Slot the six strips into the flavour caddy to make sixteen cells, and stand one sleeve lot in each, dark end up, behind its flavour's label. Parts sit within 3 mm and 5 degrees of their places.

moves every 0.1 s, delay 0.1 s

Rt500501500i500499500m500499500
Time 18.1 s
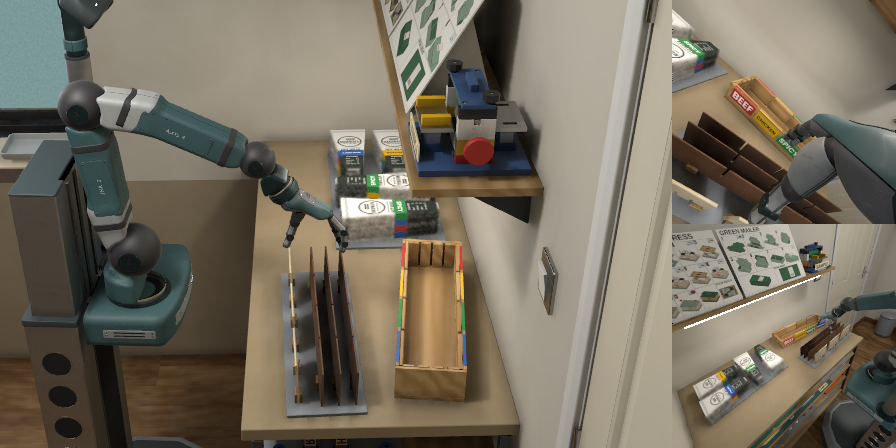C531 R492787695500600500600500497096t515488623i521606624m504606625e379706694

R503500499t500512501i500488501m500488500
R508500497t500511501i500487501
R518500493499500500500t500515501i500486501m500488500
R529500488498500500500t500512500i500488500m500488500
R535500486498500500500t500513500i500489500m500488500
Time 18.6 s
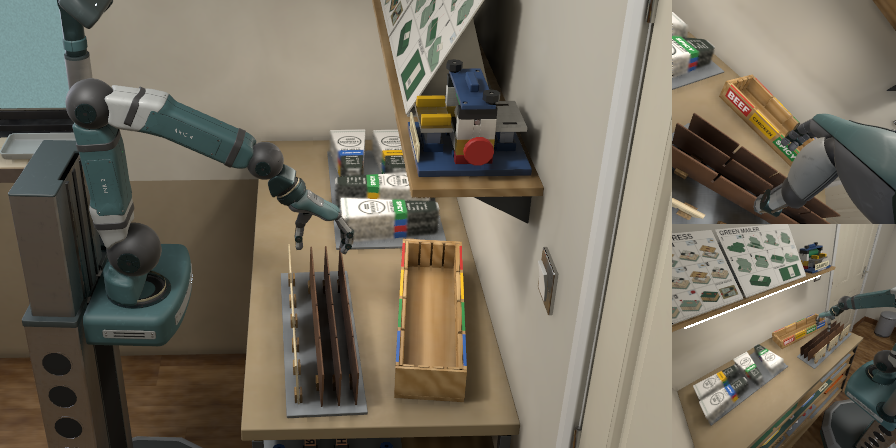C531 R498786693500600499600500497076t515502624i521591626m504594625e384705694

R536500486498500500500t500513500i500490500m500488500
R530500488498500499500t500512500i500489500m500488500
R520501491498500499500t500510500i500488500m500488500
R510500495t500509500i500489500m500488500
Rt500507500i500494500m500495500
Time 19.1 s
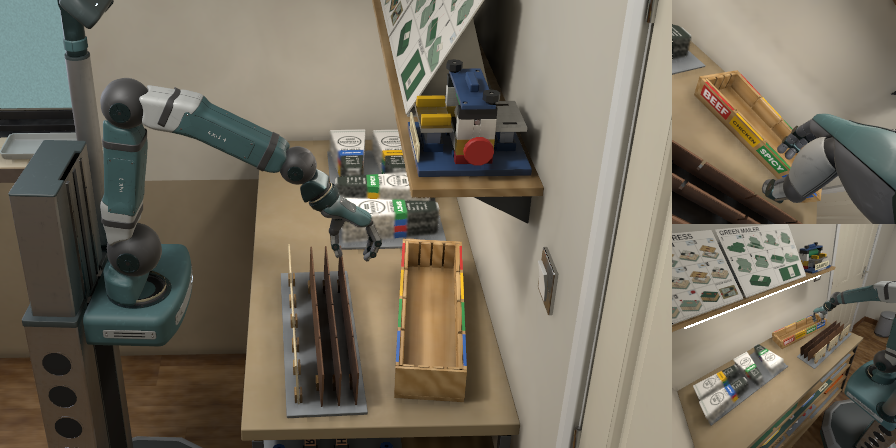C531 R513787686500600496600500497040t515519624i521573626m504575625e401704693

Rt500503500i500497500m500495500
R499500500500500500500t500503500m500498500
Rt500504499i500495499m500497499
Ri500497499
Rt500501500i500501500m500499500e502497500
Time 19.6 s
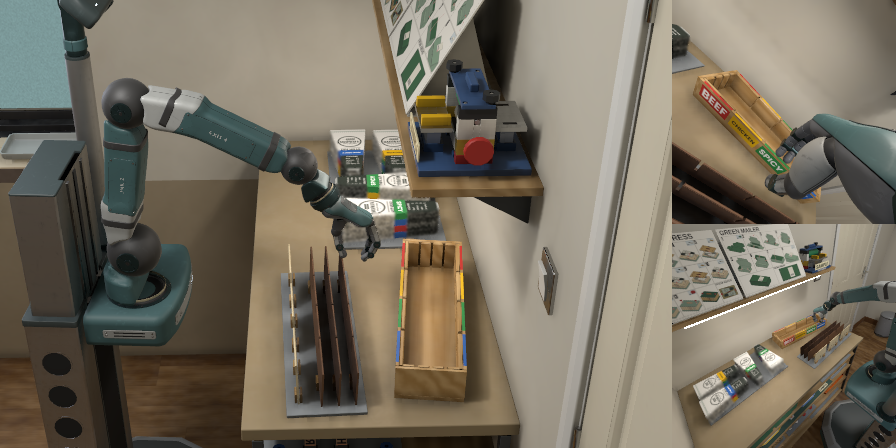C531 R513787686500600496600500497027t515526624i521567625m504568625e401704693

Ri500502500m500500501e503493500
R500501500e505490500
Rt500499500e506488500
Re507485499
Re508483499
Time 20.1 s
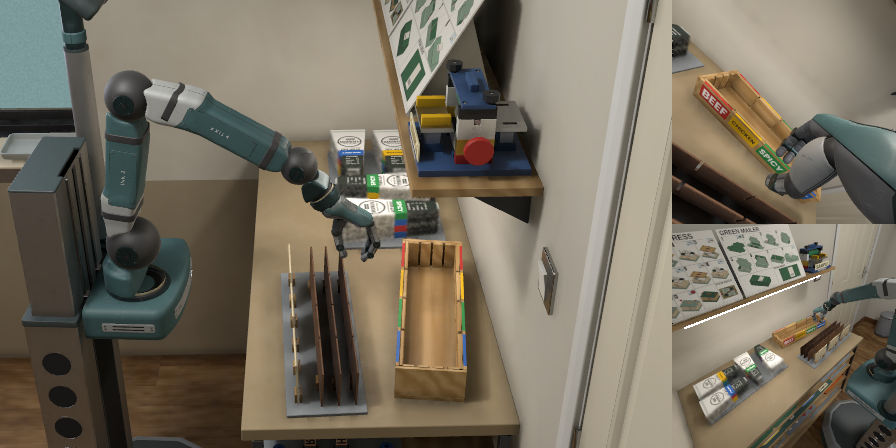C531 R513787686500600496600500497027t515526624i521568625m504568626e403700693

R500501499e509482499
Re510481499
Re511481499
Re511481499
Re511482499
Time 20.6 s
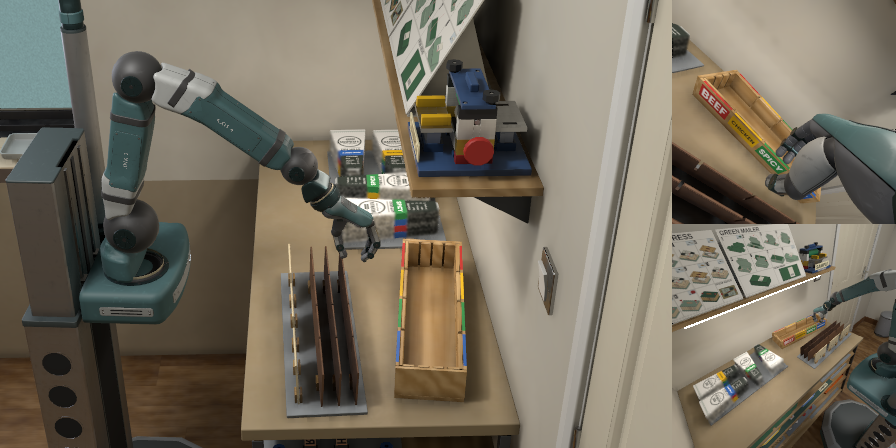C531 R513787686500600496600500497028t515525624i521568625m504568626e408690692

Re512482499
Re511484499
R500500500e509487499
Re507489500
R500499500e506491500
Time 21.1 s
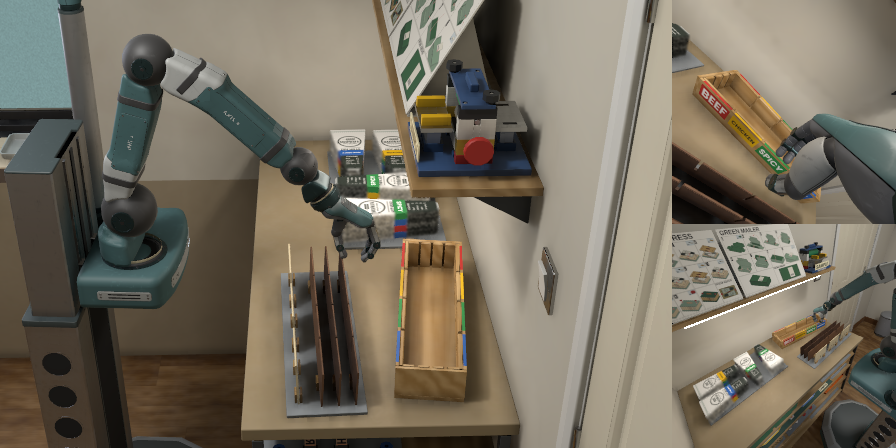C531 R513787686500600496600500497028t515525624i521568625m504568626e414681692

R500499500e504494500
hold
hold
hold
B499500503
B497500511
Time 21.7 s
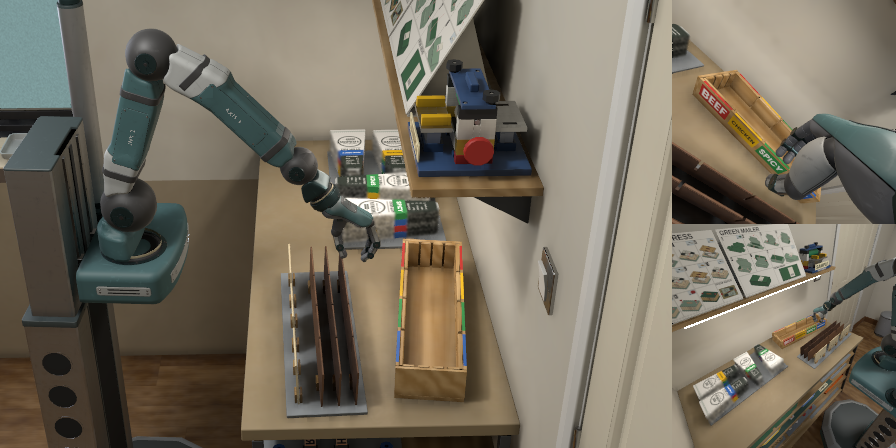C531 R513787686500600496600500497028t515525624i521568625m504568626e416679692

B495500522
R499499501 B493500532
B491500542
B488499550
R500500501 B486499558
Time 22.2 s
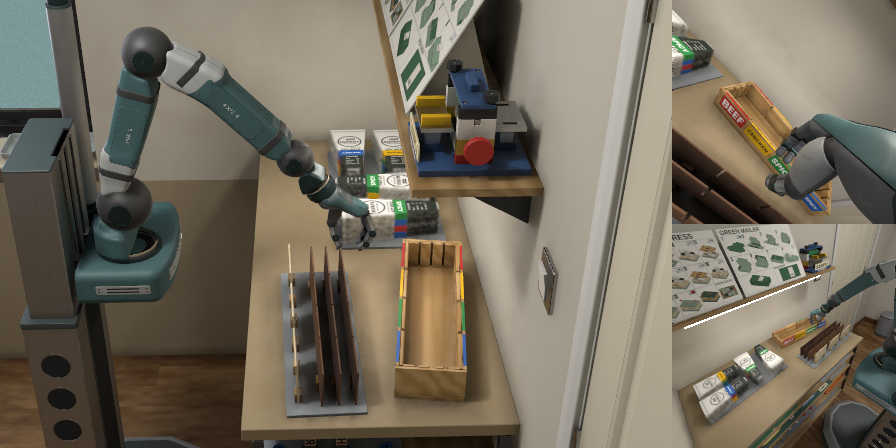C531 R510787699500600496600500506028t515525624i521568625m504568626e413679695

B485499563
B484499569
B483499573
B482499577
B481499579
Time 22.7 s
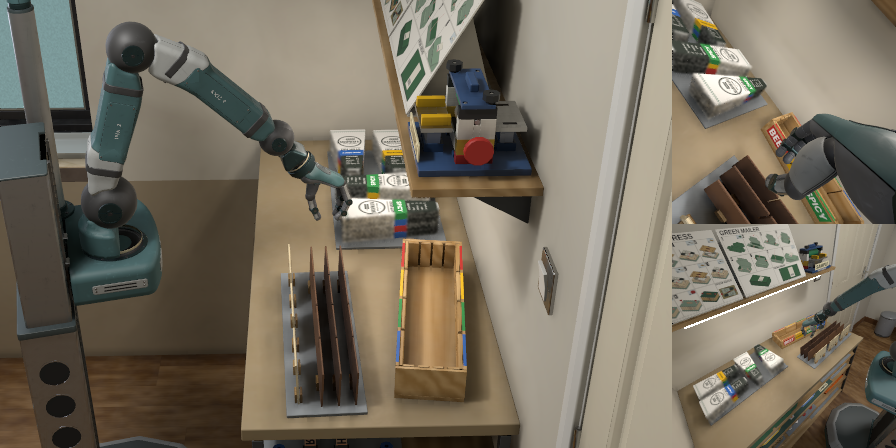C531 R497787730501600496595500531028t515525624i521568625m504568626e403679702

B481498580
B482498579
B483499575
B483499572
B483499569
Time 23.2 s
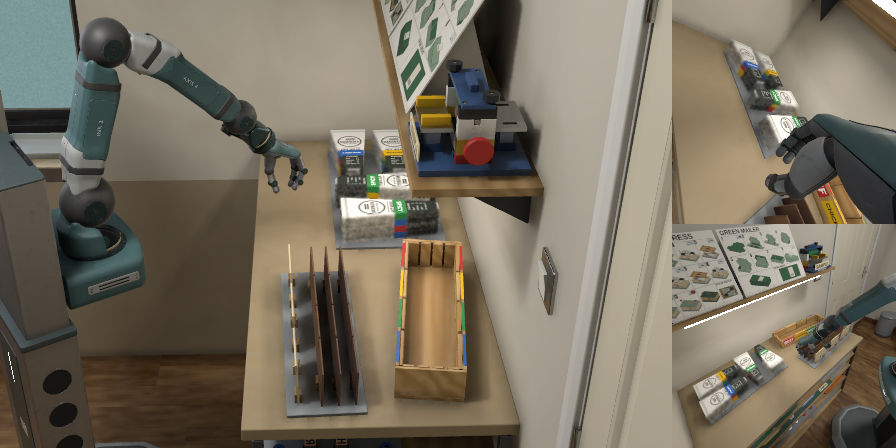C531 R471787762502600496582500558028t515525624i521568625m504568626e390679707

R499499500 B485499563
B487499556
B489499547
B491499538
R500500500 B493499529
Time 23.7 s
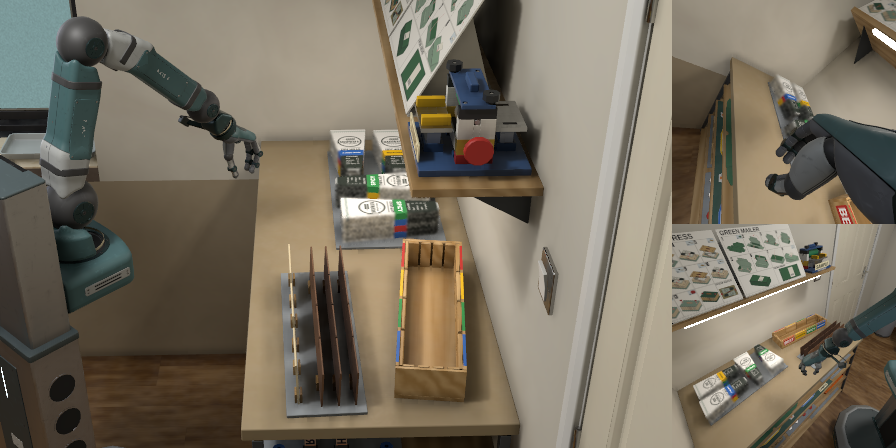C531 R443787781503600497565500576028t515525624i521568625m504568626e377679708

R501500500 B496499519
B498500509
R501500500 B496499508
B488499520
B478499536
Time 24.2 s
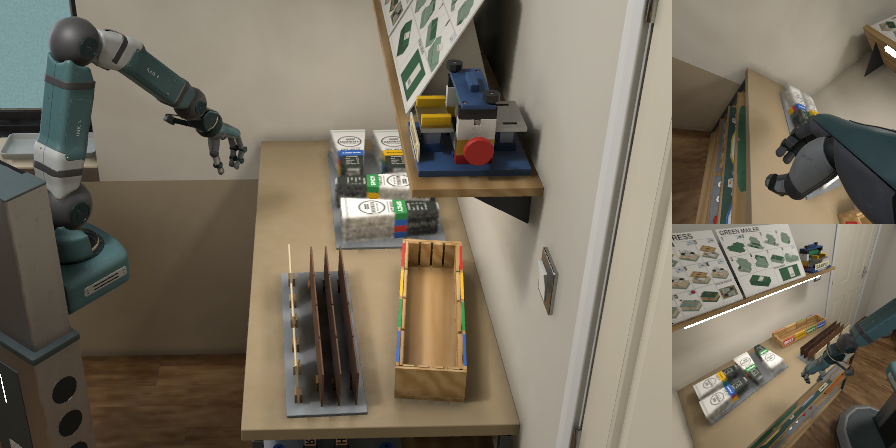C531 R437787784503600497561500579028t515525624i521568625m504568626e375679708

R498499499 B469498549
B463498558
R499500500 B461498561
B462498560
B466498555
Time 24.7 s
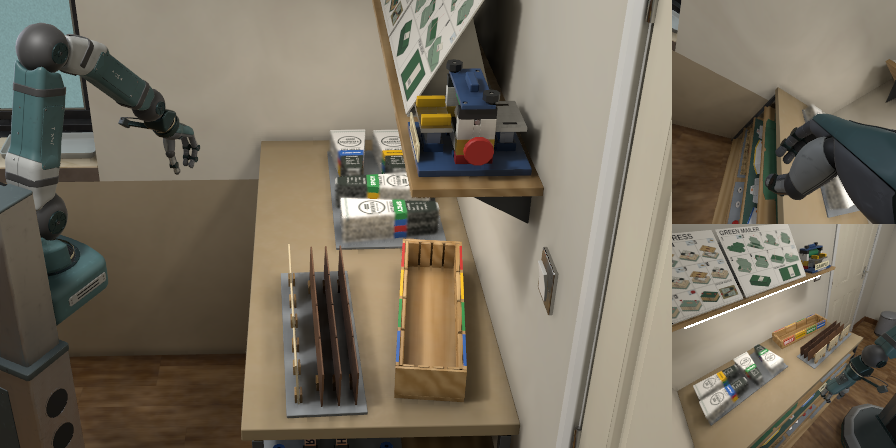C531 R406787784504600498544500590028t515525624i521568625m504568626e360679697

R501500500 B474499543
B484499526
hold
R502501502
hold
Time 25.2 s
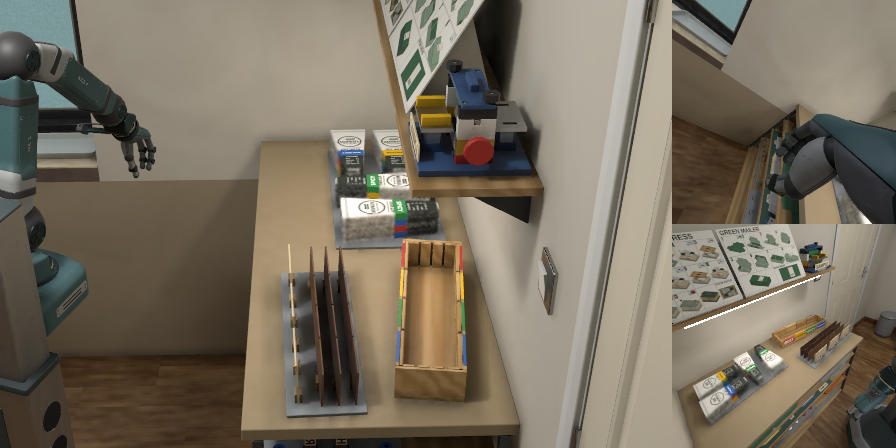C531 R385786779504600499532500595028t515525624i521568625m504568626e351679688

hold
R499499499
hold
hold
hold
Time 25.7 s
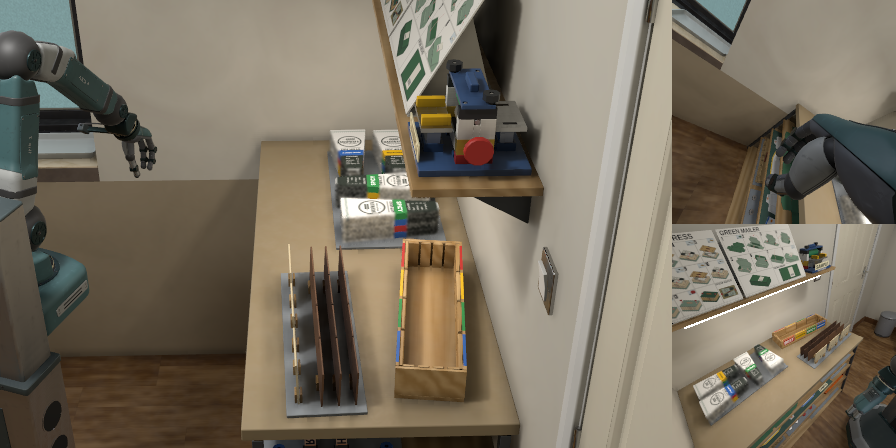C531 R385786780504600499532500595028t515525624i521568625m504568626e351679688

R501500499
R505500498500501500500
R511501496500503500500
R522502492500506500500
R532503487500508500500
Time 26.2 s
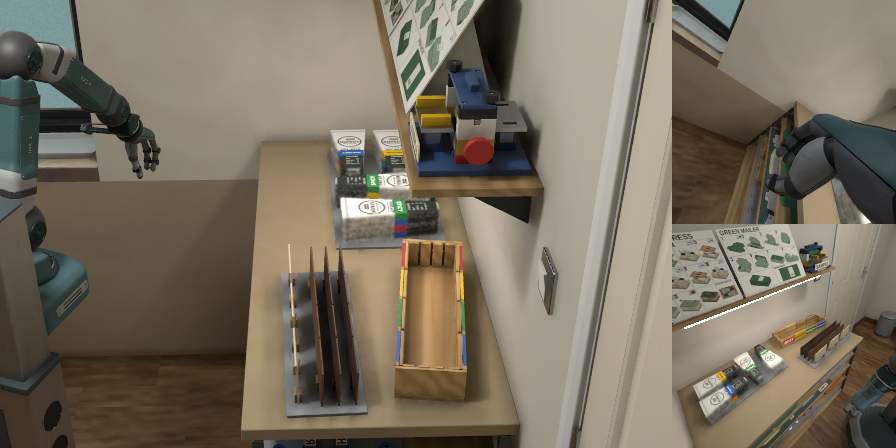C531 R388787779504600498535500594028t515525624i521568625m504568626e352679688

R541504483500510500500
R547505481500512500500
R551505480500512500500
R551505479500512499500
R551505478500512499500
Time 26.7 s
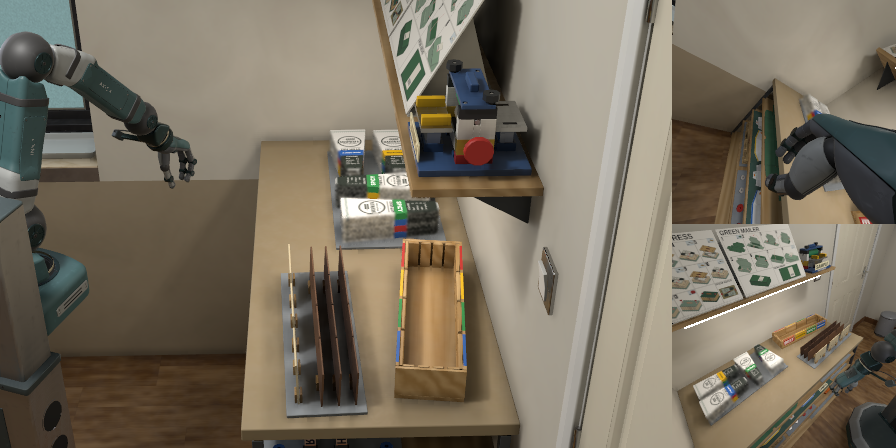C531 R411789770503600498554500584028t515525624i521568625m504568626e357680689

R551505479500512500500
R552505479499511500500
R552505478499511499500
R551505476500511499500
R549505474500511499500
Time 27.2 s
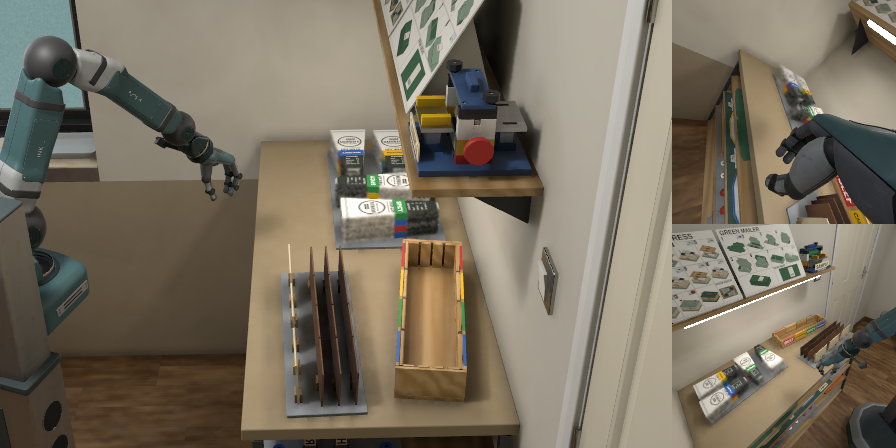C531 R438792759503600497571500571028t515525624i521568625m504568626e367682692

R548505472500510499500
R547504471500510499500
R546504469500510500500
R544504467500510500500
R542504465500510499500
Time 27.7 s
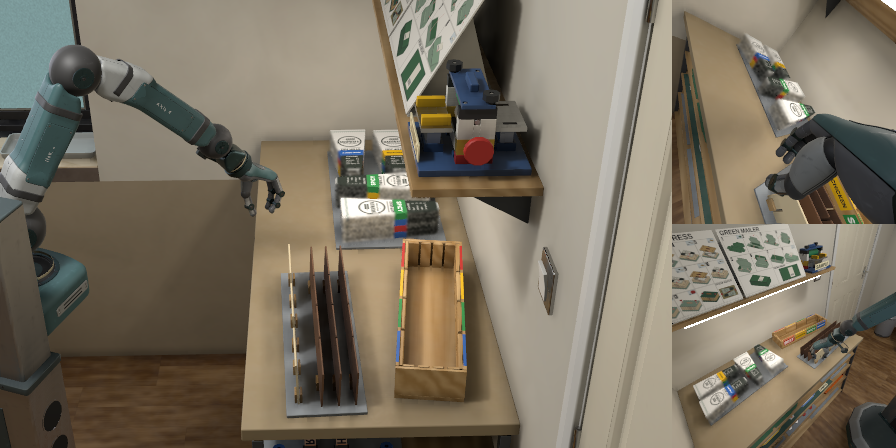C531 R465795742502600496584501554028t515525624i521568625m504568626e381688691

R541504463500510499500
R539505461500509499500
R537504460499509500500
R535504458500509500500
R533504456500510499500
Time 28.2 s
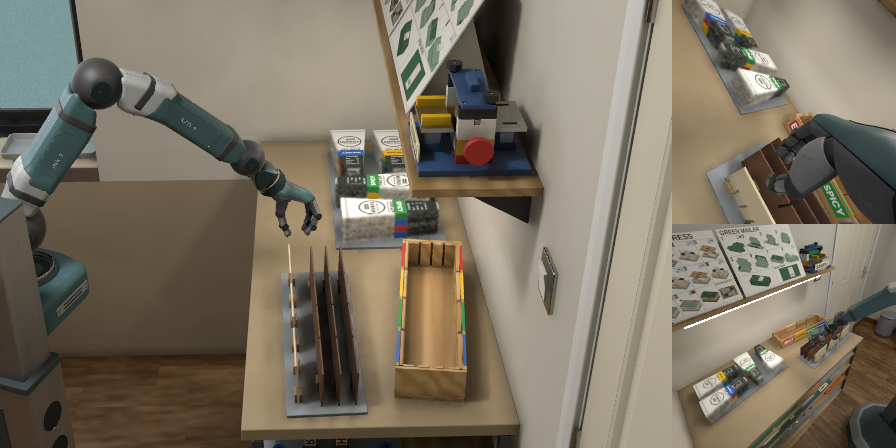C531 R485797721501600496593501538028t515525624i521568625m504568626e391693686

R532503456500509499500
R531503456500509500500
R531504455500509500500
R531504455500508499500
R531503456500508499500
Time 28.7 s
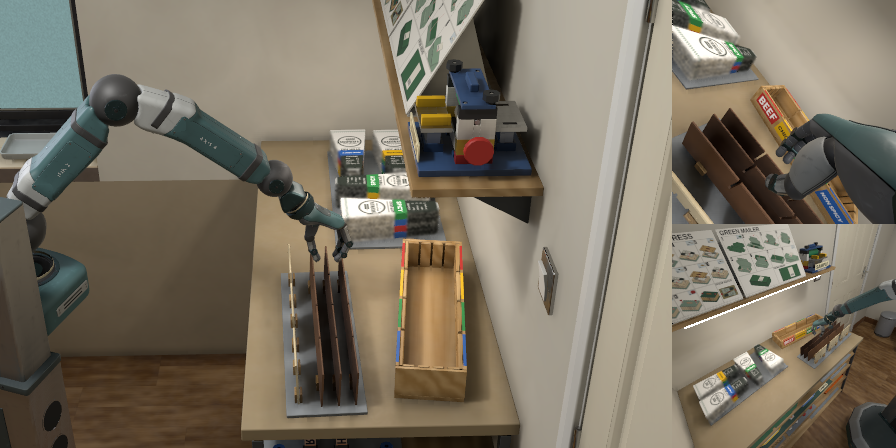C531 R500799700501600496597500523028t515525624i521568625m504568626e399697680

R531504456500508500500
R531504456500507500500
R531504456500507500500
R530503456500507499500
R530503456500507499500
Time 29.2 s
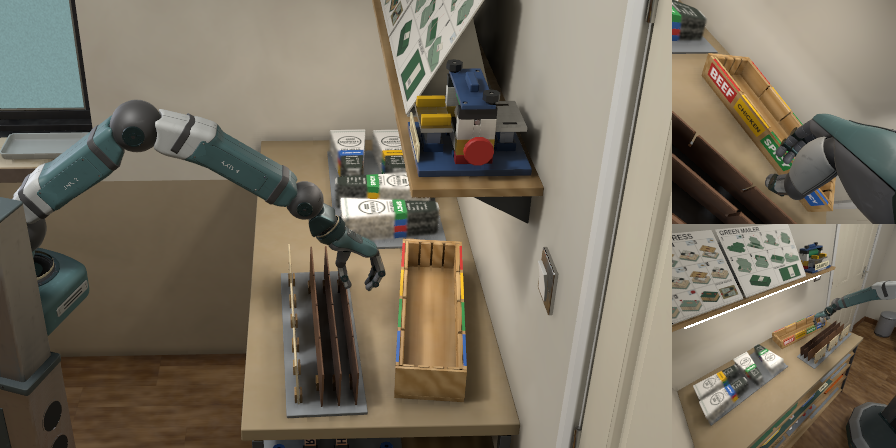C531 R519801674500600495600501507028t515525624i521568625m504568626e411709671

R531503456500507499500
R530504457500506499500
R526504461499505500500
R522503468500504500500
R516502477500503499500
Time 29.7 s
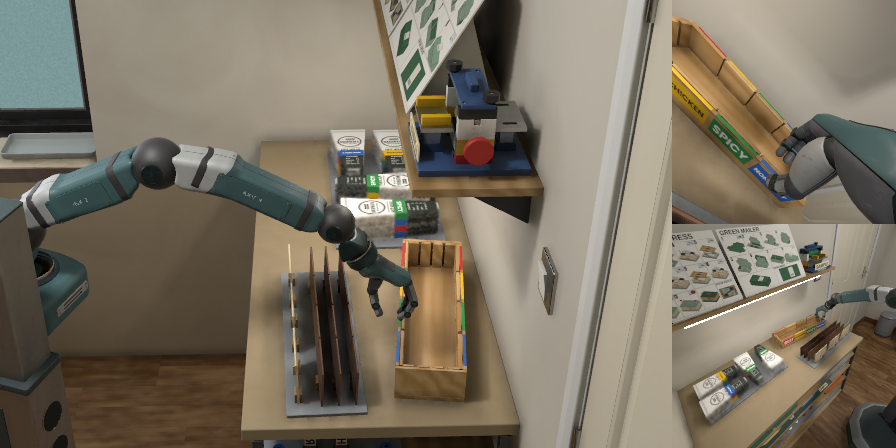C531 R532803654499600495600501497028t515525624i521568625m504568626e419722663

R509501486500502499500
R504499493
hold
hold
hold
R500504497
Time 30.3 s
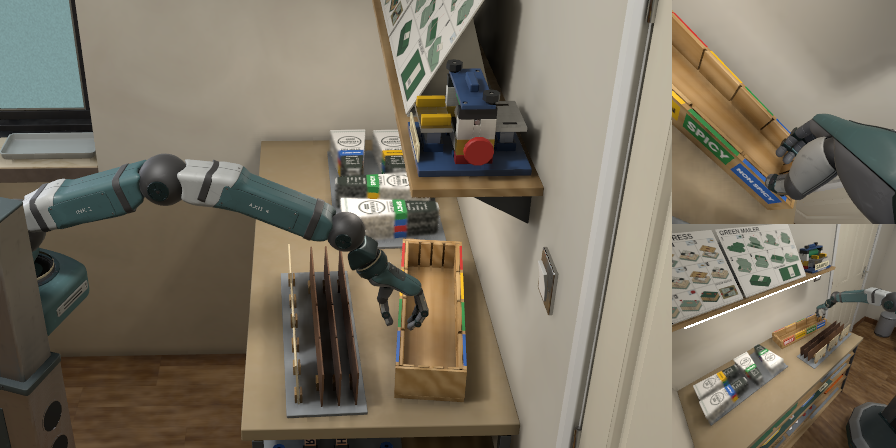C531 R536803649499600495600500494028t515525624i521568625m504568626e422729660

R500509493500501500500
R500516488500502500500
R500521486500502500500
R500522489500502500500
R499521495
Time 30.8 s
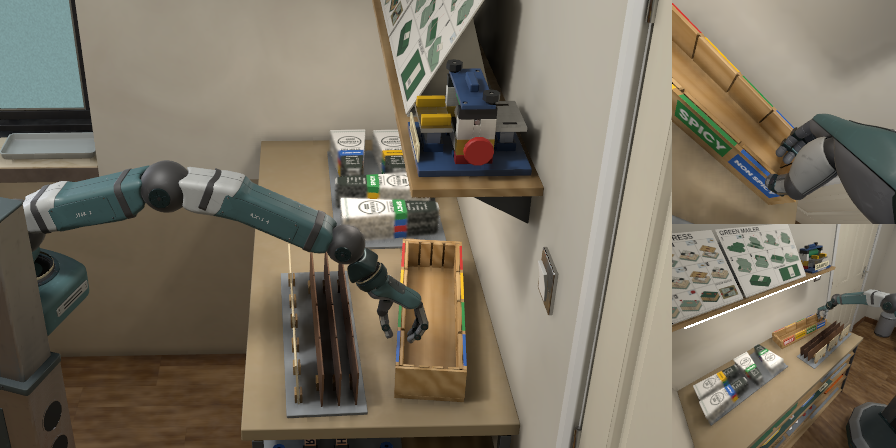C531 R536811644499600495600500492028t515525624i521568625m504568626e424734658

R498518499
R498514500500501499500
R493509501502503499500
R487503503503504499500
R484499504504505500500
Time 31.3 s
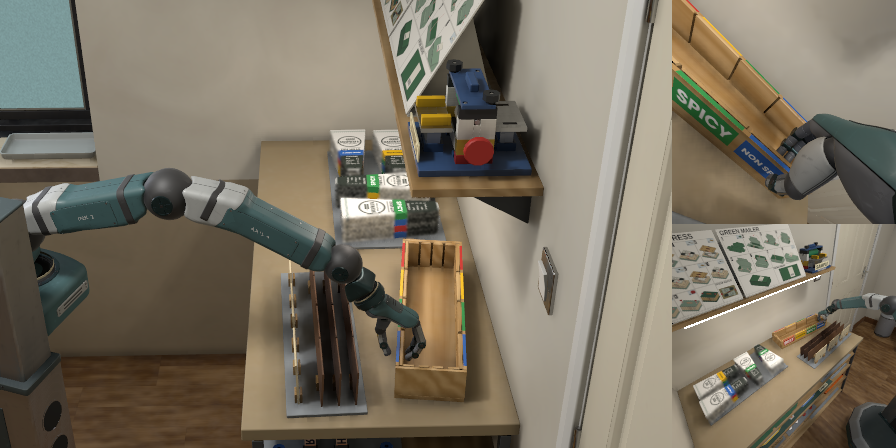C531 R535818644500600497599500489028t515525624i521568625m504568626e424734658

R483500505504505500500i500498500m500497499
R483500505504504500500i500496500m500495498
R485499504503504500500i500494499m500494497
R492495502m500492497
R499490500500499501500i500493499m500492497
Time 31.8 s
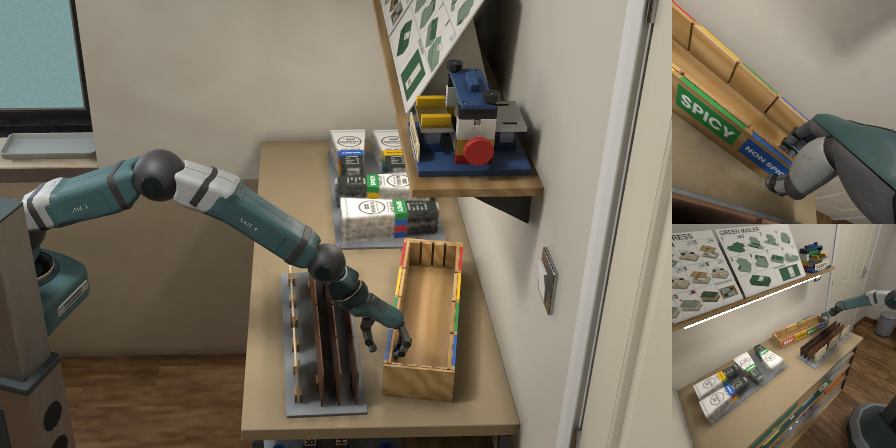C531 R527818646502600503598499480032t515525624i521572626m504573626e420725658

R503482499499498501500i500494499m500493498
R504476499499498501500m500494498
R503472500499499500500i500499500m500499500
R502471500i500502500m500503501
R500476500i500503500
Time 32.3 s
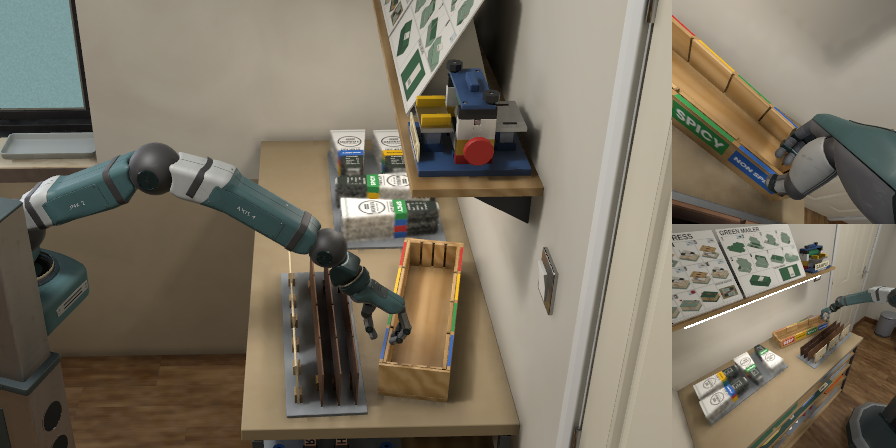C531 R528808646500600502598500482025t515525624i521565625m504564623e418722659

R500484500m500503501
hold
R500498500
hold
hold
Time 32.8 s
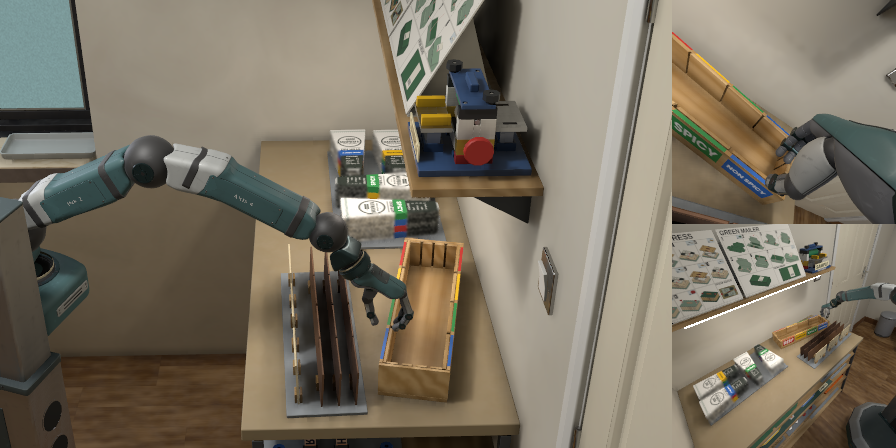C531 R528801646501600502598500482028t515525624i521568625m504568625e417719659

hold
Rt500496501i500506502m500502501
Rt500485502i501518503m501512502
Rt500475501i502526501m501525502
Rt501471499i502531497m502529501
Rt500476498m502527499
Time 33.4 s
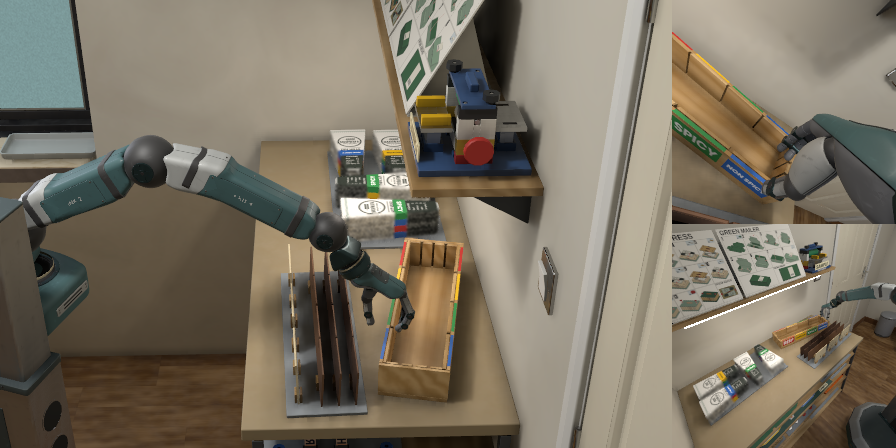C531 R528801646501600502598500482053t515513626i522584628m504579627e417719659

Rt500484497
Rm501509498
Rm500503499
Ri500501500
hold
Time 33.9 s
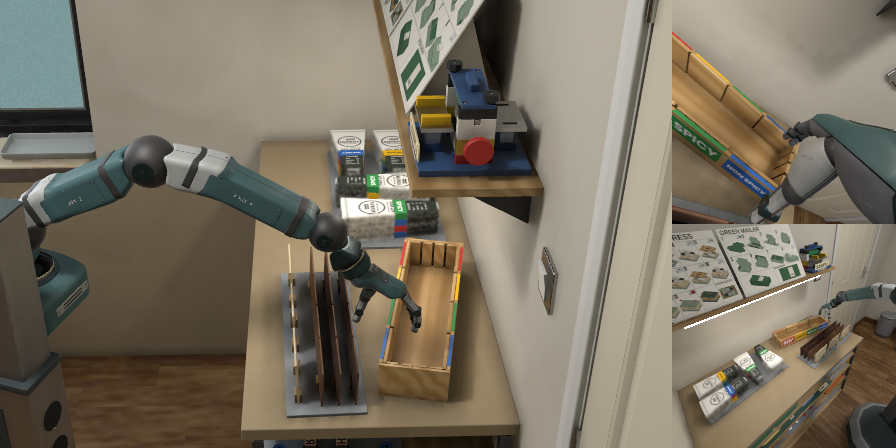C531 R528801646501600502598500482096t515488623i524605624m506606625e417719659

hold
R496500504499499500500t500504501i500497501m500498500
R492500508499497499500t500517502i500484502m500488500
R485499515498496499500i500484501
R478499522497494498500t500514500i500487500m500488500
R470499528496491497500t500510500i500491500m500488500
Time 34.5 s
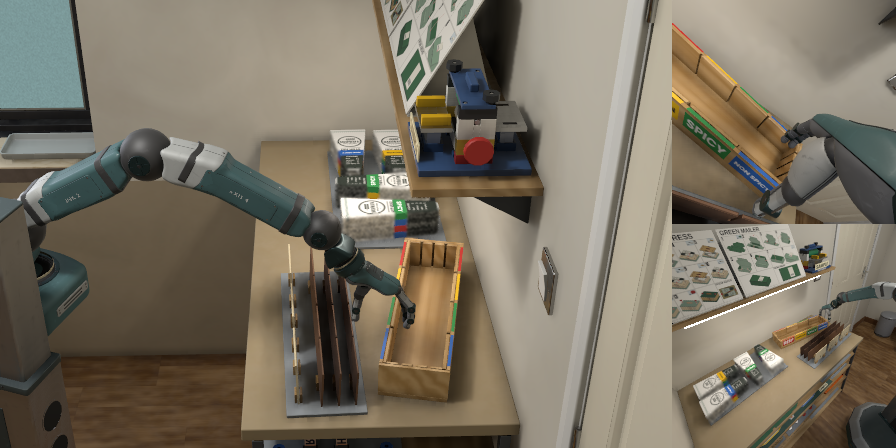C531 R525801649502600500599498486080t515500625i524593626m506597625e414714660

R466499532495490497500t500511500i500488500m500488500
R469499531496490498500t500514500i500488500m500488500
R474499526497492498500t500512500i500489500m500488500
R482500518498495499500t500510500i500488500m500488500
R489500512499497500500t500509500i500488500m500488500
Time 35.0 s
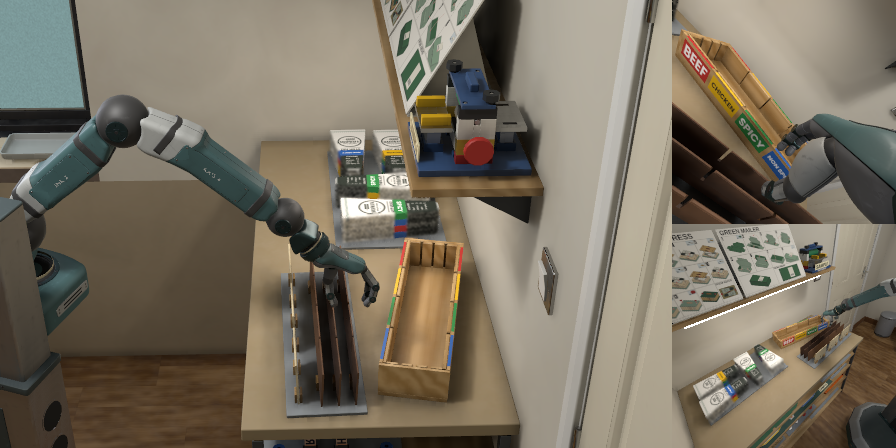C531 R509800664508599493600492503046t515517625i524577626m506580626e404701667

R496500506499498500500t500510500i500488500m500488500
R499500502t500509500i500494500m500492500
Rt500504500i500496500m500494500
Rt500502499i500497499m500498499
Ri500498500 B501500500
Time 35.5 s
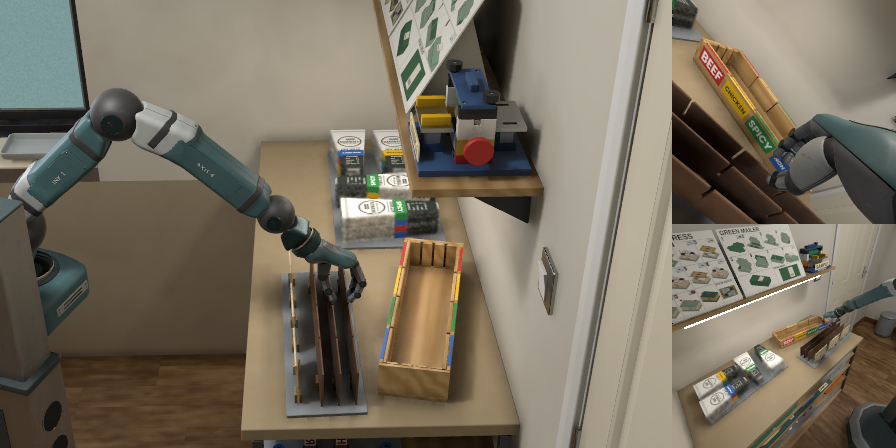C531 R506800667509599492599492507020t515530625i524563626m506565626e402699668

Rt500502500i500499500m500498500 B509500500
Rt500501500i500501500 B521500500
B528500505
B523501511
B511501512
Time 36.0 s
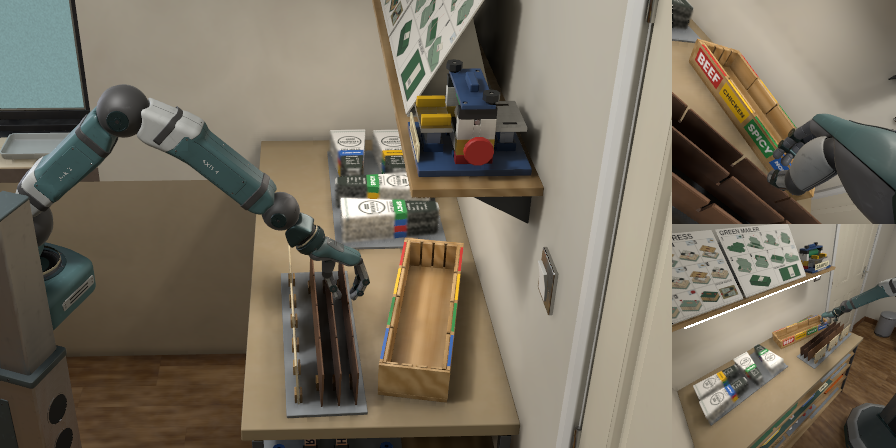C531 R509800671509599492600492505016t515531624i524562625m506562625e405699674

B501501512
B498501510
B499501505
hold
hold
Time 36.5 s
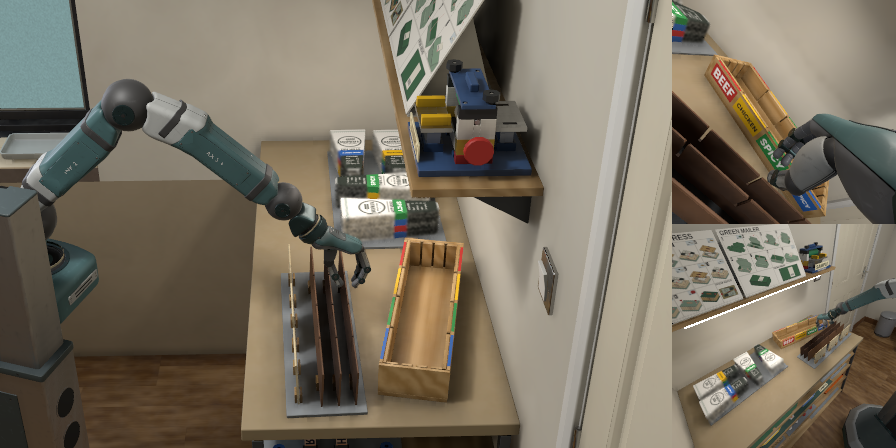C531 R510800680509599492599492509016t515531624i524562625m506562625e405699679

R500504498 B500500500
R500510497
R500518496500501500500
R500523495
R501523496
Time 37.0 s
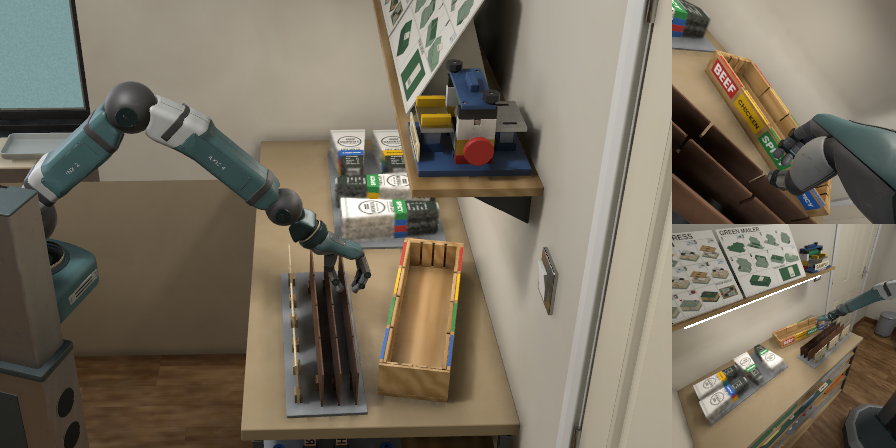C531 R510805679509599492599492509016t515531624i524562625m506562625e407701678

R500521498
R500516499
R500512500
R500506500
hold
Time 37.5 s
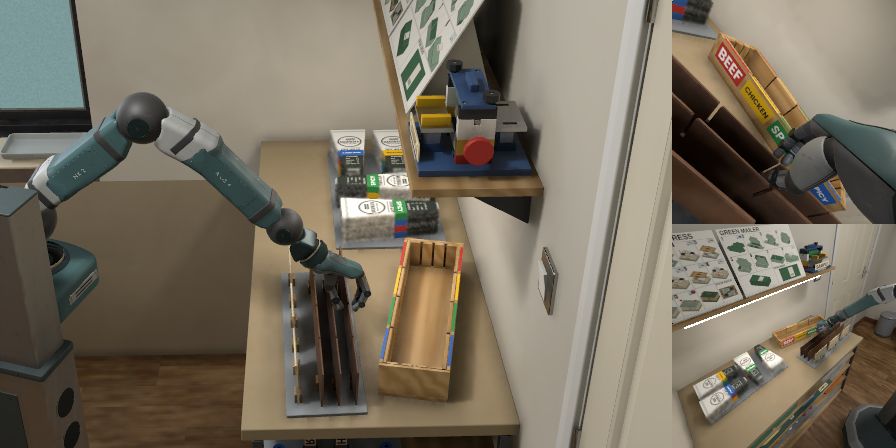C531 R510815678509599492599492508016t515531624i524563625m506562625e411706678

hold
Rt500504500i500496500m500495500
R500500500
Rt500504500i500495500m500495500
Rt500504500i500495500m500494500
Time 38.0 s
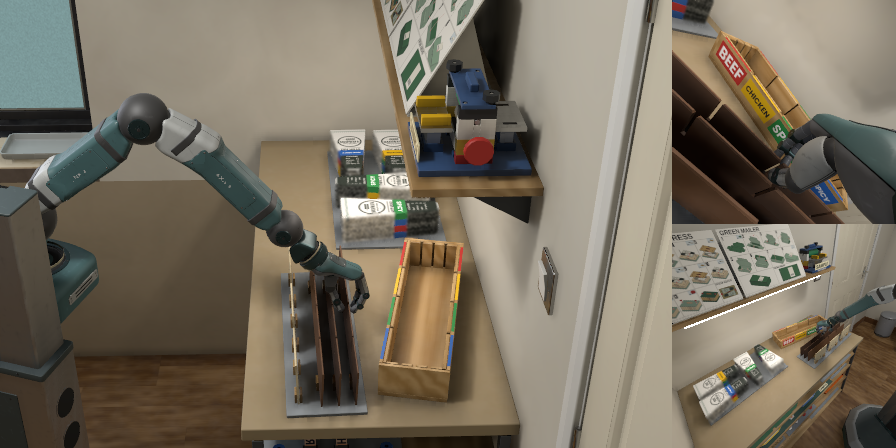C531 R510815678509599492599492508010t515534624i524559625m506558626e412706678

Rt500504500i500495500m500495500
Rt500504500i500495500m500494500
Rt500504500i500495500
Rt500503499i500499499m500498498
Rt501508497i499498498m500496497
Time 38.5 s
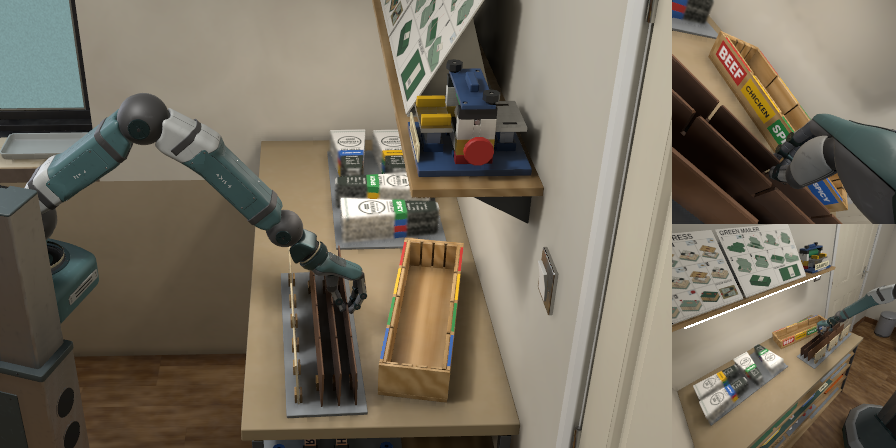C531 R510815678509599492599492508001t515537625i524553626m506553626e412706678

Rt501513495i499496498m500494496
Ri499496498
Ri499495498m499493497
hold
hold
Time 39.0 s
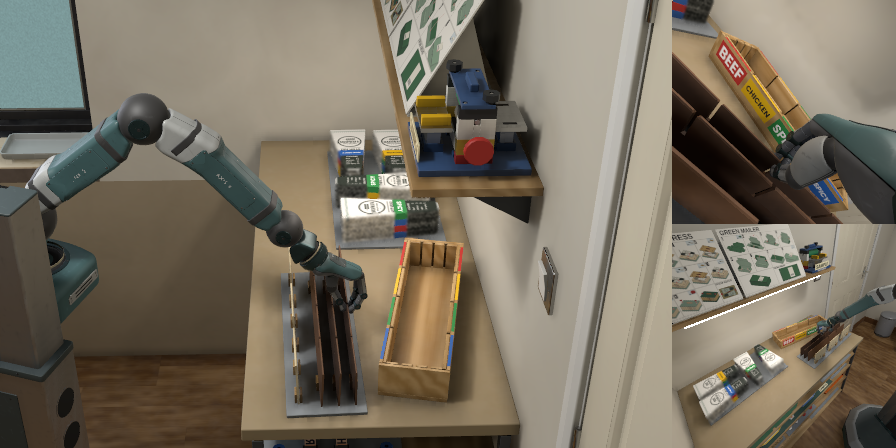C531 R510815678509599492599492508000t516539624i524553625m507553625e412706678

R500495500
R500490500
R500485500
R500481500
R500476500
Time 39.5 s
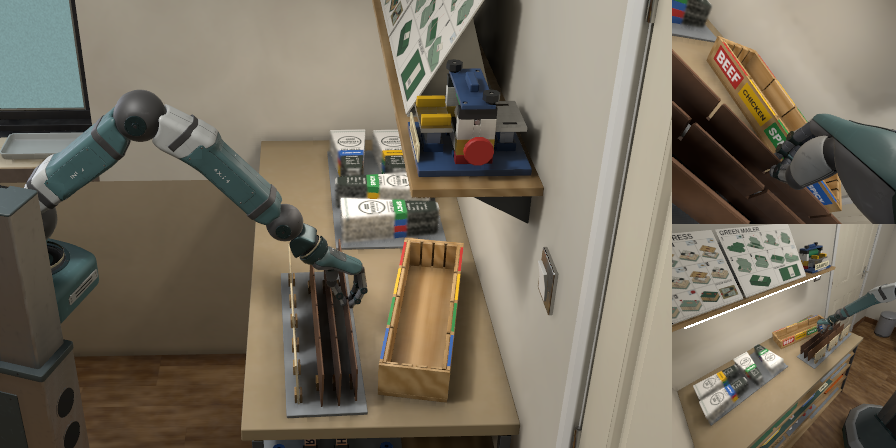C531 R510811678509599492599492508000t515539624i524553625m506553626e410704678

R499473500
R500465500
R500460500
R500462500
R500467500
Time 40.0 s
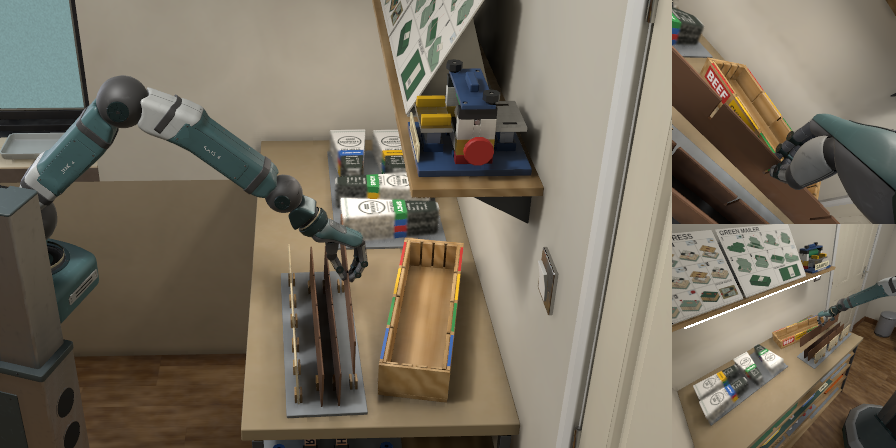C531 R510793678509599492599492508000t516539624i524553625m506553626e403697678

R500477500
R500486500
R500494500
R500498500
hold
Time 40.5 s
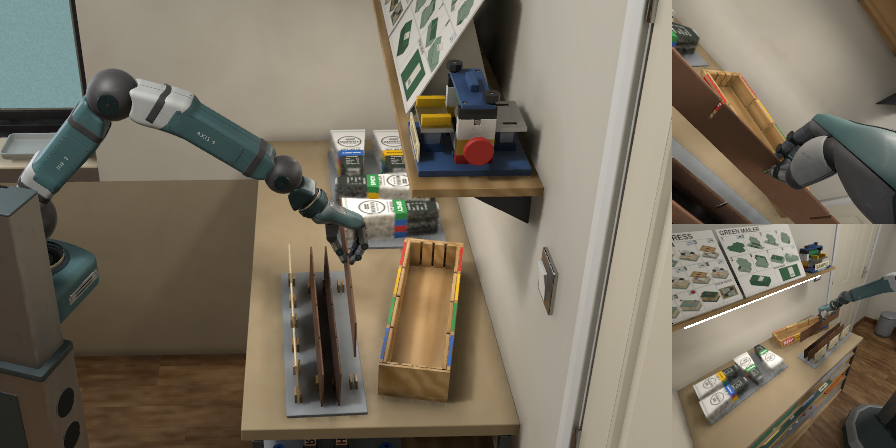C531 R510784678509599492599492508000t516539624i524553625m506553626e398693678

hold
B503500498
B512500494
B525500488
B538499482
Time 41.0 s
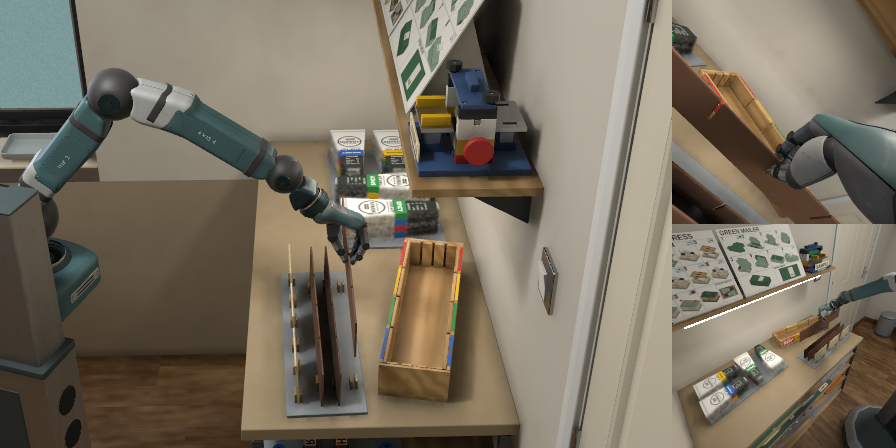C531 R511784678509599492599492507000t516539624i524553625m506553626e399693680

B549499477
B556499474
R500500500 B560499472
R500499499500501500500 B562498469
B561498469
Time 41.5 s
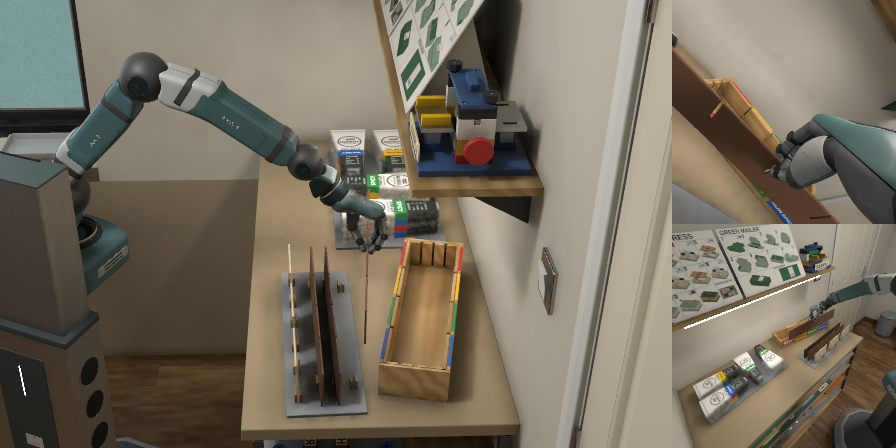C531 R522784689508599491600492497000t516539624i524553625m506553626e410693700

R500500500500500500500i499496499m499492496 B556499472
B550499476
B540499479
R500499500 B528500486
B515500493
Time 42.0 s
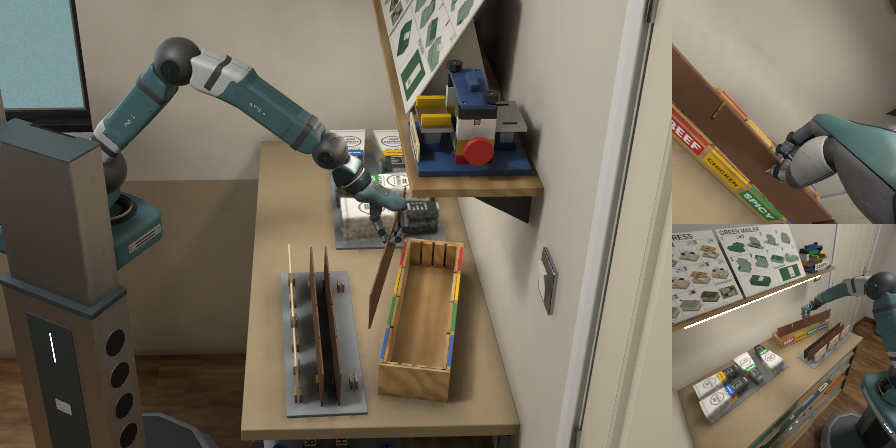C531 R533784698507599490599492487000t516539624i524554625m506552625e423693719

hold
hold
hold
hold
hold
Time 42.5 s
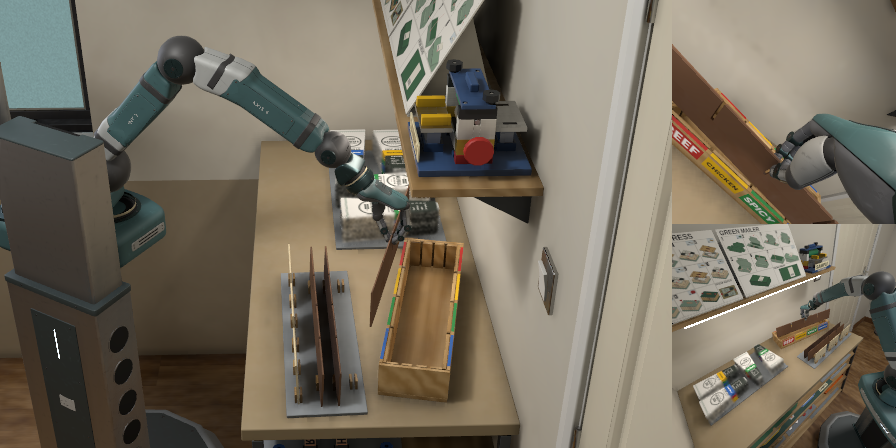C531 R534784698507599491599492486000t516539624i524553625m506552625e425693722

R504499497
R510499495
R519501491499500500500
R528502487
R536506483499500500500
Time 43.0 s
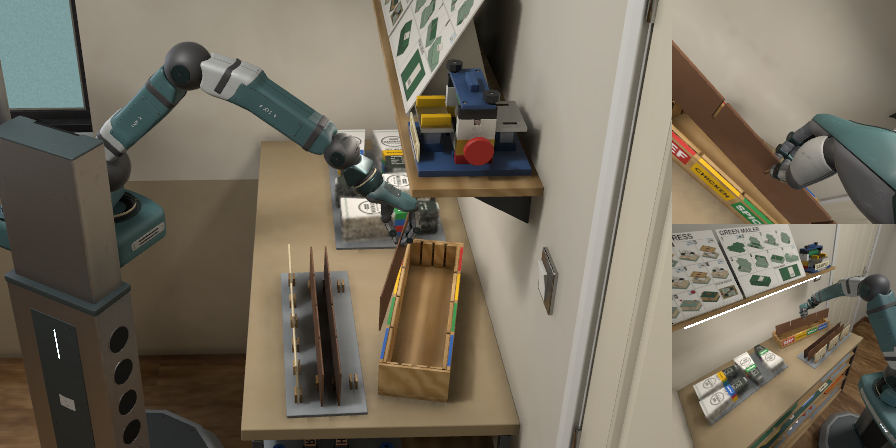C531 R540784695507599490599492486000t516539624i524553625m506552625e428696721

R539512483499500500500
R535517485
R527518488499500499500
R517514491t499512495m500494496
R510509495
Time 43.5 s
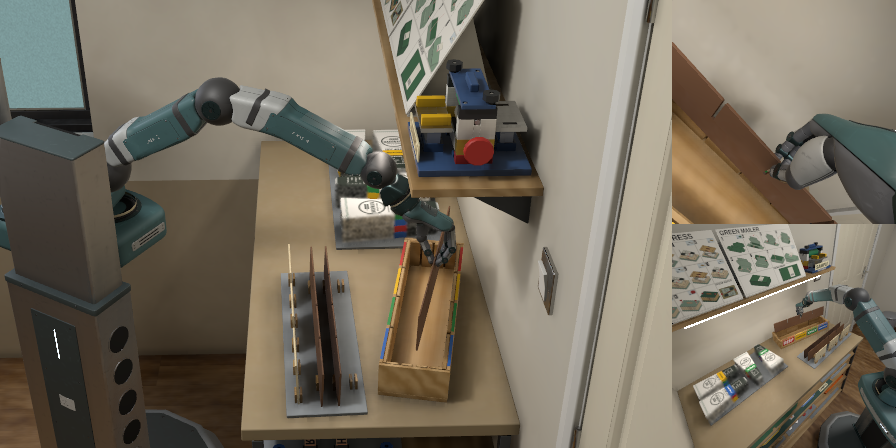C531 R558792687506599488599492486000t516539624i524553625m506552625e443713716

R504504498
hold
hold
hold
hold
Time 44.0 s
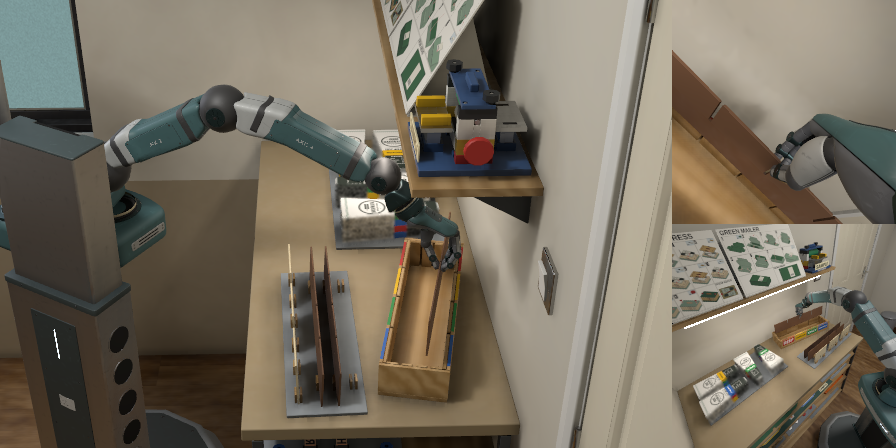C531 R559793686507599488599492486000t515539623i524553625m506553625e445717715

hold
R499499501
R498498502
R498498502500500499500
R499498502
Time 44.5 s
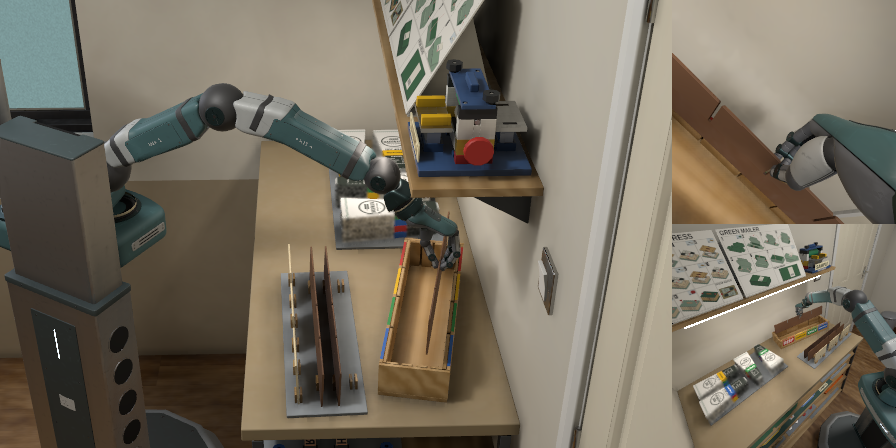C531 R559793687508599488599491486000t515539623i524553625m506553625e445716715

R499499502
hold
hold
hold
R500503500
R500506499
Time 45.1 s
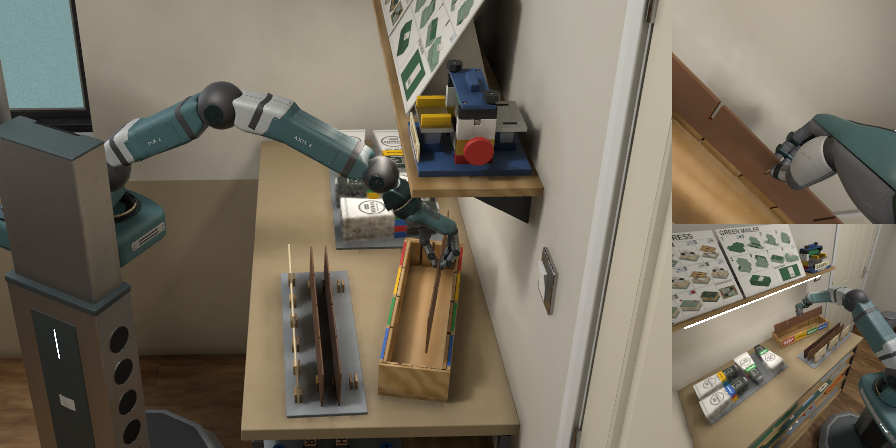C531 R559793687508599488599491486000t515539623i524553625m506553625e445716716

R500508499
R499507500
R499504500
R500501500
R501502500
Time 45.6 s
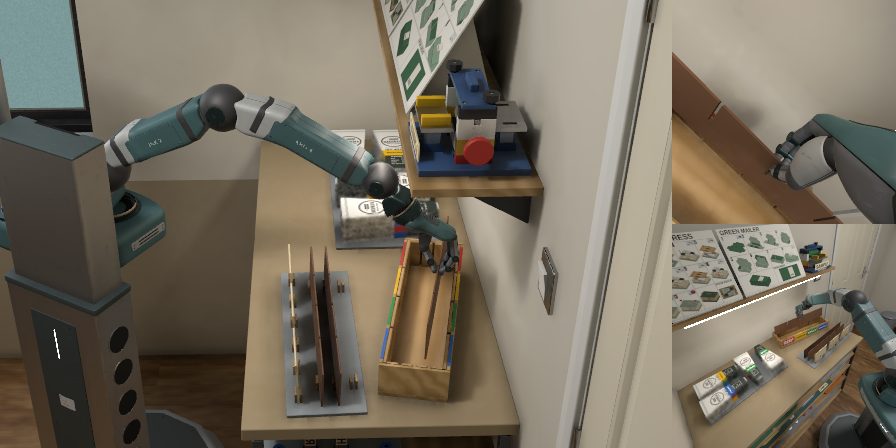C531 R558797687508599488599491486000t515539623i524553625m506553625e445717715

R502505500t500511496m499493497
R502506500
R502506500
R501504500
hold
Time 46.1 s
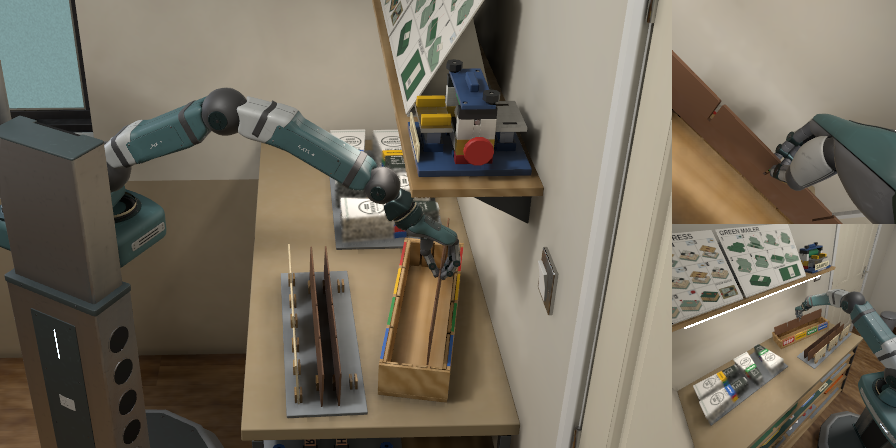C531 R560799687508599488599491486000t515539623i524553625m506553625e446719715

hold
hold
hold
R501498500
R501497500
hold
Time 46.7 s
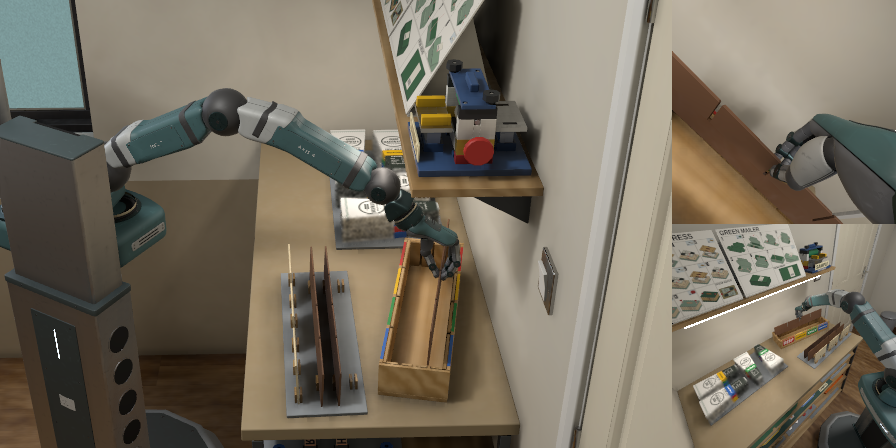C531 R560799687508599488599491486000t515539623i524553625m506553625e447719715

hold
R500502500
R500506500
R500508500
R500507500
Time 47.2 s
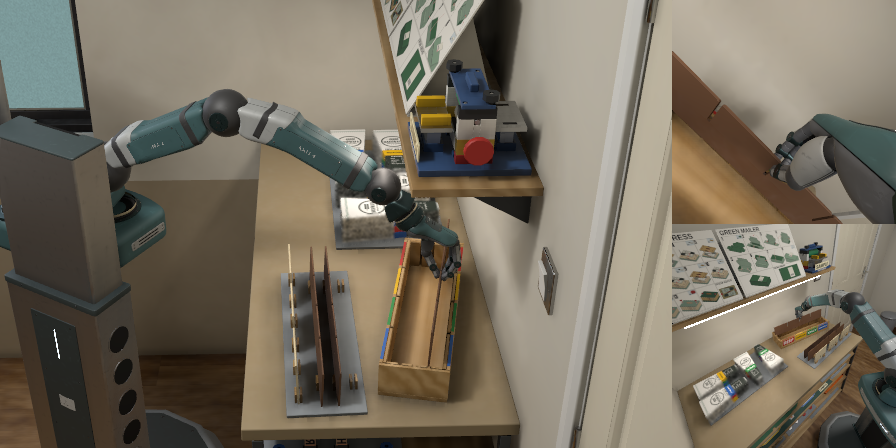C531 R560800687508599488599491486000t515539623i524553625m506553625e447720715

R500504500
hold
hold
hold
R499503500499500498500
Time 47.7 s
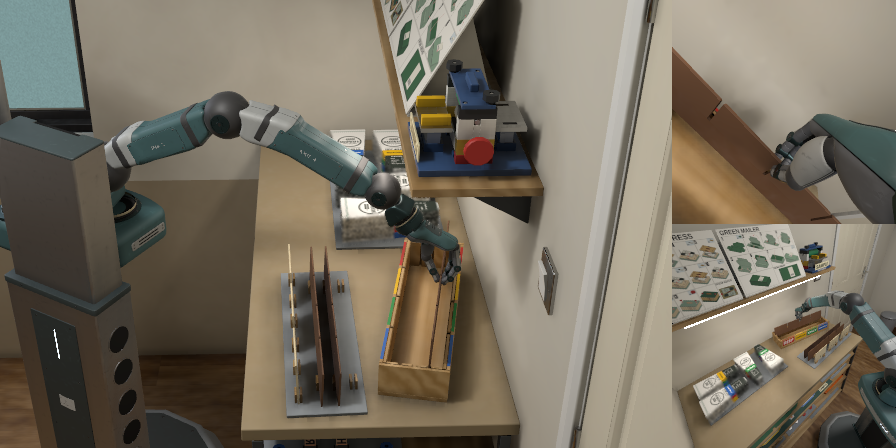C531 R560802687508599488599491486000t515539623i524553625m506553625e447721715

R498506500499500496500
R497510500498500493500
R497514500498500490500
R497516500498501490500
R497515500498501491500
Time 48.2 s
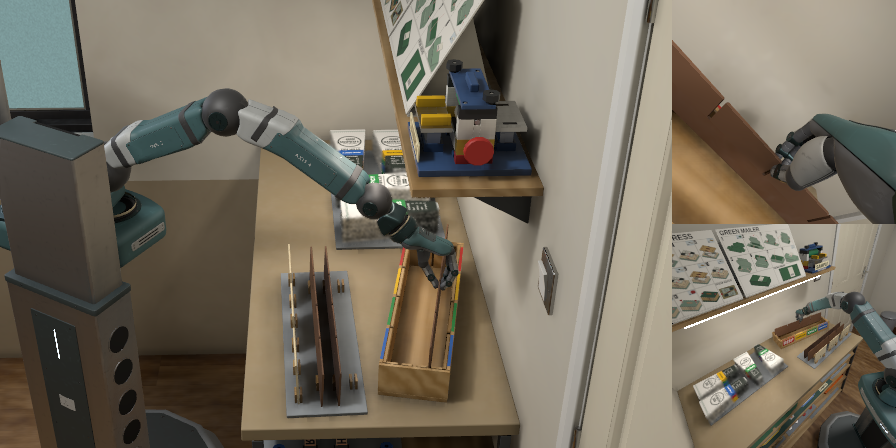C531 R559806686518597485597480486000t514539623i524553625m506553625e446719715

R498514501498500493500
R499512501499500495500t503511497i499495498
R499511501500500497500
R500508500500500498500t502508498i499496499m500494497
Rt500503499i500499500m500498499
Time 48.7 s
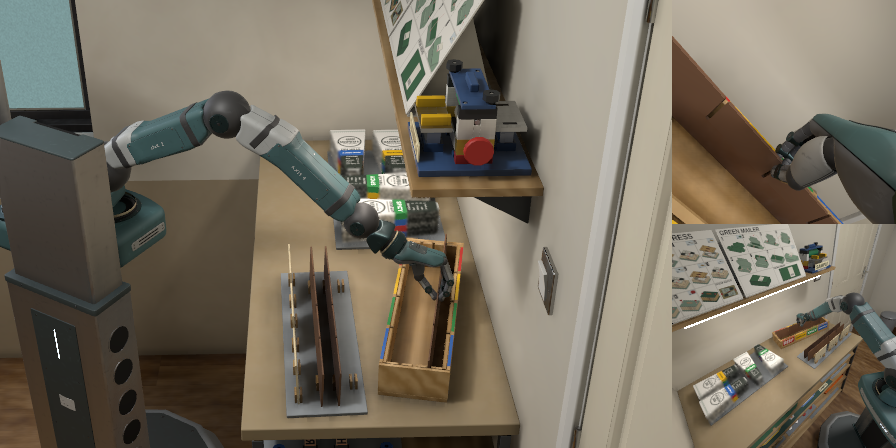C531 R559813686529594483594469486000t514539624i524553625m506553626e447720715

R500501499500500499500t499499500i500501500m500501500
Rt499497500i500503500m500503500
Rt500497500i500503500m500503500
hold
Ri500503500m500502500
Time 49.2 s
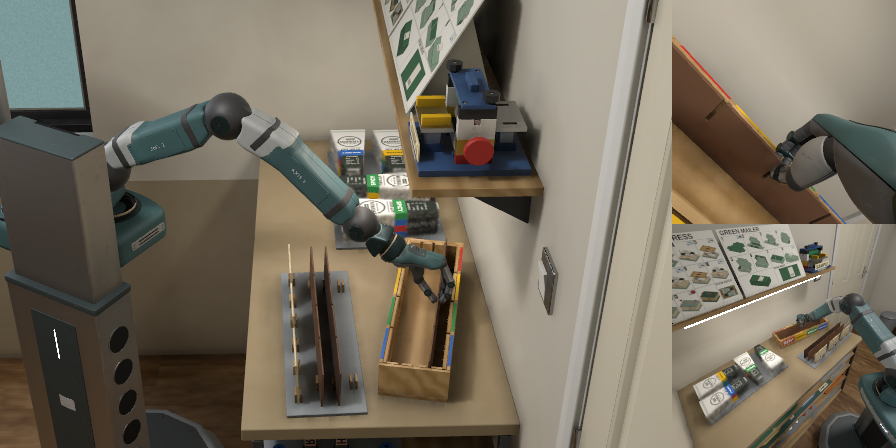C531 R559814686530594483594468486005t514536624i524556625m506556626e448721714

Rm500503500
Rt501500500m500503499
Rt501499500i500501500
hold
hold
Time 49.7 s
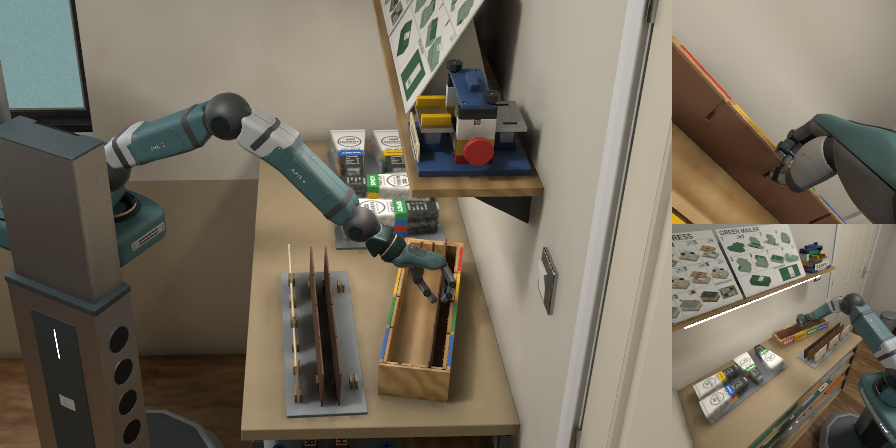C531 R559815686530594483594468486010t515535624i524559625m506560625e448721714

R500499500
R499495501
R499489501t500497500i500503500m500503500
R498481502
R496476505500499501500i500503500m500502500
R491480514500498503500
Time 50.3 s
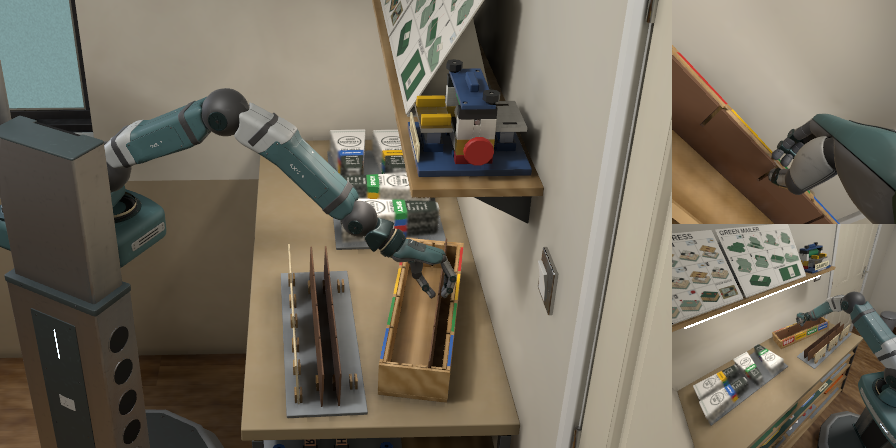C531 R558810686530594483594468486014t515533624i524561625m506562625e446718715

R485487524501497504500
R480492533501496505500
R477495540501495506500
R475496543502494507500
R475496544502494508500
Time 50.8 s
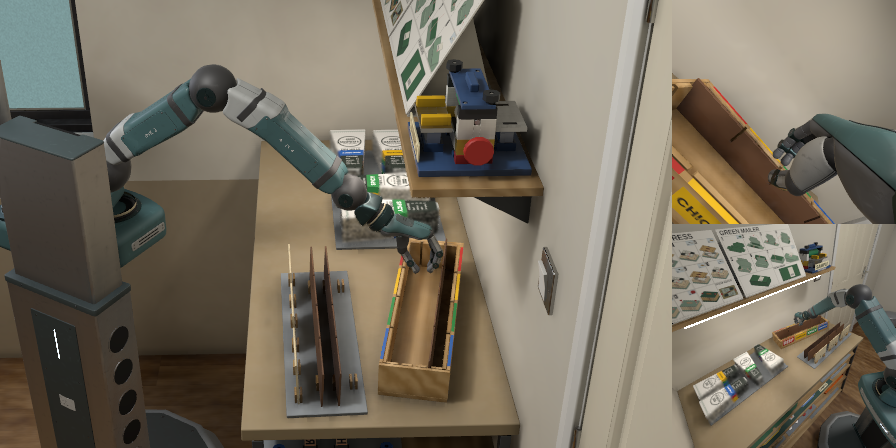C531 R548803703523596486597476493016t515532624i524562625m506562625e438705723

R475496545501493508500
R475495544501493507500
R478496539501494507500
R482497532501495506500
R488498523500496504500
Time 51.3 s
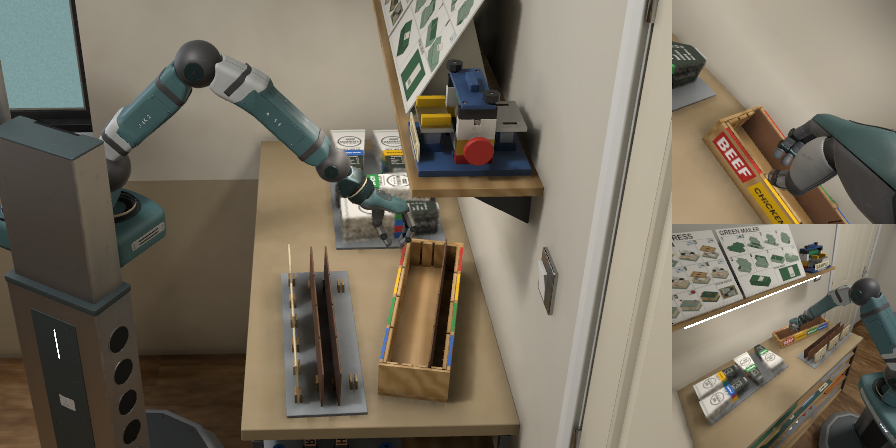C531 R536801724513599490599488504016t515532624i524562625m506562625e432698730

R493499515500497502500
R497499507
R499500502
hold
hold
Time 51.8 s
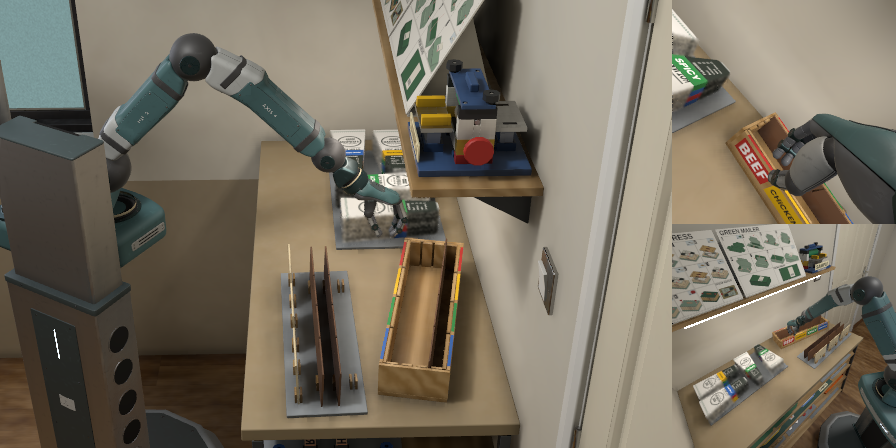C531 R532800730509599491599491508016t515532624i524562625m506562625e429696732

R500500500 B497500501
B488500501
B475500501
B462500501
B451500501
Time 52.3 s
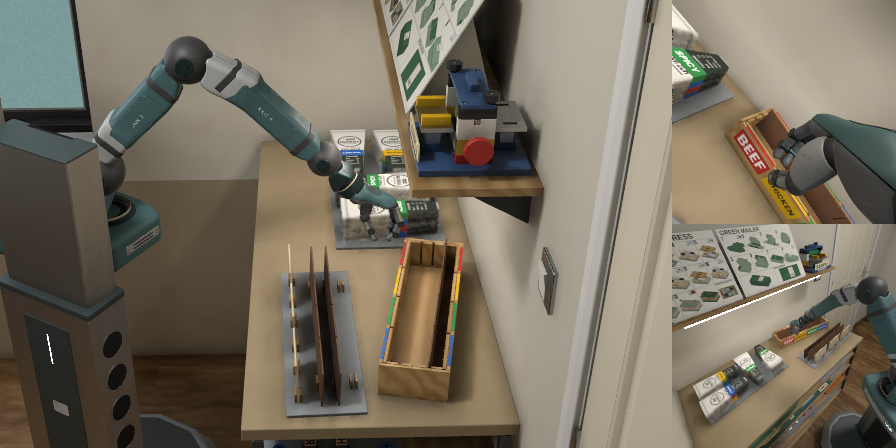C531 R528801724509599490599492508016t515532624i524562625m506562625e427696728

B444500501
B439500501
B437500501
B439500501
B444500501
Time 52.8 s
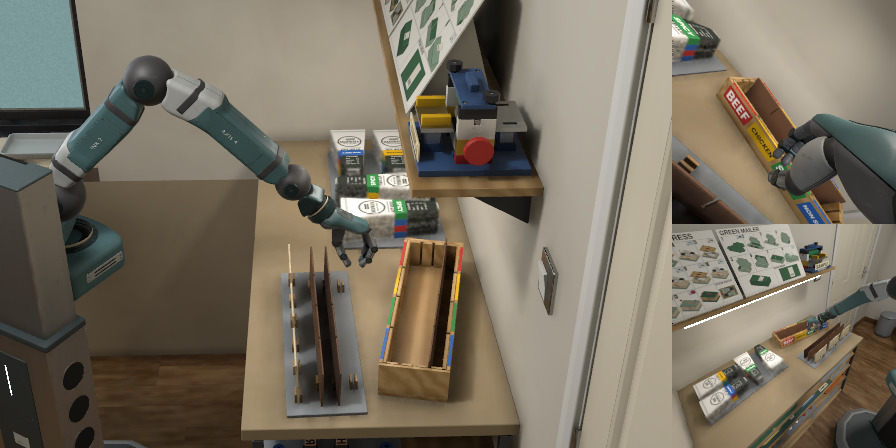C531 R512800697509599491599491508016t515532624i524562625m506562625e411696701

R500500501500500501500 B451500501
B460500501
B472500501
B485500500
hold
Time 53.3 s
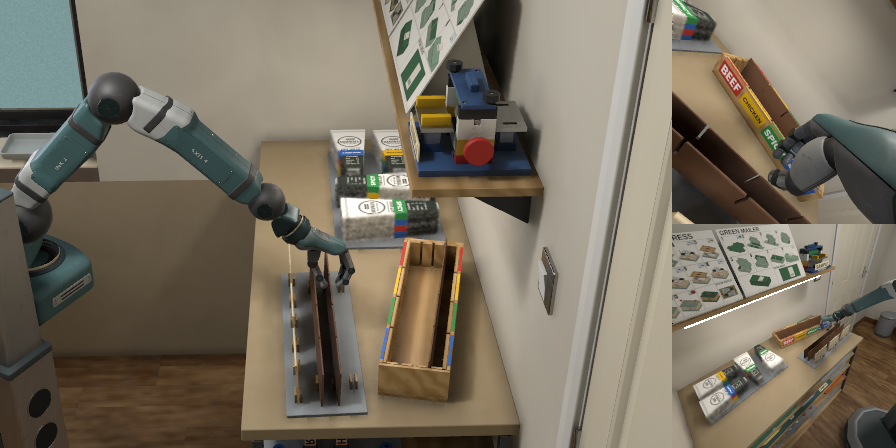C531 R501800678509599491599492508016t515532624i524562625m506562625e399696680

hold
hold
R500500499
hold
hold
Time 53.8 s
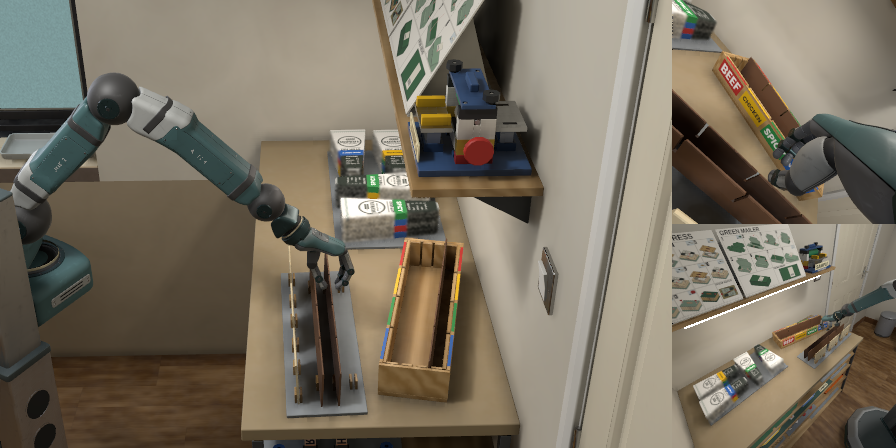C531 R501800678509599491599492508016t515532624i524562625m506562625e398696679

hold
R500505500
R500510500
R501517500
R501523499
R501524499
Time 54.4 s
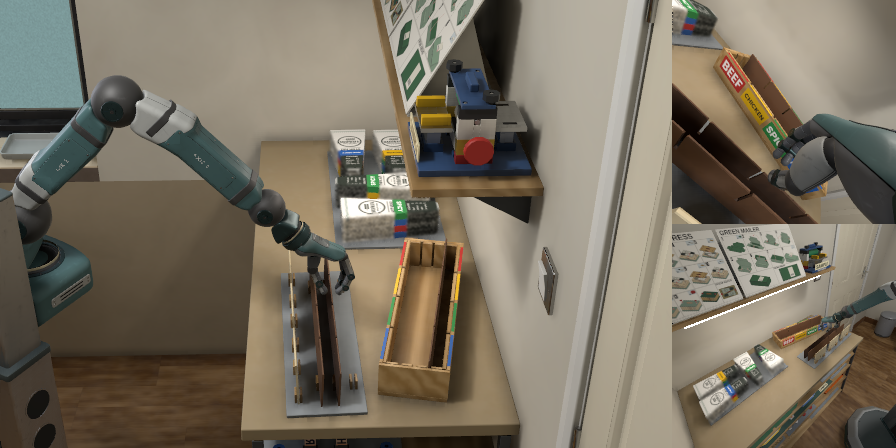C531 R501805678509599491599492508016t515532624i524562625m506562625e401698679

R501521500
R500516500
R499512500
R499506500
hold
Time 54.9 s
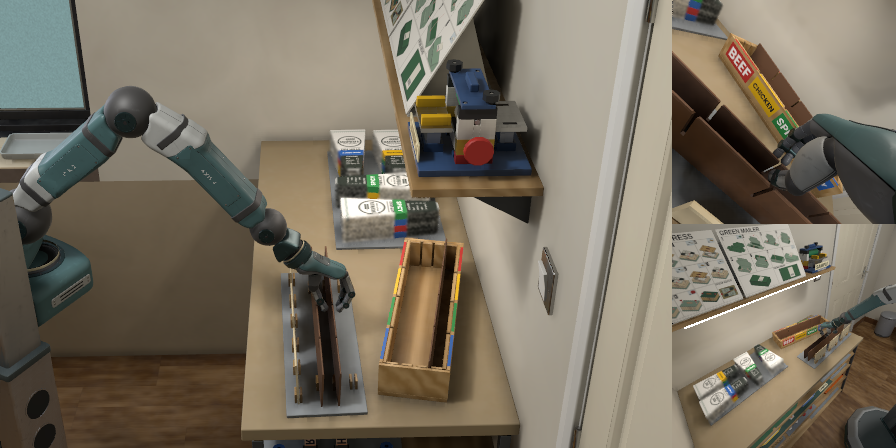C531 R501815678509599491599492508016t515532624i524562625m506562625e406703679

hold
Rt501504500i500495500m500496500
hold
Ri500495500m500495500
Rt500503501i500494500m500495500
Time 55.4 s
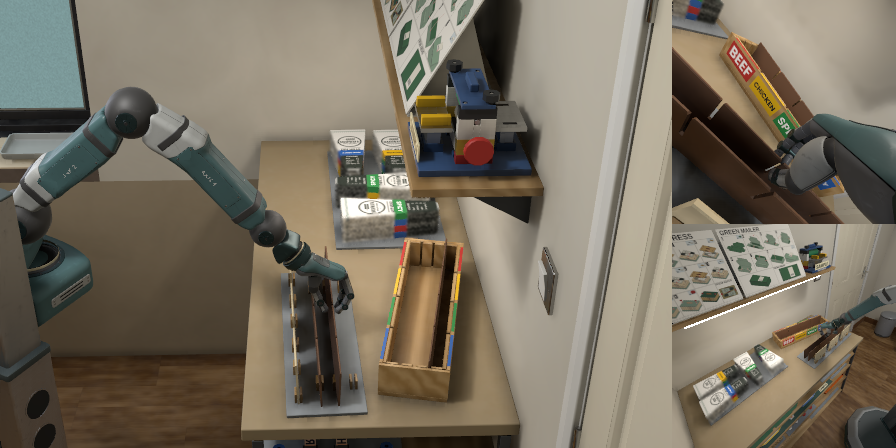C531 R501815678509599491599492508009t515535624i524558626m506559625e406703679

Rt500503501i500495500m500495500
Rt500503500i500494500m500495500
Rt500505500m500495500
Rt500503499i499498499m500499500
Rt501509497i498496498m500498498
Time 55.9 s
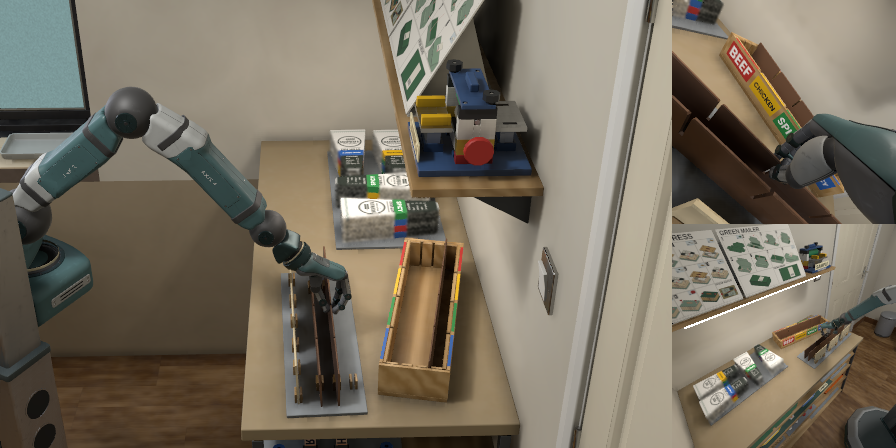C531 R501815678509599491599492508001t515537625i525553626m506553626e406703679

Rt501514495i498494497m499496497
Rt501514495
Ri498492497m499494497
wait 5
R500499501
hold
hold
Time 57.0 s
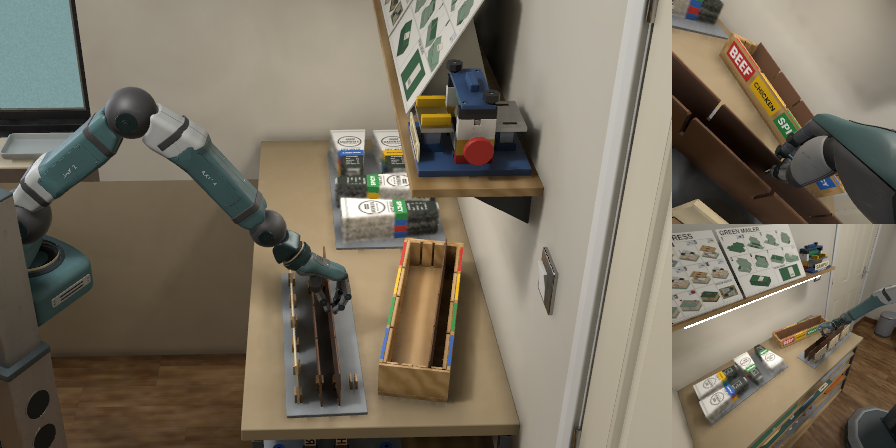C531 R501815678509599491599492508000t515539624i524553626m506553625e406703679

hold
R500495500
R500490500
R500485500501501500500
R500481500
R500477500500500500500
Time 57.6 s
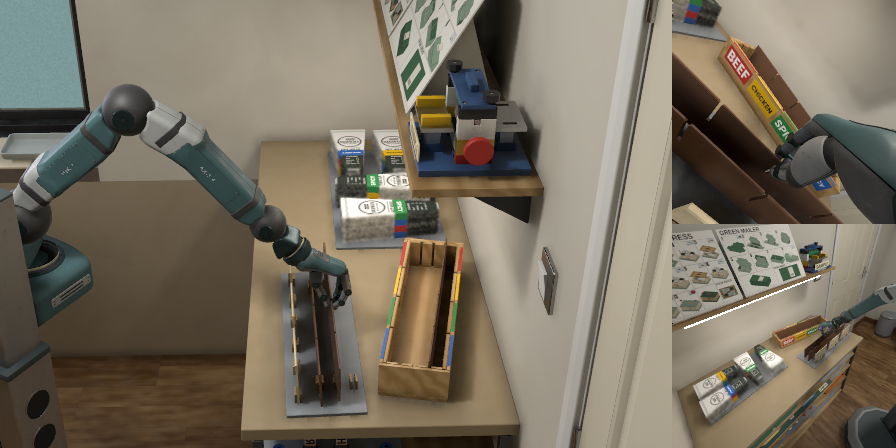C531 R501812678509599491599492508000t515539624i524553626m506553625e404701679

R500472500
R500465500
R500460500
R500461500
R500468500
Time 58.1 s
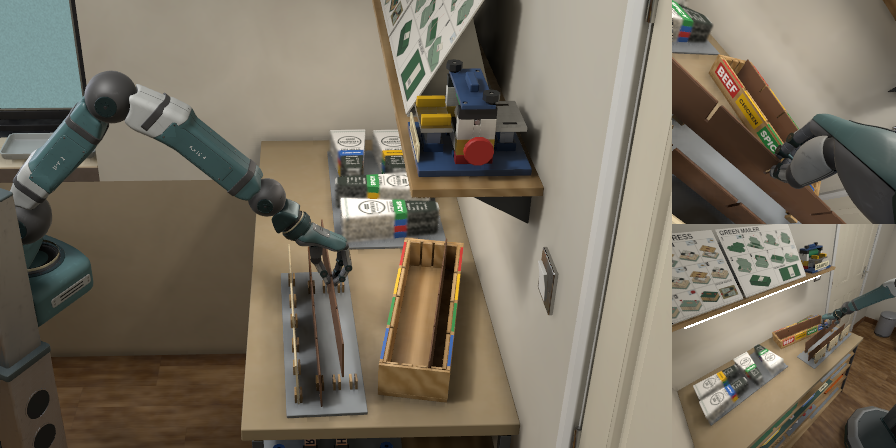C531 R501795678509599491599492508000t515539624i524552625m506553625e396694679

R500478500
R500486500
R500493500
R500498500
hold
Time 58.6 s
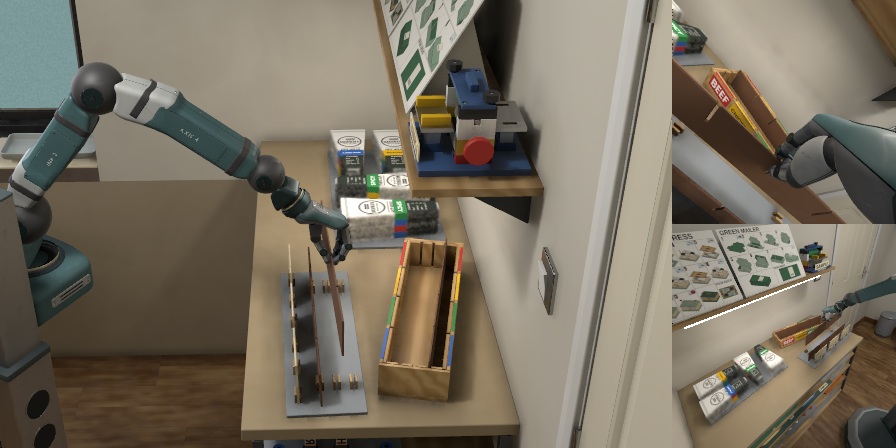C531 R501784678509599491599492508000t515539624i524552625m506553625e391691679

hold
hold
hold
B503500500
B513500497
B526500493
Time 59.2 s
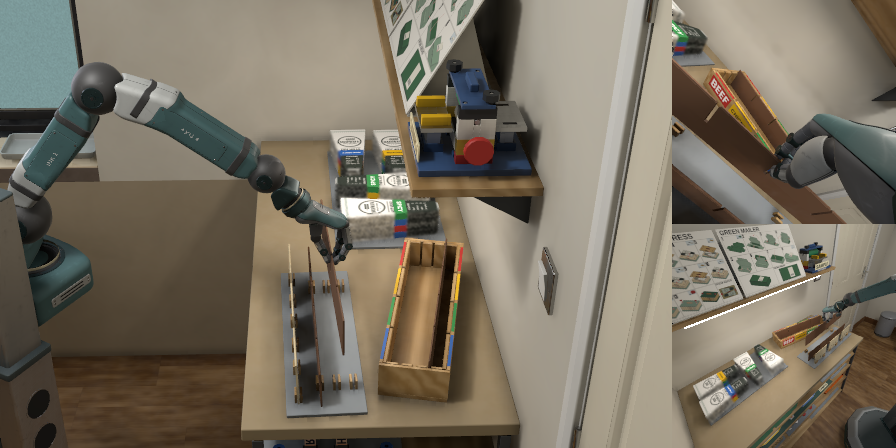C531 R502784678509599491599492508000t515539624i524552625m506553625e392691680

B539500488
B549499485
B556499483
B560499484
B561499485
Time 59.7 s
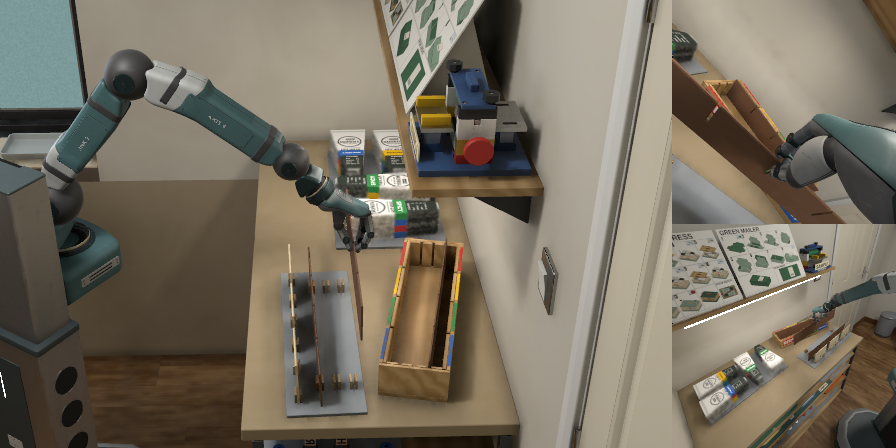C531 R515784692508599491600492503000t515539624i524552626m506553625e404691696

B558499484
B551499486
B543499489
B532500492
B518500496
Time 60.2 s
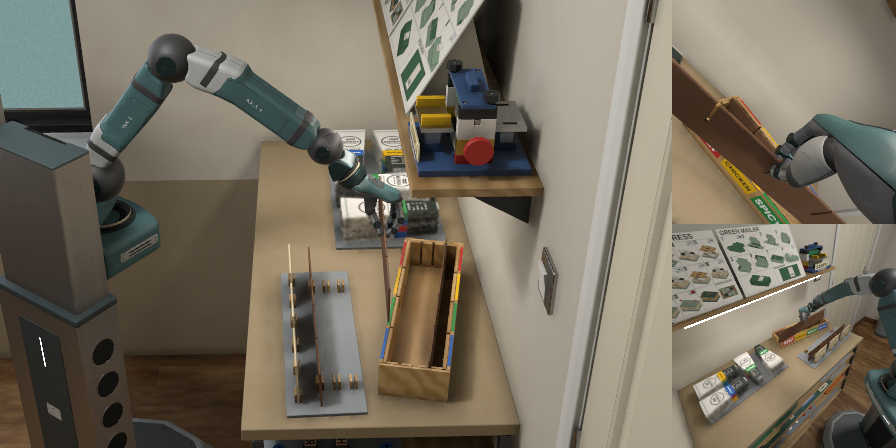C531 R531784706508599490600492497000t515539624i524552625m506553625e421691718

hold
hold
Rt500513495i499493497
hold
hold
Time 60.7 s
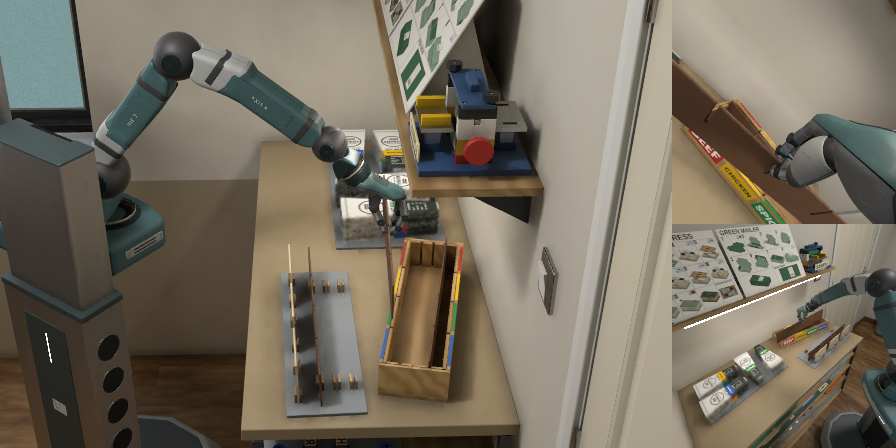C531 R532784707508599490600492497000t515539624i524552625m506553625e423691721

hold
R503499496501501500500
R508500492501503500500
R514500485502505500500
R520500477503506500500
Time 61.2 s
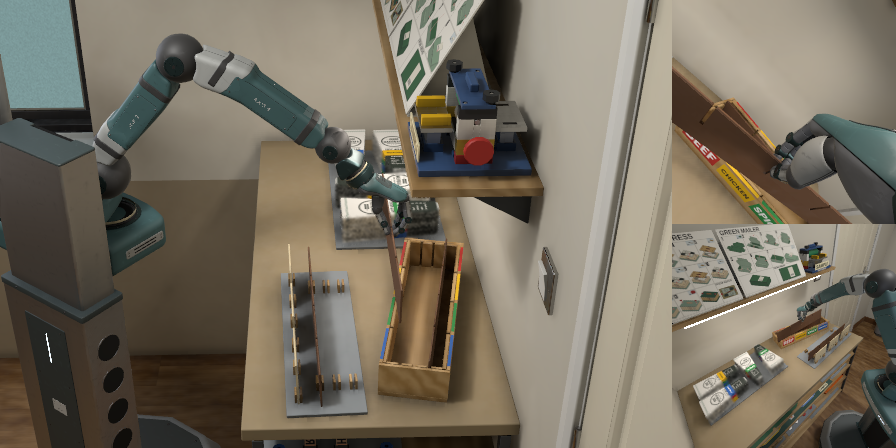C531 R535784705507599491600492494000t514539624i524551625m506553625e425692720

R527503471503508500500
R530507467503508499500
R527512470501506499500
R522514475500503500500
R514511484
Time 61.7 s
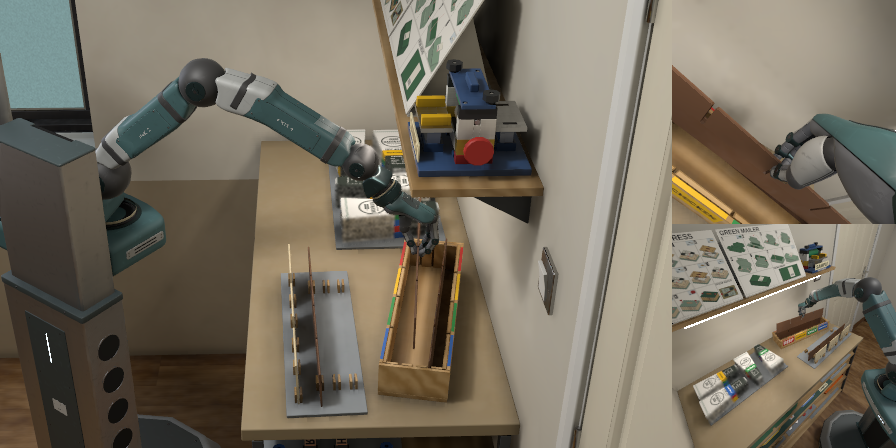C531 R549788690506600495598493481000t514539624i525551625m506553625e436702714

R508507491499501499500
R503503495
hold
Rt502513496
hold
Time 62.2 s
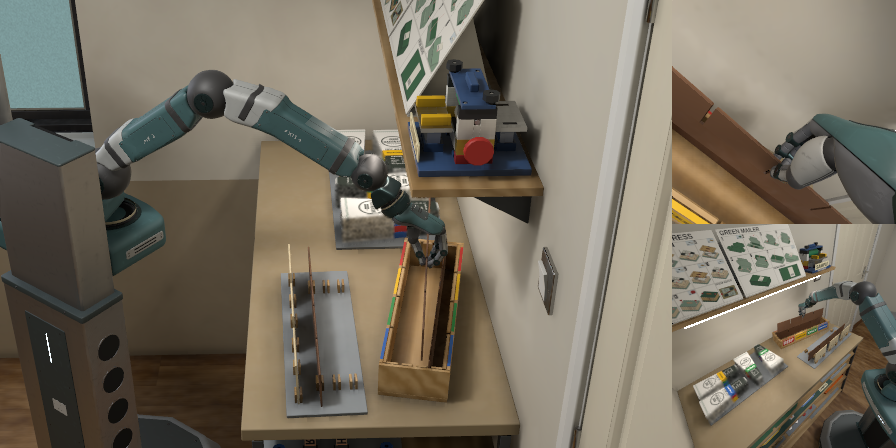C531 R552791686507600494598492480000t514539624i525551625m506553625e440708711

hold
hold
hold
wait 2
R498501500
R495502500500499501500
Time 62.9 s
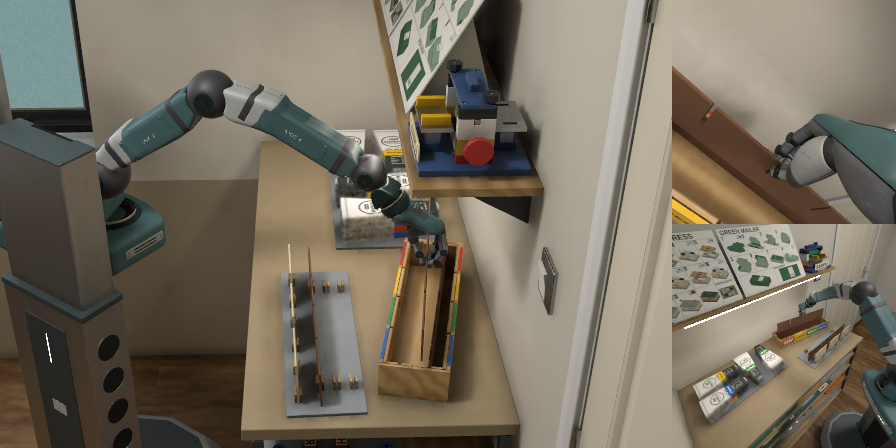C531 R552791686507600494598492480000t515539624i525551625m506553625e440707711

R493502501499499501500
R492502501499499501500
R492502501499499501500
R494501501499499501500
R497501501
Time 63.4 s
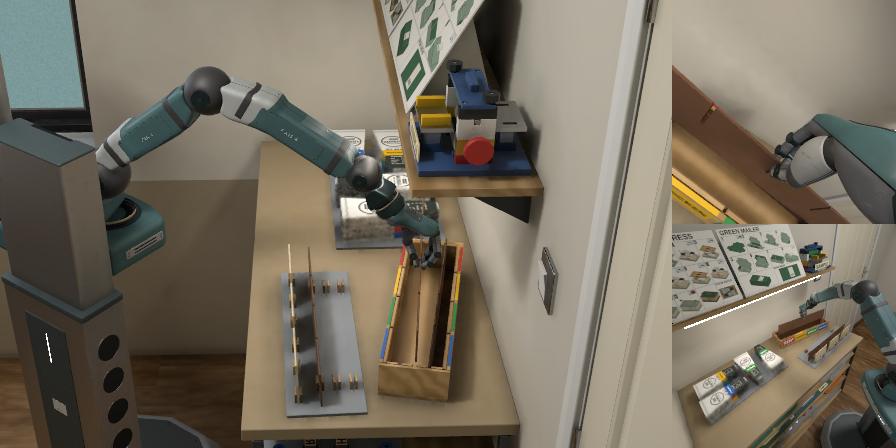C531 R548792686505600493598494482000t515539624i525551625m506553625e439706712

hold
hold
R500503500
R500507501
R500509501
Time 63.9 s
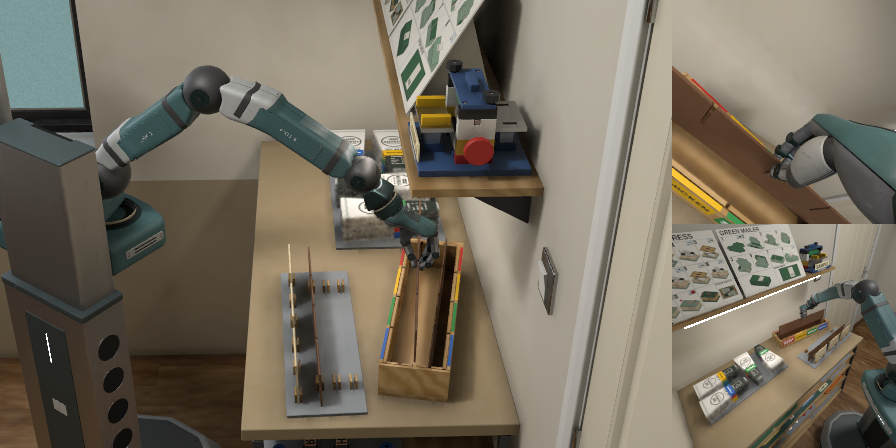C531 R548793687505600493598494483000t515539624i525551625m506553625e439705712

R500509501
R500505500
R501501500500500500500
R502500500
R505502499
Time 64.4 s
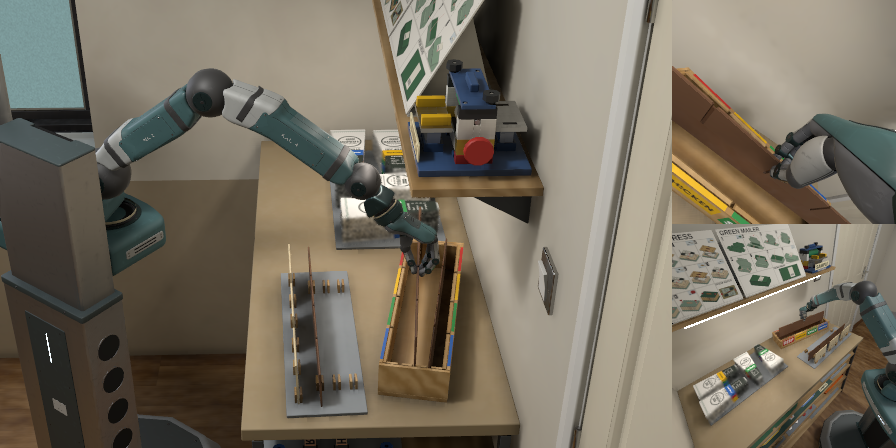C531 R548797687505600493598494483000t515539624i525551625m506553625e440707711

R508504499
R510505499
R509503499
R506503499
hold
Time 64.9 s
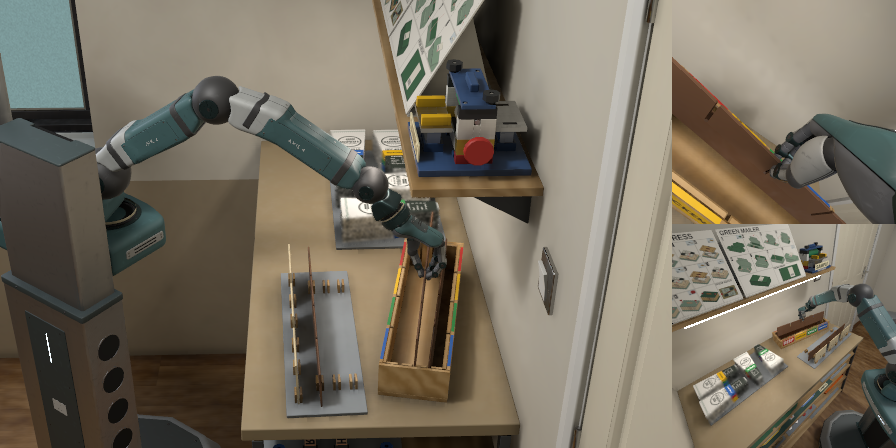C531 R552799686504600493598495483000t515539624i525552625m506553625e443711711

R501500500
hold
hold
R500498501
hold
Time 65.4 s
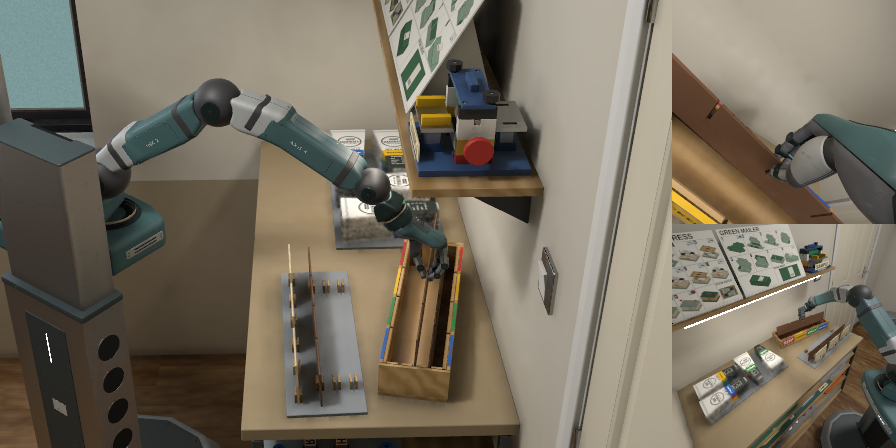C531 R553799686505600493598494483000t515539624i525552625m506553625e443712711

R500501500
R500506500
R500508500
R500507501
R500504500
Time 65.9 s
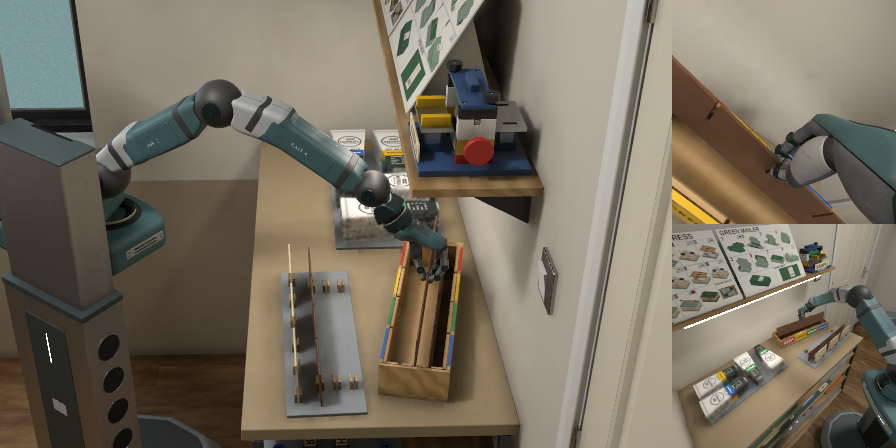C531 R553801686505600493598494483000t516539624i525552625m506553625e444713711

hold
hold
Ri497492497
R499500500
R499502500500500498500
R499505500499500496500
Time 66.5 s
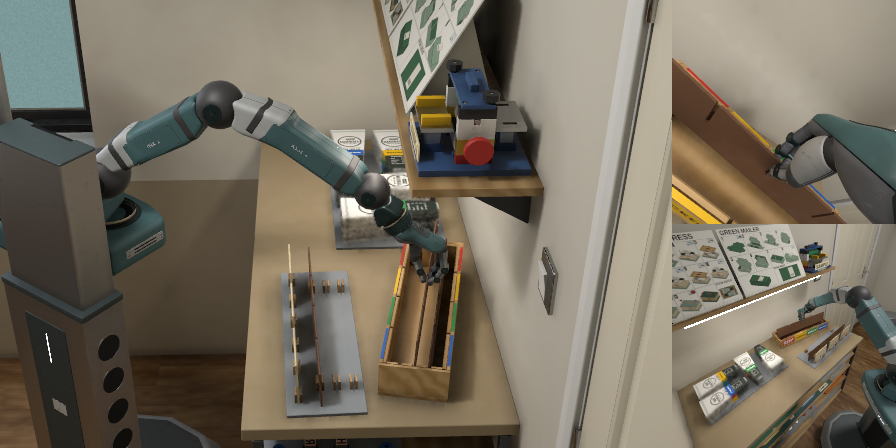C531 R553802686505600493598494483000t516539624i524552625m506553625e444713711

R498510501498500493500
R497515501497500490500
R496517500497500489500
R496516500498500490500
R498514499498500493500
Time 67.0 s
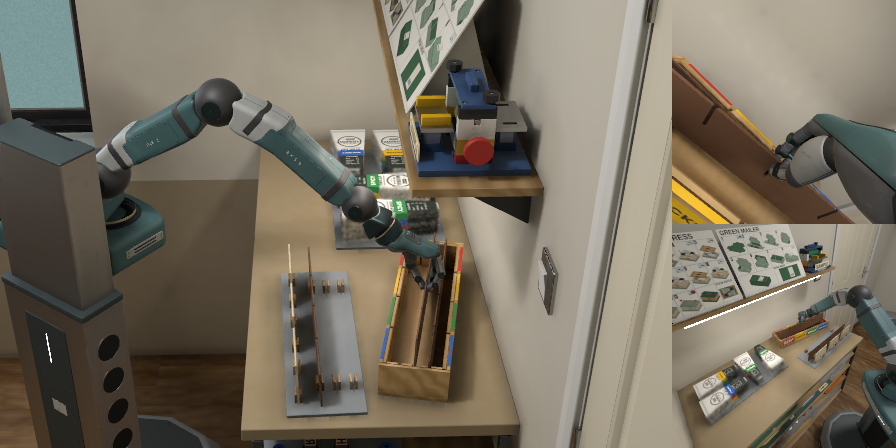C531 R552808687519598489597480484000t517539625i524552626m506553625e444712711

R498515499499500496500
R499512499499500497500
R499509500499500497500t499510497i498494498m500496498
Rt500503499i499498499m500498499
Rt500499500i500501500m500501500
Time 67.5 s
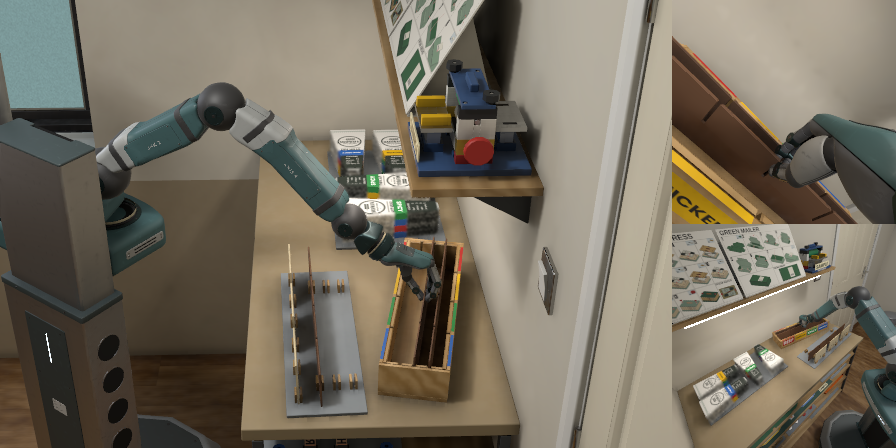C531 R552814687527595487594471484000t517539625i524552626m506553625e445714710

Rt500497500i500503500m500503500
Rt500496500i500505500m500505500
hold
Rt500498500i500504500m500502500
Rm500501500
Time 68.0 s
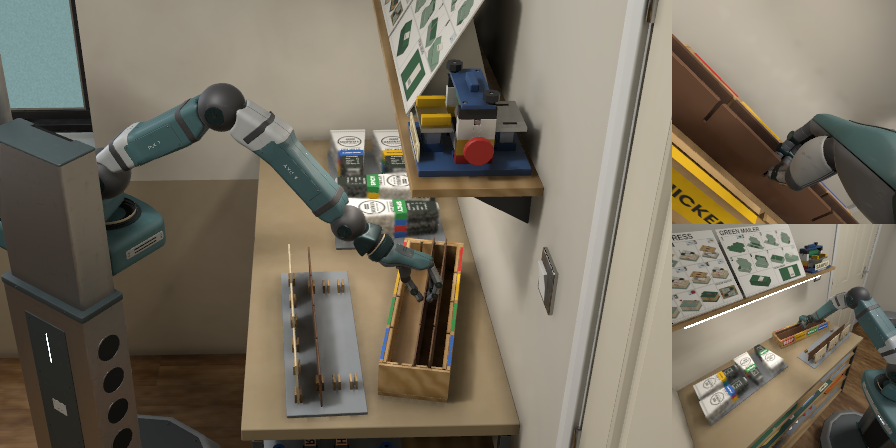C531 R552815687528595487594470484008t517535625i524557626m506558625e445714710

Rm500501500
hold
R500499500
R500495500
R499488501t499497500i500503500m500504500
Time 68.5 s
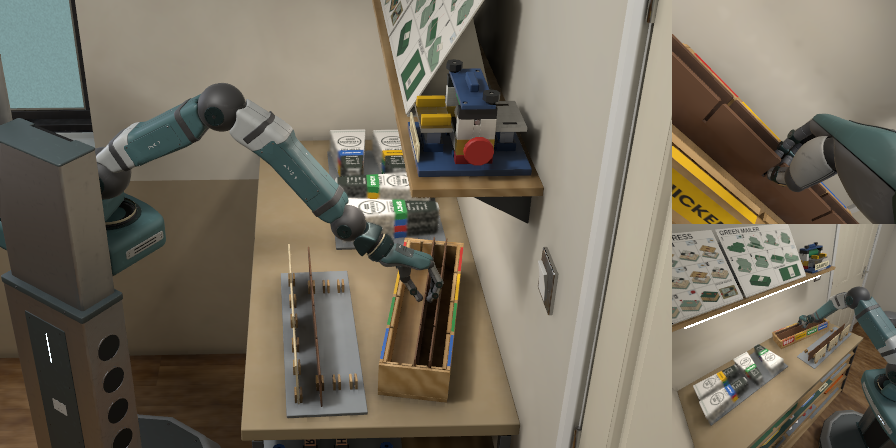C531 R552814687528595487594470484010t517534625i524559626m506558625e445714711

R497480503500499501500
R494476507
R487481516500497503500
R481488526500496505500t499500500
R475492535500494506500
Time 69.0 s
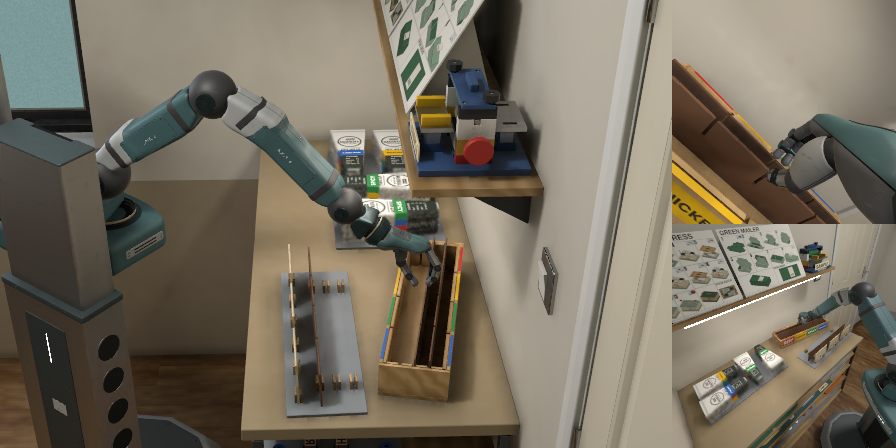C531 R549805690526596487595472487016t516531625i524562626m506562625e440707713

R470494540500493508500
R469495543500492508500
R469495543500492508500
R472495539500492507500
R477496534500493506500
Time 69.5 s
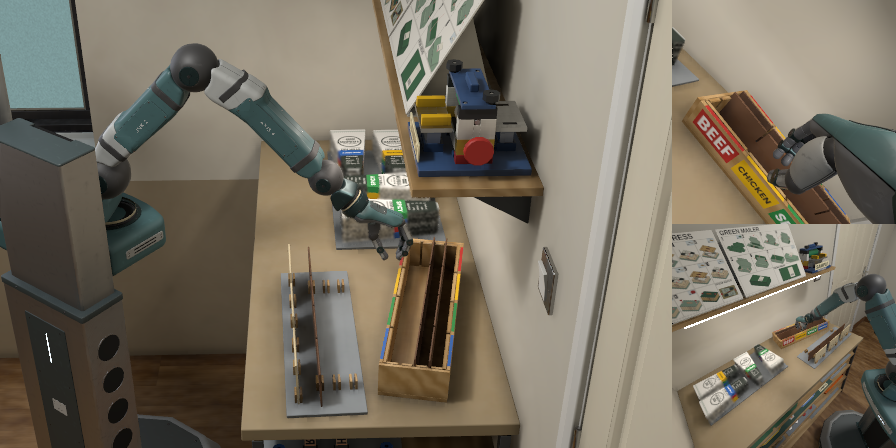C531 R533802711515598490599485499016t515531625i524562626m506562625e430696721

R484498524500495505500
R490499515500497503500
R496500508500498502500
hold
hold
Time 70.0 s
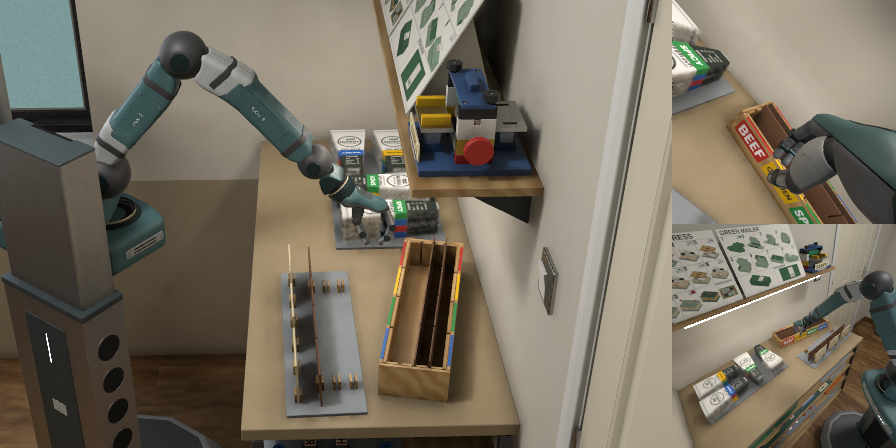C531 R525801723509599490599492508016t515531625i524562626m506562625e426692725

hold
hold
B493500500
B480500500
B466500500
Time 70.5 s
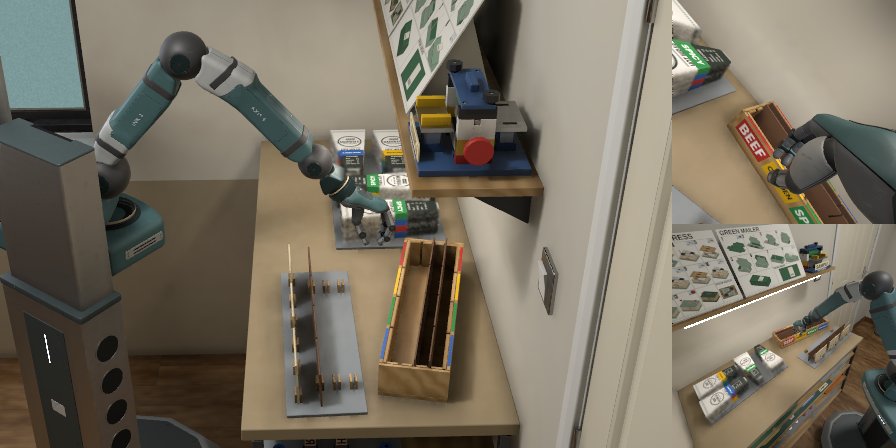C531 R524801722508599490599492508016t515531625i524562626m506562625e425692724

B455500501
R499499500 B446500501
B441500501
B439500501
B441500501
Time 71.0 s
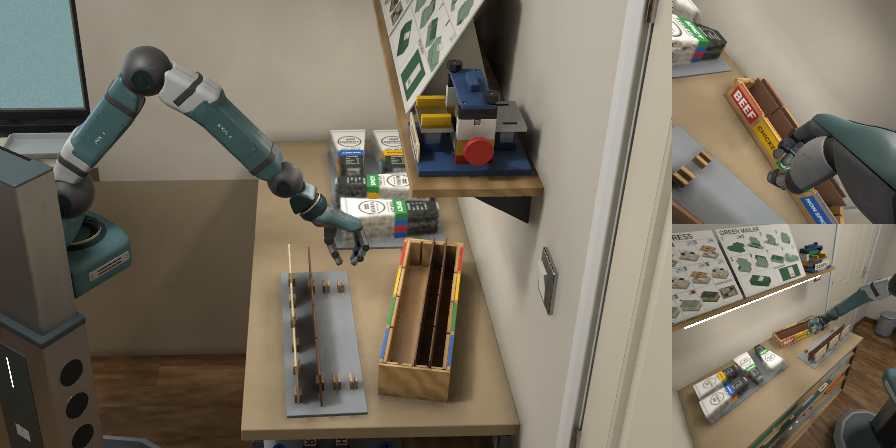C531 R507800699509599490599492508016t515531625i524562626m506562625e410692704

B446500501
R500500500 B454500501
B464500501
B477500500
hold
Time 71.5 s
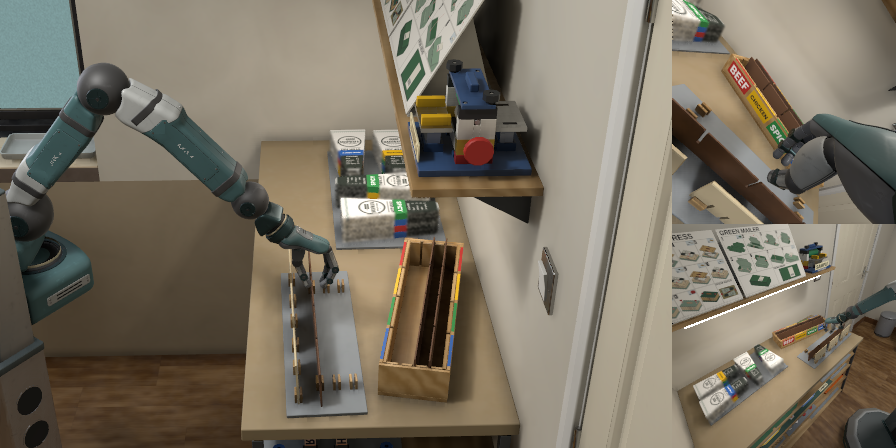C531 R492800679509599490599492508016t515531625i524562626m506562625e394692682

hold
hold
hold
hold
hold
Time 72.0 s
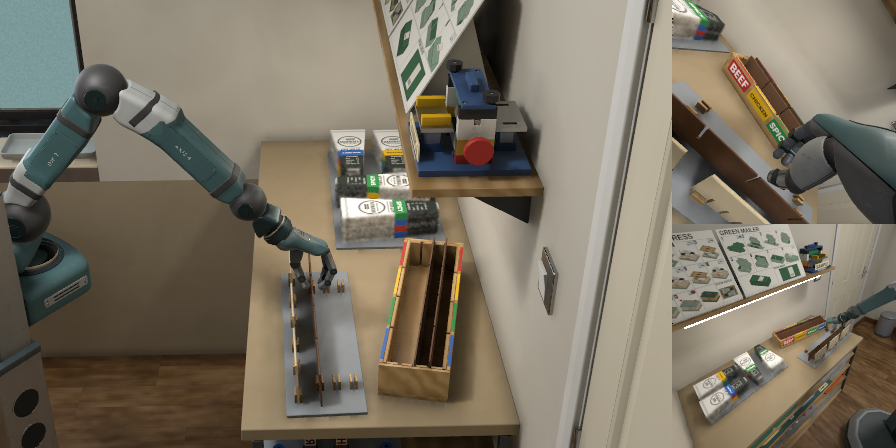C531 R492800678509599490599492508016t515531625i524562626m506562625e393692680

hold
R500505499
R500510499
R500517498
R499523498500500500500
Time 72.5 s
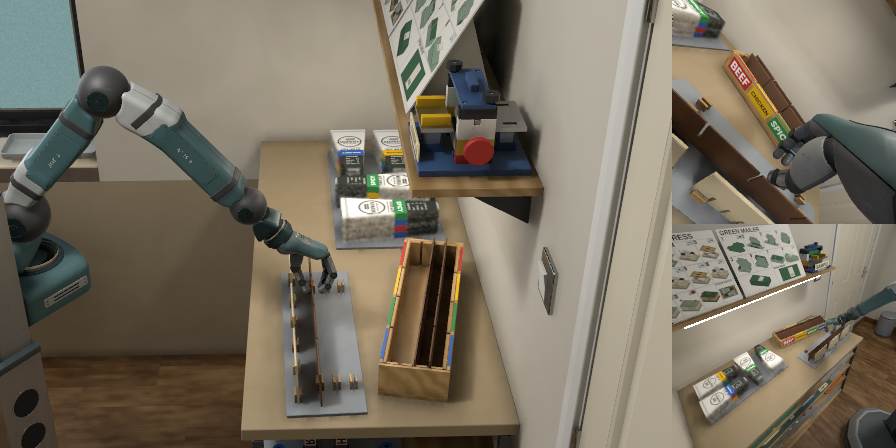C531 R492805678508599490599492508016t515531625i524562626m506562625e395694680

R500523498
R500521499
R500517500
R500512500
R499506500
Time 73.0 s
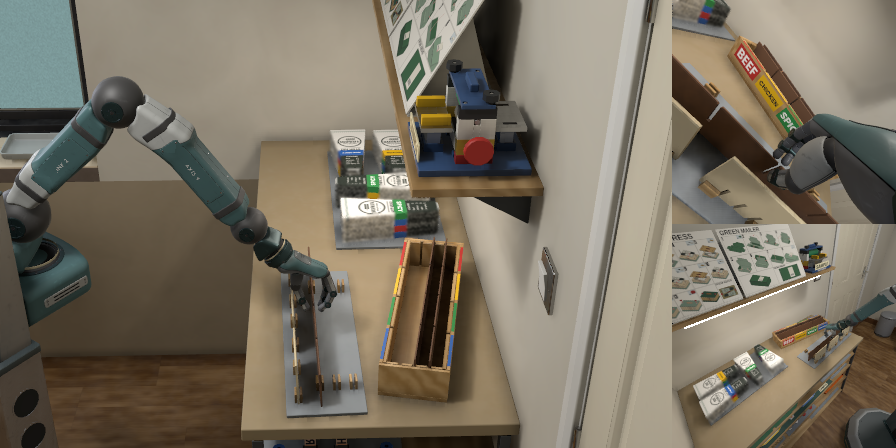C531 R492815677509599490599492508016t515531625i524562626m506562625e400698680

hold
R500500500
Rt500506500i500494500m500496501
hold
Rt500506500i500494500m500495500
Rt500506500i500493500m500494500
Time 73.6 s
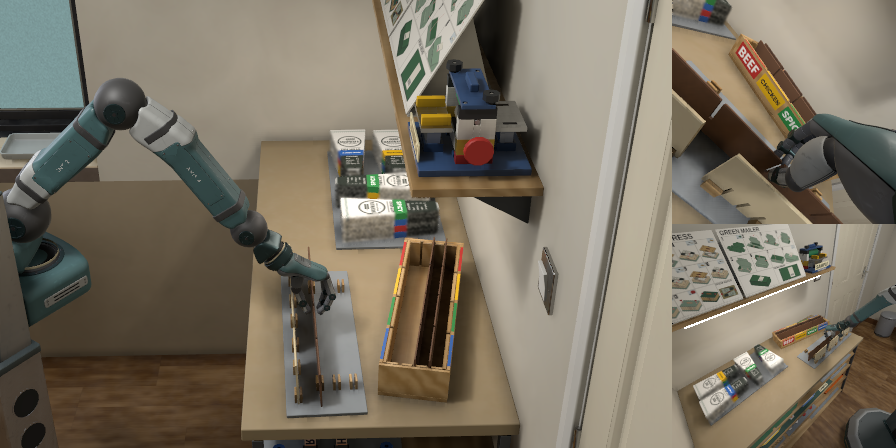C531 R492816677509599490599492508009t515535625i524558626m506560626e401699680

Rt500505500i500494500m500494500
Rt500505500m500495500
Rt500504499m500499499
Rt501510497i499494498m500498498
Rt501515495i498492497m500495497
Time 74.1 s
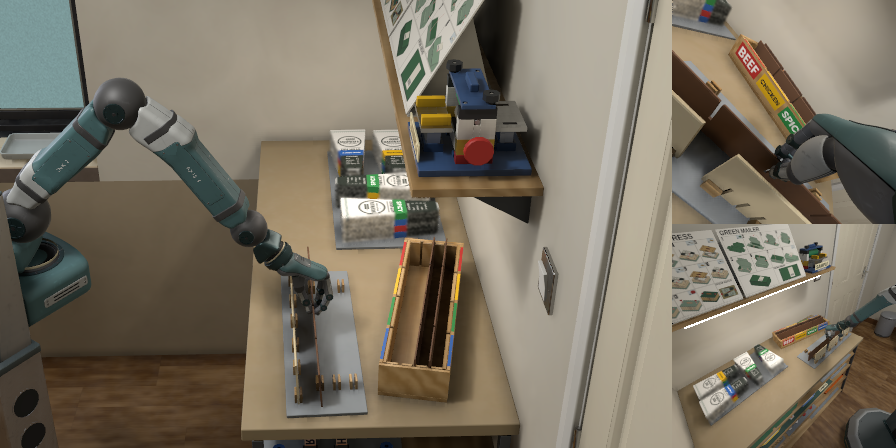C531 R492815677509599490599492508001t515538626i524554627m506554626e401699680

Rt501516494i497491496m500494497
hold
hold
R500495500
R500490500
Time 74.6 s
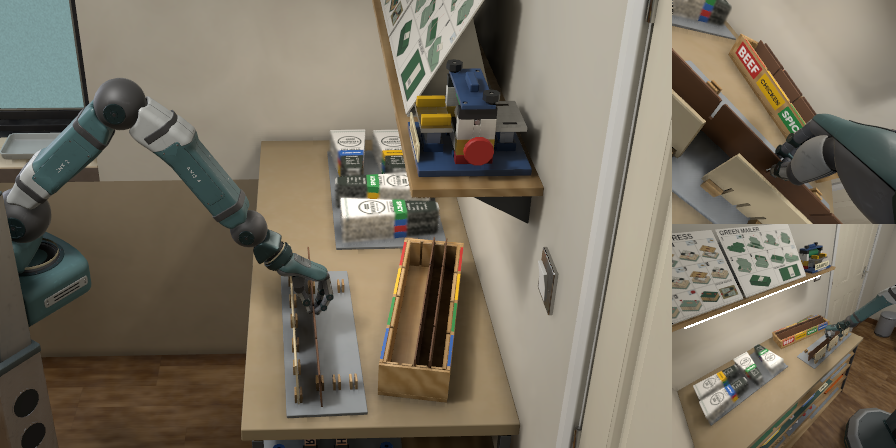C531 R492816677509599490599492508000t515540625i524554626m506554625e401699680

R500485500
R500481500
R500476500
R500472500
R500465500
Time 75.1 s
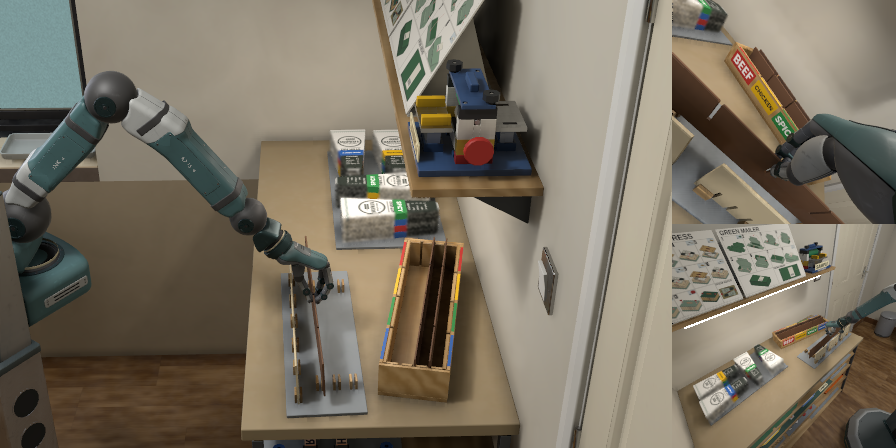C531 R492807677509599490599492508000t515540625i524553626m507554625e396695680

R500460500
R500462500
R500468500
R500477500
R500486500
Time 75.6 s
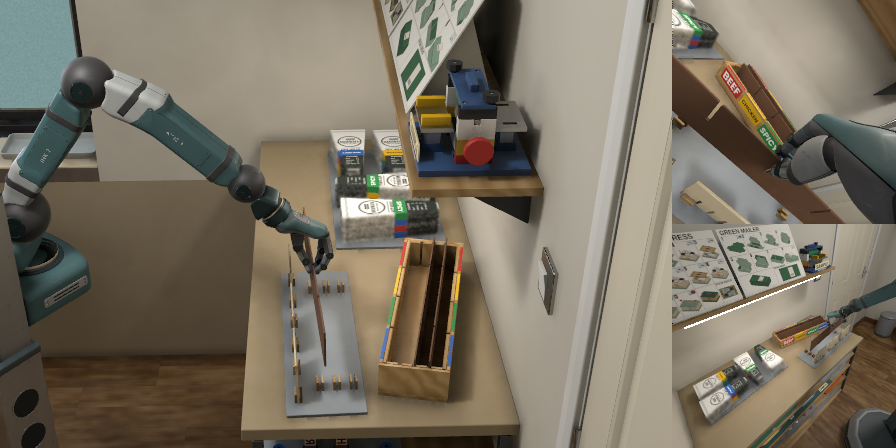C531 R492788677509599490599492508000t515540625i524553626m507555625e386688680

R500493500
hold
hold
Rt503514495
hold
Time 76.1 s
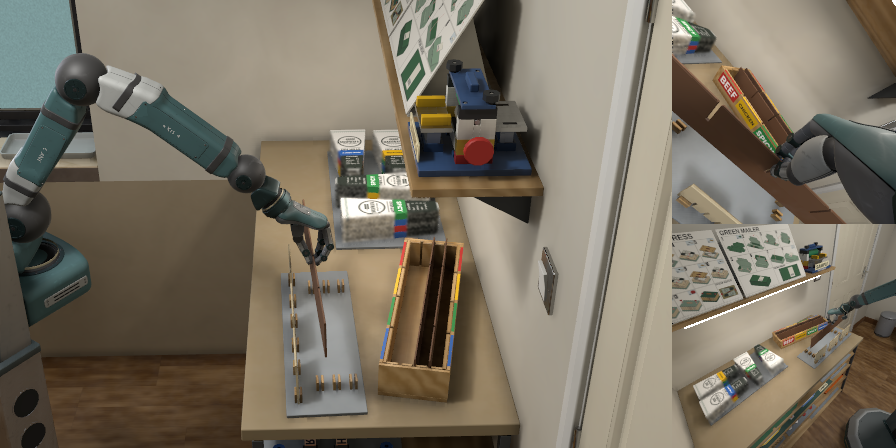C531 R492784677509599490599492508000t515540625i524553626m507555625e384687681

B503500500
B513500500
B526500500
B539500500
B549500499
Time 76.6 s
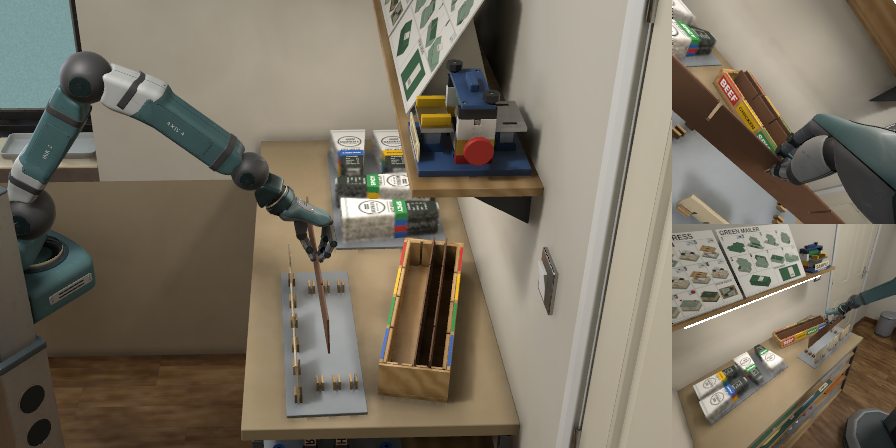C531 R495784681509599490599492508000t515540625i524553626m507555625e387687685

B556500499
B561500499
B561500499
B558500499
B552500500
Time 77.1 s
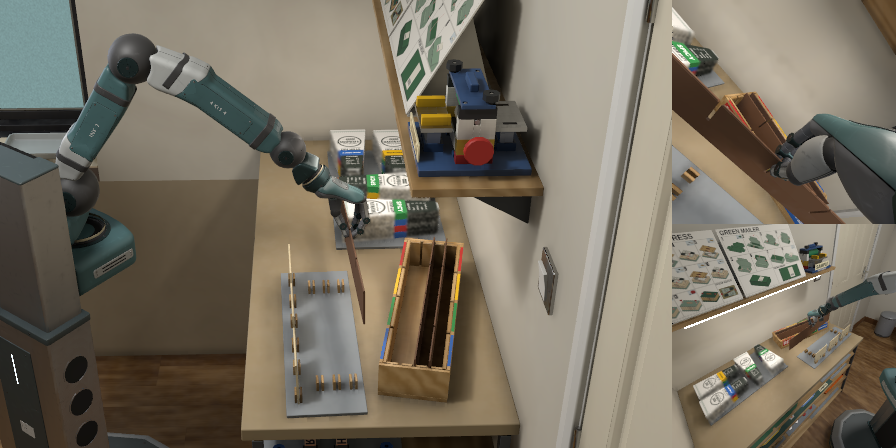C531 R513784706509599490599492508000t515540625i524553626m507555625e406687710

B543500500
B531500500
B518500500
hold
hold
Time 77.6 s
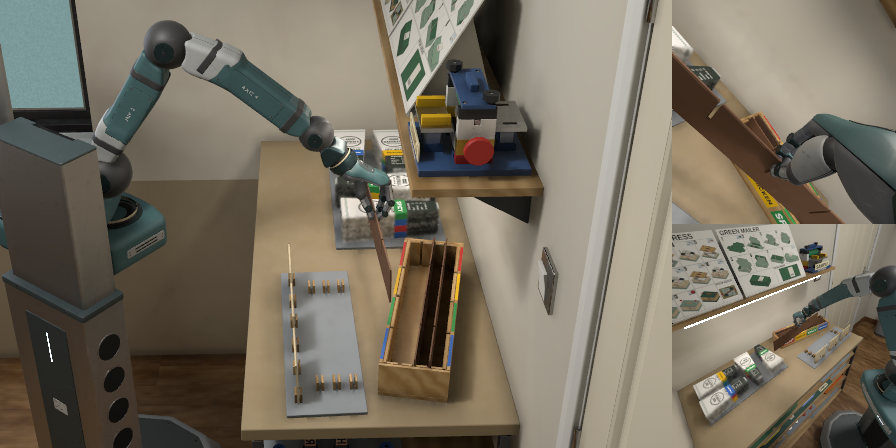C531 R525784723508599490599492508000t515540625i524553626m507555625e418687726

hold
Ri499492497
hold
hold
hold
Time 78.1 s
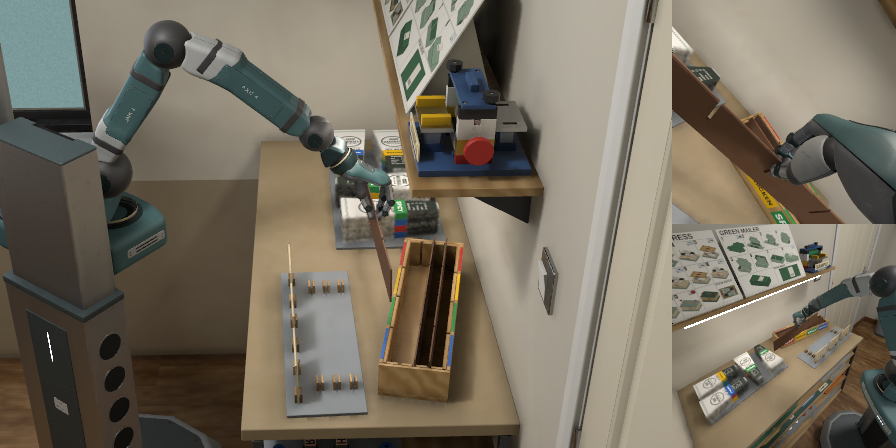C531 R525784723509599490599492508000t515540625i525553626m507555625e418687726

R502500496500501500500
R505500491501503500500
R510499482502505501500
R514499473502507501500
R518500465503510501500
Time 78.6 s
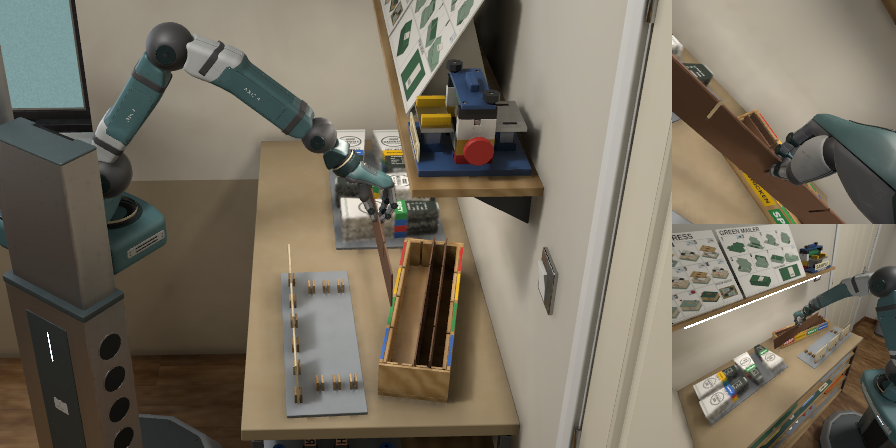C531 R527784719508599491600493503000t515540625i525553626m507555625e420688725

R521502459503511501500
R522505456502510501500
R521509457501508500500
R518511463499505500500
R514511470499503500500
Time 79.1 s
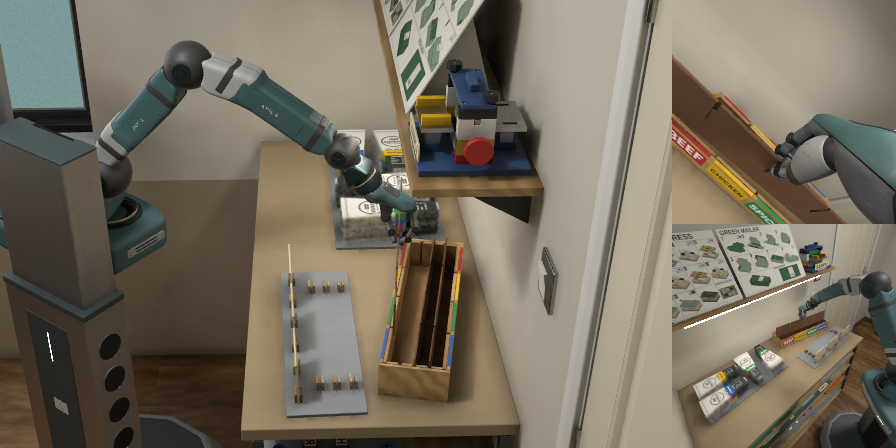C531 R539787696504600494599495485000t515540625i525553626m507555625e432698716

R509509480499502500500
R505506488
R502502494
hold
hold
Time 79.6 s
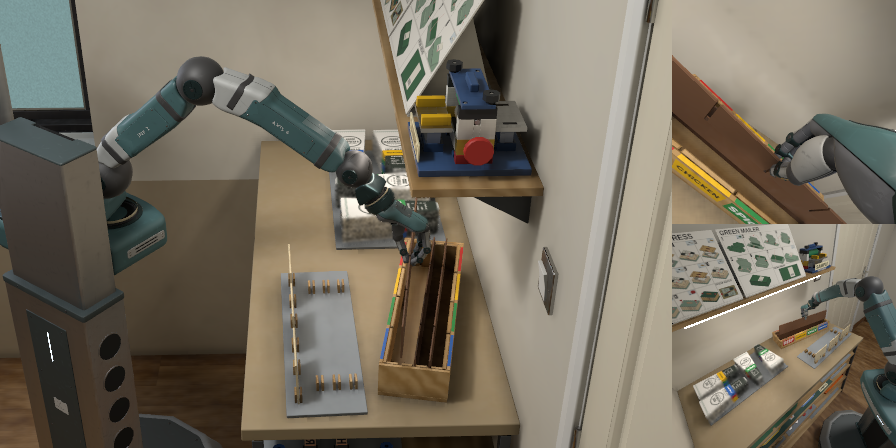C531 R543791688504600493598495482000t515540625i525553626m507555625e435701713

Rt503515494
R500501500
R500503500
R499506500
R499508499
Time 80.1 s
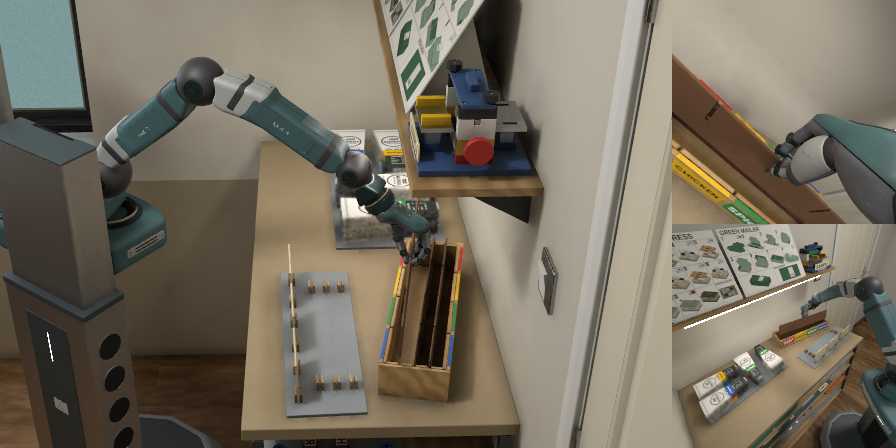C531 R543791688504600493598495482000t516540625i525553626m507555625e435701713

R500509499
R500508500
R500506500
R500503500
R500501500
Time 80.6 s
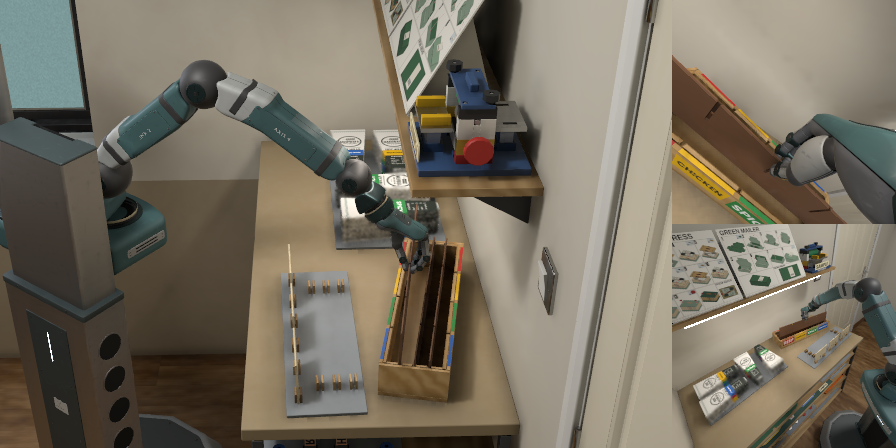C531 R543796688504600493598495482000t516540625i525553626m507555625e437703713

R502503500
R504507500
R505508499
R505507499
hold
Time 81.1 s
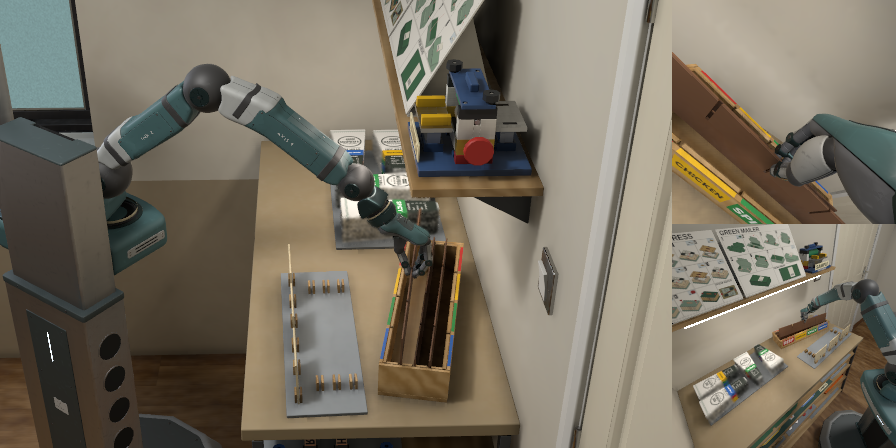C531 R544799687504600493598495482000t516540624i525553626m507555625e439705712

R500501500
hold
hold
R501500500
R502500500
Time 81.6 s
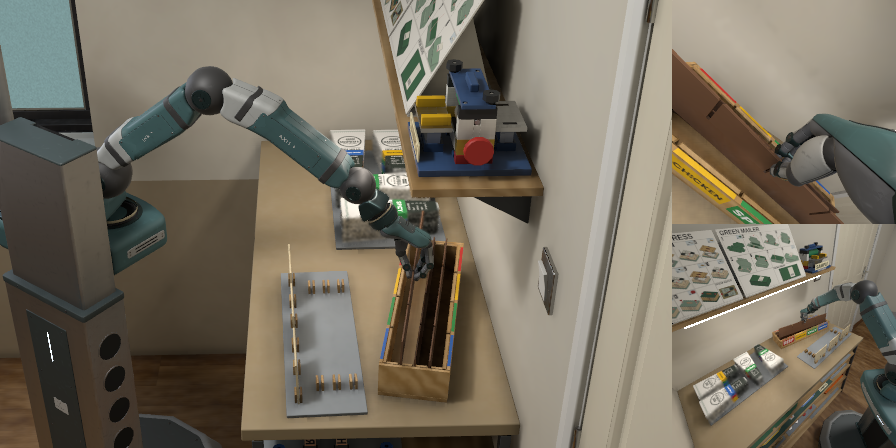C531 R545800687504600493598495482000t516540624i525554626m507555625e439706712

hold
R501500500
R500503500
R500506500
R500508501
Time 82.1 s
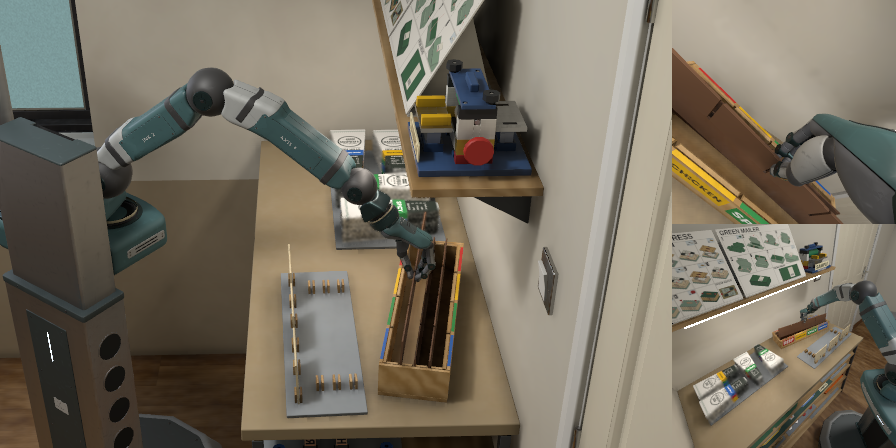C531 R546801687504600493598495482000t516540624i525554626m507555625e440707712

R499507501
R499504500
hold
R500500499
hold
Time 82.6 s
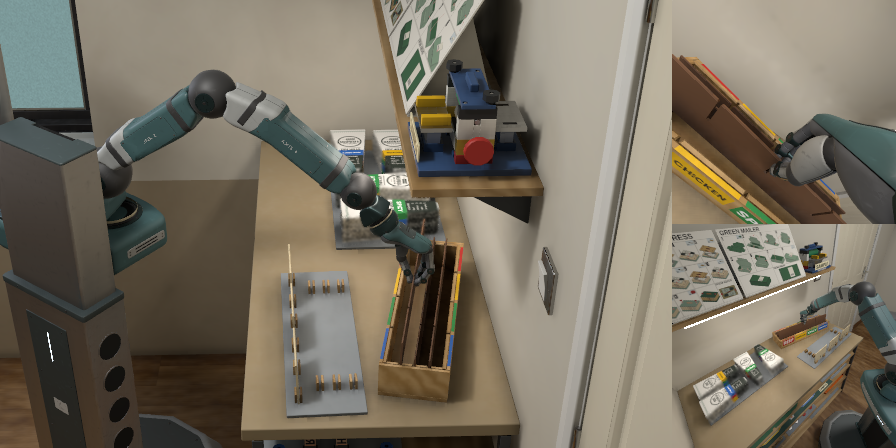C531 R545804687504600493598495482000t516540624i525554626m507554625e441708712

R500501500
R499503500499499497500
R498507501498499494500
R497512502497499490500
R496517502496499488500
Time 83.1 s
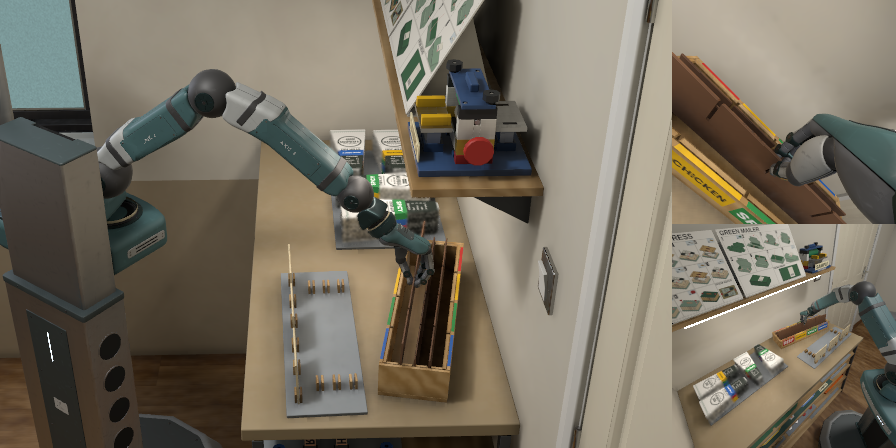C531 R545805688508599491598491483000t516541624i525554626m507555625e441707712

R496518502496499489500
R497516501497499492500
R498513500498499494500
R499511500t501510497i497493498m499495498
R500507500499500498500t500503499i499498499m500498499
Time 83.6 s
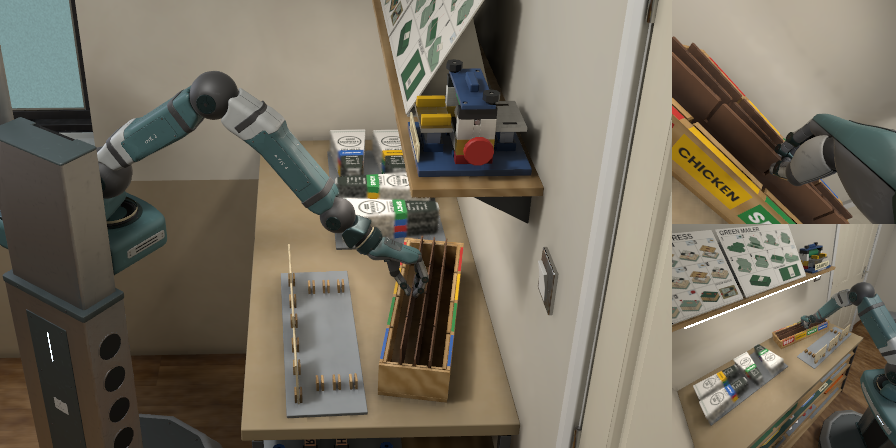C531 R544813688525596485595473486000t517541624i525554626m507555626e442709712

Rt500499500i500501500m500501500
Rt500497500i501504500m500503500
Rt500495499i501506500m500505499
Rt499494500i500508500m500505499
Rt499496500i499503499m500502500
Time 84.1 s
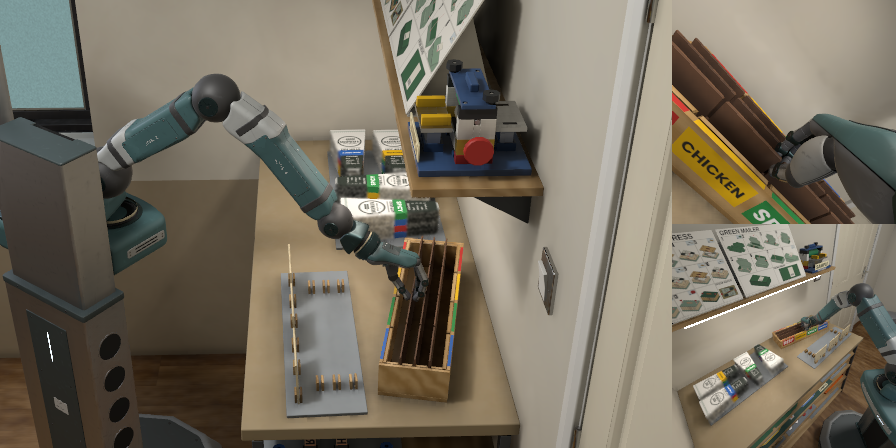C531 R544815688527595485595471487005t517538624i526558626m506558626e442710712

Ri498500499
Rt499500500i499497499
Ri499498500
R500499500
R500495500
R499489500t500495500i500505500m500505500
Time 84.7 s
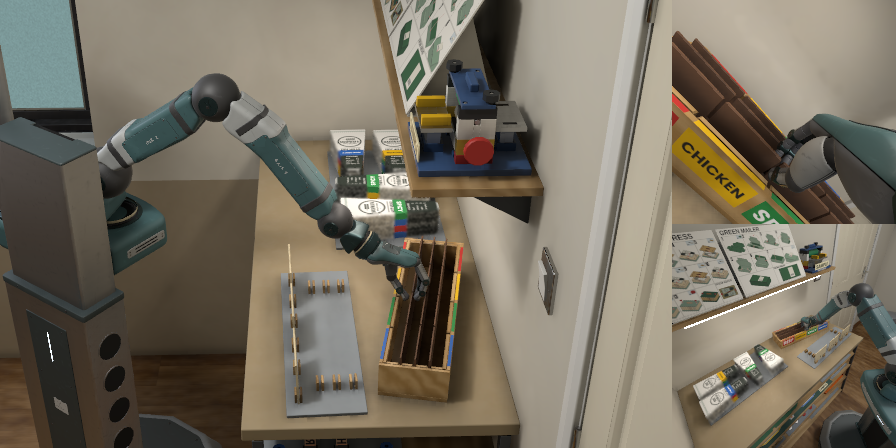C531 R544814688527595485595471487010t515534624i524559626m506560626e442710712

R497482500
R495477498498499500500
R491481492494497500500
R486488486491496500500
R481494481488495500500
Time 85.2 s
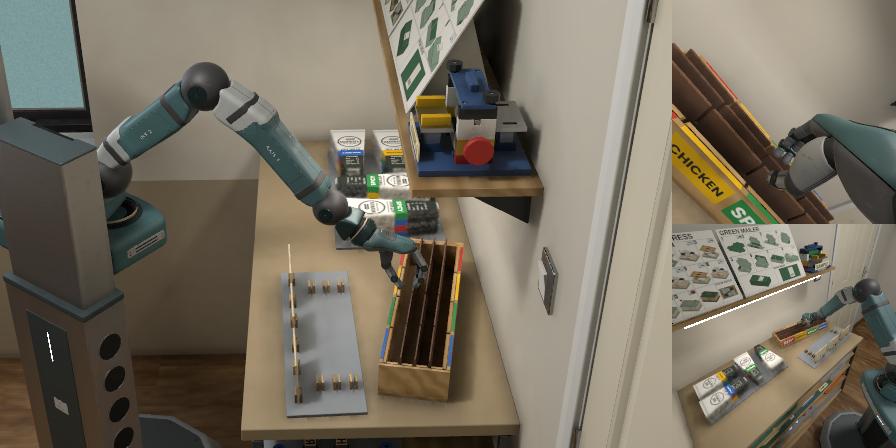C531 R540804685528594478595470492020t515530624i524564626m506564626e436703712

R477497477485495500500
R475498475484495500500
R475499475483495501500
R475499474483495501500
R475499474484496501500
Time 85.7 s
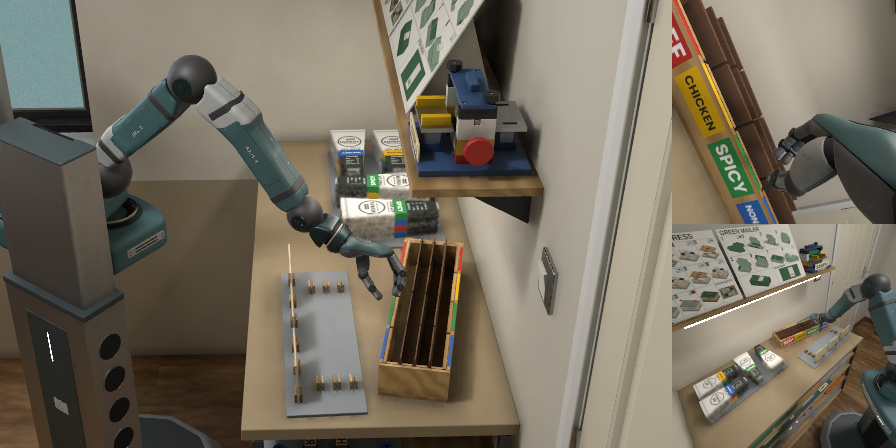C531 R529803673530585456595471509020t515530624i524564626m506564626e431699709

R475499475484496502500
R475499475483497502500
R476499474483497502500
R476499474483498503500
R476499474483498503500
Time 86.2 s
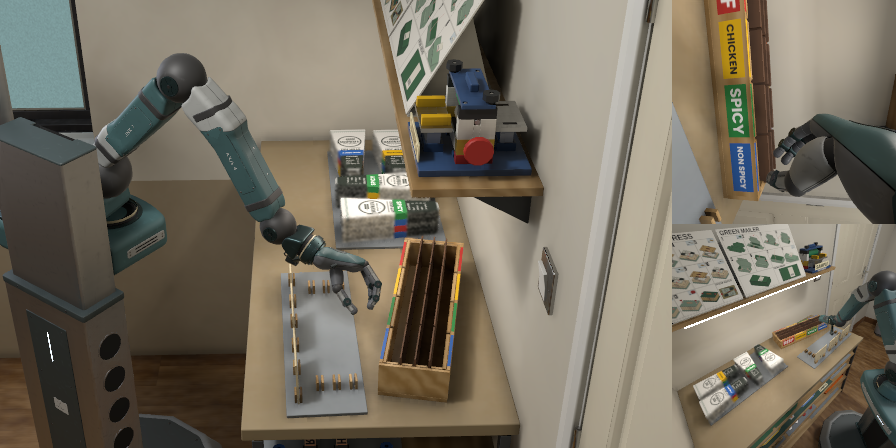C531 R515802659531568434595480524020t515530624i524564626m506564626e427696706

R476499475483498503500
R478500477485499504500
R481500480487499503500
R486500485491500502500
R492500491495500502500
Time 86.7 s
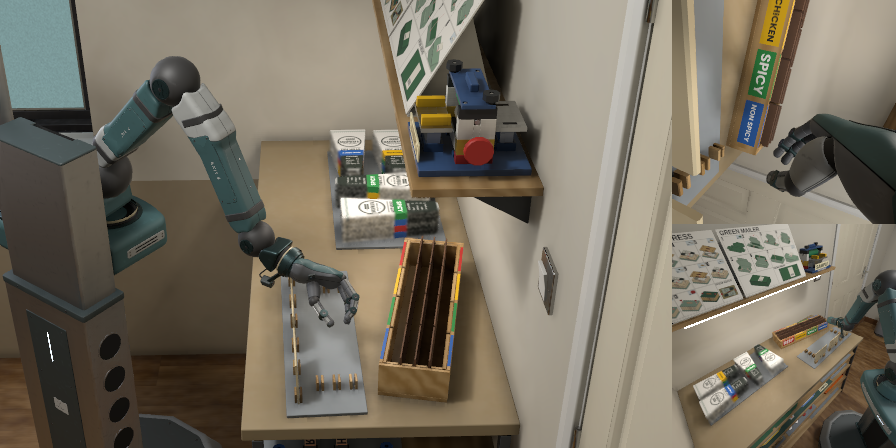C531 R504801647529549418595493530020t515529624i524564626m506564626e424696701

R496500495
R498500498499500500500
hold
R500500500
B499500501
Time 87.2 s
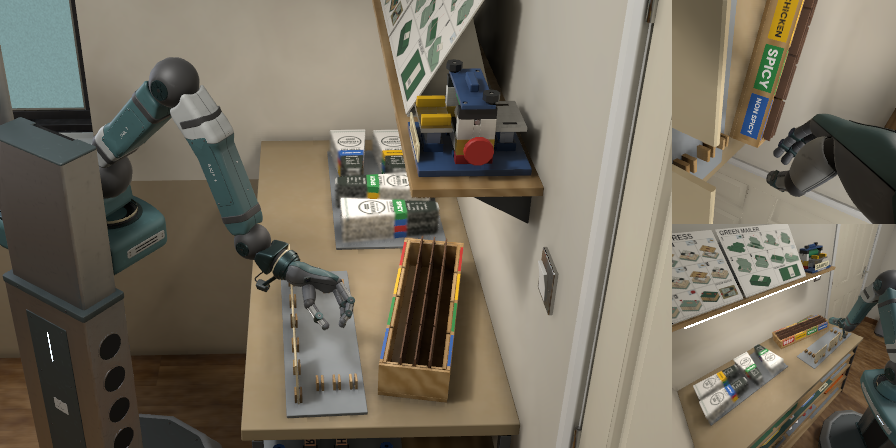C531 R502801645529547416595495530020t515529624i524564626m506564626e424696700

B491500508
B477500523
R499500499 B462499538
R499499499 B451498549
B446497553
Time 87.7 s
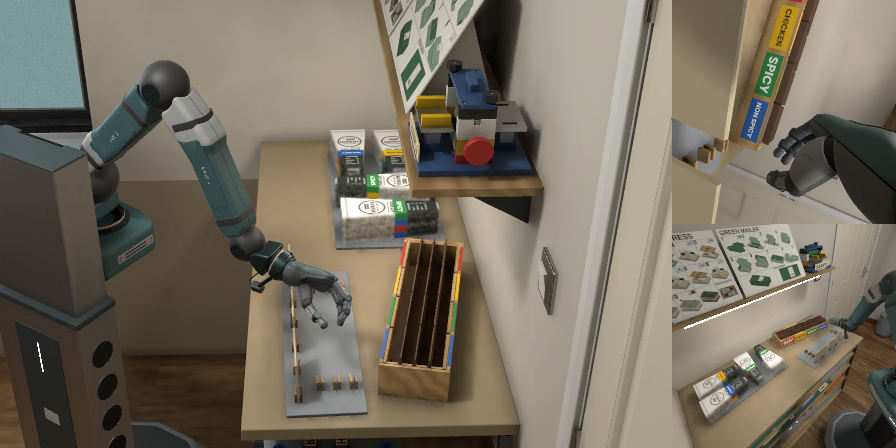C531 R501801646535547419593495538020t515529624i524564626m506564626e420696696

B448498551
B456498542
B468499531
B484499515
R500501500 B502500506
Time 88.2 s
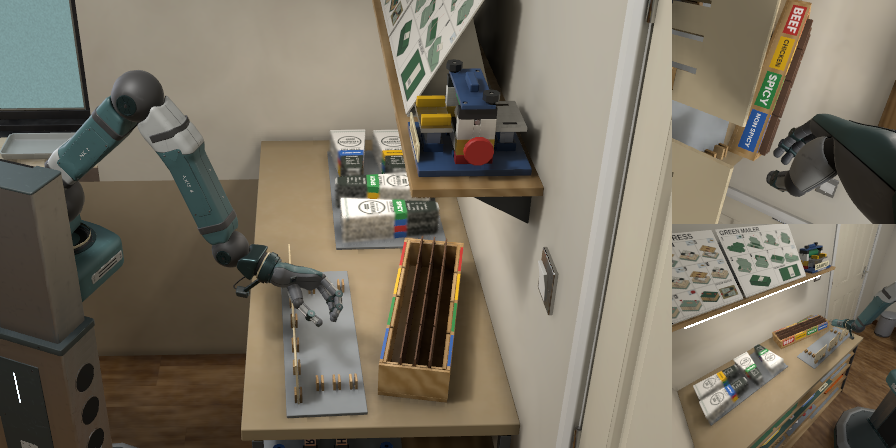C531 R498800648548547426585495552020t515529624i524564626m506564626e409696683

R501501501 B518500511
R501500502 B532500523
B543501533
R500500502 B552502541
B557502544
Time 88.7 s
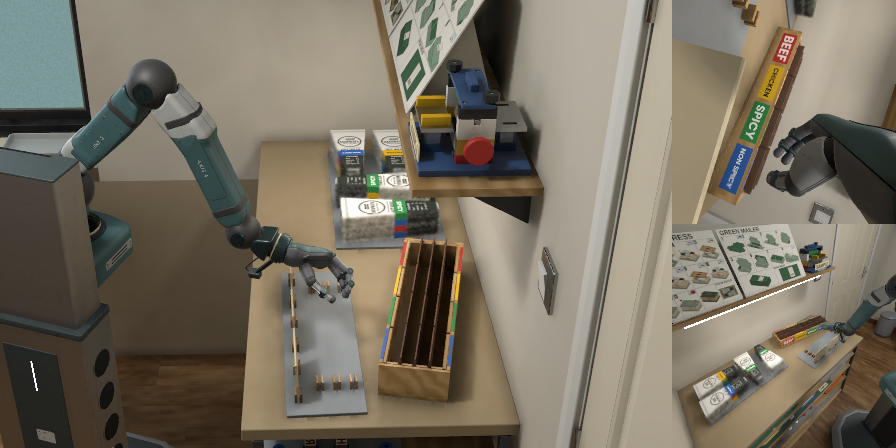C531 R507801680555547431580495560020t515529624i524564626m506564626e415696706

B558502543
B554502541
B547501535
B536501526
B523500518
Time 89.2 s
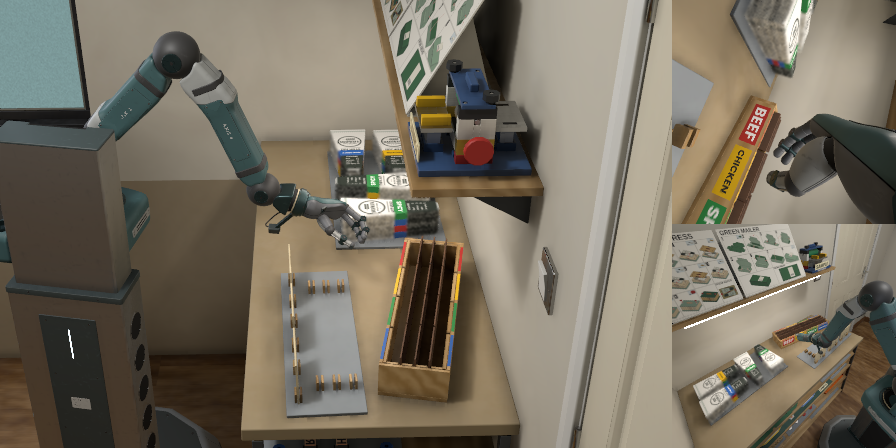C531 R515801725563547438572495570020t515529624i524564626m506564626e420696736

R500499498 B509500507
B501500493
B499500479
B499500466
R500500501 B500500456
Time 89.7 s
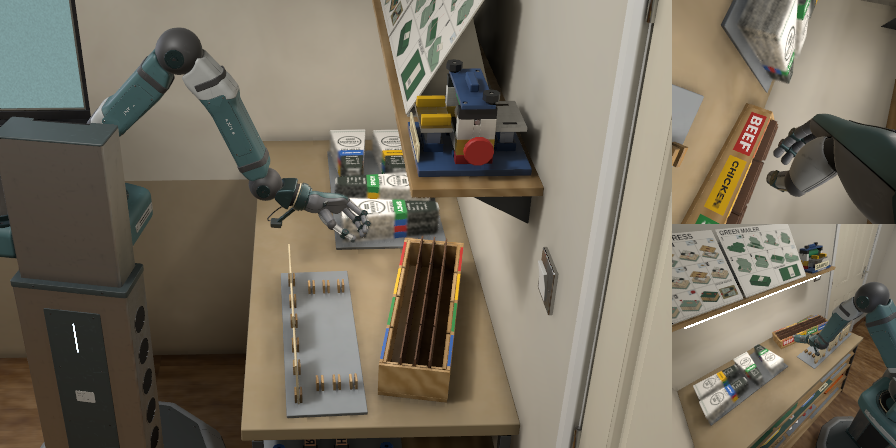C531 R515800726562547437573495569020t515529624i524564626m506564626e421696742

R500500498 B500500446
B500500438
R500500500500500500500 B500500432
B500500427
R499500500 B500500425
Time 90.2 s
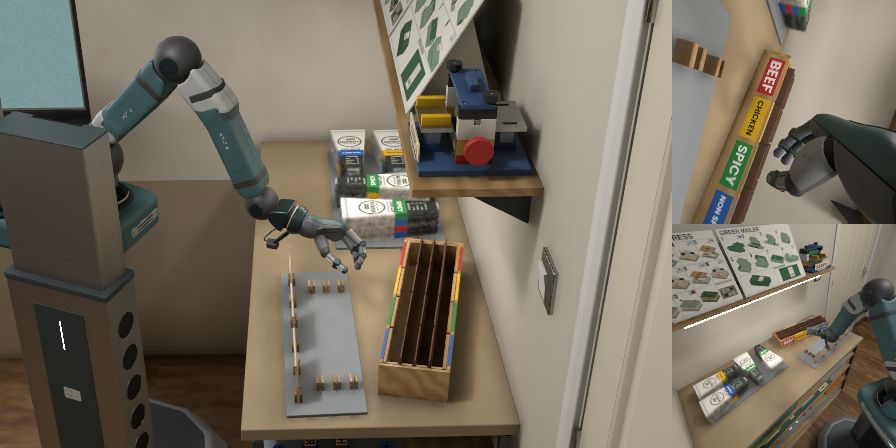C531 R510800691547547425586495550020t515529624i524564626m506564626e422696730

B500500425
B500500426
B500500430
B500500436
B500500444
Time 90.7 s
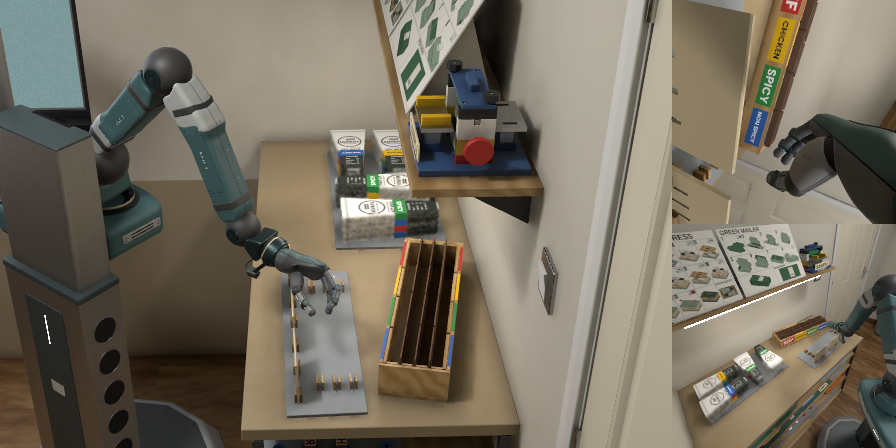C531 R493801653524547415597495525020t515529624i524564626m506564626e419696714

R500500500 B500500454
B500500466
B500500478
R501500501 B500500490
hold
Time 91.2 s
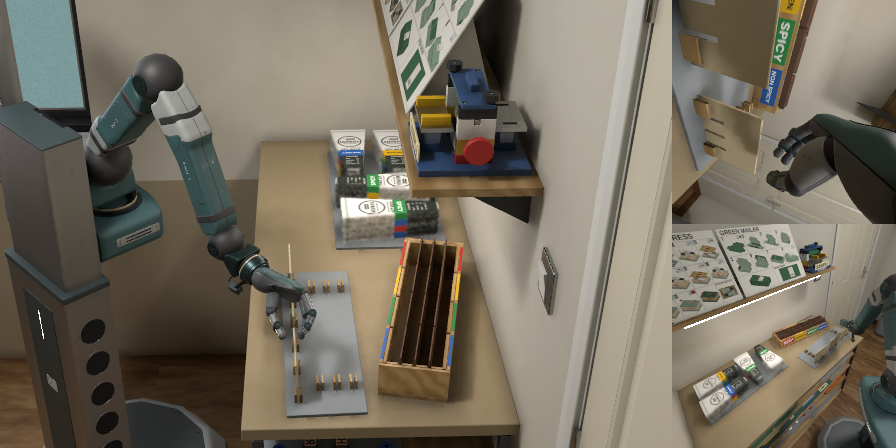C531 R481801636512547412599495511020t515529624i524564626m506564626e415696705

hold
hold
R501503501 B500500500
R502508502
R503514503501499500500
R504518504
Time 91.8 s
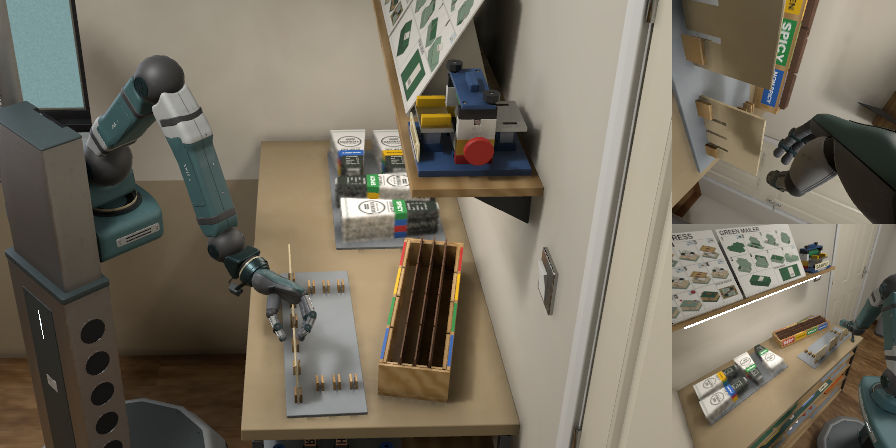C531 R482802636513547413599495512020t515529624i524564626m506564626e416697704

R503519503
R501518502
R500514501
R500510500
R500505500
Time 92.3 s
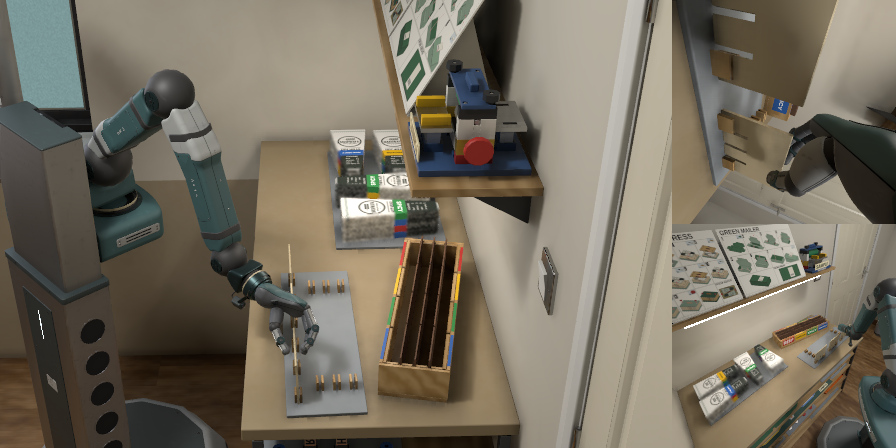C531 R483812637513548413599495512020t515529624i524564626m506564626e421703701

hold
hold
Rt500505500i500494500m500494500
hold
Ri500494500m500494500
Rt500504500i500494500m500494500
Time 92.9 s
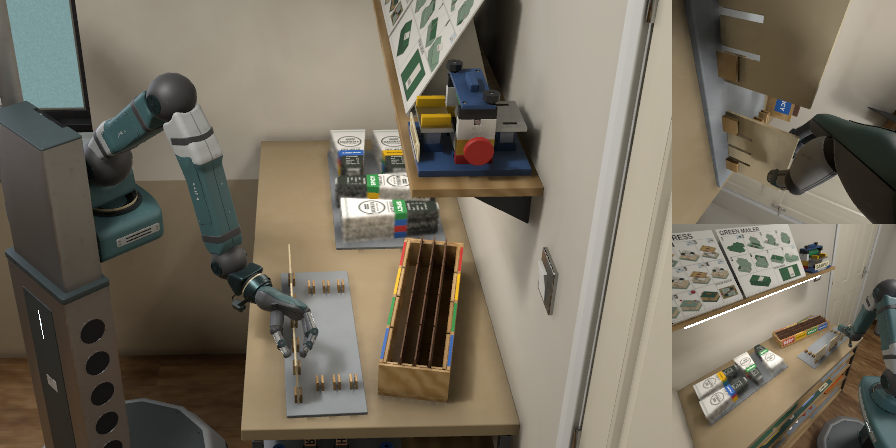C531 R483813637513548413599495512013t515532624i524561626m507561626e422704700

Rt500504500i500494500m500494500
Rt500504500i500493500m500494500
Rt500504500m500495499
Rt500501500i499497499m500499499
Rt500508497i498495498m499496498
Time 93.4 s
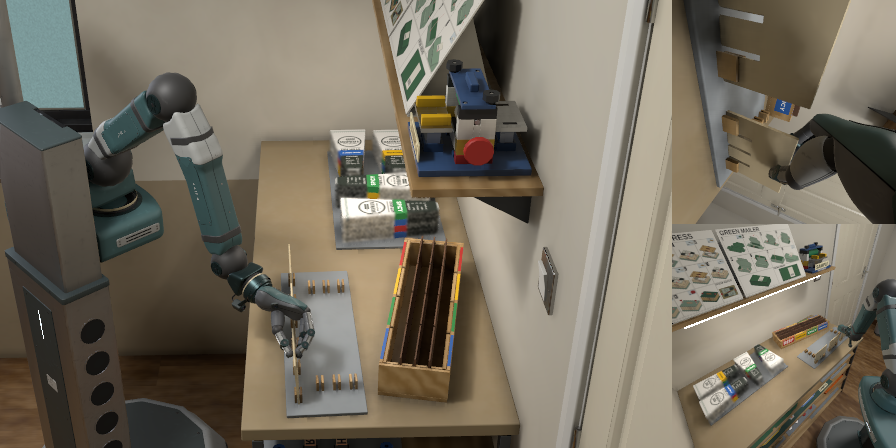C531 R483813637513548413599495512002t516536625i524553626m507553626e422704700

Rt501516494i498493496m499494496
Rt502520492i498490496m499492496
hold
Ri497490496m499491496
hold
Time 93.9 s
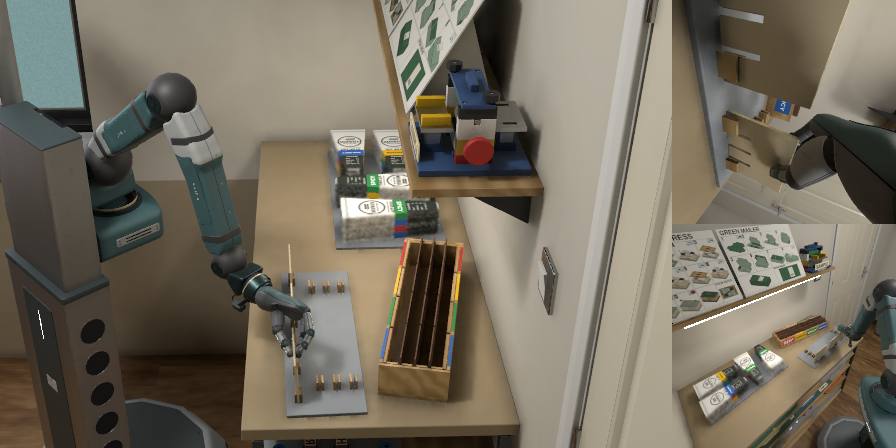C531 R483813637513548413599495512000t515538624i525552626m506552625e422704700

hold
hold
R500495500
R500490500
R500484500
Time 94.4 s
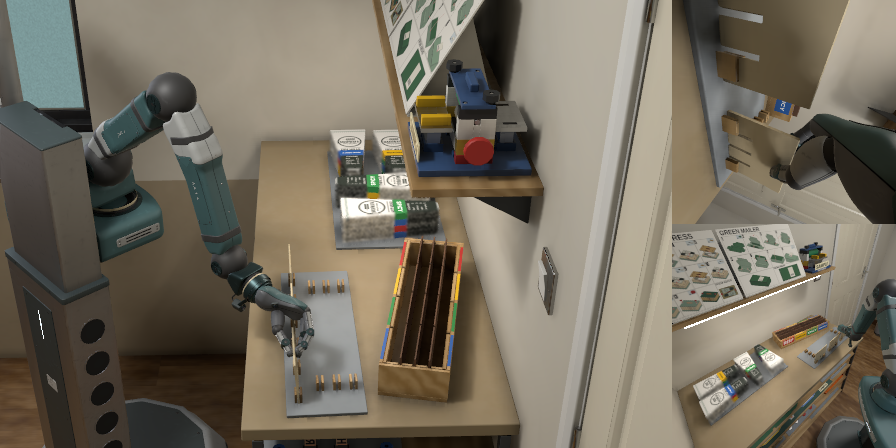C531 R483812637513548413599495512000t515538624i523552626m505552625e422704700

R500479500
R500474500
R499470500
R499463500
R501458500
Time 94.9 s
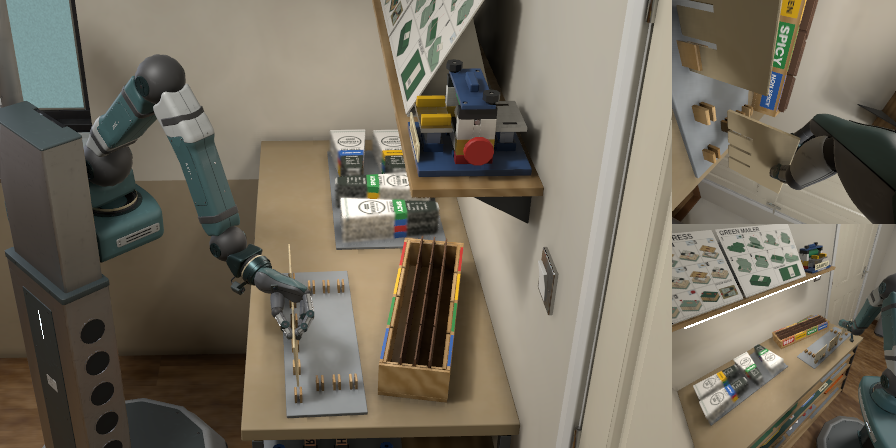C531 R483800637513548413599495512000t515538624i523552626m505552625e415696706

R504462501
R509471503500499500500
R520484506500497500500
R530494509500495500500
R535498510500495500500
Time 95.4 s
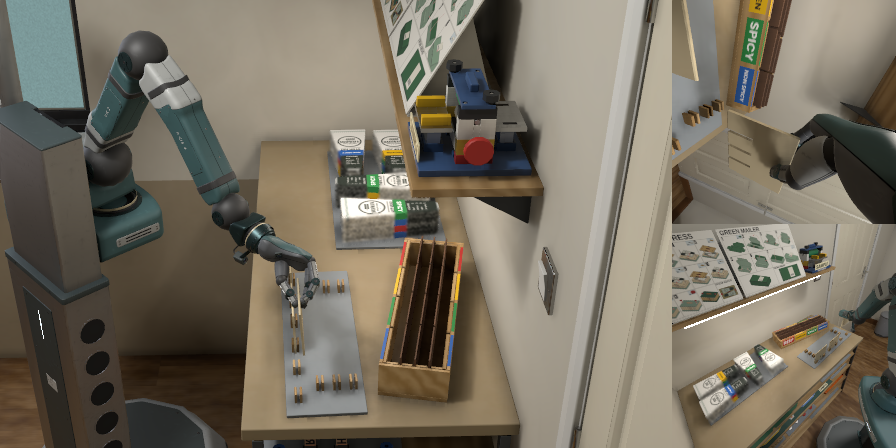C531 R487783639516548414599495515000t515538624i523552626m505552625e408688714

R533500510500495500500
R524500509500496500500
R516500506
R508500503500499500500
Rt501519492m500492496
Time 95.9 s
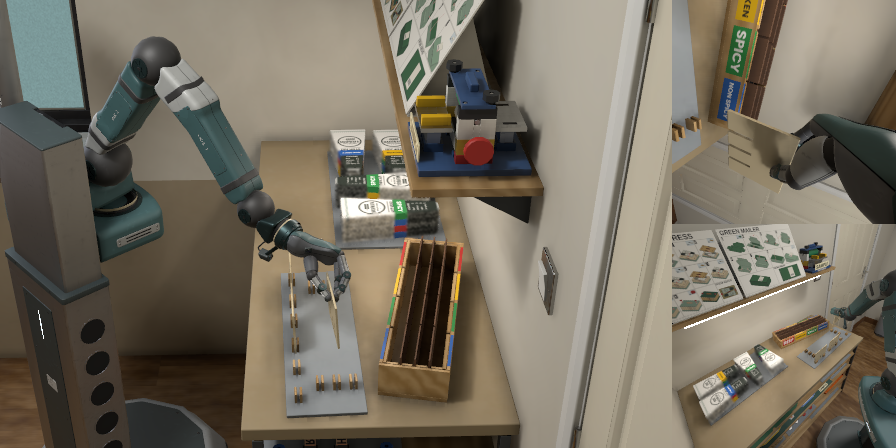C531 R502782643522548415597495522000t515538624i523552626m505552625e414691714

hold
hold
B500500503
B500500513
B500500529
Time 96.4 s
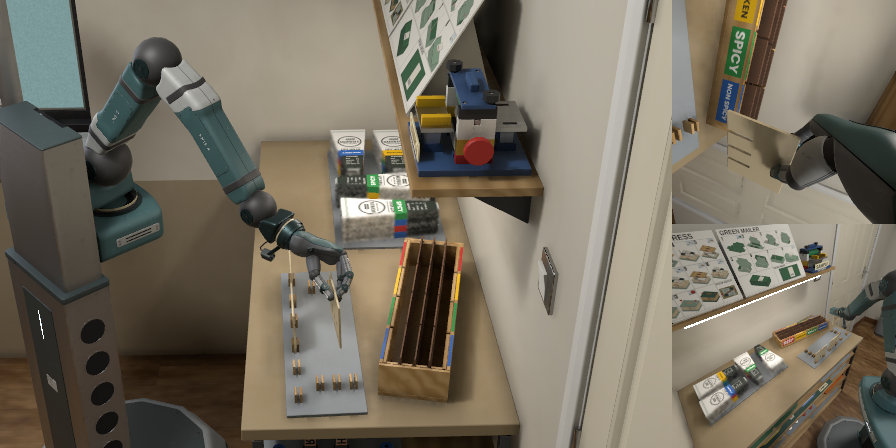C531 R503783643522548415597495523000t515538624i523552626m506552625e414691714

R500499502 B500500544
B500500555
R500500501500500500500 B500500563
B500500569
B500500572
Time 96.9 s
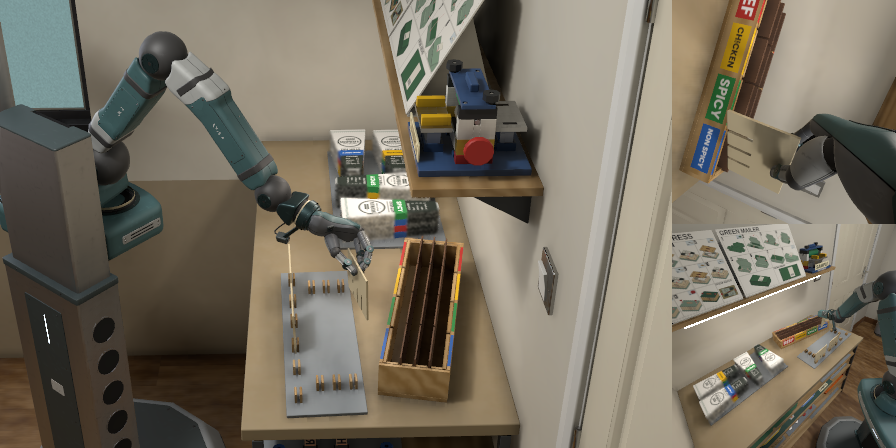C531 R516782669537548420592495539000t515538624i523552626m506552625e416691723

B500500571
B500500567
B500500560
B500500550
B500500537
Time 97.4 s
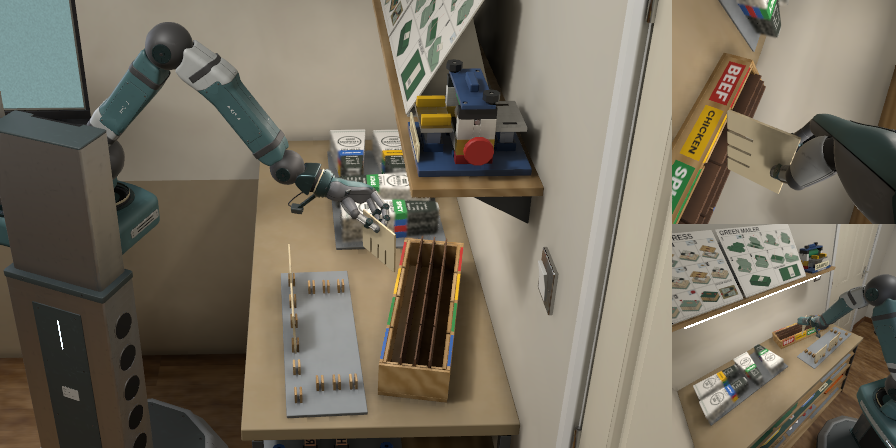C531 R528783713557548434577495563000t515538624i523552626m506552625e416691739

B500500522
R500500500 B499500509
R500500499 B494500506
B485500512
B473500522
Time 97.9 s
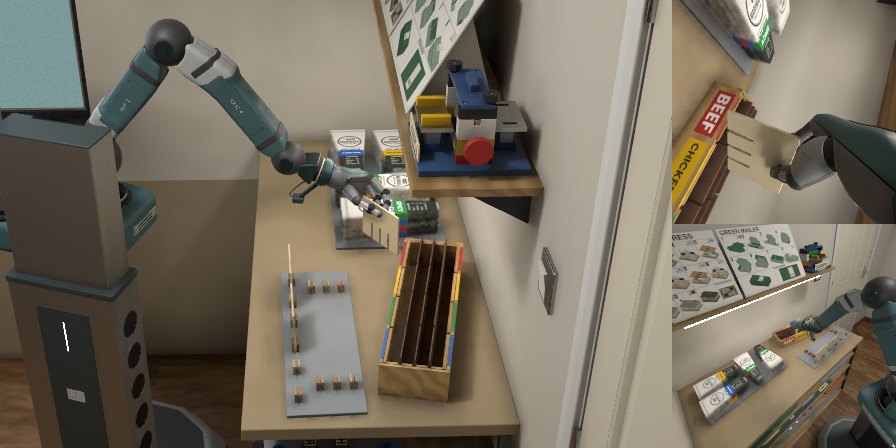C531 R528783723561548437573495568000t515538624i523552626m506552625e416691740

R500499499 B463499531
B455498538
R500500501 B447498544
B441498547
B437497552
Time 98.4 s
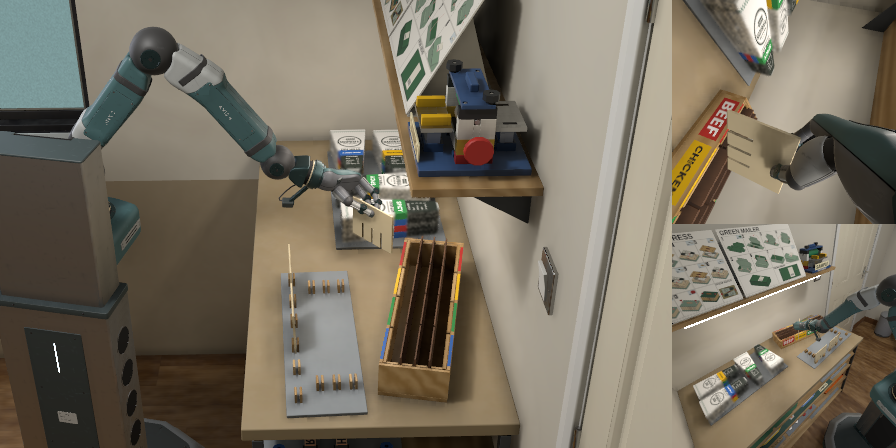C531 R523783723569548445564495576000t515538624i523552626m506552625e409691726

B434497556
R500500501 B433496555
B434496555
B437497552
R500500501 B441497547
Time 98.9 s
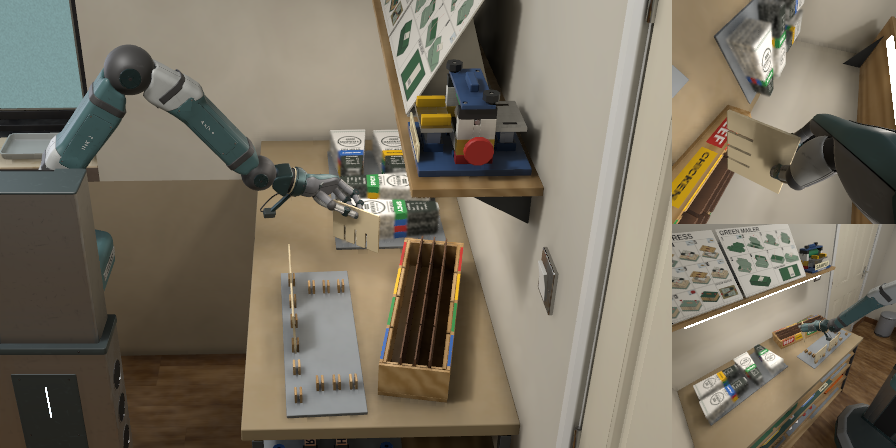C531 R513782721579548461547495588000t515538624i523552626m506552625e401691701

B446498544
B454498537
B462498531
R500500501 B471499524
B482499513
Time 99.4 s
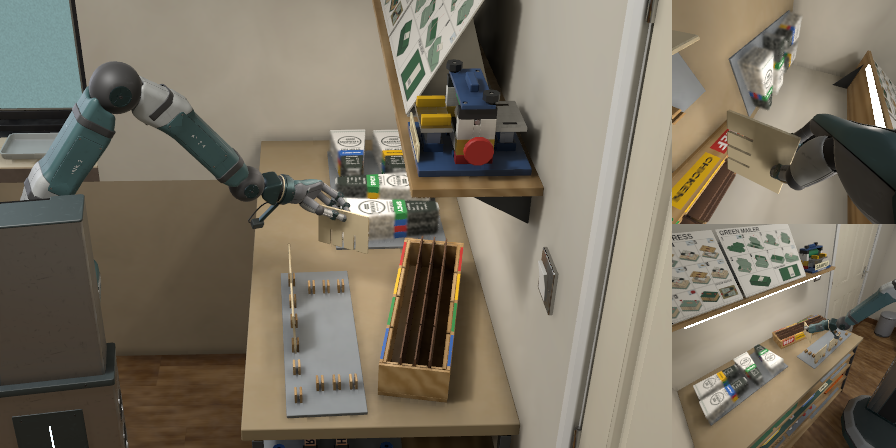C531 R507782718584548474532495595000t515538624i523552626m506552625e399691680

R501500500 B492499505
B494499500
B487499497
R500500498 B476500494
B465500488
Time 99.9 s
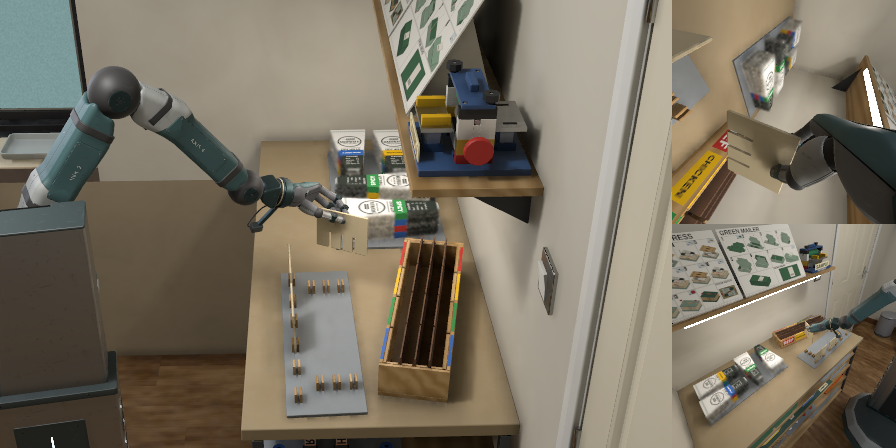C531 R507783715584548476530495595000t515538624i523552626m506552625e400691674

B456500485
B449500483
B443501481
B438501479
R500499499 B434501479
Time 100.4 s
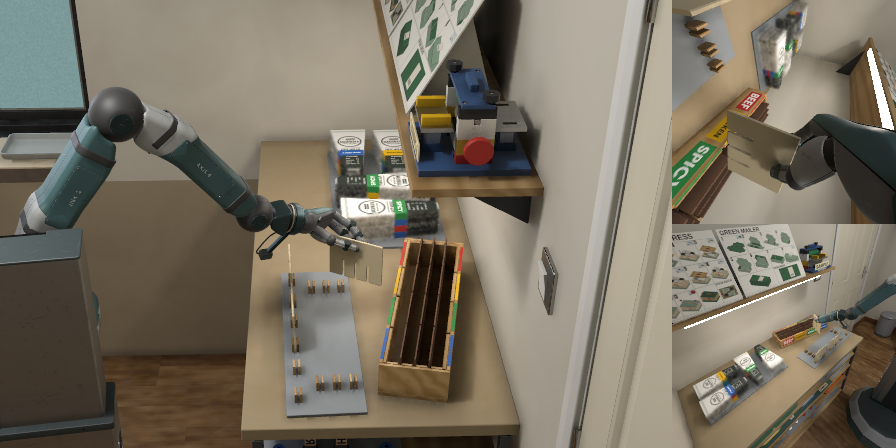C531 R515783683583548472535495594000t515538624i523552626m506552625e406691648

B433502479
R500500499 B434502479
B436502481
R499500501 B440501483
B446501485
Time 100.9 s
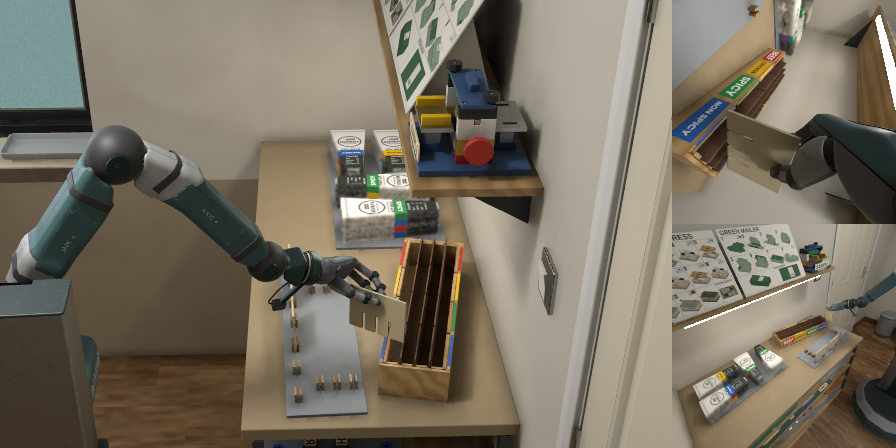C531 R524783635581548465542495591000t515538624i523552626m506552625e413691609

B453501487
B461501489
B470501492
B481501495
B491501499
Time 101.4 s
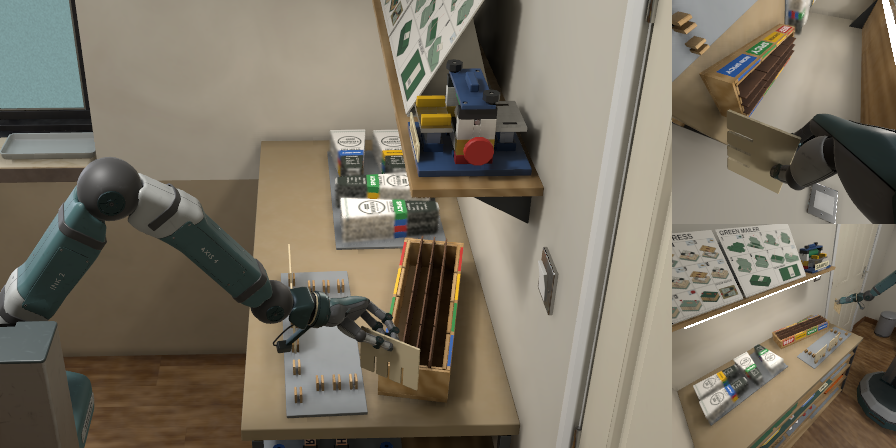C531 R528782603579548462546495589000t515538624i523552626m506552625e416691582

hold
hold
hold
hold
R501500505500499500500 B500500500
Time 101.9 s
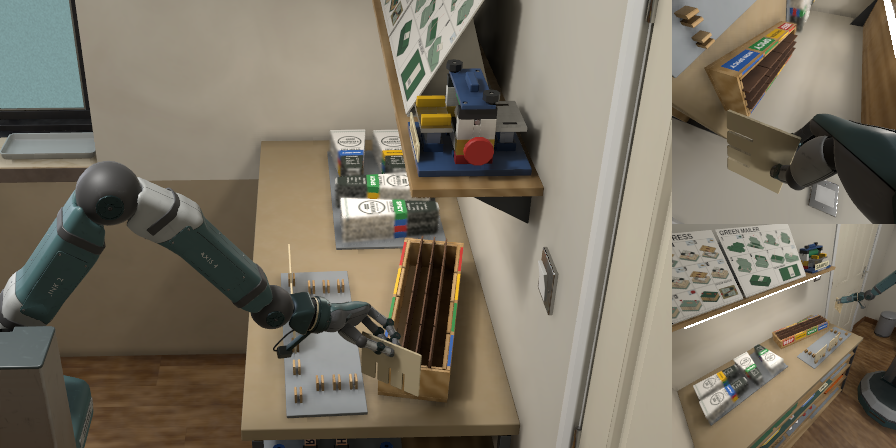C531 R528783601579548461546495589000t515538624i523552626m506552625e416691580

R502500512500498500500
R505500521499497500500
R508500529499495500500
R510500539499494500500
R511500546499493500500
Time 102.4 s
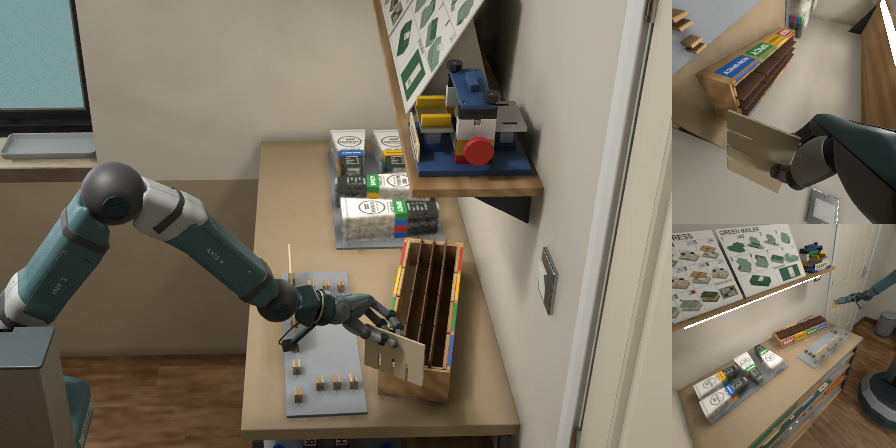C531 R531783612581548466541496591000t515538624i523552626m506552625e419694585

R511500549499493500500
R511500550499493500500
R511500550499493500500
R511501550499493500500
R510501550499493500500
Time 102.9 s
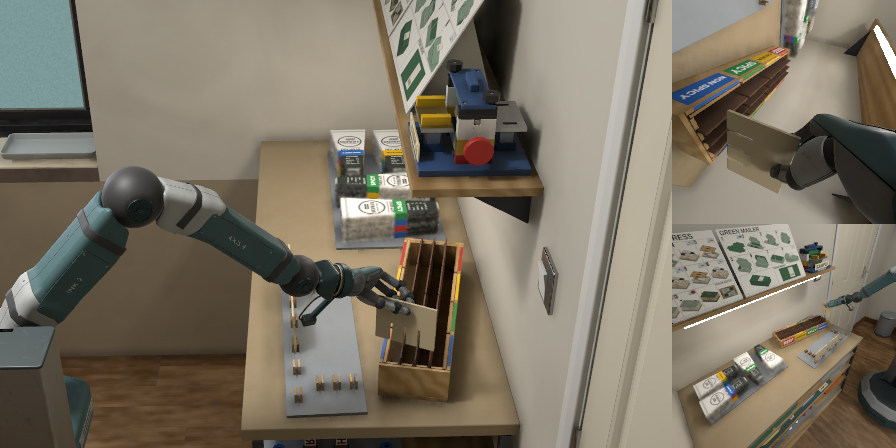C531 R538783635584548475530498596000t515538624i523552626m506552625e423700592

R510500550499494500500
R511500550500494500500
R511500550499494499500
R511500550499494499500
R510500549499494499500
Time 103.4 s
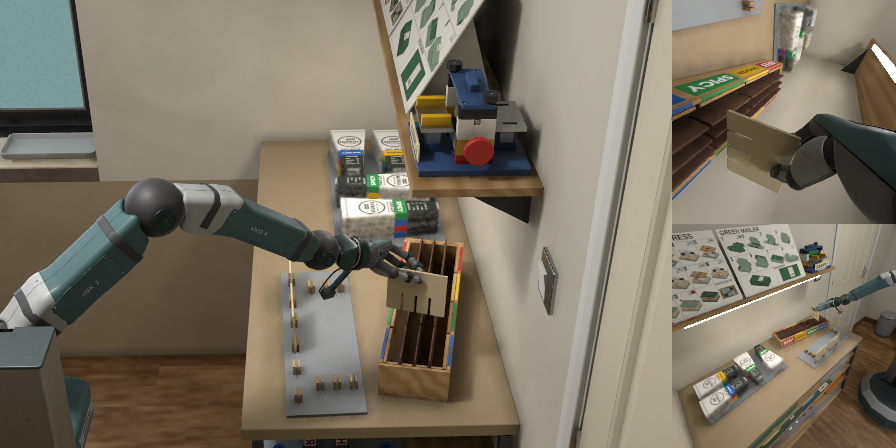C531 R545783662587547484518500598000t515538624i523552626m506552625e429712603

R510500547499495500500
R509501544500495500500
R507505534
R504510524500497499500
R502511513
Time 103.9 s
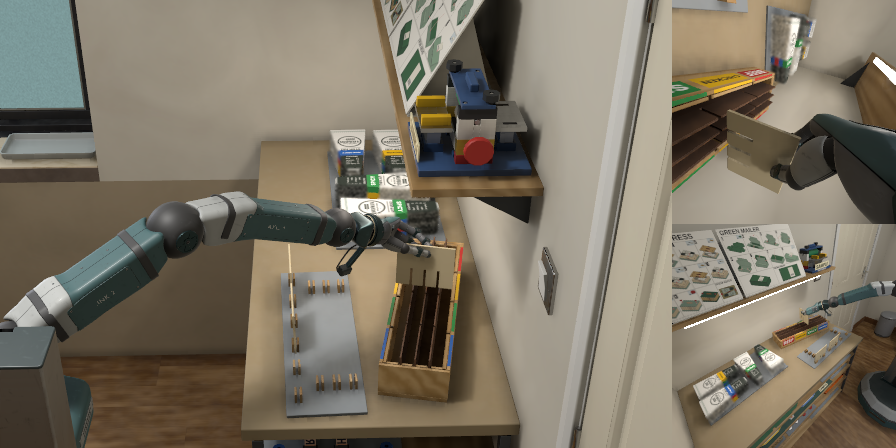C531 R551784685588547491510502600000t515538624i523552626m506552625e434729613

R500510505
R499506501
hold
hold
hold
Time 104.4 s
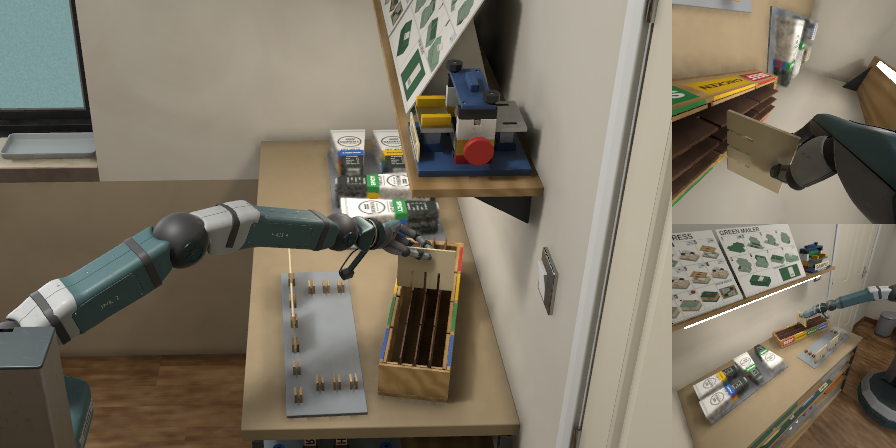C531 R551789689588546492508502600000t515538624i523552626m506552625e435735615

R501501500
R501503500
R501504500499500500500
R500504500
R500505500
R500506500
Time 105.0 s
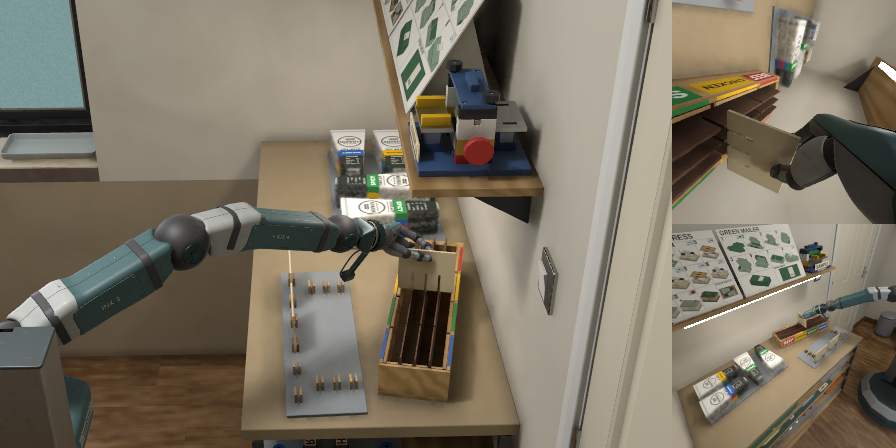C531 R552790689588546492508503600000t515538624i523552626m506552625e436736615

R500506500
R500505500
R500505500
R500505500
R500504500
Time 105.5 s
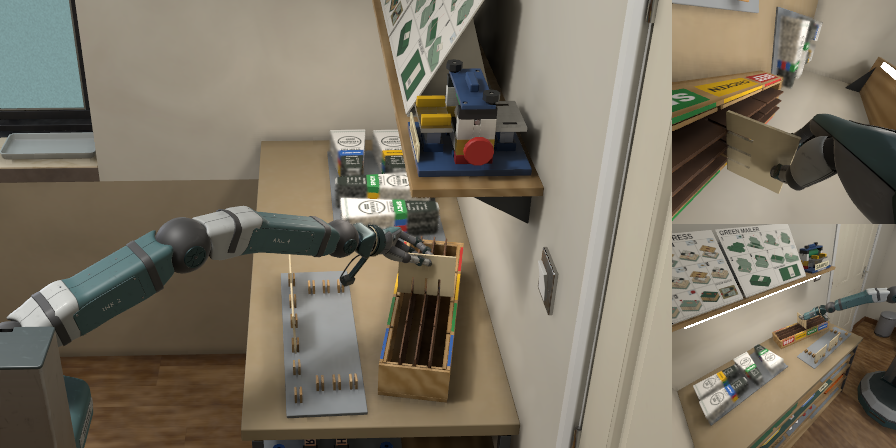C531 R552793689588546492508502600000t514538624i523552625m506552625e436738616

hold
R499502500
hold
hold
hold
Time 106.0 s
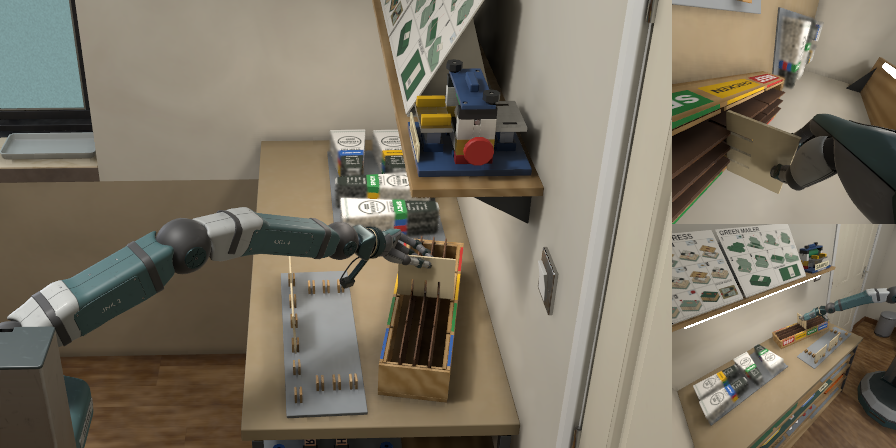C531 R552794689588546492508503600000t514538624i523552625m506552625e436738616

hold
R500500501
R500501501
R500502501
R500503500
R499504500499500500500
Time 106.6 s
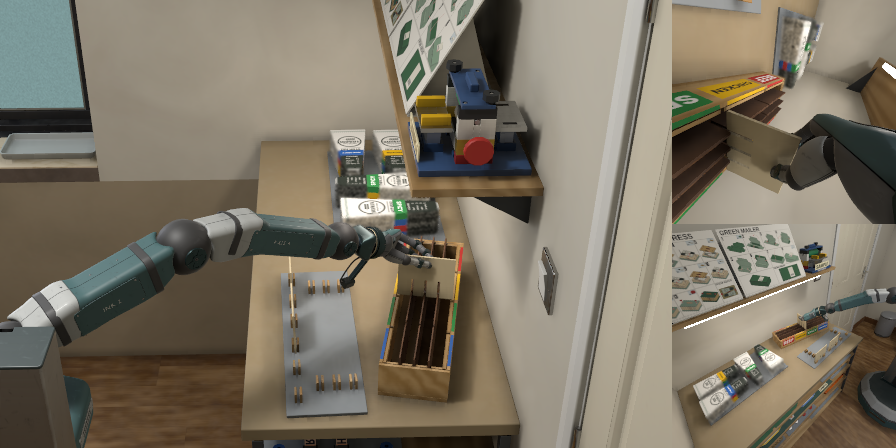C531 R552794689588546492508502600000t514538624i523552625m506552625e436738616

R499506500
R500507500500500500500
R500507500
R499507499
R499505499
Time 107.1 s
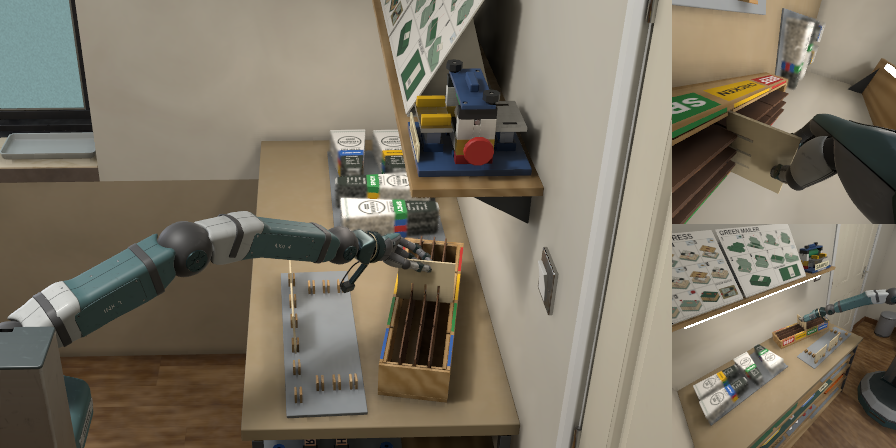C531 R552797689588546492508503600000t514538624i523552625m506552625e437740616

hold
R500502500
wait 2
R499504499500500500500
R498508497500500499500
R498509498
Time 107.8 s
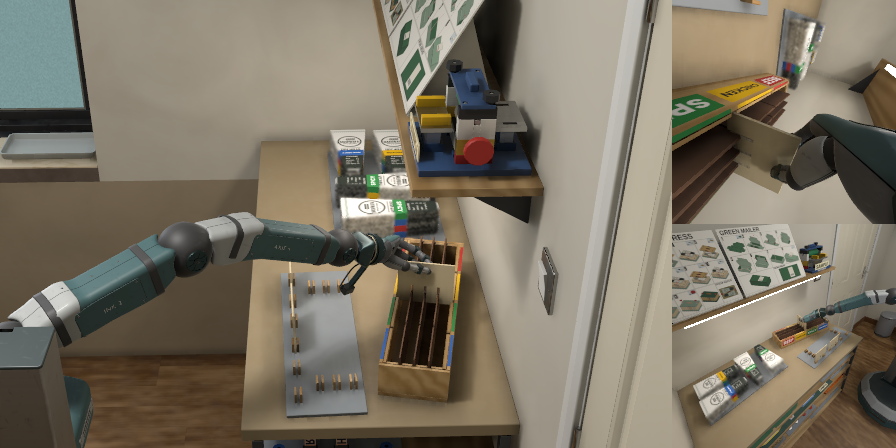C531 R551798688588546492508503600000t514538624i523552625m506552625e437740616

R499508499
R500508499
R500509499
R500511500
R499512500
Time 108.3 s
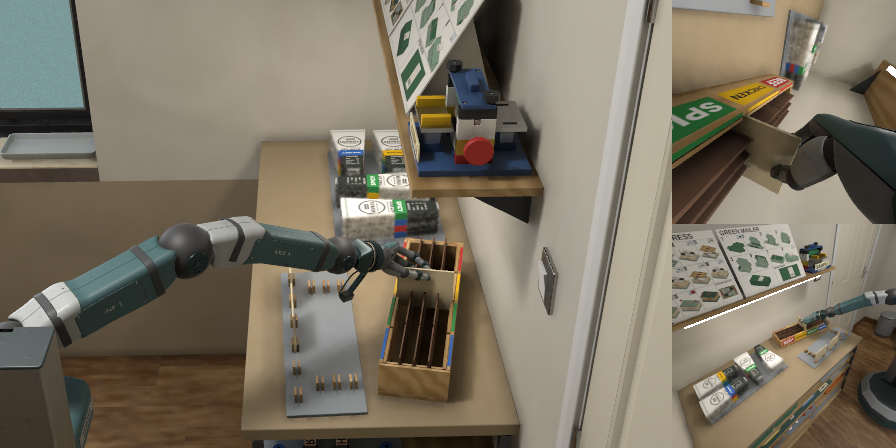C531 R551802688589545492508502600000t514538624i523552626m506552625e437741616

hold
R500503500
R500501500
hold
R500501500
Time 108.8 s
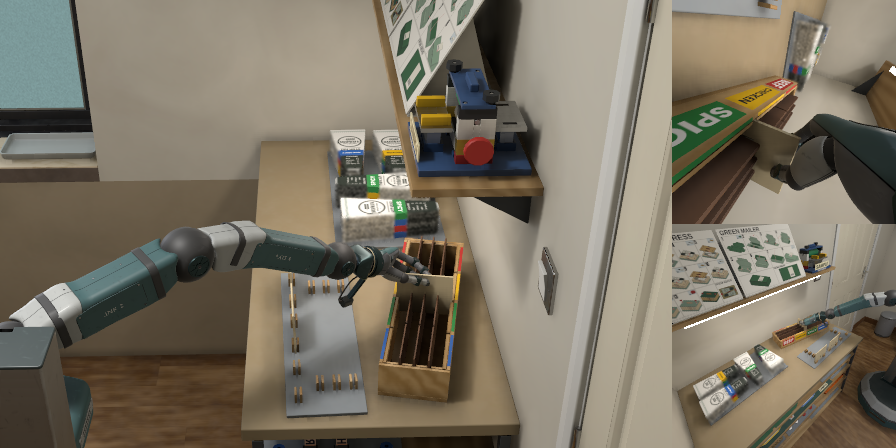C531 R551805688589545492508503600000t514538624i523552626m506552625e437743616

R501503500500500501500t502518493i498489495m500493496
R502506501499500502500
R502506500499500502500
R500505500
R500505500
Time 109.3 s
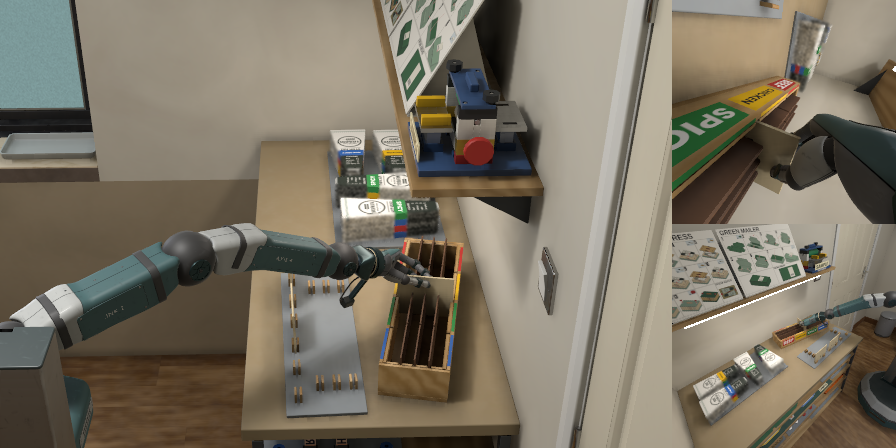C531 R552806688588547491508503600000t515538624i524552625m506552625e438745617

R500506500t501514495i498492497m500495498
R500505500t500505498i499497499m500498499
Rt500499500i500501500m500501500
Rt500497500i500503500m500503500
Rt500495500i501507501m500505500
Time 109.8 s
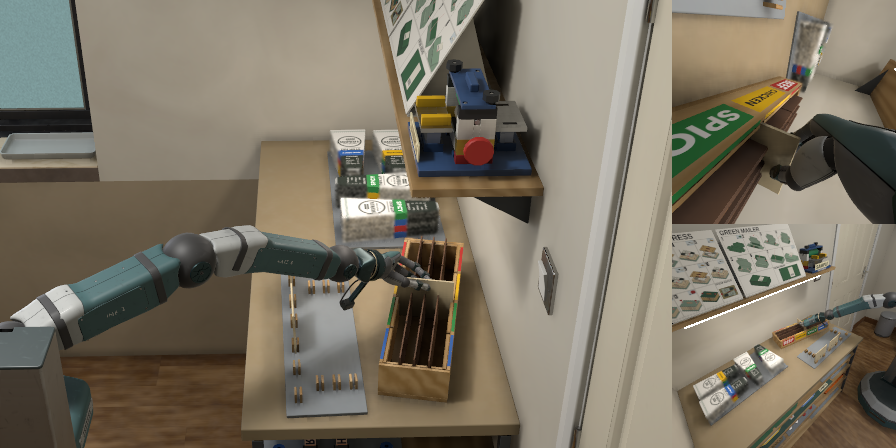C531 R552808688588547491508503600001t515537624i524553626m506552625e438746617

Rt500495500i500509500m500508500
R500500500m500506500
Rt501500500i499506499
Ri499504499
hold
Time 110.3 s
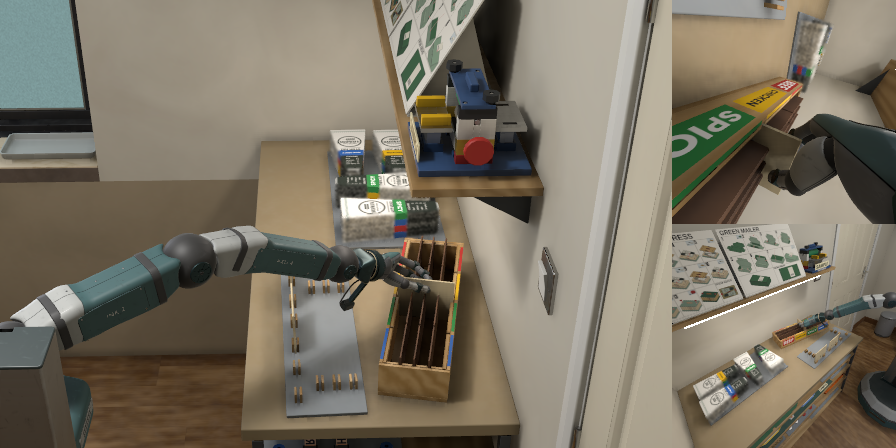C531 R552808688588547491508504600014t515532624i524561625m506560625e438746617

R500499500i500499500
R500495500i500497501
R500491500
R500486500
R499483500
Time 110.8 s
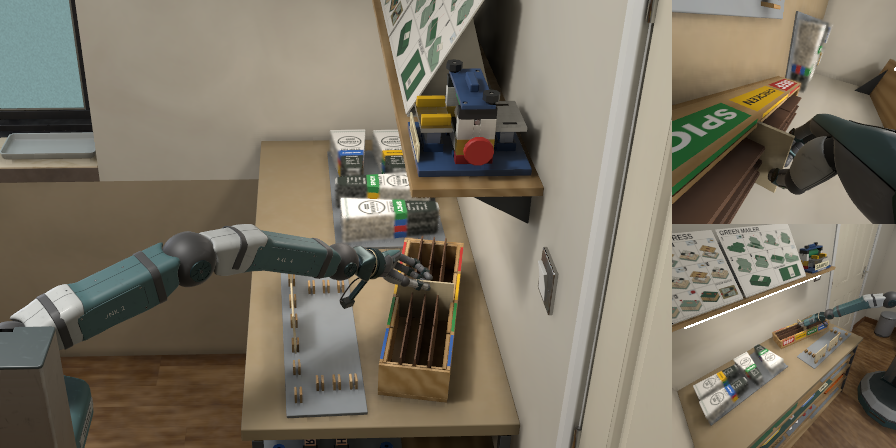C531 R552806688588547491508504600013t515533624i524561625m506560625e438745617

R496486503
R493493507501499501500
R493497509
R493500507500499500500
R496502504
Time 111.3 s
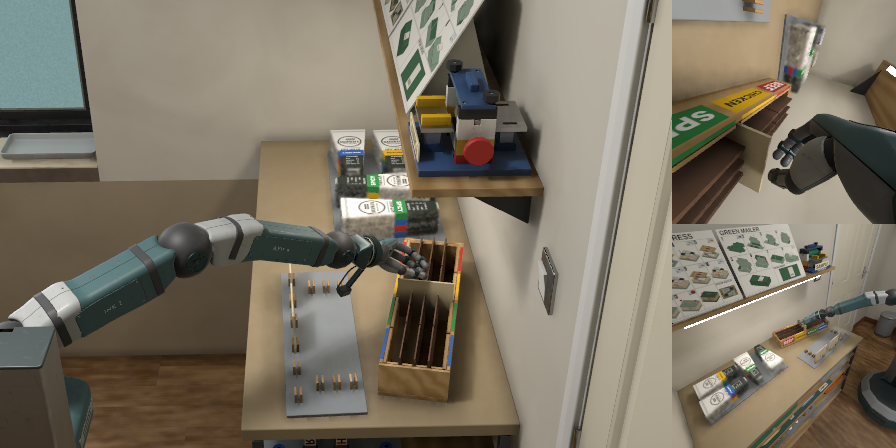C531 R549801691587548492507503600013t515533624i523561626m506560625e436741617

R499505501
R500508500
R499509500
R499509500
R500510500
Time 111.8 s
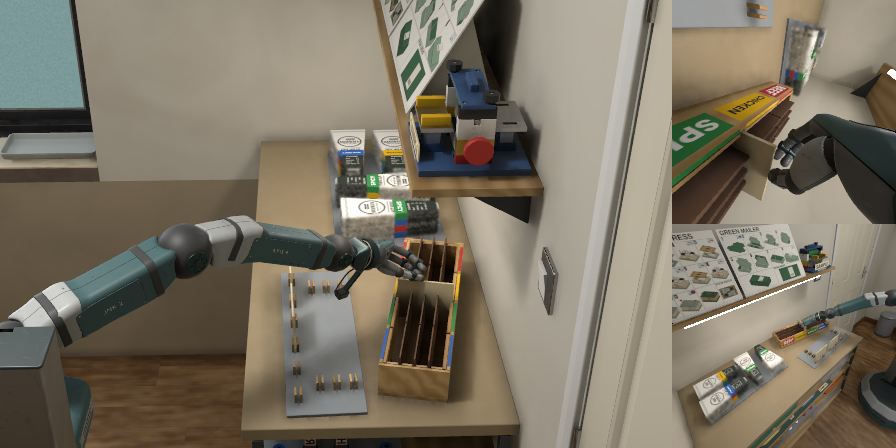C531 R548804691588548493506503600013t515533624i523561626m506560625e436742618

R500511500
R500511500t502500501
R500509500
R500507500t503500501
R500507500t505500501
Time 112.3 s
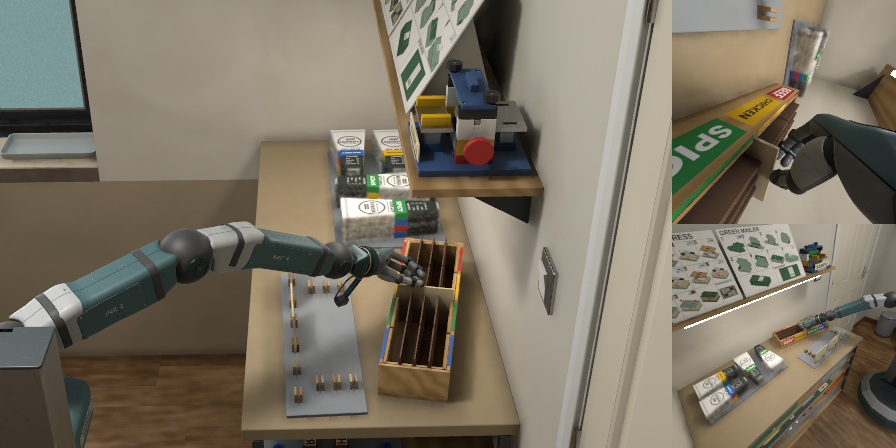C531 R548808691588547493506503600012t512533624i523561626m506560625e437745618

Rt507500501
hold
Rt509500500
R501504501t510500500
R501500501t511500500
R500495500t511495500i500504500m500504500
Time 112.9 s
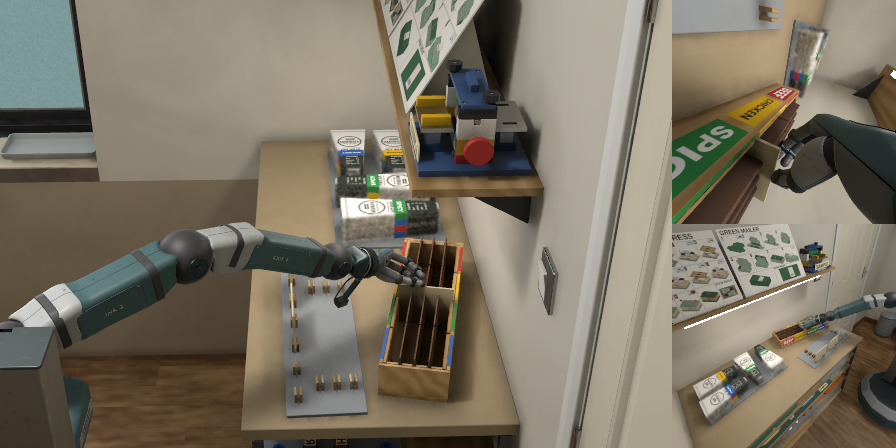C531 R548808691588547493506503600012t511534624i523561626m506560625e437745618

R500487498
R499482495t507494500
R496485485501502500500t499497500
R494492473501503500500t494500500
R492497461500504500500
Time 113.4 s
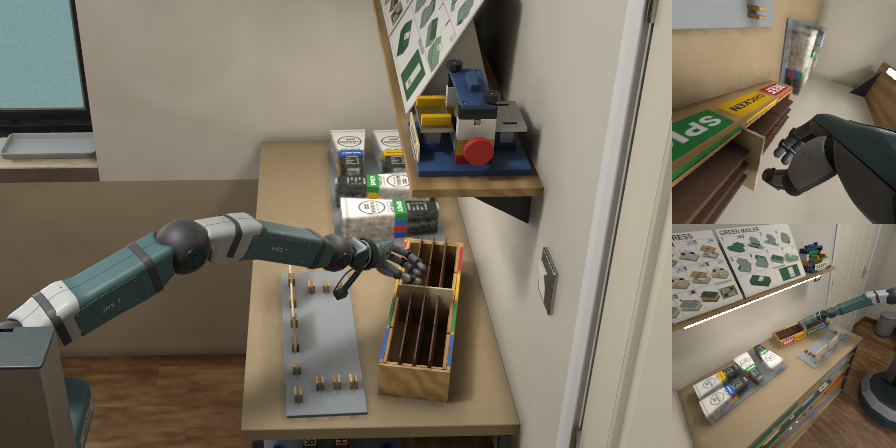C531 R548802688588548492508503600021t522528624i523564626m506564625e436737616

R490499454500505500500t495501500
R490500450501505500500
R490500448501506500500
R490500448500506500500
R491500447500506500500
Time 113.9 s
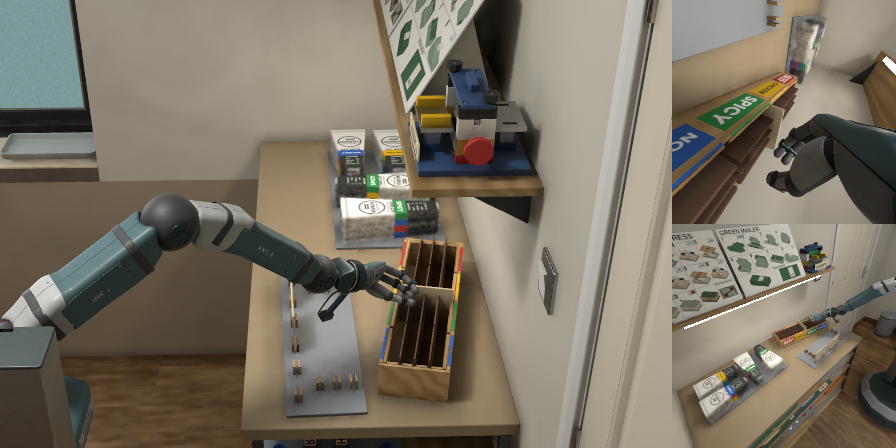C531 R542801664587547485516501599021t515529624i523565626m506564625e433719607

R491500447500507500500
R491500447500507500500
R491499447500507500500
R490499447501507500500
R490500447501508500500
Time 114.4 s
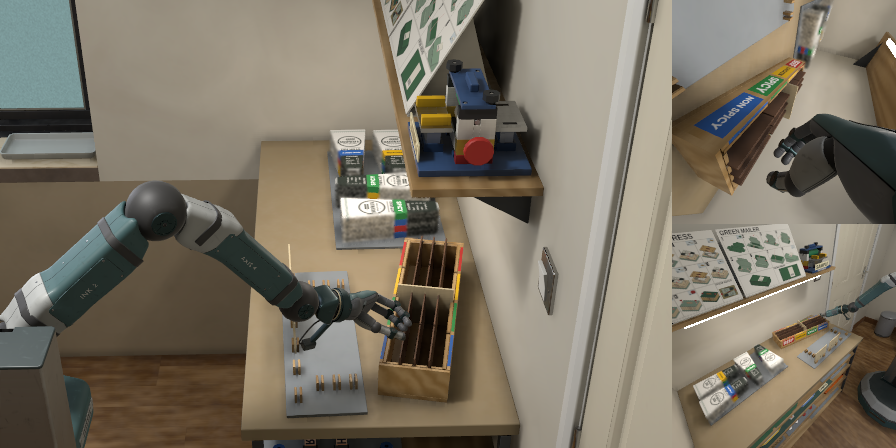C531 R535801636585547475528500596021t515529624i523565626m506564625e430708596

R491500448500508500500
R491500448500508500500
R491499447500508500500
R491499447500509500500
R490500447500509500500
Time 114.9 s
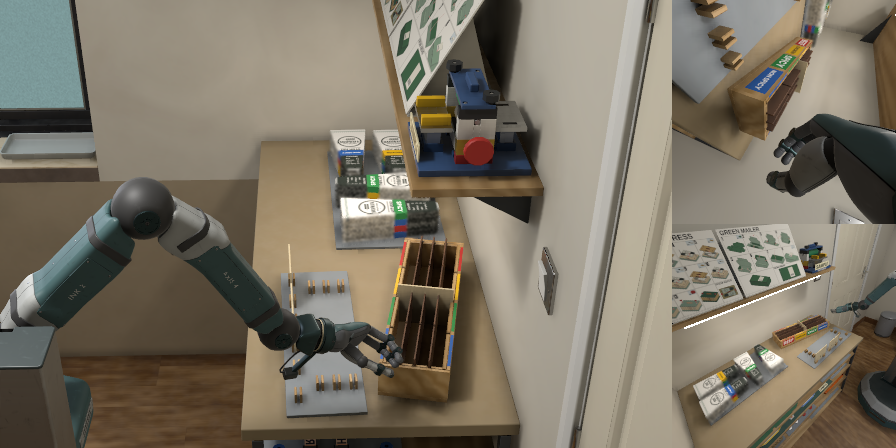C531 R528800605580547463543499590021t515529624i523565626m506564625e426700583

R490500447500509500500
R490500447500509500500
R491500447501510499500
R491500449501510499500
R491499454500509500500
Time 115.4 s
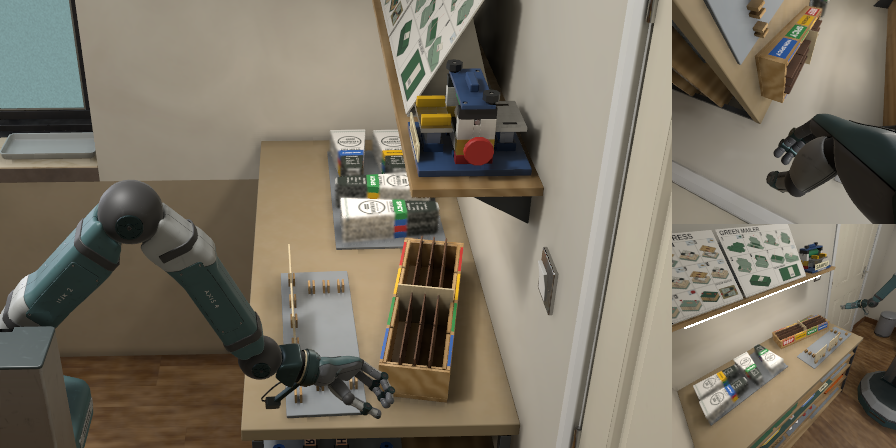C531 R523800580573547451556498583021t515529624i523565626m506564625e425697575

R492499460500507500500
R495500471500505500500
R497501482500503500500
R499500491
hold
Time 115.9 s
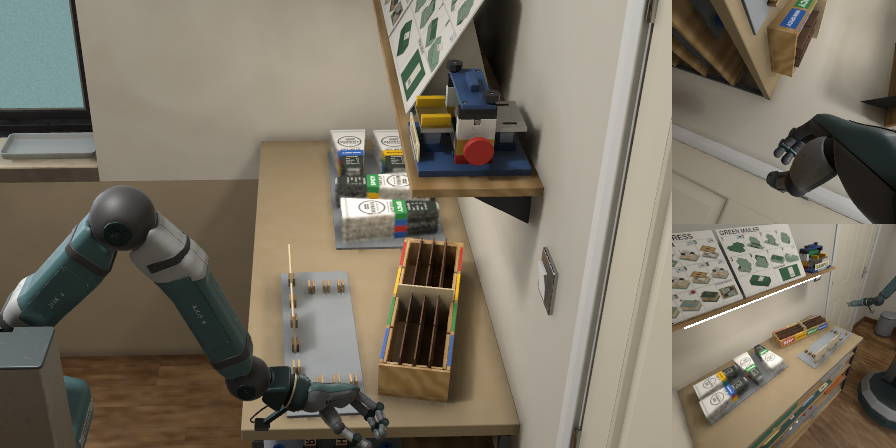C531 R519800561567547443566497575021t515529624i523565626m506564625e423695568

R500500499500500500500
hold
hold
B505500502
B513500505
B523500508
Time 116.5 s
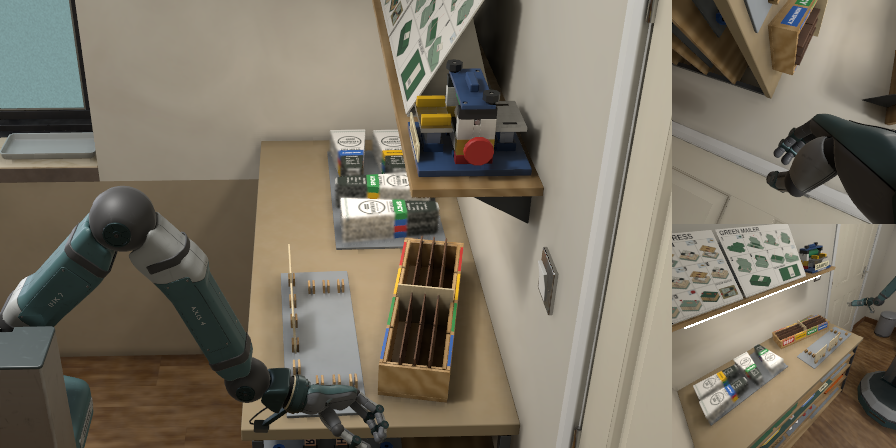C531 R519800561567547443566497575021t515529624i523565626m506564625e423696569

B532500512
B541501515
B548501518
B554501519
B559501520
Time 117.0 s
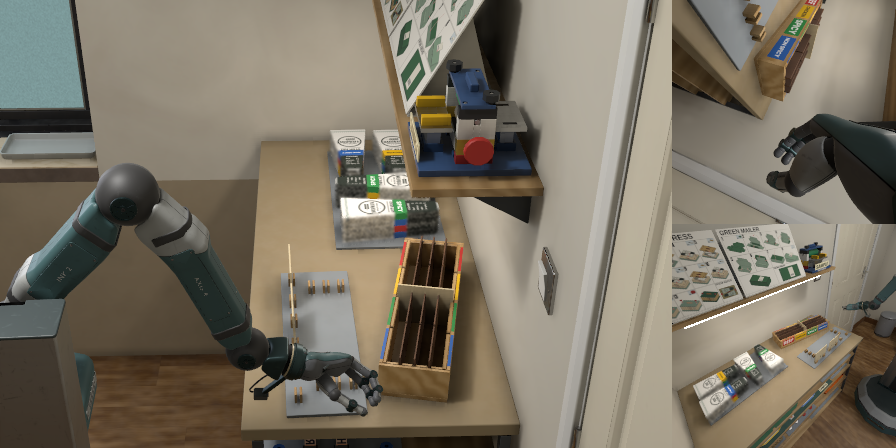C531 R517800588570547446562497578021t515529624i523565626m506564625e421696590

B564501523
B567501524
B568502525
B569502525
B567502523
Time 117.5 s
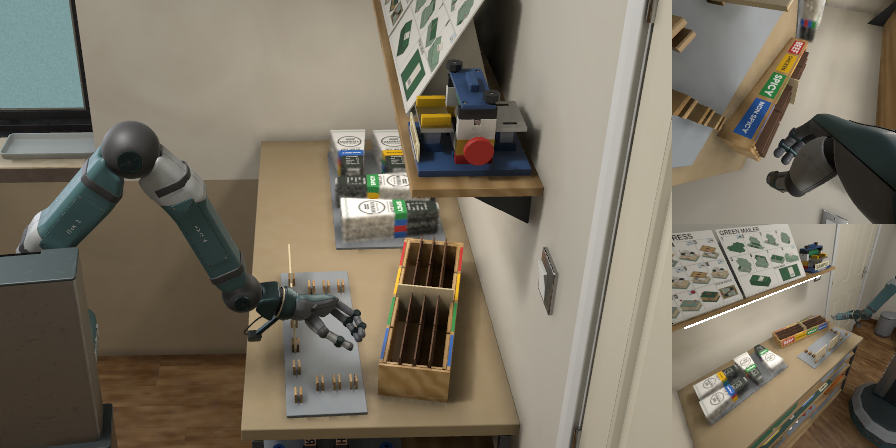C531 R511800636574547453555497583021t515529624i523565626m506564625e415696630

B565501522
B560501521
B555501520
B549501518
B542501515
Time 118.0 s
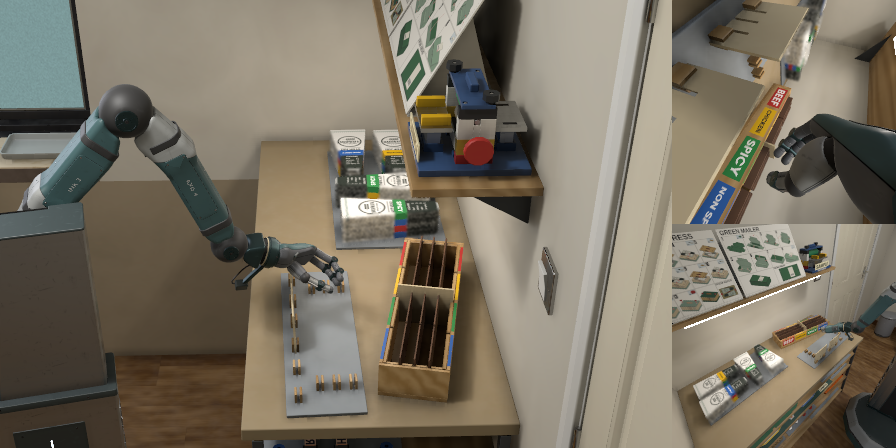C531 R500800685578547460547497588021t515529624i523565626m506564625e404696673

B533501512
B524500508
B515500504
B507500501
B506500497
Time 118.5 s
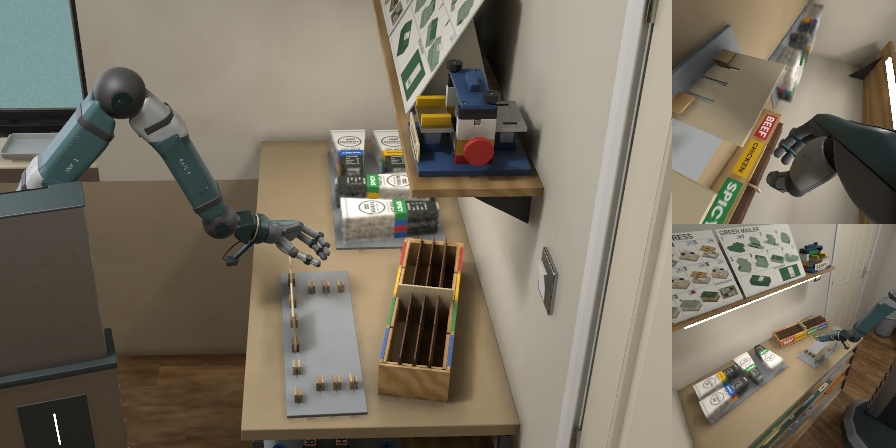C531 R494800704580547462544497590021t515529624i523565626m506564625e400696686

B512500488
B521500478
R499500501 B530499469
B539499461
B546498454
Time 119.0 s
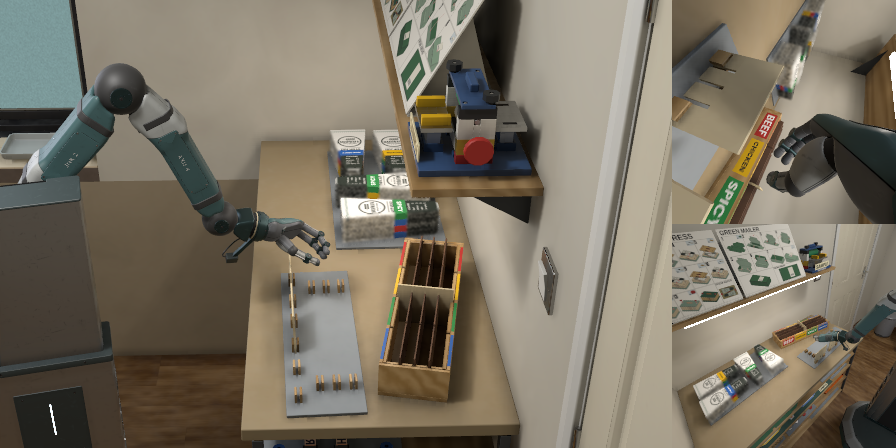C531 R494800703577547456551497586021t515529624i523565626m506564625e399695694

R500500501 B552498448
R501500500 B558497443
R501500499500500500500 B563497438
B566496434
B568496433
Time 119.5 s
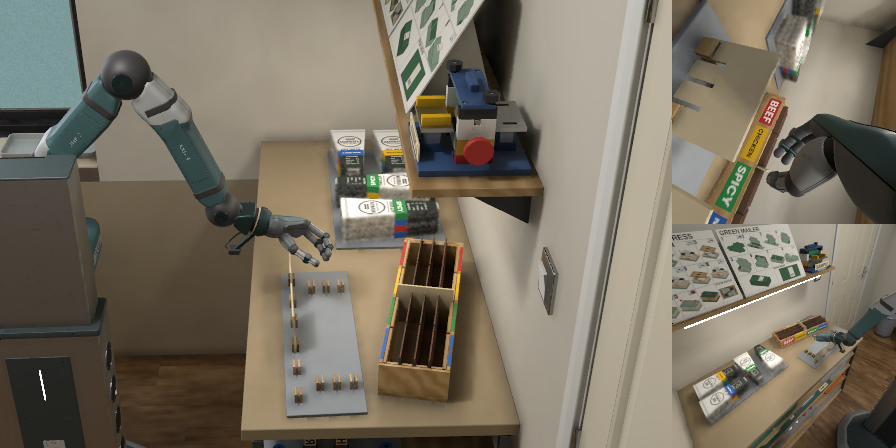C531 R495800702566547441568497573021t515529624i523565626m506564625e400696714

B569496433
B569495432
B567495432
B565496438
B561496443
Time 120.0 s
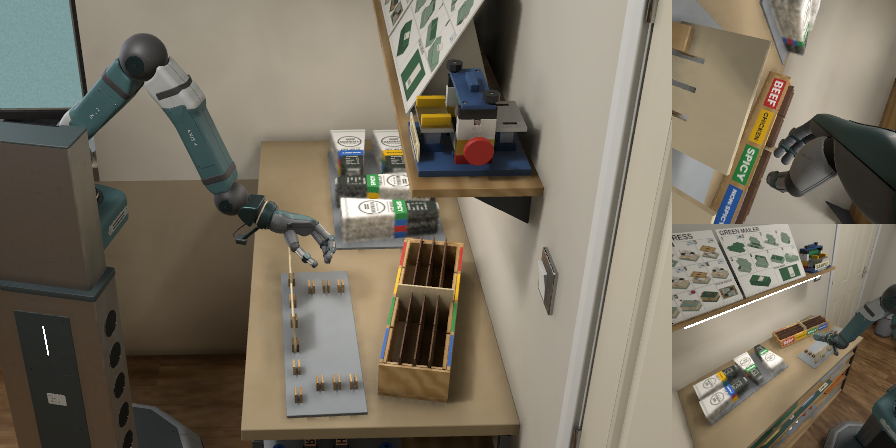C531 R495800701550547427583497555021t515529624i523565626m506564625e405696733

B556497446
B550497451
B544498458
R500500500 B536498466
B528499474
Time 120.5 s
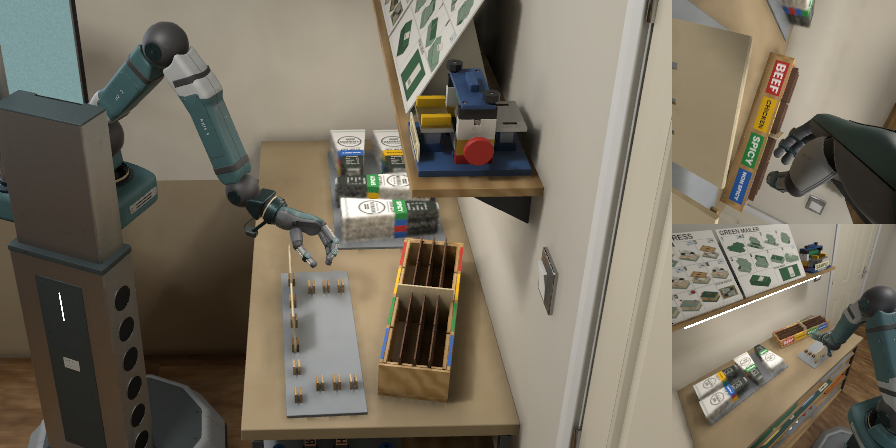C531 R495800700533547418593497536021t515529624i523565626m506564625e415696752

B519499482
R500500500 B510499491
hold
hold
hold
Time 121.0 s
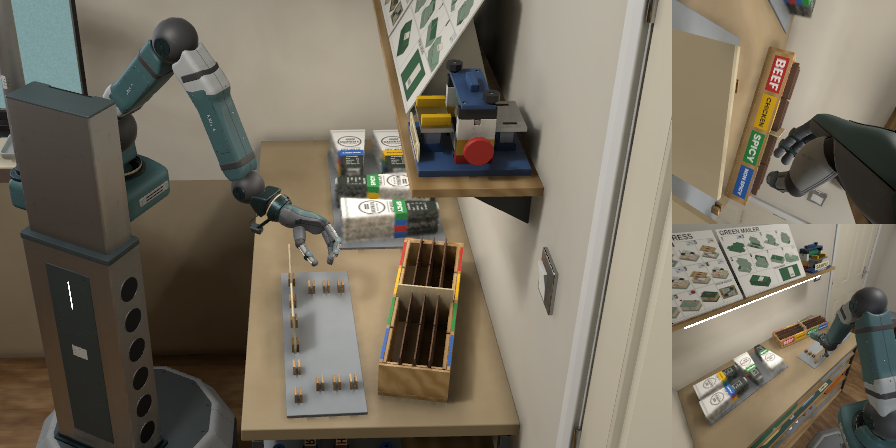C531 R496800701530547417595497532021t515529624i523565626m506564625e417695755

hold
hold
R497500496500501500500 B500500500
R494500492500502500500
R489500485500504500500
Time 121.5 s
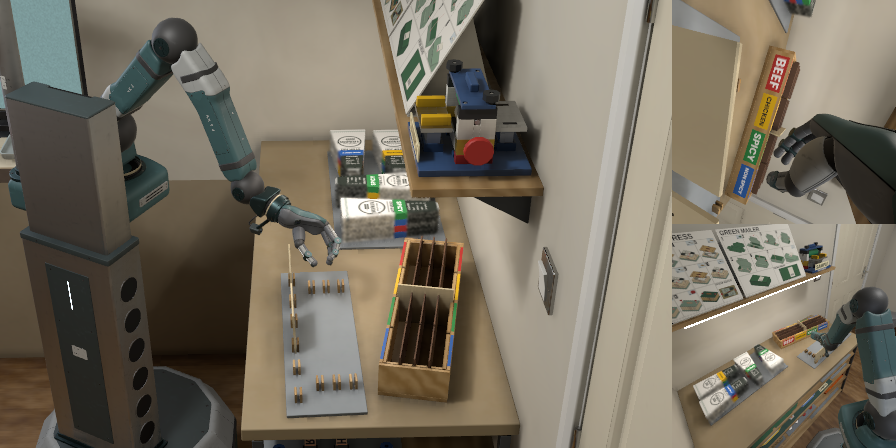C531 R495800700529547417595497532021t515529624i523565626m506564625e416696755

R484500477500505500500
R480500470500507500500
R476500466500508500500
R477500469500507500500
R481500473500506500500
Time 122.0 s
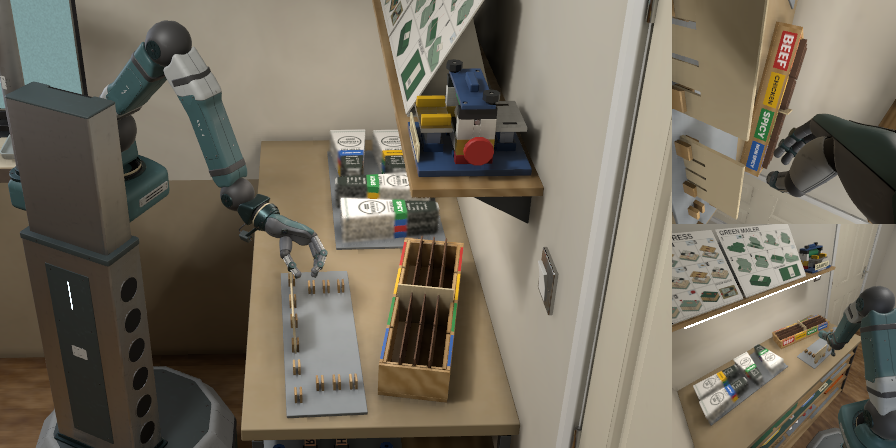C531 R486800688520547414598497521021t515529624i523565626m506564625e413696750

R487500481500504500500
R492500488499503500500
R495500494
hold
hold
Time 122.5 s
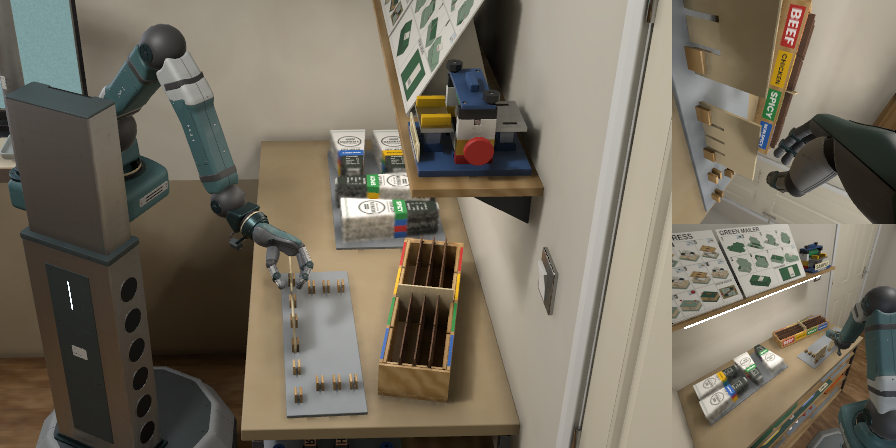C531 R479801679514547413599497514021t515529624i523565626m506564625e411696746

hold
R501503499
R501508498
R502514497
R502518497499500500500
R501520498
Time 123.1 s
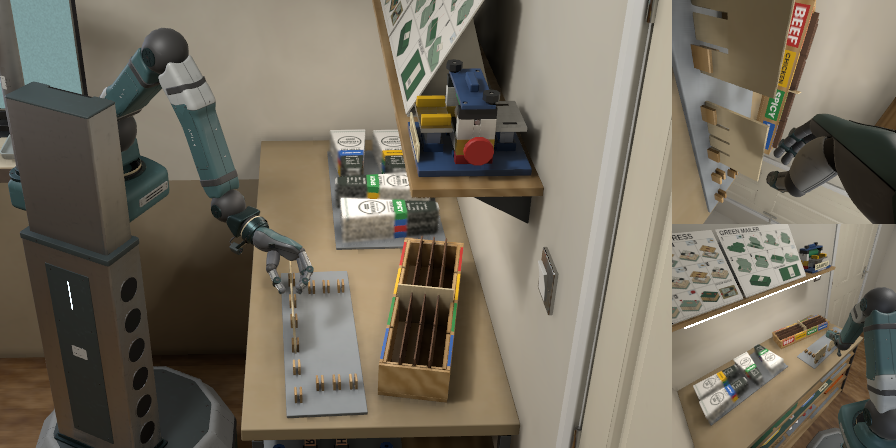C531 R480804678514547413599497514021t515529624i523565626m506564625e413698744

R501518499
R501514500
R500510501
R500505501
hold
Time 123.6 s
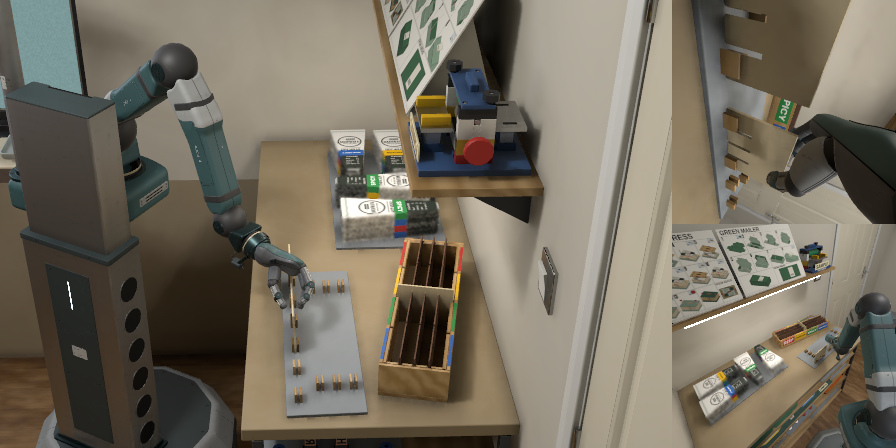C531 R480813677514546412599497514021t515529624i523565626m506564625e418705740

R500500500
Rt500505500i500494500m500495500
hold
Rt500505500i500494500m500495500
Rt500505500i500494500m500495500
Rt500504500i500494500m500495500
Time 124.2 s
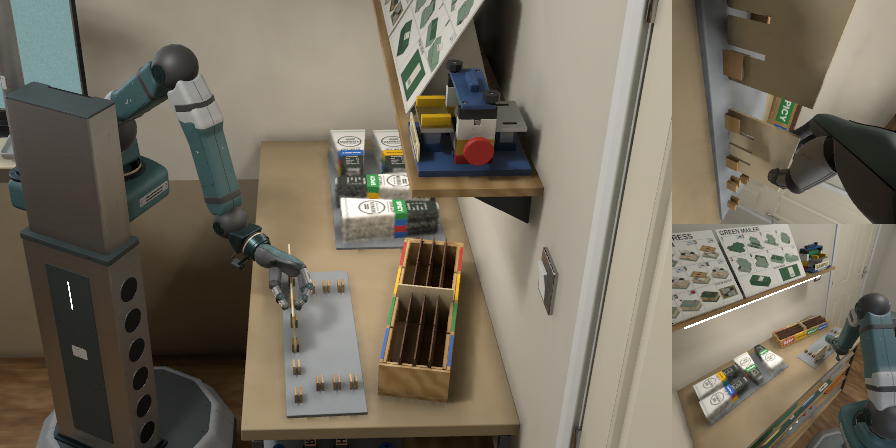C531 R480813677514546412599497514011t515533624i524559626m506560625e418705740

Rt500504500i500494500m500495500
Rt500505500i500494499m500495500
Rt500501500i500498499m500497500
Rt501507497i499495498m500498498
Rt501515494i498492497m499495497
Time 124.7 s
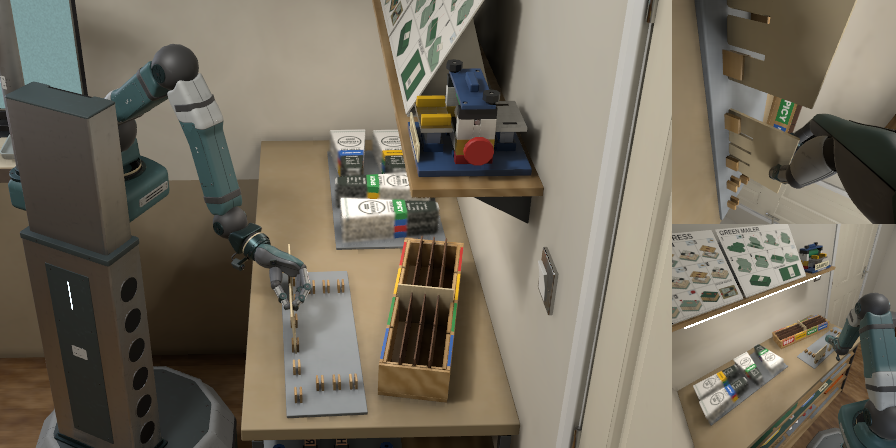C531 R480813677514546412599497514002t515537625i524554626m507553626e418705740

Rt502520492i497490496m499493496
Rt502518493
Rt502518493i497489495
hold
Ri498489496
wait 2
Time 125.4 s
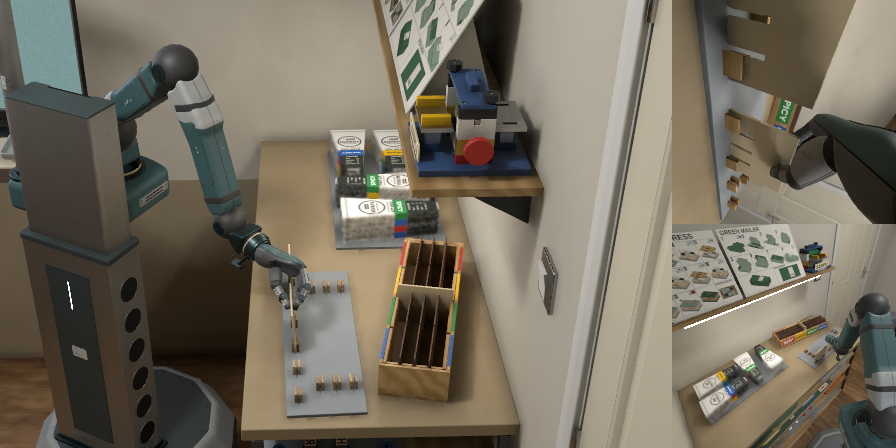C531 R480813677514546412599497514000t515539624i524553626m506552624e418705740

R500495500
R500490500
R499485501
R499481501
R500476500
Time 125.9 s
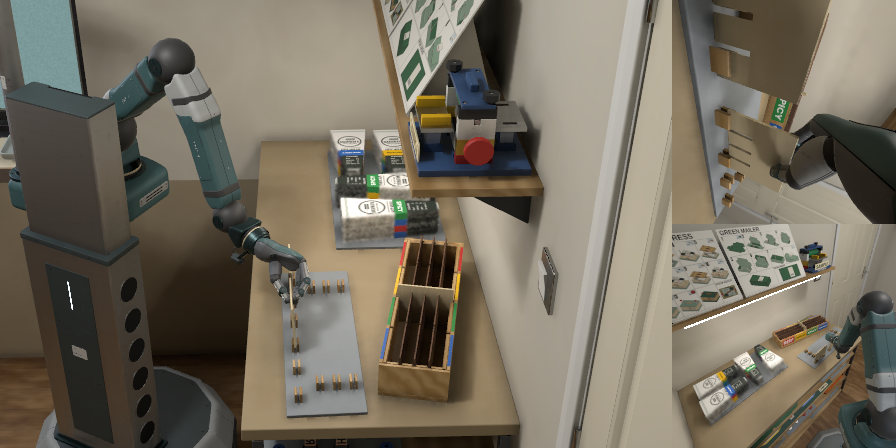C531 R480808677514546412599497514000t515539624i524553626m506552624e416702742

R500472500
R500464500
R500459499
R502462498
R506469497
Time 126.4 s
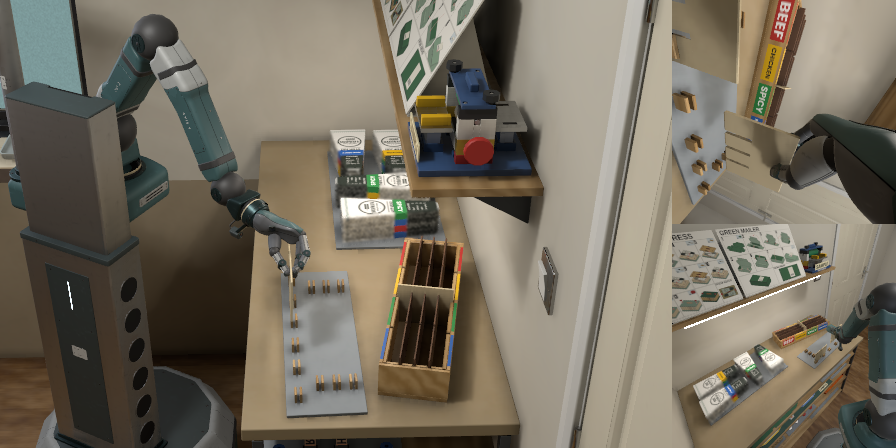C531 R480790677514546412599497514000t515539624i524552626m506553625e407692750

R516481492500499500500
R524491487
R529497485500499500500
R529499485
R521500490
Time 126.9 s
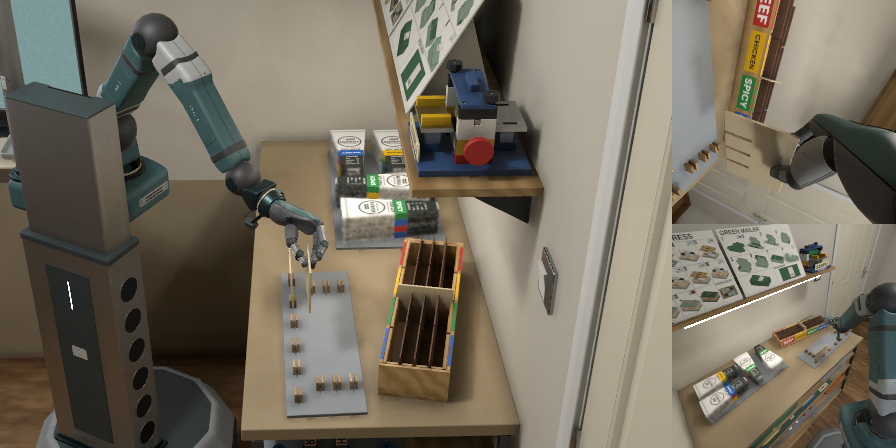C531 R491782671515546413599497516000t515539624i524552626m506553625e407691751

R513500494500499500500
R506499498
R502500500
hold
hold
hold
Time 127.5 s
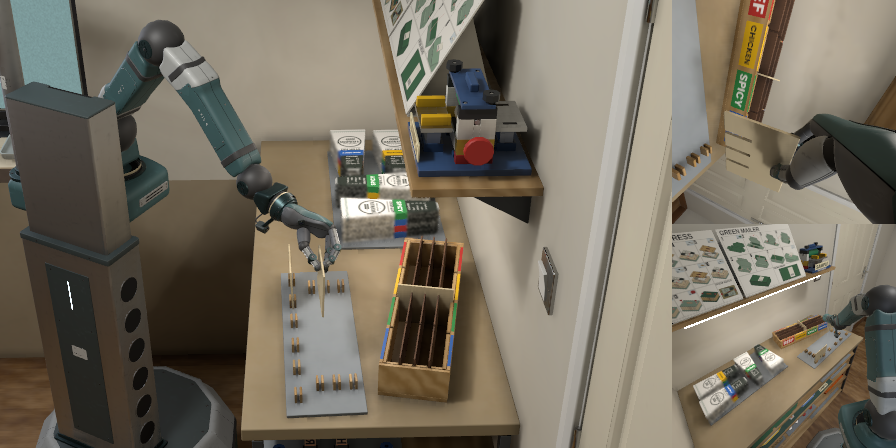C531 R496782668516546413599498517000t515539624i524552626m506553625e411694748

B496500503
B488500508
B480500514
Ri497489495 B472500518
B464499523
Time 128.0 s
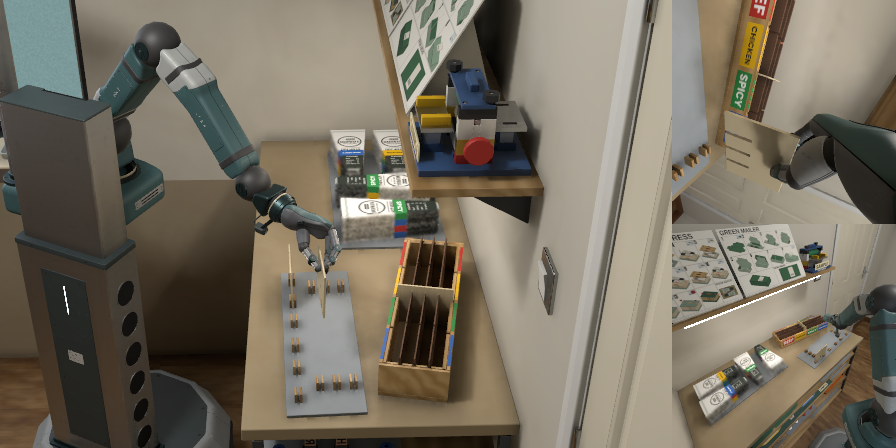C531 R496782667519546413598498520000t515539624i524552626m506553625e409694745

R500500501 B457499529
B451499532
B446498535
B441498540
B437498542
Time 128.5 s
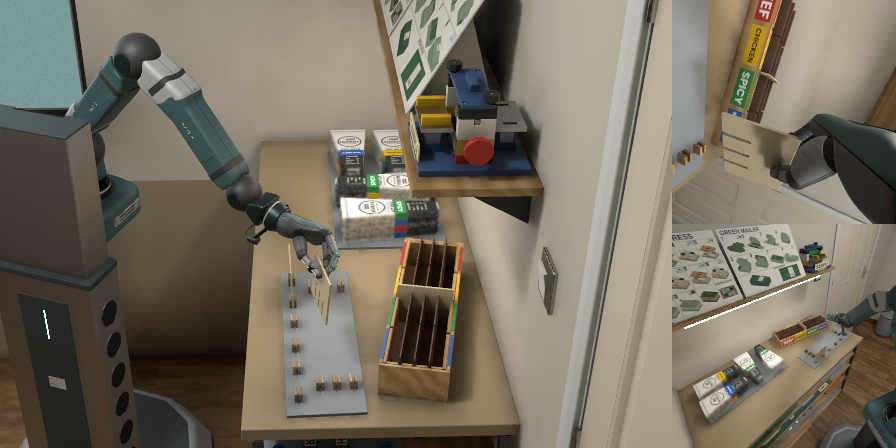C531 R497782661529546416595497532000t515539624i525551625m506553625e401694729

B433497544
B432497546
R501500501 B430497546
B430497545
B431497545
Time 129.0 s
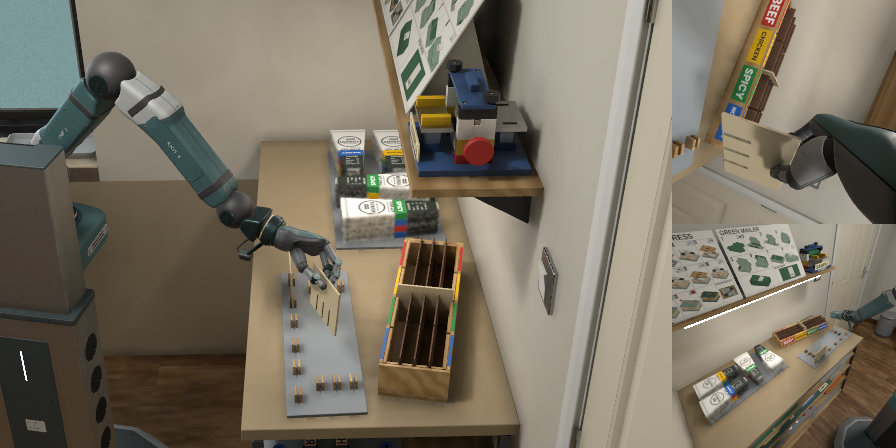C531 R499782651543546423588497548000t515539624i525551625m506553625e393694702

B433497544
B436497543
R500500500 B439497540
B444498536
Rt504519493 B450498532
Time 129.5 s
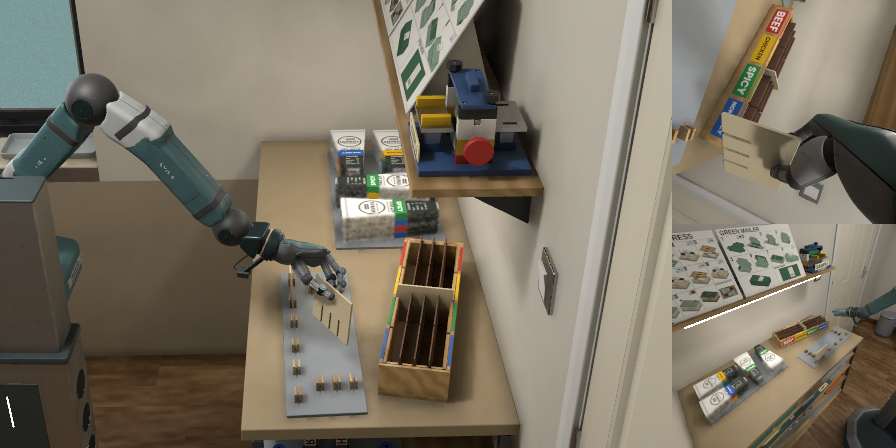C531 R502782643555546431579497561000t515539624i525551625m506553625e389694675

B456498529
B462499524
B470499518
R500500500 B478499514
B486499510
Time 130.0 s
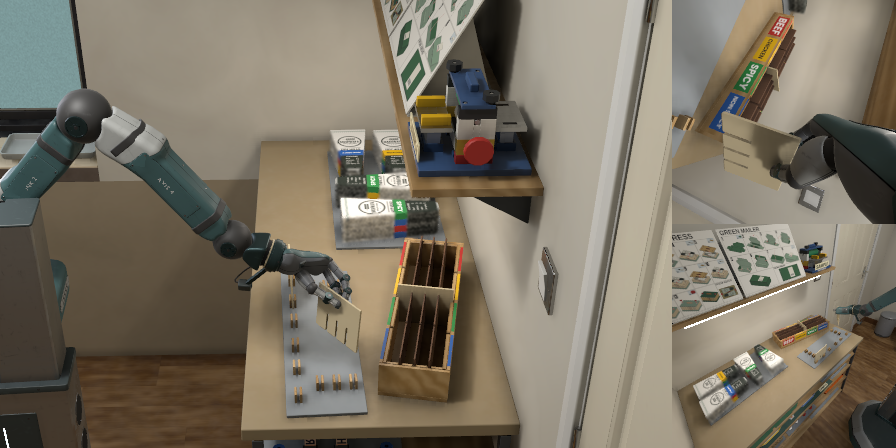C531 R505782637562546436573497569000t515539624i525551625m506553625e390694657

hold
B496499503
B490499505
B480499508
Ri496489495 B472499508
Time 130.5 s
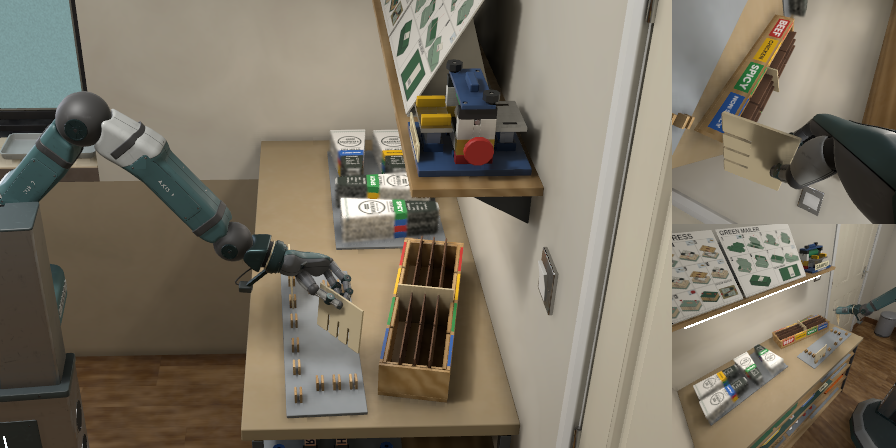C531 R506782636563546438571498570000t515539624i525551625m506553625e390694653

B464499508
B457499510
B451499513
B446499515
B440499517
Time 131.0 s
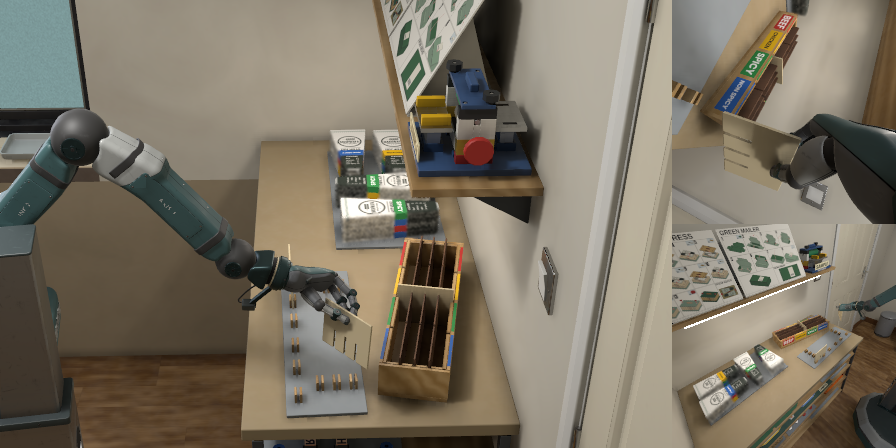C531 R509782623567546441567498574000t515539624i524552625m506553625e392694635

B436499518
B434499519
B432499521
B430499522
B430499522
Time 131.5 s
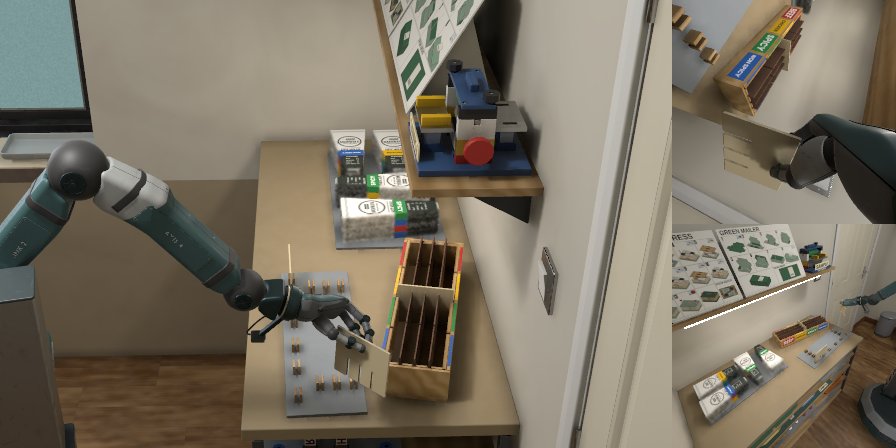C531 R516782602571546447561498579000t515539624i524552625m506553625e398694605

B432499522
B433499522
B436499521
B441500519
B446500518
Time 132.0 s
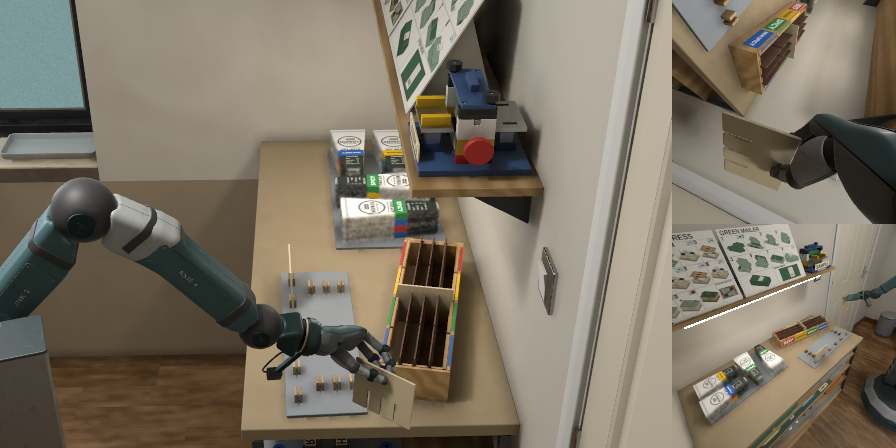C531 R525783580575546453554497584000t515539624i524552625m506553625e408694573

B451500518
B458500517
B465500513
B473500510
B480500507
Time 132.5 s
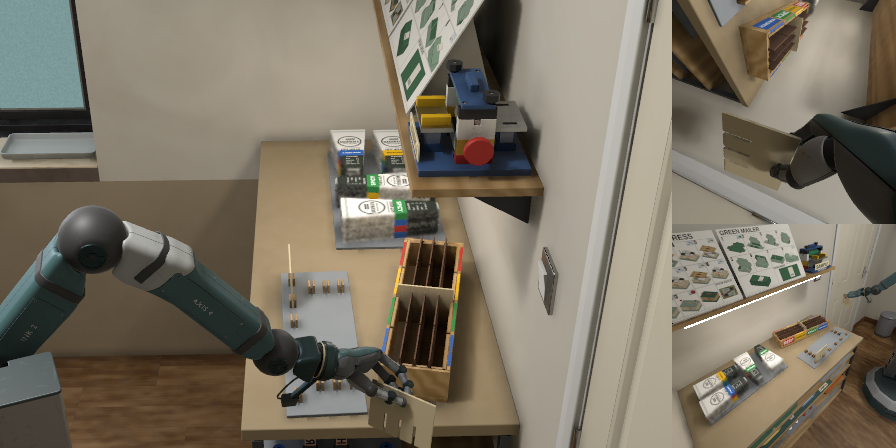C531 R532783567578546457549497587000t515539624i524552625m506553625e415694552

B489500505
hold
hold
hold
hold
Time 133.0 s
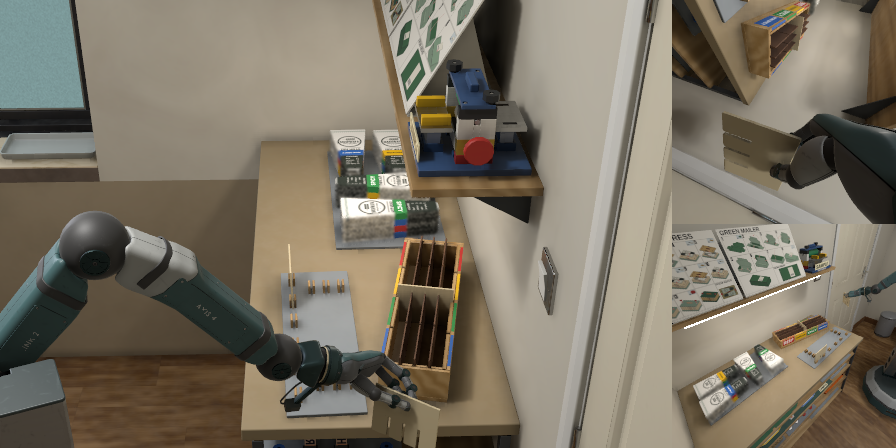C531 R533782565578546458548498588000t515539624i524552625m506553625e417694548

R501500505500499500500
R501500512500498500500
R502500522501497499500
R504500532501495499500
R505500542501494499500
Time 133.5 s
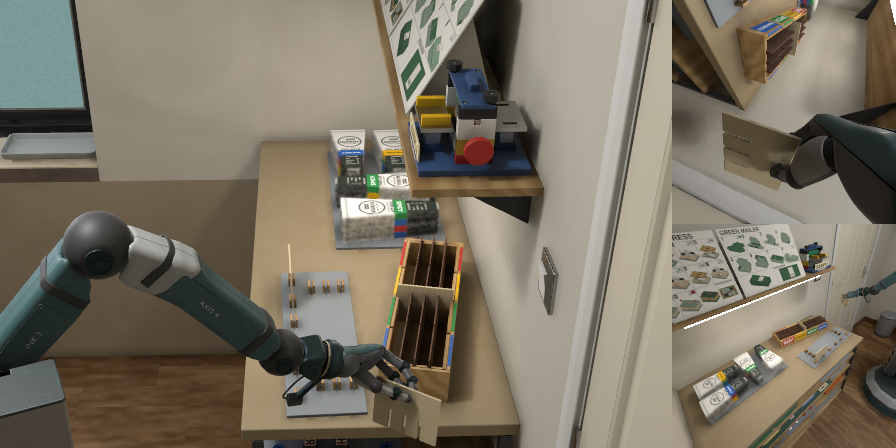C531 R534783572580546462545496589000t515539624i524552625m506553625e418695549

R506500549502493499500
R506500552502493499500
R506500551501493499500
R506500551501493499500
R506500552502493499500
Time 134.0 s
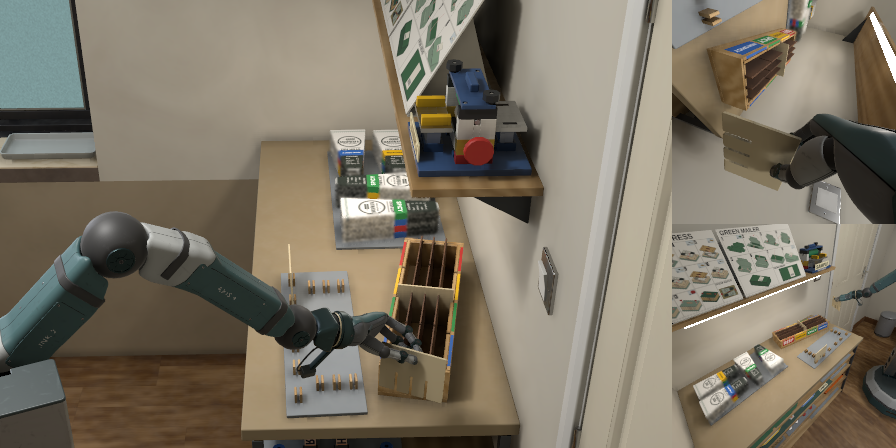C531 R538783598585545473533494594000t515539624i524552625m506553625e422701558

R505500552502493499500
R505500552502494499500
R505500552502494499500
R505500552502494499500
R505500553502494499500
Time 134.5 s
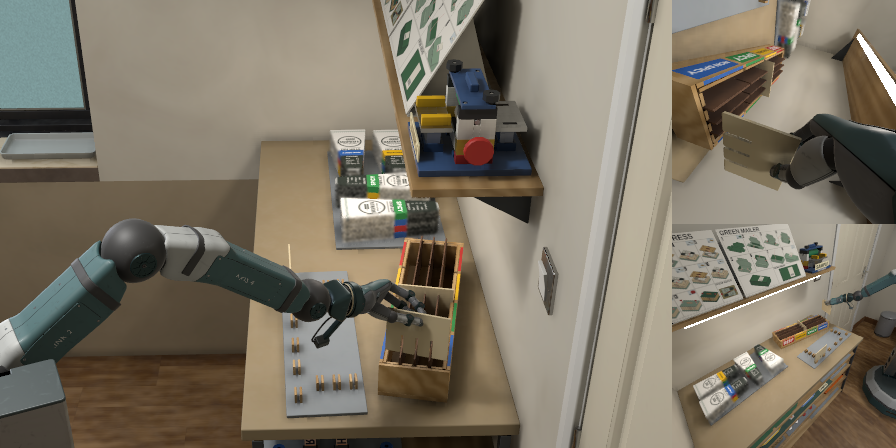C531 R542783627588545484522490597000t515539624i524552625m506553625e426710569

R505500552502494499500
R505500550502495499500
R505501547502495499500
R503505537501496499500
R502509526501497499500
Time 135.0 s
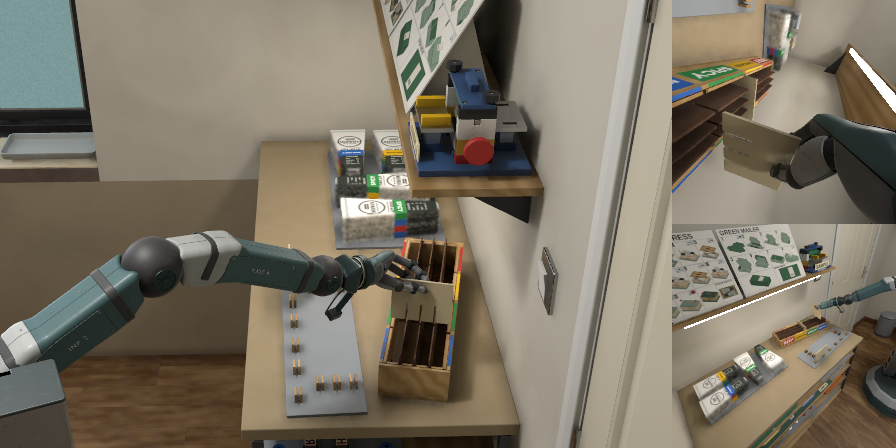C531 R546783653590544494513487598000t515539624i524552625m506553625e430725580

R501511514
R499511506
R499506502
hold
R500500500
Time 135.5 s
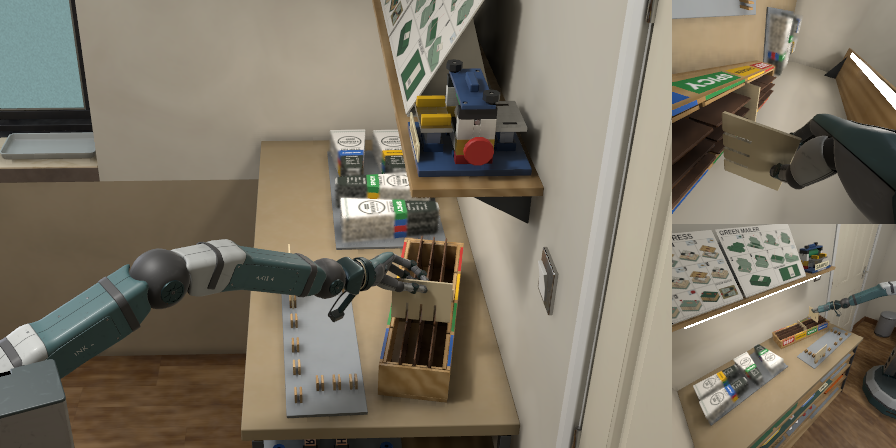C531 R547788658590543496511486598000t515539624i524552625m506553625e431733584

hold
R499500500
R499503500
R499506500
R500507500
R500507500
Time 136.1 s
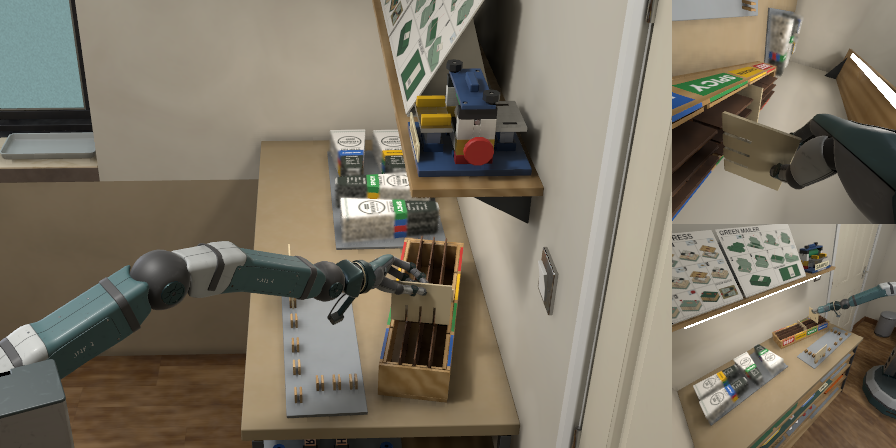C531 R546790658590543496511486598000t515539624i524552625m506553625e431734584

R500506500
R500506500
R500505500
R499505500
R499504500
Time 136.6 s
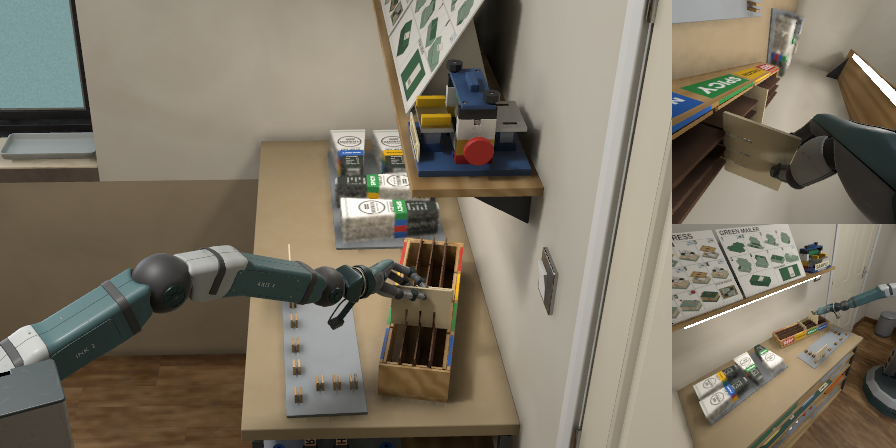C531 R546793658590543496511486598000t515539624i524552625m506553625e432736584

R500503500t505519492i496488495
R500502500499500500500
hold
hold
R500502501499500500500
hold
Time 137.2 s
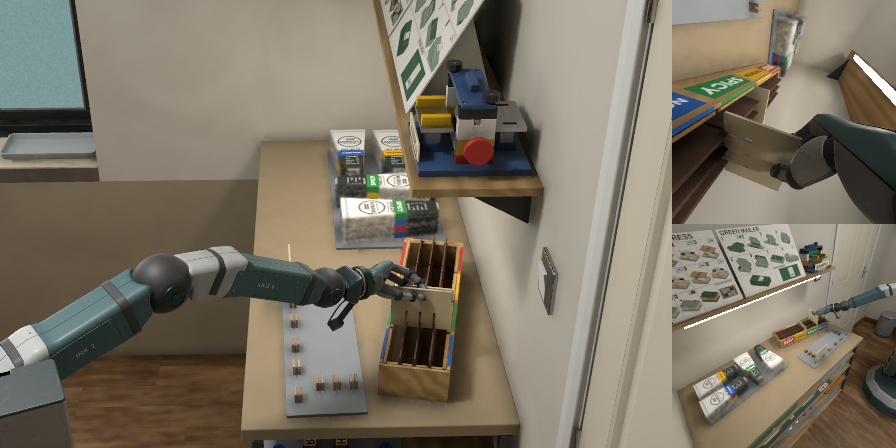C531 R546793658590543496511487599000t515539624i523552626m506553625e432736584

R500502501498500501500
R500503501498499501500
hold
R500504500499500500500
R500505500
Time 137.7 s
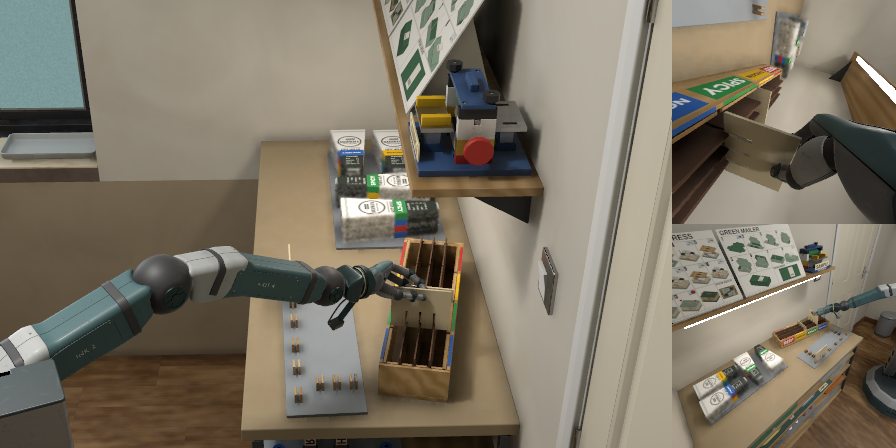C531 R546794659590543496510489599000t515539624i523552626m506553625e432737585

R500506500
R501506500
R500507500
R499508501
R499508501
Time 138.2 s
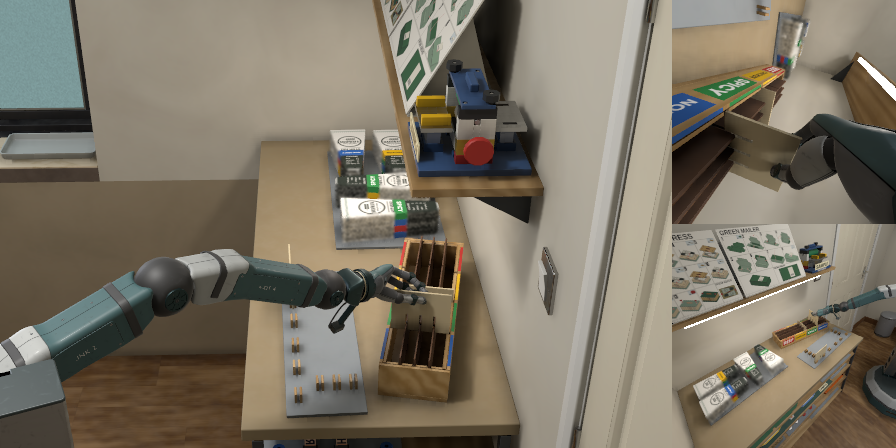C531 R547796659590543496510490599000t515539624i523552626m506553625e432738585

hold
hold
R499502501
Ri498489495
R500502500
R500504500499500500500
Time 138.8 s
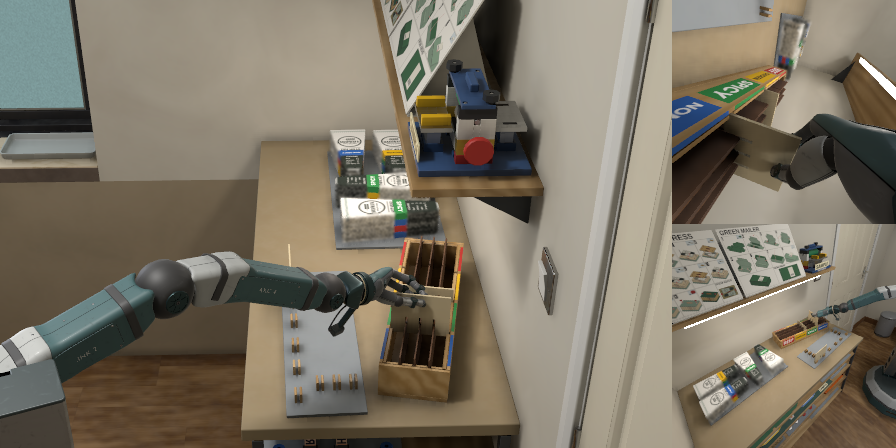C531 R546798659590543496510490599000t515539624i523552626m506553625e432739585

R499507500498499500500
R499509501
R499509501
R499509500
R499509500
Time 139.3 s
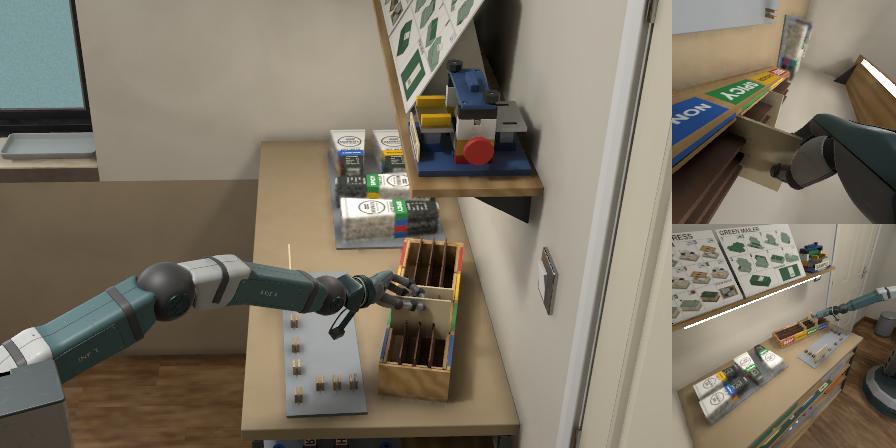C531 R547800659590543496509491599000t515539624i523552625m506553625e433741585

R499511500
R499512500
R500508500
hold
R500501500
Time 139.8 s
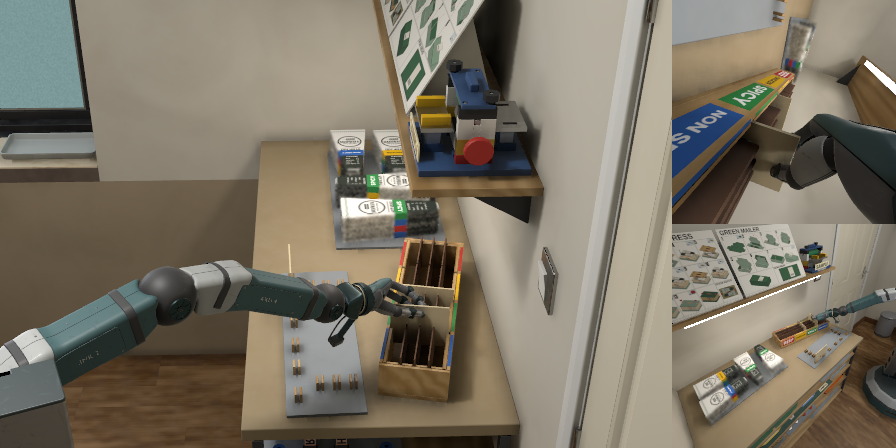C531 R546805659590543495509491599000t515539624i523552625m506553625e433744586

R500501500
hold
R501504500499500502500
R501506500498500503500
R501505500
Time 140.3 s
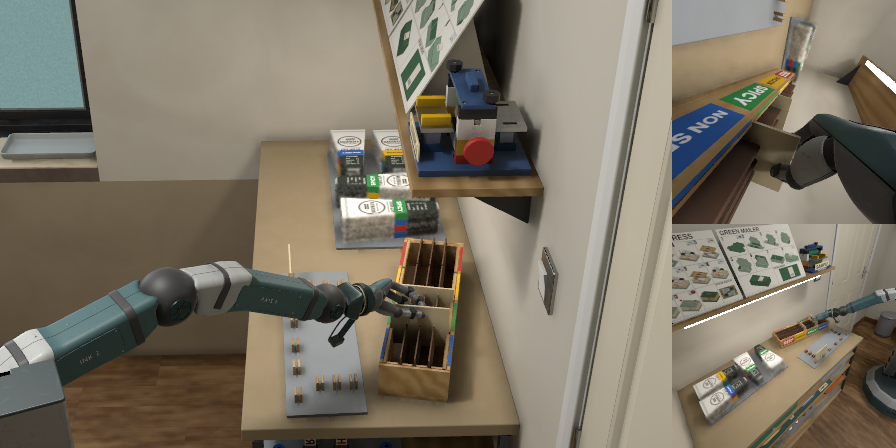C531 R546805659590544495509492599000t515539624i523552625m506553625e433744586

R500504500
R500505500
R500507500t503514495i498491496m500494497
Rt501505499i499497499m500498499
Rt500499500i500501500m500501500
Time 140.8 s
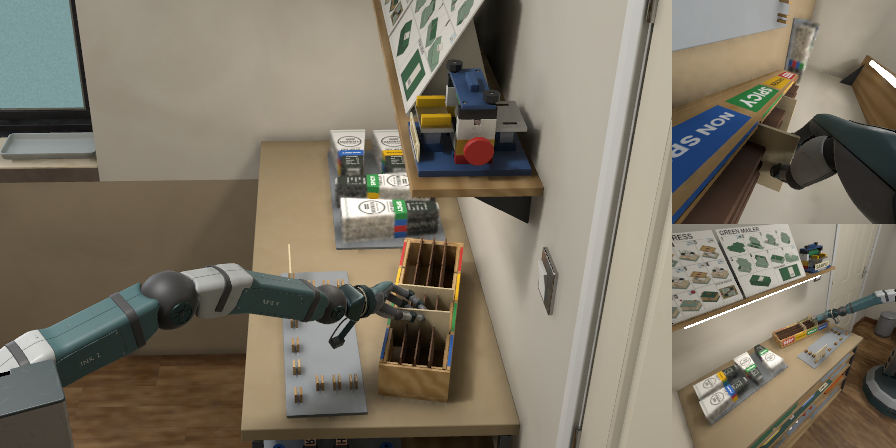C531 R547807659589545495509493599000t515539624i523552625m506553625e434746586

Rt500497500i500503500m500503500
Rt500496500i500506500m500505500
Ri500504500
R500499501i500505500m500504500
hold
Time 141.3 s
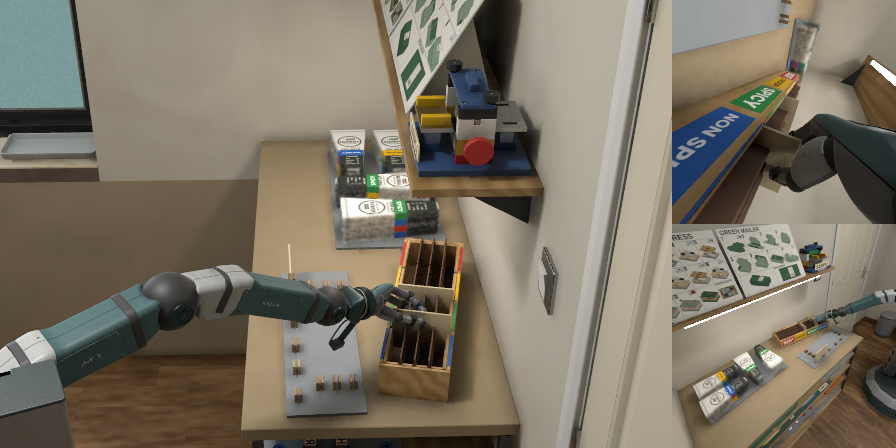C531 R547808659589545495509493599008t515535624i523557626m506558625e434746586

R500500500
hold
R500499500
R500495500
R500491500
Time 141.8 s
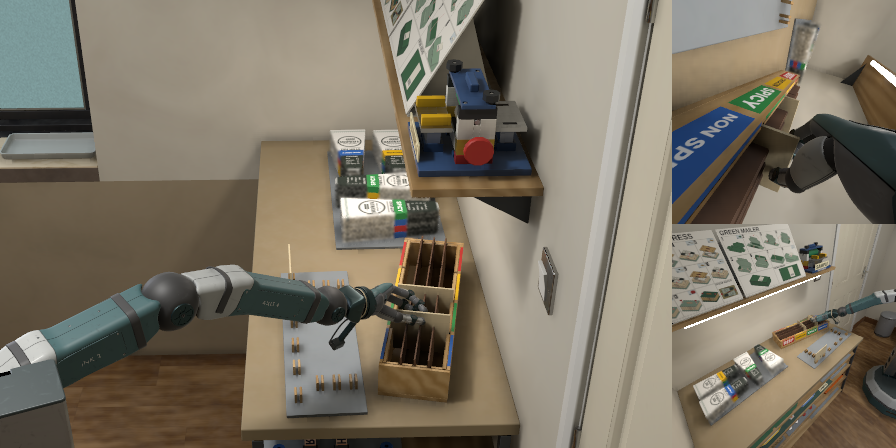C531 R547808659589545495509493599011t515534624i523560625m507560625e434746586

R500485499
R499482500
R497485504
R493493508501499501500
R493497509
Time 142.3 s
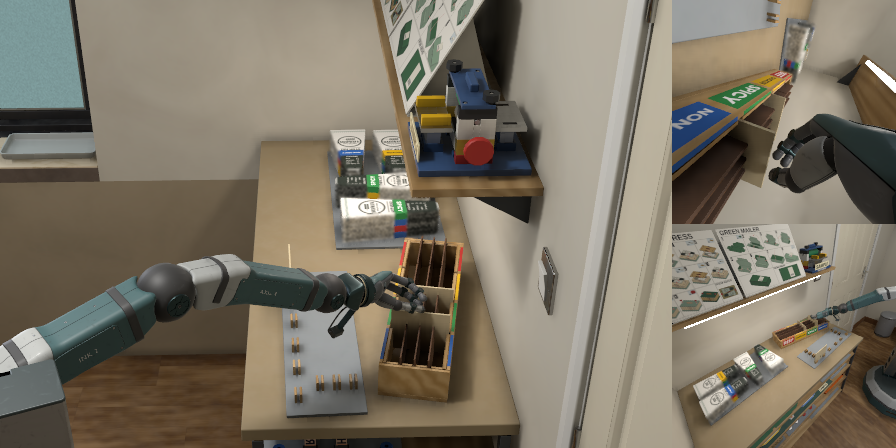C531 R546801660589546495509493599011t515534624i523560625m507560625e433742586

R494500507500499500500
R496503504
R498505501
R500507500
R500509500
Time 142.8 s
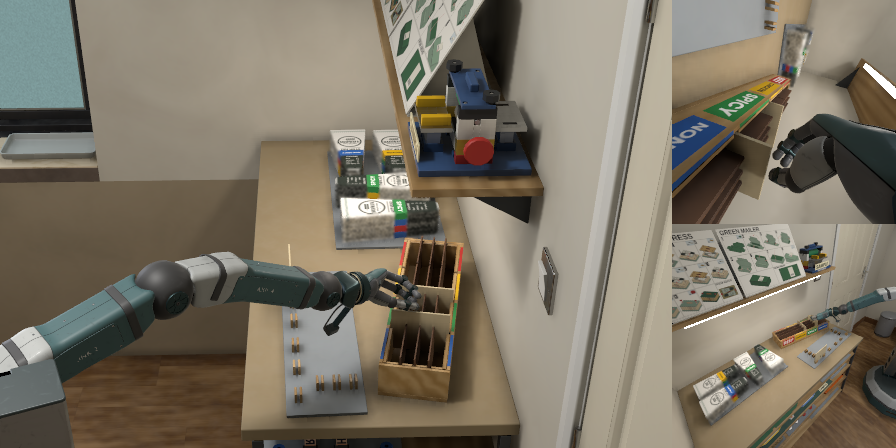C531 R543802663589546497508493599011t515534624i523560625m507560625e432741587

R500509500
R499510500t501499500
R500511500t503499500
R500512500t505498501
R500510500
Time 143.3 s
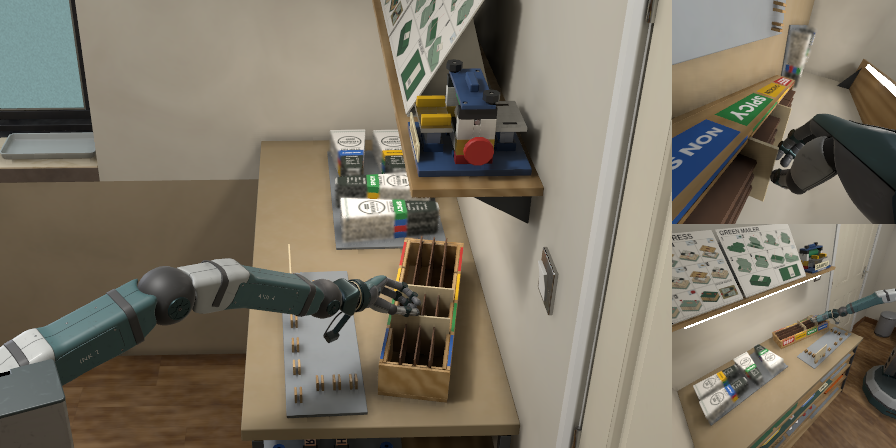C531 R544806663589546497508493599011t512534624i523560625m507560625e432744587

R499508501t506499501
R499507500
R500506500500500501500t508499501
hold
Rt510499501
hold
R500501501t511499500
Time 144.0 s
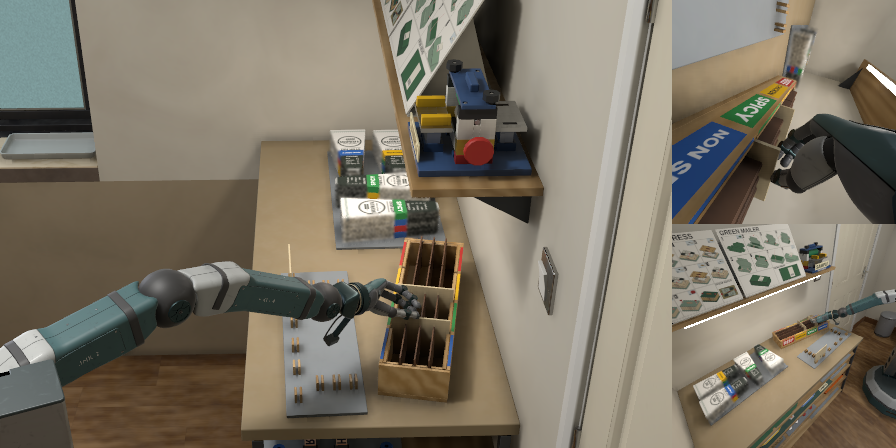C531 R543808663589546497508493599012t511534624i523560625m507560625e433746587

R500496500t511494500i500504500m500504500
R499488499t510494500
R496482497t508494500
R491485489t502497500
R485492480500501500500t494500500
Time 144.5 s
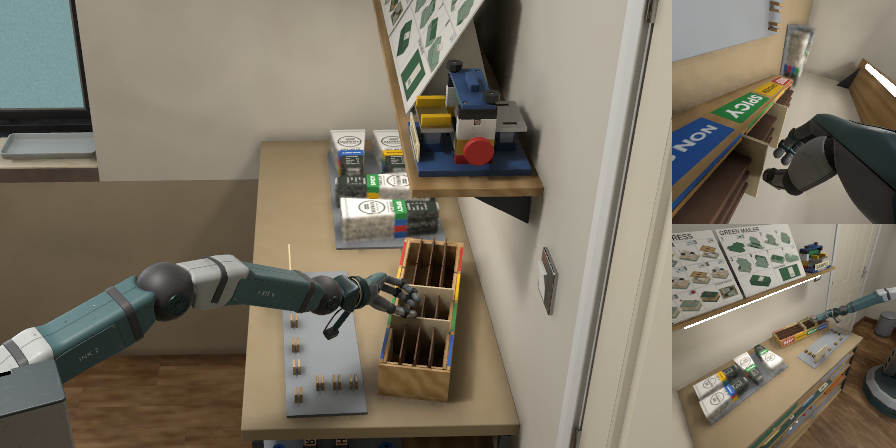C531 R542802662589546497508493599021t523528625i524564625m507564625e431737586

R478497471t493502500
R473499464499502501500t494502500
R471500461499502501500
R470500459499502500500
R470500459499502500500
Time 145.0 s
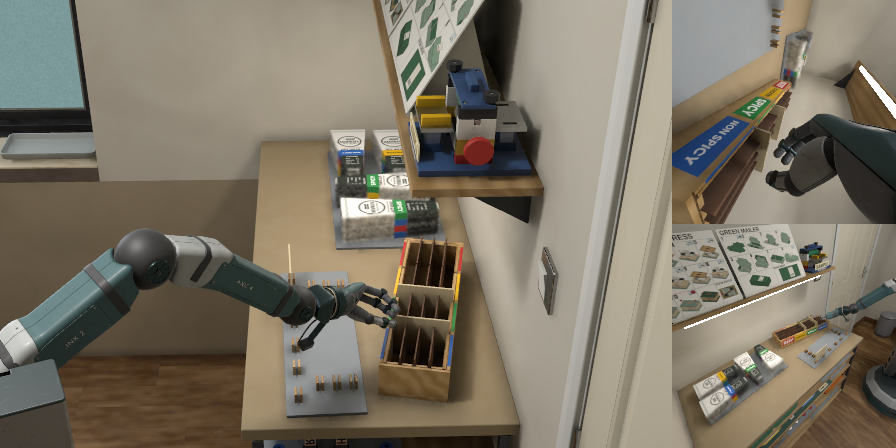C531 R530801647588546494510493599020t516529624i524564625m507564625e426720580

R470500459499503501500t499500500
R471500459499503501500
R471500459499503501500
R471500459499503500500
R471500458499503500500
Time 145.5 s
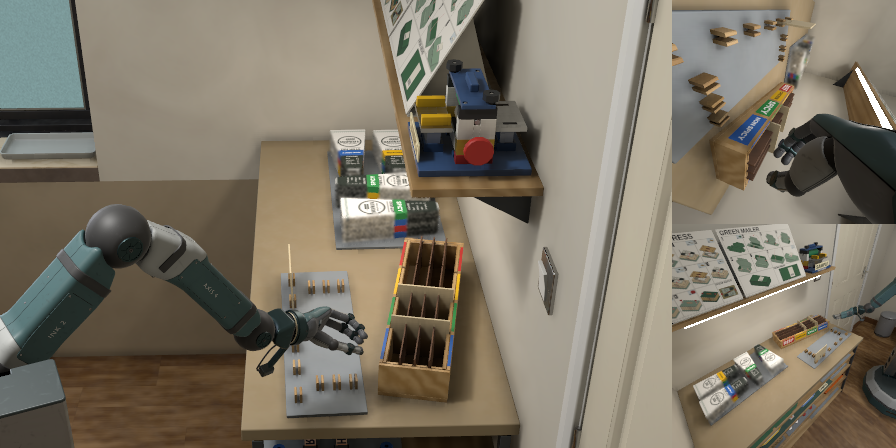C531 R513801625588547490514495599020t515529624i524564625m507564625e419705572

R471500458499503501500
R472500460499503501500
R475500464499503500500
R480500470499503500500
R487500479
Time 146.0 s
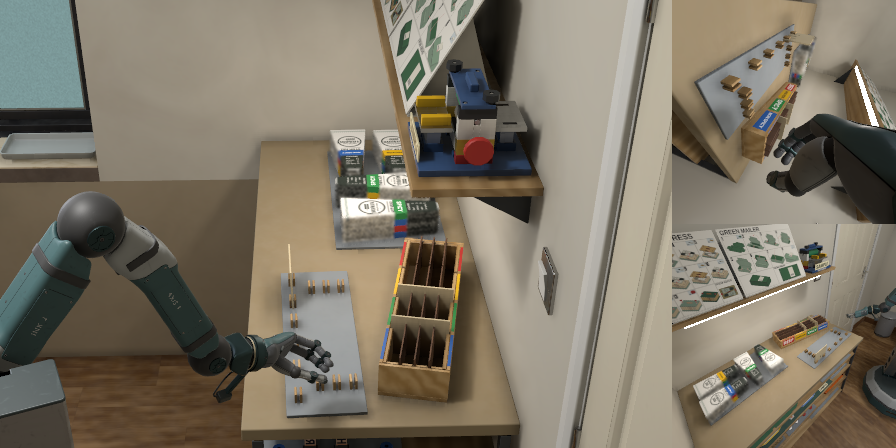C531 R496800604587547485519496598020t515529624i524564625m507564625e412695563

R492501486500502500500
R497500493500501500500
hold
hold
hold
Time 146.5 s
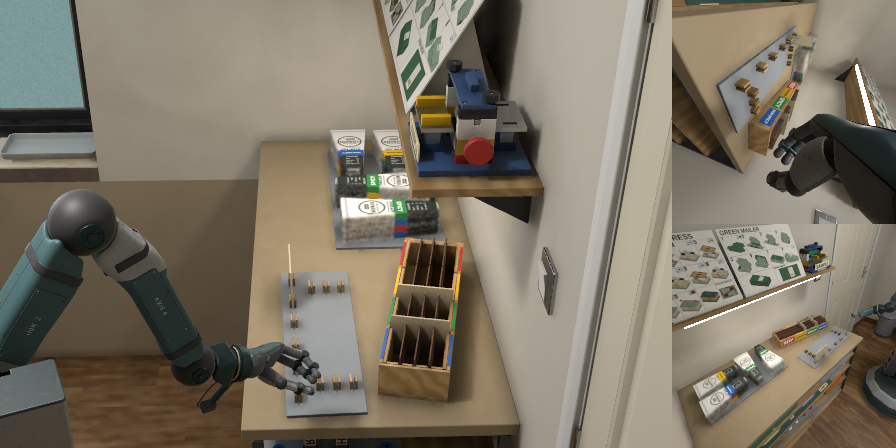C531 R492800598587547483522496598020t515529624i524564625m507564625e410693561

hold
R499500500
B504500499
B511500498
B518500496
B526500495
B533500493
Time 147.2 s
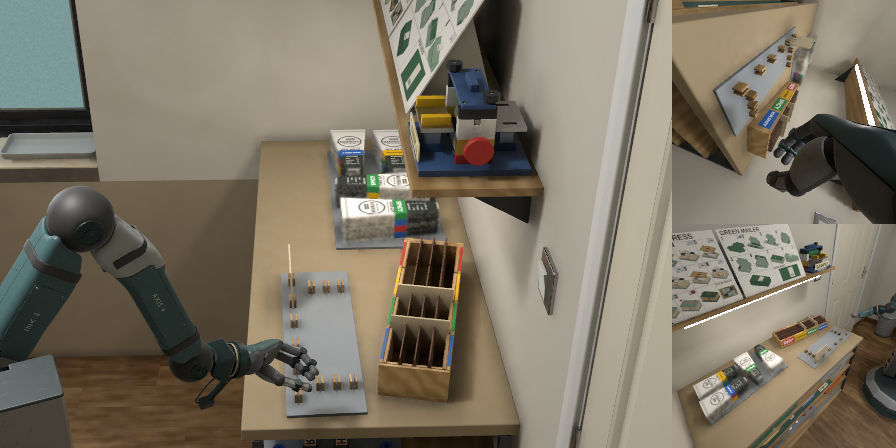C531 R490800601587547482522496597020t515529624i524564625m507564625e408693565

B540500492
B545500492
B551499491
B556499490
B561499490
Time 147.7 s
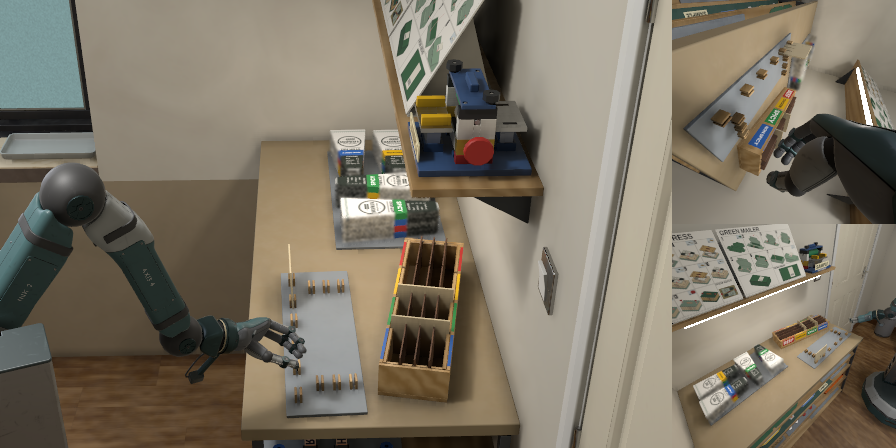C531 R484800618586547480525496597020t515529624i524564625m507564625e401693584

B565499491
B567499489
B569499489
B571499489
B571499489
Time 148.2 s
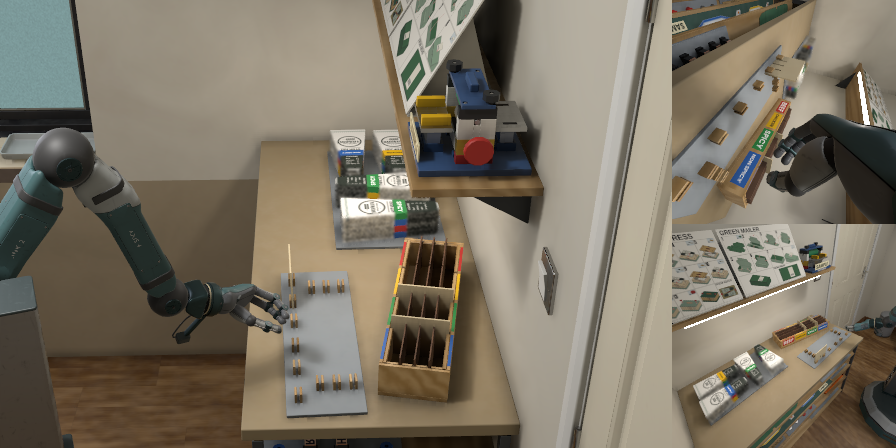C531 R474800647585547476529496596020t515529624i524564625m507564625e390693616

B570499489
B569499489
B567499490
B565499490
B561500490
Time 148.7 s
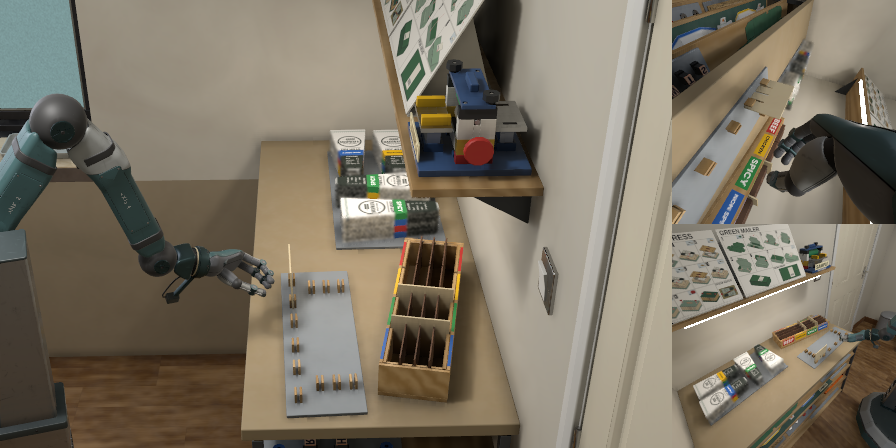C531 R465800678584547472533496594020t515529624i524564625m507564625e379693651

B557500491
B552500491
B545500491
B539500492
B533500494
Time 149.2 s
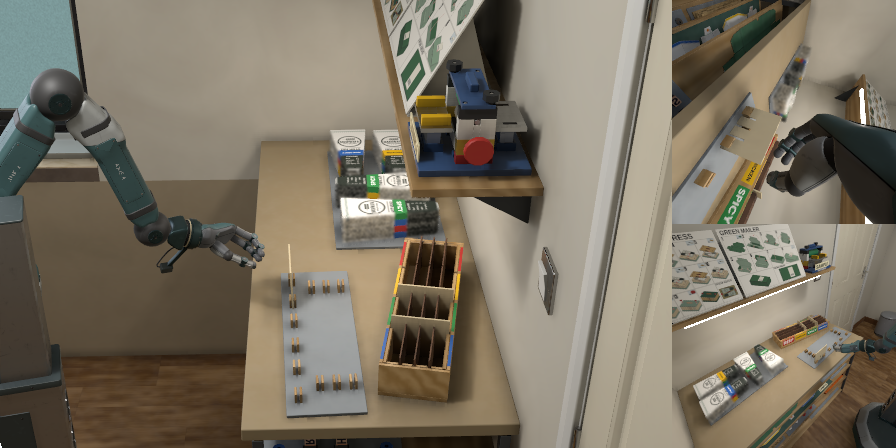C531 R459800703583547470536496593020t515529624i524564625m507564625e372693678

B527500495
B519500496
B511500498
B505500499
B505500496
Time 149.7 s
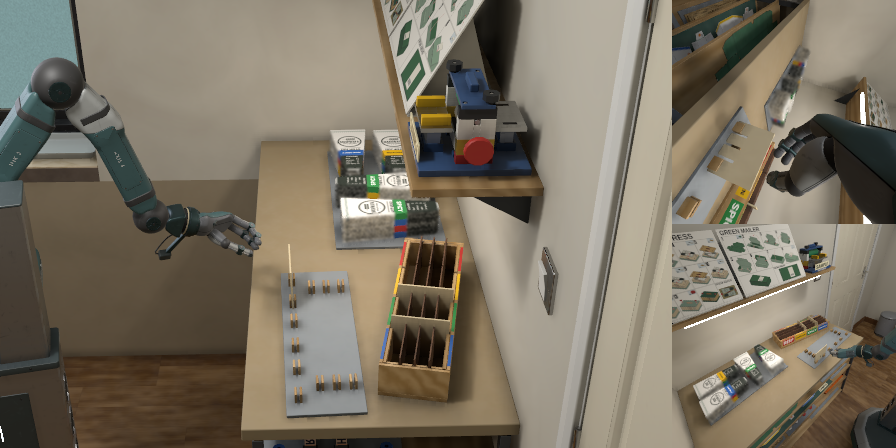C531 R456800713582547468538496593020t515529624i524564625m507564625e370693690

B510500490
B518500482
B526499474
B532499468
R501500500 B539499463
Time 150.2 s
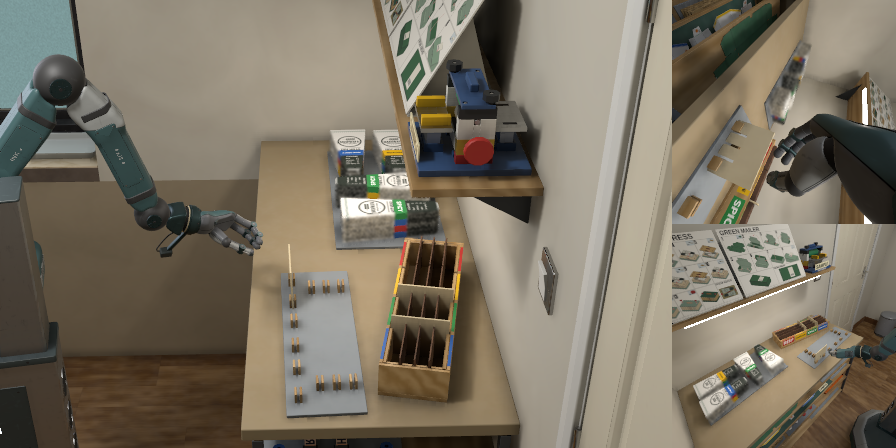C531 R457800713581547464542496590020t515529624i524564625m507564625e369693695

B545498457
B550498450
R500500500 B554497447
B559497443
B563496439
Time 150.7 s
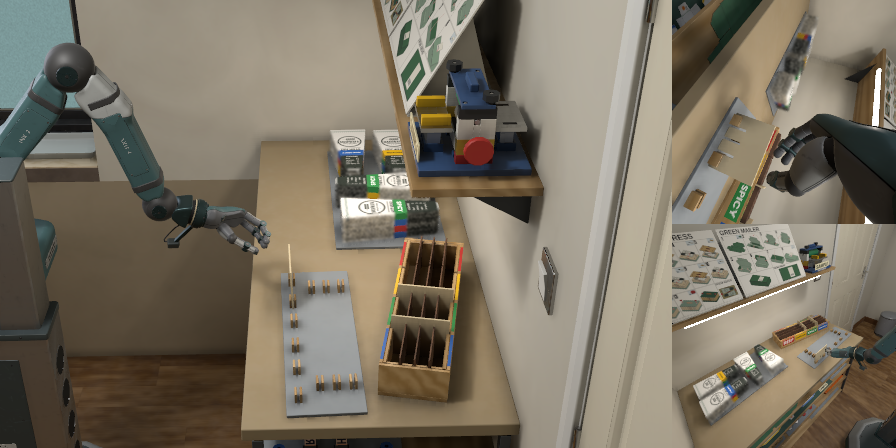C531 R461800714573547451558496582020t515529624i524564625m507564625e371693712

B567496436
B569496434
B570495433
R500501499 B571495431
B571495432
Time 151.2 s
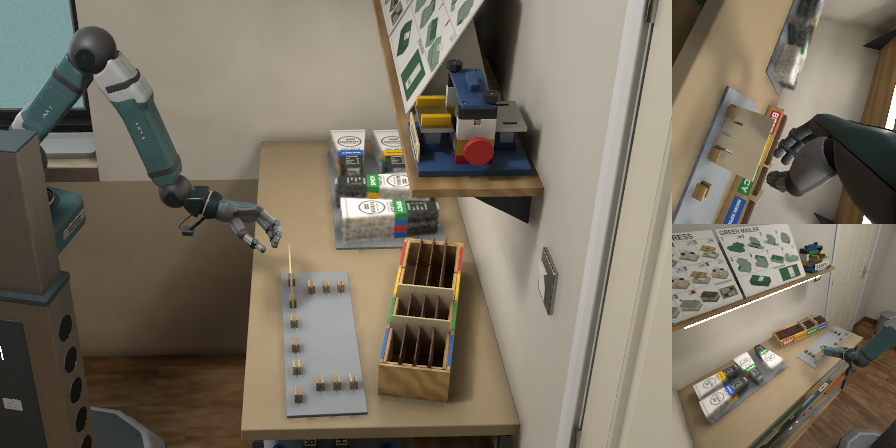C531 R466800715557547432578496562020t515529624i524564625m507564625e381693740

B570495433
B569495434
B567496437
B564496439
B561496441
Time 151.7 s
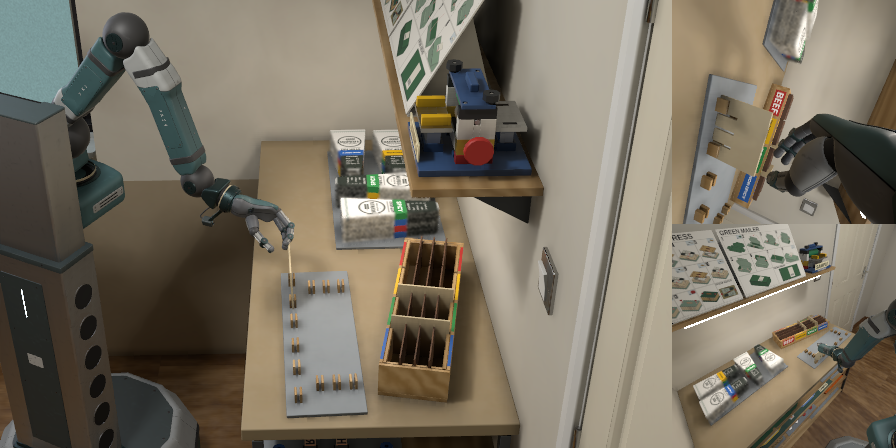C531 R471800716540547421590496543020t515529624i524564625m507564625e392693757

B557496446
B551497452
B545497457
B540498462
R500500500 B534498469
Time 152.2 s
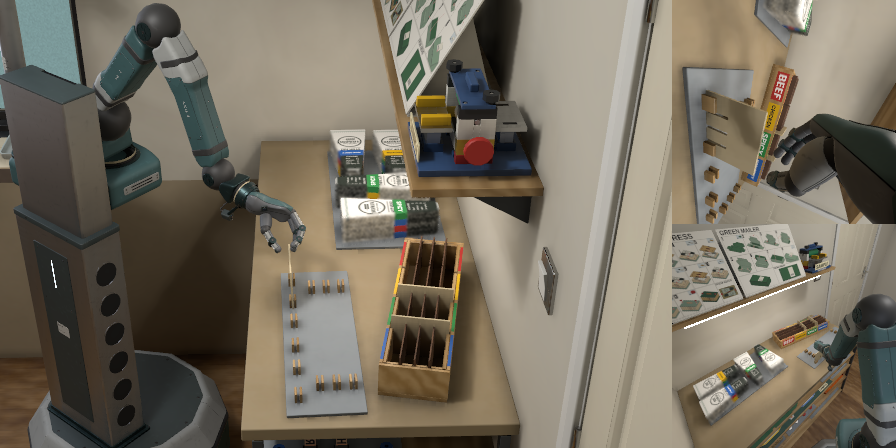C531 R475801714522547414597496523020t515529624i524564625m507564625e406693771

B527499476
B520499483
R500499500 B513499490
B506499495
hold
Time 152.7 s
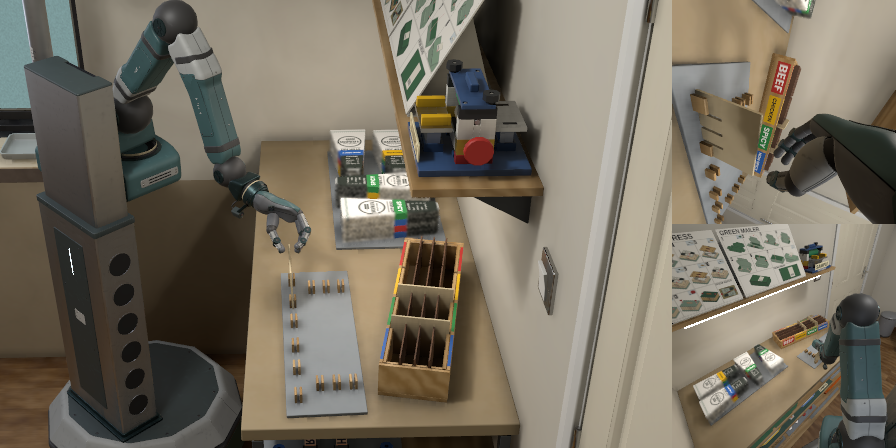C531 R478800714515547413599496515020t515529624i524564625m507564625e414693777

hold
hold
hold
hold
hold
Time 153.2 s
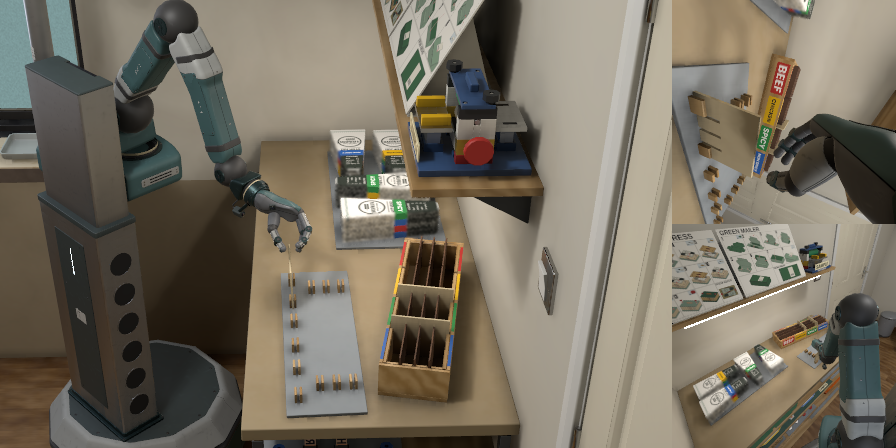C531 R478800714515547413599496515020t515529624i524564625m507564625e414693777

hold
hold
R499503502
R499508504
R499514506500499500500
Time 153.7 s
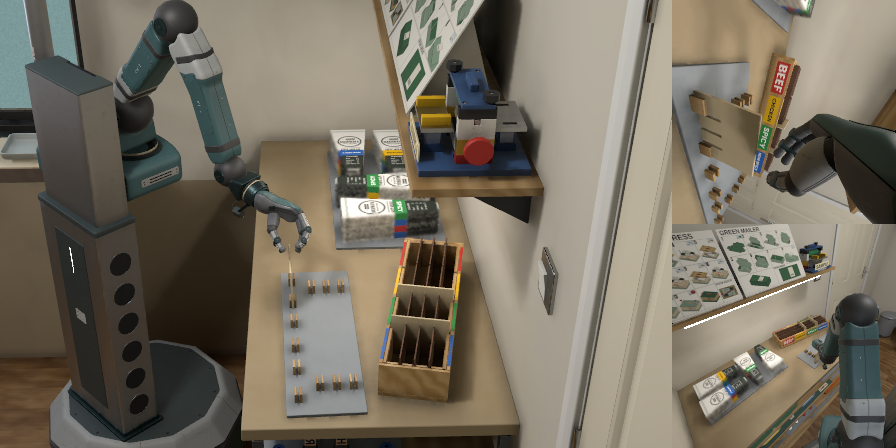C531 R478801714515547413599496515020t515529624i524564625m507564625e414693777

R498518507499499500500
R498520506
R500519503
R500514501500500500500
R500510500
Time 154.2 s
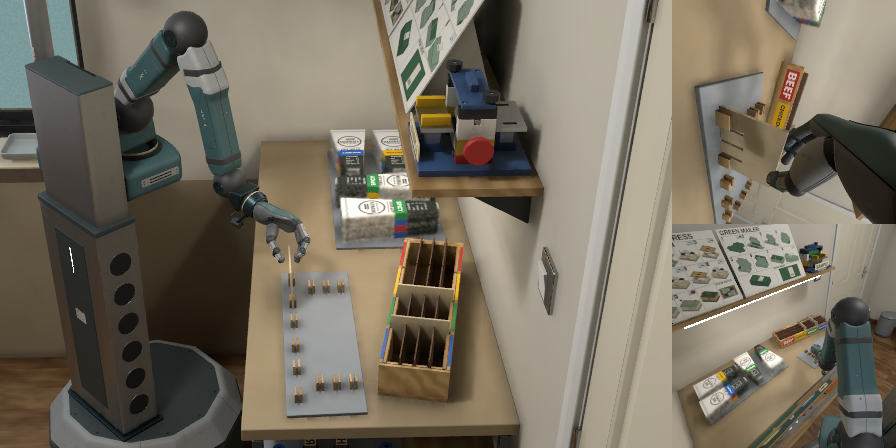C531 R477810717516546413599496516020t515529624i524564625m507564625e420699773

R500505500
hold
hold
Rt500505500i500495500m500496500
hold
Rt500505500i500495500m500496500
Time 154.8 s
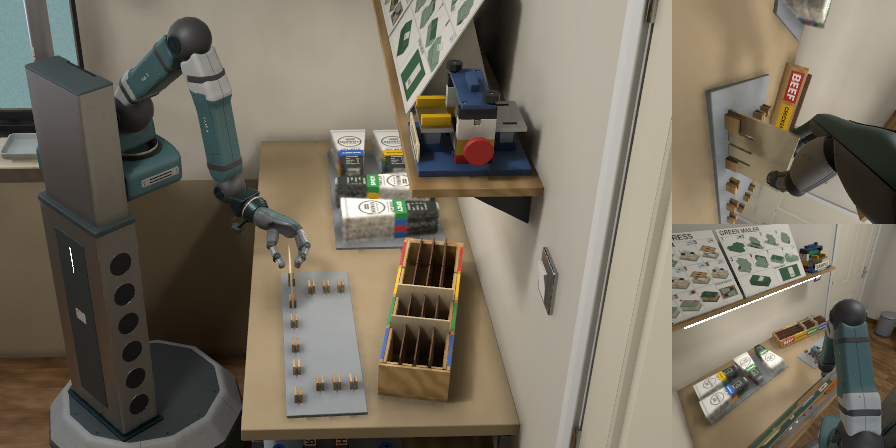C531 R477813717516546413599496516019t515530624i524563626m507563625e422701772

Rt500505500i500494500m500495500
Rt500505500i500494500
Rt500505500i500494500m500495500
Rt500505500i500494500m500495500
Rt500500499i500499499m500495500
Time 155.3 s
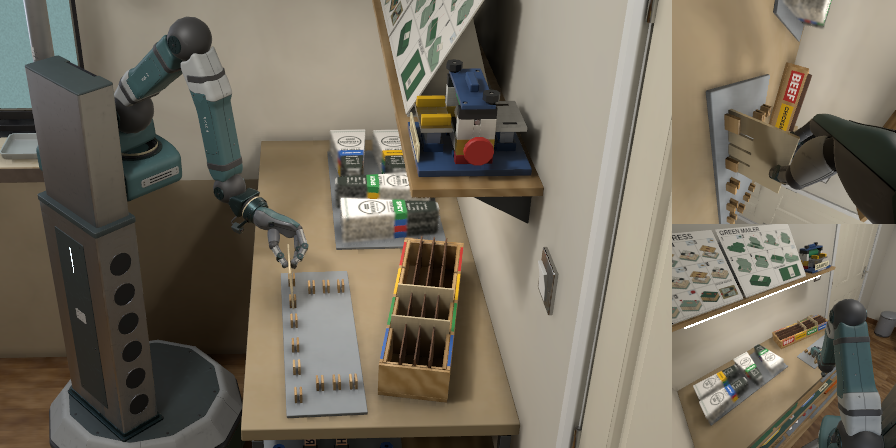C531 R477813717516546413599496516004t515537625i524555626m507556625e422701772

Rt500502499i500497499m499500500
Rt501510496i499494497m500498498
Rt502518494i498491497m499496497
Rt502521492i497489496m499492496
hold
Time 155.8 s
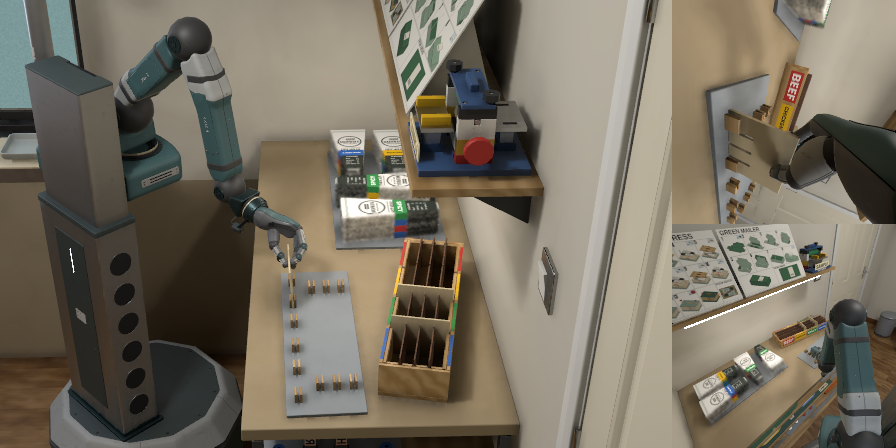C531 R477813717516546413599496516000t515539624i525554626m506553625e422701772

Ri497488495m500492496
hold
hold
R500495500
R499490500
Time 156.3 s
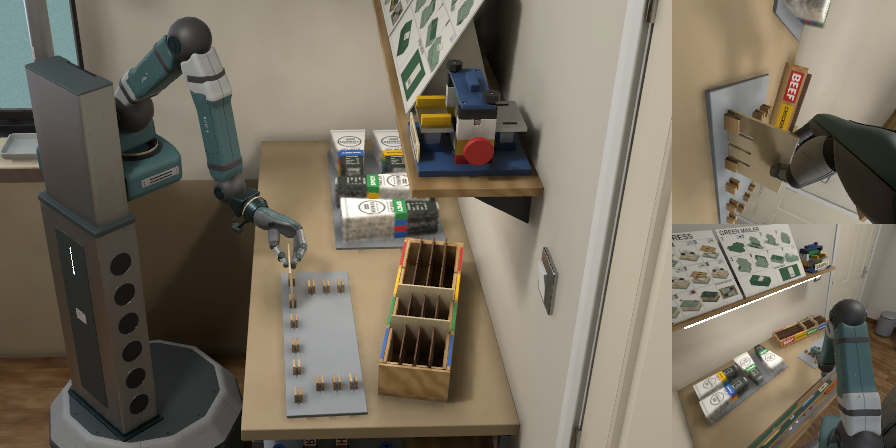C531 R477813717516546413599496516000t516540624i525553626m507553625e422701772

R499484500
R500479500
R500474500
R500470501
R500462500
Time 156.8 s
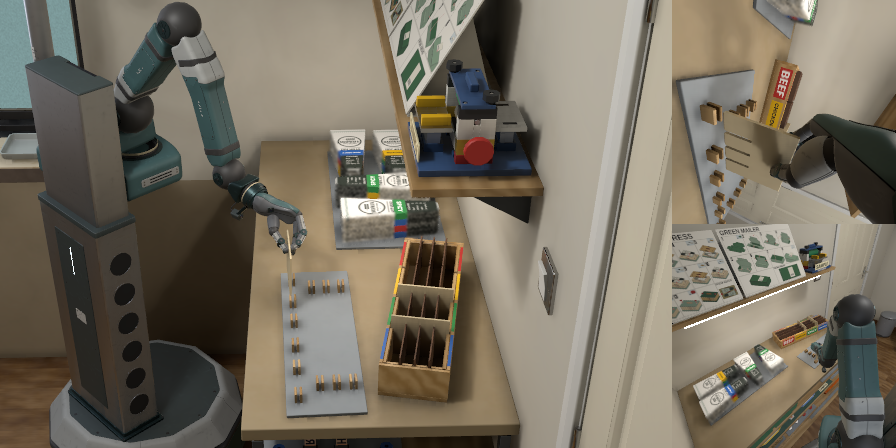C531 R477802717516546413599496516000t515540624i525553626m507553625e416694777

R500457500
R502462503500499500500
R506472508500498500500
R512484514500496500500
R515494519500495500500
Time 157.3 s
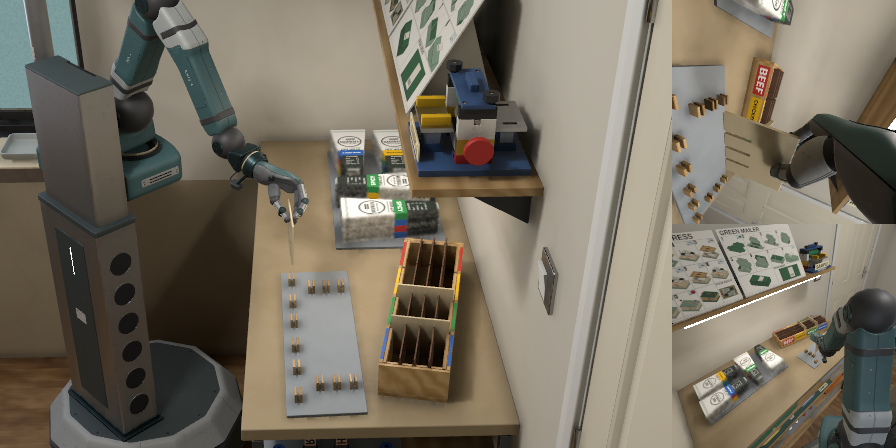C531 R479783720518546413598496518000t515540624i525553626m507553625e403684788

R513498517500495500500
R510500513
R505500507500498500500
hold
hold
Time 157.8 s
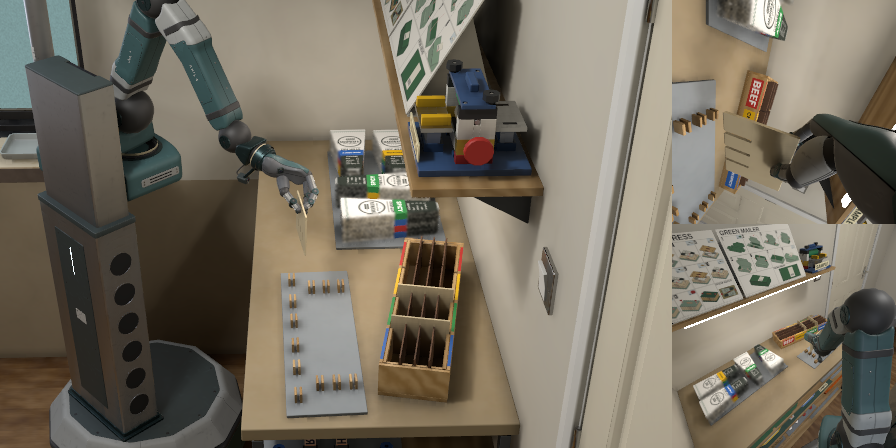C531 R484782726523546415597497524000t515540624i525553626m507554625e403683791

hold
Rt503519493 B498500502
B494500508
B489500515
B483500521
B477500526
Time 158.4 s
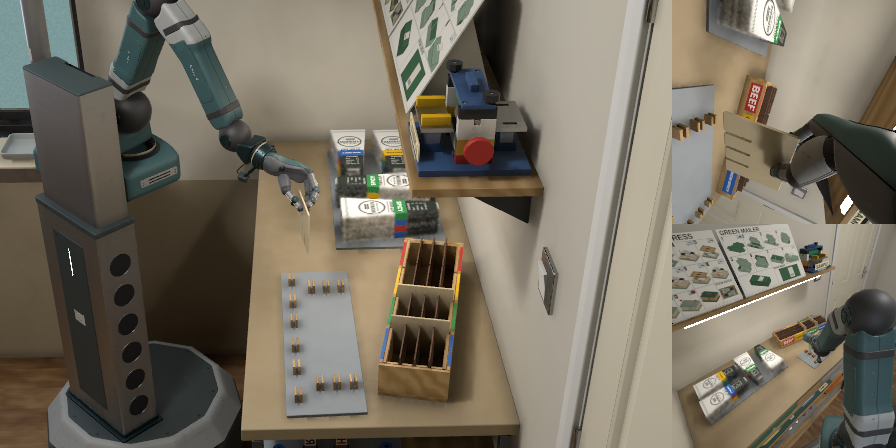C531 R485782730527546416596497529000t515540624i525553626m507554625e400683790

R500500500 B472500531
B467500538
B463499546
B459499553
B455499558
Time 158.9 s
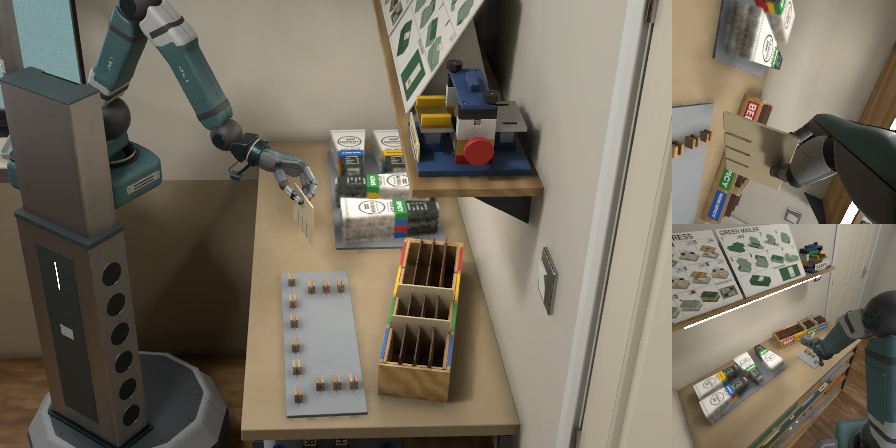C531 R485782738540546421590497544000t516540624i525553626m507554625e392683784

B452498565
R500500500 B449498571
B447498574
B446497577
R500500500 B445497581
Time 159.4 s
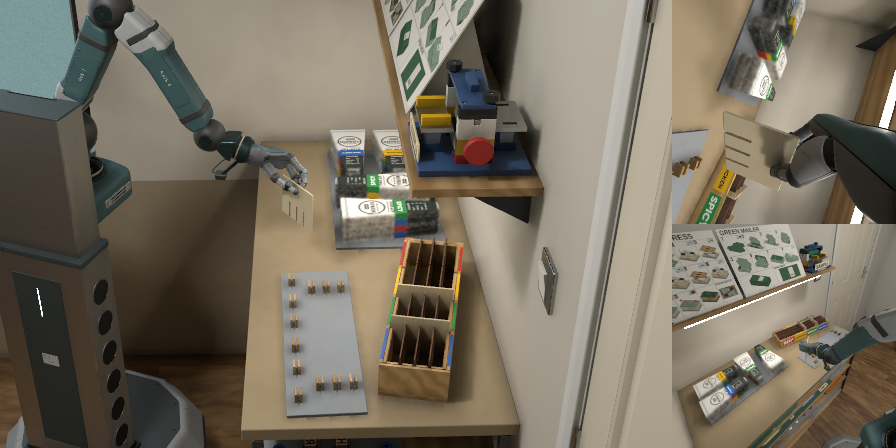C531 R480782750561546436574497568000t516540624i525553626m507554625e376683767

R500500501t504519492i496489495 B445497580
B445497582
B446496582
B447496579
B449497574
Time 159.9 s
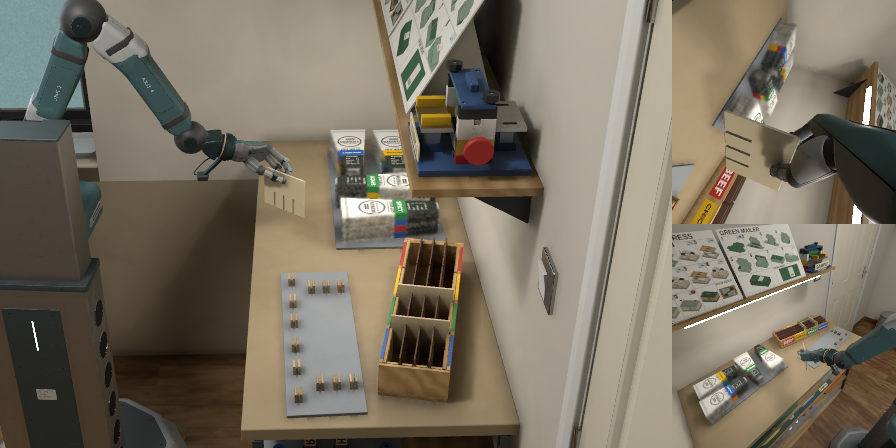C531 R472782762577546456552497585000t516540624i525553625m507554625e368683752

B452497569
B455497566
B459497561
B463498553
B468498546
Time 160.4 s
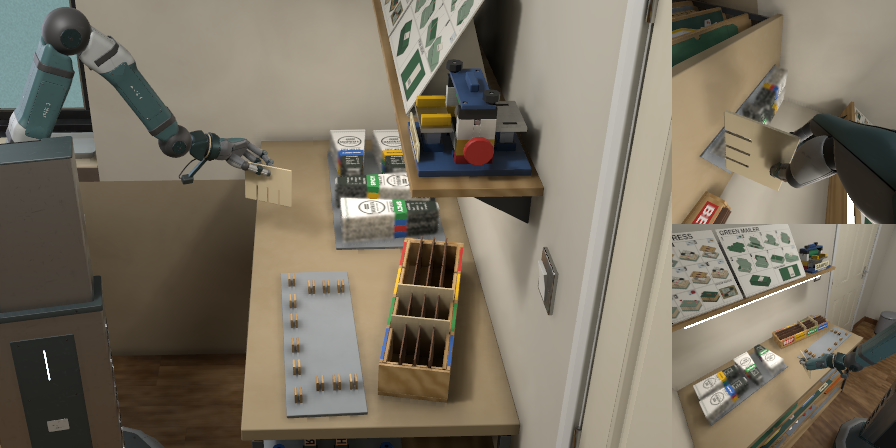C531 R461782771586547477527497596000t516540624i525553625m507554625e365683734

R501500500 B473499539
B478499531
B483499524
B489499517
R500500500 B495499508
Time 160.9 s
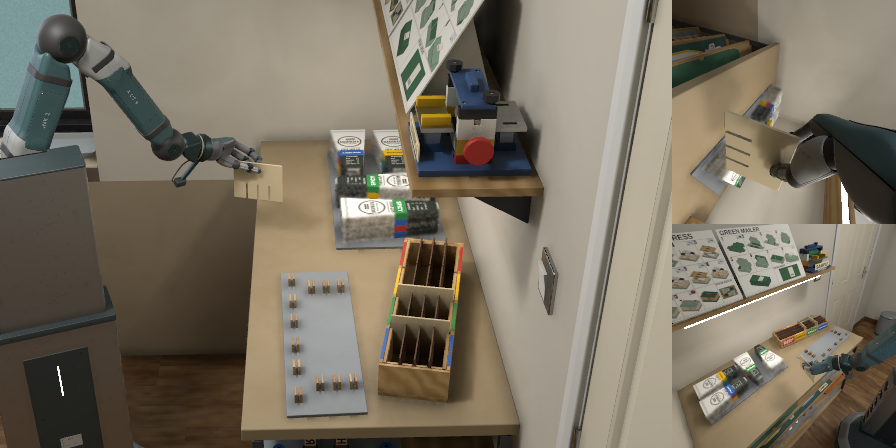C531 R456782774588547489514497599000t516540624i525553625m507554625e365683723

B496499502
B491499497
B481499492
B471500484
B463500476
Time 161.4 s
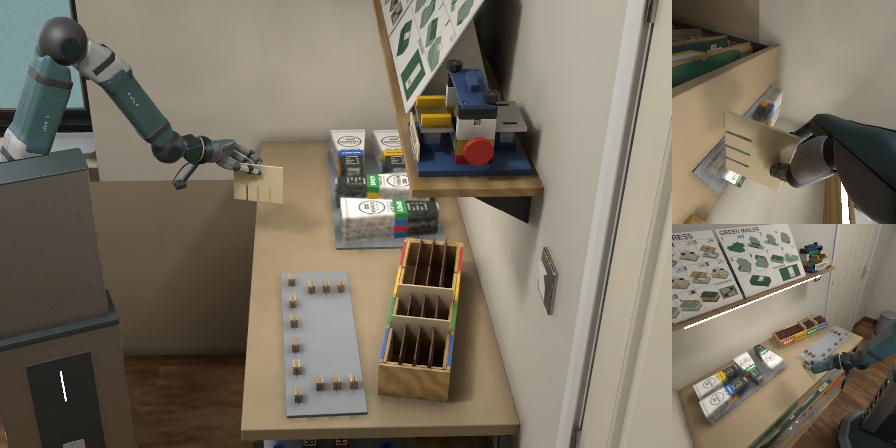C531 R458782768588546490513497599000t516540624i525553625m507554625e368683715

B455501471
B448502468
R501499498 B443502465
B438502465
B434503463
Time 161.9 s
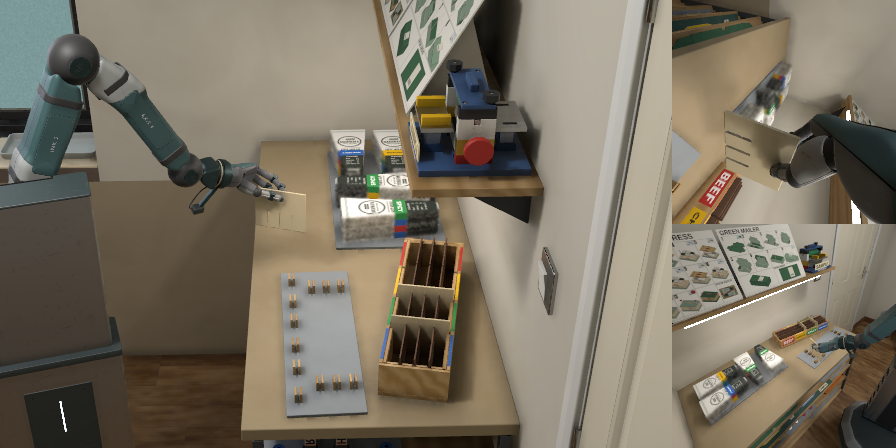C531 R473782736587546482522497597000t516540624i525553625m507554625e378683693

B432503461
B431504462
B432504464
B433503466
B436503470
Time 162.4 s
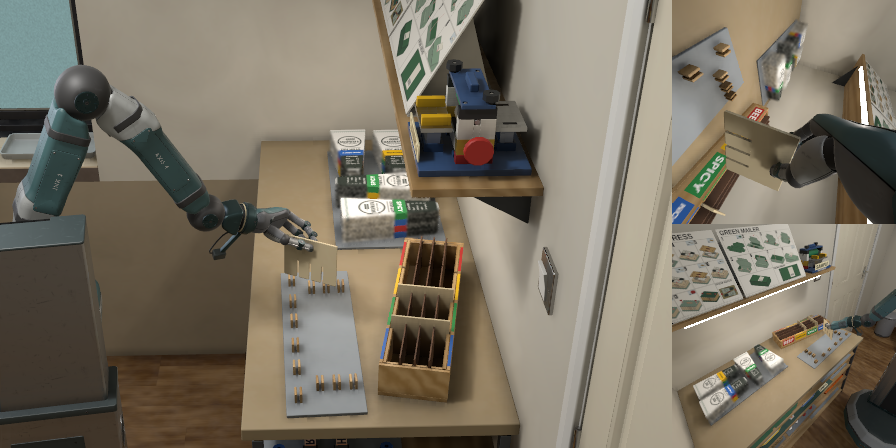C531 R491782682583546470536497593000t516540624i525553625m507554625e391683653

R499500501 B439503470
B445503474
B451502478
B458502482
R500500501m498491495 B466502485
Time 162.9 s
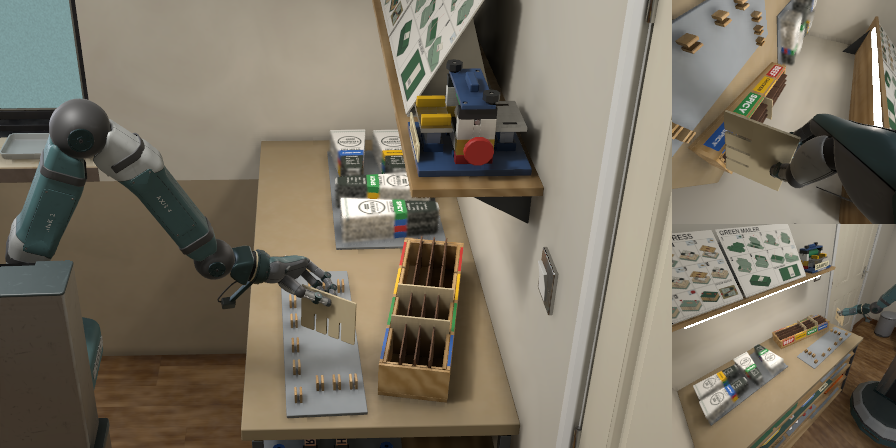C531 R500782636579547461546497589000t516540624i525553625m507554625e397683618

B474502489
B483501495
B493501499
B499501494
B501501481
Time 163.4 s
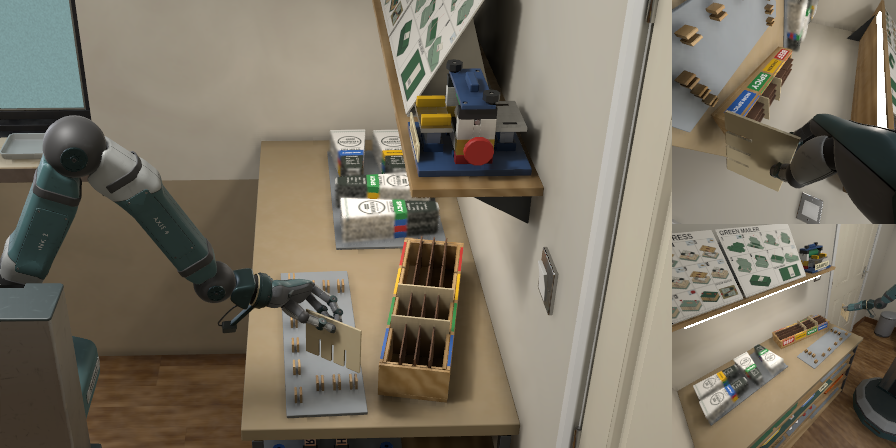C531 R502782618578547458549497587000t516540624i525553625m505553625e399683604

B500501464
R500500498 B500501451
B500501441
R500500500 B500501434
B500501428
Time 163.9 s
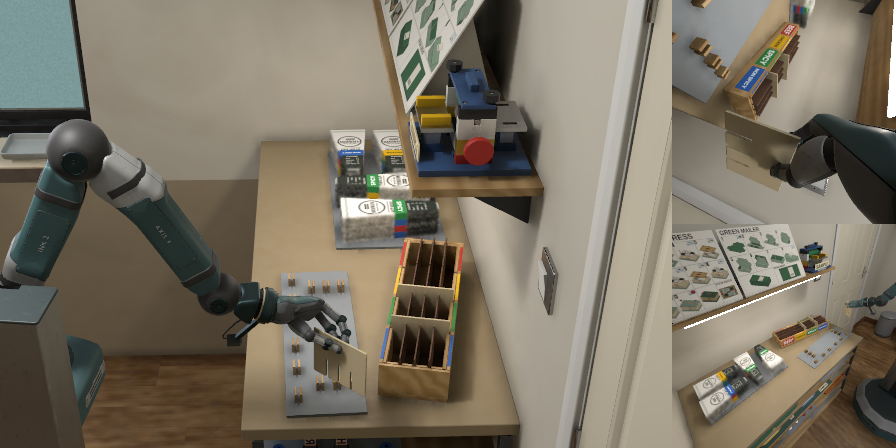C531 R506782596570546446562497578000t516540624i525553625m505553625e402683598

B500501428
R500500499 B500501429
B501501434
B501501442
R500499501 B500501452
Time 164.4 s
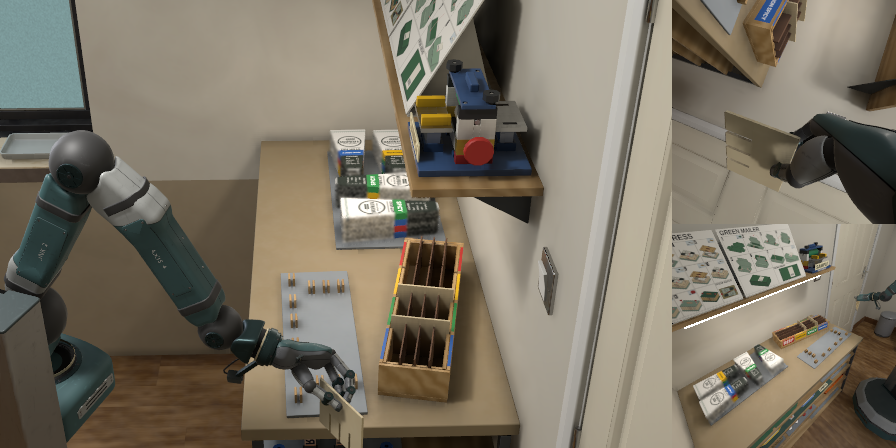C531 R505783562555546431579497561000t516540624i525553625m505553625e405683589

B500501465
B501501479
R500500501
hold
R500500500
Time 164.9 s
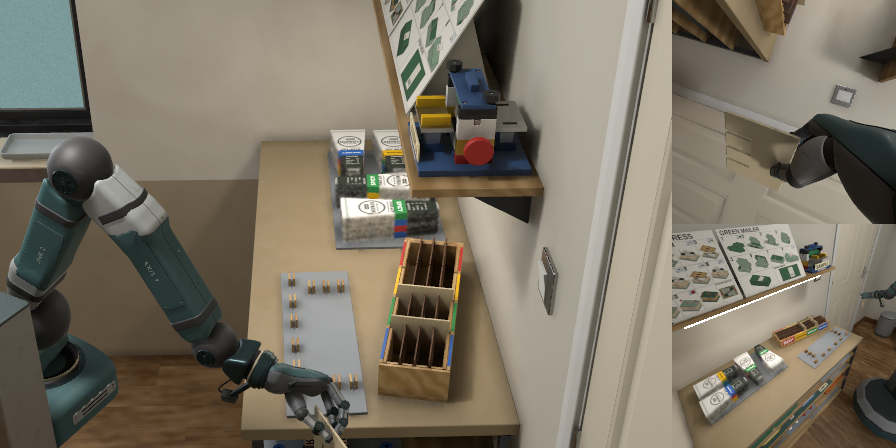C531 R502782546547546425586497551000t516540624i525553625m505553625e405683585

hold
Ri496488495
hold
hold
R501500505500499500500 B500500500
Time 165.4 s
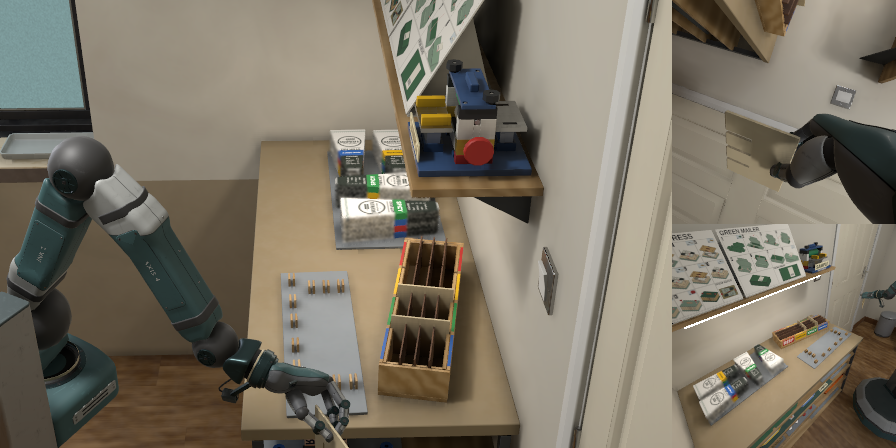C531 R502782547547546425586497551000t515540624i524553626m505553624e405683585

R503500512500497500500
R507500523500495500500
R510500533500493500500
R513500542500491500500
R514500548500489500500
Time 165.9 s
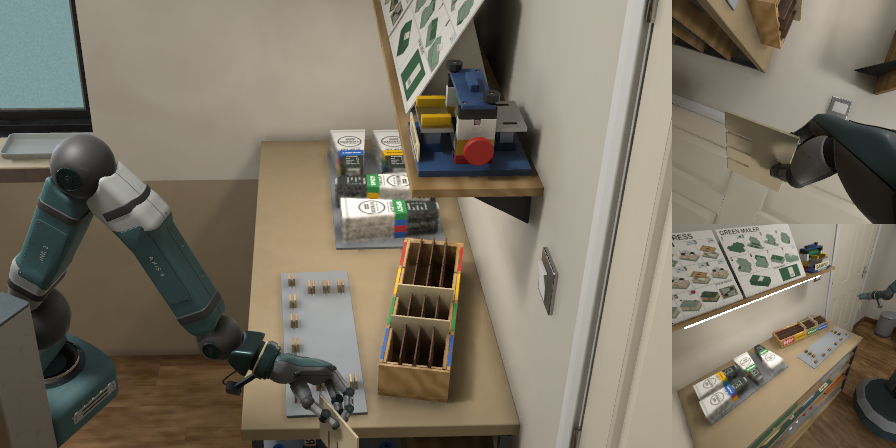C531 R505782556552546428582497557000t515540624i524553626m505553624e406683587

R515500551500489500500
R515500551500489500500
R515500552500489500500
R515500553500489500500
R515500552500489500500
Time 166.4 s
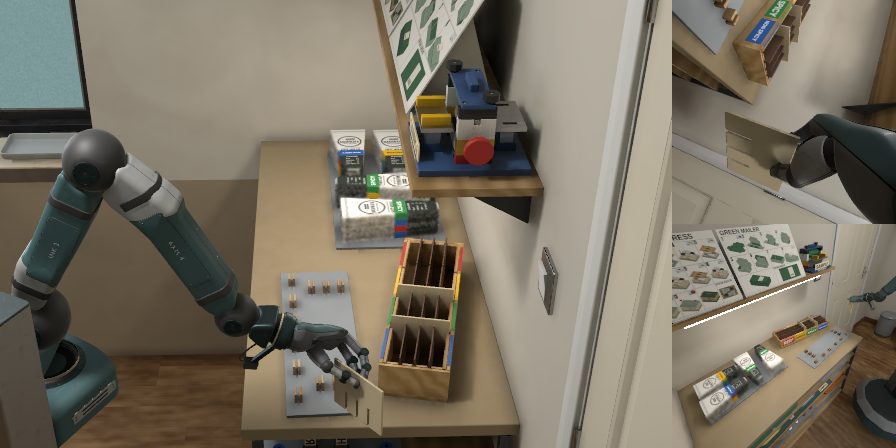C531 R514782582565546440569497573000t515540624i524553626m505553624e409684594

R515500552501490500500
R515501553501490500500
R514500553500490500500
R514500552500490500500
R515500552500491500500
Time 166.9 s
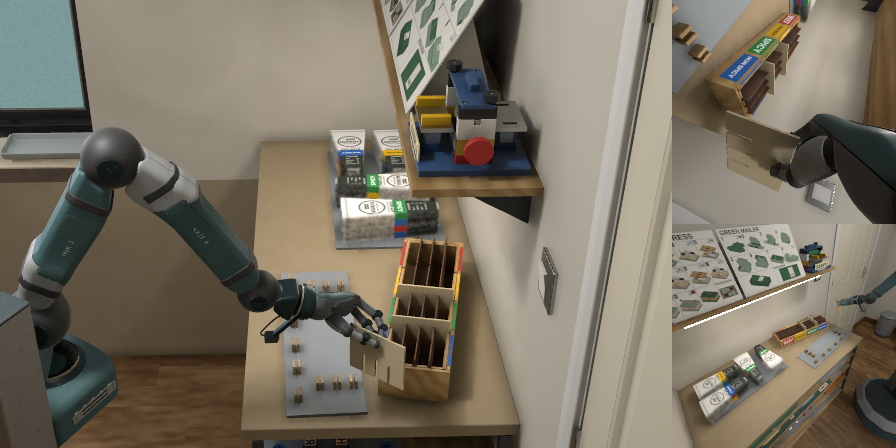C531 R523782613576546455552497585000t515540624i524553626m505553624e415688603

R515500552500491500500
R514500552500492500500t503519493i496487495
R514500552501492500500
R515500552501492500500
R515500551500492499500
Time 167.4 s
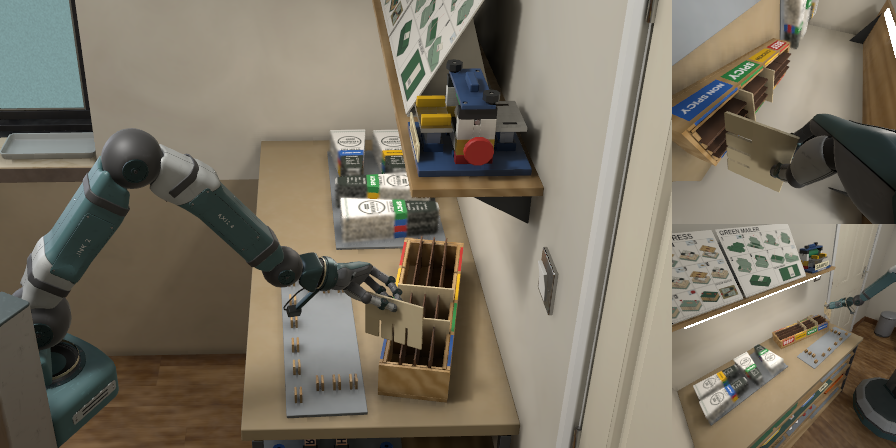C531 R533783640582547467539497592000t515539624i523553626m505553624e422693612

R514500551500493499500
R513500552500493500500
R514500553500493500500
R514500552500494500500
R514500551500494500500
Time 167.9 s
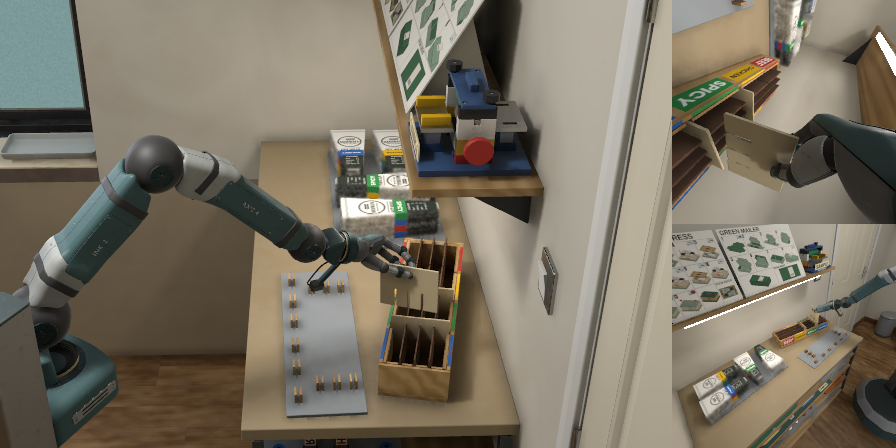C531 R541783665586546477527498596000t515539624i523553626m505553624e427700620

R514500551500494500500
R514500552500494499500
R515499551501495499500
R515500551501495500500
R514500550500495500500
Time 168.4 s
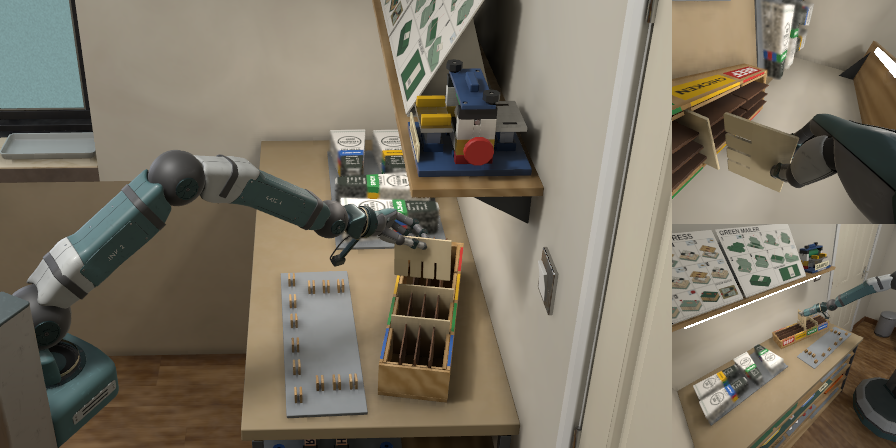C531 R550783693588546486517497598000t515539624i523553626m505553624e434714632

R512501547500495499500
R510504537
R507508526500498500500
R504511514500499500500
R501512506
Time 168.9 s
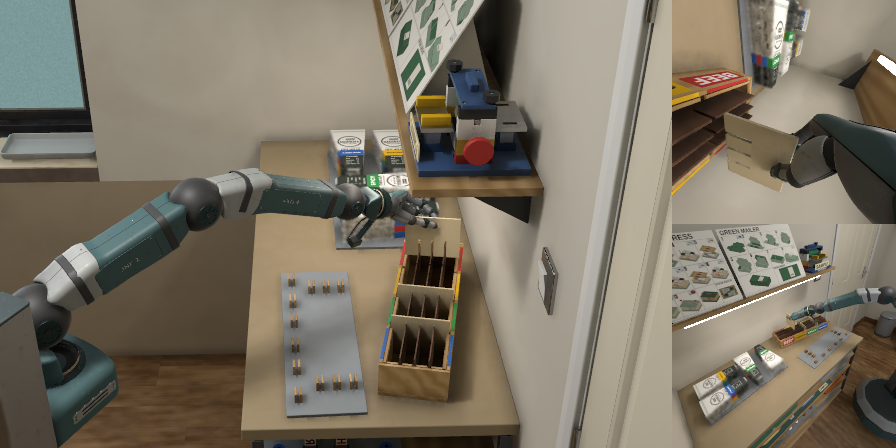C531 R556785715588547492510498599000t515539624i523553626m505553624e440733641

R499507502
hold
hold
hold
R500500499500500501500
R499501499
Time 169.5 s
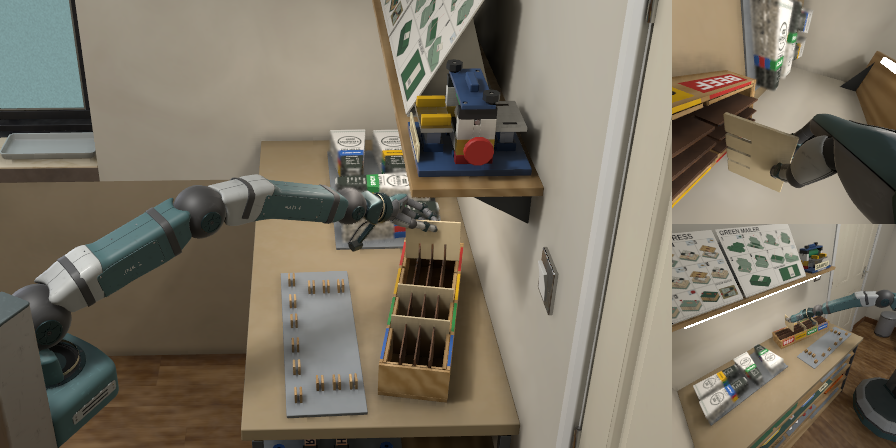C531 R557788716588546493510497599000t515539624i523553626m505553624e440736642

R498501499501501502500
R498502499t503519492i498488495m501492496
R499503499500500501500
R500504499
R500506500
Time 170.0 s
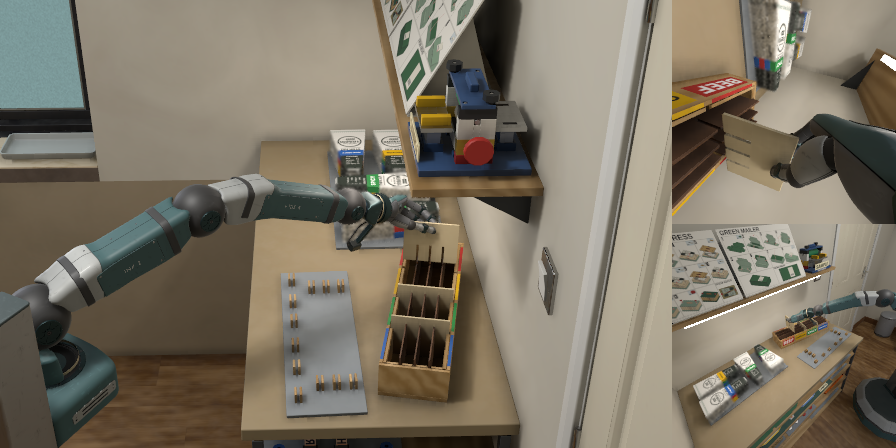C531 R556789716587549492511497599000t515539624i524552626m507553625e440736642

R500507500
R500506500
R500505500
R500505500
R499506500
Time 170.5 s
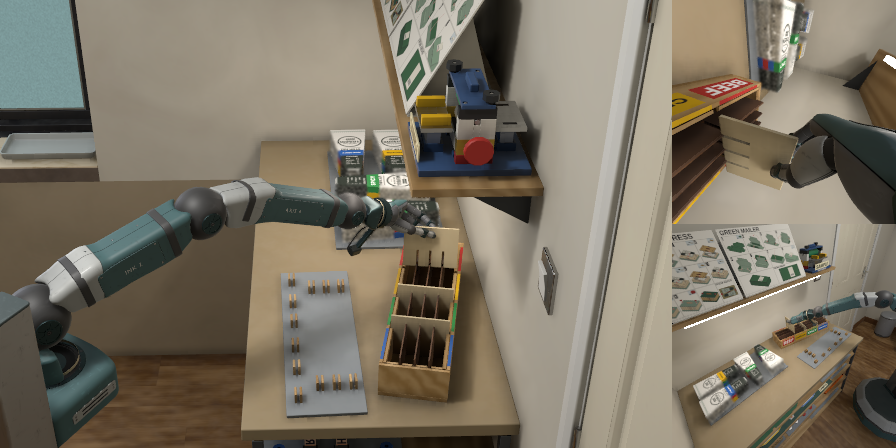C531 R556792716587548492511497599000t515539624i525552626m507554625e440737643

hold
hold
hold
R500502499503501500500
R500502498506502500500
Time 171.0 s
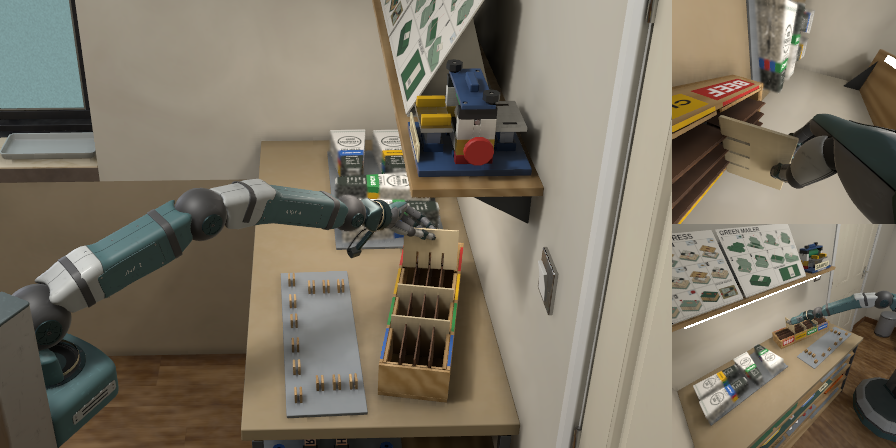C531 R556793716587548492511496599000t515539624i525552626m507554625e441738643

R500502498507502500500
R500502498506502500500
R500502499504501500500t505520492m498492496
R500503500
R500504500
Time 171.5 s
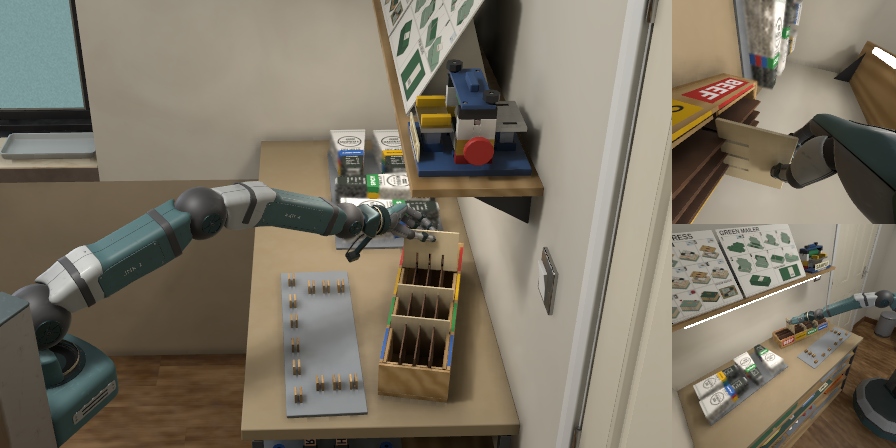C531 R556794715587548494514487598000t514539624i525551626m507554625e441737642

R500504500500500500500
R500505500i496488495m500491495
R500507500
R500508500
R500510501
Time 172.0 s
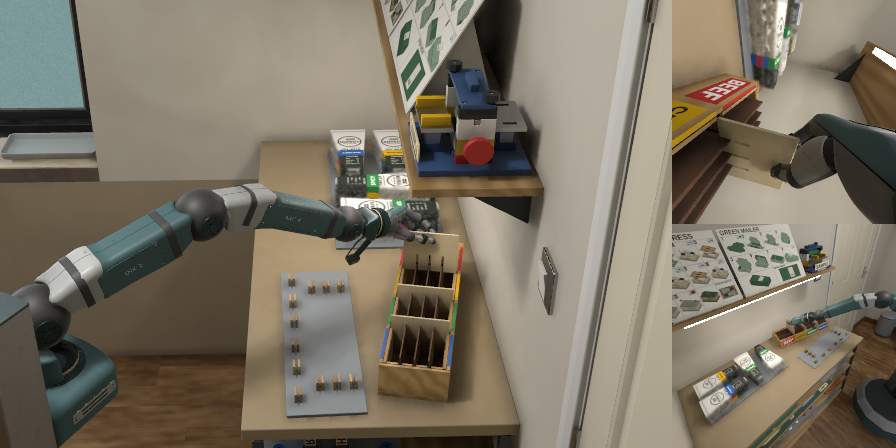C531 R556795715588548494514486598000t514539624i524551626m507554625e441738642

R500510501
hold
Rt509519493i496489495
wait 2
R500505500
R500503500
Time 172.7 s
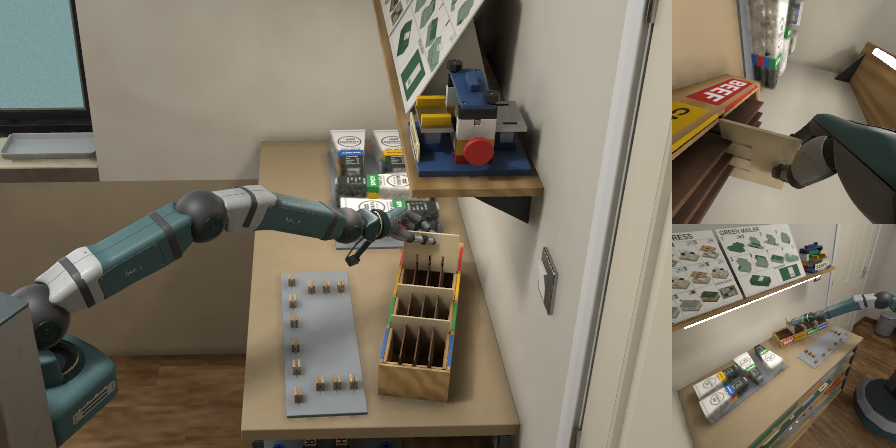C531 R556796715588548495514486598000t512540624i522551625m507554625e441738642

R500500500t510520492i498490495
R500498500
hold
hold
R500499500502500499500
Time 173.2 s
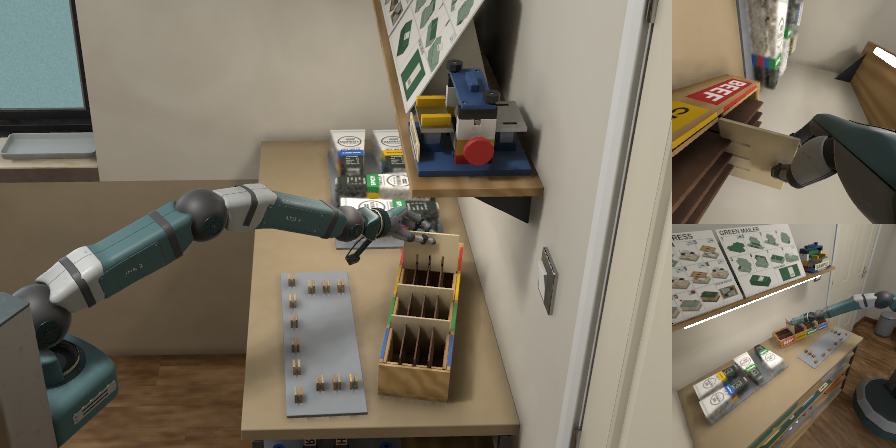C531 R556796715587549494514487598000t514539624i522552625m507554625e441738642

R499499500503501499500
R499499499504501499500
R499499499504501498500
R500500500
R500501500
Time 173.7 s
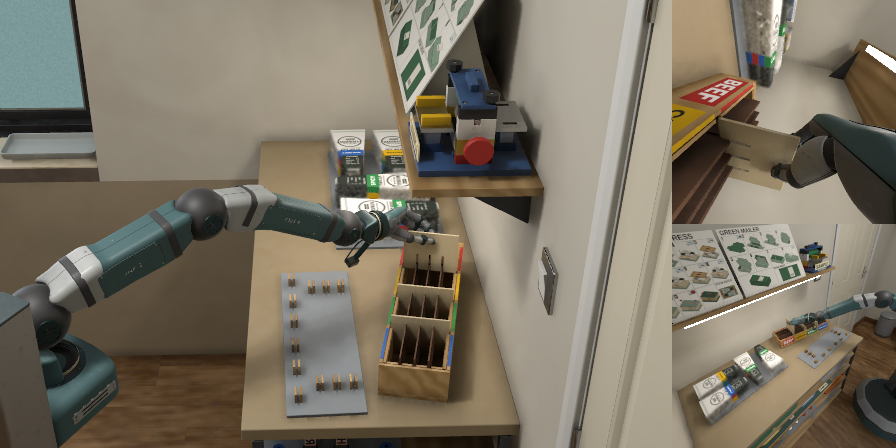C531 R556795715588547496515481597000t514540624i522552625m507554625e441737642

R500503500t509520492i499490496m498490495
R500505500
R500508501
R500509501
R500507501
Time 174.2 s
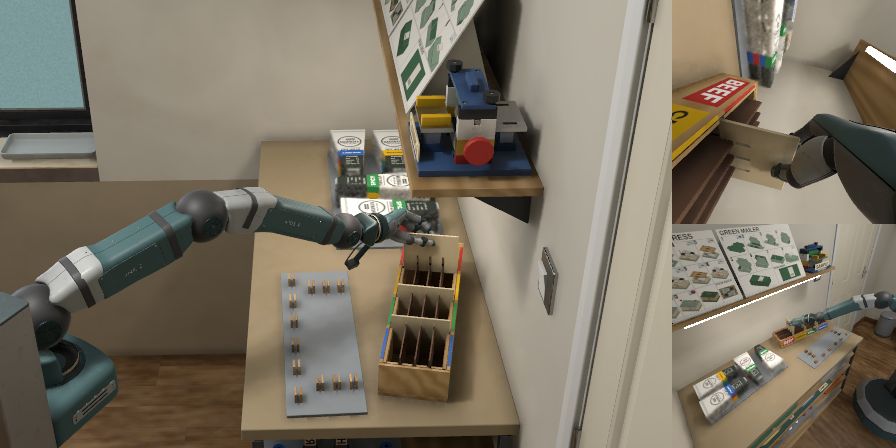C531 R556797715589546496515481597000t514540624i523552625m507554625e441738642

hold
hold
hold
hold
R500505501499500501500
R500507502498500502500
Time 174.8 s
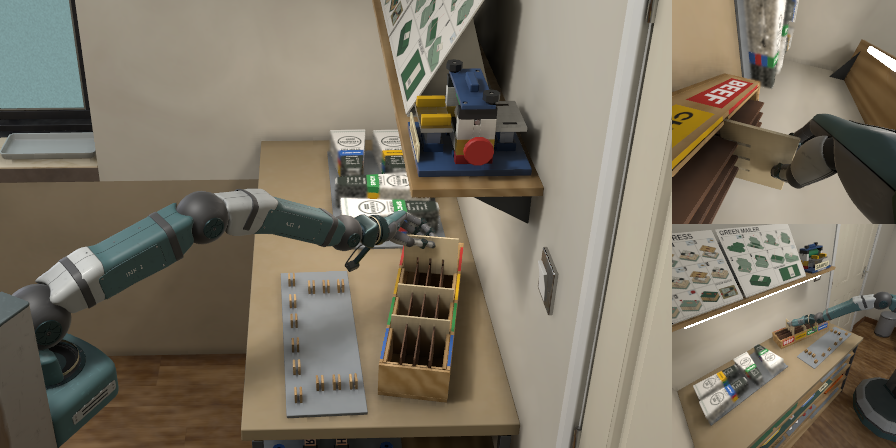C531 R556798715588546496515481597000t514540624i523552625m507554625e441739643

R500508502
R500509501t510520492m499489494
R500509500
R500509500
R500511500
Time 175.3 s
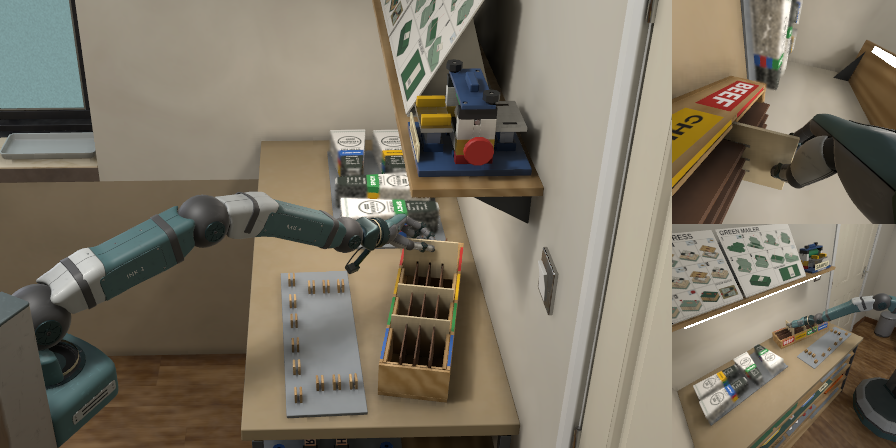C531 R556801716588548495515483597000t514540624i523552625m507554625e442742643

R500512500
R500510501
hold
R499503500
hold
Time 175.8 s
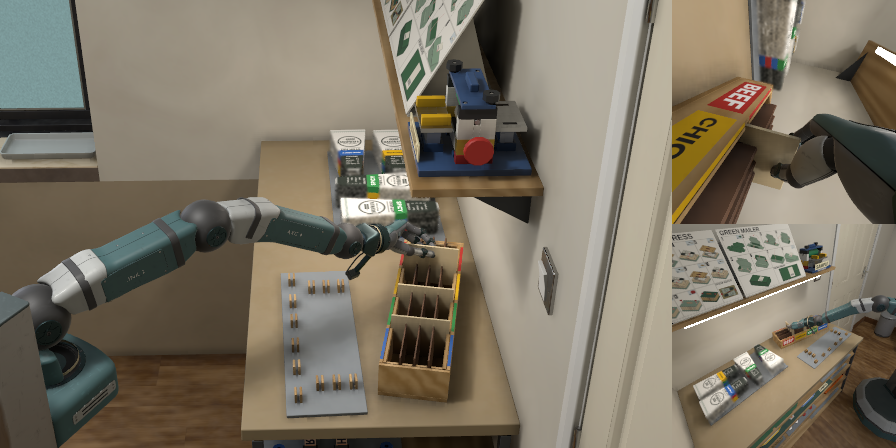C531 R556805716588548495515482597000t515540624i524552625m508554625e442744643

hold
R500506501500500499500
R500509501501500497500
R500508501
R499506500t511520492m498488494
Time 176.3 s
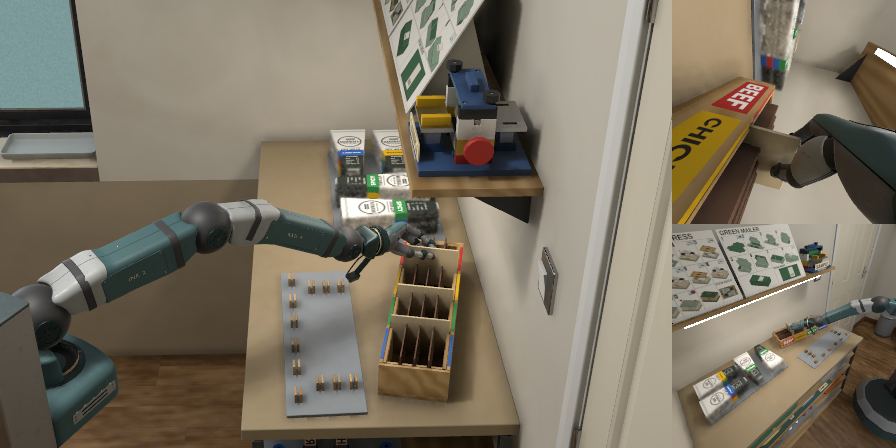C531 R557806716589546496514481597000t515539624i524552625m508554625e442746643

R499505500500500500500
R500507501t508515494i498493497m498491495
R500507501t503505498i499498499m499497498
Rt500499500i500501500m500501500
R500502500t500497500i500503500m500503500
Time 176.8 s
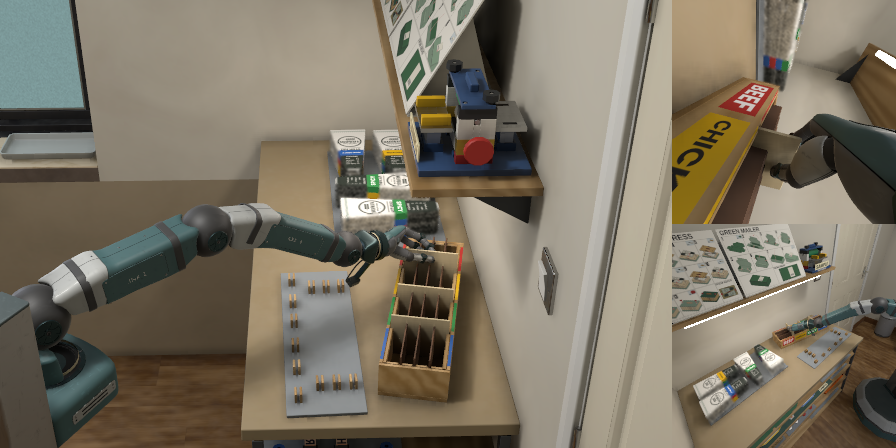C531 R556808716589545496514481597000t515539624i523552625m507554625e443747644

Rt500496500i500506500m500505500
Rt500495500i501509500m500506500
Ri500506500m499504500
Rt501498500m499501500
Rt501500500
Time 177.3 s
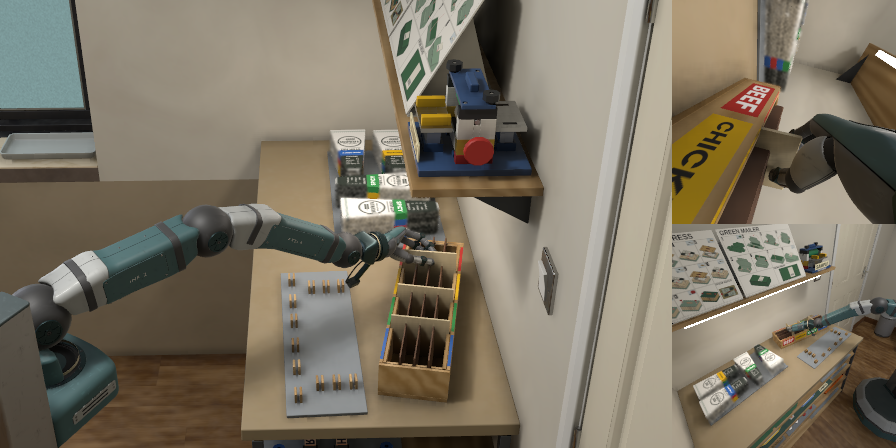C531 R556809716589545496514481597012t514533624i524560625m507561625e443747644

hold
R500499500
R500495500
R500490500
R500484500
R499481500
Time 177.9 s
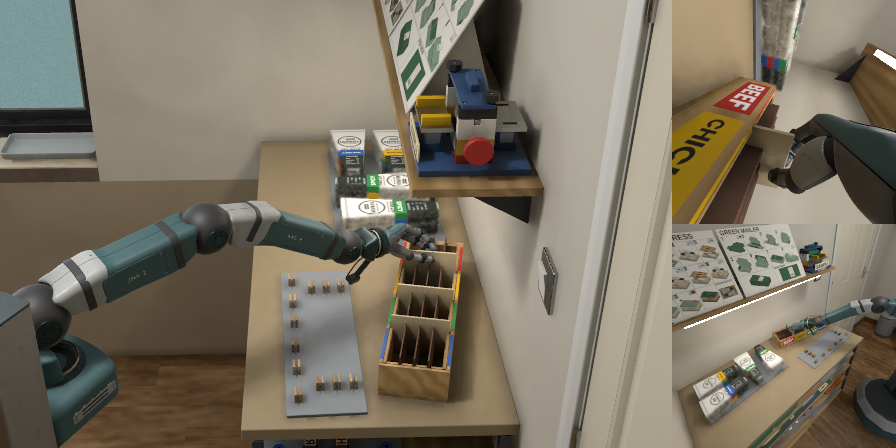C531 R556805716589545496514481597012t515533624i523560625m507560625e442746644

R497484503500499500500
R494492507
R493497509500499501500
R494500508500499501500
R496502505
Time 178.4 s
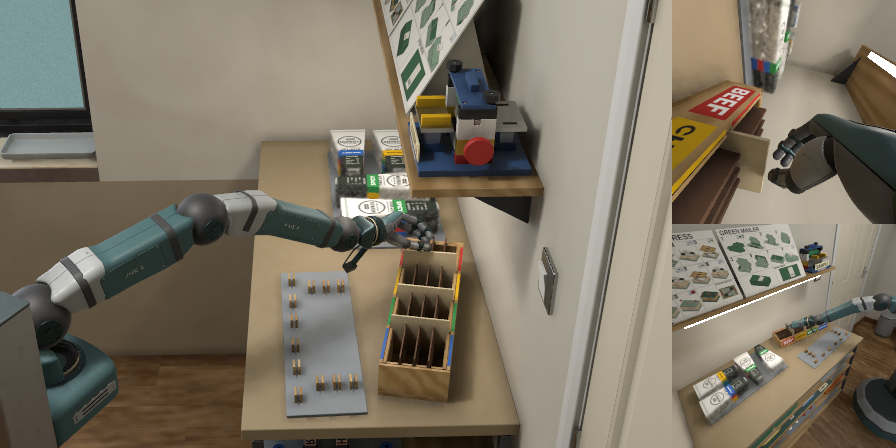C531 R554800719589546498512481597012t515533624i523560625m507560625e441741644

R498505502
R500508500
R500509500
R500509500
R500511500500500500500
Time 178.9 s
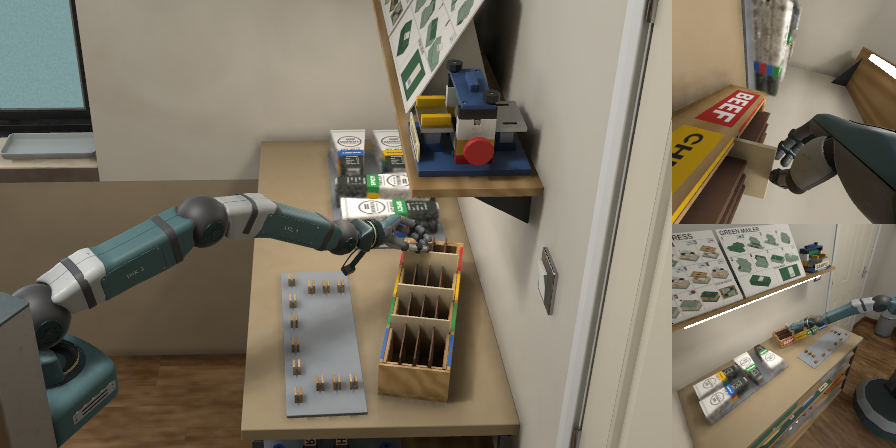C531 R553803719589546498512481597012t513533624i523560625m507560625e441743645

R500512500
R500512500t504500500
R500510501t505500500
R500509501
Rt506500501
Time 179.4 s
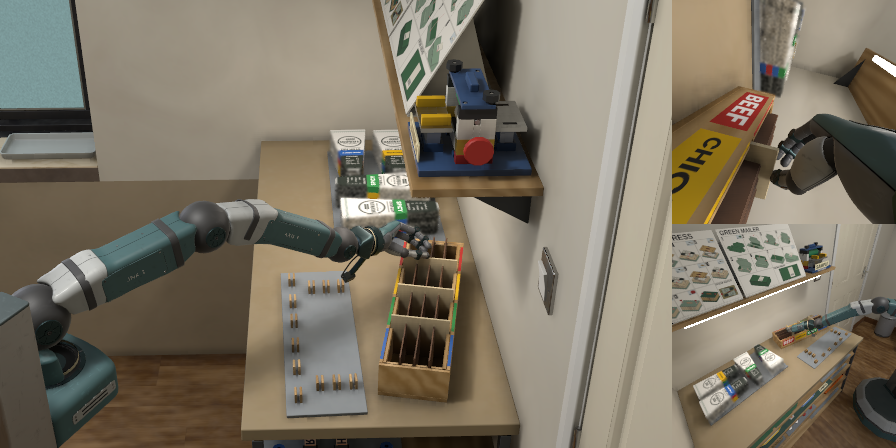C531 R553807719589545498512481597012t512533624i523560625m507560625e441746645

Rt508500501
R500506501
Rt510500501
R500505501
R500500501t511499501
R500494501t511499500
R500483501t510500500
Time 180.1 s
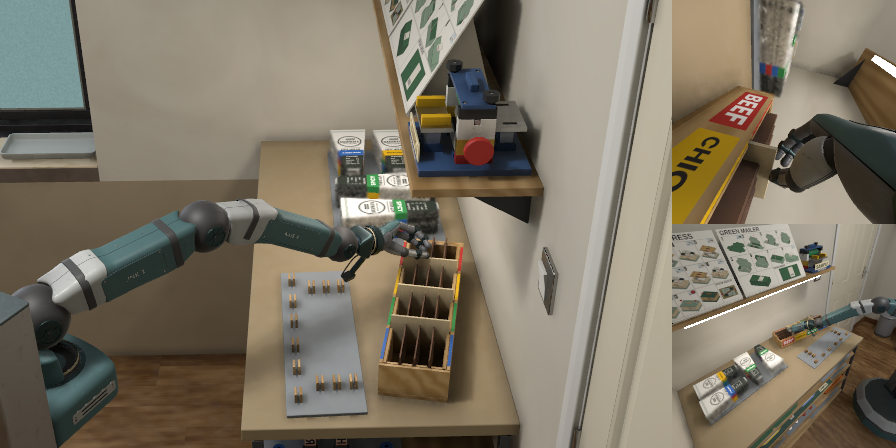C531 R554806719589546498512481598012t515533625i523560625m507560625e441745645

R499473500
R499474500t499500500
R500482500t494500500
R500492500t493500499
R500497500
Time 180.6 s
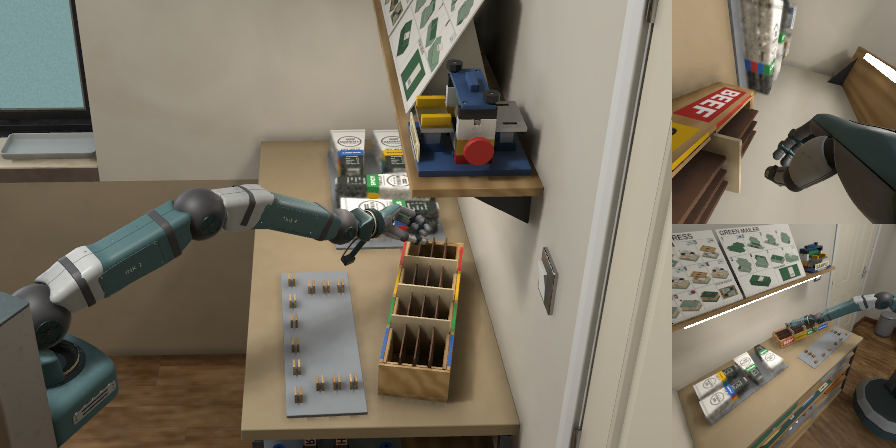C531 R553795720589546498512481597012t519533625i523560625m507560625e440738644

Rt497500500
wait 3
Rt500499500i501502501
Rt500490502i500513503m499494496
Rt499474502i497529502m498482476
Rt500463500i494538499m499484461
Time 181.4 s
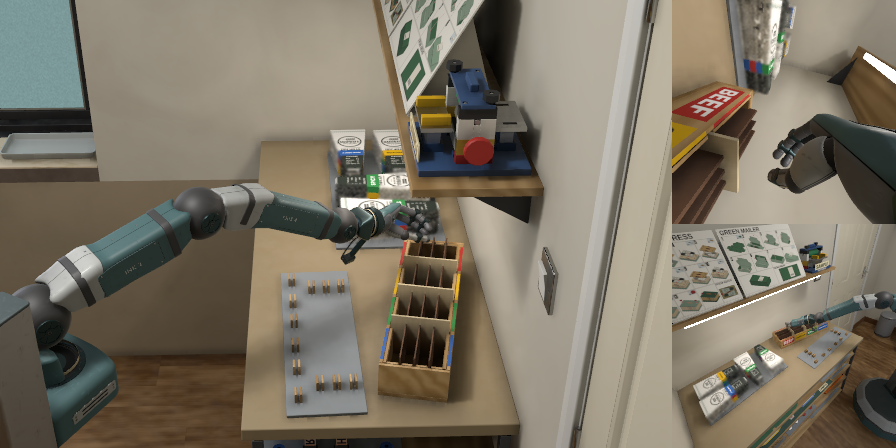C531 R553795719589546498512481597015t515531625i524564626m506559624e440738644

Rt500464497i494532496m500492459
Rt501476496i494519496m501499475
Rm501499489
Ri498503499m501500494
hold
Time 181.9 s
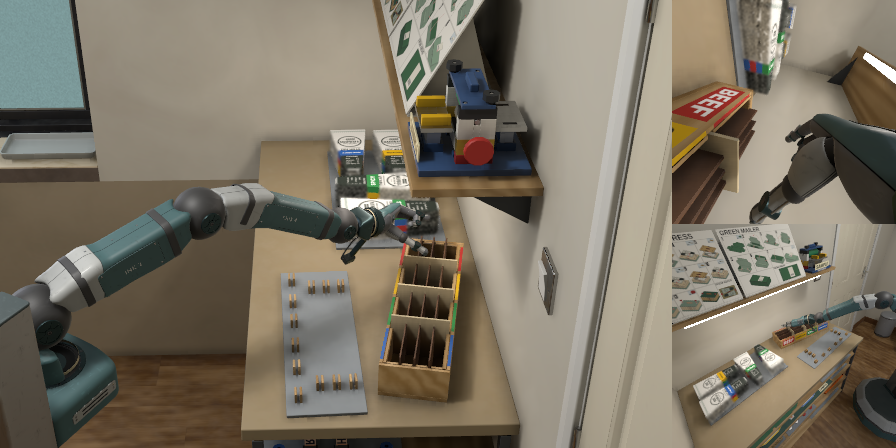C531 R553795719589546498512481597070t515489623i516605624m506543578e440738644

R500500498501501501500t500509501i500489501
R501500494502502502500
R503500488504503505500t500509501i500492501
R504499482507506508500t500506500i500495500
R505499477509507511500t500502500
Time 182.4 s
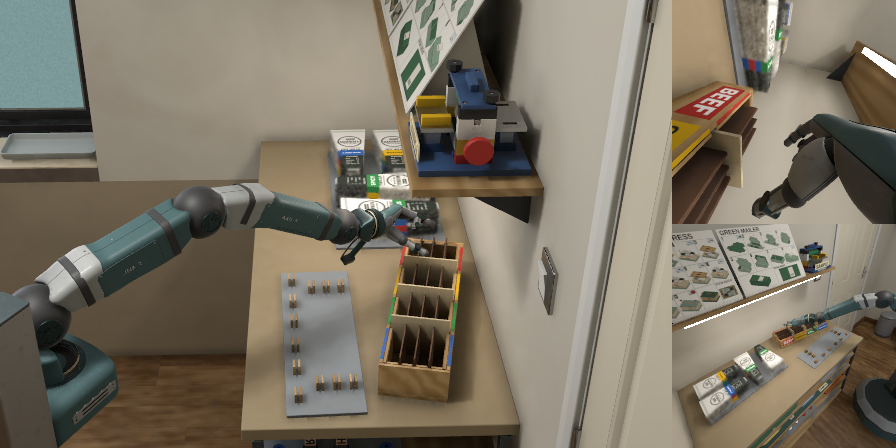C531 R554796717587549497515478596058t516497624i516595625m506544574e440736643

R505500475510508512500t500506501i500492501m500500499
R505499474510509512500t499502500i499499500m499500500
R506500474510509511500
R506500474510509511500m500500501
R506501474510509511500i500501500
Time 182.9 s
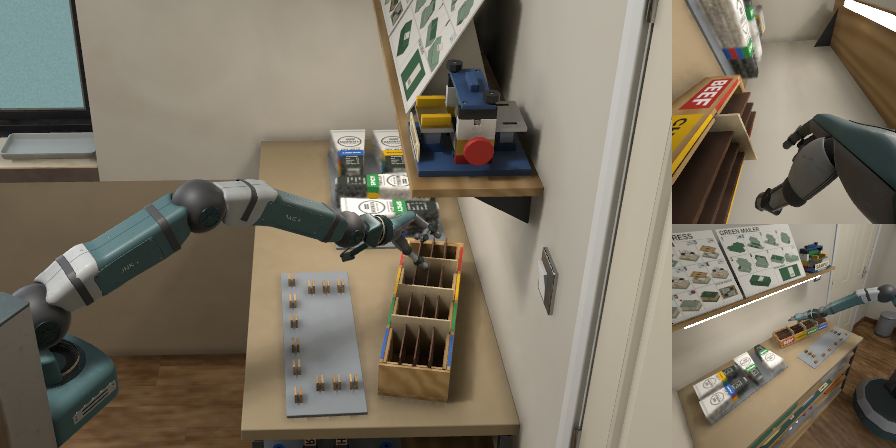C531 R556796703574567496535466587050t515502625i515590626m506544574e441730637

R506499474511510511500
R506500474511510511500
R506500473510510510500
R506500473510510510500
R506500474511511510500
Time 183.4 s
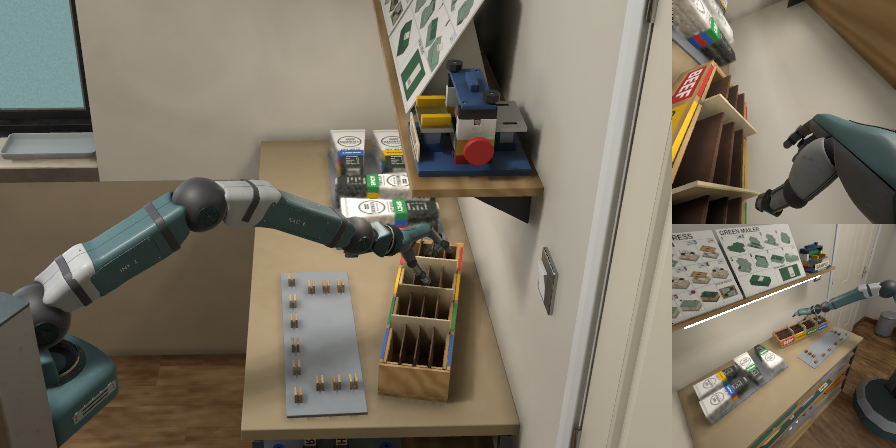C531 R558797690558581499558459571051t515502624i515591626m506544575e442725631

R506501474511511509500
R506501473510511509500
R505500474510511509500
R505500474510511509500
R506501474510511509500
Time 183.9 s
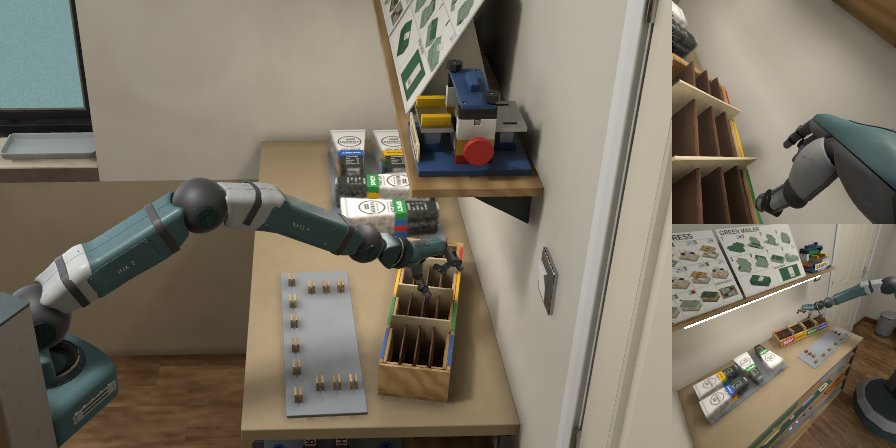C531 R560797676544590506577459548051t515502624i515591626m506544575e444723625

R506501474510512508500
R505501474511512508500
R505501474511512508500
R505501474510512507500
R505501474510512507500
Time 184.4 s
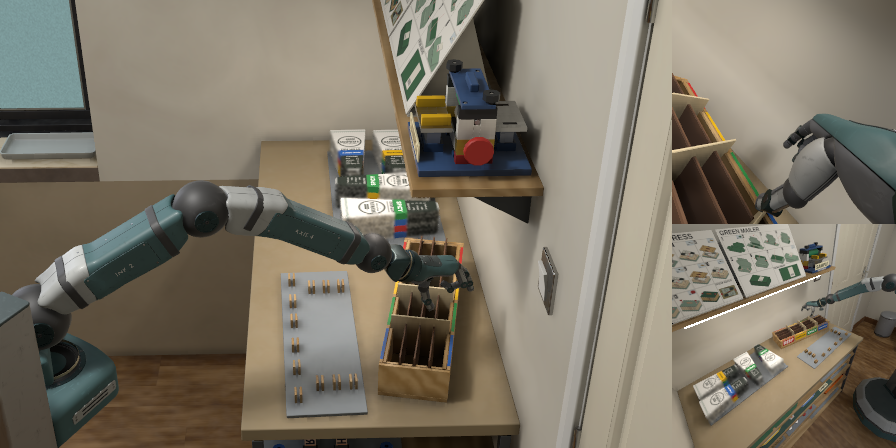C531 R562798662532593517591465521051t515502624i515591626m506544575e445721619

R505502474510512507500
R505502474510513507500
R505502474511513507500
R505501473510513507500
R504501474510513506500
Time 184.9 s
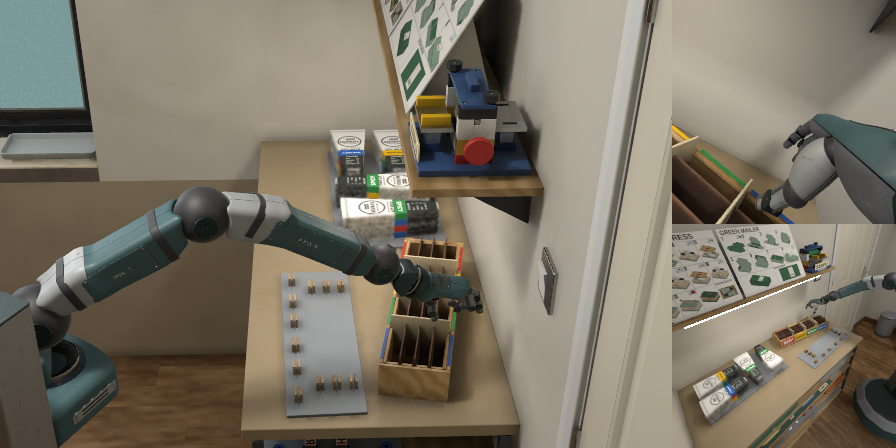C531 R565799649525592530597476492051t515502624i515591626m506544575e446720613

R504502474510513506500
R504502474510513506500
R504502474510513505500
R504501475510513505500
R503501479508511505500
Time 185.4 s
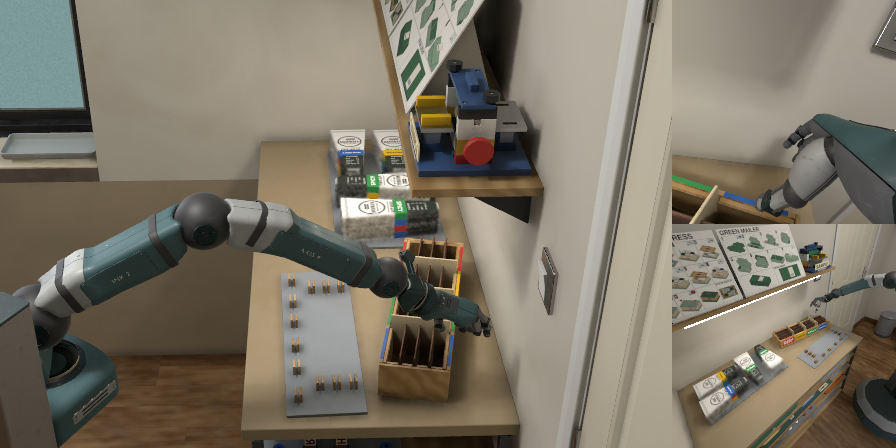C531 R567800636524588542593491465051t515502624i515591626m506544575e447720608

R502501485505507503500
R501501491503504502500
hold
hold
hold
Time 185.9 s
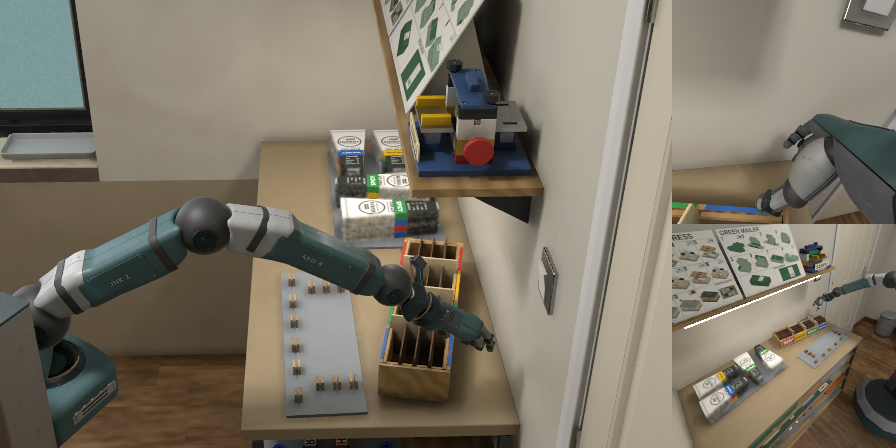C531 R568800629525585547589500453051t515502624i515591626m506544575e448721605

B500500503
B500500514
B500500529
B500500543
R499499501 B500500555
R500500501 B500500564
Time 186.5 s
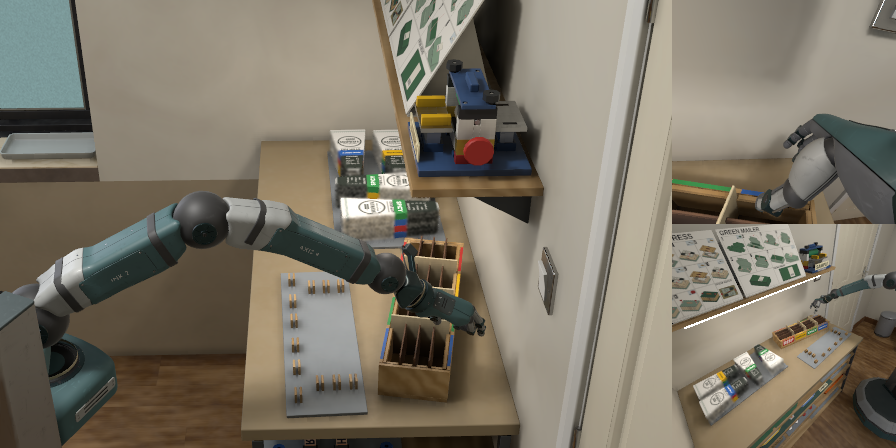C531 R563800644521585548592500461051t515502624i515591626m506544575e446721611

R500500501 B500500570
B500500571
B500500570
B500500566
B500500559
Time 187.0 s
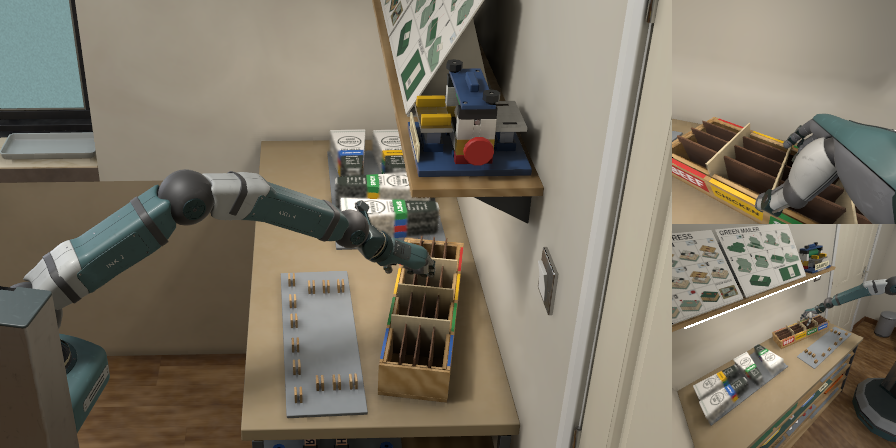C531 R538800698506585552599500488051t515502624i515591626m506544575e433721634

B500500548
B500500535
R500500499 B500500521
B501500508
R501500499 B506500501
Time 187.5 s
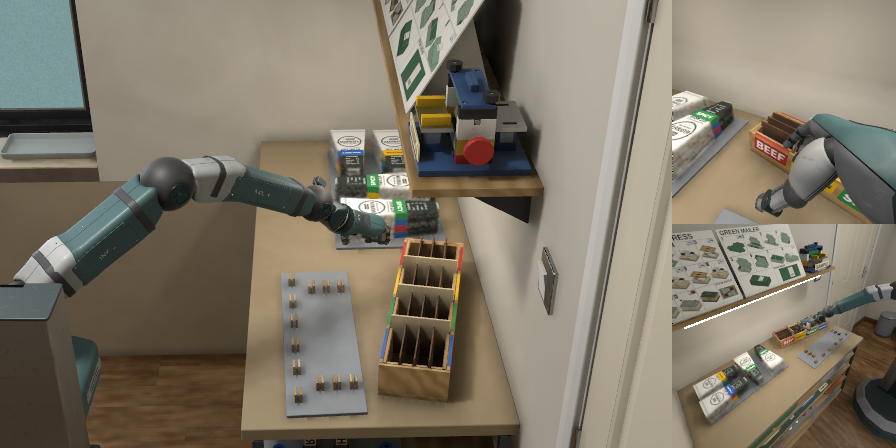C531 R520800720499585553600500502051t515502624i515591626m506544575e427721641

R501500500 B514500499
R500500502500500500500 B523500499
B531500500
B539500501
B546500501
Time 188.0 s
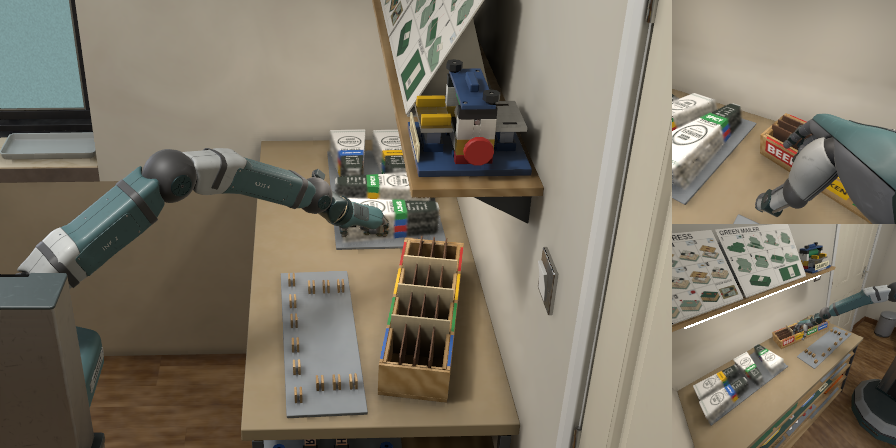C531 R520800729499585553600500502051t515502624i515591626m506544575e427721651

B553500501
R500501501 B559500501
B563500502
B566500502
B568500502
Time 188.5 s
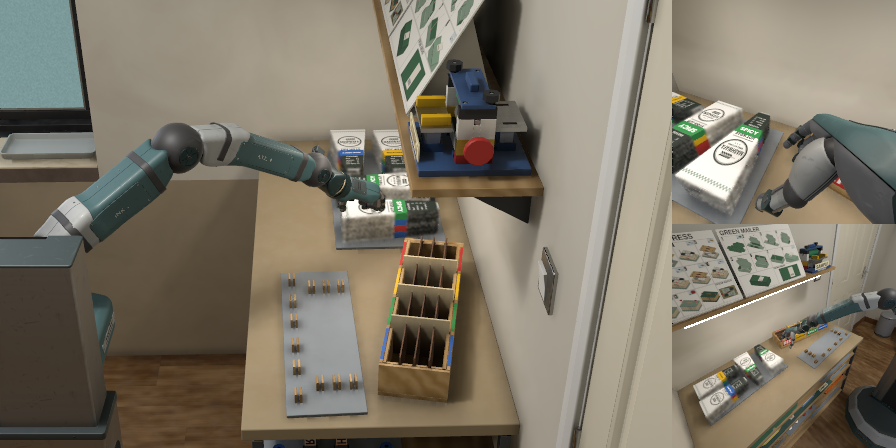C531 R519800760499585553600500502051t515502624i515591626m506544575e427721681

B569500502
B569500502
B568500502
B565500502
B562500501
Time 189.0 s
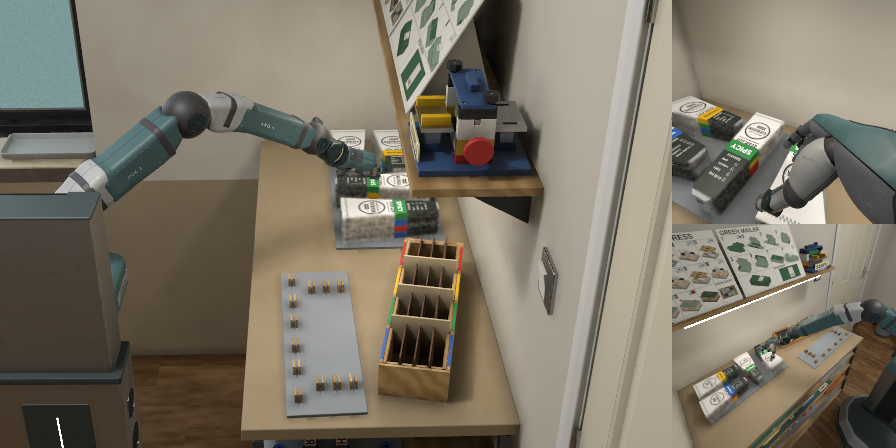C531 R518800799498585553600500503051t515502624i515591626m506544575e426721719

B558500501
B553500501
B546500501
B539500501
B531500501
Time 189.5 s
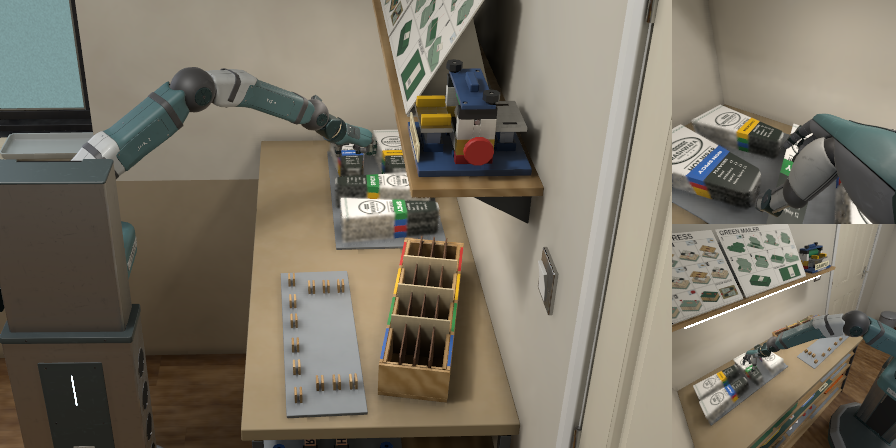C531 R517800830498585553600500504051t515502624i515591626m506544575e425721750

B523500501
B514500500
hold
hold
hold
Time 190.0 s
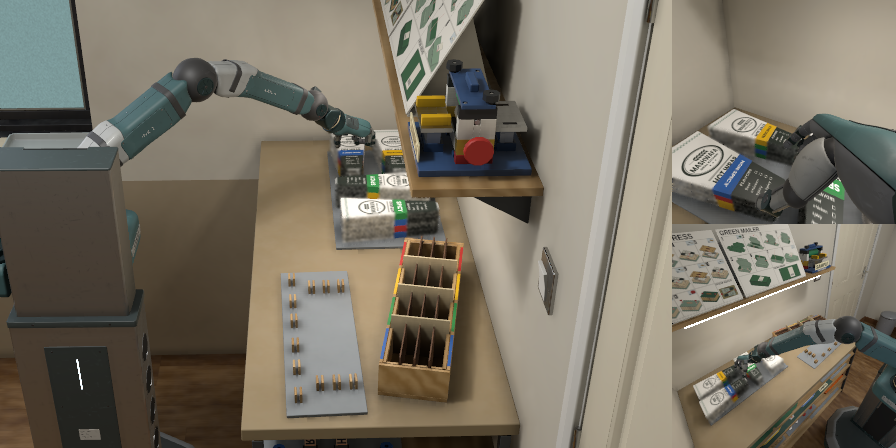C531 R517800841498585553600500504051t515502624i515591626m506544575e425721761

hold
hold
R500505500t500503500i500498500m500500499
R499511501t500506500i500495500m500500497
R498521502i500496500m500500499
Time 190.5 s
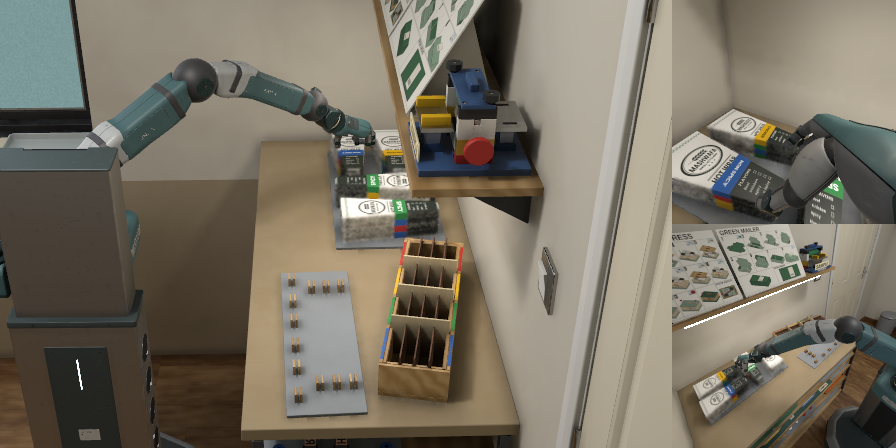C531 R517801841498585553600500504051t515502624i515591626m506544575e425721761

R497528503t500505500i500496500m500500501
R497528502t500505500i500496500
R499523501500500500500t500505500i500496500m500500501
R499518500i500496500
R500513500t500504500i500495500
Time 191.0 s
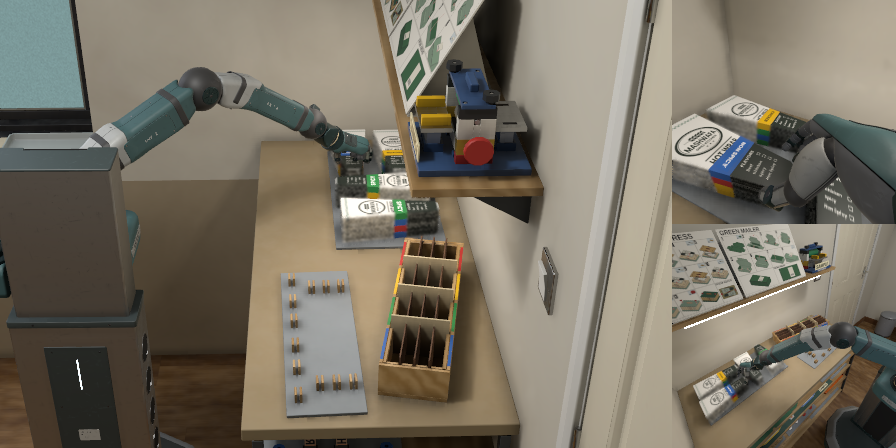C531 R516814842498585553600500504039t515510624i515584626m506544574e427728763

R500507500t500503500i500495500
R500502500t500503500i500495500
Rt500503500i500495500
Rt500504500i500495500
Ri500495500
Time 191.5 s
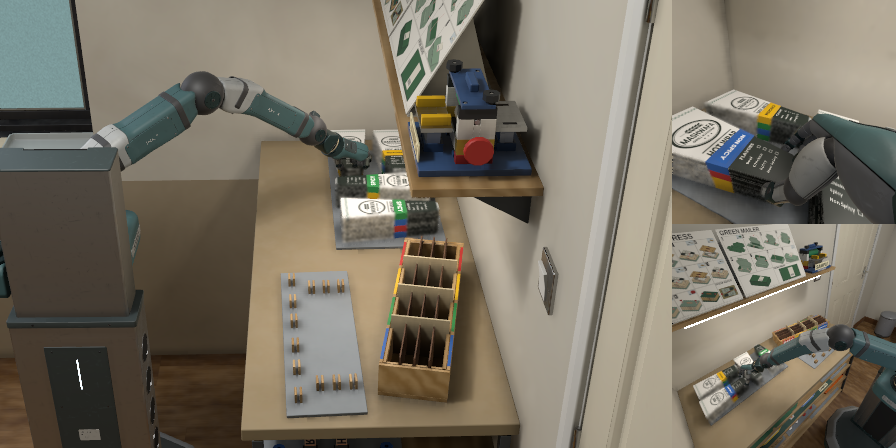C531 R515817842498585553600500504031t515514624i515578626m506544574e428730764

Rt500501500i500498500
Rt501505500i501494499m500500498
Rt501506499m500500497
R500497500t501508499i501492499m500500497
R500493500m500500497
R500486501m500500497
R500480502m500500497
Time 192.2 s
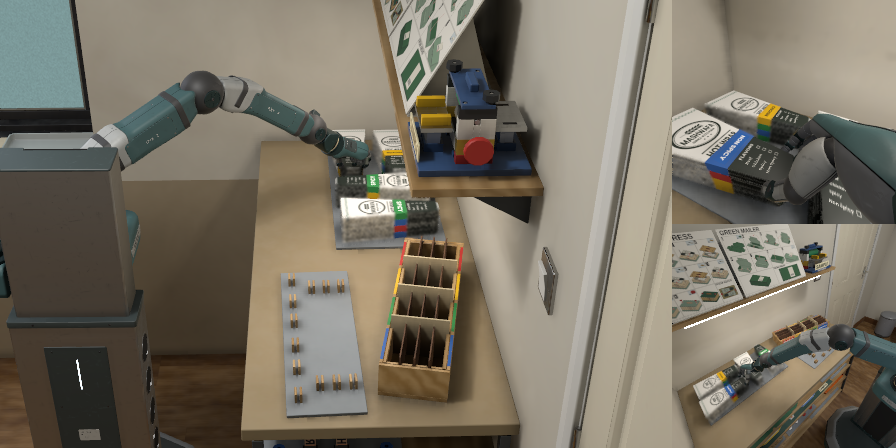C531 R516816842498585553600500504029t515516624i515575625m506544571e428729764

R499473502500499500500m500500497
R499469503
R499465504m500500497
R500462505
R500459507500499500500
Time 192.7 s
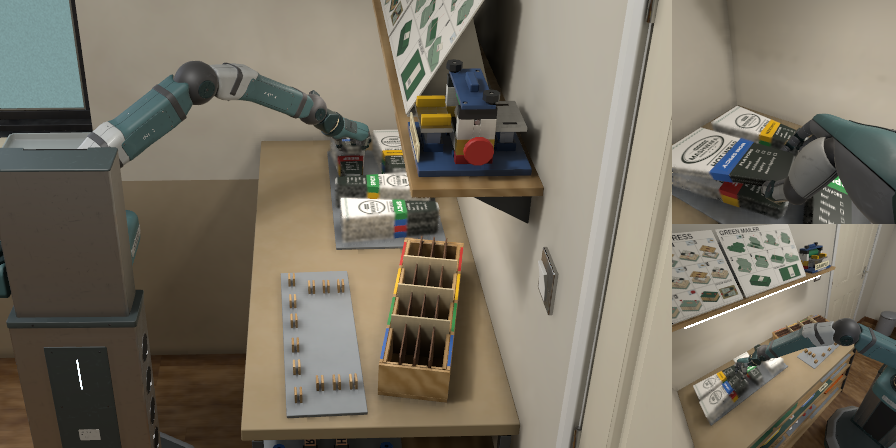C531 R515801843497585553600500505029t515516624i515575626m506544567e425722762

R499456509
R499456510500499500500
R499457511500498500500
R499457513
R498459514500498500500
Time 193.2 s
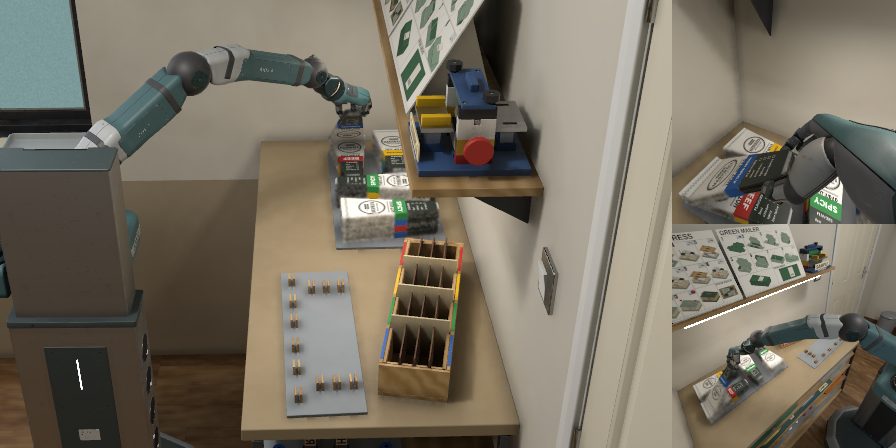C531 R515778848496585553600500507029t515516624i515575626m506544565e421717761

R498464511498497499500
R497469507497496499500
R496476501494493498500
R494482497491491497500
R494487494489489497500
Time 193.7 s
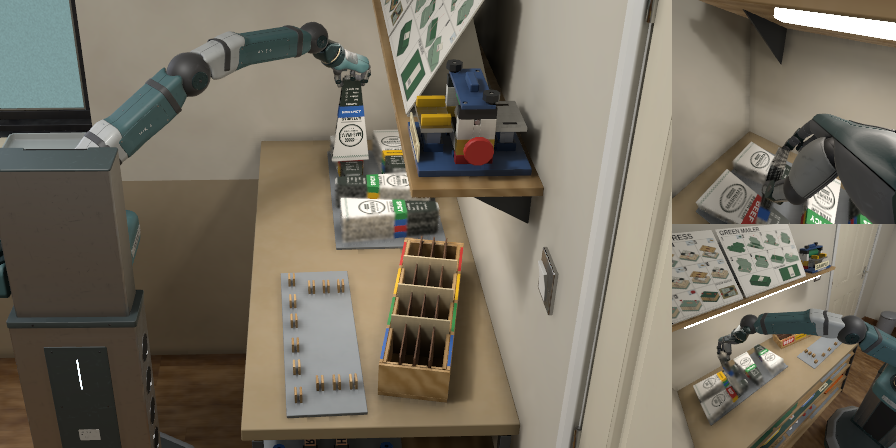C531 R514760852494588547599499514029t515516624i515575626m506544565e421718763

R493490492488488497500
R493491491487487497500
R493490491488487496500
R494491491489487496500
R494491491489486496500
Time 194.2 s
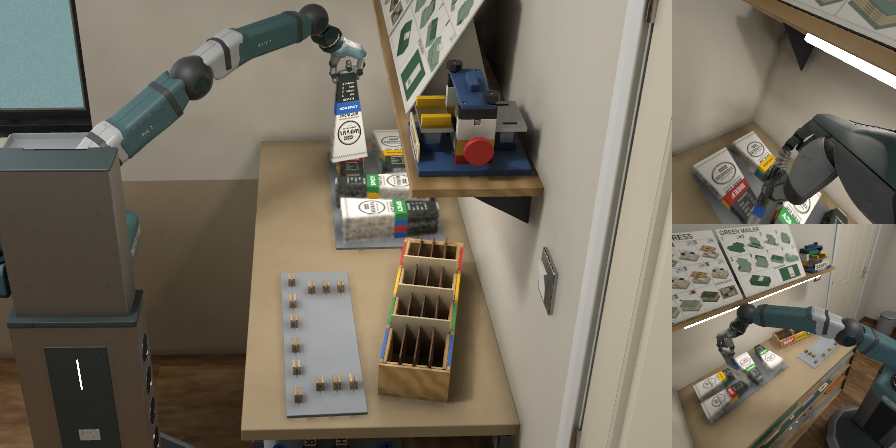C531 R511754847492597525593498537029t515516624i515575626m506544565e422721764

R495493490489486495500
R496493490490486495500
R496493489490486494500
R496494490491486494500
R496494489491486493500
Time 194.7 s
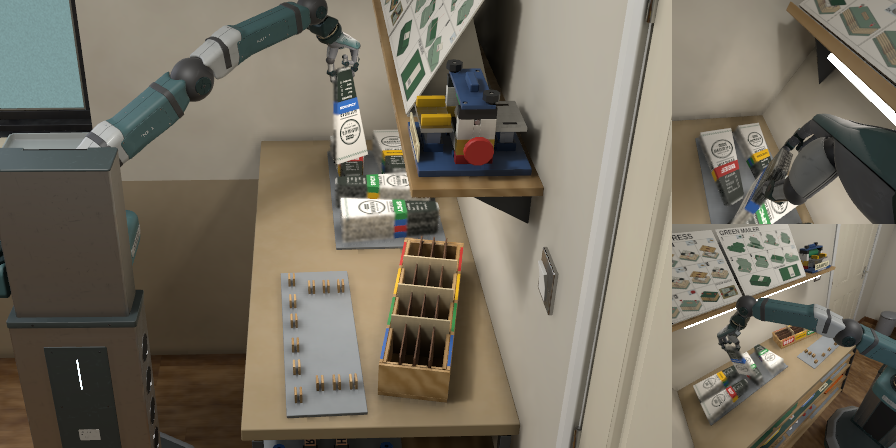C531 R508750841498600503580500560029t515516624i515575626m506544565e423721763

R498494489492486492500
R499494489492486492500
R500496489492486491500
R502496489493486490500
R504496488493487490500
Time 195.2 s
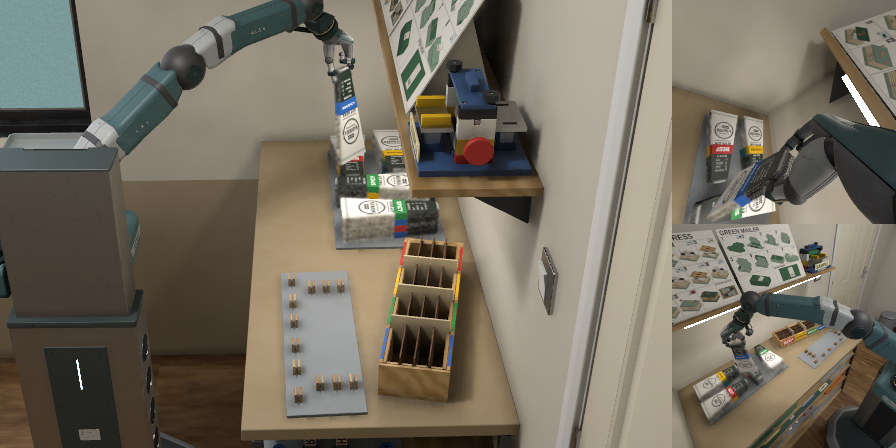C531 R508748834514598489561500579028t515516624i515575626m506544565e419712759

R507497488494488489500
R509498489494488488500
R511498489494488487500
R515498489495489487500
R518500489495491486500
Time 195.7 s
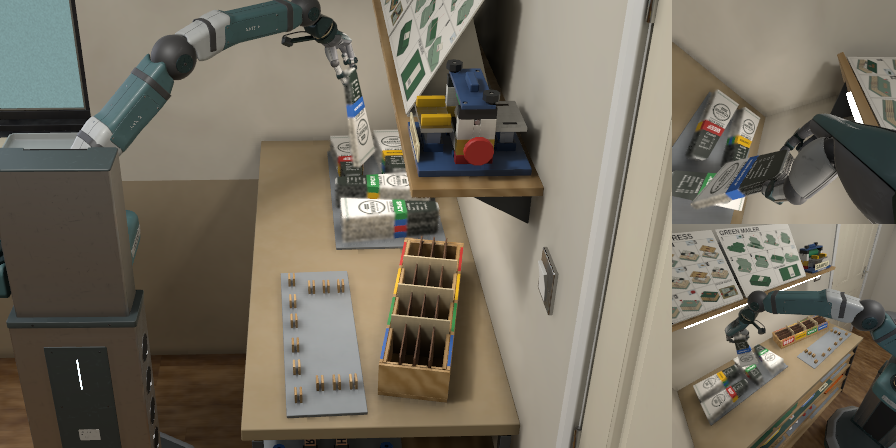C531 R513746828538591484540499592028t515516624i515575626m506544565e415704754

R521501489496491485500
R522501489496492484500
R523501489495492484500
R523501489495493484500
R523502490495494484500
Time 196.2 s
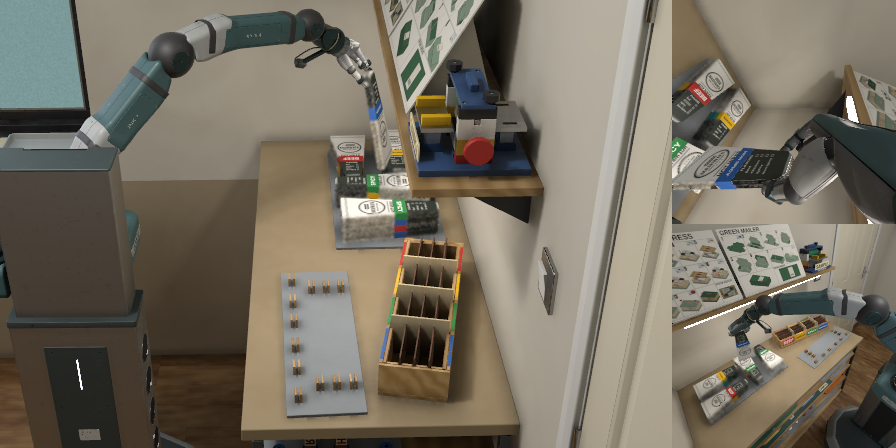C531 R525746822564575485524499597028t515516624i515575626m506544565e415702751

R523501490494494484500
R522502490494495485500
R518502492495496487500
R514502494496497489500
R510501496497498493500
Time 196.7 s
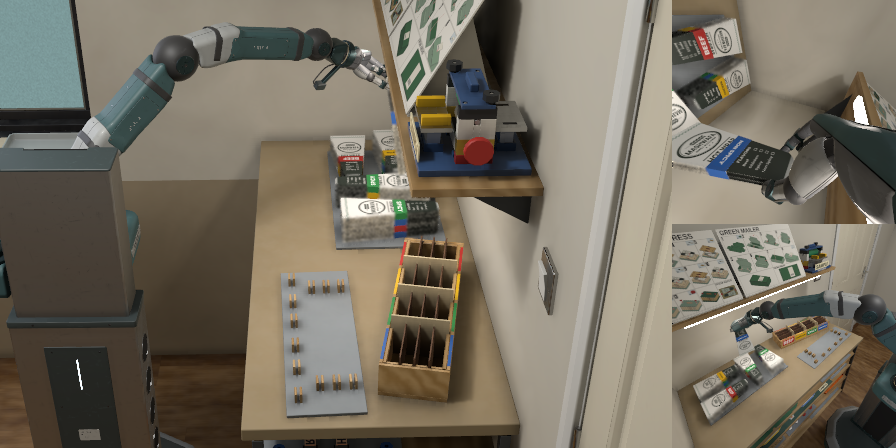C531 R538746817585551486514505599028t515516624i515575626m506544565e418704749

R506500497498499496500
hold
hold
hold
hold
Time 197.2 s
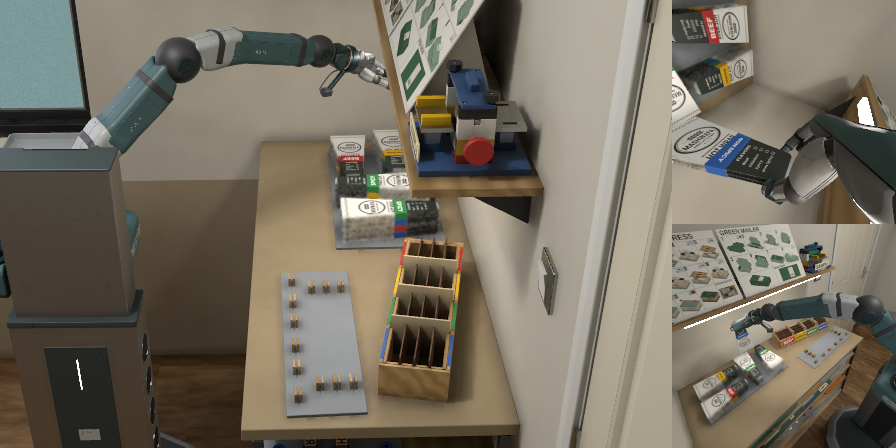C531 R541746816588546486512507599028t515516624i515575626m506544565e419704749

R500500500500501501500
R499499501501501503500
R495499504501501505500t499507499m500501499
R490499508501500506500
R483499515501499506500
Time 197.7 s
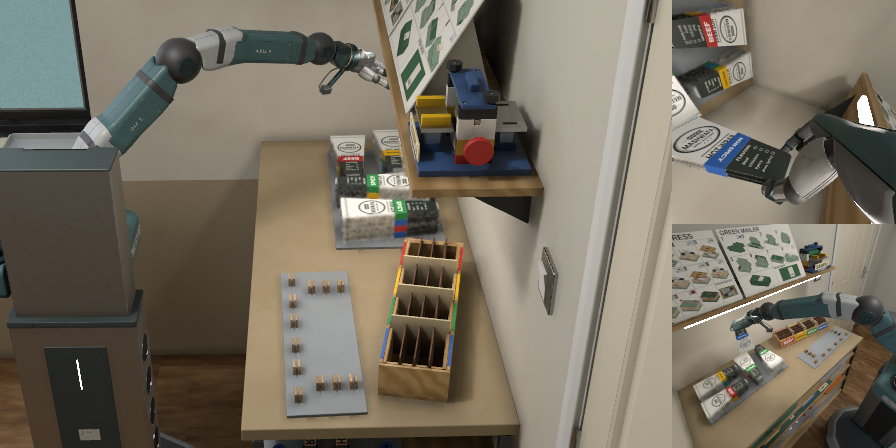C531 R540746817586550486513506599028t515516624i515575626m506544565e419705749

R476498521501497505500
R469499526500496503500
R465500528500494502500
R463499530500494501500
R462499531500493501500
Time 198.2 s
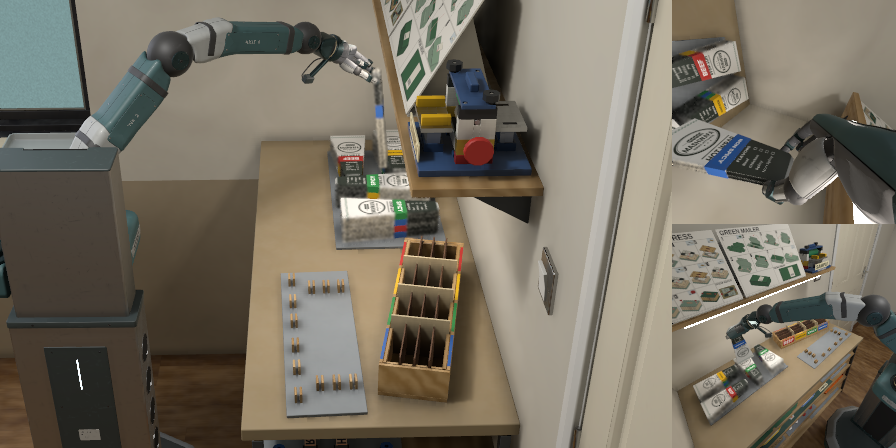C531 R526746829582556491507506600028t515516624i515575626m506545565e413701752

R462500531500493502500
R463500531500494502500
R463499531500493501500
R463500531500493501500
R463500531500493501500
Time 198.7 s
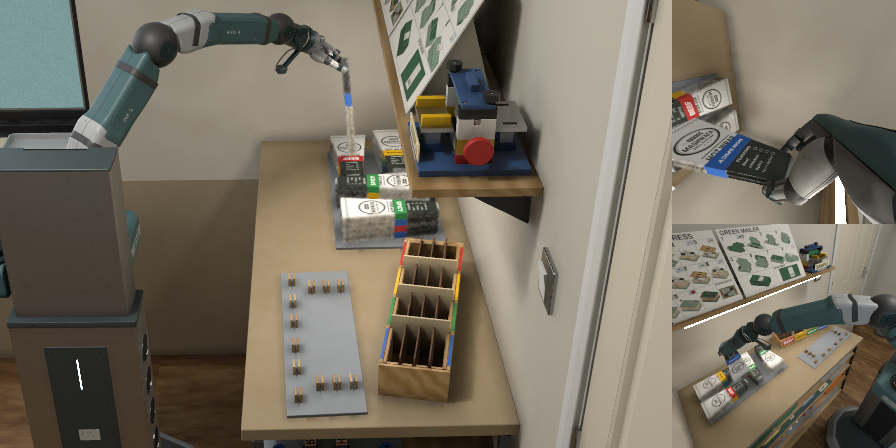C531 R506746846582558501494506600028t515516624i515575626m506545565e405698755

R463499531500493502500
R462499532500493502500
R462499531500493501500
R463500531500493501500
R463500531500493501500
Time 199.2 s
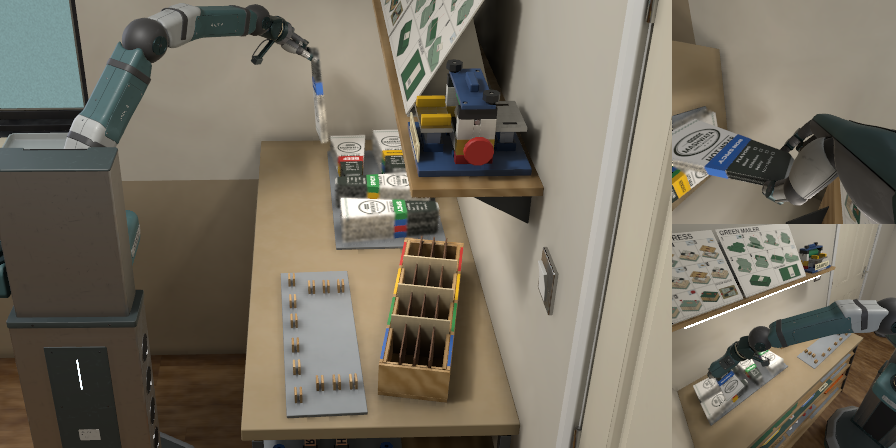C531 R486746863579560511481506598028t515516624i515575626m506545565e399697760

R463500531500493501500
R462500531500493502500
R462499531500494502500
R462499531500493501500
R464500529499494501500
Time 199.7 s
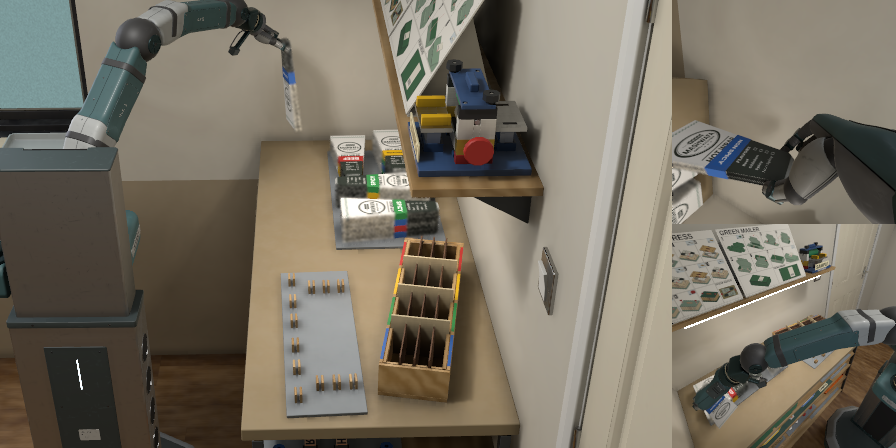C531 R466745880576562521469506595028t515516624i515575626m506545565e394700766

R467499527500494501500
R472500523500495501500
R478500518500496501500
R486500511
R492499506t501506500
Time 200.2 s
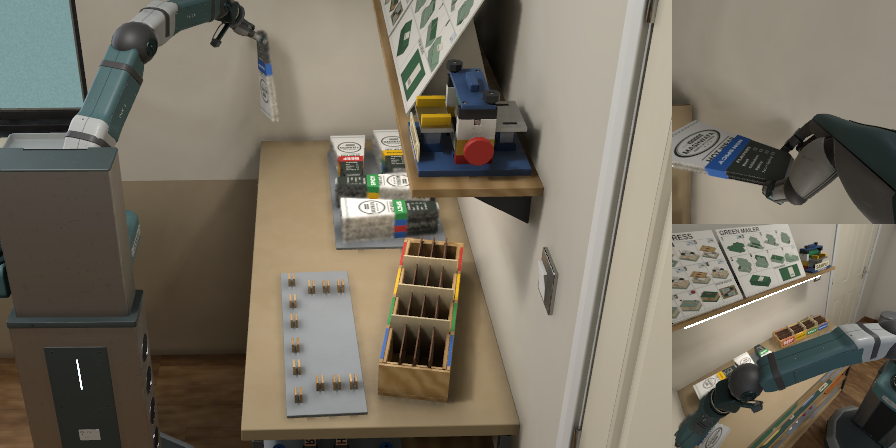C531 R451746894573563527460506591028t514516624i515575626m506545565e391705773

R496500502500499500500
R499500501
hold
hold
hold
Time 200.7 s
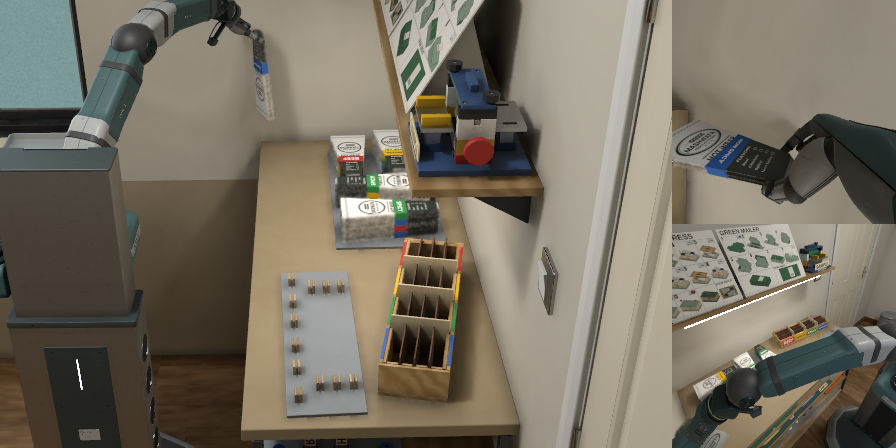C531 R449746896572563528459506591029t515516625i515575626m506545565e390705774

B497500500
B491500500
B484500500
B478500500
B472500500
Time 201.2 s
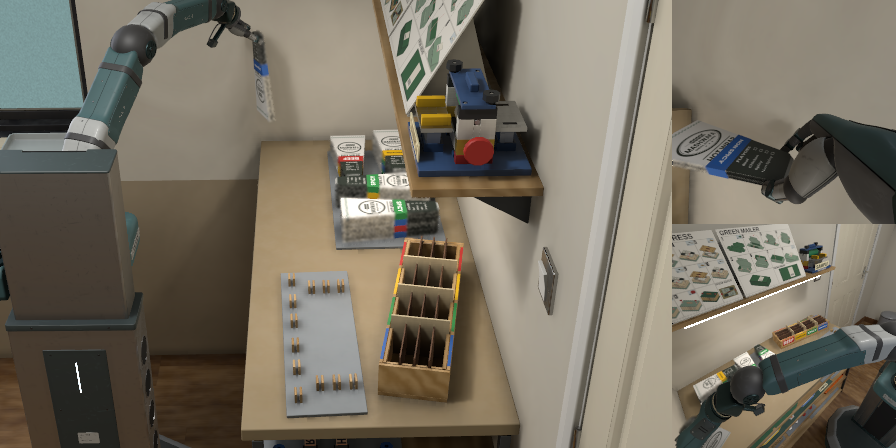C531 R449746892572563528459506591029t515516625i515575626m506545565e390705771

B466500500
B460500500
B455500500
B450500500
B446500500
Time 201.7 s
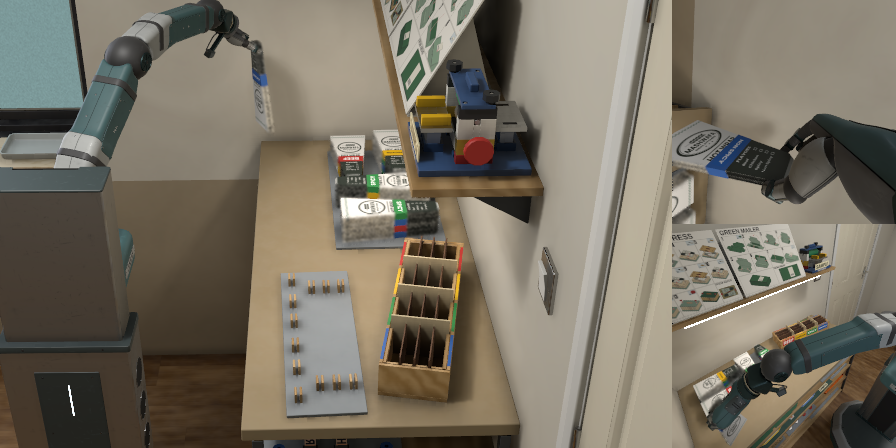C531 R449745870572563528459506591029t515516625i515575626m506545565e391705745

B442500500
B438500499
B434500499
B432500500
B431500500
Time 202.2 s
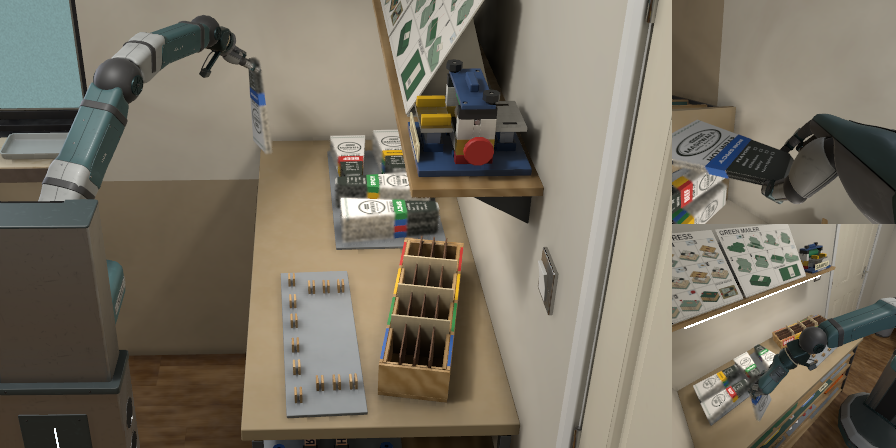C531 R450746840572563528459506591029t515516625i515575626m506545565e391705718

B429500500
B428500500
B427500500
B428500500
B429500500
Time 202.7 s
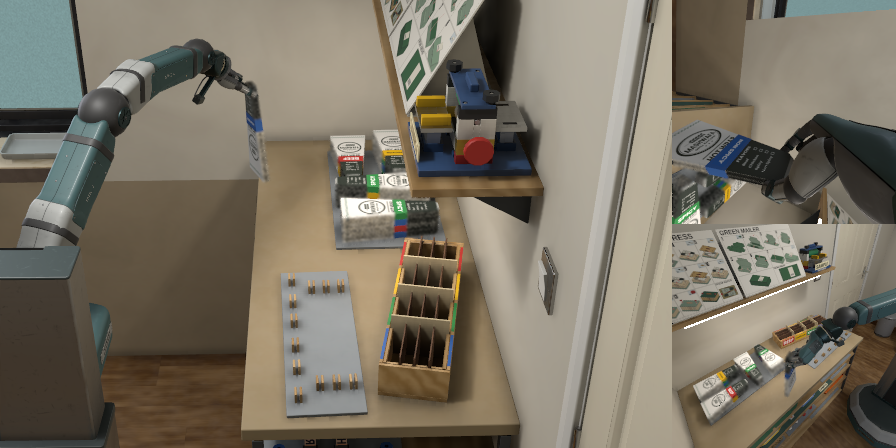C531 R451745800572563528459506591029t515516625i515575626m506545565e392705679

B430500500
B433500500
B435500499
B438500499
B442500500
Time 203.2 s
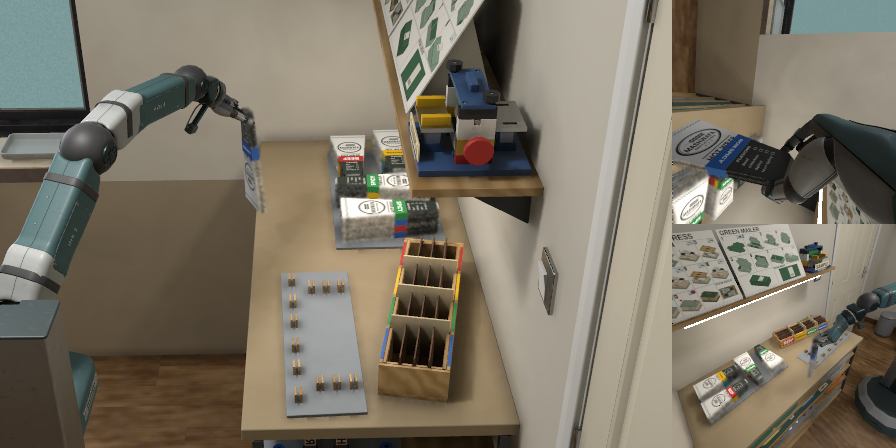C531 R451746763572563528459506591029t515516625i515575626m506545565e393705641

B446500500
B450500500
R500500500 B455500500
B461500500
B467500500
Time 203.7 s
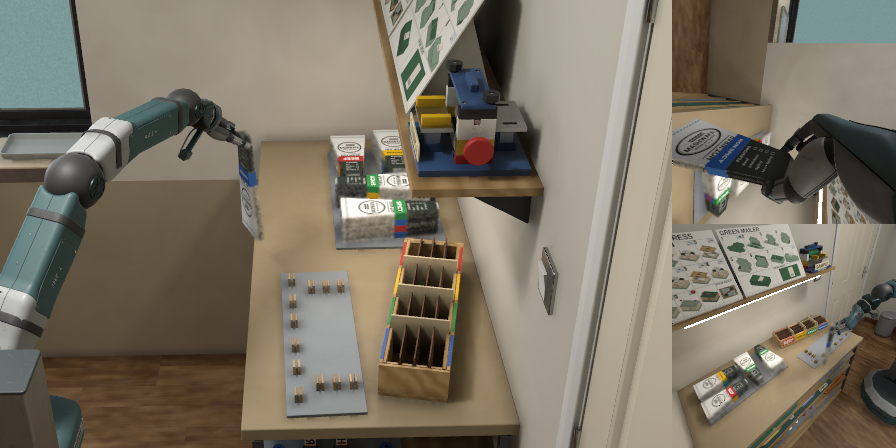C531 R452745733572563528459506591029t515516625i515575626m506545565e393705612

B472500500
B478500500
B485500500
B491500500
B497500498
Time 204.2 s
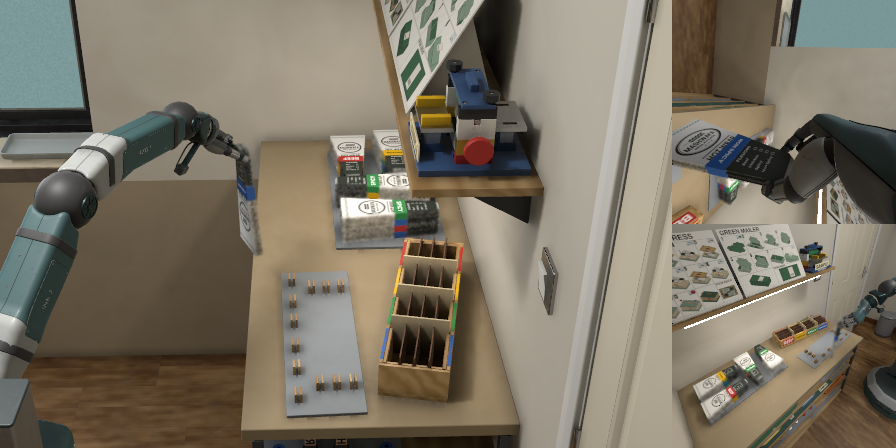C531 R452745719572563528459506591029t515516625i515575626m506545565e393705597

B500500490
Rt499507499 B500500477
R502500499 B500500462
B500500449
R501500500500500500500 B500500439
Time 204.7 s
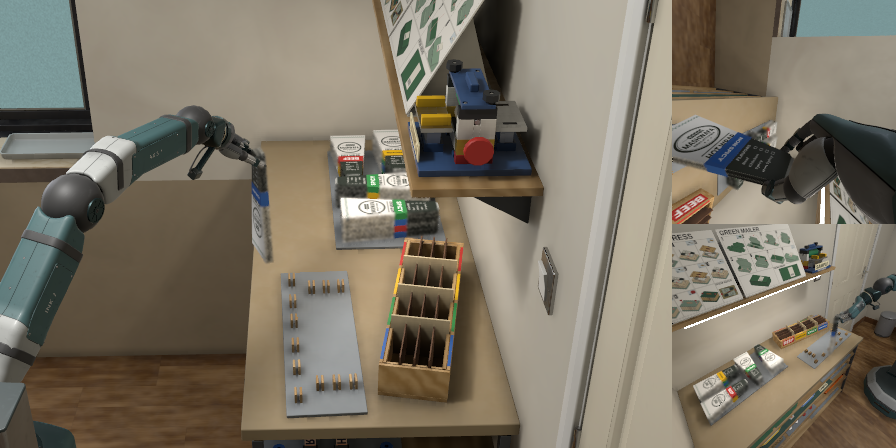C531 R469745710575563522467506594029t515516624i515575626m506545565e401705594

B500500433
R501499499 B500500429
B500500428
B500500431
B500500437
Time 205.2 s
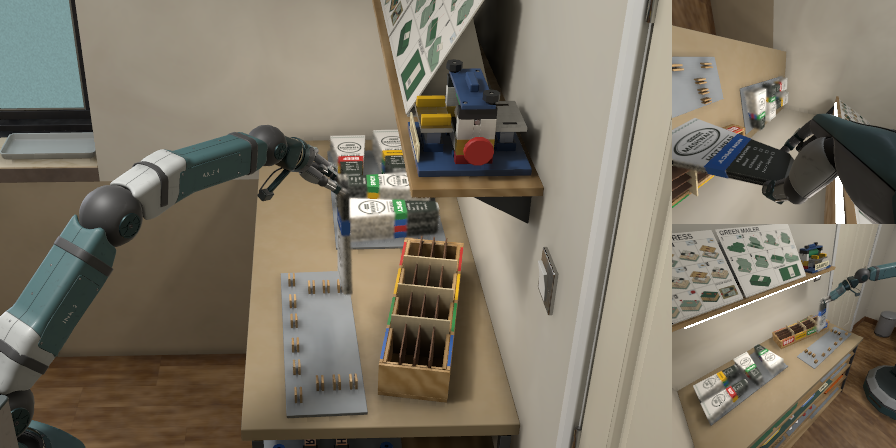C531 R510745682578563504490506599029t514516624i515575626m506545565e416705585

B500500445
R499500500 B500500456
B500500469
B500500484
R499499501
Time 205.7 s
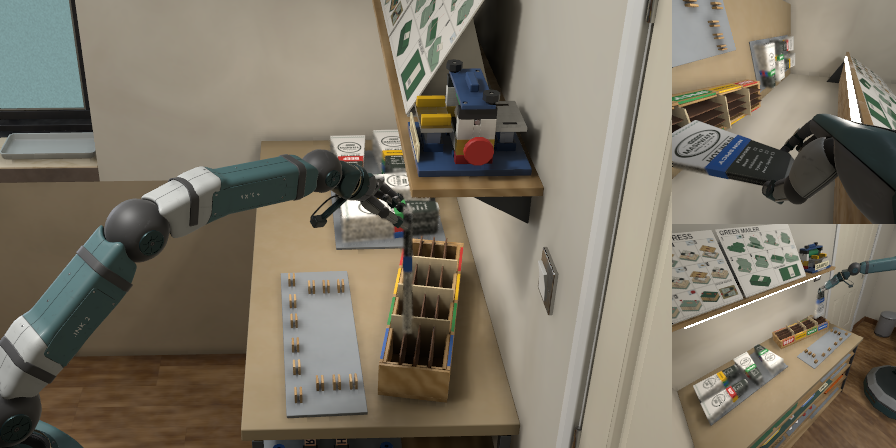C531 R537746652577563489509506599029t514516624i515575626m506545565e427705575

hold
hold
R500500500
hold
R500500500
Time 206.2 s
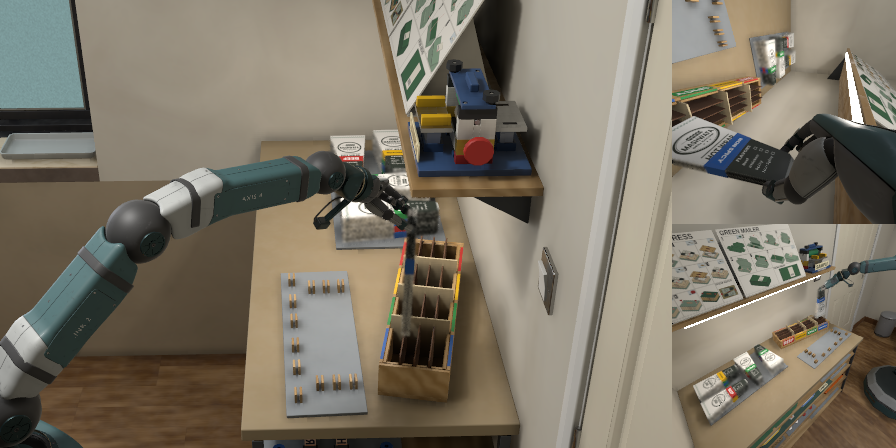C531 R538745651577563489510506599029t514516624i515575626m506545565e427705575

hold
hold
R499500501t501507499i500494499
R496500504500499500500 B500500497
R495499505 B501500494
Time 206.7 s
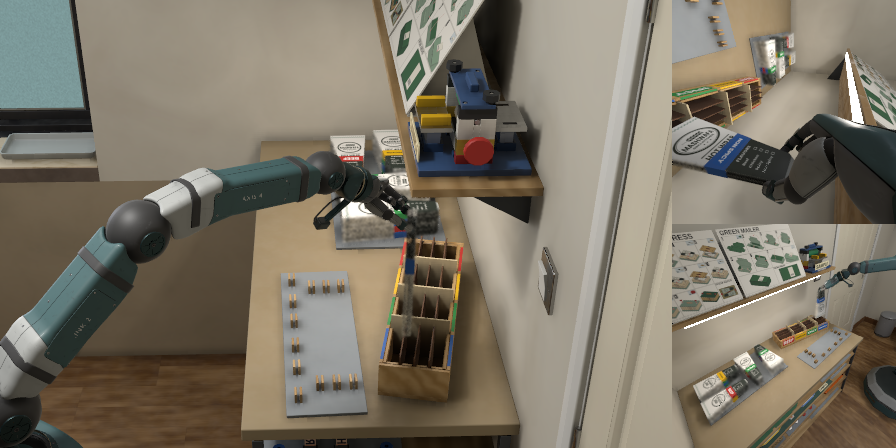C531 R538746651577563489510506599028t515517624i515575625m506545565e427705575

R495499504500499500500 B501500490
R494500506500499500500 B501500488
R492500508500498500500 B501500485
R489500511500498500500 B502500483
R487500513500497500500 B502500481
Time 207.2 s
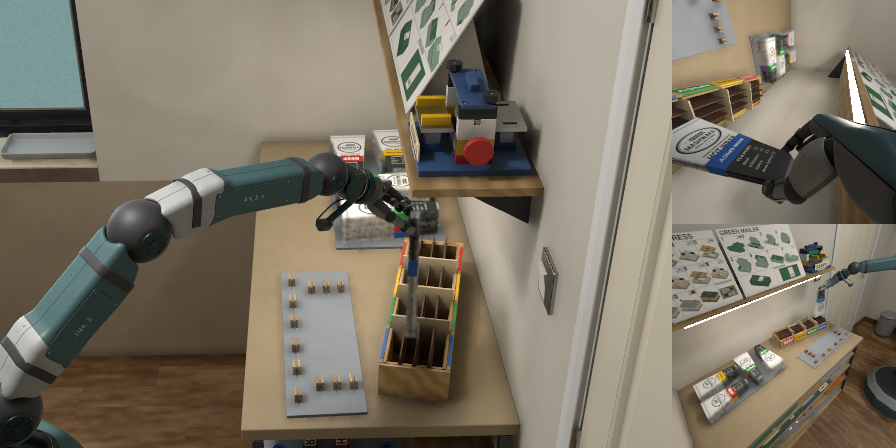C531 R540745649577563488511506599028t515517624i515575625m506545565e428705574

R485499516500497500500 B502500480
R483499518500497500500 B502500479
R482500520500496500500 B502500478
R481500522500496500500 B502500478
R481500522500496500500 B502500478
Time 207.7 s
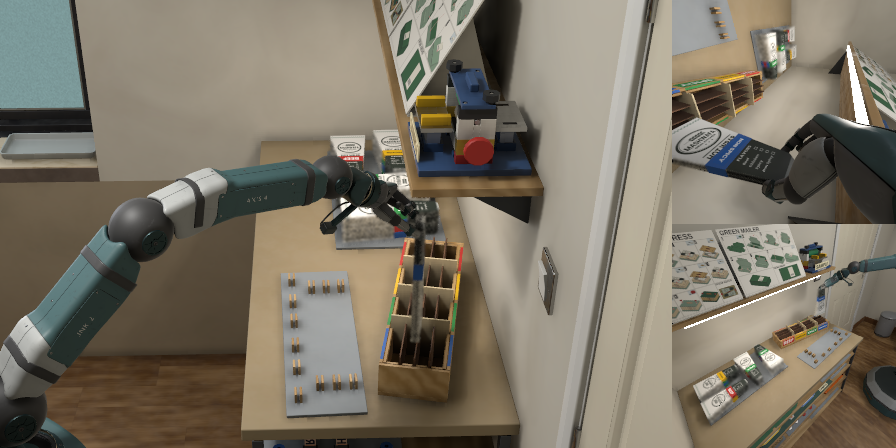C531 R542745646576563486513506599028t515517624i515575625m506545565e429703573

R480500523500496500500 B502500478
R480500523500496500500 B502500479
R480499523500496500500 B502500480
R481499522500496500500 B502500482
R482500521500496500500 B502500484
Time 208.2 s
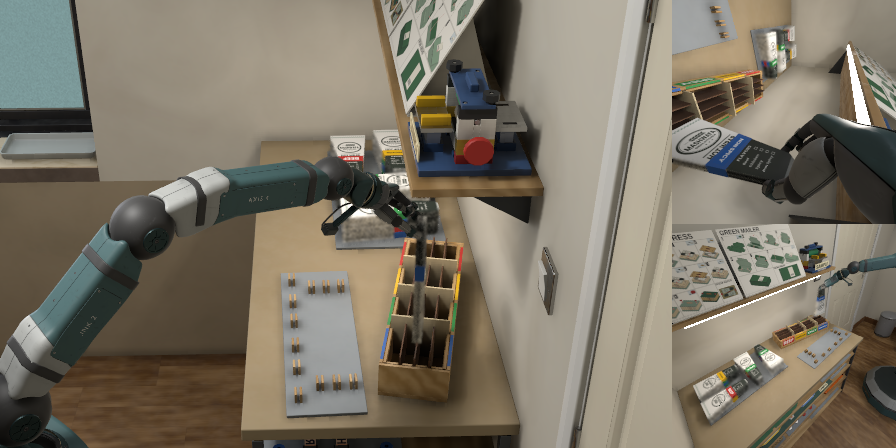C531 R542745645576563487513506599028t515517624i515575625m506545565e429702572

R483500520500496500500 B502500486
R485500518500497500500 B501500488
R487500515500497501500 B501500491
R489499513 B501500495
R492499511501498500500
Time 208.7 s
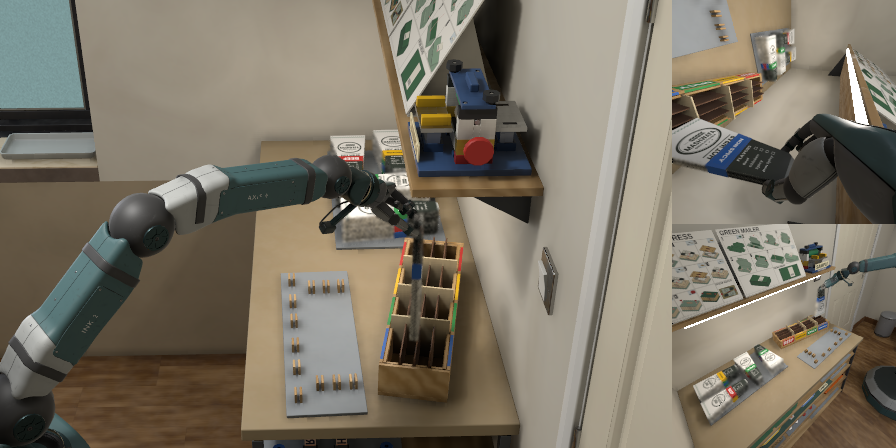C531 R541746647576563488511506599028t515517624i515575625m506545565e429701573

R493500509
R495499506500499500500
R497499503500499500500
R498500502t499506499i501493499
R499500501
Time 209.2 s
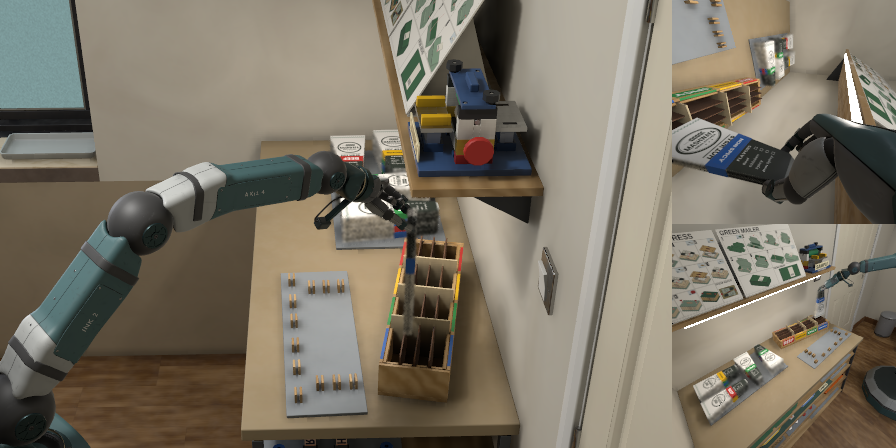C531 R538745651577564490509505599028t515517624i515575625m506545565e428701574

hold
hold
R499500501
R497500502 B500500497
R496499503500499500500 B501500493
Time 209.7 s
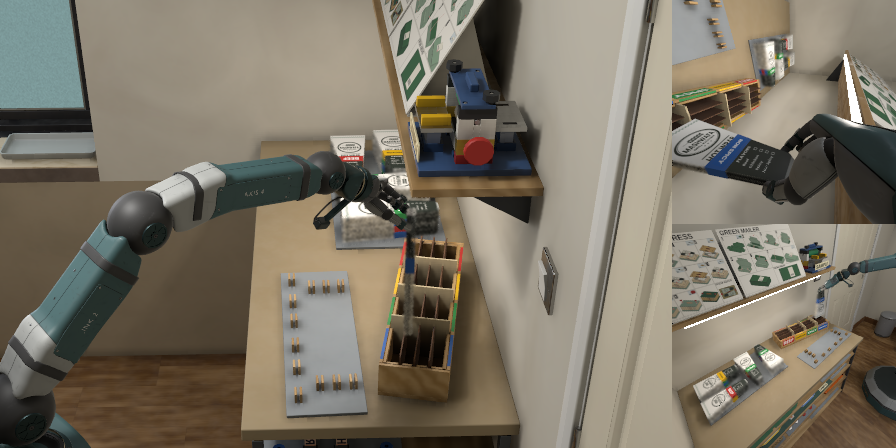C531 R538746652577564490509505599029t514516624i515575625m506545565e428701574

R496499504 B501500489
R494500506500499500500 B501500486
R491500508500498500500 B501500483
R488499512500497500500 B502500481
R486500515500497500500 B502500479
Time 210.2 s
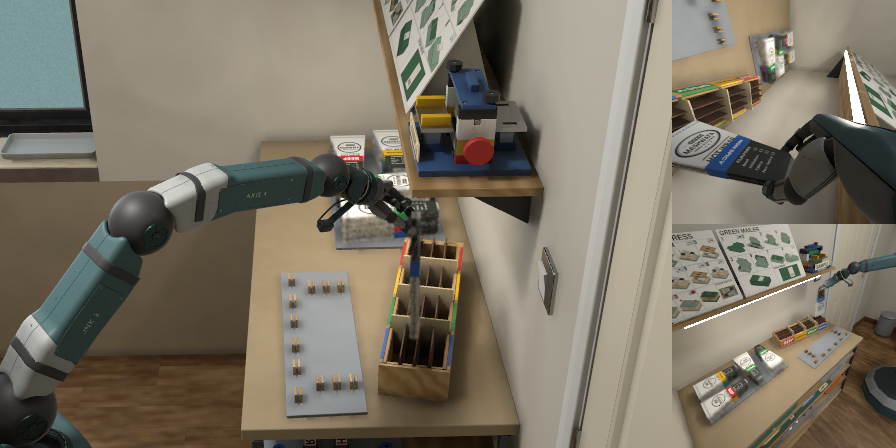C531 R541745647576563488511505599029t514516624i515575625m506545565e429700572

R484501518500497500500 B502500479
R483500519500496500500 B502500479
R482499521500496500500 B502500480
R482500521500496500500 B502500481
R482500520500496500500 B502500482
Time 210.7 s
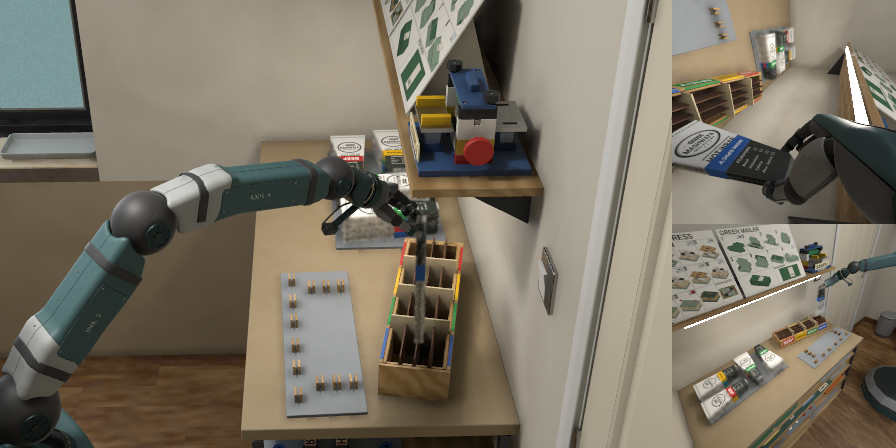C531 R542745645576563488512505599029t514516624i515575625m506545565e430699571

R483500519500496500500 B501500485
R485499518500497501500 B501500488
R487499516501497501500 B501500492
R490500513
R492500511500498500500
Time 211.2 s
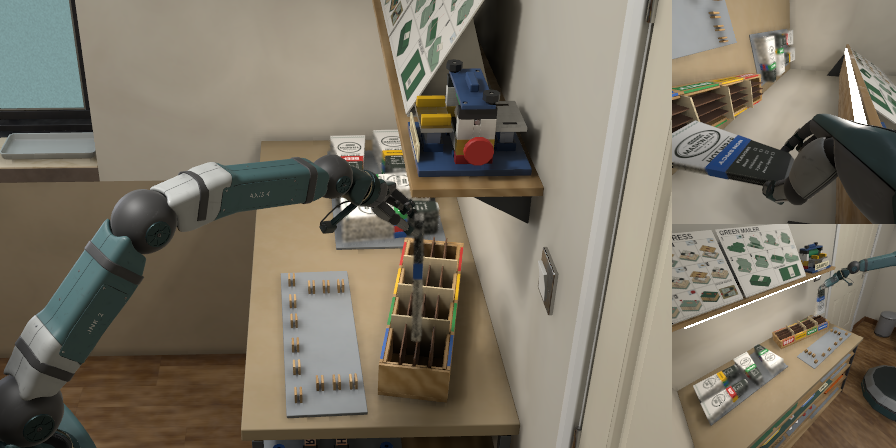C531 R541745647576564489511505599029t514516624i515575625m506545565e430699572

R493499508500498500500
R495499505t501507499
R498500503500499500500
hold
hold
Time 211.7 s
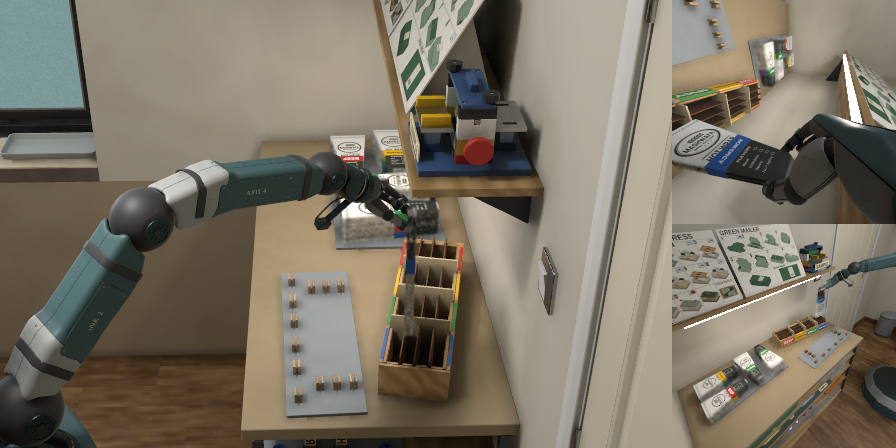C531 R538746651576564491508505600028t515517624i515575625m506545565e429699573

hold
hold
R499500501 B500500499
R497500503 B500500496
R496500504500499500500 B501500492
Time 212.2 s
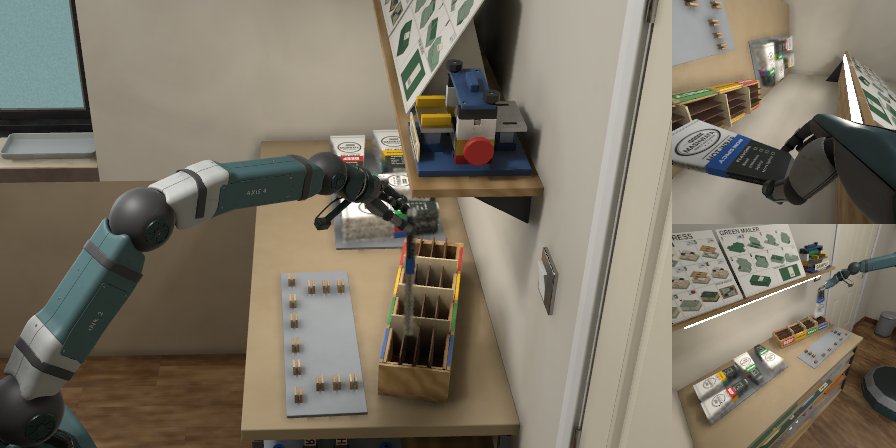C531 R538746651576564491508505600028t515517624i515575625m506545565e429699573

R495499504 B501500488
R493500506500499500500 B502500485
R490500509500498500500 B502500482
R488500513500497500500 B502500481
R486500516500497500500 B502500480
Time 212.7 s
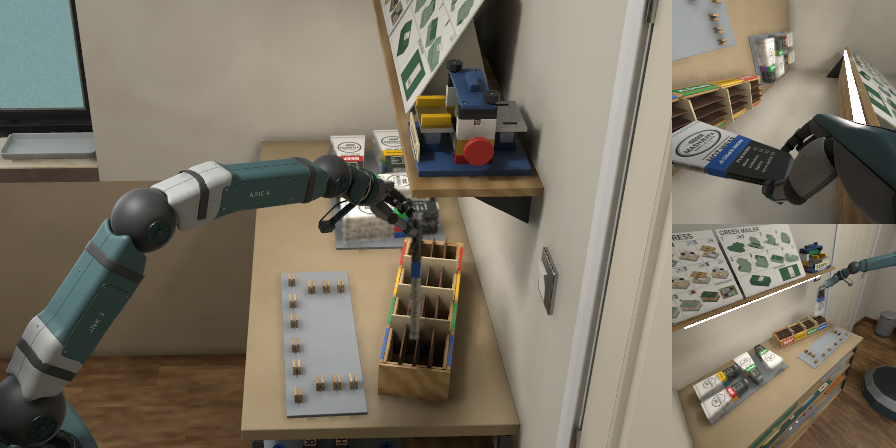C531 R541746647576564489510505599028t515517624i515575625m506545565e431698571

R483499518500496500500 B502500479
R483500519500496500500 B502500479
R483500520500496500500 B502500480
R483500520500496501500 B502500482
R483500520500496501500 B501500485
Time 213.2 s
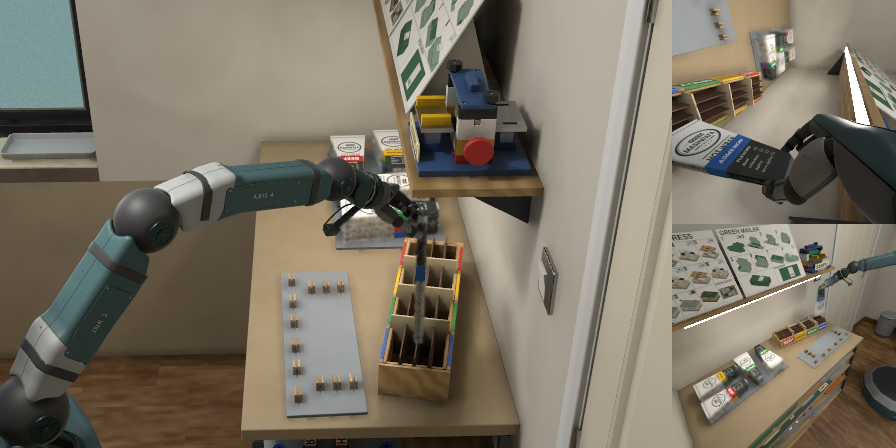C531 R543746645576564488511505599028t515517624i515575625m506545565e432697570

R485499518501497500500 B501500488
R486499516501497500500 B501500492
R490500513500497500500 B501500496
R492500511
R493500508500498500500
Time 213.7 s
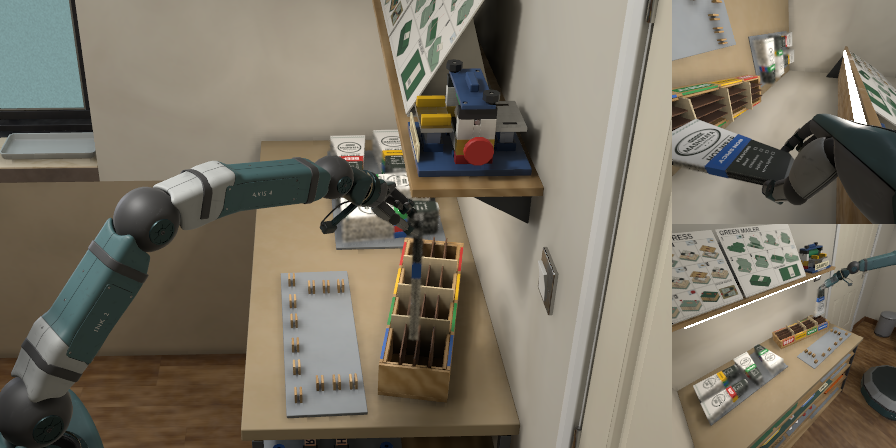C531 R541746648576564490509505599028t515517624i515575625m506545565e432697570

R495500505
R497500503
hold
hold
hold
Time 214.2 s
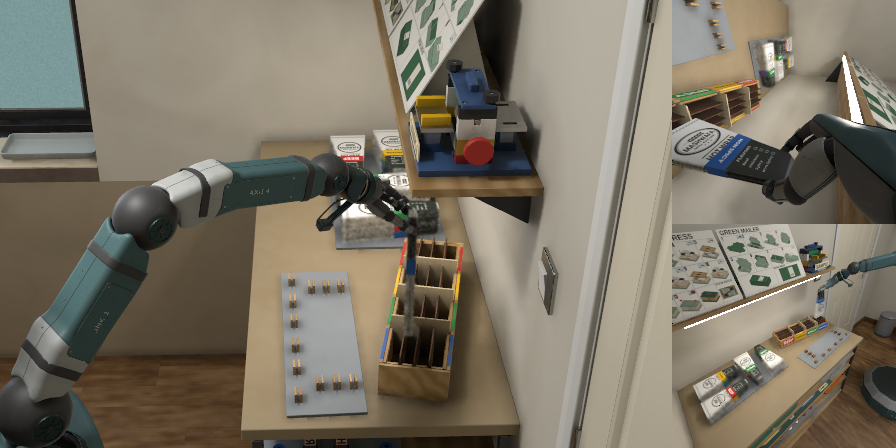C531 R539746651576564491507505600028t515517624i515575625m506545565e431697571

R498500502 B500500498
R496500504500499500500 B500500494
R495500505 B501500489
R494499506500499500500 B501500485
R494499507500498500500 B501500484
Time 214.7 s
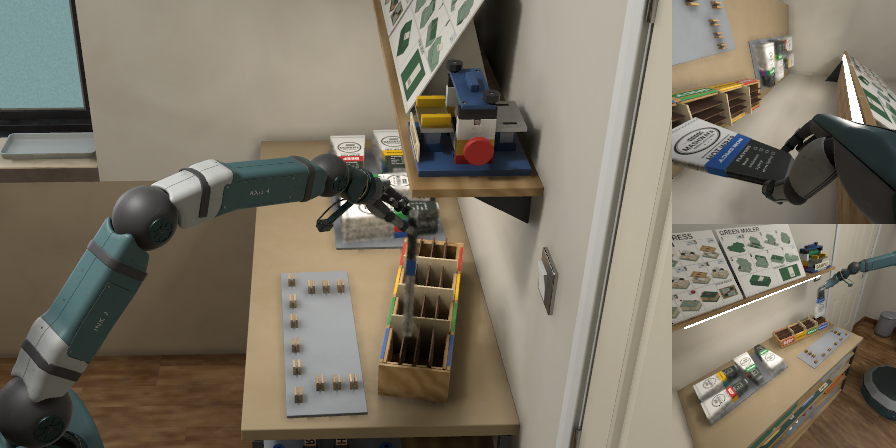C531 R539746650576564491508505600028t515517624i515575625m506545565e431697571

R492500508 B501500486
R491500509500498500500 B501500491
R492500510500498500500
R492499511500498500500
R493499509
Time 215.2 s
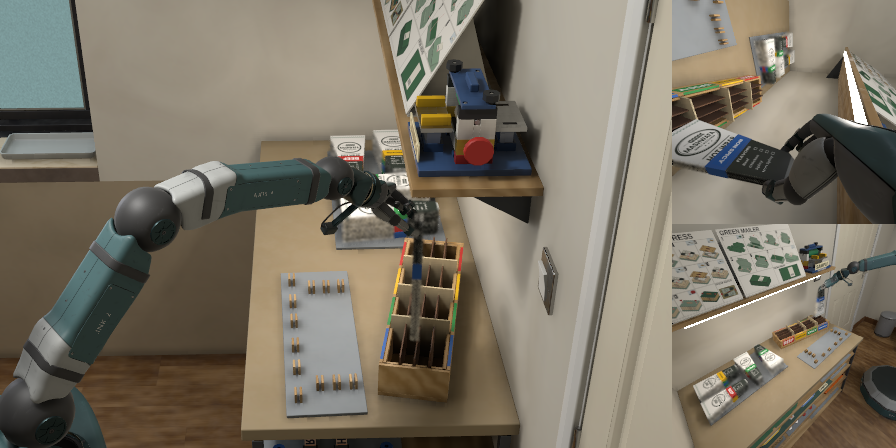C531 R541746648576564490509505600028t515517624i515575625m506545565e432697570

R495500506500499500500
hold
hold
hold
R500500500500499499500
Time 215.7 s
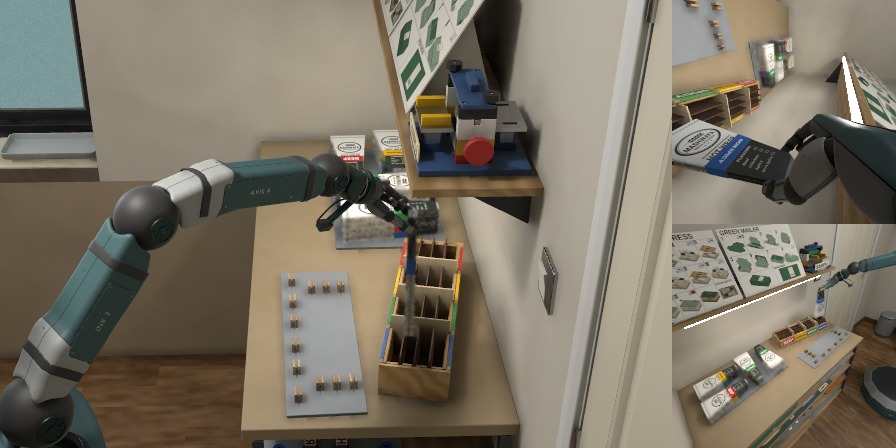C531 R539746651576564492507505600028t515517624i515575625m506545565e431697571

R500500499500499496500
R499500499501498493500
R498501499502497489500
R499501499502496486500
R499501499501495484500
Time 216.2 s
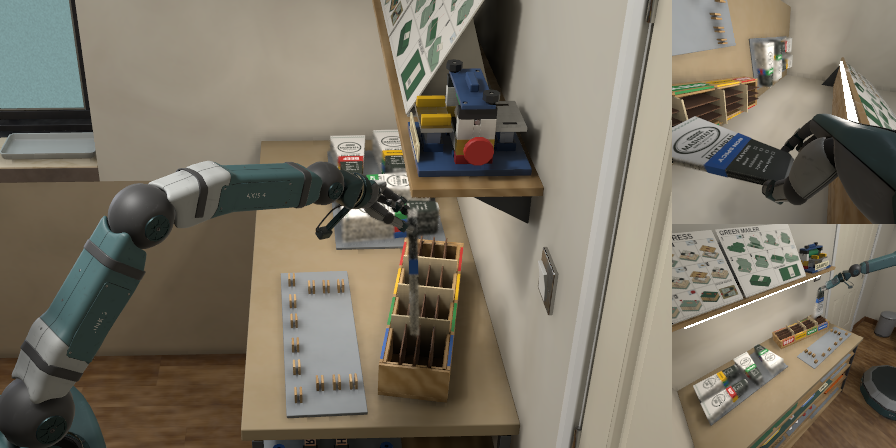C531 R538746651583556495504502600028t515517624i515575625m506545565e430695569

R499502499501496483500
R499502499502496482500
R499501499501497484500
R499501500501498487500
R500500500501499493500
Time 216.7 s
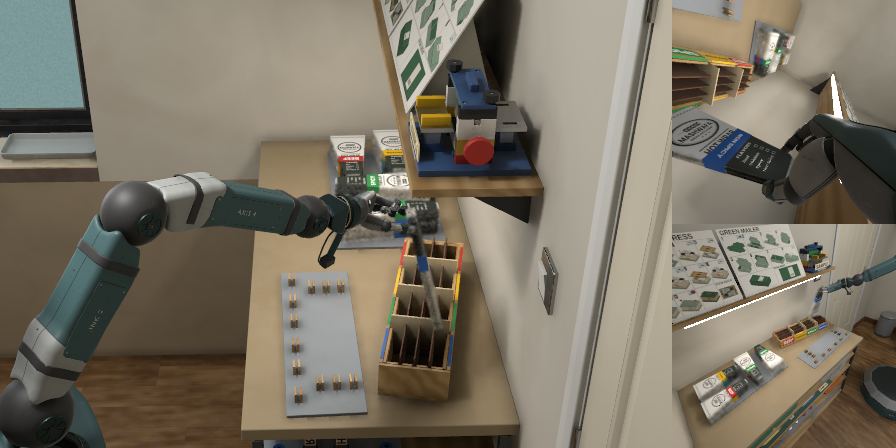C531 R538745651596528503497500600028t515517624i515575625m506545565e428693568

R500500500500500500500
R501499500500501507500
R501497500500502512500
R501497500499503514500
R500497500499503513500
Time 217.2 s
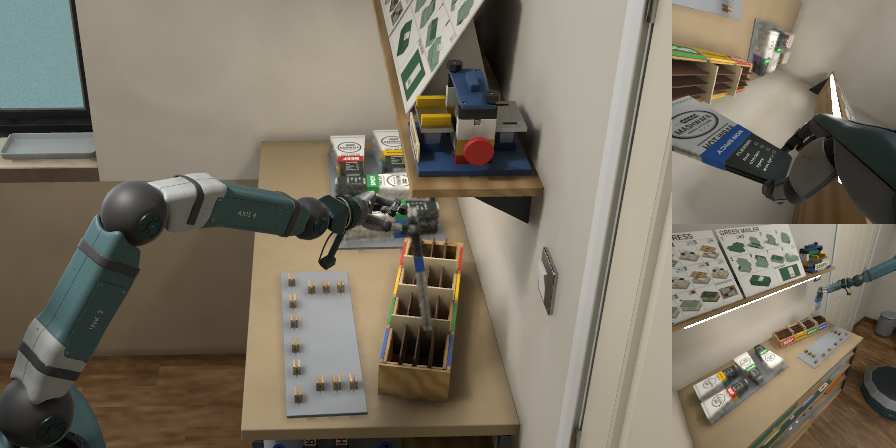C531 R539745651595531502498500600028t515517624i515575625m506545565e428693568

R500498500500502509500
R500499500500501505500
hold
R500500500500500501500
hold
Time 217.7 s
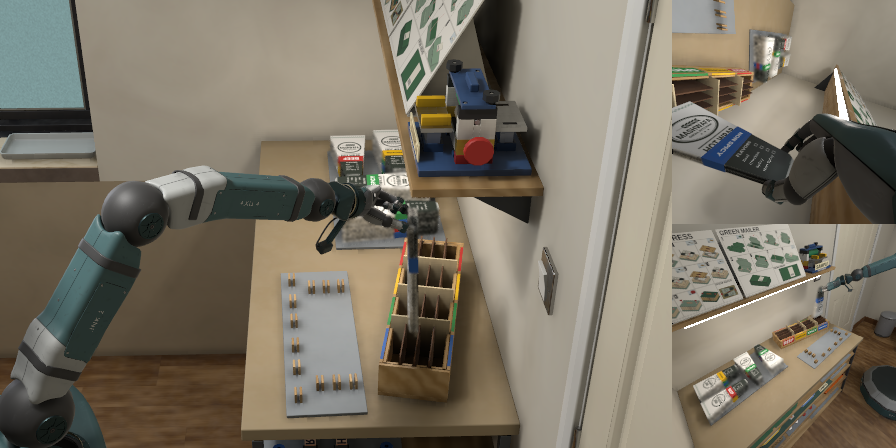C531 R538745651589545499501500600028t515517624i515575625m506545565e428693568

hold
B496500496
B484500484
B468501468
R498496497 B455502455
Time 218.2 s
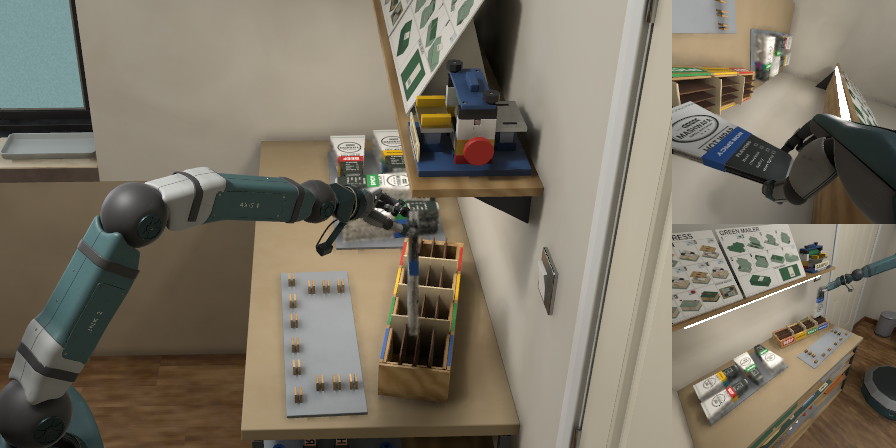C531 R539746644589546496504501600028t515517624i515575625m506545565e424693563

R498497497 B450502451
B451502453
R500501501500500500500 B459502460
B473501474
hold
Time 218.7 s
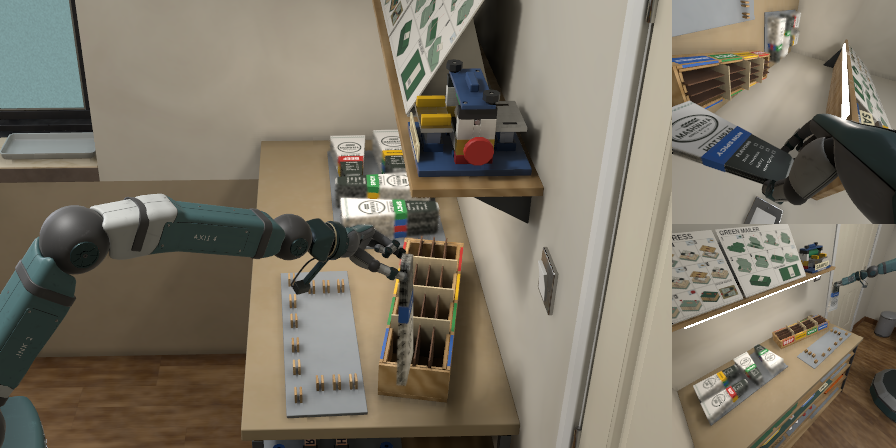C531 R532745608587545482520500598028t515517624i515575625m506545565e408693548

R503502503 B501500510
B505500526
R499500501 B506500541
B508501553
B510501562
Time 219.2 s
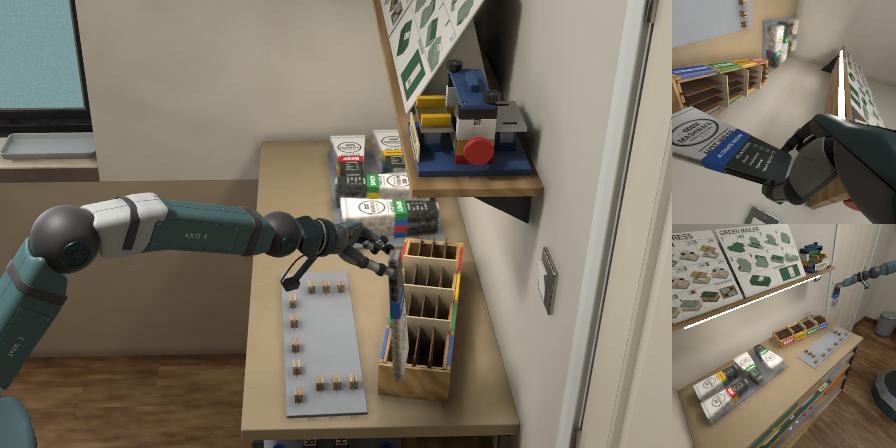C531 R526745618588545487514500599028t515517624i515575625m506545565e406693552

R501500501500500500500 B510501567
B510501567
B509501565
B508501558
B507501546
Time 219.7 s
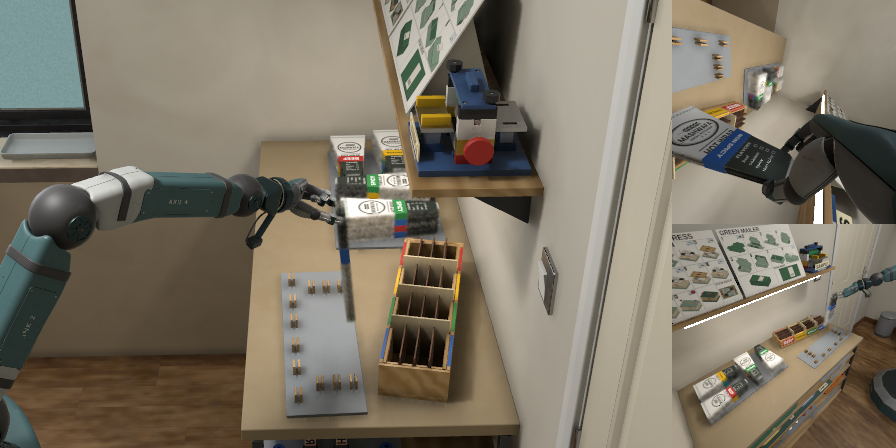C531 R501745662589545509489500599028t515517624i515575625m506545565e401693567

R500500499 B505500531
R501500499 B502500515
R501499498
hold
hold
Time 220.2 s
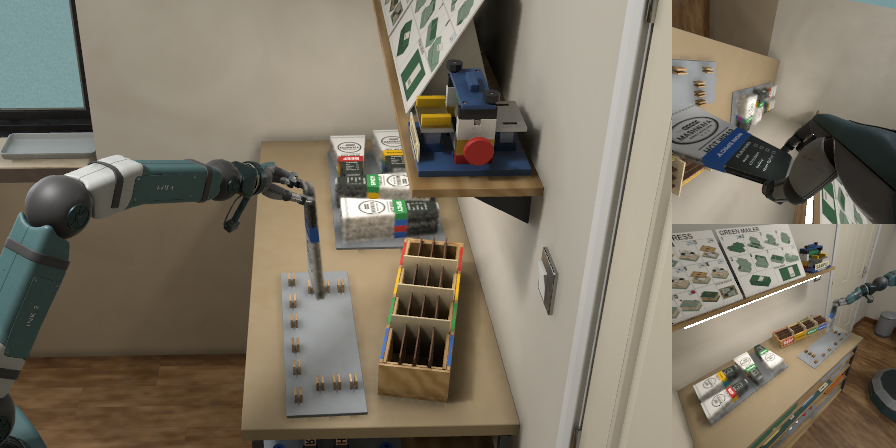C531 R489745677587545518480500598028t515517624i515575625m506545565e398693573

hold
R502500499500500500500t500508499i501492499
R506500496500501500500t500511499i501489498m500500499
R512500493500502500500t500512499i501488498
R519500490501504501500t500513498i501487498
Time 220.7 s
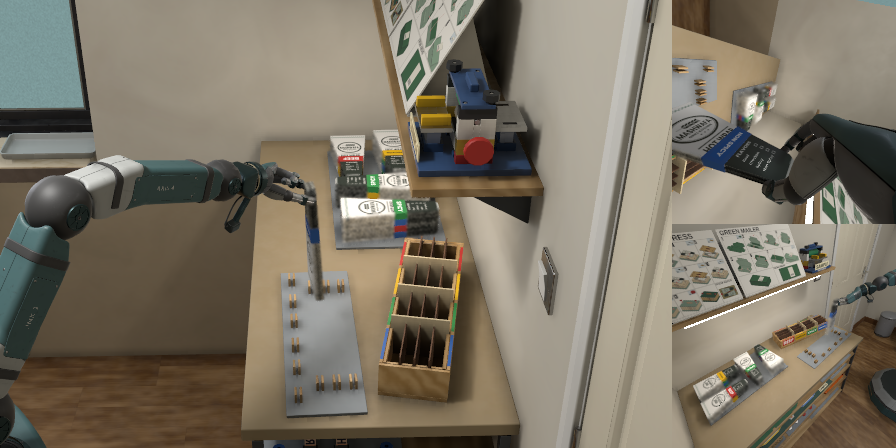C531 R490745676587545517480500598028t515517624i515575625m506545564e399693573

R528501485501505501500m500500499
R535501481500506501500
R541501478501507501500
R544500477501508501500
R544501476501508501500
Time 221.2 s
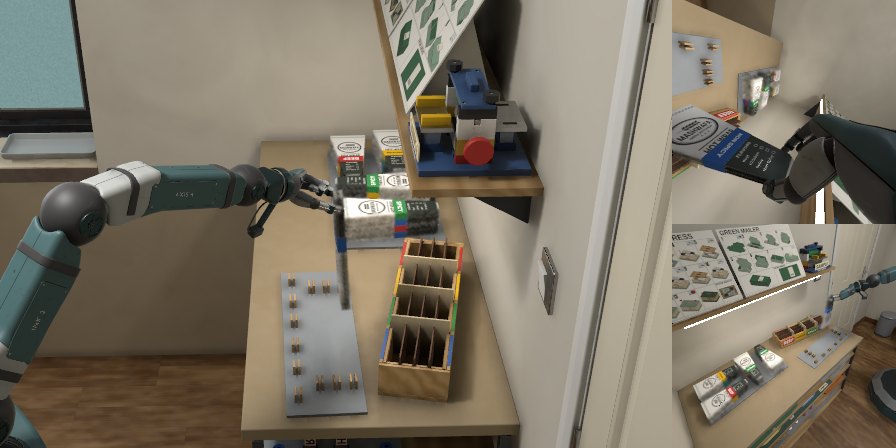C531 R508746666588547508492498600027t515517624i515574625m506545563e407698572

R545501475501508501500
R545501475501508501500
R545501475501508501500
R545501475501508501500
R544501476501507501500
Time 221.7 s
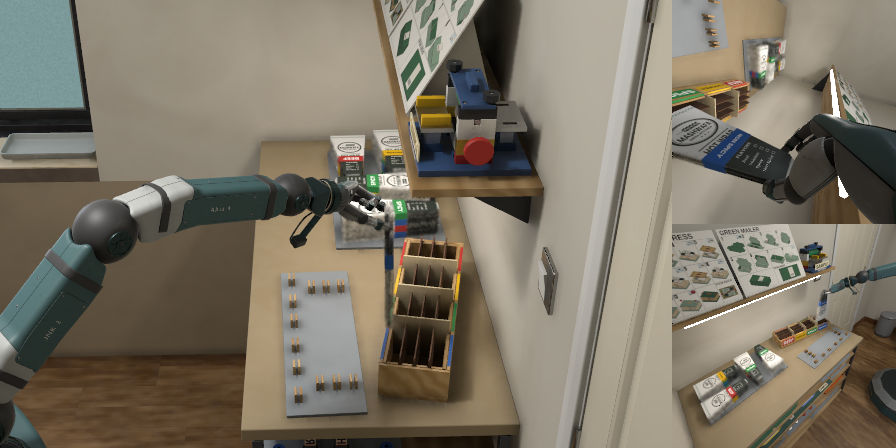C531 R530746654587549497505497600027t515517624i515574625m506545563e416705572

R541502478501507500500
R537503480501506500500
R530504484501505500500
R522504489501503500500
R513504494
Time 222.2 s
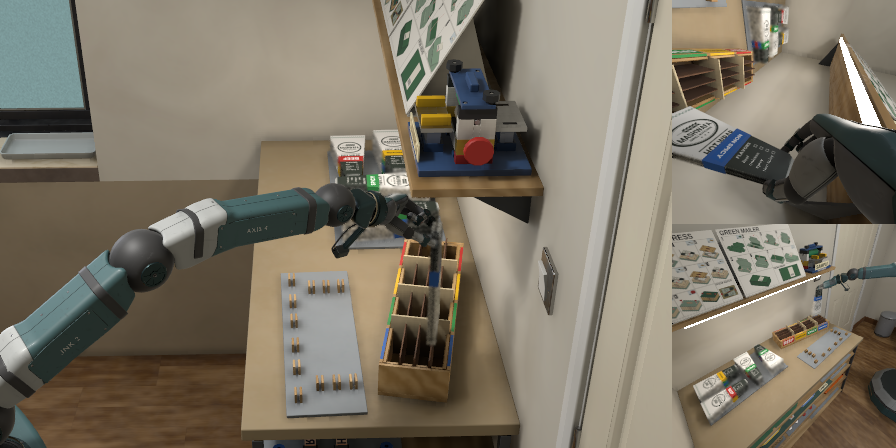C531 R551748642585551488517495598027t515517624i515574625m506545563e428718572

R506504498
R503502499500500499500
R501500499
R500499499500500500500
hold
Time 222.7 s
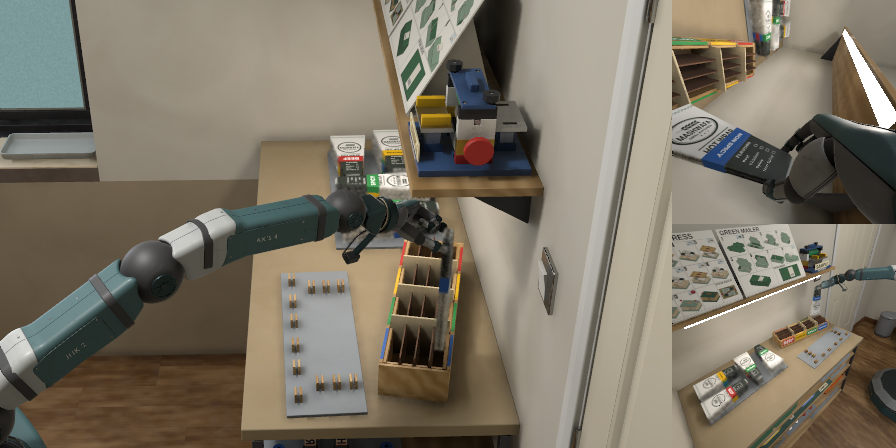C531 R554750640585551487518495598027t515517624i515574625m506545563e431722572

R500500500
hold
hold
R500501500t501510499i501489498
R500503500t501509499i501490498
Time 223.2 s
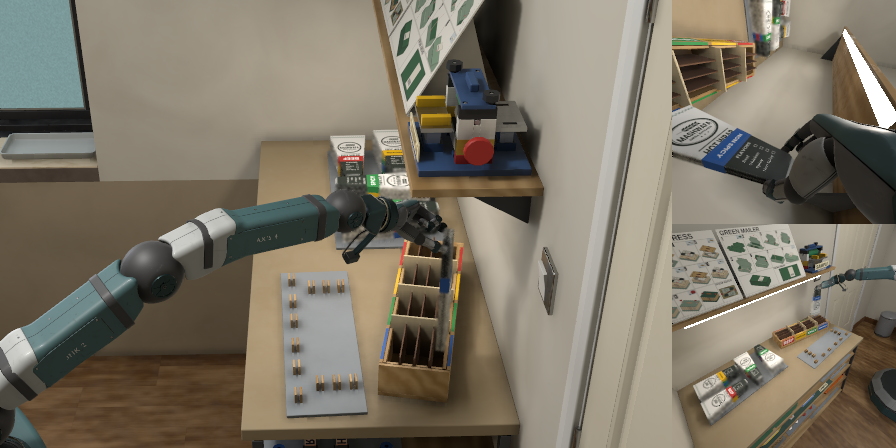C531 R554750640585551487518495598027t515517624i515574625m506545563e431722572

R500506500i501491499
R500508501t501508499i501492499
R500509501t500508499
R499509501
R499509501i500492499
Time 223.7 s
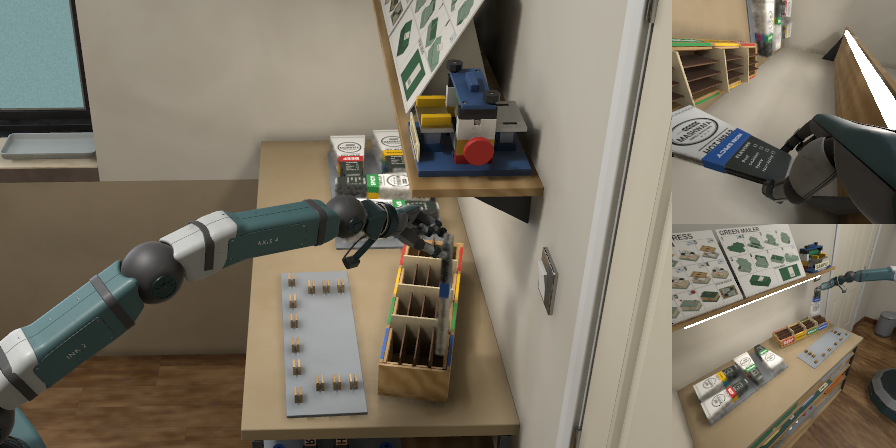C531 R555753641585551487518495598028t515517624i516575626m506545563e431723572

R498508501t500507499
R498507501
R498506501m500500501
R498508501i501493499
R499510502499499500500
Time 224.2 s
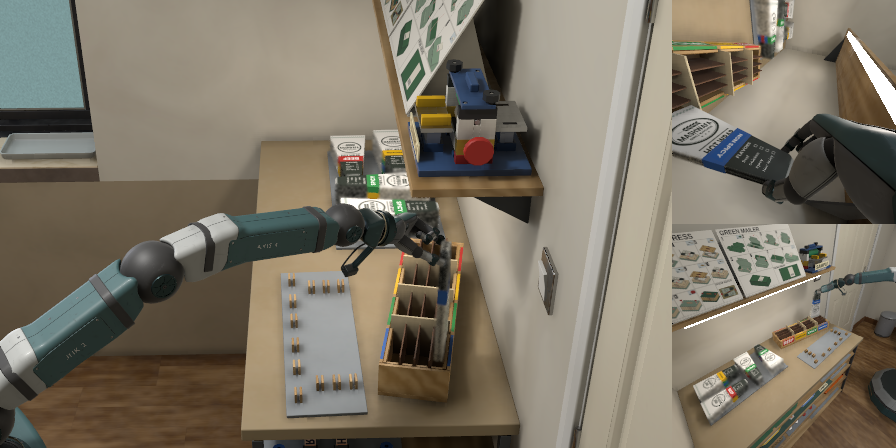C531 R554758641585551487518495598028t515517624i515574626m506545563e431722573

R500513502
R500516502499499500500
R500518503498499500500
R501519504498499500500
R501519503498499500500
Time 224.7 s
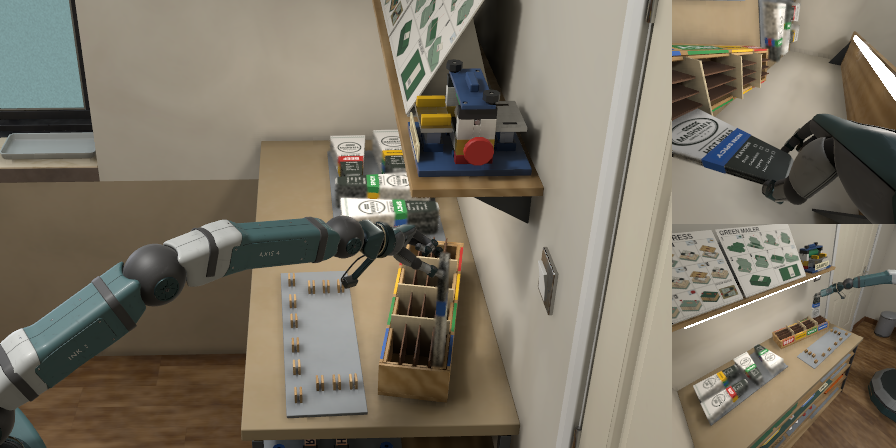C531 R554765642585550487516497599028t515517624i515574626m506545564e432725574

R501519503
R500516502499499500500
R500513501
R500509500
R500506500
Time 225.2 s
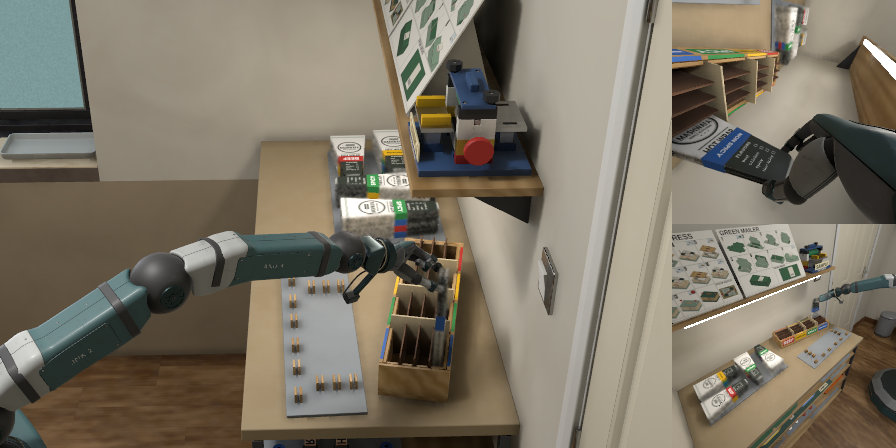C531 R554775644586550487515499599028t515517624i515574626m506545564e433730575

R500503500
R500501500
R500501500
hold
R500501500
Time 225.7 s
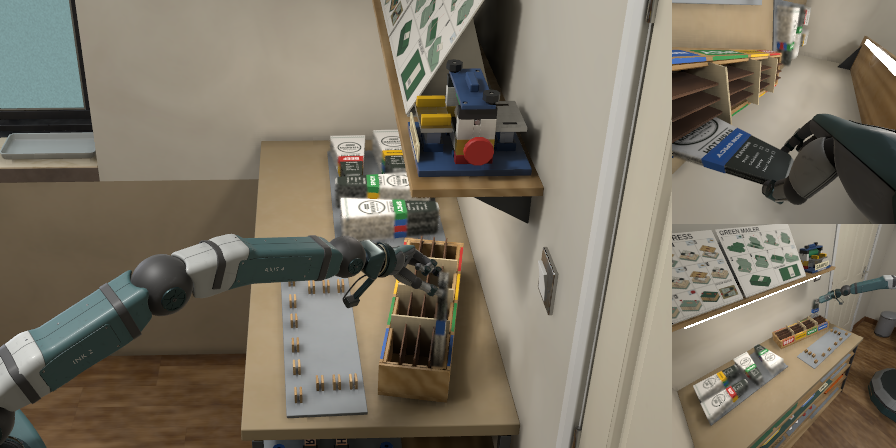C531 R554777644586550487515499599028t515517624i515574626m506545564e434731575

R500502500
hold
hold
R500499500
R500497500
R499496500
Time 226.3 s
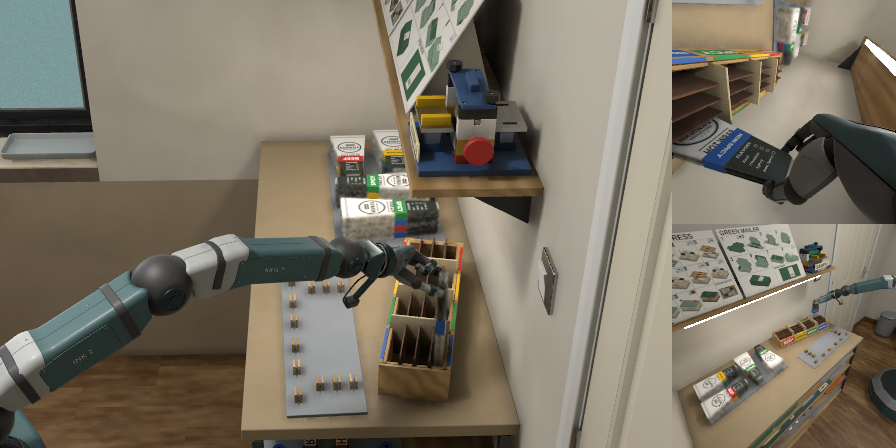C531 R554777644586550487515499599028t514517624i515575626m506545564e434731575

R499496500
R499498500
R499499500
R499500500
R499501499
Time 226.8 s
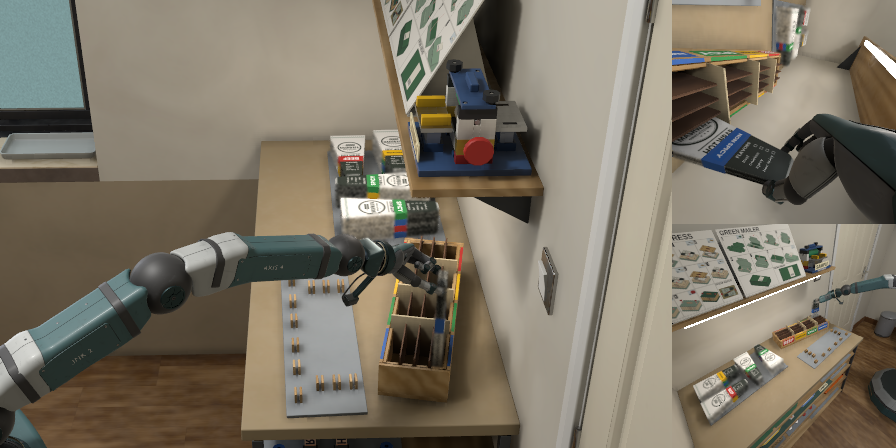C531 R554776644586550487515499599028t514517624i515575626m506545564e433730575

hold
R500501500
hold
R500501500
hold
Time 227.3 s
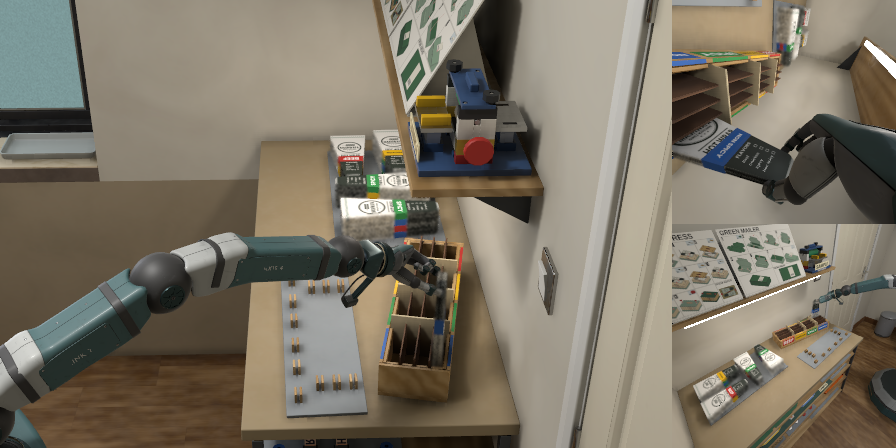C531 R553777644586550487515499599028t514517624i515575626m506545564e433730575

hold
R500501500
R500502500
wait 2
Rt501505499i500495499
Rt500502500i500498500
Rt500499500i500501500
R500501500t500497500i500504500
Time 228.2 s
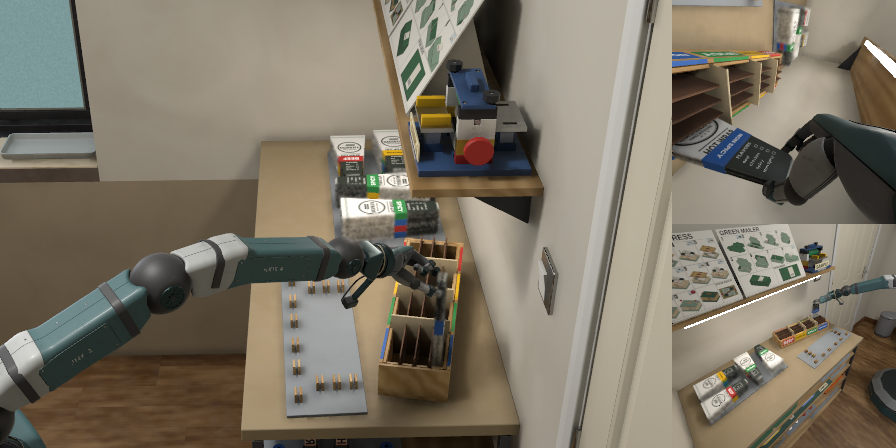C531 R553777644586550487515499599029t514516624i515575626m506545564e433730575

Rt501495500i501505500
Rt501495500i500507500m500499505
Rt501497500i500505500m500500506
Rt501500500i500502500m500500506
Rt500496500i500505500m500500506
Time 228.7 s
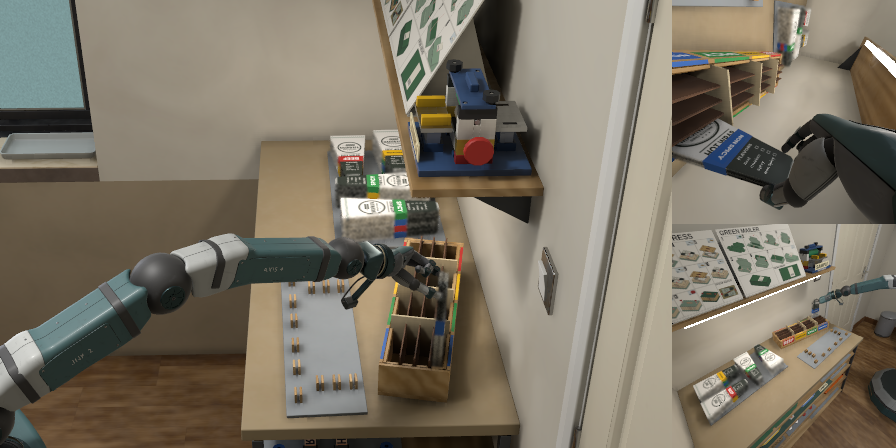C531 R553777644586550487515499599038t515510624i515582626m506544569e433730575

R496497500t500492500i500509500
R490494501500499501500t500492500m500499503
R482489502
R478487501501499501500m500500501
R483490494502501502500
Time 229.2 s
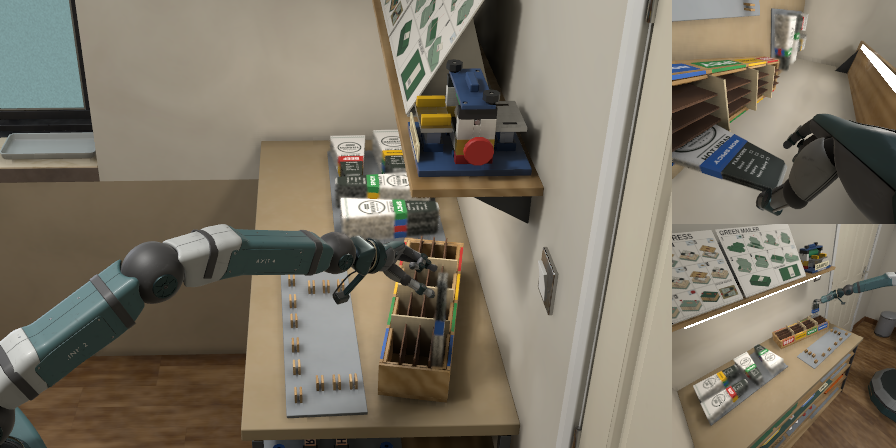C531 R548774645585551489514499599049t515503624i515591626m506544574e431724575

R490496485503503504500
R497502474505507507500
R500505465507509509500
R501506459508511509500
R501506456508512509500
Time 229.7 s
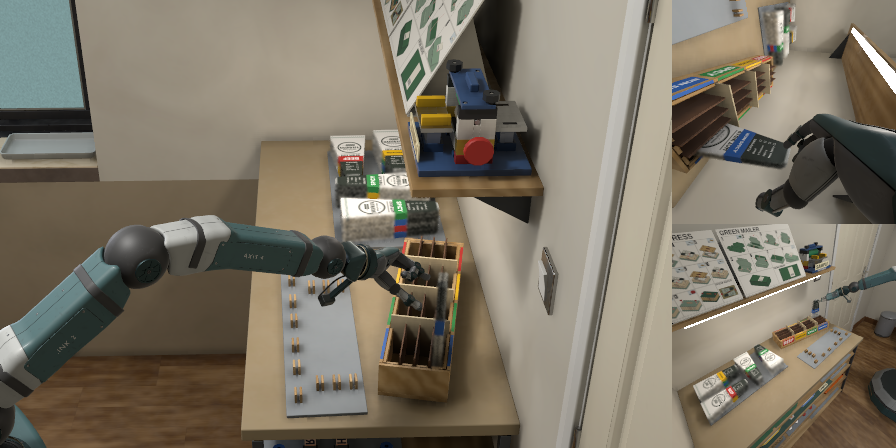C531 R544774632578561485525492597050t515502624i515591626m506544574e427713569

R501506455508512509500
R502506455509513509500
R502507456509513509500
R502507456508513509500
R502507456508513508500
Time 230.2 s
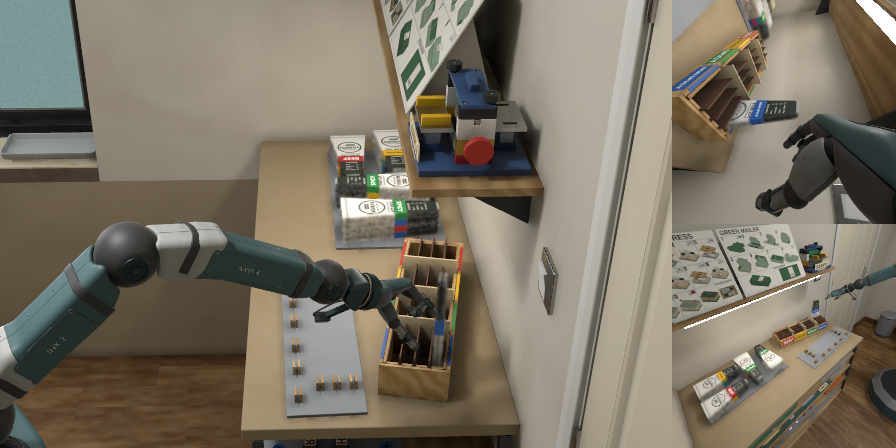C531 R543779608562576480549482586050t515502624i515591626m506544574e425706560

R502507456509514508500
R502506456509514508500
R502506456508514507500
R501507457508514506500
R501507458509514506500
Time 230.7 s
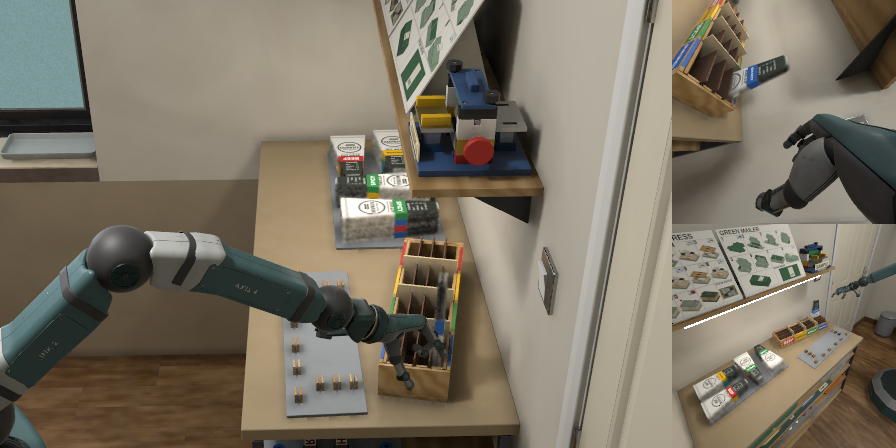C531 R543783585546587480571478567050t515502624i515591626m506544574e425702551

R502506457509514506500
R502507457508514506500
R501507458508514506500
R501506458509514505500
R501506458509515505500
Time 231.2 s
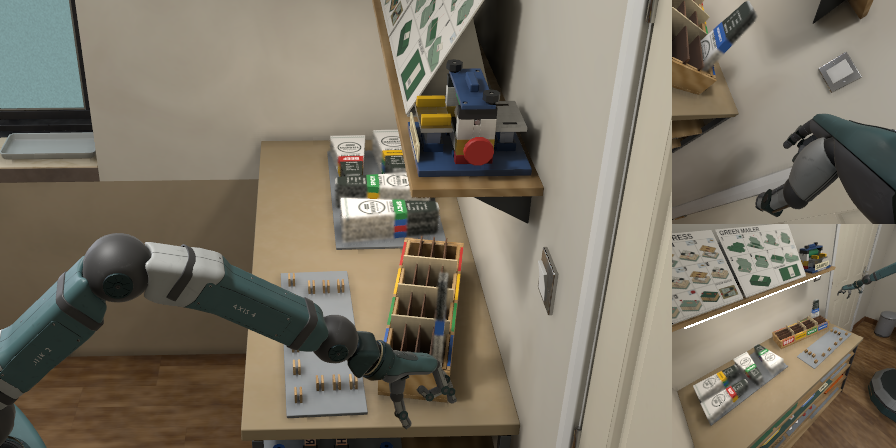C531 R543787563531594485588477541050t515502624i515591626m506544574e426701543

R501507458508514505500
R501507459508514504500
R501507458509515504500
R500507458509515504500
R500507459508515504500
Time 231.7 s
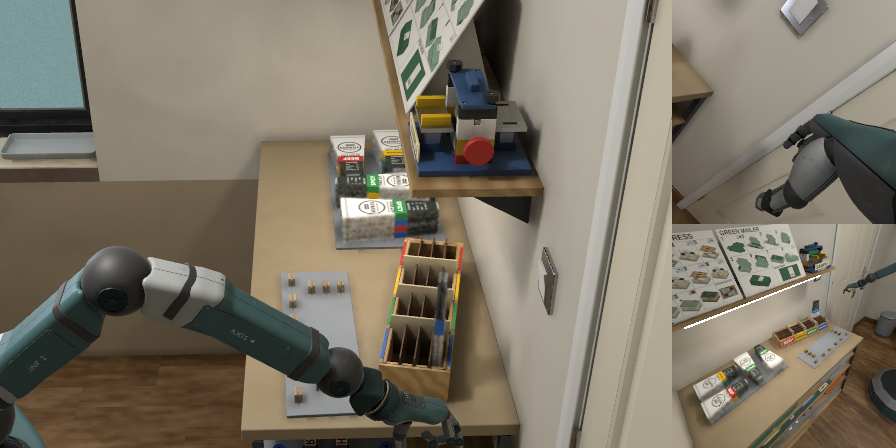C531 R542791541520598495597480511050t515502624i515591626m506544574e427701535

R501507459508515503500
R501507458508515503500
R500506458508515503500
R499506459508515502500
R499507459508515502500
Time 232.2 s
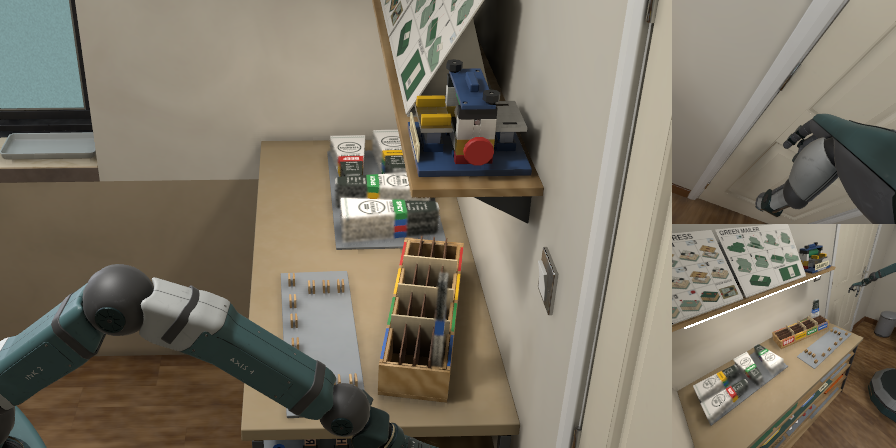C531 R542795517515599507597487477050t515502624i515591626m506544574e429704525

R500507459508515502500
R500507459508515502500
R499507459508515502500
R499506462507514501500
R499506466507513501500
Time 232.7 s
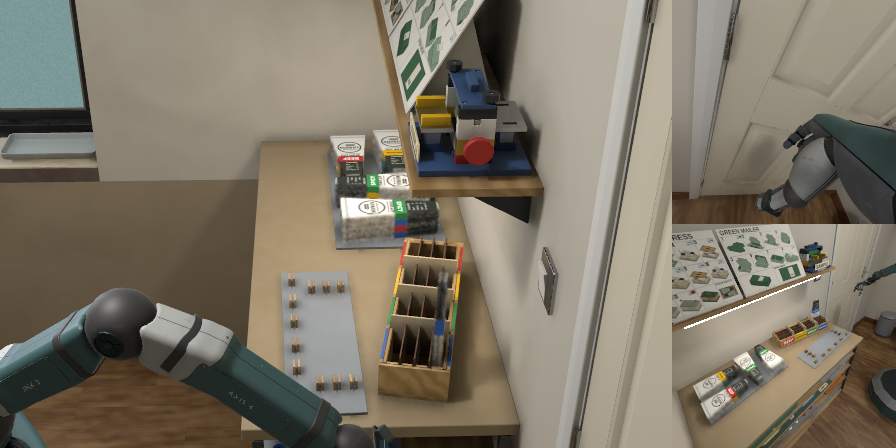C531 R542798498514597518588496452050t515502624i515591626m506544574e431707518

R499504475505509501500
R500502484503505500500
R500501492501503500500
R500500497
hold
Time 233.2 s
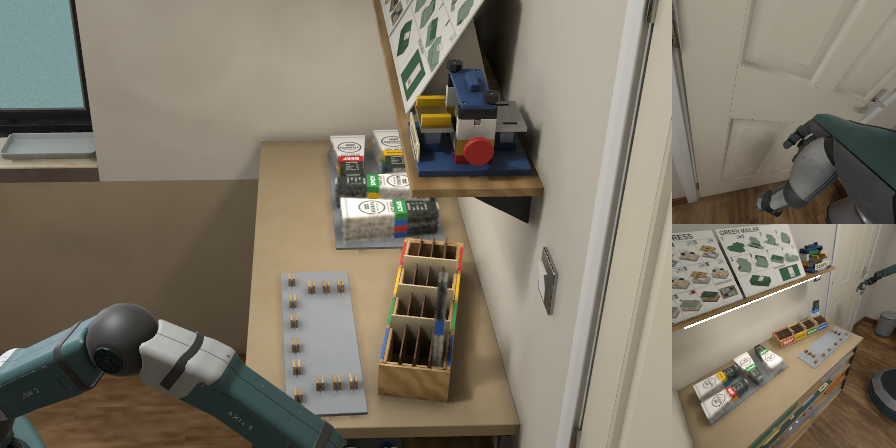C531 R542800489516596522581500441050t515502624i515591626m506544574e432710514

hold
B500500501
B500500507
B500500520
R500500501 B500500535
R500500502 B500500548
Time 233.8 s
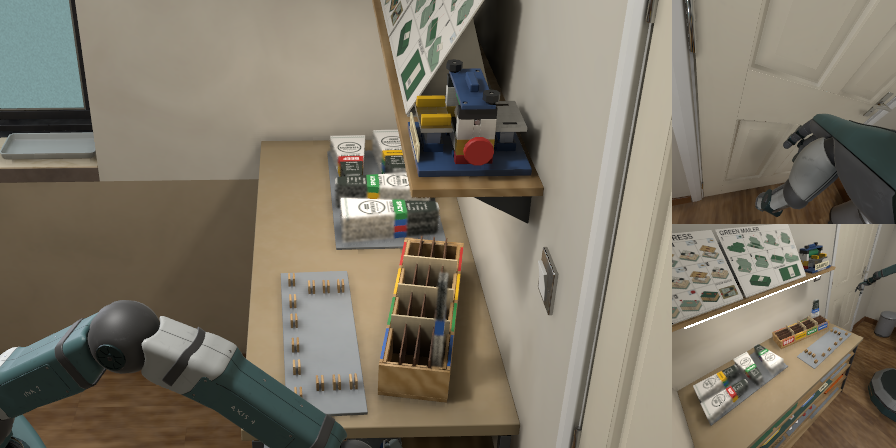C531 R543800496515596523583500444050t515502624i515591626m506544574e432710516

B500500558
B500500566
B500500571
R499500501 B500500573
B500500572
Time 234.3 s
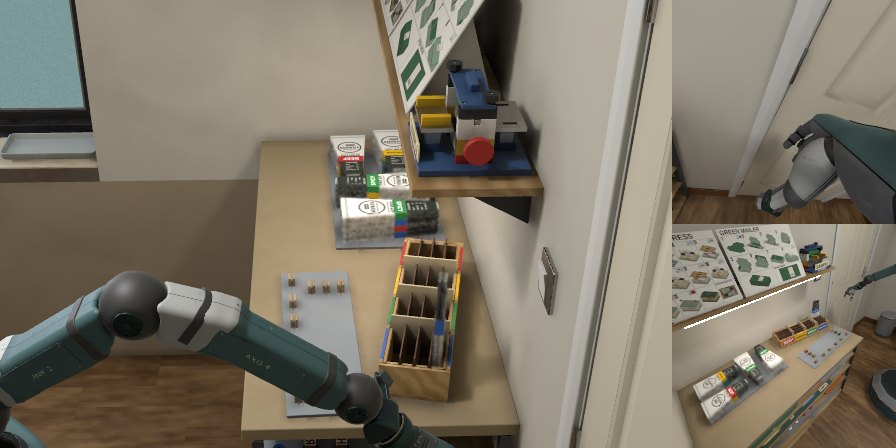C531 R544800542509596526594500466050t515502624i515591626m506544574e432710533

B500500568
R500499500500500500500 B500500560
B500500551
R501500500 B500500539
R501500499 B500500526
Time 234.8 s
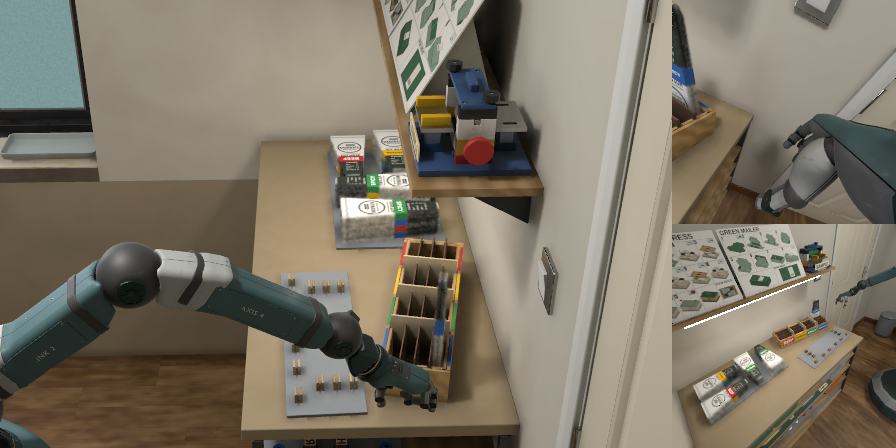C531 R534800585503596527599500488050t515502624i515591626m506544574e427710552

B500500512
R500500499 B504500505
B511500507
B520500515
B528501523
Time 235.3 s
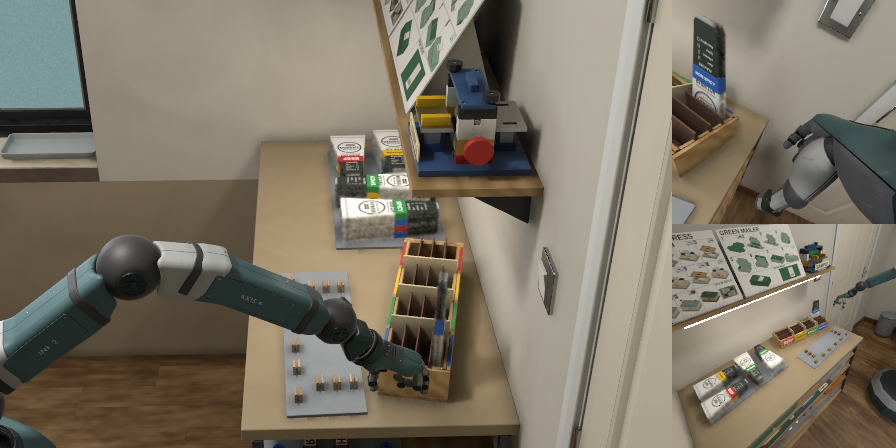C531 R532800596502596527600500493050t515502624i515591626m506544574e426710558

B536501530
R500500501 B544501535
B551502540
B557502546
R499500501 B562503548
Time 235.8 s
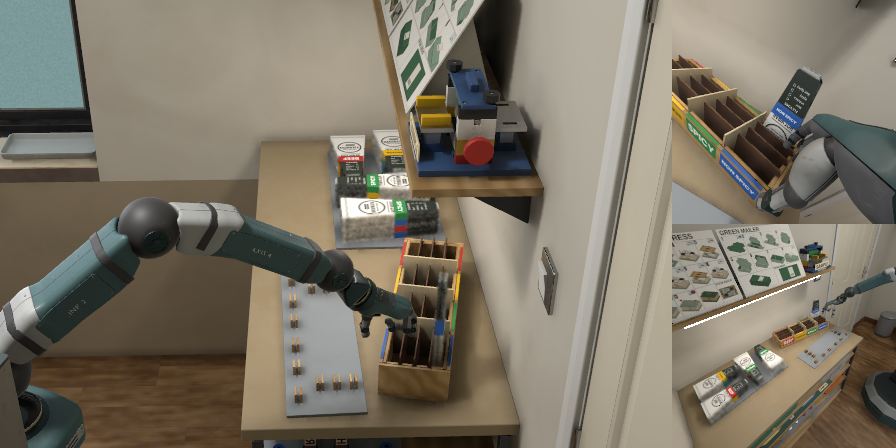C531 R529800641498596527600500506050t515502624i515591626m506544574e429710586

B565503551
B567503553
B569504554
B569504556
B568504554
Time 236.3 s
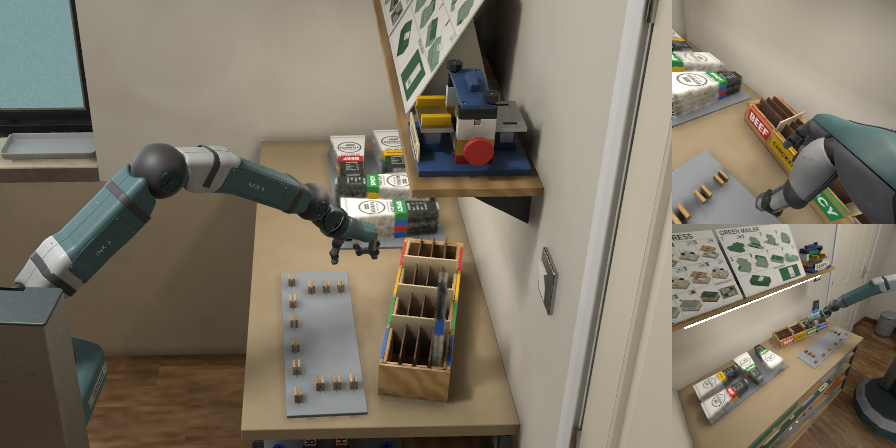C531 R512800709493596526596500527050t515502624i515591626m506544574e425710634

B566503551
B563503548
B558503546
B553503542
B547502536
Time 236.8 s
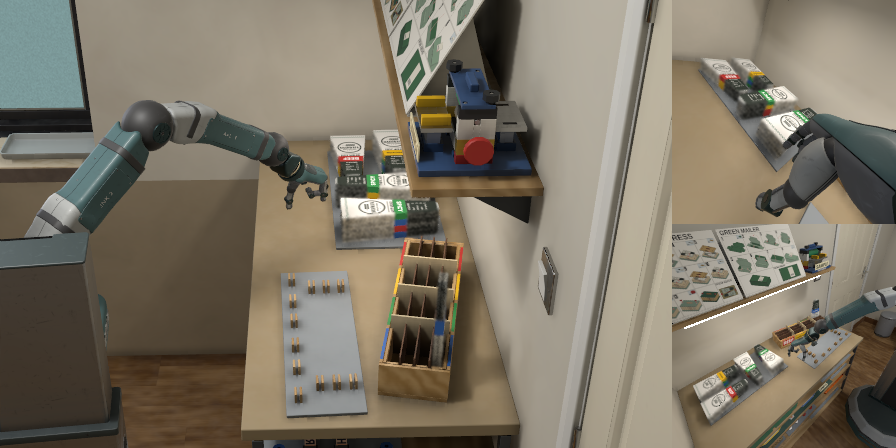C531 R480800774487596524589500546050t515502624i515591626m506544574e410710687

B539502529
B531501523
B523501517
R501499499 B514501511
B506501505
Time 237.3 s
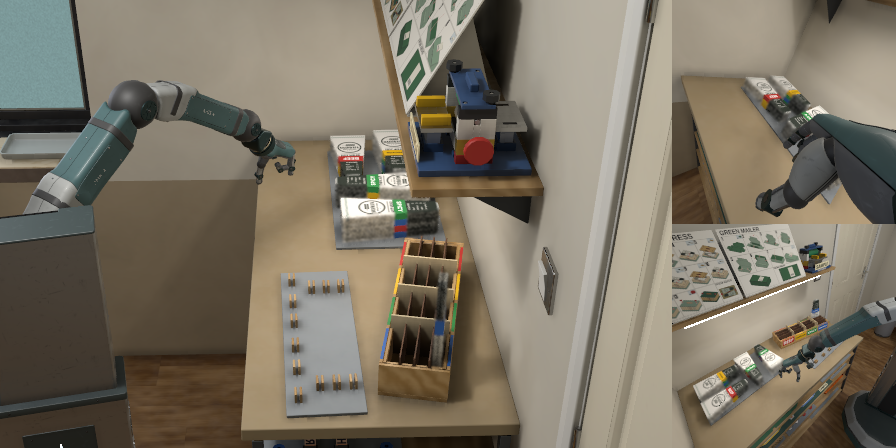C531 R464800798486596523585500553050t515502624i515591626m506544574e401710705

B505501499
B512501493
B522500487
B531500478
R501501500 B538499472
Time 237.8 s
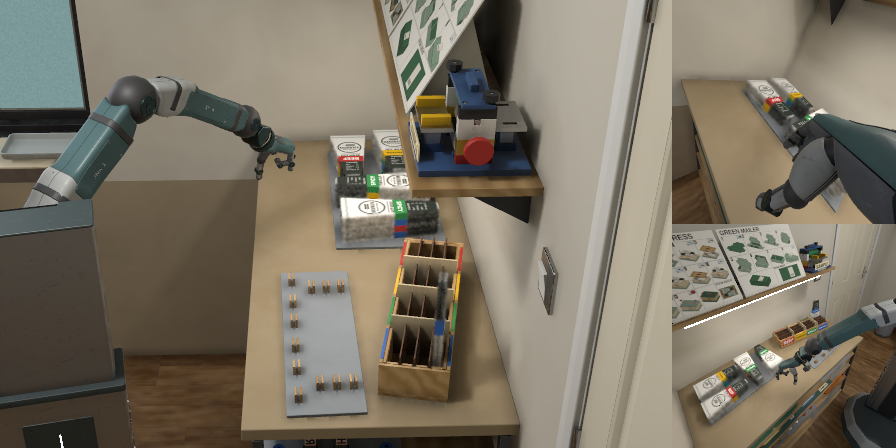C531 R466800802486596523586500551050t515502624i515591626m506544574e401710710

B545499466
B552498462
R500500501500500500500 B558498459
R501500500 B563497456
B565497455
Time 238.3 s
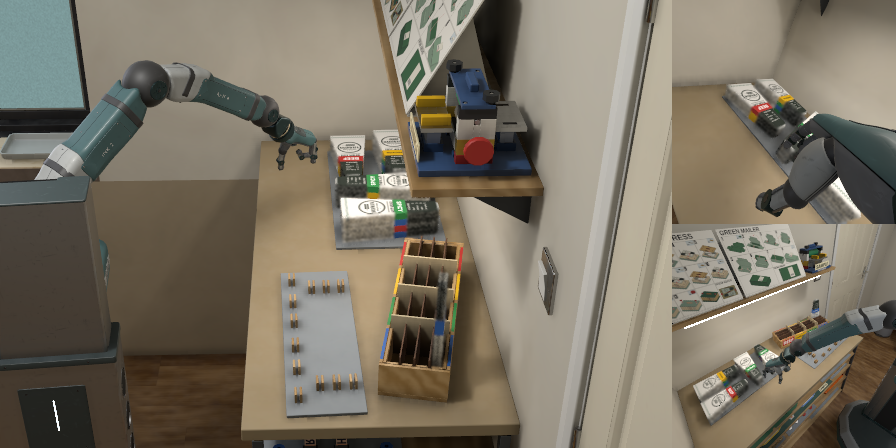C531 R483800816490596525592500538050t515502624i515591626m506544574e405710736

B568497454
R500501501 B569496454
B570496453
B568496456
B564497460
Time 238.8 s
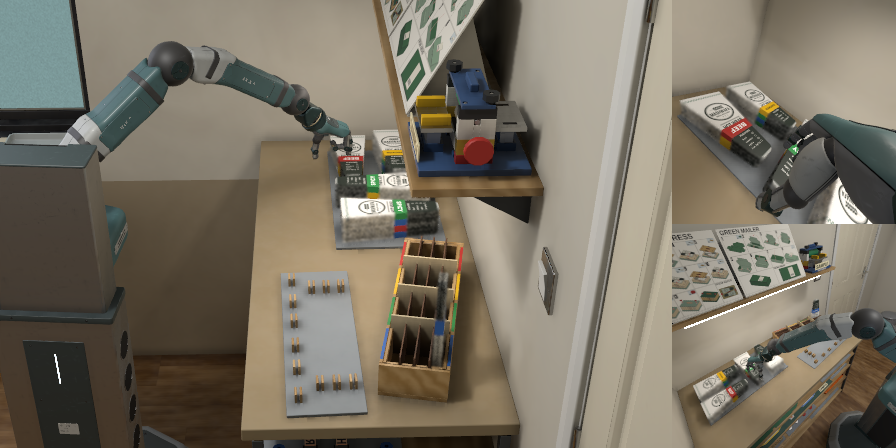C531 R504800828494596526597500523050t515502624i515591626m506544574e413710758

B561497462
B557497465
B552497468
B545498473
B537498479
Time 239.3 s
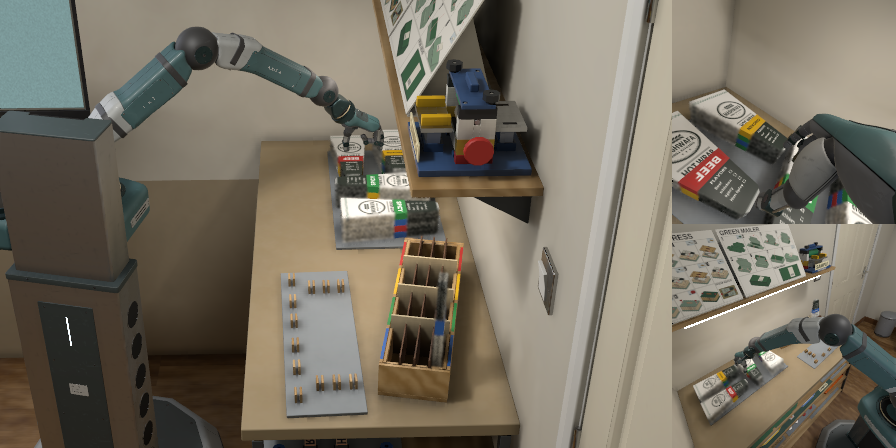C531 R524800837498596527600500509050t515502624i515591626m506544574e424710782

R499499500 B528499484
R499499500 B520499489
B512499493
hold
hold
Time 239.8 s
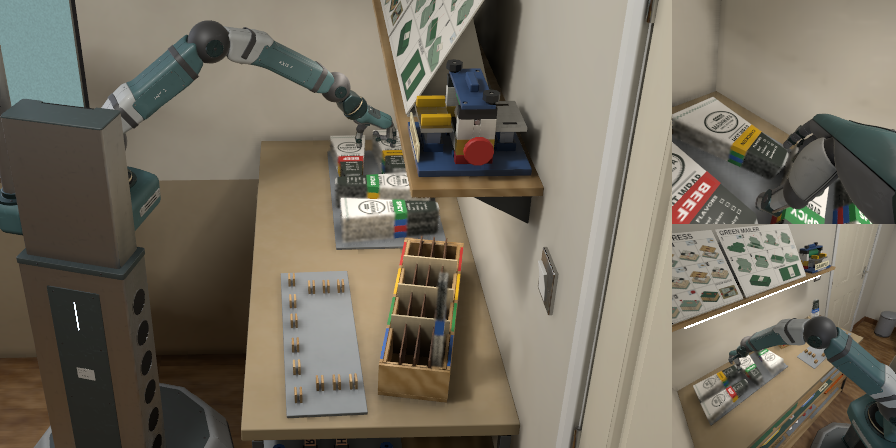C531 R531800841499596527600500504050t515502624i515591626m506544574e430710792

hold
hold
hold
hold
hold
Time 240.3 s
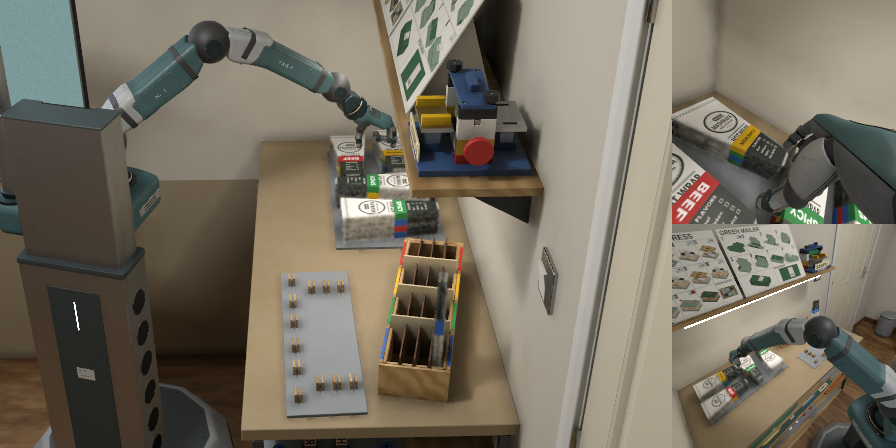C531 R531800841499596527600500504050t515502624i515591626m506544574e430710792

hold
R504500504 B500500500
R508500508500499500500
R514500514
R518501517500499500500
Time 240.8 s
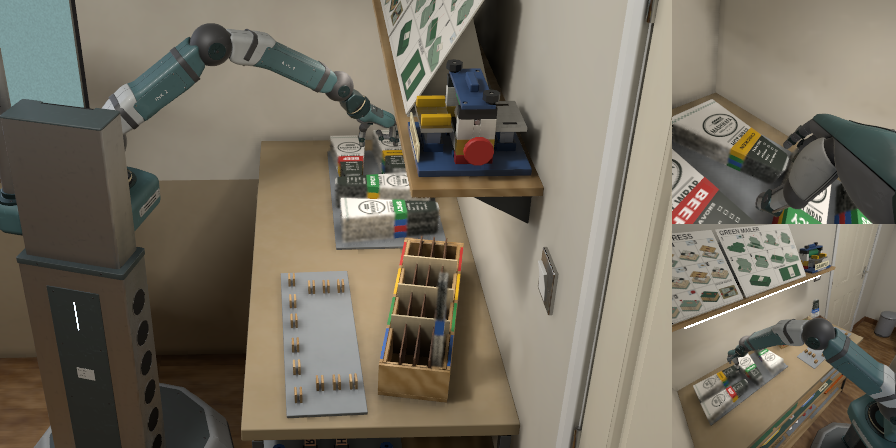C531 R533800843499596527600500505050t515502624i515591626m506544574e431712793

R516501515500499500500
R510500510
R505499505
hold
hold
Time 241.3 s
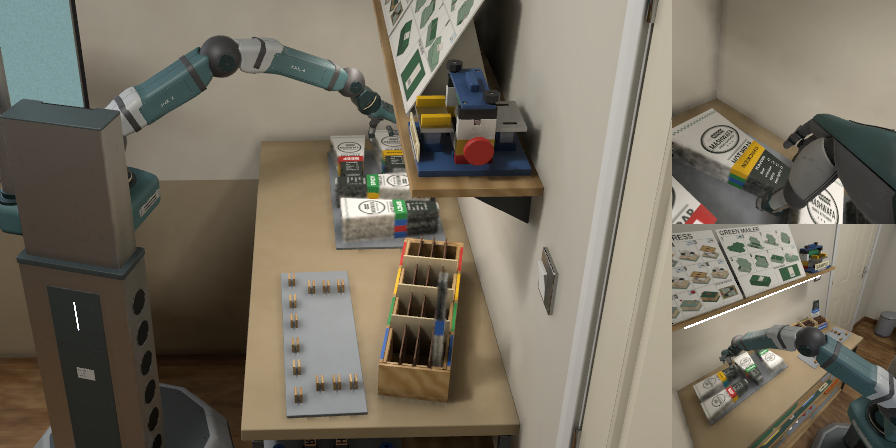C531 R540800849498596527600500506050t515502624i515591626m506544574e436721796

hold
R502500496t500503500i500497500
R506501492500501500500t500505500m500500499
R511502485500502500500t500502500m500499500
R514504481500503499500t500505500i500497500m500500499
R512508485t500499500i500500499m500500501
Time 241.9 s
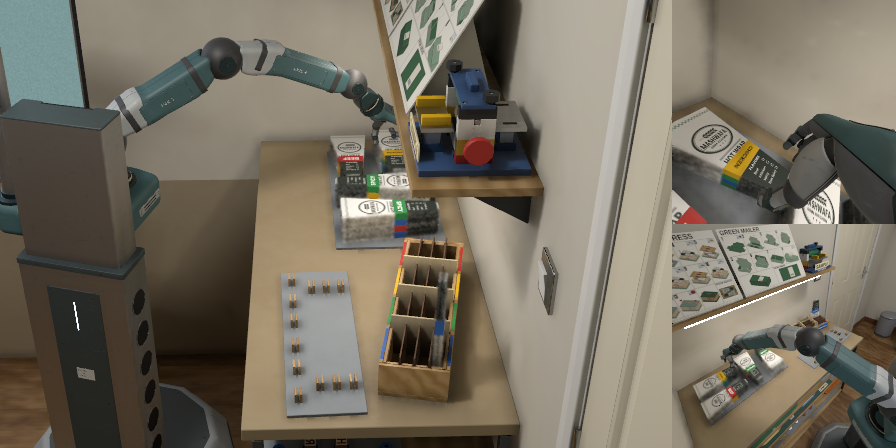C531 R543800844499596527600500504045t515506624i515588626m506543574e438722794

R509513491500501500500t500505500i500496500
R505520499i500495500
R501526504t500505500i500496500m500500499
R500526505t500502500m500500499
R500522503t500504500i500496500
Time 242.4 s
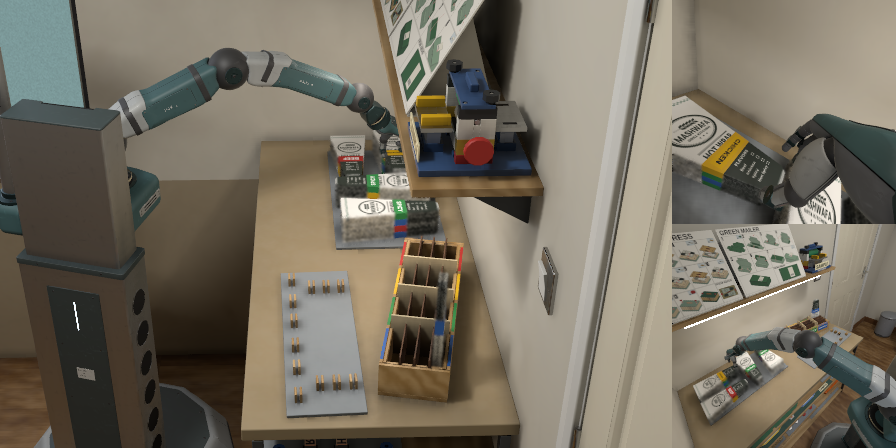C531 R546809842500596527600500502039t515510624i515583625m506544574e440728794

R500516501i500495500m500500501
R499512500t500504500i500495500
R499506500t500504500i500495500
Rt500504500i500495500
R500500500i500495500
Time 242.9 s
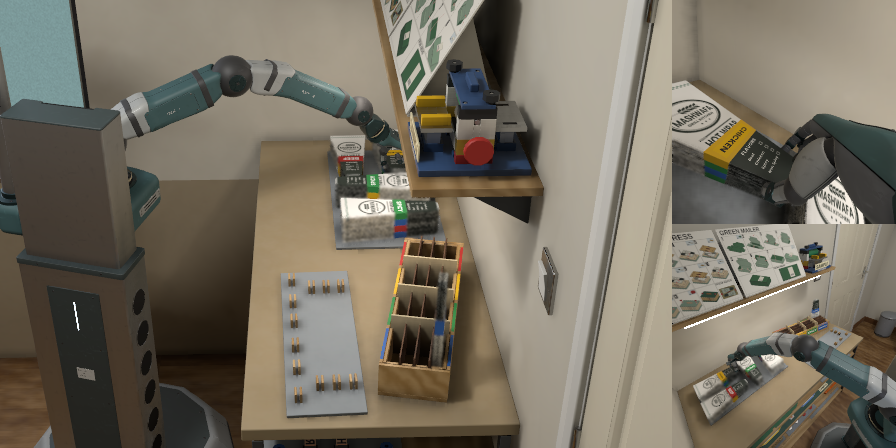C531 R546817843500596527600500502031t515515624i515578625m506544575e442733795

Rt501501500i501498500m500500499
Rt501506499i501494499m500500497
hold
Rt500507499i500493499m500500497
R500497500m500500497
R500493500m500500497
R499486501m500500497
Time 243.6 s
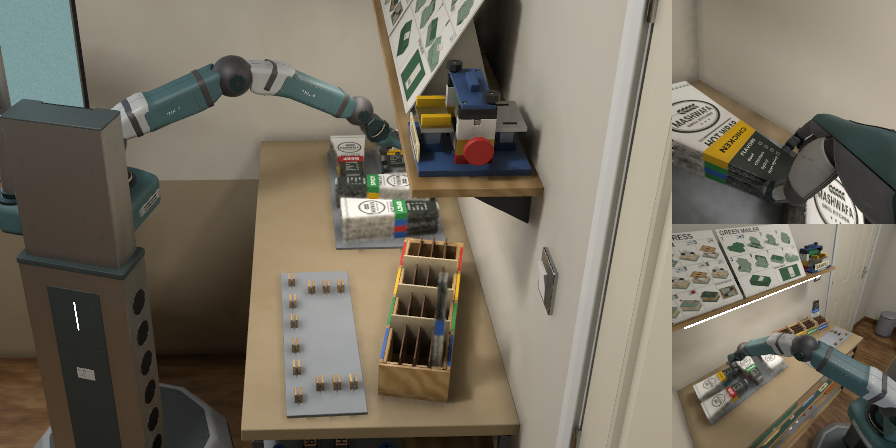C531 R546817843500596527600500502029t515516624i515576625m506544570e442732795

R498479502
R497473502t501507500m500500497
R496469503500500500500
R495464504500499500500
R494461505m500501498
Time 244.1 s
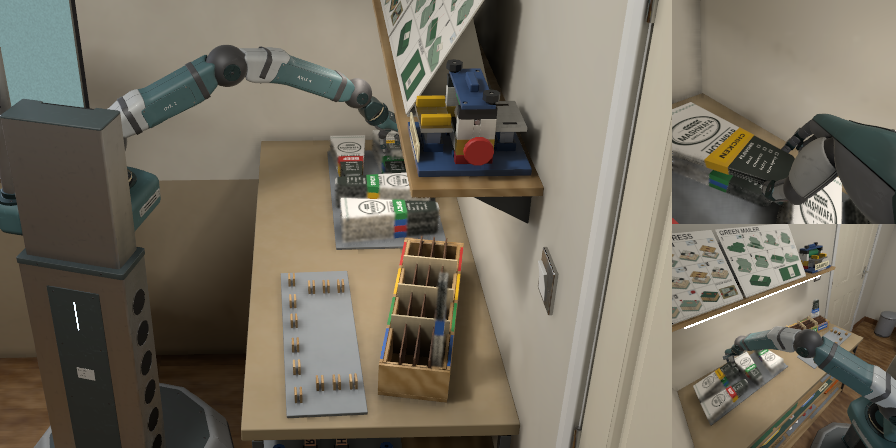C531 R544801844500596528600499503029t515516624i515576625m506544566e438724794

R492459507500499501500
R491458508500498500500
R489457510500498500500
R487458511500498500500
R485459512500497500500
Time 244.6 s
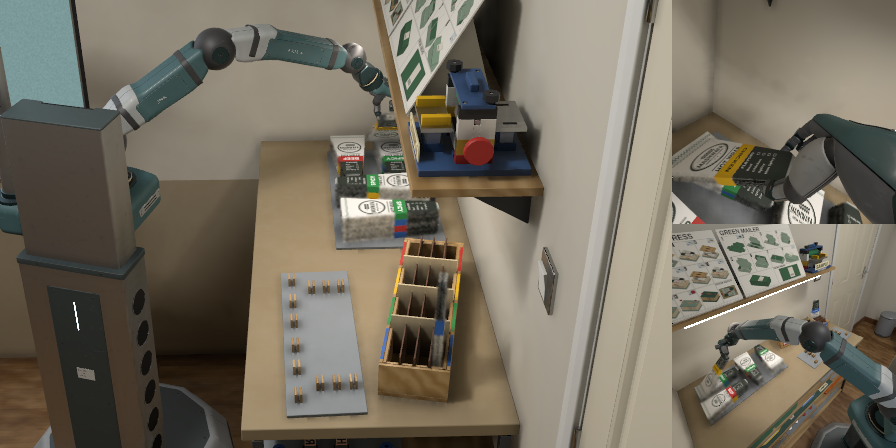C531 R540780848499596528600500506029t515516624i515576625m506545565e433715794

R483461512500497500500
R482465511499496500500
R483470508497494500500
R486477502494492499500t499506499
R488483498492490498500
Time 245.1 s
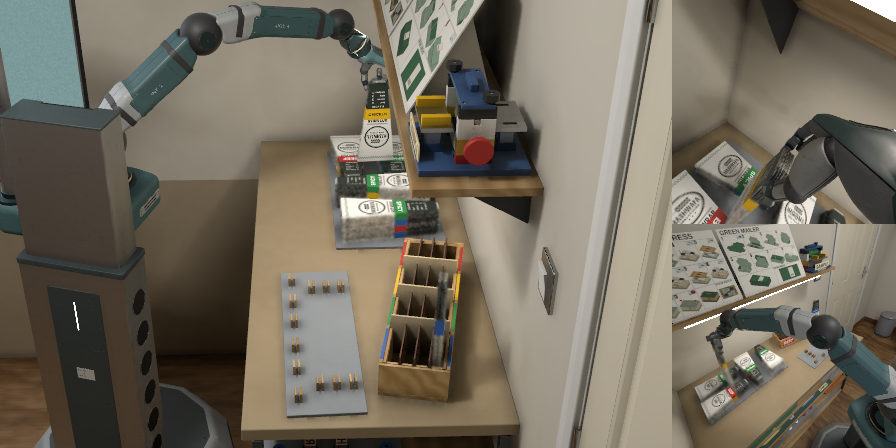C531 R531762853497597524599499514029t515516624i515576625m506545565e425706794

R490489494490488498500
R492492492489486498500
R493494491489486497500
R493494491490486496500
R493494491490486496500
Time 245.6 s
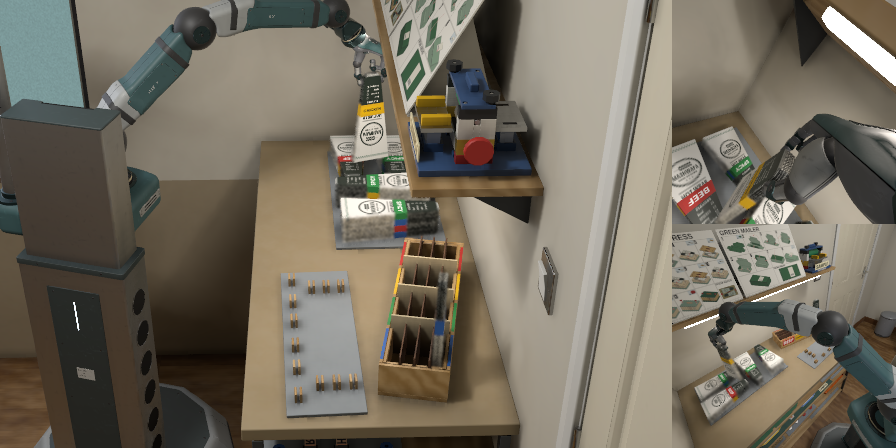C531 R526757848499600505593499538029t514516624i515575625m506545565e422702793

R493494490490486496500
R494495490490485495500
R496494490490485494500
R496495490491486493500
R497495490491486492500
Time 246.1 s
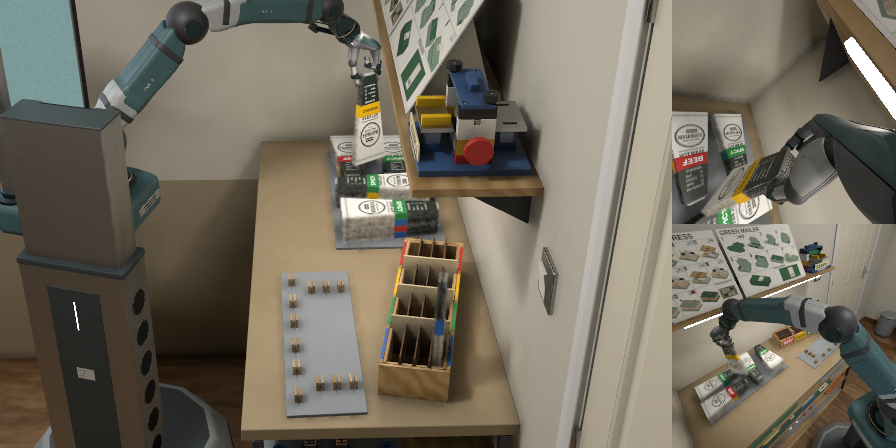C531 R524753842510599486579500562029t514516624i515575625m506545565e419698791

R498496489491487492500
R500496490491487491500
R502496490492487490500
R503496490492488489500
R506496489492489489500
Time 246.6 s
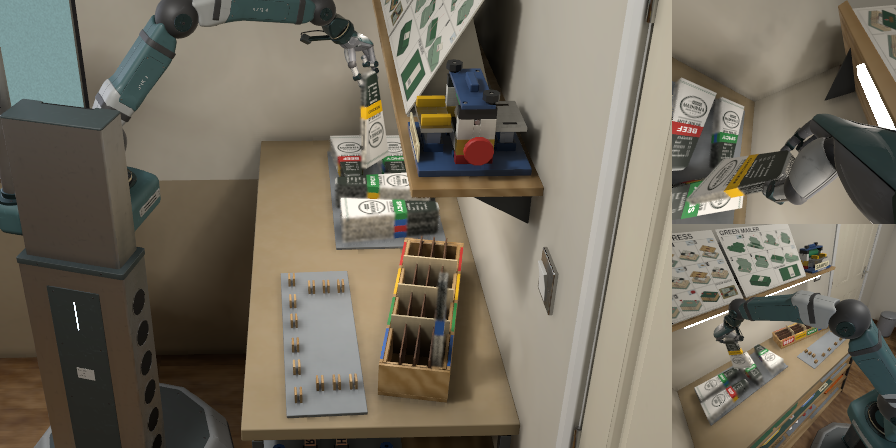C531 R525751836535590475559500581029t514516624i515575625m506545565e412692787

R510496489492490488500
R514496491492490487500
R516497491492491486500
R518498491493492485500
R520497491494493484500
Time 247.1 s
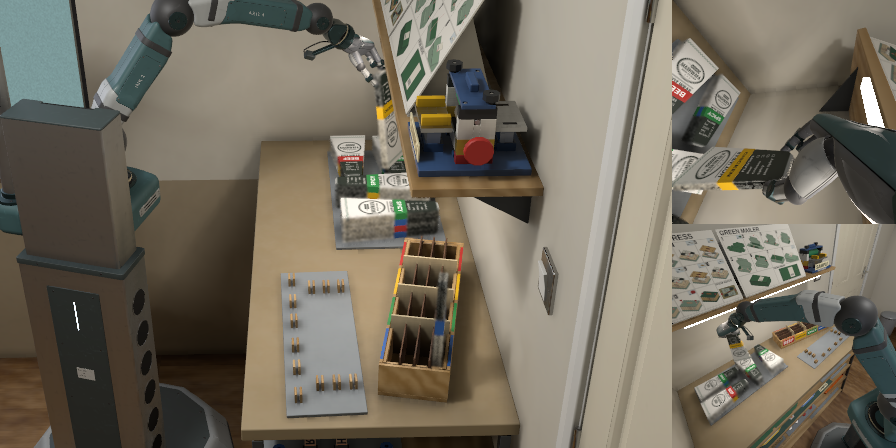C531 R533748830560574471543500590029t514516624i515575625m506545565e411691785

R520498492494494484500
R518499492493495484500
R516500492493495483500
R514499492494496483500
R512500492494497483500
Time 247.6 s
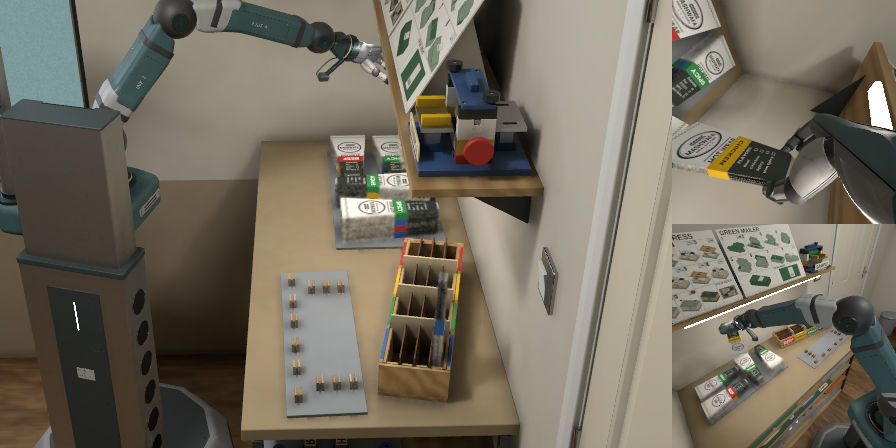C531 R543747826581551470535500594029t514517624i515575625m506545565e413692784

R511501493494497483500
R509502493494498482500
R508502493494499482500
R507502493494499483500
R505503494495500484500
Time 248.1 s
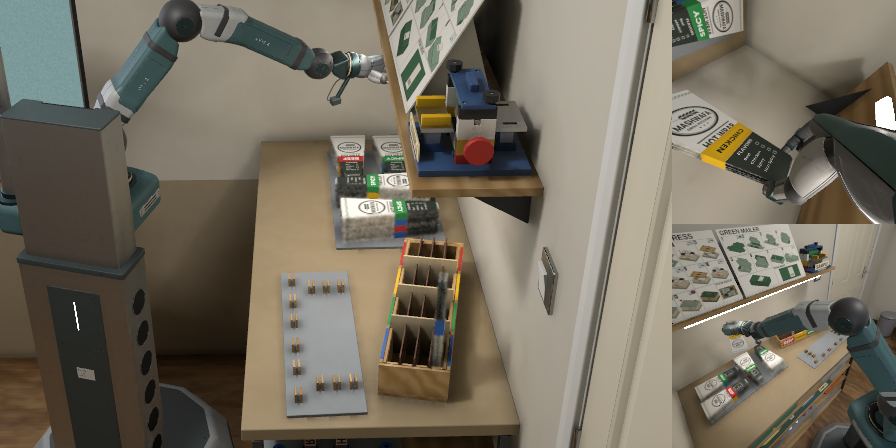C531 R549746823593519470530500595029t514517624i515575625m506545565e416694784

R504502495496500486500
R503501496497500490500
R502500497498501498500
R501499498500501506500t501506499
R500497499502501512500
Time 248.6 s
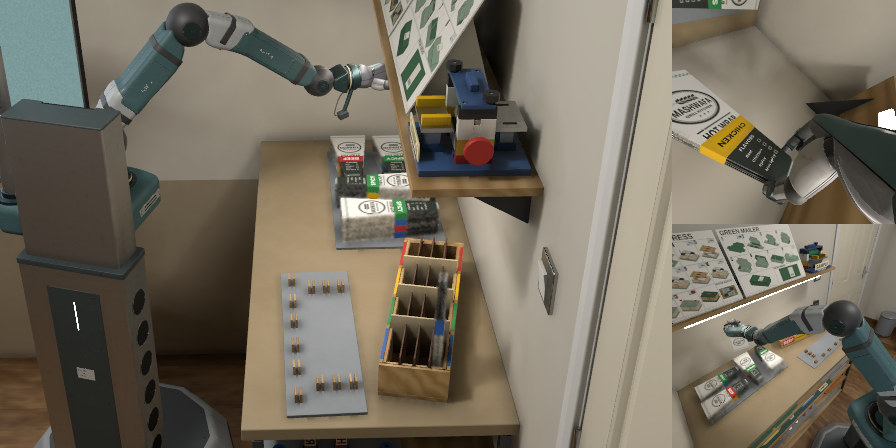C531 R551747820595503469531501595028t514517624i515575625m506545565e420697784

R499496500502501515500
R499497500502501515500
R500497500502502514500
R500498501501501510500
R500499501501501505500
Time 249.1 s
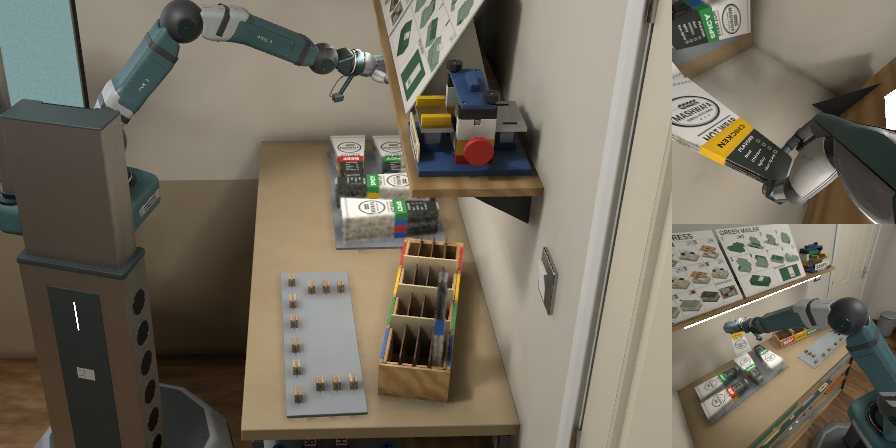C531 R550746820590528468532506595028t515517624i515575625m506545565e417695783

hold
R500500500500500501500
hold
hold
hold
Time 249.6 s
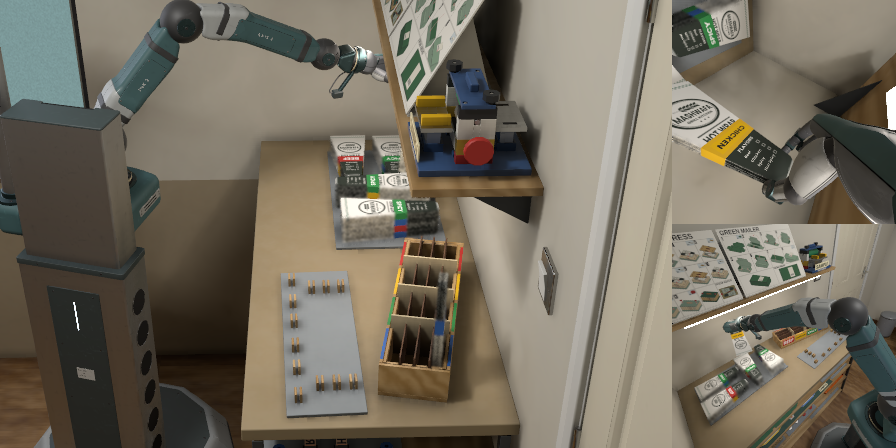C531 R550746820589531468532506594028t515517624i515575625m506545565e417695783

B494500505
B484500513
B472499522
R499498498 B462499530
R499499500 B453499536
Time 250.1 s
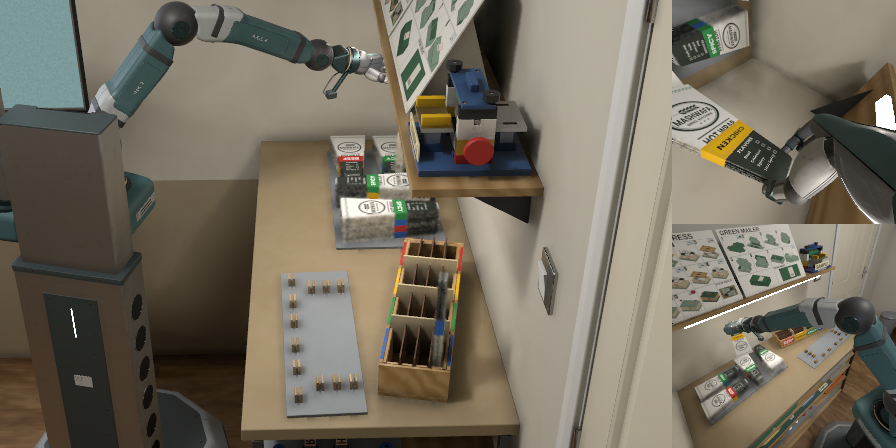C531 R543746822591531473526506596028t515517624i515575625m506545565e412695776

B446498542
R499499499 B440497549
R499499500 B436497551
B434497551
B434497551
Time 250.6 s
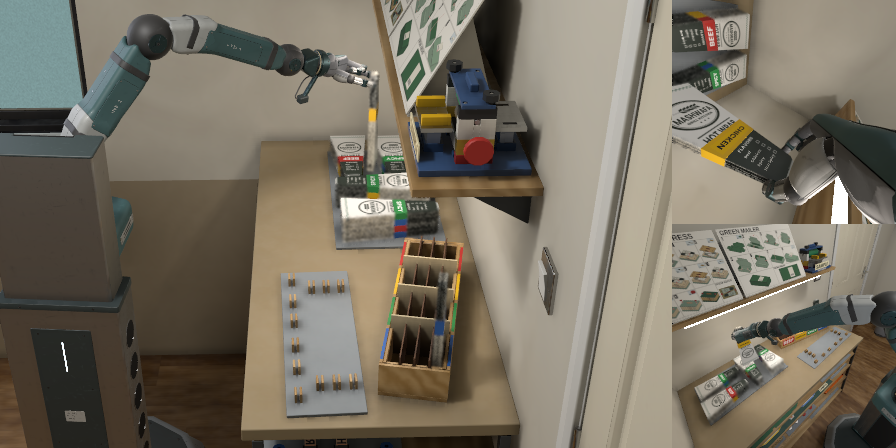C531 R524746821594531488510506599028t515517624i515575625m506545565e403694757

B437497550
B442497546
B448498541
B456498534
B466499527
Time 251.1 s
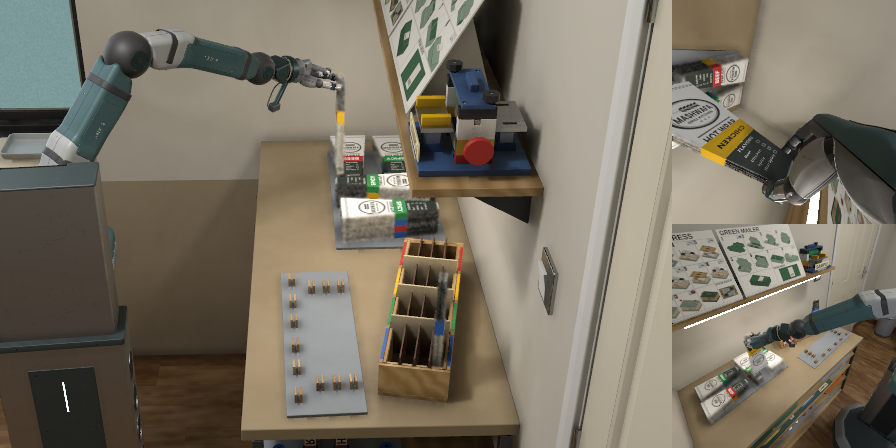C531 R503746816595531505492506600028t515517624i515575625m506545565e396695732

B476499519
R501501501 B487499510
B494499503
B491499497
R500500500 B480500495
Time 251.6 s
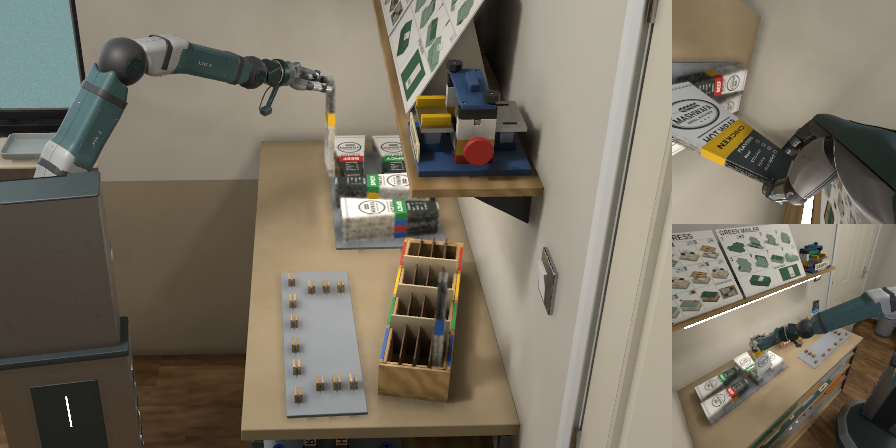C531 R498746814595531510488506599028t515517624i515575625m506545565e394695722

Rt499506500 B467500491
B457500487
B449500484
B444501482
B438501480
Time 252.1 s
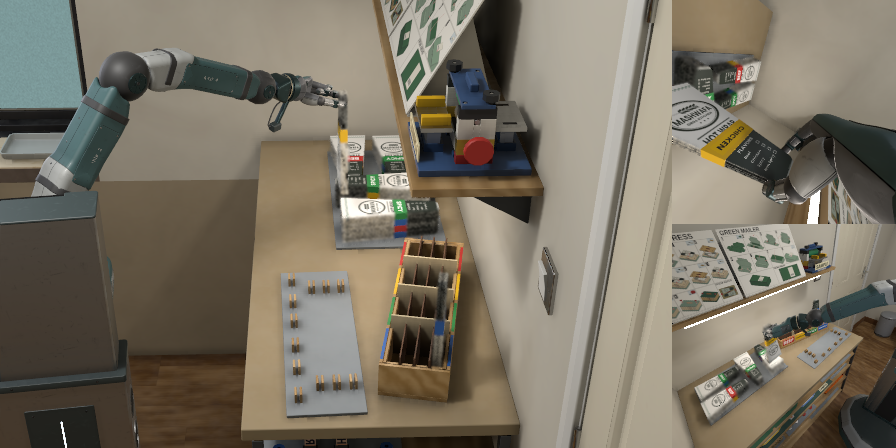C531 R507746788595531506491506599028t514517624i515575625m506545565e399695703

B435501481
B434501481
R500499500 B435501480
R500500500 B438501482
B443501483
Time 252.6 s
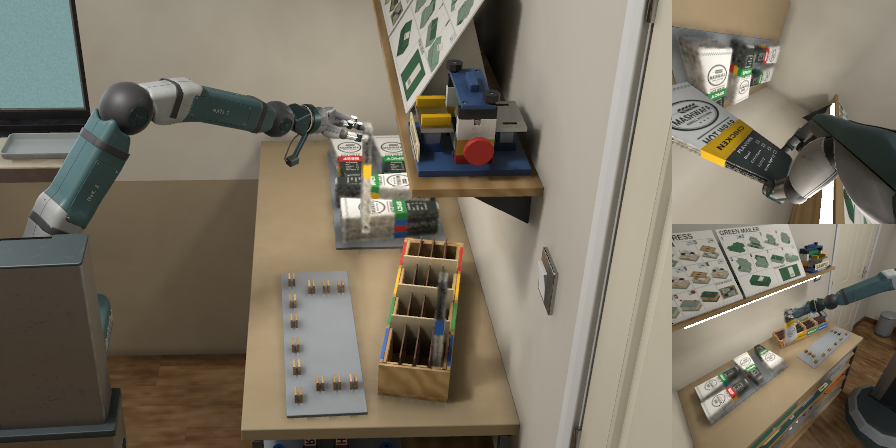C531 R520746742595531500498506600028t514517624i515575625m506545565e407695665

R499500501 B450501485
B459501488
B468501491
B478501494
B489501498
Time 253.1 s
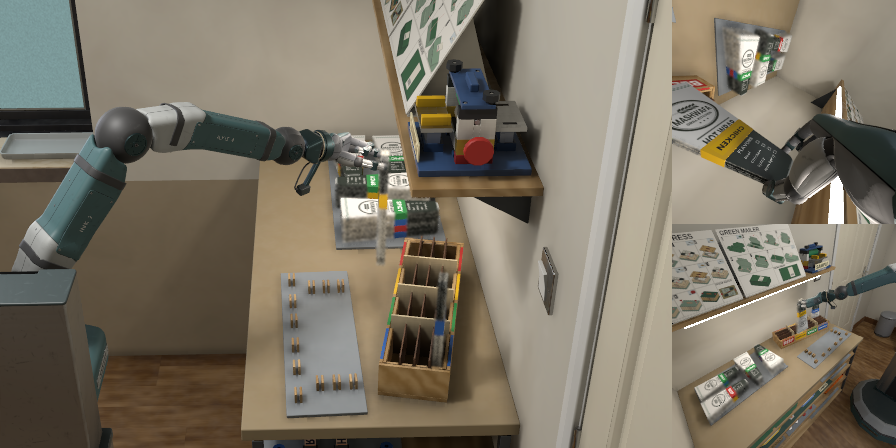C531 R528746711595531495503506600028t514517624i515575625m506545565e411695638

hold
hold
hold
hold
hold
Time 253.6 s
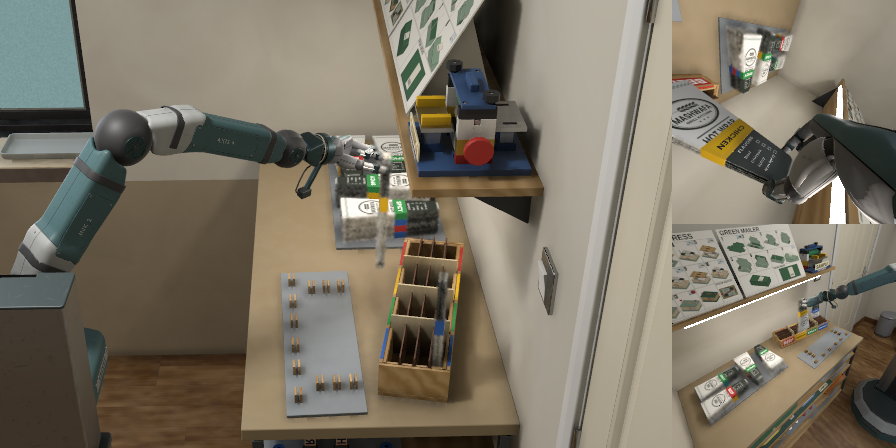C531 R528746710595531495503506600028t514517624i515575625m506545565e411695635

hold
R502500500t500508499i501492499 B500500500
R505500499500501500500t500511498i501489498m500500499
R511500498
R518501497500502500500t501513498i502487498
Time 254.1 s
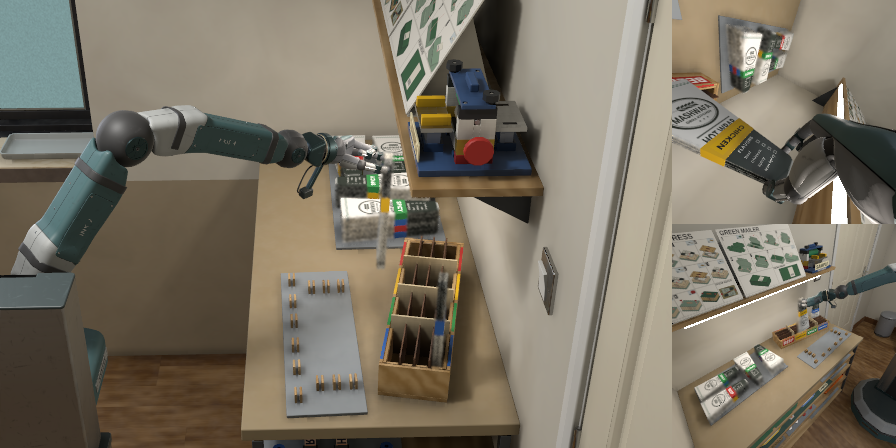C531 R529746709595531495504506600028t514517624i515575625m506545564e412695635

R528501495500503499500m500500499
R535502493500504499500
R540502493500504499500
R543502492501504499500
R542503492501504499500
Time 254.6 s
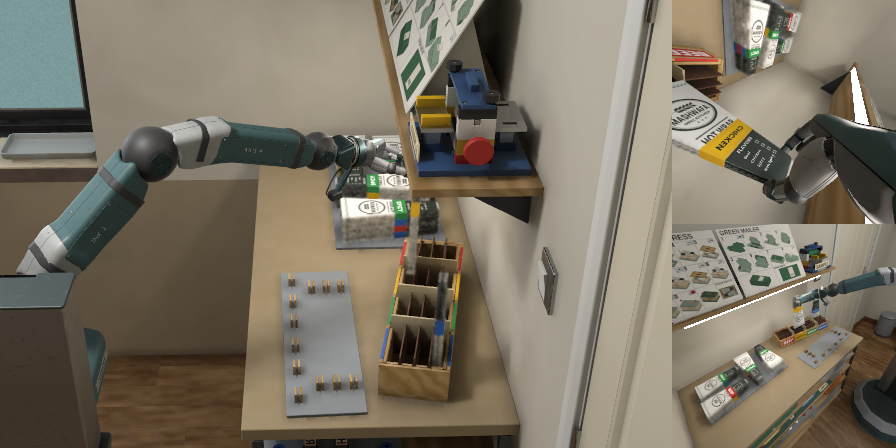C531 R547747706595530489510506599027t514517624i516574625m506545563e422704638

R537503493500503500500
R528504495500502500500
R520505497500502499500
R512505497
R506504498
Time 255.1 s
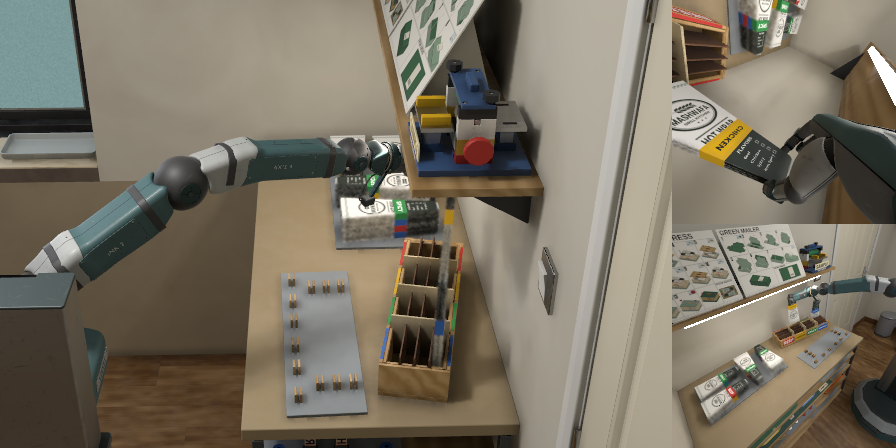C531 R563750703594530484515506599027t514517624i516574625m506545563e434720640

hold
hold
hold
R500501501t501511499i500490499
R500502502t501510499i500491499
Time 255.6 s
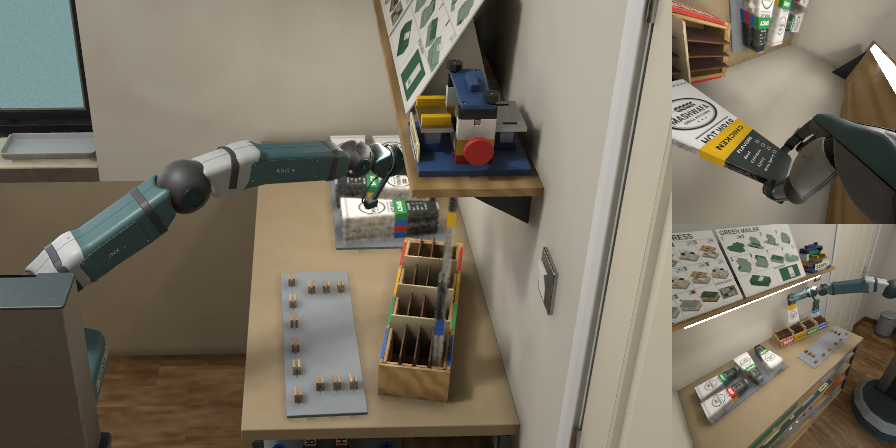C531 R564750702594530484515506599027t514517624i516574625m506545563e435722640

R500504503t501509499
R500506503t501508499i501491499
R500508502i501492499
R500510502500500500500
R499510501t500507499
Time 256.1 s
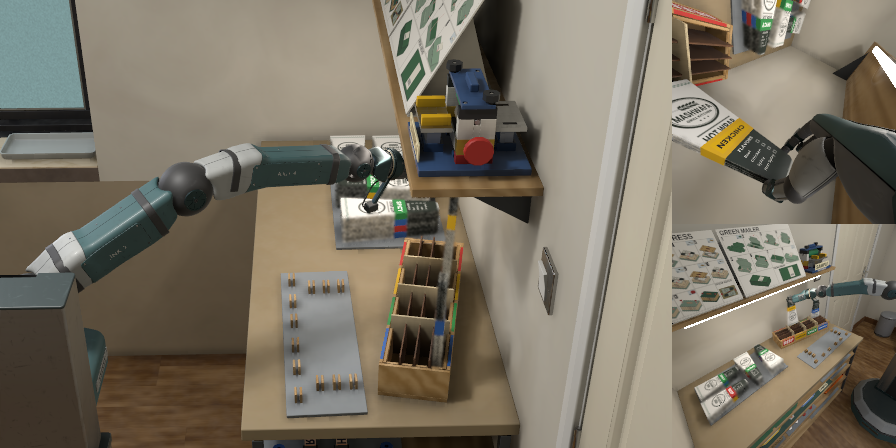C531 R565754704594530484515506599028t515517624i515575626m506545563e435723641

R498509500
R498506500
R498506500i500493499m500500501
R498508500500500500500
R498510499501500500500
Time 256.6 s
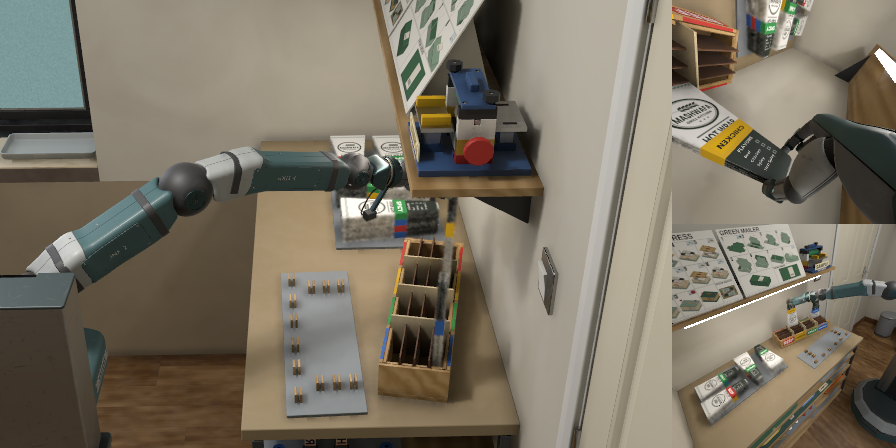C531 R564758704594530484515506599028t515517624i515575626m506545563e435724641

R499513497
R499516495502501500500
R500518495503501499500
R500518495503501499500
R500519495502501500500
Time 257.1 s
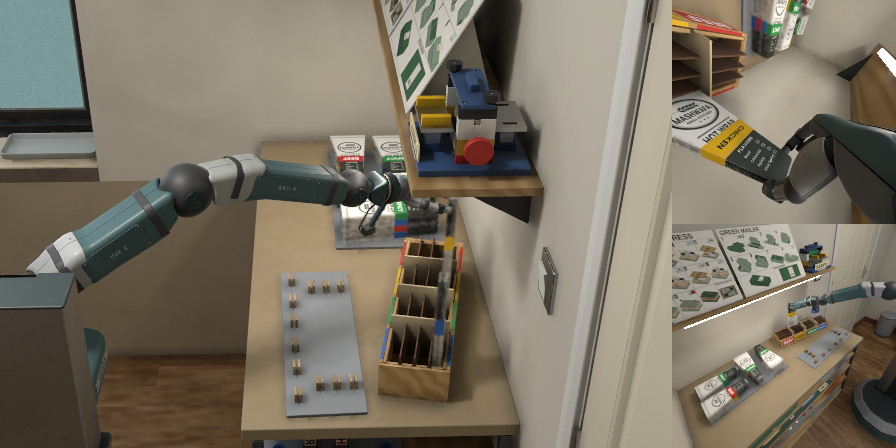C531 R563767702594530484516502599028t515517624i515575626m506545564e436724641

R500518496502501500500
R500517497
R500514498
R500510499
R500505500
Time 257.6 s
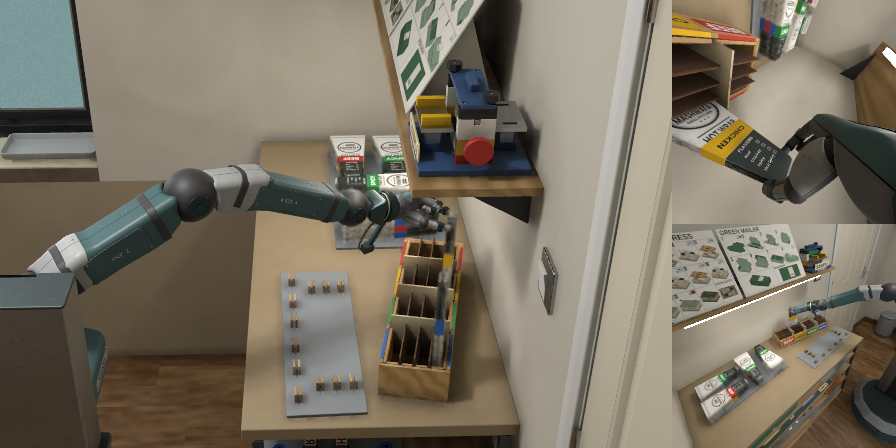C531 R563776700594530484517500598028t515517624i515575626m506545564e437726641

R500503500
hold
hold
R499500500
R499501500
R500502500
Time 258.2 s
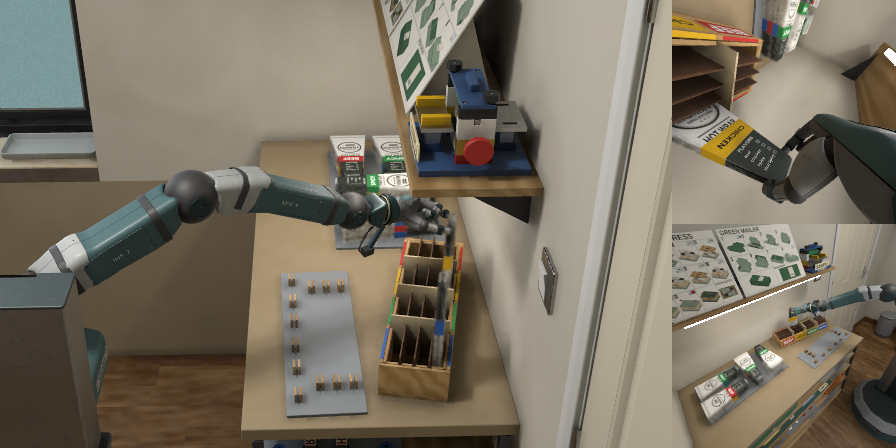C531 R563777700594530484517500598028t515517624i515575626m506545564e437727641

R500502500
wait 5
R500500500
R500499500
hold
R500499500
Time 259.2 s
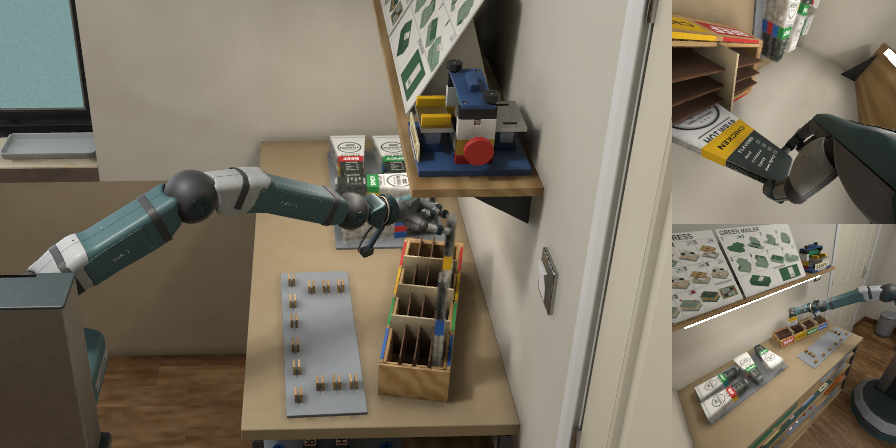C531 R563777700594530484517500598028t514517624i514575626m506545564e437727641

R500498500
R500497499
R501497499
R501497499
hold
hold
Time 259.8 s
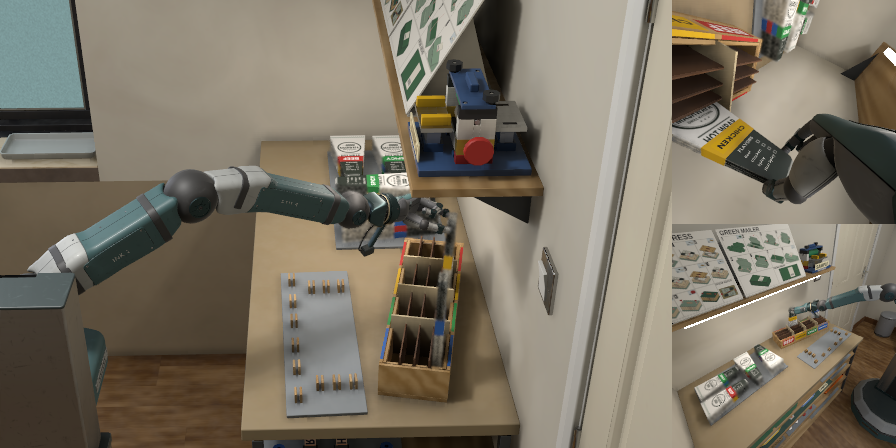C531 R564776700594530483517500598028t515517624i515575626m506545564e437727641

hold
R500501500
hold
R500501499
hold
R499501500
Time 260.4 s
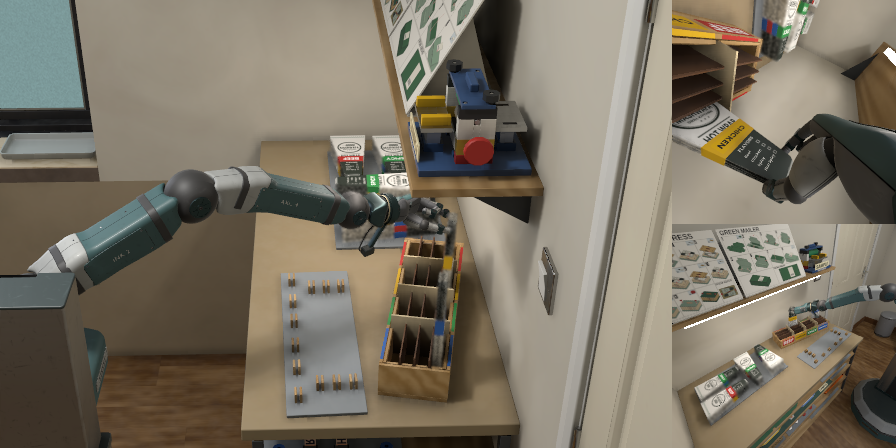C531 R564777700594530483518500598028t515517624i515575626m506545564e437727641

hold
R500501500
R500501500
R500502500
hold
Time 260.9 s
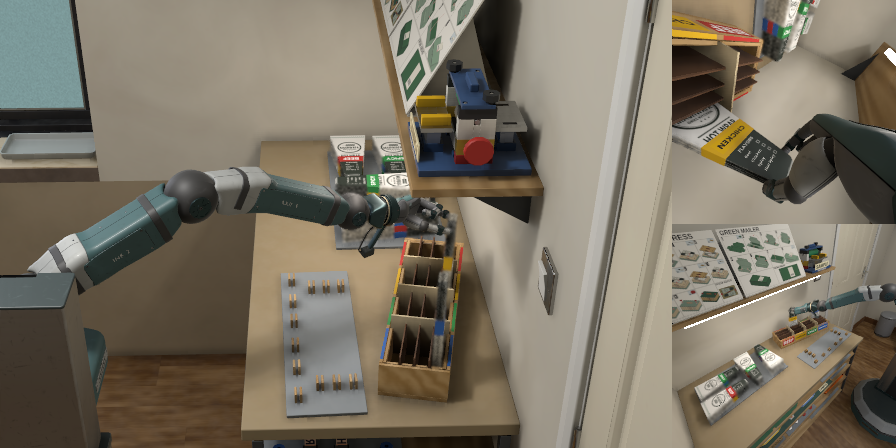C531 R563777700594530483517500598028t514517624i515575626m506545564e437727641

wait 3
R500500500
R500499500
hold
R500499499
R500498499
R500497500
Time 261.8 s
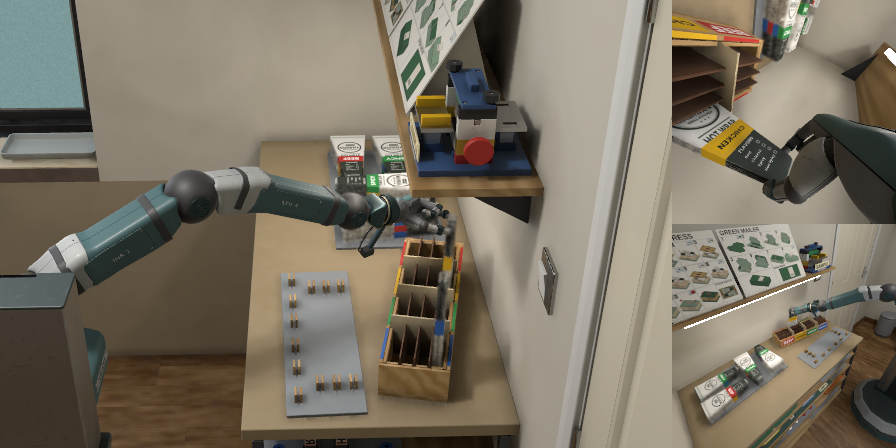C531 R563777700594530483517500598028t514517624i514575626m506545564e437727641

R500497500t499507499
R500497500
hold
R501498500
R501499500
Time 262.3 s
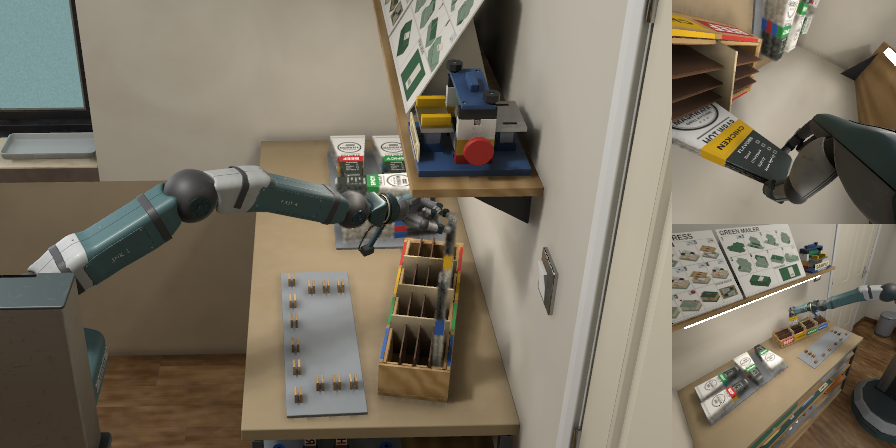C531 R563776700594530483518500598028t514517624i515575626m506545564e437727641

R500501500
R499502500
hold
R500501500
hold
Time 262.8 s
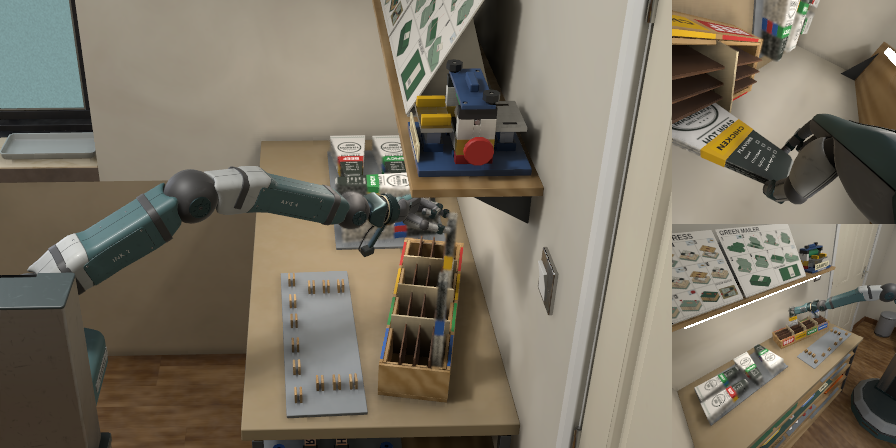C531 R564777700594530483518500598028t514517624i515575626m506545564e437727641

R500501499
hold
R500501500
R500502500
hold
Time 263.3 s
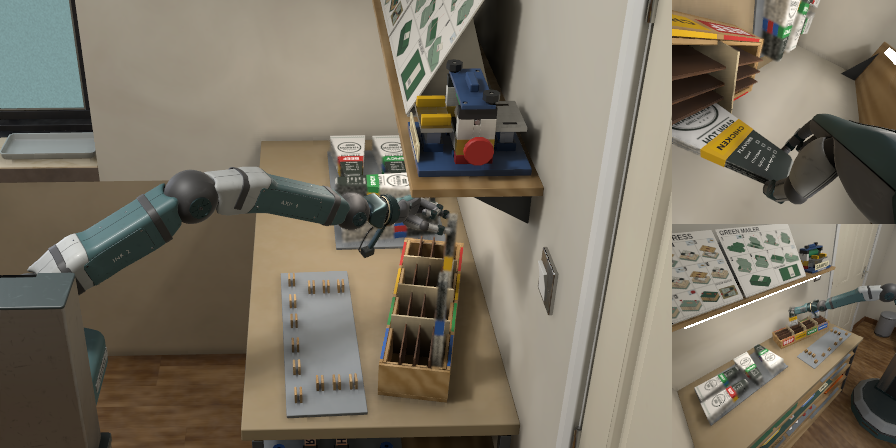C531 R564777700594530483518500598028t514517624i515575626m506545564e437727641

R500501500500500500500
R500501500
hold
Rt501505499i501494499
Rt501502500i501498500
Rt500499500i500501500
Rt500497500i500504500
Rt500495500i500506500
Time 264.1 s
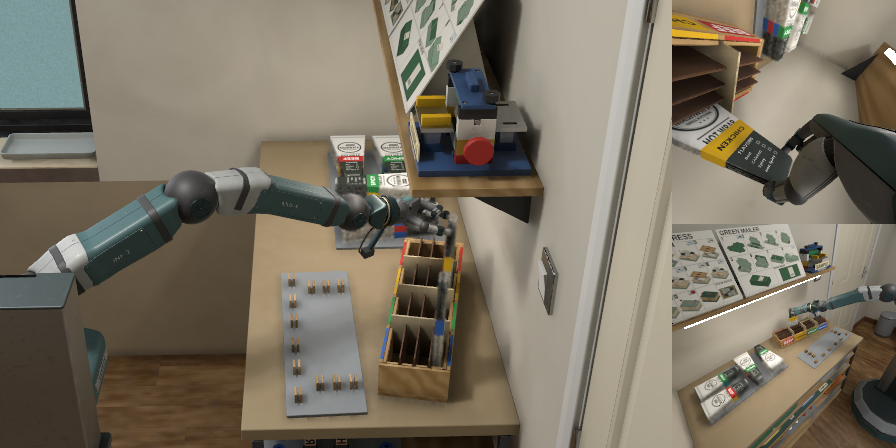C531 R564777700594530483518500598030t513516624i515576626m506545564e437727641

Rt501494500i500507500m500499504
Rt502497500i501504500m500499507
Rt502500500m500499507
R499499500t501495500i500505500m500500506
R495498501t501491500i500509500m500500504
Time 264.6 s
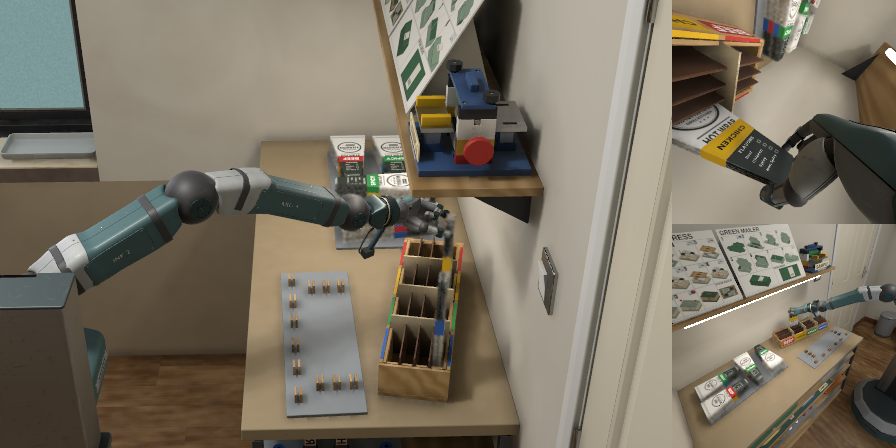C531 R564778700594530483518500598038t515511624i515583626m506544571e437727641

R489496502501499500500
R480493503501499500500t500495500
R472493506501498501500
R470498511501497503500
R472507517501497505500
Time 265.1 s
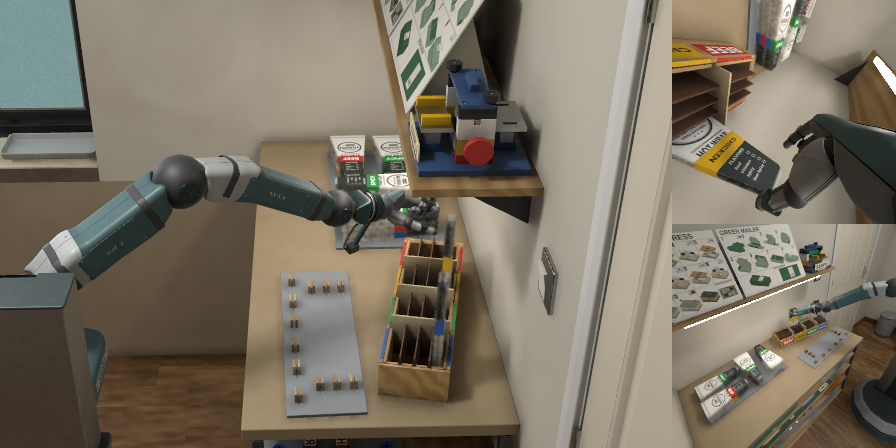C531 R553775702594531486515498599050t515502624i515591626m506544574e433719641

R470514524501496508500
R467517528501496509500
R465518530501496509500
R465519530500496510500
R465520531500496510500
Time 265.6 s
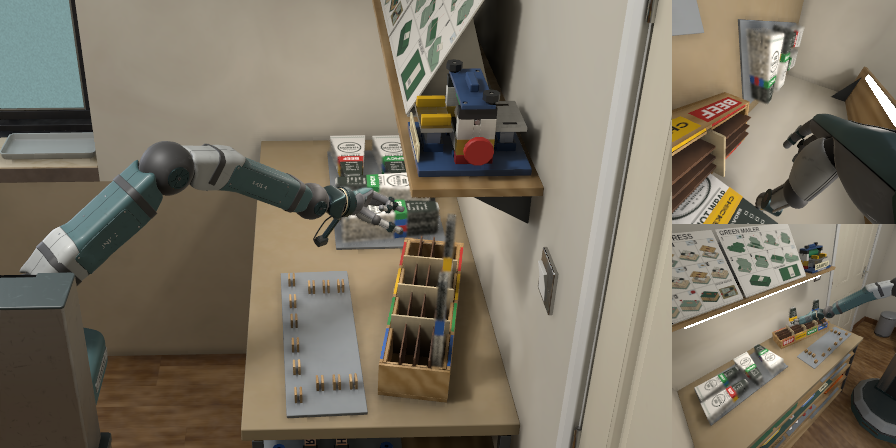C531 R536784716589545494508498600050t515502624i515591626m506544574e427715645

R465519531500496509500
R464519531500496509500
R465519531500496509500
R469517527499497508500
R475514522499498507500
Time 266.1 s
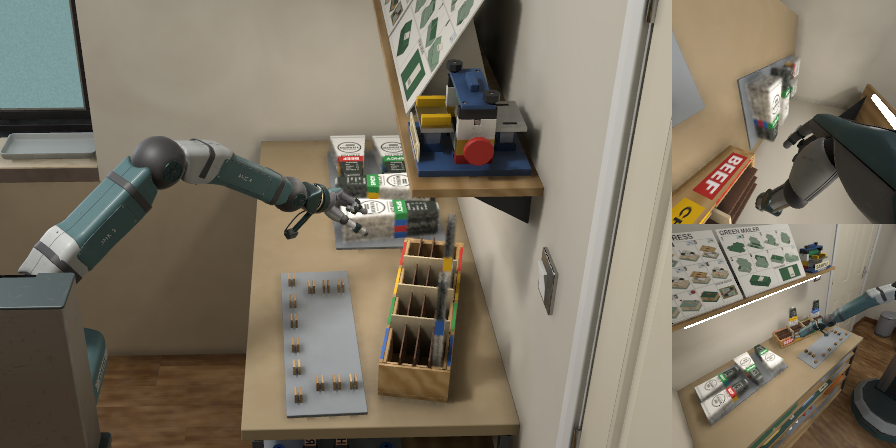C531 R517795733581559500501499600050t515502624i515591626m506544574e422716652

R482509516500498505500
R489505510500499503500
R494502506
hold
hold
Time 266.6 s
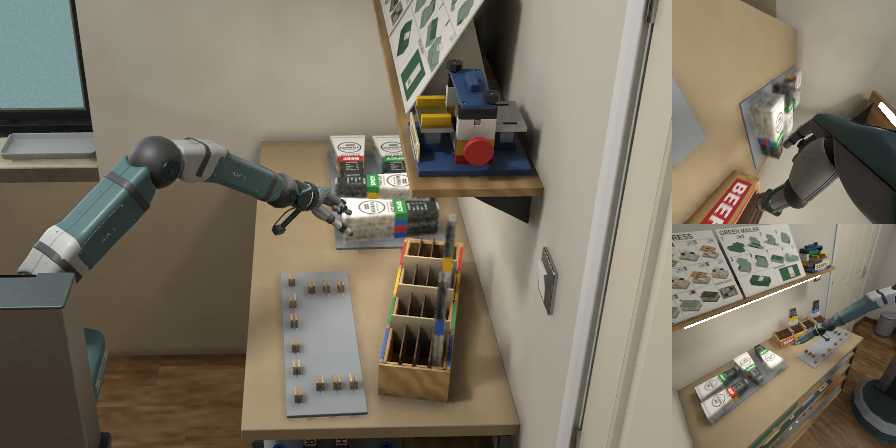C531 R510799739576564501499500600050t515502624i515591626m506544574e420717656

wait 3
B503500500
B510500500
B522500501
B533500501
B543500501
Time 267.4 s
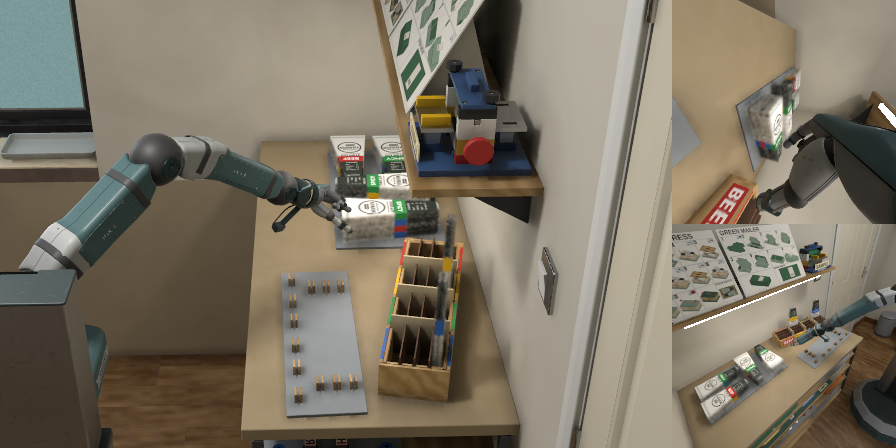C531 R510799744576564502499499600050t515502624i515591626m506544574e420717661

B551500501
B558500502
B563500502
B565500502
B565500502
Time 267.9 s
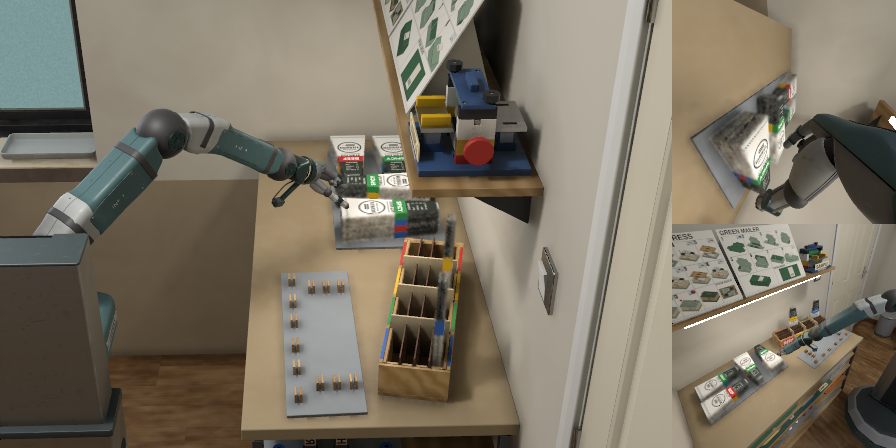C531 R508799777576564502498500600050t515502624i515591626m506544574e418717697

B563500503
B559500502
B553500502
B546500502
B537500501
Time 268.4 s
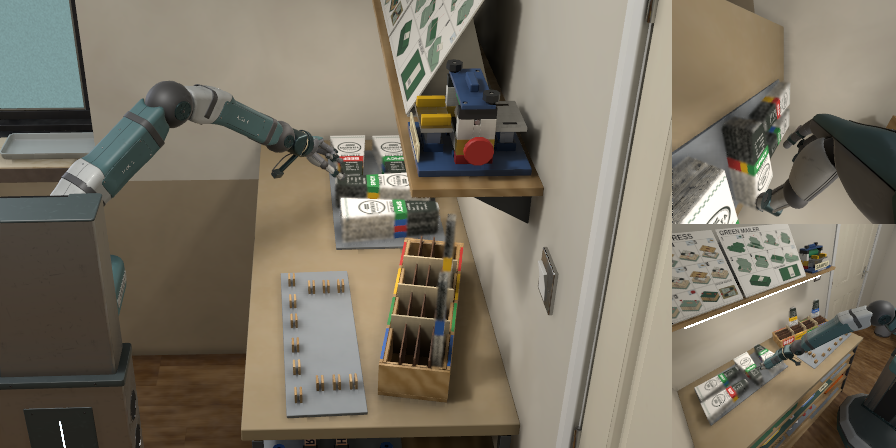C531 R506799808576564502497500600050t515502624i515591626m506544574e416717723

B526500501
B515500500
hold
hold
hold
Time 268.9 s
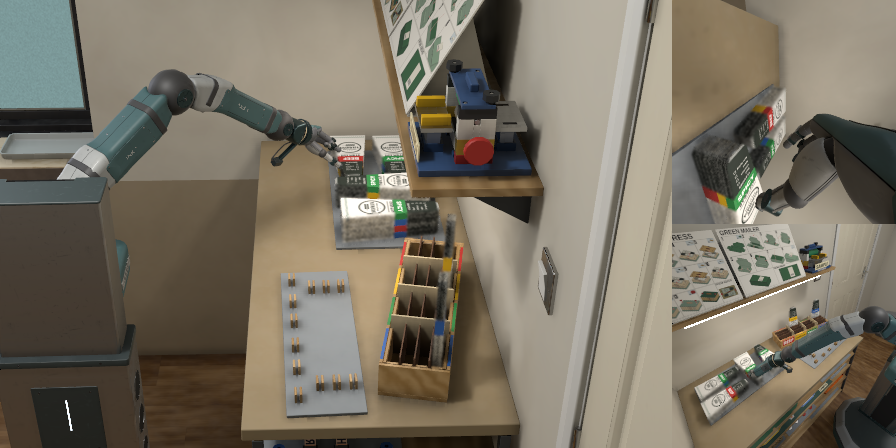C531 R505799821576564502497500600050t515502624i515591626m506544574e416717736

hold
hold
hold
R501505499t500503500i500497500
R502513500t500504500
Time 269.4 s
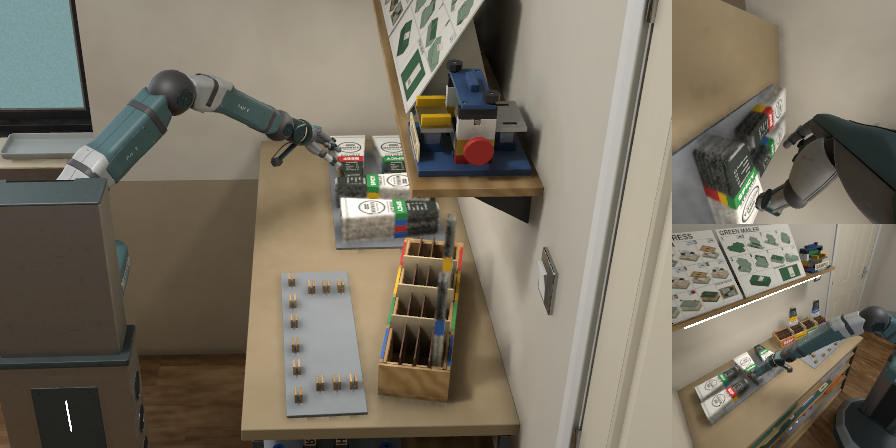C531 R505799820576564502497500600050t515502624i515591626m506544574e416717736

R504523500t500505500i500496500
R505530499500501500500t500505500i500496500
R505530499t500505500i500496500
R505526500t500505500i500496500
R504520500t500504500i500496500
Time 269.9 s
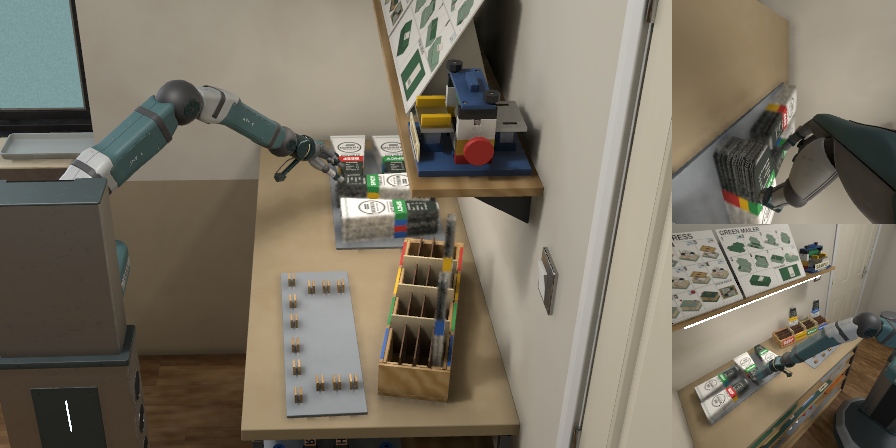C531 R507811820576565502498500600042t515508624i515586626m506544574e419725738

R503513500t500504500i500495500
R501507500t500503500i500495500
Rt500503500i500495500
R500500500t501503500i500495500
Rt501504500i500495500
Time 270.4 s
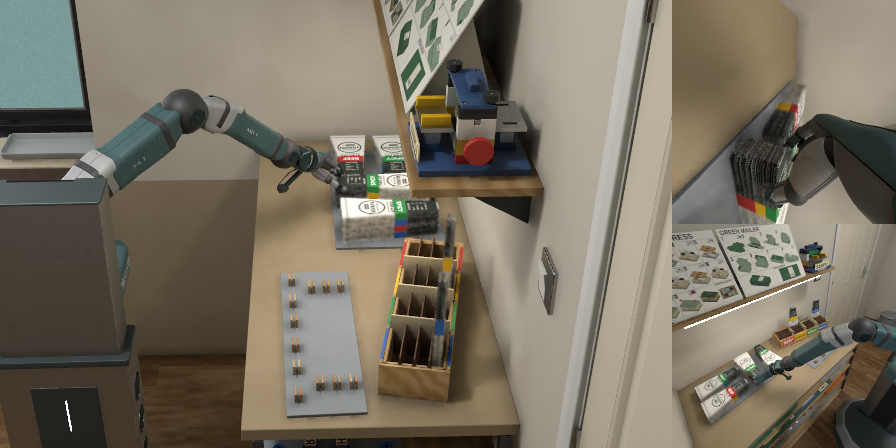C531 R508818820577564501499500600032t515514624i515579626m506544574e421730739

Rt500504500i500495500
Rt500501500i500499500
Rt500504499i500495499m500500499
R500499500t501506499i501493499m500500497
R500497500500500500500t501507499i501492499
R501494500m500500497
R501487500t500507500m500500497
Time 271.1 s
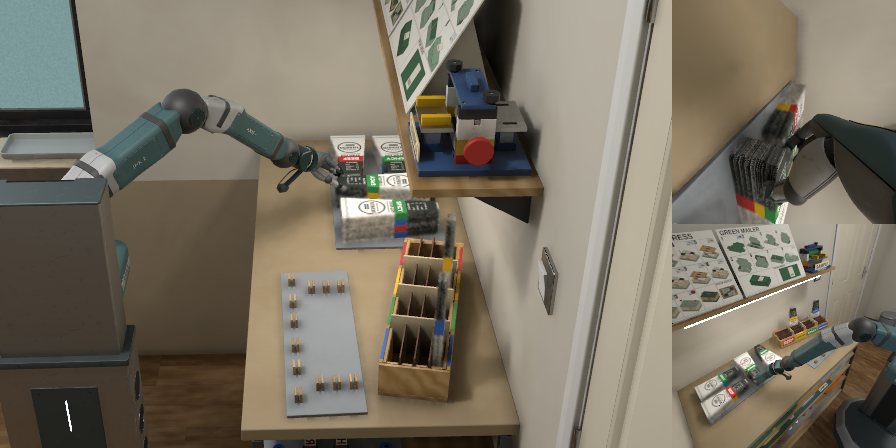C531 R508817820576564501499500600029t515516624i515575625m506544572e421730739

R502480500m500500497
R502474500500500499500m500500497
R503471500500500498500
R504467500500499496500m500500497
R504465499500498494500
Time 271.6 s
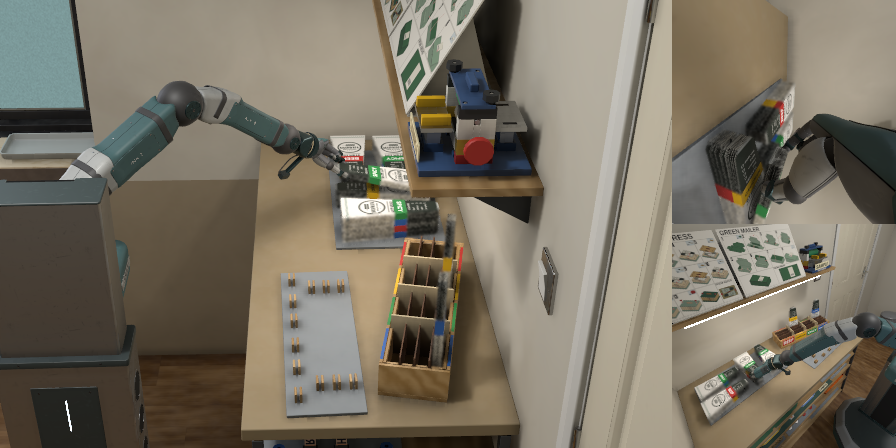C531 R510806820577563502498500600029t515516625i516575625m506544567e419724737

R506462499501498492500
R508460499501497489500
R510460499501497487500
R511460500501498487500
R514461500501498488500
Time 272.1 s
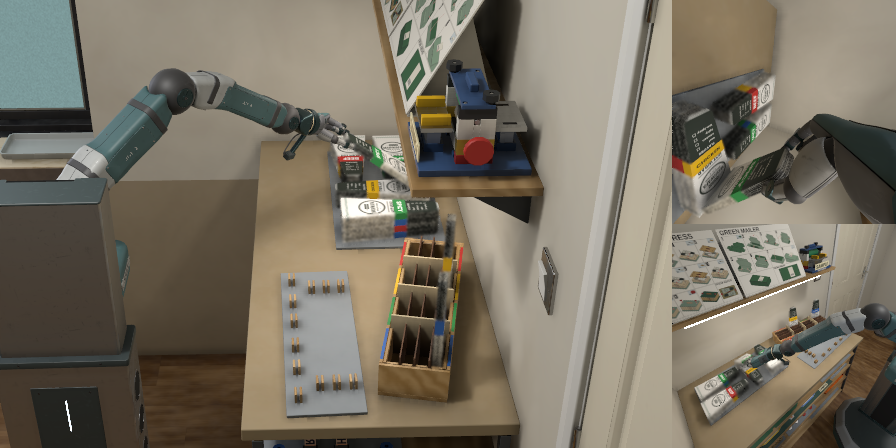C531 R514785820587549506493499600029t515516625i516575625m506544565e416715733

R515461500501499489500
R514461500500500492500
R513459500499500494500
R511460497499501498500
R510464494498501501500
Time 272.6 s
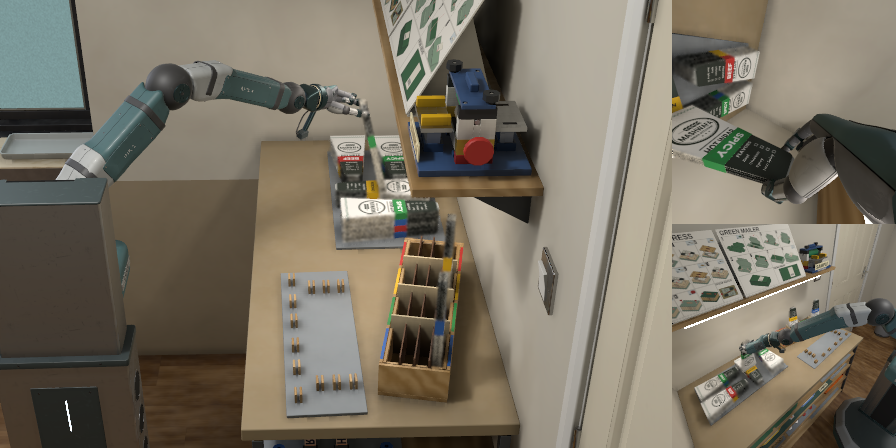C531 R521762820594533508491501600028t515516625i516575625m506544565e415712730

R513472487498502501500
R517479479498504501500
R521487471498505502500
R525492467498506502500
R526494465499506501500
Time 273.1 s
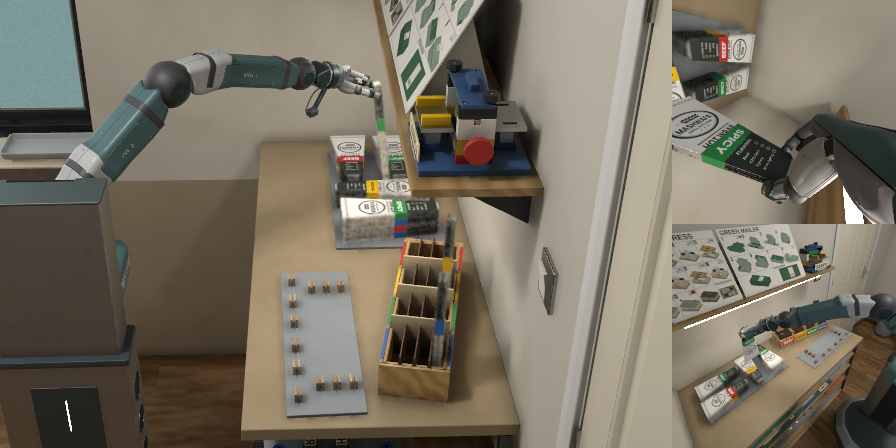C531 R529749811593536501497504600028t515516625i516575625m506544565e416709726

R526495466499506501500
R521495471499505501500
R516497478499504501500
R511498486
R506499492500502500500
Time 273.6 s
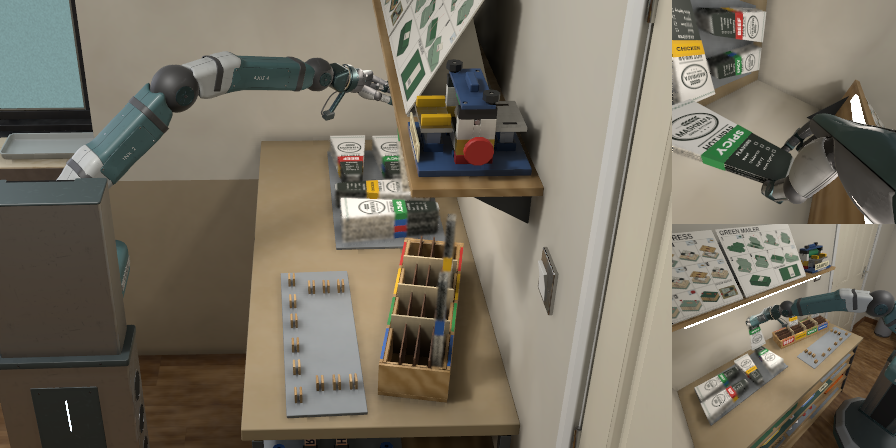C531 R541746795592538492506506600028t515516625i516575625m506544565e420709721

hold
hold
hold
hold
B495500500
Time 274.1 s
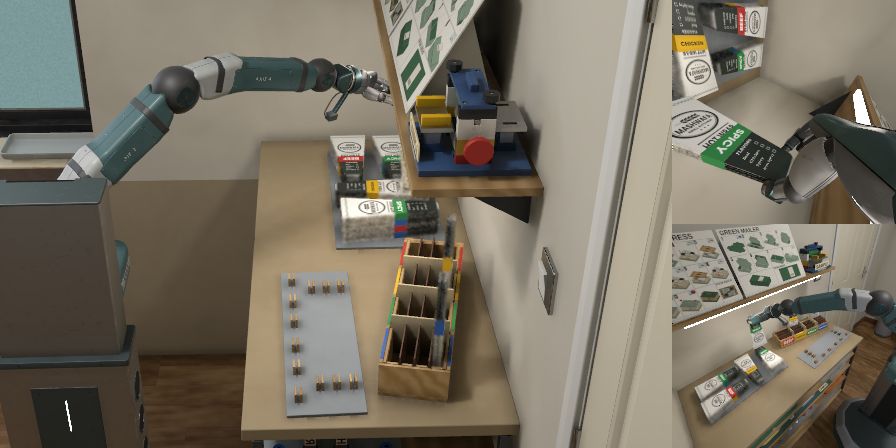C531 R543746793592538491508506600028t515516625i516575625m506544565e421709720

B486500499
R500499498500500500500 B476500498
B467500497
R500499499 B459500496
B451500495
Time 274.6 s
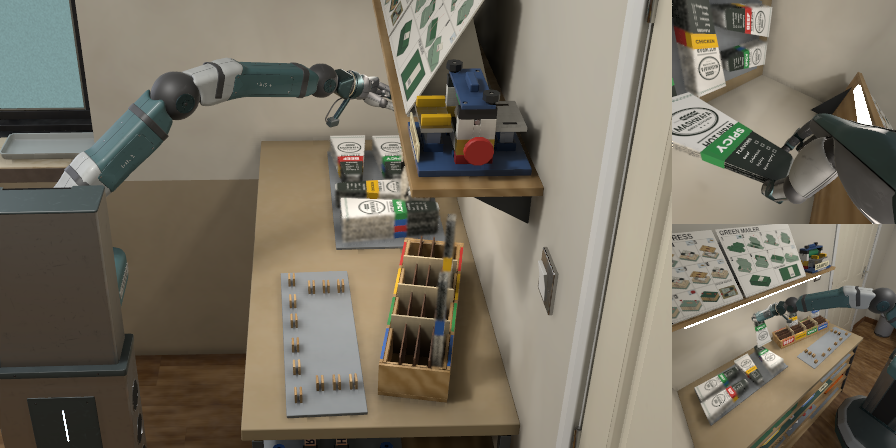C531 R544746782592538490508506599028t515516625i516575625m506544565e422709711

B445500495
B439500494
B436501494
B433501494
B432500495
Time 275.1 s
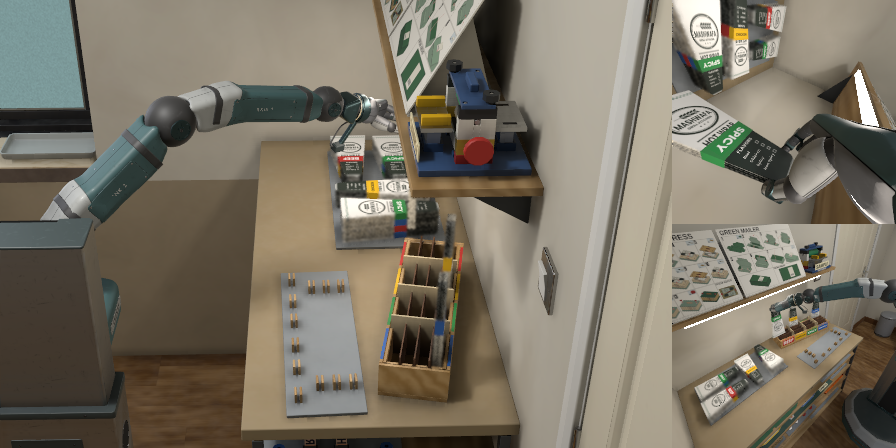C531 R547746748592538488510506599028t515516625i516575625m506544565e424709678

B432500496
B434500494
B438501494
B442501494
B448500497
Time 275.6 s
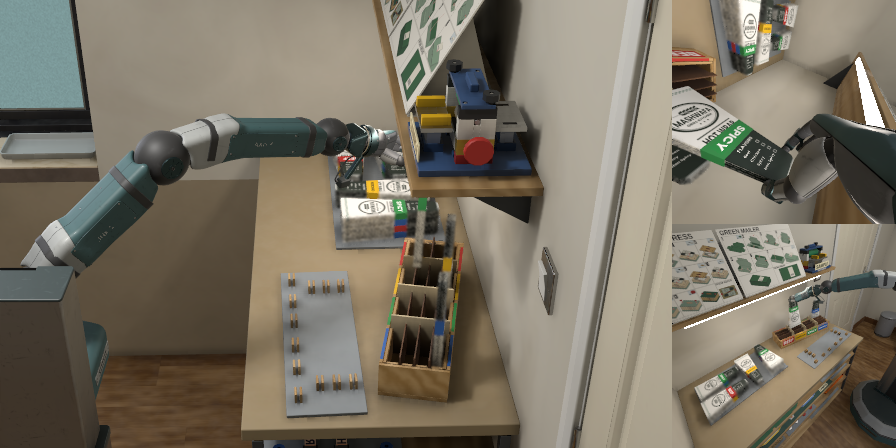C531 R550746707592538486512506599028t515516625i516575625m506544565e425709641

B455500498
B464500497
B472500497
B481500498
B491500499
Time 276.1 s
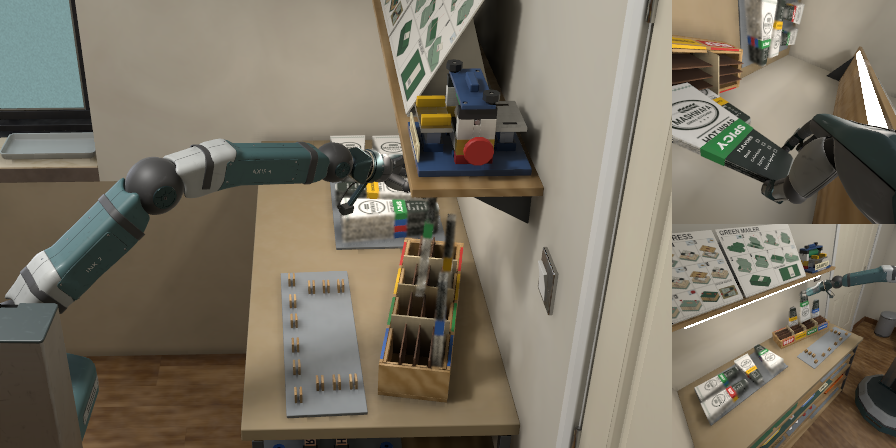C531 R552746681591538485513506599028t515516625i516575625m506544565e426709615

hold
hold
hold
hold
R502500499t501508499i500492499m500501499
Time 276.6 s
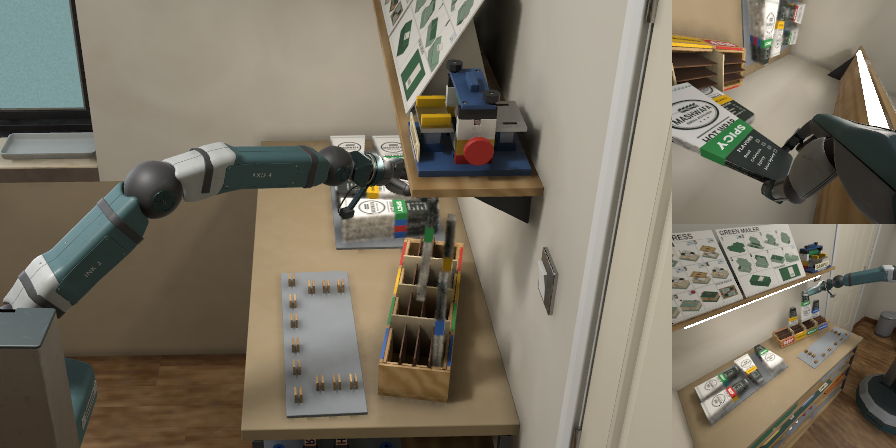C531 R552746680591538485514506599028t515516625i516575625m506544565e426709615

R504501498t501512498i501489498
R509503494499501499500m500501498
R514504492499501498500t500513498i501487498
R516506493499501498500
R515508494499501498500
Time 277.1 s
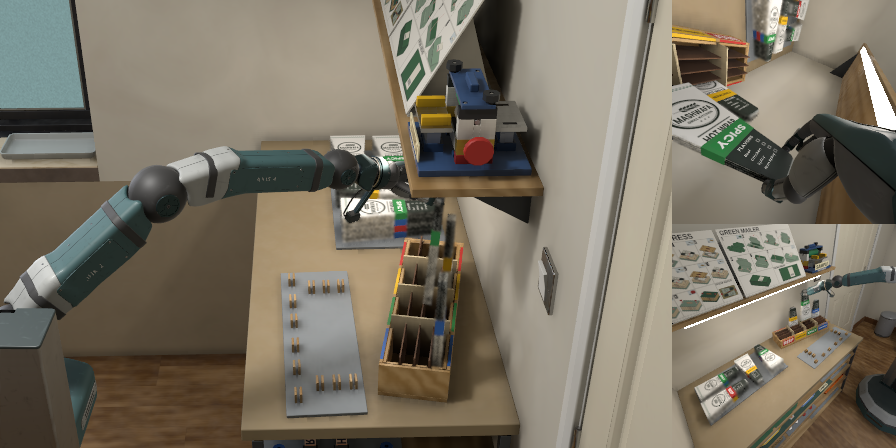C531 R556747677592536483515507599028t516517624i516574625m506545564e428712615

R510506495
R505504497
R502502499
R501501500500500500500
hold
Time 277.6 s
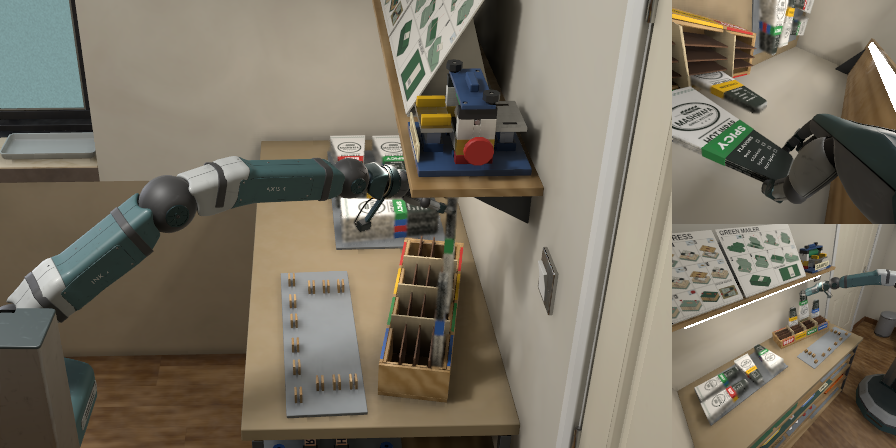C531 R561750675592535482516508598028t516517624i515574625m506545563e432716615

hold
R499498500
R499496500
R499495500
R500495500
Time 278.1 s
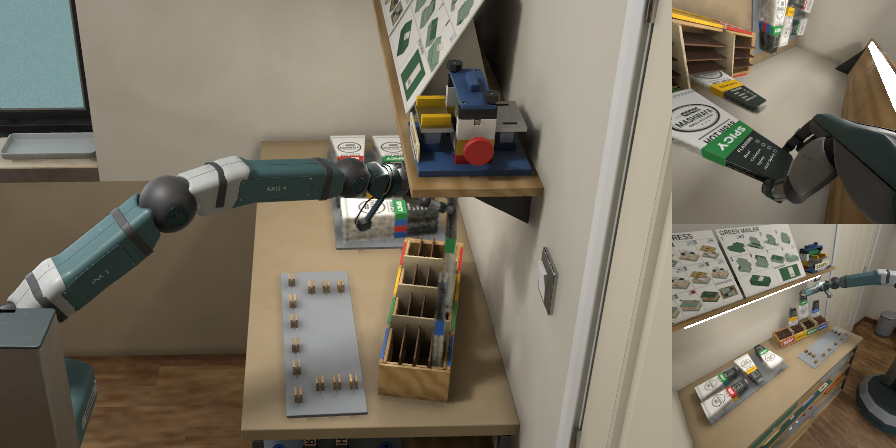C531 R561749675592535482516508598028t516517624i515574625m506545563e432716615

R500497500
hold
hold
R499499501
R498499504 B499500497
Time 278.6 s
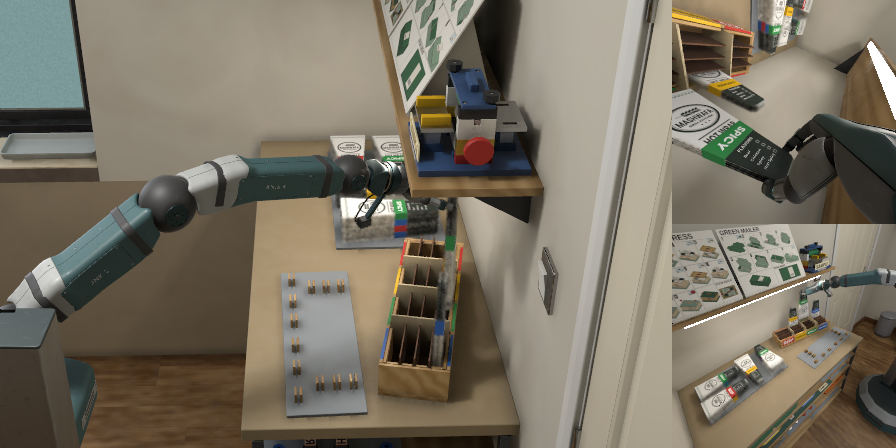C531 R561748675592535482516508598028t516517624i515574625m506545563e431716615

R497500507500499500500 B499500492
R496500508500499500500 B498500487
R495500511500498500500 B497500484
R494499514500498500500 B496500482
R492499516500498500500 B497500483
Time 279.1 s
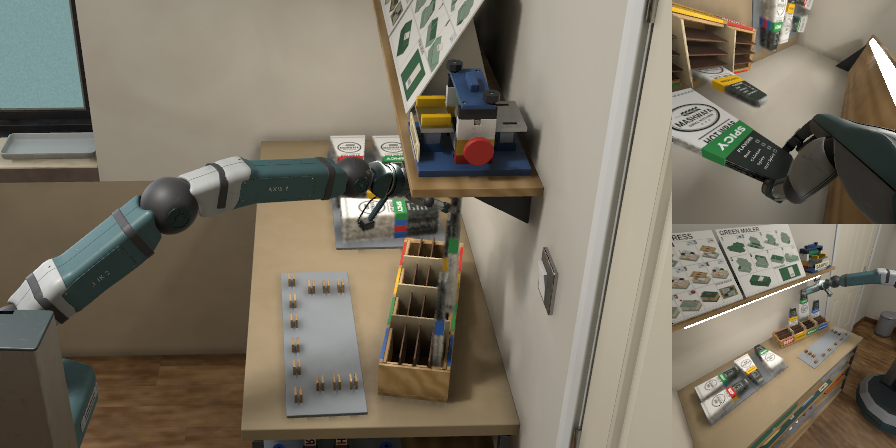C531 R563748672592535481518508598028t516517624i515574625m506545563e433716613

R491500518500497500500t499513498 B497500486
R491500518500497500500 B498500491
R491500515
R491500514500498500500
R493500512500498500500
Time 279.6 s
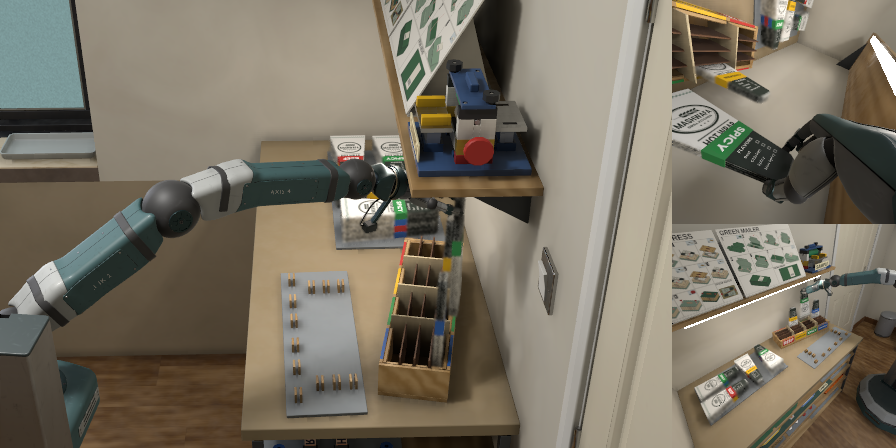C531 R563748671592535481518508598027t515517624i515574626m506545563e433716612

R496499507
hold
hold
hold
R498500503 B500500499
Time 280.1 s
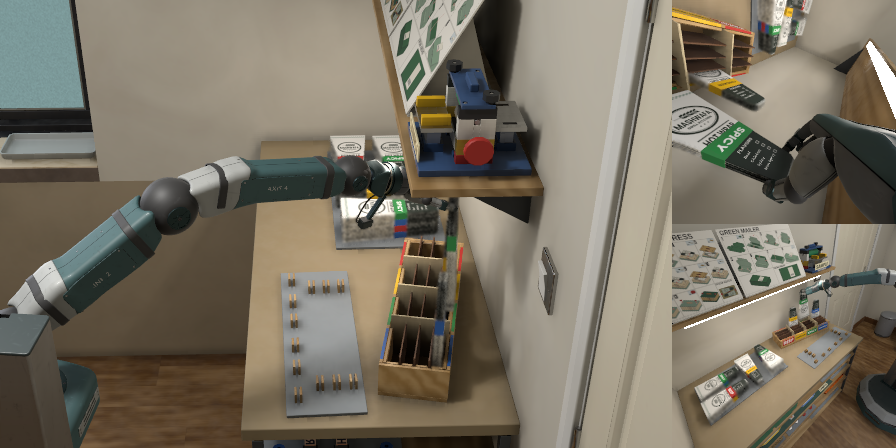C531 R561748675592535483516508598027t515517624i515574626m506545563e432716613

R497500505500499500500 B499500495
R497499508 B498500490
R496499509500499500500 B497500485
R495500511500498500500 B497500482
R493500515500498500500 B497500481
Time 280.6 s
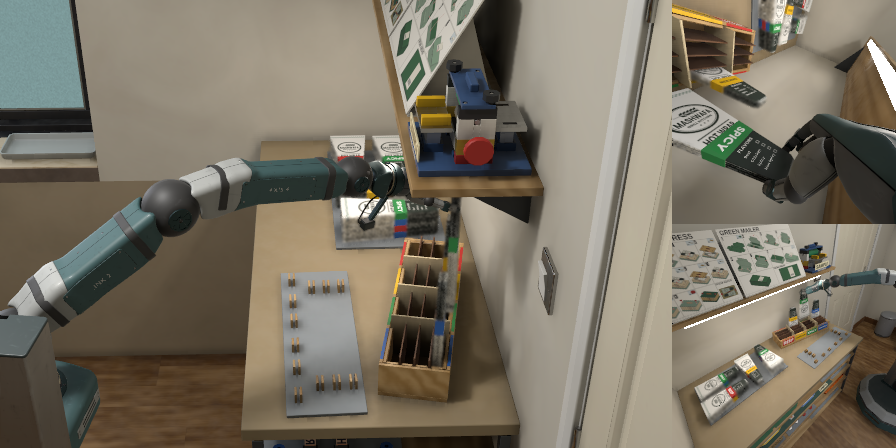C531 R562748672592535482517508598027t515517624i515574626m506545563e433717612

R491500519500497500500 B497500483
R490500521500497500500 B497500485
R490499519500497500500 B498500489
R491499516500498500500 B499500494
R491500515500498500500
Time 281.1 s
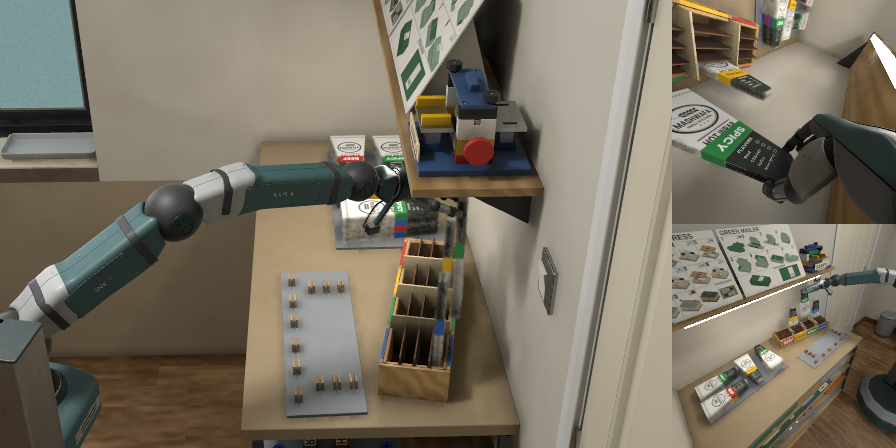C531 R565748669592535481518508598027t514517624i515574626m506545563e435717610

R492500513500498500500
R494499509
R497500505500499500500
hold
R499500501
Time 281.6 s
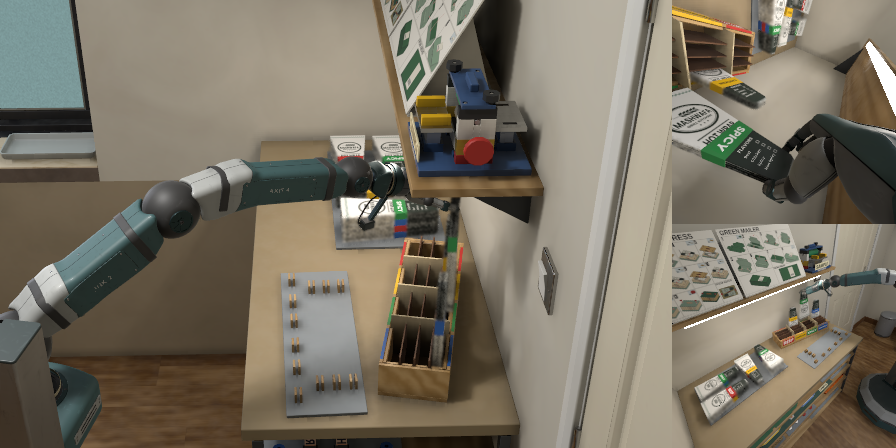C531 R562748674592535483515508599027t515517624i515574626m506545563e433717612

hold
R500499499
hold
R500500500
R497500504 B500500498
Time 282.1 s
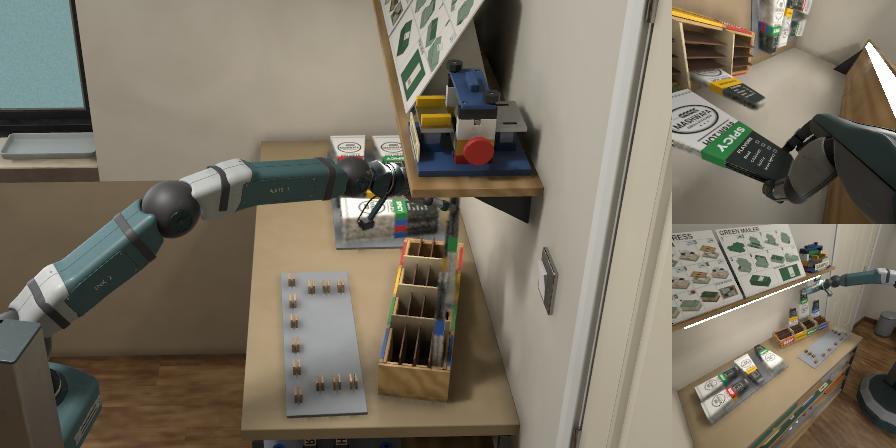C531 R562748674592535483515508599027t515517624i515574626m506545563e433717611

R496500507500499500500 B499500494
R497499509500499500500 B497500489
R497499508500499500500 B497500485
R496500508500499500500 B497500485
R495500511500498500500 B498500489
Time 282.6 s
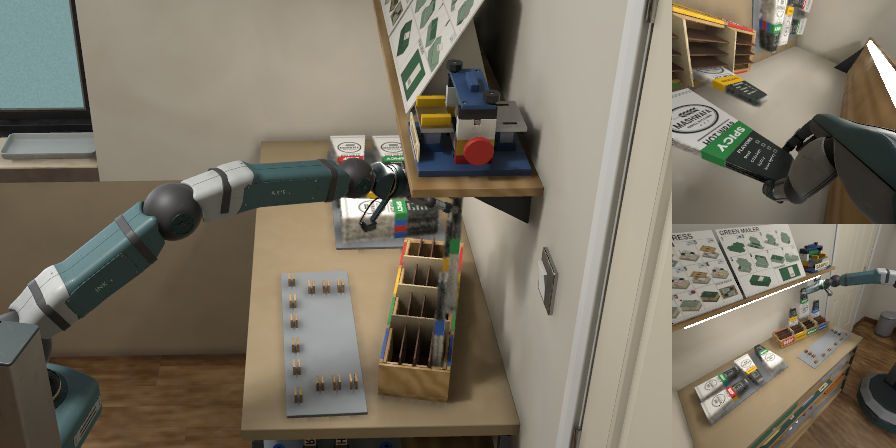C531 R563748671592535482516508598027t515517624i515574626m506545563e434717610

R494500512 B499500495
R493499513500498500500
R493499512500498500500
R495500508
R497500504
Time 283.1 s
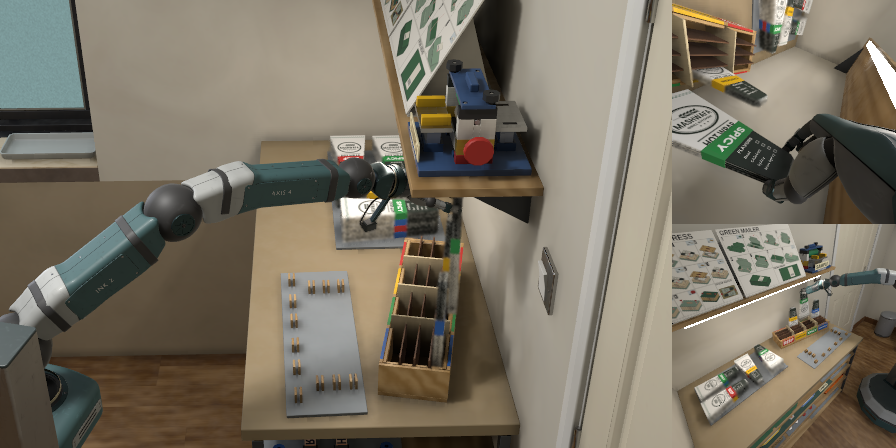C531 R562748673592535484515508599027t514517624i515574626m506545563e434717610

hold
hold
hold
R499501500500500500500
R499502501500500501500
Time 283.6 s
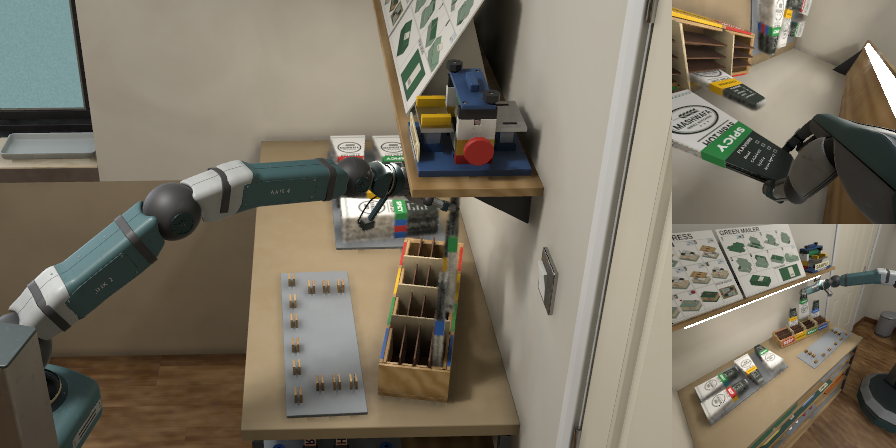C531 R562748674592535484514507599027t514517624i515574626m506545563e434717611

R498502502
R497503503500500501500
R497503502500500501500
R498502501
hold
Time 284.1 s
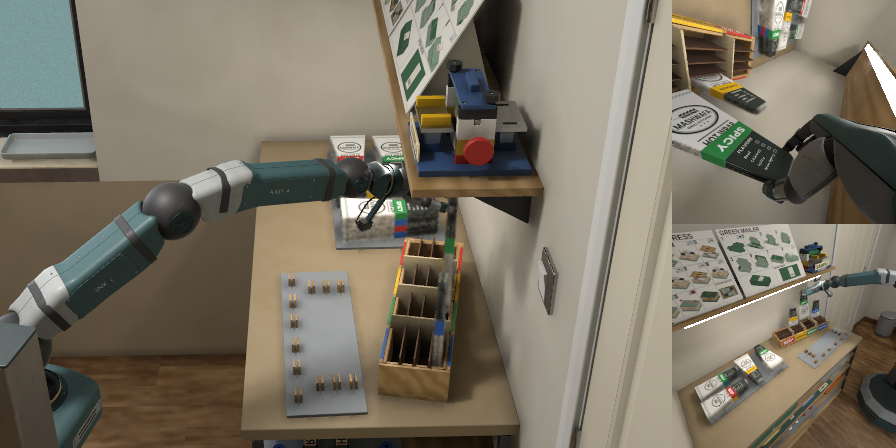C531 R560750675592537484514508599027t514517624i515574626m506545563e434717611

hold
R500502500t501512498i501488498
R499503500t501510498i501489498
R499505501t501509499i501490499
R500507502500500500500i502491499
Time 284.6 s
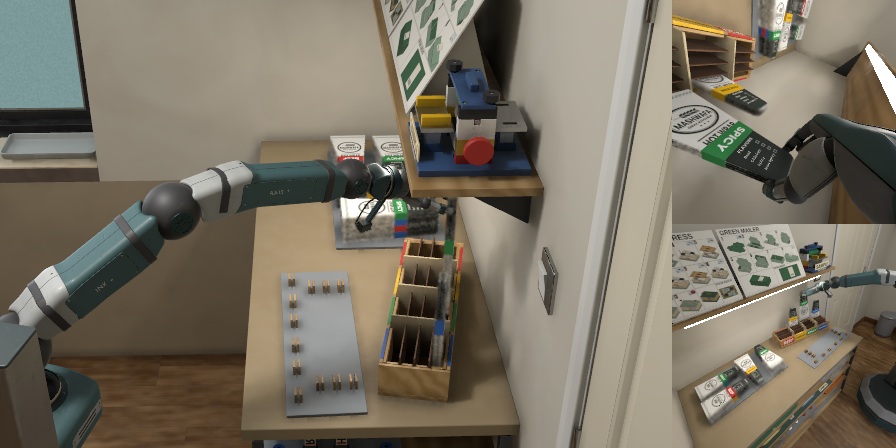C531 R560751675591537484514508599028t515517624i515574625m506545563e434717611

R500509502t500509499i501492499
R500509501t500508499
R499509500
R498509500
R498508500
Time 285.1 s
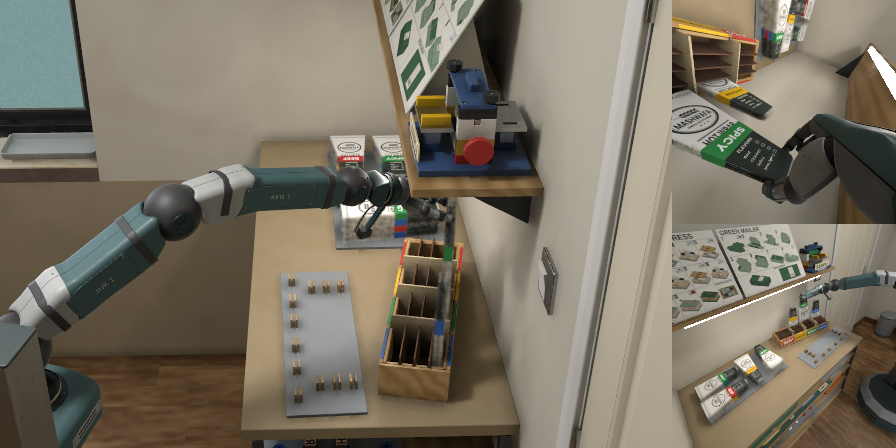C531 R560755676592537485514507599028t515517624i515574626m506545563e434718612

R498507500500500500500
R498508500i501493499m500500501
R498510499
R499513497501501500500
R500516495502501500500
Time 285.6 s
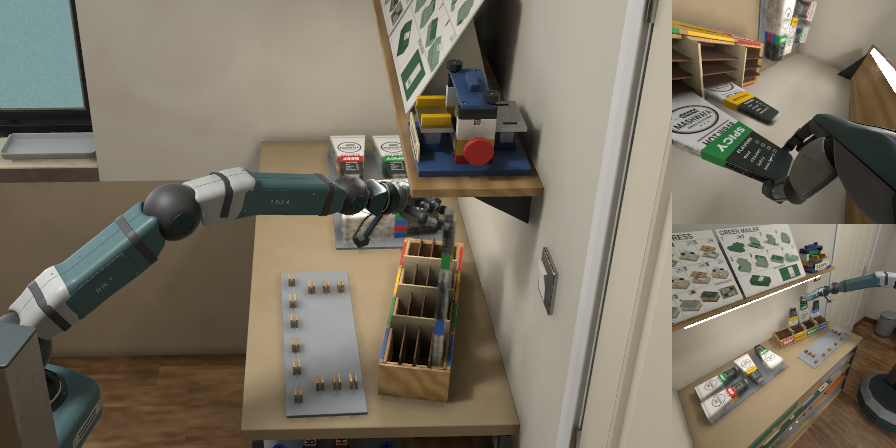C531 R559760676592537485513507599028t515517624i515575626m506545564e434718612

R500518495503501500500
R500519494503501500500
R500518494503501499500
R500518495502501499500
R500517497501501500500
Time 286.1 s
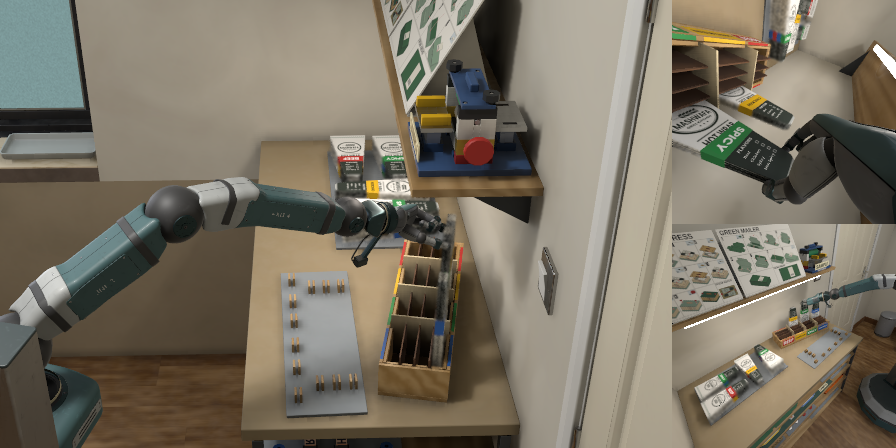C531 R559771673591537484516502599028t515517624i515575626m506545564e435720611

R500513498
R500510499
R500506499
R500503500
hold
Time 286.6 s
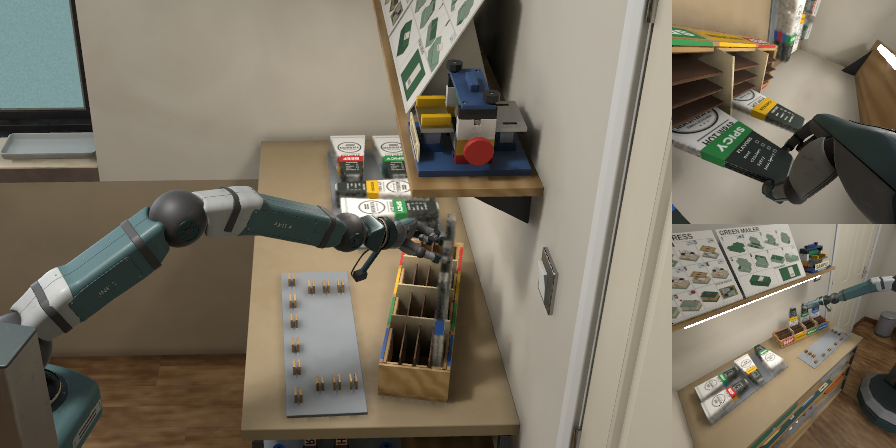C531 R559777672591538484517501599028t515517624i515575626m506545564e436721611

R500500500
R500501500
R500502500
hold
R500502500
R500502500
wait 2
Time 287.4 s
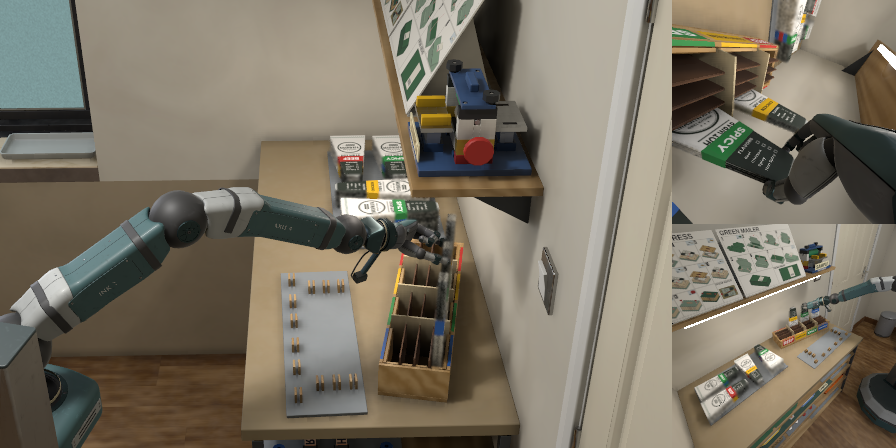C531 R559777672591537484517501599028t514517624i515575626m506545564e436722611

R500499500
R500497500
R500496501
R500496501
hold
hold
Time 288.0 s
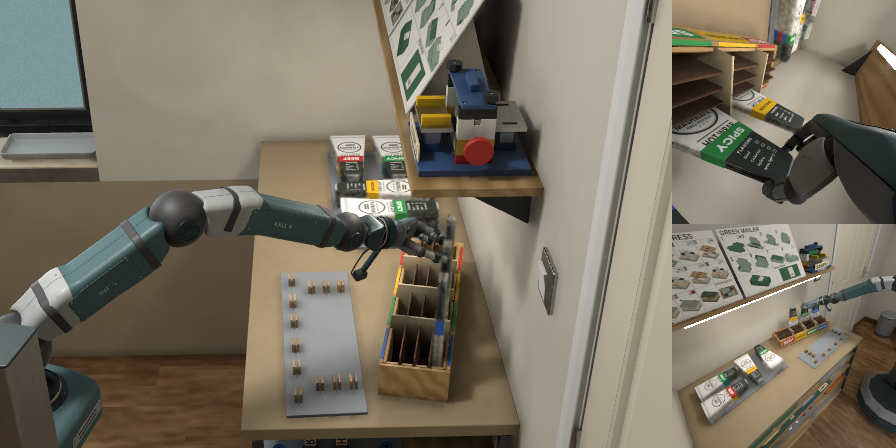C531 R559776672591538484517502599028t515517624i515575626m506545564e436721611

R500500500
R500501500
hold
R500501500
R500501500
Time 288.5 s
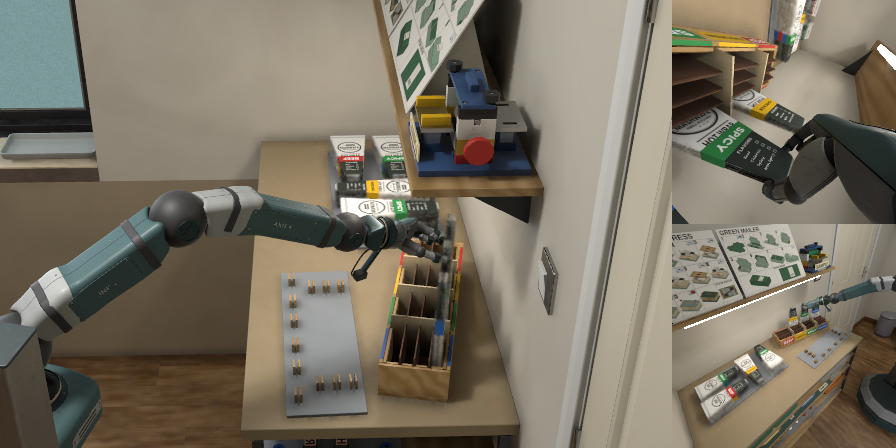C531 R559776672591538484517502599028t515517624i515575626m506545564e436721611

R500501500
hold
R500501500t501507499
R499502500
R499502500
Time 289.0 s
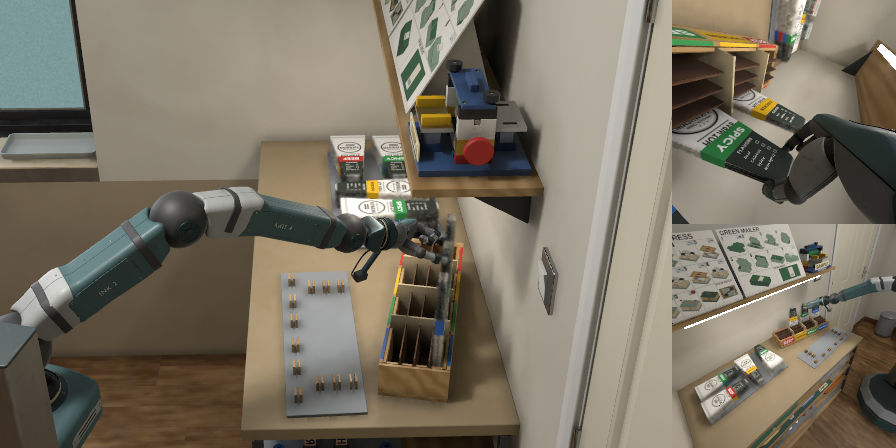C531 R559777672591537484517501599028t515517624i515575626m506545564e436722612

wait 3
R501500501
hold
R500500500
R499499500
R500499500
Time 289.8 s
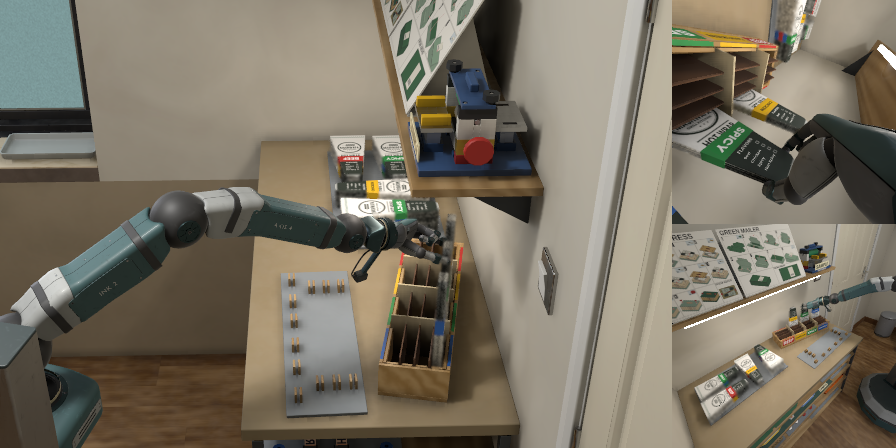C531 R559777672591538484517501599028t514516624i515575626m506545564e436722612

R500498500
R500497500
hold
R500498501
R500498501
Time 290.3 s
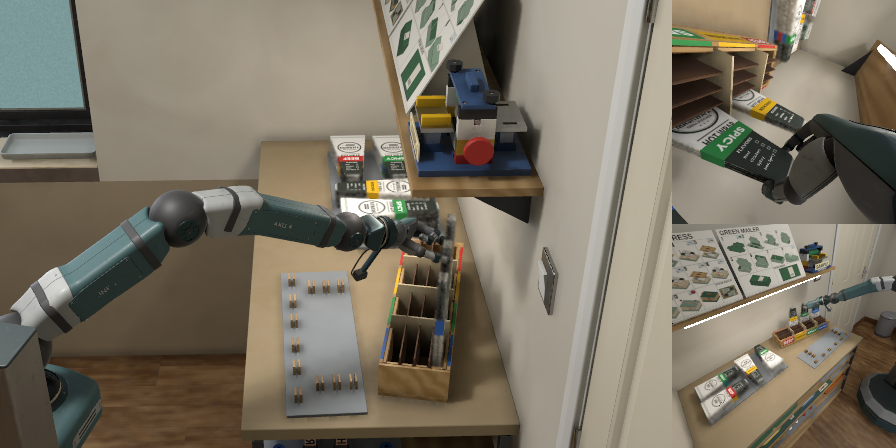C531 R559776672591538484517502599028t515516624i515575626m506545564e436721611

hold
R500500500
R500501500
R500501500
R500501500
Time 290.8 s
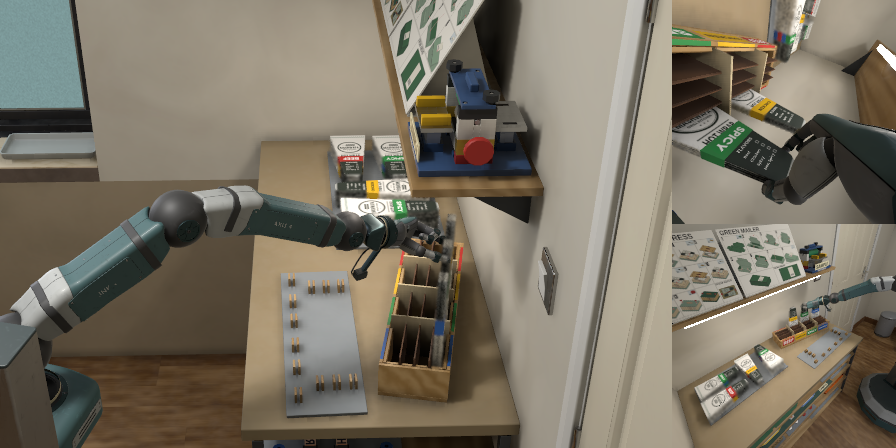C531 R559776672591538484517501599028t515516624i515575626m506545564e436721612

hold
R500501500
hold
R499501500
R499501500
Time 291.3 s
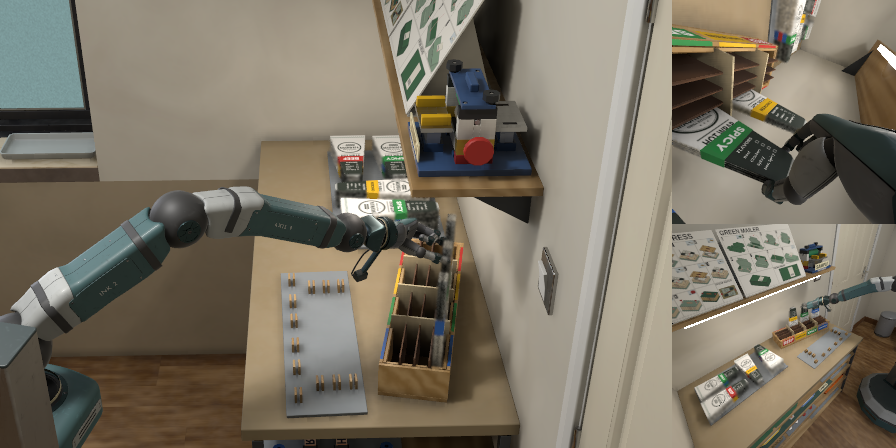C531 R559777672591538484517501599028t515516624i515575626m506545564e436722612

R500502500
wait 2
R500501500500500500500
hold
Rt501506499i500495499
Rt500502500i500498500
Rt500499500i500501500
Rt500497500i500503500
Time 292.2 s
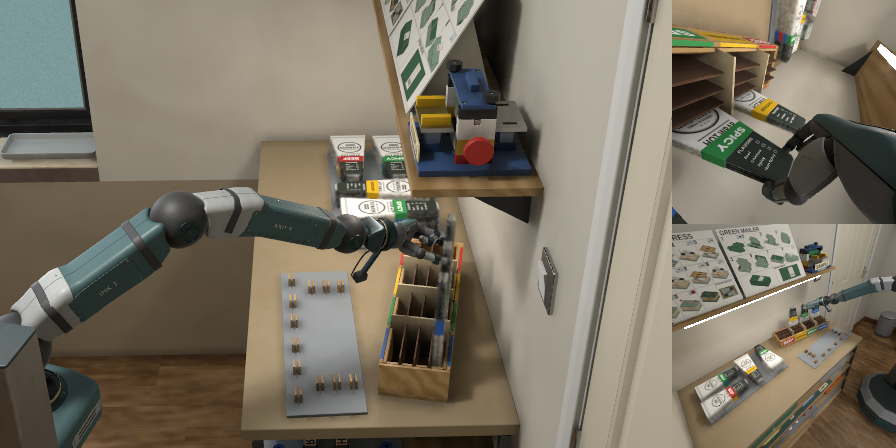C531 R559777672591537484517501599030t514515624i515575626m506545564e436722612

Rt500495500i500505500
Rt501494500i501507500m500499504
Rt501496500i501505500m500499507
Rt501500500m500499507
R499499500t500496500i500506500m500500506
R495498501t500492500i500509500m500500504
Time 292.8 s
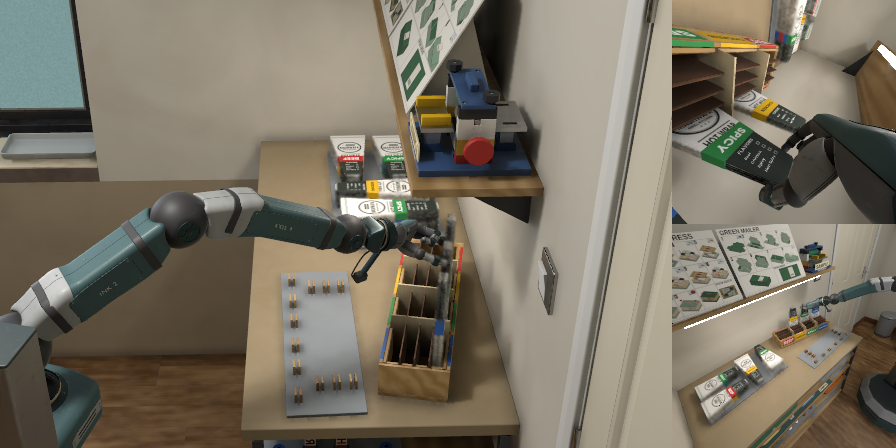C531 R559778672591537484517501599038t515510624i516582626m506544570e436722612

R490496501501499500500
R483493502t500495500
R478491502501499501500
R481491498501500503500
R488493490501501505500
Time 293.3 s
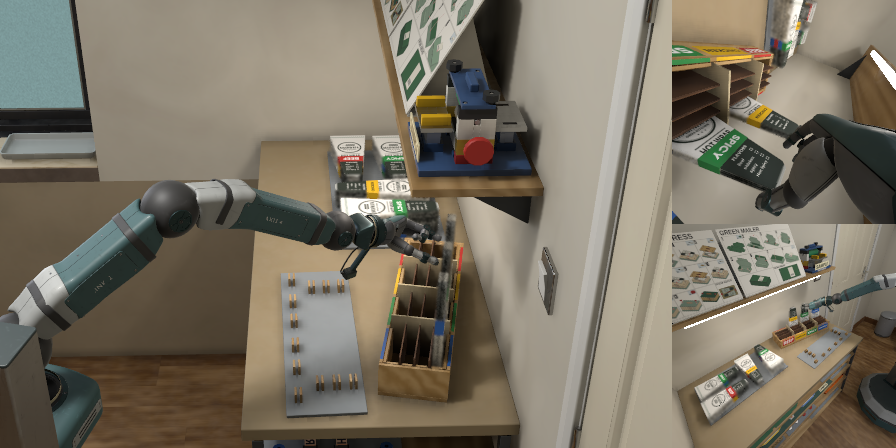C531 R552775673591538486515500599050t515502624i515591626m506544574e432715611

R495496479502504507500
R499498471503506510500
R501498465503508512500
R502498462503509513500
R501498465503509511500
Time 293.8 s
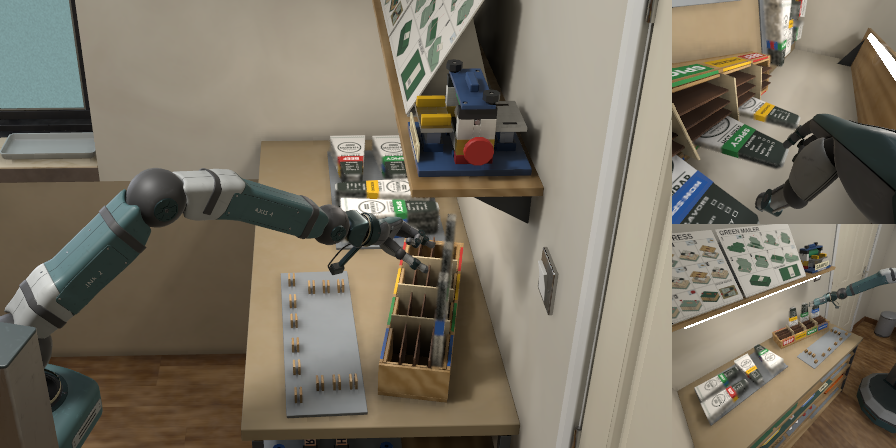C531 R549773661583552480524499597050t515502624i515591626m506544574e429707605

R501499470502508509500
R502499479502505507500
R502499487501504504500
hold
R500500498
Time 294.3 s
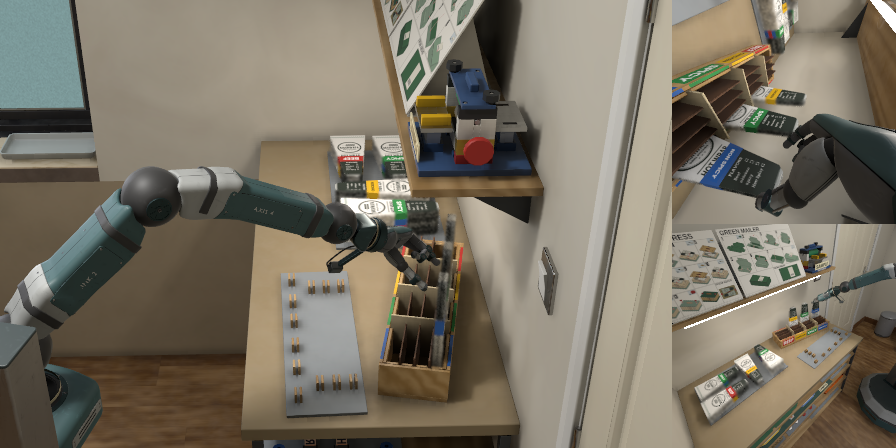C531 R549773647572565473536499593050t515502624i515591626m506544574e428704600

hold
hold
B500500501
B500500511
B500500528
R499500501500500500500 B500500546
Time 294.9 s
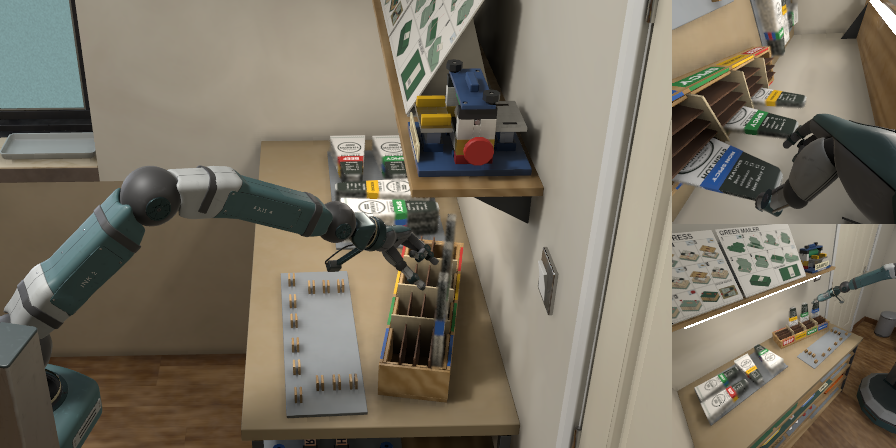C531 R547773651572565475534499594050t515502624i515591626m506544574e428704601

R499499502 B500500554
R499499501 B500500552
B500500540
B500500522
R501500499 B502500506
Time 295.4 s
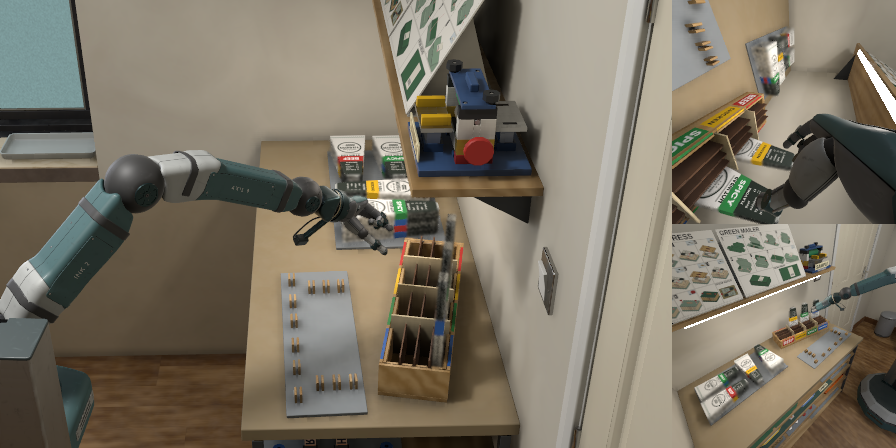C531 R528773681575565488517499599050t515502624i515591626m506544574e419704611

B509500500
R501501500 B518500501
R500501502 B527500502
B536500504
B543500505
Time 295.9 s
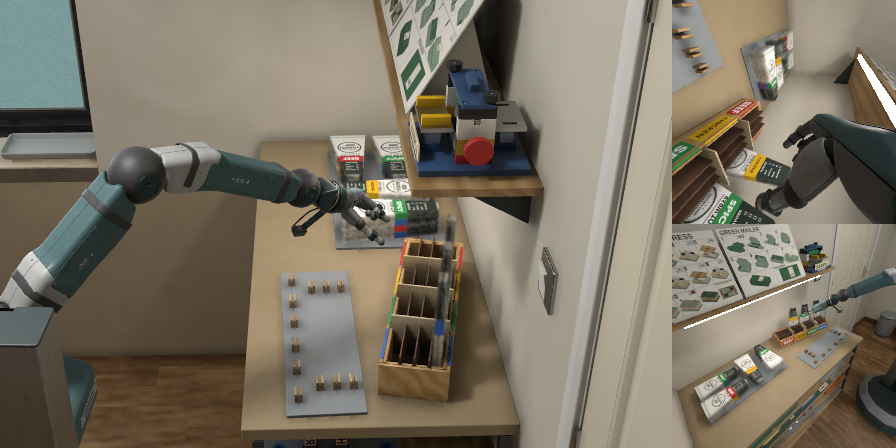C531 R528773691575565488516499599050t515502624i515591626m506544574e419704619

B550500506
B556500507
B561501508
B564501508
B567500507
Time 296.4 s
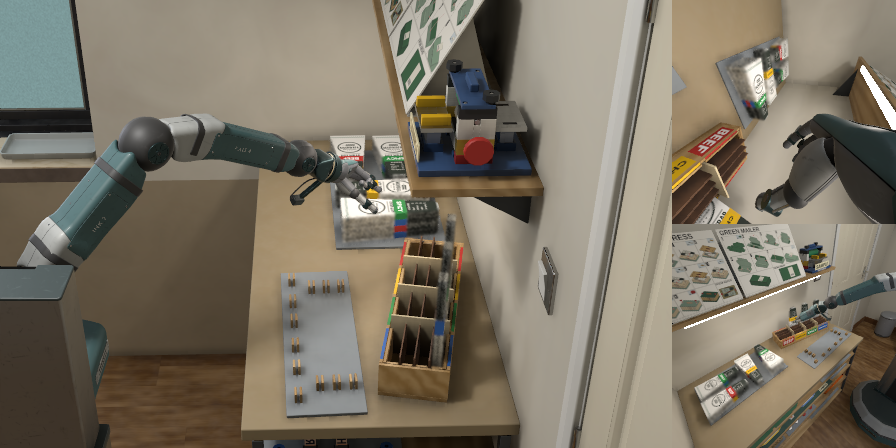C531 R524773729576565490513499599050t515502624i515591626m506544574e418704656

B569500506
B569501509
B569501509
B566500506
B563500505
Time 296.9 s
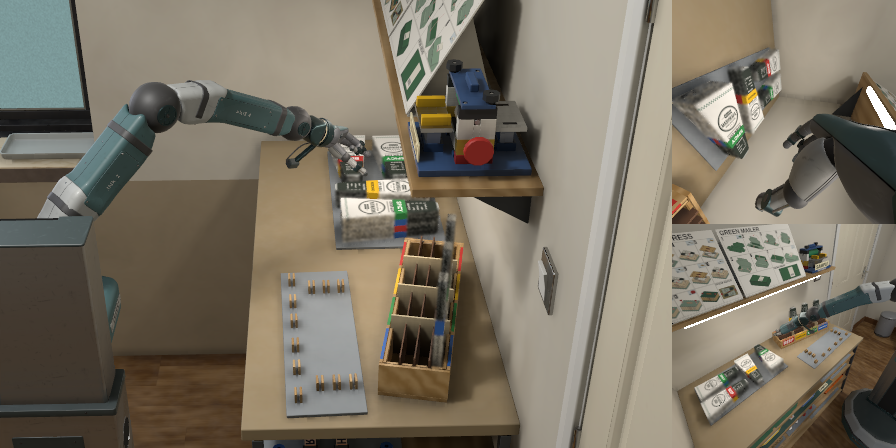C531 R520773767576565492511499599050t515502624i515591626m506544574e416704687

B558501508
B553501507
B547500504
B540500503
B531500504
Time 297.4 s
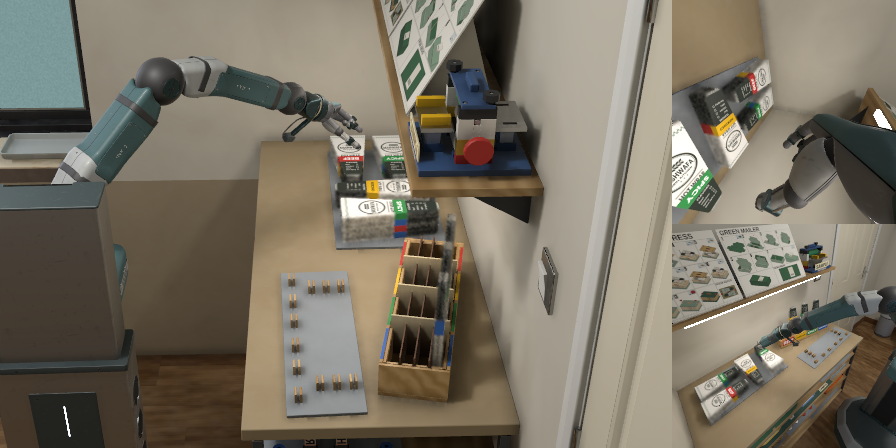C531 R516773800576565494509499600050t515502624i515591626m506544574e413704719

B523500503
B514500502
B506500501
hold
hold
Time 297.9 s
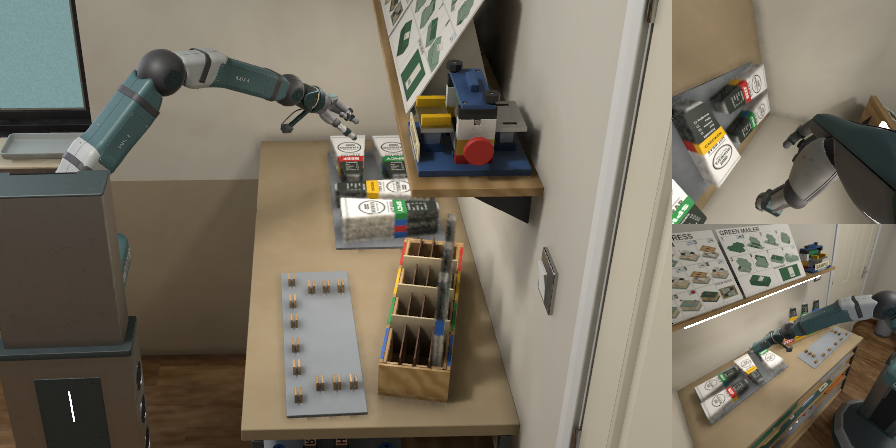C531 R515773810576565494508499600050t515502624i515591626m506544574e412704730

hold
hold
R503503498
R506507496500501500500
R512513494500502500500
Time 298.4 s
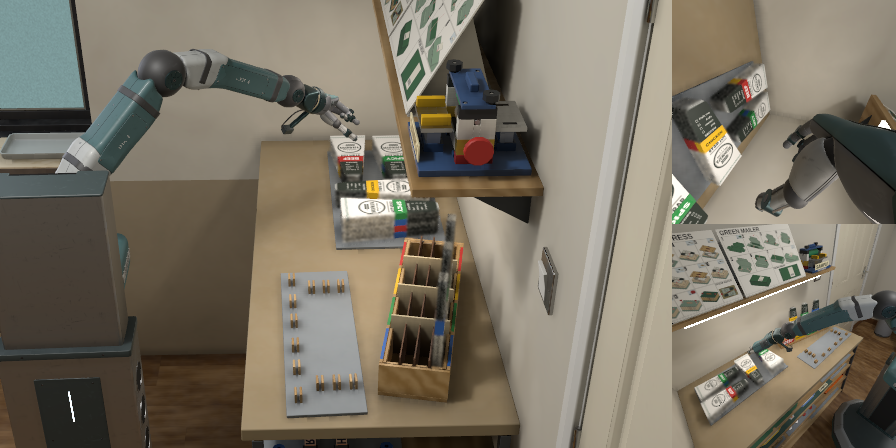C531 R515774809576565494508499600050t515502624i515591626m506544574e413704730

R518519491500503500500
R523526487500504500500
R527530485500504500500
R529532484500505500500
R530532484500505500500
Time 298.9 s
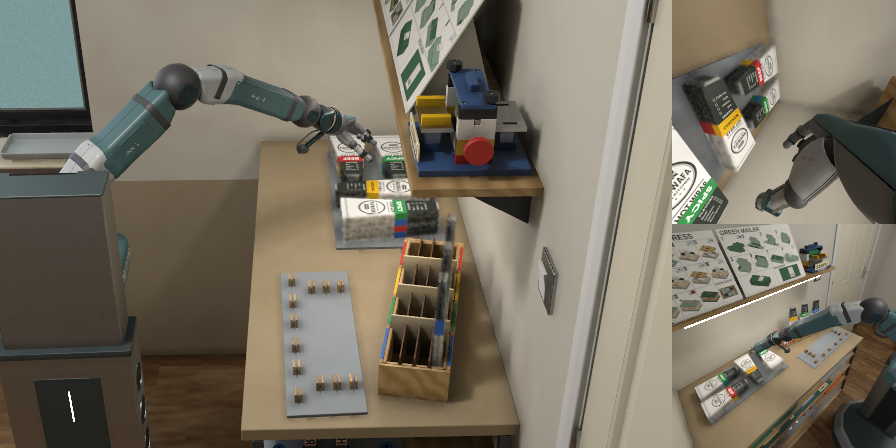C531 R527787802575565489515499599050t515502624i515591626m506544574e420712731

R530532483500504500500
R528531484500504499500
R524527486501504499500
R520522488500503500500
R514514492500502500500
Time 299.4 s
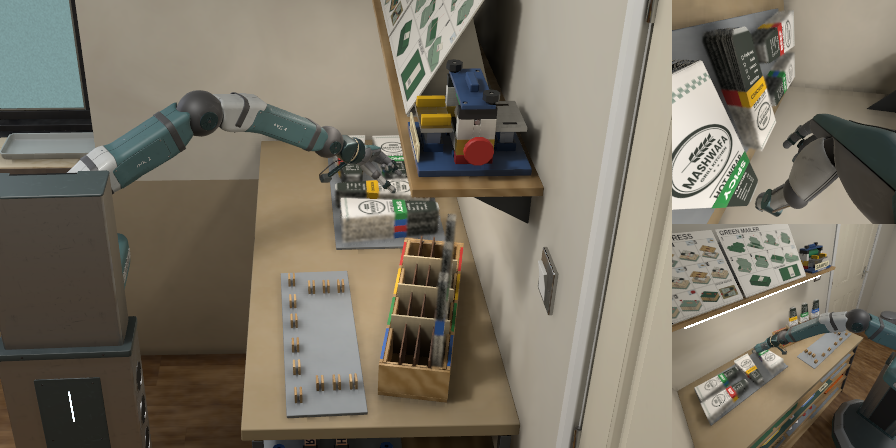C531 R542803794574565484523499597050t515502624i515591626m506544574e430727732

R508508496
R503504498
R501501499
hold
hold
R503503498500500500500
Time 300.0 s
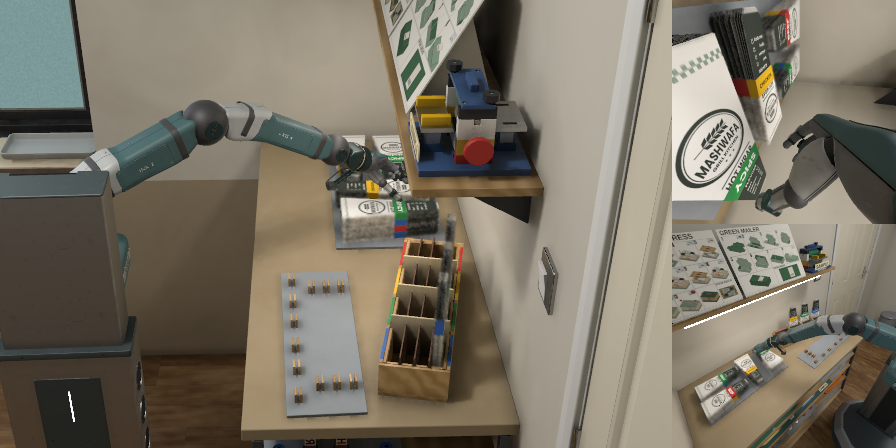C531 R545806792574565482524499597050t515502624i515591626m506544574e433733731

R506506495500501500500t500503500i500497500
R511511492499501500500t500505500
R514515491499501499500t500503500
R512518492t501505500i500497500
R509517495500501500500t500505500i499496500
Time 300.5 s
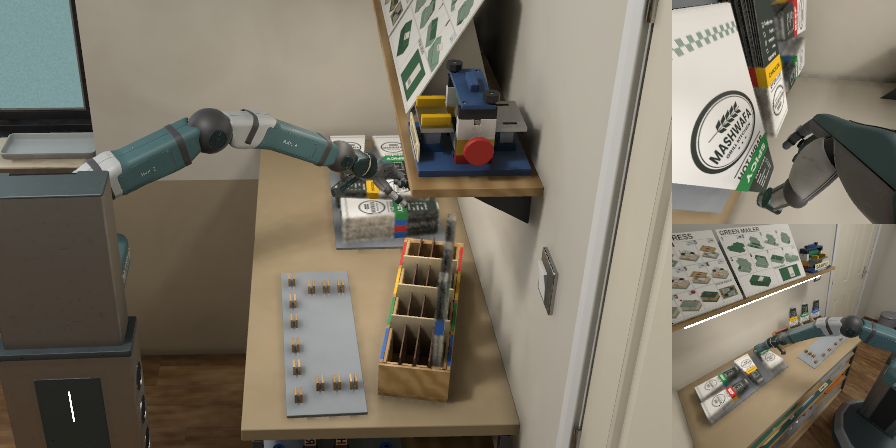C531 R549811789574565480526500597046t515506624i516588626m506544574e436739731

R506514497t500505500i500496500
R503510499t499500500i500496500
R501505500t501500500i500501500
R500502500t501504500i500497500m500500499
Rt501508500i500495500m500500497
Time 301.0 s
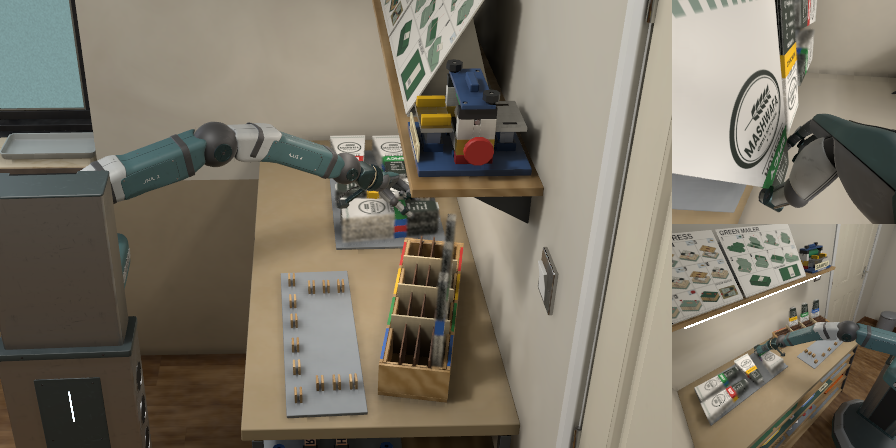C531 R552817787574565480527500596041t514508624i515585626m506544574e438745730

hold
Ri500493500m500500497
Rm500500497
Ri501493500m500500497
R500498499m500500497
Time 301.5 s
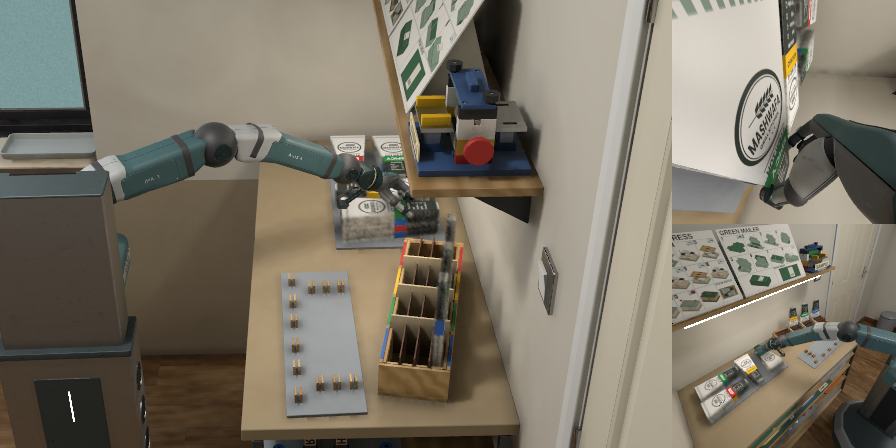C531 R552818787574565480527500596038t515511624i515584626m506544570e438746730

R499494499t501506500m500500497
R498487499
R497480499t500507500i500494500m500500497
R495474499500499499500
R493469500
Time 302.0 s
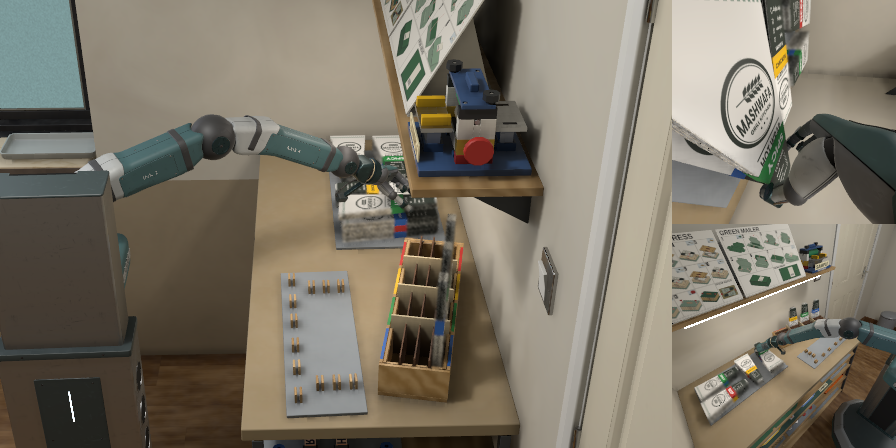C531 R551811787574564480527500596036t515512625i515583626m506544565e437741730

R489465499
R486464499499499500500
R482463498499498499500
R478463498500498499500i501493499m500501500
R475465498500498499500
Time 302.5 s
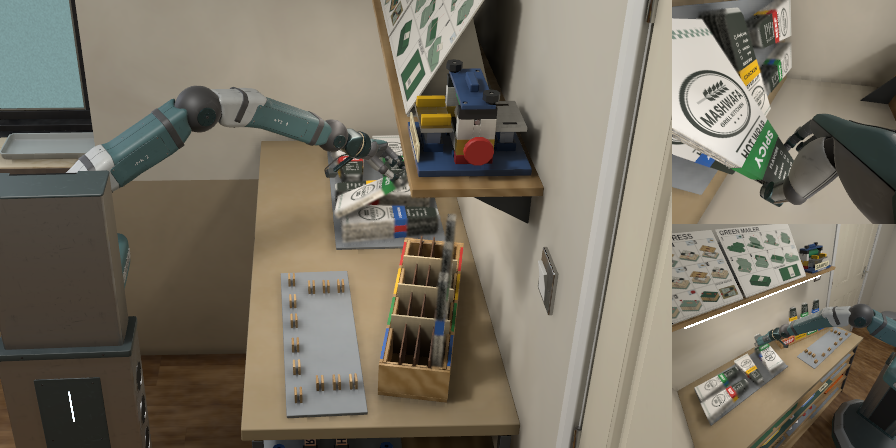C531 R543792787576563481524500597035t515513625i515582626m506544564e430723728

R472467498499497499500
R469470498499497499500
R468471498500497499500
R469472498
R472471498500498499500
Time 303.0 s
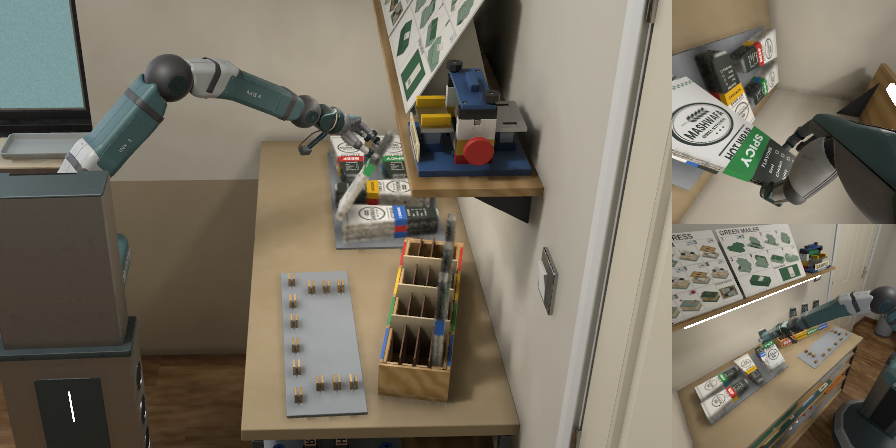C531 R527775786578560485519500598035t515513625i516581625m506545564e417704723

R480470499499497498500t500508499i500494500
R488469503499498498500
R499473510500498497500
R509478518500497496500
R517486527500497497500
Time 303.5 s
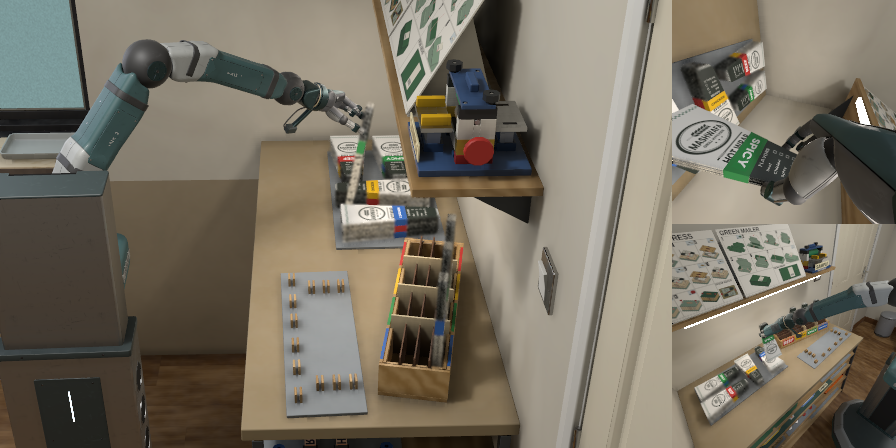C531 R521759789582557489514499599034t516515624i515581625m506545564e408694719

R522491533500497498500
R523494536500497498500
R521495535500497497500
R517496530500497497500
R513497523
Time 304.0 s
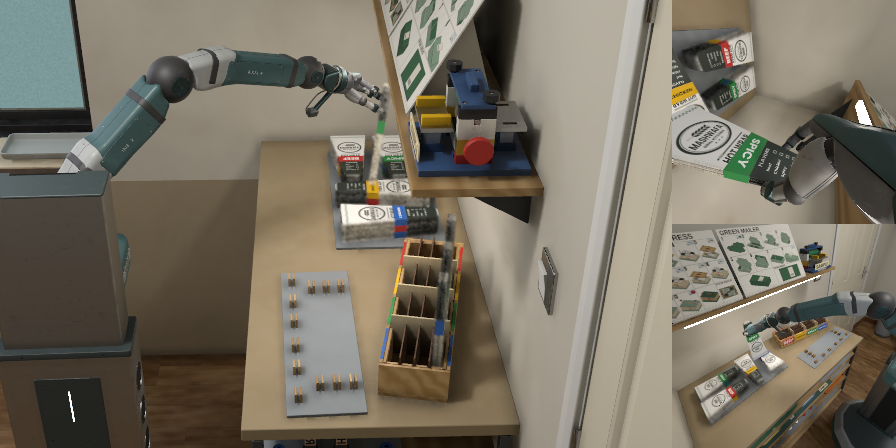C531 R532755806584553493509500600034t516515624i515581625m506545564e417707729

R508498515
R504498509501499499500
R501499504
hold
hold
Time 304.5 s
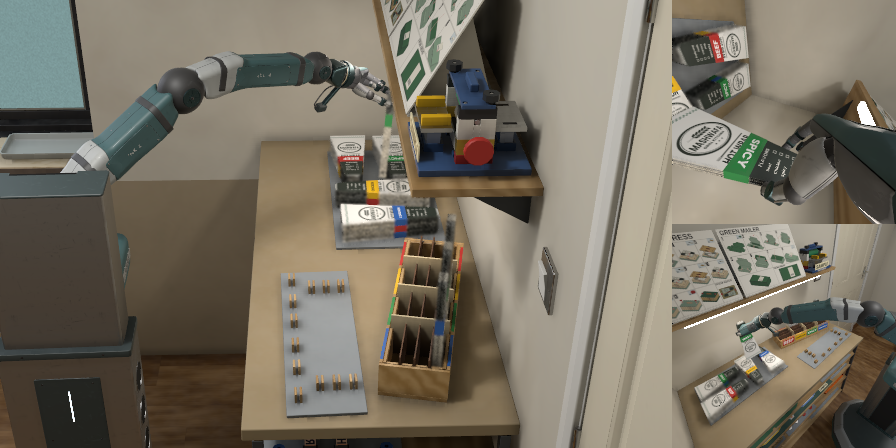C531 R536754812585552494507499600034t516515624i515581625m506545564e421715733

hold
hold
B496500500
B489500499
R500499498500500500500 B480500498
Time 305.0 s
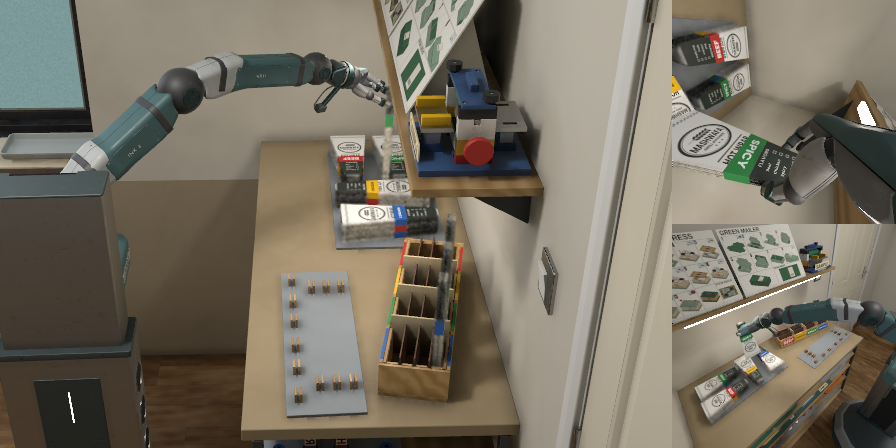C531 R536754812585552494507499600034t516515624i515581625m506545564e421715733

Rt499506499i501492499 B472500497
B464500497
B457500496
B451500496
Ri500494500 B446500495
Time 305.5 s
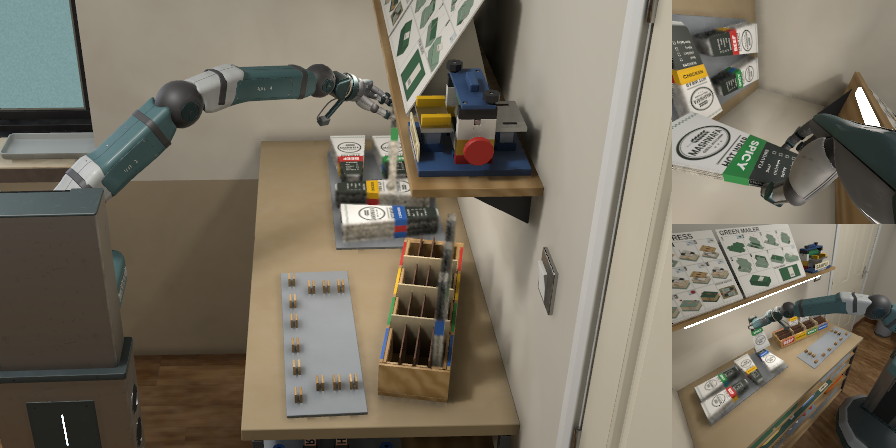C531 R539754791585552493509499600034t515514624i516580625m506545564e423715715

B441500494
B437500494
B433501494
B431501494
B430500495
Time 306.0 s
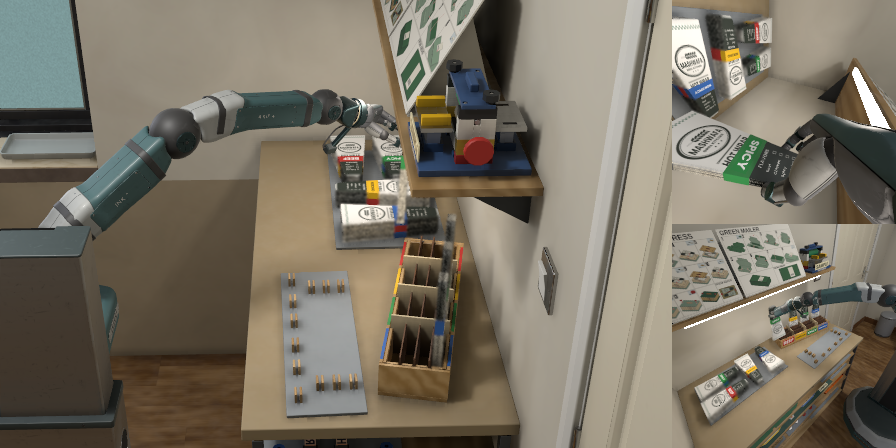C531 R544754748585552491511499599034t515514624i516581625m506545564e426715673

B430500496
B430500494
B431501493
B435501494
B439500496
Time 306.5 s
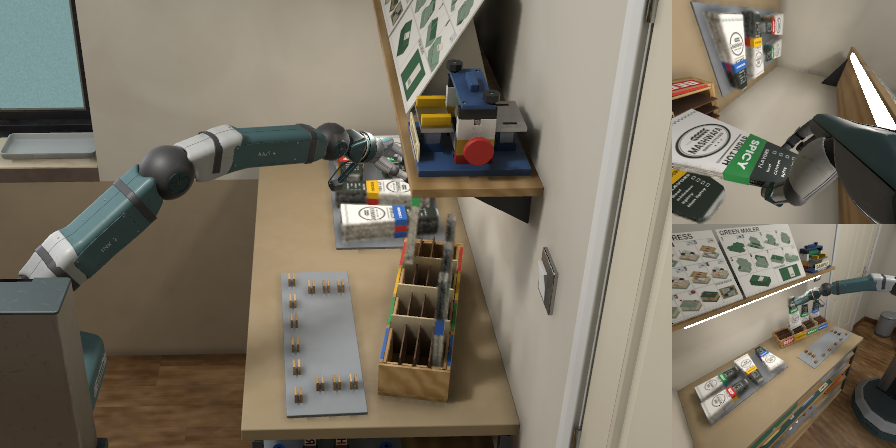C531 R547754710585552489513499599034t515514624i516581625m506545564e427715642

B443500497
B448500495
B454500495
B461500497
B468500497
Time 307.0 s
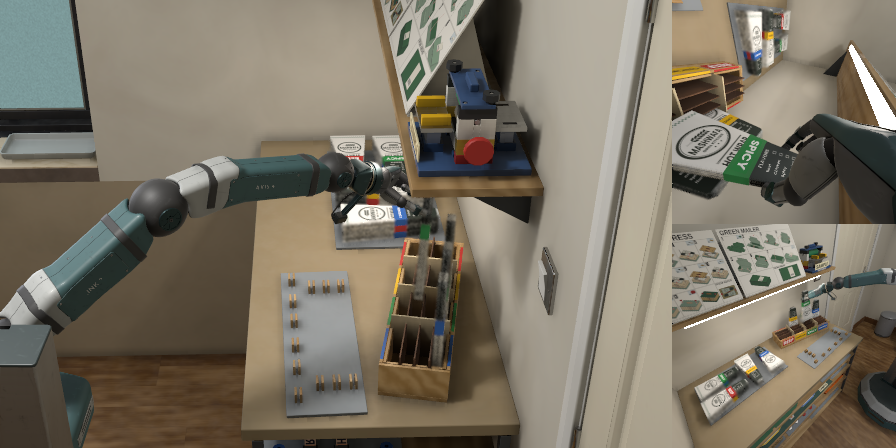C531 R548754679585552488514499599034t515514624i516581625m506545564e428715610

B476500497
B483500498
R500500501 B492500499
hold
hold
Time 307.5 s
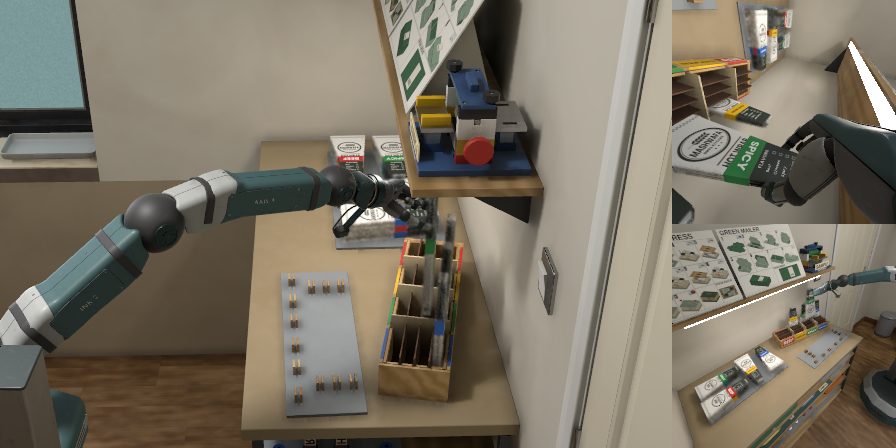C531 R549754668585552488515499599034t515514624i516581625m506545564e429715598

hold
hold
R500500502t501509499i500492499
R500501505501500499500t501512499i500489499m500500499
R501503509502499499500i500488499
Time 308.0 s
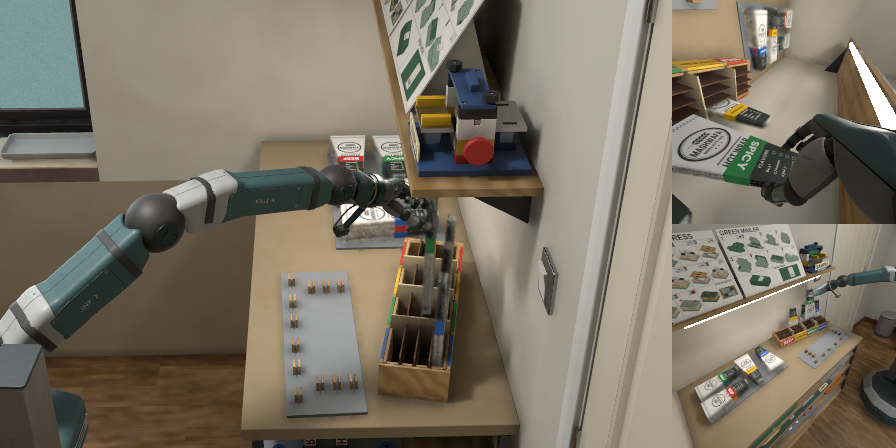C531 R549754669585552488515499599034t515514624i515580625m506545564e429715598

R502505511502499499500t501513499i501487499
R503507512502499499500m500500499
R504507510502499498500
R504506506
R503504502
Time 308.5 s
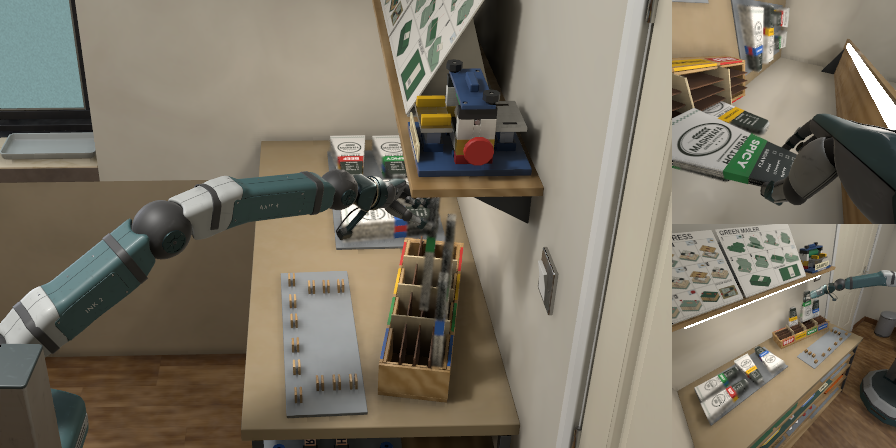C531 R551757674586550491514495599033t516515624i515580626m506545563e431720601

R502502500500500500500
hold
hold
hold
R500501500t500511499i501489499
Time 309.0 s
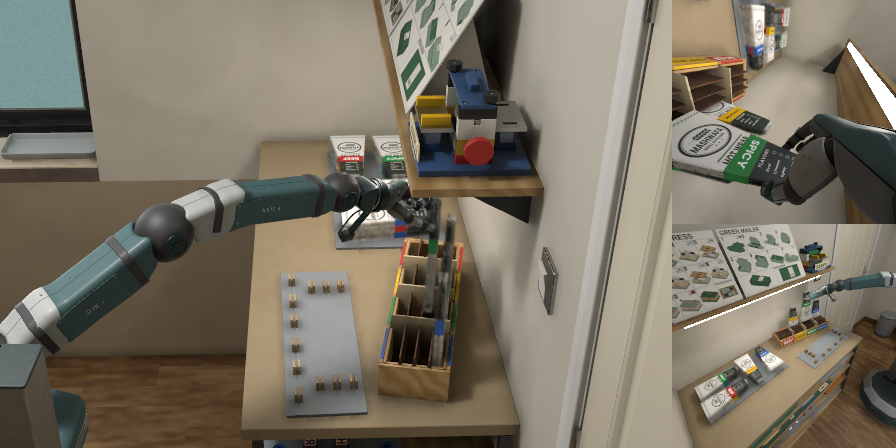C531 R552758675586550490514495599033t516515624i515580626m506545563e431722602

R500502499t500510499i501491499
R501504500t500509499
R501505500i501492499
R500508501t499508499
R500510501
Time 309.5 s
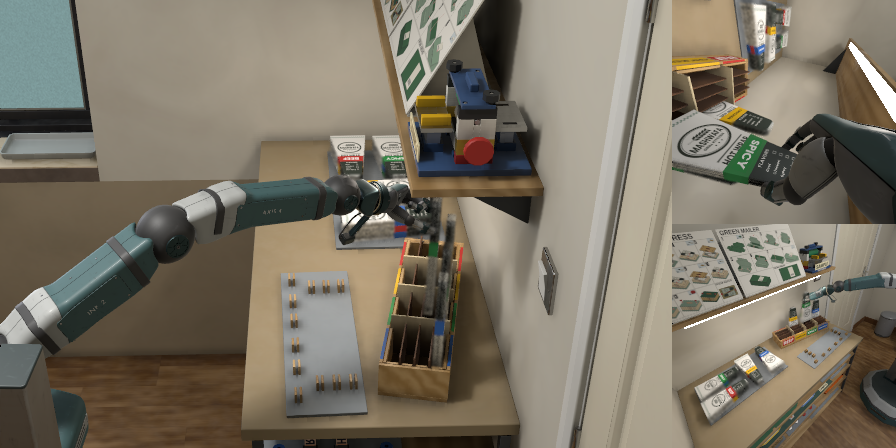C531 R552760675586550490514495599033t516514624i515580625m506545563e432723602

R500512501i500493499
R500514500t500508499
R500516499
R499518498501500500500m500500501
R499522496502501499500i501493500
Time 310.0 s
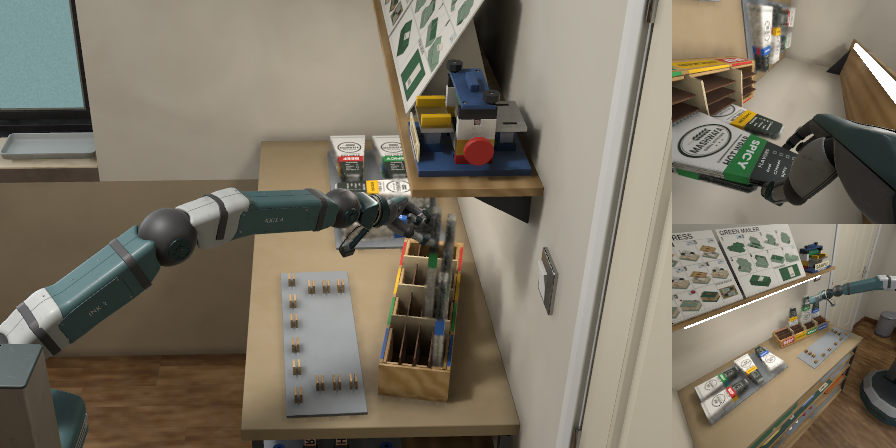C531 R552769675586550490514494599033t515514624i515581625m506545563e433725602

R499525495502501499500
R499525496502501499500
R499523497502501500500
R499519498
R499514499
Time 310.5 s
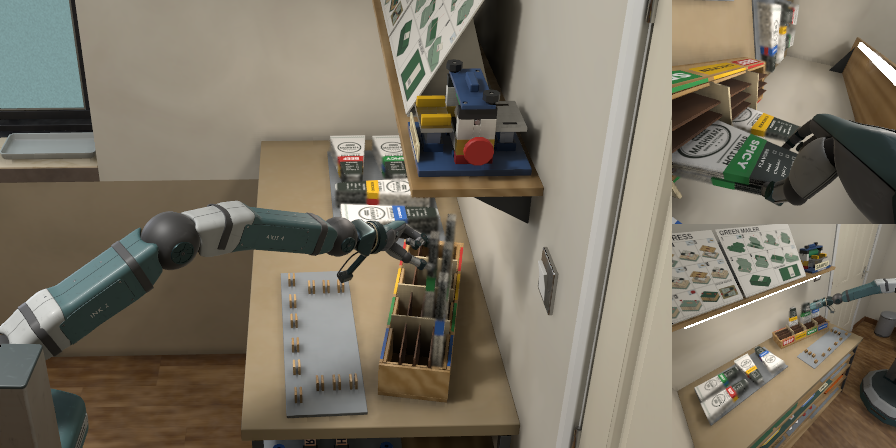C531 R552781673586549491516491598033t515515624i516581625m506545564e434727602

R499509499
R500505500
R500502500
R500501500
hold
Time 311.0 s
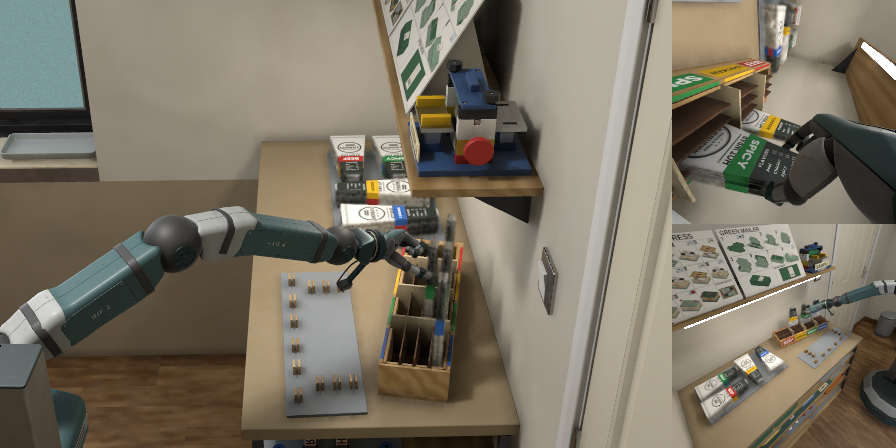C531 R552785672586550491516491598033t515515624i516581625m506545564e434728603

R500501500
hold
R499502500
hold
hold
hold
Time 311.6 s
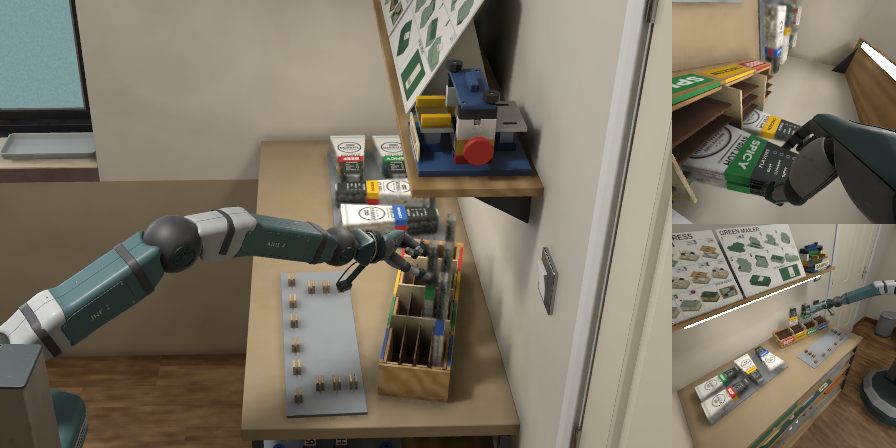C531 R551785672586549491516491598033t514515624i515581625m506545564e434728603

R501499500
R501497500
R501496500
R500496500
R500498500
R501499501
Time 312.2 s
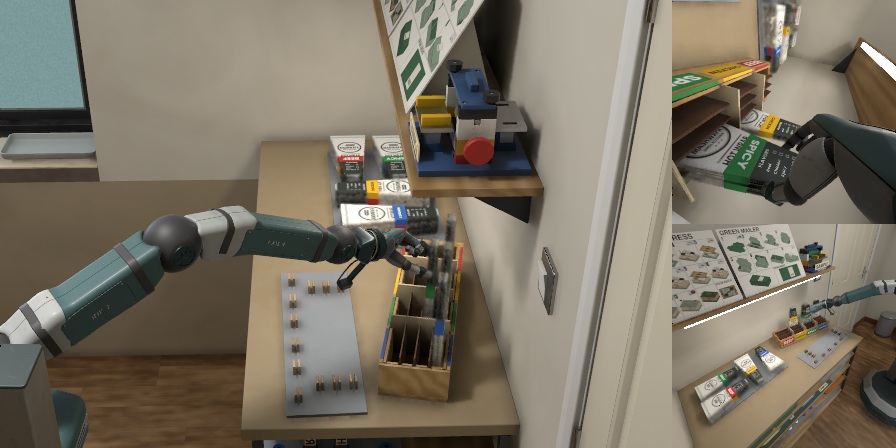C531 R552784672586550491516491598033t515515624i516581625m506545564e434728603

R501500501t501507500
R500501500
R499501500501500499500
R500501500
R500501500500500500500
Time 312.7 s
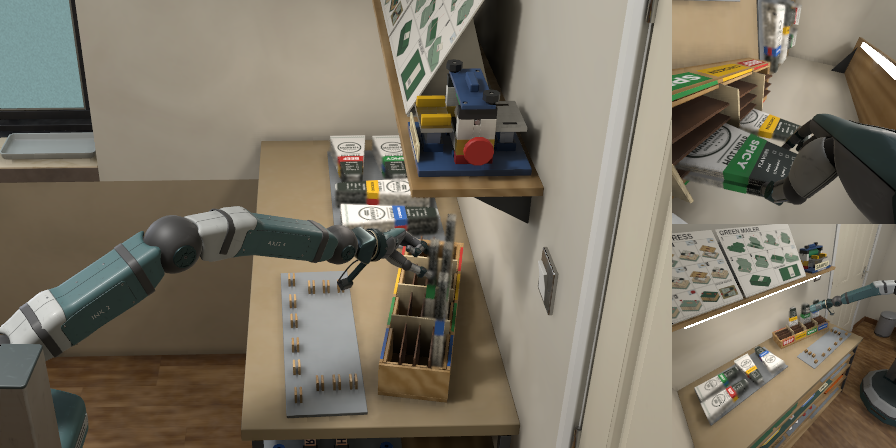C531 R552784673587549491516490598033t515514625i516581625m506545564e434729603

hold
hold
R500501500
R500502500
R500502500
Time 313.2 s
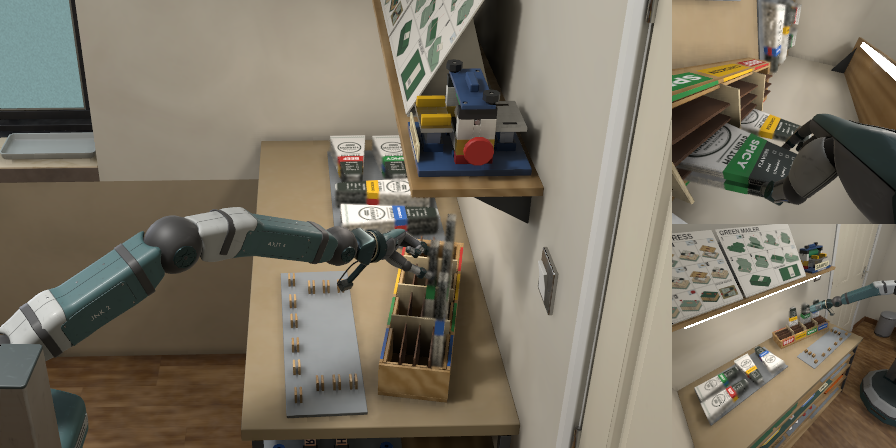C531 R552785673587549491516490598033t515514625i516581625m506545564e434729603

hold
hold
R500499500
R500497499
R500496499
R500496499
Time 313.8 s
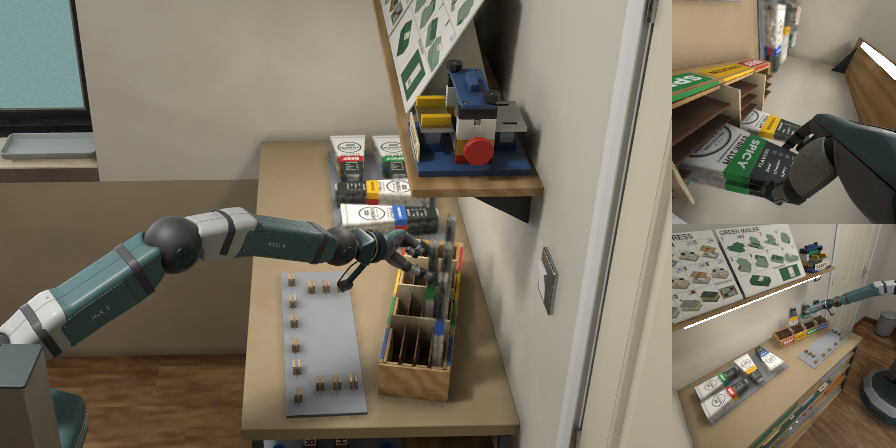C531 R552785673587549491516491598033t515515625i516581625m506545564e434729603

R500497500
R501499500
hold
R500501499
hold
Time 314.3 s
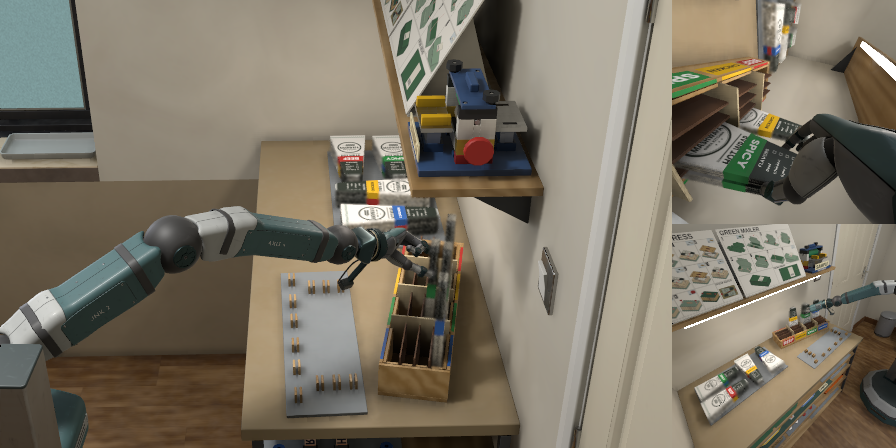C531 R552784672587549491516491598033t515515625i516581625m506545564e434729603

R500501500
R500501500
R500501500
R500501500
hold
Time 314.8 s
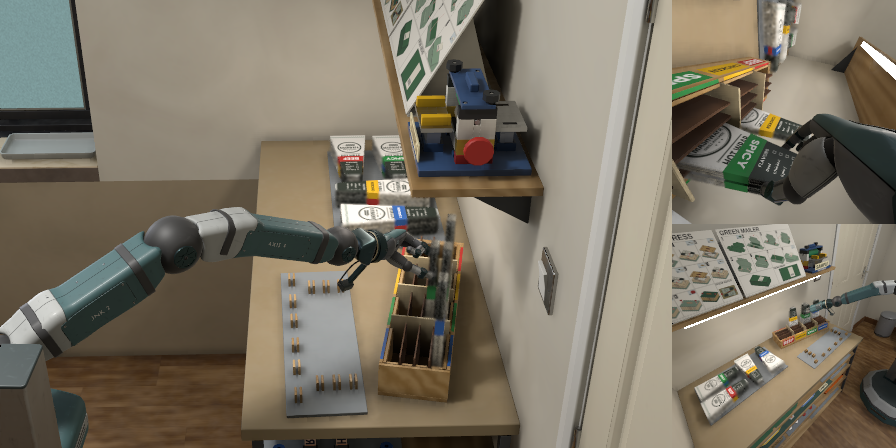C531 R552785672587549491516491598033t515515625i516581625m506545564e434729603

R499501500
R499502500
hold
hold
hold
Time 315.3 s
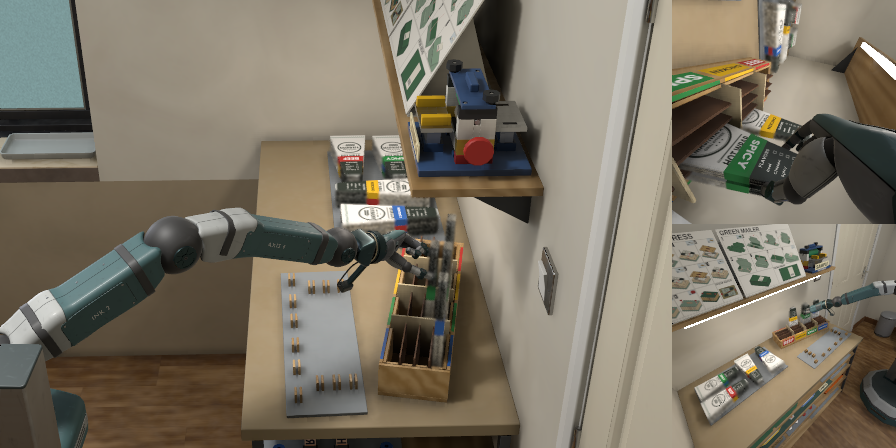C531 R552785672587549491516490598033t515515625i515581625m506545564e435729603

Rt501503500i500496500
Rt501500500i501500500
Rt500498500i500502500
Rt500496500i500504500
Rt500495500i500504500
hold
Rt500497500i500501500m500499504
Rm500500506
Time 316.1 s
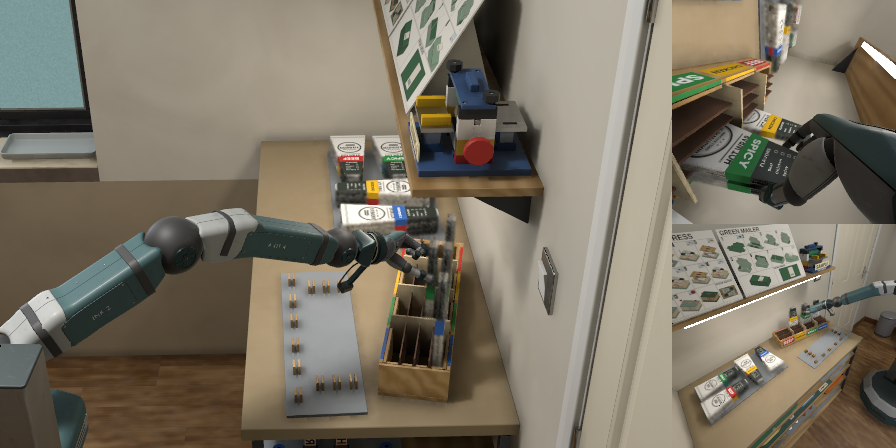C531 R552786672587549491516491598041t515509625i515586625m506545564e435729603

R498498500t501493500i500505500m500500506
R493495500m500500506
R485491501501499501500t500495500m500499505
R477488502501499501500
R478491502503500503500
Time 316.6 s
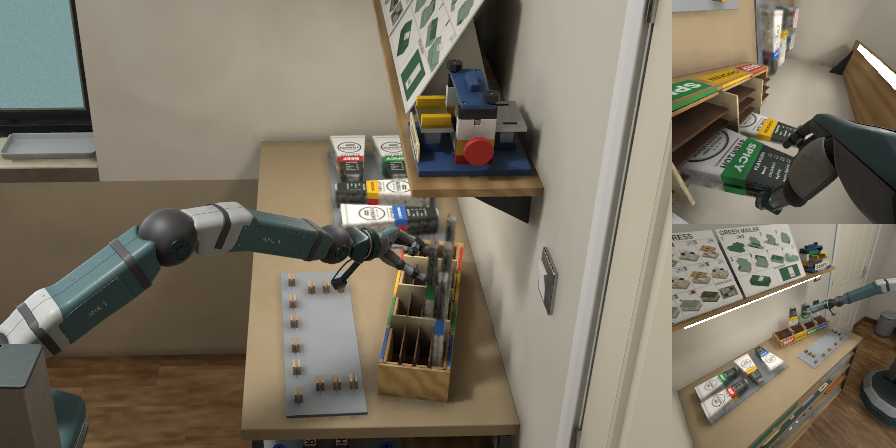C531 R547783673586550492515490598049t515503625i515591626m506544573e433725602

R483499501506502507500
R488507501508504510500
R491511501510505512500
R492514501511506513500
R493515501511507513500
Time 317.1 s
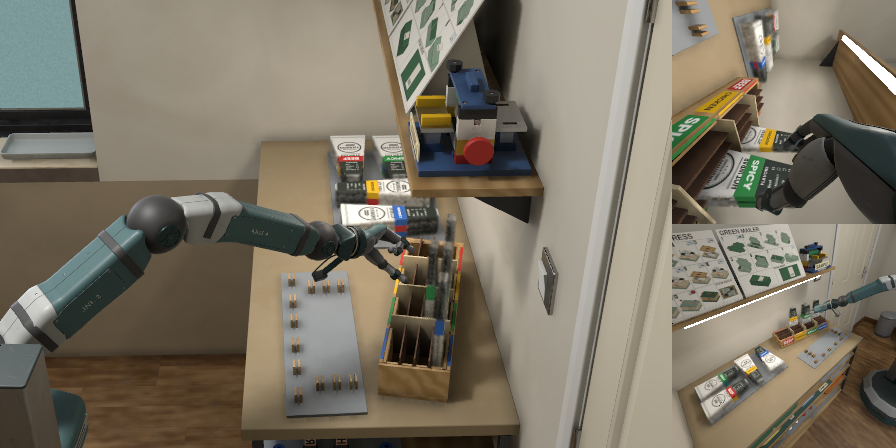C531 R539785674577564495524479595050t515502625i515591625m506543574e429718601

R493515500511507512500
R492514500512508512500
R492514500511508513500
R492514501511508513500
R493514501511508512500
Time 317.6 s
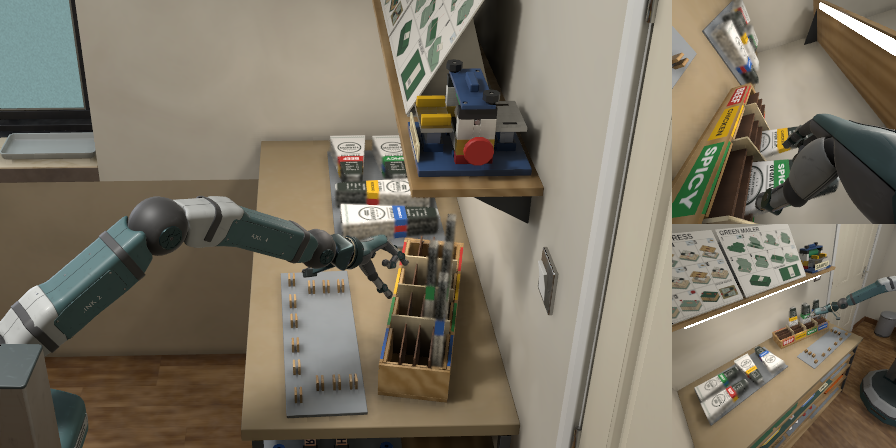C531 R534794674559581501543467584050t515502625i515591625m506543574e429719602

R493514500511508512500
R493514500510508512500
R493515500510508512500
R493513500509507510500
R495509500506505507500
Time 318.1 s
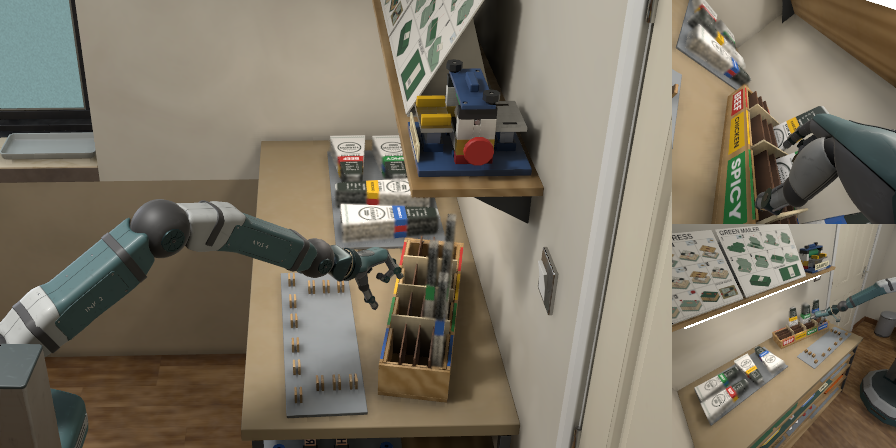C531 R530802675541591511563463569050t515502625i515591625m506543574e430721602

R497505500503503504500
hold
hold
hold
B502500500
B506500500
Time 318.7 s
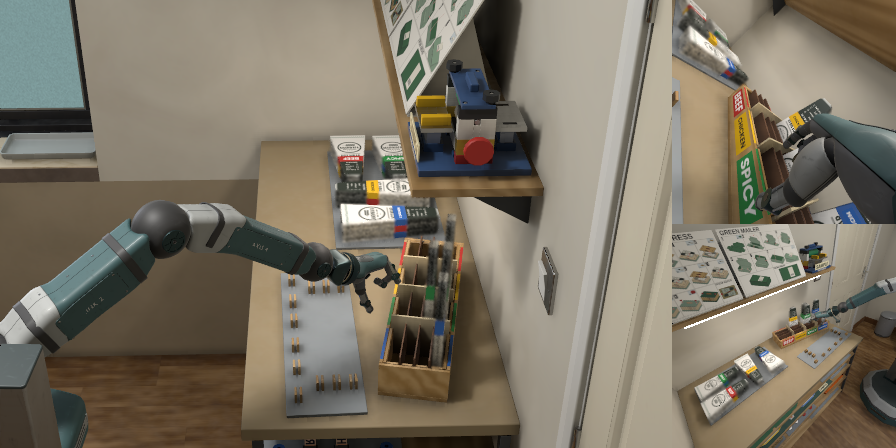C531 R529804675537592513567464565050t515502625i515591625m506543574e430721603

B513500501
B521500501
B528500502
B534500502
B541500503
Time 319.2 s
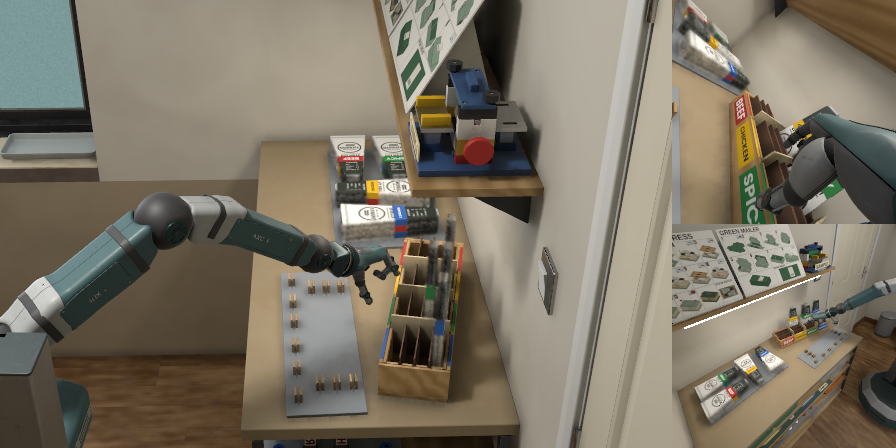C531 R528804684537592513567464565050t515502625i515591625m506543574e430721611

B547500504
B551500504
B556500504
B560500504
B564500505
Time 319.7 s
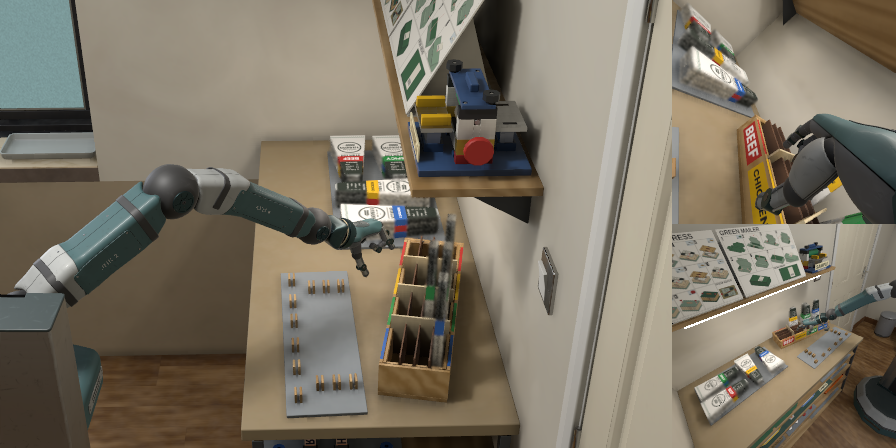C531 R527804711537592514566464565050t515502625i515591625m506543574e430721638

B567500505
B570501505
B571501505
B571500503
B571500503
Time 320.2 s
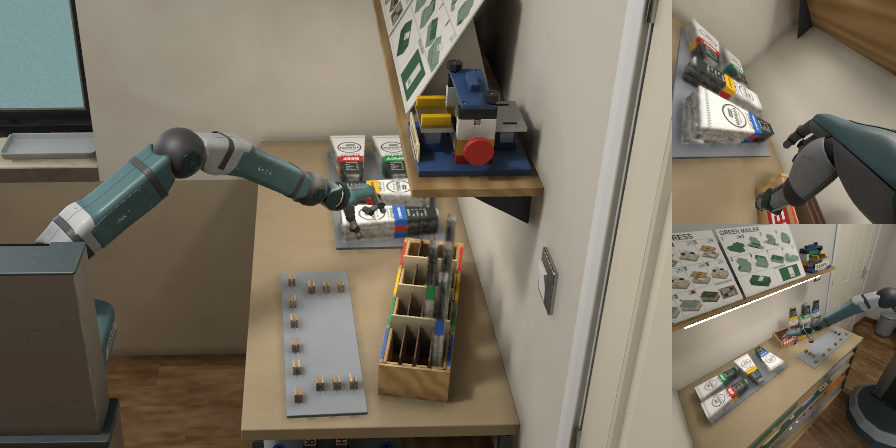C531 R524804752537592514565464567050t515502625i515591625m506543574e428721677

B571500505
B570501505
B568500505
B564500503
B561500504
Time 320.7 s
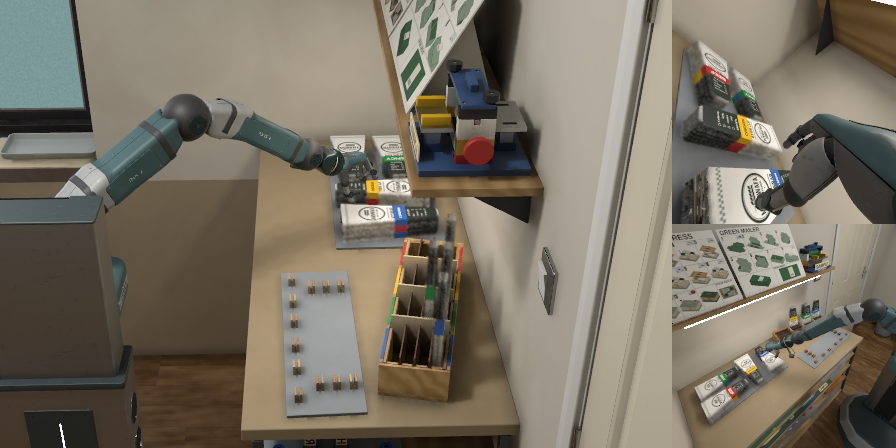C531 R521804793536592515564464568050t515502625i515591625m506543574e426721716

B557500505
B553500504
B548500503
B542500503
B536500503
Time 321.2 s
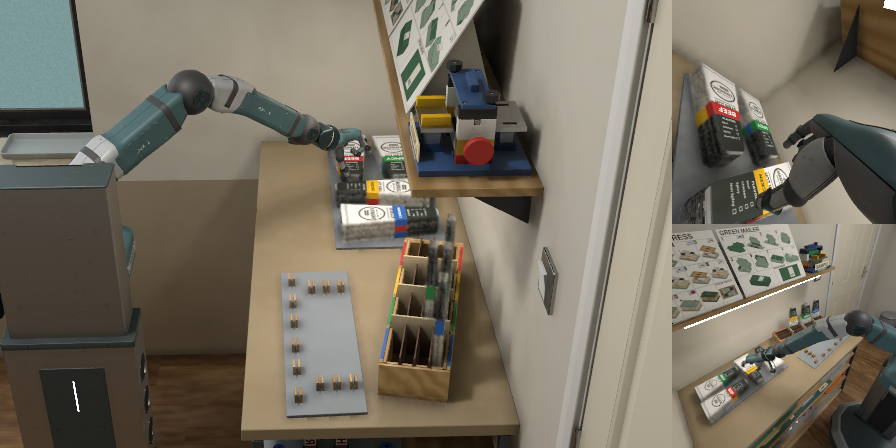C531 R518804828536592515563464569050t515502625i515591625m506543574e424721752

B529500502
B523500502
B516500501
B508500500
R500499499
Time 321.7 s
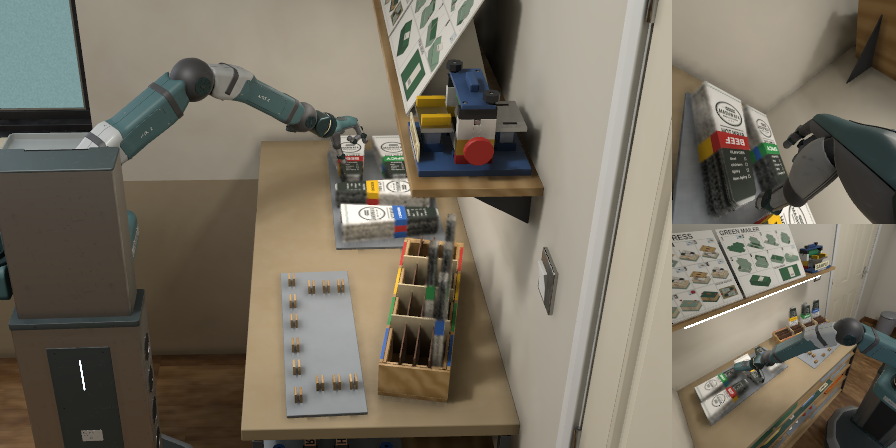C531 R516805842536592516562464569050t515502625i515591625m506543574e423721763

hold
hold
hold
R500500500501502502500
R500499500503504504500
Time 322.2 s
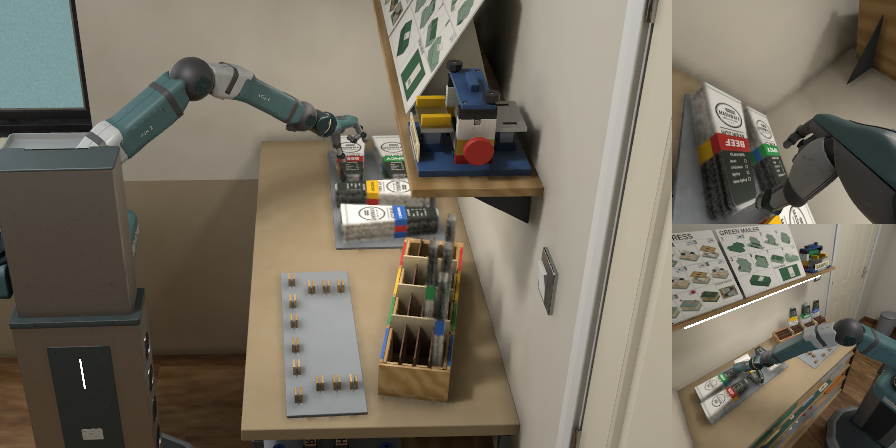C531 R516804842536592516563464569050t515502625i515591625m506543574e423721763

R501500500506506507500
R501500501508508510500
R500500501508509511500
R500499500508509511500
R501500500508510511500
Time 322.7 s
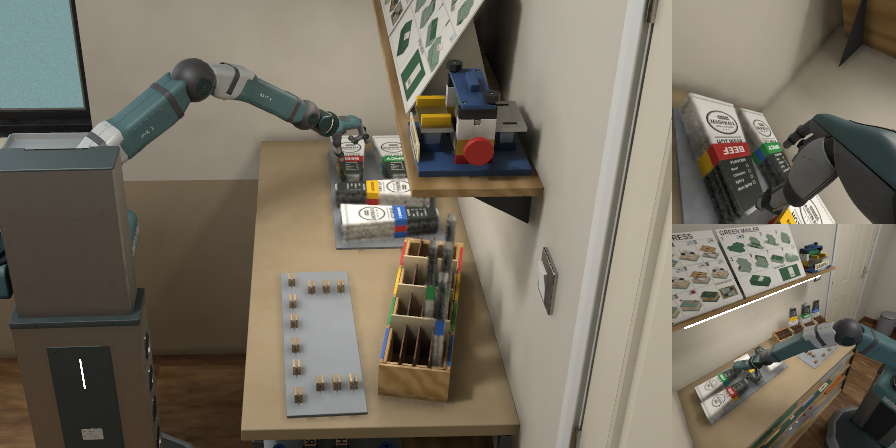C531 R516804842525594523575467557050t515502625i515591625m506543574e423722763

R501500501508510511500
R500500501508510511500
R500500501508510511500
R500500500508511511500
R500501500508511511500
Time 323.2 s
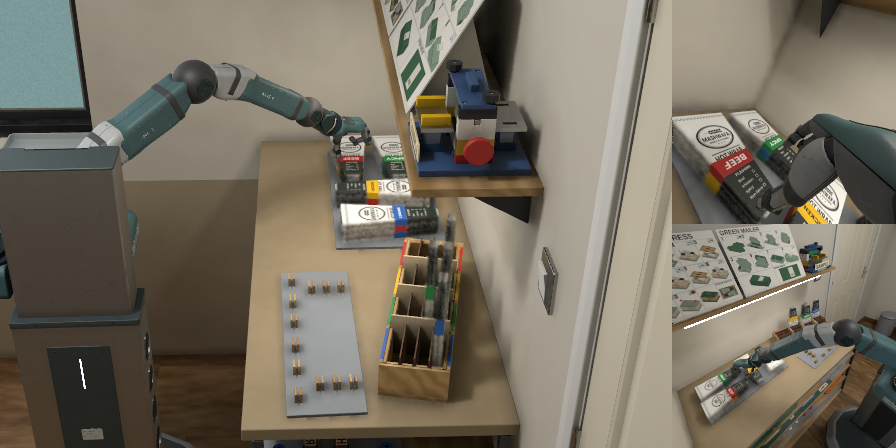C531 R516804843509593536591478534050t515502625i515591625m506543574e424723763

R500501500508511510500
R500500500508511510500
R500500500508511510500
R500500500507510510500
R500501500505508508500
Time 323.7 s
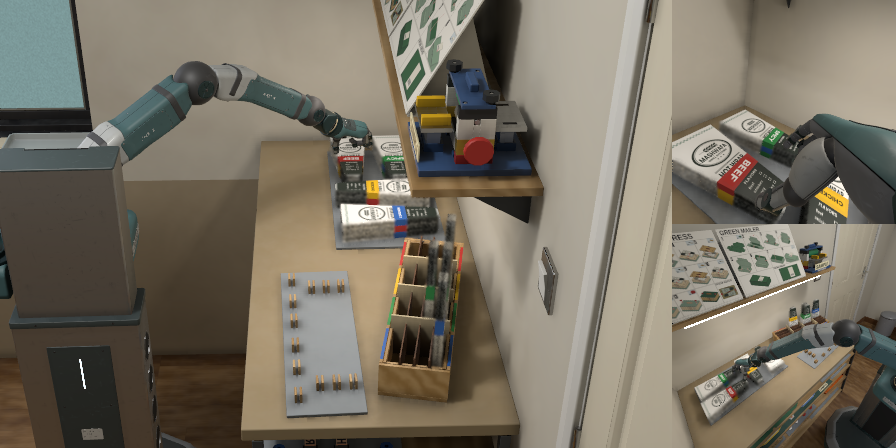C531 R515804844500588548599492514050t515502625i515591625m506543574e425724763

R500500500503505505500
R500500500502503502500
hold
R501499500
hold
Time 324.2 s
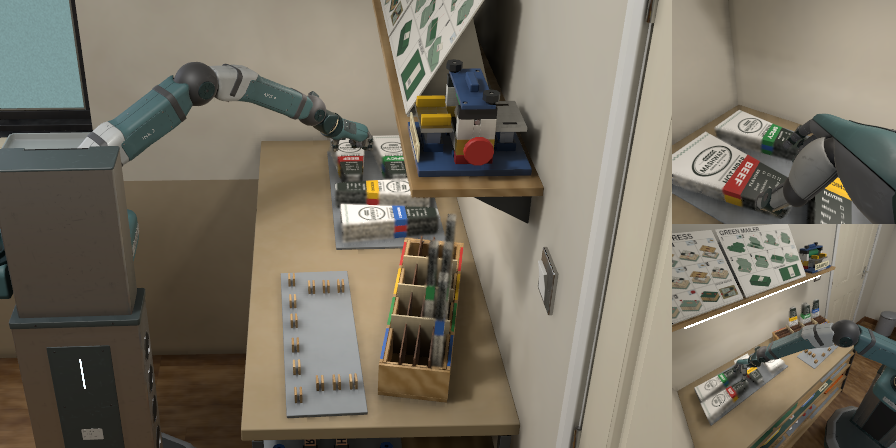C531 R515805844497585553600500505050t515502625i515591625m506543574e425724763

R500500499t500503500i500498500
R500501495i500496500
R500503491i500498500
R500507488499501500500i500497500
R500512489t500503500i499496500
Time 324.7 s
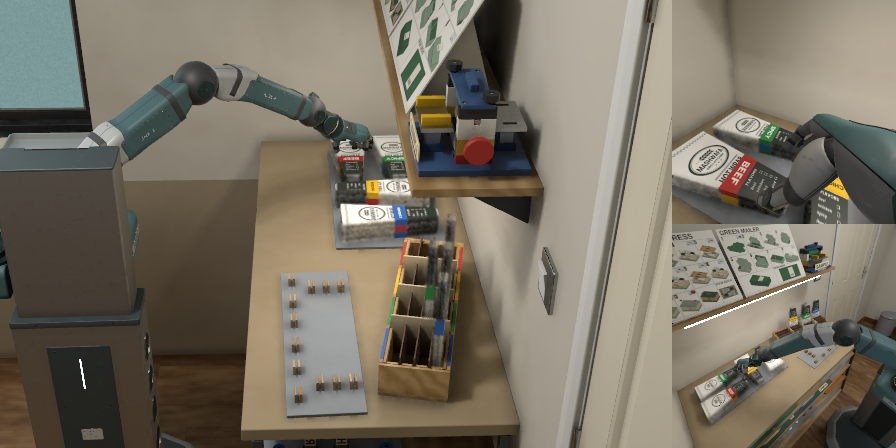C531 R515805842498585553600500504046t515505625i515588625m506543574e425723762

R500521497
R500527504t500503500i500496500
R500527506t500503500
R499524504i500495500
R499517501t500503500i500495500
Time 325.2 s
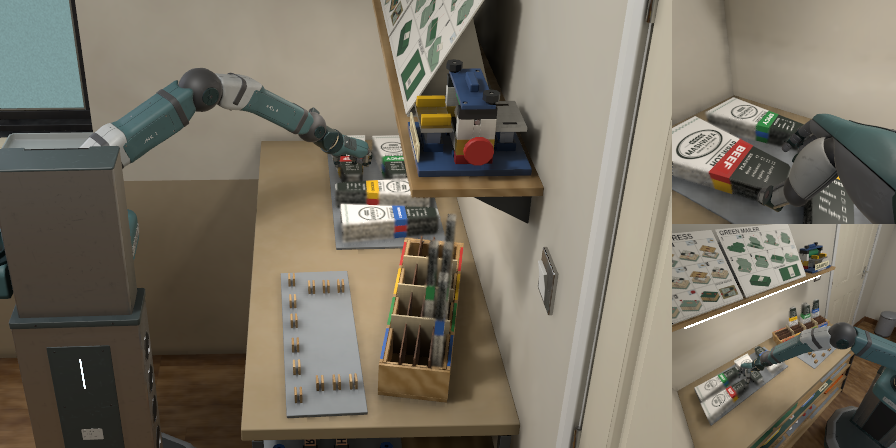C531 R515816841498585552600500504040t515508625i515583625m506543574e427728763

R500512500500500500500t500503500i500495500
R500507500t500503500i500495500
Rt500503500i500495500
Rt500503500i500495500
Rt500504500i500494500
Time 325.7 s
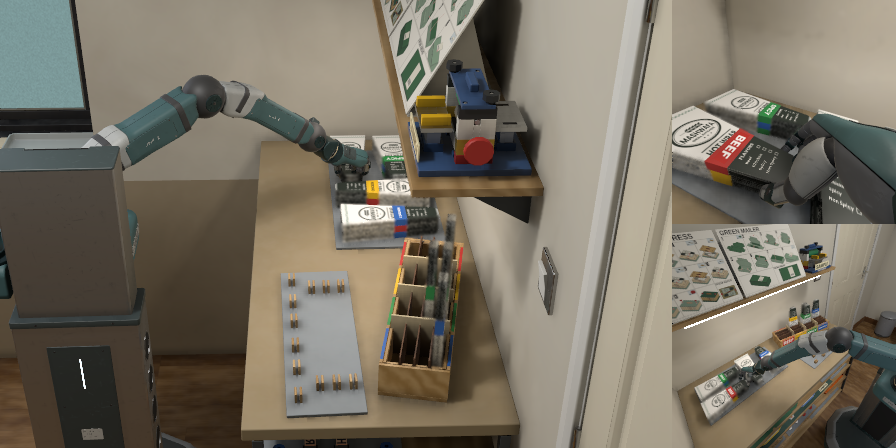C531 R515822842498585553600500504033t515512625i515576626m506543574e428732764

Rt501500500i500499500
Rt501504499i501496499m500500499
R500499500t501507499i501494499m500500497
R500497500
R500493500t500507499i500493499m500500497
R500486501m500500497
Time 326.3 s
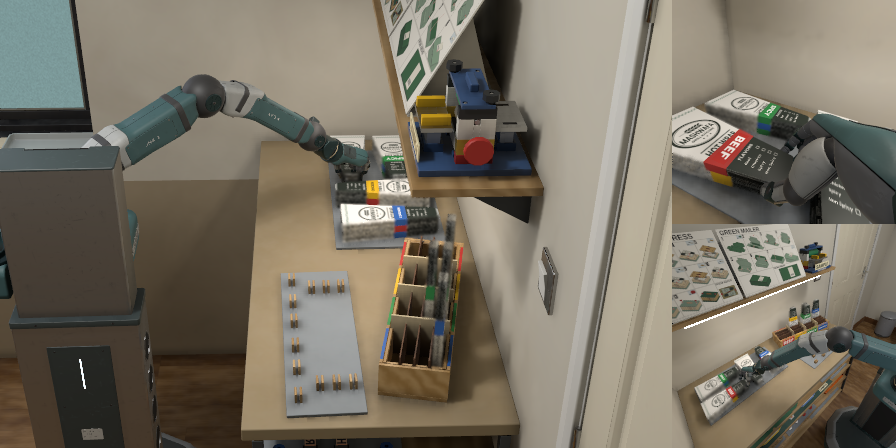C531 R515821842498585553600500504030t515514624i515574625m506543571e428732764

R500479501m500500497
R499473502t500507500m500500497
R499468503
R499464504i501493499m500500497
R500461505500499500500
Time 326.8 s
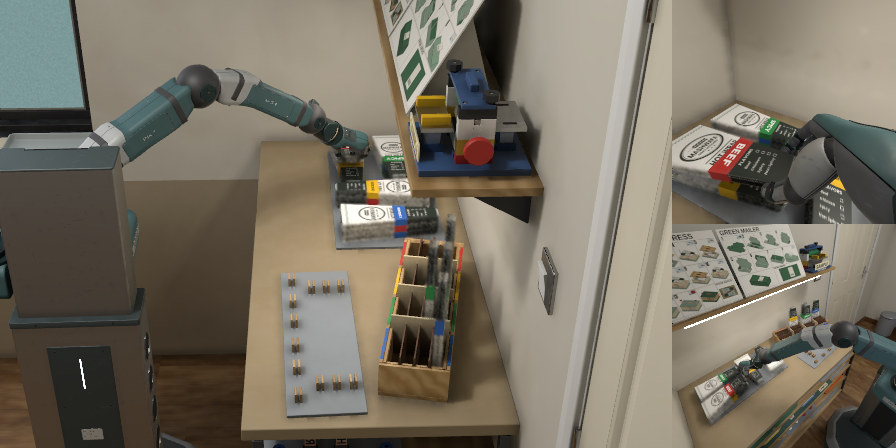C531 R515807843497585553600500505030t515514624i515573625m507543567e426725763

R500458507
R499456509500499500500m500501499
R499456511500499500500
R499456512500499500500
R499458513500498500500
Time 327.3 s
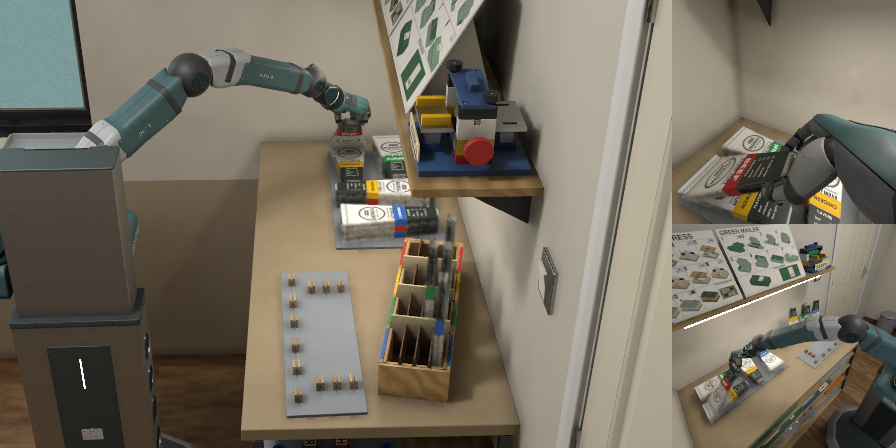C531 R515784847497585553600500506030t515514624i515573625m507544565e422718761

R498459514500498499500
R496465512499497499500
R495472509496495499500
R493480507493492498500
R490488505491489497500
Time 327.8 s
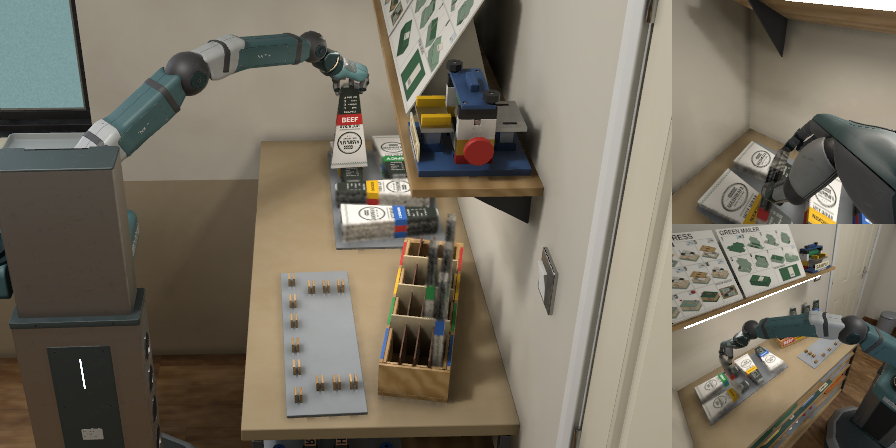C531 R513765853494587548599499513030t515514624i515573625m507544565e421718763

R488494503489488496500
R488496502489487496500
R488497502489486496500
R488497502489486496500
R488497502489486496500
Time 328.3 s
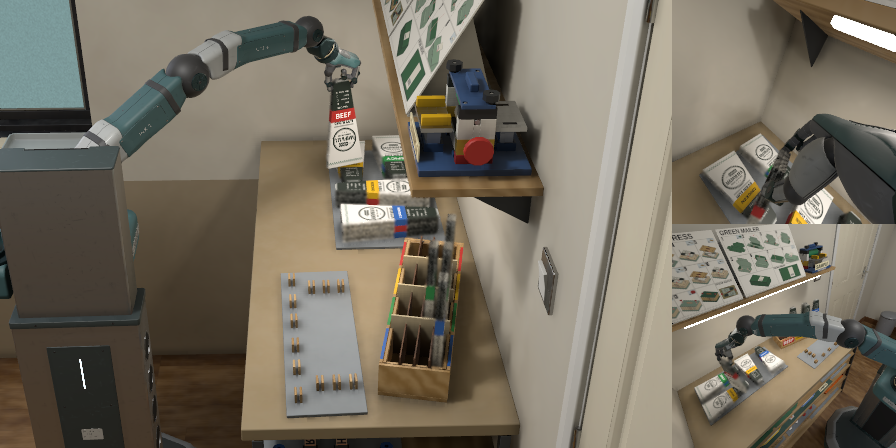C531 R507763853492596528593497537030t515514624i515573625m507544565e420720766

R489497502489485496500
R490496502490485496500
R490497501491485495500
R491497501491485494500
R493495501492485494500
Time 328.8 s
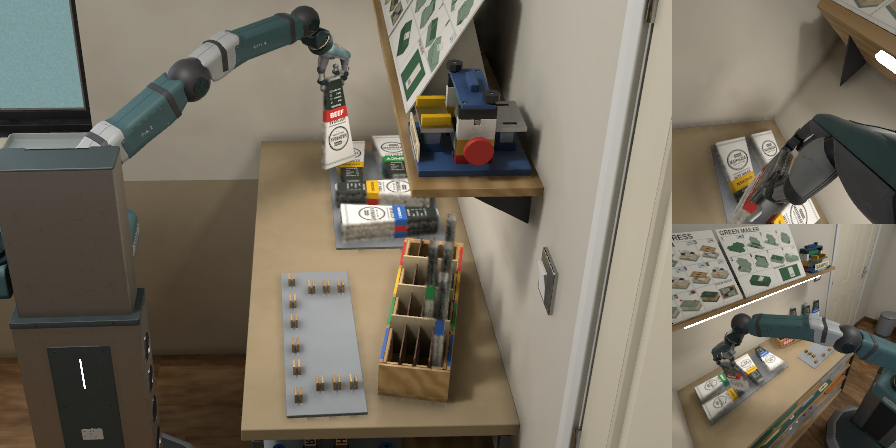C531 R502762853496600506579499562030t515514624i515573625m507544565e420724769

R494497501492485493500
R494497501493485493500
R495496500493485492500
R496496500494485492500
R498496500494486491500
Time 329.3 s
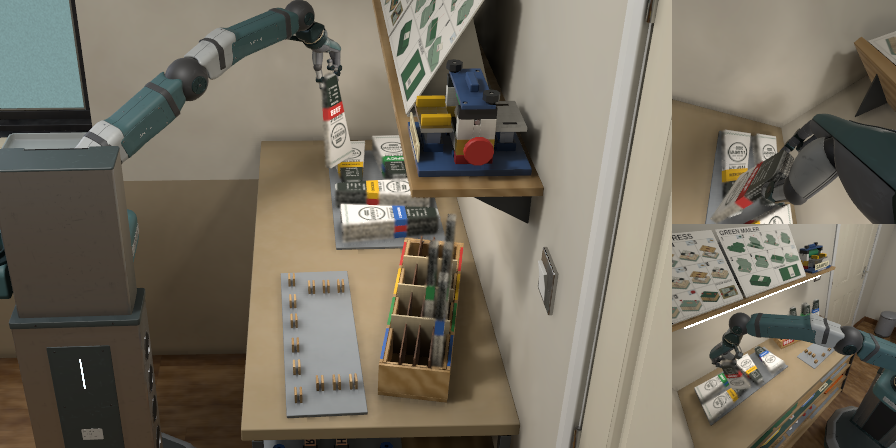C531 R500760853511599493558500582030t515514624i515573625m507544565e419724770

R500495500495486490500
R501495500495486489500
R502495500495486489500
R504494500496487488500
R507493500496488487500
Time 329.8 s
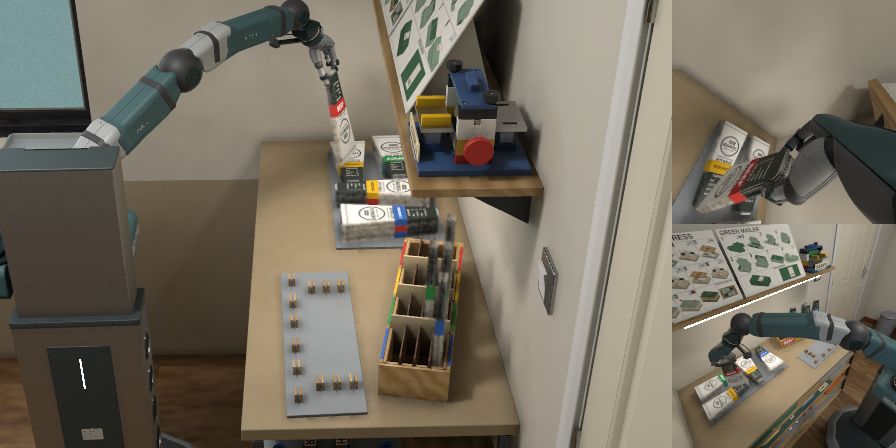C531 R501757853535593489532499595029t515514624i515573625m507544565e415717768

R509492500497488487500
R511493500497489486500
R513492499498490485500
R515491499498491484500
R515492499499491484500
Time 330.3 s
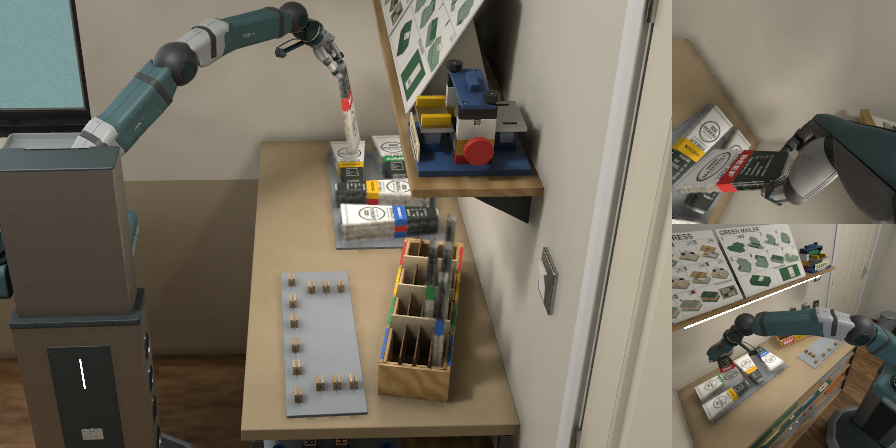C531 R508752853558581493513499599029t515514624i515573625m507544565e414713766

R515493499499492483500
R513493499500493483500
R511495499500494483500
R510496500500494482500
R509497500500495482500
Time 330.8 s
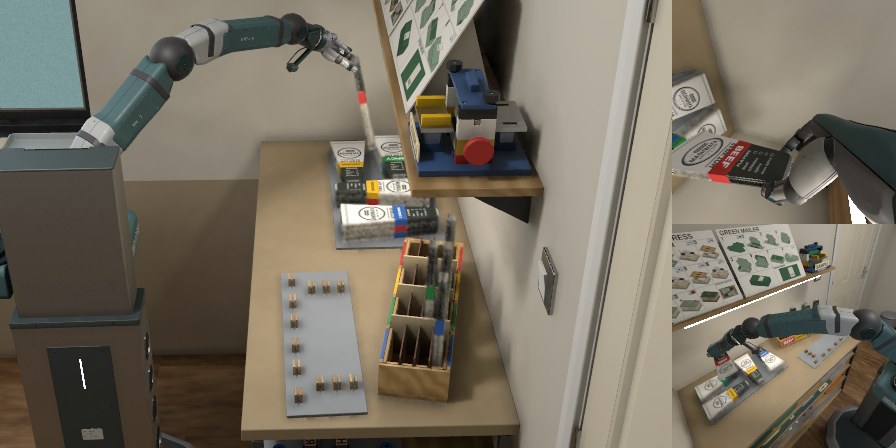C531 R516748853581558502499499600029t515514624i515573625m507544565e413709763

R507498499500495482500
R505499499501496482500
R504500499502497482500
R504501499501497482500
R503502499501498482500
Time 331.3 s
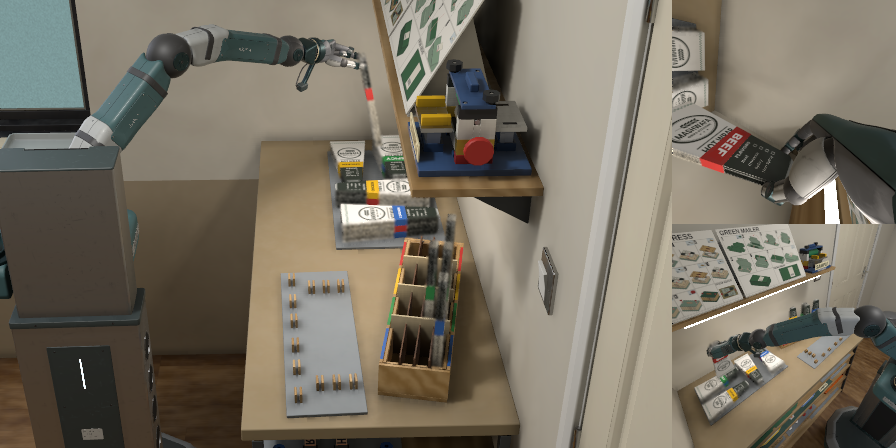C531 R520746853596525510490500599029t515515625i515573625m507544565e412707761

R502502500502499482500
R501502500502499485500
R501502500501500489500
R501500500500500497500
R500499500498500504500
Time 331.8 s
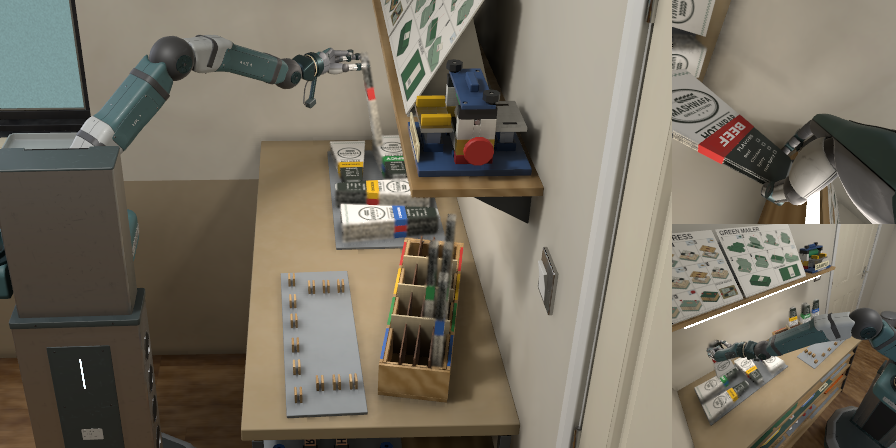C531 R521746853599502512488500599029t515515625i515573625m507544565e413708762

R500497499496500510500
R500497500495501515500
R500497500495501515500
R500498500496501513500
R500499500497501509500
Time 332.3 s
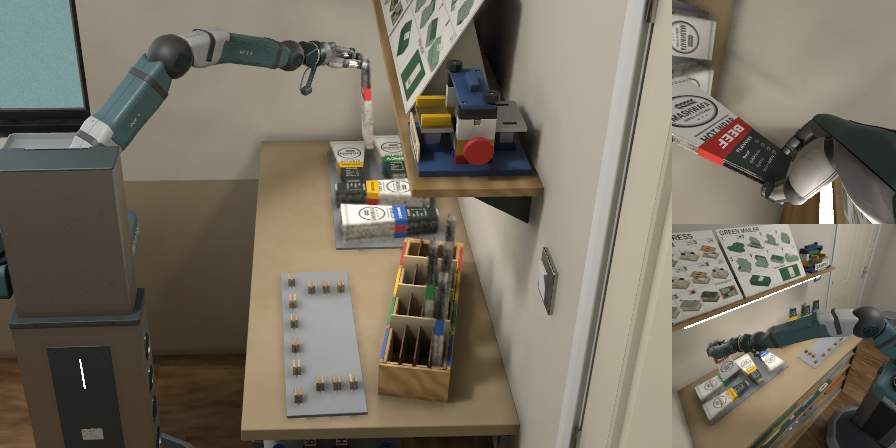C531 R521746853597524509489505599029t515515625i515573625m507544565e412707761

R500499500499501505500
hold
R500500500500500501500
hold
hold
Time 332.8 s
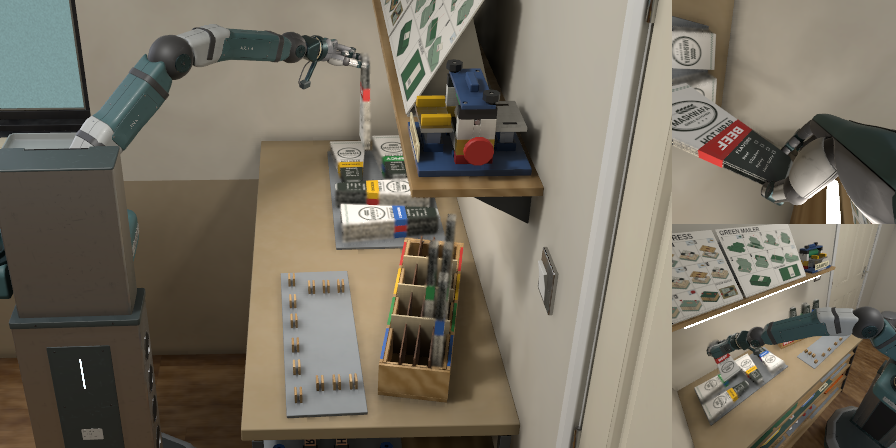C531 R521746853595531508490506599029t515515625i515573625m507544565e412708761

R500499499
B494500500
B484500498
B473500496
B463500494
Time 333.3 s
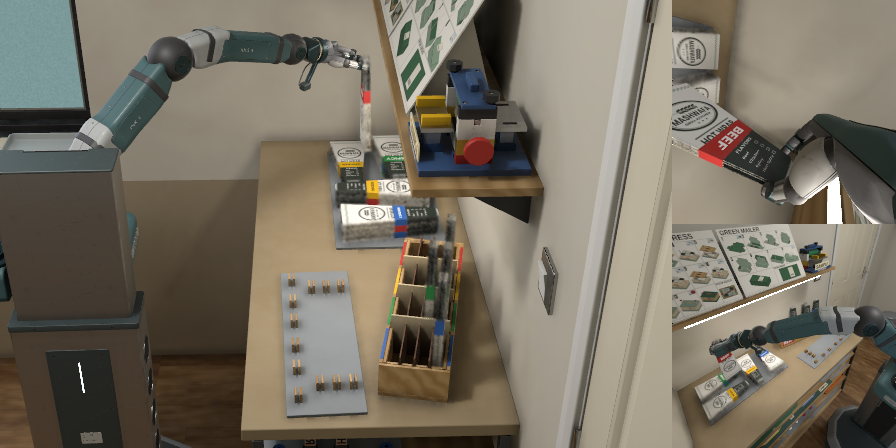C531 R522746849595531507490506599029t515515625i515573625m507544565e413708758

B454500493
B446500492
B440501491
B437501491
B435501492
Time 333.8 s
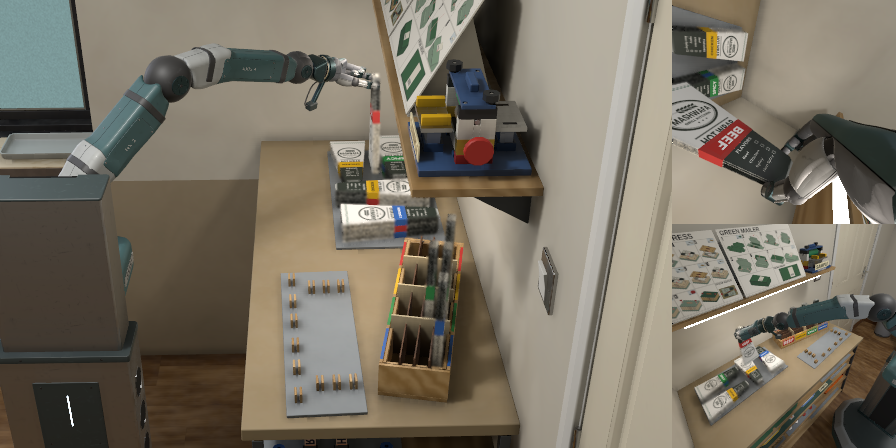C531 R527746815595531504493506600029t515515625i515573625m507544565e415708731

B435500493
B437500492
B440501491
B446501491
B454500495
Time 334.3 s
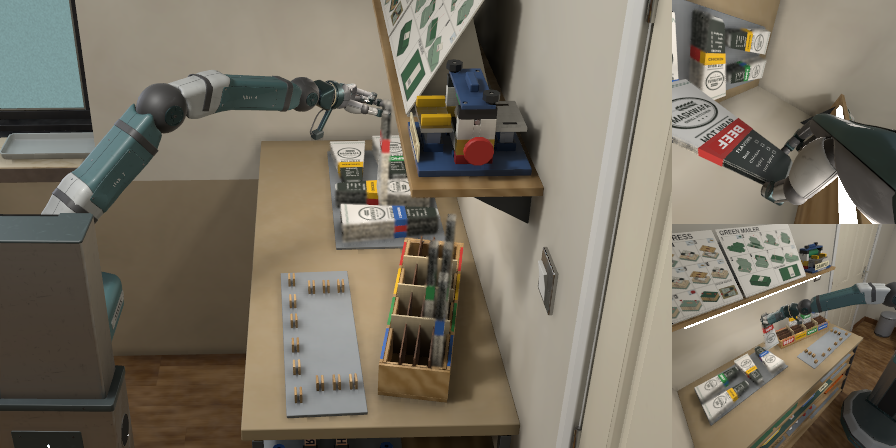C531 R532746775595531501496506600029t515515625i515573625m507544565e418707694

B462500497
B472500496
B483500497
B494500497
B500500487
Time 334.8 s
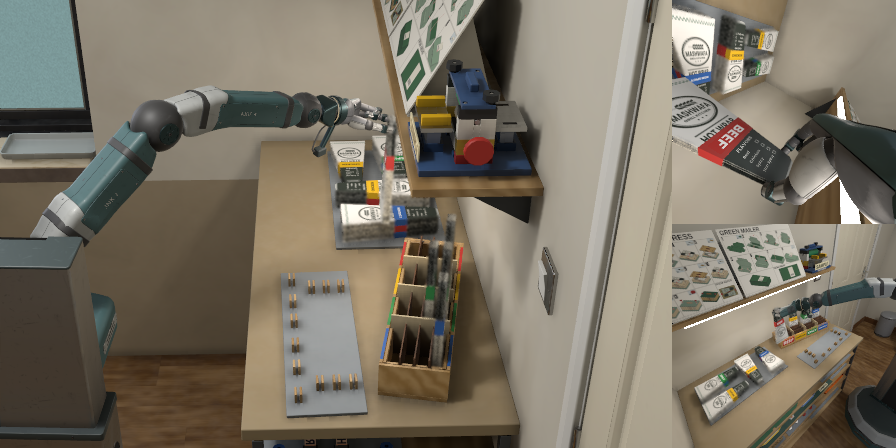C531 R534746757595531500498506600029t515515625i515573625m507544565e418707675

B501500470
R502500498 B500500453
R502499497500500500500 B500500446
B500500450
B500500464
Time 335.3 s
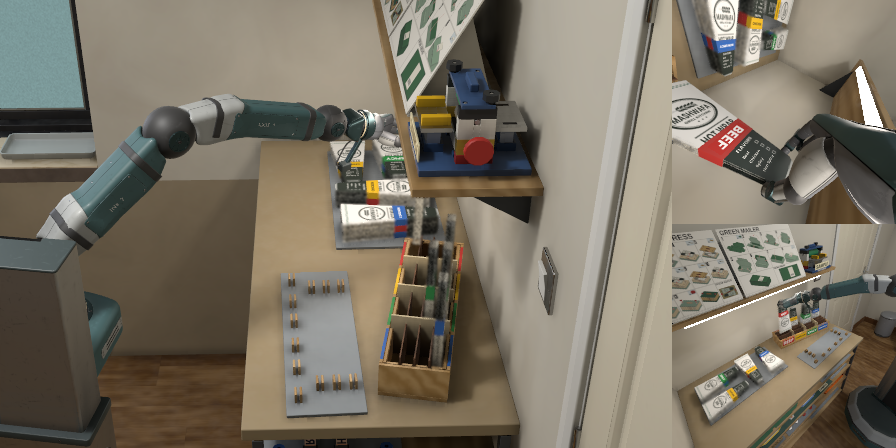C531 R553746732594531486512506599029t515515625i515573625m507544565e425708668

B500500482
R499500501
R498500502
hold
hold
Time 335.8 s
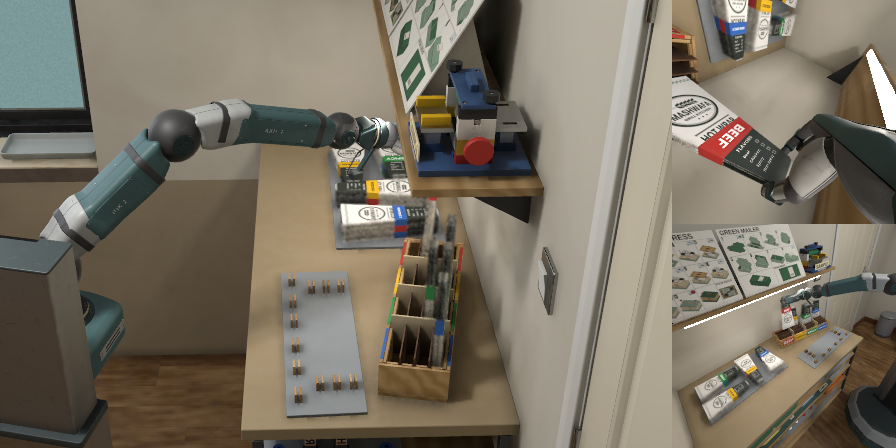C531 R557746723593531482517506598029t515515625i515573625m507544565e428707664

hold
hold
hold
hold
hold
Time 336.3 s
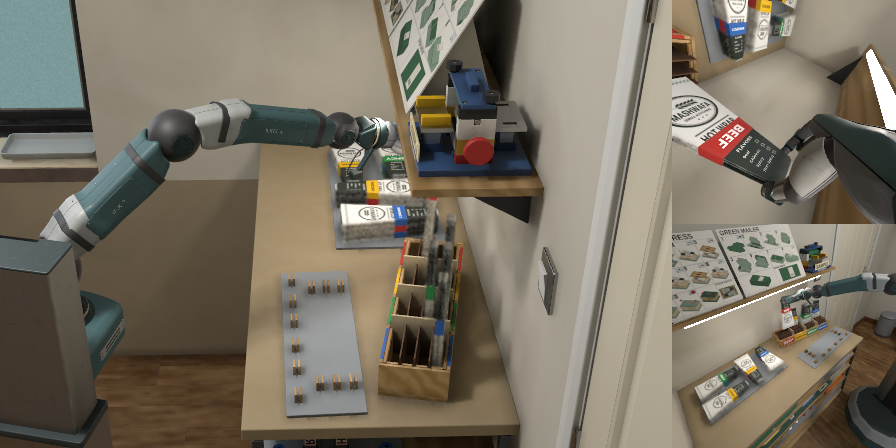C531 R557746723593531482517506598029t515515625i515573625m507544565e428707664

hold
hold
R501500502t500508499i501492499
R503500504t500511498i501489498m500500499
R508501507t500512499i501488498
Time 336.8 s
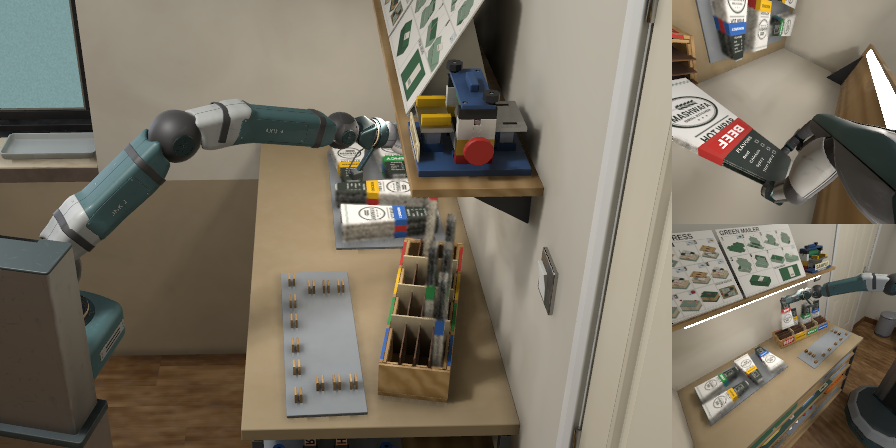C531 R558746724593531482517506598029t515515624i515573625m507544565e428708664

R512501511500500501500t500513498i501487497m500501498
R517503516500499501500
R519504517
R516505514
R513505510500500500500
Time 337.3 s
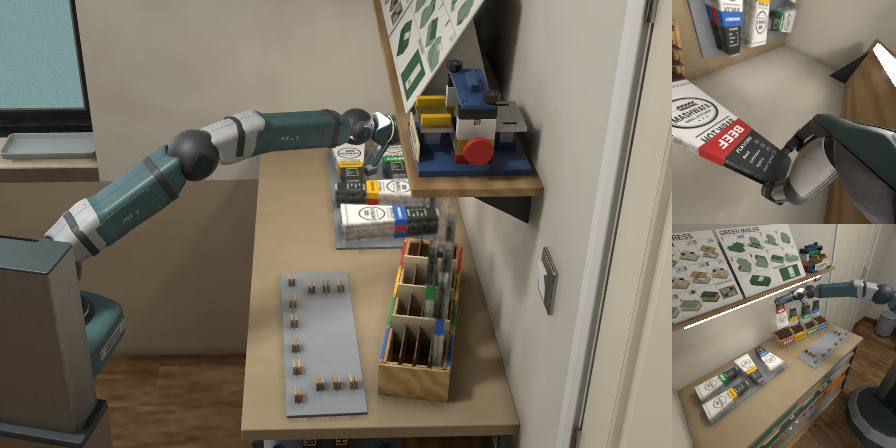C531 R566748731593532483516507599029t515515624i514572625m507545563e435720668

R508504505
R504504502
R502501500
hold
hold
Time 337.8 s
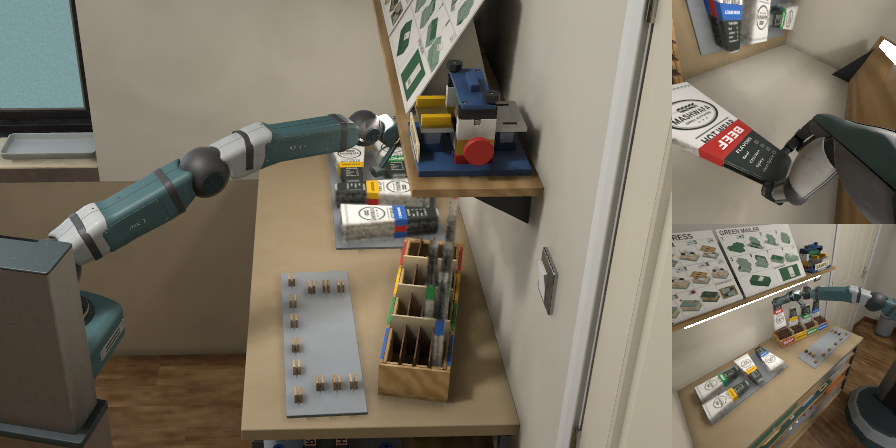C531 R569750732593532483516507599029t515515624i514572625m507545563e440731671

hold
R499501500
R500503499t500511499i502490499
R500505499t500510499i502491499
R500507499t500509499
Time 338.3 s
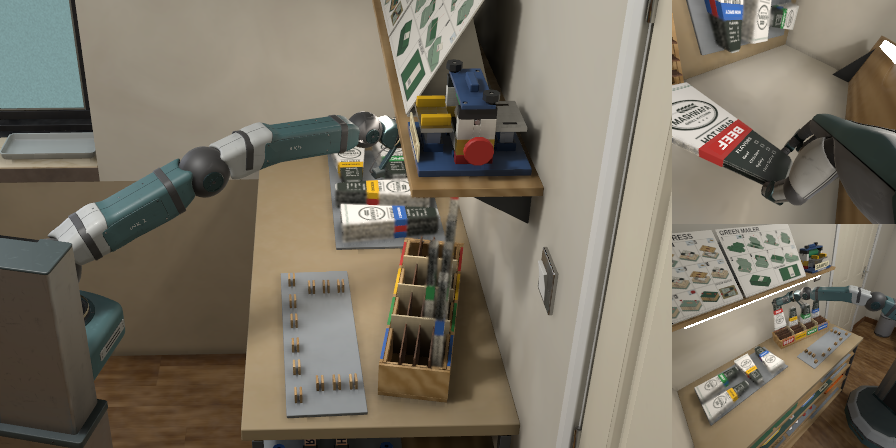C531 R569751732593532483516507599029t515515624i515572625m507545563e440730671

R500509499
R500509499t500508499i501491498
R499509499
R498509499i501492498
R498507499t500508499m500499501
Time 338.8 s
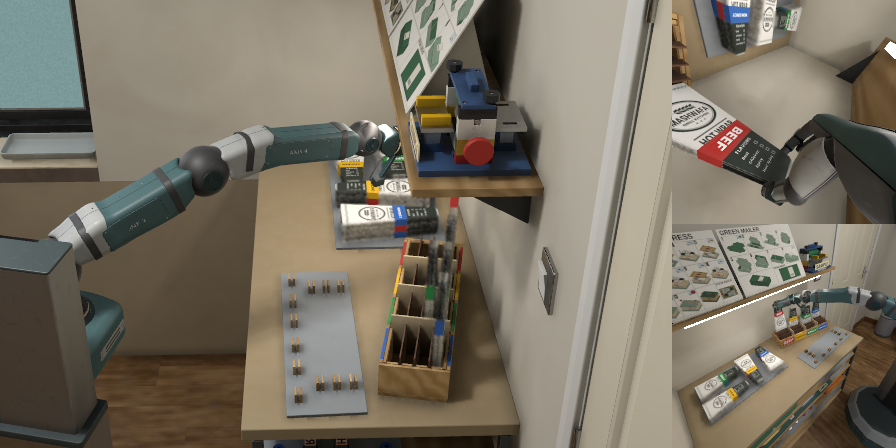C531 R569756732593532483516507598029t515515624i516572625m507545563e440730670

R498506499
R498507499
R498509499
R498513498501500500500
R499516497502501500500
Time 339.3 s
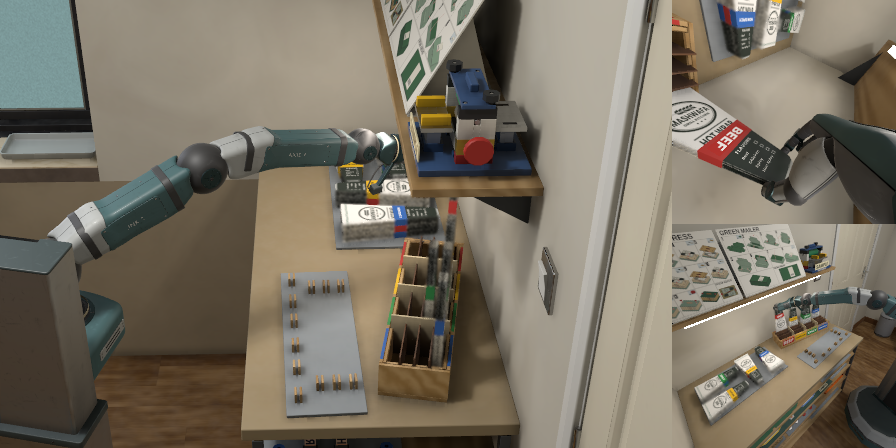C531 R568760731593532483516506599029t515515624i516572625m507544564e439728670

R500518496502501499500
R500519496502501499500
R499520496502501500500
R499519496502501500500
R500516497
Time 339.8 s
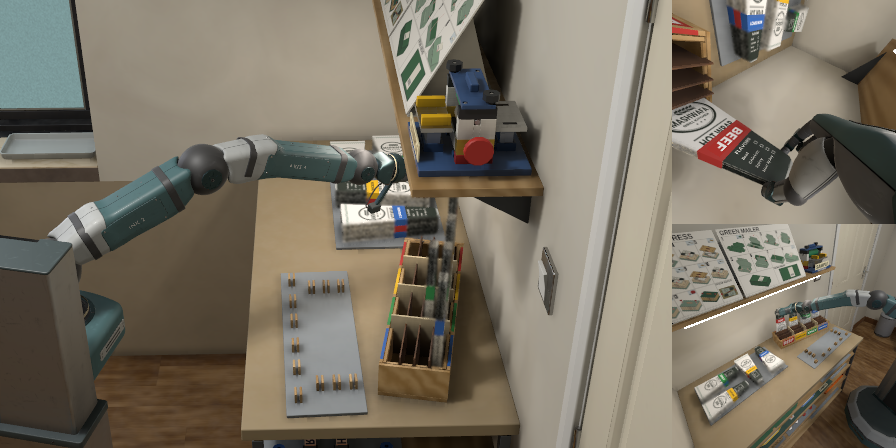C531 R568772729593532482518502598029t515515624i516572625m507544564e440729670

R501514498
R500510499
R500506500
hold
R500501500
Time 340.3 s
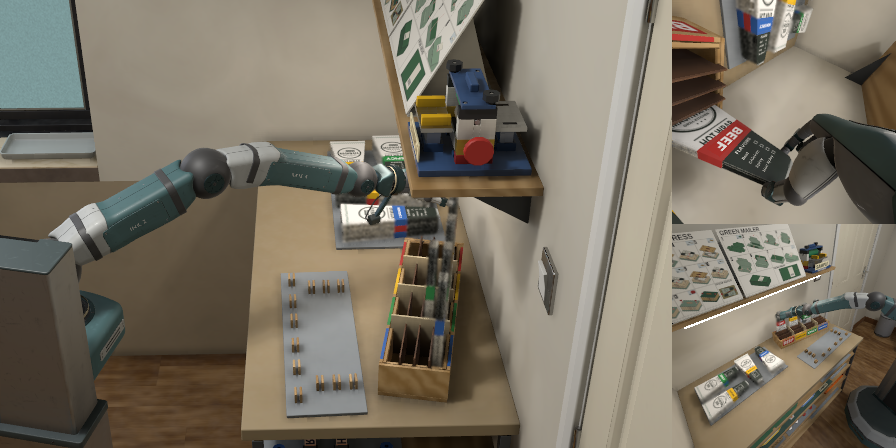C531 R568777729593532482518502598029t515515624i516572625m507544564e440731670

hold
R500501500
R500502500
R500503500
R500502500500500500500
R500502500t502508499i500493499
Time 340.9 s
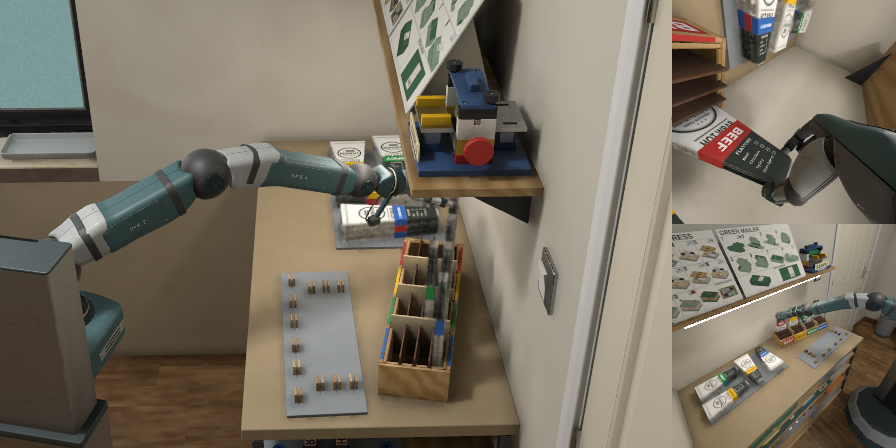C531 R568777729593532482518501598029t514514624i515572625m507544564e440731670

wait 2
R500501500
R500500500
hold
R500500500
R500499500
hold
R501498500
hold
R500497500
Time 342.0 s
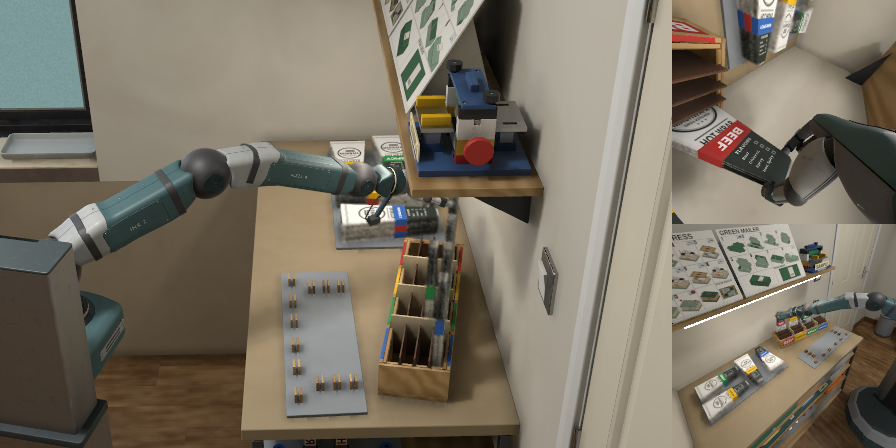C531 R568777729593532482518502598029t515515624i515572625m507544564e440731670

R500497500
hold
R501499500
R501500500
R500501500
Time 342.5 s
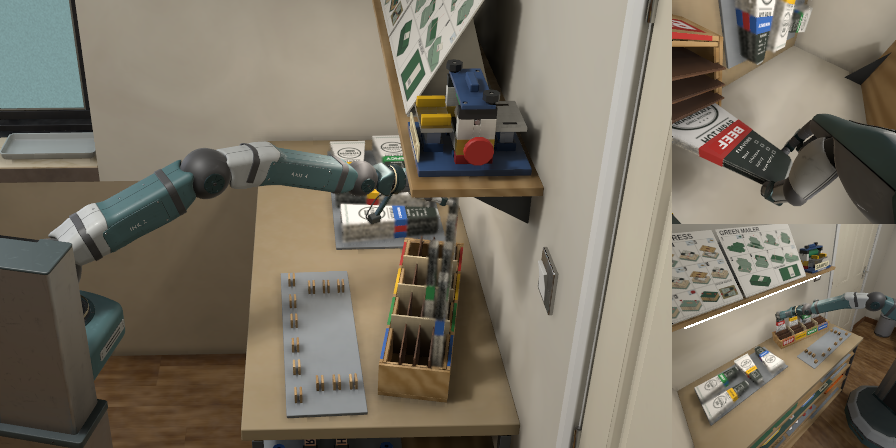C531 R568776729593532482518502598029t516515624i515572625m507544564e440731670

R500501500
R500501500
R500501500t499508500
R500501500
hold
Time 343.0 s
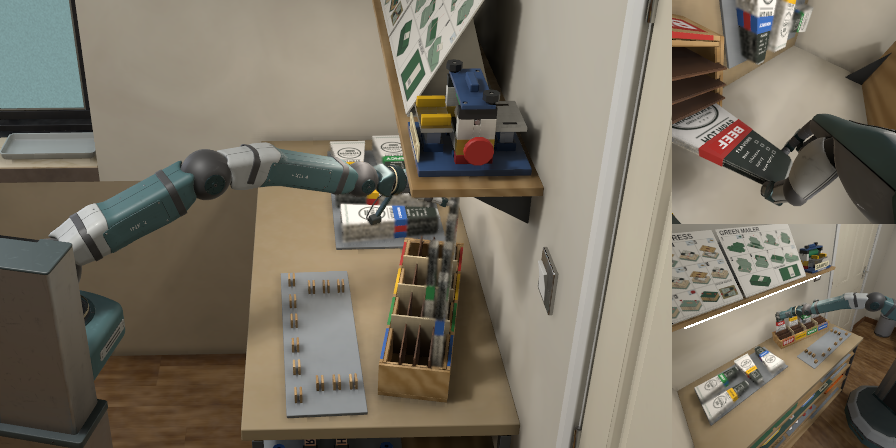C531 R569776729593532482518502598029t515515624i515572625m507544564e441731670

R500501500
hold
R499502500
hold
R500501500
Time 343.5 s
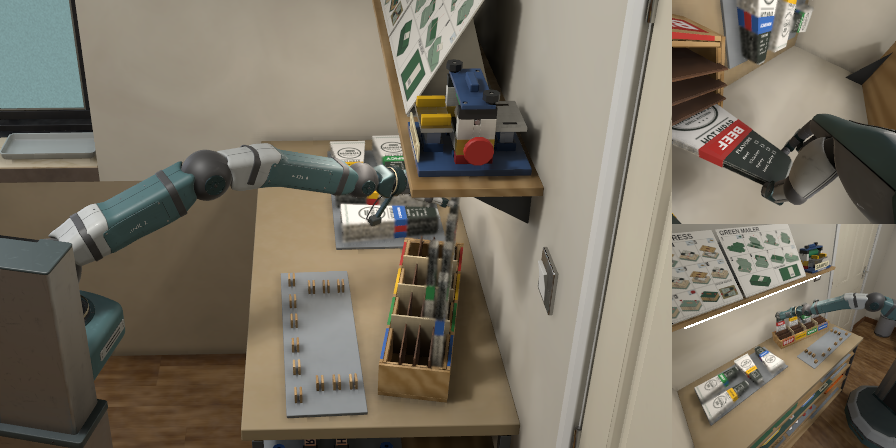C531 R568777729593532482518502598029t514515625i514572625m507544564e441732670

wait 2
Rt500506499i501494499
Rt500502500i500498500
Rt500499500i500501500
Rt500497500i500503500
Rt500495500i500505500
Rt501495500i501509500m500499505
Rt501498500i501507500m500500506
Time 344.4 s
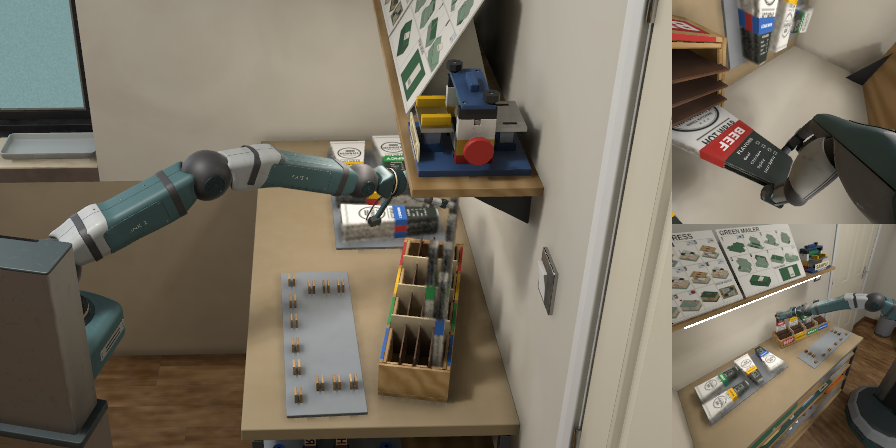C531 R568777729593532482518502598035t514511625i514576625m507544564e441732670

Rt501502500m500500506
R499499500t501497500i500506500m500500506
R495498501t501493500i500509500
R489496502501499500500m500500504
R480493503
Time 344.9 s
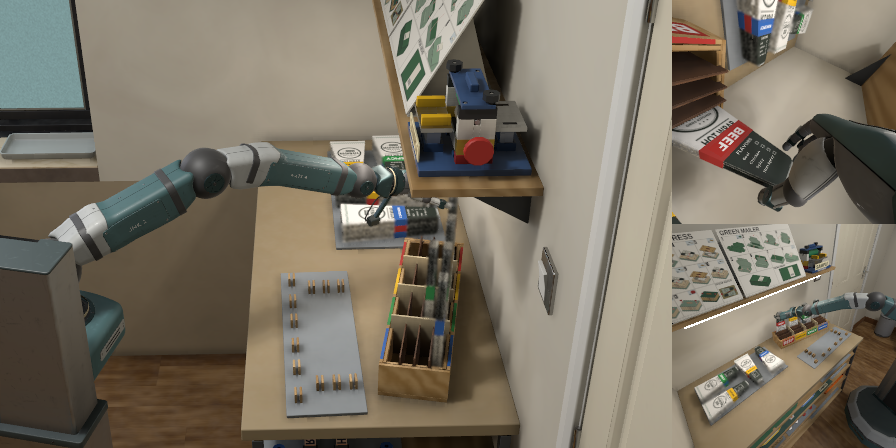C531 R567777729593532483518501598045t515506625i515588625m507544573e440731670

R475491503502499501500i500502500
R479492499505501505500
R487495494507503509500
R494497489509505511500
R496497488511507512500
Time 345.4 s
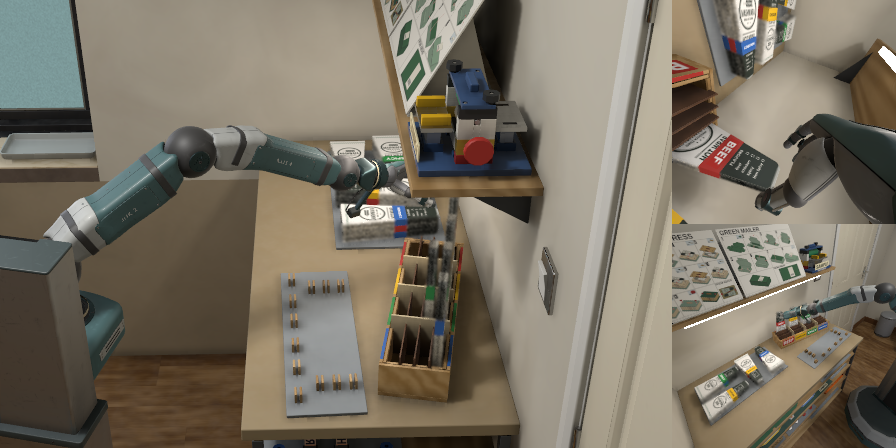C531 R557774728590541484520494598050t515502625i515591625m507544574e434718669

R496498488511507513500
R497498487511508513500
R498498486511508513500
R498497487511508512500
R497498487510509512500
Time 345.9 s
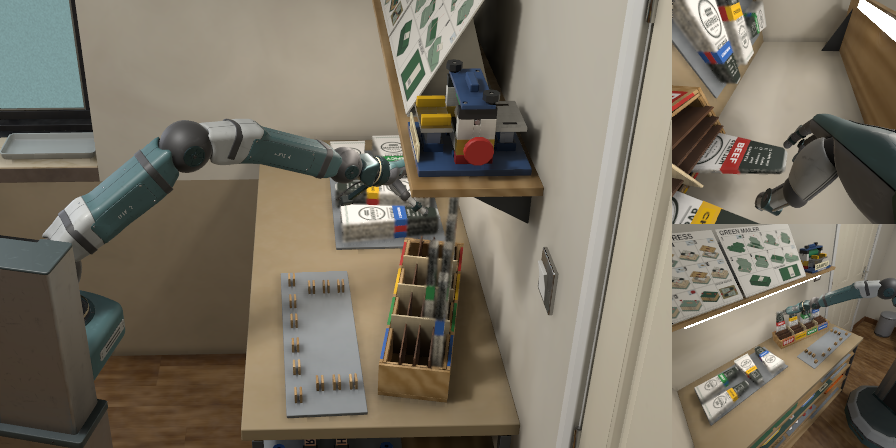C531 R555773721575564484537480591050t515502625i515591625m507544574e433714665

R497499487510509512500
R497498487511509511500
R497498487511510511500
R497499487510510511500
R498499488509509510500
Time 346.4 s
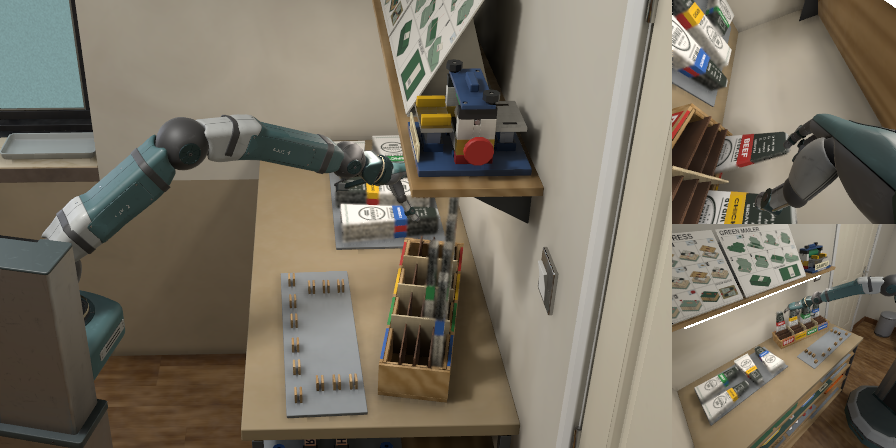C531 R552773715556582487557473578050t515502625i515591625m507544574e432711662

R498499490507507508500
R499499493505505505500
R500500497503503503500
R500500499
hold
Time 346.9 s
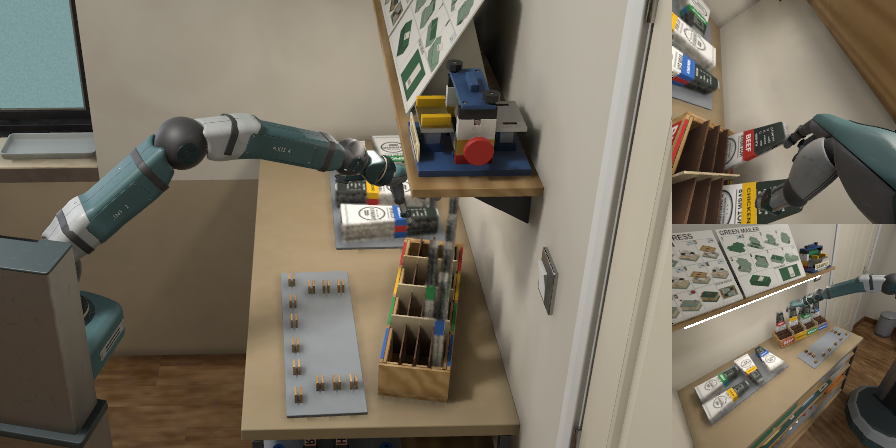C531 R551773711546589491568472568050t515502625i515591625m507544574e432709660

hold
B500500505
B500500518
R499500501 B500500536
B500500551
R499500501 B500500558
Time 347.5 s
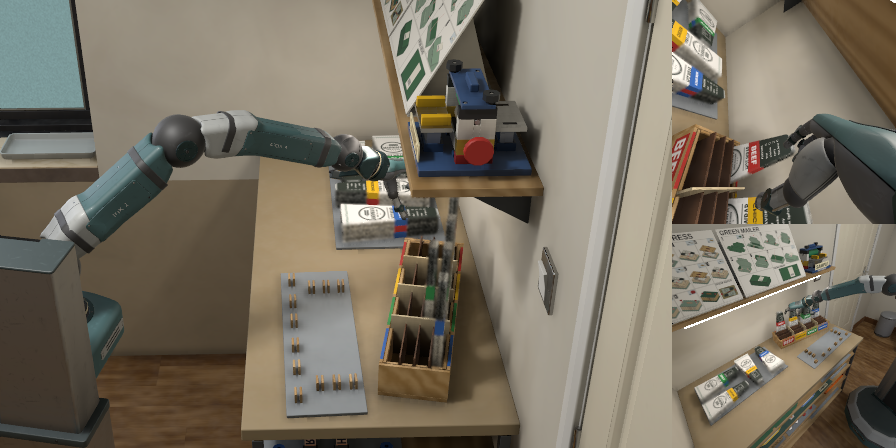C531 R546773721546589493564472572050t515502625i515591625m507544574e429709663

B500500557
R500500500 B500500547
B500500530
R501500499 B501500512
R502500498 B508500503
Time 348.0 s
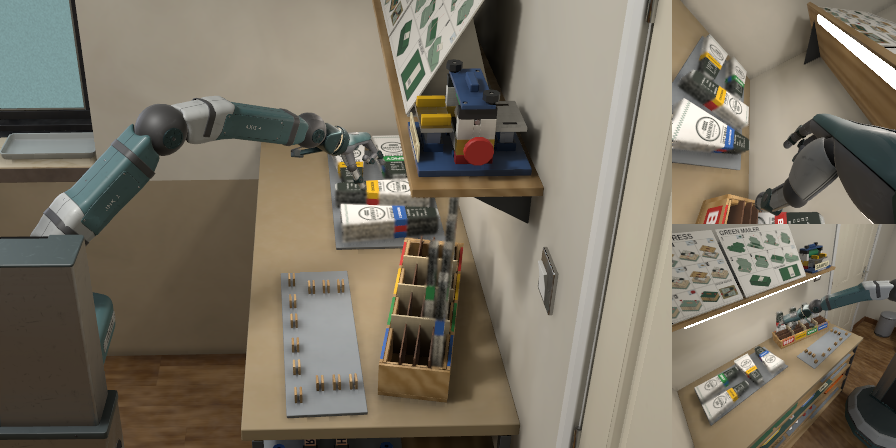C531 R523773753547588502549472582050t515502625i515591625m507544574e420709674

R501500500 B519500503
B532500507
B543500511
B553501513
B559501515
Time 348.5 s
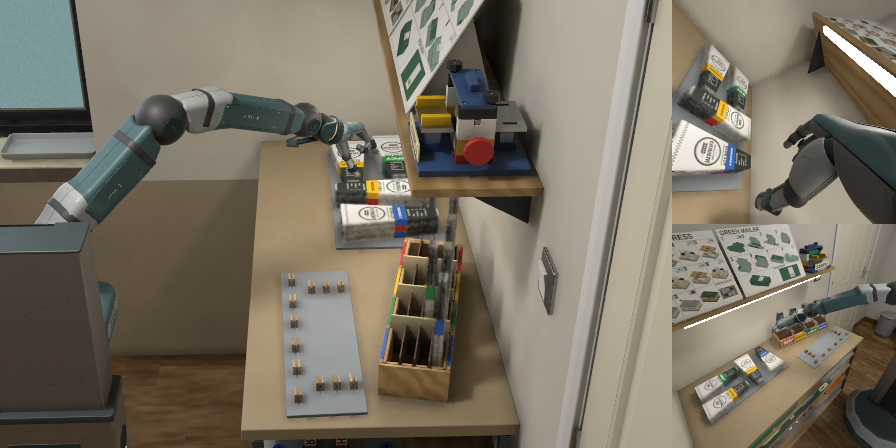C531 R520773772547588503547472584050t515502625i515591625m507544574e417709695

B562501515
B563501515
B560501514
B555501513
B547501511
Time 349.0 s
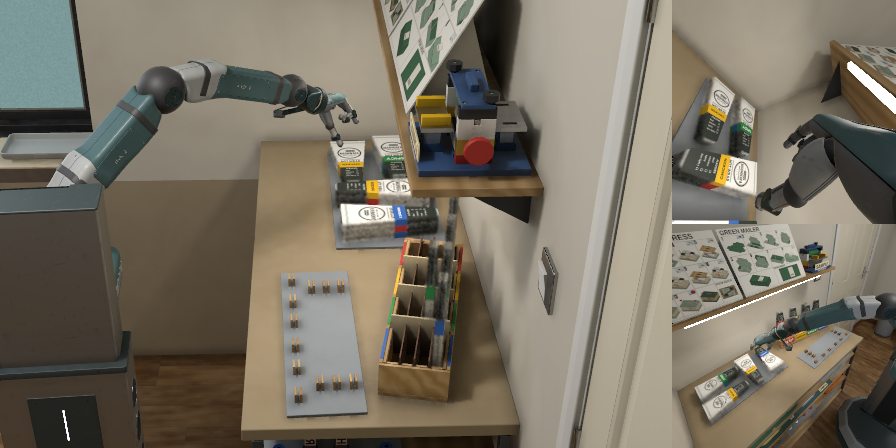C531 R510774810546588505543472586050t515502625i515591625m507544574e413709724

B538500509
B526500505
B514500504
B507500499
B512500491
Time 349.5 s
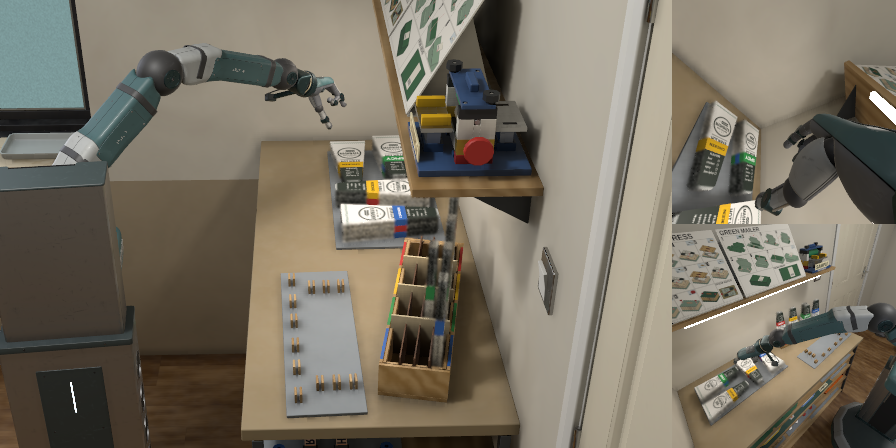C531 R503774833546588507540472587050t515502625i515591625m507544574e409709743

B525500481
B538499471
R500502502 B549498463
B556498458
B560498457
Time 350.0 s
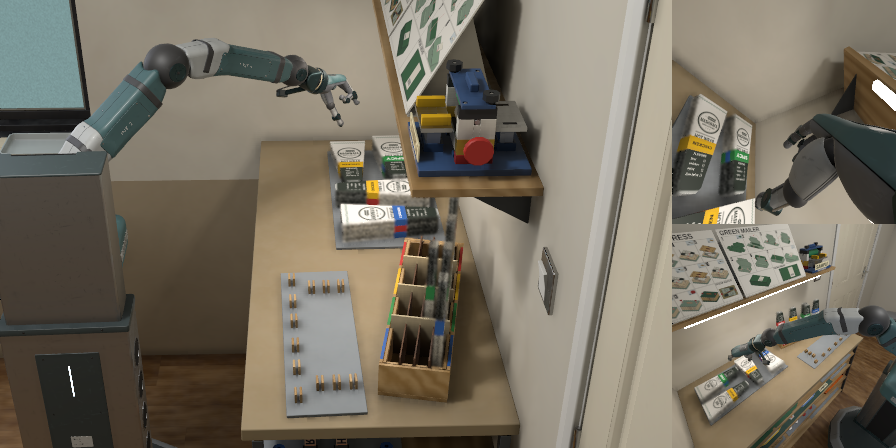C531 R514773836547588503547472584050t515502625i515591625m507544574e412709755

B562497454
B562497454
R501500499 B559498458
B552498464
R500499499 B543499468
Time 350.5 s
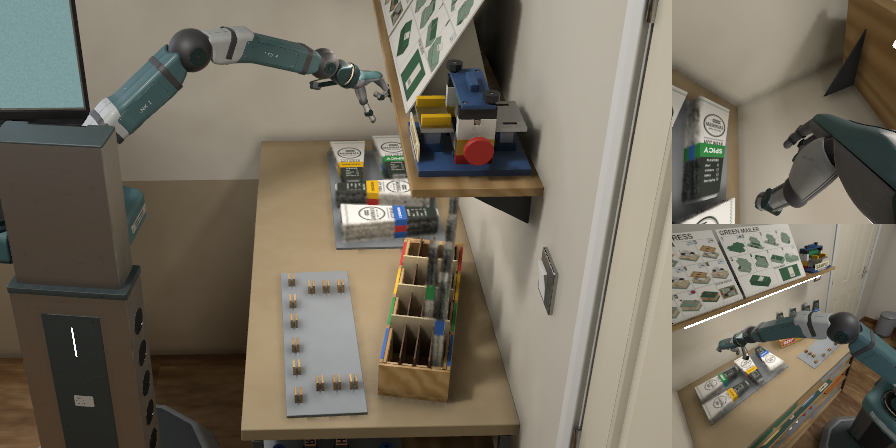C531 R536774841546588495561472574050t515502625i515591625m507544574e422709779

B532499476
B519499486
R498499500 B508500494
hold
R499499499
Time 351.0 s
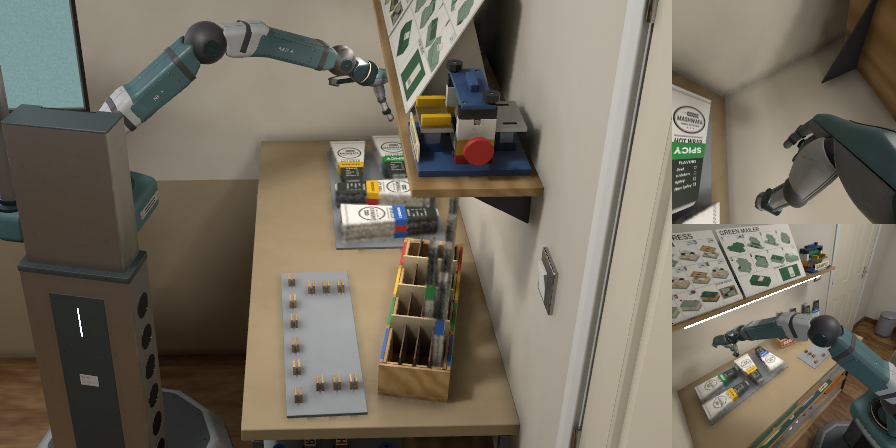C531 R546774843546589491566472569050t515502625i515591625m507544574e428709789

hold
hold
R500502500501501501500
R500506500503503503500
R500511500506506506500
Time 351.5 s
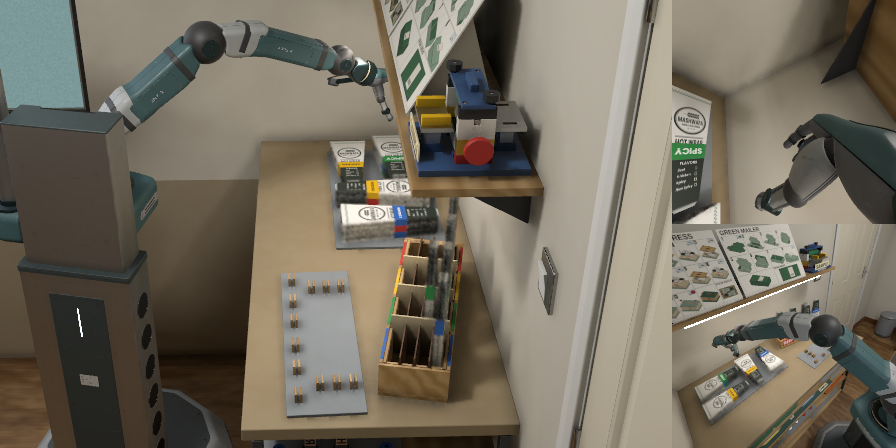C531 R546774842545589492567472569050t515502625i515591625m507544574e428709789

R501514501508508509500
R501516501509509510500
R501518500509510510500
R501518500509510510500
R500518500509511510500
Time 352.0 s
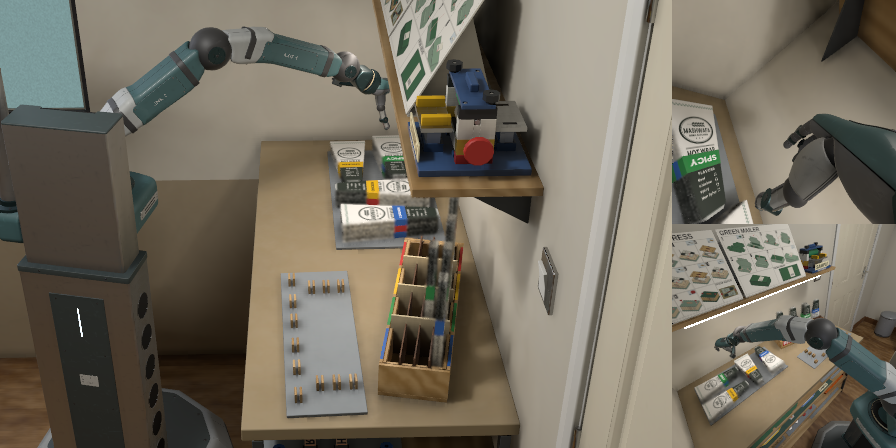C531 R546782843530595500580475554050t515502625i515591625m507544574e431714790

R500518500509511509500
R500519500509511509500
R501518500508511510500
R501519500508511510500
R501518500508511509500
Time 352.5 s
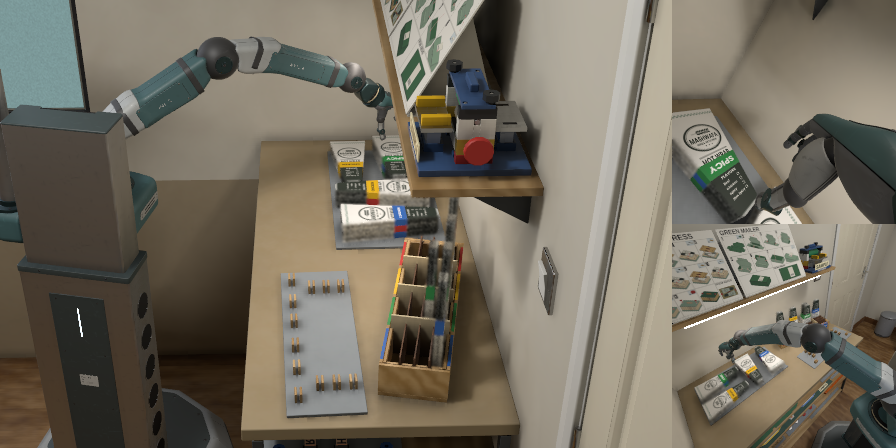C531 R545793844511598513594485530050t515502625i515591625m507544574e436722791

R500518500508512509500
R500518499508512509500
R500516499507511508500
R500513500505508506500
R500508500503505503500
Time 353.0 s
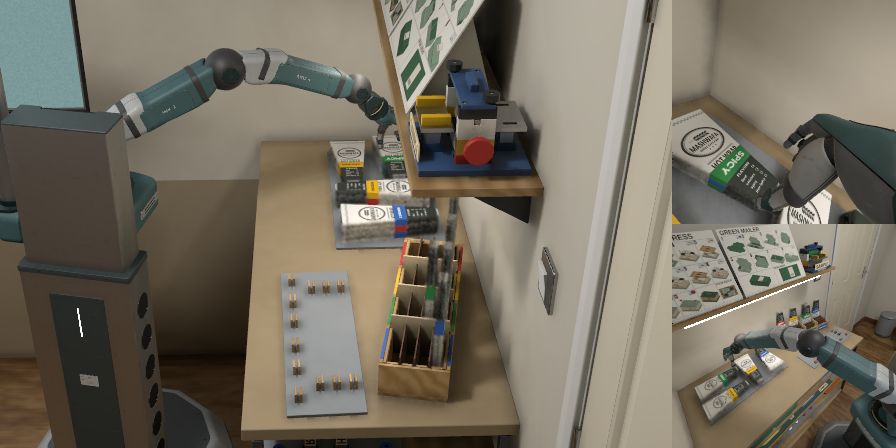C531 R545802844500597525600497509050t515502625i515591625m507544574e439727791

R500504500
hold
R500500500500500500500
hold
R500500499i500499500
R501500496t500504500i501495500m500500499
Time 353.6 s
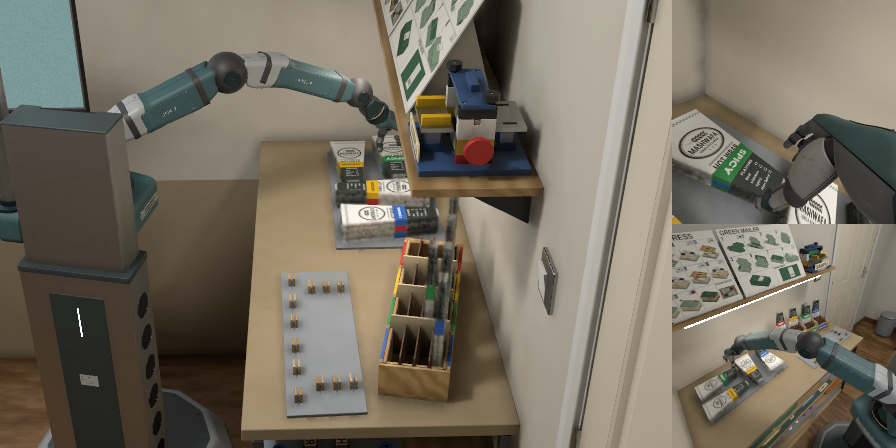C531 R545805844499596528600500505050t515502625i515591625m507544574e439729792

R502502492499500500500t500503500i500497500m499500500
R503508491t500504500i500496500m500500499
R503514493500501500500t500503500i500495500m500500501
R501521499t500504500i500495500
R500527504t500504500
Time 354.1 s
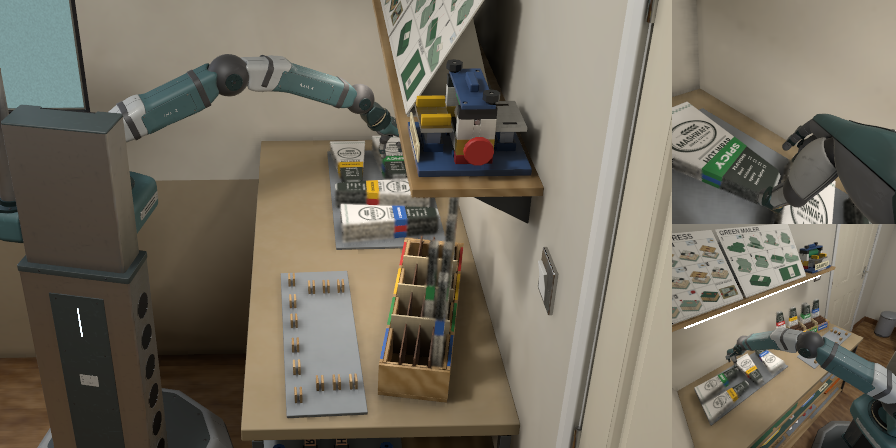C531 R546809841499596527600500504043t515507625i515585625m506544574e440730791

R500526505t500504500
R500522503t500502500i500496500m500500499
R500516501500500500500t500503500i500495500
R500512501t500504500i500495500
Ri500495500
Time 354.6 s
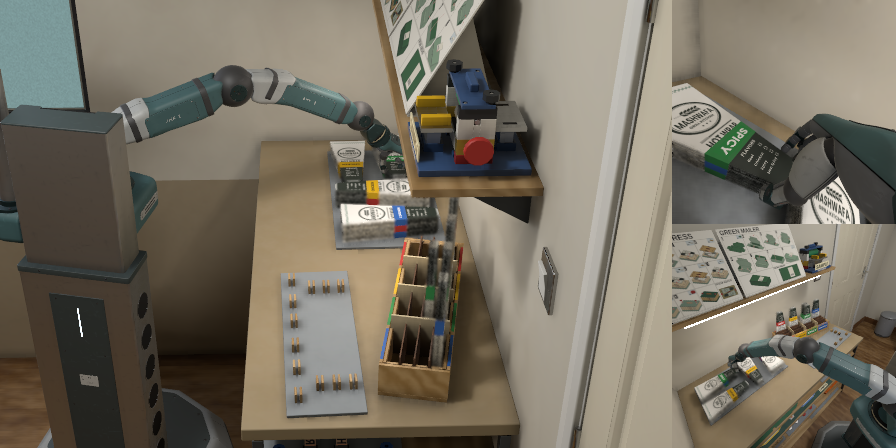C531 R546821842499596528600500504036t515511624i515579625m506544574e442738792

R499502500t500504500i500495500
Rt500504500i500495500
Rt500499500i500499500
Rt500503500i500496500
Rt500506499i500494499m500500497
hold
R500497500t500508499i501493499m500500497
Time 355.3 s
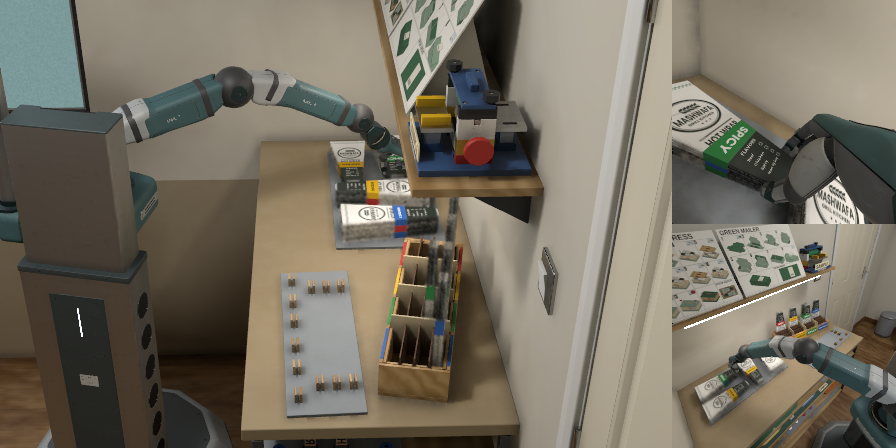C531 R546822842499596528600500504030t515514624i515575625m506544572e443738792

R500493500i501493499m500500497
R499486501m500500497
R498479502m500500497
R498472503500499500500m500500497
R498468503
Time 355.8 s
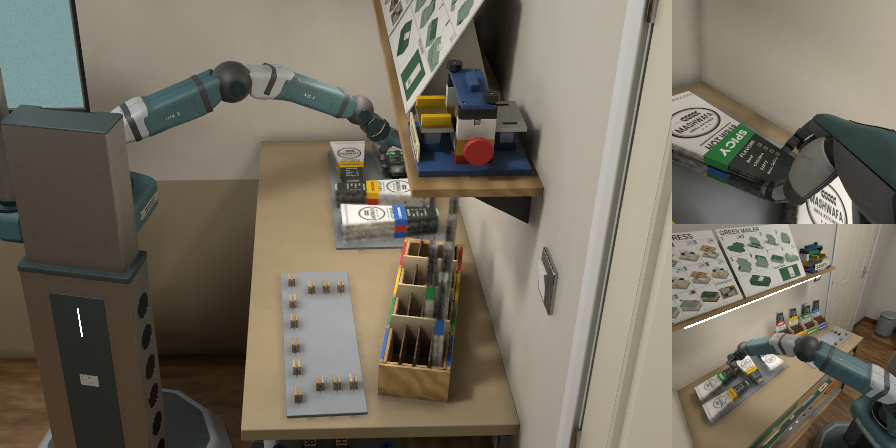C531 R546815843499596528600500504030t515515624i515575625m506544568e441735792

R497464504500499500500m500500497
R495461506500499500500
R494459507500499500500
R493457508500498500500
R492456510
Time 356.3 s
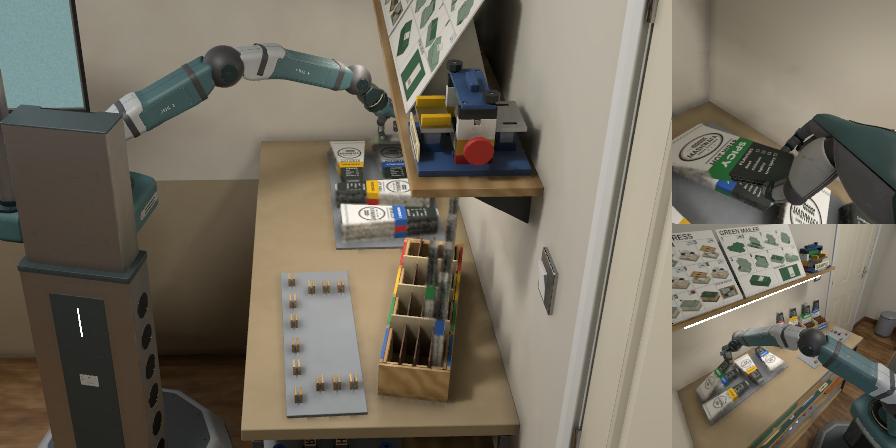C531 R543794846498596528600500506029t515515624i515575625m506544565e437725792

R491456512500498500500
R489458513500497500500
R488460513499497500500
R487465509499496500500
R487471504497495500500
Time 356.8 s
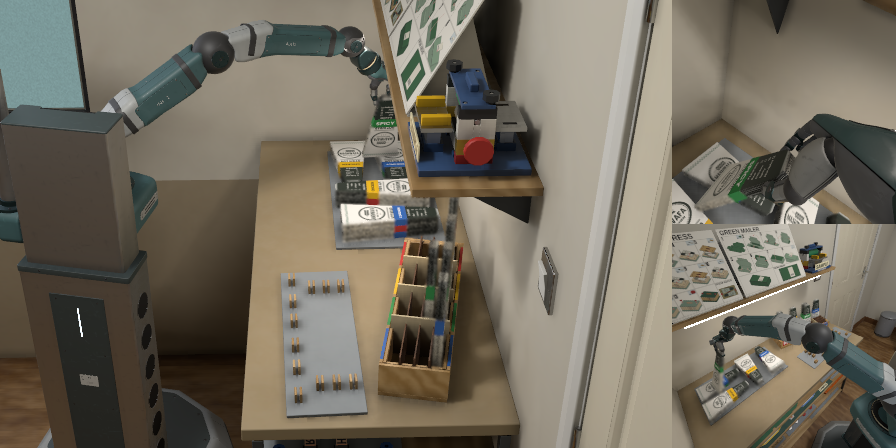C531 R537770852497596526599500512029t515515624i515574625m506544565e431715792

R487480498494492499500
R487487492492490498500
R487493487490488498500
R487495484489487497500
R488496483489486497500
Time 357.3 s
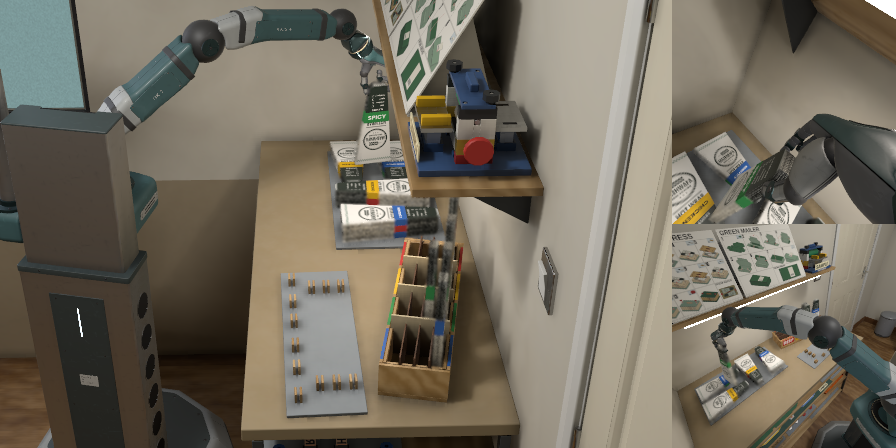C531 R531763847497599512596499529029t515515624i515574625m506544565e427709791

R489495482489486497500
R490495482489485496500
R491496481489485495500
R493496481490486495500
R495495481490486494500
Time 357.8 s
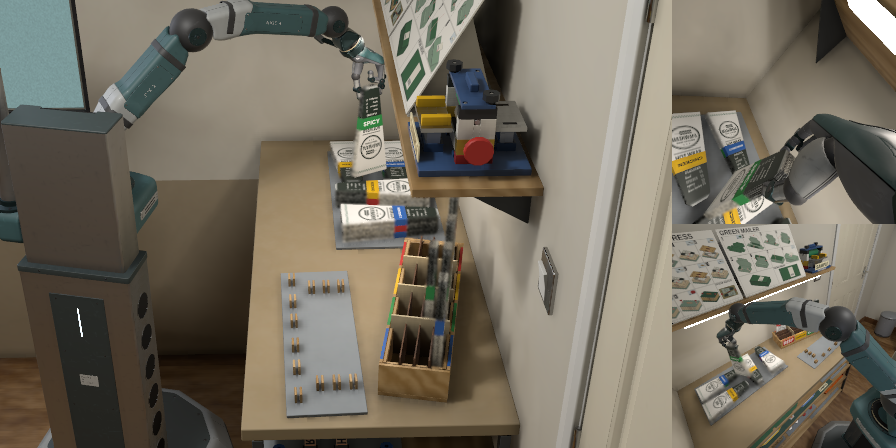C531 R525761836506599490583501556029t515515624i515574625m506544565e420700785

R497494482490486493500
R498494482491487492500
R500494481491487491500
R502493481491488490500
R504492481491488490500
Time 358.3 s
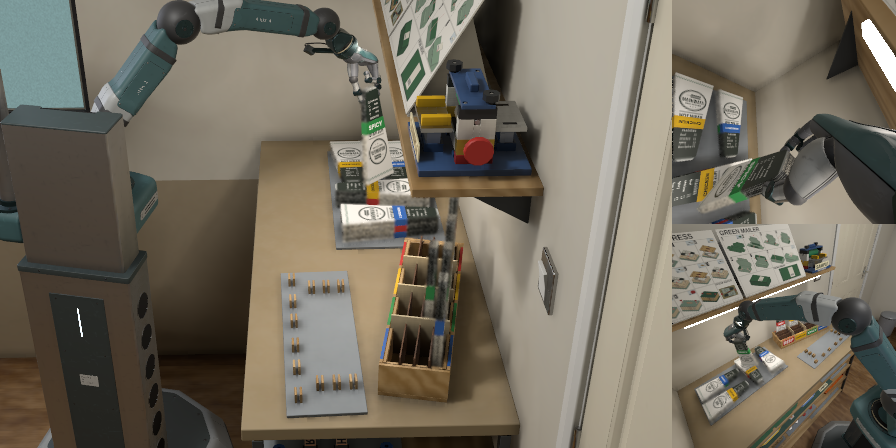C531 R525758826524594477568500573029t515515624i515574625m506544565e415695781

R506492482491489489500
R508491482491490488500
R511489482491491487500
R512489483491492486500
R512490484492492485500
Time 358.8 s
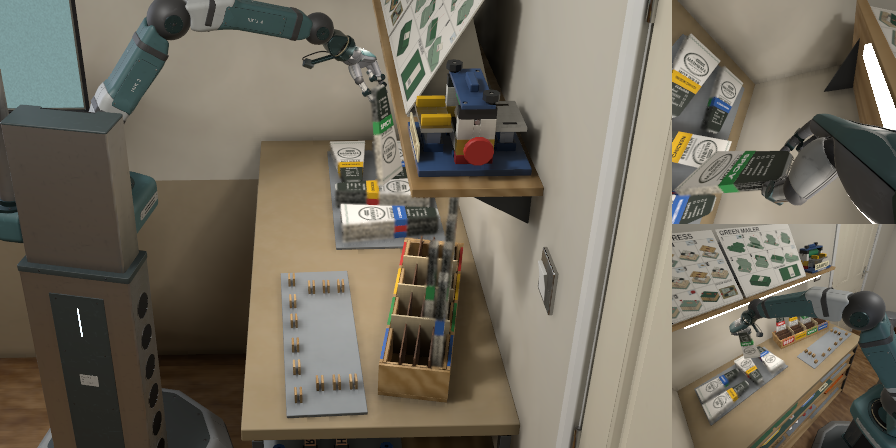C531 R531752816552579468551500586029t515515624i515574625m506544565e410690776

R512490484492493484500
R510492484492494484500
R508494485492495484500
R507496486492496484500
R505498486493497484500
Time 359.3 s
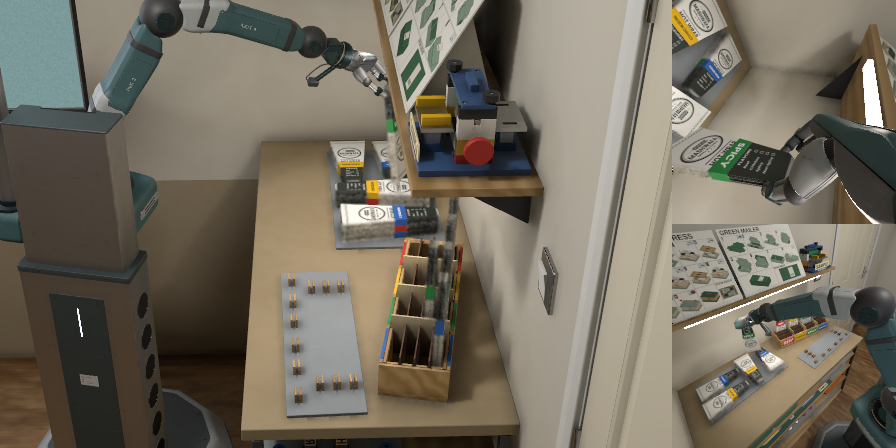C531 R537747808574557465542500591029t515515624i515574625m506544565e407688774

R504499487493497483500
R502500488493498483500
R501502488493498484500
R501502490494499488500
R501502492496500492500
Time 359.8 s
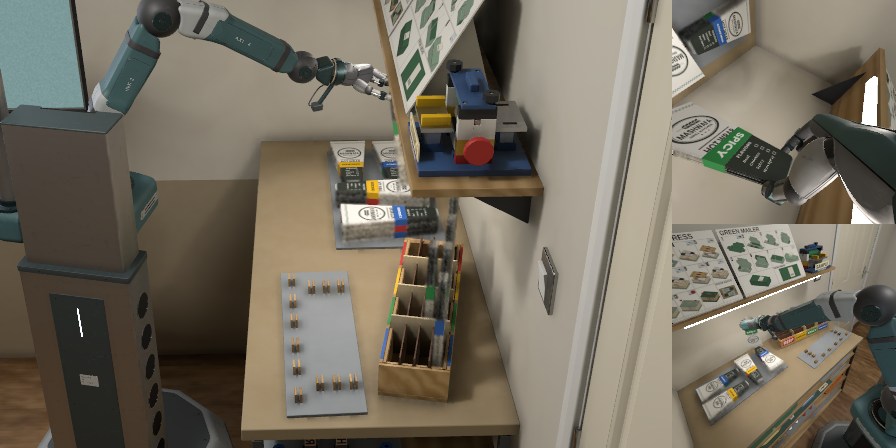C531 R539746802589528464538500593029t515515624i515574625m506544565e406687772

R500500495499501499500
R500499498501501506500
R501497499503502512500
R501497500504503516500
R501497500503503516500
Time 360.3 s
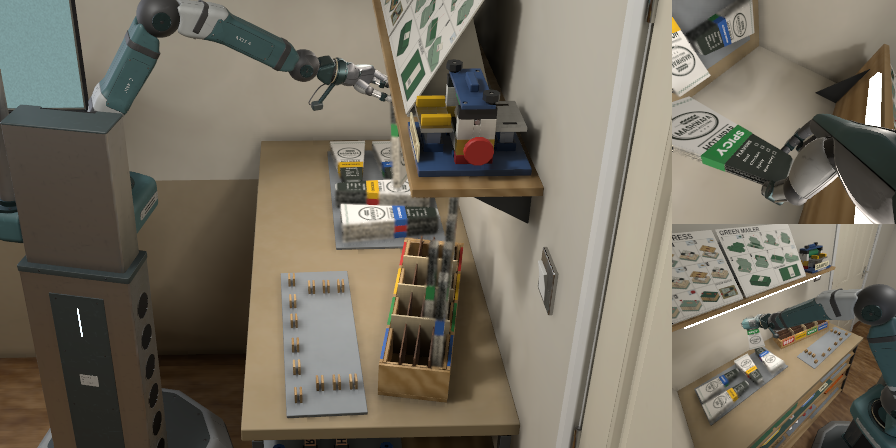C531 R539746800586535462539503592029t515515624i515574625m506544565e406687772

R500498500503503513500
R500499501502502509500
R500499501501501505500
hold
R500499500
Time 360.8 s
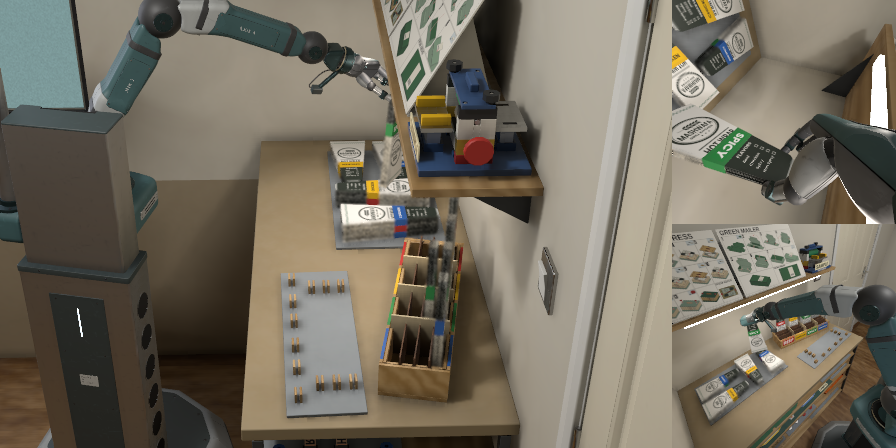C531 R539746800576552461542507591029t515515624i515574625m506544565e407687772

hold
hold
hold
B497500501
B491500503
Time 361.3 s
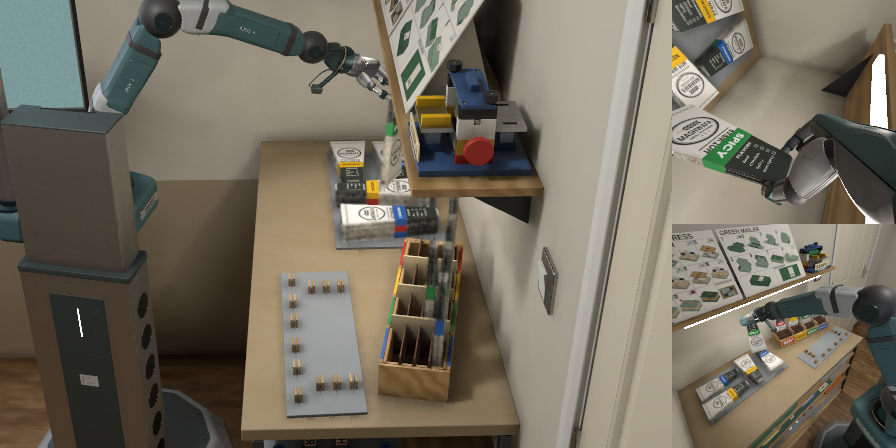C531 R539746800576552461542506591029t515515624i515574625m506544565e407687772

B484500505
B478500508
B472500510
B467500513
B461499514
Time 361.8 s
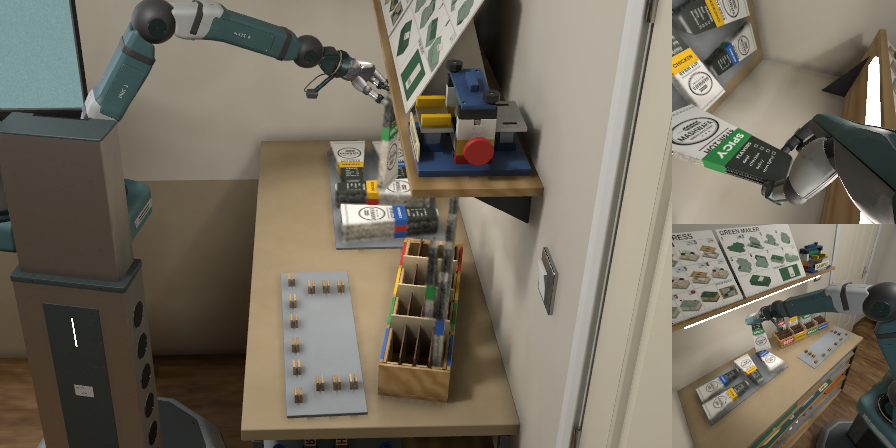C531 R535746793577551463540507591029t515515624i515574625m506544565e405687763

B456499516
Rt501507499m500501500 B451499516
B446499517
B442499518
B439499519
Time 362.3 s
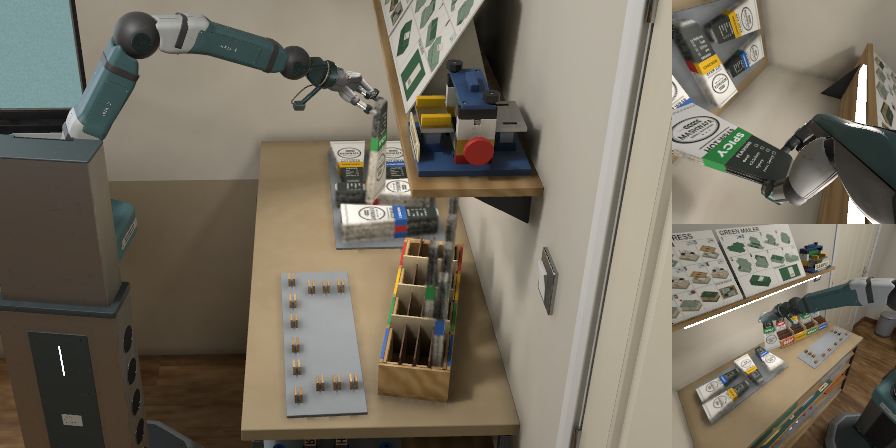C531 R527746776580551468533506594029t516516624i515574625m506545565e398687735

B435499521
B432498523
B431498523
B430498522
R500500501500500501500 B428499522
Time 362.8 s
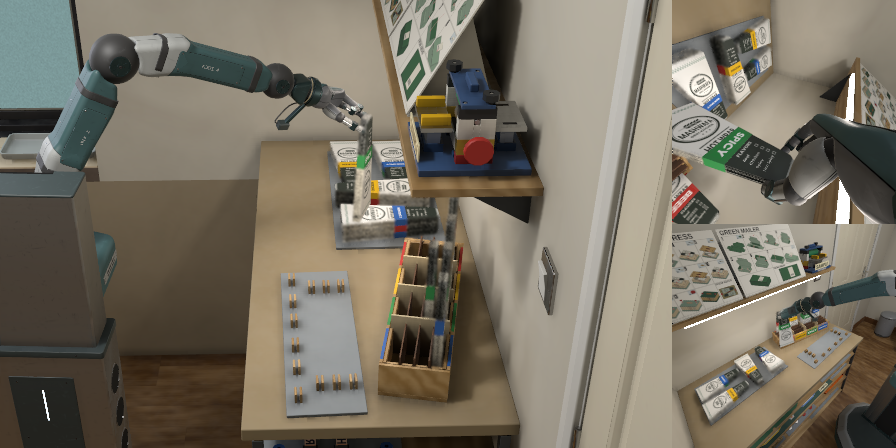C531 R519746755582551475526506596029t516516624i515574625m506545565e394687708

B427498523
B427498524
B428498523
B429499522
B431498522
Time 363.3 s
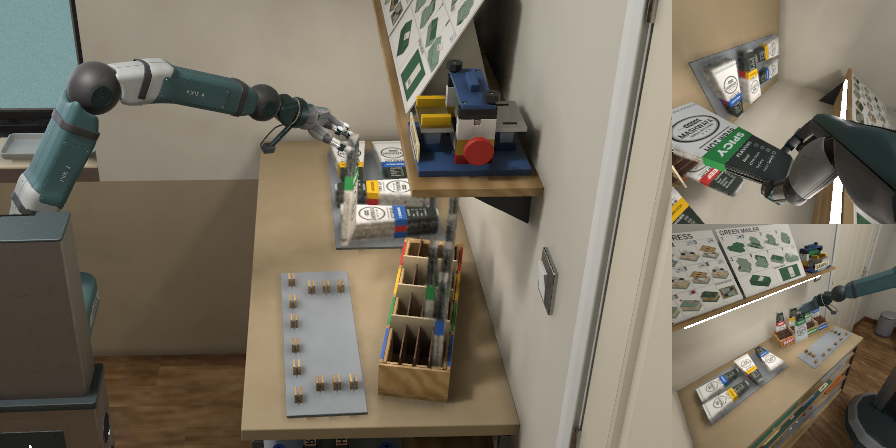C531 R511746727584552483516507598029t516516624i515574625m506545565e392687665

B434498522
B436499520
B439499518
B443499519
B448499518
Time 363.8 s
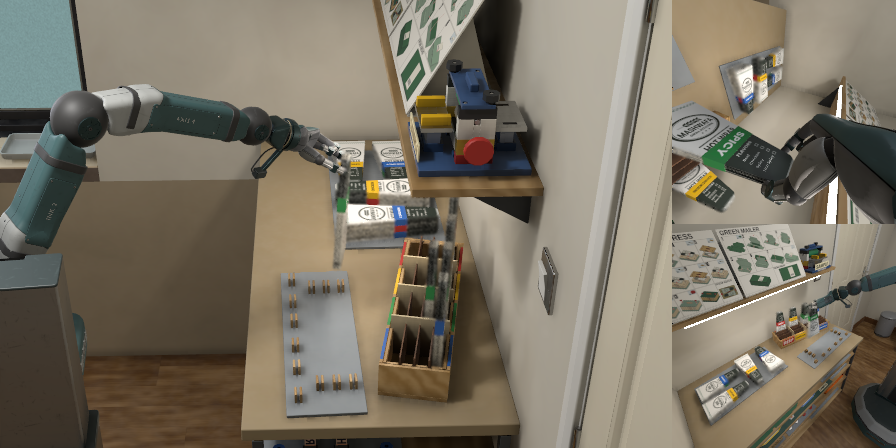C531 R507746707585552489509507599029t516516624i515574625m506545565e392687639

B452499515
B457499514
B462499512
B468499510
B474500507
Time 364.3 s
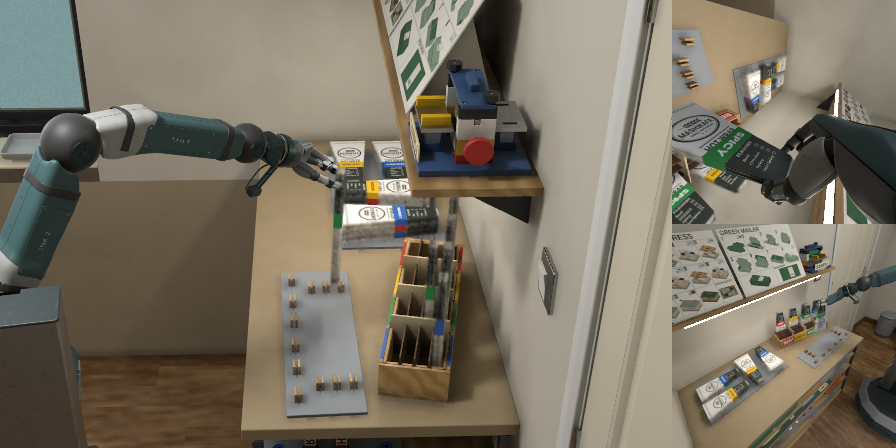C531 R504746692585552494503507600029t516516624i515574625m506545565e394687616

R500500500t499506500 B480500505
B486500505
B492500504
hold
hold
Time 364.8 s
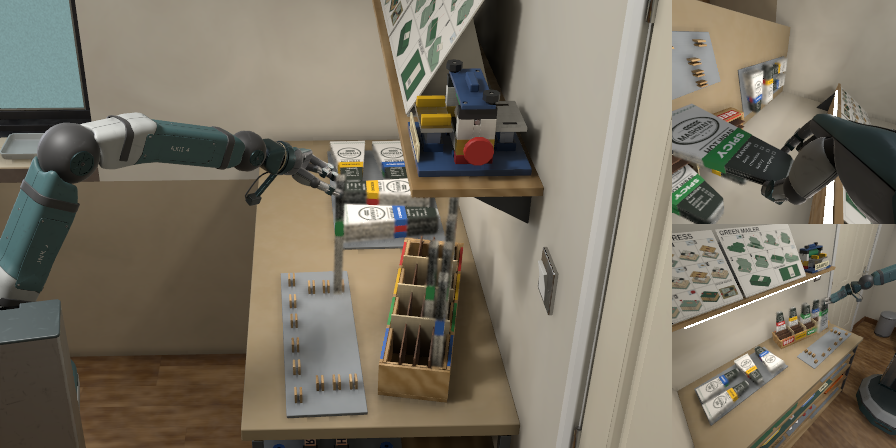C531 R504746685585552495502507600029t515516624i515574625m506545565e395687606

hold
hold
hold
R502500500t500508499i501492499
R506500499500501500500t500512498i501488498m500500499
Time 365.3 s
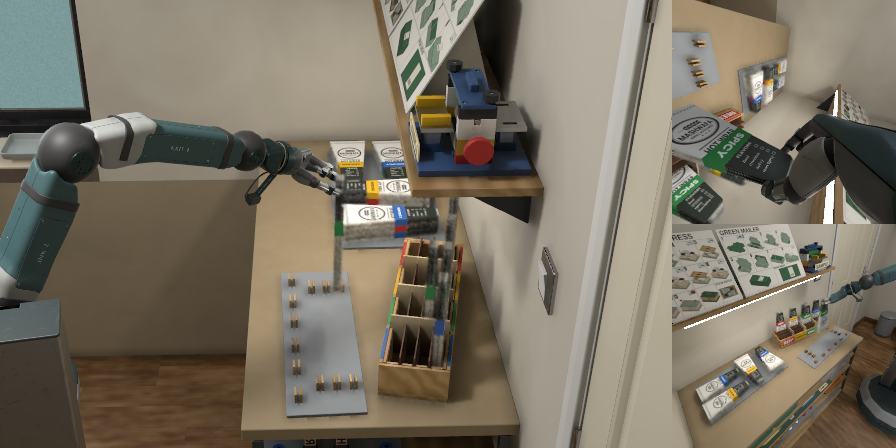C531 R504746686585552495502507600029t515516625i515574625m506545565e395687606

R514500498500502500500
R521501496500502500500t500513498i501487498
R531502495500503500500m500500499
R540502493500504500500
R546502492500505500500
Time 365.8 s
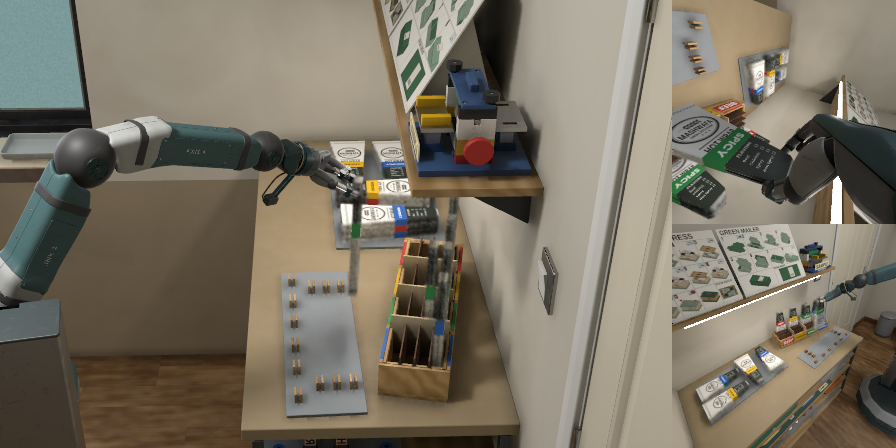C531 R518746683585552490508507599028t515516624i515574625m506545563e404693610

R548502492500505499500
R546503492499504499500
R542504492499504500500
R533504494500503499500
R524505496500502499500
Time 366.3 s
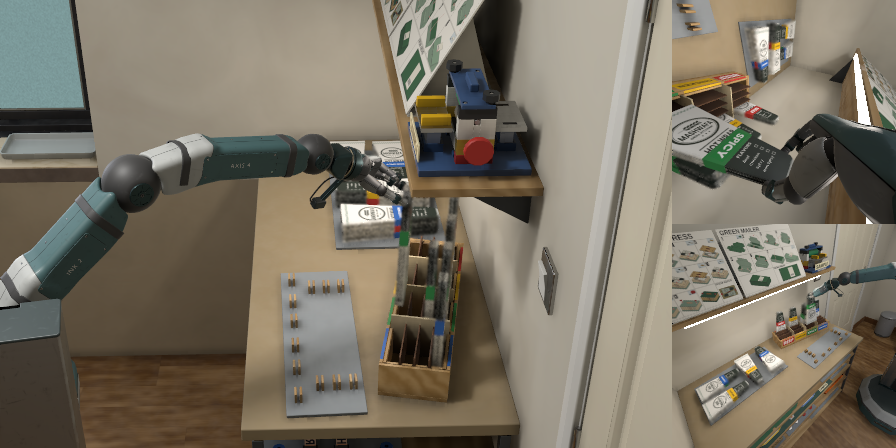C531 R540748679583553483515508599028t515516624i515574625m506545563e417705614

R514504497
R507504498
hold
hold
hold
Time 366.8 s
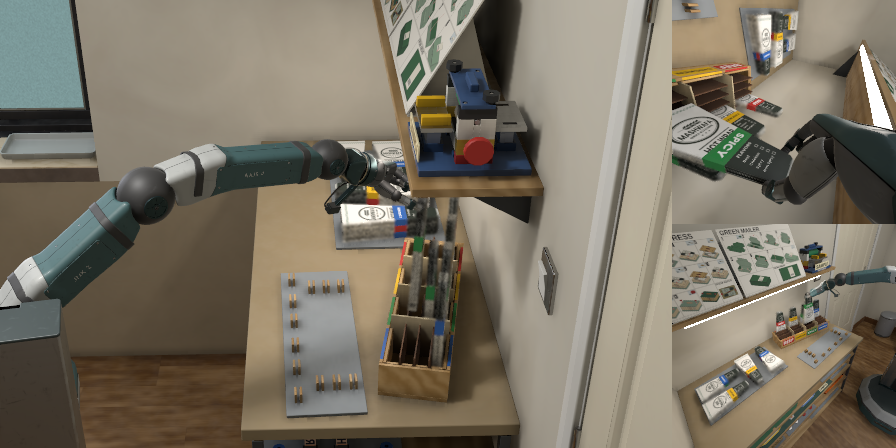C531 R545750678584552482517508598028t515516624i515574625m506545563e423712615

R500498500
R500496500
R499495500
R499495500
hold
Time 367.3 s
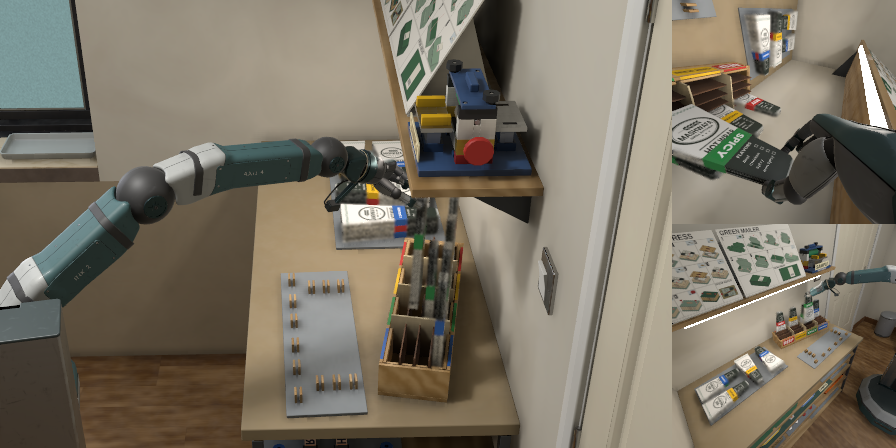C531 R545748678584552482516508598028t515516624i515574625m506545563e422712615

hold
R500500500500500500500
hold
R499500501 B500500499
R497500505500499500500 B498500496
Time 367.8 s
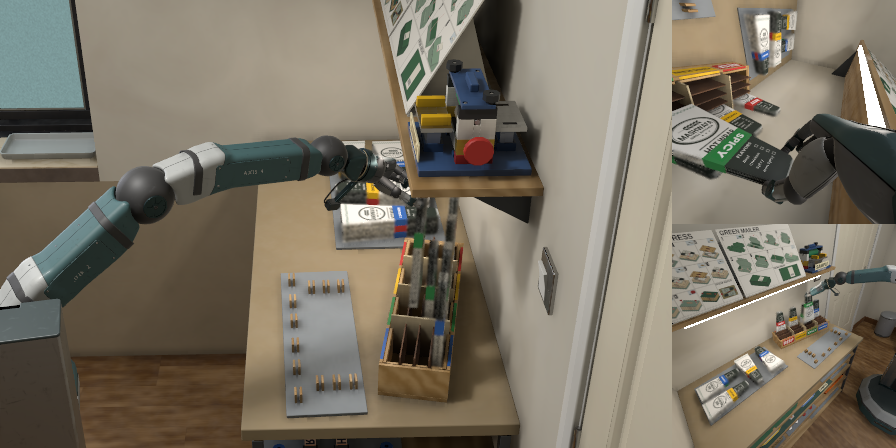C531 R545748678584552482516508598028t515516624i515574625m506545563e422712615

R496499509 B496500492
R496499509501499500500 B494500489
R497500508 B494500490
R497500507500499500500
R495499508
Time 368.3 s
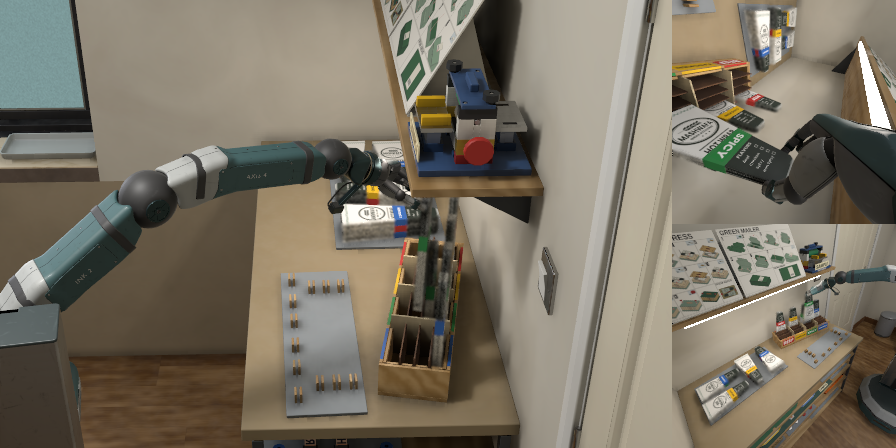C531 R547748675583552481518507598028t515516624i515574625m506545563e424712613

R494499509500499500500
R495499506500499500500
R497500503
hold
R500500501
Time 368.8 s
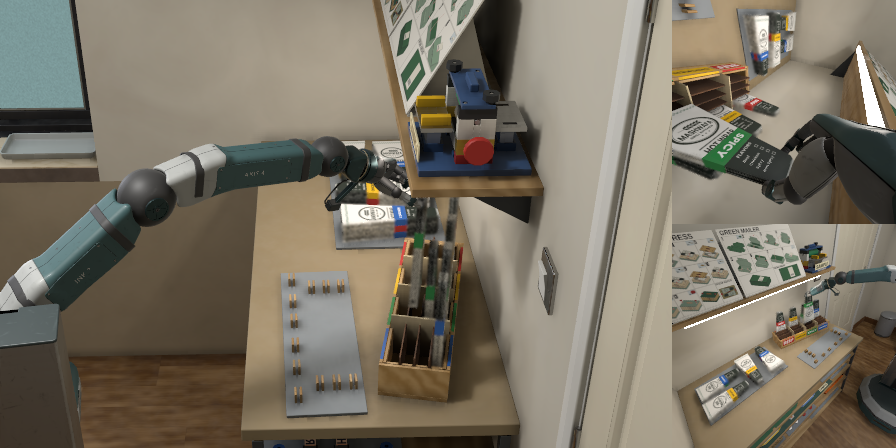C531 R545748678584552483516507598028t515516624i515574625m506545563e423712613

hold
hold
hold
R498500503 B499500499
R496500507500499500500 B497500496
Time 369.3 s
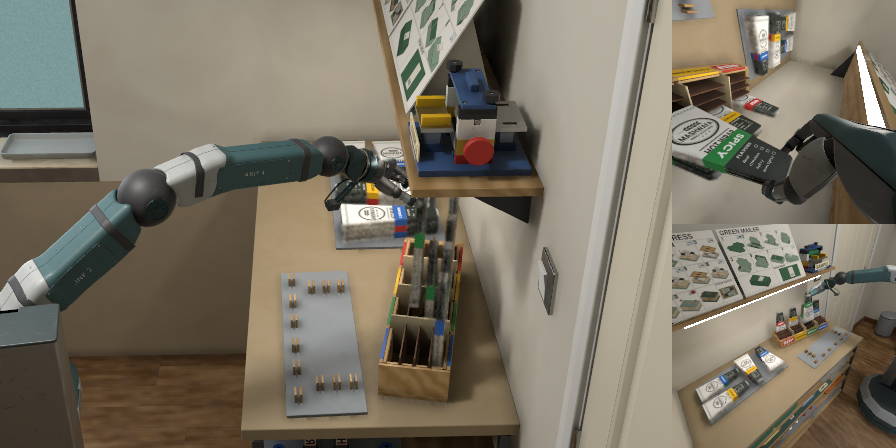C531 R545748678584552483516507598028t515516624i515574625m506545563e423712614

R496499509500499500500 B495500491
R497499508500499500500 B494500488
R498500507500499500500 B494500489
R496500507
R494500509500499500500
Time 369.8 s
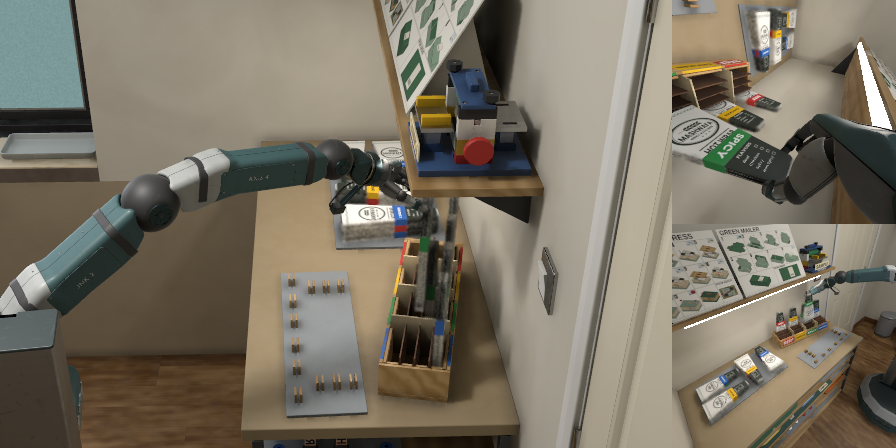C531 R548748674583552482517507598028t515516624i515574625m506545563e425713611

R493500510500499500500
R495500507500499500500
R497499503
hold
hold
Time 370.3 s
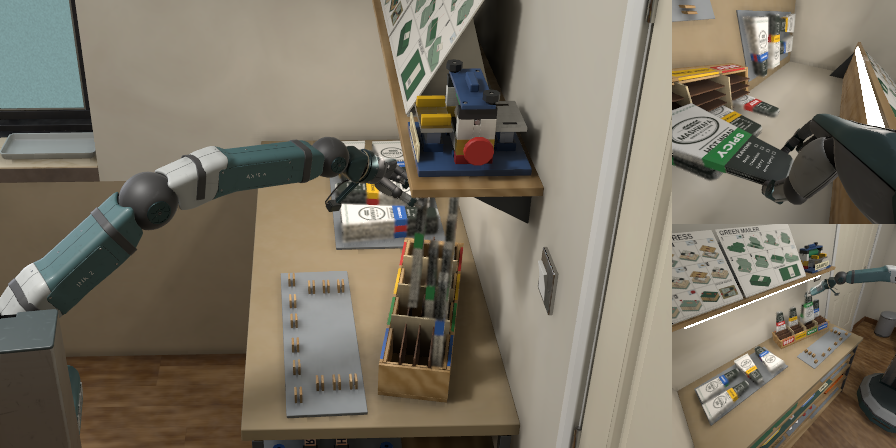C531 R545748678584552484515507599028t515516624i515574625m506545563e424713612

hold
hold
R498500503500500500500 B499500499
R496500507500499500500 B497500496
R496499509500499500500 B495500491
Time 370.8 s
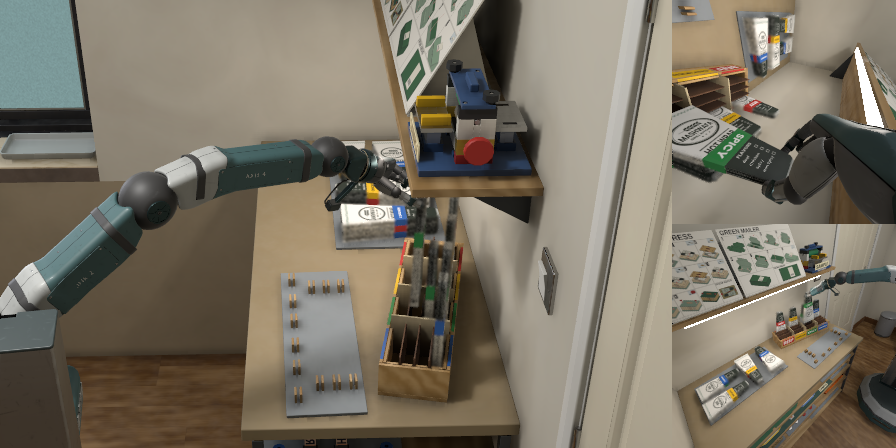C531 R545748679584552484514507599028t515516624i515574625m506545563e424713612

R497499509500499500500 B493500488
R497500508500499500500 B494500489
R497500507500499500500 B497500493
R495500509500499500500
R493500510500499500500
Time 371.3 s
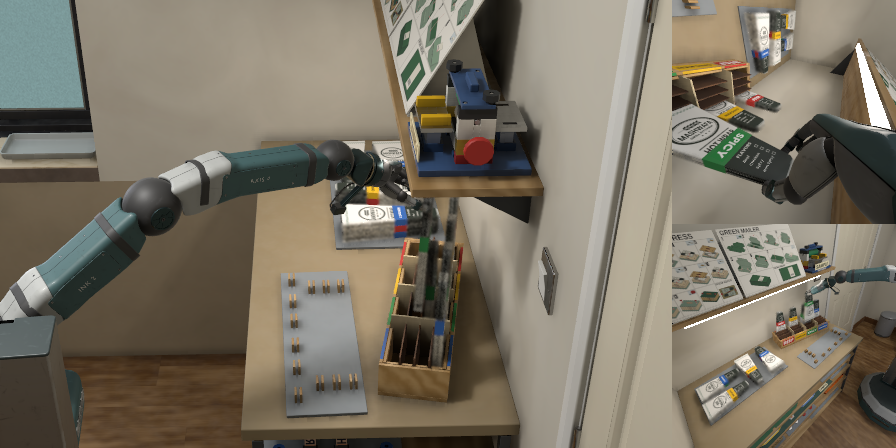C531 R548748675583553483515507599028t515516624i515574625m506545563e426714609

R494500507500499500500
R496499504
hold
R499500502500500500500
hold
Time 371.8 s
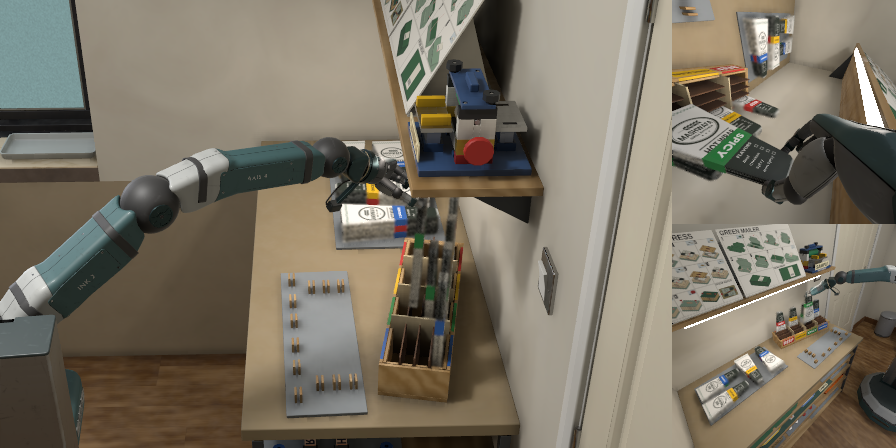C531 R545748678583553485514507599028t515516624i515574625m506545563e425714610

R500500499
hold
R500500500
R498500504500499500500 B499500498
R497500507 B497500495
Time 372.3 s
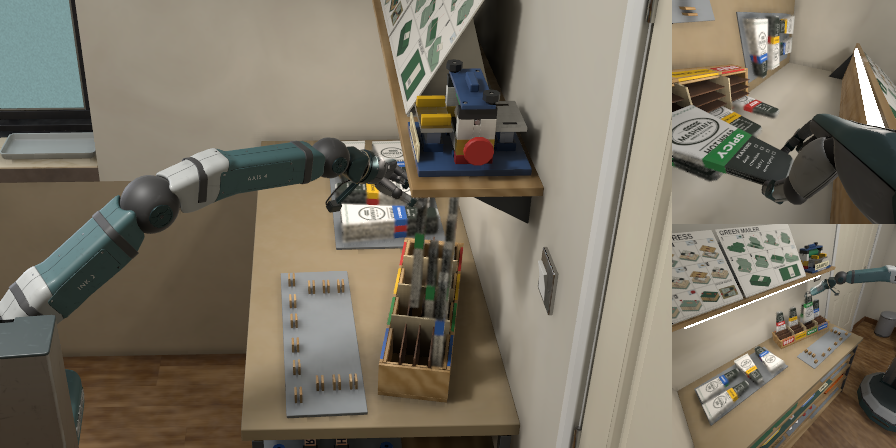C531 R545748678584553485514507599028t515516624i515574625m506545563e425714610

R498499506 B496500493
B496500495
R498500502
R496500504500499500500
R496499505
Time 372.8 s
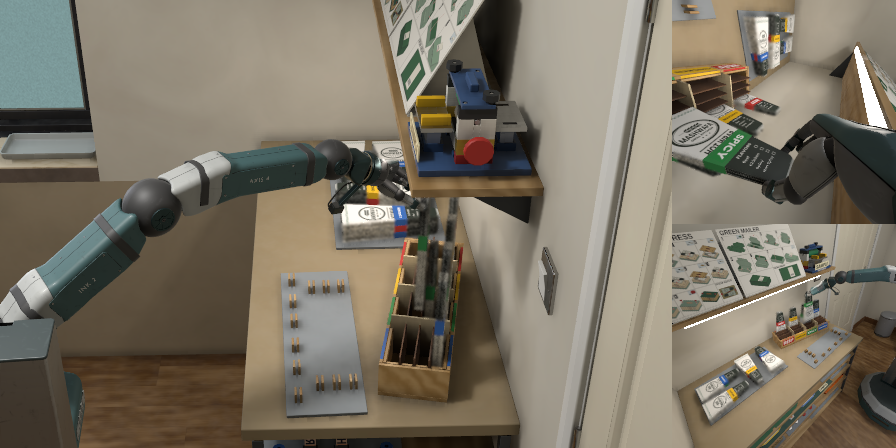C531 R546748676583553485514506599028t515516624i515574625m506545563e426714609

R498500504
hold
hold
hold
R500501499t500510499i502488498
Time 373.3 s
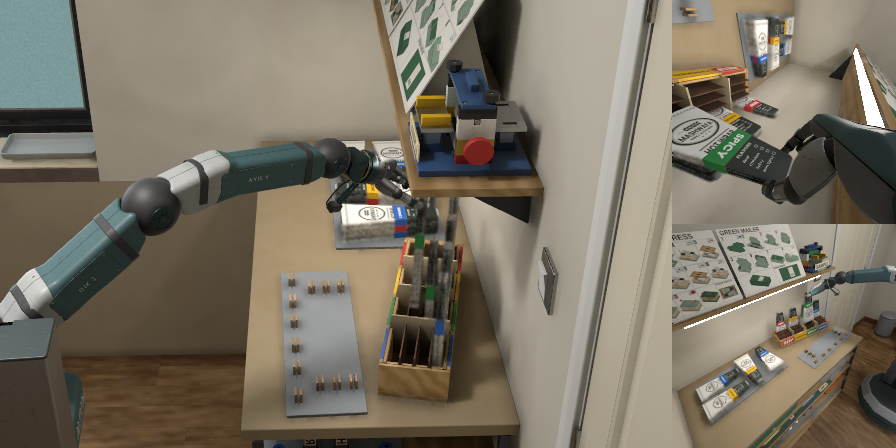C531 R545748678584553485513506599028t515516624i515574625m506545563e425714609

R500503499t500509499i502489498
R499505499i501490498
R499506499t500508499i501491498
R500508500
R500510501i501492499
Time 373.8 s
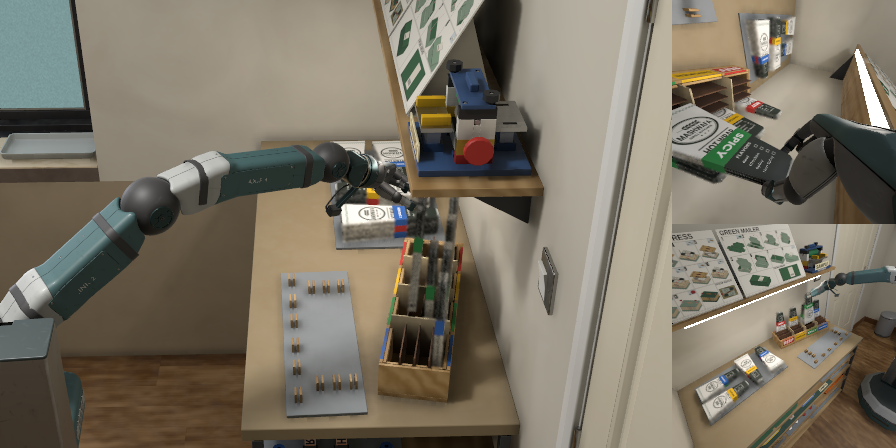C531 R545751678584553485513506599029t515516624i515573625m506545563e425714609

R500511501t500508499
R500512501i500493499
R500514500
R500516499m500500501
R499517497501501500500
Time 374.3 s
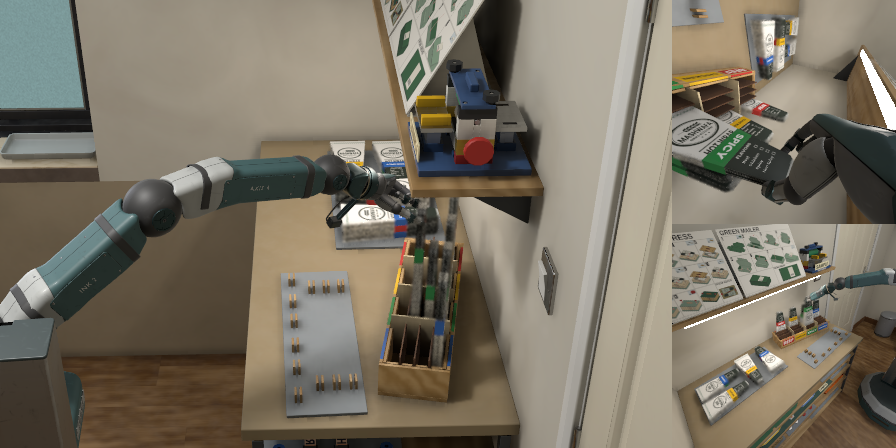C531 R545758678583553485513507599029t515516624i515574625m506545563e426715610

R499518496502501500500
R499519496502501499500
R499520495502501499500
R499519495502501500500
R499518496502501500500
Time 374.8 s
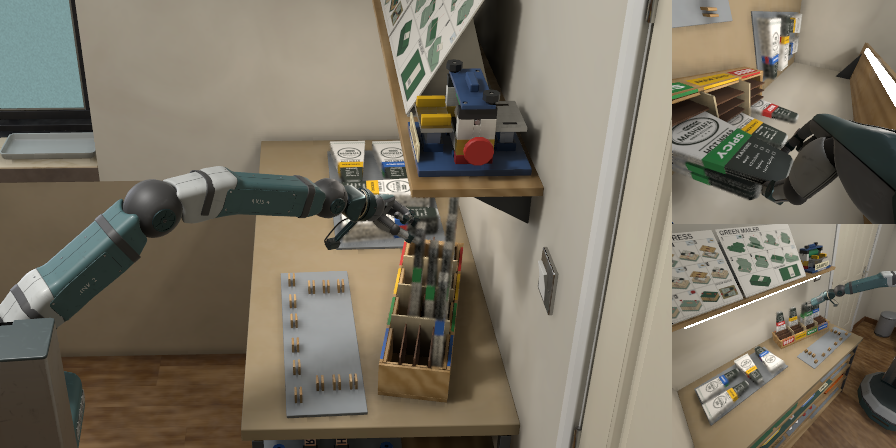C531 R545769676584553485515503599029t515516624i515574625m506545564e426715609

R499517497502501500500
R499515498
R500510499
R500506500
R500503500
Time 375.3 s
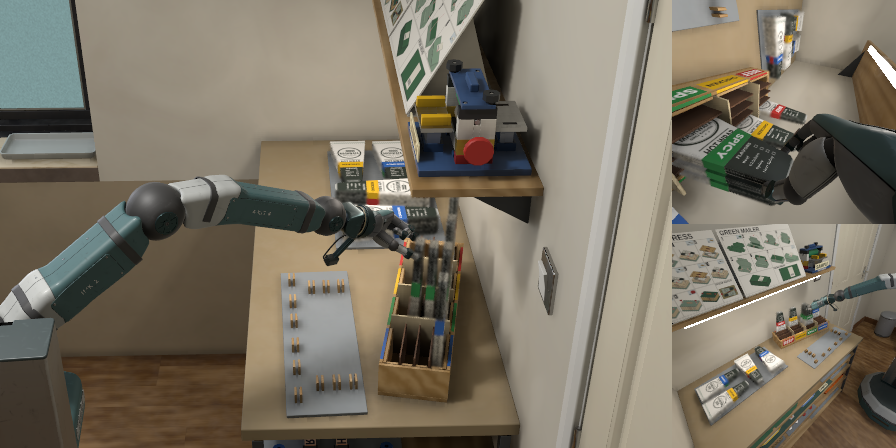C531 R545776675584553485517501599029t515516624i515574625m506545564e427716609

hold
R499500500
hold
R500501500
R500502500
R500502500
hold
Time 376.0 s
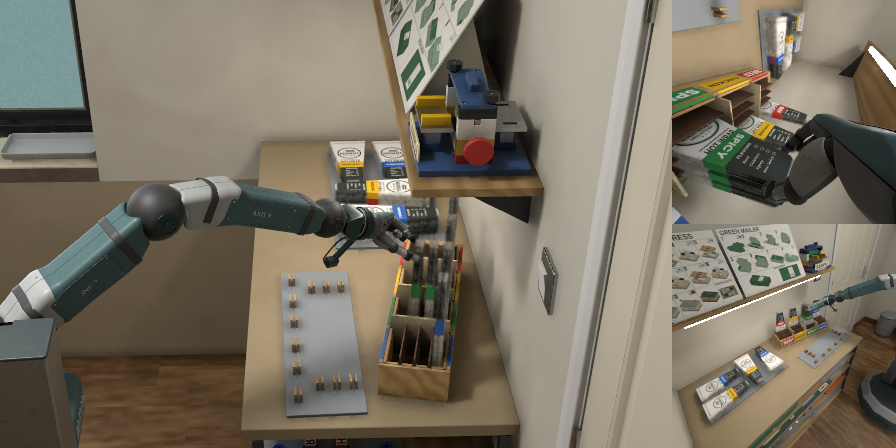C531 R545777675584553485517501599029t514515624i515574625m506545564e427717610

hold
R500499500500500500500
R501497500
R501496500
R501496500
R501497500
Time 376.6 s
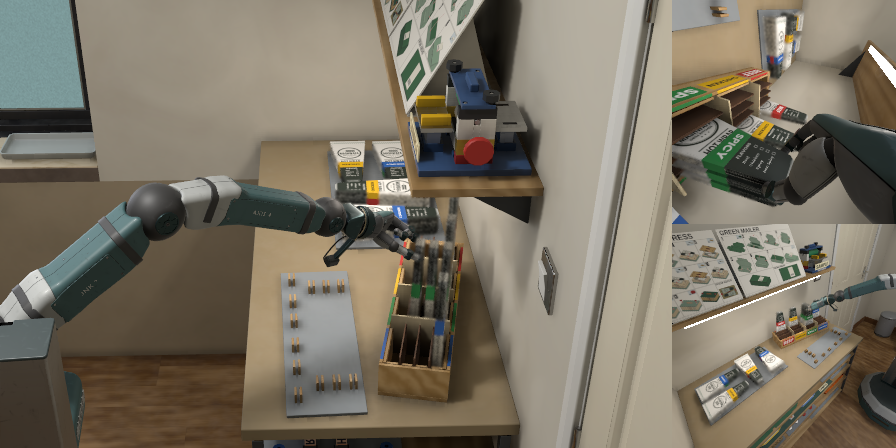C531 R545776675584553485517501599029t514515624i515574625m506545564e427717610

R501499500
R501500500
R501501500
hold
R500501500
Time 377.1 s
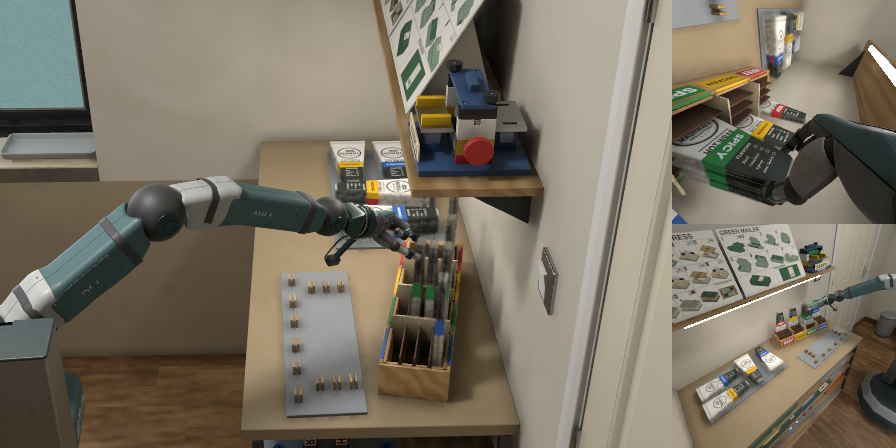C531 R546776675584553485517501599029t514515624i515574625m506545564e428717610

hold
R500501500
R500501500
hold
R499501499
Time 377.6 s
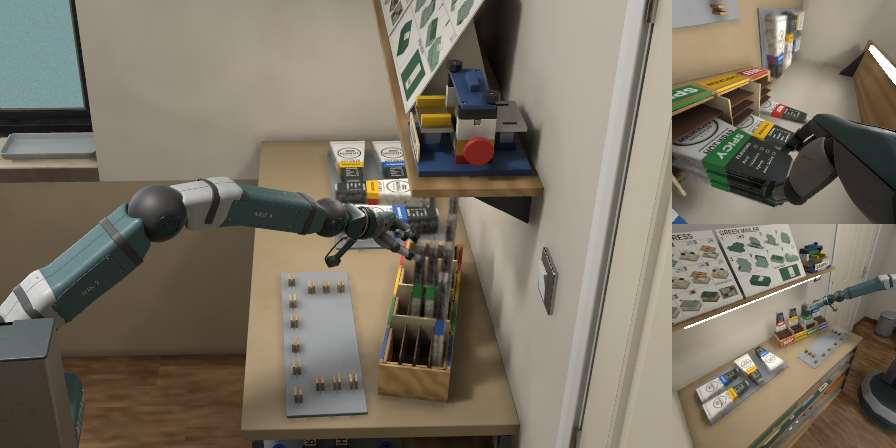C531 R546777675584553485517501599029t514515624i515574625m506545564e428718610

R499502499
R500502500
hold
Rt502508500
hold
Rt502506500i501495499
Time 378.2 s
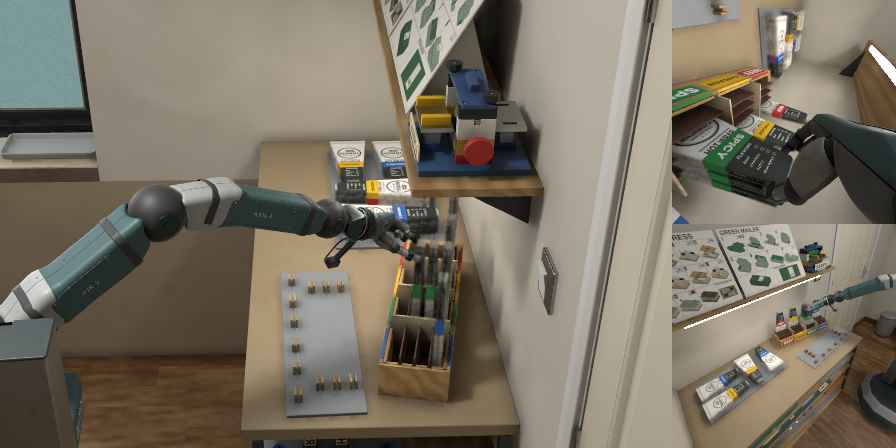C531 R545777674584553485517501599029t514515624i515573625m506545564e428718610

Rt500502500i500498500
Rt500499499i500501500
Rt500497499i500503500
Rt500495500i500505500
Rt501495500i500508500m500499505
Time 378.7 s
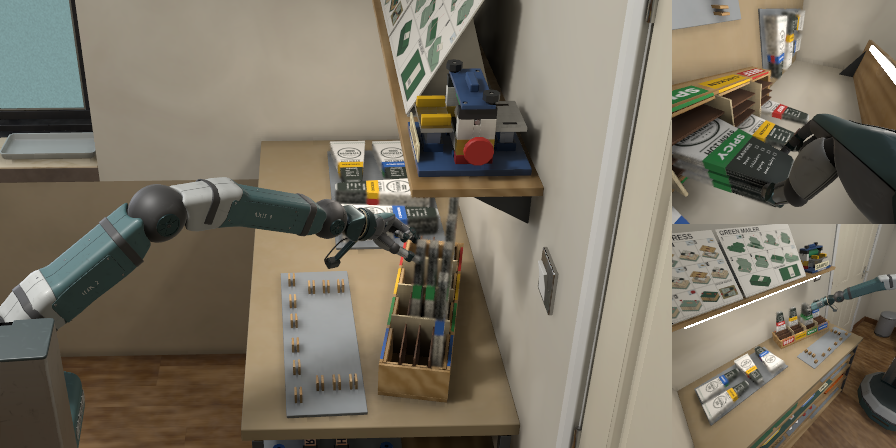C531 R545778675584553485517501599034t514512624i515576625m506545564e428718610

Rt501497500i500506500m500499507
Rt501502500m500499507
R499499500t501497500i501506500m500500506
R496497501t501493500i501509500
R490494501
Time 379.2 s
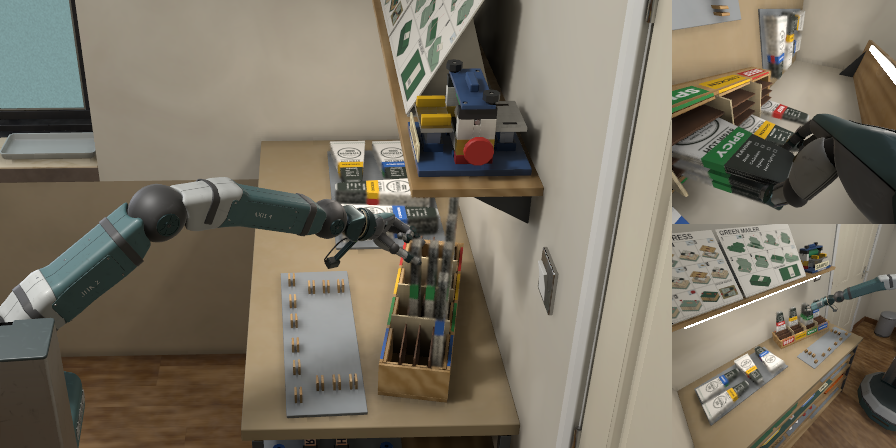C531 R545777675584553485517501599040t515509624i515584625m506544572e428717610

R482489503501499501500t500495500i500505500
R475487505501498501500
R473493511501497501500
R473503517501496502500
R470512524500495502500
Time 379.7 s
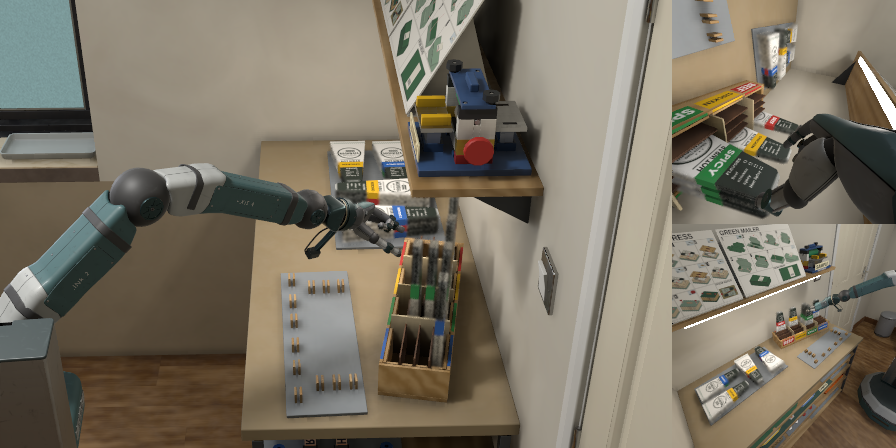C531 R534773679583554489513499599050t515502624i515591625m506544574e421709609

R467517529500494502500
R464519531500494503500
R464519532500494503500
R464519532500494502500
R463519532500494502500
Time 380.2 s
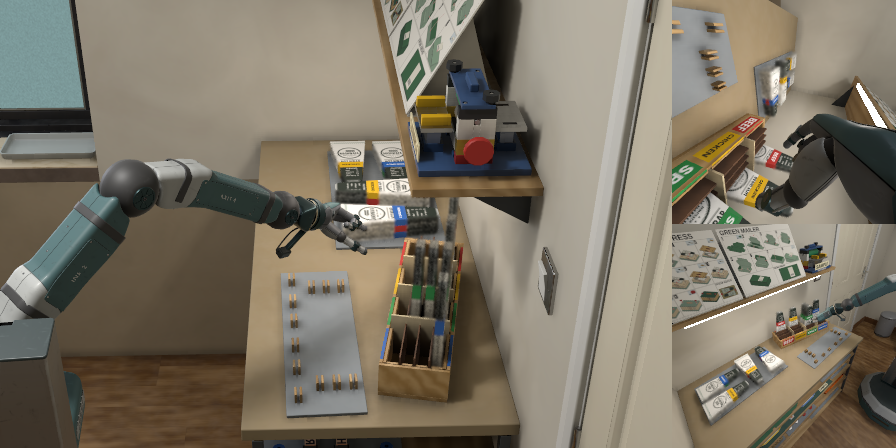C531 R516783695582558498502500600050t515502624i515591625m506544574e416708615

R463519532500494503500
R463519532500494503500
R463519533500494502500
R463519533500493502500
R463519533500494502500
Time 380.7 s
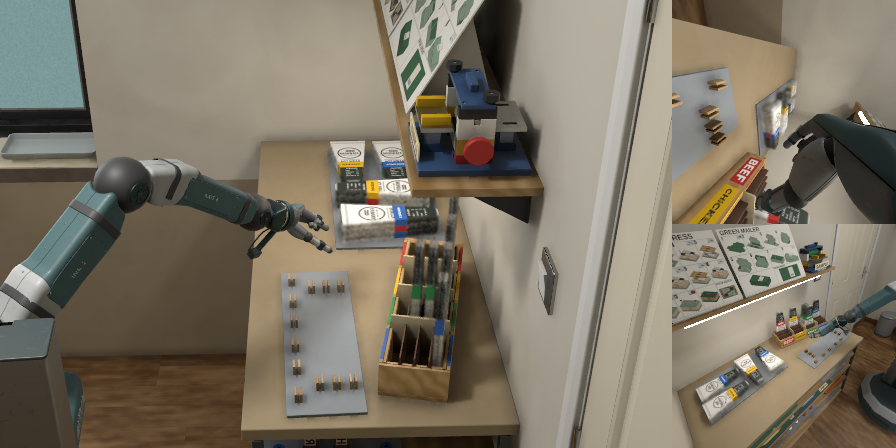C531 R494795714578561509489500599050t515502624i515591625m506544574e410712624

R464519532500494503500
R467517528499494502500
R472514523499495502500
R481509517500497501500
R487506511500498501500
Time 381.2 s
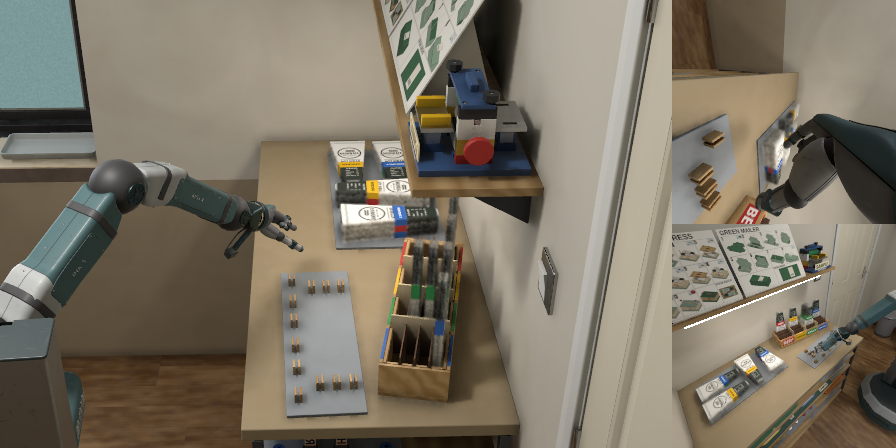C531 R479803728575564515480500598050t515502624i515591625m506544574e406717632

hold
R497500502
hold
hold
R500500500
hold
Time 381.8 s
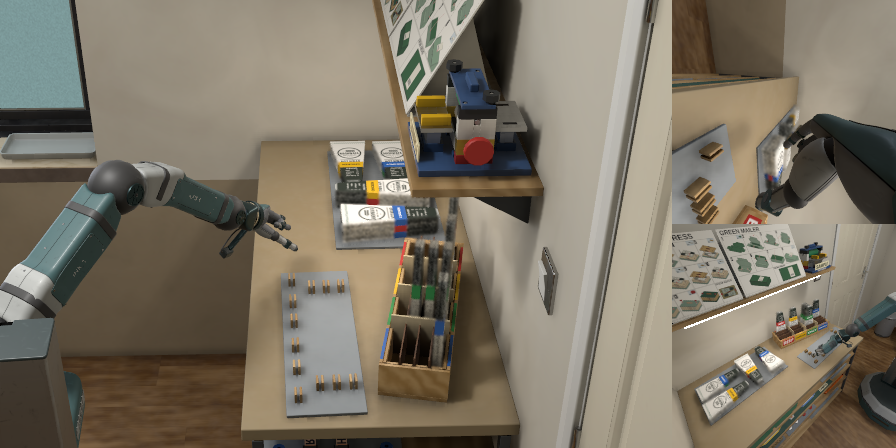C531 R477804730575565516479500598050t515502624i515591625m506544574e406718632

hold
hold
hold
hold
hold
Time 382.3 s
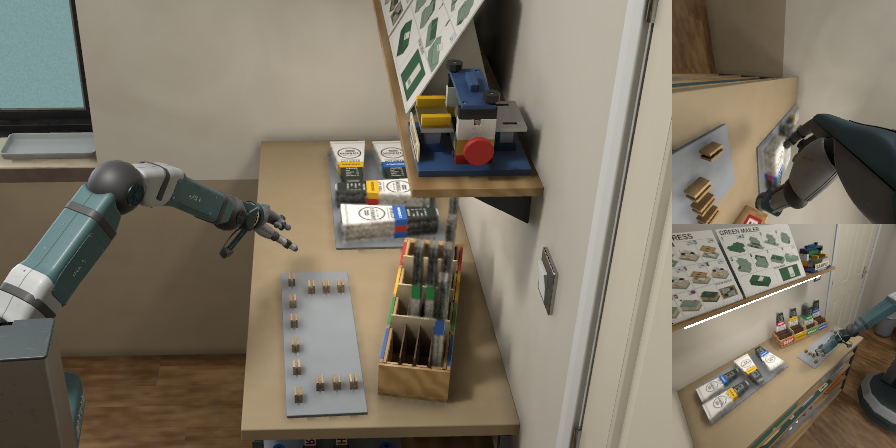C531 R477804730575565516479500598050t515502624i515591625m506544574e406718632

hold
hold
B501500500
B506500498
B514500496
B524500494
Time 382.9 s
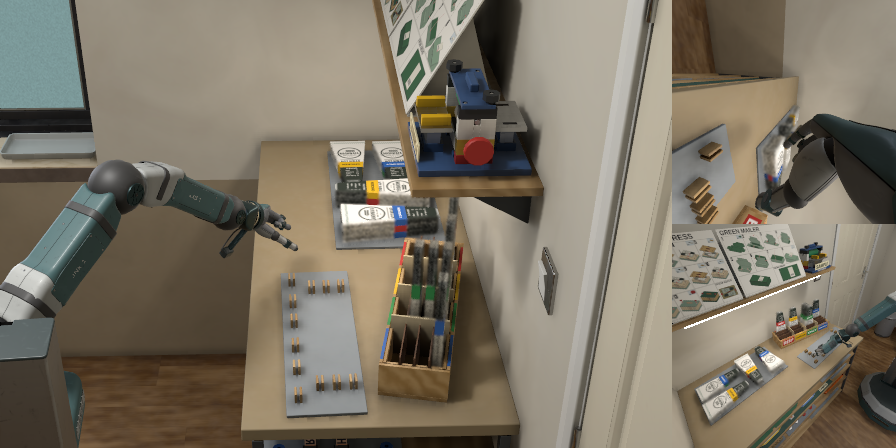C531 R477803730575565516480500598050t515502624i515591625m506544574e406718633

B533500492
B540500490
B547499488
B554499486
B560499485
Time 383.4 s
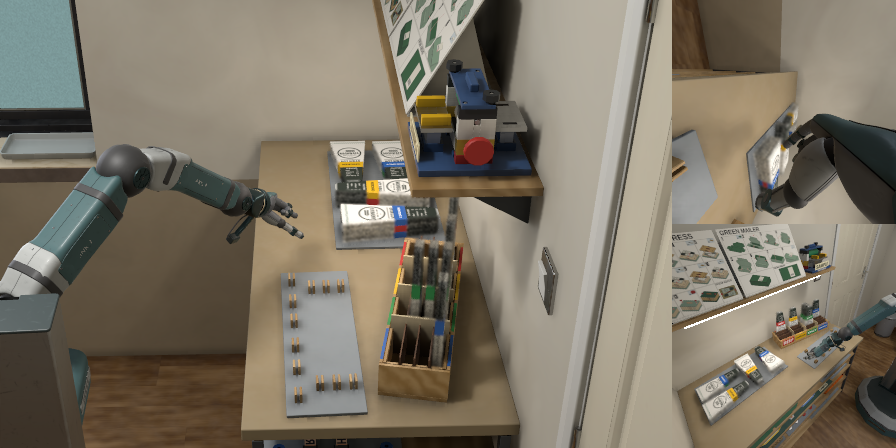C531 R481803745575565513483500599050t515502624i515591625m506544574e407718651

B564499485
B567499484
B568499483
B569499482
B569499483
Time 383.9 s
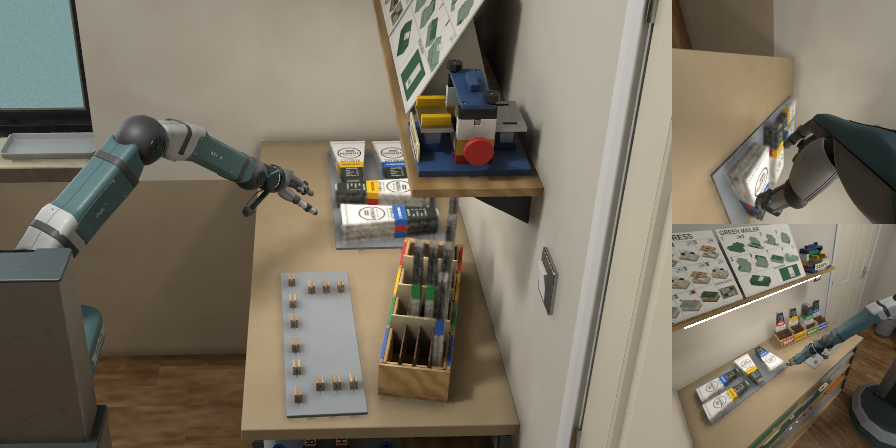C531 R491804776576565508490500599050t515502624i515591625m506544574e410718690

B567499484
B564499484
B559499485
B553499486
B548499488
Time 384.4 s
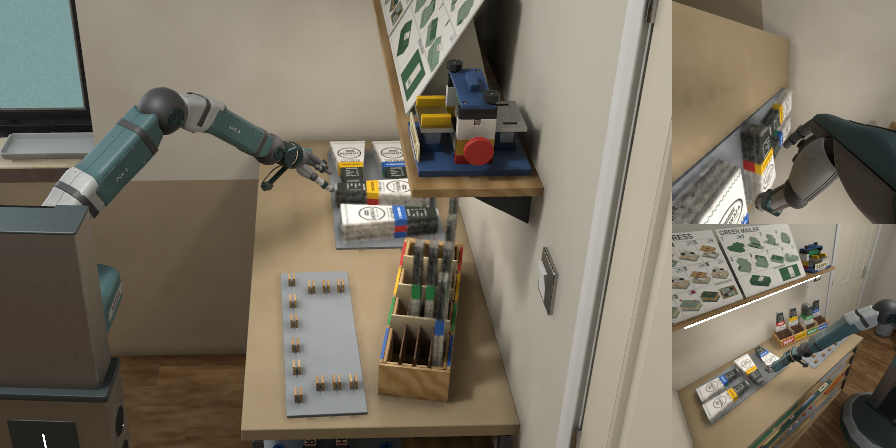C531 R500804801576565504495500600050t515502624i515591625m506544574e414718716

B541499490
B533500493
B524500495
B515500496
B507500497
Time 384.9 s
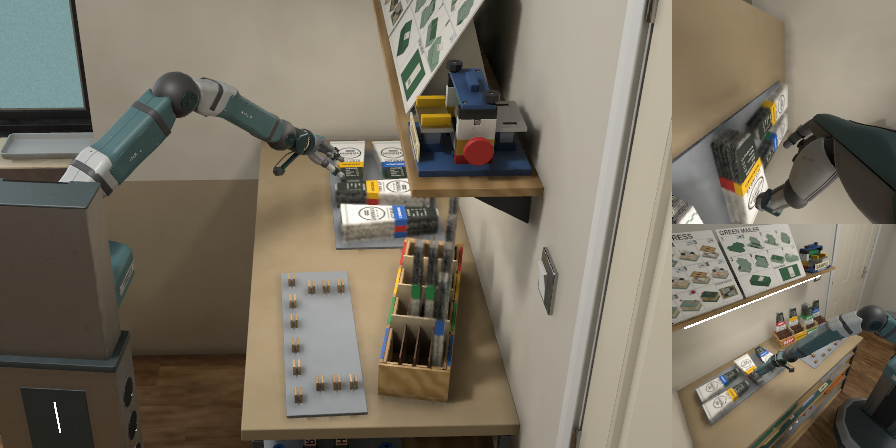C531 R507804817576565501499500600050t515502624i515591625m506544574e418718736

hold
hold
hold
hold
R500506501t500503500i500497500
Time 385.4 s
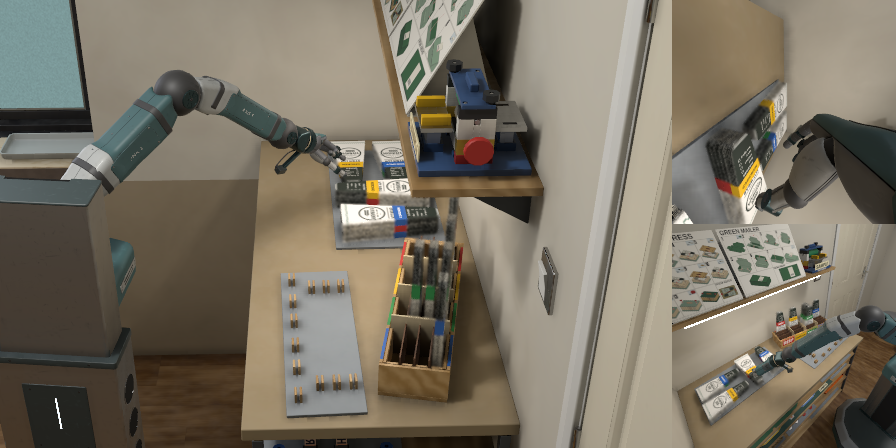C531 R508804818576565501499500600050t515502624i515591625m506544574e419718736

R499512502t500505500i500496500
R498523504500499500500t500505500i500496500
R497530505t500505500i500495500
R499531504t500505500i500495500
R501526503
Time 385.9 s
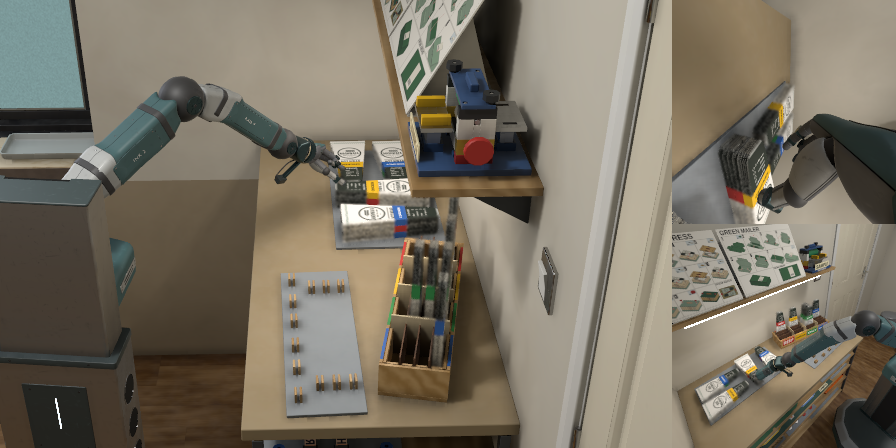C531 R507813819576565501498500600043t515507624i515587625m506544574e420723739

R502519502t500504500i500496500
R502513501500500499500t500504500i500495500
R502507500i500495500
Rt500504500i500495500
Ri500495500
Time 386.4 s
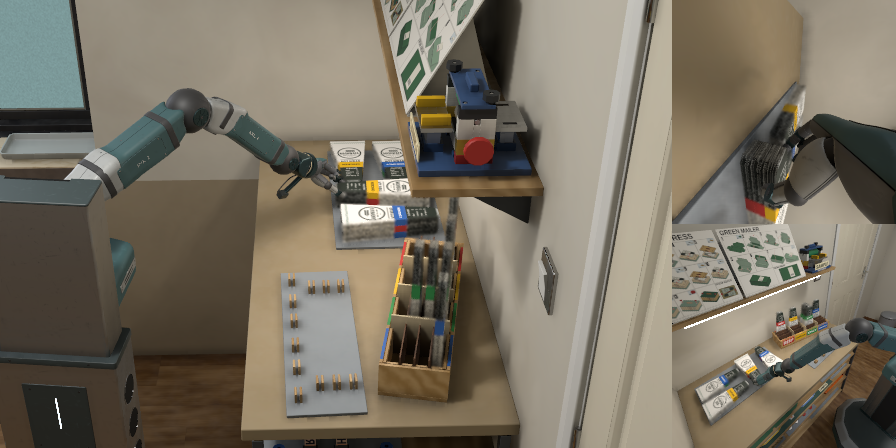C531 R508822820577564501498500600034t515513624i515580625m506544574e423731741

Rt500504500i500495500
Rt500504500i500499500
Rt500503500i500497500
Rt501506499i501494499m500500497
hold
R500498500t501507499i501492499m500500497
R500496500m500500497
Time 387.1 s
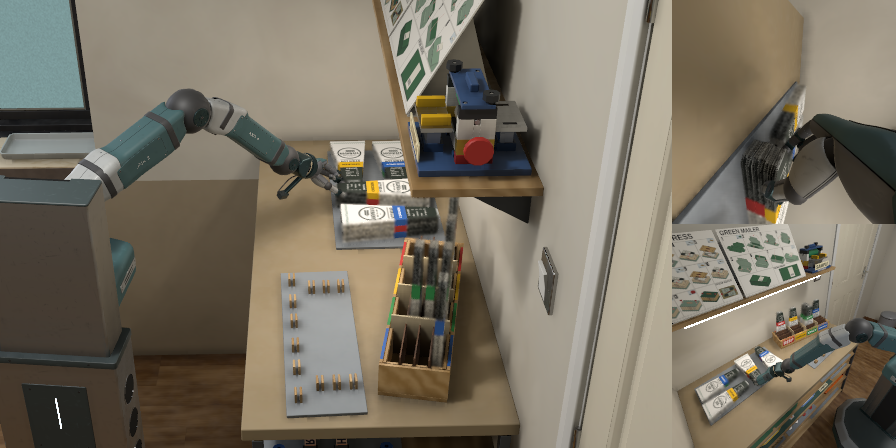C531 R508822820577564501498500600029t515516624i516575625m506544571e423731741

R501491500i500493499m500500497
R501484500m500500497
R502477500
R502471500m500500497
R503468499500499498500
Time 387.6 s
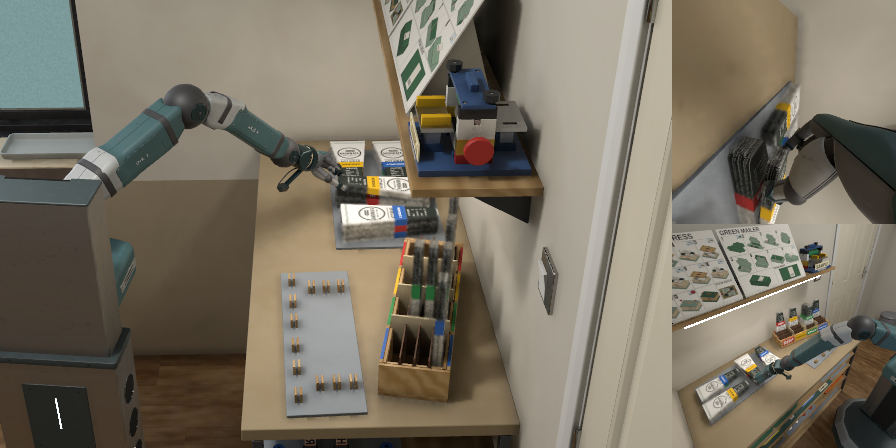C531 R509816820577564501498500600029t515516624i515575625m506544568e422727740

R505465499500499495500
R506462500501498493500
R507460500501498491500
R509459500501498489500
R511459499501498488500
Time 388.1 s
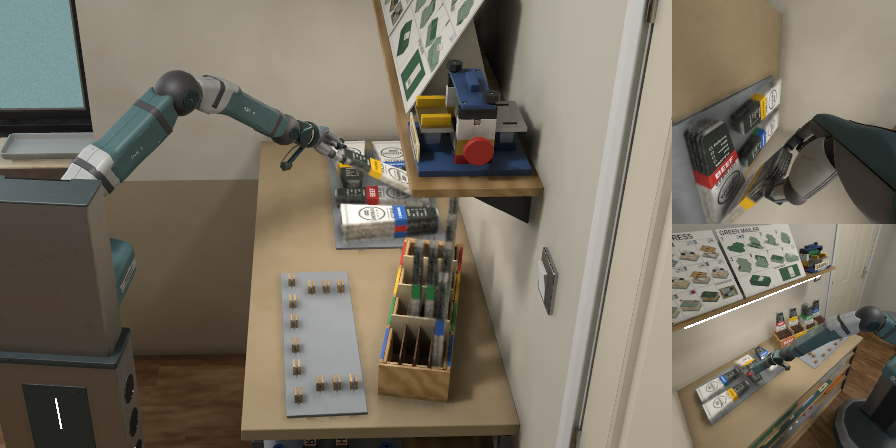C531 R512796820583556504495500600029t515516624i515575625m506544565e418717736

R513460499501498489500
R515460500500499489500
R516460500500499491500
R514459500500500494500
R511459498499500497500
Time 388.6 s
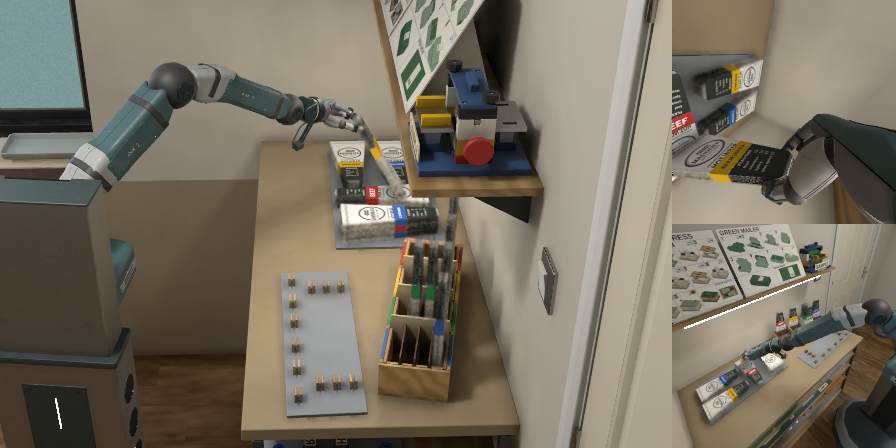C531 R519773820592539507492500600028t515516624i515575625m506544565e417712732

R509459495499501499500
R509463489498502501500t499507499m500501499
R510470481498503501500
R513478472499504501500
R516487464499505501500
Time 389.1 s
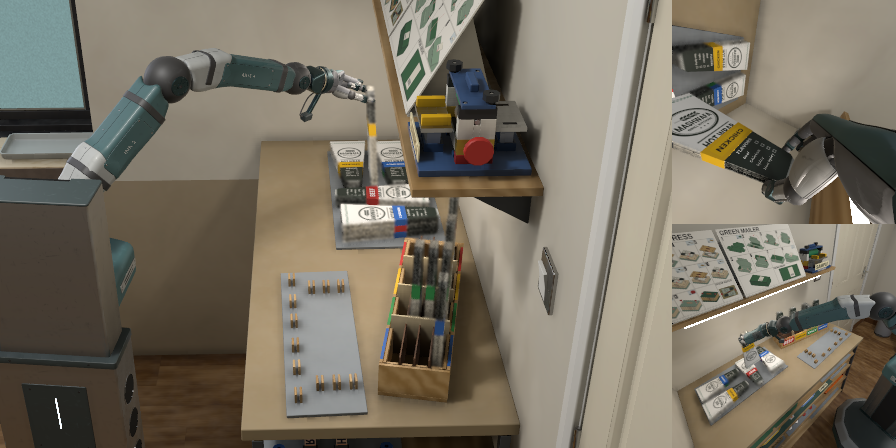C531 R525752815593537504495503600028t515516624i515575625m506545565e415706728

R518492459499506501500
R520495456499507500500
R520497455499507500500
R520497455499507501500
R520497455499507501500
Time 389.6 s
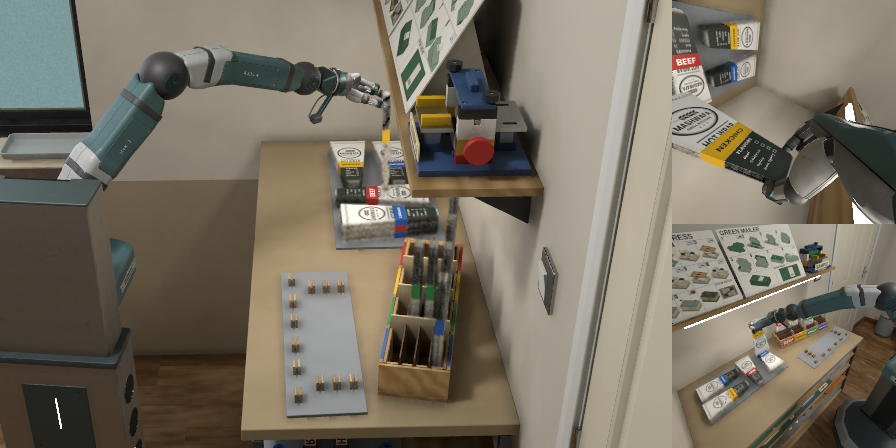C531 R534748793592538493506505600028t515517624i515575625m506545564e416701719

R520497456499507500500
R520498456499507501500
R519497458499507501500
R517497463500506500500
R514498470500505500500
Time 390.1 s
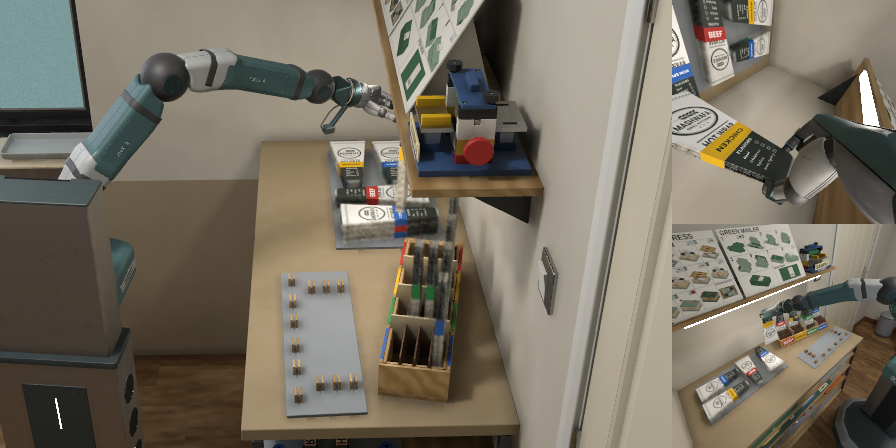C531 R544747769590540481518506598028t515517624i515575625m506545564e418698711

R510498478500504500500
R506499487
R502499493499501500500
hold
hold
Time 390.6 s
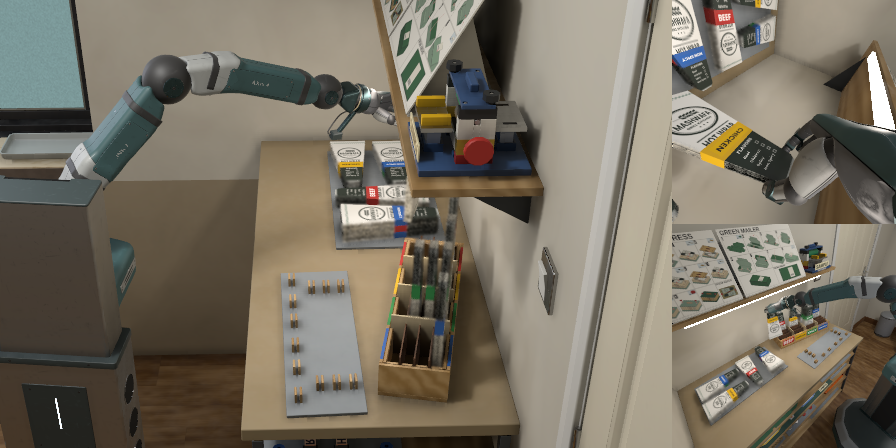C531 R548746759588540476524507597028t515517624i515575625m506545564e419698708

hold
hold
B497500501
B490500504
B479500507
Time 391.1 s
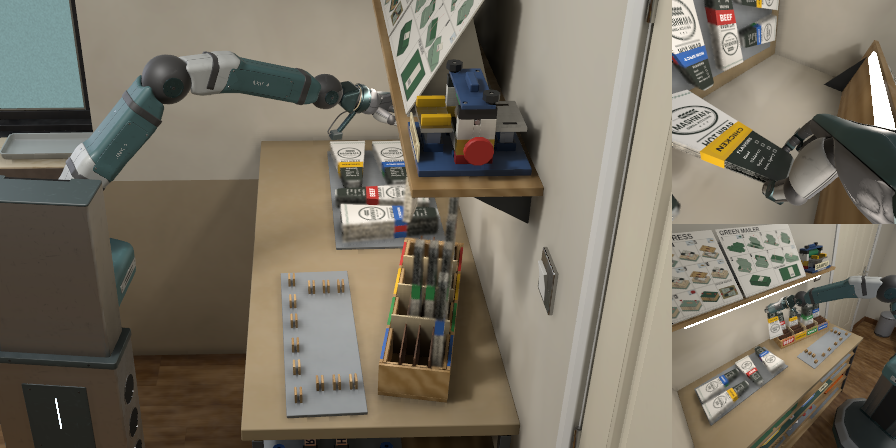C531 R548746759588540475524507597028t515517624i515575625m506545564e419698708

B468500510
B459500513
B450499516
B443499519
R500499499 B439499519
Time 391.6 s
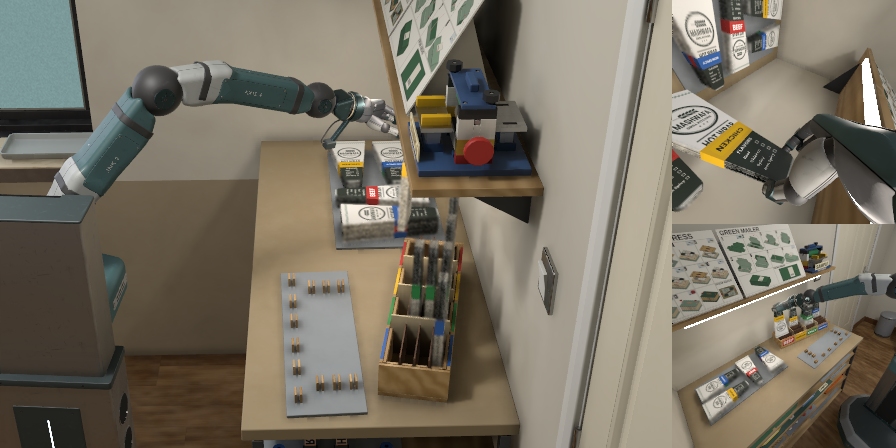C531 R542746746590540480519507598028t515517624i515575625m506545564e415698686

B435499520
R499500501 B434499521
B435499520
B438499519
B442499518
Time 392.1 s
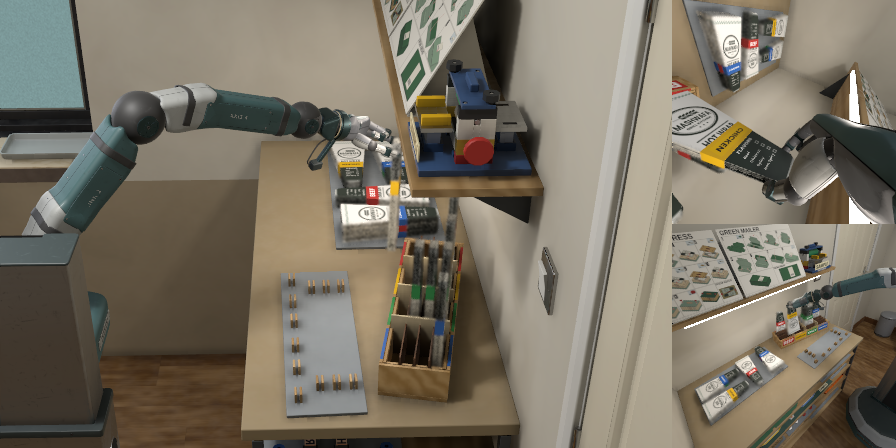C531 R535746725591540486512507599028t515517624i515575625m506545564e412698660

R501500500 B448499517
B456499514
B465499510
B476500506
B487500503
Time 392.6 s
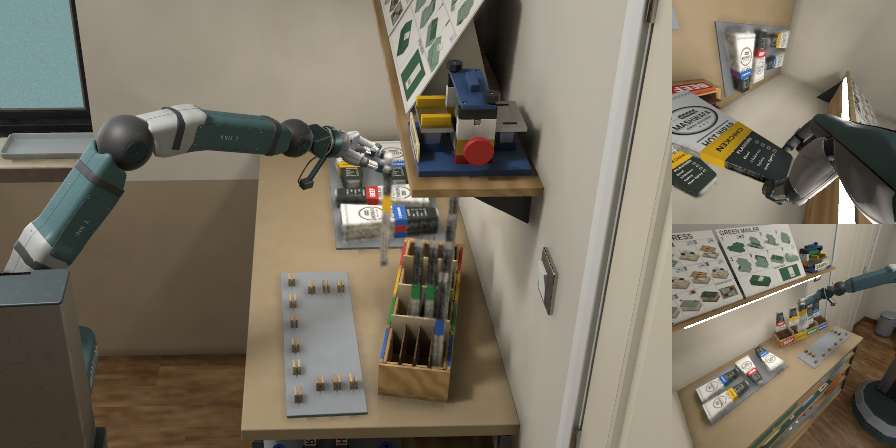C531 R530746709591540492506507600028t515517624i515575625m506545564e411698636

hold
hold
hold
hold
hold
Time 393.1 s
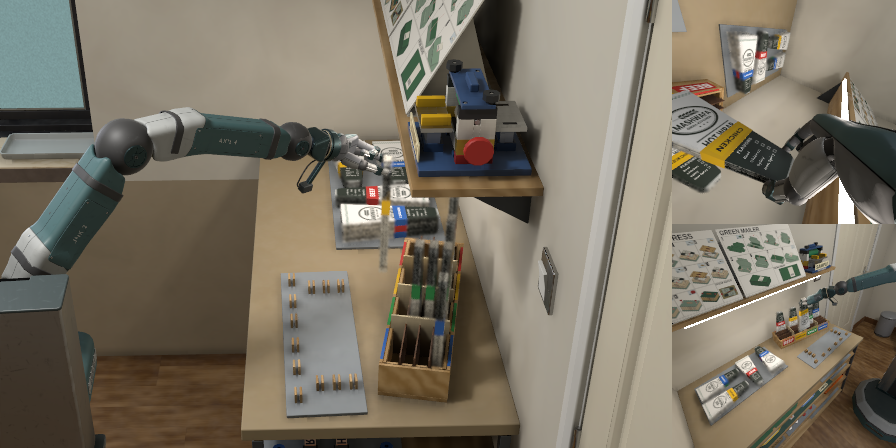C531 R530746707591540492506507600028t515517624i515575625m506545564e411698633

hold
R502500500
R505500499t500510499i501490498
R512501499500501500500t500511499i501488498m500500499
R520501499501502500500t500512499
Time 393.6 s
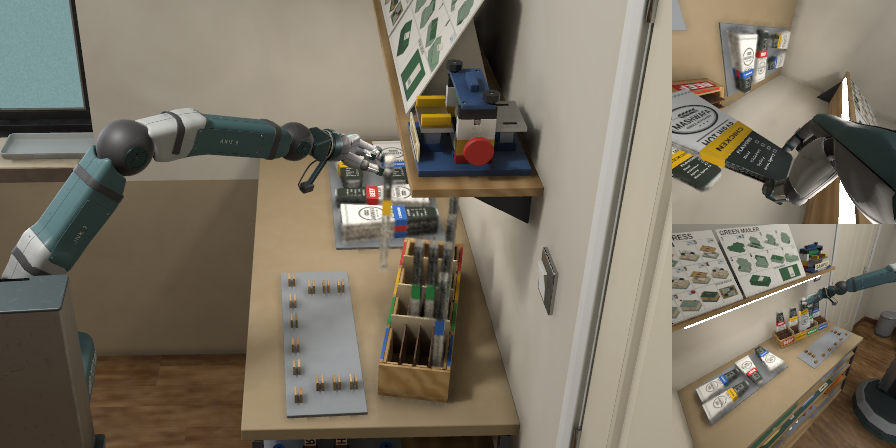C531 R531746707591540492506507600028t515517624i515575625m506545564e412699633

R529502498501503500500
R536502497501503500500m500500499
R538503496501504500500
R537503497501503500500
R530504498500502500500
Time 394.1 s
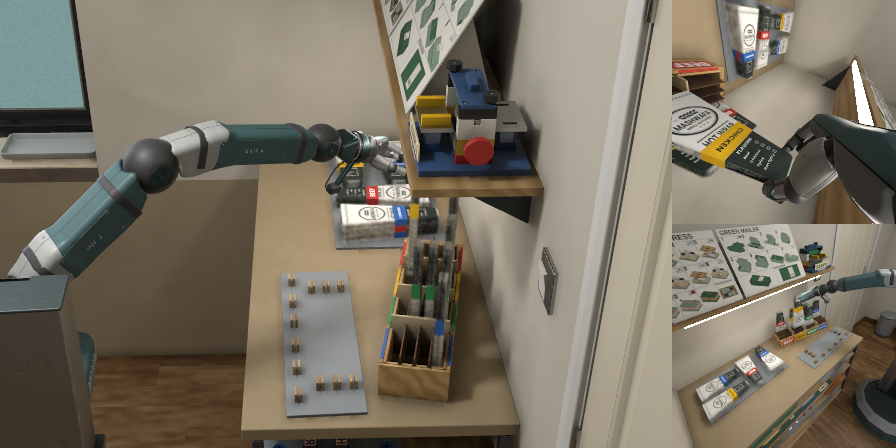C531 R547747705591540487512506599028t515517624i515574625m506545563e423711637

R521506497500502499500
R512504498
R506503499
hold
hold
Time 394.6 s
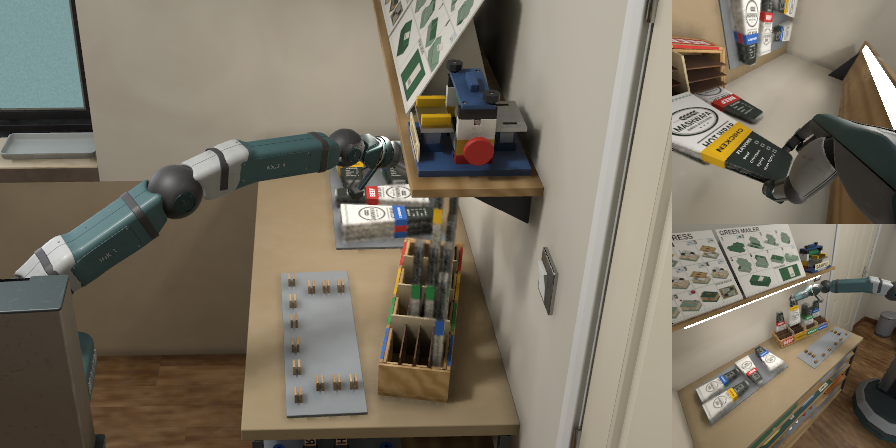C531 R558750704590540484515505599028t515517624i515574625m506545563e431724639

hold
R500501500
R500503501t500510499i501490499
R501505501t500509499i501491499
R500506501t500508499
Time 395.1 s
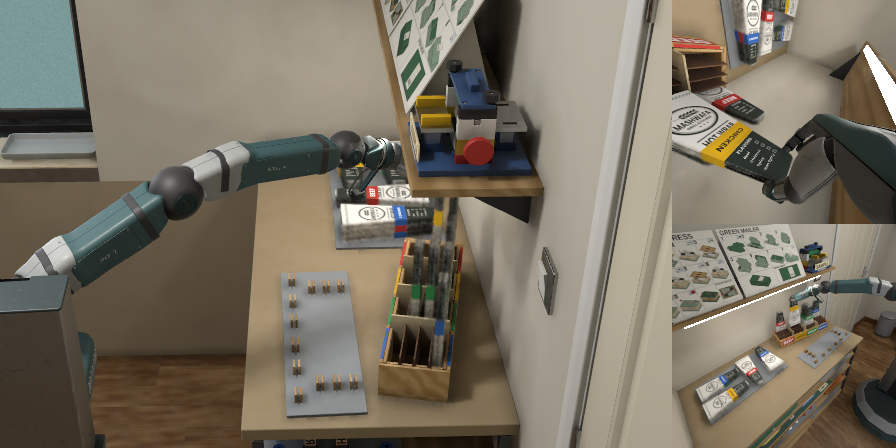C531 R558751704590540484515505599028t514517624i515574625m506545563e431724639

R500508501i501492499
R500510502t500507499
R500512501
R500514500i501493499
R500515498m500500501
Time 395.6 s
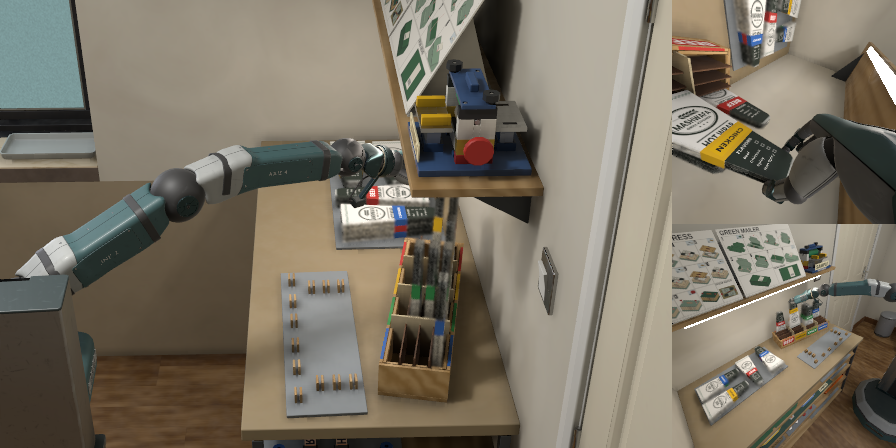C531 R558756704590540485515505599028t514517624i515574625m506545563e432726640

R499516498
R499516497501501500500t500507499
R499517496502501499500
R499517496502501499500
R499517496502501500500
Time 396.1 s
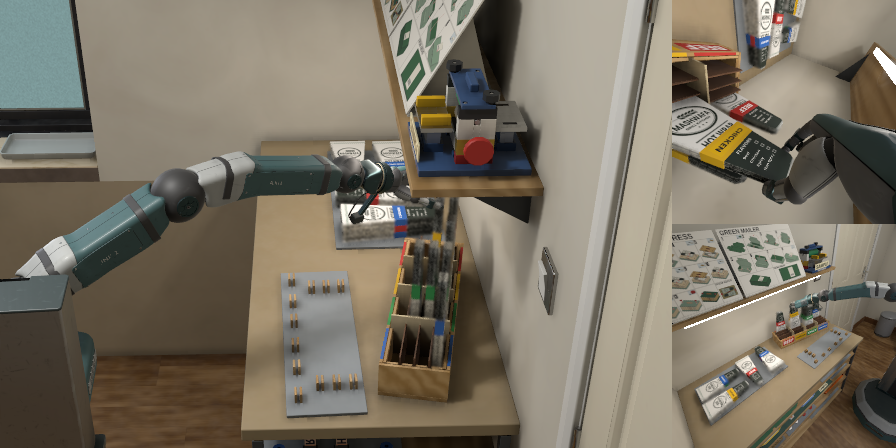C531 R558765703591539484515504599028t514516624i515574625m506545564e432726639

R499518496502501500500
R499518496
R499515498501500500500
R499512499
R500508499
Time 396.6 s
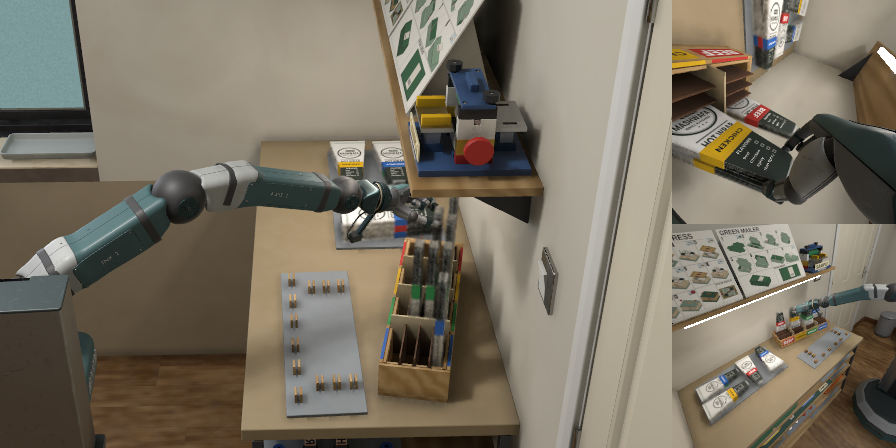C531 R557774701590540484517501599028t514516624i515574625m506545564e432726639

R500505499500500500500
hold
R500501500
R500501500
hold
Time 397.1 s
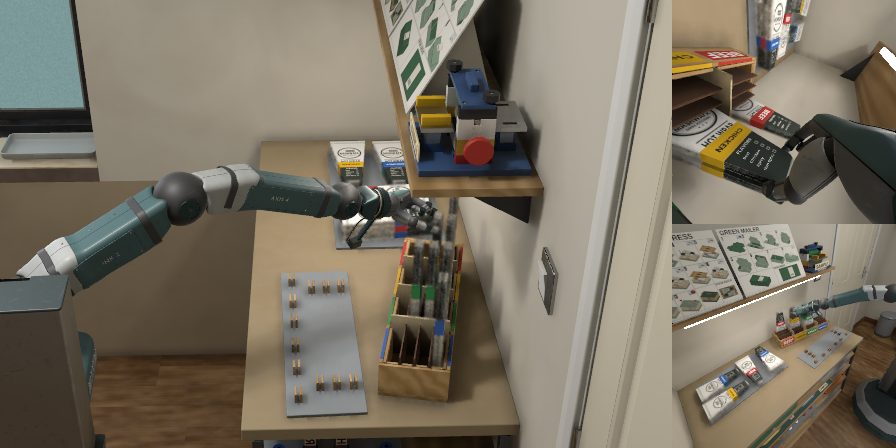C531 R557777701590540484517500599028t514516624i515574625m506545564e433727639

R500501500
R500502500
hold
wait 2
R500499501
R500497501
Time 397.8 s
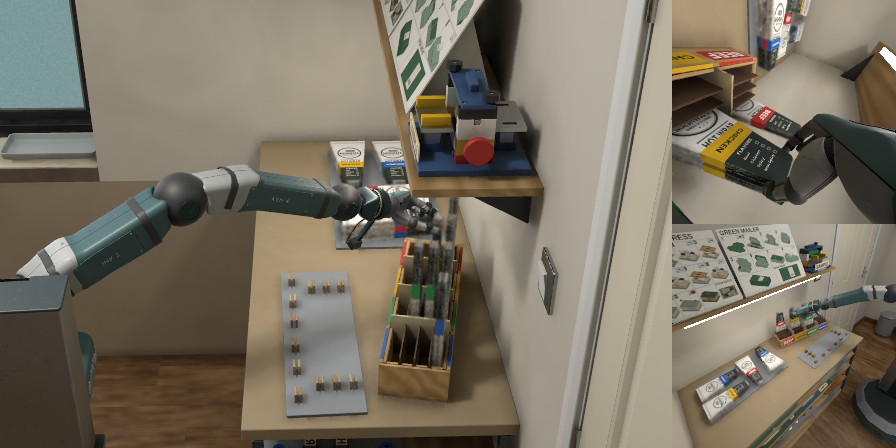C531 R557777701591539484517500599028t514516624i515574625m506545564e433728639

R500496500
R500496500
hold
hold
Rt502507499
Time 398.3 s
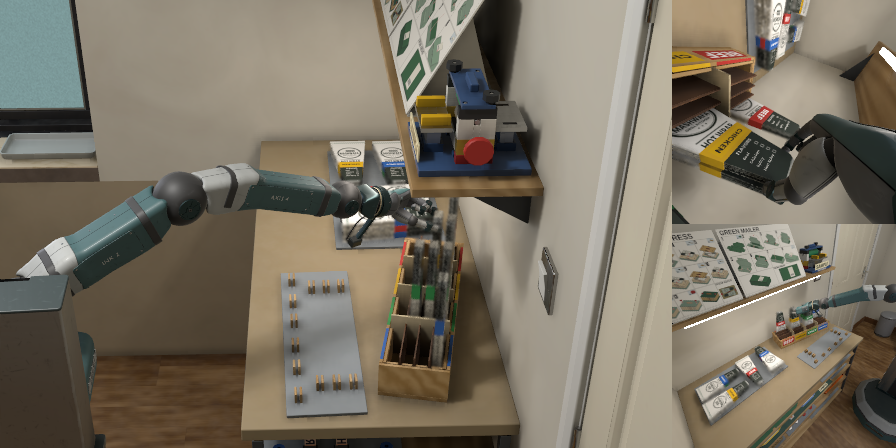C531 R557776701590540484517500599028t514516624i515574625m506545564e433727639

R500500500
R500501500
R500502500
hold
hold
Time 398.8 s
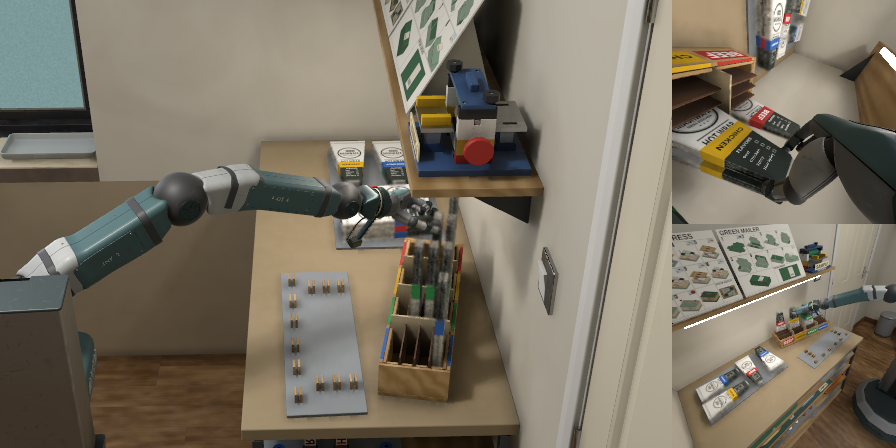C531 R557777701590540484517500599028t516516624i515574625m506545564e433728639

R500500500
R500501500
R500502500
R500502500
hold
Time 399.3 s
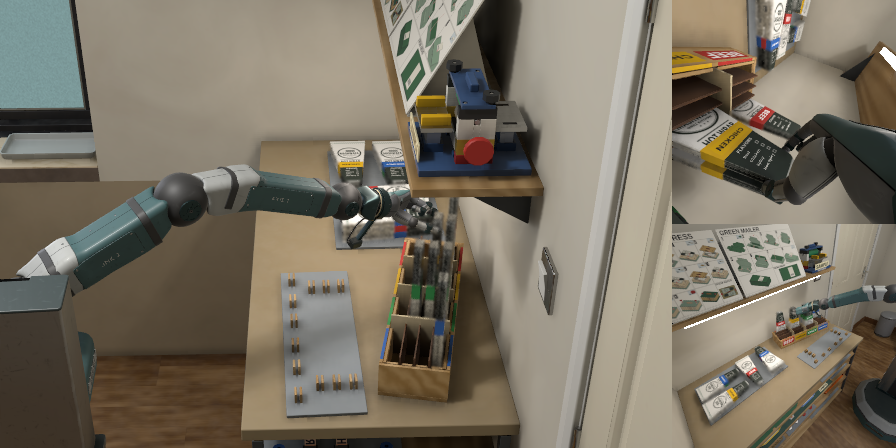C531 R557777701591539484517500599028t515516624i515574625m506545564e433728639

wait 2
R500500500
R500499500
hold
R500499500
R500498500t500507499
hold
R500497500
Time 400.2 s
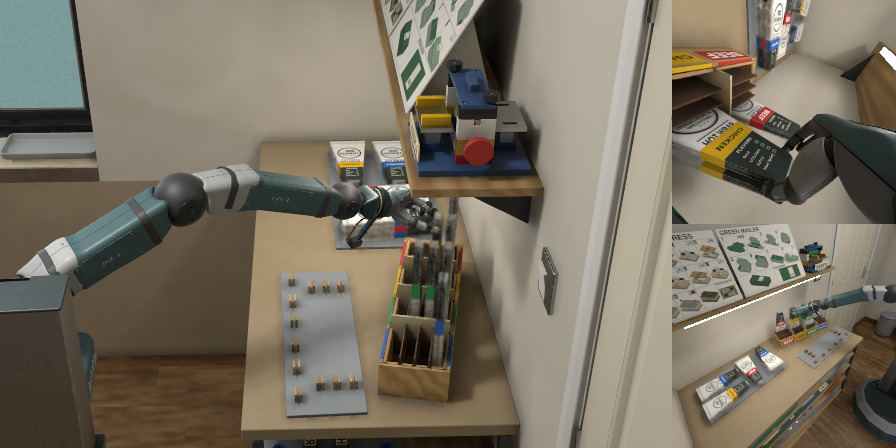C531 R557777701590540484517500599028t515517624i515575625m506545564e433728639

hold
R500497499
hold
hold
R500500500
R500501500
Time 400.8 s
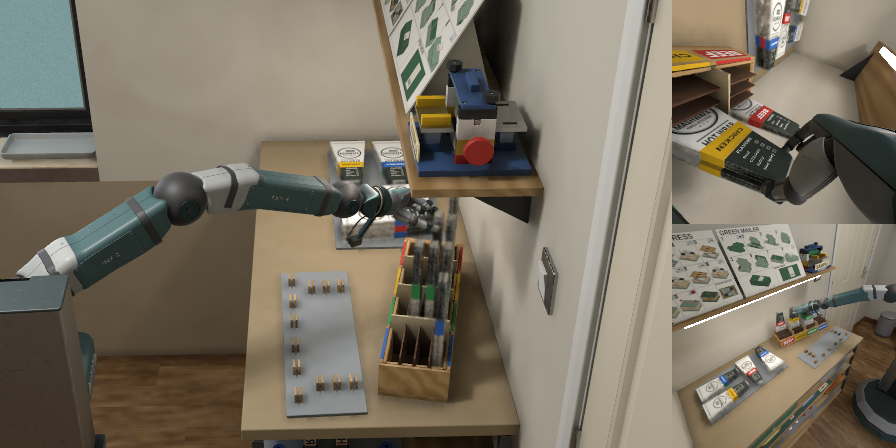C531 R557776701590540484517500599028t515517624i515575625m506545564e433727639

hold
R500501500
R500501500
R499501500
R499501500
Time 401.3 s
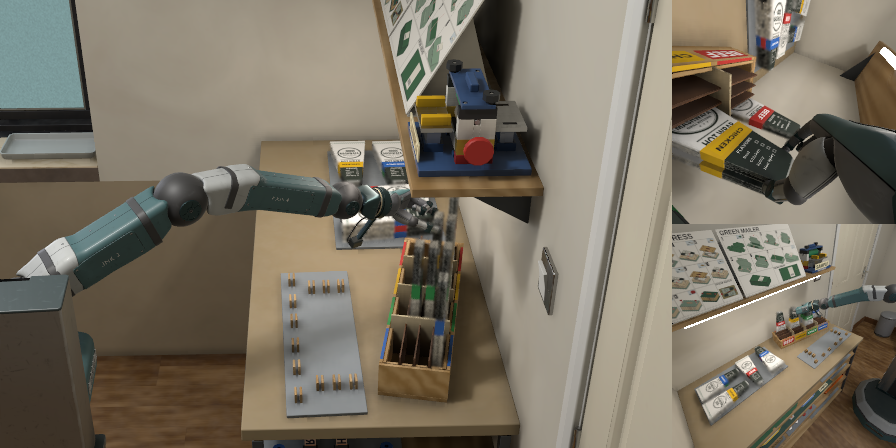C531 R558776701590540484517500599028t515517624i515575625m506545564e433728639

hold
R500502500
hold
R500501500
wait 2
Rt500503500i501496500
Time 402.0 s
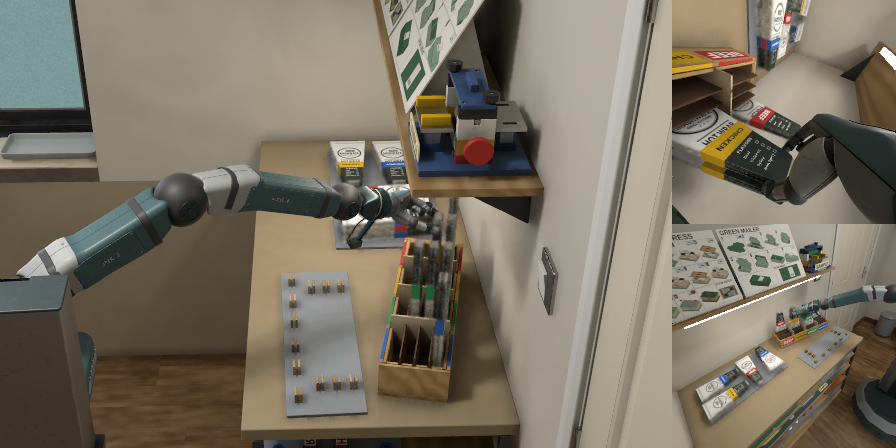C531 R557777701591539484517500599030t515516624i516575626m506545564e433728639

Rt501500500i501500500
Rt500498500i500502500
Rt500496500i500504500
Rt500495500i499507500m500499503
Ri500506500m500499505
Rt501499500i500503500m500499507
Rm500500506
R497499500t500491500i500509500m500500505
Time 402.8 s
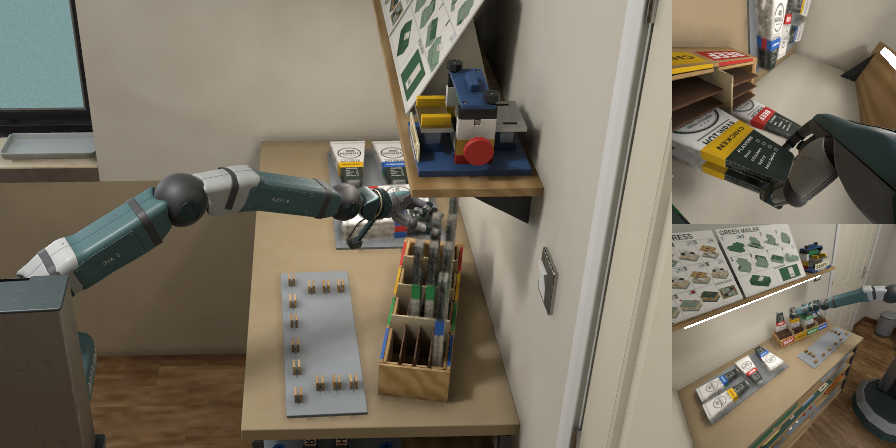C531 R557777701590540484517500599037t515511624i515582626m506544570e433728639

R492497501
R485493502501499500500m500500502
R477490504501498500500
R475495507501498502500
R478506511501498504500
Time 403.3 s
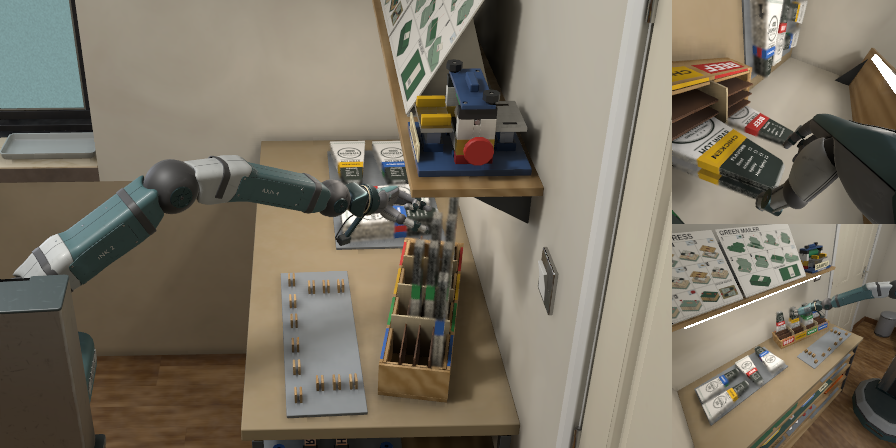C531 R548775703590541487515499599050t515502624i515591626m506544574e428719639

R481519515501498505500
R480529521501498507500
R477535525501498508500
R477537526501498509500
R476538527501498509500
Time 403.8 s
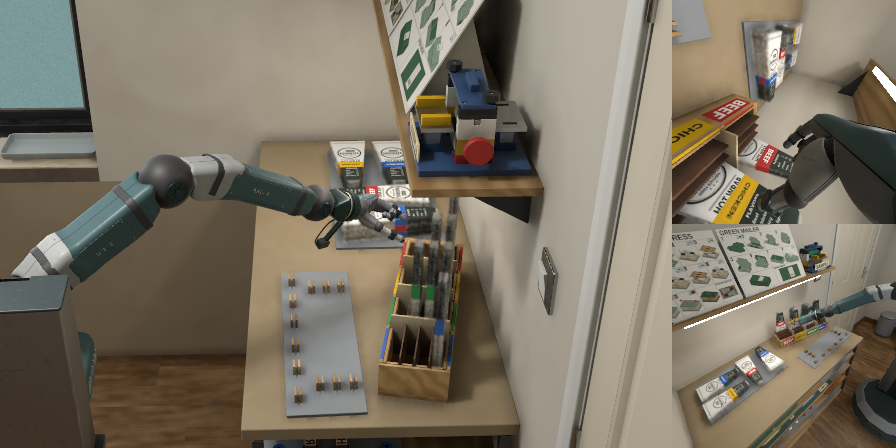C531 R537791715585552491511499599051t515502624i515591626m506544574e426722644

R476538527501498509500
R477536525500498508500
R480531522500498507500
R485523517500499505500
R490515511500499503500
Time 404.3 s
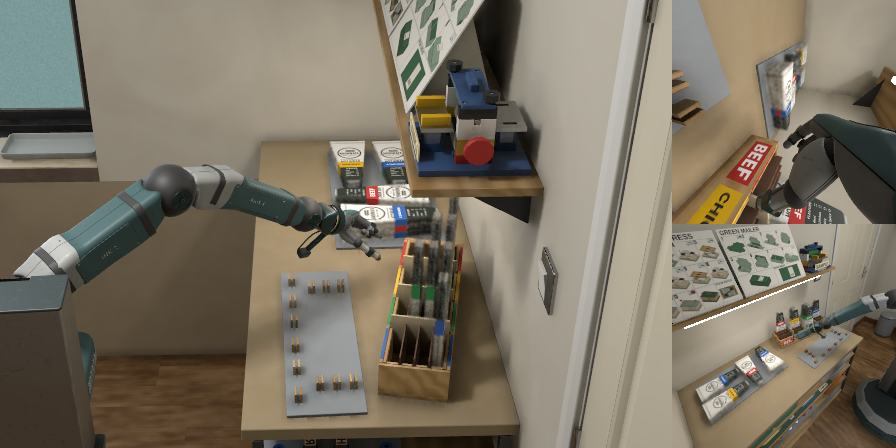C531 R526808726577563494508499600051t515502624i515591626m506544574e426729651

R494508507500500502500
hold
R499500501
R499500500500500500500
hold
B502500499
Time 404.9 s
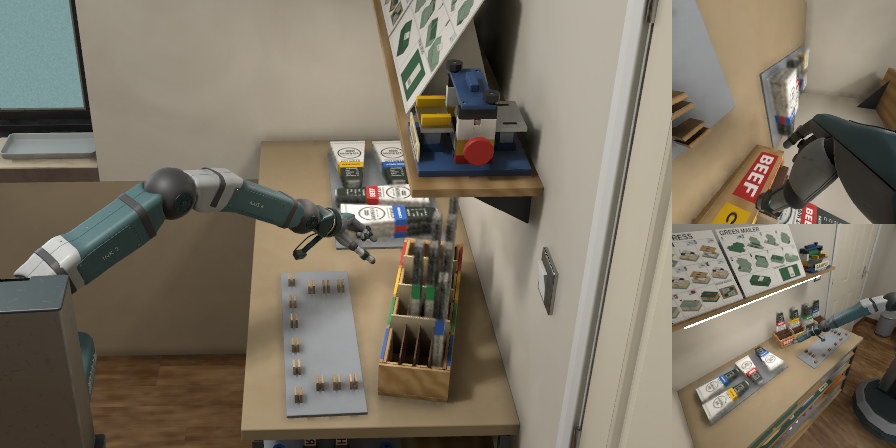C531 R524811729576565494508499600051t515502624i515591626m506544574e426732653

B510500497
B520500494
B531500491
B540500488
B548499485
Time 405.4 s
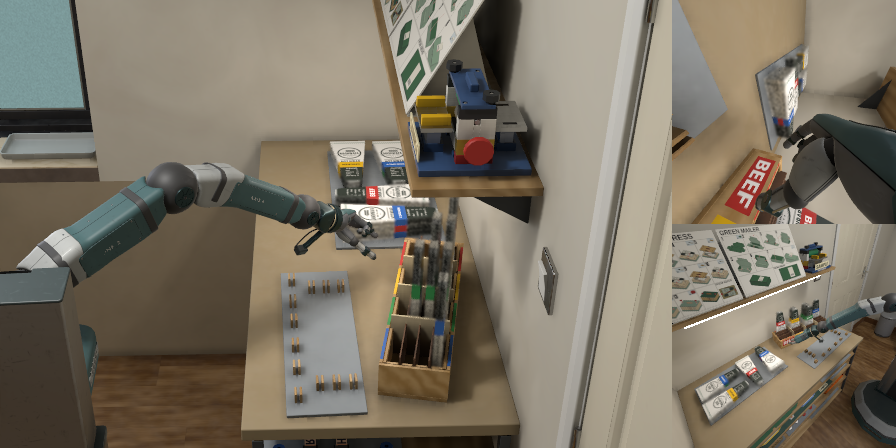C531 R525811735576565494509499600051t515502624i515591626m506544574e426732660

B555499482
B561499482
B565499482
B567499481
B567499481
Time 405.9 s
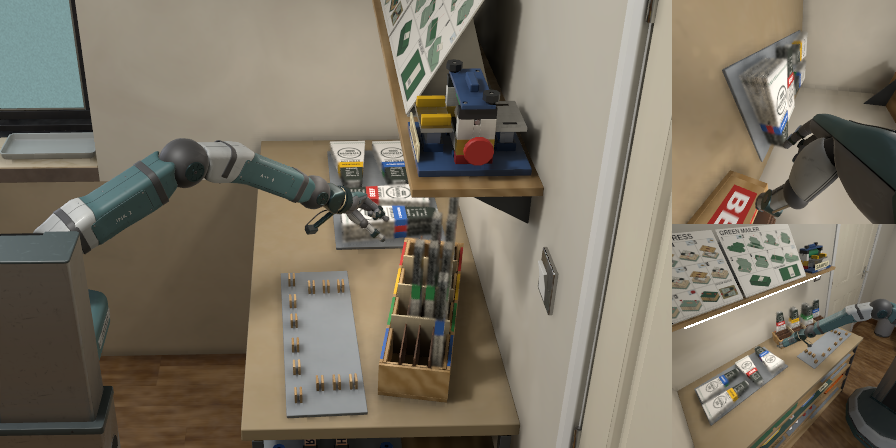C531 R532811755575565489516499599051t515502624i515591626m506544574e428732686

B565499481
B562499482
B558499483
B551499485
R500499499 B543499488
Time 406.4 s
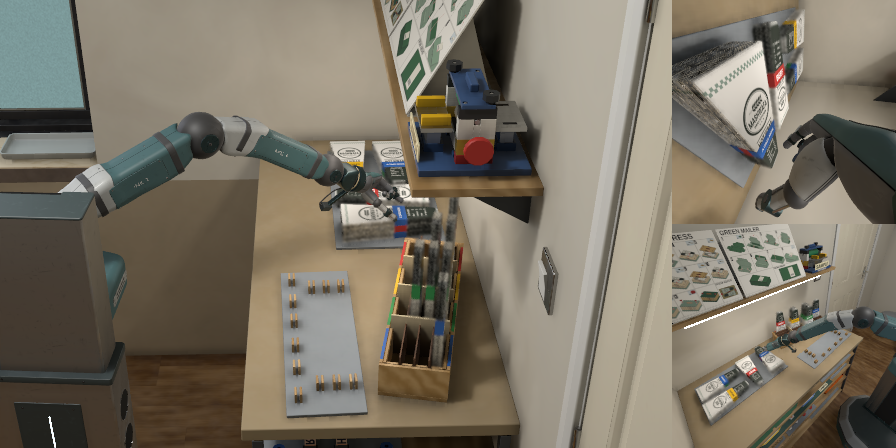C531 R543811779574565483523500597051t515502624i515591626m506544574e434732721

B534499491
B524500494
B514500497
hold
hold
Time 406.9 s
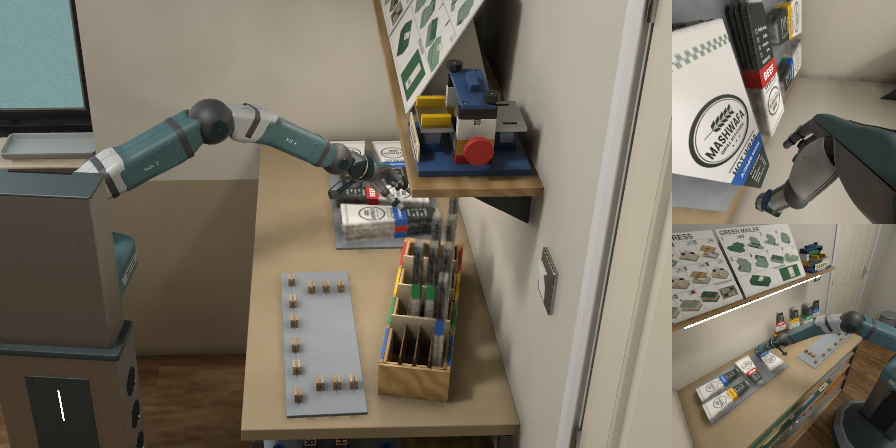C531 R547811789573565481526500597051t515502624i515591626m506544574e436732731

hold
hold
hold
hold
R502503500
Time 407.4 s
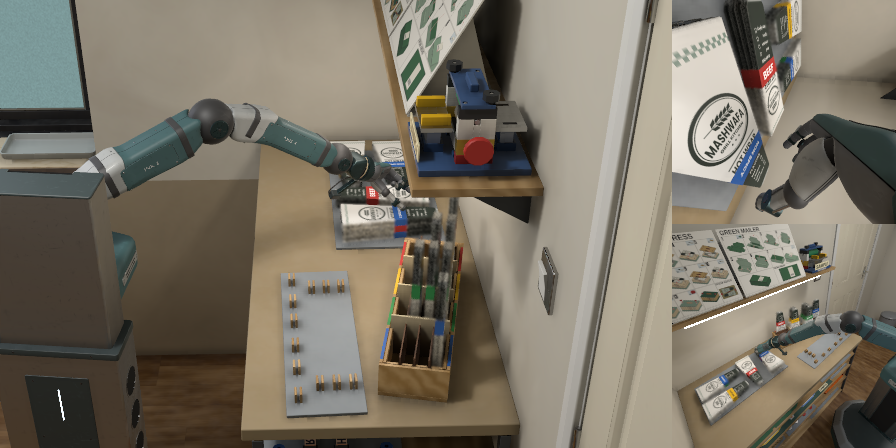C531 R547811788573565481526500597051t515502624i515591626m506544574e436732731

R504507500t500503500i500497500
R508513499t500506500
R510516498499500499500t500503500
R509518499t500505500i500497500
R506517500t500505500i500496500
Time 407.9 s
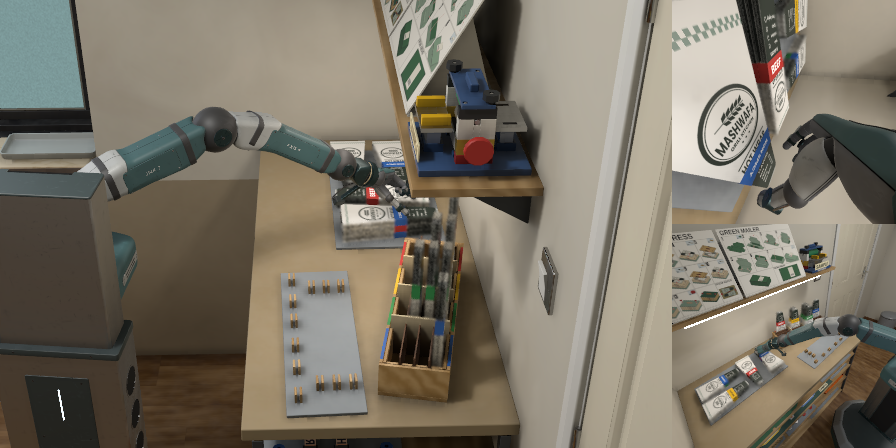C531 R550816788574565480526500597045t515506624i515588626m506544574e438738731

R504513499t500505500
R502508499t501500500i500496500
R501505500500500500500t501500500i500500499
Rt501504500i500496500m500500499
R500500500t500508500i500495500m500500497
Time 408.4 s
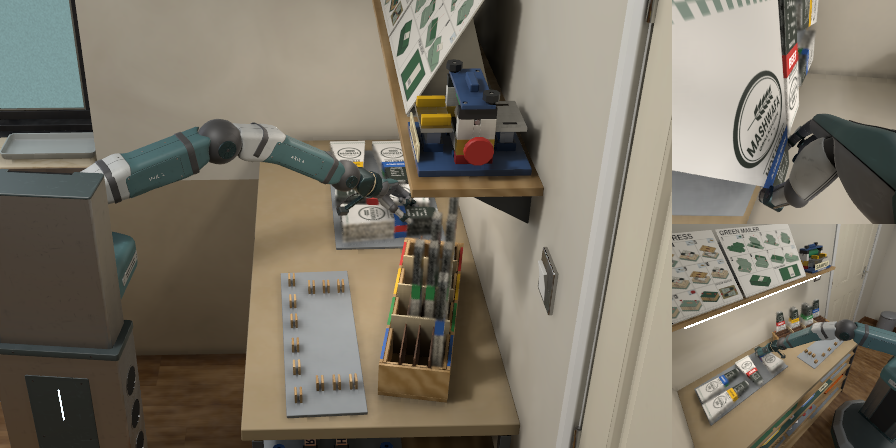C531 R552822787574564479526501596041t515508624i515585625m506544574e440745732

hold
Rt500507500i501493500m500500497
Rm500500497
R500499500m500500497
R500497500m500500497
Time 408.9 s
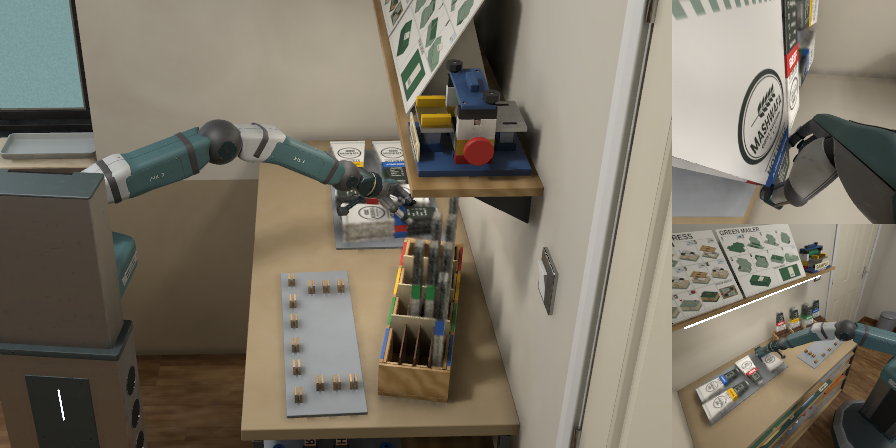C531 R552822787574564479526500596038t515511624i515584625m506544569e440744732

R499494500
R498487499m500500497
R497481499
R495475499
R493471500t500507500i500493500m500501499
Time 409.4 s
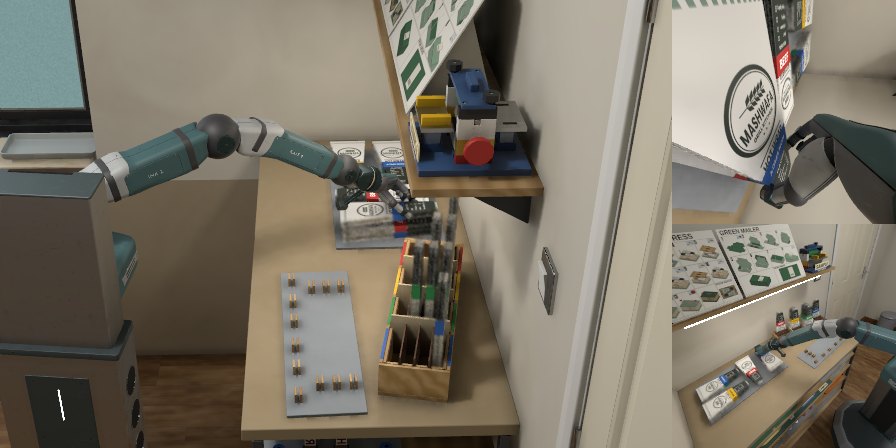C531 R551817787574564480526500596037t515512624i516583625m507544566e439740731

R490467499500500500500
R486465499500499500500
R482464498
R480464498500499500500
R477465498500498500500
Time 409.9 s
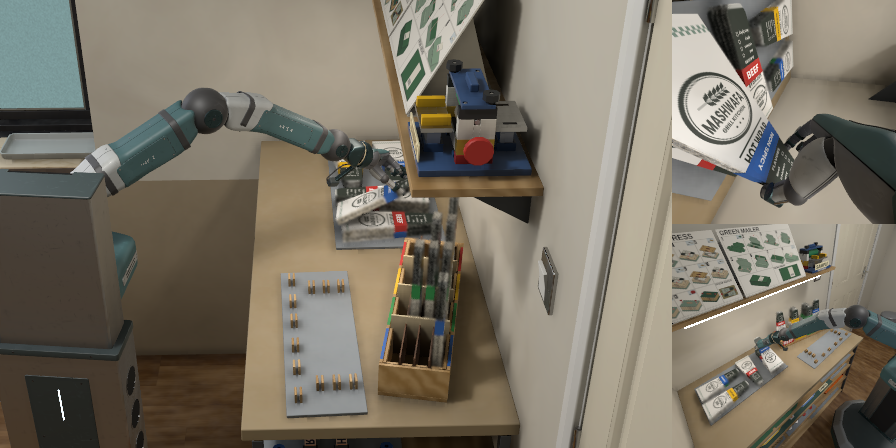C531 R545799787575564481525500597036t515513625i515582626m506545565e433723729

R473467498
R470469497500498500500
R469471497500498500500t500507499i500493499
R469472497499498500500
R471472498499497500500
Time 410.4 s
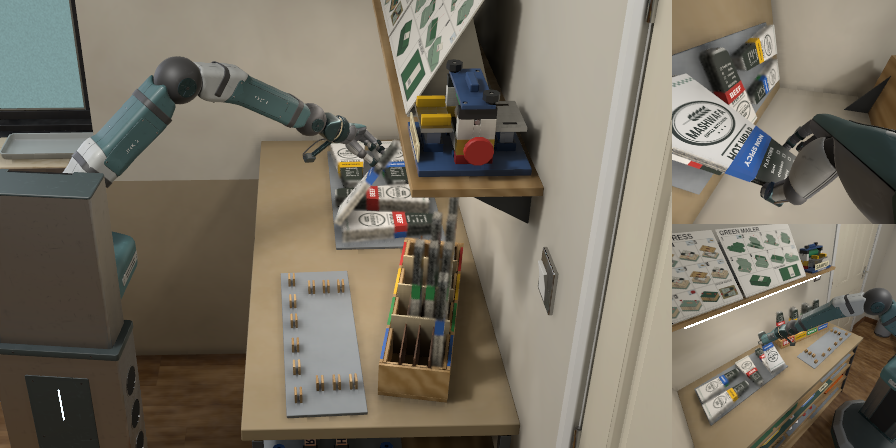C531 R530781786576563484521499598035t515514625i515581626m506545565e420704724

R478470498500498499500
R487467497500499498500
R500466495500499496500
R511469492500501495500
R523476487500503496500
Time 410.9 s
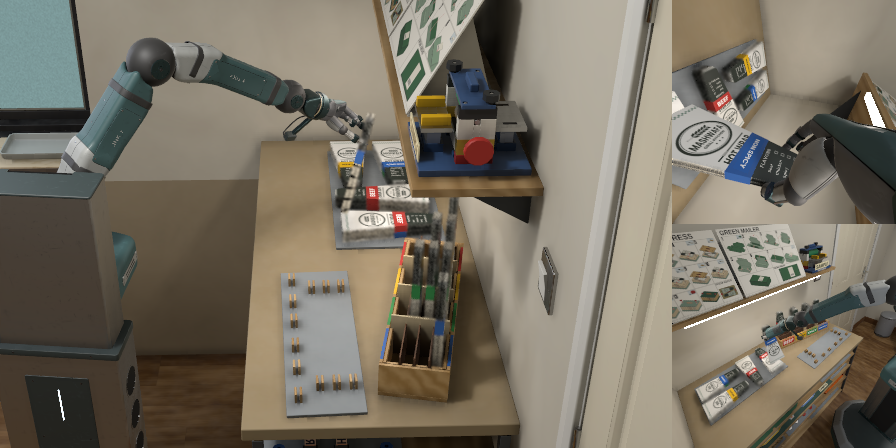C531 R520764785579560486518499598034t515514624i515581625m506545565e409693719

R532483483500504497500
R537490481500505497500
R540494479500505497500
R540495478500505497500
R537496480500504497500
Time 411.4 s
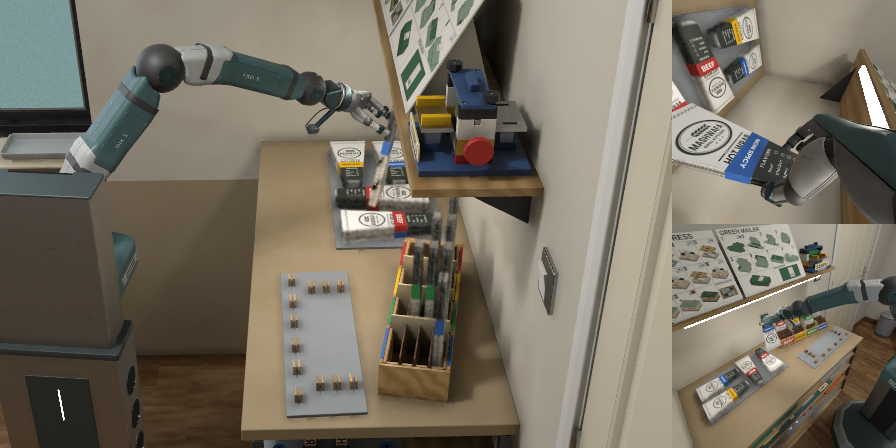C531 R537756775581555481525498597034t515514624i515581625m506545565e416697717

R530497484500504498500
R522497487500503499500
R514498492
R508499495500501499500
hold
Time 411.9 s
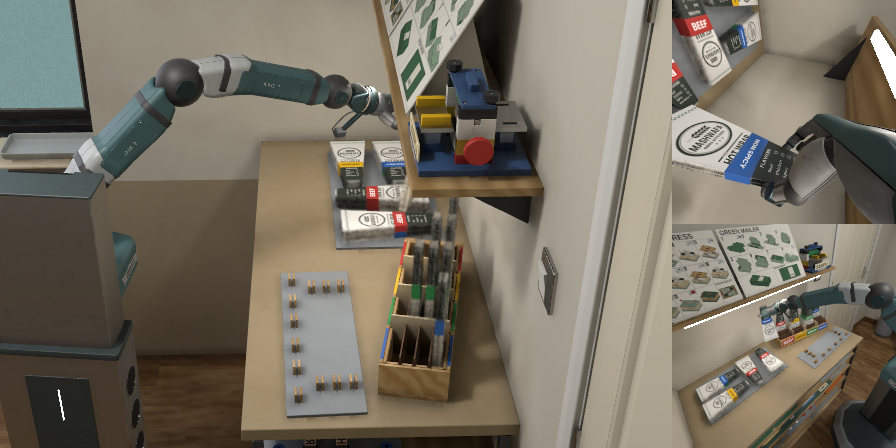C531 R552754767581553475531497595034t515514624i515581625m506545565e424704717

R500499499500500499500
hold
R500499500
hold
B496500501
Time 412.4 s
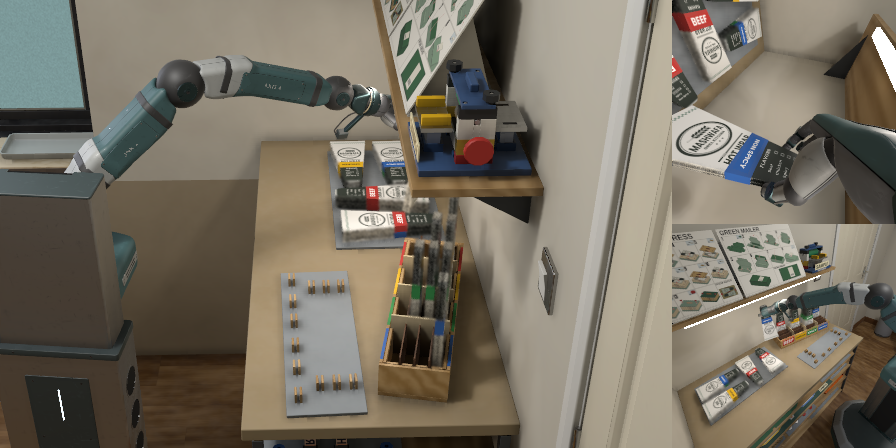C531 R553754767581552475531497595034t515514624i515581625m506545565e424704717

B490500502
B482500504
Rt499507499i501494500 B474500506
B467500507
B461500509
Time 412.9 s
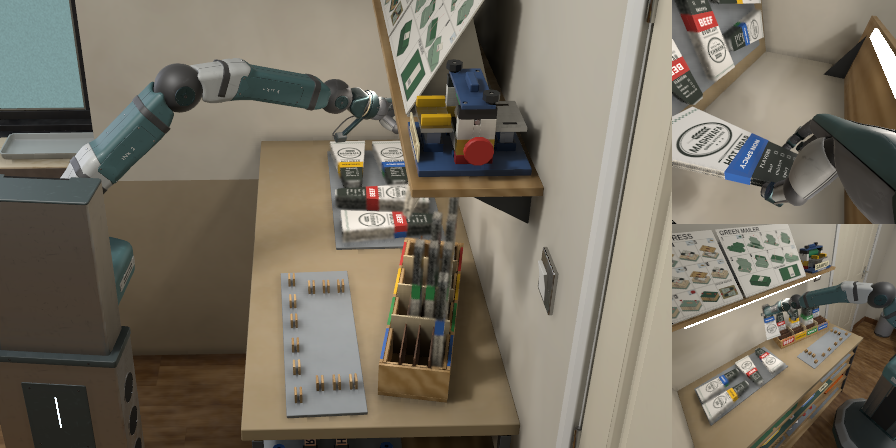C531 R551754761582552476530497595034t515514624i515581625m506545565e423704710

B455500510
B449499511
B444499512
B440499512
B436499512
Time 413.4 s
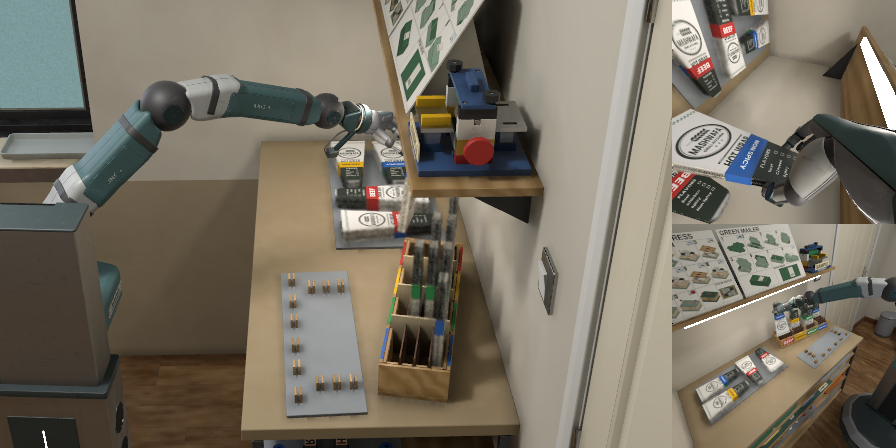C531 R546754743583552479526497596034t514514624i515582625m506545565e420704687

B433499513
B431499514
B429499514
B428499514
B429499514
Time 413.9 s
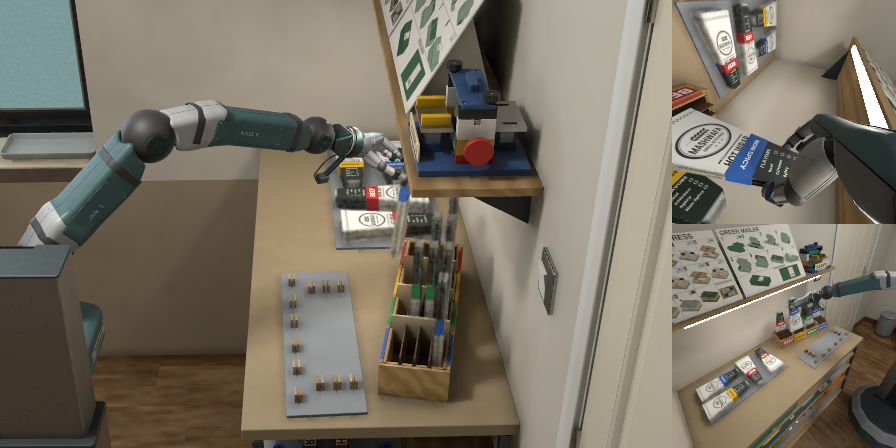C531 R540754715584552483521497598034t514514624i515582625m506545565e417704652

B430499514
B432499514
B435499513
B438499512
B442499511
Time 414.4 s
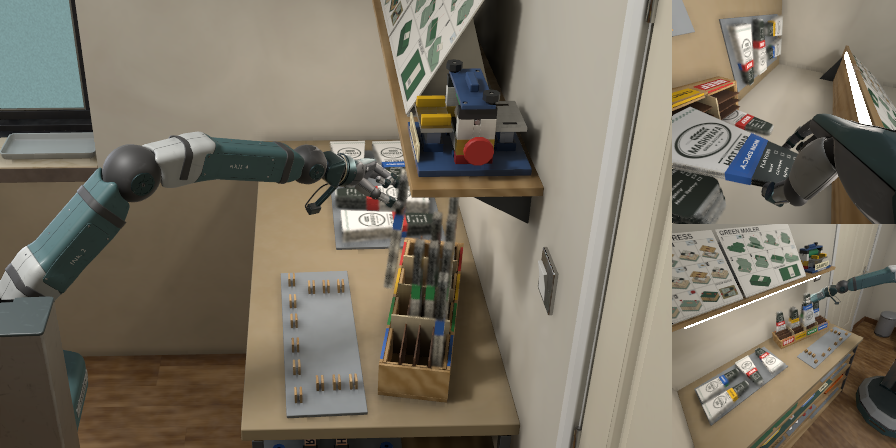C531 R536754686584552488516497599034t514514624i515582625m506545565e416704617

B446499511
B451499509
B457500508
B464500506
B471500506
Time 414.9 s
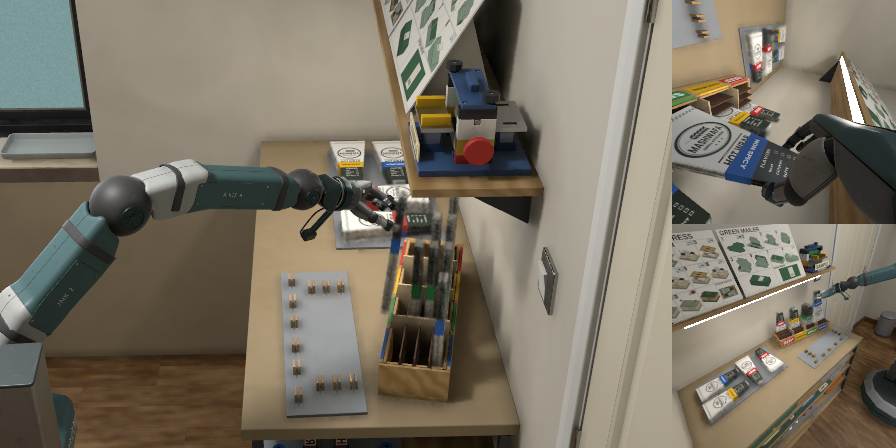C531 R533754665585552491512497599034t514514624i515582625m506545565e417704591

B478500506
B485500504
Rt501506500 B492500502
hold
hold
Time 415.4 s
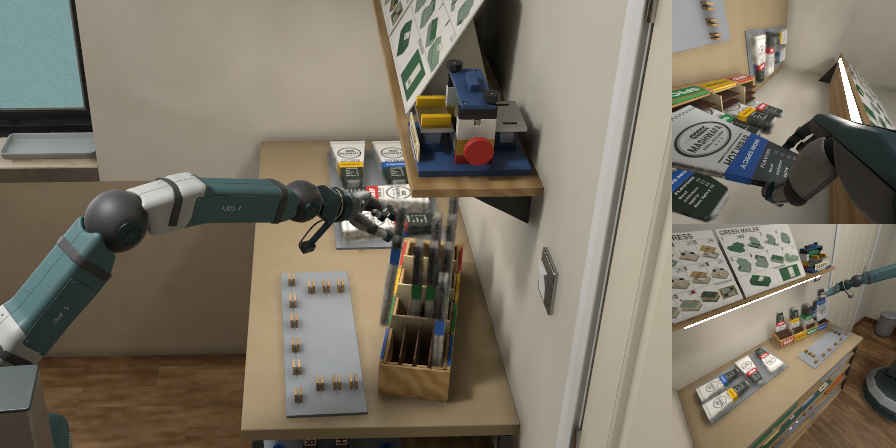C531 R533754656585552493511497599034t514514624i515582625m506545565e417704581

hold
hold
hold
B495500500
B485500500
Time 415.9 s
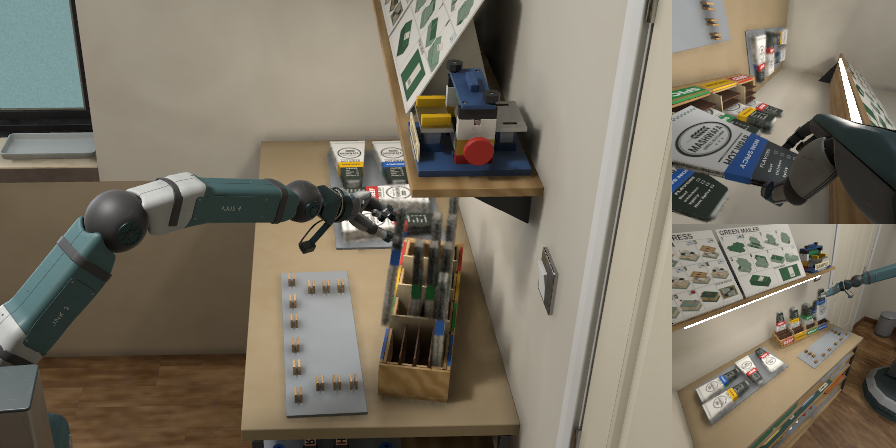C531 R533754657585552493511497599034t515514624i515581625m506545565e417704581

B475500500
B475500500
B487500499
hold
hold
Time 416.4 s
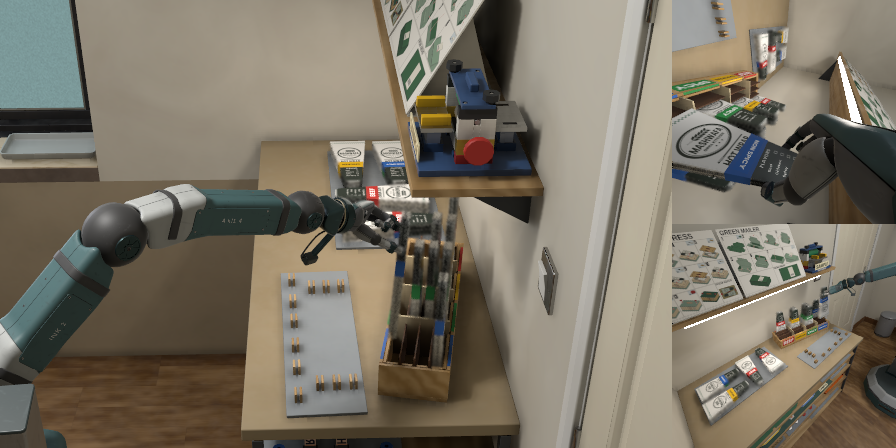C531 R534753646585552493511497599034t515514624i515581625m506545565e419704571

hold
hold
hold
hold
hold
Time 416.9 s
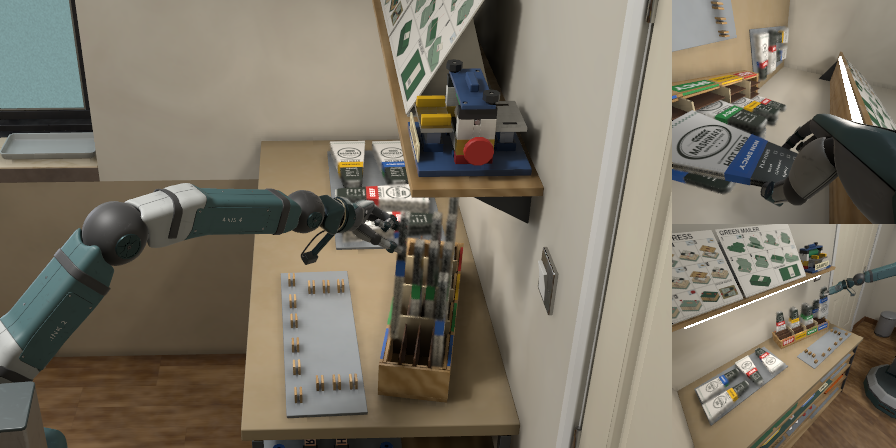C531 R534754648585552493511497599034t515514624i515581625m506545565e419704572

hold
R501500500t500508499i501492499
R504501500t500511499i501489499m500500499
R510501499501501499500t500512498i501488499
R515503499501502499500t500513498i500488499
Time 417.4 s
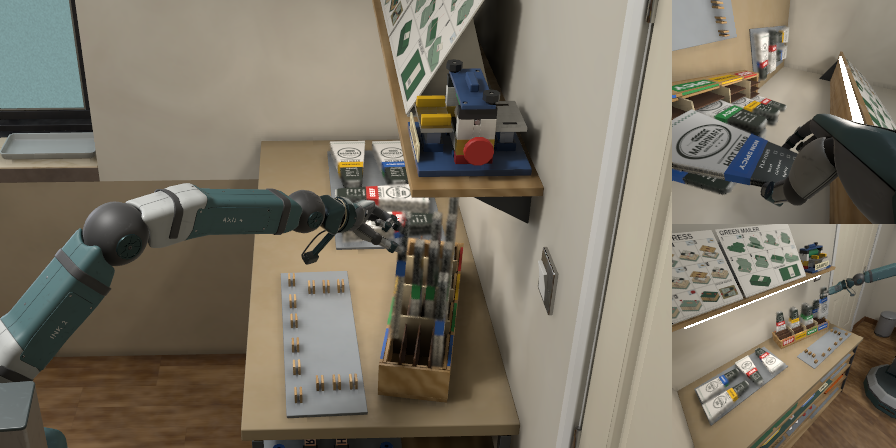C531 R535754648585552492511497599034t515514624i516581625m506545565e419705572

R519505499501502499500m500500499
R521506499501502499500
R519506498501502499500
R515506498501502499500
R509505499
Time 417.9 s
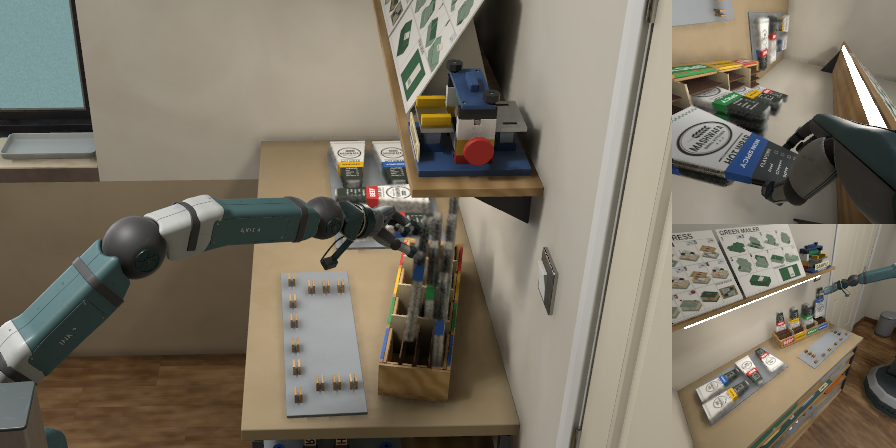C531 R545757647585551490514495599033t515515624i515581625m507545563e426714574

R504504500
hold
hold
hold
R500500500500500499500
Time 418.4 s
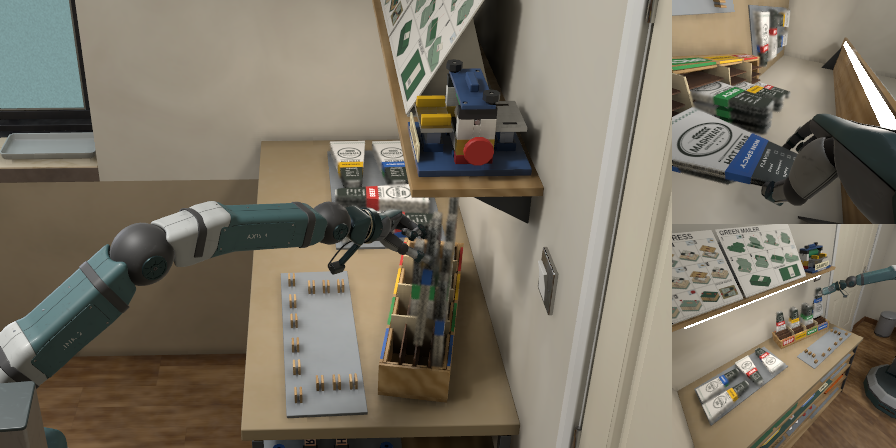C531 R547758646586551490515494599033t515515624i515581625m507545563e427715575

hold
R500500499500500499500
R500500499500499498500
hold
R499500500500500499500
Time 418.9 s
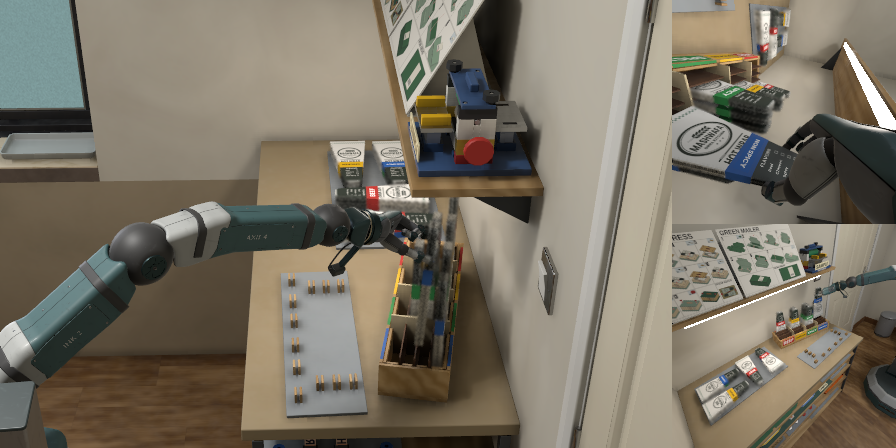C531 R547758646587549490514494599033t515515624i515581625m507545563e427715574

hold
hold
hold
R500501500t499510499i501489499
R501502499t499509499i502490499
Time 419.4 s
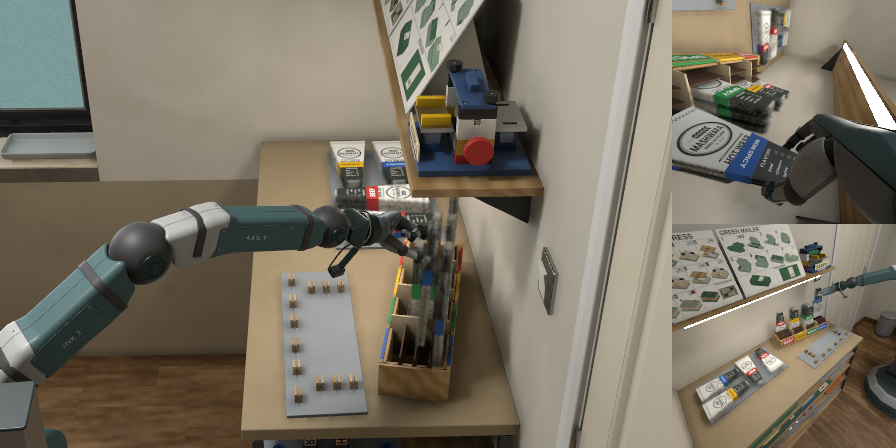C531 R547759646587548490514494599033t515515624i515581625m507545563e427715574

R501505499
R501508500t499508499i501491500
R500510500i500492500
R500512501t500508500
R500513501
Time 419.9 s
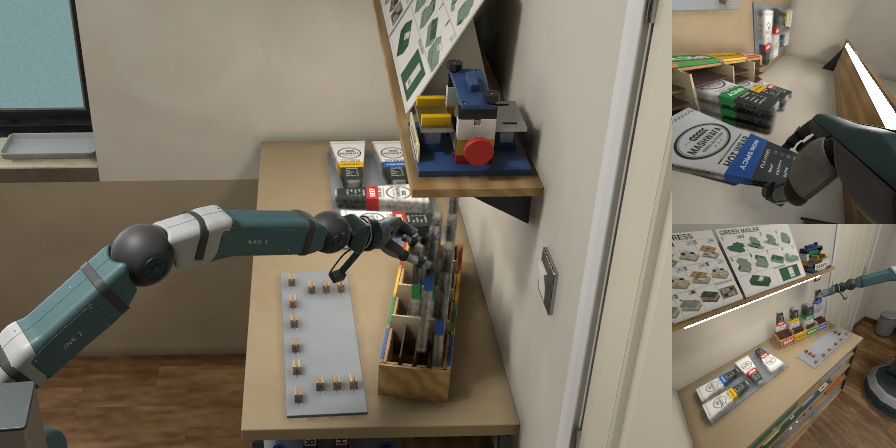C531 R548762646587548490514494599033t514515624i516581626m507545563e428716575

R500515501t501507499
R500518500500500500500
R499523500500500500500t506508499i501493499m500500501
R499526499501501500500
R498529497502501500500i501494500
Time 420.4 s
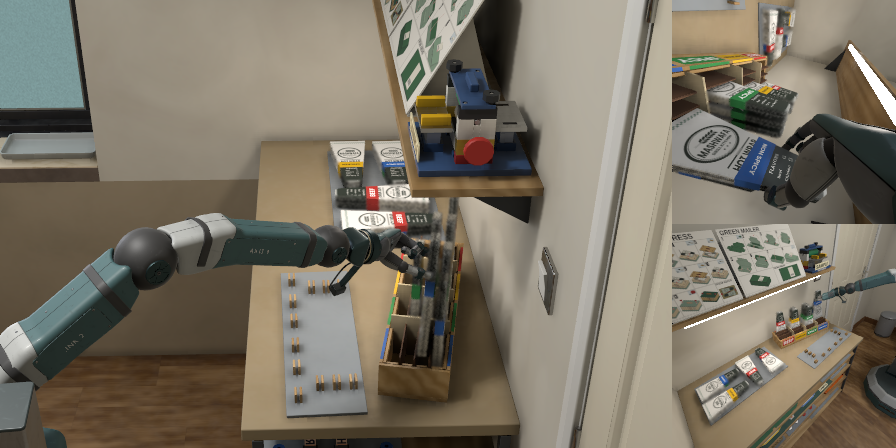C531 R548769646588547491514493599036t509512624i515581626m507545563e429718575

R498530496502501500500t507511500i501492500
R499529496502501500500
R500526498
R500522499
R500515500
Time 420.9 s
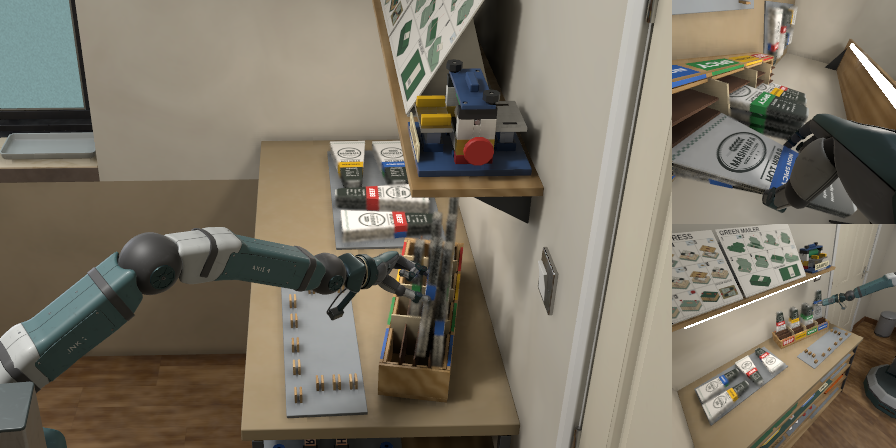C531 R547781644588546491516489598042t512509624i514587625m507545564e430721576

R500504500
R499502500
hold
R500501501
R499501501
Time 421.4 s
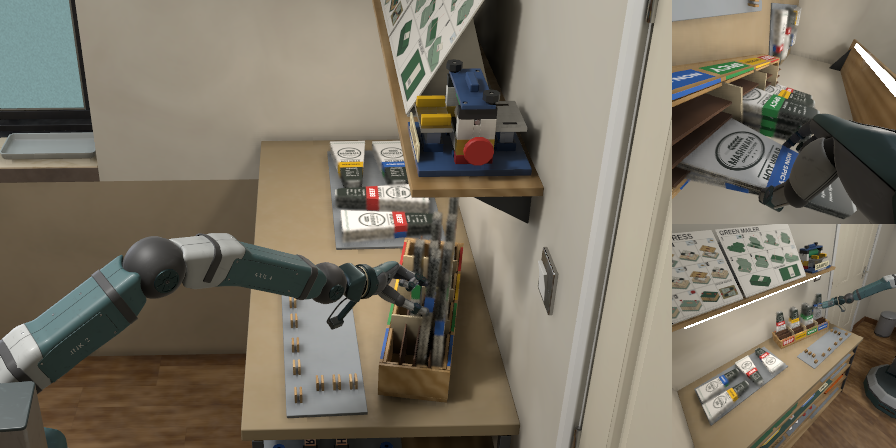C531 R547785644588547491516490598043t514508624i515587626m507545564e431723576

R499502501
R500502501
hold
hold
R499500501
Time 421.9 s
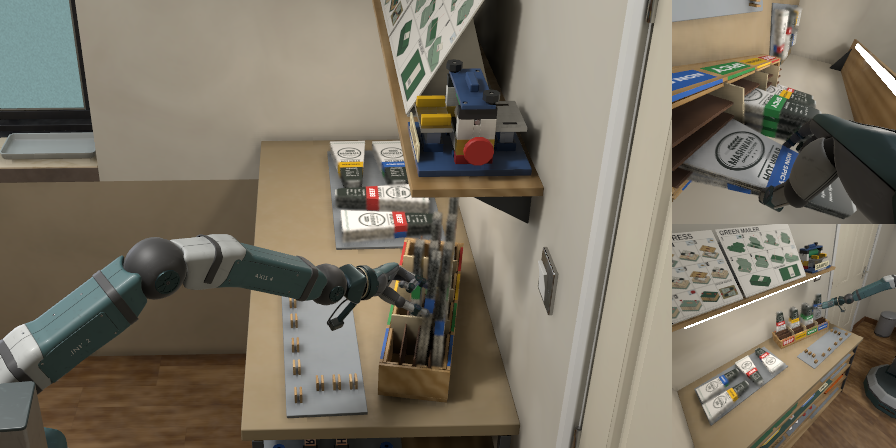C531 R547786644588547491516490598043t514508624i515587626m507545564e431723576

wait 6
R500498501
R500494501
R499488501
R499483501
R499480501
R500479501
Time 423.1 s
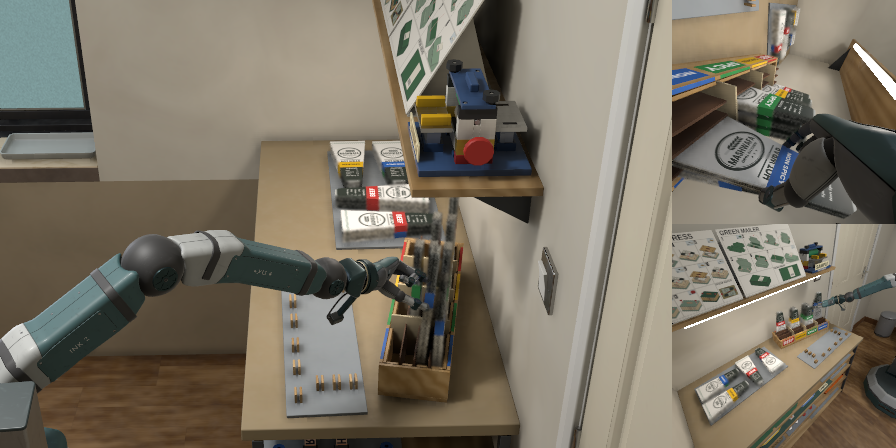C531 R547782644588547491516490598042t514508624i515587626m507545564e431721576

R500480501
R499482501
R499487500
R499492500
R500496500
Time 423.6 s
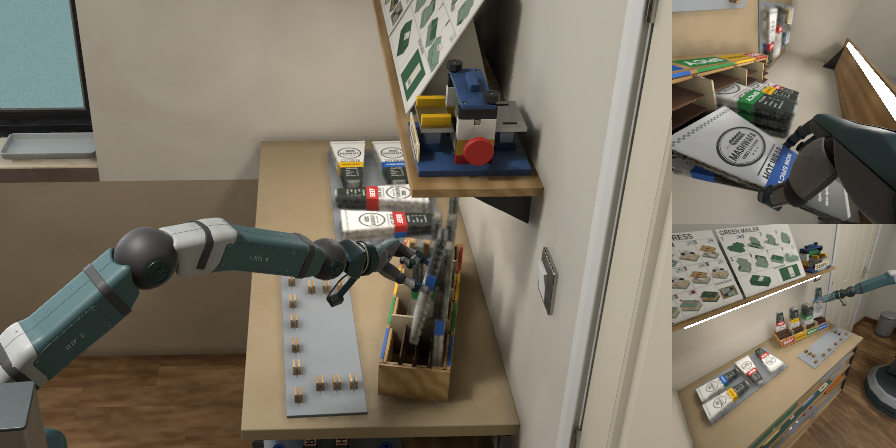C531 R547772644588547491516490598042t516509624i515587626m507545564e429717575

hold
hold
hold
Rt500513499i501487499
R500500499
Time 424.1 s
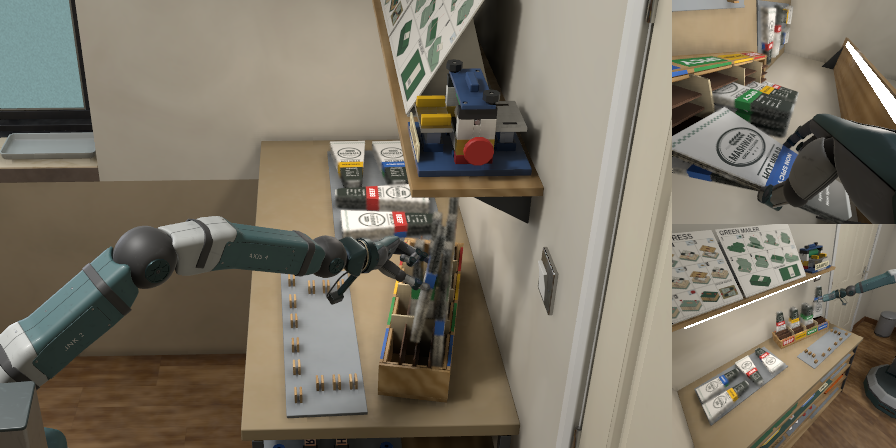C531 R547771644588547491516489598042t516509624i515587626m507545564e428717575

hold
hold
hold
R500500499t499517499i501483500
R499500498500500499500t499518498i501482499
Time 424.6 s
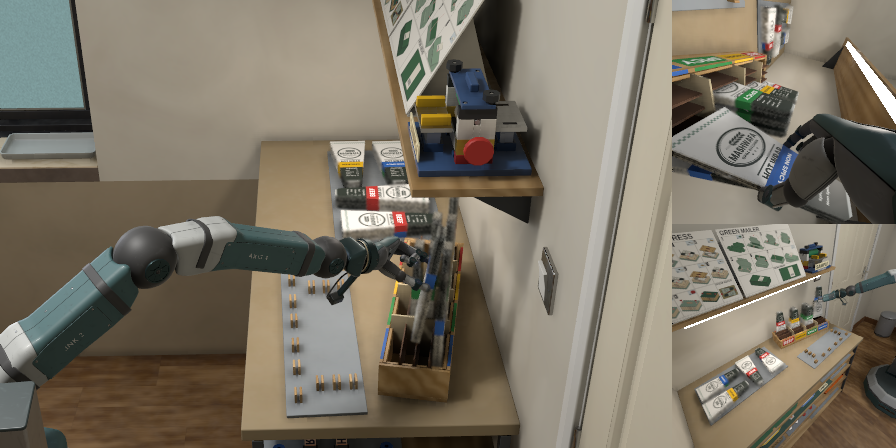C531 R547771644588547491516489598042t516508624i515587625m507545564e428717575

R499501498500500498500i501481499m500500499
R498501497499499497500
R498501496499499496500
R498501496499499496500
R498502496499500497500
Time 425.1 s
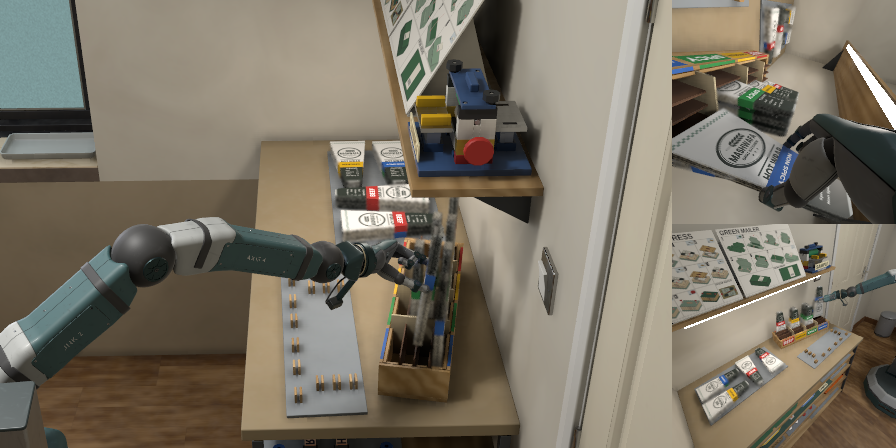C531 R546772643590542491514490598042t515509624i515587625m507545563e428715574

R498502496499500497500
R499501497499500497500
R499500498500500498500
hold
hold
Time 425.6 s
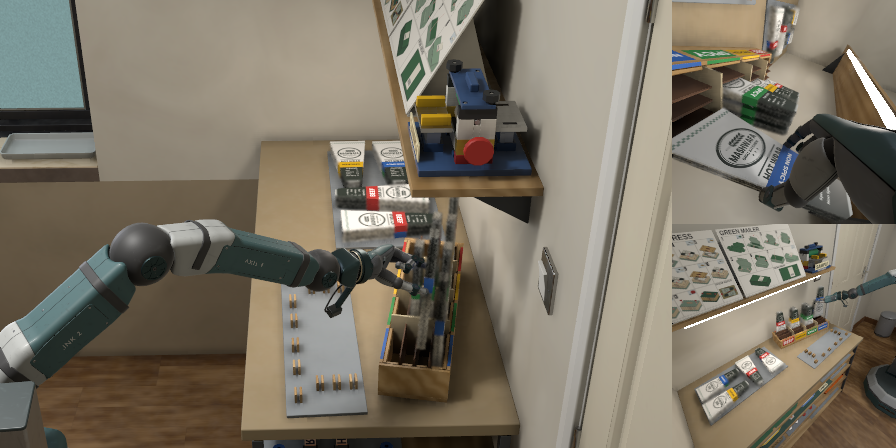C531 R546772641592538491513490599042t515509624i515587625m507545563e427715573

R500500500500500501500
hold
R500500500501500501500
R500499500501501502500
hold
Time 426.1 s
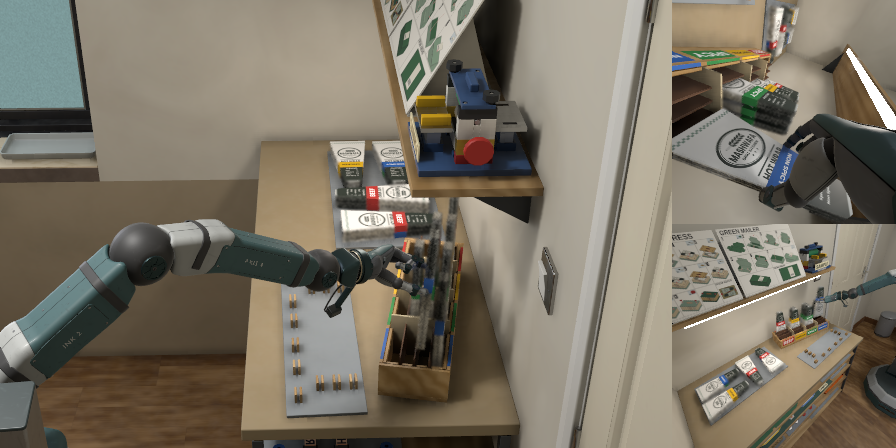C531 R546772641592539491514490599042t515509624i515587625m507545563e427715573

R499499500500500500500
R499500500
hold
hold
R500500500500500499500
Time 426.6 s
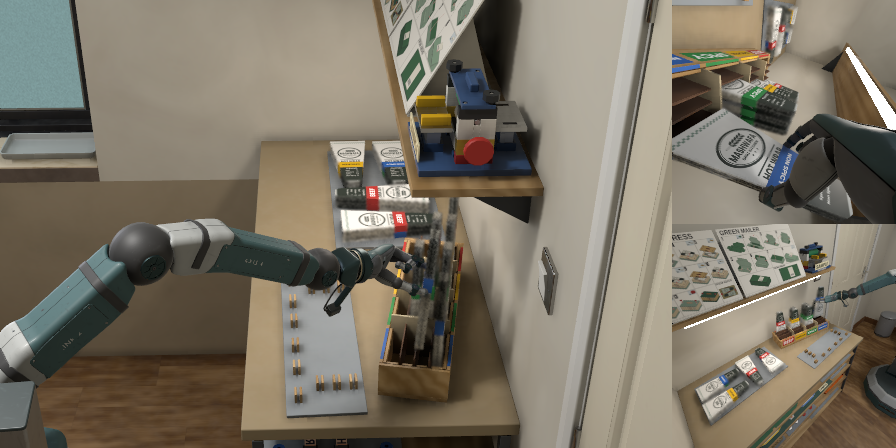C531 R546772641591540491514490598042t515509624i515587625m507545563e427715573

R500500500500500498500
R500500500500500498500
R500500500500500498500
hold
hold
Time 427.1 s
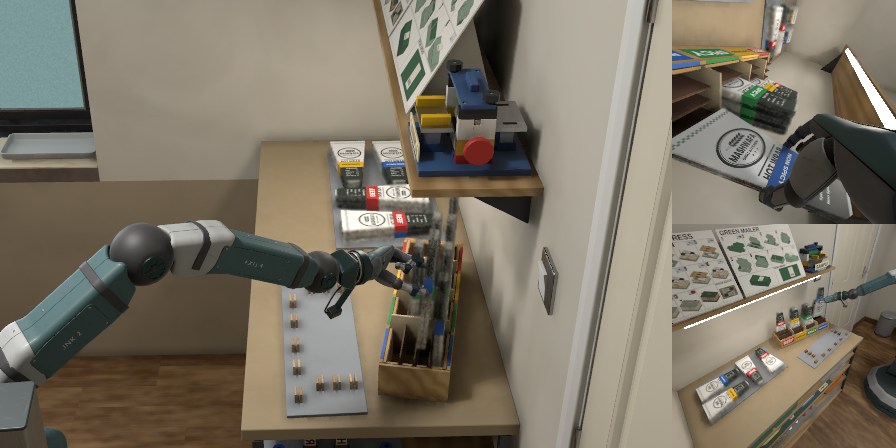C531 R546772641592537492513489599042t515509624i515587625m507545563e428715573

hold
R499501500t500516499i501483499
R500503500t500515499i501484499
R500505500i501485499
R500507500t500514499
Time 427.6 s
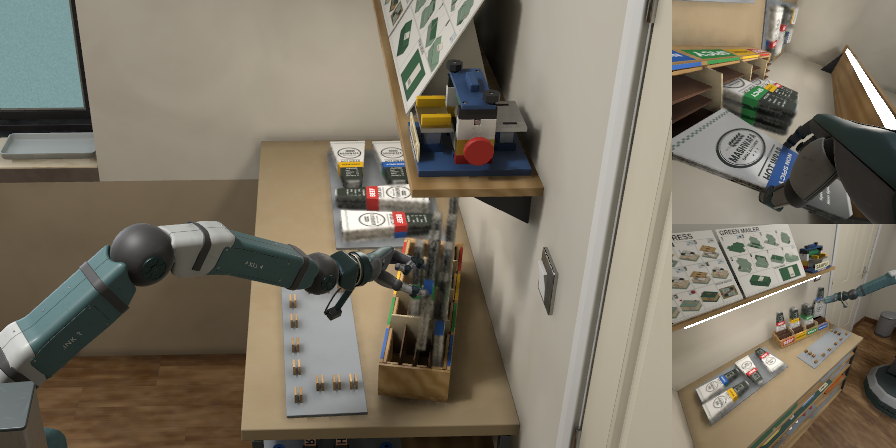C531 R546773641592537492513489599042t515509624i515587625m507545563e428715574

R500509501
R500510501t500513499i501486499
R500512501500500500500i501486500
R500514501i501487500
R500516502499499500500
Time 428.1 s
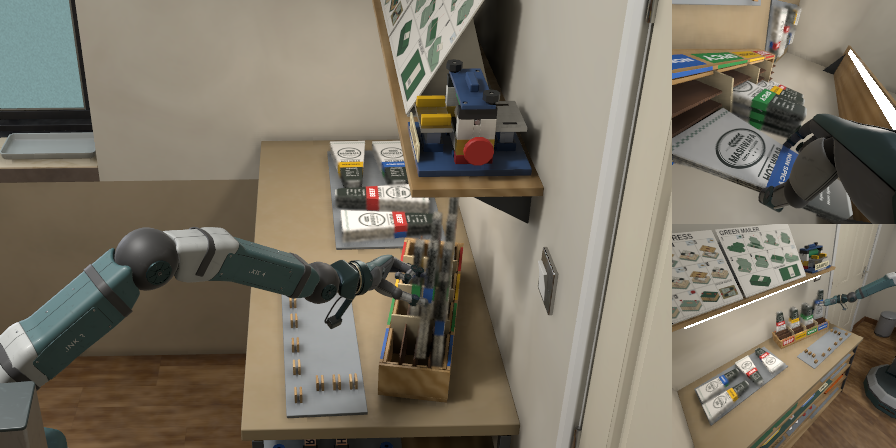C531 R546779642592537492513489599042t514508624i515586625m507545563e429718574

R500519503498499500500m500500501
R500522504497499500500
R500524505496498500500
R500523505496498500500
R500522503496499500500
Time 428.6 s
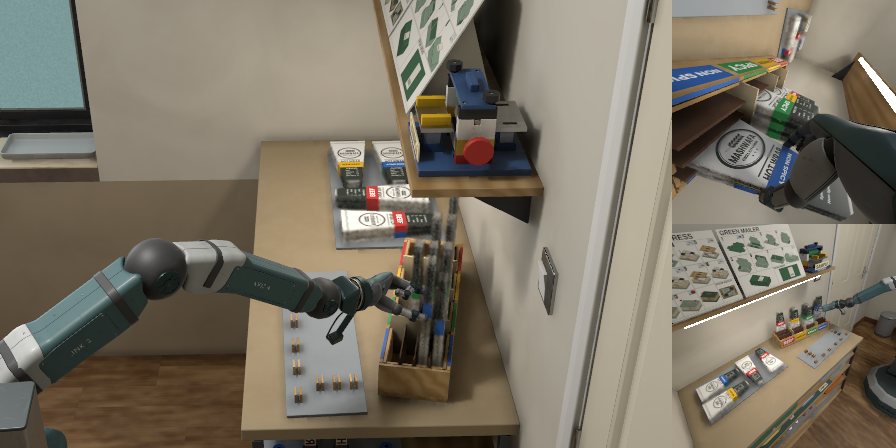C531 R546792644593537492511495599042t514508624i515587625m507545564e432726577

R500518502
R499514502
R499510501
R500505500500500500500
R500502500
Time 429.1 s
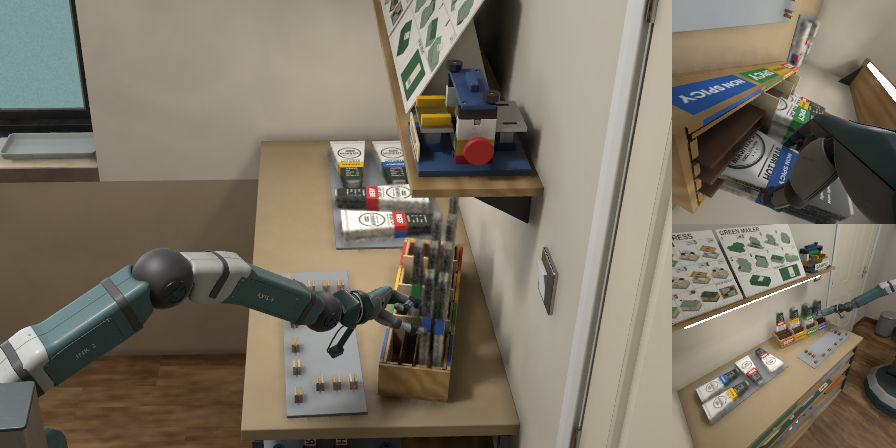C531 R546799644593537492510497599042t514508624i515587625m507545564e434730579

hold
hold
R500501500
R500502500
R500502500
hold
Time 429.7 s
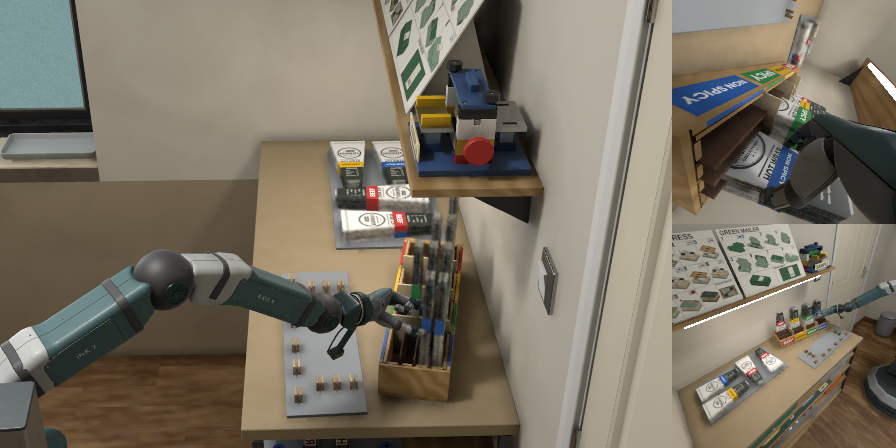C531 R546799644593537492510497599042t514508624i515587625m507545564e434730579

hold
Rt502510500i501490500
Rt500503500i500497500
Rt500499500i500501500
R500501500t500497500i500503500
R500501500t500496500i500505500
Rt501493500i500507500m500499504
Rt502495500i501503500m500499507
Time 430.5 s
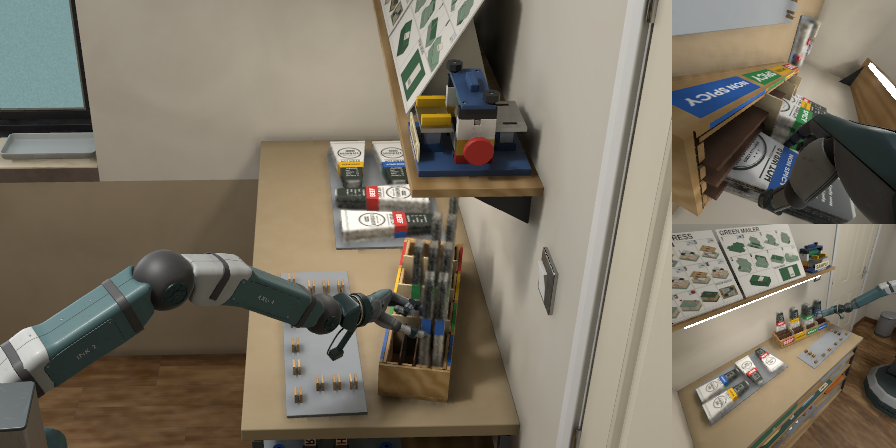C531 R546800644593537492510497599049t513504624i515591625m507545564e434731579

Rm500499507
R499499500t501498500i500501500m500500506
R495497501i500502500
R489495501500499501500m500500503
R480492501500499501500
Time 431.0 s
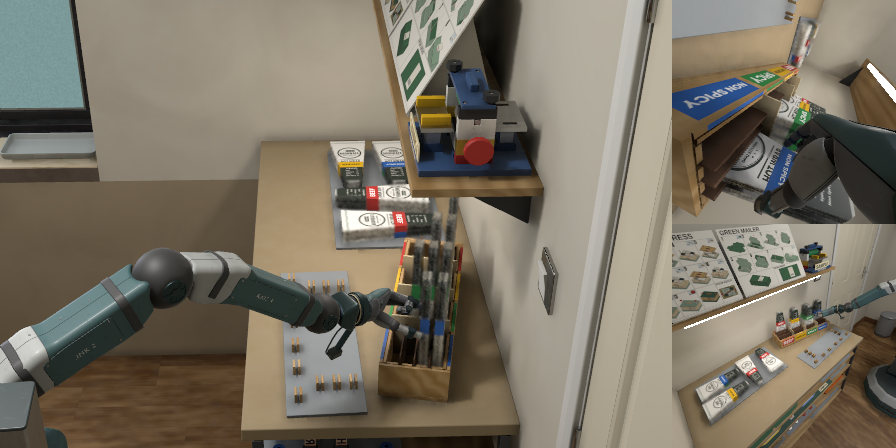C531 R545799645593537492510497599055t515499624i515595625m507544573e433730579

R475490503502498502500t500502500i500499500
R478493505505500505500t500506501i500495501m500500499
R485497507507502509500t500503500i500496500m499500500
R489500510509503511500t500505500i500496500m500500499
R491501512511504513500t500499500i500500499m500500501
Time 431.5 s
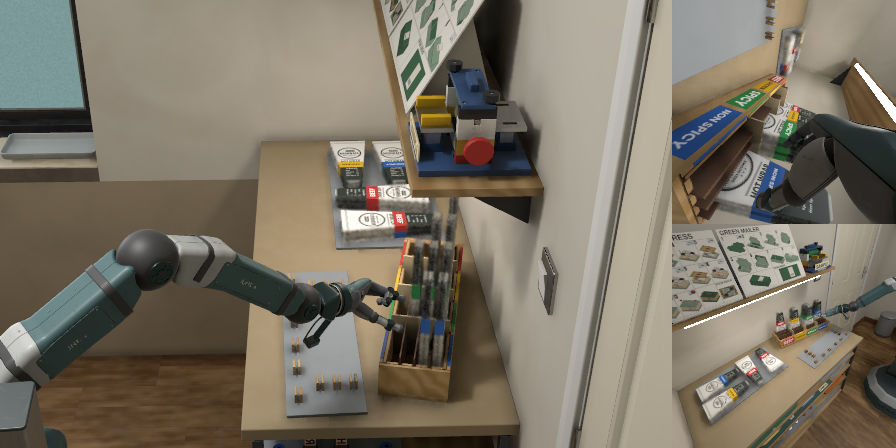C531 R534797648588547495511490599049t515503625i515591626m506544574e428721579

R491502512511505513500t500499500
R491503511511505513500i500501500
R492502511511505514500
R492502512511505514500
R491502512511505513500
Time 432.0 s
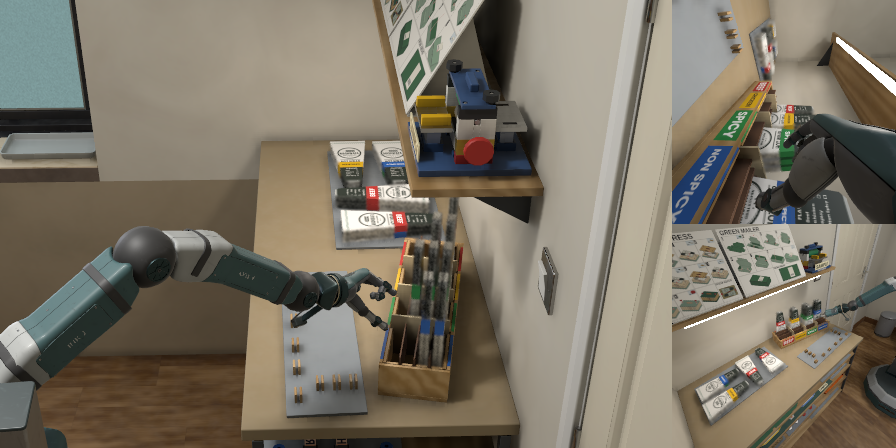C531 R529798654574568500524473593050t515503624i515591625m506544575e427720580

R491502512510506513500
R492502511510506513500
R492503511510506514500
R492503512510507514500
R492503512510507513500
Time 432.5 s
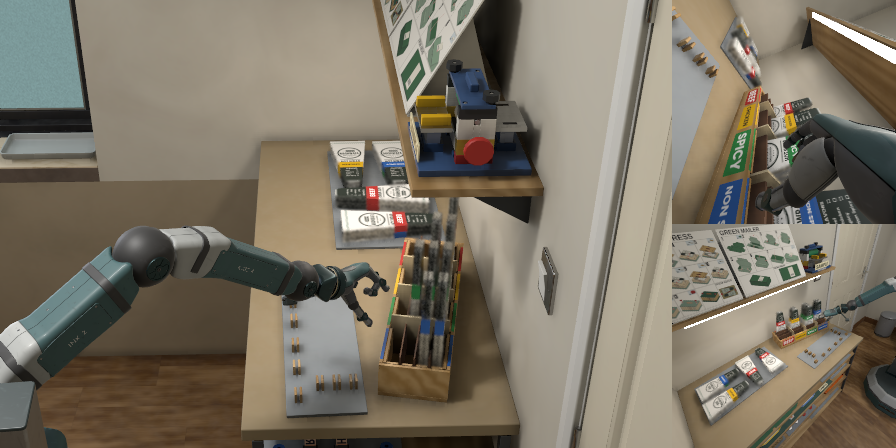C531 R524801661555583508543464583050t515503624i515591625m506544575e426721582

R491503511510507513500
R491503511510507513500
R492503511509507513500
R492503511509508513500
R492504511509508513500
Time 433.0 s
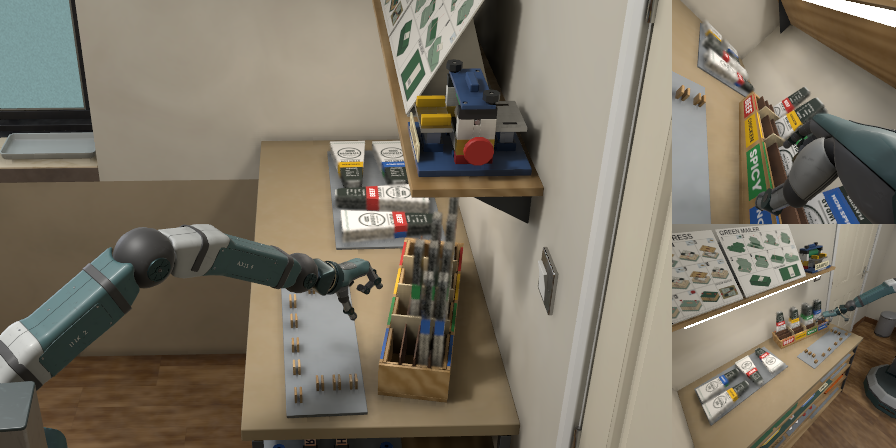C531 R519803667534592518563463569050t515503624i515591625m506544575e426723584

R492504511509508513500
R492503511509508513500
R491504511508509513500
R491504511508509513500
R492504511508509513500
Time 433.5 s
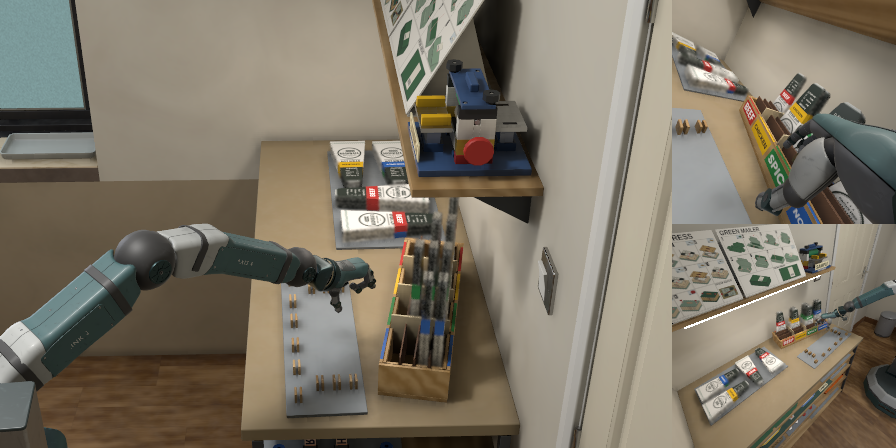C531 R513805674515594530581471551050t515503624i515591625m506544575e425726587

R492503511508510513500
R491504511508510513500
R491505511508510512500
R491505511507510512500
R492504510507510512500
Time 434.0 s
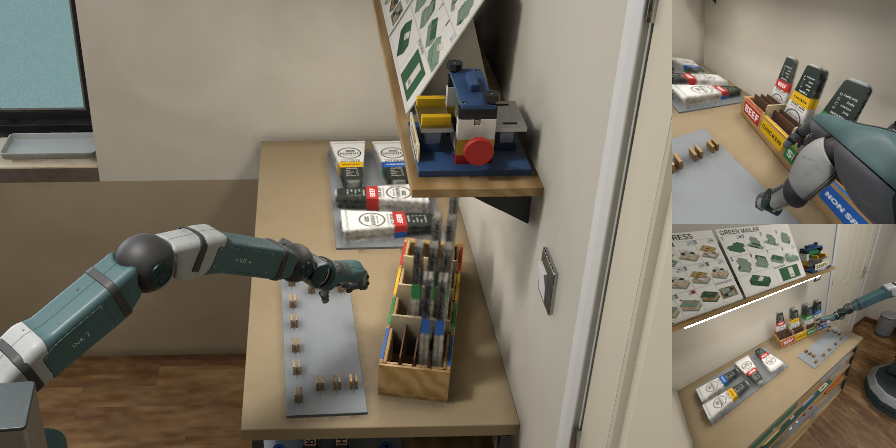C531 R508808680499590543594486531050t515503624i515591625m506544575e425729589

R492504510506509511500
R493503508505507509500
R496502505503505506500
R498501502
hold
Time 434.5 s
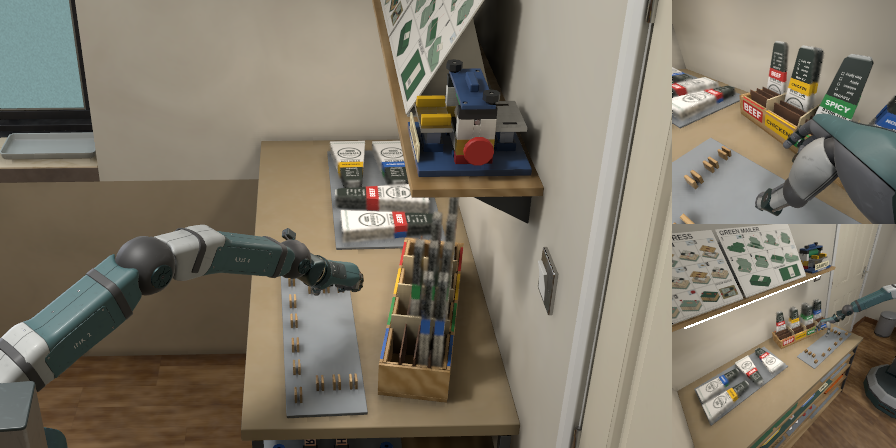C531 R505809685491585552598500518050t515503624i515591625m506544575e424732592

hold
hold
B502500500
B506500499
B512500498
B519500498
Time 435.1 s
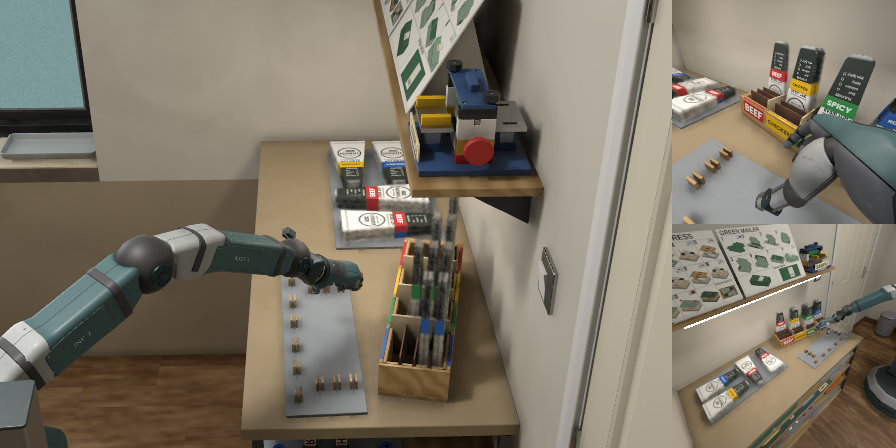C531 R505809686491585552598500518050t515503624i515591625m506544575e424732593

B525500497
B531500496
B537500495
B543500495
B548500495
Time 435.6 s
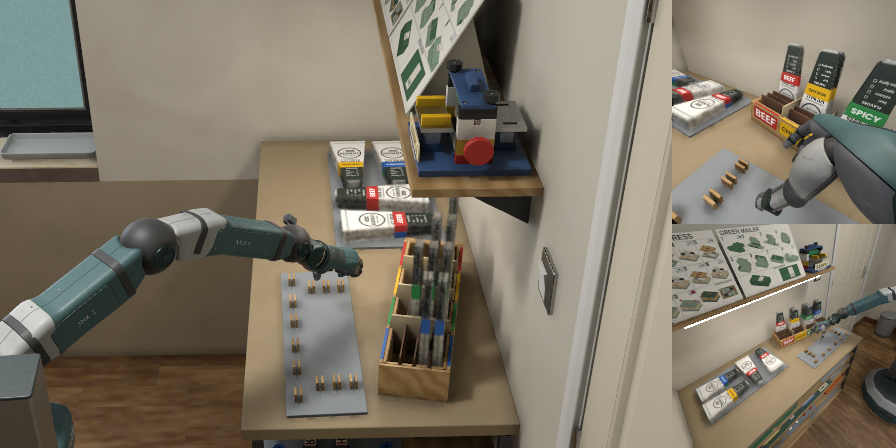C531 R505809703492585552599500516050t515503624i515591625m506544575e423732611

B552500494
B557500493
B561499493
B564499493
B567500494
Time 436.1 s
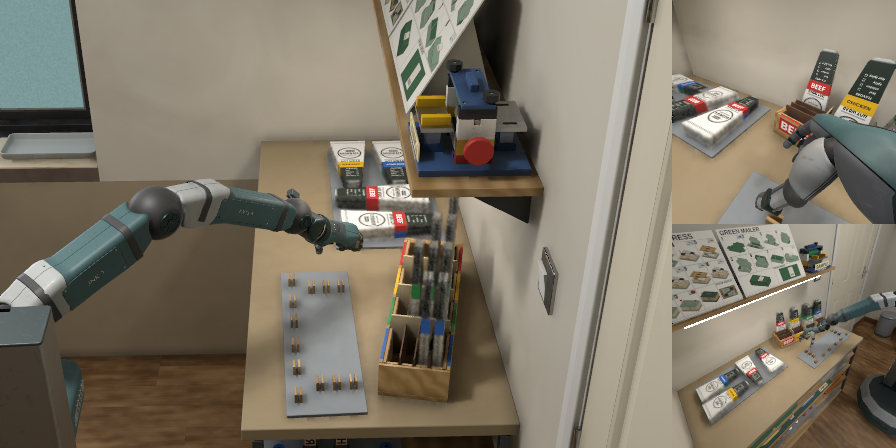C531 R506809728493585552599500514050t515503624i515591625m506544575e422732635

B569500494
B570499491
B571499491
B573499493
B573499493
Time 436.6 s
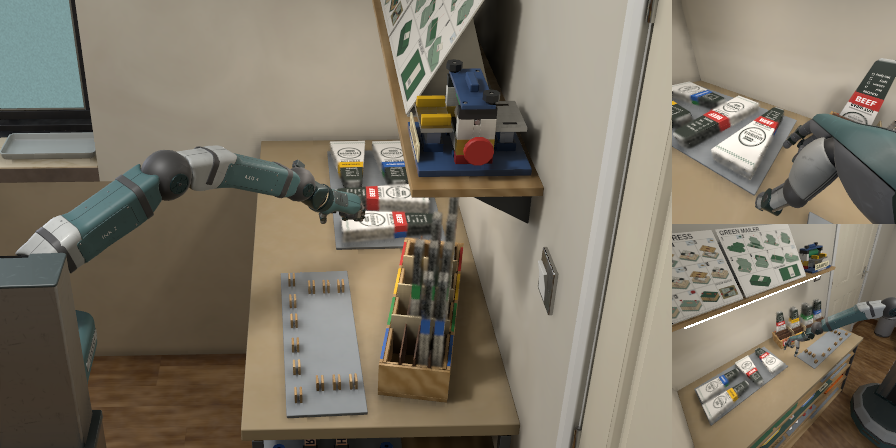C531 R508809762494585552599500511050t515503624i515591625m506544575e421732671

B572499493
B570500494
B568500493
B567499492
B564499492
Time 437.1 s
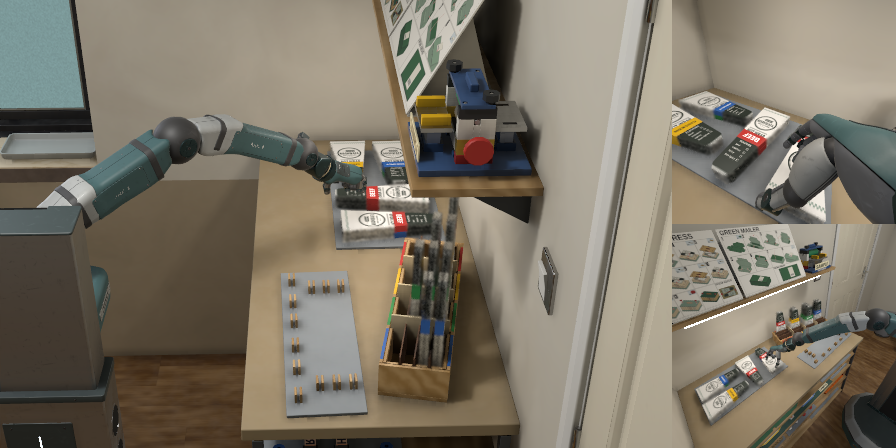C531 R510809797496585552600500508050t515503624i515591625m506544575e421732708

B560500495
B556500495
B552500494
B547500494
B542500495
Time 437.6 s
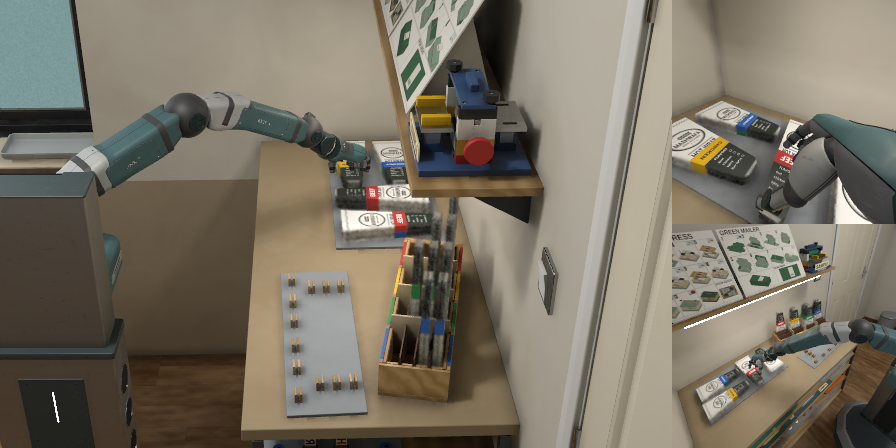C531 R514809827497585552600500506050t515503624i515591625m506544575e422732744

B536500495
B530500496
B524500497
B518500498
B512500499
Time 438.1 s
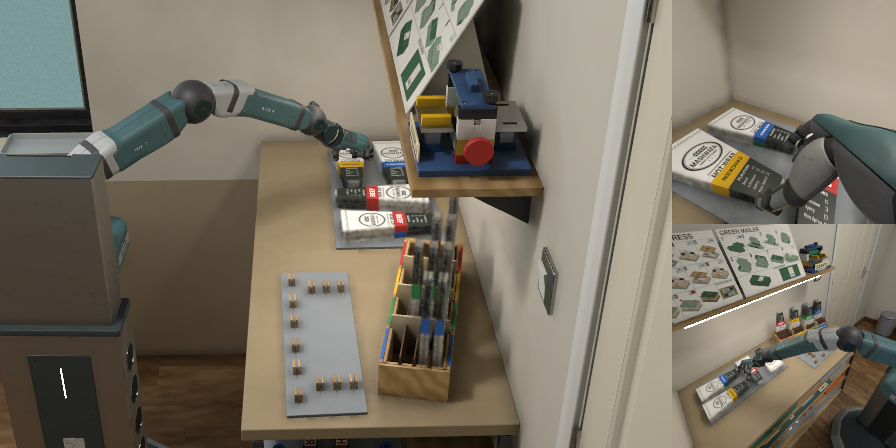C531 R515809840498585552600500505050t515503624i515591625m506544575e423732757

hold
hold
hold
hold
hold
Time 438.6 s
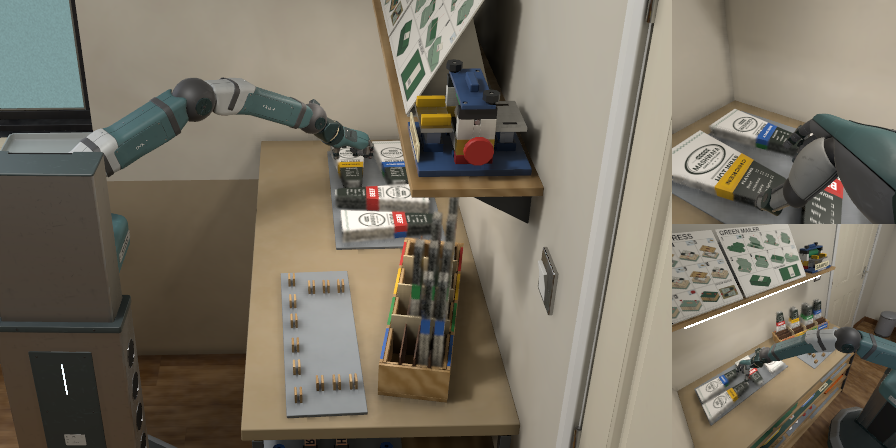C531 R516809841498585552600500504050t515503624i515591625m506544575e423732760

R500505500t500501500i500499500
R500511500t500506500i500495500m500500498
R500521501t500505500m500500499
R499528501i500495500
R499529500t500504500i500495500m500500501
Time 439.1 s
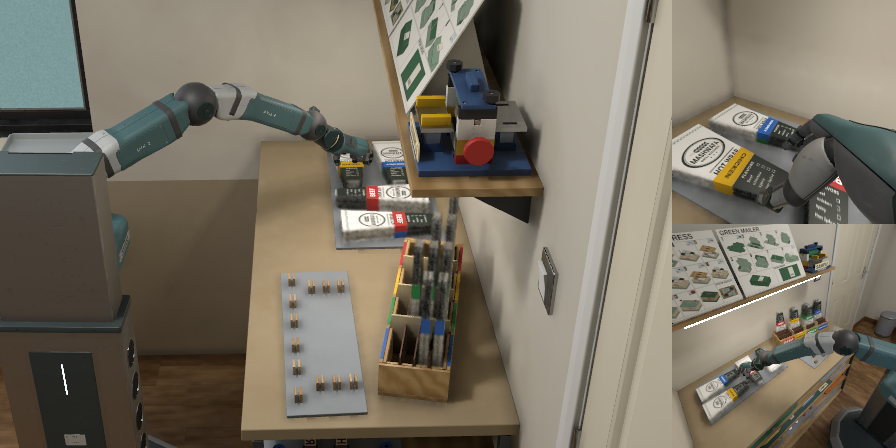C531 R515816842498585552600500505043t515507624i515587625m506544573e424735761

R500524500t500504500i500495500
R500518500t500504500i500495500
R500513500t500504500i500495500
R500507500t500504500i500495500
Ri500495500
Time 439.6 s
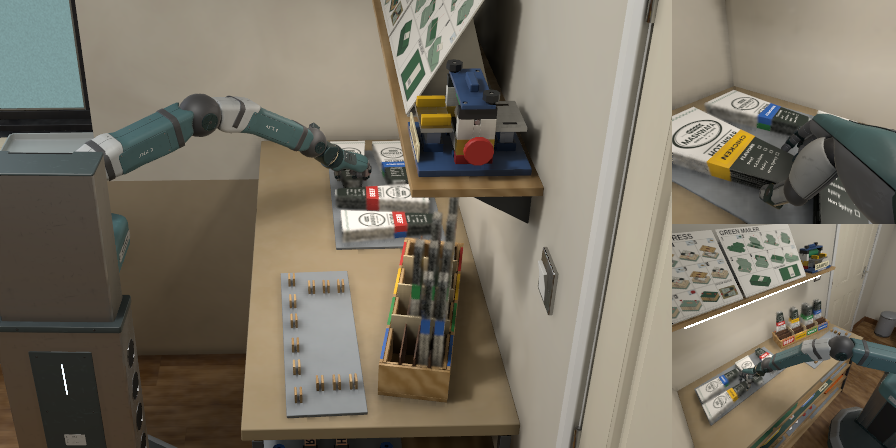C531 R515826842498585553600500505035t515512624i515580625m506544574e426743762

Rt500503500i500495500
Rt500504500i500495500
Rt500499500i499500500
Rt500503500i500496500m500500499
Rt501506499i501493499m500500497
R500497500
R500493500t500508499i501492499m500500497
R499486501m500500497
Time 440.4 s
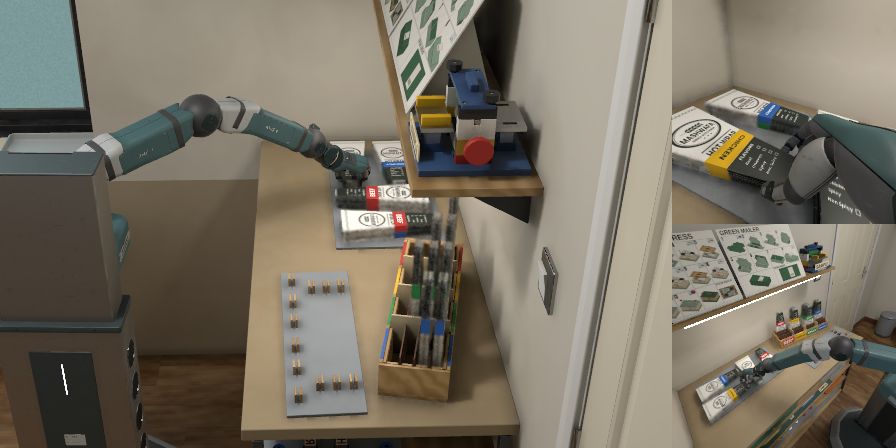C531 R515826842498585553600500505030t515515624i515575626m506544572e426743762

R499480501m500500497
R500473502m500500497
R500469502500500500500
R499465503m500500497
R499462504
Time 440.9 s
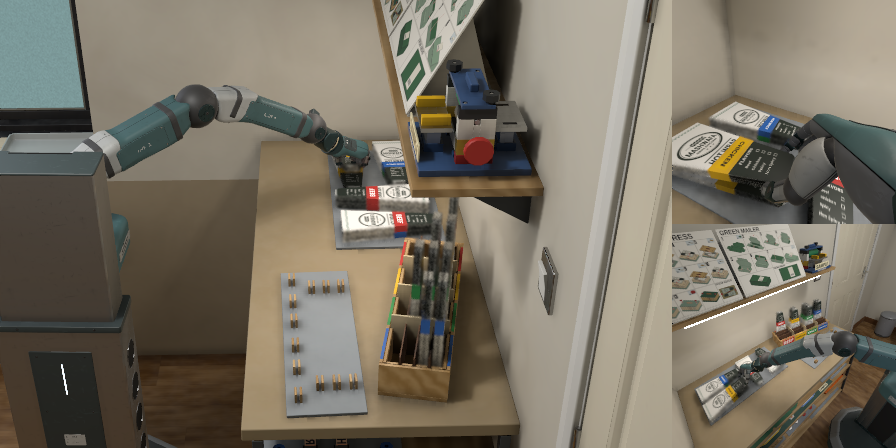C531 R515814842498585553600500505029t515515624i515574626m506544568e424736761

R500458505500499500500
R499457506m500501498
R499456507
R499456508500499500500
R499457508
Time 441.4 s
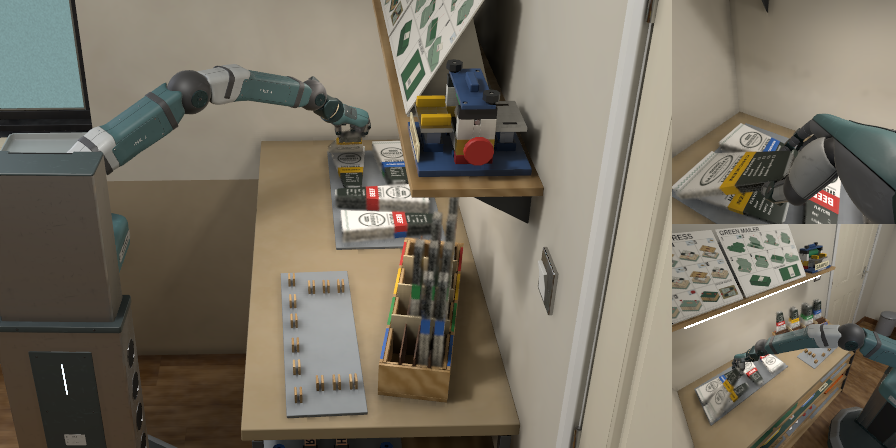C531 R515790845497585553600500506030t515515624i515574626m506545564e420726760

R499458507500499500500
R499463504498498500500
R499469501496496499500
R498477496493493498500
R497483492490491497500
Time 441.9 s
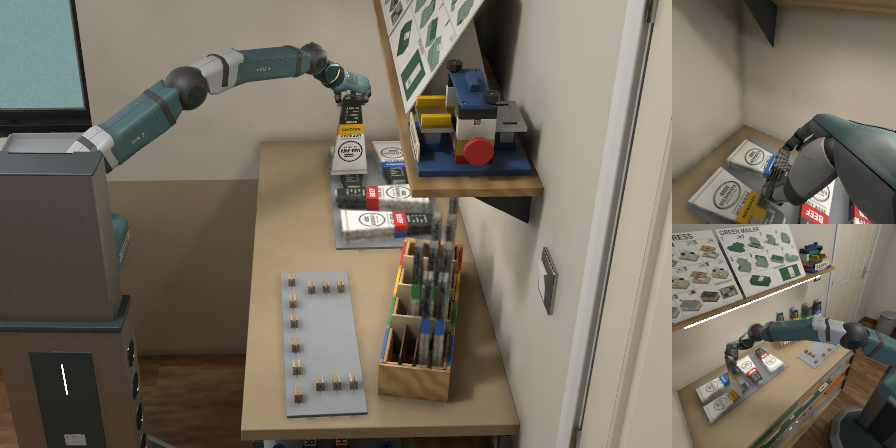C531 R515771847496587550600500509030t514515624i515574626m506545564e420725760

R497487489489490497500
R497490488488489497500t502508500
R497491488487487497500
R497491488487487497500
R497491487488487496500
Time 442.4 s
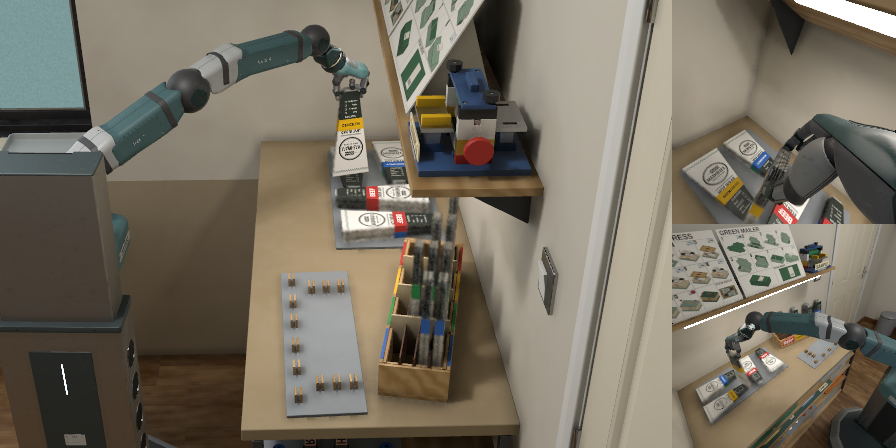C531 R513764841493596529596498529029t515515625i515574626m506545564e421728760

R497491486489487496500
R497490486489486496500
R497492487489486495500
R498493487490486495500
R497492485491486494500
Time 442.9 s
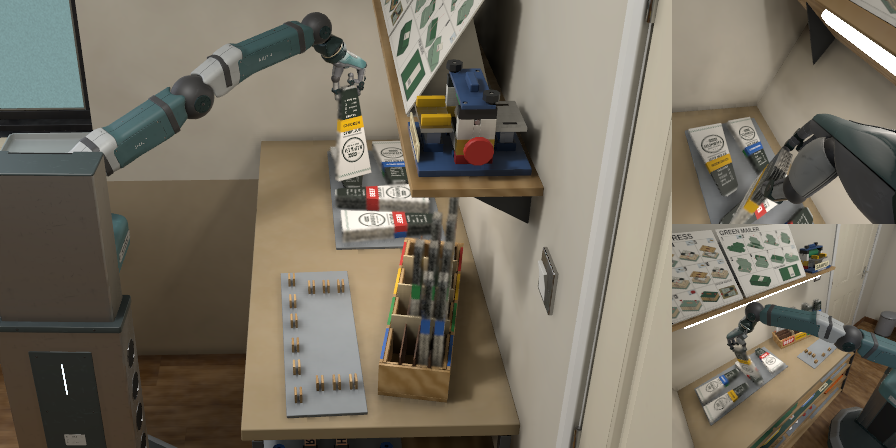C531 R512760833497600506585500553029t516515625i515574626m506545564e423729759

R497492485491486493500
R498492486491486493500
R500493486492486492500t499507499
R501494485492487491500
R503492484493487491500
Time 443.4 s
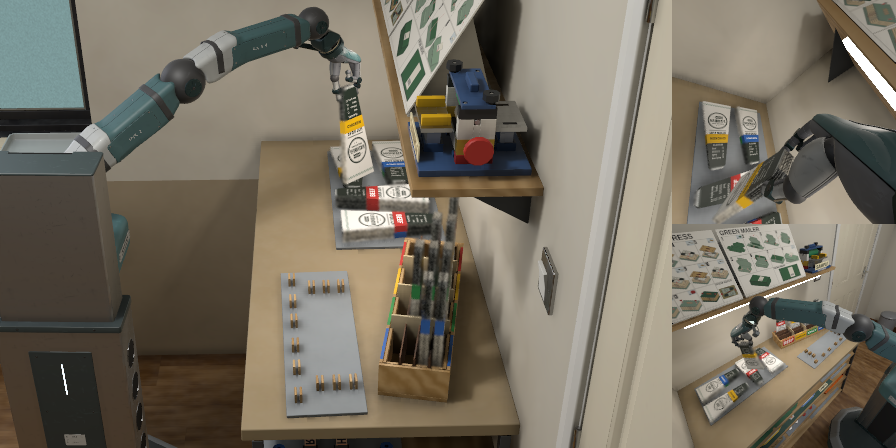C531 R512756824513599489566500575029t516515625i515574626m506545564e417715753

R505492485493487490500
R509494486493488489500
R511493485493488488500
R515492485493489488500
R518493486494490487500
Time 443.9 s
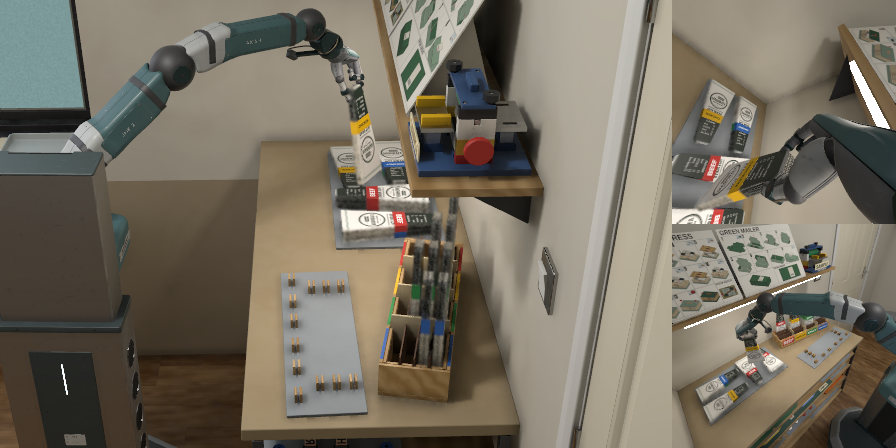C531 R516752816534592482548500588029t515515625i515574626m506545564e415708749

R520494486494491486500
R520494486495491485500
R520495486495492484500
R519496487495493484500
R516497488495494484500
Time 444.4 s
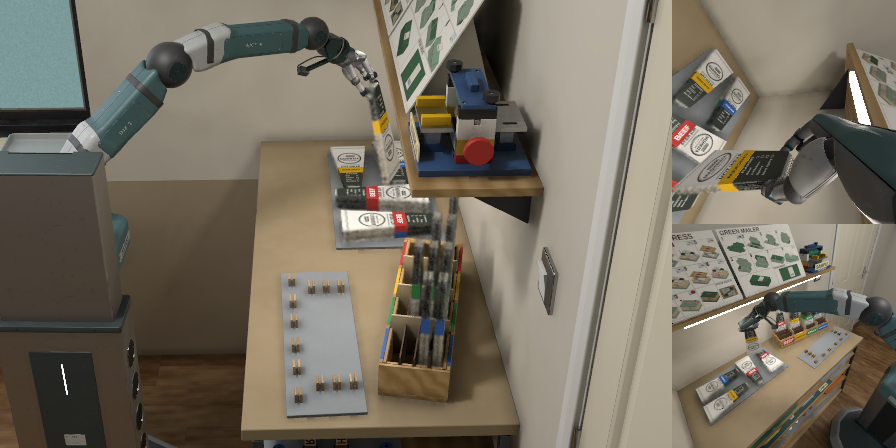C531 R528748808560577480532500595029t515515625i515574626m506545564e414705745

R514498488496494483500
R512499487496495483500
R510500488496496483500
R508500489496496482500
R507501490496497482500
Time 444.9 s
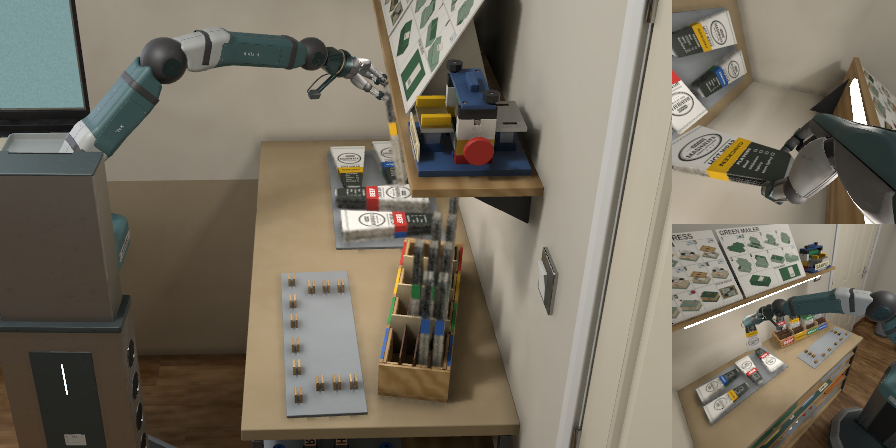C531 R536746802583553482522499598029t515516625i515574626m506545564e412701741

R506502490497498483500
R504502490497499484500
R503502492497499488500
R502501494498500493500
R502500497499501501500
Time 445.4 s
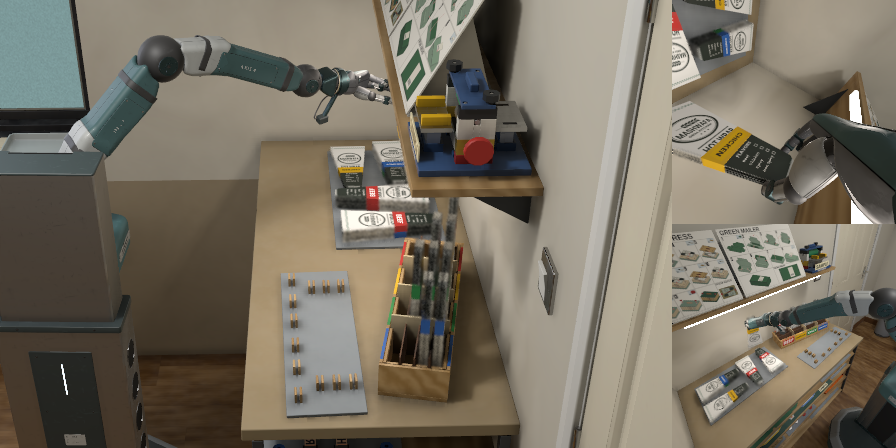C531 R539746797595525483517500598029t515516625i515574626m506545564e411699739

R501498499500501508500
R501497500500502513500
R501498500500503516500
R501498500500503515500
R500497500500503513500
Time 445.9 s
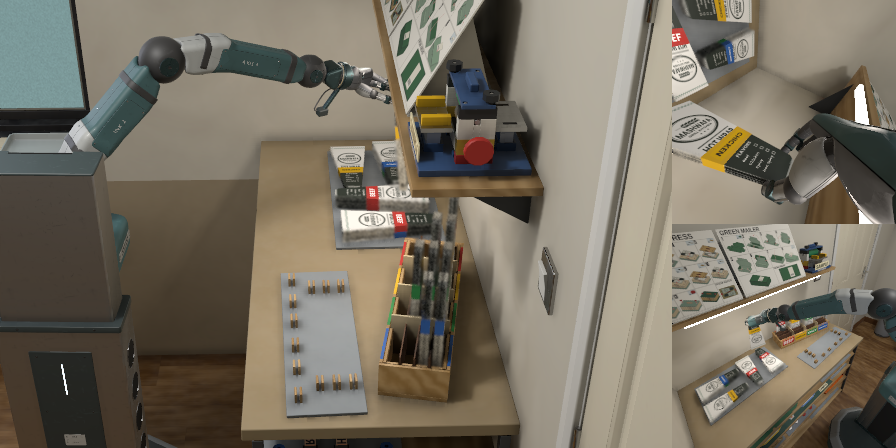C531 R540746796590540480520504598029t515516625i515574626m506545564e412700739

R500498500500502509500
R500499500500501505500
hold
hold
hold
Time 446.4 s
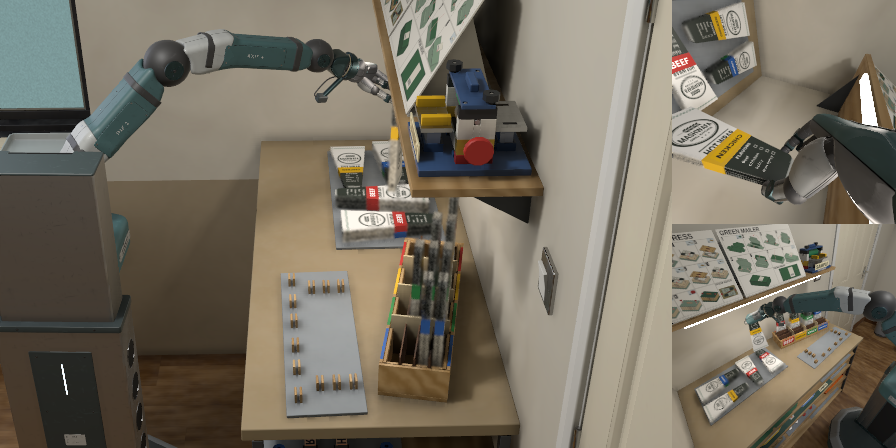C531 R539746796582552478522507597029t515516625i515574626m506545564e414702739

B498500500
B492500501
B483500502
B474500504
B466500506
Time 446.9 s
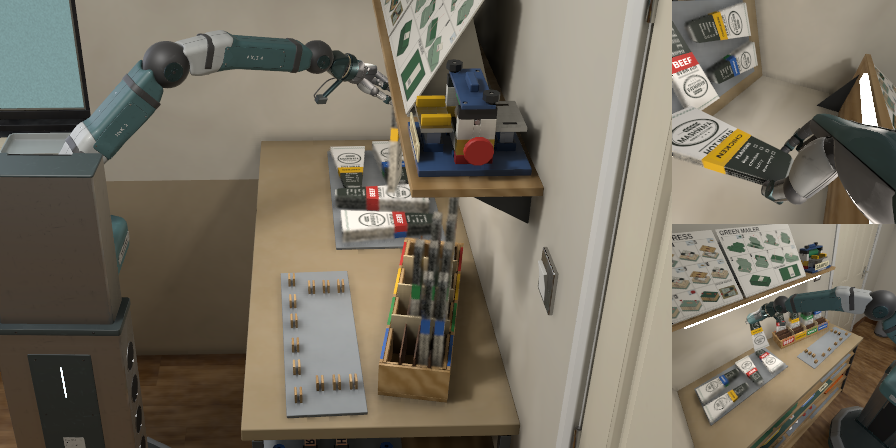C531 R539746793582552478522507597029t515516625i515574626m506545564e414702736

B459500507
B451500508
B445499508
B441499509
B437499508
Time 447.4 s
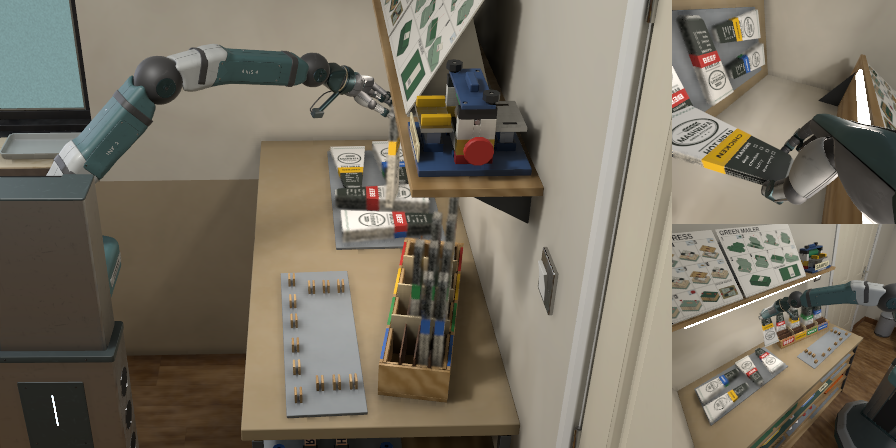C531 R537746774583552480519506598029t515516625i515574626m506545564e413702713

B433499508
B431499509
B431499509
B431499509
B434500509
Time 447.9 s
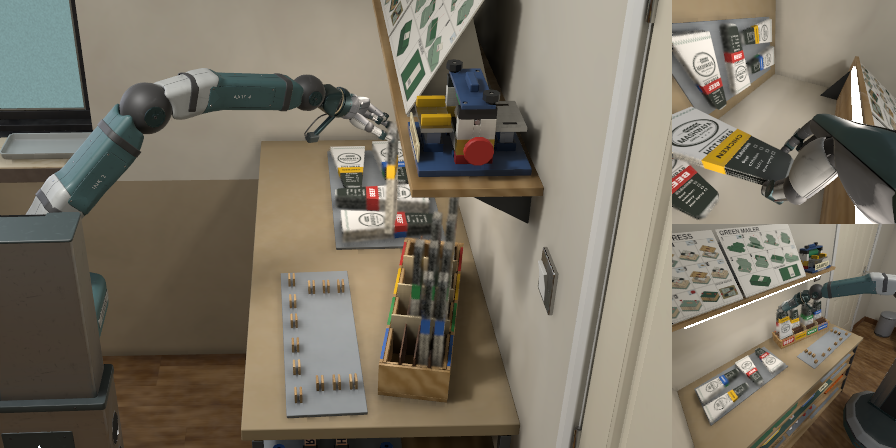C531 R534746744584552483516506599029t515516625i515574626m506545564e412702679

B436500509
R500500501 B440499510
B445499509
B451500506
B457500504
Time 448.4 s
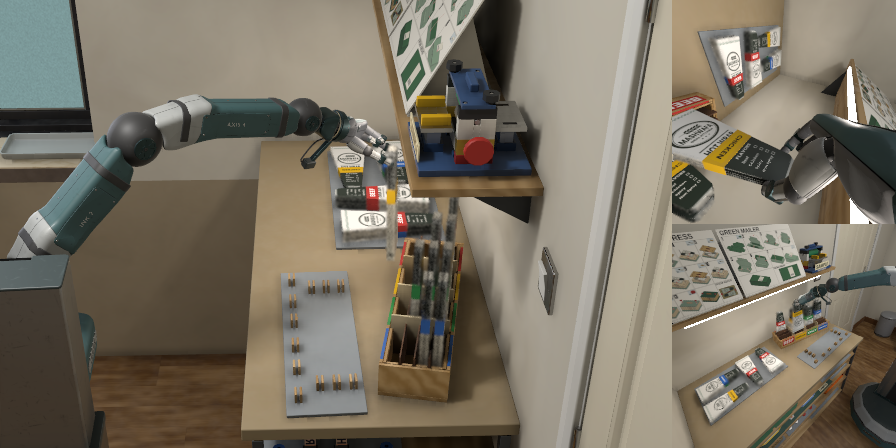C531 R532746716584552486512506599029t515516625i515574626m506545564e413702647

B465500505
B472500505
B481500503
B490500502
hold
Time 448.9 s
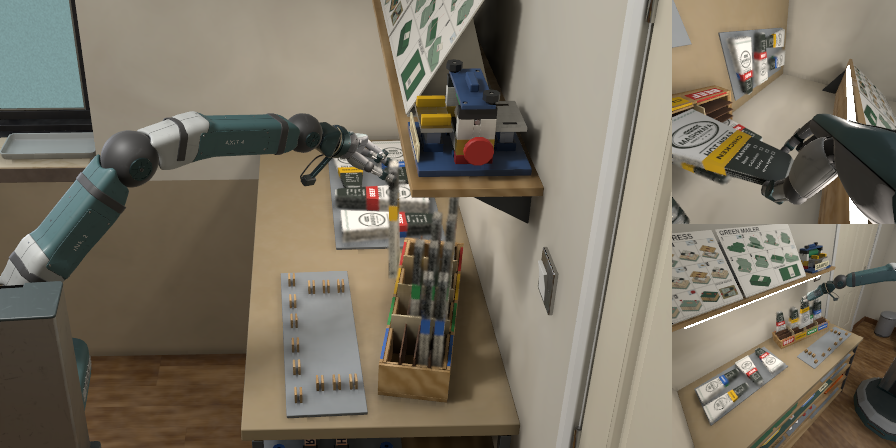C531 R532746700584552488511506599029t515516625i515574626m506545564e414702629

hold
hold
hold
R499500500
R498500503 B500500498
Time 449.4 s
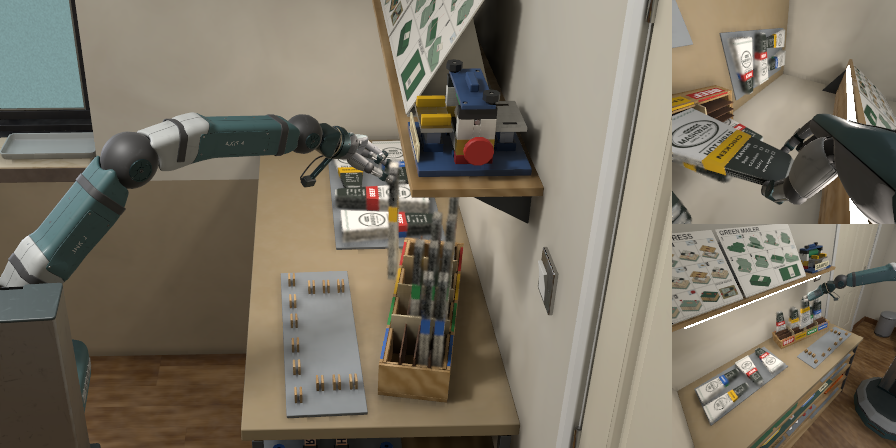C531 R532746700584552488511506599029t515516625i515574626m506545564e414702629

R496499504500499500500 B500500495
R495499505 B501500491
R494500506500499500500 B501500488
R493500509500498500500 B502500485
R491500510500498500500 B502500483
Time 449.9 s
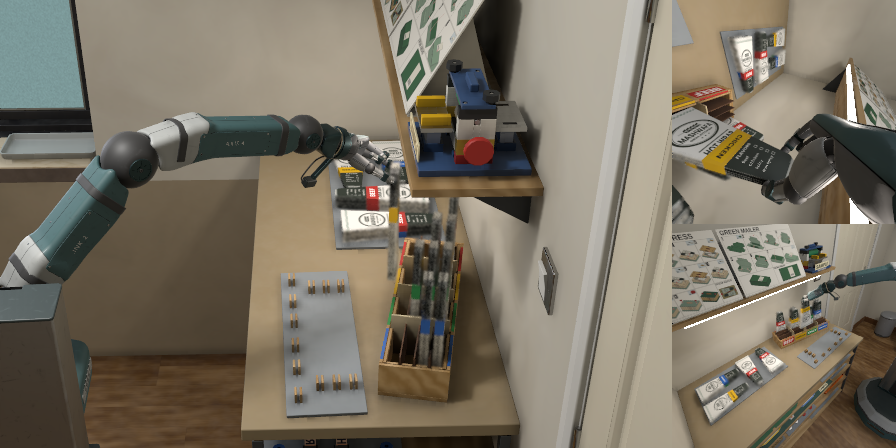C531 R533746698584552487512506599029t515516625i515574626m506545564e415702628

R489500512500498500500 B502500481
R487500515500497500500 B502500480
R486500517500496500500 B502500479
R485500520500496500500 B502500478
R484499520500496500500 B502500478
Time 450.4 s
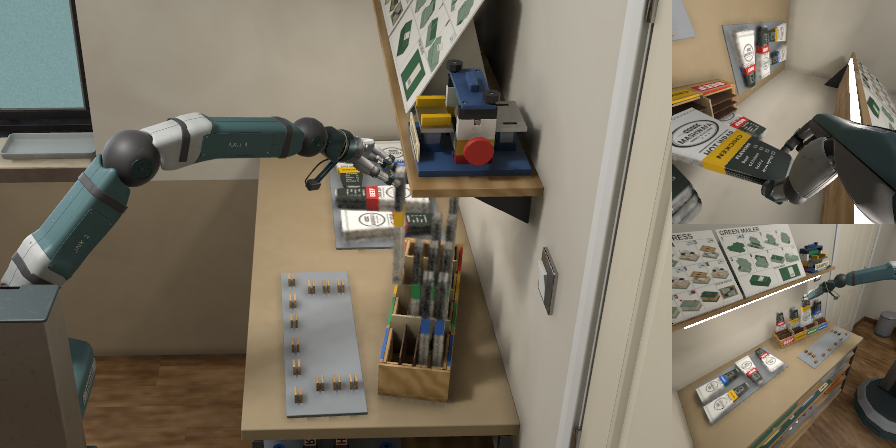C531 R535746695584552485514507599029t515516625i515574626m506545564e415701628

R483499520500496500500 B502500479
R483500521500496500500 B502500480
R483500522500496500500 B502500482
R484500520500496500500 B502500484
R485500519500496500500 B501500487
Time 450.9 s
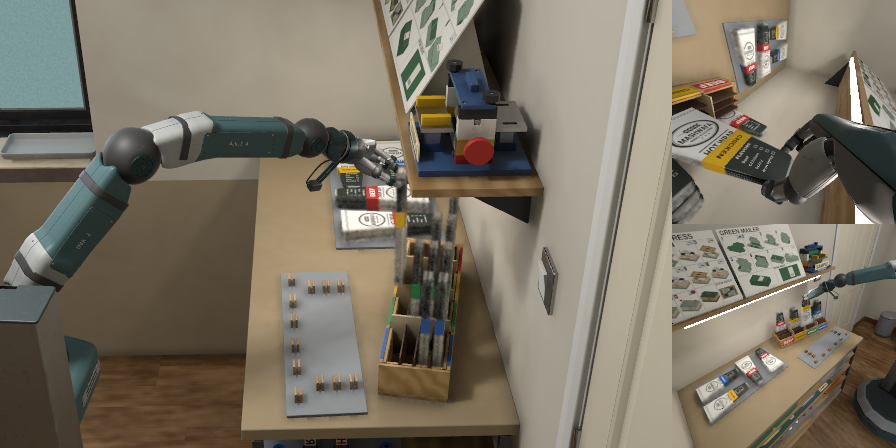C531 R536746694584552484514507599029t515516625i515574626m506545564e416700628

R487500516500497500500 B501500490
R489499514500497500500 B501500493
R492499512
R493500510500498500500
R494500507
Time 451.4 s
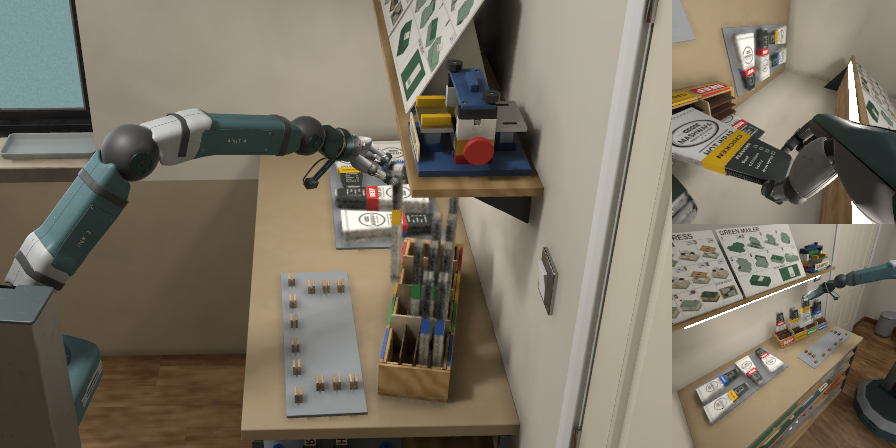C531 R534746698584552486512507599029t515516625i515574626m506545564e415699629

R496499505
R498499503
hold
R500500500500500500500
hold
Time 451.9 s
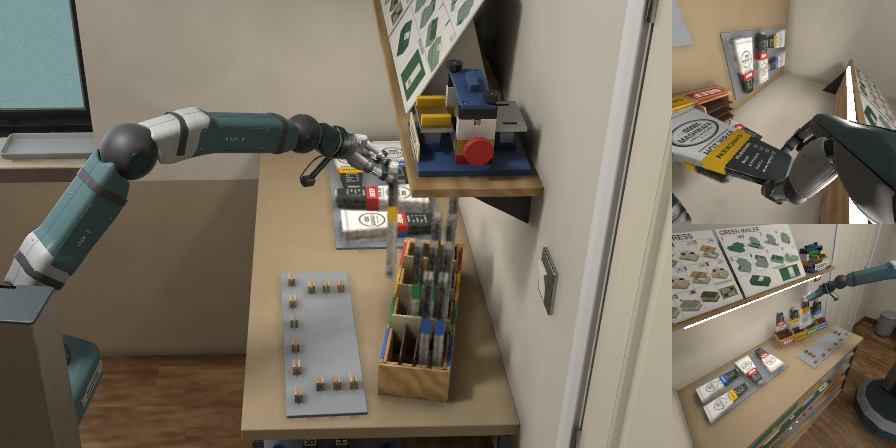C531 R532746700585552488511507599029t515516625i515574626m506545564e414699630

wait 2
R502500501t501510499i501490498
R505500502t501512498i501488497m500500499
R512501504500501500500t501514498i501487497
R520503506501501501500
R526504508501502501500
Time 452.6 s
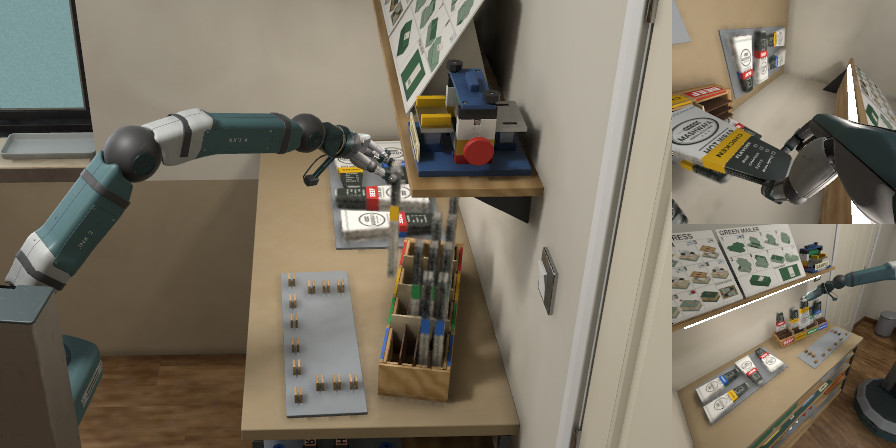C531 R534746701584552487511507599028t516516624i515573625m506545564e416701631

R529504509501502500500
R526505507
R521506505500501500500
R513505502
R507504501
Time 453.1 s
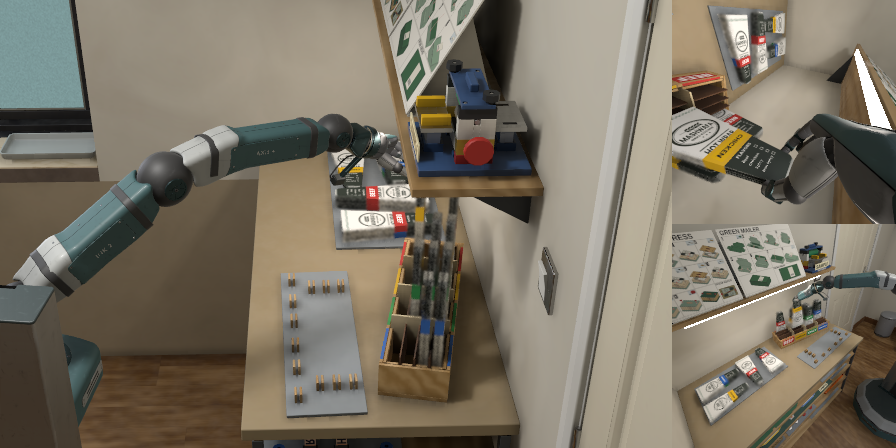C531 R548749705583553485514506599028t516516624i515573625m506545563e428717637

R502501500501500499500
hold
hold
R500500500500500500500
Rt500512498i501488498m500500499
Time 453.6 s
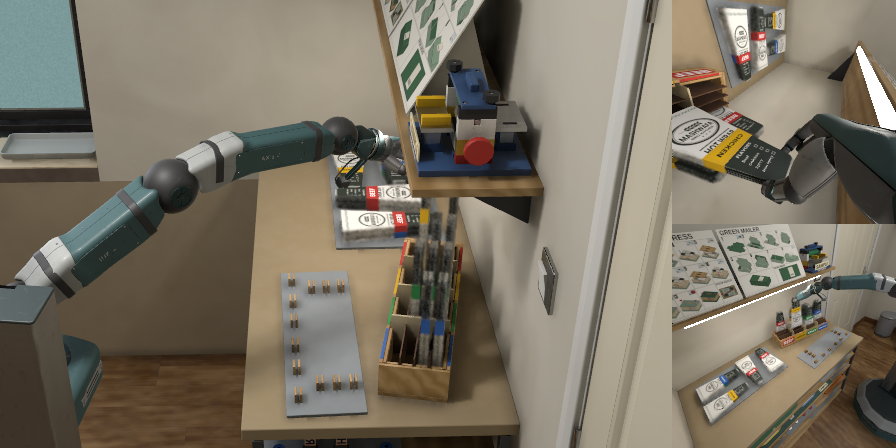C531 R550750705583553485514505599028t516516624i515573625m506545563e429720637

R500501500t500511499i501490499
R499502499t500510499
R499504499i501491499
R500505500t499509499
R500508501t499508499
R500511502i501492499
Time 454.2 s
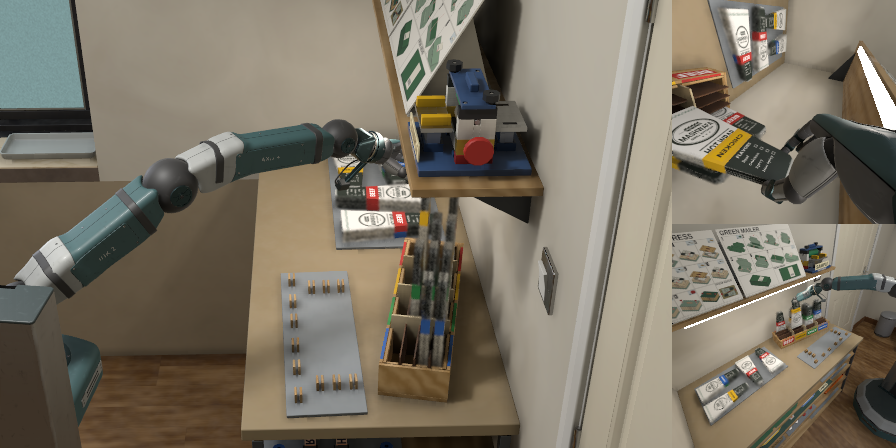C531 R550752705584553485515505599028t515516625i515574626m506545562e429720637

R500512501t500508499m500500501
R500513500
R500515499
R500516498
R499517497501501500500
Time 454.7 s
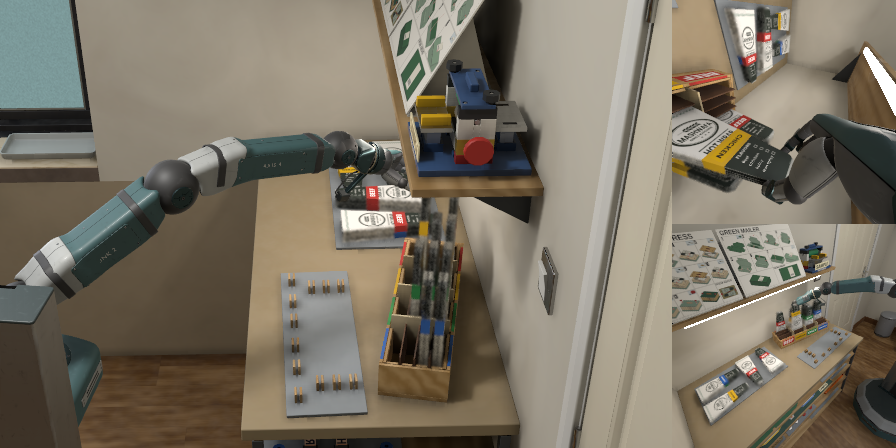C531 R550759705584553485514505599028t515516624i515574626m506545563e430720637

R499517496502501500500m500500501
R499517496502501500500
R499518497502501500500
R500518497
R500517497501501500500
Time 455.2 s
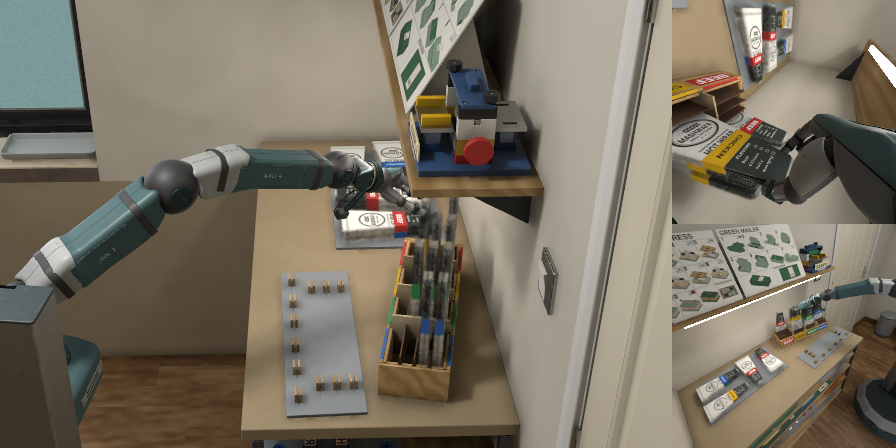C531 R550768704583553485516502599028t515516624i515574626m506545564e430720637

R500515498
R499513499
R499509500
R500505500
R500502500
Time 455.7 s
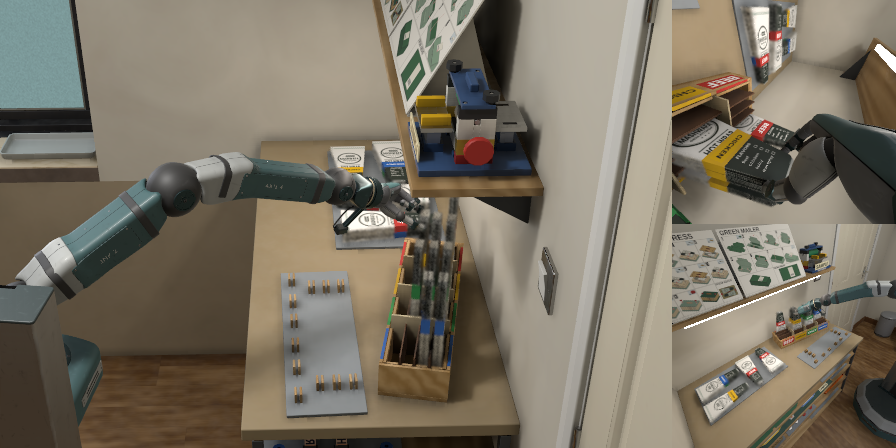C531 R550776703583553485517501599028t515516624i515574626m506545564e431721637

hold
R499500500
hold
R500501500
R500502500
R500502500
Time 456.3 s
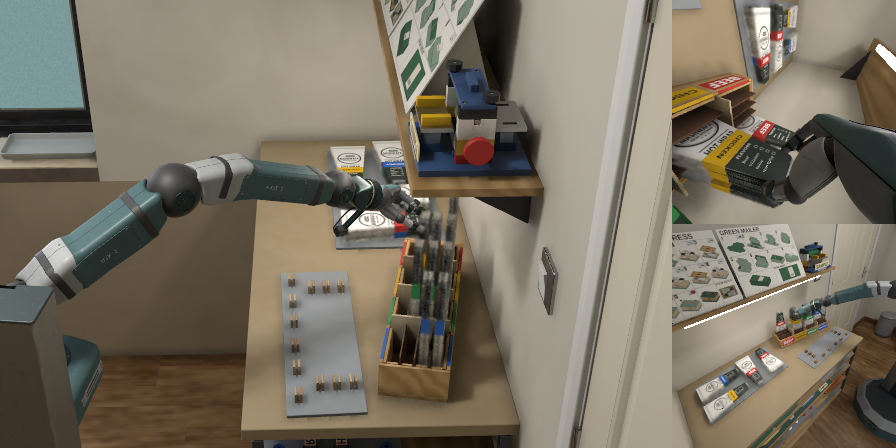C531 R550777703583553485517501599029t514516624i515574626m506545564e431722637

hold
hold
R500499500500500500500
R500497500
R500496501
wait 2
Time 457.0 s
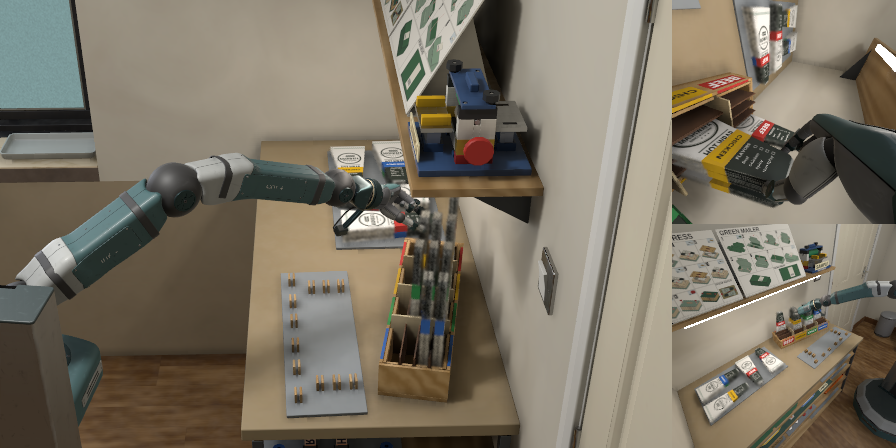C531 R550776703583553485517501599029t515516624i515574626m506545564e431722637

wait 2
R499500500
R499501501
R500501501
R500501500
R500501499
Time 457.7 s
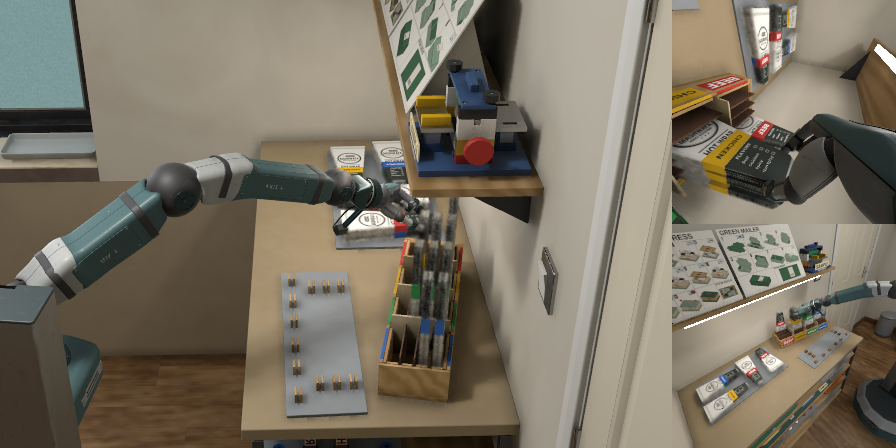C531 R550776703583553485517501599029t515516624i515574626m506545564e431722637

hold
R500501500
R500502500
hold
R500502500
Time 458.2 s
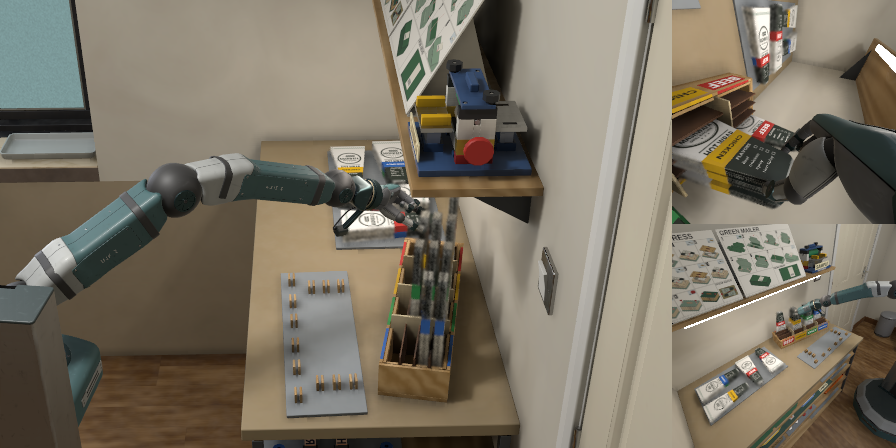C531 R550777703583553485517501599029t514516624i515574626m506545564e431722637

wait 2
Rt502508499
R500501501
R500500501
hold
R500499500
hold
R500499500
R499498500
R499497500
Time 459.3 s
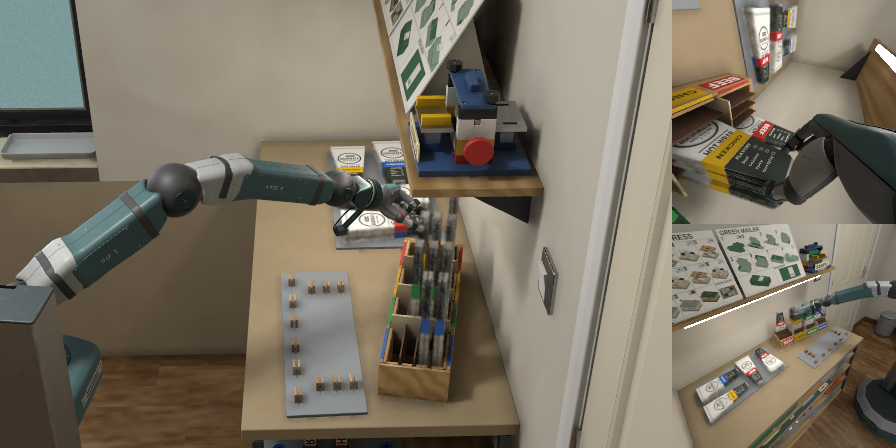C531 R550777703583553485517501599029t515516624i515574626m506545564e431722637

hold
R500498500
hold
R499500500
R499501500
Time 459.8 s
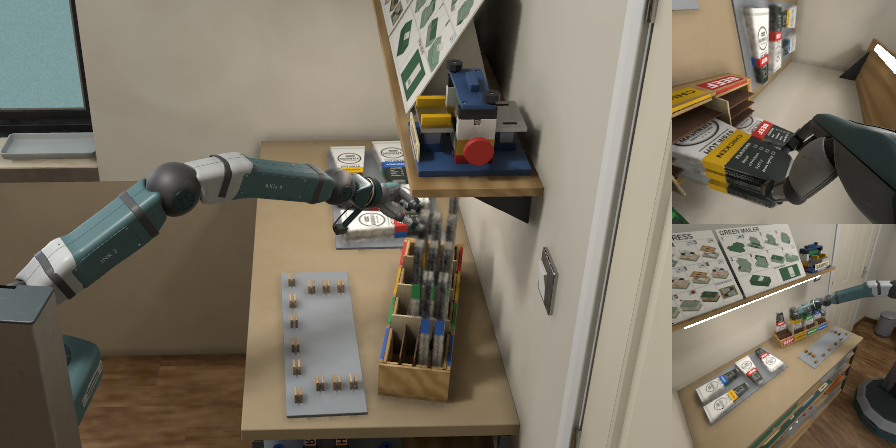C531 R549776703583553485517501599029t516516624i515574626m506545564e430721637

hold
R500502500
hold
hold
R500500500
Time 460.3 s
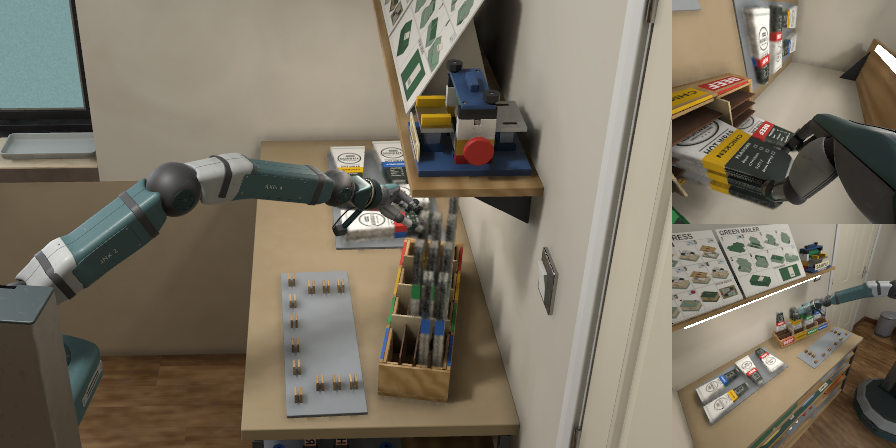C531 R549777703583553485517501599029t516516624i515574626m506545564e430721637

R500501500
R500502500
R499502500
R499502500500500500500
hold
hold
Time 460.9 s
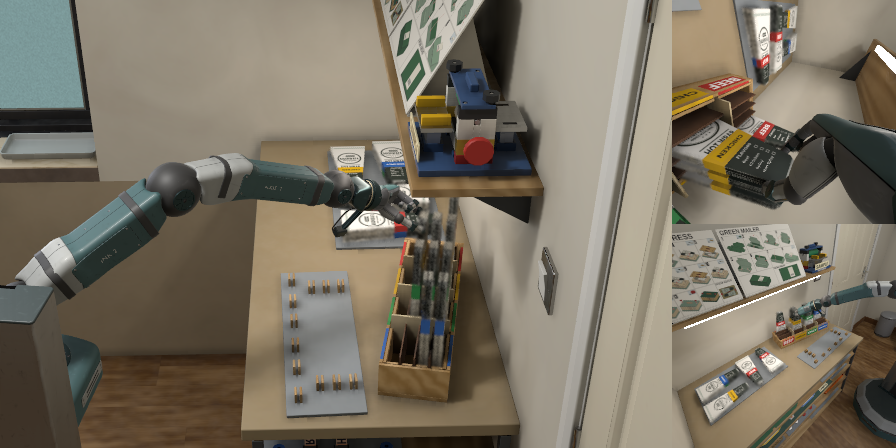C531 R549777703583553485517501599029t515516624i515574626m506545564e430721637

R501499500
R501497501
R500497500
R500496500
hold
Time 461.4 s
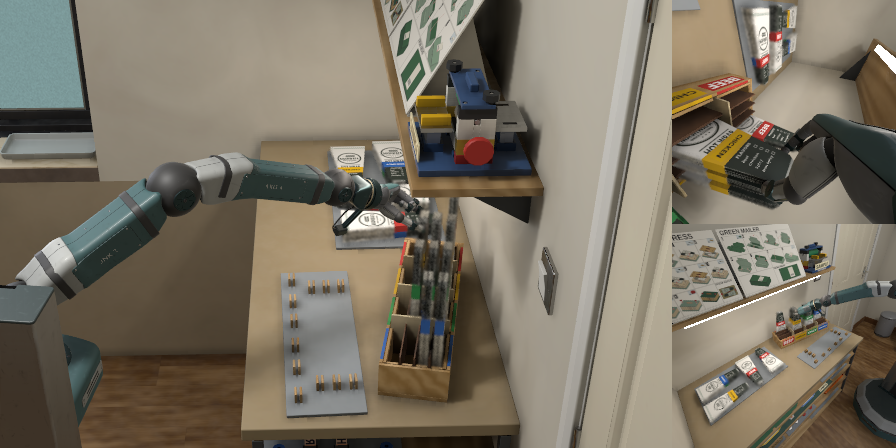C531 R549776703583553485517501599029t516516624i515574626m506545564e430721637

Rt499508499
R501501500
hold
R500501499
R500501500
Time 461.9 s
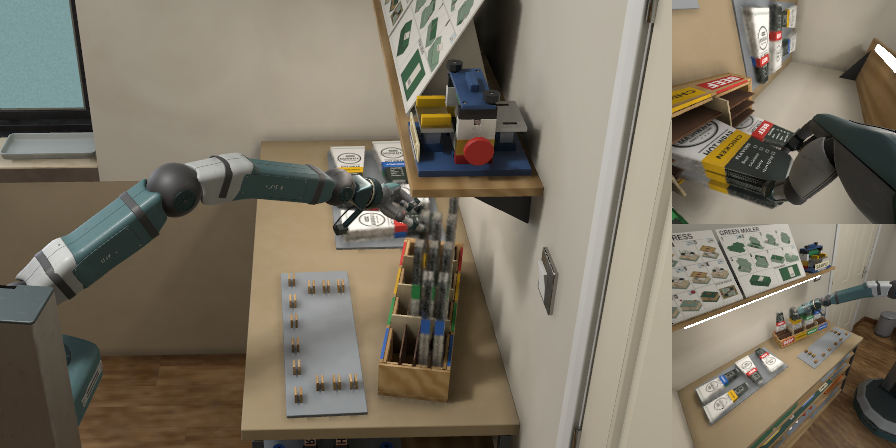C531 R550776703583553485517501599029t515516624i515574626m506545564e431722637

R500501500
hold
hold
R499501500
hold
R500502500
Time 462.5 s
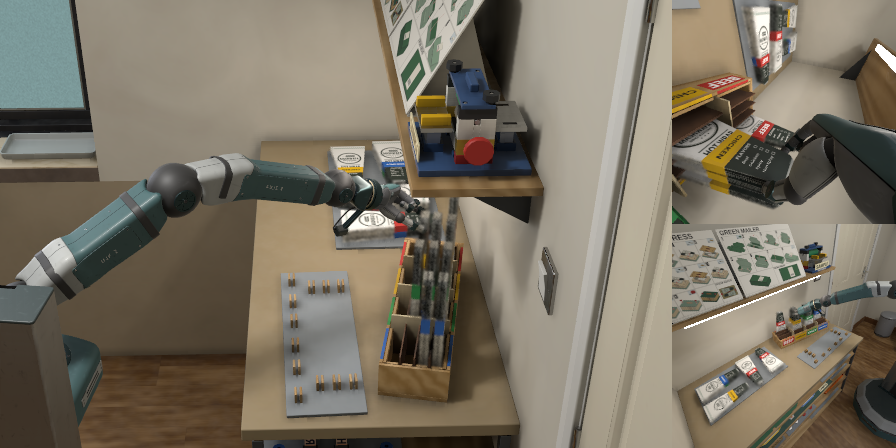C531 R550777703583553485517501599029t514516624i515574626m506545564e431722637

hold
R500502500
hold
Rt502508499
Rt502506500i501494499
Rt500502500i500498500
Rt500499500i500501500
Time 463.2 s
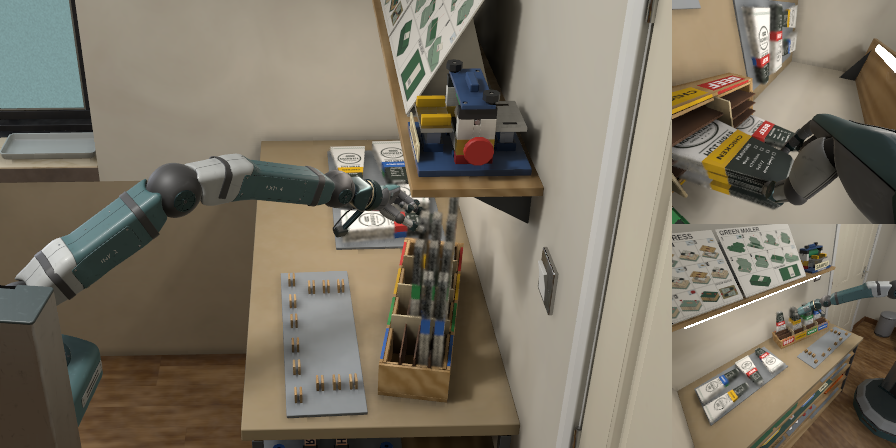C531 R550777703583553485517501599030t514515624i515573626m506545564e431722637

Rt500497500i500504500
Rt500495500i500505500
Rt501494500i500509500m500499504
Rt501496500i500506500m500500506
Rt501499500m500500506
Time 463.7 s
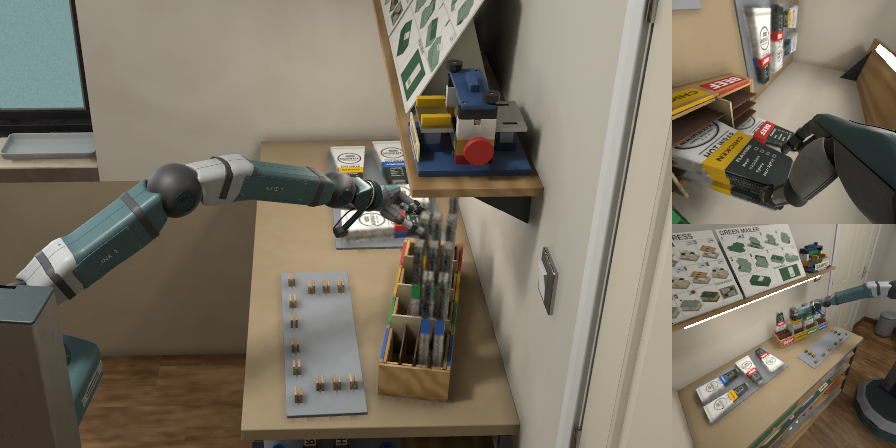C531 R550778703583553485517501599039t514509624i515582626m506544567e431722637

Rt501496500i501506500m500500506
R496497500t501494500i501509500
R491494501m500499503
R483489503501499500500
R478486503502499501500
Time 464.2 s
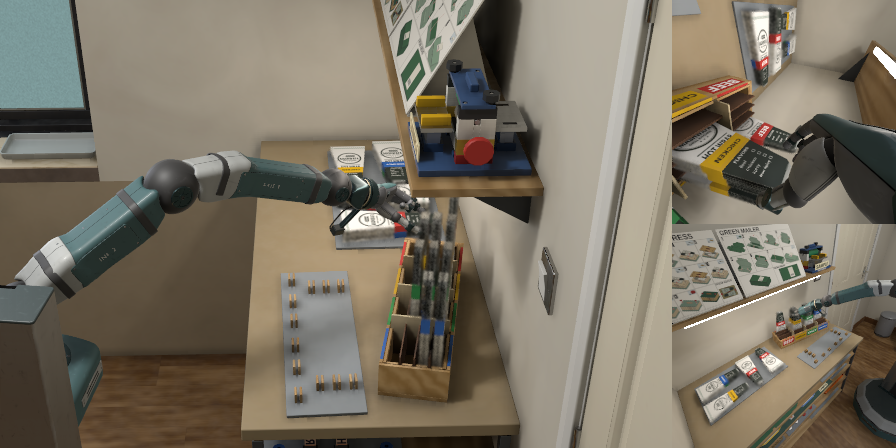C531 R546775704583553486516500599049t515503624i516591626m506543574e428717637

R481488498503501504500
R486492493505504507500
R490496490508507509500
R492498487509508511500
R493498486509509511500
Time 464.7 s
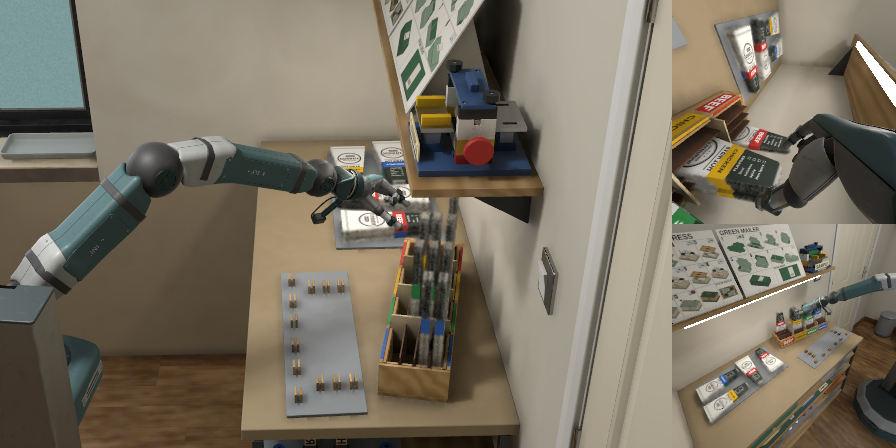C531 R537771700575565487525491596050t515503624i516591626m506543574e423709633

R493498485509509511500
R493498485509509511500
R493499486509510511500
R493499486509510510500
R494499485509510510500
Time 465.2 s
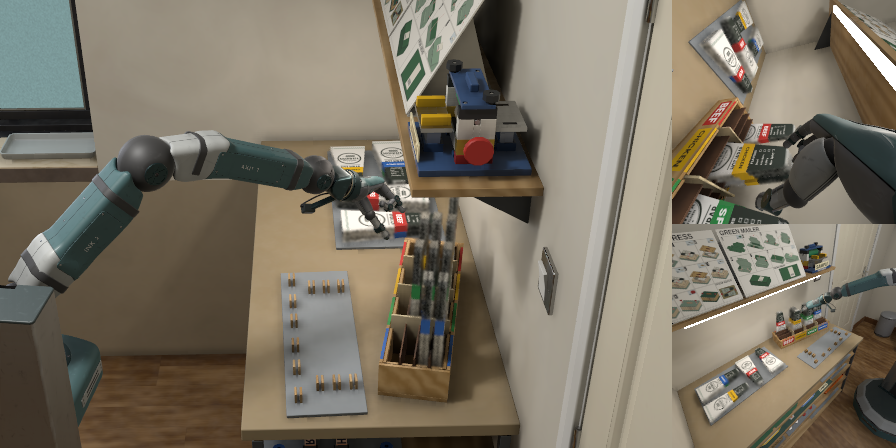C531 R533771693559580487543482589050t515503624i516591626m506543574e421705630

R494499485508510510500
R494499486508510510500
R493499486508511510500
R494499486508510509500
R496499489506508506500
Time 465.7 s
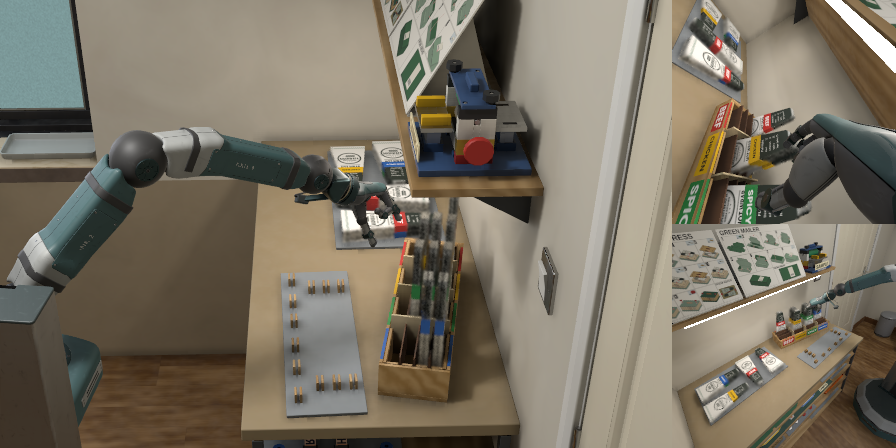C531 R529771686541591492563479575050t515503624i516591626m506543574e418700626

R497500493504505504500
hold
R500499499500501501500
hold
R500500500
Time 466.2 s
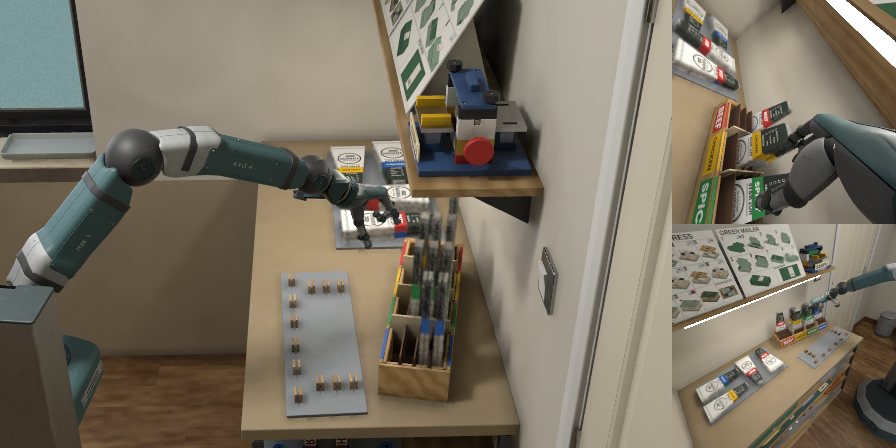C531 R527771683536593494569478569050t515503624i516591626m506543574e417699625

hold
B506500502
B516500507
B527500512
B537501517
B546501521
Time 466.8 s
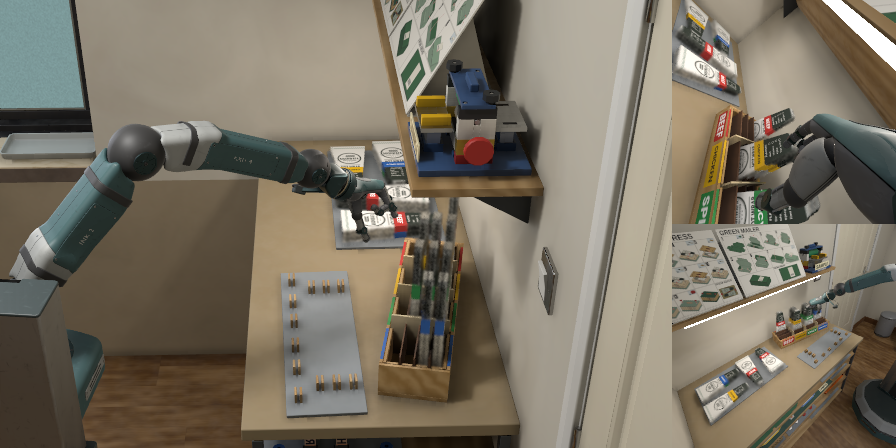C531 R526771692536593495567478571050t515503624i516591626m506543574e417699632

R500500501 B554501523
B560501525
B563502527
R499500500 B565502529
B565502528
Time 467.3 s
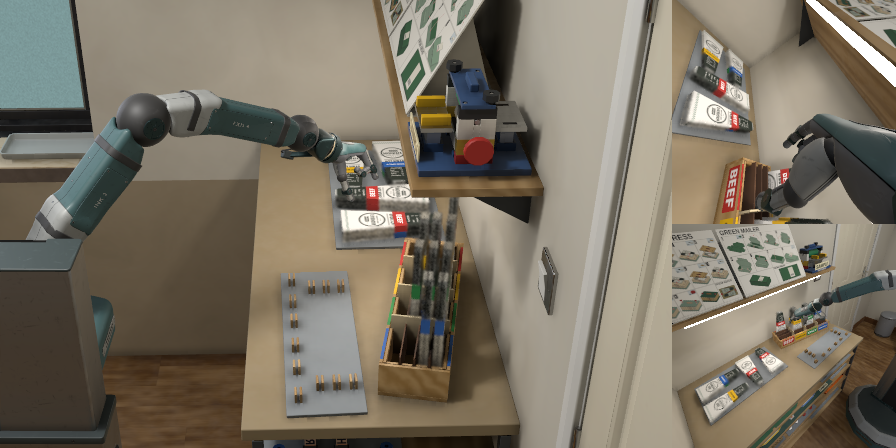C531 R517771737536593498560478577050t515503624i516591626m506543574e414699666

R500500501500500500500 B564502526
R500499500 B560501525
B554501522
B546501521
B538501517
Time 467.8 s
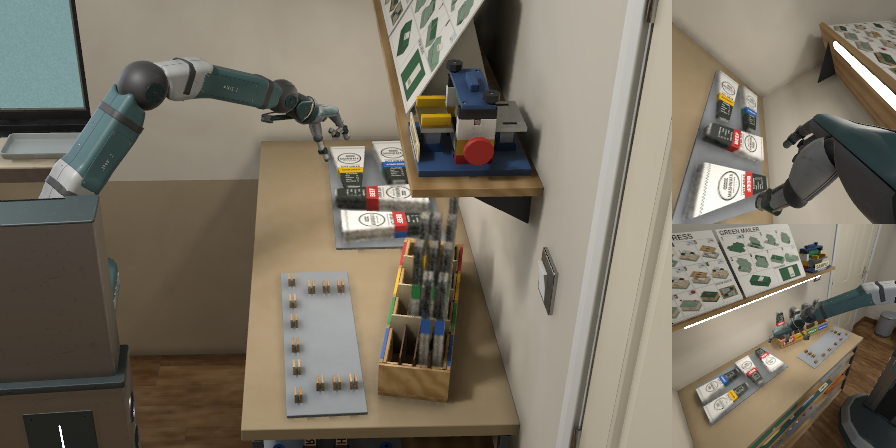C531 R502771785536593501552479582050t515503624i516591626m506543574e407699704

R500500499 B528500512
B517500506
B507500503
R500499498 B507500498
B516500491
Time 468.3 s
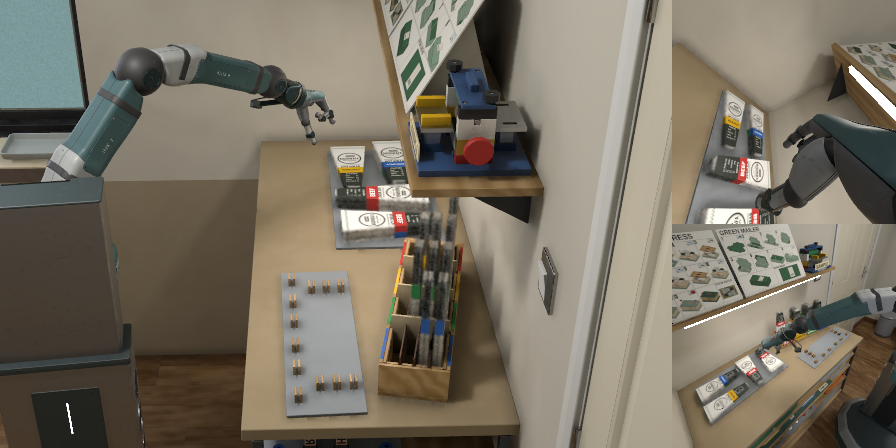C531 R495771803536593503549478584050t515503624i516591626m506543574e403699720

B528500484
B538499478
R501500500 B547499473
B555499470
B561498467
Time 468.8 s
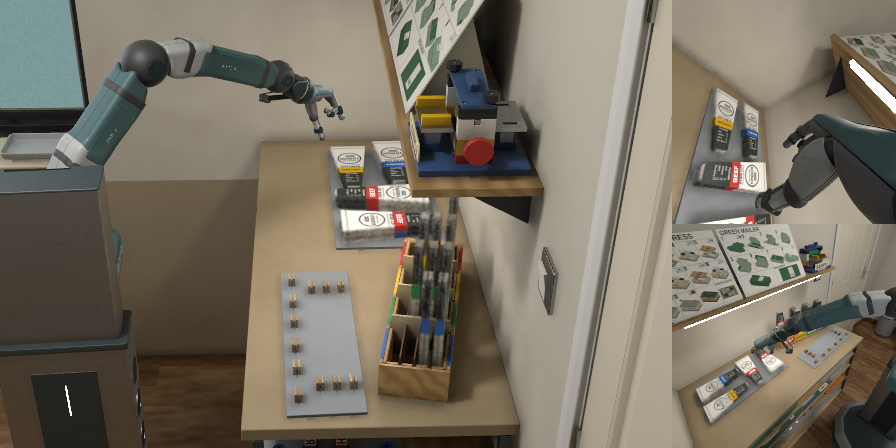C531 R502771810536593501554478581050t515503624i516591626m506543574e405699733

B564498464
B565498464
B565498465
B563498465
B559498468
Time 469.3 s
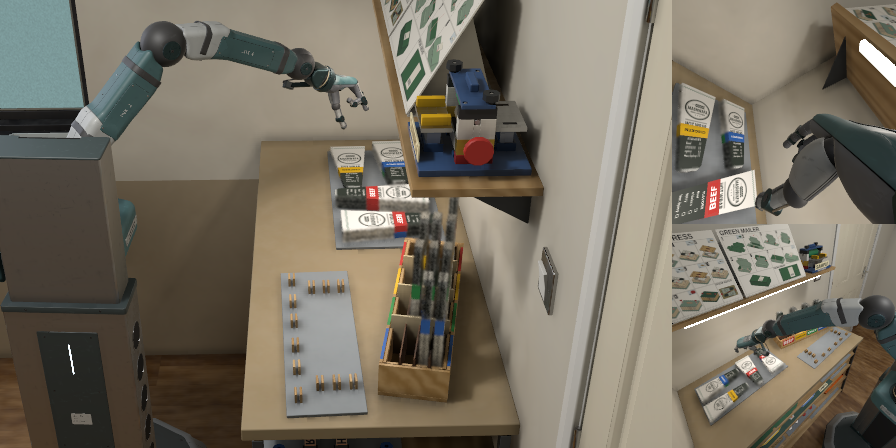C531 R517771826536593496565478573050t515503624i516591626m506543574e410699761

B552498471
B544499476
B535499482
R499499500 B525499487
B514500493
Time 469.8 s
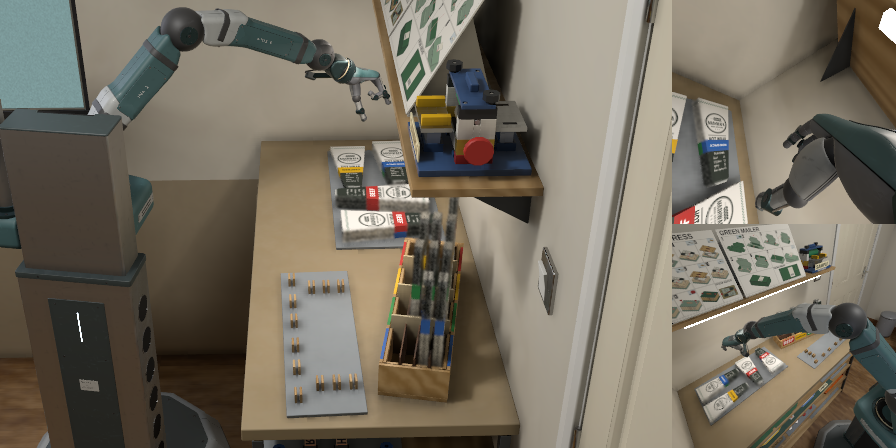C531 R530771836535593492572479566050t515503624i516591626m506543574e417699783

hold
hold
R500500499
hold
hold
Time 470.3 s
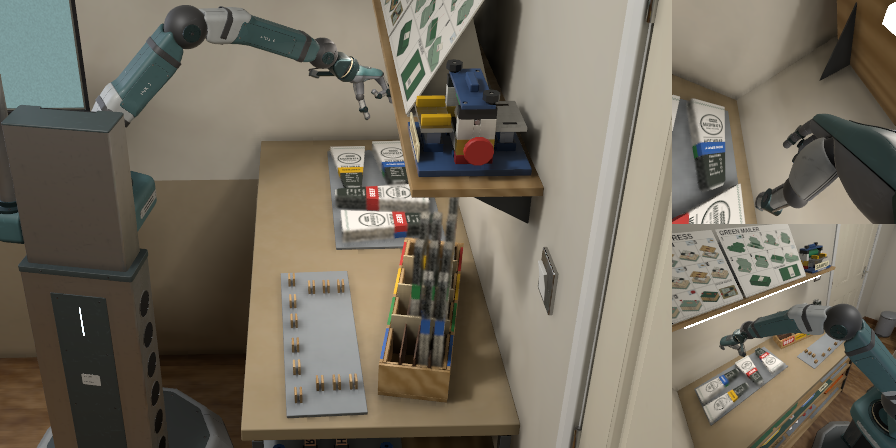C531 R532771837535593492573478565050t515503624i516591626m506543574e418699785

hold
R501503500501501501500
R503508502503503503500
R507515503506506505500
R509521503508509507500
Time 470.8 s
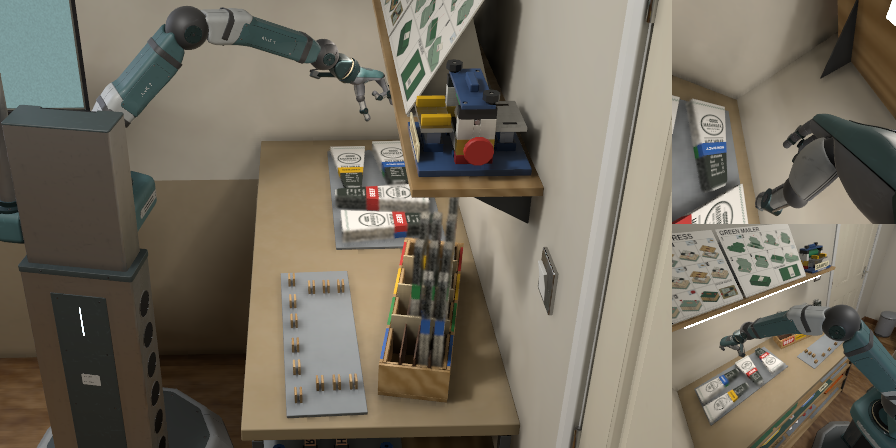C531 R533774838532594493576479562050t515503624i516591626m506543574e421701786

R510524504509511509500
R510526504510512509500
R511526504510512509500
R511526504509512509500
R511527504509512509500
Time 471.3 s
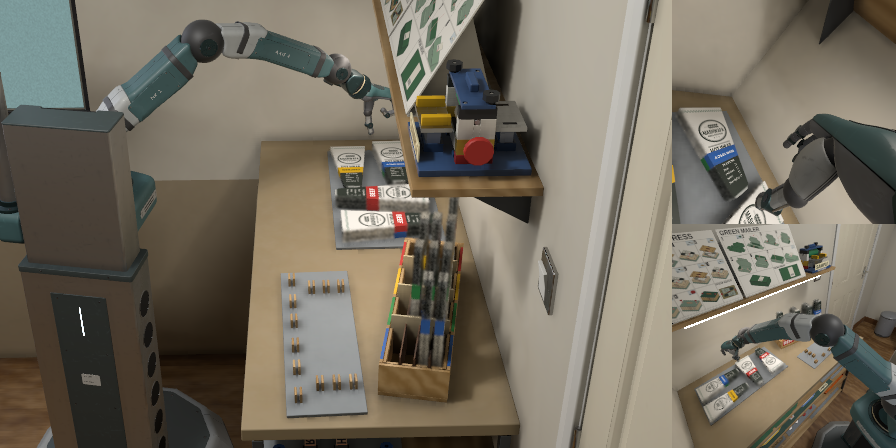C531 R537786840517598504589483543050t515503624i516591626m506543574e428710789

R511527504509512508500
R510527504509513508500
R510527504509513508500
R510525504508512508500
R509523504507511507500
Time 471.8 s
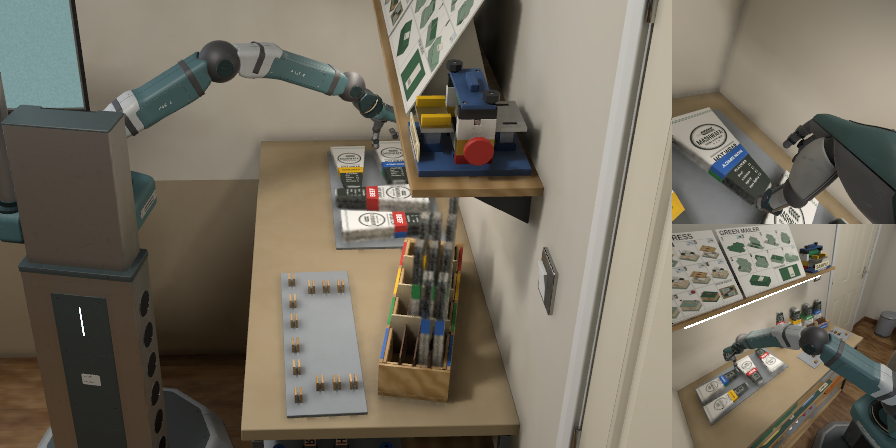C531 R542801843504598519598493518050t515503624i516591626m506543574e436723792

R506517502506509505500
R504510501504505503500
R502504501502502501500
hold
R500500500500500500500
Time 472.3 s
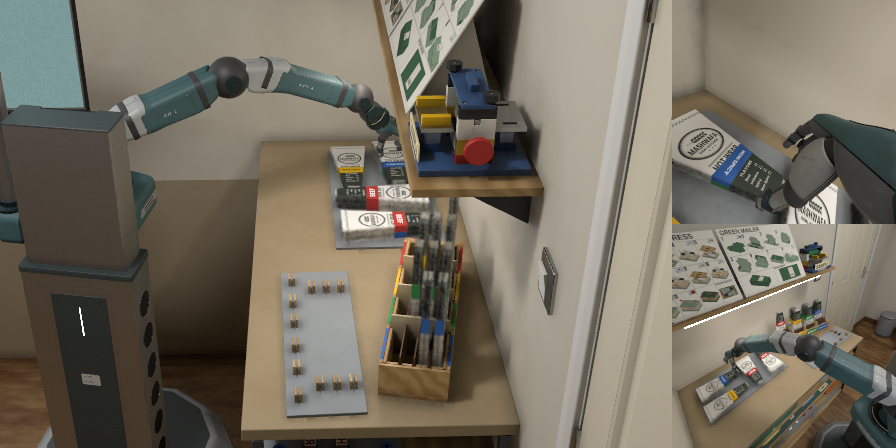C531 R545809845498596528600500504050t515503624i516591626m506543574e440733793

hold
R500501499t500503500i500497500
R500501495t500504500
R501502492t500502500
R502507490500501499500t500504500i500498500
R502514491t500504500i500497500
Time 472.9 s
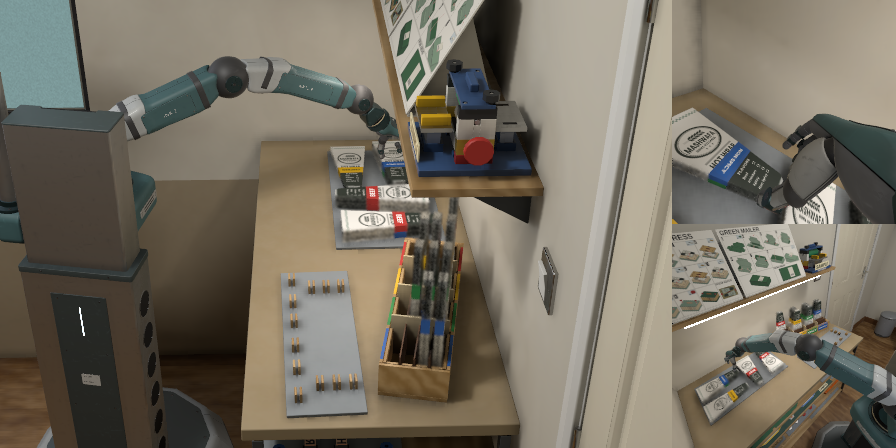C531 R546809843499596527600500504046t515505624i516589626m506543574e440732792

R501521497t500505500i500497500
R500527504t500504500i500497500
R500527505i500496500
R500522503500500500500i500498500
R500516501t500506500i500494500m500500498
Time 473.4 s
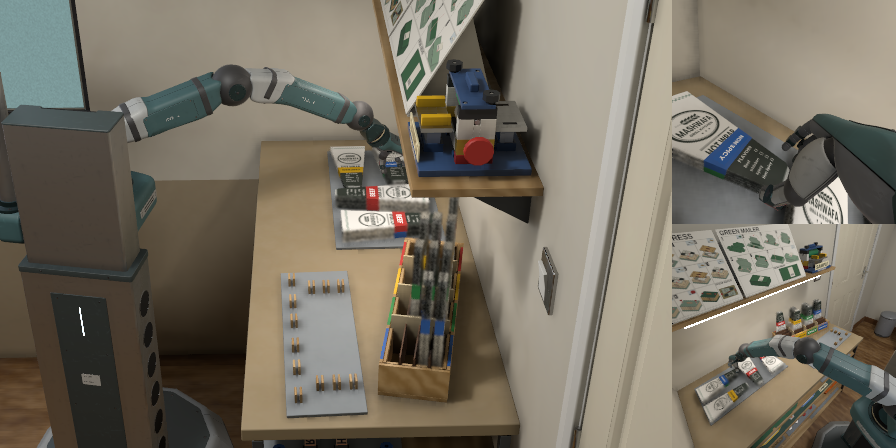C531 R546821842499596528600500503039t515510624i516585626m506543574e442738792

R500511501t500504500i500496500m500500501
R500507500i499496500m500500501
R500502500500500500500t500503500i499495500
Rt500503500i500495500
Rt500504500i500494500
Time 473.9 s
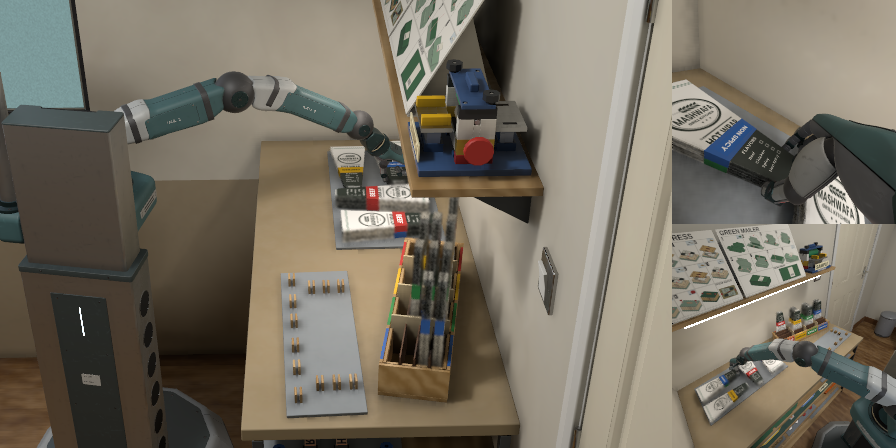C531 R546827842499596528600500503031t515515624i515579626m506543574e443742793

Rt500501500i500497500
Rt501506499i501494499m500500498
R500499500i501494499m500500497
R500497500t501509499i501492499
R500493500t500508499m500500497
R499486501m500500497
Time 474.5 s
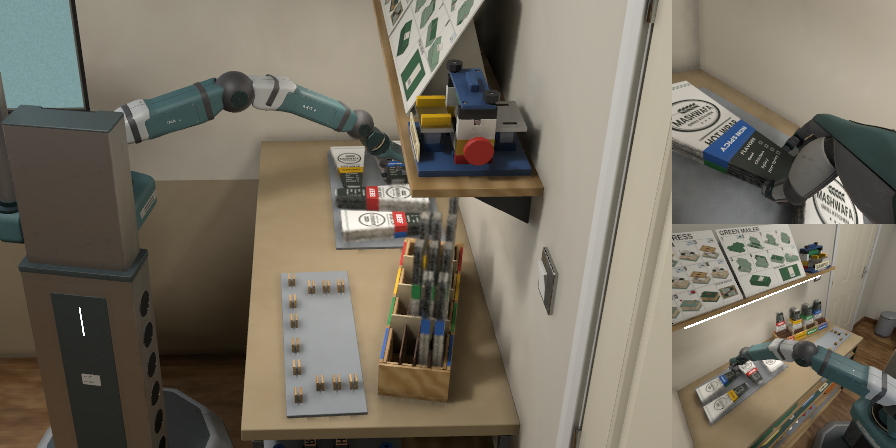C531 R546826842499596528600500503028t515516624i515576626m506543572e443742793

R499480502m500500497
R498474502m500500497
R498469503500499500500
R497465504m500500497
R496463505
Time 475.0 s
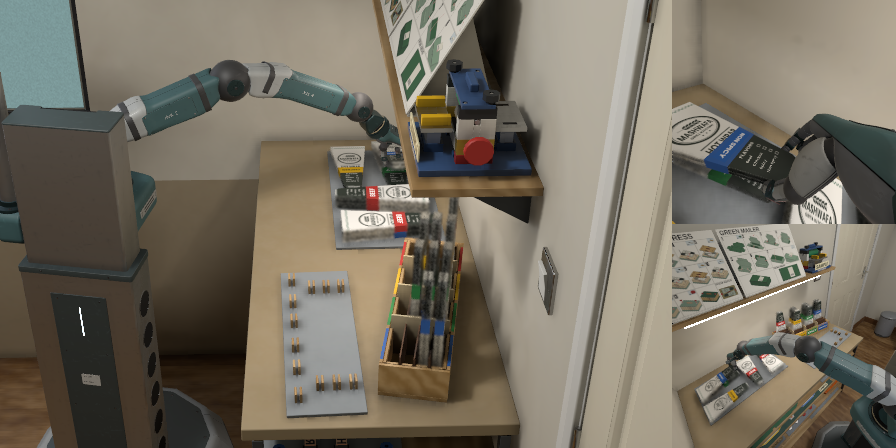C531 R545812843499596528600500504028t515517624i515576626m506543568e441734793

R496460507500499501500
R495457509500498500500m500501498
R494456510500498500500
R493457511500498500500
R492458512500498500500
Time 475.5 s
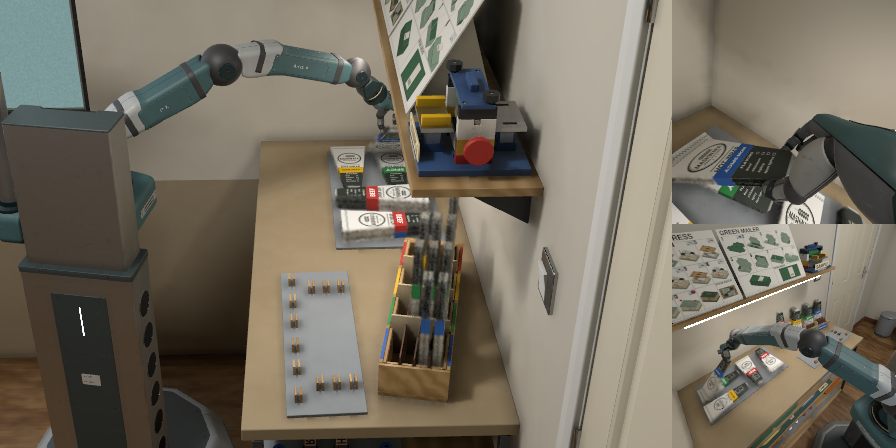C531 R543790848498596528600500507029t515517624i515576626m506544564e436725793

R491460513500497500500
R489464511499497500500
R489469507497495500500
R489477501495493499500
R488485495493491499500
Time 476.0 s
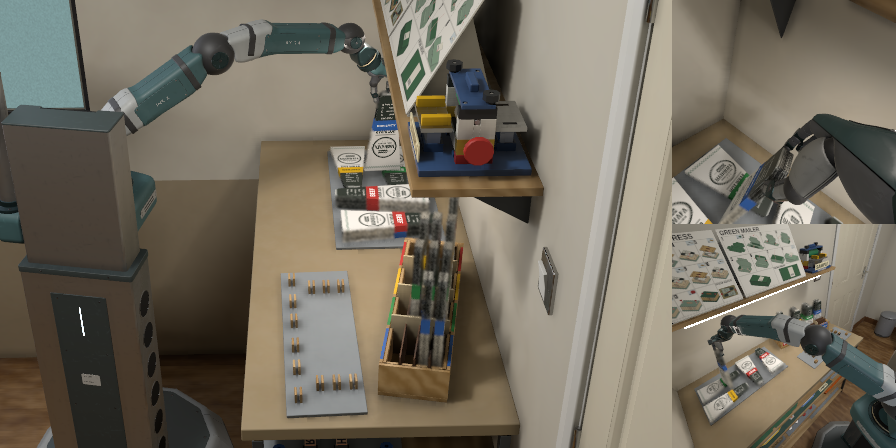C531 R538770852497597524599499514028t515517624i515576626m506544564e432718794

R488490491491488498500
R488494488489486498500
R488496487489486497500
R489495486489486497500
R490495486489486497500
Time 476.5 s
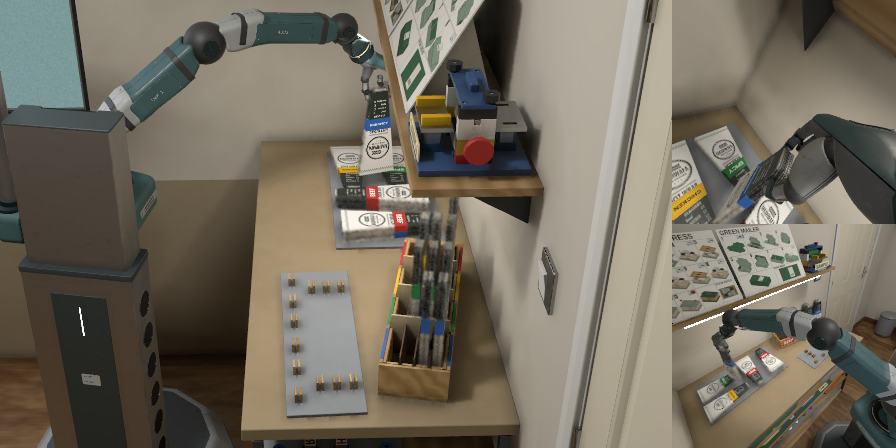C531 R531767846498600505593500537028t515517624i515576626m506544564e427711791

R491495486490486496500
R492495486490486495500
R493494485490486494500
R495494485491486493500
R497494485491487493500
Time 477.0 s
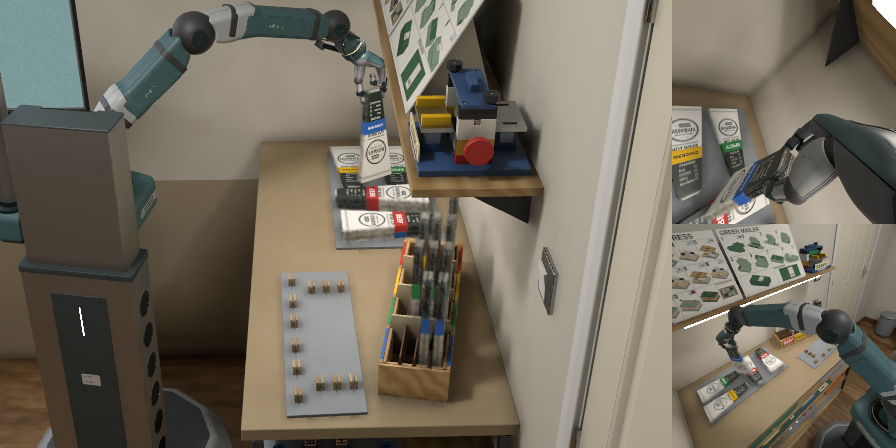C531 R527764837509599487580501560028t515517624i515576626m506544564e422703788

R498493486491487492500
R500493486491487491500t501507500
R501492485491488490500
R503490485491489490500
R505489485491489489500
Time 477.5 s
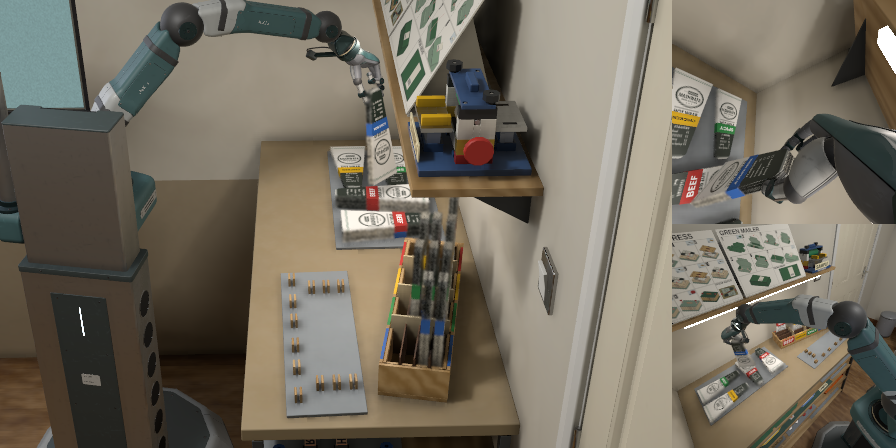C531 R528759828533591474561501579028t515517625i515576626m506544564e416696783

R507489486492490488500
R508487486492491487500
R509487486492491486500
R510487487492492485500
R510489488493493485500
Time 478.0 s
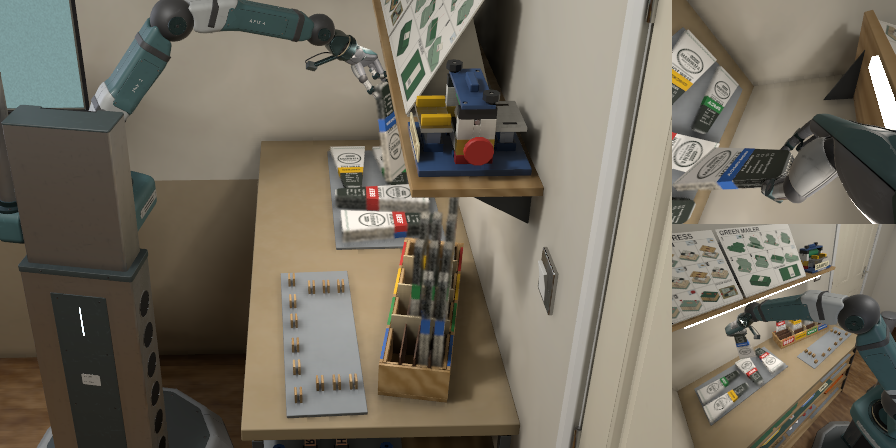C531 R534752821559575469546500589028t516517625i515575626m506544564e411692779

R508490488493494485500
R507492488493495485500
R506494488493495484500
R504496488493496483500
R502498489493497483500
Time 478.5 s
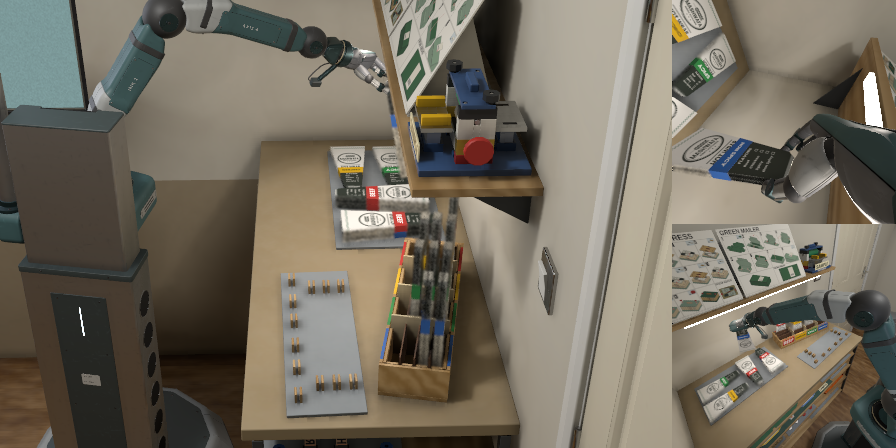C531 R538747815579552468538500593028t516517625i515575626m506544564e408689777

R501499490494497483500
R501501490494498484500
R501502491495499486500
R500502493496500490500
R500501495497500495500
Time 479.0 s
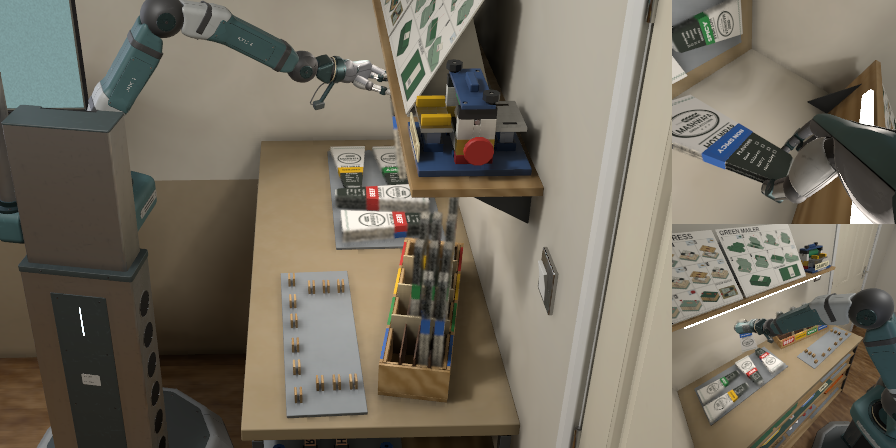C531 R539746810591524467534500594028t516517625i515575626m506544564e408689775

R500499497500501502500
R501499498502502509500
R501497499503502514500
R501497500503503517500
R500497501503503516500
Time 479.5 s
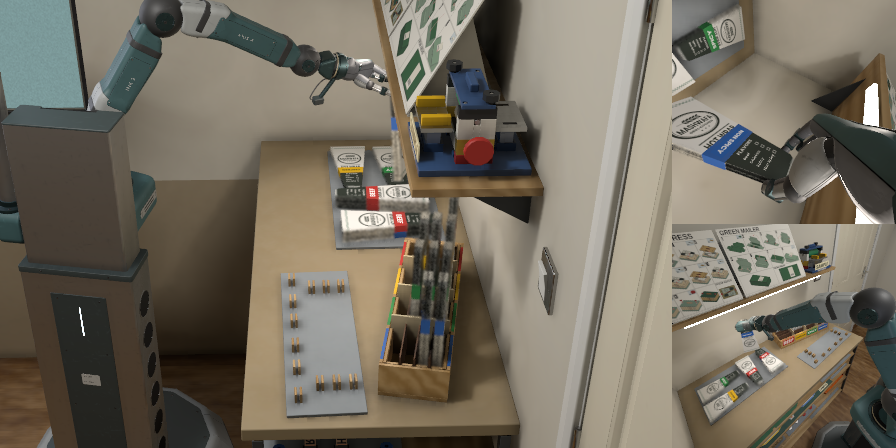C531 R539746809585539465536504593028t516517625i515575626m506544564e407688775

R500498501503503513500
R501499500502502508500
R501499500501501505500
hold
hold
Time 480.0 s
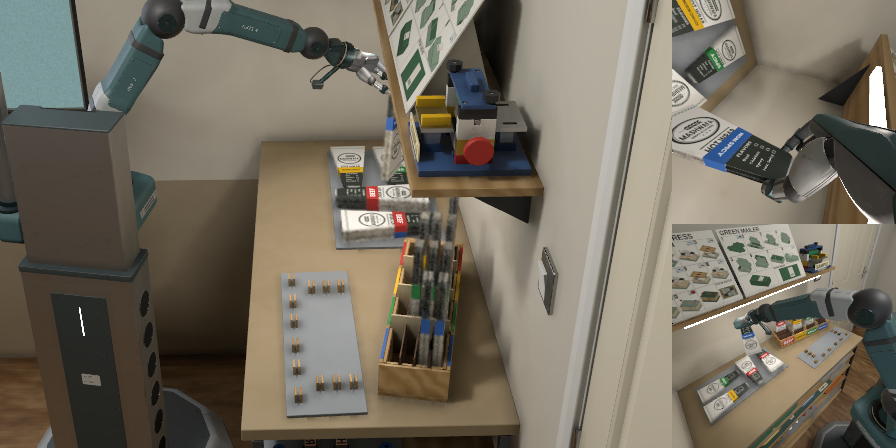C531 R539746809577552464539506592028t516517625i515575626m506544564e408689775

hold
B499500500
B495500501
B489500503
B484500505
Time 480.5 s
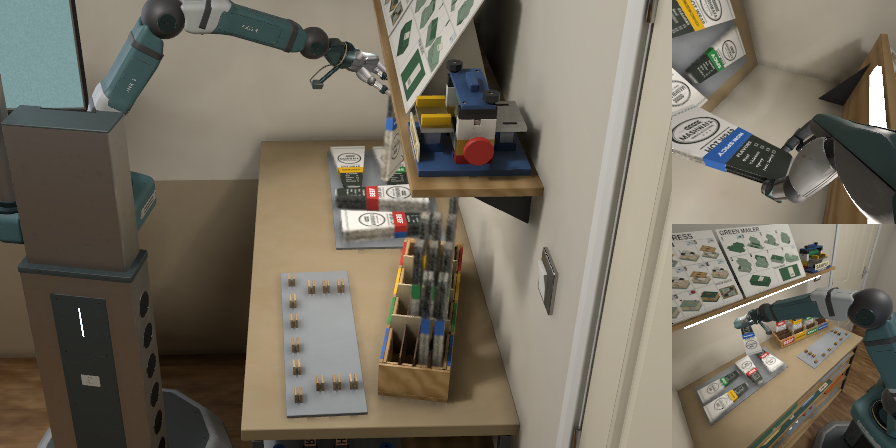C531 R539746808577552464539506592028t516517625i515575626m506544564e408689774

B478500507
B473500509
B468500510
B463499511
B458499512
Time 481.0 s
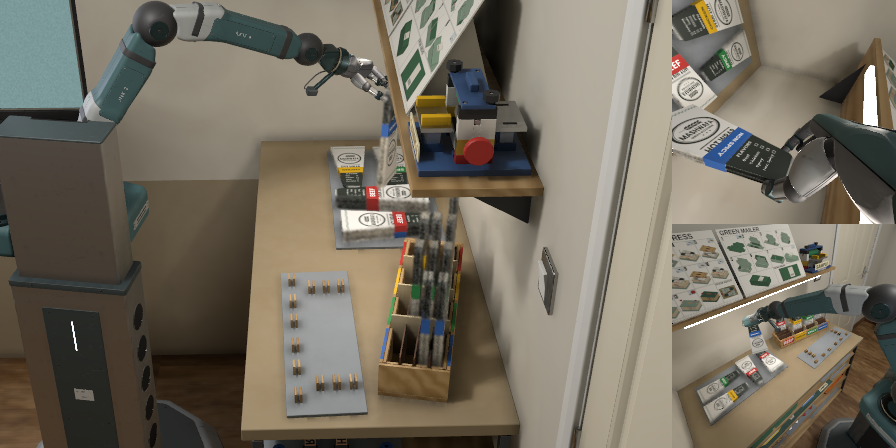C531 R535746798578552466536506593028t516517625i515575626m506544564e406689763

B454499511
B450499511
B445499513
B442499514
B439499514
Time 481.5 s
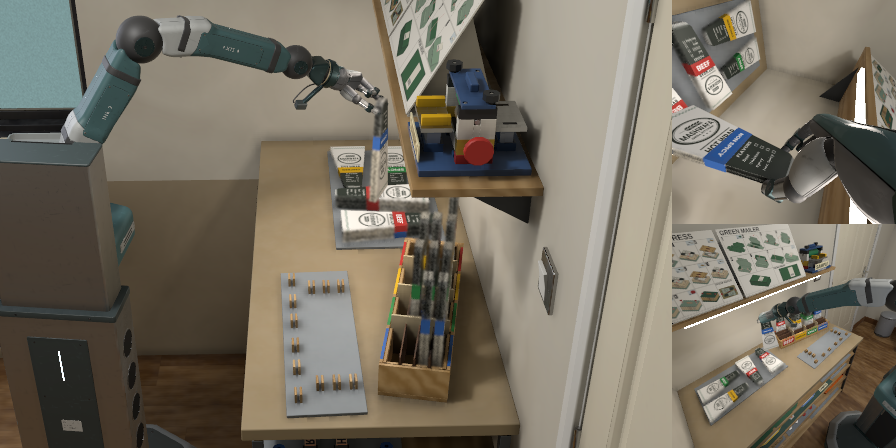C531 R528746780580552470532506595028t516517625i515575626m506544564e401689739

B436499515
B433499516
B431499517
B430499517
B428499518
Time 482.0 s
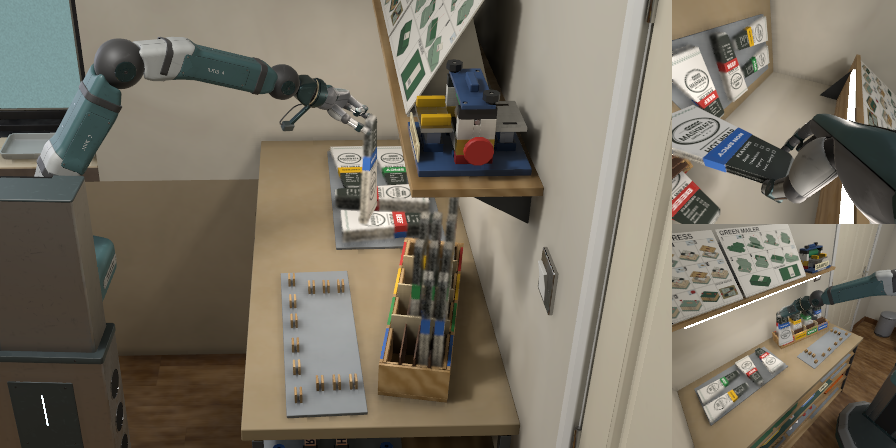C531 R521746753582552475526506596028t516517625i515575626m506544564e397689706

B427499518
B426498519
B427498519
B427499517
B428499515
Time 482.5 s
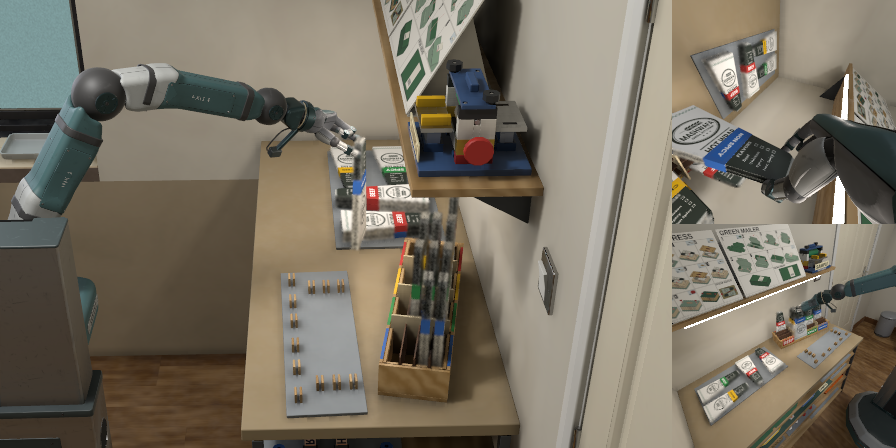C531 R515746725583552481518506598028t516517625i515575626m506544564e394689668

B429499518
B430499518
B432499517
B435499516
B438499515
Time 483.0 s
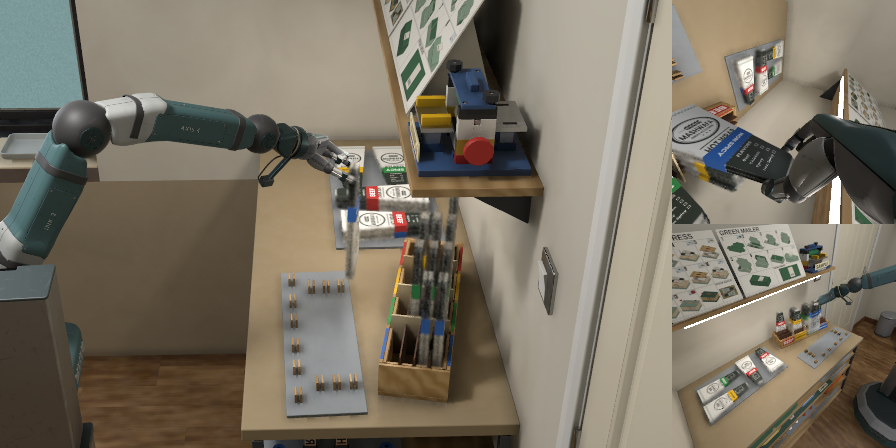C531 R511746697584552487512506599028t516517625i515575626m506544564e395689632

B440499515
B444499514
B448499513
B452499511
Rt499507499 B456499510
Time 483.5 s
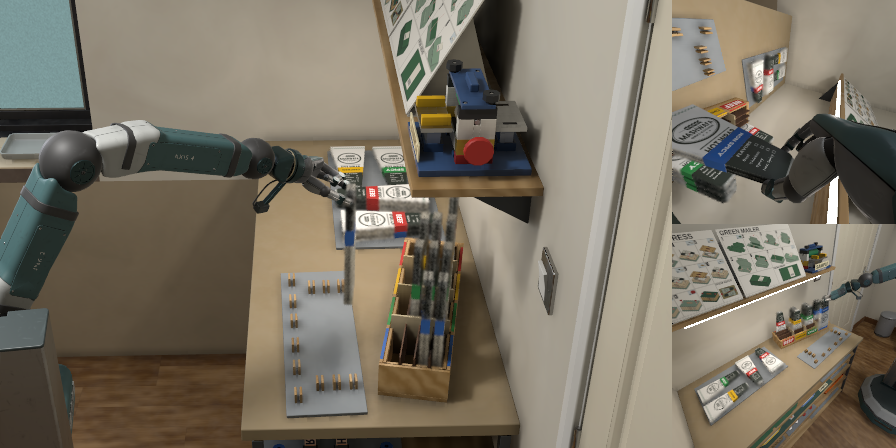C531 R509746674585552491507506600028t516517625i515575626m506544564e397689602

B460499509
B466499507
B471500506
B476500504
B481500505
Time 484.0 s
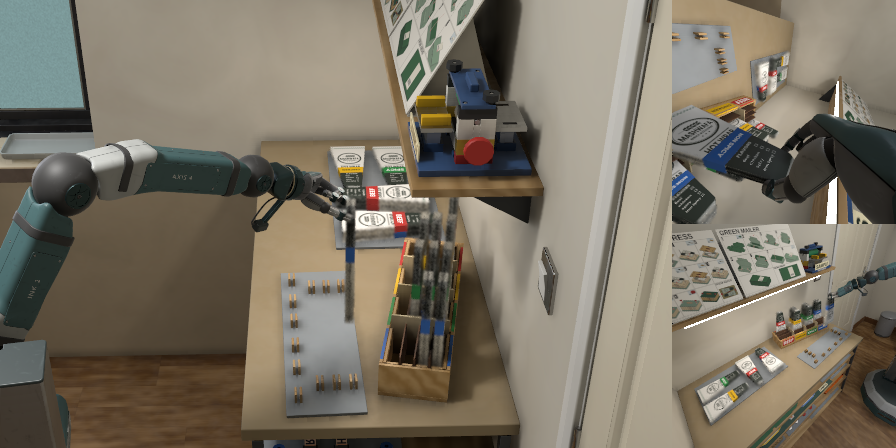C531 R510746660585552494504506600028t515517625i515575626m506544564e399689583

B487500504
B493500503
hold
hold
hold
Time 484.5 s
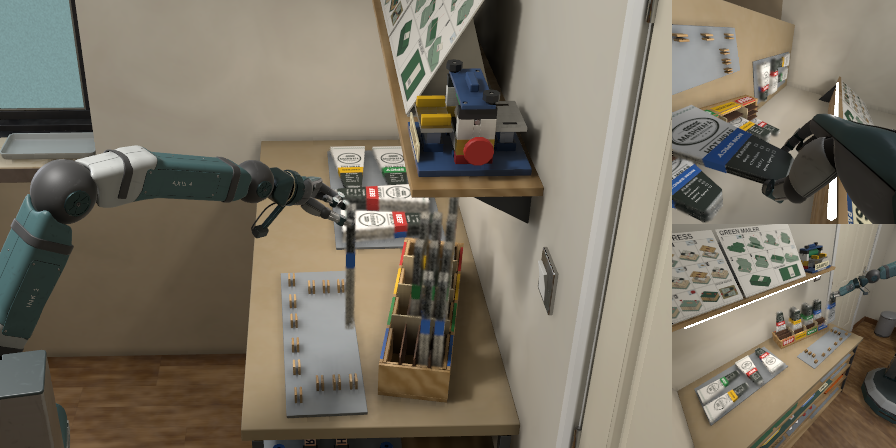C531 R509746656585552495503506600028t515517625i515575626m506544564e400689577

hold
R502500499500500500500
R506500499500501500500t501511498i501489498
R514501497500502500500t501512498i501488498
R522501495500503500500t501513498i501486498m500501499
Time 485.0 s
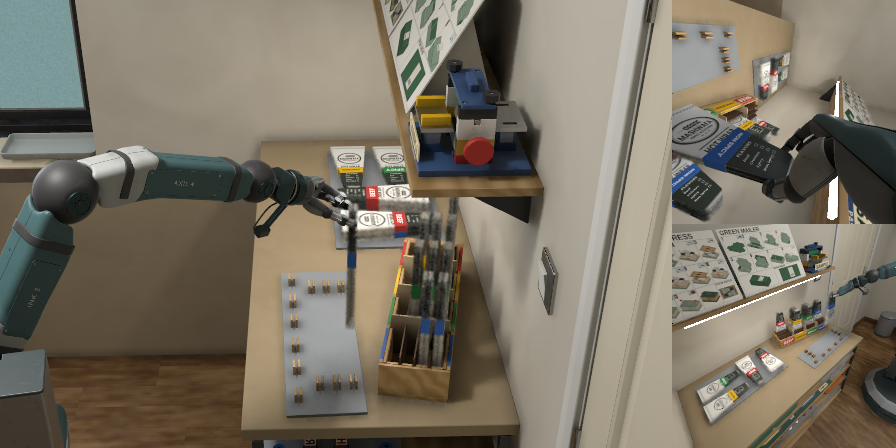C531 R511746656585552494503506600028t515517625i515575626m506544564e400689578

R532502493500504500500
R540502491500505500500
R543503490500505499500
R542503490501505499500
R534504492501504499500
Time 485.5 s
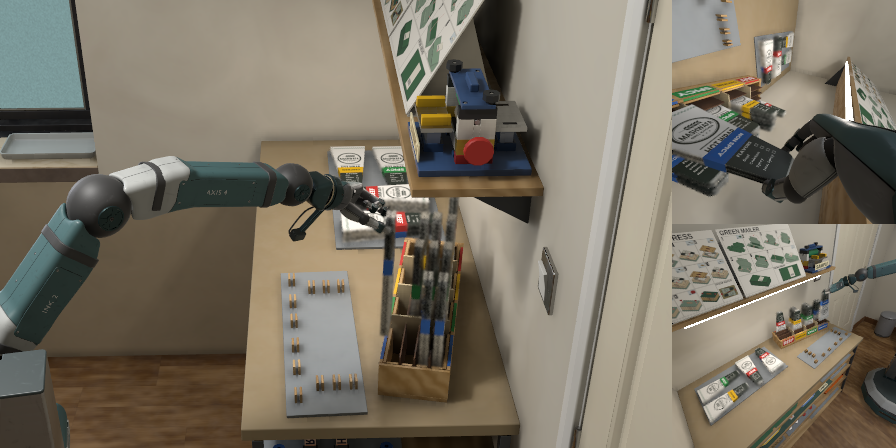C531 R531747651584552487511506599028t515517624i515575626m506545563e411697581

R525506494500503499500
R515505496
R507504498
hold
hold
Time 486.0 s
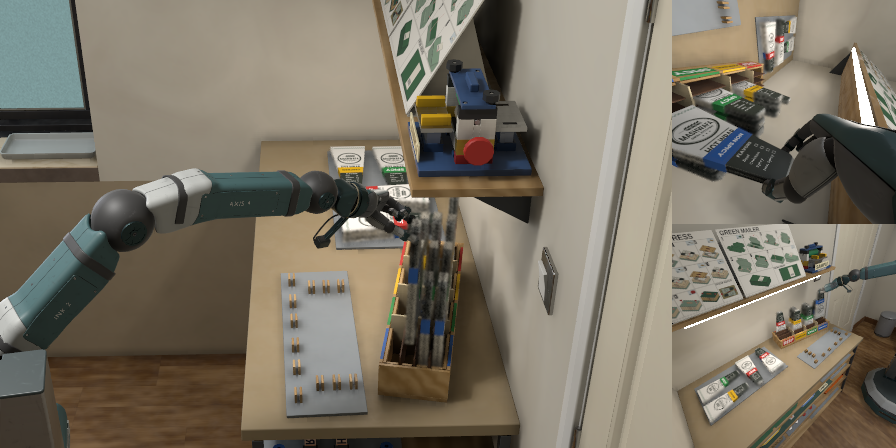C531 R541750649584552484515505599028t515517624i515575626m506545563e419705583

hold
R500501500t500512498i501489498m500500499
R499503500t500510498i501490498
R499507500
R499509500t500509499i501491499
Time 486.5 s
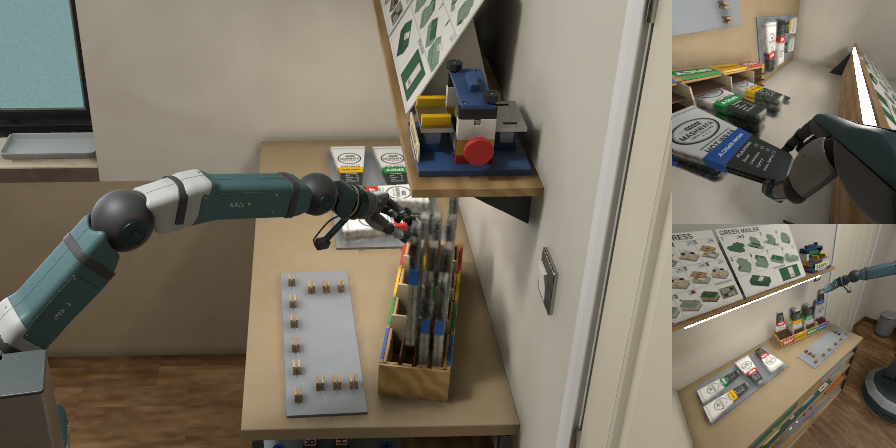C531 R540751649584552484515505599028t515517624i515575626m506545562e419705583

R499512500i501492499
R499514501t500509499
R500515501t500508499m500500501
R500516500
R500517499501501500500
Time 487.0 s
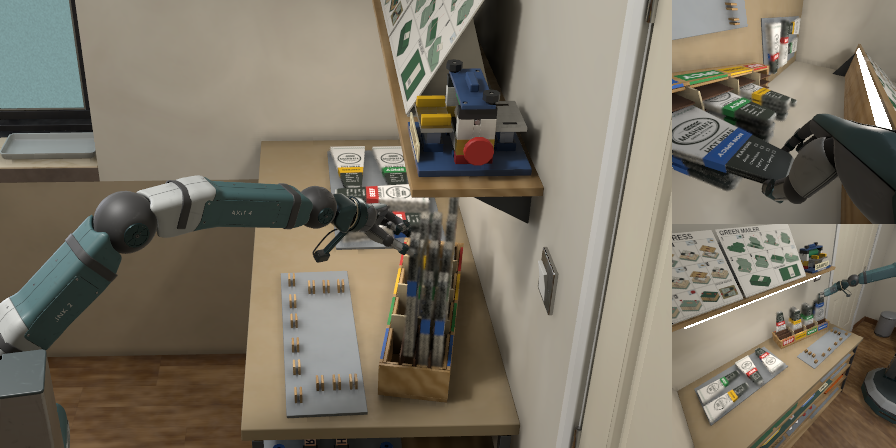C531 R540758649584552484515505599028t515517624i515575626m506545563e420706583

R500517497502501500500
R500518496502501500500i501492499m500499501
R500519495502501500500
R500520496502501500500
R500519496502501500500
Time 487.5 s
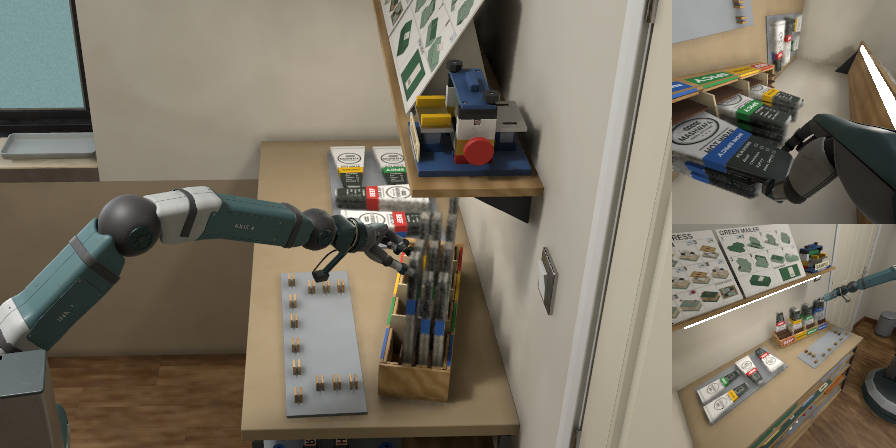C531 R540768647584552484517502598028t515517624i515575626m506544564e422708584

R500517497
R500514498
R500510499
R500506500
hold
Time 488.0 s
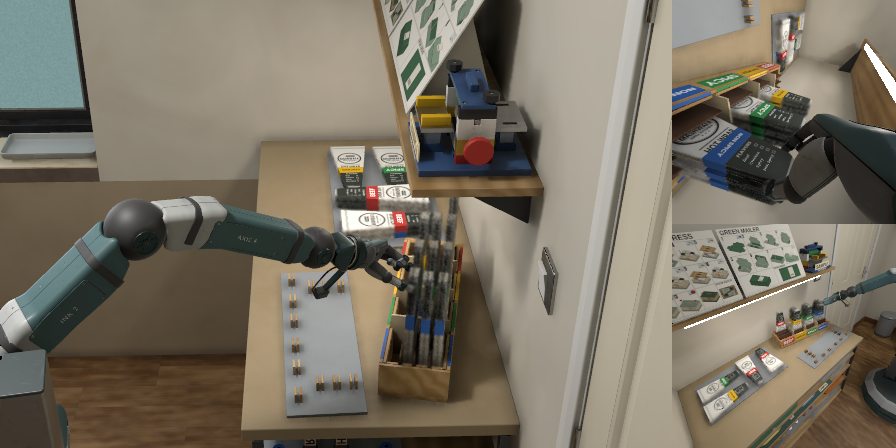C531 R540776646584552484518501598028t515517624i515575626m506544564e423710584

R500501500
hold
hold
R499501500
R499502500
hold
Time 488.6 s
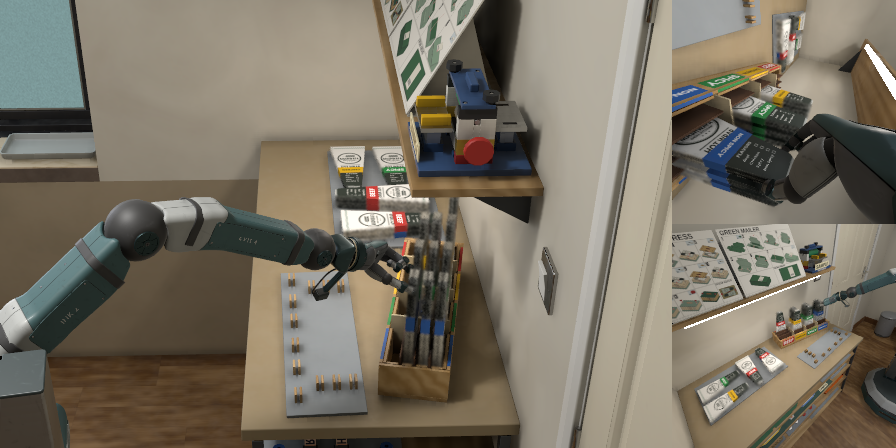C531 R540777646584552484518501598028t515517624i515575626m506544564e424711584

hold
Rt500506499i500494499
Rt500502500i500498500
Rt500499500i500501500
Rt501497500i501503500
Rt501495500i501505500
Rt501494500i501507500m500499504
Rt500496500i500505500m500499507
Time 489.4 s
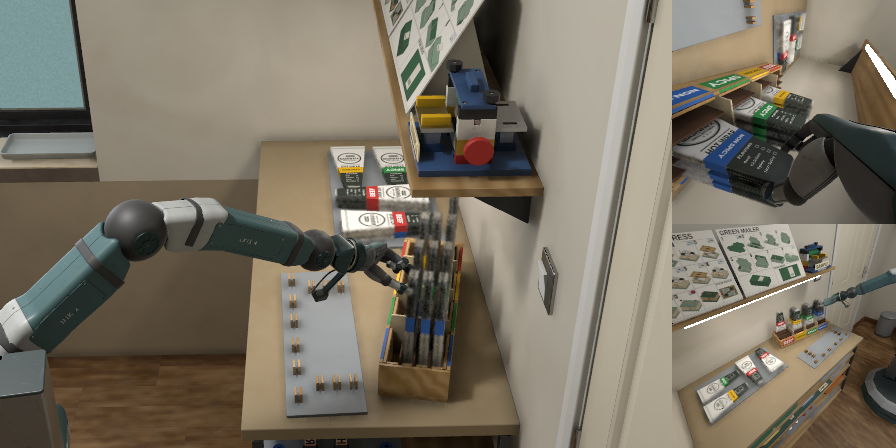C531 R540777646584552484518501598034t515513624i515579626m506544564e424711585

Rt500499500i500502500m500499507
Rt500496500i500506500m500500506
R496497500t500492500i500509500
R490494501501500501500
R481489504501499501500m500500501
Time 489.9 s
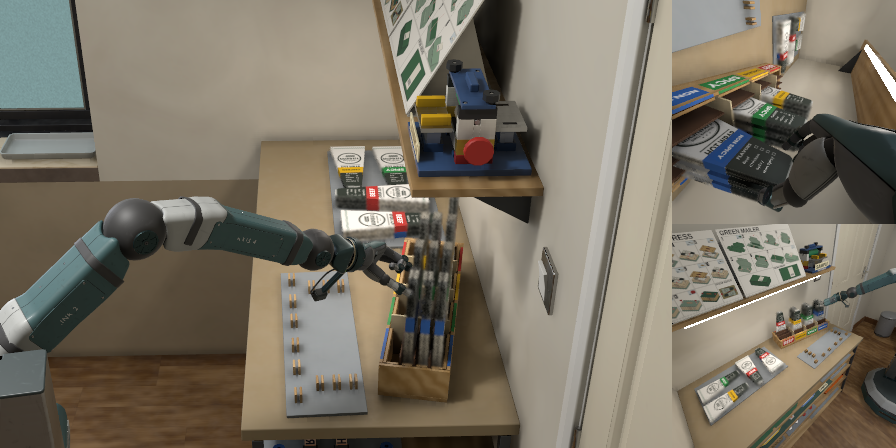C531 R539777646584553484518501598046t515506624i515589626m506543573e423710584

R475487506501498501500
R474494512501497501500m500500501
R476505519501496501500
R474514527500495502500
R471520532500494503500
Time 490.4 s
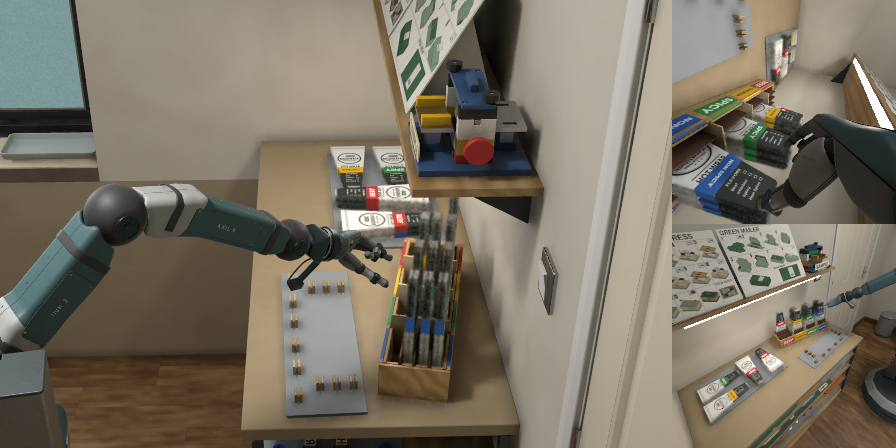C531 R526775654583554490513499599050t515502624i515591626m506543574e417703585

R469521535500494503500
R468522537500493502500
R468522537500493502500
R468522536500494503500
R468521536500494503500
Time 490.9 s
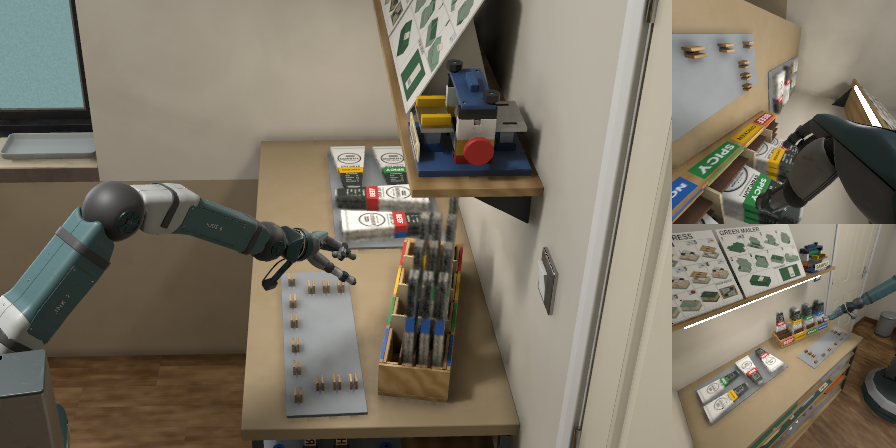C531 R510787673581558500501500600050t515502624i515591626m506543574e414707593

R467522537500494502500
R467521537500493502500
R467521537500494502500
R467522537500494503500
R468522536500494502500
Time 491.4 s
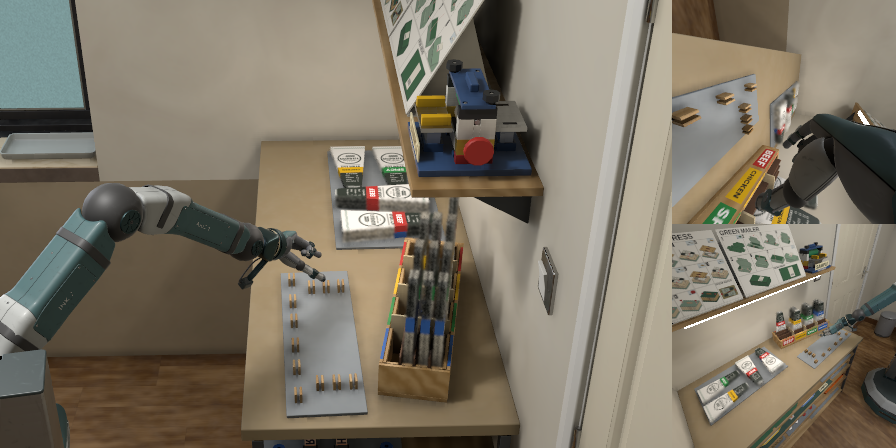C531 R492799693578562509489500599050t515502624i515591626m506543574e411713603

R471519532500494502500
R476515527500495502500
R482511519
R488507512500498501500
R494503506
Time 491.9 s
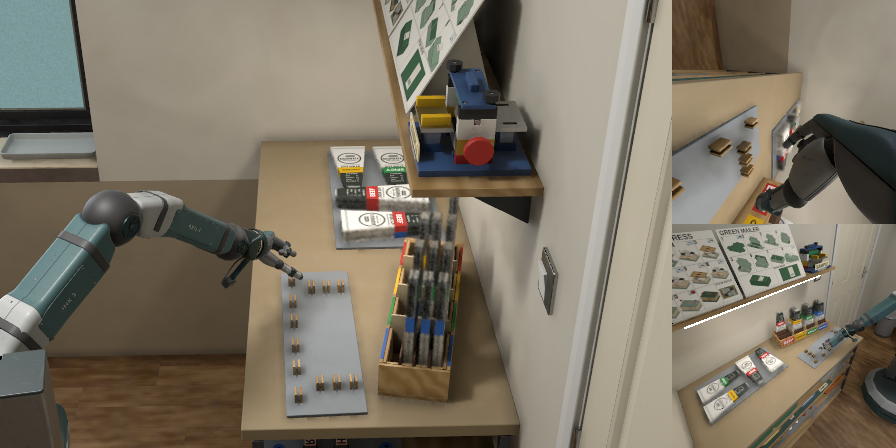C531 R480808708575564515481500598050t515502624i515591626m506543574e407722612

hold
hold
B501500499
B507500496
B517500489
B530500482
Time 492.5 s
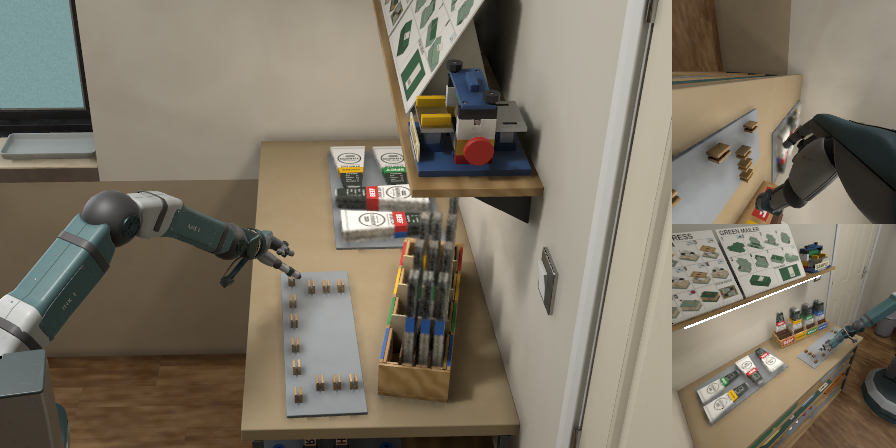C531 R480808709575565515481499598050t515502624i515591626m506543574e407722613

B542499475
R501501501 B551499470
B557498467
B561498465
B563498464
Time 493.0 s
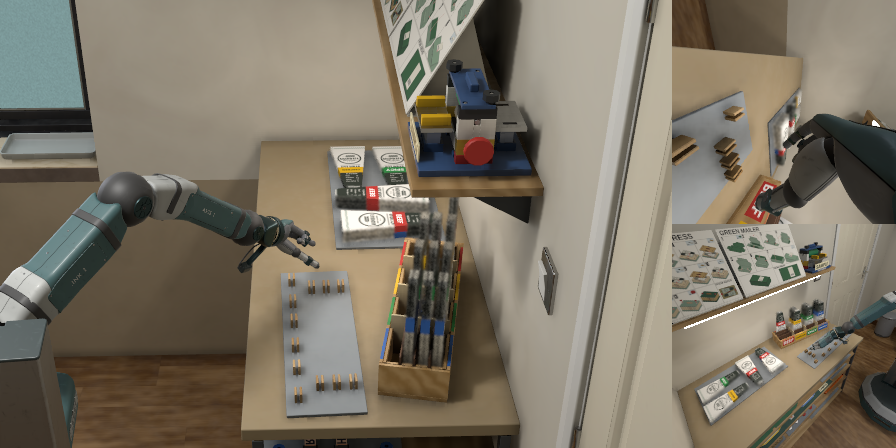C531 R492808721576565508490499600050t515502624i515591626m506543574e411722632

B562498465
B559498466
B552498470
B543499475
B532499482
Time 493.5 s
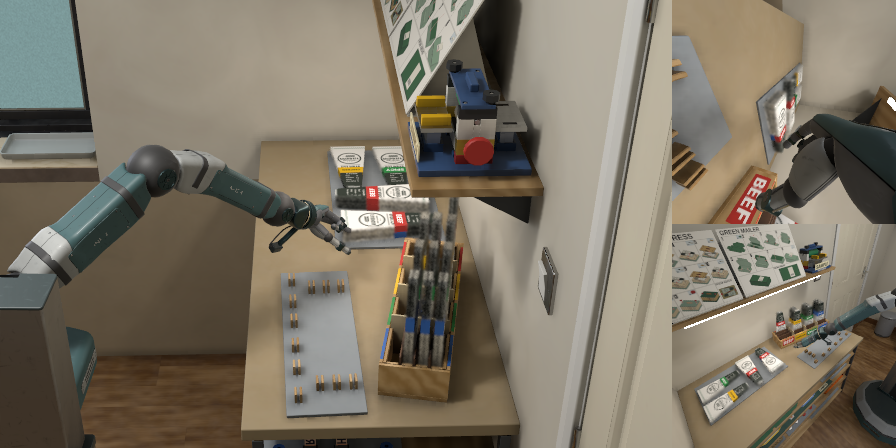C531 R511808735576565497504500600050t515502624i515591626m506543574e419722658

R499499499 B521499488
B509500496
B507500502
B516500504
B530500506
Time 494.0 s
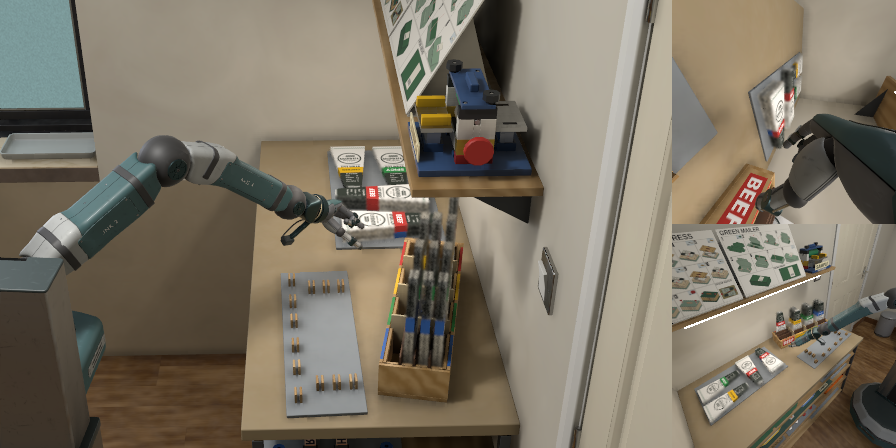C531 R517808740576565495507499600050t515502624i515591626m506543574e422722666

B542500509
B551500511
R500499500 B557500512
B561501513
B564501514
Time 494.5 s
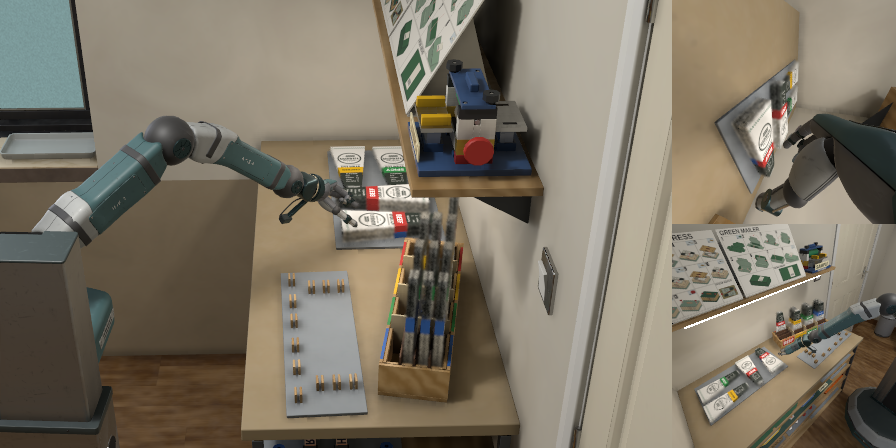C531 R514808768576565497504499600050t515502624i515591626m506543574e421722691

B563501512
B559500510
B553500510
B545500510
B534500508
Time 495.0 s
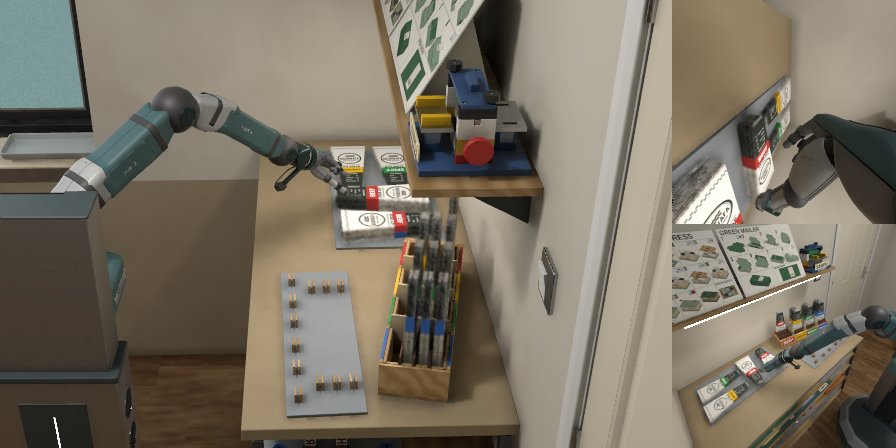C531 R508808807576565500500500600050t515502624i515591626m506543574e418722727

B523500505
B510500502
hold
hold
hold
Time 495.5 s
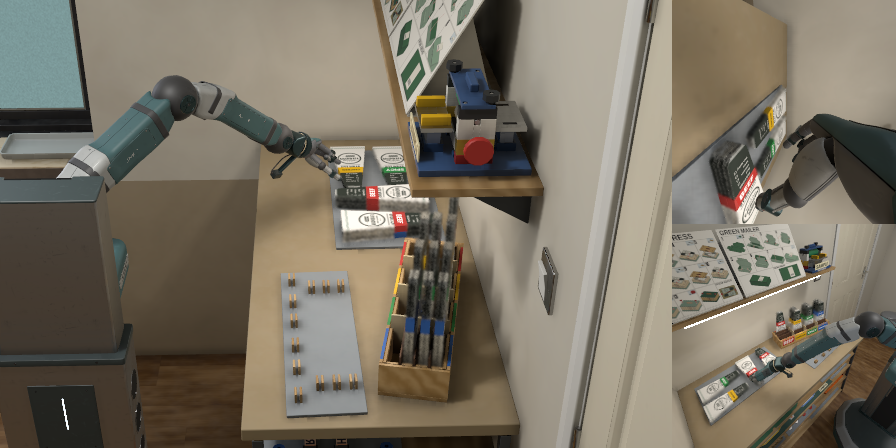C531 R504808821576565502498500600050t515502624i515591626m506543574e417722738

hold
hold
hold
hold
hold
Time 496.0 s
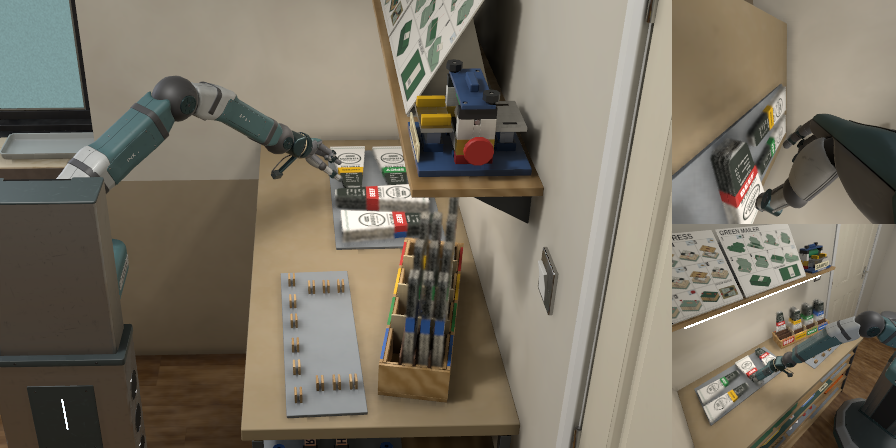C531 R505808820576565502498499600050t515502624i515591626m506543574e417722738

R501505500t500501500
R502513500t500505500i500496500m500500498
R503523500i500497500m500501500
R504531501t501505500i500492500
R505530501t500504500i500497500m500500501
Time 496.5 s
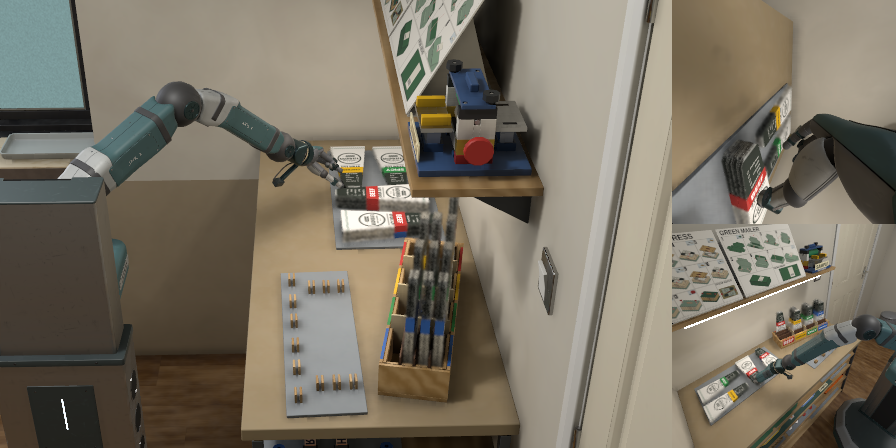C531 R506815820576565501499500600045t515506624i515588626m506544573e418726739

R505526500500500500500t500504500i500497500
R504519500t500504500i500497500
R503513500t500504500
R502507500500500500500t500504500i500496500
Ri500496500
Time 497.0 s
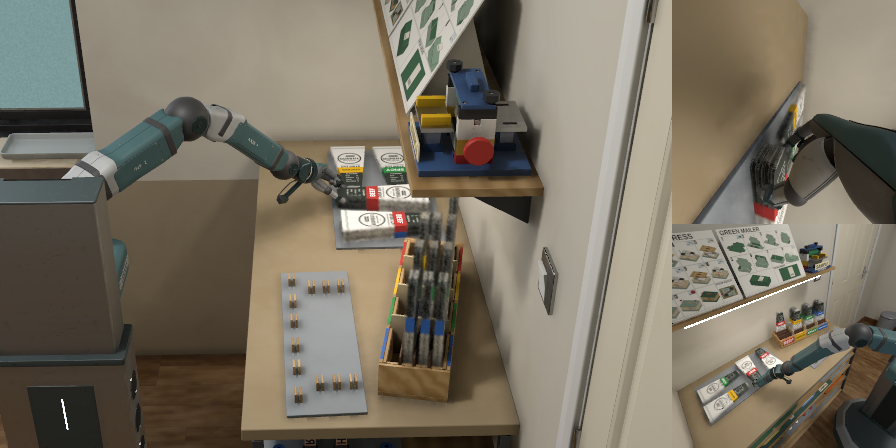C531 R508827820576565501499500600037t515511624i515582626m506544574e421736742

Rt500499500i500496500
Ri500495500
Ri500495500
Ri500494500
Rt500499500i500494500
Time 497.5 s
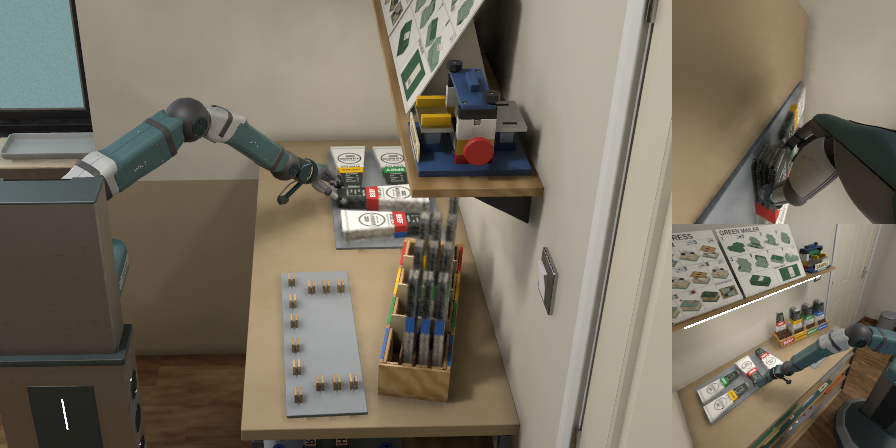C531 R508827820576565501499500600034t515511624i515576626m506544574e422736742

Ri500493500
Rt500501500i500498499
Rt500507500i500495499m500500499
Rt500510499i500494498m500500497
hold
Ri501493499m500500497
Rm500500497
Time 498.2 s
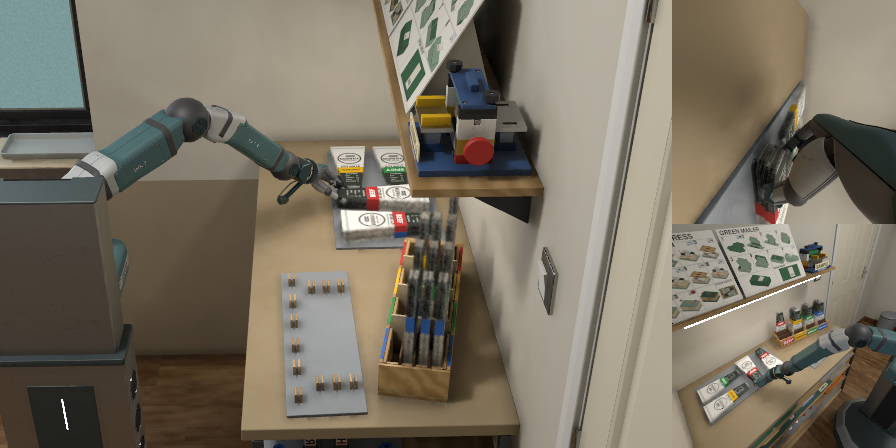C531 R508827820576565501499500600030t515513624i515572625m506544572e422736742

R500498500m500500497
R500495500
R500490500m500500497
R501484500
R502477500500500499500
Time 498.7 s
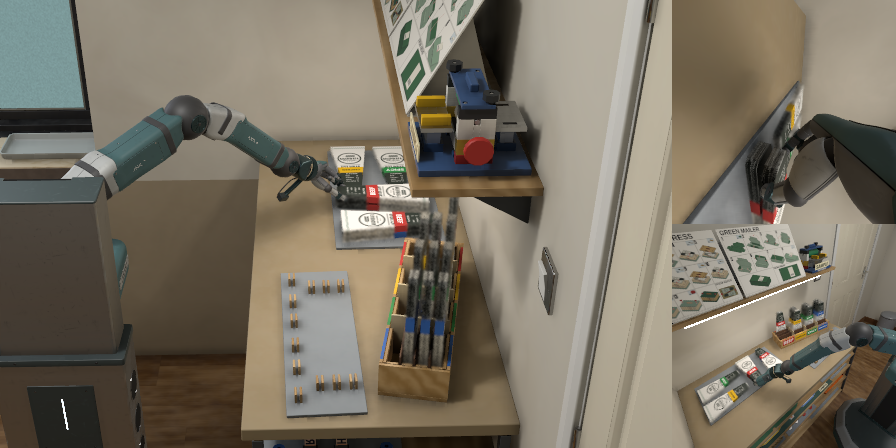C531 R508824820576565501499500600030t515513624i515572626m507544567e421735741

R503471500m500501498
R503468499500499497500
R504465499501498494500
R506462500501498491500
R508460500501497489500
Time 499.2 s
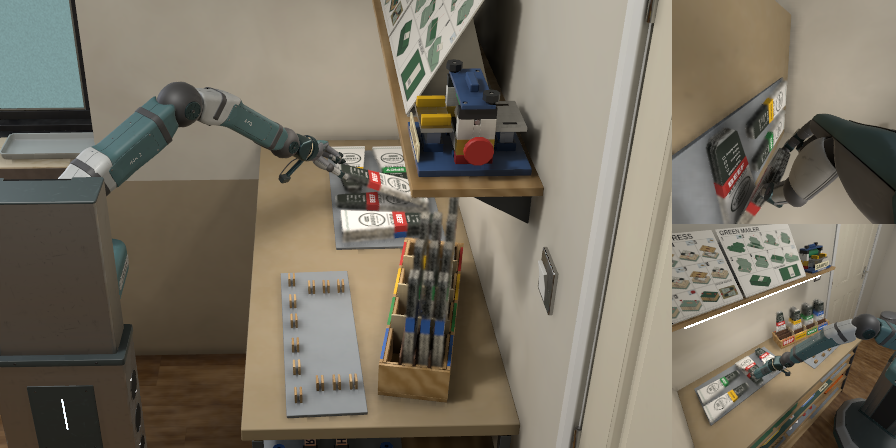C531 R511804820582557503497499600031t515513624i516572626m507545565e418724738

R510459499501497487500
R511460499501497486500
R513461499501498486500
R515460500501498487500
R515460500500499489500
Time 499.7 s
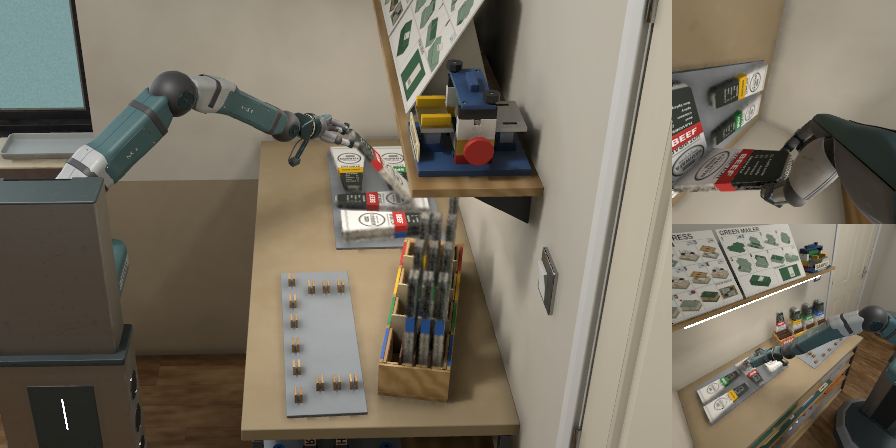C531 R517784820592538508492499600030t515513624i516572626m507545565e417718735

R514459500500500493500
R511458499499500496500
R508457498499501499500
R507458494499501501500
R509463489498502501500
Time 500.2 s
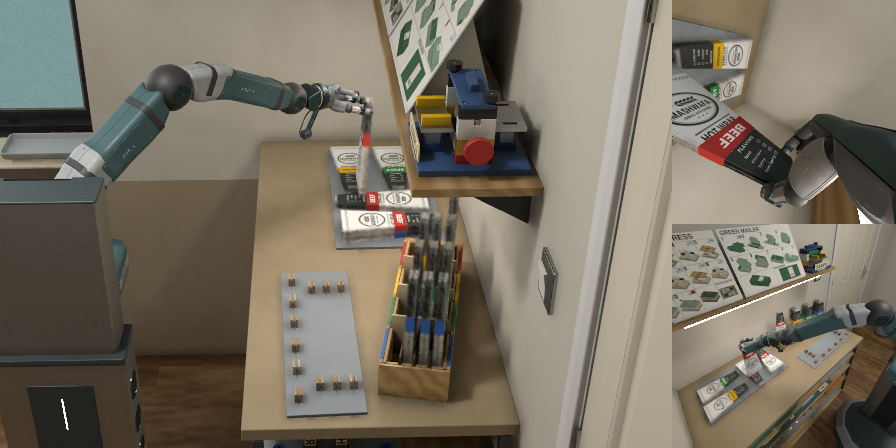C531 R523761820595530507492501600030t515513624i516572626m507545565e415713732

R515470481498503501500
R522478473498505501500
R526486467499506501500
R528492464499506501500
R529495464499506501500
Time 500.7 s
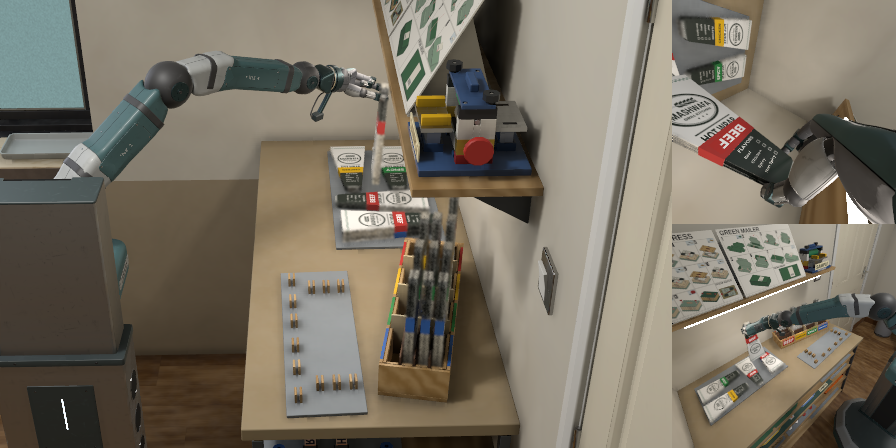C531 R533748806595532499500504600030t515513624i516572626m507545565e416709726

R529496464499506501500
R525497468499506501500
R520497474499505500500
R514498482499503500500t501506500m500500499
R509498489500502500500
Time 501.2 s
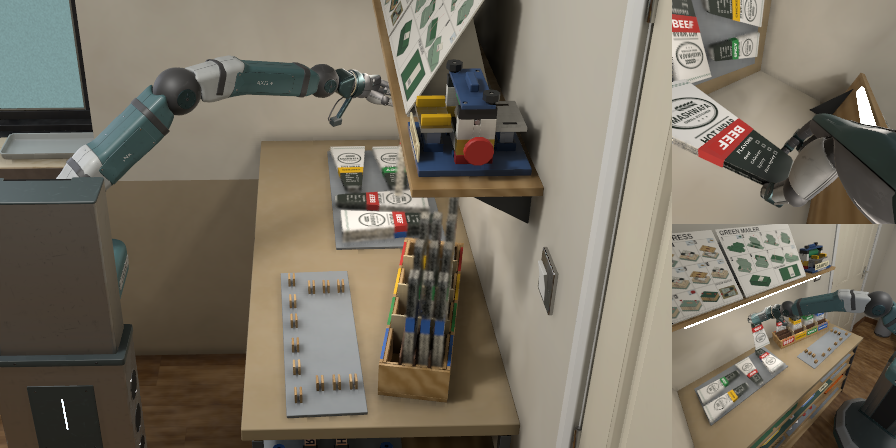C531 R546746790594533489510506599030t515513624i516572626m507545565e421710721

R504499494500501500500
hold
hold
hold
B497500500
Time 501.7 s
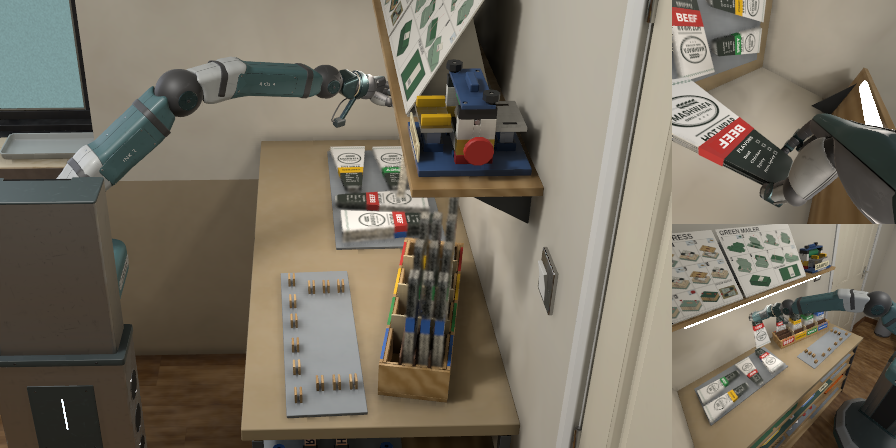C531 R548746787594533488511506599030t516513624i516571626m507545564e422711720

B487500500
R500499499 B472500499
B459500498
B449500497
B443500497
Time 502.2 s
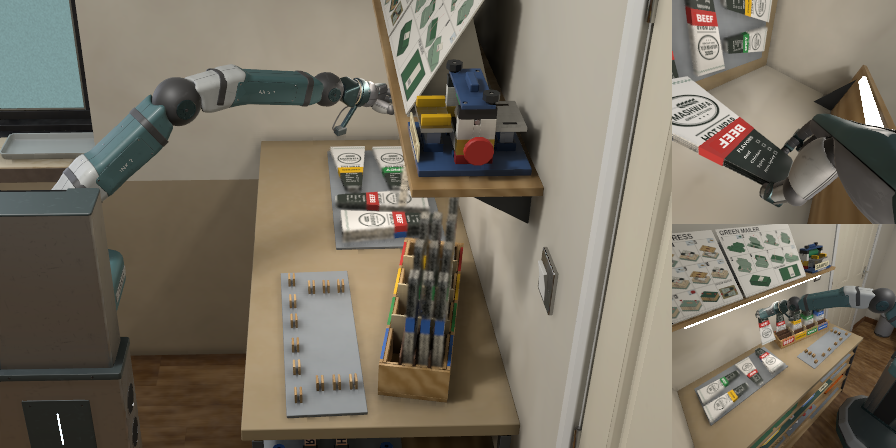C531 R549746770594533487511506599030t516513624i516571626m507545564e423711703

B441500498
B443500498
B448500498
B457500498
B468500499
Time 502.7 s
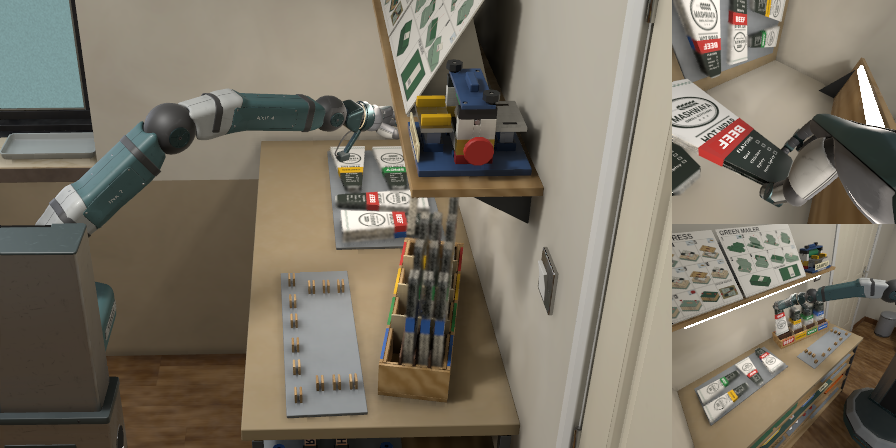C531 R550746742593533487512506599030t516513624i516571626m507545564e424711678

B482500499
hold
hold
hold
hold
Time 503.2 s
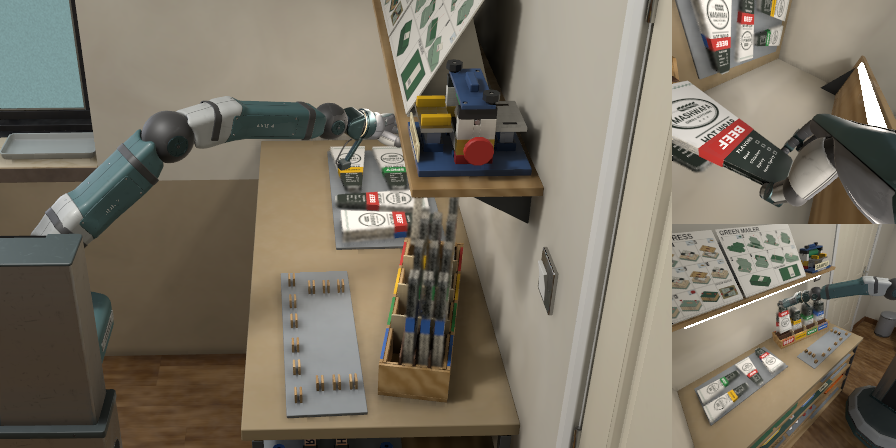C531 R551746735593533486512506599030t516513624i516571626m507545564e424711669

hold
hold
R503500500
R506501499t499511499i501490498
R513503499500501501500t499512499i501488498
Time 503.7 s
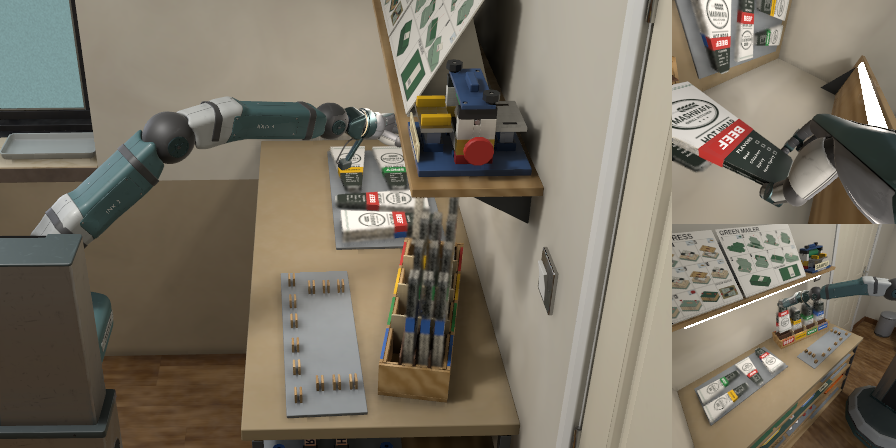C531 R551746735593533486512506599030t516513624i516571626m507545564e425711669

R520505499500502501500t499514498i501487497m500500499
R522506499500502501500i501487497
R520507498
R513506499499501500500
R507505500
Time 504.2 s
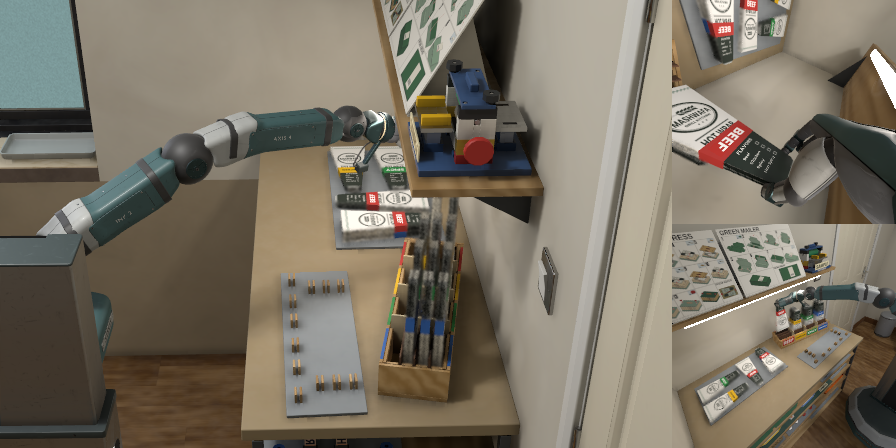C531 R561749734592535483515507599029t515514624i515571625m507545563e432723671

R503502499
hold
hold
hold
hold
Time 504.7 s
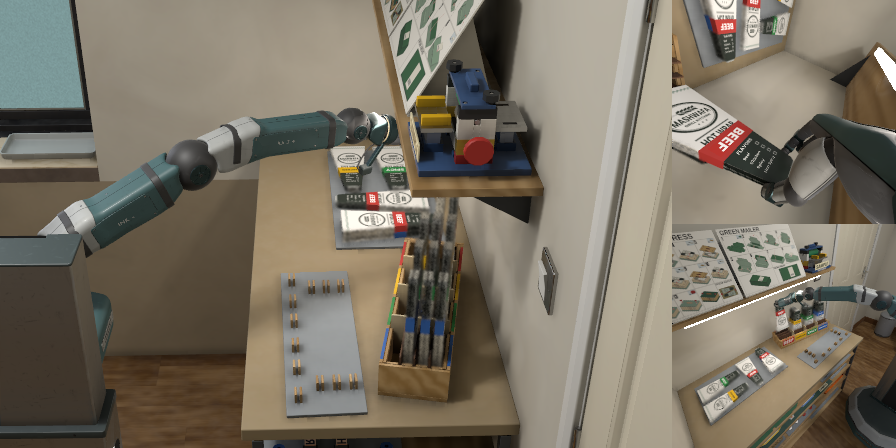C531 R562750734592534483515507599029t515514624i515571625m507545563e434727671

hold
hold
hold
hold
R500501500t501511499i501489498
R501503500t501510499i501490498
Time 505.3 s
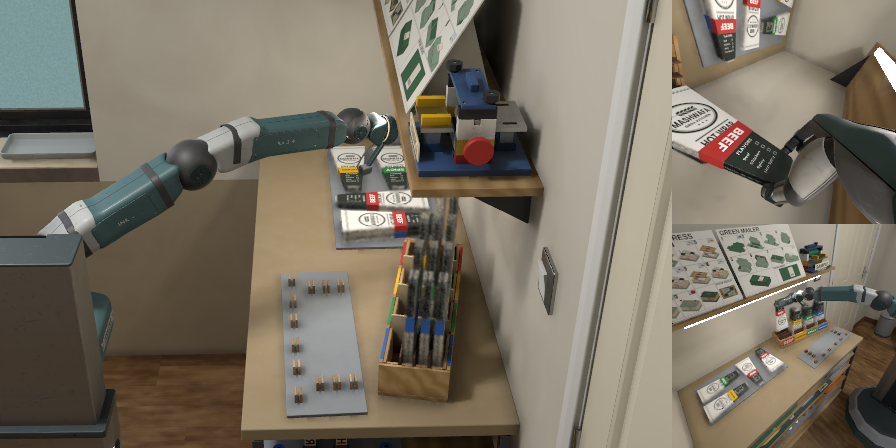C531 R562750734592534483515507599029t515514624i515571625m507545563e434727671

R501505500
R500507500t500509499i501491498
R499509500
R499510500t500508499
R500511499i501492499
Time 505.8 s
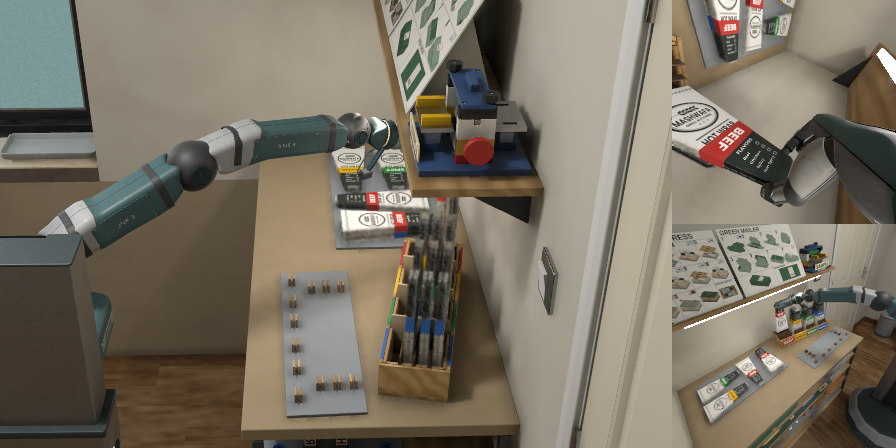C531 R563753734592534483515508599030t515513624i515571625m507545563e434728671

R500514498
R500515498
R499516498501501500500t500508500
R499516497502501500500t500506500i501494499m500500501
R499517496502501499500t500505500m500500503
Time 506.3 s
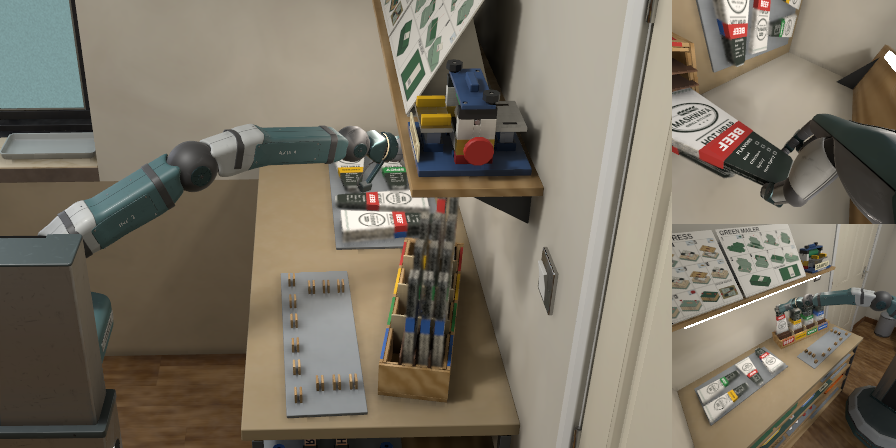C531 R563761733592534483516507599030t515513624i515571626m507545563e434728671

R499518496502501499500
R498518497502501499500i501495499m500499503
R499517497502501500500
R499516497502501500500
R499515498
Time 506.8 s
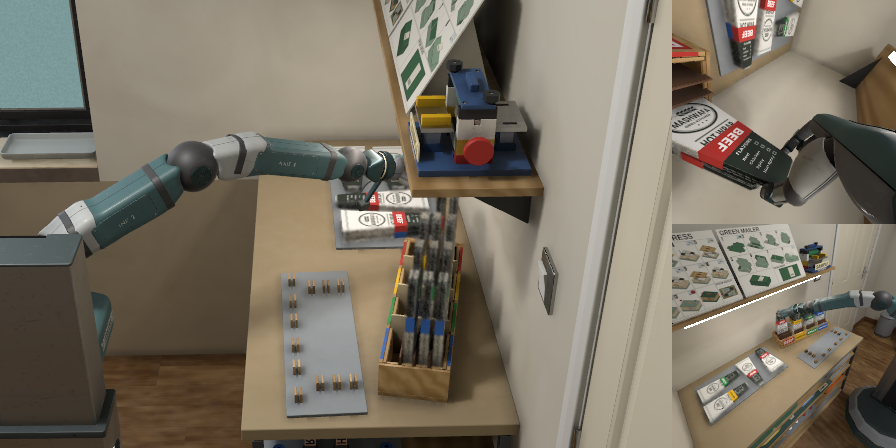C531 R562772731592534483518502598030t515513624i515571626m507544567e434728671

R499513499
R500509500t499506500i500493499
R500505500t499507500
R500502500t500508499i501492498m500501499
Rt500509499m500501498
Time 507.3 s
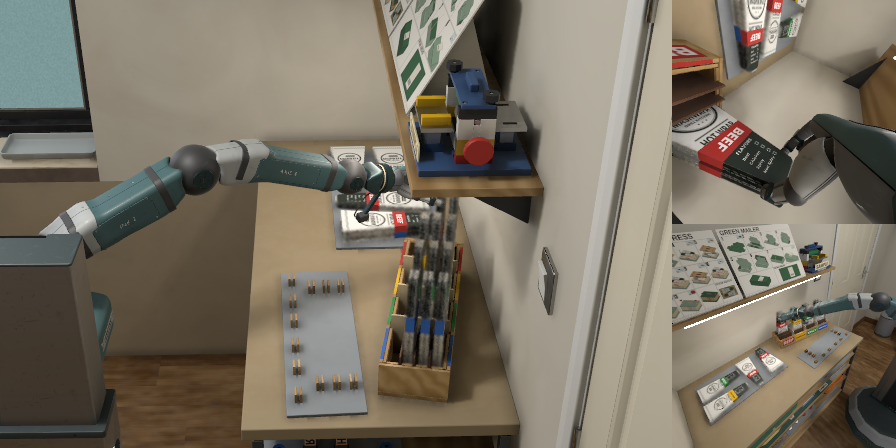C531 R562777730592534483518502598030t515512625i515571626m507544567e435729671

R500500500
R500501500
R500502500m500500499
R499503500
hold
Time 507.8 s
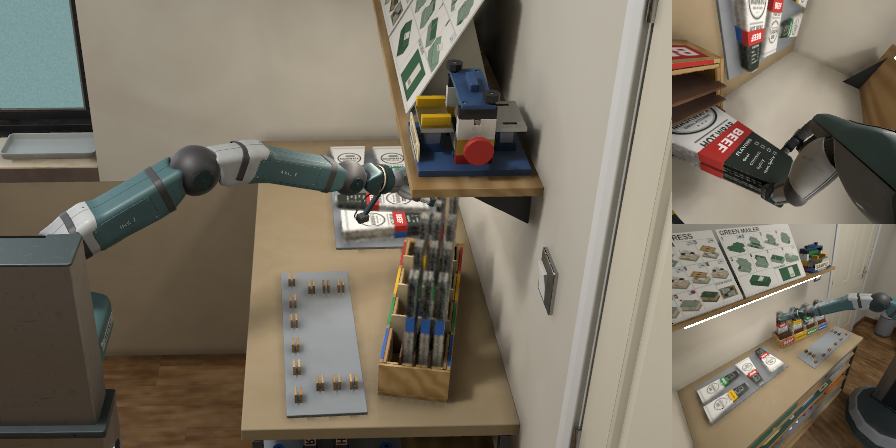C531 R562777730592534483518502598030t514513624i516571625m507545565e435730671

R500502500500500500500
hold
Rt502508500
hold
R500501500
hold
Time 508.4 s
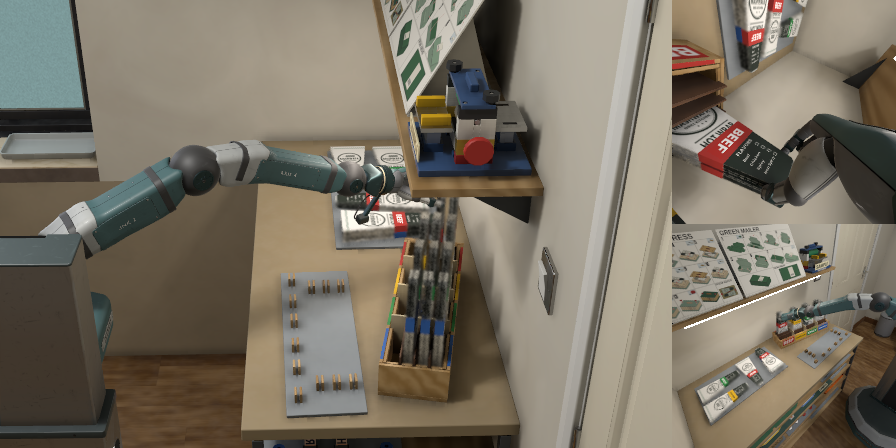C531 R562777730593534483518501598030t514512624i515571625m507545565e435730671

R500500501
hold
R500500500
R500499500
hold
R500498500
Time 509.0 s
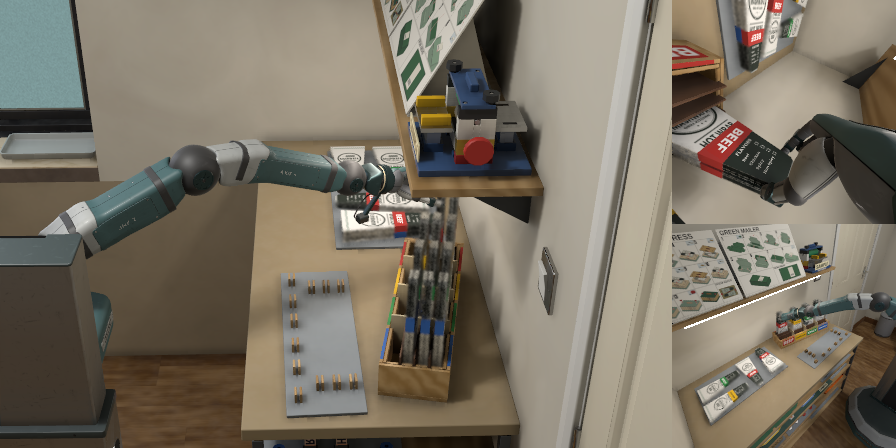C531 R562777730592534483518502598030t515512625i516571625m507545565e435730671

R500497500
R500497499
hold
hold
R499500500
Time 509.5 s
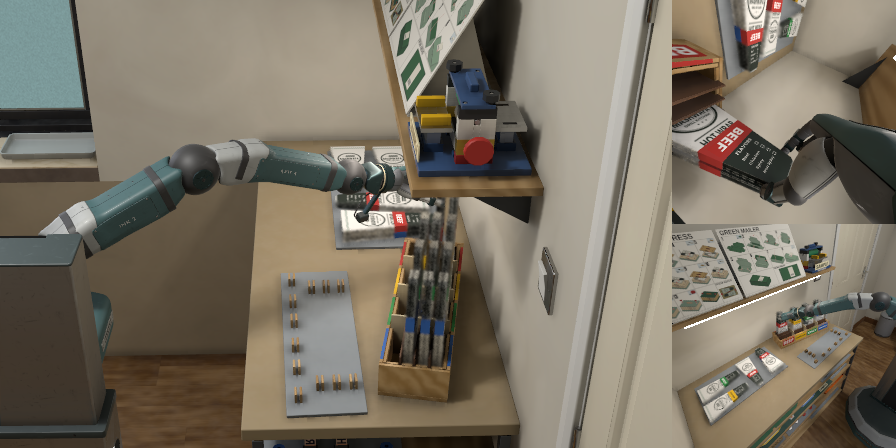C531 R562776730592534483518502598030t515512625i516571625m507545565e435729671

hold
R500501500
hold
R500501500
hold
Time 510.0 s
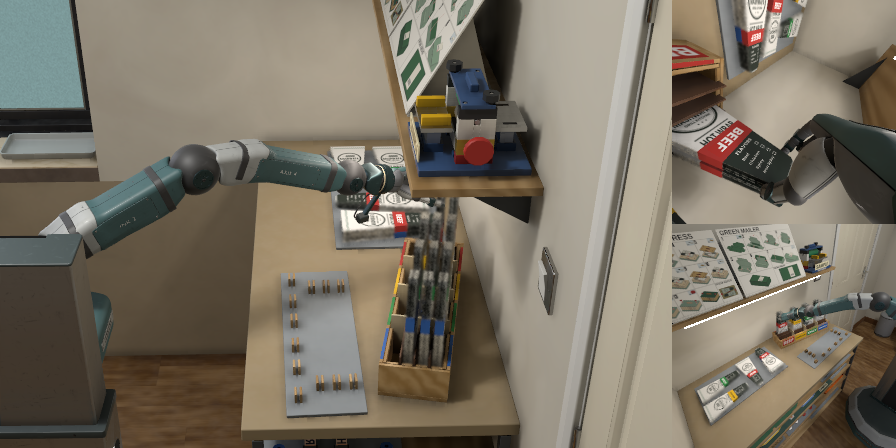C531 R562777730592534483518502598030t515512625i516571625m507545565e435729671

R499501500
hold
R500502500
hold
R500502500
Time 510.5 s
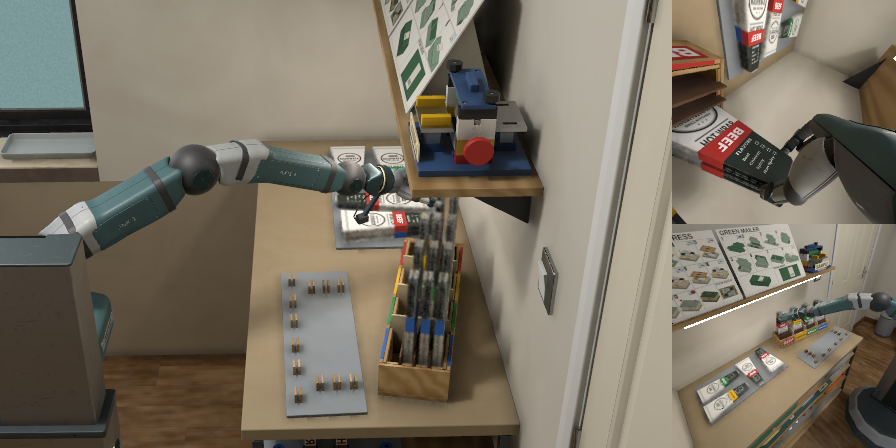C531 R562777730593534483518501598030t515512625i516571625m507545565e435729671

R500502500
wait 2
R500499500t502509499i500493499
R501497500
R501497500
R501497500
R501497500
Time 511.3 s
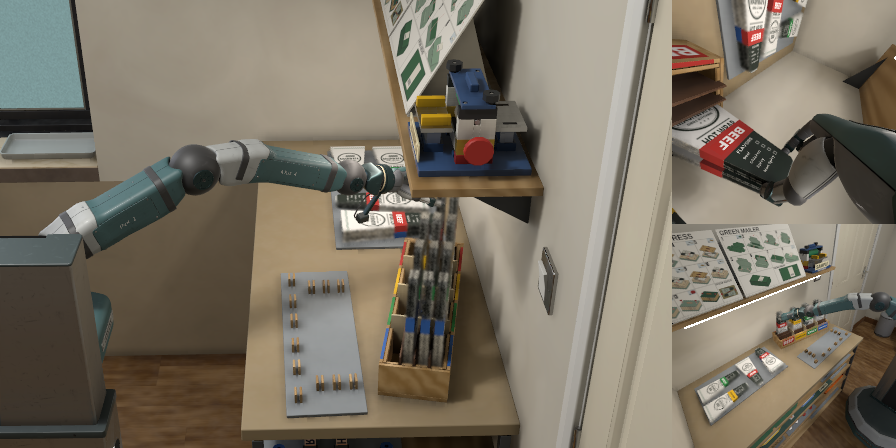C531 R562777730592534483518502598030t516513624i515571625m507545565e435729671

hold
R501500499
R500501500
R500502500
hold
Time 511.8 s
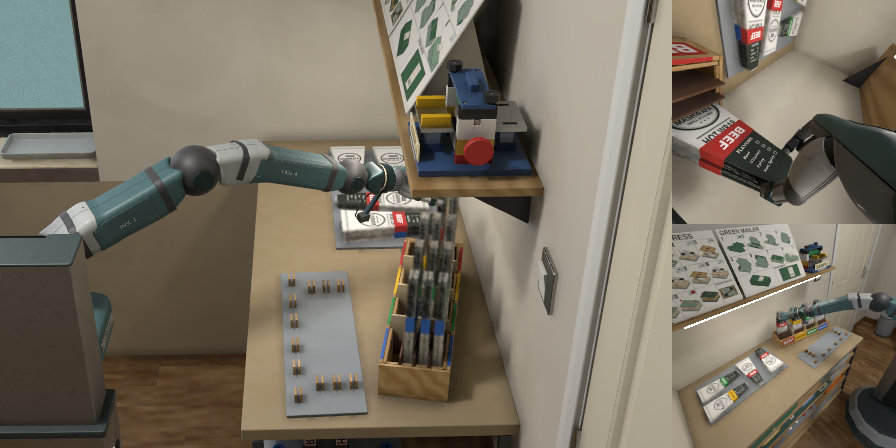C531 R562776730592534482518502598030t516513624i515571625m507545565e435730671

R500501500
R500501500
Rt499507499
R500501500
R500502500
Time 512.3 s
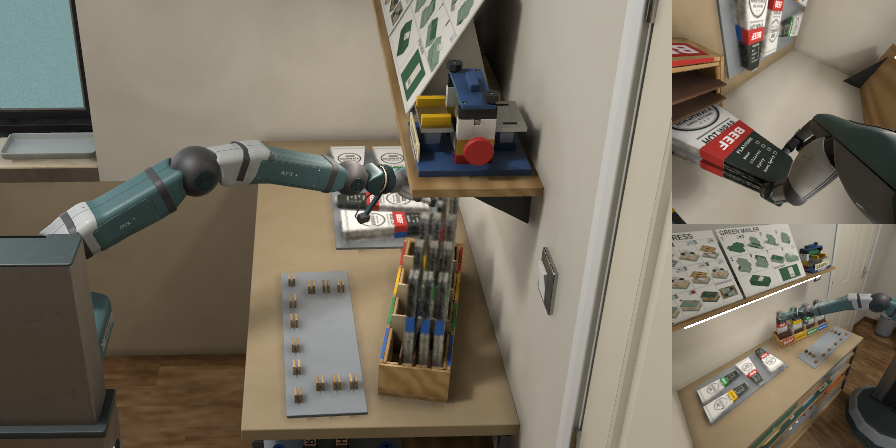C531 R562777730592534482518502598030t515513624i515571625m507545565e435730671

R499503500
hold
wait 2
R501501499
hold
hold
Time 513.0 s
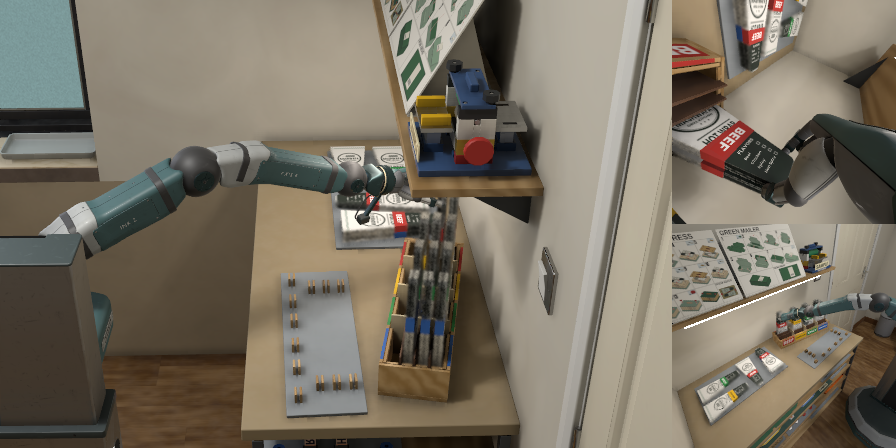C531 R562778730593534483518501598030t514513624i514572625m507545565e435730671

R500500499500500500500
R500500500
R500499500
hold
R500498500
R500497500
R499497500
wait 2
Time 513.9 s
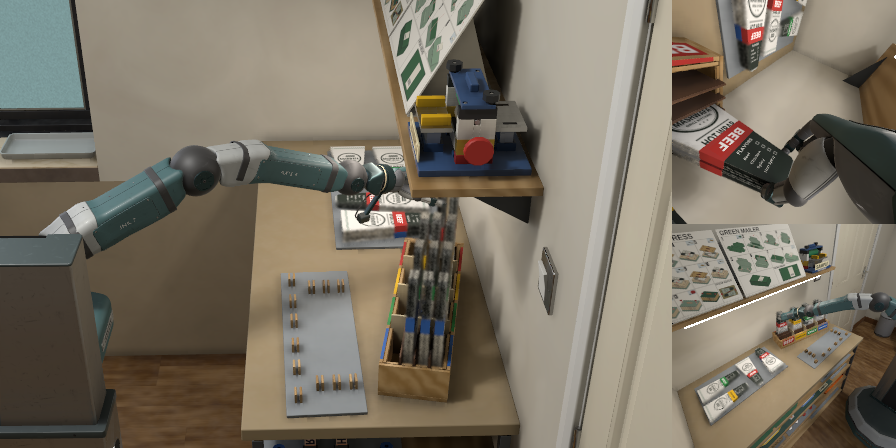C531 R562777730592534482518501598030t515513624i514571625m507545565e435730671

hold
R500500499
R500501499
hold
R500501500
hold
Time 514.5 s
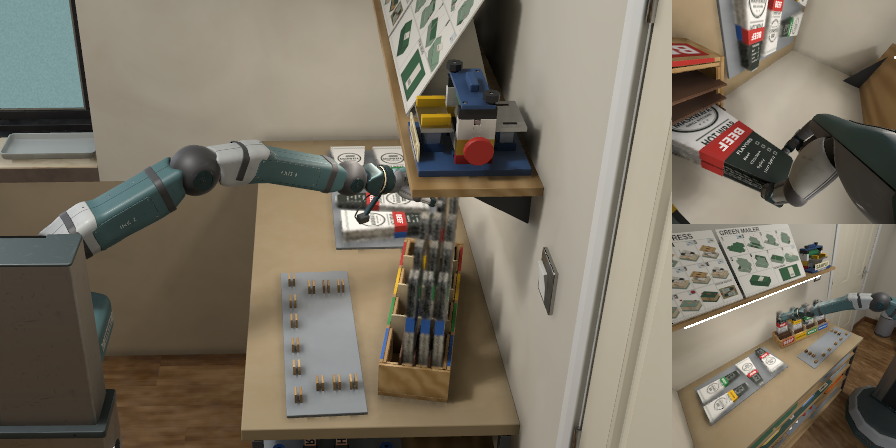C531 R562777730592534482518501598030t515513624i514571625m507545565e435730671

R499501500
hold
R500501500
R500502500
R500502500
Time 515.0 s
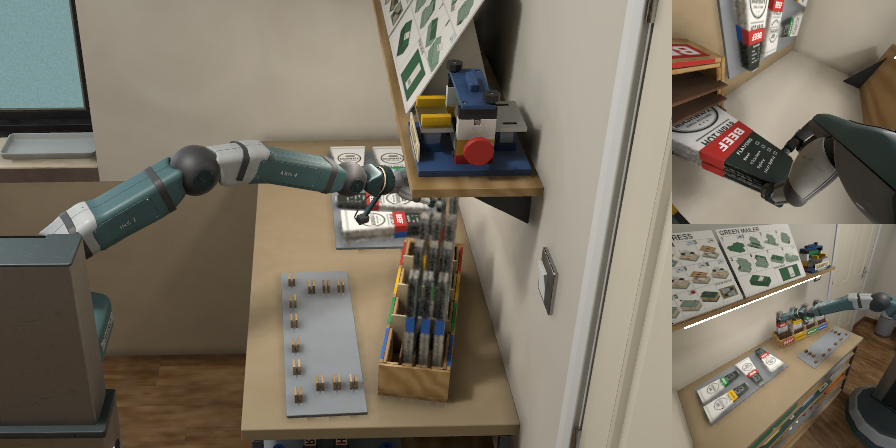C531 R562778730593534483518501598030t514513624i514571625m507545565e435730671

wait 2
Rt501504500i501496500
Rt501500500i501500500
Rt500498500i500502500
Rt500496500i500504500
R500501500t501494500i500510500m500499502
Rm500499505
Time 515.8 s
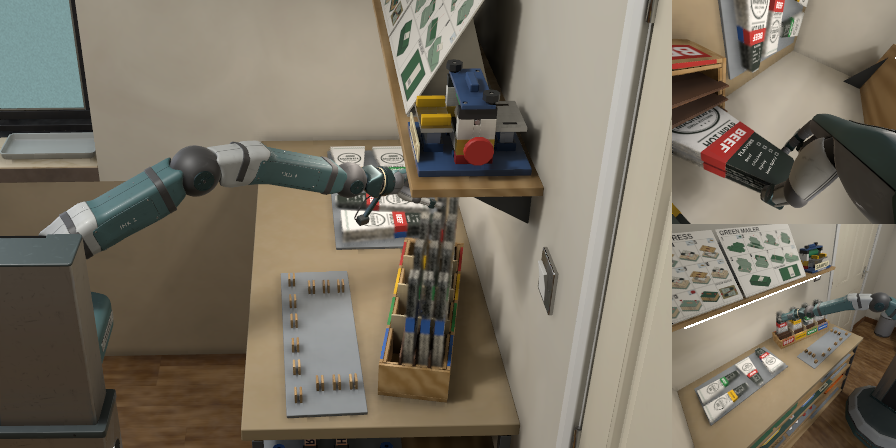C531 R562778730592534482518501598034t514510624i514575626m507545565e435730671

Rt501500500m500499507
Rt501504500i501501499m500500506
R498499500t501495500i501509499m500500505
R493497501i500509500
R485494503500499500500
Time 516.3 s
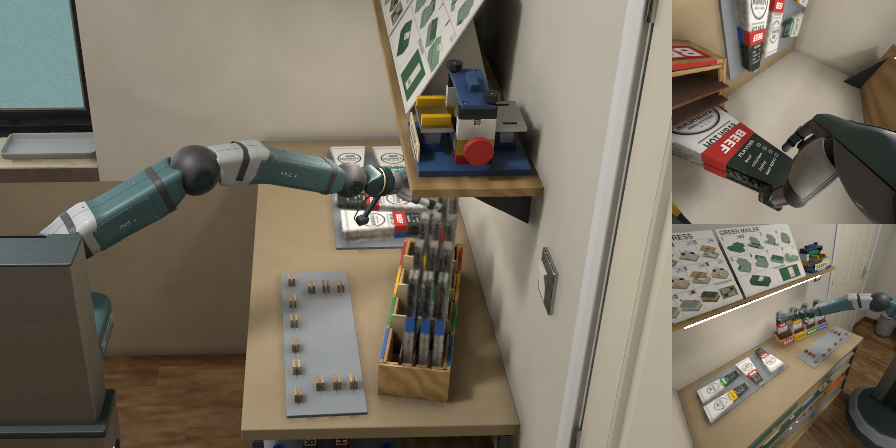C531 R561778730593534483518501598043t515507624i515586625m507543573e435730671

R476490505501498500500t500497500
R472491509501497501500
R474494516500497501500
R481498518500497500500
R488500514500498500500
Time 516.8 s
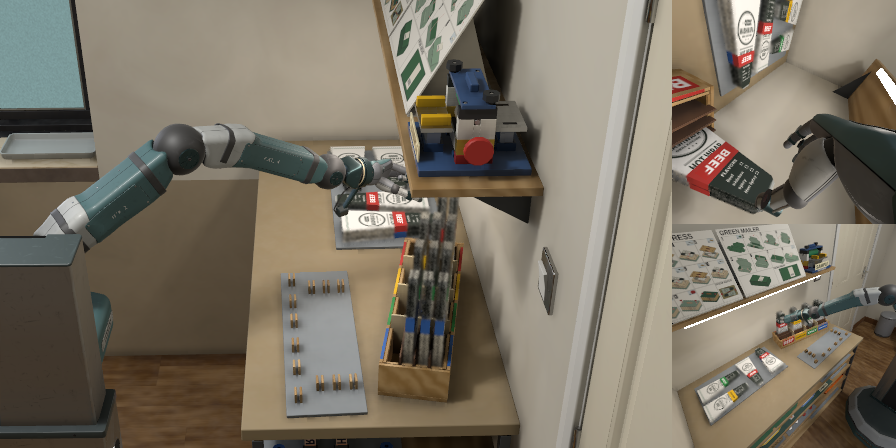C531 R549774736593534488513501599050t515502624i515591625m507543574e429719671

R493500508
R497499503500499500500
hold
hold
R500500500 B501500499
B507500499
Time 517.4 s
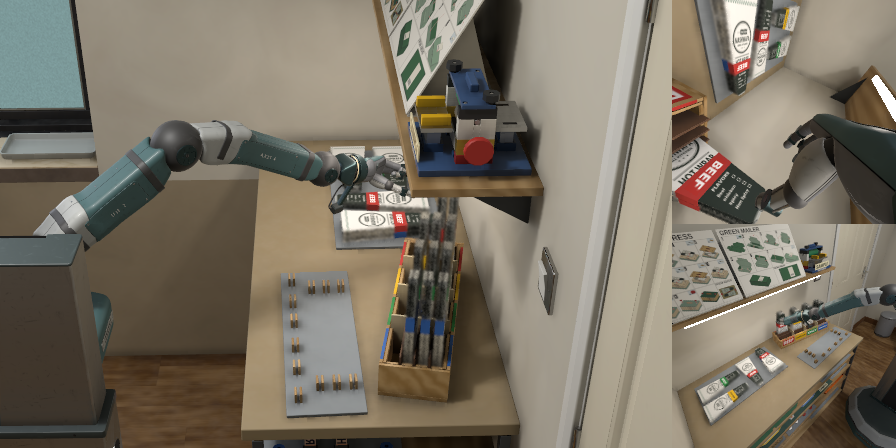C531 R546774739593534489511500599050t515502624i515591625m507543574e427717673

B519500499
R500501502 B533500498
B545500497
B554500496
B559500496
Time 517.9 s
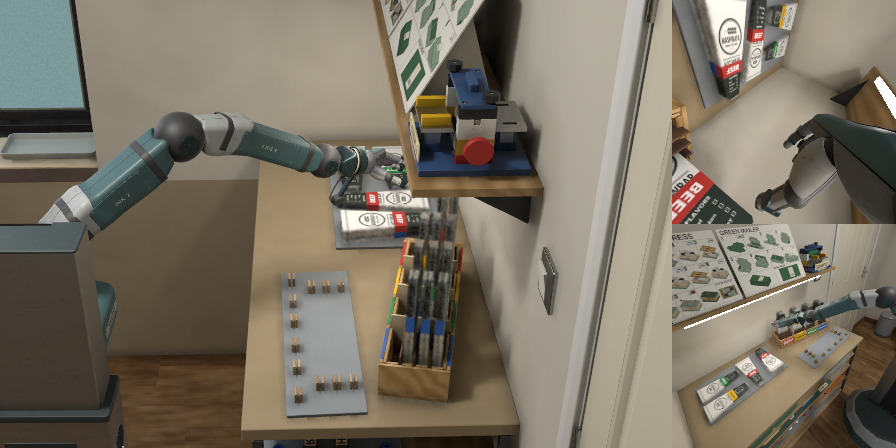C531 R547774751593534489512500599050t515502624i515591625m507543574e427717685

B561500496
B559500496
B554500496
B547500496
B536500497
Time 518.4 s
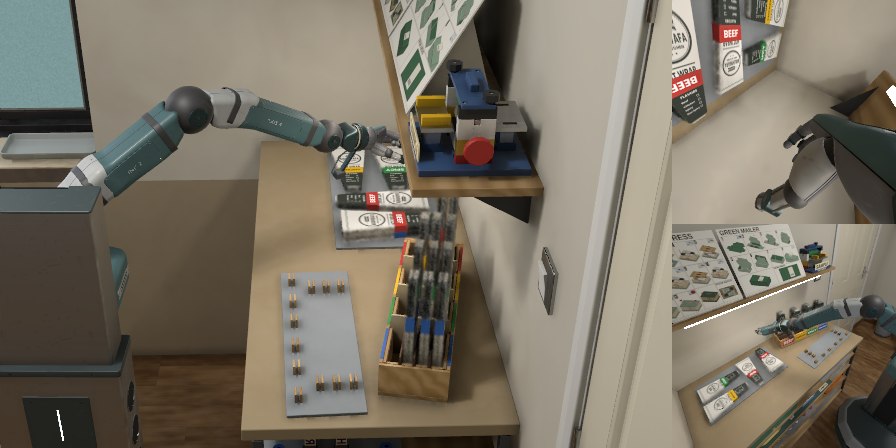C531 R549774781593534487513501599050t515502624i515591625m507543574e428717716

B524500498
B511500499
hold
hold
hold
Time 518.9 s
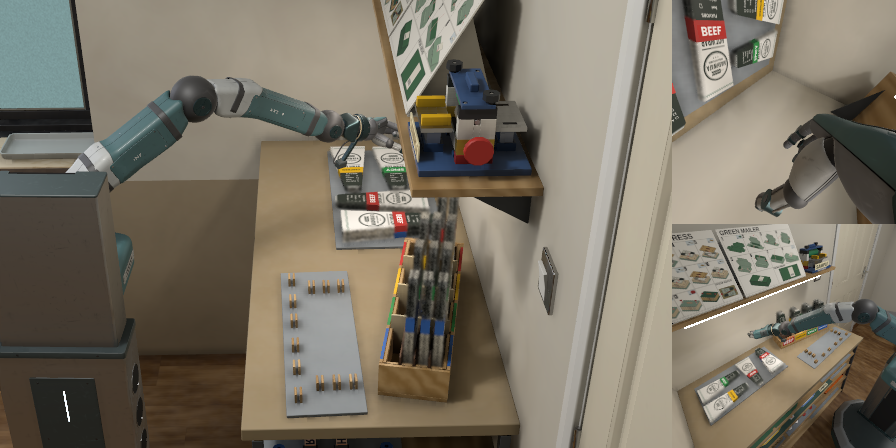C531 R550774790593534487514501599050t515502624i515591625m507543574e428717727

hold
hold
hold
R500504500500500501500
R499511500501501503500
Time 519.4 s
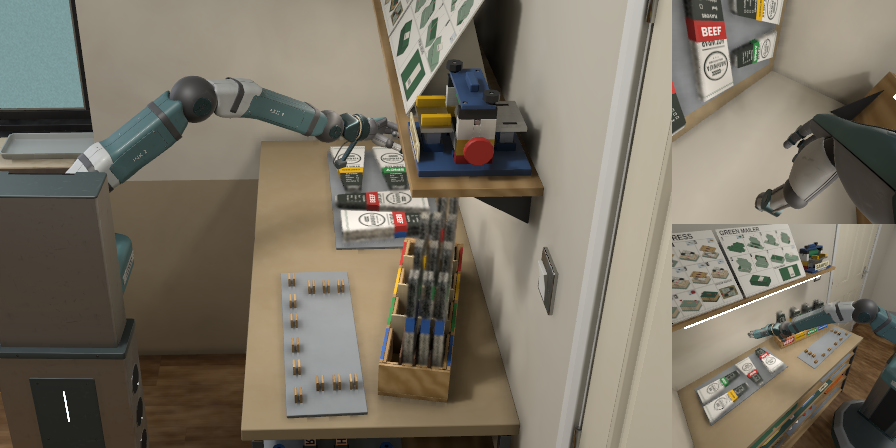C531 R549774790593534487514500599050t515502624i515591625m507543574e428717727

R498520500501501505500
R498529499502502507500
R497539499503503510500
R497545499503503512500
R497548500502504512500
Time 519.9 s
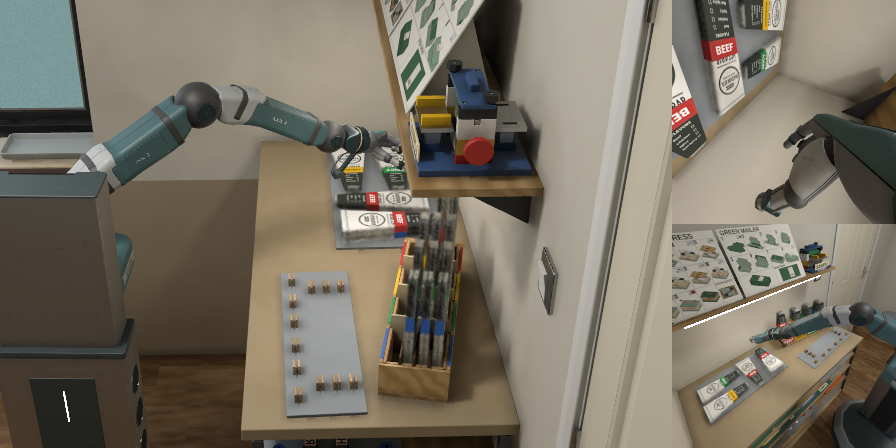C531 R548788790588545485517499599050t515502624i515591625m507543574e431722729

R496547500502504512500
R496541500502504510500
R497533500502503508500
R498523500502502506500
R499514500501502504500
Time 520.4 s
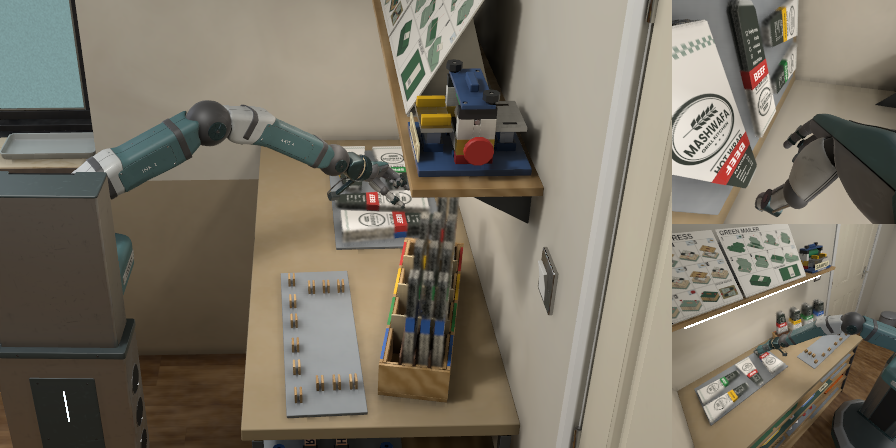C531 R546812790576562482524499597050t515502624i515591625m507543574e435734731

R499506500
hold
hold
hold
R503503499
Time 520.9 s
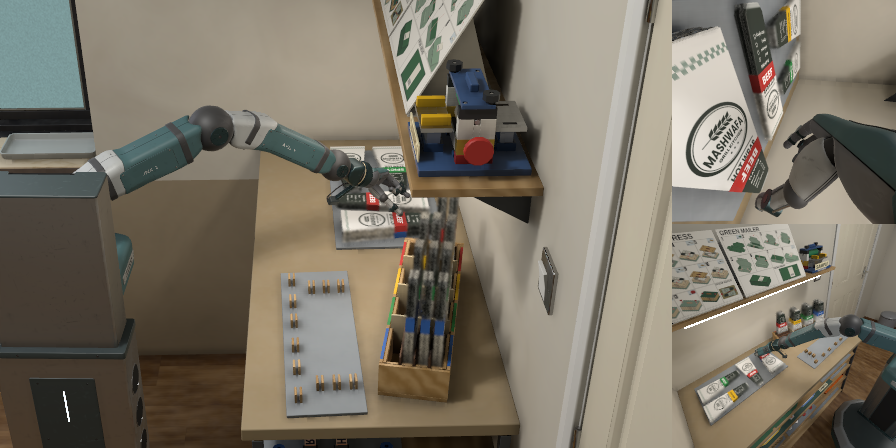C531 R546816790574565482525499597050t515502624i515591625m507543574e436736731

R506506498t500501500
R510512496499501499500t500506500i501496500m500500499
R512516495t500503500i500497500m500500501
R511517497t500505500i500496500m499500500
R508516498t500505500i500496500m500500501
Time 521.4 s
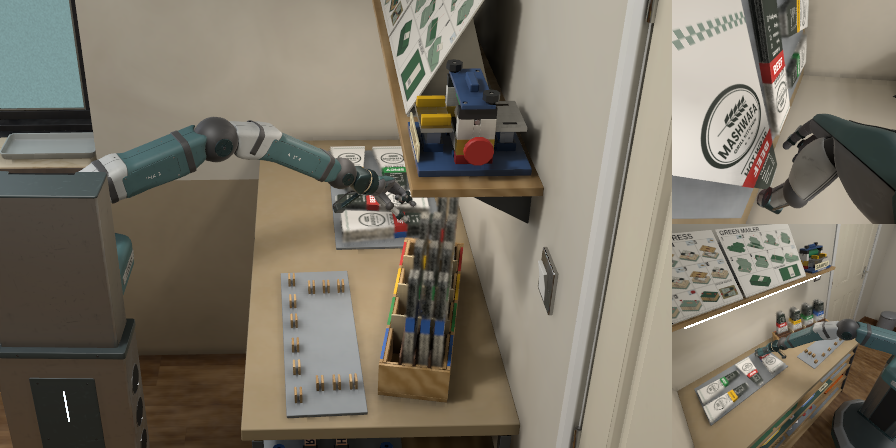C531 R550821788574565480526500596045t515506624i515589625m507543574e438743731

R505514498t500505500i500496500
R503510499500500500500t500500501i500496500
R501505500t500498500i500495500
Rt500503500i500497500m500500499
Rt501509500i501495500m500500497
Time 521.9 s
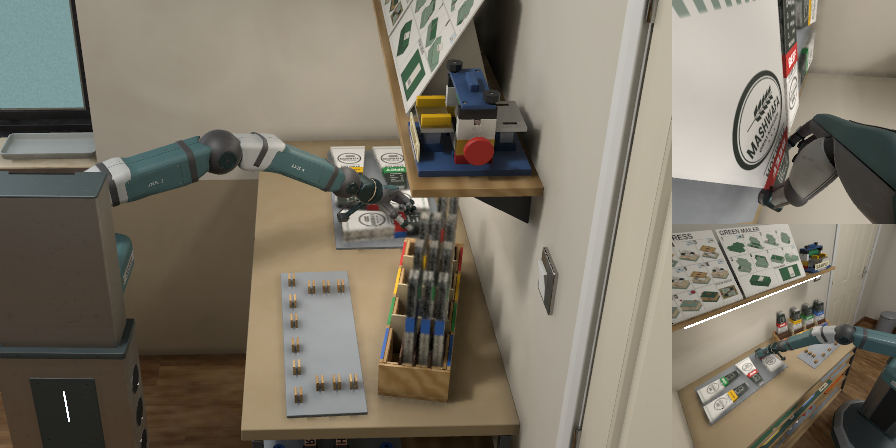C531 R552827787574564480527500596042t515507625i515584625m507543574e440750731

Rt501510500
Ri501495500m500500497
Ri500494500m500500497
Rm500500497
R500498499m500500497
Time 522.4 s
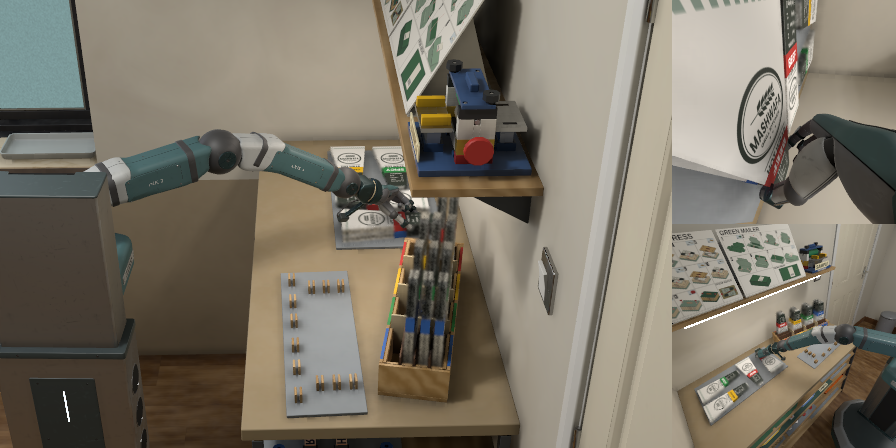C531 R552827787574564480527500596038t515511625i515584626m507543570e439750731

R499494499
R498487500m500500497
R497480500
R495474499
R493469499500499500500i501493499m500501498
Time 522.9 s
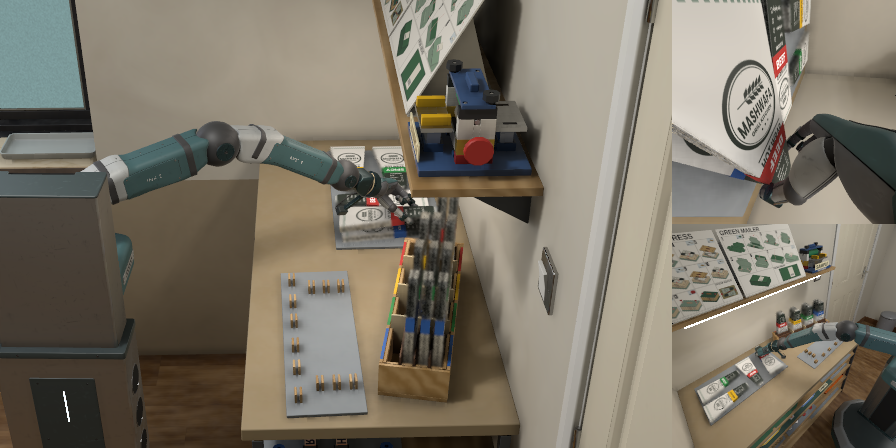C531 R551820787574564480527500596036t516512625i515583626m507543566e439745731

R489465499
R485464499500499500500t499506499
R481462498500498500500
R478463498499498500500
R475465498500498500500
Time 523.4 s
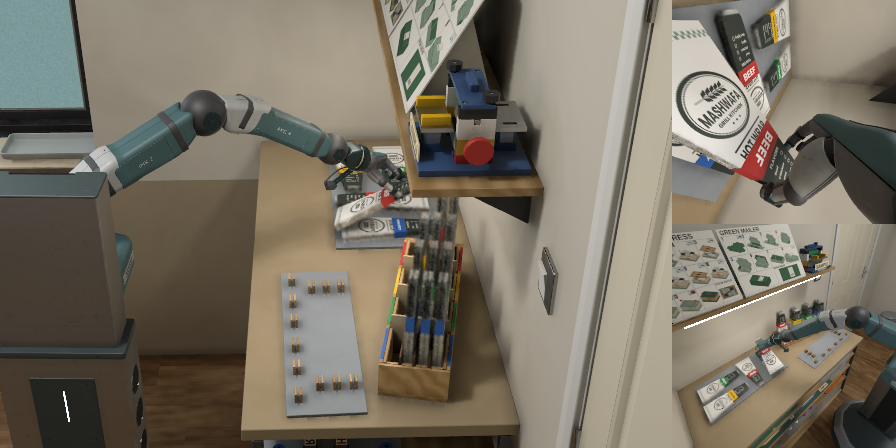C531 R543801787575564481524500597035t515513624i516581625m507544564e433726729

R472467498500498500500
R469469497500498500500
R468471497500498500500t500507500i500493500
R469471497500497500500
R472470498499497499500
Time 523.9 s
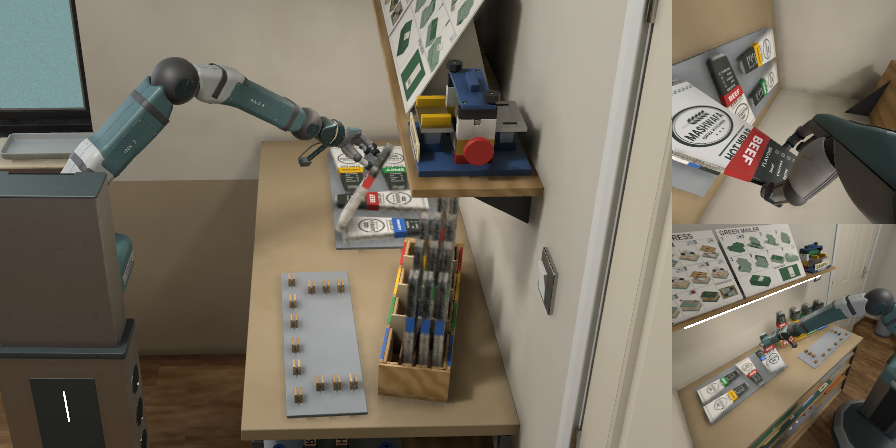C531 R527784786576563485520499598034t515513624i516581625m507544564e420706725

R479467498500498498500
R488464499500498498500
R500463502500499496500
R511465505500499495500
R522472508500500495500
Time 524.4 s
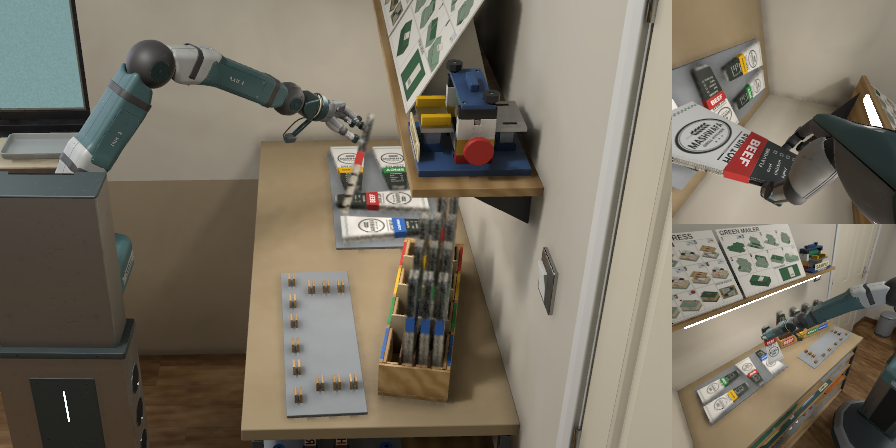C531 R520765786580558488516498599034t515514625i515581625m507544564e409695719

R531479511500500496500
R539487515500500496500
R542492517500501496500
R542495516501501496500
R540496515
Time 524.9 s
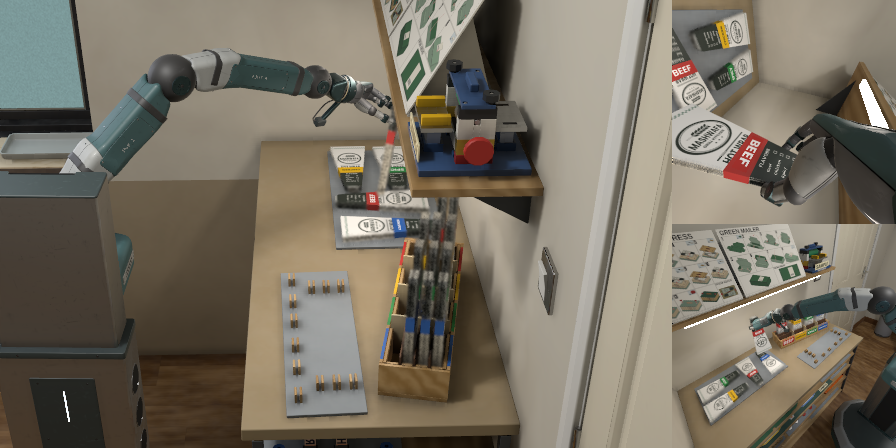C531 R540756793584553487517497599034t515514625i515581625m507544564e419704724

R533497513500500497500
R525498510500500497500
R515498507
R508499504
R503499502500500499500
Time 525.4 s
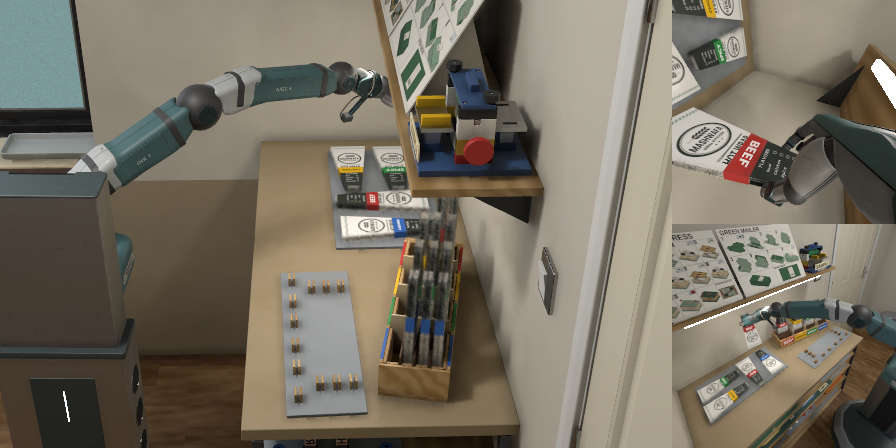C531 R554754798586550487517497598034t515514625i515581625m507544564e430723730

hold
hold
hold
B499500500
B493500500
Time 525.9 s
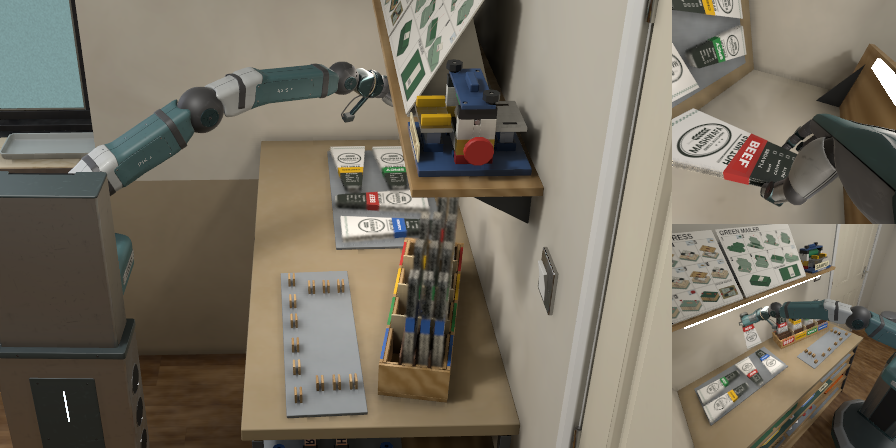C531 R555754799586549487517497598034t515514625i515581625m507544564e431725730

B483500501
B470500502
B459500503
B449500503
B443500504
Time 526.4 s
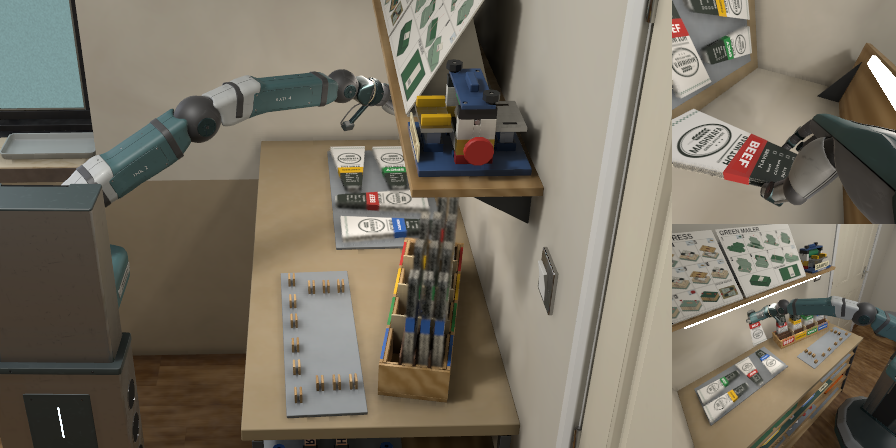C531 R554754785586549487517497599034t515514625i515581625m507544564e431725719

B438500504
B437500504
B438500504
B442500504
B448500504
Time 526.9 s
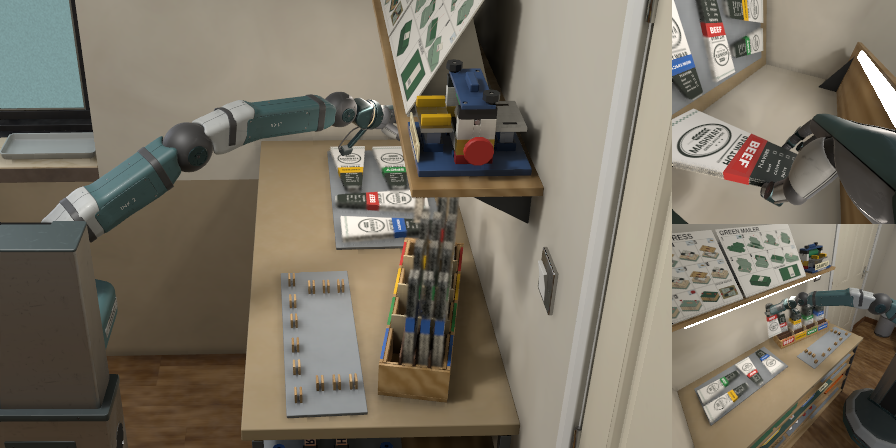C531 R552754754586549488515497599034t515514625i515581625m507544564e430725686

B456500503
B466500502
R500501501 B478500501
B491500501
hold
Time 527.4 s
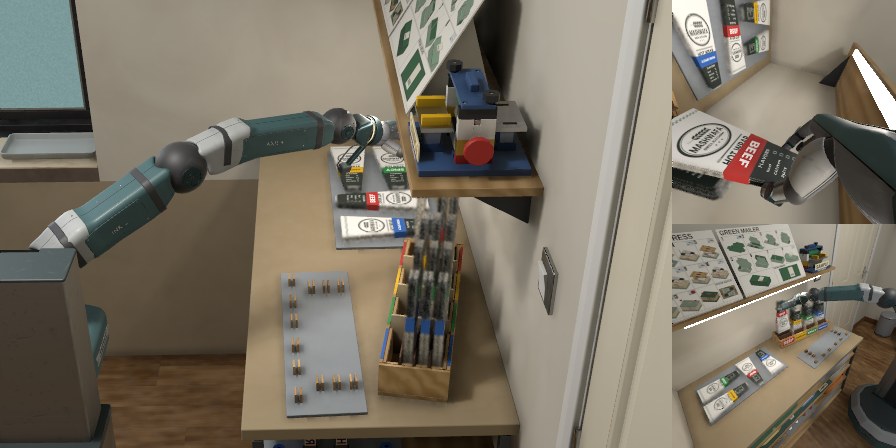C531 R551754736586549489514496599034t515514625i515581625m507544564e430725665

hold
hold
hold
hold
hold
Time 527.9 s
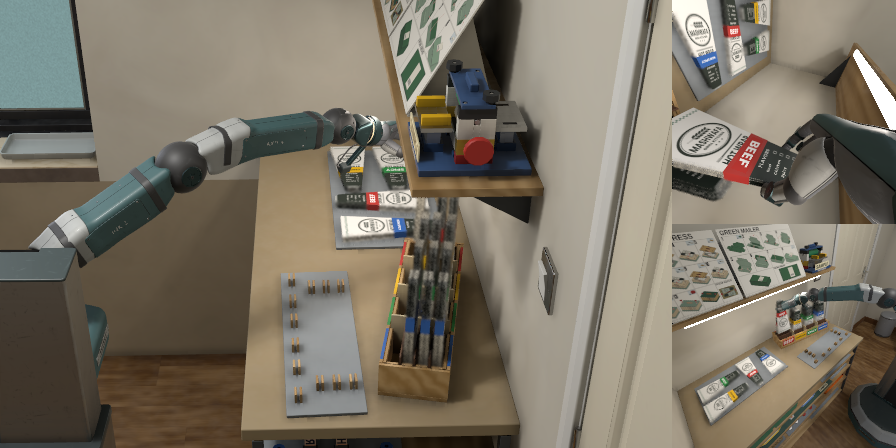C531 R551754736586549489514497599034t515514625i515581625m507544564e430725665

R501500499t500509499i501492500
R502502498t500512498i501488499
R503505497m500500499
R505506495500501500500t500513498i501487498
R506507494
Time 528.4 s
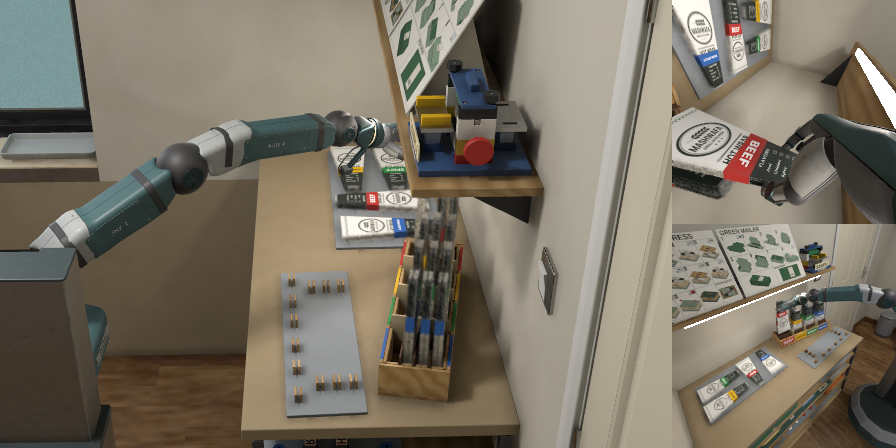C531 R552756735586549488515497599033t515515624i515580625m507544564e430726665

R506507494500501499500
R504505495
R502502497
R501500499
hold
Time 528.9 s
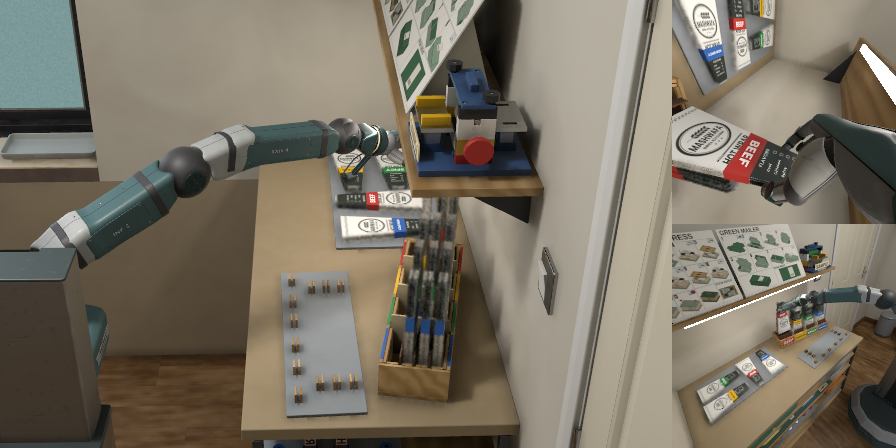C531 R555758733587548487516497599033t515515624i516580625m507544563e432727664

hold
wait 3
R499500501
hold
hold
hold
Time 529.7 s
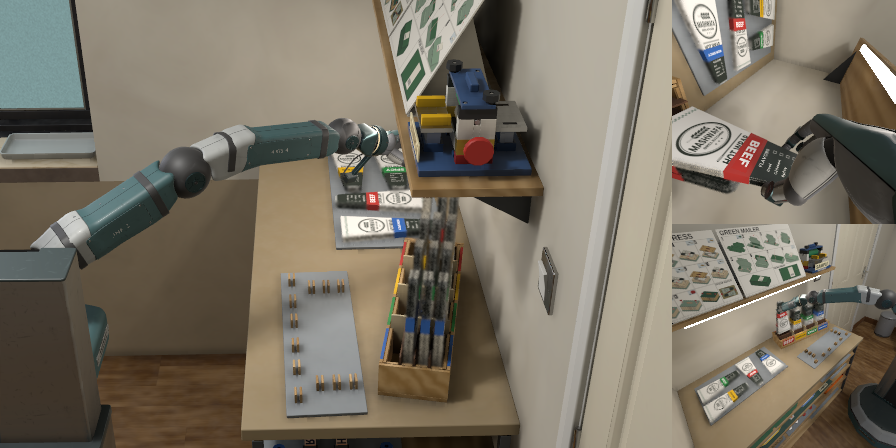C531 R555758733587548488516497599033t515515624i516580625m507544563e432727664

R500500499t500511499i500489499m500501499
R501502499t500510499i500491499
R501504500t500509499
R501507500i501492500
R500509499t500508499
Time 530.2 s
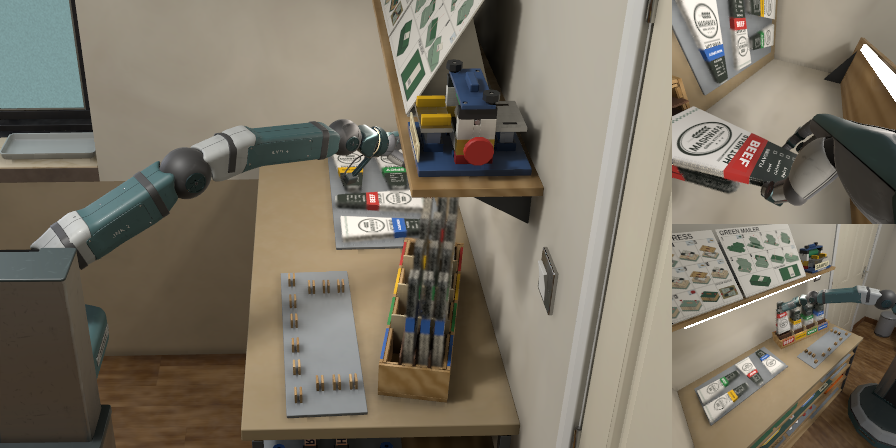C531 R555759733587548487516497599034t515514624i515580625m507545563e432728664

R500510499i501492500
R500511499
R499514498m500499501
R499516497
R499518497501501499500t500507499i500492499
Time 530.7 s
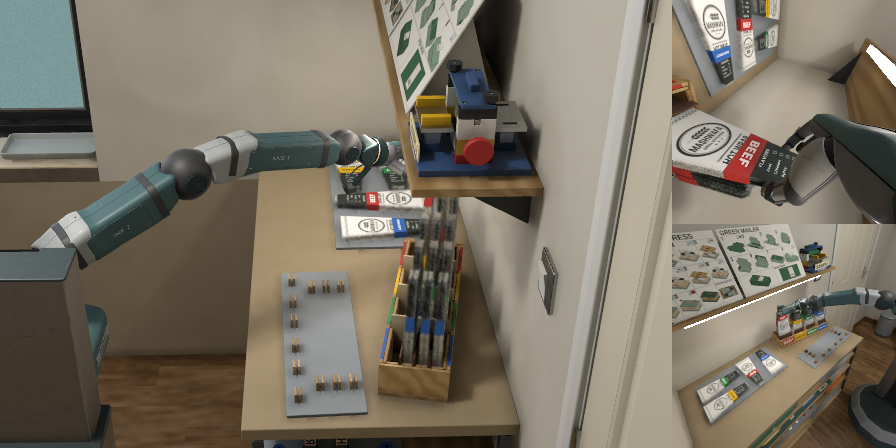C531 R555766733587548487516497599034t515514624i515580626m507545563e432728664

R499522497503501499500
R498524496503501499500
R498524496503501499500i501493500
R499523497
R499520498501501500500
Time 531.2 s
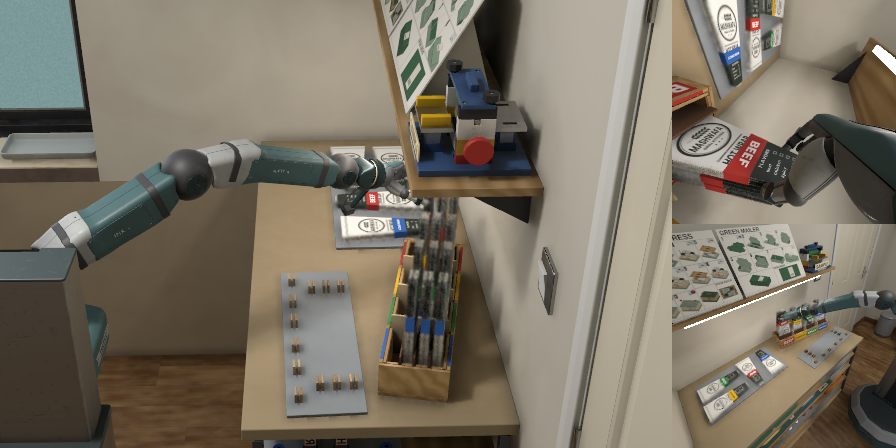C531 R554777731587547488518492598034t515514624i515580625m507544563e432728664

R499514499501500500500
R499509499
R500505500
R500503500500500500500
hold
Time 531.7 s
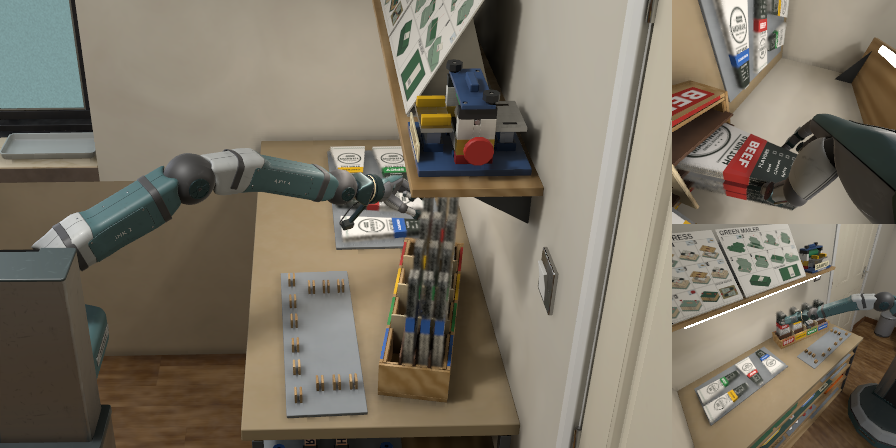C531 R554785730587547488519491598034t515514624i515580626m507544563e433731664

hold
R500501500
hold
R500502500
hold
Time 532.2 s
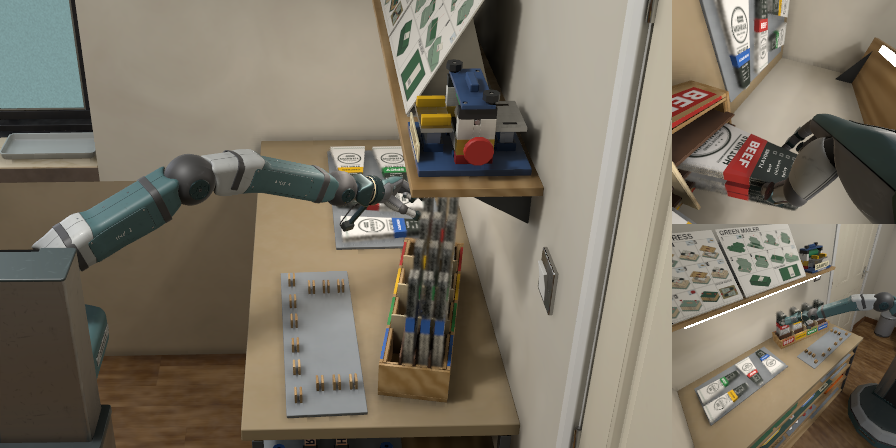C531 R554785730587547488519491598034t515514624i515580626m507544563e433731664

hold
Rt501506500i501495500m500500501
Rt500502500i500498500m500500501
Rt500499500i500501500m500500499
Rt500497500i500503500m500500499
R500501500t500495500i500505500
Rt501495500i500505500m500499505
Rm500500506
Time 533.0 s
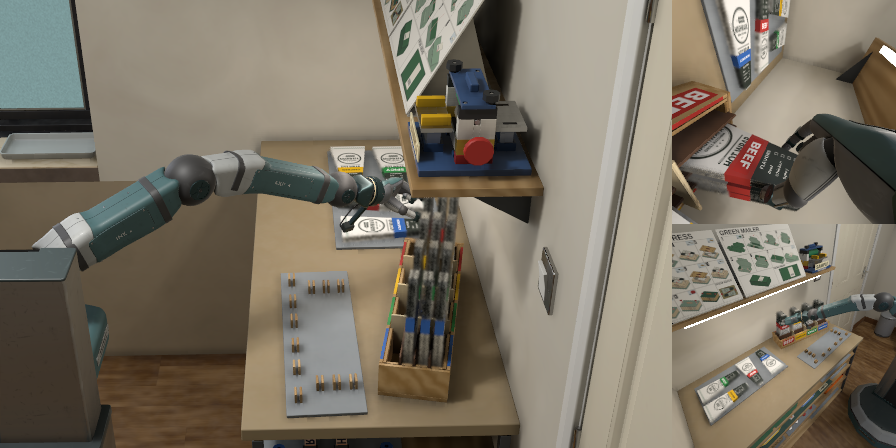C531 R554786730587547488519491598040t514510624i515584626m507544563e433731664

Ri500501499m500500506
R499499500t501494500i500505499m500500506
R495497501i500505500m500500505
R489494502501499500500
R481490502501499501500
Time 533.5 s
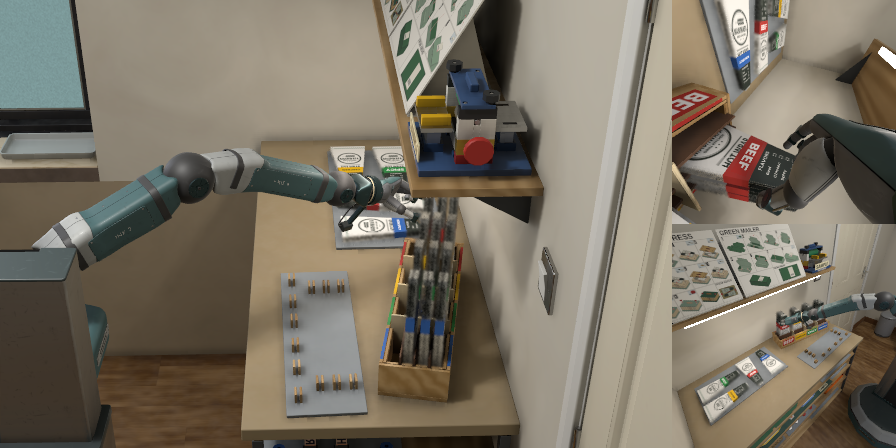C531 R553785730587547488518490598049t515503624i515591625m507544573e433730664

R476488502502499502500m500500501
R480493503505501505500
R486500505508503508500
R490506506510504511500
R491508505511505512500
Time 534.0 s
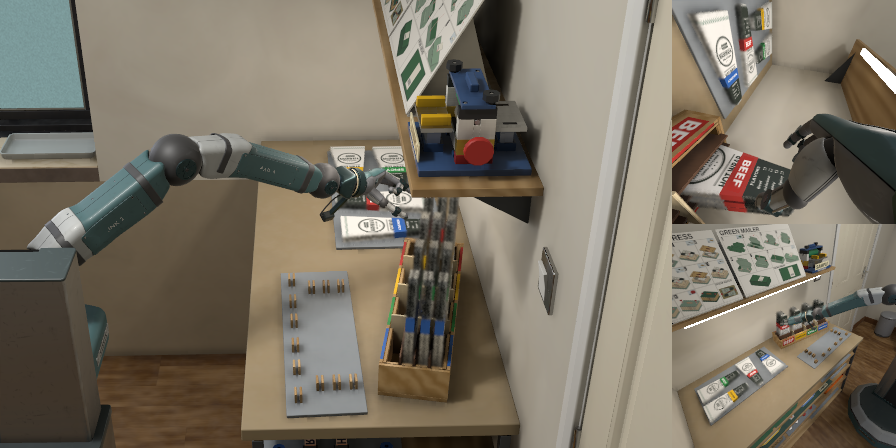C531 R543783733583556492521483596051t515502624i515591626m507544574e428720664

R492508505511506513500
R492509505511506513500
R492510505512507513500
R492509505512507513500
R492509505511507512500
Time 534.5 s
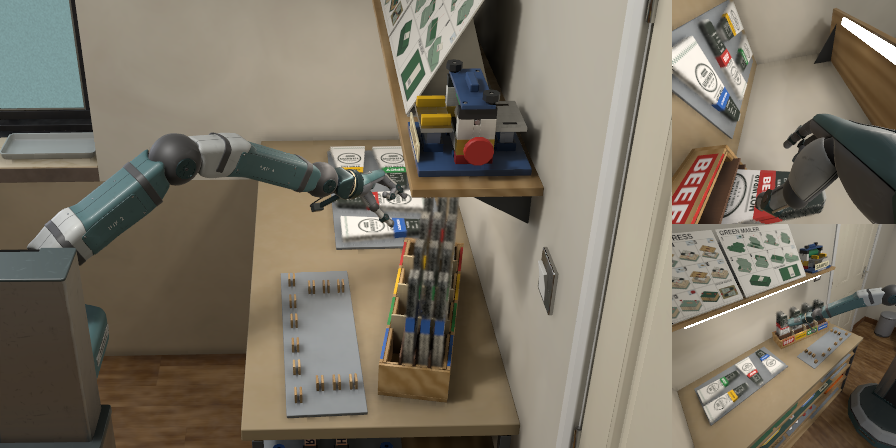C531 R538788736566575498538469587051t515502624i515591626m507544574e427720664

R492509505511507512500
R492510505511507512500
R492510505511508512500
R493510505511508513500
R493509505510508513500
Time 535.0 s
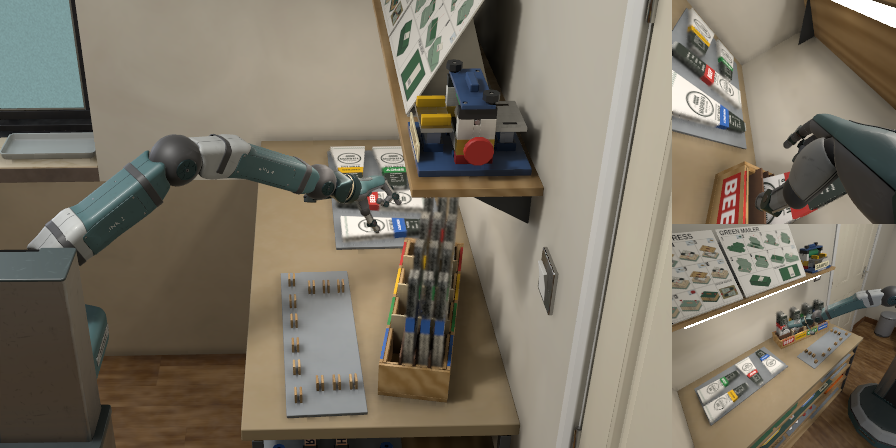C531 R533794739547588507557463573051t515502624i515591626m507544574e427721665

R492509505510508512500
R492510505511509512500
R492510505511509512500
R492510505510509512500
R492510504509509512500
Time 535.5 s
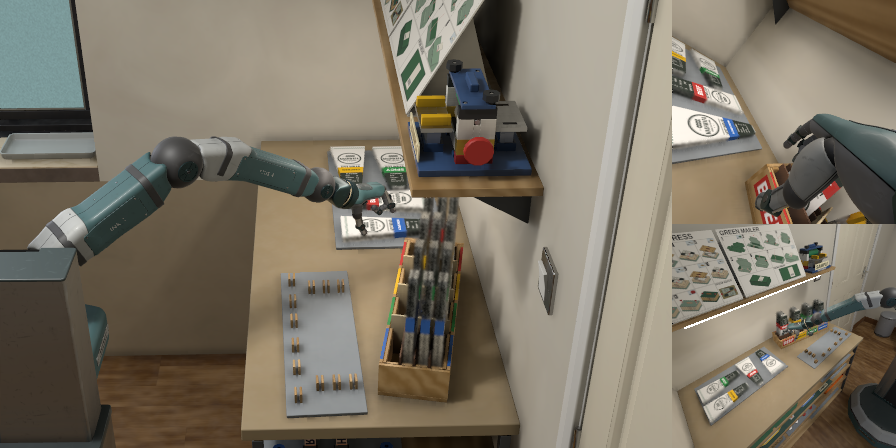C531 R528800742528594520577465554051t515502624i515591626m507544574e428723667

R492510504510509512500
R492510505510510511500
R492511505510510512500
R492511504509510512500
R492511504509510512500
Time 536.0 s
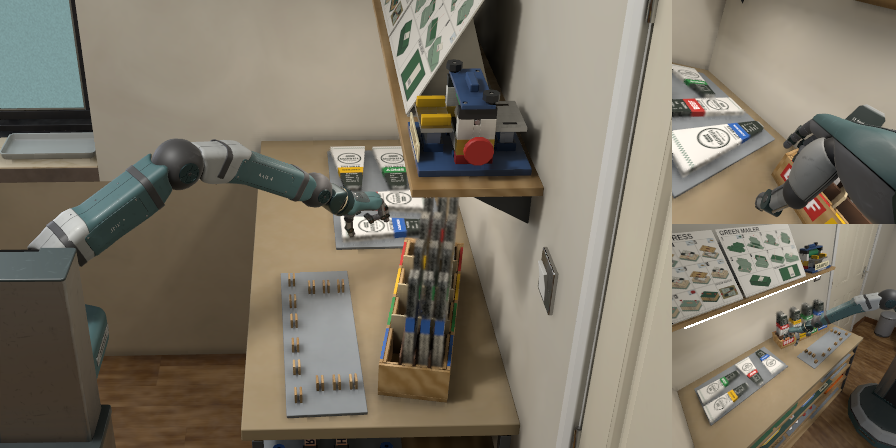C531 R523806745512593534591476533051t515502624i515591626m507544574e428725668

R491511504509510512500
R491512504509510511500
R492511504509510511500
R492510504508510511500
R494507504506508508500
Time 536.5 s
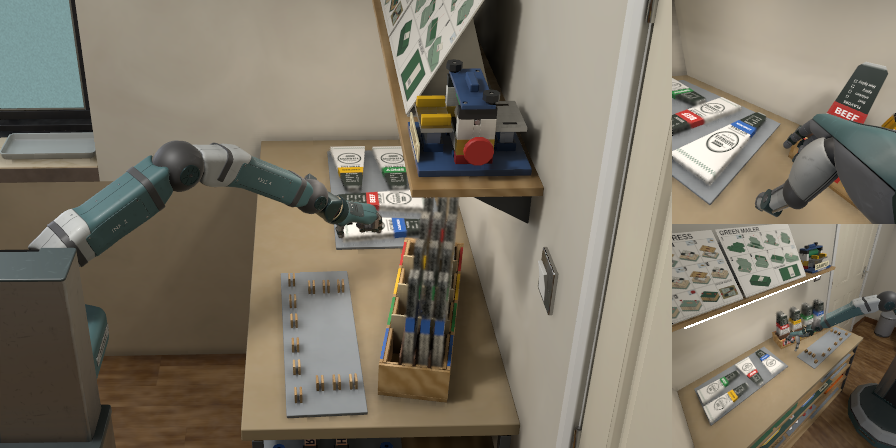C531 R518812748500587548599493511051t515502624i515591626m507544574e428727669

R496505502504505505500
hold
R499501500500501501500
hold
hold
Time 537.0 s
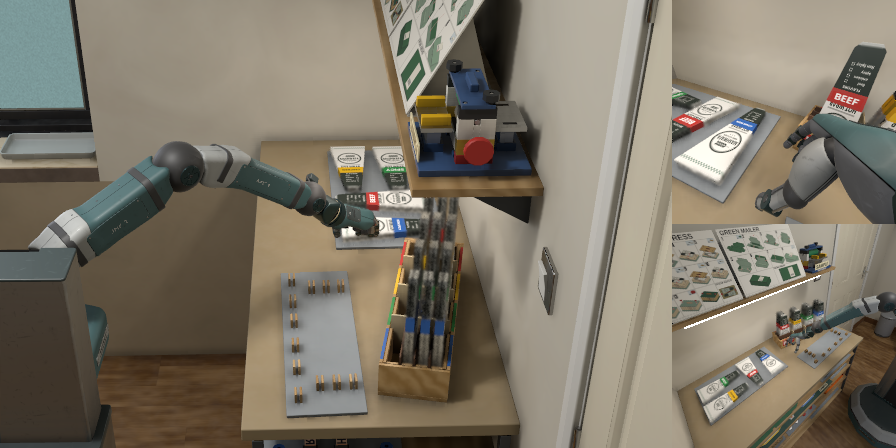C531 R516814749498585553600500504051t515502624i515591626m507544574e427727670

hold
B505500500
B515500500
B526500499
B535500499
B544500498
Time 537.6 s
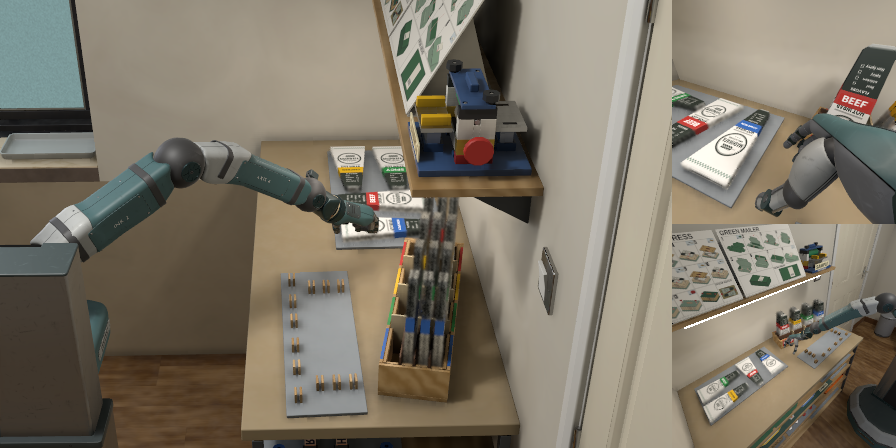C531 R516813755498585553600500504051t515502624i515591626m507544574e427727676

B551500498
B557500498
B562500498
B566500497
B567500497
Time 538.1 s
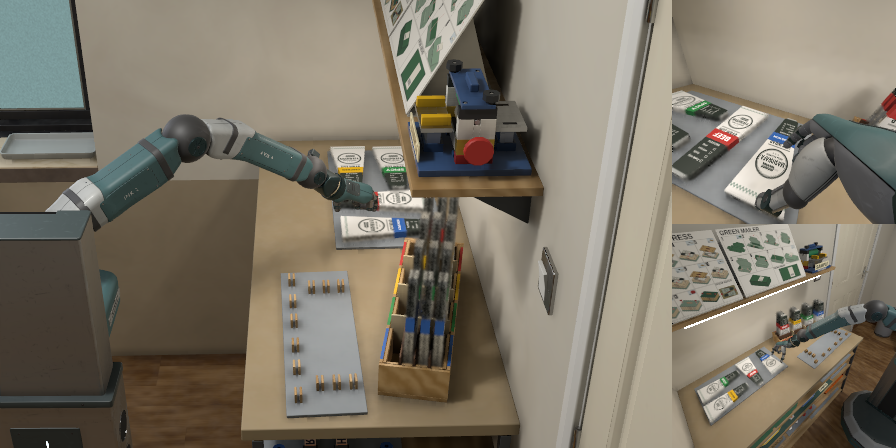C531 R516813782498585553600500503051t515502624i515591626m507544574e427727705

B567500497
B565500498
B561500498
B556500498
B550500498
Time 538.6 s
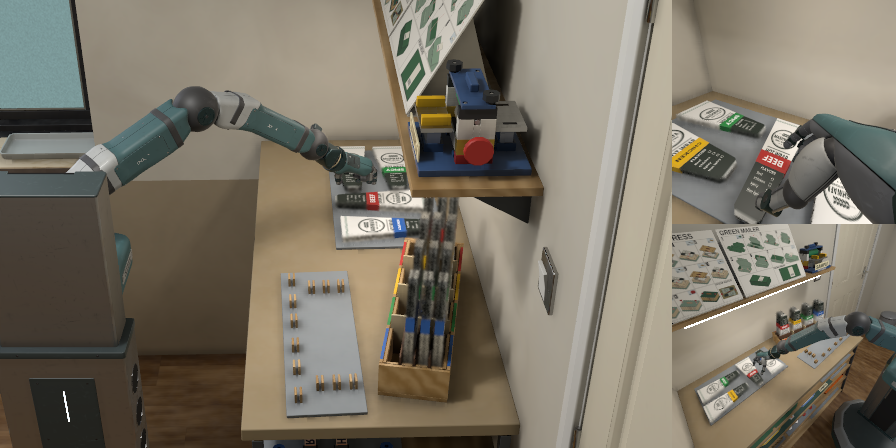C531 R517814817499585553600500503051t515502624i515591626m507544574e428727740

B542500498
R500499499 B533500499
B523500499
B512500500
hold
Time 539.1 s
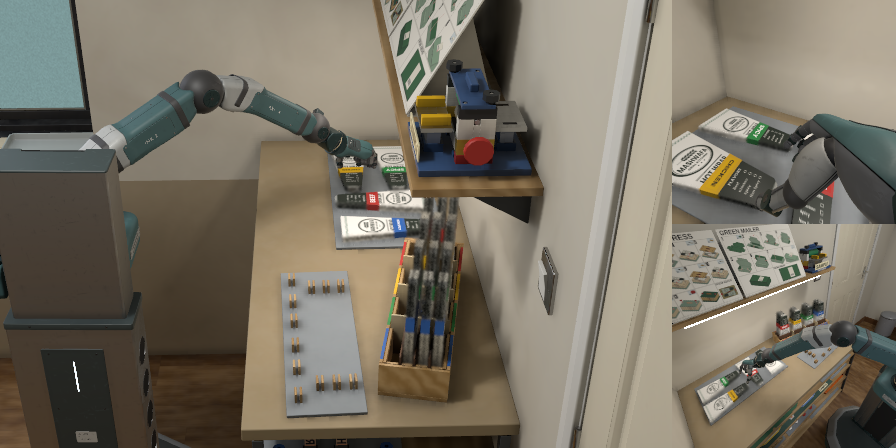C531 R518814838499585553600500502051t515502624i515591626m507544574e428727761

hold
hold
hold
hold
hold
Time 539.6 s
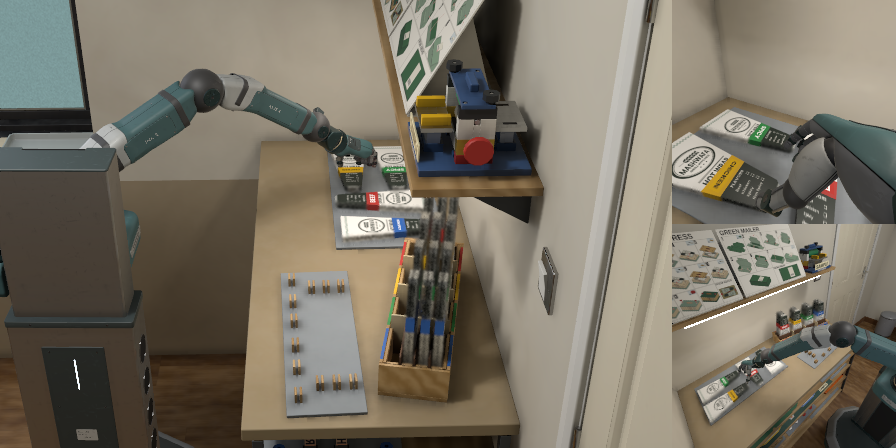C531 R518814838499585553600500502051t515502624i515591626m507544574e428727762

R499505501500500500500t500503501i500497500
R497511503t500505500i500498500
R495521506500499500500t500506500i500497500
R493527508500498500500i500496500
R494528507t499505500
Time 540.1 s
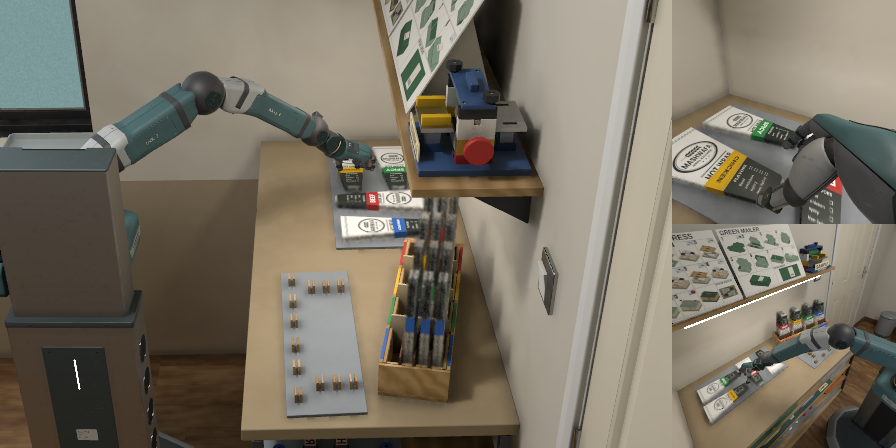C531 R517820840498585553600500503044t515507624i515589626m507544574e429732764

R496524505t500505500i500496500
R498518502i500496500
R499514500t500504500i500496500
R500507500t500503500i500496500
Rt500503500i500496500
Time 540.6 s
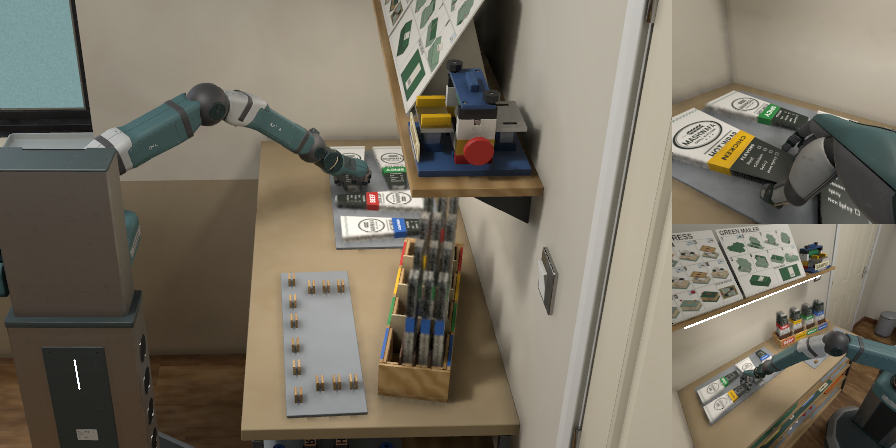C531 R515830842497585553600500504036t515512624i515583626m507544574e430738765

Rt500503500i500496500
Rt500503500i500495500
Rt500503500i500495500
Rt500499500i500494500
Rt500502500i500497500
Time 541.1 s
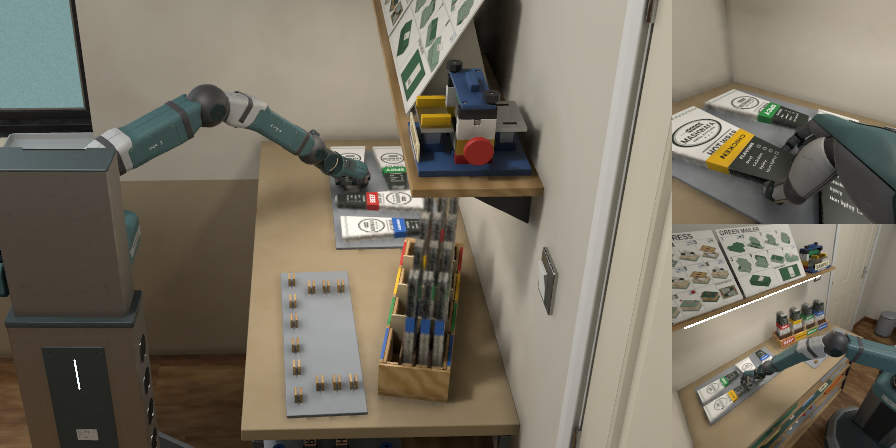C531 R515831842497585553600500504030t515516624i515578626m507544574e430738766

R501500499t501507499i501494499m500500497
hold
Rt501509499i501493499m500500497
Rt500508499m500500497
Rm500500497
Rm500500497
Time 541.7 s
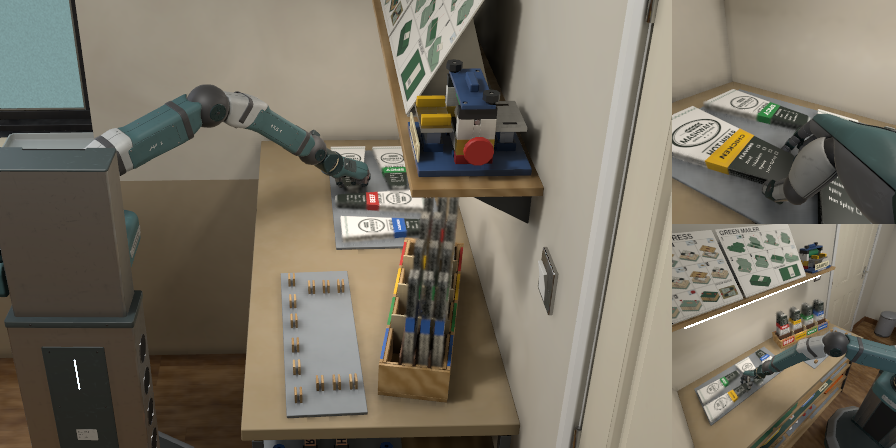C531 R515831842498585553600500504028t515517624i515576626m507544569e430739765

hold
R500498500m500500497
R500495501
R499490501
R499483501m500501498
R500476502
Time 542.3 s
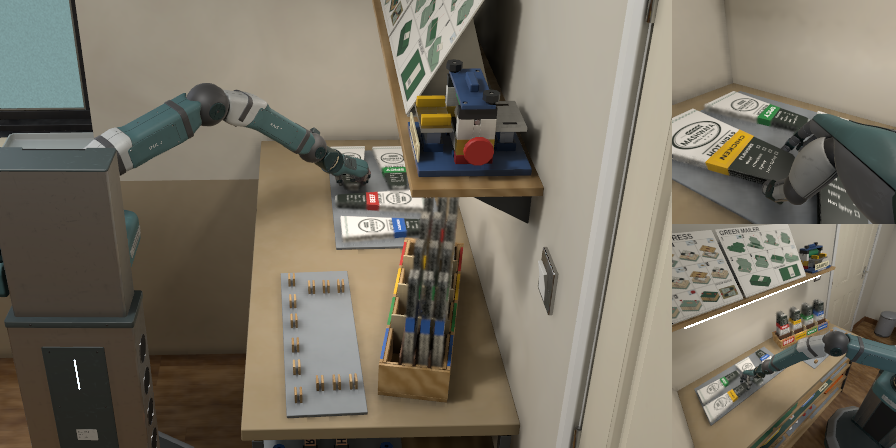C531 R515828842498585553600500504028t515517624i515576626m507544566e429736765

R500471503500499500500
R499467504
R499463505
R499459506500499500500
R499457507
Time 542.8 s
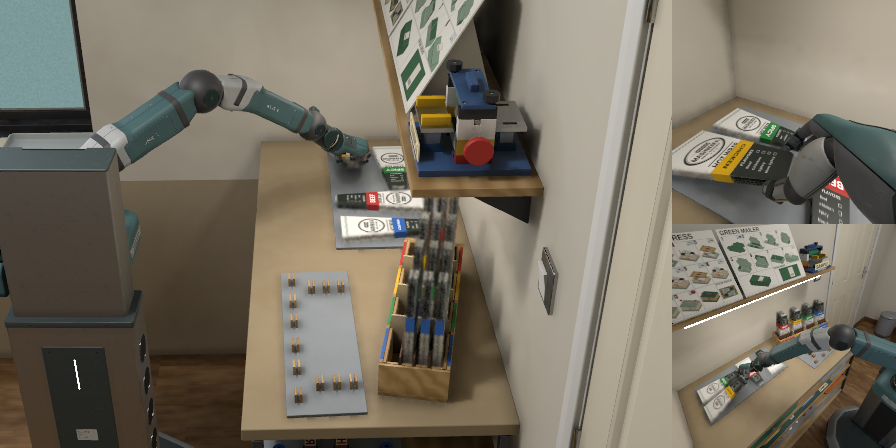C531 R515810844497585553600500505029t515517624i515576626m507545564e426726763

R500455509500499500500
R499455511500498500500
R499457513
R499458514500498500500
R499462512499497500500
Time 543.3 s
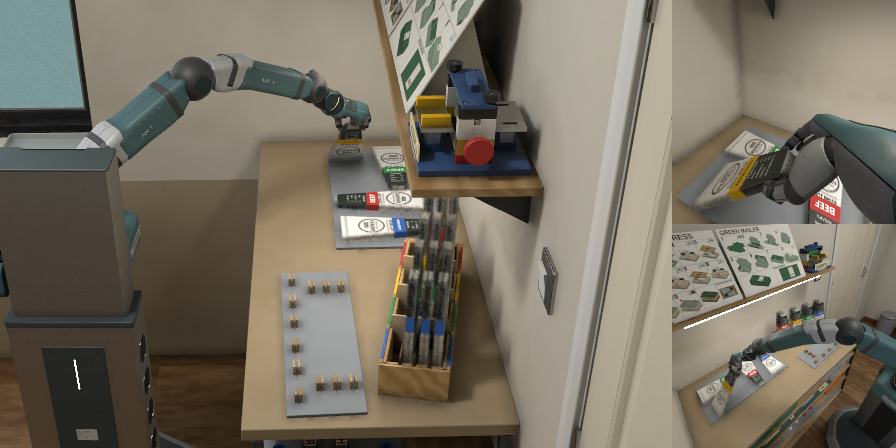C531 R515789849496585553600500507029t515517624i515576626m507545564e423720763

R499466508497496499500
R499472503495494498500
R500479497492492497500
R500485493489490497500
R500488490488489497500
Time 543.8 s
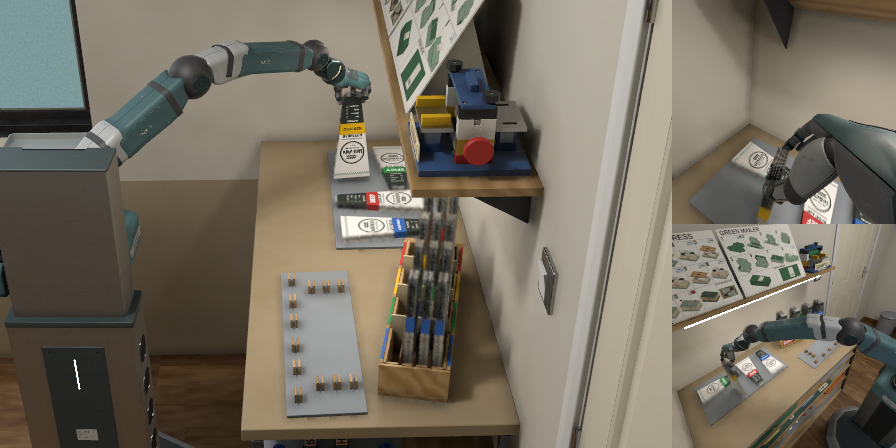C531 R515771851494590542598498519029t515517624i515576626m507545564e423721763

R500489489487488496500
R500488489487487496500
R500489489488487496500
R500490489488487496500t502507500
R500489489489486496500
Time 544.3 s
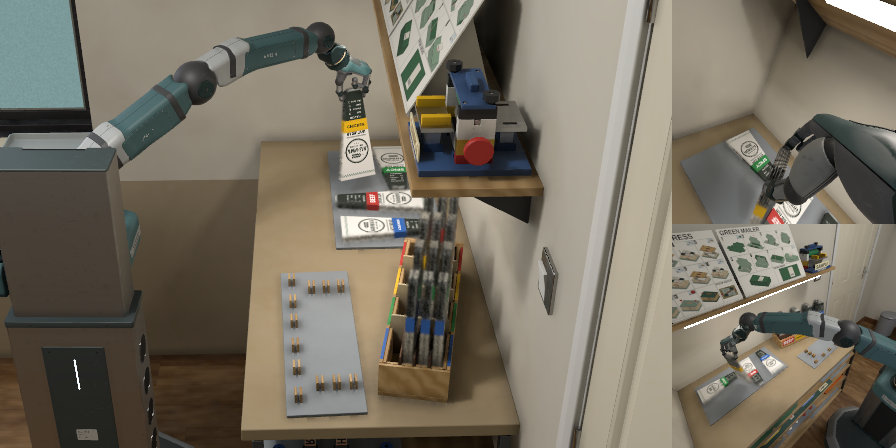C531 R515766844493598521592498539029t515517624i515576626m507545564e424724763

R500490489489486495500
R500491488490486494500
R499490487490486494500
R498490487491486493500
R499491487491486492500
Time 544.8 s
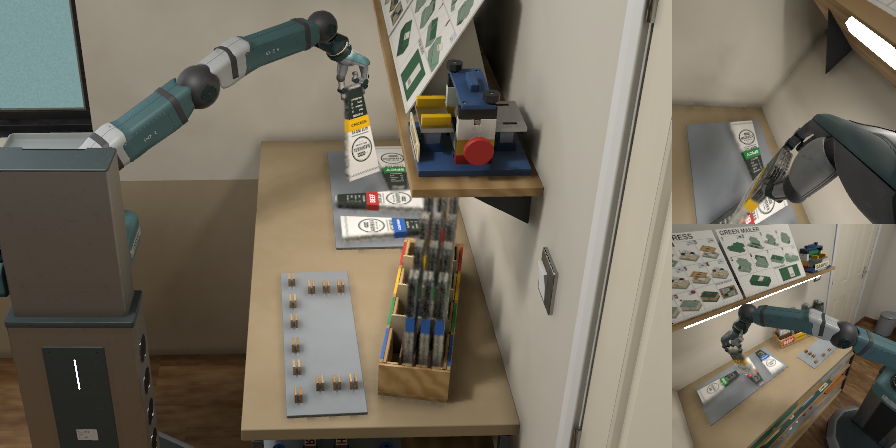C531 R515761837500600499578500562028t516517625i515576626m507545564e426726763

R499491487492486492500
R500492487492486491500
R502492487492486490500
R504491487493487490500t499507499
R507491487493488489500
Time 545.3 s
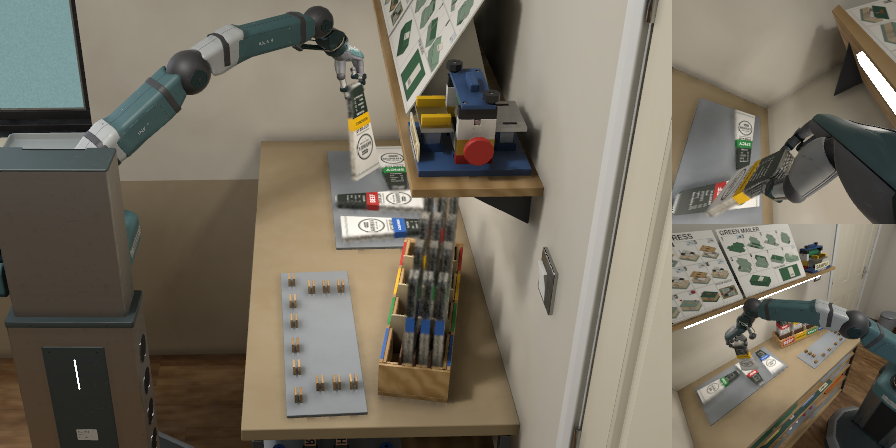C531 R516756830519597486558500581028t516517625i515576626m507545564e422714758

R509492487493488488500
R512492487494488487500
R514492487494489487500
R516492487494490486500
R518493488495491485500
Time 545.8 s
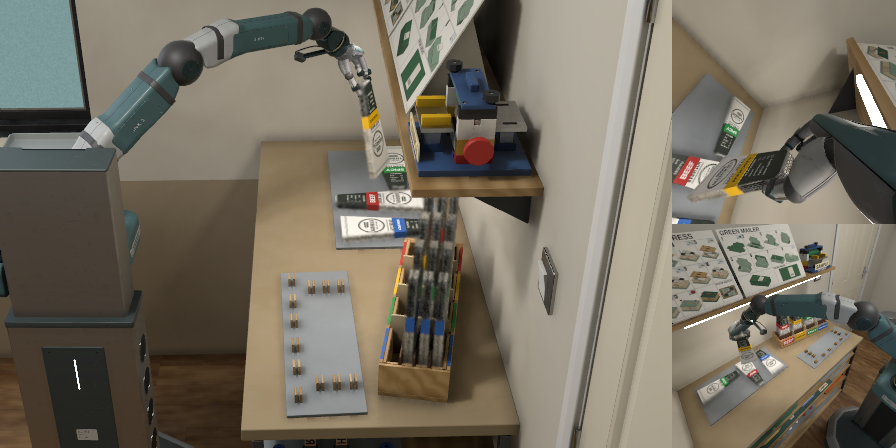C531 R523751822547587482537500593028t515517625i515576626m507545564e418707752

R518493488496492484500
R517494488496493484500
R515496488496493484500
R513497489496494483500
R511498489496495482500
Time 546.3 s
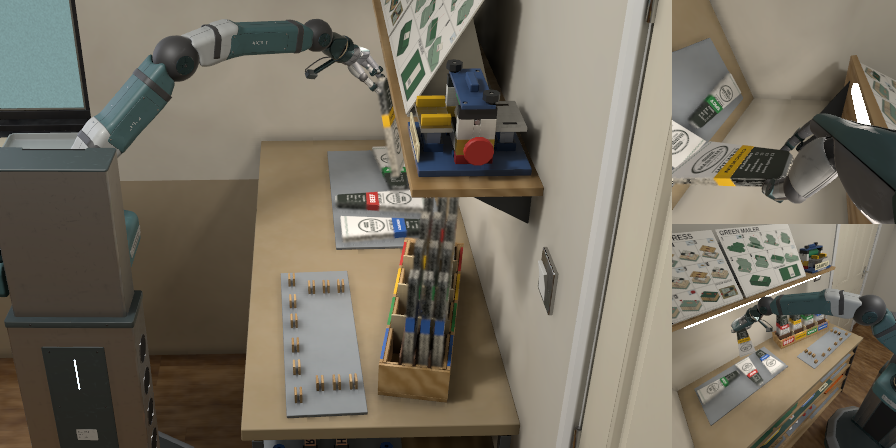C531 R533747816572567484523499597028t515517625i515576626m507545564e416702748

R509499489496495482500
R508500490497496482500
R507501491497497482500
R506502491497498483500
R505502491498498483500
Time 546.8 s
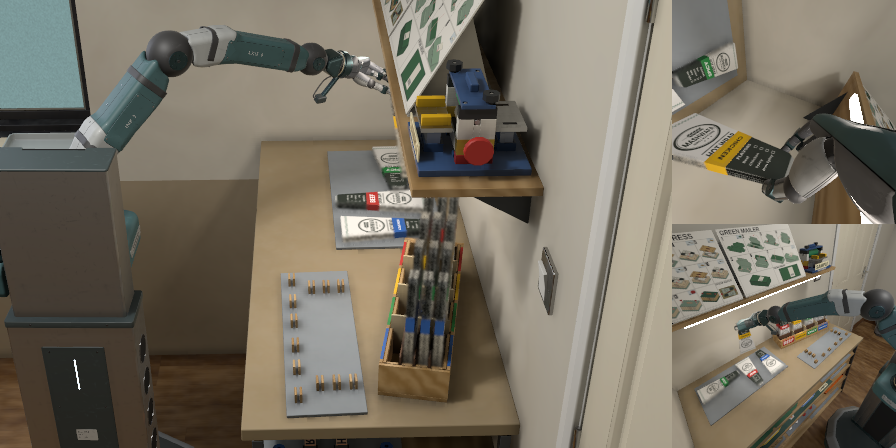C531 R538746811590541487515500599028t515517625i515576626m507545564e415699745

R504502493498499486500
R503501495498500491500
R502500496499500498500
R501499498499501506500
R501498499500502512500
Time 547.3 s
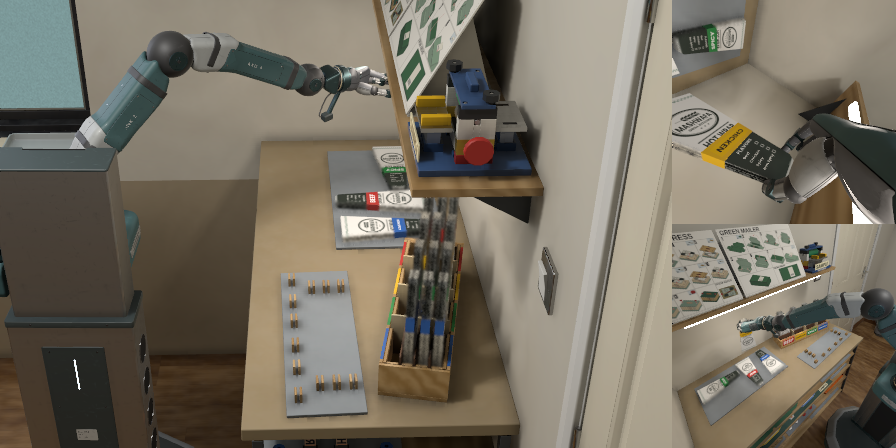C531 R540746808597522487513500599028t515518624i515576626m507545564e415699744

R501497500500503516500
R500497501500503516500
R500498501500503515500
R500498501500503512500
R500498500500502507500
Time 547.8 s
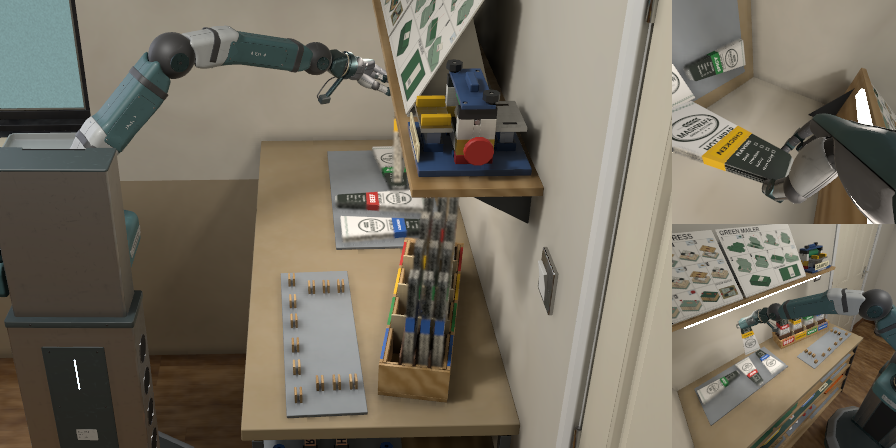C531 R540746808587546483517504598028t515518624i515576626m507545564e416700745

R500499500500501503500
hold
hold
hold
B495500500
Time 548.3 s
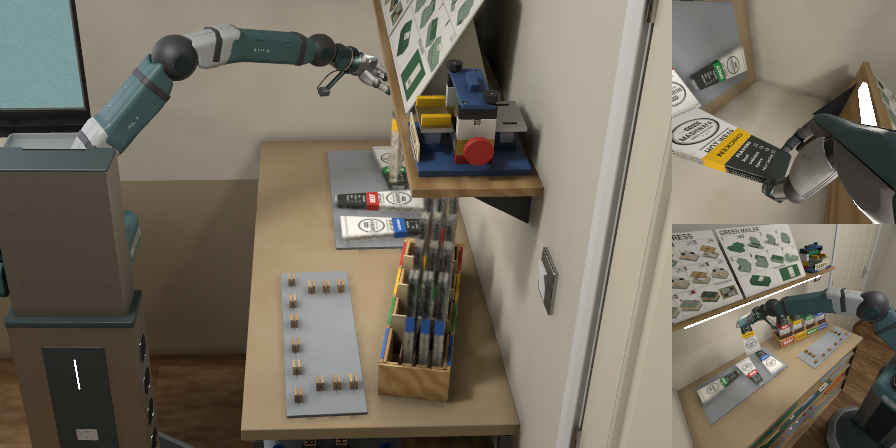C531 R540746808583552481518506598028t515518624i515576626m507545564e417701745

B487500501
B478500501
B469500502
B461500503
B454500504
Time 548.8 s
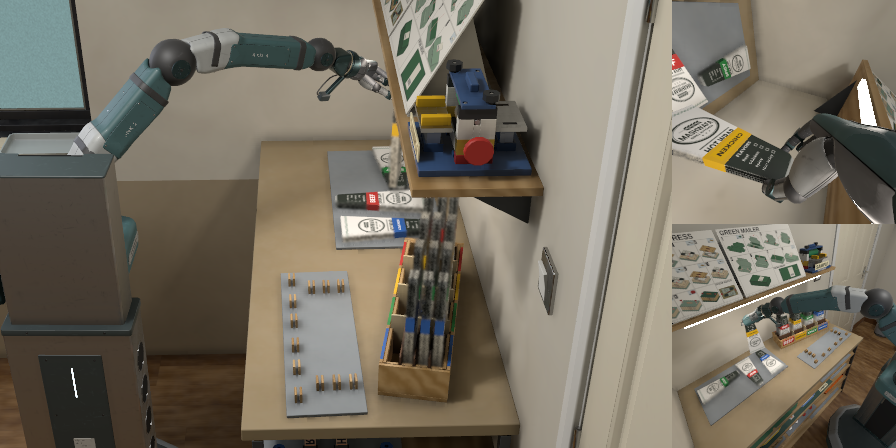C531 R540746797583552482518506598028t515518625i515576626m507545564e417701732

B447500504
B442500505
B437500505
B434500505
B431499505
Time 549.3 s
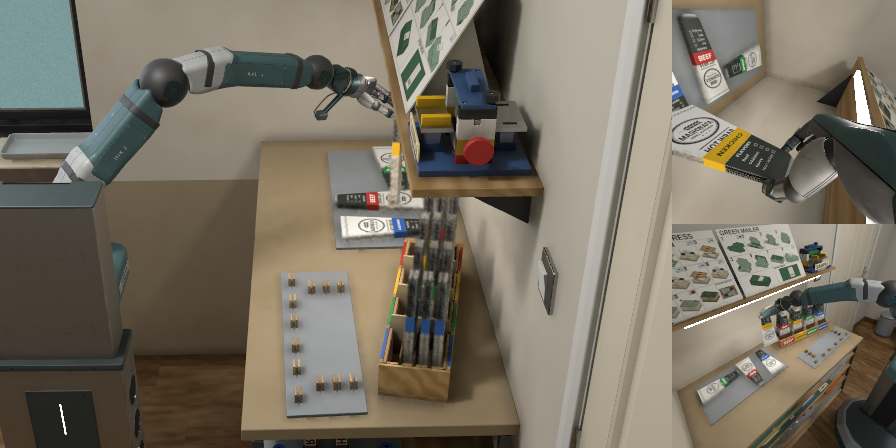C531 R539746772584552483517506598028t515518624i515576626m507545564e417701708

B431499505
B431500504
B434500503
B436500505
B440500505
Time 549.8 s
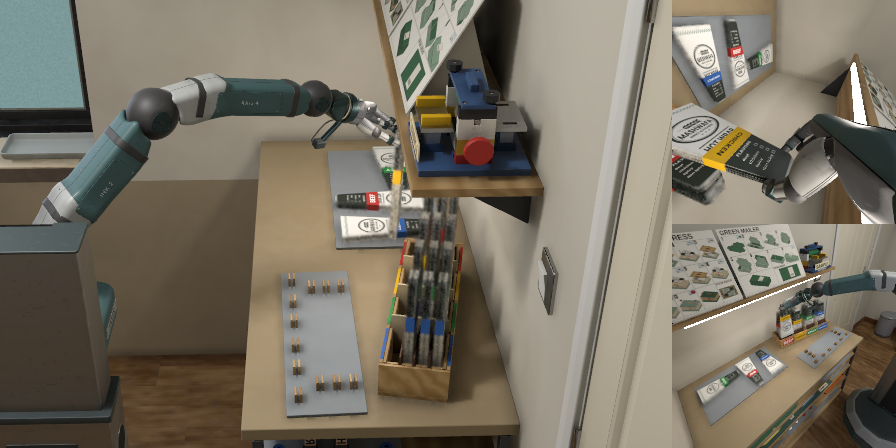C531 R537746734584552485515505599028t515518624i515576626m507545564e417701664

B445500504
B451500504
B458500503
B466500503
B475500502
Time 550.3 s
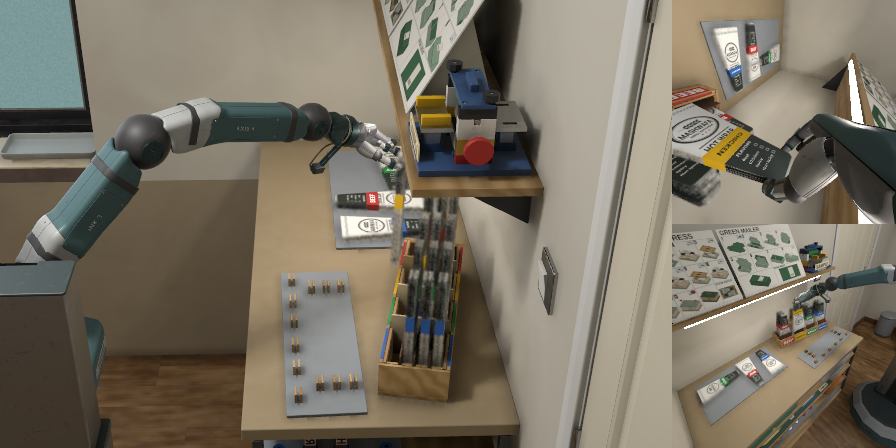C531 R537746709584552486513505599028t515518624i515576626m507545564e417701640

B483500501
hold
hold
hold
hold
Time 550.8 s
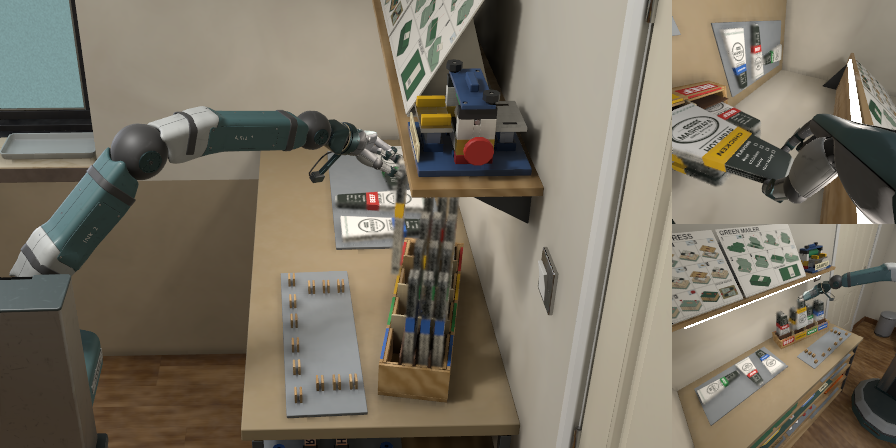C531 R537746704584552486513505599028t515518624i515576626m507545564e417701636

hold
R501500500t500508499i501492499
R502502502t500512498i501488498
R506504502m500500499
R509505502t500513498i501487498
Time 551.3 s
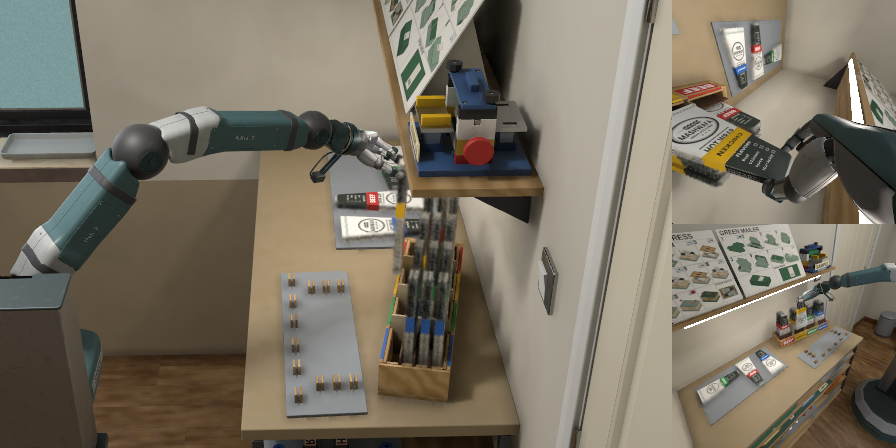C531 R537746705584552486513506599028t515518624i515575626m507545564e418702636

R510506502500501501500
R509506502
R506504502
R503502502
hold
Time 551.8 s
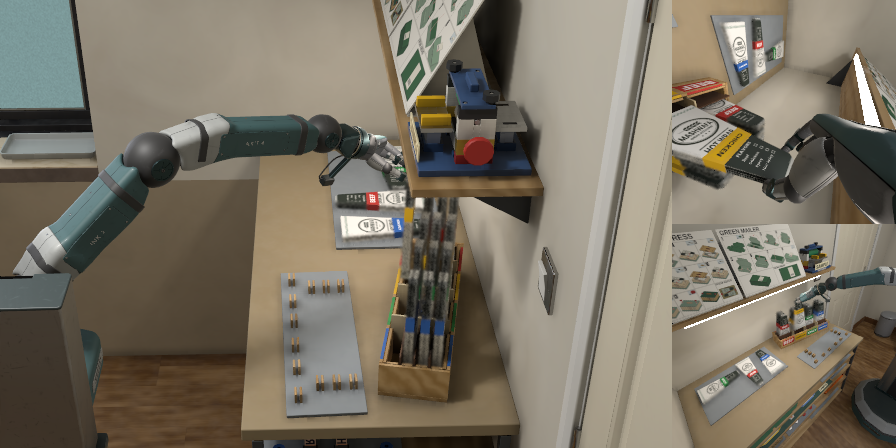C531 R542749706583553485514506599027t515518624i515575625m507545563e422707638

hold
hold
R500501500t500511498i501489498m500500499
R500503501t500510498i501490498
R499506501t500509499i501491499
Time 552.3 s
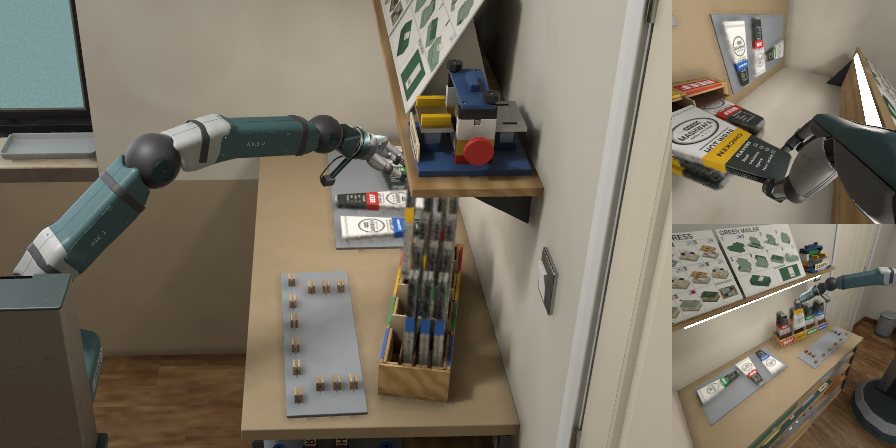C531 R542750706583553485514506599027t515518624i515575625m507545563e422707638

R499507502
R500508502t500508499i501492499
R501509502
R501509501m500500501
R501508500i500492499
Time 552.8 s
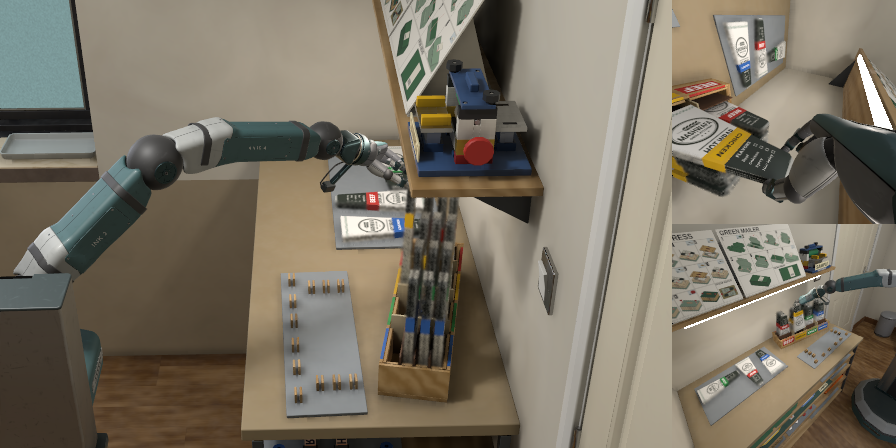C531 R542754707583553485514506599027t515518624i515575626m507545562e423709639

R501507499
R502507499
R502508499
R501510499501501500500t500507499
R500513498m500500501
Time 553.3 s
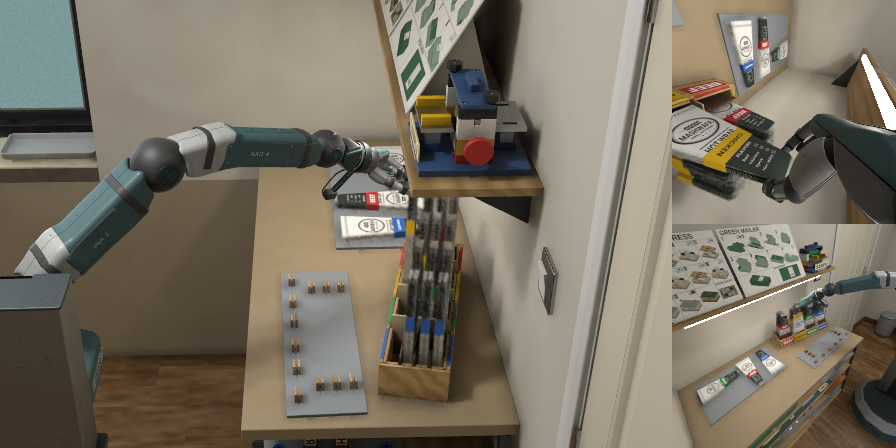C531 R543758707583553485514506599028t515518624i515575626m507545563e424710639

R499516497502501499500
R499517496502501499500
R499518495502501500500
R499519496502501500500
R499519497502501500500
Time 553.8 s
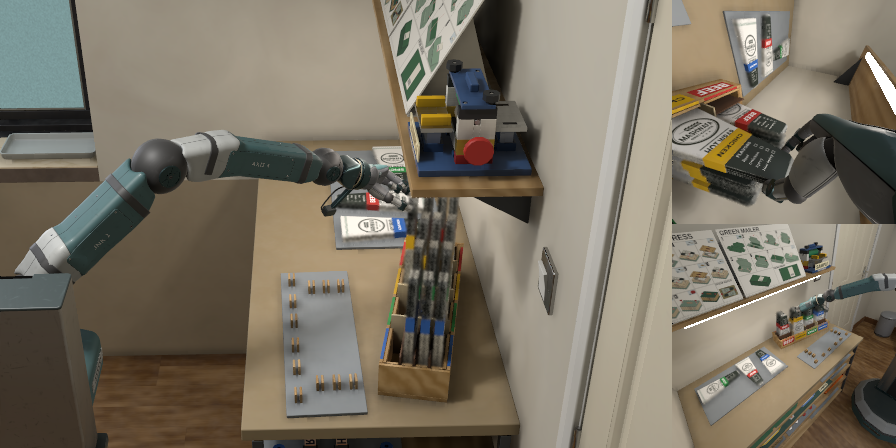C531 R543767705584553485516502599028t515518624i515575626m507545564e425711639

R499517498
R499514498
R499510499
R499506500
hold
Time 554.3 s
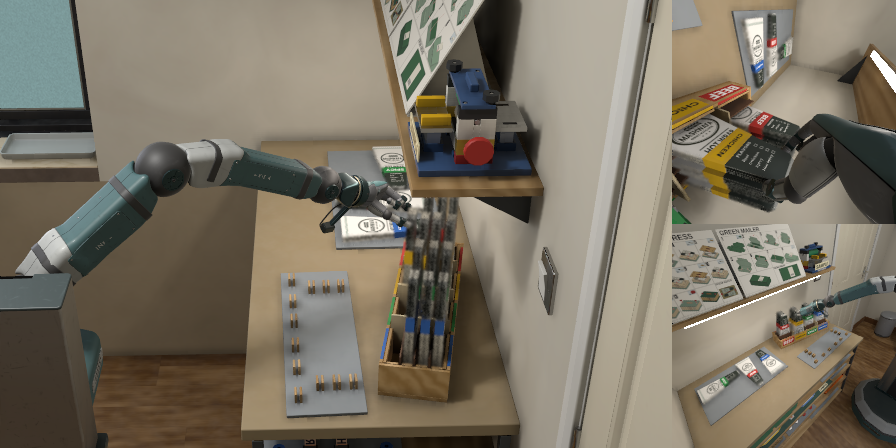C531 R543776704583553485517501599028t515518624i515575626m507545564e426712639

R500501500
hold
R500501500
R500501500
R500502500
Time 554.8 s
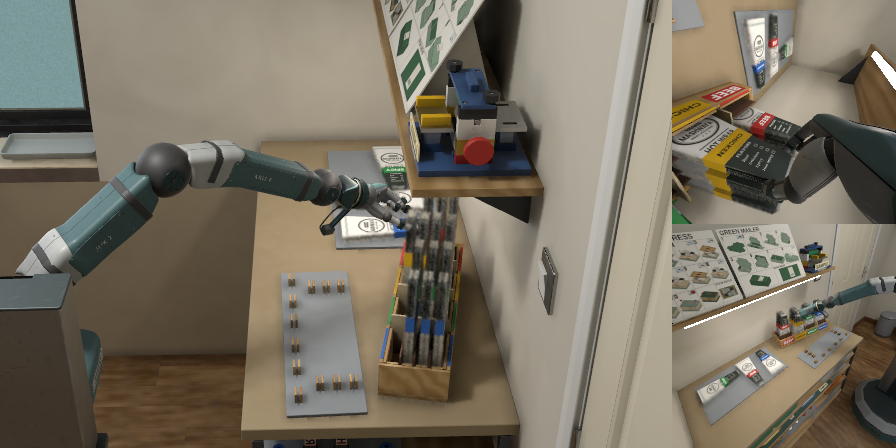C531 R543777704583553485517501599028t515517624i515575626m507545564e426713640

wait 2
Rt500506499i501495499
Rt500502500i500498500
Rt500499500i500501500
Rt500497500i500503500
Rt500495500i500505500
Rt501494500i501506500m500499504
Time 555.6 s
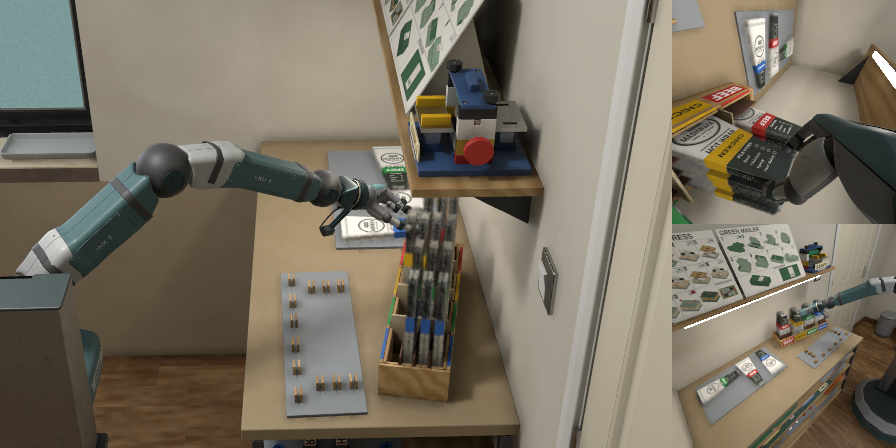C531 R543777704583553485517501599031t514515624i514578625m507545564e426713640

Rt501496500i501504500m500499507
Rt501499500m500499507
R499499500t500495500i500505500m500500506
R496497501501500500500t500491500i500509500
R491494501
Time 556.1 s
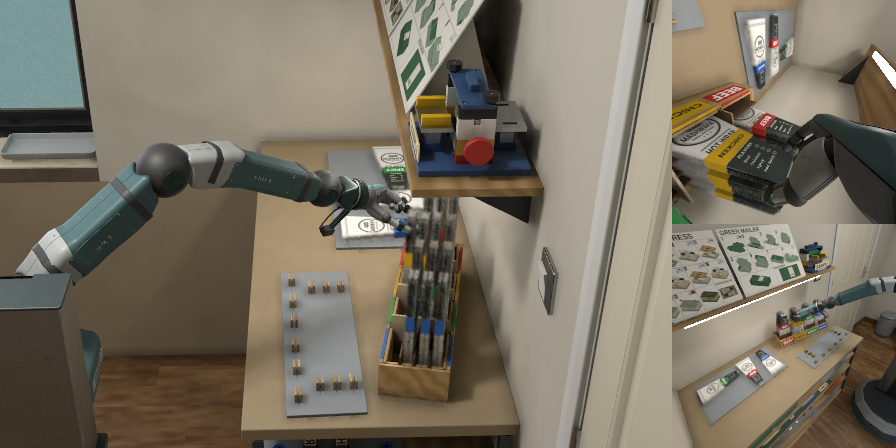C531 R542777704583553485517501599040t515509624i515584626m507544572e426713640

R484489502501499500500
R479488503501499501500m500500501
R482494504502500503500
R488503504504502505500
R493514505506504508500
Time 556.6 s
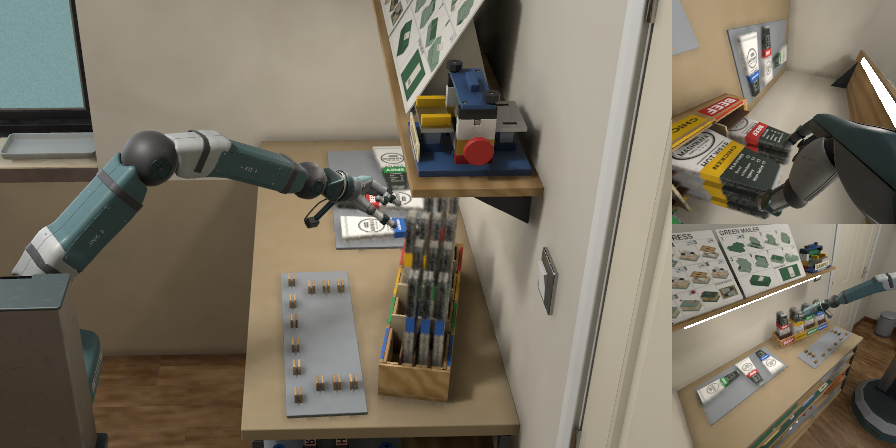C531 R534773706582556488516497599051t515502624i515591626m507544574e421706639

R495522505508506510500
R496527506509507511500
R497529506509507512500
R497528506510508512500
R497528506510508511500
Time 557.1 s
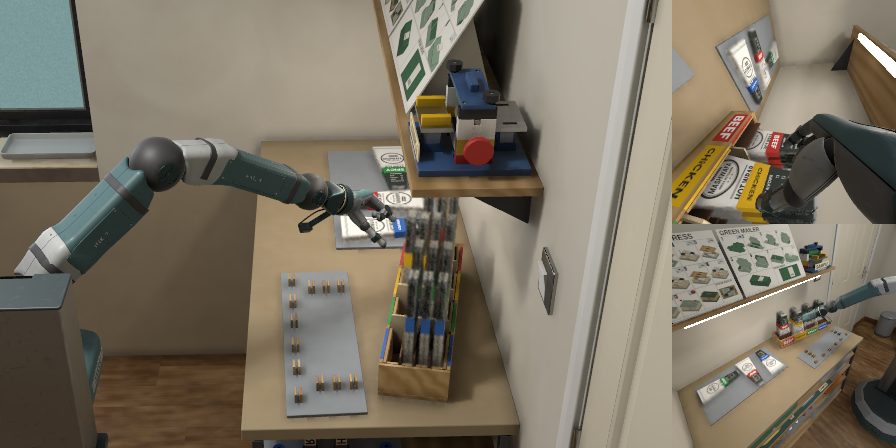C531 R531787708568573489530487595051t515502624i515591626m507544574e423711641

R496529506509508511500
R496529506509508512500
R497528506509509512500
R497528506509509511500
R497527506508508510500
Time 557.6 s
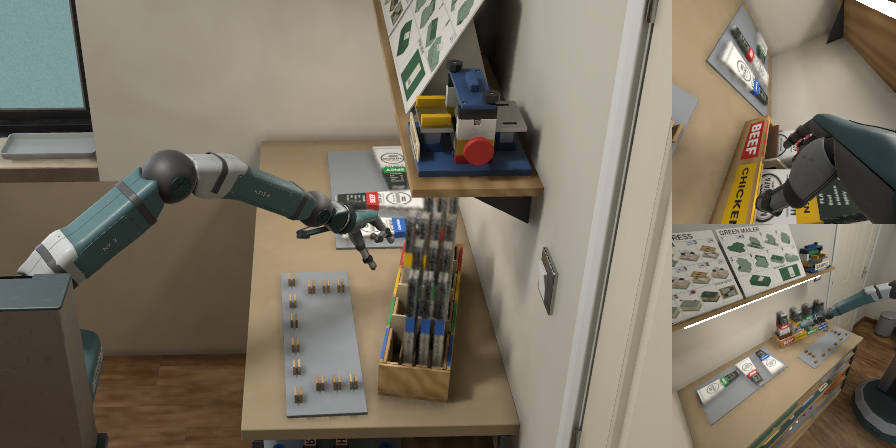C531 R528805712547588495550478584051t515502624i515591626m507544574e428721645

R497524505507507509500
R498516504505506507500
R498510502503503504500
R499504501
hold
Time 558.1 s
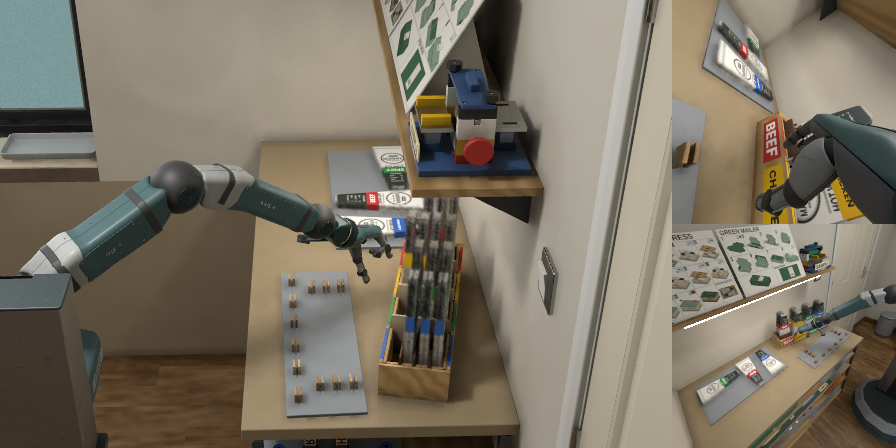C531 R527813714537593498560478577051t515502624i515591626m507544574e430725647

R500500500500500500500
hold
R500500499 B501500501
B506500501
B516500501
B528500501
B538500502
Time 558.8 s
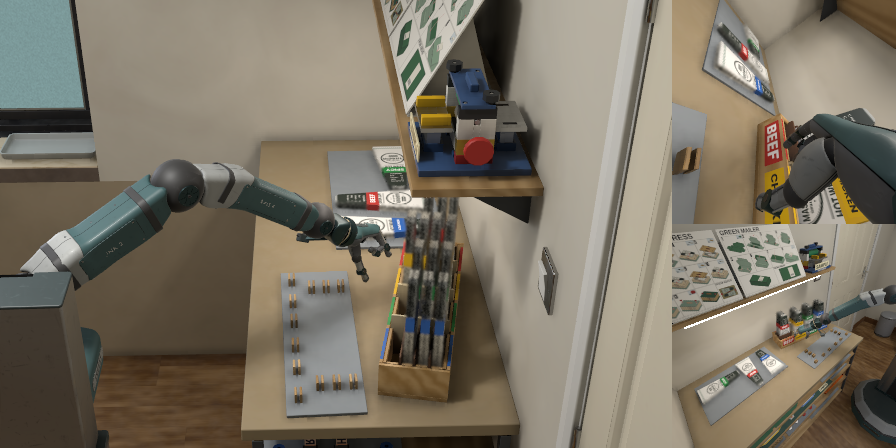C531 R527813717537593499560478577051t515502624i515591626m507544574e430726650

B547500503
B555500503
B561500503
B564500504
B565500504
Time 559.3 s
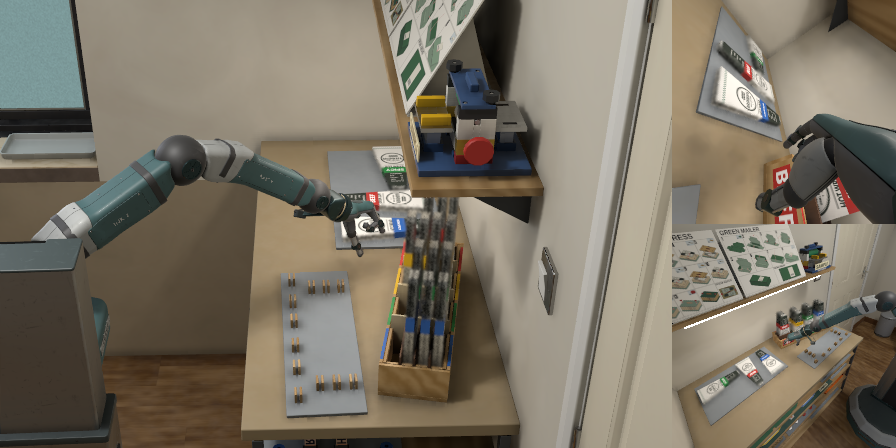C531 R524813746537593499559478578051t515502624i515591626m507544574e428726677

B564500504
B561500504
B556500504
B550500503
B541500503
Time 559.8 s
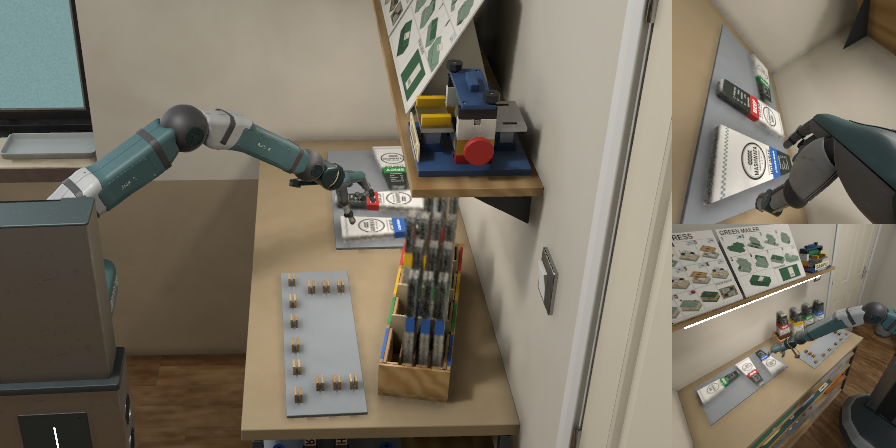C531 R520814782537593499558478579051t515502624i515591626m507544574e425726712

B531500502
R500499499 B520500502
B509500501
B506500498
B514500493
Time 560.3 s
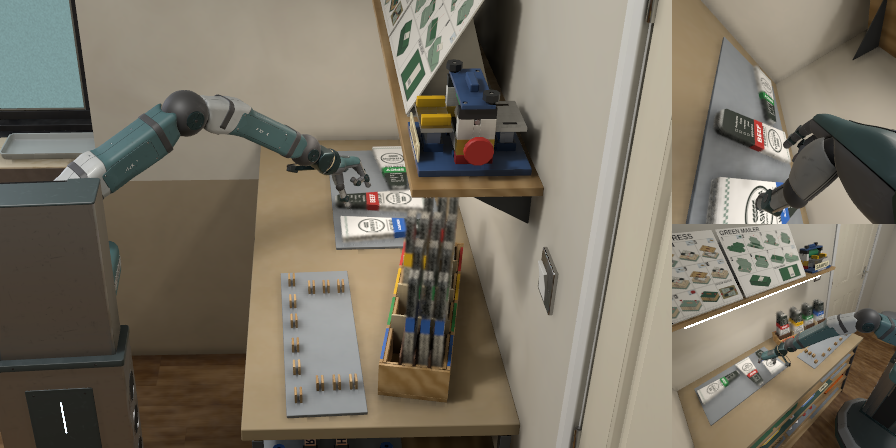C531 R518814798537593499557478579051t515502624i515591626m507544574e423726728

B526500489
B537500485
B547499482
B555499478
R501501500 B560499477
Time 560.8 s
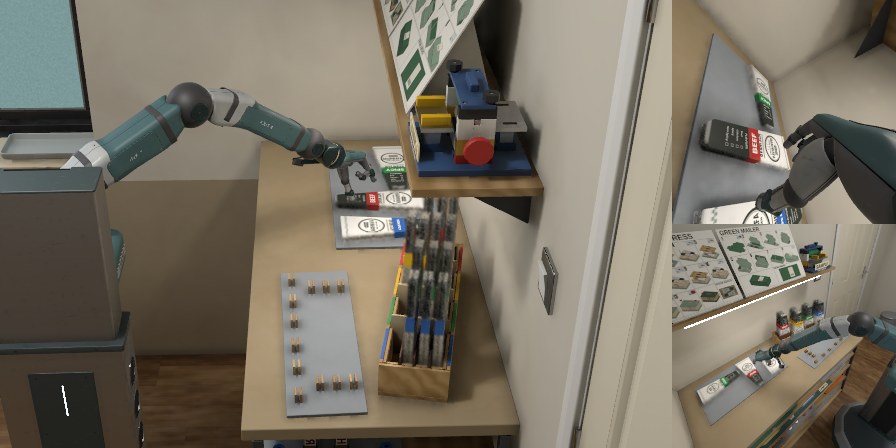C531 R522813806537593498560478576051t515502624i515591626m507544574e425726740

B563499476
B565499475
B565499475
B563499475
B558499477
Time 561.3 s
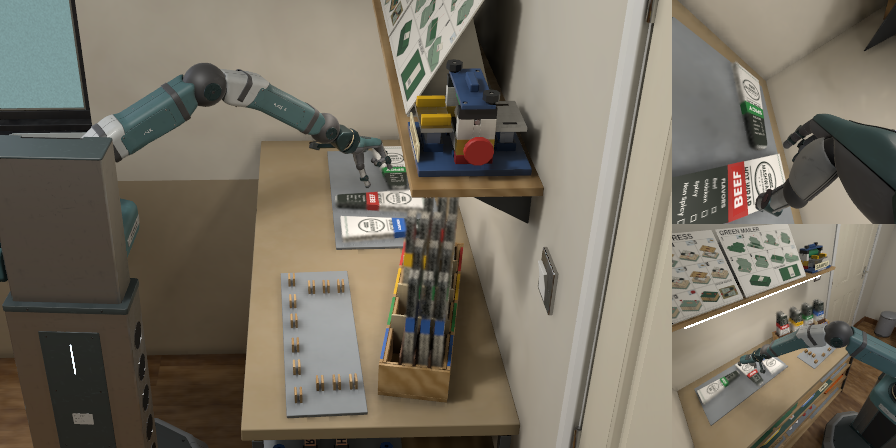C531 R534814828536593494568478570051t515502624i515591626m507544574e431726775

B550499480
R500499499 B542499483
R499499500 B533499487
B523500492
B511500497
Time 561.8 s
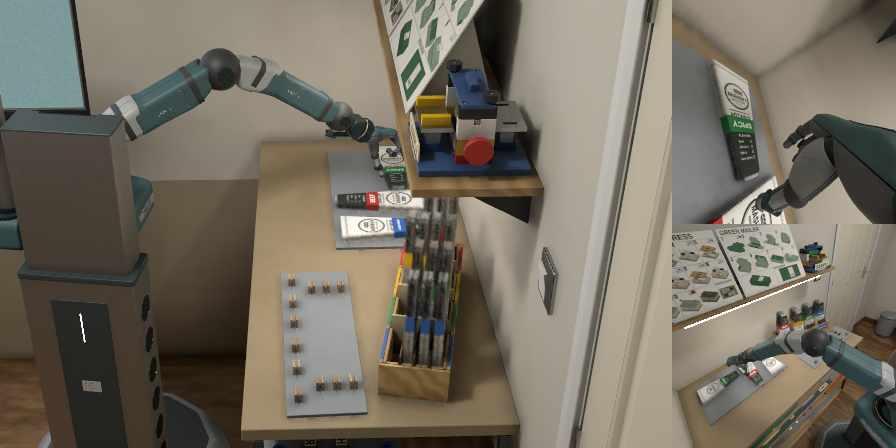C531 R543814839536593492572478565051t515502624i515591626m507544574e436726790

hold
hold
hold
hold
hold
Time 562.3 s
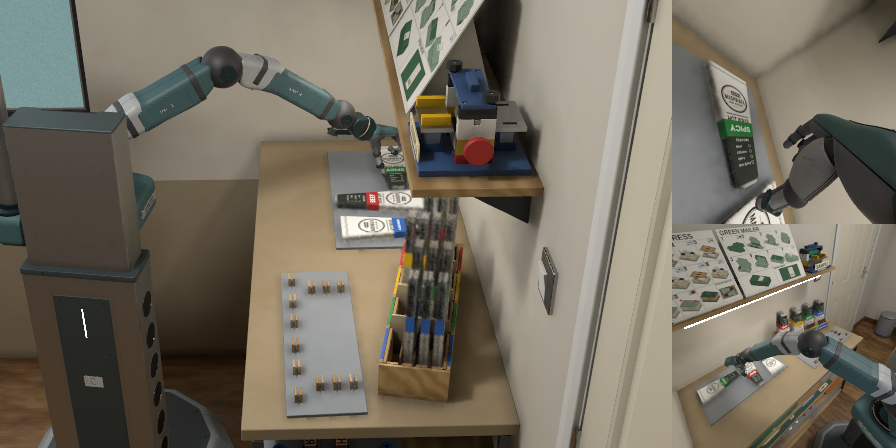C531 R544813840536593492573478565051t515502624i515591626m507544574e436726792

hold
R500500500502502502500
R501500501504504503500
R503499500506507506500
R503499500508509508500
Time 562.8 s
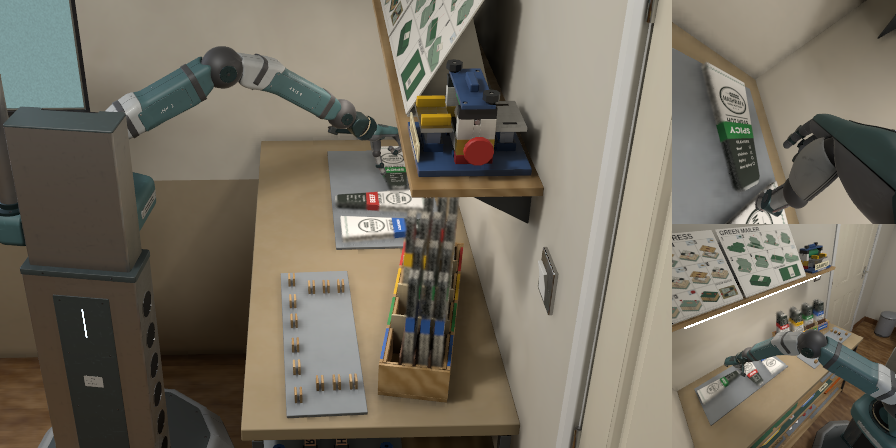C531 R544813841534594493575478562051t515502624i515591626m507544574e437726792

R503499501509511509500
R504499501509511509500
R504500500509511508500
R503500500509511508500
R503499501509512508500
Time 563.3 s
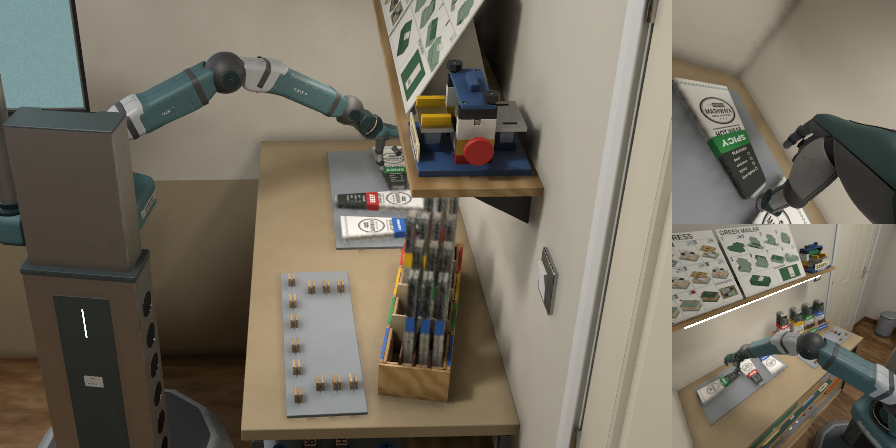C531 R545813842516598506590483541051t515502624i515591626m507544574e439730792

R503500501509512508500
R503501500508512508500
R503500500508512509500
R503499501508512508500
R503500501508512507500
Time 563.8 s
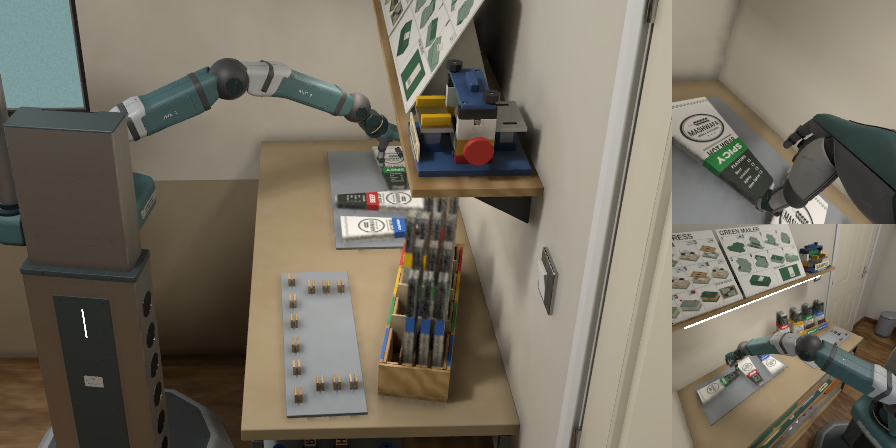C531 R546813843503598520598493517051t515502624i515591626m507544574e440734792

R502500500506509506500
R501500500503506504500
R501500500502503502500
hold
hold
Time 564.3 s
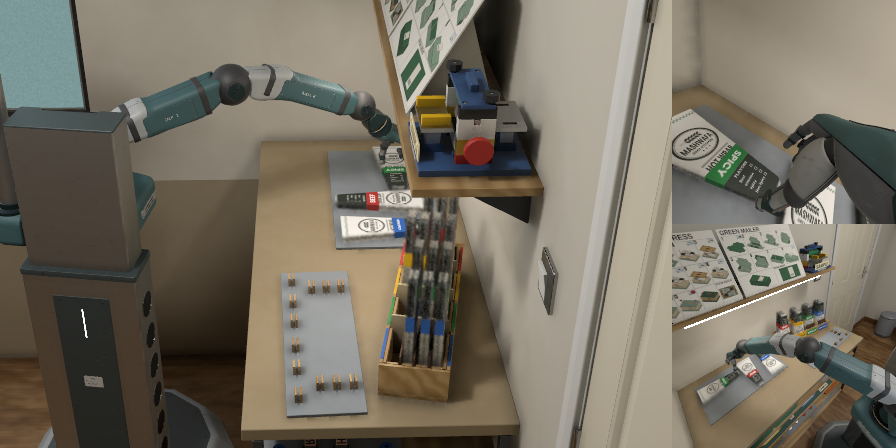C531 R547813843499596528600500504051t515502624i515591626m507544574e441737792

R499504500
R499511500t500505500i500496500m500500499
R499521499m499500500
R498528499t500505500i500496500
R498528499500499499500t500505500i500496500
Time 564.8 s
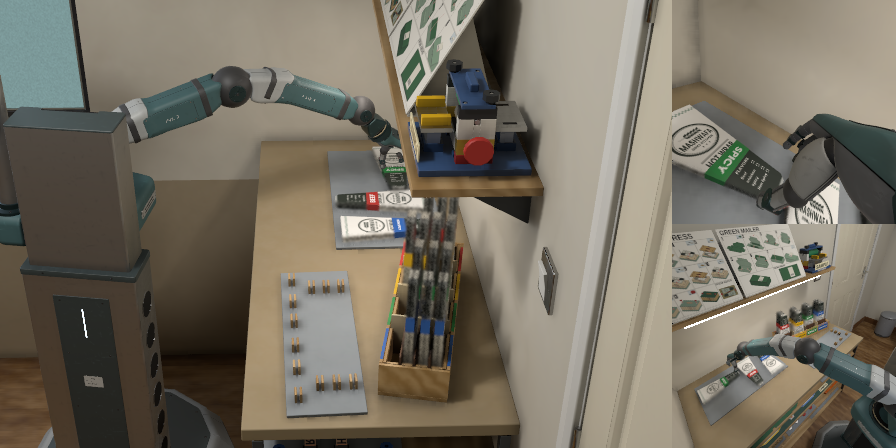C531 R547818843499596528600500504046t515505624i515588626m506544574e442739792

R499524500t500504500i500496500
R499519500500500500500t500504500i500496500
R500513500t500504500i500495500
R500507500t500504500i500495500
Rt500504500i500495500
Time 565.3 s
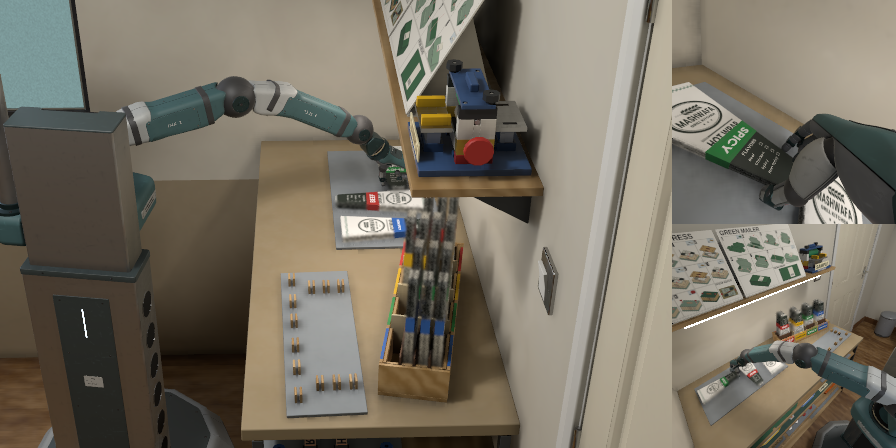C531 R546830843499596528600500504038t515511624i515583626m506544574e443745793

Ri500495500
Rt501503500i500495500
Rt501504500i500495500
Rt500499500i500499500
Rt500503500i500496500m501500499
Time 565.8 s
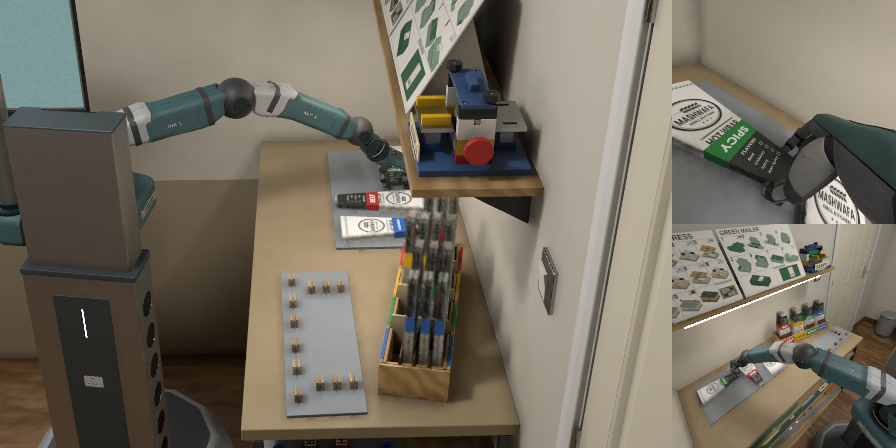C531 R546831843499596528600500504031t515514624i515577626m506544574e443746793

R500499500t500506499i500493499m501500497
R500497500
R500493500t500508499i500493499m500500497
R499486501i501493499m500500497
R499479502m500500497
R499473502500499500500m500500497
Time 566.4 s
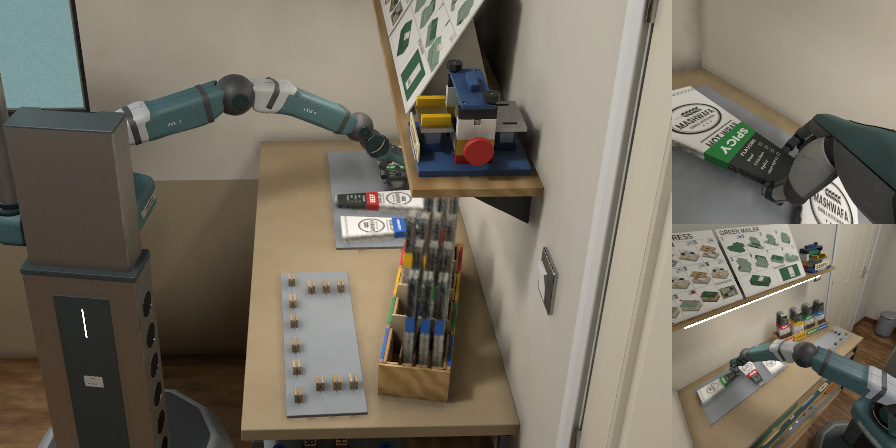C531 R546825843499596528600500504029t515515624i515575625m507544569e442742792

R498469503
R497465504m500500497
R496461506500499500500
R495459507
R495457508500498501500
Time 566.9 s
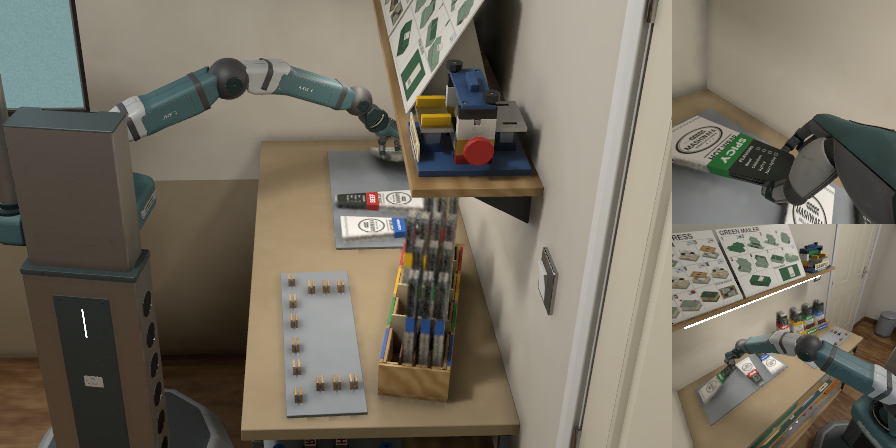C531 R544806846499596528600499506029t515515624i515575625m507544566e439731792

R494456510
R493457511500498500500
R491458513500497500500
R490459513500497500500
R491464510499496500500
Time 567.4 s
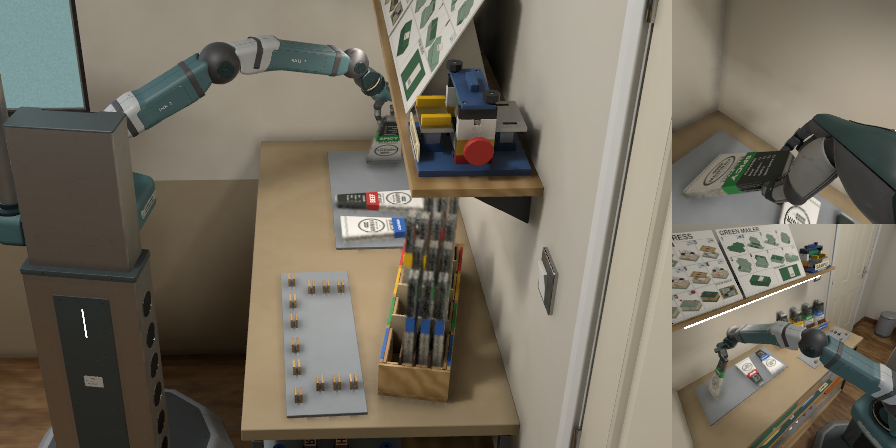C531 R540782852498596527599500510029t515515624i515575625m507544565e434722793

R492470506497495500500
R493479501494492499500
R493486496492490498500
R494491492490488498500
R495493490489486497500
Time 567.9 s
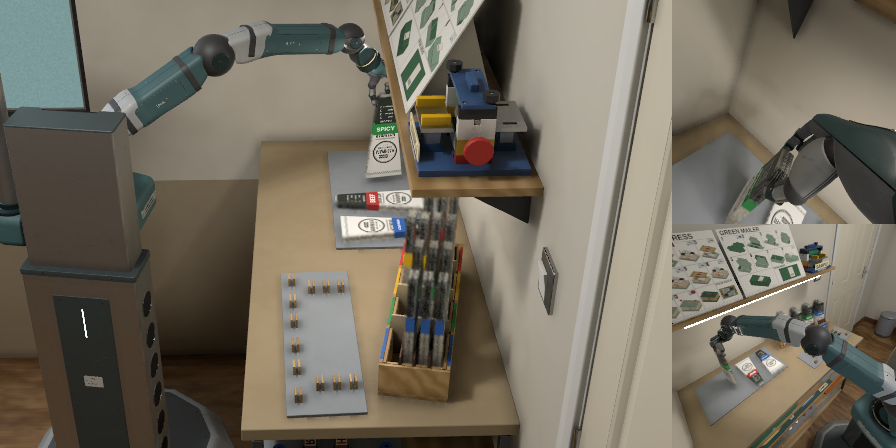C531 R537772850497599515597499526029t515516624i515575625m507544565e432718793

R496494489489486497500
R496494488489486497500
R497494488490486496500
R497494488490486495500
R497494487490486494500
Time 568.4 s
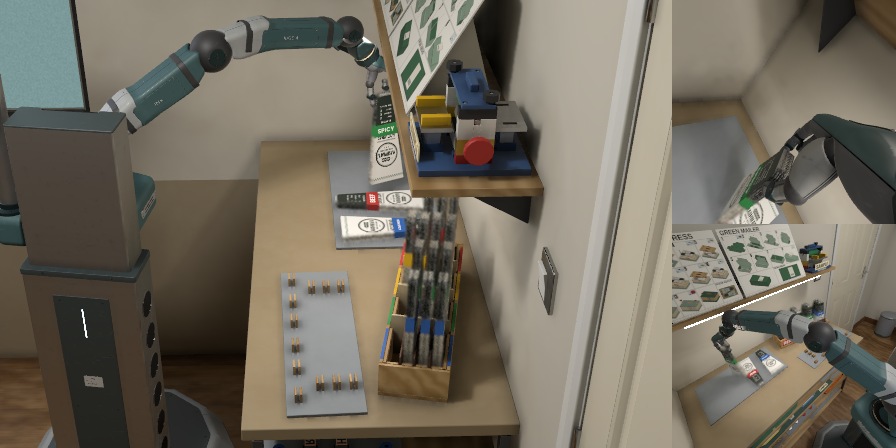C531 R535769844502600496588500548029t515516624i515575625m507544565e431716791

R497493487490486494500
R498493487490486493500
R499493488491486492500
R498492488491487492500
R498491487491487491500
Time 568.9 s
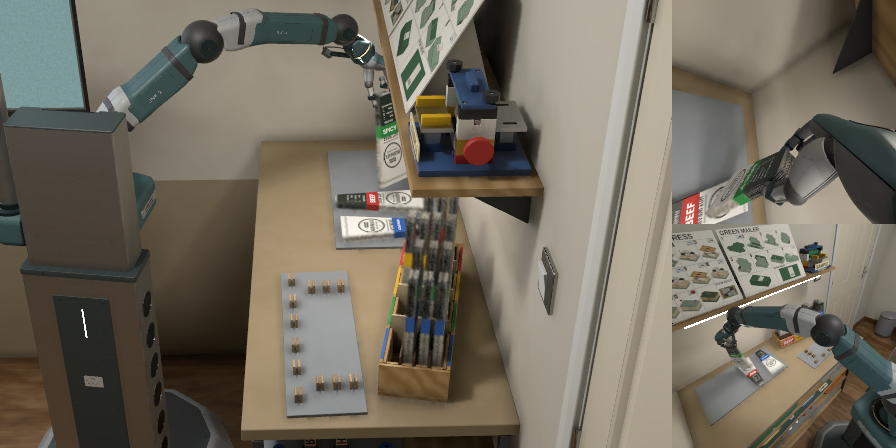C531 R535765837519596480572501570029t515516624i515575625m507544565e427709788

R500490487492488490500
R501488488492489489500
R501487488492489489500
R501486487492489488500
R503485488492490487500
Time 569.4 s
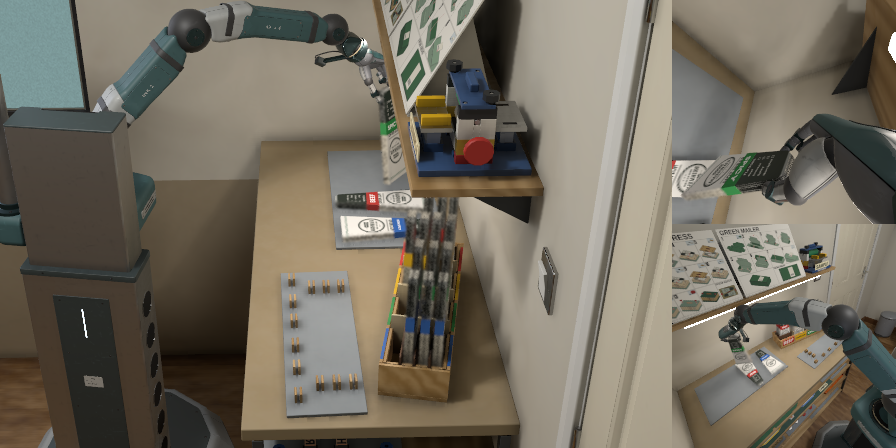C531 R536758829545585472552500585029t515516624i515575625m507544565e419699783

R503484488492491486500
R503485489493492485500
R503485489493493485500
R503488489493494485500
R503491489493494484500
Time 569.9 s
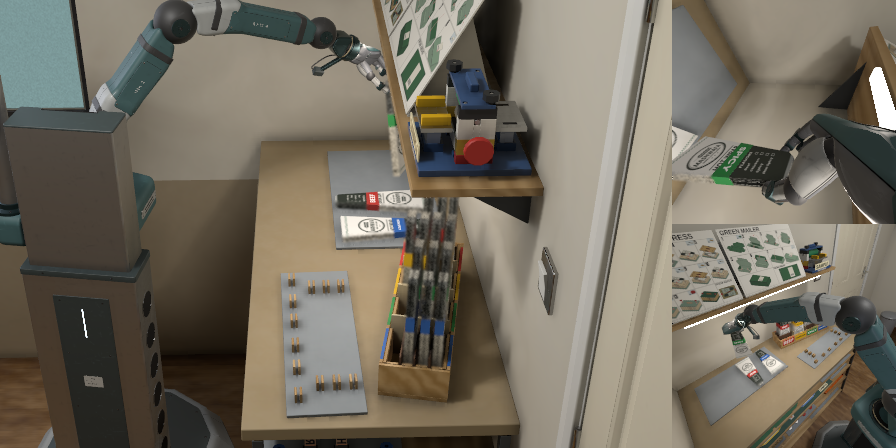C531 R538750824568567470540500592029t515516624i515575625m507544565e414694780

R502493490494495483500
R501495490494496483500
R501498490494497483500
R501500491494497483500
R500501492495498484500
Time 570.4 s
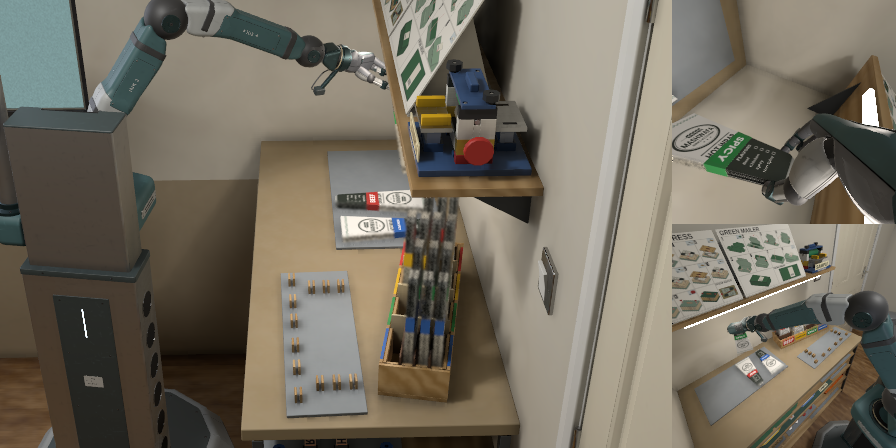C531 R540746818588538471532500595029t515516624i515575625m507544565e409690777

R500501493495499486500
R500501494496499490500
R500501495
R500499497500501503500
R501498499502502510500
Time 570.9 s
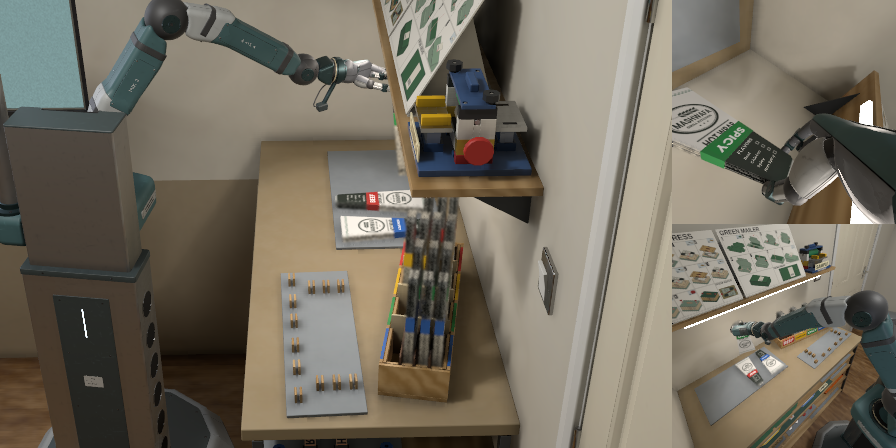C531 R540746815593521471530501595028t515516624i515575625m507544565e410690776

R501497500503502515500
R501497500503503517500
R501497500502503516500
R500498500502503513500
R500499500501502509500
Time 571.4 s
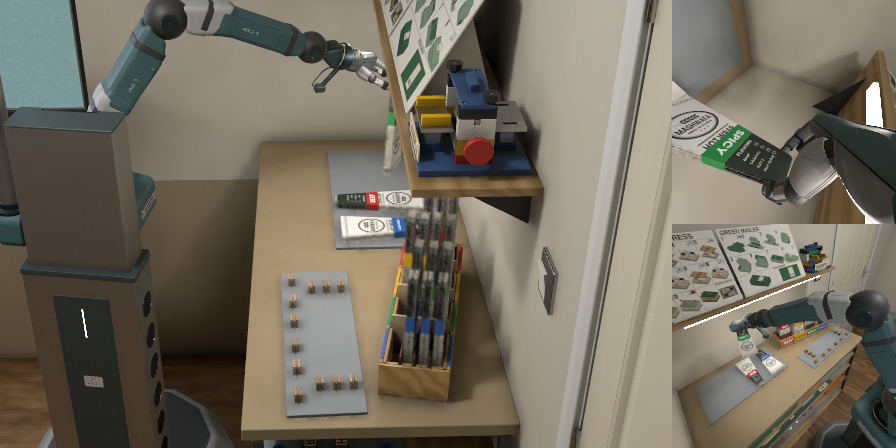C531 R540746815582548468534505594028t515516624i515575625m507544565e410690776

R500499501501501505500
R500499501501501502500
hold
hold
B499500500
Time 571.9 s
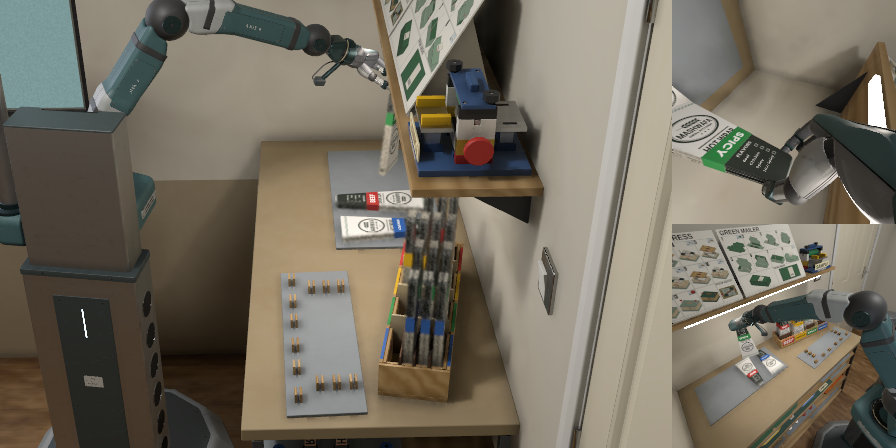C531 R540746815579552467535506593028t515516624i515575625m507544565e410690776

B494500501
B488500503
R500499498 B481500504
B475500506
B469500508
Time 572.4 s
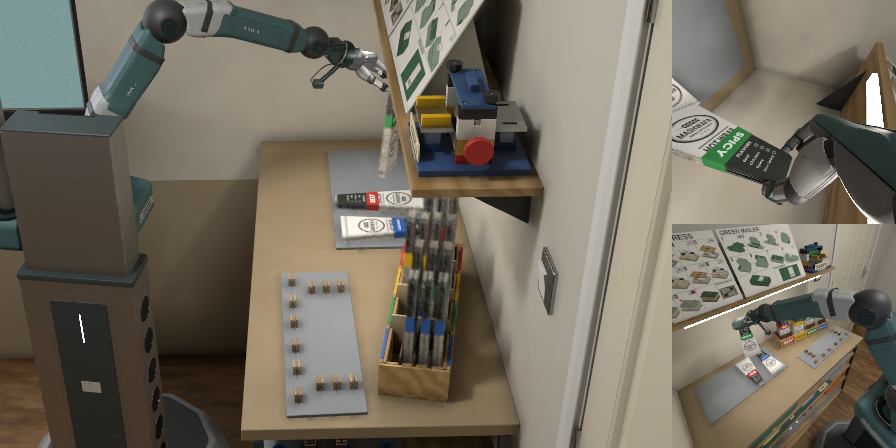C531 R539746810579552468534506594028t515516624i515575625m507544565e409690772

B464500509
B459500510
B453499511
B448499512
B444499511
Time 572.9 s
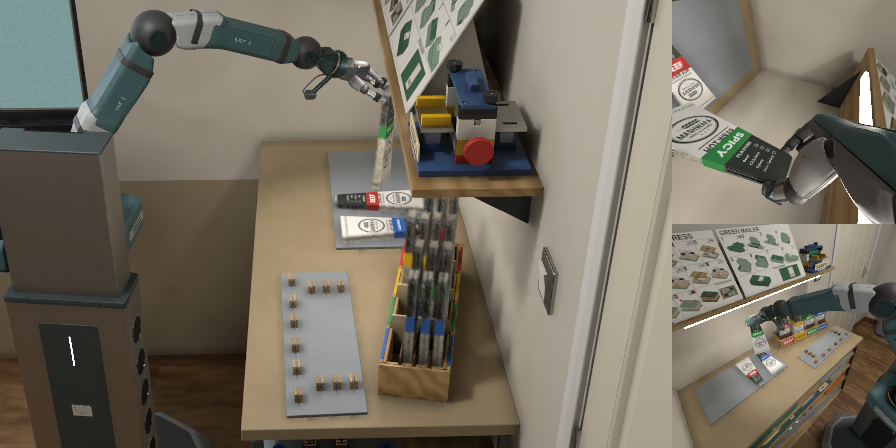C531 R533746795580552471531506595028t515516624i515575625m507544565e406690753

B441499511
B437499513
B434499514
B431499515
B430499515
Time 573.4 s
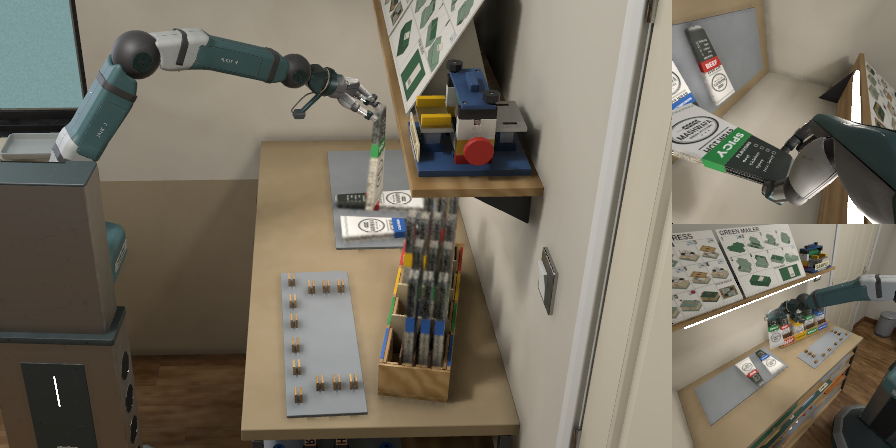C531 R527746769582552475526506596028t515516624i515575625m507544565e402690721

B428499515
B427499515
B428499515
B428499516
B429499516
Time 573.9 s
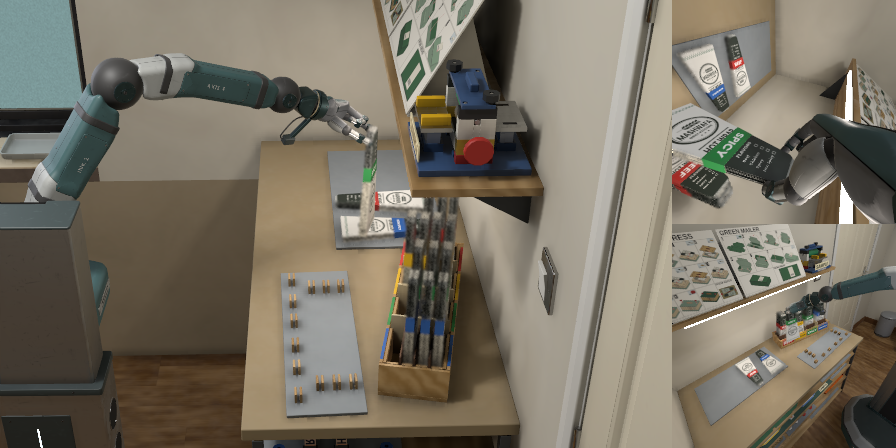C531 R522746739583552480520506598028t515516624i515575625m507544565e400690685

B431499515
B432499514
B435499514
B438499513
B442499512
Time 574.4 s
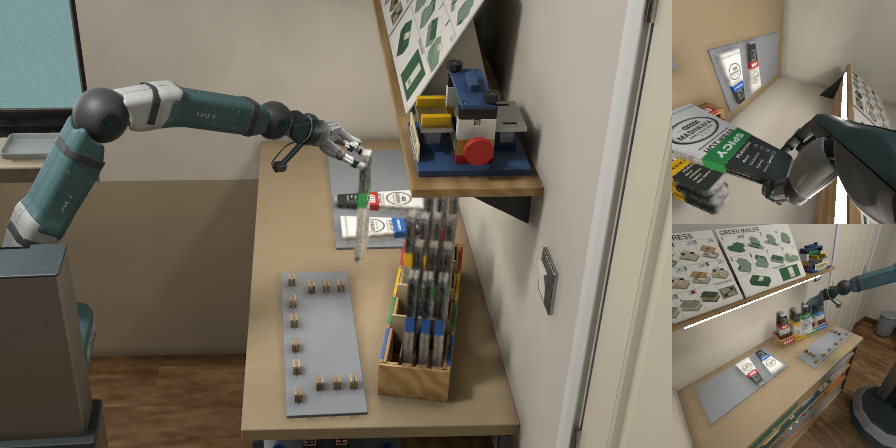C531 R518746711584552485515506599028t515516624i515575625m507544565e399690649

B446499511
B450499510
B455500509
B460500508
B465500508
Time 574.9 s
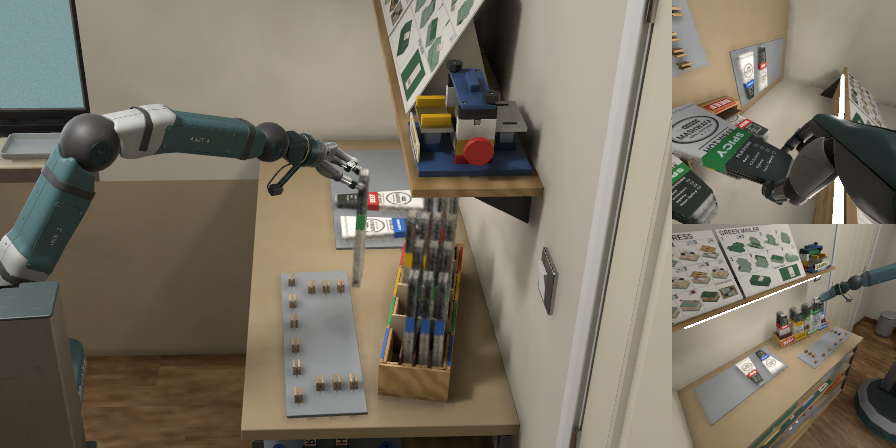C531 R516746690584552488511506599028t515516624i515575625m507544565e400690622

B471500507
B478500505
B484500504
B490500503
hold
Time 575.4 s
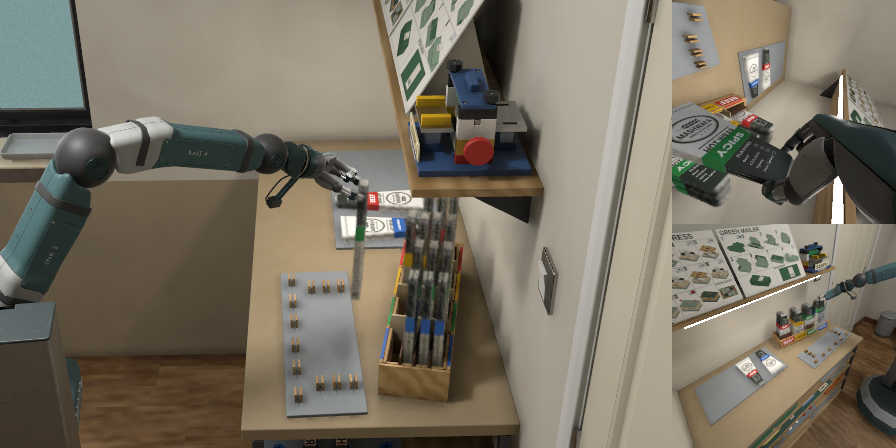C531 R516746680585552490509506599028t515516624i515575625m507544565e401690608

hold
hold
R503500500t501511499i501490498m500501499
R507500499t501512499i501488498m500501498
R515501500500501500500t501513499
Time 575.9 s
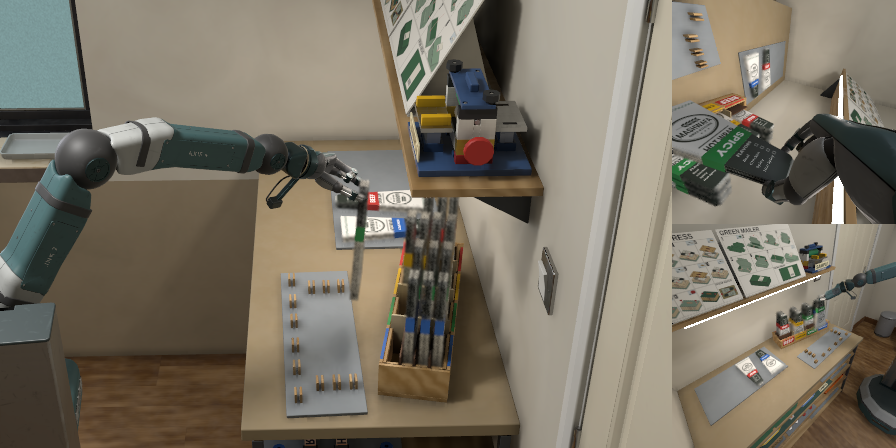C531 R516746680585552490509506599028t515516624i515574625m507544565e402691607

R523503500500502500500i501488498
R531504499501503499500m500500499
R535504498501503499500
R532505499500503499500
R526507499500502499500
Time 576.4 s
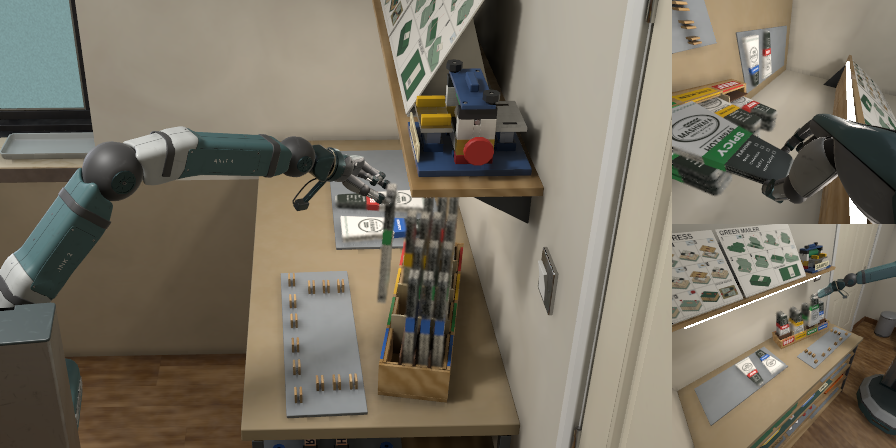C531 R531748679584552486514505599028t515517625i515574625m507545563e411698611

R516506499
R507504499
R502502499
hold
R500499500
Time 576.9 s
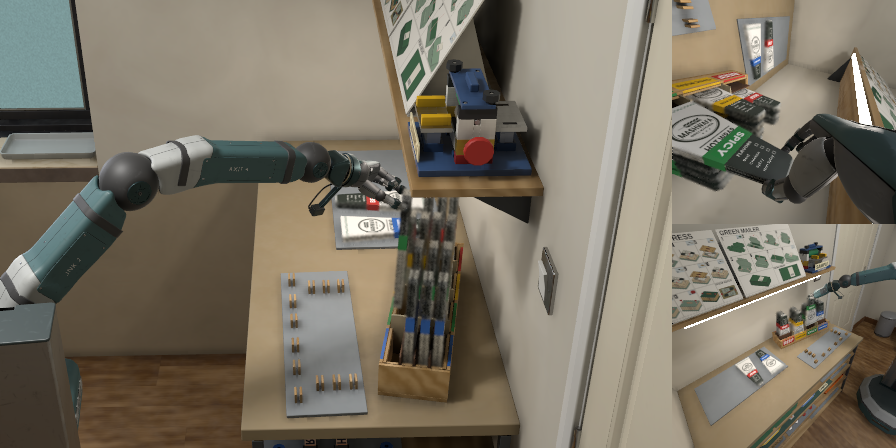C531 R538750679585551484515505599028t515517625i515574625m507545563e417704613

hold
hold
hold
R500501499500500500500t500510498i501489498
R501502498t500509499i501490499
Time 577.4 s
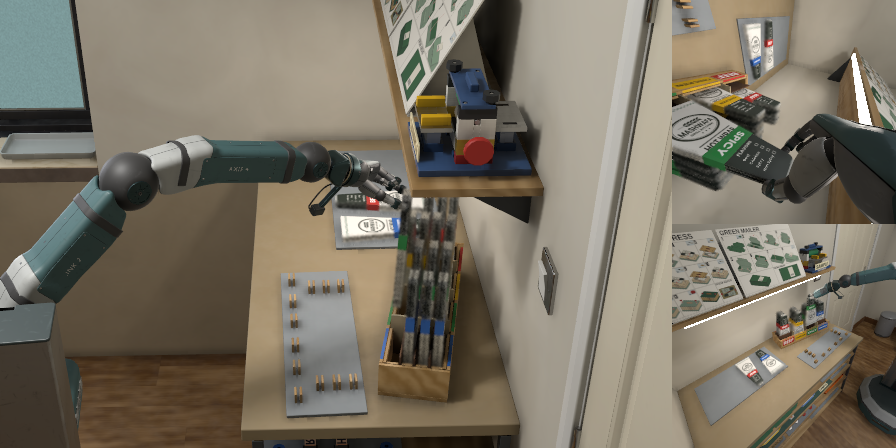C531 R538750679585551484515505599028t515517625i515574625m507545563e417704613

R501503498i501491499
R501505499t500508499
R501507500i501492499
R501509501
R500510501t500507499
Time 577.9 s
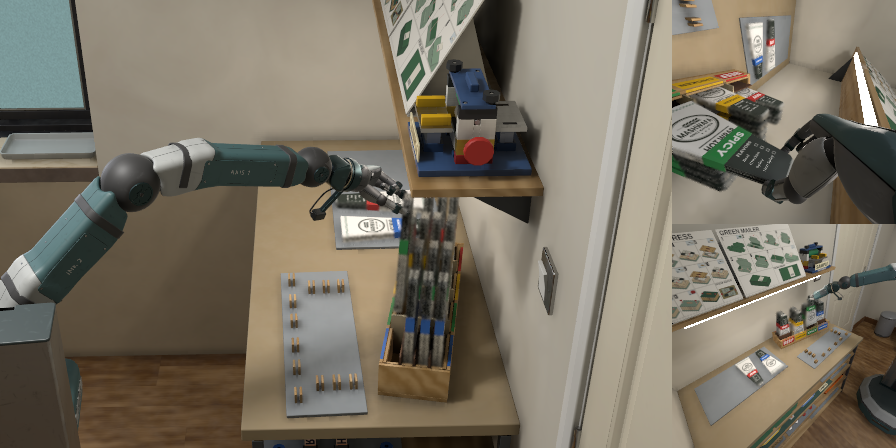C531 R538753678585551484515505599028t515516625i515574626m507545563e417705613

R500509501
R501507500
R502506500i501493499m500500501
R502506499
R502506499
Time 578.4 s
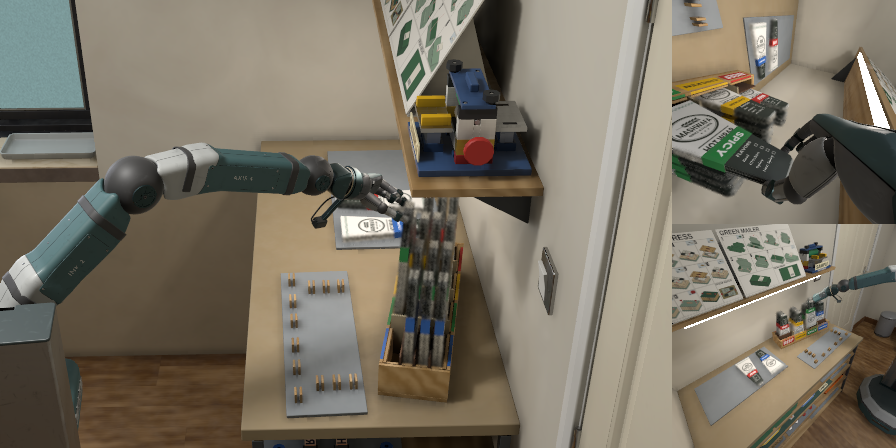C531 R539757679585551484515505599029t515516624i516574626m507545563e418706614

R501508499501500500500
R500511499
R499514498501500499500
R498517497501501499500
R498518497502501499500
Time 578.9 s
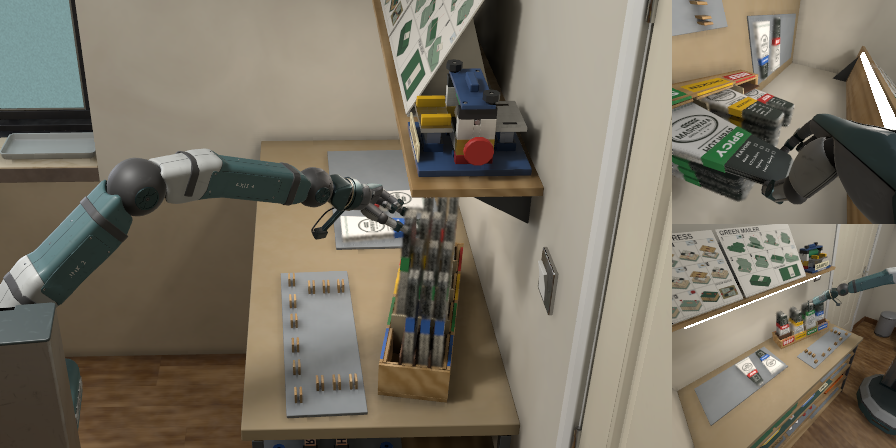C531 R539763678585550484516504599029t515516624i516574626m507545564e419707614

R498518497
R498518497501501500500
R498517497
R498515498501500499500
R499512499
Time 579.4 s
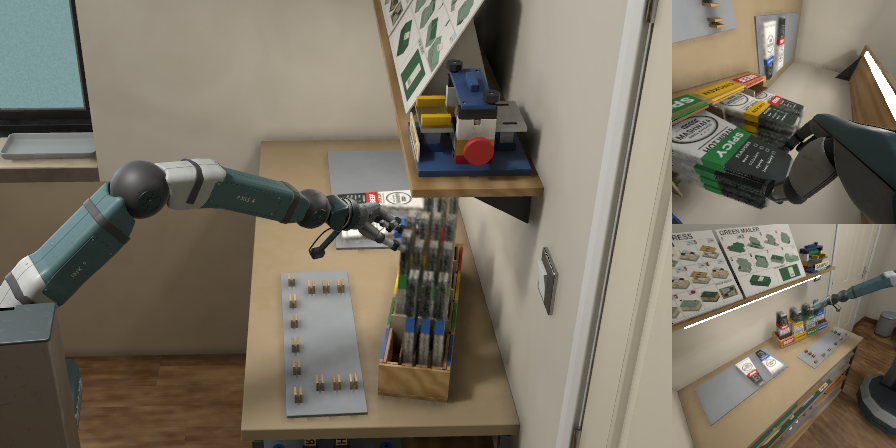C531 R538774676585550484517501598029t515516624i516574626m507545564e421709614

R500509500
R500506500
hold
hold
R500501500
hold
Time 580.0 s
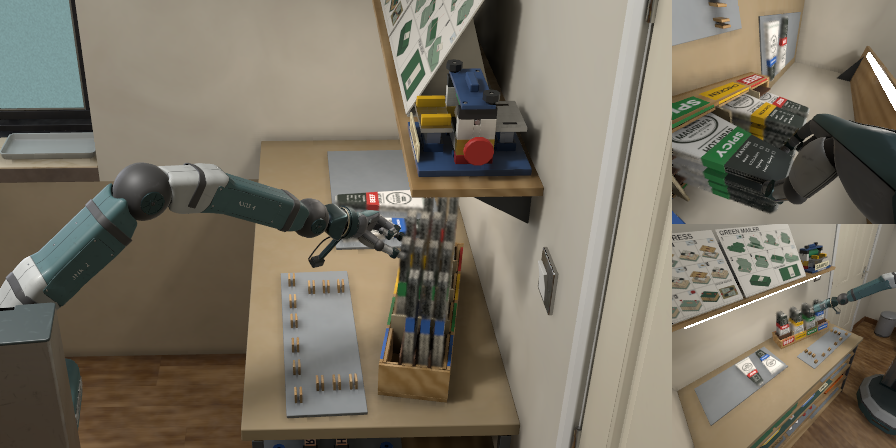C531 R538777676585550484517501598029t515516624i516574626m507545564e421710615

R500502499
hold
R500502500
hold
R500502500500500501500
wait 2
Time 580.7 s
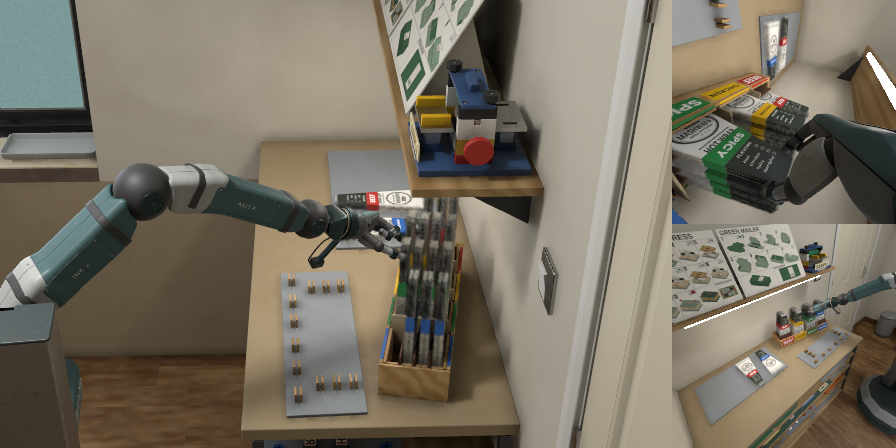C531 R538777676585550484518501598029t514516624i515574626m507545564e421710615

R500499501
R500497500
R501497500
R501497499
hold
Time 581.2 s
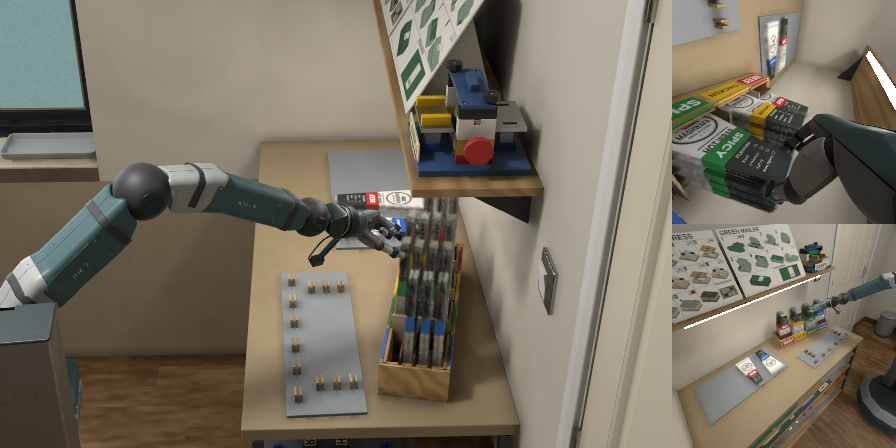C531 R538776676585550484518501598029t515516624i516574626m507545564e421710615

hold
hold
R501501500
hold
R500501499
hold
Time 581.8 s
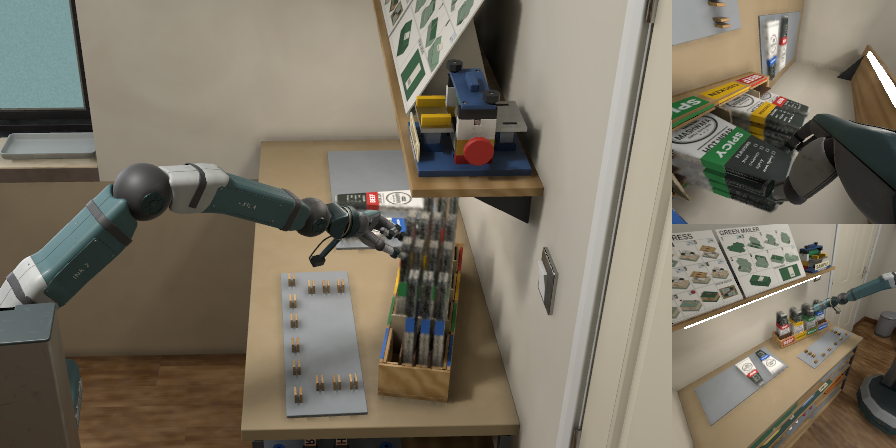C531 R538777676585550484518501598029t515516624i516574626m507545564e421710615

R500501500
R500501500
R500501500500500500500
R500502500
R500503500
Rt502507499i500494499
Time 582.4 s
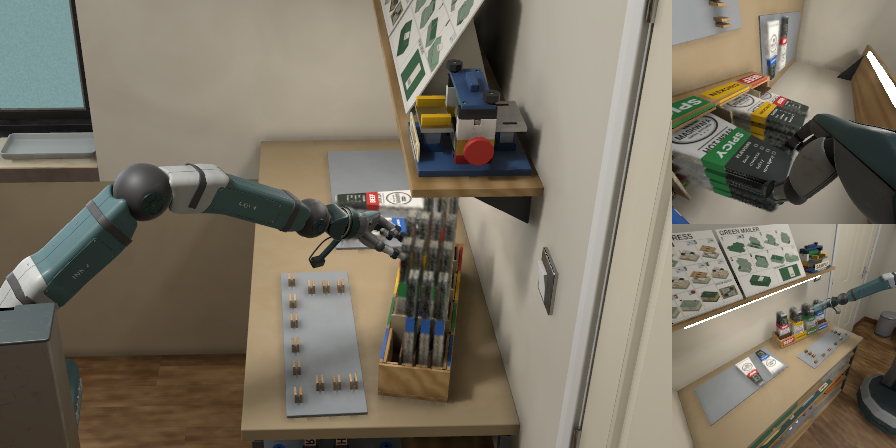C531 R538777676585550484518501598029t514516624i516574626m507545564e421710615

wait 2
R500501500
R500500500
hold
R500500501
R500499501
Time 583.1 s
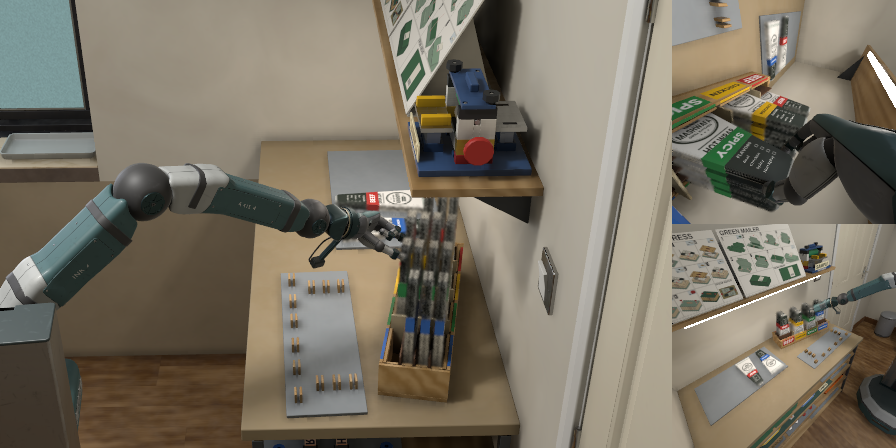C531 R538777676585550484518501598029t514516624i515574625m507545564e421710615

R500499500
R500498500
hold
R501497500
R501497500
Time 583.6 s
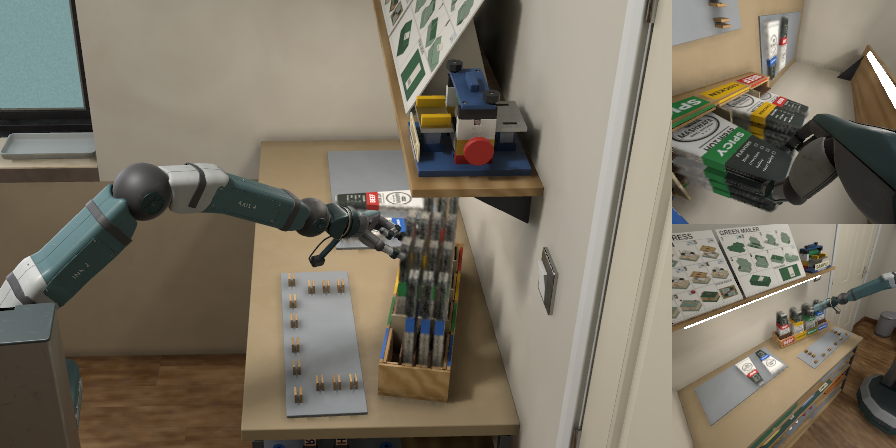C531 R538777676585550484518501598029t516516624i515574625m507545564e421710615

hold
R500499499
R500500499
R500501500
R500502500
hold
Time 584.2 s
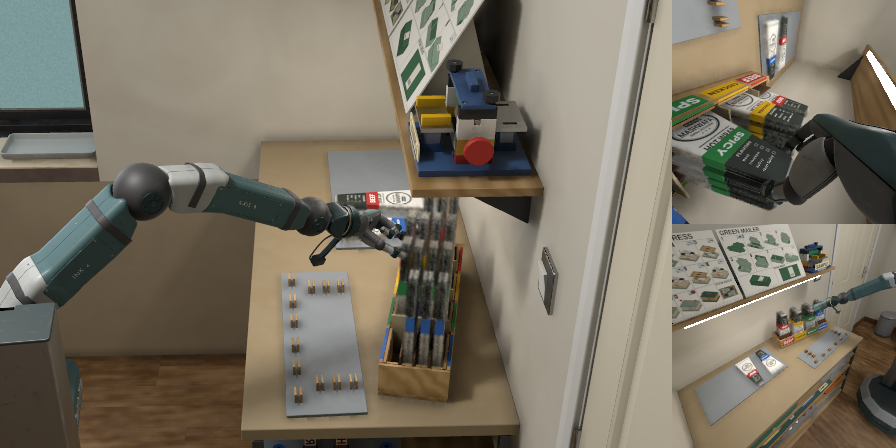C531 R539776676585550484518501598029t516516624i515574625m507545564e421710615

R500501500
hold
R500501500
Rt500508499
R500501500
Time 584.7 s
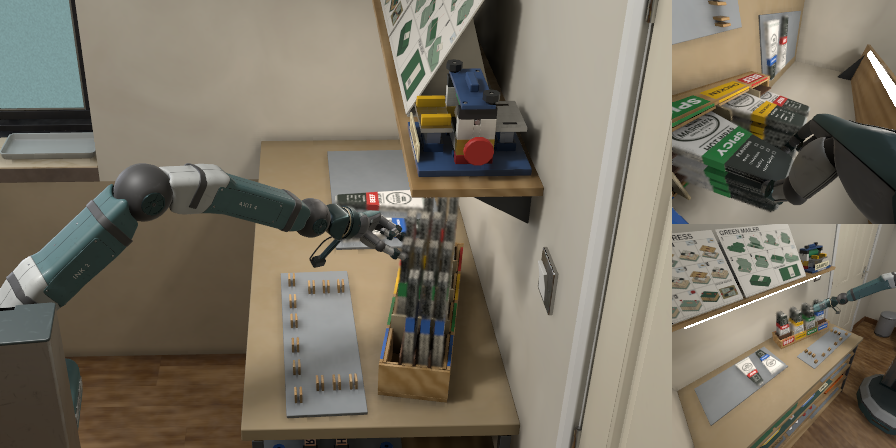C531 R539777676585550484518501598029t516516624i515574625m507545564e422710615

R500502500
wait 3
R500500500
hold
R500499500
hold
R500498499
Rt499507500i501492499
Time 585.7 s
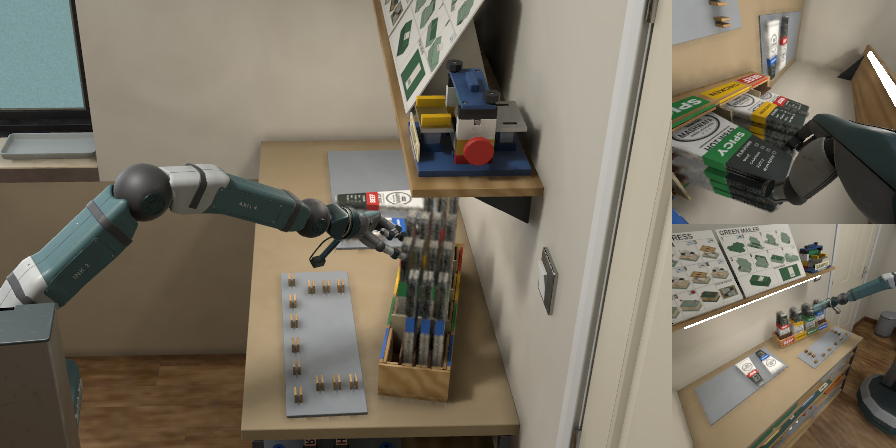C531 R539777676585550484518501598029t515516624i515575625m507545564e422710615

R500498500
R500497500
R500497500
R500498499
hold
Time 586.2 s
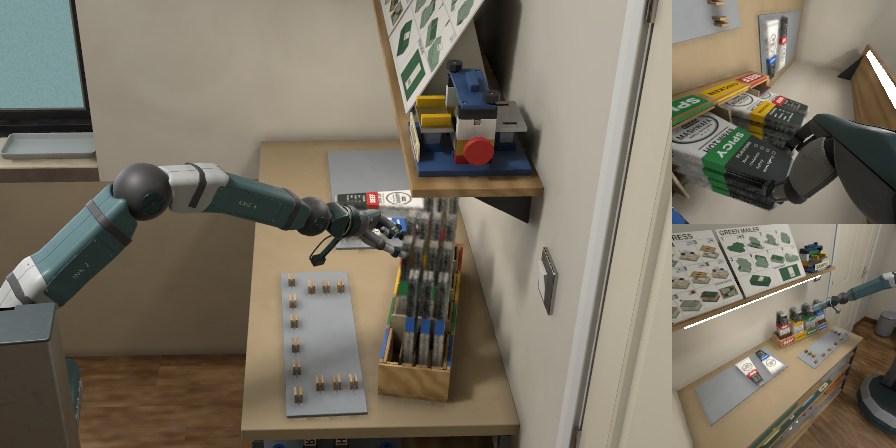C531 R539776676585550484518501598029t514516625i515574625m507545564e421710615

R501501499
hold
R500501500
R499501500
hold
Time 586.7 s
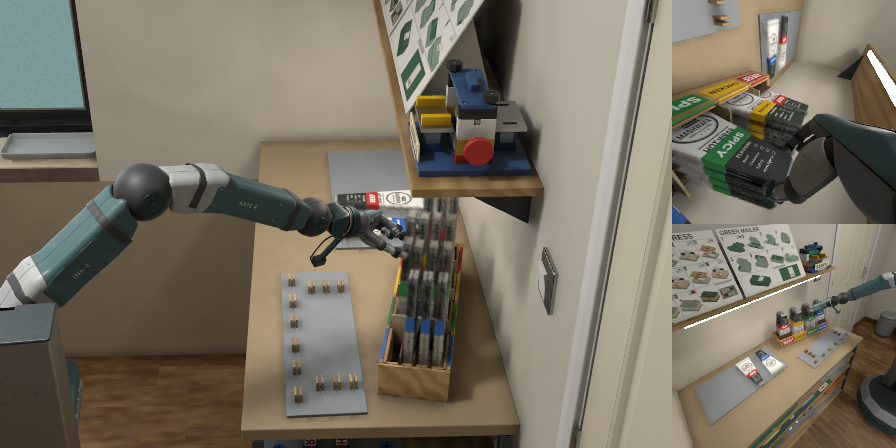C531 R539776675585550484518501598029t514516625i515574625m507545564e422710615

R500501500
hold
hold
R500501500
R500502500
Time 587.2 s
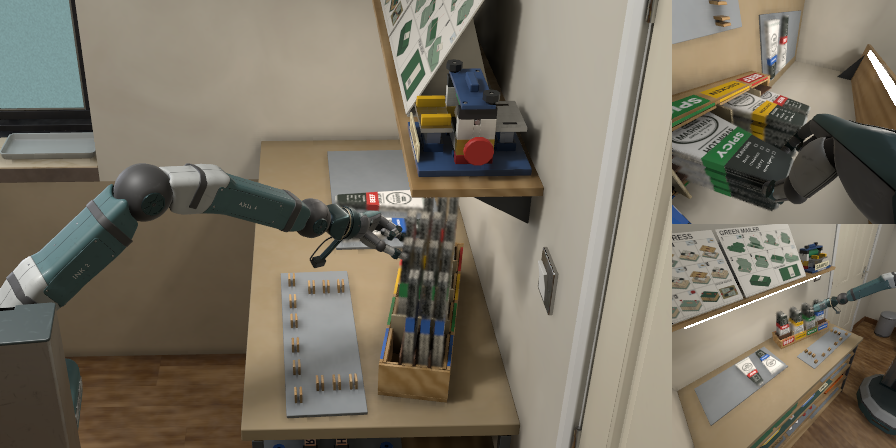C531 R539777676585550484518501598029t514516625i515574625m507545564e422710615

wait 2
Rt501504500i501497500
Rt501500500i501500500
Rt500498500i500502500
Rt500496500i500504500
Rt501494500i500507500m500499503
Rm500499505
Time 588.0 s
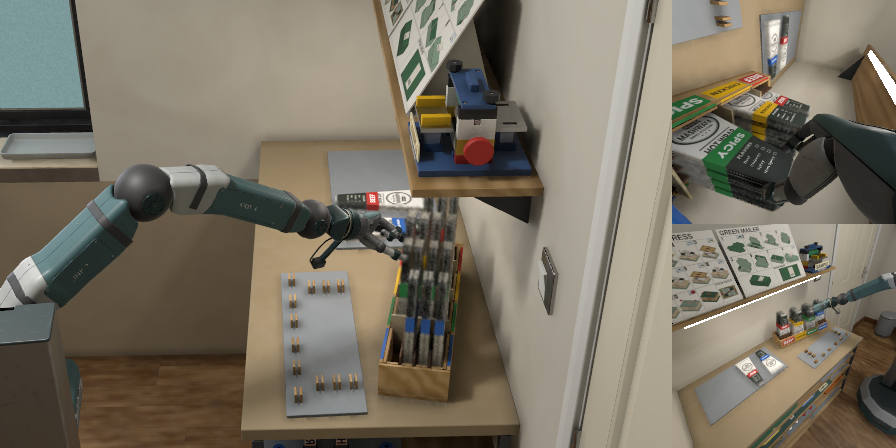C531 R539777676585550484518501598033t513513625i515577626m507545564e422710615

Rt501498500m500499507
Rt501501500i500501500m500500506
R498499500t501493500i500509500m500500505
R493496501i500509500
R486492502501499500500m500500502
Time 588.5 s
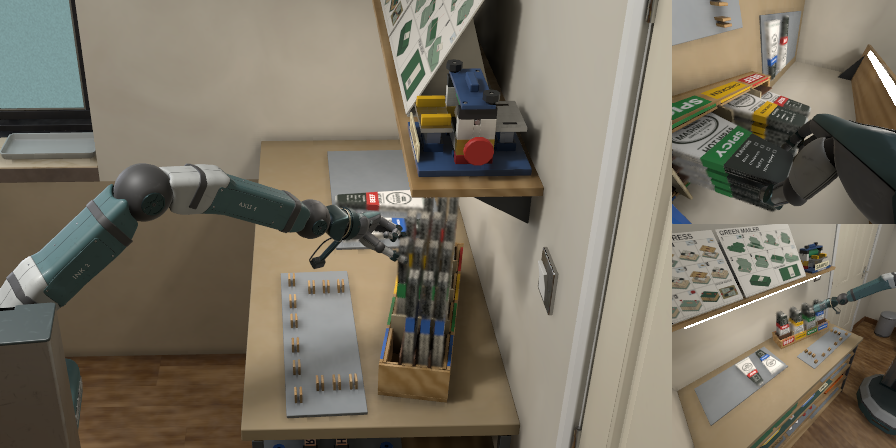C531 R538777676585550484518501598043t515507625i515586626m507544573e422710615

R479488504501499501500
R477490508501498501500
R479499514501497501500
R481510522500496502500
R481518531500495503500
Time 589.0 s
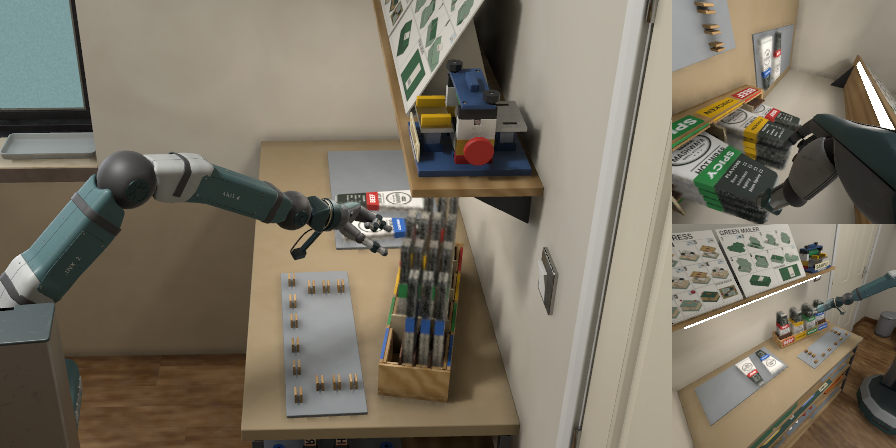C531 R527774681585551488514499599050t515502625i515591626m507544574e416704614

R480522536501495503500
R479524539501495503500
R478525539500494503500
R477525539500494503500
R477525540500494503500
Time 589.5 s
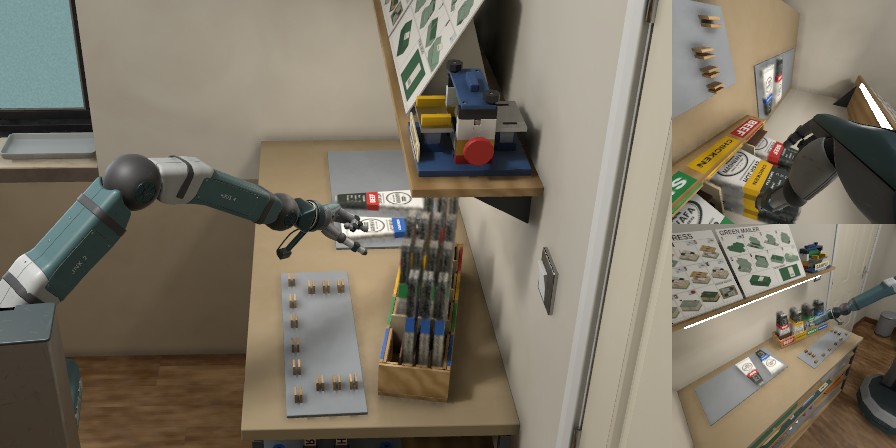C531 R517787701583556497504500600050t515502625i515591626m507544574e415710623

R478524540500495503500
R478524540500495503500
R477524540500495503500
R476525540500495503500
R477525540500495502500
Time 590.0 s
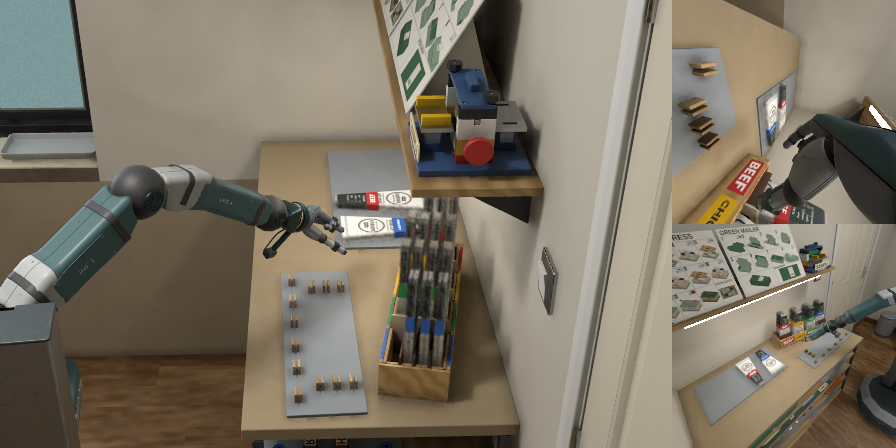C531 R505801723579561505494500600050t515502625i515591626m507544574e415721634

R479523537500495502500
R481519532500496502500
R484515525500497502500
R490510517500498501500
R494505509
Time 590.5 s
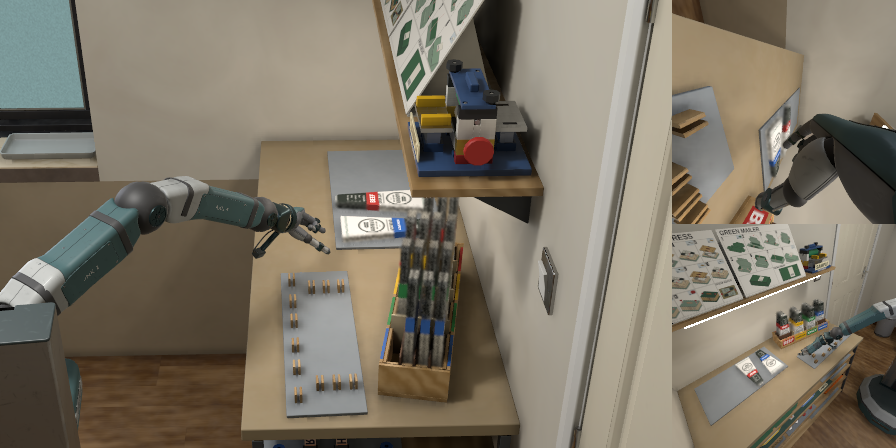C531 R496812740576564510487500599050t515502625i515591626m507544574e413735644

hold
R499499501
hold
hold
B502500499
B509500498
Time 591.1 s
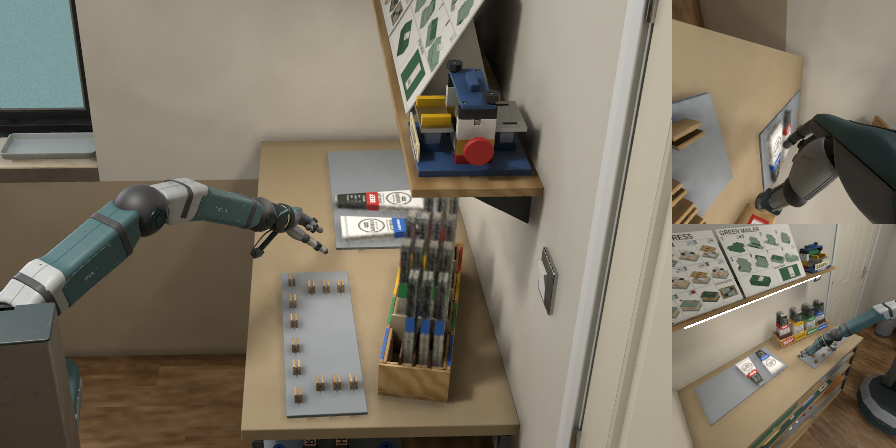C531 R495812741576564510487500599050t515502625i515591626m507544574e413737645

B519500496
B530500494
B539500492
B547500491
B554499490
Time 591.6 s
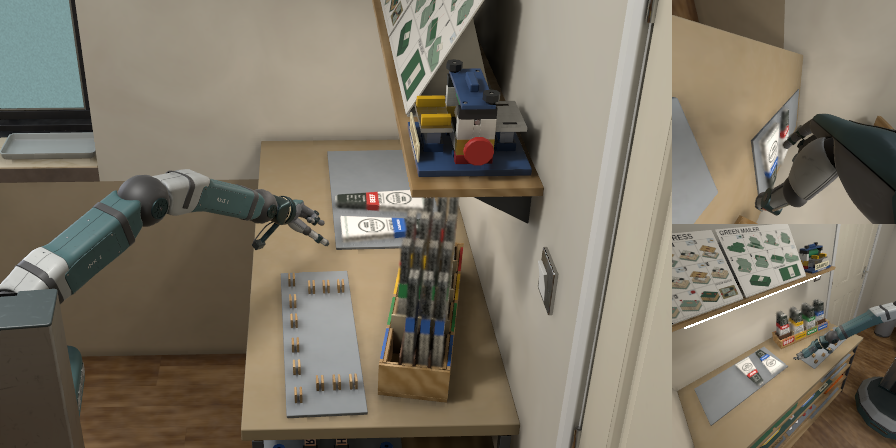C531 R496812751576564509488500599050t515502625i515591626m507544574e412737656

B560499488
B564499489
B566499489
B568499488
B567499488
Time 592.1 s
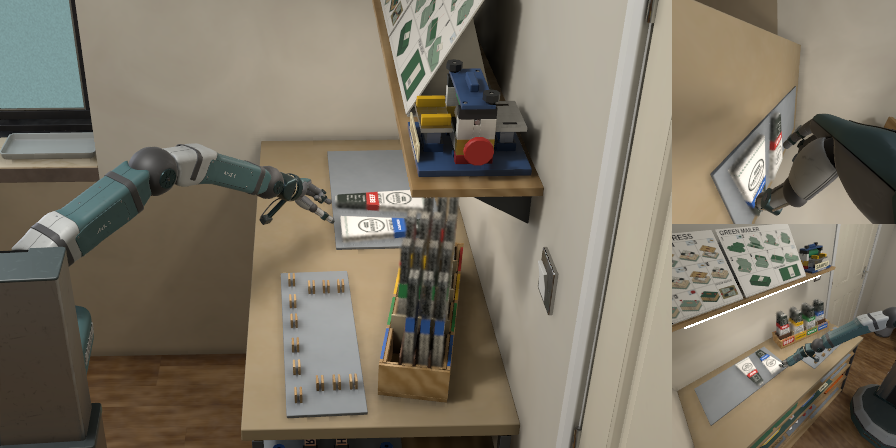C531 R500812781576564506493500600050t515502625i515591626m507544574e412737694

B564499489
B559499490
B554500491
B547500492
B540500492
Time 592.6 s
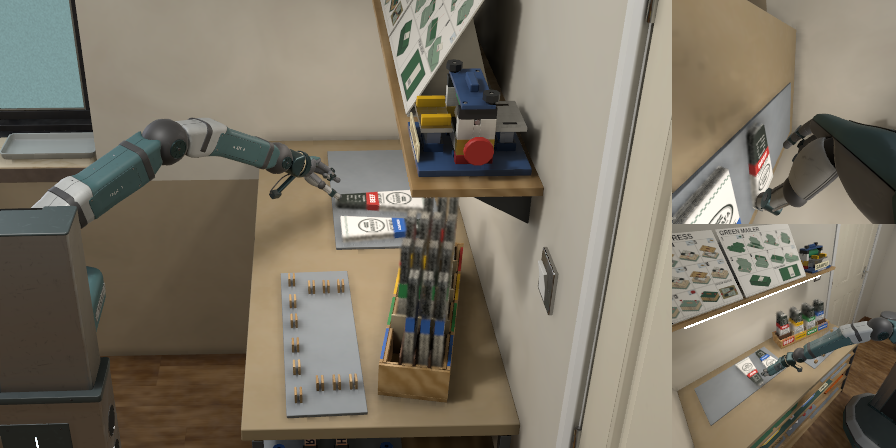C531 R505813809577564503497500600050t515502625i515591626m507544574e413737723

B531500493
B521500496
B510500498
hold
hold
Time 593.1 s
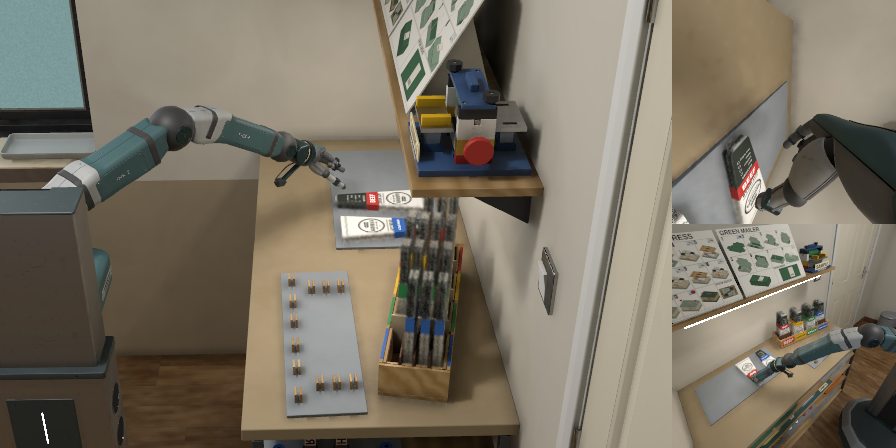C531 R507813818577564501499500600050t515502625i515591626m507544574e414737732

hold
hold
R500506501
R500512502500500500500t500503500i500496500m500500499
R500523504m500500501
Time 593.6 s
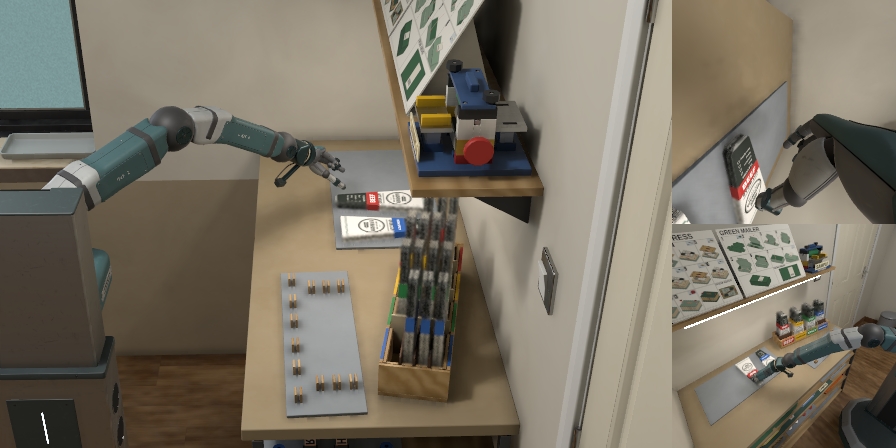C531 R507813818577564501499500600050t515502625i515591626m507544574e414738732

R500531505t500508500i500496500
R501531504t500503500i500496500
R502526503t500503500i500496500
R502519502t500503500i500496500
R502514501i500496500
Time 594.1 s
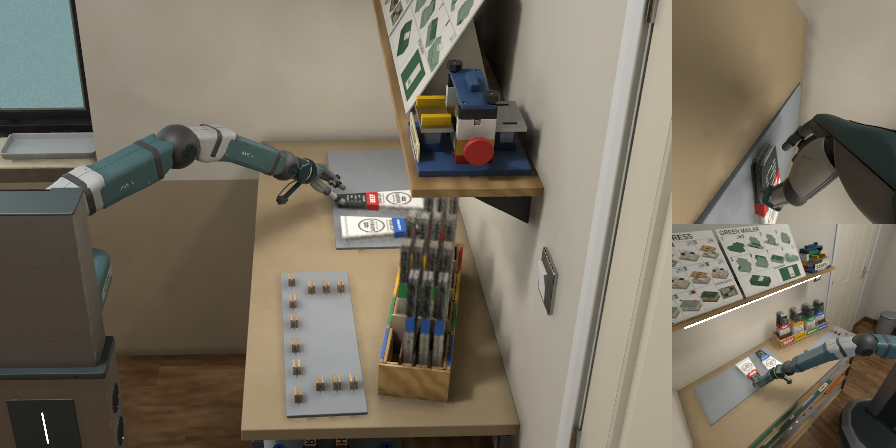C531 R508828820576565501498500600041t515508625i515585626m507544575e416750735

R502507500i500495500
Rt500503500i500495500
R500500500t500503500i500495500
Rt500503500i500495500
Rt500503500i500495500
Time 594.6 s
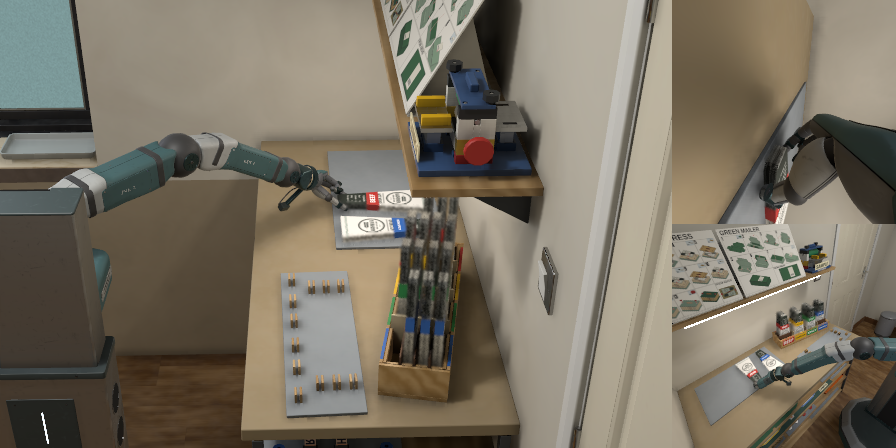C531 R509831820576564501498500600034t515512625i515578626m507544575e416755735

Rt500504500i500495500
Rt500500499i500499500
Rt500504499i500496499m500500499
R500499500t500506499i500493498m500500497
R500497500
R500493500t501507500i501493499m500500497
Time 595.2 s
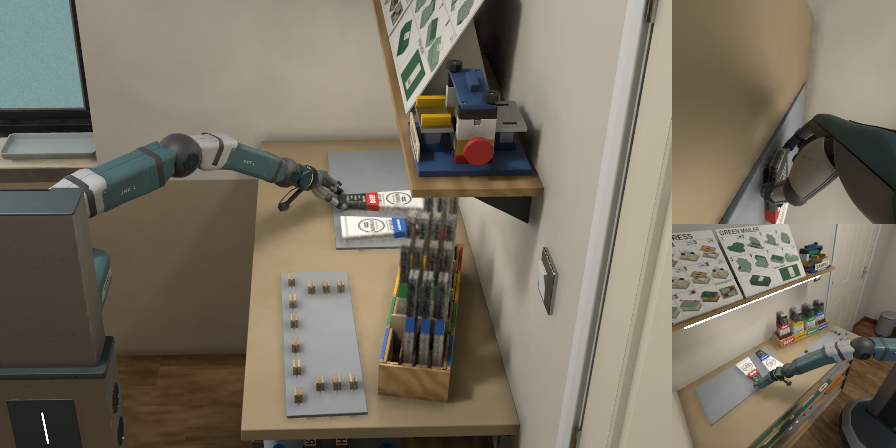C531 R509831820577564501498500600030t515514624i515574625m507544574e416754735

R501487500m500500497
R501481500t500508500m500500497
R502475500m500500497
R502471500500500499500
R504467500500499497500t500507499m500500497
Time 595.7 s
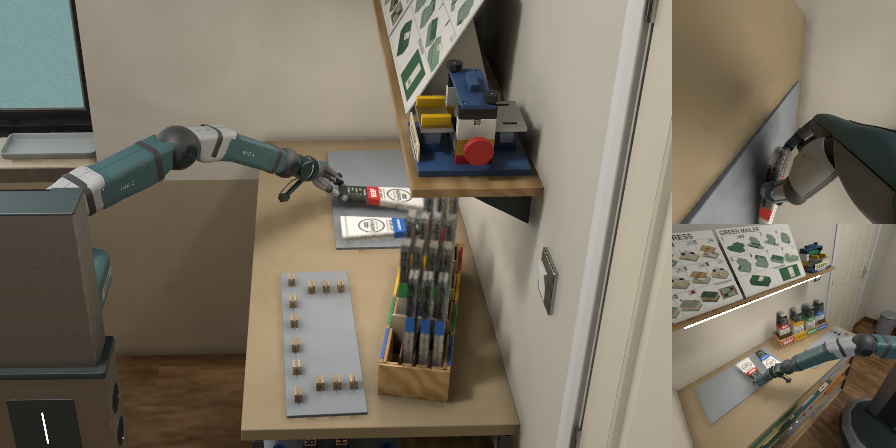C531 R509823820577564501499500600029t515514625i515574625m507544569e416749734

R505464500500499496500
R506461500500499495500
R508460499500499494500m500501498
R510459499500499493500
R512459500500499493500
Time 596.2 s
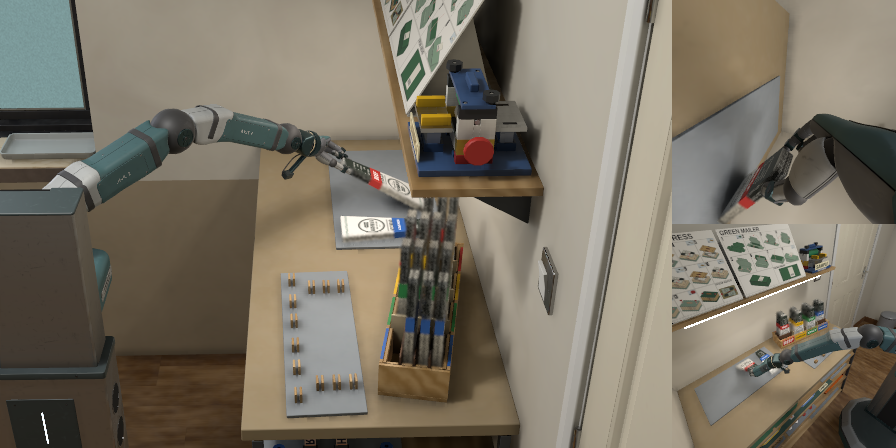C531 R512803820581558503496500600029t515515624i515574625m507544566e415738732

R514460501501499493500
R515461500500499493500
R514460500500500494500
R512458500
R509458500500501498500
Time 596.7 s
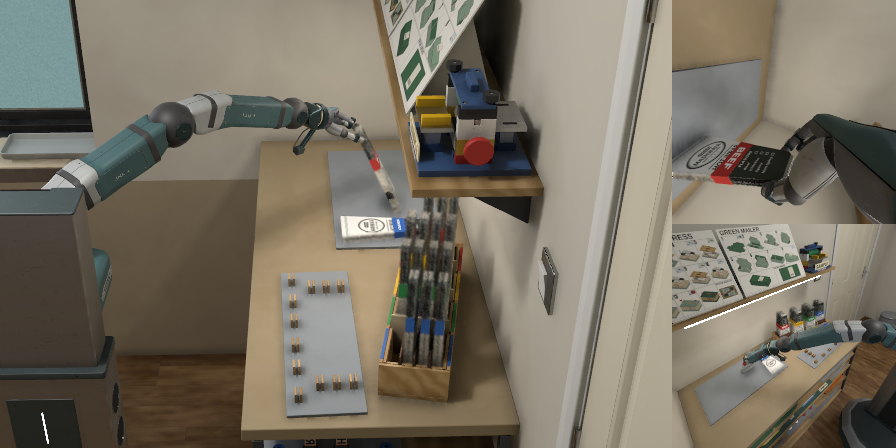C531 R520781821588548505494500600030t515515624i515574625m507545565e415733730

R507458500
R504458498
R503459494500501500500
R505465487500502500500
R508471479499503501500
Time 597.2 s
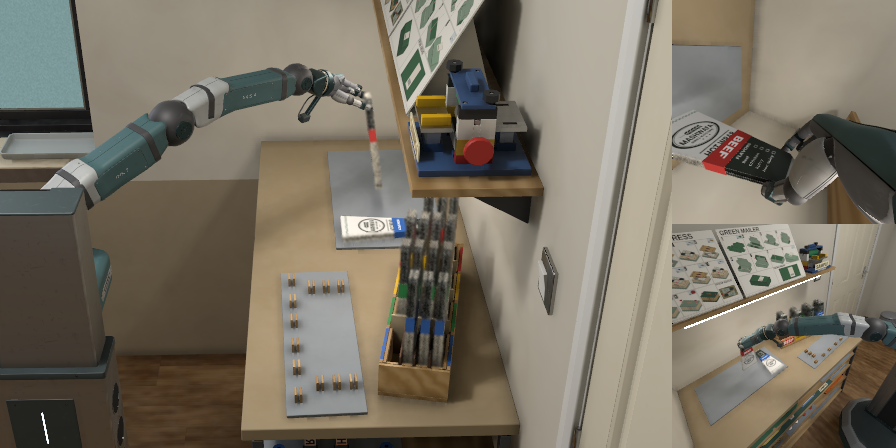C531 R523758820589546504495500600029t515515624i515574625m507545565e415732729

R512480469498504502500
R516486461498505502500
R518492455498506502500
R519495453498506502500
R518496455498506502500
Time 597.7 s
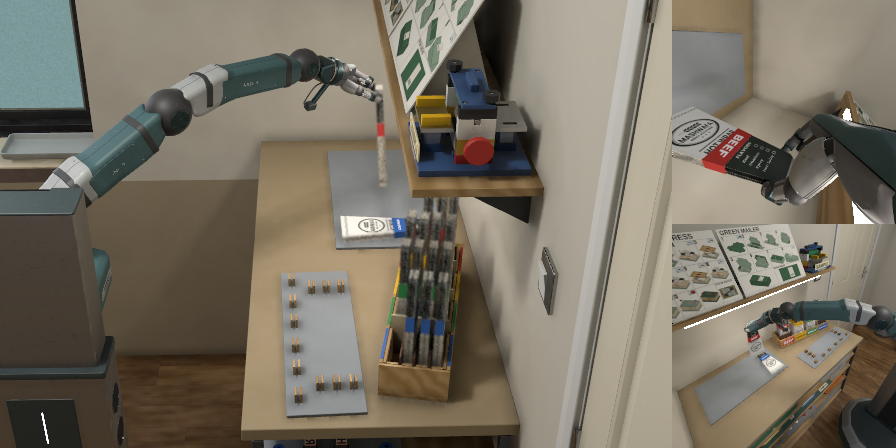C531 R530748802587549495503503600029t515515624i515574625m507545565e416721721

R516496459498506502500
R514497466498505502500
R511497474498504502500
R507498483
R504499491
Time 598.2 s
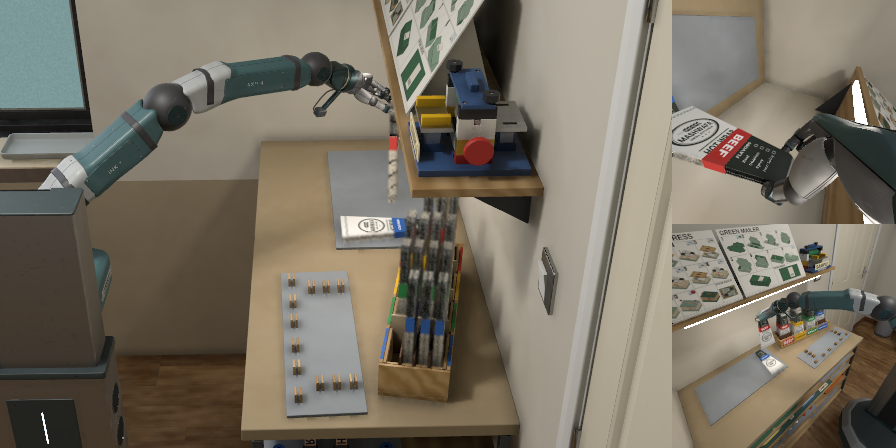C531 R538746781584552486513507599029t515515624i515574625m507545565e417715713

R501499496500501500500
hold
hold
hold
R500500500 B496500500
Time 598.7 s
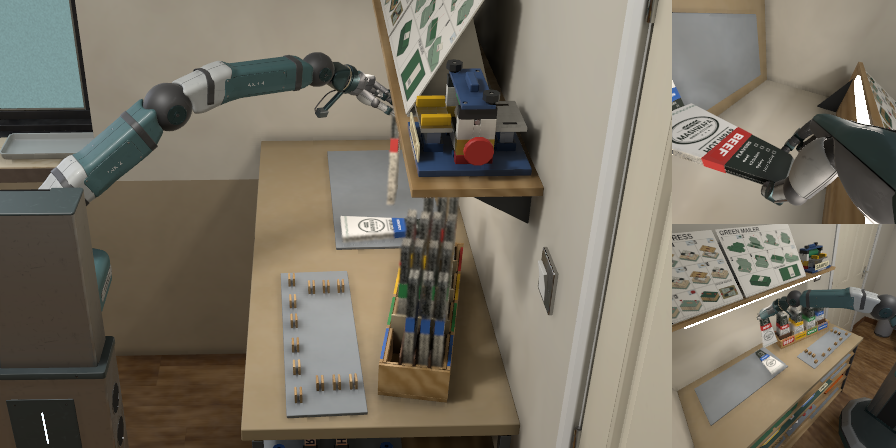C531 R538746779584552484514507599029t515515624i515574625m507545565e417715712

B485500499
B471500499
B457500499
B448500499
B444500499
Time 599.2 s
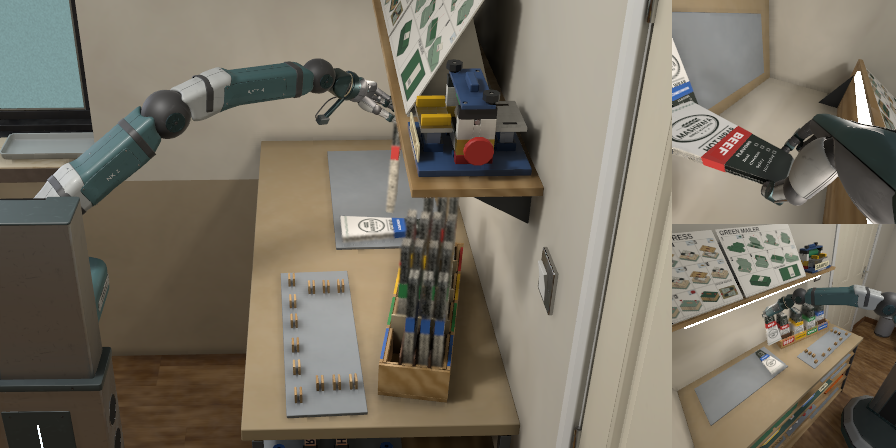C531 R539746767584552484514507599029t515515624i515574625m507545565e418715700

B445500499
B449500499
B459500499
R500500501 B473500500
B488500500
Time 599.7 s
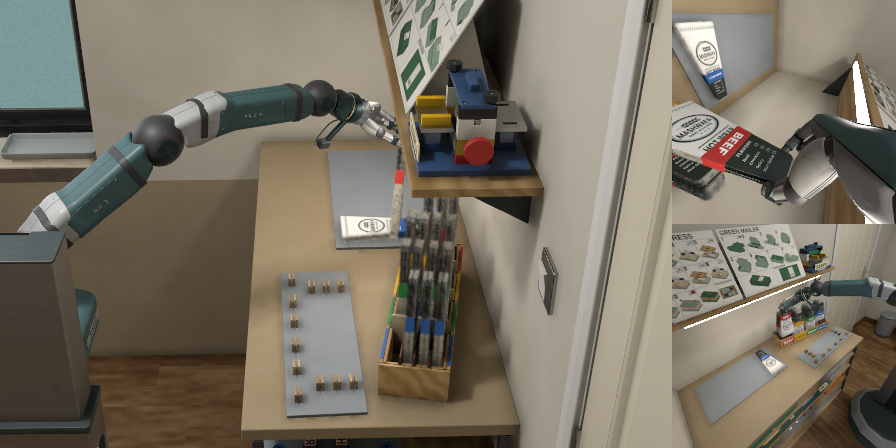C531 R540745738584552484514507599029t515515624i516574625m507545565e419715672

hold
hold
hold
hold
hold
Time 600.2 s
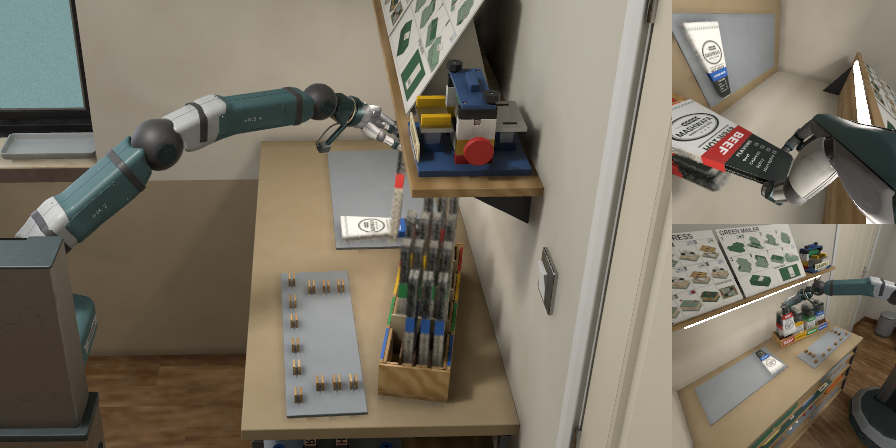C531 R540746735584552484514507599029t515515624i516574625m507545565e419715669

hold
R499500501
R498500502500500500500 B500500498
R497499504500499500500 B500500496
R497499504 B500500494
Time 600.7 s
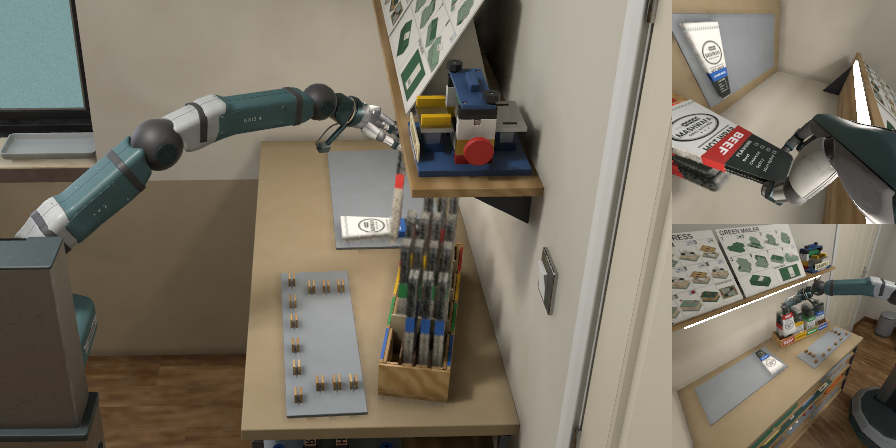C531 R540746735584552484514507599029t515515624i516574625m507545565e419715669

R496500505500499500500 B500500491
R495500506500499500500 B501500489
R494500509500499500500 B501500487
R491500512500498500500 B500500486
R489500514500497500500 B500500484
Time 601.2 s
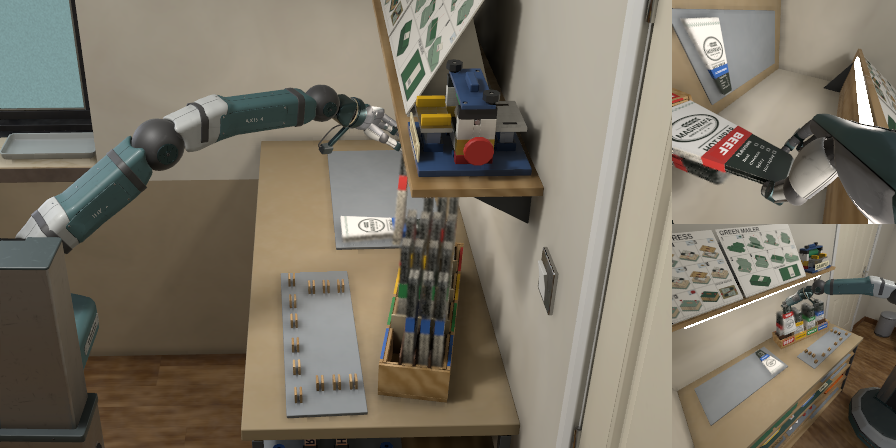C531 R542746733584552483516507598029t515515624i515574625m507545565e419714668

R488499516500497500500 B501500483
R487500519500497500500 B501500481
R486501521500497500500t501506499 B501500480
R485500521500496500500 B501500479
R484499523500496500500 B500500478
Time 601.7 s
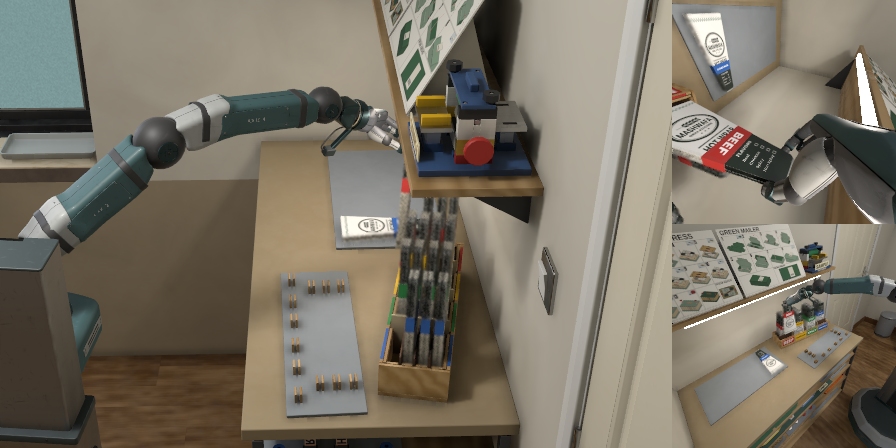C531 R543746730584552482517507598029t515515624i516574625m507545565e420713667

R482499526500496500500 B500500478
R482499526500496500500 B501500477
R481500527500495500500 B501500476
R481501528500495500500 B501500476
R481499528500495501500 B501500477
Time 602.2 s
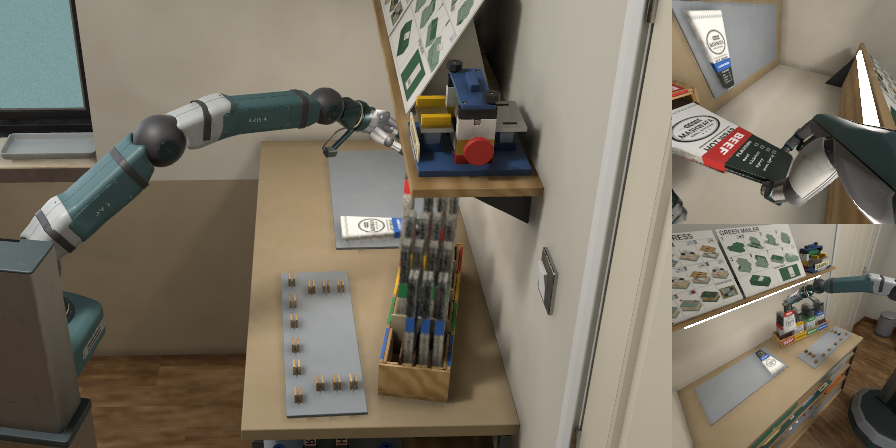C531 R544746729584552481518507598029t516515624i515574625m507545565e421711666

R480499529500495501500 B501500477
R480500529500495500500 B501500477
R481500528500495500500 B501500477
R481499527501495500500 B500500478
R481500528501495500500 B500500480
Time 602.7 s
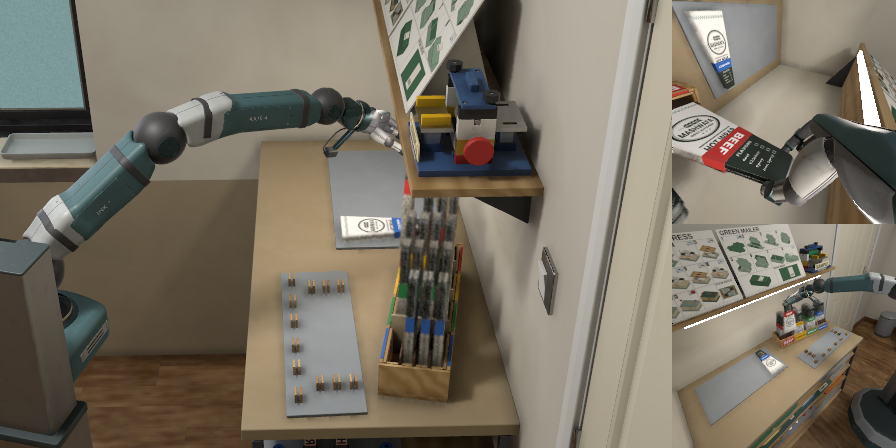C531 R545746728583552481518507598029t516515624i515574625m507545565e421710666

R482500526500495500500 B501500481
R483500526500495500500 B501500482
R484500524500496501500 B501500484
R485499522500496501500 B500500486
R486499520500496500500 B500500487
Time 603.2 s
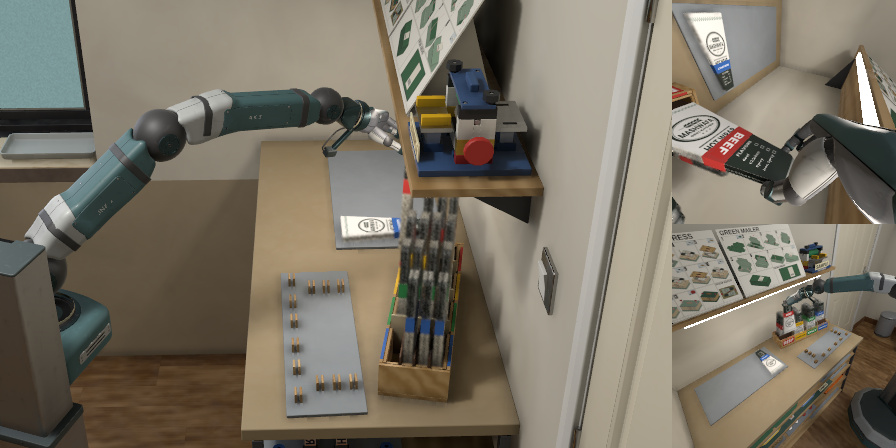C531 R544746730583552482517507598029t516515624i515574625m507545565e421709666

R487500518501497500500t499506500 B500500489
R489500515501497500500 B501500491
R491500514 B500500493
R493500512500498500500 B500500495
R494499509500498500500
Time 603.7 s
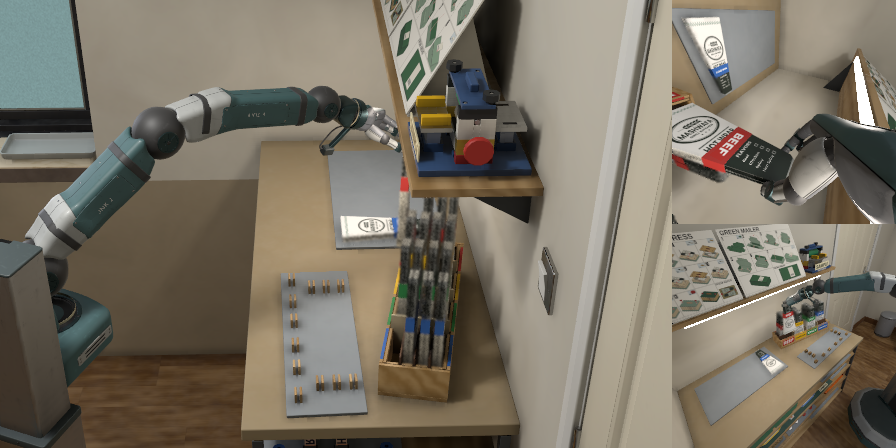C531 R542746732584552484515507599030t516515624i515573625m507545565e420708667

R494499507
R495500506500499500500
R497500505500499500500
hold
hold
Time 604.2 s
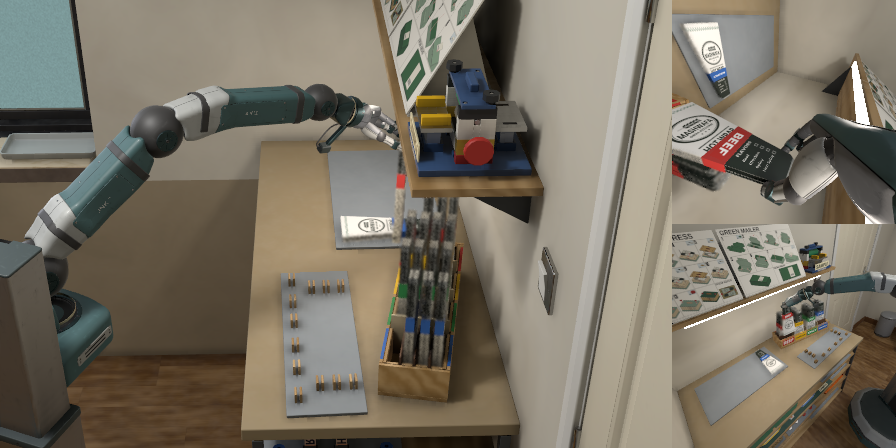C531 R540746736584552485513507599030t515515624i515573625m507545565e420708668

hold
hold
R498500502 B500500499
R497500503 B500500496
R497499504500499500500 B500500492
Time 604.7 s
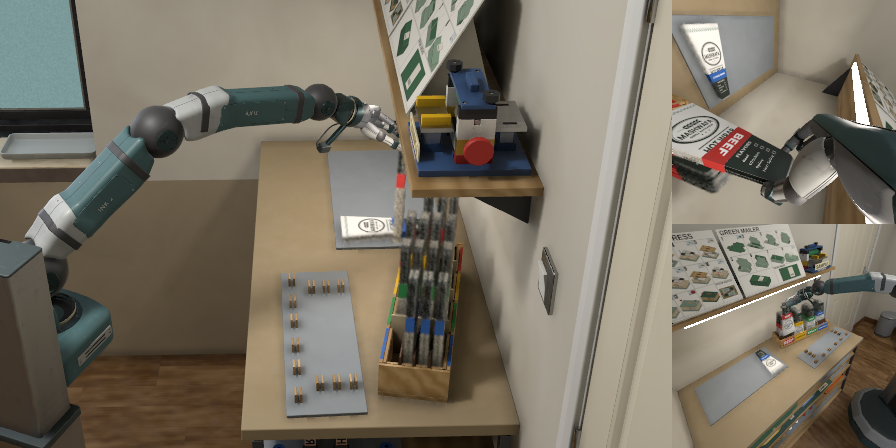C531 R540746736584552485513507599030t515515624i515573625m507545565e419707668

R497500504 B500500489
R495500507500499500500 B501500487
R492500511500498500500 B501500484
R490500515500497500500 B500500482
R488500517500497500500 B500500481
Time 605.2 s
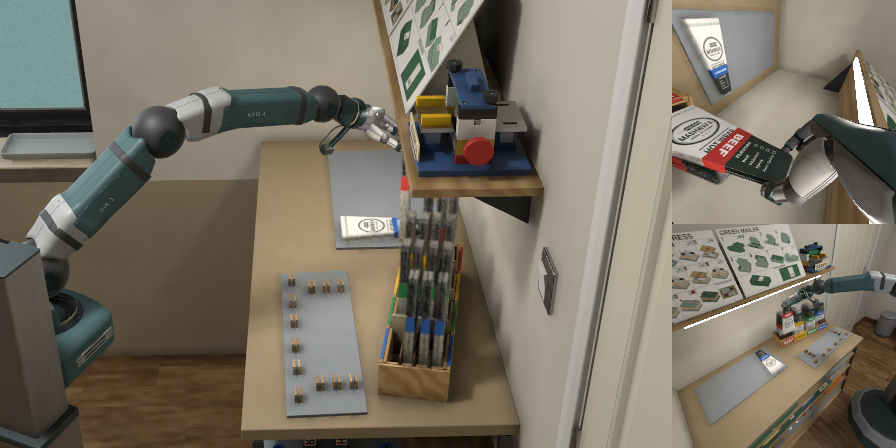C531 R542746732584552484515507599030t515515624i515573625m507545565e421707666

R486499519500497500500 B501500480
R485499522500496500500 B501500478
R484500524500496500500 B501500477
R483499524500496500500 B500500477
R482499526500495500500 B500500478
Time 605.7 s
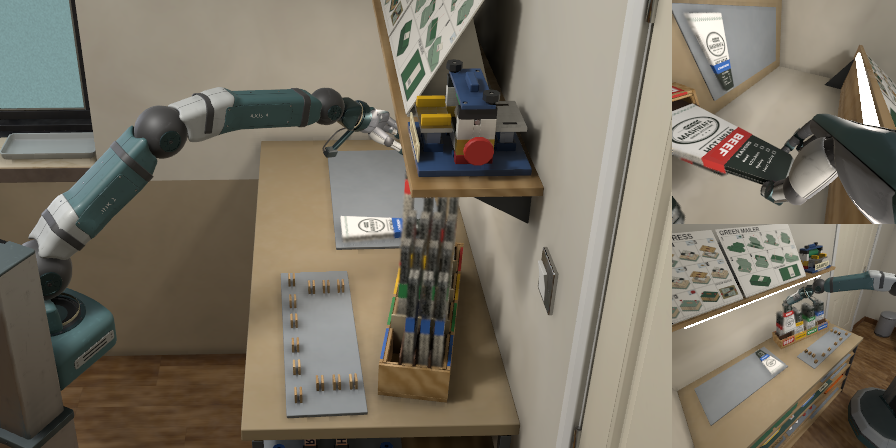C531 R544746729583552482517507598030t515515624i515573625m507545565e422706665

R482500527500495500500 B501500479
R482500527500496500500 B501500480
R483500525500496501500 B501500481
R483499523500496500500 B500500483
R485500522501496500500 B500500486
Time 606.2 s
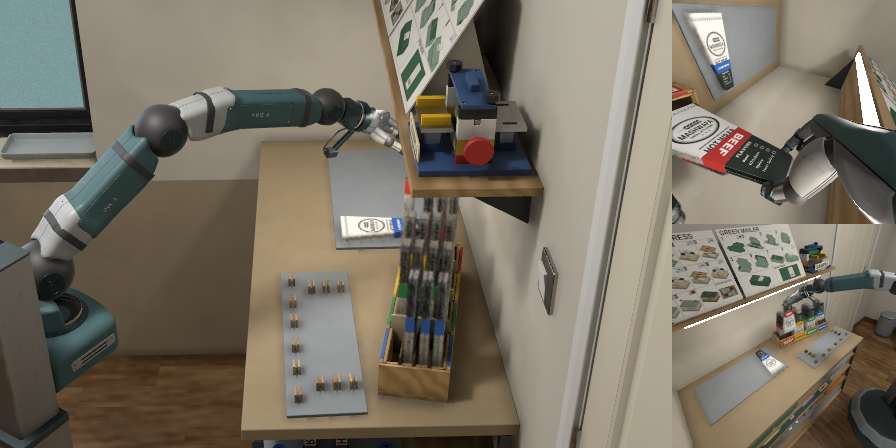C531 R544746729583552483516507598030t515515624i515573625m507545565e422705665

R486500521500496500500 B500500488
R488500518500497500500 B501500491
R490500515500498500500 B500500494
R492500512500498500500 B500500497
R494499509
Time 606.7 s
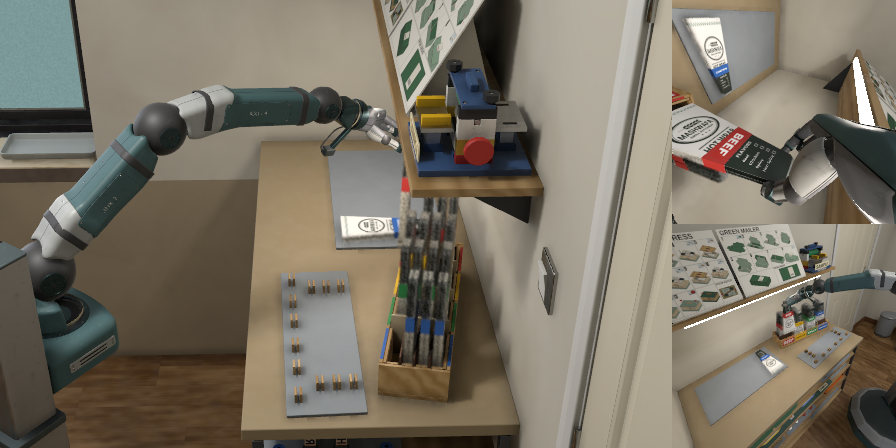C531 R542746732584552485514506599030t515515624i515573625m507545565e422705665

R495499507500499500500
R496500506500499500500
R498500503
hold
hold
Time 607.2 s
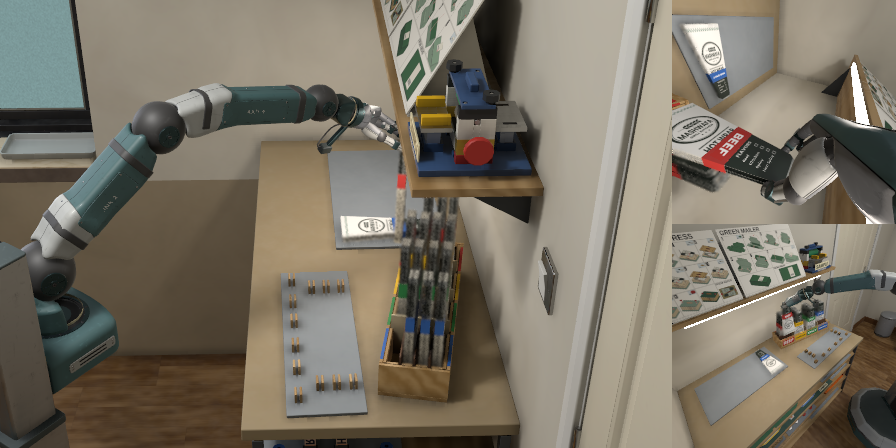C531 R540746735584552486512506599030t515515624i515573625m507545565e421705666

hold
hold
R502500500t499510499i501490499
R504501500t499512498i501489498m500500499
R508504500t499513498i501488498
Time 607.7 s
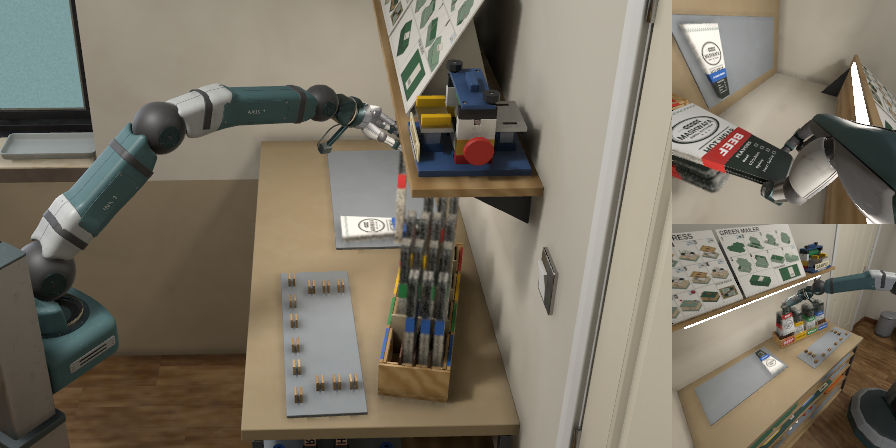C531 R541746735584552486512506599029t515515624i515573625m507545565e421705666

R512506501500501499500t500513498i501487497m500500498
R514507501
R513508500
R508506500
R504503500
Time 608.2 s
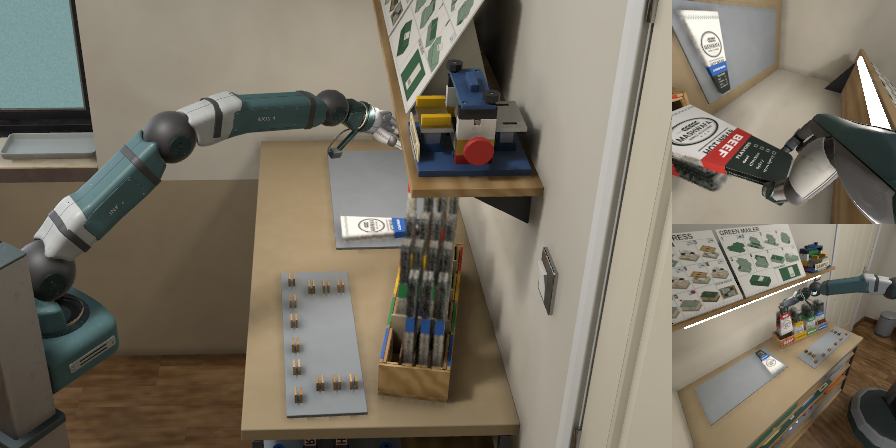C531 R547750736584552485514507599029t514515624i515572625m507545563e426712668

hold
hold
R500499499500500500500
hold
R500500500t501512499i501489498
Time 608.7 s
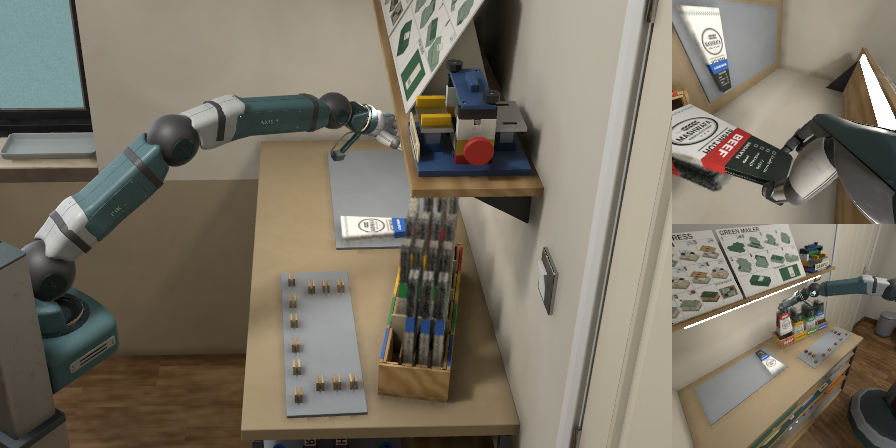C531 R548750736584551485514507599029t514515624i515572625m507545563e427712668

R500502501t501511499i501490499
R500503501t501510499i501491499
R500505500t501509499
R500507500i501491498
R500509500t501508499
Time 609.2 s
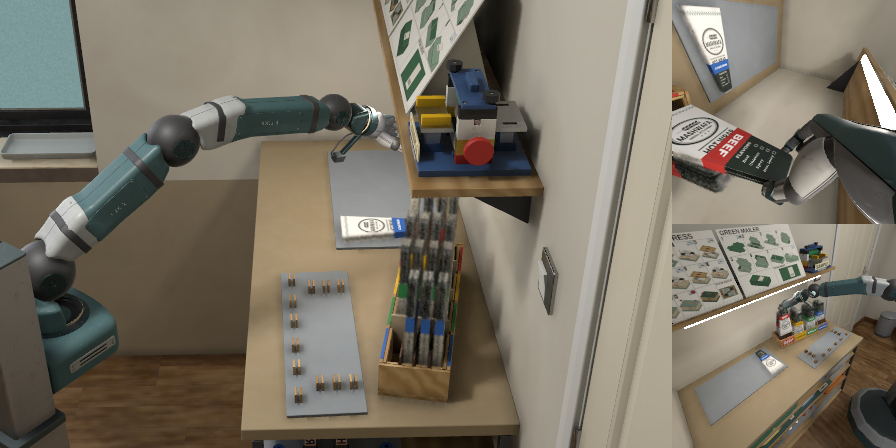C531 R548751736584551485514507599029t515515624i515573626m507545563e427713668

R500510500i501492498
R500509499i501492499m500500501
R501508498t500508499
R502508498
R502507499
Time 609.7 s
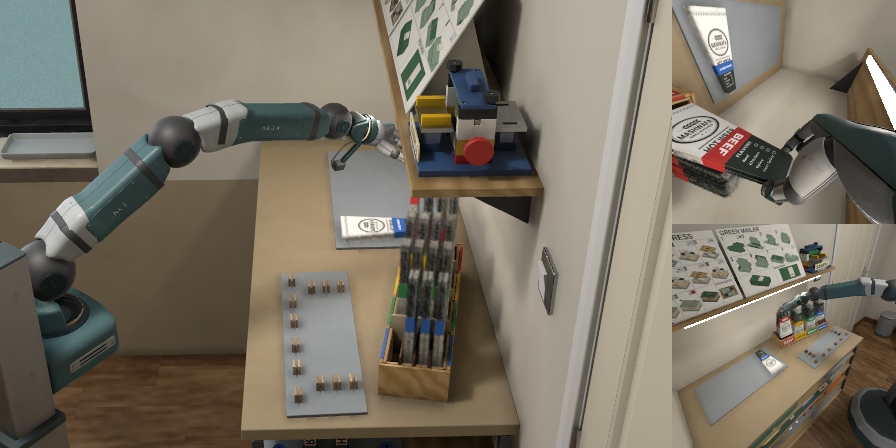C531 R548756735584551485514507599029t515515624i515573625m507545563e427713669

R502508499501500500500i501492499
R501510498501501500500
R500513497501501500500
R500515497502501500500
R499518497502501500500
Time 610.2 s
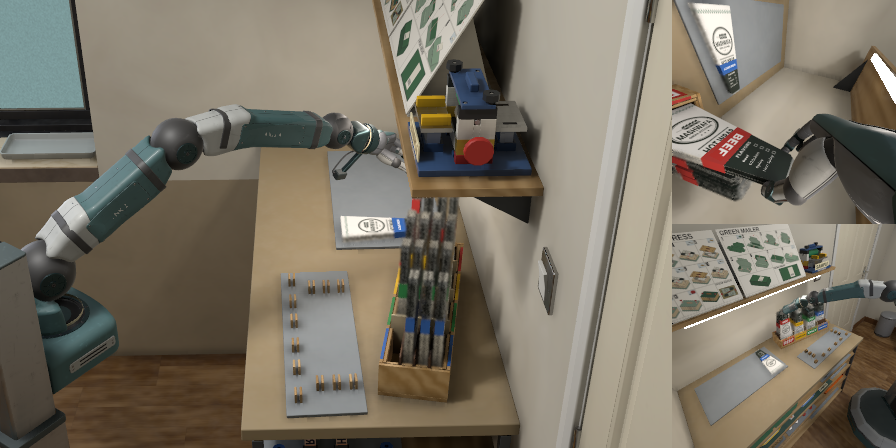C531 R549762735584551484515505599029t515515624i515573626m507545564e428714669

R499519496502501499500
R499519496502501499500
R499518497502501500500
R499517498
R499514499
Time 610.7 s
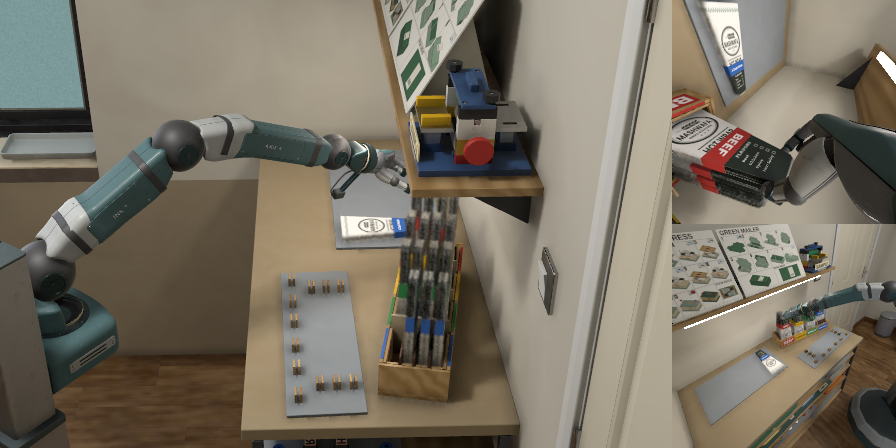C531 R548773733584552485517501598029t515515624i515573626m507545564e429716669

R499510500
R499506500
R500503500
hold
R500501500
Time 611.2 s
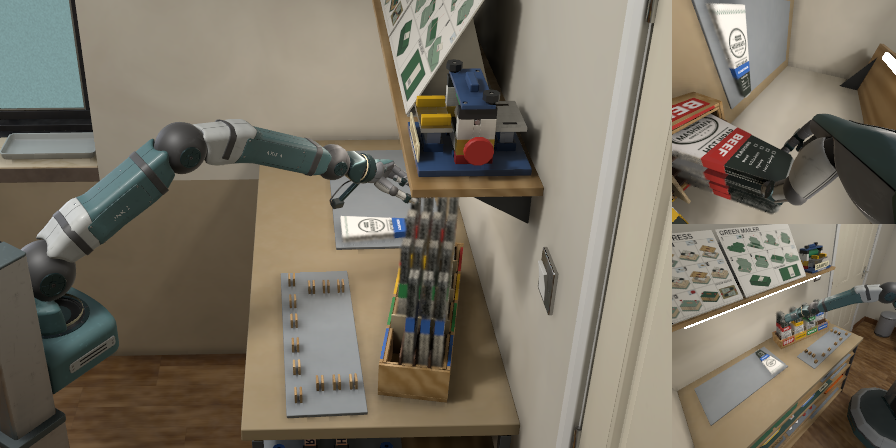C531 R548777733584552485517501598029t515515624i515573626m507545564e430717669

R500501500501500500500
R500502500
R500503500500500500500
hold
hold
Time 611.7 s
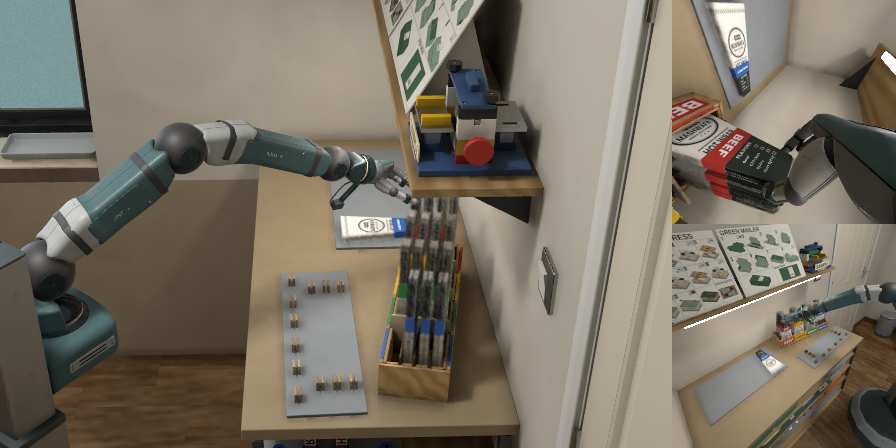C531 R548777732584551485518500598029t514515624i515573626m507545564e430717669

Rt502506500i501494499
Rt500502500i500498500
Rt500499500i500501500
Rt500497500i500504500
Rt500495500i500505500
Rt501494500i500510500m500499505
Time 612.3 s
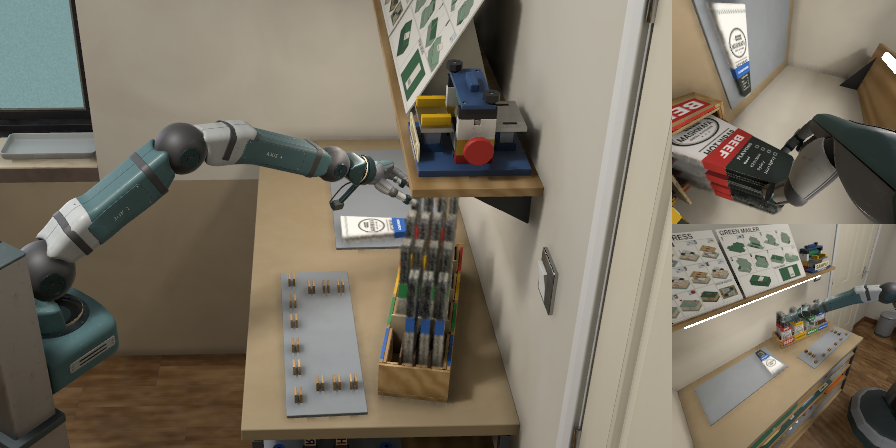C531 R548778732584552485518500598032t513513624i515575626m507545564e430717669

Rt501496500i500507500m500500506
Rt501501500i500504500m500500506
R500499500t501497500i500506500m500500506
R496497500t501494500i500509500
R490494501m500499504
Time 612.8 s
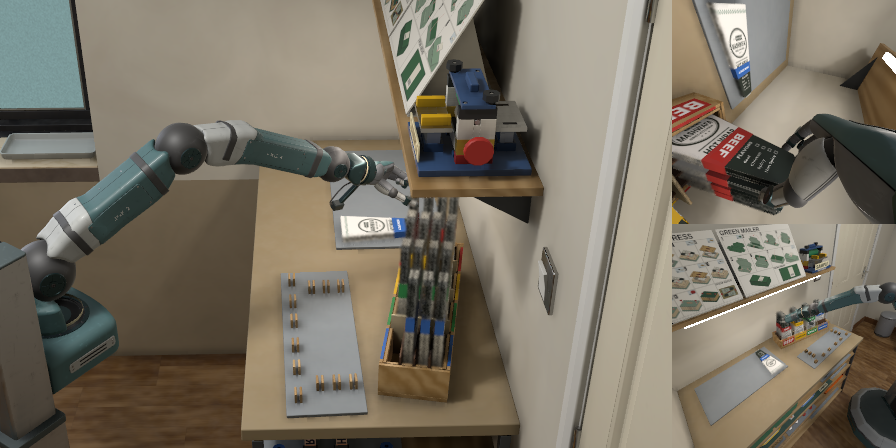C531 R548778733584552485518501598041t514508624i515584626m507544570e430717669

R482489502501499501500
R478486501501499501500
R480489493501500502500
R485494483501502503500
R489497470501504504500
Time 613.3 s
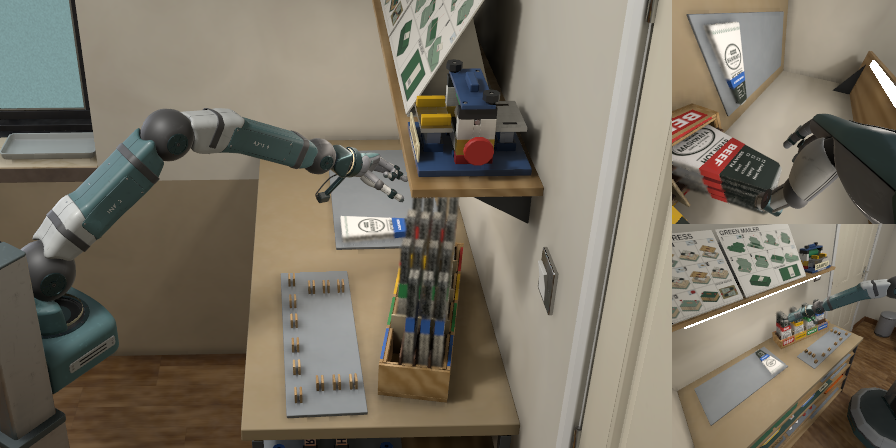C531 R539773732584553486517499599051t515502624i515592626m507543574e424708667

R489499460501506505500
R489499453501508506500
R489499452501508506500
R491499457501508506500
R492499463501507505500
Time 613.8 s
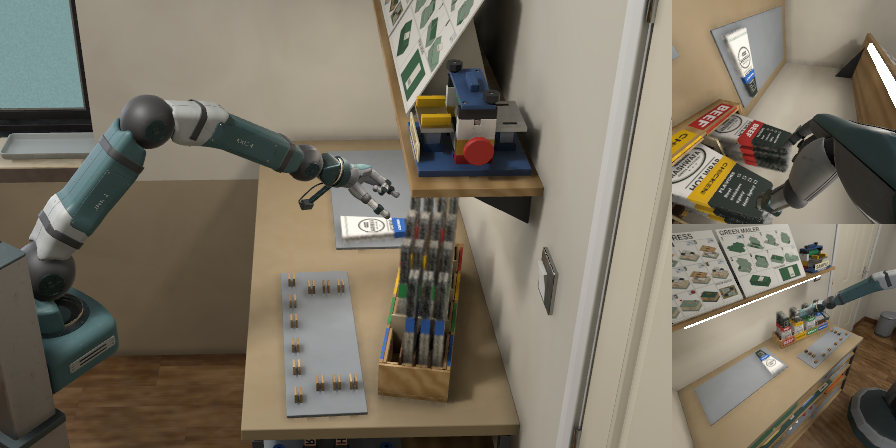C531 R532772711577561479528499596051t515502624i515592626m507543574e417697657

R495500474501505503500
R498500483500503502500
R500500492
R500500497
hold
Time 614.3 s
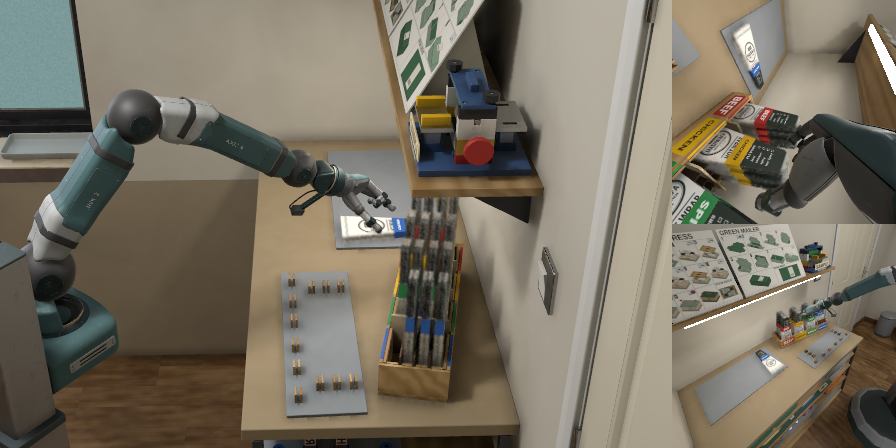C531 R529772699572565474535499594051t515502624i515592626m507543574e413693652

hold
hold
B500500501
B500500510
B500500526
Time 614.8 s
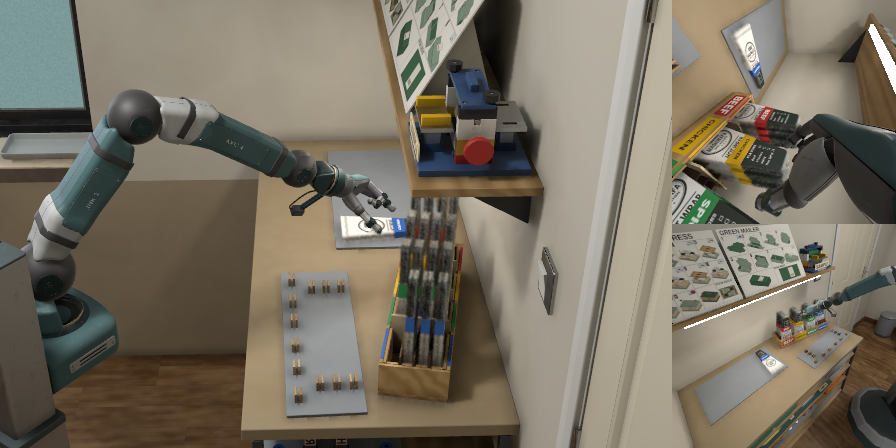C531 R529772699572565474535499594051t515502624i515592626m507543574e413693653

R499500501 B500500543
B500500556
R499500501 B500500562
B500500561
B500500553
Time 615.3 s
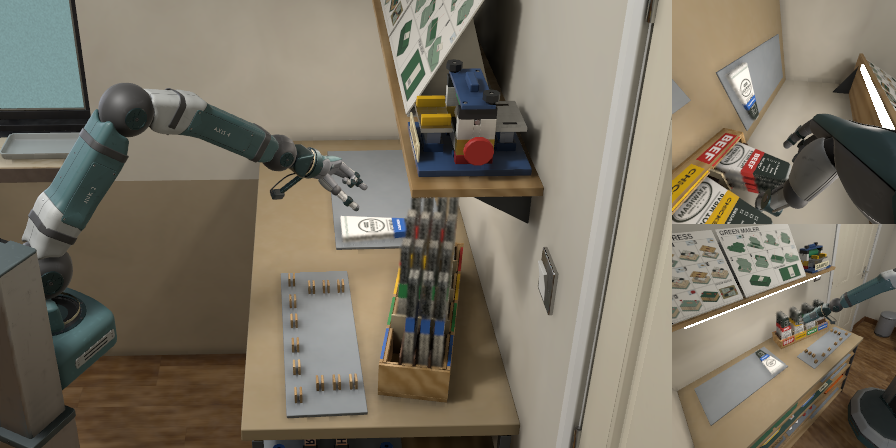C531 R513772726575565486519499598051t515502624i515592626m507543574e407693661

B500500541
R501500500 B500500524
R501500499 B502500510
R501500499 B511500510
B524500522
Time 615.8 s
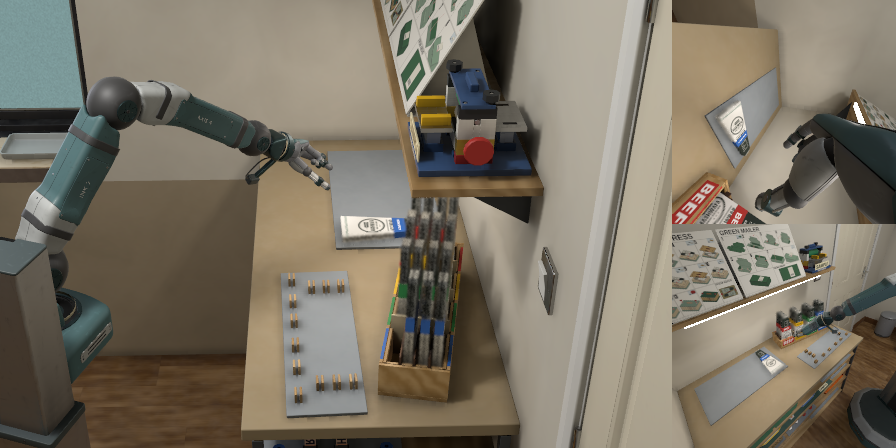C531 R498772745576565496506499600051t515502624i515592626m507543574e401693667

B536501536
R500501503 B546502547
R500500501 B555503555
R499500501 B560503560
B563504562
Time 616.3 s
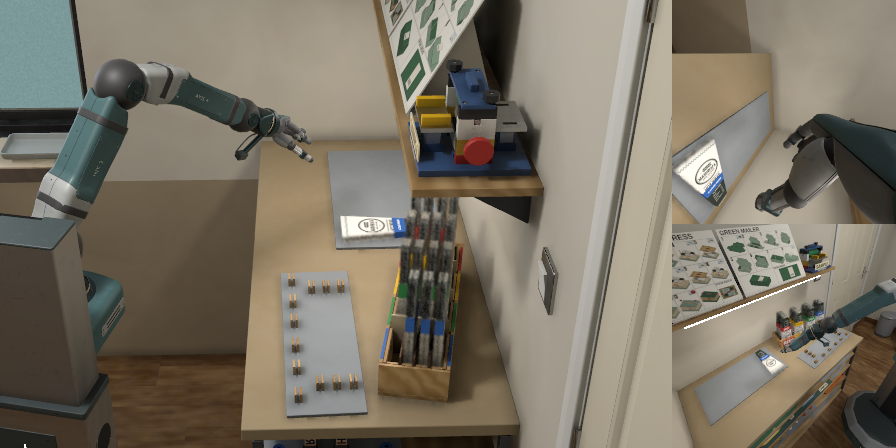C531 R484772784576565507491499600051t515502624i515592626m507543574e399693693

B562504562
B559503558
B552503551
B544502544
R500499499 B534501533
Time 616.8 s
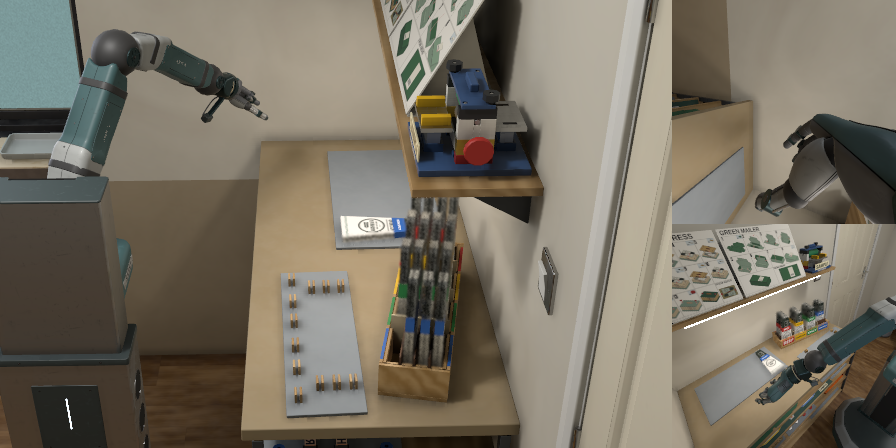C531 R447772844572565525467499594051t515502624i515592626m507543574e386693737

B522501520
B509501510
R501499498
hold
R500500500
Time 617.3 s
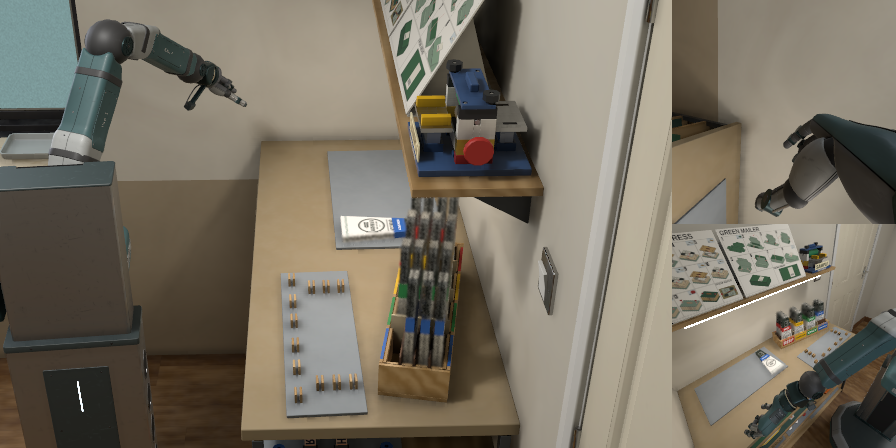C531 R438772856570565529463499593051t515502624i515592626m507543574e384693744

hold
hold
hold
hold
R505502498500501500500 B500500500
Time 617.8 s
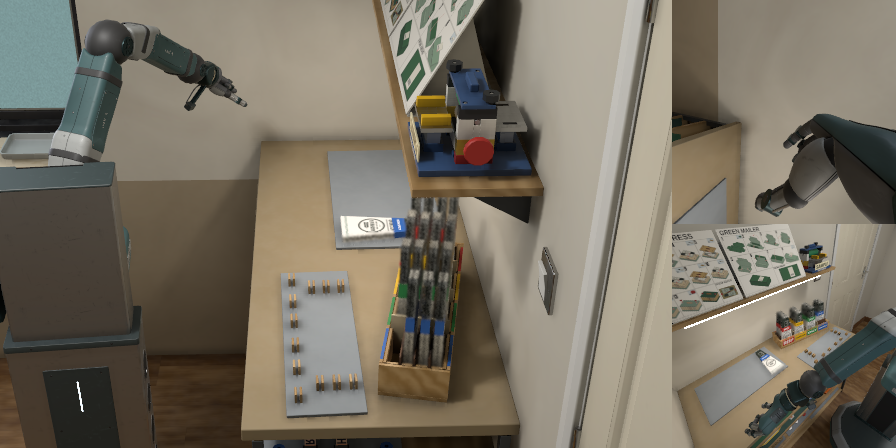C531 R438772855570565529463499593051t515502624i515592626m507543574e384693743

R511505494500502500500
R520509488500504500500
R529513483500506500500
R537517479500507500500
R543519477500508500500
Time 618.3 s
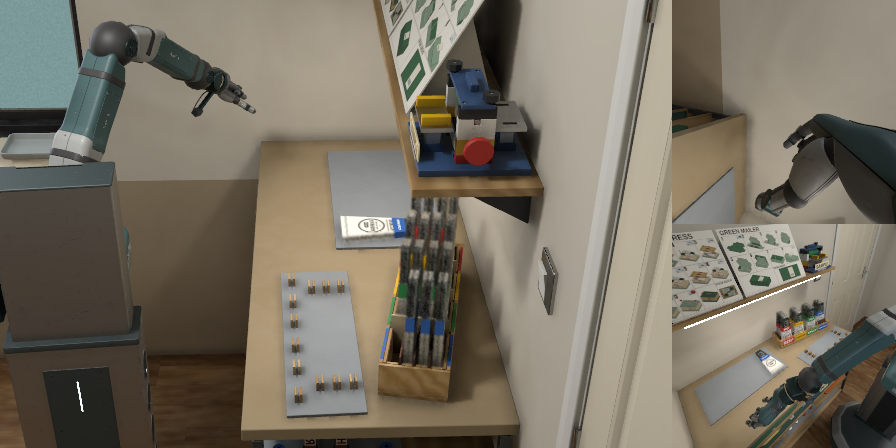C531 R446776850572565525468499595051t515502624i515592626m507543574e387694743

R545519476500508500500
R545520475500508500500
R545520475500508500500
R545519475500508500500
R546520474500508500500
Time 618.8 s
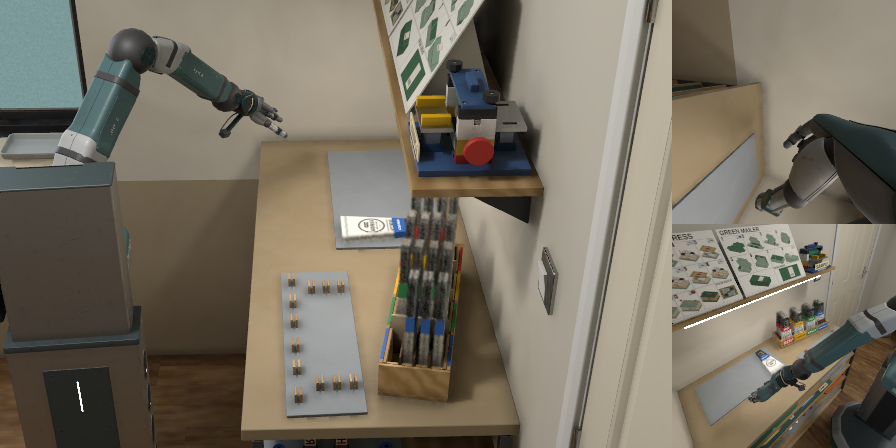C531 R470787837575565513483499599051t515502624i515592626m507543574e397698744

R545519474500508500500
R545519475500508500500
R545520475500508500500
R545520474500508499500
R545519474500508499500
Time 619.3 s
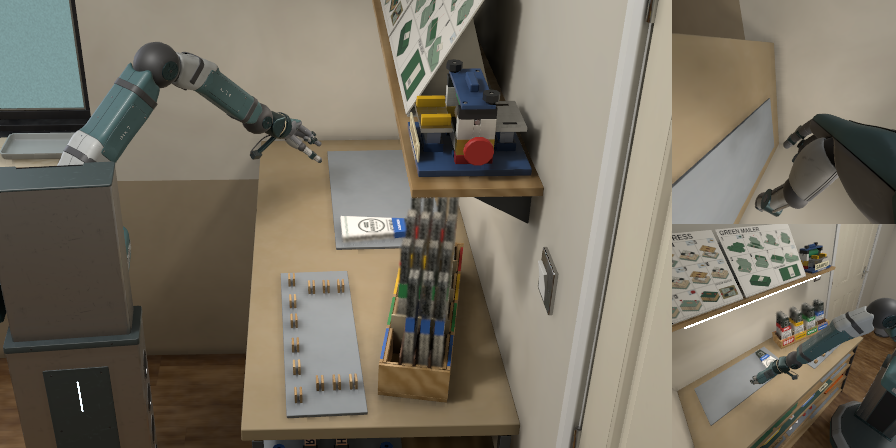C531 R494798823576565501499499600051t515502624i515592626m507543574e409706744

R545519475500508500500
R544520475500507500500
R544520474500507500500
R545519474500507499500
R544519475500507499500
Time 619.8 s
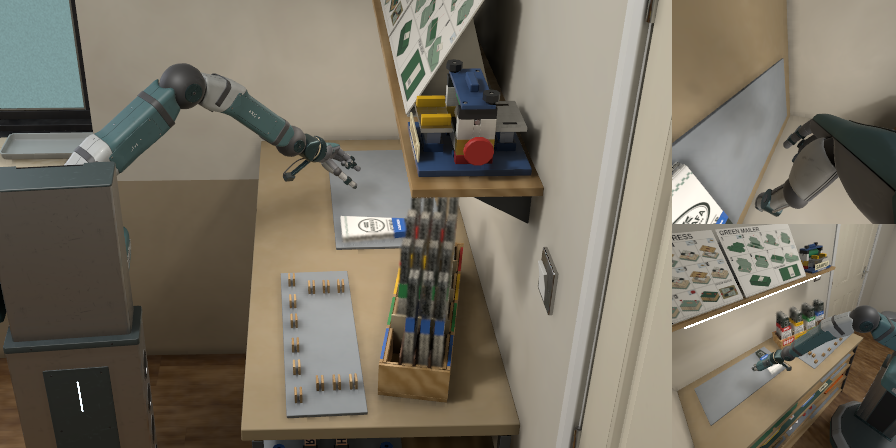C531 R518809809575565491513500599051t515502624i515592626m507543574e422718742

R543519476500507500500
R539518478500506500500
R534515481500505499500
R524510486501504499500
R514506491
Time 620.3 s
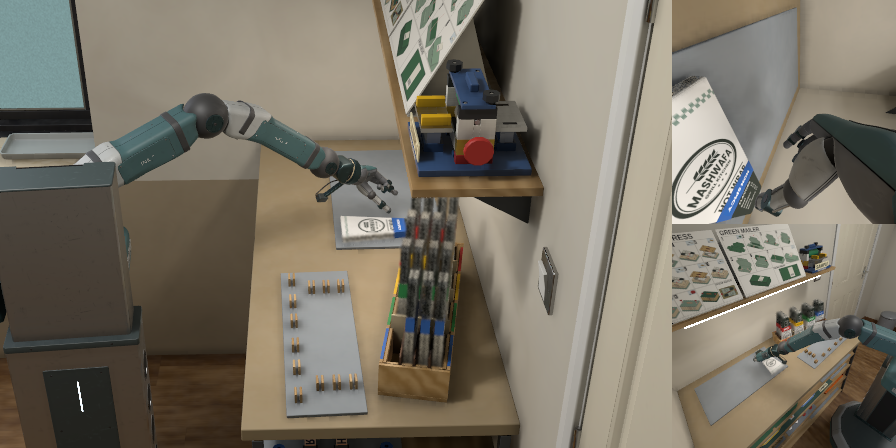C531 R540818796574565482524499597051t515502624i515592626m507543574e433734739

R506502496
hold
R500500500500500500500
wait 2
R503502498
R507505495499501500500t500503500i500497500
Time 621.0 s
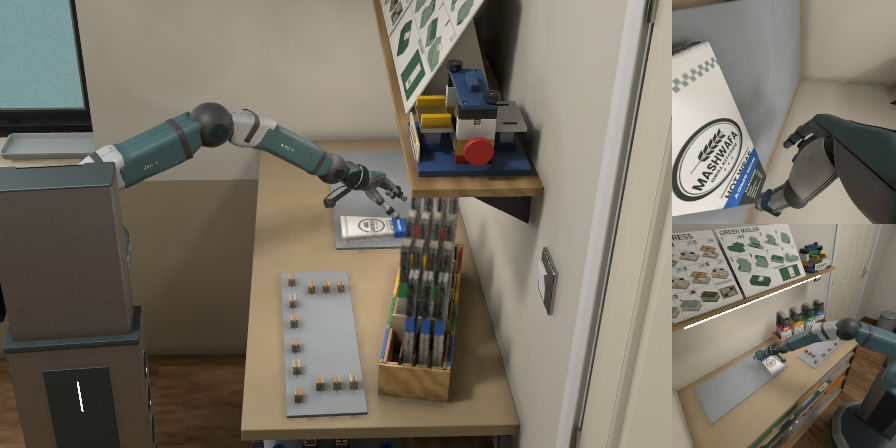C531 R544820793573565481526499596051t515502624i515592626m507543574e435737738

R513510490t500505500i500498500m500500499
R516514487499502499500t500503500i500497500m499500500
R514518489t500504500m500500499
R511517493500501499500t500505500i500497500m500500501
R507514497500501500500i500497500
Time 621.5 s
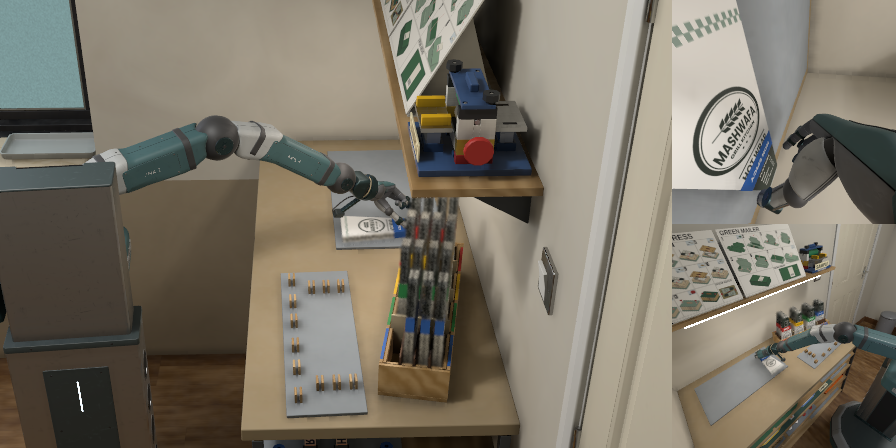C531 R550826788573564478529500596046t515506624i515589626m506543574e438746736

R504511498t500500501i500497500
R501507499t501499500i500497500
Ri500497500
Rt500498500i500497500
Rt500498500i500497500
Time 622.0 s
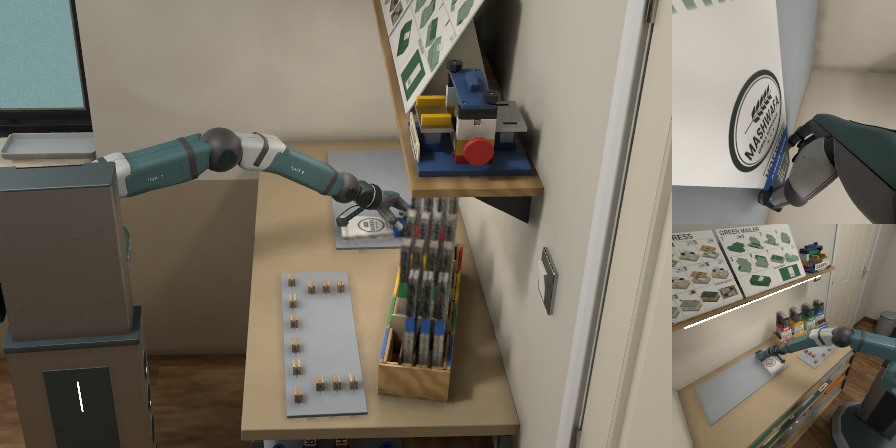C531 R552831787573564477530500595042t515507624i515585626m506543575e439751736

Ri500496500
hold
R500499500i500500499
R500497500t501505500i501497500m500500498
R499494500t501507500i501495500m500500497
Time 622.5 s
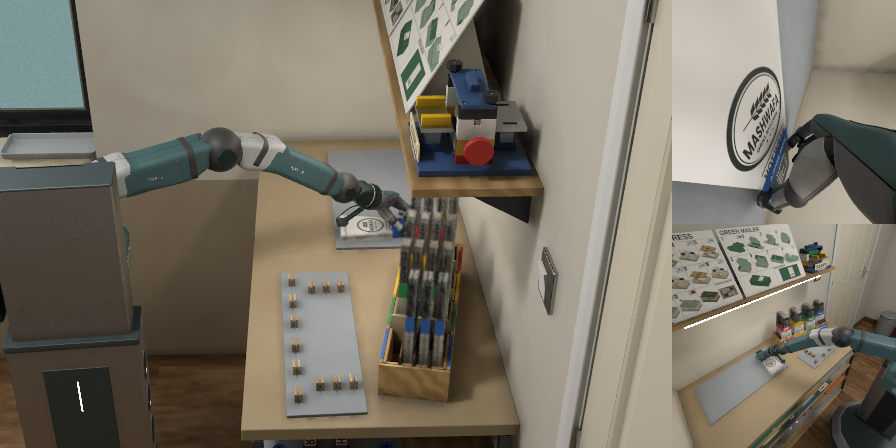C531 R552831787573564477530500595043t515505624i515582626m506543575e439751736

R498488500t501508500i501494500
R497481500t500507500i500493500m500500497
R495474500i500493499m500500497
R493471499i500492499m500500497
R490467499t500506500m500500497
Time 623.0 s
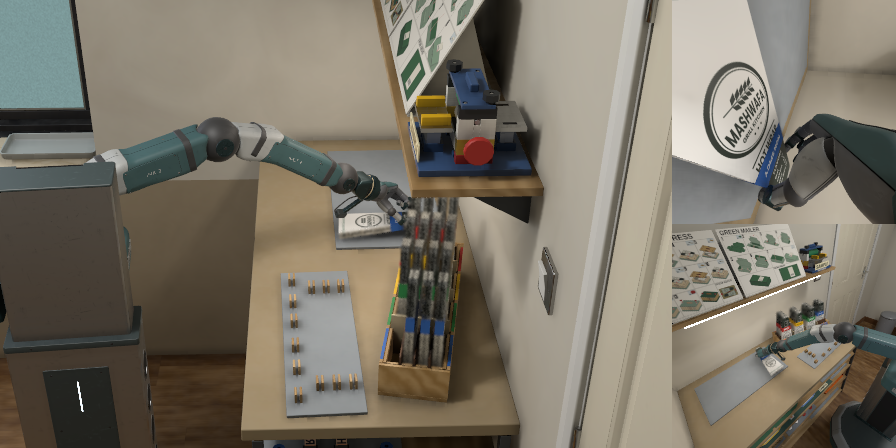C531 R551822788573564478529500596038t515509624i515580625m506543570e437740735

R487465499500499501500t500507500m500500497
R483463499
R480463498m500500497
R476465498500499502500
R473467498
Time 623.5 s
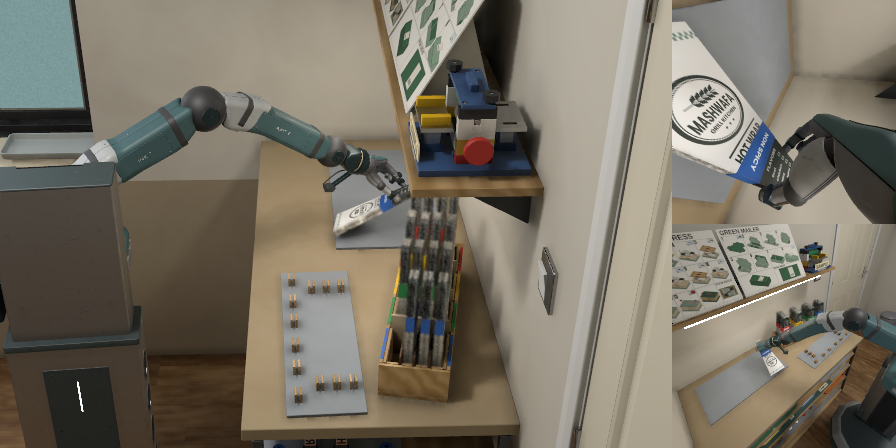C531 R543804787573565479528500596036t515510625i515579625m506543567e431724734

R471470498500499501500t500507500i501493500m500501499
R469472497500499501500
R469472497500498501500
R471471498
R477470498500498499500
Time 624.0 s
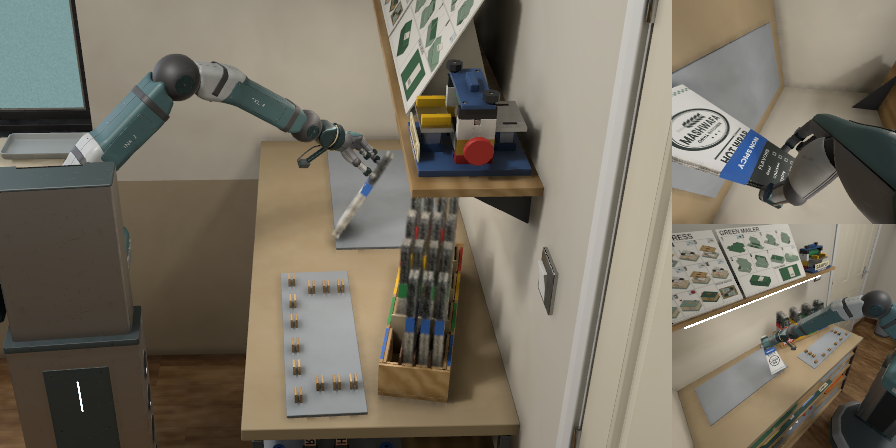C531 R527788786573566481525500597036t515511625i516578626m506544564e419705729

R483467499500498498500
R489463500500498497500
R494460502500498496500
R493462506500497495500
R488466511500496495500
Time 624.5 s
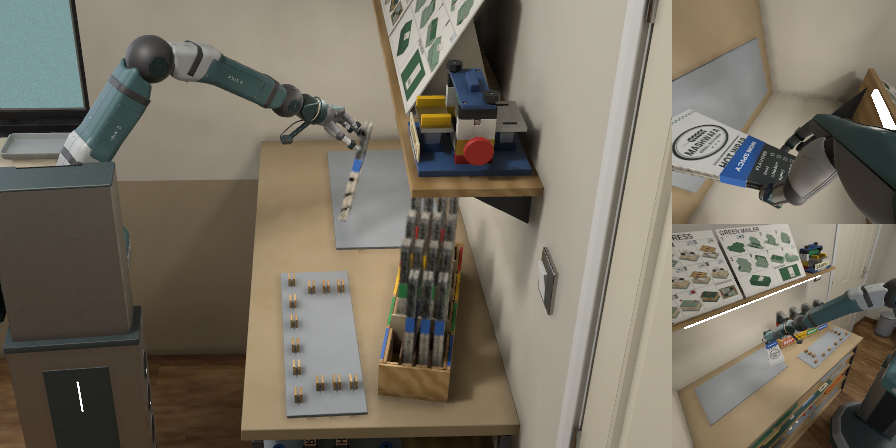C531 R518769786576562484521499598035t515511625i516577626m506544564e407693724

R483473517500494494500
R480479520500494494500
R480488519500494495500
R483494517500495496500
R489497512500497498500
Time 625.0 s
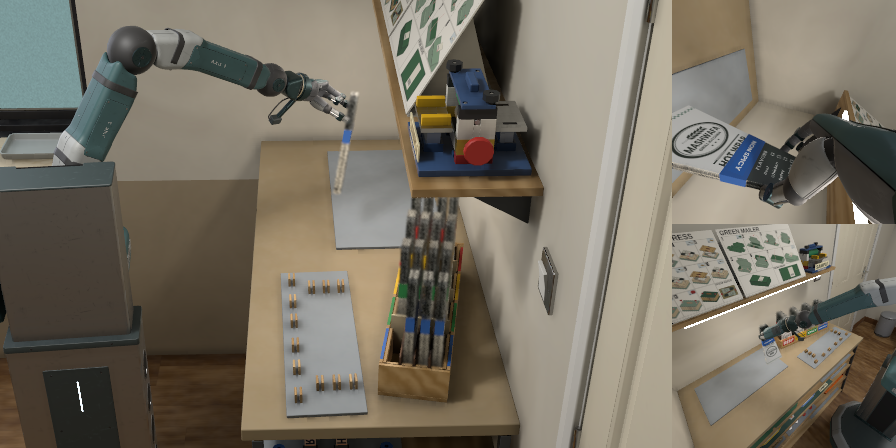C531 R510755795584554492511497599035t515511625i516577626m506544564e399688723

R494498507500498499500
hold
hold
hold
R500500500 B497500499
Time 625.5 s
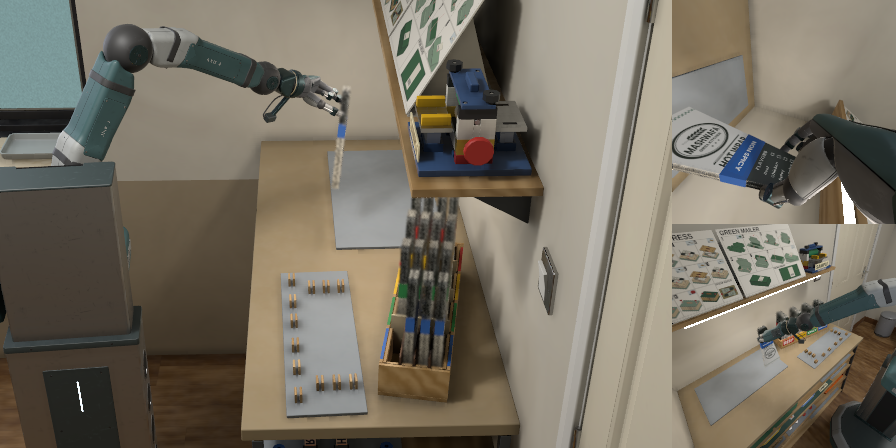C531 R506754799585552495508497600035t515511625i516577626m506544564e398688723

B489500495
B477500490
B465500486
B455501482
B447501477
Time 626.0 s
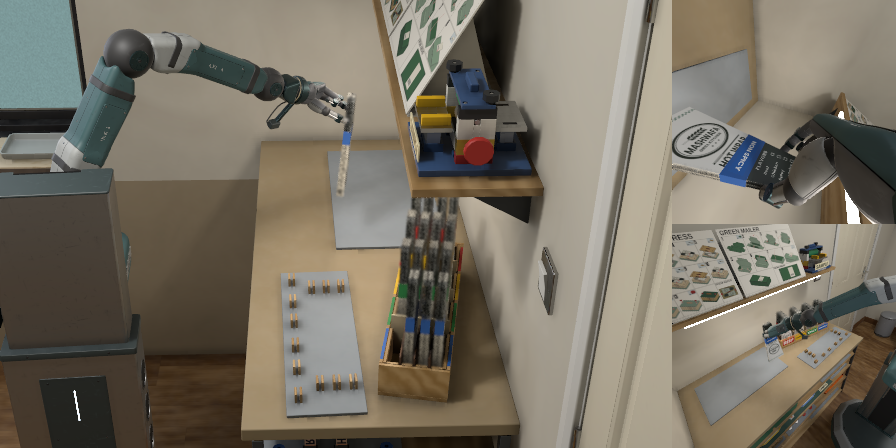C531 R512754783585552492511497599035t515511625i516577626m506544564e401688707

R500499498 B441501476
B437501475
B436502473
B437502473
R500500500 B441501476
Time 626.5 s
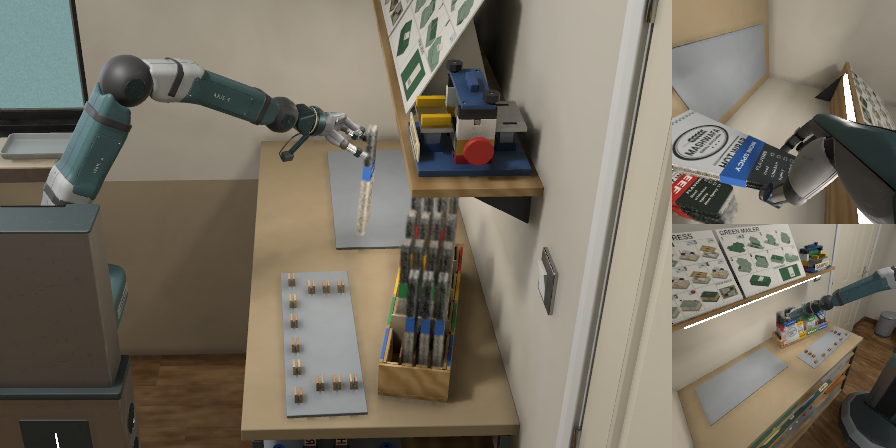C531 R522754739584552485520497598035t515511625i516577626m506544564e405688678

B447501479
B455501480
B464501484
R500500502 B475501490
B488500496
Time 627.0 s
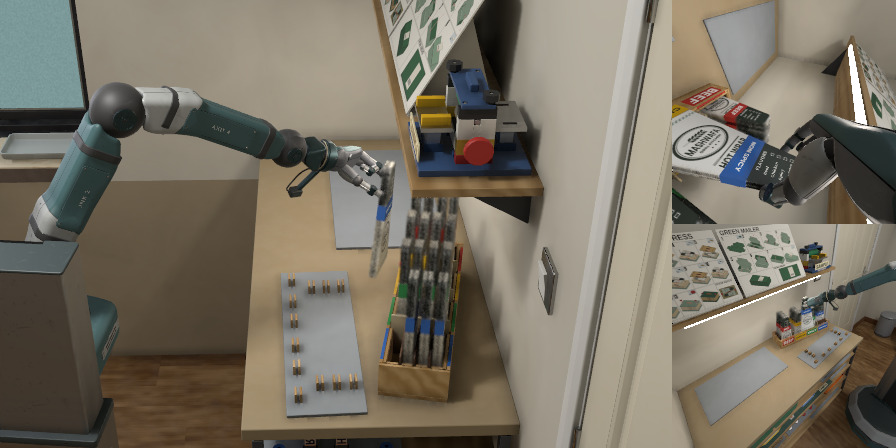C531 R528754699582552478528497596035t515511625i516577626m506544564e407688647

B494500502
R500501502 B489500507
B476500513
B464500519
B454499525
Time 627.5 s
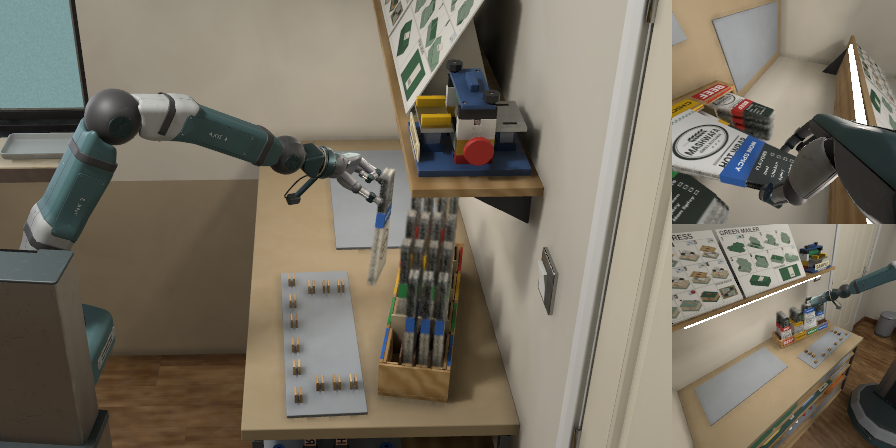C531 R527754694583552479527497596035t515511625i516577626m506544564e406688640

R499500501 B447499530
B441498532
B437498534
R500499499 B435498534
B437498533
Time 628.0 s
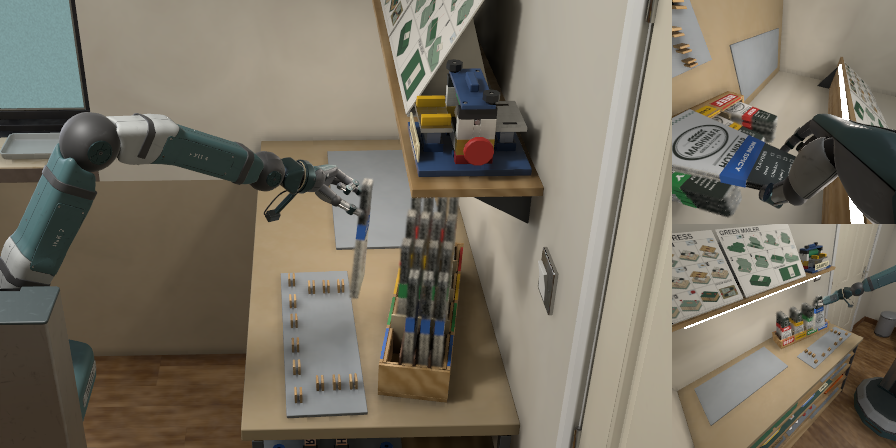C531 R515754681585552488516497599035t515511625i516577626m506544564e401688614

B441498531
B448499527
B456499522
B465499519
R500500500 B477500513
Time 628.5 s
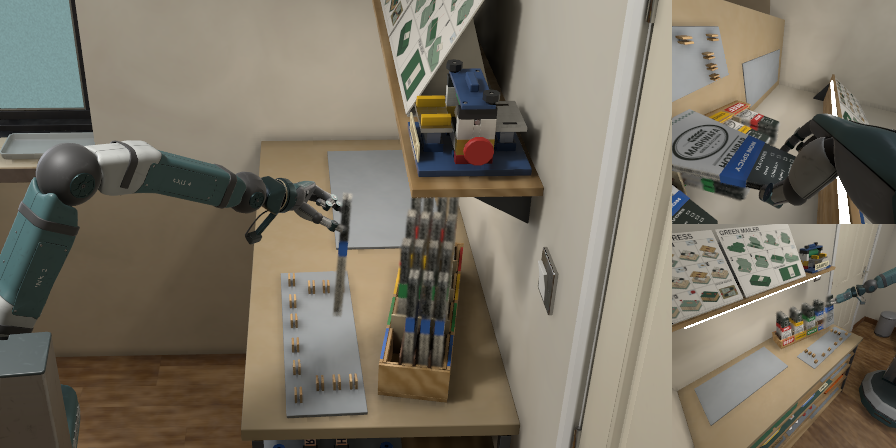C531 R505754666585552498505497600035t515511625i516577626m506544564e399688587

B489500505
hold
R500501502
hold
hold
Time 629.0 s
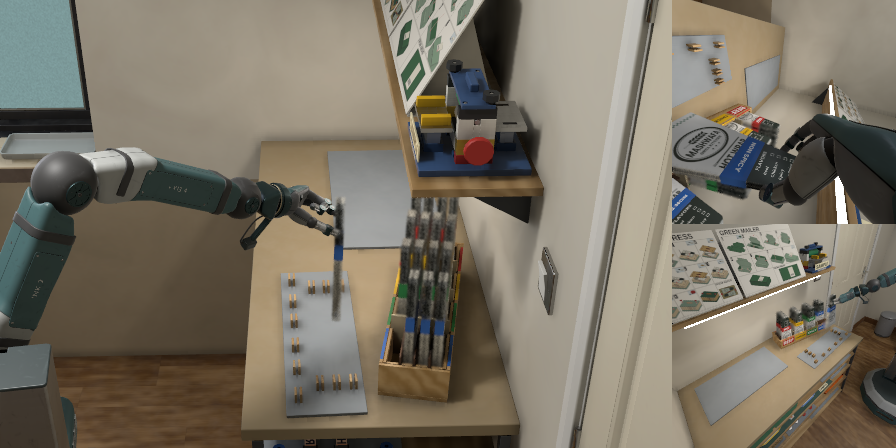C531 R503754664585552500502497600035t515511625i516577626m506544564e399688582

R502500499t501508499i500493499 B500500500
R505500498500501500500t501512499i500489498m500500499
R513500495500502500500
R521501492500503500500t500513499i501487498
R530502488499504500500m500501499
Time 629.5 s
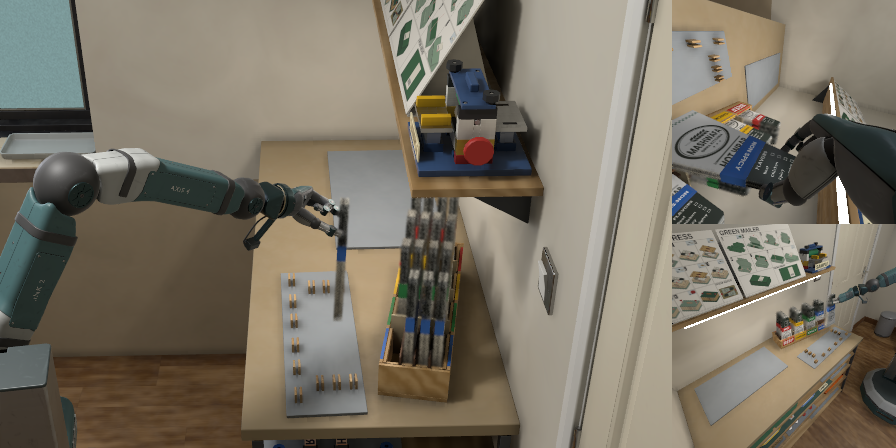C531 R506754662585552499504497600034t516511625i515577625m506544564e400689582

R537501485499505500500
R540502484499506500500
R539503484500505500500
R532504487500504499500
R523505491499503500500
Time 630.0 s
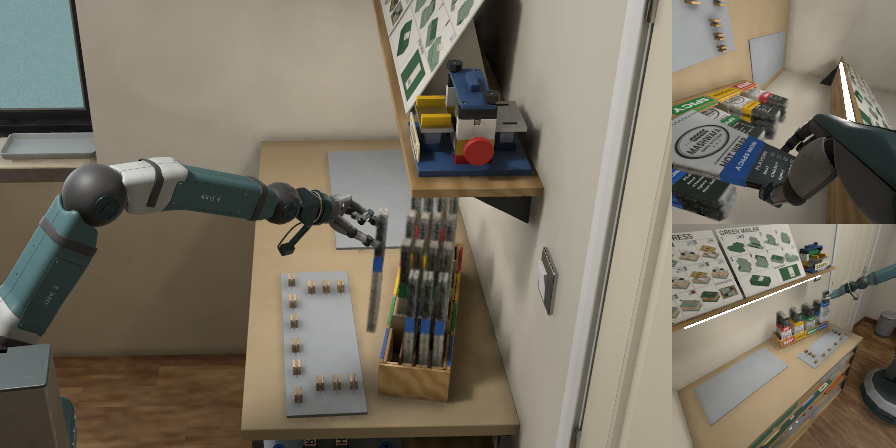C531 R525755654585552490513498599035t516511625i515576625m506545563e411695584

R514505495
R506504498500501499500
R502502499
hold
hold
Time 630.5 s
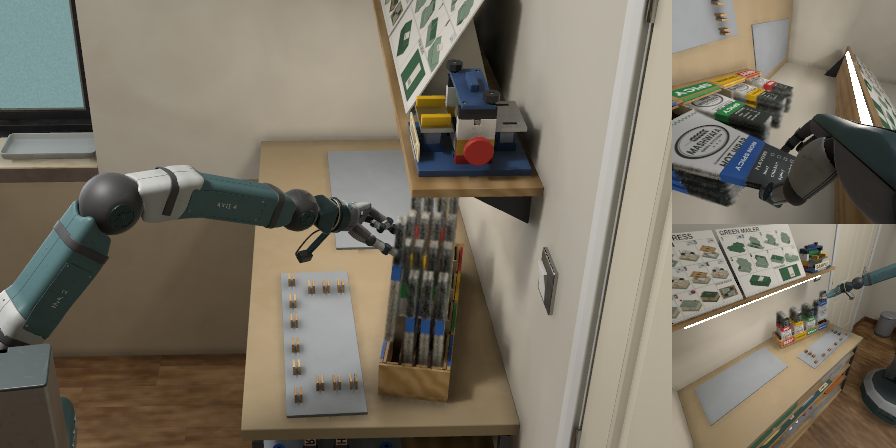C531 R532758652584552487516499599035t516511625i515576625m506545563e415699585

Rt499514498
hold
hold
R499500500
R499500500500500500500
hold
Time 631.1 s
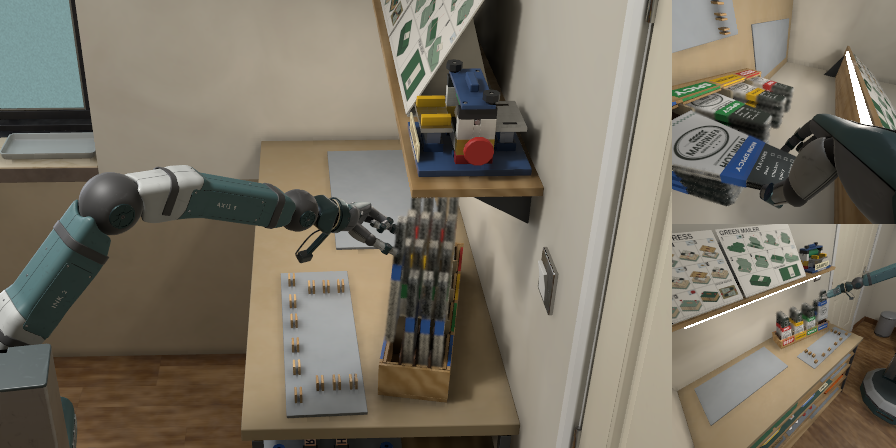C531 R532758652585552487516498599034t515512624i515577625m506545563e415699585

hold
B497500500
B488500500
B481500500
B484500501
hold
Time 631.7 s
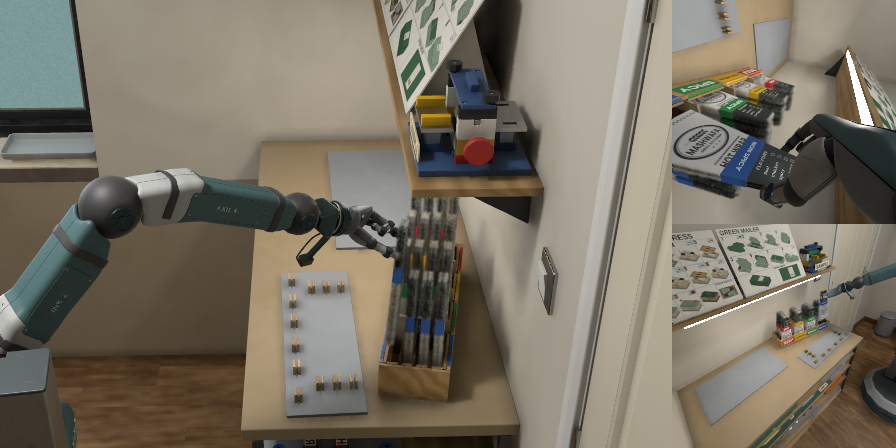C531 R533757646585552487516498599034t515512624i515577625m506545563e416698579

hold
hold
hold
hold
hold
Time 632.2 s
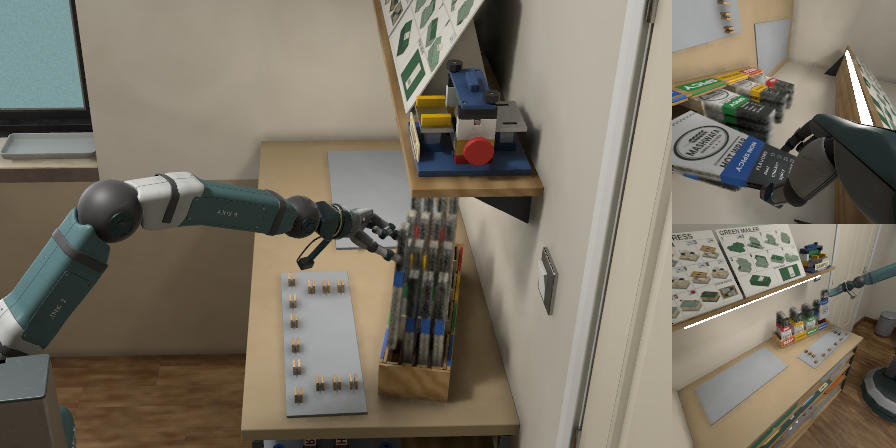C531 R533758646585552487516498599034t515512624i515577625m506545563e416698579

R499500503
R499500505500499500500
R498500510
R497500512500498499500
R498500511
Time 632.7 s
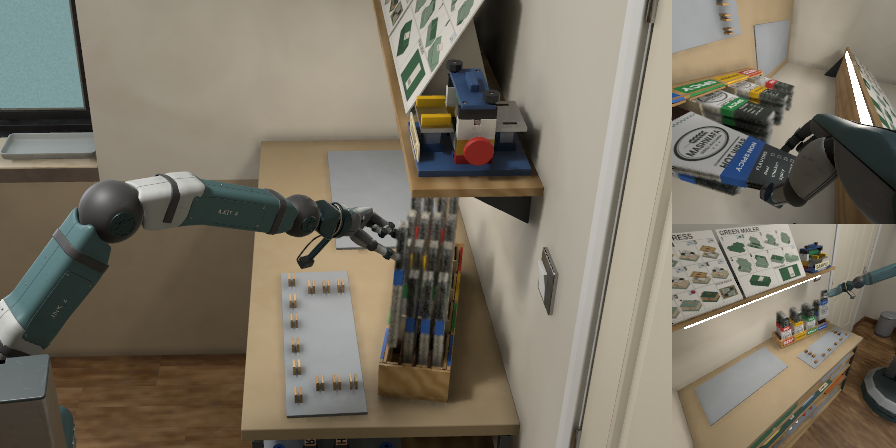C531 R533758648585552488515498599034t515512624i515577625m506545563e416699580

R499500508500499500500
hold
R499500501
hold
hold
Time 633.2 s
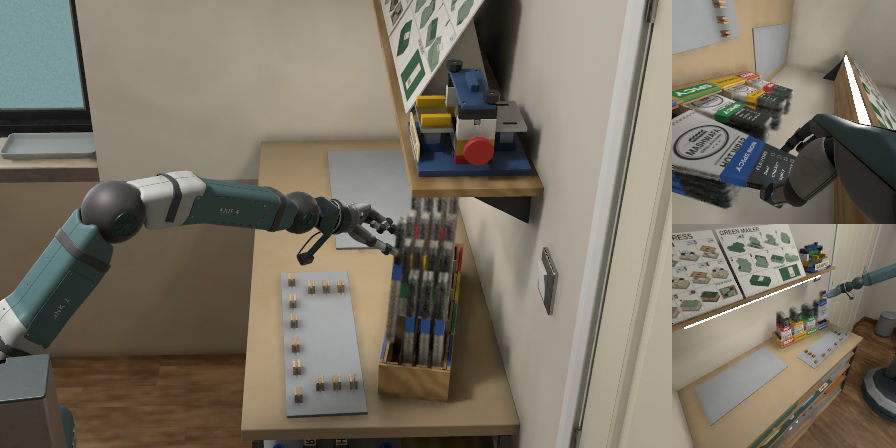C531 R532758652585552490513498599034t515512624i515577625m506545563e417700581

R500501500t500512499i501488498
R501502499t500511500i501490499
R501505499t500510500i501491499
R501508500t500509499
R501510500t500509499i501492499
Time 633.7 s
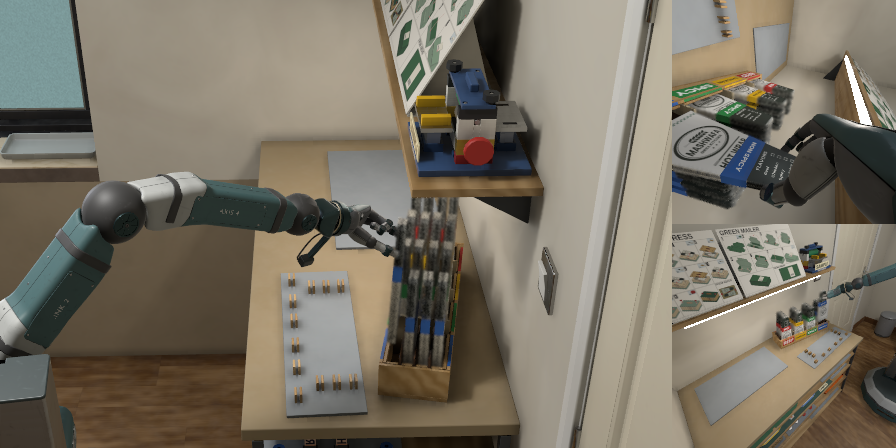C531 R532759652585551490513498599035t515512625i515577625m506545563e417700581

R501510500
R501509500t500508499
R501508501
R502507501m500499501
R502506500t500508500
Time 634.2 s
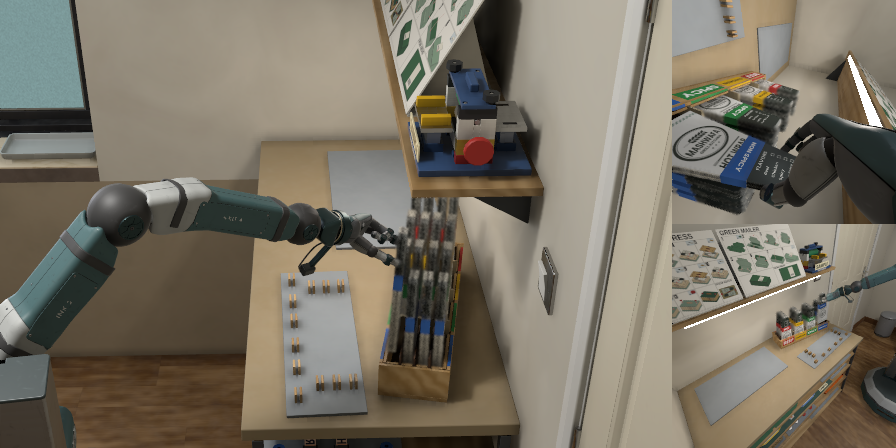C531 R533764652585551490513498599035t515511624i515577625m506545563e419702582

R502506499i501493499
R501508499
R500512498501501499500
R498515496503501499500
R497518494503501499500
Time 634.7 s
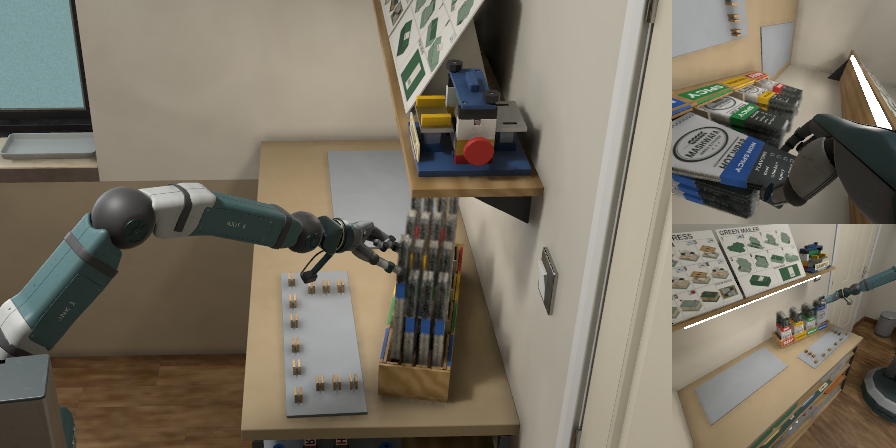C531 R534769651585551489514498599035t515511624i516577625m506544564e420704583

R497521493504502499500
R498521494504502499500
R498520495503501499500
R498517497
R499513498
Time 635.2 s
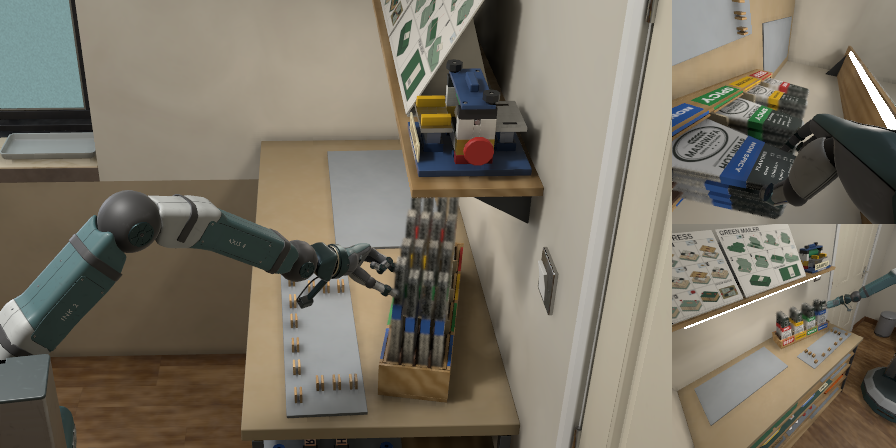C531 R533780648586550490516491598035t515511625i516577625m506544564e422706583

R499509499500500500500
R500505500
R500503500
hold
hold
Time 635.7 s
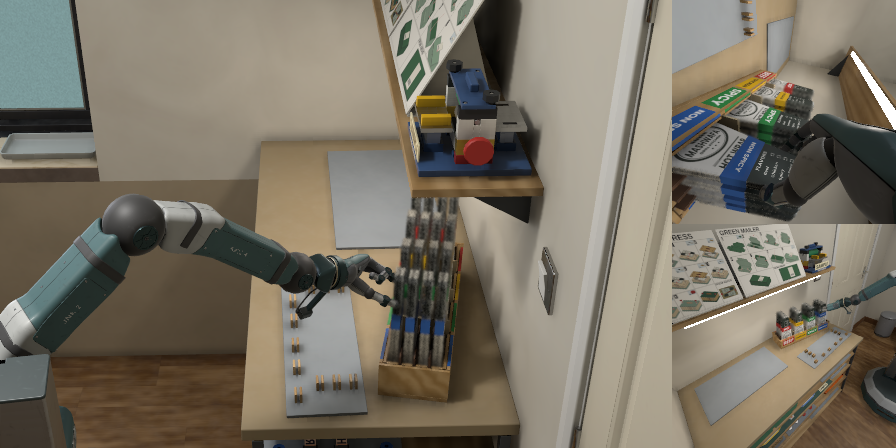C531 R532785648586550490516491598035t515511625i516577625m506544564e423708584

R499500500
R500502500
R500502500
R500502500t502508499i500493499
hold
hold
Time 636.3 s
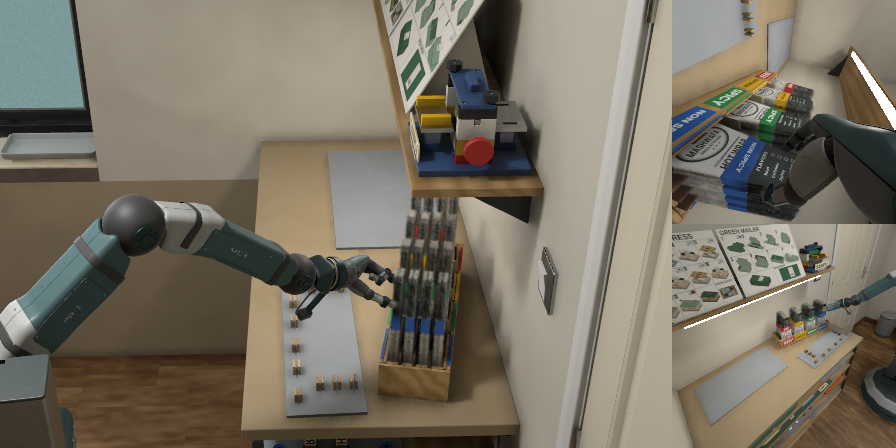C531 R532785648586550490516490598035t514511624i515577625m506544564e423708584

R500499501
R500497501
R501496500
R501496500
R501498500
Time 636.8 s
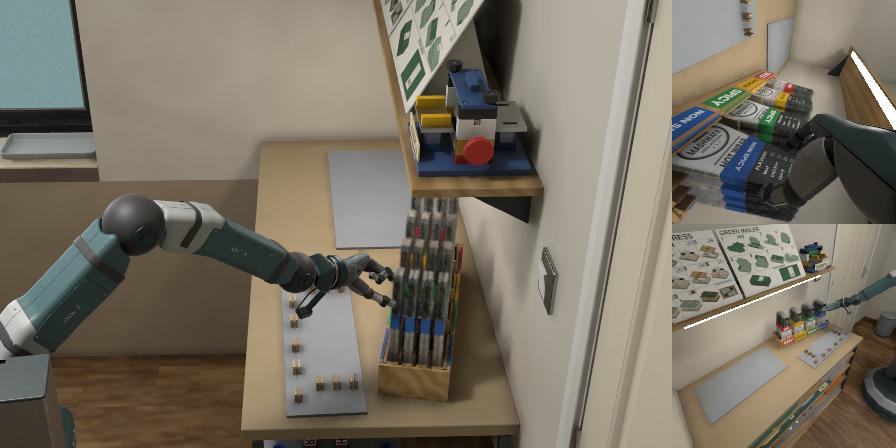C531 R532784648586550490516491598035t516511624i515577625m506544564e423708584

hold
hold
R501501500
hold
R500501500t499508500
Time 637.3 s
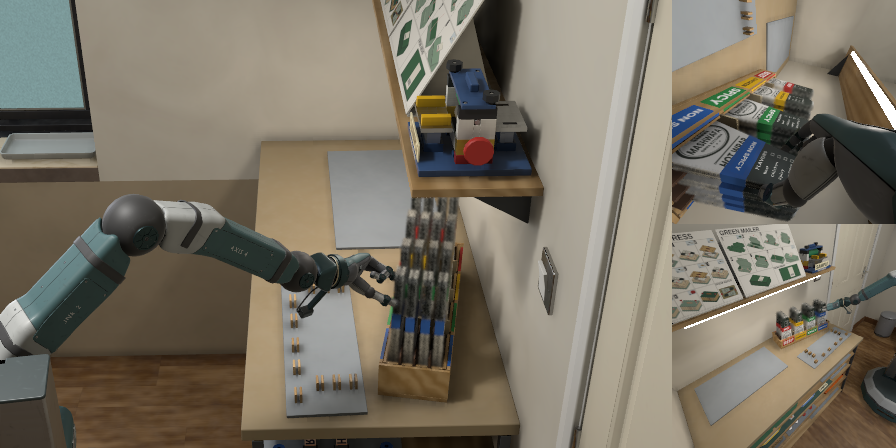C531 R533784648586550490517491598035t516511624i515577625m506544564e423708584

R499501500
hold
R500501500
hold
R500501499
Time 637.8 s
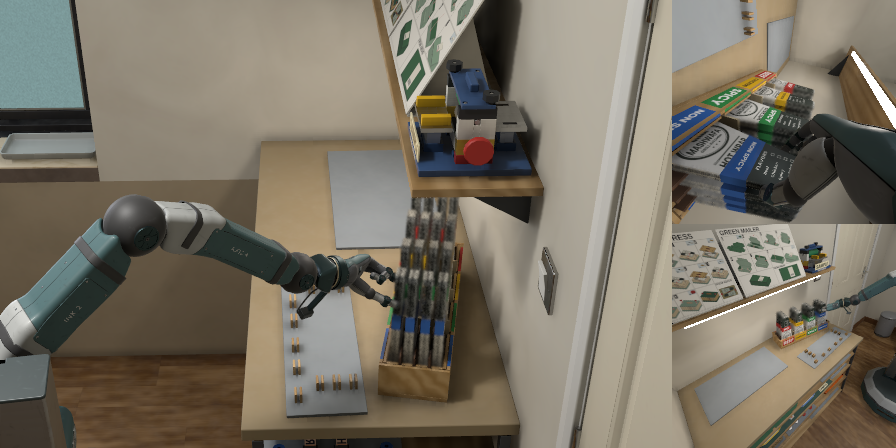C531 R533785648586550490517491598035t515511624i515577625m506544564e424708584

R500502499
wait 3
R500500500
hold
R500499500
hold
R500498500
hold
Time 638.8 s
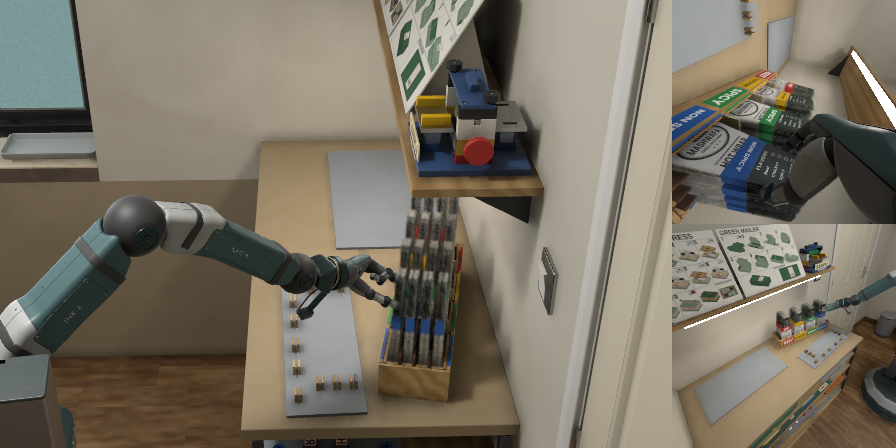C531 R533785648586550490517491598035t515511624i515577625m506544564e424708584

R500497500
R501497500
R501497499
hold
hold
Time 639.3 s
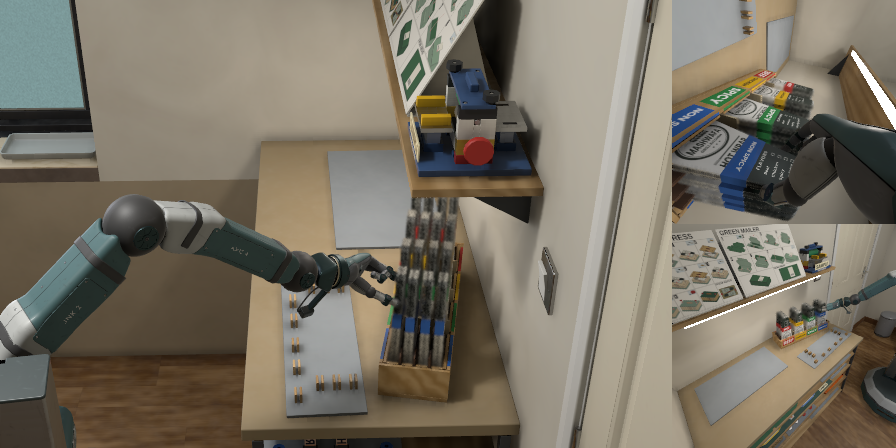C531 R533784648586550490517491598035t515511624i515577625m506544564e423708584

R501500500
R501501500
R500502500501500500500
hold
R500501500500500500500
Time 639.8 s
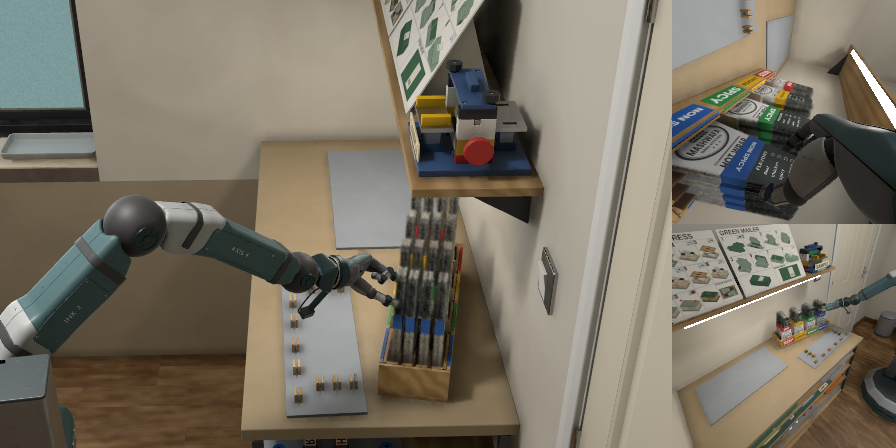C531 R533784648586550490517490598035t515511624i515577625m506544564e424708584

hold
R500501500
hold
R500501500
R500502500
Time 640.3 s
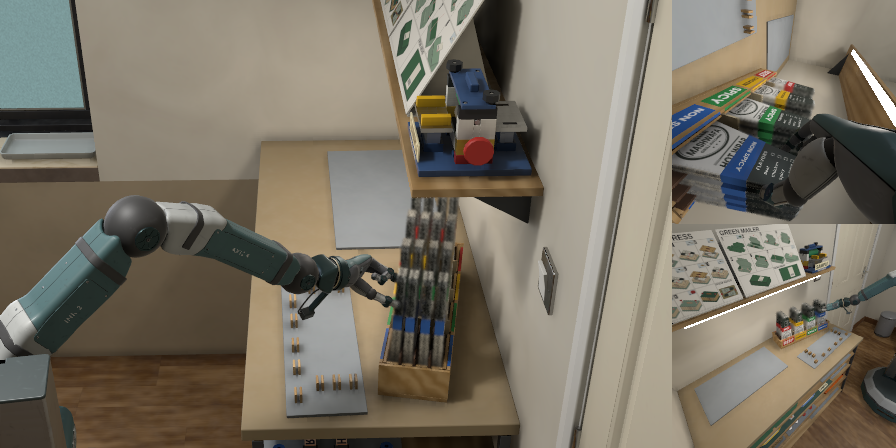C531 R533785648586550490517490598035t515511624i515577625m506544564e424709584

hold
hold
R500499499
R500497499
R500496499
R500496500
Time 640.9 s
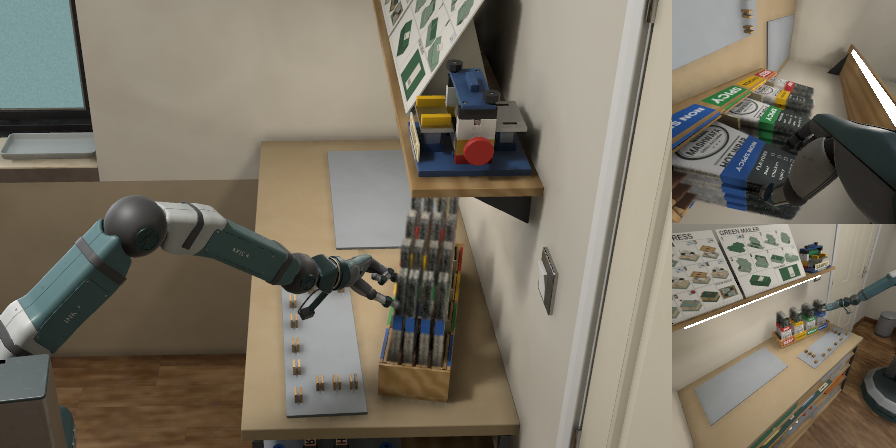C531 R534784648586550490517490598035t515511624i515577625m506544564e424709584

hold
R500499499
R500500499
hold
R500501500
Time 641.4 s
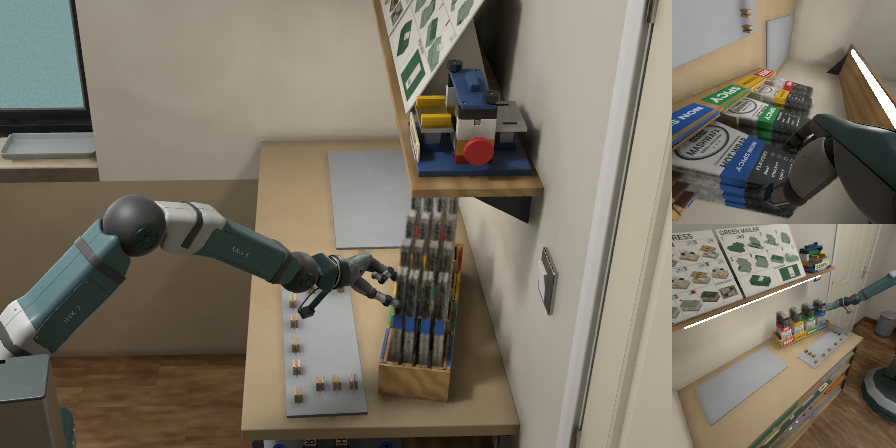C531 R534784647586550490517490598035t515511624i515577625m506544564e424708584

R500502500
hold
hold
R500501500
hold
R500501500
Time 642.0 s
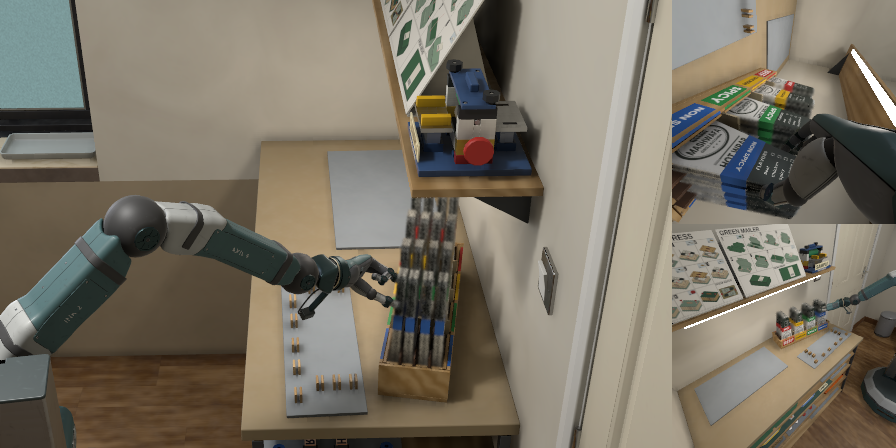C531 R534785647586550490517490598035t515511624i515577625m506544564e424709584

R500502500
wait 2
Rt501506500i501494500
Rt500502500i500498500
Rt500499500i500501500
Rt500497500i500503500
Rt500495500i500505500
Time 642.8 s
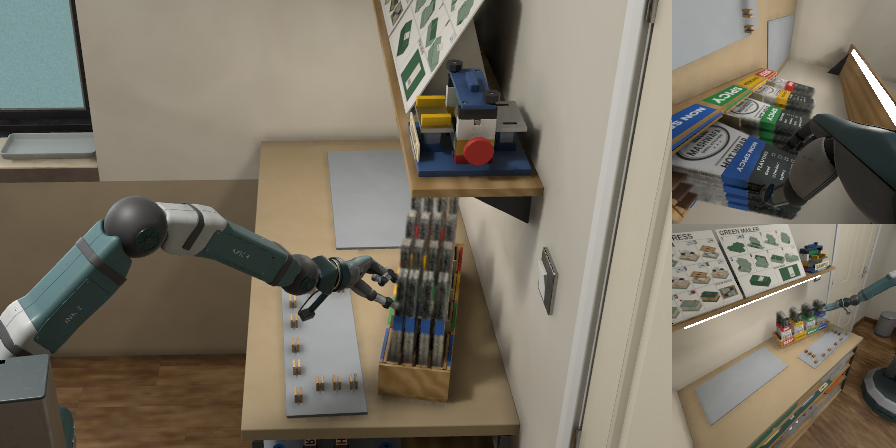C531 R534785647586550490517490598036t514510624i515579625m506544564e424709584

Rt501495500i500507500m500499505
Rt501498500m500500506
Rt501500500m500500506
R499499500t501496500i501506500m500500506
R496497500t500496500
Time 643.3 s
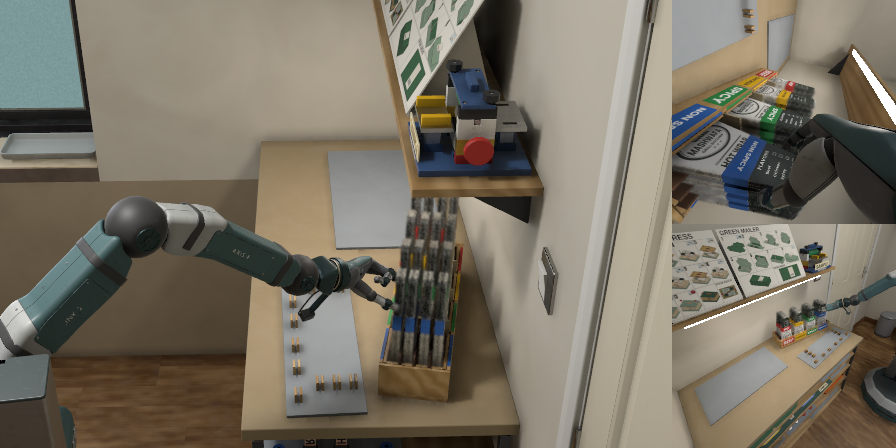C531 R534785647586550490517490598044t515507624i515586625m506544570e424709584

R492495500
R484491501501499500500m500500502
R477486504501498501500
R472482510501497501500
R470480515500496500500
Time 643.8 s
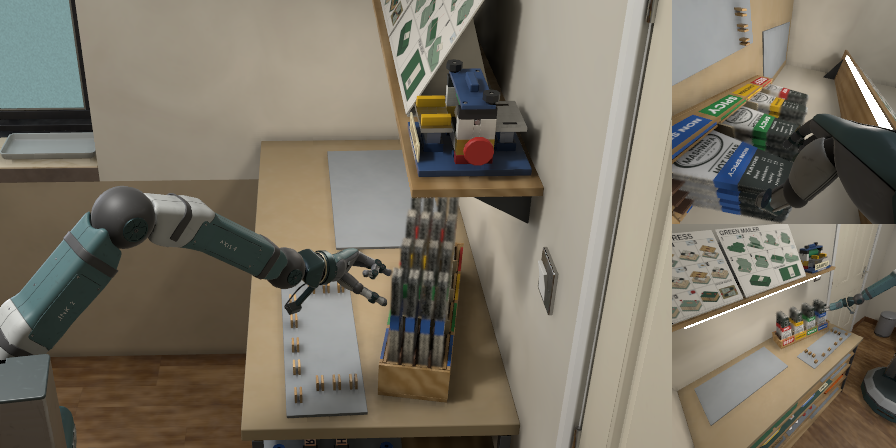C531 R525780649586551493515489598050t515503624i516591625m506544574e420704583

R470478521500494500500
R471478524500494500500
R474481522500495500500
R478485518500496501500
R485490512500497501500
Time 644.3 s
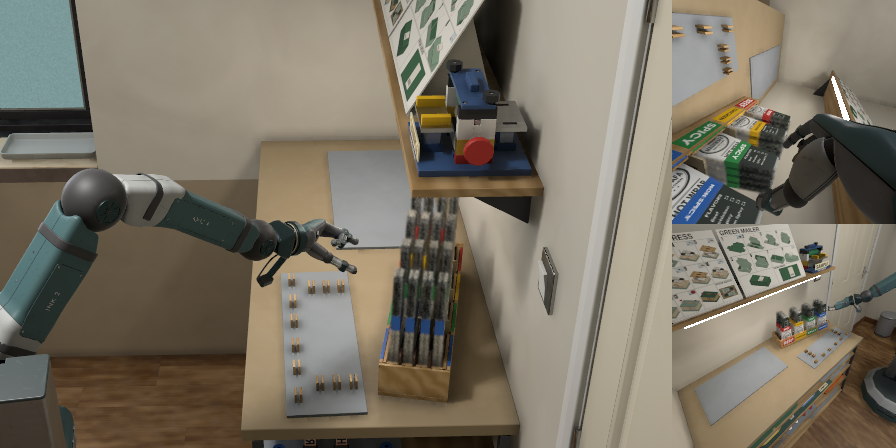C531 R510769660586550501505489599050t515503624i516591625m506544574e409696583

R491494508500498500500
R496497504
hold
hold
hold
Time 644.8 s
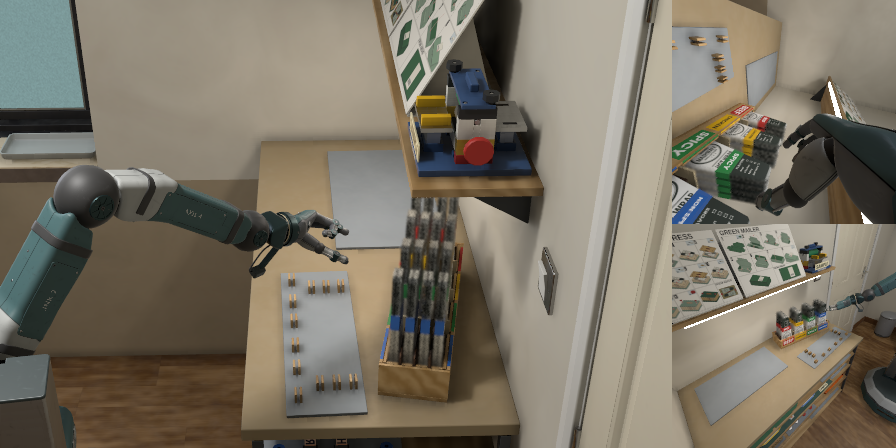C531 R507767663586551503503489599050t515503624i516591625m506544574e407694583

hold
hold
hold
hold
hold
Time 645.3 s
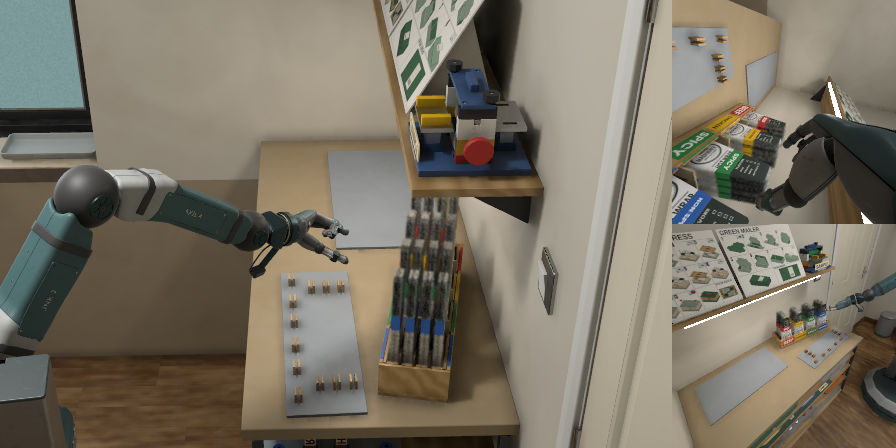C531 R507767663586551503503489599050t515503624i516591625m506544574e407694583

hold
hold
hold
hold
hold
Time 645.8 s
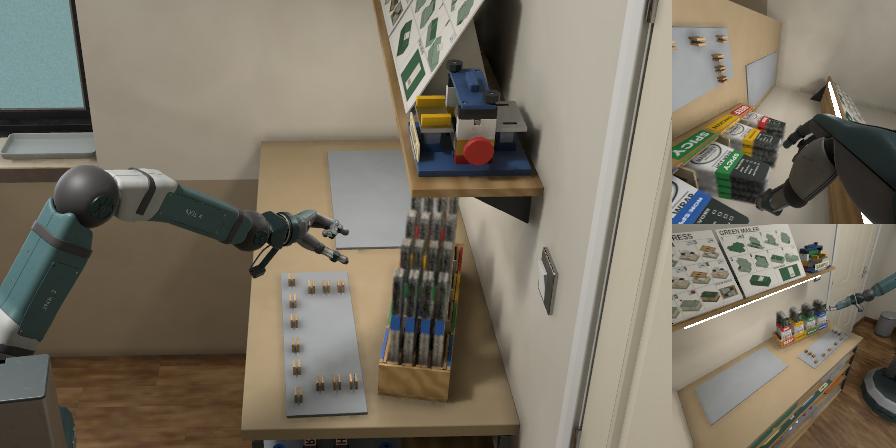C531 R507767663586551503503489599050t515503624i516591625m506544574e407694583

hold
hold
hold
hold
hold
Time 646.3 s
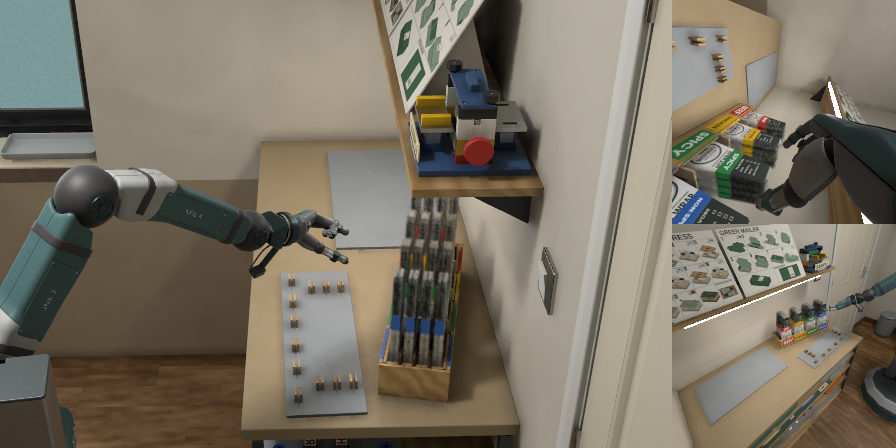C531 R507767663586551503503489599050t515503624i516591625m506544574e407694583

hold
hold
hold
hold
hold
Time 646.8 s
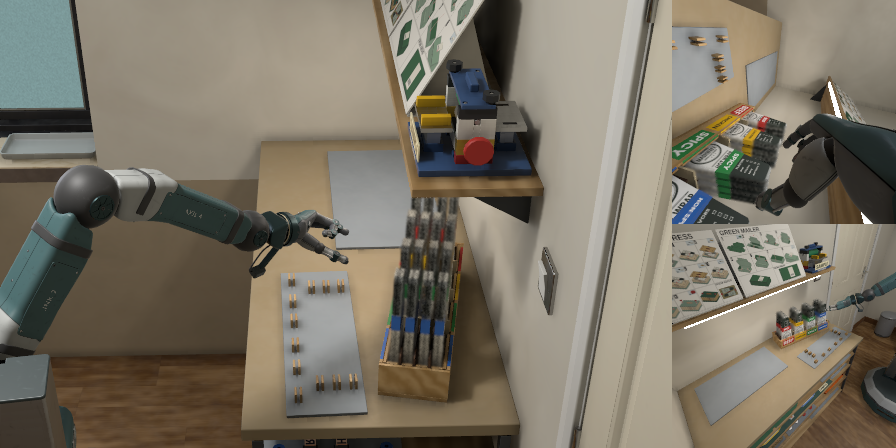C531 R507767663586551503503489599050t515503624i516591625m506544574e407694583

done
